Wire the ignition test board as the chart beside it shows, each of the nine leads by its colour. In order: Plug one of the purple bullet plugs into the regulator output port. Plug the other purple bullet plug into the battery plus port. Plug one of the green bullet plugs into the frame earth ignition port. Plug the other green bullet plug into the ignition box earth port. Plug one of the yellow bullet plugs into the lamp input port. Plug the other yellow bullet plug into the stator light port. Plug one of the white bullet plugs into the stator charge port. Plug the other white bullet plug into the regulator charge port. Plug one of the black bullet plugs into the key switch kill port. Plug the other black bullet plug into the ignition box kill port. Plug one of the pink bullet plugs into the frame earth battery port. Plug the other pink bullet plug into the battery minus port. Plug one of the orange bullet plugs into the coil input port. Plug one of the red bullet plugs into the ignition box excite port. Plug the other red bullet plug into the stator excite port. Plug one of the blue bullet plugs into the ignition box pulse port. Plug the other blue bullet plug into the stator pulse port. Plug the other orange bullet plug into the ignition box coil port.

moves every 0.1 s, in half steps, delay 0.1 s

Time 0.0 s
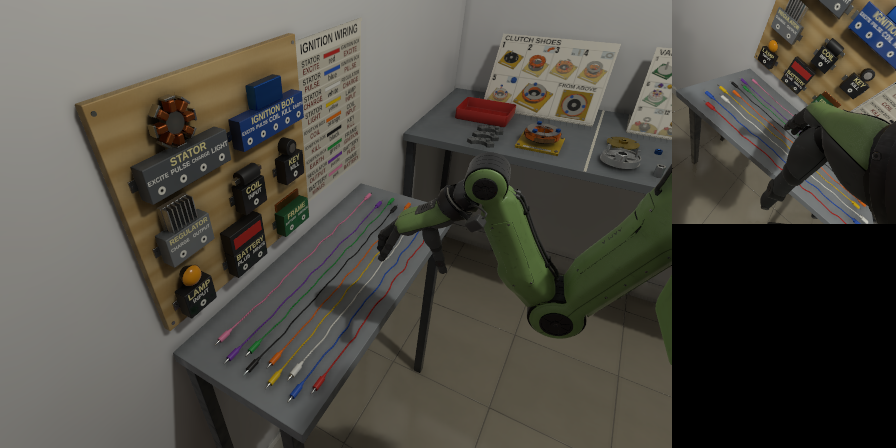C536 R529637402500600500408500539096t515488623i521606624m504606625r487607622e591647379

hold
Rm500498500
Ri498500500m500481499r500489501
Ri496500500m500456485r500458494
Ri495500500m502445462r502436467
Rm502458456r503449447
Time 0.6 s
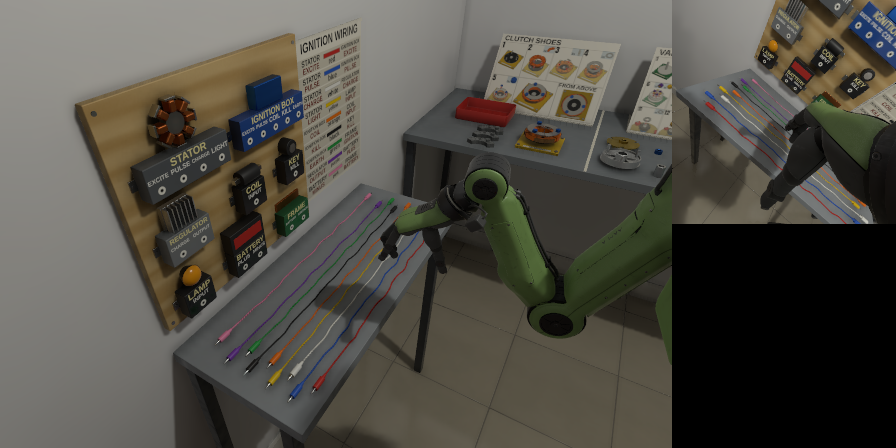C536 R529637402500600500408500539081t515488623i517606624m504562610r488563614e591647379

Ri498500500m502482468r502477457
Rr501496479
Rm500499494r500499493
Rt500501500i500499500m500500496r500500495
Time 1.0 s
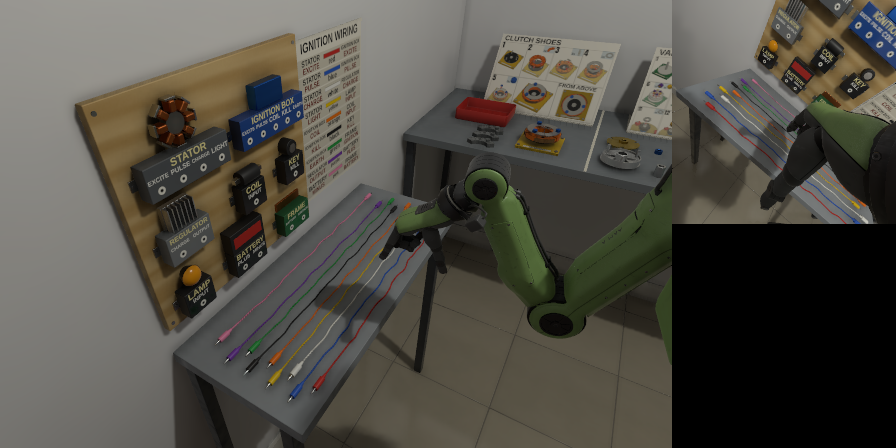C536 R529637402500600500408500539072t515488623i516605624m506544578r490539570e591647379

R496490502506494503500t500509501i500491501r500501496
R488476501515484508500t500513501i500488501
R480458500525474513500t500514499i499485495
R474442499532466516500t500512493i500486489
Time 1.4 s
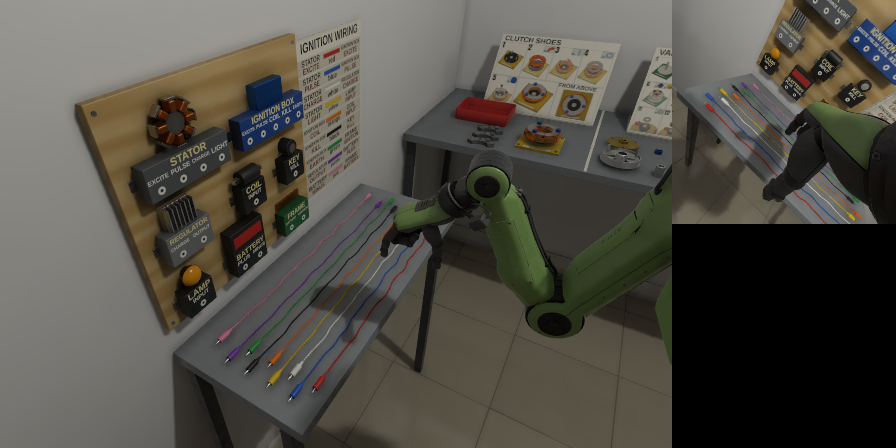C536 R527632402494599509405492529052t515500624i515592624m506544575r490540566e589646378

R470428496538462517500t500513486i501486483
R468422494540460517500t500511485i501489488
R471420492542462515500t501512489i501490494
R473420491543462513500t502512494i501490498
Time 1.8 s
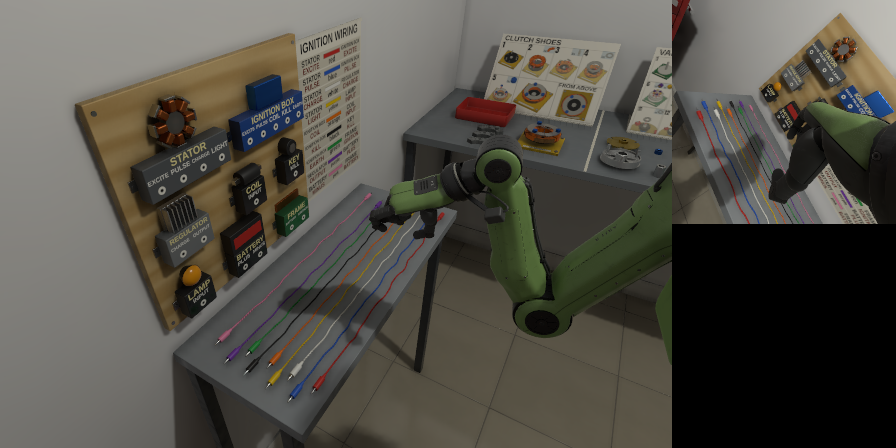C536 R520616402477592533403477497029t516516609i516575608m506544575r490540566e580642376

R475428489541468511500i501487500
R479440489533474510500t501510499i501495500
R487462492521484507500i501495500
R494484497510492503500t500505500
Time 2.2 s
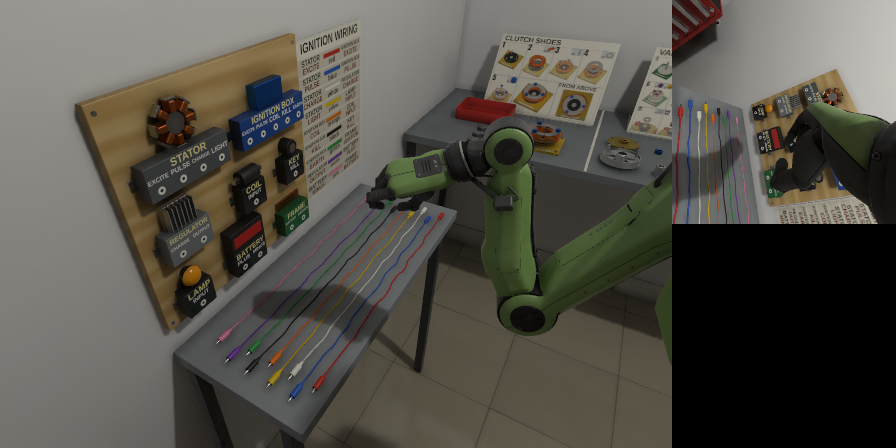C536 R515603401463580548408474472010t517529606i518565608m506544575r490540566e573637373

Rt500499500i501496499
R500500500500500500500t500505497i502488495m500500497r500500498
Rt500502500i499499500m500499500r500500499
R500494500t501508497i501494497m500500499r500500499
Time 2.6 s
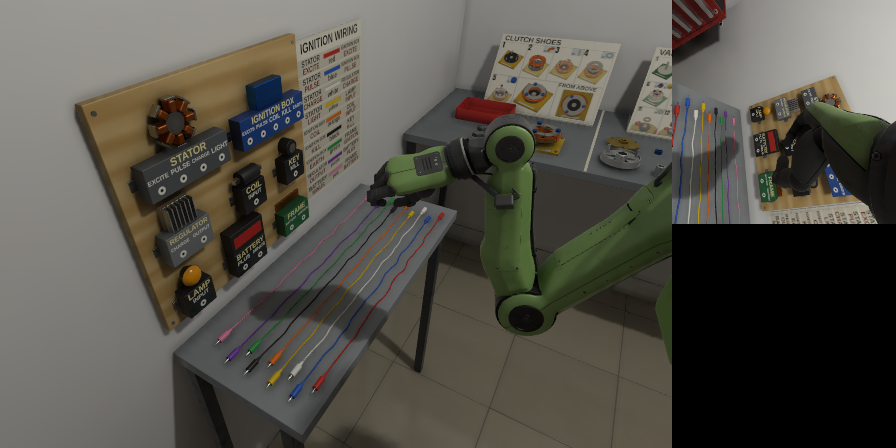C536 R515603401463579548408474472003t517532605i519558606m506543573r490540565e572637373

R500480500t500499501i499506502m500500501r500500501e498480502
R500464500e498464500
R500454498m500500501e498454500
R500454498e496454502
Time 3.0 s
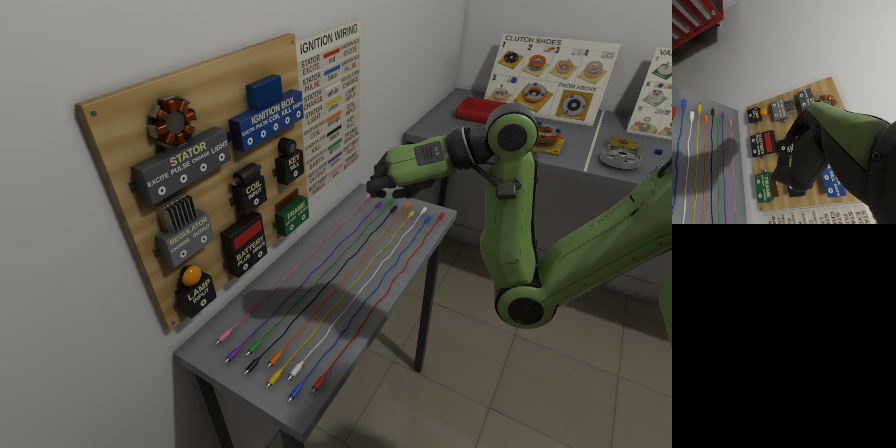C536 R515595401463579548408474472006t517532606i518562607m506544574r490540566e571630374

R500460500e500460500
R500476500e509472495
R500492500
hold
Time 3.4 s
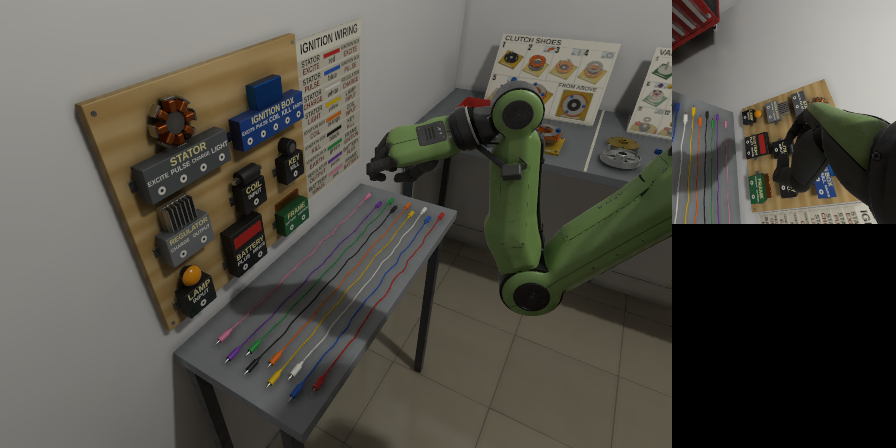C536 R515591401463579548408474472007t517531606i518563607m506543574r490540566e572624373

hold
hold
hold
B501500497
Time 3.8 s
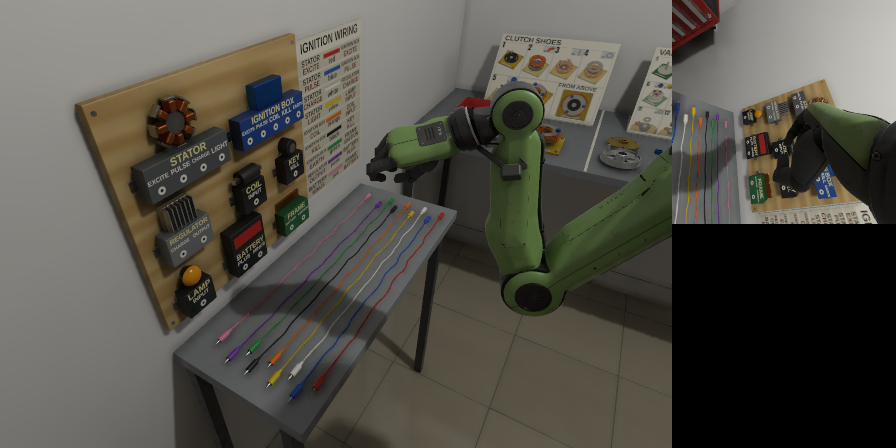C536 R515591401463579548408474472007t517531606i518563607m506543574r490540566e572625373

B504500490
B509500479
R500500502 B515500466
B519499455
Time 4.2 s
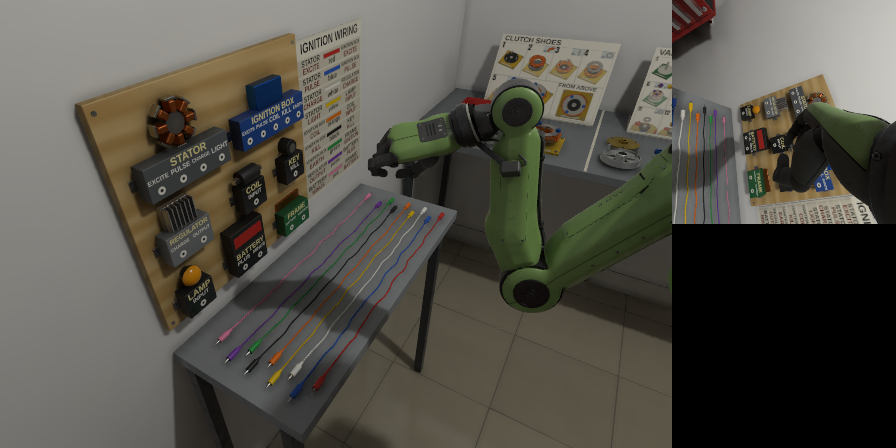C536 R517590408465579550406474477007t517531606i518563607m506543574r490540566e572625377

B523499445
R500500502 B527498437
B530498431
B532498425
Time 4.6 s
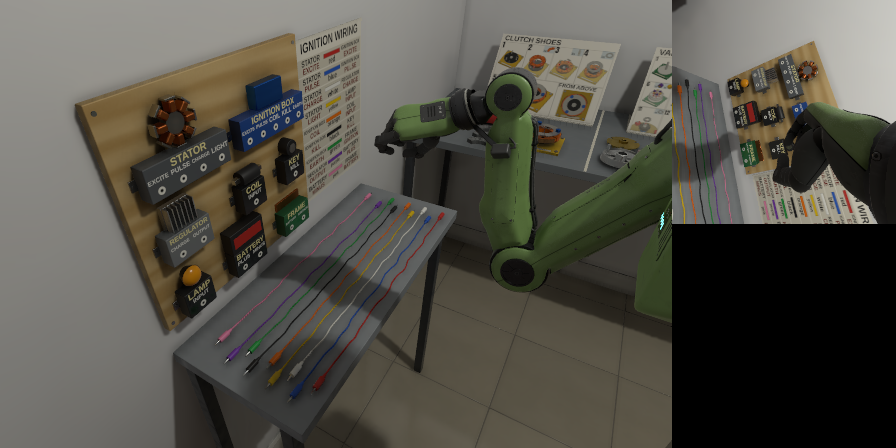C536 R525590431475579556404474494007t517531606i518563607m506543574r490540566e574625391

R500502502 B533498422
B535497418
B535497417
B535497420
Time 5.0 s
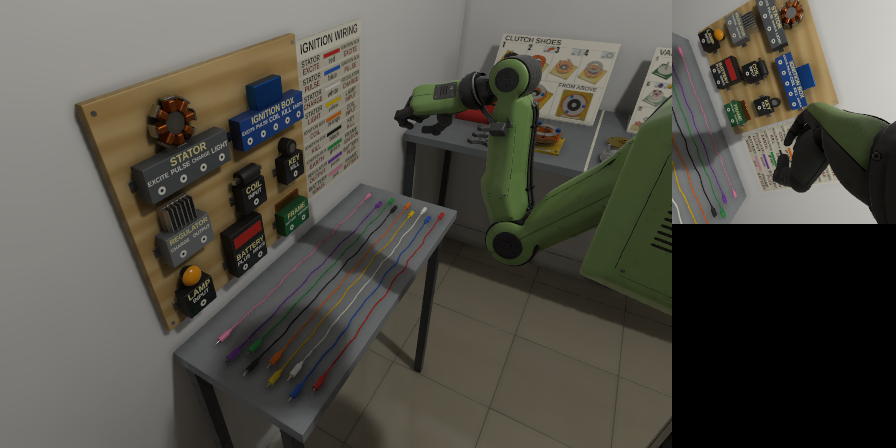C536 R543591461490579560405474519007t517531606i518563607m506543574r490540566e579625407

R502500502 B533497424
B532498428
R502498500500500500500 B529498434
B526498441
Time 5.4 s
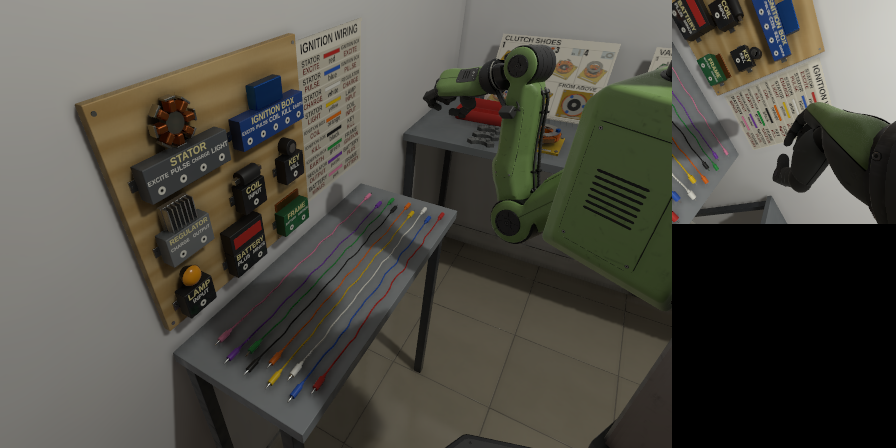C536 R560591479502579561411474536007t517531606i518563607m506543574r490540566e587625421

R500500498 B521498448
B517499460
B512499471
R498498498 B508499482
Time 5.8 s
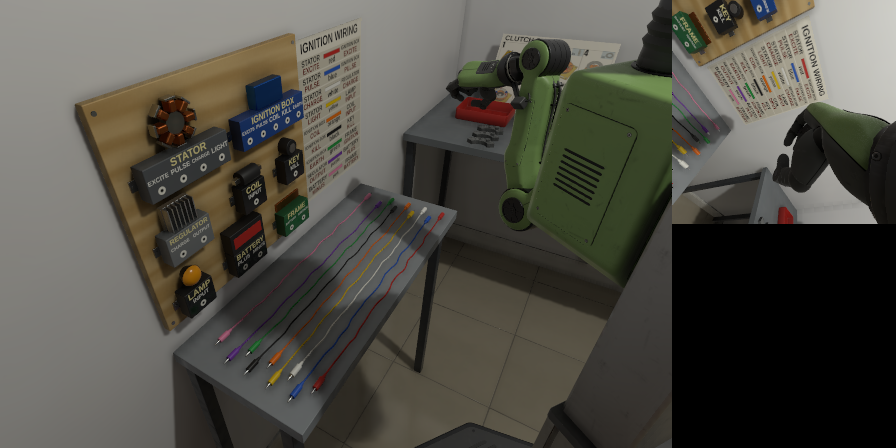C536 R574591489509579560416474547007t517531606i518563607m506543574r490540566e593625428

hold
R498498500 B501499503
B499499513
B500499522
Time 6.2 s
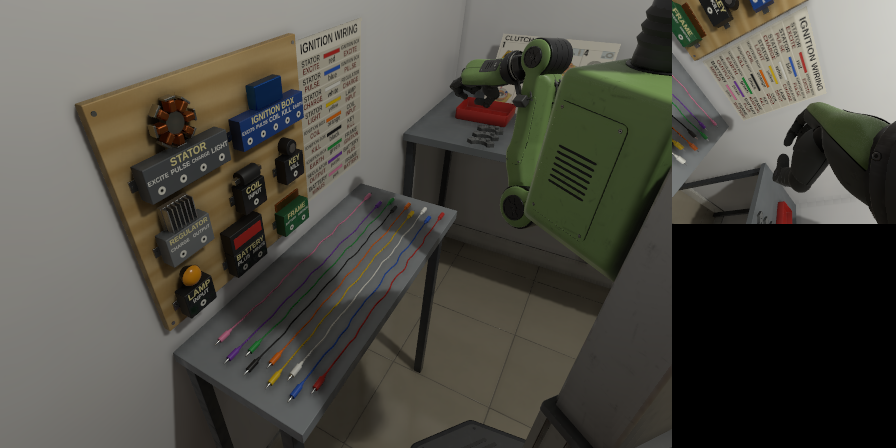C536 R573590490509579560416474547007t517531606i518563607m506543574r490540566e592625429

R498500500 B500499531
B500499539
B499499548
R498500498500500500500 B500499555
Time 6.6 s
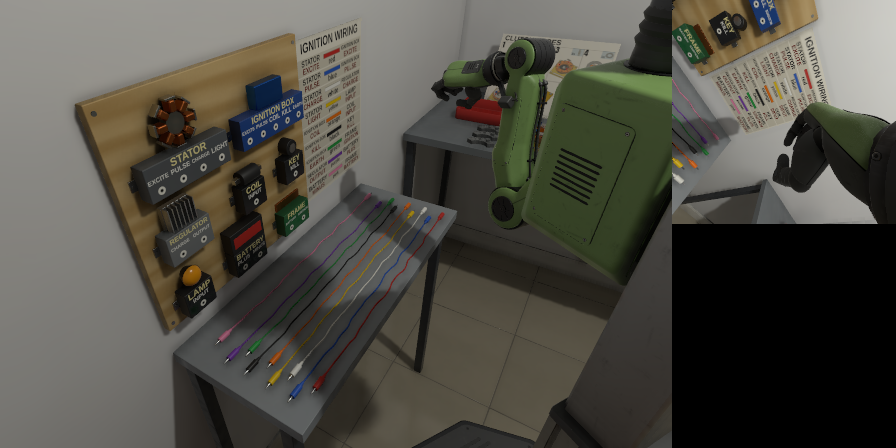C536 R558591487502579561411474537007t517531606i518563607m506543574r490540566e585625429

B500499562
B500499567
R498500500 B500499573
B500499577
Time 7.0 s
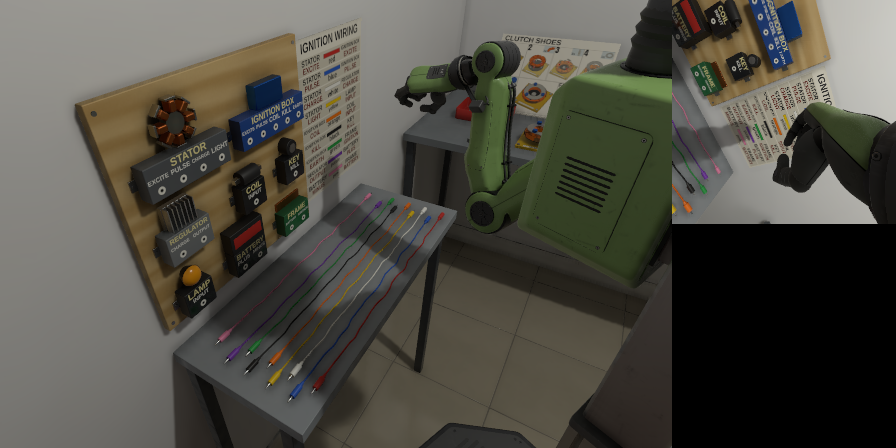C536 R530591477489580560405474517007t517531606i518563607m506543574r490540566e571625426

B500499581
R498500500 B500499583
B500499585
B500499586
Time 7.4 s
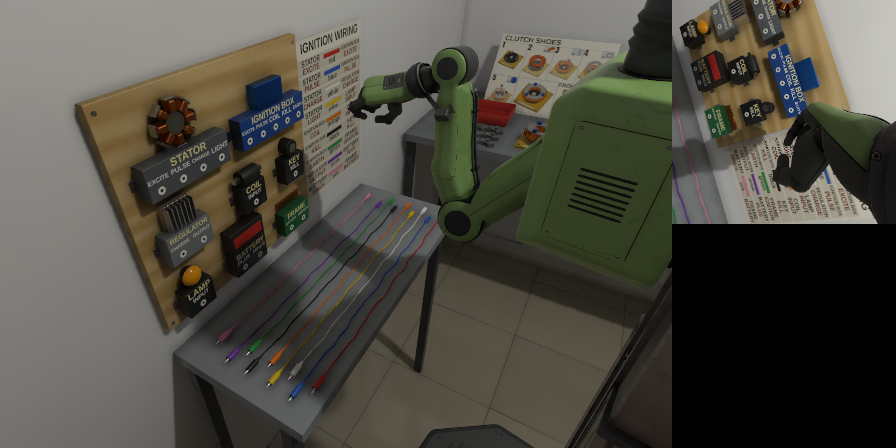C536 R506591461476580556404474497007t517531606i518563607m506543574r490540566e554625419

B501499586
B501499584
B501499583
B500499580
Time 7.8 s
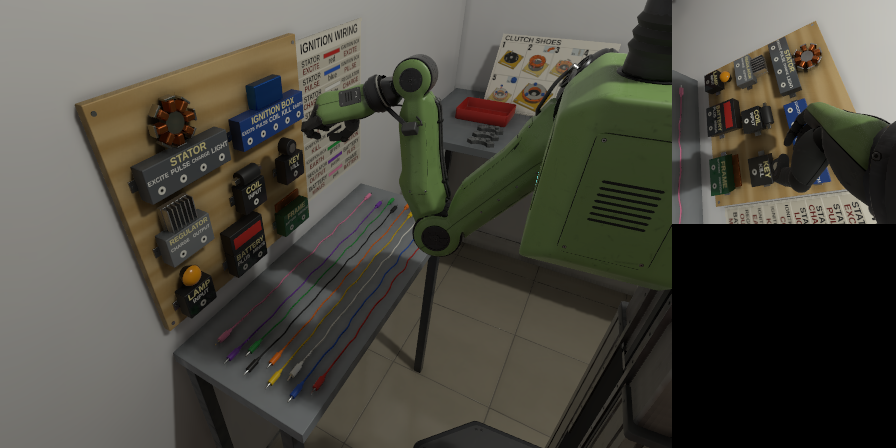C536 R480591434462580547408474470007t517531606i518563607m506543574r490540566e540625408

B500499575
B500499570
B501499564
B501499558
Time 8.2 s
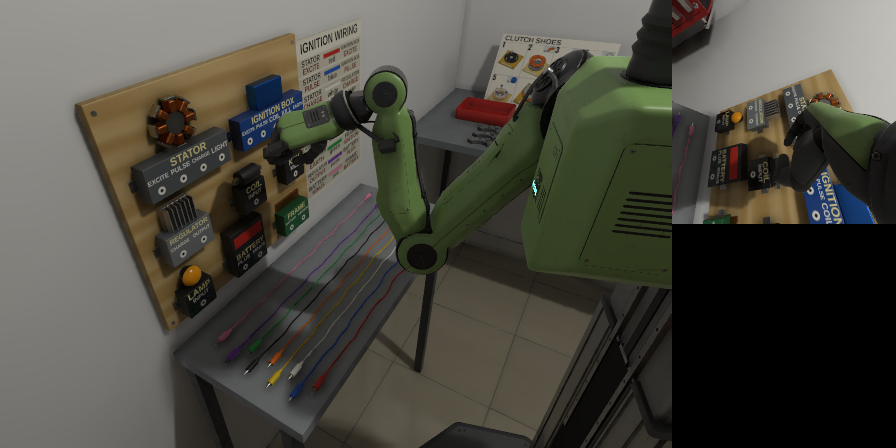C536 R467591411453579539416474453007t517531606i518563607m506543574r490540566e530625397

R500500500 B501499551
B501499543
B501499535
R502498500 B500499527
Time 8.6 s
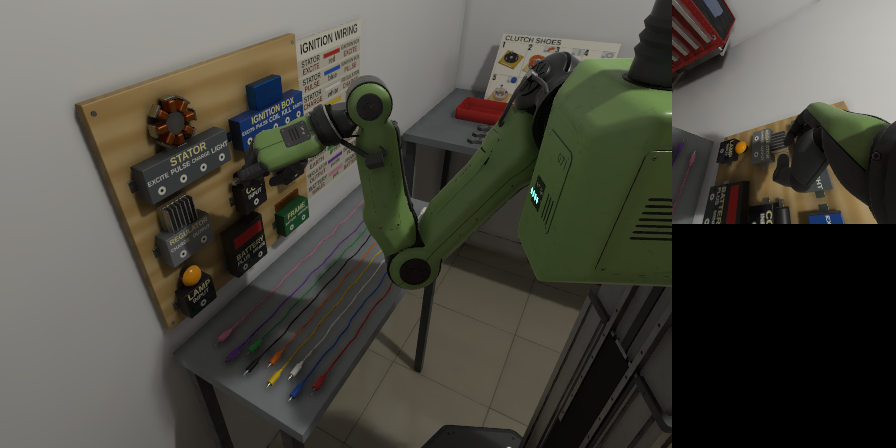C536 R462591397449579534421474444007t517531606i518563607m506543574r490540566e525625389

B500499518
R502500502 B501499508
hold
hold
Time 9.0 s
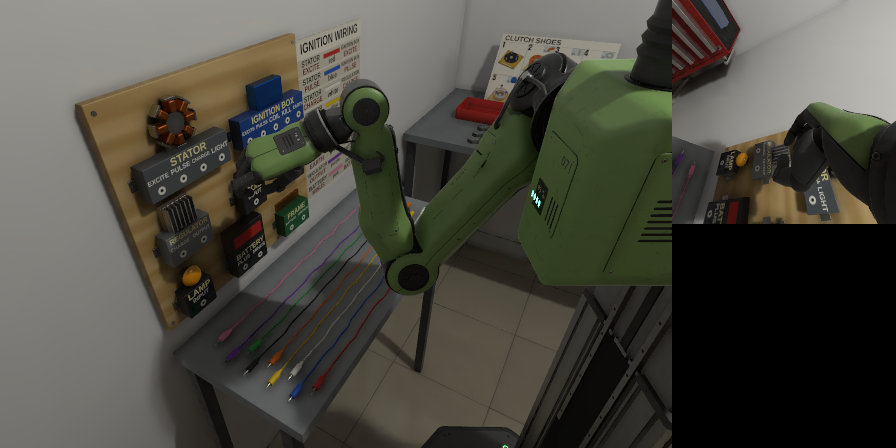C536 R461591393448579532423474442007t517531606i518563607m506543574r490540566e524625387

hold
hold
hold
hold
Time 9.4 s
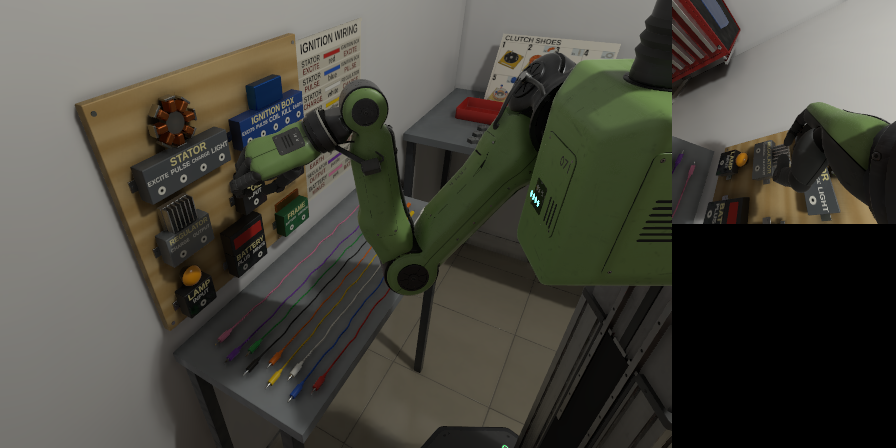C536 R460591393448579532423474441007t517531606i518563607m506543574r490540566e524625387

R506514521492512497500 B500500500
R513530544483528492500
R520546567475542489500
R525554580471550488500
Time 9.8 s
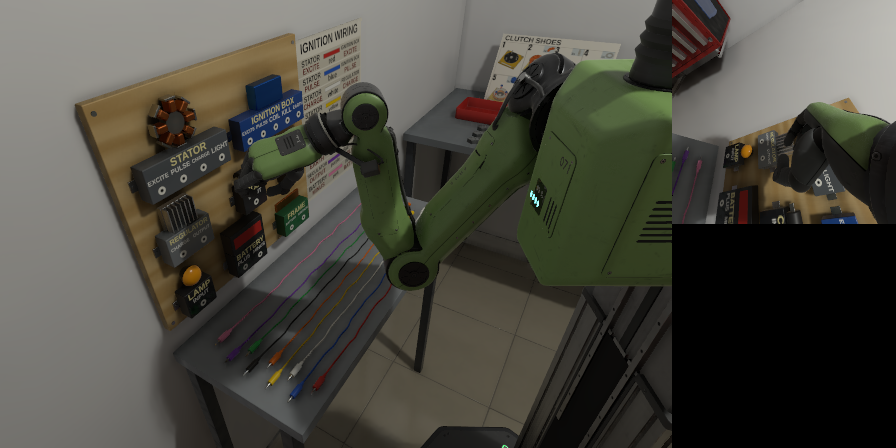C536 R464598403460586531411472463007t517531606i518563607m506543574r490540566e527628396

R530558584469556486500
R532558582469558488500
R533560580471558488500
R535560581473558491500
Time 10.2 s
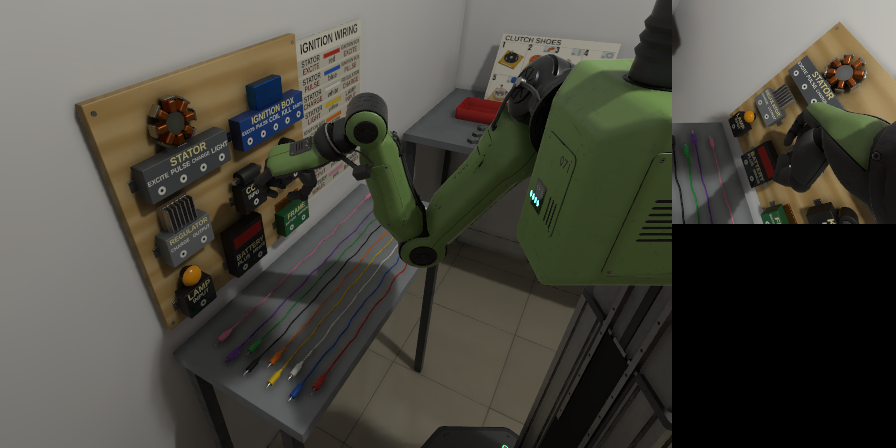C536 R471611419479595524403477507007t517531606i518563607m506543574r490540566e538632416

R539560579475560491500
R543560578477562493500
R545560576478562495500
R546558574482562498500
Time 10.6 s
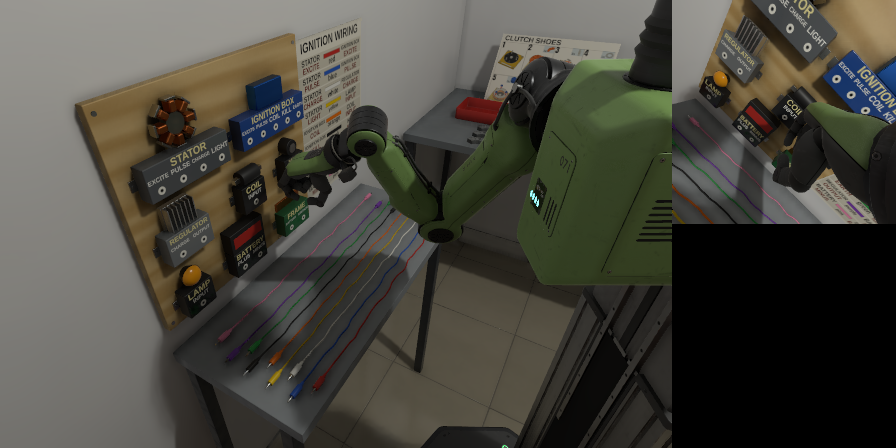C536 R479622433491598515413485546007t517531606i518563607m506543574r490540566e552631434

R548556574484564498500
R548556574486564500500
R547554576489564505500
R545552578493564507500
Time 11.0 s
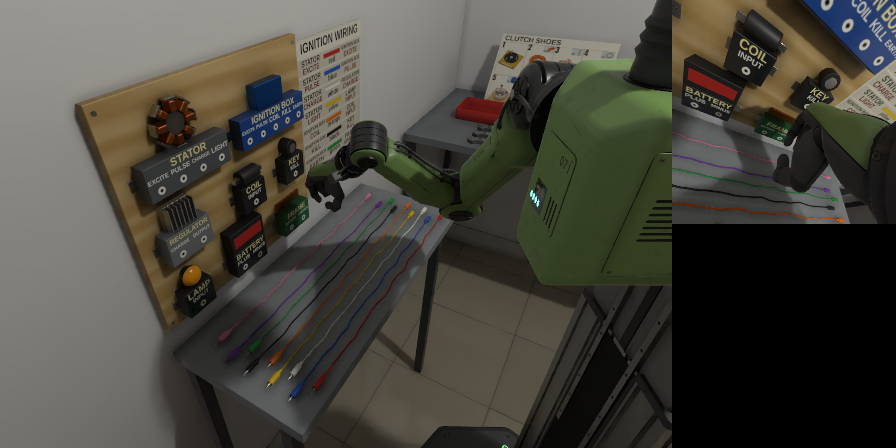C536 R489634448495600508442491581007t517531606i518563607m506543574r490540566e565626446

R545550580497566510500
R545550580499566510500
R545548580503564512500
R547546580504564515500
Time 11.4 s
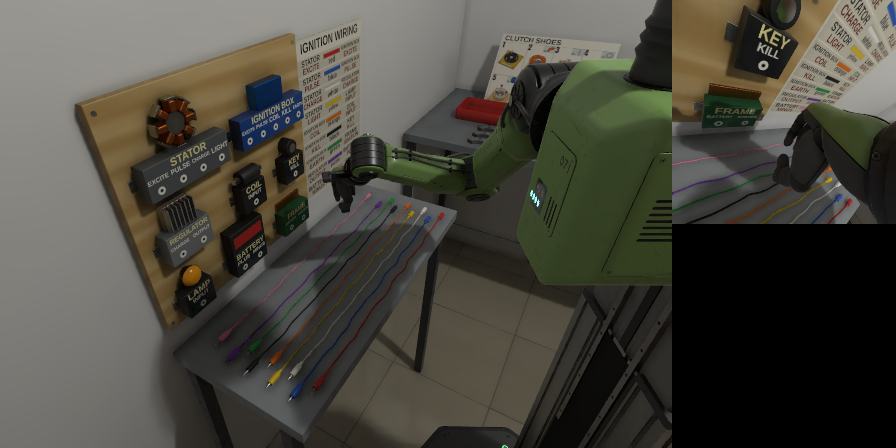C536 R499646466491599510491490599007t517531606i518563607m506543574r490540566e574621455

R551544577508564517500
R553542575510562517500
R556540573512562520500
R556540571514562520500
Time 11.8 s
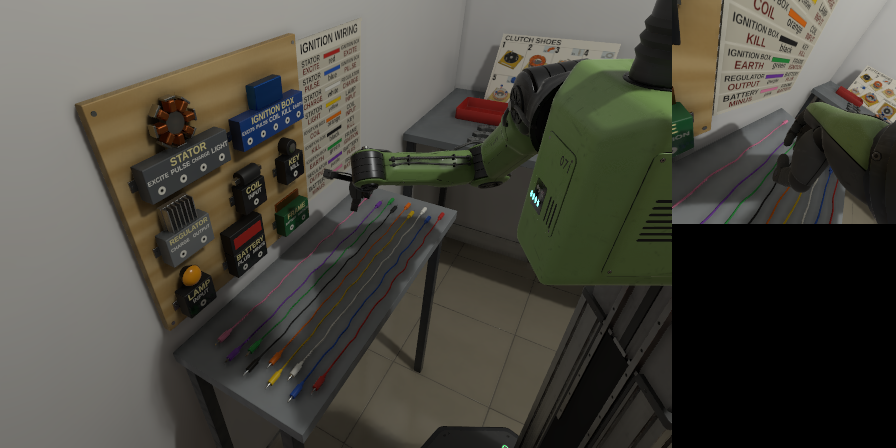C536 R508654480485597520531486594007t517531606i518563607m506543574r490540566e580616459

R554538569516560520500
R550536566516560520500
R544532566516562518500
R537530565516562516500
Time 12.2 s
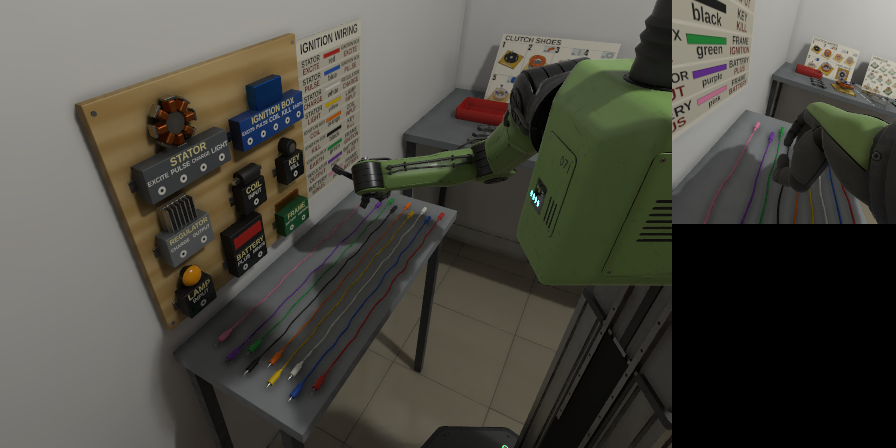C536 R518661495484592537570484569007t517531606i518563607m506543574r490540566e581615460

R529530562516562516500
R523530557514562516500
R518528549512562514500
R512526538509560511500
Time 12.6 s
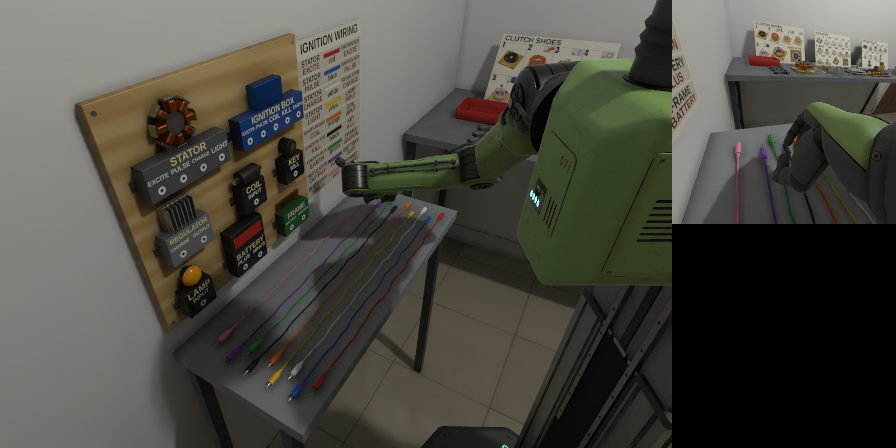C536 R524668508495586551595488530007t517531606i518563607m506543574r490540566e571618457

R505528525505558509500
R500528514503554506500
R498524504502544504500
R496516498500532504500
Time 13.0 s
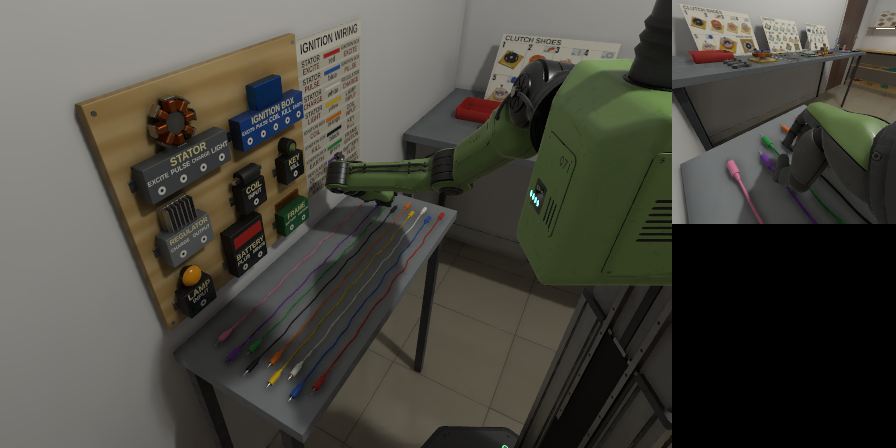C536 R525674512512585552599493489007t517531606i518563607m506543574r490540566e555618454

R498510496500518502500
hold
R500500498
hold
hold
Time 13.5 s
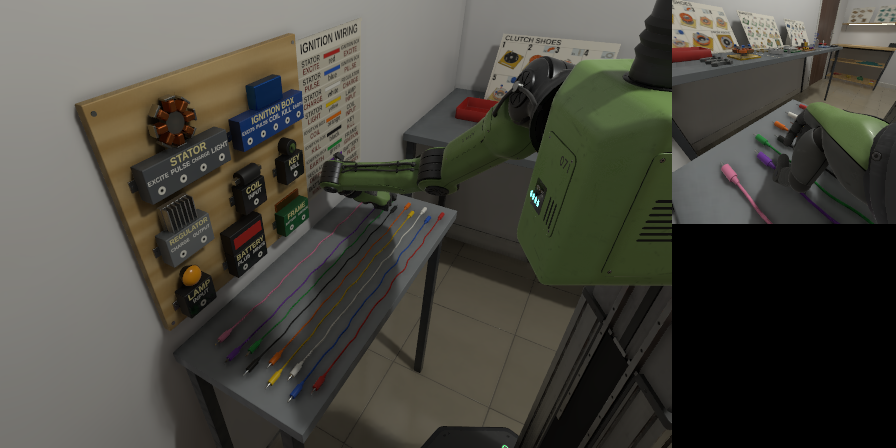C536 R525675511514585551599494484007t517531606i518563607m506543574r490540566e551617454

hold
R504506521498494502500t500499501i499501501
R505514541496488503500
R505522545495490505500
R502528534495496505500t500499500
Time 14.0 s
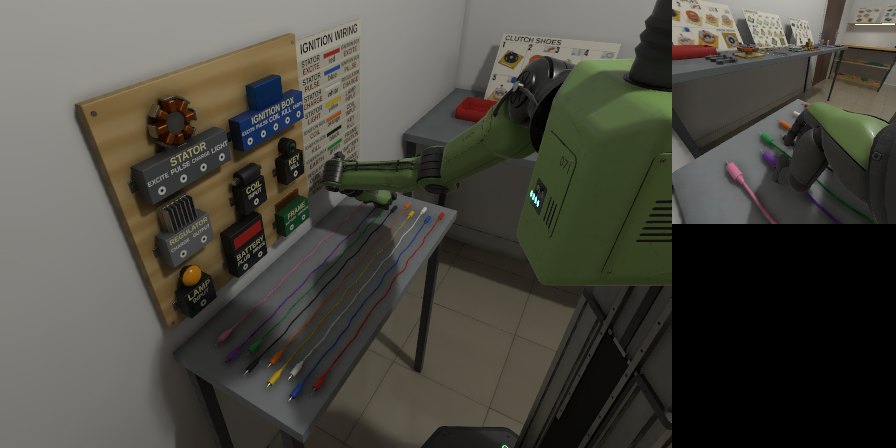C536 R525677517510586550599495489008t517531607i518563608m506543574r490540566e550616455

R502528518497498506500
R499524506497498506500
R500522498
R500518498500500504500
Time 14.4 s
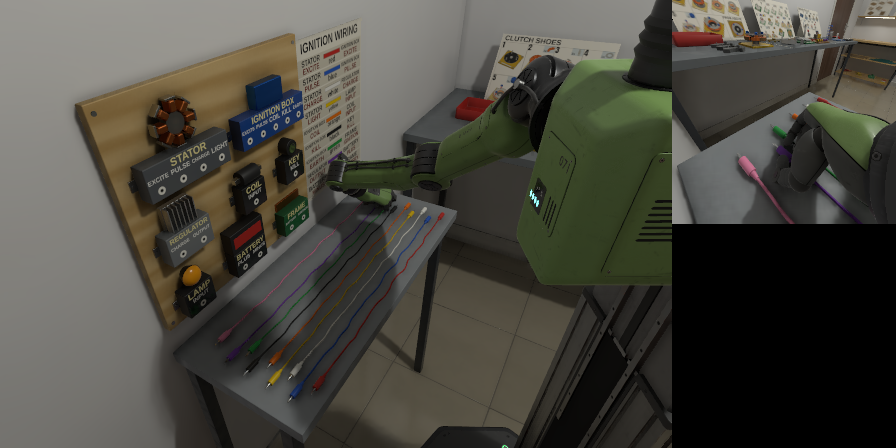C536 R525683520506587548600498491008t517530606i518563608m506543574r490540566e547615454

hold
R500506500i500501499
Ri500501500
Ri500501500
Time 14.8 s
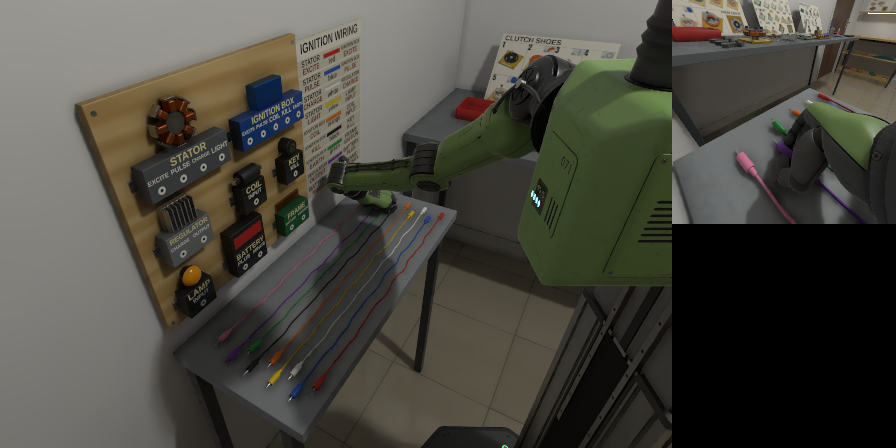C536 R525683520505587548600500490008t518531606i518564607m506543574r490540566e547615454

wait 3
Rt499499502
Rt499498502
Ri499500501
hold
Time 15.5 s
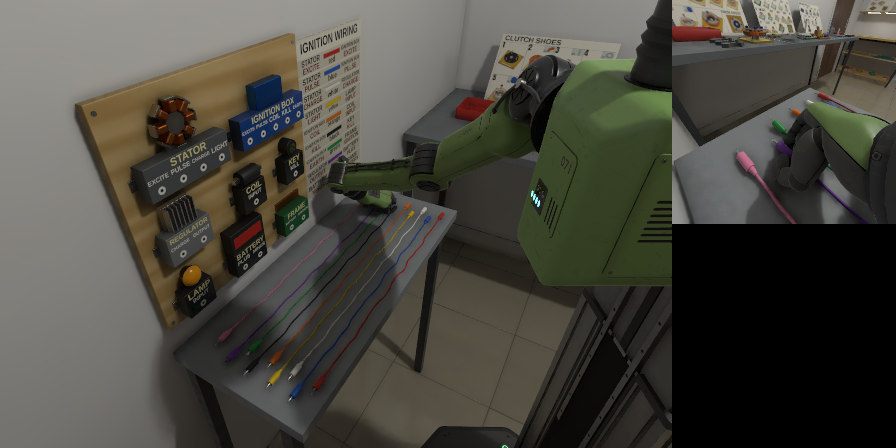C536 R525683520505587548600500490008t518531606i518564607m506543574r490540566e547615454

Rt499503501i500496501
Rt500504500i501495500
hold
Ri501495500
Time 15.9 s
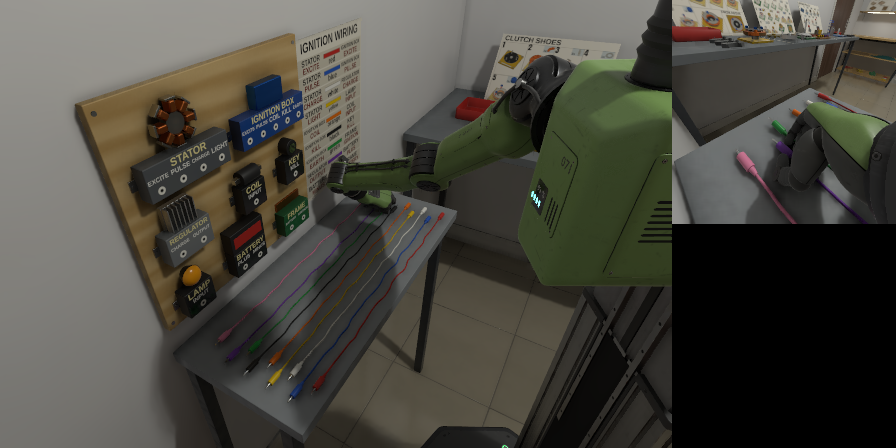C536 R525683520505587548600500490004t518533606i518561608m506543574r490540566e547615454

R502506500t500498500i500499500
Rt500500499i500497498m500500499r500500499
Rt500503499i500496498m500500497r500500497
R500496500500500498500
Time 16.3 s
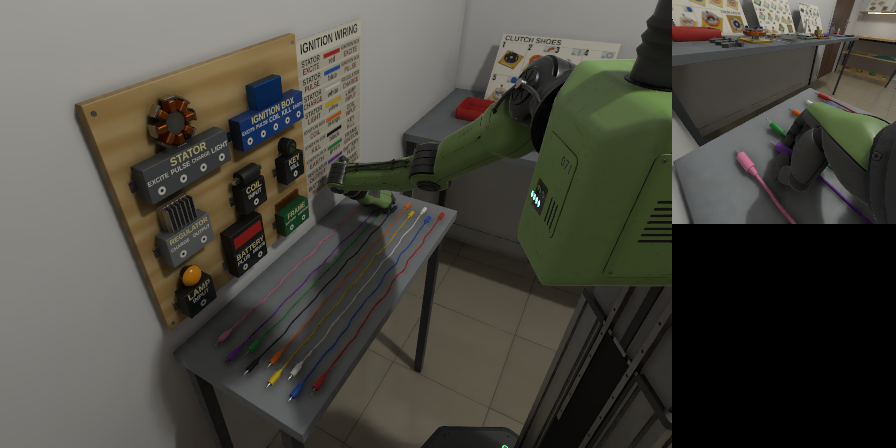C536 R525684520505587548600500490003t518533605i519559607m506543574r490540565e547615454

R500488500m500500497r500500497
R500480500500500496500m500500497r500500497
R500474500502500496500t500502499m500500497
R500468500502502496500i500498500m500500497r500501498
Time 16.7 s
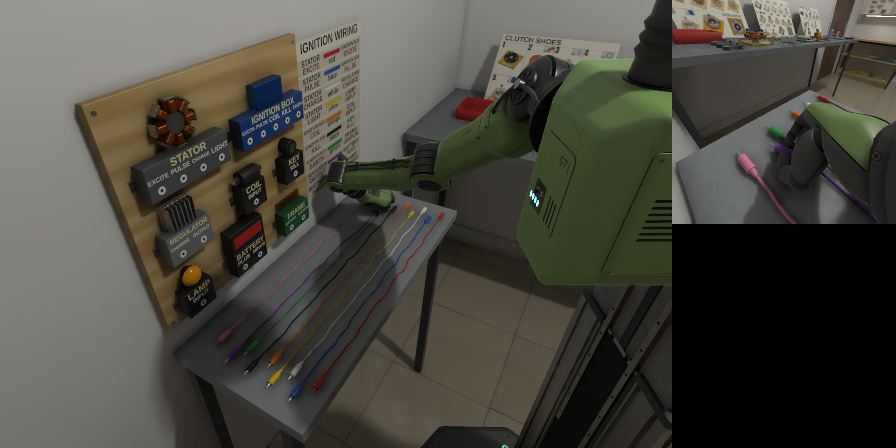C536 R525681520507587548600498490001t518534606i518558607m506544569r490540561e548615455

R502468500503502494500
R502478500t500501500
Rt500502500
hold
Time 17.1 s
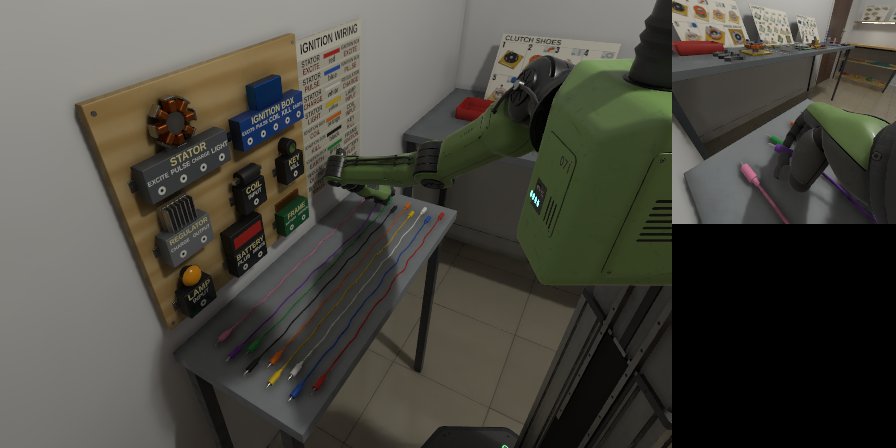C536 R525676520509586550599495490002t518534606i518558608m506544567r490541560e550614456

hold
hold
hold
hold
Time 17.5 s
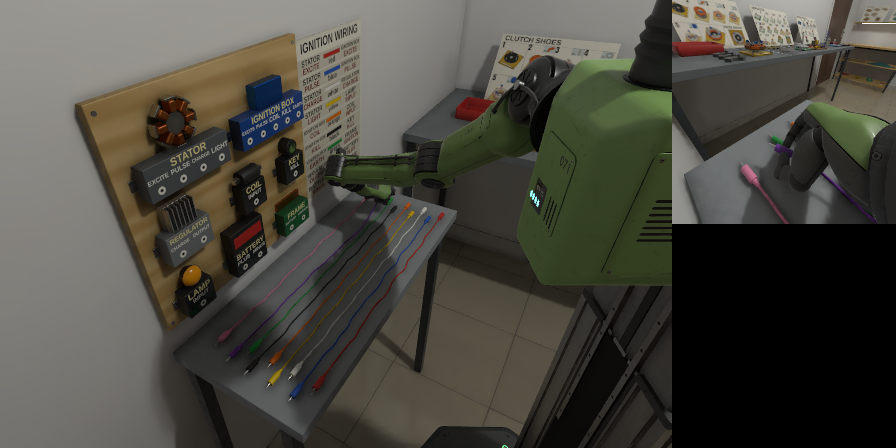C536 R526676520510586550599495490001t517534606i518558608m506544567r490541560e550614456

hold
R500480498502496496500
R501460494505490495500t501505498i501495498m500500501
R503446490509484493500t501507496i501493496m500501499r500501499
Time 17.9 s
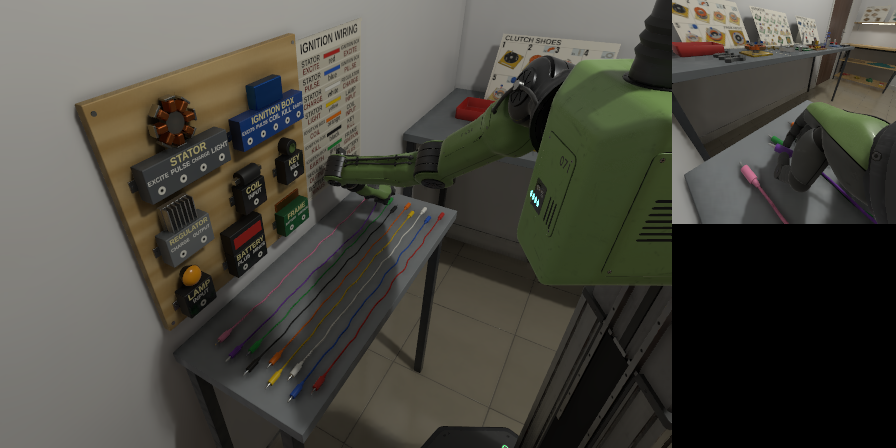C536 R525673520510586551599494491001t517534606i518558608m506544567r490541560e553615457

R506444487513476493500t501508496i502492496m500501498r500501498
R508450483515468496500m500500497r500501497
R508458481516462498500t501508496i502491495m500500497
R503460476514456500500t501510495i501490494m500501498r500501498
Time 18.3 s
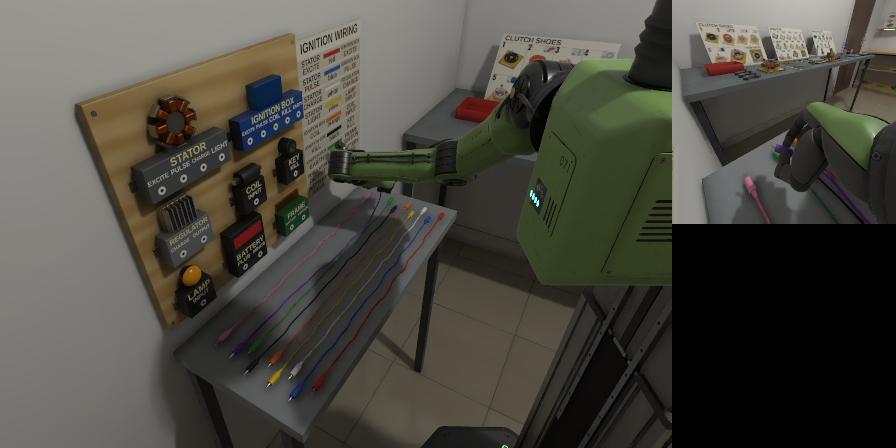C536 R526662517502580560599490510000t517536605i519557608m506544565r490543558e568615460

R492462465510452501500t502511494i502489493
R469484440497458506500t502513493i502487492m500501499
R447508417484468512500t502511495i501488493
R439528404476478515500t503510495i496490494r500500499
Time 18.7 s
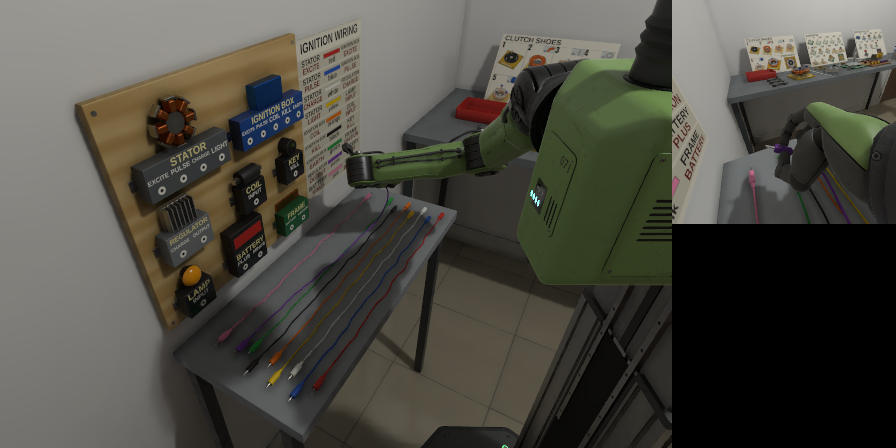C536 R522657508481578560592492539000t516536606i524556607m506545563r490543556e579614461

R441536400474484517500t504506497i497495497
R444534399474488517500
R442528398474488517500t502506497
R435522400474488517500
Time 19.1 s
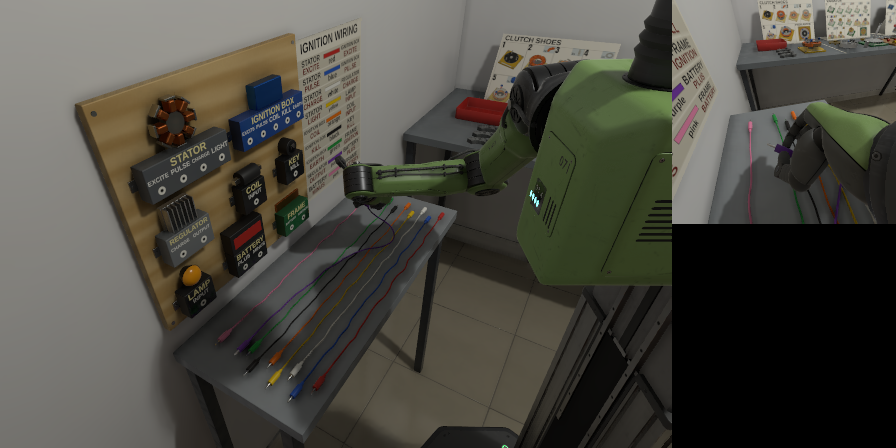C536 R510664486466584542587511549000t518536606i519557608m506545563r490543555e576624451

R431516401474486515500
R427504401474484515500
R427496401476482515500
R429488401476482515500
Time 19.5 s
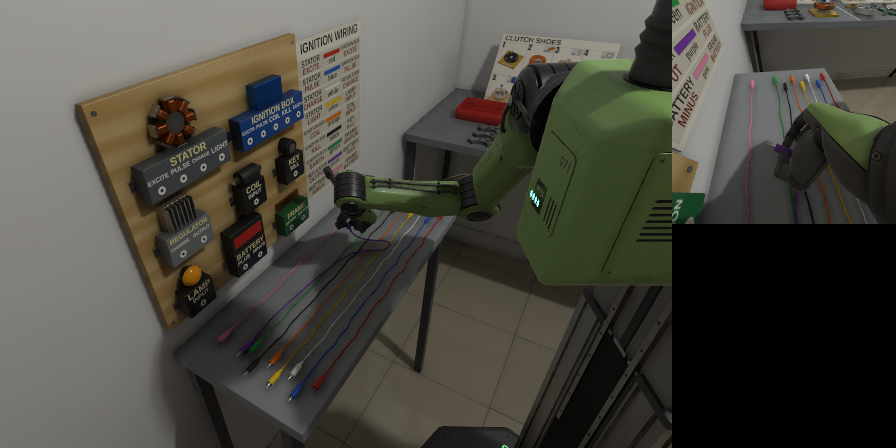C536 R495666465453586522579529554000t518536606i519557608m506545563r490543555e568631439

R433480401478480517500
R437472400480480520500
R443464401481480520500
R450456399481480522500
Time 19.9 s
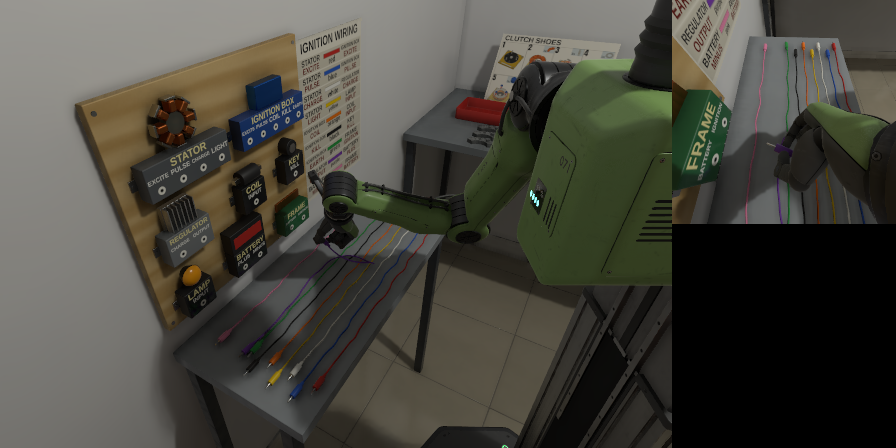C536 R481661444441581502566547558000t518536606i519557608m506545563r490543555e560636427

R456452398481480522500
R460448398481480524500
R464446399481480524500
R466444399481480524500
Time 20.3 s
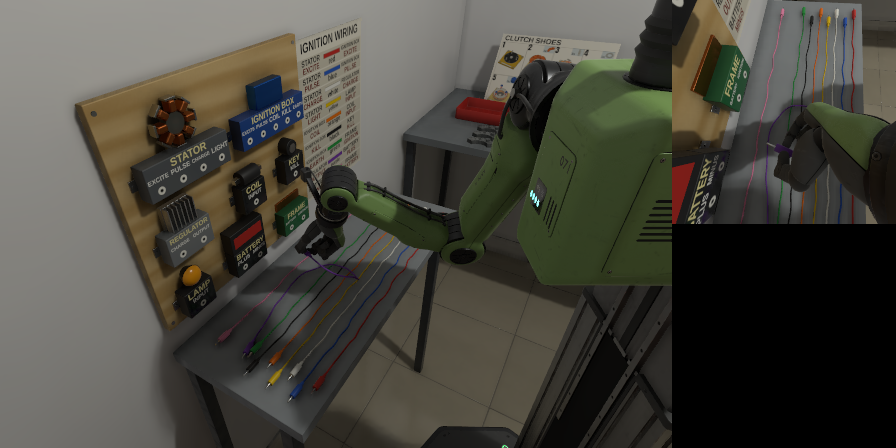C536 R471649420429567480546566559000t518536606i519557608m506545563r490543555e555639414

R468440399481480522500
R468438399479480522500
R467436401479482522500
R467434405478486519500
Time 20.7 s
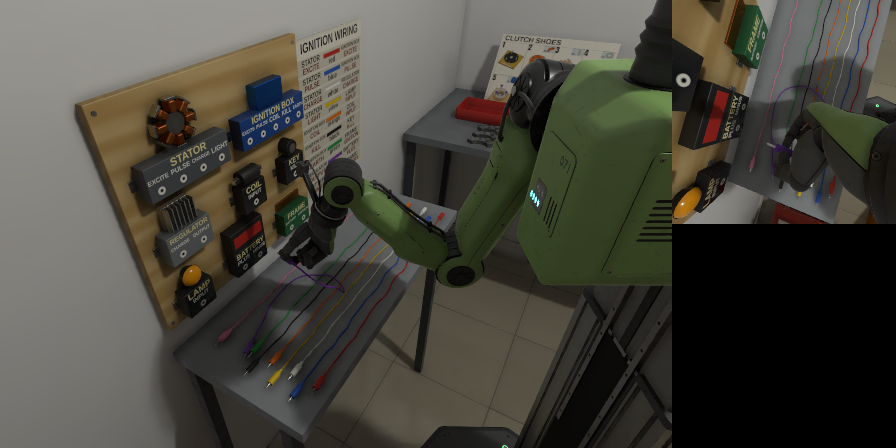C536 R464635399424552461527580553000t518536606i519557608m506545563r490543555e549638398

R464432415478490517500
R460448445480502516500
R458468479484512512500
R466488502491512507500
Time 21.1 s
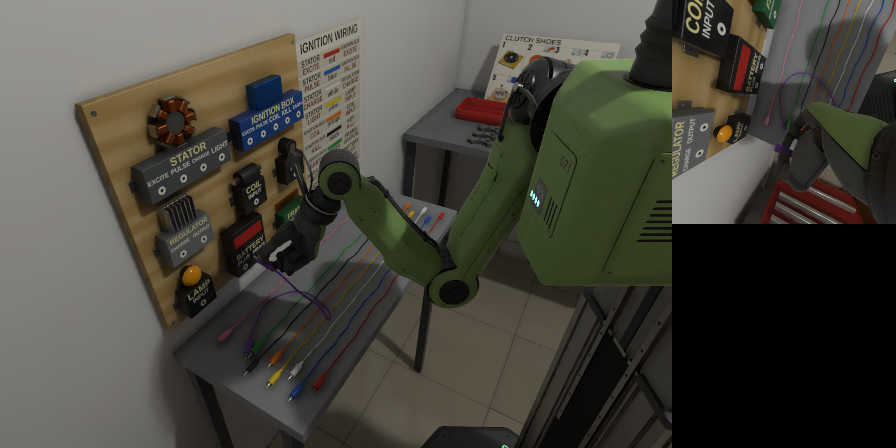C536 R457625387419538455518588543000t518536606i519557608m506545563r490543555e542635388

R477496509498506504500
R489500507
hold
R500500500500500500500
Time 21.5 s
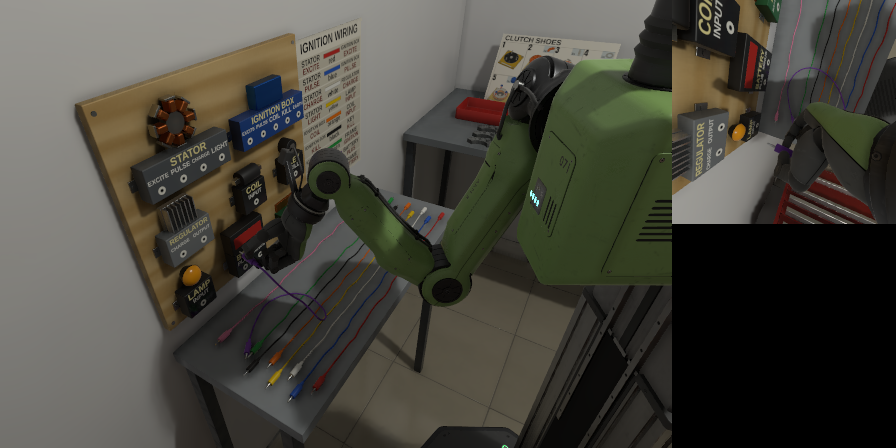C536 R453623388417535458517590541000t518536606i519557608m506545563r490543555e540635389

hold
hold
hold
hold
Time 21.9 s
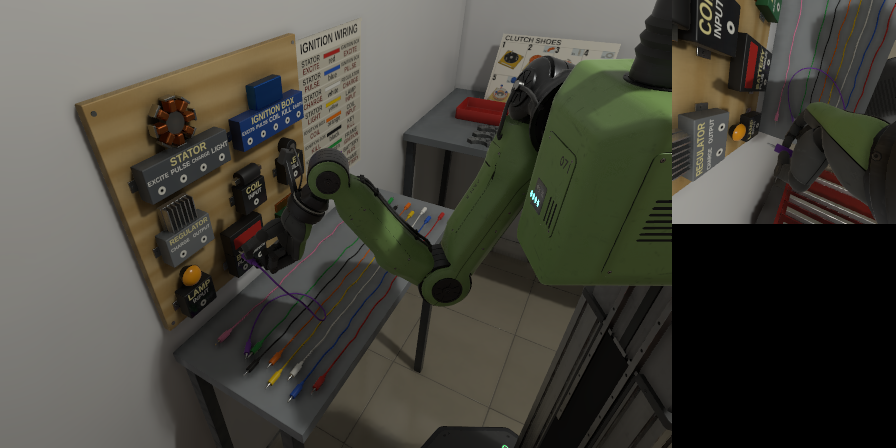C536 R453623388417535458518590541000t518536606i519557608m506545563r490543555e540635389

R487500510505500495500
R471498521509498489500
R456498531511498489500
R449500536511500491500
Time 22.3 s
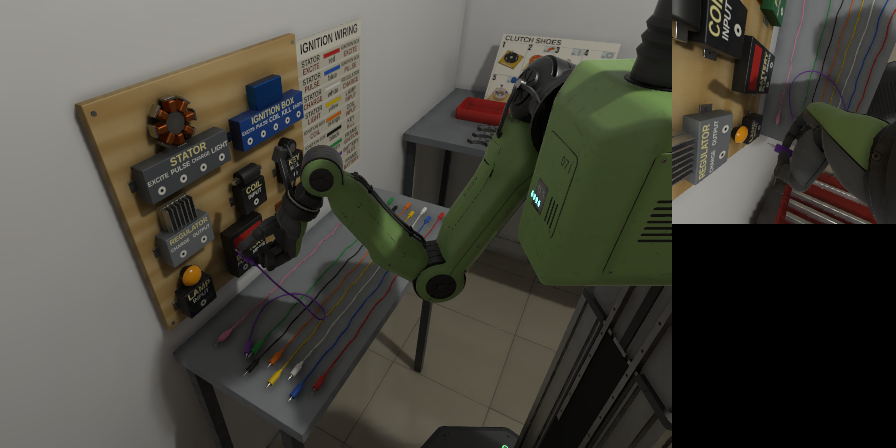C536 R449623391419541458521587544000t518536606i519557608m506545563r490543555e534632393

R452498532509502495500
R461498526506502499500
R472500519504502500500
R480500514
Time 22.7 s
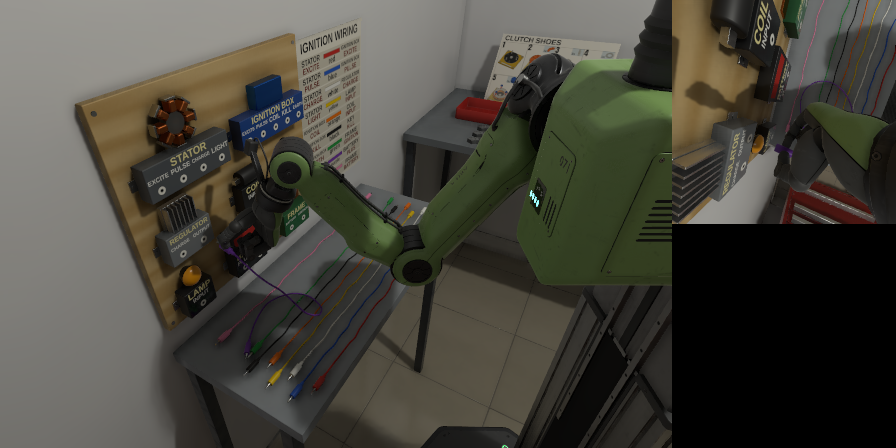C536 R439624398420546462524584549000t518536606i519557608m506545563r490543555e527628397

hold
R498500504500500500500
hold
hold
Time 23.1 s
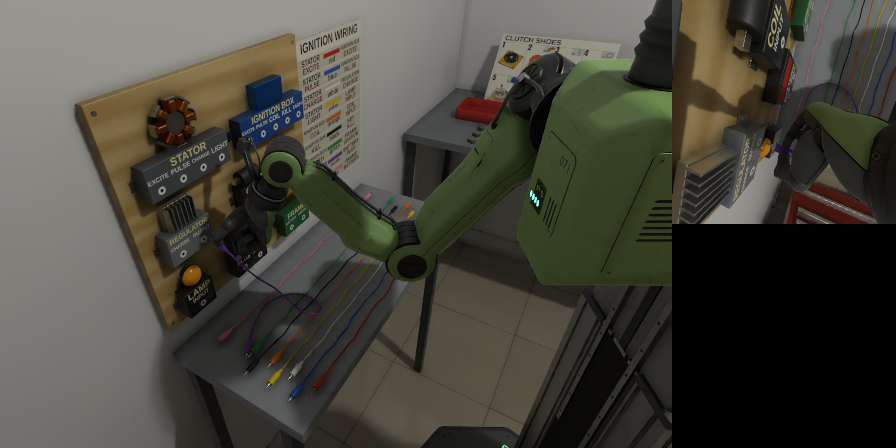C536 R438624399419546463524583550000t518536606i519557608m506545563r490543555e526627398

R496500502502496496500
R490500503505494493500
R487500505505492489500
R487502507505492489500
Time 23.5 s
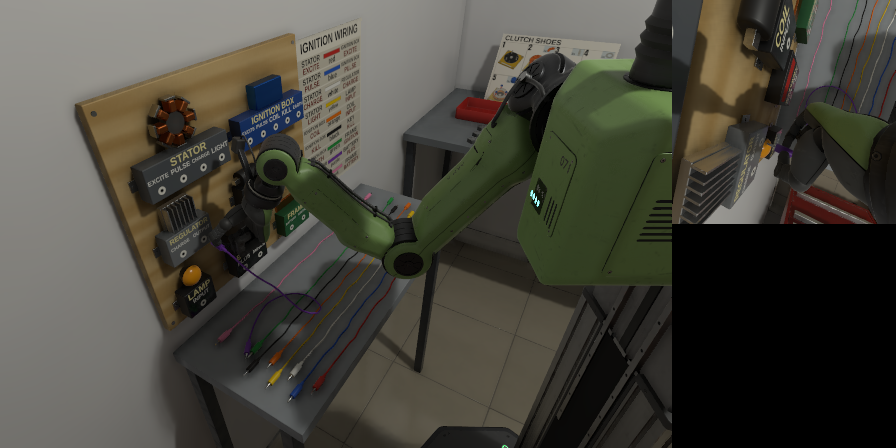C536 R436624399424552461527580553000t518536606i519557608m506545563r490543555e523625399

R491500505
R493500505502498498500
R493498505
R494498503
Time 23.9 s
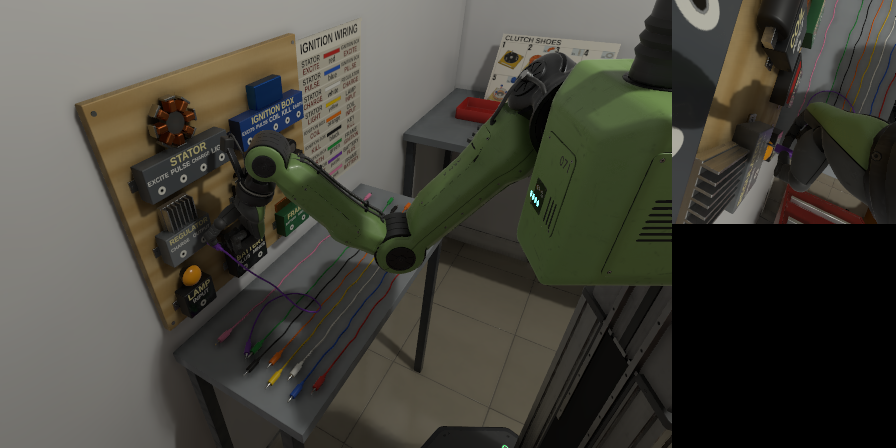C536 R435624400426554460528579555000t518536606i519557608m506545563r490543555e521623400

R496500502
R498500502500500500500
hold
Rt502507497i501492496
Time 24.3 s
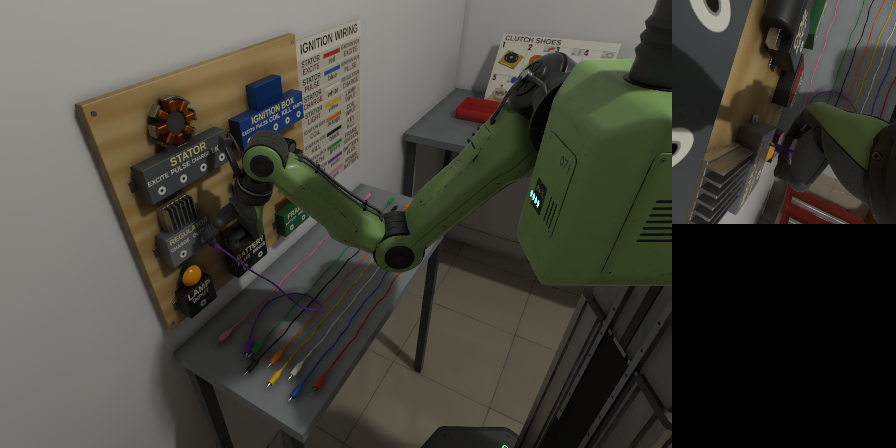C536 R434624401426554460528579555000t518536606i519557608m506545563r490543555e521623400

R500500500t502509496i501491494
Rt502510495i502489493
Rt502509496i502491495
Rt502507497i502492496
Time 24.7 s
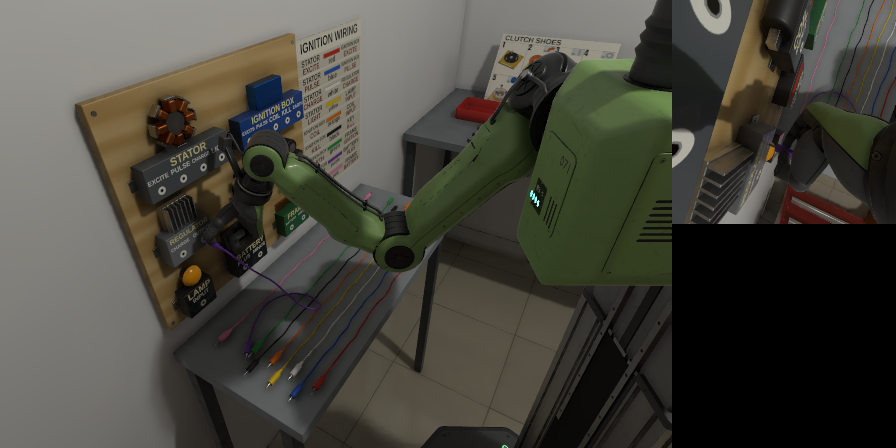C536 R434624401426554460528579555000t518536606i519557608m506545563r490543555e521623400

R498498502500504504500t502510496i502490494
R498498502497506508500t502509496i501490494
R498498504497508510500t502511494i501487491
R496496503497508508500t502513493i501485490
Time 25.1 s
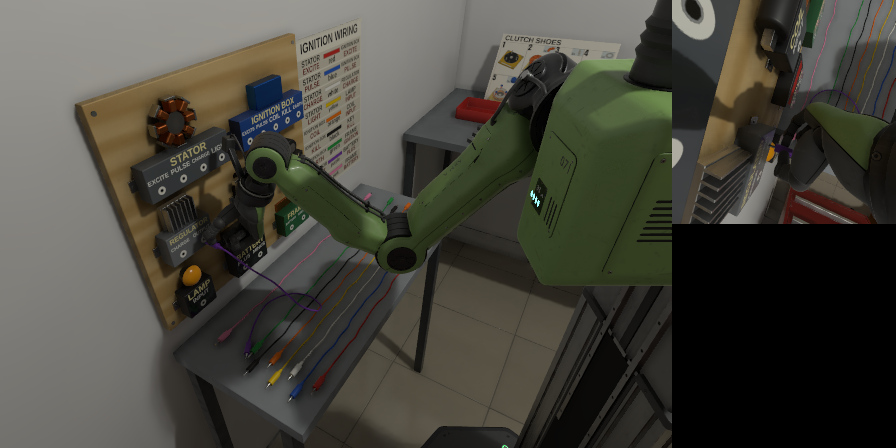C536 R434624401422550462526581553000t518536606i518557608m506545563r490543555e522624400

R493500505t503516491i504484489
R491500507t503518489i504482487
R489498507502500502500t504519488i505481486
R489498509t504520487i505480485
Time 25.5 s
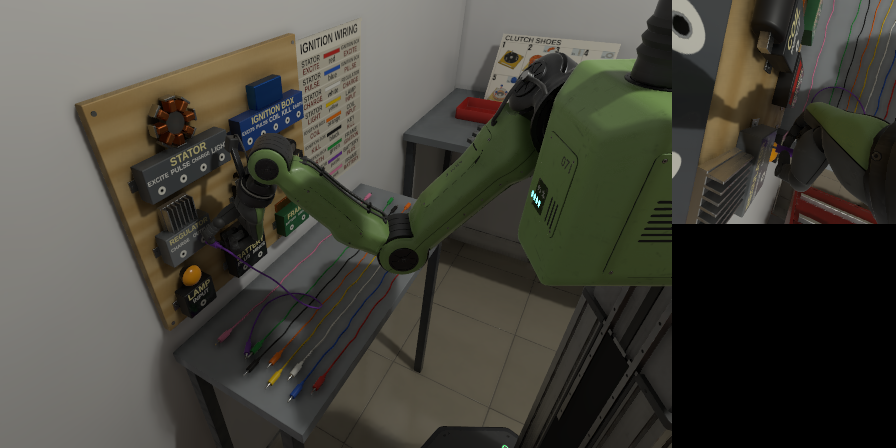C536 R433624402421549464526581552000t518537606i518557608m506545563r490543555e522624400

R489498507502500500500
R489496507
R487496509
R485496510
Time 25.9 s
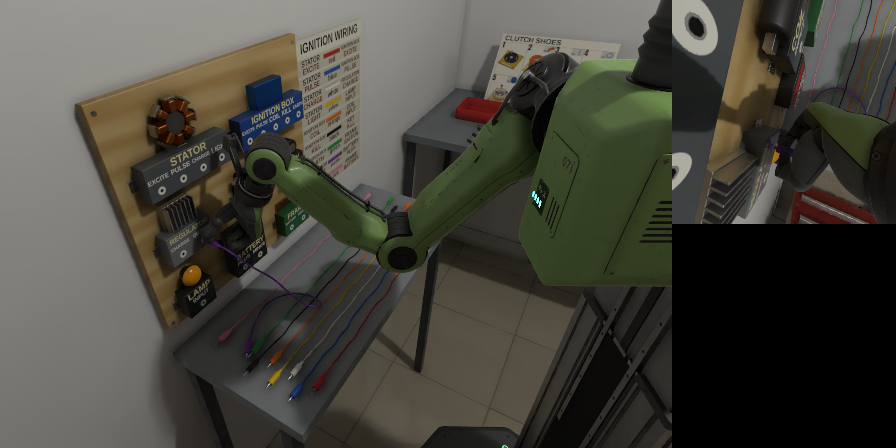C536 R432624402421549464526581553000t517537605i518557608m506545563r490543555e522624401

R483496510502500500500
R483496510
R480496512502500500500
R481496510
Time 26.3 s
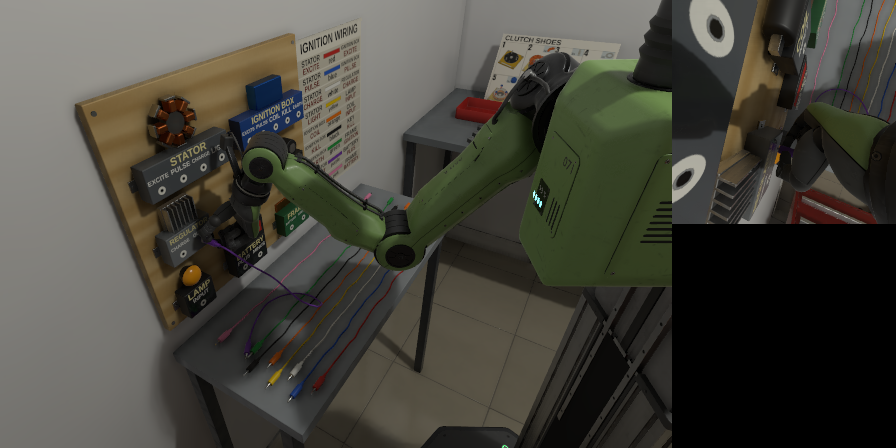C536 R431624403421550465527580553000t516537605i518558608m506545563r490543555e521623401

R485494506
R487492505
R487494505
R487498507
hold
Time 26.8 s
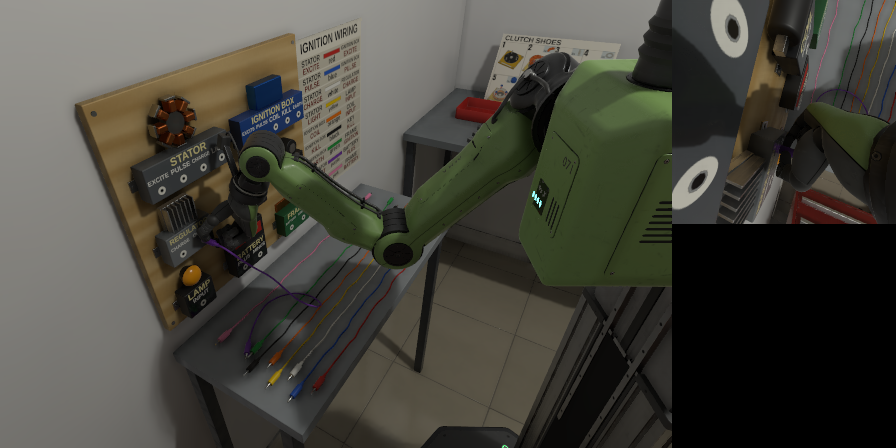C536 R431624403421550465527580553000t516537605i518558608m506545563r490543555e520623401

hold
R494498503500500500500t503516490i503484489
R498498500t501506497i501494497
R500498500t500499500i500501500
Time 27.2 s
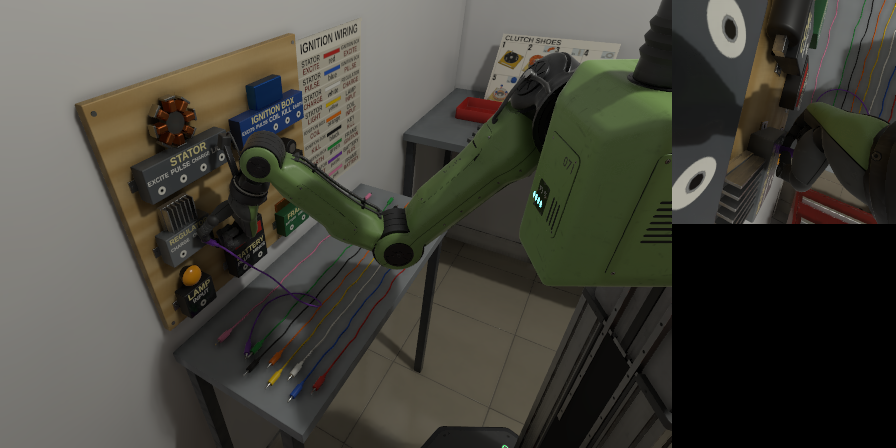C536 R431624403421550465528580553000t516537605i519558608m506545563r490543555e520623401

R500500500500500500500t500498500i499502500
R503502494498502500500t500496501i499503500
R507504489494506499500t500496501i499503500
R514504488492510501500t500497500i500502500
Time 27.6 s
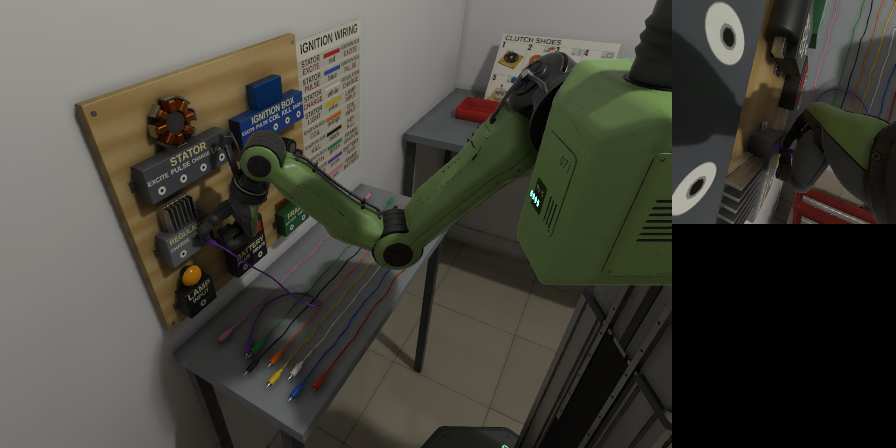C536 R431624403421550465528581551004t516534606i518560608m506545563r490543555e521623400

R514502488492510501500t501499500i500502500m500499503r500499503
Rm500498507r500497506
R502500496i500501499m500498507r500498507
Rm500499507r500498506
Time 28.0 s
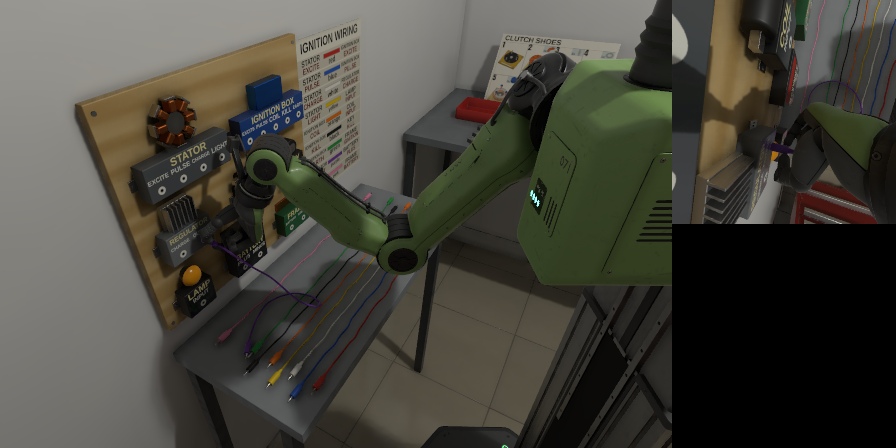C536 R433624401419548467530584546006t517532606i518563608m506544567r490541559e522624399

R500500500500500500500t501499500m500500505r500499505
Rm500500502
Rm500501502r500500502
hold
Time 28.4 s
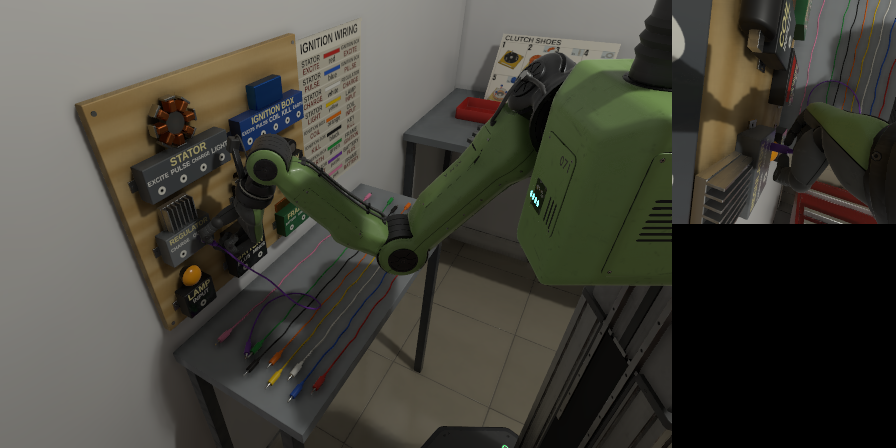C536 R433624401419548467530584546007t518531606i518563608m506543573r490540566e522624399

Rt500504500i500496500
Rt500505500i500495500m500500501
hold
Rt500501500i501495500
Rt501501498i501496498
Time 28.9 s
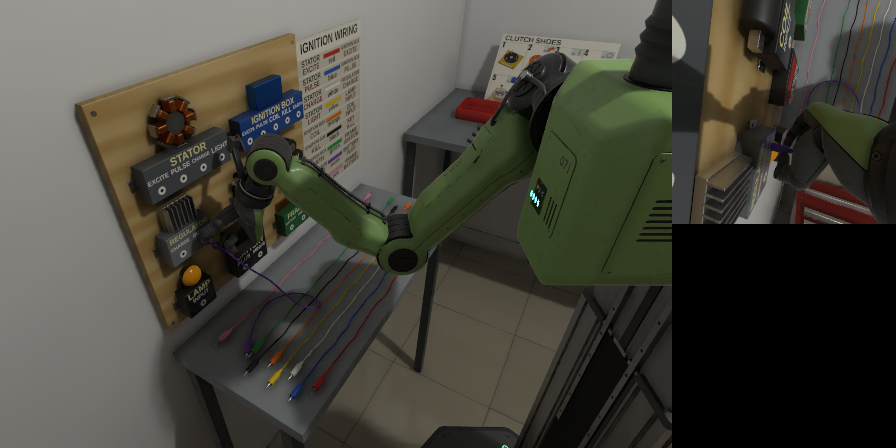C536 R433624401419548467530584546001t517535607i518559608m506543574r490540566e522624399

Rt501510494i502488493m500500497r500501498
Rt502520488i504481487r500500497
Rt503521487i505480486m500500497
R500500500m500500497r500500497
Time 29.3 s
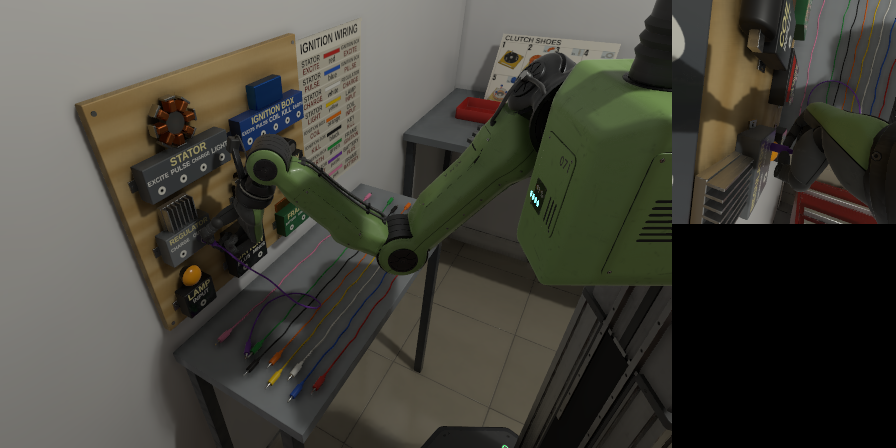C536 R433624401419548467530584546000t518536605i519557607m506544571r490540563e522624399

Rt503521487m500500497r500500497
Rm500500497
Rm500500497r500500497
hold
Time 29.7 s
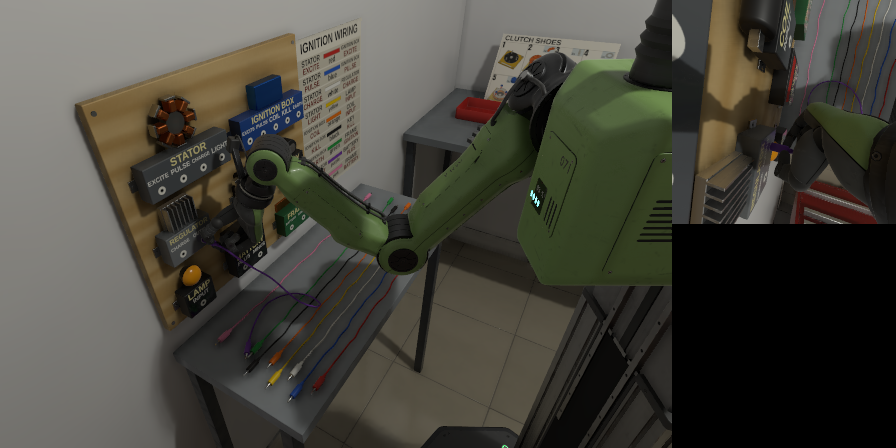C536 R433624401419548467530584546000t518537605i519557607m507544568r490540560e522624399

R496500502i505480487m500500497r500501497
R494498503
R491498507m500500497r500501498
R489498507502500500500
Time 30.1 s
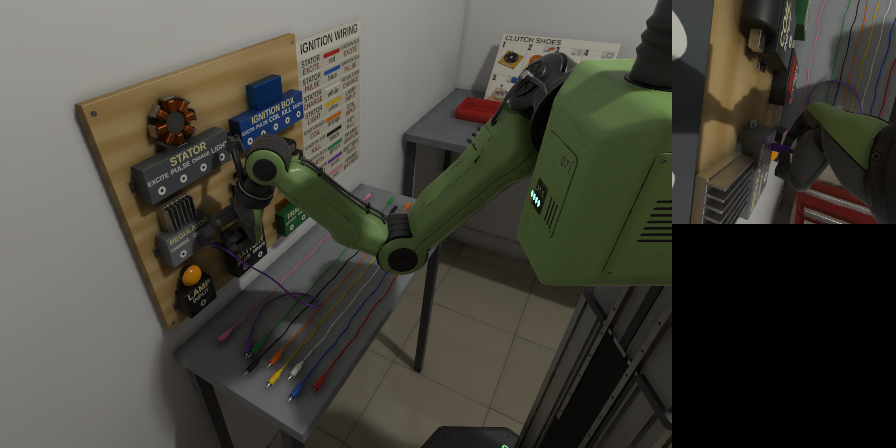C536 R433624401419548467530583546000t517537605i519557607m507544565r490541557e522624399

R485498508
R483498510i505479486m500501499r500502499
R480496512502500500500
R478496512
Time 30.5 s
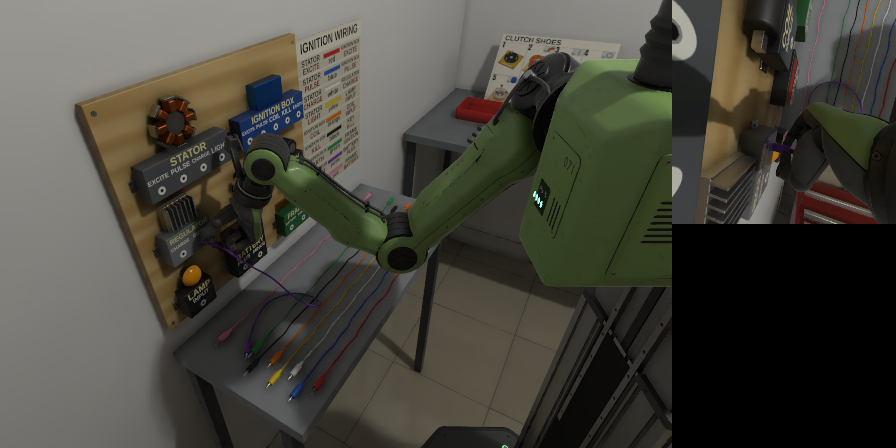C536 R433624401419549467531583547000t516537605i518557608m507544563r490543556e521623400

R479496510
R479494508
R481498506
R481500506
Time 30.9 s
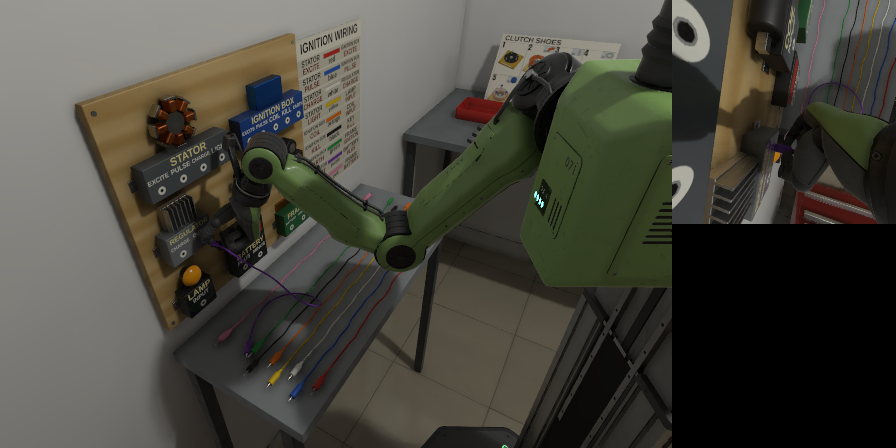C536 R432624402419549468532582547000t514538604i518558608m507545563r490543556e521623400

hold
hold
R490500503500498500500t503510495i502488494
R498500500t500501500i500499500
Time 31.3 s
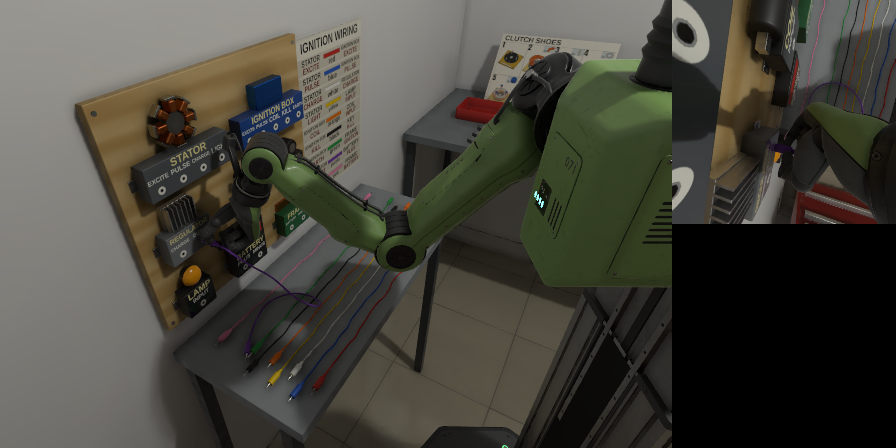C536 R432624402419549468531583547000t514537604i518557608m507545563r490543556e521623400

R498500500498500500500t500499500i500501500
R498498500t500498500i500503500
R504496500t501497501i500503499
R514492502502498500500
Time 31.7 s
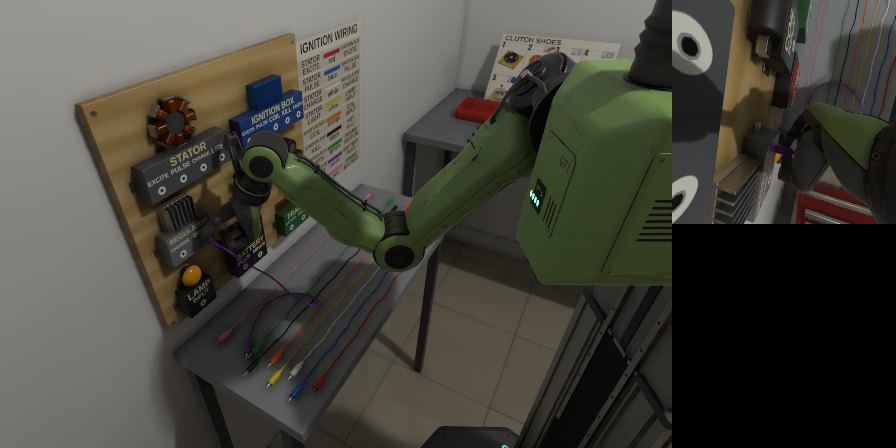C536 R432623402419549468532583546003t513535605i518560608m507545563r490543556e521623400

R524488505t501499500i500502500m500500501
R530484504t502499500m500499505r500498504
R544484499502500502500t503499500i500501500m500499506r500499505
R557490495503496506500m500500506r500499505
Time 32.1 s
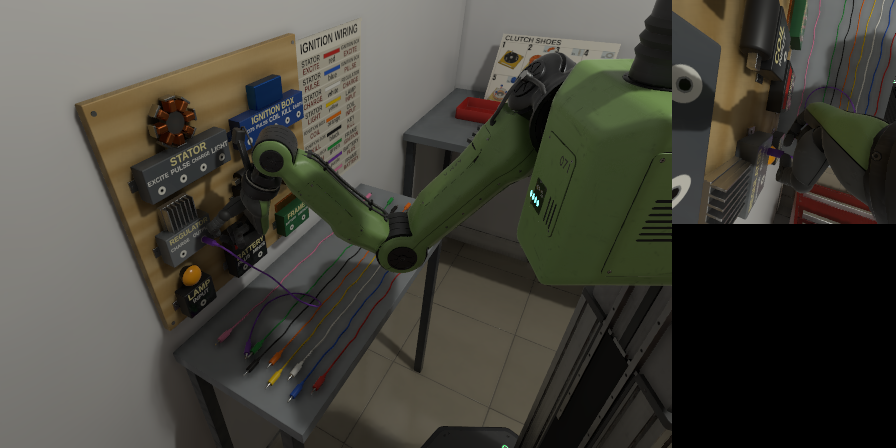C536 R439620403419549468531583547005t515533606i518562608m507544567r490542559e524625401

R569512492515478512500m500500506r500499506
R575534493527460513500t501499501m500500505
R569550494535450510500r500499504
R559554495539446507500m500500502r500499502
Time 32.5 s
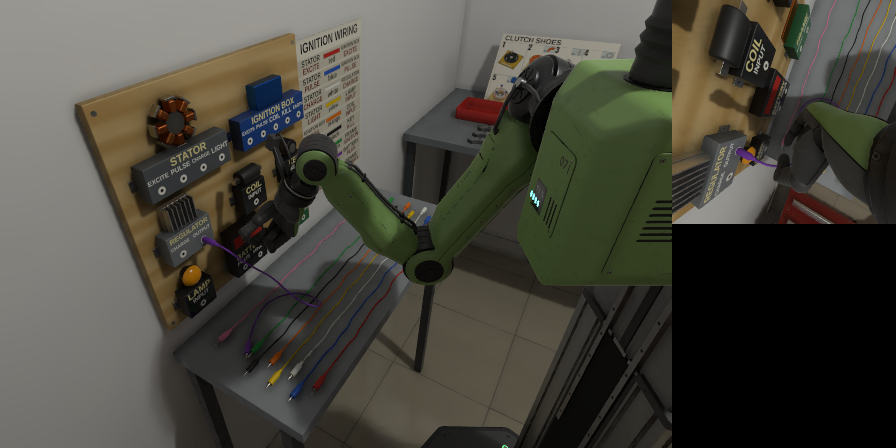C536 R454626401424548457511575565006t517532606i518562608m507544573r490541565e540635401

R549554496542446505500
R545552495540448505500
R539546497534456502500
R531536498528466501500
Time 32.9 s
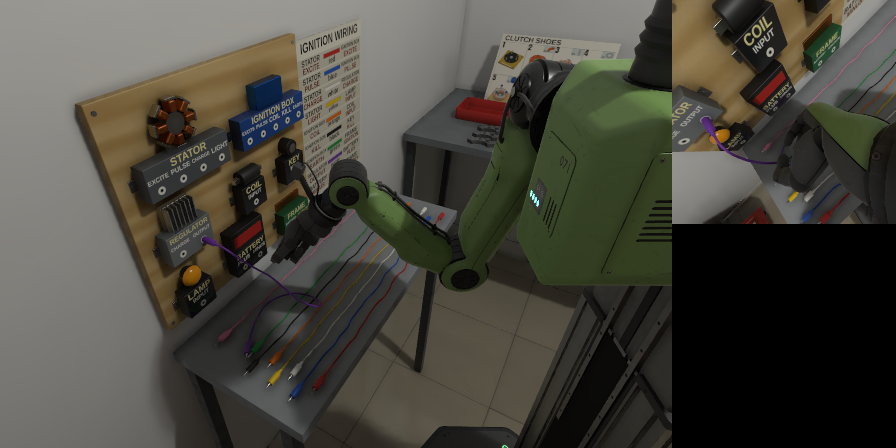C536 R465638400442561447479552583007t517531607i518562608m507543574r490540566e556640403

R516520500516480502500
R506506499
R500500500500500500500
hold
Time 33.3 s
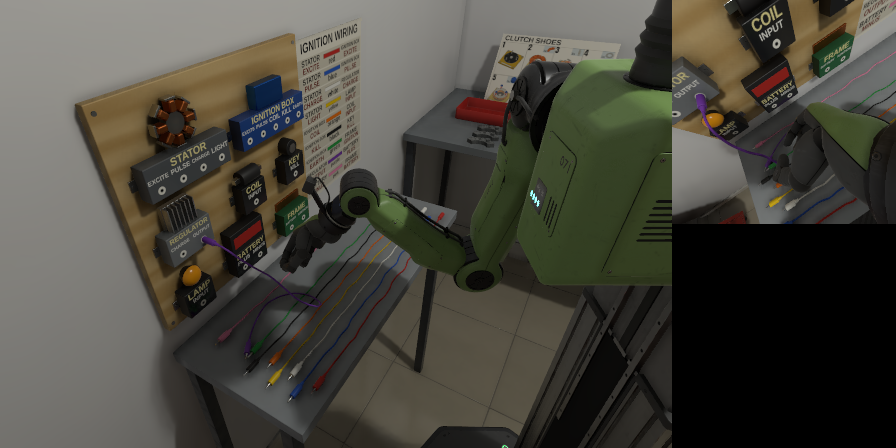C536 R466640400444563446474548584007t517531607i518562608m507543574r490540566e560641403

R500500500
R500510500e498510500
R500524500e498524500
R500532500e498534500
R500526500e498528500
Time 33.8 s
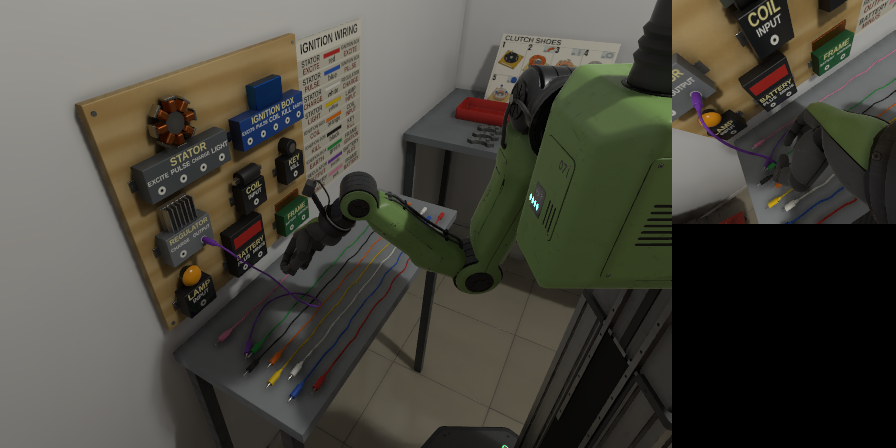C536 R466644400444563446474548584007t517531607i518562608m507543574r490540566e560645403

R500512500e498514500
hold
R500500498
hold
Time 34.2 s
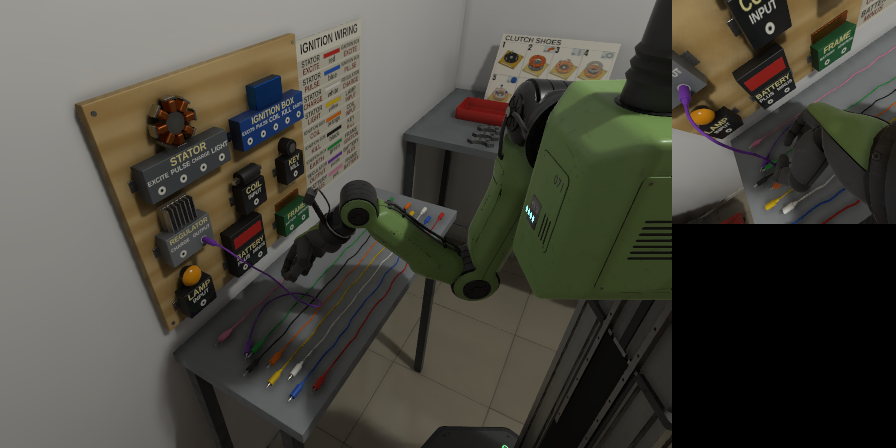C536 R466645400444563446474548584007t517531607i518562608m507543574r490540566e560647403

hold
R500512504510488501500
R497526508522476503500
R495540509534464504500
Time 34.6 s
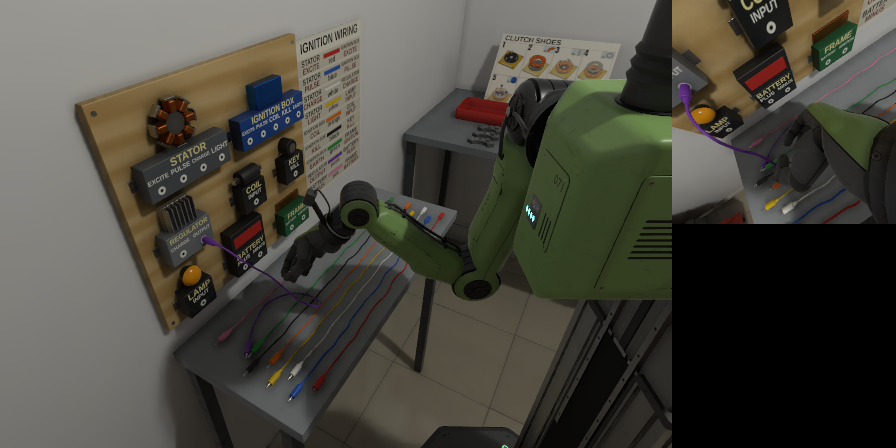C536 R466647400447566447469544585007t517531607i518562608m507543574r490540566e562647404

R489550509539456507500
R477558505543452507500
R462564497543450507500
R439570487537454507500
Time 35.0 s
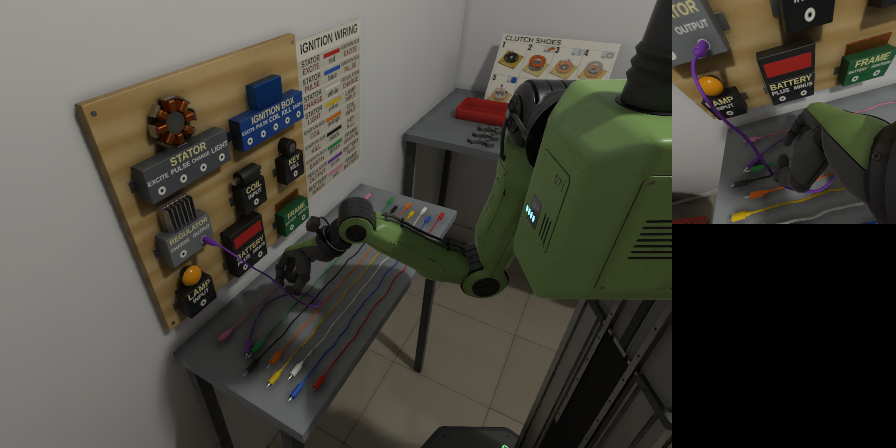C536 R462660402462580453438515577007t517531607i518562608m507543574r490540566e565648405

R424572479532458506500
R426562475524468505500
R440548479516478504500
R465524488508488503500
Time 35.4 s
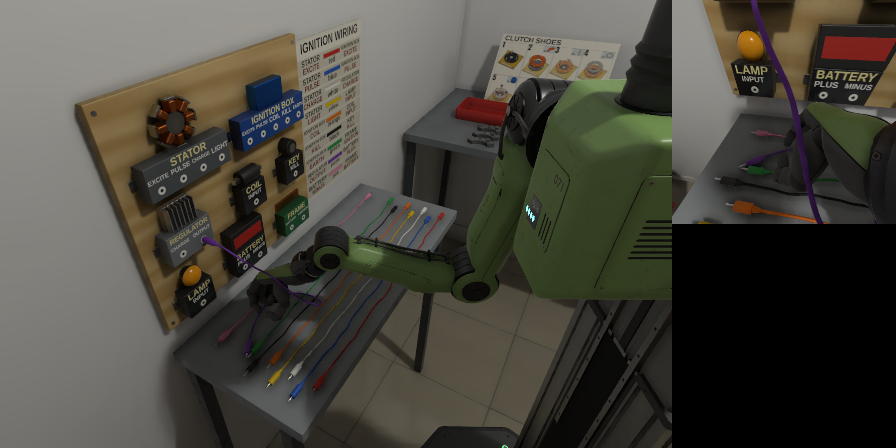C536 R449673398469586460422501562007t517531607i518562608m507544574r490540566e556646400

R488508497
hold
hold
hold
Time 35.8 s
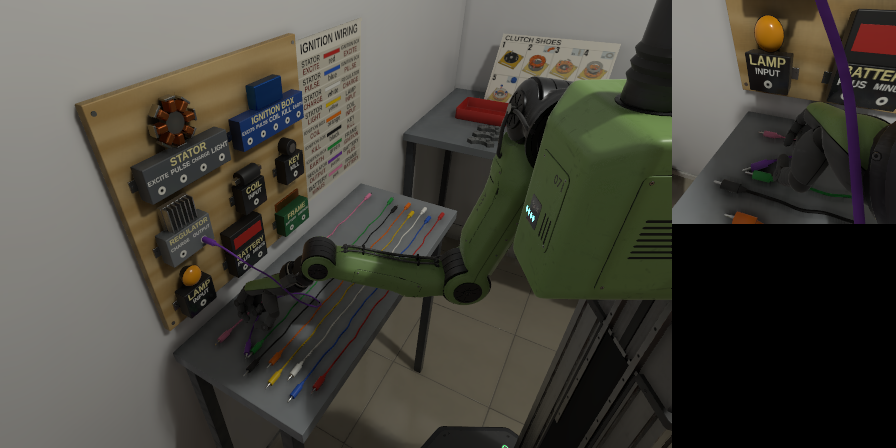C536 R447675397470587461420499560007t517531607i518562608m507544574r490540566e555646400

hold
Ri502493502
hold
Ri502493502
Ri501492501
Ri500492501
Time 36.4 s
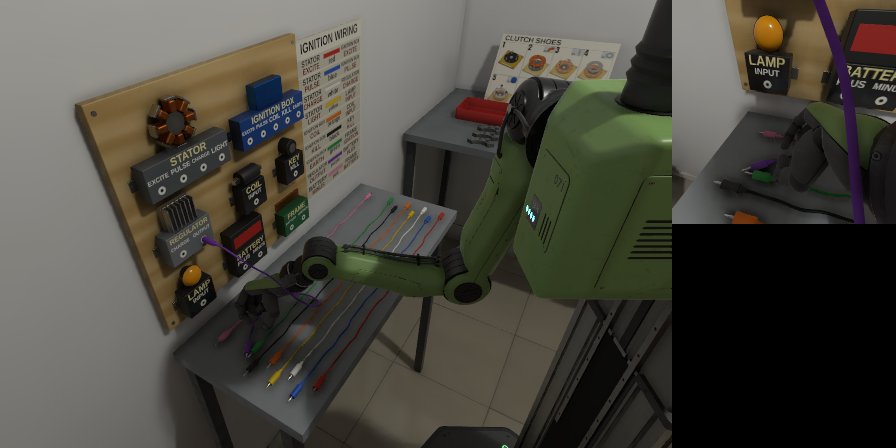C536 R447675397470587461420499560003t517531607i520555610m507544574r490540566e555646400

Ri500492501
Ri500497502
Ri500500503
Ri500503504
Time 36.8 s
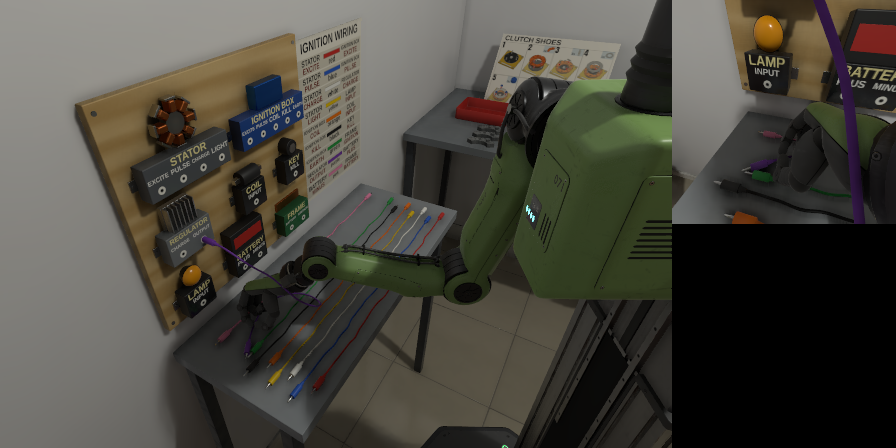C536 R447675397470587461420499560001t517531607i520551617m507544574r490540566e555646400

Ri500503504
Ri500503504
Ri500504504
R500498496i500504504
R508496483498498500500i500504504
R516494468496496500500i500504503
R519494458496494502500i500505503
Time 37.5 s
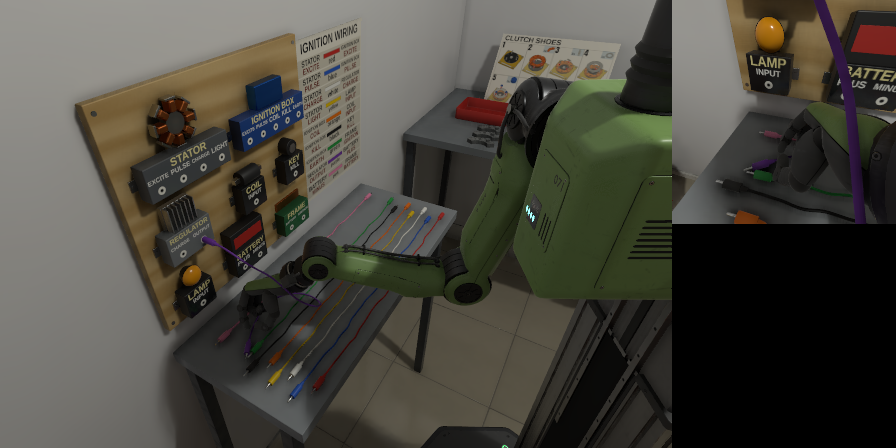C536 R448674395470586460419499559003t517531607i521556622m507544574r490540566e556646398

R519494458496494502500i500506503
R513500473
R503506488
R500512498
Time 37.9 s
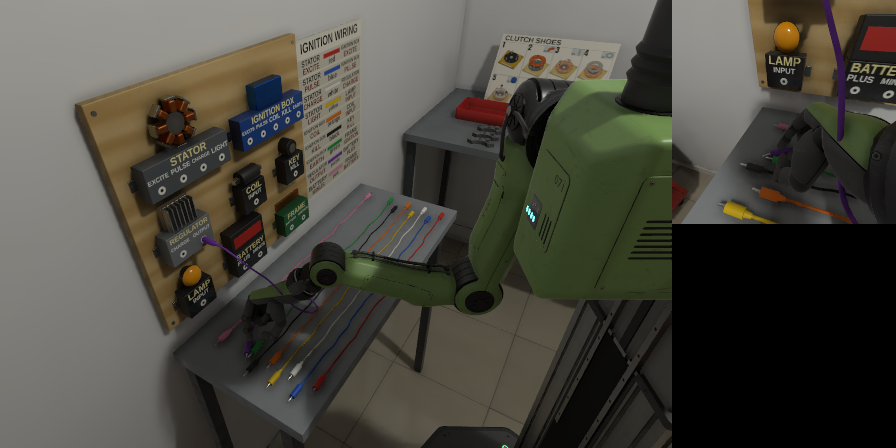C536 R451674388471585457417500556006t517531607i521562625m507544574r490540566e558647394

R500514500
R500512500
R500510498
R500508500
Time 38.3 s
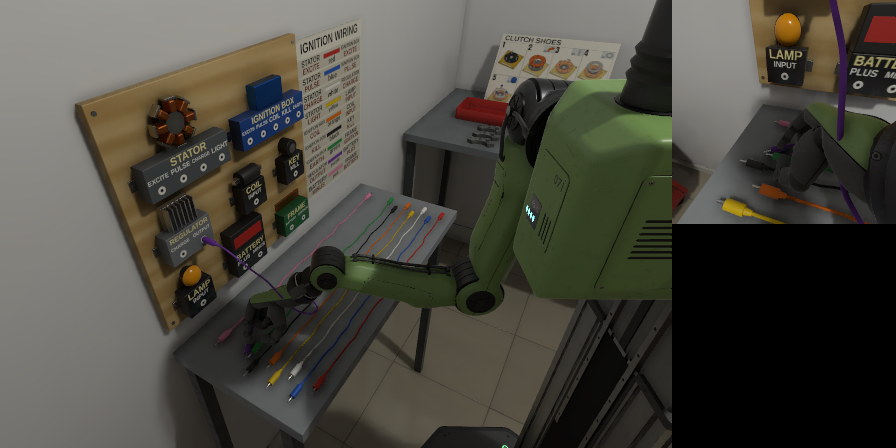C536 R451676388471585457417500556007t517531607i521562625m507544574r490540566e559647394

R500508500
R498508500
R496508500
R490506501
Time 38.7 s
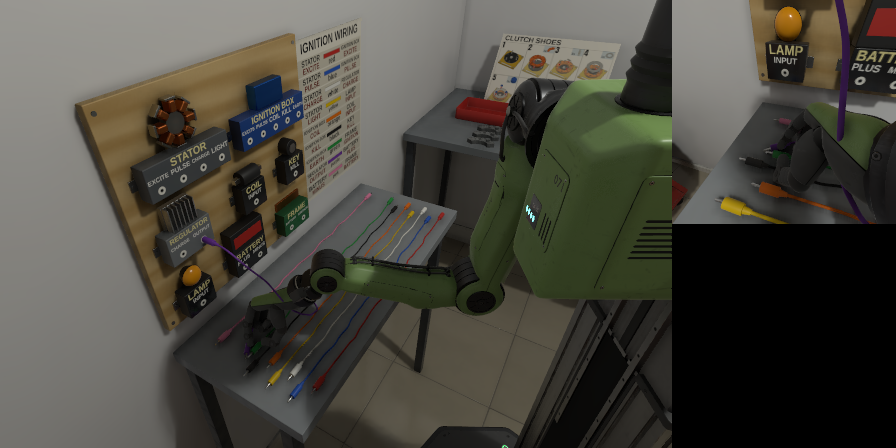C536 R451678388471585457417500556006t517531607i521562625m507544574r490540566e559647394

R486508500i501500500
R484508500i501501500
R482506500
R482502500
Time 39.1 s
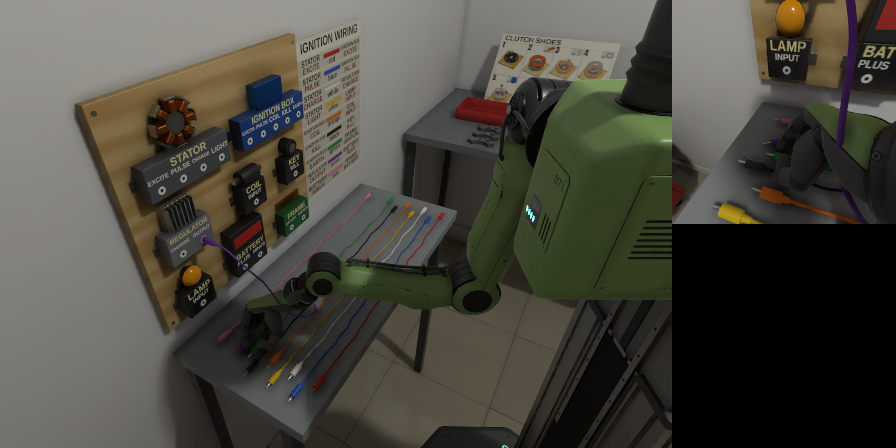C536 R448679388471585457417500556006t517531607i521562625m507544574r490540566e556646394

R484498502
R492492501
R500486500
R504476500
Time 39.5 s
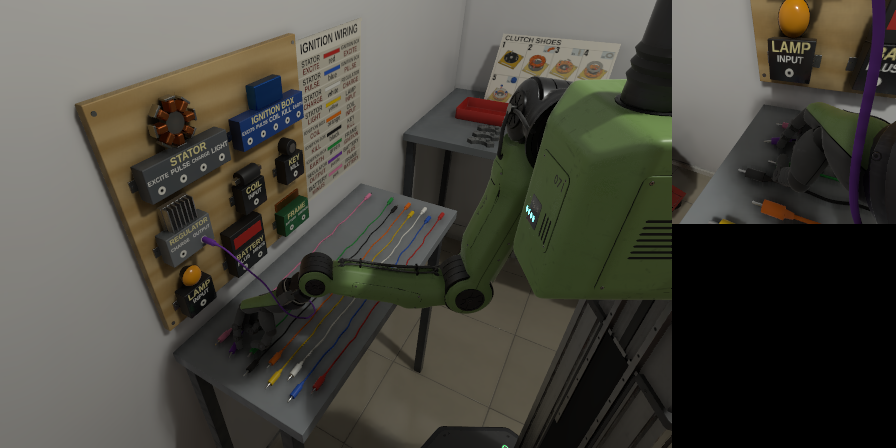C536 R445679388471585457417500556007t517531607i521563625m507544574r490540566e554646394

R502470500
R500478500
hold
hold
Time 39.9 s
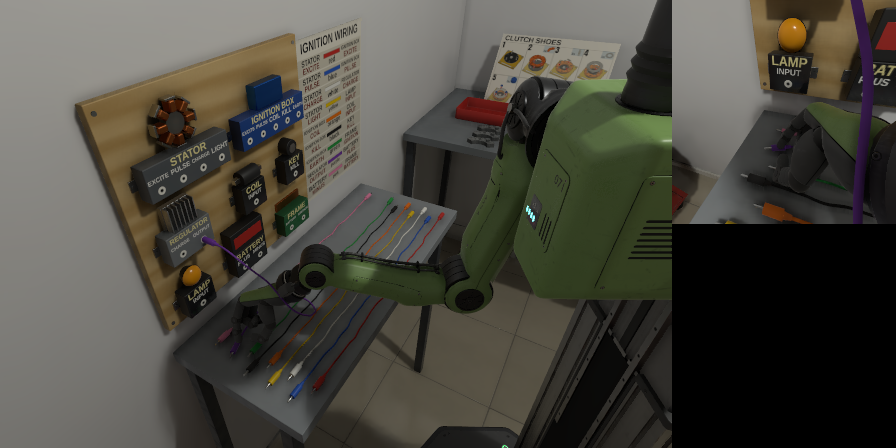C536 R446674388471585457417500556007t517531607i521563625m507544574r490540566e553646394

hold
hold
R500500498i497512500
R503498494498500500500i494517487
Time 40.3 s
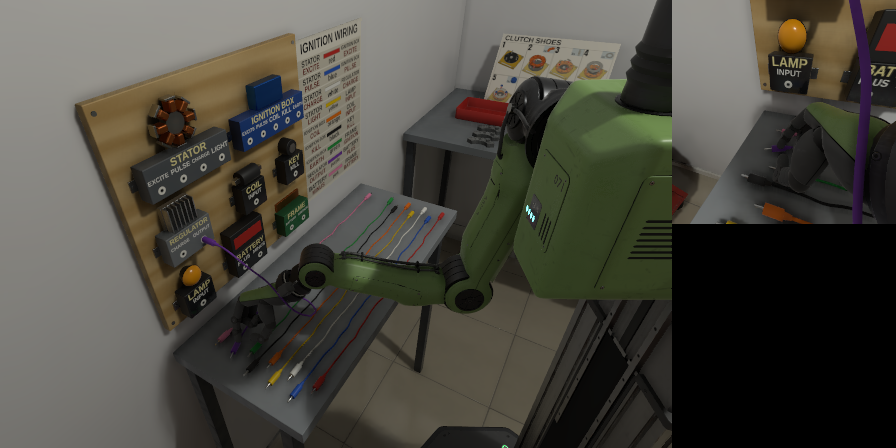C536 R446674388471585456417500556008t517531607i521565625m507544574r490540566e553646394

R507484477494500503500i495513482
R506474464491500505500i497505485
R491486487498500504500i500496493
R475504523504502498500i501491499
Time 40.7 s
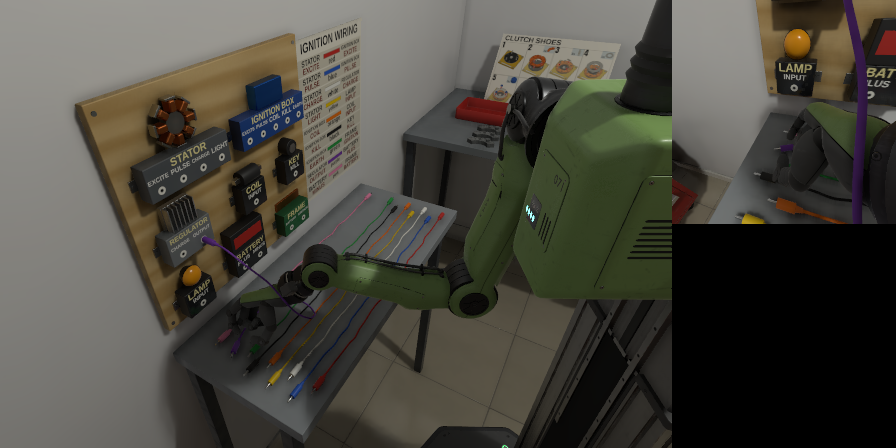C536 R446671384469583453417500556013t517531607i516575608m507544574r490540566e554646391

R472518549511502495500i501488500
R481522556511502495500t500500499i500499499
R492514537508502497500t501508496i501494496m500500498r500500498
R498504514t500499500i500496500m499500500r500500501
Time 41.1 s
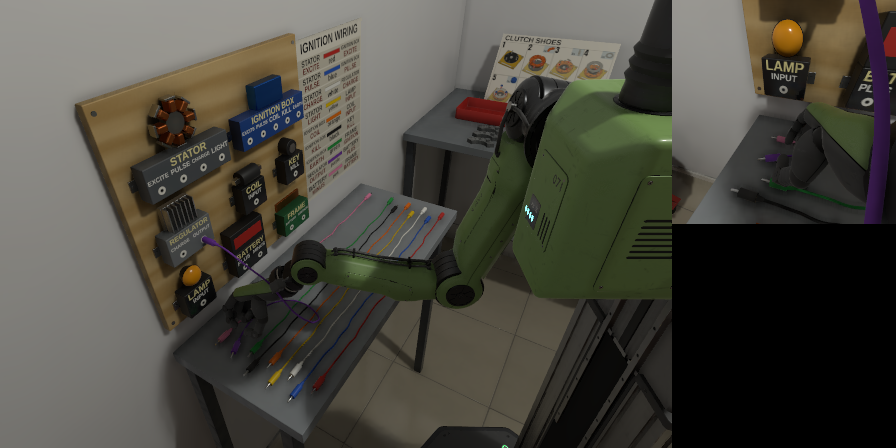C536 R442674393471587459418499557008t517533605i517568607m507544574r490540565e550645397

Rt500499501i500496501r500500501
Rt500495501i500501501m500500501r500500501
Rt501508496i502492496m500500499r500500498
Rt500499500i500499500m500500501r500501500
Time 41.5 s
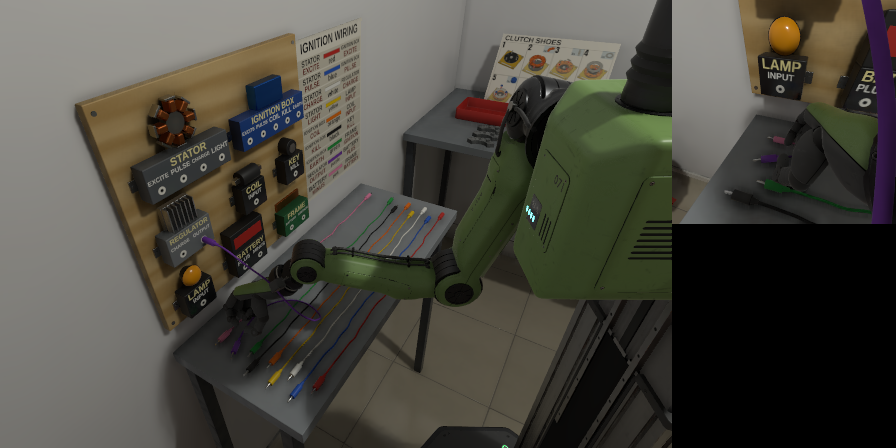C536 R442674394471587460418499557005t518533605i518563607m506543574r490540566e550645398

Rt500504498i500494498m500500499r500500499
Rt499496502i499503502m500500501r500500501
Rt500497502
Rt500496502
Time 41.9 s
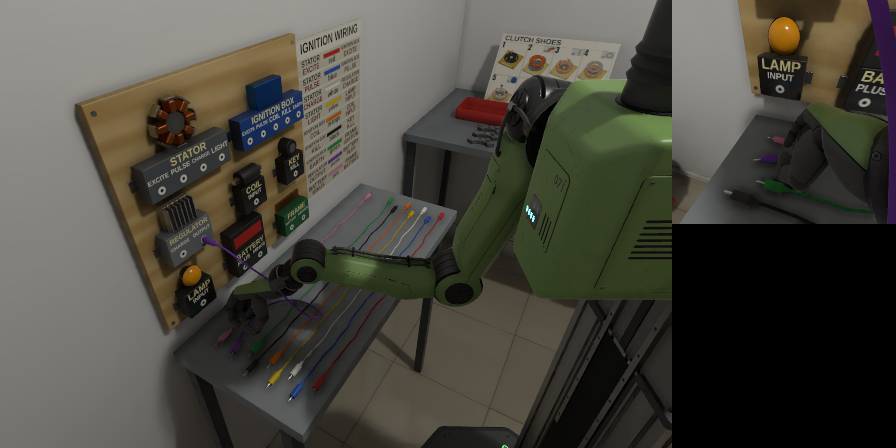C536 R442674394471587460418499557004t517533605i518562607m506543574r490540566e550645398

R495504491498500502500i500502501
R488512478493502505500
R483522470491502505500
R483528472494500501500
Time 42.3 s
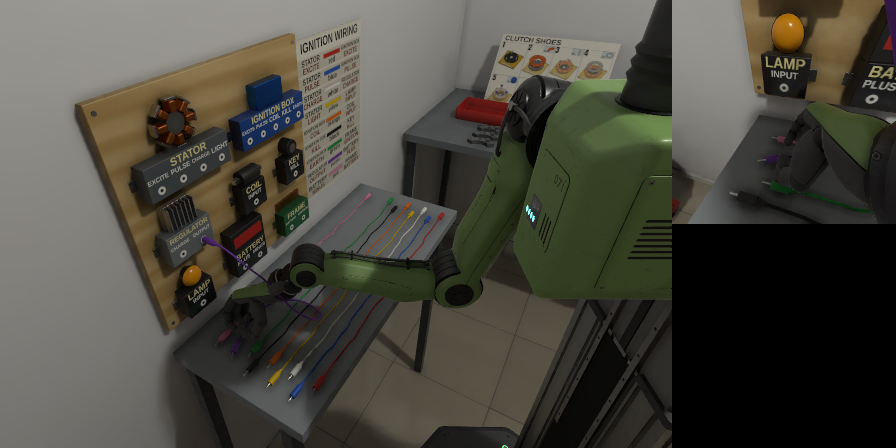C536 R440677390468584457419499558007t518531606i518563608m506543574r490540566e549644395

R486528480
R495526491
R500524498
R502522500
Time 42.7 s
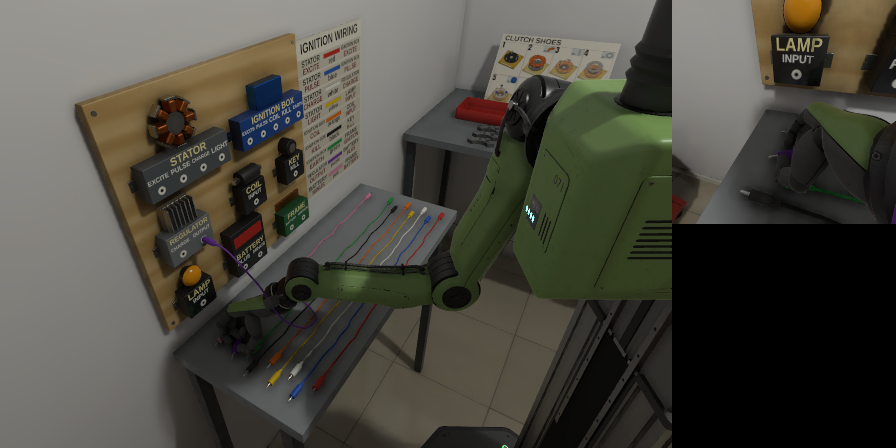C536 R438683387469584455418500557007t518531606i518563608m506543574r490540566e548644394

R500516500
R500510500500500500500
Rt499500500
Rt498500500
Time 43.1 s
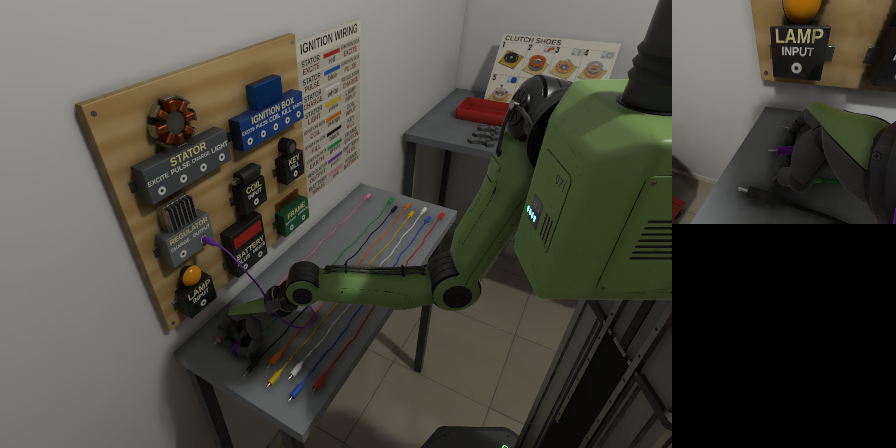C536 R438683388468584456418500558008t519531606i518563608m506543574r490540565e547644394

hold
Rr500500501
hold
hold
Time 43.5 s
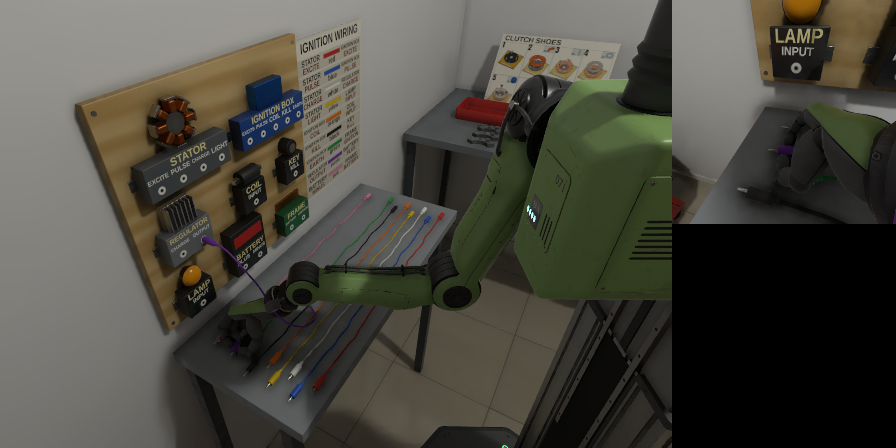C536 R438683388468584456418500558008t518531606i518563608m506543574r490540566e547644394

Rm500501501r500501501
hold
Rt499499500r500501502
Rt499501500i500498500
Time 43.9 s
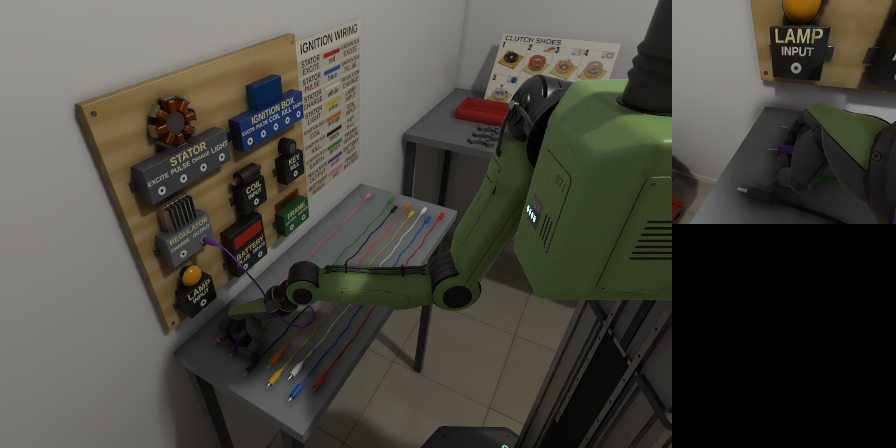C536 R438683388468584456418500558008t518531606i518563608m506544574r490540566e547644394

Rt500505500i500495500r500500501
hold
Ri501495500
Rt500499500i500499500
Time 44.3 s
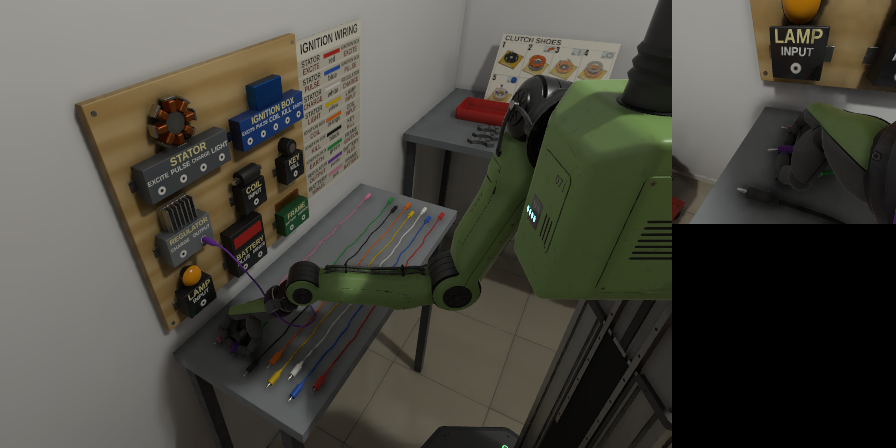C536 R438683388468584456418500558003t518534607i518560608m506544574r490540566e547644394

Rt500500499i501497499m500499499r500500499
Rt500503498i501495497m500500497r500500497
R500502496
R502494496i500496498m500500497r500500497
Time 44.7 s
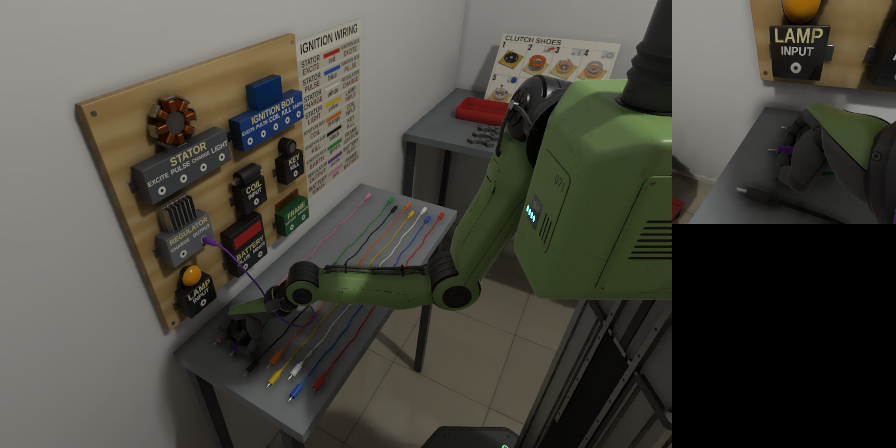C536 R438683388469584456418500557002t518534606i519558607m506544572r490540564e547644394

R500484496m500500497r500500497
R500476498t500502499i500498499m500500497r500500497
R500470500i500498500m500500497r500501498
R500466500
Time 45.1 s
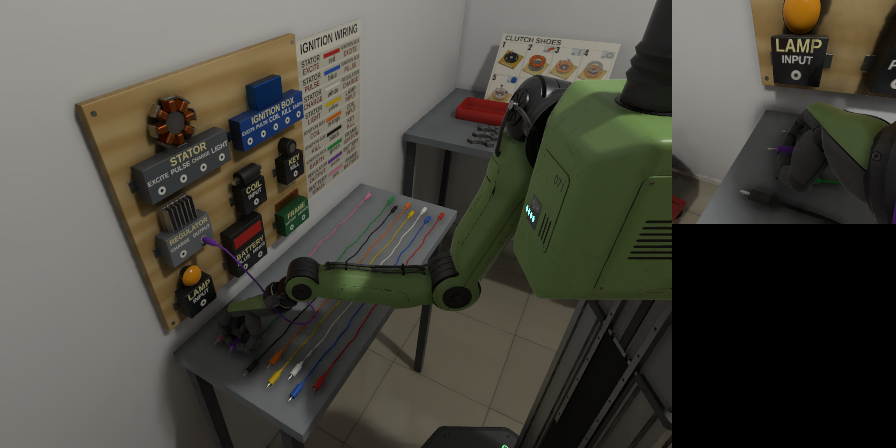C536 R438679388469584455418500557002t518534606i518558607m506544568r490540560e548644394

R500472500
hold
R500498498
hold
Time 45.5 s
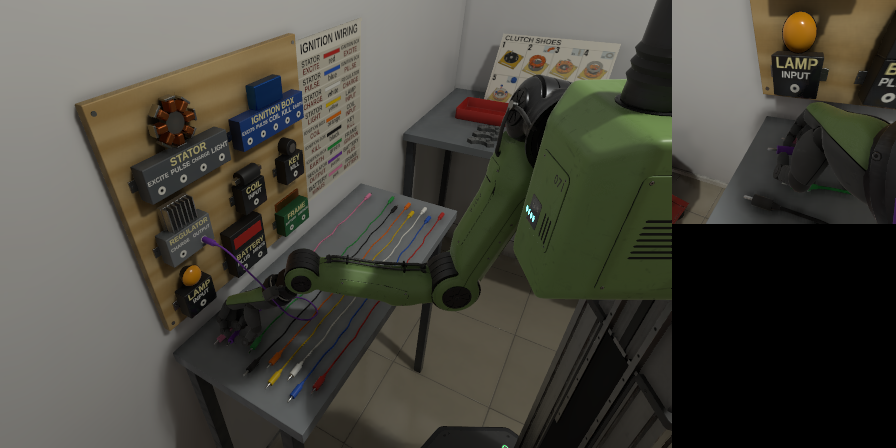C536 R438676388469584455418500557002t518534606i518558608m506544567r490541560e547644394

hold
hold
R521486496490508497500m500500501
R545472495479518493500t500503499i501496498m500501500r500501500
R560464503467530488500m500500499r500501499
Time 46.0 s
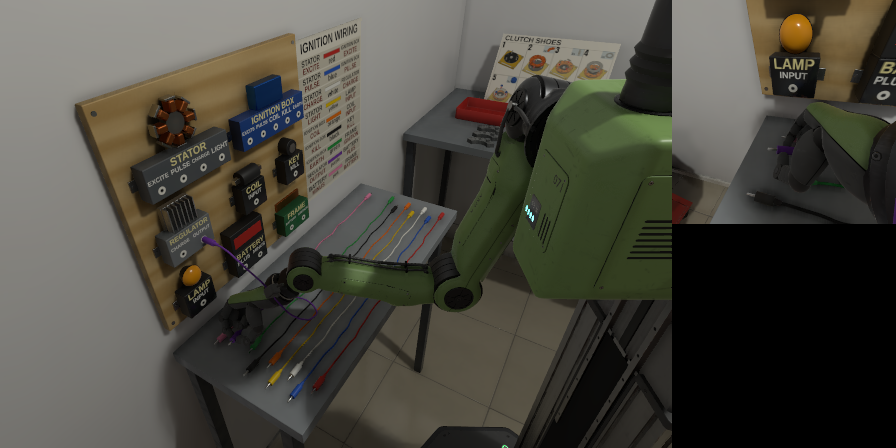C536 R442673387468581451422506562002t518534606i518558608m506544568r490541560e551645393

R561462511462540483500t500504499i501495498m500500498r500501498
R550468522460546481500t500505498i501495498m500500497r500501498
R537476529462550481500t500506497i501494497r500501498
R526480533464552482500t500507497m500501498r500501498
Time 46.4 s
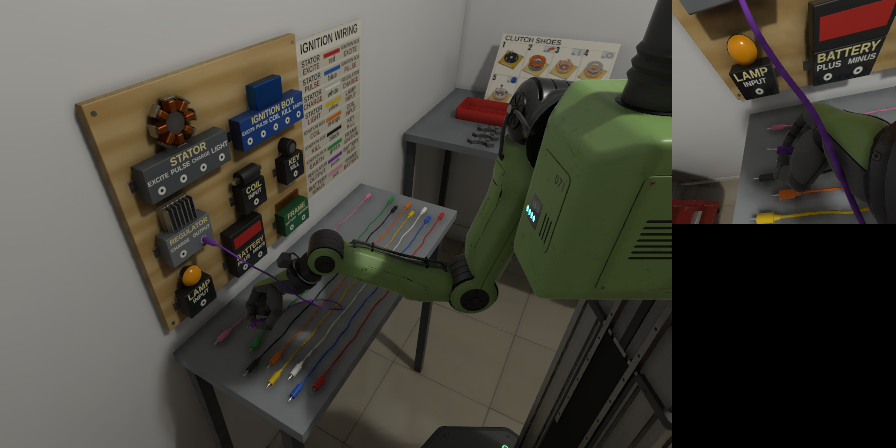C536 R453665391458569441451537579002t518534606i519557608m506544564r490543558e557646396

R522484535466552480500t501508496i501493496m500501498
R518484536468554480500t500505498i500496498
R514486536470554480500t500504498
R512488536472556483500t500505498i501496498
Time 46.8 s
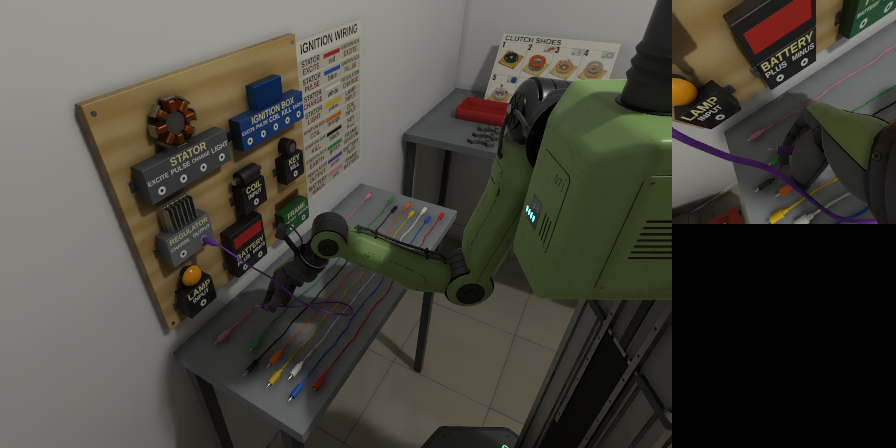C536 R456662398446564444484557581002t518534606i518557608m506545563r490543556e555646400

R510486535474556483500t500504498
R508488533476558481500t501505497
R504488535478558481500t501506497i501495498
R497488538480560481500t501507497i501494497
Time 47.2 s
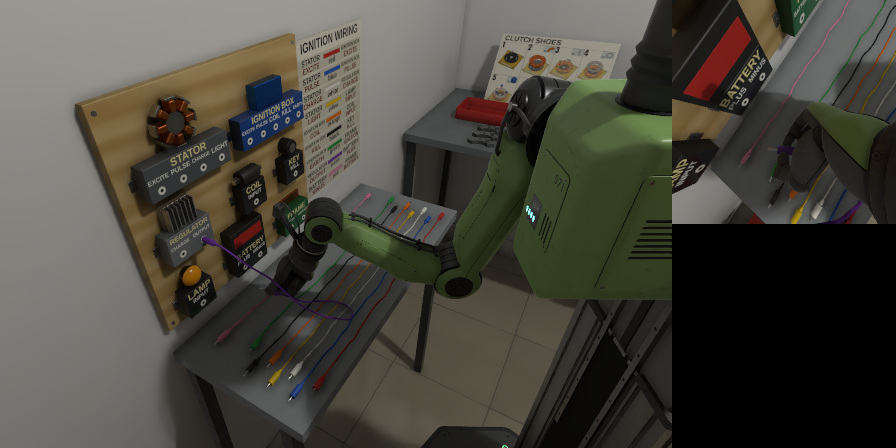C536 R457659407433563461528571565002t518534606i519557608m506545563r490543556e549644404

R489488541484558484500i501493497
R473490541491542489500t500505498i501496498r500500499
R459494539499526494500t500503499i500497499
R462498530m500499501r500499501
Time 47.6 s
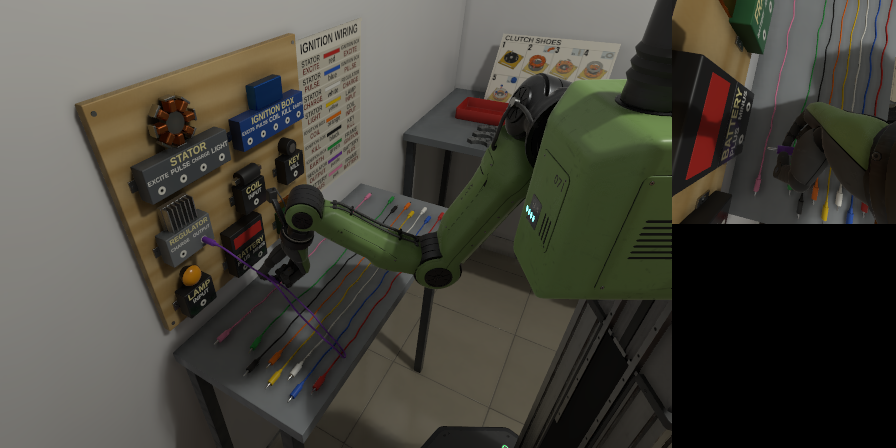C536 R452658414429566476549571551002t518534606i519557608m506545563r490543556e539640408

R476500517502504500500m500499502
R489498507
hold
R500500500
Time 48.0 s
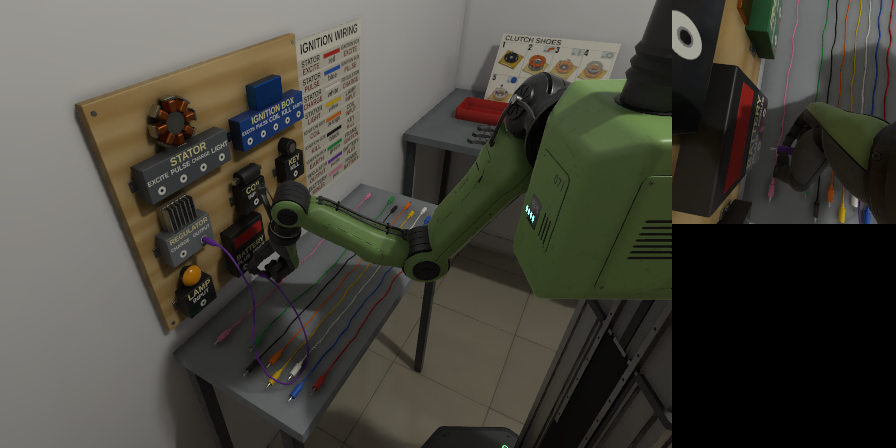C536 R449658417428566477549571550002t518534606i518557608m506544565r490542557e536639409

hold
hold
hold
hold
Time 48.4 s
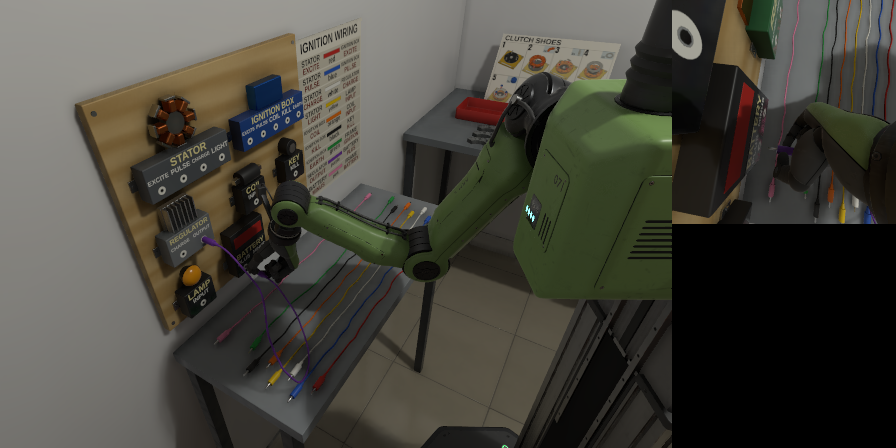C536 R449658417428566477549571550002t518534606i518557608m506544565r490542557e537639409

hold
hold
hold
hold
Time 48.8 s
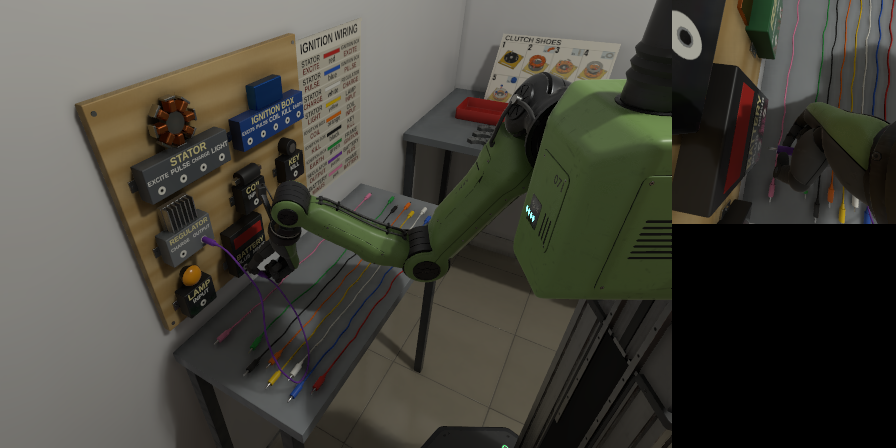C536 R449658417428566477549571550002t518534606i518557608m506544565r490542557e537639409

hold
hold
hold
hold
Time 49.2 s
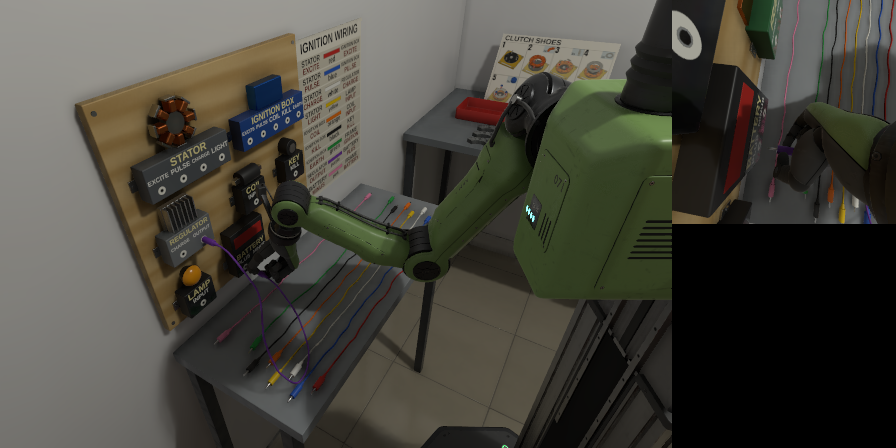C536 R449658417428566477549571550002t518534606i518557608m506544565r490542557e537639409

R491500507501500492500
R485498510500500486500
R485496510499500488500
R491500507
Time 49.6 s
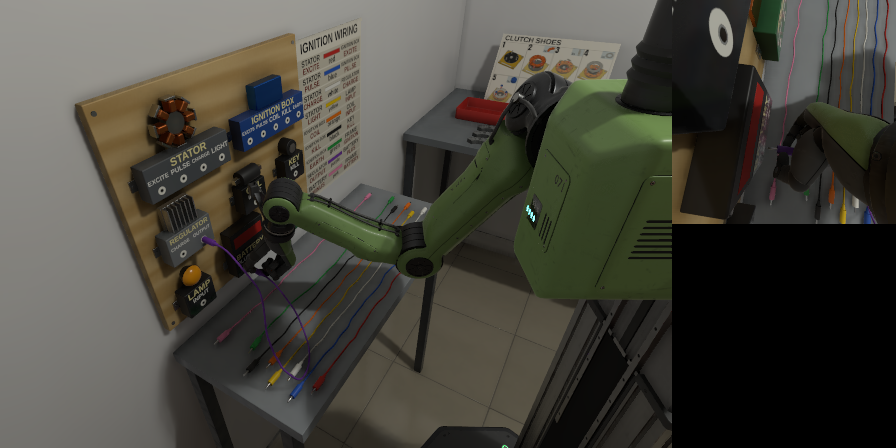C536 R446658418433571477554567550002t518534606i518557608m506544565r490542557e532636409

R495500505
R496498503500500500500
hold
hold
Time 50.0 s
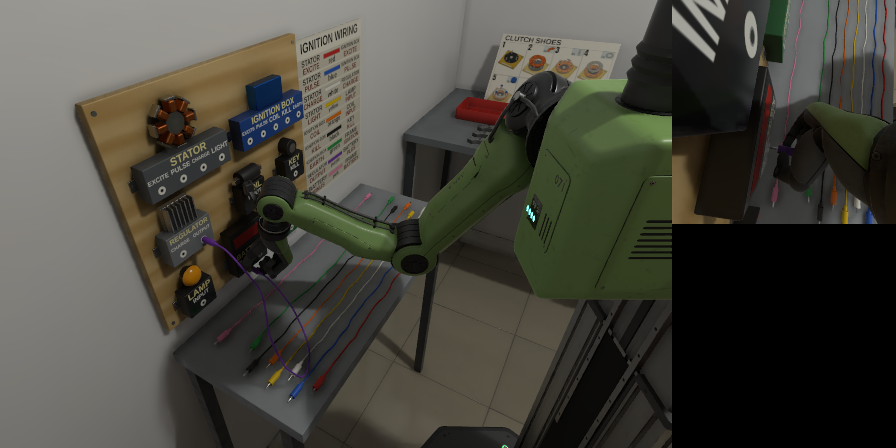C536 R446658419433571478555567551001t518534606i518557608m506544565r490542557e531635410

hold
hold
hold
hold
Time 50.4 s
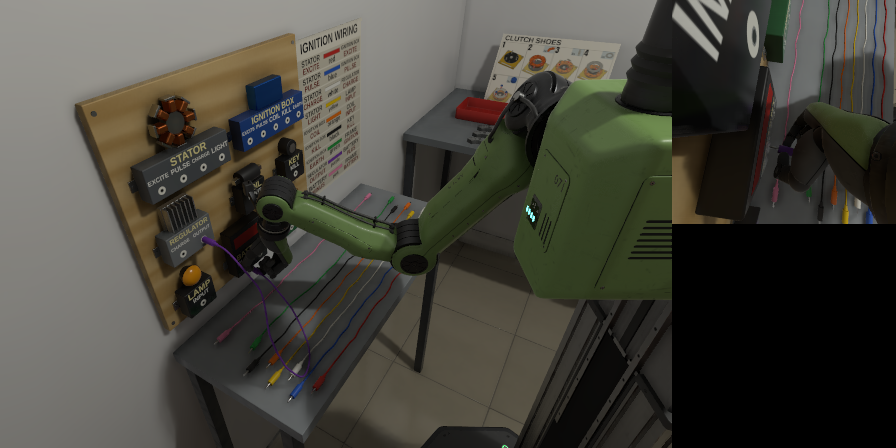C536 R446658419433571478555567551001t518534606i518557608m506544565r490542557e531635410

R504500497
R511500493500498500500
R509502493502492500500
R500502496502488500500
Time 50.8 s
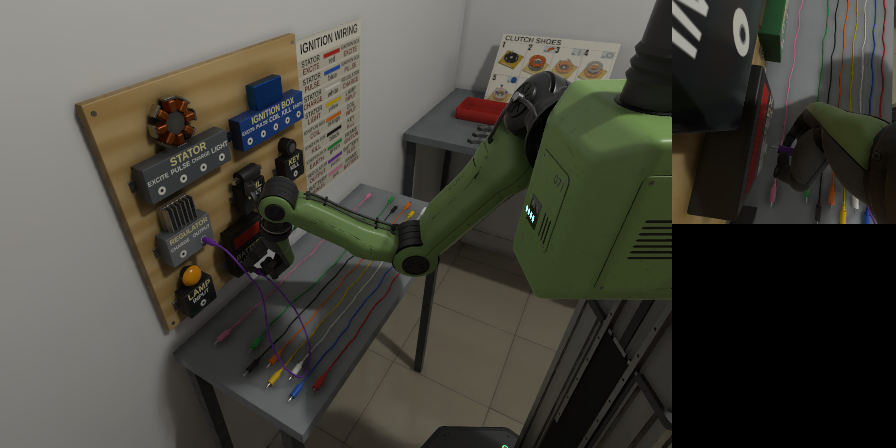C536 R447658418434571476553567552001t518534606i518557608m506544565r490542557e532636410

R496502500502490500500
R496500502
R496500503
R494500503
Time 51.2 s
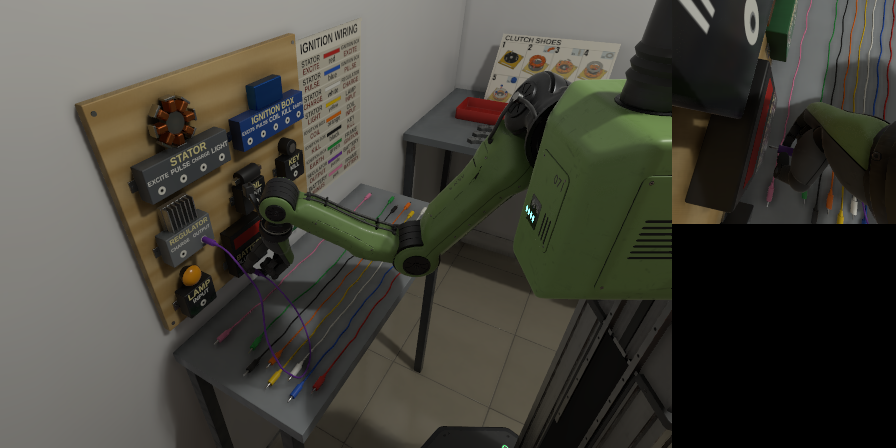C536 R446658418435571474551566555001t518534606i518557608m506544565r490542557e532636410

R493500505500500498500
R494498503
R496500502500500500500
hold
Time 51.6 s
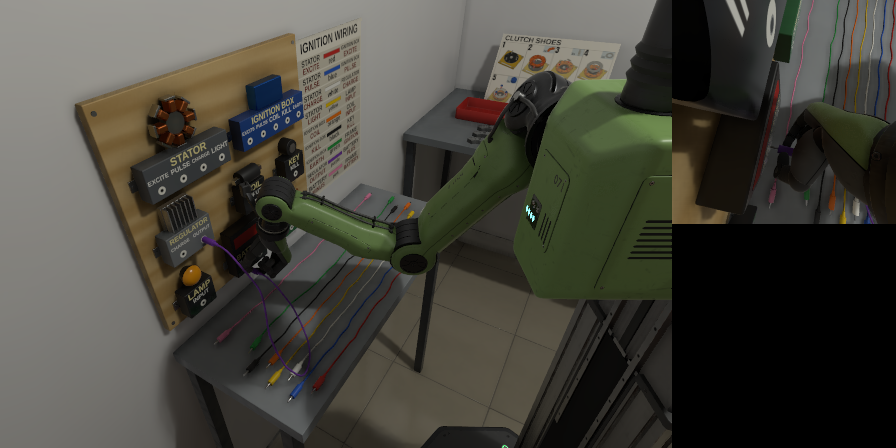C536 R445658419435572474551566555001t518534606i518557608m506544565r490542557e530635410

R500500500
hold
Rt500504498i501496498m500500501r500500501
R498498502500502504500t501508496i502493496
R498498504499506506500t501510495i502490495m500501500
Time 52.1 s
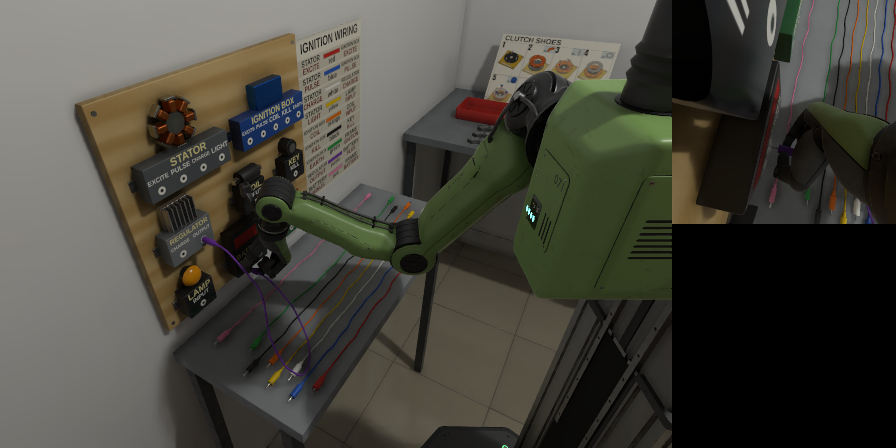C536 R445658419435572475551566555001t518535606i519557608m506544565r490542558e531635410

R498498504499506508500t501510495m500501498r500501499
R496498503499506508500t501512494i501488494r500501498
R493498505499504506500t502514492i503486491
R489498507t502517491i503484490
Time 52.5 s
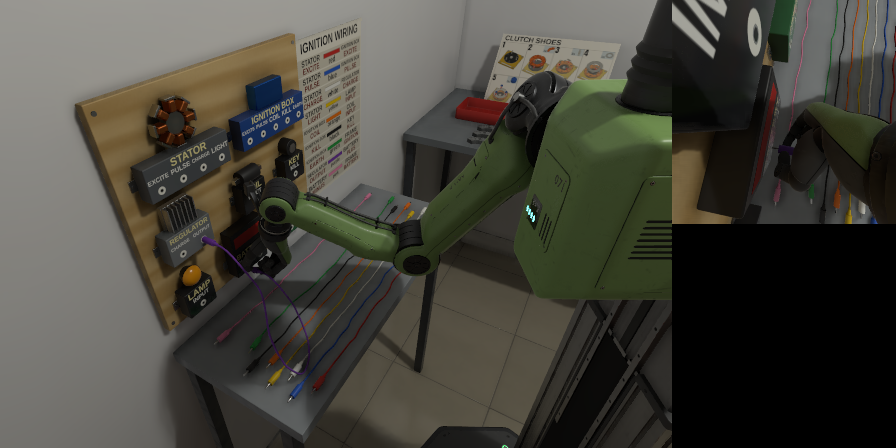C536 R444658420430568477550569553000t517536606i518557608m506545563r490543557e532636410

R489498507t503519489i504482488
R487496509502500500500t504520487i505480486
R487496509t504521486i504479485m500500499
R485494508i505479486
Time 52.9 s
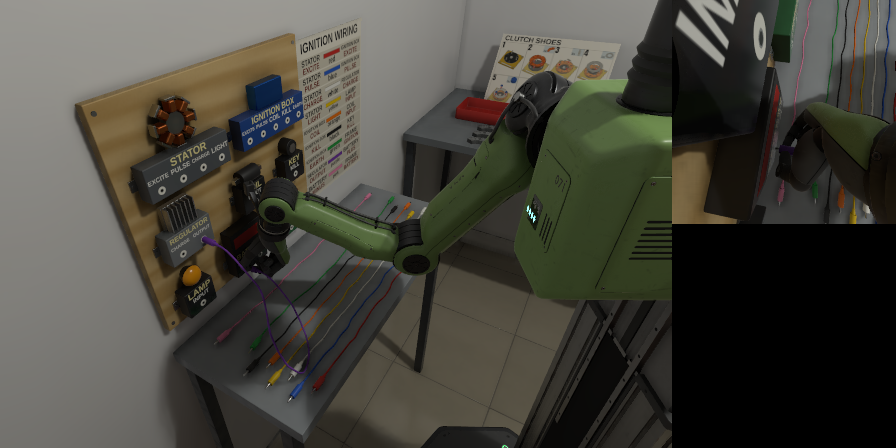C536 R443658420430568478550569553000t516537606i519557607m506545563r490543556e531635411

R481494510
R478494512
R476492511
R476492511
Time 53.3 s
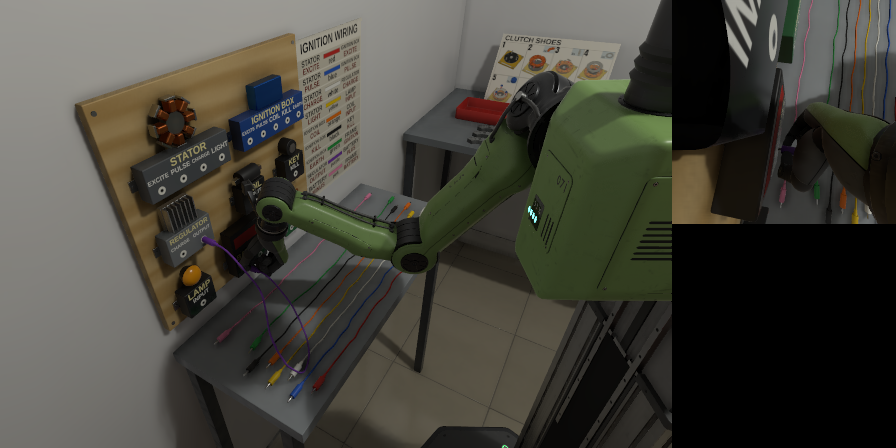C536 R443658421430568478550568553000t513537605i518557608m506545562r490543556e531635411

R475490509
R475490505
R477492503t509521486i505478484
R497504508498500500500 B500500500
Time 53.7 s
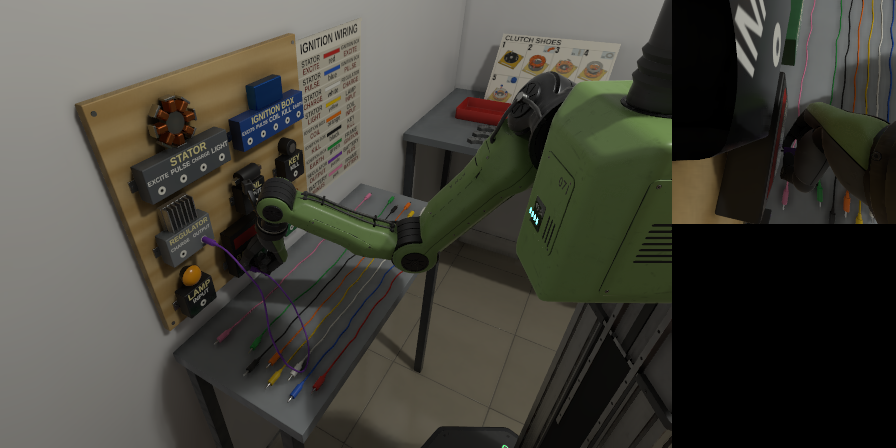C536 R442658422430568480550568554000t511537605i518557609m506545562r490543556e531635412

hold
hold
R492502503
hold
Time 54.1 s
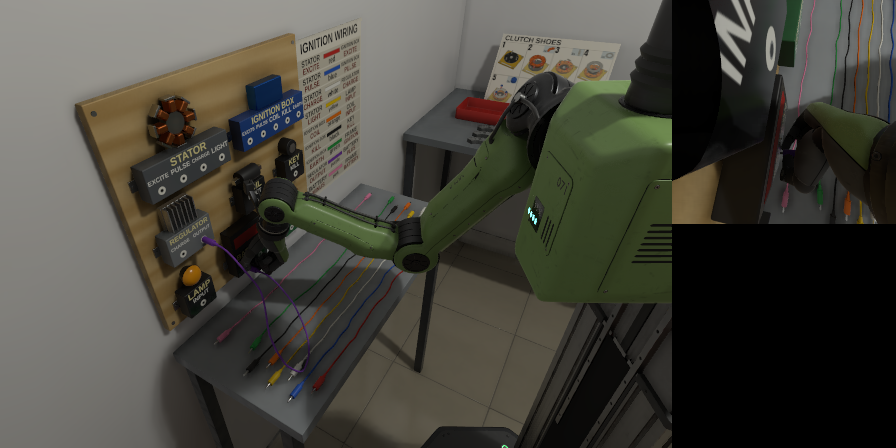C536 R443658422429568480549568554000t510535606i519554609m506545562r490543556e532635412

hold
Rt508520488i504483487
R493502505t503508497i501493496
Rt500499500i500501500
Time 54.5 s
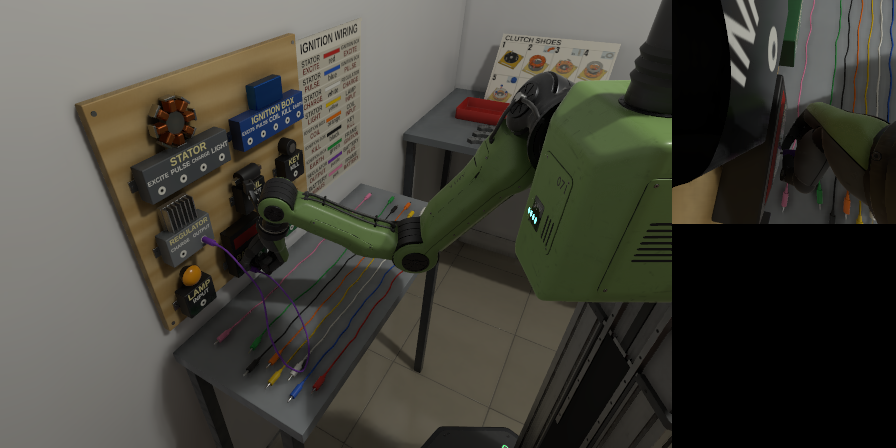C536 R443658422429568479549568554000t510535606i519554609m506545562r490543556e532635412

R494502503t500498500i500502500
R498504496500498504500t501497499i500504499
R504506486499496508500t501497499i499505500
R511508477499494510500t505495500i499509500m500499505r500498504
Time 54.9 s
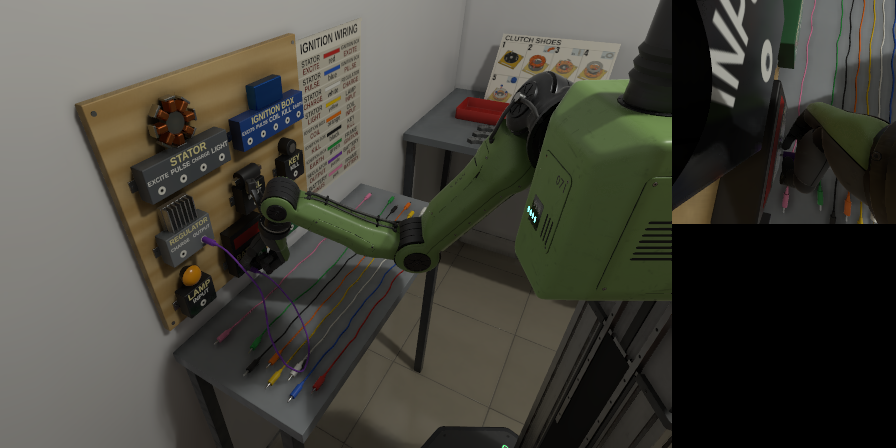C536 R443658423427565479547570555006t510531607i518558608m506545562r490543556e534636412

R513504473499494508500t507497500i500505500m500499506r500497506
R510500481499496506500t507499499i500502499m500500506r500497507
Rt504503499m500500506r500499506
Rm500500505
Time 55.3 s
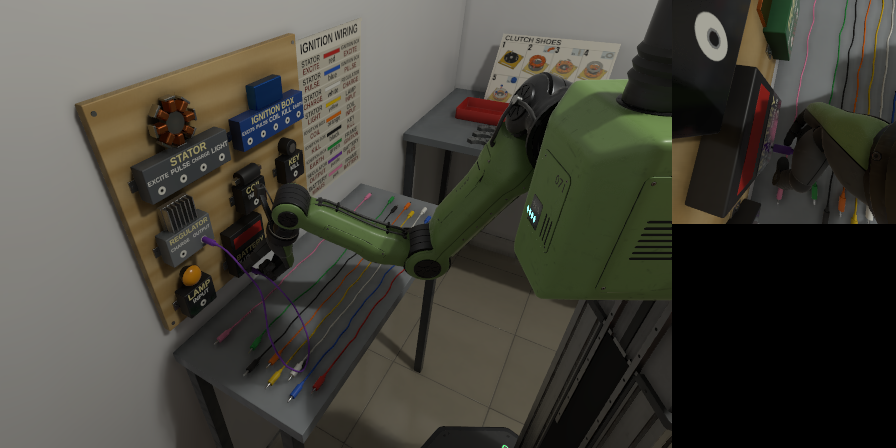C536 R445658419425562476542572556010t517529606i518563608m506544570r490540563e538639410

Rt500503500m500499504
R500500500m500500502r500500501
Rm500500502
Rm500500502
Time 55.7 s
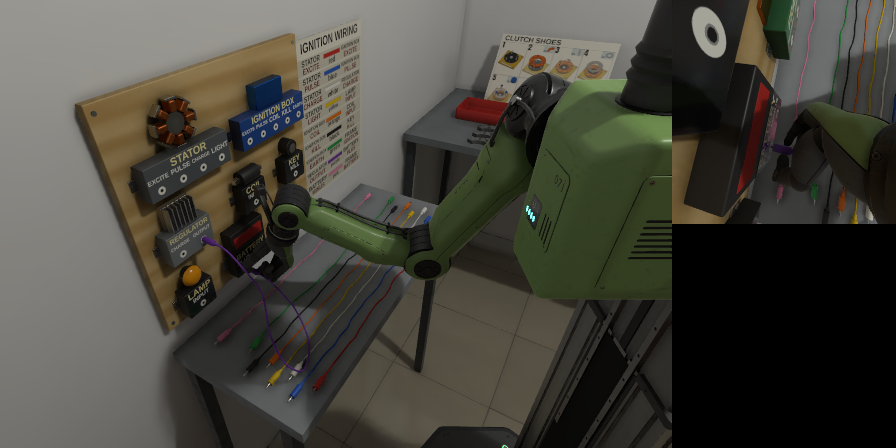C536 R445658419425562476542572556007t517532606i518563608m506544573r490540566e537639410

hold
Ri500499500
Rt500504500i500495500
hold
R500502498t500504500i500495500
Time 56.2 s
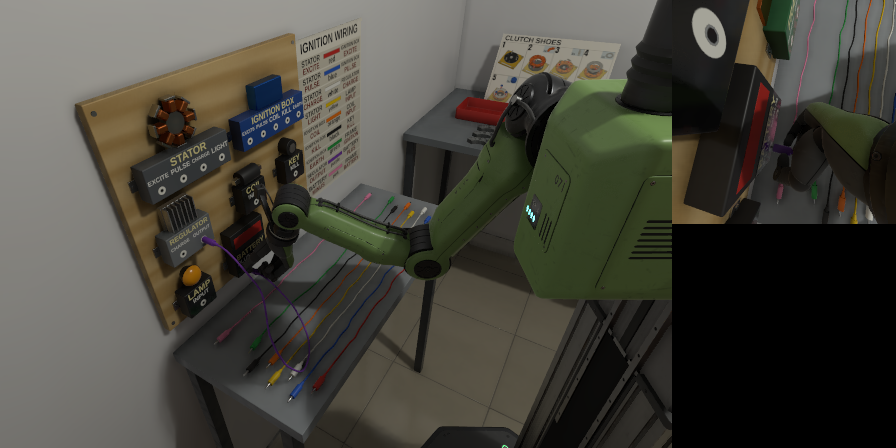C536 R445658419425562476542572556002t517534606i518559608m506543574r490540566e537639410

Rt500498500i500497500
Rt501506496i502492495m500500499r500500499
R500500500t502515491i503485490m500500497r500500497
Rt503521487i504481486
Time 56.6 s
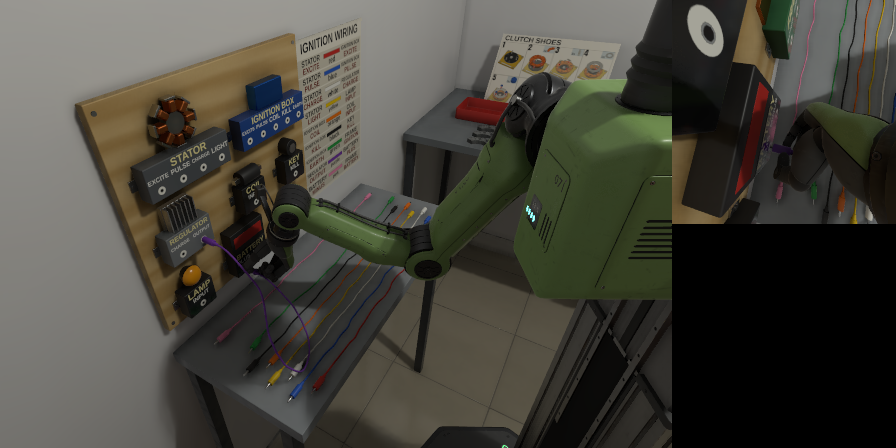C536 R445659419425562476542572556000t518535605i519556607m507543573r490540565e538639410

Rm500500497r500500497
Rt503519489i503483489m500500497r500500497
Rt502514492i502486492m500500497
Rt501510495i501490495m500500497r500500497
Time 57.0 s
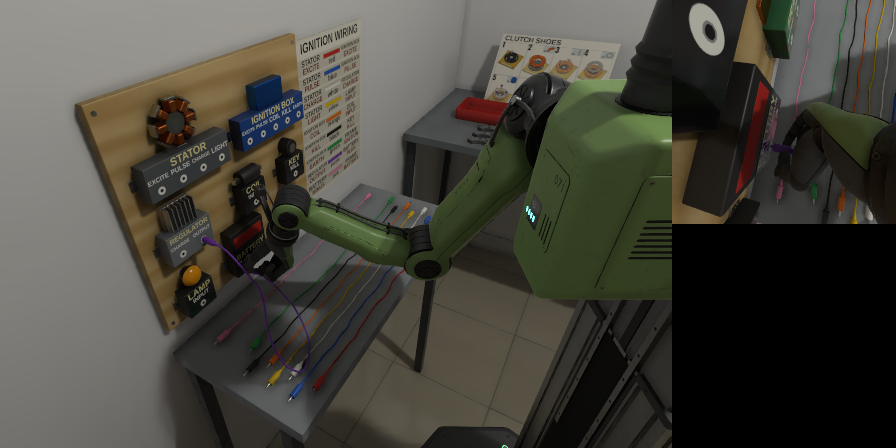C536 R445658419425562476542572556000t518536605i519556607m507543569r490540561e538639410

Rt501509496i501491496m500500497r500501497
R498500502m500500497
R494500503i502491495m500500497r500501498
R492498503
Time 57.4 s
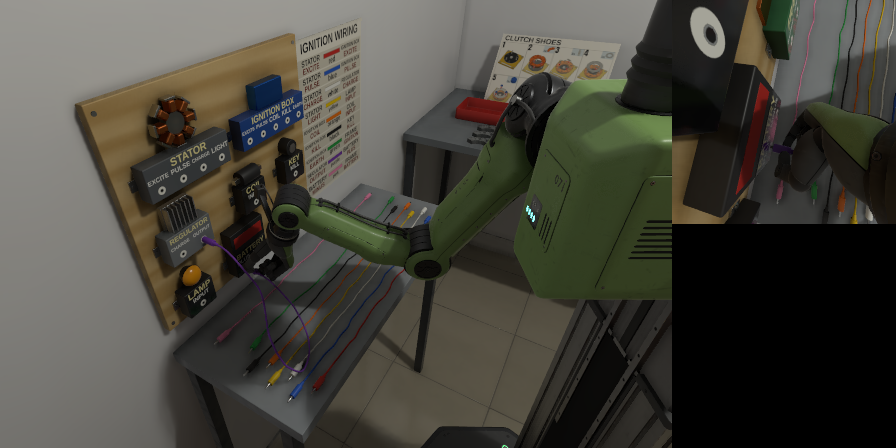C536 R445658419425562476542572556000t517536606i518557608m507544565r490541558e537639410

R489498505500500500500t502511494i502489493m500501498r500501498
R485498506t503513493i503486492
R483496508t503515491i503485490r500501499
R483496508502500500500t504517490i504483489m500501499r500501500
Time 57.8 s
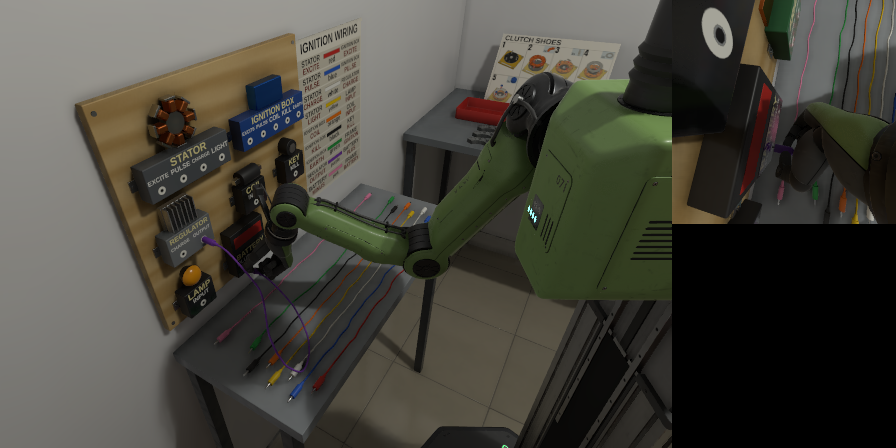C536 R444658419426563477543571556000t516536605i519557607m507544563r490542556e536638411

R481496510t505519489i504481488
R481496508t504520488i504480487
R479494508t505520488
R479494508
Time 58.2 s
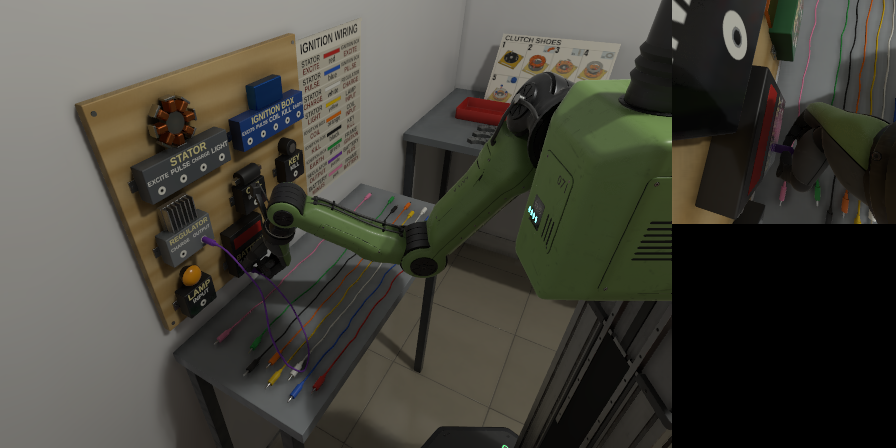C536 R443658420426563477543571556000t515537605i519557607m507545563r490543556e535637411

R479492506
R479492506
R481492508
R483494508
R483496508
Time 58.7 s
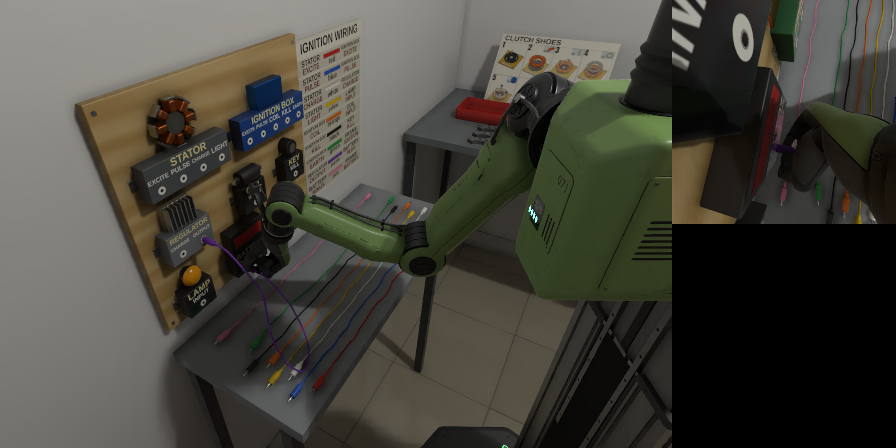C536 R443658420426563477544571556000t514537604i518557608m507545563r490543556e535637411

R481498506
R479498504500498502500
hold
hold
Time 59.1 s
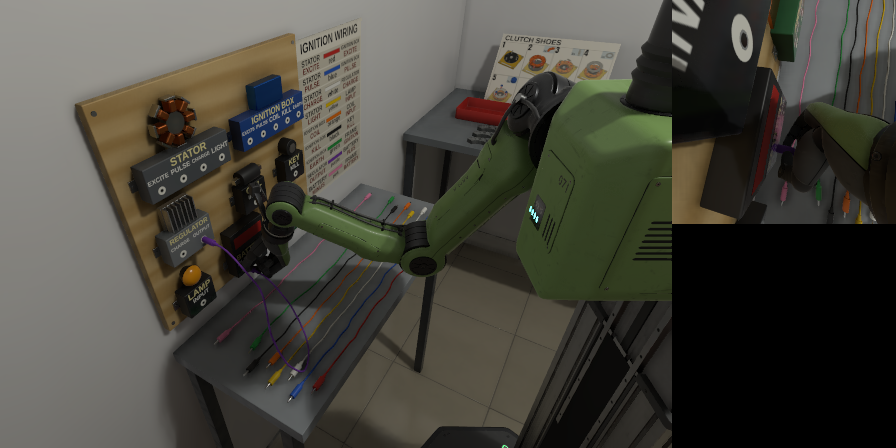C536 R443658420426563477543571556000t514537604i518557607m507545563r490543556e535637411

R485500504t504514493i503485491
R491502505500500500500t501504498i501495498
Rt500499500i500501500
R494502503t500498500i499502500
R500504496502494504500t501496502i500503500
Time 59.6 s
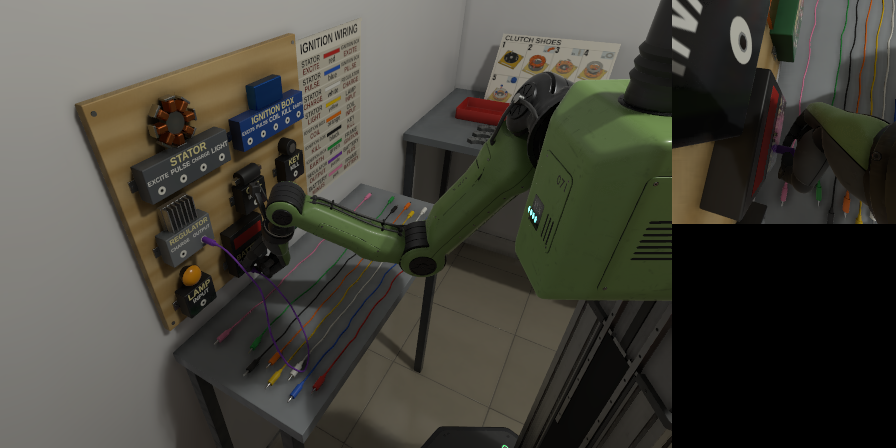C536 R443658421426563477543571555001t513536604i518559608m507545563r490543556e535637411

R511506491503490508500t501497500i500502500
R513504491
Rt500499499
hold
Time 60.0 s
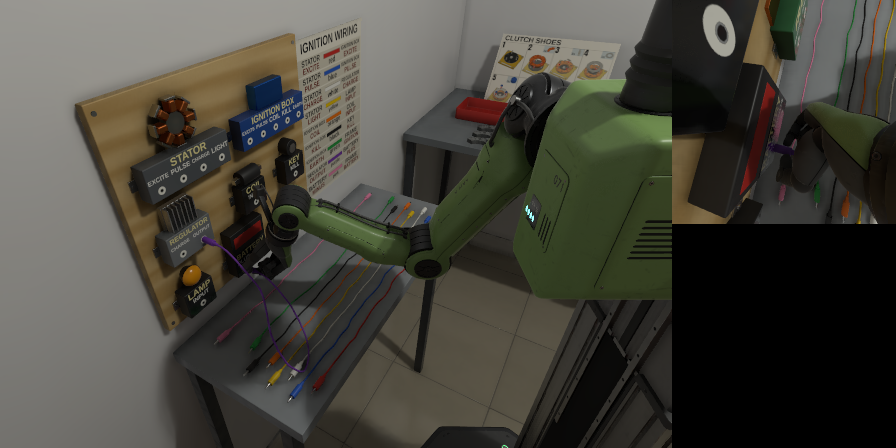C536 R444658420424561475538572558006t514532605i518561608m507545563r490543556e538639411

hold
Rt504502502i500496500m500498512r500497510
R500498500t503503502i500495500
Rt503503501i500495500
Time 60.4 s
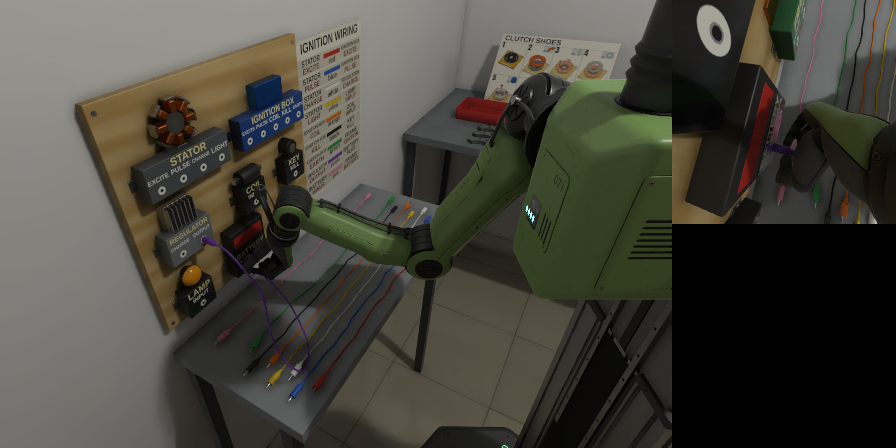C536 R444659420425561475538572558004t516532606i518559608m507543569r490541561e538639411

Rt501498500
Rt502508496i502492495m500501500r500501499
Rt503517491i504484490m500500497r500500497
R496498502t504523486i505480485
R492498503t503522486m500500497r500500497
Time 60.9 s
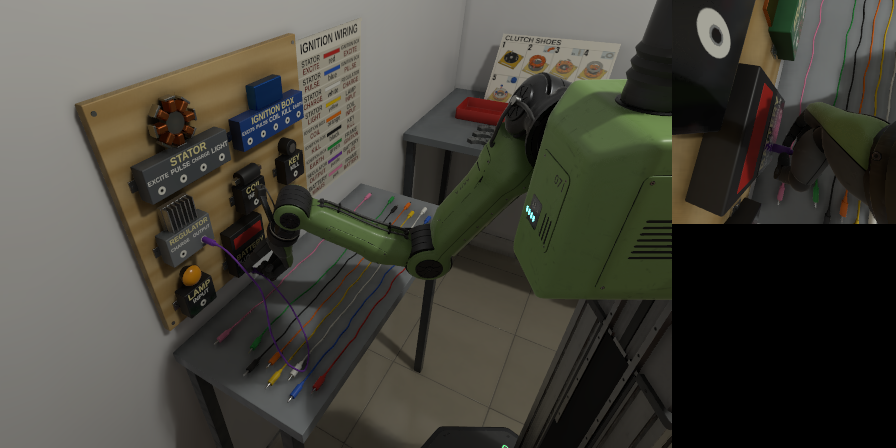C536 R444658420425561475538572558000t517535606i519555607m507544572r490540564e538639411

R489496505m500500497r500500497
R489496507i504480486m500500497
R487496509502500500500i505480486m500500497r500500497
R483496510m500500497
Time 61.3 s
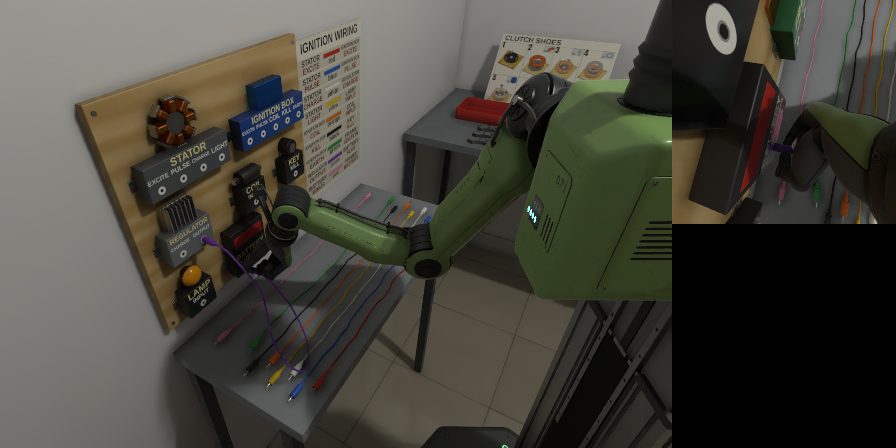C536 R444658420425561475539571558000t516536605i519556607m507543568r490540561e537639411

R481494510m500500497r500501497
R479494510
R479492510i505479486m500501498r500501498
hold
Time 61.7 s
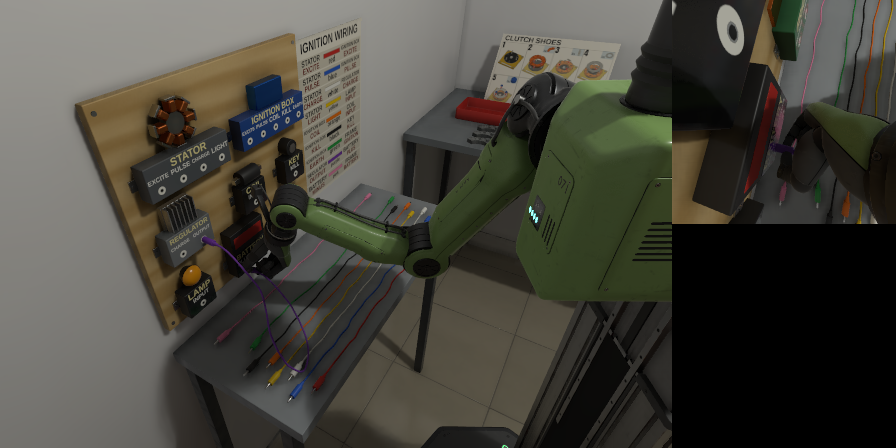C536 R443658420425562476540571558000t514537604i519556607m507544565r490541557e536638411

R481494508
R481496508i505479485m500501499r500502499
R481498506
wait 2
R487500505500498500500t504511495i503488493
R491502505t501500500i500499500
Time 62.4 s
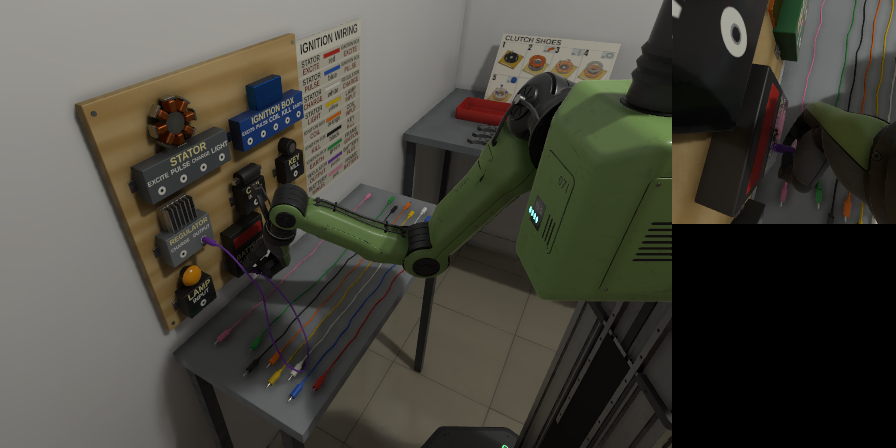C536 R443658420425562476540571558000t513536604i518557608m507545563r490543556e536638411

R491502505500500500500t500498500i500501500
R494502503t500497500i500502500
R502504496500498500500t501496501i500503499
R513502490500498502500t501497500
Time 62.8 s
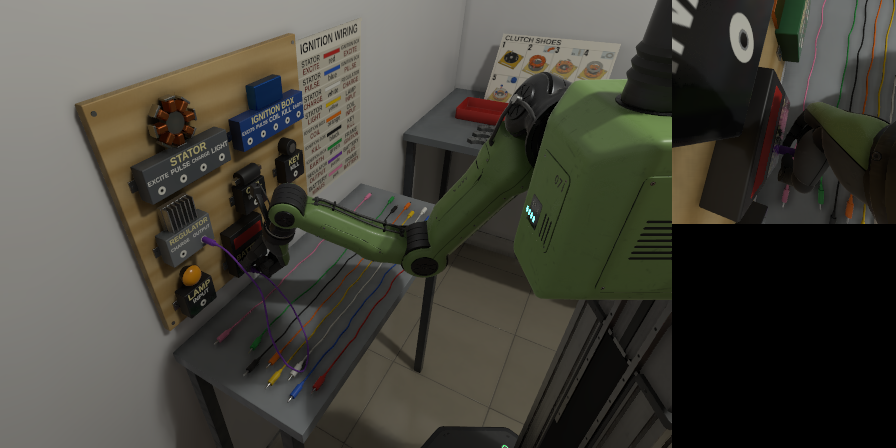C536 R442658421425561476539571558004t513533605i518559608m507545563r490543556e537638411

R513500490500498502500t500498499
hold
Rt501501500i500502500m500499502r500499502
Rt503501501m500498506r500498506
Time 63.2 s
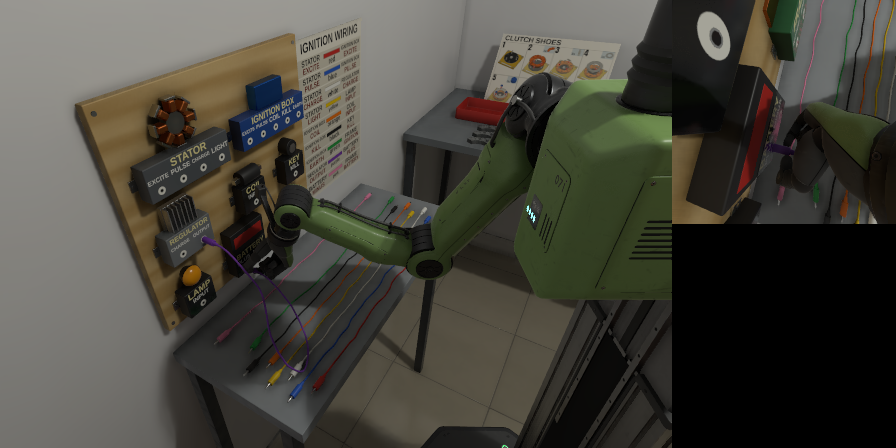C536 R444658420424561475538572558007t513531604i518561608m507545563r490543556e538639411

Rt503501502m500498507r500497507
Rt503500501m500499507r500498506
Rt502500501m499500505r500499504
Rm499501504r500500503
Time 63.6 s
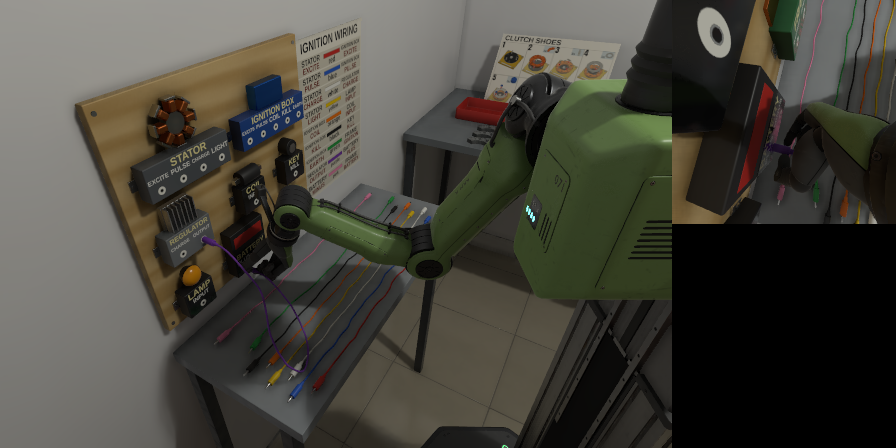C536 R444658420425561475538572559006t517532606i518563608m507543572r490540564e538639411

R502500502m500500502
R506494503m500500502
R513490506502502500500m500500501
R522484505
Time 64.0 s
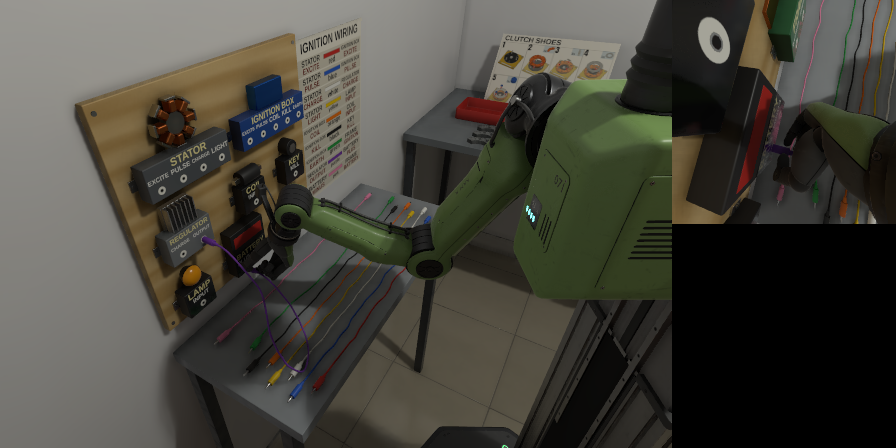C536 R445657420424561476538571559006t517532606i518563608m506543574r490540566e539639411

R530482504
R543482497502500498500
R557482497502500498500
R575488513506504497500
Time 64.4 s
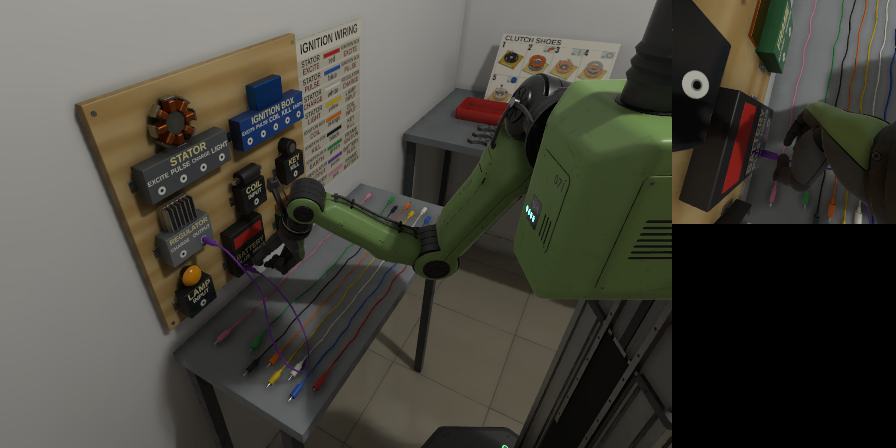C536 R454654420425562477539570560006t517532606i518563608m506543574r490540566e545642413

R588498535509510493500
R590508555513514491500
R582516568517514490500
R574520575518516488500
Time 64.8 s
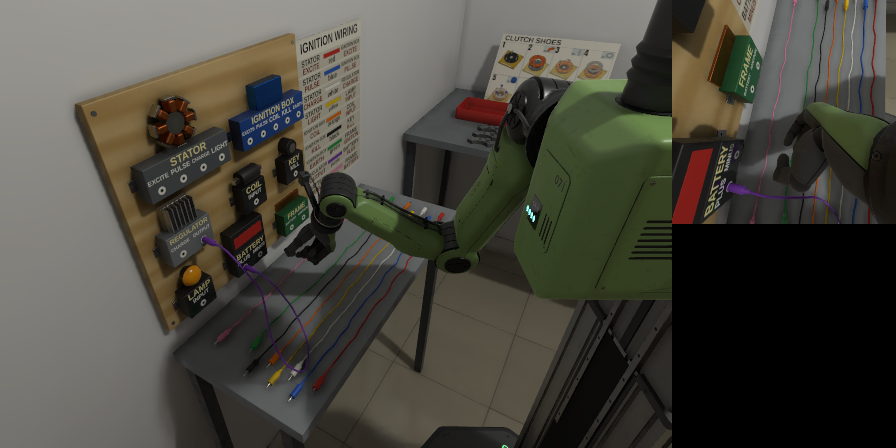C536 R474655433427568491549561563006t517532606i518563608m506543574r490540566e558643422

R571520577520516488500
R571520577520516486500
R573520579520516486500
R571520579520518486500
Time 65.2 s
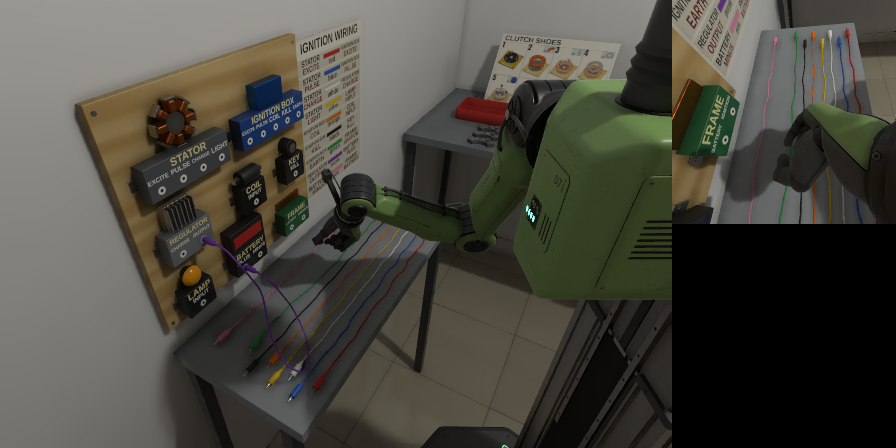C536 R487659448433574507560548564006t517532606i518563608m506543574r490540566e571640435

R569520577520516488500
R561516566517514490500
R548512552513512491500
R527506529509506495500
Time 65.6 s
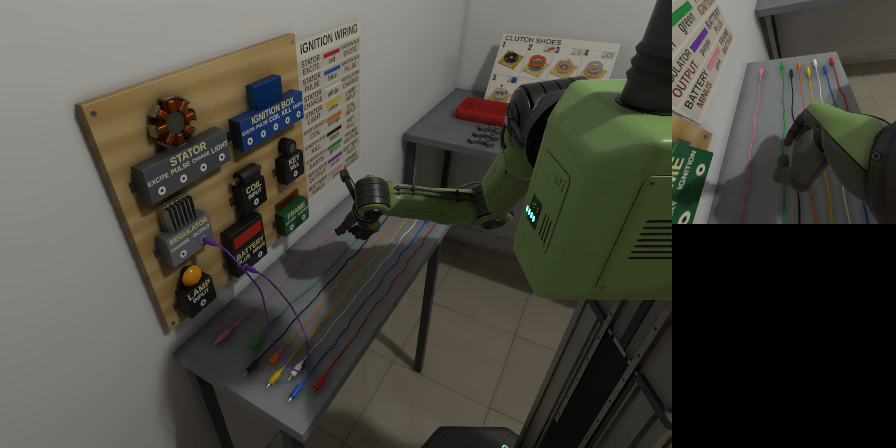C536 R501663463440576524570535562006t517532606i518563608m506543574r490540566e581633446

R509502511
R500498502500500498500
R500500500
hold
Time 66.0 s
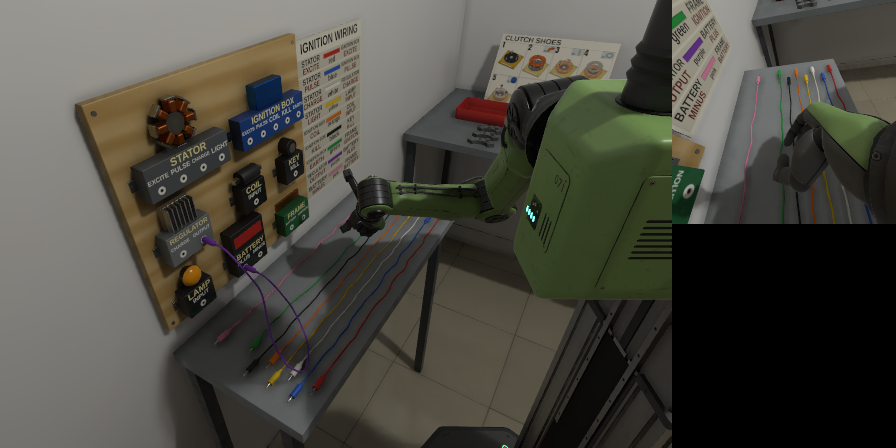C536 R501663463441577525571534562006t517532606i518563608m506543574r490540566e581633447

hold
hold
R500494498
R500482498e500484500
R500466500e500466500
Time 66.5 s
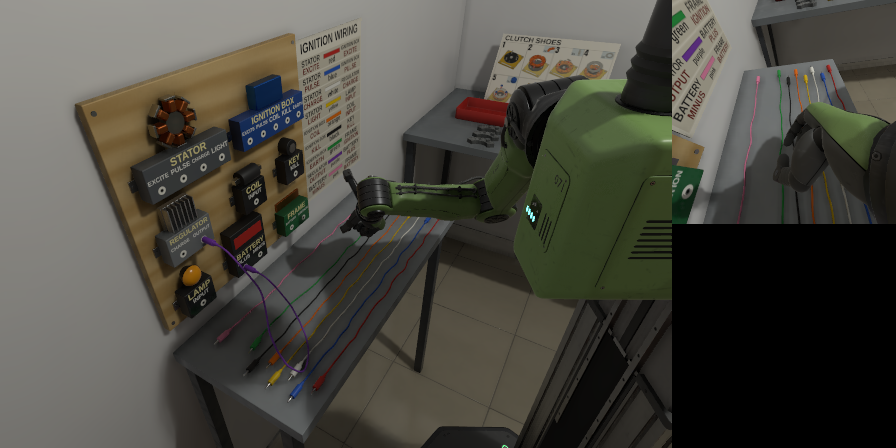C536 R501662463441577525571534562006t517532606i518563608m506543574r490540566e581632447

R500452502e500454502
R500444500e498452502
R500444500e498452502
R500450500e500452502
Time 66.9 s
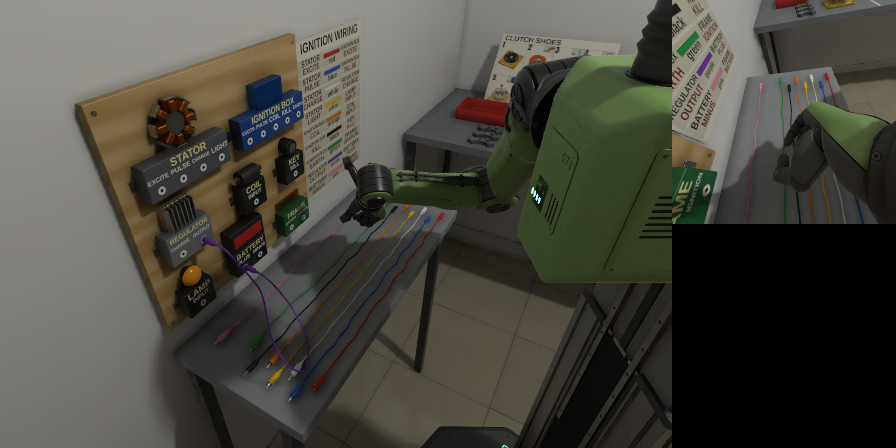C536 R501652463441577525571534562006t517532606i518563608m506543574r490540566e581622447

R500460502e502454500
R500474500e504464498
hold
hold
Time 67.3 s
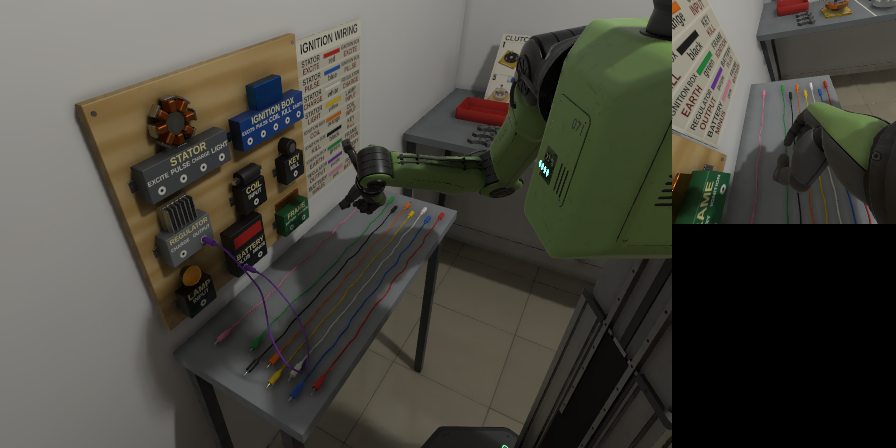C536 R501645463441577524570534562006t517532606i518563608m506543574r490540566e581614447

R500500500
hold
hold
R510510521504506497500
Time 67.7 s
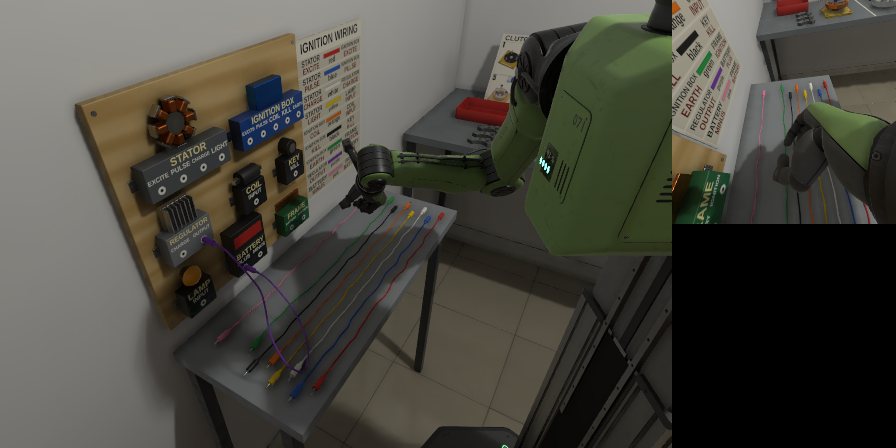C536 R501646463441577525571534562006t517532606i518563608m506543574r490540566e581615447

R523522545507514489500
R534534567510520483500
R543540580512524481500
R548542588513524479500
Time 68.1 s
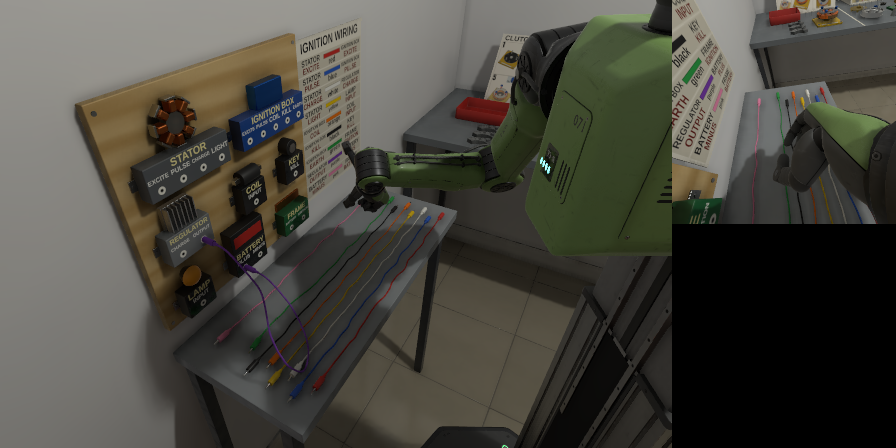C536 R506651474451580534579525556006t517532606i518563608m506543574r490540566e582612450

R550540589513526479500
R552538587510526481500
R554538587510526481500
R556538587510524483500
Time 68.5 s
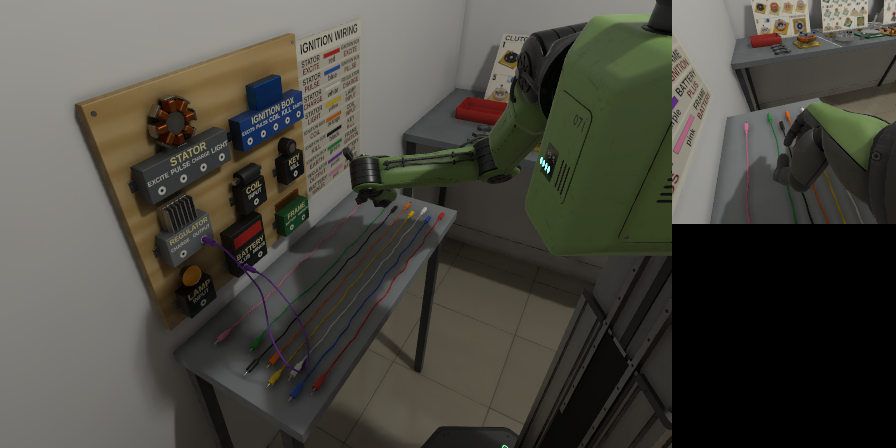C536 R519661495473582550592507539006t517532606i518563608m506543574r490540566e580609454

R558538584508524483500
R561540582506524485500
R561540576505522489500
R555540561503518492500
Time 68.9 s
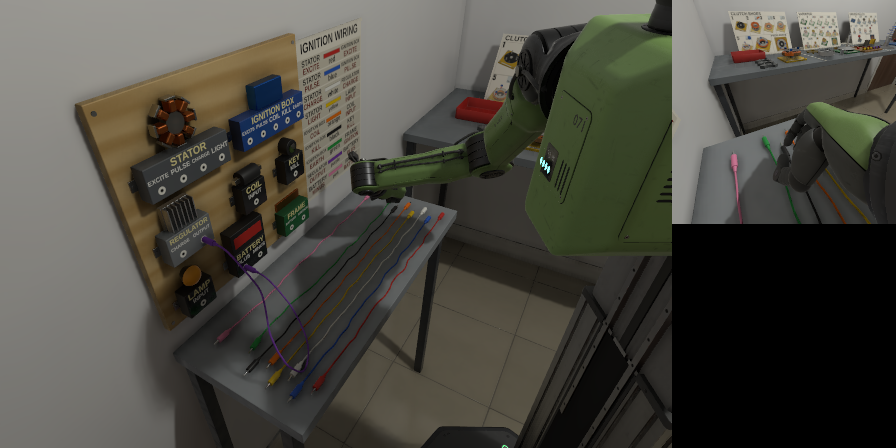C536 R530668511489582556597496525006t517532606i518563608m506543574r490540566e576608455

R543536541500514496500
R524522521500508498500
hold
hold
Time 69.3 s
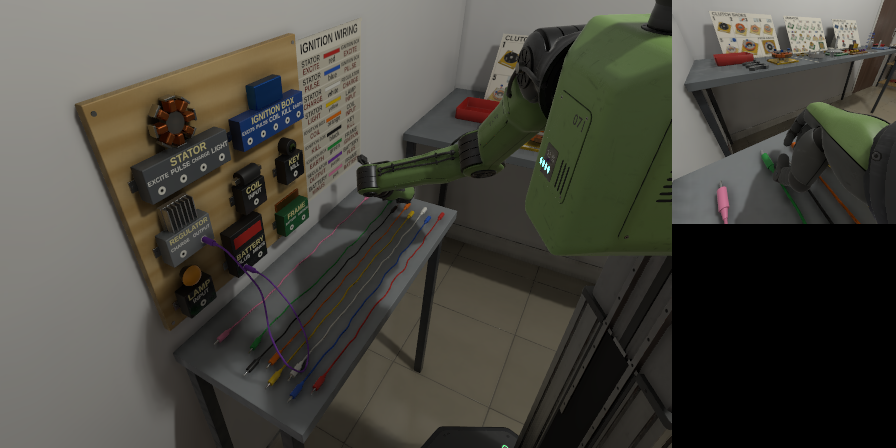C536 R538674519496582558598493517006t517532606i518563608m506543574r490540566e573608455

R500498498
hold
hold
R496506520498498500500t500496500i499504500
R491516539494496501500
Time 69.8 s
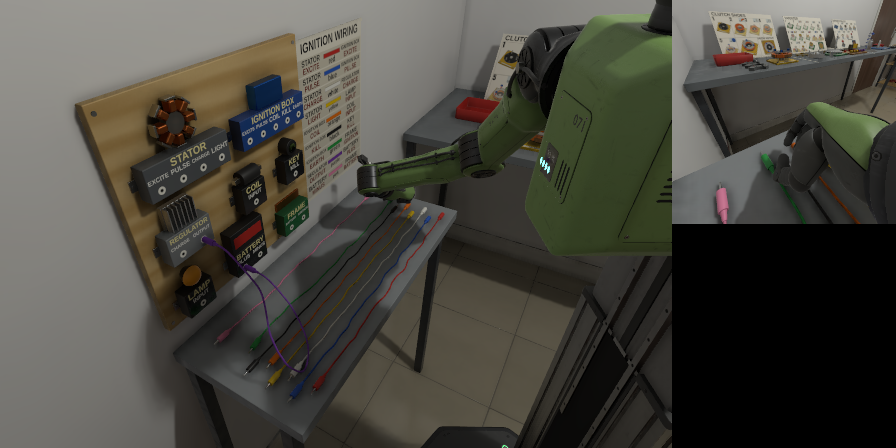C536 R538674519496582558598493517006t517532606i518563608m506543574r490540566e572608455

R489524543492496503500t500496500
R490530531491498505500
R494528515
R500524504495500505500
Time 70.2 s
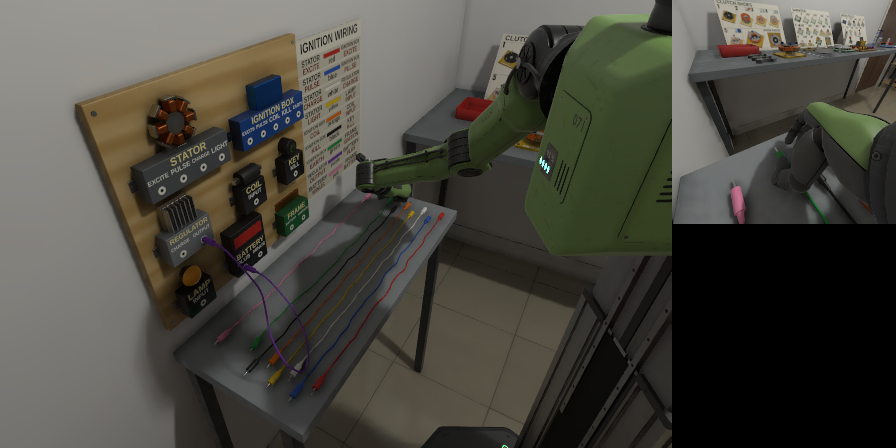C536 R536680527492585553598497519012t517528606i517567608m506543574r490540566e565607455

R500520500
R500518500498498504500
R500512500
Rr500500501
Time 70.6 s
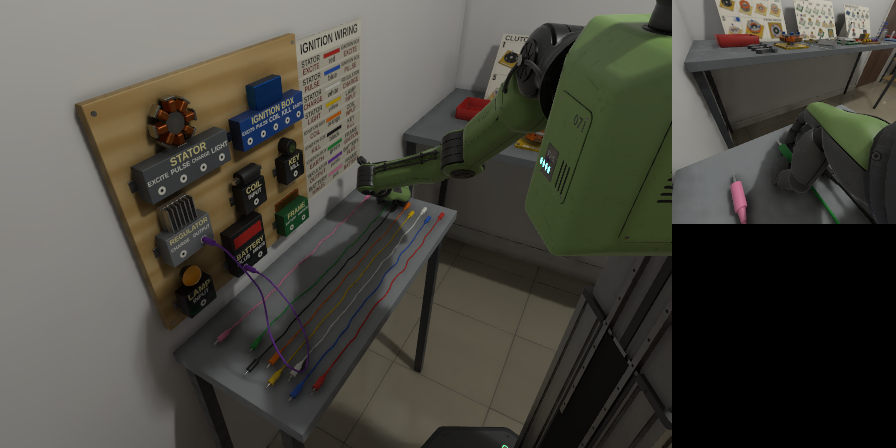C536 R536683527490585551598499520012t517528606i517567608m506543574r490540565e563607455

hold
hold
Rr500500501
Rt499499502
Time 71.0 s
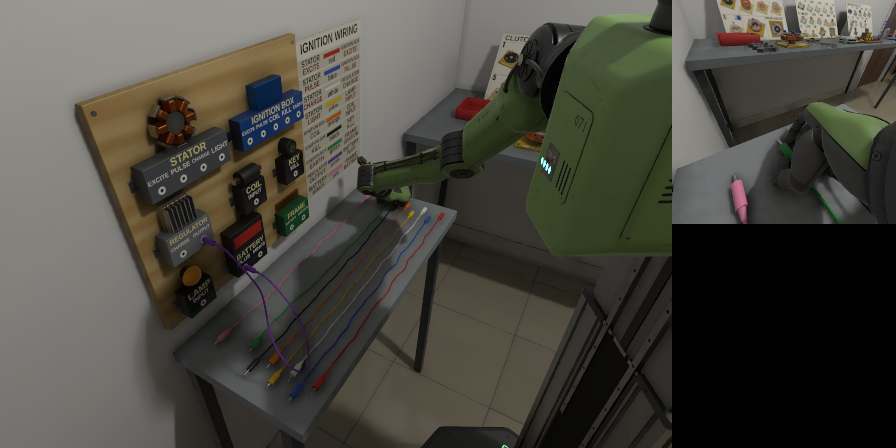C536 R536683527490586551598500520012t518528606i518567607m506543574r490540566e562607455

Ri499499501r500500501
hold
hold
hold
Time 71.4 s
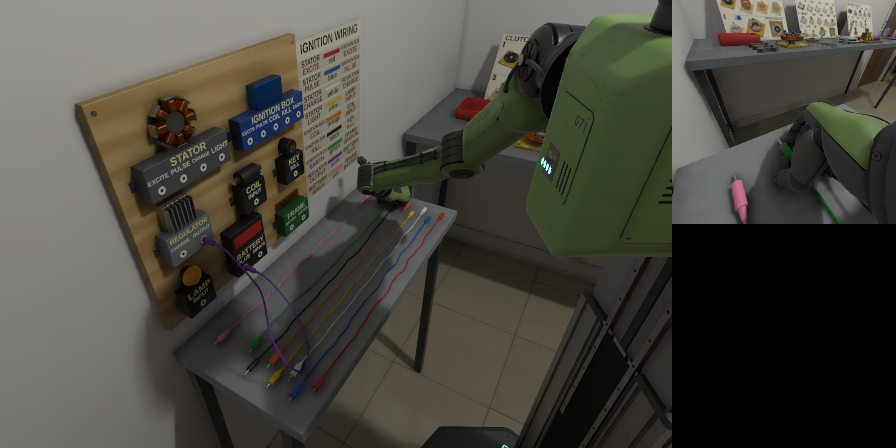C536 R536683527490585551598500520012t518528606i517567608m506543574r490540566e562607455

Rt500504500i501495500
hold
Ri501495500
R502506498t499503500i500495500
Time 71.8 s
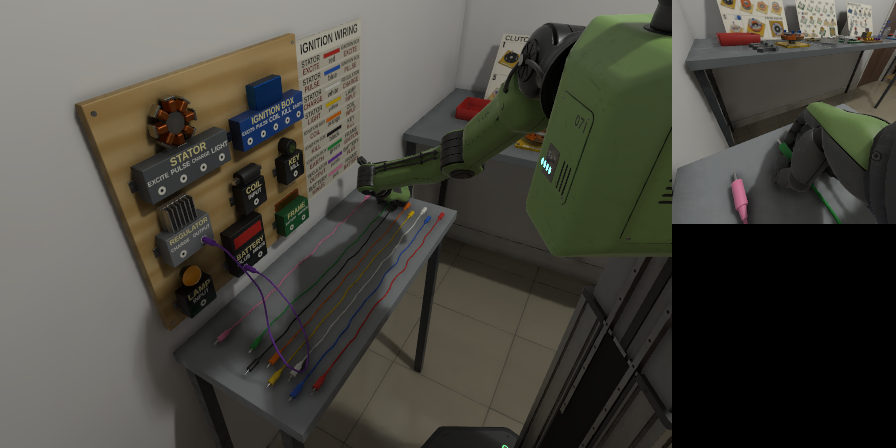C536 R536683527490585551598500520007t518531606i518562607m506543574r490540567e562607455

hold
Ri500496500
Rt499499500i500499500r500500499
Rt499501499i500498499m500500498r500500498
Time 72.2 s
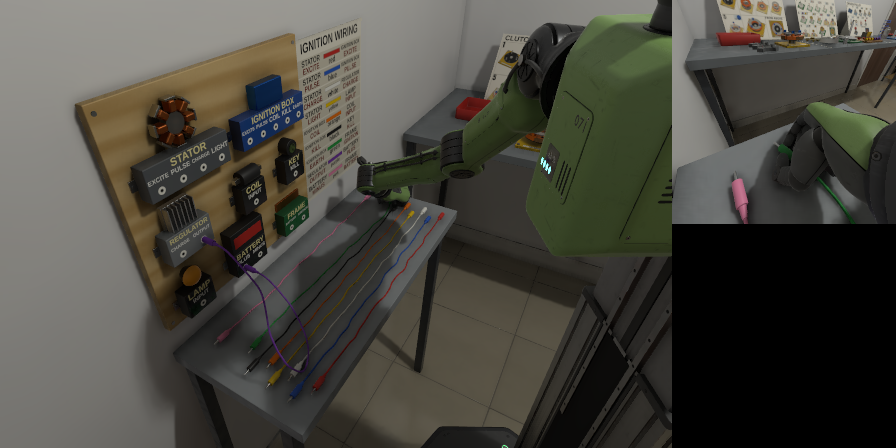C536 R536683527490585551598500520004t518532606i518560607m506543574r490540567e563607455

Rt499502499i500498499m500500497r500500497
Rt500503499i501497499m500500497r500500497
R502502498m500500497r500500497
R502496498500500498500i500497500m500500497r500500497
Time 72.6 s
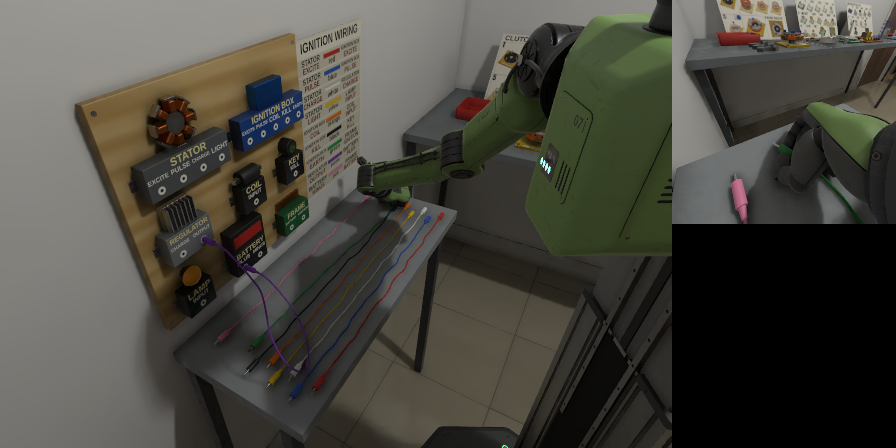C536 R536684527490586551598500520002t518533605i519558606m506543571r490540563e563608454

R500488498502502496500
R500478498504502497500t499502500m500500497r500500497
R500474500504500497500t499501500r500501498
R502468500505500495500m500501499
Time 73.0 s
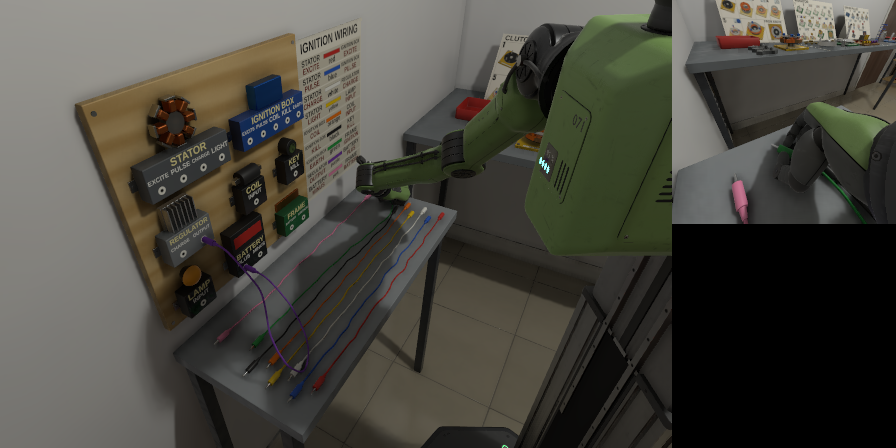C536 R536681527492585552598498520002t518534605i518558607m506543568r490540560e565607455

R500466500505500495500r500501500
R500478500r500500501
hold
hold
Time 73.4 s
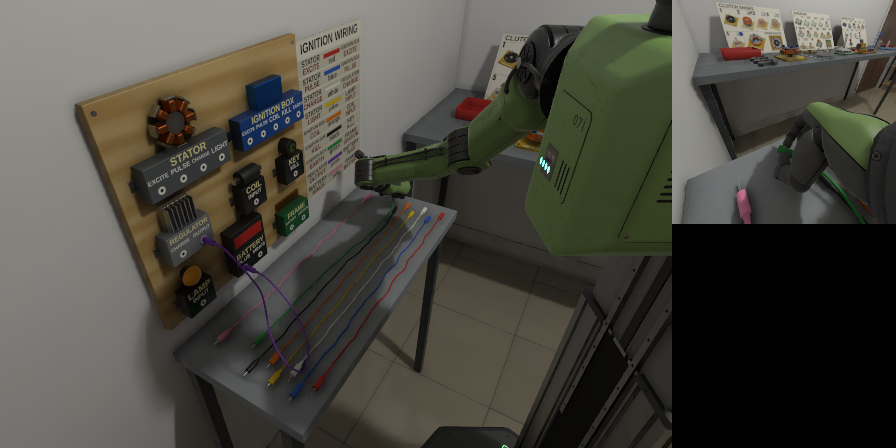C536 R536676527494584554598494520002t518534606i518558607m506544567r490541560e567606456

R502472496504502497500t501502500i501496499m500500501
R503442490509504491500t501505498i501494497m500499500r500501499
R508418481512504483500t501506498i501493497m500500498r500501498
R512410467510502481500t501508496i501492496m500500497r500501497
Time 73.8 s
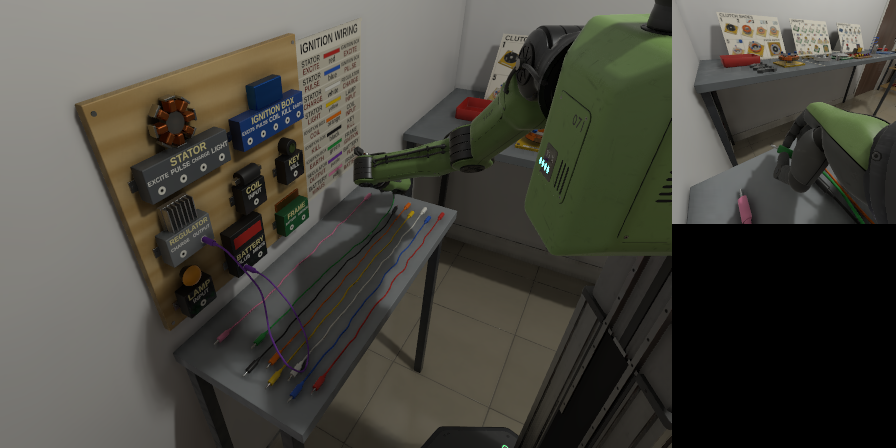C536 R537666525500581559598487517001t518534606i519557607m506544567r490542559e571604459

R496422447506492487500t501510496i502491495
R472444430499482494500t502511495i502490494m500501498r500501498
R451472420492472503500t502512494i502489493m500501498
R438494416485468510500t502513493i502487492
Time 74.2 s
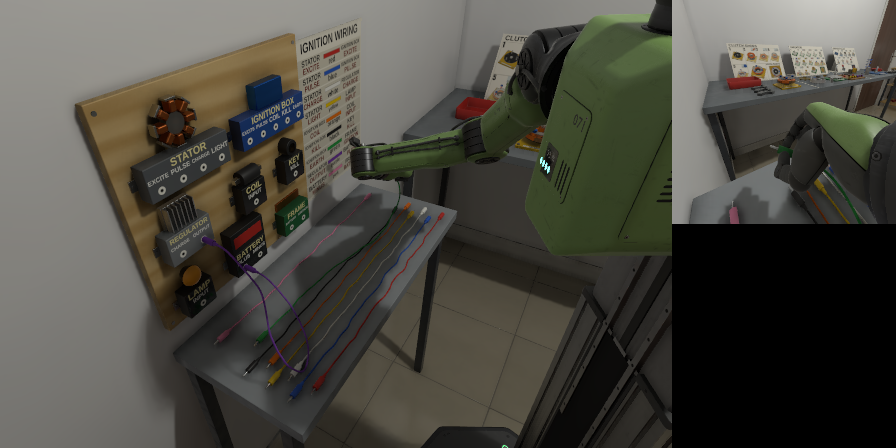C536 R534654514500580560595481525000t518535606i519556608m506545564r490543557e578603460

R430508415480466516500t502514493
R427512417480464516500t502515493i502485491
R427514417478464517500
R430514415478464517500
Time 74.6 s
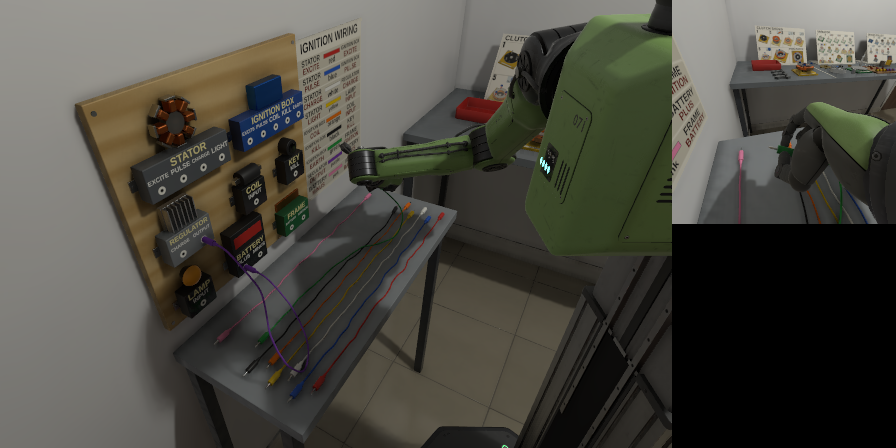C536 R519655496478586546587496550000t517536606i521556608m506545563r490543556e580607456

R430512415480464518500t504511494i501489493r500500499
R432510413480464518500t503506497i500493496m500500499
R432510413480464518500
R430508415482462518500
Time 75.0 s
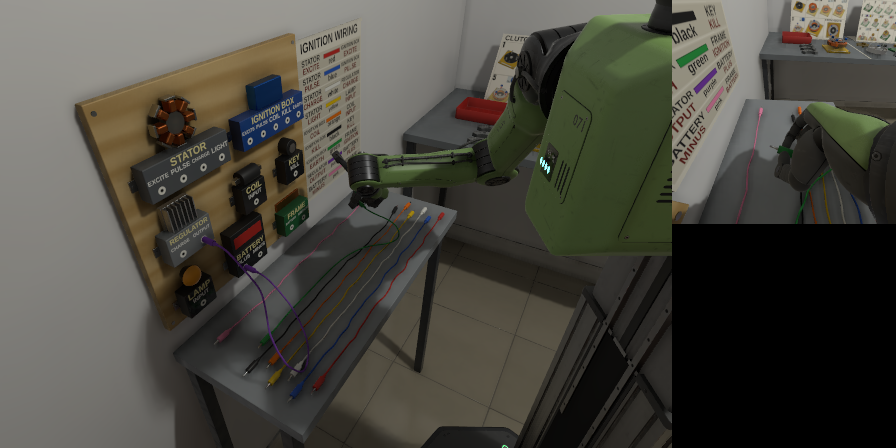C536 R502658475456587521568517571000t518535606i519556608m506545562r490543555e579613449

R421504422484464516500
R415502433486468516500
R422502464490478513500m500500501
R434502496497488508500t502508496
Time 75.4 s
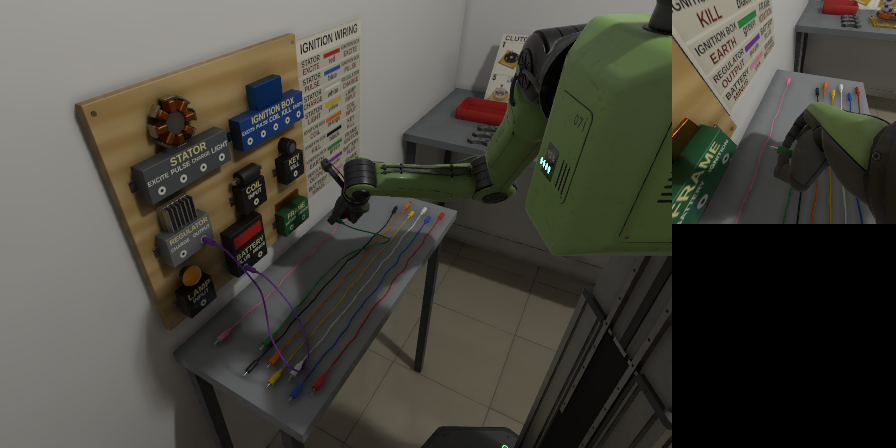C536 R488658462445583503550530581000t518535606i519556608m506545562r490543555e574618441

R454502513t502507497
R474502513500498502500
R489500507
hold
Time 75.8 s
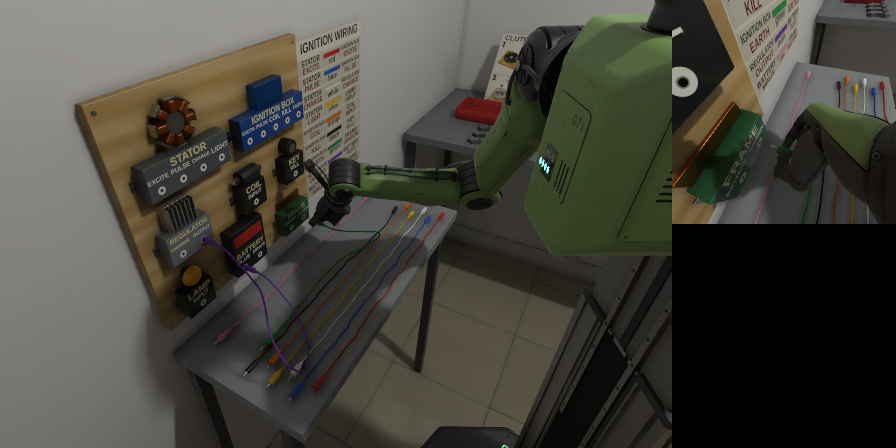C536 R479658464443582500546532583000t518535606i519556608m506545563r490543555e568619440

hold
hold
hold
hold
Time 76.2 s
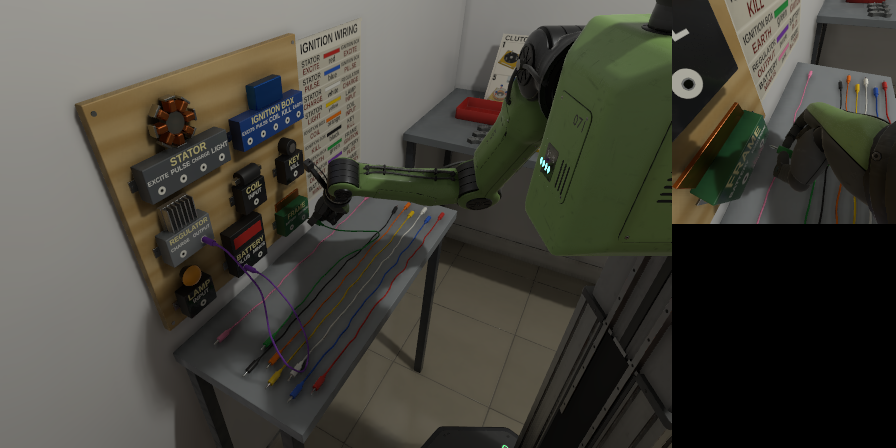C536 R479658464443582500546532583000t518535606i518556608m506545563r490543555e568619440

hold
R498500504501500494500
R493500505499498490500
R489500505499496488500
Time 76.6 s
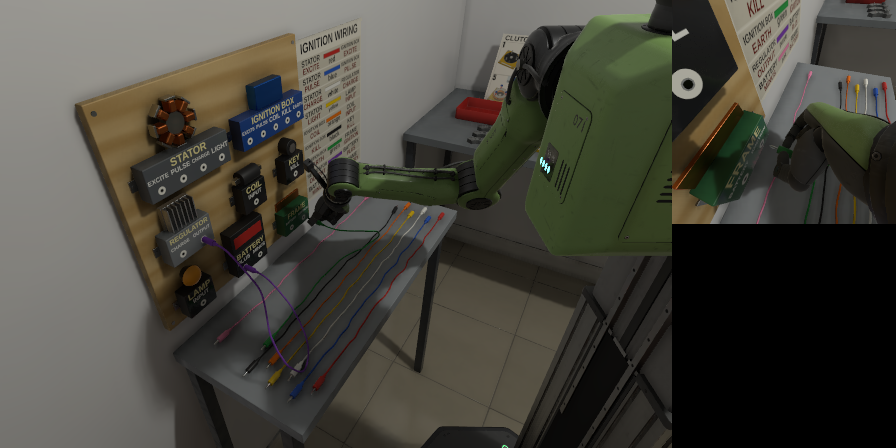C536 R479658465445583500546531583000t519535606i519556608m506545563r490543555e566618440

R489502505499496488500
R491500505499498492500
R493500505
R494498503
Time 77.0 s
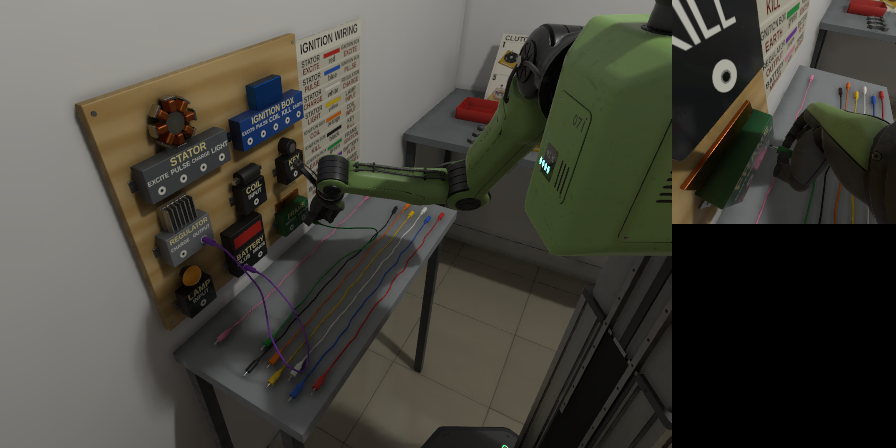C536 R477659466451587499547528584000t519535606i519556608m506545563r490543555e562618440

R496500503
R498500502
hold
hold
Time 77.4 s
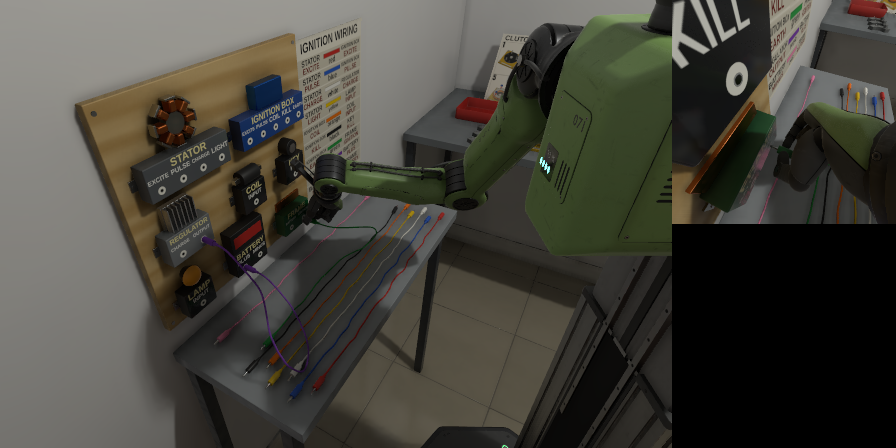C536 R476658466451587499547528584000t518535606i519556608m506545563r490543555e561618440

hold
hold
R498500502502500504500t502509496i502491494
R498500502501502508500t502510495i502490493
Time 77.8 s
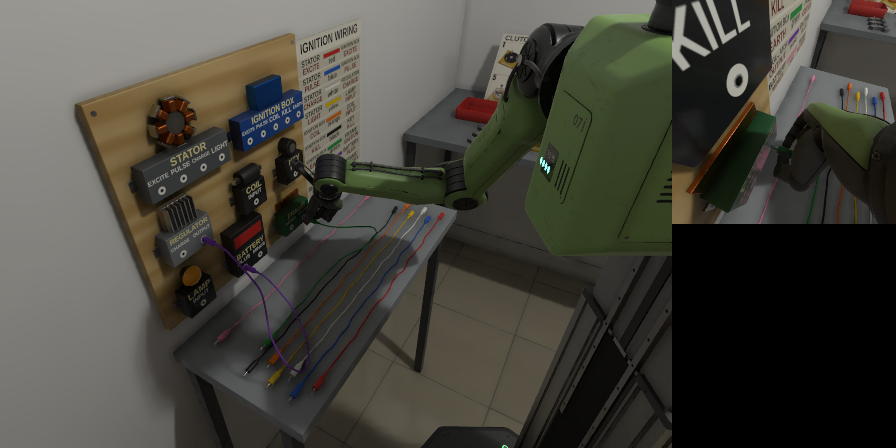C536 R476658466450587499547528584000t518535606i519556608m506545563r490543555e562618440

R498500502501504510500t502511495i502489493
R496498502501502510500
R494498503t502512495i502488493
R491498505t502514493i503486491
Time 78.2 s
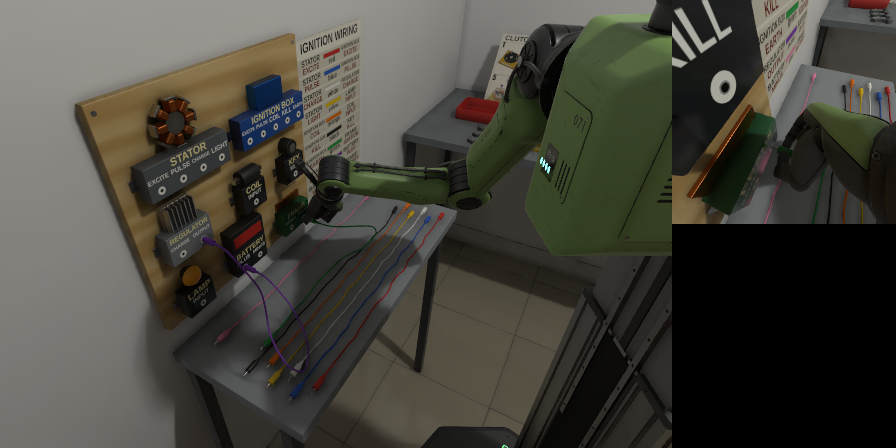C536 R476658467445583500546531583000t518535606i520556609m506545563r490543555e564618440

R487496505t503516491i503483488
R485496504500500502500t504518490i501481485
R485498504t505520488i504480484
R485498504t505522486i505479483
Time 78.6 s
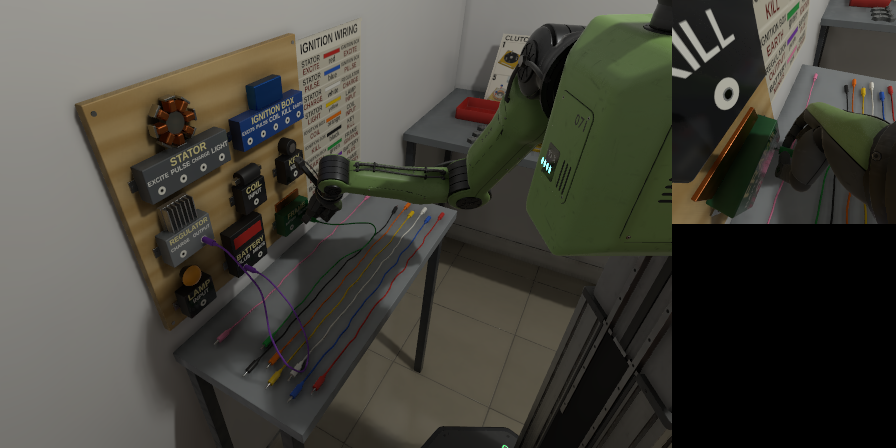C536 R474658468444583500546531583000t517536606i518556608m506545563r490543555e563618440

R485496504
R483496506
R481496508
R479496508
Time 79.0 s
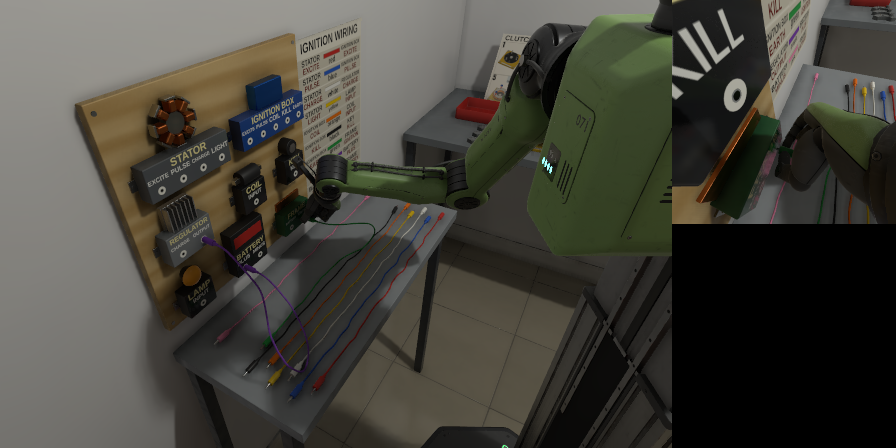C536 R473658468444583500547531583000t517536606i518557608m506545563r490543555e561618440

R477494507
R475494507t504522486i505478484
R479494504
R480492502500498502500
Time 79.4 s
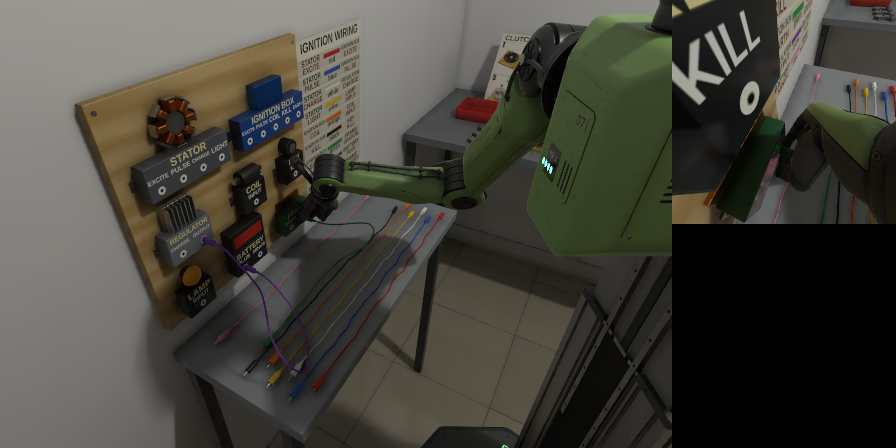C536 R473658468445583500547531583000t516537606i518557609m506545563r490543555e560618440

R479496504
R481498504
hold
hold
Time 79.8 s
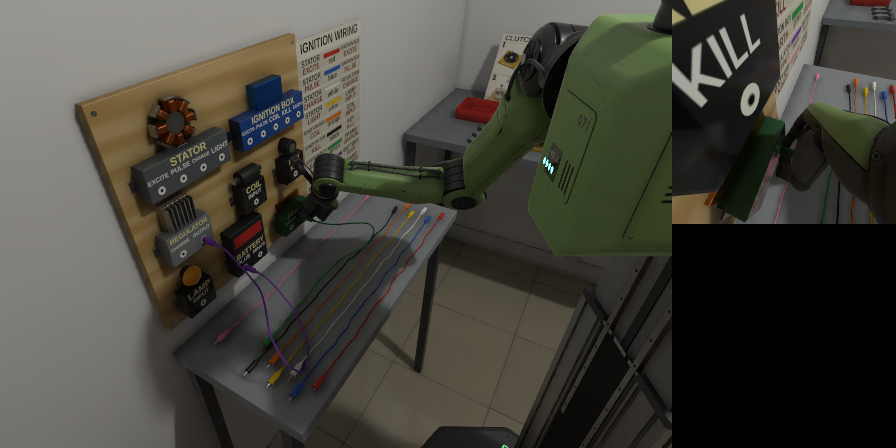C536 R473658468444583500547531583000t516537606i518557609m506545563r490543555e560618440

R492498503500500500500t502511494i502488493
R500498500t500500501i500499500
R500500500t500498500i500501500
R500500498500500500500t500497500i500503500
R505502495498504502500t500496500i499504499
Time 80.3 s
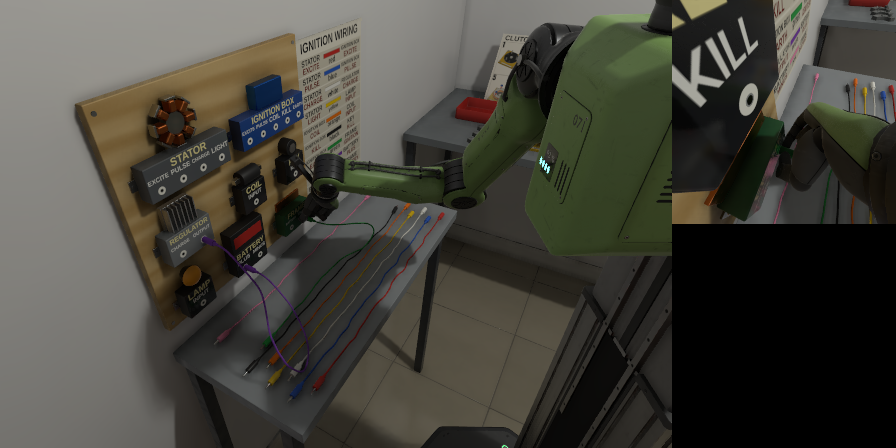C536 R473658468444583500547531583002t516535607i518558609m506545563r490543555e561618440

R511506491498506504500t500496500
R515508490498508504500t500498500i499503500
R515506490498508504500t501500500i500502500m500499505r500498504
R511502491498506502500t501500500i500501499m500500506r500499505
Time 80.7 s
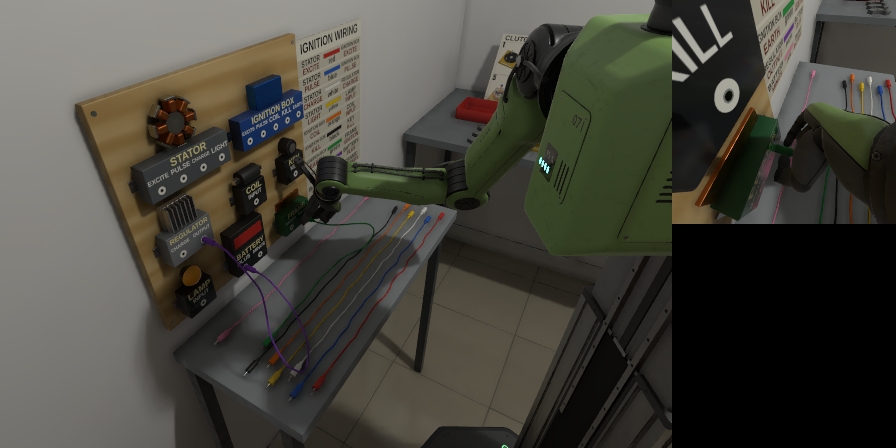C536 R475659467442581502551534579007t516532606i518563609m506545564r490543556e563618440

Rt501500500i500500499m500500506r500499505
R498500498m500500505r500499506
Rm500500502
Rm500500502r500499504
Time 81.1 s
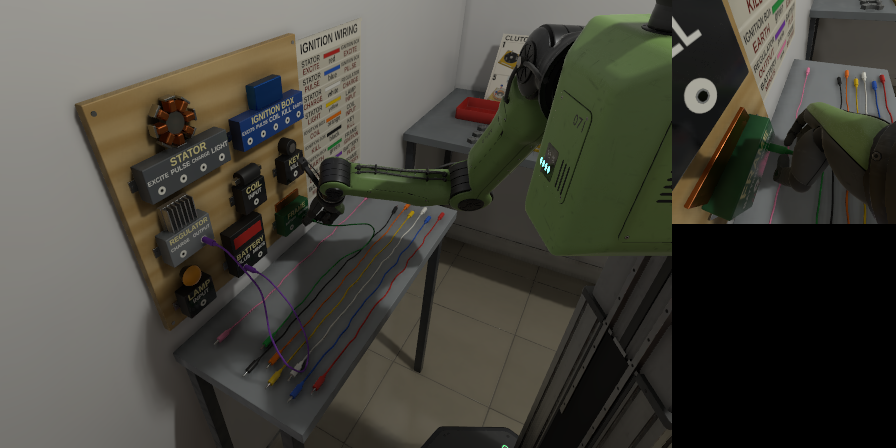C536 R476659466442581502552534578007t517532606i518563608m506544571r490541563e564619439

Rt501500500m500500502
hold
Ri500499500m500499503r500500501
Rt500505500i501495500
R500500500
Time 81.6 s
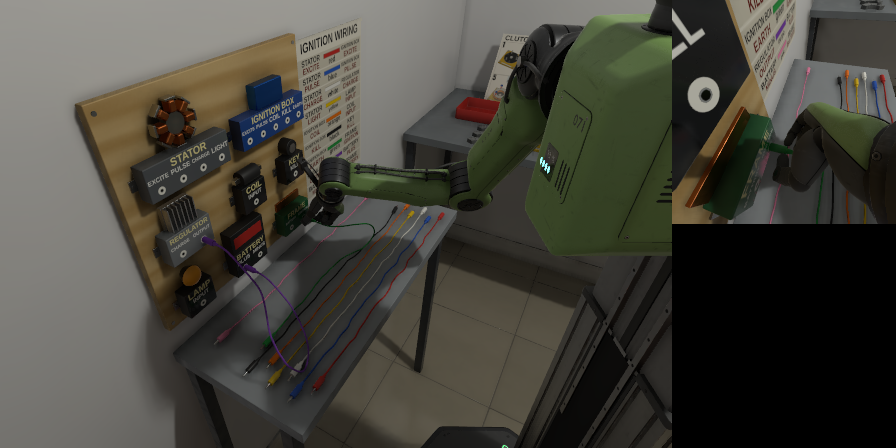C536 R476659466442581502552534578006t518532606i518563608m506543574r490540565e564619439

Rt500504500i501495500
Rt500497500i500495500
Rt501502498i501495498m500500499
Rt501512493i502487492m500500497r500500498
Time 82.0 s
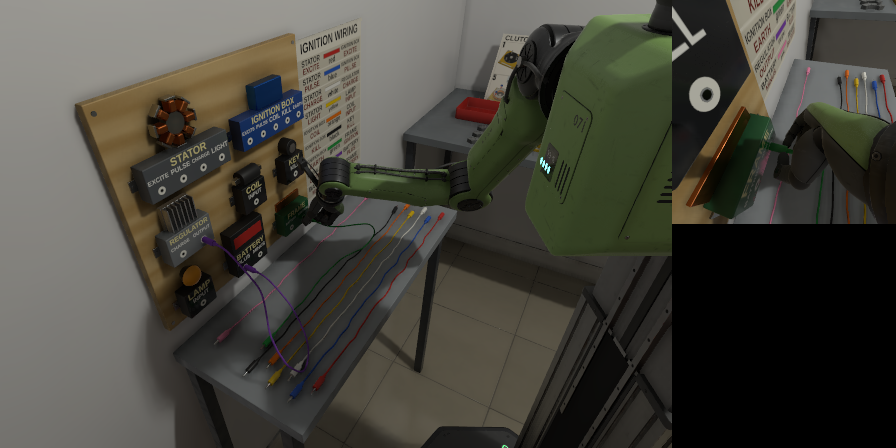C536 R476659466442581502552534578002t517533607i518557609m506543574r490540566e564619439

Rt502522487i504481486r500500497
Rt503522486i504480485m500500497
Rm500500497r500500497
Rt503521487i504480486m500500497r500500497
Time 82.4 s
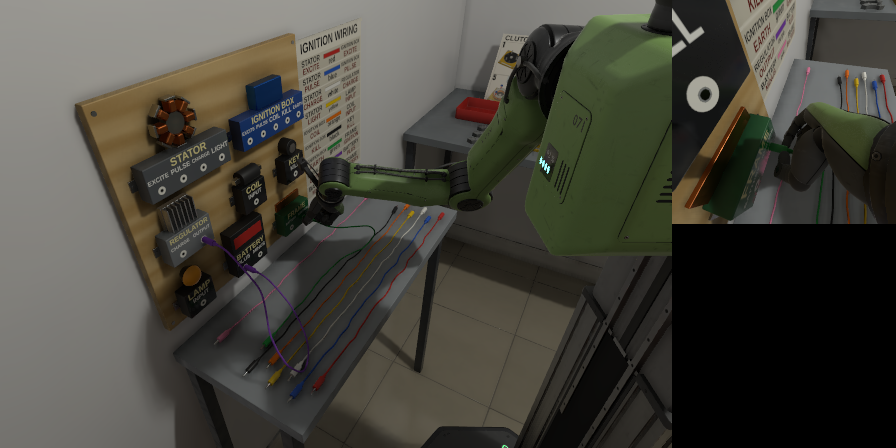C536 R476659466442582502552534578000t518536605i519556607m506543571r490540563e564619439

Rm500500497
Rm500500497r500500497
R498500500
R494498501t503521486m500500497r500501497
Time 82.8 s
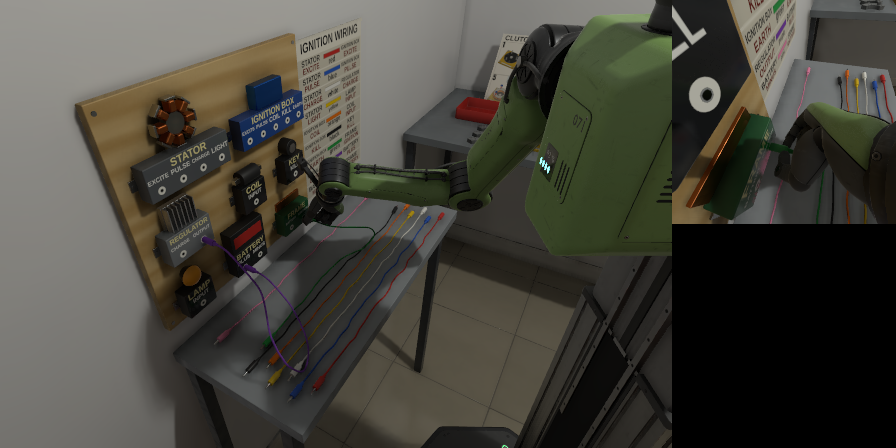C536 R476659466442581502552534578000t518536606i519556607m507543567r490540559e563619439

R492498503
R489498505
R485498504m500501498r500501499
R483498506
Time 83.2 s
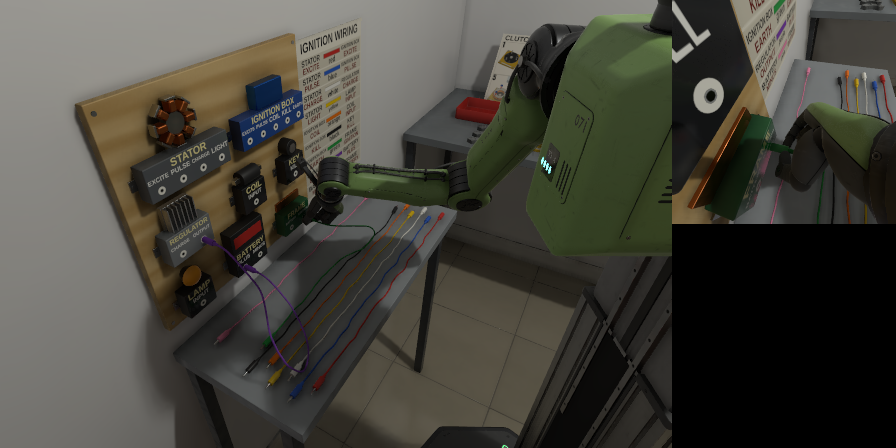C536 R475659466442582502552534578000t516536605i519556607m507543565r490541557e563618439

R479496508500498502500
R477496509m500501499r500501499
R475496507
R475494505
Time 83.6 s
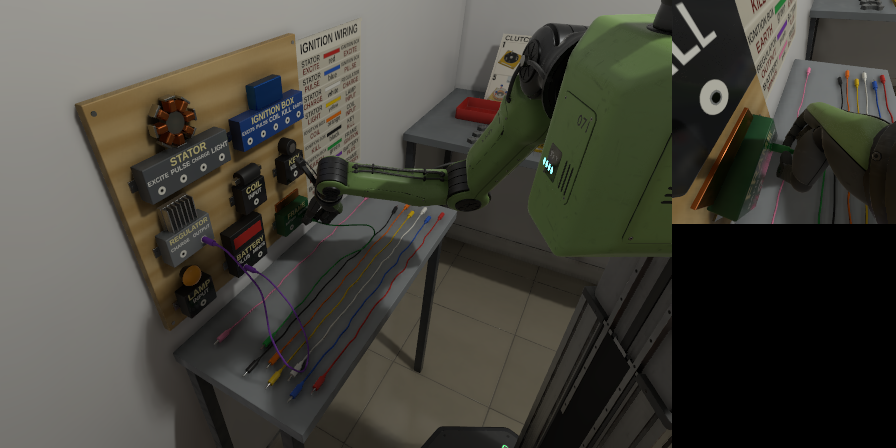C536 R475659467442582502552534578000t515537605i519556607m507545563r490543556e562618439

R477496505
R479498506
R479500508
hold
hold
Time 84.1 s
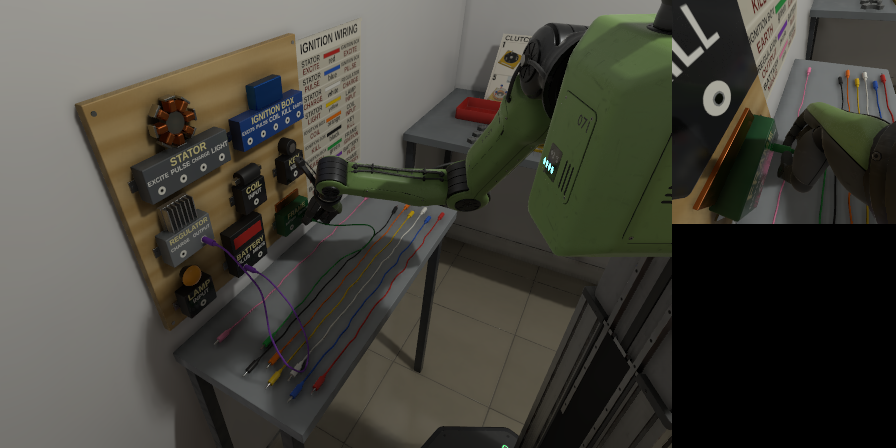C536 R475659467442582502552535578000t514537604i519557607m507545563r490543556e562618439

R490500503500500500500t506520489
R498500500t505514493i503486491m500499503r500499503
R500500500t504503499i501497497m500499506r500497506
R498498500t502496501i499505500m500499510r500499507
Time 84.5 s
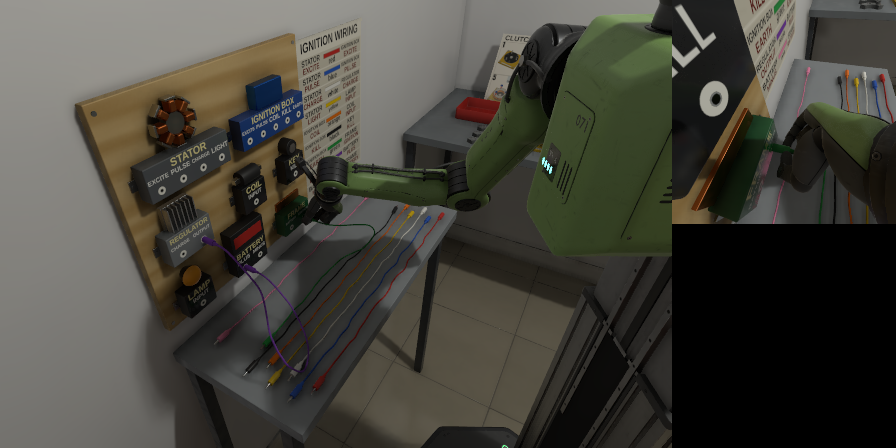C536 R475659466442581503552535578000t515536605i519557608m507544564r490542557e563618439

R502492500t502495501i499506500m500499509r500499506
R506486501502500498500t502495502i499506501m500499504r500500505
R516480498504502498500t501497501i500503500m500500502
R525476495t500500501i500501500
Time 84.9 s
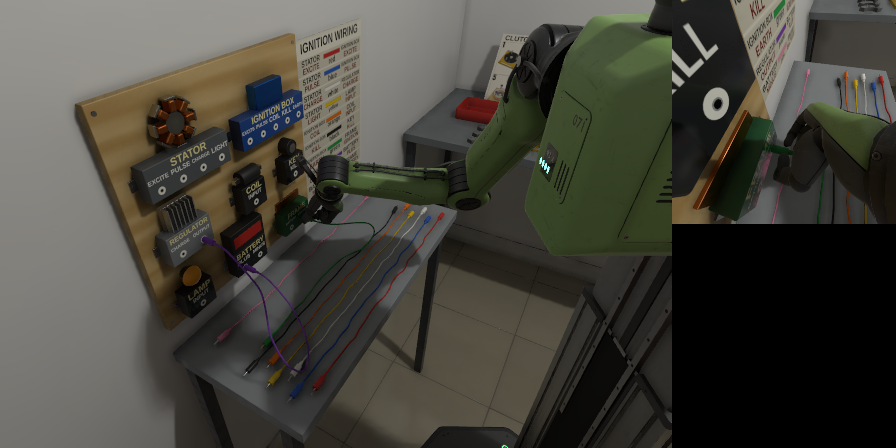C536 R476656467443582504553533578007t518531607i518564608m507543573r490541565e564618440

R536472486504500498500t500501500i500499500
R541468475504498498500
R532456451502486500500
R517444429502474504500
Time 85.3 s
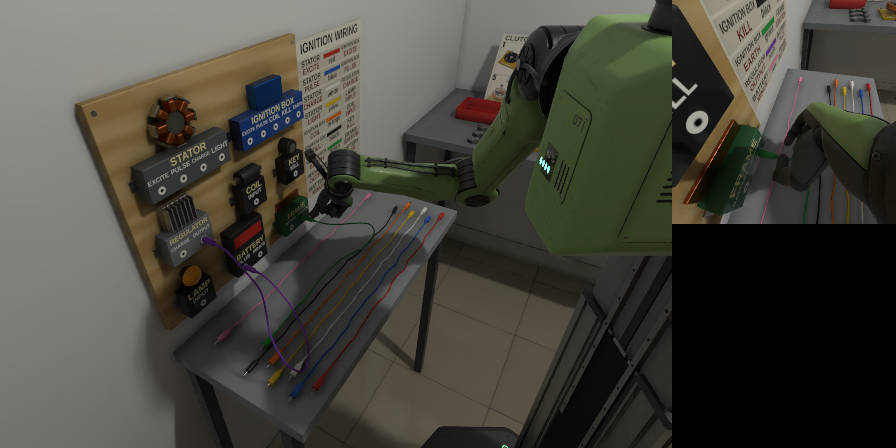C536 R484649461443582504550531581006t518532607i518563608m507543574r490541566e571618442

R498436417499466506500
R482436417499462506500
R470438418497460508500
R468438418499460510500
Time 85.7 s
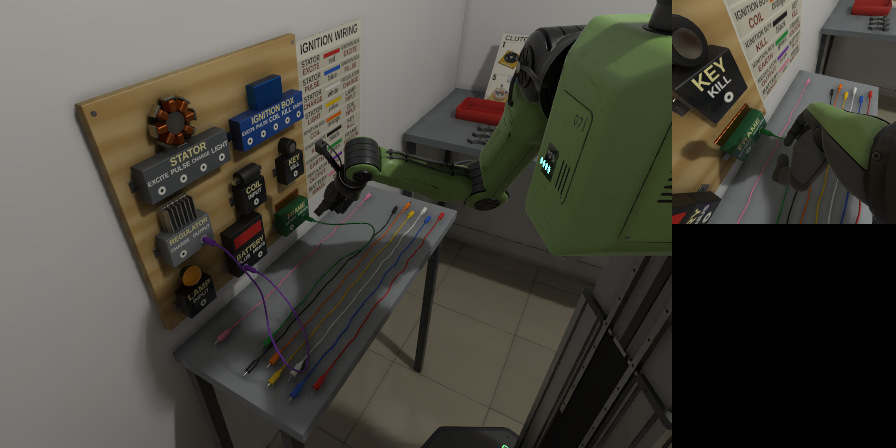C536 R482637446440579491529533590006t518532607i518563608m507543574r490541566e570620438

R468438416499460510500
R468438416499460510500
R468438416499460512500
R468438416501460512500
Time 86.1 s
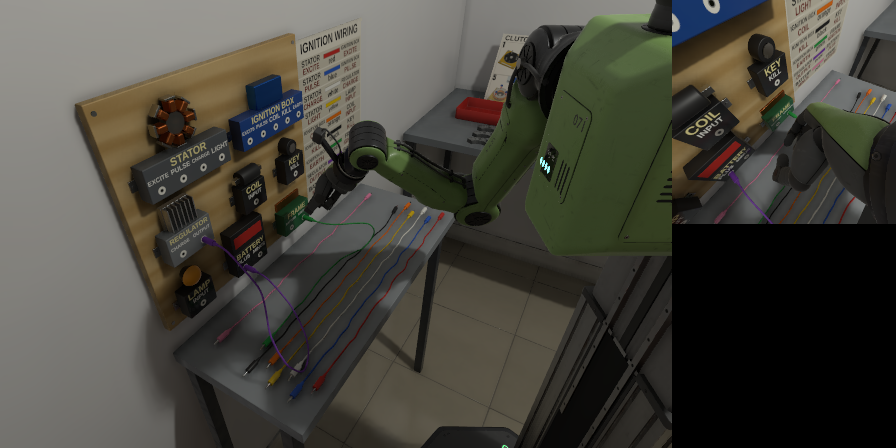C536 R476624428440575473501534594006t518532607i518563608m507543574r490541566e562624427

R470440416501460512500
R470438416501460512500
R472438416500462514500
R472440416502462514500
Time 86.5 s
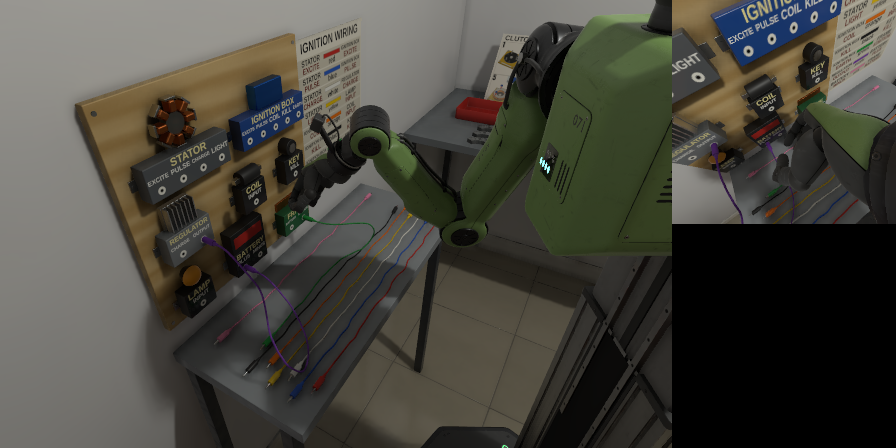C536 R470611411443570457471532590006t518532607i518563608m507543574r490541566e551626413

R477448427503468512500
R483460444501474508500
R492478467502486504500
R497492488500494502500
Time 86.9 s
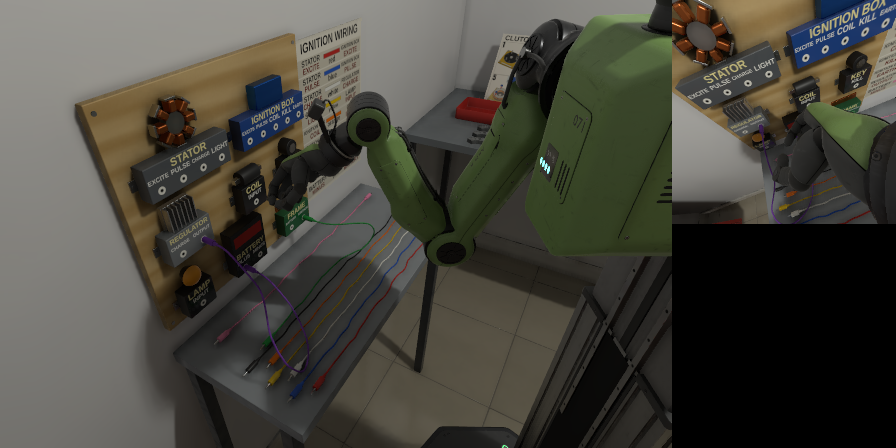C536 R466601397449567446451528582006t518532607i518563608m507543574r490541566e543624402

hold
hold
B500500499
B500500495
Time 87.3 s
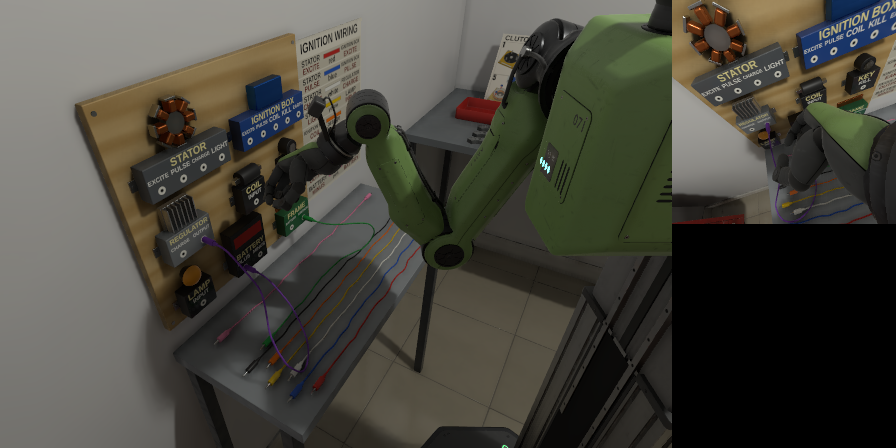C536 R466600396449567446450528582006t518532607i518563608m507543574r490541566e544624402

B500500486
B500500475
B500500465
R502500502 B500500456
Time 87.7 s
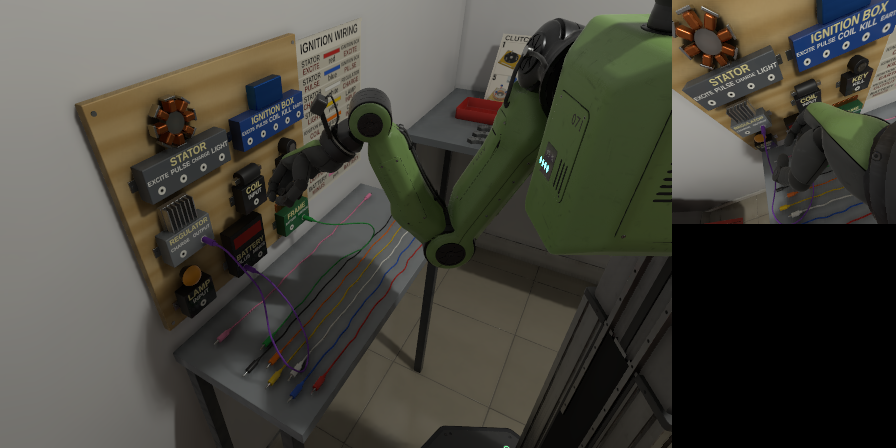C536 R468601402446567448454528584006t518532607i518563608m507543574r490541566e547624404

B500500447
B500500439
B500500432
B500500426
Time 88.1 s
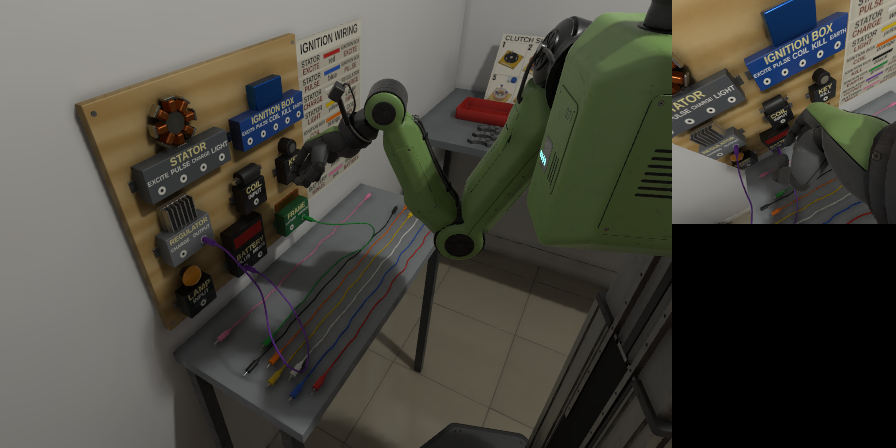C536 R477601421439567458468528590006t518532607i518563608m507543574r490541566e556624411

R502500502500502500500 B500500422
B500500419
B500500416
B500500415
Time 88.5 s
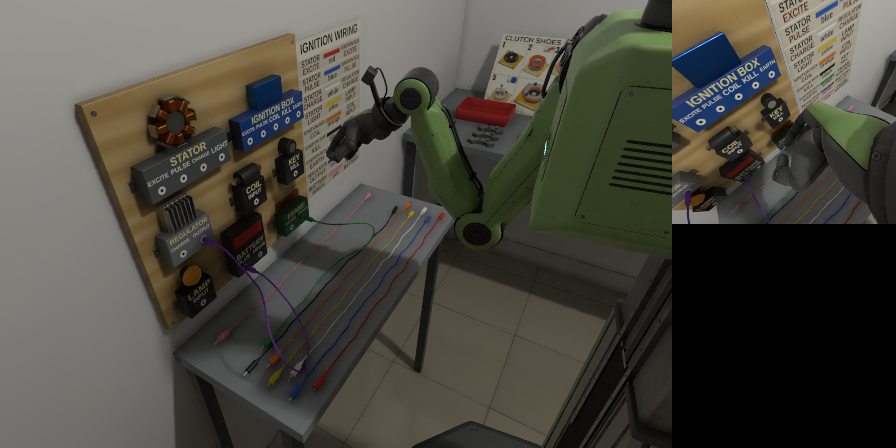C536 R498601448430567475493528596006t518532607i518563608m507543574r490541566e570624418

B500500416
B500500418
B500500421
B500500425
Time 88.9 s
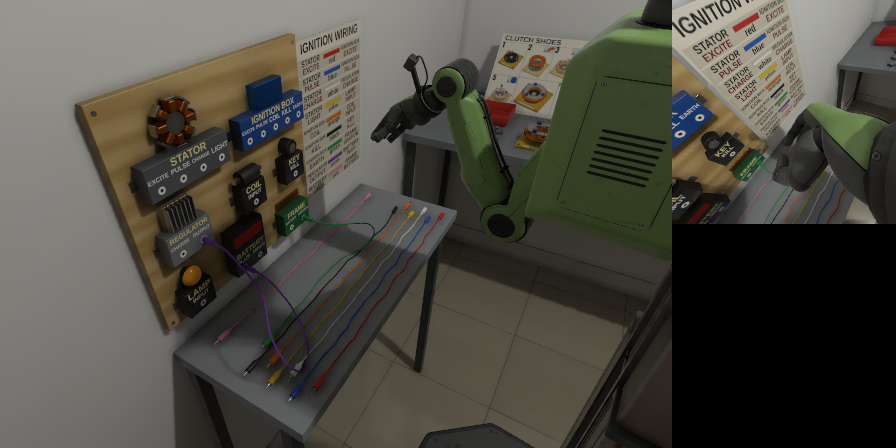C536 R520601465426567490513528595006t518532607i518563608m507543574r490541566e586624421

R500498500500500500500 B500500431
B500500438
R498500500 B500500446
B500500455
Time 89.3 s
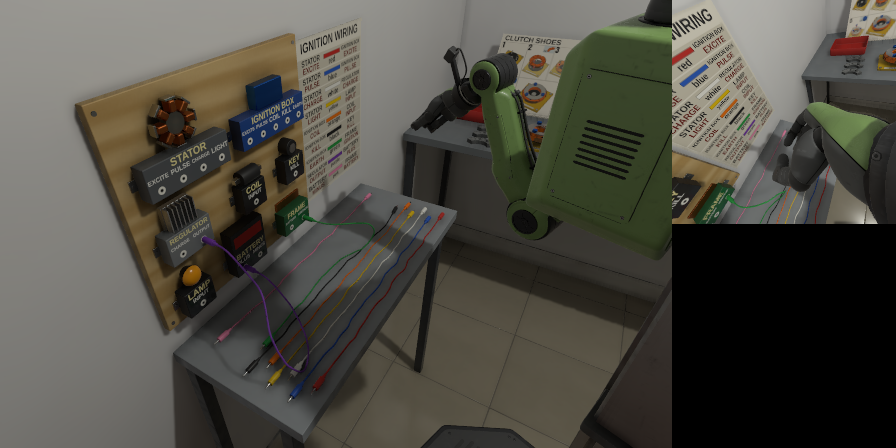C536 R543600477425567505531528591006t518532607i518563608m507543574r490541566e598624421

B500500464
R498500500 B500500474
B500500484
B498500493
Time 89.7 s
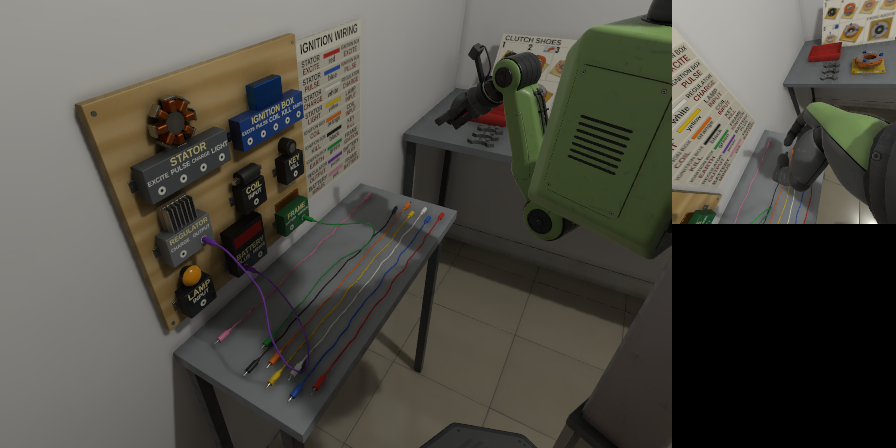C536 R555601481426566512540528587006t518532607i518563608m507543574r490541566e603624420

R498500500 B489500499
B474500500
B462500500
R505494489502500500500 B461500500
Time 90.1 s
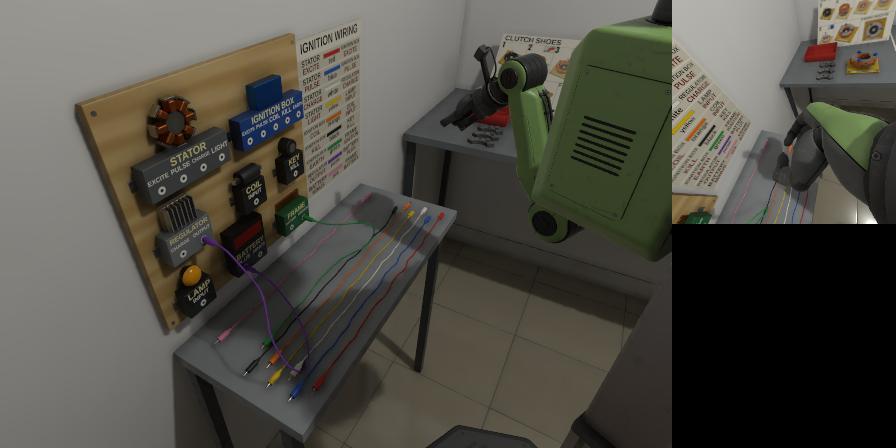C536 R558601477426567512540529587006t518532607i518563608m507543574r490541566e608624412

B470500500
R498502504 B486500501
B498500506
R493506511 B502500516
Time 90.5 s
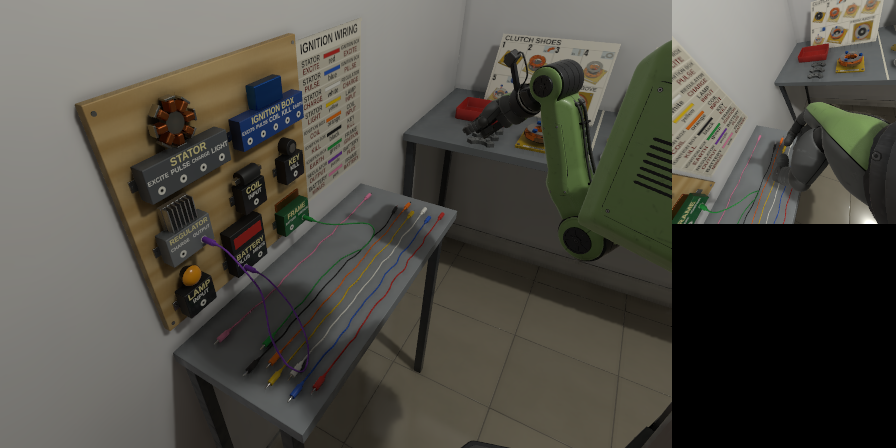C536 R565600465426566513540528587006t518532607i518563608m507543574r490541566e612624405

B501500528
B500500539
R501496492 B500500549
R496500500500500500500 B500500557
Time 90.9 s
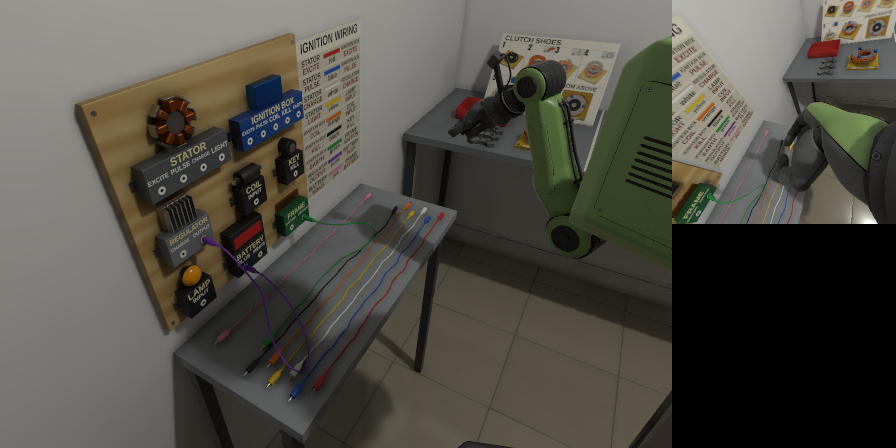C536 R551600462425566505530528591006t518532607i518563608m507543574r490541566e605624406

B500500565
B500500571
B500500577
B500500580
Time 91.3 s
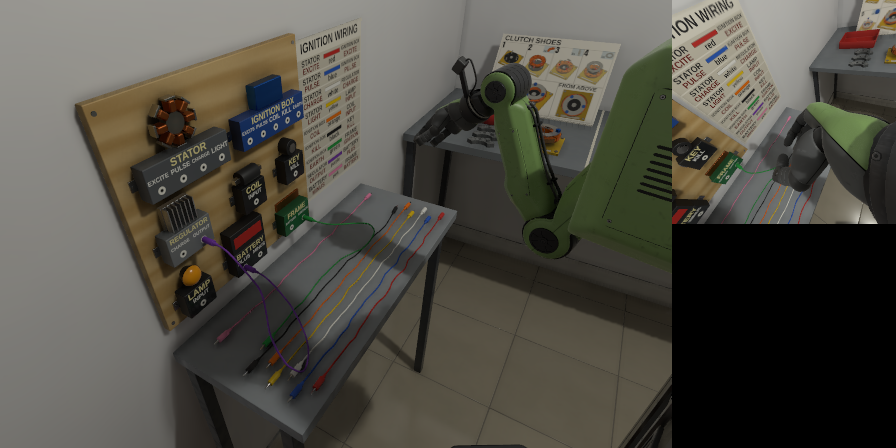C536 R530601452426566491514528595006t518532607i518563608m507543574r490541566e591624406

B500500583
R498500500 B500500583
B500500583
B500500580
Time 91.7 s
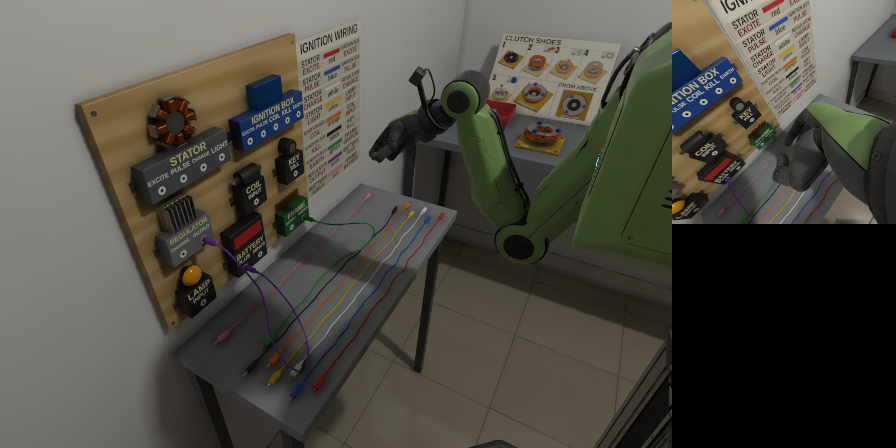C536 R505601433430566474491528595006t518532607i518563608m507543574r490541566e576624402

B500500576
B500500571
B500500564
B500500556
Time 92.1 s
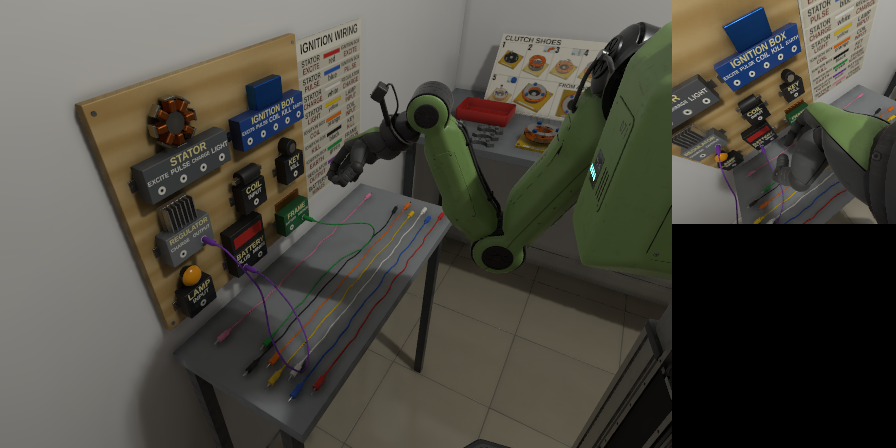C536 R488600410437566459471528591006t518532607i518563608m507543574r490541566e563624396

R502500500 B500500547
B500500537
B500500526
B500500515
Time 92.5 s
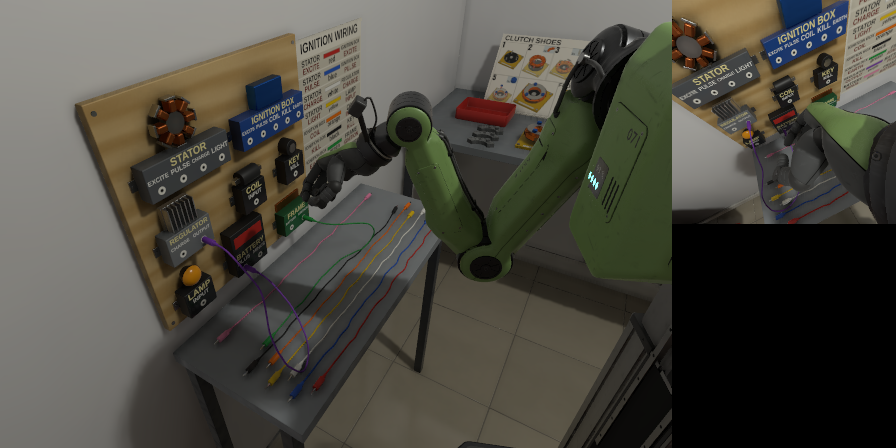C536 R479600395443566451459528587006t518532607i518563608m507543574r490541566e557624392

R502500502
hold
hold
hold
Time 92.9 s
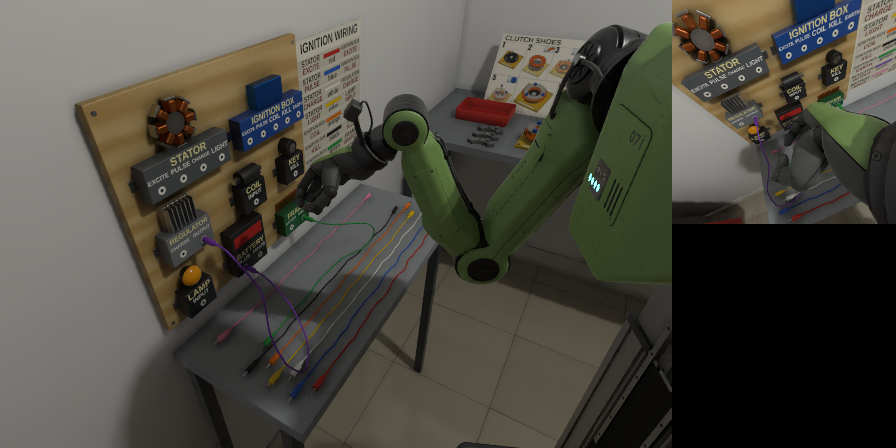C536 R479601394444566451458528586006t518532607i518563608m507543574r490541566e557624392

hold
R496526500504496498500
R490554499508492497500
R488582497510486497500
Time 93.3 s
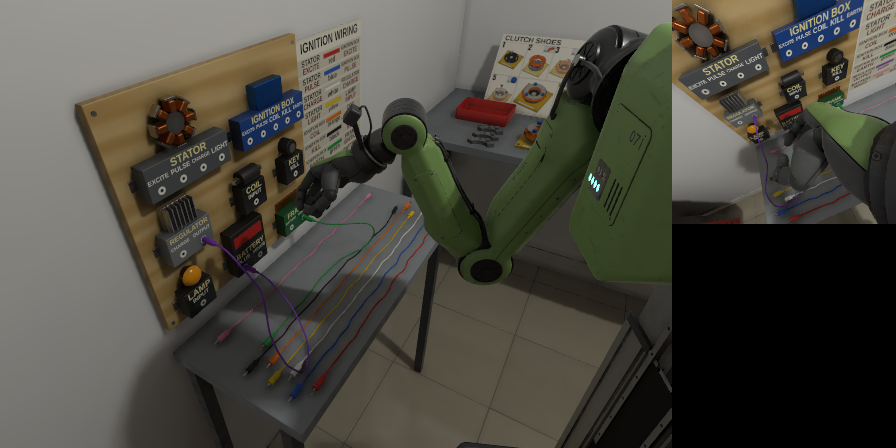C536 R478608394447569451455526585006t518532607i518563608m507543574r490541566e561626391

R486596496512484497500
R486606496515484496500
R486606496515482496500
R486606496514482498500
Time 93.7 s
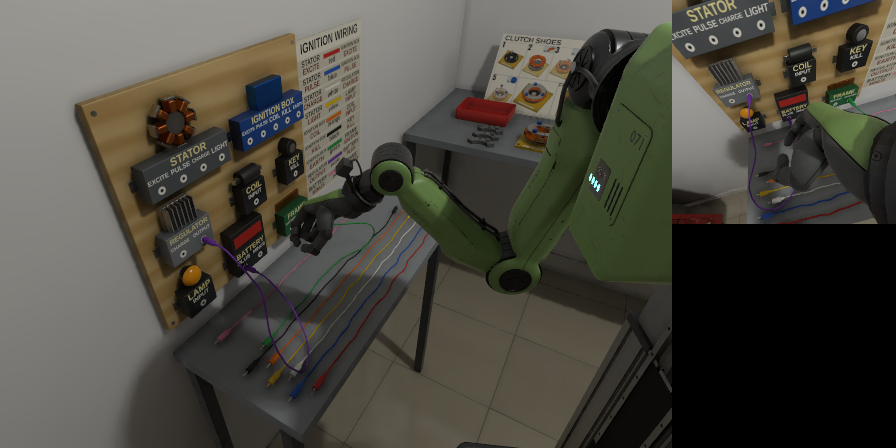C536 R476627393454575452446520582006t518532607i518563608m507543574r490541566e573629388

R488606497514484500500
R488606499516484500500
R488606501516484500500
R482606502516482500500
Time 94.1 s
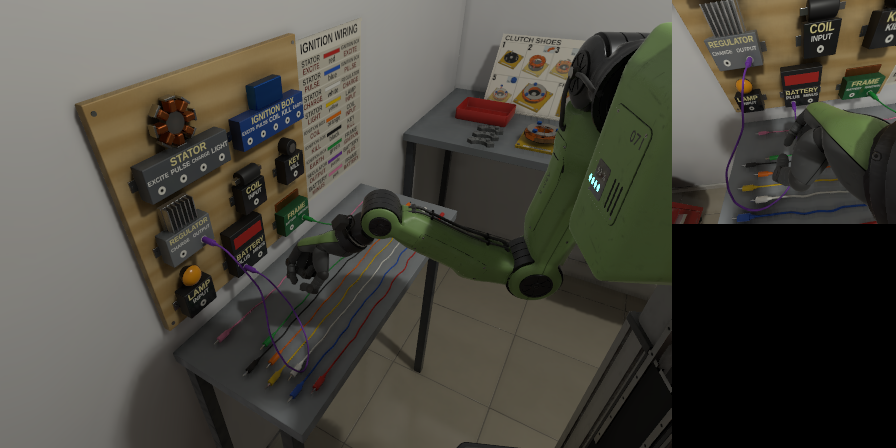C536 R473650392460580455436511576006t518532607i518563608m507543574r490541566e579630386

R475602505518482500500
R460590515518484500500
R449578524518486498500
R448556528516488498500
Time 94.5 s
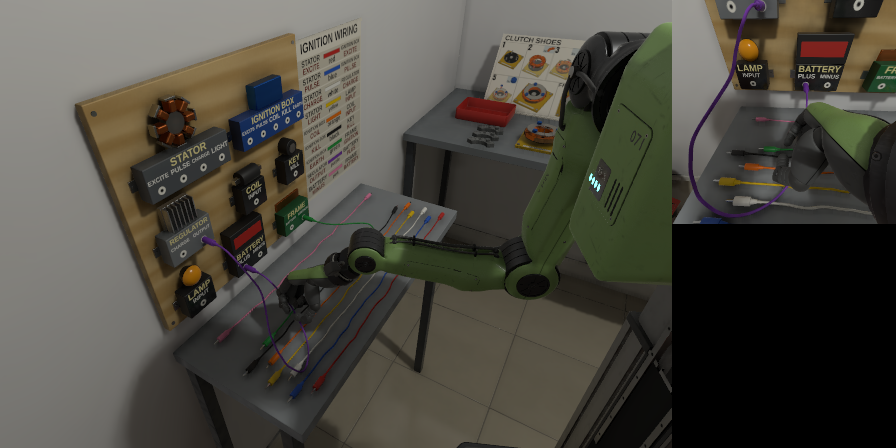C536 R466669395466586461428502569006t518532607i518563608m507543574r490541566e574629388

R459538525512492499500
R476518515
hold
R500498502
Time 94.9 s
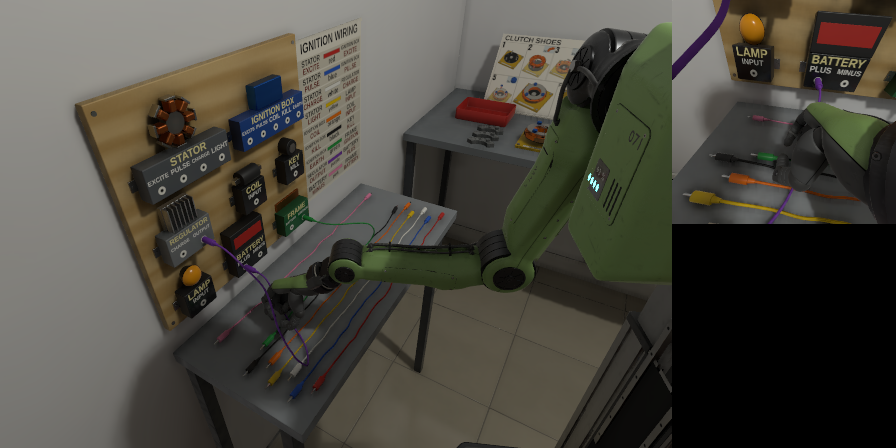C536 R460674398467588465425499567006t518532607i518563608m507543574r490541566e568628390

hold
hold
hold
R489506489498498500500
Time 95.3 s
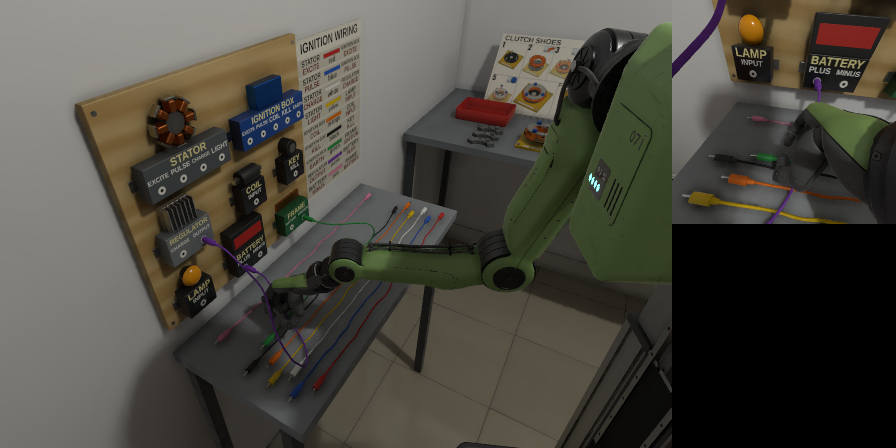C536 R460675398467588465425499567006t518532607i518563608m507543574r490541566e568628390

R479516477498496500500
R475524473498496500500
R479528477498498500500
R490528485498498500500
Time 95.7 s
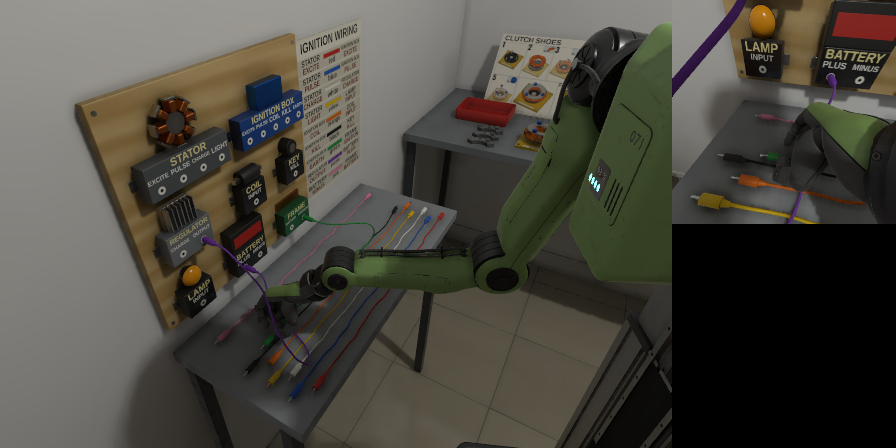C536 R455680393468587463424500565006t518532607i518563608m507543574r490541566e563627387

R497526494r500499500
R500524500
R500520500
Rm499500501
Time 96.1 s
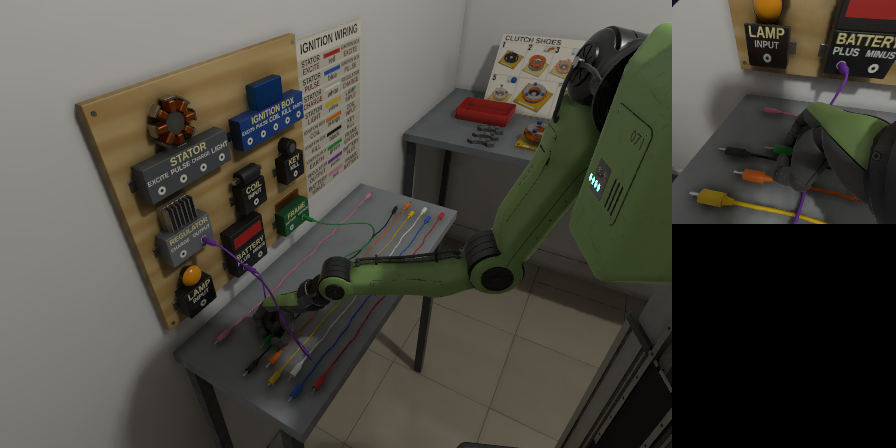C536 R455683393468587463424499565006t518532606i518563608m507543574r490540566e561626387

R502510498
hold
Rt499499501m500501500
R500508500
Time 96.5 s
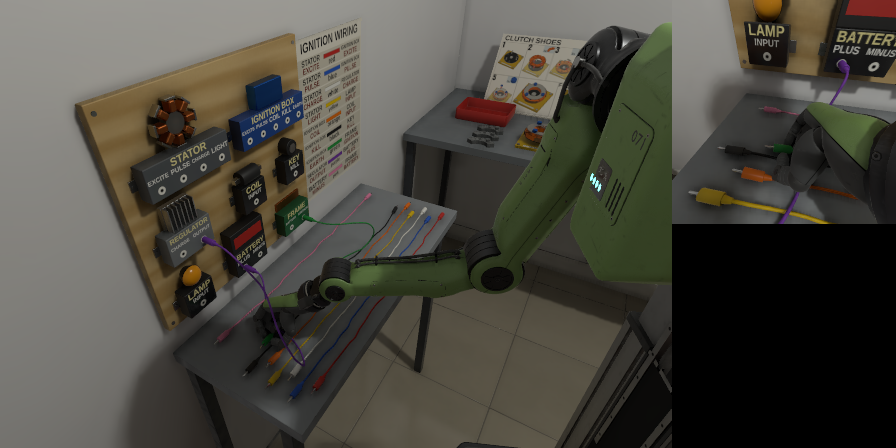C536 R455683393468587463424500565006t518532605i518563608m506544574r490540566e561626387

Rt498499502
hold
Ri500499500r500501500
Rt499504501i501495500
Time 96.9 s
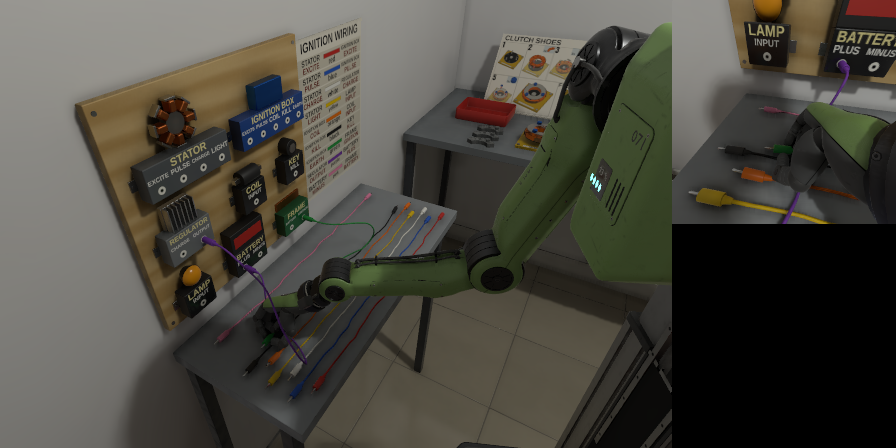C536 R455683393468587463424500565006t518532606i518563608m506544574r490540566e561626387

hold
Rt499499501i500495500
Rt499499500i500499499
Rt499502499i500497498m500499499r500500499
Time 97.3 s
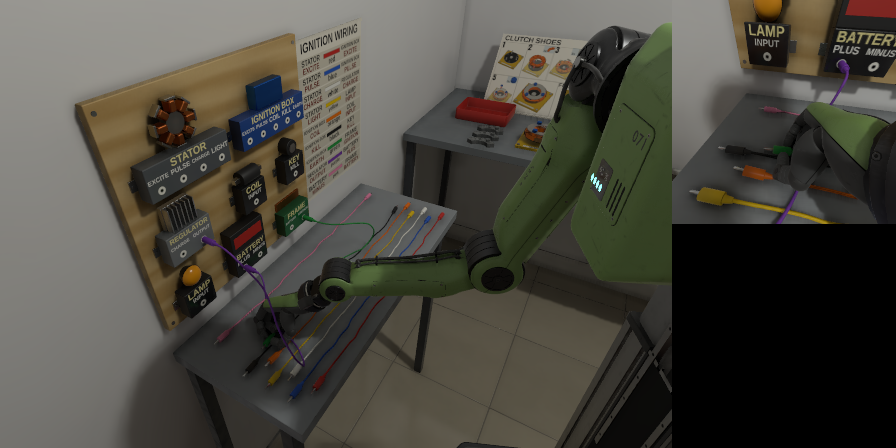C536 R455683393468587463424500565004t518533605i518559608m506544574r490541566e561626387

Rt500504499i501496497m500500497r500500497
R500502500i501496498
R500496500m500500497r500500497
R500488500i500497499m500500497r500500497
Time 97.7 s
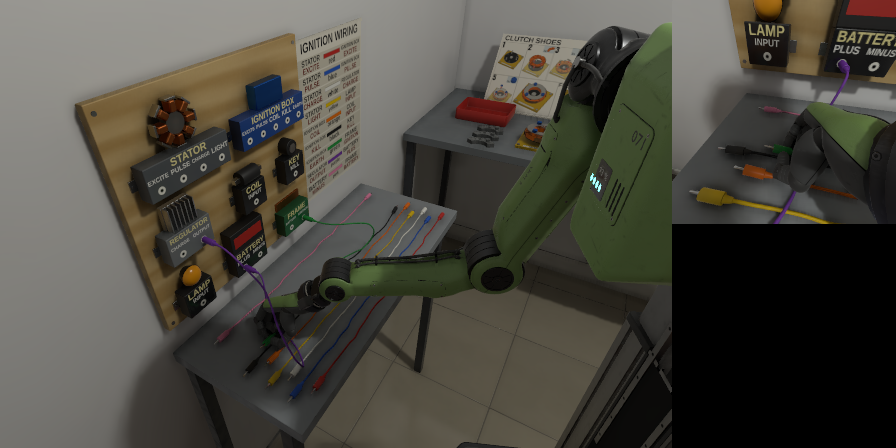C536 R455683393468587463424500565002t518534606i519557607m506544571r490541563e561626387

R500480500m500500497
R500470500i500497499m500500497r500500497
R500464500
R500470500t500504499i501496499m500500497r500501497
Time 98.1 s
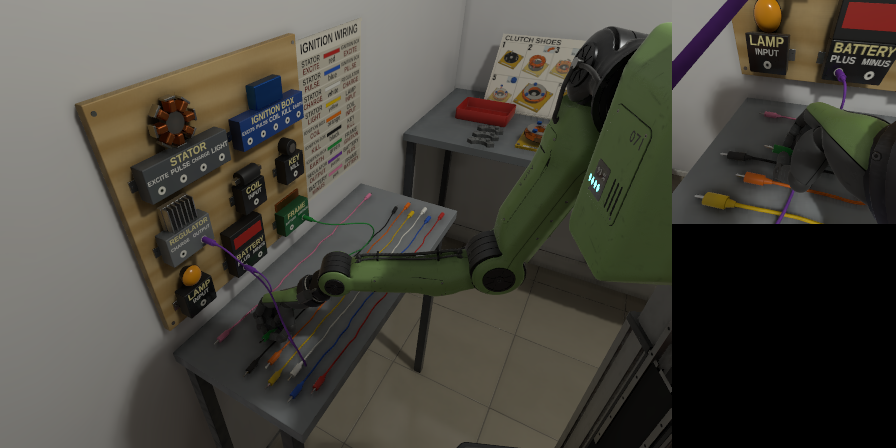C536 R455677393468587463424500565001t518534606i519557607m506544567r490541559e562627387

hold
hold
hold
hold
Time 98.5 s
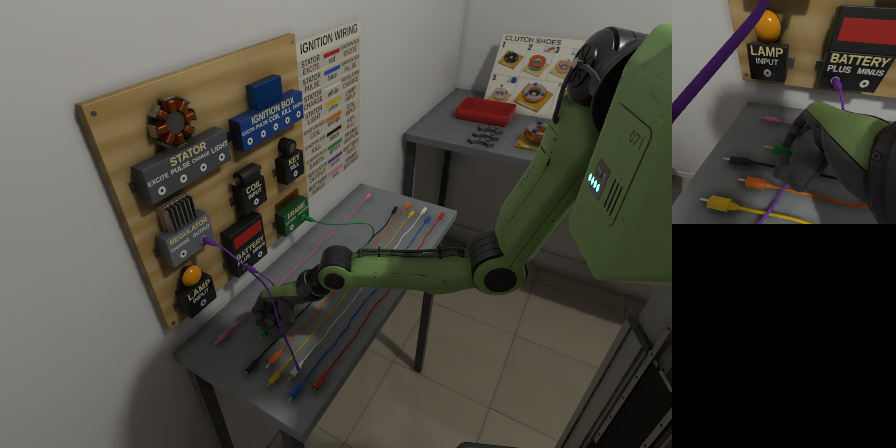C536 R455676393468587463424500565001t518534606i519557608m506544566r490542558e563627387

hold
R498498498
hold
hold
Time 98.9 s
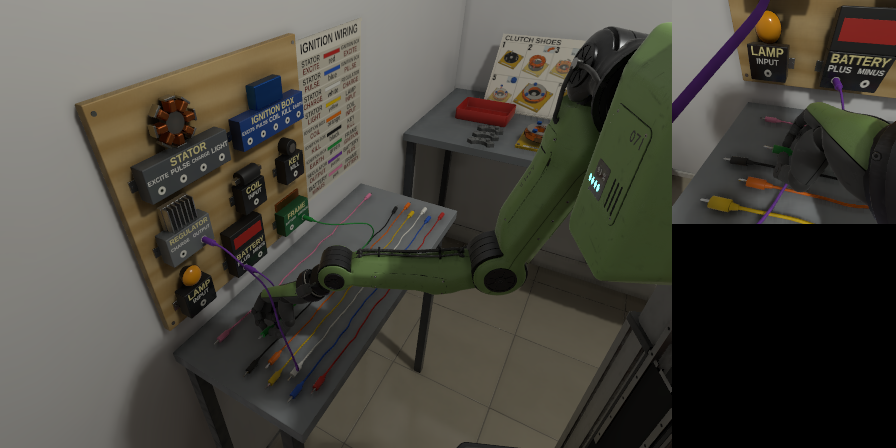C536 R455676393468587462424500564001t518534606i519557608m506544565r490542558e563627387

hold
R500496500
R504480502509494509500t500507497i501494497m500501499
R509462505522484519500t500508496i501492496m500501498r500501499
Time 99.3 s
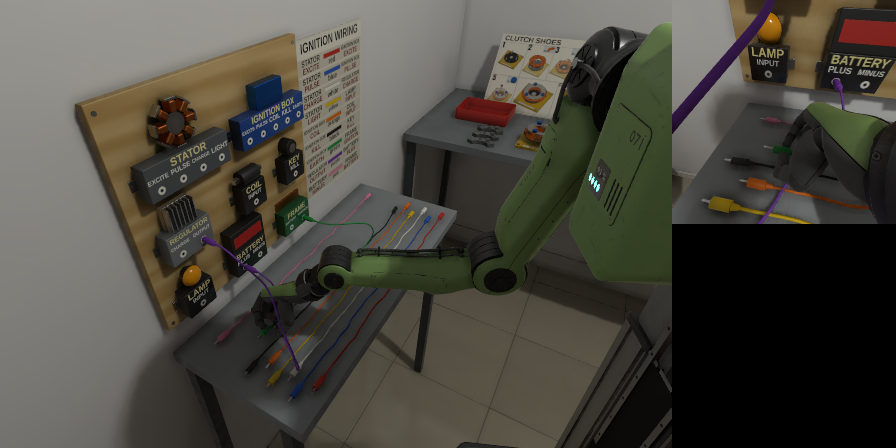C536 R455674393467587464423497563001t518535606i519557608m506544565r490542558e564627387

R519450508535478526500
R527444511543474529500t500508496r500501499
R532446518549474528500m500500499
R531450526553476527500
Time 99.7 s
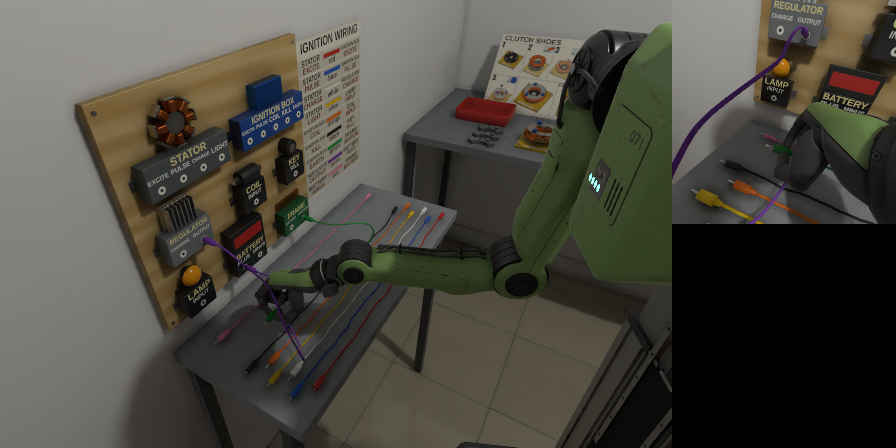C536 R460663396455587483417466543001t518535606i519556608m506545564r490543556e575629387

R530456534555478525500
R531456540556482523500
R531456544556484523500
R533456546558484521500
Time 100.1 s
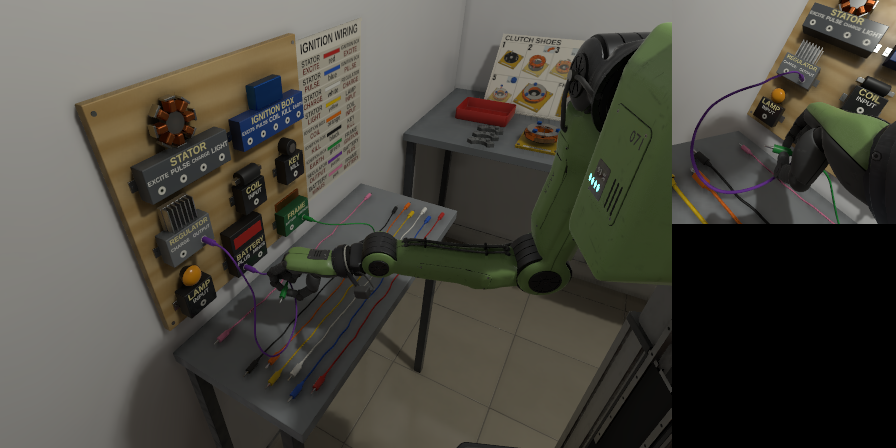C536 R466653405441580510421440512001t518535606i519556608m506545563r490543556e586630391

R532456548558486521500
R531454548558486521500
R531454548560486519500
R529452546560486519500
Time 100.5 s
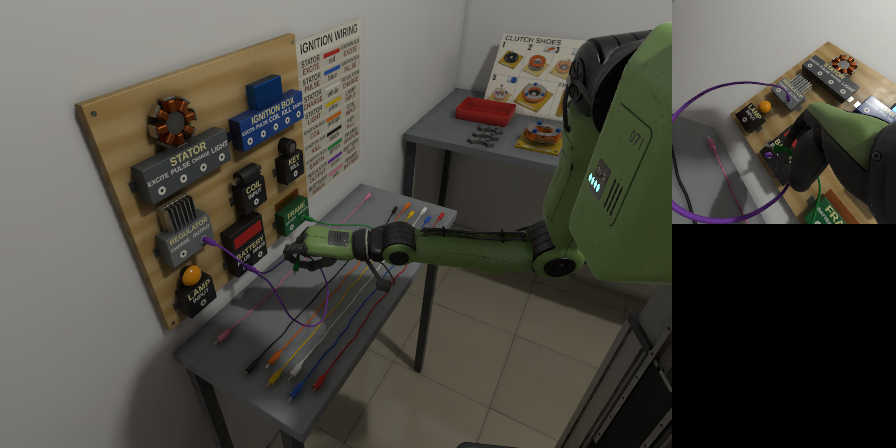C536 R472643416428561533431431476001t518535606i519556608m506545563r490543556e596628402

R529454546558486519500
R527454544558484519500
R525454543560484517500
R525456541558484517500
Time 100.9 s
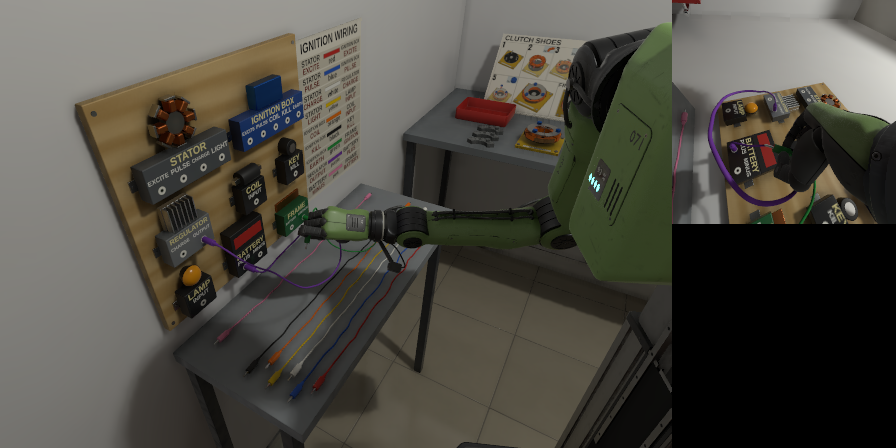C536 R478631427416530545447443437001t518535606i519556608m506545563r490543556e603623417

R524456539558482517500
R524456537559482515500
R522454537559482515500
R522454537559482515500
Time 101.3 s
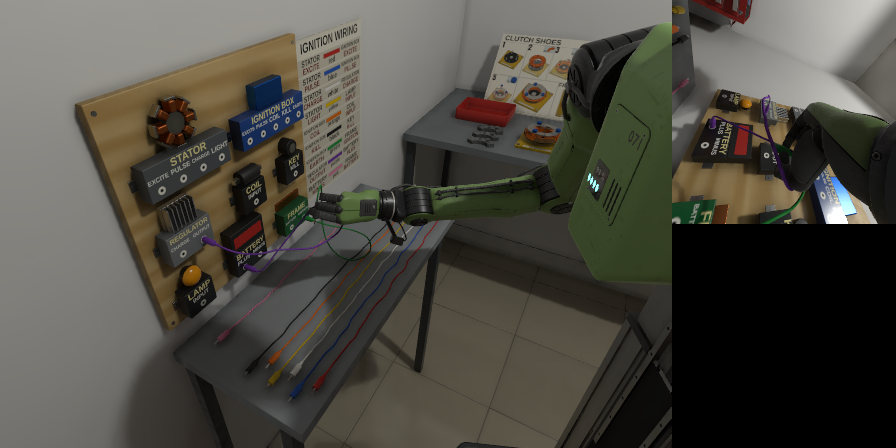C536 R482621435408502539462470412000t518536606i518557608m506545563r490543556e607612434

R522456535558480517500
R520454535558480517500
R520454535559478515500t500508496i502491495r500500499
R524448535558478517500
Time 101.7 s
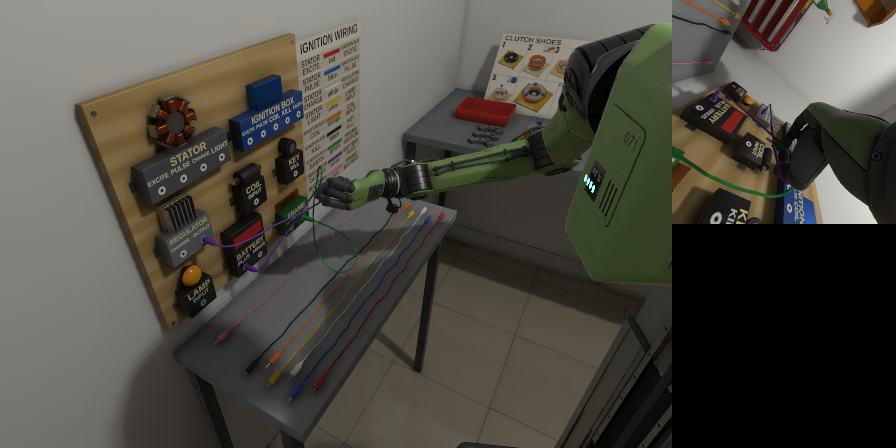C536 R484614441405482524475503403000t520539606i519561611m506545563r490543556e607598449

R528446536558476517500i501486492
R516494498498502502500t498500499i499481489 B500500500
R519496496492502501500t498495503
hold
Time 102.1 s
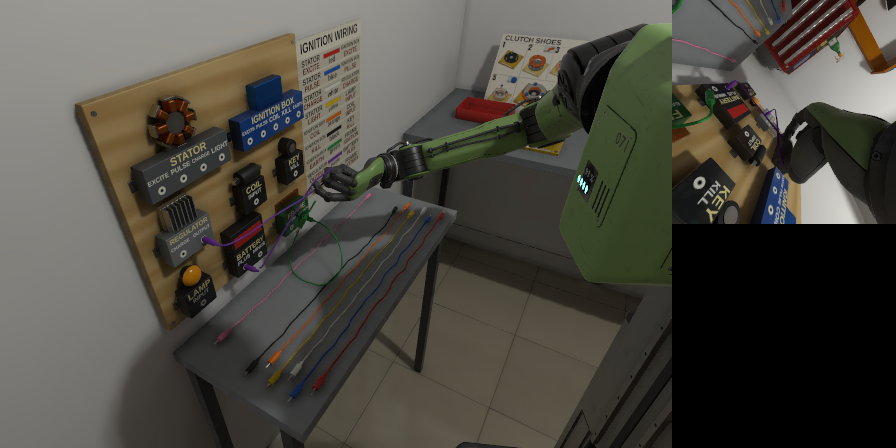C536 R485611443405475516479521404000t519546602i517569615m506545563r490543555e607593453

Rt499498501
hold
Ri503475486
hold
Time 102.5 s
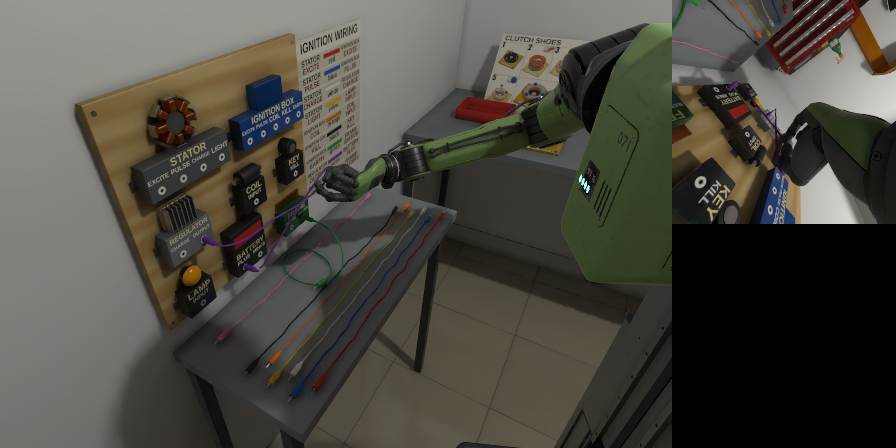C536 R485611443404475515479521405000t519547601i519570616m506545563r490543555e607591454

hold
hold
R506496485491506507500
R502504468487516509500
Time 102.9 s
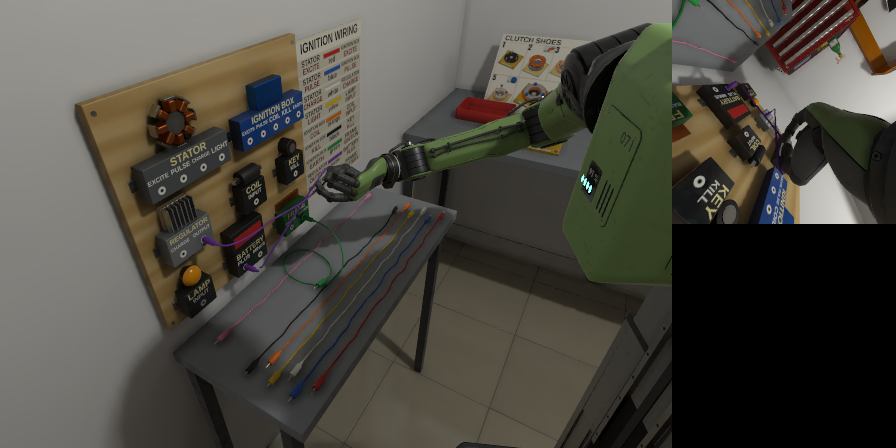C536 R485612443405474517477520405000t519547601i520569616m506545563r490543555e607593453

R499510458479522506500
R495514457474522499500i501480488
R493520461468520494500
R492522467465518492500t500501500i502488493
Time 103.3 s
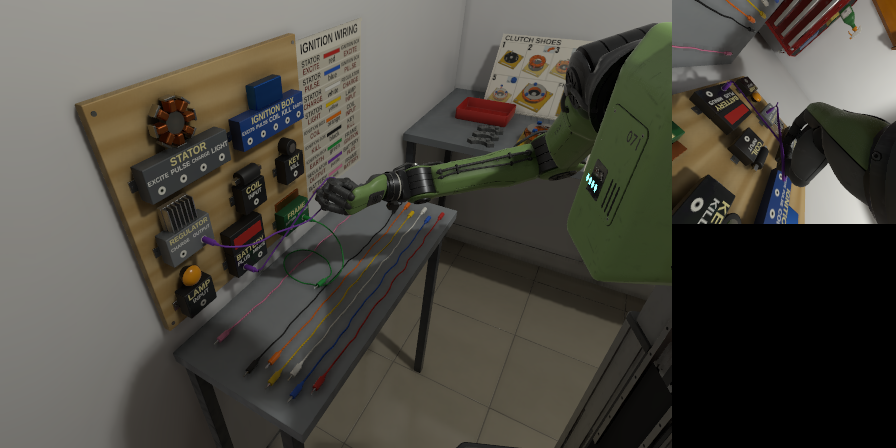C536 R484616435410480538460503408000t518542603i519553608m506545563r490543555e609607440

R493526473463516490500i502492495
R489524476463512488500
R490520483469510488500t500504499i500492495
hold
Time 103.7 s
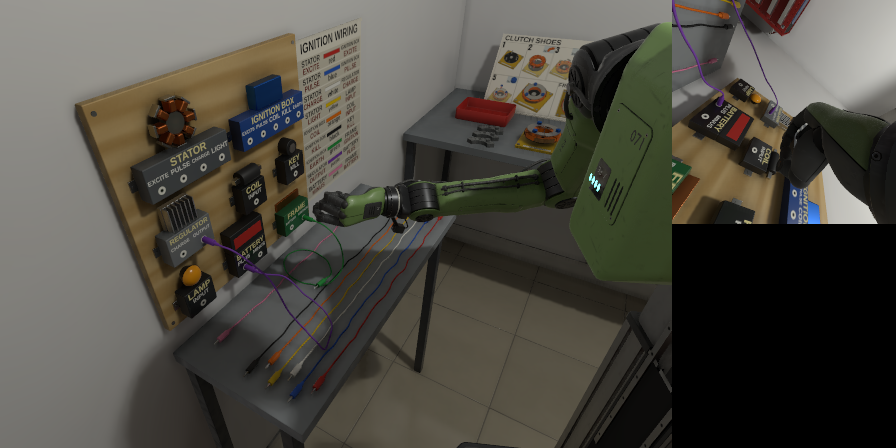C536 R482621431413495548452487413000t518542604i521553608m506545563r490543555e608614430

hold
R502500502
Rt500502500i498495496m500501498r499501499
Rt500499501i498497498m501500500r499500500
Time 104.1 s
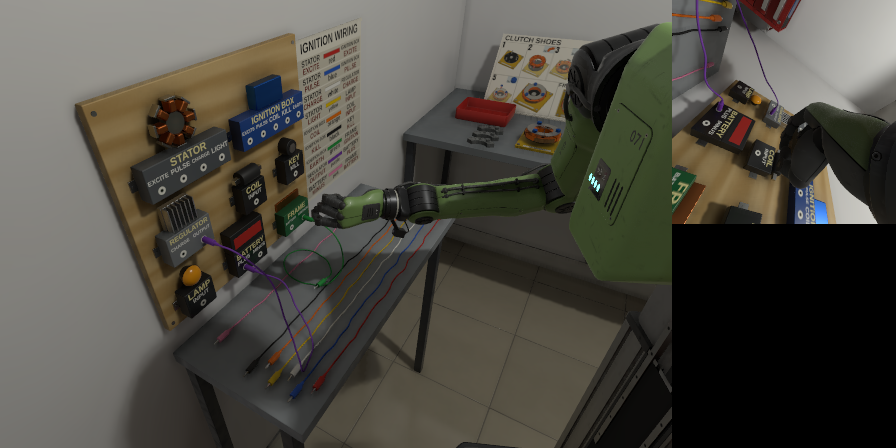C536 R482621431413497549452486413000t518542604i521552609m506545563r490543555e608615429

Rm500499502r500499502
R498506500490502497500t500498501i500499498m500499504r500498503
R494516503475504491500t499495502i499504499m500499507r500499505
R489528505459508485500t500491503i499509499m500498508r500499505
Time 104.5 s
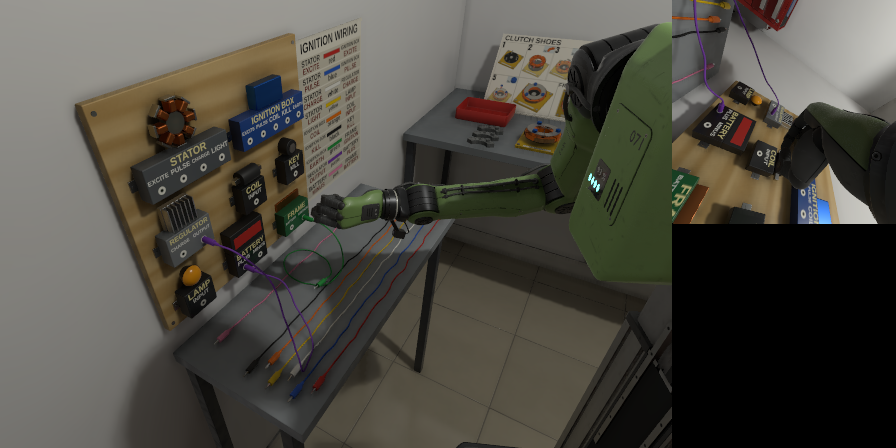C536 R482623431413503550450480415000t518540605i519553608m506544566r490542558e608615429

R489536507448512482500t500492502i499509500m500499507r500499506
R489540507442514481500i499506500m500500505r500499505
R491540507440514481500r500499504
R493540507440516483500
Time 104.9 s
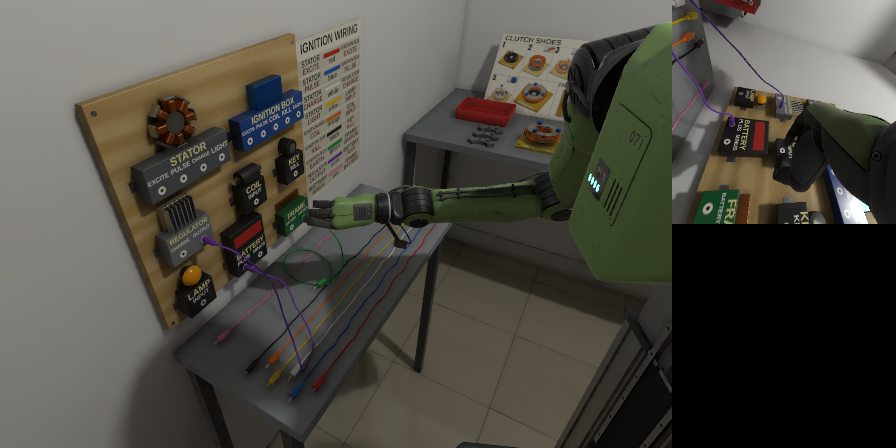C536 R480632433421535550439457433005t518532607i518562608m507543574r490540565e605618426

R495538509440518483500
R497540510440520483500
R499540510441522485500
R501538508441524487500
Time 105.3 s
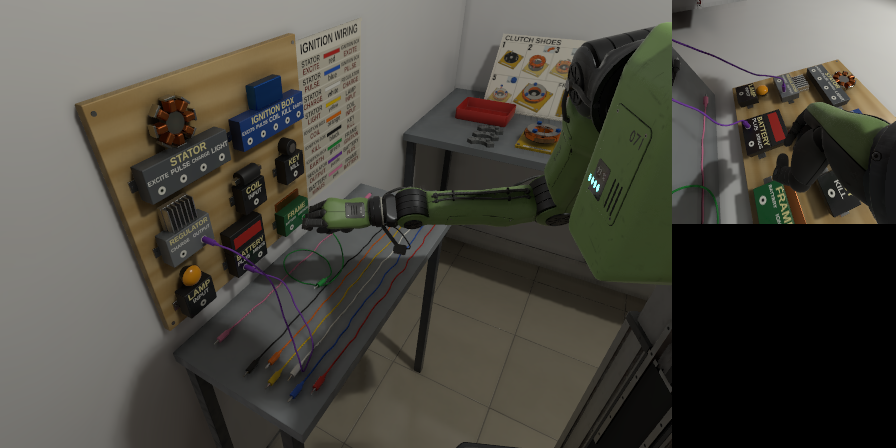C536 R479642434433563539426443465006t518532607i518562608m507543574r490540566e602619424

R503538508441526487500
R505538509443528487500
R505538509443530489500
R507538509445532491500
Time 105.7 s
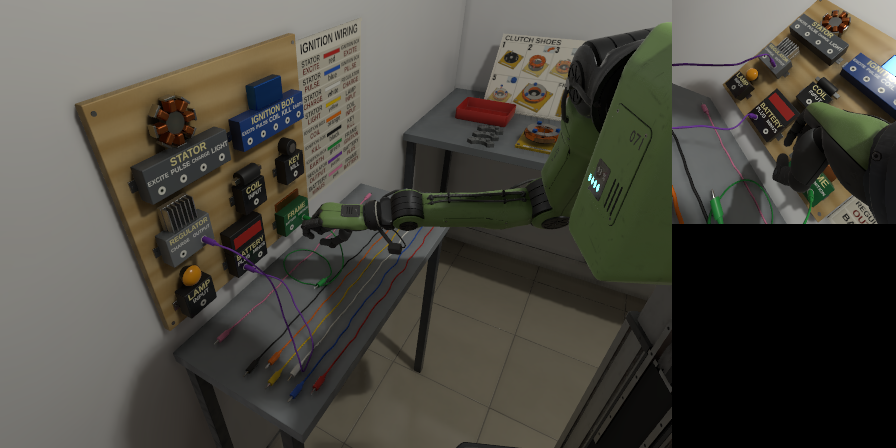C536 R481651436446581520418444505006t518532607i518562608m507543574r490540566e600620423

R509538507445532491500
R511540507447534492500
R511540507448536494500
R511540505448538494500
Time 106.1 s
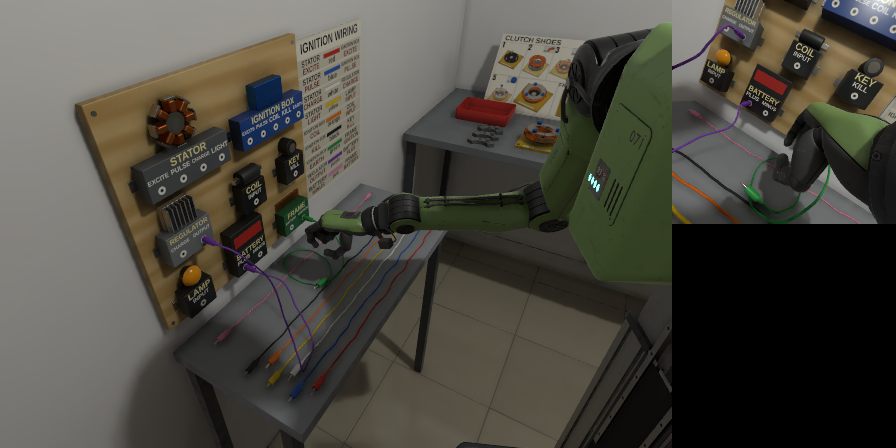C536 R483659436453588499421458544006t518532607i518562608m507543574r490540566e599621422

R513542506448540494500
R513544506450542494500
R515548508452544494500
R513546506458540495500
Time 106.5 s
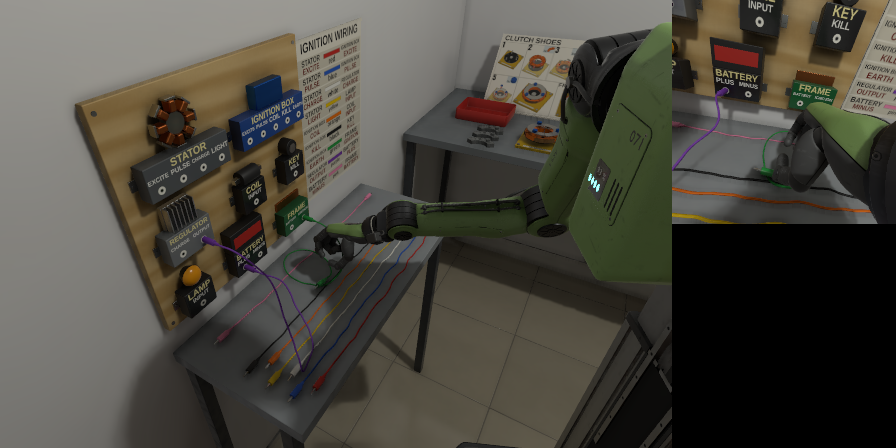C536 R486669437454587481438483577006t518532607i518562608m507543574r490540566e597623419

R511540505468534496500
R507526505480520498500
R504510502492508499500
hold
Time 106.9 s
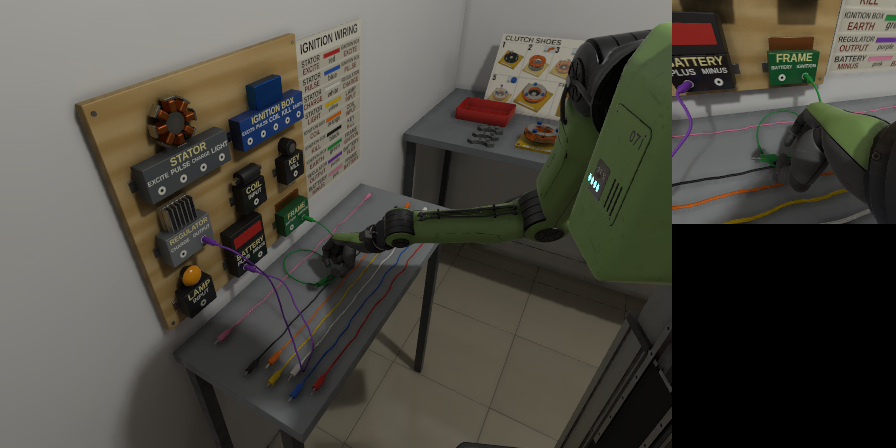C536 R488675437451584475452498587006t518532607i518562608m507543574r490540566e596623417

hold
hold
hold
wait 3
R493498495502498496500
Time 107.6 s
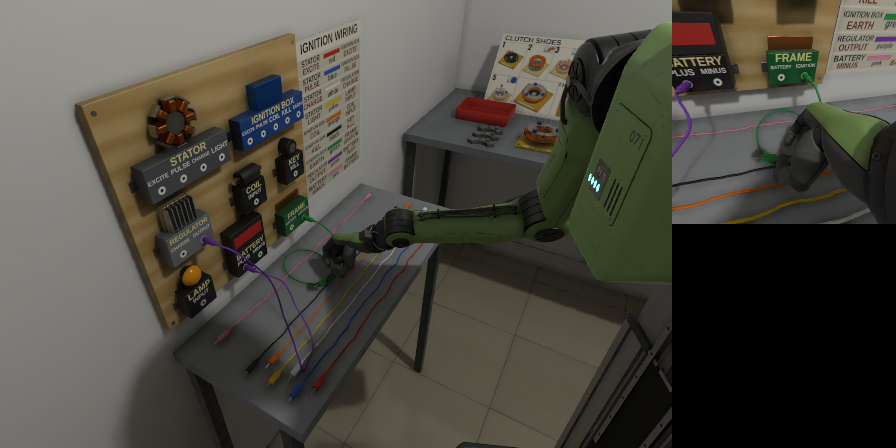C536 R488674437452584475451498587006t518532607i518562608m507543574r490540566e596623417

R483498488505496495500
R476508483503494494500
R476522485
R485528490498498500500
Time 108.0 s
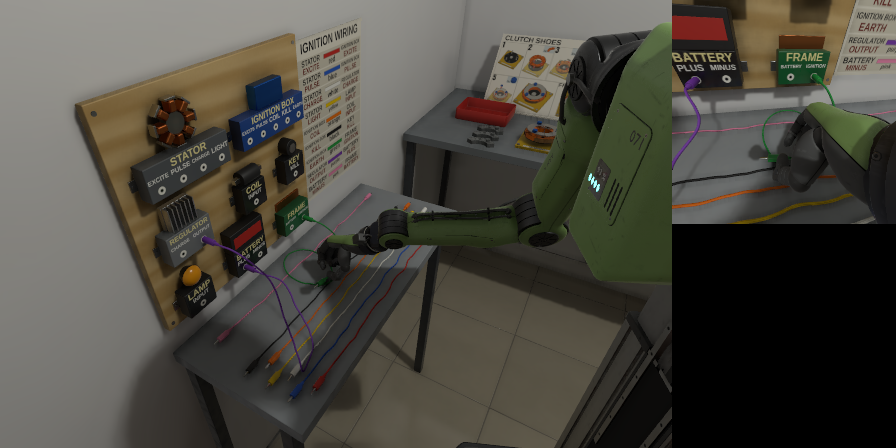C536 R484676435455586476449498586006t518532607i518562608m507543574r490540566e591625414

R494524497
R500522500
R500518500
R500512500
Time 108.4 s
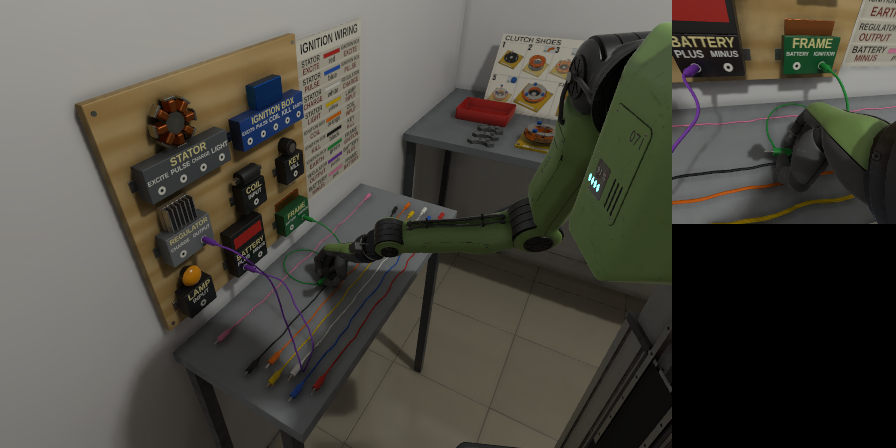C536 R483681434455586474448498586006t518532607i518562608m507543574r490540566e589626413

hold
hold
hold
Rt500505499i501495500
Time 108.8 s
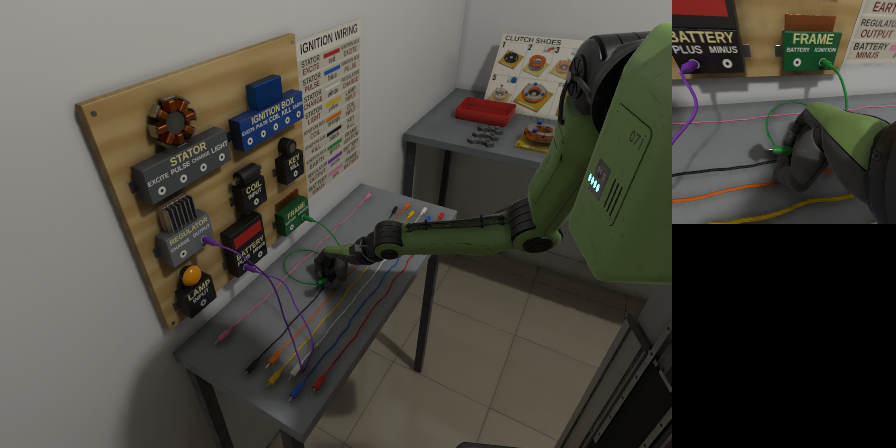C536 R483682434455586474448498585006t518532607i518562608m507543574r490540566e589626412

hold
Ri500495500
Rt499500500i499500500
Rt500499499i500498498m500500499
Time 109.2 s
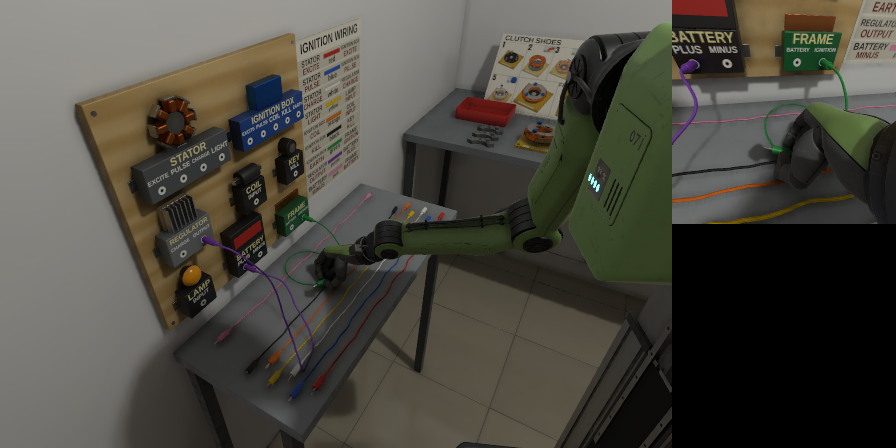C536 R483682434455586474448498586000t518536606i518559608m507543574r490540566e589626413

Rt500502498i501496497m500500497r500500497
R500496498t500501499i501496499
R500488498t500502499m500500497
R500480500i500497499m500500497r500500497
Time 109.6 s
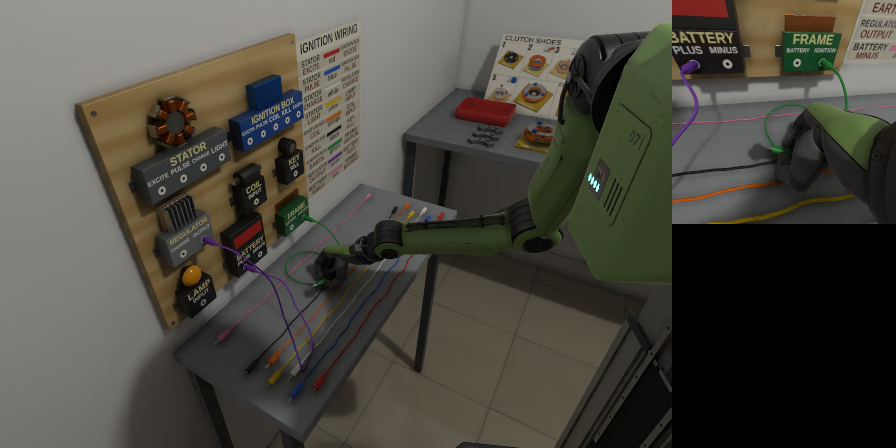C536 R483681434455586475448498586001t518535606i519557608m507543571r490540563e590626413

R500476500t500503499i500496498m500500497
R500474500m500500497r500500497
R498468500500502500500t500504499m500500497r500501498
R500472498r500501498
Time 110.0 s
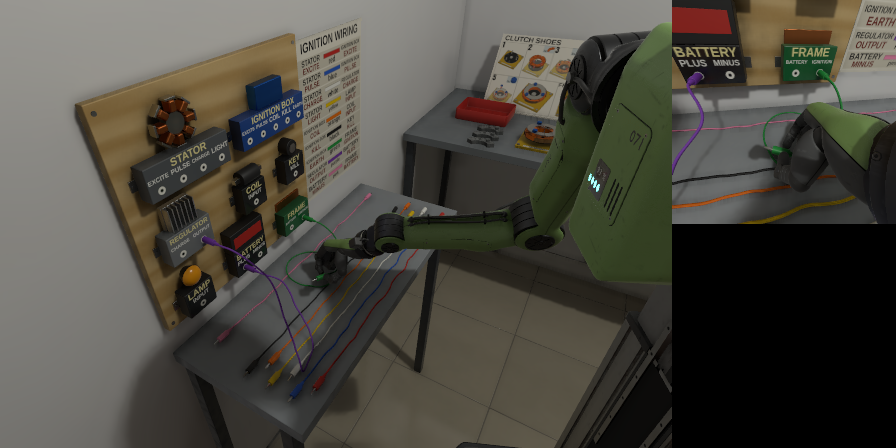C536 R483675434455586475449498586001t518535606i518557608m507543567r490540560e591625414

R500484498m500501498
Rt500504498i501496498r500501498
hold
hold
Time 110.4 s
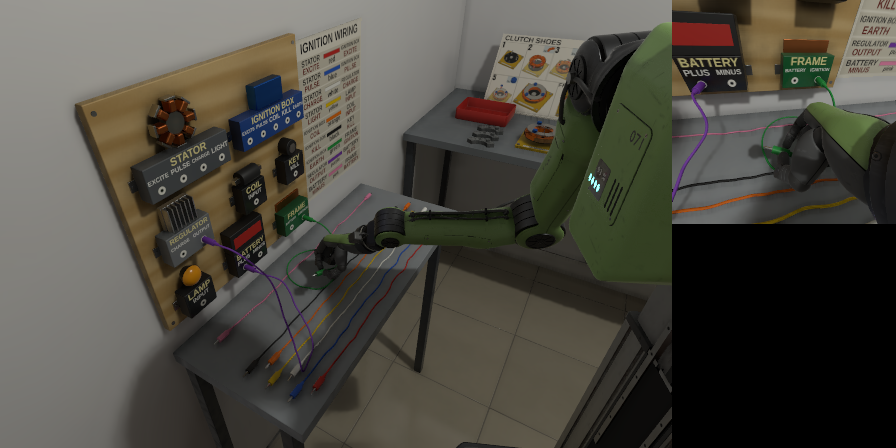C536 R483673434455586476449498586001t518535606i519557608m507544565r490542557e591625414

hold
hold
R499490506512488501500t500506497i501494497m500500499
R497480512526476503500t500508496i501492496r500501499
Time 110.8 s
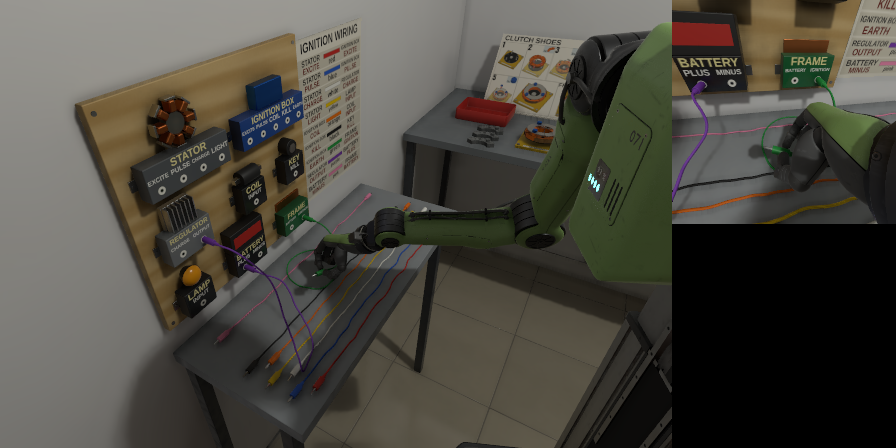C536 R483672435455586477447495585001t518535606i519557608m507544565r490542557e591625415

R494468517537466507500m500501498
R494464519543460509500t501508496
R494460519549458510500
R496458518551460508500
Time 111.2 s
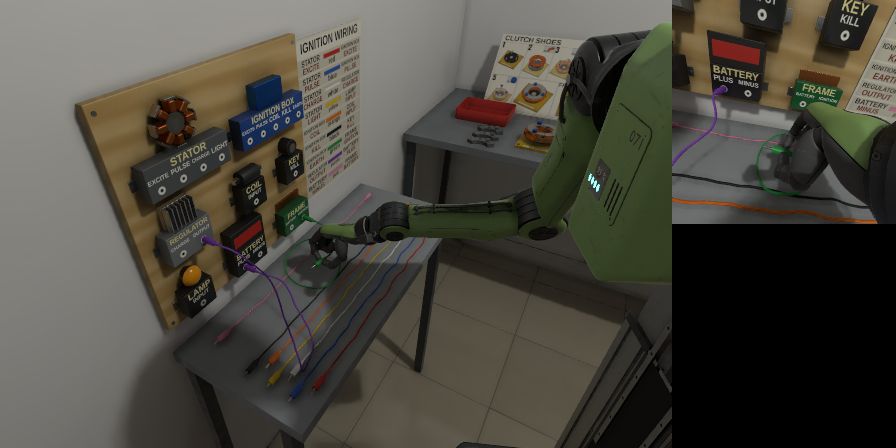C536 R482664440454589494426466558001t518535606i518557608m507545563r490543556e595622420

R496458518551462508500
R496458518553462510500
R496460516553462510500
R498458514555464511500
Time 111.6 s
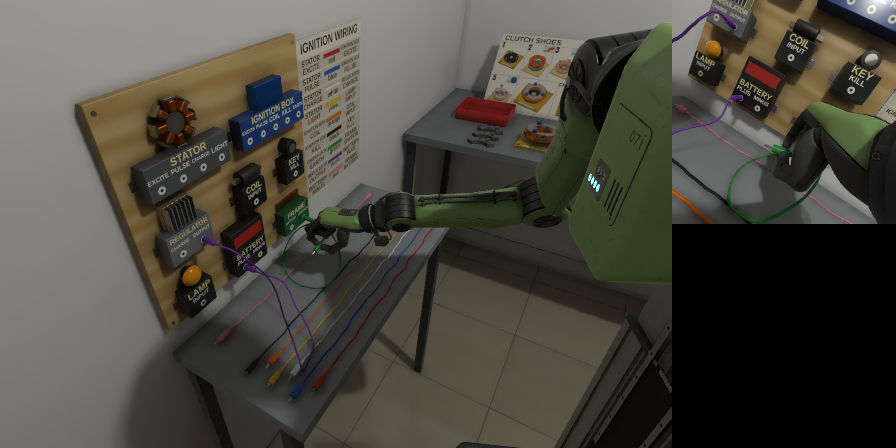C536 R481657443448585512419447524001t518535606i518557608m507545563r490543556e598619426

R499458512555466513500
R501458512555468513500
R501458512557468513500
R503458512557470515500
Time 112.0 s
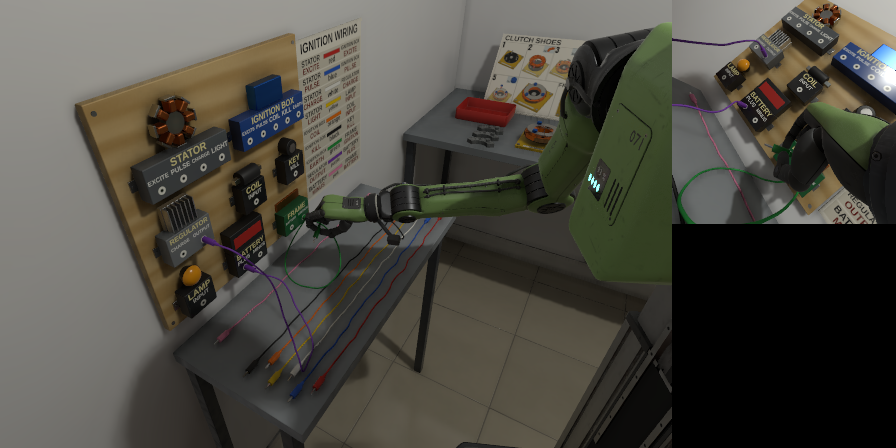C536 R480647447436571530423439481001t518535606i518557608m507545563r490543556e601614432

R505458511557470515500
R507458511557472515500
R507456511558474517500
R509458511558474517500
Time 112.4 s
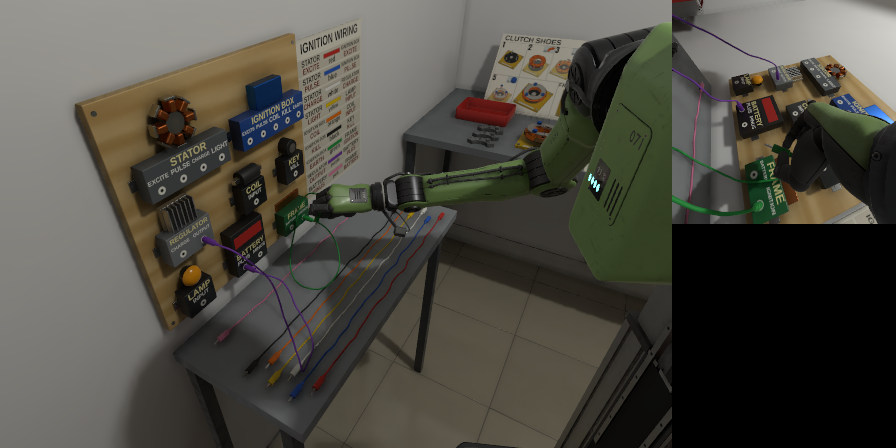C536 R481637449422548540438447442001t518535606i518557608m507545563r490543556e604609439

R511456509558474517500
R511456509558476517500
R513456510558476519500
R513456510558476519500
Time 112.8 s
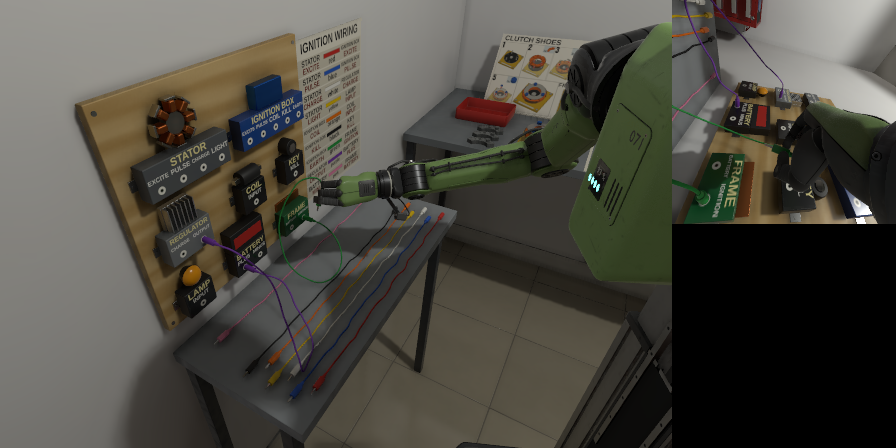C536 R483627451410520539457471415001t518535606i518557608m507545563r490543556e605601447

R515454512558476521500
R515454512558476521500
R515456512558476521500
R515456510558478521500
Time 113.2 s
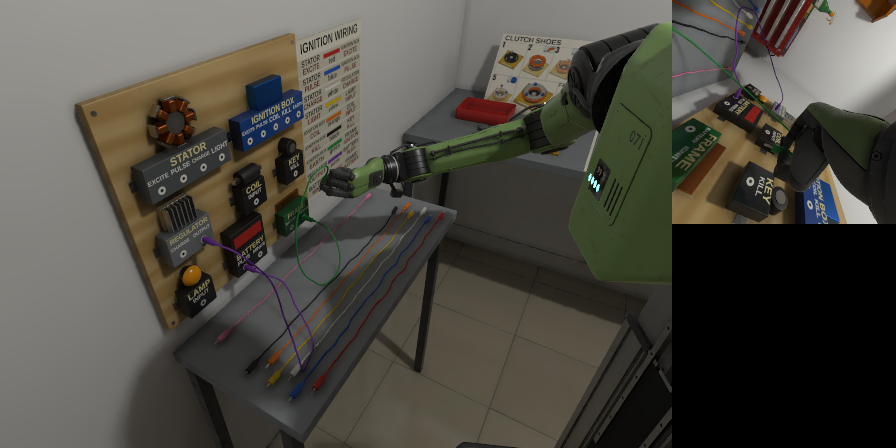C536 R486617453403492525475504403001t518535606i518557608m507545563r490543556e605591455

R515456510558476521500
R515454512558476521500
R514454514558476521500
R512456514558476523500
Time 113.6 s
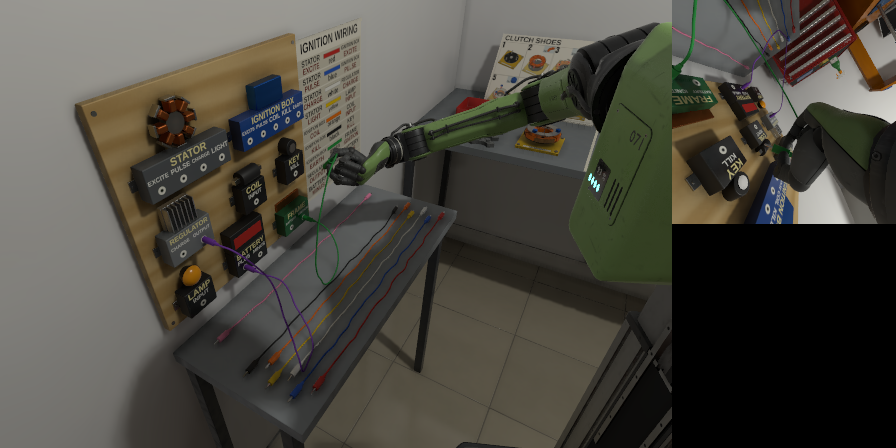C536 R489607455404471500488541410001t518535606i518557608m507545563r490543556e603578462

R510456515558476523500
R508456515558476521500
R504458517558478521500
R500456520558478521500
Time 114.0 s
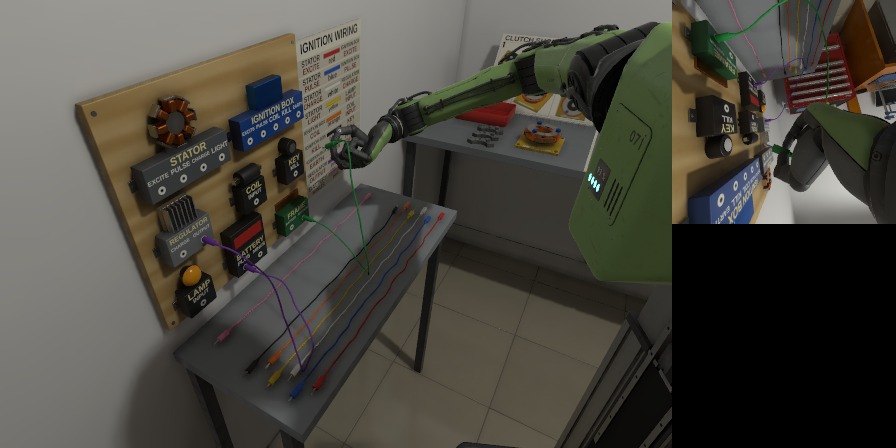C536 R491596457414463466492577436001t518535606i518557608m507545563r490543556e599563467

R491454527560480519500t499508496i502492495r500500499
R480456532559486515500
R468468530545500507500
R460480527530512500500
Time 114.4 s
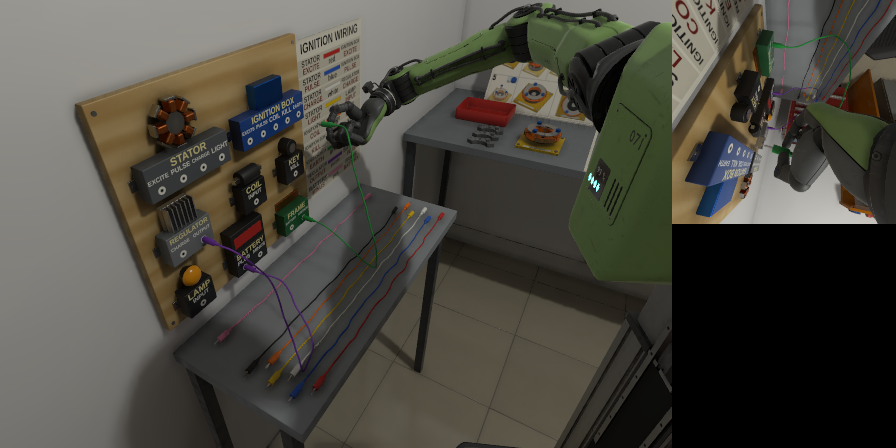C536 R487589463419472449488594468001t518535606i519557608m507545563r490543555e592547470

R465490520517516496500
R476496513509514495500
R487500505504508497500
hold
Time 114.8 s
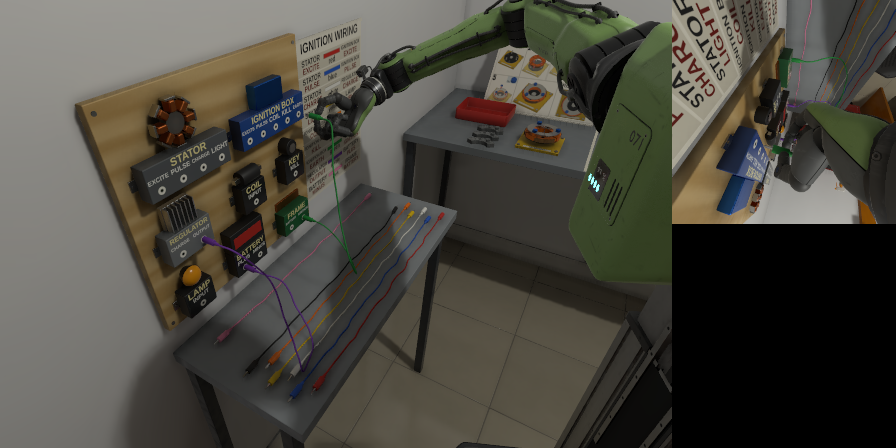C536 R482588465414478453488596475001t518535606i519557608m507545563r490543555e589543470

hold
hold
R500500500
hold
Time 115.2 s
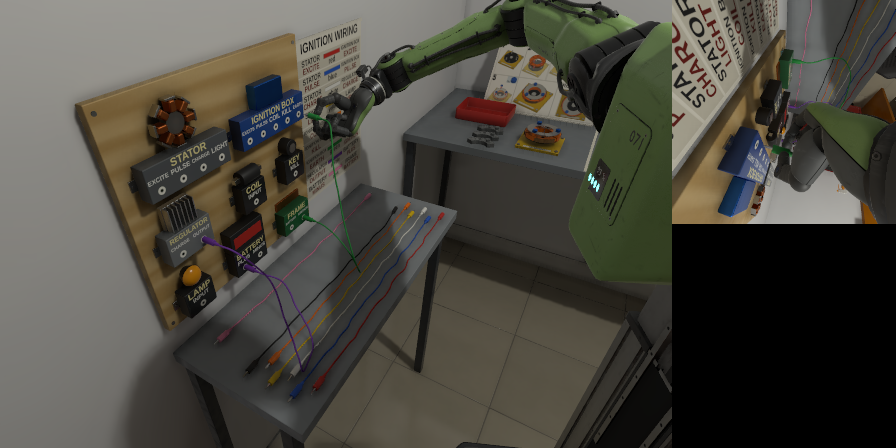C536 R482588465414478454488596475001t518535606i519557608m507545563r490543555e589543470

hold
hold
R498500502504498497500
R496500503511496493500
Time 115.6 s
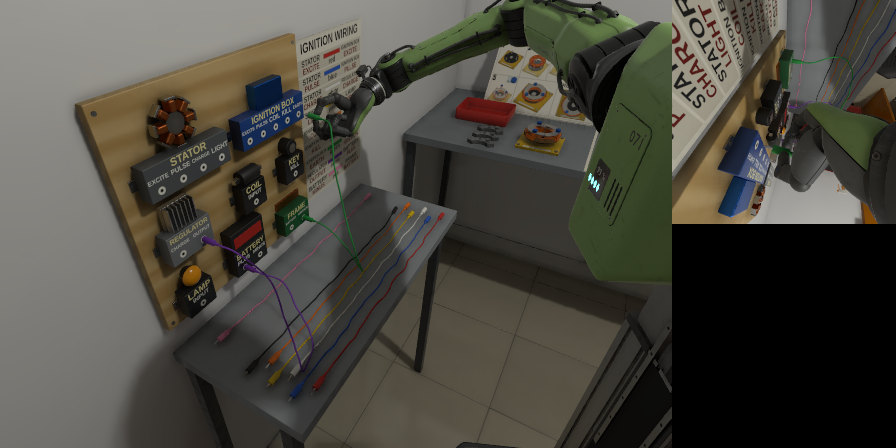C536 R482588466414480453490597477001t518535606i519557608m507545563r490543555e589542470

R494498503515494492500
R492498501515494490500
R492498501515494490500
R492498501513494491500
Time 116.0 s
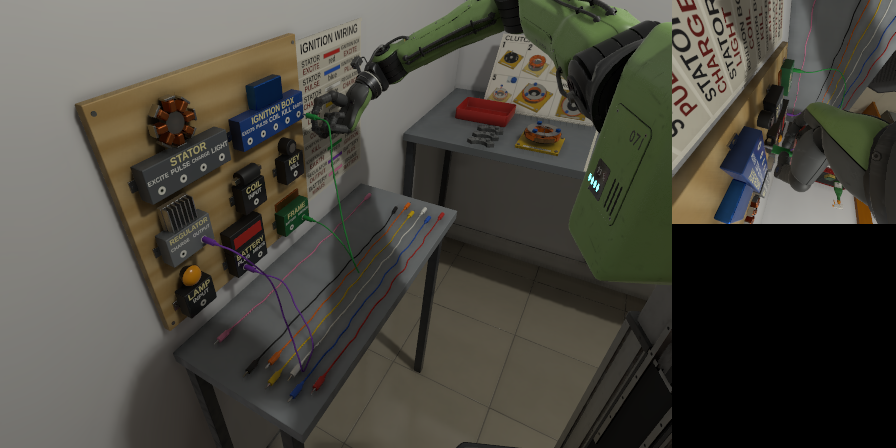C536 R480589466416491447497599487001t518535606i519557608m507545563r490543555e584534469

R494500501511496493500
R494500503509498495500
R494500503506500497500
R494498503504500497500
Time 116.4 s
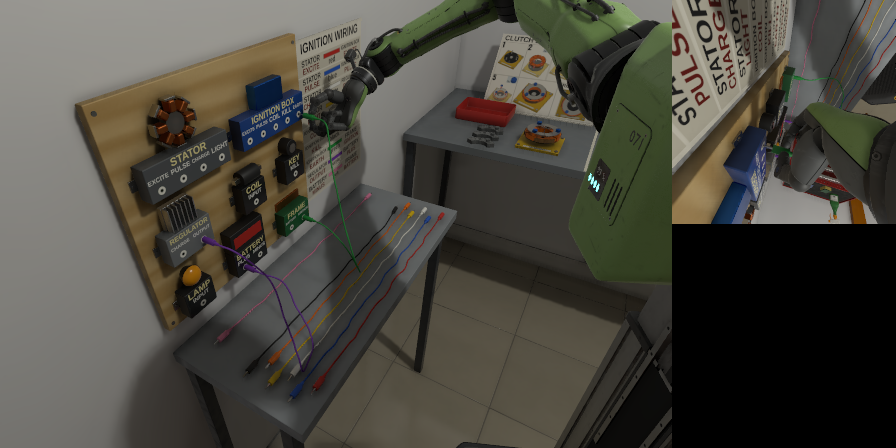C536 R479589466416497446501600493001t518535606i519557608m507545563r490543555e580530468

hold
hold
hold
Rt501507497
R500500500
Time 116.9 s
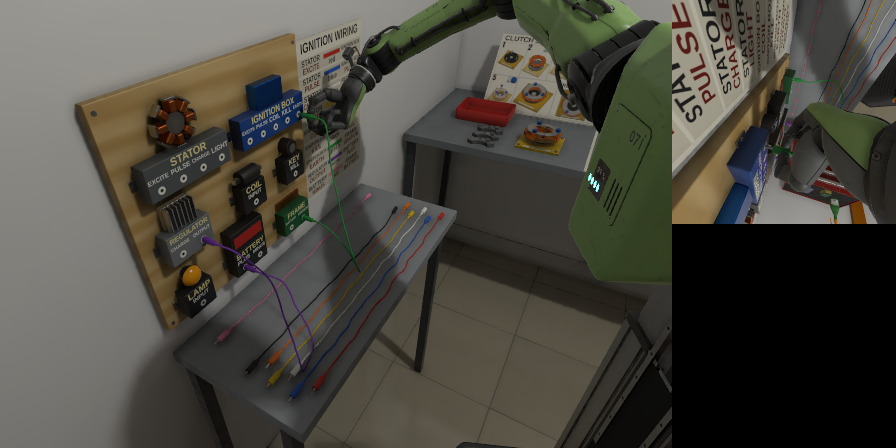C536 R479589467416498446502600494001t517535606i519557608m507545563r490543555e579529468

hold
hold
R498502500498504502500t502513493i502487491m500499501r500500501
R498502502496508503500t503520488i504481486
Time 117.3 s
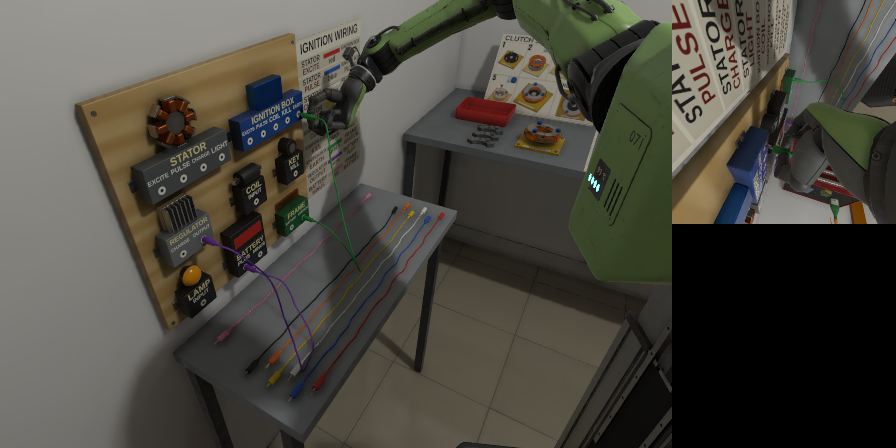C536 R479589467415497447501600493001t517535606i519557608m507545563r490543556e580529468

R498500504494510503500t503522486i504479484
R498500504494510501500t504523485m500500499
R495502505498506500500
R493502507504502497500
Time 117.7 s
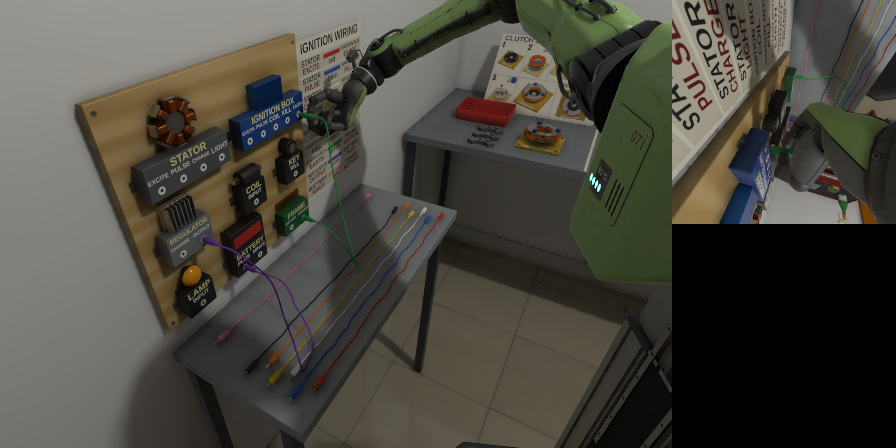C536 R478589467413494452499599490000t517535607i519557608m507544564r490543556e582531469

R491500509507500495500r500500499
R491500509507500495500
R491500509507502495500
R491500511506502497500
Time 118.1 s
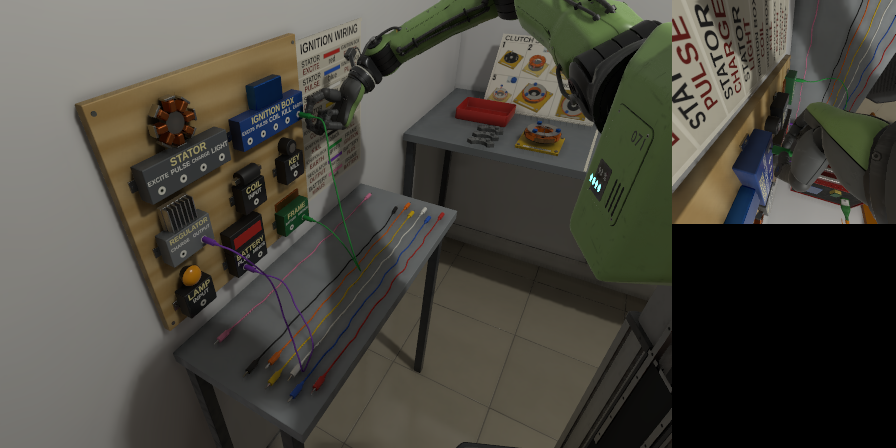C536 R477589468413499452502600494000t517535607i519557608m507545563r490543555e579528468

R488498513506500497500
R488498513507500495500
R486498514507500495500
R488498515506502497500
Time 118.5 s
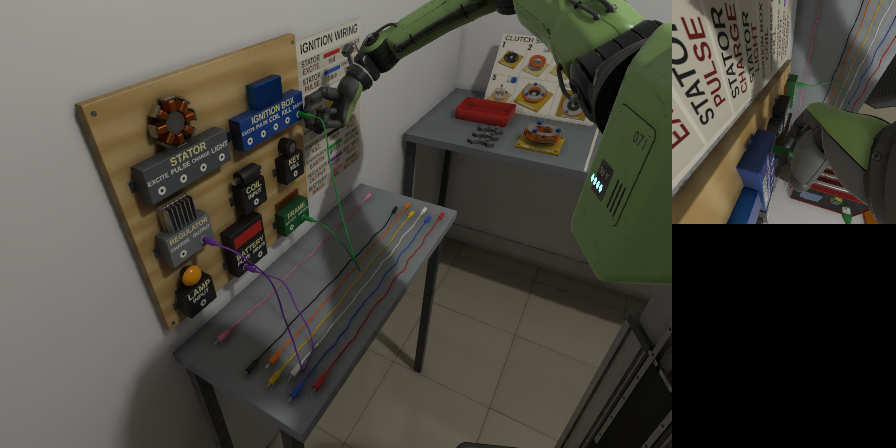C536 R476589469413504452505600499000t516536606i518557609m507545563r490543555e576526467

R488498515506502497500
R486498516506502497500
R486496518
R488494517
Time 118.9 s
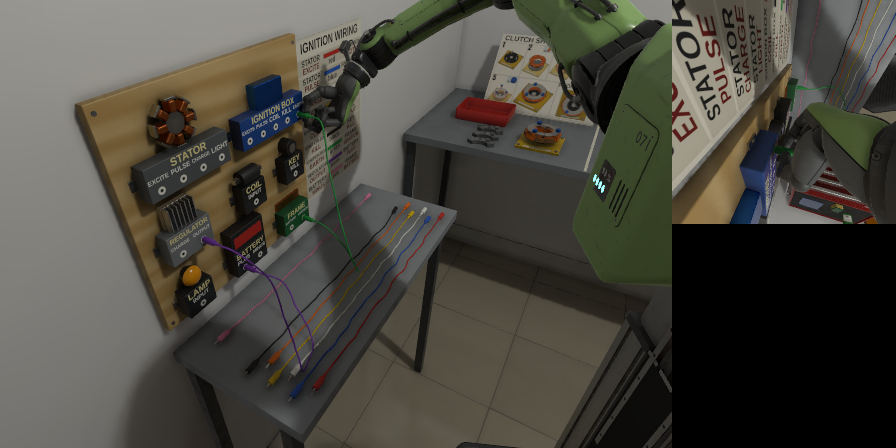C536 R476589469413507452507600501000t515537606i518558609m507545563r490543555e574524466

R488496515
R488500513504500500500
hold
hold
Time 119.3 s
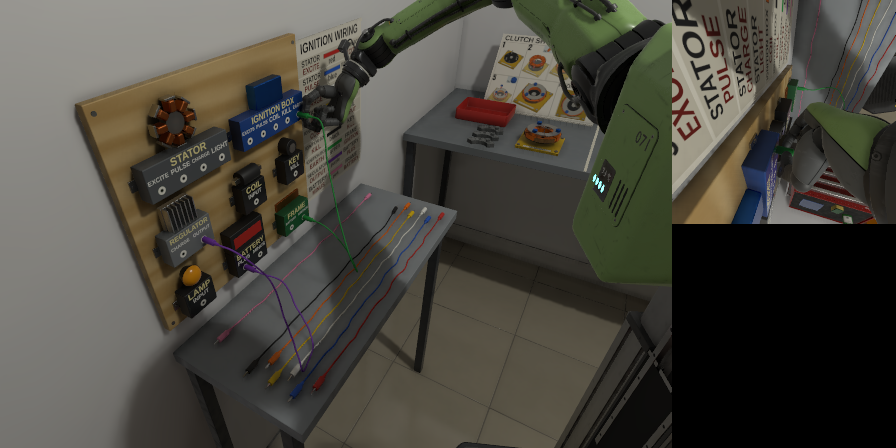C536 R475589469413508452507600502000t514537605i518558609m507545563r490543555e574524466

hold
hold
R495500507498498502500t505516491i504482488
R500500502494496501500t501506497i501493496
R500500500496496502500t500499500i500501500
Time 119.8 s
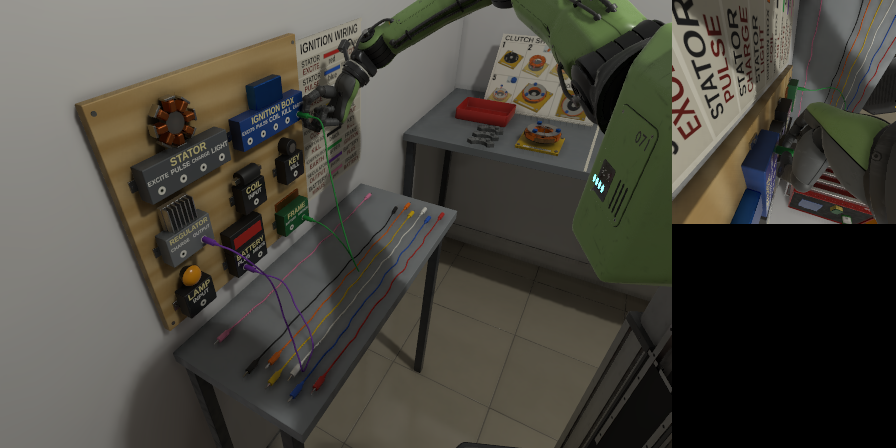C536 R475589469413506450507600499000t514537606i518558609m507545563r490543555e575525467

R502500500t500498500i500502500
R508498503498498502500t501496501i500504500
R515498506496494503500t500496500i499505500
R525498509492490503500t501497500m500499503r500499503
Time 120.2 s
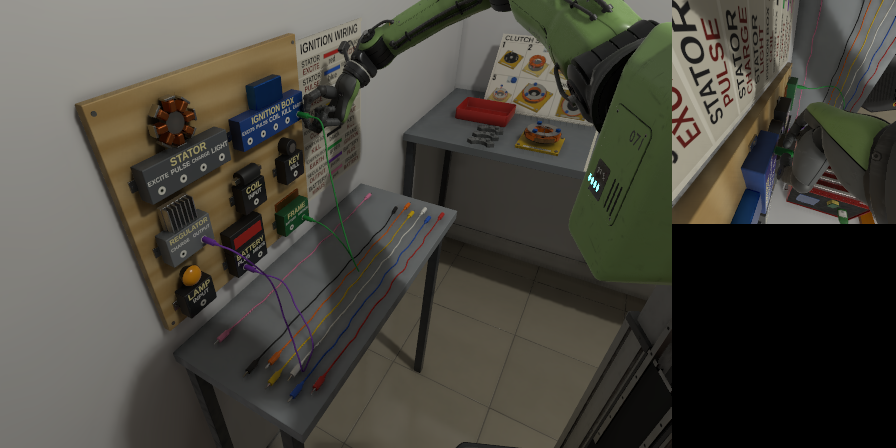C536 R477589470414504448505600498005t514533606i518561609m507545563r490543555e576526467

R533500508488488503500t502499500i500502499m500500506r500498506
R546500505483484504500i500500499m500498507r500498508
R556504503477484503500t502500501m500500506
R561516509464498498500m499500505r500499504
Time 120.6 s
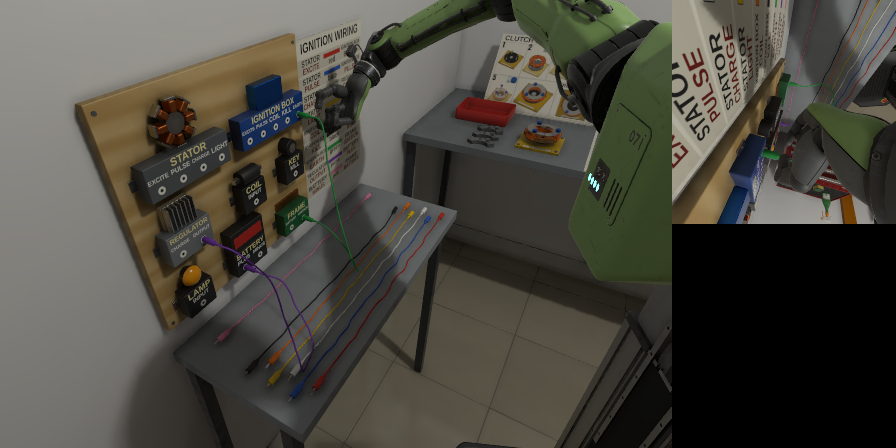C536 R488589471420494440504599484006t516532606i518563608m507543571r490541563e581532469

R558530521451516490500r500500503
R547538532447530486500
R532538536450536484500m500500502
R522540535452540480500
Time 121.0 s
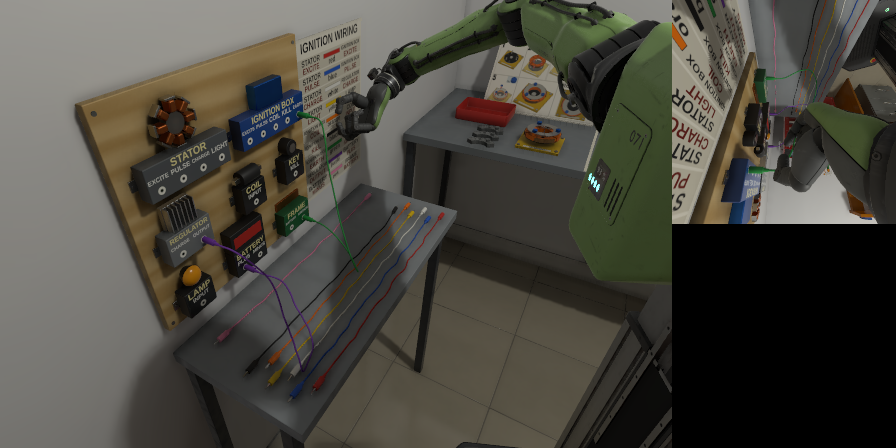C536 R495595478410485460507587452006t517532607i518563608m506543573r490541566e591545470

R516540536452540480500
R514542536454540480500
R512542538454540480500
R510542537454540480500
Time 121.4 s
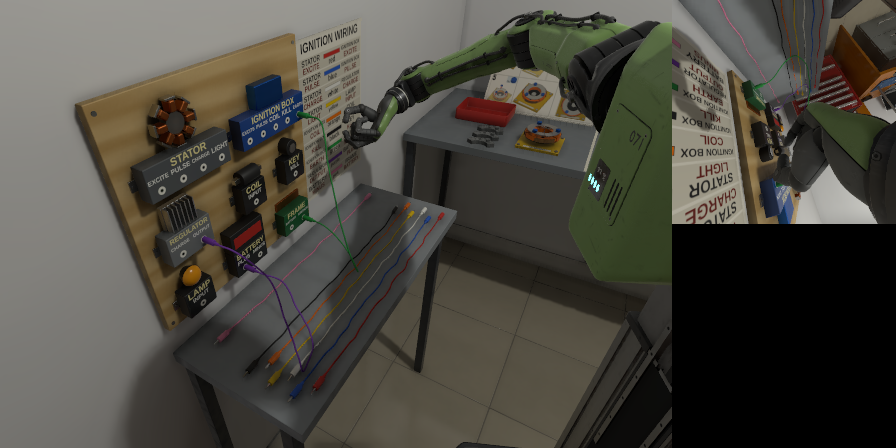C536 R498604487401490492500566425006t517532607i518563608m506543574r490541566e596556469

R506544535452542480500
R504544533452542480500
R506546533454540482500
R506546531454540482500
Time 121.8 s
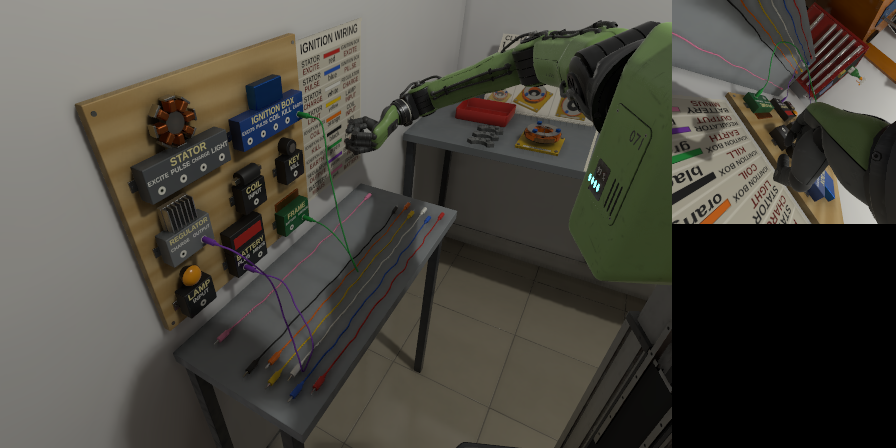C536 R499614495403507522482538409006t517532607i518563608m506543574r490541566e600564467

R506546531452542484500
R507546527452542484500
R507546525451542486500
R507544523453542486500
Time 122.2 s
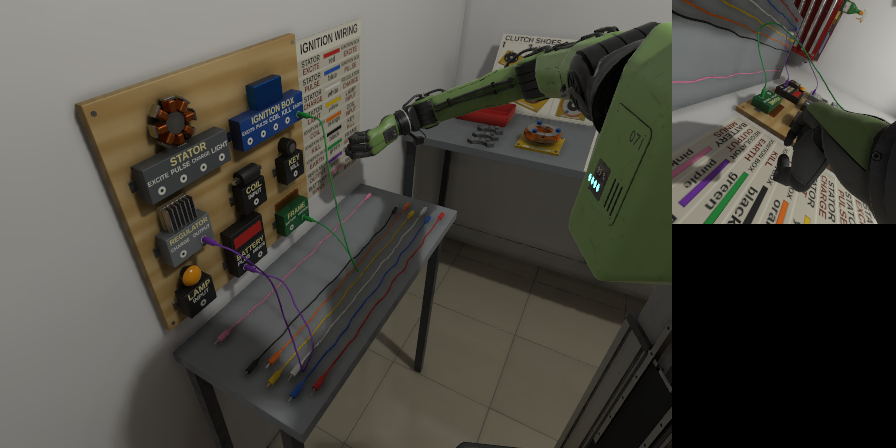C536 R501624502415529543458509410006t517532607i518563608m506543574r490541566e601570465

R508544521453542488500
R508542517453542488500
R508542515453544490500
R509540511453544492500
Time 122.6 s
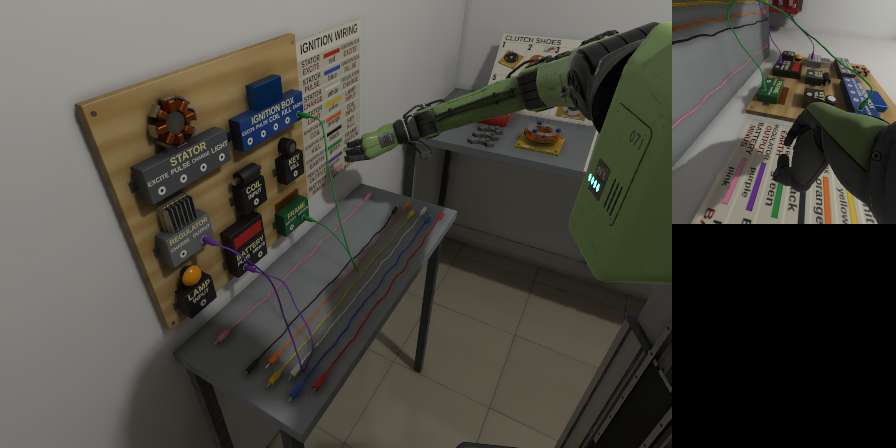C536 R504635507436555554429483432006t517532607i518563608m506543574r490541566e602575463

R511540507452544494500
R511538505454544497500
R512538503454546497500
R510534503456548499500
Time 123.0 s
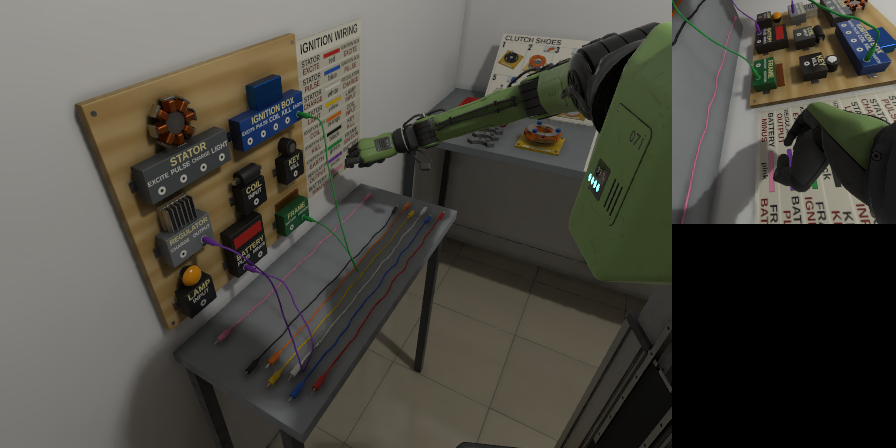C536 R507644508455574550411468467006t517532607i518563608m506543574r490541566e604579461

R510530501458548501500
R508528501457548505500
R510526501459550507500
R510524501459550507500
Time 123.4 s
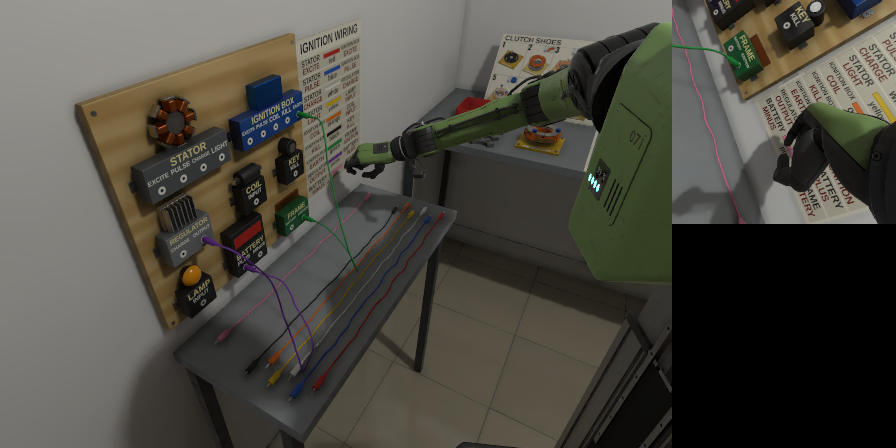C536 R510650508467586540408462505006t517532607i518563608m506543574r490541566e604582460

R512520499461550509500
R510516501462552512500
R510514503464552514500
R507512505466552516500
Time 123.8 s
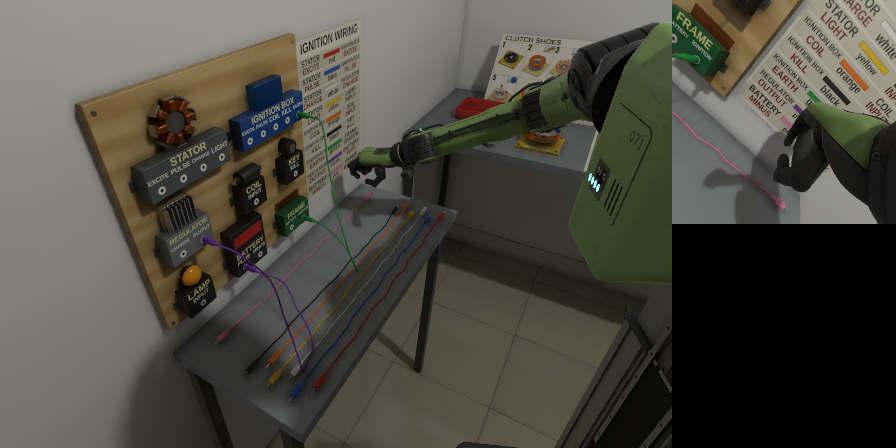C536 R512654508472593525423463553006t517532607i518563608m506543574r490541566e605585458

R507510507468552518500
R505506507469554520500
R505506507471554521500
R505504507473554523500
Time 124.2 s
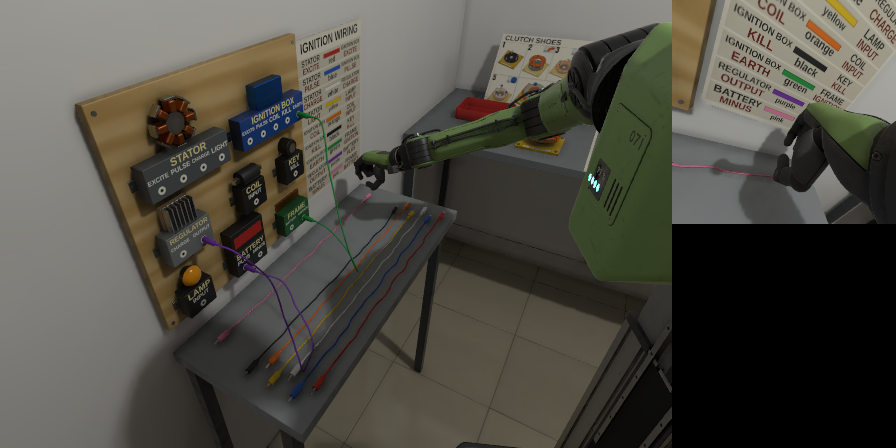C536 R514656509466593516455469584006t517532607i518563608m506543574r490541566e604588456

R505502507475554525500
R507502505477554525500
R509502505477554525500
R510502503479554528500
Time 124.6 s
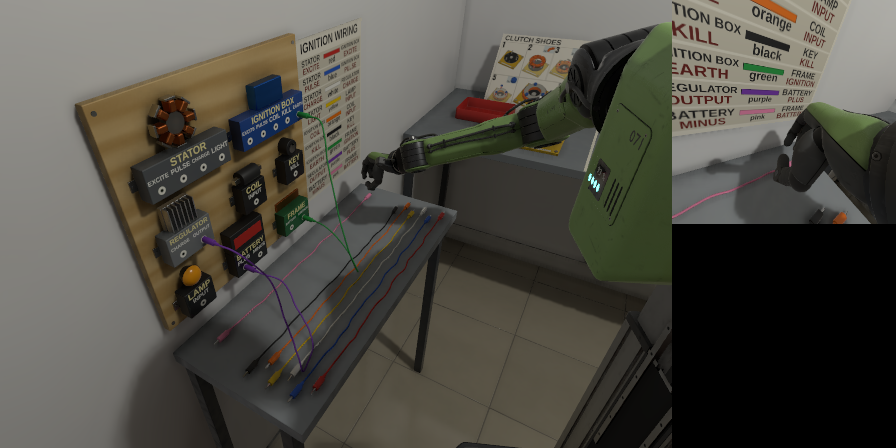C536 R515656511455588516497481598006t517532607i518563608m506543574r490541566e602592454

R510502503481554528500
R510502501482556530500
R512502501482556530500
R512502499484556530500
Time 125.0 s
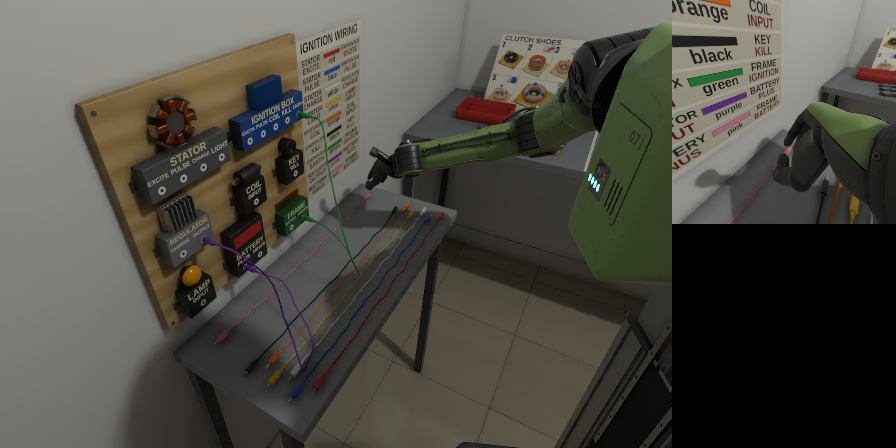C536 R517657511445580525538498593006t517532607i518563608m506543574r490541566e600596452

R512504497487554529500
R510502497489546525500
R508502499492536519500
R504500500497522512500
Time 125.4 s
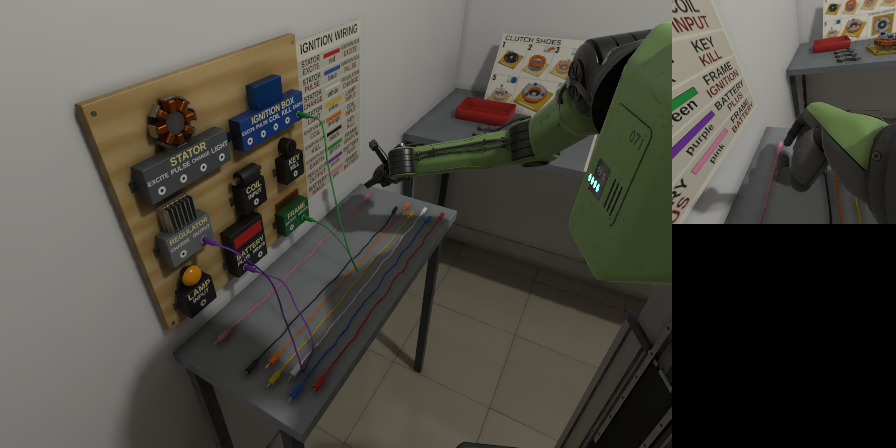C536 R518657512441573536562511578006t517532607i518563608m506543574r490541566e597600449

hold
hold
hold
R500504498
R500516498e500516500
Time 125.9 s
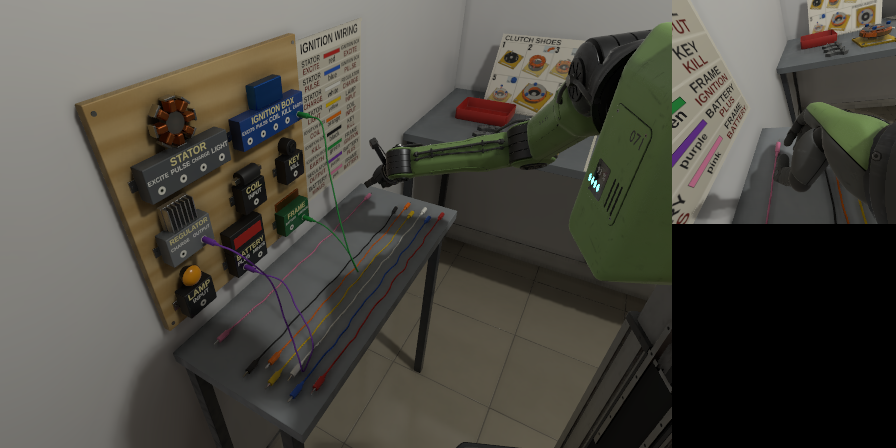C536 R519657512441572537564513575006t517532607i518563608m506543574r490541566e596600449

R500530500e500530500
R498534500e500536500
R498522500
hold
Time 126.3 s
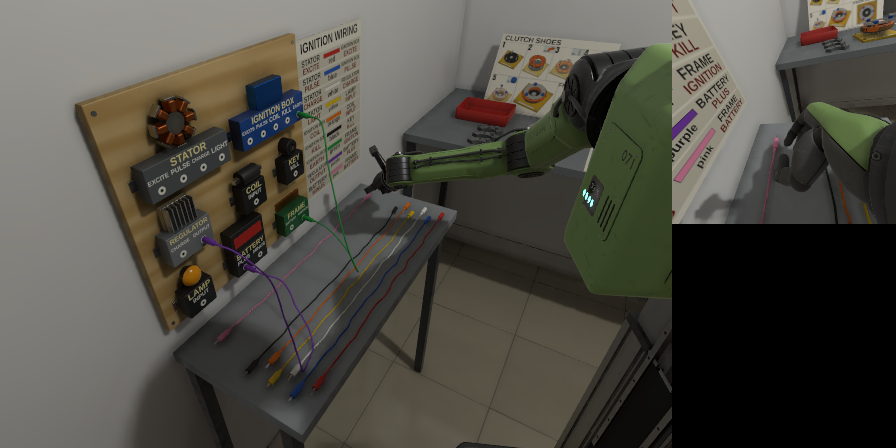C536 R519663512441572537564513575006t517532607i518563608m506543574r490541566e596607449

hold
hold
R500500500
hold
R508502497498508498500
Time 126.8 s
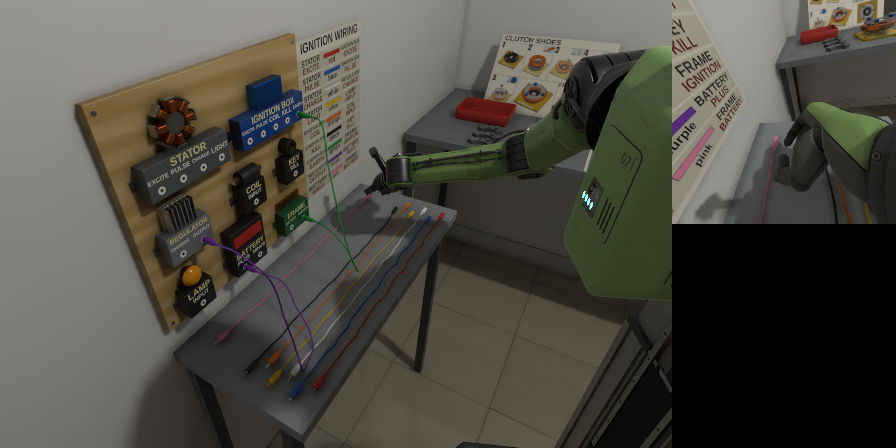C536 R519663512442572537564513575006t517532607i518563608m506543574r490541566e596606449

R523506493497522494500
R540512487493538489500
R557516481492552485500
R564518473490560485500
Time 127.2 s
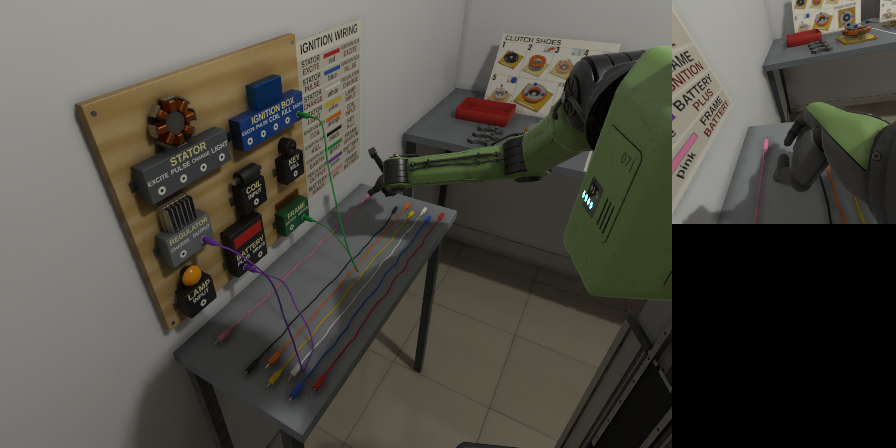C536 R527666510457577547582511557006t517532607i518563608m506543574r490541566e593609447

R564516469490564483500
R563518465490564483500
R559524461490564481500
R551528458492558483500
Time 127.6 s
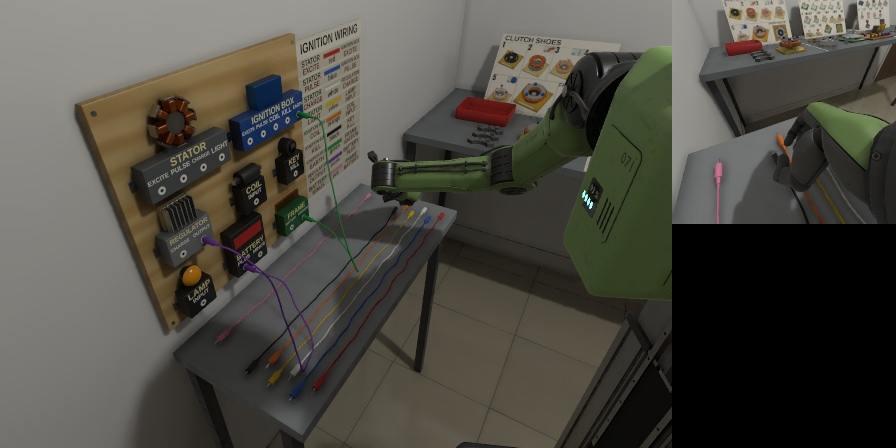C536 R539669504486583554598504520006t517532607i518563608m506543574r490541566e584614442

R539528460494548485500
R526520471495532489500
R512510485
hold
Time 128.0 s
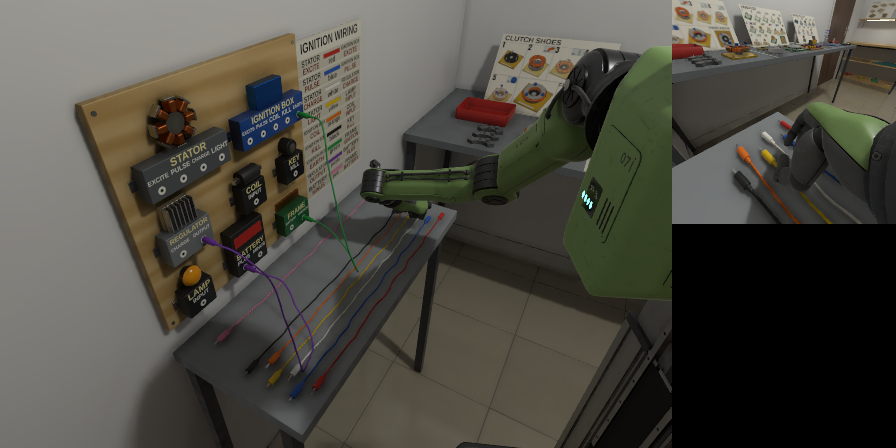C536 R547674497509586551599495491006t517532607i518563608m506543574r490541566e577616439

R500500500500500500500
hold
R499504510t501498500i500501500
R501510528498500502500
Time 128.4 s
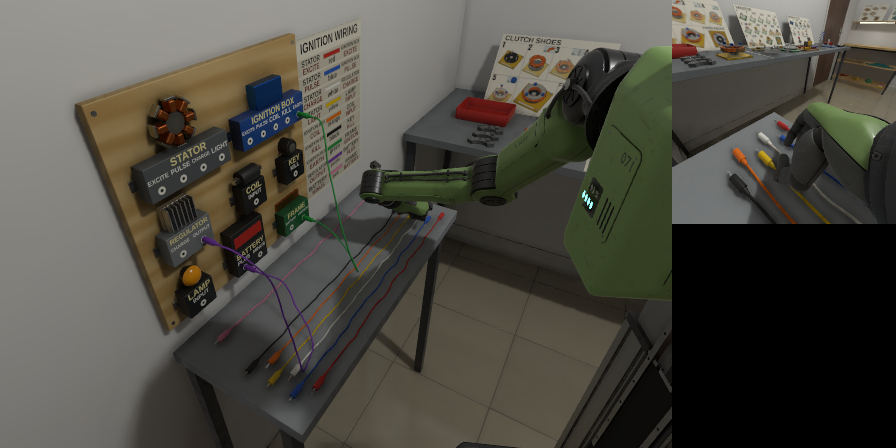C536 R548675497509586550599495490007t517532607i518563608m506543574r490541566e577616439

R501518540496498503500
R501526538496498503500
R503528525497500506500
R501526510498500504500
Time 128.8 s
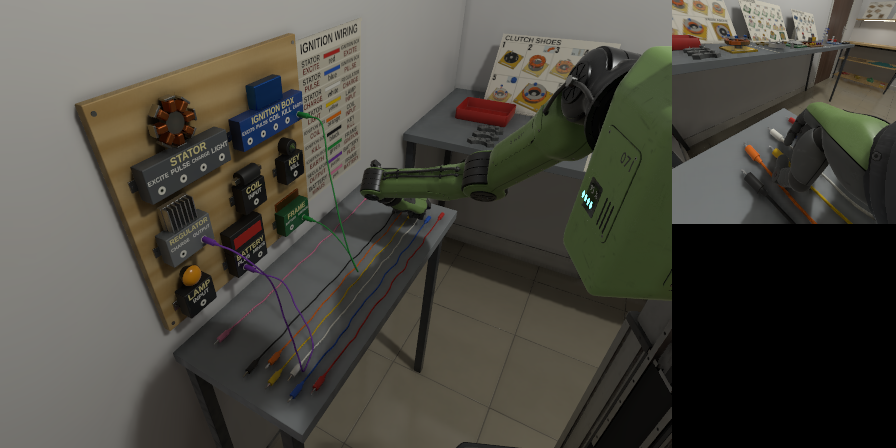C536 R548680505507587548600497491009t518530607i518564608m506543574r490541566e572613441

R500522502498500504500
R500520500
R500516500500500502500
hold
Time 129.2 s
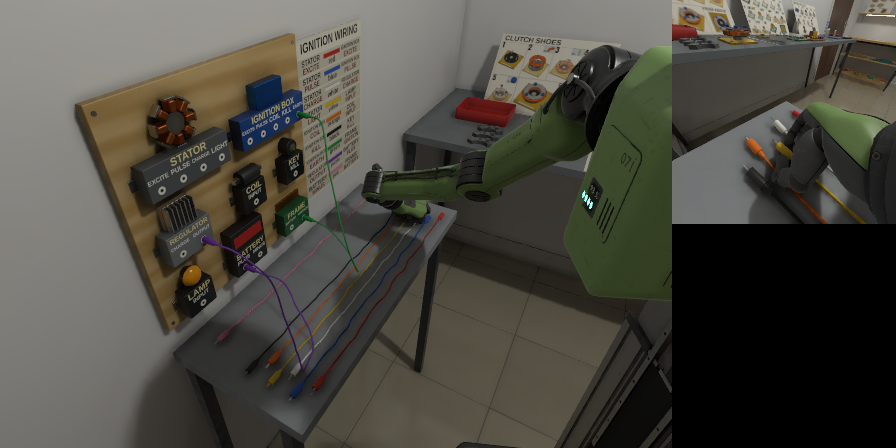C536 R548683505505588547600499491008t518530606i518564608m506543574r490541566e569613440

hold
hold
Rt499499500i499500500
hold
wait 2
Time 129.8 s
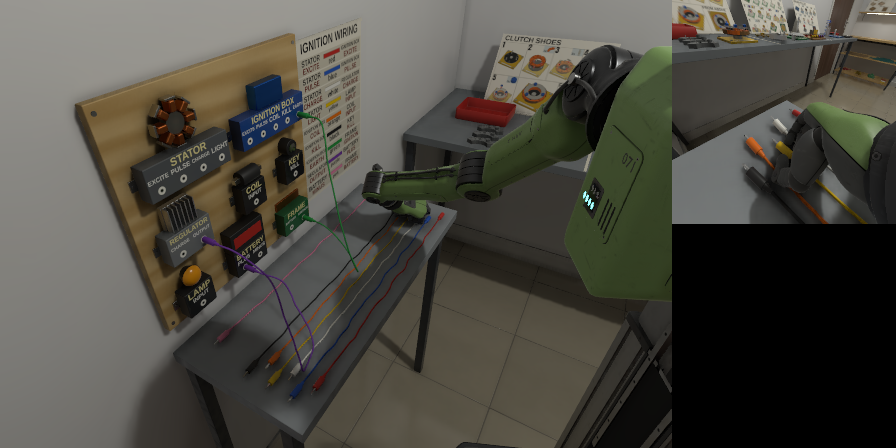C536 R548683505505588547600500491008t518530606i518564607m506543574r490541566e569613440

hold
Rt499500501
Rt499504501i500495501
hold
Rt500504500
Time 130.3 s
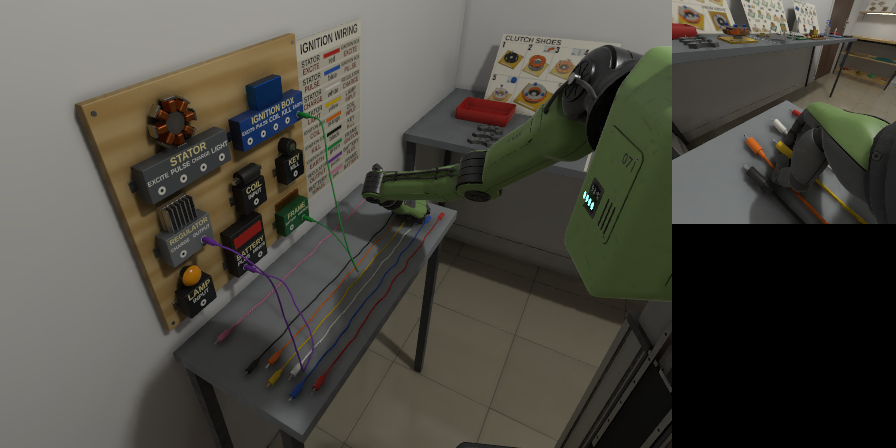C536 R548683505505588547600500491005t518532606i518562608m506543574r490541566e569613440

Rt500503500i501495500
Ri501494500
Rt499498499i500498499
Rt500502499i501496498m500500498r500500499
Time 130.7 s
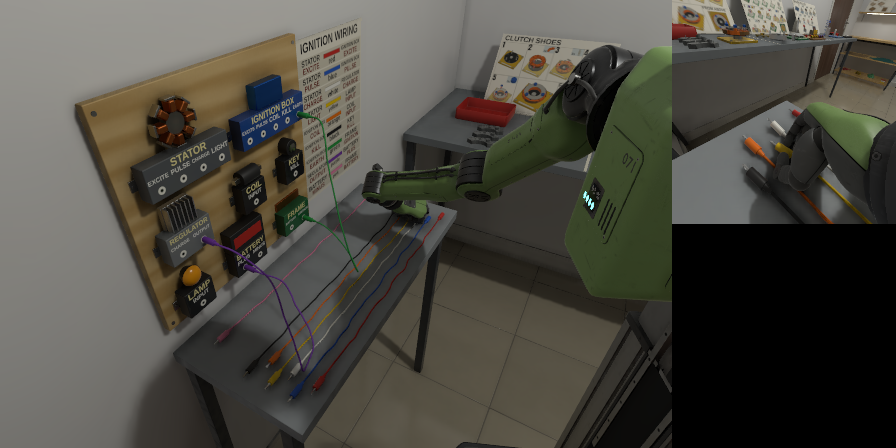C536 R548683505505588547600499491002t518534606i519559608m506543574r490541566e569613440

Rt500503498i501496497m500500497r500500497
R498504498m500500497
R500496500i500496499m500500497r500500497
R500488500500500498500m500500497r500500497
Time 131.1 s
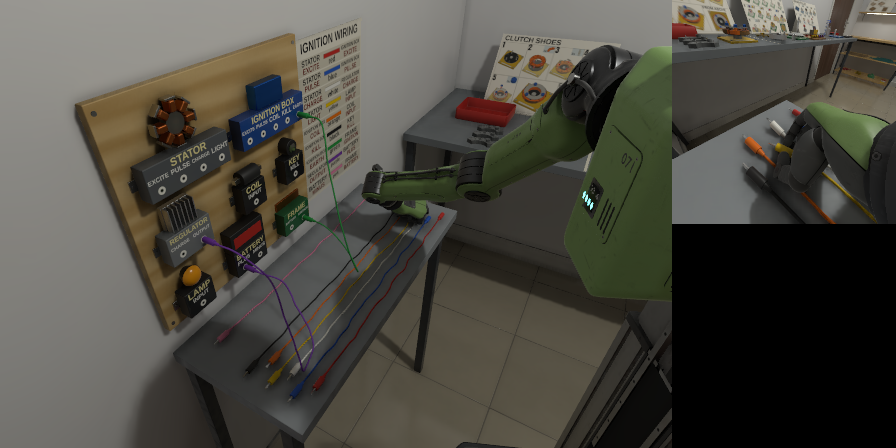C536 R548683505505588547600499491001t518534605i519558607m506543571r490541563e570613440

R500480500502500496500m500500497
R500474498t500502500i500497499m500500497r500501497
R500468498502500496500
R500468500502500496500r500501499
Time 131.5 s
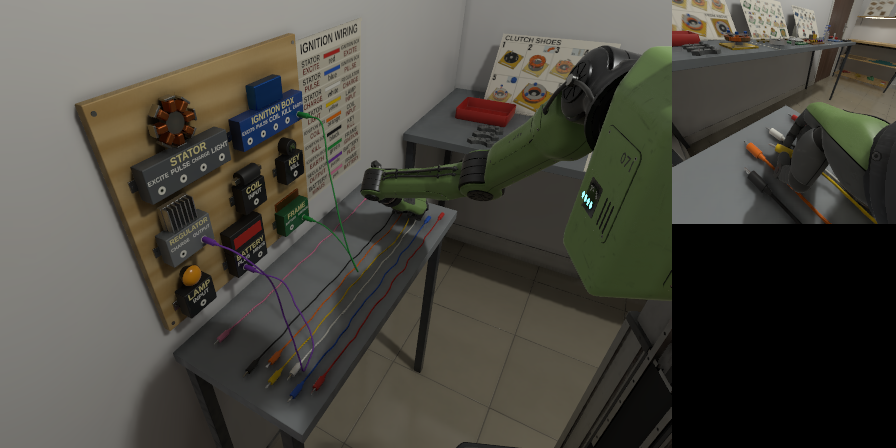C536 R548678505507587548600497491001t517534606i518557608m506543567r490541559e572613441

R500478500502500496500
Rm500500501r500500501
hold
hold
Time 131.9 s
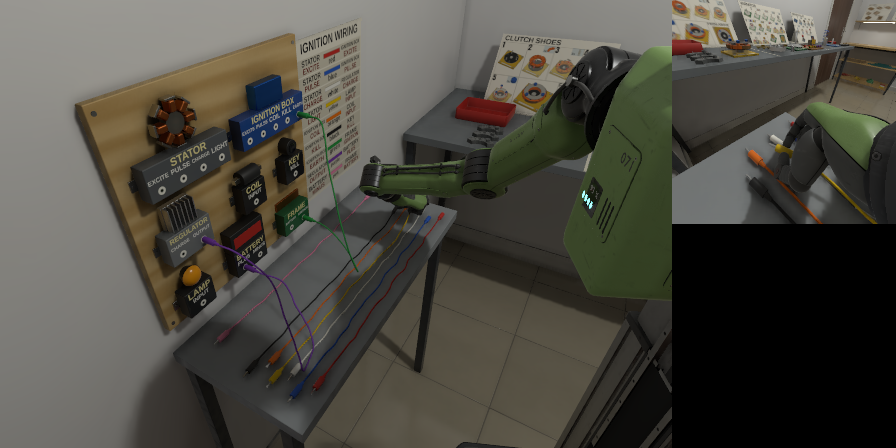C536 R548676505508587549599496491001t517534606i518557608m506543568r490542560e573613442

R505474509502498496500
R510446517505496491500t501505497i501495497m500501499r500500499
R515428522513486491500t501507497i501493497m500501498r500501498
R517424522519474494500m500500497r500501497
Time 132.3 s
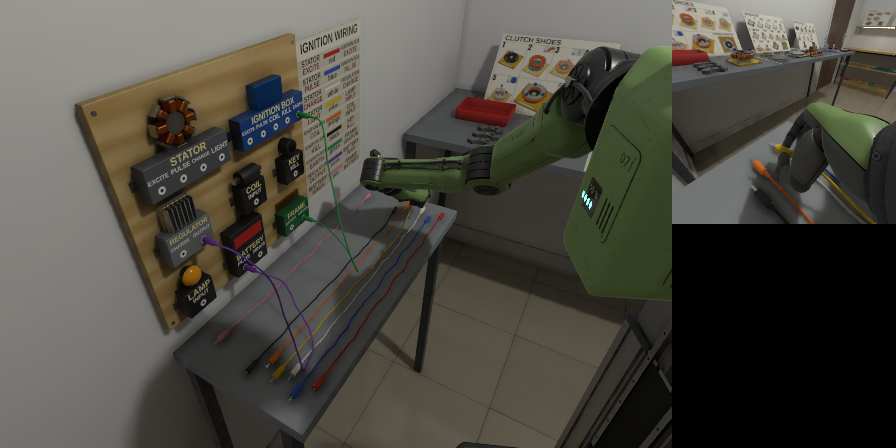C536 R550665509508583555600492498001t517535605i518557608m506544566r490542559e578611445

R521416523525464493500t501508497i502492496m500500497
R523408525525456489500t501506497i501493496r500501498
R525400529526454483500t501507497m500501498
R522394531527454475500
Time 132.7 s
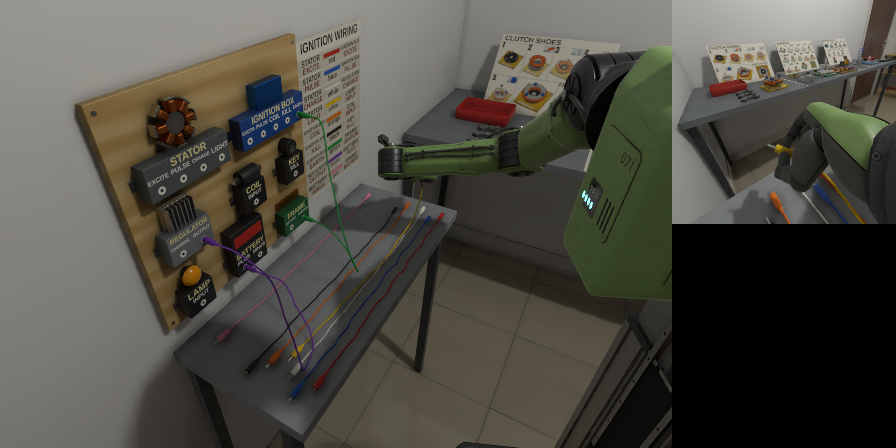C536 R554644515496571570595480525000t517535605i518557608m506545563r489543556e597601453

R522390533528458467500t501506498
R517398524527464463500
R490426485517466476500
R463460441505468493500
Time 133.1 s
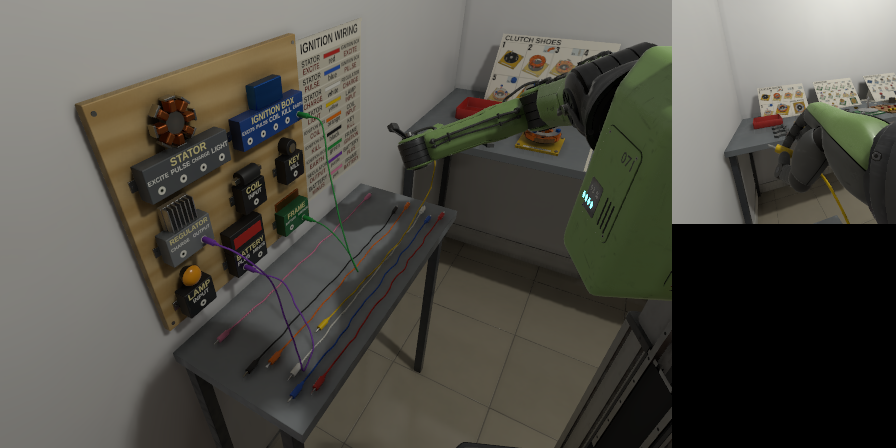C536 R555627517491561578580458542000t517535606i518556608m506545563r490543556e605580463

R450490413491472509500
R449510403482478518500t502508496i502492495
R450520399477480525500t502510495i502491494
R450522399475480527500t502511495i502489494
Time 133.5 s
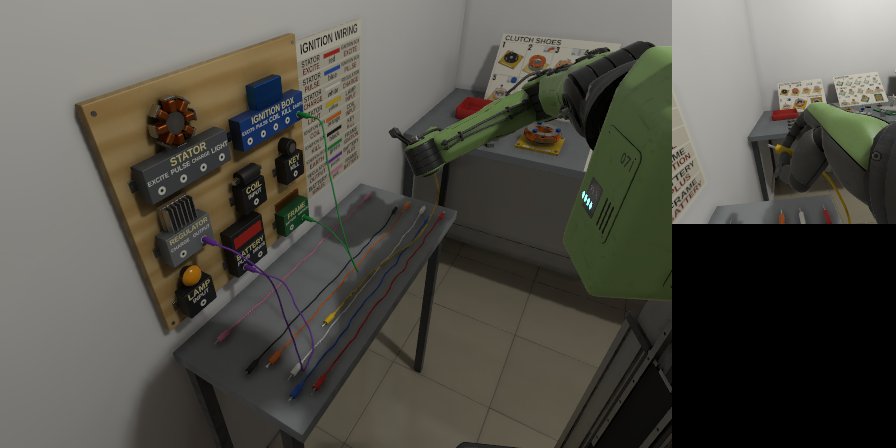C536 R544628497471567568575471560000t517535605i519556608m506545563r490543556e606581462

R450522399472482529500t502512494i502488492
R452520400470482529500t502514493i503487491
R450518397468482528500i503486491
R450518397468480528500t503515492i502485490
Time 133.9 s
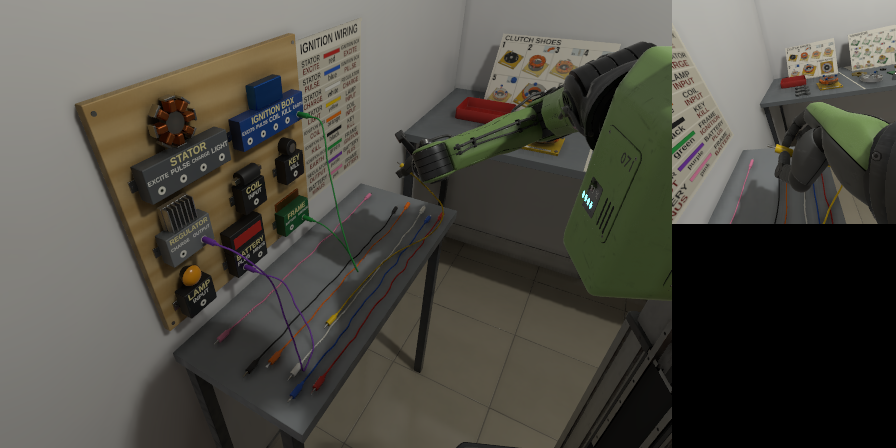C536 R533632476449571549569500573000t517536605i519556608m506545563r490543556e609592456

R450516397468482528500t503513494i503486492r500500499
R450514397469482526500t503515493i503485491
R448512397467482526500t503515492
R444512399467484524500
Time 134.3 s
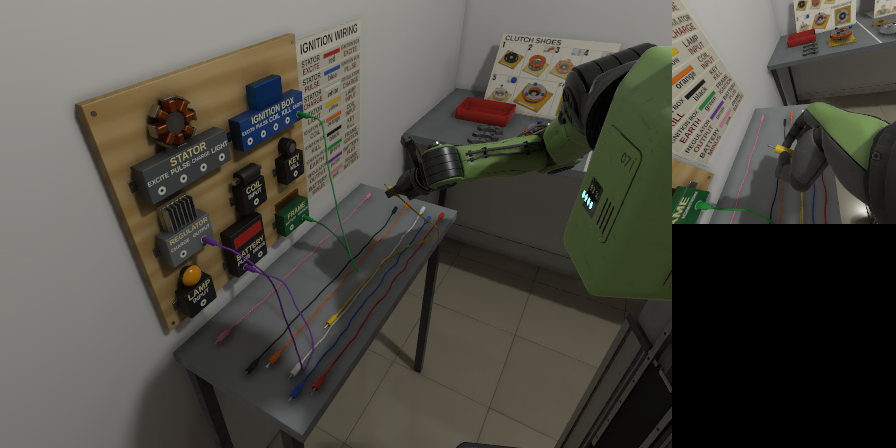C536 R522635454430568525556530577000t517536606i519556608m506545563r490543555e609607445

R441510400467484524500i503485490
R439510400469484522500t503513493i503487491
R437510402469486520500t502511495i502488493
R433510403470488517500t502510495i502489493m500500499
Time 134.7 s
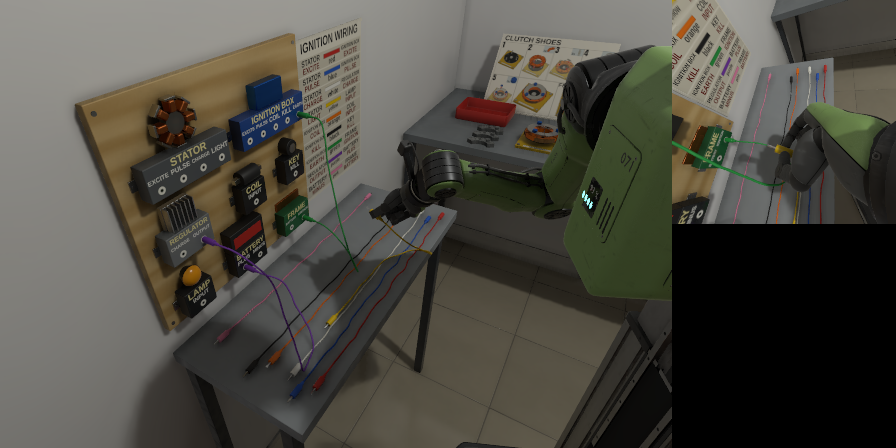C536 R510636433419559502542555572000t517536606i519556608m506545563r490543555e603624426

R429512405470488515500t502506497i501493495
R425512406472488513500
R422512410473488511500t503508497i500492495
R420512414475488509500t502509496i501491495
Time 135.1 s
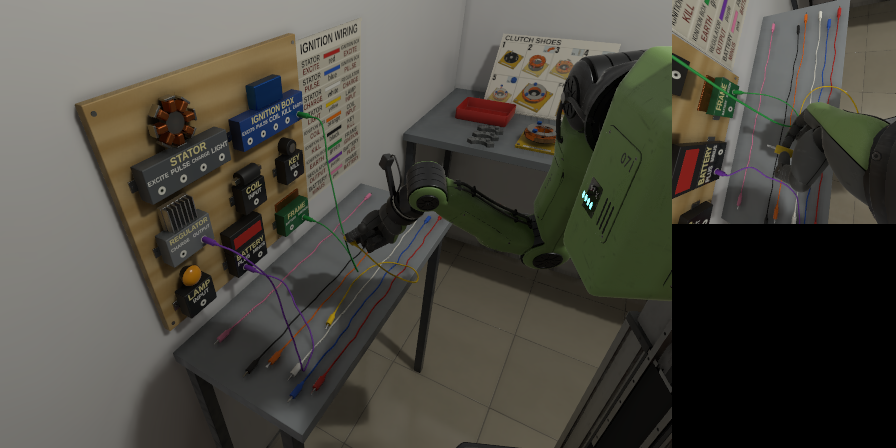C536 R494638413415549484530572562000t517535606i519556608m506545562r490543555e590634403

R415514417475488505500t502511495i502489494
R413516419477488503500t502512494i502488492
R410518425480490502500t503514493i503487491
R408522431482490502500t503515492i503485490
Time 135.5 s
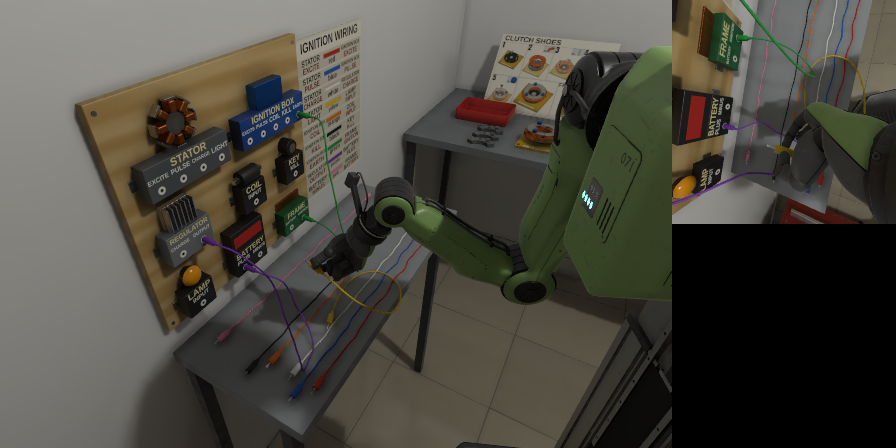C536 R476641396415543469523582551000t517536606i521556608m506545562r490543555e574635386

R402528440486490500500
R400536448488492497500i503485490
R400540462493494495500
R402544476497494496500t502516491
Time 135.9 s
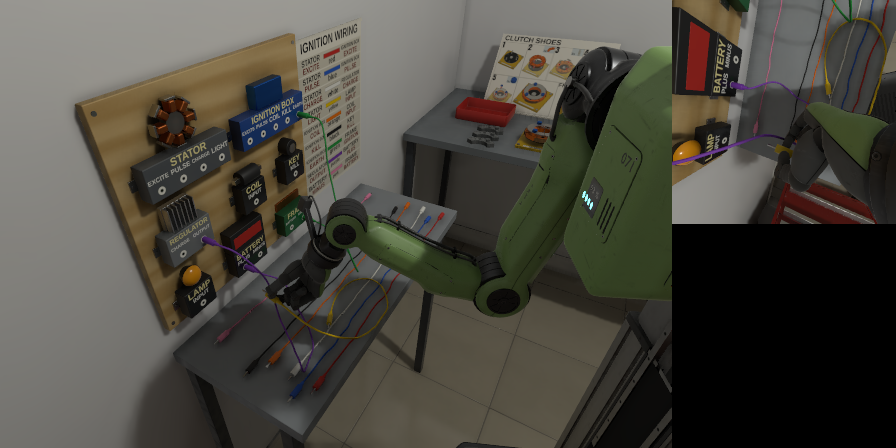C536 R453649384418542460522586545000t518536606i519556608m506545562r490543555e558631379

R409548499502496496500
R419546519504498497500
R431532534506502497500
R445518538506502497500
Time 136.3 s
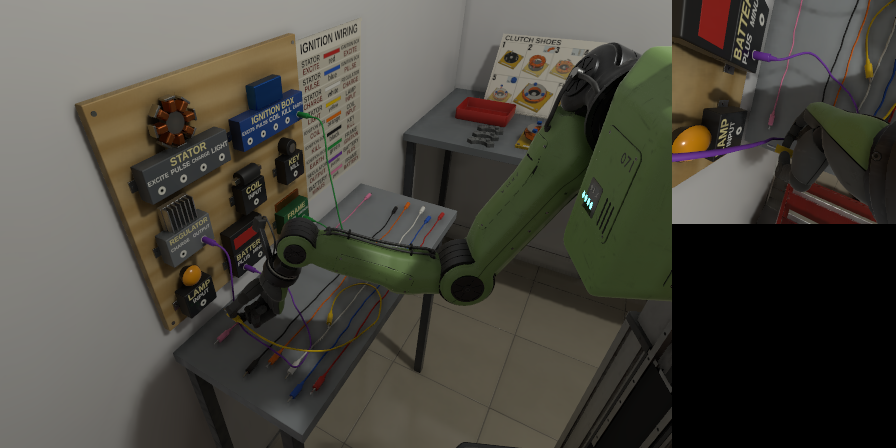C536 R438656386420544460523585548000t517536606i519556608m506545562r490543555e543624382

R462508532504502498500
R477502521502502500500
R490500513502502500500t502511494i502488493
Rt501507497i501492496
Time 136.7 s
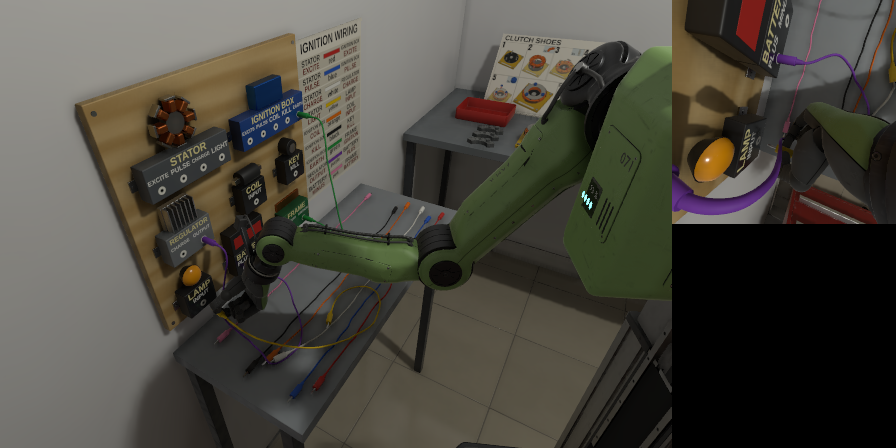C536 R432657390420546462524584550000t517536606i519556608m506545562r490543555e538620385

R500500502
hold
hold
hold
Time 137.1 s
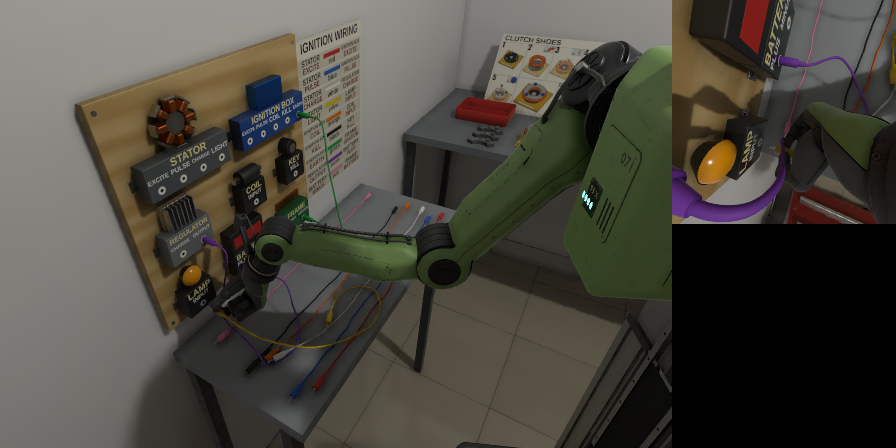C536 R432657390420546462524583550000t517536606i518556609m506545562r490543555e538620385

R496500503501500494500
R491502505500500486500
R487500507500498482500
R489498505500498484500
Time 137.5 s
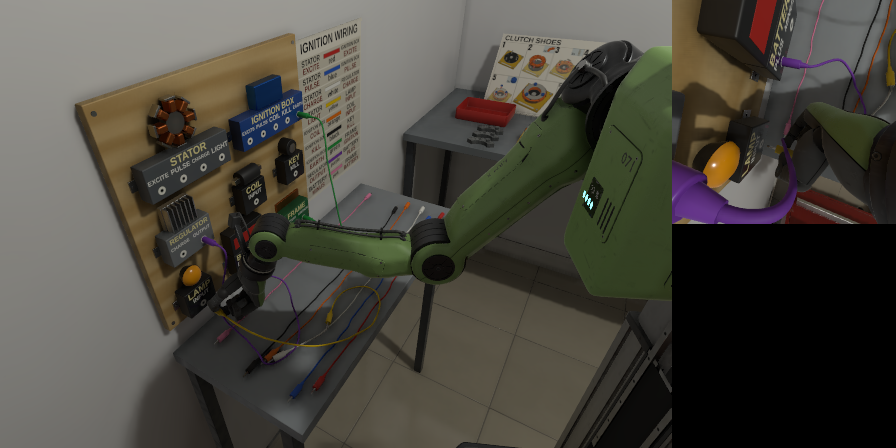C536 R431658391424552462530581550000t517536606i518556609m506545562r490543555e533616387

R491496505499500490500
R493498505501500494500
R495500505
R496500503
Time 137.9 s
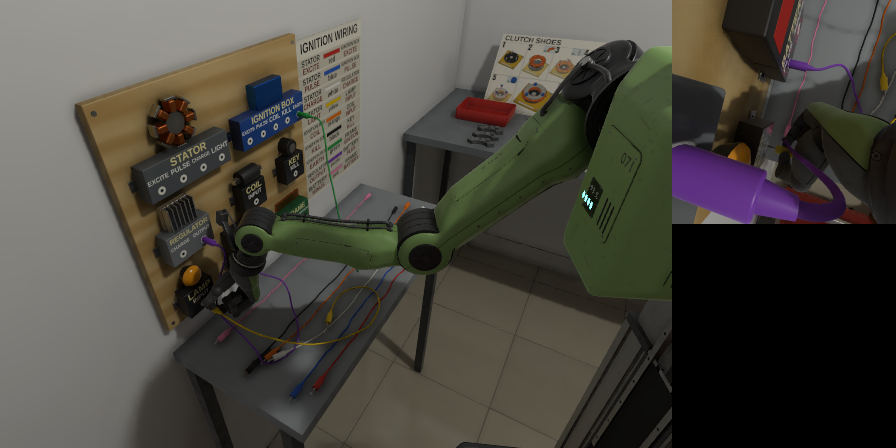C536 R429658393427556462534579550000t517536606i518556609m506545562r490543555e529613388

hold
hold
R498500500
hold
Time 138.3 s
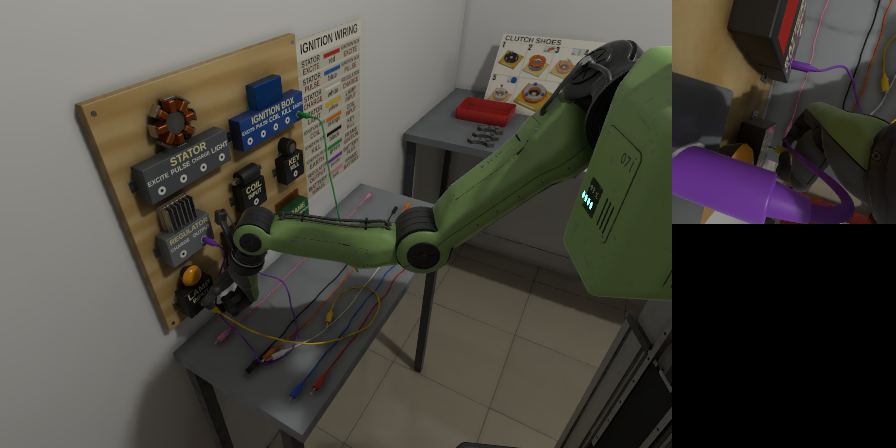C536 R429658393427556462534579550000t516536606i518556609m506545562r490543555e529613388

hold
R500500500
Rt502509496i502491495m500500501
R498500502500504504500t502511495i502489494
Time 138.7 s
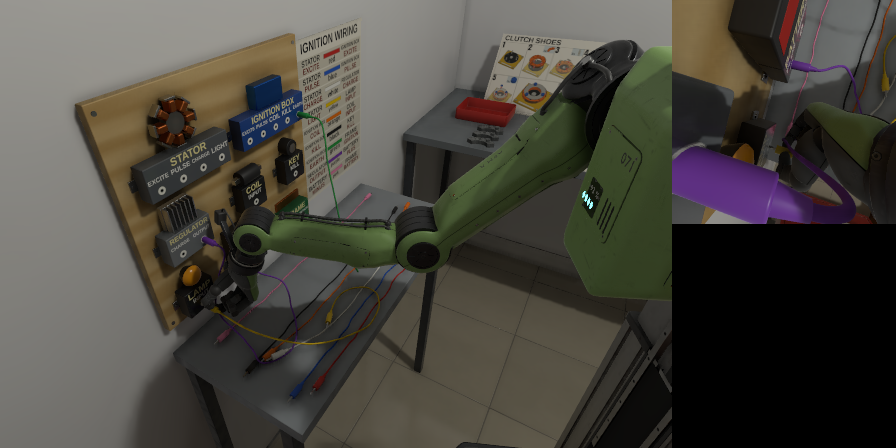C536 R429658393426556462534579550000t516536606i518556609m506545562r490543555e529613388

R498500502497506508500t502511494i502489493
R498500502497508508500
R496500503497508508500
R493498505t503512494i503488493
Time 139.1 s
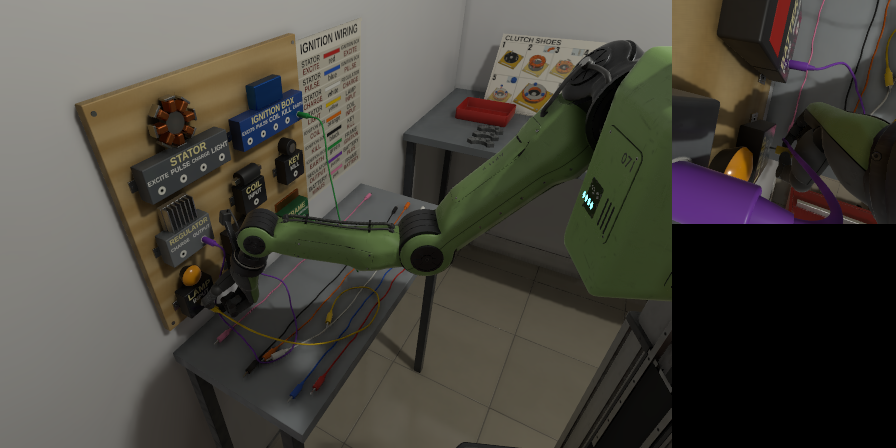C536 R428658393422551465533582547000t516536606i518556609m506545563r490543555e531615388

R491498505t503515492i503486491
R489498507t504517490i504484489
R487498507t504519488i504482487
R487496507502500500500t505521487i505480485
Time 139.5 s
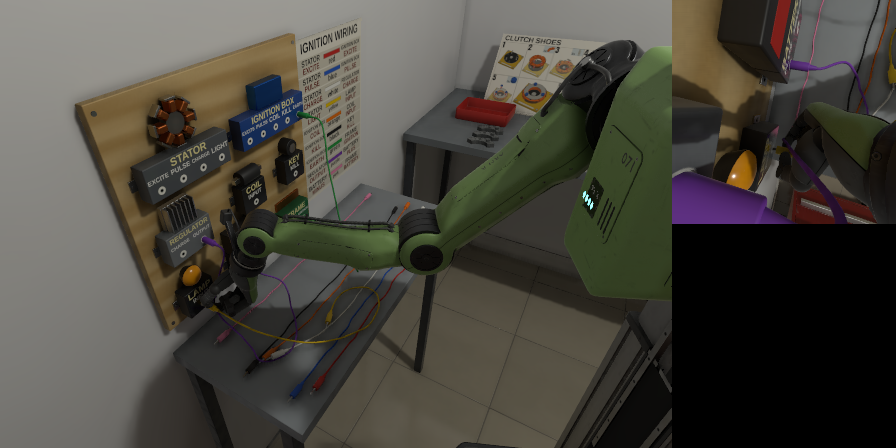C536 R427657394421551465533582547000t515536606i518557609m506545563r490543555e530614388

R487494509t505523485i505478483
R485494510
R485492510
R482492512502500500500
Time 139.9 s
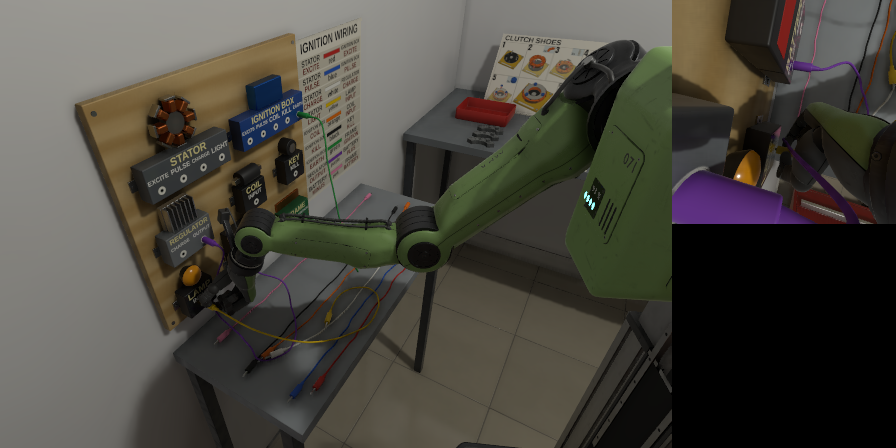C536 R426657395422552466533582547000t515537606i518557609m506545563r490543555e528612389

R482492512
R480490512
R478488514
R478488514
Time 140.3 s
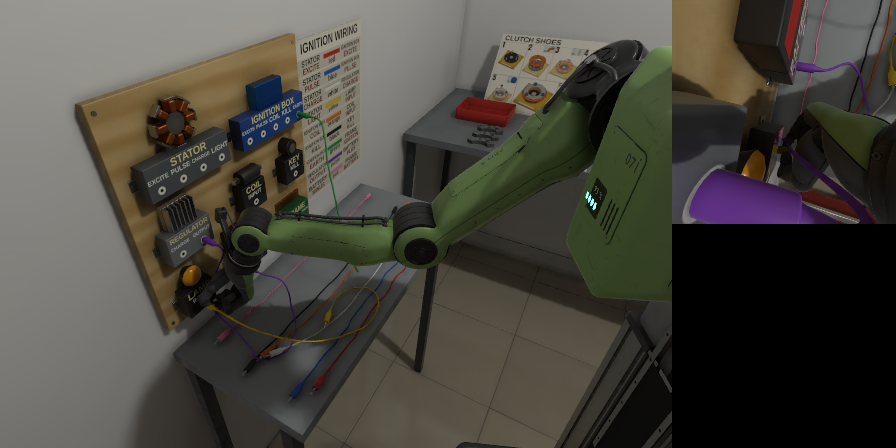C536 R426657395422553466534581548000t514537606i518557609m506545563r490543555e527611389

R478488512
R481490510
R481492510
hold
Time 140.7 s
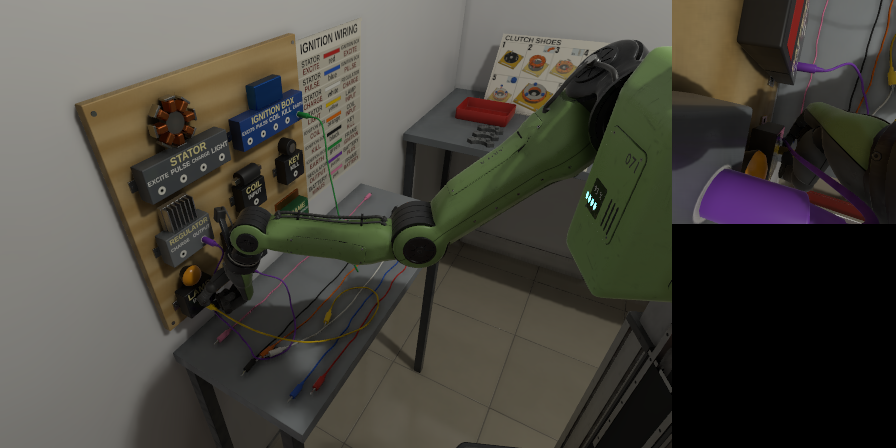C536 R426657395422553466534581548000t513537606i518557609m506545563r490543555e527611389

hold
R491496505500500502500t507520487i505479484r500499501
R498500502500500500500t506510494i503489491m500499505r500498504
R500500500t504499499i500501497m500500506r501497507
R500500502500500500500t503495501i498505499m500498508r500499505
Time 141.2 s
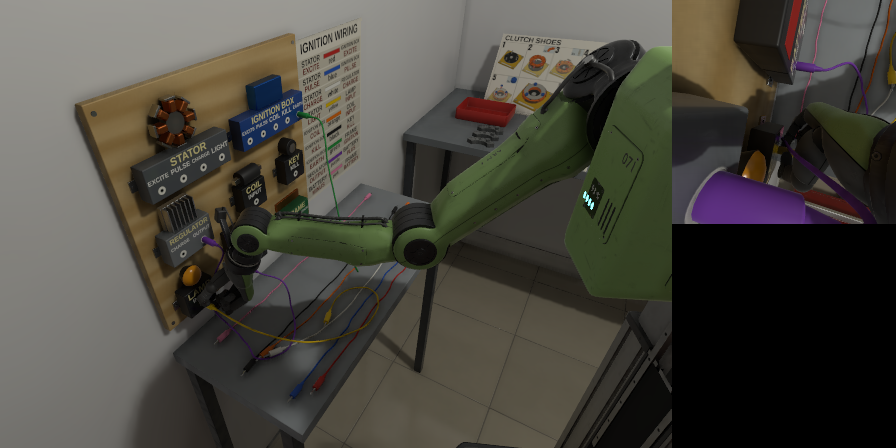C536 R426657395422553466534581547000t515536606i522557609m506544567r490541559e528612389

R500500498500500504500t503495501i495506499m500500507r500499506
R507504489497502506500t502494502i497506500r500500505
R512506485497502510500t501498501m500500502
R512504485499502510500i500501500m500500501
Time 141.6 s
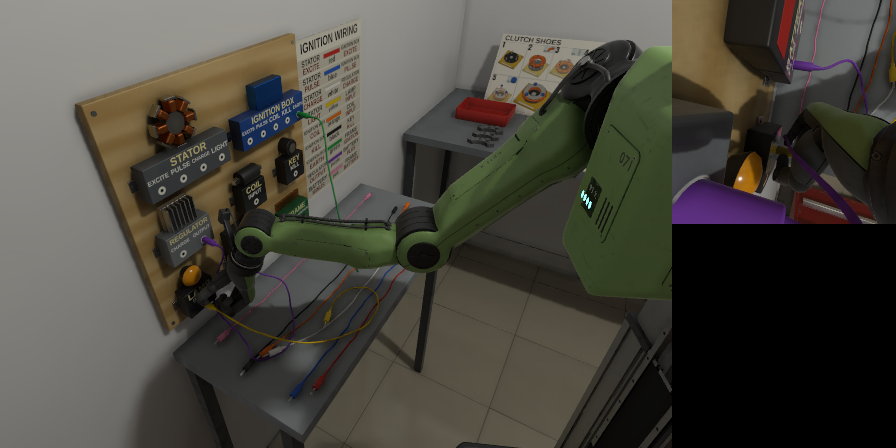C536 R427658394420549466531583546008t518531607i518564608m506544574r490540566e531614388

Rt500501499
Rt500504498i501496499m500500499r500500499
R498500498500500500500t500507497i501493498m500500497r500500497
R500500498t500508497i501492497
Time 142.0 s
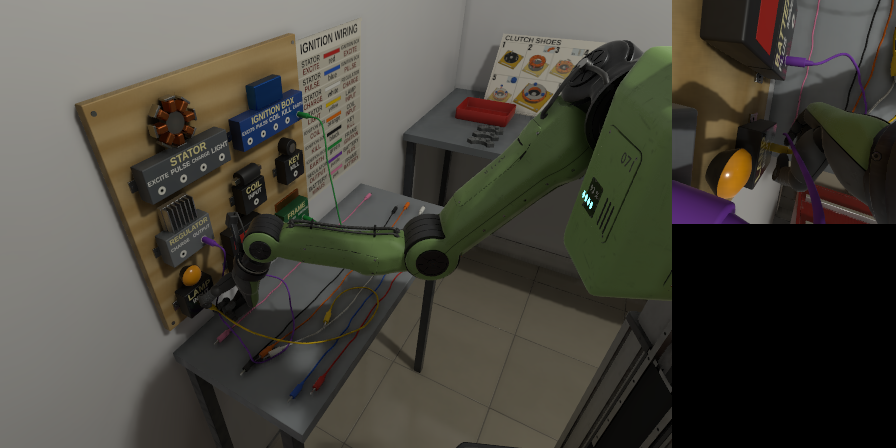C536 R428658392418546466529584545002t518535605i518560606m506543572r490541564e532616387

Rt499497501i499502501m500500502r500500501
Rm500500502
Rt499495502i499504502m500500502
Rt500498501m500500501
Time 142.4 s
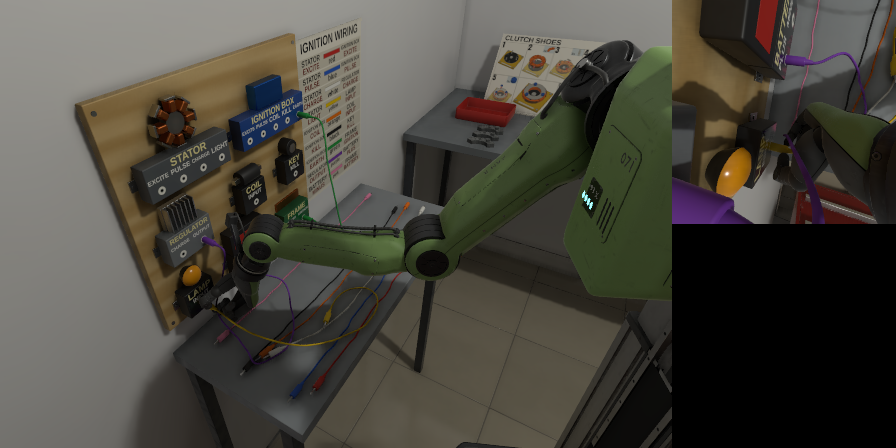C536 R428658392418547466529584545006t517531606i518563608m506543573r490541566e533616387

Ri500500501
Rt500501500i500499500
hold
Ri500498499
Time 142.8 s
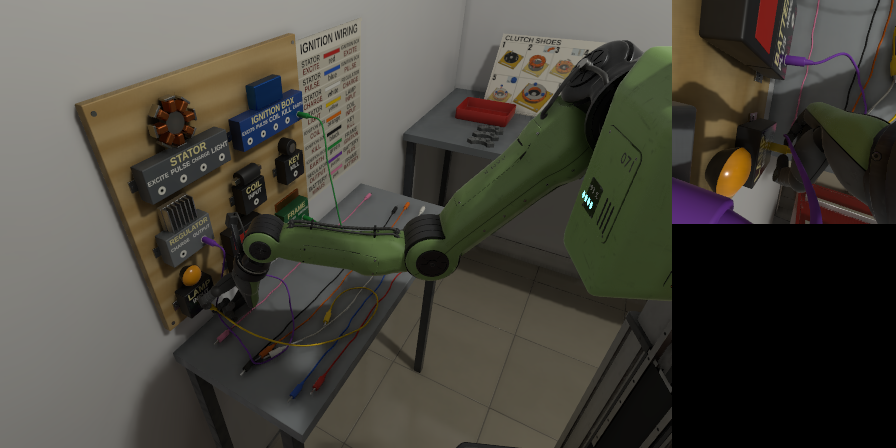C536 R428658392418547466529584545006t517532607i518562608m507543574r490541566e533616387

Rt500505500i501494500
hold
Ri501495500
Rt501503497i501495497
R498500502t502512493i503487492m500500498r500500498
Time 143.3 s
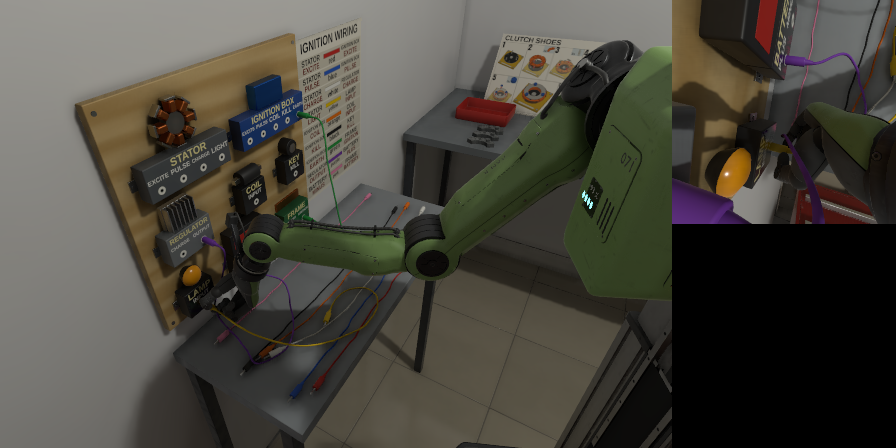C536 R428658393418547466529584545001t517535607i519558609m506543574r490541566e533616387

Rt503520487i504480486m500500497r500500497
R498498502t503521486i505479485m500500497
R496496503m500500497r500500497
R491494507t503521487m500500497r500500497
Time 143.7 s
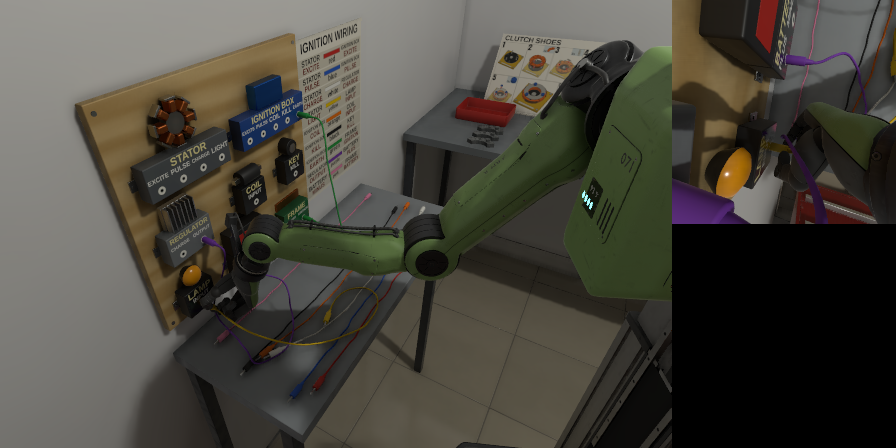C536 R428658392418547466530584545000t518536605i519556607m507543571r490541563e532616387

R489494509m500500497
R487492510502500500500m500500497r500500497
R484492512
R480490514m500500497r500501497
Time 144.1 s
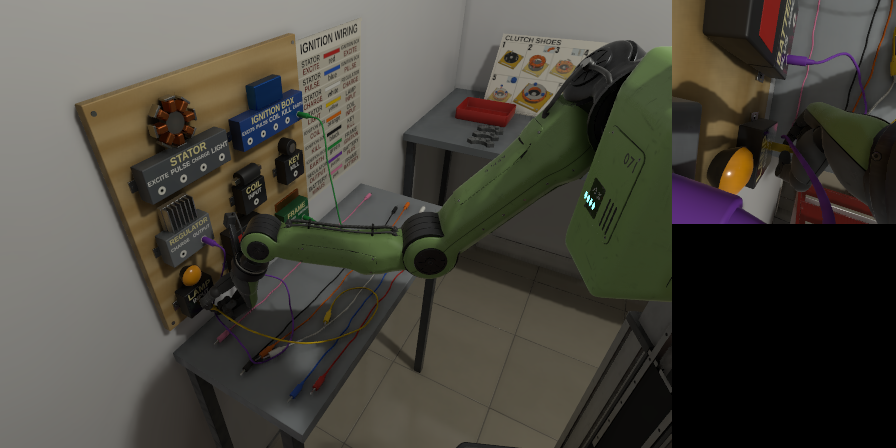C536 R427658393419548466531584545000t517537605i519556607m507543567r490541559e531615387

R478490515
R478488515502500502500
R478486514m500501498r500501498
R478488512
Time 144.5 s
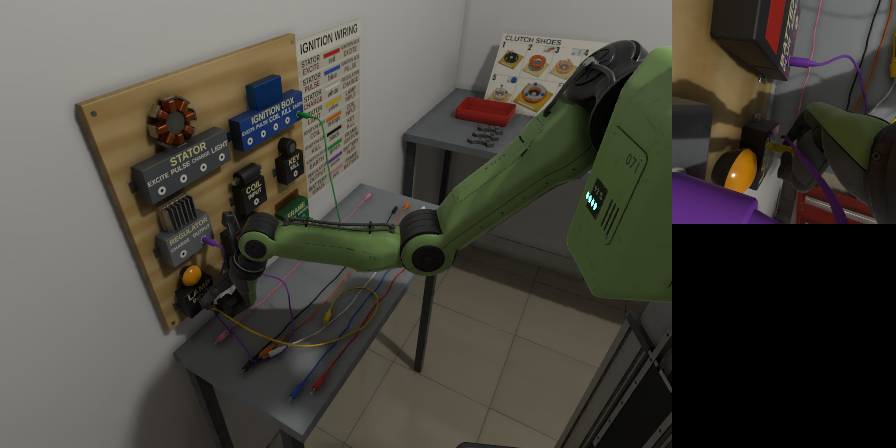C536 R427658393419549467531583546000t514537605i519557607m507543565r490542557e530614388

R479490510
R479492510
hold
hold
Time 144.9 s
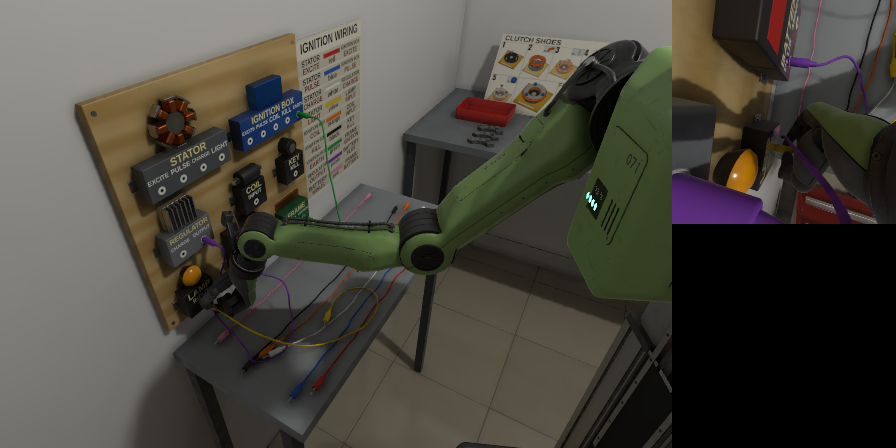C536 R427658393419549467531583545000t513537604i519556607m507544563r490543556e530614388

hold
hold
R489496505500500502500t507520488i505480486m500501499r500501500
R498498502500500500500t506514493i503486491m500500502r500500503
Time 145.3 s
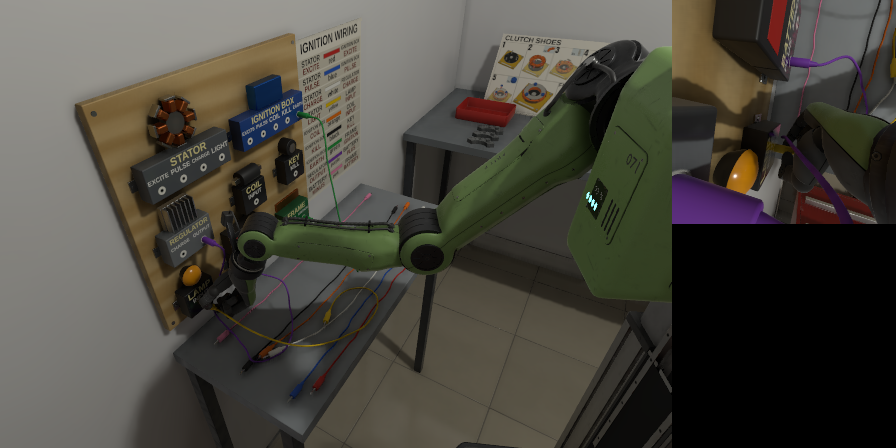C536 R427658394419549467531583545000t513537605i519556607m507544563r490543556e530614388

R498500500t505503499i501498498m500499507r500499506
R498498502t504496502i499505500r500497509
R503494504t504495502i499507500m500500506
R511492505t503495501i499506500m499500506r500499505
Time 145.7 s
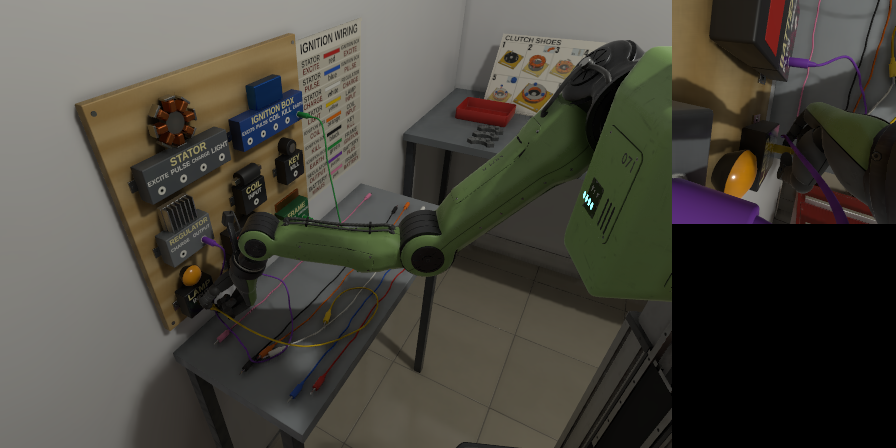C536 R427657394419548467531584545002t516534606i518559607m507544570r490541563e531615388

R524490503t501498500i499503500m500500502
R530486502500500498500m500500502
R538484499i500499501m500500501
R547484494t500502499i500498499
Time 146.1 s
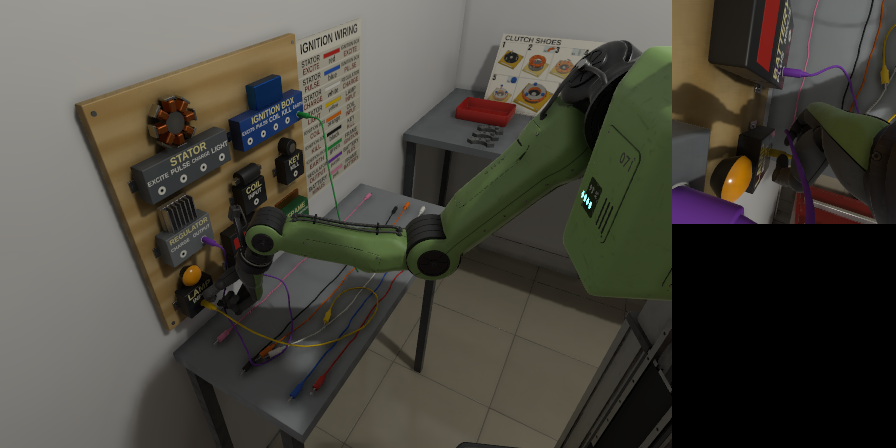C536 R433655395419549467532583545008t518531607i518563608m506544573r490540566e536619388

R563480493t500501500i500499500
R577470493
R592464493
R598464492500500498500
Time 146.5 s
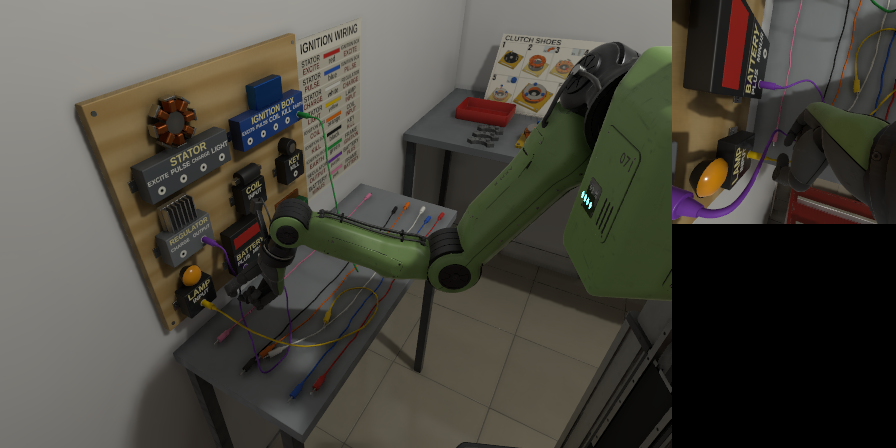C536 R446650394419549467532583545006t518532606i518563608m506543574r490540566e548627386

R604466488498500498500
R609470483
R611482479498498498500
R609488481
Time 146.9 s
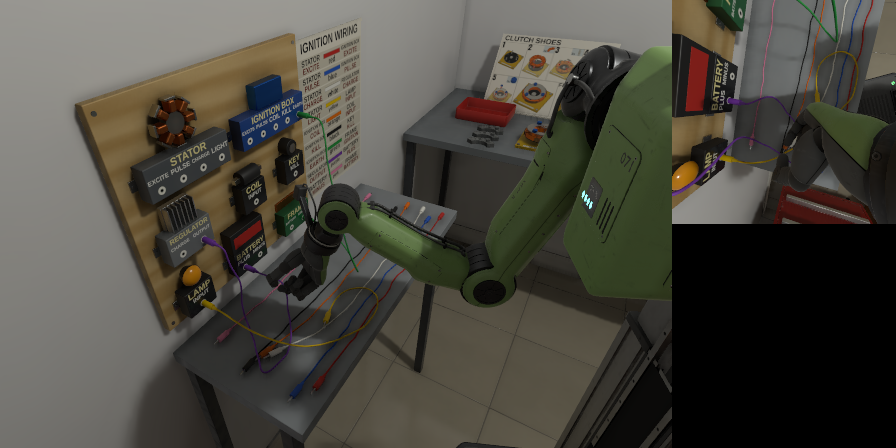C536 R468643392420550467533583545006t518532606i518563608m506543574r490540566e564633382

R592468491508486503500
R564440506521472511500
R520418519533460514500
R485408526540458517500
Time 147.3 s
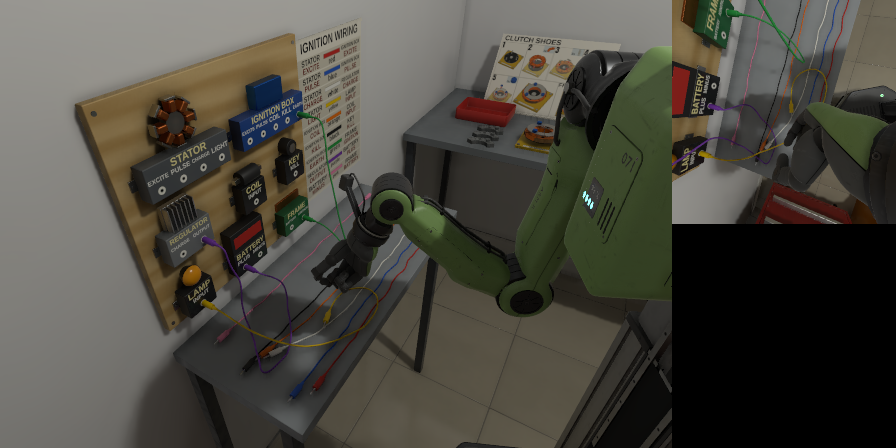C536 R485635391423550461523579556006t518532606i518563608m506543574r490540566e573635384

R460404529544456519500
R454404529544458519500
R453400527546460518500
R453402527546462518500
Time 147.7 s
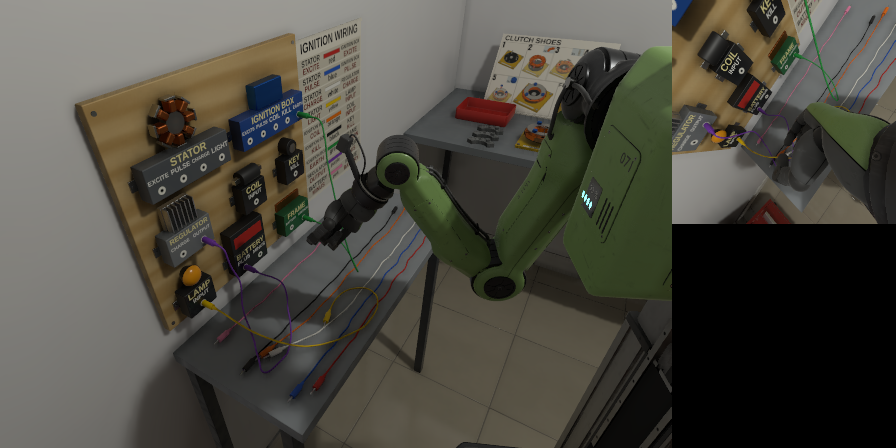C536 R478615396429554454492559581006t518532606i518563608m506543574r490540566e559631393

R457416521541468515500
R468434514531476512500
R483462508517488508500
hold
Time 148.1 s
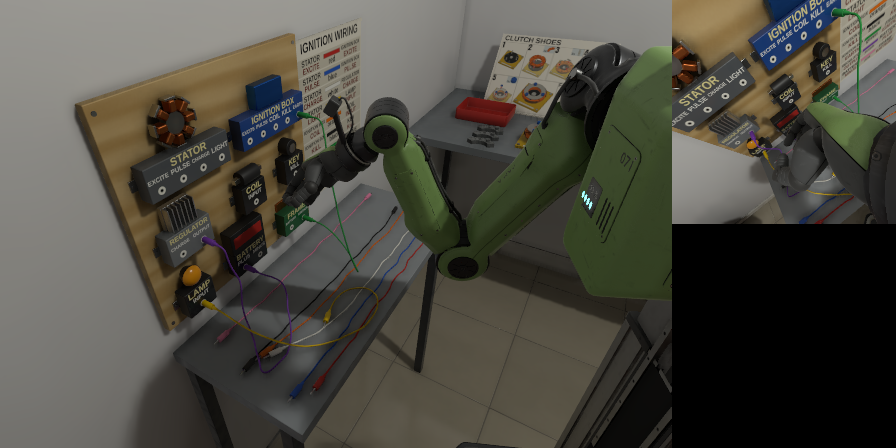C536 R470599400433559455470534589006t518532606i518563608m506543574r490540566e548625398

R500500500
R500500500500500500500
hold
hold
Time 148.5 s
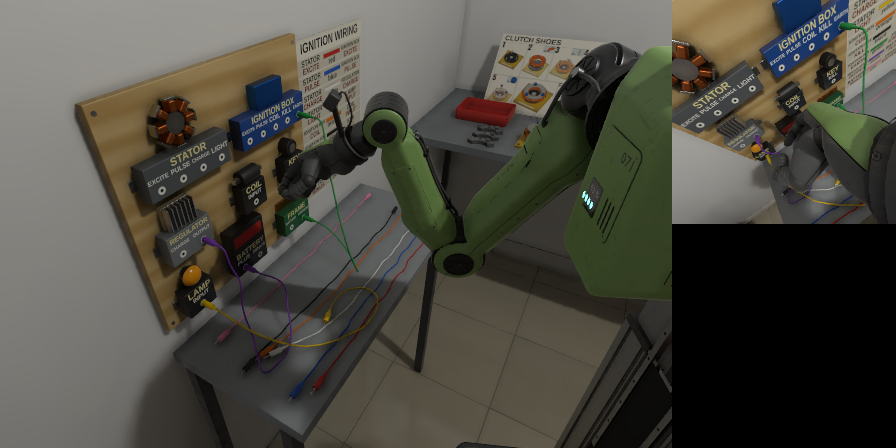C536 R470598401433559455469533589006t518532606i518563608m506543574r490540566e548625398

B500500506
B500500518
B500500532
R498502496 B500500544
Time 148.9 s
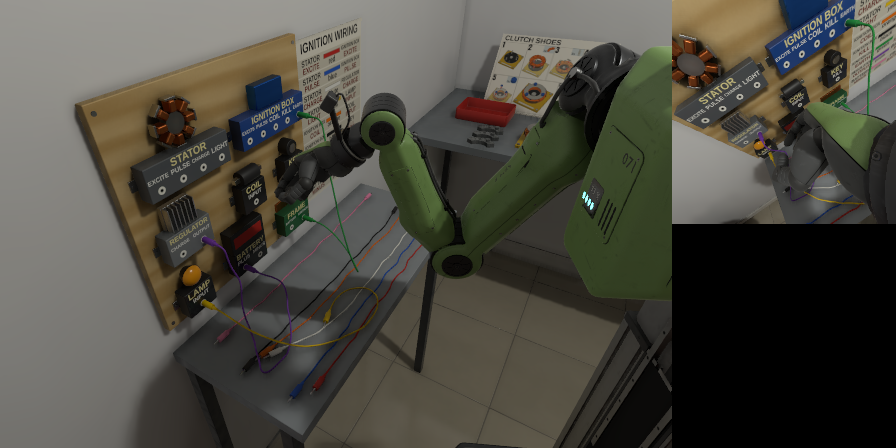C536 R467598393436559451464533587006t518532606i518563608m506543574r490540566e546626395

B500500555
B500500564
B500500571
R500498498 B500500576
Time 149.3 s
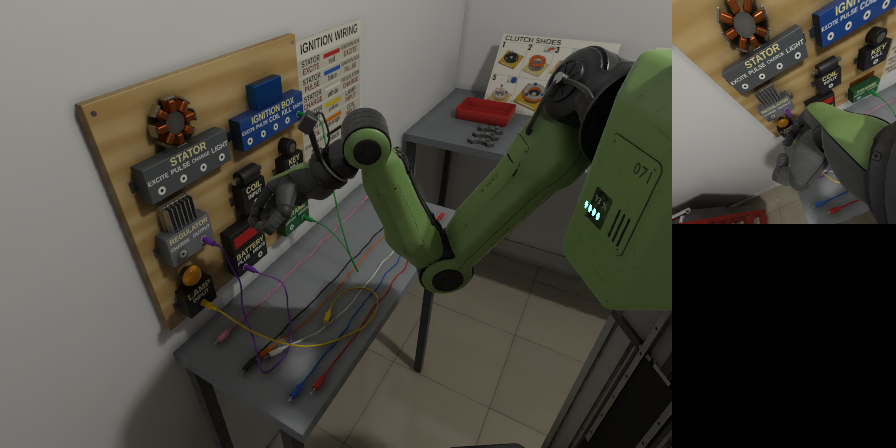C536 R460598370445559441450533580006t518532606i518563608m506543574r490540566e537626385

B500500580
B500500580
B500500579
R500500500 B500500575
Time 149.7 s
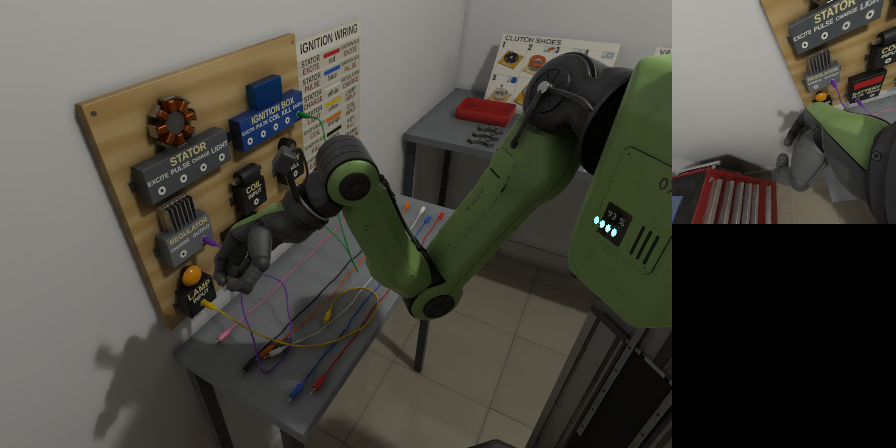C536 R457598338460559430433533567006t518532606i518563608m506543574r490540566e528626369

B500500569
B500500560
B500500551
B500500540
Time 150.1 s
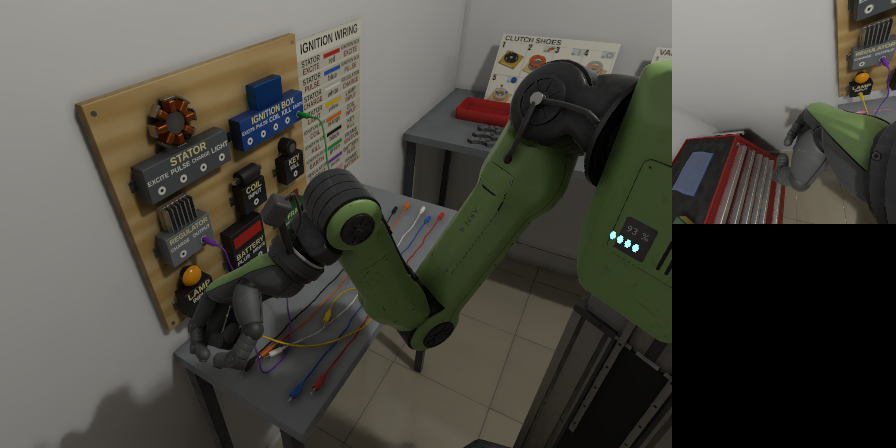C536 R460598310474559424421533552006t518532606i518563608m506543574r490540566e524626356

B500500528
R502500502 B500500514
R500500504 B495500504
B483500499
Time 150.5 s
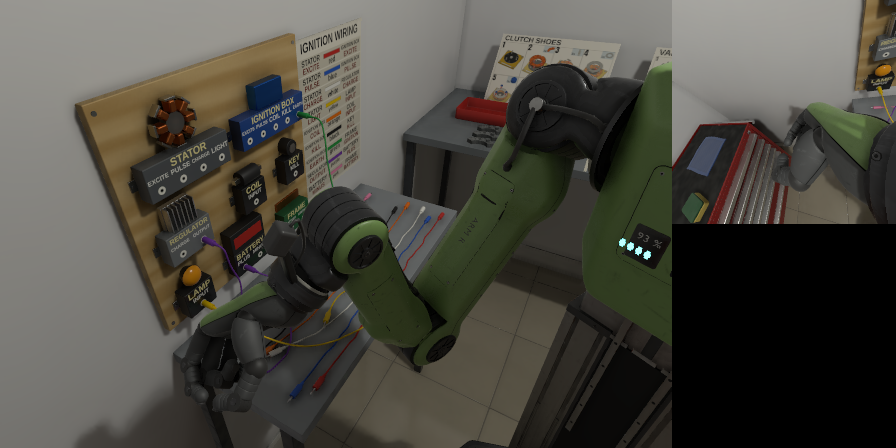C536 R461599305477559423420533550006t518532606i518563608m506543574r490540566e524626353

B467500498
R510494503 B453500499
B445500499
B444500499
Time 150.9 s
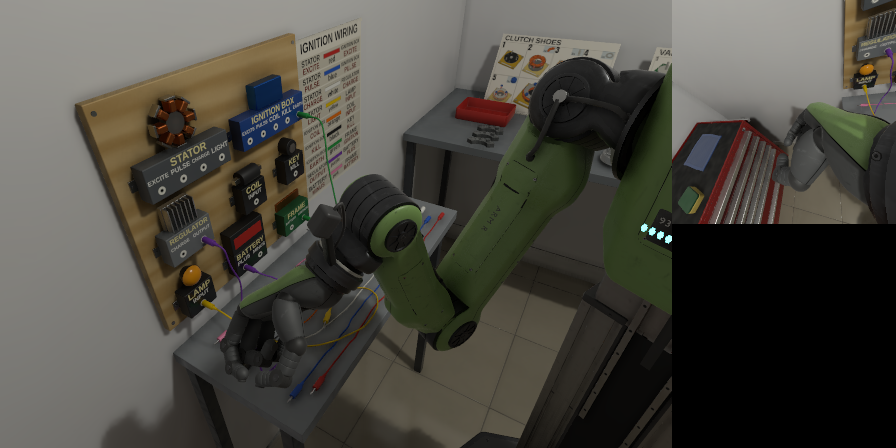C536 R476598314477559423420533550006t518532606i518563608m506543574r490540566e539626362

B451500499
B464500500
B480500500
B494500496
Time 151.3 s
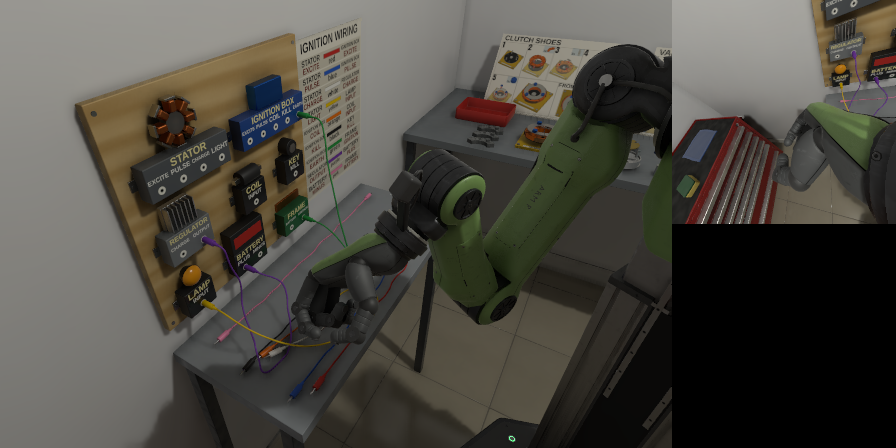C536 R491598324476559423420533550006t518532606i518563608m506543574r490540566e552626370

B501500487
B502500472
R500500502 B500500458
B500500445
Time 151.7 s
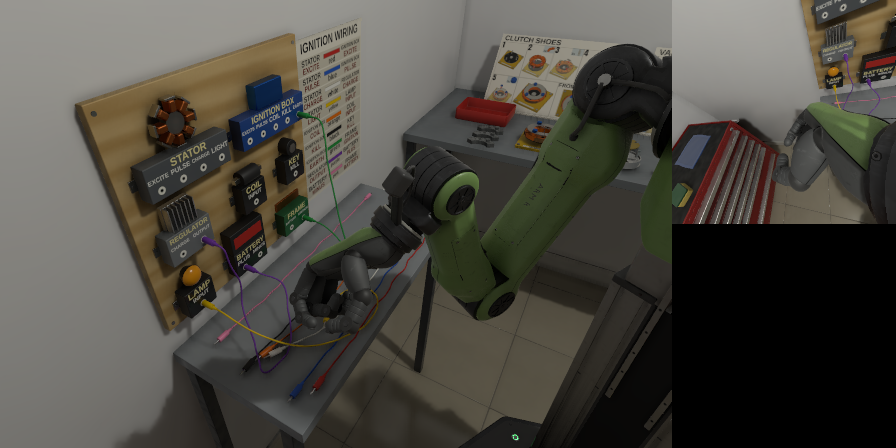C536 R487599332471559425424533555006t518532606i518563608m506543574r490540566e553626375

R503498504 B500500436
R500500502 B500500429
B500500424
R500500500500500500500 B500500422
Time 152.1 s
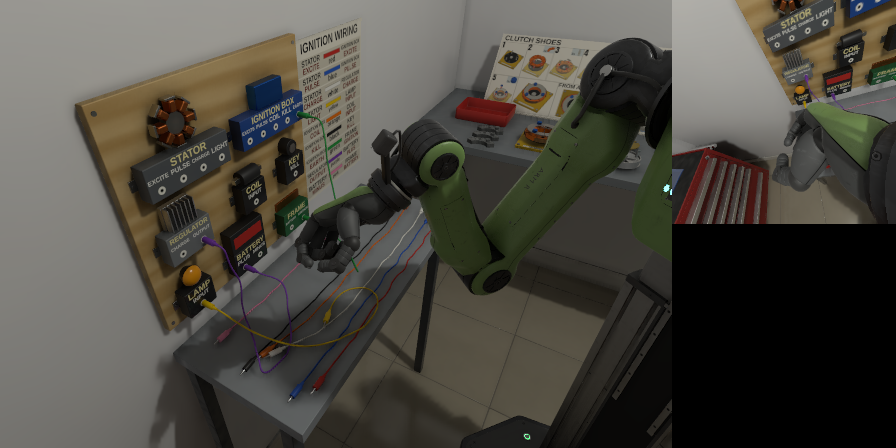C536 R485598361457559432436533570006t518532606i518563608m506543574r490540566e558626390

B500500423
B500500428
B500500434
B500500443
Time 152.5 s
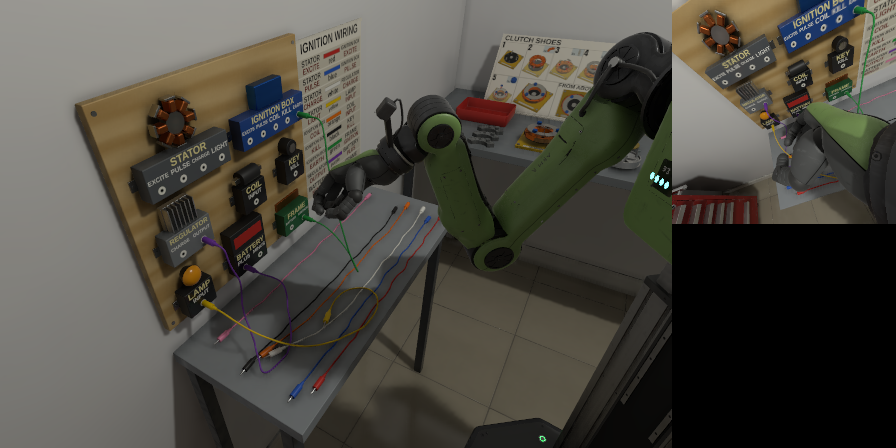C536 R489598391443559443452533581006t518532606i518563608m506543574r490540566e566626404

B500500454
B500500467
R500500498 B500500481
hold
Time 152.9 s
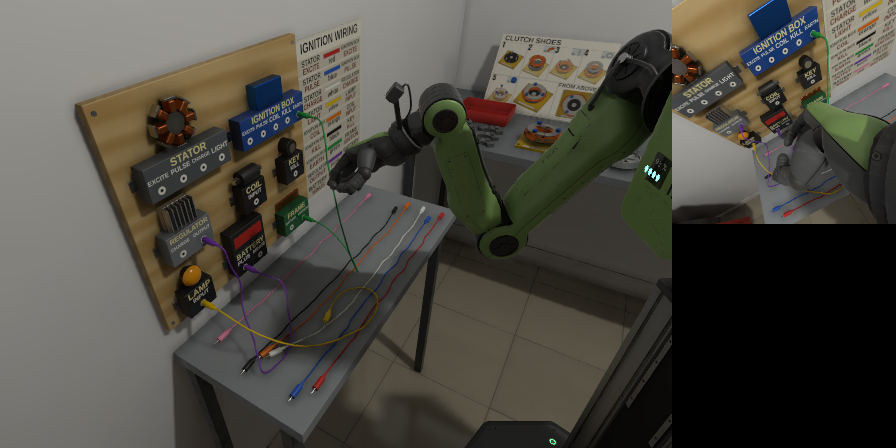C536 R493598406438559449461533586006t518532606i518563608m506543574r490540566e572626410

R498500498
hold
hold
hold
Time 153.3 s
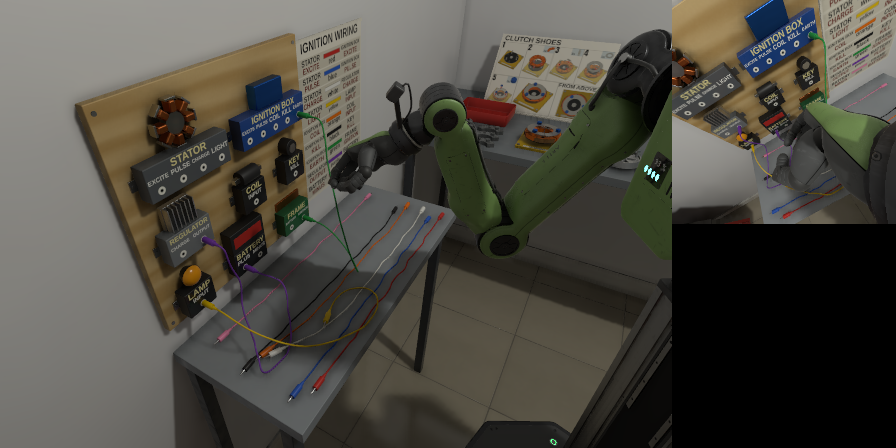C536 R493598405438559449461533586006t518532606i518563608m506543574r490540566e571626410

R496528500506494499500
R492560497512488497500
R489590495517482494500
R488606497521478494500
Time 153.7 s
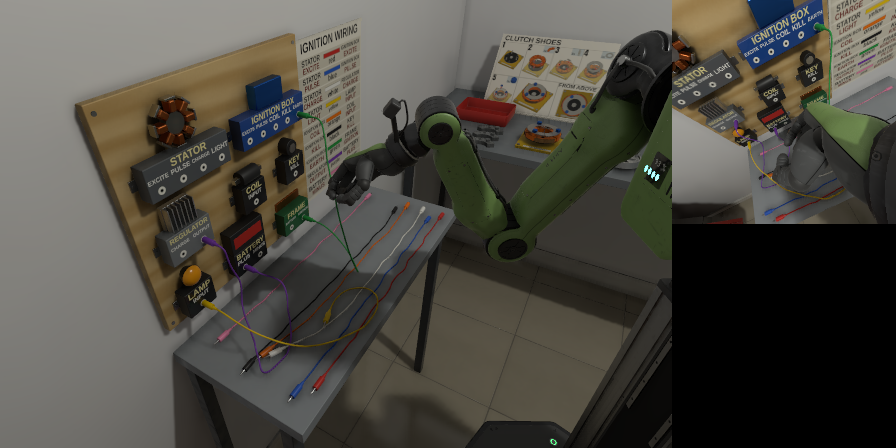C536 R492609405443564449455528585006t518532606i518563608m506543574r490540566e578629409

R488616497523476495500
R490620497523476495500
R492618499523476497500
R494618501523476497500
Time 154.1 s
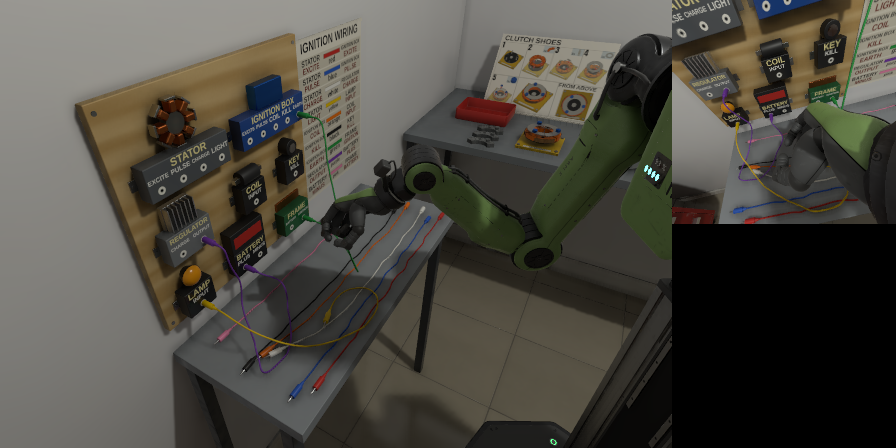C536 R490634404455575451441516579006t518532606i518563608m506543574r490540566e591633408

R495618507523478497500
R496616514523480497500
R501614524523482497500
R504610533523484497500
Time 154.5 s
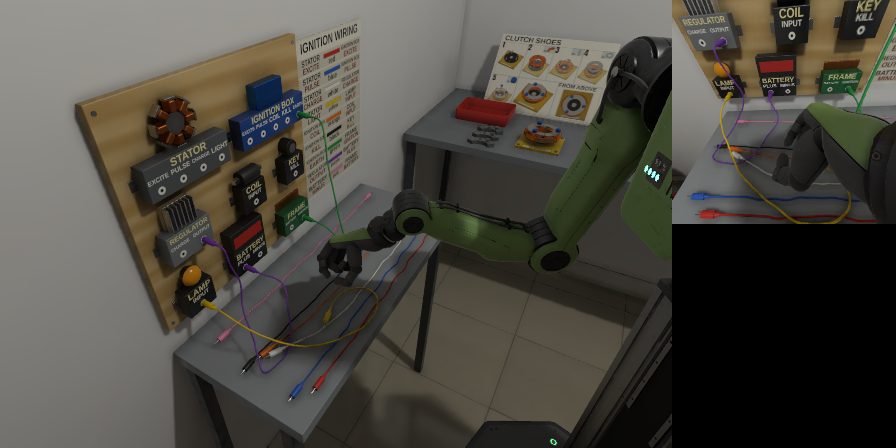C536 R490659407464583458430505571006t518532606i518563608m506543574r490540566e598635409

R506592535520488498500
R504570531514490500500
R504538519
R501512508504498500500
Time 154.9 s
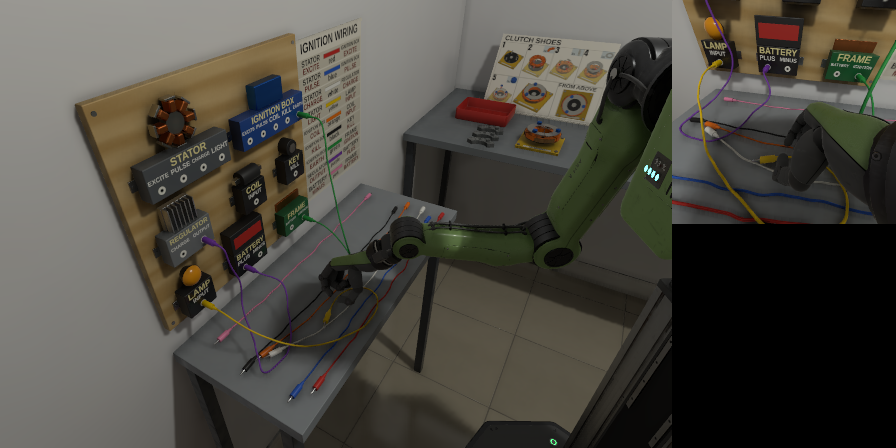C536 R491675413467588465425498566006t518532606i518563608m506543574r490540566e600635412

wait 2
R500500500
R500500500
R495504493496502502500t500499500i500501500
R484510480492504503500
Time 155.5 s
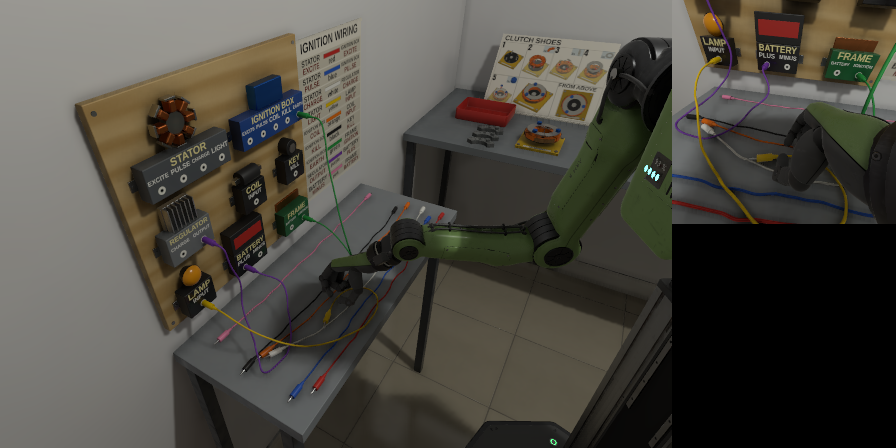C536 R491675413467588465425498566006t518532606i518563608m506543574r490540566e600635412

R475520473489502505500
R475526473
R482530482496498502500
R493526491
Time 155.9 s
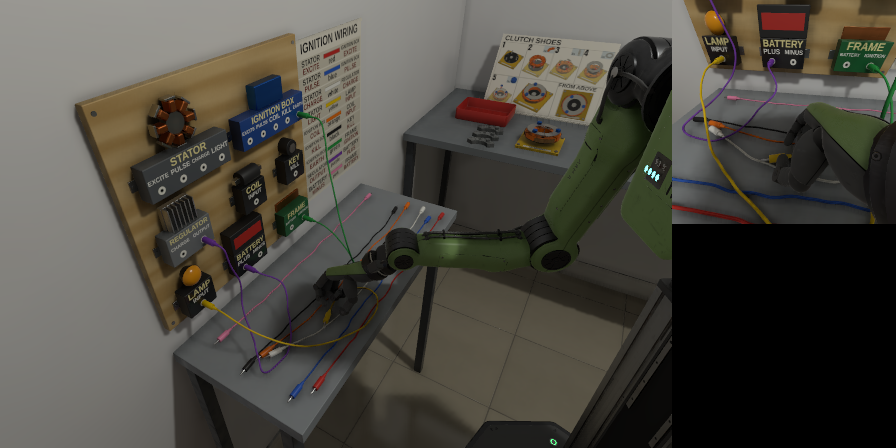C536 R486679408465585461425500567008t518531606i518564608m506543574r490540566e595634408

R500524498
R502520500
R500514500
R500510500
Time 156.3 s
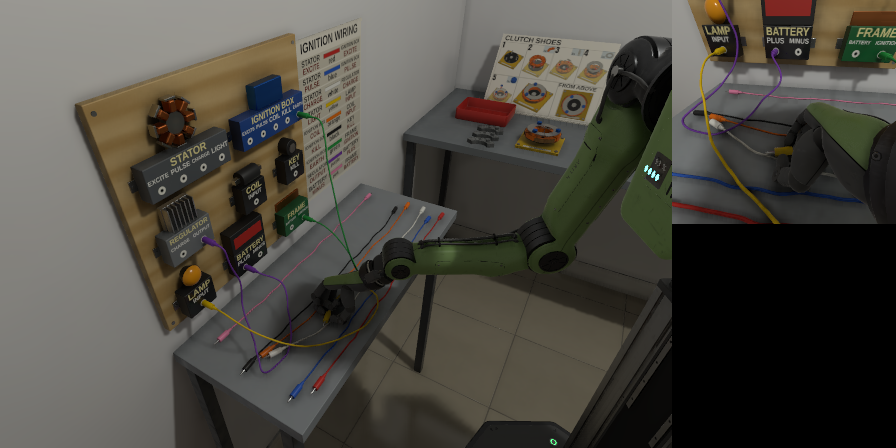C536 R486683407464584460425500566007t518531606i518564608m506543574r490540566e595634407

R500510502500500498500t499499501
hold
R500508500t498499501i500499500
hold
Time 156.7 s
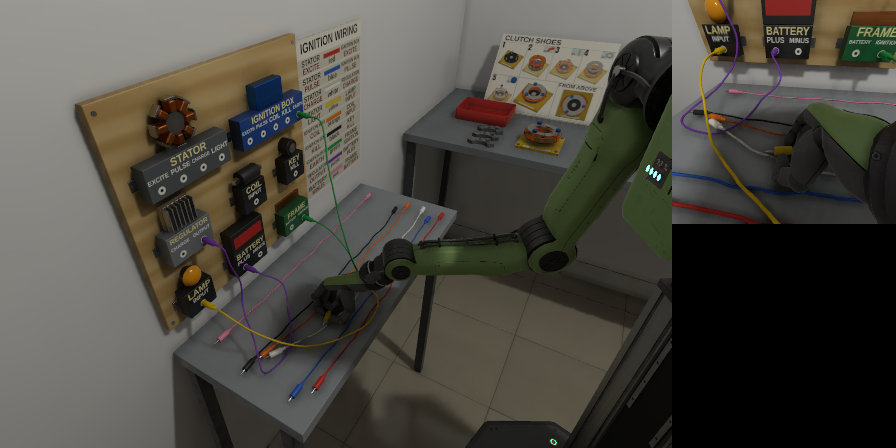C536 R486683407465585460425500566008t519531606i518564608m506543574r490540566e595634407

hold
Rt498499502
hold
Rt497499502
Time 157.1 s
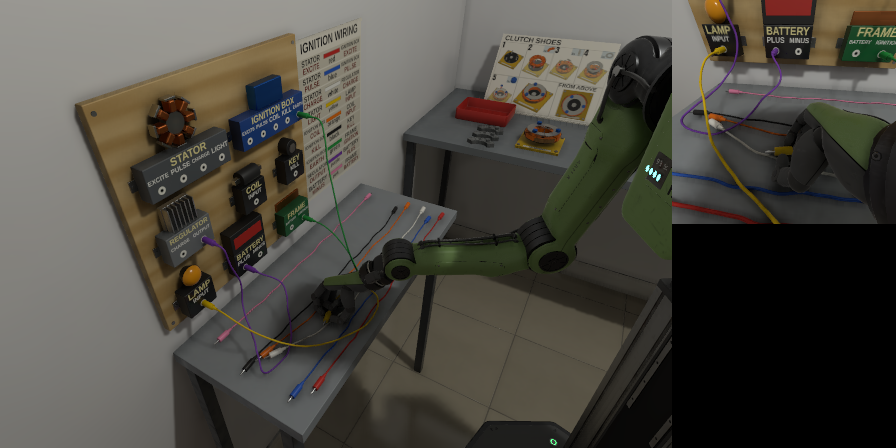C536 R486683407465585460425500566008t518531606i518563608m506543574r490540566e595634407

Rt498504501i500495500
Rt499505501
Rt499500500i501495500
Ri500499500
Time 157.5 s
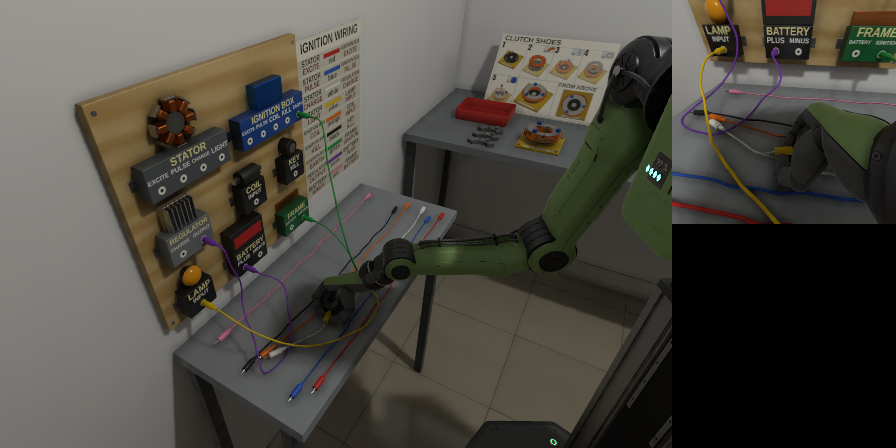C536 R486683407465585460425500566004t518533606i518560608m506543574r490540566e595634407

Rt500501499i501497498m500500499r500500499
Rt500504499i501496497m500500497r500500497
R500506500
R500500500m500500497r500500497
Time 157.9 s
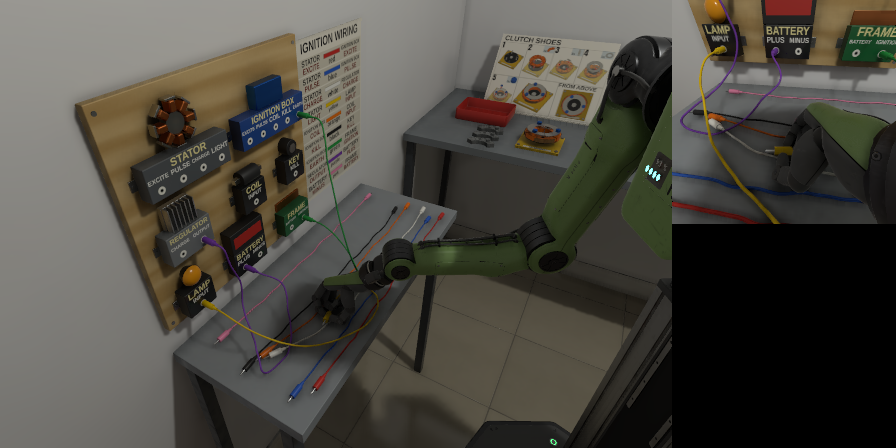C536 R486683407465585460425500566003t519533605i519558607m506544572r490540564e595634407

R500492500i500497499m500500497r500500497
R500482500m500500497
R500474500t499503499i500497500m500500497r500500497
R500468500m500500497
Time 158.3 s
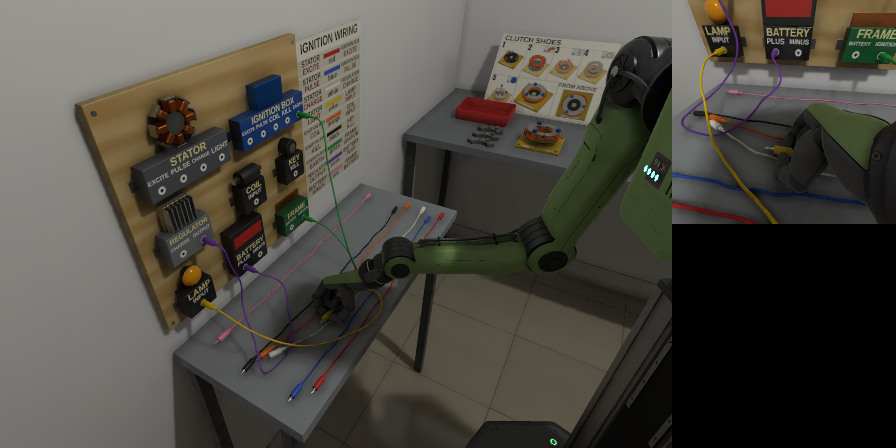C536 R486680407465585460425500566001t518534606i519557607m506544568r490540560e595634408

R500468500m500500497r500501498
R500478500t500503499m500501498
Rt500502499m500501500r500502500
Rm500500501r500501501
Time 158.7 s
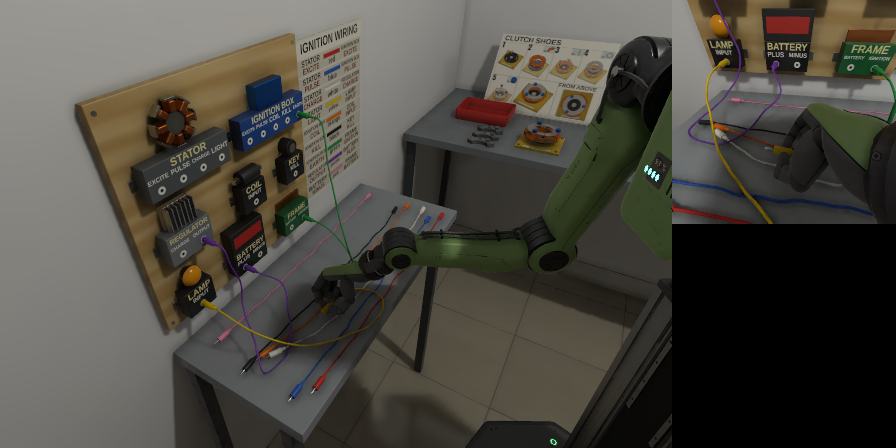C536 R486676407465585460425500567001t518534606i519557607m506544565r490541558e596634408

Rm500500502r500500501
hold
R498494498498502500500m500500501
R497474492488510497500t500503499
R492450485479518493500i501496499m500500499
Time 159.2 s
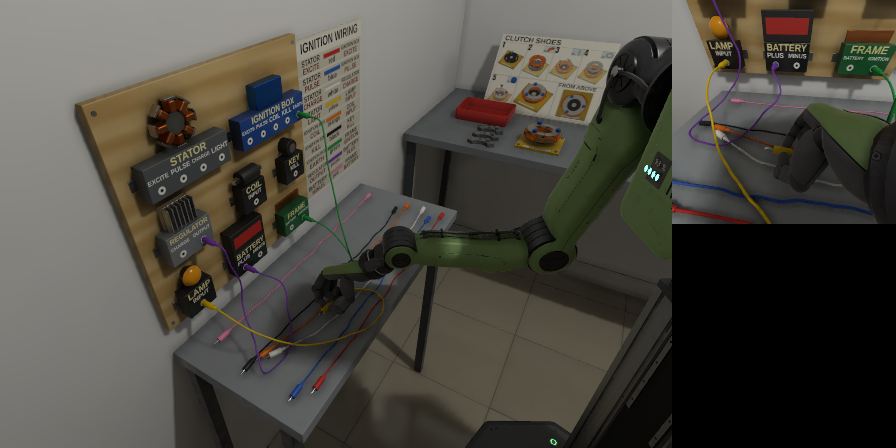C536 R486674407465584459427503569001t518534606i519557607m506544567r490541560e595634407

R480430481469528490500r500500499
R469420486463536490500t500504498
R464418498461542487500m500500499r500501499
R463422508463544486500t500505498i500496498r500501499
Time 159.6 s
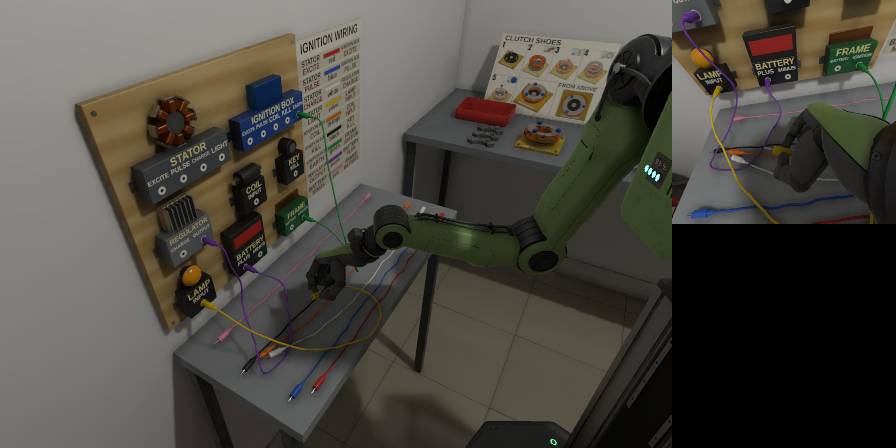C536 R480658404459575448447526580001t518534606i519556608m506544566r490542559e586632406

R462424514466546484500t500506497i500495497m500501498r500501498
R464428516470544484500i501494497m500501498
R468438514475538487500t500507497m500501498
R476454511483530492500t501508496i502493496r500500499
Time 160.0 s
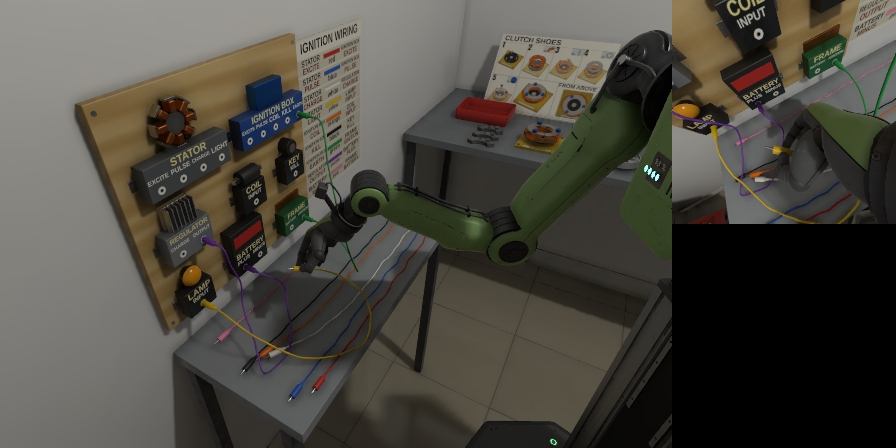C536 R472643407450568447477549584001t518534606i519556608m506545564r490543557e572626407

R489476507491516495500m500500499
R498492504i501492495
R500500500500500500500
R500500500
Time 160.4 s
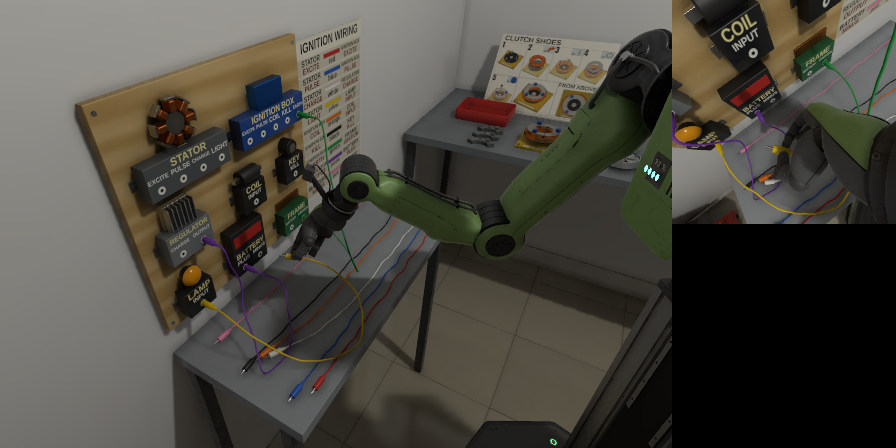C536 R471640408448567447484553583001t518535606i519556608m506545563r490543556e568624408

hold
hold
hold
hold
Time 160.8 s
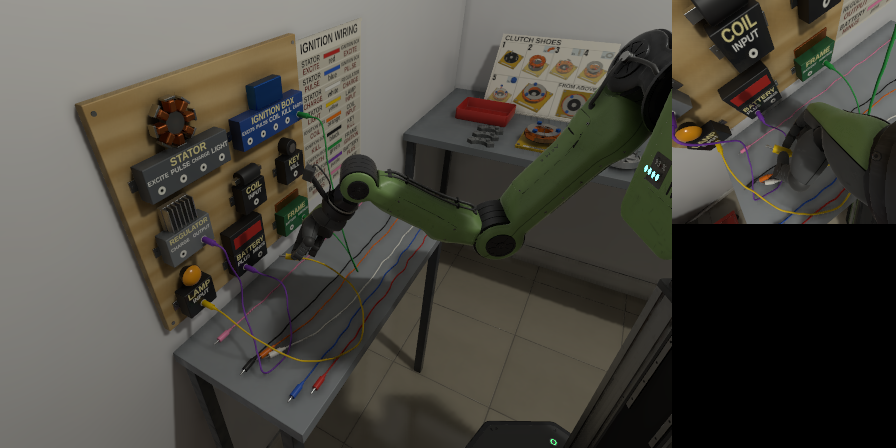C536 R471640408447567447484553583001t519535606i519556608m507545563r490543556e569624408

R500494500e500494500
R500478500e500478500
R500462500e500462500
R500452500e500454500
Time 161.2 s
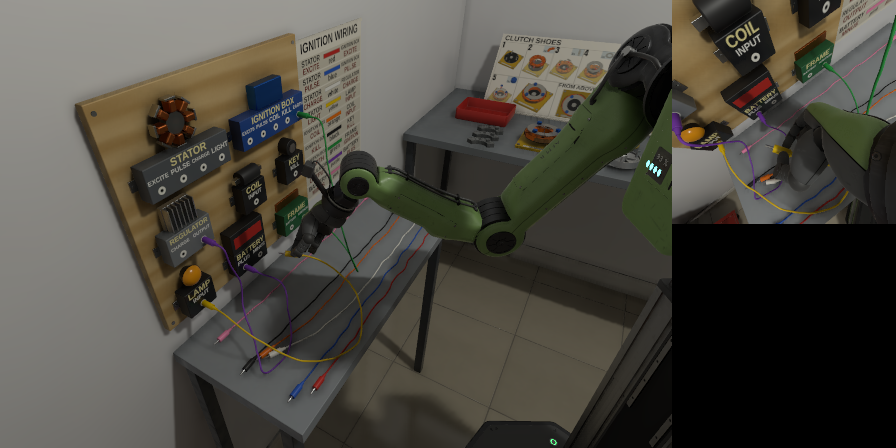C536 R471634408447567448484553583001t519535606i519556608m507545563r490543556e569620408

R500454500e500454500
R500464500e502460500
R500480500e502478500
hold
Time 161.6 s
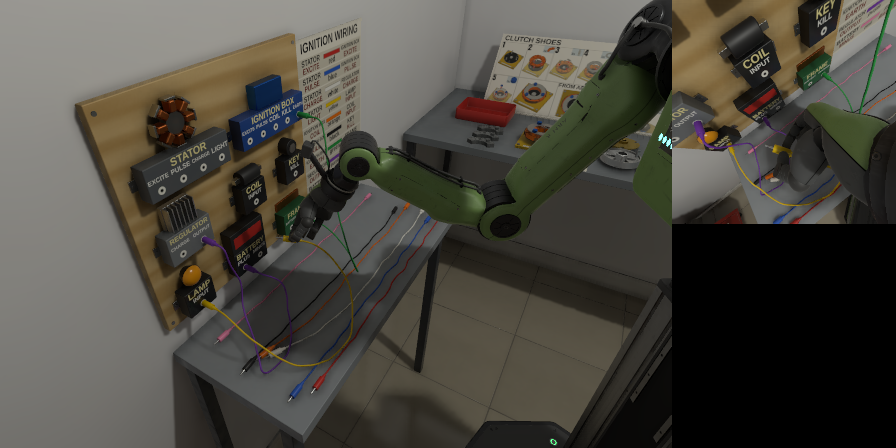C536 R471628408447567448484553583001t519535606i519556608m507545563r490543556e569612408

hold
hold
hold
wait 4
R492478499490514497500
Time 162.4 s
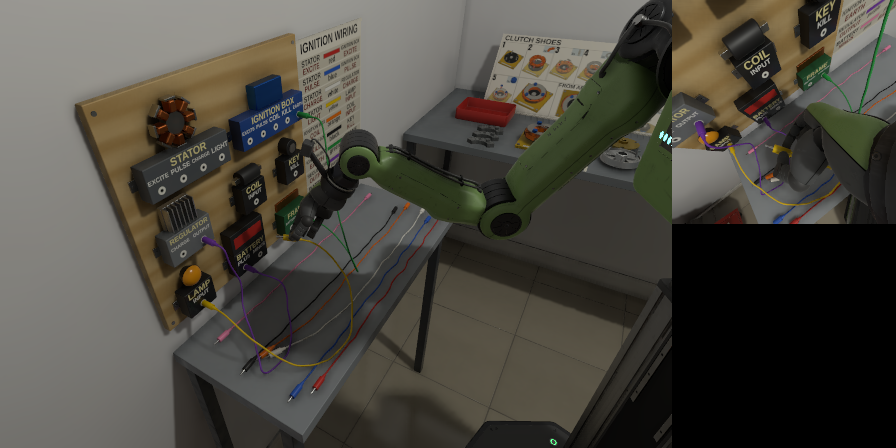C536 R471628408447567448484553583001t519535606i519556608m507545563r490543556e569612408

R482454500483528494500
R472428499475540491500
R466416500471550488500
R464406502469554488500
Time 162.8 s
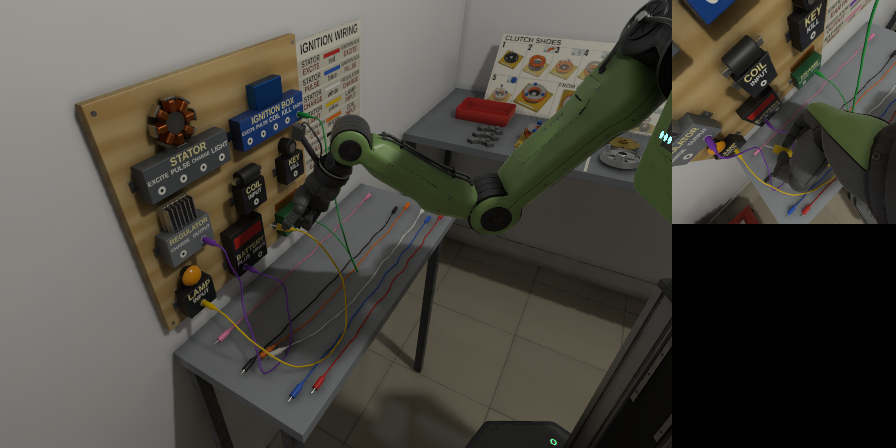C536 R466617408439562451504564577001t519535606i519556608m507545563r490543556e558605407

R465404504471556488500
R463400510474556485500
R462402518478552483500
R459430525488536486500
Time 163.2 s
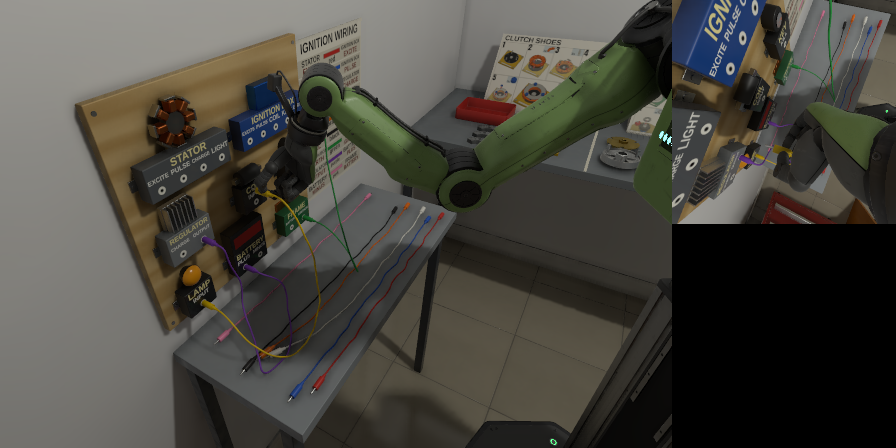C536 R458597410428560465537576554001t519535606i519556608m507545563r490543556e541587407

R460466529497518494500
R467490526
R478498517502502502500
R489500509
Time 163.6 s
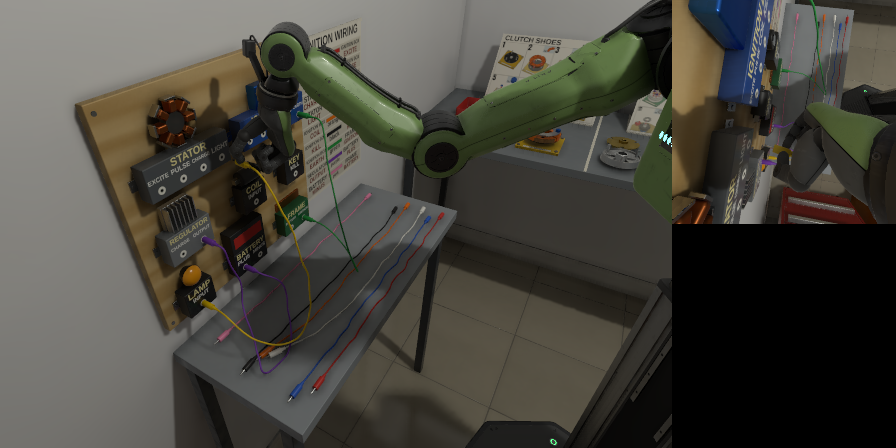C536 R450590415427563472547575546001t519535606i519556608m507545563r490543556e536577409

hold
hold
hold
hold
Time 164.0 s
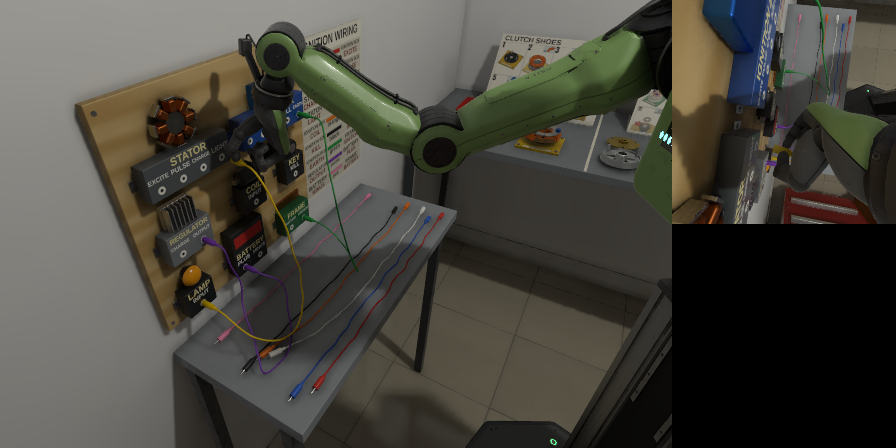C536 R449590416427562473547575546001t519535606i519556608m507545563r490543556e536577409

hold
hold
hold
hold
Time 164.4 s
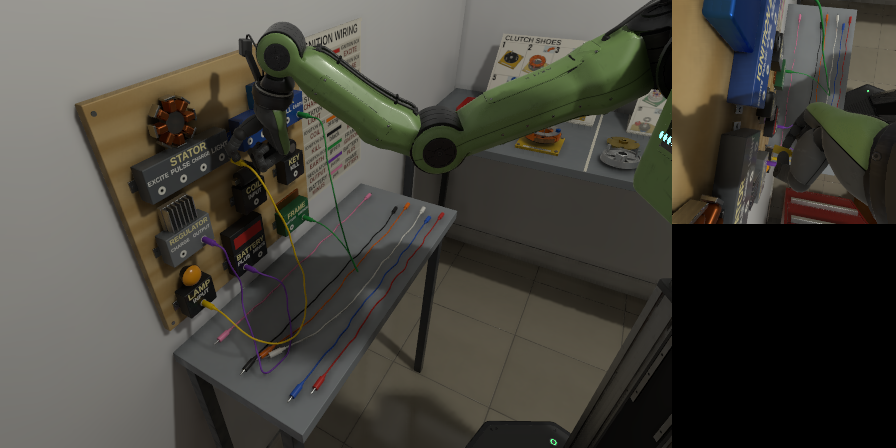C536 R449590416427562473547575546001t519535606i519556608m507545563r490543556e536577409

hold
hold
hold
hold
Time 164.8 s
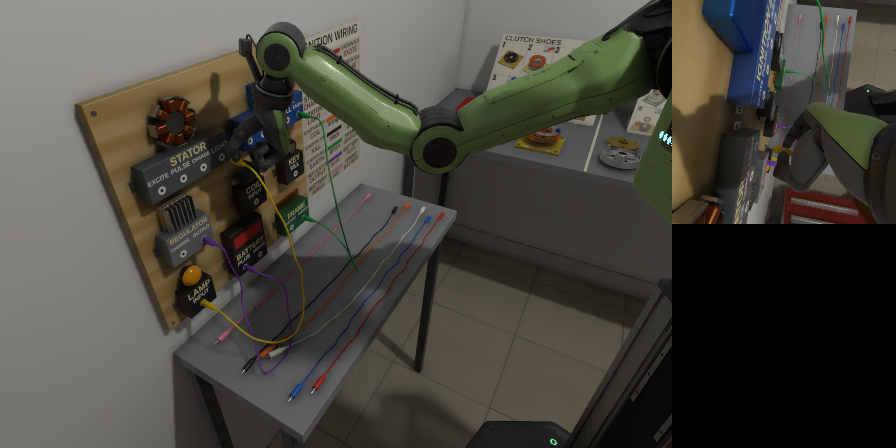C536 R449590416427562473547575546001t519535606i519556608m507545563r490543556e536577409

hold
Rt500507497
hold
hold
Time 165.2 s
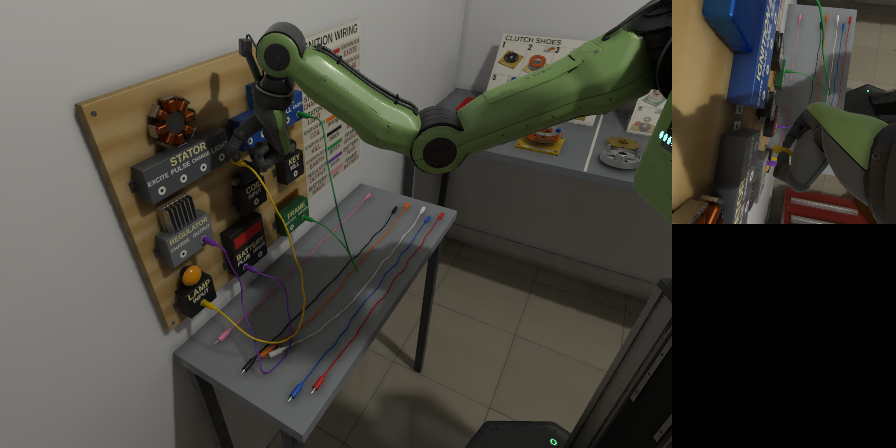C536 R449590416427562473547575546001t519535606i519556608m507545563r490543556e536577409

hold
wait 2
R496500502502494498500
R492502503504490498500
R489502505504486498500
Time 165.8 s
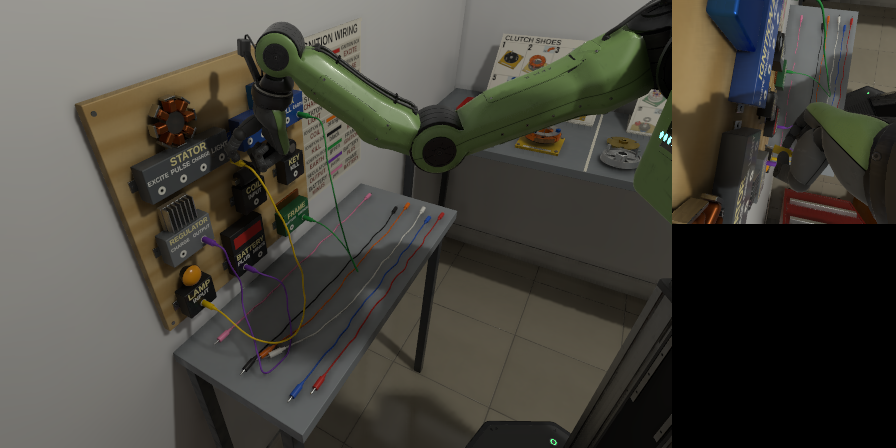C536 R449590416428563471546574549001t519535606i519556608m507545563r490543556e535576410

R489502505504486498500
R491502505504492498500
R493500505
R495500505
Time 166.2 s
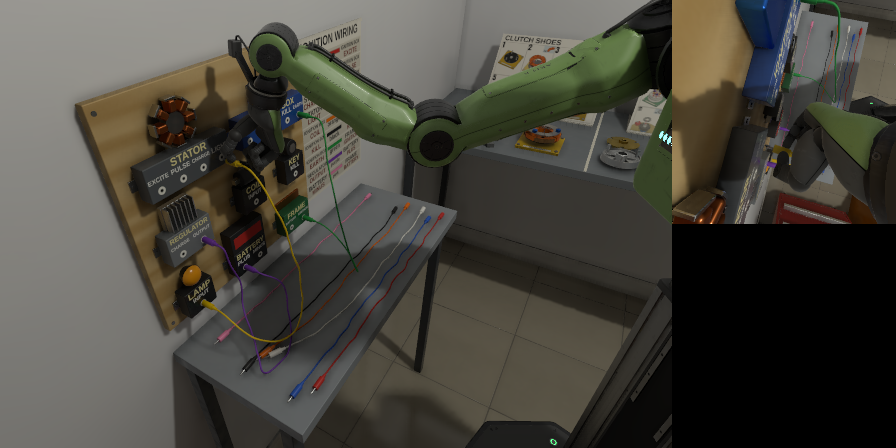C536 R447591417431564468543573553001t519535606i519556608m507545563r490543556e535574410

R495498505
hold
hold
hold
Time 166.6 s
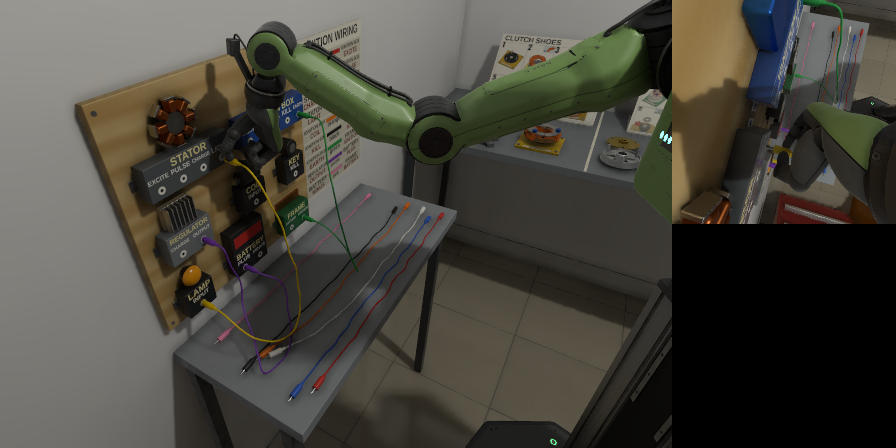C536 R446591418430564468543573553001t518535606i519556608m507545563r490543556e534574411

hold
hold
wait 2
R500502498
R500502500t500513493i503487491m500500501r500500501
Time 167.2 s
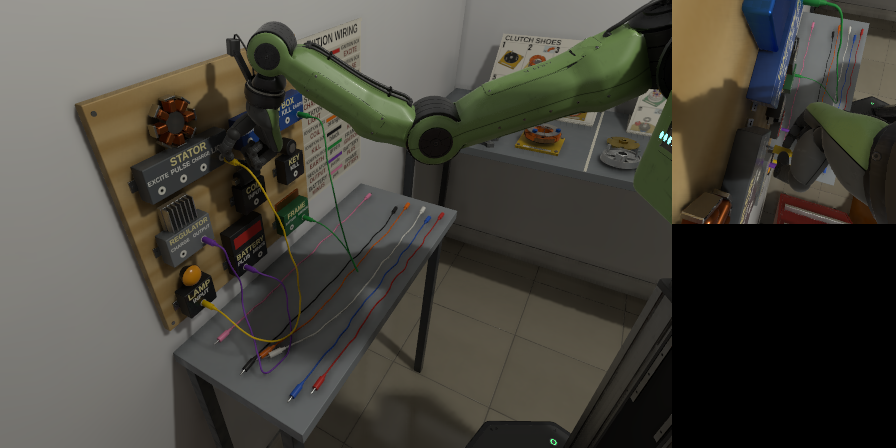C536 R446591418430564468543573553001t518535606i519556608m507545563r490543556e534574411

R500500502500504504500t501520488i504481486
R498498504499506508500t502522487i505479484
R498498504499508510500r500500499
R495498505t503522486m500500499
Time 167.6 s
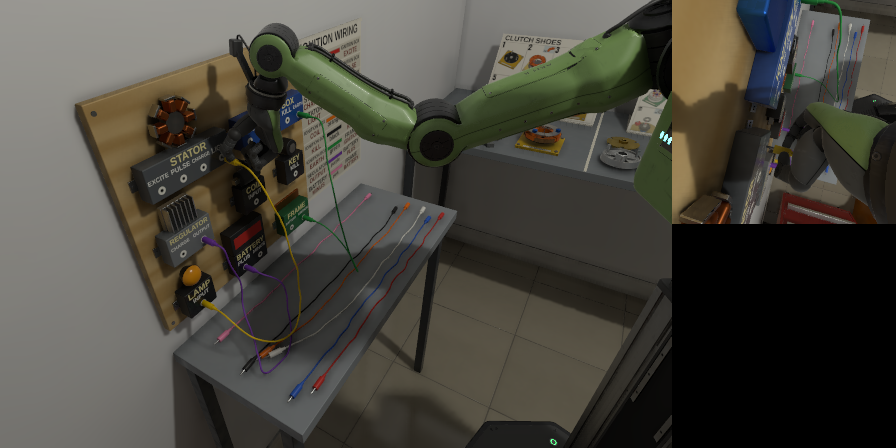C536 R446590418427562470542574552000t517535606i519556608m506545564r490543557e535576411

R495498505i505479483
R493498507r500501500
R491498509
R489498511
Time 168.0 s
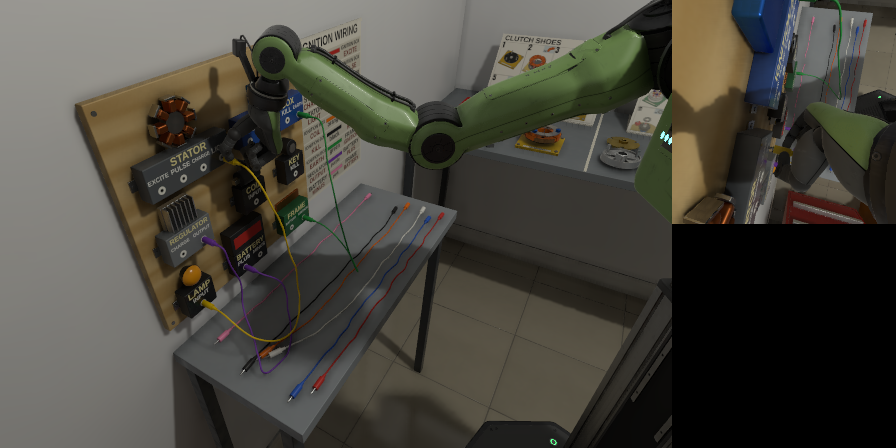C536 R445590419426561471541575551000t517535606i519556608m507545563r490543556e535575411

R489496509
R489496511
R487498510
R484498512
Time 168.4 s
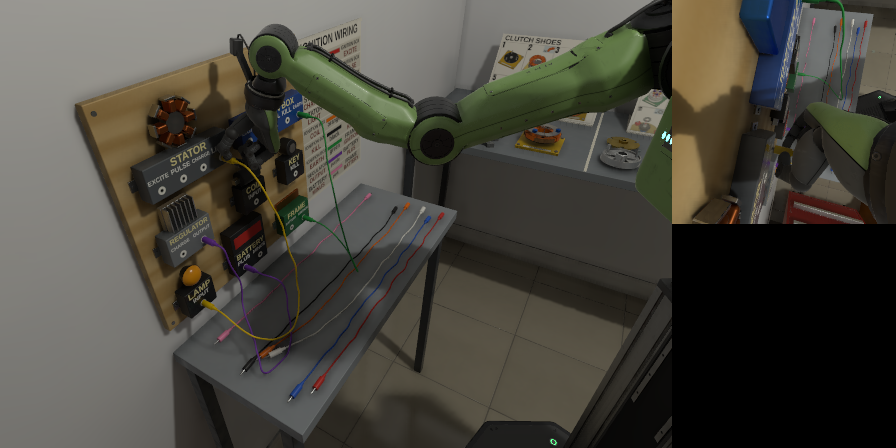C536 R444590419426561471542575551000t516536606i519556608m507545563r490544556e534574411

R484498512
R485498510500500500500
R484496512
R482496514
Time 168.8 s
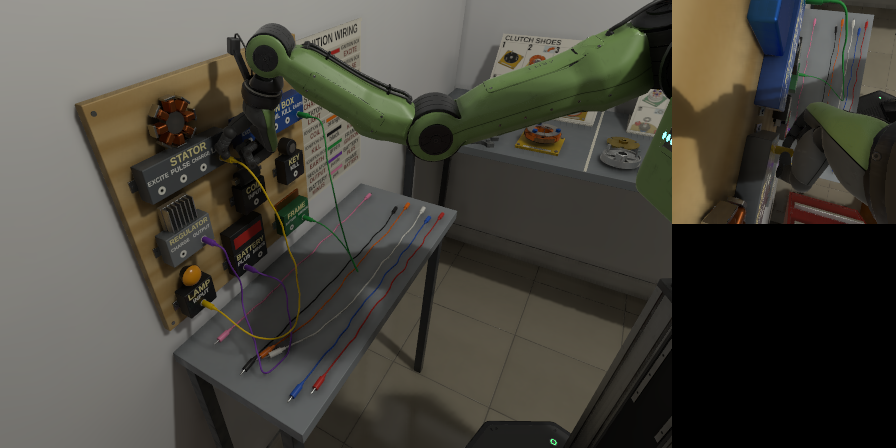C536 R443590420426561471542575552000t515536606i518556608m507545563r490544556e534572412

R480494512
R483496510t506522486i505479484
R485498510
R485500510
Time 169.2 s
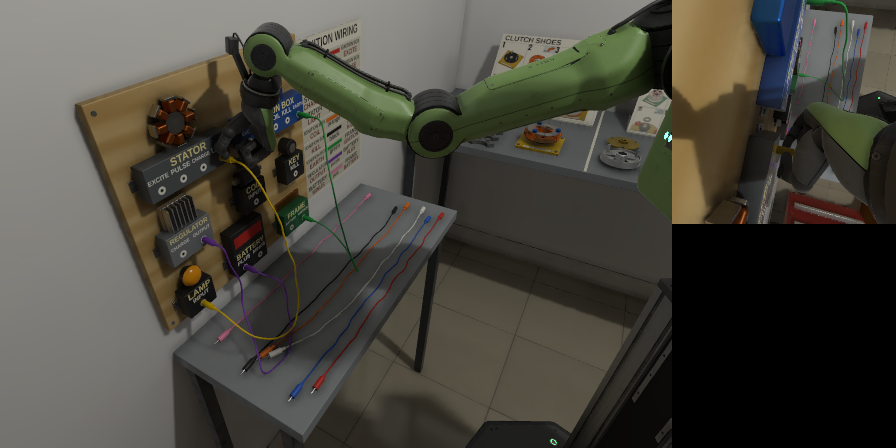C536 R443590420426561472542575551000t514536606i518557609m507545563r490544556e534571412

hold
hold
R493500505500500500500t503511494i502488493
R500500500498500498500t500501500i500499500
R502500498t500499500i499501500
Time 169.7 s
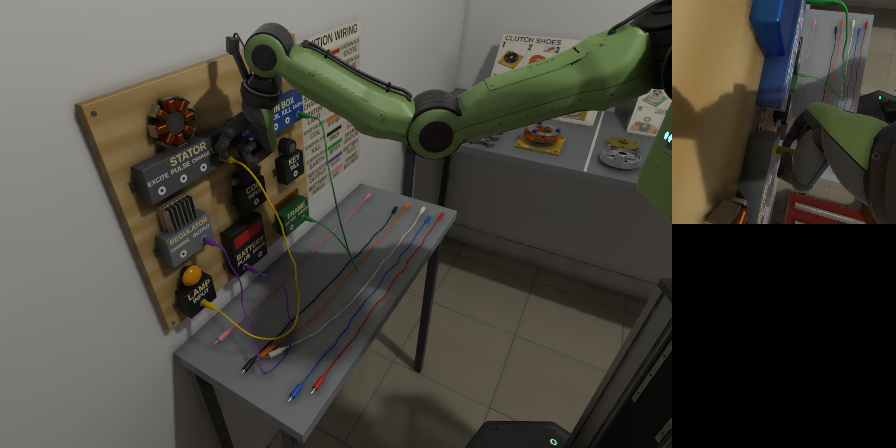C536 R443590420426561472542575551000t514536606i522557609m507545563r490544556e534572412

R502498498t500497500i496503499
R508496499t500496501i498504500
R512490501t500496500i498504500
R520484504502500498500t501498500i499504500m500499502r500499502
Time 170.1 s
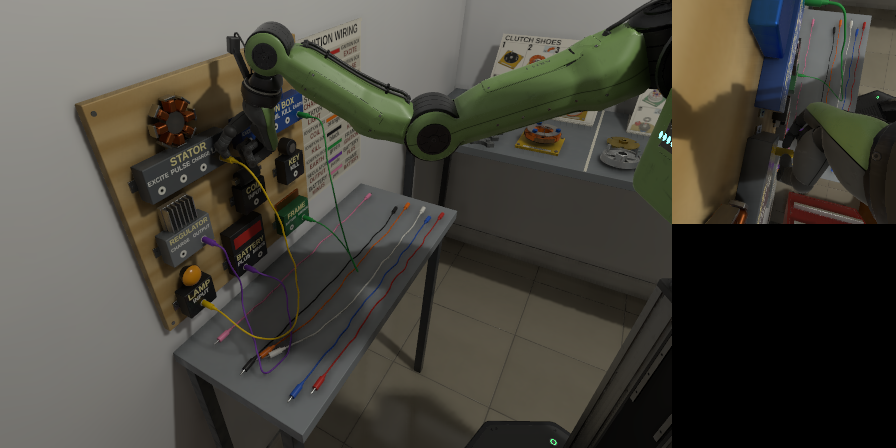C536 R444589421427562472543575551005t514532607i518560609m507545563r490544556e534573412

R528482503t503500499m500499506r500498505
R538482499t503501500i500501499r500497507
R547486492m500500506r500498507
R551502494503502508500m500500506
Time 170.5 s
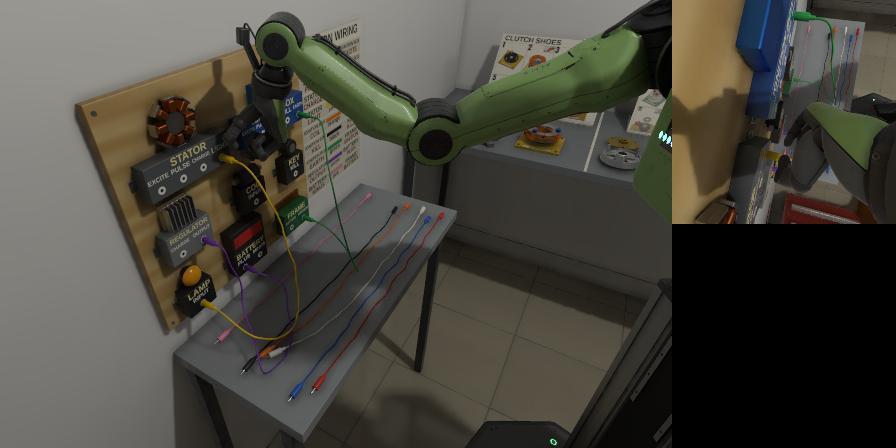C536 R451586421427562472543574552007t516531606i518563608m507544568r490541562e537578412

R552522500506502519500t501500500r500500503
R566542518508504521500
R581552532510508515500
R589560545511510507500m500500501
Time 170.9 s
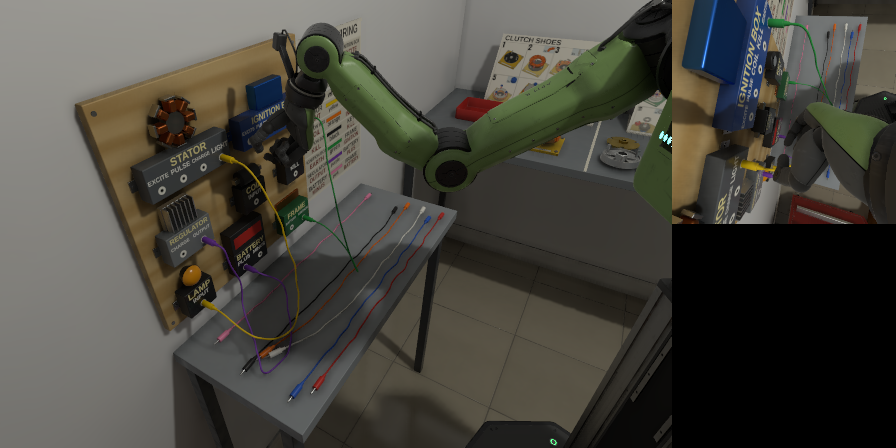C536 R463591423420555477536576554007t517532606i518563608m507544573r490540566e550596415

R589564549512510501500
R586566553513512495500
R584566554513512491500
R580566558514514488500
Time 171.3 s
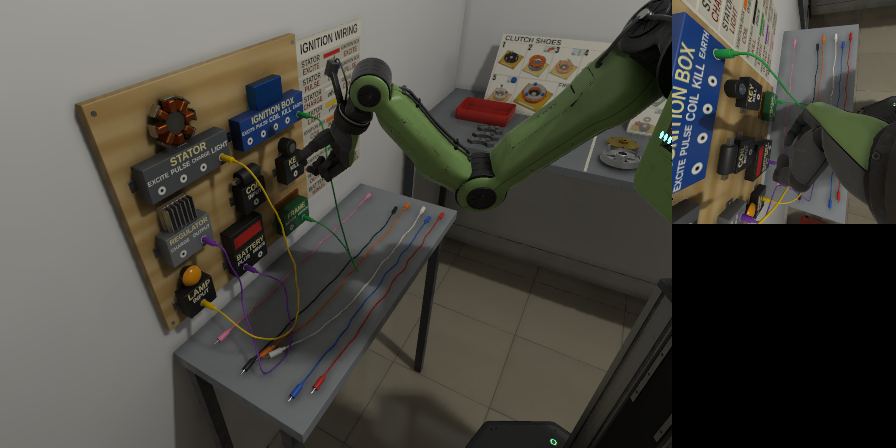C536 R484606435418557490541570558007t517532606i518563608m507544574r490540566e568609424

R577568562512516485500
R569570567510516481500
R556574569509518477500
R540580573507518473500
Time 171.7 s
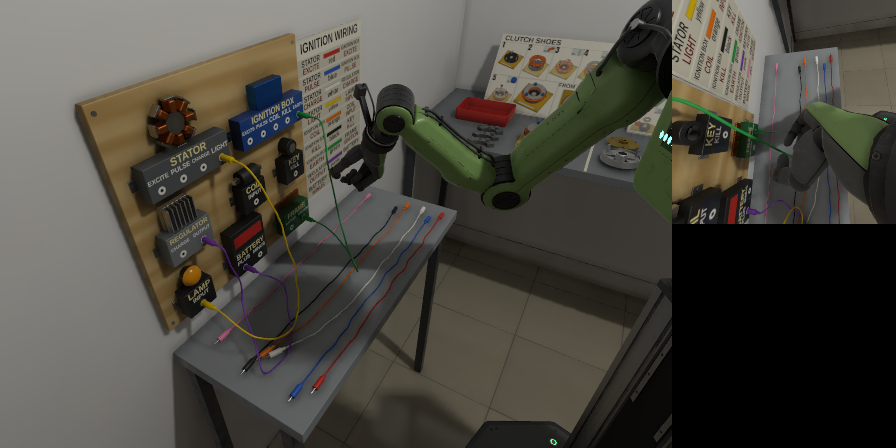C536 R498621449426567504556559558007t517532606i518563608m507544574r490540566e581612433

R527582576504518470500
R516572568501516474500
R510556552500514480500
R507530529
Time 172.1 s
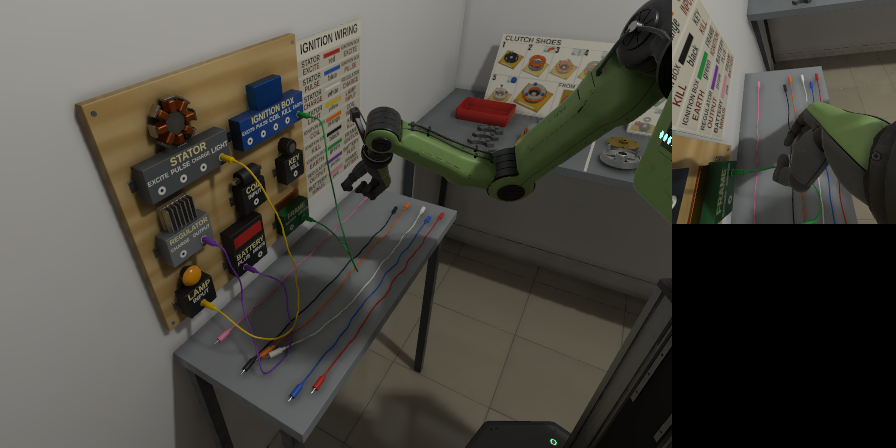C536 R502636462439578512571548552007t517532606i518563608m507544574r490540566e582610438

R505508511500504496500
hold
hold
hold
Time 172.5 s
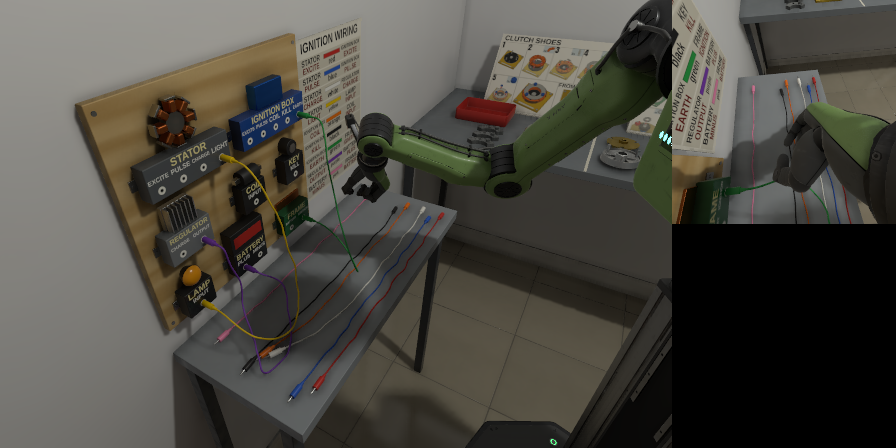C536 R503638465442580514574545550007t517532606i518563608m507544574r490540566e582610438

hold
R500506500
R500518500e500518500
R500536498e500536500
R500546498e500546500
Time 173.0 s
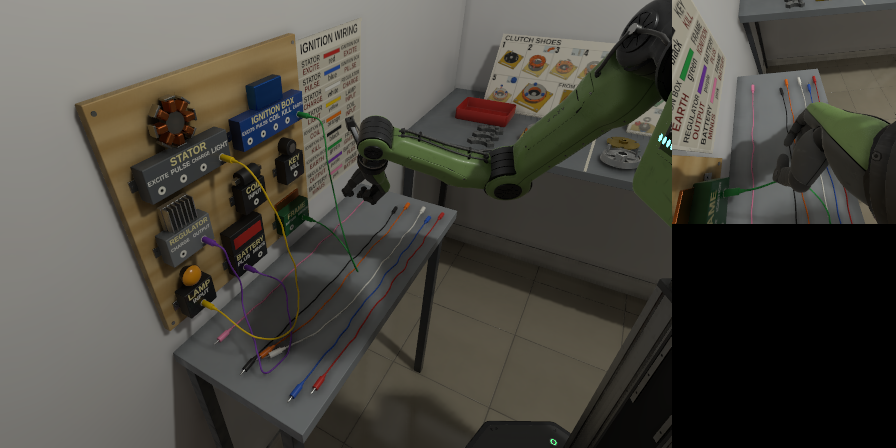C536 R503642465442580514574545550007t517532606i518563608m507544574r490540566e582613438

R498546500e500544500
R500540500e500542500
R500524498e498530500
hold
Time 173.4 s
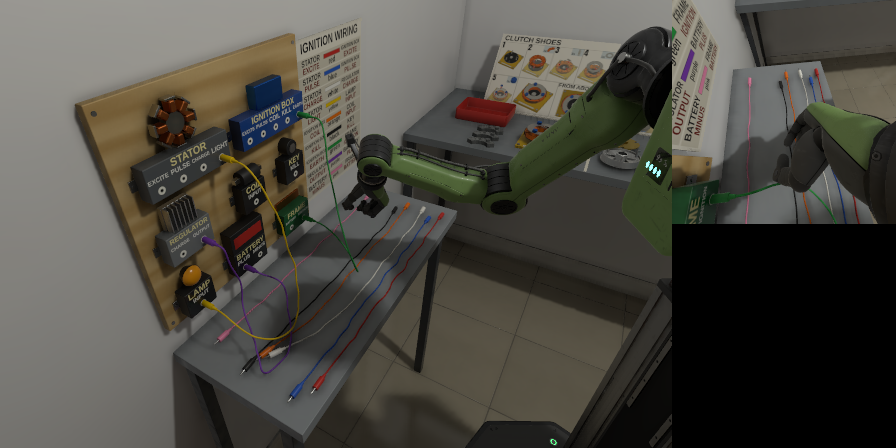C536 R503650464442580514574545550007t517532606i518563608m507544574r490540566e582622438

hold
hold
hold
hold
R520510517503504494500
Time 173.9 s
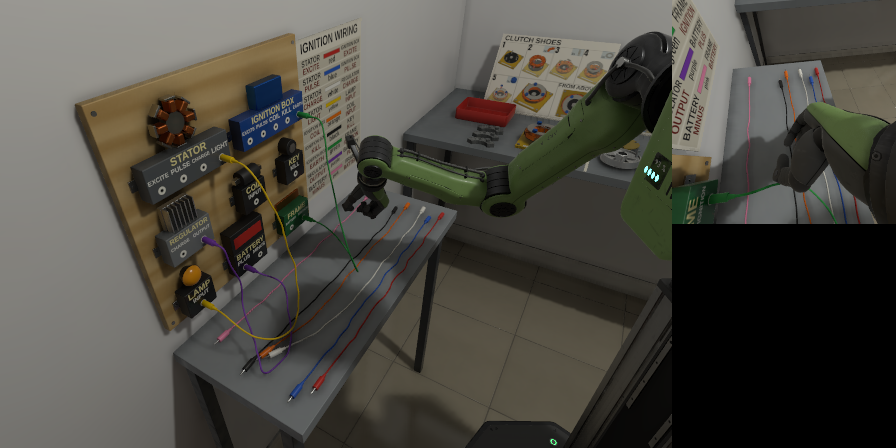C536 R503650464442580514574545550007t517532606i518563608m507544574r490540566e582622438

R540520533505510491500
R563528550510514485500
R575532559512516483500
R583536562512518481500
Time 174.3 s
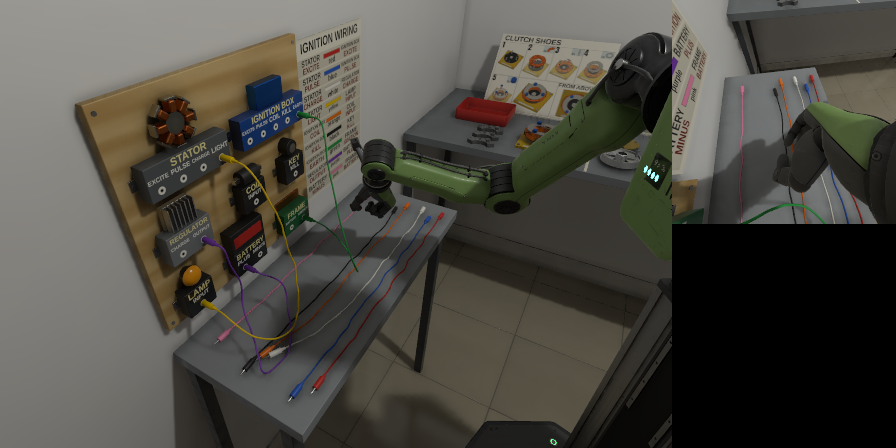C536 R515656474451584523582535545007t517532606i518563608m507544574r490540566e588621443

R585536561513520479500
R587532561513520479500
R587530561513520479500
R590532559513518479500
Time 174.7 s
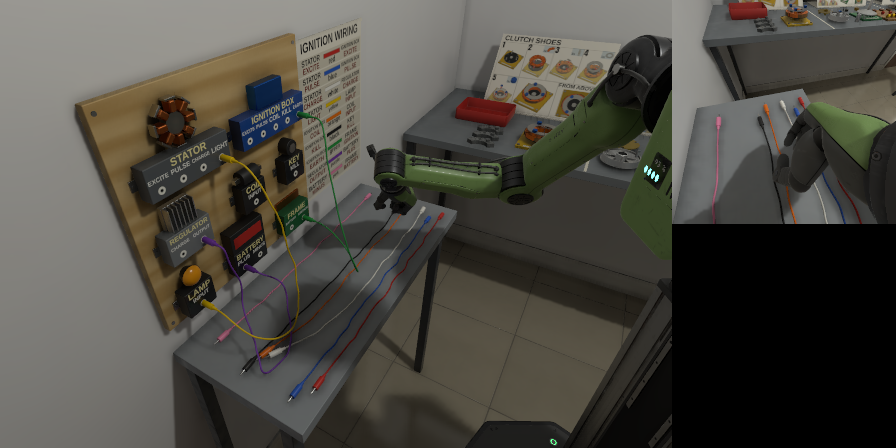C536 R531662486465587535591521537007t517532606i518563608m507544574r490540566e597620449

R590532555513518479500
R590534553512518481500
R587536549510518481500
R576536539508514485500
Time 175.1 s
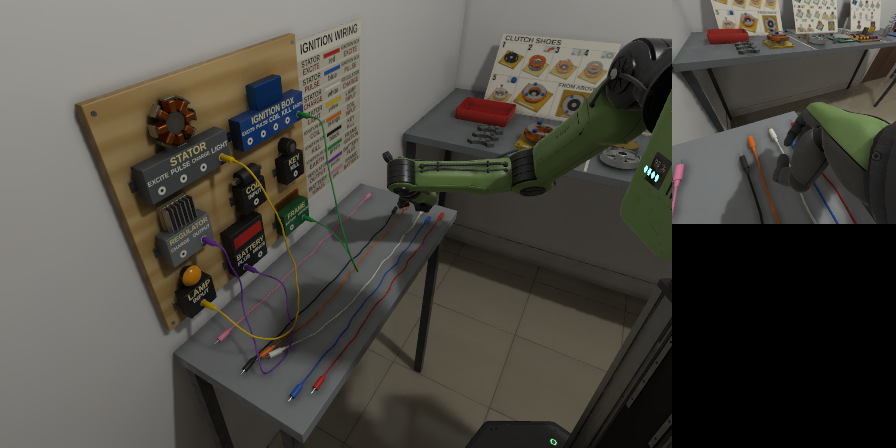C536 R550669498483587546596505526007t517532606i518563608m507544574r490540566e604618453

R559532527505510489500
R533520514
R511506505
hold
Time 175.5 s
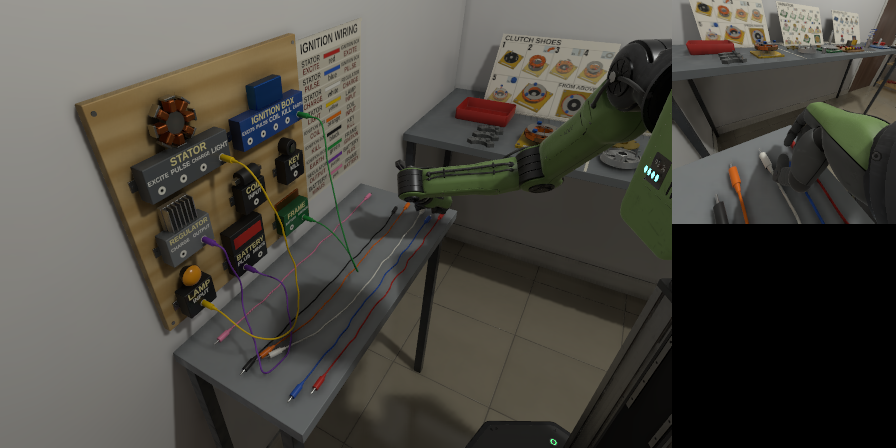C536 R561675503492586550598498520007t517532606i518563608m507544574r490540566e607618454

hold
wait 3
R498498498
hold
hold
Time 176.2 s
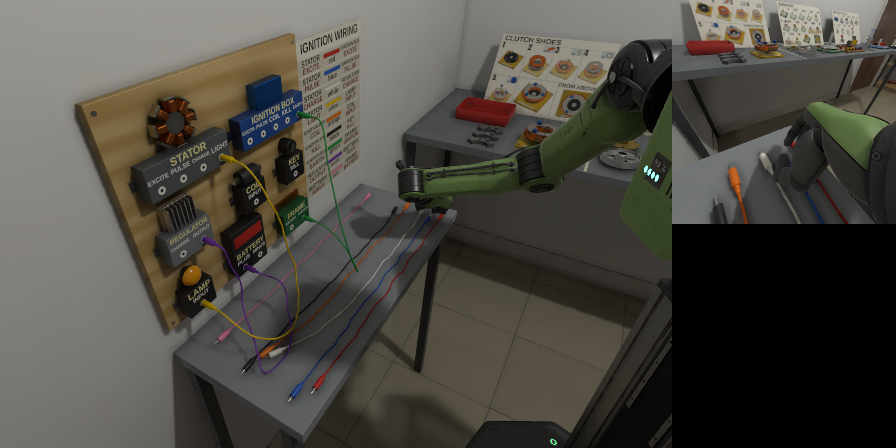C536 R560674503492586550598498520007t517532606i518563608m507544574r490540566e607618454

hold
R497504510t499492500i499508500
R496508520498502500500
R493510523i499506500
R493510523498502500500
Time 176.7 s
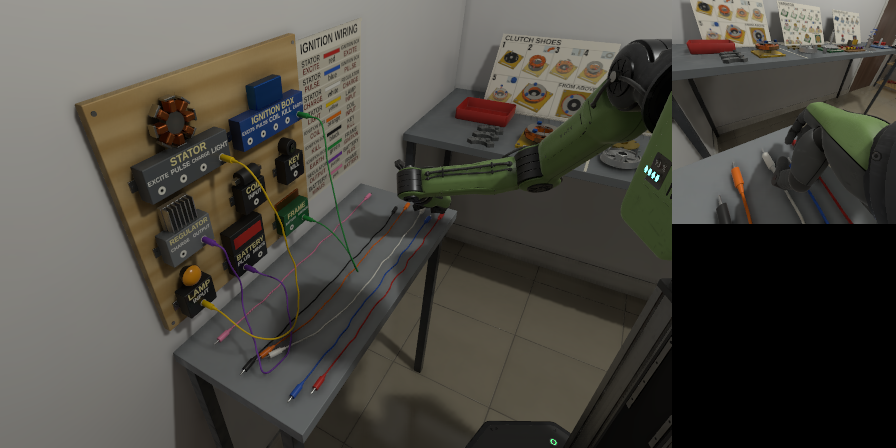C536 R560676506492587549598498519018t517524606i517570608m507544574r490540566e604617454

R493518525498500502500
R495526526498500504500
R498528516496500503500
R499524506
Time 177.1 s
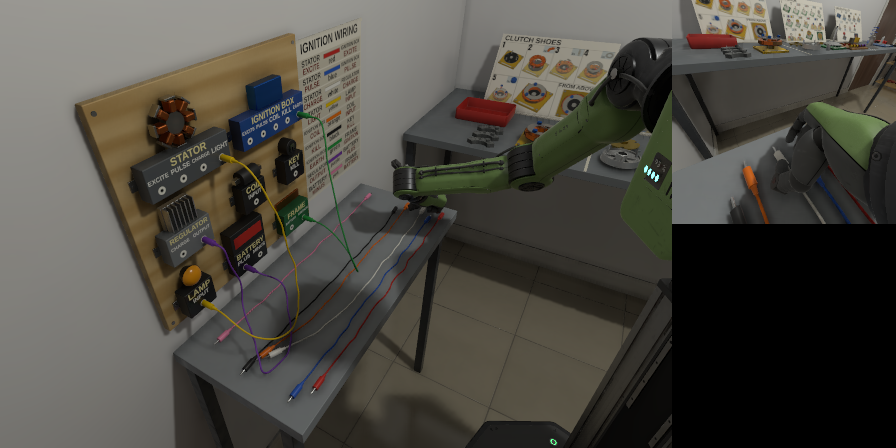C536 R559680510491587548598500519018t517524606i517570608m507544574r490540566e600617454

R500520500498500502500
R500518498498500502500
R498512498
R500508496
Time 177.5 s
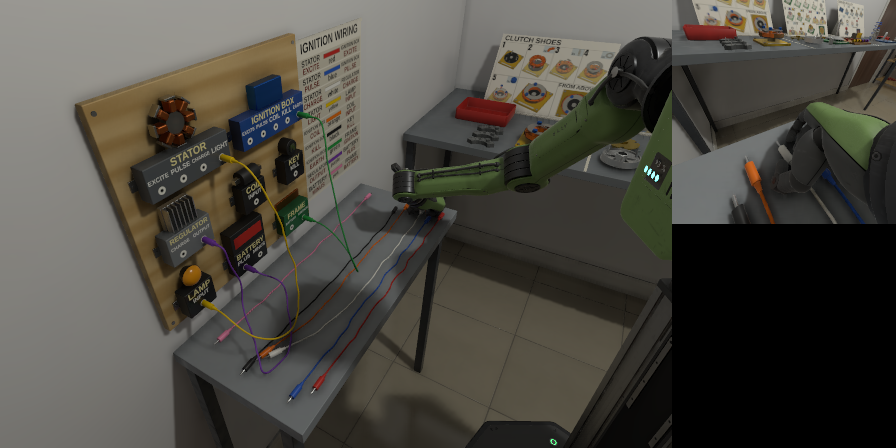C536 R558683511490588546598501519018t517524606i517570607m507544574r490541565e599617453

hold
hold
Rr500499502
Rt500499501
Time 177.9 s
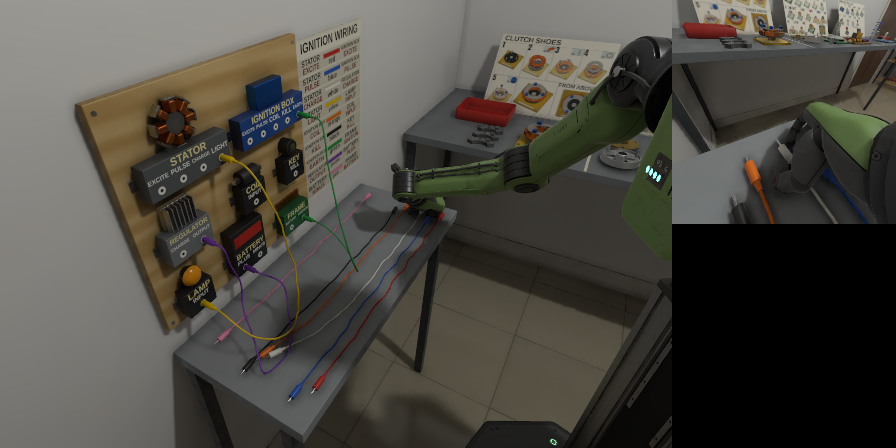C536 R558683511490588546598501519018t517524606i517570607m507544574r490541565e598617453

hold
hold
hold
hold
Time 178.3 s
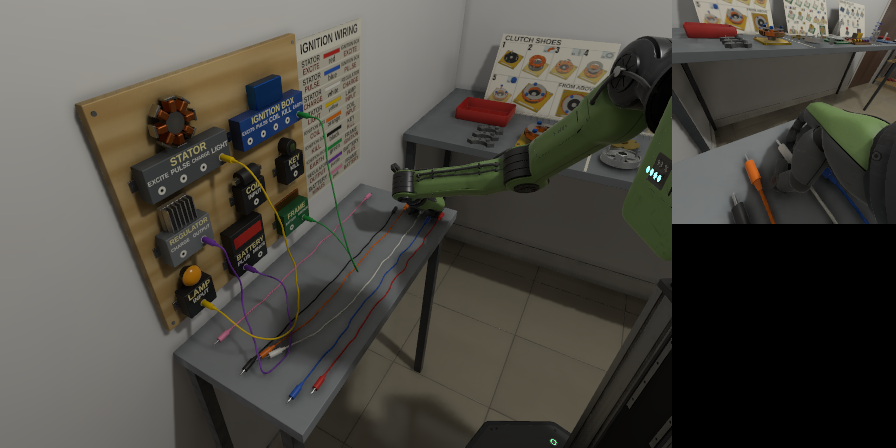C536 R558683511490589545598501519018t517524606i517570607m507544574r490540566e598617453

Rt500500501i500499501
Rt500504501i500496501
Rt500504500r500501500
Ri500495500
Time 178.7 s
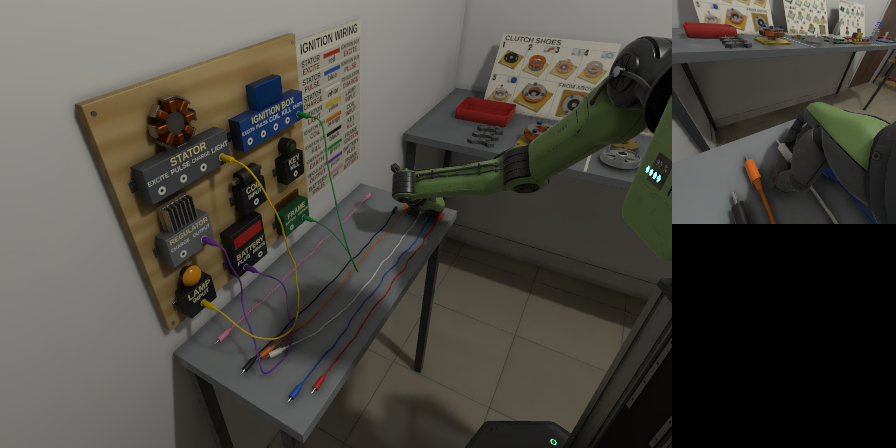C536 R558683510490588546598501519015t518526607i517568607m507544574r490540566e598617453

Rt499503500i500495501
hold
Rt499497500i500496501
Ri500495500
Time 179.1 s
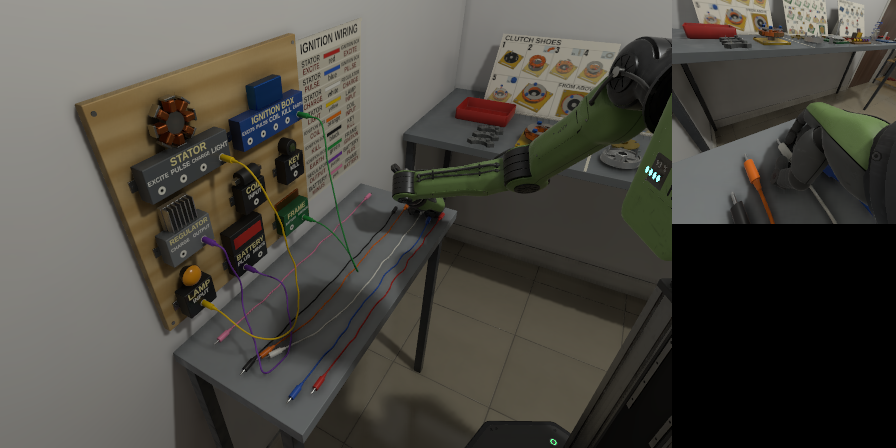C536 R558683510490588546598501519010t518529606i518564608m507544574r490541566e599617453

hold
Ri500496501
Ri500496501
Ri500496501
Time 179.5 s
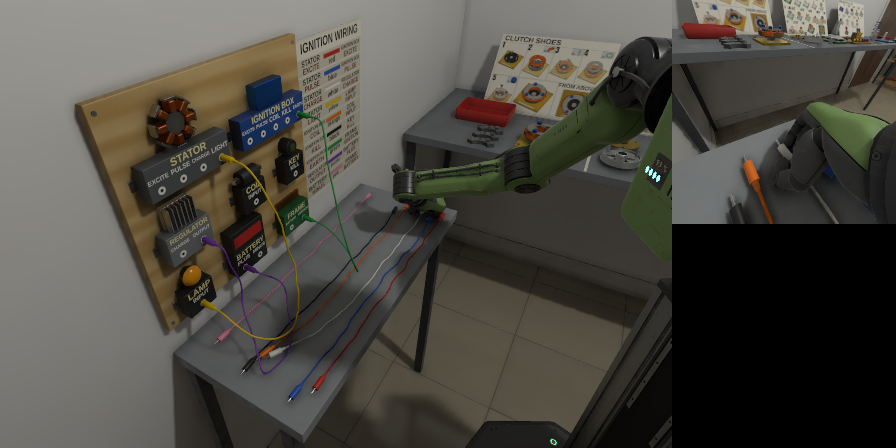C536 R559683511490588546598501519010t518526606i518560607m507544574r490541566e599617453

Ri500496501
Ri500496501
Ri500496501
Ri500496501
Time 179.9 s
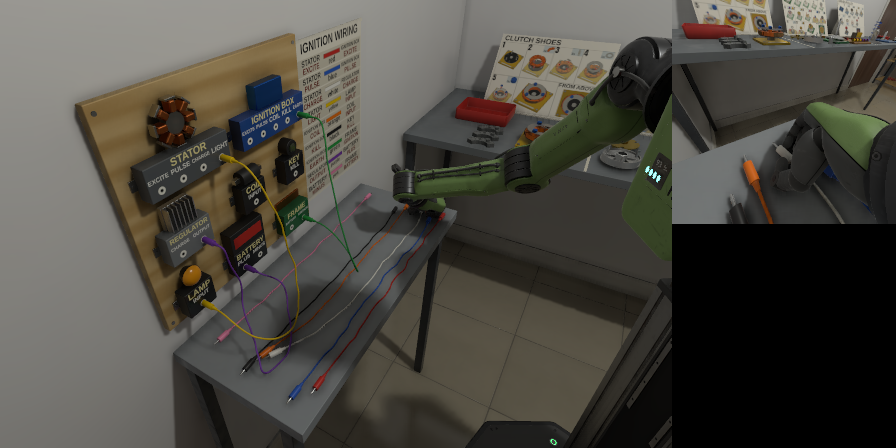C536 R559683510490588546598501519009t518526606i519556607m507544574r490541566e599617453

hold
Rt499502500i500499499m500500499r500500499
Rt500503500i501499499m500500497r500500497
Ri500499499
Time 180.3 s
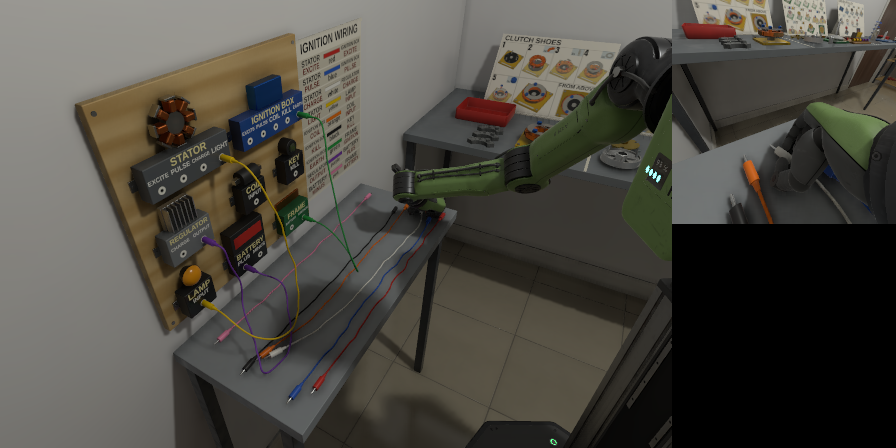C536 R558684510490588546598501519007t518527605i519553607m507544574r490541565e599617453

Rt500503500i501497499m500500497r500500497
Ri500497499m500500497r500500497
hold
Rt499502500i500497499m500500497r500500497
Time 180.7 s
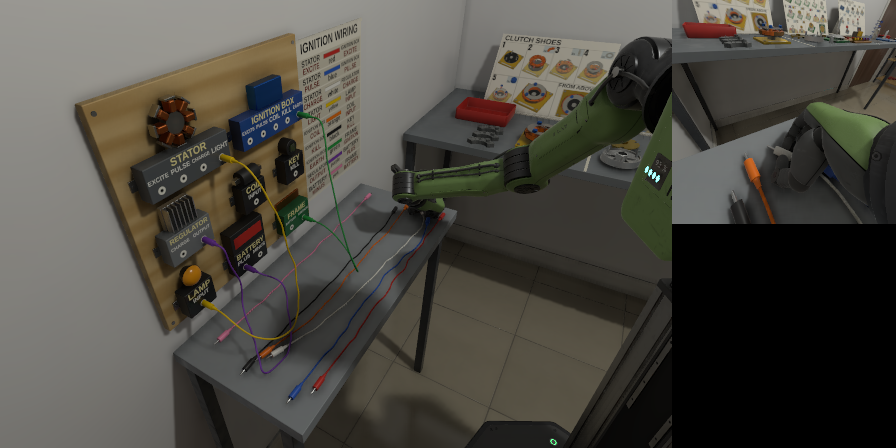C536 R558684510490588546598501519004t518530605i519553607m507544570r490541561e599617453

hold
R504500500m500500497r500501498
R504492500502500498500
R504484500
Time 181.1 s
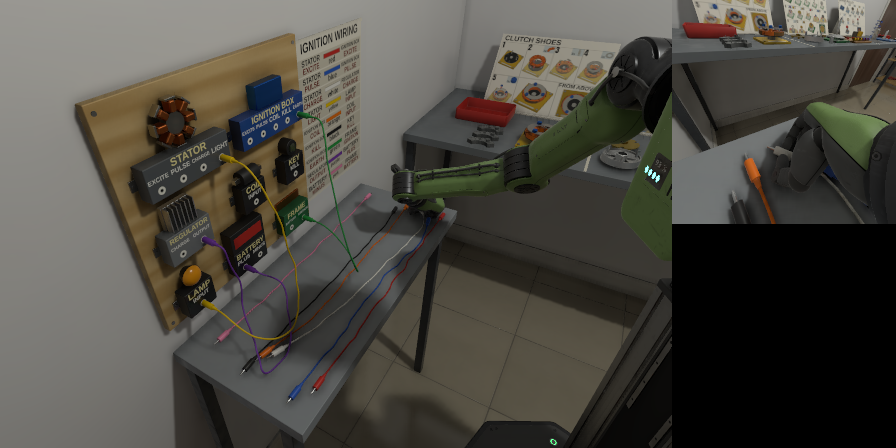C536 R558683510490588546598501519003t518530606i519553607m507544567r490541559e599617453

R502476500502500498500t500500499m500501499r500501499
R500470500502500496500i500497499r499500500
R500464500504500497500t500499500m500500501r500500501
R500472500m500499502r500499502
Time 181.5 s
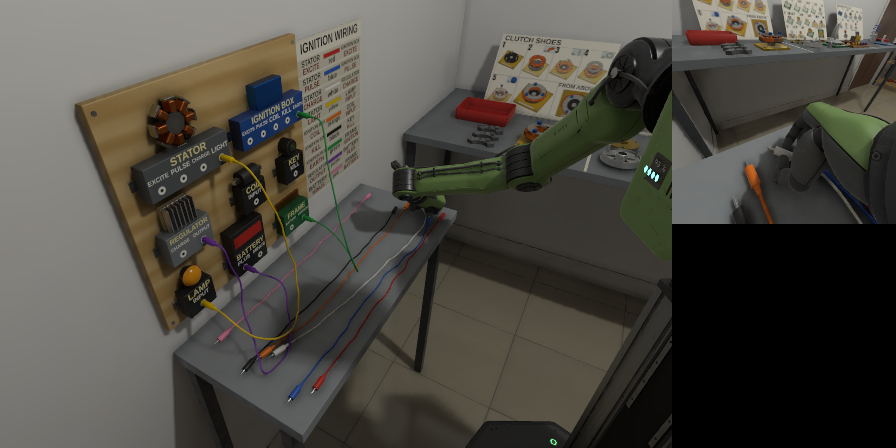C536 R558677511492587548598498519004t517529606i519553608m507545565r490542558e601616455

hold
Rt500502499
hold
hold
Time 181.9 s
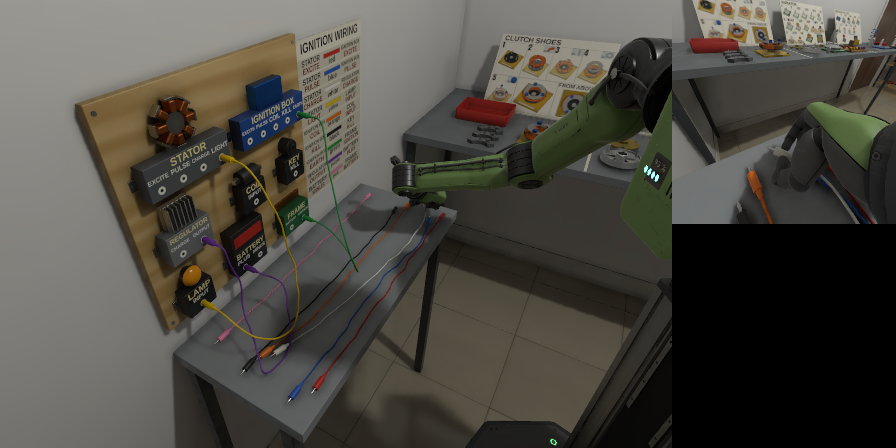C536 R558676511492587549598498519004t517529606i519552608m507544567r490541560e601616455

R500512500
R502530500496500502500
R500538500496500503500
R498532500496500503500
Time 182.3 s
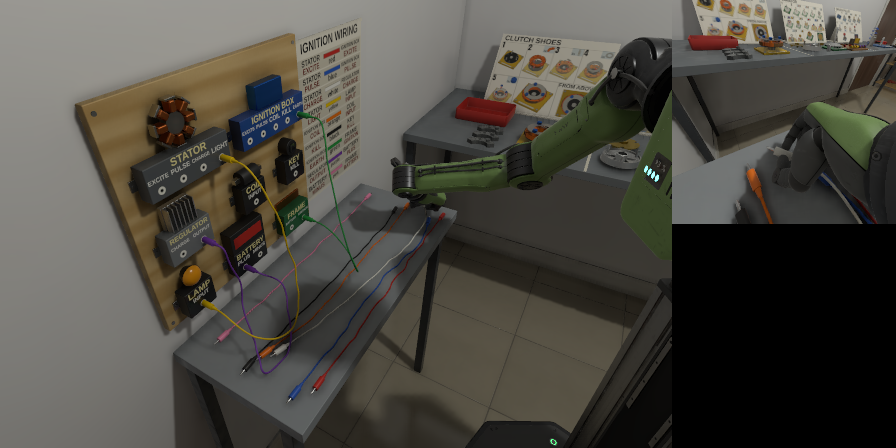C536 R559680511492588547598499519003t517530606i519553608m507544567r490541560e600617454

R500520498
R500508498
hold
hold
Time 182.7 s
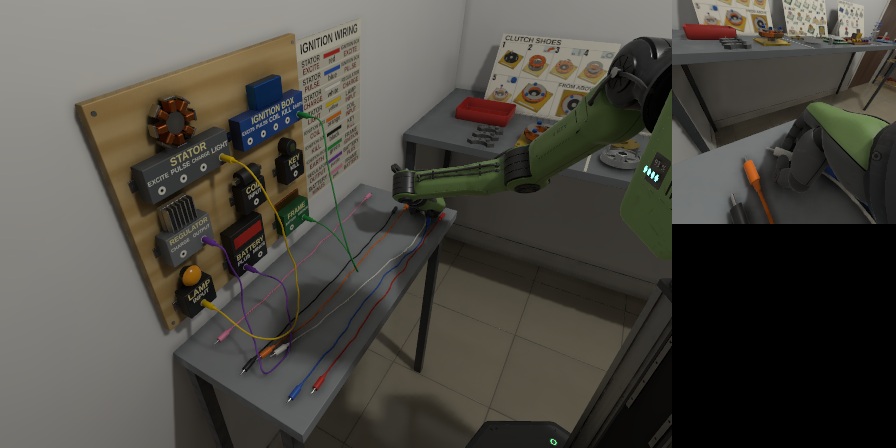C536 R558683511491588546598501519003t517530606i519553608m507544567r490541560e599617453

R500486500502500498500
R500472500
R500464500504500497500
R502466498504500497500
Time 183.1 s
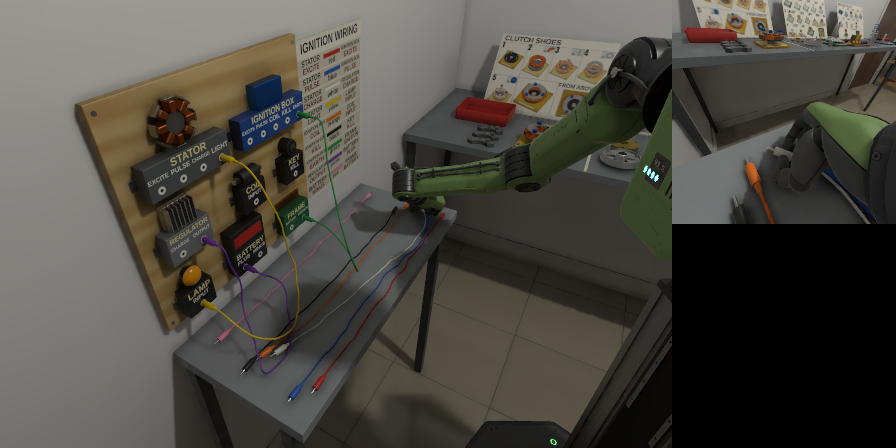C536 R558680511492588547598499519003t517530606i519553608m507544567r490541560e600617454

R502476500
hold
hold
hold
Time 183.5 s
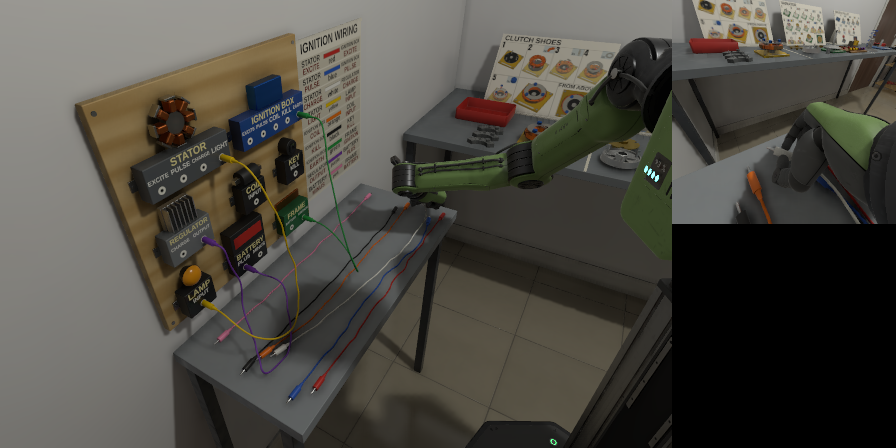C536 R559676511493587549598498519003t517530606i519553608m507544567r490541560e601616455

R505472507506498499500t501503499i501495498
R512444516513494495500t501505498i502493496m500501499r500501499
R519418524519482496500t501505498m500501498r500501498
R523406529525468495500t500506498i501491495m500500497r500501497
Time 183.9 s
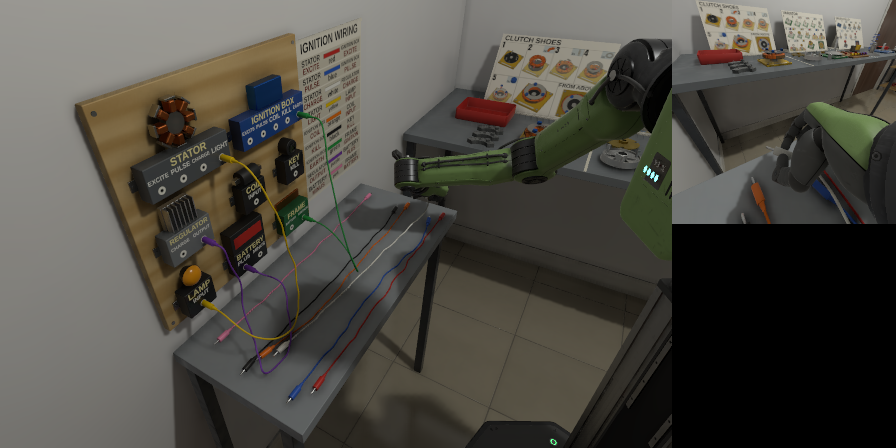C536 R561663515490582557596493527002t518532606i522553609m507545566r490542558e607613460

R524396531527460491500m500500497
R519396528528458487500t500506496i499488492r500501498
R479412508517466494500t501505496i499489492m500501498
R437430486503474504500t501504497
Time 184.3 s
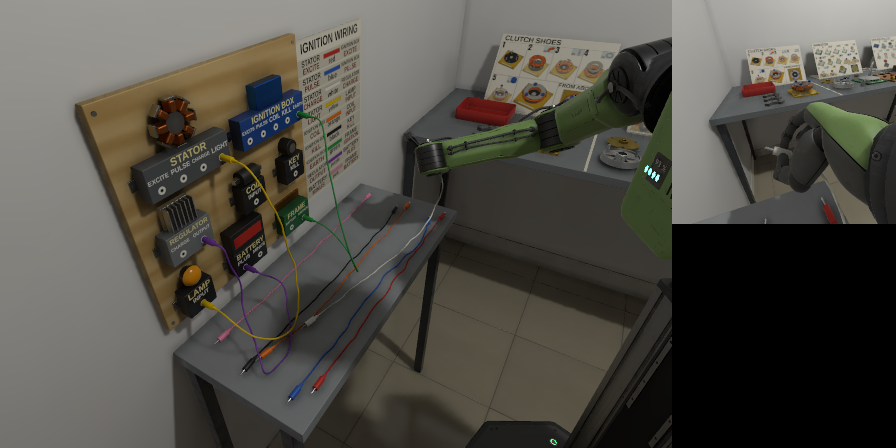C536 R562645519479573565586483548001t518533607i520554609m507545563r490543556e620599471

R409450467492484515500i501489493
R398466458485490520500
R399476450479494524500t500505496i502488492
R402476444479494524500t500507495i502486491
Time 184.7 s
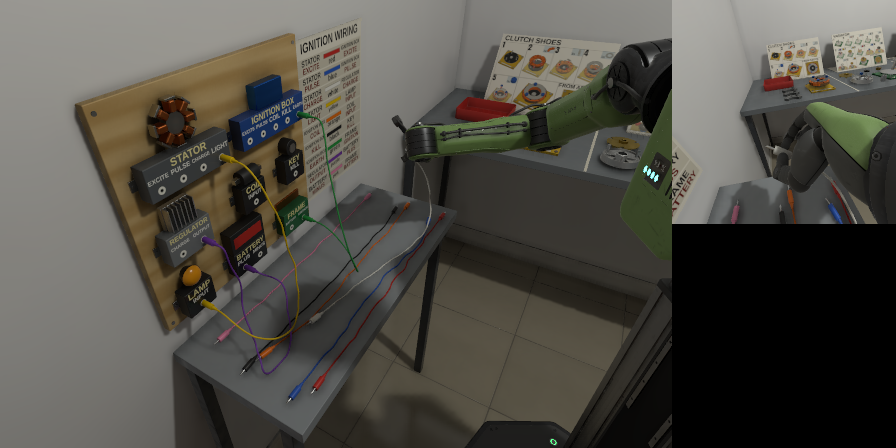C536 R539636509462575554582501557001t518533607i520554609m507545562r490543556e610603469

R405474438481492524500t501508494i502485489
R407472434481490526500t501507495i502486490
R414468429483488526500t501505496i502488492
R420464424485488526500t500503497i502490493
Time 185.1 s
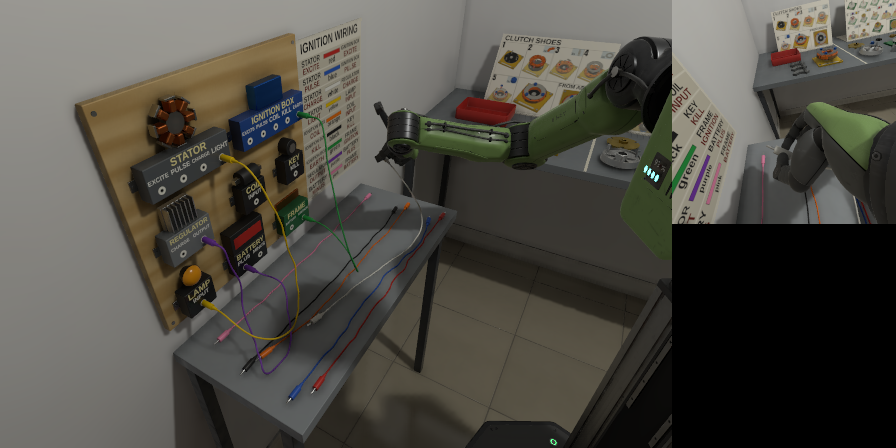C536 R520630494445573540576523561001t519533607i519554609m507545562r490543556e597610461

R429462417485486526500
R436458414487484527500
R444454409488482529500i500489493
R451452407488482529500
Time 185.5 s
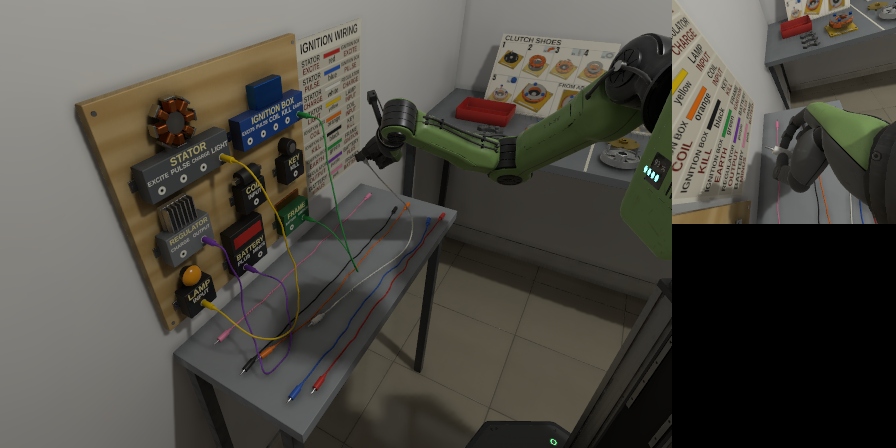C536 R507621476428564527562543566001t518533607i520554609m507545562r490543556e589614454

R455452406487482529500t500504496i500488492
R455450406487482529500t500503497i501489493
R453452406485480524500
R449452405483480522500
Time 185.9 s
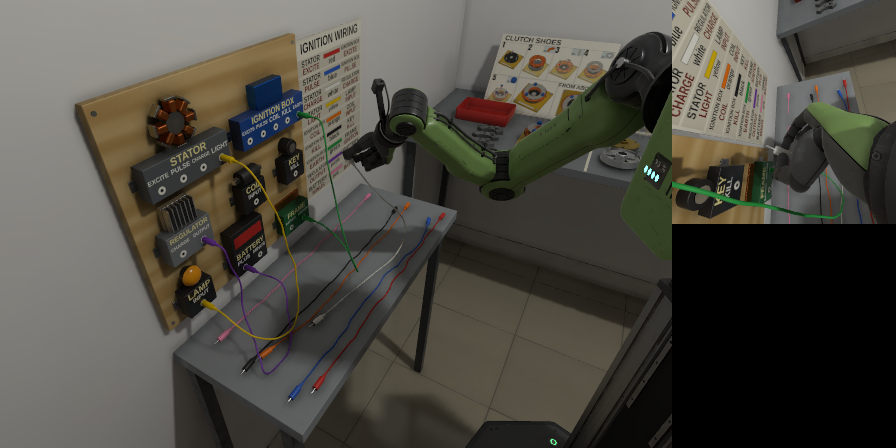C536 R498611458416553512546558567001t518533607i519553609m507545562r490543556e581618444

R442456409482480518500
R436460412482480514500
R430462413481480510500
R428462413481480508500
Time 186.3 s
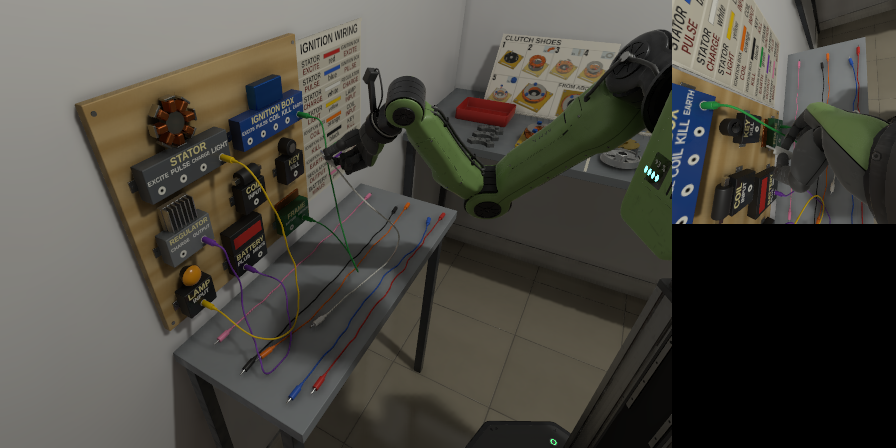C536 R483601437410543491529572563001t518533607i519553609m507545562r490543556e568619429

R428460413481482504500
R428460413482482502500
R428460413482484500500
R428462415482484496500
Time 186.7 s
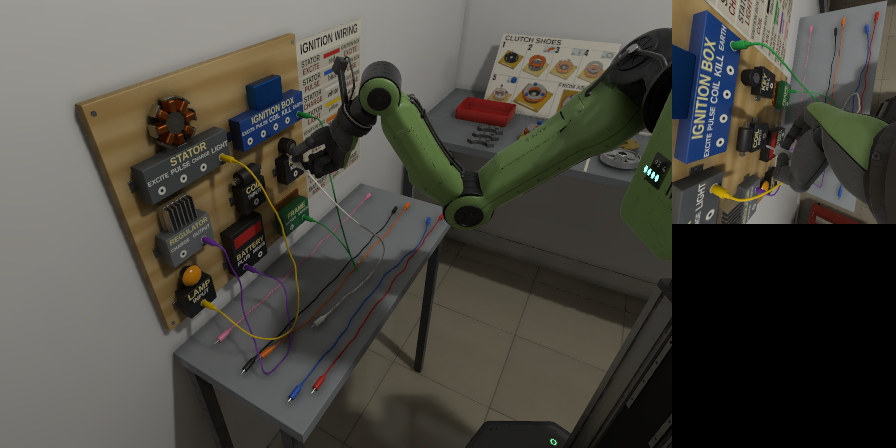C536 R468593419412540475521580556001t518533607i519553609m507545562r490543556e553611415

R427464417485484492500
R425472421486486486500t500505497i502488492
R427490441490490483500t501507496i503487491
R431506468494494481500t501508495i503485490
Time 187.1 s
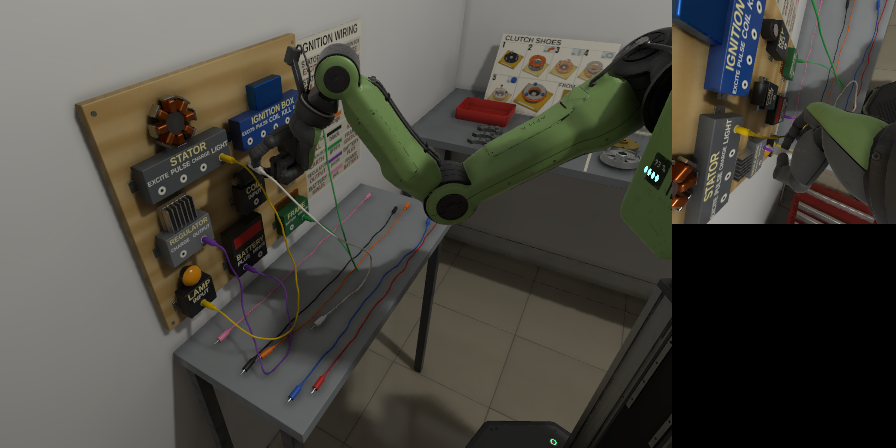C536 R455589405418545464524583551001t518533607i519553609m507545562r490543556e540597404

R440514497499498488500t501510494i503484488
R450510516501500494500t501511493i504483487
R465506522502502498500t501515491i504482487
R478502517502502502500
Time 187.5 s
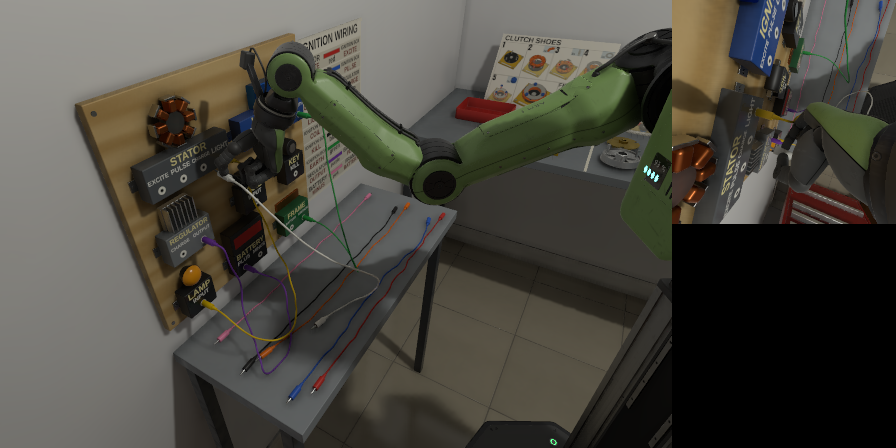C536 R444591406422551464529581551001t518533607i519553609m507545562r490543556e535588404

R489500511
hold
hold
hold
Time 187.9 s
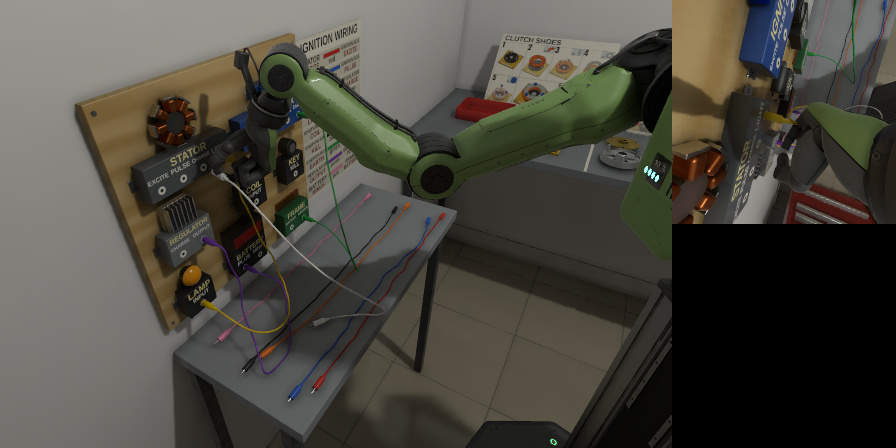C536 R443591407421550465528581552001t518533607i519553609m507545562r490543556e534587405

hold
hold
hold
hold
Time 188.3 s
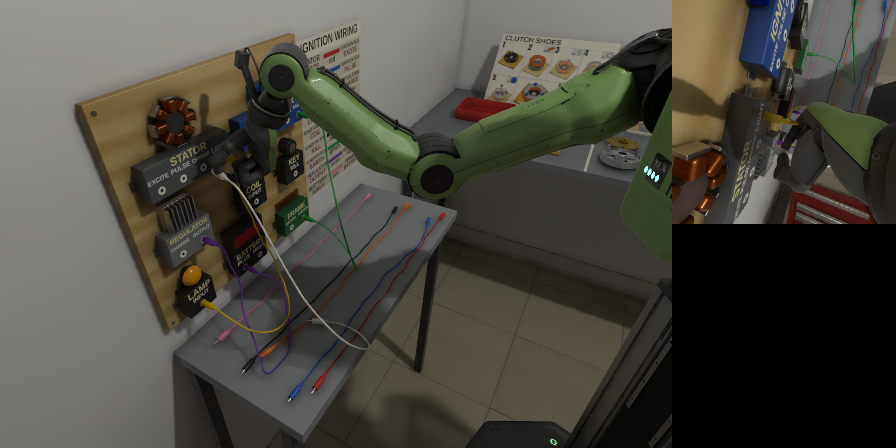C536 R443591407421550465528581552001t518533607i519553609m507545562r490543556e535587405

hold
hold
hold
hold
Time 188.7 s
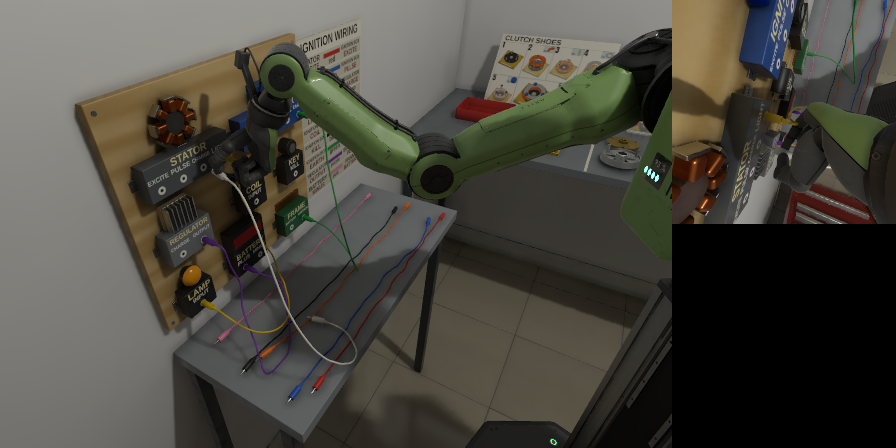C536 R443591407421550465528581552001t518533607i519553609m507545562r490543556e535587405

hold
hold
hold
hold
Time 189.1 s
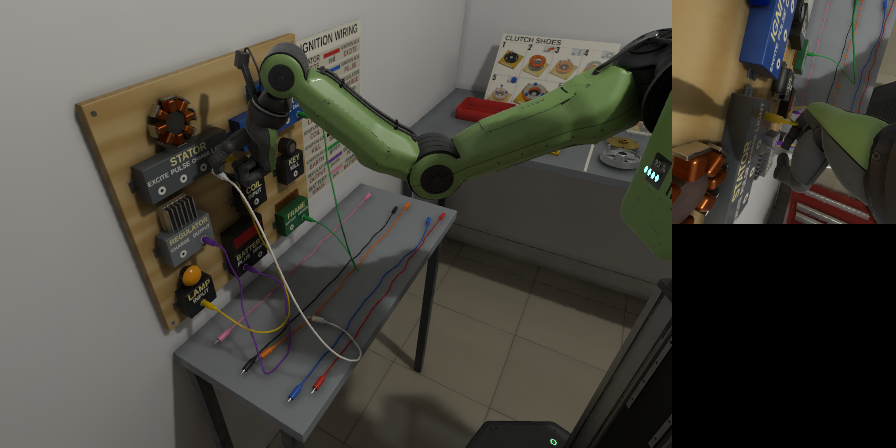C536 R443591407421550465528581552001t518533607i519553609m507545562r490543556e535587405

hold
hold
hold
hold
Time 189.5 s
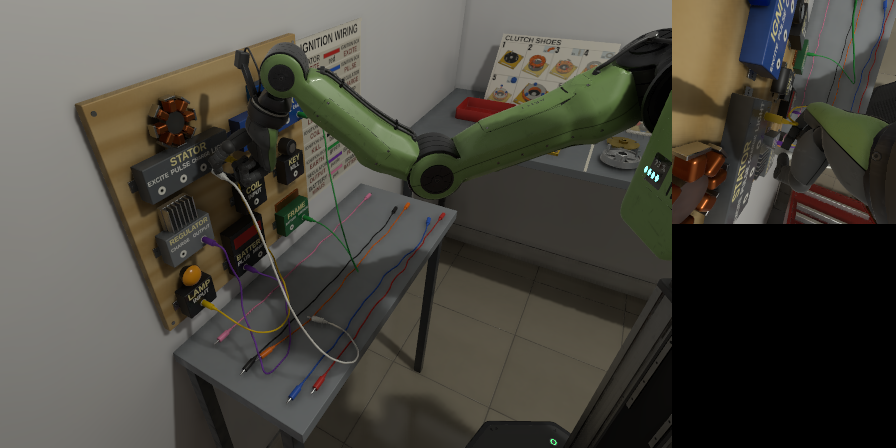C536 R443591407421550465528581552001t518533607i519553609m507545562r490543556e534587405

R496500502503496494500
R492498503503494490500
R489498505503494488500
R491498507503494488500
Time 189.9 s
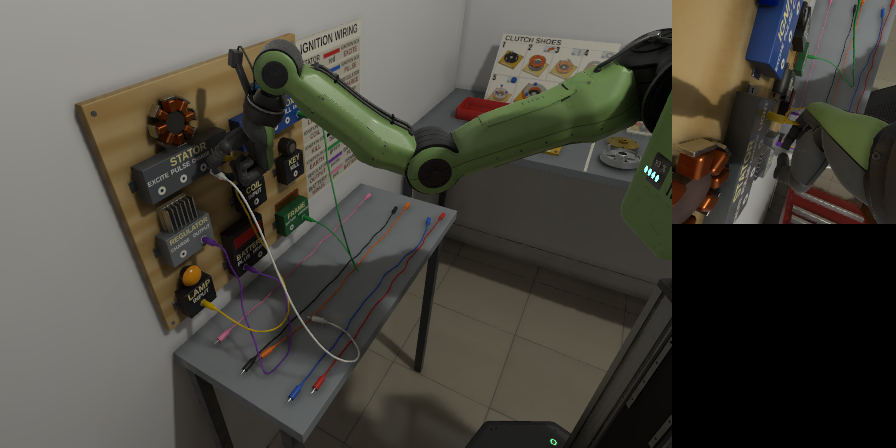C536 R441591408425555463531578554001t518533607i519553609m507545562r490543556e533583405

R493496507
R493496507
R491496505
R491496505
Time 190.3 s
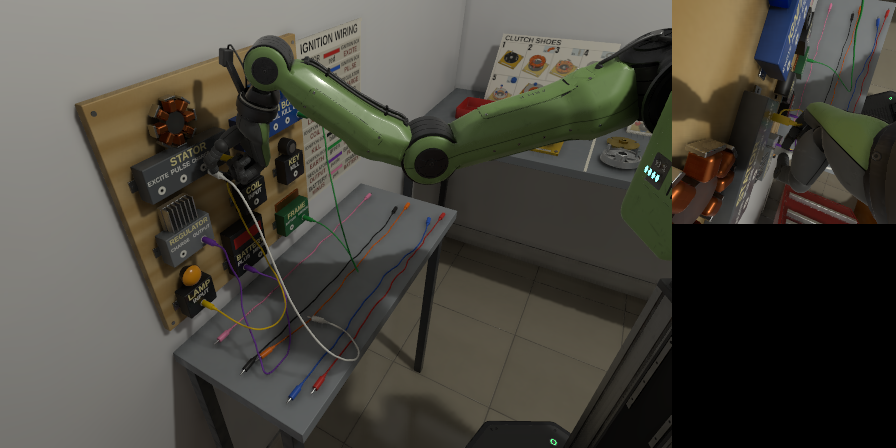C536 R441591409427557463533577555001t518533607i519553609m507545562r490543556e532580406

R494496503500498498500
hold
R496496502
hold
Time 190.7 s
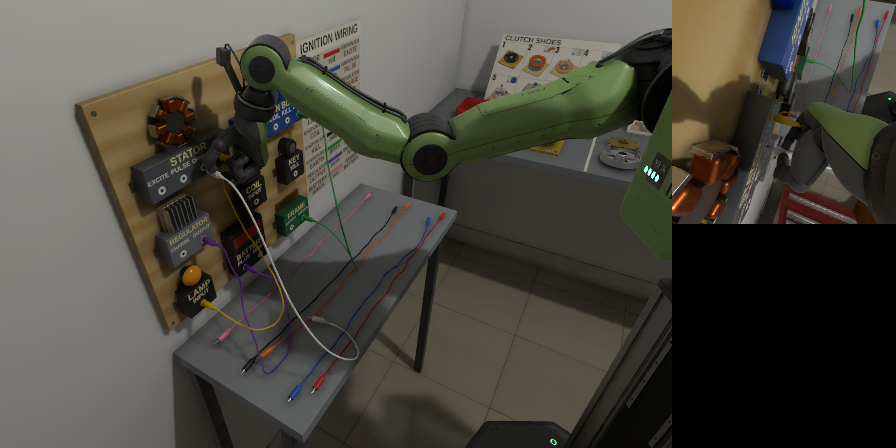C536 R440591409427558463533577555001t518533607i519553609m507545562r490543556e531579406

R498496502
R504496498
R509496495
R509496495502496502500
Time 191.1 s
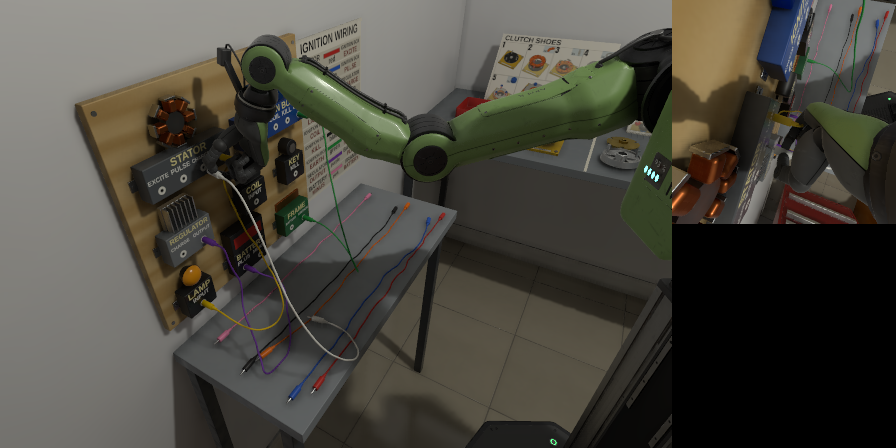C536 R441591408427557463533577555001t518534607i519553609m507545562r490543556e532580406

R504498497502496504500
R500498500
R496496503502498500500
R495496507
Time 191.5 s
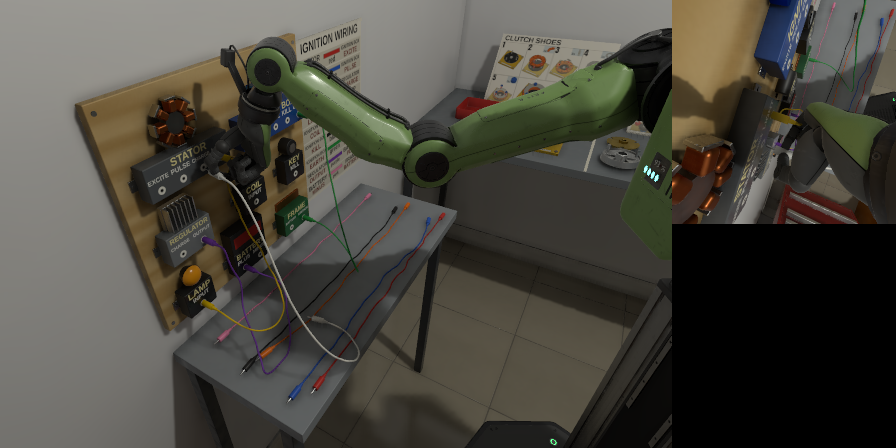C536 R441591408427556462530577556001t518534607i519553609m507545562r490543556e532581406

R495496507
R493498507
R493498507
hold
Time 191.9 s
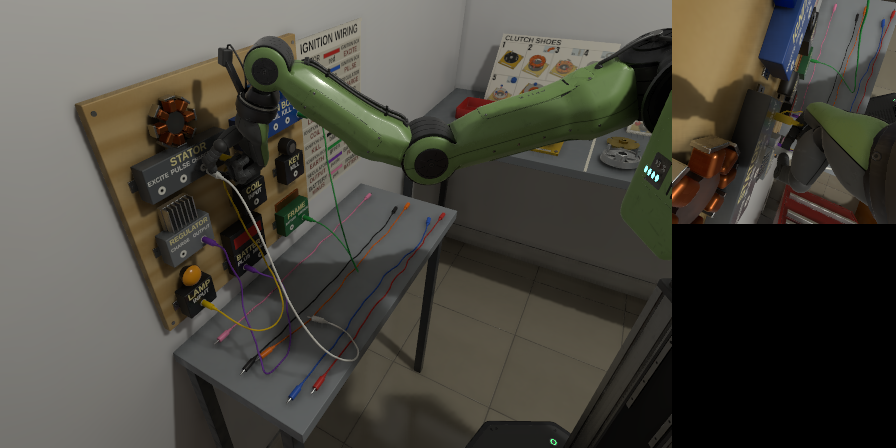C536 R440591409427556462530577556001t518534607i519553609m507545562r490543556e532580406

hold
R498498504
hold
hold
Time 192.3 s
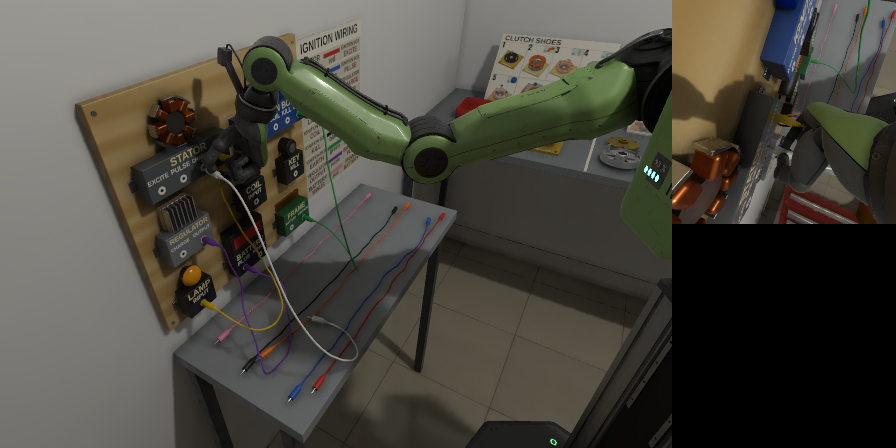C536 R440591409427556462530577556001t518534607i519553609m507545562r490543556e532580406

hold
hold
R496498503
R493498505
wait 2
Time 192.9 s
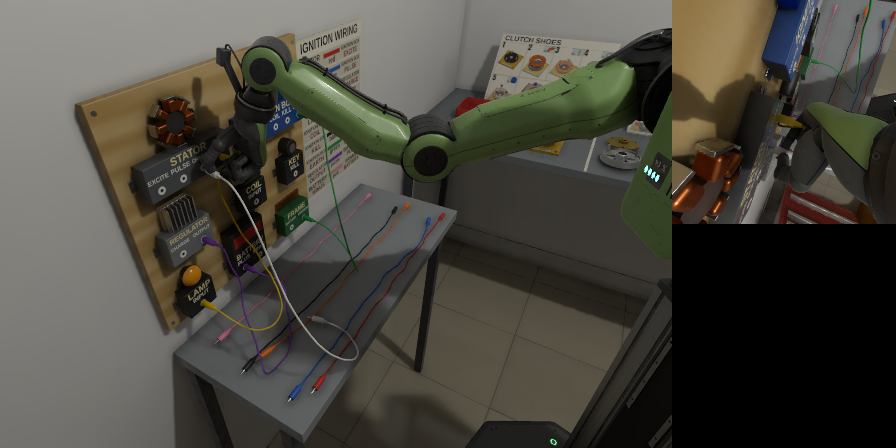C536 R439591409427557462530577556001t517534607i519553609m507545562r490543556e531579406

hold
hold
hold
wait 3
R498496504500502504500t502518489i505479484
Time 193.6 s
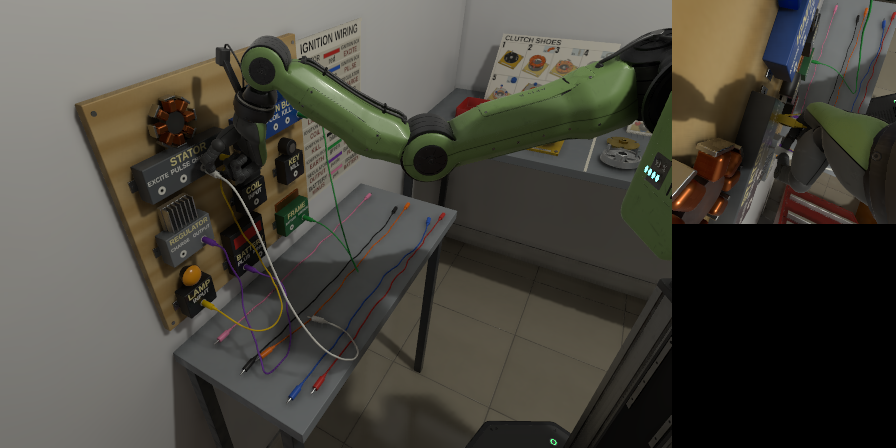C536 R439591409427557462530577556001t517534607i519553609m507545562r490543556e531579406

R495496505499506506500t503521486i506476481
R495496507497508508500t503522485i506476480
R495496507499508508500
R493496509499504506500i506475479
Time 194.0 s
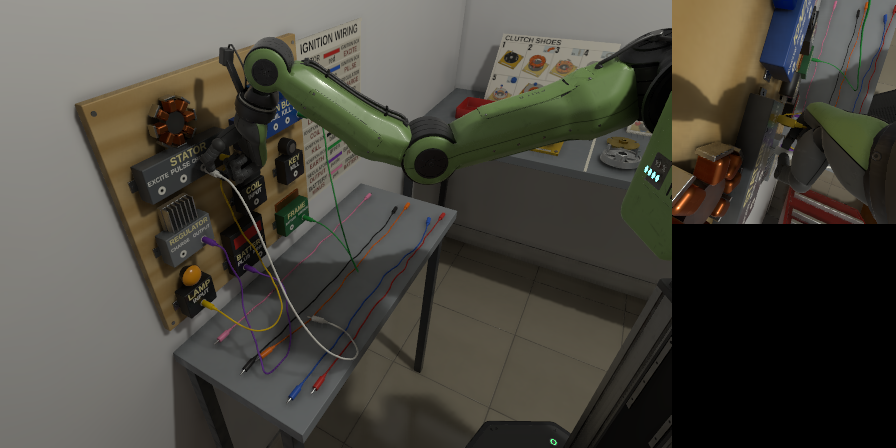C536 R439591410423553464529579554000t517534607i519554610m507545562r490543556e532582407

R491496509
R489498509
R487498510
R484498512
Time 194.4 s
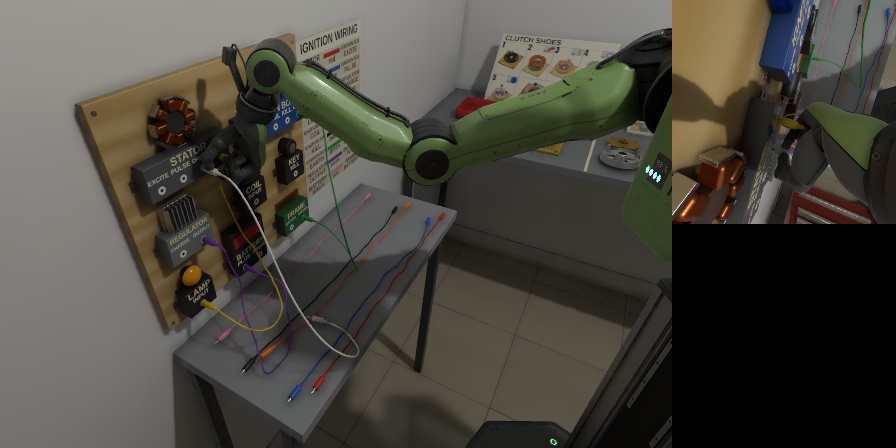C536 R438590410422552465529579554000t517534607i519554610m507545562r490543556e532581407

R484498512502500500500
R482498512
R482498514
R480498514
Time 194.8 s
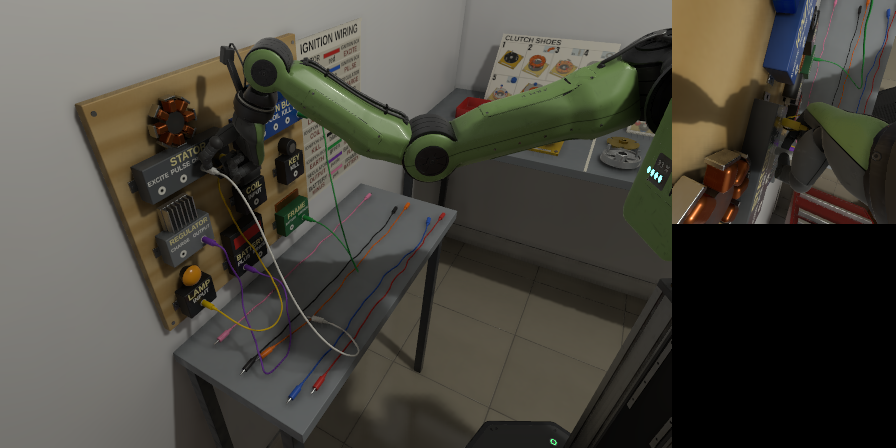C536 R437590411422552466529579554000t517534607i518554610m507545562r490543556e531579407

R478496517
hold
R478494515
R478496515
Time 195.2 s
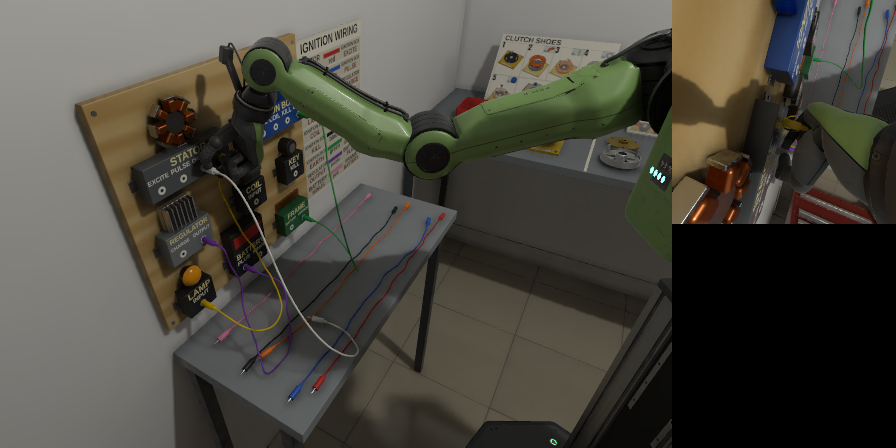C536 R437590411422552466530579554000t516534607i518554610m507545563r490543556e531579408

R478498515
R478500515
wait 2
R489500509500498498500t505520486i506477480m499500501
R498500500498498498500t503512492i503488489m499498503r500498504
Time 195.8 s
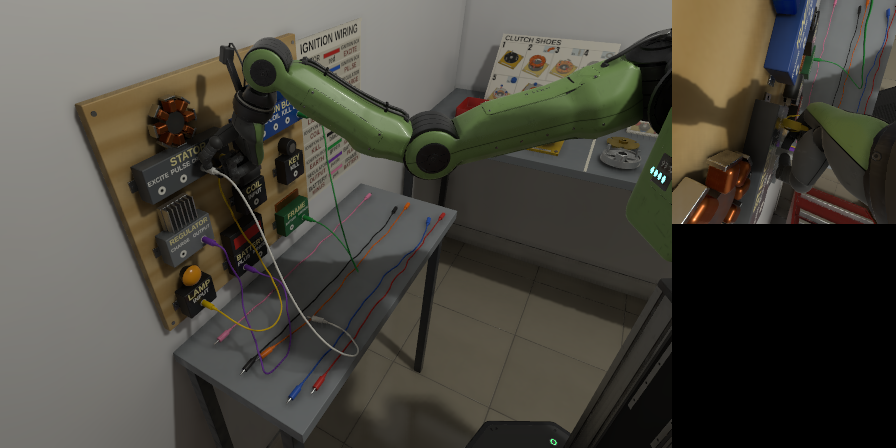C536 R437590411422552466530579553000t516534607i518554610m507545563r490543556e531579408

R500500500t502501498i500503496m499499506r500497507
R500500502500498498500t501497500i499508498m500499506r500499506
R505496505t501496500i499509499m500500506r500499506
R511494505t501496500i499507500m500500504r500500504
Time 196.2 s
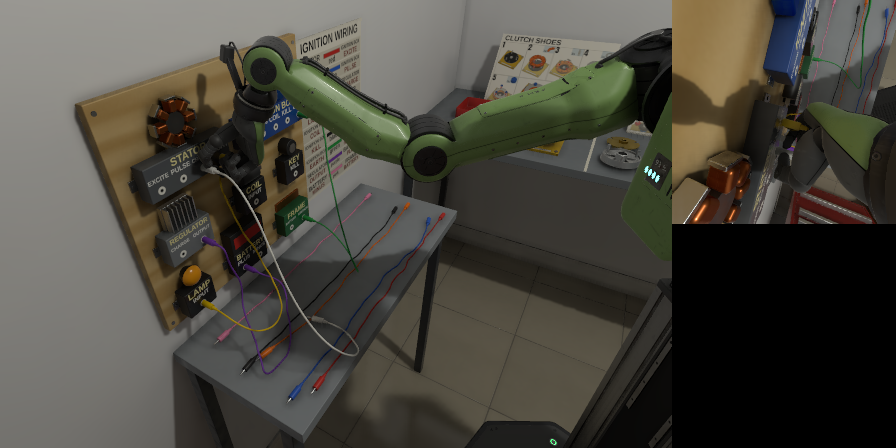C536 R438589412422552466530579553007t517531607i518562608m506544571r490541564e532580407

R519490506t501499500i500502500m500500505
R530486506502500496500m500500507
R540482501t500501500
R549482496500498498500i500499500
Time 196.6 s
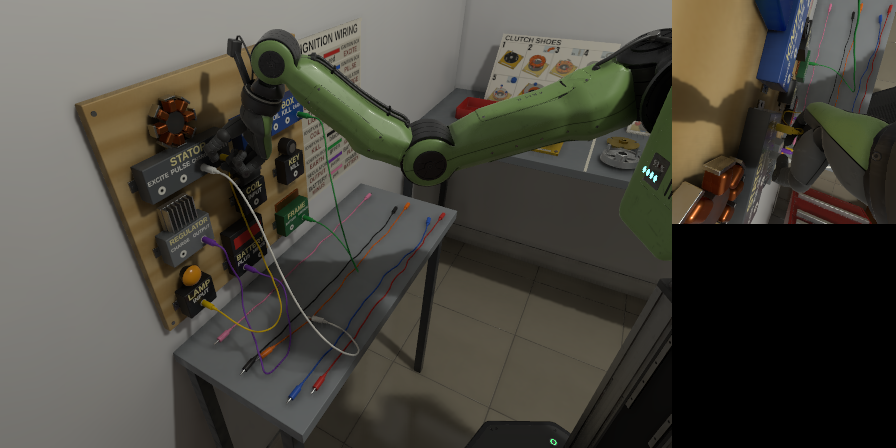C536 R443587412422553466531579553008t518531607i518564608m506544577r490541566e533583408

R554486488505492505500m500500502
R556486487510482513500i500498499m500500499
R557492493518474518500i500498499m500499498
R556500501524470521500
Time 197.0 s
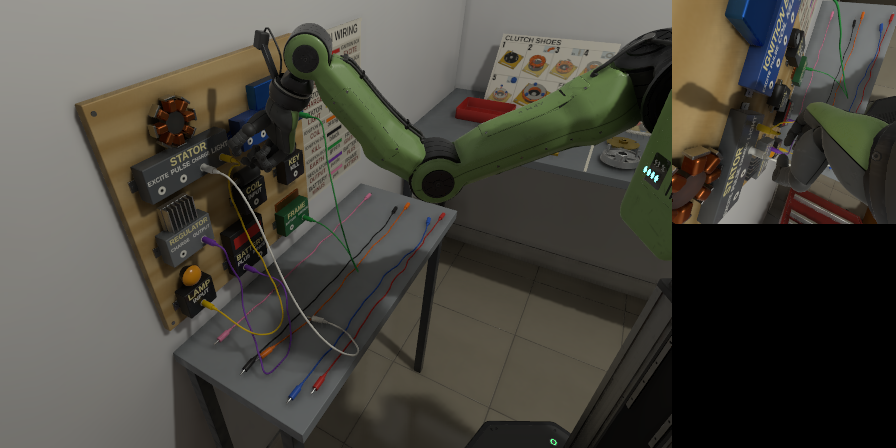C536 R455584410422550461518576562007t518531606i518563608m506543577r490541566e538594408

R558504505527470523500m500500498
R564506504531470526500
R577504499533470524500
R585500496534472522500m500500499
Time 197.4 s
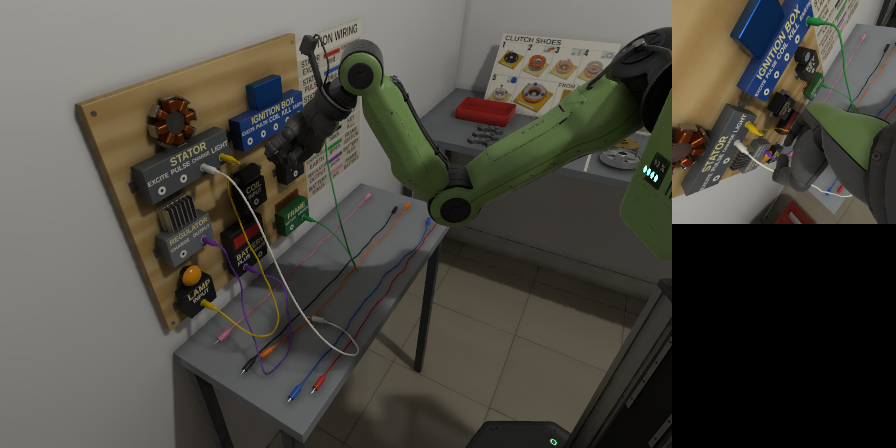C536 R468585411423545455491562578006t518531606i518562608m506543575r490541566e550609410

R591498495534474520500
R592498493534476520500
R584496490530478516500
R568496490525484513500
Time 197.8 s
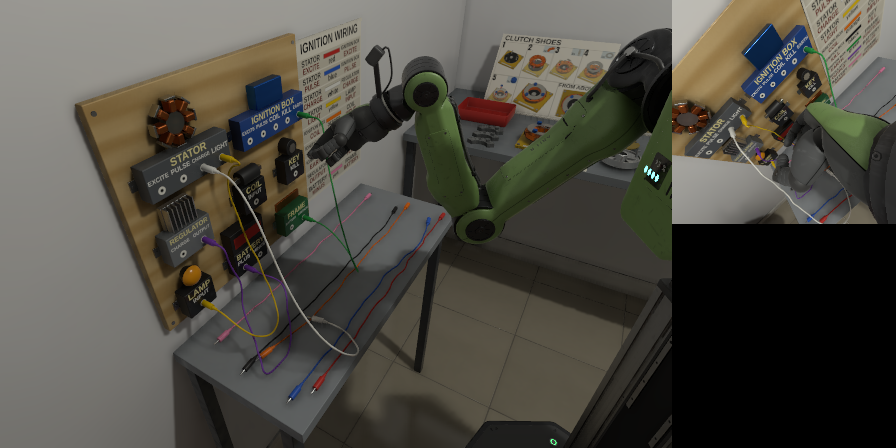C536 R489584409425546452467537587006t518531606i518562608m506543575r490541566e563620413

R537498492513490508500
R513500495
hold
hold
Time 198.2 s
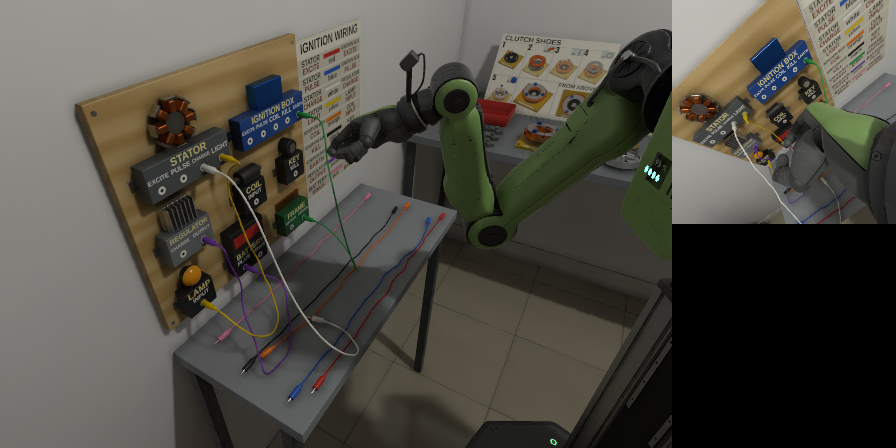C536 R492584409425546452464532588006t518531606i518562608m506543575r490541566e567622414

hold
R500500500 B500500505
B500500514
B500500525
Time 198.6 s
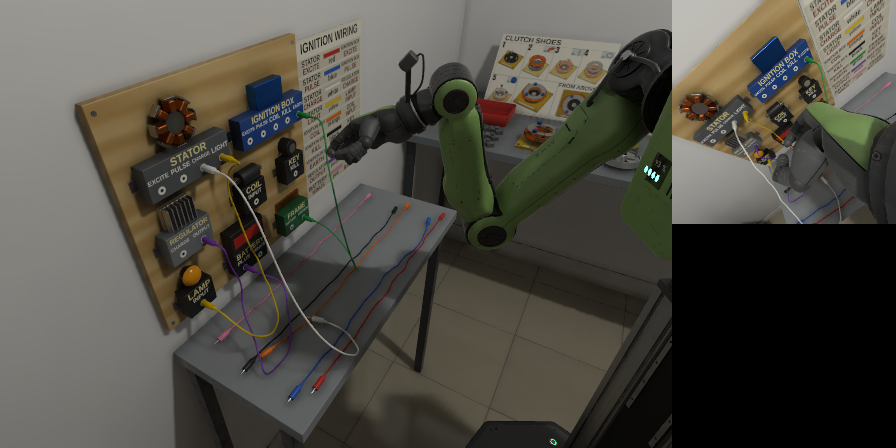C536 R491584406426546450462532587006t518531606i518562608m506543575r490541566e566622413

R498500498 B500500536
B500500545
B500500554
R498500498 B500500561
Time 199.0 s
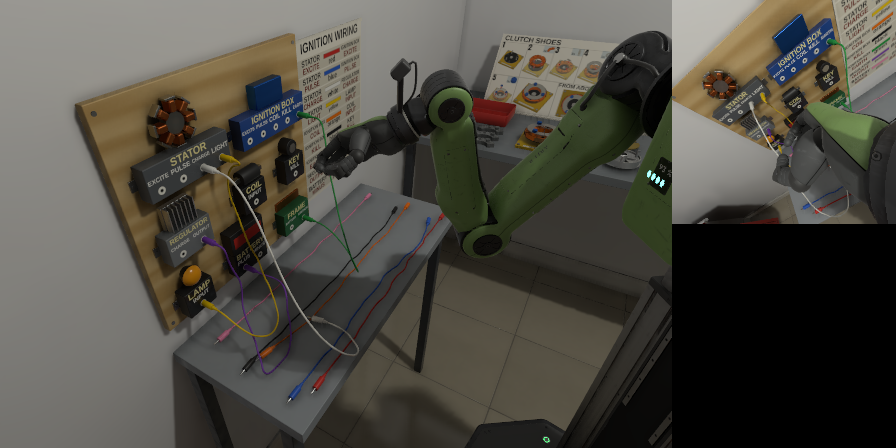C536 R486585389433546442452533582006t518531606i518562608m506543575r490541566e559622404

B500500568
B500500574
B500500579
B500500582
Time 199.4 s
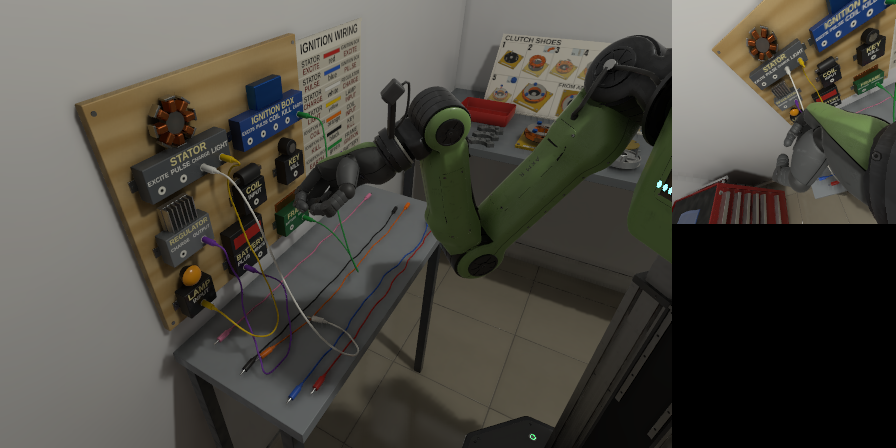C536 R482585359446546429436533570006t518531606i518562608m506543575r490541566e551622389

B500500584
B500500585
B500500583
B500500581
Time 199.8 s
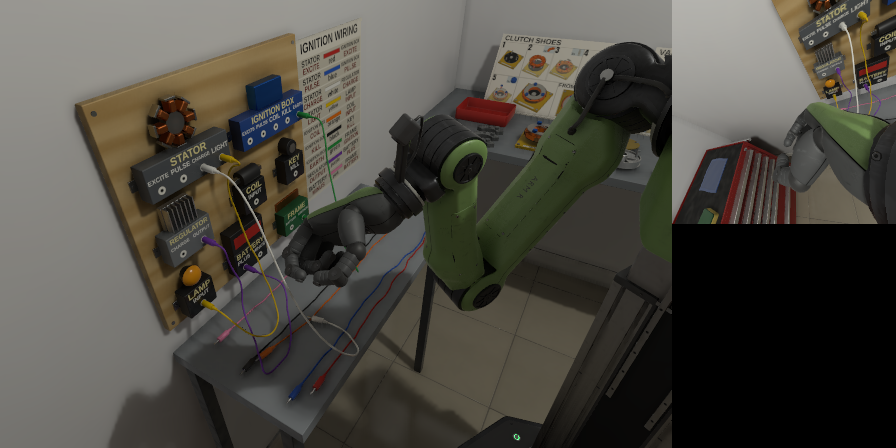C536 R488585320467546417420533550006t518531606i518562608m506543575r490541566e546622370

B500500578
B500500573
B500500567
B500500560
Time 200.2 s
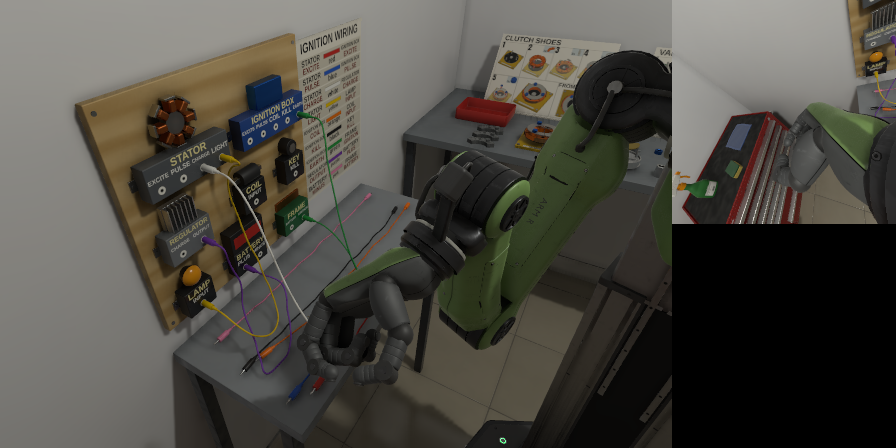C536 R498585292485546413411533532006t518531606i518562608m506543575r490541566e545622352

B500500552
B500500542
B500500533
R500500502 B500500523
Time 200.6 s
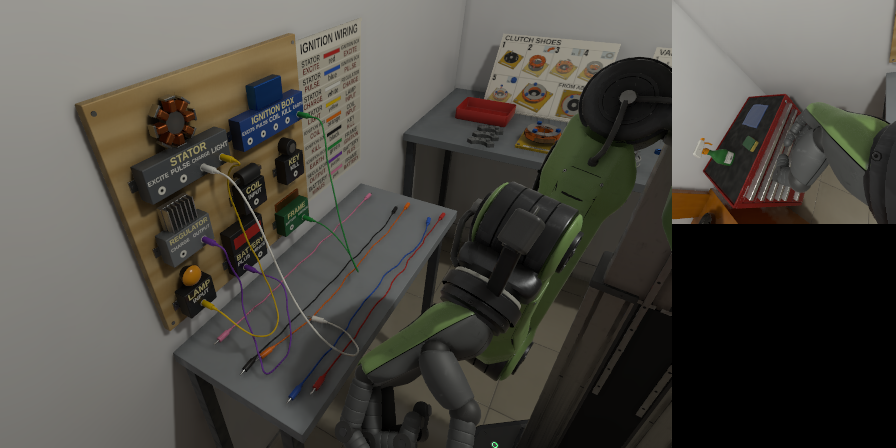C536 R506585278495546411408533523006t518531606i518562608m506543575r490541566e547622342

B500500512
R500500504 B503500503
B511500500
B523500499
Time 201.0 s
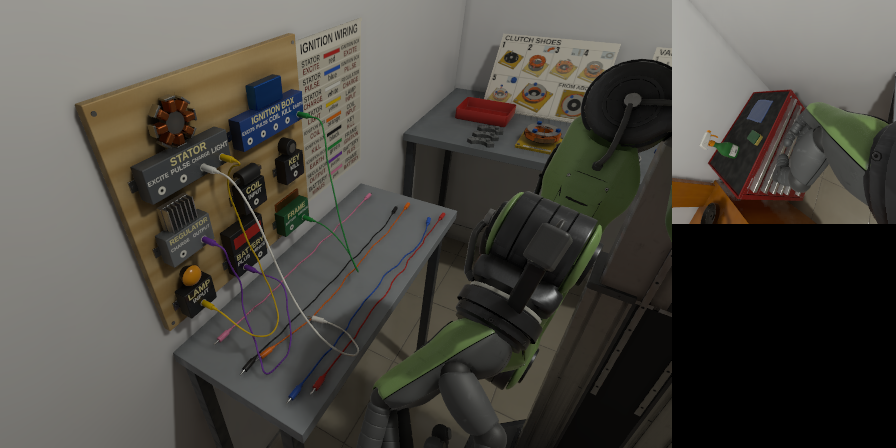C536 R507584276496546411408532521006t518531606i518562608m506543575r490541566e546622339

R497502494 B536500499
B547500500
B555500500
B562500500
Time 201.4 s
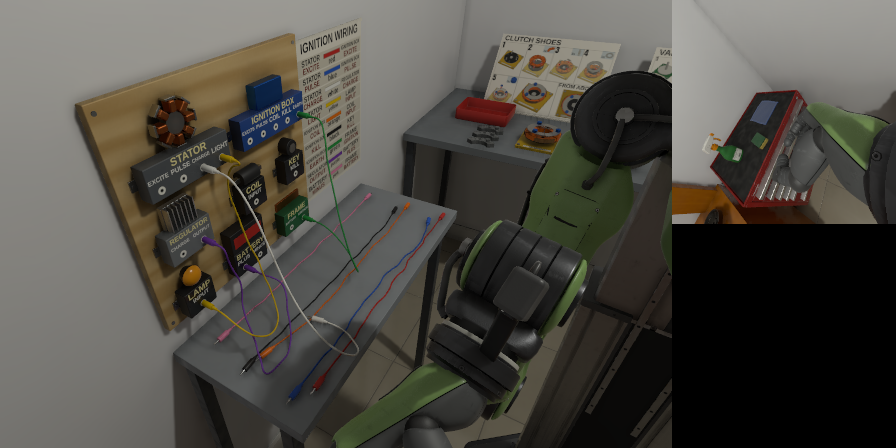C536 R494584258496546411408532521006t518531606i518562608m506543575r490541566e535622324

B566500500
B568500500
B567500500
B565500500
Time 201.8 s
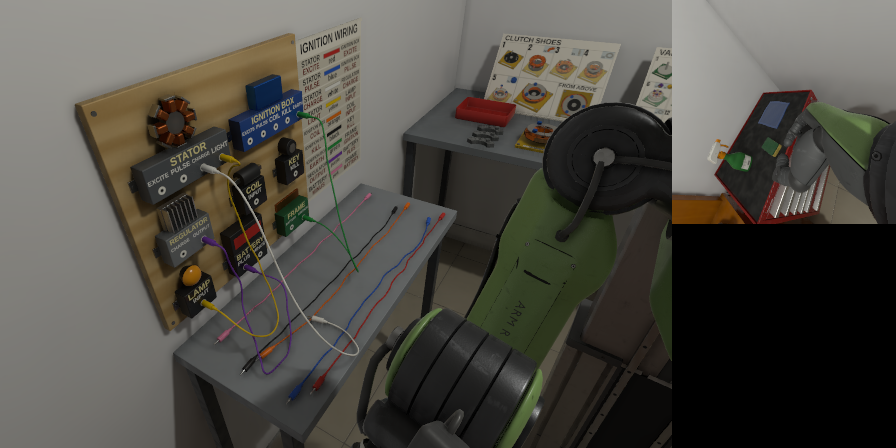C536 R477585236496546411408533521006t518531606i518562608m506543575r490541566e518622302

R502500502500500500500 B559500500
R502498502 B551500500
B541500499
B530500500
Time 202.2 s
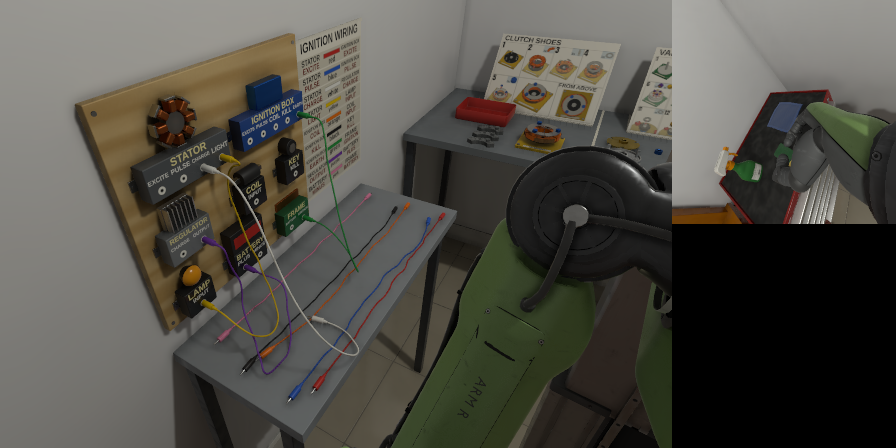C536 R464585219496546412408533521006t518531606i518562608m506543575r490541566e505622285

B517500500
B506500499
B500500494
B499500487
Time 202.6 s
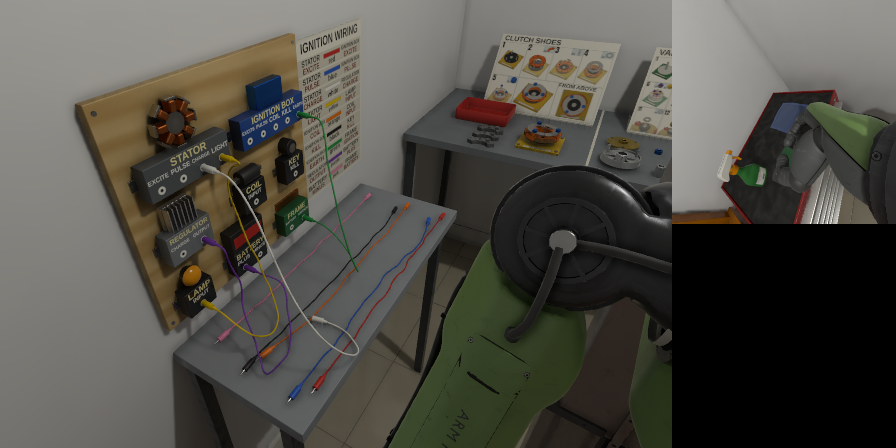C536 R463584218496546411408533521006t518531606i518562608m506543575r490541566e502622282

B500500478
R496502500 B500500470
B500500463
B500500456
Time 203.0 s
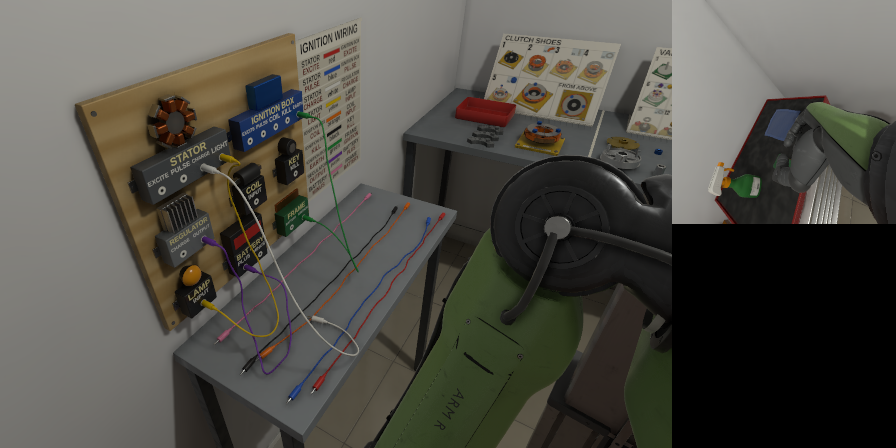C536 R456585228489546412410532529006t518531606i518562608m506543575r490541566e501622288

B500500450
B500500443
R500500500 B500500437
R500500502 B500500432
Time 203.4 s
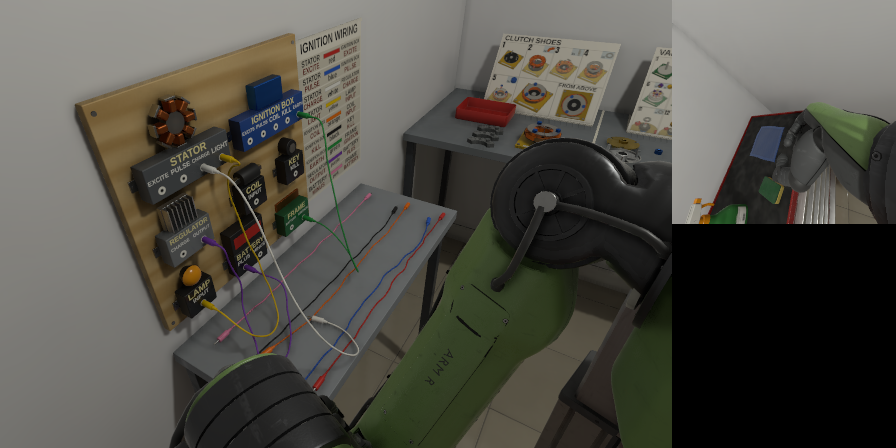C536 R447585249475546415416532543006t518531606i518562608m506543575r490541566e500622302

B500500427
R502500502500500500500 B500500423
B500500419
B500500417
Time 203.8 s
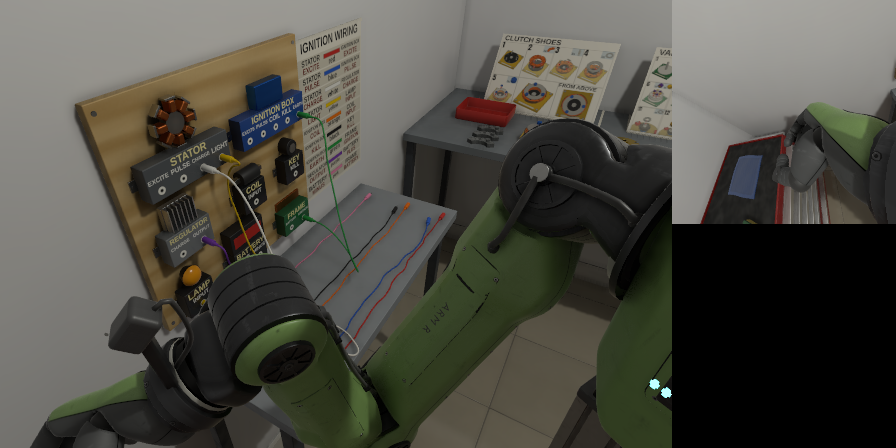C536 R439585280457546423427532560006t518531606i518562608m506543575r490541566e503622320

B500500414
R500498502 B500500413
B500500412
B500500413
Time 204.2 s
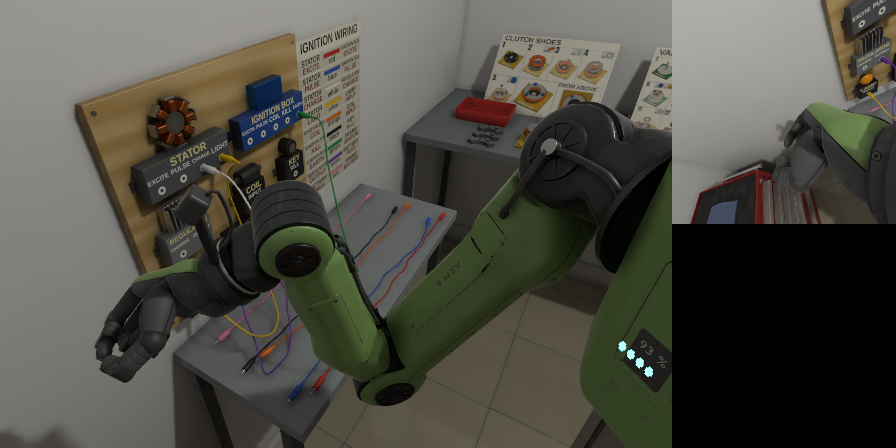C536 R439584317439546436445532577006t518531606i518562608m506543575r490541566e510622339

R500500500 B500500412
B500500414
B500500417
B500500420
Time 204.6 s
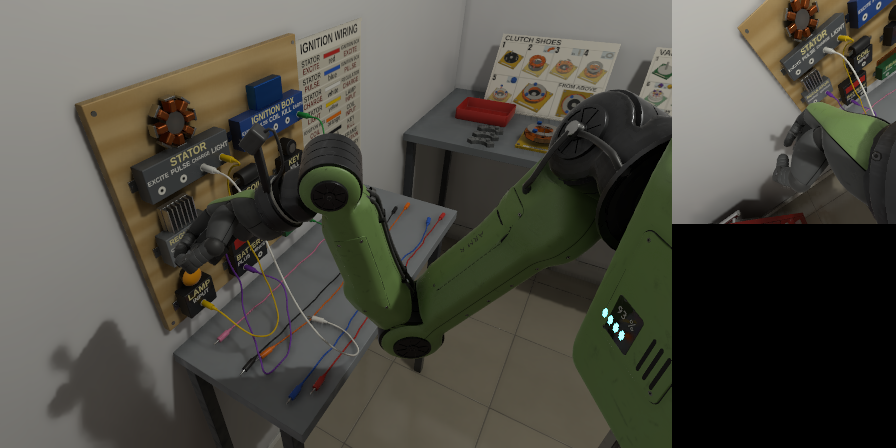C536 R448584352425546453465532588006t518531606i518562608m506543575r490541566e522622356

B500500424
B500500428
B500500433
B500500438
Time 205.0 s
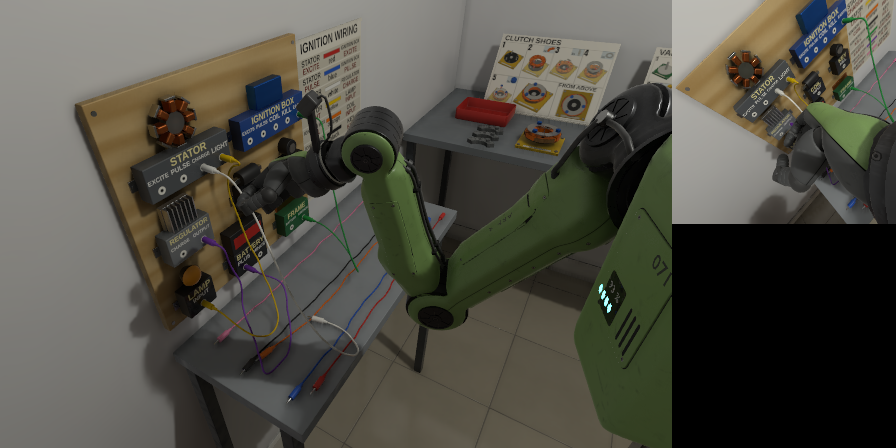C536 R462584379417546470485532593006t518531606i518562608m506543575r490541566e536622367

B500500444
R498500498 B500500451
B500500458
B500500465
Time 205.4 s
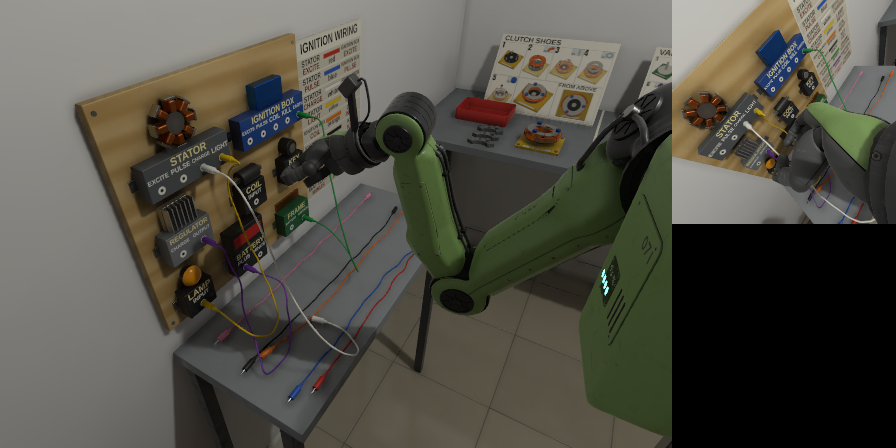C536 R476585397413546484499532595006t518531606i518562608m506543575r490541566e546622373

B500500473
B500500481
B500500489
R498500498
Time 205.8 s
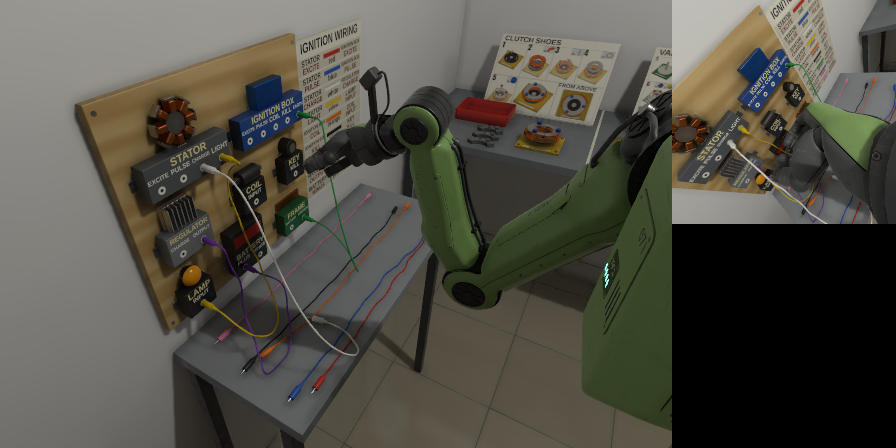C536 R481584402412546488504532594006t518531606i518562608m506543575r490541566e551622375

hold
hold
hold
hold
R500502500
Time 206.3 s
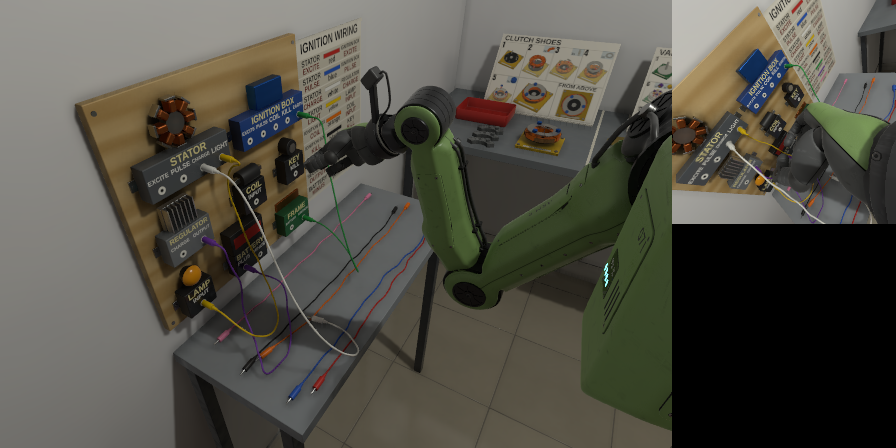C536 R481585402412546488504533594006t518531606i518562608m506543575r490541566e550622375

R500514500e500514500
R500530500e500530500
R500544500e500542498
R500546500e502546498
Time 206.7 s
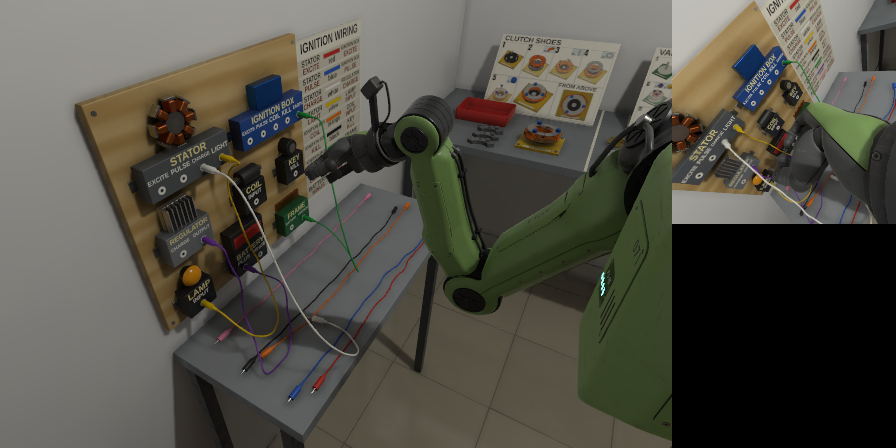C536 R481590402412546488504532594006t518531606i518562608m506543575r490541566e551628375

R500542500e498544500
R500528498e494532501
hold
hold
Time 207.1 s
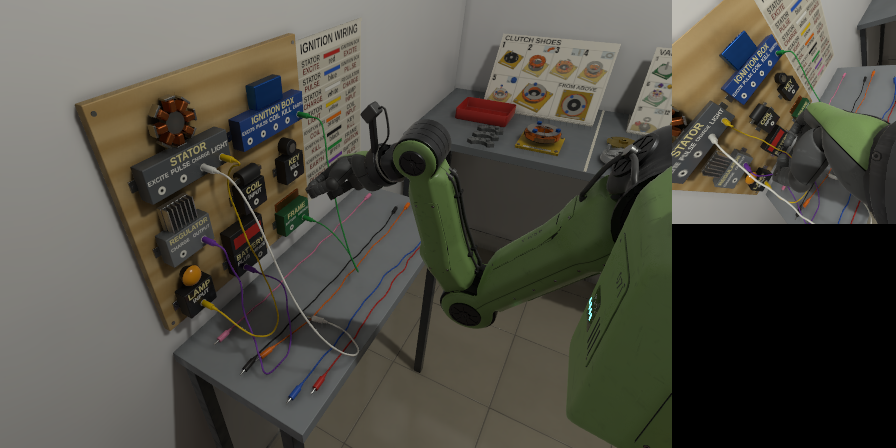C536 R481596402412546488504533594006t518531606i518562608m506543575r490541566e550634375

R500500500
hold
hold
R500530502505496495500
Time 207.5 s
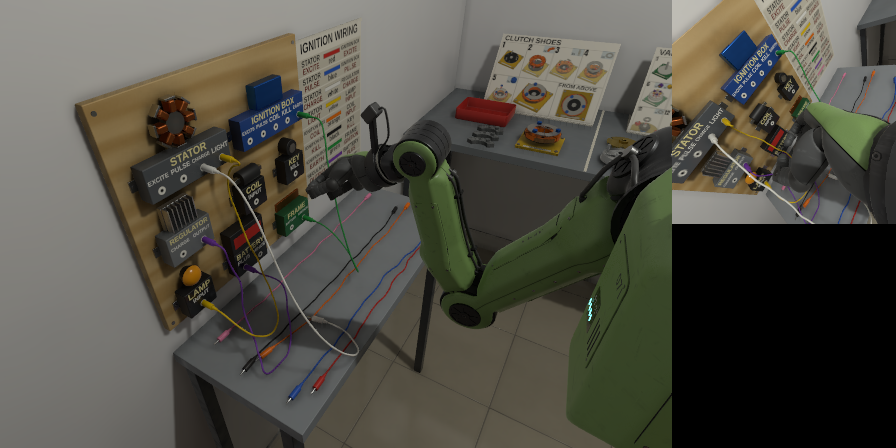C536 R481596402412546488504532594006t518531606i518562608m506543575r490541566e551634375

R502560504510492487500
R503590506516486482500
R505608509519484480500
R507618511519482478500
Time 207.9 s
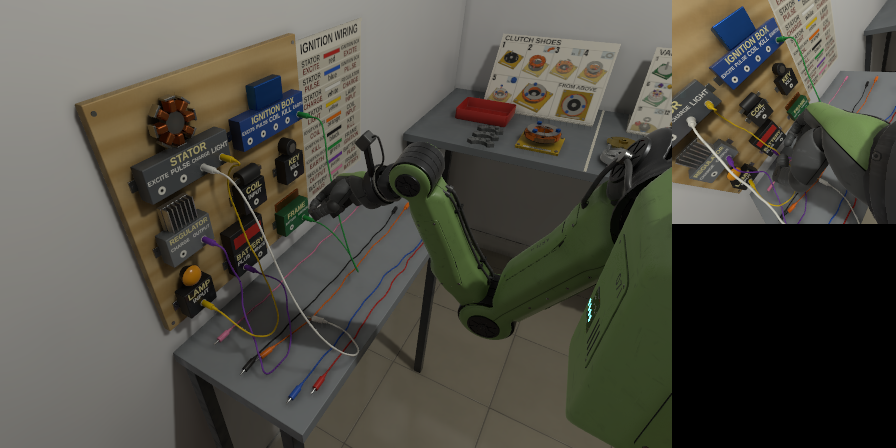C536 R482617404421559485498521598006t518531606i518562608m506543575r490541566e563641371

R509618511519482478500
R511618509519480478500
R513618510519480480500
R515618510519480480500
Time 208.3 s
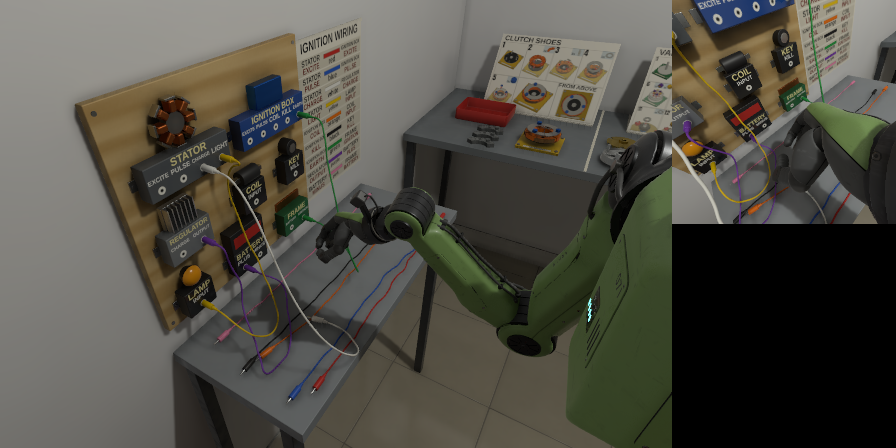C536 R484639405432571484487510599006t518531606i518562608m506543575r490541566e578645367

R515618510519480480500
R515618510519478480500
R513614508516478482500
R510598503514482486500
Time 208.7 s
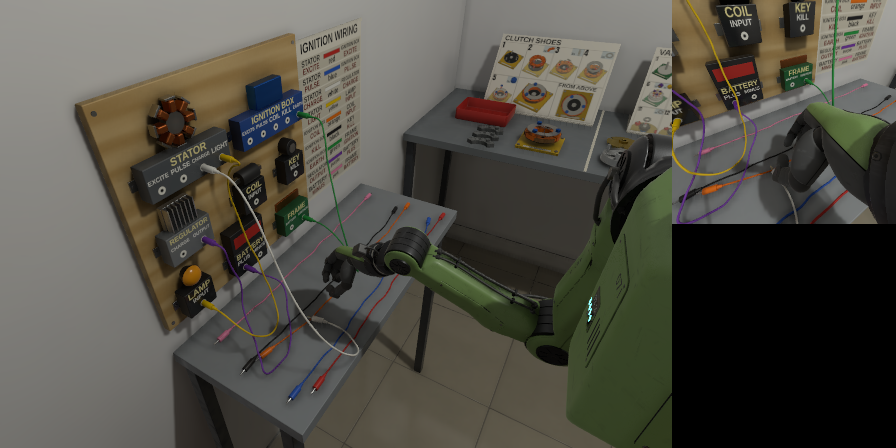C536 R487664407445582484473501596006t518531606i518562608m506543575r490541566e587646363

R504576500509486489500
R502544500
hold
hold
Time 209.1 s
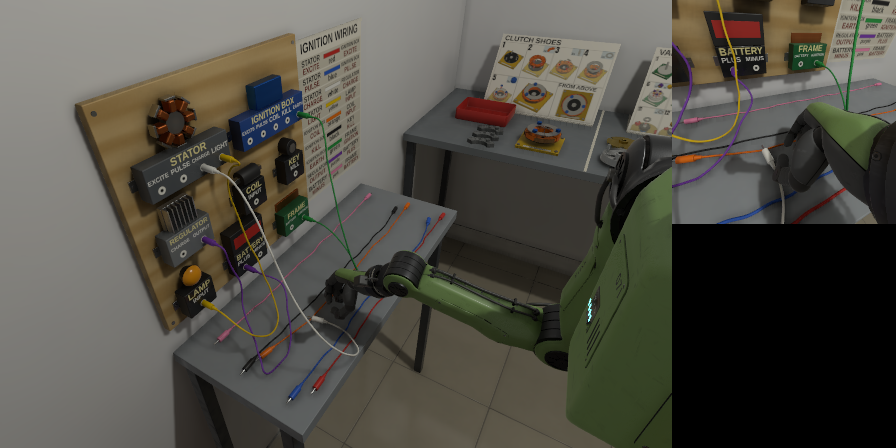C536 R488675407450585484467498594006t518531606i518562608m506543575r490541566e588647361

hold
hold
R477516489494502503500t499496500i499505500
R460534479487502505500
R466538482490502503500t500496500
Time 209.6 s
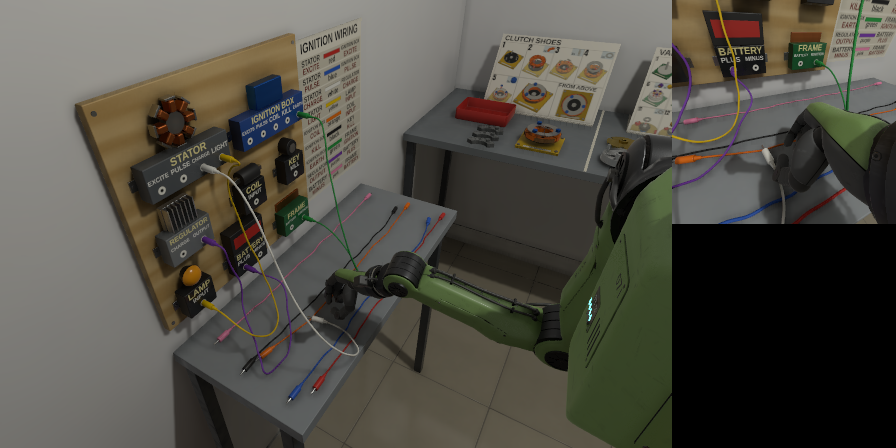C536 R484678405448584481468502595011t517529606i517566608m506543575r490541566e584647359

R487530494
R498522502
R498516502
R494508503
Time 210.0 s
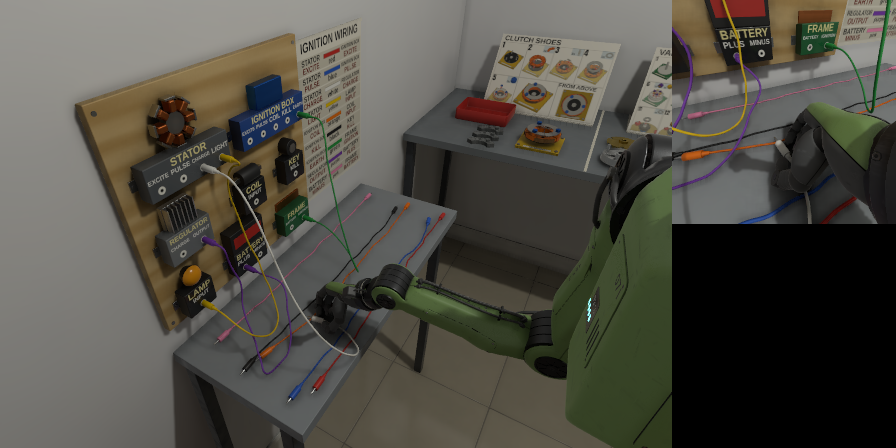C536 R482683405448583479468503595013t517527606i517567608m506543575r490541566e582647359

R490506503500500500500
R487508505
R488508503
Rr500500501
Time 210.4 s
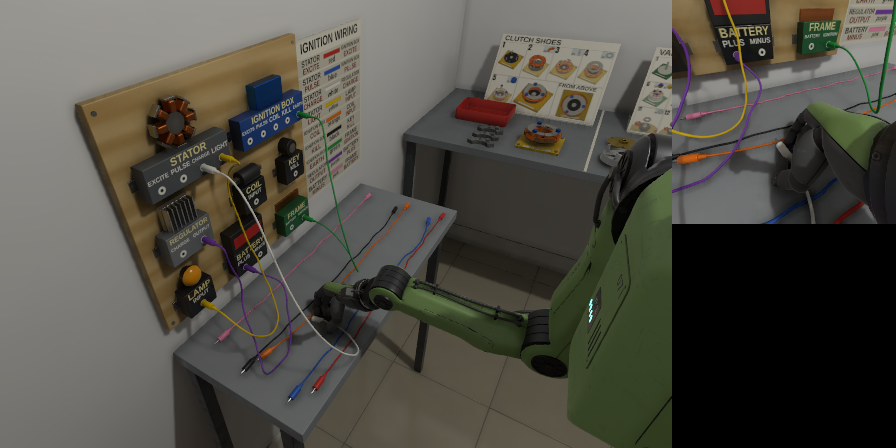C536 R481683406448583480468503595013t517527606i517567607m506543575r490540565e580647360

hold
R497508496
hold
Ri500501501r500500502
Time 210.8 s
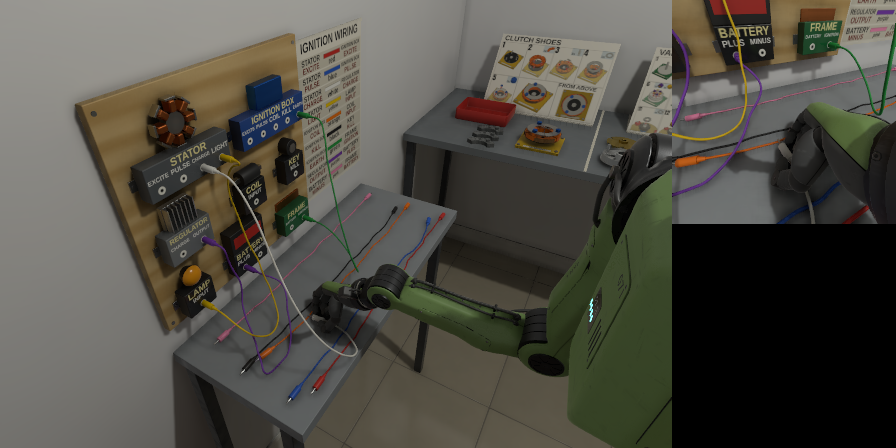C536 R480683406448583480468502595013t518527606i517567607m506543575r490540565e580647360

Rt500504500i500496501r500500501
Rt500505500
Ri501495500
Rt500503500i501494500
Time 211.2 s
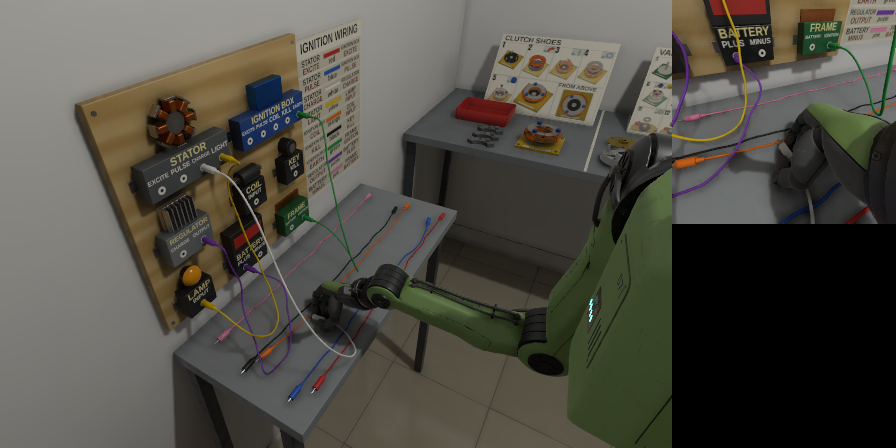C536 R480683406448583480468502595008t518531607i518564608m506543574r490540566e580647360

hold
Rt500502500i500494500
Rt500502500i500500499
Rt500500499i500497498m500500499r500500499
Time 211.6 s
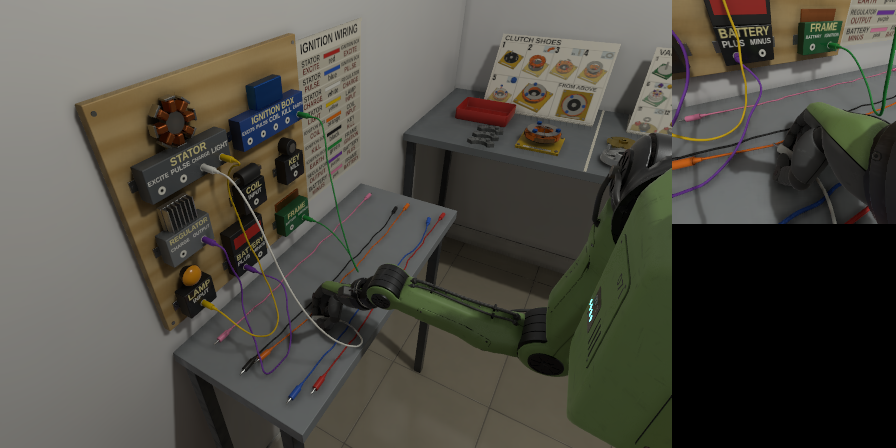C536 R480683406448583480468502595003t518533607i518560609m506543574r490540566e580647360

Rt500502498i501495497m500500497r500500497
hold
Rm500500497r500500497
Rt500502499i500497499m500500497r500500497
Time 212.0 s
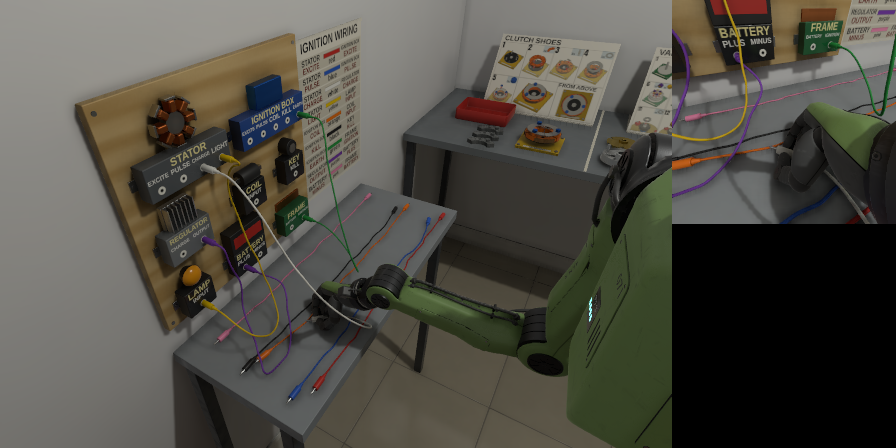C536 R480683406448583480467502595001t517534605i519557607m507543571r490540563e580647360

Rm500500497r500500497
R501500494i501496499m500500497r500500497
R500492496t501502500m500500497r500500497
R500484496m500500497r500501497
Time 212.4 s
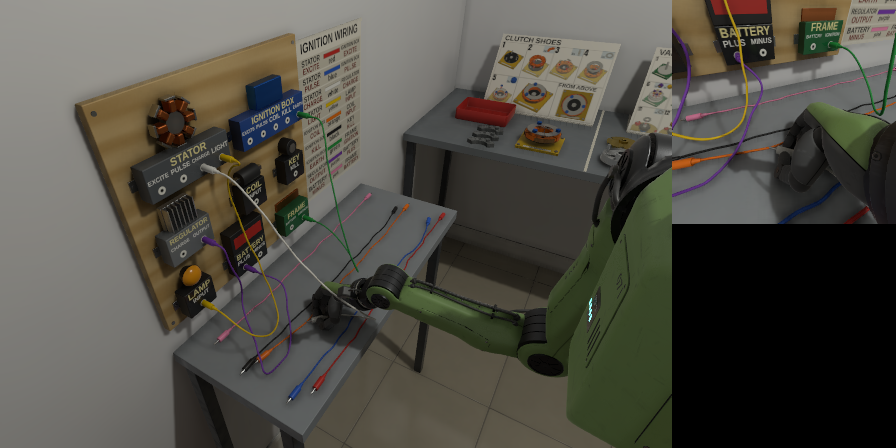C536 R480683406448583480468503595000t517535605i519557607m507543568r490540560e580647359

R498476498t500501500i500497499m500501498
R500468500m500501500r500502500
R500466500r500501501
R500476500500500500500m500500502
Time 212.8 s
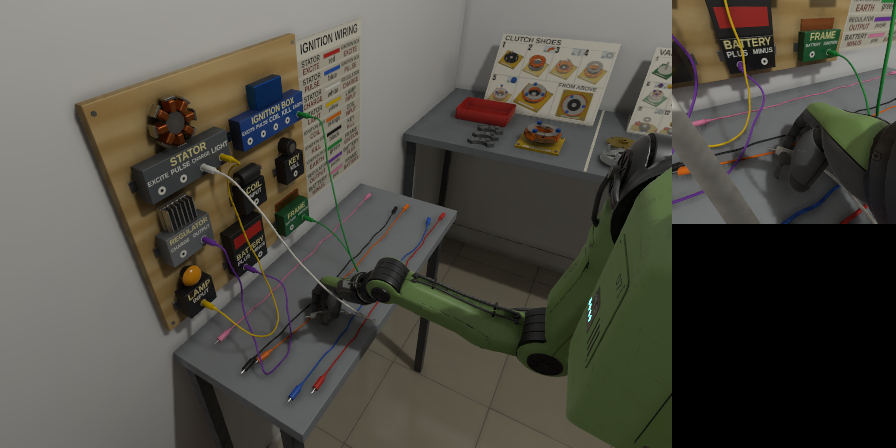C536 R480676406448583480468503595001t518534606i519557608m507544566r490542559e580647360

Rr500500501
hold
hold
hold
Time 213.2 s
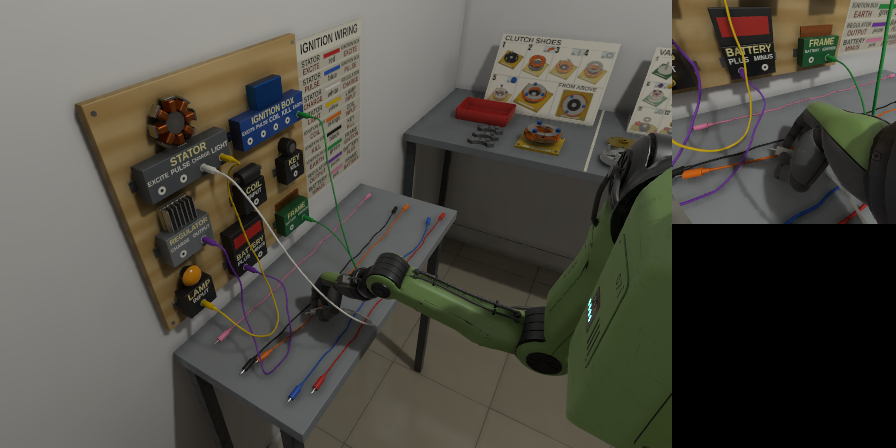C536 R480676406448583480468503595001t518534606i519557608m507544568r490542560e580647360

hold
hold
hold
hold
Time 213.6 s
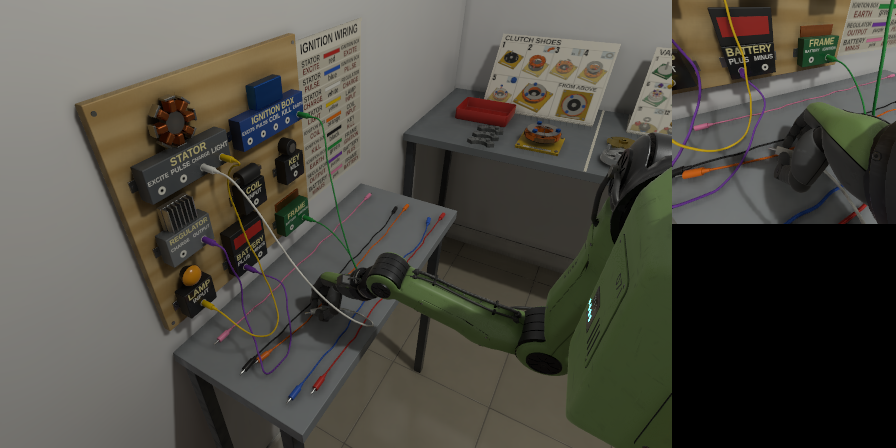C536 R480676406448583480468503595001t518534606i519557608m507544568r490542560e580647360

hold
hold
hold
hold
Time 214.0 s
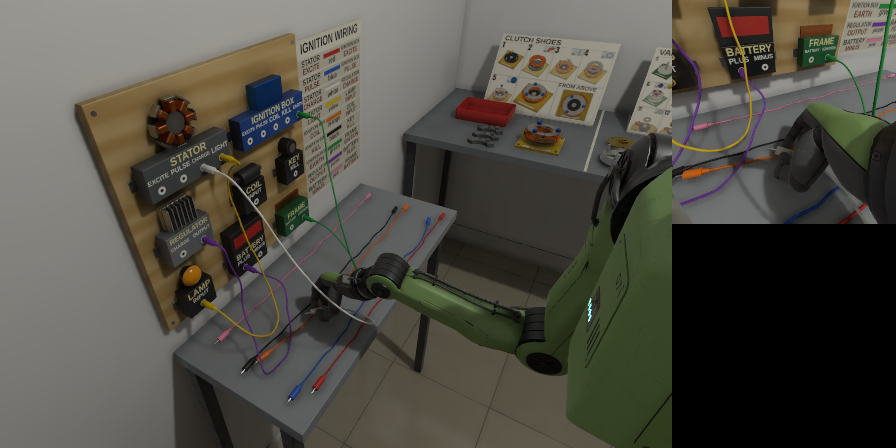C536 R480676406448583480468503595001t518534606i519557608m507544568r490542560e580647360

hold
hold
hold
hold
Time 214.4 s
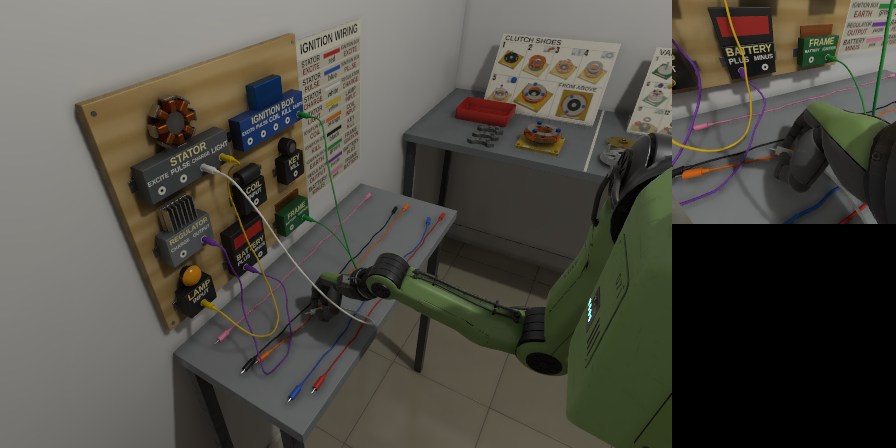C536 R480676406448583480468503595001t518534606i519557608m507544568r490542560e580647360

hold
hold
hold
hold
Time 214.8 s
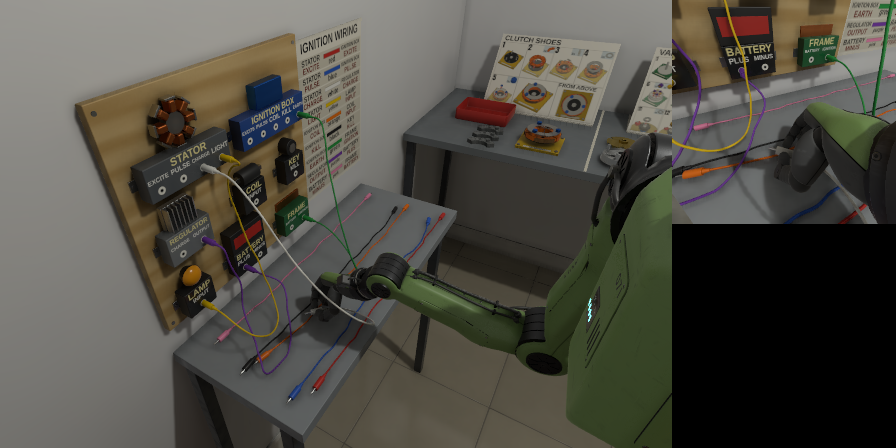C536 R480676406448583480468503595001t518534606i519557608m507544568r490542560e580647360

hold
hold
R483480492488508501500
R463456486476516501500t501503499i501495498
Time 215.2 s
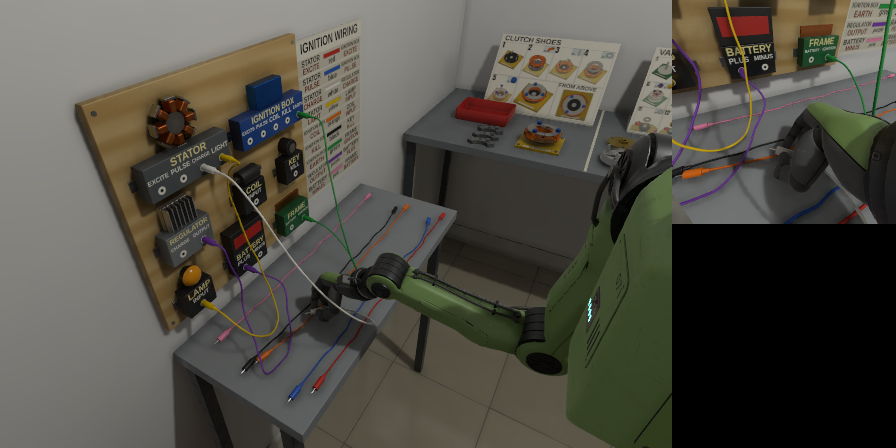C536 R479674405447582478470506595001t517534606i519557608m507544568r490542560e578647360

R444432477466522502500t501506497i501493496m500500499r500500499
R435422470458528501500m500500497r500501498
R432414466454530500500t501507497i502492496r500501497
R432414464454532500500m500500497
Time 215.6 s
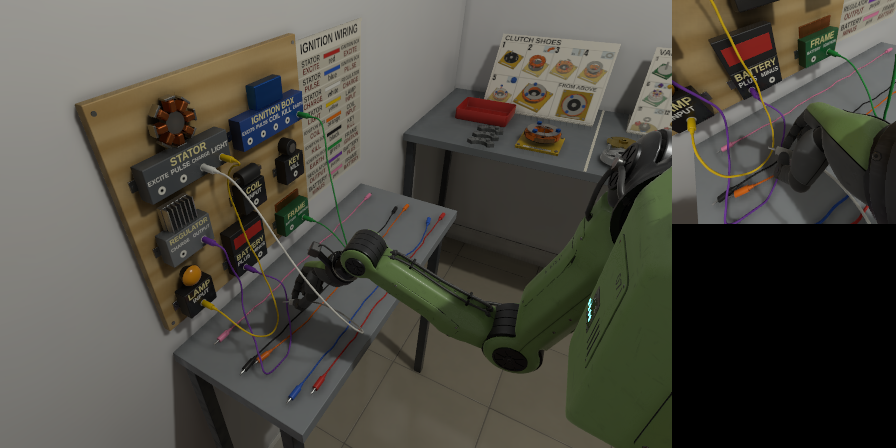C536 R466659399441574467488533594001t518534606i519556608m507544565r490543558e560643360

R432414462454532500500m500501498
R434412462456532499500r500500499
R434412462458532499500
R434412462460534499500
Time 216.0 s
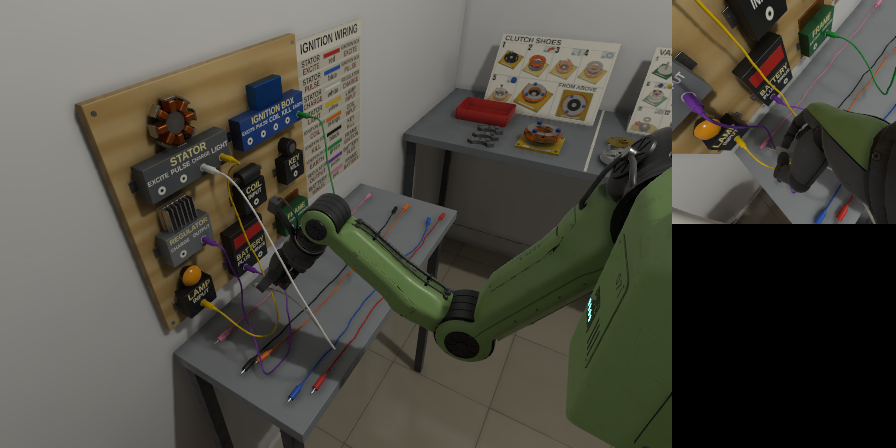C536 R452640391432562460508561579001t518534606i520556608m507545563r490543556e540633360

R429416467462536499500t501508496
R424424475466538502500
R429448491473536507500
R441476509483532510500t501510495i501490494
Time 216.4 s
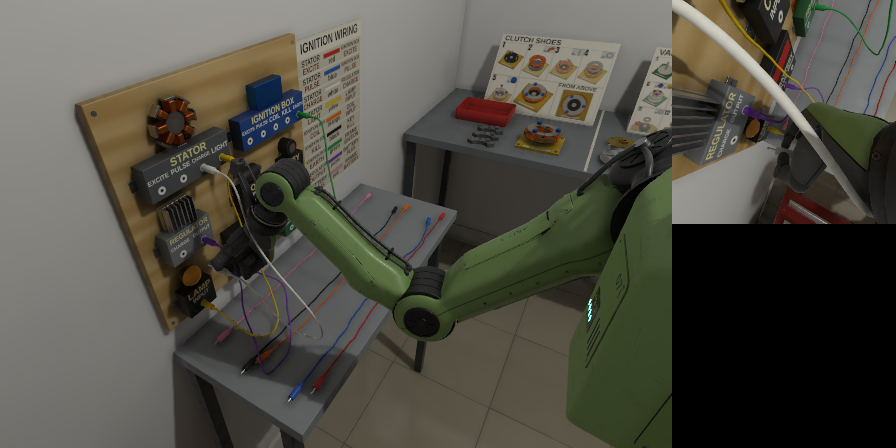C536 R437625386421551465525578557001t518534606i520556608m507545563r490543556e524620360

R460494515491522511500t501511494i501489493
R476500511495514509500t501510495i501490494m500500499
R487498507t501512494i500489493
Rt501513493i499487492
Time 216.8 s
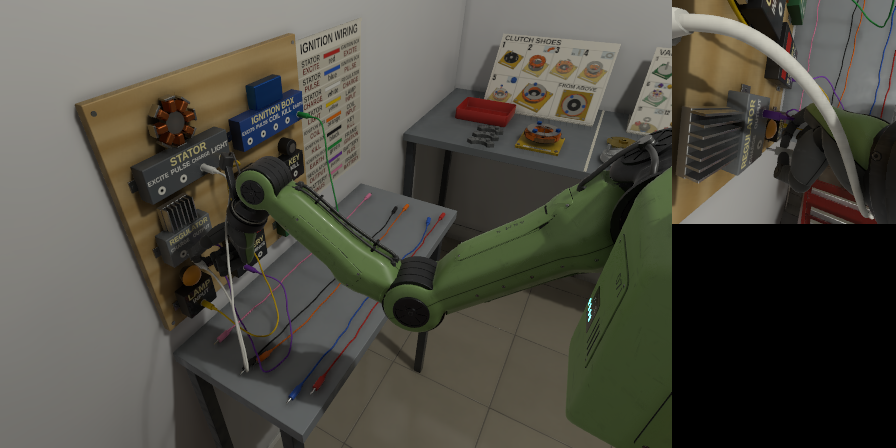C536 R430624389415545472527583550001t517534606i524555608m507545563r490543556e523618361

R498496502t502515492i497486491
Rt503516491i499485490
Ri501484489
Rt503514493i502486491
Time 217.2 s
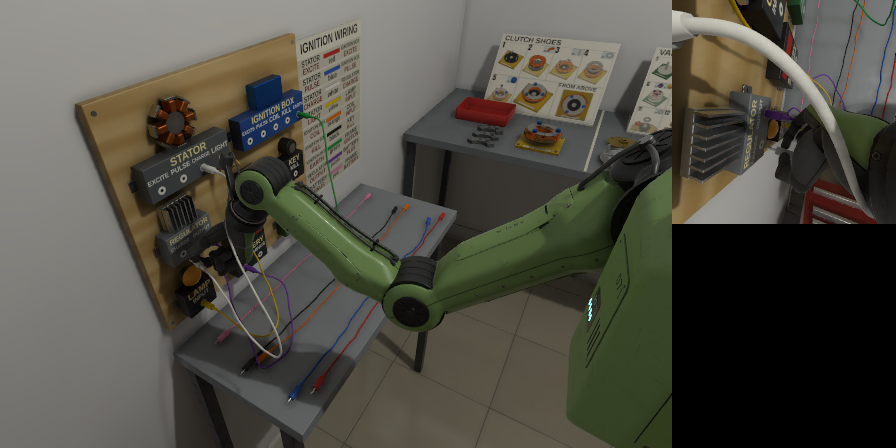C536 R430624389415544472527582550001t516535607i519556609m507545562r490543556e523617361

R500502500500500500500t502510495i501490494r500501499
Rt502508496i502491495
hold
hold
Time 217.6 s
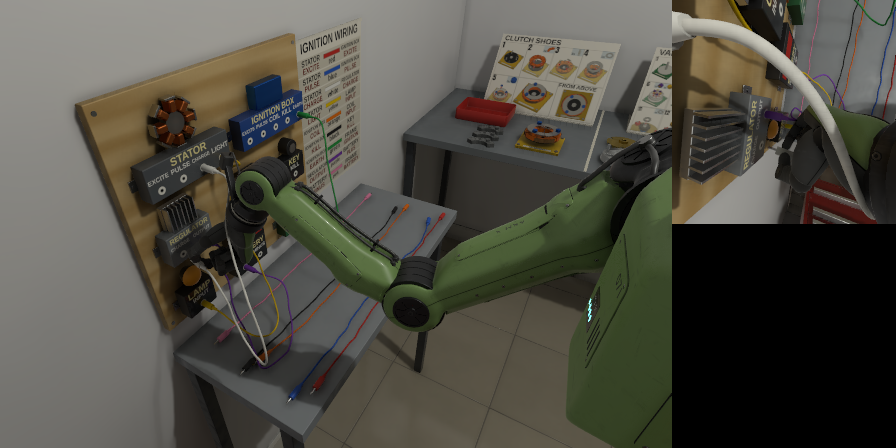C536 R430624389415544472527582550001t516534607i519556609m507545562r490544555e523618361

hold
hold
hold
hold
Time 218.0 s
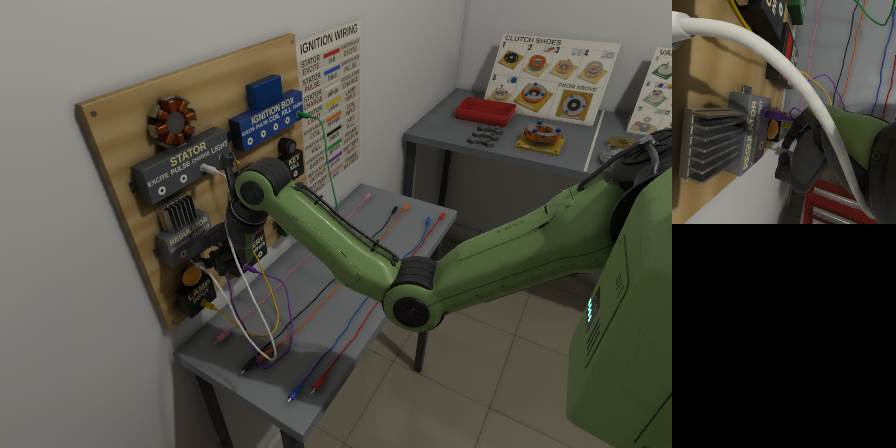C536 R430624389415544472527582550001t516534607i519556609m507545562r490544555e523618361

hold
hold
hold
R496500502501496494500
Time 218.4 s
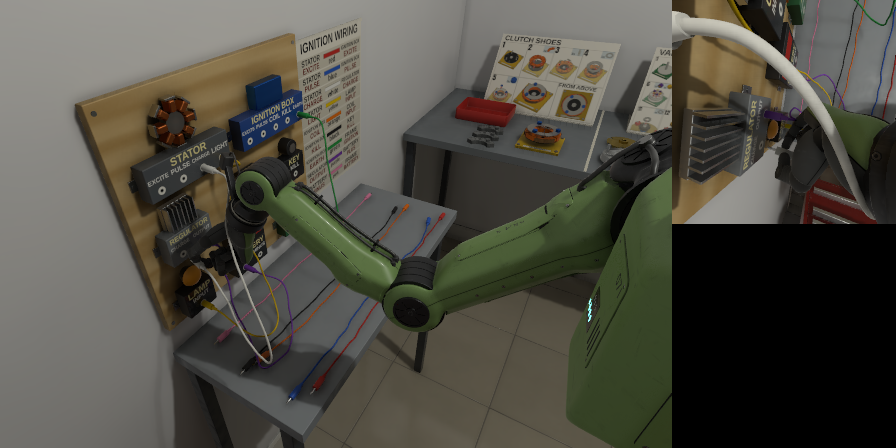C536 R430624389415544472527583550001t516534607i519556609m507545562r490544555e523618361

R494500503501492488500
R493500505502490484500
R493500507502490484500t502510495i501490494
R493498507502492484500t502512494i502489493
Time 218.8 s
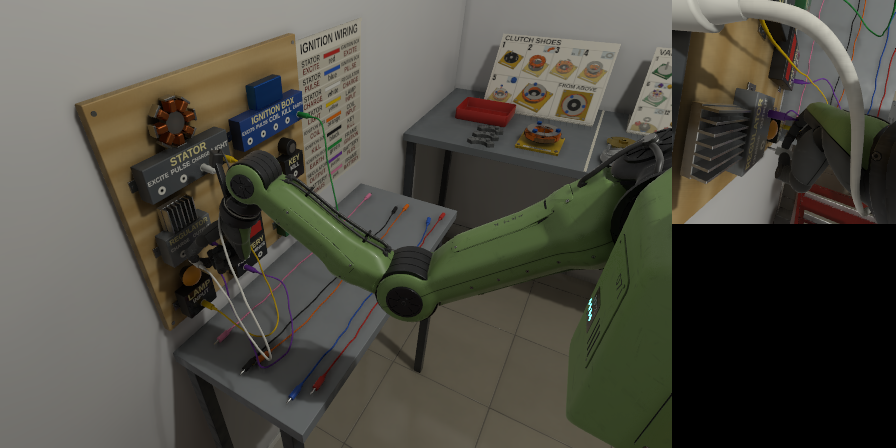C536 R429624390422554467532579553001t516535607i518556609m507545562r490544555e519612364

R495496505502492486500t503513493i503487492
R493496505501494492500t502515492i503486491
R493496505t503516491i504484490
R491494507t503517491i504484489
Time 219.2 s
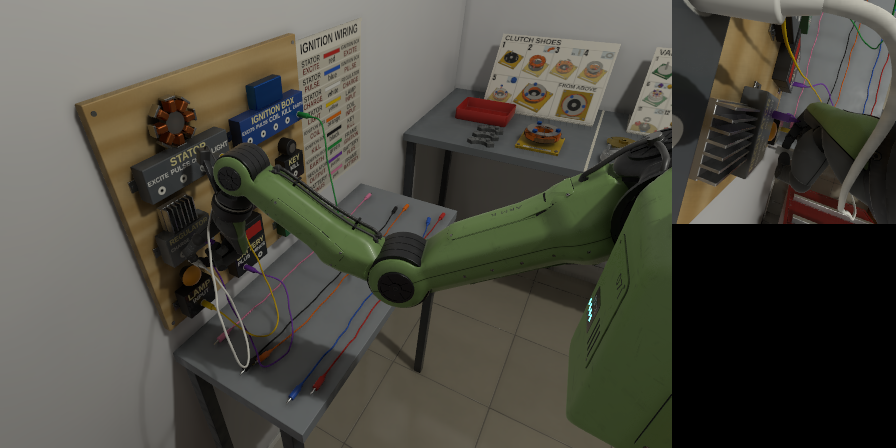C536 R429625390426557466535577553000t517535606i518556609m507545562r490544555e517609365

R491494507502498498500
hold
R494496503502498500500
hold
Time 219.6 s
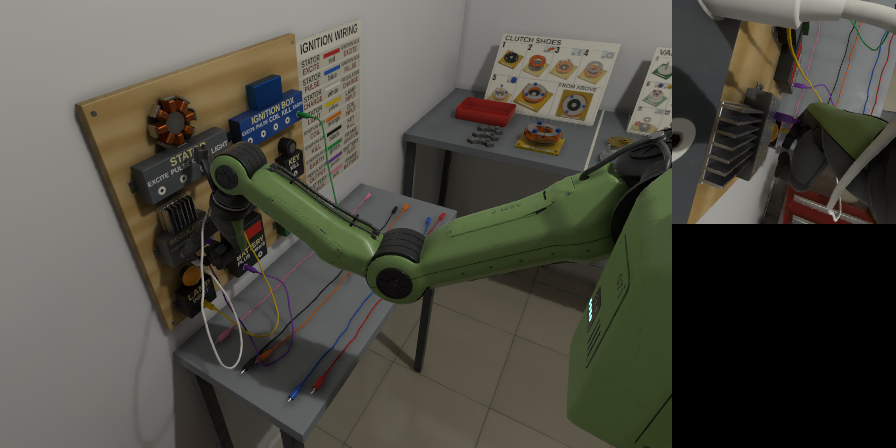C536 R428625391426558466535577553000t517535607i518556609m507545562r490544555e517608366

hold
hold
hold
hold
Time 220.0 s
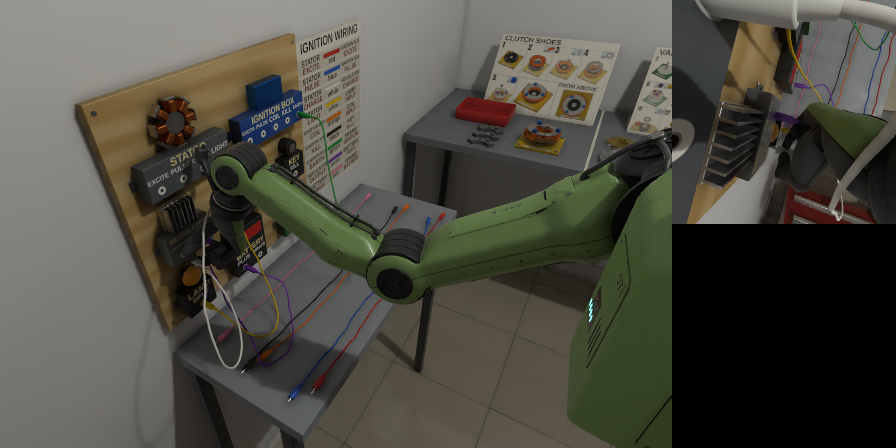C536 R428625391426558466535577553000t517535607i518556609m507545562r490544555e517608366

hold
hold
hold
R496496502
R500496498
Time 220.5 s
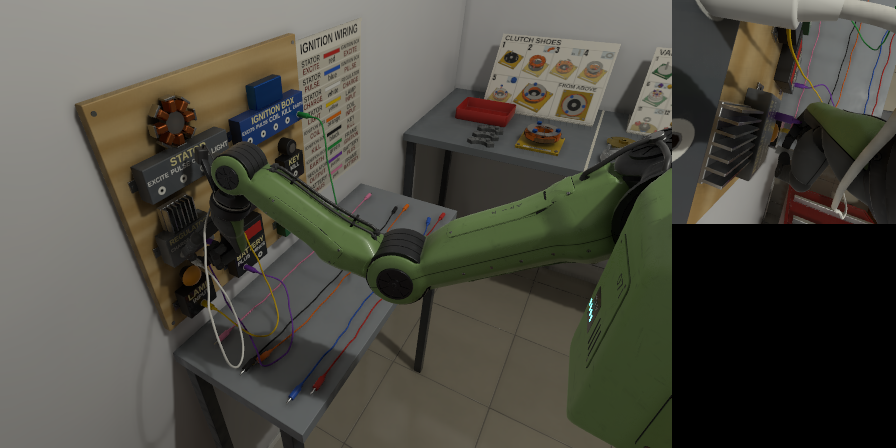C536 R428625391426558466535577554000t517535607i518556609m507545562r490544555e517608366

R505496495500498500500
R505496495498502502500
R503496494497508506500
R501496494495512507500
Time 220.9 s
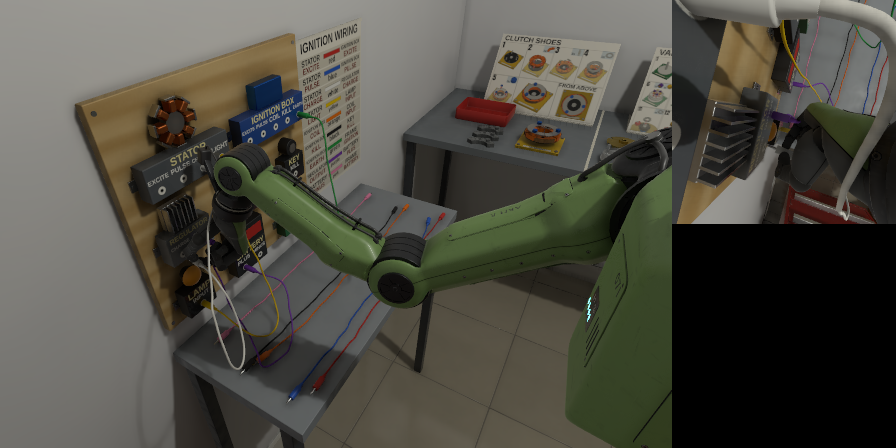C536 R429625390424556467535578551000t517535607i518556609m507545562r490544555e518610365

R501498494495512507500
R500500498495512505500
R502502498496510503500t502512493i503487492
R502502498498506504500t502508496i502491495
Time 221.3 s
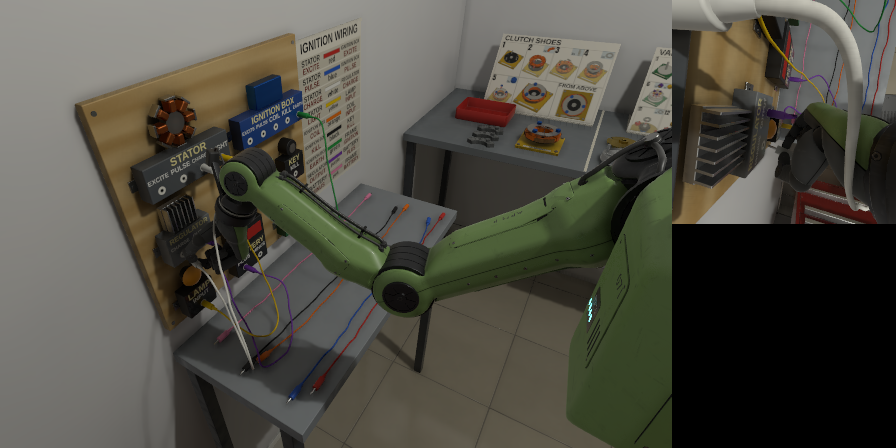C536 R429624389419551472535582546000t517535607i518556609m507545562r490544555e519612363

R504502498
R502500498500502500500
Rt501508496
R500500500
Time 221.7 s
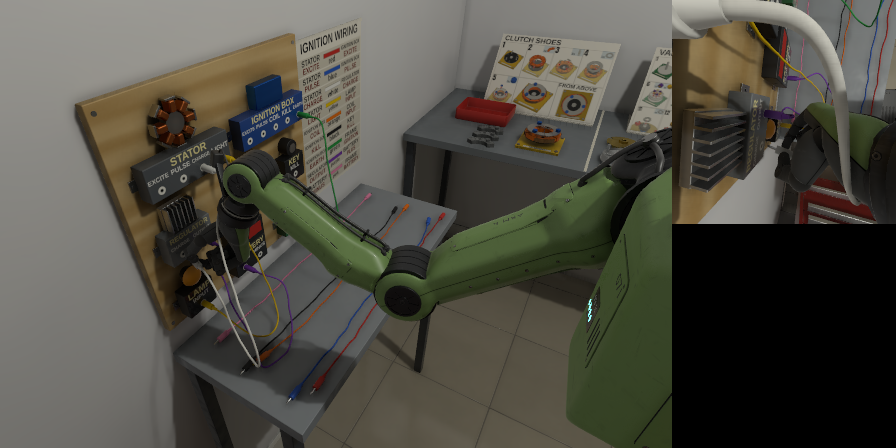C536 R429624389418550473535582544000t517535607i519556609m507545562r490544555e520613363

hold
hold
R500500500500500500500
hold
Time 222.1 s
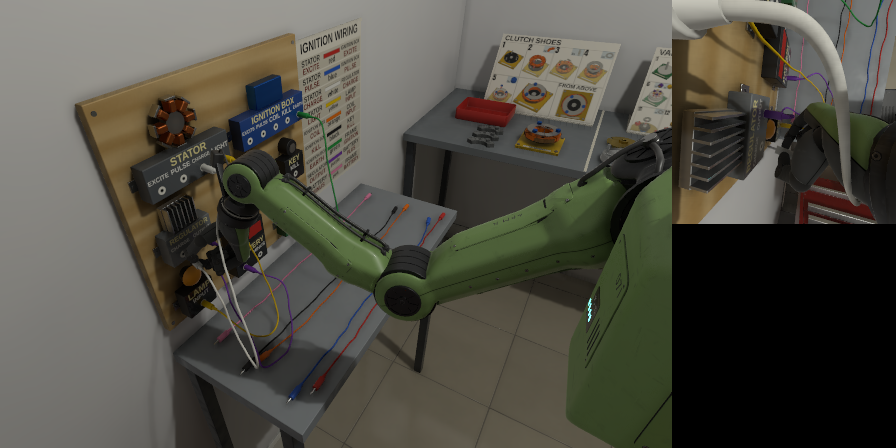C536 R429624389418550473535582544000t517535607i519556609m507545562r490544555e520613363

R502500500
hold
hold
hold
hold
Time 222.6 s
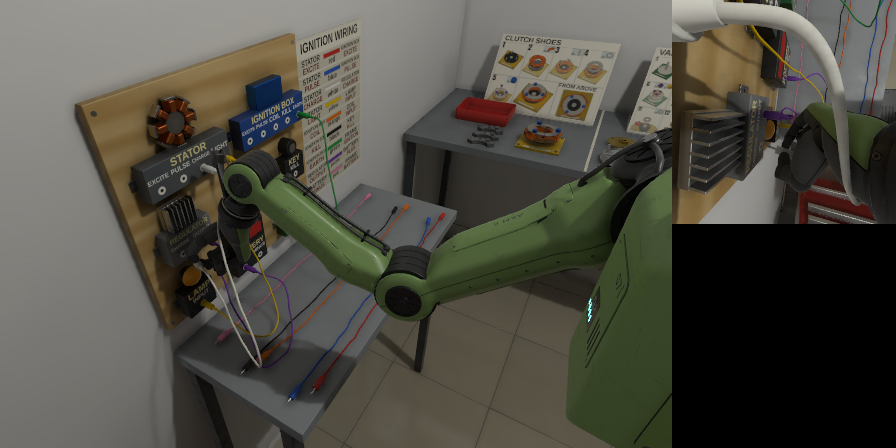C536 R430624389418550473535582545000t517535607i519556609m507545562r490544555e520613363

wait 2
R494498501500498498500
R487496505502496498500
R487498505
R491500505
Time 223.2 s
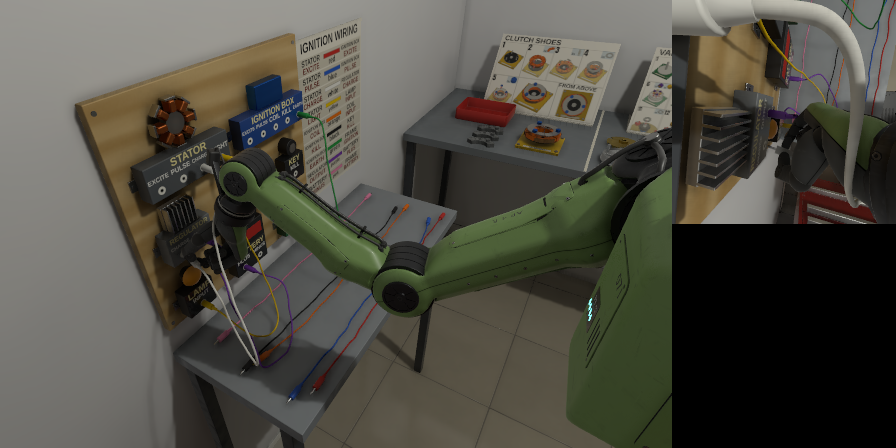C536 R428624390419551472535582546000t517535607i519556609m507545562r490544555e519611363

R493498505
R493498505500500500500t501509495i501490494
R494500501t502511494i502489493
Rt502512493i503487492
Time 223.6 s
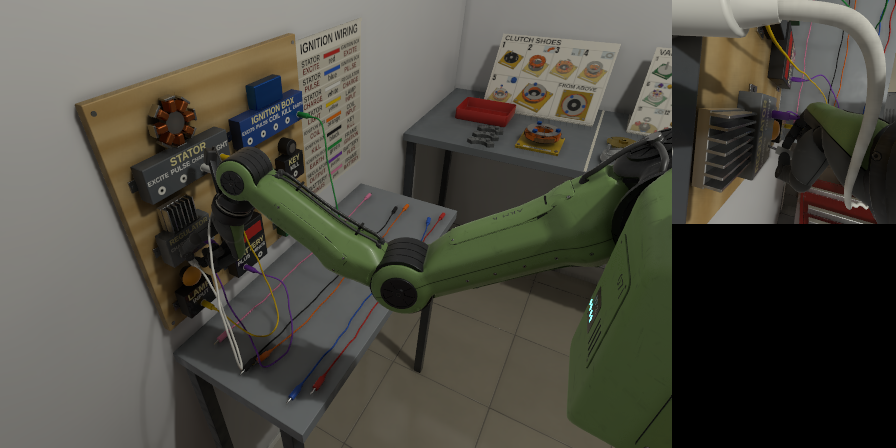C536 R427624390419551472536581546000t517535607i519556609m507545562r490544555e518610364

Rt502514492i503486491
Rt503515492i503485490
Rt503517490i504483489
hold
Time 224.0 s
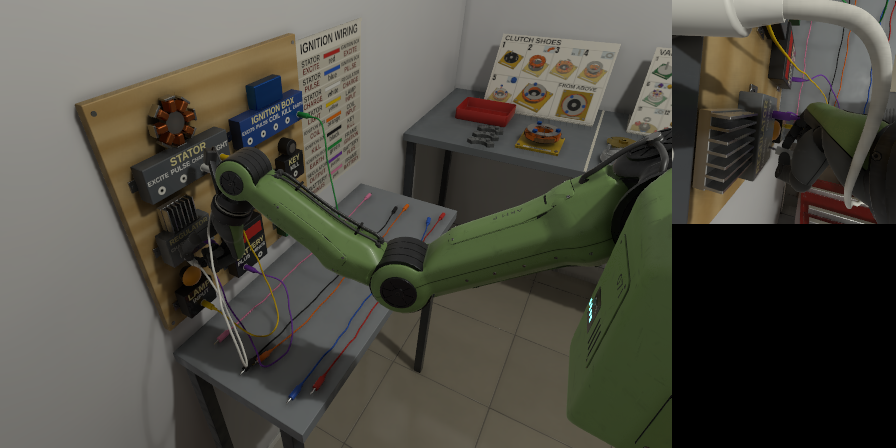C536 R427624390419551473536581546000t517535607i518556609m507545562r490544555e518610364

hold
hold
hold
hold
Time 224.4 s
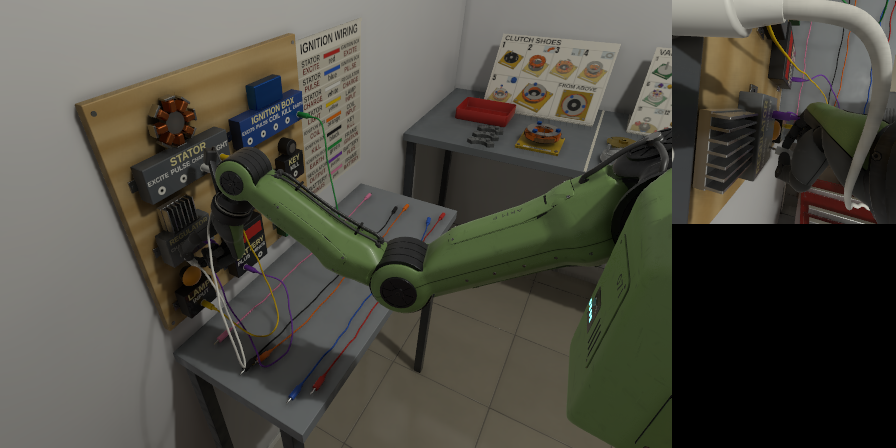C536 R427624390418551473536582546000t517535607i518556609m507545562r490544555e518610364

hold
hold
hold
hold
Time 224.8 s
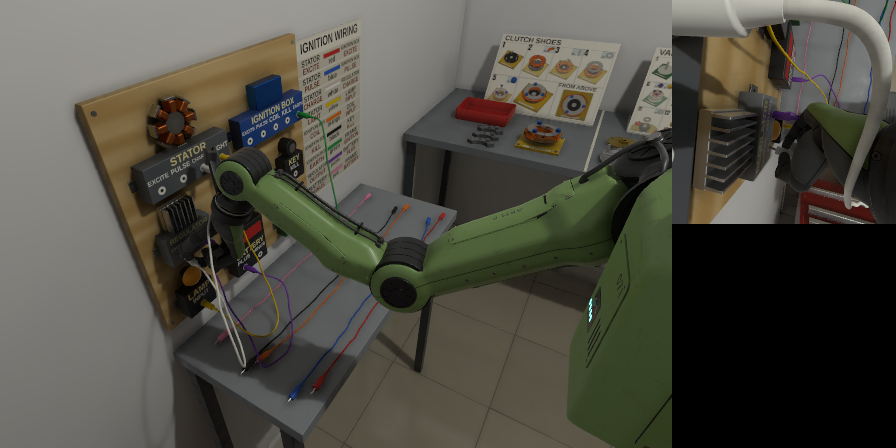C536 R427624390418551473536582546000t517535607i518556609m507545562r490544555e518610364

hold
hold
hold
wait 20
R498500500500504502500t503519488i504481486r500499501
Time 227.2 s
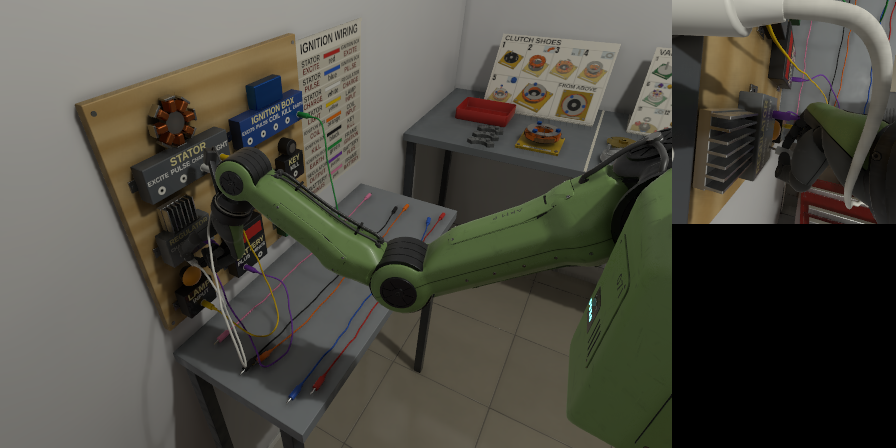C536 R427624390419551472536582546000t517535607i518556609m507545562r490544555e518610364

R498500502498508504500t504523485i505478483
R500500502495510505500i505477482
R500498502495512507500i505477482
R502500502495512507500t504524484
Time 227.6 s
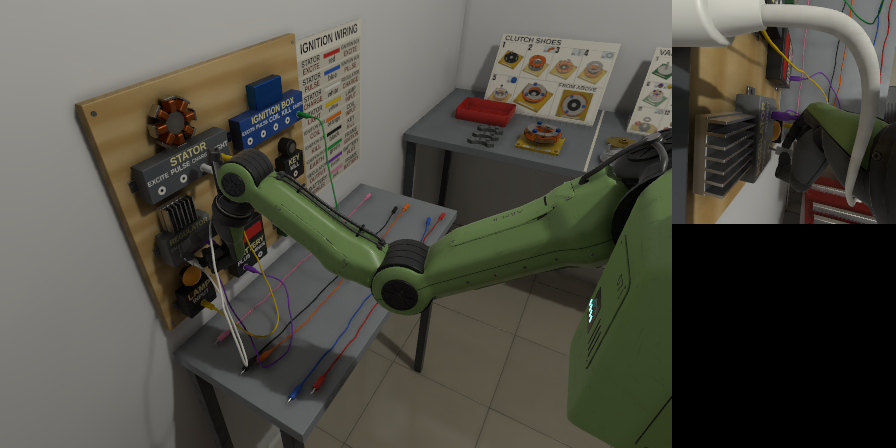C536 R427624391415547477536584541000t516535607i519556610m507545562r490543556e519612363

R502500504497510506500
R499500506498506504500
R497498508
R493498509500502500500i506476480
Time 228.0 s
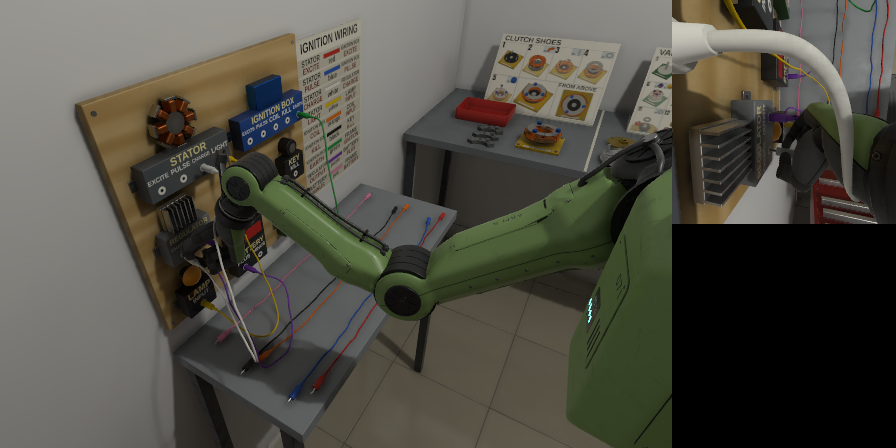C536 R427624391413545480535586538000t515536607i518556610m507545562r490543556e520613363

R491498509
R491498511
R489500509
R485498508502500500500
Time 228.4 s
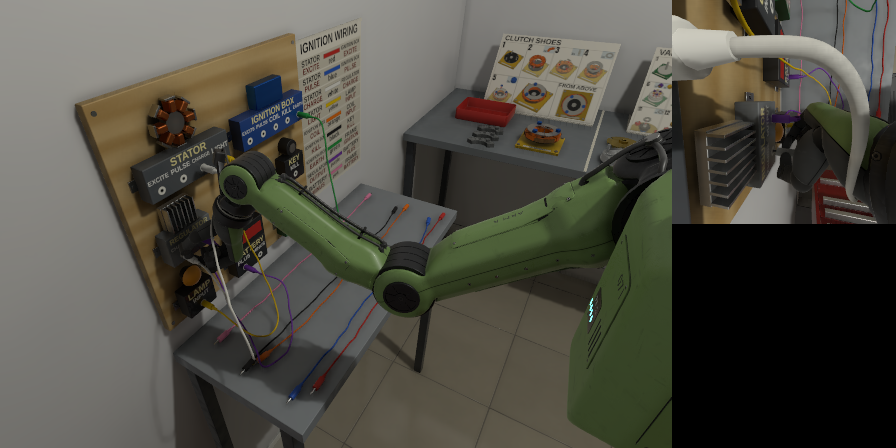C536 R426624392413545481536585538000t514536607i518556610m507545562r490543556e519612364

R485498510
R482498512
R480498512
R476498511
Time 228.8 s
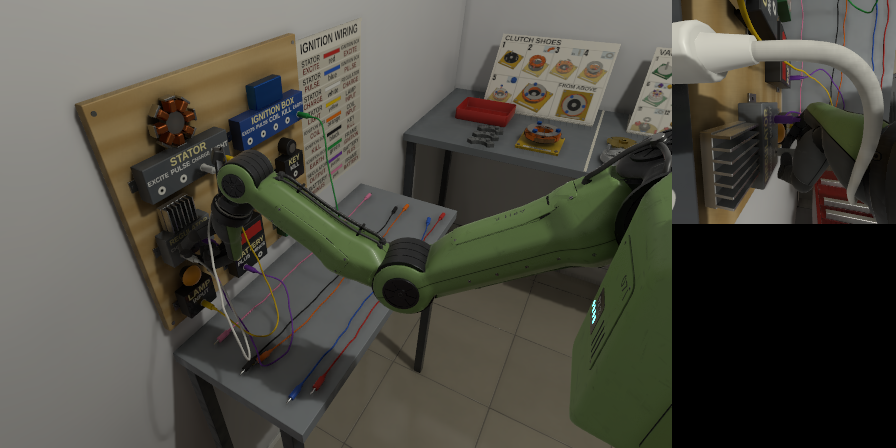C536 R425623393413546481536585538000t513536606i518556610m507545562r490543556e518610365

R476498513502498500500
R477496509
R477494507
R479496510
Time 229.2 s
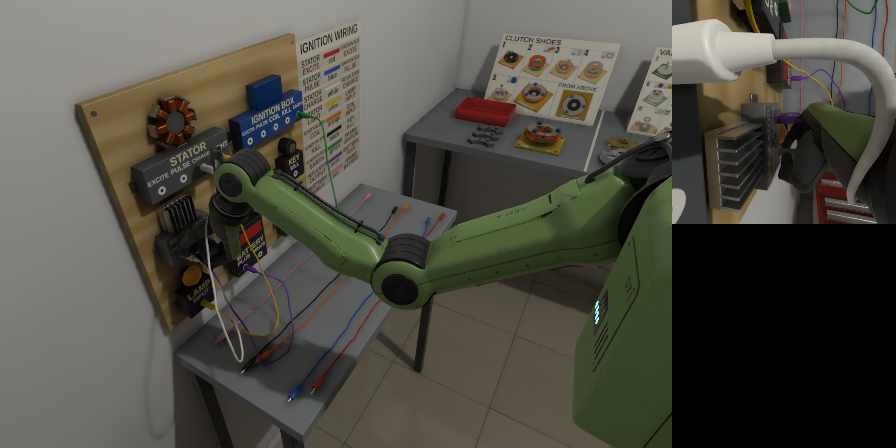C536 R425623393413546482537585537000t513536606i518556610m507545562r490543556e518609365

R479498510
hold
R479500508
hold
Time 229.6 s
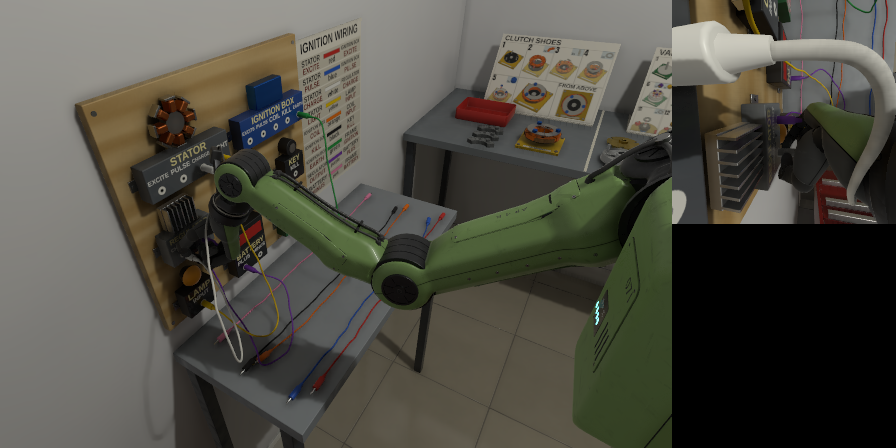C536 R425623394413546483537585537000t513536606i518556610m507545562r490543556e518609365

hold
R489498505503490494500t507521486i505478482m500500501
R498498502503484488500t506512493i503488490m500499505r500499504
R500498502503484490500t505500498i500501496m499501508r500499505
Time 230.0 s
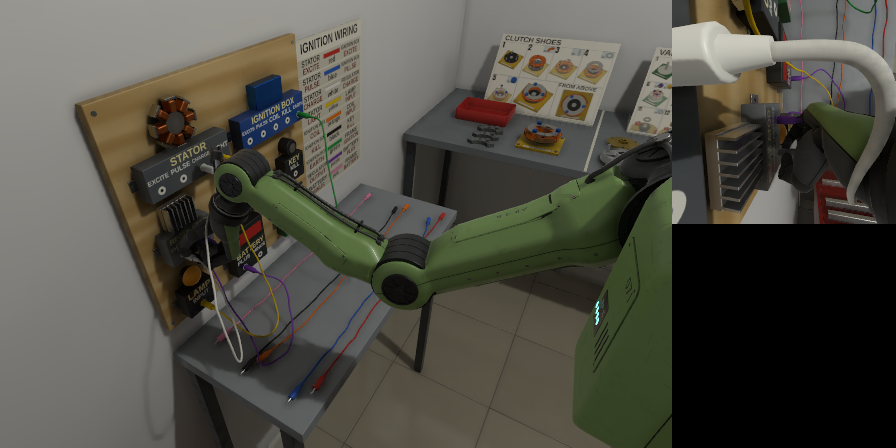C536 R425623394414548481538584538000t513536607i518556610m507545563r490543556e517609366

R498498502502490496500t504496500i500507498m499499509r500497507
R498500496501498508500i499508499m500499507r500498507
R499504488498504518500t502496500i499507500r500499505
R500506480497508522500t501499500m500500502
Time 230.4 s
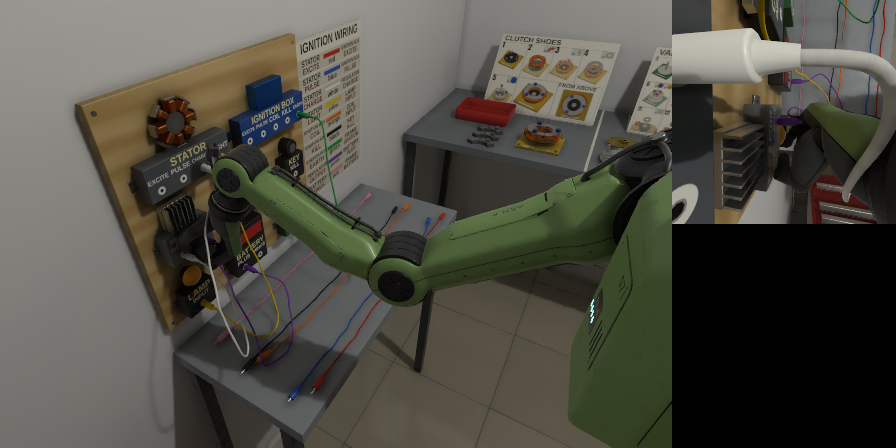C536 R426623394412544482535585539007t518531607i518564608m506543573r490540565e519612364

R503504476495510522500
R502504482496506514500t499501500i500499500
R501502490499502506500i500498500
hold
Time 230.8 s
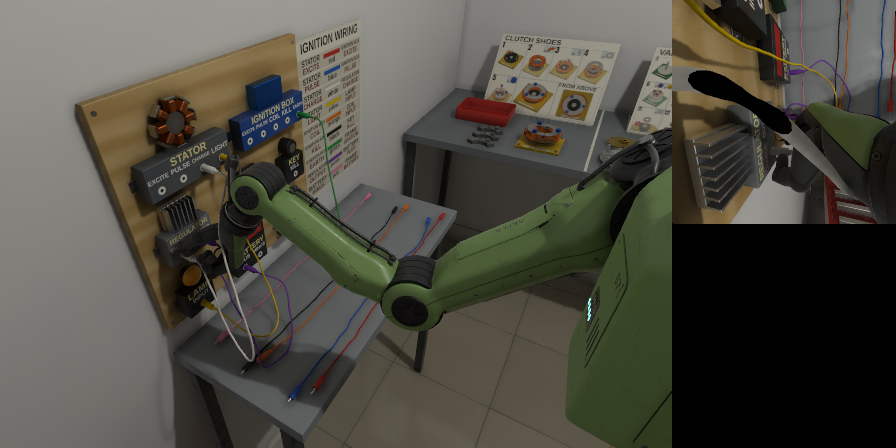C536 R426624391407535485528589535007t517531606i518564608m506544574r490540566e522617360

Ri500498500
Rm500500501
hold
hold
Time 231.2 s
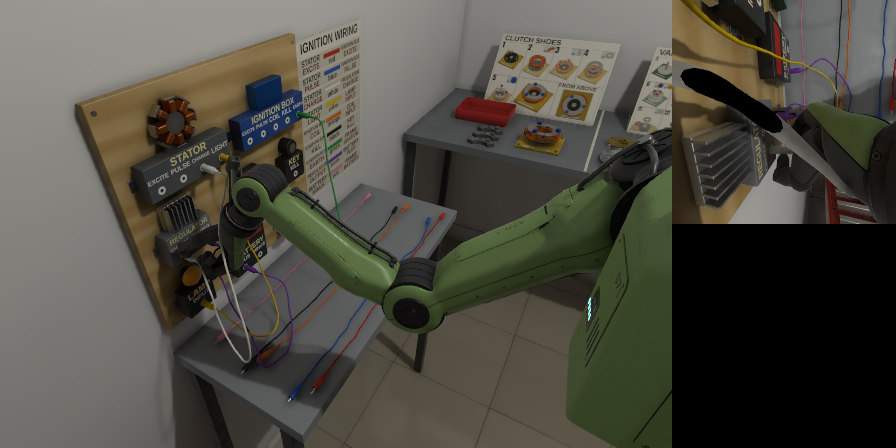C536 R426624391407534485527589535006t517532606i518563608m506543574r490540566e523618360

hold
hold
hold
Rm500500501
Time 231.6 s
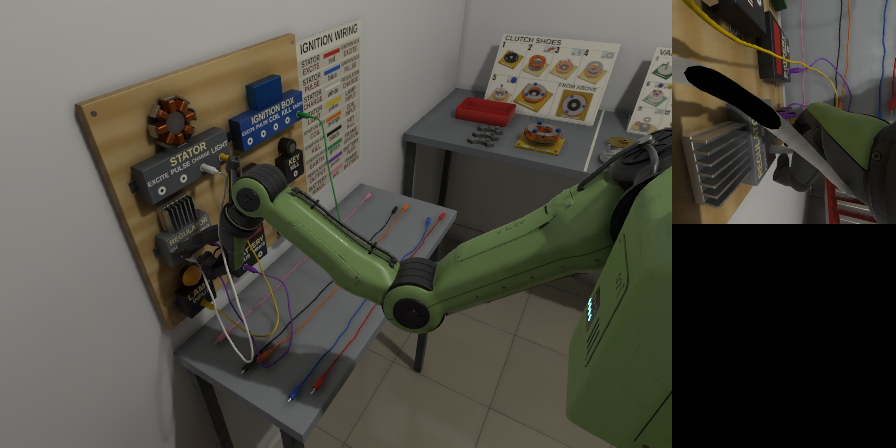C536 R426624391407534485527589535006t517532606i518563608m506543574r490540566e522618360

hold
R500500500t500504500i500495500
hold
Rt500504500i500495500
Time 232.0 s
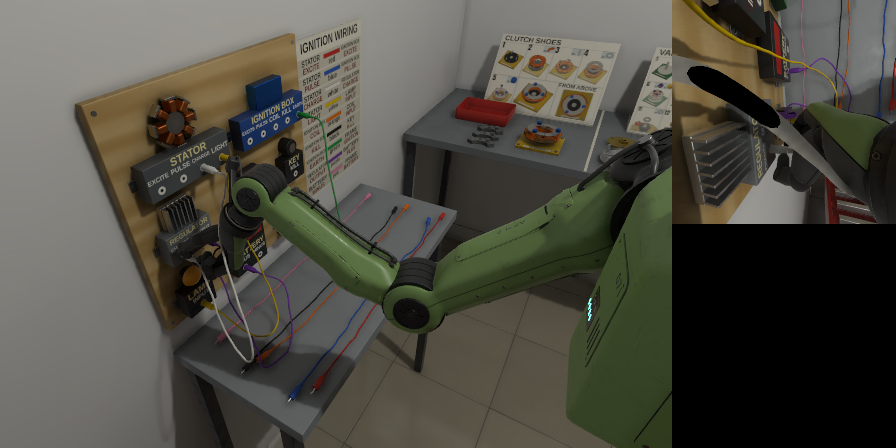C536 R426624391407534485527589535002t517534607i518560608m506543574r490540566e522617360

Rt500498500i500497500
Rt501506496i501492496m500500499r500500499
Rt502515491i503485490m500500497r500500497
R498500502t503522486i505479485m500500497
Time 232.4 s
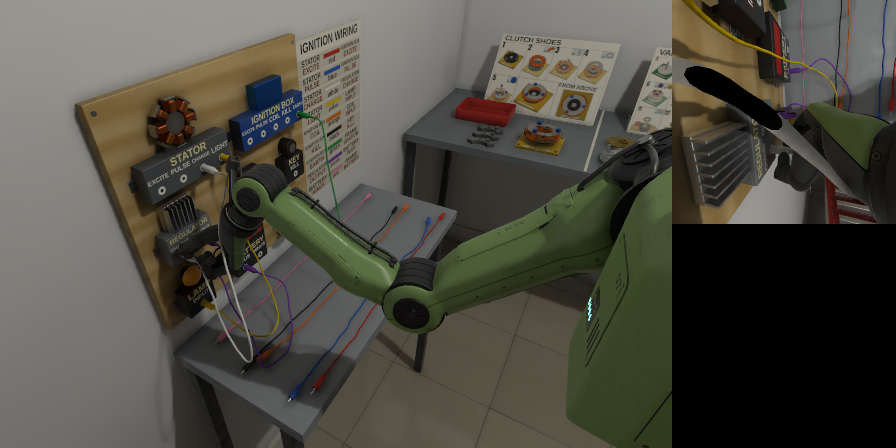C536 R426624391407535485528589535000t518536605i519557607m506544573r490540564e522618360

R496498503m500500497r500500497
R491498505m500500497r500500497
R489498507t503519489i504481488m500500497
R487498509t504521487i505479486m500500497r500500497
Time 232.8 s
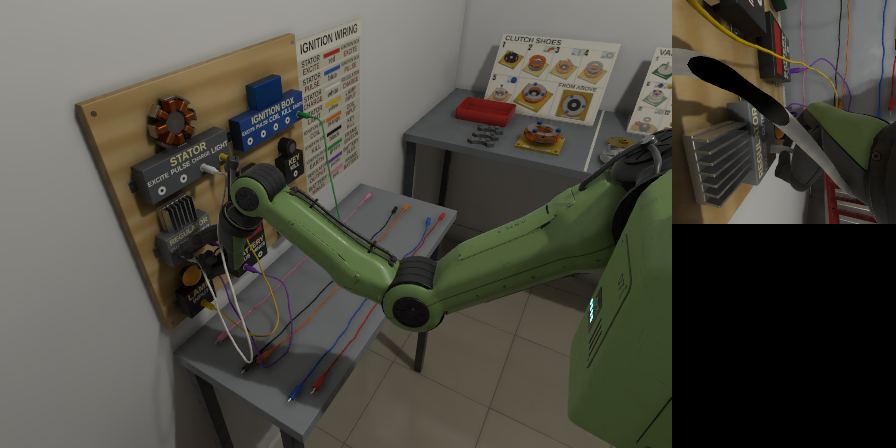C536 R426623391408535485528589535000t517537605i518558608m506544569r490540561e522617361

R483498510502500500500m500500497r500501497
R480498512m500500497
R480498514t504520487m500500497r500501497
R478498514
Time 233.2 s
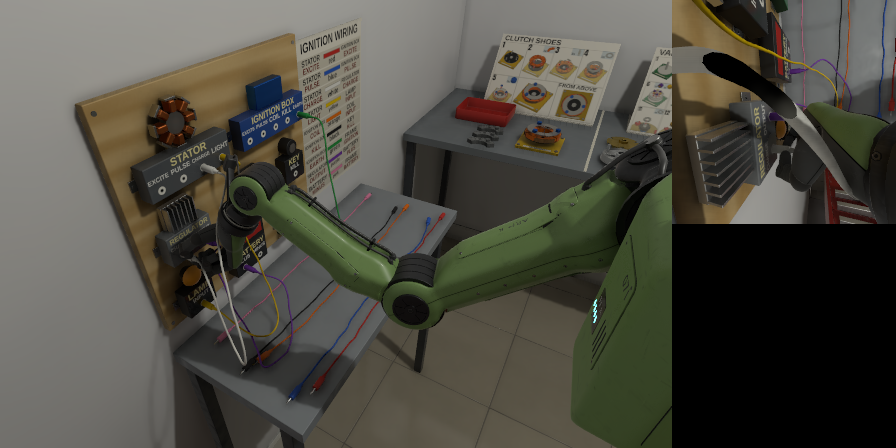C536 R425623391408536485528589536000t516537605i518558608m506544566r490541558e521616361

R478496512m500500497r500501498
hold
R479500510
hold
hold
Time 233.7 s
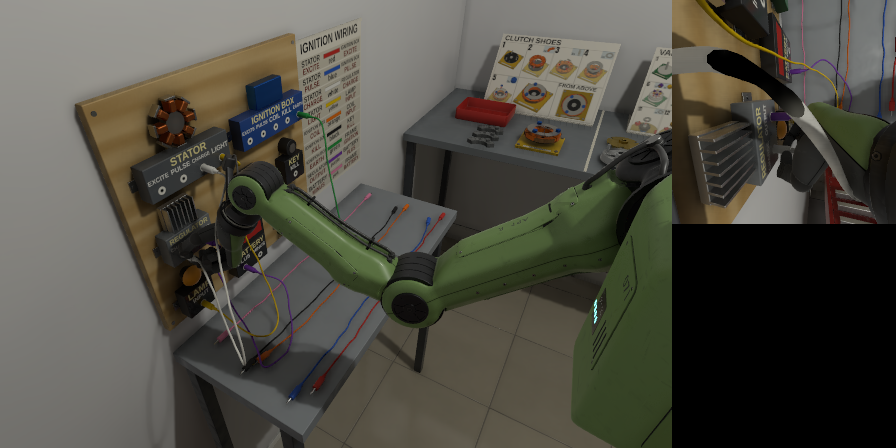C536 R425623392408535485528589536000t515537604i518558608m506544563r490542556e521616361

hold
hold
R489500505500496496500m500501500r500501500
R498500502501494494500t505514493i504484490m500500502r500500502
R498500500t503503498i501495496m500500506r500499505
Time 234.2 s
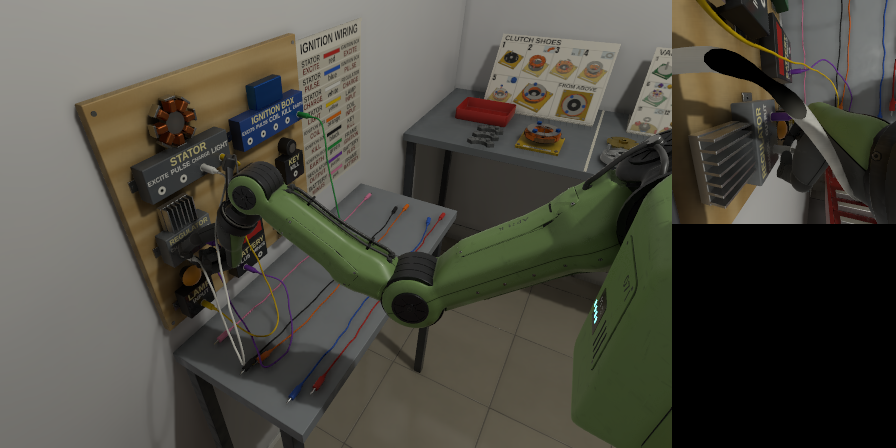C536 R425623392408537484530588536000t515537604i518558608m506544563r490543556e521615362

R498500500t503495502i500504499m500500508r500497509
R503496504500502502500t502494502i499505500m500500509
R511492507500504504500i499505500r500499507
R523490509500504502500r500500505
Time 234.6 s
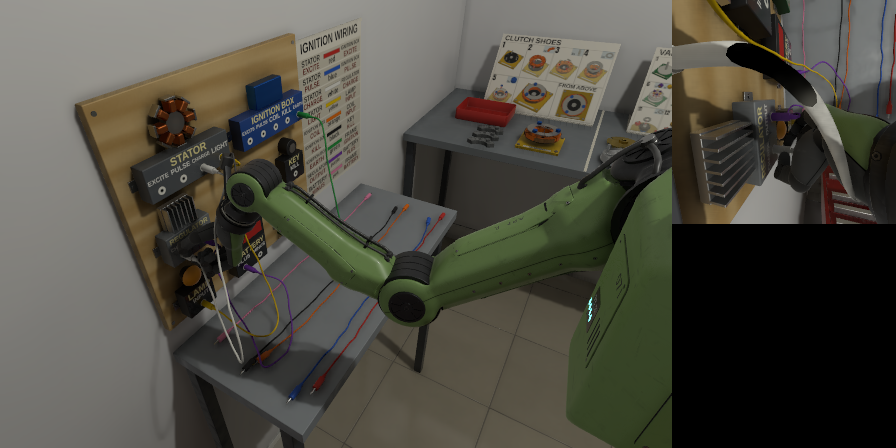C536 R426623392408537484530588536005t518532606i518562608m507544572r490540565e522616362

R532488506i500501500r500500502
R542488501500502500500t500501500i500499500r500500499
R555486498502502500500
R574476505504502497500
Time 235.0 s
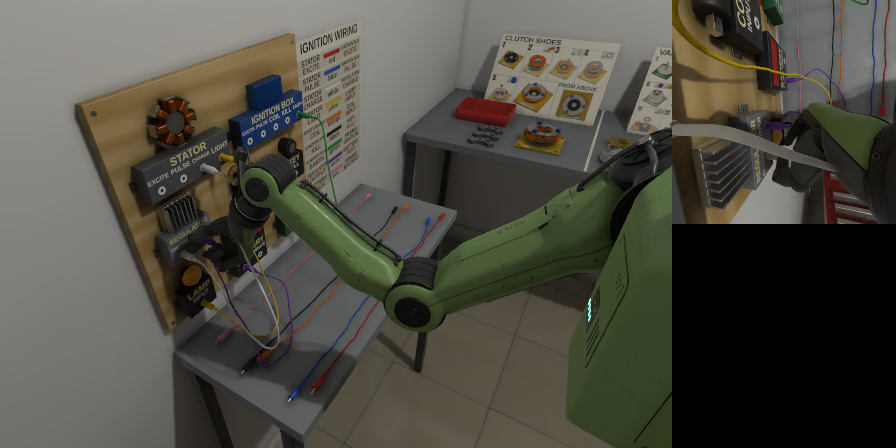C536 R435620393408536487530588536007t518531607i518563608m506544574r490540567e526621361

R591464515508502497500r500500499
R596458520511506505500
R596462520516508514500
R596464520520510520500
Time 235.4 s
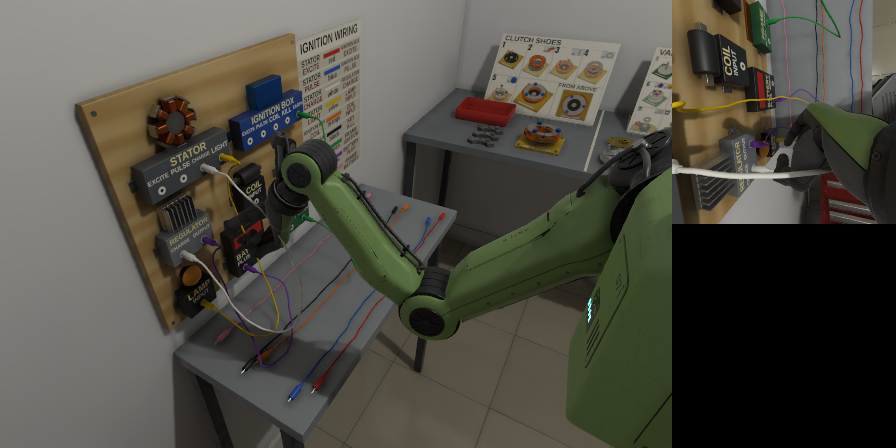C536 R454612397406534493528586542006t518532607i518563608m506544574r490540566e534628363

R598464520522512521500
R599460518522512521500
R592452509521510523500
R560434487515504526500
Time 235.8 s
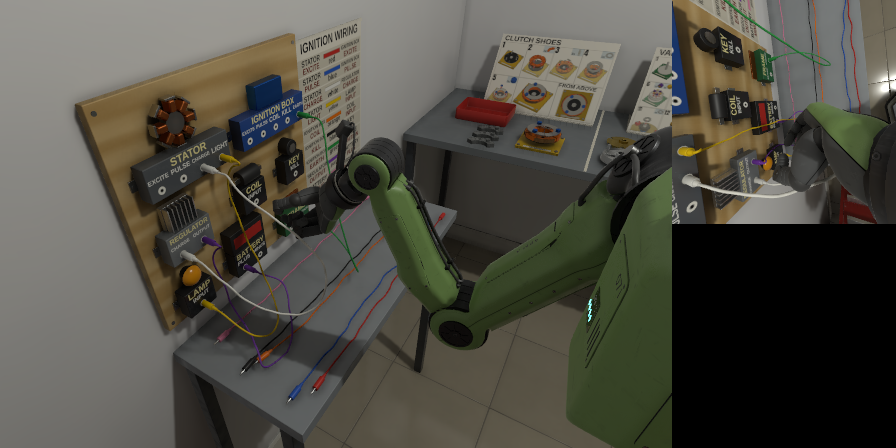C536 R472605400402521503520583552006t518532607i518563608m506544574r490540566e548636366

R522416464509496527500
R486412448501488526500
R464420443497484522500
R460432449496484518500
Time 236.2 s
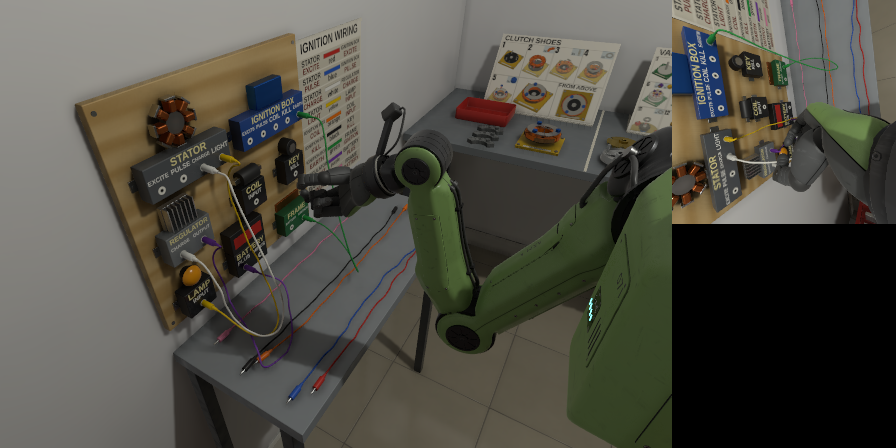C536 R475587393400502500502583556006t518532607i518563608m506544574r490540566e540633361

R467448460496488514500
R481472476497492508500
hold
hold
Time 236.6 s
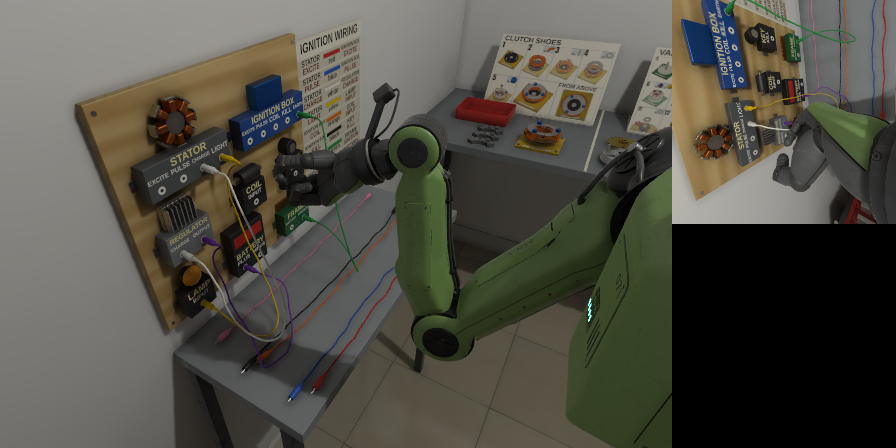C536 R470578385400494493491584554006t518532607i518563608m506544574r490540566e534629356

hold
R500500500
hold
hold
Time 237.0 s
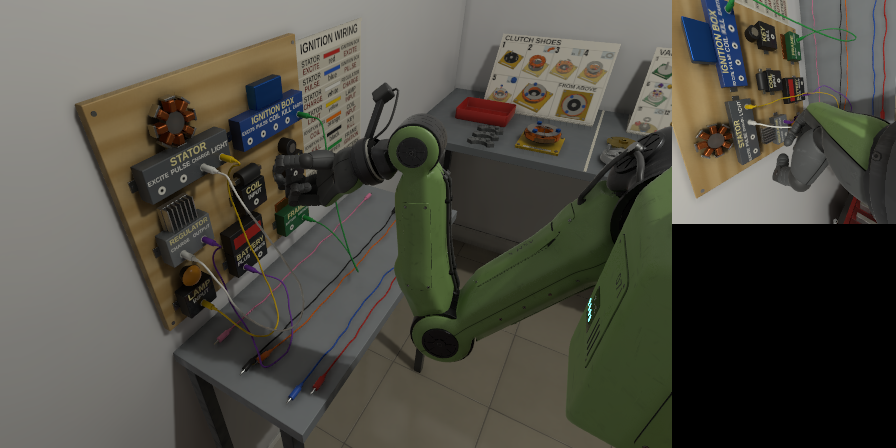C536 R470578385400494493491584554006t518532607i518563608m506544574r490540566e534629356

hold
hold
hold
hold
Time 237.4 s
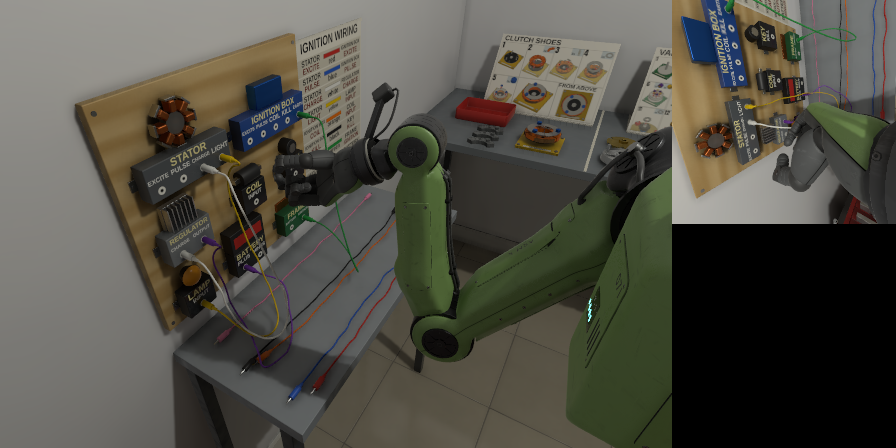C536 R470578385400494493491584554006t518532607i518563608m506544574r490540566e534629356

hold
hold
hold
hold
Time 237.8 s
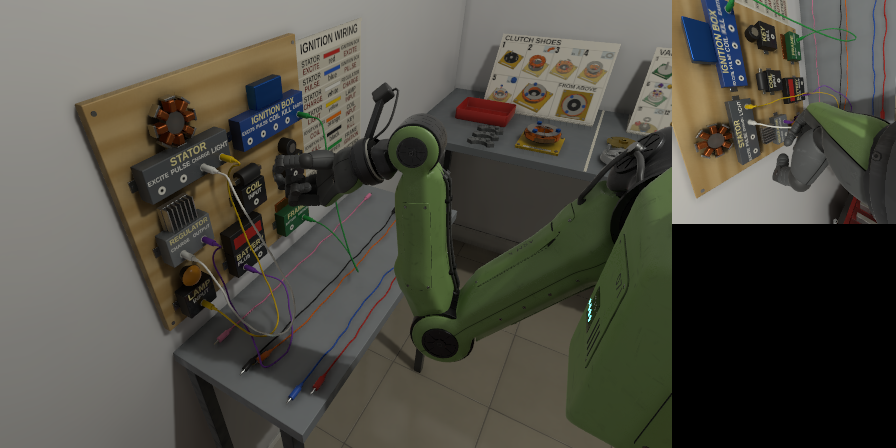C536 R470578385400494493491584554006t518532607i518563608m506544574r490540566e534629356

hold
hold
hold
hold
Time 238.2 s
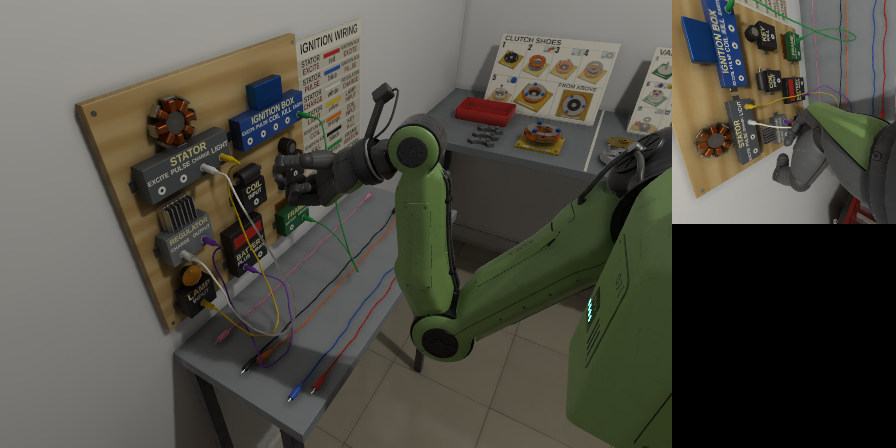C536 R470578385400494493491584554006t518532607i518563608m506544574r490540566e534629356

hold
hold
hold
B500500499
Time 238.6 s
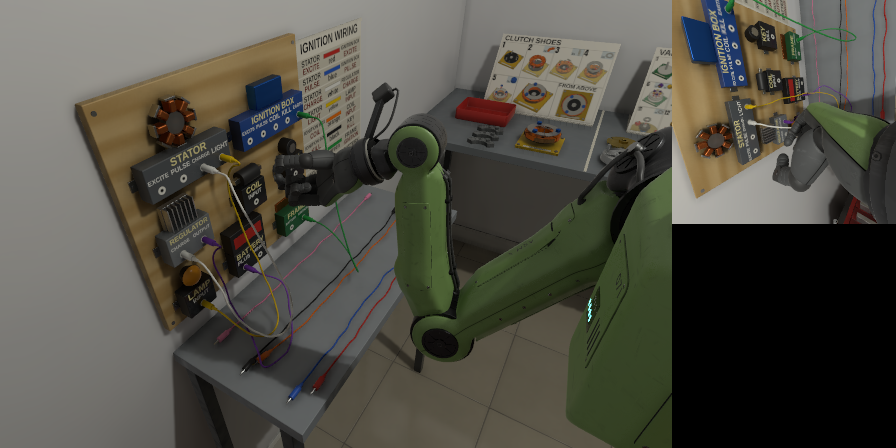C536 R470578385400494493491584554006t518532607i518563608m506544574r490540566e534629356

B500500494
B500500486
B500500475
R502500502 B500500466
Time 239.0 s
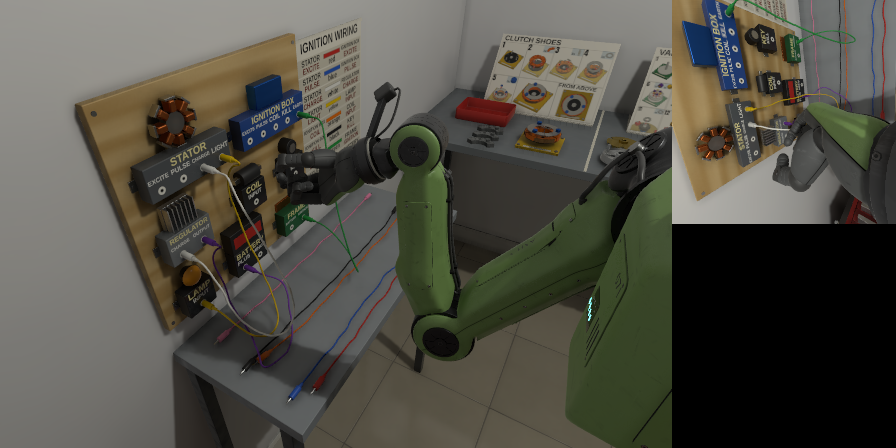C536 R473578389400495496493584554006t518532607i518563608m506544574r490540566e536629358

B500500457
B500500449
R502500500500500500500 B500500441
B500500434
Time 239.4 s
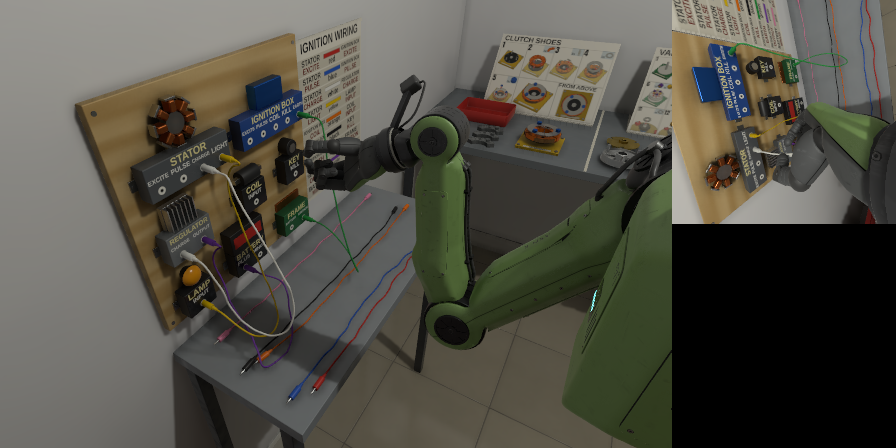C536 R484578402401495508500584555006t518532607i518563608m506544574r490540566e545629364

B500500429
B500500424
B500500420
R502498500 B500500416
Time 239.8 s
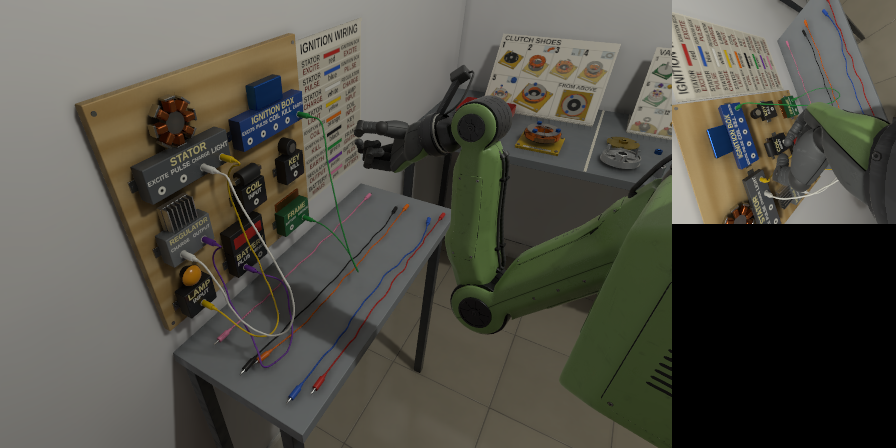C536 R508578420404495529512584554006t518532607i518563608m506544574r490540566e559629371

B500500415
B500500415
R500500500 B500500415
B500500417
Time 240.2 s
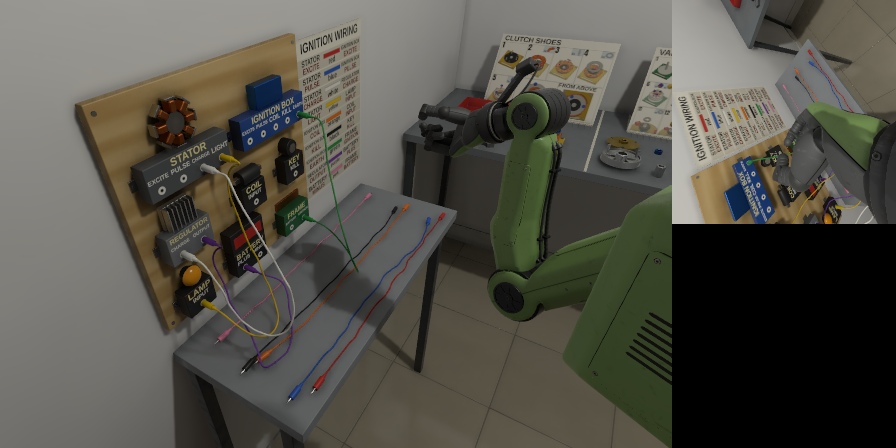C536 R540578435415495552524584549006t518532607i518563608m506544574r490540566e578629374

B500500420
B500500425
B500500430
B500500436
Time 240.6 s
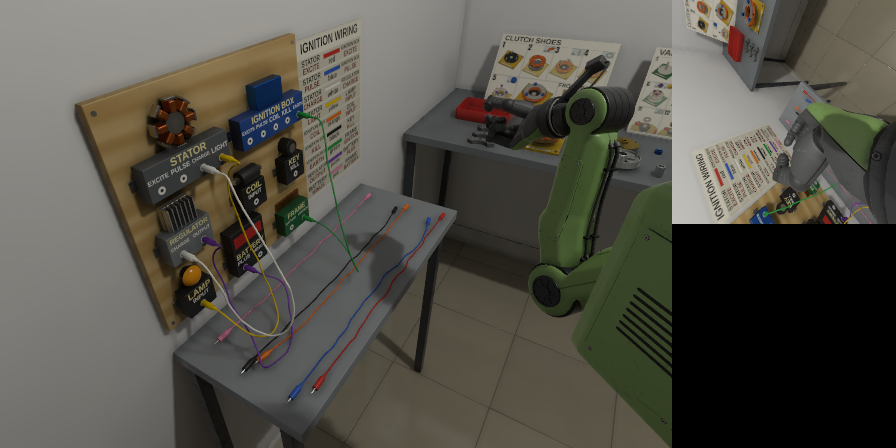C536 R575578441430495571536584541006t518532607i518563608m506544574r490540566e594629374

B500500443
B500500451
R498500500 B500500459
B500500468
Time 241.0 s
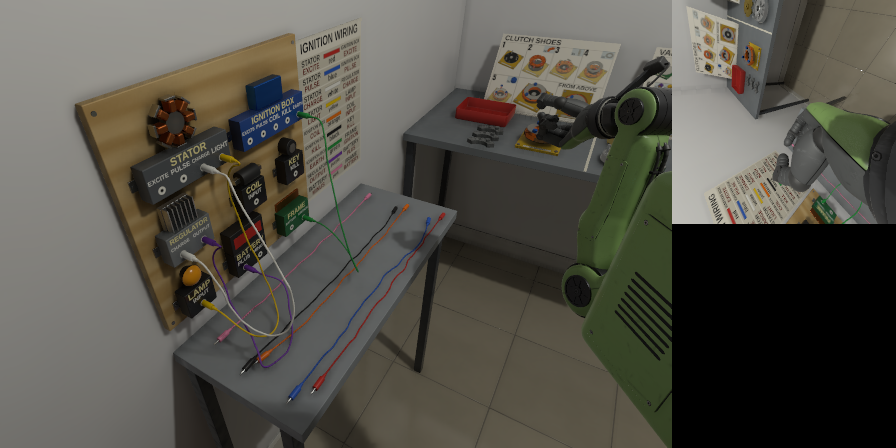C536 R596578441441495581542584536006t518532607i518563608m506544574r490540566e605629371

B500500478
B500500488
R498500502 B503500496
B514500500
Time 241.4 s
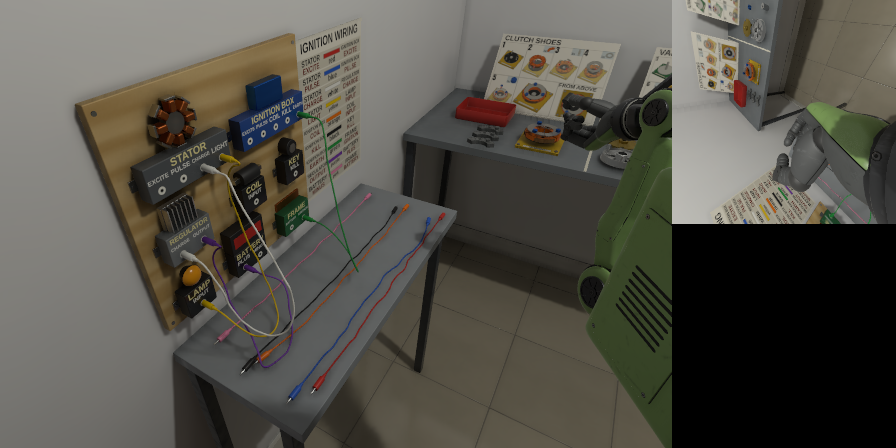C536 R602578440445494583543584534006t518532607i518563608m506544574r490540566e608629370

B530500501
B545500501
B554500501
B557500501
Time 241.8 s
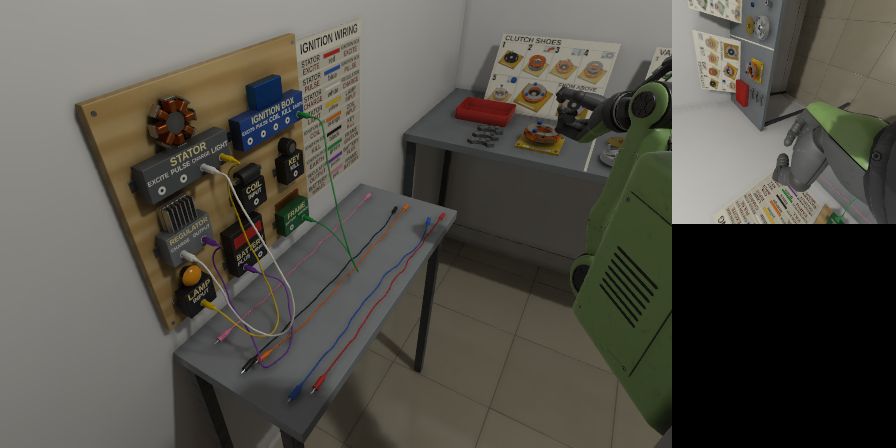C536 R601578453445494583543584534006t518532607i518563608m506544574r490540566e607629387

B554500501
B544500500
B531500500
B515500500
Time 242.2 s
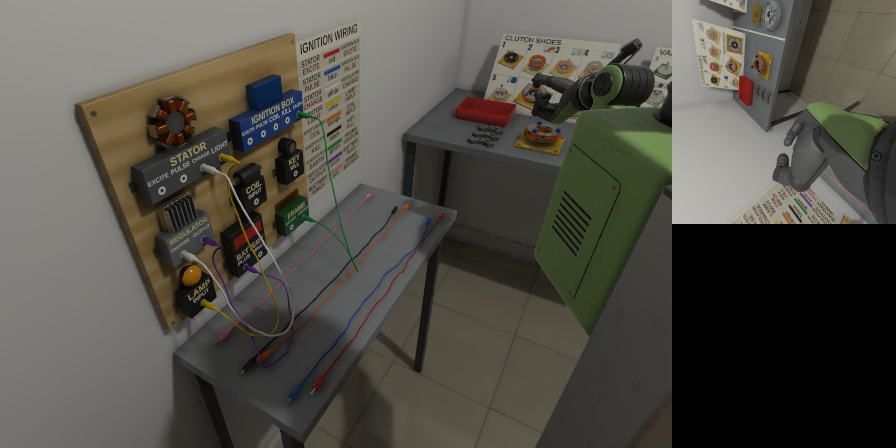C536 R600579475445495583543584534006t518532607i518563608m506544574r490540566e606629406

B503500504
B498500510
B499500518
B500500526
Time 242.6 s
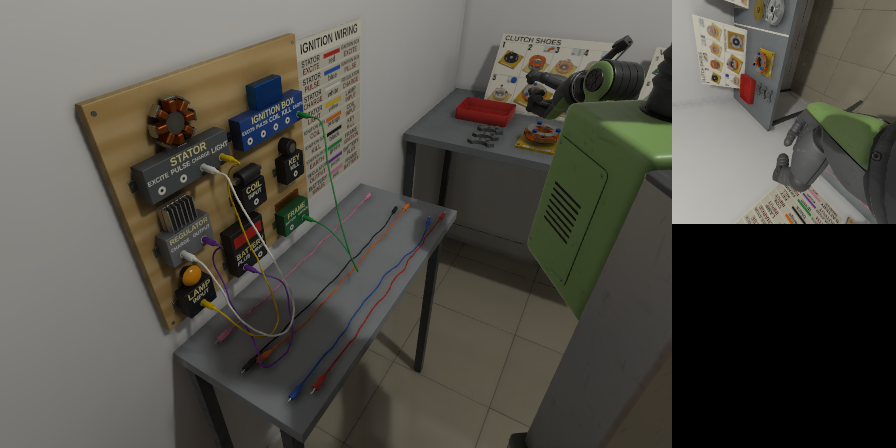C536 R598578476443494582542584535006t518532607i518563608m506544574r490540566e604629407

R497504508 B500500534
B500500542
R498498496500500500500 B500500549
R498498496 B500500555
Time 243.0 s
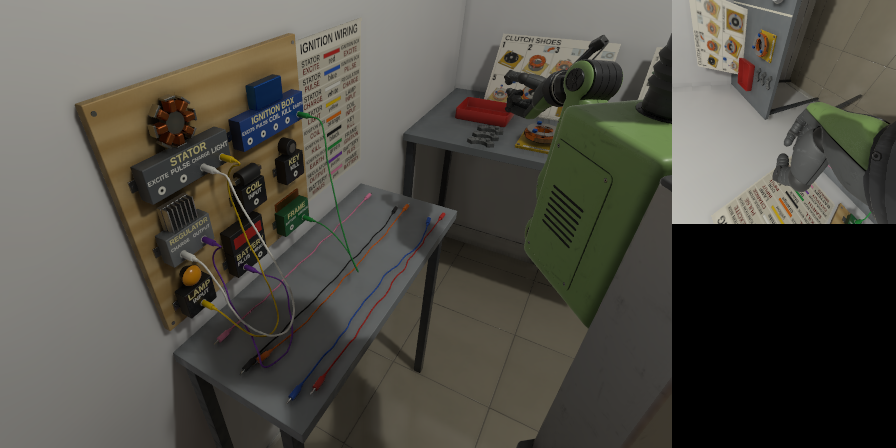C536 R583578478435494576538584539006t518532607i518563608m506544574r490540566e596629409

B500500561
B500500567
B500500572
R498500500500500500500 B500500576
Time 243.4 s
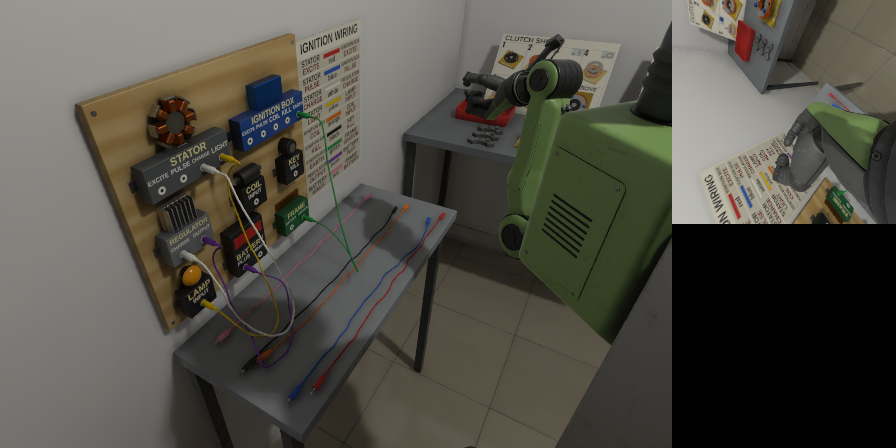C536 R557578476422495562530584545006t518532607i518563608m506544574r490540566e581629410

B500500579
R498500500 B500500583
B500500585
B500500587
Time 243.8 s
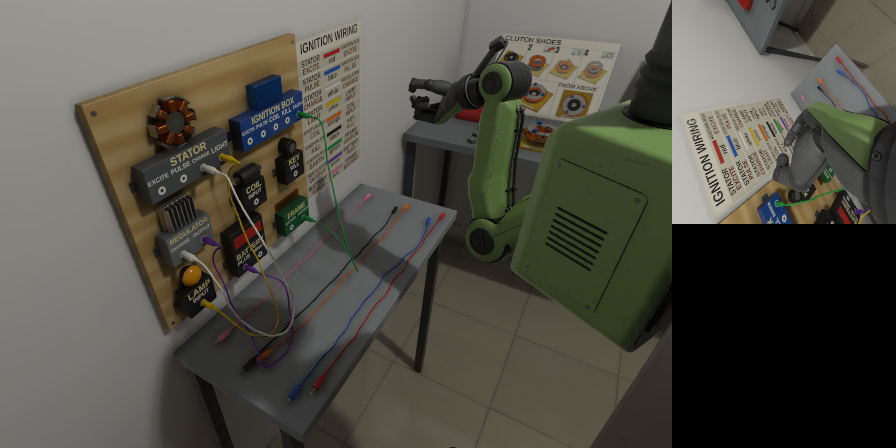C536 R525578466410495543519584551006t518532607i518563608m506544574r490540566e564629408

B500500587
B500500588
B500500587
B500500586
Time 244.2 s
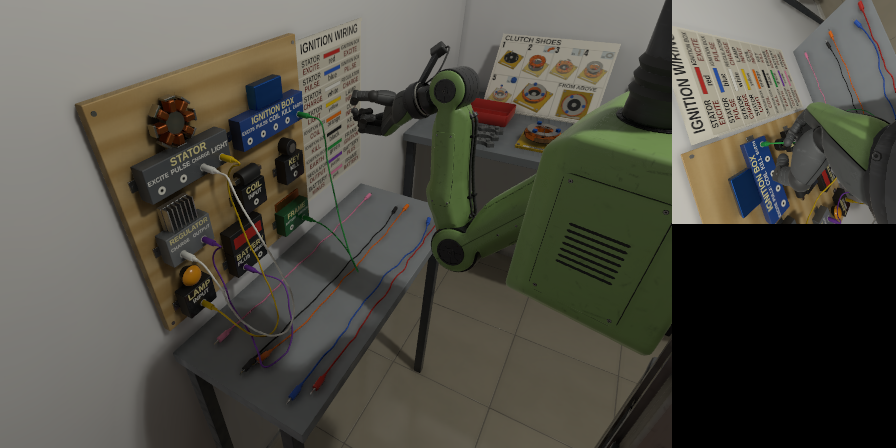C536 R490578445401495516504584554006t518532607i518563608m506544574r490540566e546629402

B500500583
B500500580
B500500576
B500500572
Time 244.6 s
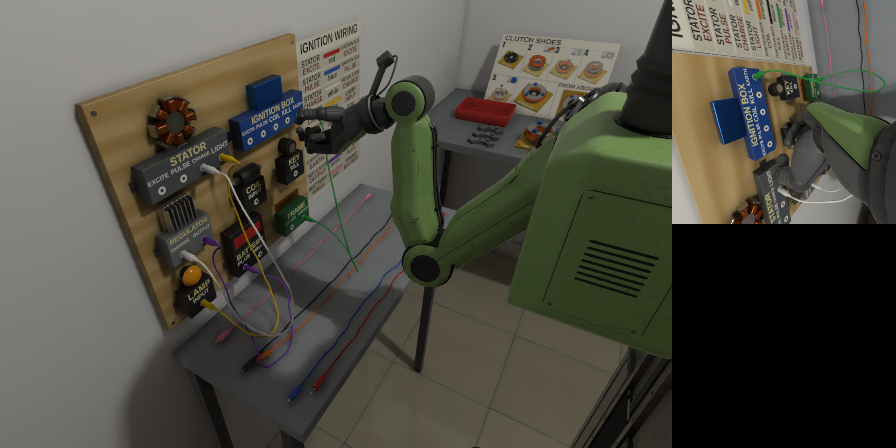C536 R470578424400495495493584554006t518532607i518563608m506544574r490540566e532629392

B500500567
B500500562
B500500555
R502500500 B500500549
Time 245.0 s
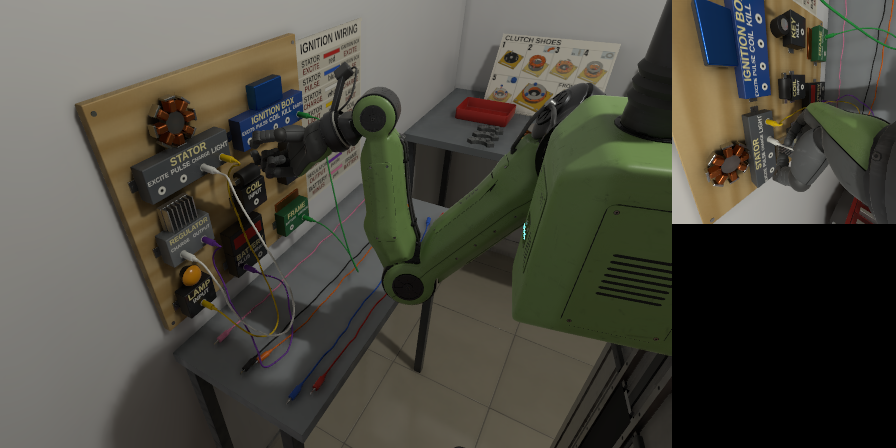C536 R455578401403495476483584552006t518532607i518563608m506544574r490540566e522629382

B500500542
B500500535
B500500527
B500500519
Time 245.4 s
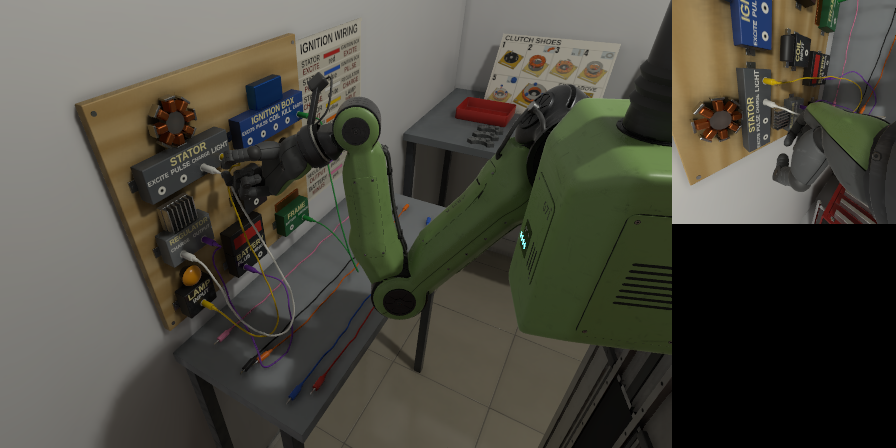C536 R448578386406495465477584549006t518532607i518563608m506544574r490540566e518629375

B500500511
R502500502
hold
hold
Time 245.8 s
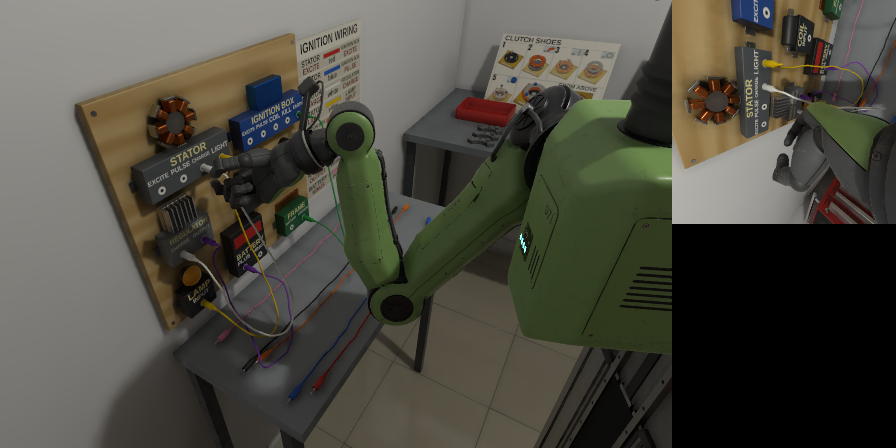C536 R447578383407495463475584549006t518532607i518563608m506544574r490540566e517629374

hold
hold
R506496521516500500500
R513494544534500500500
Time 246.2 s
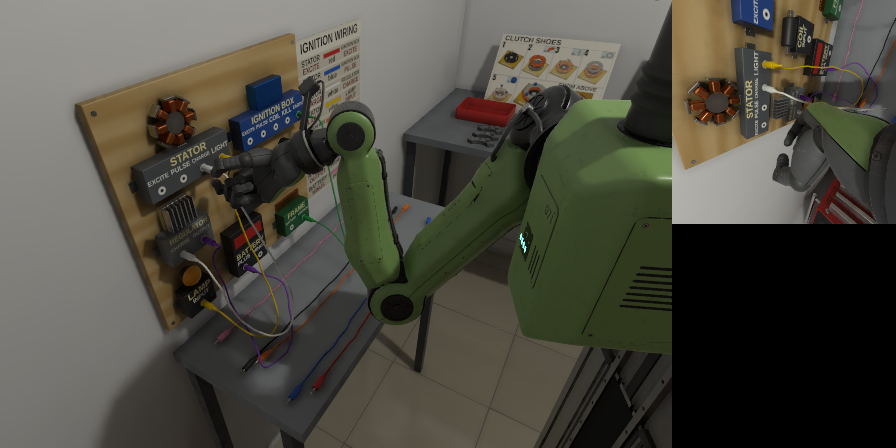C536 R447578384407496462476582552006t518532607i518563608m506544574r490540566e517629376

R520494565551500496500
R525500578561500493500
R528510582564500488500
R531524578563498481500
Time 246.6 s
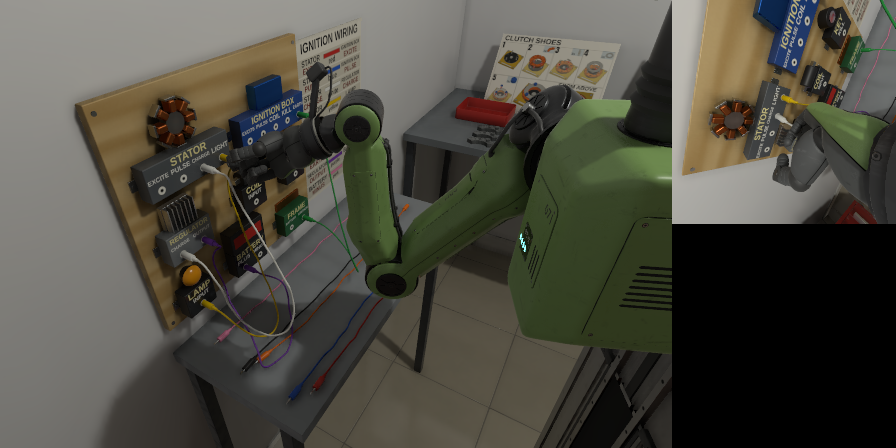C536 R452579399408516465479556580006t518532607i518563608m506544574r490540566e519630394

R532544570560496473500
R533564562554494466500
R535586546545490463500
R538600533537488460500
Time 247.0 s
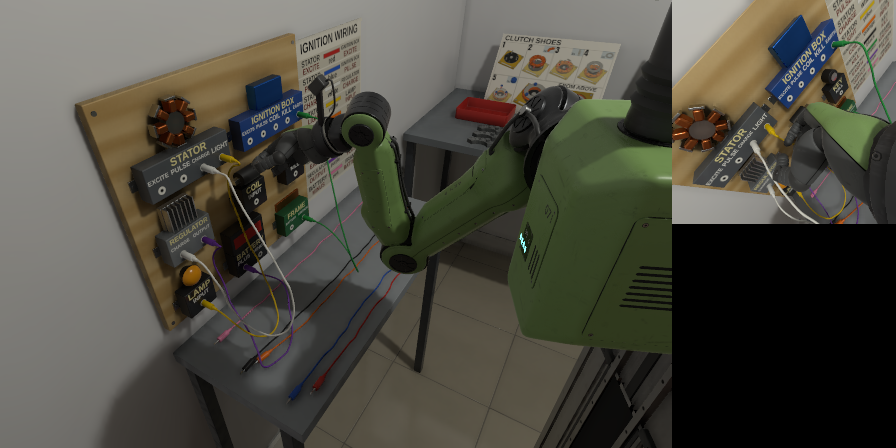C536 R460596413419552473483522596006t518532607i518563608m506544574r490540566e531633409

R544606519529486459500
R547604512523486458500
R552604504517486460500
R556604501513486461500
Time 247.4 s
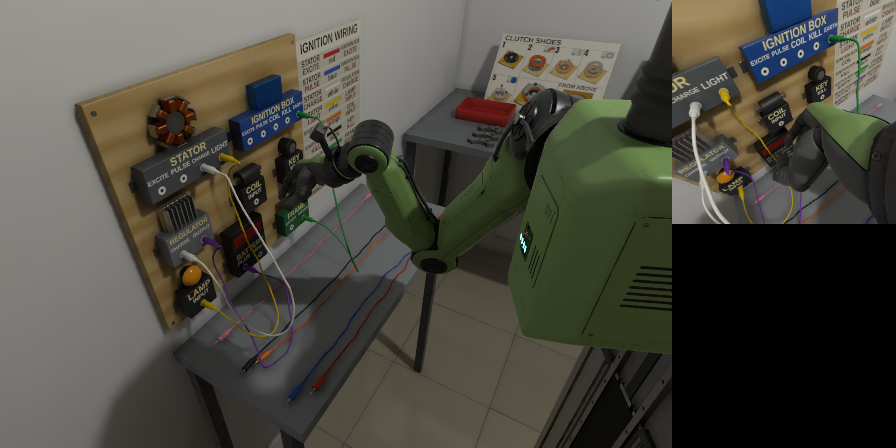C536 R471619415440577476478512597006t518532607i518563608m506544574r490540566e547638412

R563600499510488463500
R568596500508490465500
R572592501506492464500
R577590499502494466500
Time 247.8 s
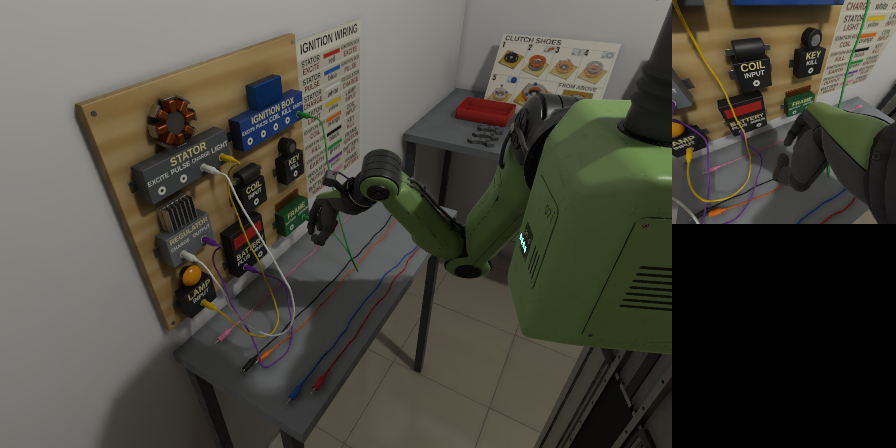C536 R487639415463590478474513596006t518532607i518563608m506544574r490540566e564642412

R582588492498498468500
R584584486494502469500
R589578482491508473500
R592574485491514475500
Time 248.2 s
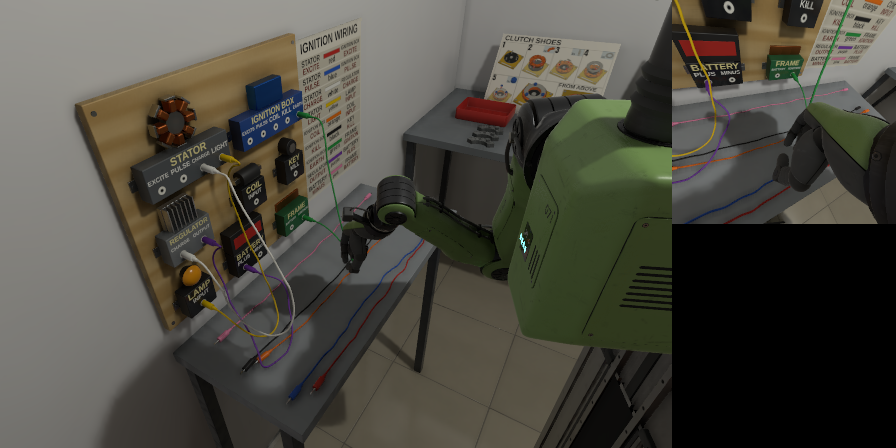C536 R503655413480595475479521595006t518532607i518563608m506544574r490540566e581642410

R599566500492526479500
R598556520498538482500
R584540554509548489500
R562524586521552496500
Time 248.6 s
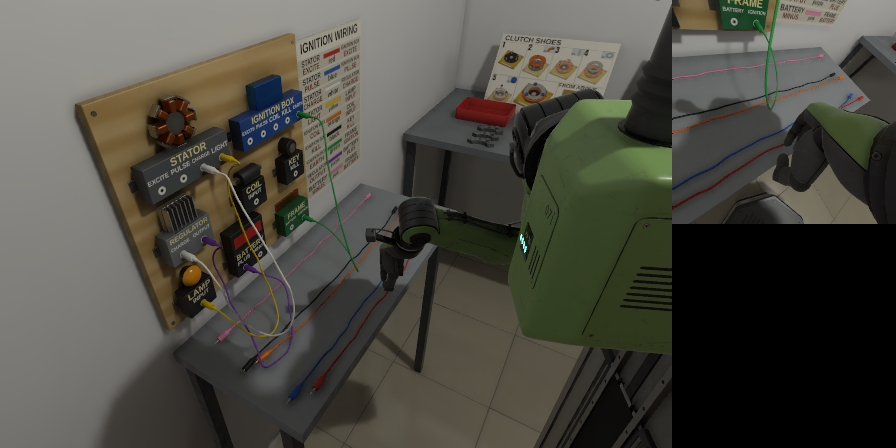C536 R523667417486597478506523597006t518532607i518563608m506544574r490540566e598636414

R539512609528554501500
R522508617530554504500
R512506618530552506500
R506506620529548508500
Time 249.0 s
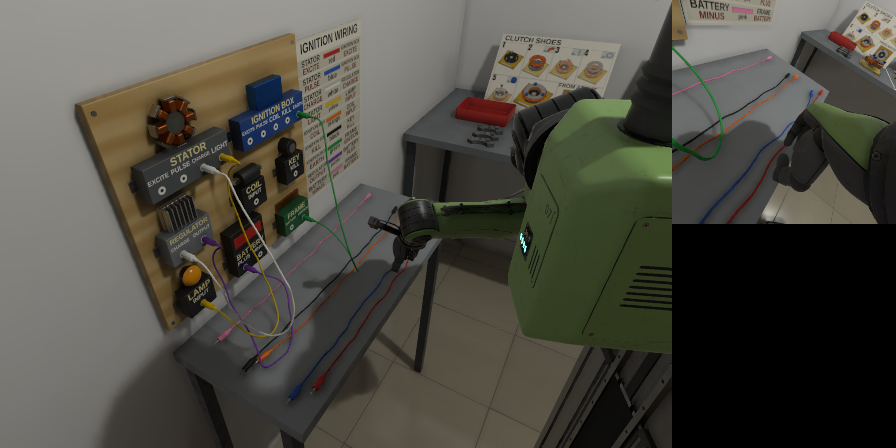C536 R528669441480598504542505591006t518532607i518563608m506544574r490540566e600626429

R504504619529548508500
R502502621529548508500
R500500621528550505500
R502498621526550505500
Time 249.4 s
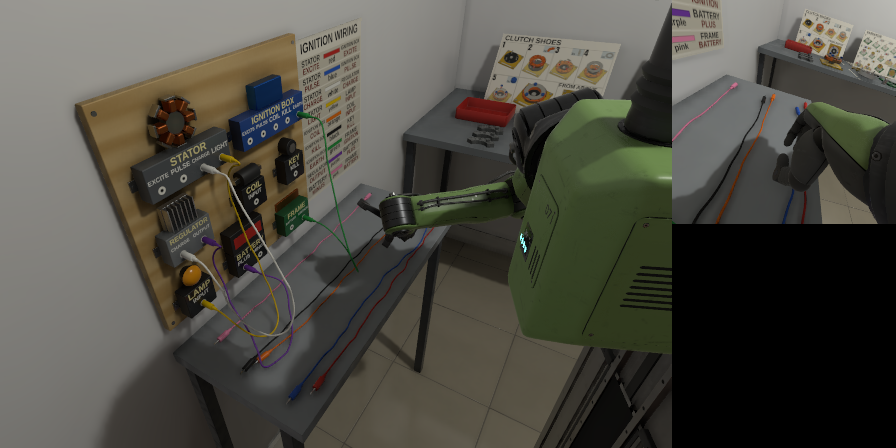C536 R528670471482593534574490567006t518532607i518563608m506544574r490540566e592623437

R506496618524554505500
R512496616523556507500
R519496609521558507500
R523498597517558506500
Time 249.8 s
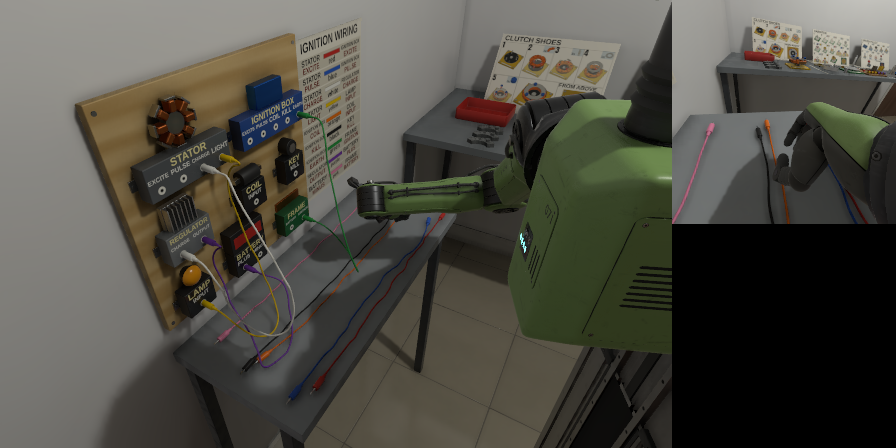C536 R531670492494586551593486535006t518532607i518563608m506544574r490540566e580622441

R523500579513560506500
R521500561511560507500
R512508536507558509500
R502516514501554508500
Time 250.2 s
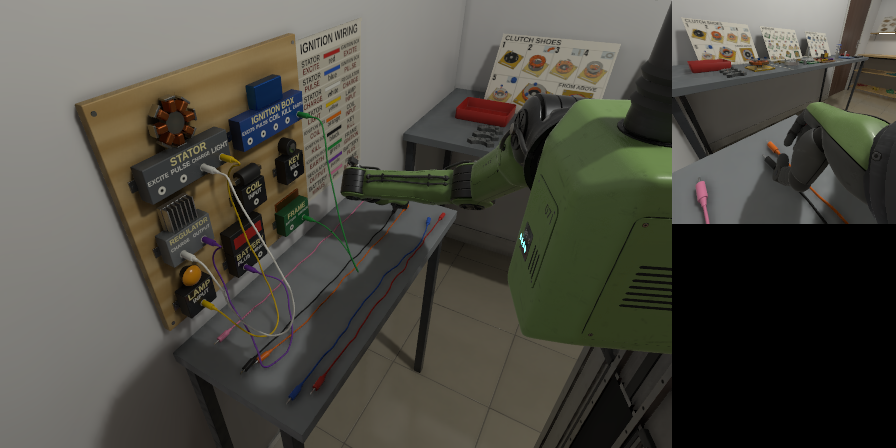C536 R536671507515582555599491487006t518532607i518563608m506544574r490540566e564620443

R491522493497546508500
R484522482497534508500
R488516484498518504500
hold
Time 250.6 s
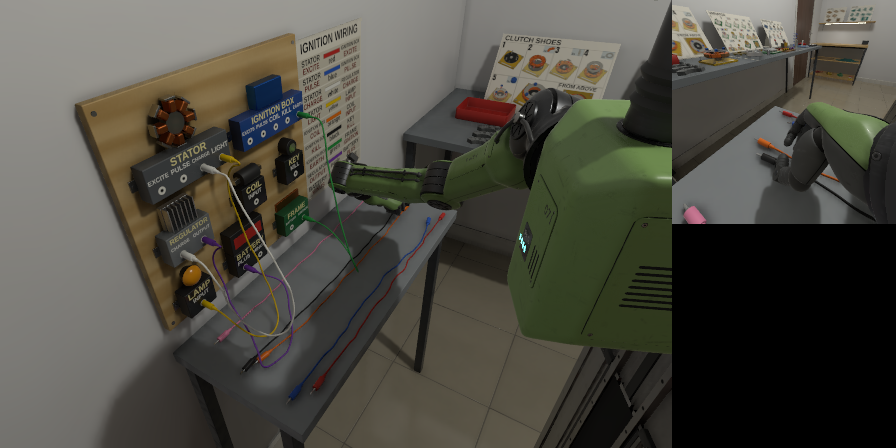C536 R534674504522584550594494467006t518532607i518563608m506544574r490540566e551619441

hold
R500498500500500500500
R500500502t499495500i499504500
R501502508500500502500t499494501i499506500
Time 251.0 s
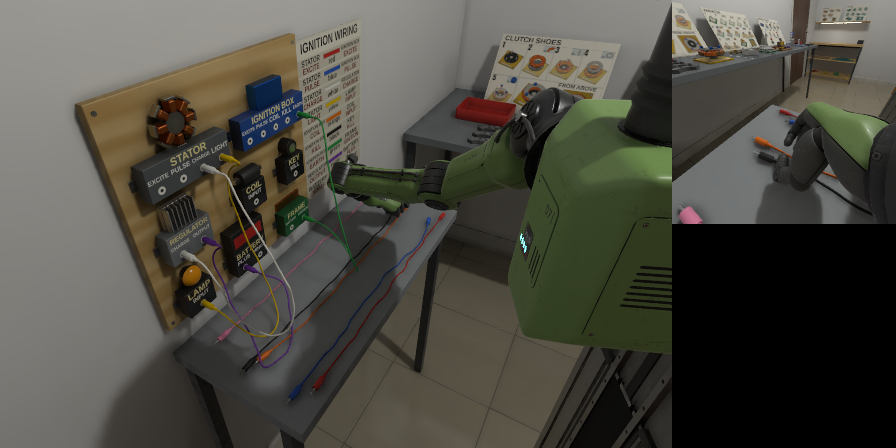C536 R534675504522584549594494467007t518531607i518563608m506544574r490540566e550619441

R504506517t499495500
R508508521498500504500t500497500i500502500
R508510521
R505516523499498506500
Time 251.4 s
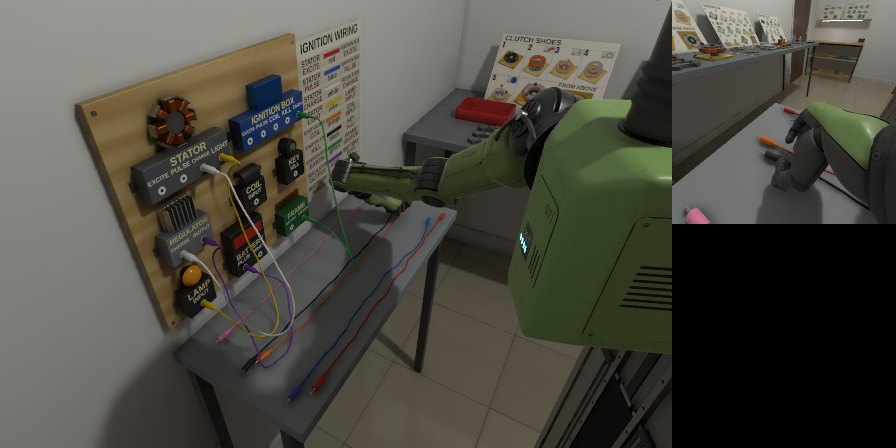C536 R535676508521585548594496467015t517526607i517568608m506544574r490540566e548617442

R507526523499498508500
R506528517499498508500
R501526506499498506500
R498522500
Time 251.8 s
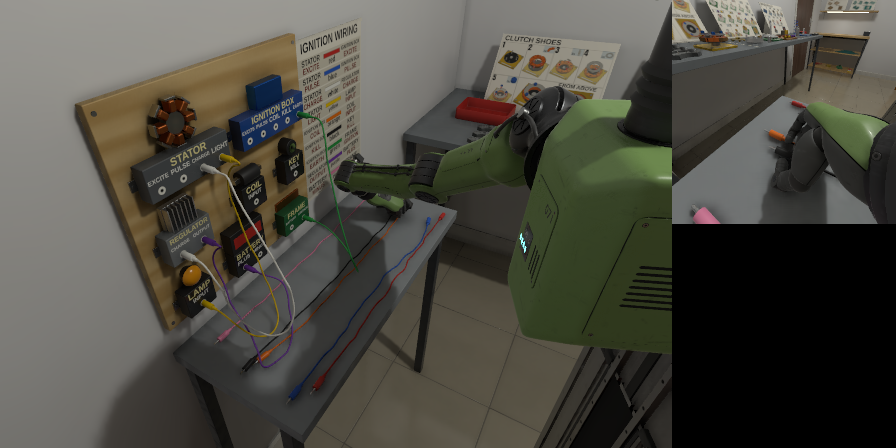C536 R536682511516586548595500468015t517526607i517568608m506544574r490540566e545615443

R498518498500500504500
R500510500500500502500
R500506500
hold
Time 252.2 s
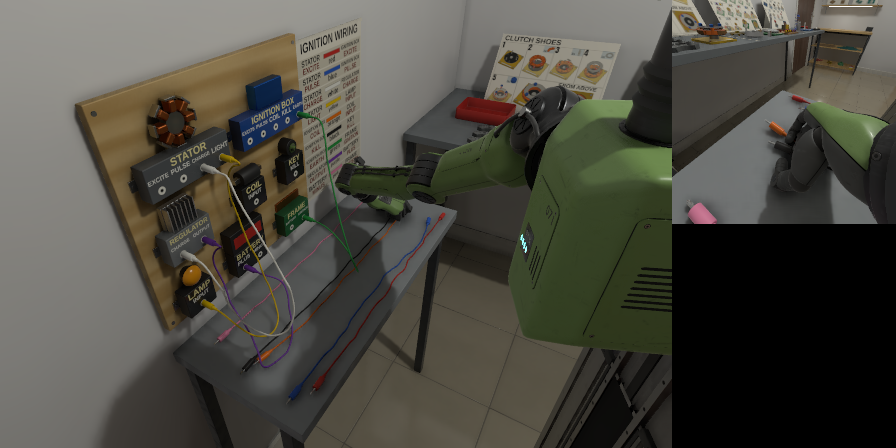C536 R536683511514587548595502468015t517526606i518567607m506544574r490540566e544615442

Ri499501501
hold
hold
hold
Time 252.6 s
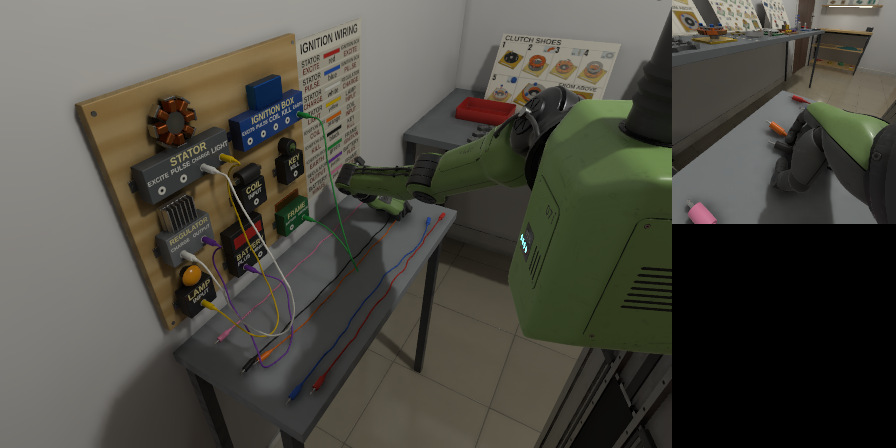C536 R536683511514587548595502468015t517526606i517568607m506544574r490540566e544615442

hold
Rr501501500
hold
Rt499501500
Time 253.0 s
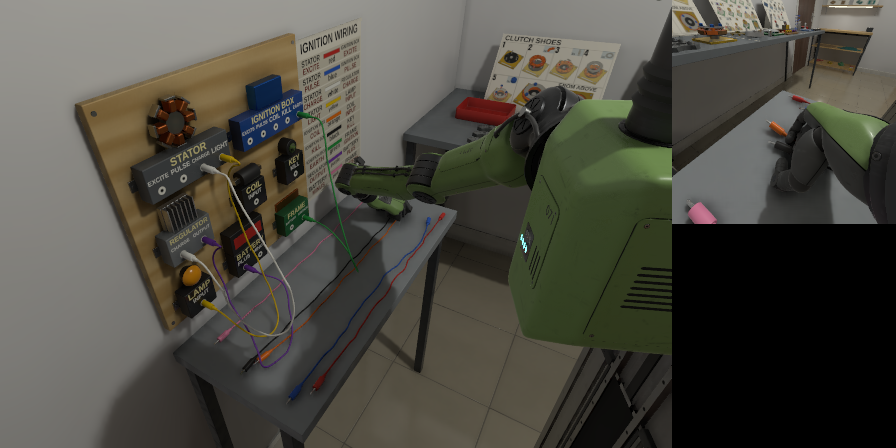C536 R536683511514587548595502468015t517526606i517568607m506544574r491541566e544615442

Rt500505500i500496501
Rr499499500
Ri500496500
Rt500502500i500495500
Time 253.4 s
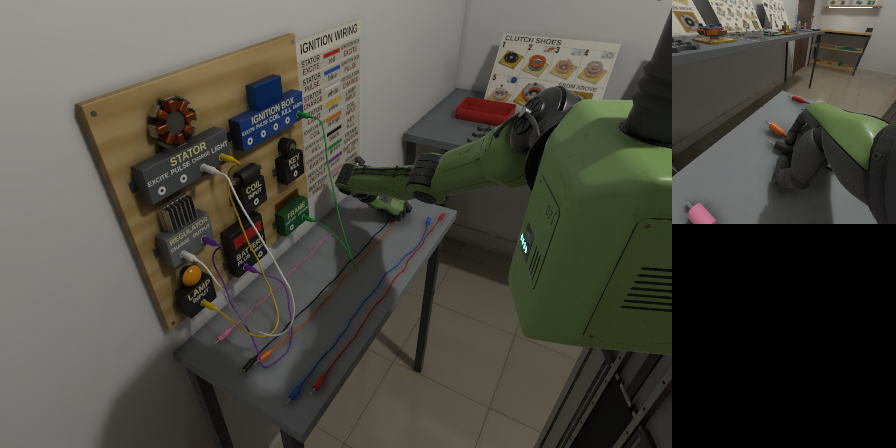C536 R536683511515587548595501468009t517530606i517565608m506544574r490540566e544615442

hold
Rt500502500i501495500
Rt500502500i501495500
Rt500503500
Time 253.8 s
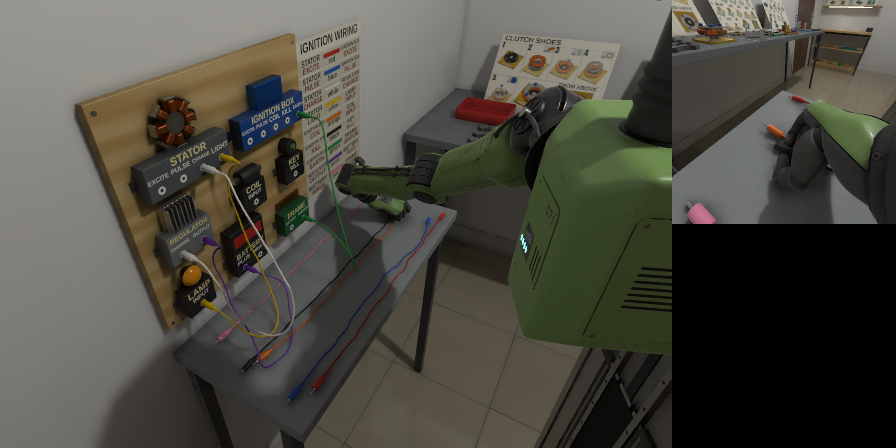C536 R536683511515587548595502468005t518532606i518561607m506544574r490540566e544615442

R500506500t500503500i500496501
Rt500503500i500496501
Rt499502500i499500500
Rt500501499i500498499
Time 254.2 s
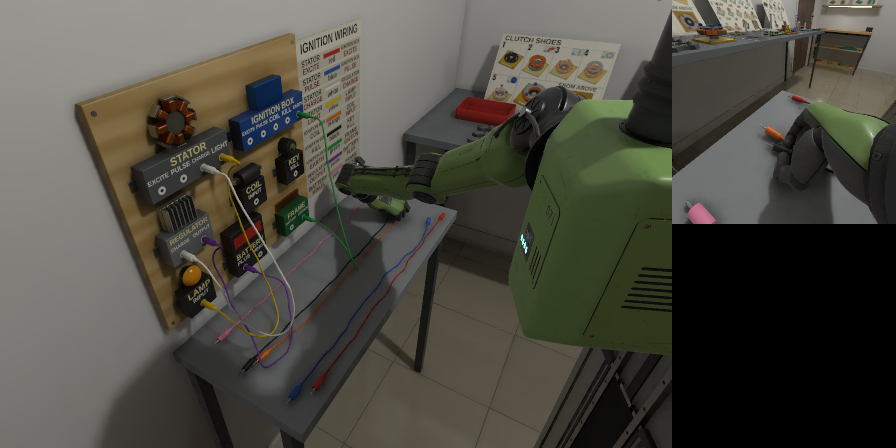C536 R536683511515587548595502468002t518534607i518558608m506544574r490540566e544615442

Rt500503498i501496498m500500497r500500497
hold
Rm500500497
Rm500500497r500500497
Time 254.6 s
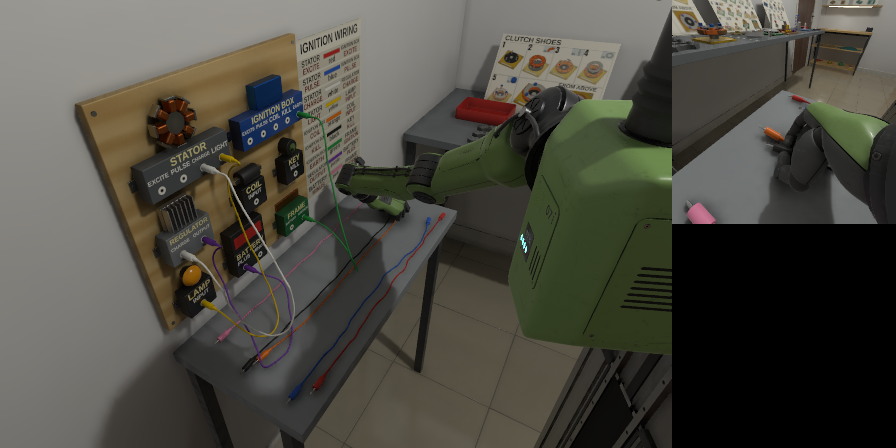C536 R536684511515587548595502468001t518535606i519557607m507544571r490540563e544615442

hold
Rm500500497r500500497
R500500500
R500492500500500498500m500500497r500501498
R500484502500500496500
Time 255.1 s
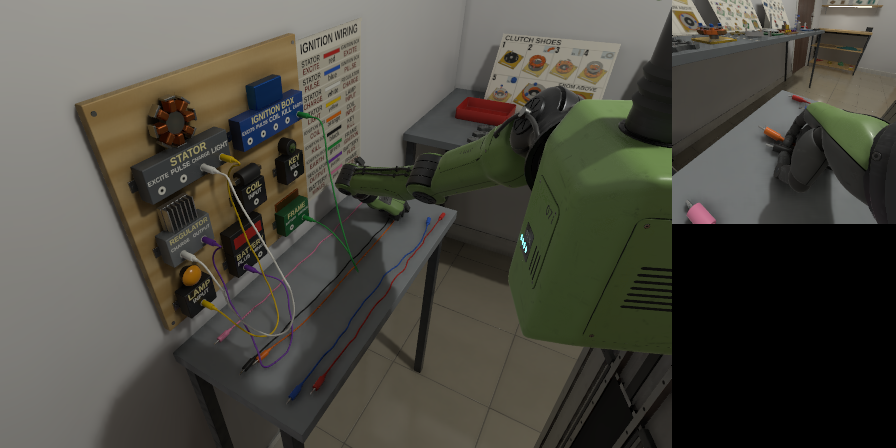C536 R536683511515587548595501468001t518535606i519557607m507544567r490540559e545615442

R500478500500502496500m500500497
R500472500500502496500t500502500i500498500m500500499r500501500
R500464498501502494500m500500501
R500470500m500500502r500501501
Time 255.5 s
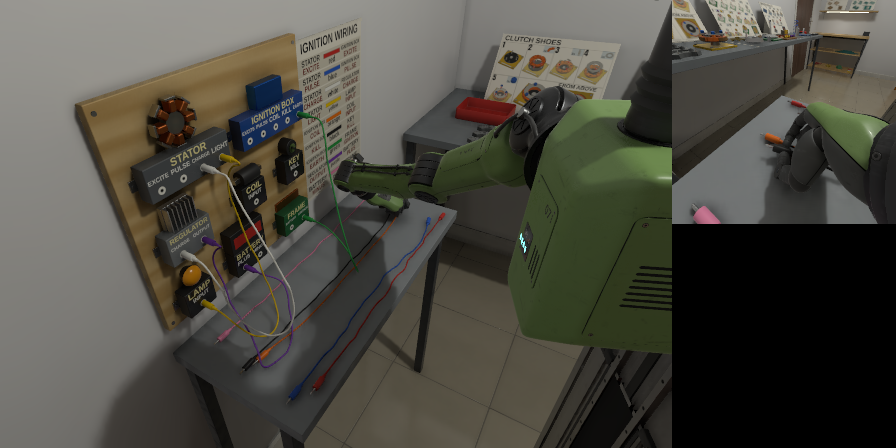C536 R536677511518586548594498467001t517534606i519557608m507544565r490541559e547615443

Rm500500502r500500501
hold
R502500498
hold
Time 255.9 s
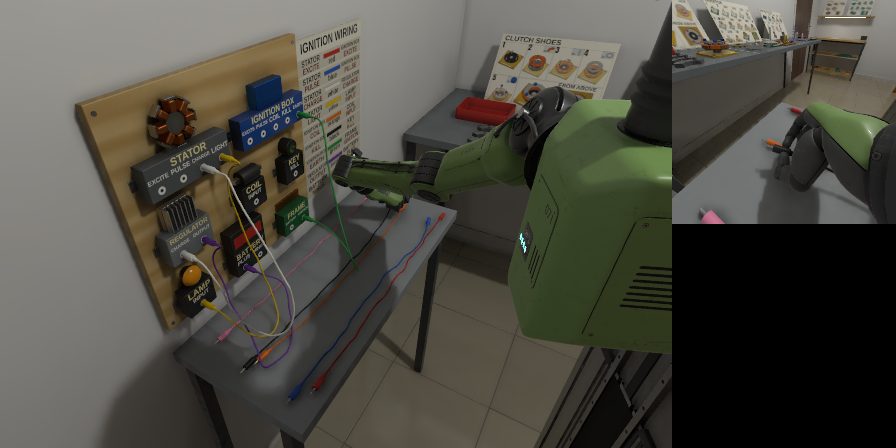C536 R536676511519586548594497467001t517534607i519557608m507544567r490542560e547615444

hold
hold
hold
hold
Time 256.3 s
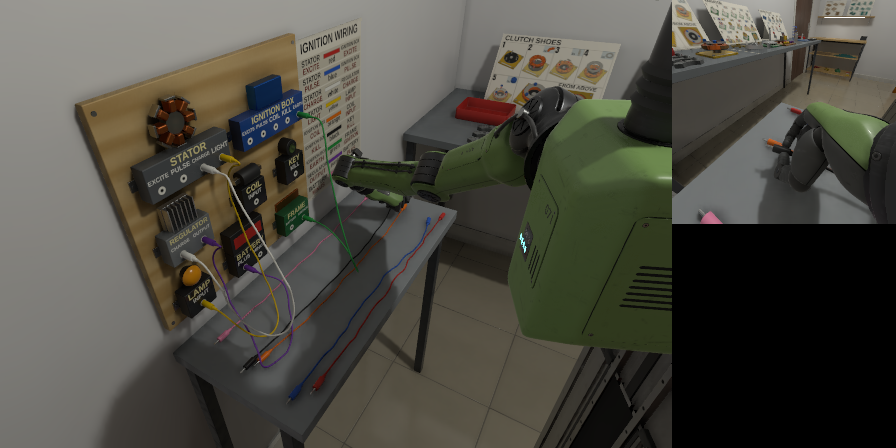C536 R536676511519586548594497467001t517534607i519557608m507544567r490541560e547615444

hold
hold
hold
R505482507498498498500t500503498i500496498m500500501r500500501
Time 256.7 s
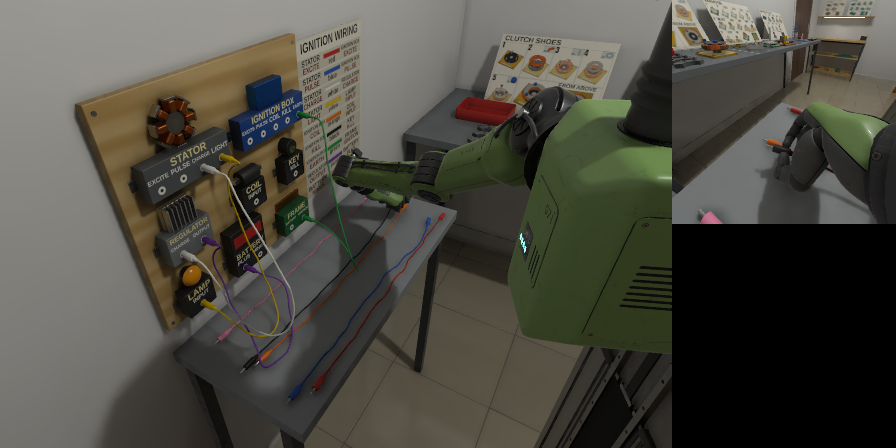C536 R536676511519586548594497467001t517534607i519557608m507544567r490541560e547615444

R512464514495498493500t501505497i501494497m500500499r501500500
R519450528497500494500t501507496i501493496m500500498r500501498
R524446537500502496500t501507497m500500497
R524452537504502498500r500501497
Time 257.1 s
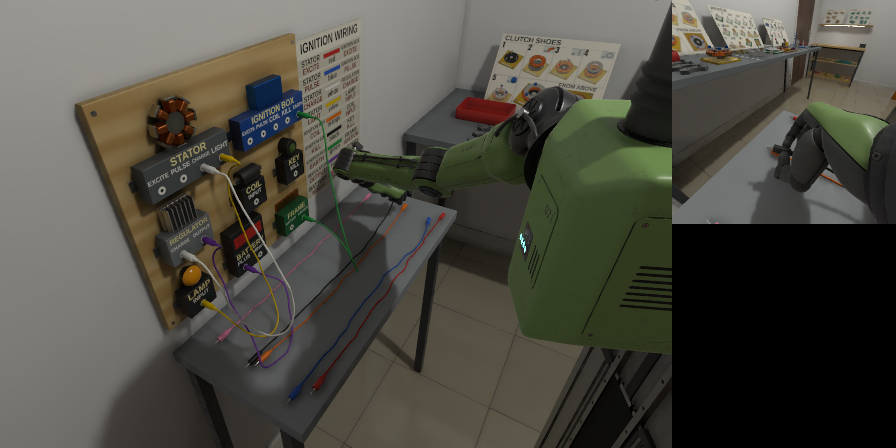C536 R539668515522586546594493468000t517535606i519556608m507544566r490542559e549611447

R519464530504500498500m500501498
R510480517m500501498r500501498
hold
hold
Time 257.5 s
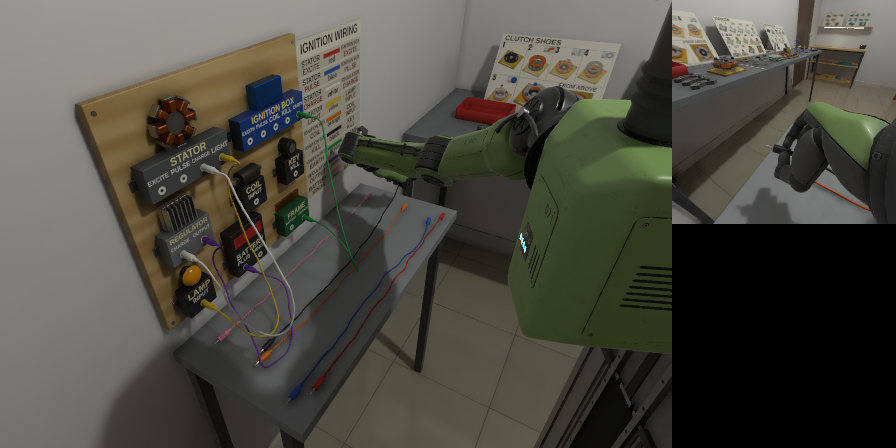C536 R542662521523585548594493467001t517535606i519556608m507545563r490543556e550608450

R500500498
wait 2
R498500498
hold
R498500498
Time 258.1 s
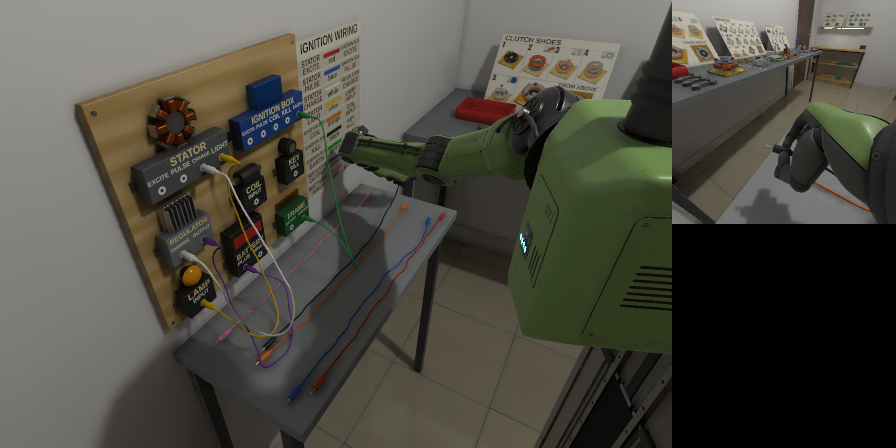C536 R542662521523585548594493467001t517535606i519556608m507545563r490543556e550609449

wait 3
R500498500
R500490500e500490500
R500476500e500476500
R500464498e500464500
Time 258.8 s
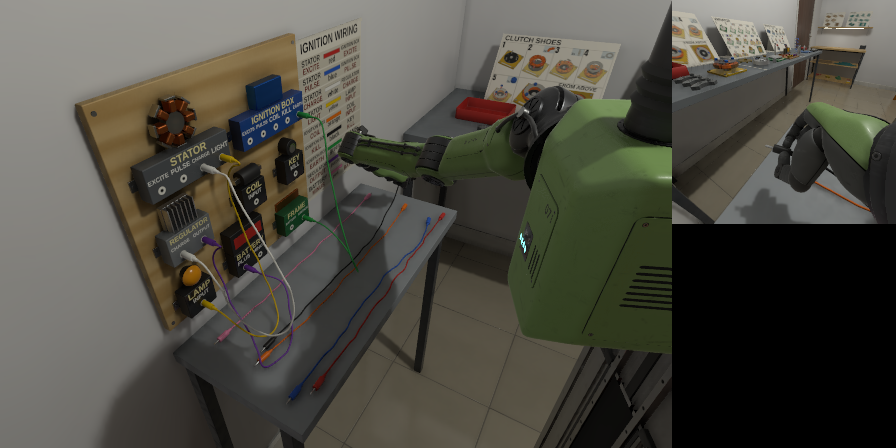C536 R542661521523585548594493467001t517535606i519556608m507545563r490543556e550606449

R500456498e500458500
R500448498e502454502
R500442500e502452502
R502448500e502452502
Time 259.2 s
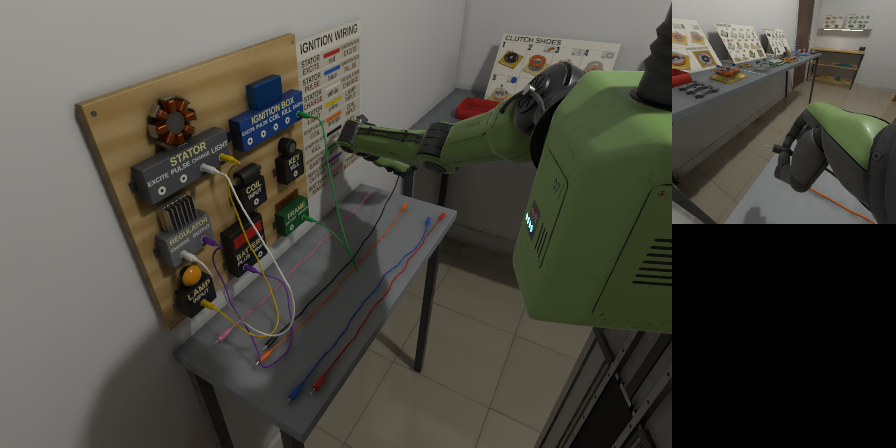C536 R542651520523585548594493467001t517535606i519556608m507545563r490543556e551597450

R502452498e500454500
R500454498e500454500
R500450498e500454500
R500452498e500454500
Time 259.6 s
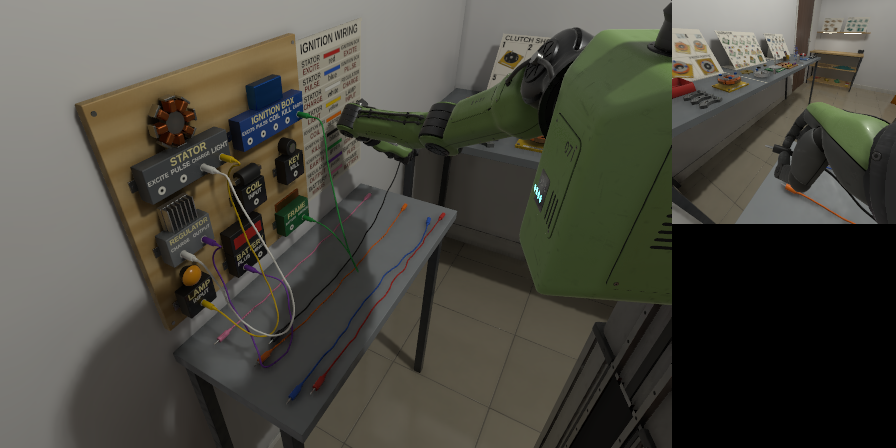C536 R542639520523585548594493467001t517535606i519556608m507545563r490543556e551587450

R500454498e500454500
R500452498e500454500
R500450500e500454500
R502450500e500452500
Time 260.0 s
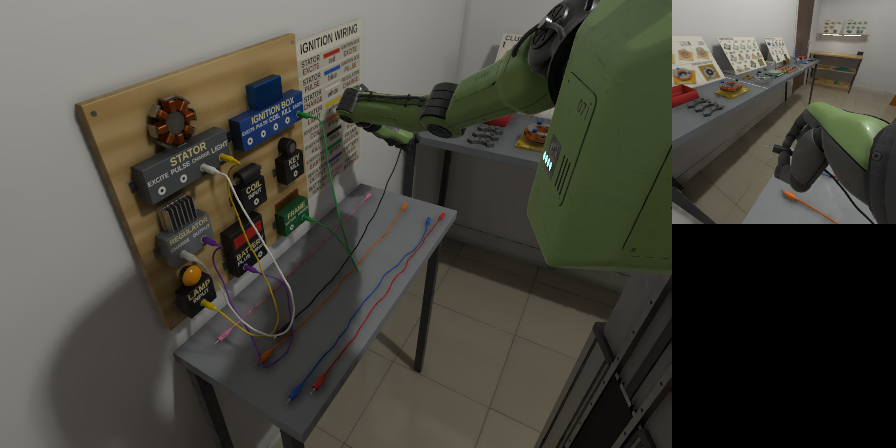C536 R542629520523585548594493467001t517535606i519556608m507545563r490543556e551577450

R502454498e500454500
R500452498e500454500
R500452498e500454500
R500456500e500454500
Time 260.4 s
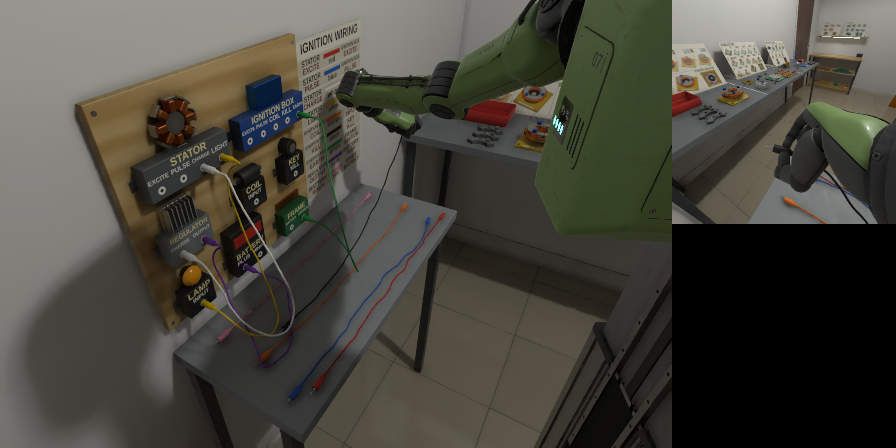C536 R542619520523585548594493467001t517535606i519556608m507545563r490543556e551567450

R500466498e498458498
R500478498e498470498
hold
hold
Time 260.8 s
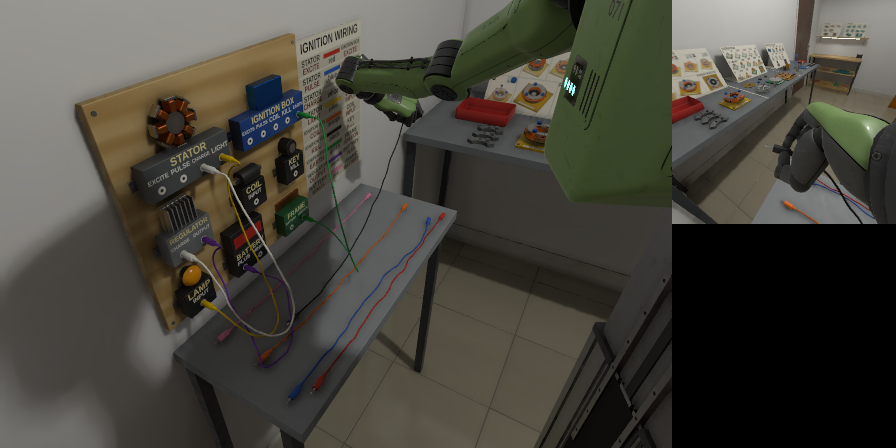C536 R542614520523585548594493467001t517535606i519556608m507545563r490543556e550561449

hold
hold
R500496500
hold
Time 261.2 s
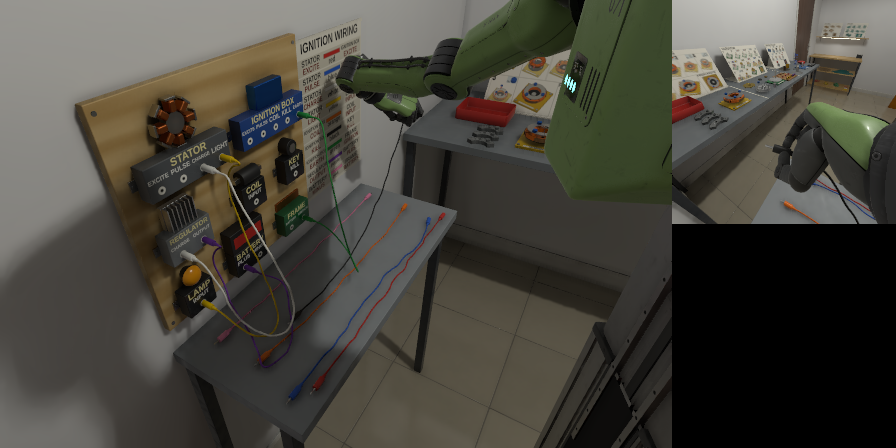C536 R542614520523585548594493467001t517535606i519556608m507545563r490543556e550561449

R500494500
R503474504500506500500
R507454509500512500500
R514468502505504493500
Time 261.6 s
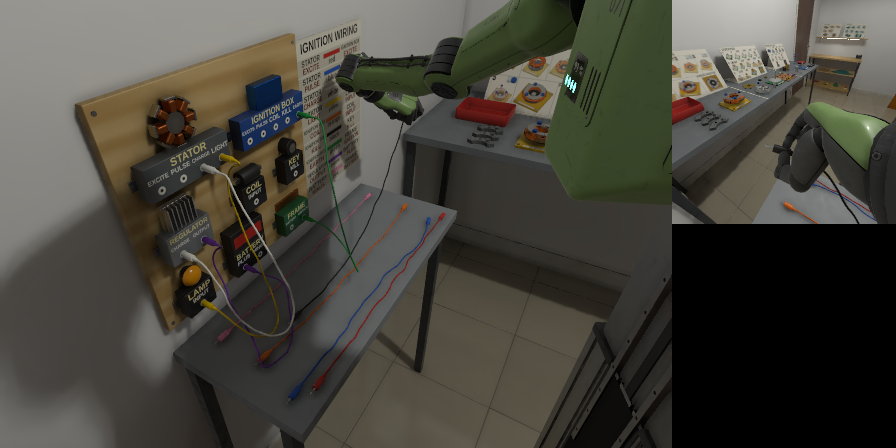C536 R543609521525585547593493464001t517535606i519556608m507545563r490543556e550558451

R519500490512488485500
R507524477512472485500t501508497i502492496
R488528466507462489500t501507497i502493496
R469532456503452494500i501493496
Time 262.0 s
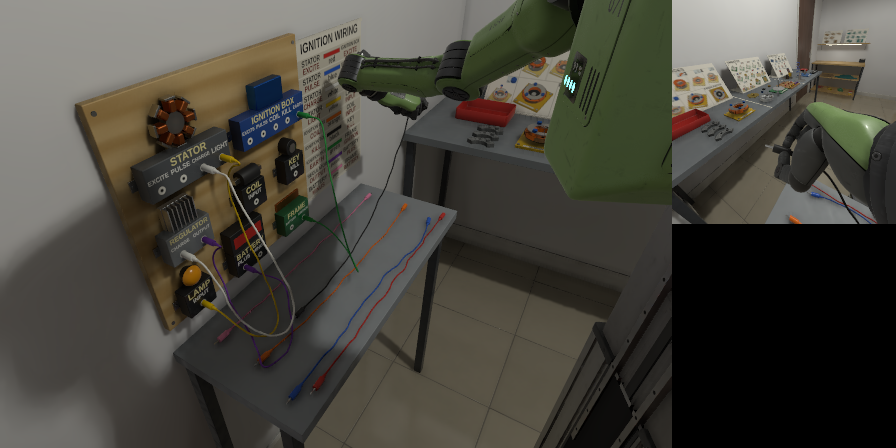C536 R544611519525579556596488475000t517535606i519556608m507545563r490543556e561565449

R460532449498446498500t501508496i501492495
R451532442494444501500t501510495i501490494
R445528435489442505500t501511494i502489493
R442524433489440507500t502513493i502488492
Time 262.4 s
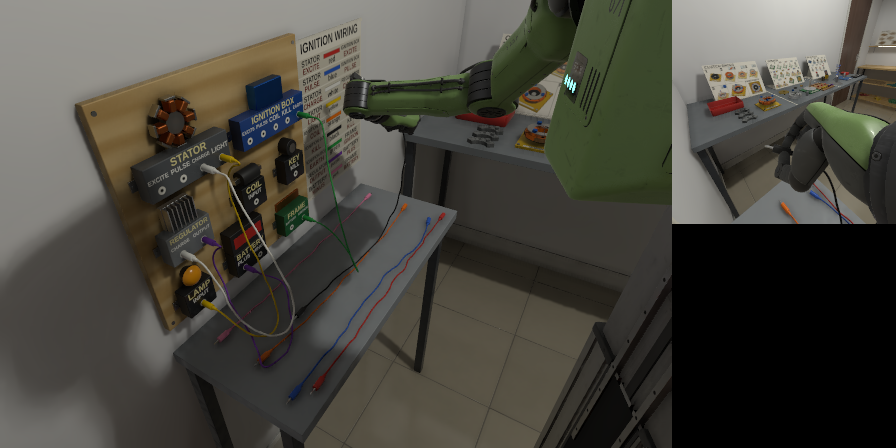C536 R533618506499581559597487519000t517535606i519556608m507545563r490543556e574571445

R440522430489438509500t502514493i503486492
R438520426487440509500t502515492i502486491
R435518422485440510500t503515492
R429516421485444510500i502486491
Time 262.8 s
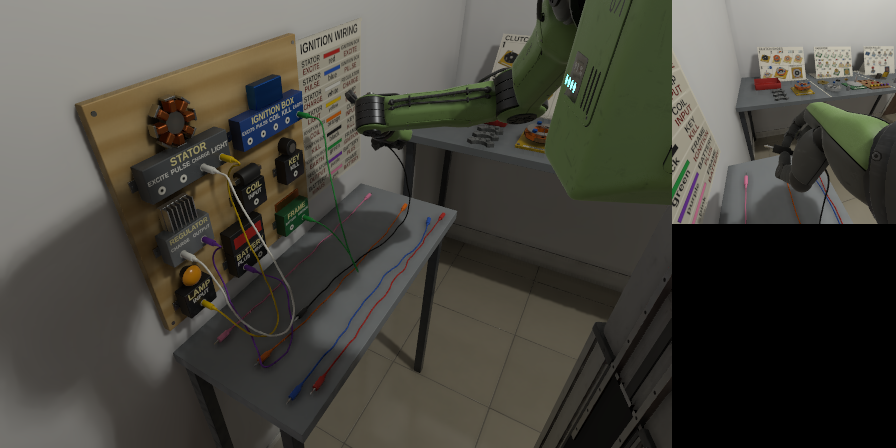C536 R520622490471585545581496559000t516536606i520556608m507545563r490543556e584572442

R425512422484448512500
R416510426484458512500
R410508431483468510500
R402502440481480508500t503513493i502487492
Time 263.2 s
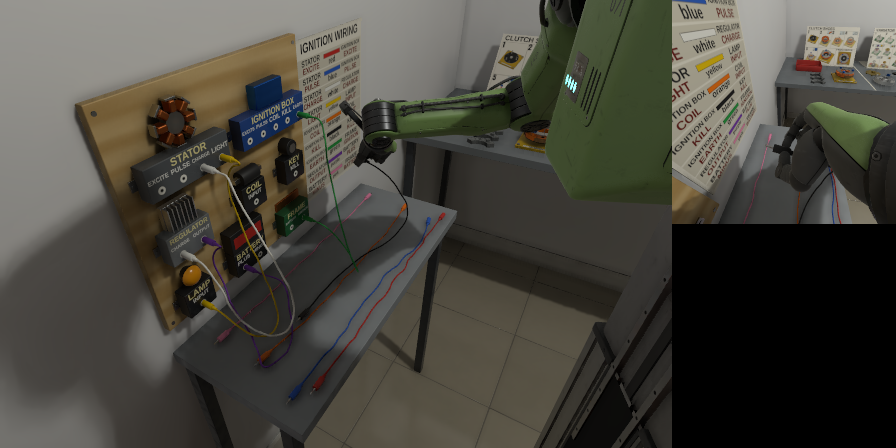C536 R505624476455586525560508579000t517536606i519556608m507545563r490543556e583578437

R400500446481488506500t502509496i501491495
R413500453483492506500t502506497i501493496
R430500459485494506500
R447498468489496505500t501507496
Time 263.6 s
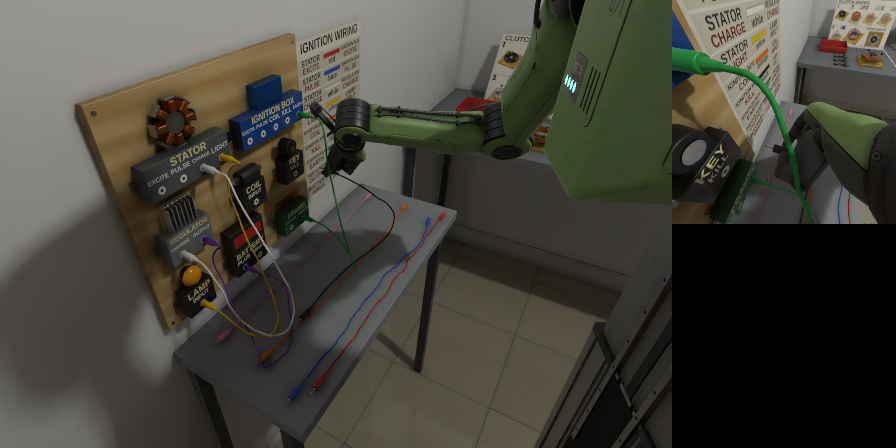C536 R486624465450586510552521583000t517535606i519556608m507545563r490543556e569586428

R457498475491496505500
R472500485t501508497
hold
hold
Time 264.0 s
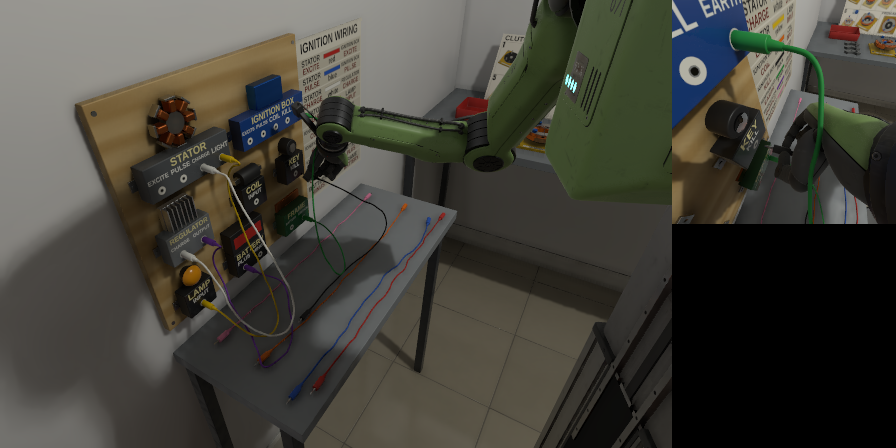C536 R478624460447585505550527582000t517535606i519556608m507545563r490543556e564587425

R502500500500500500500
hold
hold
hold
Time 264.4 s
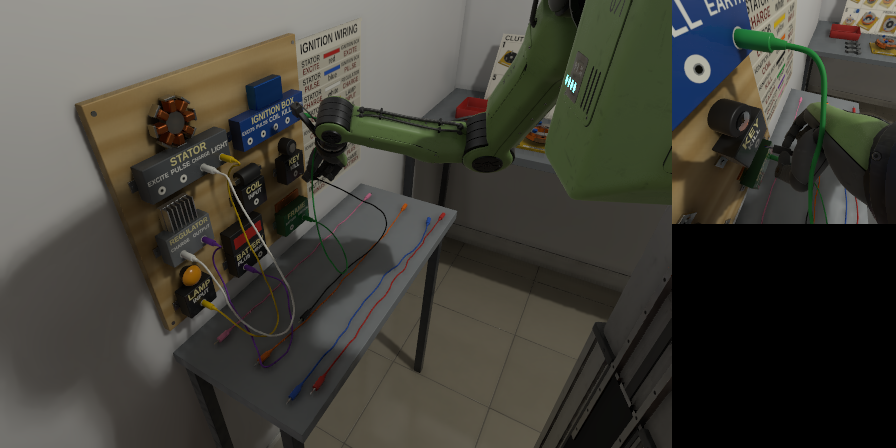C536 R479624460447585505550527582000t517535606i519556608m507545563r490543556e564587425

hold
hold
hold
hold
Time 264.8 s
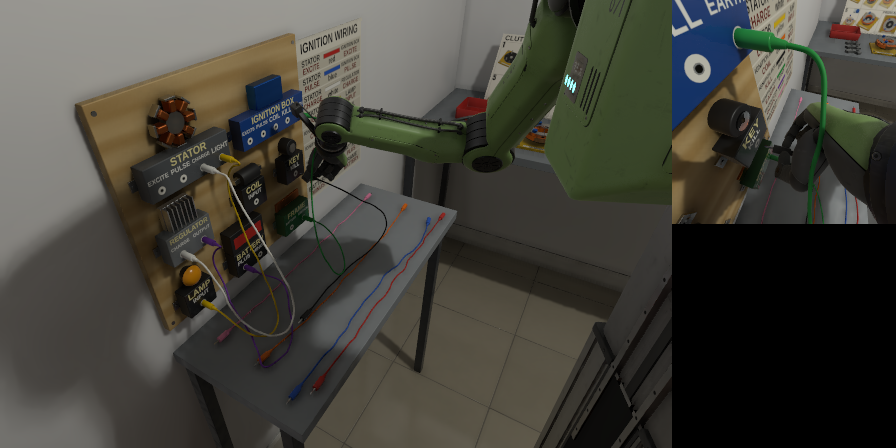C536 R479624460447585505550527582000t517535606i519556608m507545563r490543556e564587425

hold
hold
hold
hold
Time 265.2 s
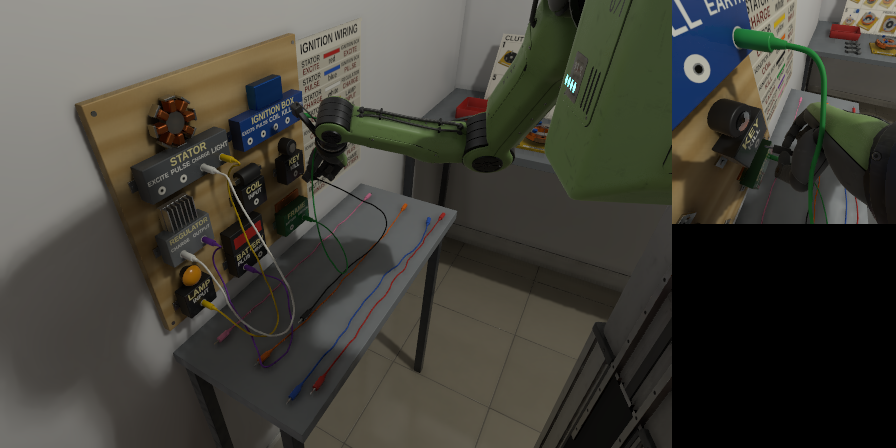C536 R479624460447585505550527582000t517535606i519556608m507545563r490543556e564587425

hold
hold
hold
hold
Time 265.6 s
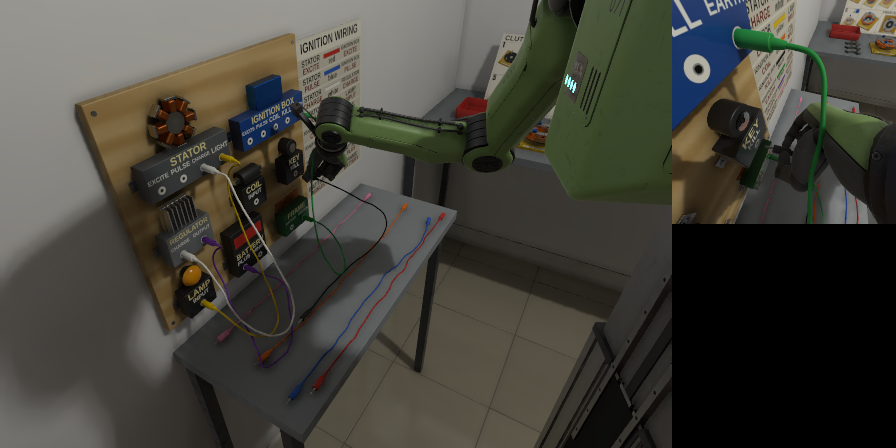C536 R479624460447585505550527582000t517535606i519556608m507545563r490543556e564587425

hold
hold
hold
R498500500
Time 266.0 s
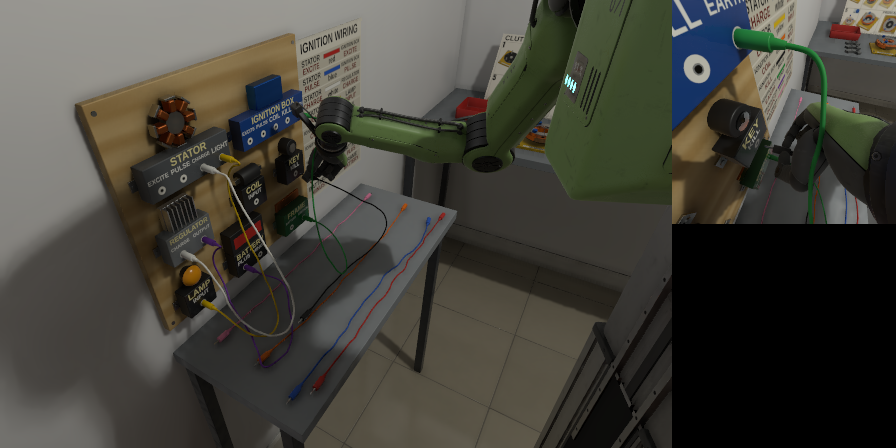C536 R479624460447585505550527582000t517535606i519556608m507545563r490543556e564587425

R496500502497506496500
R491502505495510493500
R489502505493510491500
R490502503493510489500
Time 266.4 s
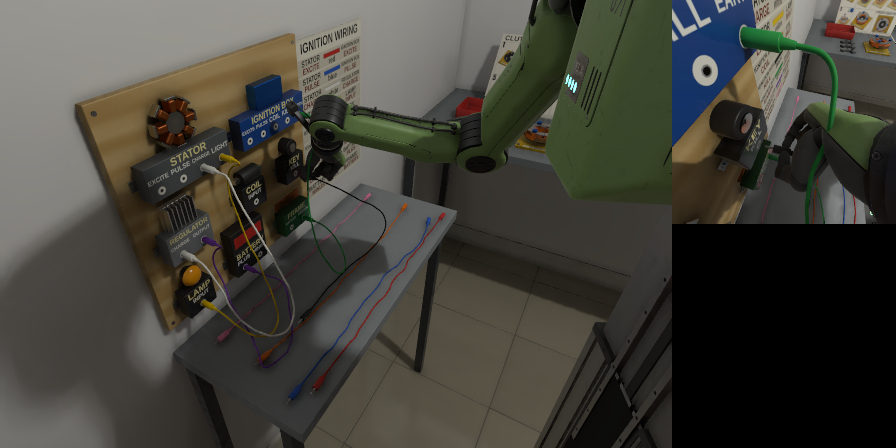C536 R477625461452588504556527578000t517535606i519556608m507545563r490543556e559587424

R492500503
R494500503498502498500
R496500503
R496498503
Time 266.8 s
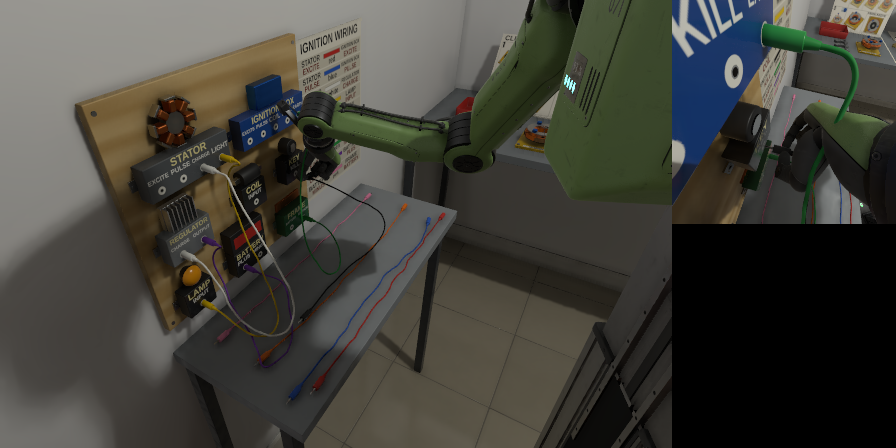C536 R476625462454589504558527577000t517535606i519556608m507545563r490543556e555586424

R496498502
hold
hold
hold
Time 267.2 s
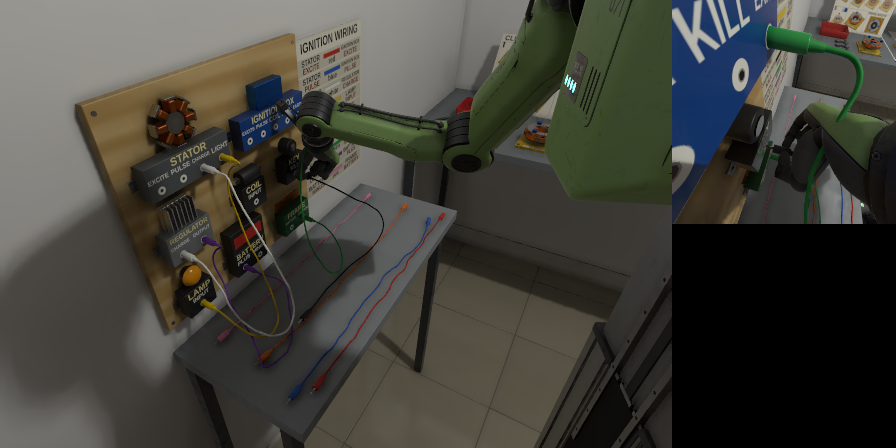C536 R475625462454588504558527577000t517535606i519556608m507545563r490543556e555586424

hold
hold
hold
R498500500500502504500t502510495i502490495
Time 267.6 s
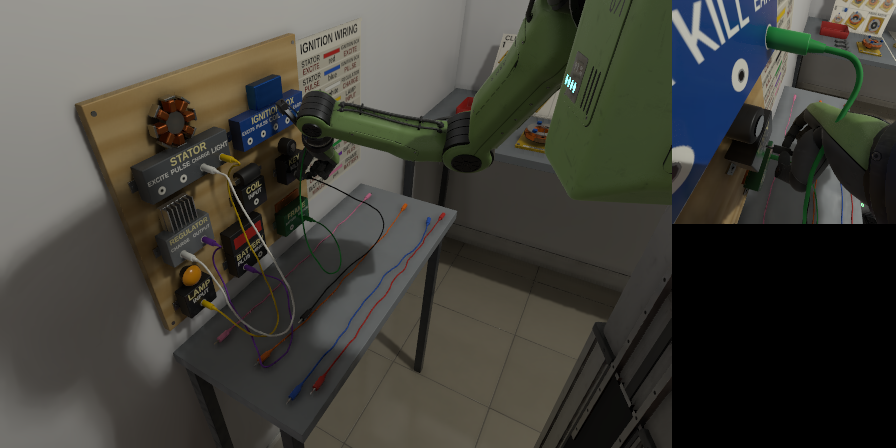C536 R475625462454588504558527577000t517535606i519556608m507545563r490543556e555586424

R498500502501504506500t502511494i502490494
R496500502503502508500
R494498501503502510500t502513493i499487492
R490498503t503515491i499485490
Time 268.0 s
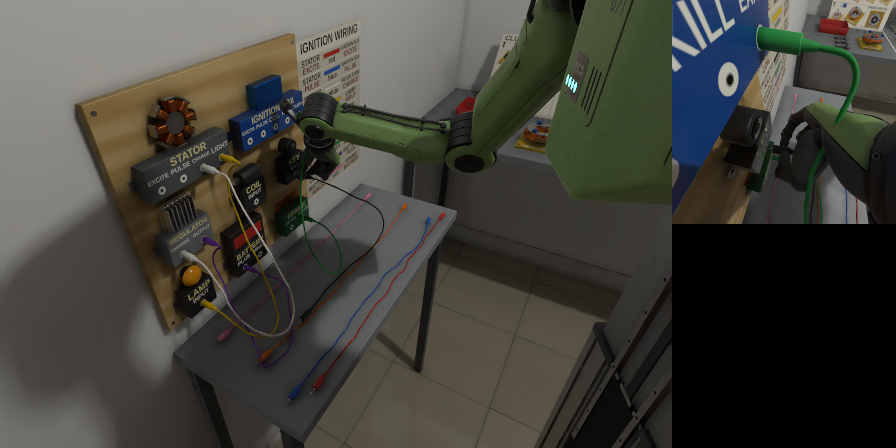C536 R475625463449586506558530576000t516536606i522557609m507545563r490543556e556587424

R488496503t503517490i500483488
R486498502t504519488i502481487
R487498505t505521486i504480485
R485498506500500502500t505522486i505479484
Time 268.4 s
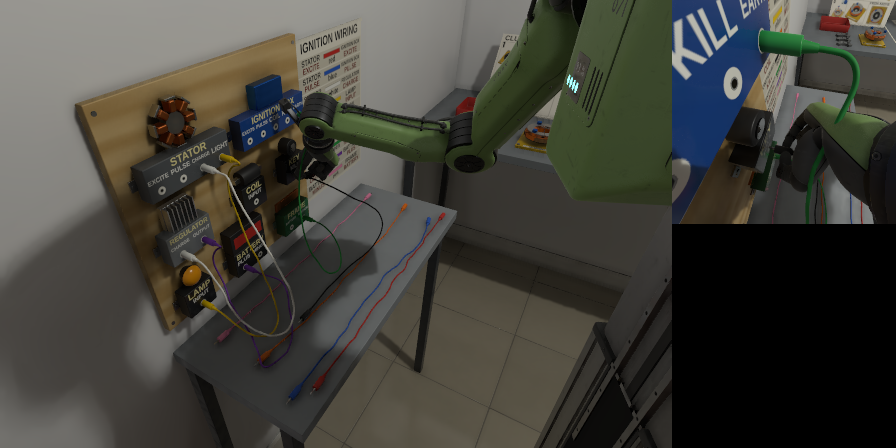C536 R474624463448585506558530576000t515536606i519557608m507545563r490543556e555586424

R485498506
R485496506
R481496508
R479498510
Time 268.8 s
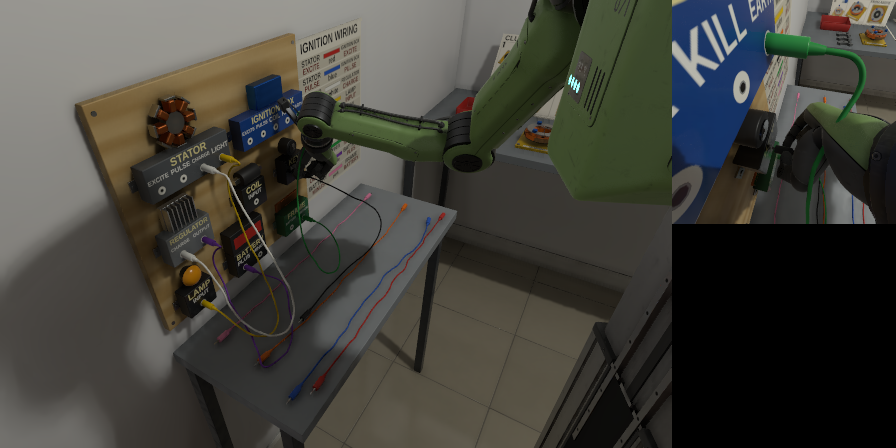C536 R473624463448585506558531575000t514537605i518557608m507545563r490543556e554586424

R477496509500498502500
R475496509
R473496509
R473496507
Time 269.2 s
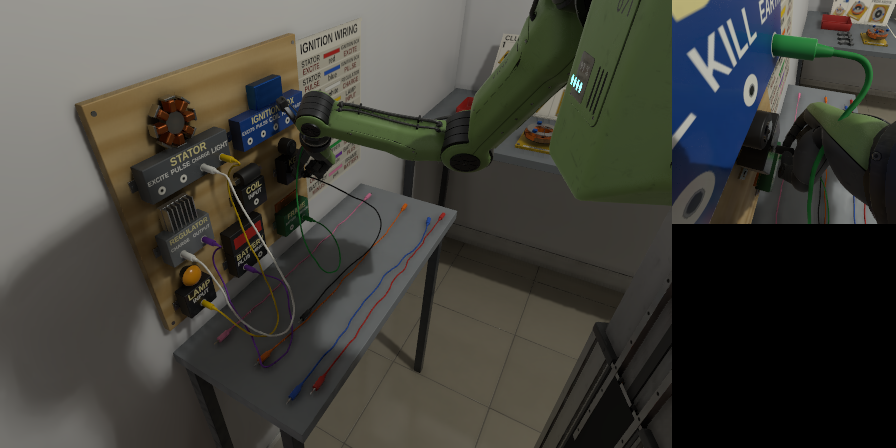C536 R472624464448585505558531575000t514537605i518557608m507545563r490543556e552586424

R478494501500498502500
R477496503
R479498506
hold
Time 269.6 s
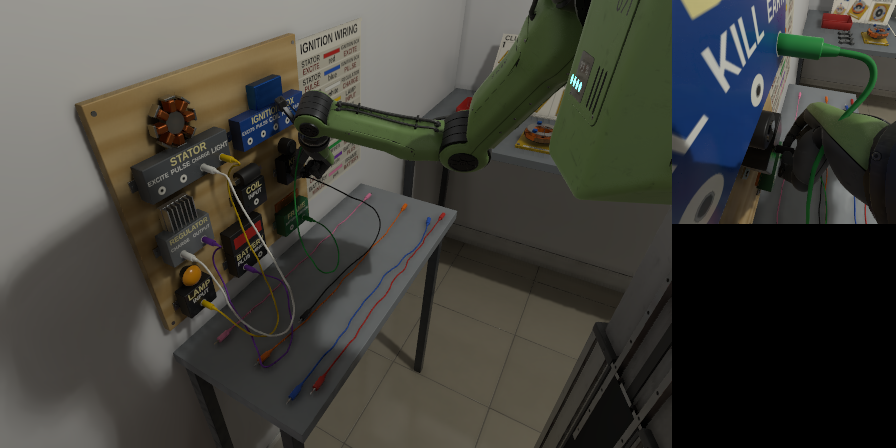C536 R472624464447585505558531575000t514538605i518558609m507545563r490543556e552586424

hold
hold
hold
R490498503500500500500t507518489i505479486m500500501r500499501
R496498500t505509495i502489493m500499505r500498504
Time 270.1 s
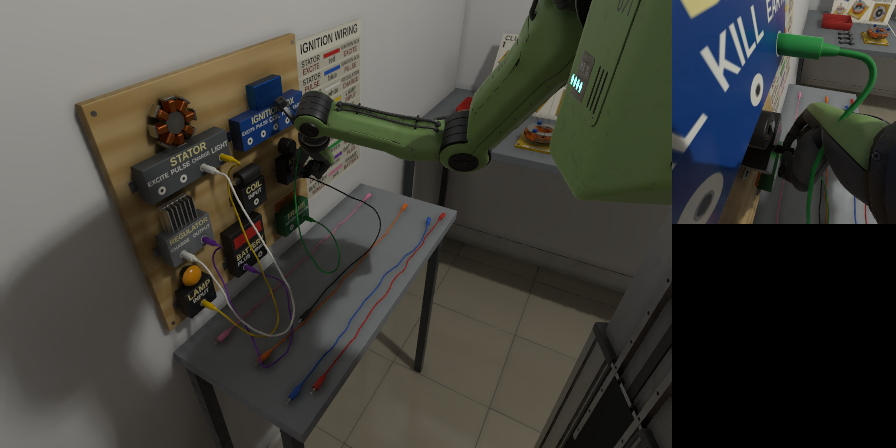C536 R472624464447585505558531575000t514538605i518558609m507545563r490543556e552586424

R498498498t504498500i500500498m500499509r500499505
R498498500500500500500t503494501i499505499m500501507r500498507
R502492500t503493502i499505500m500500507r500498507
R508484499502500498500i500504500r500499505
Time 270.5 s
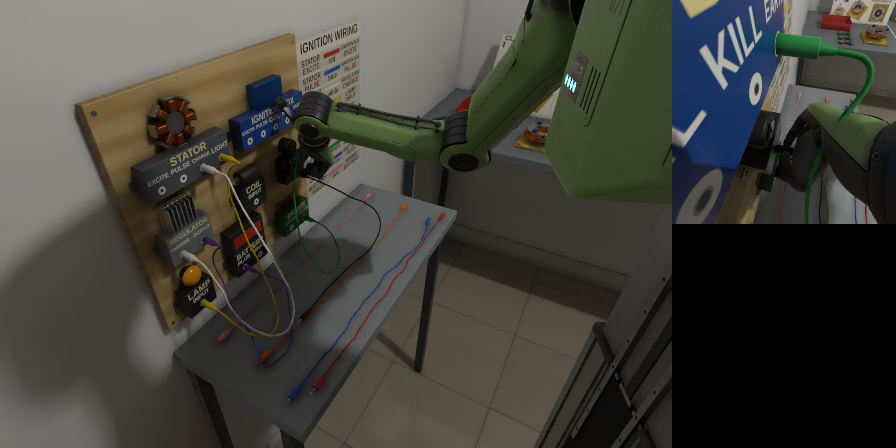C536 R472623464448585506558531575006t518532606i518562608m507544573r490540565e553586424

R517478496504500498500i500501500
R525476493504502498500t500500499
R538472486504502497500t500501499i500499500
R547464475506500497500
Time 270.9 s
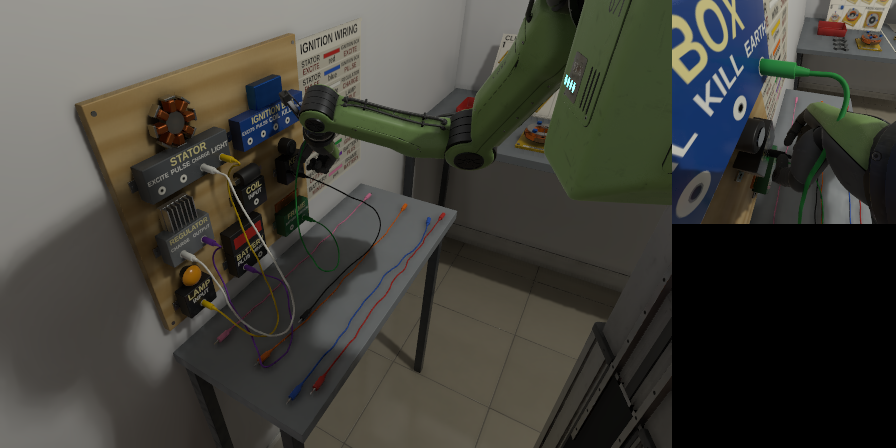C536 R477619463449585509559528575007t518531606i518563608m507544574r490540566e558586426

R549448460508496503500
R549434443509492511500
R549440423506488517500
R549456409502484518500
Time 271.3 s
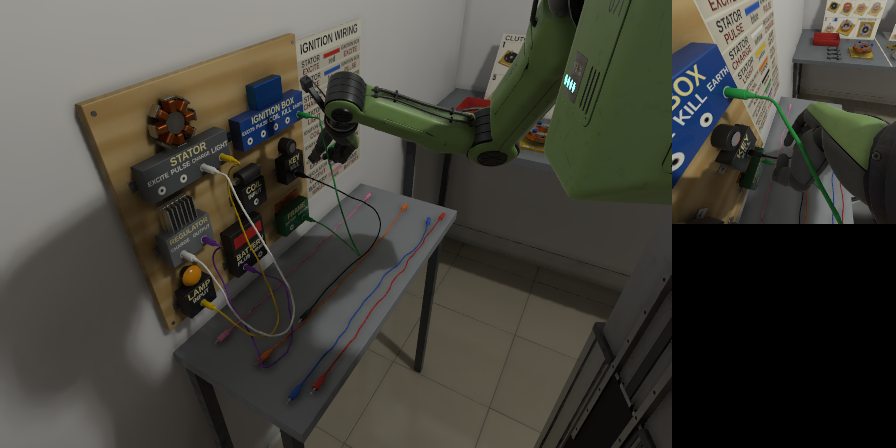C536 R487607452443581511554527580007t518532606i518563608m507544574r490540566e570586428

R540482398496474518500
R529508395492460515500
R508542402493448509500
R488570416496440503500
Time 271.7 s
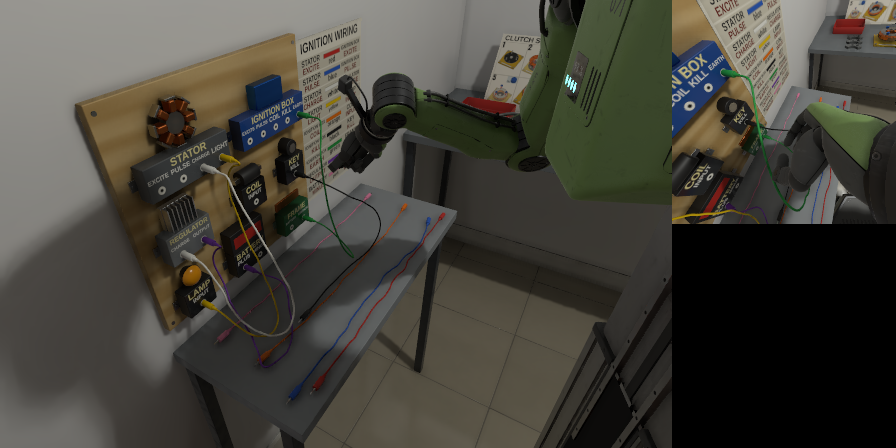C536 R493607431434575492528534590007t518532606i518563608m507544574r490540566e586588422

R472590430500440500500
R467600440504442498500
R466606446510444499500
R466608450514446502500
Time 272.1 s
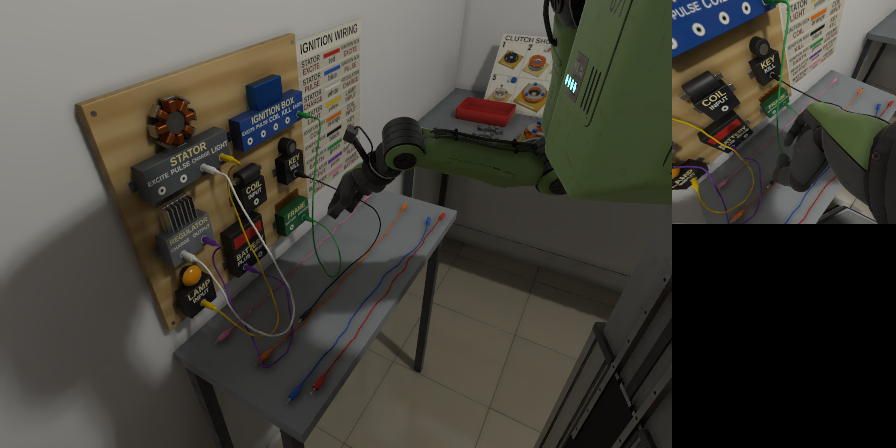C536 R488627417443576468489532594007t518532606i518563608m507544574r490540566e592593408

R469610456516450502500
R470612464520452502500
R474616481524456503500
R476616497528460503500
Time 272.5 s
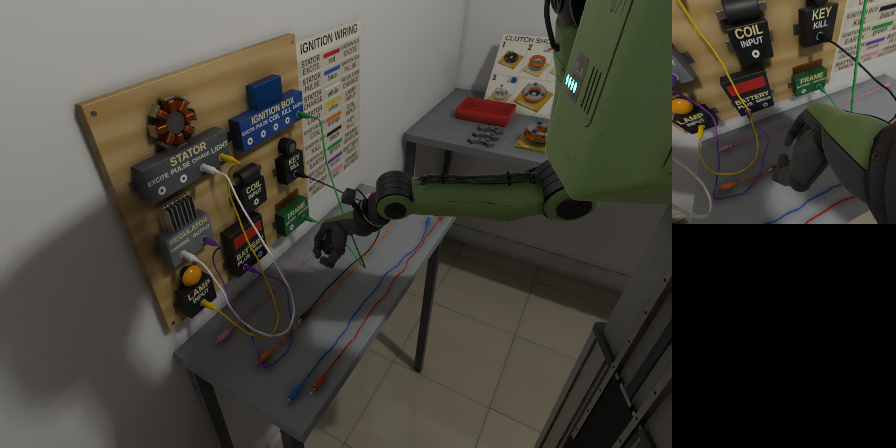C536 R482653409455581462454516588007t518532606i518563608m507544574r490540566e588597397

R484610514528466501500
R489600527528470501500
R494580532524476501500
R497558528518484500500
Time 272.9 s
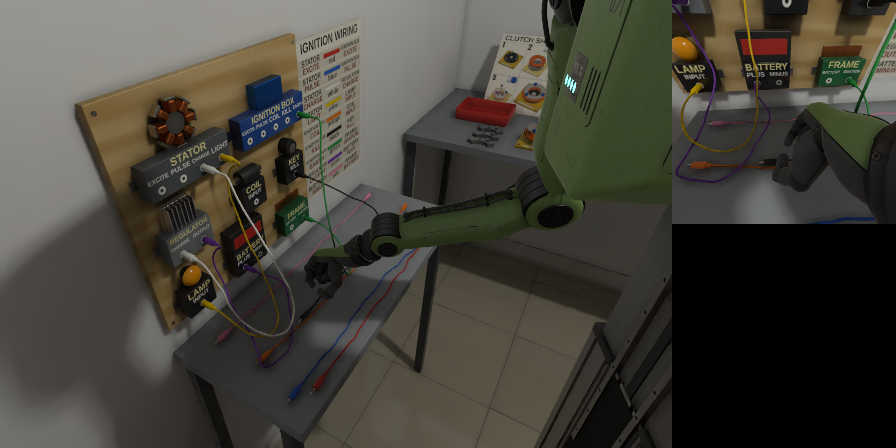C536 R480670413461586469439501579007t518532606i518563608m507544574r490540566e580598396

R498532518510492501500
hold
hold
hold
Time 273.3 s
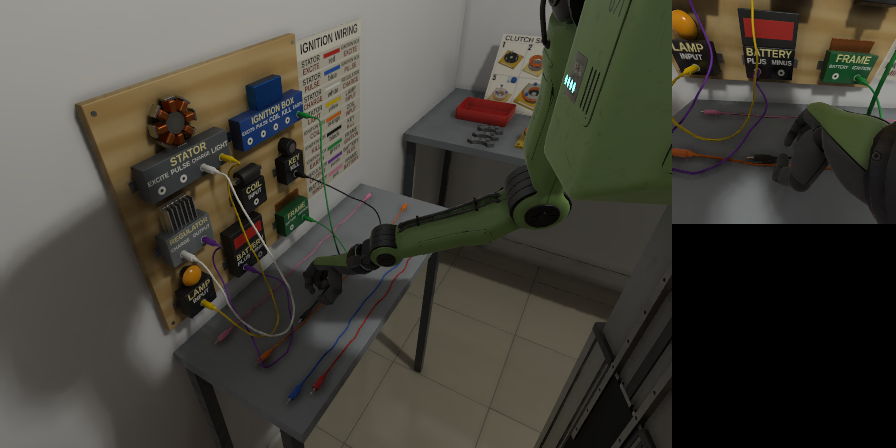C536 R480674416461588471436497577007t518532606i518563608m507544574r490540566e577598396

R500500502500500498500
R496502500
R482514486498498500500
R467528472
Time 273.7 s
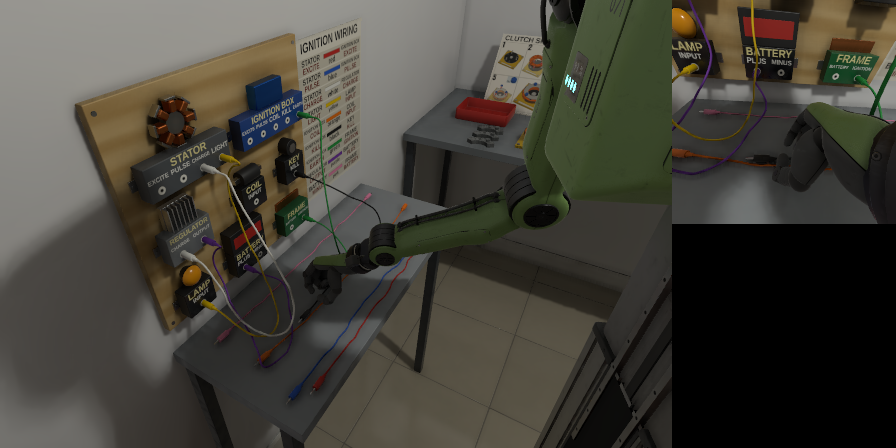C536 R478676414462588470436498577007t518532606i518563608m507544574r490540566e575599396

R469534470496498500500
R481532478498498500500
R491522489
R494510499
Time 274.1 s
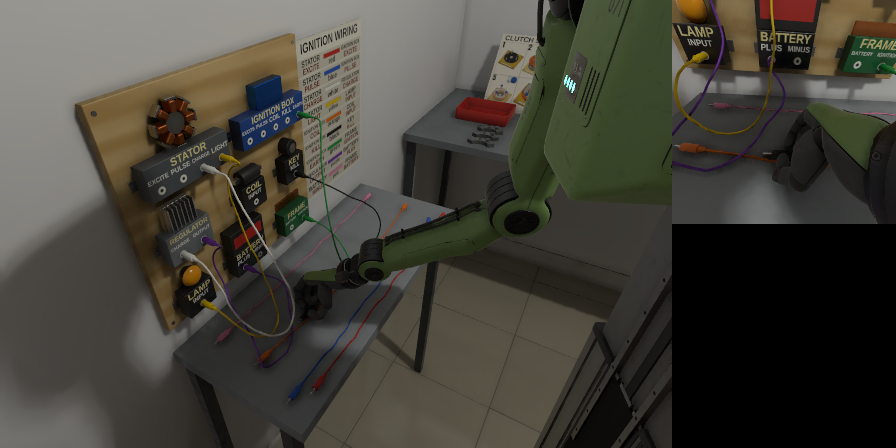C536 R474682410462587469435499576007t518532606i518563608m507544574r490540566e567599393

R493502505
R489500509
R485498510
R487500509500502500500
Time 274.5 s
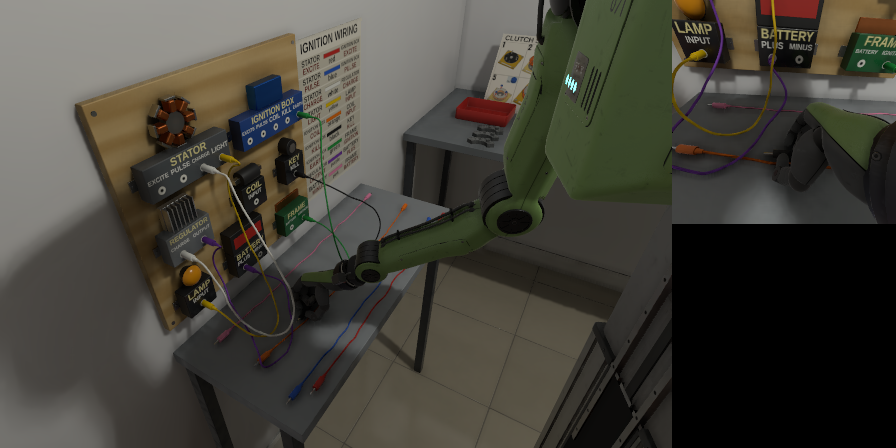C536 R471682412462587469435498576007t518532606i518563608m507544574r490540566e564599393

R493504505
R500508502
R502510500
R502510498
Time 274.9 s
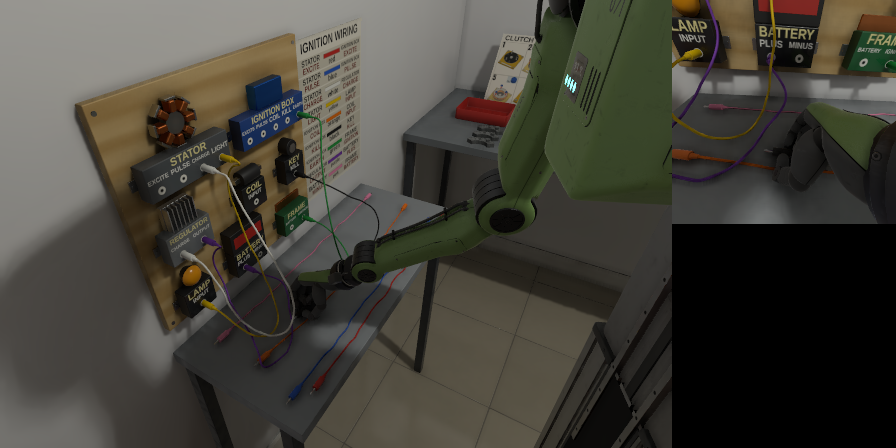C536 R471683412462587469435499576006t518532606i518562608m507544574r490540566e562599394

Rt499500501
hold
hold
Rt499504501i500495501
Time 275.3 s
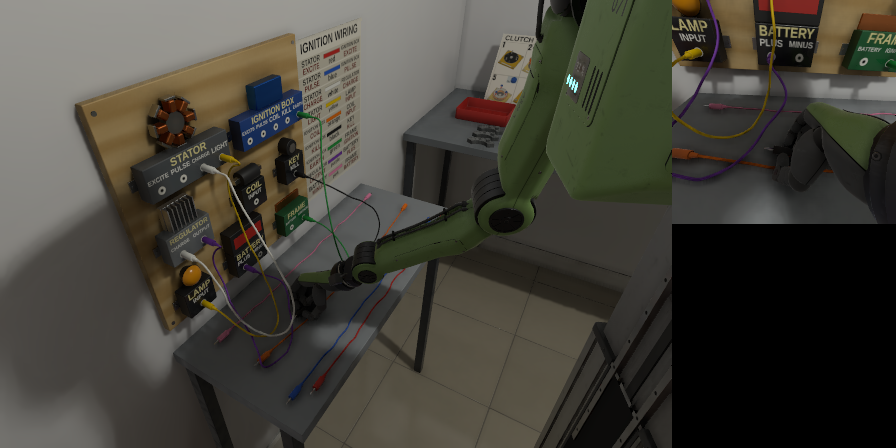C536 R471683412462587469435498576006t518532606i518563608m507544574r490540566e562599394

Ri500495500
Ri500495500
Rt500501500i501495500
Rt499500499i500498499m499500499
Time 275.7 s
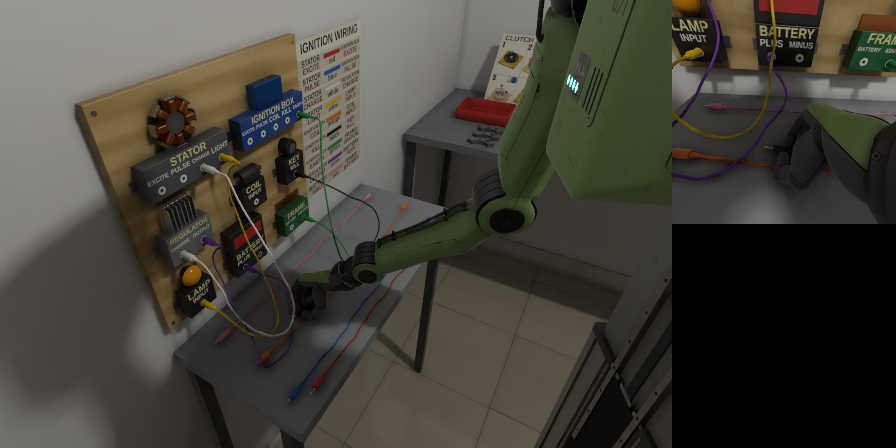C536 R471683412462587469435498576002t518534606i518558608m507544574r490540566e562599394

Rt500503498i501496498m500500497r500500497
R502504500i501496498
R502494498m500500497r500500497
R502486500m500500497r500500497
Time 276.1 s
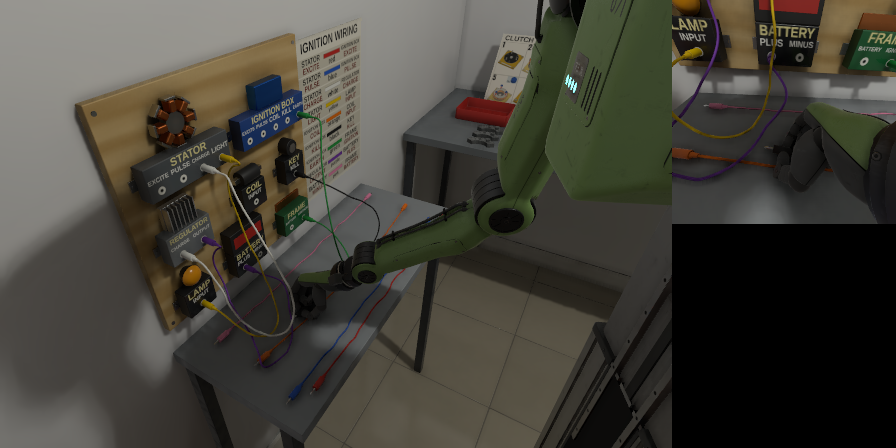C536 R471683412462587469435499576001t518534606i519557608m507544571r490541563e563599394

R500478500m500500497
R500472500t500502499i500498499m500500497r500500497
R500466498r500501498
R500472500r500501499
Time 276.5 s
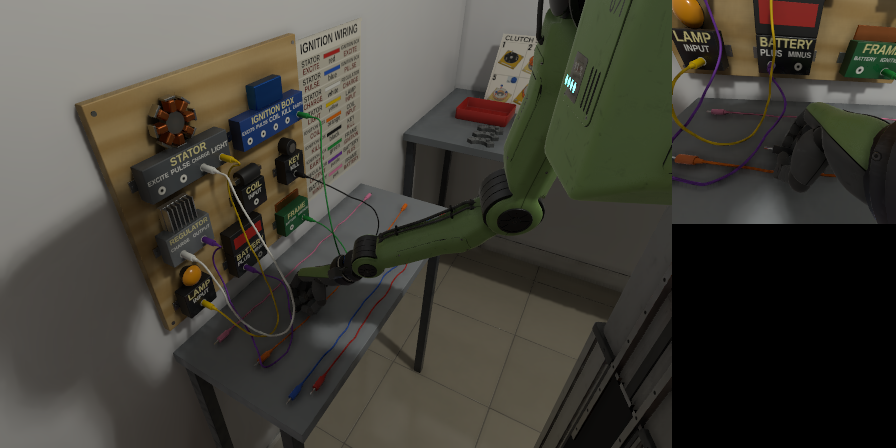C536 R471678412462587470436499576001t518534606i519557608m506544568r490541560e567599394

R500484500
hold
hold
hold
R520488498500500502500t499503499i500497499
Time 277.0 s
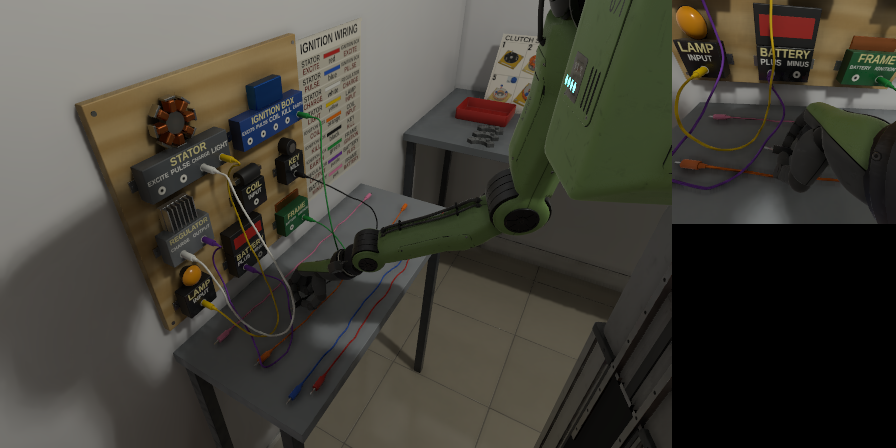C536 R471676412462587470436499576001t518534606i519557608m506544567r490541560e569599394

R541472497502498504500t500503499m500500499
R550450490513486508500i501496499r500500499
R540434485527472511500t500504499i501496498m500500499
R527432489539464513500m500500499
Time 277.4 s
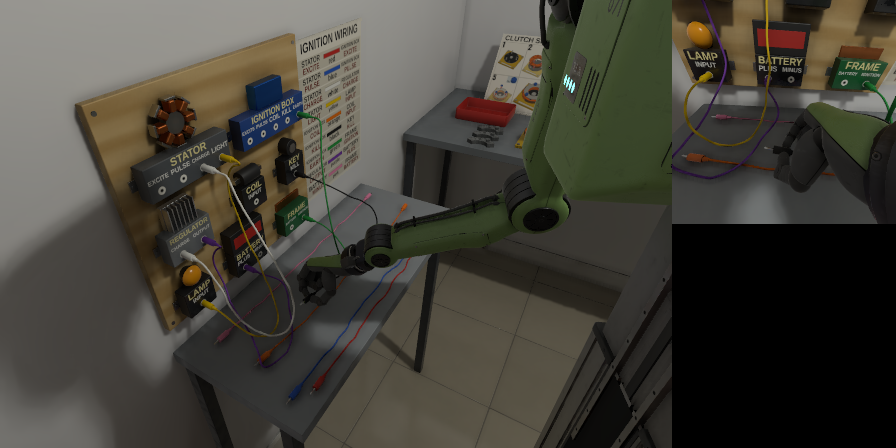C536 R480666411460588474429488569001t518534606i519557608m506544567r490542559e583598394

R514438498547460514500t500505497i500495497m500501498r500501498
R509444505551460514500t501506497i501494497m500501498
R511446511553462514500t501507497m500501498r500501498
R512446518553464514500t501506497m500500498
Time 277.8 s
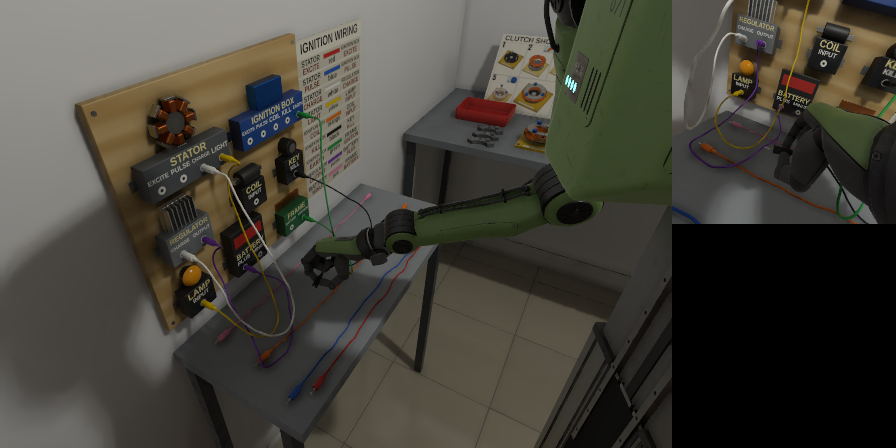C536 R482656412457590491417464543001t518534606i519556608m507545565r490542557e592596397

R512446522555466515500t500505498i500496498
R510448521555468513500t500504498
R510448521555468513500t500505498
R509448523557468513500m500500501
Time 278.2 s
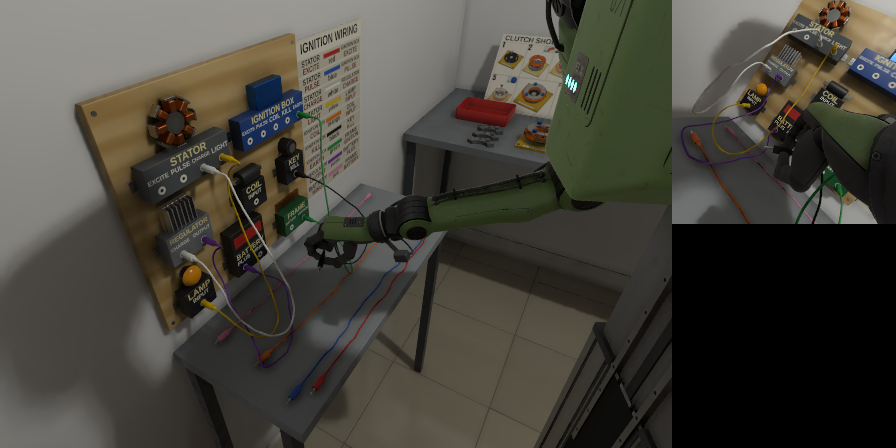C536 R484643418446583517416446499001t518534606i519556608m507545563r490543557e599592404

R509448525557470515500
R509450523557470515500r500500501
R511450524557470513500t501504498i501497499
R509450523557470513500i501496498m500500501
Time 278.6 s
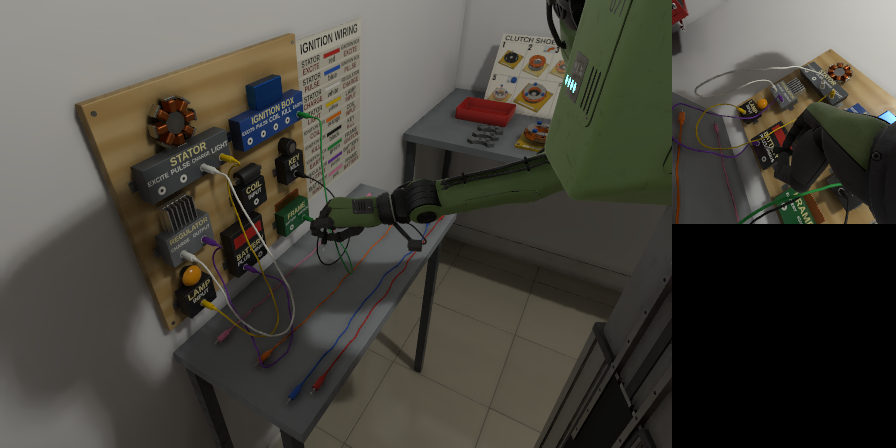C536 R485633423434568533425445463001t518534606i519556608m507545564r490543557e603586414

R509450523557470515500i501497498
R507452523559470515500t500504498
R507454523559472513500
R507456523557472513500
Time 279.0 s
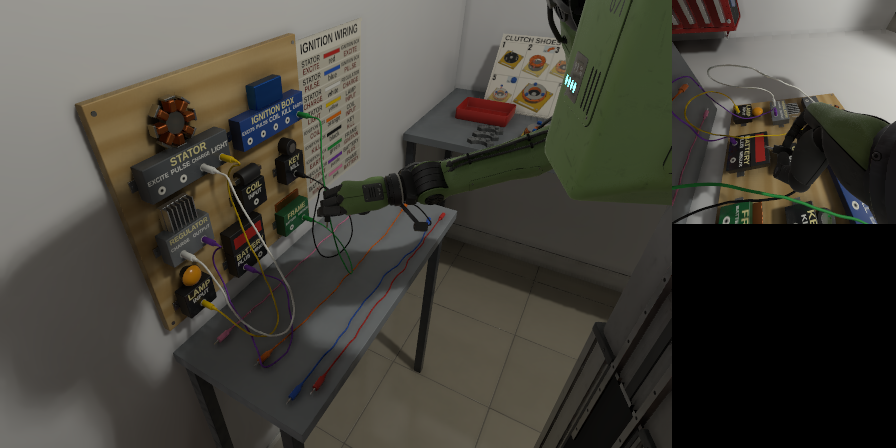C536 R487620429419541541444465425001t518534606i519557608m507545565r490543557e606578426

R507458525557470513500
R505460525557470513500
R503460525557470513500
R503462525557470513500
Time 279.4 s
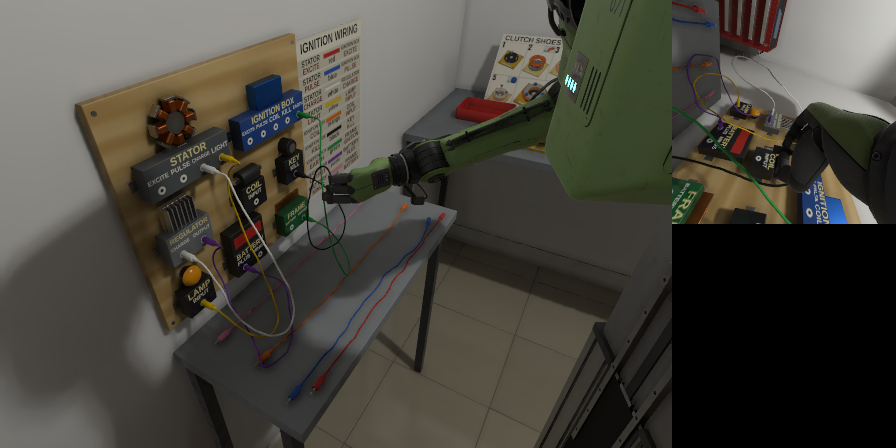C536 R488611433409520536462491408001t518534606i519557608m507545565r490543557e605567439

R503464525557470515500
R501464524557470515500
R501464524557468513500
R499466524557468513500
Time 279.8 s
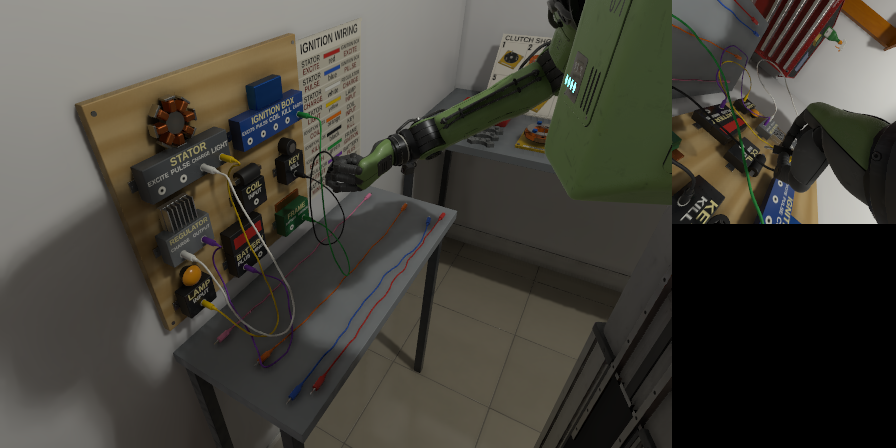C536 R488603437402499518482528406001t518534606i519557608m507545565r490543557e600554450

R497468524555468515500
R497470524555468515500
R495470524557468513500
R493472525557468513500
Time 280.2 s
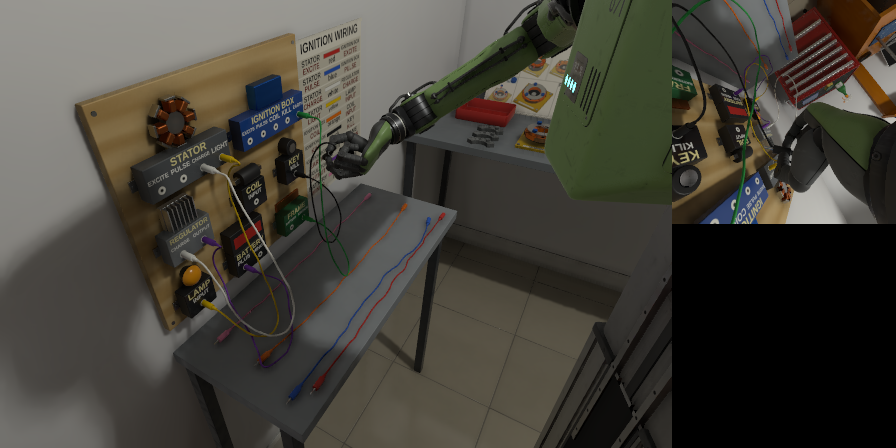C536 R488596441401487492498562422001t518534606i519557608m507545565r490543557e592539459

R491474527555466513500
R488476531555466513500
R486478533555468511500
R481482538557470509500
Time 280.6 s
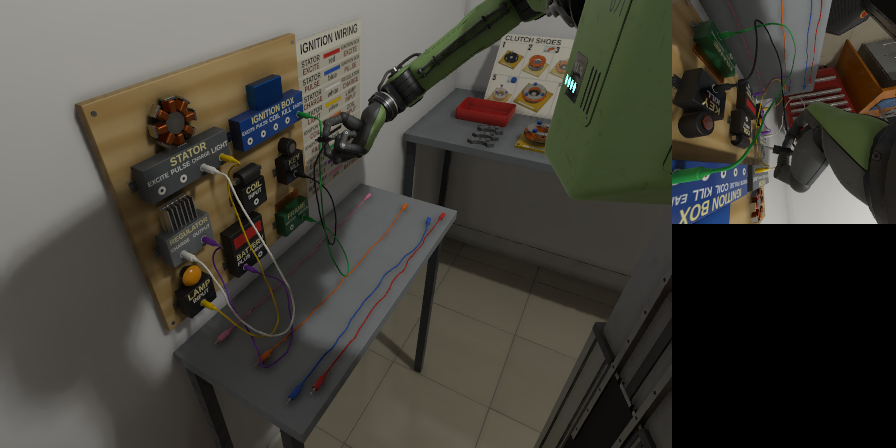C536 R486591446408487462507588453001t518534606i519557608m507545565r490543557e582524464

R475486543556474505500
R467490540546488500500
R462494532535502492500
R467498522523508491500
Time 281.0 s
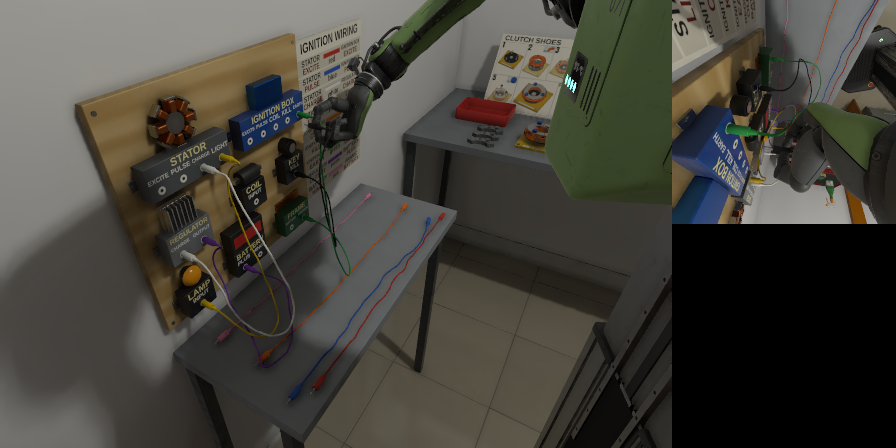C536 R480589454415502448509599488001t518534606i519557608m507545565r490543557e570512465

R476498513513508491500
hold
R496500502502504498500
R500500500500502500500
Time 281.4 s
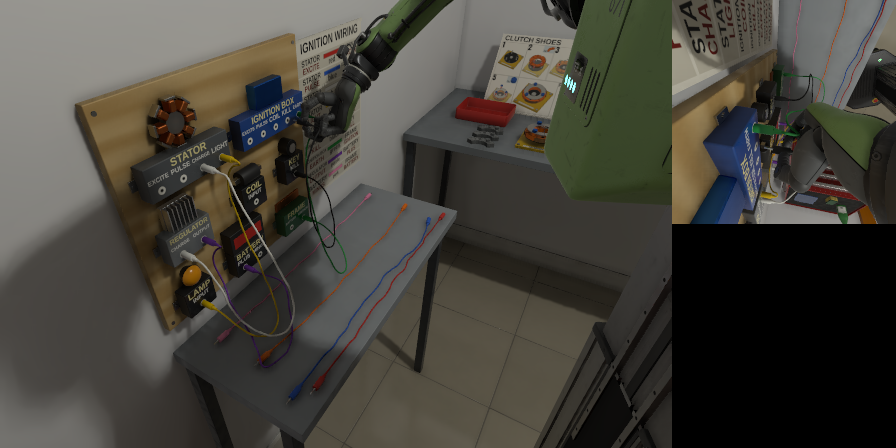C536 R476589457413511452514599497001t518534606i519557608m507545565r490543557e567508465

hold
hold
hold
hold
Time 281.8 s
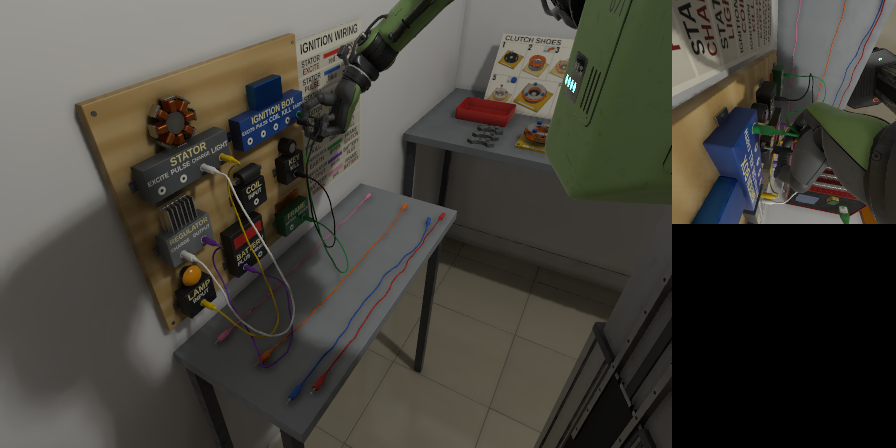C536 R476589457413510452514599497001t518534606i519557608m507545565r490543557e567508465

hold
hold
hold
hold
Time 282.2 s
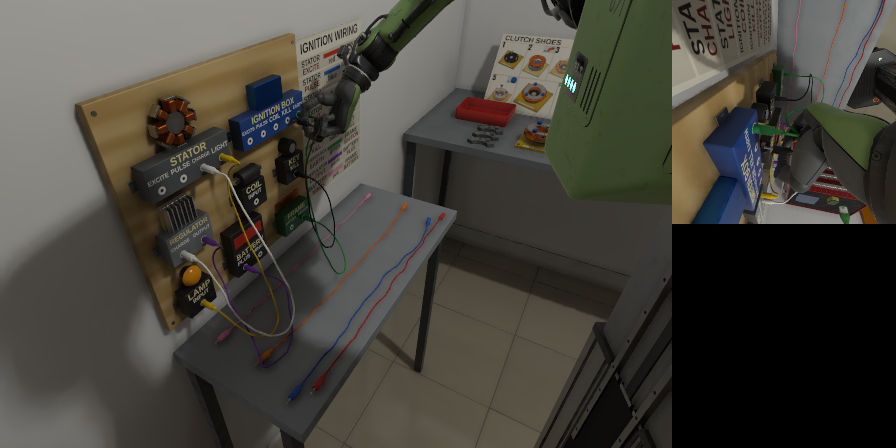C536 R476589457413510452514599497001t518534606i519557608m507545565r490543557e567508465

R498500504504496497500
R493498505507492491500
R491498507508490487500
R489498505507490489500
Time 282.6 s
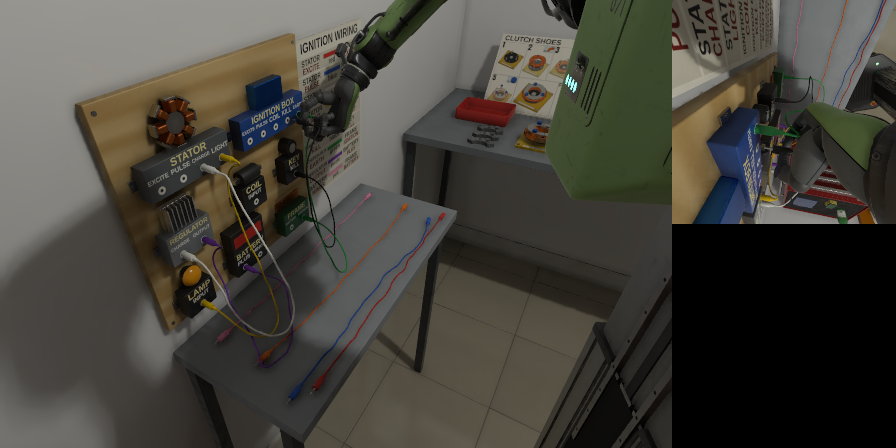C536 R475589458416517449519598501001t518534606i519557608m507545565r490543557e562505464

R492498503507494493500
R492498503507498495500
R493500505
R496500503504500498500
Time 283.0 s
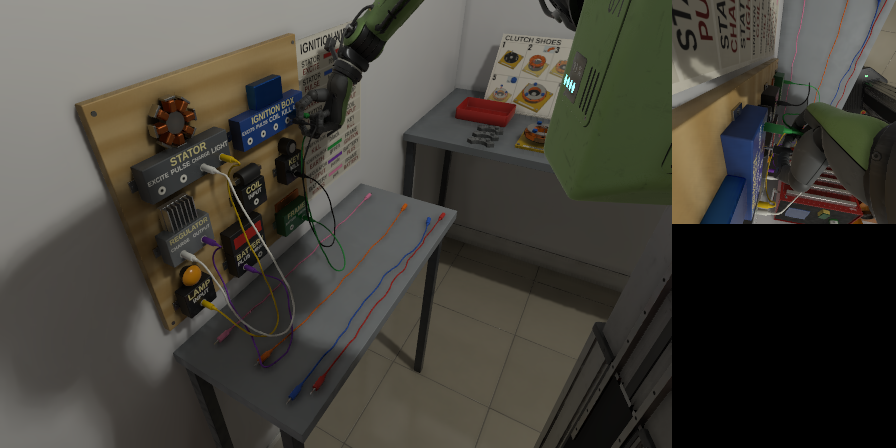C536 R474589458418522447523597505001t518534606i519557608m507545565r490543557e557502463

R498500502502500498500
hold
hold
hold
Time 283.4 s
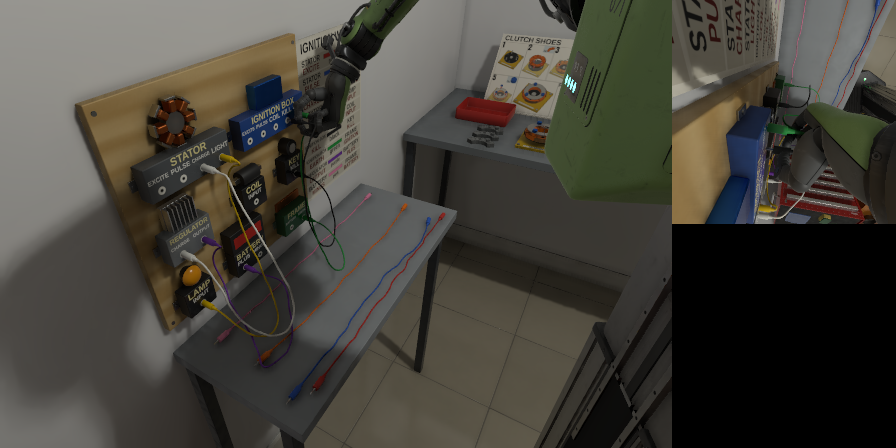C536 R473589459418524448524597507001t518534606i519557608m507545565r490543557e556501463

hold
R498500502502504502500t500505498i500495498m500500501r500499501
R496500502502506504500t501508496i501492496
R496500502502508504500t501511495i502490495m500500499r500500499
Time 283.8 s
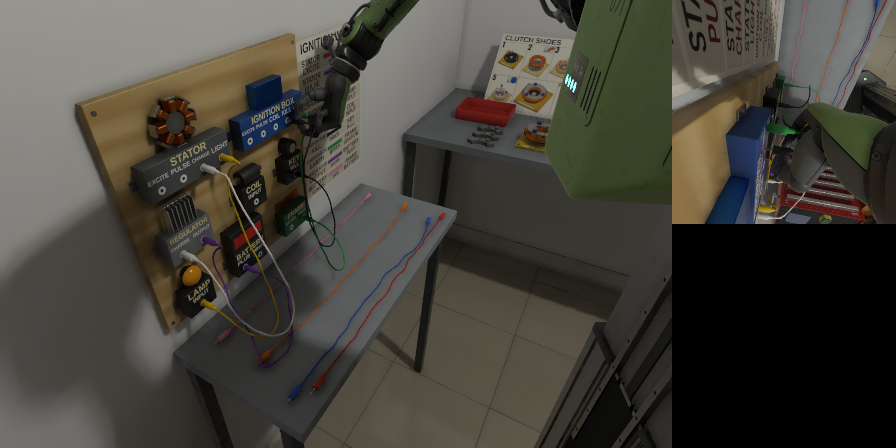C536 R473589459417523449523597507001t517534606i519556608m507545565r490542558e557501463

R496500503502508504500
R493498505502506502500m500500498r500501498
R491498507504502498500t502513493i501488493
R489498509t502516491i501485491
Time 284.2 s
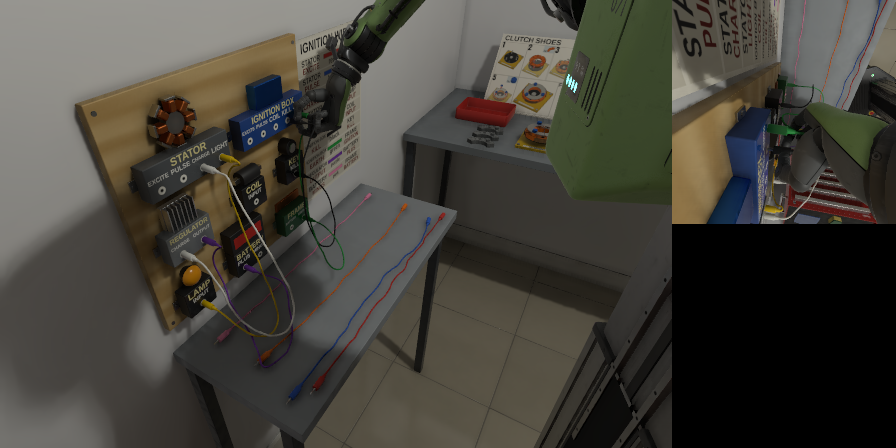C536 R472589459414523453522597507000t517535606i520556608m507545564r490543556e557501463

R489498509506500497500t503518489i502483489
R489496509t504520488i502481487m500500499
R489496511506500497500t505521486i504480485
R486498512t505522485i505478484
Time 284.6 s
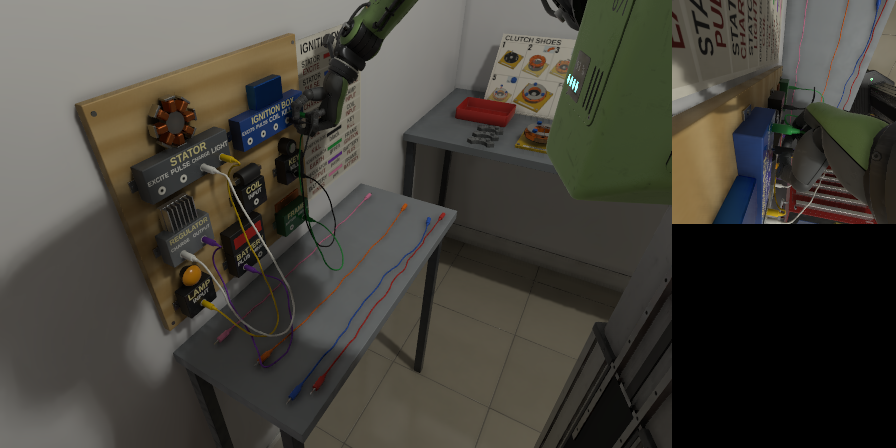C536 R471589460415525454523597510000t515536606i519557608m507545563r490543556e555500463

R484496514504500498500
R482496518504500498500
R482494518506500497500
R480494520506500497500
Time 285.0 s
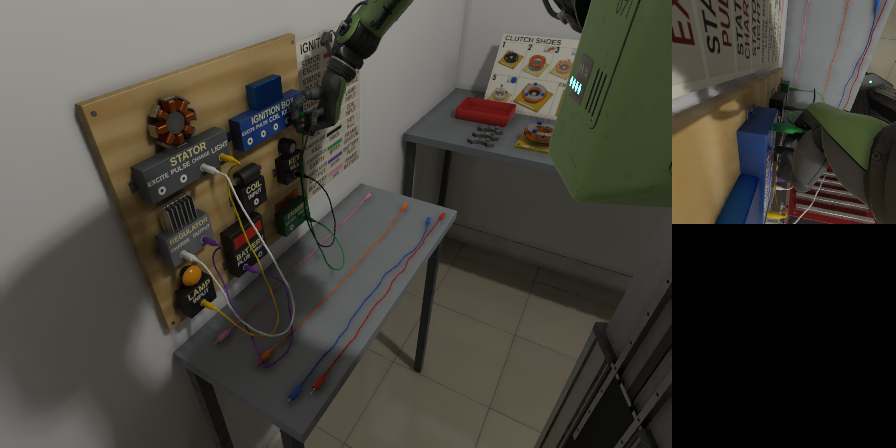C536 R470589460415528455525596512000t515537606i518557609m507545563r490543556e552499462

R480494520506500499500
R481492520
R484490518
R484492516
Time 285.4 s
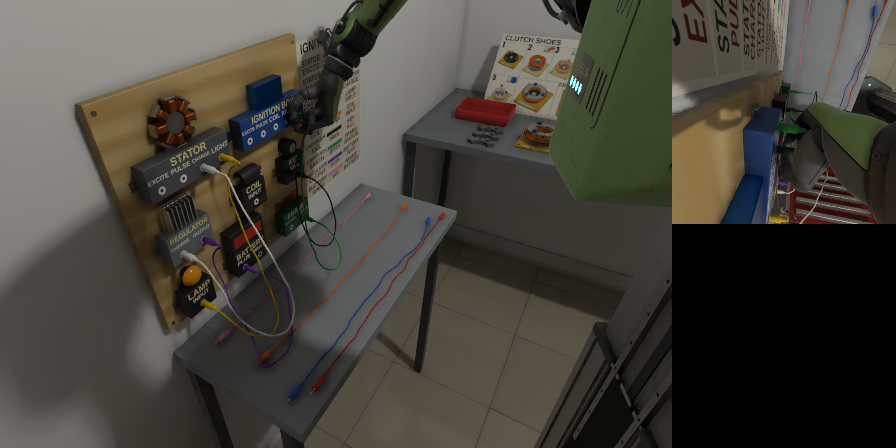C536 R470589461416529455526596514000t514538605i518558609m507545563r490543556e551498461

R484494516504500498500
R484496514
hold
hold
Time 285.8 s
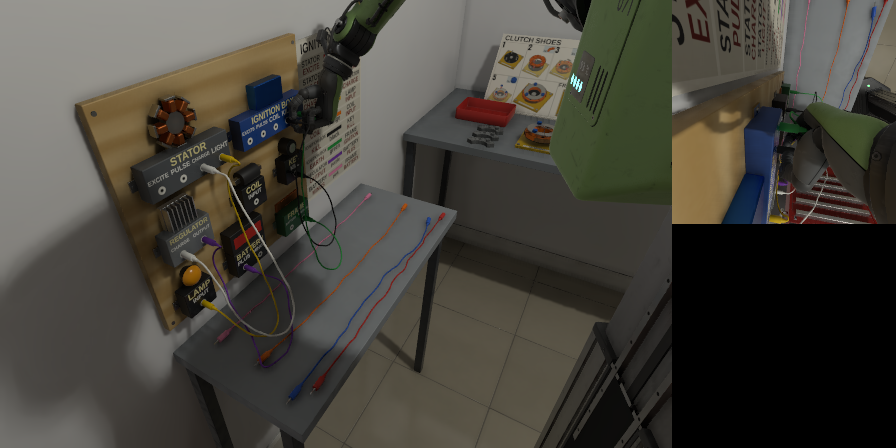C536 R469589461416530455527595514000t513538605i518558609m507545563r490543556e550497461

R491498507498498502500t507521487
R498500502496498503500t506515491i504482488m500500502r500499502
R498500500496496503500t504503497i501494495m500499506r500498506
R500498502t504495501i500504499m500497509r500499507
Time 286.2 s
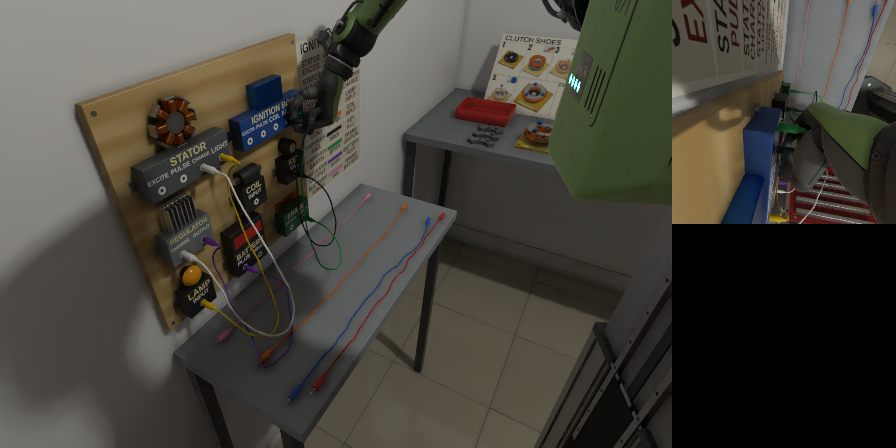C536 R470589461416528454525596512000t514537606i518557609m507545564r490542557e552499462

R505496507496498502500t503494501i499506499m500499507r500499506
R513494510491496505500t502494502i499506500r500499505
R525494509487492507500t501497501m500500503
R535494508485488506500i500501500m499501504
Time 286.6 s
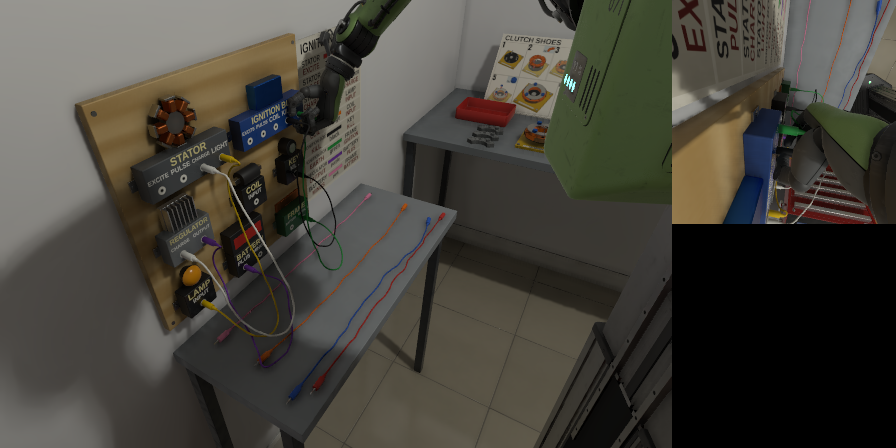C536 R471588462416524451522597509007t518531607i518563608m507543572r490540565e557501463

R546494505479484506500t500501499i500499500
R558496501471486507500
R570508504459502503500
R577524513452522500500
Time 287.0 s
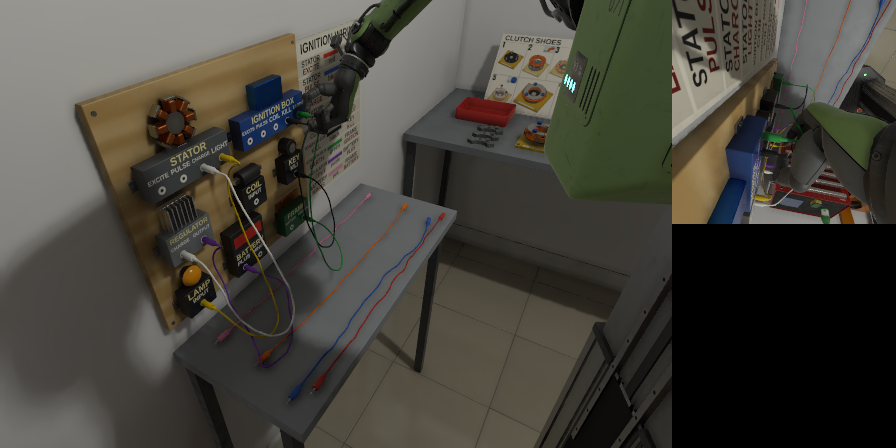C536 R483587463419509442518598489007t518531606i518563608m506544576r490540566e567509465

R564534520450538496500m500500499
R544538521453548492500
R523540523457550489500
R511540525461552487500
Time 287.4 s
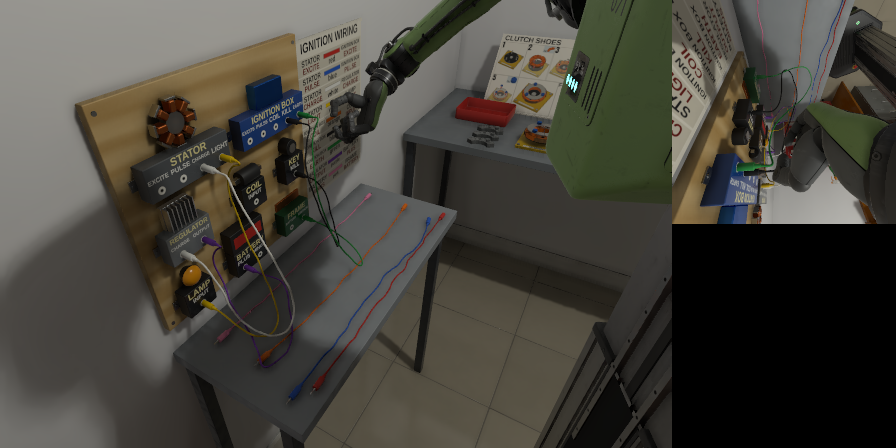C536 R493593468406497465514588456007t518532606i518563608m506544575r490540566e582524464

R503540527463552486500
R501540528461554485500
R500540530461554485500
R498538532461554485500
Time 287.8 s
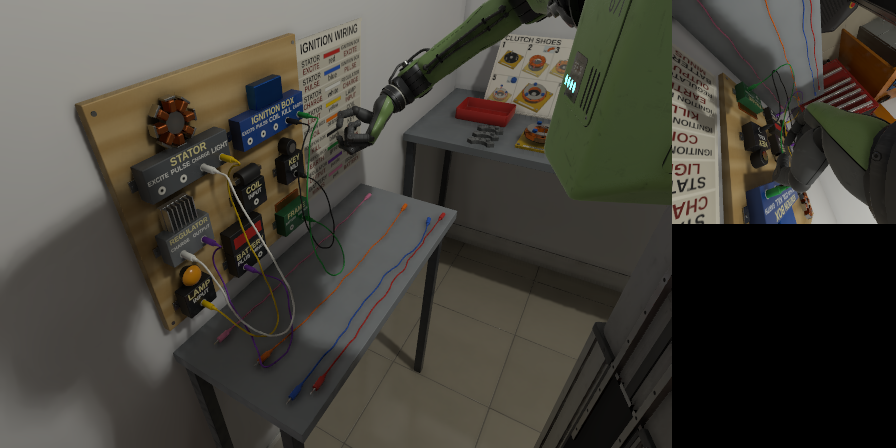C536 R493602475400503503500572430006t518532606i518563608m506543575r490540566e589534461

R498538530463554486500
R498536530463554488500
R498534530463554488500
R500532530463554490500
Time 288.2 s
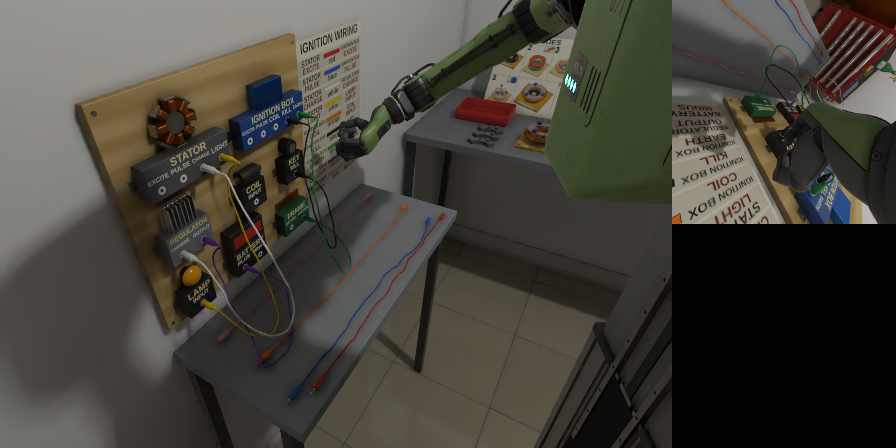C536 R493610483409518538476552418006t518532606i518563608m506543575r490540566e592541458

R503530527463554490500
R505528525463556492500
R505524525464556494500
R506520521464556496500
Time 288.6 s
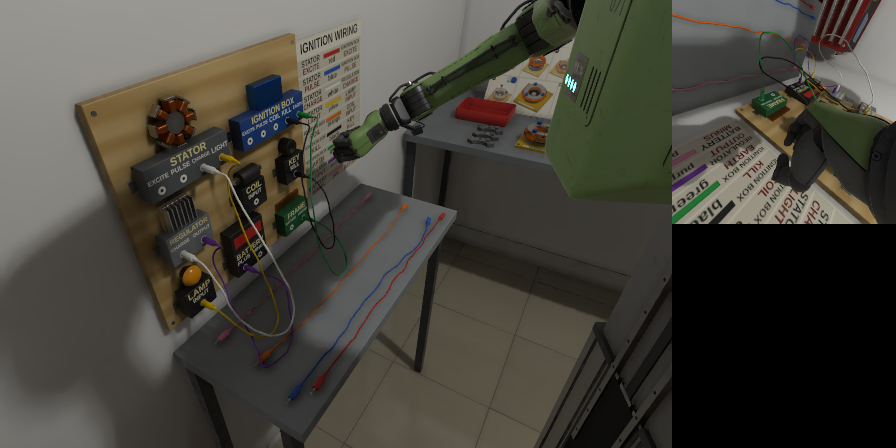C536 R495618491435540565443531424006t518532606i518563608m506543575r490540566e593546456

R508516517466556498500
R508512517468558498500
R510508515468558502500
R514506514467560504500
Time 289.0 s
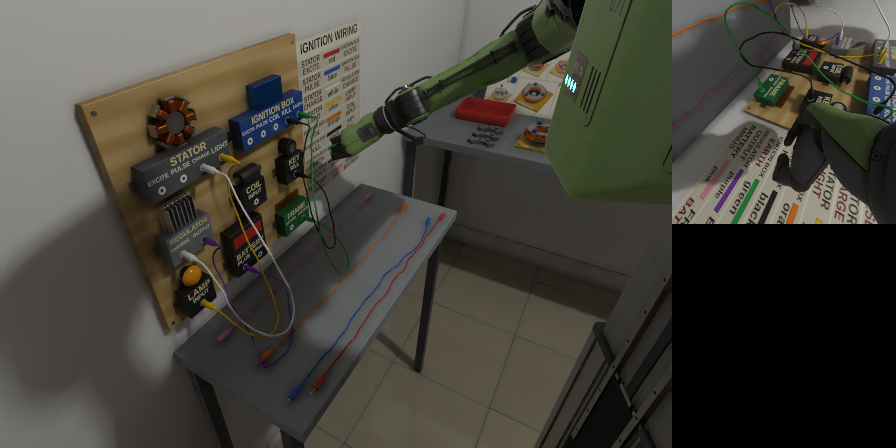C536 R498621495464557574416515448006t518532606i518563608m506543575r490540566e593548456

R516504514469560506500
R519500512473560509500
R518496514474560513500
R520494515476560515500
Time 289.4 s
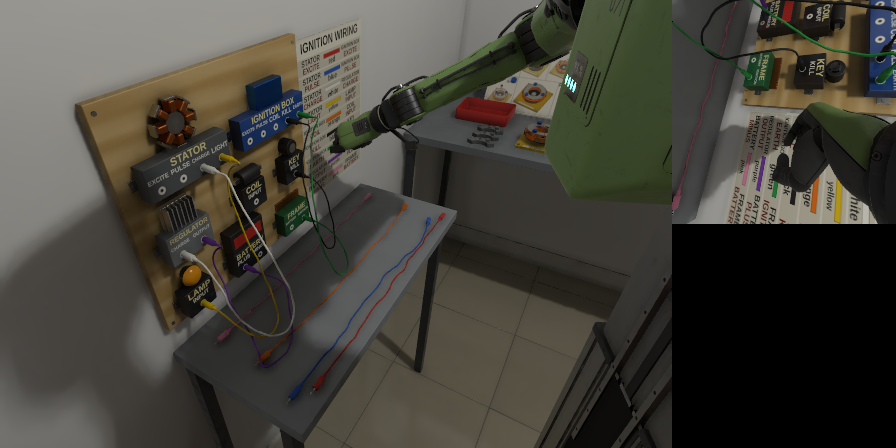C536 R503622497489570571402504481006t518532606i518563608m506543574r490540566e592548455

R520492517478560517500
R522492515480560520500
R522490517481560524500
R522490517485560526500
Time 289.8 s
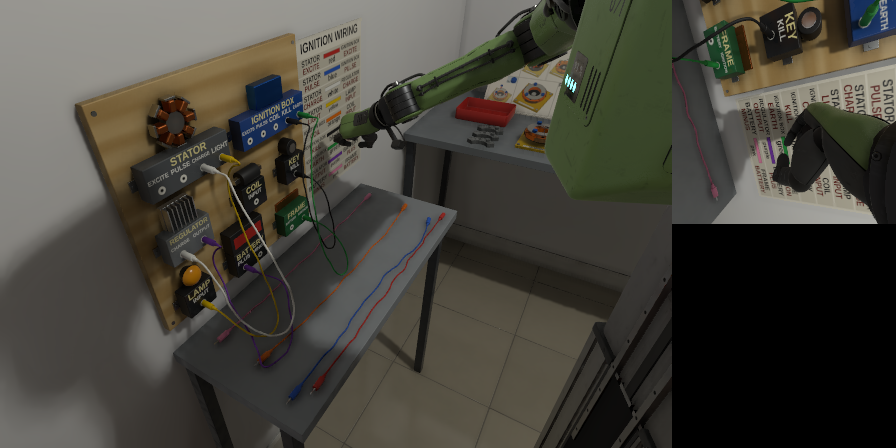C536 R508621500507580559403491524006t518532606i518563608m506543575r490540566e592548456

R522488519487560527500
R520486520488560529500
R517484522492558531500
R517484522494558534500
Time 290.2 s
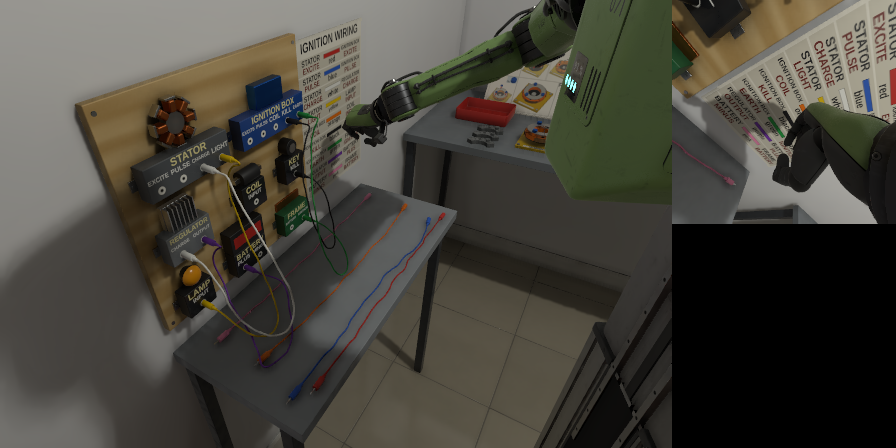C536 R513619504513588545430476567006t518532606i518563608m506543574r490540566e591550455

R517484522496556536500
R519484522498556536500
R519482522500556536500
R517484522500556536500
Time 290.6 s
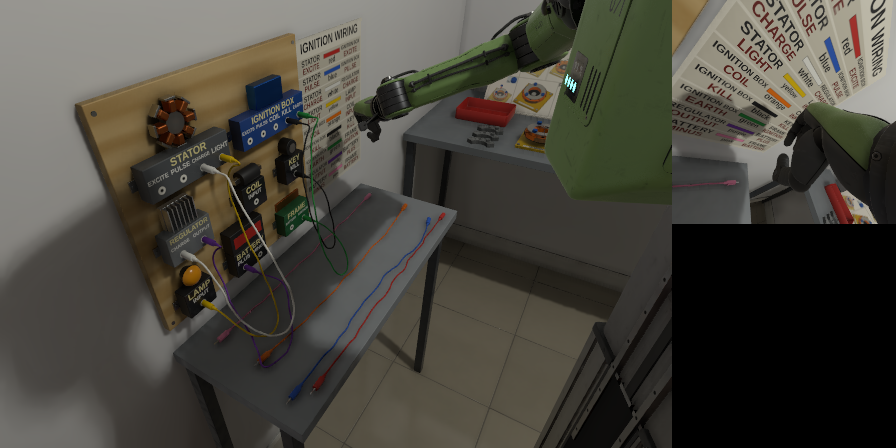C536 R516616508507592539465466587006t518532606i518563608m506543575r490540566e589552455

R518484520502556536500
R518486520504556537500
R518486518504554537500
R518486518506554537500
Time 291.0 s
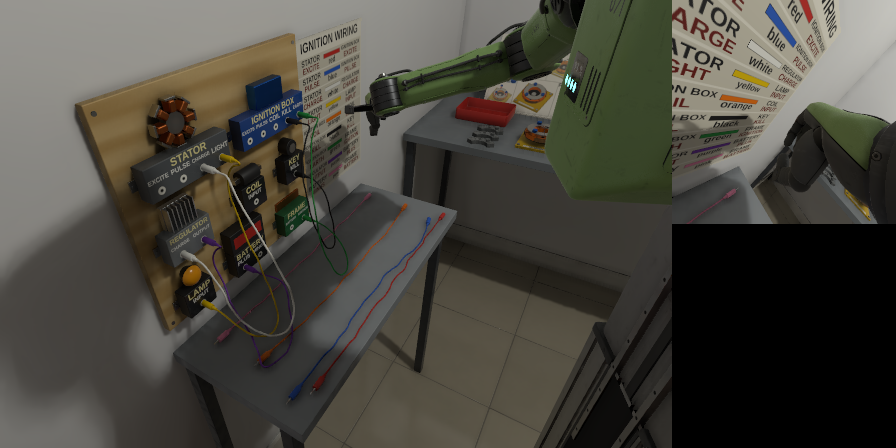C536 R519614513498592539512462592006t518532606i518563608m506543575r490540566e586556453

R516486518506556535500
R516484518508556535500
R514486516508556535500
R512486516510556535500
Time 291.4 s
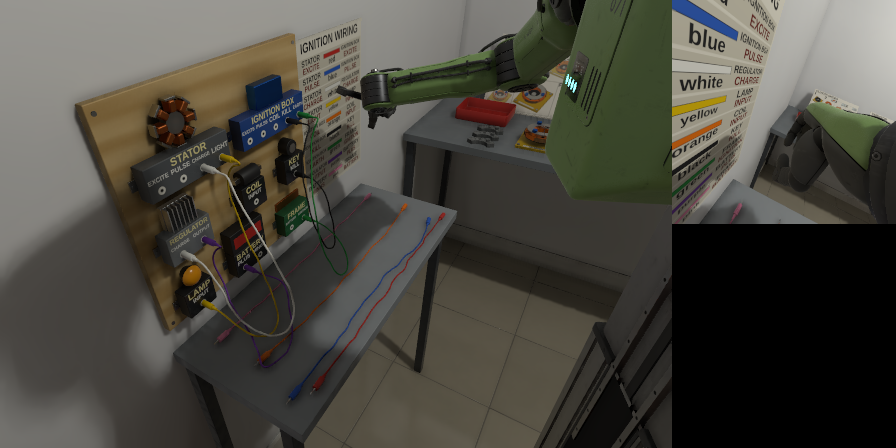C536 R522611517490589545556467576006t518532606i518563608m506543575r490540566e580561451

R508486517510556535500
R506484517508554533500
R502486514507548527500
R501488512506538521500
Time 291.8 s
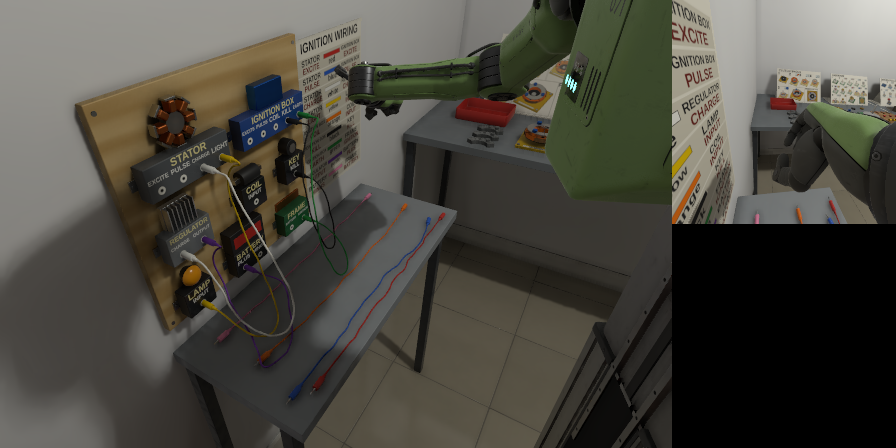C536 R524608521489583554587482546006t518532606i518563608m506543575r490540566e571564450

R501492506503522510500
hold
R502500498500500500500
hold
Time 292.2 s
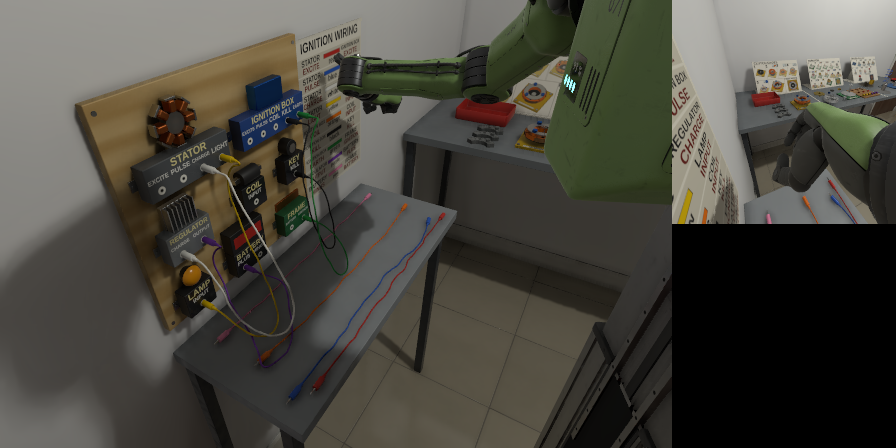C536 R524607522491582557593488533006t518532606i518563608m506543575r490540566e568564450

hold
R498504500
R500512500e500512500
R500522500e500524500
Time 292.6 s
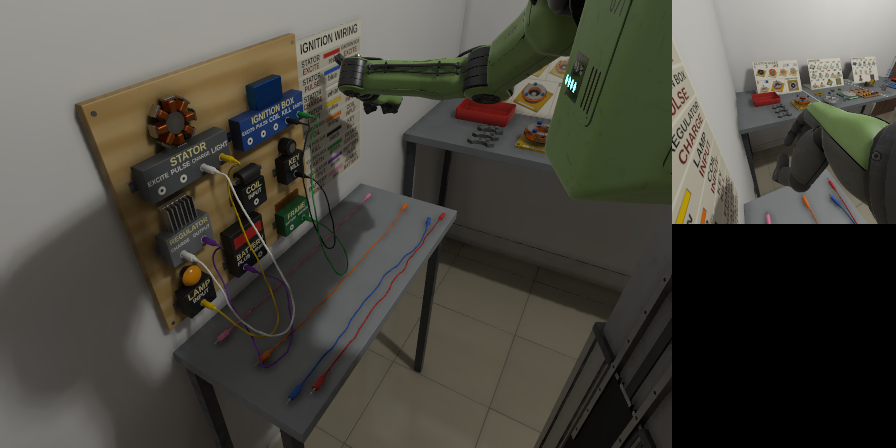C536 R524607522490582557593488534006t518532606i518563608m506543574r490540566e568565450

R500530500e500534502
R498538500e500540500
R498546500e500544500
R498554500e500548498
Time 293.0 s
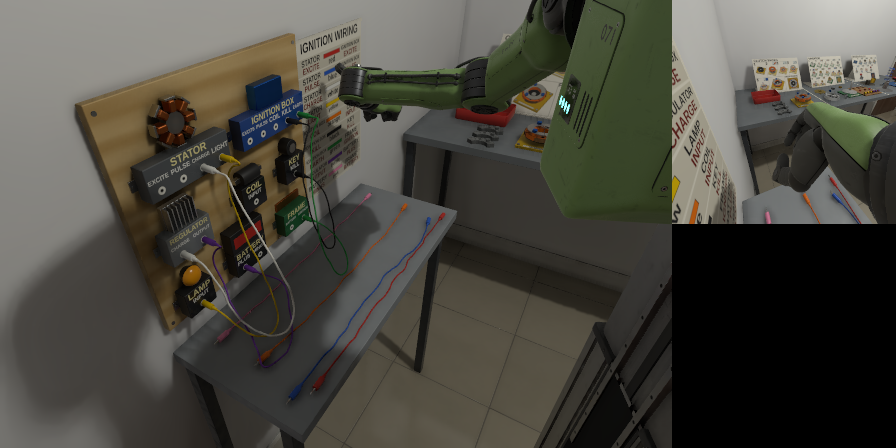C536 R524614522490582557593488534006t518532606i518563608m506543575r490540566e568573450

R500556500e500550498
R500552500e500548498
R500546500e500546500
R498546500e500546500
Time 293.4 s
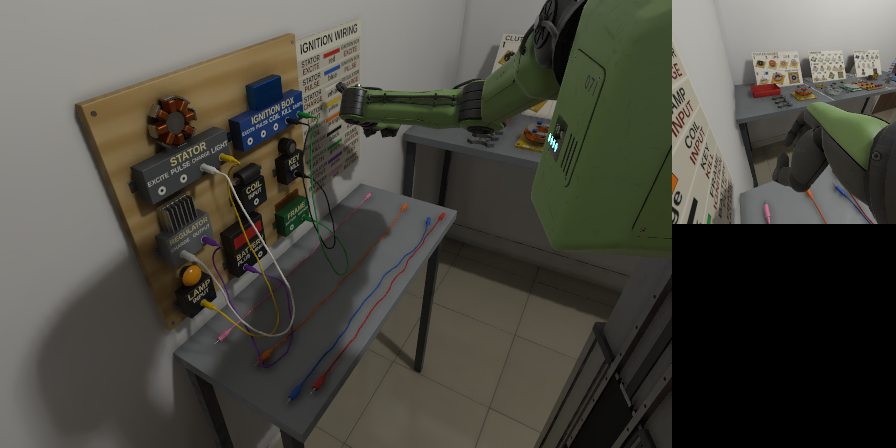C536 R524627522490582557593488534006t518532606i518563608m506543575r490540566e568583450

R498546500e500546500
R498546498e500546500
R500546500e500546500
R500546500e500546500
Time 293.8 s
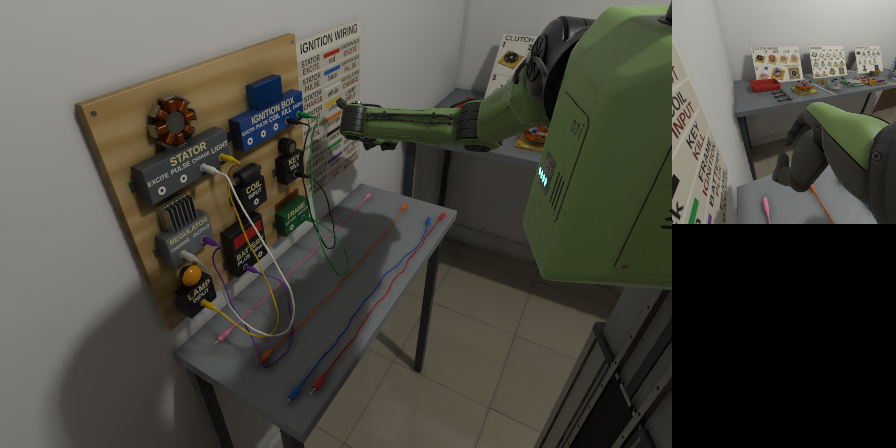C536 R524637522490582557593488534006t518532606i518563608m506543574r490540566e568593450

R500548500e500546500
R498546500e500546500
R498546500e500546500
R498548500e500548500
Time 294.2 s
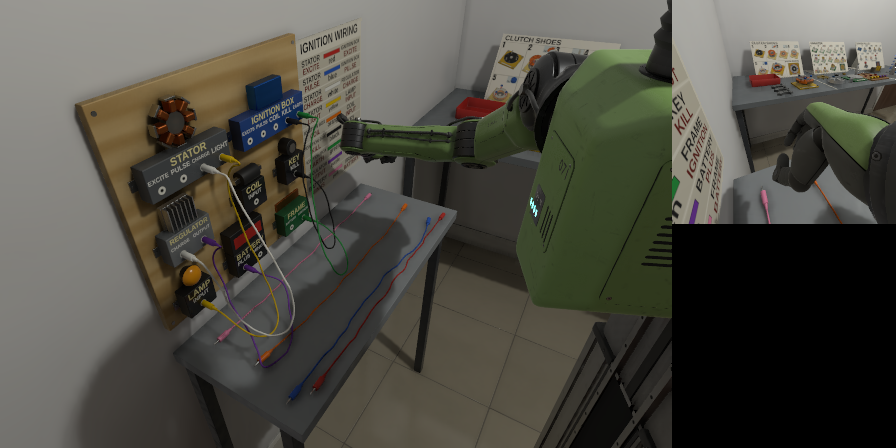C536 R524645522490582557593488534006t518532606i518563608m506543575r490540566e568603450

R500548500e500546500
R500550498e500548500
R500548498e500546500
R498548500e500546500
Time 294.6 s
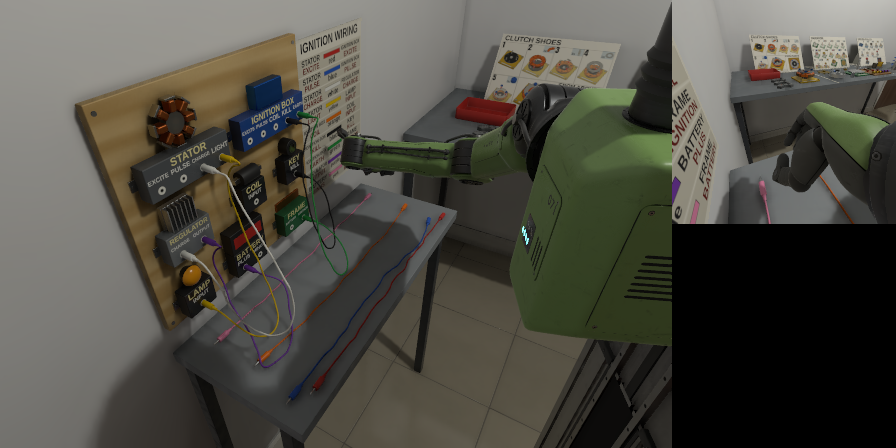C536 R524656522490582557593488534006t518532606i518563608m506543575r490540566e568613450

R498546500e500546500
R498546500e500546500
R500546500e500546500
R500544500e500544500
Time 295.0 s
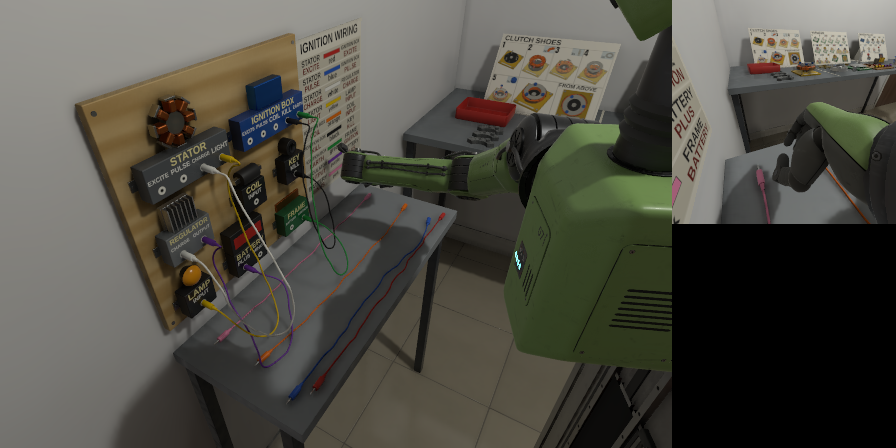C536 R524665522490582557593488534006t518532606i518563608m506543575r490540566e568623450

R500538500e500544502
R498528500e500536502
R498518500e500522502
hold
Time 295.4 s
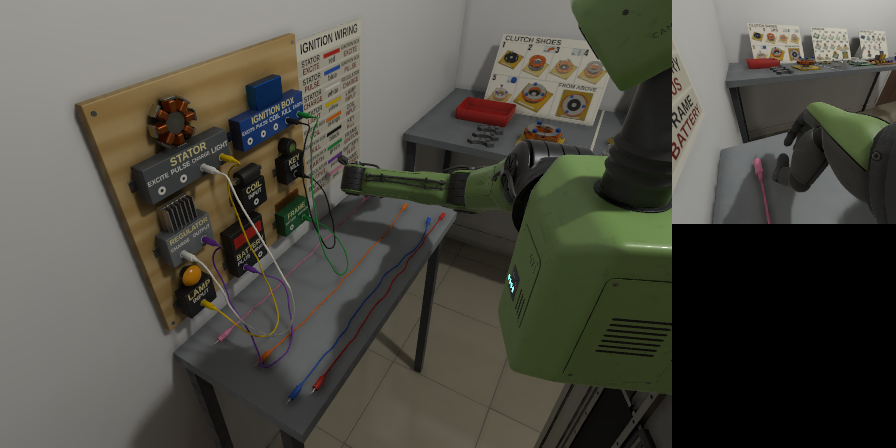C536 R524673522490582557593488534006t518532606i518563608m506543575r490540566e568630450

hold
R493508511500494502500t500498500i500502500
R483516522498488504500t499489502i499510500
R478518530497486506500t499489501i499511500
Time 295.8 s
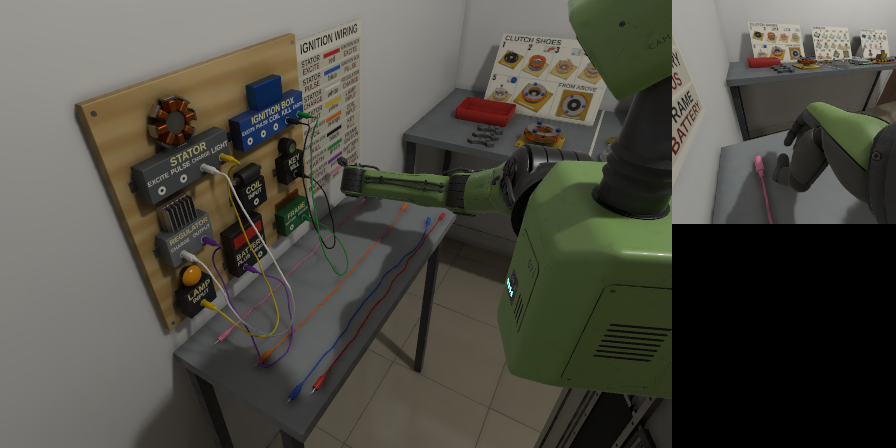C536 R522674524487582556592489538011t518529606i518566608m506544575r490540566e567631450

R476518529497488506500t499491500
R481522528495490507500
R485528524495494507500
R492528515495496505500
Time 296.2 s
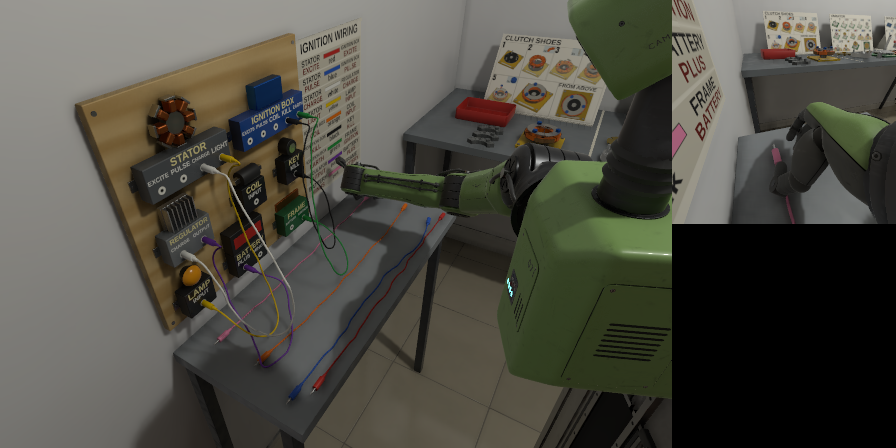C536 R518678529480583552590494544024t517520606i517574608m506544575r490540566e563631449

R497526506498498504500
R500522500498498502500
R500518498
R500512498500500502500
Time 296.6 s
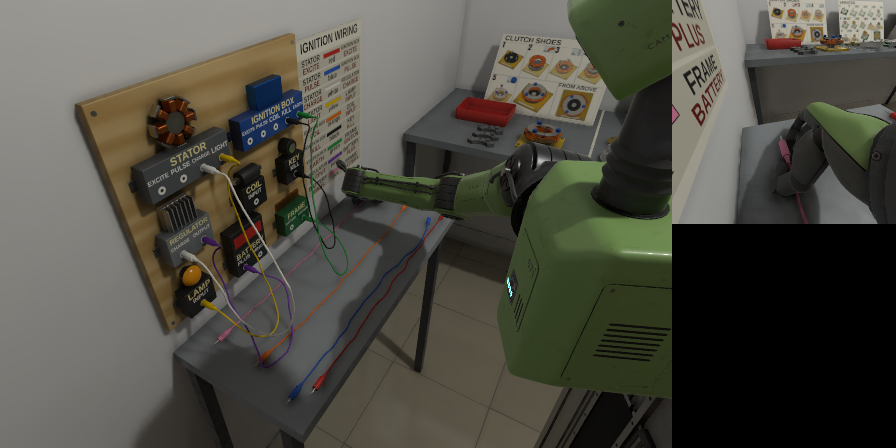C536 R517683531477583550589498546024t517520606i517574608m506544575r490540566e561632449

Rt499499501
Ri499500500
hold
Rt499502501i500496500
Rt499503501
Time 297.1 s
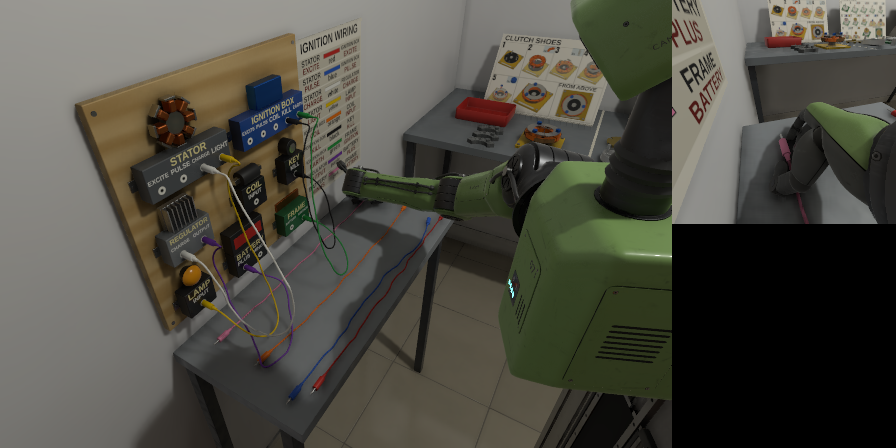C536 R517683531476583550589499546023t517521606i517574607m506544575r490540566e561632448

Rt500504501i501495501
R502510500i501496501
R504510500i500495501
Rt499502501i500495500
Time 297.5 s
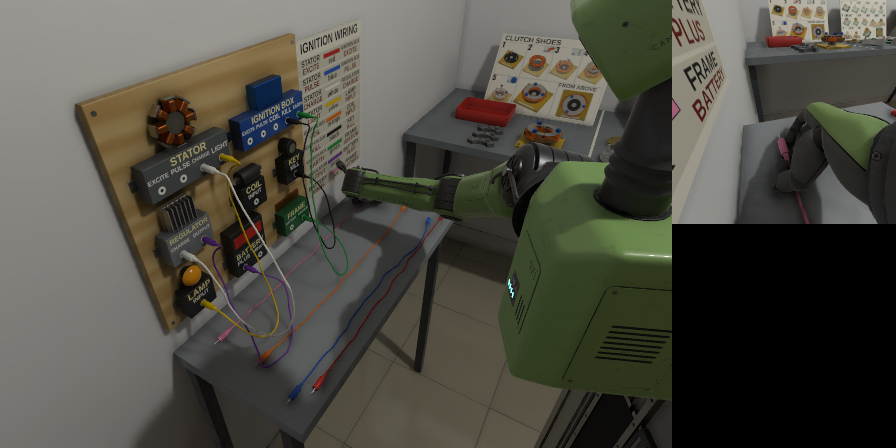C536 R516683531476583550589499546016t518524606i518568608m506544575r490540566e561632448

Rt499503500i500495500
Ri500495500
Rt499504500i500495500
Rt499504500i500495500
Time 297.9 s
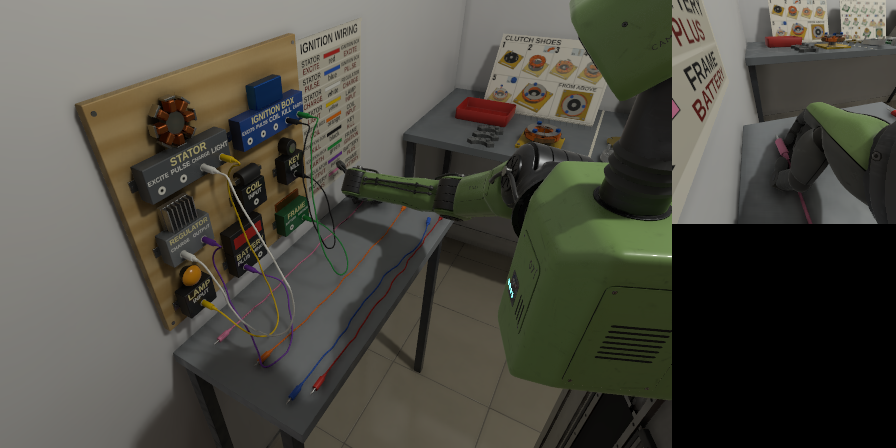C536 R516683531476583550589498546011t518527606i518563608m506543574r490540566e561632448

Ri500495500
Rt499504500i500495500
Rt499504500i500495500
Rt499504500i500495500
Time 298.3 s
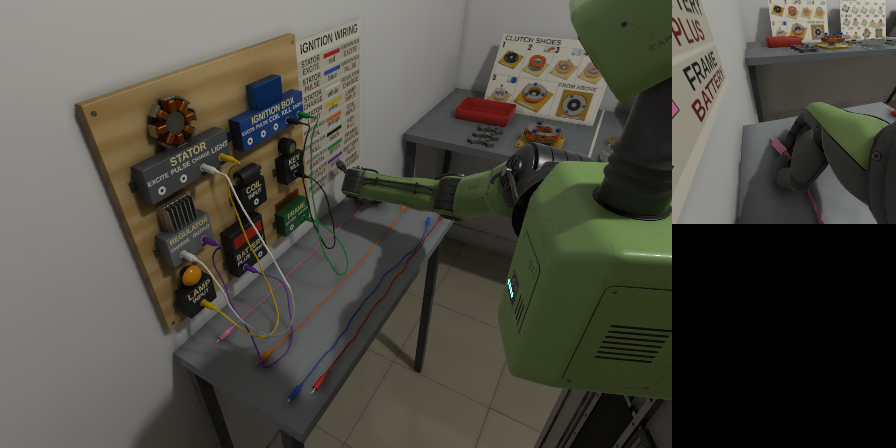C536 R517683531476583550589498546005t518531606i518558608m506543574r490540566e561632448

Rt499504500i500495500
Rt499499501i500499500
Rt500501500i501498499m500500499r500500499
Rt500502499i501497498m500500497r500500497
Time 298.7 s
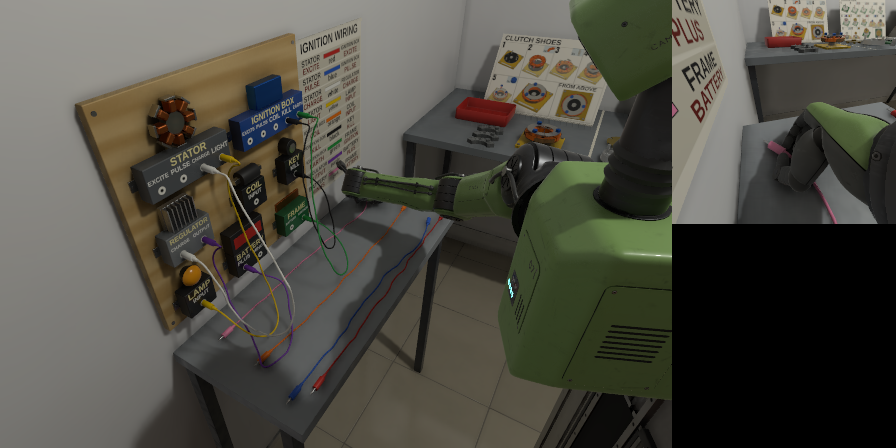C536 R517683531476583550589498545002t518532606i519556608m506543574r490540566e561632448

hold
Rt499504499i500496498m500500497r500500497
R502508500500500500500m500500497r501500497
R500508498m500500497
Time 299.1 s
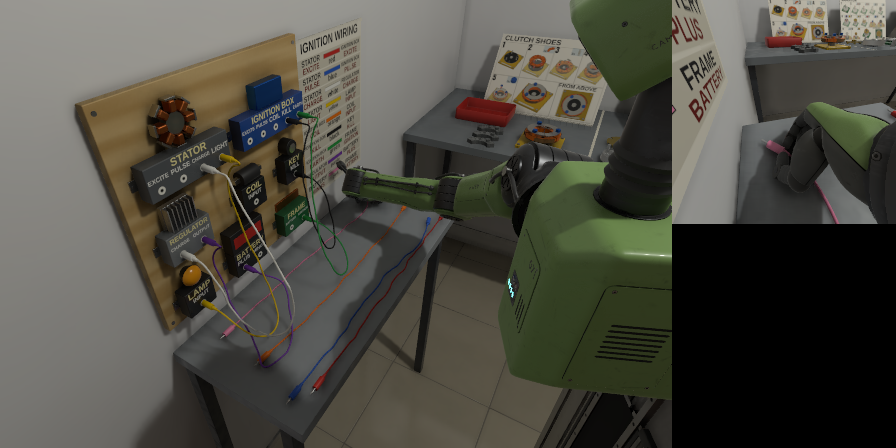C536 R517683531476583550589498546000t519534606i519555607m506543570r490540562e561632448

Rm500500497r500500497
hold
Ri501496499m500500497r500500497
hold
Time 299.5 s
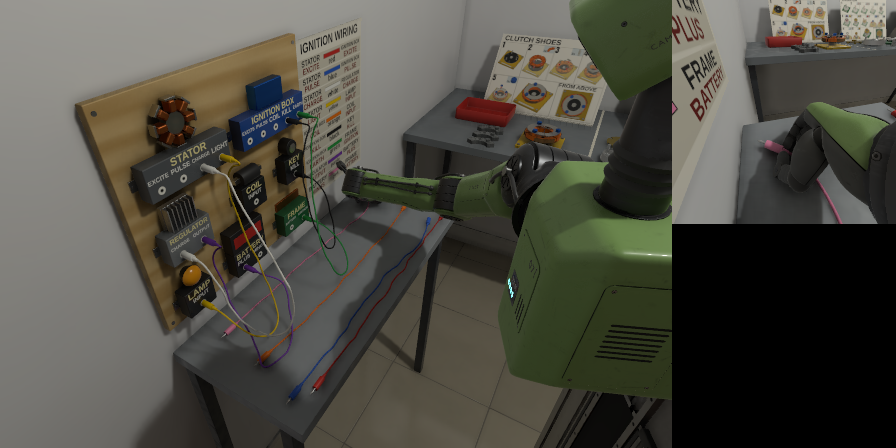C536 R517683531476583550589498546000t519535605i519555607m506544567r490540559e561632448

R502504500
R504490500502502498500m500501498r500501499
R504476498502502496500
R509476495505502495500m500501499r500502499
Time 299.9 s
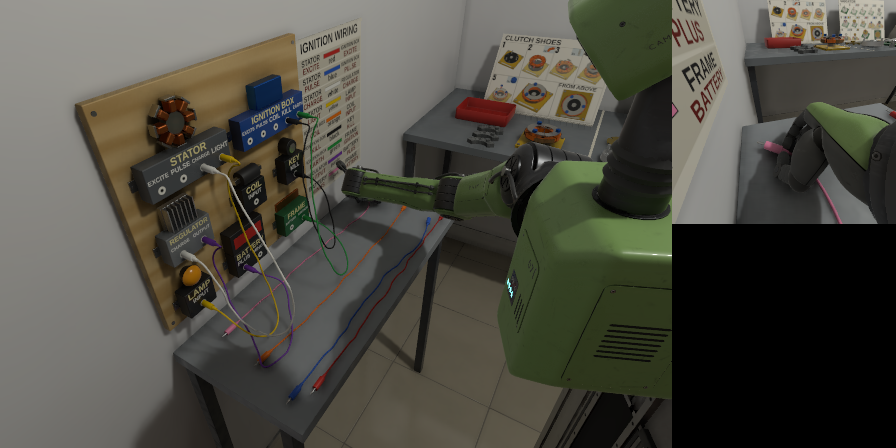C536 R517682531478583551589497545000t518535606i519554608m506544564r490541558e562632449

R516486488505502495500i500498499m500500501r500501501
R522500485504502497500m500500502
R520508488504502497500t500502499m500499503r500500502
R513516493
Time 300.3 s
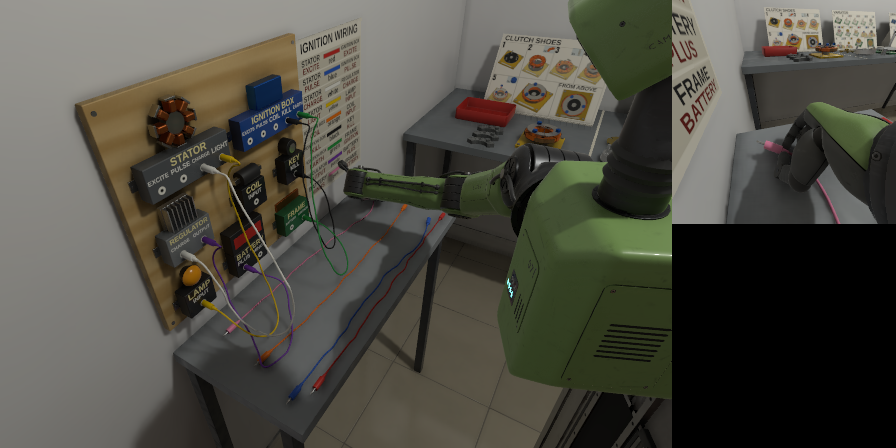C536 R521681528481582554590493544000t518535606i519554608m506544566r490542559e567632449

R504520497500500502500
hold
hold
R500502500
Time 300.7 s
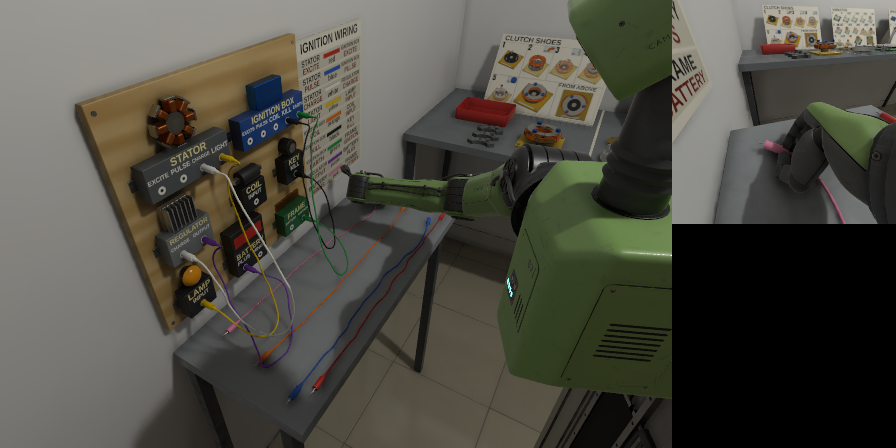C536 R521683528480582554590494544000t518535606i519554608m506543567r490542559e567632449

hold
Ri500498500m500500501r500499501
Rt500501500i500499500m500500501r500500501
Rt500499500i500501500m500500499r500501500
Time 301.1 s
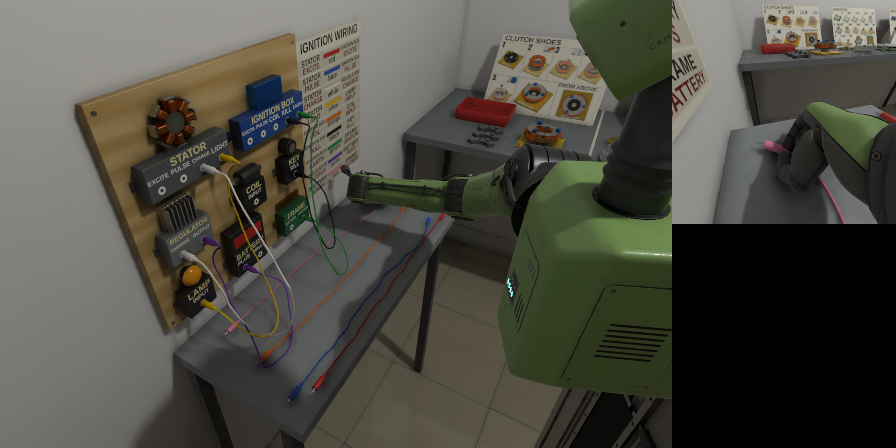C536 R521683528480582553590494544000t518535606i519554608m506543568r490541560e567632449

Rt500497500i500502499m500500499r500501499
Rt500496500i500503499
Rt500494502i500504500
Rt500495501
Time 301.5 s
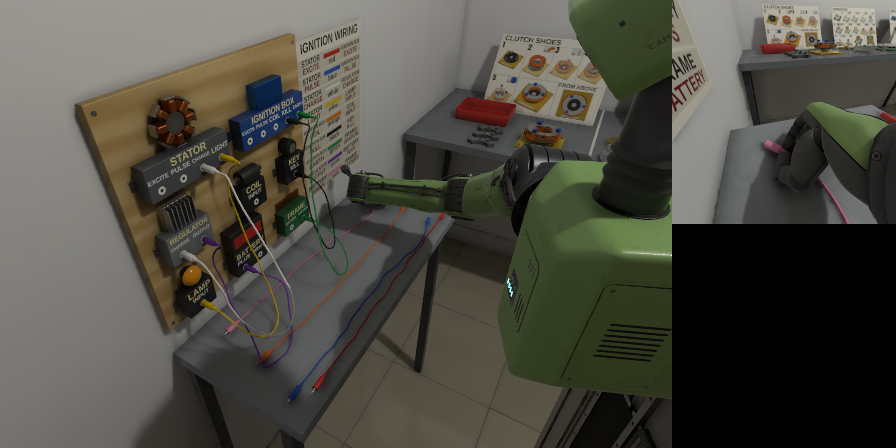C536 R521683528480582553590494544004t519532605i519558608m506543567r490542559e567632449

Rt499495501
hold
Rt499497501
hold
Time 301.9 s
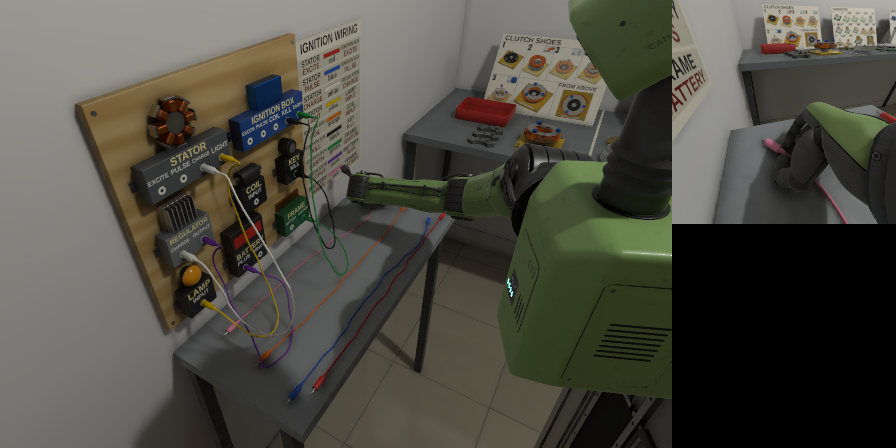C536 R521683528480582553590494544007t519529605i519559608m506543567r490542559e567632449

hold
hold
Rt498498501
hold
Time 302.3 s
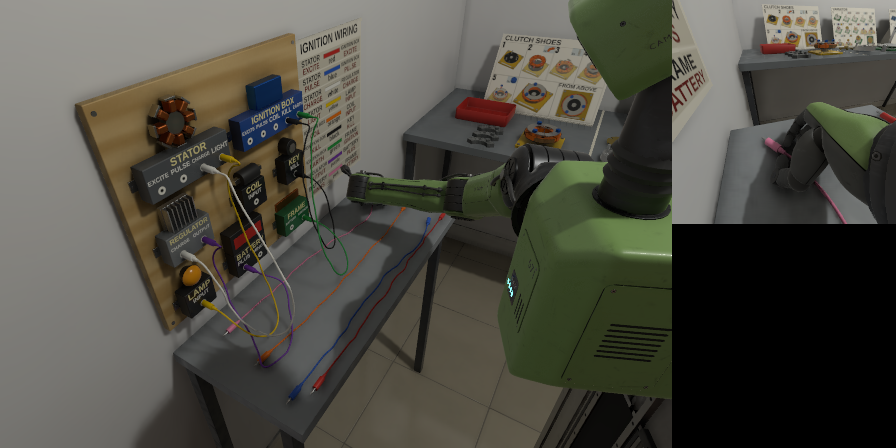C536 R521683528480582553590494544007t518529605i519559608m506543567r490542559e567632449

hold
hold
R497500508494512501500
R492498513487522505500
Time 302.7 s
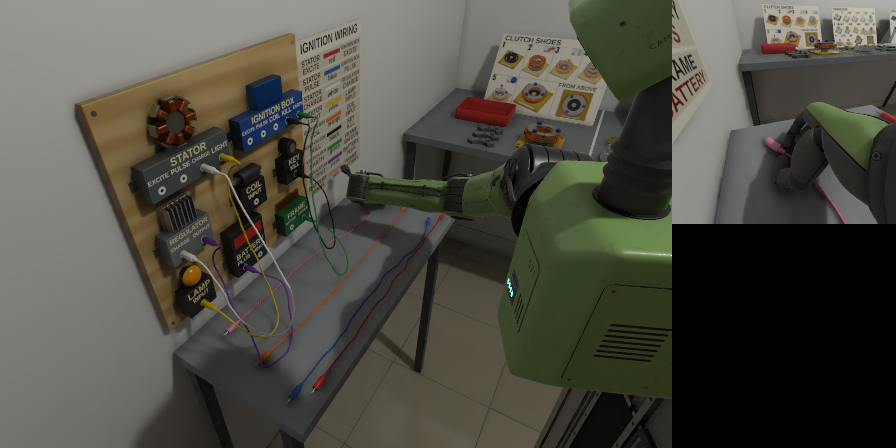C536 R521683528481583553591495541008t517528605i519559608m506543567r490542559e565632449

R492500517489516505500t499499501
R498502518
R503506512498500502500
R503510506
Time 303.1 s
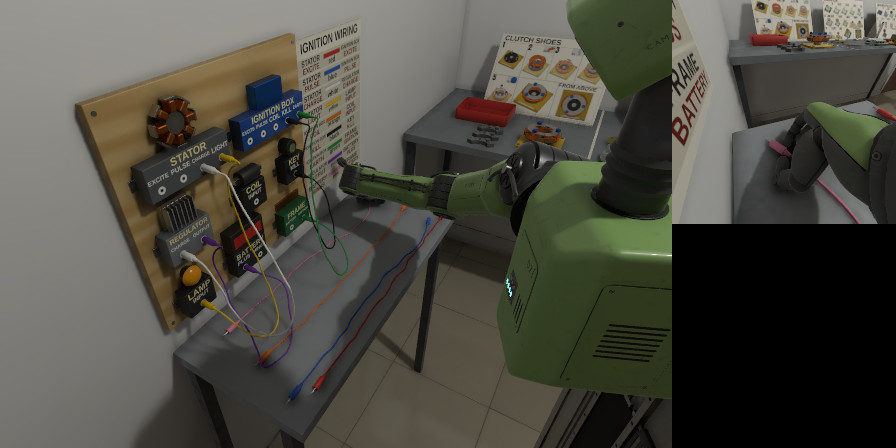C536 R520683532482585549594500535008t517528605i519559608m506543567r490542559e557631449

Rt500501500
Rt500501500
Ri499501500
Rt500501499
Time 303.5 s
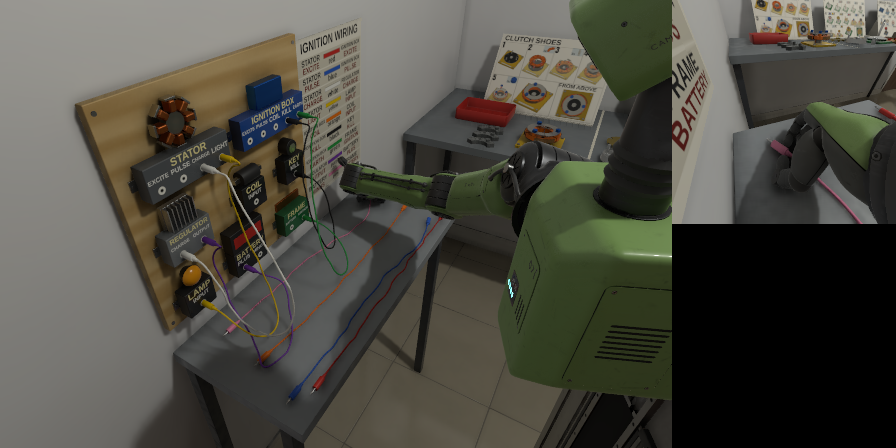C536 R520683532482585549594500535007t517529605i519559607m506543567r490542559e557631449

hold
hold
R502508498500500500500t500499502i499503501m500500508r500498507
Rt500501501i500501500m500500506r500498505
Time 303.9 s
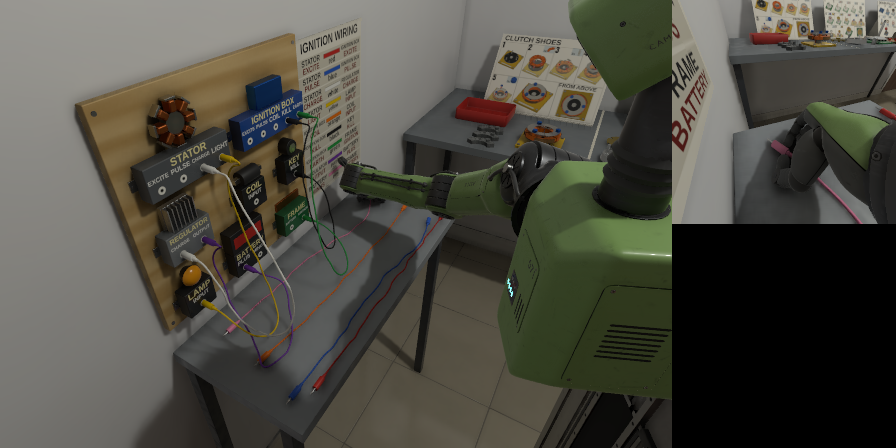C536 R520684532482585549594500535006t518530604i518559606m506543571r490541562e557631449

Rt500502501i500498500m500501501r500499501
Rm500500497r500500497
Ri500497500m500500497
R502502500t499502500i500497500m500500497r500500497
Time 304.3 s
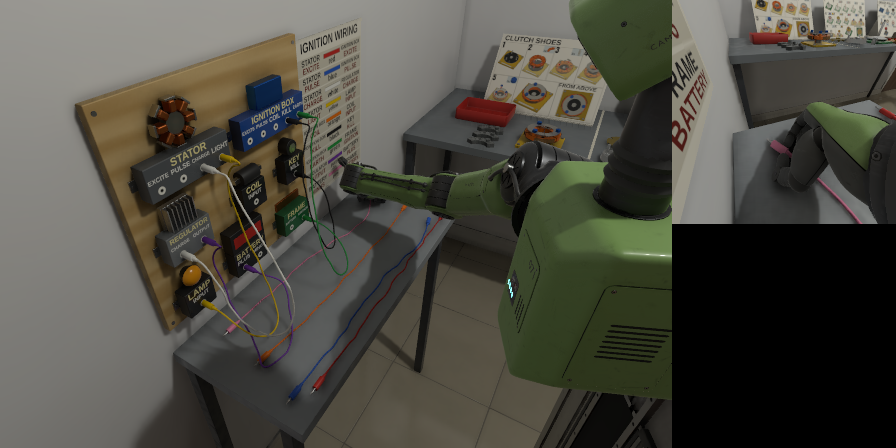C536 R520684532482585549594500535004t518532605i519558606m506543569r490540561e557631449

R502494500500500498500m500500497
R502486500502502498500i500497500m500500497r500501498
R502478500502502498500t500502500m500501498r500501498
R500470498502502496500i500498500m500501500r500501499
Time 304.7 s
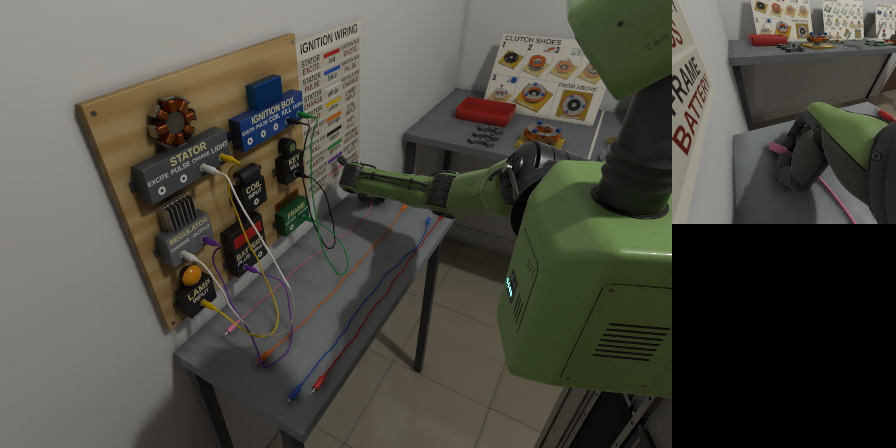C536 R520681532483585550594499534002t517533605i519556607m506544566r490541559e558630449

R500464500502502496500r500500501
R500472500i500497499m500500502
R500486500r500500502
hold
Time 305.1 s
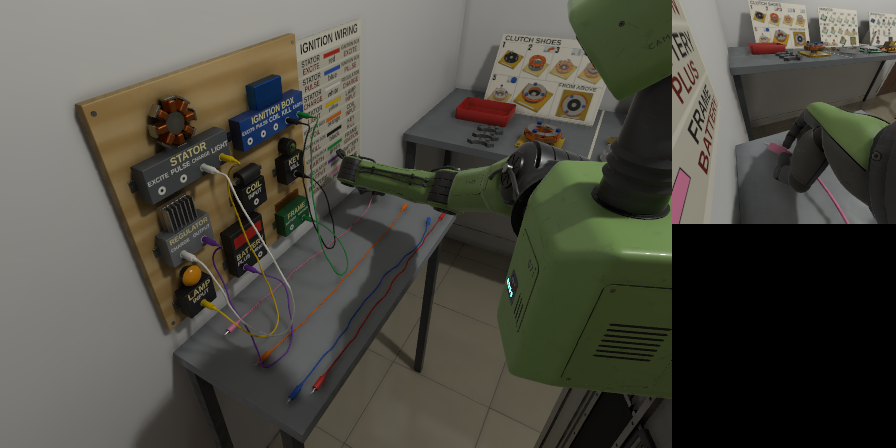C536 R520676532485585551594496533002t518534606i518557608m506544567r490541560e558629450

hold
R500502500
R500518500500498502500
R500534498
R500536498498498504500
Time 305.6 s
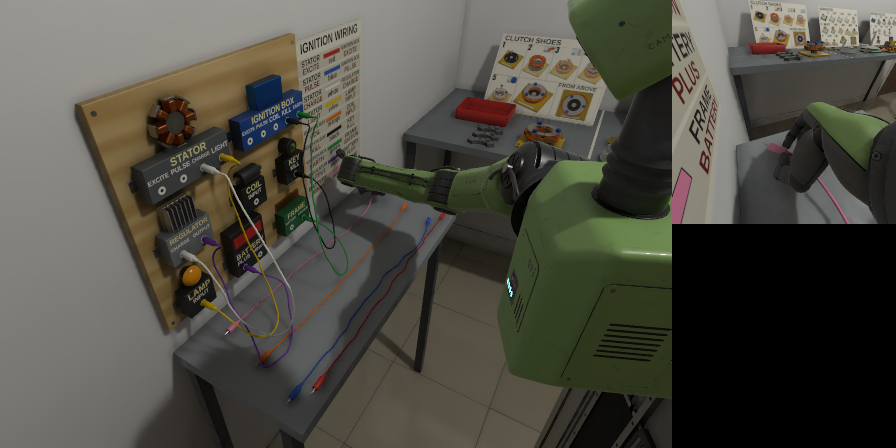C536 R520678532484585551594497534002t518534606i518557608m506544567r490542560e558630450

R500528500
R500514500500498502500
hold
hold
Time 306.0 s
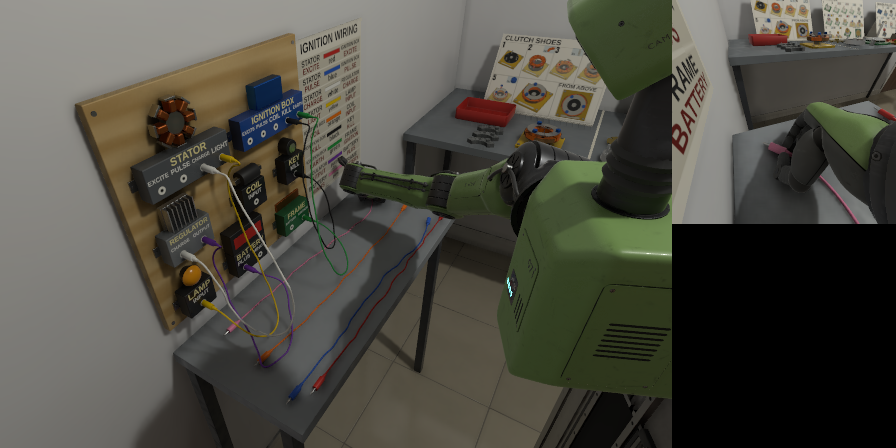C536 R520683532482585550594499535001t518534606i518557608m506544567r490542560e558631449

hold
Rt500501500
Rt500501500i500499500
Rt500499500i500501500
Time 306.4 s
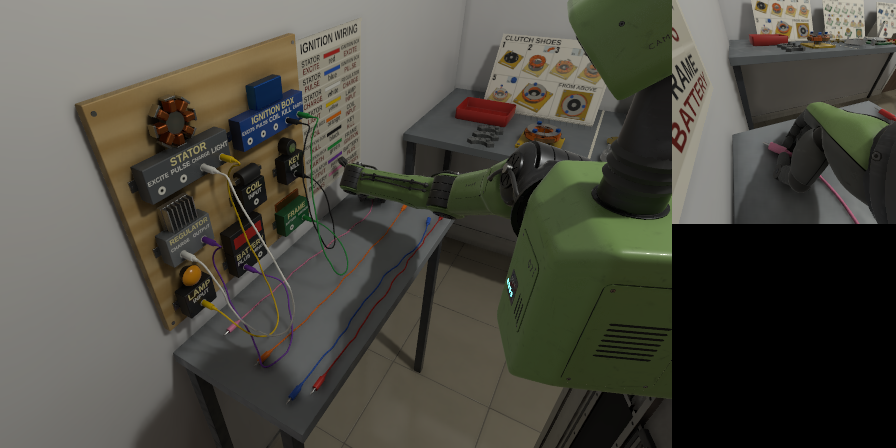C536 R520683532482585550594499535001t518534606i518557608m506544567r490542560e558631449

Rt500497501i500502500
Rt500496500i500504499
Rt500496500
Rt500496500
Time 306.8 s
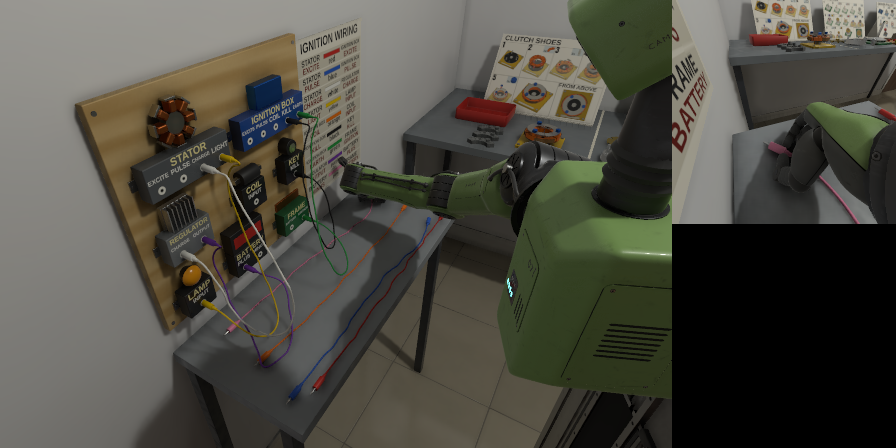C536 R520683532482585550594499535006t518531606i518560608m506544567r490542560e558631449

hold
Rt500499500i500501501
hold
hold
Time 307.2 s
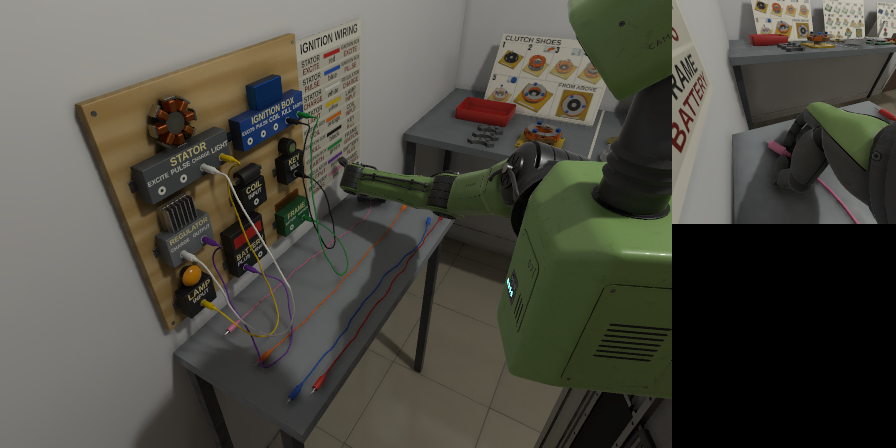C536 R520683532482585550594499535010t518528606i518562608m506544567r490542560e558631449

R500494500i499500500
R500488500500500498500t500502500
R498484502i499502500m500500502r500499502
R498486502m500499504r500499504
Rm500500505r500499504
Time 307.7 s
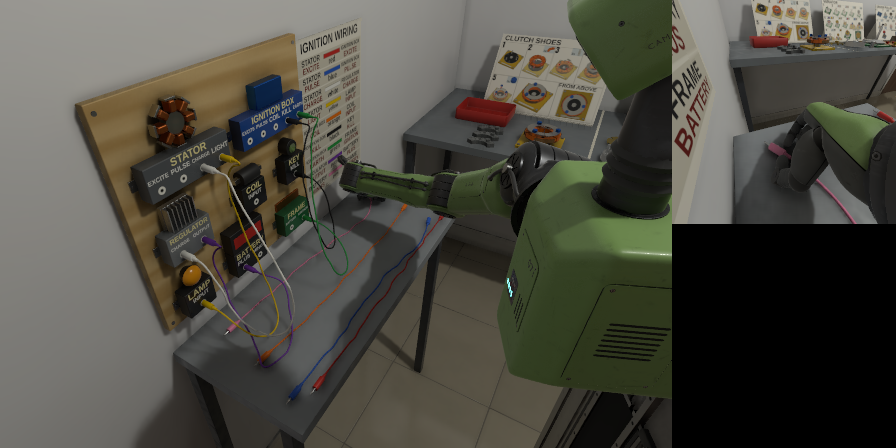C536 R520681532483585550594498535008t518530606i518563608m506544569r490541562e558630449

Rm500499503r500500503
Rm500500502r500500502
Rm500500502
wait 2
R499496506506494501500t499501501i500499500
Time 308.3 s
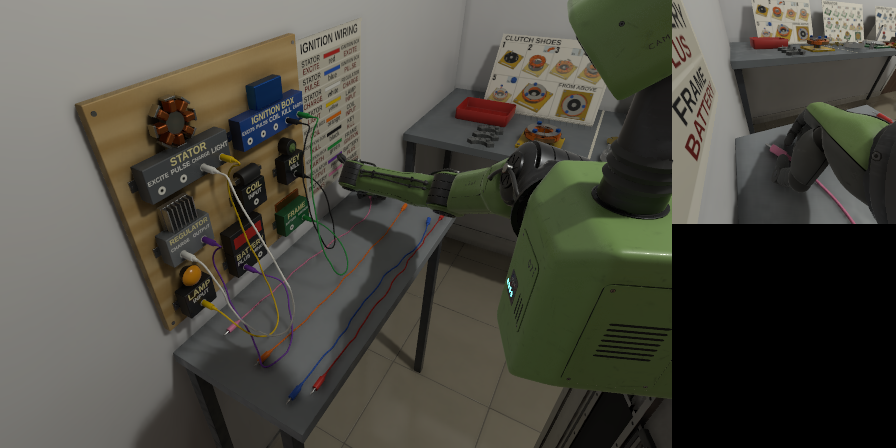C536 R520681532483585550594498535008t518530606i518564608m506543574r490540566e558630449

R498496514508490503500
R499506512506490503500
R500518504
R498522500500498502500
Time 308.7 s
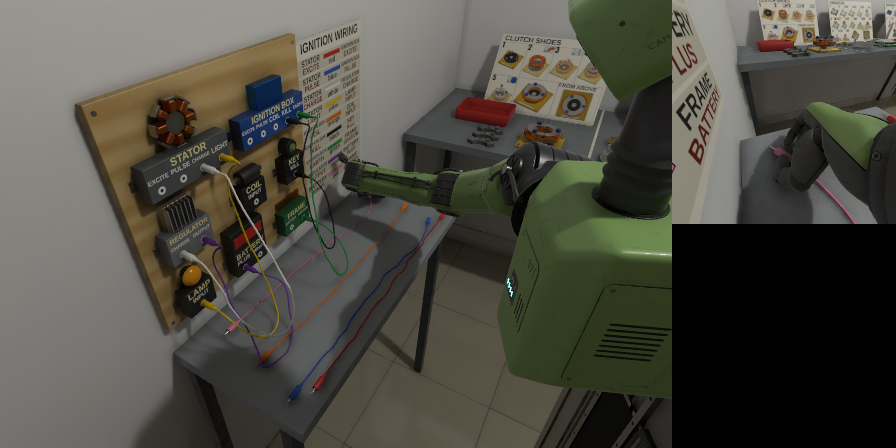C536 R520682534478583552591498540007t517531607i518563608m506543574r490541566e560630450

R498518500498500502500
R498510500500500502500
Rt500499500i500500499
Rr500500501
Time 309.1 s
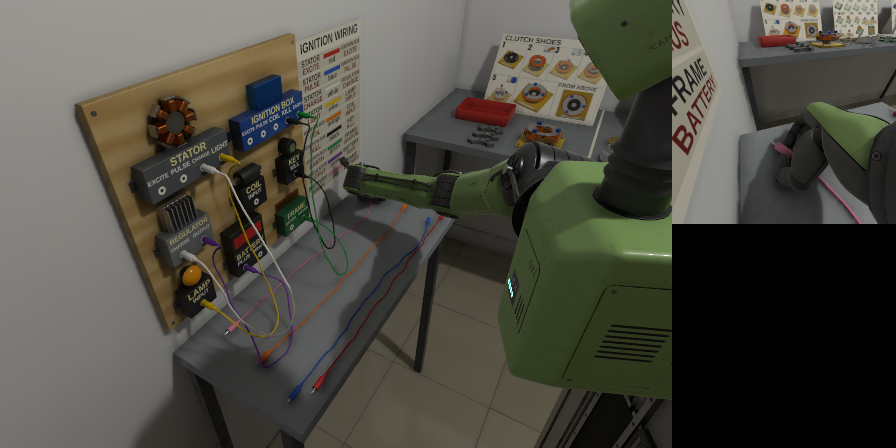C536 R519683534477583552591500541007t517532606i518563608m506543574r490541566e559631449

hold
Rt500503500i500496500
Rt500504500
Rt500504500i500495500
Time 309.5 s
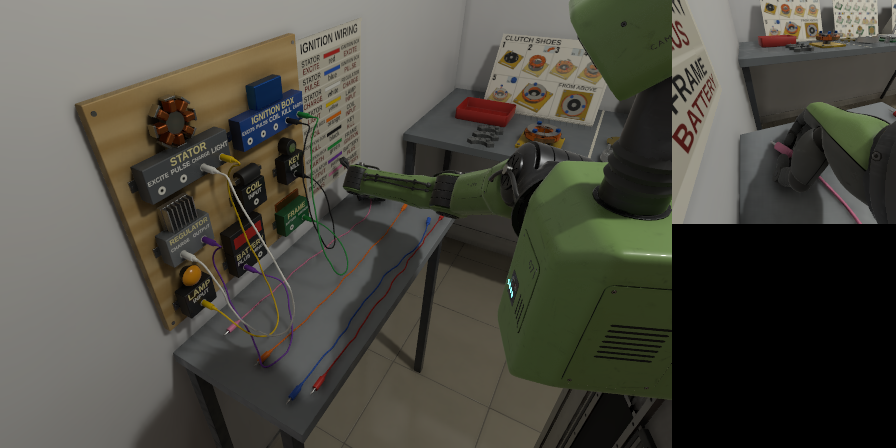C536 R519683534477583551591500541004t518533606i518561608m506543574r490540566e559631449

Rt500503500i501495500
Rt500499499i500499499r500500499
Rt500501498i500497498m500500498r500500497
Ri500498498m500500497
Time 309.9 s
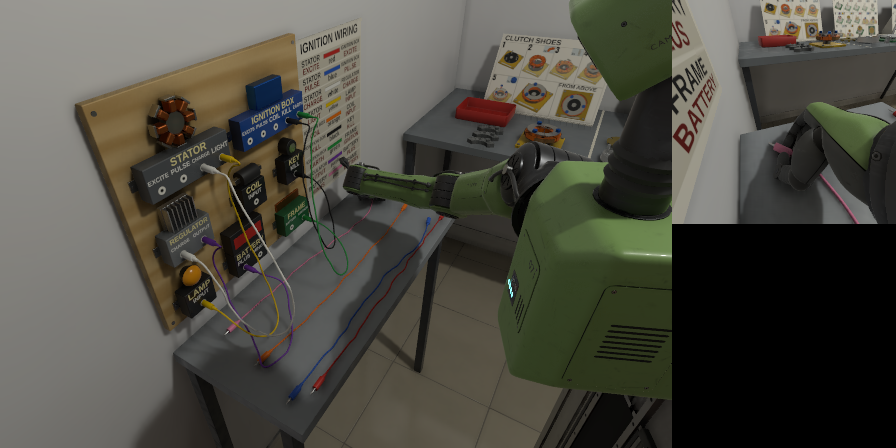C536 R519683534477583551591500541003t518534606i518559608m506543574r490540566e559631449

R500500500t501503499i501497499m500500497r500500497
R500492500502502498500m500500497r500500497
R500482500t500503500i500497499m500500497r500500497
R500474500502502498500t500502500m500500497r500500497
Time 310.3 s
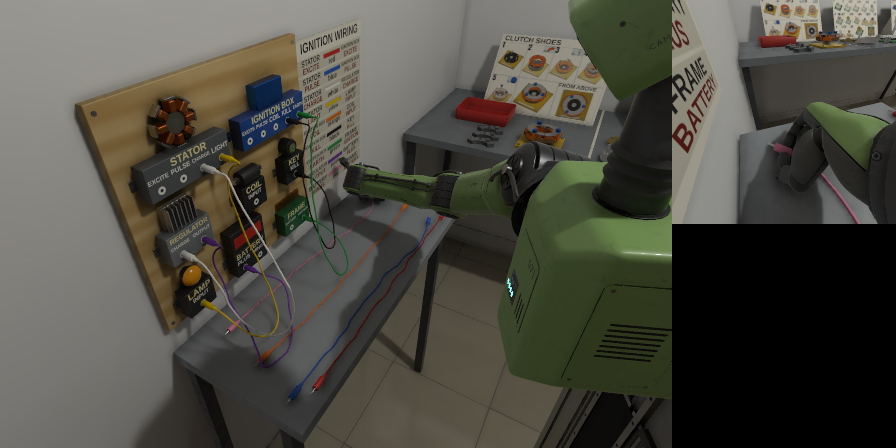C536 R519682534479583552592498540001t518534605i519558608m506543569r490541562e560630450

R500468498502502498500t500501500i500498499m500500497r500501497
R500466500502502496500m500501499r500501499
R500476500
Rt500502499m500500501
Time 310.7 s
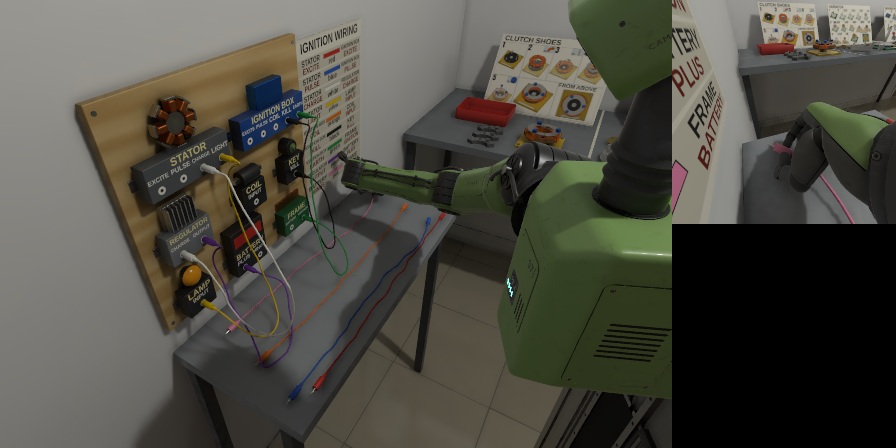C536 R520676534481582553592496539002t518534606i518558608m507544567r490542560e561629451

hold
hold
hold
hold
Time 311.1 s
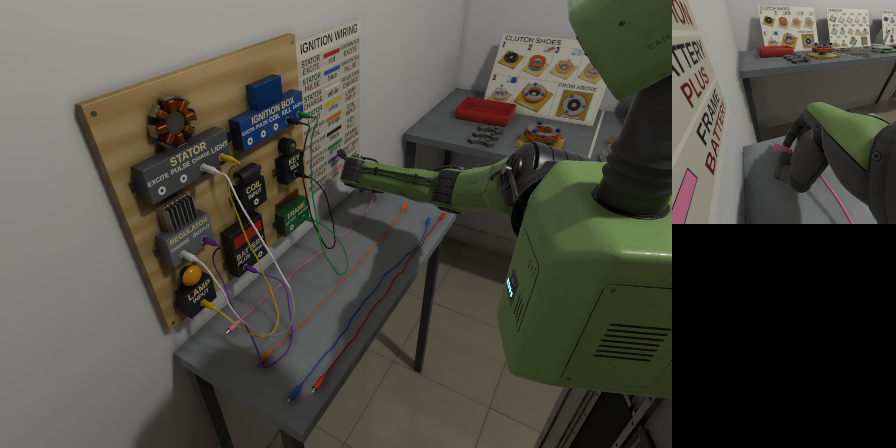C536 R520676534481582553592496539002t517534606i518558608m507544568r490542560e561629451

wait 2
R513482495503504494500t501504499i501496498
R525462491505508489500t501507498i501493497m500501498r500500499
R536442488508512485500m500500497r500501498
R542434489508514483500m500500497r500501497
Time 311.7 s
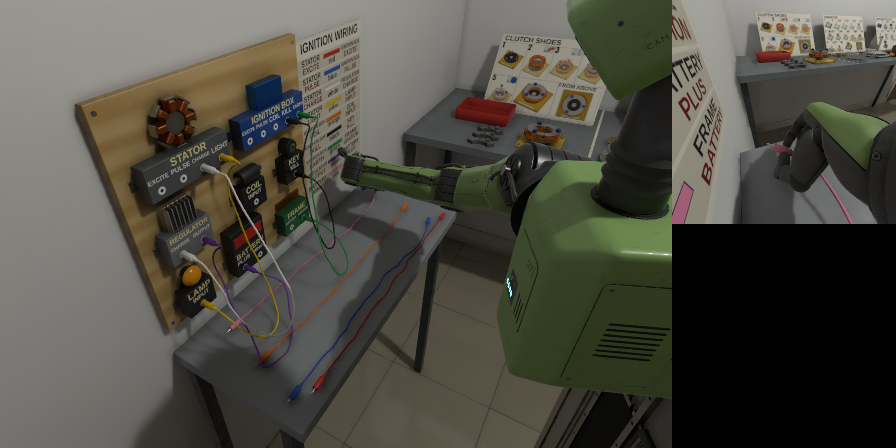C536 R524669533489582557593489534000t517536606i518557608m507544566r490542559e564627452

R539436493508512483500t501507497i501493496m500500497
R531450496506510487500t502508496i502491495m500501498r500501498
R519472496503506492500i502492496
Rt501506498i501493497m500501499
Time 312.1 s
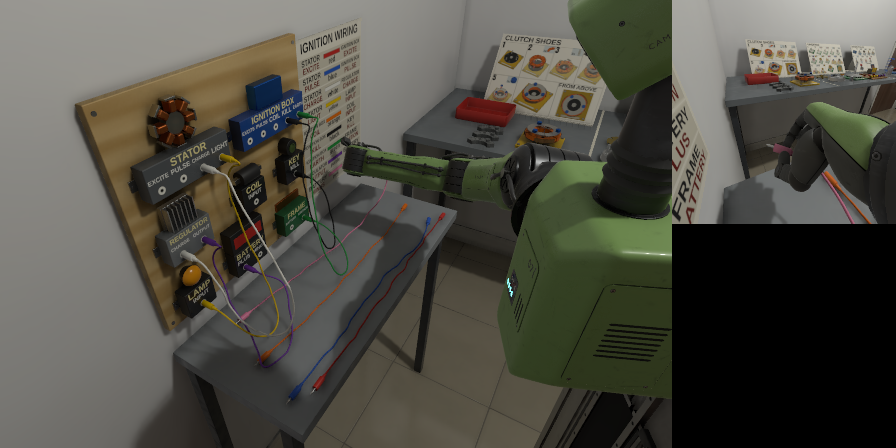C536 R531658532500579561594479527000t518536606i519557608m507545563r490543556e568623455

Ri501493496
hold
hold
hold
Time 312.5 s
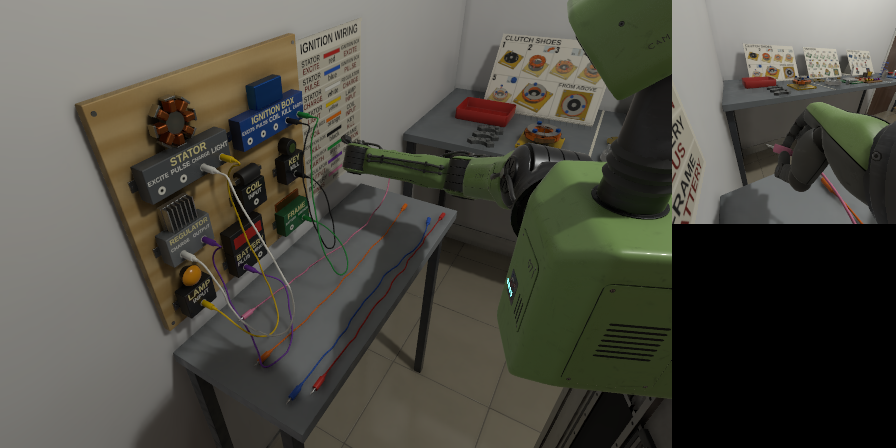C536 R531658532501579561594479527000t517536606i519557608m507545563r490543556e568623455

R500492500
R500482500e500482500
R500468500e500468500
R500456498e500456500
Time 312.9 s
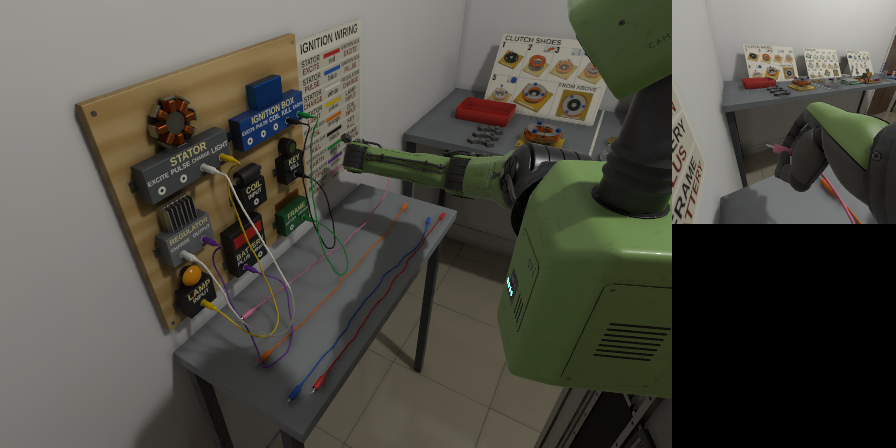C536 R531656532501579561594479527000t517536606i519557608m507545563r490543556e568619455

R500448498e500452502
R500440500e500448502
R500444500e500450502
R500450498e500454500
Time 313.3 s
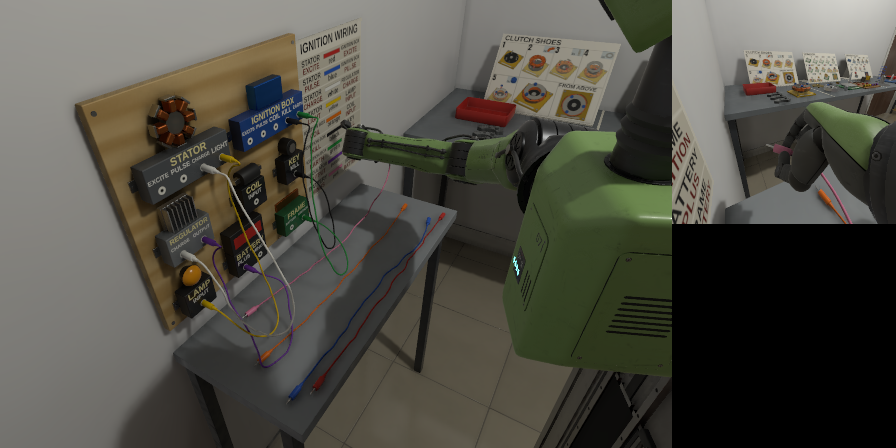C536 R531645532501579561594478526000t517536606i519557608m507545563r490543556e568609455

R502452498e500454500
R502454498e500454500
R502452500e500454500
R500452500e500454500
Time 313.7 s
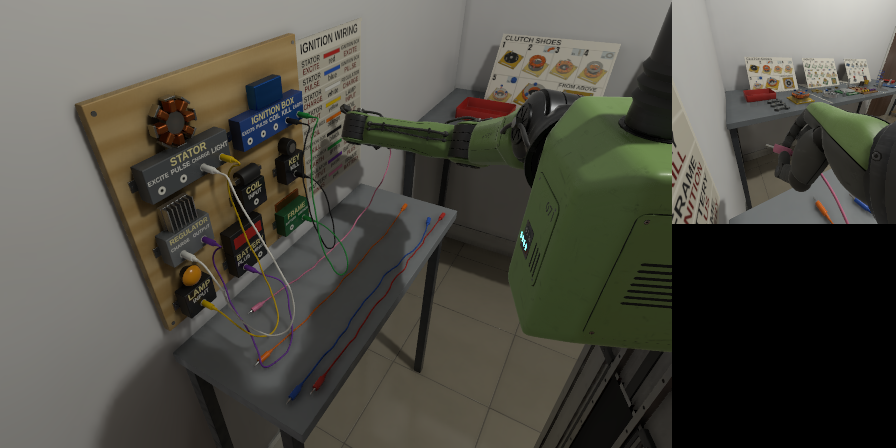C536 R531635532501579561594478526000t517536606i519557608m507545563r490543556e568599455

R500452500e500454500
R500452498e500454500
R502452498e500454500
R502456498e500456500
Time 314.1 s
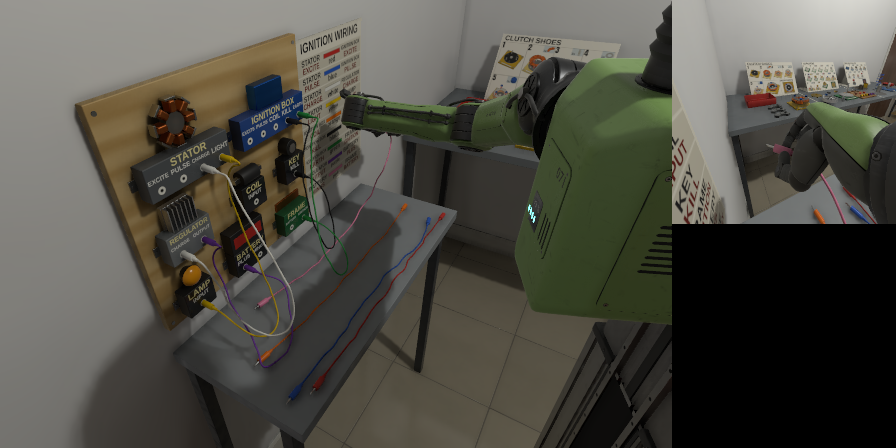C536 R531625532501579561594478526000t517536606i519557608m507545563r490543556e568589455

R502464500e500458498
R500478500e500472498
Rt502506498
hold
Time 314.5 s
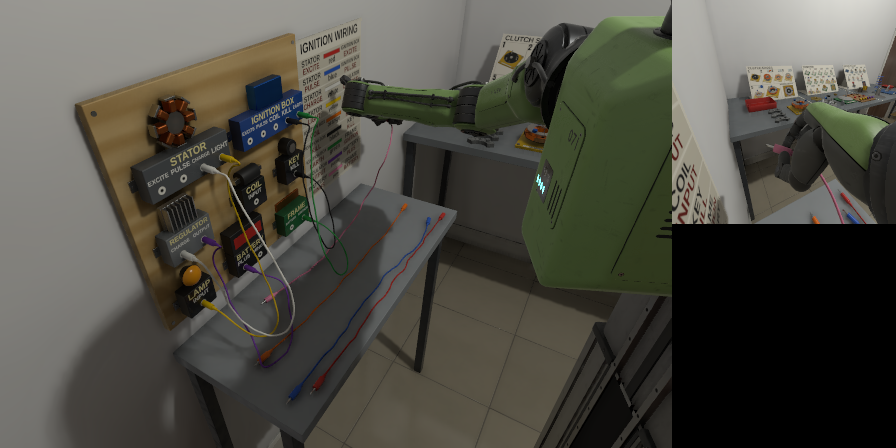C536 R531619532501579561594479527000t517536606i519557608m507545563r490543556e568583455

hold
hold
R500496498
R499500494
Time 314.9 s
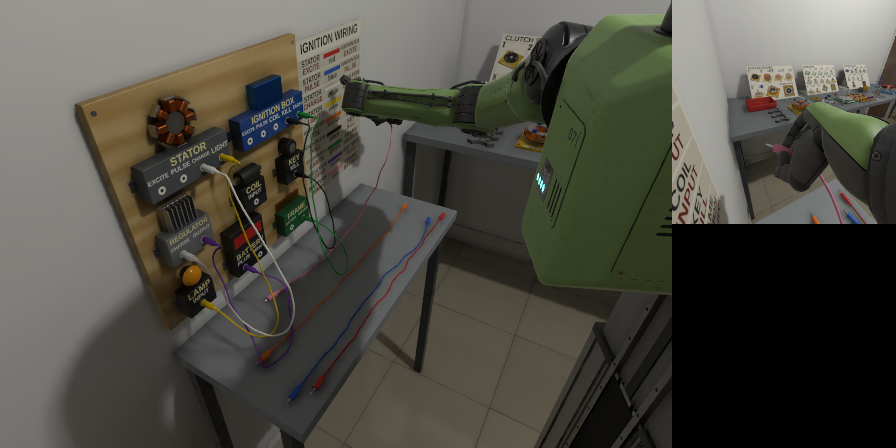C536 R531619532501580561594479527001t518536606i519557608m507545563r490543556e568583455

R499516474502496498500
R500536450504490497500
R501550426506484497500
R503554410504480498500t502507497
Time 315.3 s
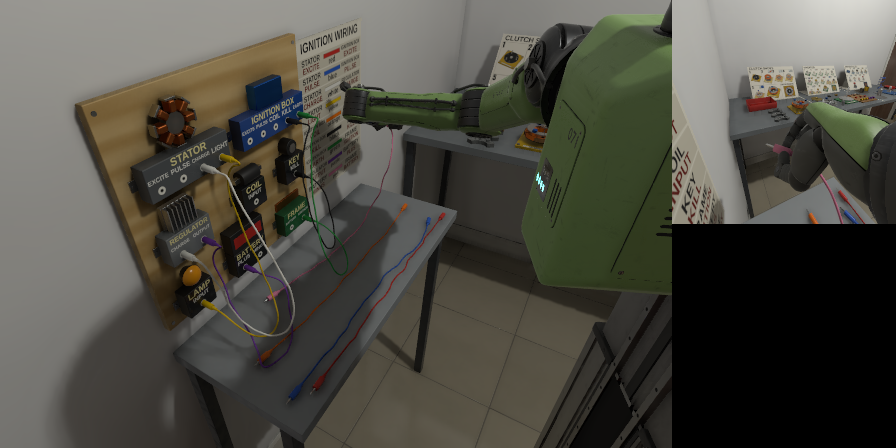C536 R531624525499578563592476530001t518536606i519557608m507545563r490543556e574586453

R504556402500480500500t503508496i502491494
R506552400496480502500t502510495i502490493
R504550398492480503500t502511494i502488492
R504544396489480507500t502513494i502487492
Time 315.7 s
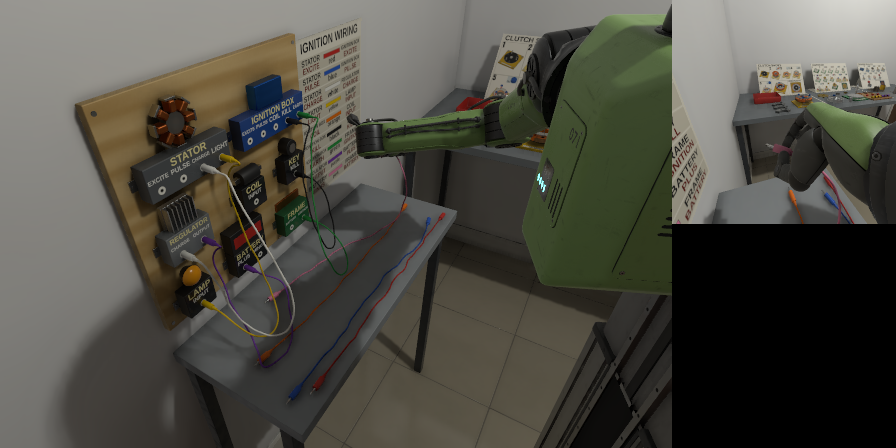C536 R532635505490578562587477544000t518536606i519557608m507545563r490543556e586590449

R501538393485482508500t503514492i502486490
R497534393483484508500i499485490
R493530392479486510500t504515492
R493526392477488509500
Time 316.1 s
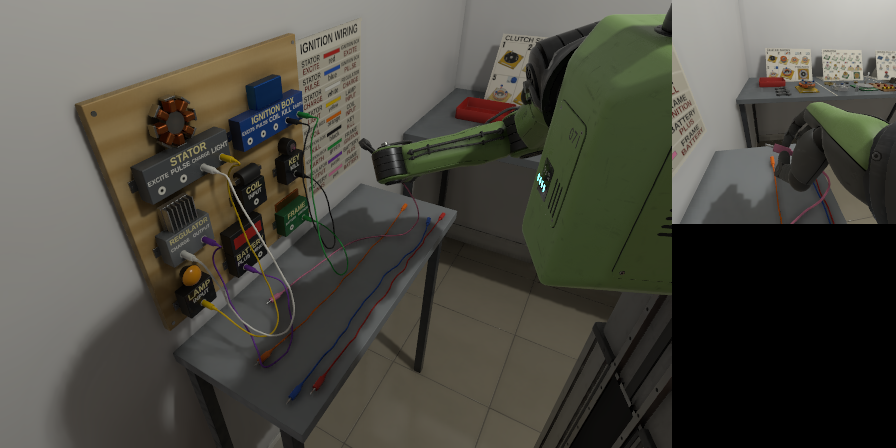C536 R532642483478583551582487556000t518536606i519557608m507545563r490543556e594594444

R491524392477490509500
R491524392475490511500
R489522390473490511500t502512494i502487492
R489520390471490511500t503514493i503486491
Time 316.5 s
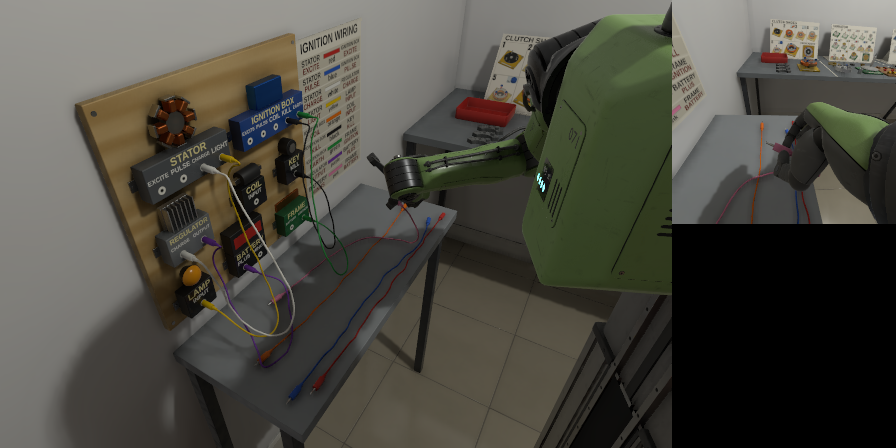C536 R530648457467589532577505564000t519536606i519557608m507545563r490543556e598602434

R487518390471490509500i502485490
R489518394471490509500t503515492i502485490
R491514410475492509500t502510496i502489494r500500499
R492510431481494506500t501506498i501493496
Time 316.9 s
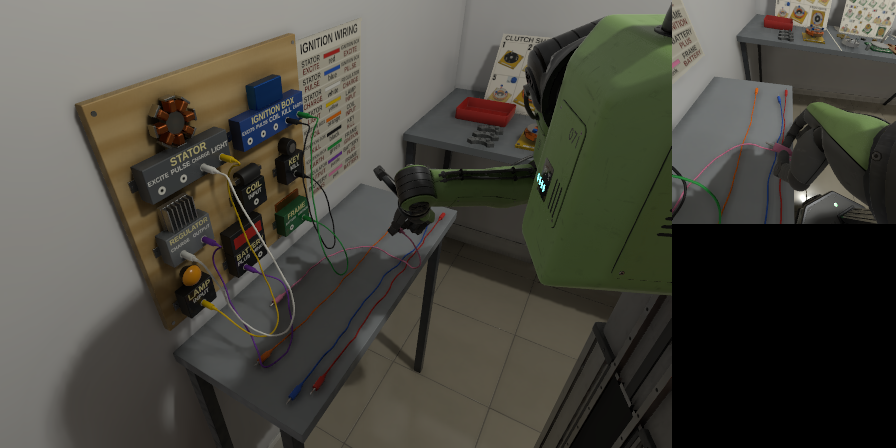C536 R528651437461591513572521566000t519536606i519557608m507545563r490543556e601611421

R495506461490496503500
R498502486496498502500
hold
hold
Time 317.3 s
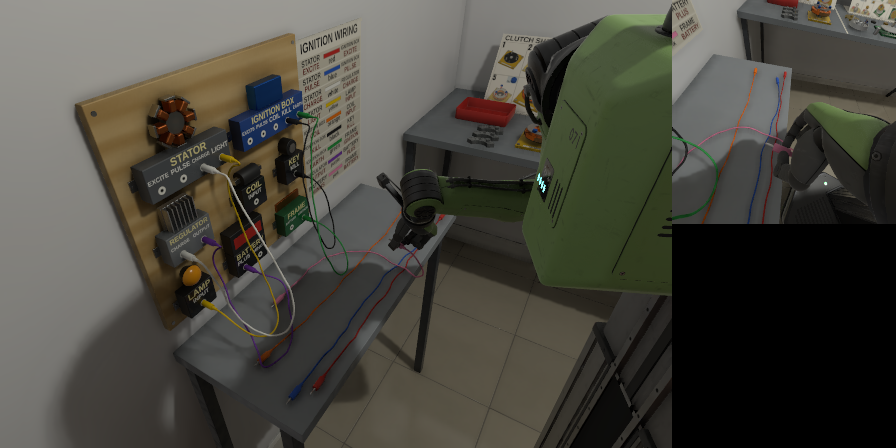C536 R527652430458591506570528566000t519536607i519557608m507545563r490543555e601612417

hold
hold
hold
hold
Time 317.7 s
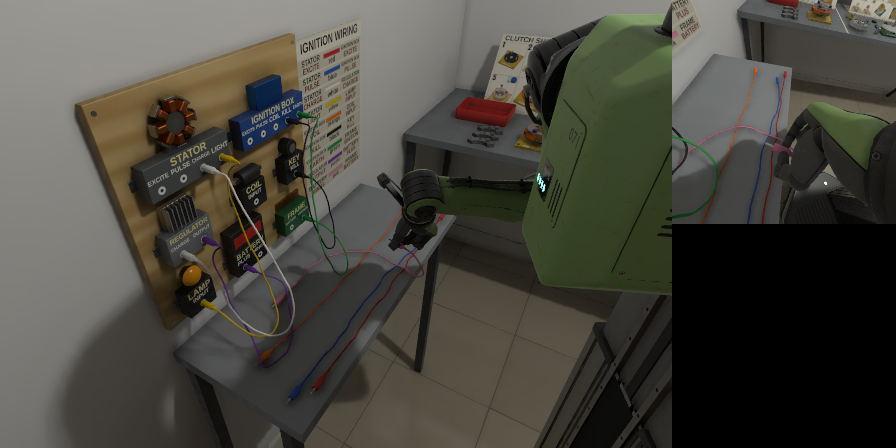C536 R527652430458591506570528566000t518536607i519557608m507545563r490543555e601612417

hold
hold
hold
hold
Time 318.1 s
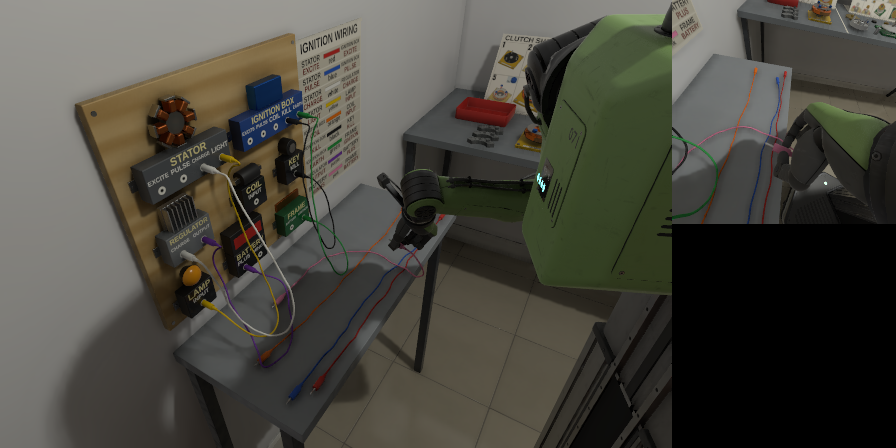C536 R527652430458591506570528566000t518536607i519557608m507545563r490543555e601612417

hold
B500500502
B500500512
B500500528
R498500500 B500500545
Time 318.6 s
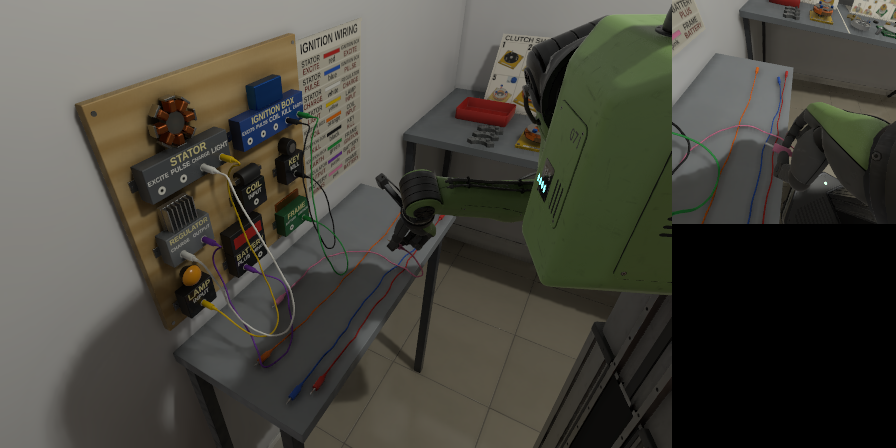C536 R524652428458591505568528568000t518536607i519557608m507545563r490543555e598612418

B500500558
B500500567
R498500498 B500500571
B500500570
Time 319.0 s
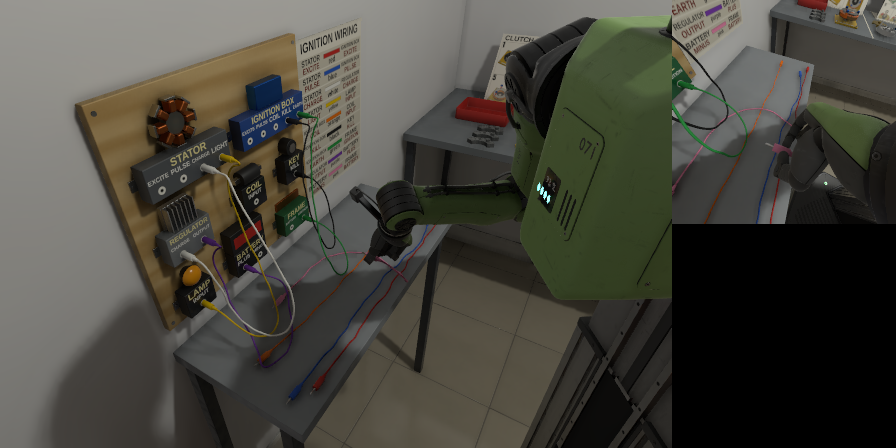C536 R506652414458591496552528581000t518536607i519557608m507545563r490543555e583613419

B500500564
B500500554
B500500540
R502500500 B500500523
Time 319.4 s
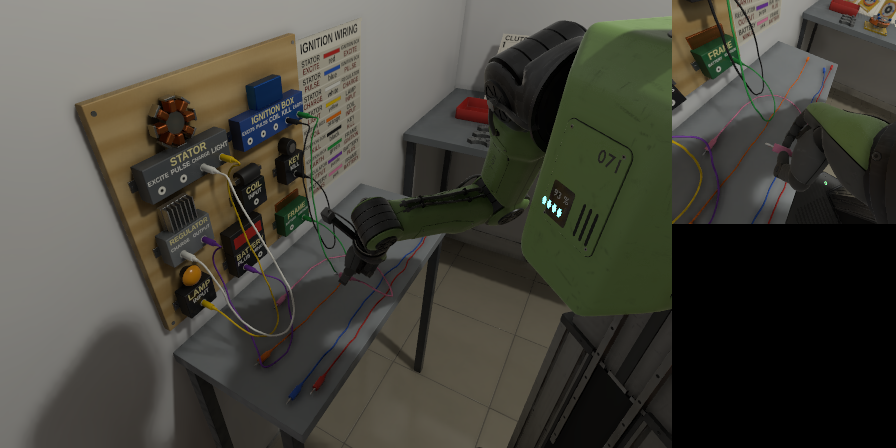C536 R496652403459591490541528587000t518536607i519557608m507545563r490543555e569613418

hold
hold
R502498500
hold
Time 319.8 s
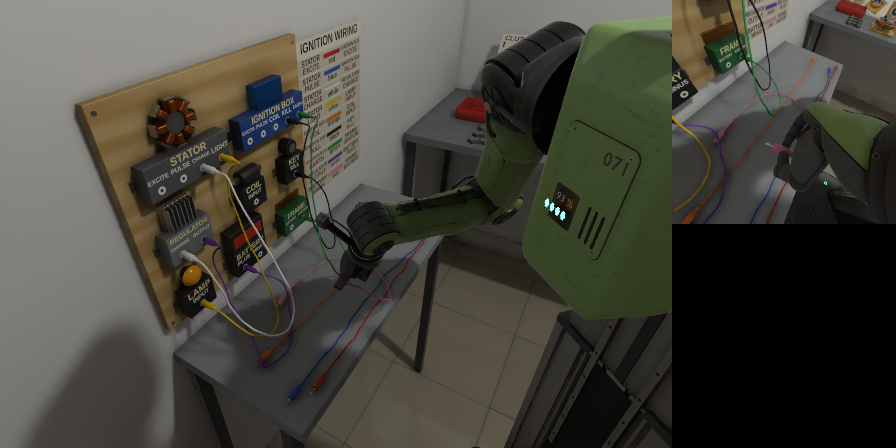C536 R495652402459591490539528588000t518536607i519557608m507545563r490543555e568613418

R500500500
hold
hold
hold
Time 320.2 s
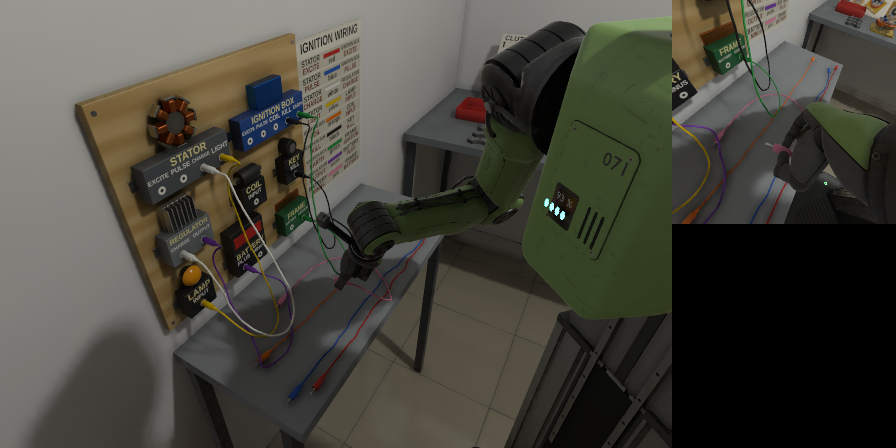C536 R495652402459591490539528588000t518536607i519557608m507545563r490543555e568612419

hold
hold
R486502518506504501500
R467506540512510499500
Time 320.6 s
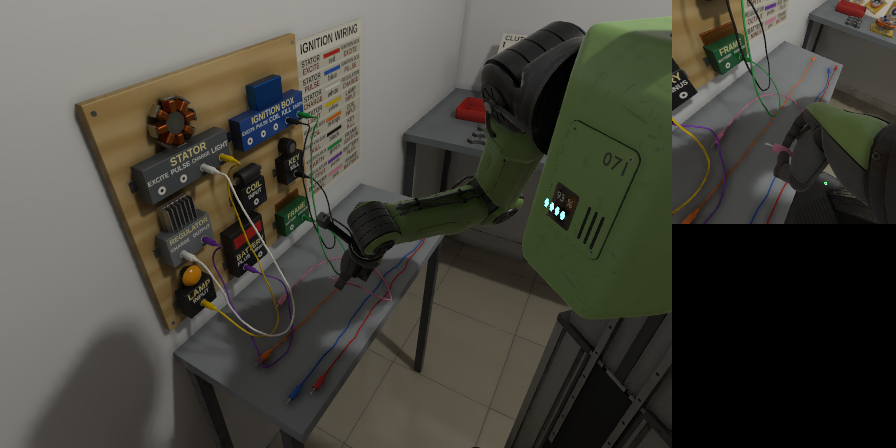C536 R494652404459591491540527588000t518536607i519557608m507545563r490543555e567612419

R448508562516514500500
R435510573518514502500
R427512574516508504500
R423516569511502505500t502509496i501491495
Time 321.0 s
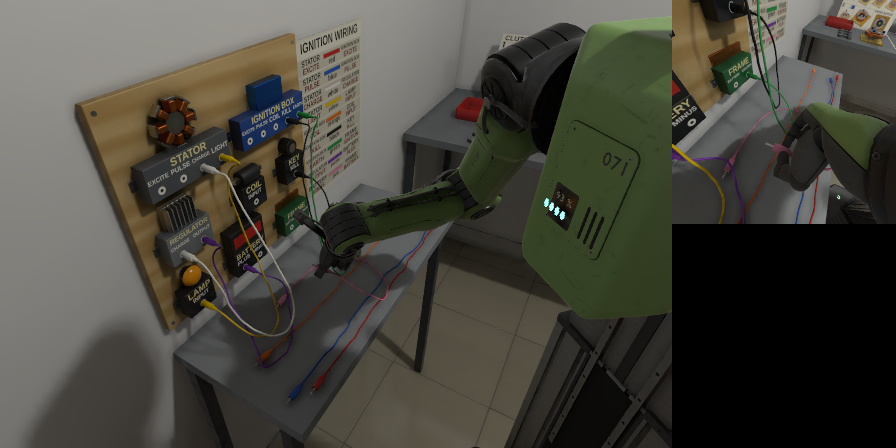C536 R479655420458590506547516587000t518536607i519557608m507545563r490543555e556611423

R427518572511498505500t502510495i502490494
R438516579511498505500t500512493i502489493
R467510591515500506500t501513492i503487492
R495506596518502504500t501515491i502486491
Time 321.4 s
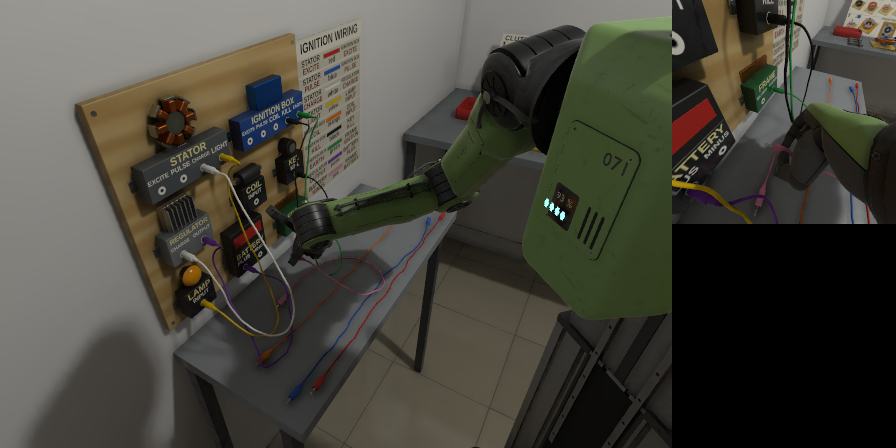C536 R469658437454588515546509588000t518536606i518557608m507545563r490543555e549607427

R516502586518502502500i503485491
R522500569514502502500t502513493i503487492
R522498553512504501500t501509496i501491495
R519498543510504499500t501507497i501492496
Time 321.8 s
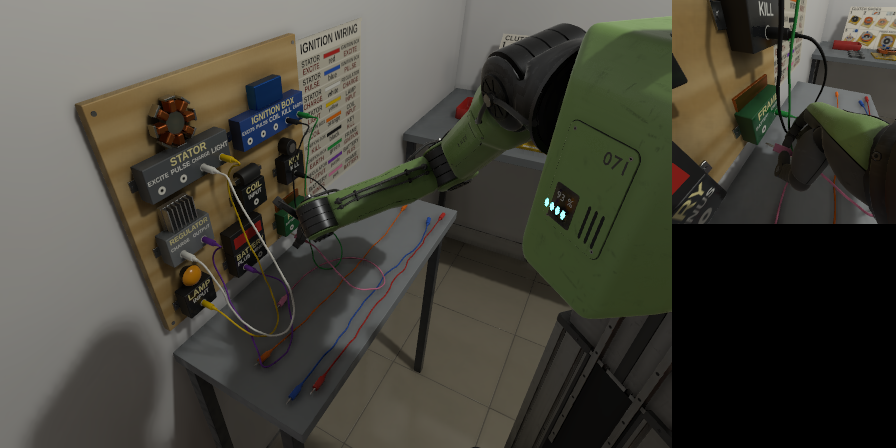C536 R472658450454586523548502588000t518536606i518557608m507545563r490543555e551601435

R511498525
R505500511
hold
hold
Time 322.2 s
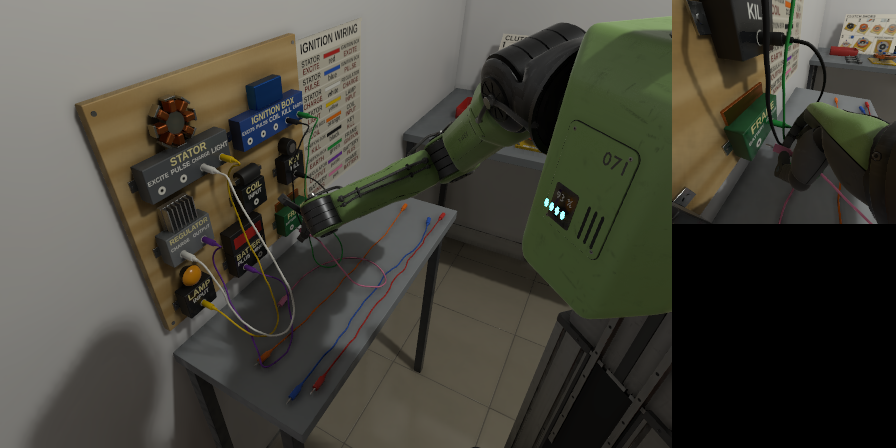C536 R474658454454585526549500587000t517536606i518557608m507545563r490543555e551599436

hold
hold
hold
R498498502501502494500
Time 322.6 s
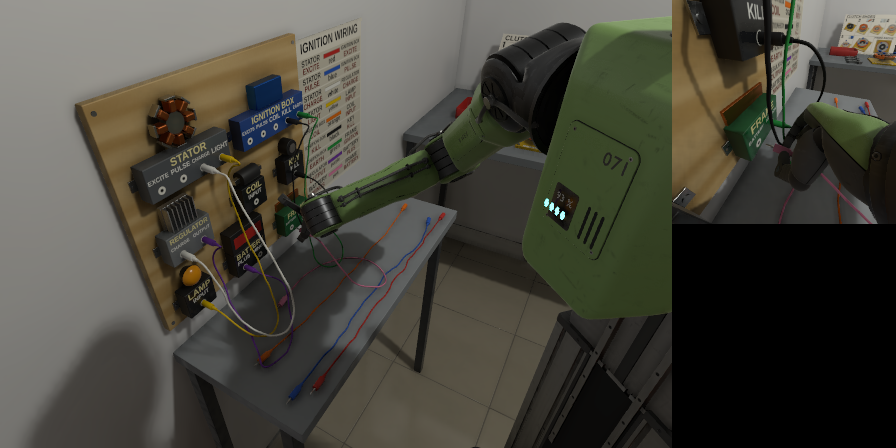C536 R474658454454585526549500587000t517536606i518557608m507545563r490543555e551599436

R496498503501502488500
R493500505502504486500
R494500503500504484500
R494498501500504484500
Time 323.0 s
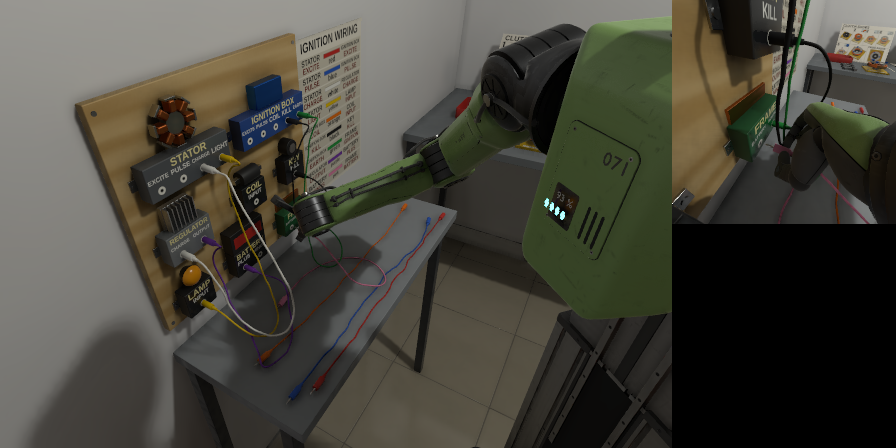C536 R473658454465589528551493586000t517536606i518557608m507545563r490543555e548601434

R494498501500502486500
R494498501499502492500
R494500503
R494500503
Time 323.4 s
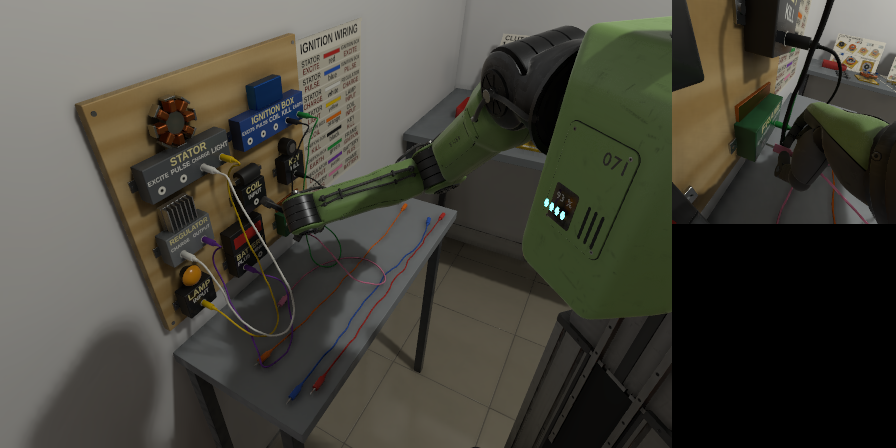C536 R472658455470591528551491585000t517536606i518557608m507545563r490543555e544603432

R496500503
R498498502
hold
hold
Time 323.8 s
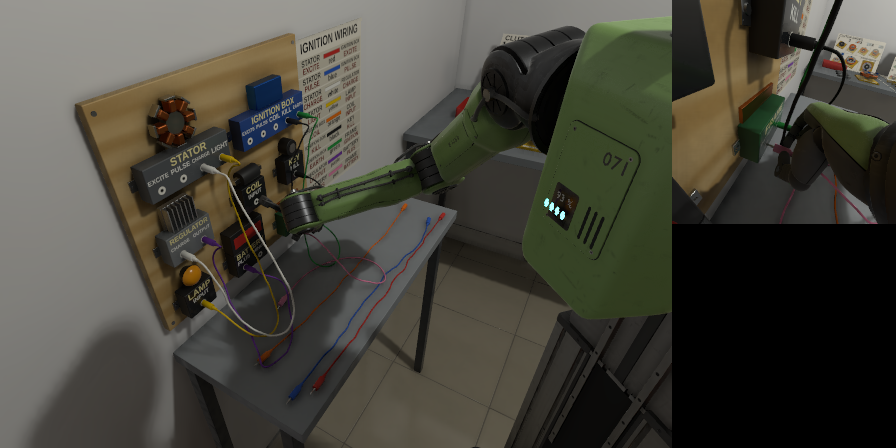C536 R471658455470591528551491585000t517536606i518557608m507545563r490543555e544603432

hold
hold
hold
hold
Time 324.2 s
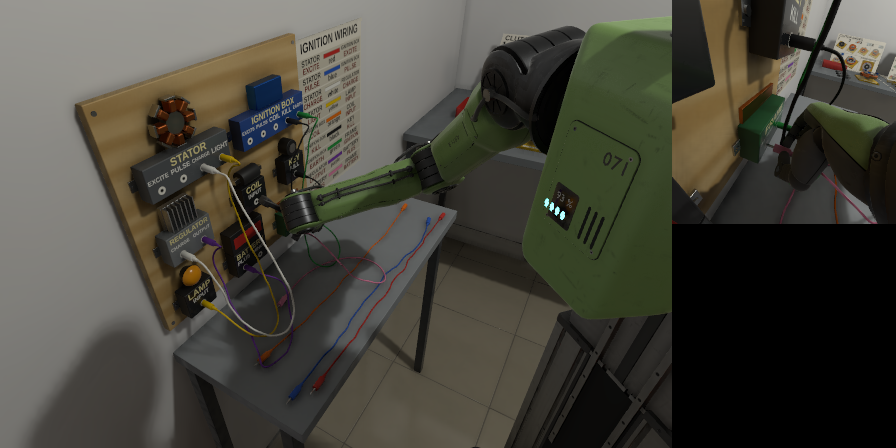C536 R471658455470591528551491585000t517536606i518557608m507545563r490543555e544603432

R498500500500500504500t501510495i502490494r500500501
R498500502501500510500t501511494i502489493
R498500502501498512500
R496500502501498510500
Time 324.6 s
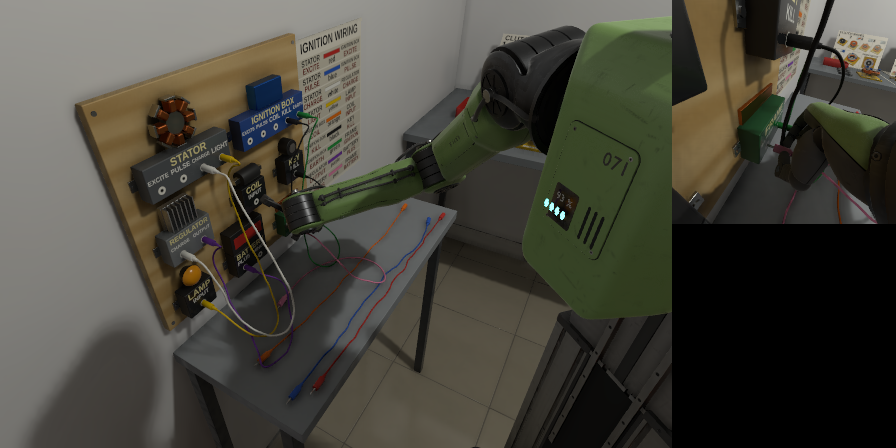C536 R471658456464589528551494586000t517536606i518557608m507545563r490543556e545602433

R492498503
R490498503500500504500t502512494i503488493
R488498503t503514492i503486491
R487500505t503516490i504484489
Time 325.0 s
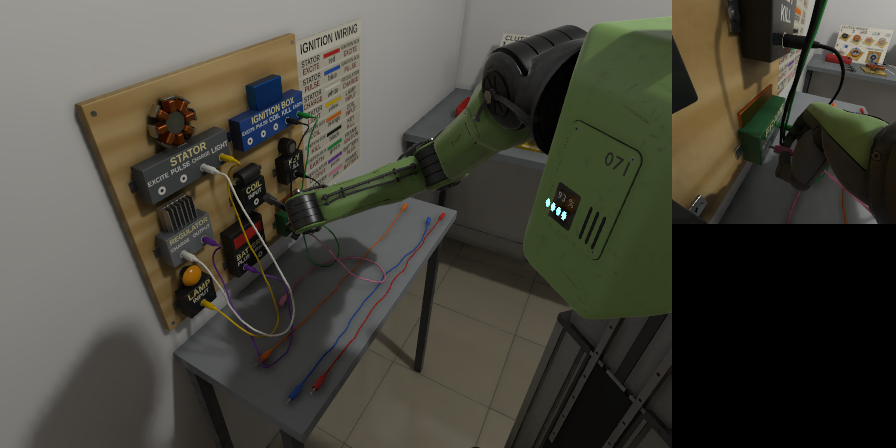C536 R470658456462588528552495585000t516536606i518557608m507545563r490543556e545602433

R485498504t504518489i504482488
R485498504t504520487i505480486
R483498504t504522485i505478484
R481498506
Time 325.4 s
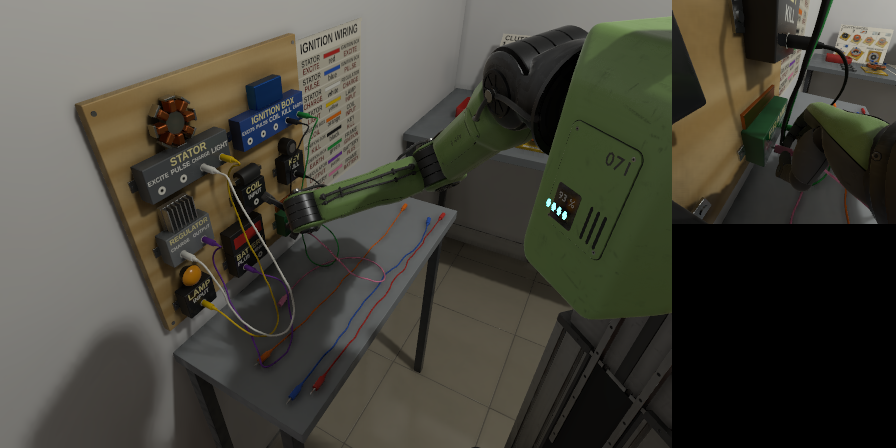C536 R469658457462588528552495585000t516537606i518557609m507545563r490543556e544602433

R479498506
R477498505
R475498505
R475498505498498502500
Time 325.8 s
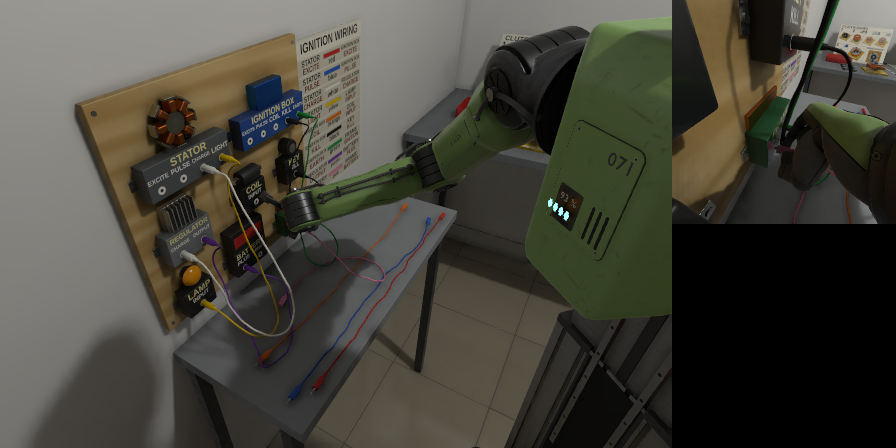C536 R468658457462588528552496585000t513538605i518558609m507545563r490543556e543602432

R475498503
R476500501
R477500503
R479502506
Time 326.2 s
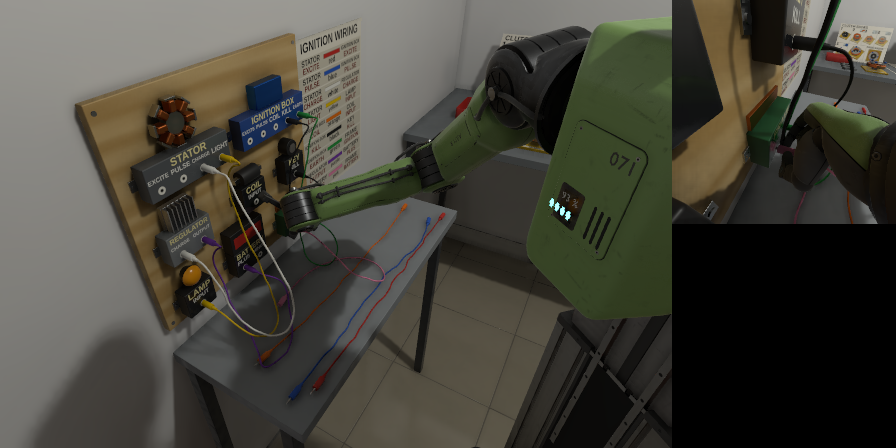C536 R468658457462588527552496585000t513538605i518558609m507545563r490543556e543602432

hold
R479500506
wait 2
R490500503500498500500t507519489i505479485m500500501r500499500
R498500500500500498500t506510495i503488492m500499505r500498504
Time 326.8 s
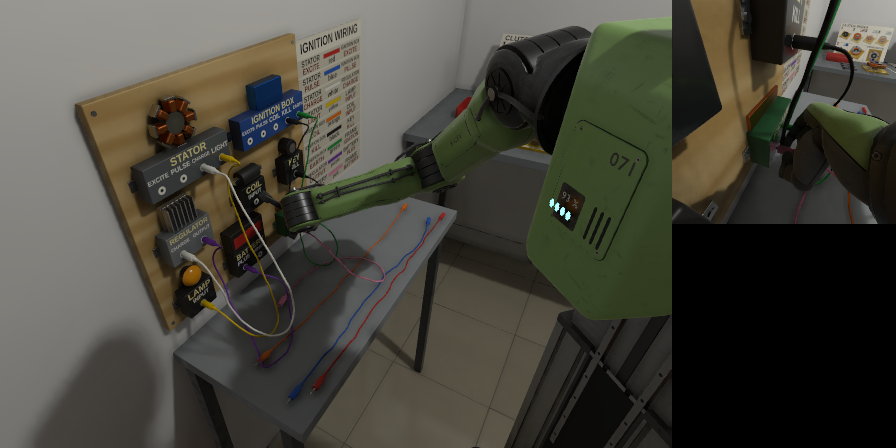C536 R468658457462588528552496585000t513538605i518558609m507545563r490543556e543602432

R500500500500500498500t504498500i500500497m500497508r500499506
R498500498500500500500t503494501i499505499m500499507r500498508
R502500496499502506500t502493501i496505498m500500506r500499507
R515506492499504508500t502494502m500501504
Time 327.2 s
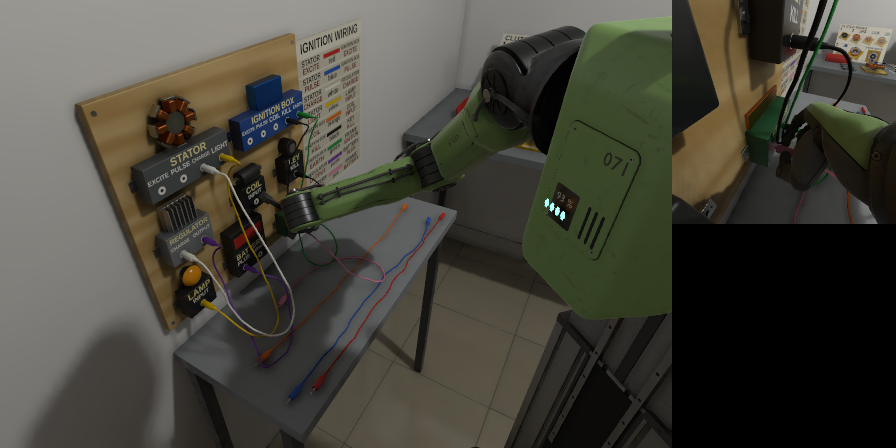C536 R468658457462588528553496585003t517534606i519560608m507543570r490541563e544602432

R515506494499504506500t501498501
Ri500500501
Rt499501499i500499500
Ri500499500
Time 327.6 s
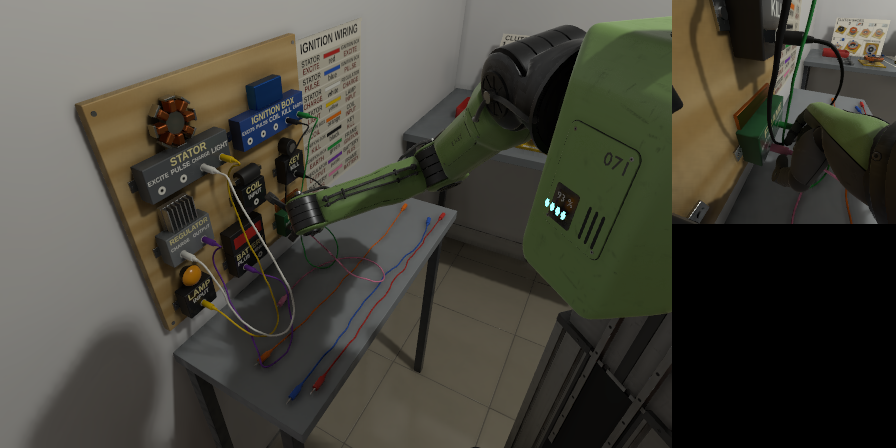C536 R470659456459587529555498584008t518531607i518563608m507544574r490541566e546602433

R498500498
R500500498
hold
hold
hold
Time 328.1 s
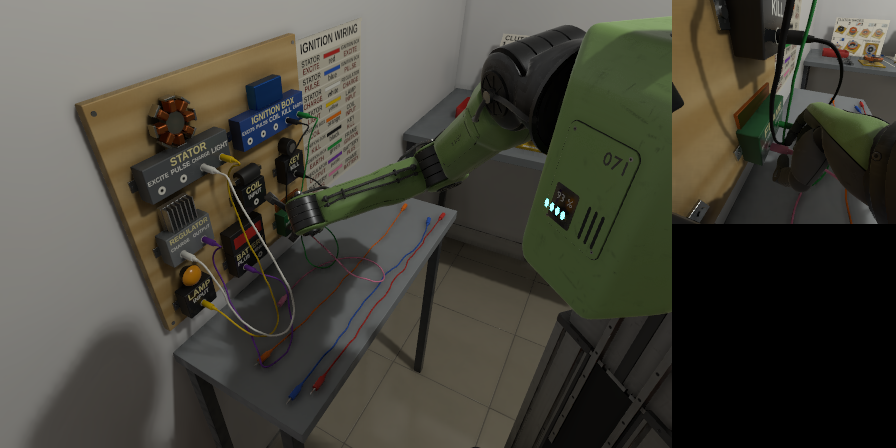C536 R470659456459587528555498584007t517531606i518563608m507544574r490541566e546602433

Rt500504500i500495500
R502498498
Rt500504500
Rt500498500i500495500
R500500500i501495500
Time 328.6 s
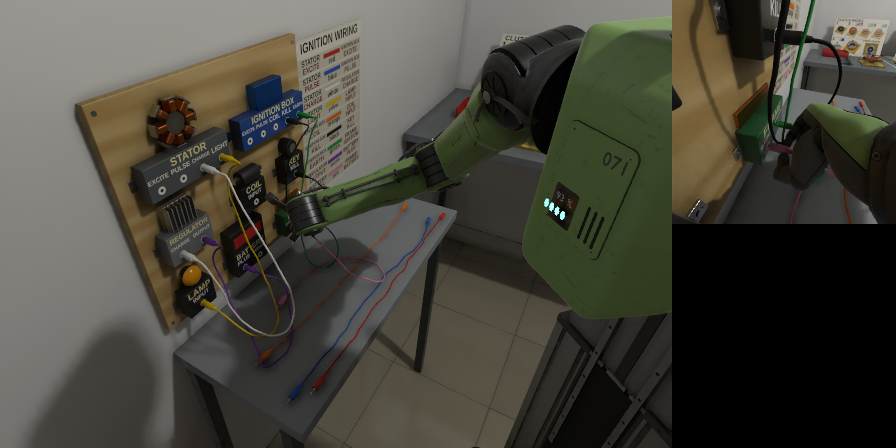C536 R470659456459587529555498584002t517534607i518559608m507544574r490541566e546602433

Ri501494500
R496500502i501494499
R492500501t501505498i501495496r500500499
R488498501t502515494i503487491m500500498r500500497
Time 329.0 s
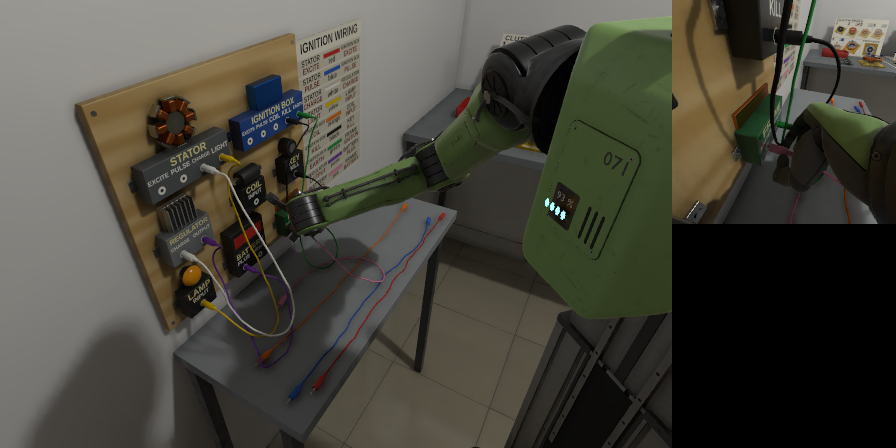C536 R470659456459587529555498584004t517531606i519556609m507544574r490541566e546602433

R486498500t503522488i505480485m500500497
R486498502500498502500t503522487i505478484m500500497r500500497
R483498504m500500497r500500497
R479496506m500500497
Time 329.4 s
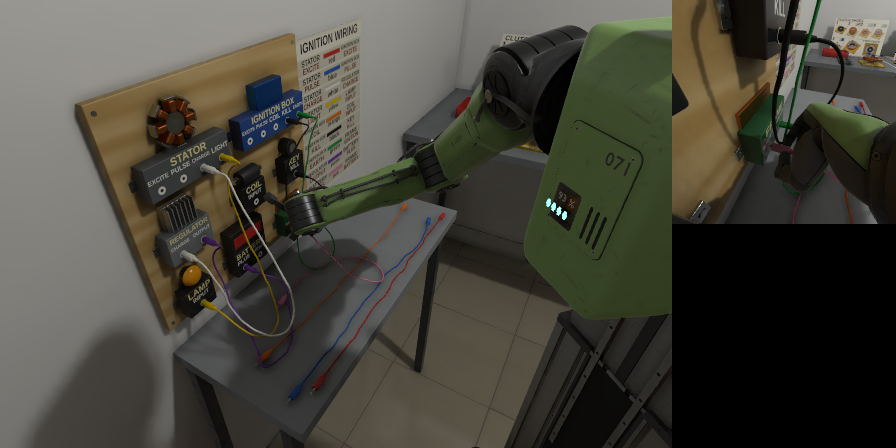C536 R469659456459587528555499584000t517536604i519556608m507544571r490541563e545602432

R477496505500500502500m500500497r500500497
R473496507m500500497r500501497
R471496507i505477483m500500497
R471496505498498502500t505519489m500500497r500501497
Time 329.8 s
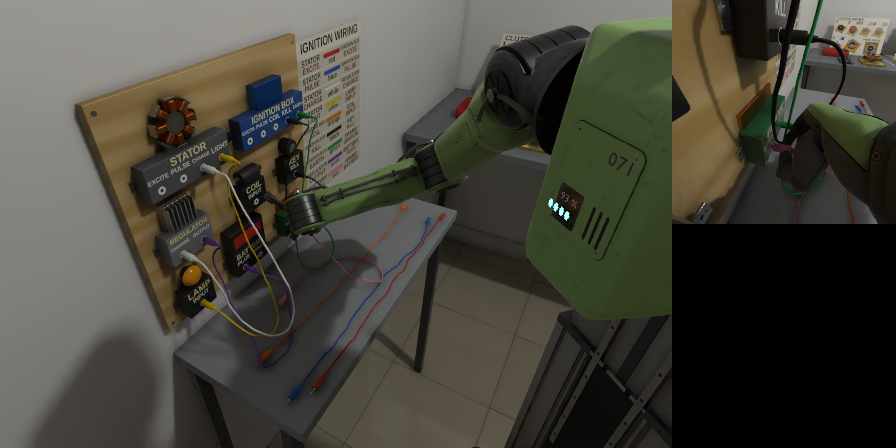C536 R469659457459587528555499583000t515537604i518557609m507544567r490541559e544603432

R472496501
R473494503m500501497r500501498
hold
R477494505500496500500
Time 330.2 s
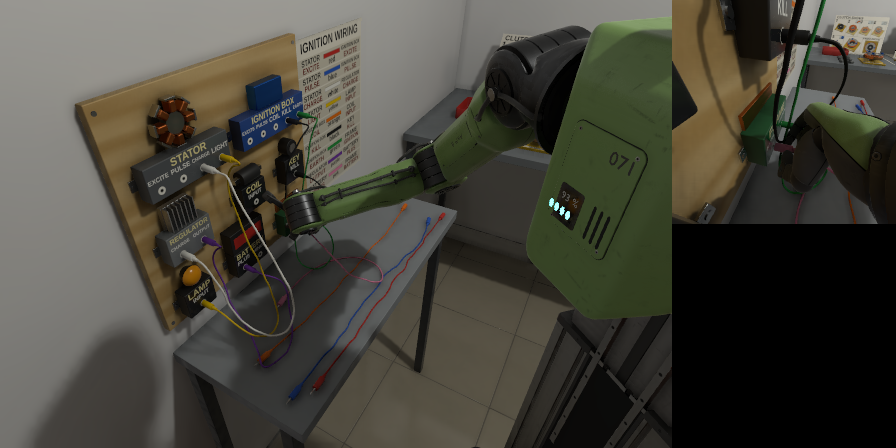C536 R468659457459587528556499583000t514538603i518557609m507545563r490543557e544603432

R477496507
R475498505
R473500503498498502500
hold
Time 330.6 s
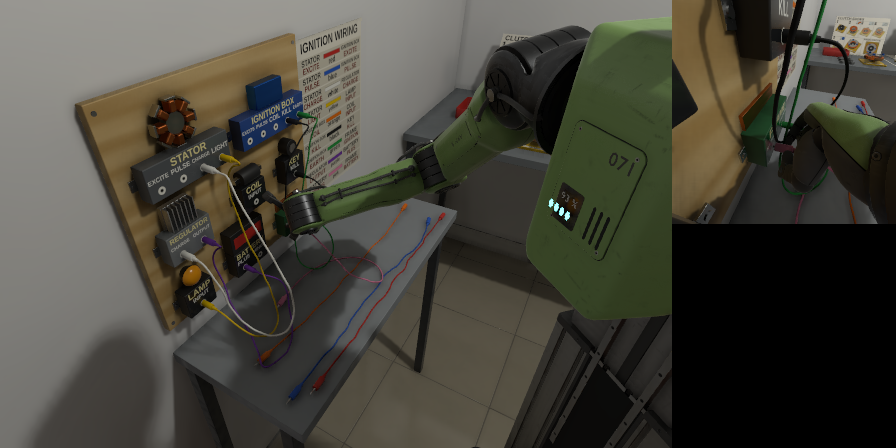C536 R468659457459587528555499583000t514538603i518557609m507545562r490543556e544603432

hold
hold
hold
hold
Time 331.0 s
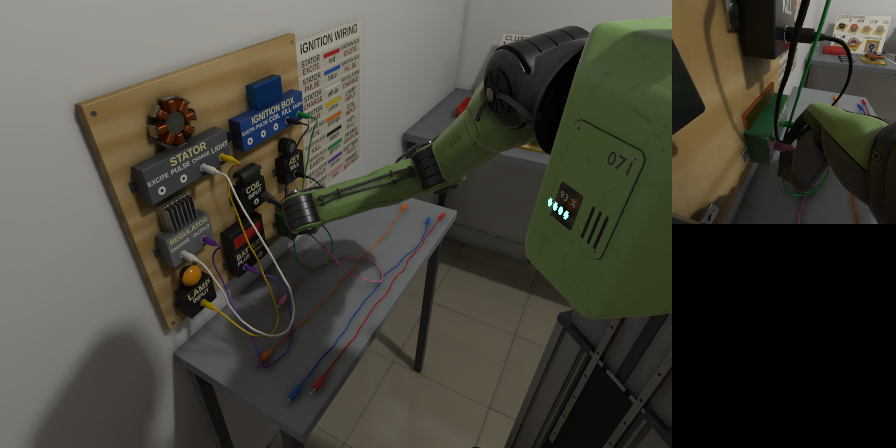C536 R467659457459587528556500583000t515538603i518557609m507545562r490543556e543603432

hold
hold
hold
R490498499500498500500t505518491
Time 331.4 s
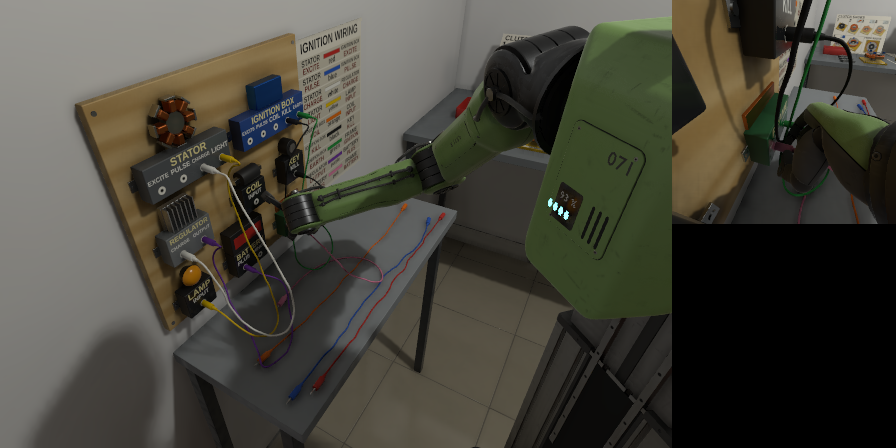C536 R467659457459587528556500583000t515538603i518557609m507545562r490543556e543603431

R498498500500500500500t505512495i504483488m500499503r500499502
R500500500t503501501i501496496m500499506r500499505
R498498500t502494503i500505498m499499510r500498509
R500490498502498498500t502494503i500506498m499501507r501498507
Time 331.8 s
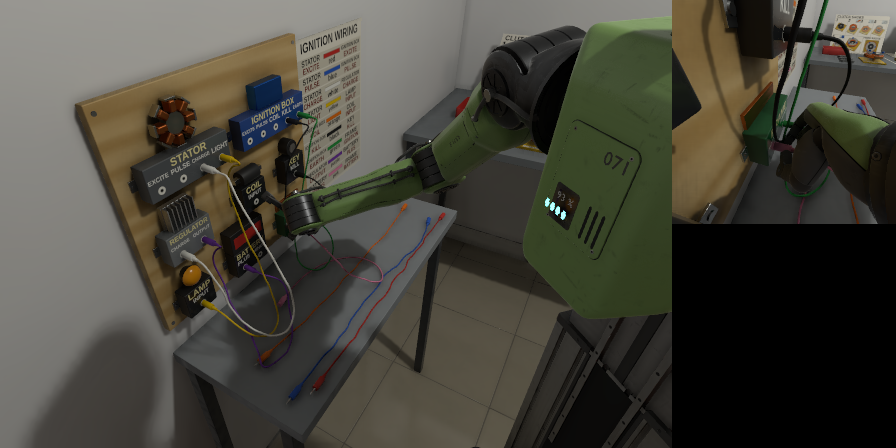C536 R468659457459586528556499583000t517536604i518559609m507544568r490541561e544603432

R505484495t501494503m500500502r500499505
R513478491504500498500t500498501i499503499m500500503r500500502
R520474486504502498500i499500500m500500502
R531470478506502499500m500500502
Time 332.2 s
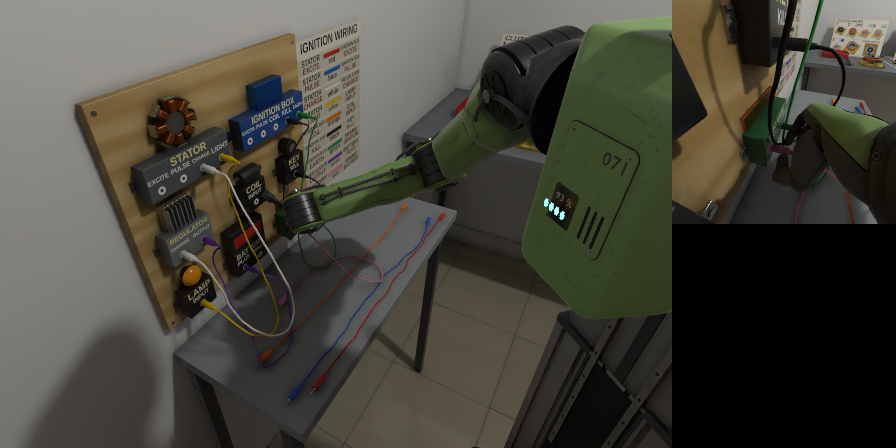C536 R469656456459586530555497583008t518531607i518564607m506544572r490540566e545601434

R537470464504500500500m500500501
R522476432494496503500i500499500
R503486404483490508500
R497502393477482509500
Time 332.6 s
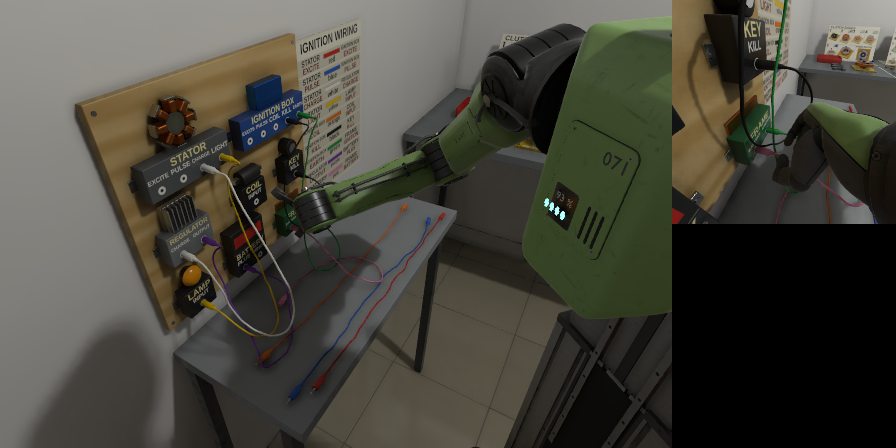C536 R475651445457586528554499584007t518531607i518563608m506544574r490540566e550602433

R500516399475472511500
R501528422479456508500
R502534446485444504500
R500536468494438501500
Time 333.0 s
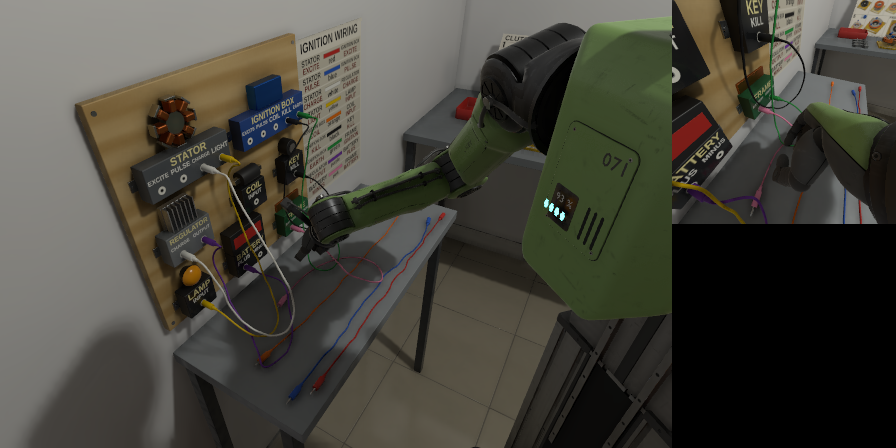C536 R474654426449586503532516594007t518531607i518563608m506544574r490540566e558603432

R495534477498436500500
R492534485502436500500
R491536491502436500500
R490536497504436502500
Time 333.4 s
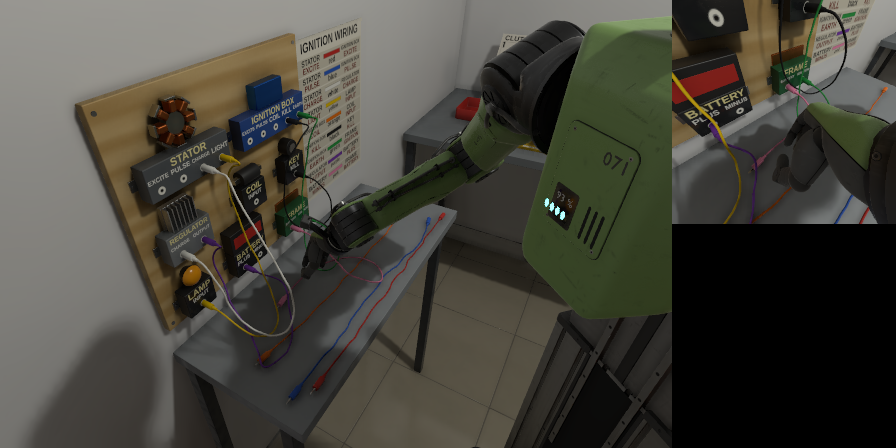C536 R473662420454586477482517597007t518531607i518563608m506544574r490540566e564596438

R487536505506436503500
R478540514509438507500
R471542523511440511500
R467538526510452513500
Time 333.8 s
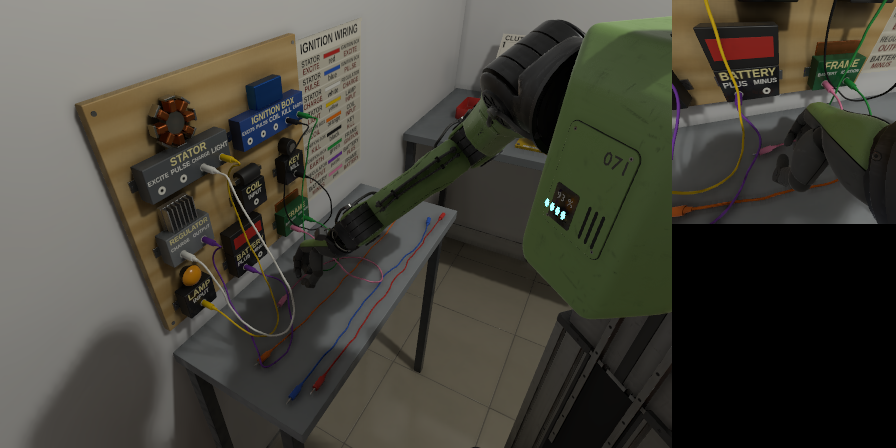C536 R470669422463586465445511583007t518531607i518563608m506544574r490540566e564593440

R469530526509468513500
R480516516505484509500
R491504505502494504500
hold
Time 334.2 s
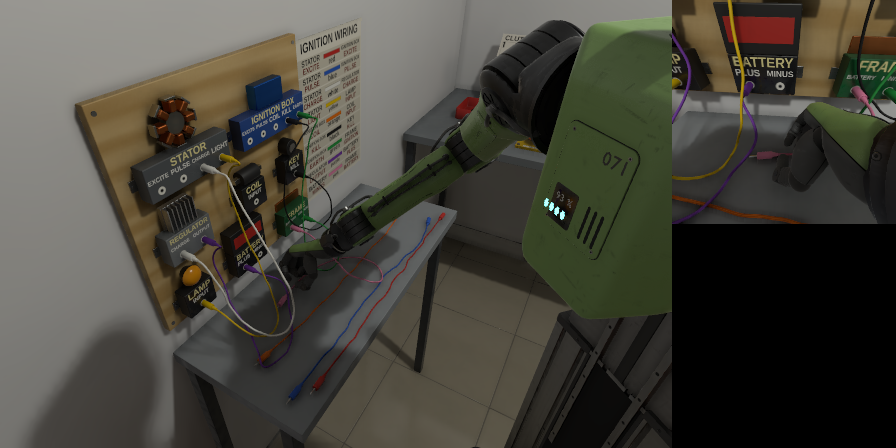C536 R466675426465585462428502570007t518531607i518563608m506544574r490540566e562595439

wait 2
R500500500
R500502500
R500502502
hold
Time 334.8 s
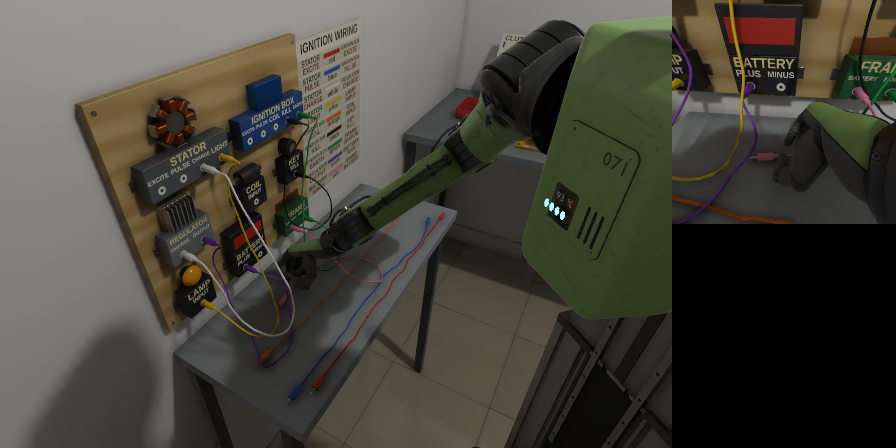C536 R465675426465585461429502570007t518531607i518563608m506544574r490540566e562596439

hold
hold
R486506486508500499500
R473514475514500498500
R471522470512500497500
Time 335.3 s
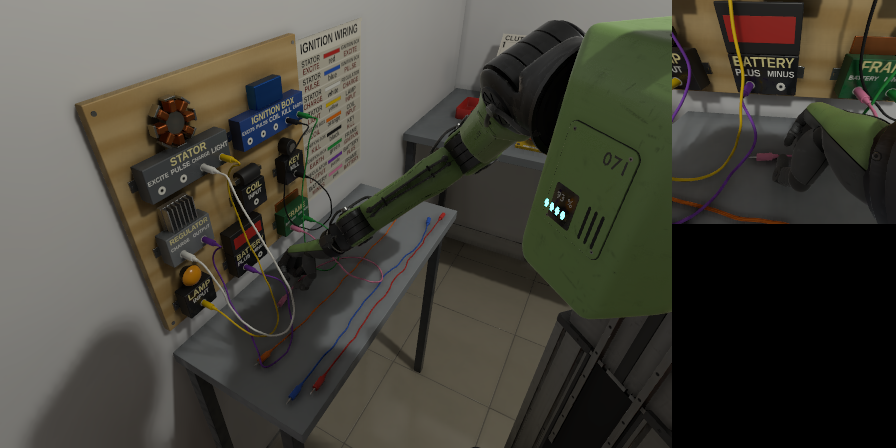C536 R464676425465587464429500570007t518531607i518563608m506544574r490540566e561600435

R477528475
R488528484
R495524493
R500522500
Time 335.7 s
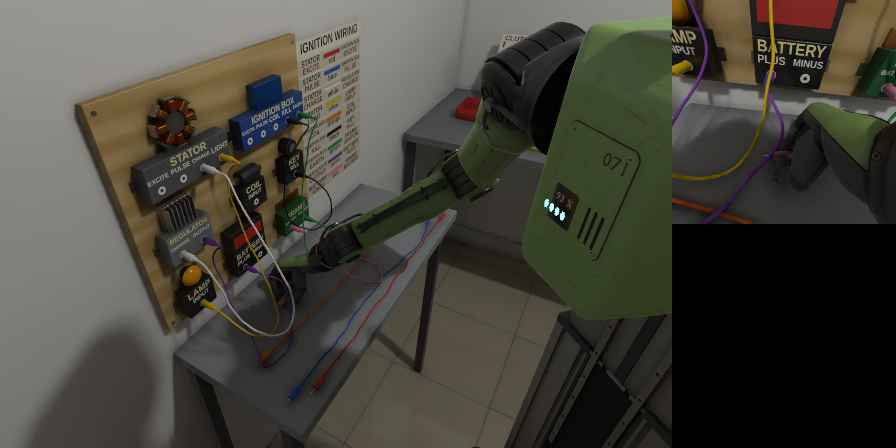C536 R460682420466588468428498570007t518531607i518563608m506544574r490540566e559607428

R500518500500500500500
R500512500
hold
hold
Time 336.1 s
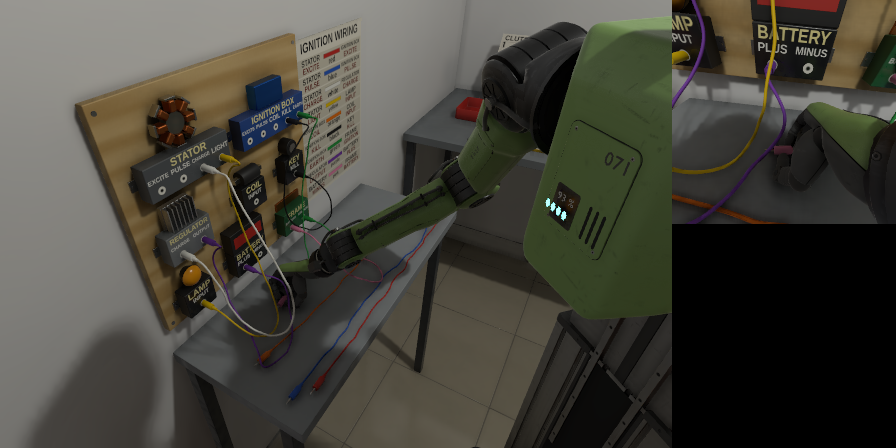C536 R460683420466588467428498570006t518532605i518563607m506544574r490540566e559608426

Rt499498501
Rt499498502
Ri500500501
Rt499498502
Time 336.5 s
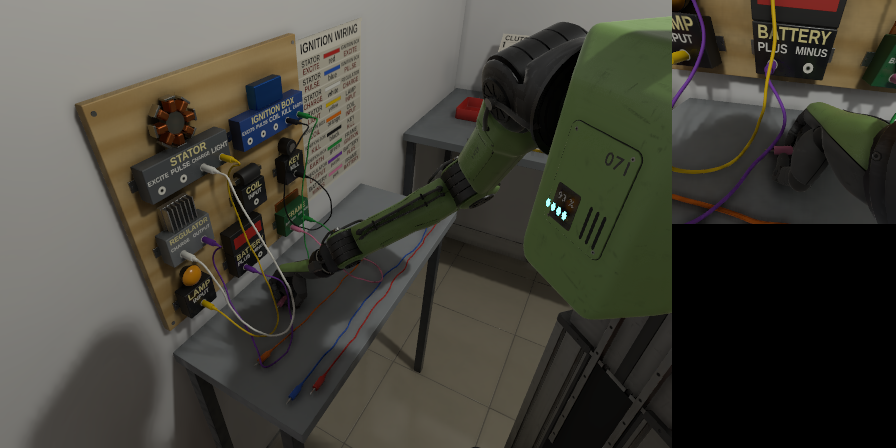C536 R460683420466588467428498570006t518532605i518563607m506544574r490540566e559608426

Rt499497502
hold
Rt499497503
Rt499502502i500495501
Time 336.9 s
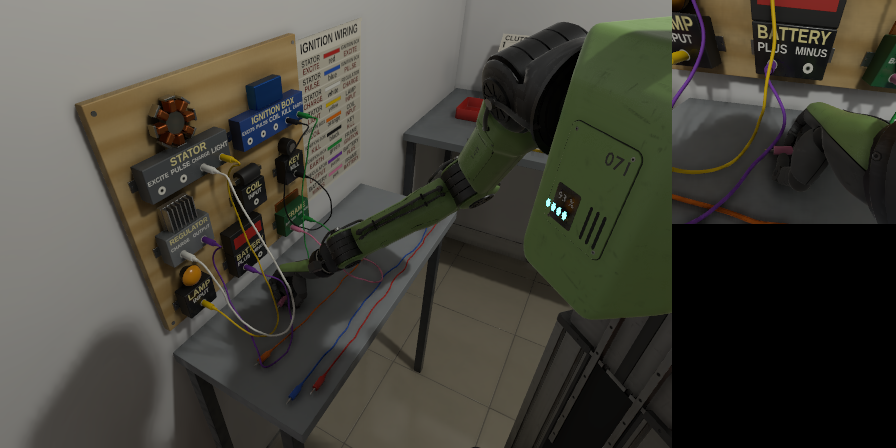C536 R460683420466588467428498570006t518532605i518563608m506544574r490540566e559608426

Rt499503501i500495500
Rt500503501i501495500
Rt499503500i500499499
Rt500500499i501498499r500500499
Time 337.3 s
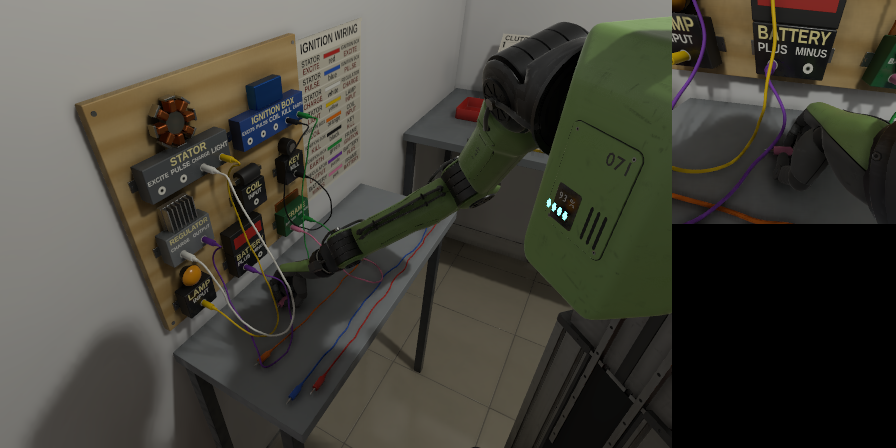C536 R460683420466588467428498570002t518534606i518559608m506544574r490540566e559608427

Rt500502499i501496498m500500497r500500497
R498504504
R498496502m500500497r500500497
R498488502t499503499i500497499m500500497r500500497
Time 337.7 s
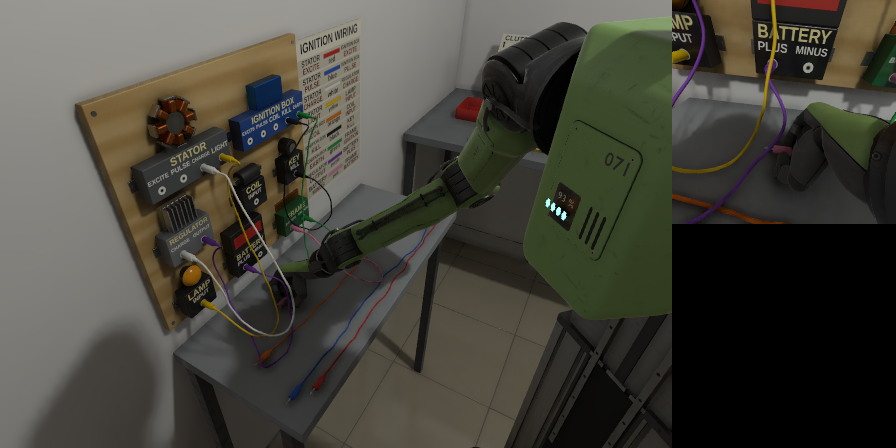C536 R460684420466588467428498570002t519534605i519557607m506544571r490541563e559608427

R498480502t499503499m500500497
R500476500t500502500i500498500m500500497r500500497
R502468500r500501498
R500466500500500502500r500501499
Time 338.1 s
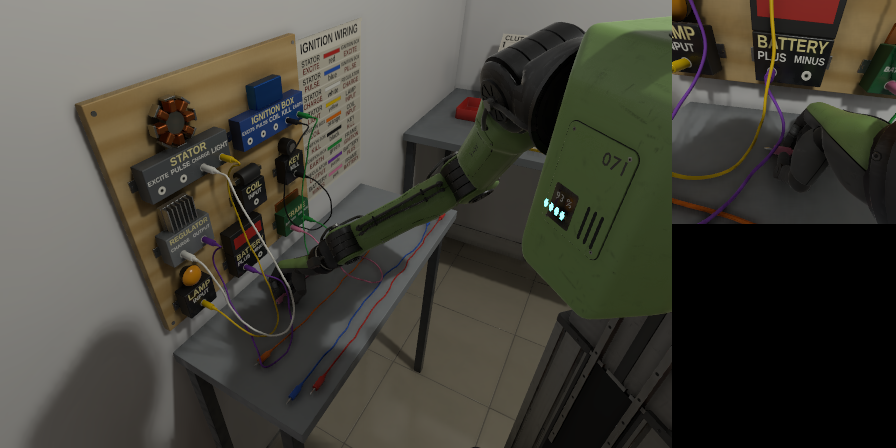C536 R460680420466588468429498570002t518534606i519557608m506544568r490541560e560605430

R500478500t500502499
R500494498500500500500
R500500498
hold
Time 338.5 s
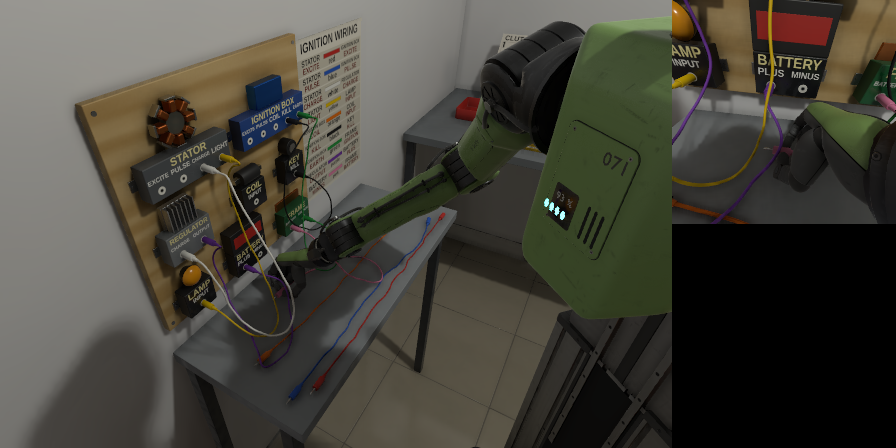C536 R460676420466588468429498570002t518534606i519557608m506544567r490541560e560603432

R503498504t499503499i500497499r500500501
R519498524502500498500t500504498i501496498r501500500
R539494541501502494500m500500499r500500499
R558478539497514488500
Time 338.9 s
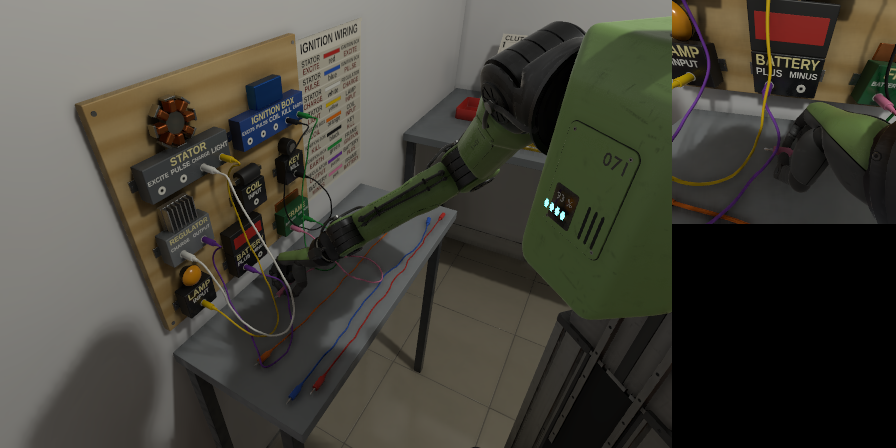C536 R462676424467589468429498570001t518534606i519557608m506544567r490541560e561599436

R566464524494528485500m500500499
R551464508493544487500t500505498i500496498m500500499r500501499
R532470498493556493500i500495498m500501498r500501498
R517478494492564497500t500506497m500501498
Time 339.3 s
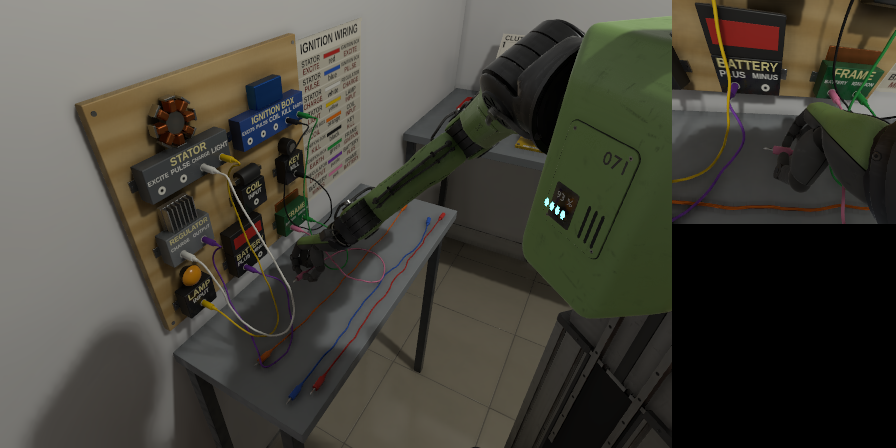C536 R473669428467590472447507584001t518534606i519556608m506544566r490542558e563589443

R507482493492564499500t501507497i501494497m500501498r500501498
R501484494494564501500t501508496i501493496m500500498
R497484496494564501500
R493484495494564501500
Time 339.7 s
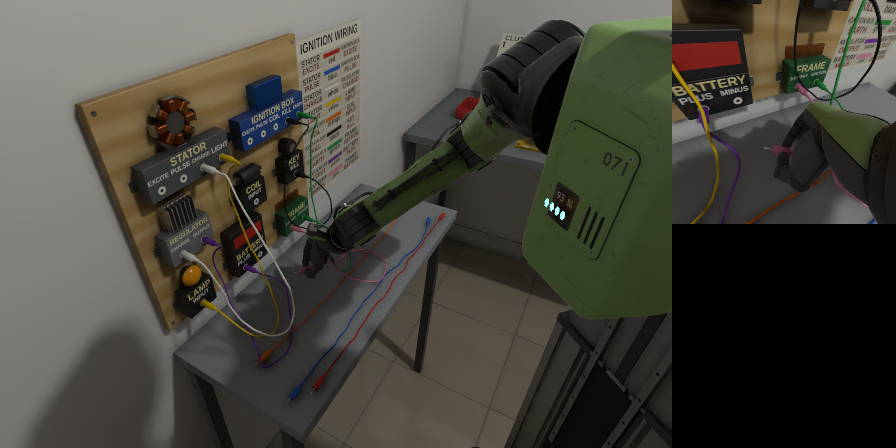C536 R474665428457589485490512599001t518535606i519556607m506545563r490543556e562599436

R491484493494562501500t500506497i501494497
R489484495494564501500i501495498
R484484496496564502500t501505498i501496498
R474482499496564502500t501504498i501497499m500500501
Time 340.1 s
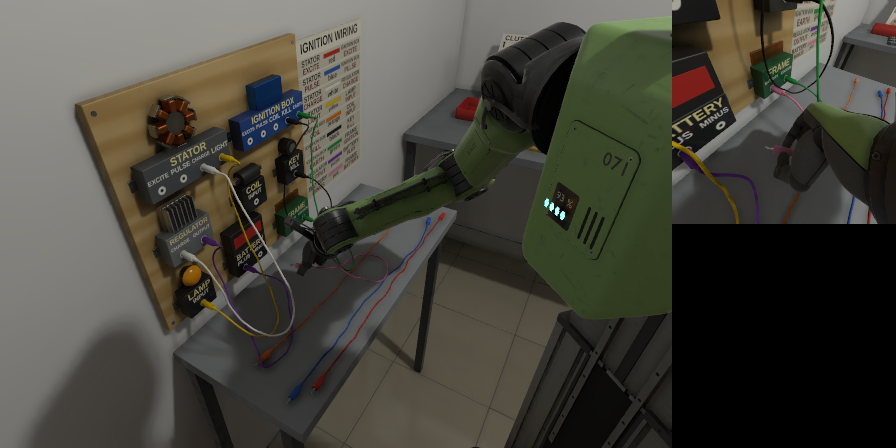C536 R472662427453588502535517592001t518535606i519556608m506545563r490543556e553609425

R464482502496558502500r500499501
R449484502496538502500t500504498m500500502
R443488501496518502500
R452494500496506502500i500496498r500500501
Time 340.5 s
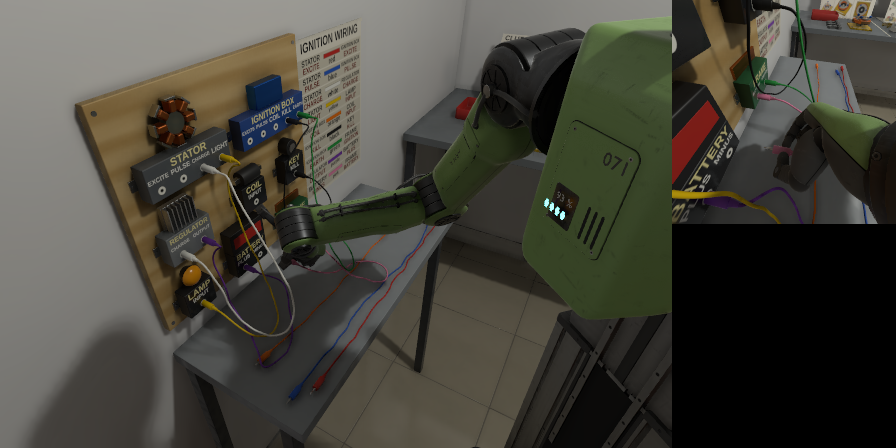C536 R463659428455588516564520574001t518534606i519557608m506545564r490542557e538613417

R468496502498500502500
R484498502
hold
hold
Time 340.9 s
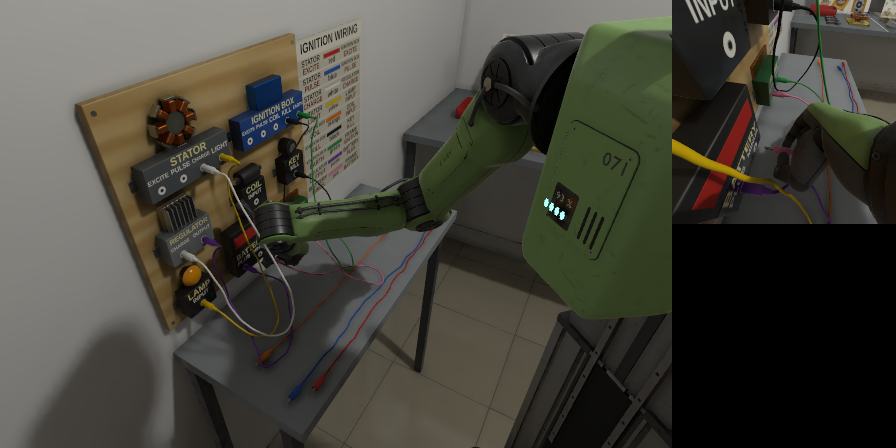C536 R457658428454588514564522573001t518534606i519556608m506545565r490543558e534613416

hold
R498500502500500496500
R494502503499500492500
R489502505499500490500
R489502505499500490500
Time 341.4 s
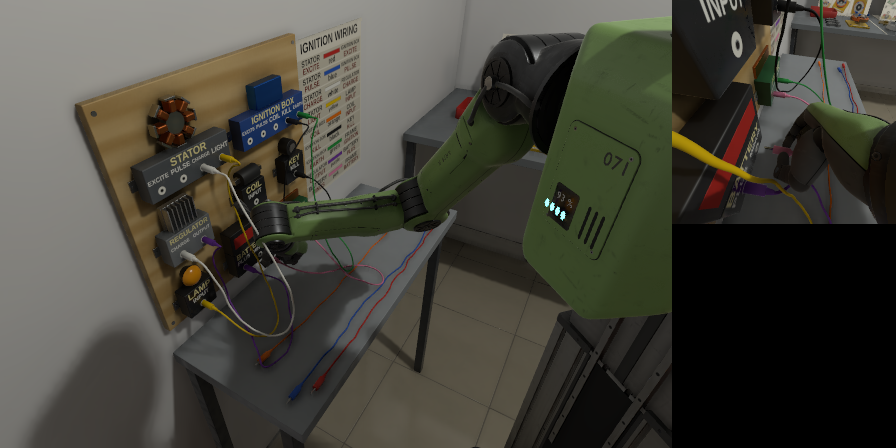C536 R457658429457589514565520573001t518534606i519556608m506545565r490543558e532613415

R491500505
R494500503
R496500503
R496500503
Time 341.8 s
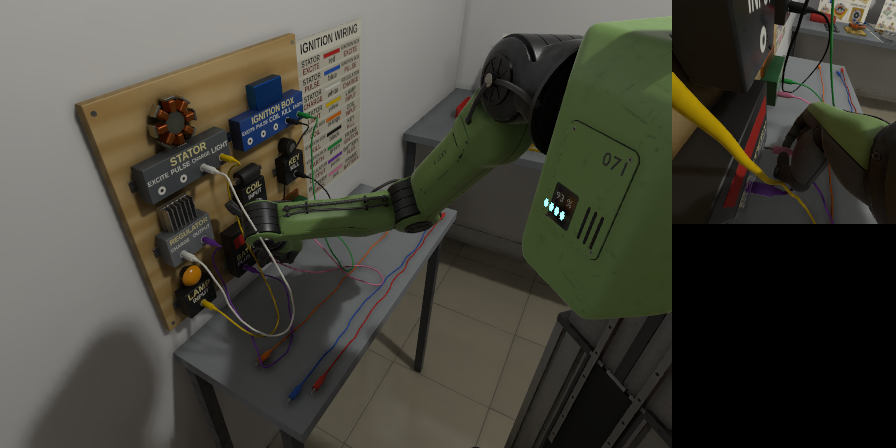C536 R455659430460591514566518573001t518534606i519556608m506545565r490543558e529612414

hold
hold
R500500500500500498500
hold
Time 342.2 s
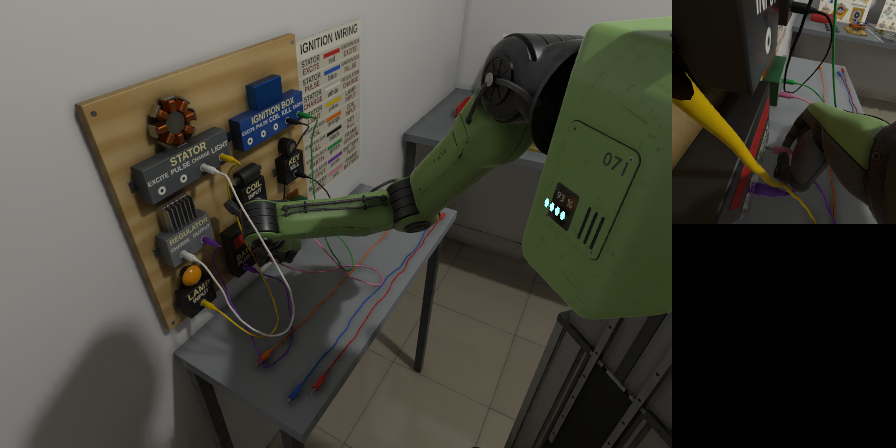C536 R454659430460591514566518573001t518534606i519556608m506545565r490543558e529612414

hold
R498500502502500504500t500505498i501495498
R498498502501500508500t501509496i502492496
R498498502501500512500t501511494i502490494
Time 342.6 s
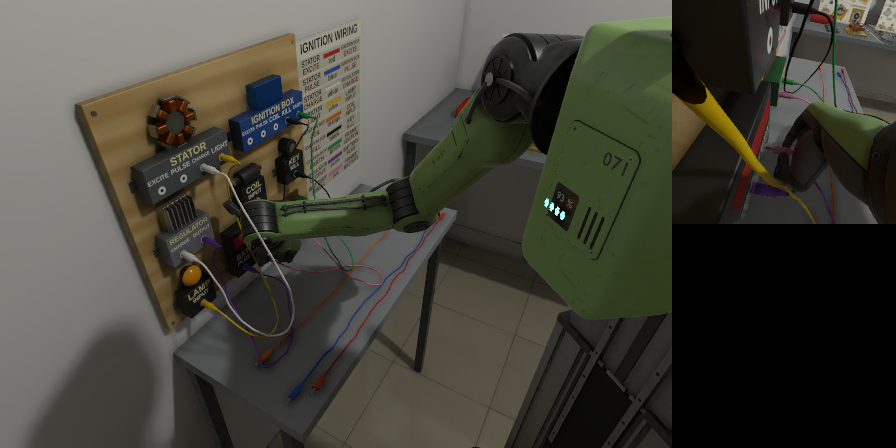C536 R454659430459590514566518573001t517534606i519556608m506545565r490543558e530612414

R496498502501500510500i502490494m500500499r500500499
R494500503501500506500t501511494
R491500505t502513494i502489494m500500498r500501498
R489498505t502515492i501487492
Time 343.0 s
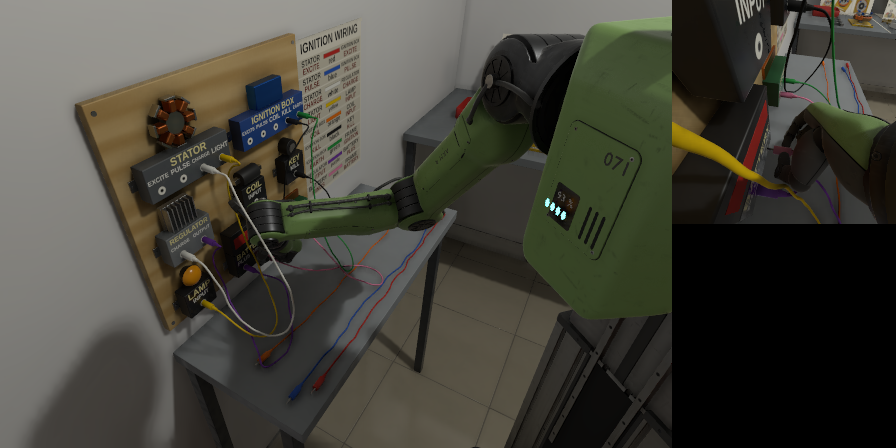C536 R453658431454588515564522573000t516535606i521556608m506545564r490543557e531612415

R487498505t504517490i501485490
R487498505t504518489i502482488
R489498505t505521487i504481487
R487498507t505522485i505479485
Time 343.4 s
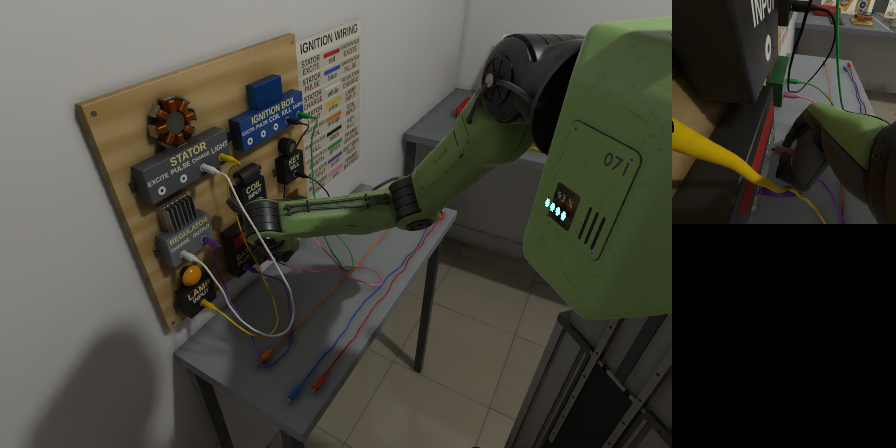C536 R452658431454588515564521573000t516536606i519556608m506545563r490543556e530612415

R485498508500500502500
R483498508
R481498508t506522486
R479498510
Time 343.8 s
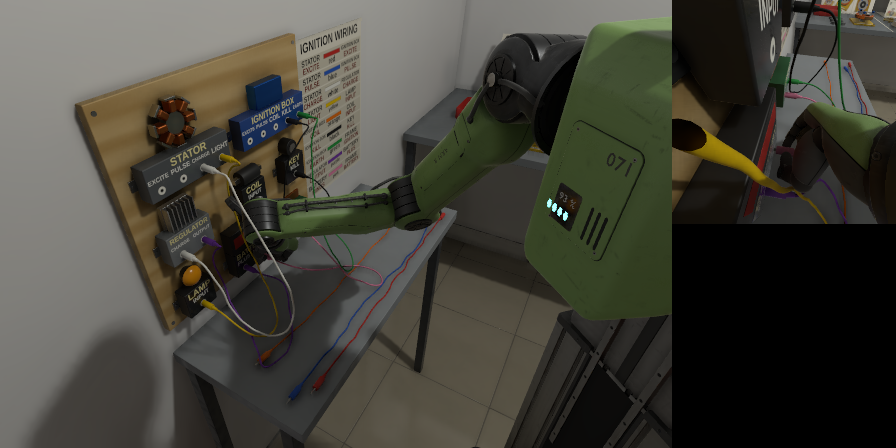C536 R451658432454588515564522573000t514536606i518557608m506545563r490543556e529612415

R477498509
R479496504
R482496502498500502500
R481498504
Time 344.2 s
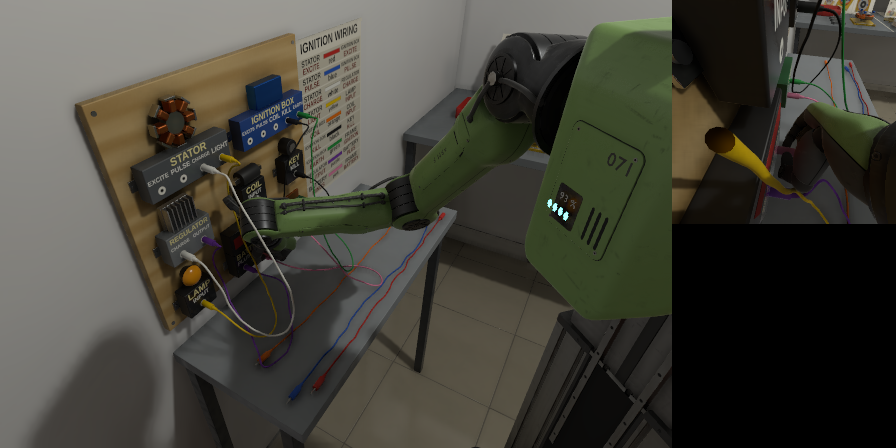C536 R450658432454588514565522573000t513537606i518557609m506545563r490543556e528612414

R483500504
R485500506500498500500
hold
hold
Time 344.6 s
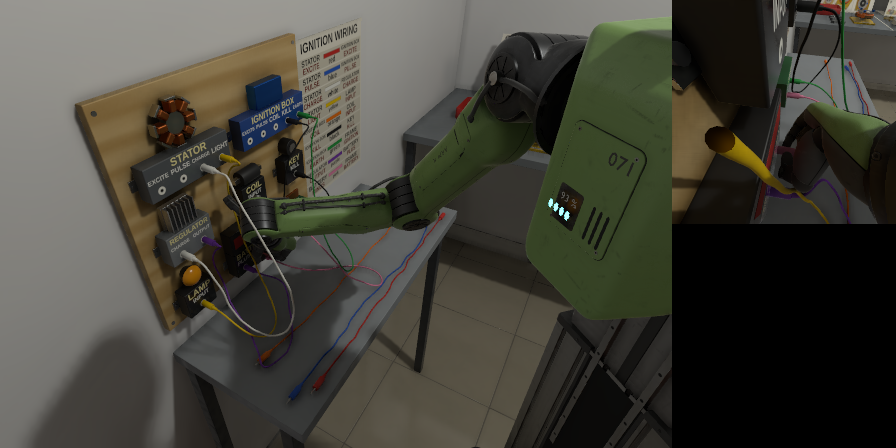C536 R450658432454588514565522573000t513537606i518557609m506545563r490543556e528612415

R492500503i505478484
R500500500500500500500t506516491i504483489m500500502r500499502
Rt505504498i501495496m500498507r500497506
R500498500t504496501i500505499m500499507r500498506
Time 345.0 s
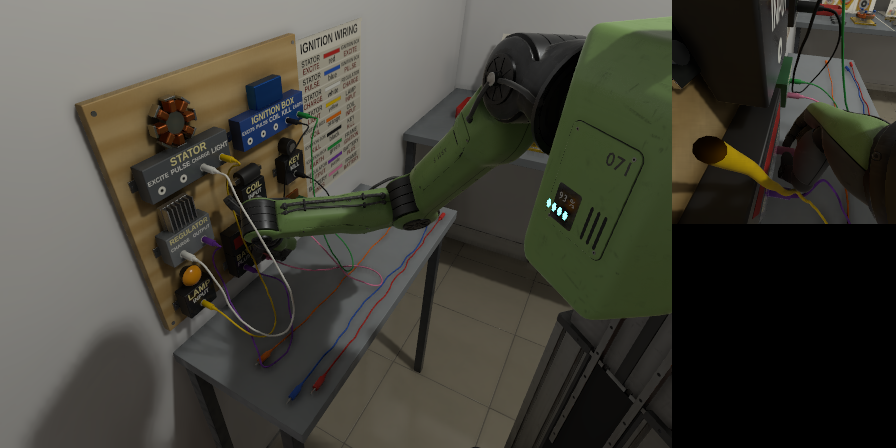C536 R451658432454587515565522573000t514536606i518557608m506544565r490542558e529612415

R502492498t503494502i499506500m500500506r500497507
R506486497502500500500t502494501i499506500m500500503r500499505
R515480496502500498500t501497500m500500502r500500504
R523476493504502498500t500500499i500501500m500500502
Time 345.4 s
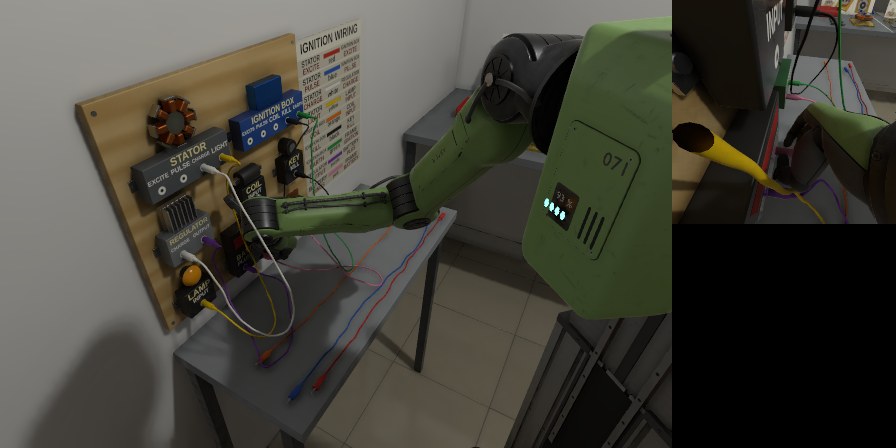C536 R451656432454587515564521573007t518531607i518563608m506543571r490540565e530611416

R536472484504500498500i500499500m500500502
R547472475504498500500m500500502
R558474473505490511500m500500502
R568474472505482523500
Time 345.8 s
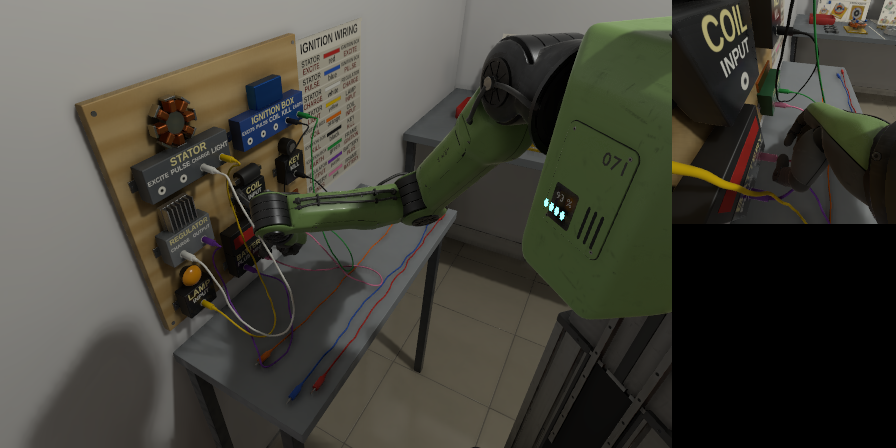C536 R461650427451586517562520576007t517531606i518563608m507543574r490540566e538611420

R582470472506476521500
R592466471504474515500
R598468469503476504500
R602476470500480498500
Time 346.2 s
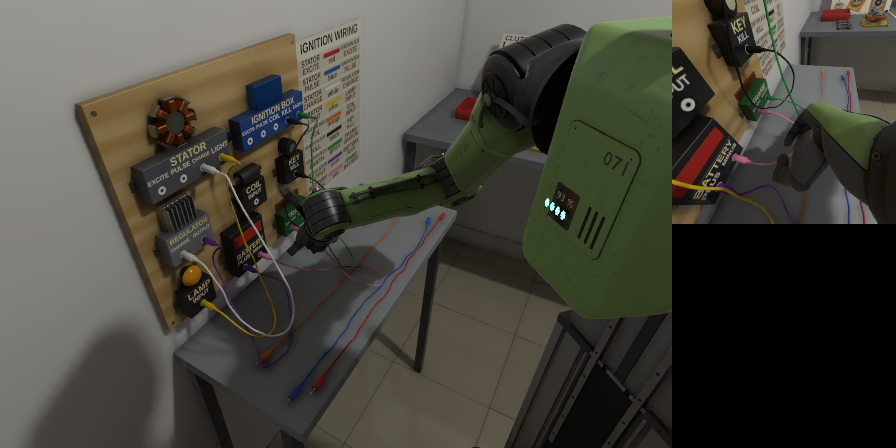C536 R477644422440579511547524585007t517531606i518563608m507543574r490540566e558603432

R606496472497488490500
R604518476494496483500
R585532484494504481500
R562536487494506481500
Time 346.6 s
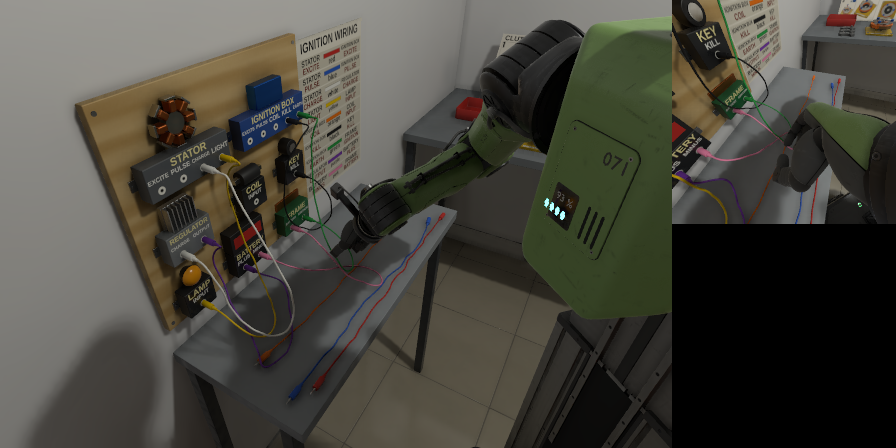C536 R498644417445584505543523588007t517531606i518563608m507543574r490540566e571596436

R533524492
hold
R500502500
hold
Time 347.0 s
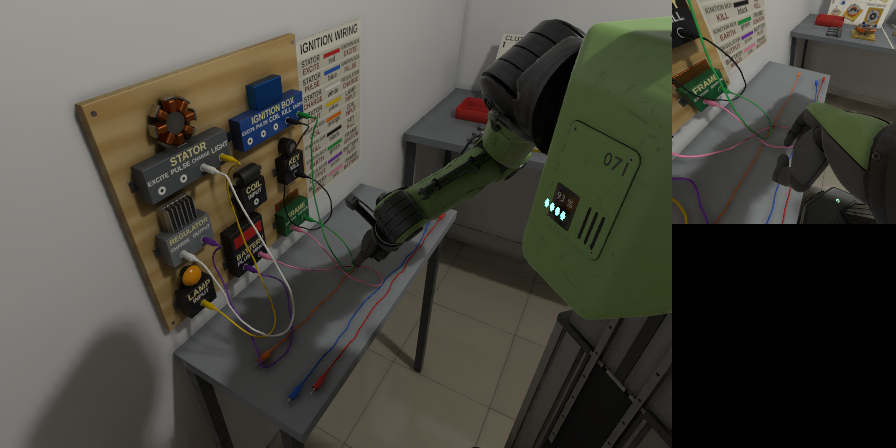C536 R505648416451587504546521586007t517531606i518563608m507543574r490540566e574598434

B500500499
B496500491
B490500477
R504500500500502500500 B483501459
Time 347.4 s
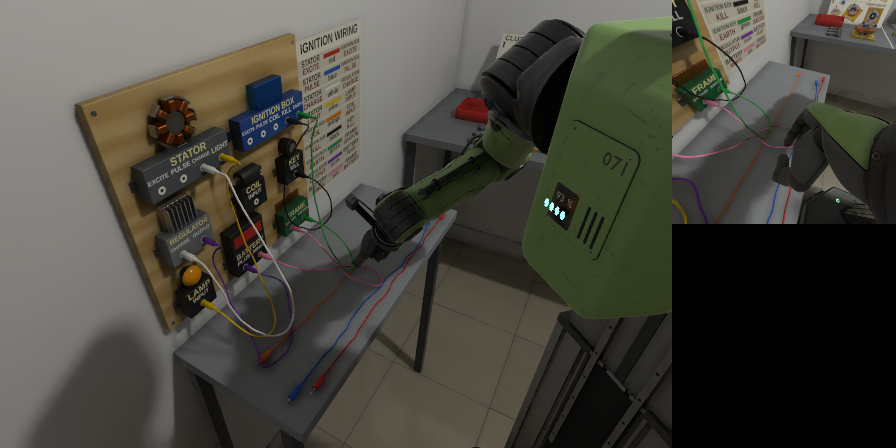C536 R506648417451587505547521585007t517531606i518563608m507543574r490540566e579598435

B477501444
B473502434
R504498500 B471502430
B470502428
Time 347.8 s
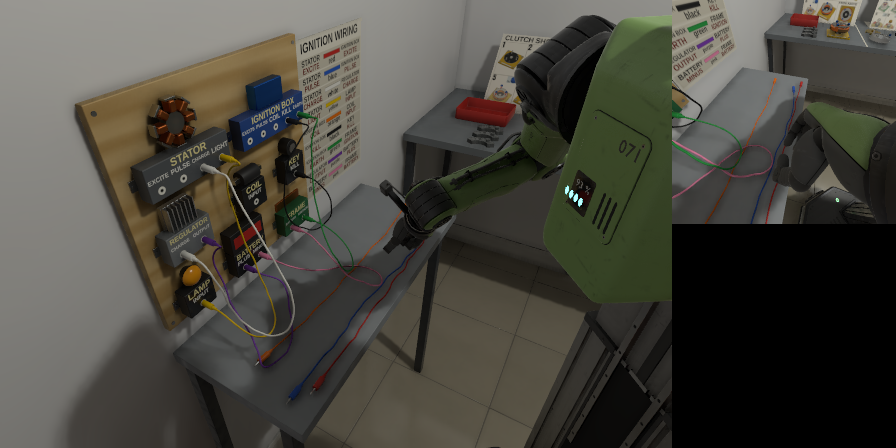C536 R531648430453587514562521576007t517531606i518563608m507543574r490540566e607598435

B471502433
B475501440
B480501453
B486501467
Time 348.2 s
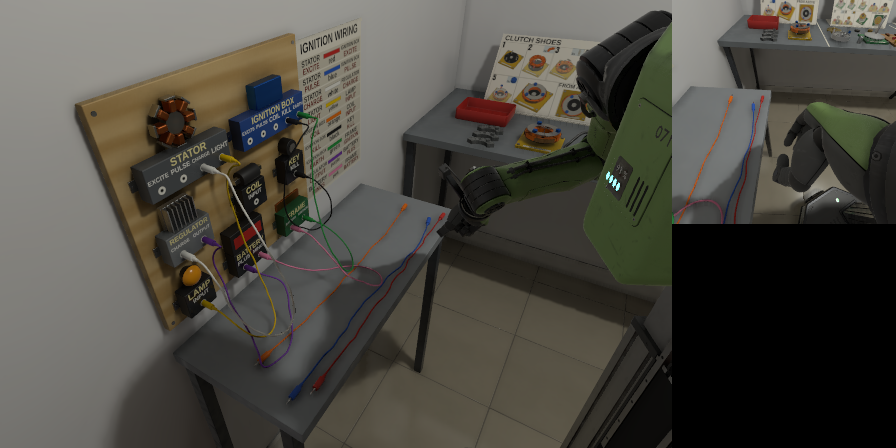C536 R561648439456587522574522563007t517531606i518563608m507543574r490540566e635598430

R494500499 B493500484
R492500499
hold
hold
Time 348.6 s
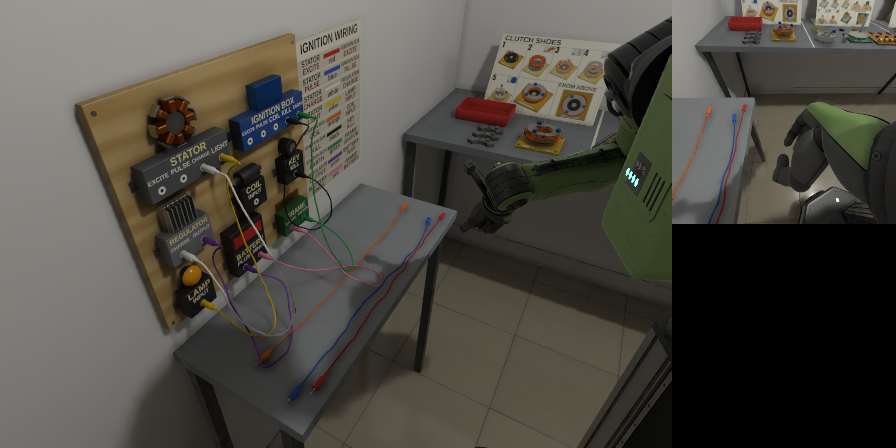C536 R567648441457587524577521560007t517531606i518563608m507543574r490540566e639598429

R502500500
hold
hold
hold
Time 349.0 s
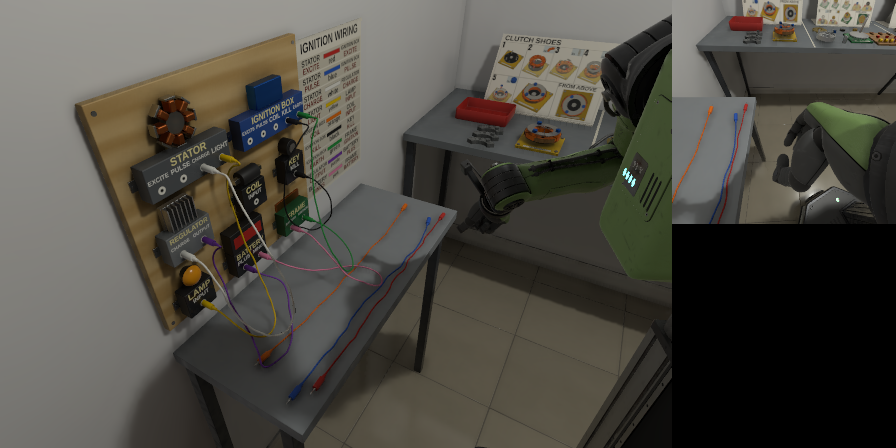C536 R568648441457587524577521560007t517531606i518563608m507543574r490540566e638598429

hold
R500506500
R500516500e500516500
R500530498e500534500
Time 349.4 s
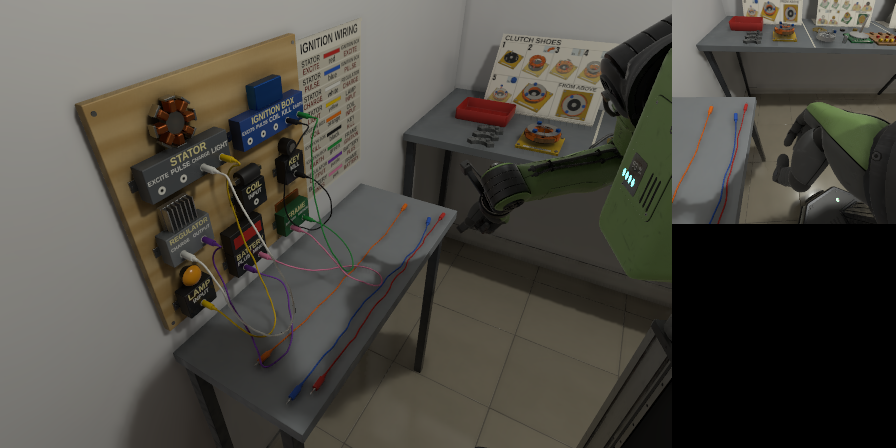C536 R567649441457587524577521560007t517531606i518563608m507543574r490540566e638599429

R500544498e500546500
R500554500e500548498
R500558500e500550496
R500552498e500548496
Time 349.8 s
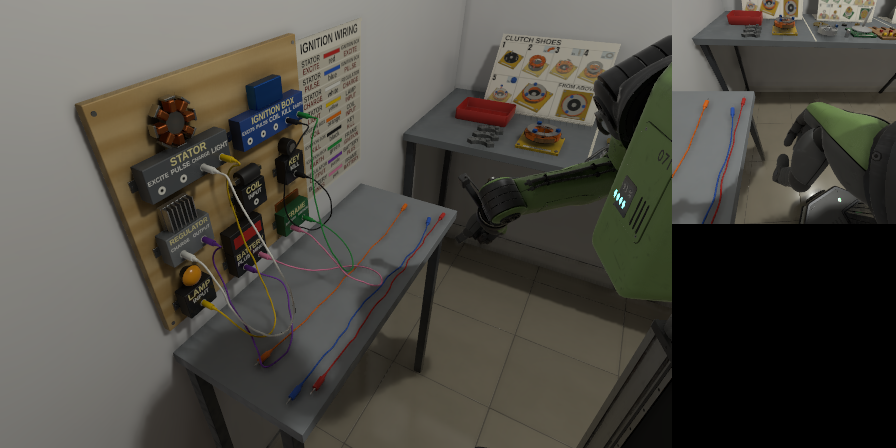C536 R568659441457587524577522560007t517531606i518563608m507543574r490540566e639609429

R498548498e500548498
R498548498e500548498
R500548498e500548498
R500548498e500546498
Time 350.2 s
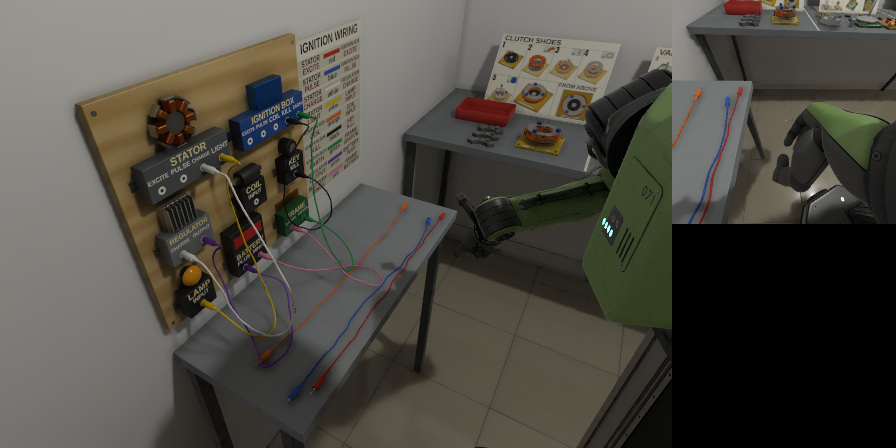C536 R567669441457587523577522560007t517531606i518563608m507543574r490540566e639619428

R500546498e500546500
R500546498e500546500
R500544498e500546500
R500536500e498544504
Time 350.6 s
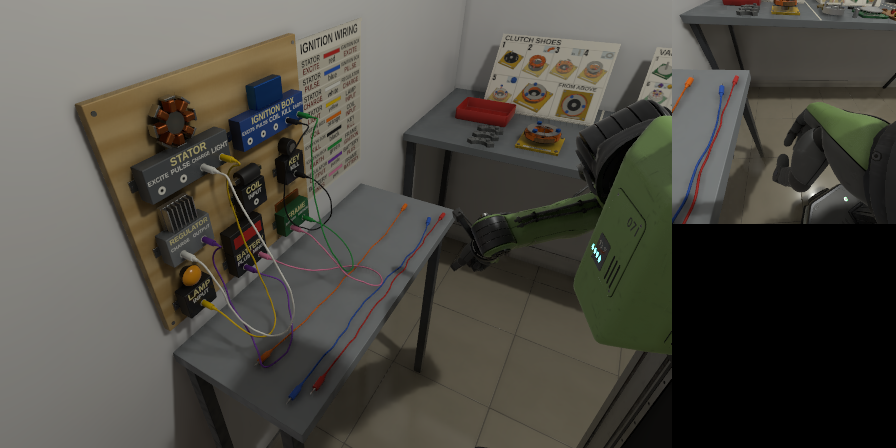C536 R568680441457587523577522560007t517531606i518563608m507543574r490540566e639629429

R498522500e498532504
hold
hold
hold
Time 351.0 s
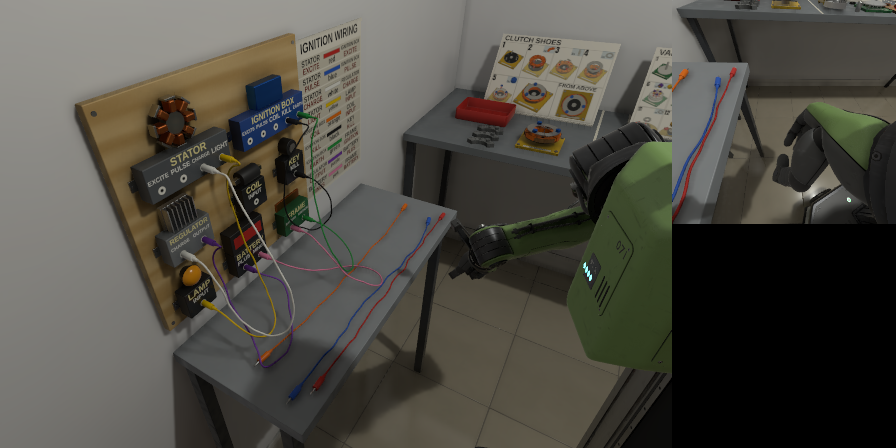C536 R567683441457587524577521560007t517531606i518563608m507543574r490540566e638633429

hold
R492486519508500501500
R481470542516498500500
R468456567524498501500
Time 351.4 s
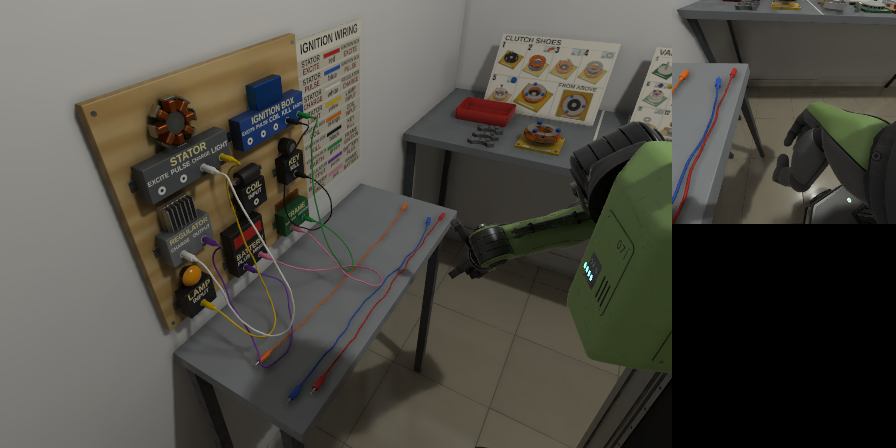C536 R566681443457586527577520561007t517531606i518563608m507543574r490540566e636631433

R460452582528502501500
R459458594528506499500
R460468600527510497500
R459480604521516496500
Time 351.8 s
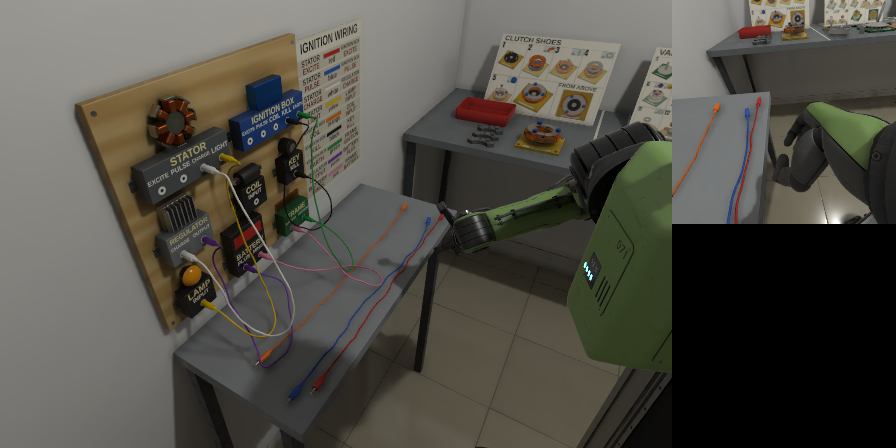C536 R557671464459579545579506561007t517531606i518563608m507543574r490540566e626627443

R461486606517520496500
R463492606511524493500
R467496607505528493500
R472500599499530492500
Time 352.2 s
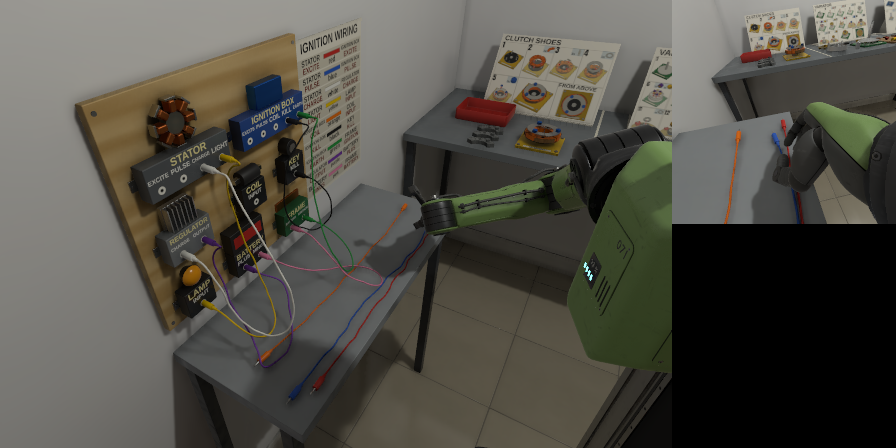C536 R550669484469576557587499549007t517531606i518563608m507543574r490540566e613630446

R477502592493530491500
R484508581489532493500
R490516565485530494500
R496524548484524496500
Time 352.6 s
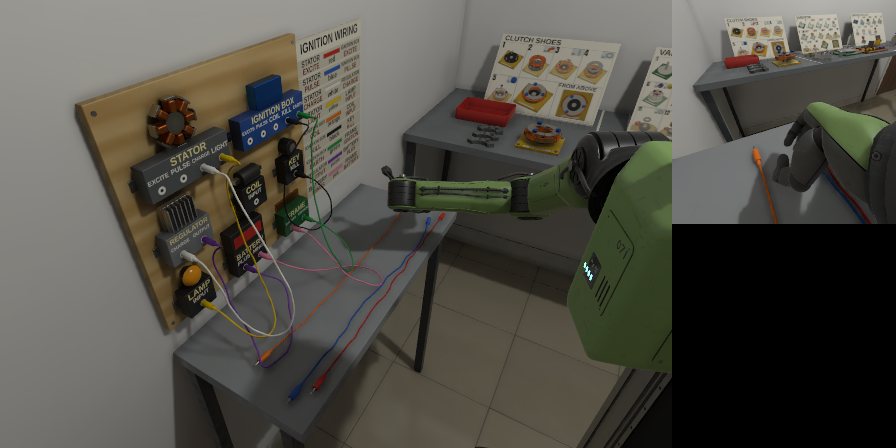C536 R547671504489582556596495526007t517531606i518563608m507543574r490540566e596632446

R500526530488518499500
R502518514494510499500
hold
hold
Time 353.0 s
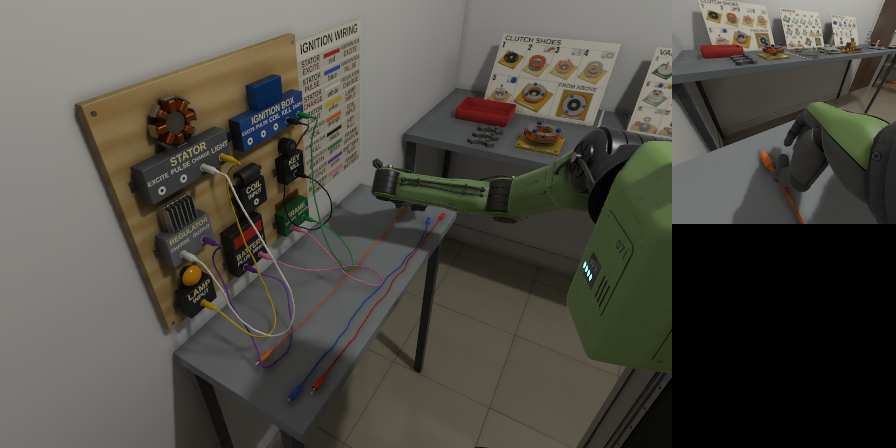C536 R547675508494585552598496518007t517531606i518563608m507543574r490540566e590632445

hold
hold
R496506520498498502500t500496500i500504500
R490512537496496503500
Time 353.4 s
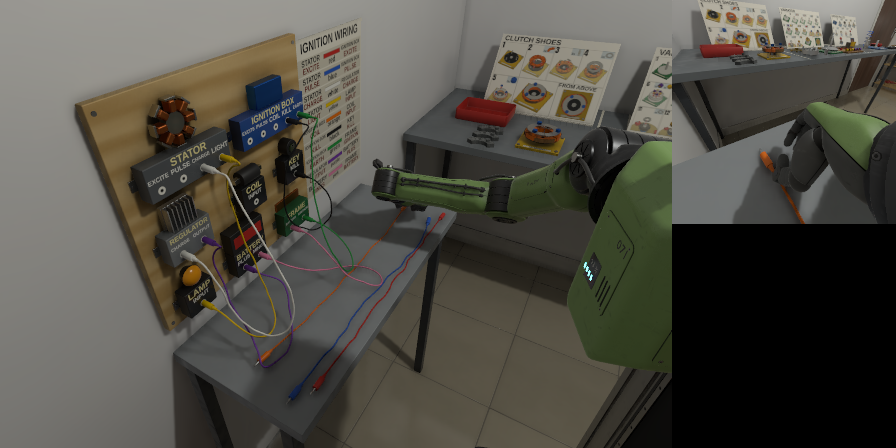C536 R547675508494585552598496518007t517531606i518563608m507543574r490540566e589632446

R489522541496496503500
R492528531495498505500
R496528516498498504500
R500524504498498504500
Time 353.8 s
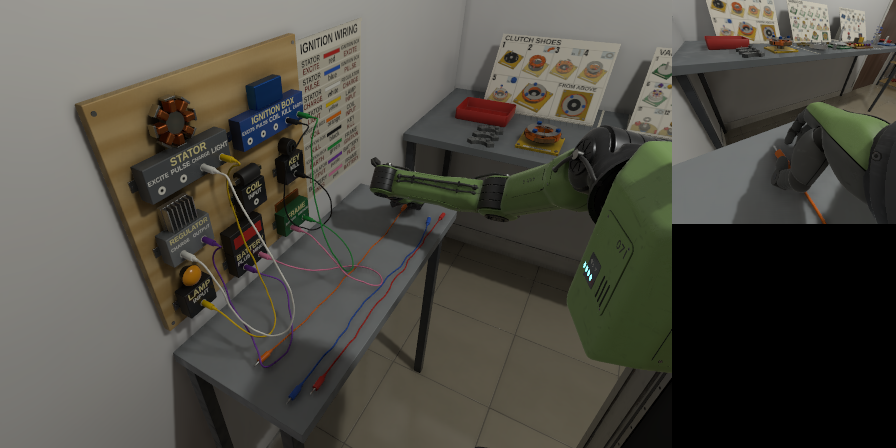C536 R545680516490587549598500520012t517528606i518567608m507543574r490540566e585631446

R500522500
R500518500
R500510500500500502500
hold
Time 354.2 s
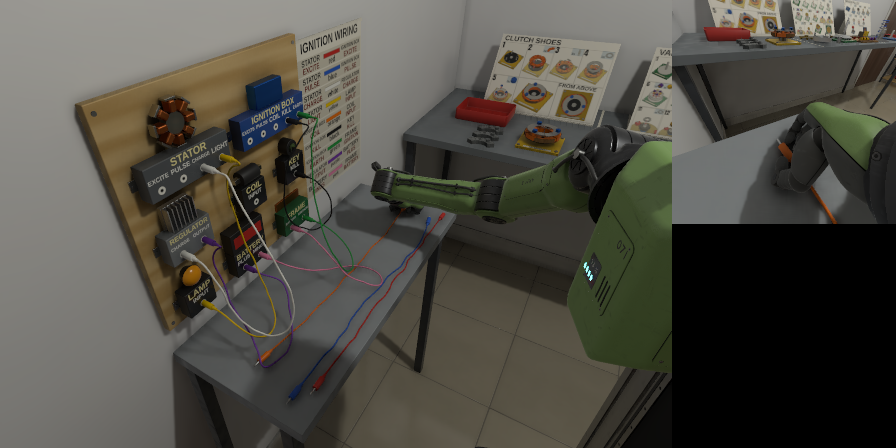C536 R545683516488587548598501521012t518528606i518566607m507543574r490540566e584632445

Ri499500500
hold
Rt500504501i500496501
Rt500505500
Ri500496501
Ri500495501
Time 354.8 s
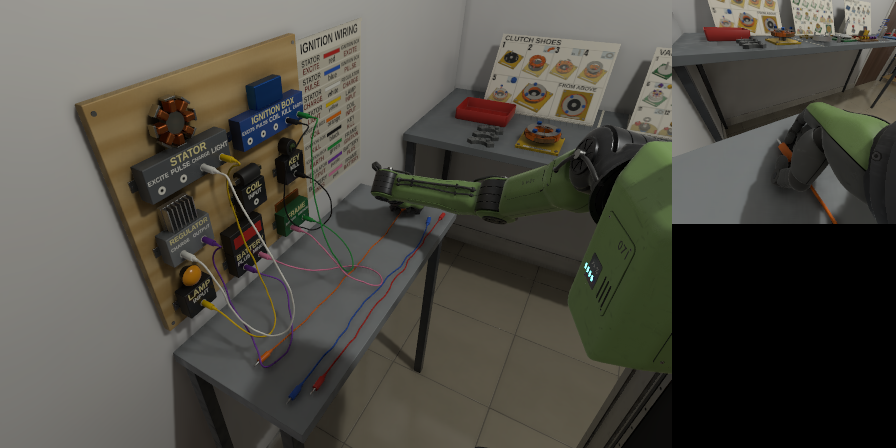C536 R545683516488587548598501521008t518531606i518564608m507543574r490540566e584632445

Ri500495500
Rt499502500
Rt500498500i500499500
Rt500501499i500499499m500500498r500500498
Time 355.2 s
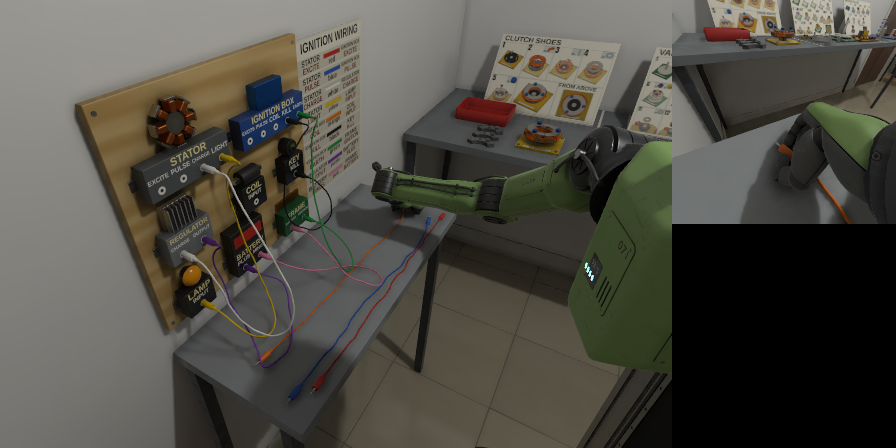C536 R545683516488587548598501521004t518533606i518560607m507543574r490540566e584632445

Ri500498499m500500497r500500497
Rt500503499i500497499m500500497
Rm500500497r500500497
R500498498500500500500i500497500m500500497r500500497
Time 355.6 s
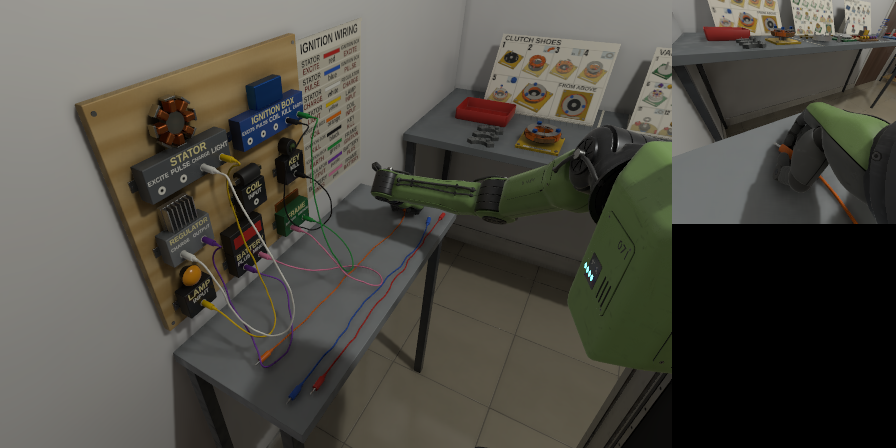C536 R545684516488587548598502521003t518534605i518559606m507543571r490541563e584632445

R500490498500500498500m500500497
R500480500m500500497r500500497
R500474500502500498500t500501500i500498500m500500497r500501498
R500468500502502498500m500501499
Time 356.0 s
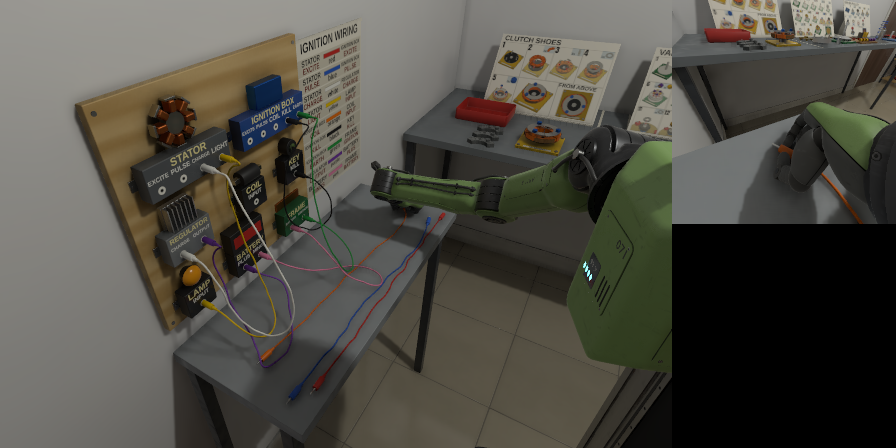C536 R545681516489587548598500521002t518534605i518558607m507544568r490541560e585631446

R500466500502502496500t500501500r500501500
R500476500t500502500i500497499m500500501r500500501
hold
hold
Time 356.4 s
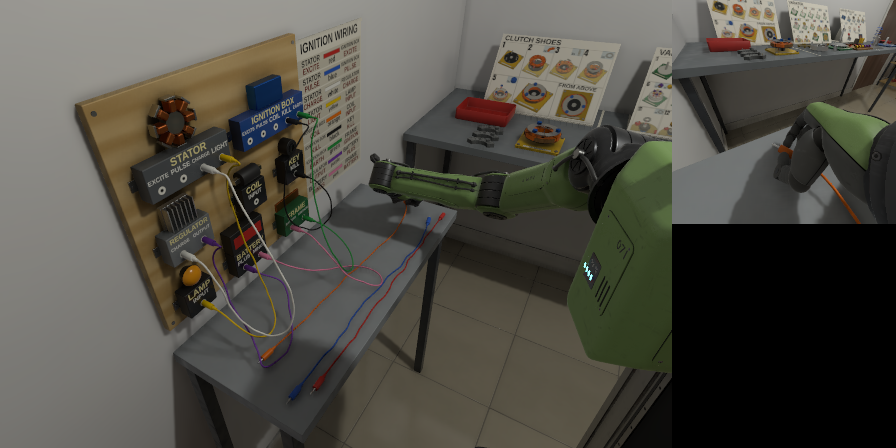C536 R545676516491586550598498520002t518534606i518558608m507544567r490541560e585630447

hold
R503470504504498498500t501505498i501495498
R507438511511496495500t501507497i501493497m500500499r500501499
R514410520519492494500i501493496m500500497r500501498
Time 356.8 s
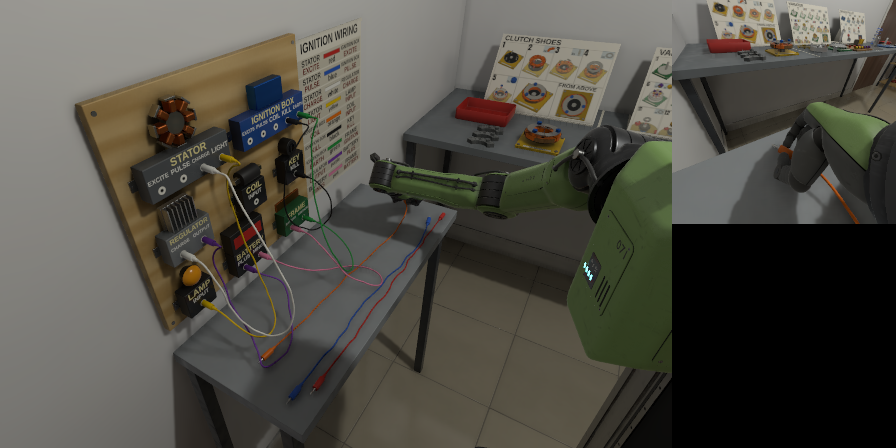C536 R545672517492585552598497521001t518534606i518557608m507544567r490541560e587628448

R521400527525488493500t501507497r500501497
R521408529527486491500m500501497
R519428524523488493500t501507497r500501498
R510460515513494495500
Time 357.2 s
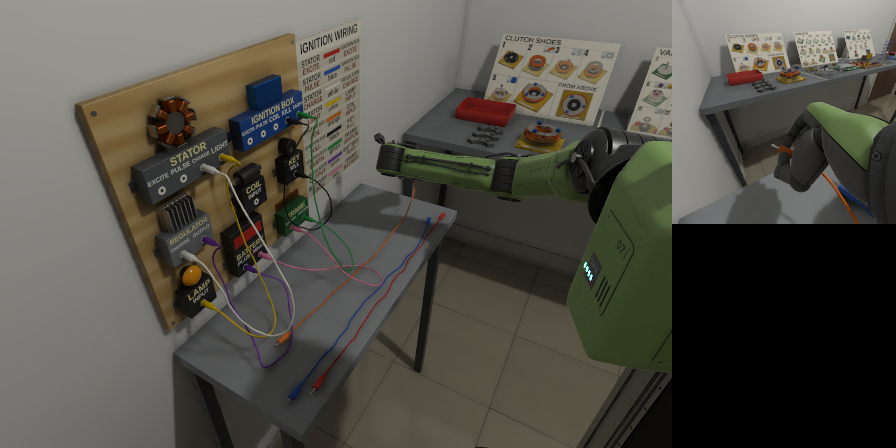C536 R549653522491576564595488528001t517535606i519557608m507544564r490543557e596620455

hold
hold
R500500498
hold
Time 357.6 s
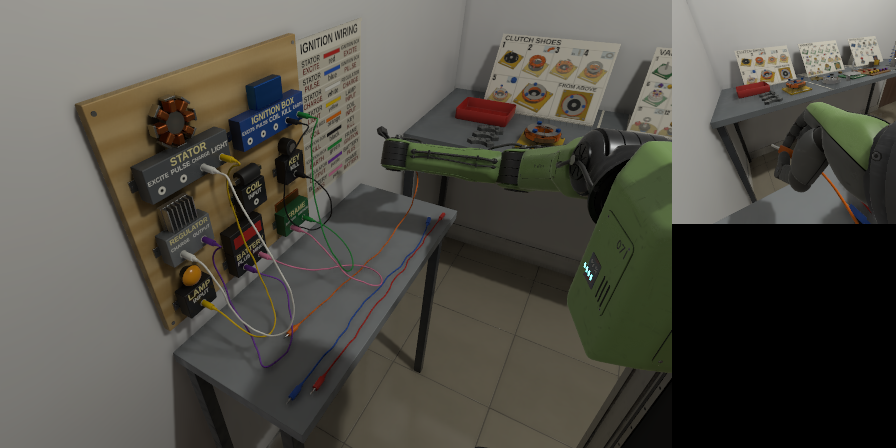C536 R550649524491574567595486529001t517535606i519557608m507545563r490543556e597619455

R500492498e500494500
R500482500e500482500
R500468500e500468500
R500456500e500458500
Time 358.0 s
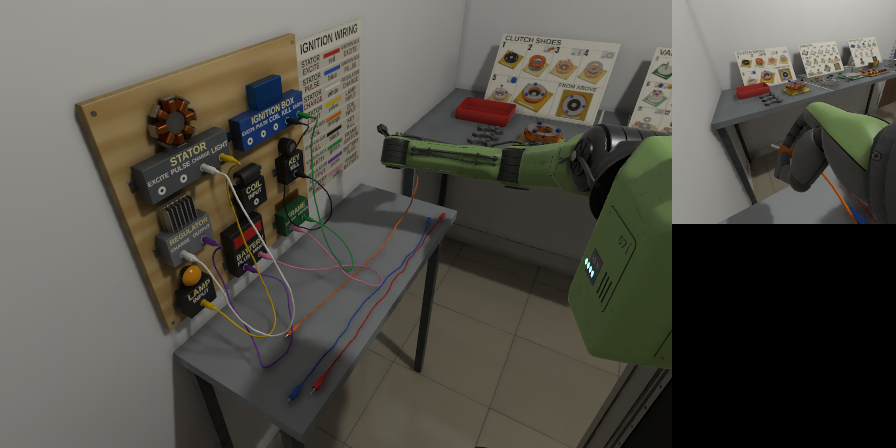C536 R549646524491574567595486529001t517535606i519557608m507545563r490543556e597615455

R500444498e500452502
R500442498e500450502
R500446500e500452502
R502452500e500454500
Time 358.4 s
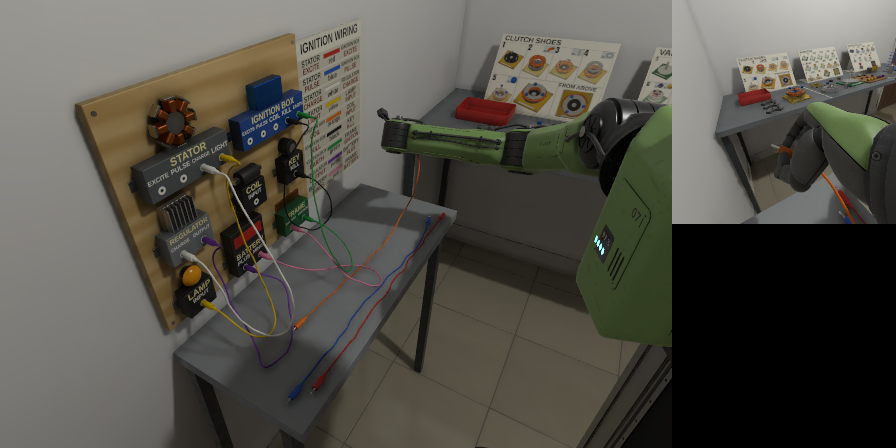C536 R549634524491574567595485529001t517535606i519557608m507545563r490543556e597605456

R502454500e502454500
R502452498e500454500
R500450498e500454500
R500452500e500454500
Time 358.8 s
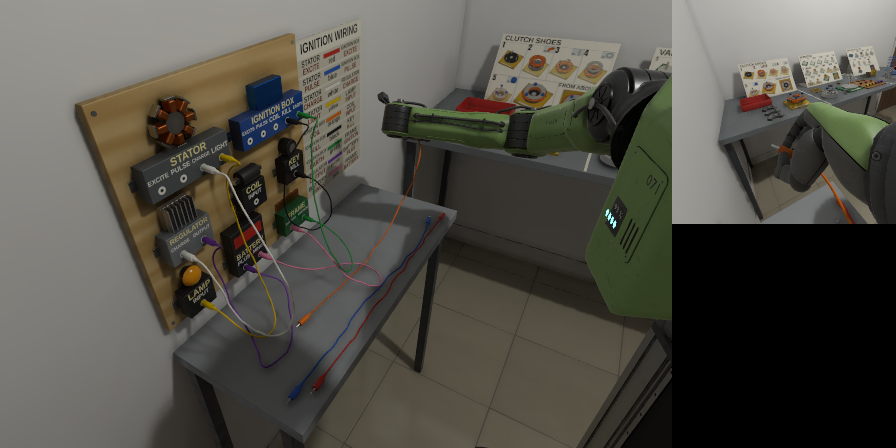C536 R549624524491574567595485529001t517535606i519557608m507545563r490543556e597595456

R500454500e500454500
R502454500e502454500
R502456498e502454500
R500464498e502458498
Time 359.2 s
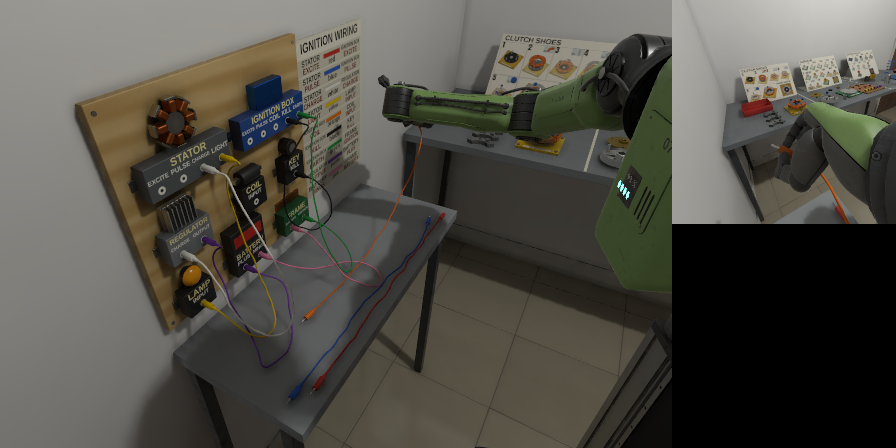C536 R550615524491574567595485529001t517535606i519557608m507545563r490543556e597585455

R500476498e500472498
hold
hold
hold
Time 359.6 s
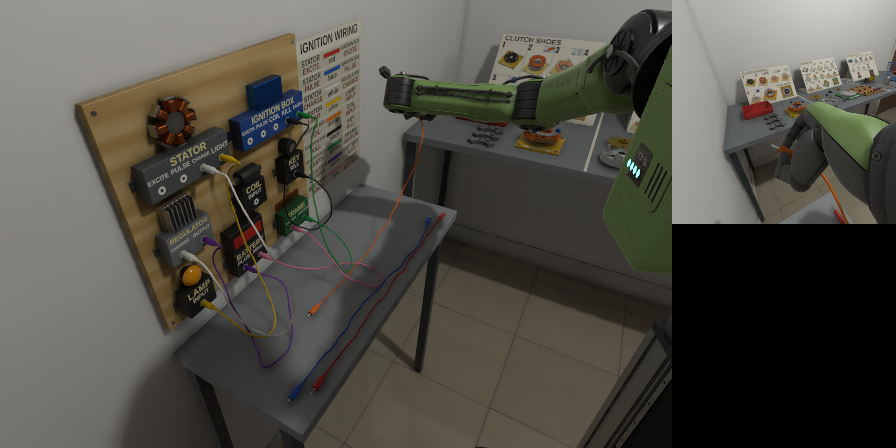C536 R550612524491574567595486529001t517535606i519557608m507545563r490543556e597582455

hold
hold
R498498496502498500500
R494500481506492501500
R491500459512484501500
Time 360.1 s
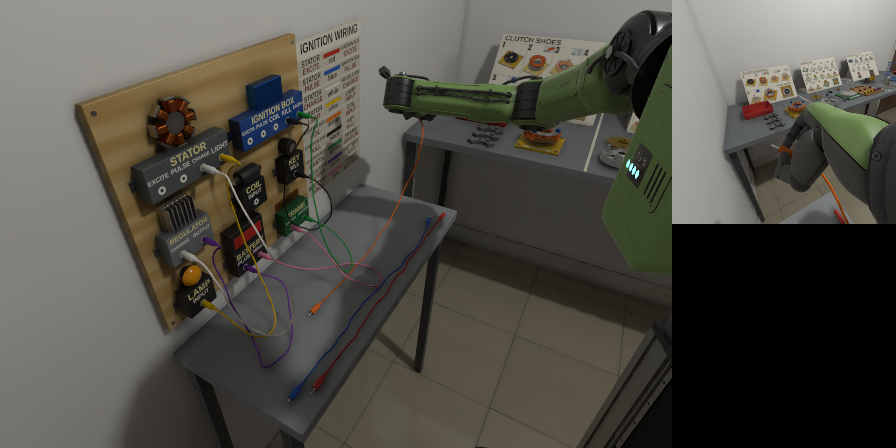C536 R549612523490573568594486530001t517535606i519557608m507545563r490543556e598582455

R490500430516474504500
R489500408515466506500t502507497i501492495m500500499
R487500392511460507500t502509497i502491495
R484498385505460509500t502510496i502490494
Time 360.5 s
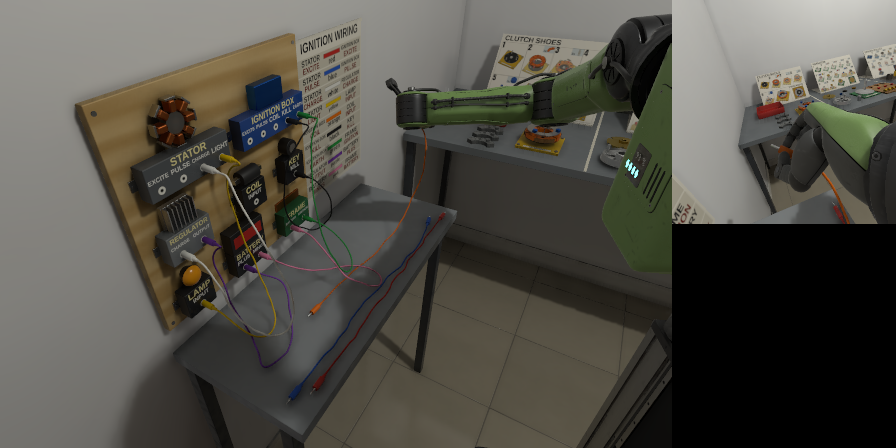C536 R547612508474565571587484547000t517535606i519557607m507545563r490543556e610577456

R474500384495462511500t503512495i503488493
R461502387484464512500t503513494i503487492
R447504391476468513500t503514493i503486491
R436508398472472515500
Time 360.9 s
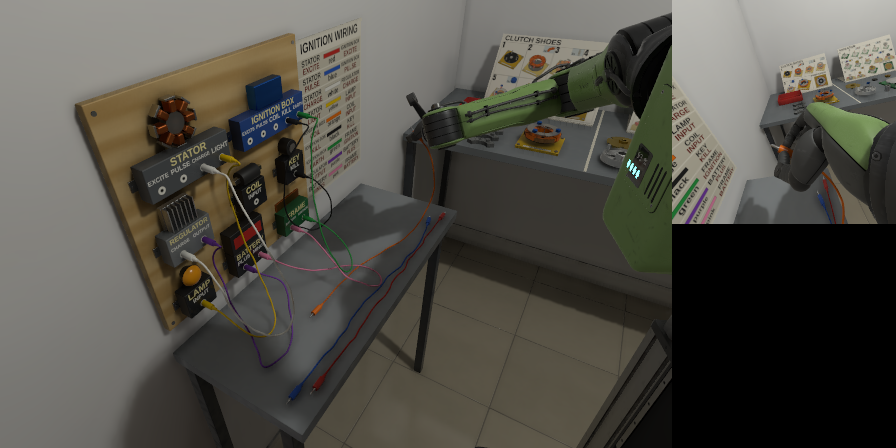C536 R540612484451565557572494569000t518536606i519556608m507545562r490543556e615578454

R427510405468478514500
R420512408468480512500
R416512409466480512500t502512494i502487492
R416514413469482510500t503514493i503486491
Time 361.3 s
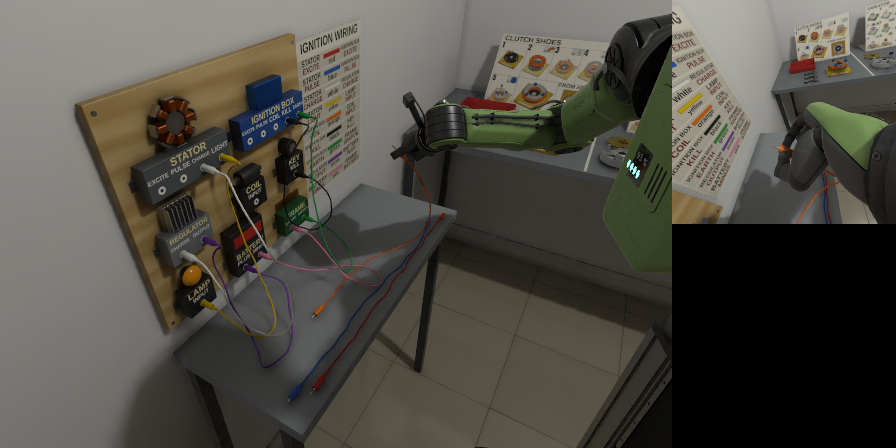C536 R525614463437570533560517578000t518536606i519556608m507545562r490543556e606599441

R416512413469484508500i503486490
R414512413469484508500
R411512415469484506500t503512494i503487492
R409514419469484504500t502510495i502489493r500500499
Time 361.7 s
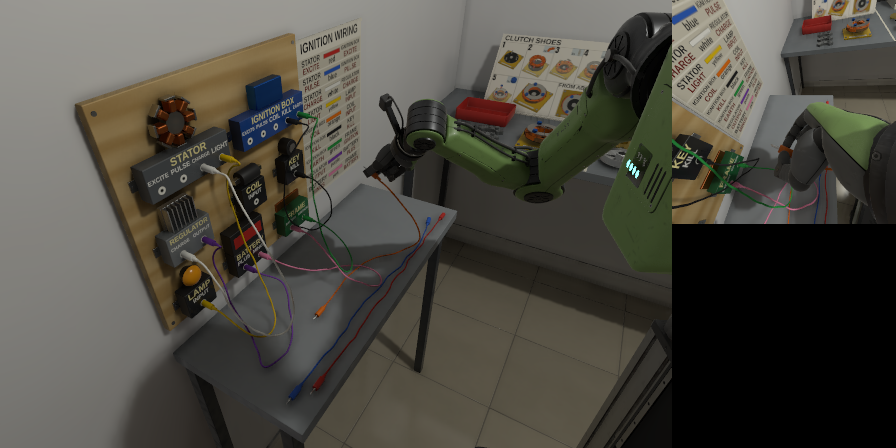C536 R505617442430571506548541578000t518536606i519556607m507545562r490543556e587613424

R407514422471484503500t502506498i502493496m500501500
R402516426473486503500i501492495
R397518435476488501500
R394518447478488499500t502508496i500490494
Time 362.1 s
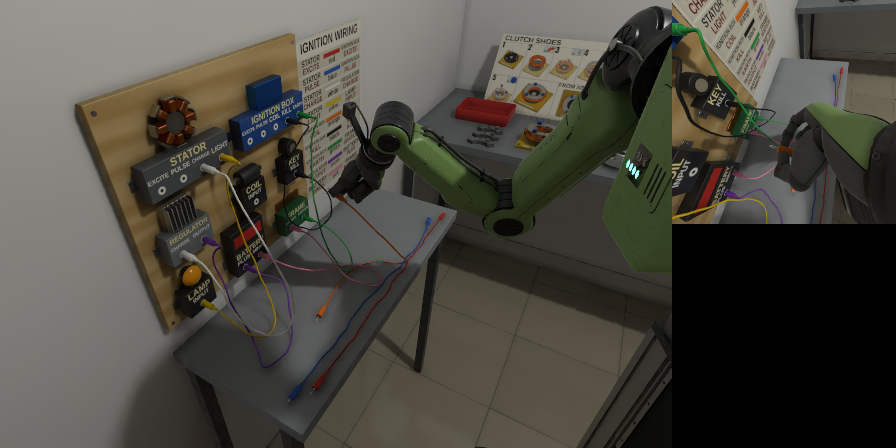C536 R487620428429570487541555573001t518535606i520556608m507545562r490543555e568615408

R391518481486492500500t502510495i501489493
R394516513t503512494i502488492
R413512538t503513493i502487491
R436506543t503515492i503486490
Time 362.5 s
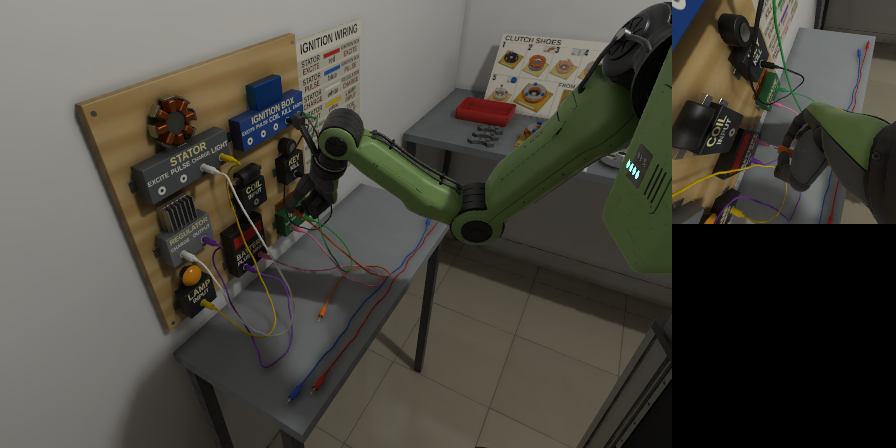C536 R463624426431568477537561570000t518536606i519556607m507546562r490543555e552608404

R461502536502502500500
R479500524
R493500511t503512494i503488492
Rt502507497i502491495
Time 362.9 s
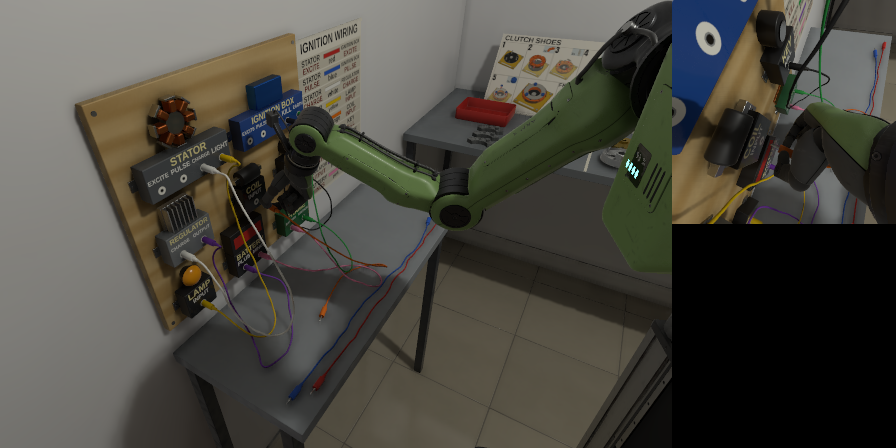C536 R457624431430569478538560570000t518536606i519556607m507546562r490543555e547605406

Rt501505498i501493496
hold
Rt501506498
hold
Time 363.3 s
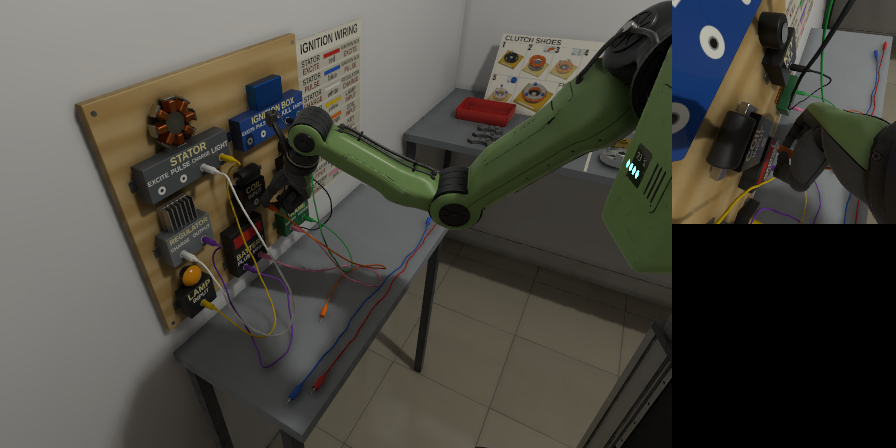C536 R457624431430568479538560570001t518535606i519556607m507546562r490543555e547605407

hold
R496500503502496498500
R493502505503492494500
R491502505503490492500
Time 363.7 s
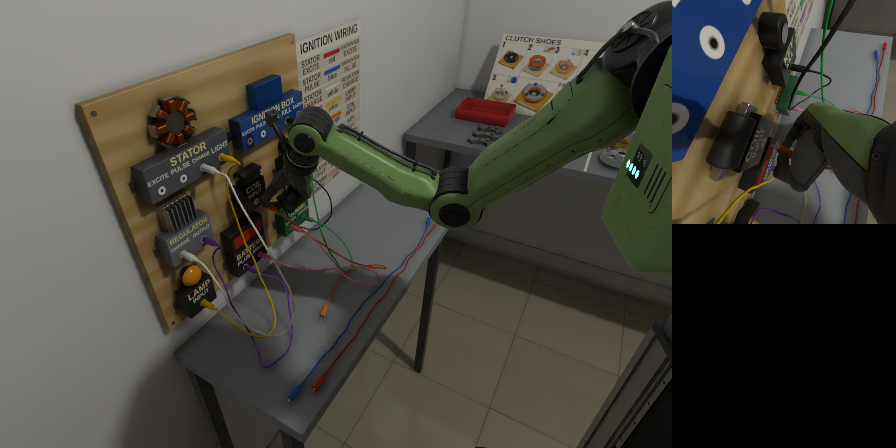C536 R457624432431569478537559571001t518535606i519556607m507546562r490543555e546604407

R491502505501492492500
R491500505
R493500505500498498500
R496500503
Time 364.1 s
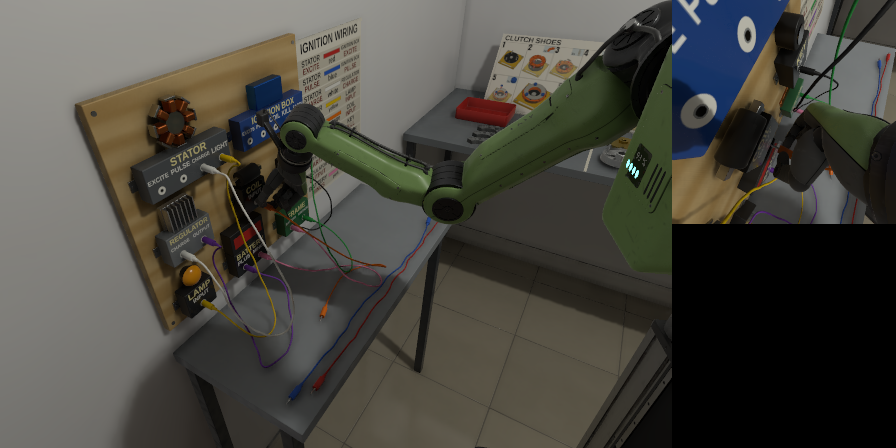C536 R455625433435572476536557573001t518535606i519556607m507546562r490543555e544602407

R496500503
hold
R498498502
hold
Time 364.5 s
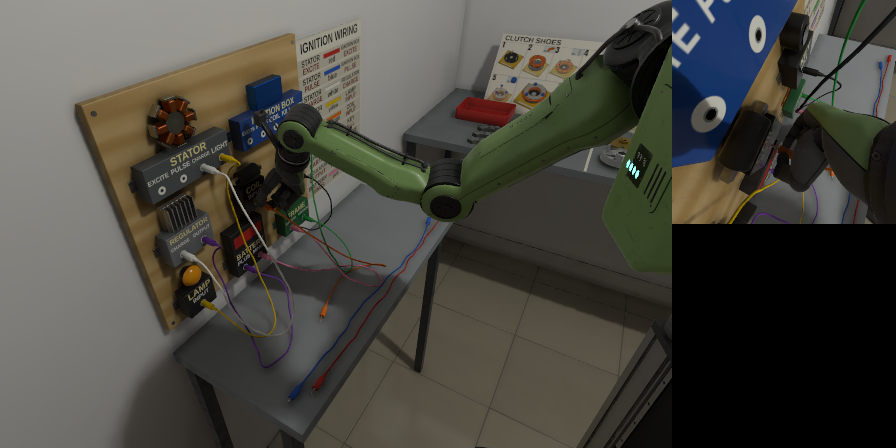C536 R454625433436573475536557574001t518535606i519556608m507546562r490543555e543601408

hold
hold
hold
hold
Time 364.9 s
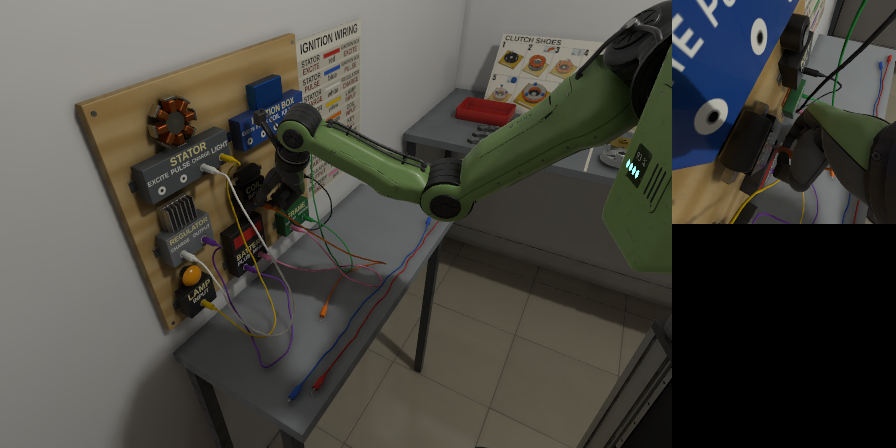C536 R454625433436573475536557574001t518535607i519556608m507546562r490543555e543601408

R500500500500500502500
R498500500500504504500t501509496i502491494r500500501
R498498502499508506500t501510495i502490493
R498498502499508508500t502510495
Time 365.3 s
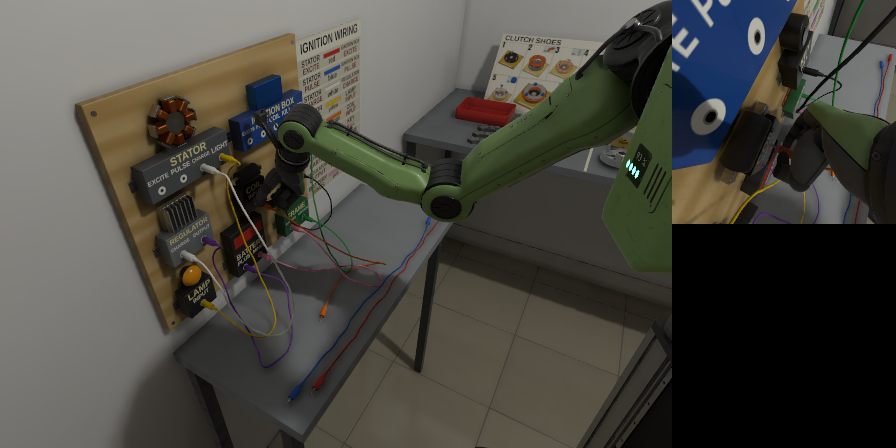C536 R454625433434571476536558573001t518535606i519556608m507546562r490543556e544602408

R498496504499508508500t502512494i503488492
R496498503t502514493i503486490
R491498505t503516492i504484489
R489496505t503518490i504482487
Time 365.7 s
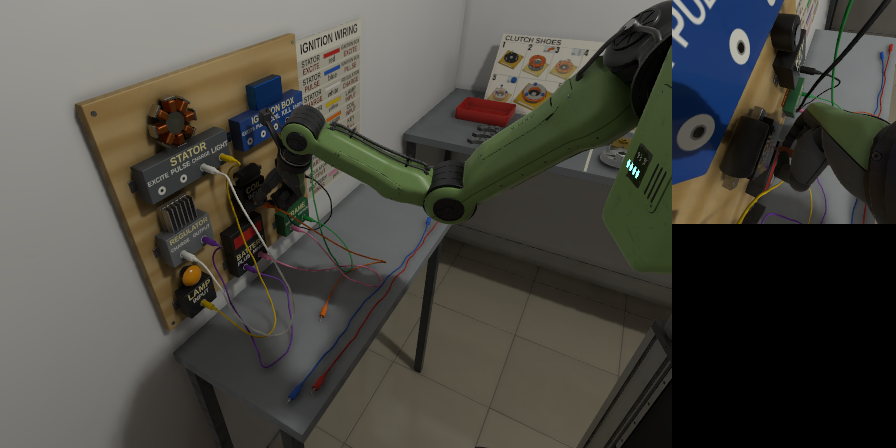C536 R453624434430568479537560571000t518536606i519557608m507546562r490543556e544602408

R489496505t504520488i505480485
R489496505t504521488i505479484
R487496507
R485494508
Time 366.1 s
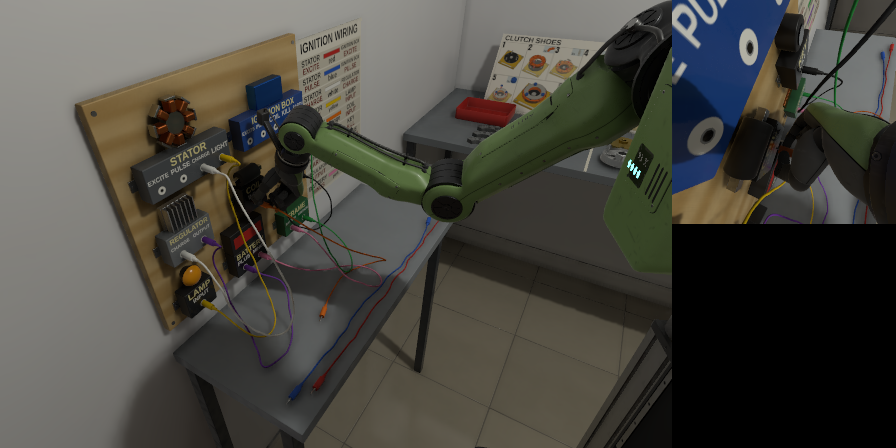C536 R452624435430569479538560571000t518537606i518557608m507546562r490543556e543601408

R485494508
R483494508
R485494508
R483494510
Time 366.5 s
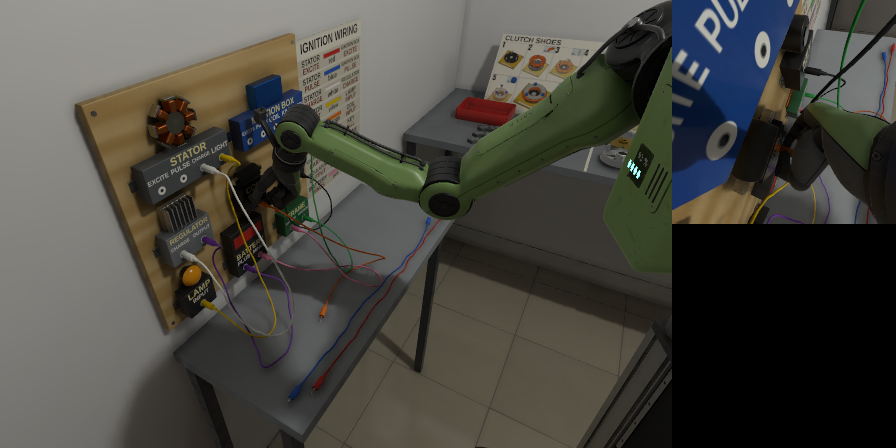C536 R451624435431569479538560570000t517537606i518557608m507546562r490543556e542600408

R481494510
R479492510t504520486i505479485
R479492508500500502500
hold
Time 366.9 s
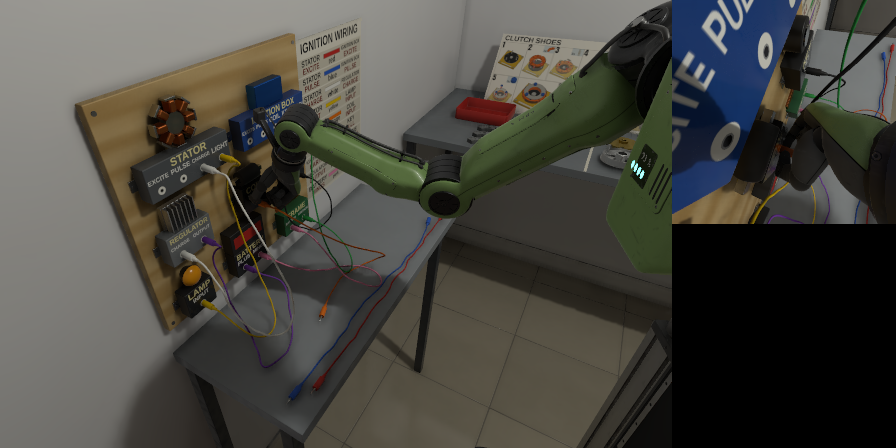C536 R451624435431569479539560570000t516537606i518557608m507546562r490543556e541599408

R481496508
hold
hold
R489498505t502511494i502488493
R498498502500500500500t500501500i500499500
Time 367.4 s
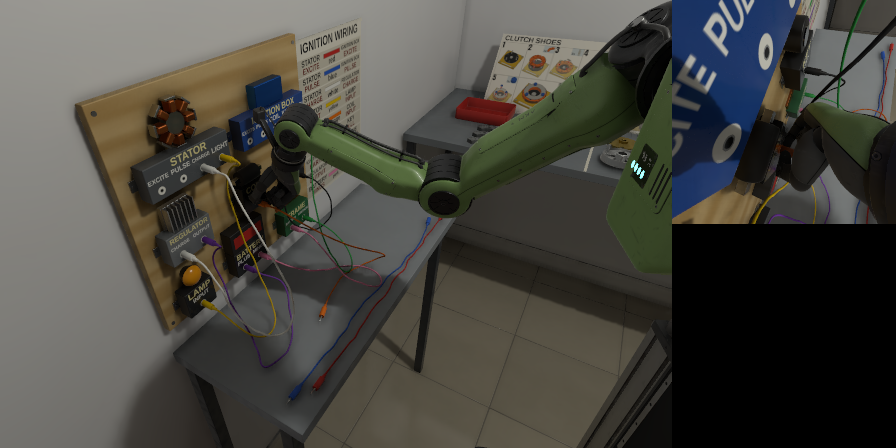C536 R451624435430569479538560570000t516537606i518557609m507546562r490543556e542600408

R500500500t500498500i500501500
Rt500497501i500503500
R505504495498502500500t500496500i499504500
R511504489496506502500
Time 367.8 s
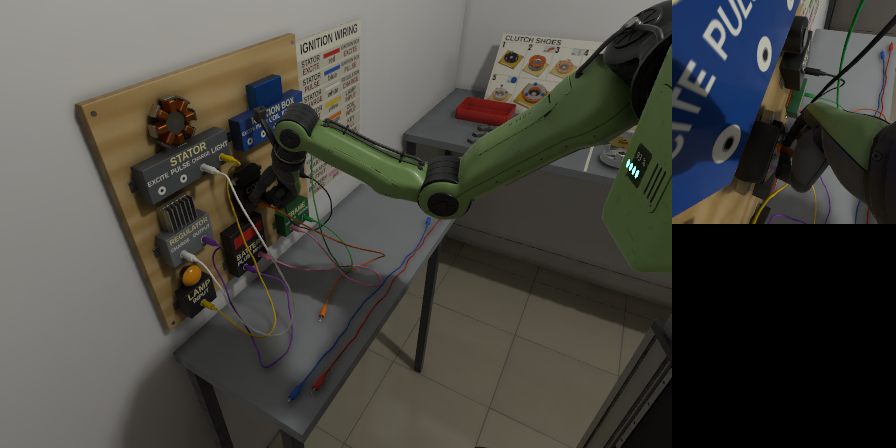C536 R451624435430568480539561569004t516534606i518561609m507546562r490543556e542600408

R516506488496508502500t500499500i500502500
R514504488496508502500t501499500i500501499m500499505r500498504
R509502491496506502500m500499506r500499505
Rm500500506r500499505
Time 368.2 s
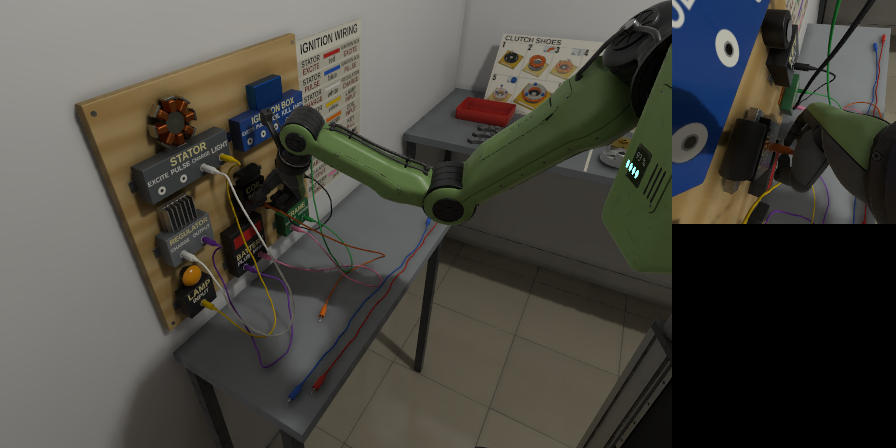C536 R454625433428567482542563565006t517532606i518563608m507545566r490542559e545603407

R500500498500500500500m499500506r500499505
Rm499499505r500499504
R500500500t501504500i501496500m500499505r500499504
Ri501495500
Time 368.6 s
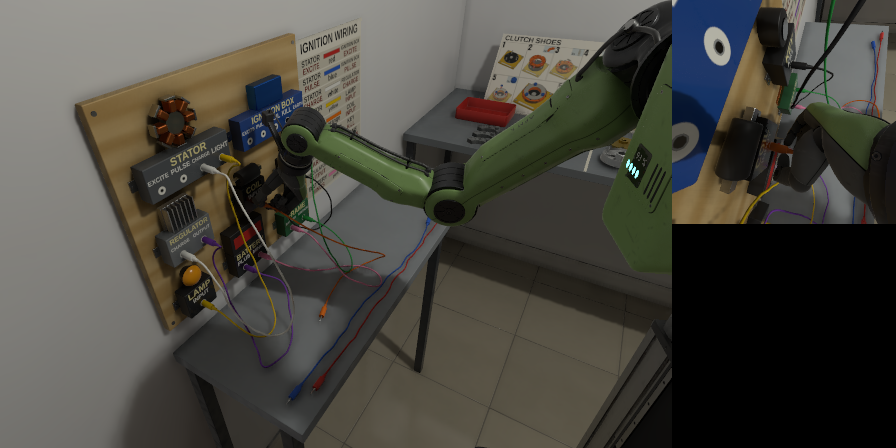C536 R454625433428567482542563565004t517534606i518561608m506544573r490541565e545603407

Ri500495500
Rt500498500i500495500
Rt500502499i500496498
Rt501511494i502488493m500500497r500500498
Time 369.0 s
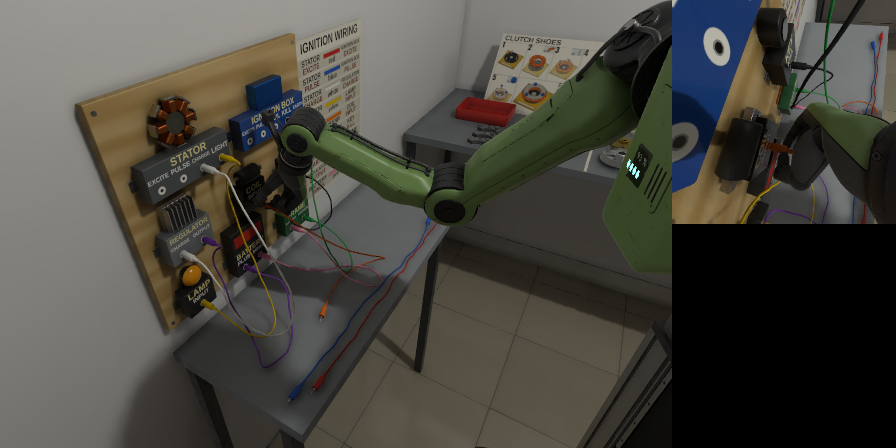C536 R454625433428567482542563565002t517533606i518557608m507544574r490540566e545603407

R498500500t502521488i504482487r500500497
Rt503522486i505480486m500500497
Rm500500497r500500497
Rm500500497r500500497
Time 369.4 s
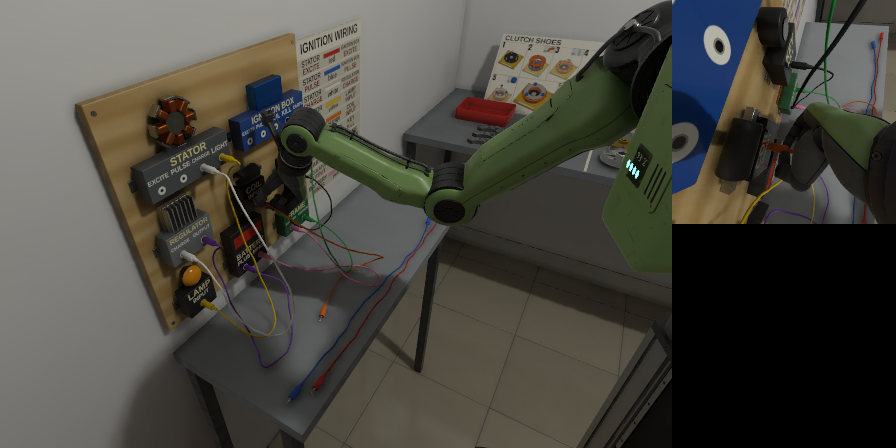C536 R454625433428567482542563565000t517536605i519556607m507544570r490541562e545603407

Rm500500497
Rt503521487m500500497r500500497
hold
R496500502m500500497r500501497
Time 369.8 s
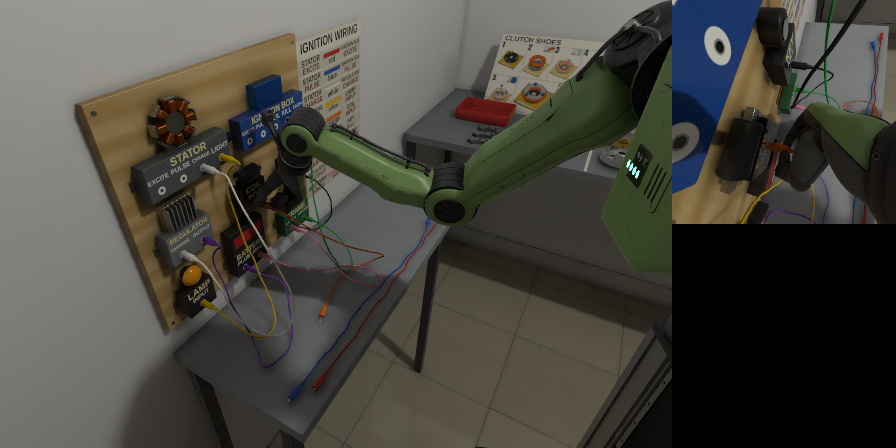C536 R454625433428567482542563565000t517537605i519556607m507544567r490541559e545603407

R494498503
R489498505i505480486m500500497r500501498
R487498507
R485498508
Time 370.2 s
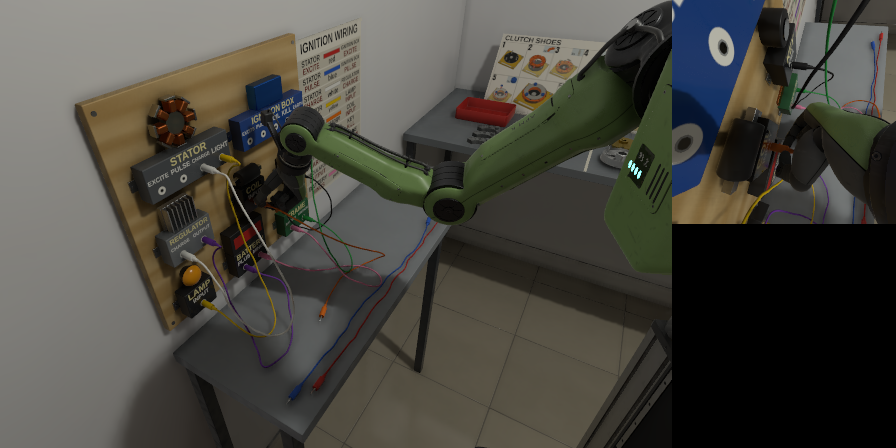C536 R454625433428567482543563565000t516537605i519557607m507544564r490542557e544602407

R481496510m500501499r500501499
R478496512
R476496511
R477494509
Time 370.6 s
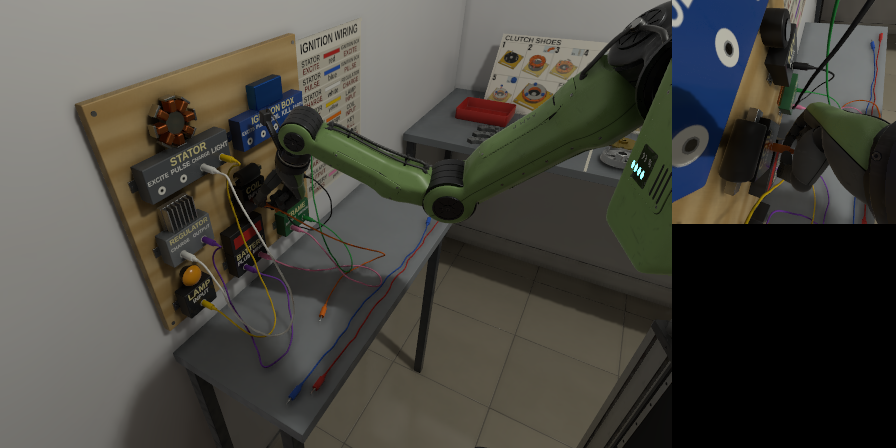C536 R453625433429568482543563565000t515537605i519557607m507545563r490543556e543601407

hold
hold
R479498508
hold
hold
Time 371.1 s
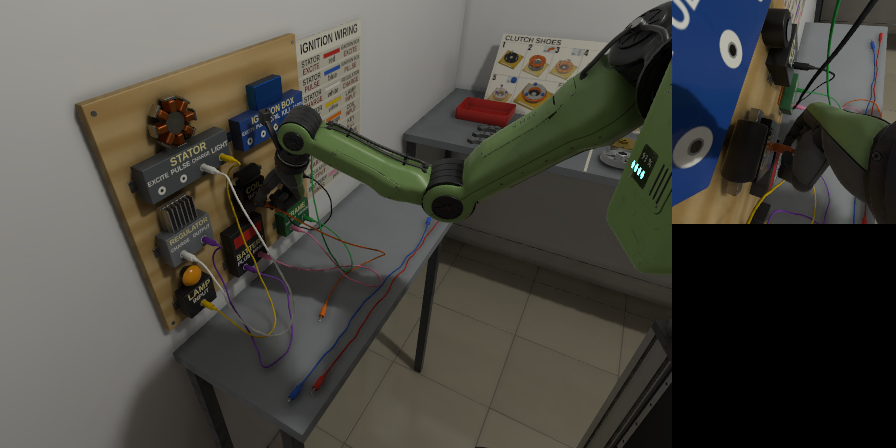C536 R453624434428567482543563565000t514537604i518557607m507545563r490543556e543601407

R489500505t506518490i504481488m500500501r500500501
R498500502500500500500t505509496i502490494m500499505r500499504
R498500502t504498501i500501499m500499509r500500507
R498498502t503495502i499505500m499501508r500498509
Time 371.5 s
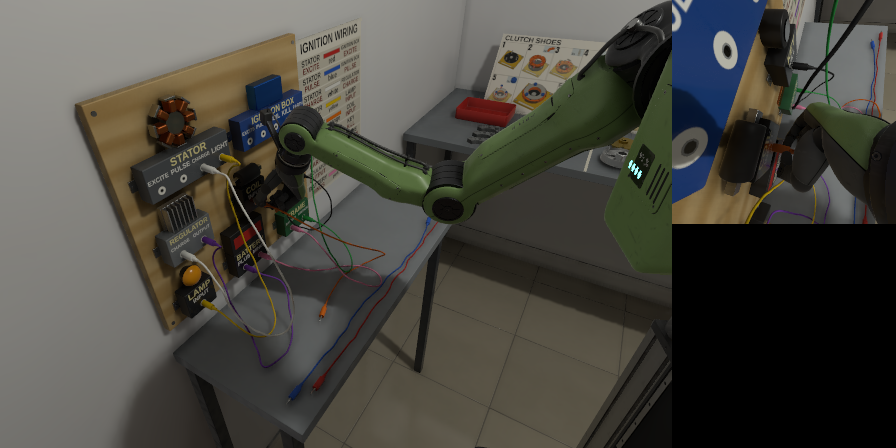C536 R453624434428567482543563564001t516535605i518558607m507544569r490542561e544602407

R502494502t503494502i499506500m499500504
R510488503502500500500i499505500m500500502
R520484502502500498500t500498500i500502500m500500502
R528480499502500498500t500501500m500500502
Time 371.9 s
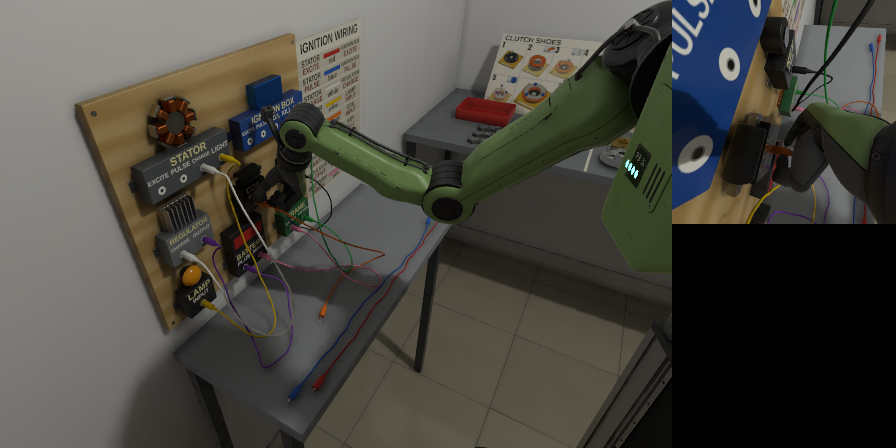C536 R455622434428568483543562565009t518530607i518564607m506544572r490540566e545602408

R541478493502502498500i500499500
R556480487502502498500
R579488481504504500500
R599496480504508502500m500500501
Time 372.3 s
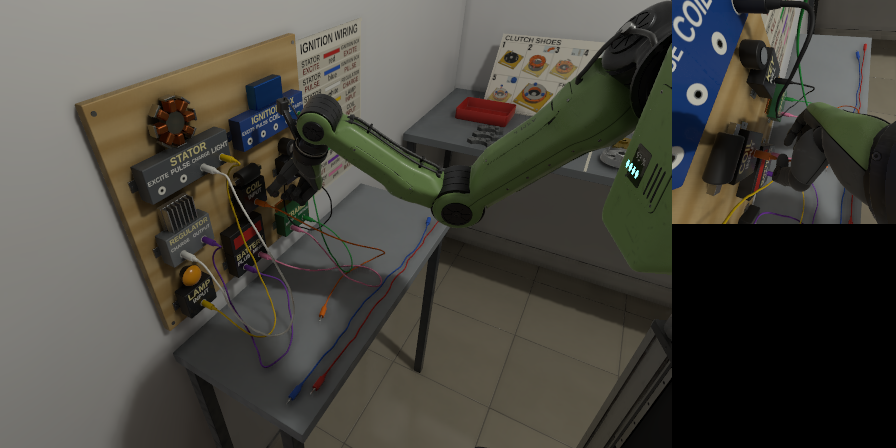C536 R470619432428568487545560566007t518532607i518563608m506544574r490540566e552607408

R615508486506512503500
R617518496506514501500
R613530512508516497500
R606540527509518493500
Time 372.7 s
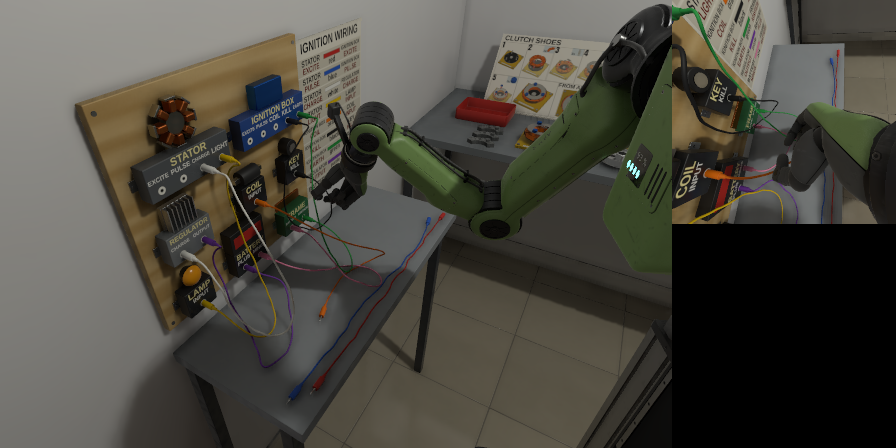C536 R493623433427569498552557564007t518532607i518563608m506544574r490540566e573616411

R593550543510522487500
R582558556508524483500
R568564569509526479500
R560566574507526475500
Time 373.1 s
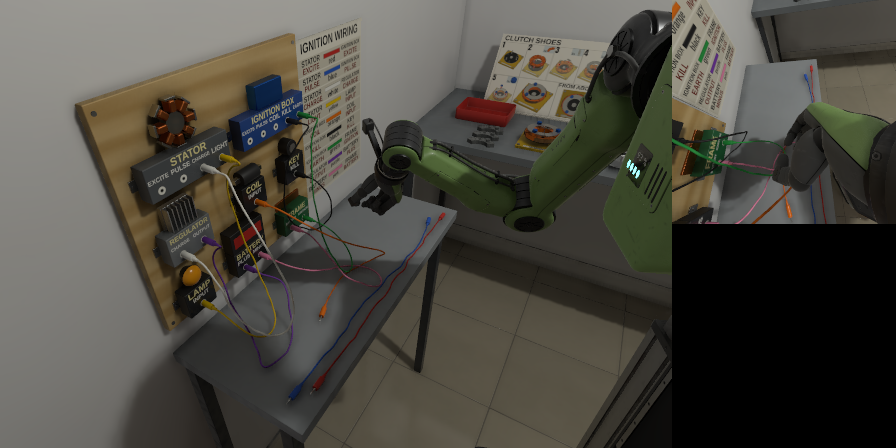C536 R508633443436575512567547558007t518532607i518563608m506544574r490540566e588616419

R555566577505526474500
R555564577505528474500
R559562578505530474500
R563558576505530476500
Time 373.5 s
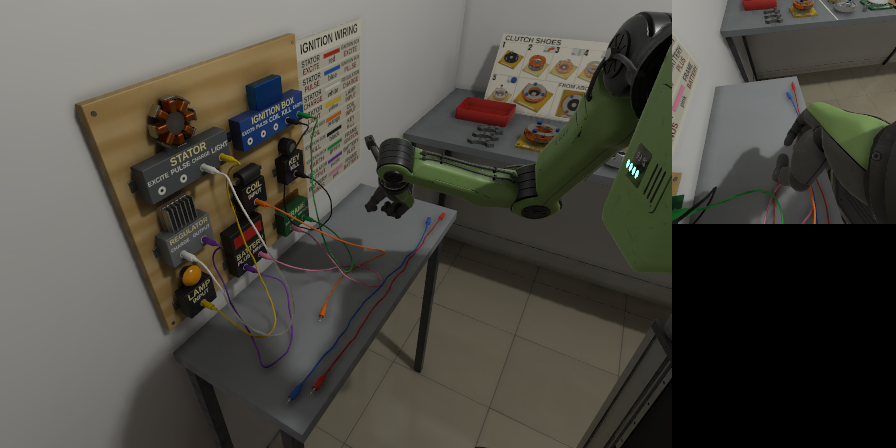C536 R522649462457586528586529542007t518532607i518563608m506544574r490540566e591613425

R570554573507528477500
R576550570507528477500
R582546568509530479500
R587542565511530479500
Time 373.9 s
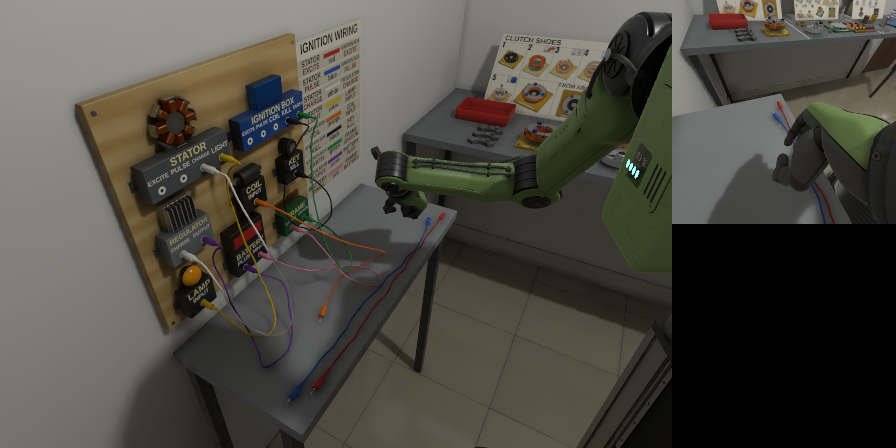C536 R537659475475589538595515526007t518532607i518563608m506544574r490540566e593610429

R592538559510528481500
R594538554510526481500
R597540550510524483500
R595542546510524485500
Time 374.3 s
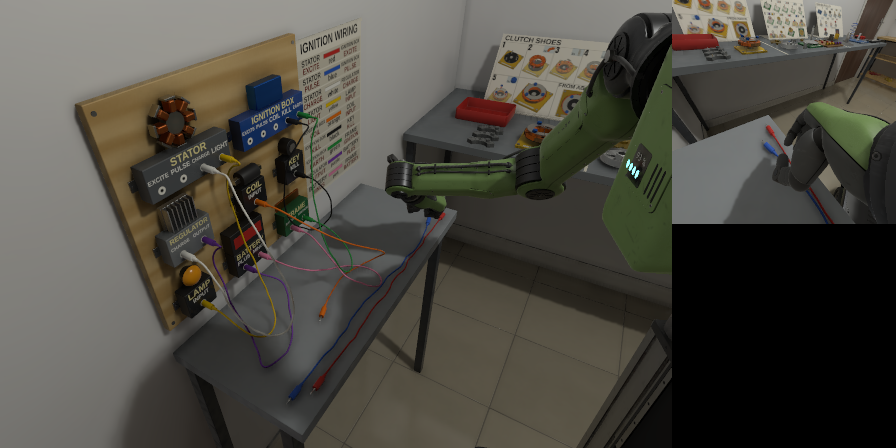C536 R557667487495588548600501508007t518532607i518563608m506544574r490540566e596607432

R581540534507520489500
R562534523505514493500
R535522510
hold
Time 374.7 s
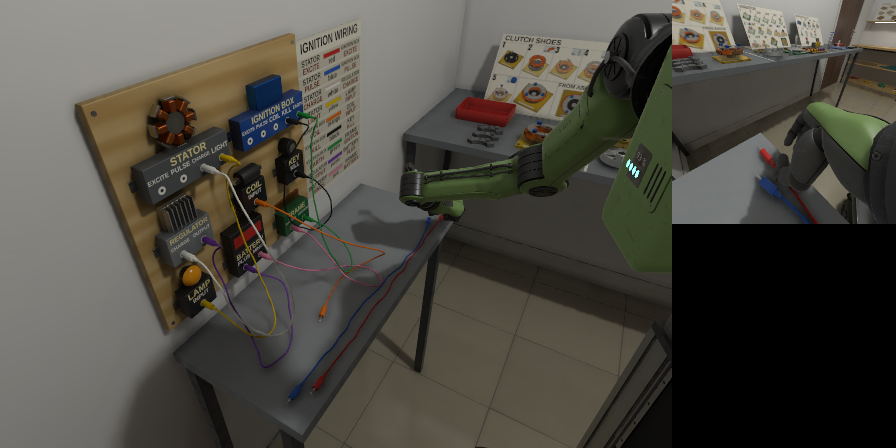C536 R570674493506586551600495497007t518532607i518563608m506544574r490540566e598607433

R500500498500500500500
hold
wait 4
R498498500
hold
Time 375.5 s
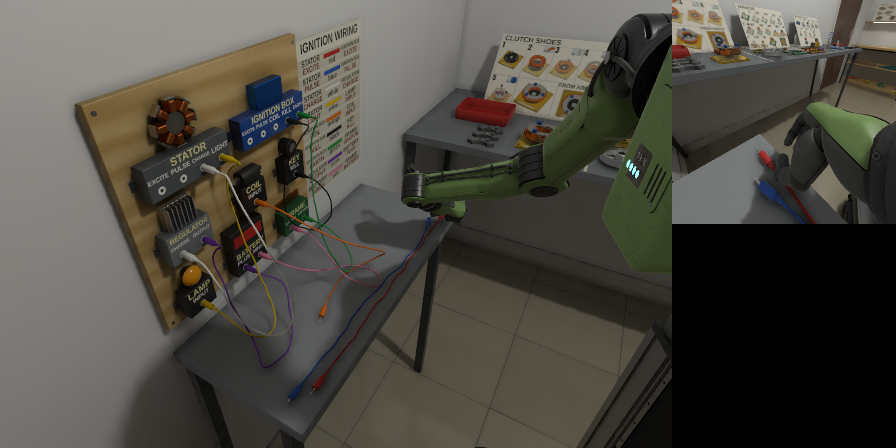C536 R570674493506586551600495497007t518532607i518563608m506544574r490540566e598607433

hold
hold
R504508521498494500500t500497500i500502500
R505516541496488502500
R503524545496492503500
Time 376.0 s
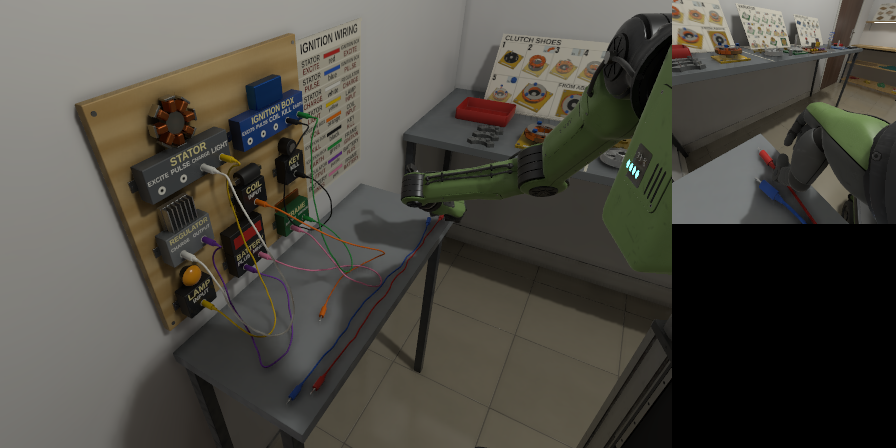C536 R571676497504586550600495501009t518530607i518565608m506544574r490540566e597606434

R500528532496498503500
R500528518496500503500
R499524506498500504500
R498522498498500504500
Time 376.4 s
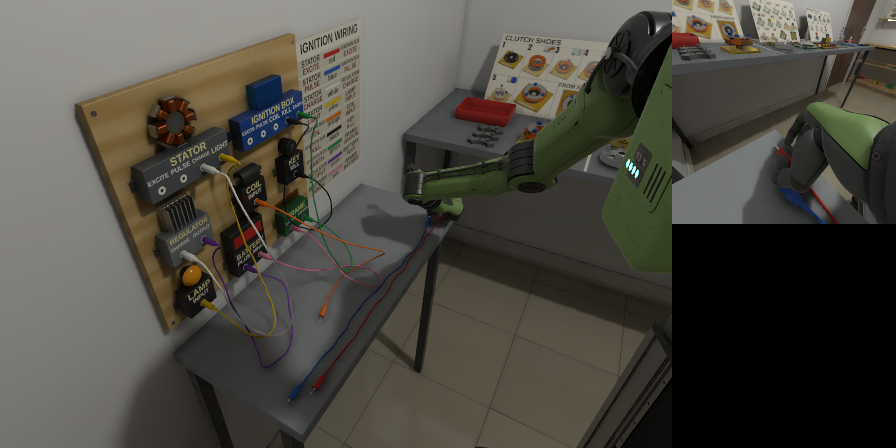C536 R571681502501588547600498502010t518529607i518565608m506544574r490540566e591606435

R500520498498500504500
Rt499499500
Rt498499500
hold
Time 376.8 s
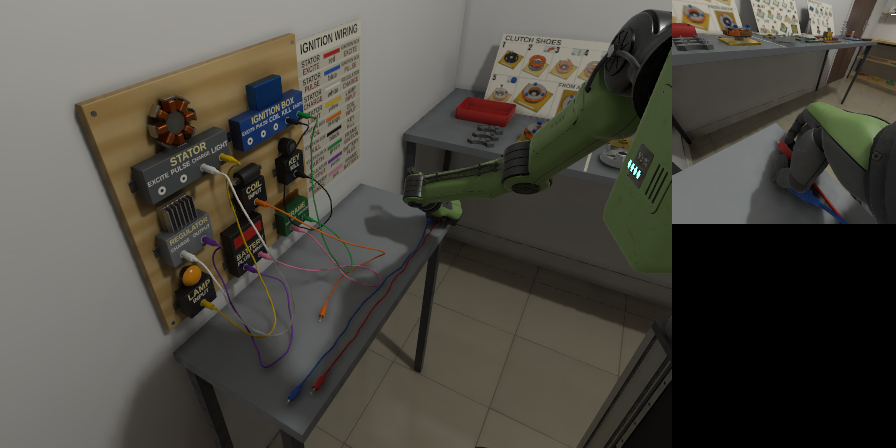C536 R570684502499588547600500502010t519529606i518565607m506544574r490540566e590606434

hold
Rt497499501i499501501
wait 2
Ri499501502
R502506498t497498502
hold
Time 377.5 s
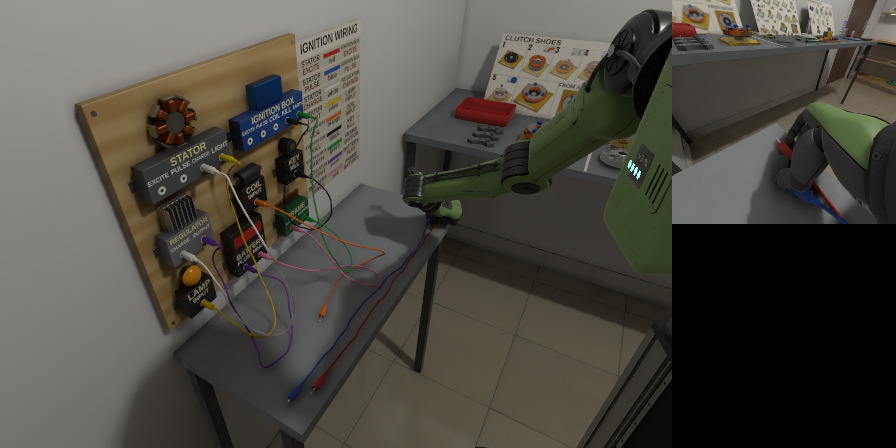C536 R570683502499588547600500502010t518529606i518565607m506544574r490540566e589606434

R502506498i499500502
Rt499503501i501496501
Rt499504500i500495500
hold
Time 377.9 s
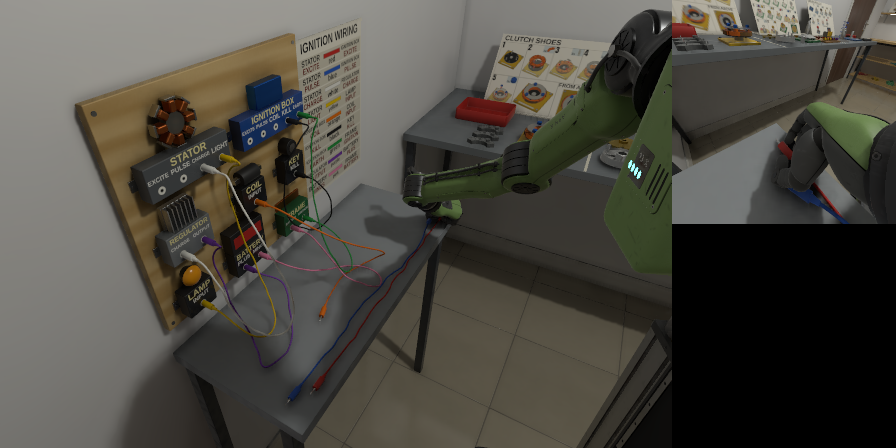C536 R570683502499588547600500502008t518531606i518563608m506544574r490540566e589606434

Rt499503500i500495500
hold
Rt499499501i500496501
Rt499499500i500499500
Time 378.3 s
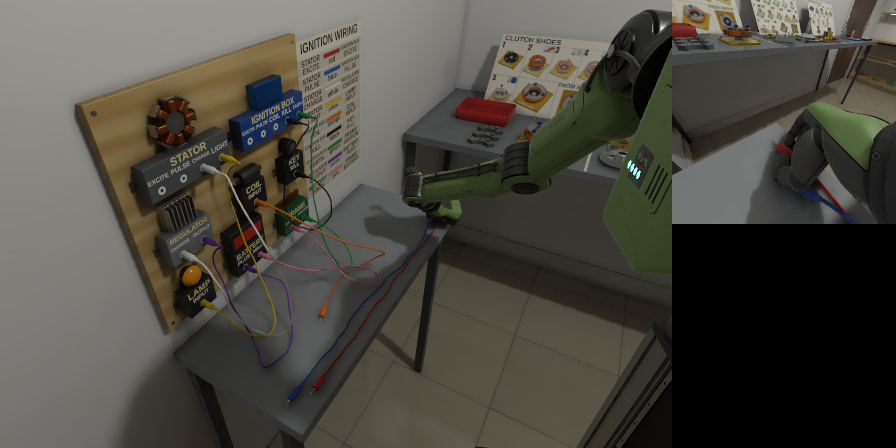C536 R570683502499588547600500502004t519532606i518560607m506544574r490540566e589606434

Rt499502499i500498499m500500498r500500498
Rm500500497r500500497
Rt499504499i500497499m500500497
R502500498m500500497r500500497
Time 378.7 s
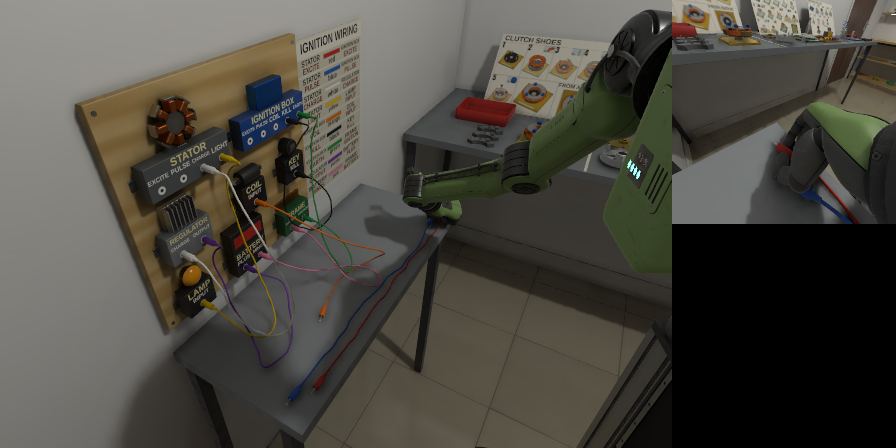C536 R570684502499589547600500502003t519533605i518559607m506544572r490541564e589606434

R502492498502500498500m500500497r500500497
R502484500502500496500
R502476500502500496500m500500497r500500497
R502470500505500495500t500501500i500498500m500500497r500501498
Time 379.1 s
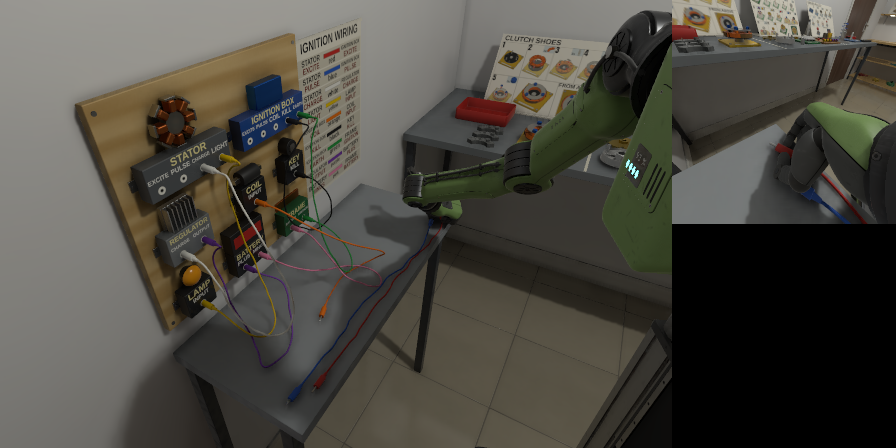C536 R570682502500588547600498502002t518534605i518558607m506544569r490541561e591606435

R502464500505500495500m500500498r500501499
R500472500r500501501
R500486500t501502499m500500501
hold
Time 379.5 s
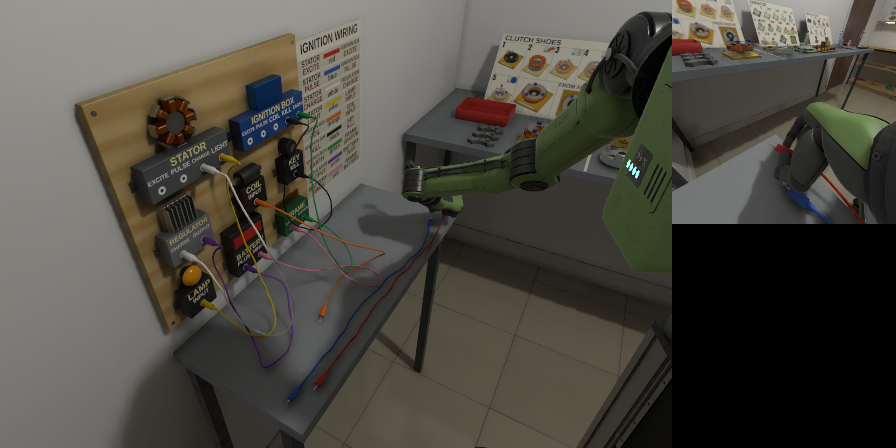C536 R571676502503587549600495502002t517534606i518558608m506544567r490542560e594605436

hold
R500500498500500500500
R500494500
R500482500e502484500
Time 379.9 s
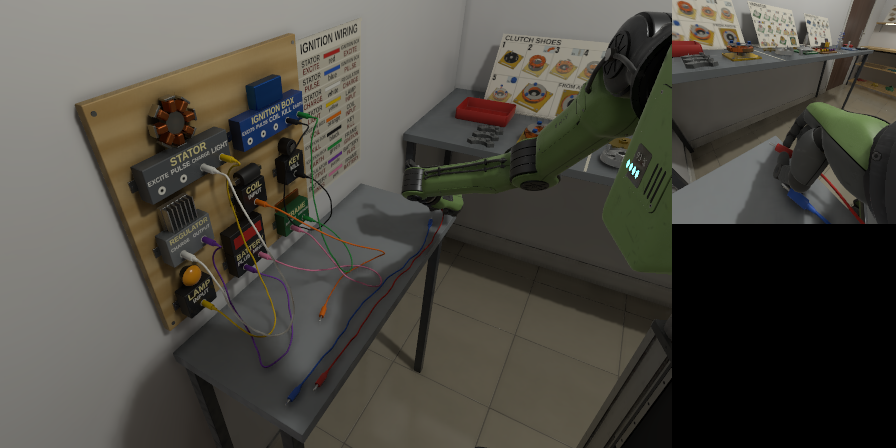C536 R571676502503587550600495502002t518534606i518558608m506544567r490542560e594605436

R500466500e502466500
R500452498e504456500
R502444498e506452501
R502444498e506452503
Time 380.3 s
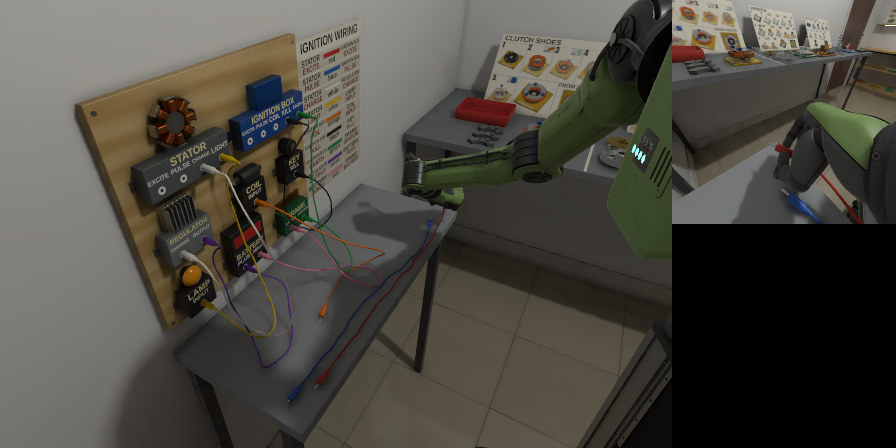C536 R570668502503587550600495502002t518534606i518558608m506544567r490542560e595596436

R500448500e504454500
R500452500e502454500
R500454500e502454500
R502456498e500454500
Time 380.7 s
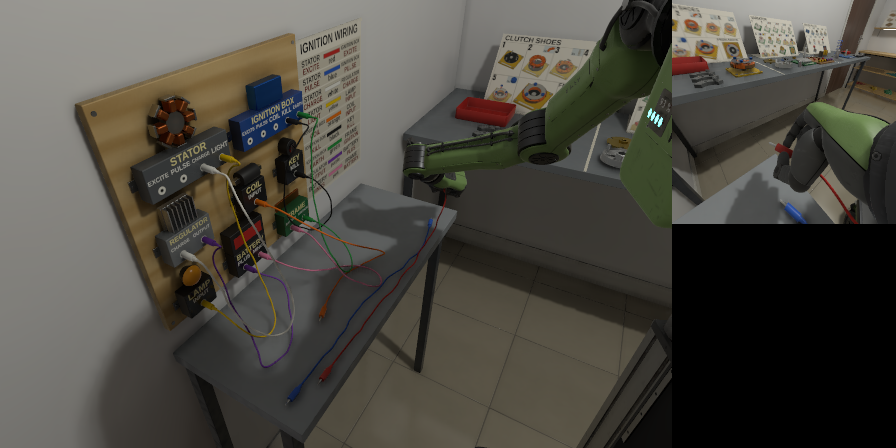C536 R570656502504587550600494502002t518534606i518558608m506544567r490542560e595586436

R502466498e498456498
R500480500e498474498
R500494500
hold
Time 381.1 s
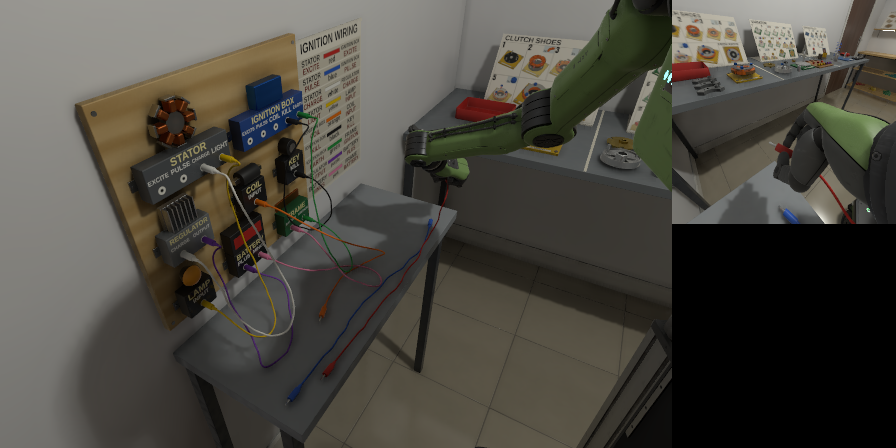C536 R571651502503587550600495502002t518534606i518558608m506544567r490542560e594581436

hold
Rt500501500i500497498m500500501
hold
R496478502502500498500t501504499i501495497m500500499
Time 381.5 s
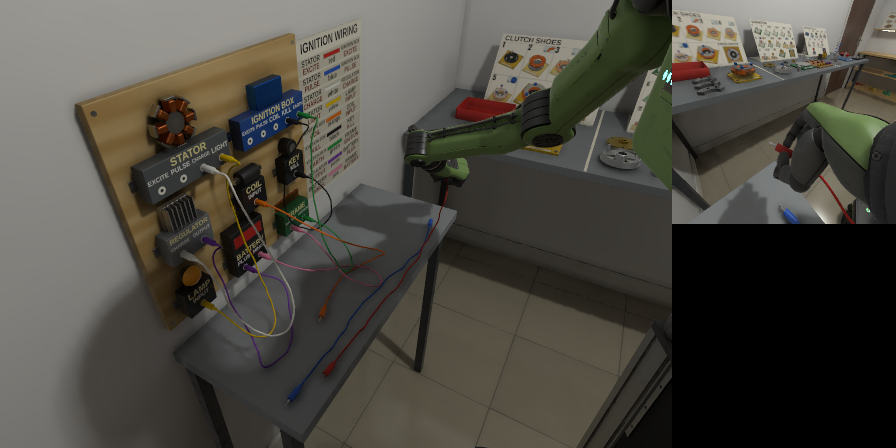C536 R571652502503587550600495502002t518534606i518558608m506544568r490542560e594581436

R489450507503502494500t501507498i501493497m500500498r500500498
R483418510507500493500t501507497m500500497
R479396510511496493500m500500497r500501497
R475390503515486496500t501507497i501493497
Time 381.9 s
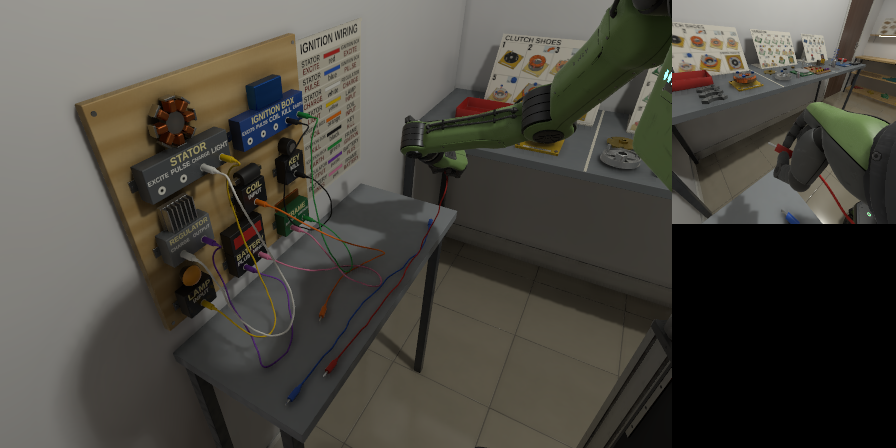C536 R568639503506585553600491502000t518535606i519557607m506544566r490542558e597577440

R470396494518474502500t502508496i502492495m500501498r500501498
R464404484517464506500t502510495i502490494
R459410473515458506500t502511494i502489493
R452416460513454508500t502513494i503488493
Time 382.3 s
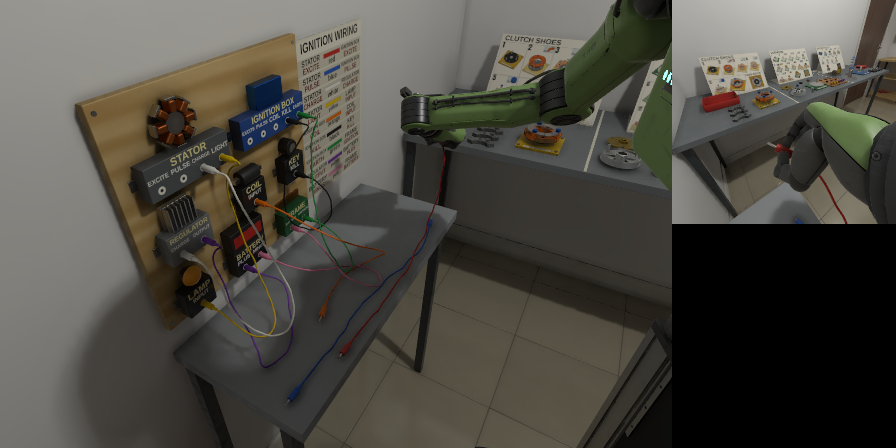C536 R559616501491577563596491525000t518536606i519556607m506545563r490543556e608570445

R446420447511450511500t502514493i503486492
R439424434509452513500i503486491
R438430426504454515500
R437436424500456516500t502514492
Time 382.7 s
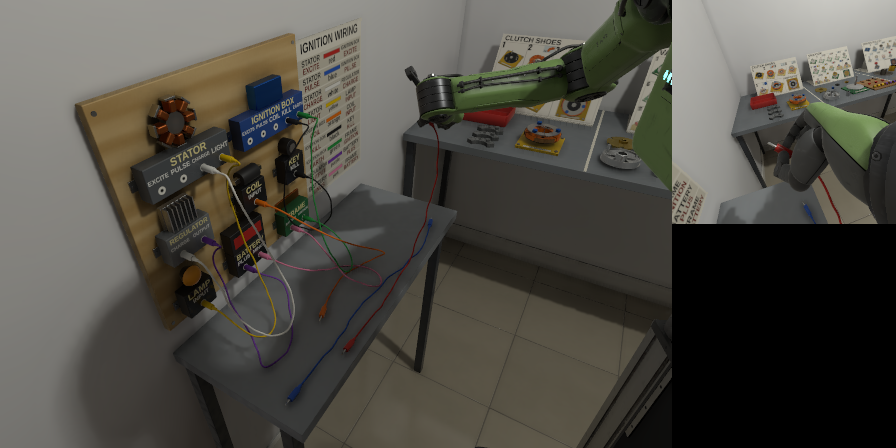C536 R547600488463571560583497555000t518536606i519556608m506545563r490543556e615561450

R433438423498458518500
R431446421494460517500
R429452419490462517500
R423466418486466516500
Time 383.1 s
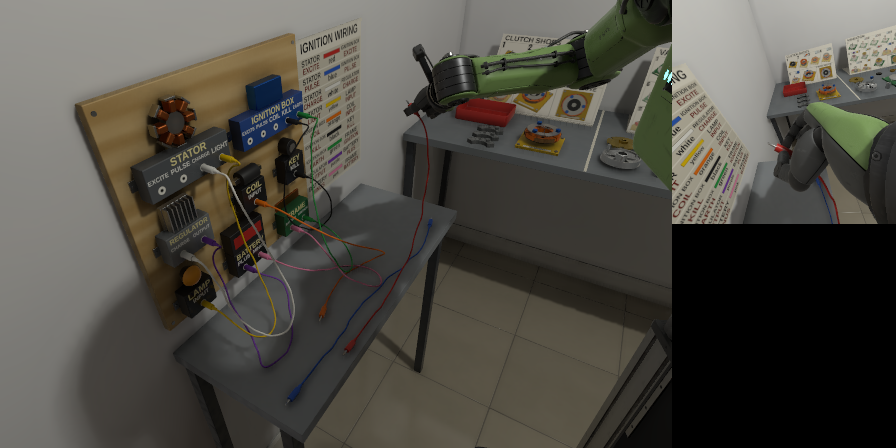C536 R534589473442567546566506575000t518536606i519556608m506545563r490543556e614561451

R417478420480470516500t502514493
R411494421474476513500t502513493i503487491
R407504422471480511500t502514492i503486490
R404510424469484506500
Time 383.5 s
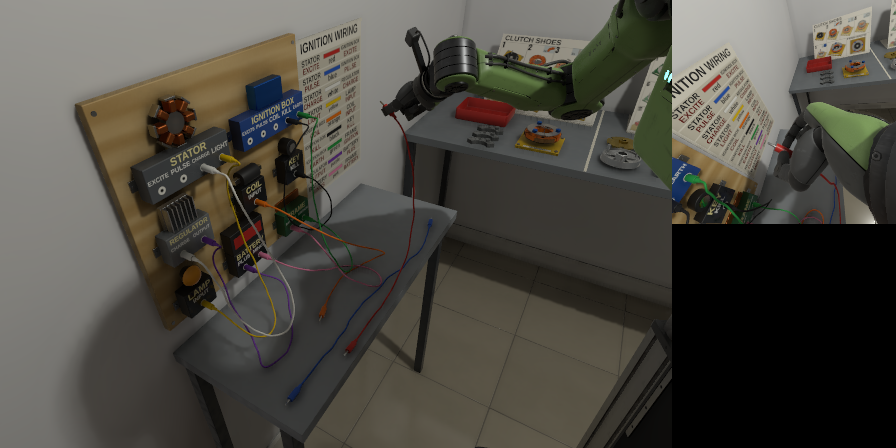C536 R516585456428566523549525584000t518536606i519556608m506545563r490543556e601579438

R404512424467486504500i503486491
R404512424468486502500t502513493i503487491
R404512426470486498500t502512494i503488492m500500499
R402510430470488496500t502507497i502492495r500500499
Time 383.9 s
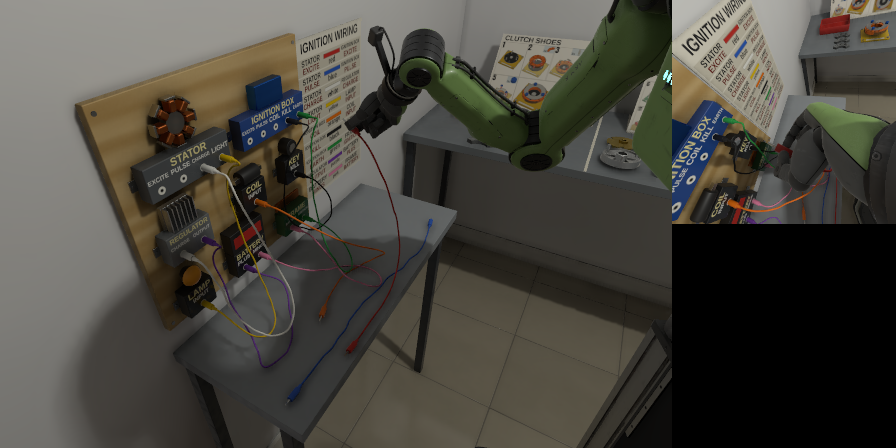C536 R494588437426567498539546580000t518536606i519556608m506545563r490543556e578589419

R397506433470490494500t501505498i501494496
R393504455475492491500t501506497i501493495
R391502483481494490500t501509496i501491494
R406504511489498493500t501510495i502490493
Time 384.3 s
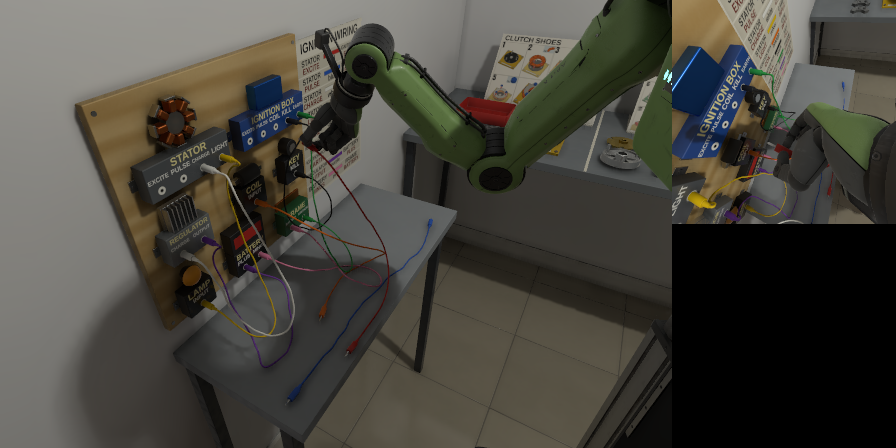C536 R475589427430569482538557573000t519535606i519556607m506545562r490543555e554585408

R426506527496500498500t502512494i503488492
R450504530t502513493i503487491r500500501
R473500523502502502500t502514493i503486491
R488500515i503487491
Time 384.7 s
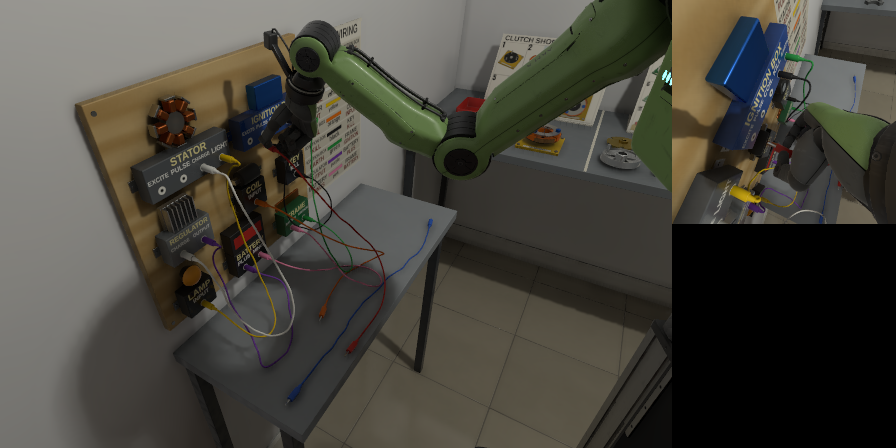C536 R460590431432570479538558571000t519536606i519556607m506545562r490543556e546578408

Rt501509496i502491494
R500500502502500502500t501505498i501494496r500500499
hold
hold
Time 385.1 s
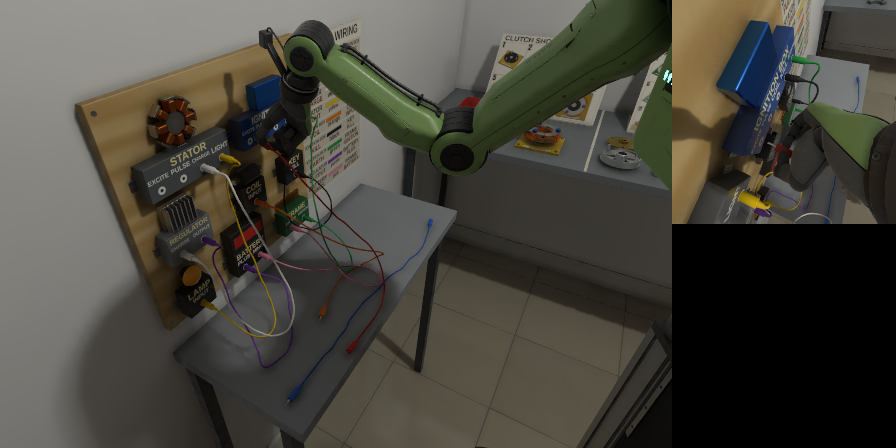C536 R459590433431569480538558572000t519536606i519556608m506545562r490543555e546578409

hold
R496500502500496496500
R494502503501494492500
R491502505501492492500
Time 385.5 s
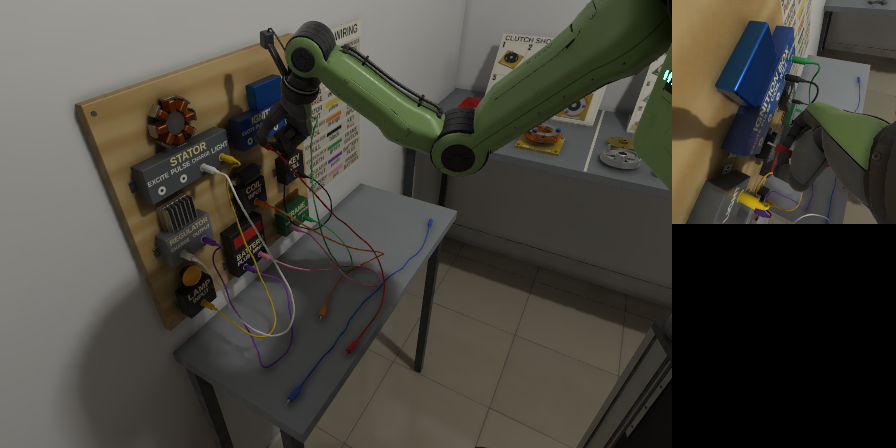C536 R459590433432571479538558573000t519535606i519556607m506545562r490543555e544577409

R491504505501492492500
R491502505500494496500
R494500503
R494500503
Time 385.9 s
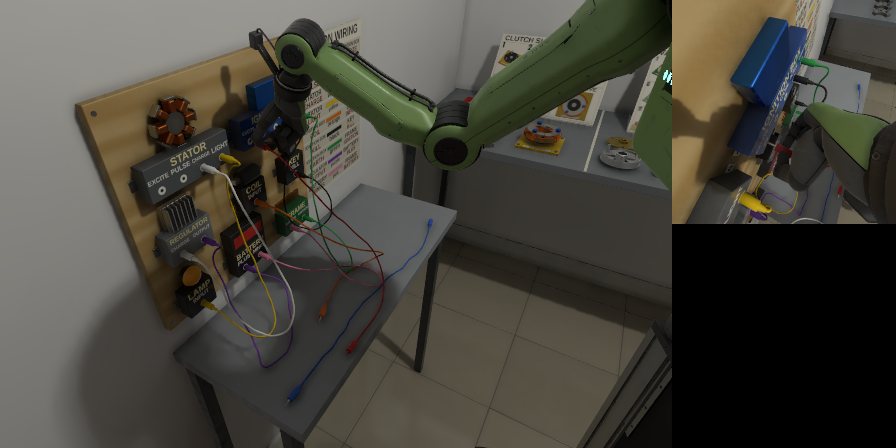C536 R457591434436574477537556575000t519535606i519556607m506545562r490543555e542575409

R496498503500500500500
R498500504
hold
hold
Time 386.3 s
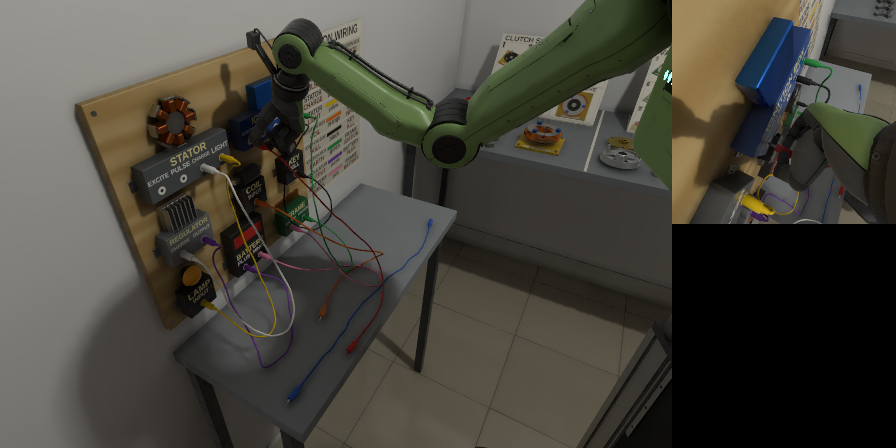C536 R457591434437574477537555575000t519535606i519557607m506545562r490543555e542575410

hold
hold
hold
R500498498
hold
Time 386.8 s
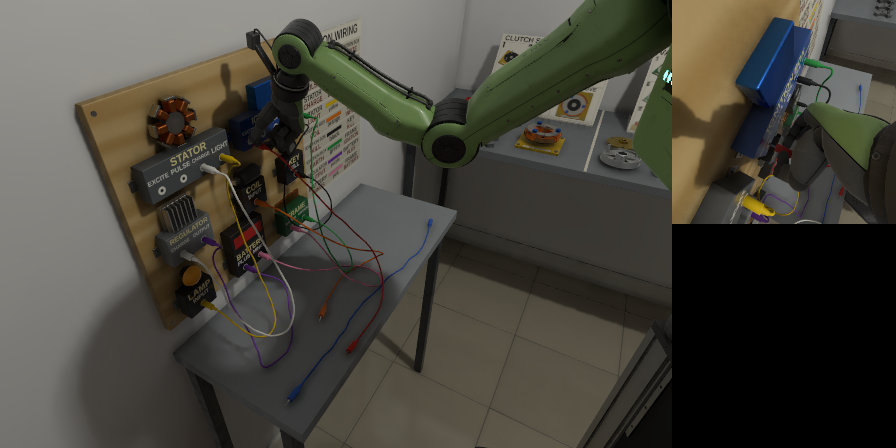C536 R456591435437574477537555575000t519535606i519557608m506545562r490543555e542575410

hold
hold
hold
R500496502500504502500t501508496i502491494m500500501r500500501
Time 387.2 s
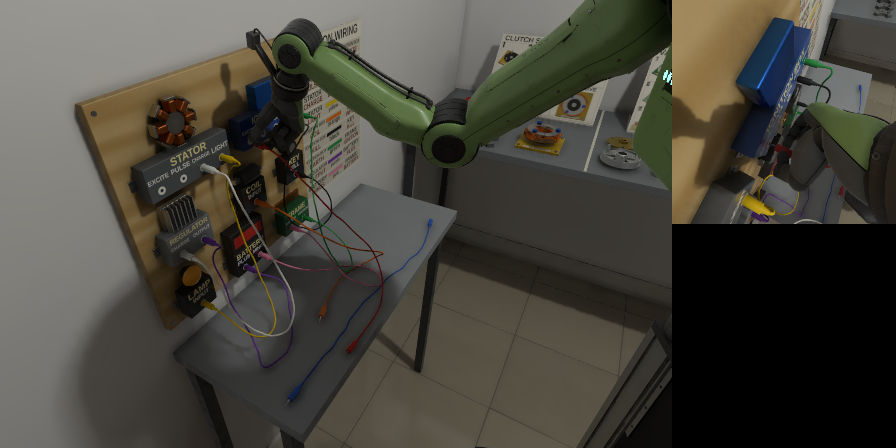C536 R456591434437574477537556575000t519535606i519557608m506545562r490543555e542575410

R500496502499508506500t501509496i502490494
R500496504499510508500t501510496
R498496504499508508500t502512494i503487492
R495496505t502511495i503488493
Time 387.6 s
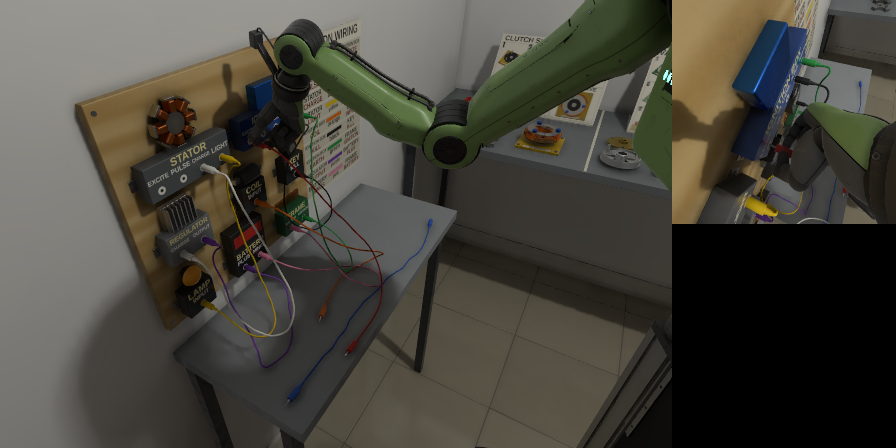C536 R456591435433571479539558572000t518536606i518557608m506545563r490543556e543576410

R493496505500502502500t502513494i503486491
R491496505t503515492i504484489
R491498505t503517490i504482487
R489498505t503519488i505480485
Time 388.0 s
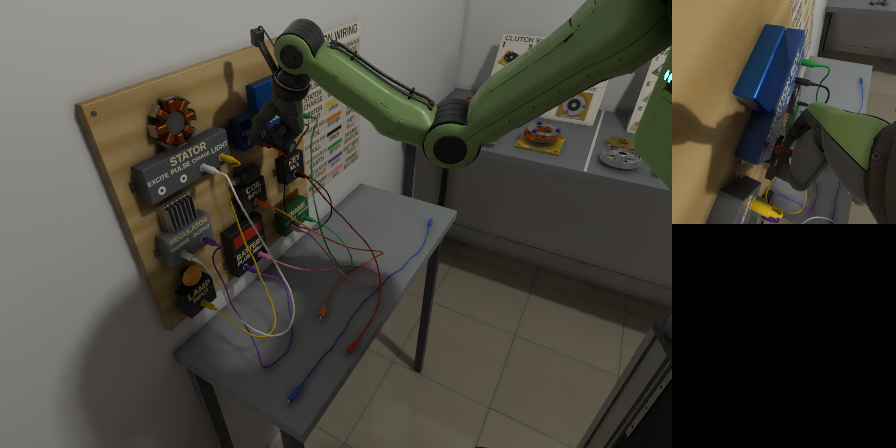C536 R455590436431570480539558571000t518536606i518557608m506545563r490543556e542575410

R489496507t503521487i505479484
R487496509
R483496508
R483498508t505521486
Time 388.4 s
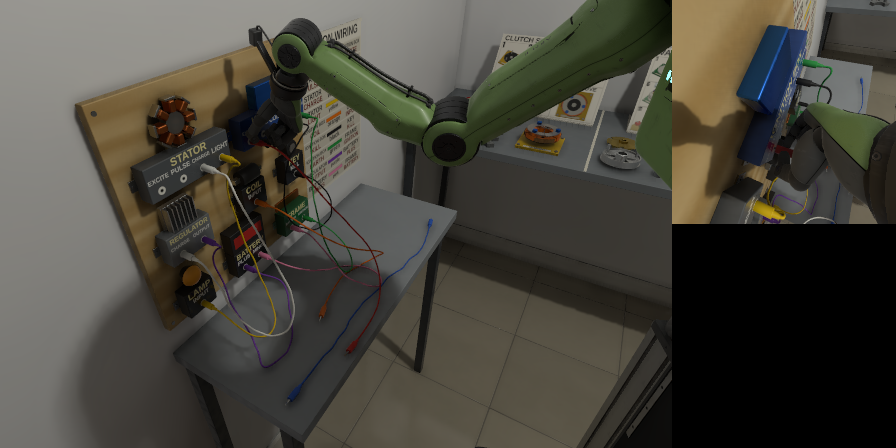C536 R454590437431570480539558571000t517536606i518557608m506545563r490543556e541574410

R485496506
R485496508
R481496510
R479494508
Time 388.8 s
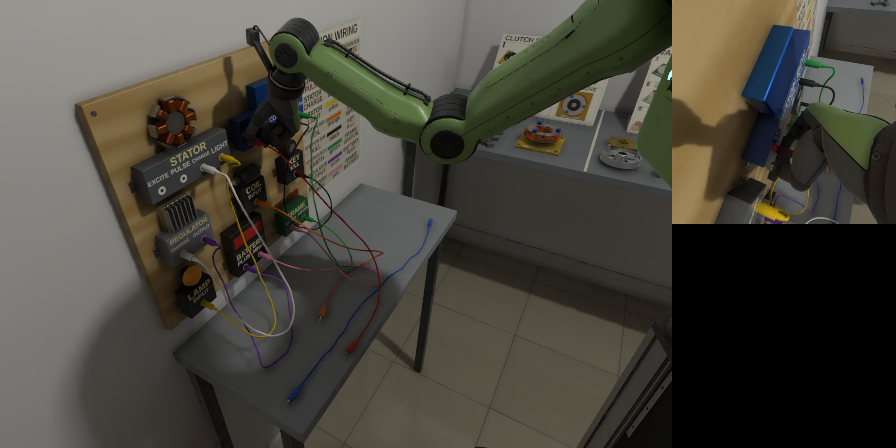C536 R454590437432570480540558571000t517536606i518557608m506545563r490543556e540573410

Rt504521485
hold
R483498508
hold
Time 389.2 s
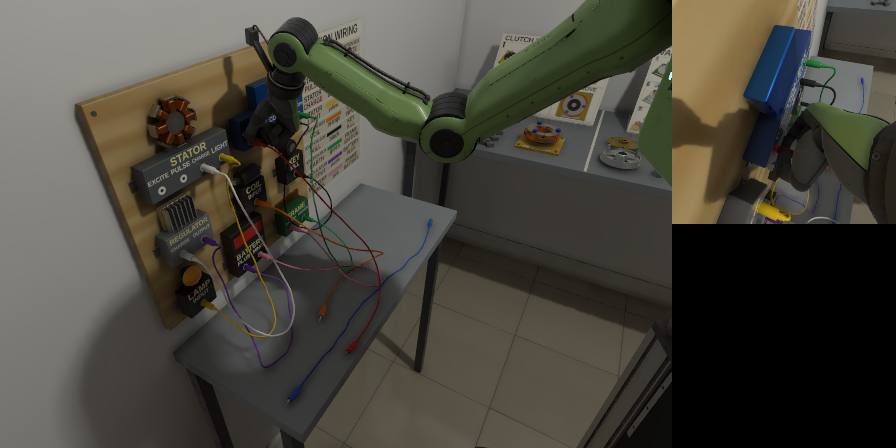C536 R453590437432570480539558571000t516537606i518558608m506545563r490543556e540573410

hold
R494498503500500500500t502511494i502488493
R500498500t500500501i500499500
R502498498500500498500t500498500i500501500
R502498498t500497500i500503500
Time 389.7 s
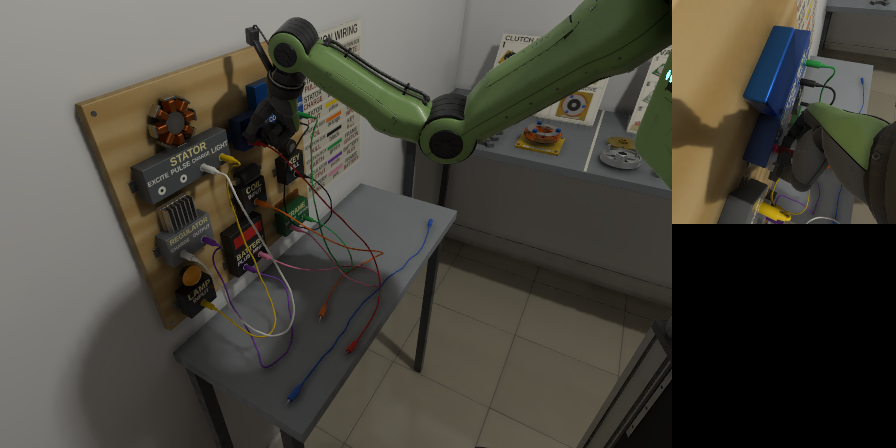C536 R453590437431570481540558571000t515536606i518558609m506545563r490543556e541573410

R506494501t500496499i499504499
R512488501
R520484502502500498500t501498500i500503500m500499504r500499503
R528482499502502498500i500501500m500500506r500499505
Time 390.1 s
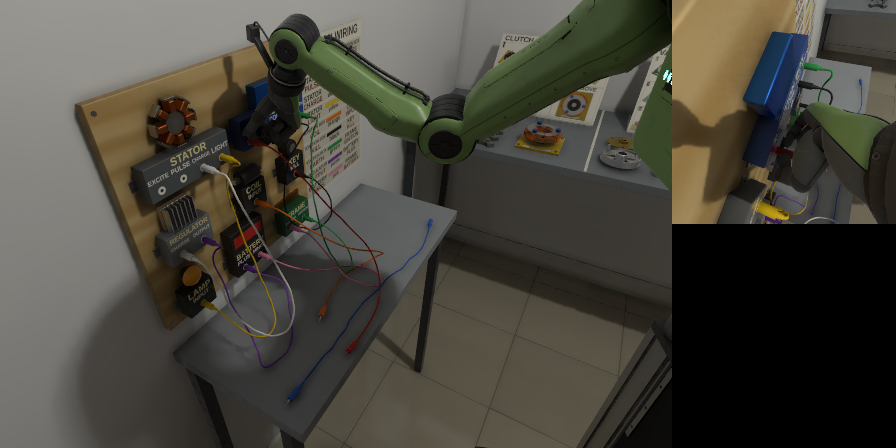C536 R455588437432571481540558571006t515532606i518562608m506545563r490543556e541574411

R539478493502502498500t502499501m500500506r500499505
R550482484504498498500m500500506r500499505
R563504463508486499500m500499505r500499505
R571530446510474501500m500499504r500499504
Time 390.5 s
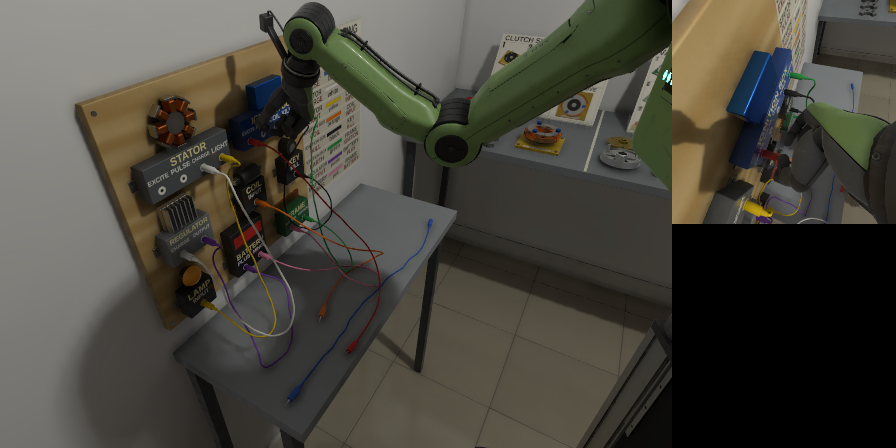C536 R464584435433572483540555573007t517531606i518563608m506544571r490541562e548579411

R570550434512466503500m500500502
R562562433512462503500
R554572434512460503500
R548578437512458503500
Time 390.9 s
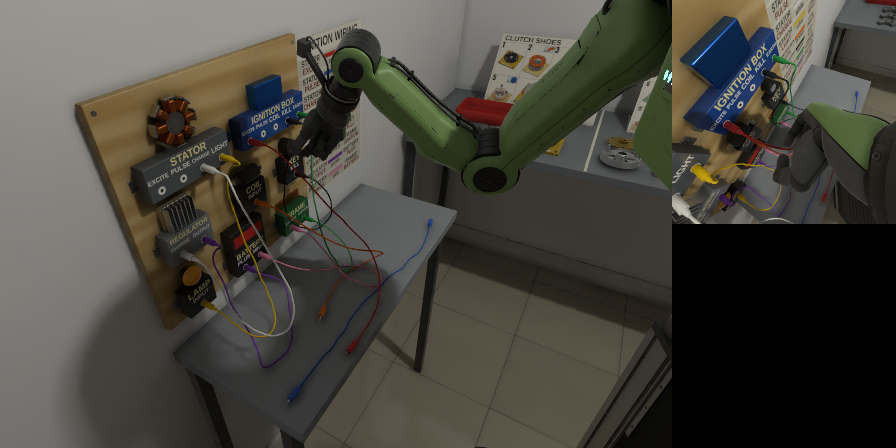C536 R480597421437572471516548586007t517531607i518563608m507544574r490541566e567592405

R543586441512458503500
R538590448512460503500
R532596455513460506500
R529602463515460506500
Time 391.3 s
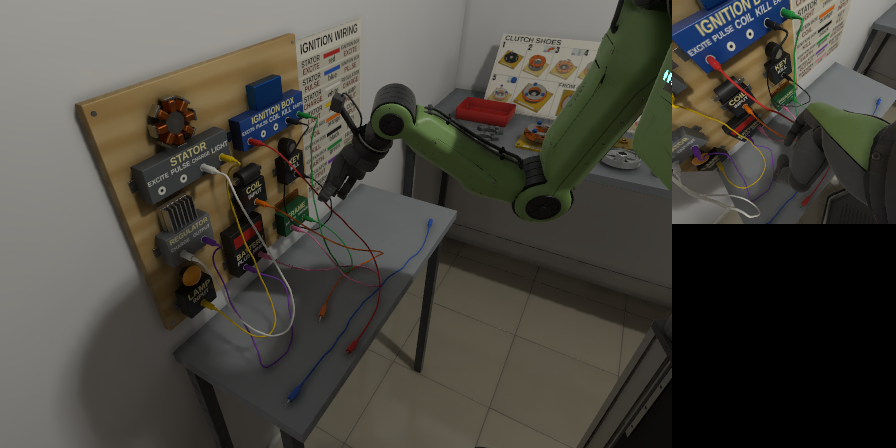C536 R487613410445574461492541591007t517531607i518563608m507544574r490541566e586598397

R526606467518462504500
R524606471518462504500
R524606471519464506500
R526604471521464507500
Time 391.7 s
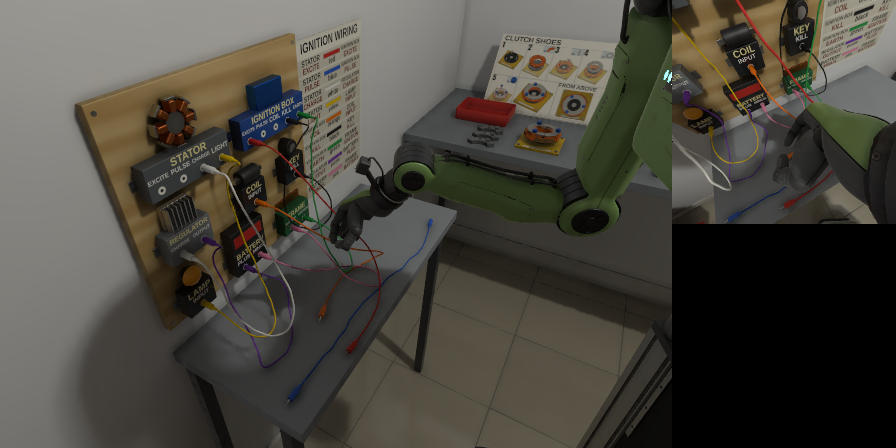C536 R494638403455578457462527589007t517531607i518563608m507544574r490541566e599600390

R528604471521464507500
R528604471523466507500
R528602469523468507500
R530598469523468507500
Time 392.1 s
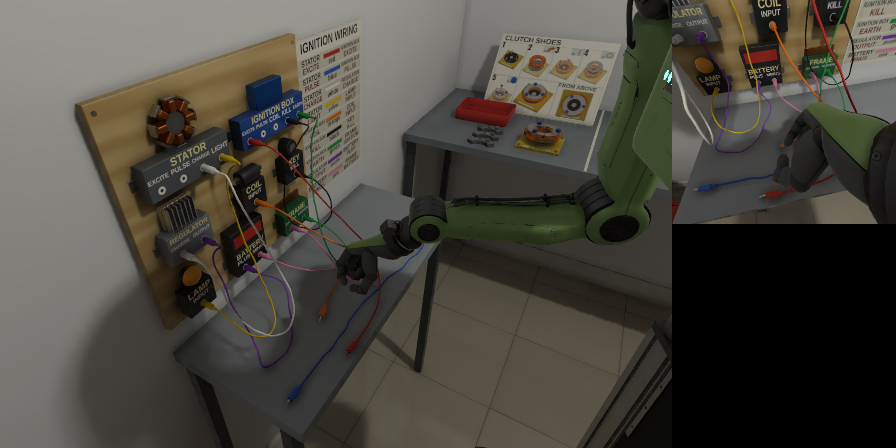C536 R500660397462583460440511579007t517531607i518563608m507544574r490541566e604600385

R528584471522472505500
R523566479518480504500
R512536487510488503500
hold
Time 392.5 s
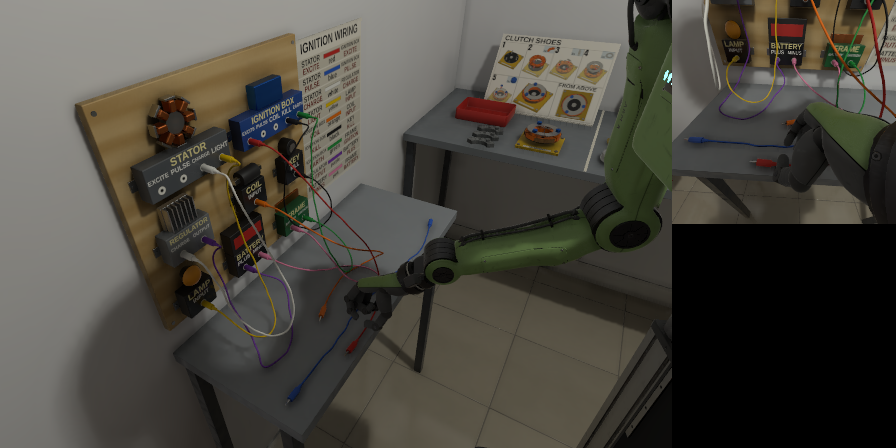C536 R505674392465587465429500570007t517531607i518563608m507544574r490541566e604600382

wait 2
R500498502500500500500
hold
R500500502
hold
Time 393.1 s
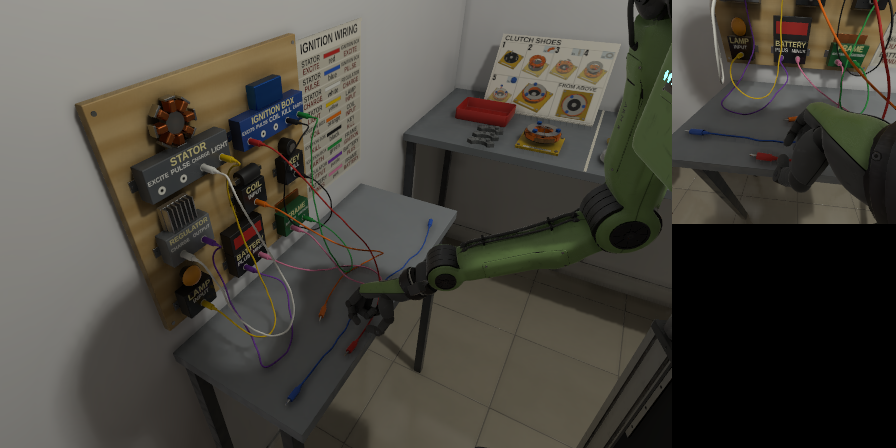C536 R505674393465587465428499570007t517531607i518563608m507544574r490541566e604600382

hold
hold
R486508486498500502500
R473516475496500502500
R469524472496498502500
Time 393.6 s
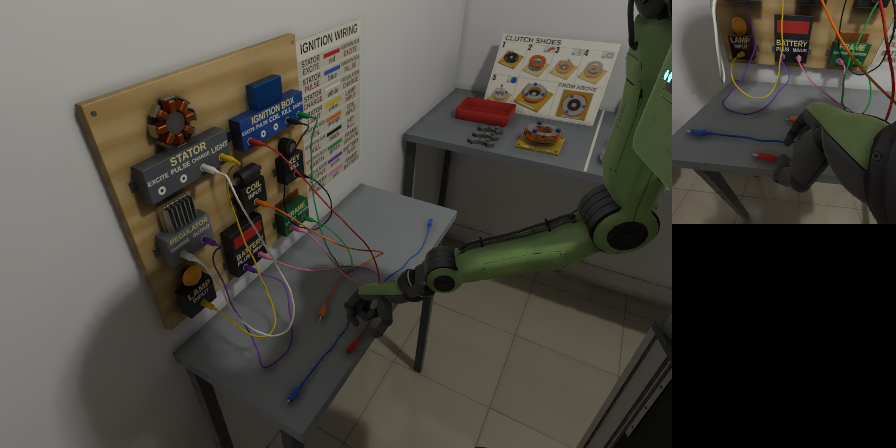C536 R501676389464586463428500570007t517531607i518563608m507544574r490541566e601600381

R477530477
R488528486
R497524496
R502522500
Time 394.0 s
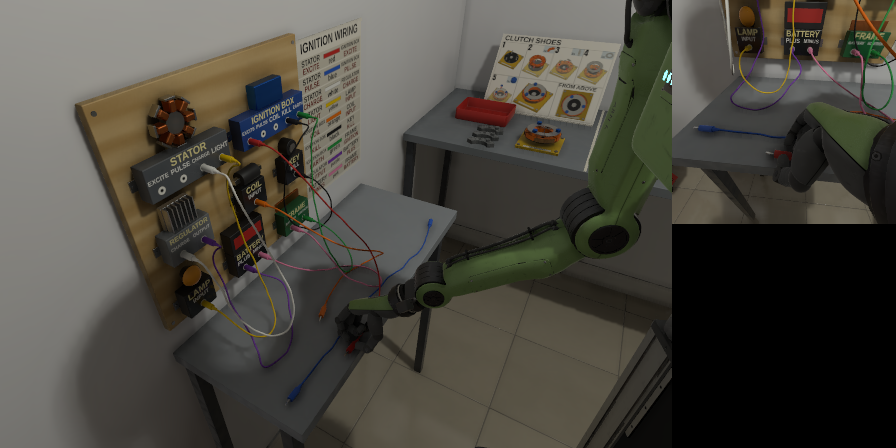C536 R499682387464586463428500569007t517531607i518563608m507544574r490541566e594600380

R500518500
R500510500
R502506500
hold
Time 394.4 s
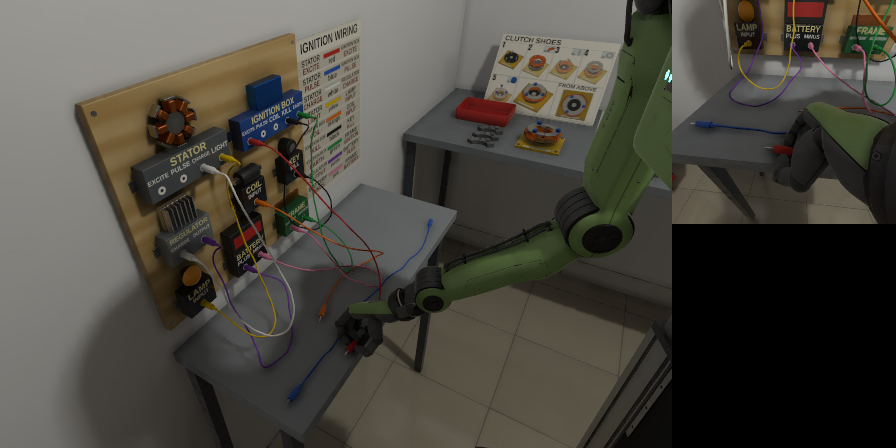C536 R499683387464585463428500569007t518531606i518562608m507544574r490541566e593600380

R502506500
hold
hold
hold
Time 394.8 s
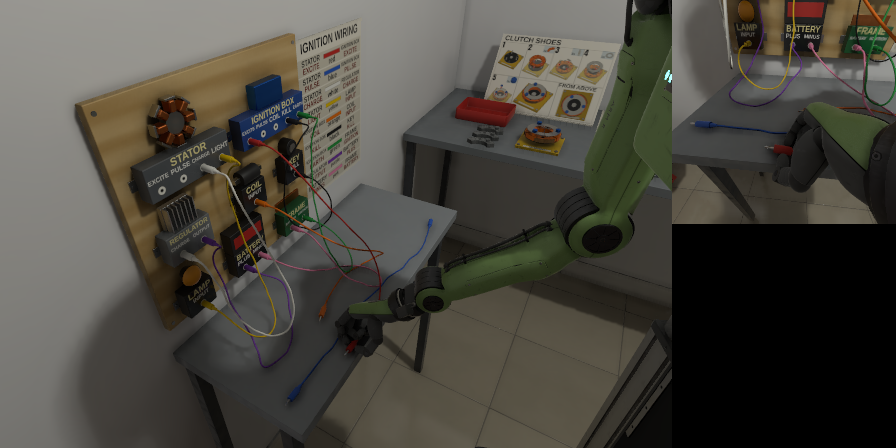C536 R499683387464585463428500569007t518531606i518562608m507544574r490541566e593600380

hold
Rt499501501
hold
hold
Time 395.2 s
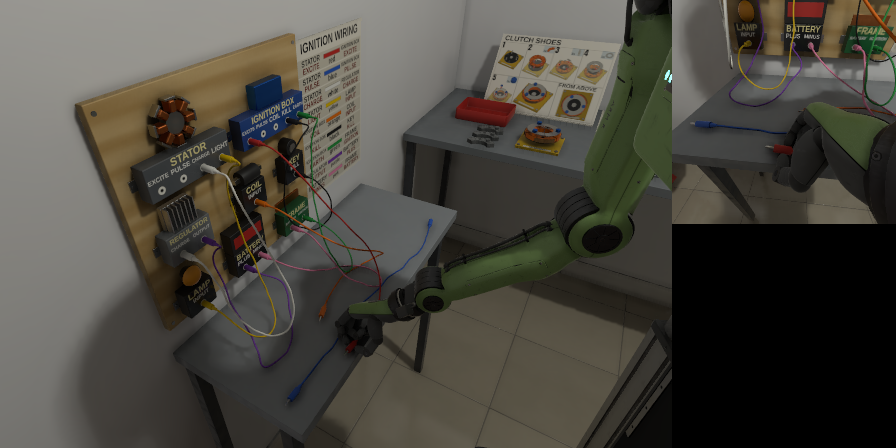C536 R499683387464585463428500569006t518532606i518562608m507544574r490541566e593600380

Rt499505500i500495500
hold
Rt500504500
Rt500498500i500499500
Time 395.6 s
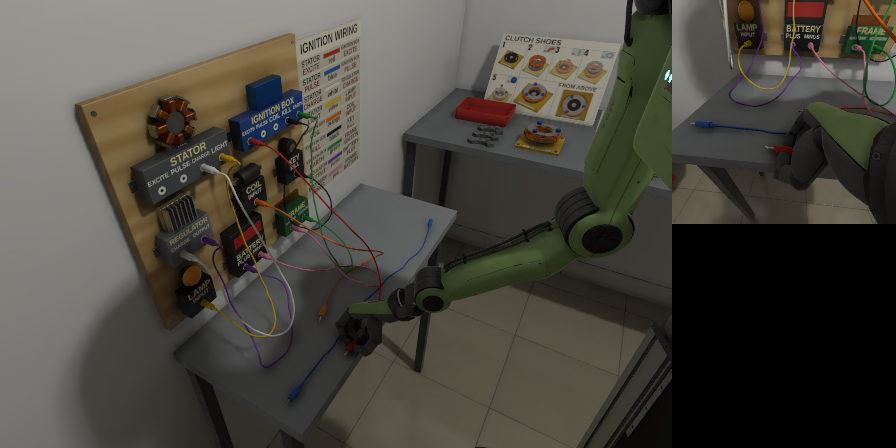C536 R499683387464585463428500569002t518535606i518559608m507544574r490541566e593600380

Rt500500499i501498499m500500499
Rt500502498i501496498m500500497r500500497
hold
R502496498m500500497r500500497
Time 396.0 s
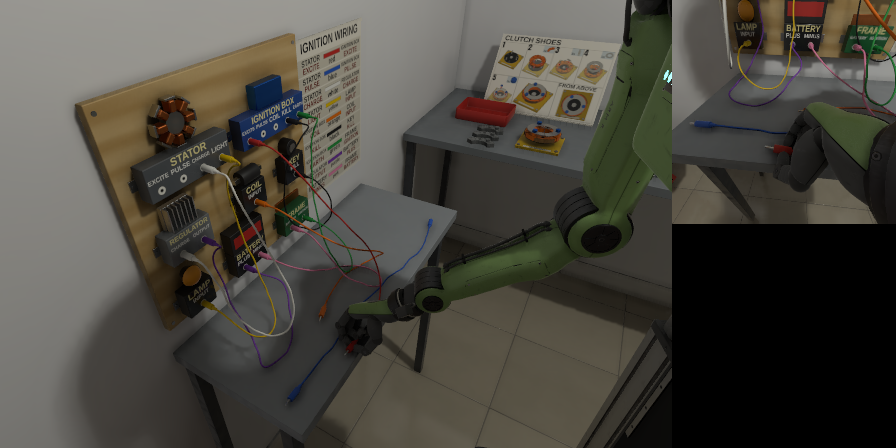C536 R499684387464586463428500569001t518534605i519558607m507544571r490541563e593600380

R502488500m500500497r500500497
R500480500m500500497
R502474500t500501500i500498500m500500497r500501497
R500468498
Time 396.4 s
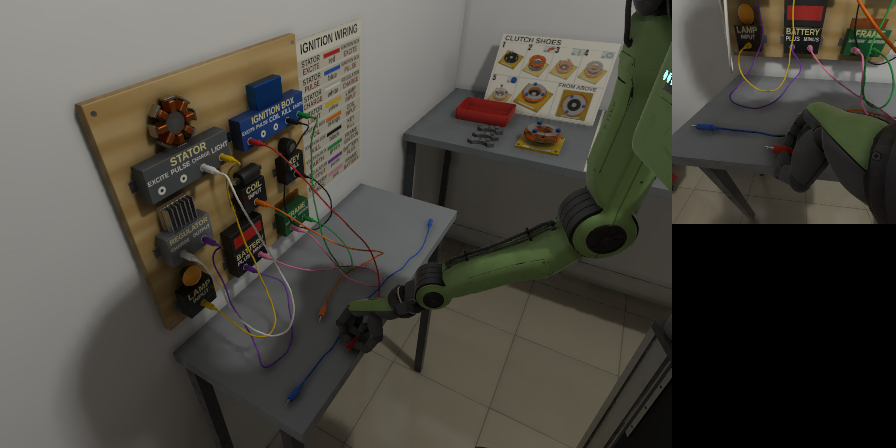C536 R499680387464586463428500569001t518534606i519558607m507544568r490541560e596600380

R500468498r500501500
R500478500m500500501r500500501
R500492500
hold
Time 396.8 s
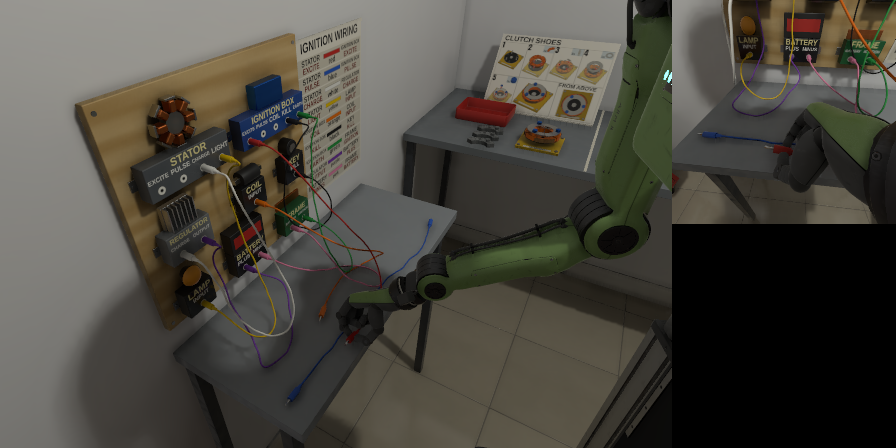C536 R499675387464586463428500569002t518534606i519558608m507544568r490541560e598600379

Rt499503499
hold
hold
R500502498
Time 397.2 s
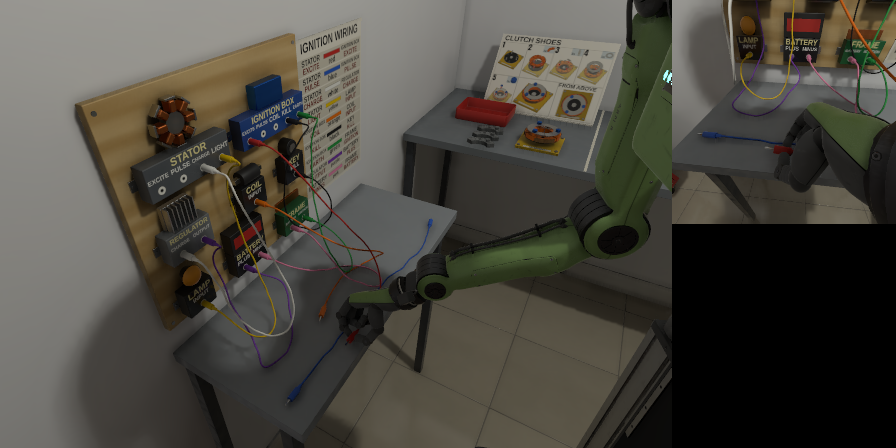C536 R499676387464586463428500569001t517535606i519558608m507544568r490541560e598600379

hold
hold
R496496498498500500500
R486474498493506495500t501503499i500497499
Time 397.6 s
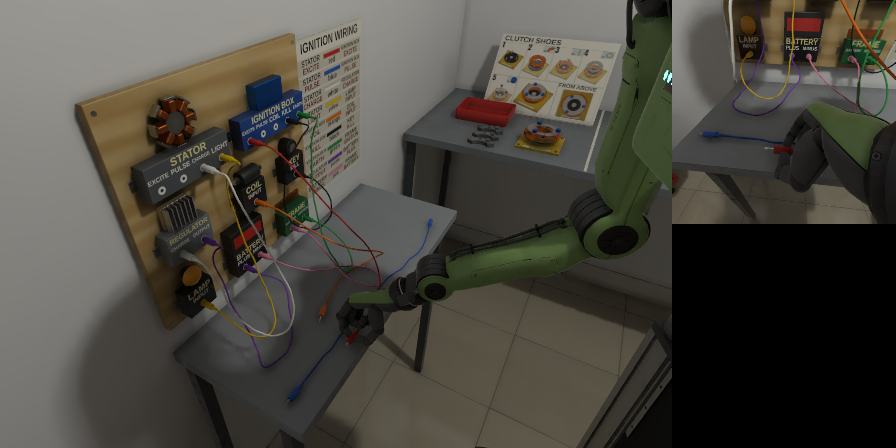C536 R499676387464585462428500569001t517535606i519558608m507544568r490541560e598600379

R476446497483512488500m500500499r500500499
R464418496476518481500i501496498m500500498
R459400493472522479500t501504499r500501498
R457390491471526476500t501505498i501495498m500501498
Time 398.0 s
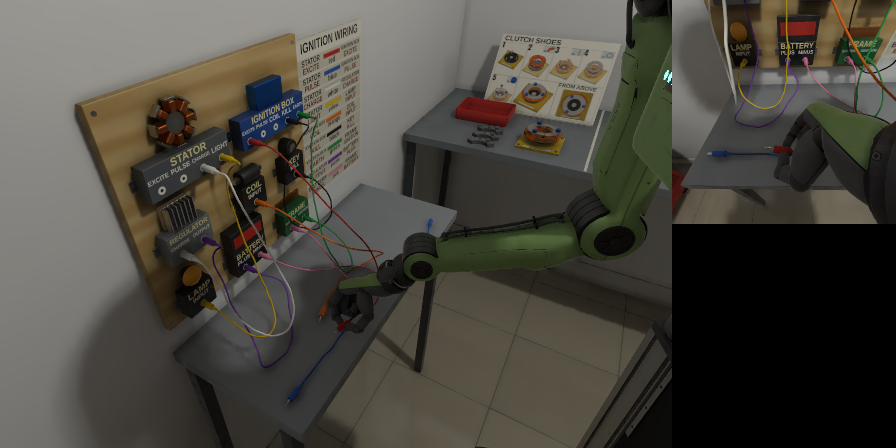C536 R492660386469583454438519576001t518535606i519557608m507544566r490542559e595600378

R461390489471526476500i501495498m500501498r500501498
R461388489473526477500t501506497i501494497m500501498r500501498
R463388488475524477500t500507497m500500498
R461390485477524477500t500508496i501493496
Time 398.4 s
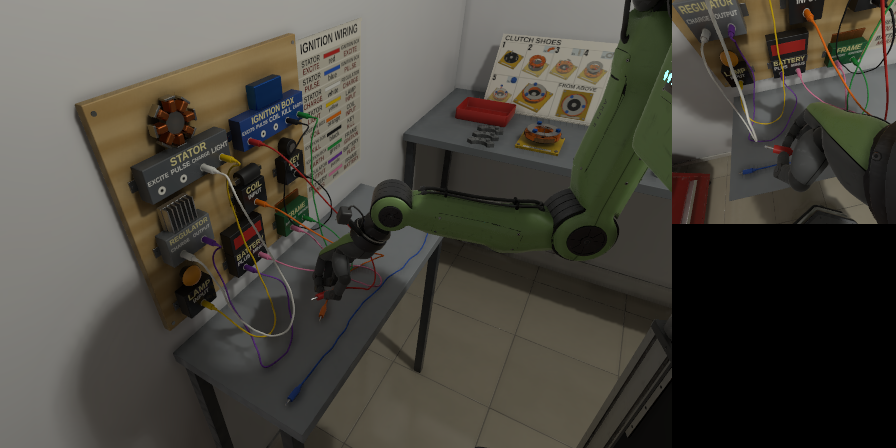C536 R484634383472577442460546580001t518535606i519557608m507545564r490543557e582599378

R459392485477526477500m500500499r500500499
R452394484479526477500t501508496i501492496
R446398483481526478500
R435404484480526480500
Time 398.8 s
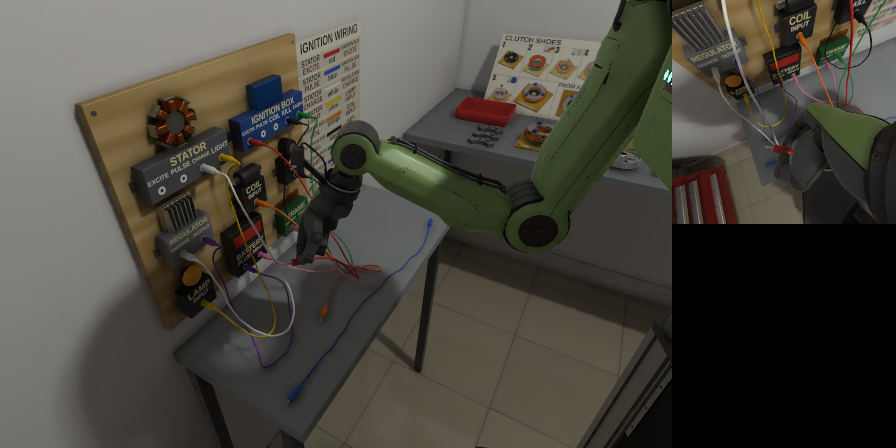C536 R475615380472572436481561577000t518535606i519557608m507545563r490543556e561593378

R429408485482530480500t501506497i501495497
R423414489484536482500i501494497
R418422492486542486500t500507497
R420438498485550492500t500508496i501493496
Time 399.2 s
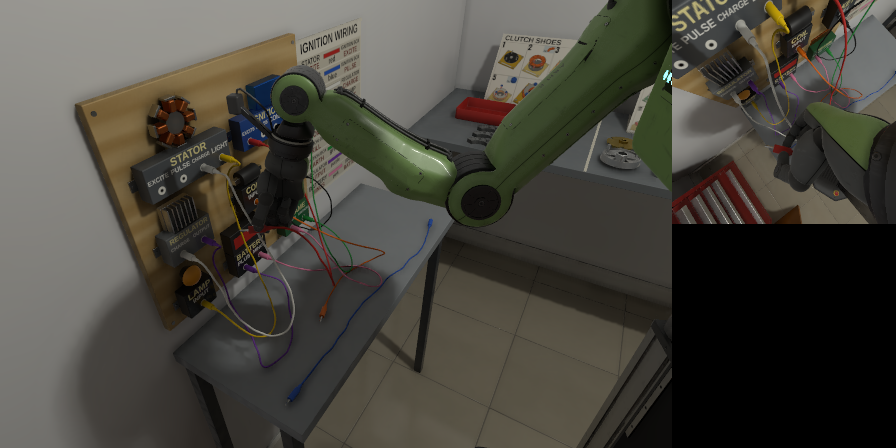C536 R459597378464568436508570570001t518535606i519557608m507545563r490543556e539579379

R423454505486558498500
R437474509485562504500t501508496
R450488510483562510500
R458498513482562516500t501507497i501494497
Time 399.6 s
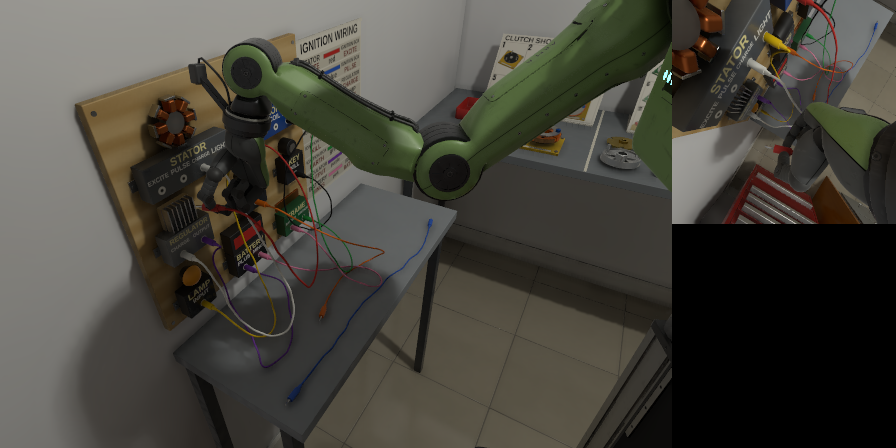C536 R443590380435559452536579549000t518535606i519557608m507545563r490543556e531571379

R457502519484556516500t501506497
R453504527490538513500t500504498i500497499
R450502532499520508500m500500501r500500501
R460502527i501496498
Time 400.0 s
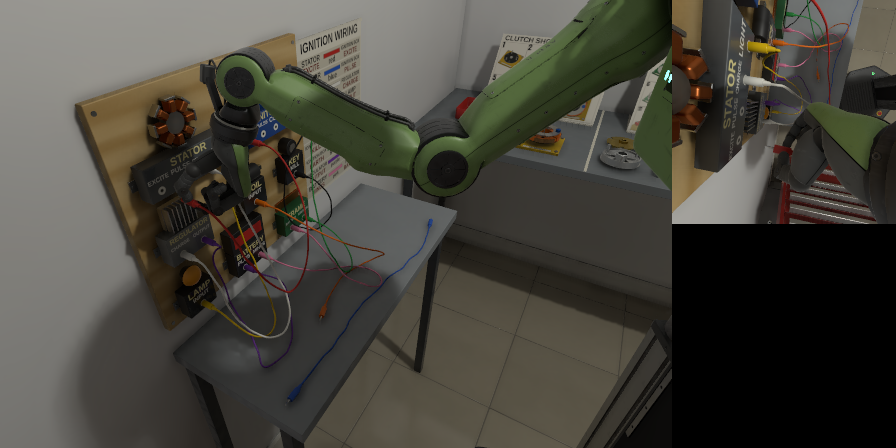C536 R434590385421551466539585536001t518535606i518557608m507545563r490543556e529569381

R476502519504502502500t501505497i501495497
R491500509t501504498i501496498
hold
R500498500r500499501
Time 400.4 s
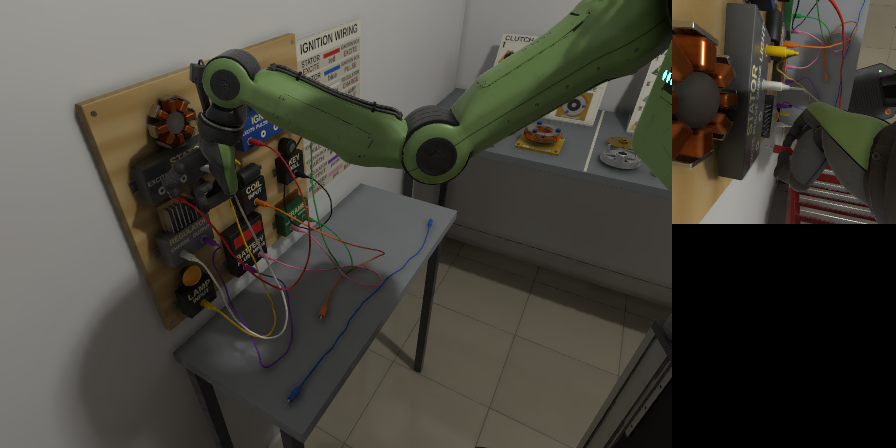C536 R430590387420551467539585537001t518535606i519557608m507545564r490543557e528567383

Rm500500501
hold
hold
R498500502502496498500
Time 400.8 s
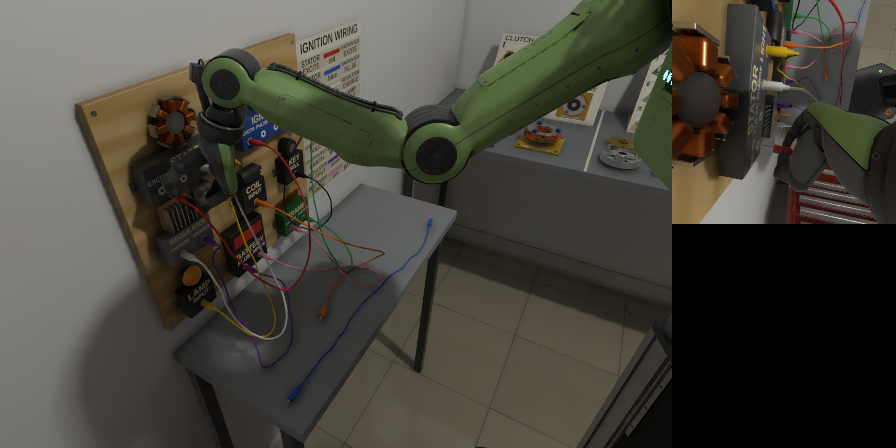C536 R430590387420551467539585537001t518535606i519557608m507545565r490542558e528566383

R495500505504494497500
R493498507504492497500
R491500507504492497500
R493500507504494498500
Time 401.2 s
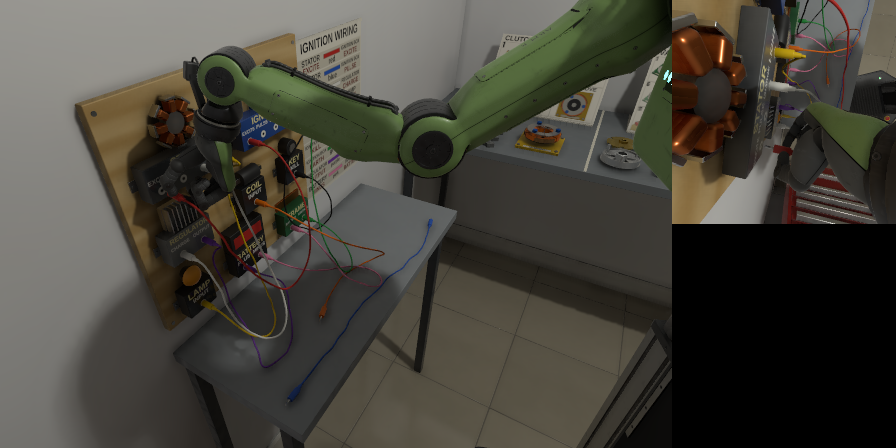C536 R429590388423554465539582541001t518535606i519557608m507545565r490542558e526564384

R493500505
R496500503
R494498503
hold
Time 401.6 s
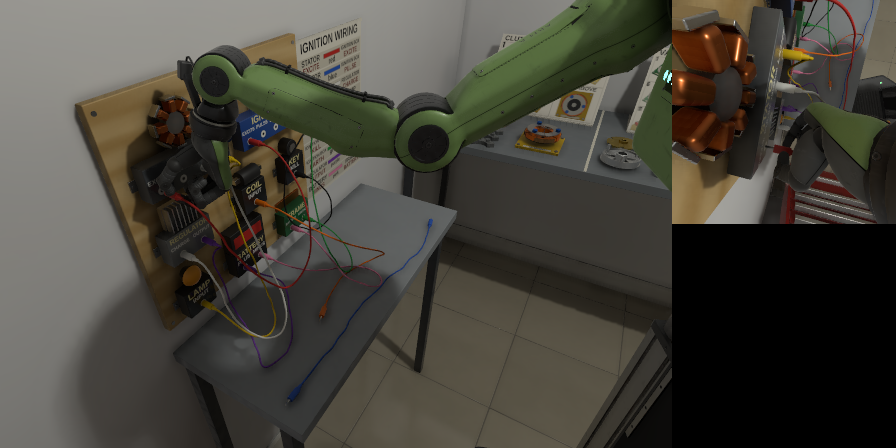C536 R428590389424554464538582543001t518535606i519557608m507545565r490542558e525562384

R498500502
hold
hold
hold
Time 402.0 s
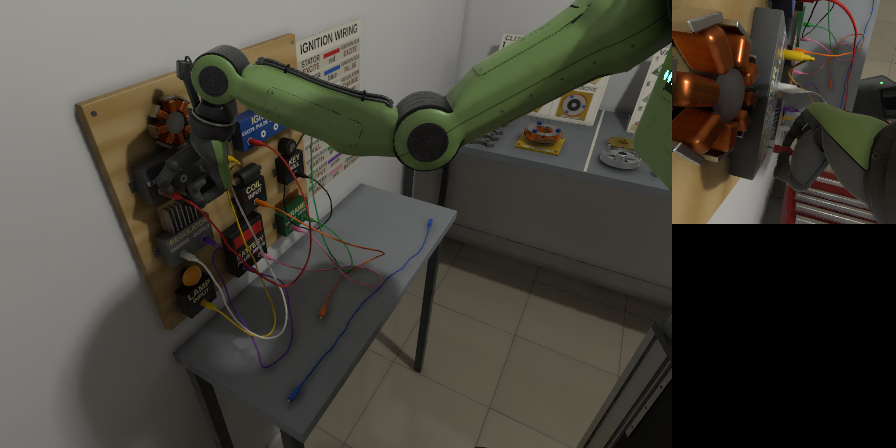C536 R428590389424554464538582543001t518535606i519557608m507545565r490542558e525562385

hold
R496500502500502502500t500506497i501494497r500500501
R493500505500504504500t501510495i502490495
R491500507500504504500t501512494i502489493m500500499r500501499
R489498507t502514493i502487492
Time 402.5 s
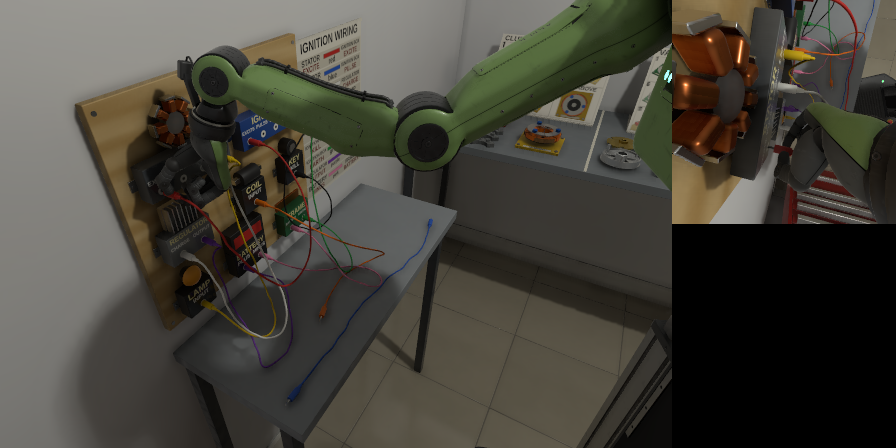C536 R427590390422553466537583542000t517536606i519557608m507545565r490542558e525562385

R487498507t503516491i503485491m500500498r500501498
R487498509502500498500t503518489i503483489
R487498509t504520487i504481487
R487498510t504522486i505480486
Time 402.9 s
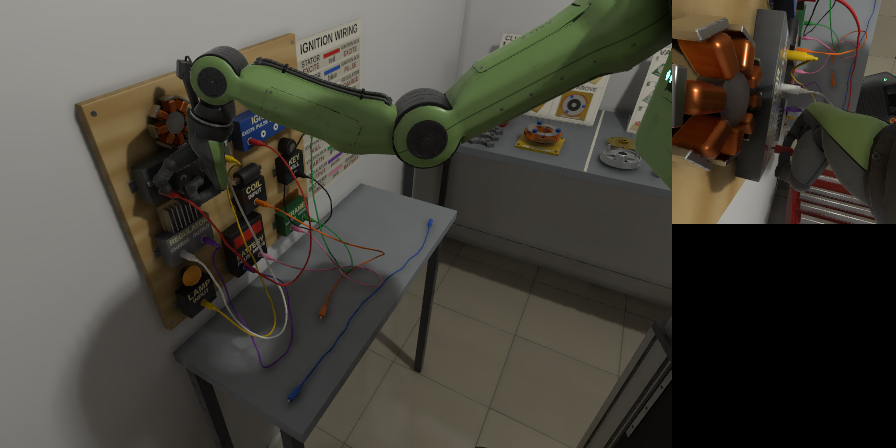C536 R426590391422553466538582542000t517536606i519557608m507545563r490543556e524560385

R484496512
R480496514
R478496514i505479485
R478496514502500500500
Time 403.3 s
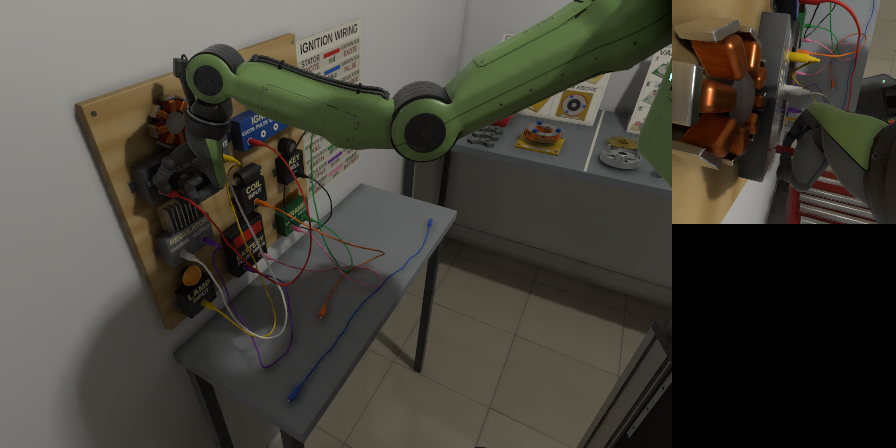C536 R425590391423554467539582543000t515537605i518557608m507545563r490543556e522558386

R480496514
R482494514
R480492514
R478492512
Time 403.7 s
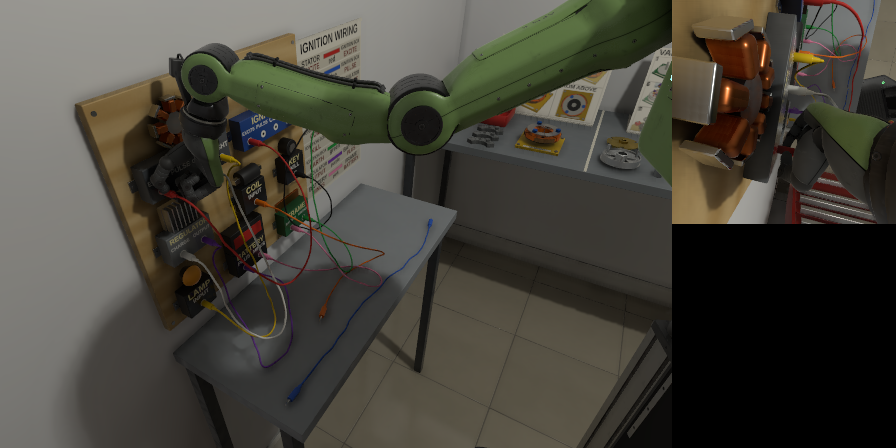C536 R424590392423555467539581543000t514537605i518557608m507545563r490543556e521557387

R480494512
R480496512
hold
hold
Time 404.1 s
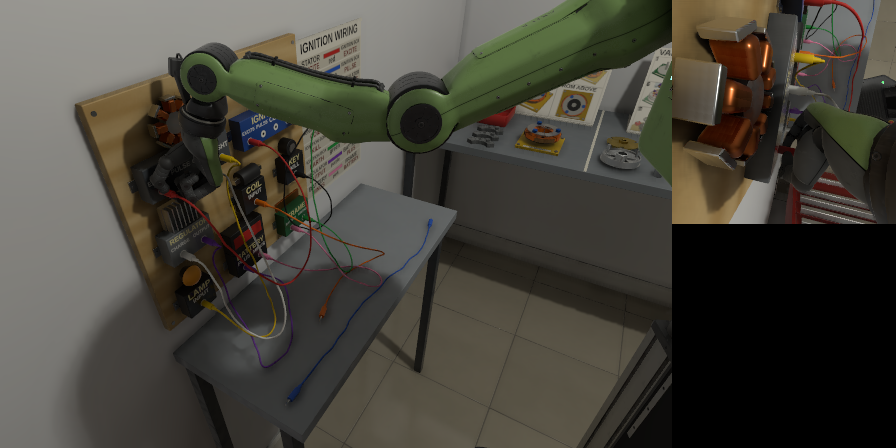C536 R424590392423555467539581543000t513538605i518557608m507545563r490543556e521556387

R491498505500500500500t506515491i504483489
R500500502498500498500t502505497i501494497
R500500500t500499500i500501500
R500498500t500498500i500502500
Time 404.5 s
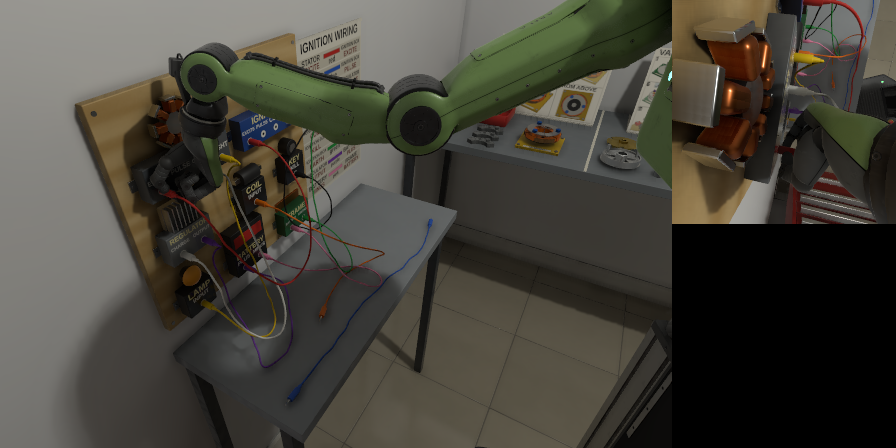C536 R424590392423555467540581542000t513536605i518557608m507545563r490543556e522557386

R506494503t500497500i499504500
R514492504t500496501i499504500
R522488501500500498500t501498500m500500502r500499501
R528486499t503499500m500499506r500498505
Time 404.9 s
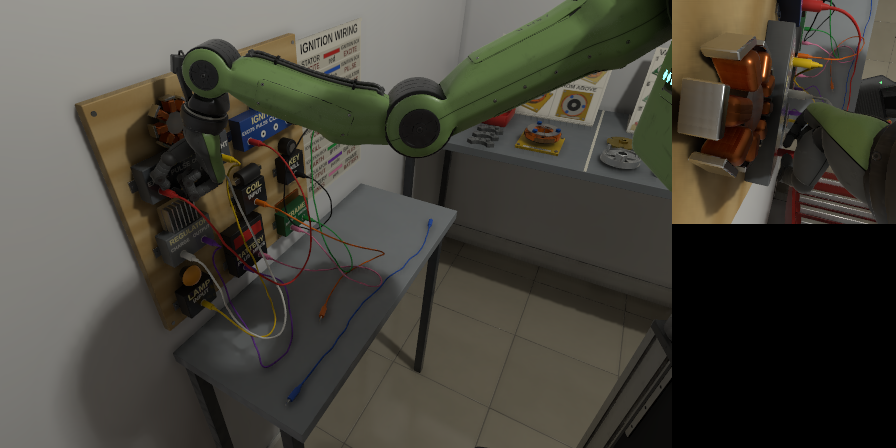C536 R426589393423555467540581542006t513533606i518562609m507545563r490543556e523560387

R536484498500498498500t504500500i500501499m500498507r500497507
R547488496498498498500i500500499m500499507r500498506
R569492498497502494500t502499501m500500505r500499505
R591502501497506490500m500500504
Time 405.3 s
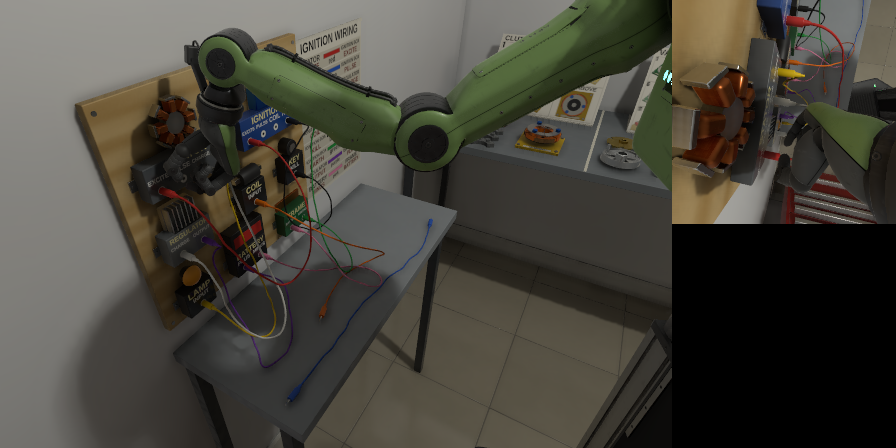C536 R437586393425557467542580542006t517532606i518563608m507543572r490540564e528567386

R602510506497508492500r500500502
R607520511498512496500
R606530521502514502500
R605538529503516508500
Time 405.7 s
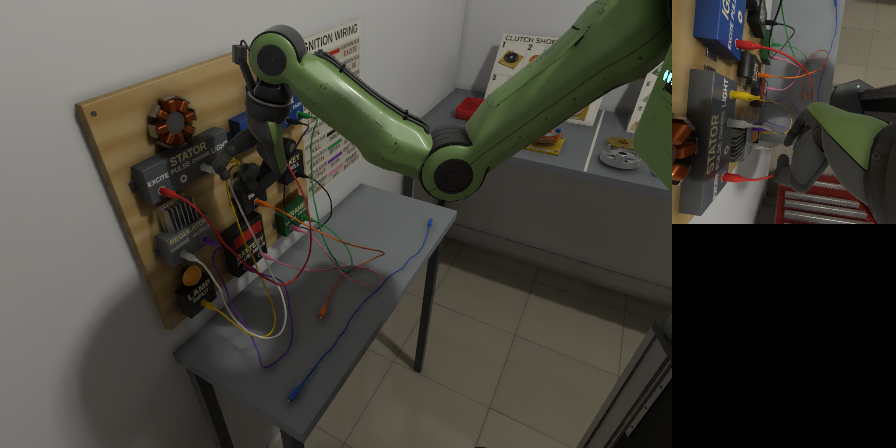C536 R458589395424558472547580538006t517531607i518563608m507543574r490540566e542581386

R601546530505516505500
R599554532506514499500
R593562531507512493500
R587568533506510487500
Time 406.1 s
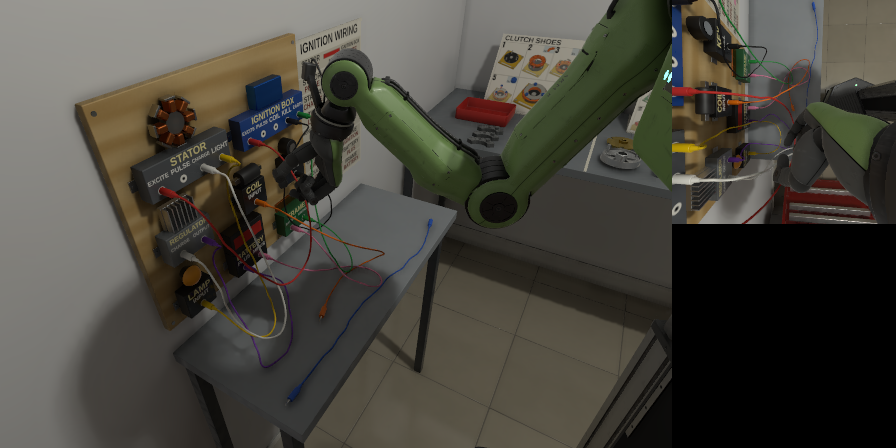C536 R477598402421558481549579536006t517531607i518563608m507543574r490540566e562593388

R582570536506510483500
R582568542508510481500
R583562550511508479500
R584554556513508479500
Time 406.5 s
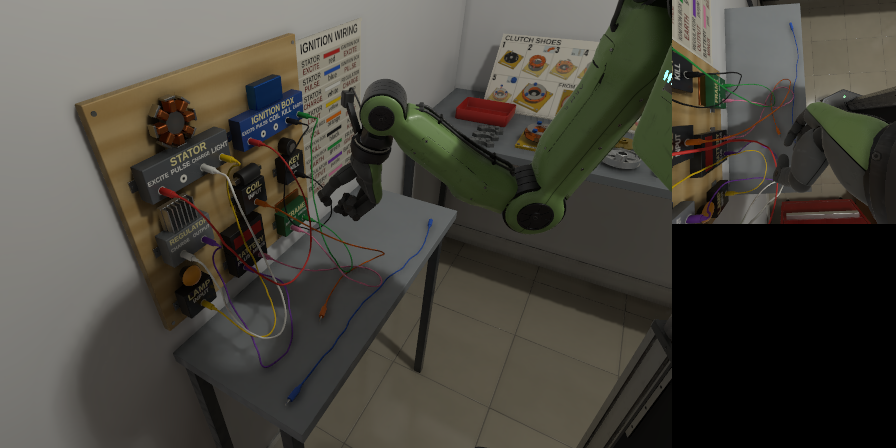C536 R494613410427568490561571536007t517531607i518563608m507543574r490540566e578598394

R583546564517510480500
R582538570518510482500
R577534578519510480500
R573532581519512478500
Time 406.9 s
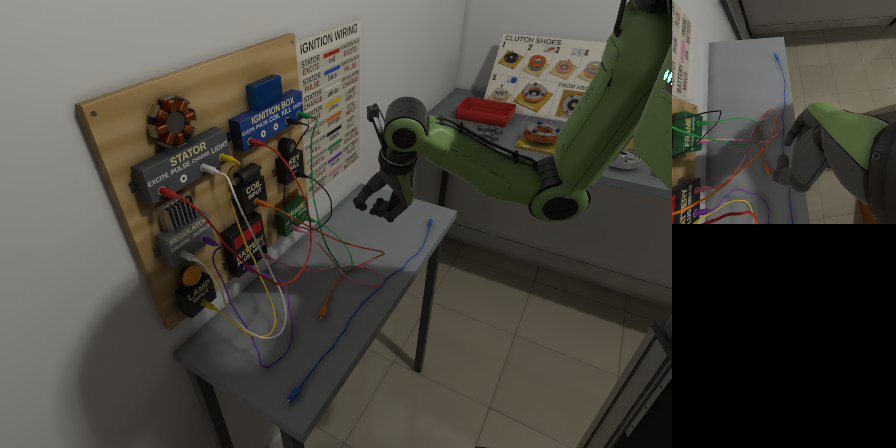C536 R514623426438579505574555540007t517531607i518563608m507543574r490540566e592597405

R568532585519512476500
R566532586517514476500
R566532586517514474500
R568530589517516474500
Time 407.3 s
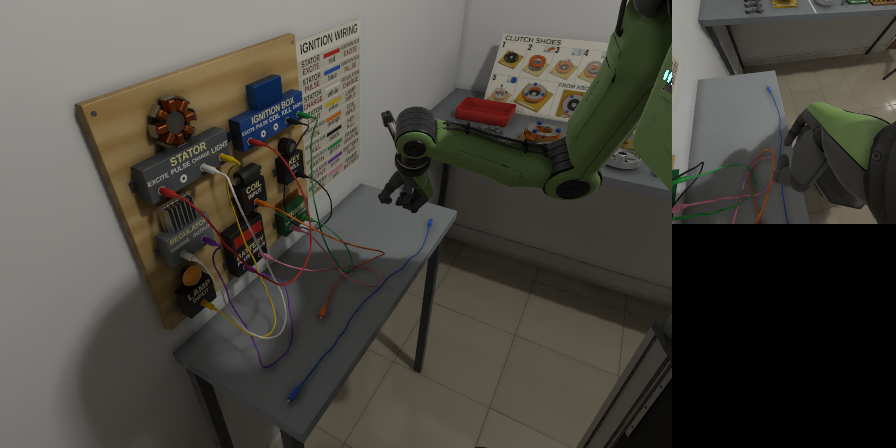C536 R526630442452586519584539538007t517531607i518563608m507543574r490540566e599593416

R570526589517518474500
R568520589517520476500
R568516589517520476500
R566512590517522478500
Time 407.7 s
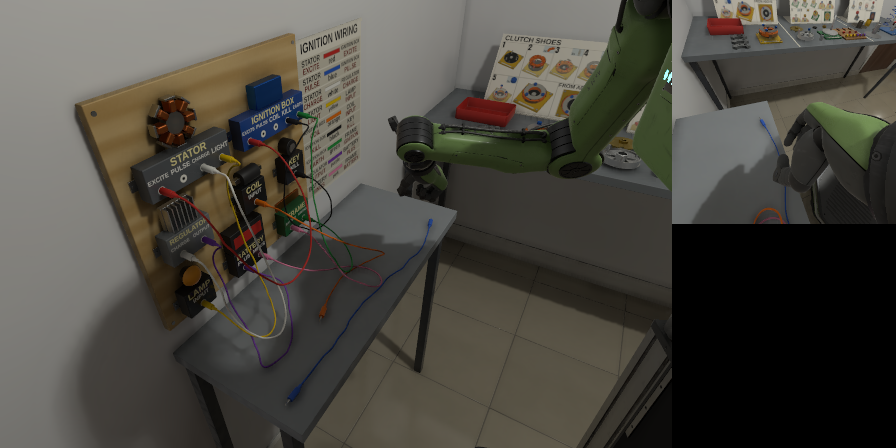C536 R541635461471589534593519530007t517531607i518563608m507543574r490540566e602588425

R568510591517522478500
R568510587515522480500
R564512570512522483500
R552512551510518487500
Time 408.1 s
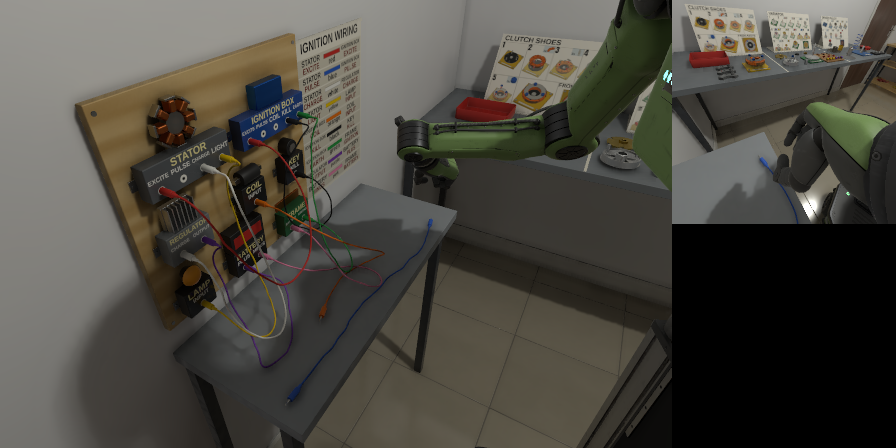C536 R556638480491588547599502516007t517531607i518563608m507543574r490540566e602583432

R531508526505510493500
R511502507
hold
hold
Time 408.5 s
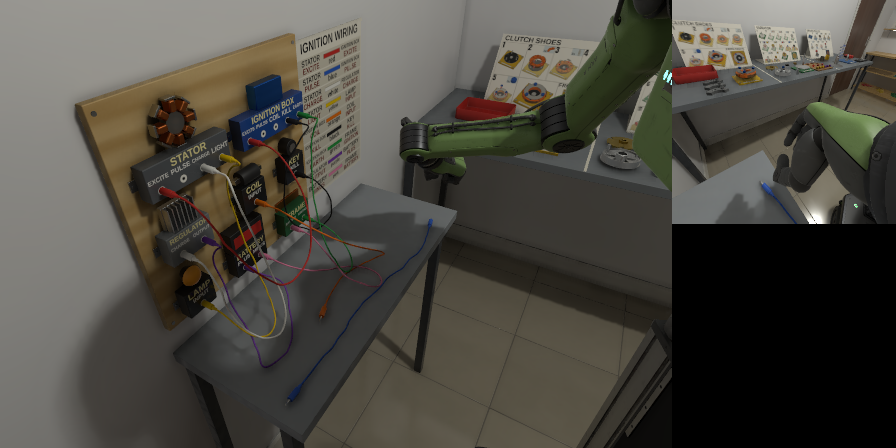C536 R561639485498587550599497510007t517531607i518563608m507543574r490540566e602583433

hold
R500506500e498506500
R500518500e498520500
R500534500e498534500
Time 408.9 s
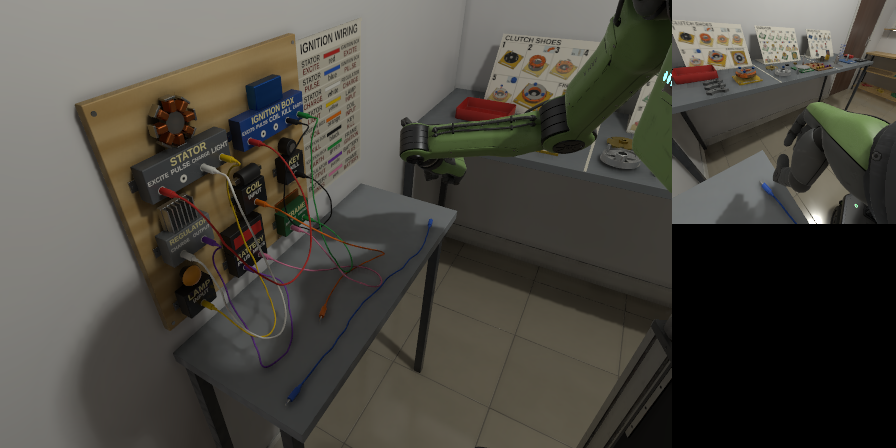C536 R561641485498587550599497510007t517531607i518563608m507543574r490540566e602584433

R498546500e498544498
R498556500e496548498
R498556498e496550498
R500554498e498548498
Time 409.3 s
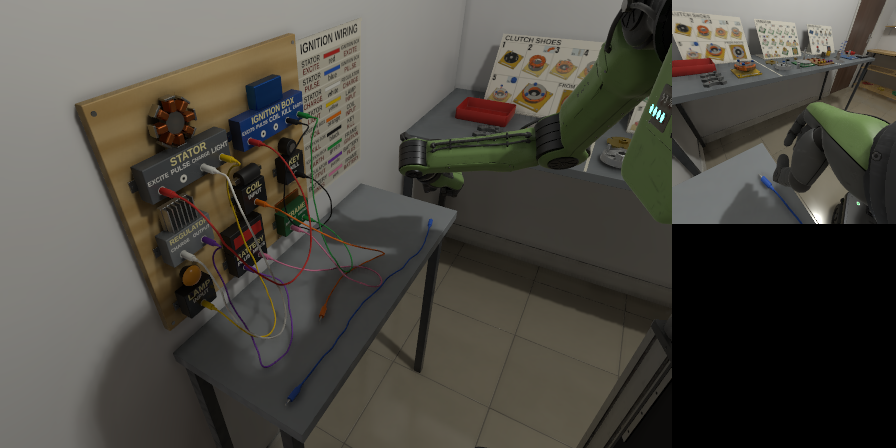C536 R561653485498587549599497510007t517531607i518563608m507543574r490540566e602594433

R500548498e498546500
R500546500e498546500
R498546500e498546500
R498546500e498546500
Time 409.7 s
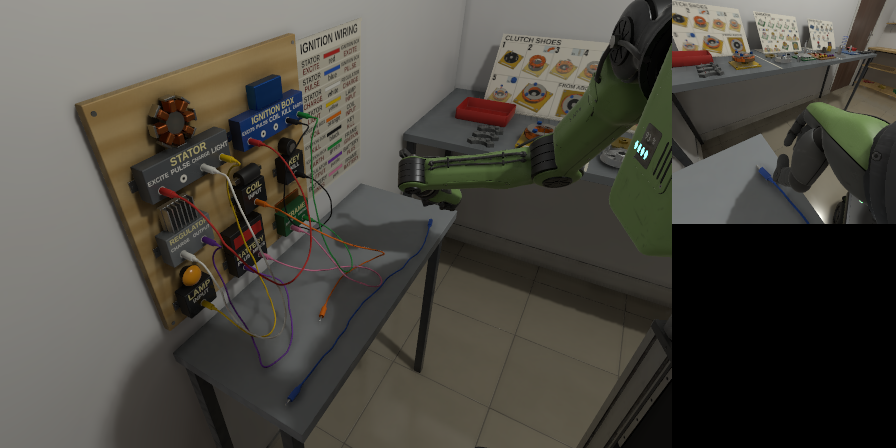C536 R561662485498587549599497510007t517531607i518563608m507543574r490540566e602604433

R498548498e498546500
R500548498e498546500
R500544500e498546500
R500536500e500544502
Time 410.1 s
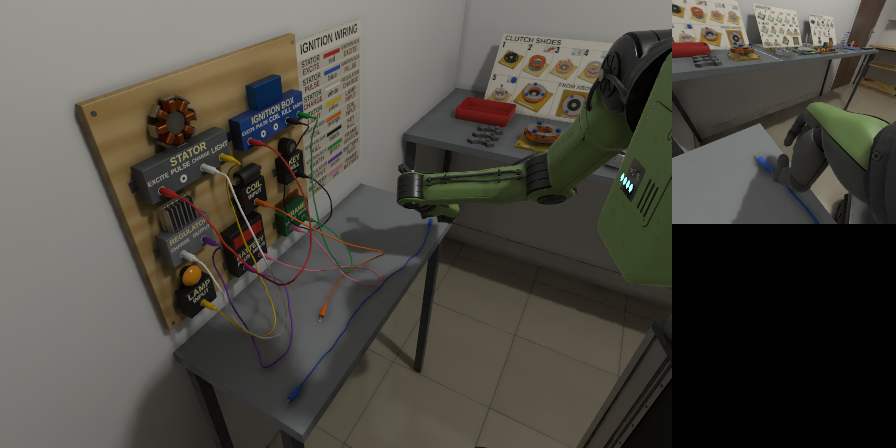C536 R561672485498587549599497510007t517531607i518563608m507543574r490540566e602614433

R498524500e500532502
hold
hold
hold
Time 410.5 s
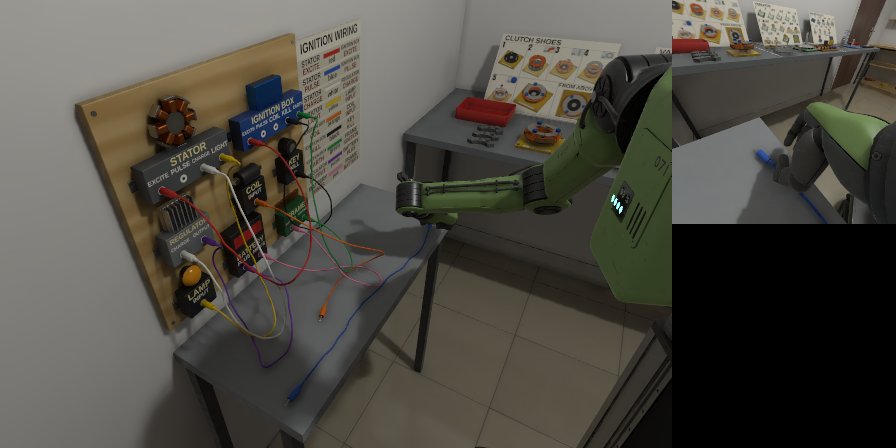C536 R561674485498587550599497510007t517531607i518563608m507543574r490540566e602618433

hold
R500502502t500499500i500501500
R498508520
R495516538502498502500
R495524540500498504500
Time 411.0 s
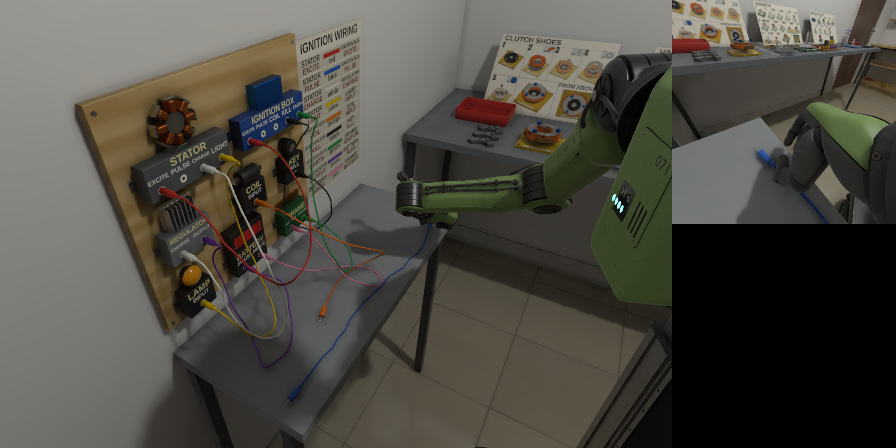C536 R561675487498587550599497510008t517530607i518564608m507543574r490540566e600617434

R496528532498500504500
R498528518498500504500
R499524506498500504500
R500522498
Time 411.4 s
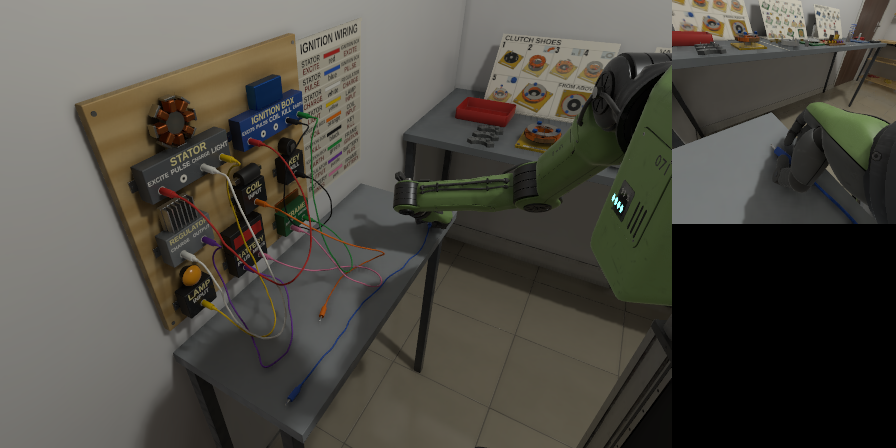C536 R560682493495587548599500510008t517530607i518564608m507543574r490540566e597618434

R500520498498500502500
hold
R500508500
hold
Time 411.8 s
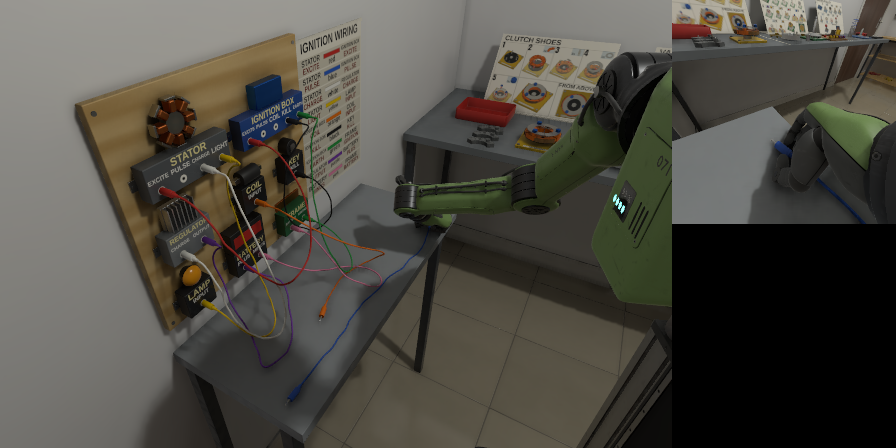C536 R560683493494588548599501510008t518531606i518564607m507543574r490540566e596618433

hold
Rt500505501i500496501
hold
Ri500496501
Rt499502500i500496501
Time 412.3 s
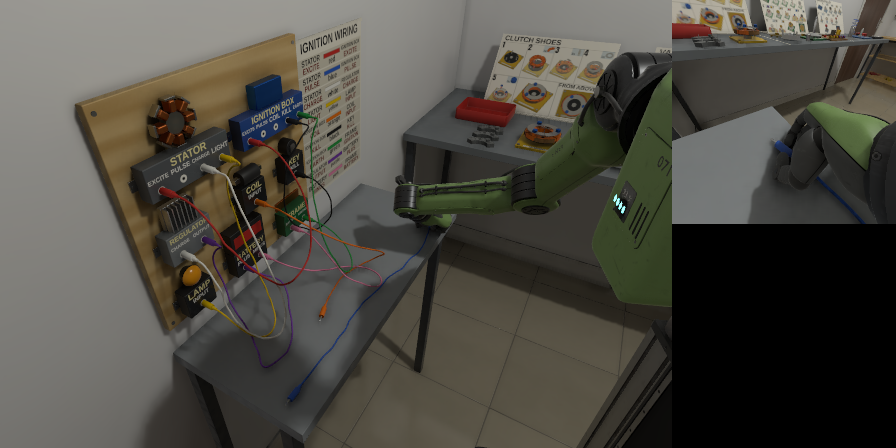C536 R560683493494588548599501510003t519534607i518561608m507543574r490540566e596618433

Rt499498499i500499499
Rt499500498i500497498m500500498r500500498
R500504500i500498499m500500497r500500497
R500494500t499502499m500500497
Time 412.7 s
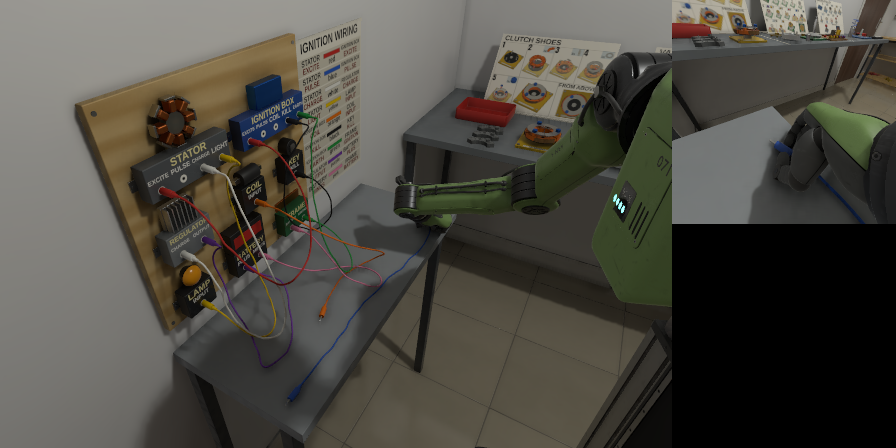C536 R560684493494588547599501510002t518534605i518559606m507543572r490540563e596618433

R500484500502500498500t500502500i500498501m500500497r500500497
R502476500m500500497r500500497
R502472500504500497500t500501501m500500497
R500466500504500497500m500501498r500501498
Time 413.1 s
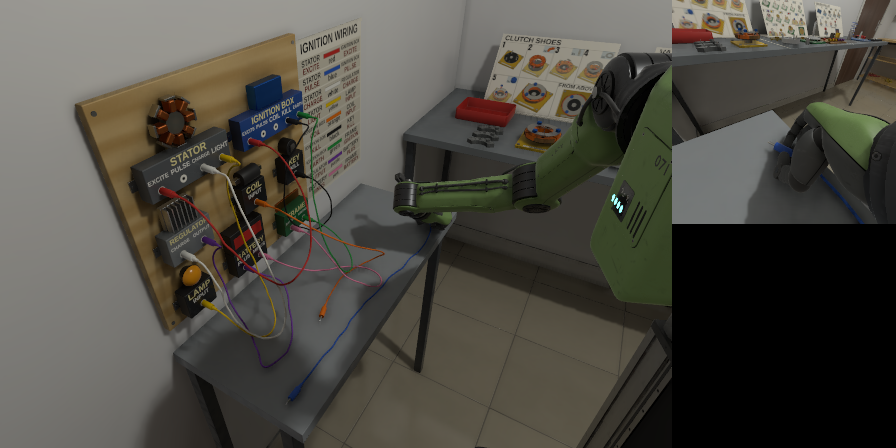C536 R560680493496587549599499510002t518534606i518559607m507543568r490540560e598617434

R500470500t500502500
Rr500501500
hold
R500500500500500500500i500498499
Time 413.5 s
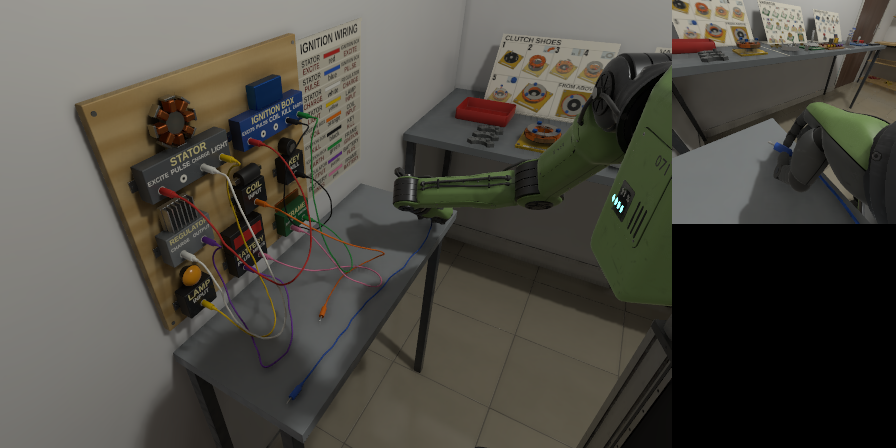C536 R560676493497586550599498510002t518534606i518559607m507544567r490541560e599616435

hold
R500496500m500500501
R500486500e500488500
R500474498e500472500
R500460498e500460500
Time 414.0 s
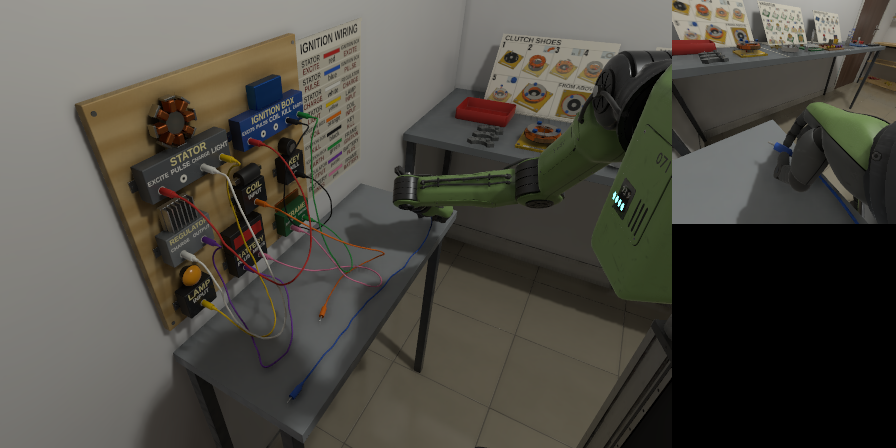C536 R560673493497586550599498510002t518534606i518559607m507544568r490541560e599614435

R502450498e502454502
R502442500e502452502
R500444500e502452502
R500450500e500454502
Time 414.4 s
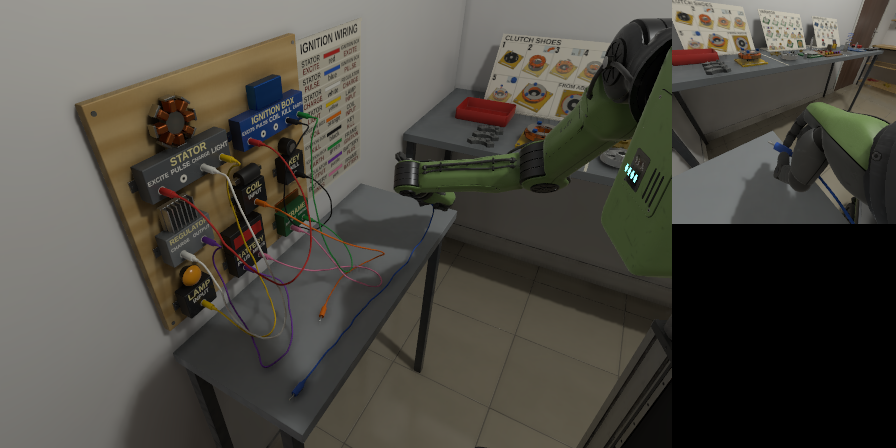C536 R560661493497586551599497510002t518534606i518559607m507544568r490541560e599604436

R502452500e500454500
R502454500e500454500
R502454500e500454500
R500452500e500454500
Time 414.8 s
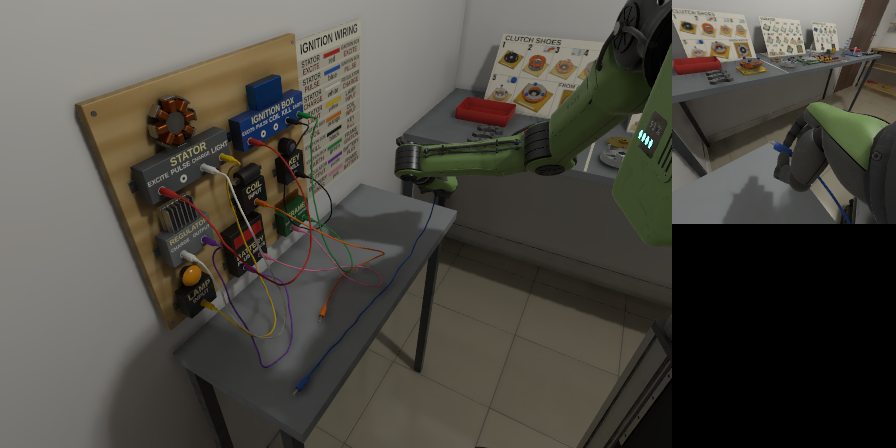C536 R560652493497586551599497510002t518534606i518559607m507544568r490541560e599594436

R500452500e500454500
R500452500e500454500
R502458498e500456498
R500468498e498460498
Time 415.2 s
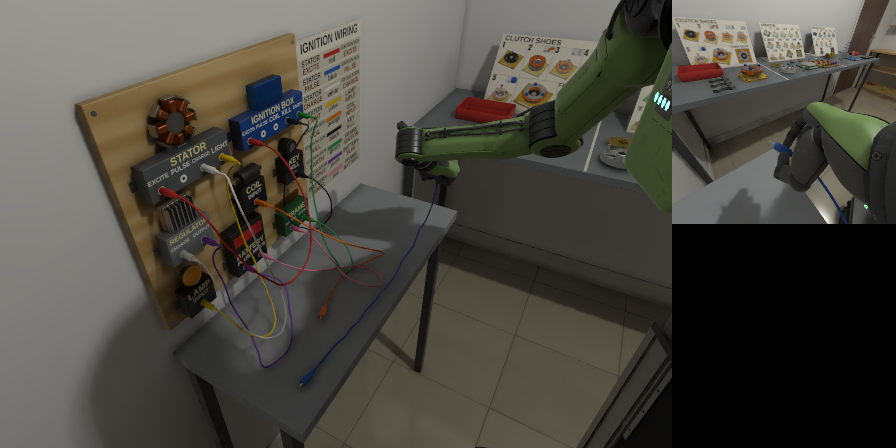C536 R560643493497586551599497510002t518534606i518559607m507544568r490541560e599584435

R500482500e498478498
R500494500
hold
hold
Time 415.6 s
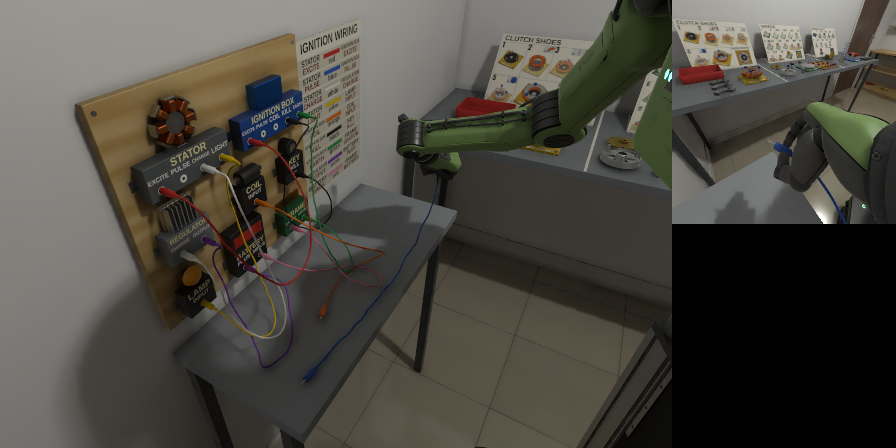C536 R560641493497586550599498510002t518534606i518559607m507544568r490541560e599581435

hold
R498494500
R496472502504494500500t502504498i501496498
R492444503510486501500t502507497i501494497m500500498r500501499
R486418498514476502500m500500497r500501498
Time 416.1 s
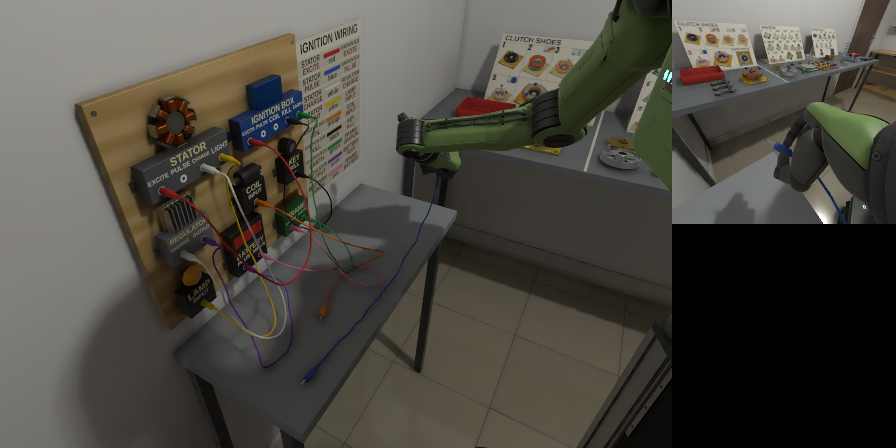C536 R559637493495585552599498513001t518535606i518558607m507544568r490541560e602579437

R479402493516468504500r500501497
R468398482517462506500t501507497i501493497m500500497
R459402471517458510500t501508496i502492496m500501498r500501498
R453408458512458514500t501510495i502490495m500501498
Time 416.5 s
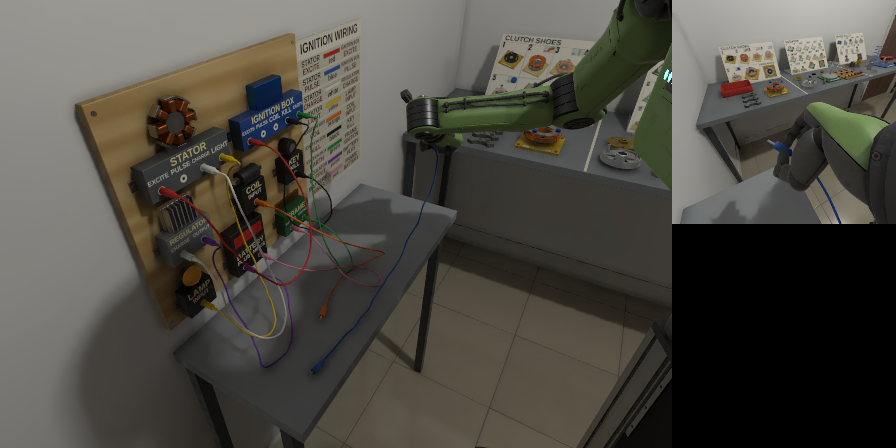C536 R552614490475577558592499540000t519536606i518558607m507544564r490543557e612571444

R448416449510460515500t501511495i502489494
R444424443506462517500t502512494i502488493
R441428439502462516500t502513493i503487492
R439434436500464516500
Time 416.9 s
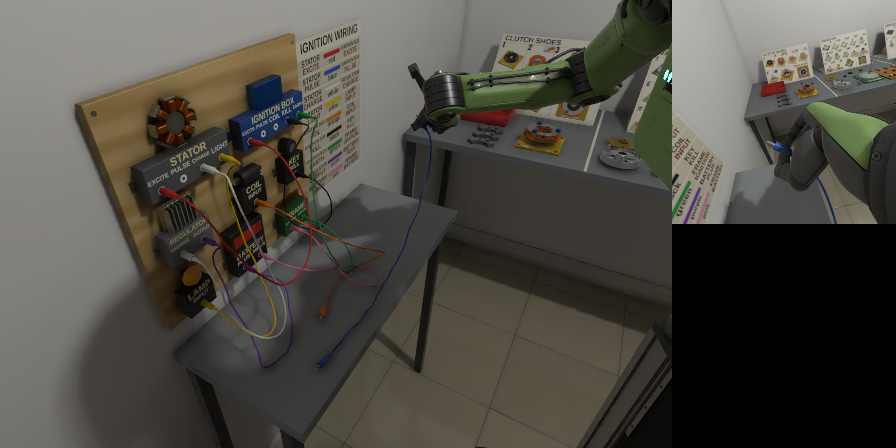C536 R540598478451570552577506564000t518537605i518557607m507545563r490543556e615564449

R435438434498466518500t502514493i503486492
R429450433492466517500
R424462430488468515500t502513494i503487493
R418478432483472510500t502514492i503486491
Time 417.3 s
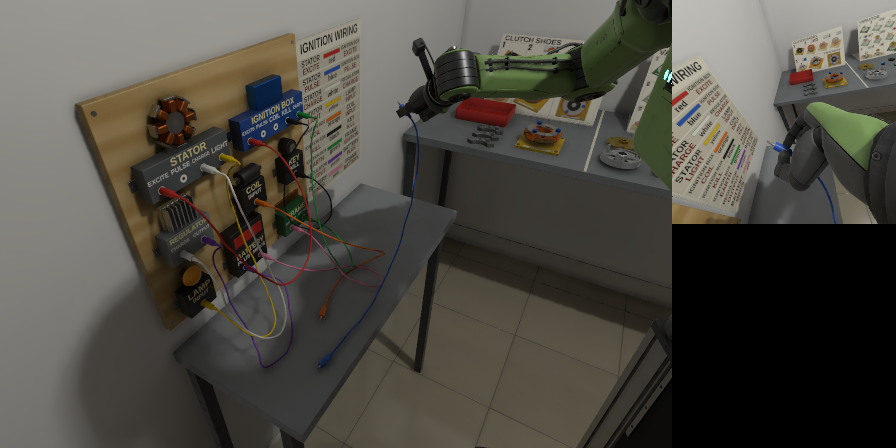C536 R527588466435566537561516578000t518537606i518557608m507545563r490543556e610568446

R412492431477478507500
R407504433475480505500
R405508434473482503500
R405510434474484499500
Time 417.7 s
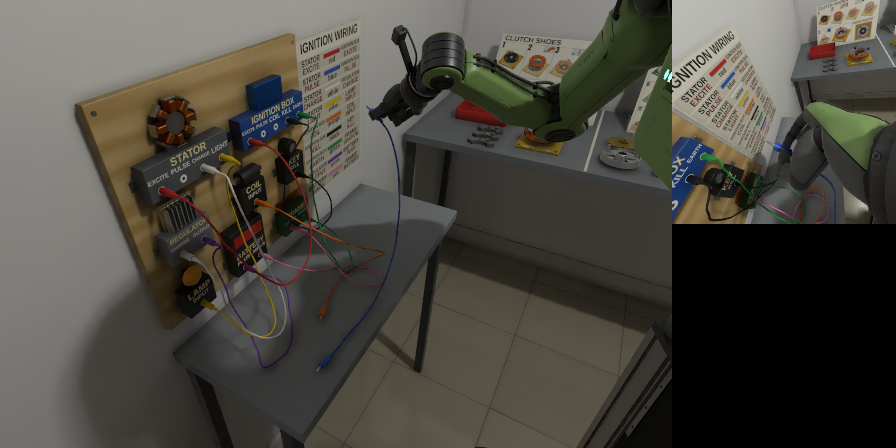C536 R506587449427567513545533583000t518537606i519557608m507545563r490543556e592584431

R405510436472484497500
R402508442473486493500
R397506451473488491500t503512494i503487492
R398506474477492487500t502511495i502489493m500500499r500500499
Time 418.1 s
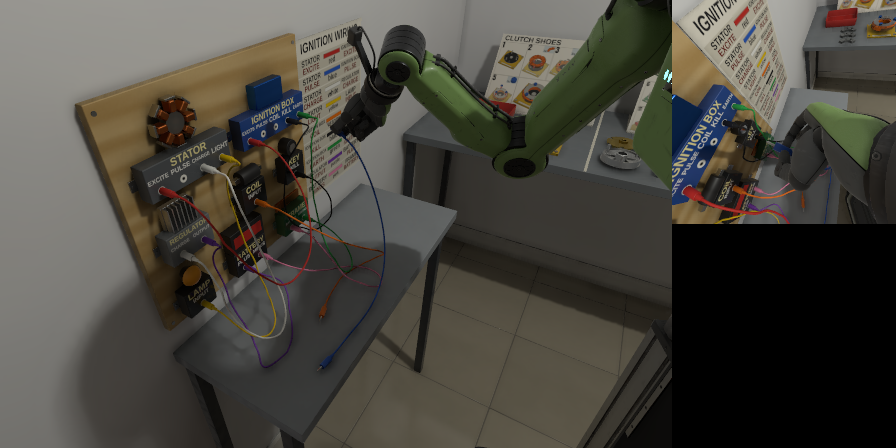C536 R489588438430571494540546580000t518537606i519557608m507545563r490543556e568588416

R403508499483496488500t503512494i503487492
R419508521491500493500t502514493i503486491
R436506529t503514493
R461502526500500502500
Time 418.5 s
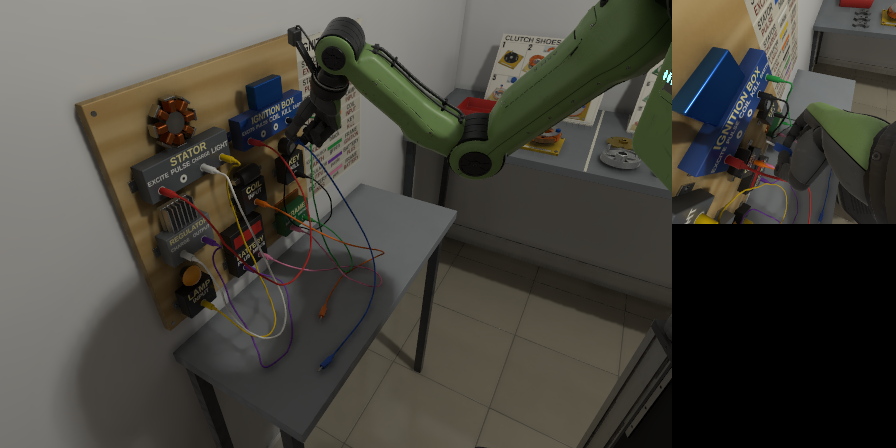C536 R470590438435575485541551575000t518537606i519557608m507545562r490543555e551580413

R478500517
R491500509t501513492i502487492
Rt500509496i501491495
Rt500506497i500493496
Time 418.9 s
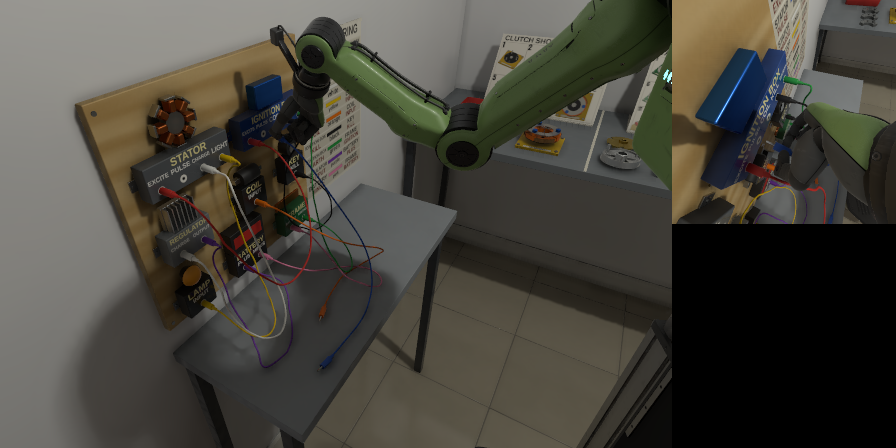C536 R465590441434574485540552576000t517537606i520557608m507545562r490543555e549579414

hold
hold
hold
hold
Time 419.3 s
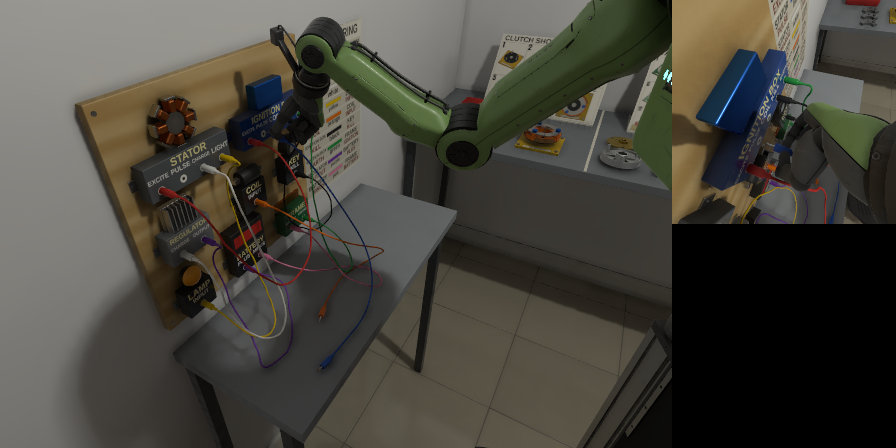C536 R465590441434574485540552576000t517536606i518557608m507545562r490543555e549579414

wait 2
R496500502498500496500
R493502505497500492500
R489502505495500489500
R489504505497498492500
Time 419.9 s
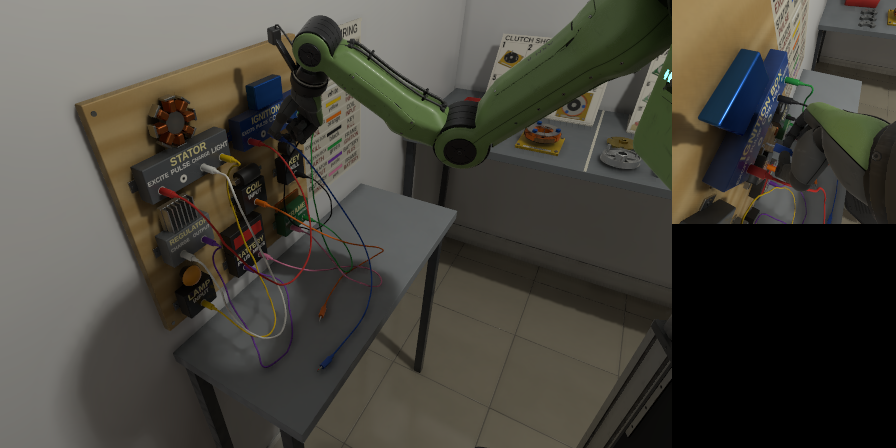C536 R465591441437576484542551575000t517536606i518557608m507545562r490543555e547576414

R491502505498498496500
R493500505
R496498503
R496500503
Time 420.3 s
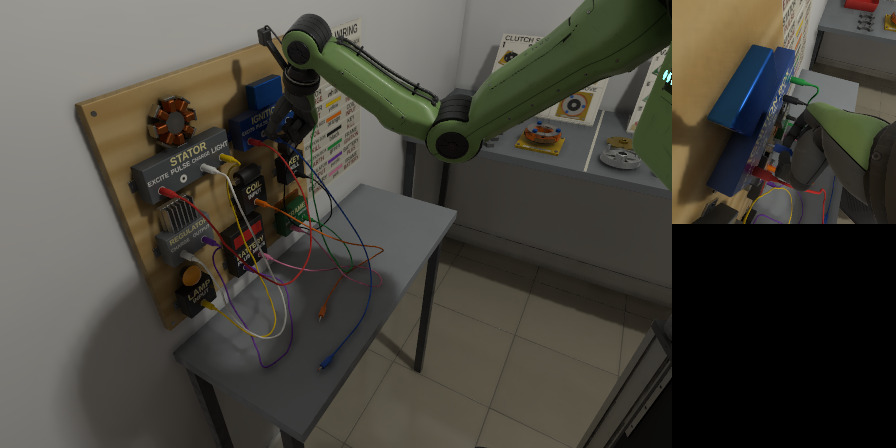C536 R463591442440578482543551575000t517536606i518557608m507545562r490543555e545575414

hold
hold
R500498500
hold
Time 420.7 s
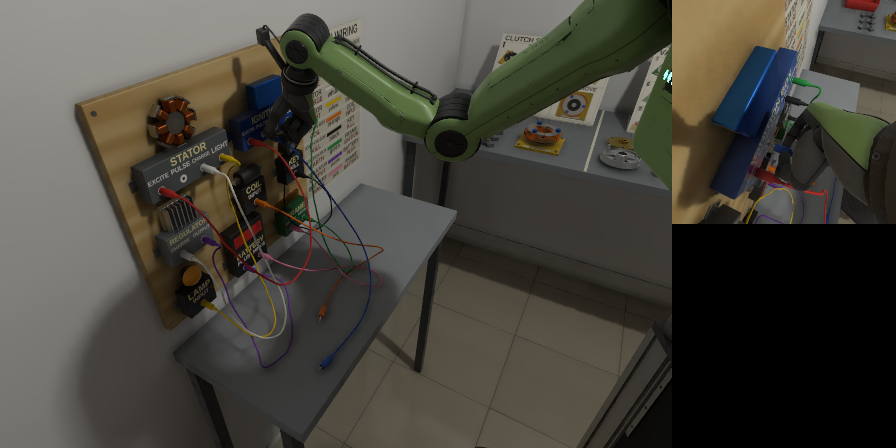C536 R462591443440578482543551574000t517536606i518557608m507545562r490543555e544574414

hold
hold
hold
R498500500500502502500t501510495i502490494m500500501
R498498502501504506500
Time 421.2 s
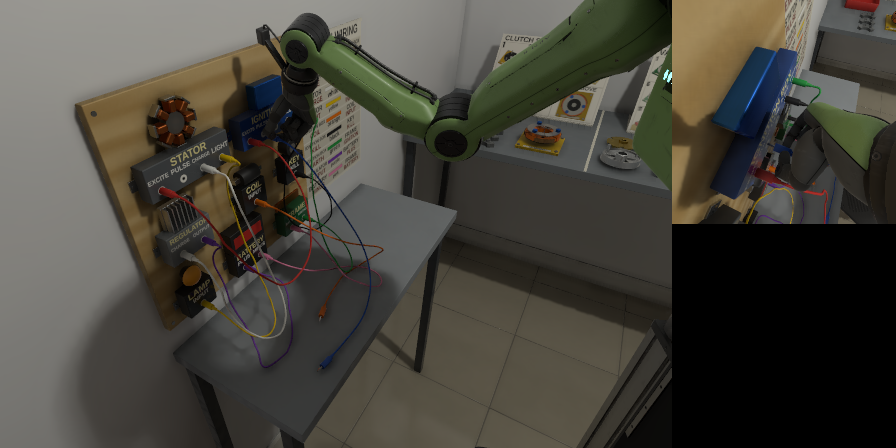C536 R462591443439577483543551574000t517536606i518557608m507545562r490543555e544574414

R498498504501506508500
R496496503501506508500i502489494
R494498503501502506500t503513493i503487492
R491498505t503515492i503485491
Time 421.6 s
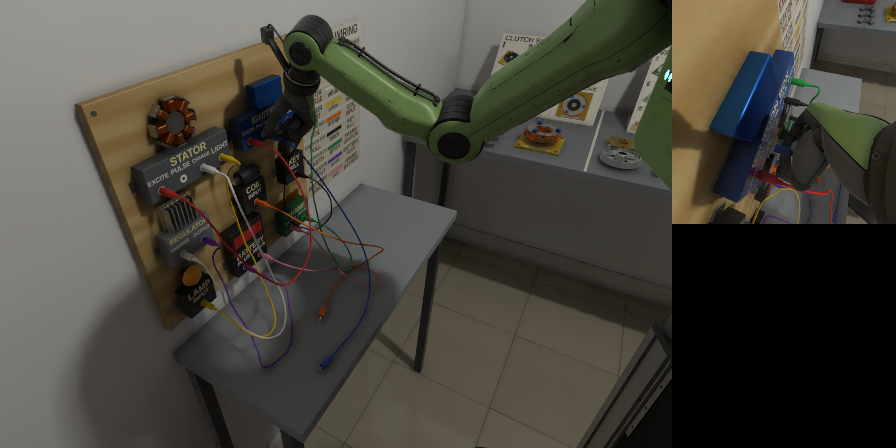C536 R462591443435574485543553573000t516537606i518557608m507545563r490543555e546576414

R489498507t503517490i504483489
R487498507t504519488i504481487
R487498507t504520487i505479485
R485498506t505521486i505478484
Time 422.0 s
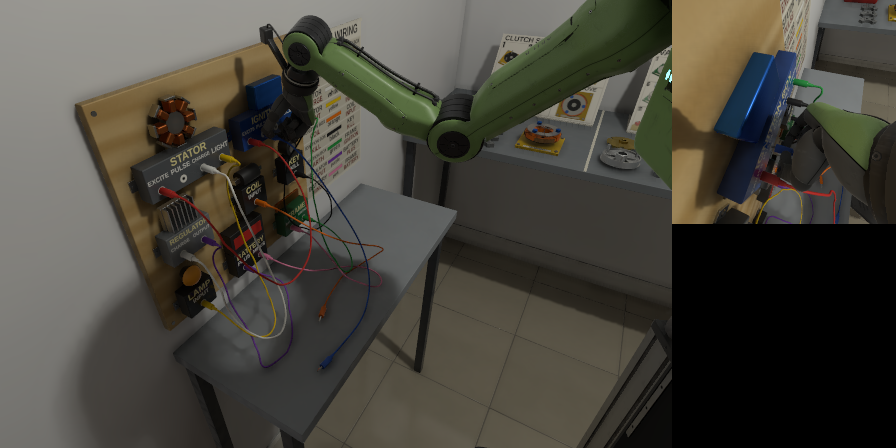C536 R461591444435574485543553573000t516537606i518558608m507545563r490543555e545575415

R483498508500500502500
R481498508
R479498510
R478498512
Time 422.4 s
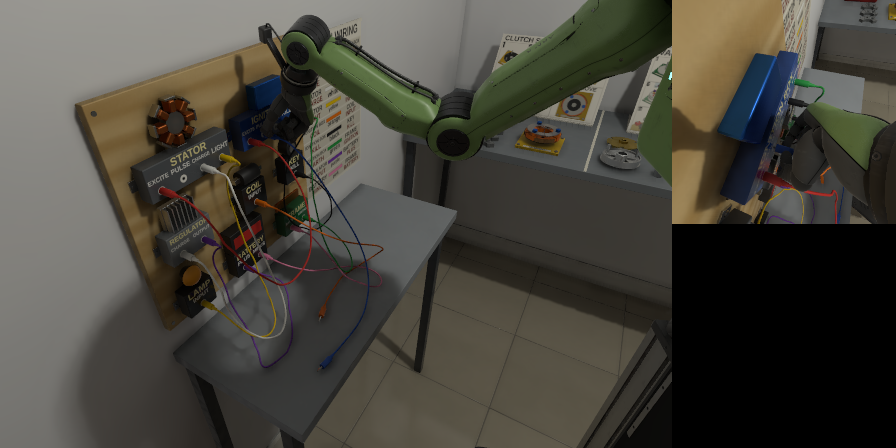C536 R460590445434574485543553573000t515538605i518558609m507545563r490543555e544574415

R478496512
R479496510
R479496508
R477496505500498502500
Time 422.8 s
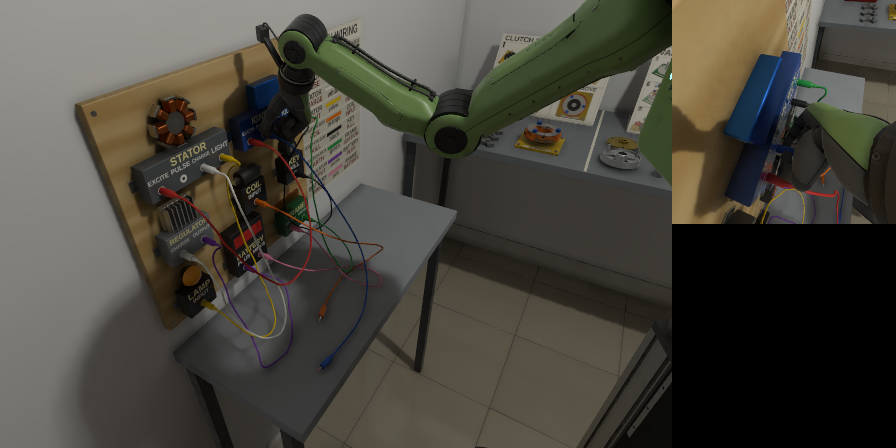C536 R459590445434574485544553573000t515538605i518558609m507545563r490543555e543573415

R479498508
R479500508
hold
hold
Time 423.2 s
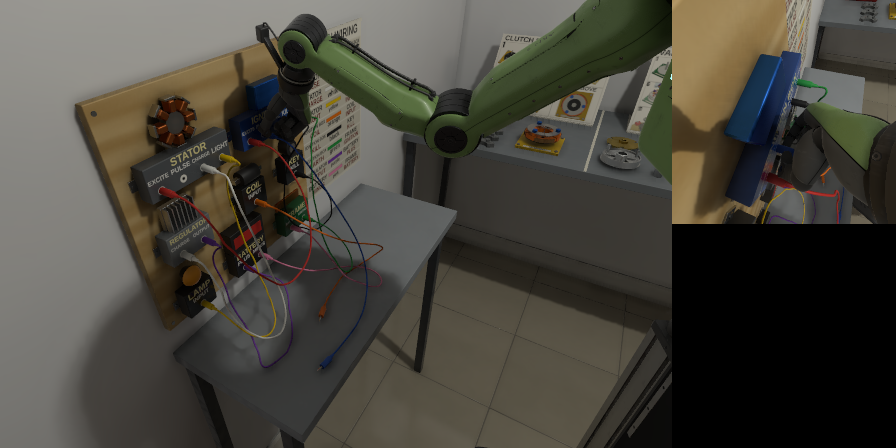C536 R459590445434574485544553572000t514538605i518558609m507545563r490543555e543573415

R491500505500500500500t503511494i502488493
R500500502t500501500i500499500
R500500500500500498500t500498500i500501500
R500500500t500497500i500503500
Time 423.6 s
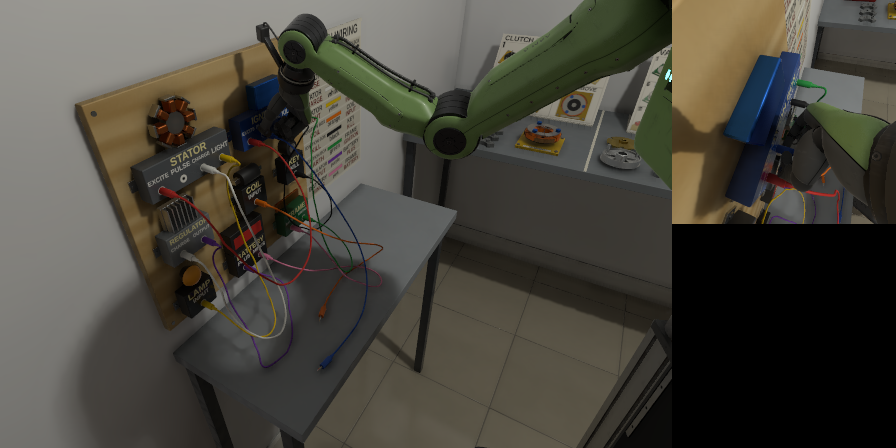C536 R459590445434574486544553572000t514536606i518559609m507545563r490543555e544574415

R504494500t500496500i500504500
R510488501502500500500
R518482502502502498500t501498500m500499502r500499502
R526480499502502498500t502499500i500501499m500499506r500498506
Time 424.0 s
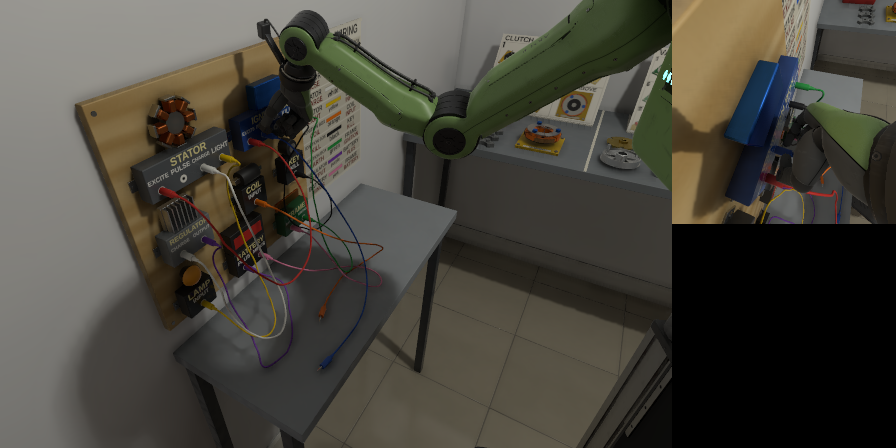C536 R461588445435575486545552572006t514533605i518563609m507545563r490543556e544574416

R539476493504500498500t503499501i500500499m500498507r500498507
R552484482504498498500m499499507r500498507
R563510465508488499500m499500505r500499505
R568540450514474502500m500501504
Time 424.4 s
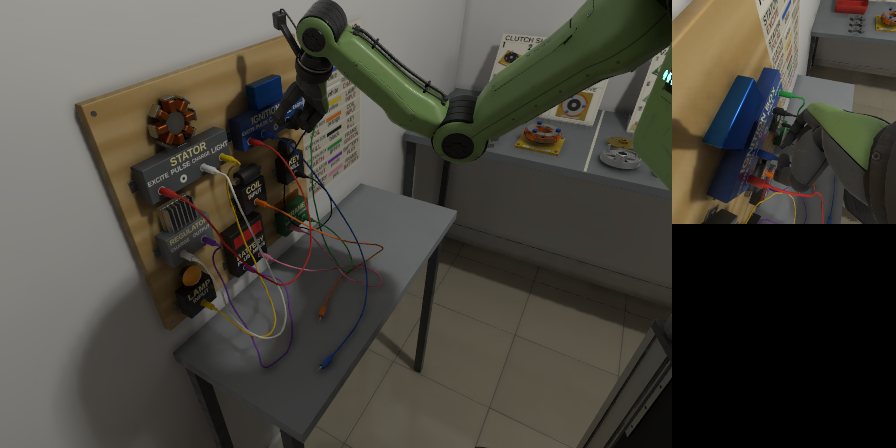C536 R471586442436576488543549576006t517532606i518563608m506543572r490540564e551579416

R569562442516466504500r500500502
R567570442515462506500m500500501
R565572441515462506500
R565570441513460506500
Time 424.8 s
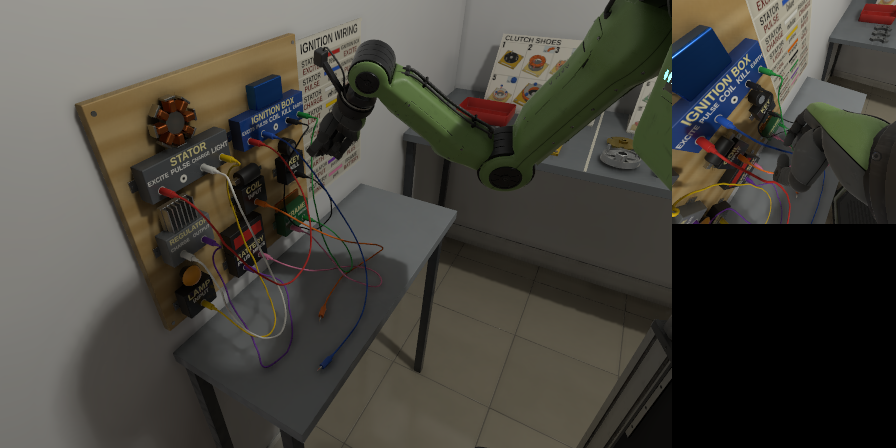C536 R488601429437575479516540590006t517532606i518563608m506543574r490540566e575592412

R568570440513460506500
R569566442511462505500
R560554451510468503500
R547542461508474503500
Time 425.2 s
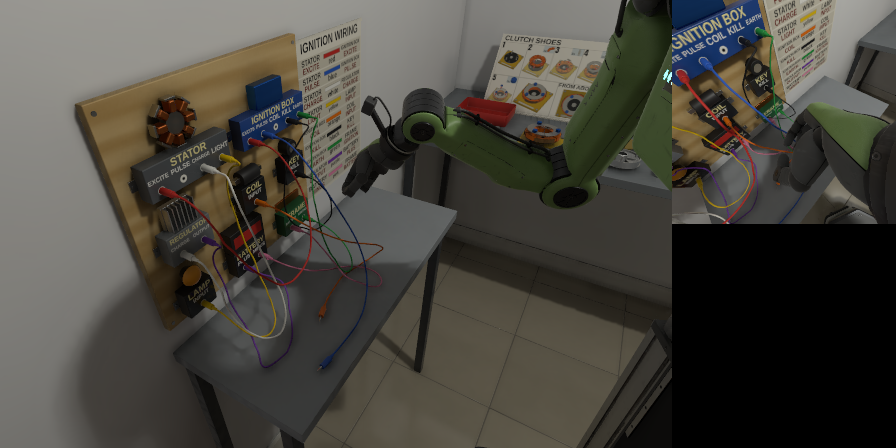C536 R500612419441575470494533594006t517532606i518563608m506543574r490540566e599597406

R525524477
hold
R498502498500500500500
hold
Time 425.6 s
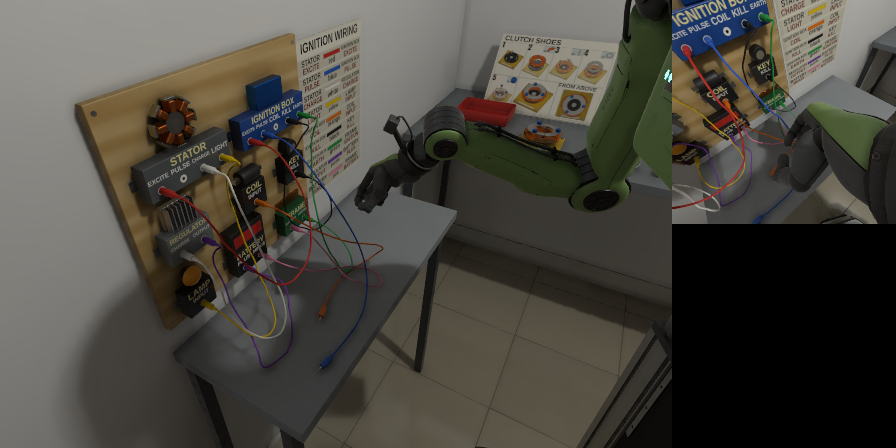C536 R503616416442575468487531594006t517532606i518563608m506543574r490540566e605597405

hold
B500500501
B501500509
B504500523
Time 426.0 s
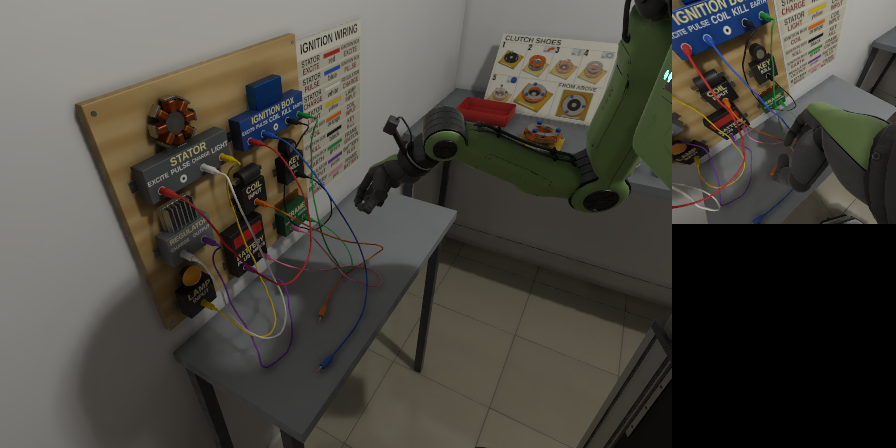C536 R502616414443575467486531594006t517532606i518563608m506543574r490540566e604597405

B507500541
R494500497 B509500555
B511501566
B512501572
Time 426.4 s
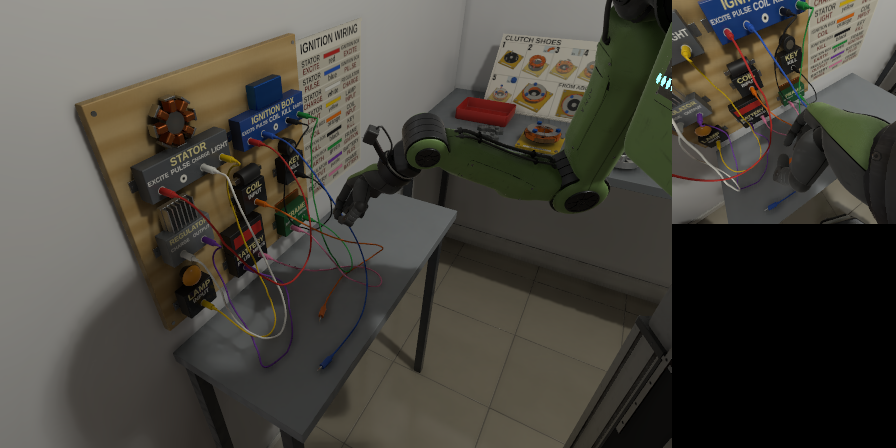C536 R489616400448575459474531591006t517532606i518563608m506543574r490540566e591597404

B512501574
R500500498500498500500 B511501572
B511501565
R500500500500500500500 B509501553
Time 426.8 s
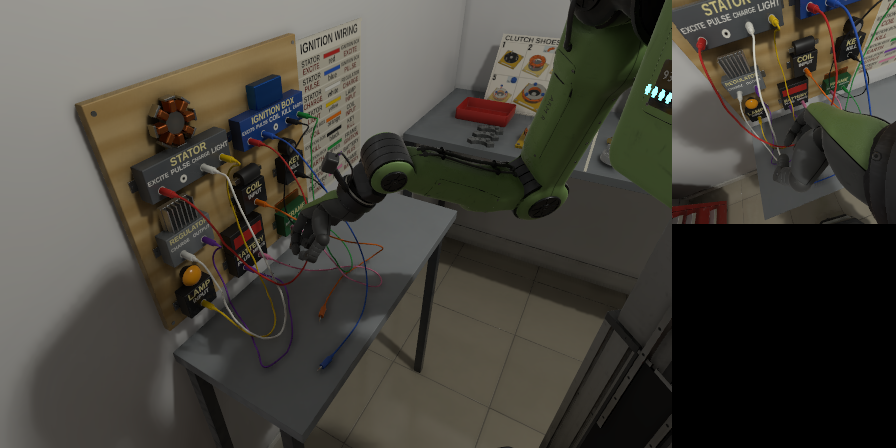C536 R474616375458575450455531584006t517532606i518563608m506543574r490540566e573597400

B507500539
R502498502 B504500523
hold
R506498503
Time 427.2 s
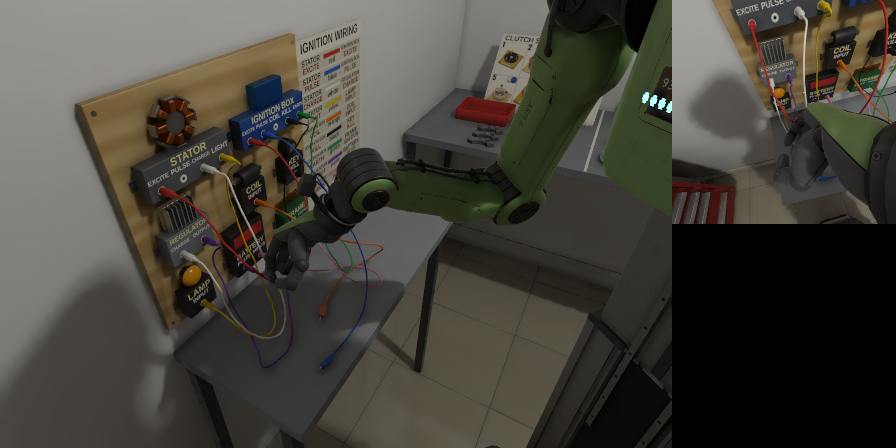C536 R469616365462575447449531580006t517532606i518563608m506543574r490540566e566597397

R504500502
hold
hold
hold
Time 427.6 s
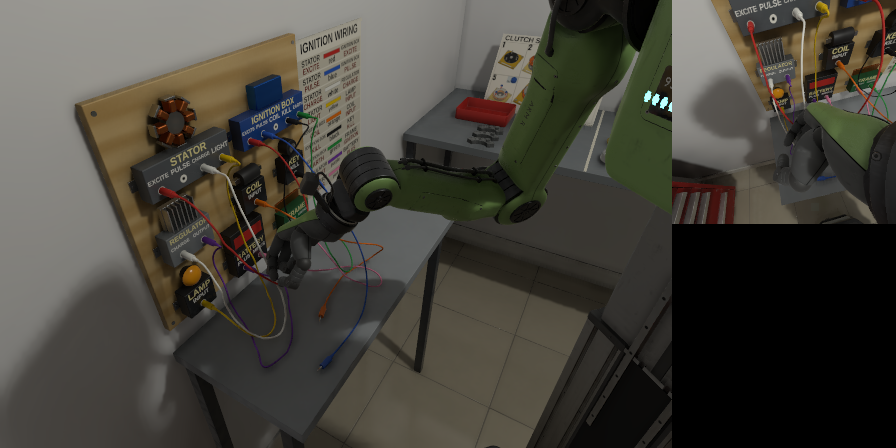C536 R470616365461575447449531580006t517532606i518563608m506543574r490540566e566597398

hold
hold
R512522501502494502500
R524548503506486503500
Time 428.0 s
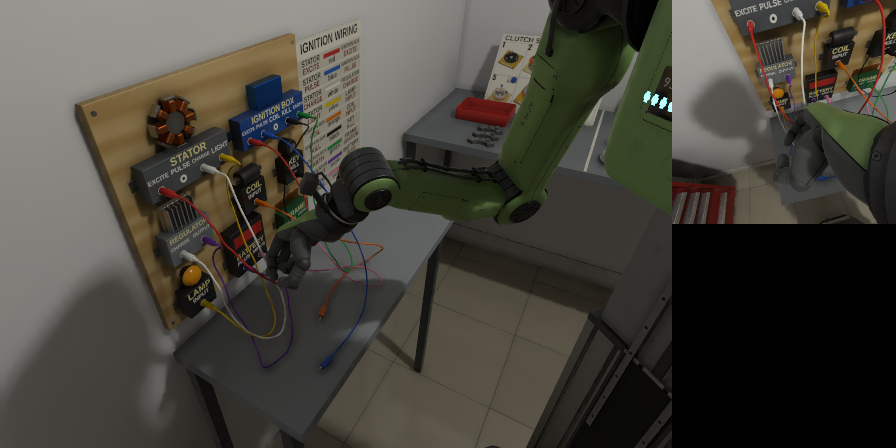C536 R471619366462576446447530579006t517532606i518563608m506543574r490540566e568596398

R537572507507480505500
R543582509507476505500
R546590516509476507500
R544592521511476507500
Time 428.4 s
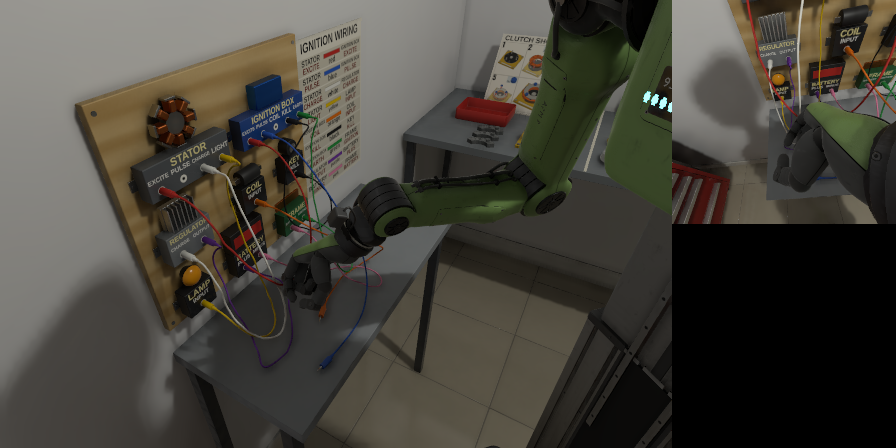C536 R480636368468578445433522571006t517532606i518563608m506543574r490540566e580594402

R539592529511476507500
R532590534513478510500
R527590542513478510500
R523590545513480510500
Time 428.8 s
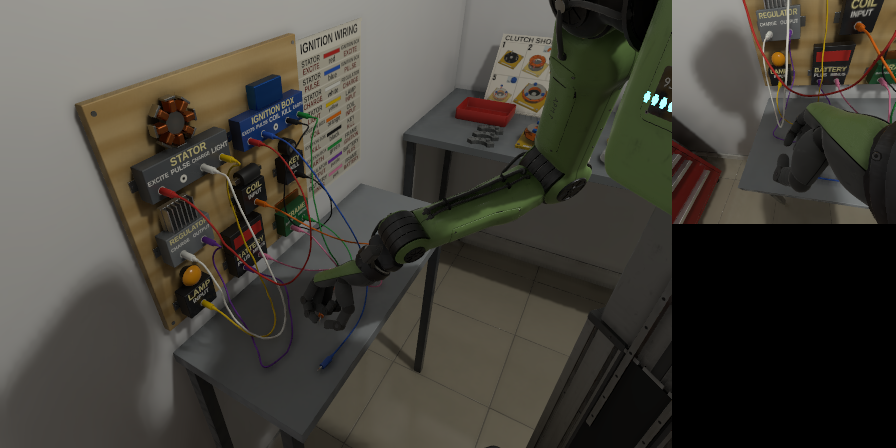C536 R486653374472580447422513561006t517532606i518563608m506543574r490540566e587591406

R519590545513482510500
R515586542513484510500
R508570531513486508500
R501552522509490505500
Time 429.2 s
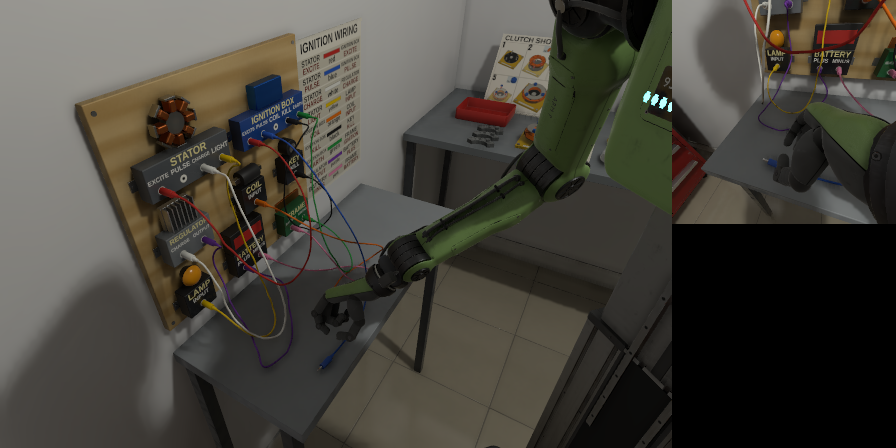C536 R490671383473583452415502552006t517532606i518563608m506543574r490540566e585592406

R497528512
hold
R498500500500500500500
hold
R498500496
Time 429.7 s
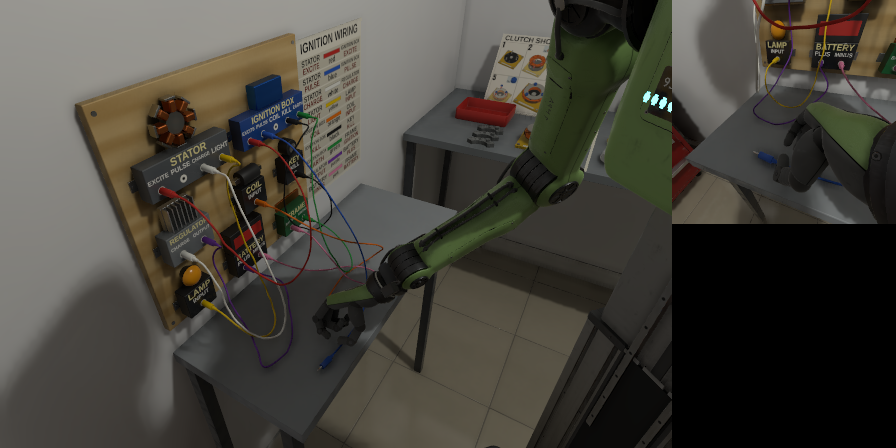C536 R490674384472584453414500551006t517532606i518563608m506543574r490540566e583593405

R490506483502498500500
R481516470504496498500
R480524467
R483528472
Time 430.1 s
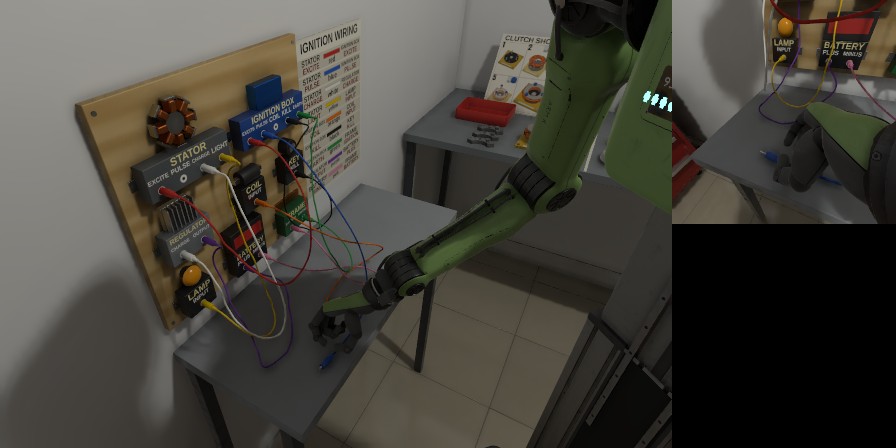C536 R486678379474585454413500549006t517532606i518563608m506543574r490540566e580595400

R492528483
R499526494
R502522500
R500518500
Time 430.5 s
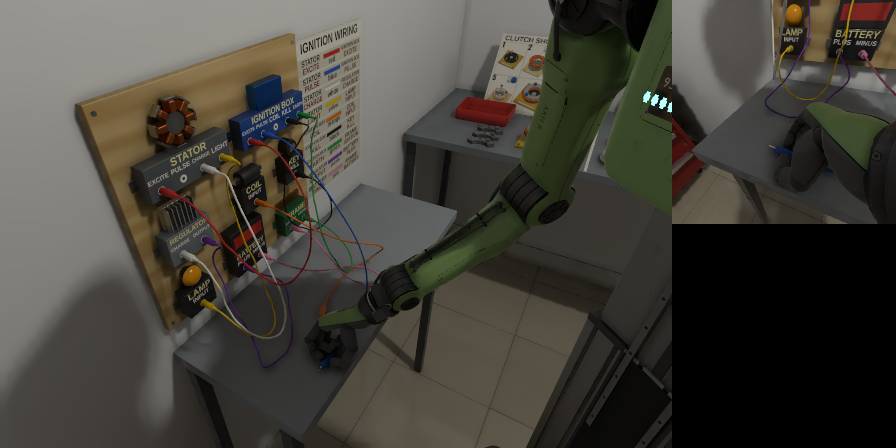C536 R486683378474585454413500549006t517532606i518563608m506543574r490540566e576597396

R498510500
hold
Rt500499501
hold
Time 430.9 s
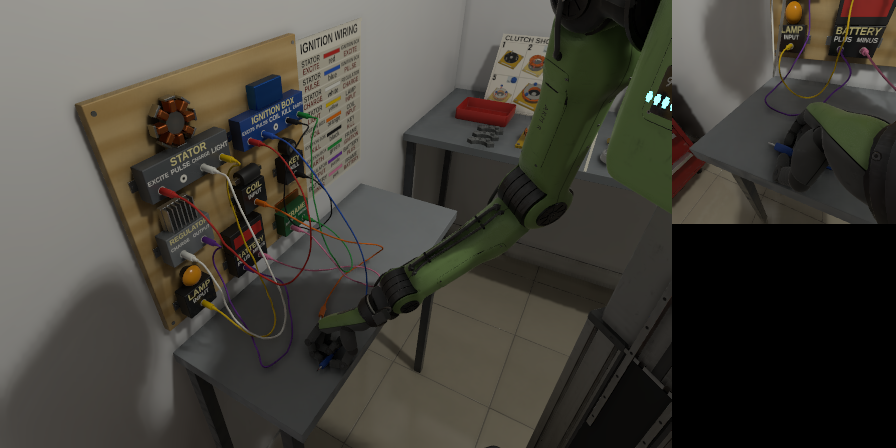C536 R485683378473585454413499549006t518532606i518562607m506543574r490540566e575597395

hold
R502506500t500503501i500496501
Rt500504501
Ri500495500
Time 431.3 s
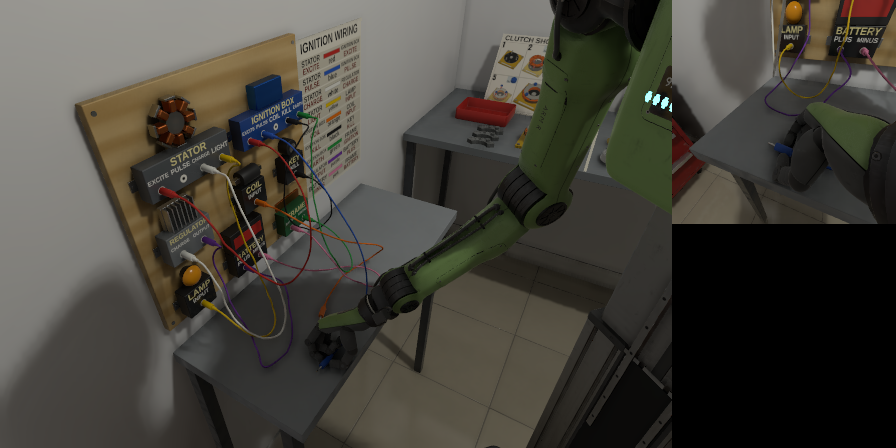C536 R485683378473585454413499549003t518534606i518560608m506543574r490540566e575597395

Rt499503500i500495500
Rt499500499i500498499
Rt500502498i501496498m500500497r500500497
R504506500t500503498i501496498
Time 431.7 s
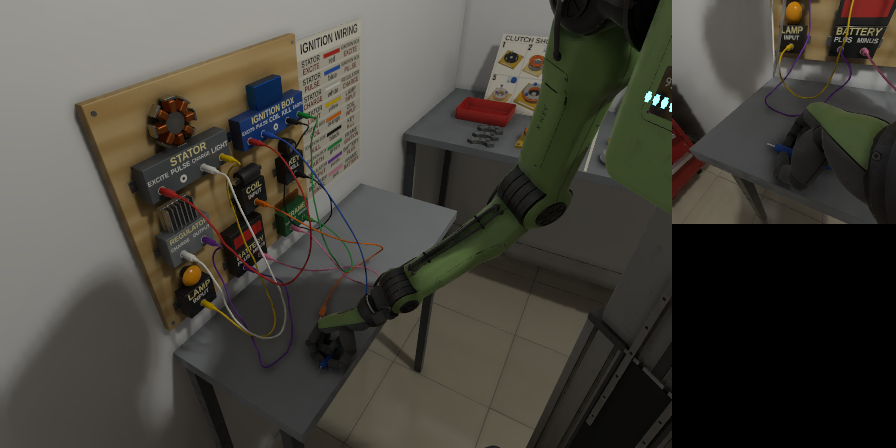C536 R485683378473585454413499549001t518534606i518558607m506543573r490540565e575597395

R504498500m500500497r500500497
R504490500m500500497r500500497
R502482500m500500497r500500497
R500474500t500502499i500498499m500500497
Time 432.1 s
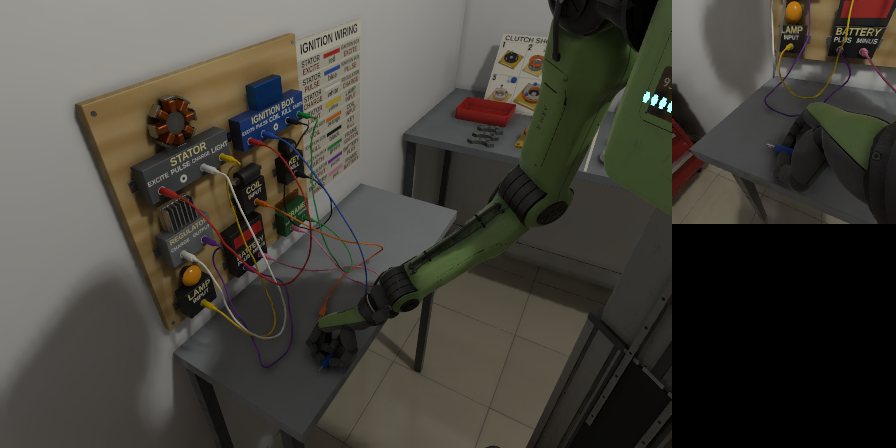C536 R486682378474585454413500549001t518535606i519557607m506543569r490540561e577597396

R500468500m500501498r500501498
R500466500r500501499
R500478500r500501500
hold
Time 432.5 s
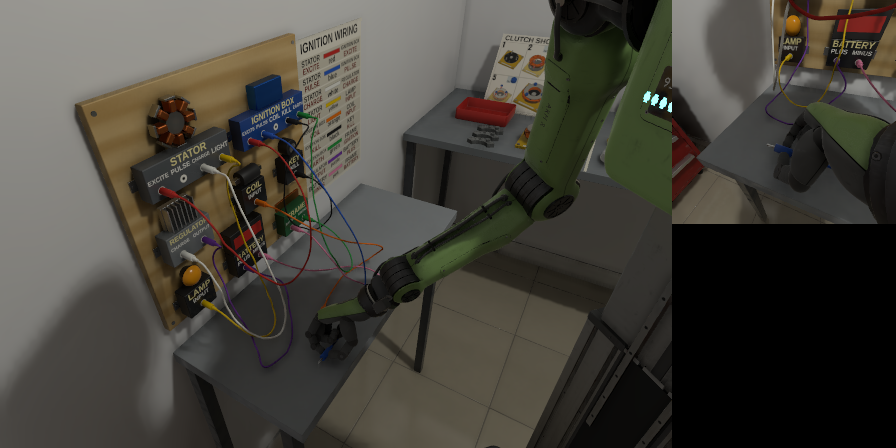C536 R486676378474585454413500549002t518534606i518557607m506544567r490541560e580595399

hold
R500500498
R500494498t500503499m500500501
R504472500498500502500t500505498i501495498m500499500
R507448505499496506500t500507497i501494497m500500498r500501498
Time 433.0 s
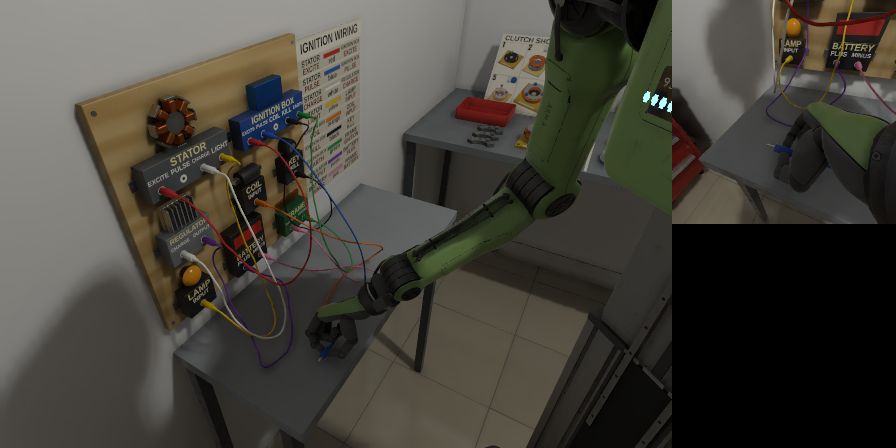C536 R486672378473584453413500549001t517535606i519557607m506544567r490542560e581595400

R511422509511482511500m500500497
R513408512526468515500t501507497i501494497r500501497
R509412513538458517500t501507497i501493497m500501498
R504426515542456517500t502509496i502491496
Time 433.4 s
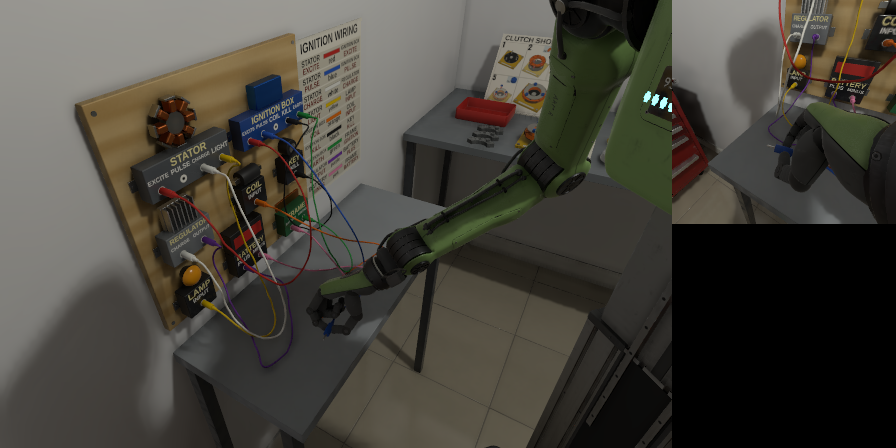C536 R488657380474589462406485530000t517535606i519557607m506544564r490543557e588588411

R500436514544456517500t502511495i502490495r500500499
R498440514546456518500t502512494i502489494m500500499
R496442516546456518500t501508496i501493496r500501499
R496444516546456518500t501506497i501494497
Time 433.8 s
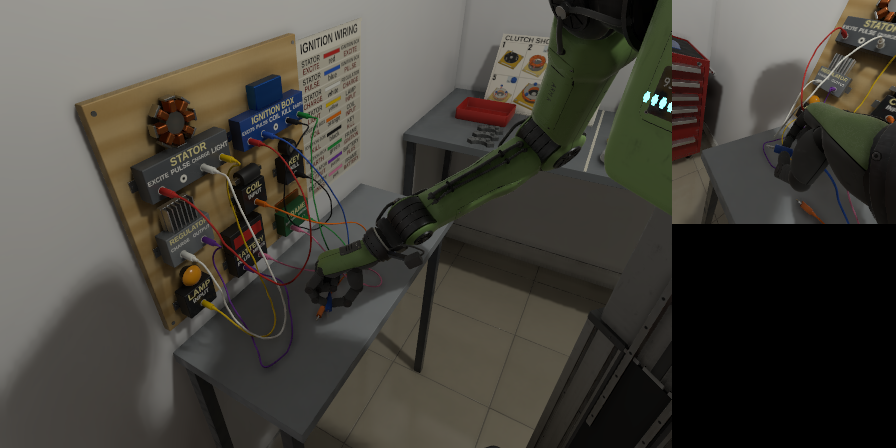C536 R487644384471594484405469492000t517536606i519556608m506545563r490543556e588581422

R494446513546456518500
R494448513546456518500
R490450513546456518500
R491450511546458518500
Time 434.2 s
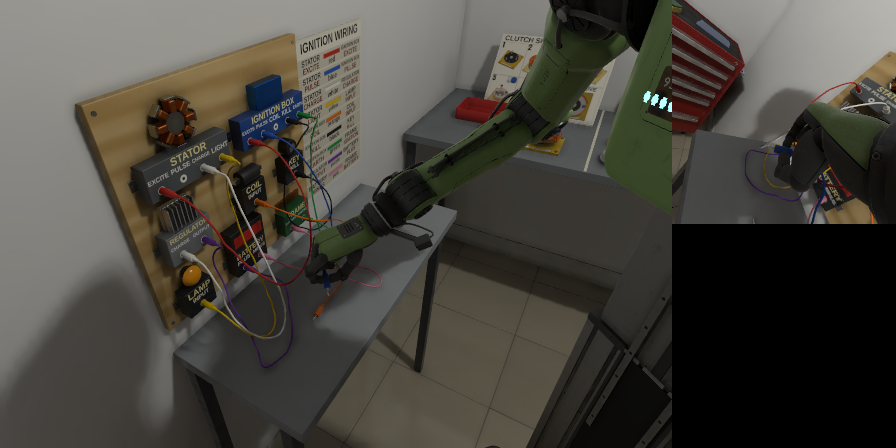C536 R486633388460592505419467452001t517535606i519556608m506545563r490544556e584573433

R491450509546458518500
R491452509548458516500
R489454509548458516500
R487454507546458516500
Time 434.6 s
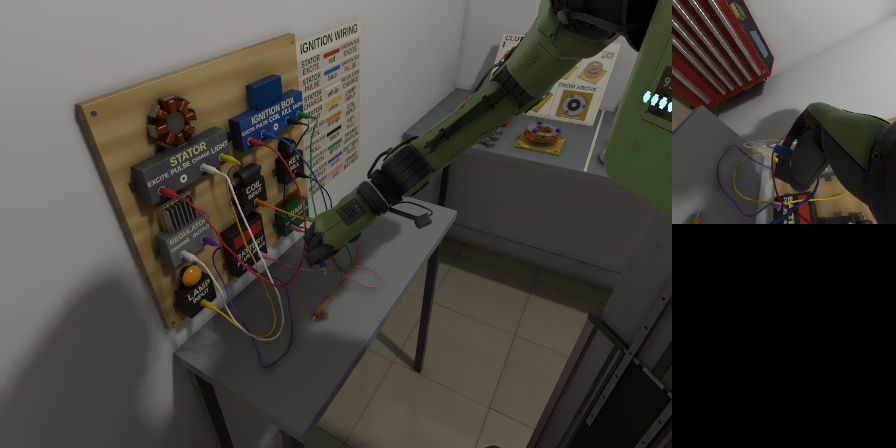C536 R483622391445581520442480421001t517535606i519556608m506545563r490544556e578563443

R487456507546456516500
R487456505548456516500
R486458502548458516500
R486460502548458516500
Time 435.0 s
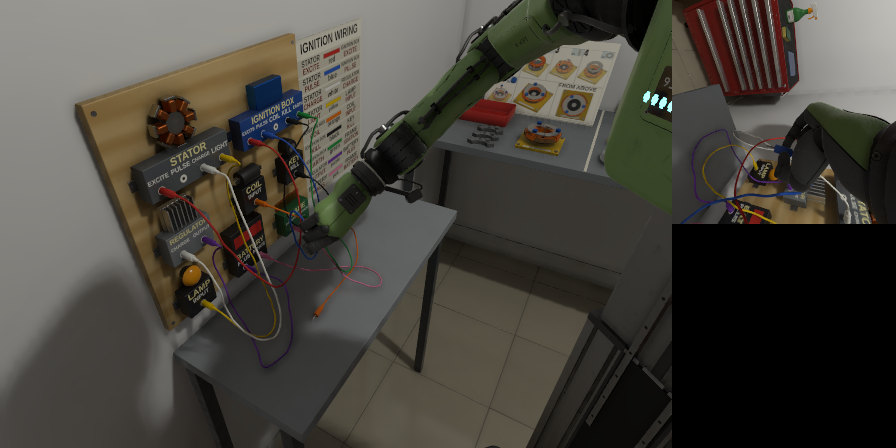C536 R480613392429566526471506405001t517535606i519556608m506545563r490544556e567550450

R486460500546458516500
R484462500548458516500
R482464498548458516500
R482466496549458514500
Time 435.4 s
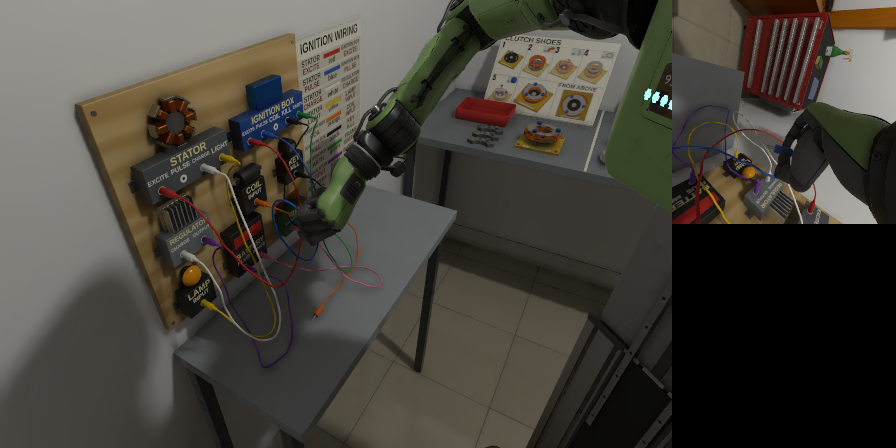C536 R476604392415548521498537407000t517535606i519556608m506545563r490544556e556537454

R480466496549460514500
R480464496548460516500
R478466495548458516500
R479468493549458514500
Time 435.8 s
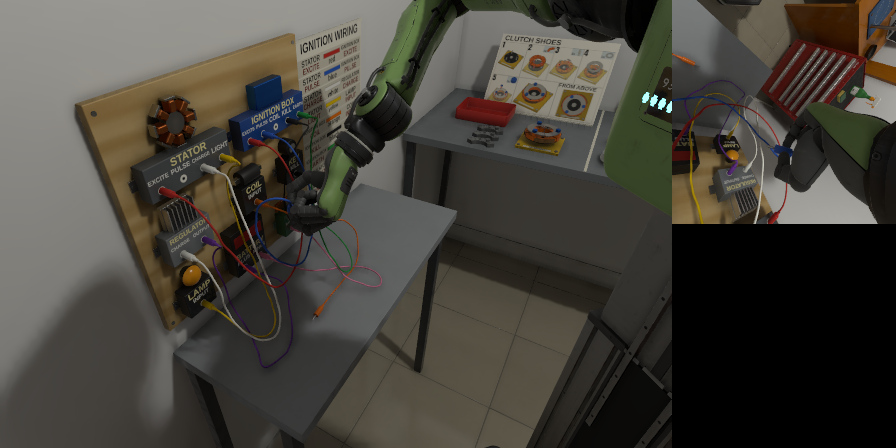C536 R471595390405531506519571432000t517535606i519556608m506545563r490544556e543522454

R479472493549458514500
R477472493549460514500
R472474495548460516500
R470474494548460516500
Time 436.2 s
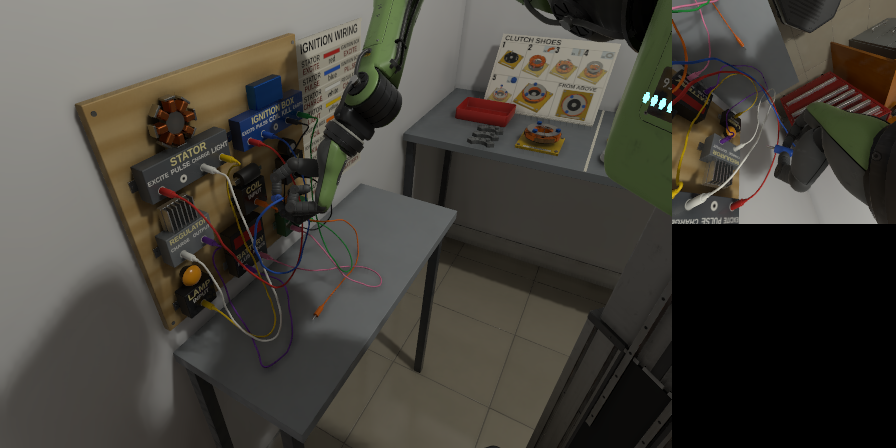C536 R466590388403522489525590463000t517535606i519556608m506545563r490544556e530508449

R468478494551460514500
R464480494551460514500
R456484497551460512500
R445490504549462512500
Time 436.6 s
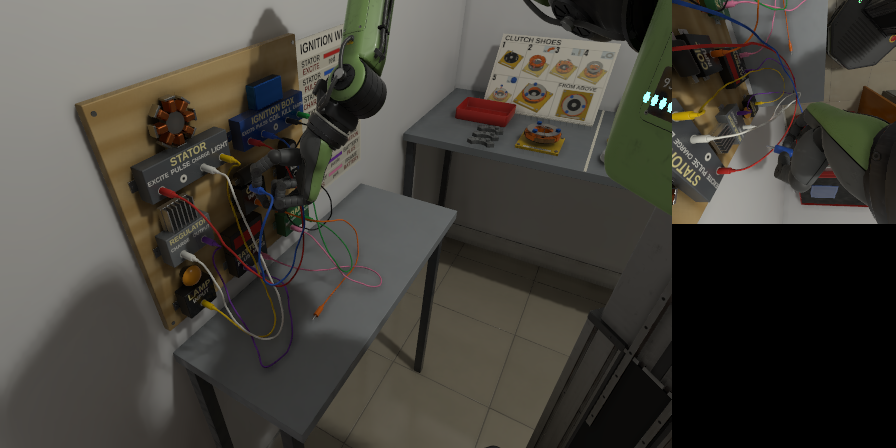C536 R459586386407520468519598505000t517535606i519556608m506545563r490544556e518496439

R425504521540470505500
R411514538528478499500
R418516545517490494500
R436514543507500493500t502508496i502492495
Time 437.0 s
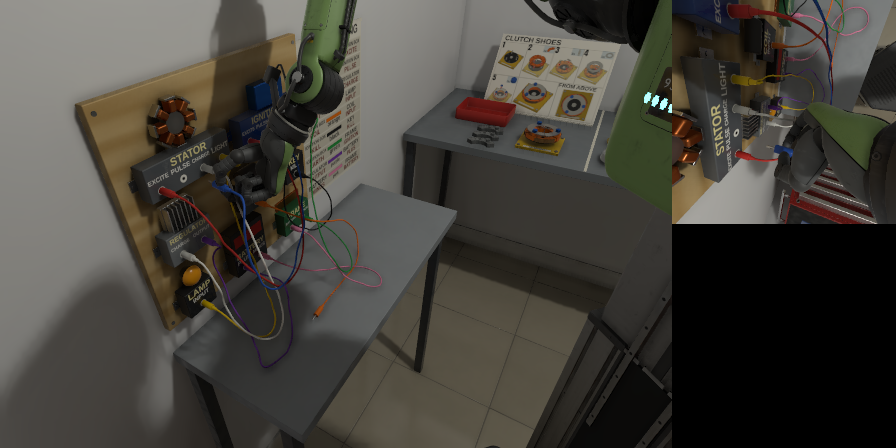C536 R443588392413527458515594529000t517535606i519556608m506545563r490544556e508490428

R458508529t501511495i502490495
R476502517502502498500t501512494i502489494
Rt502514493i502488493
R498500502t502509495i502491495
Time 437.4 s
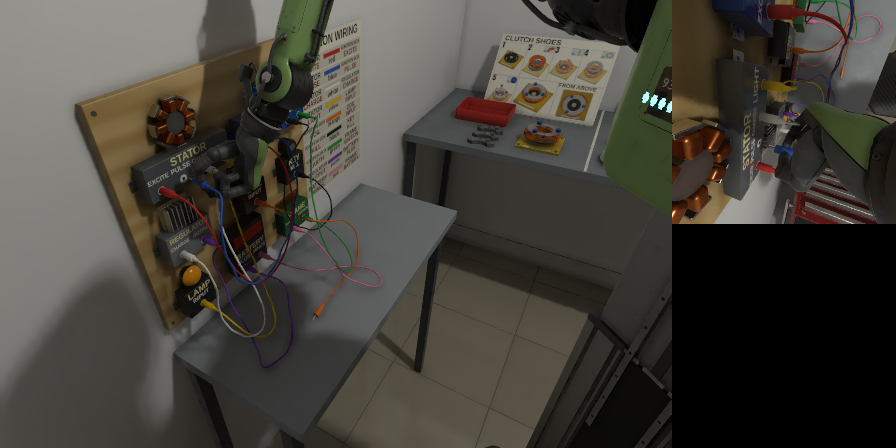C536 R436589397413529459518594530000t517536606i519556608m506545563r490544556e506490425

Rt501507497i501493497
hold
hold
hold
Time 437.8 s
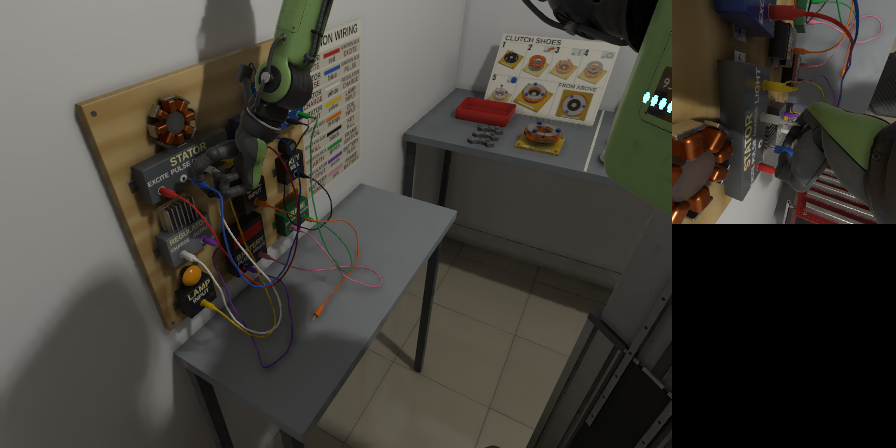C536 R436589397413529459518594530000t517536606i518557608m506545563r490544556e506490425

hold
hold
hold
hold
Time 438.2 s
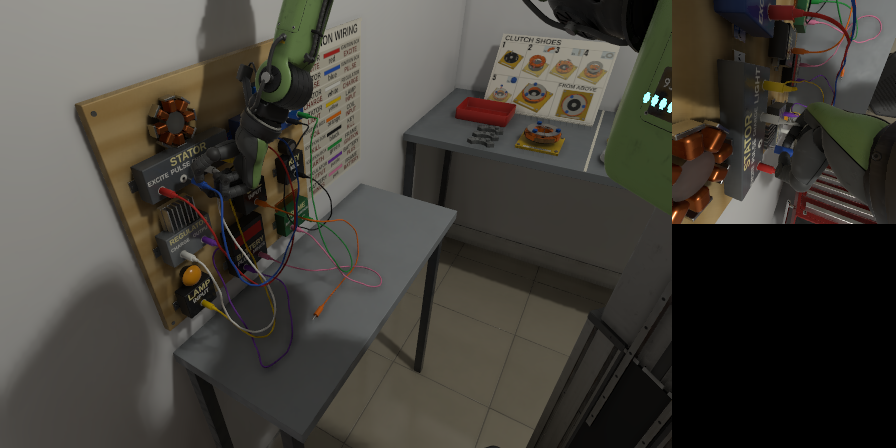C536 R436589397413529460518594530000t517535606i518557608m506545563r490544556e506490425

hold
hold
hold
hold
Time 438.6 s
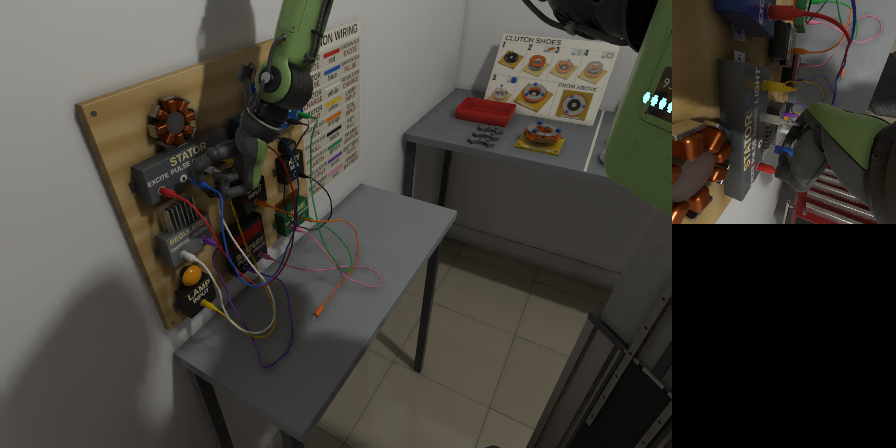C536 R436589397413529459518594530000t517535606i518557608m506545563r490544556e506490425

R496500502497496496500
R491500505493494491500
R491500507493494489500
R493498507493494491500
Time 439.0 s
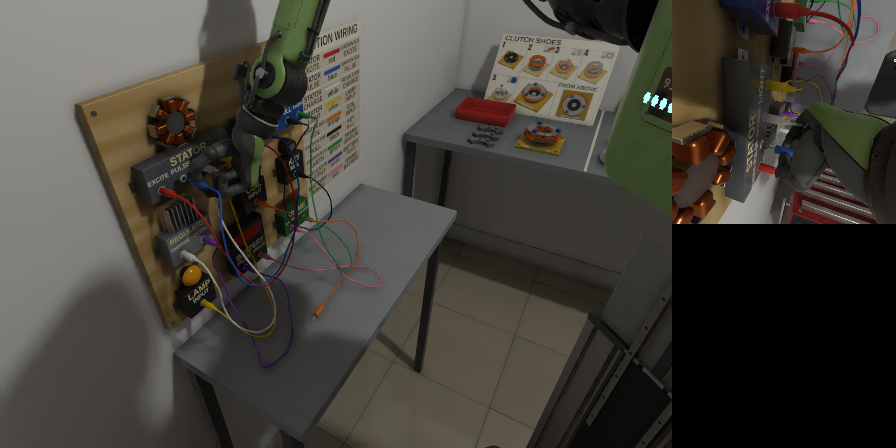C536 R435590397416532456521594527000t517535606i518557608m506545563r490544556e506490426

R493498505495494493500
R494500503498498498500
R494500503t502509496i502491495
R494500503t502508497i502492496
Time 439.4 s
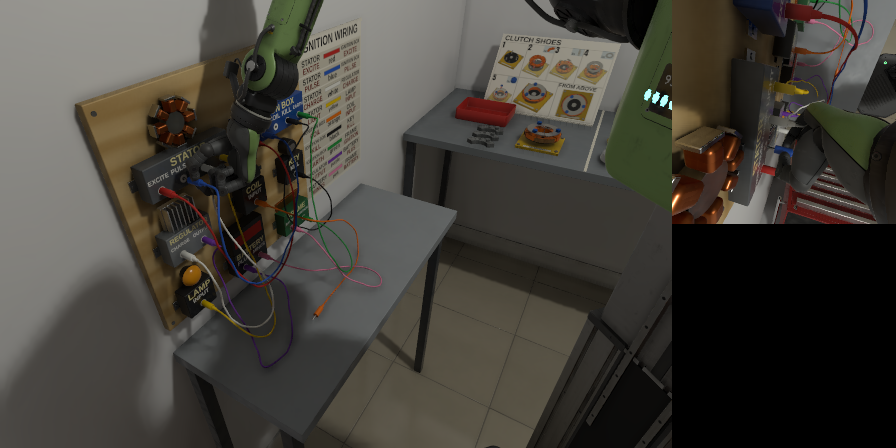C536 R434589398418534454524594526000t517536606i518556608m506545563r490544556e506489426

hold
Rt501508496i501492495
R496500502t502510495i501490494
R496500502500498500500t502511494i502489493
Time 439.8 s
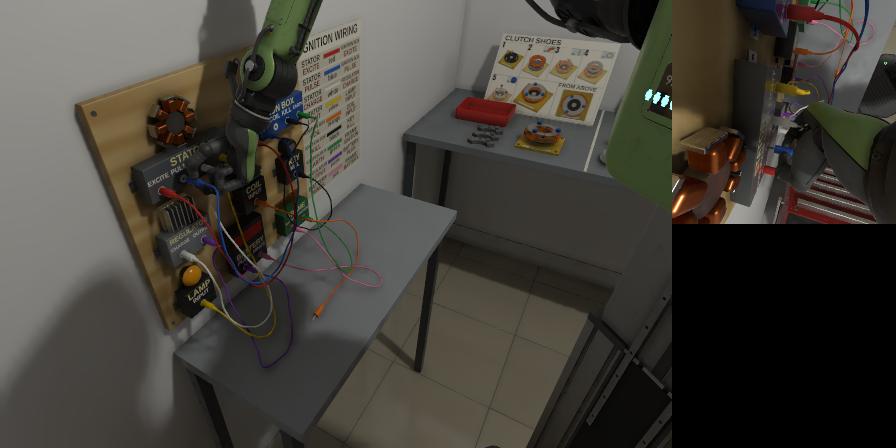C536 R434589399418534454524594526000t517536606i518557608m506545563r490544556e506490426

Rt502513493i502488493
R498498500t502514492i502486491
Rt502515491i496484489
hold
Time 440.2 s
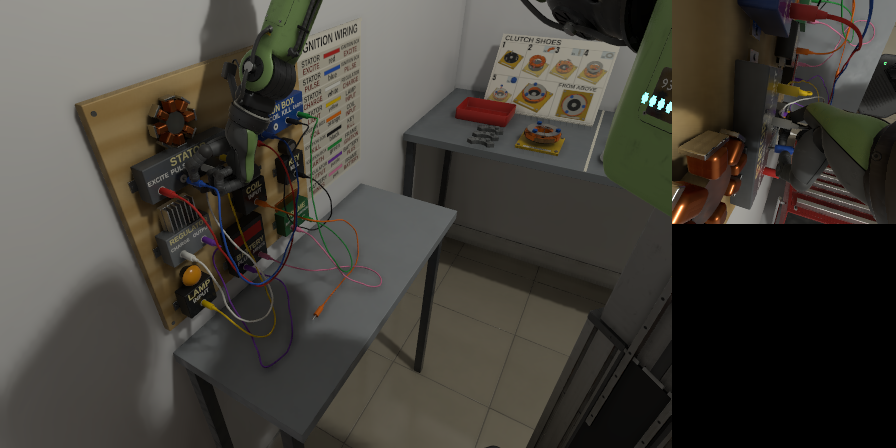C536 R433590399418534453524594526000t516537606i520557609m506545563r490544556e506490426

Rt503512493i501485491
Rt503508496i501490494
Rt503506497i500491495
hold
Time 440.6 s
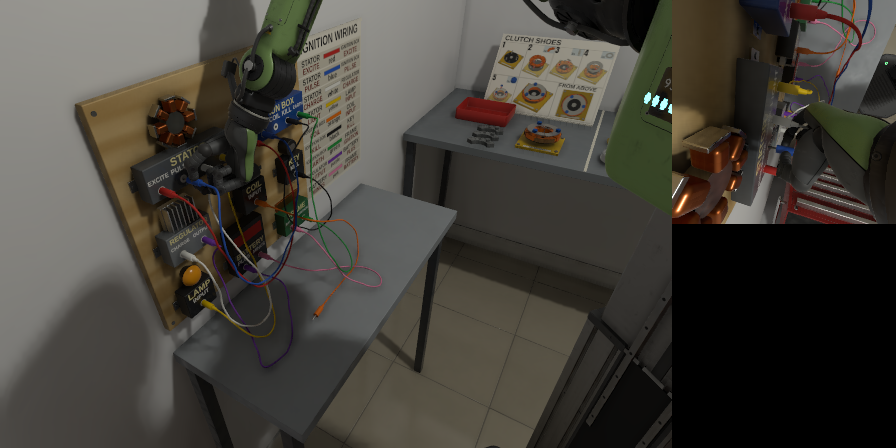C536 R433589399418534453523594526000t516536606i520557609m506545563r490544556e506490426

hold
hold
hold
hold
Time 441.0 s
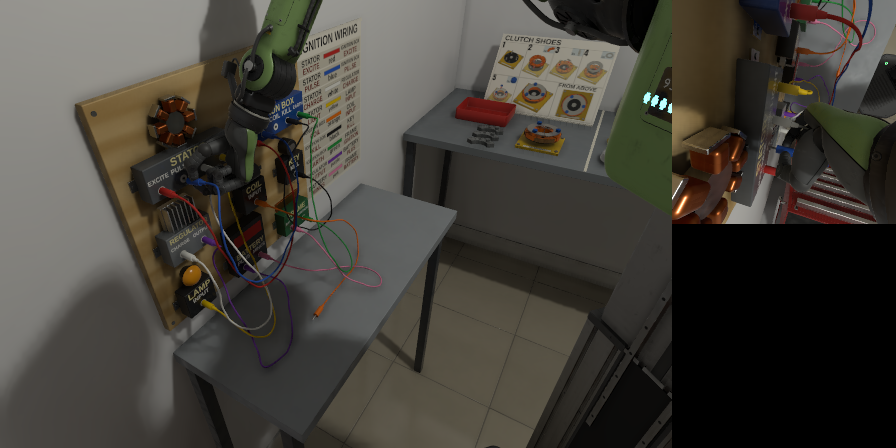C536 R434589398418534453523594526000t516536606i519557609m506545563r490544556e506490426

hold
hold
hold
hold
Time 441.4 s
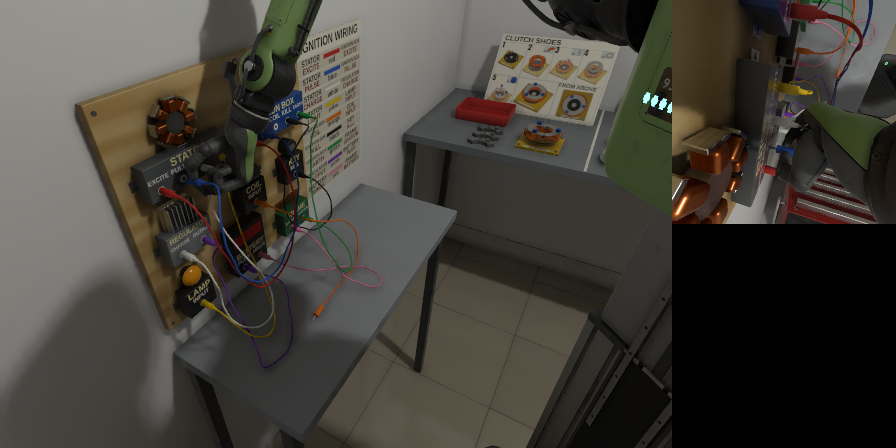C536 R434589399418534453524594526000t516536606i519557609m506545563r490544556e506490426

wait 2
R500500500502506502500t502508496i502490494
R500500500502512504500t502510495i502488493
R500500498501516506500t502511495
R498498498501514506500
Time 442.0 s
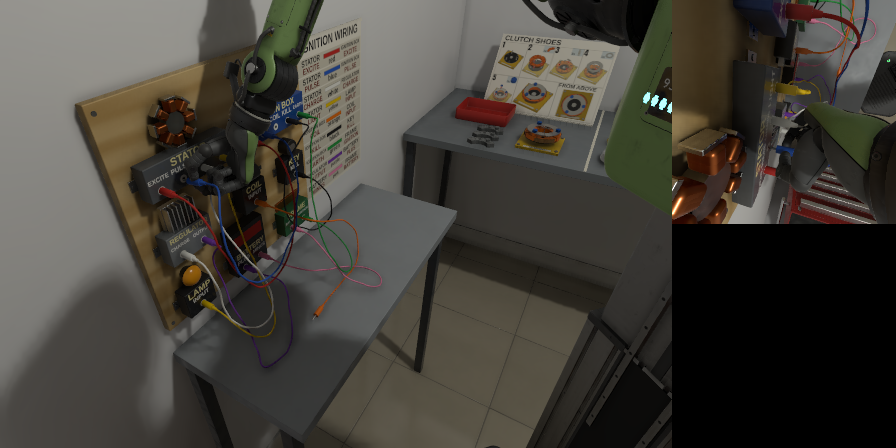C536 R433589399415532458523594526000t516536605i518557609m506545563r490544556e506490425

R498500500
R496500503
R493500505
R493498505
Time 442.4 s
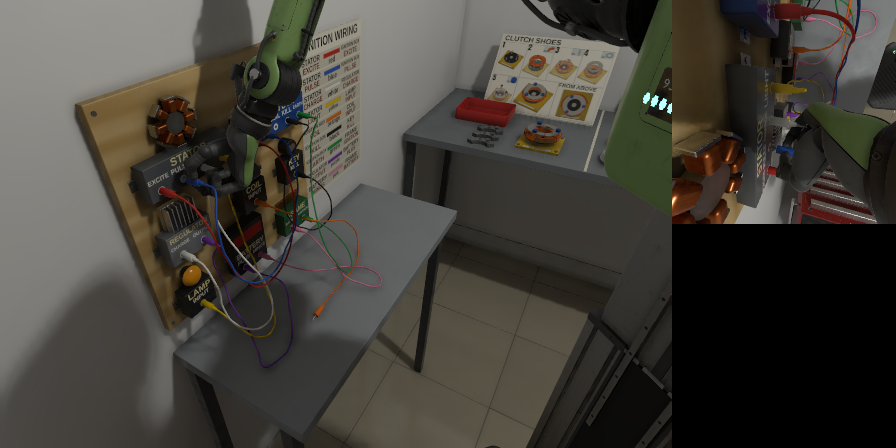C536 R433589399413531462522594525000t516536605i518557609m506545563r490544556e505490424

R491498505500502500500t504512494i503487492
R489498507t504514493i503485491
R487498507502500500500t504516492i504483489
R487498509t504518490i504481487
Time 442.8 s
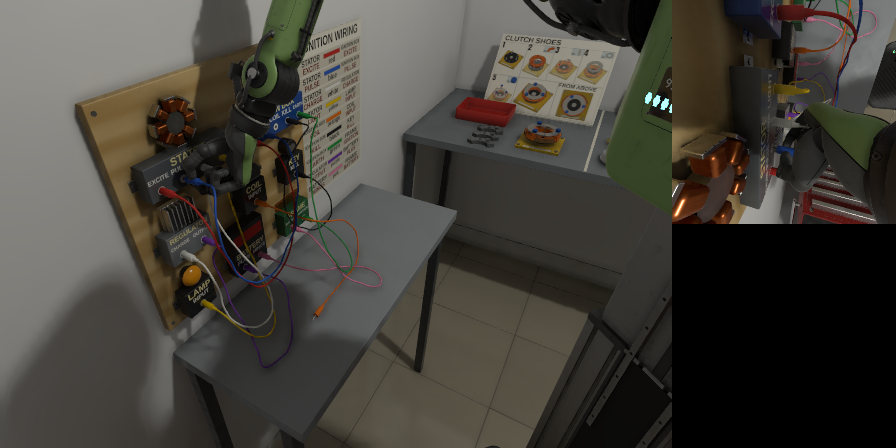C536 R432589400412531463523594525000t515537605i518557609m506545563r490544556e504490423

R487496509t505520488i505480485
R485494510t505522486i505478483
R483494510
R480494512502500500500
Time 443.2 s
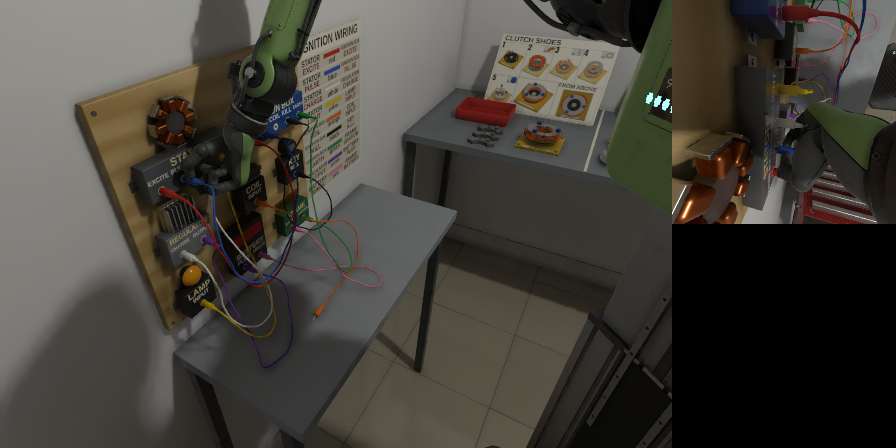C536 R431589400413532463523594525000t514537605i518558609m506545563r490544556e504490423

R478494514
R476492513
R476492513
R478490514
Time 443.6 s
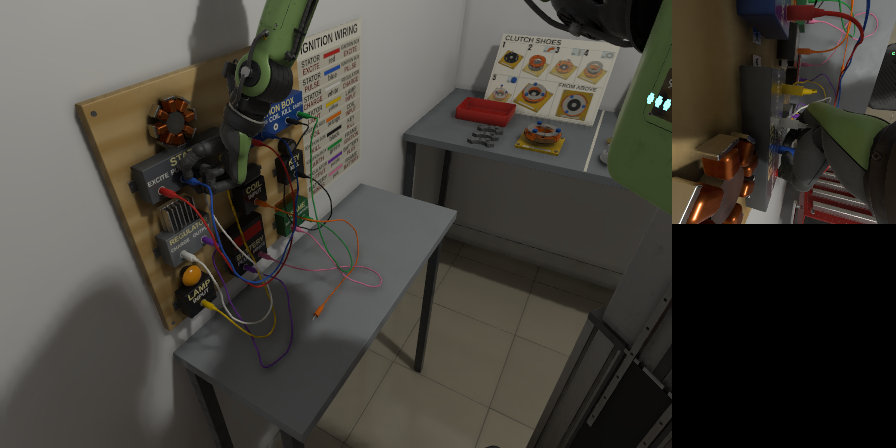C536 R430589401413532463524594525000t514538605i518558609m506545563r490544556e503490422

R478488514
R478488514
R478490514
R478492514
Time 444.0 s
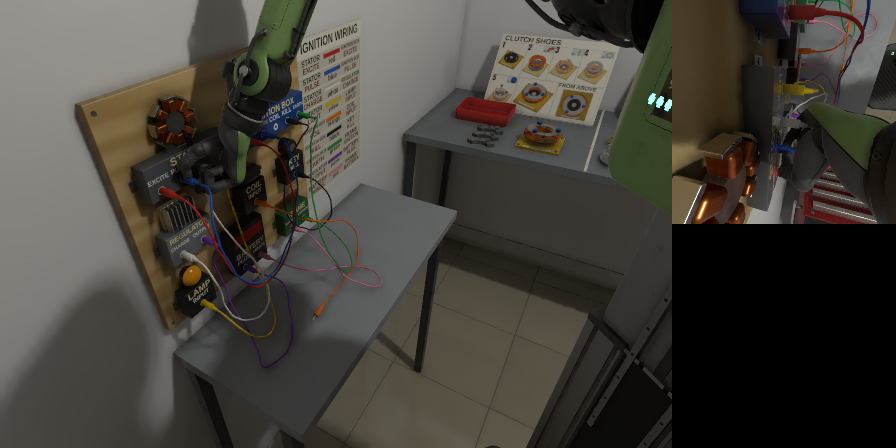C536 R430589401413532463524594525000t513538605i518558609m506545563r490544556e503490422

R478494512
hold
hold
hold
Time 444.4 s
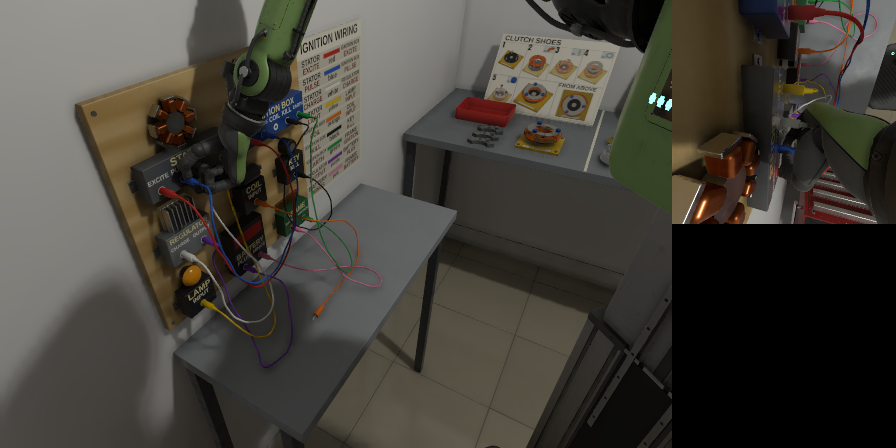C536 R430589401413532463524594525000t513538605i518558609m506545563r490544556e503490422

R478494514502498502500
hold
hold
hold
hold
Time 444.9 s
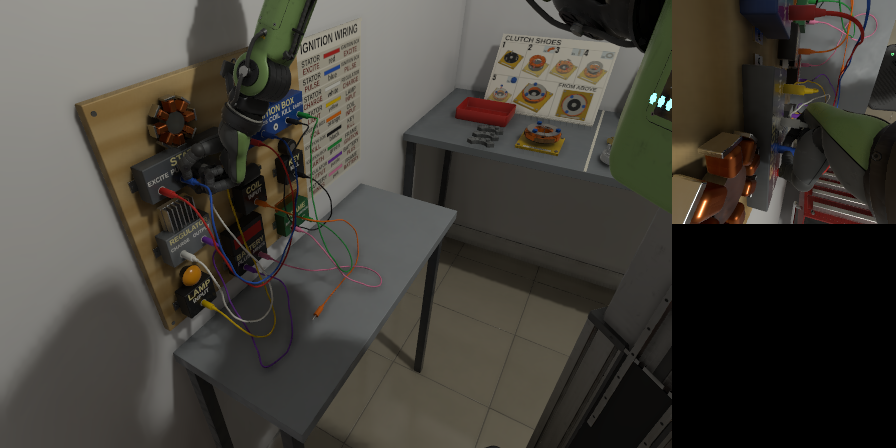C536 R430589401413533463524594526000t513538605i518558609m506545563r490544556e503490422

hold
hold
hold
R489496507500500502500t507520487
R498498502t506515491i504482488m500500502r500499502
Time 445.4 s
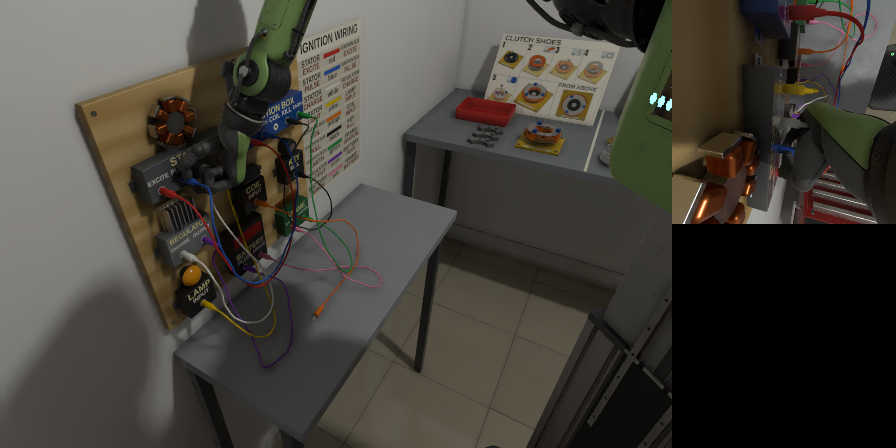C536 R430589401413532463524594525000t514538605i518558609m506545563r490544556e503490422

R500498500t505504498i502493495m500499507r500497506
Rt504495502i500503499m500500508r500498506
R502498496503504504500t503494502i499505499m500500507r500497507
R505500493505508509500t503493502i499505499m500500507r500499505
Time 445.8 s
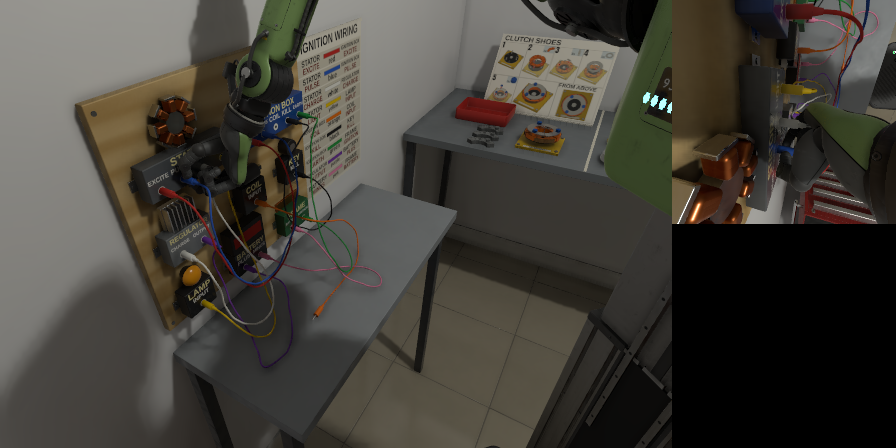C536 R430589401412531465522594525003t517534607i518561608m506544571r490541562e503490422

R510502487507510509500t501496500i499503499m500499506r500499505
R512504487507510509500t500499499i500501500m500500503
R507502489505506507500i500499500m500500502
Rr500501501
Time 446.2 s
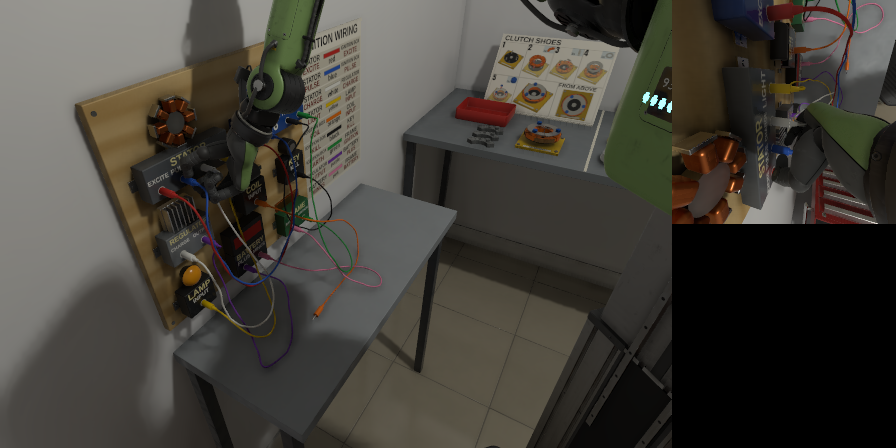C536 R432589399408526471518594528008t518531606i518563608m506544576r490540567e501489419

Ri500499500m499500500
hold
Rm500500499
hold
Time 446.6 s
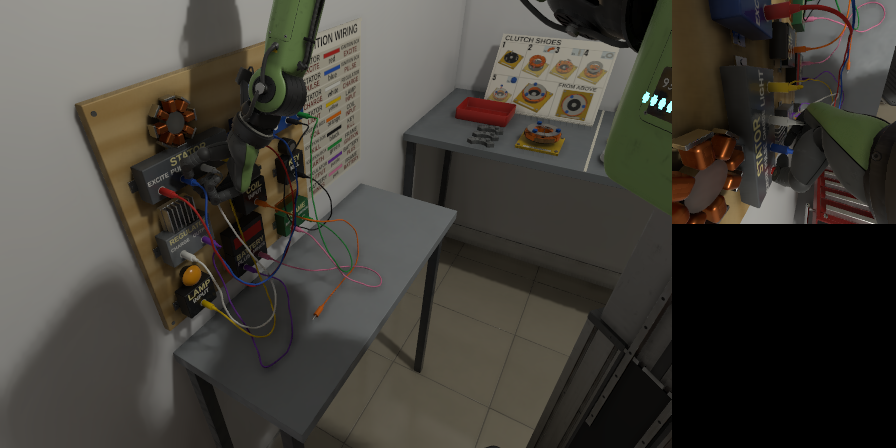C536 R432589399408526471518594528007t518531606i518563608m506544575r490541567e501489419

Rr500500499
hold
Rm500499499
hold
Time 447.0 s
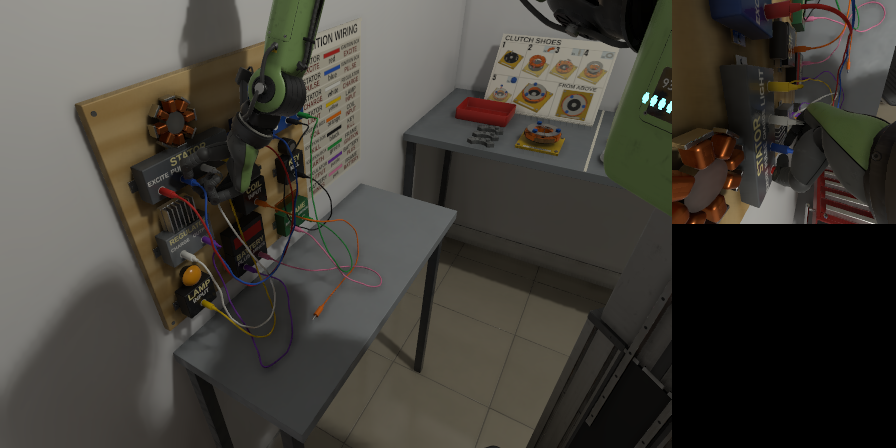C536 R432589399408526471518594528007t518531606i518562608m506543574r490540566e501489419

hold
Rt500501500
Rt500505500i501495500
hold
Ri500495500
Rt500501500i500501500
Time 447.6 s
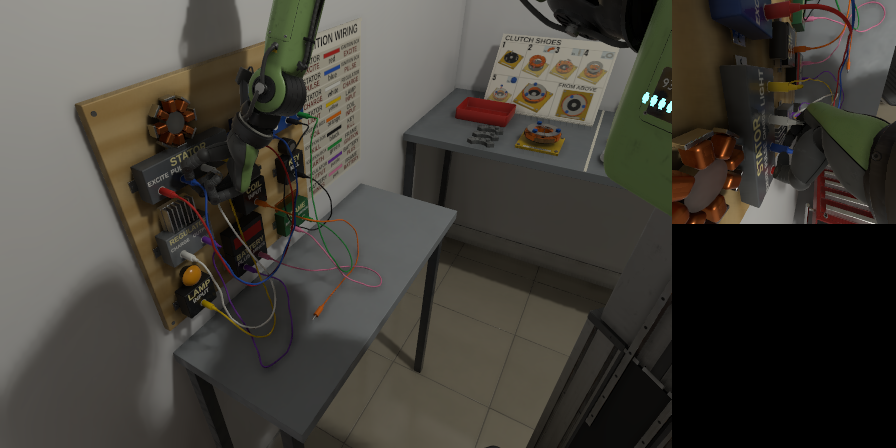C536 R432589399408526471518594528001t518535607i518559608m506543574r490540566e501489419

Rt500506496i501491495m500500499r500500498
Rt502515491i504484490m500500497r500500497
Rt503520487i505479486r500500497
Rm500500497r500500497
Ri505480486m500500497r500500497
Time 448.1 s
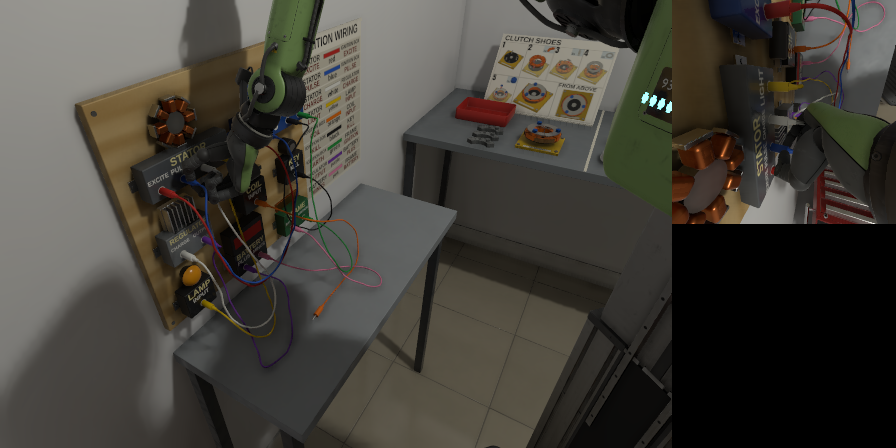C536 R432590399408526471518594528000t518537605i518558607m506543571r490541563e501489419

Rt503520487i505479486m500500497r500500497
Rm500500497r500500497
Rm500500497r500501497
R498498500
R494498501i505478485m500500497r500501498
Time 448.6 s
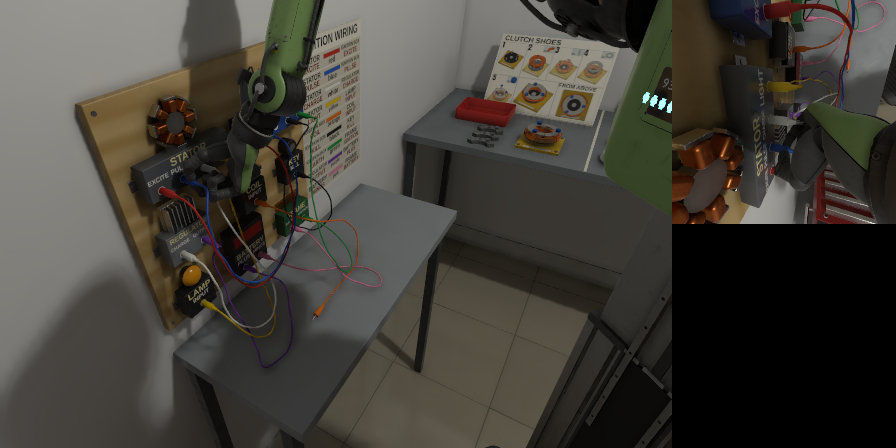C536 R432590399408526471518594528000t518537605i518558608m506544567r490541558e501489419

R491498505
R487496507
R485496508m500501498r500501499
R483496510
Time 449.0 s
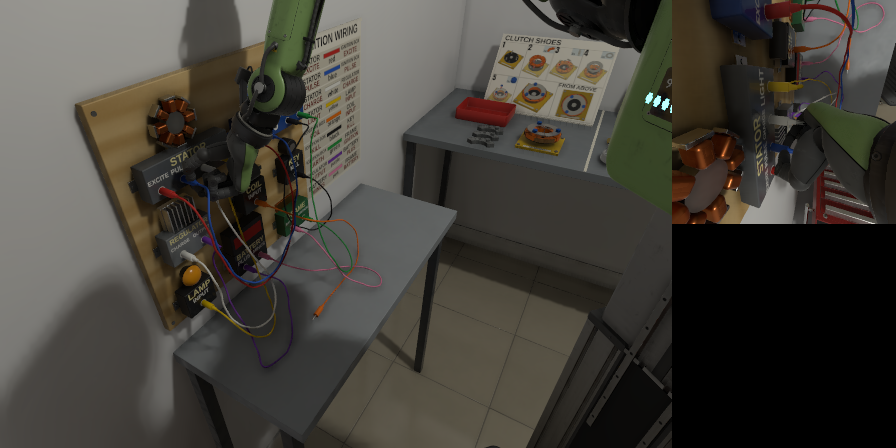C536 R432589399408527471519594528000t518537605i518558608m506544564r490542557e501490419

R478496512
R476494513
R474494515
R472494517
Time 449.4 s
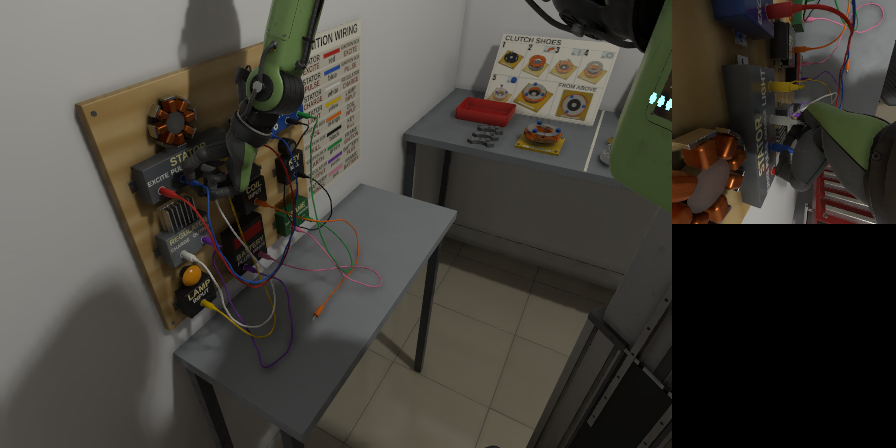C536 R431589399408527471519594528000t517538605i518558608m506545563r490543556e501490419

R470492517
R470490515
hold
R470494515
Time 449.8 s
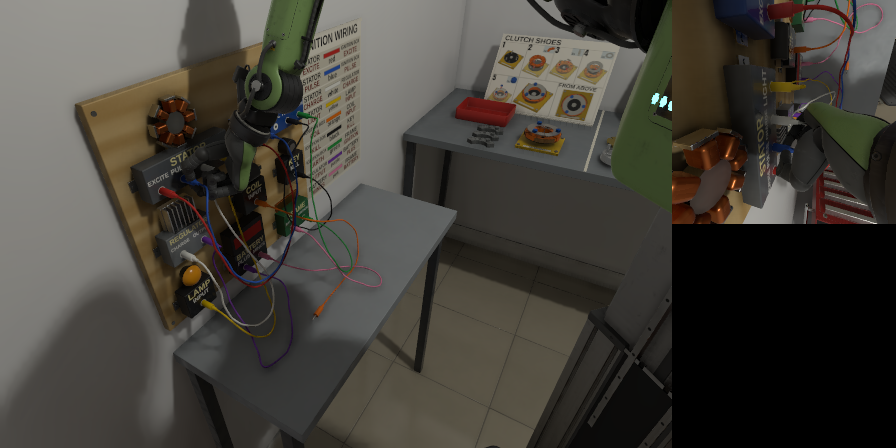C536 R431589399408527471519594528000t516538604i518559608m506545563r490543556e501490419

hold
R472494513502500502500
R472494513502500502500
hold
Rt504519489
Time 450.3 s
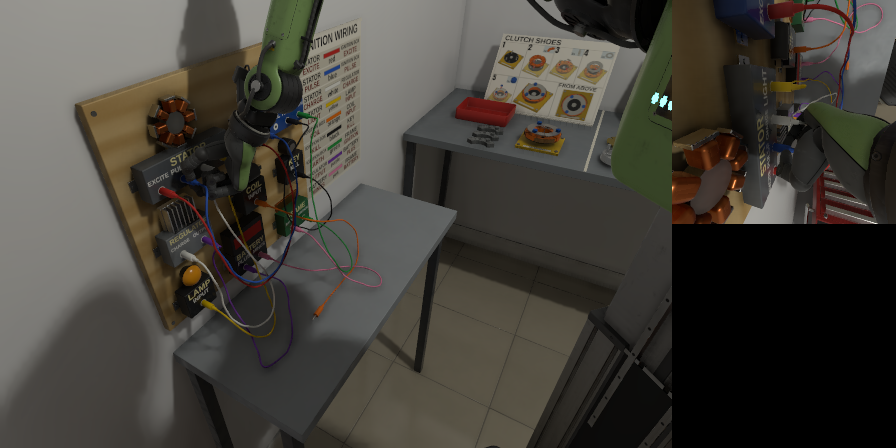C536 R431589399408527471519594528000t516538604i518558608m506545563r490543556e500490418

R481496510t504517491i505480487m500500501
R494498503500500502500t502507497i502490494m500499505r500498504
R498500502498498500500t501497501i500501498m500498508r500498508
R498498502t501494503i500504500m500500507r500500507
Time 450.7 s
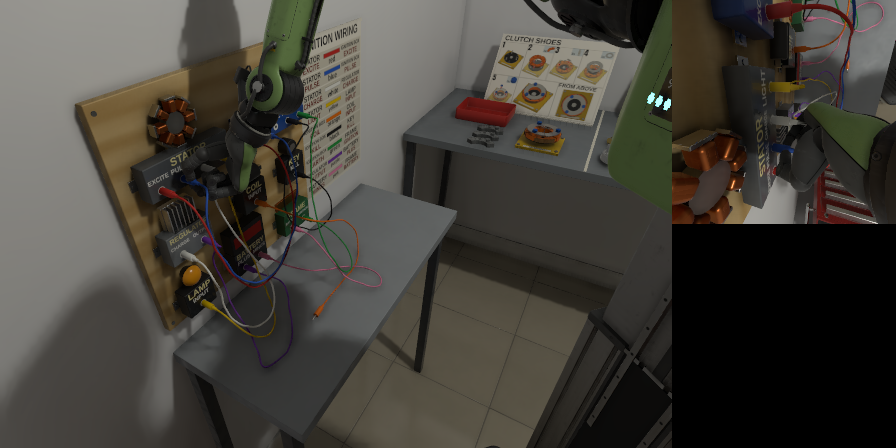C536 R431590399408527471519594527000t516536605i518559607m506543569r490541561e501489419

R502496502t501494502i499505500m500500504r500499507
R512494503500500502500t501495502i499504501m500500502r500499506
R522494505498500504500t500498500m500500502r500499505
R528494501498500504500i500499500m500500502
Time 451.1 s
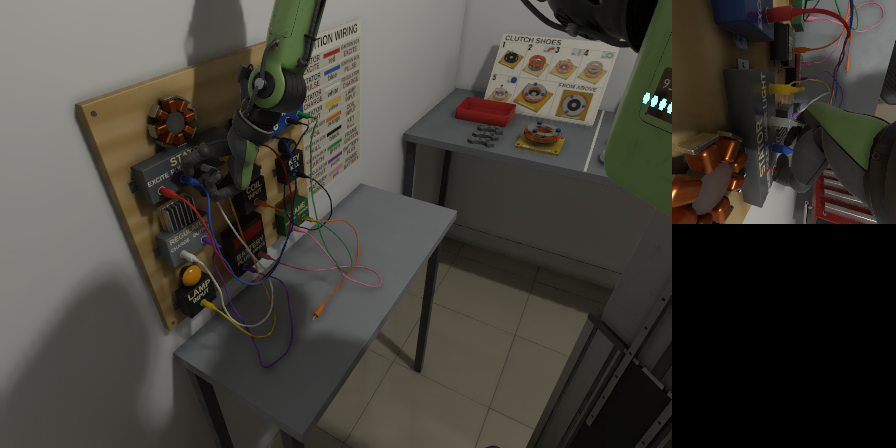C536 R433588400408525470518595526008t518531607i518564608m507543572r490540568e504490423

R539492491498500504500i500499500m500500502r500500499
R553488478497498506500t500501500r500500498
R571478462499498510500
R586466452502498514500m500501501r500500499
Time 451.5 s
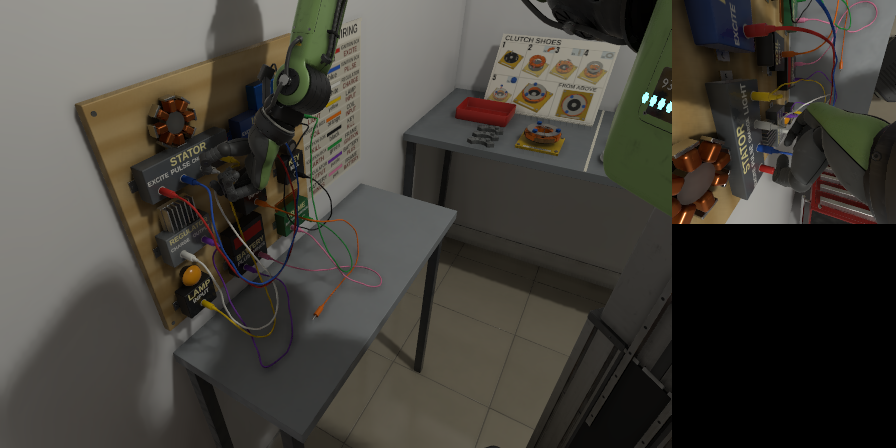C536 R444586396407520469513596525007t518531607i518563608m507543574r490540567e510491431

R598458455496508514500r500500499
R598458469484522512500
R578472487469532506500
R550490502456538501500
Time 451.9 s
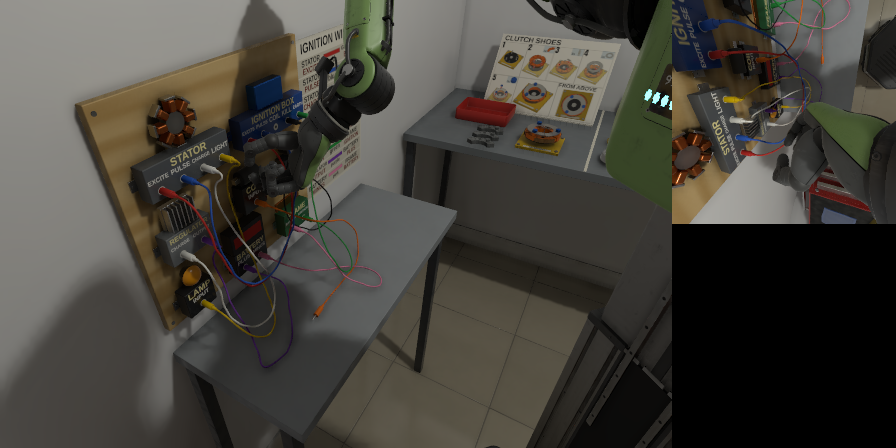C536 R464578390402510483508599509007t518532607i518563608m507544575r490540566e520497441

R525506511448542498500
R512514514448542496500
R508518515448540496500
R507520513448540496500
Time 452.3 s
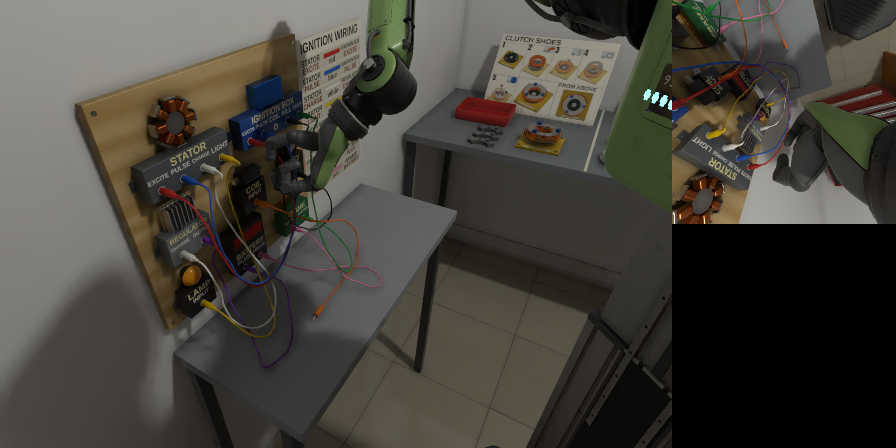C536 R467581394401512509508595469007t518532607i518563608m507544575r490540566e529505448

R506522515448542496500
R506522515448542496500
R505522513448542496500
R505522511448542496500
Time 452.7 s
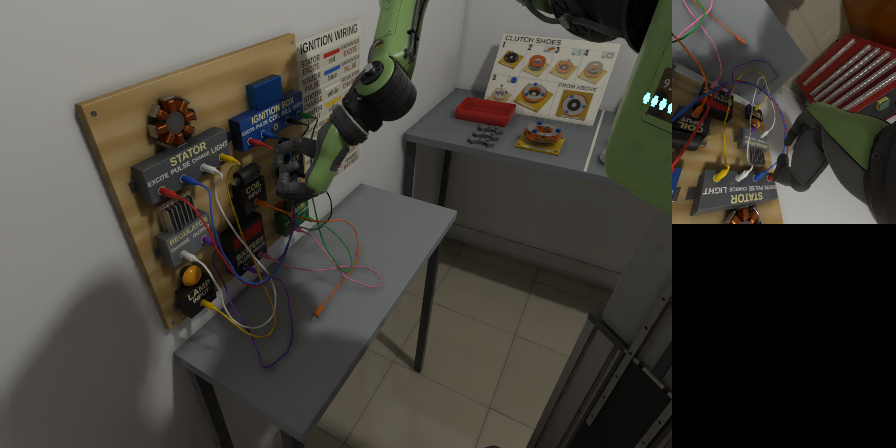C536 R468585398407521530498579439007t518532607i518563608m507544575r490540566e536514452

R507522511448542498500
R509522509448542498500
R509524507448542498500
R507524505448540498500
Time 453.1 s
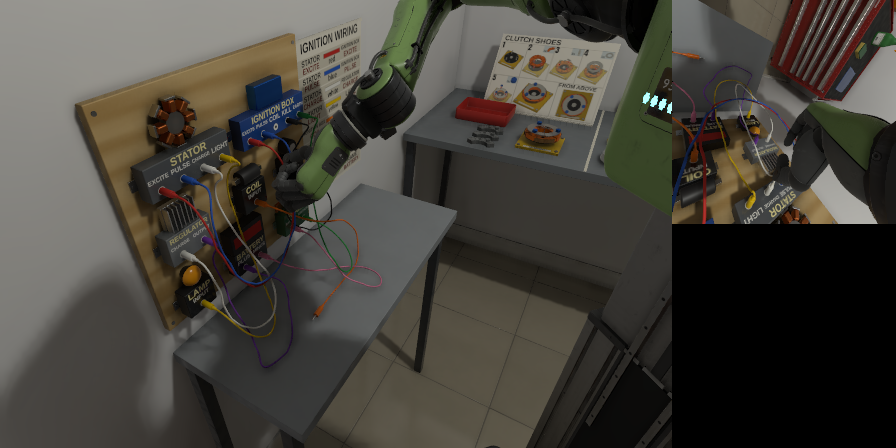C536 R470591400421540547474548416007t518532607i518563608m507544575r490540566e545526454

R508524501450540496500e540554499
R508524499450542496500e533550496
R506524497448544496500
R505524495448542498500
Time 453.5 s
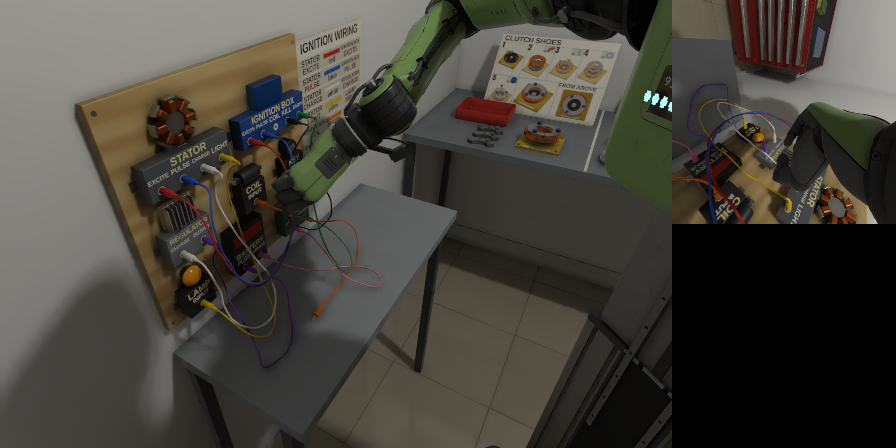C536 R472596401436558550452521415007t518532607i518563608m507544575r490540566e553537454

R507524493450542498500
R507524489450542498500
R508524487448540496500
R506524485448540496500
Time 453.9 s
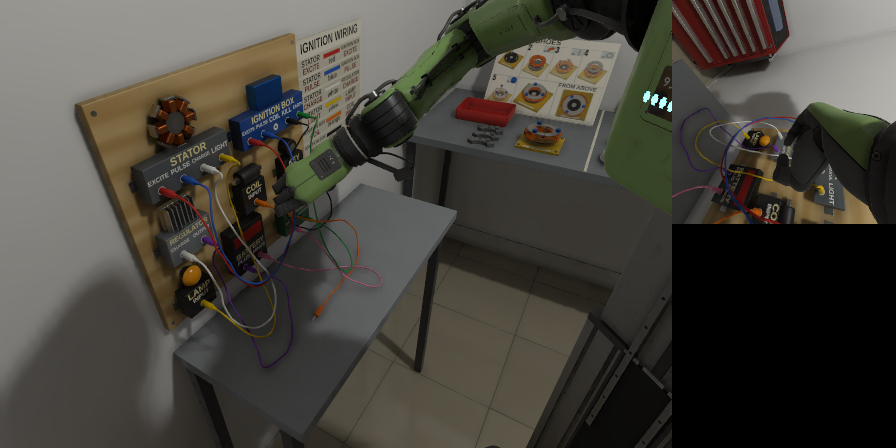C536 R474602398452577542429493430007t518532607i518563608m507544575r490540566e561549450

R504526482448542496500
R502526480448542496500
R503524478448540496500
R505522476448540496500
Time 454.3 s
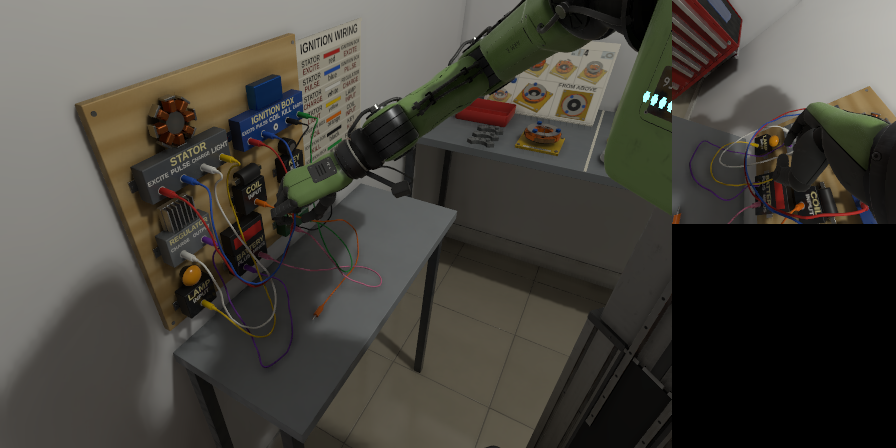C536 R476608394464591522411475461007t518532607i518563608m507544575r490540566e567561445

R503522476448540496500
R503524474448540496500
R501522472446540496500
R502522470446540496500
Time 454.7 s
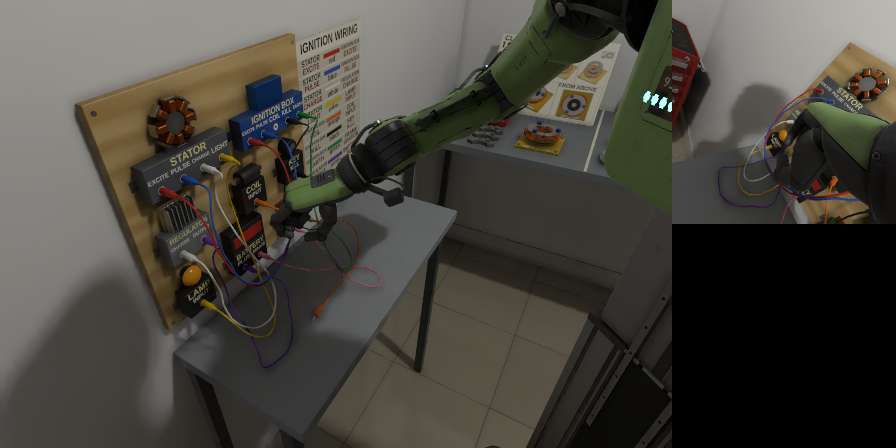C536 R477613388471596496404471499007t518532607i518563608m507544575r490540566e572571437

R502520468448540494500
R504520466448540494500
R502518466446540494500
R502518466446540494500
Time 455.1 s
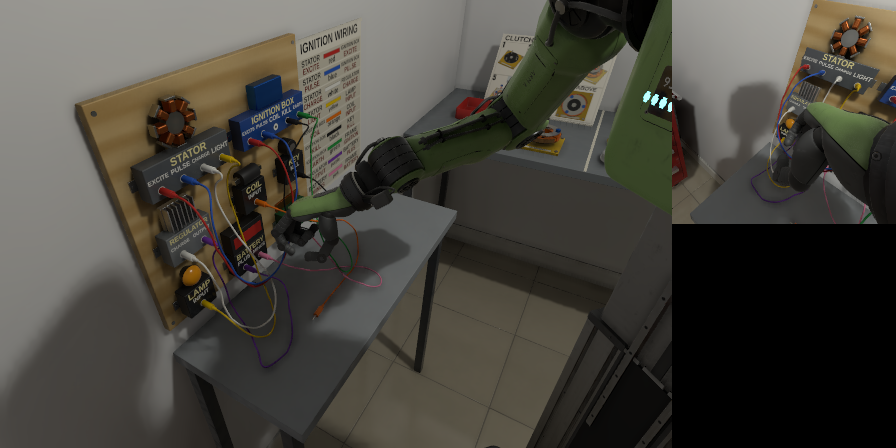C536 R477617380470590468408482536007t518532607i518563608m507544575r490540566e577580427

R502518464448540494500
R503518462449540492500
R503516462447540492500
R503516462447540492500
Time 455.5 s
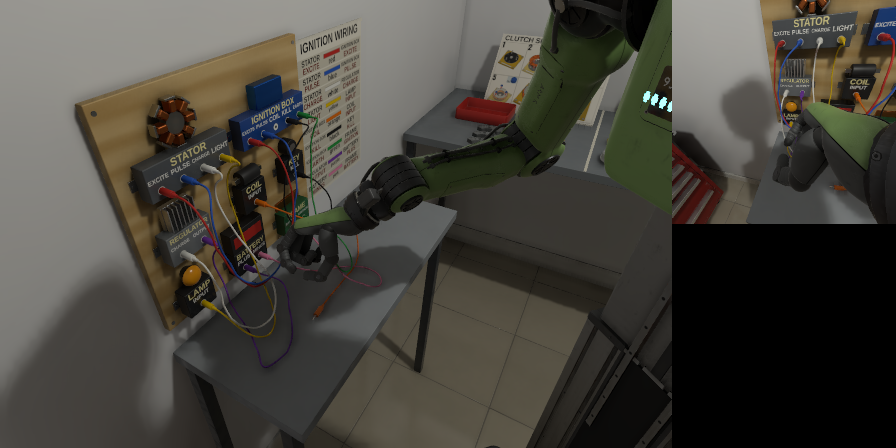C536 R477620371462575446423507563007t518532607i518563608m507544575r490540566e581588416

R502514466453534492500
R502510470461528493500
R500506480474518495500
hold
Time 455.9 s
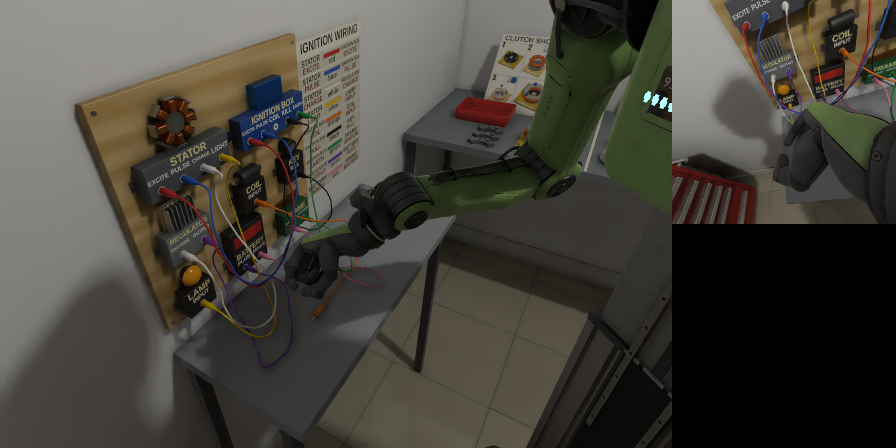C536 R477622365453560436438529573007t518532607i518563608m507544575r490540566e584592406

R500502498498502500500
hold
hold
B498500494
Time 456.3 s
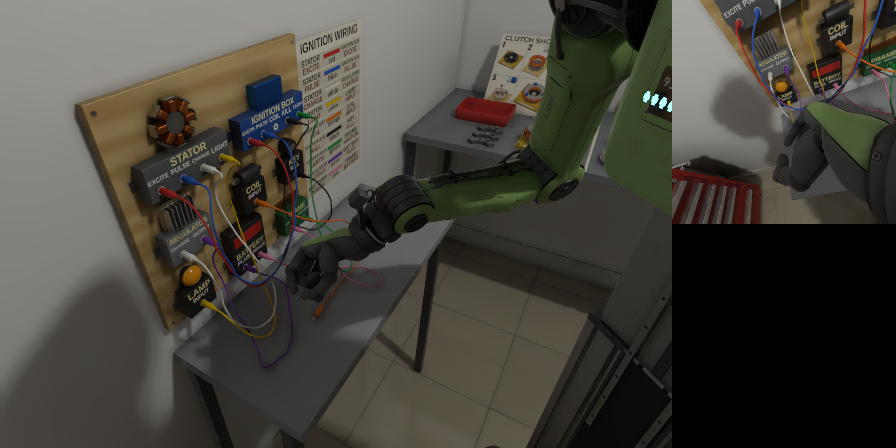C536 R477622365452559435439530573007t518532607i518563608m507544575r490540566e584592406

B494500480
R502498502 B488500460
B484501445
R507498505 B482501437
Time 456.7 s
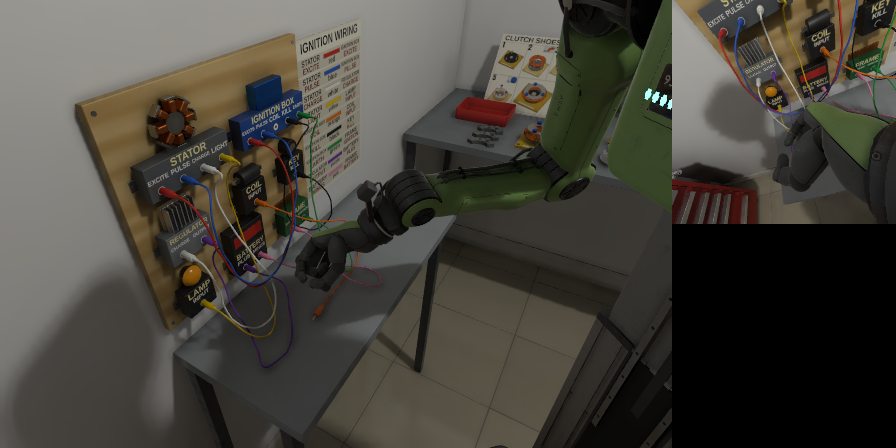C536 R484622377447560440446530578007t518532607i518563608m507544575r490540566e595592408

B483501441
B486501452
B491500470
hold
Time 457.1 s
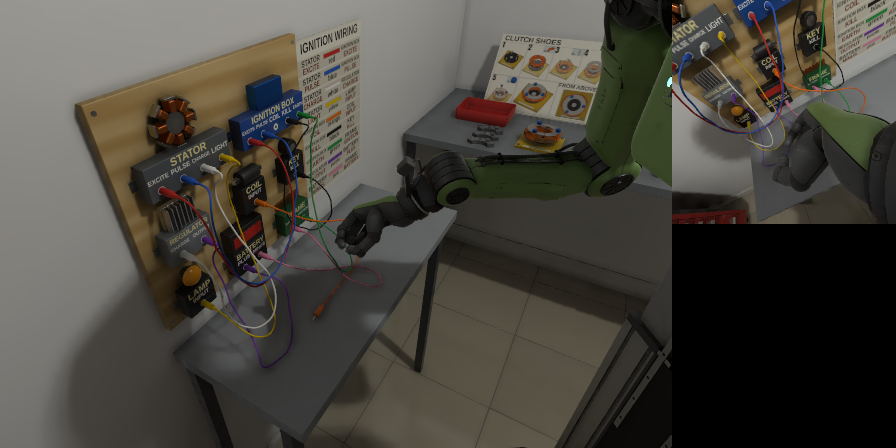C536 R498622394438559448458530585007t518532607i518563608m507544575r490540566e611592409

R494502497
hold
R498500498
hold
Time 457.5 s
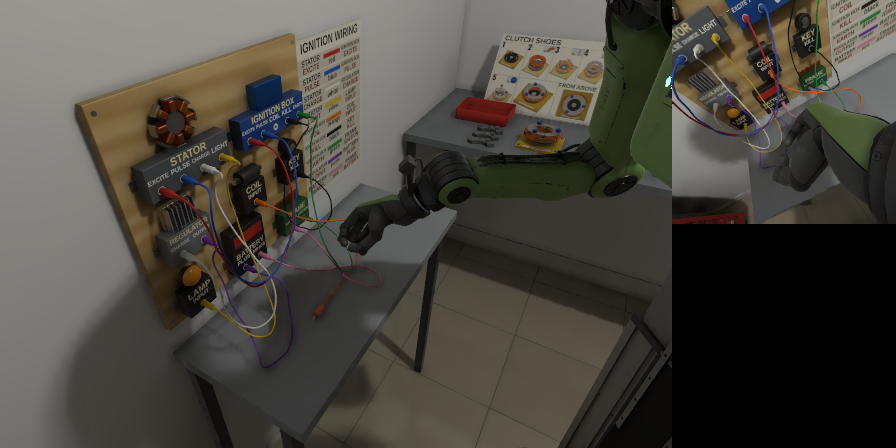C536 R497622393439560448457530585007t518532607i518563608m507544575r490540566e611592408

hold
hold
hold
R493524509506496499500
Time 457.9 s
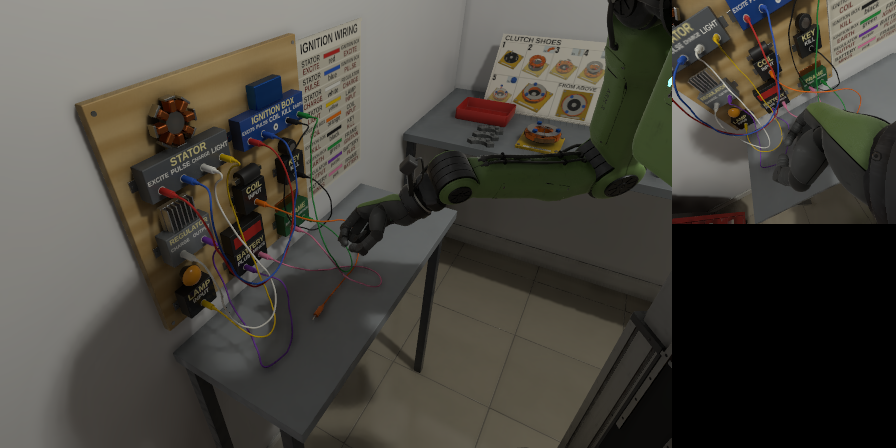C536 R497622393439559448457530585007t518532607i518563608m507544575r490540566e611592408

R486550518512492497500
R479576528519488496500
R474590535523484495500
R471598539525484493500
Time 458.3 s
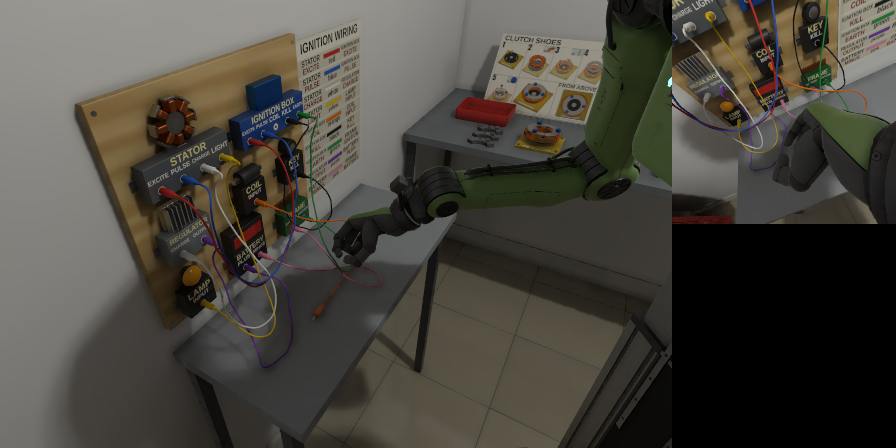C536 R493636398444567451451521585007t518532607i518563608m507544575r490540566e606593407

R473598541525484493500
R475598541525484493500
R475594539525484493500
R477590540525484493500
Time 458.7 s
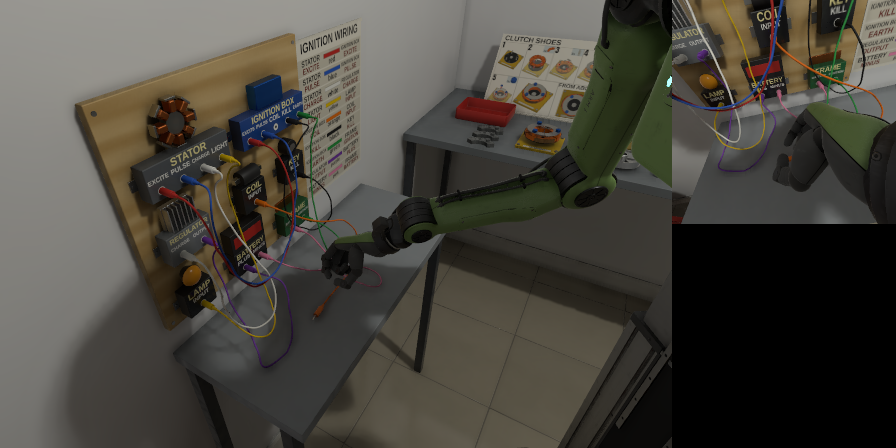C536 R488657406453578458442509581007t518532607i518563608m507544575r490540566e596596405

R479582538523484495500
R484568532519488494500
R489550525513492495500
R494526513508496497500
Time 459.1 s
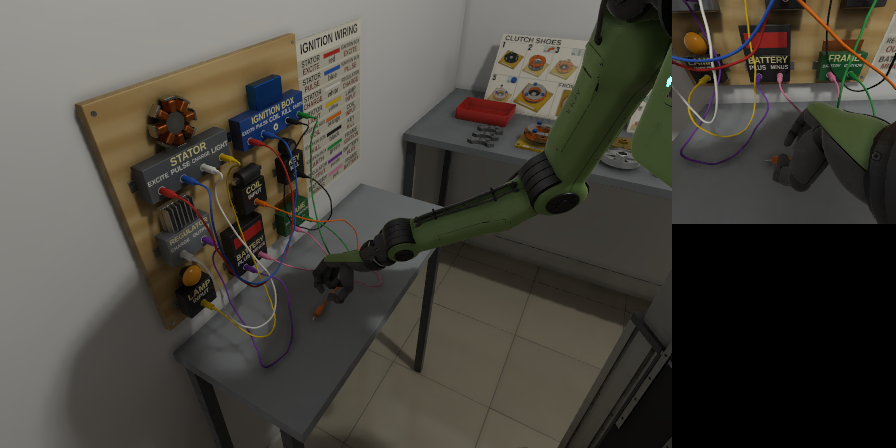C536 R485673413460585465434500575007t518532607i518563608m507544575r490540566e585597404

R499508506
hold
hold
hold
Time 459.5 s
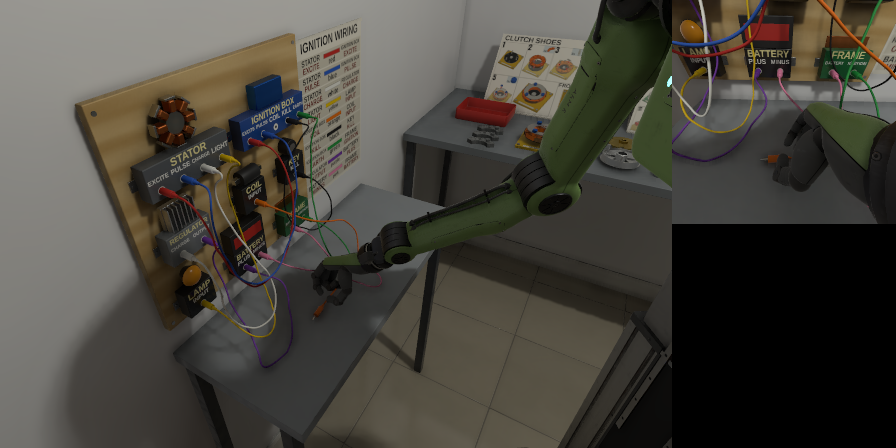C536 R485673413461585466434500575007t518532607i518563608m507544575r490540566e584597404

hold
hold
R500500502
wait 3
R494512501t500499500
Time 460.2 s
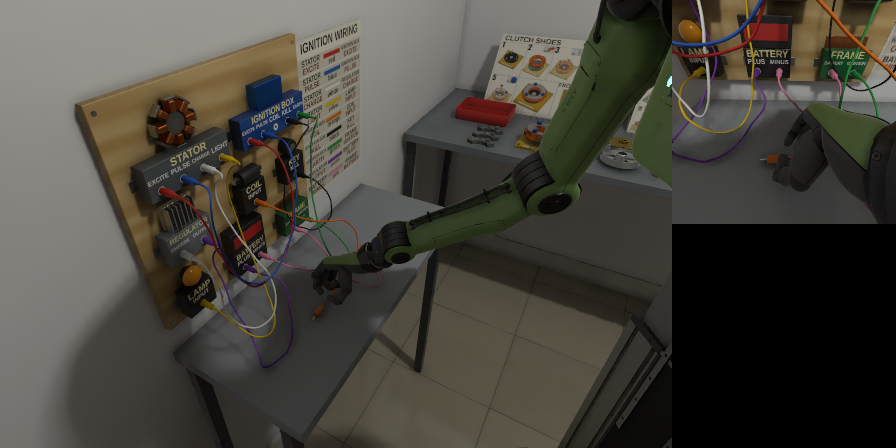C536 R485673414461585466434500575007t518532607i518563608m507544575r490540566e584597404

R488524501
R483532494
R480532485498500500500
R485528488
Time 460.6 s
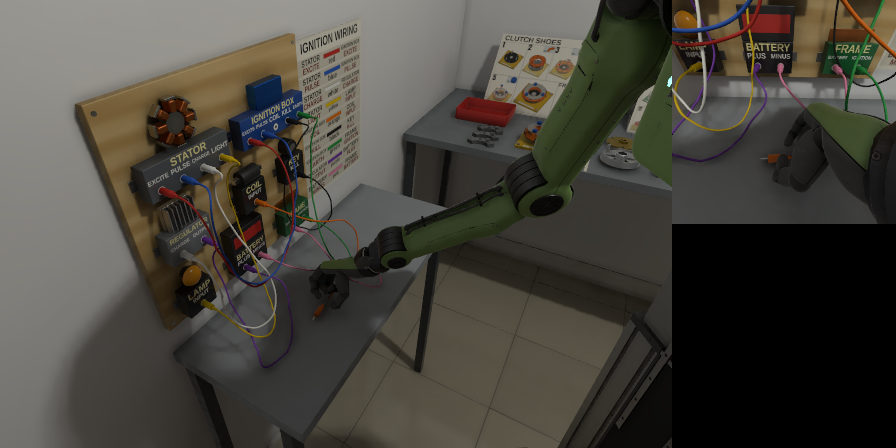C536 R482679412461585465434500575007t517531607i518563608m507544575r490540566e576597401

R495524495
R500520500
R502518500
R500510500
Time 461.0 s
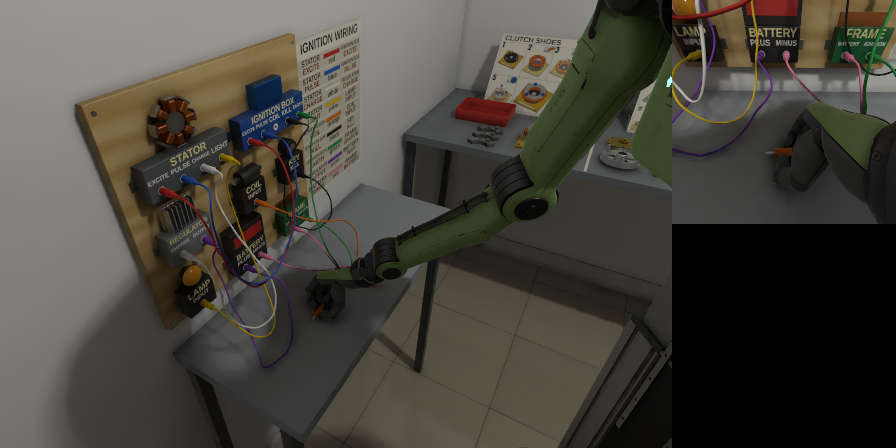C536 R481683412460585465434500575007t518531607i518563608m507544575r490540566e571596399

R502508500
hold
hold
Rt499500500i500501501
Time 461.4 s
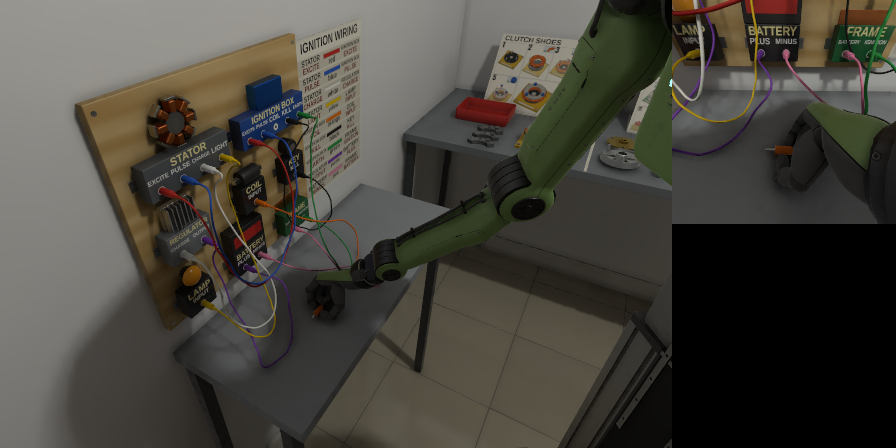C536 R481683412460585465434500575007t518531606i518562607m507544575r490540566e571596399

hold
Rt499505500i500496501
hold
Ri500495500
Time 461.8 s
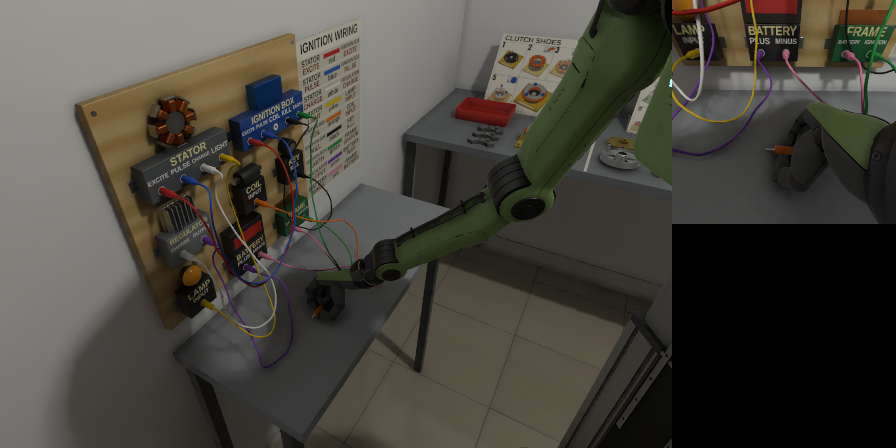C536 R481683412460585465434500575004t518533606i518561608m507544575r490540566e571596400

Rt500498500i500499500
Rt500500499i501498499m500500499
Rt500502498i501496498m500500497r500500497
R504504497
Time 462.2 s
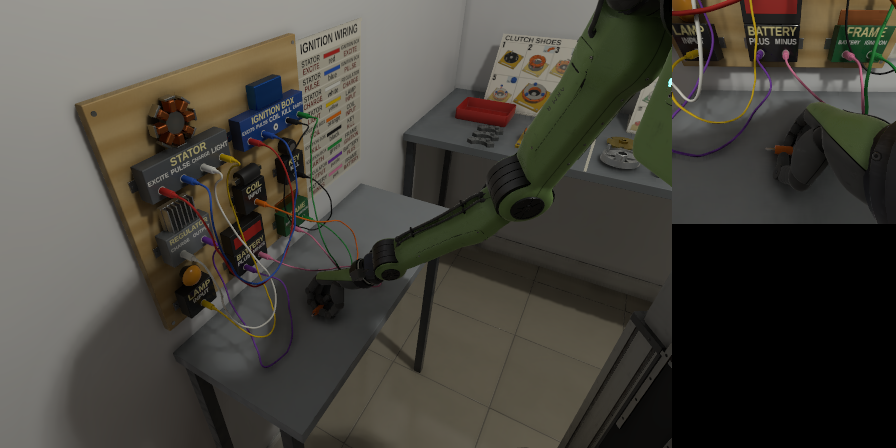C536 R480683412460585465434500575003t518534606i519559607m507544574r490540565e571596400

R504496497t500503499m500500497r500500497
R502486496500500500500i500497499m500500497r500500497
R500478498m500500497r500500497
R500472500t500502500i500498500m500500497
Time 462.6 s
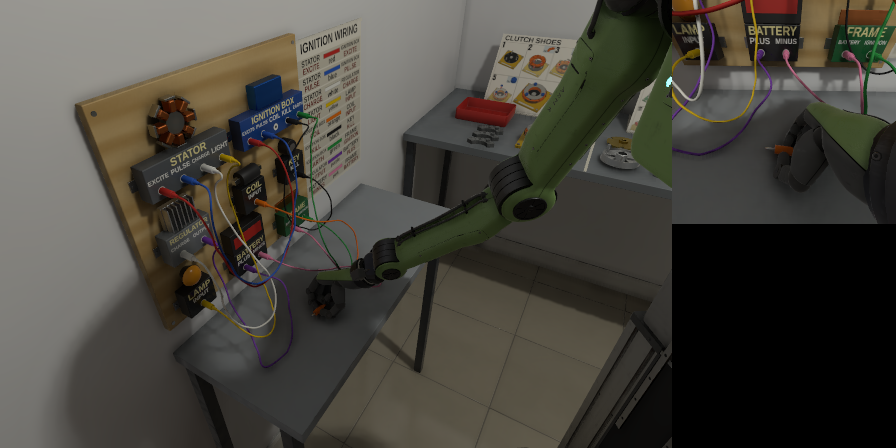C536 R481682412461585465434500575002t518534606i519558607m507544570r490540561e574597400

R502466500m500500497r500501499
R500470498m500500499
R500484498
hold
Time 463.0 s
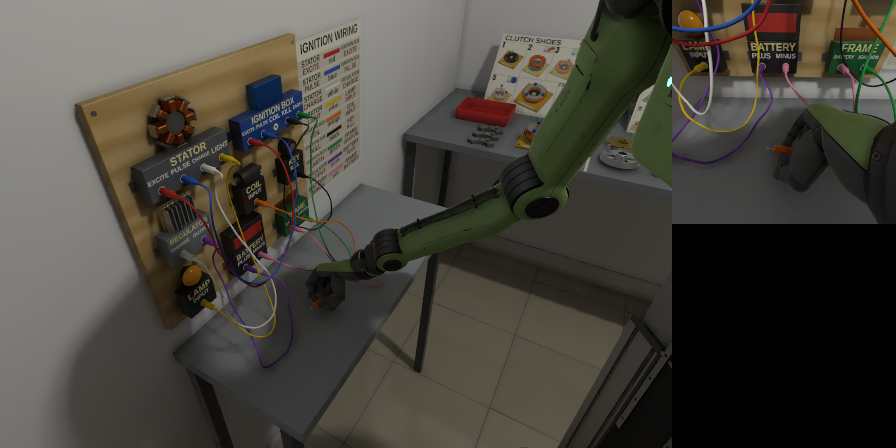C536 R481676412460585465434500575002t518534606i518558608m507544567r490541560e578597401

hold
hold
R502488500511488505500t500503499i501497499
R504474502523476511500t500504498i501496498
R505460505534466516500m500500499r500501499
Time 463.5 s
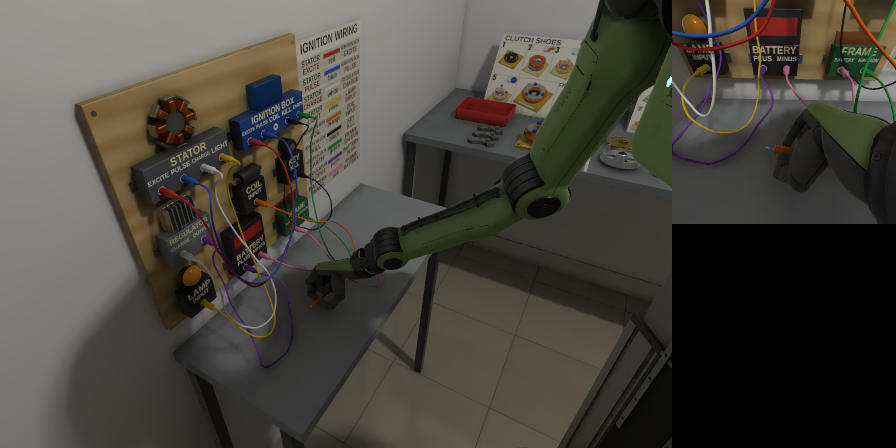C536 R481674412460586467430495571002t518534606i519558608m507544567r490541560e581597402

R505452505542460519500
R507450505548458520500m500500498
R509448507550460522500r500500499
R509448509550462522500
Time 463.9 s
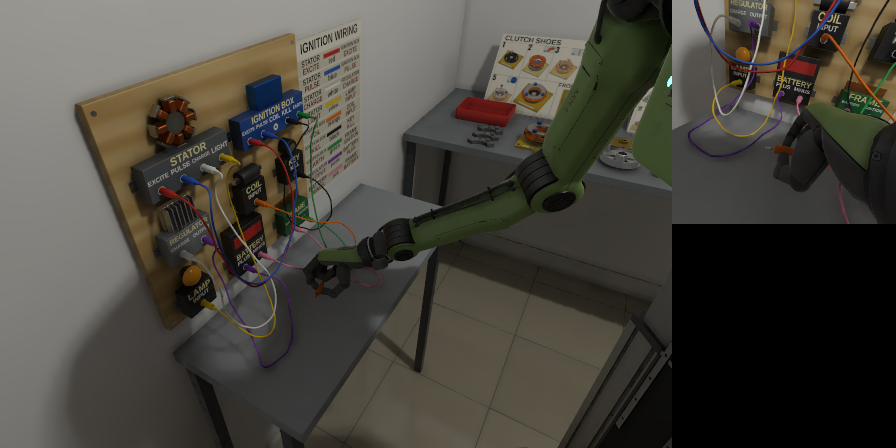C536 R482665414456588482416466543001t518534606i519557608m507544566r490542559e589596407

R511448511552464522500t500504498i501496498m500501499r500500499
R512448514551464524500t500505498i501495498m500501498r500501498
R514446514553466525500t500504498
R514446514553468525500t500505498
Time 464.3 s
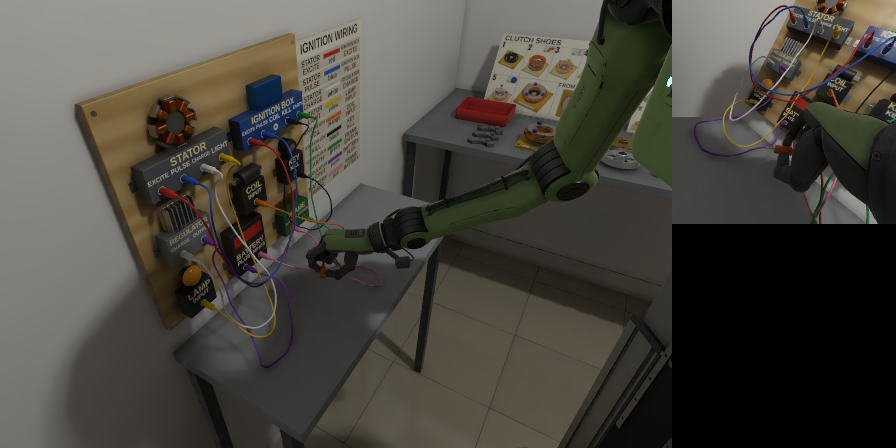C536 R484652418442581504419442498001t518534606i519557608m507545564r490543557e596593413

R514446514555470525500t500506497i500494497m500500499
R514446514555470525500t500507497
R516444516555472525500i501493496
R516444516555472525500t501508496
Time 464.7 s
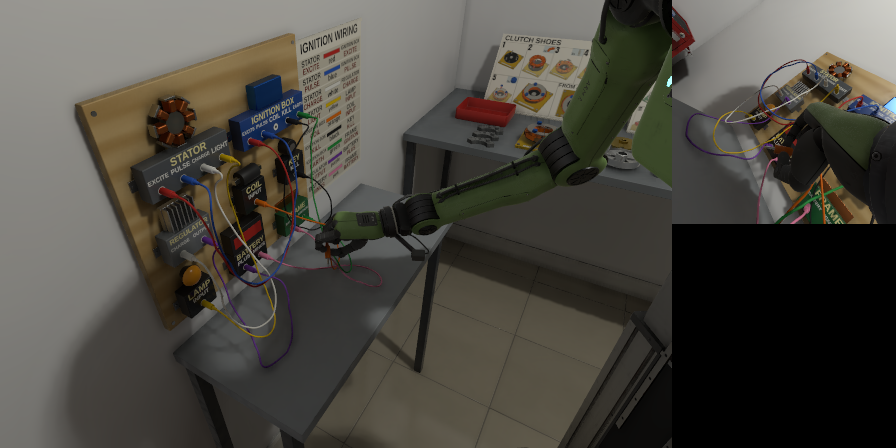C536 R486641421428567517432437462001t518535606i518557608m507545563r490543556e601589420

R516444518555474527500i502492496
R516444516555474527500
R518444516555474527500t500507497i501494497r500500499
R518442516555474527500t500504498i500496498
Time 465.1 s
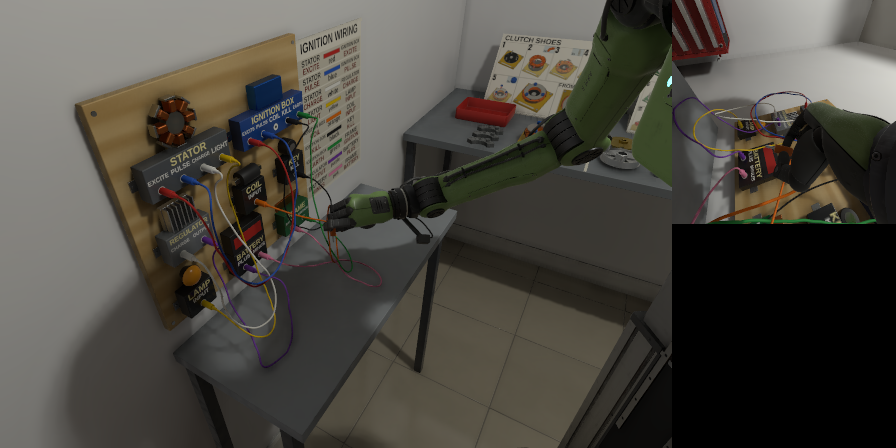C536 R489629425413543525454449428001t518535606i520557608m507545563r490543556e605582429

R518444518557474529500t500503499i500497499r499500500
R516444516557476529500m500500501r500500501
R516446516555476529500r500500502
R516446516555474529500i500496498m500500502
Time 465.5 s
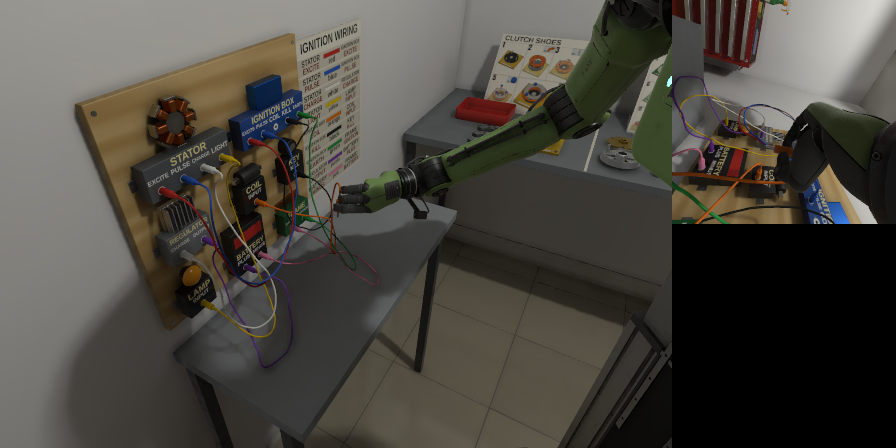C536 R493614428402511518480480404002t518534606i519557608m507545564r490543557e606573439

R514446516555474529500
R514448516555474529500
R512450516555474529500
R510452515555474529500
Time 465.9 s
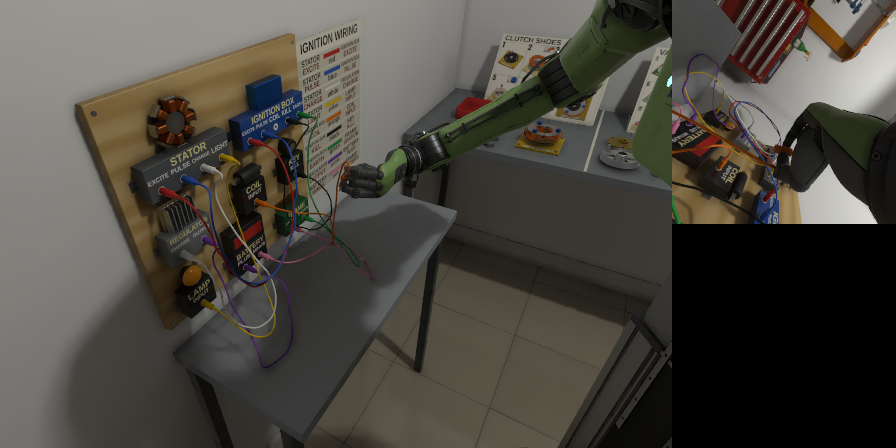C536 R496604431401490501497512401002t518534606i518557608m507545565r490543558e603560450

R508452515555472529500
R506454515553472529500
R504458517553472529500
R502460516553472529500
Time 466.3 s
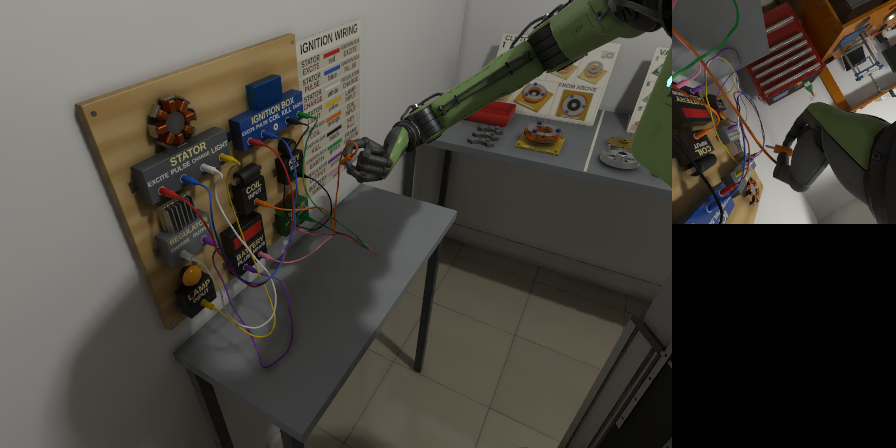C536 R498594433407474474510550414002t518534606i518557608m507545565r490543558e597546458

R498464516553470529500
R492466517555472529500
R484470518555472527500
R473476521558476523500
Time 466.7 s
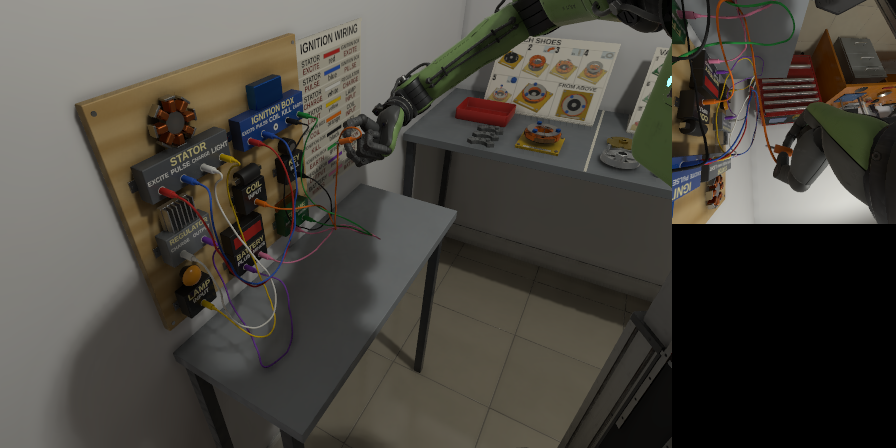C536 R497586436423473442511584447002t518534606i518557608m507545565r490543558e588530463

R461484524560482519500
R440496527561496511500
R426508527560514505500
R424516527549534494500t500505498r500499500
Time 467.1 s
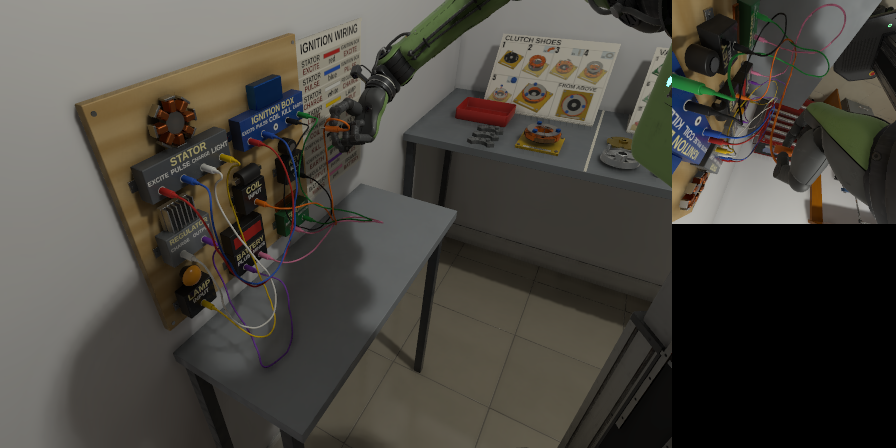C536 R488585440429491430505598482002t518534606i518557608m507545565r490543558e576516464

R432518528540546487500i501495497m500500499
R447512526532542484500t500506497i501494497r500500499
R457506521526528483500t500507497m500500498
R468502516518516484500t500506497r500501498
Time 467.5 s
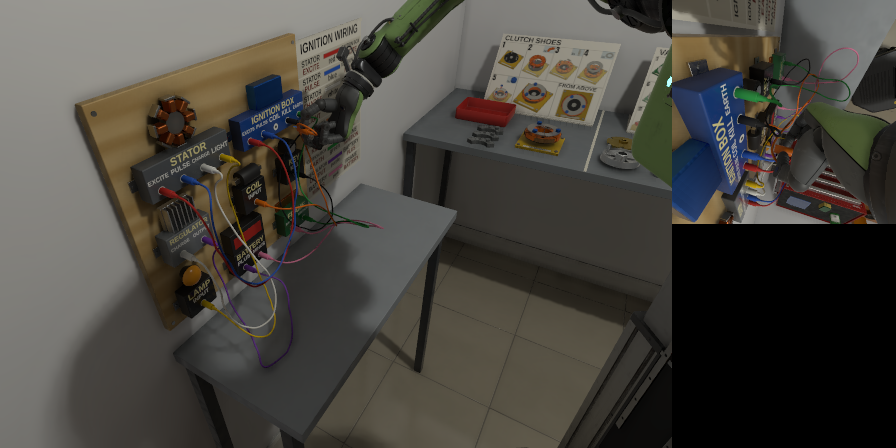C536 R474589447413517454514599510001t518535606i518557608m507545564r490543557e565505461

R476500511512508487500t500504498i501496498r500500499
R487500509m500500501r500500501
hold
R502498500500500500500m500500502
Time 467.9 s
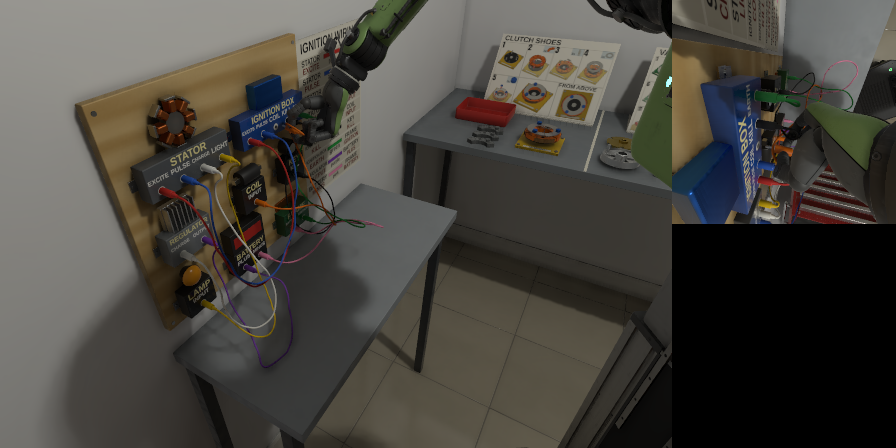C536 R470589449413524458520597515001t518535606i519557608m507545564r490543557e558501458

hold
hold
hold
R500500498
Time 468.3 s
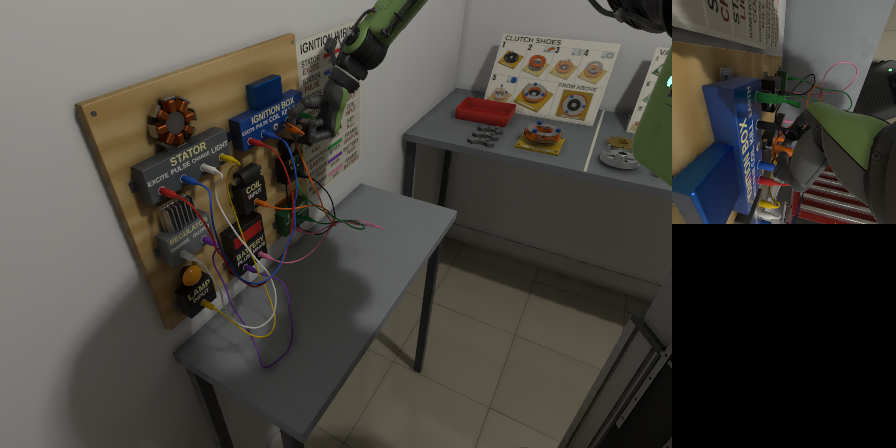C536 R470589449413524458520597515001t518535606i519557608m507545565r490543557e558501458

R500500498
hold
hold
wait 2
R515498490493494507500
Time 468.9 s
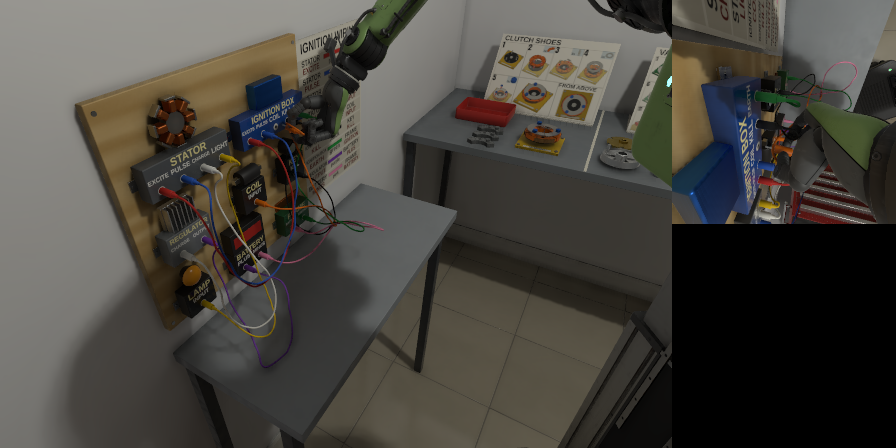C536 R470589448413524458520597515001t518535606i519557608m507545565r490543557e558501458

R533498480484488516500
R546500471466490516500
R550500468452494510500
R542500467444502497500
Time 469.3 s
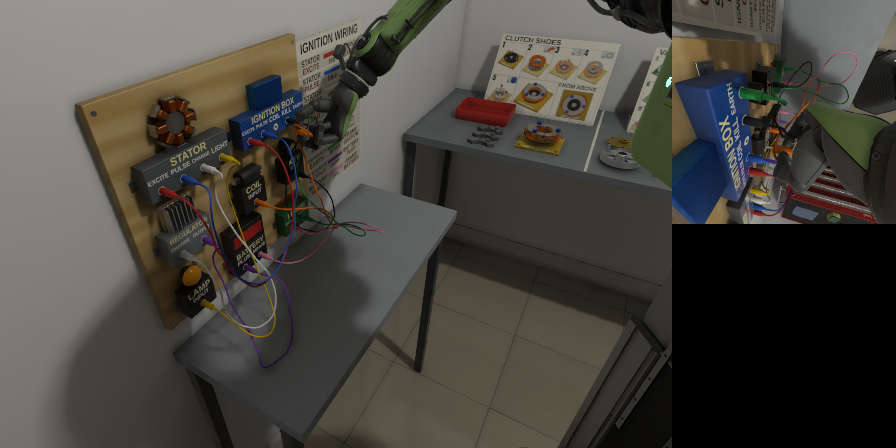C536 R477589444414509450511599499001t518535606i519557608m507545565r490543557e572512463

R530500467444512483500
R519500472445518473500
R515498474447518470500
R515498480449518468500
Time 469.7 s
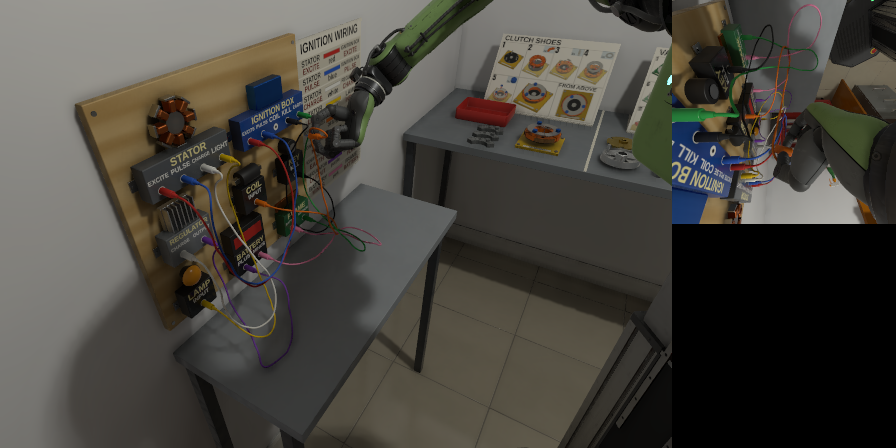C536 R483588437409502458523586454001t518535606i519557608m507545565r490543557e578517464

R516498484449520468500
R516498484450520466500
R514496484452520464500
R512496485452520464500
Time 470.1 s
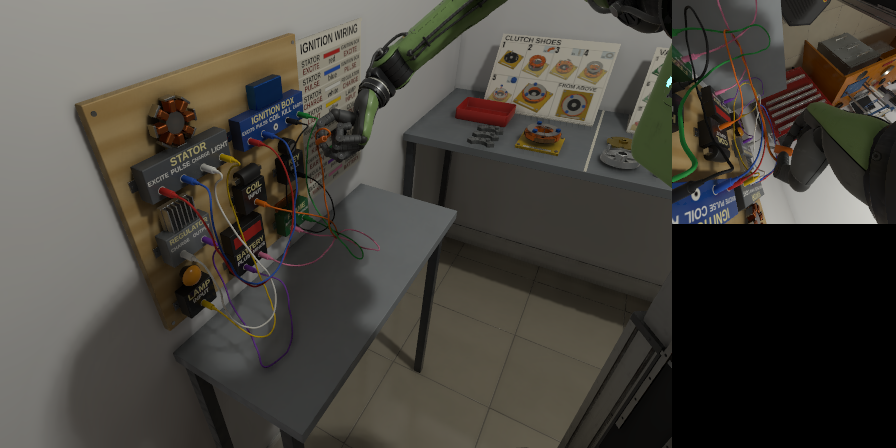C536 R486588435406510468531561428001t518535606i519557608m507545565r490543557e580520464

R514498488452520462500
R517498492452518462500
R519498496452518462500
R521502507452518464500
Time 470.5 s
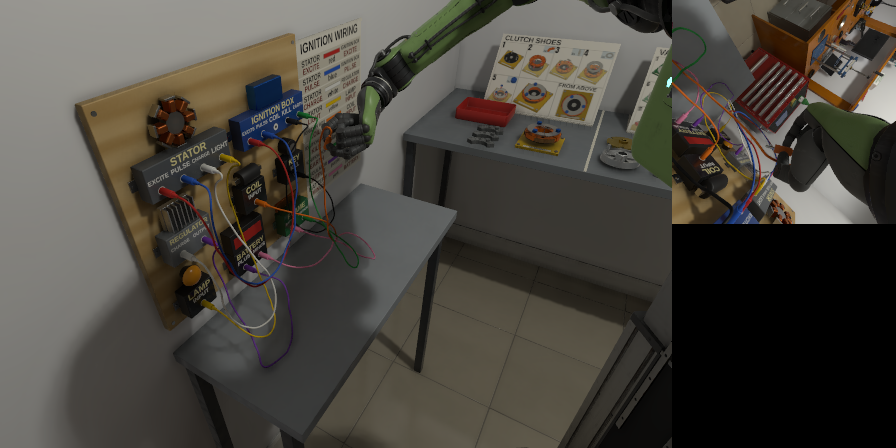C536 R489588433407526475532524408001t518535606i519557608m507545565r490543557e583524464

R526506521454514464500
R536510553465508474500
R547512582482502484500
R559510598493498493500
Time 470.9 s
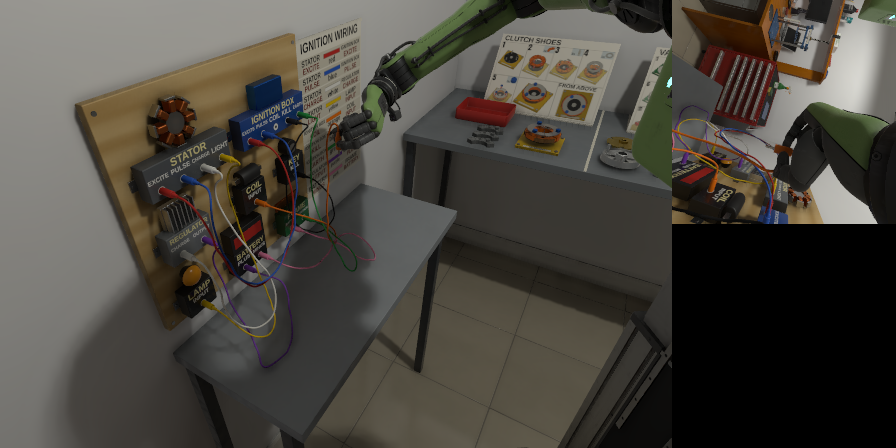C536 R495591440412539473525490404001t518535606i519557608m507545565r490543557e586529463

R565504596498496498500t500505498i501495498m500500499
R561498580502496500500t500506497i501494497r500500499
R547494558502496500500t500507497m500500498
R526496531t500508496i501493496
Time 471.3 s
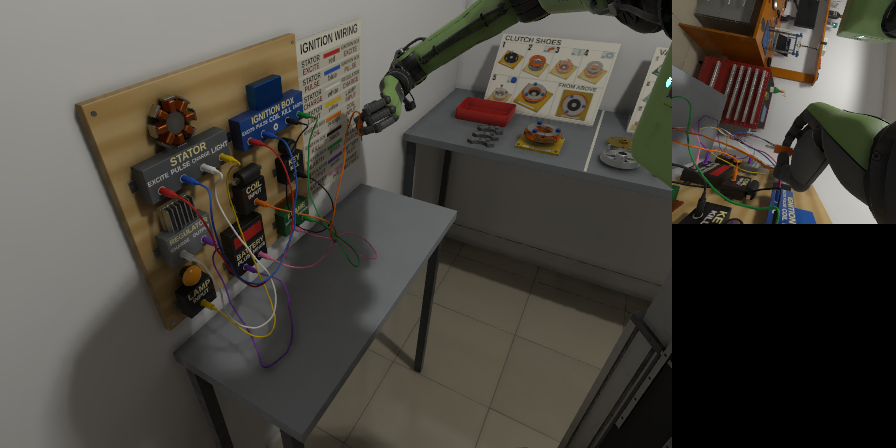C536 R508591459414541470528488405001t518535606i519557608m507545564r490543557e587529463

R509500511i501492496
Rt500506497i501494497r500500499
Rt500503498i501496498
Rm500500501r500500501
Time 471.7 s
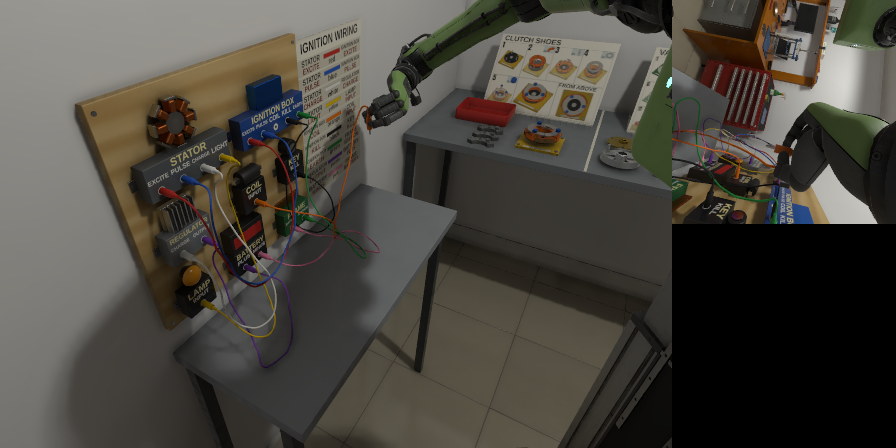C536 R510591461414541469528488405001t518535606i519557608m507545563r490543556e587530463

hold
Rm500500502
hold
R502500500507496507500
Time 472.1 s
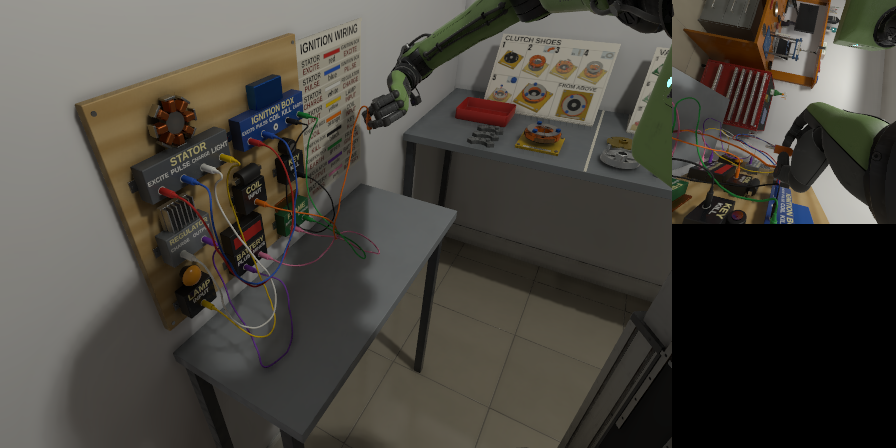C536 R510591461414541469528489405001t518534606i519557608m507545565r490543557e587530463

R504500502516490516500
R505500505527484525500
R505500505536478535500
R504500502540474539500
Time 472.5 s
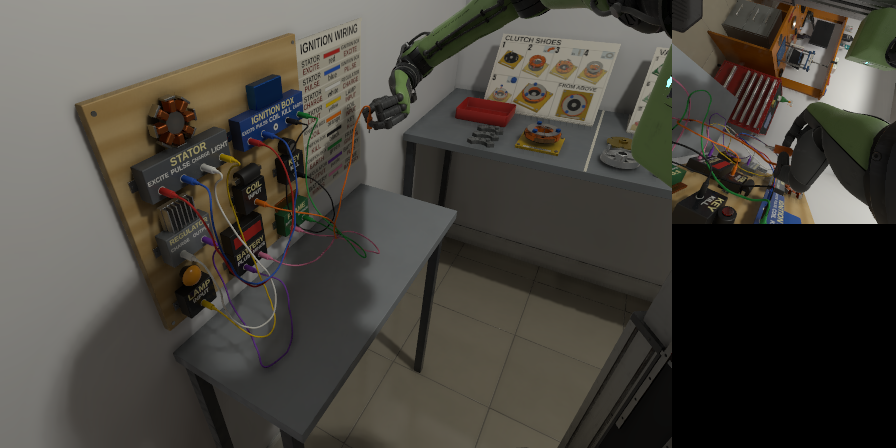C536 R511591462411531466539511408001t518534606i519557608m507545565r490543557e586527464

R502500502539472541500
R500500502539472543500
R498498502539470545500
R496498500539470545500
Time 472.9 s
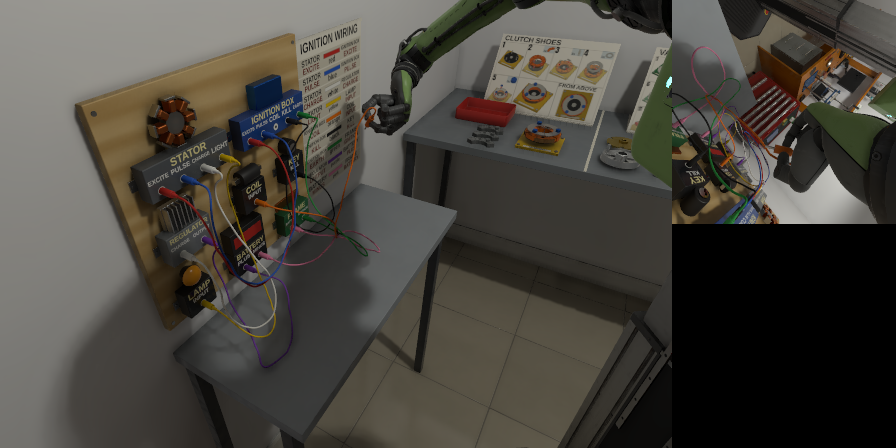C536 R511590462412515454547548426001t518534606i519557608m507545565r490543557e583523464

R492500497539470545500
R489500493537470545500
R483494490537470545500
R476492485537470545500
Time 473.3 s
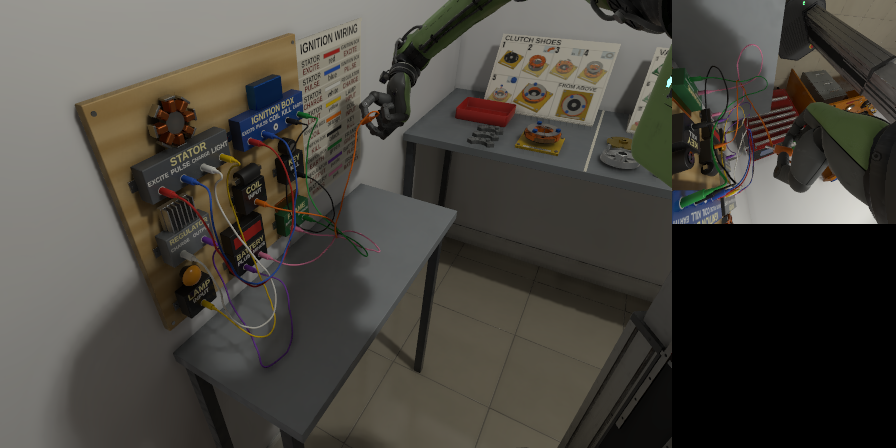C536 R508589460423500436537582456001t518534606i519557608m507545565r490543557e580520464

R467490476535470546500
R450490460535474542500
R426490445536482535500
R407492438536496522500t500505499
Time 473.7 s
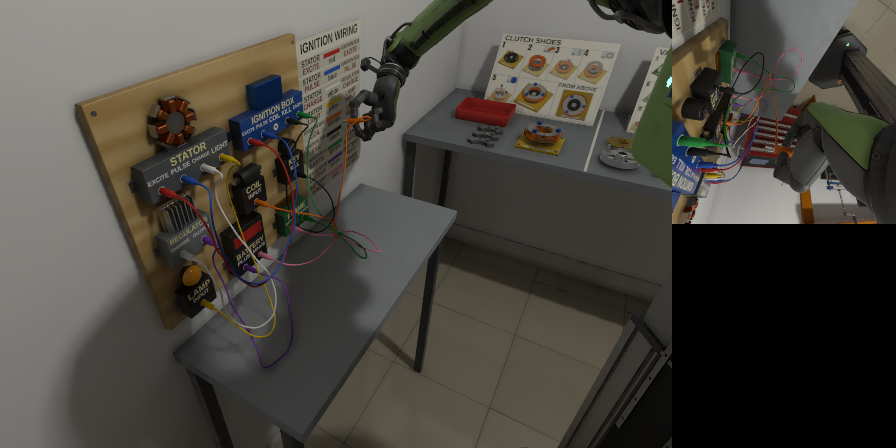C536 R499587452435497424519596480001t518534606i519557608m507545565r490543557e575516464

R398496441537514510500t500506498i500495497m500500499
R404502460534532506500i501494497r500500499
R419506484530548506500t501507497m500500498
R441508505526548503500t501508496i501493496
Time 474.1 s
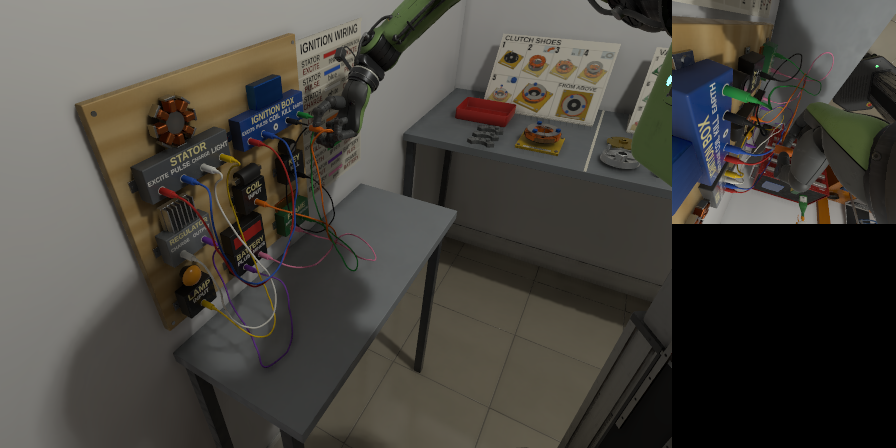C536 R478588444419511442511599503001t518535606i519557608m507545564r490543556e569509463

R456504517523536493500i501492496
R465502520520522486500t501507497i501493497
R470502515516510486500t500506497i501494497
R481500508509504491500t500504498i501496498
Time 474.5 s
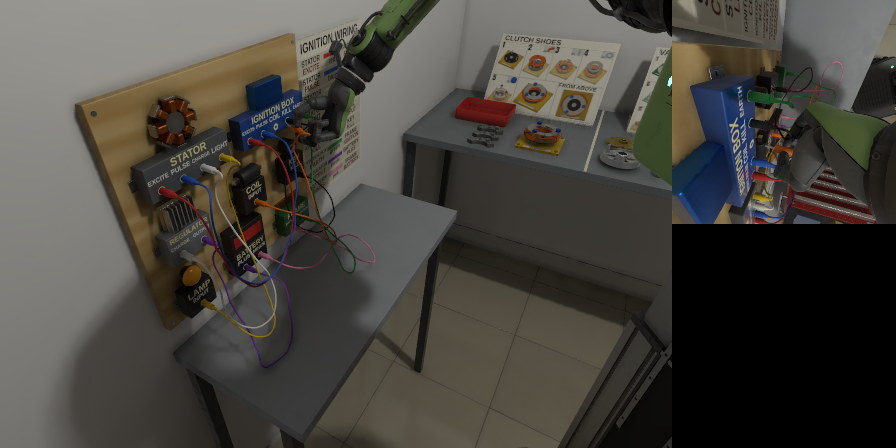C536 R471589448414523455518597514001t518535606i518557608m507545563r490543556e560502459

Rm500500501
Rr500500501
R502500502m500500502
hold
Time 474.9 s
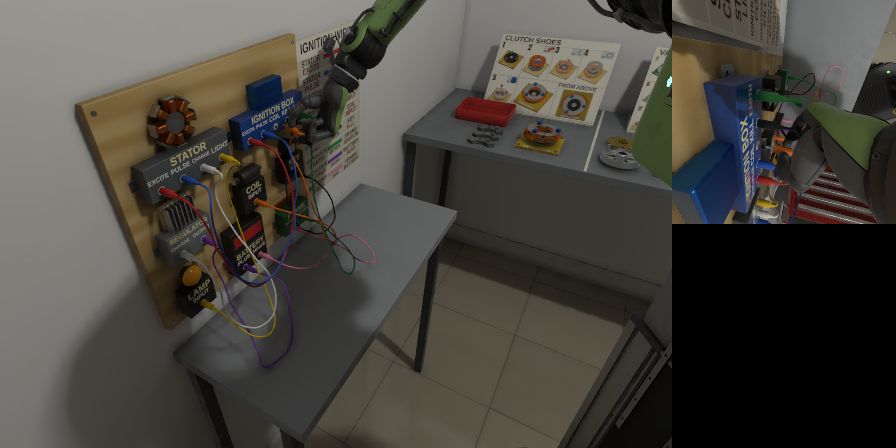C536 R471589449414525456520597515001t518535606i519557608m507545564r490543557e558501458

hold
R498500498
hold
hold
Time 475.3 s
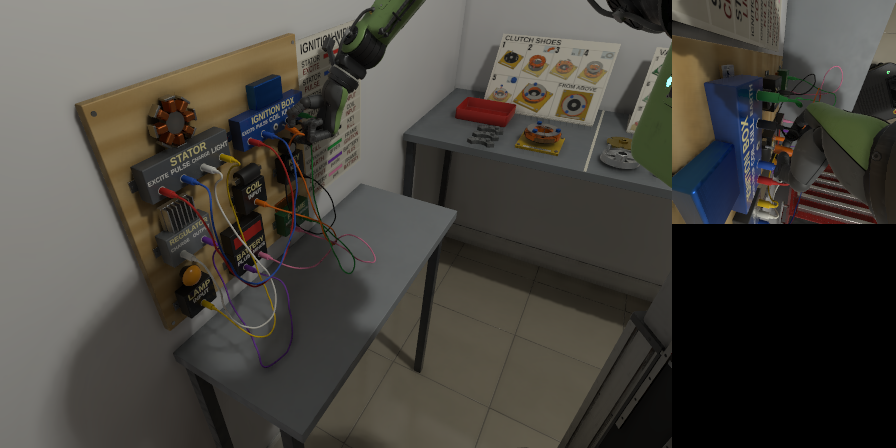C536 R470589448414525456520597515001t518535606i519557608m507545565r490543557e558500458

R492500503503500494500
R481502504507500489500
R479502504507500489500
R486500502505500495500
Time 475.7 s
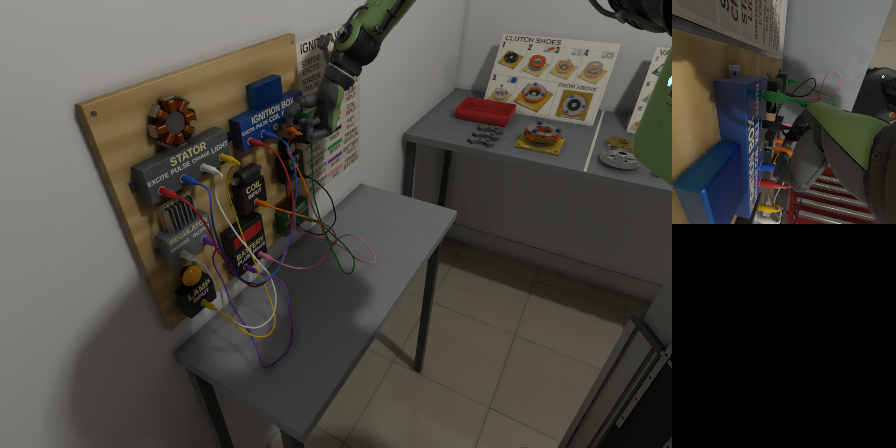C536 R468590449415532457526595519001t518535606i519557608m507545565r490543557e552497455

R491498505504500498500
R495498505502500498500t500505498i501495497
Rt500506498i501494497m500500499
Rt500507497m500500498r500500499
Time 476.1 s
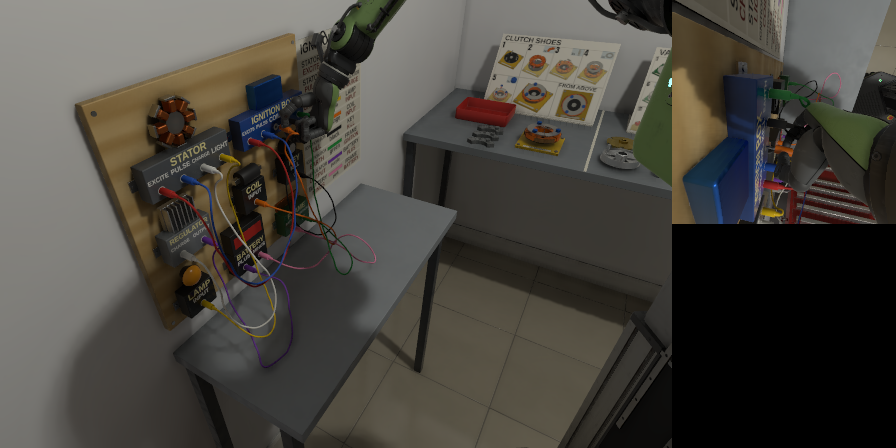C536 R467589450416533458527594520001t518535606i519557608m507545565r490543557e550497454

R496500502502500500500i501493496
Rt501508496i501492496
hold
hold
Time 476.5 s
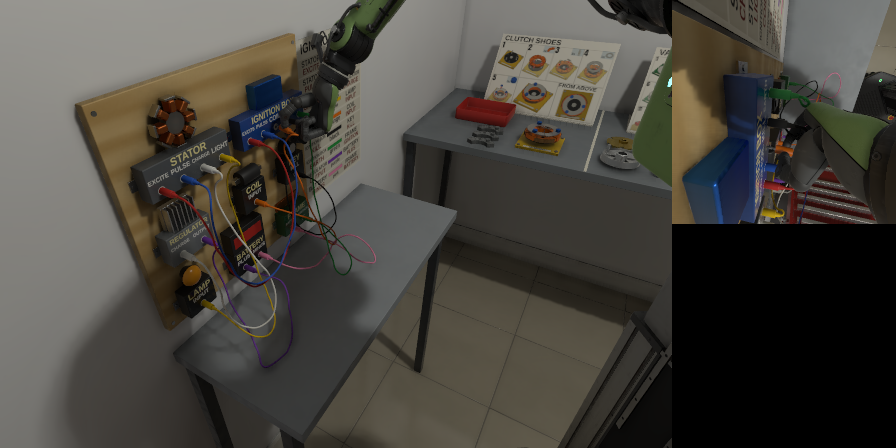C536 R467590450415533458527594520000t517535606i518557608m507545563r490543556e550497454

hold
R504500498498500502500
R511500495494500503500
R510500497494500503500t501507497
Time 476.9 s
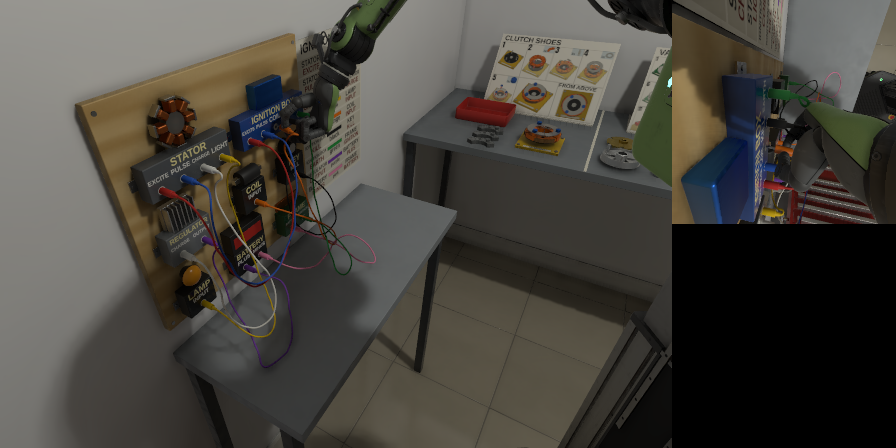C536 R468590449415531457526595517000t517535606i518557608m507545563r490543556e552497455

R506498501496500502500t501504498i501495498
R500498502i501496498
R496498502502500498500t500504498m500500501r500500501
R494500501
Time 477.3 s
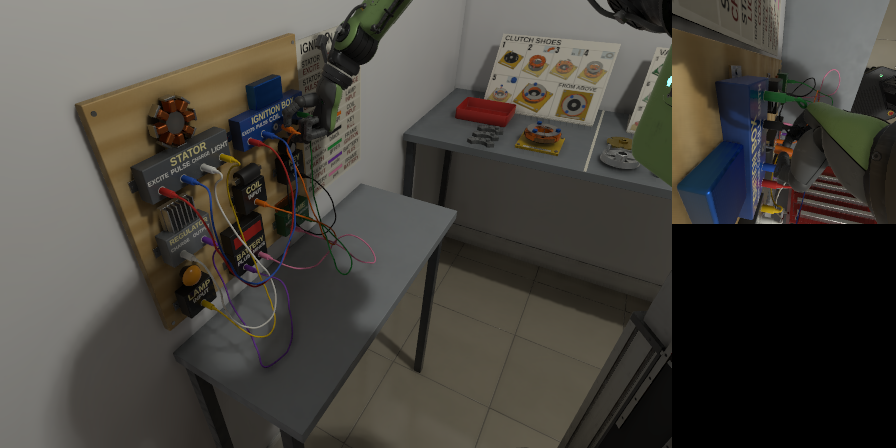C536 R468589450415530457526595517001t518535606i519557608m507545563r490543556e553498455

R494500503502500498500m500500502
R493500505502500498500
R493500505502500498500
R496500503502500498500t501505498i501495497
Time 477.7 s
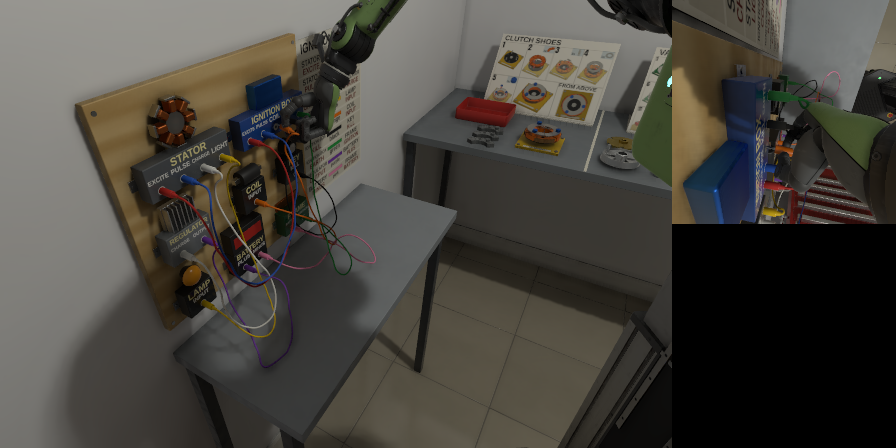C536 R467589450415533458527594518001t517535606i519557608m507545565r490543557e551497454

R496500503t501506498i501494497m500500499
Rt501506497i501493497m500500498r500500499
Rt501507497
Rt502508496i502492496
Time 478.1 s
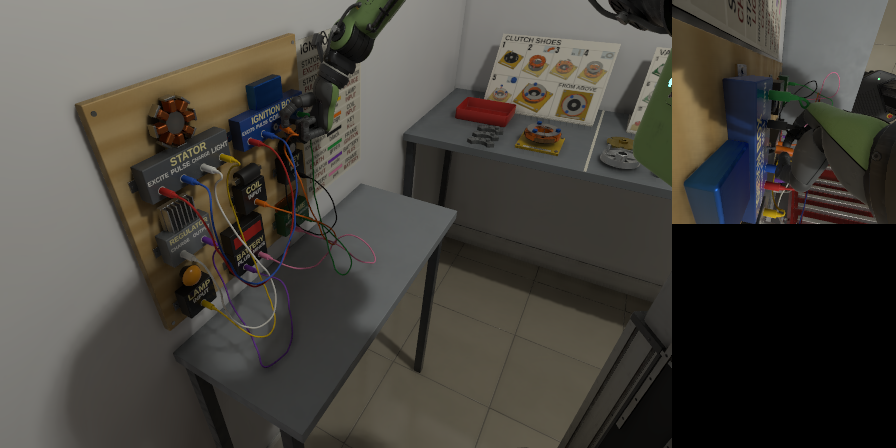C536 R467590450415533458528594519001t517535606i519557608m507545564r490543557e550497454

R504498500498500502500
R509500495496500503500i501492495
R507502493496498502500
R503504494500496498500t501506497i500494497m500500499
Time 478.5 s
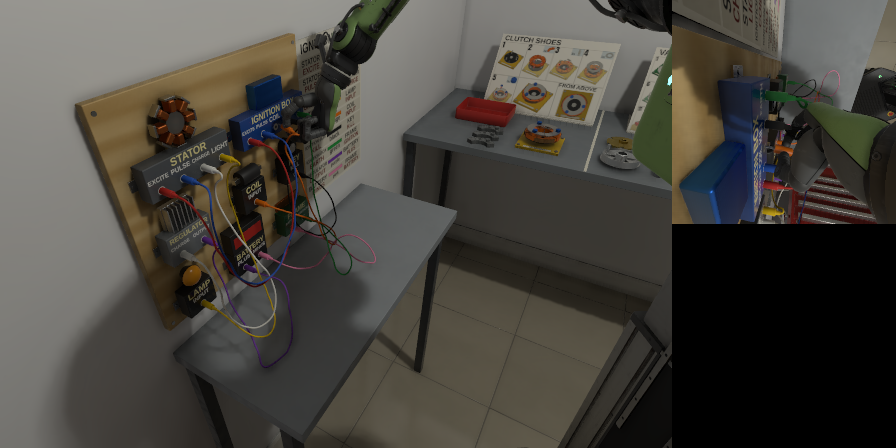C536 R468590449415531458527595517000t518535606i519556608m507545563r490543556e552497455

R496502498t500504498i501496498
R494502499502500498500m500500501
R494500501502500498500r500500501
R494500503502500498500m500500502
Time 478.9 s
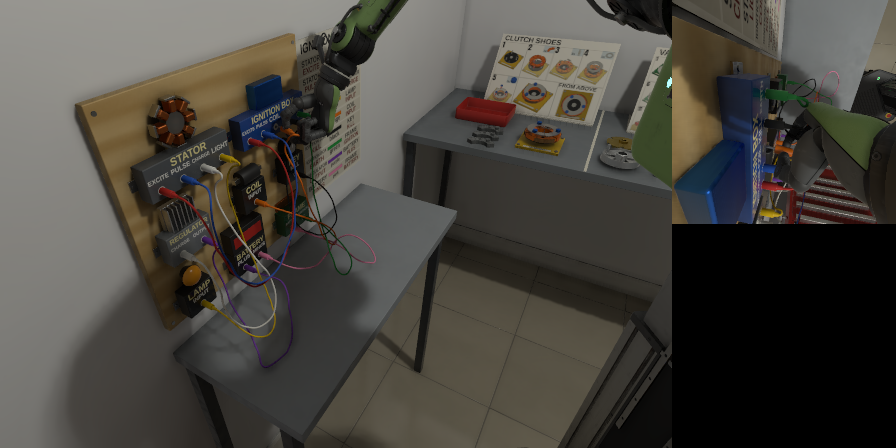C536 R467590449416533457528594519001t517535606i519557608m507545564r490543557e550497454

R496500503502500498500
R494500503502500498500
R496498503502500498500
Rt501505498i501495498
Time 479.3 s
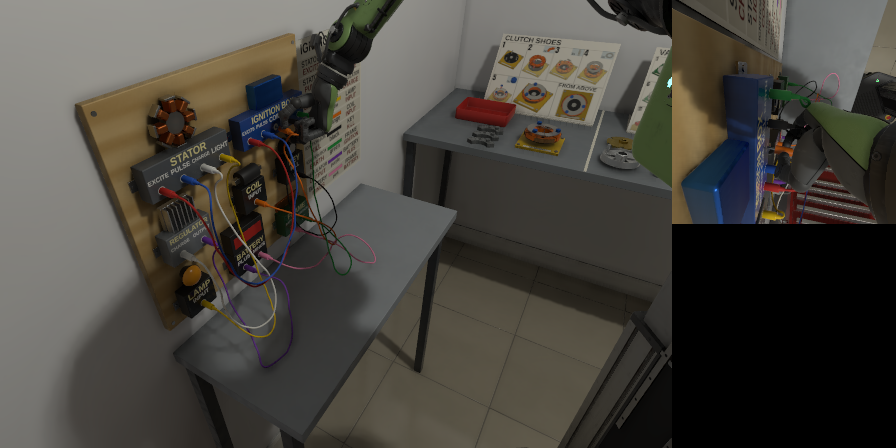C536 R466590450416535458529594520001t517535606i519557608m507545565r490543557e549496453

Rt501506497i501494497m500500499r500500499
R500500502t501507497i501493497
Rt501510496i501491495
R500498502502502504500t502517491i503485490m500500501r500500501
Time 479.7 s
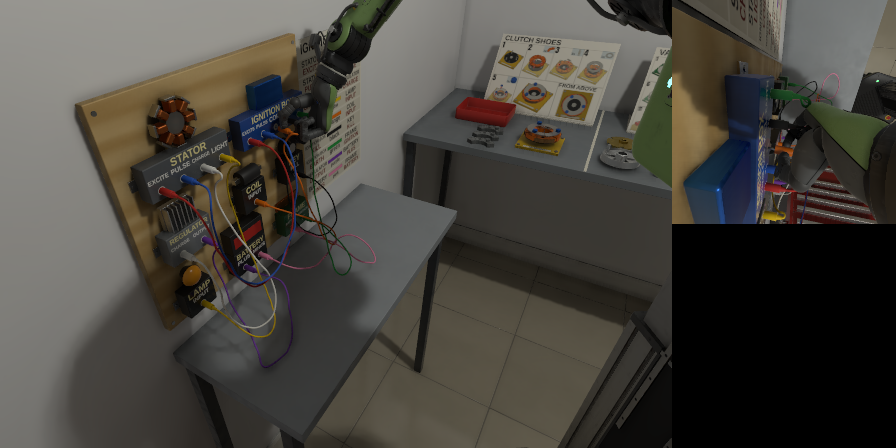C536 R466590450416535458529594520001t517535606i518556608m507545564r490543556e548496453

R502498504503506508500t504523485i505480485m499500500
R503496504503508510500r499500500
R503496506503508508500t503520487i504481488m500500499r500500499
R499496506t504523485i505480486
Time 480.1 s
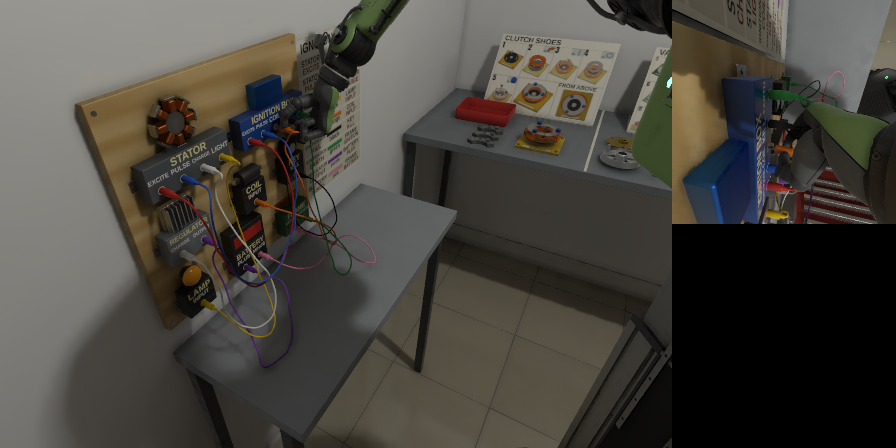C536 R466590450412530463524595520000t517536607i519556608m506545564r489543557e552497455

R495498507502502500500i505479485
R491498509502500498500t504523484
R491498509504500498500i505478484
R491498511
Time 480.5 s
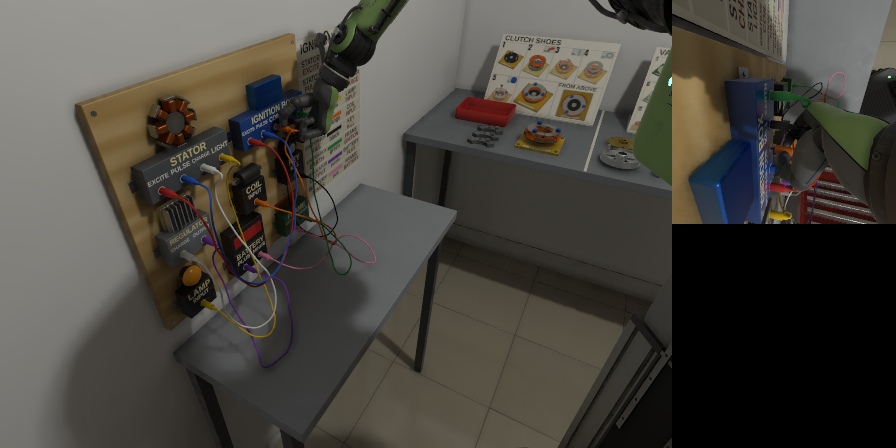C536 R466589451412532464525594522000t517537607i518557608m507545563r490543556e550496454

R488496513504500500500
R488496513504500498500
R486496514
R484494516504500498500
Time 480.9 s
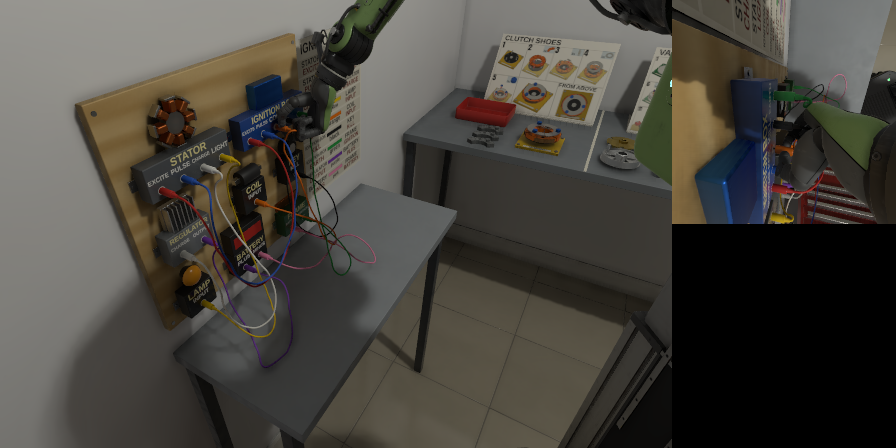C536 R465589452413534465527593523000t517537607i518557608m507545563r490543556e548496453

R482494518504500500500
R482494518504500500500
R482492518504500500500
R480492520
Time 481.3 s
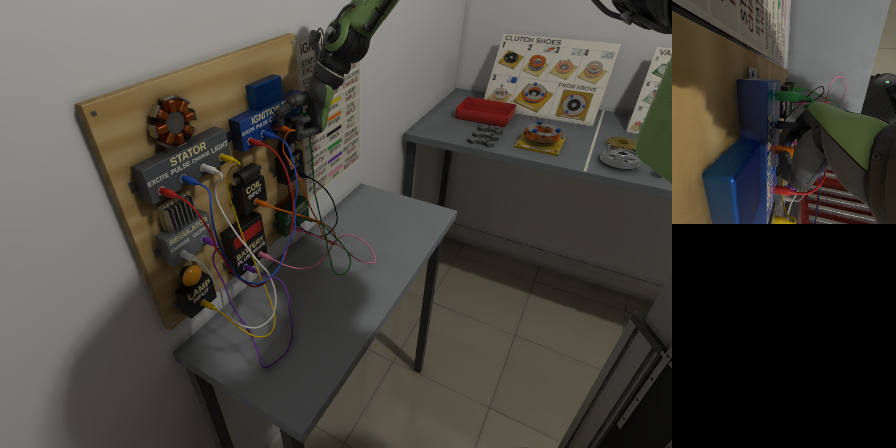C536 R464589452413536466529593525000t515537606i518557609m507545563r490543556e546495451

R477492521504498500500
R477490521
R478488519
R478490517504500502500
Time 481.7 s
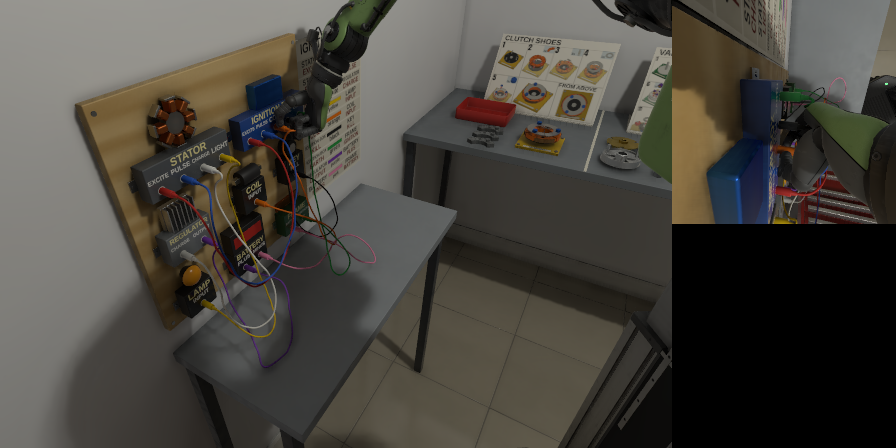C536 R464589453413536466529592525000t514538606i518558609m507545563r490543556e545495451

R480492518
hold
hold
R491496509500498502500t506519488i505479485
R500500502496498503500t505510494i503488492m500499504r500499504
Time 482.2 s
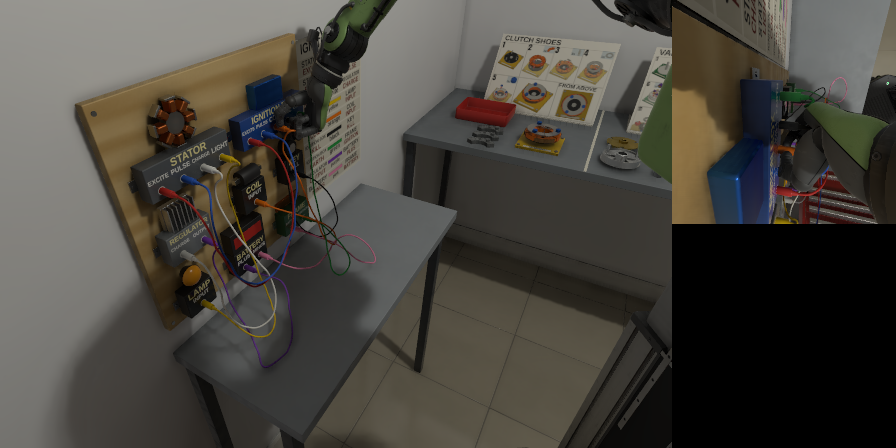C536 R463589453413536466528592525000t514538606i518558609m507545563r490543556e545495451

R500500500t504498500i501500497m500500506r500497507
R500498504498498502500t502494502i498505499m500498508r500499506
R505494507498498504500t502494502i495506499m500499507r500499506
R515492508493496507500t501494501i497505500m500500505r500500505
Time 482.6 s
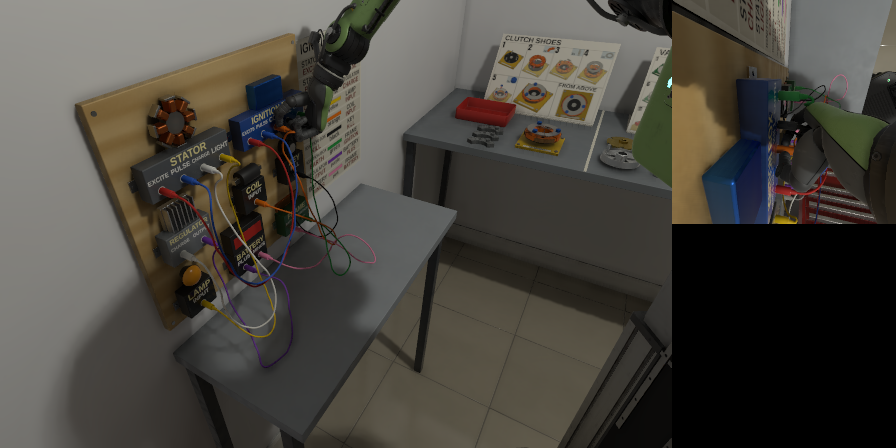C536 R464589453412533465526594523005t517533607i518562608m507543572r490541563e548496453

R526492505489494511500t501498499i499502500r500500505
R534496502487490510500t500500499i500499500r500500502
R539496495480484512500r500500499
R544492487473478511500r500500499
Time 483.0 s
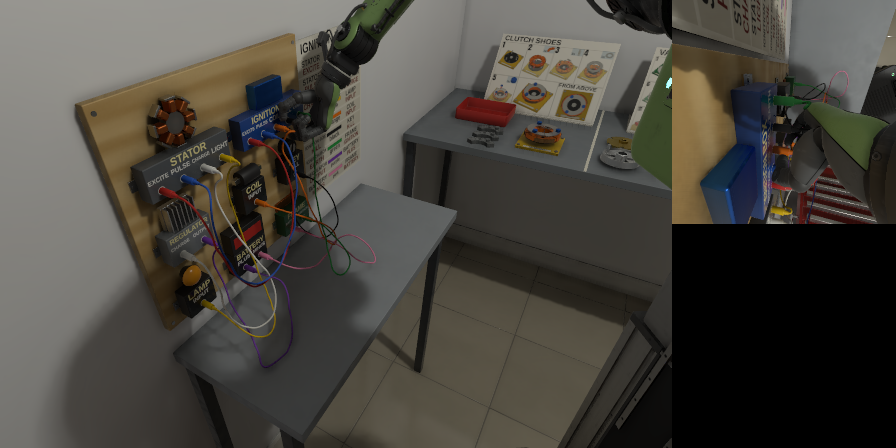C536 R468588452412525459520597517008t518531606i518563608m507544574r490540567e559501459

R551488476465468506500m499500500r500500499
R560480467462458501500
R567470464458454497500
R574462467459454493500
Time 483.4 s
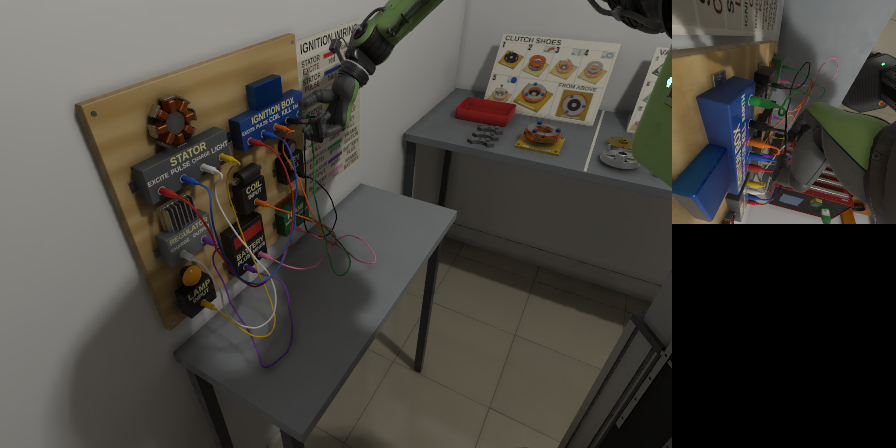C536 R482583446427507432516598493007t518531606i518563608m506544574r490540566e568508462

R586462472459456491500
R597470477459458491500
R608488487459466491500
R613508497463476492500
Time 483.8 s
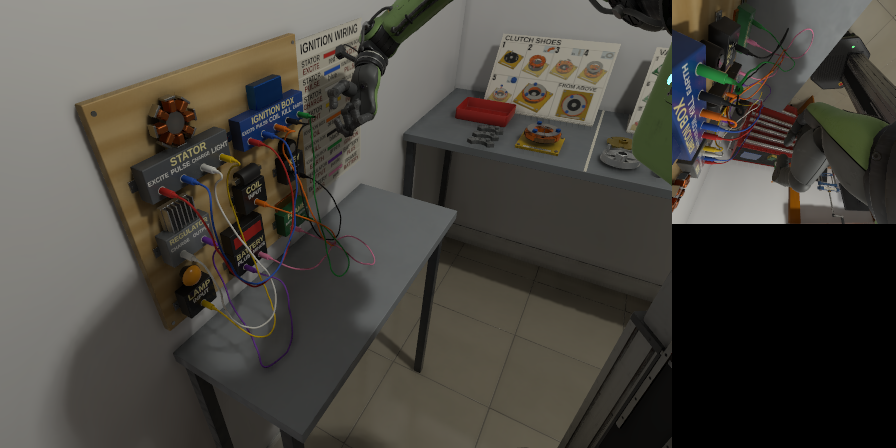C536 R502577441449488415527592471007t518531606i518563608m506544574r490540566e572512463

R612528509469488492500
R607536513475496493500
R593536511481500494500
R571528509487502494500
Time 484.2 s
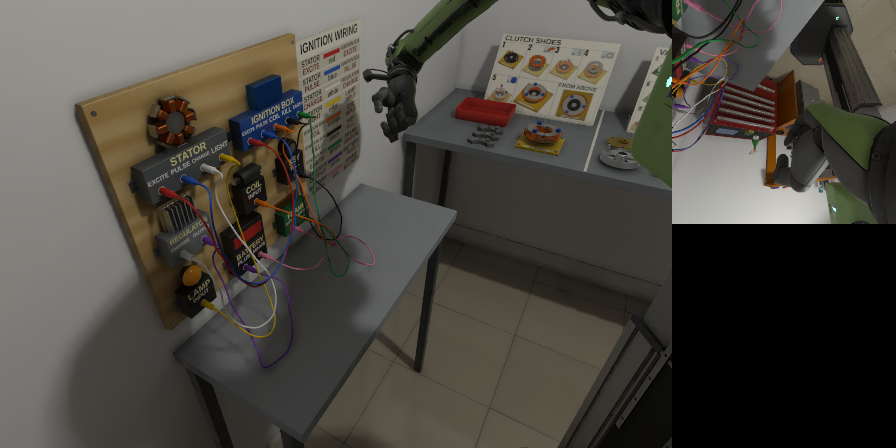C536 R523583444452474417533583455007t518531606i518563608m506544574r490540566e580521464

R540516505
hold
R498500498500500500500
hold
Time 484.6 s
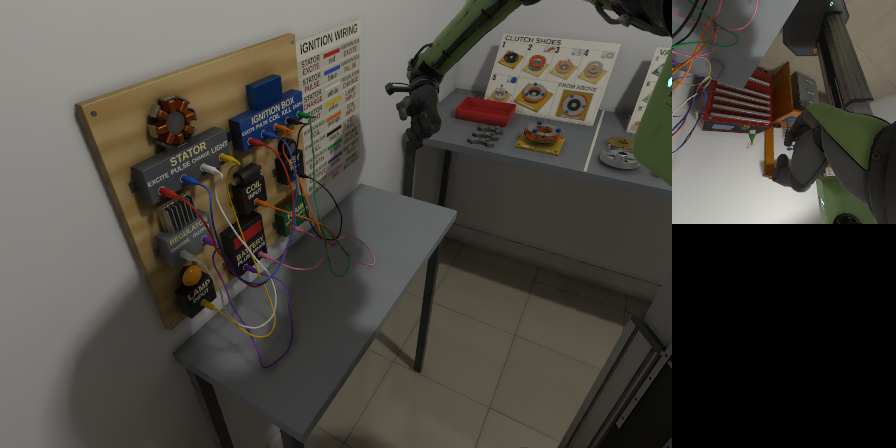C536 R529585445450472418534581452007t518531606i518563608m506544574r490540566e583523464

hold
hold
hold
hold
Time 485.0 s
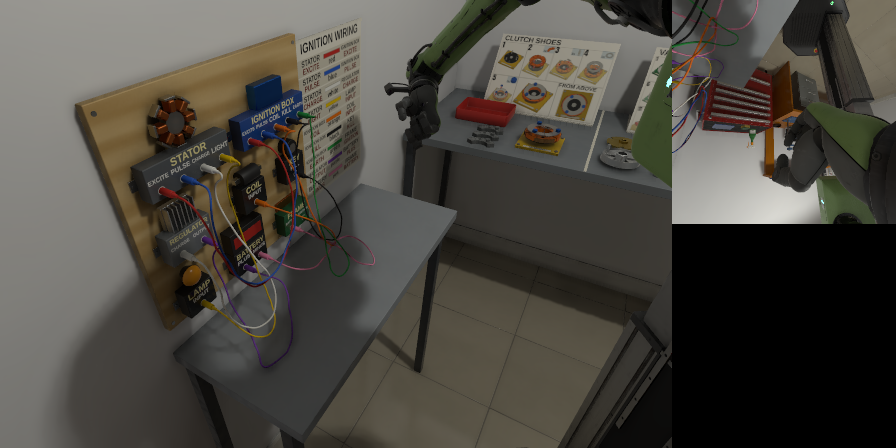C536 R528585444450472418534581452007t518531606i518563608m506544574r490540566e583523464

hold
hold
hold
hold
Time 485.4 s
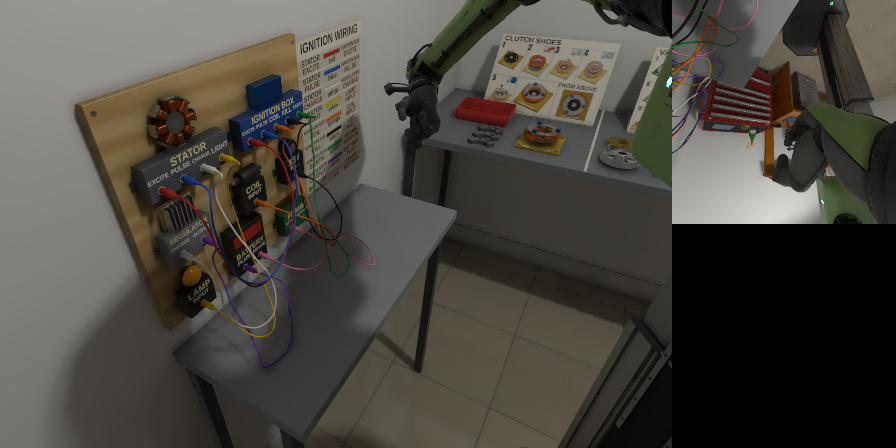C536 R528585444450472418534581452007t518531606i518563608m506544574r490540566e583523464

hold
hold
hold
hold
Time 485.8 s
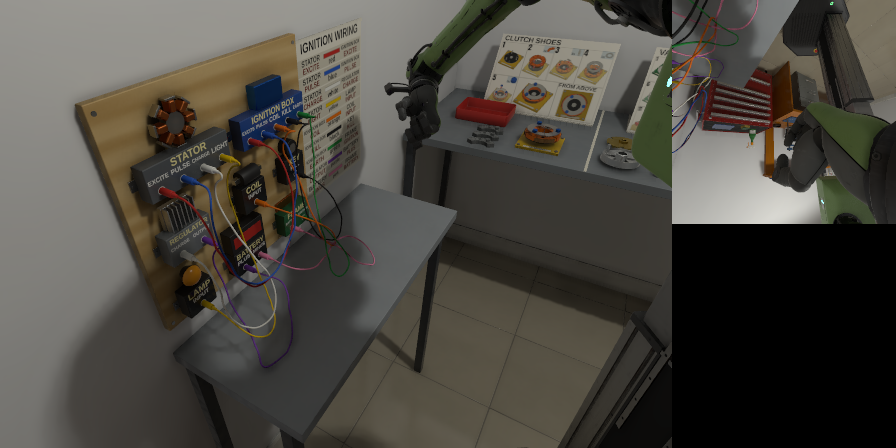C536 R528585444450472418534581452007t518531606i518563608m506544574r490540566e583523464

done
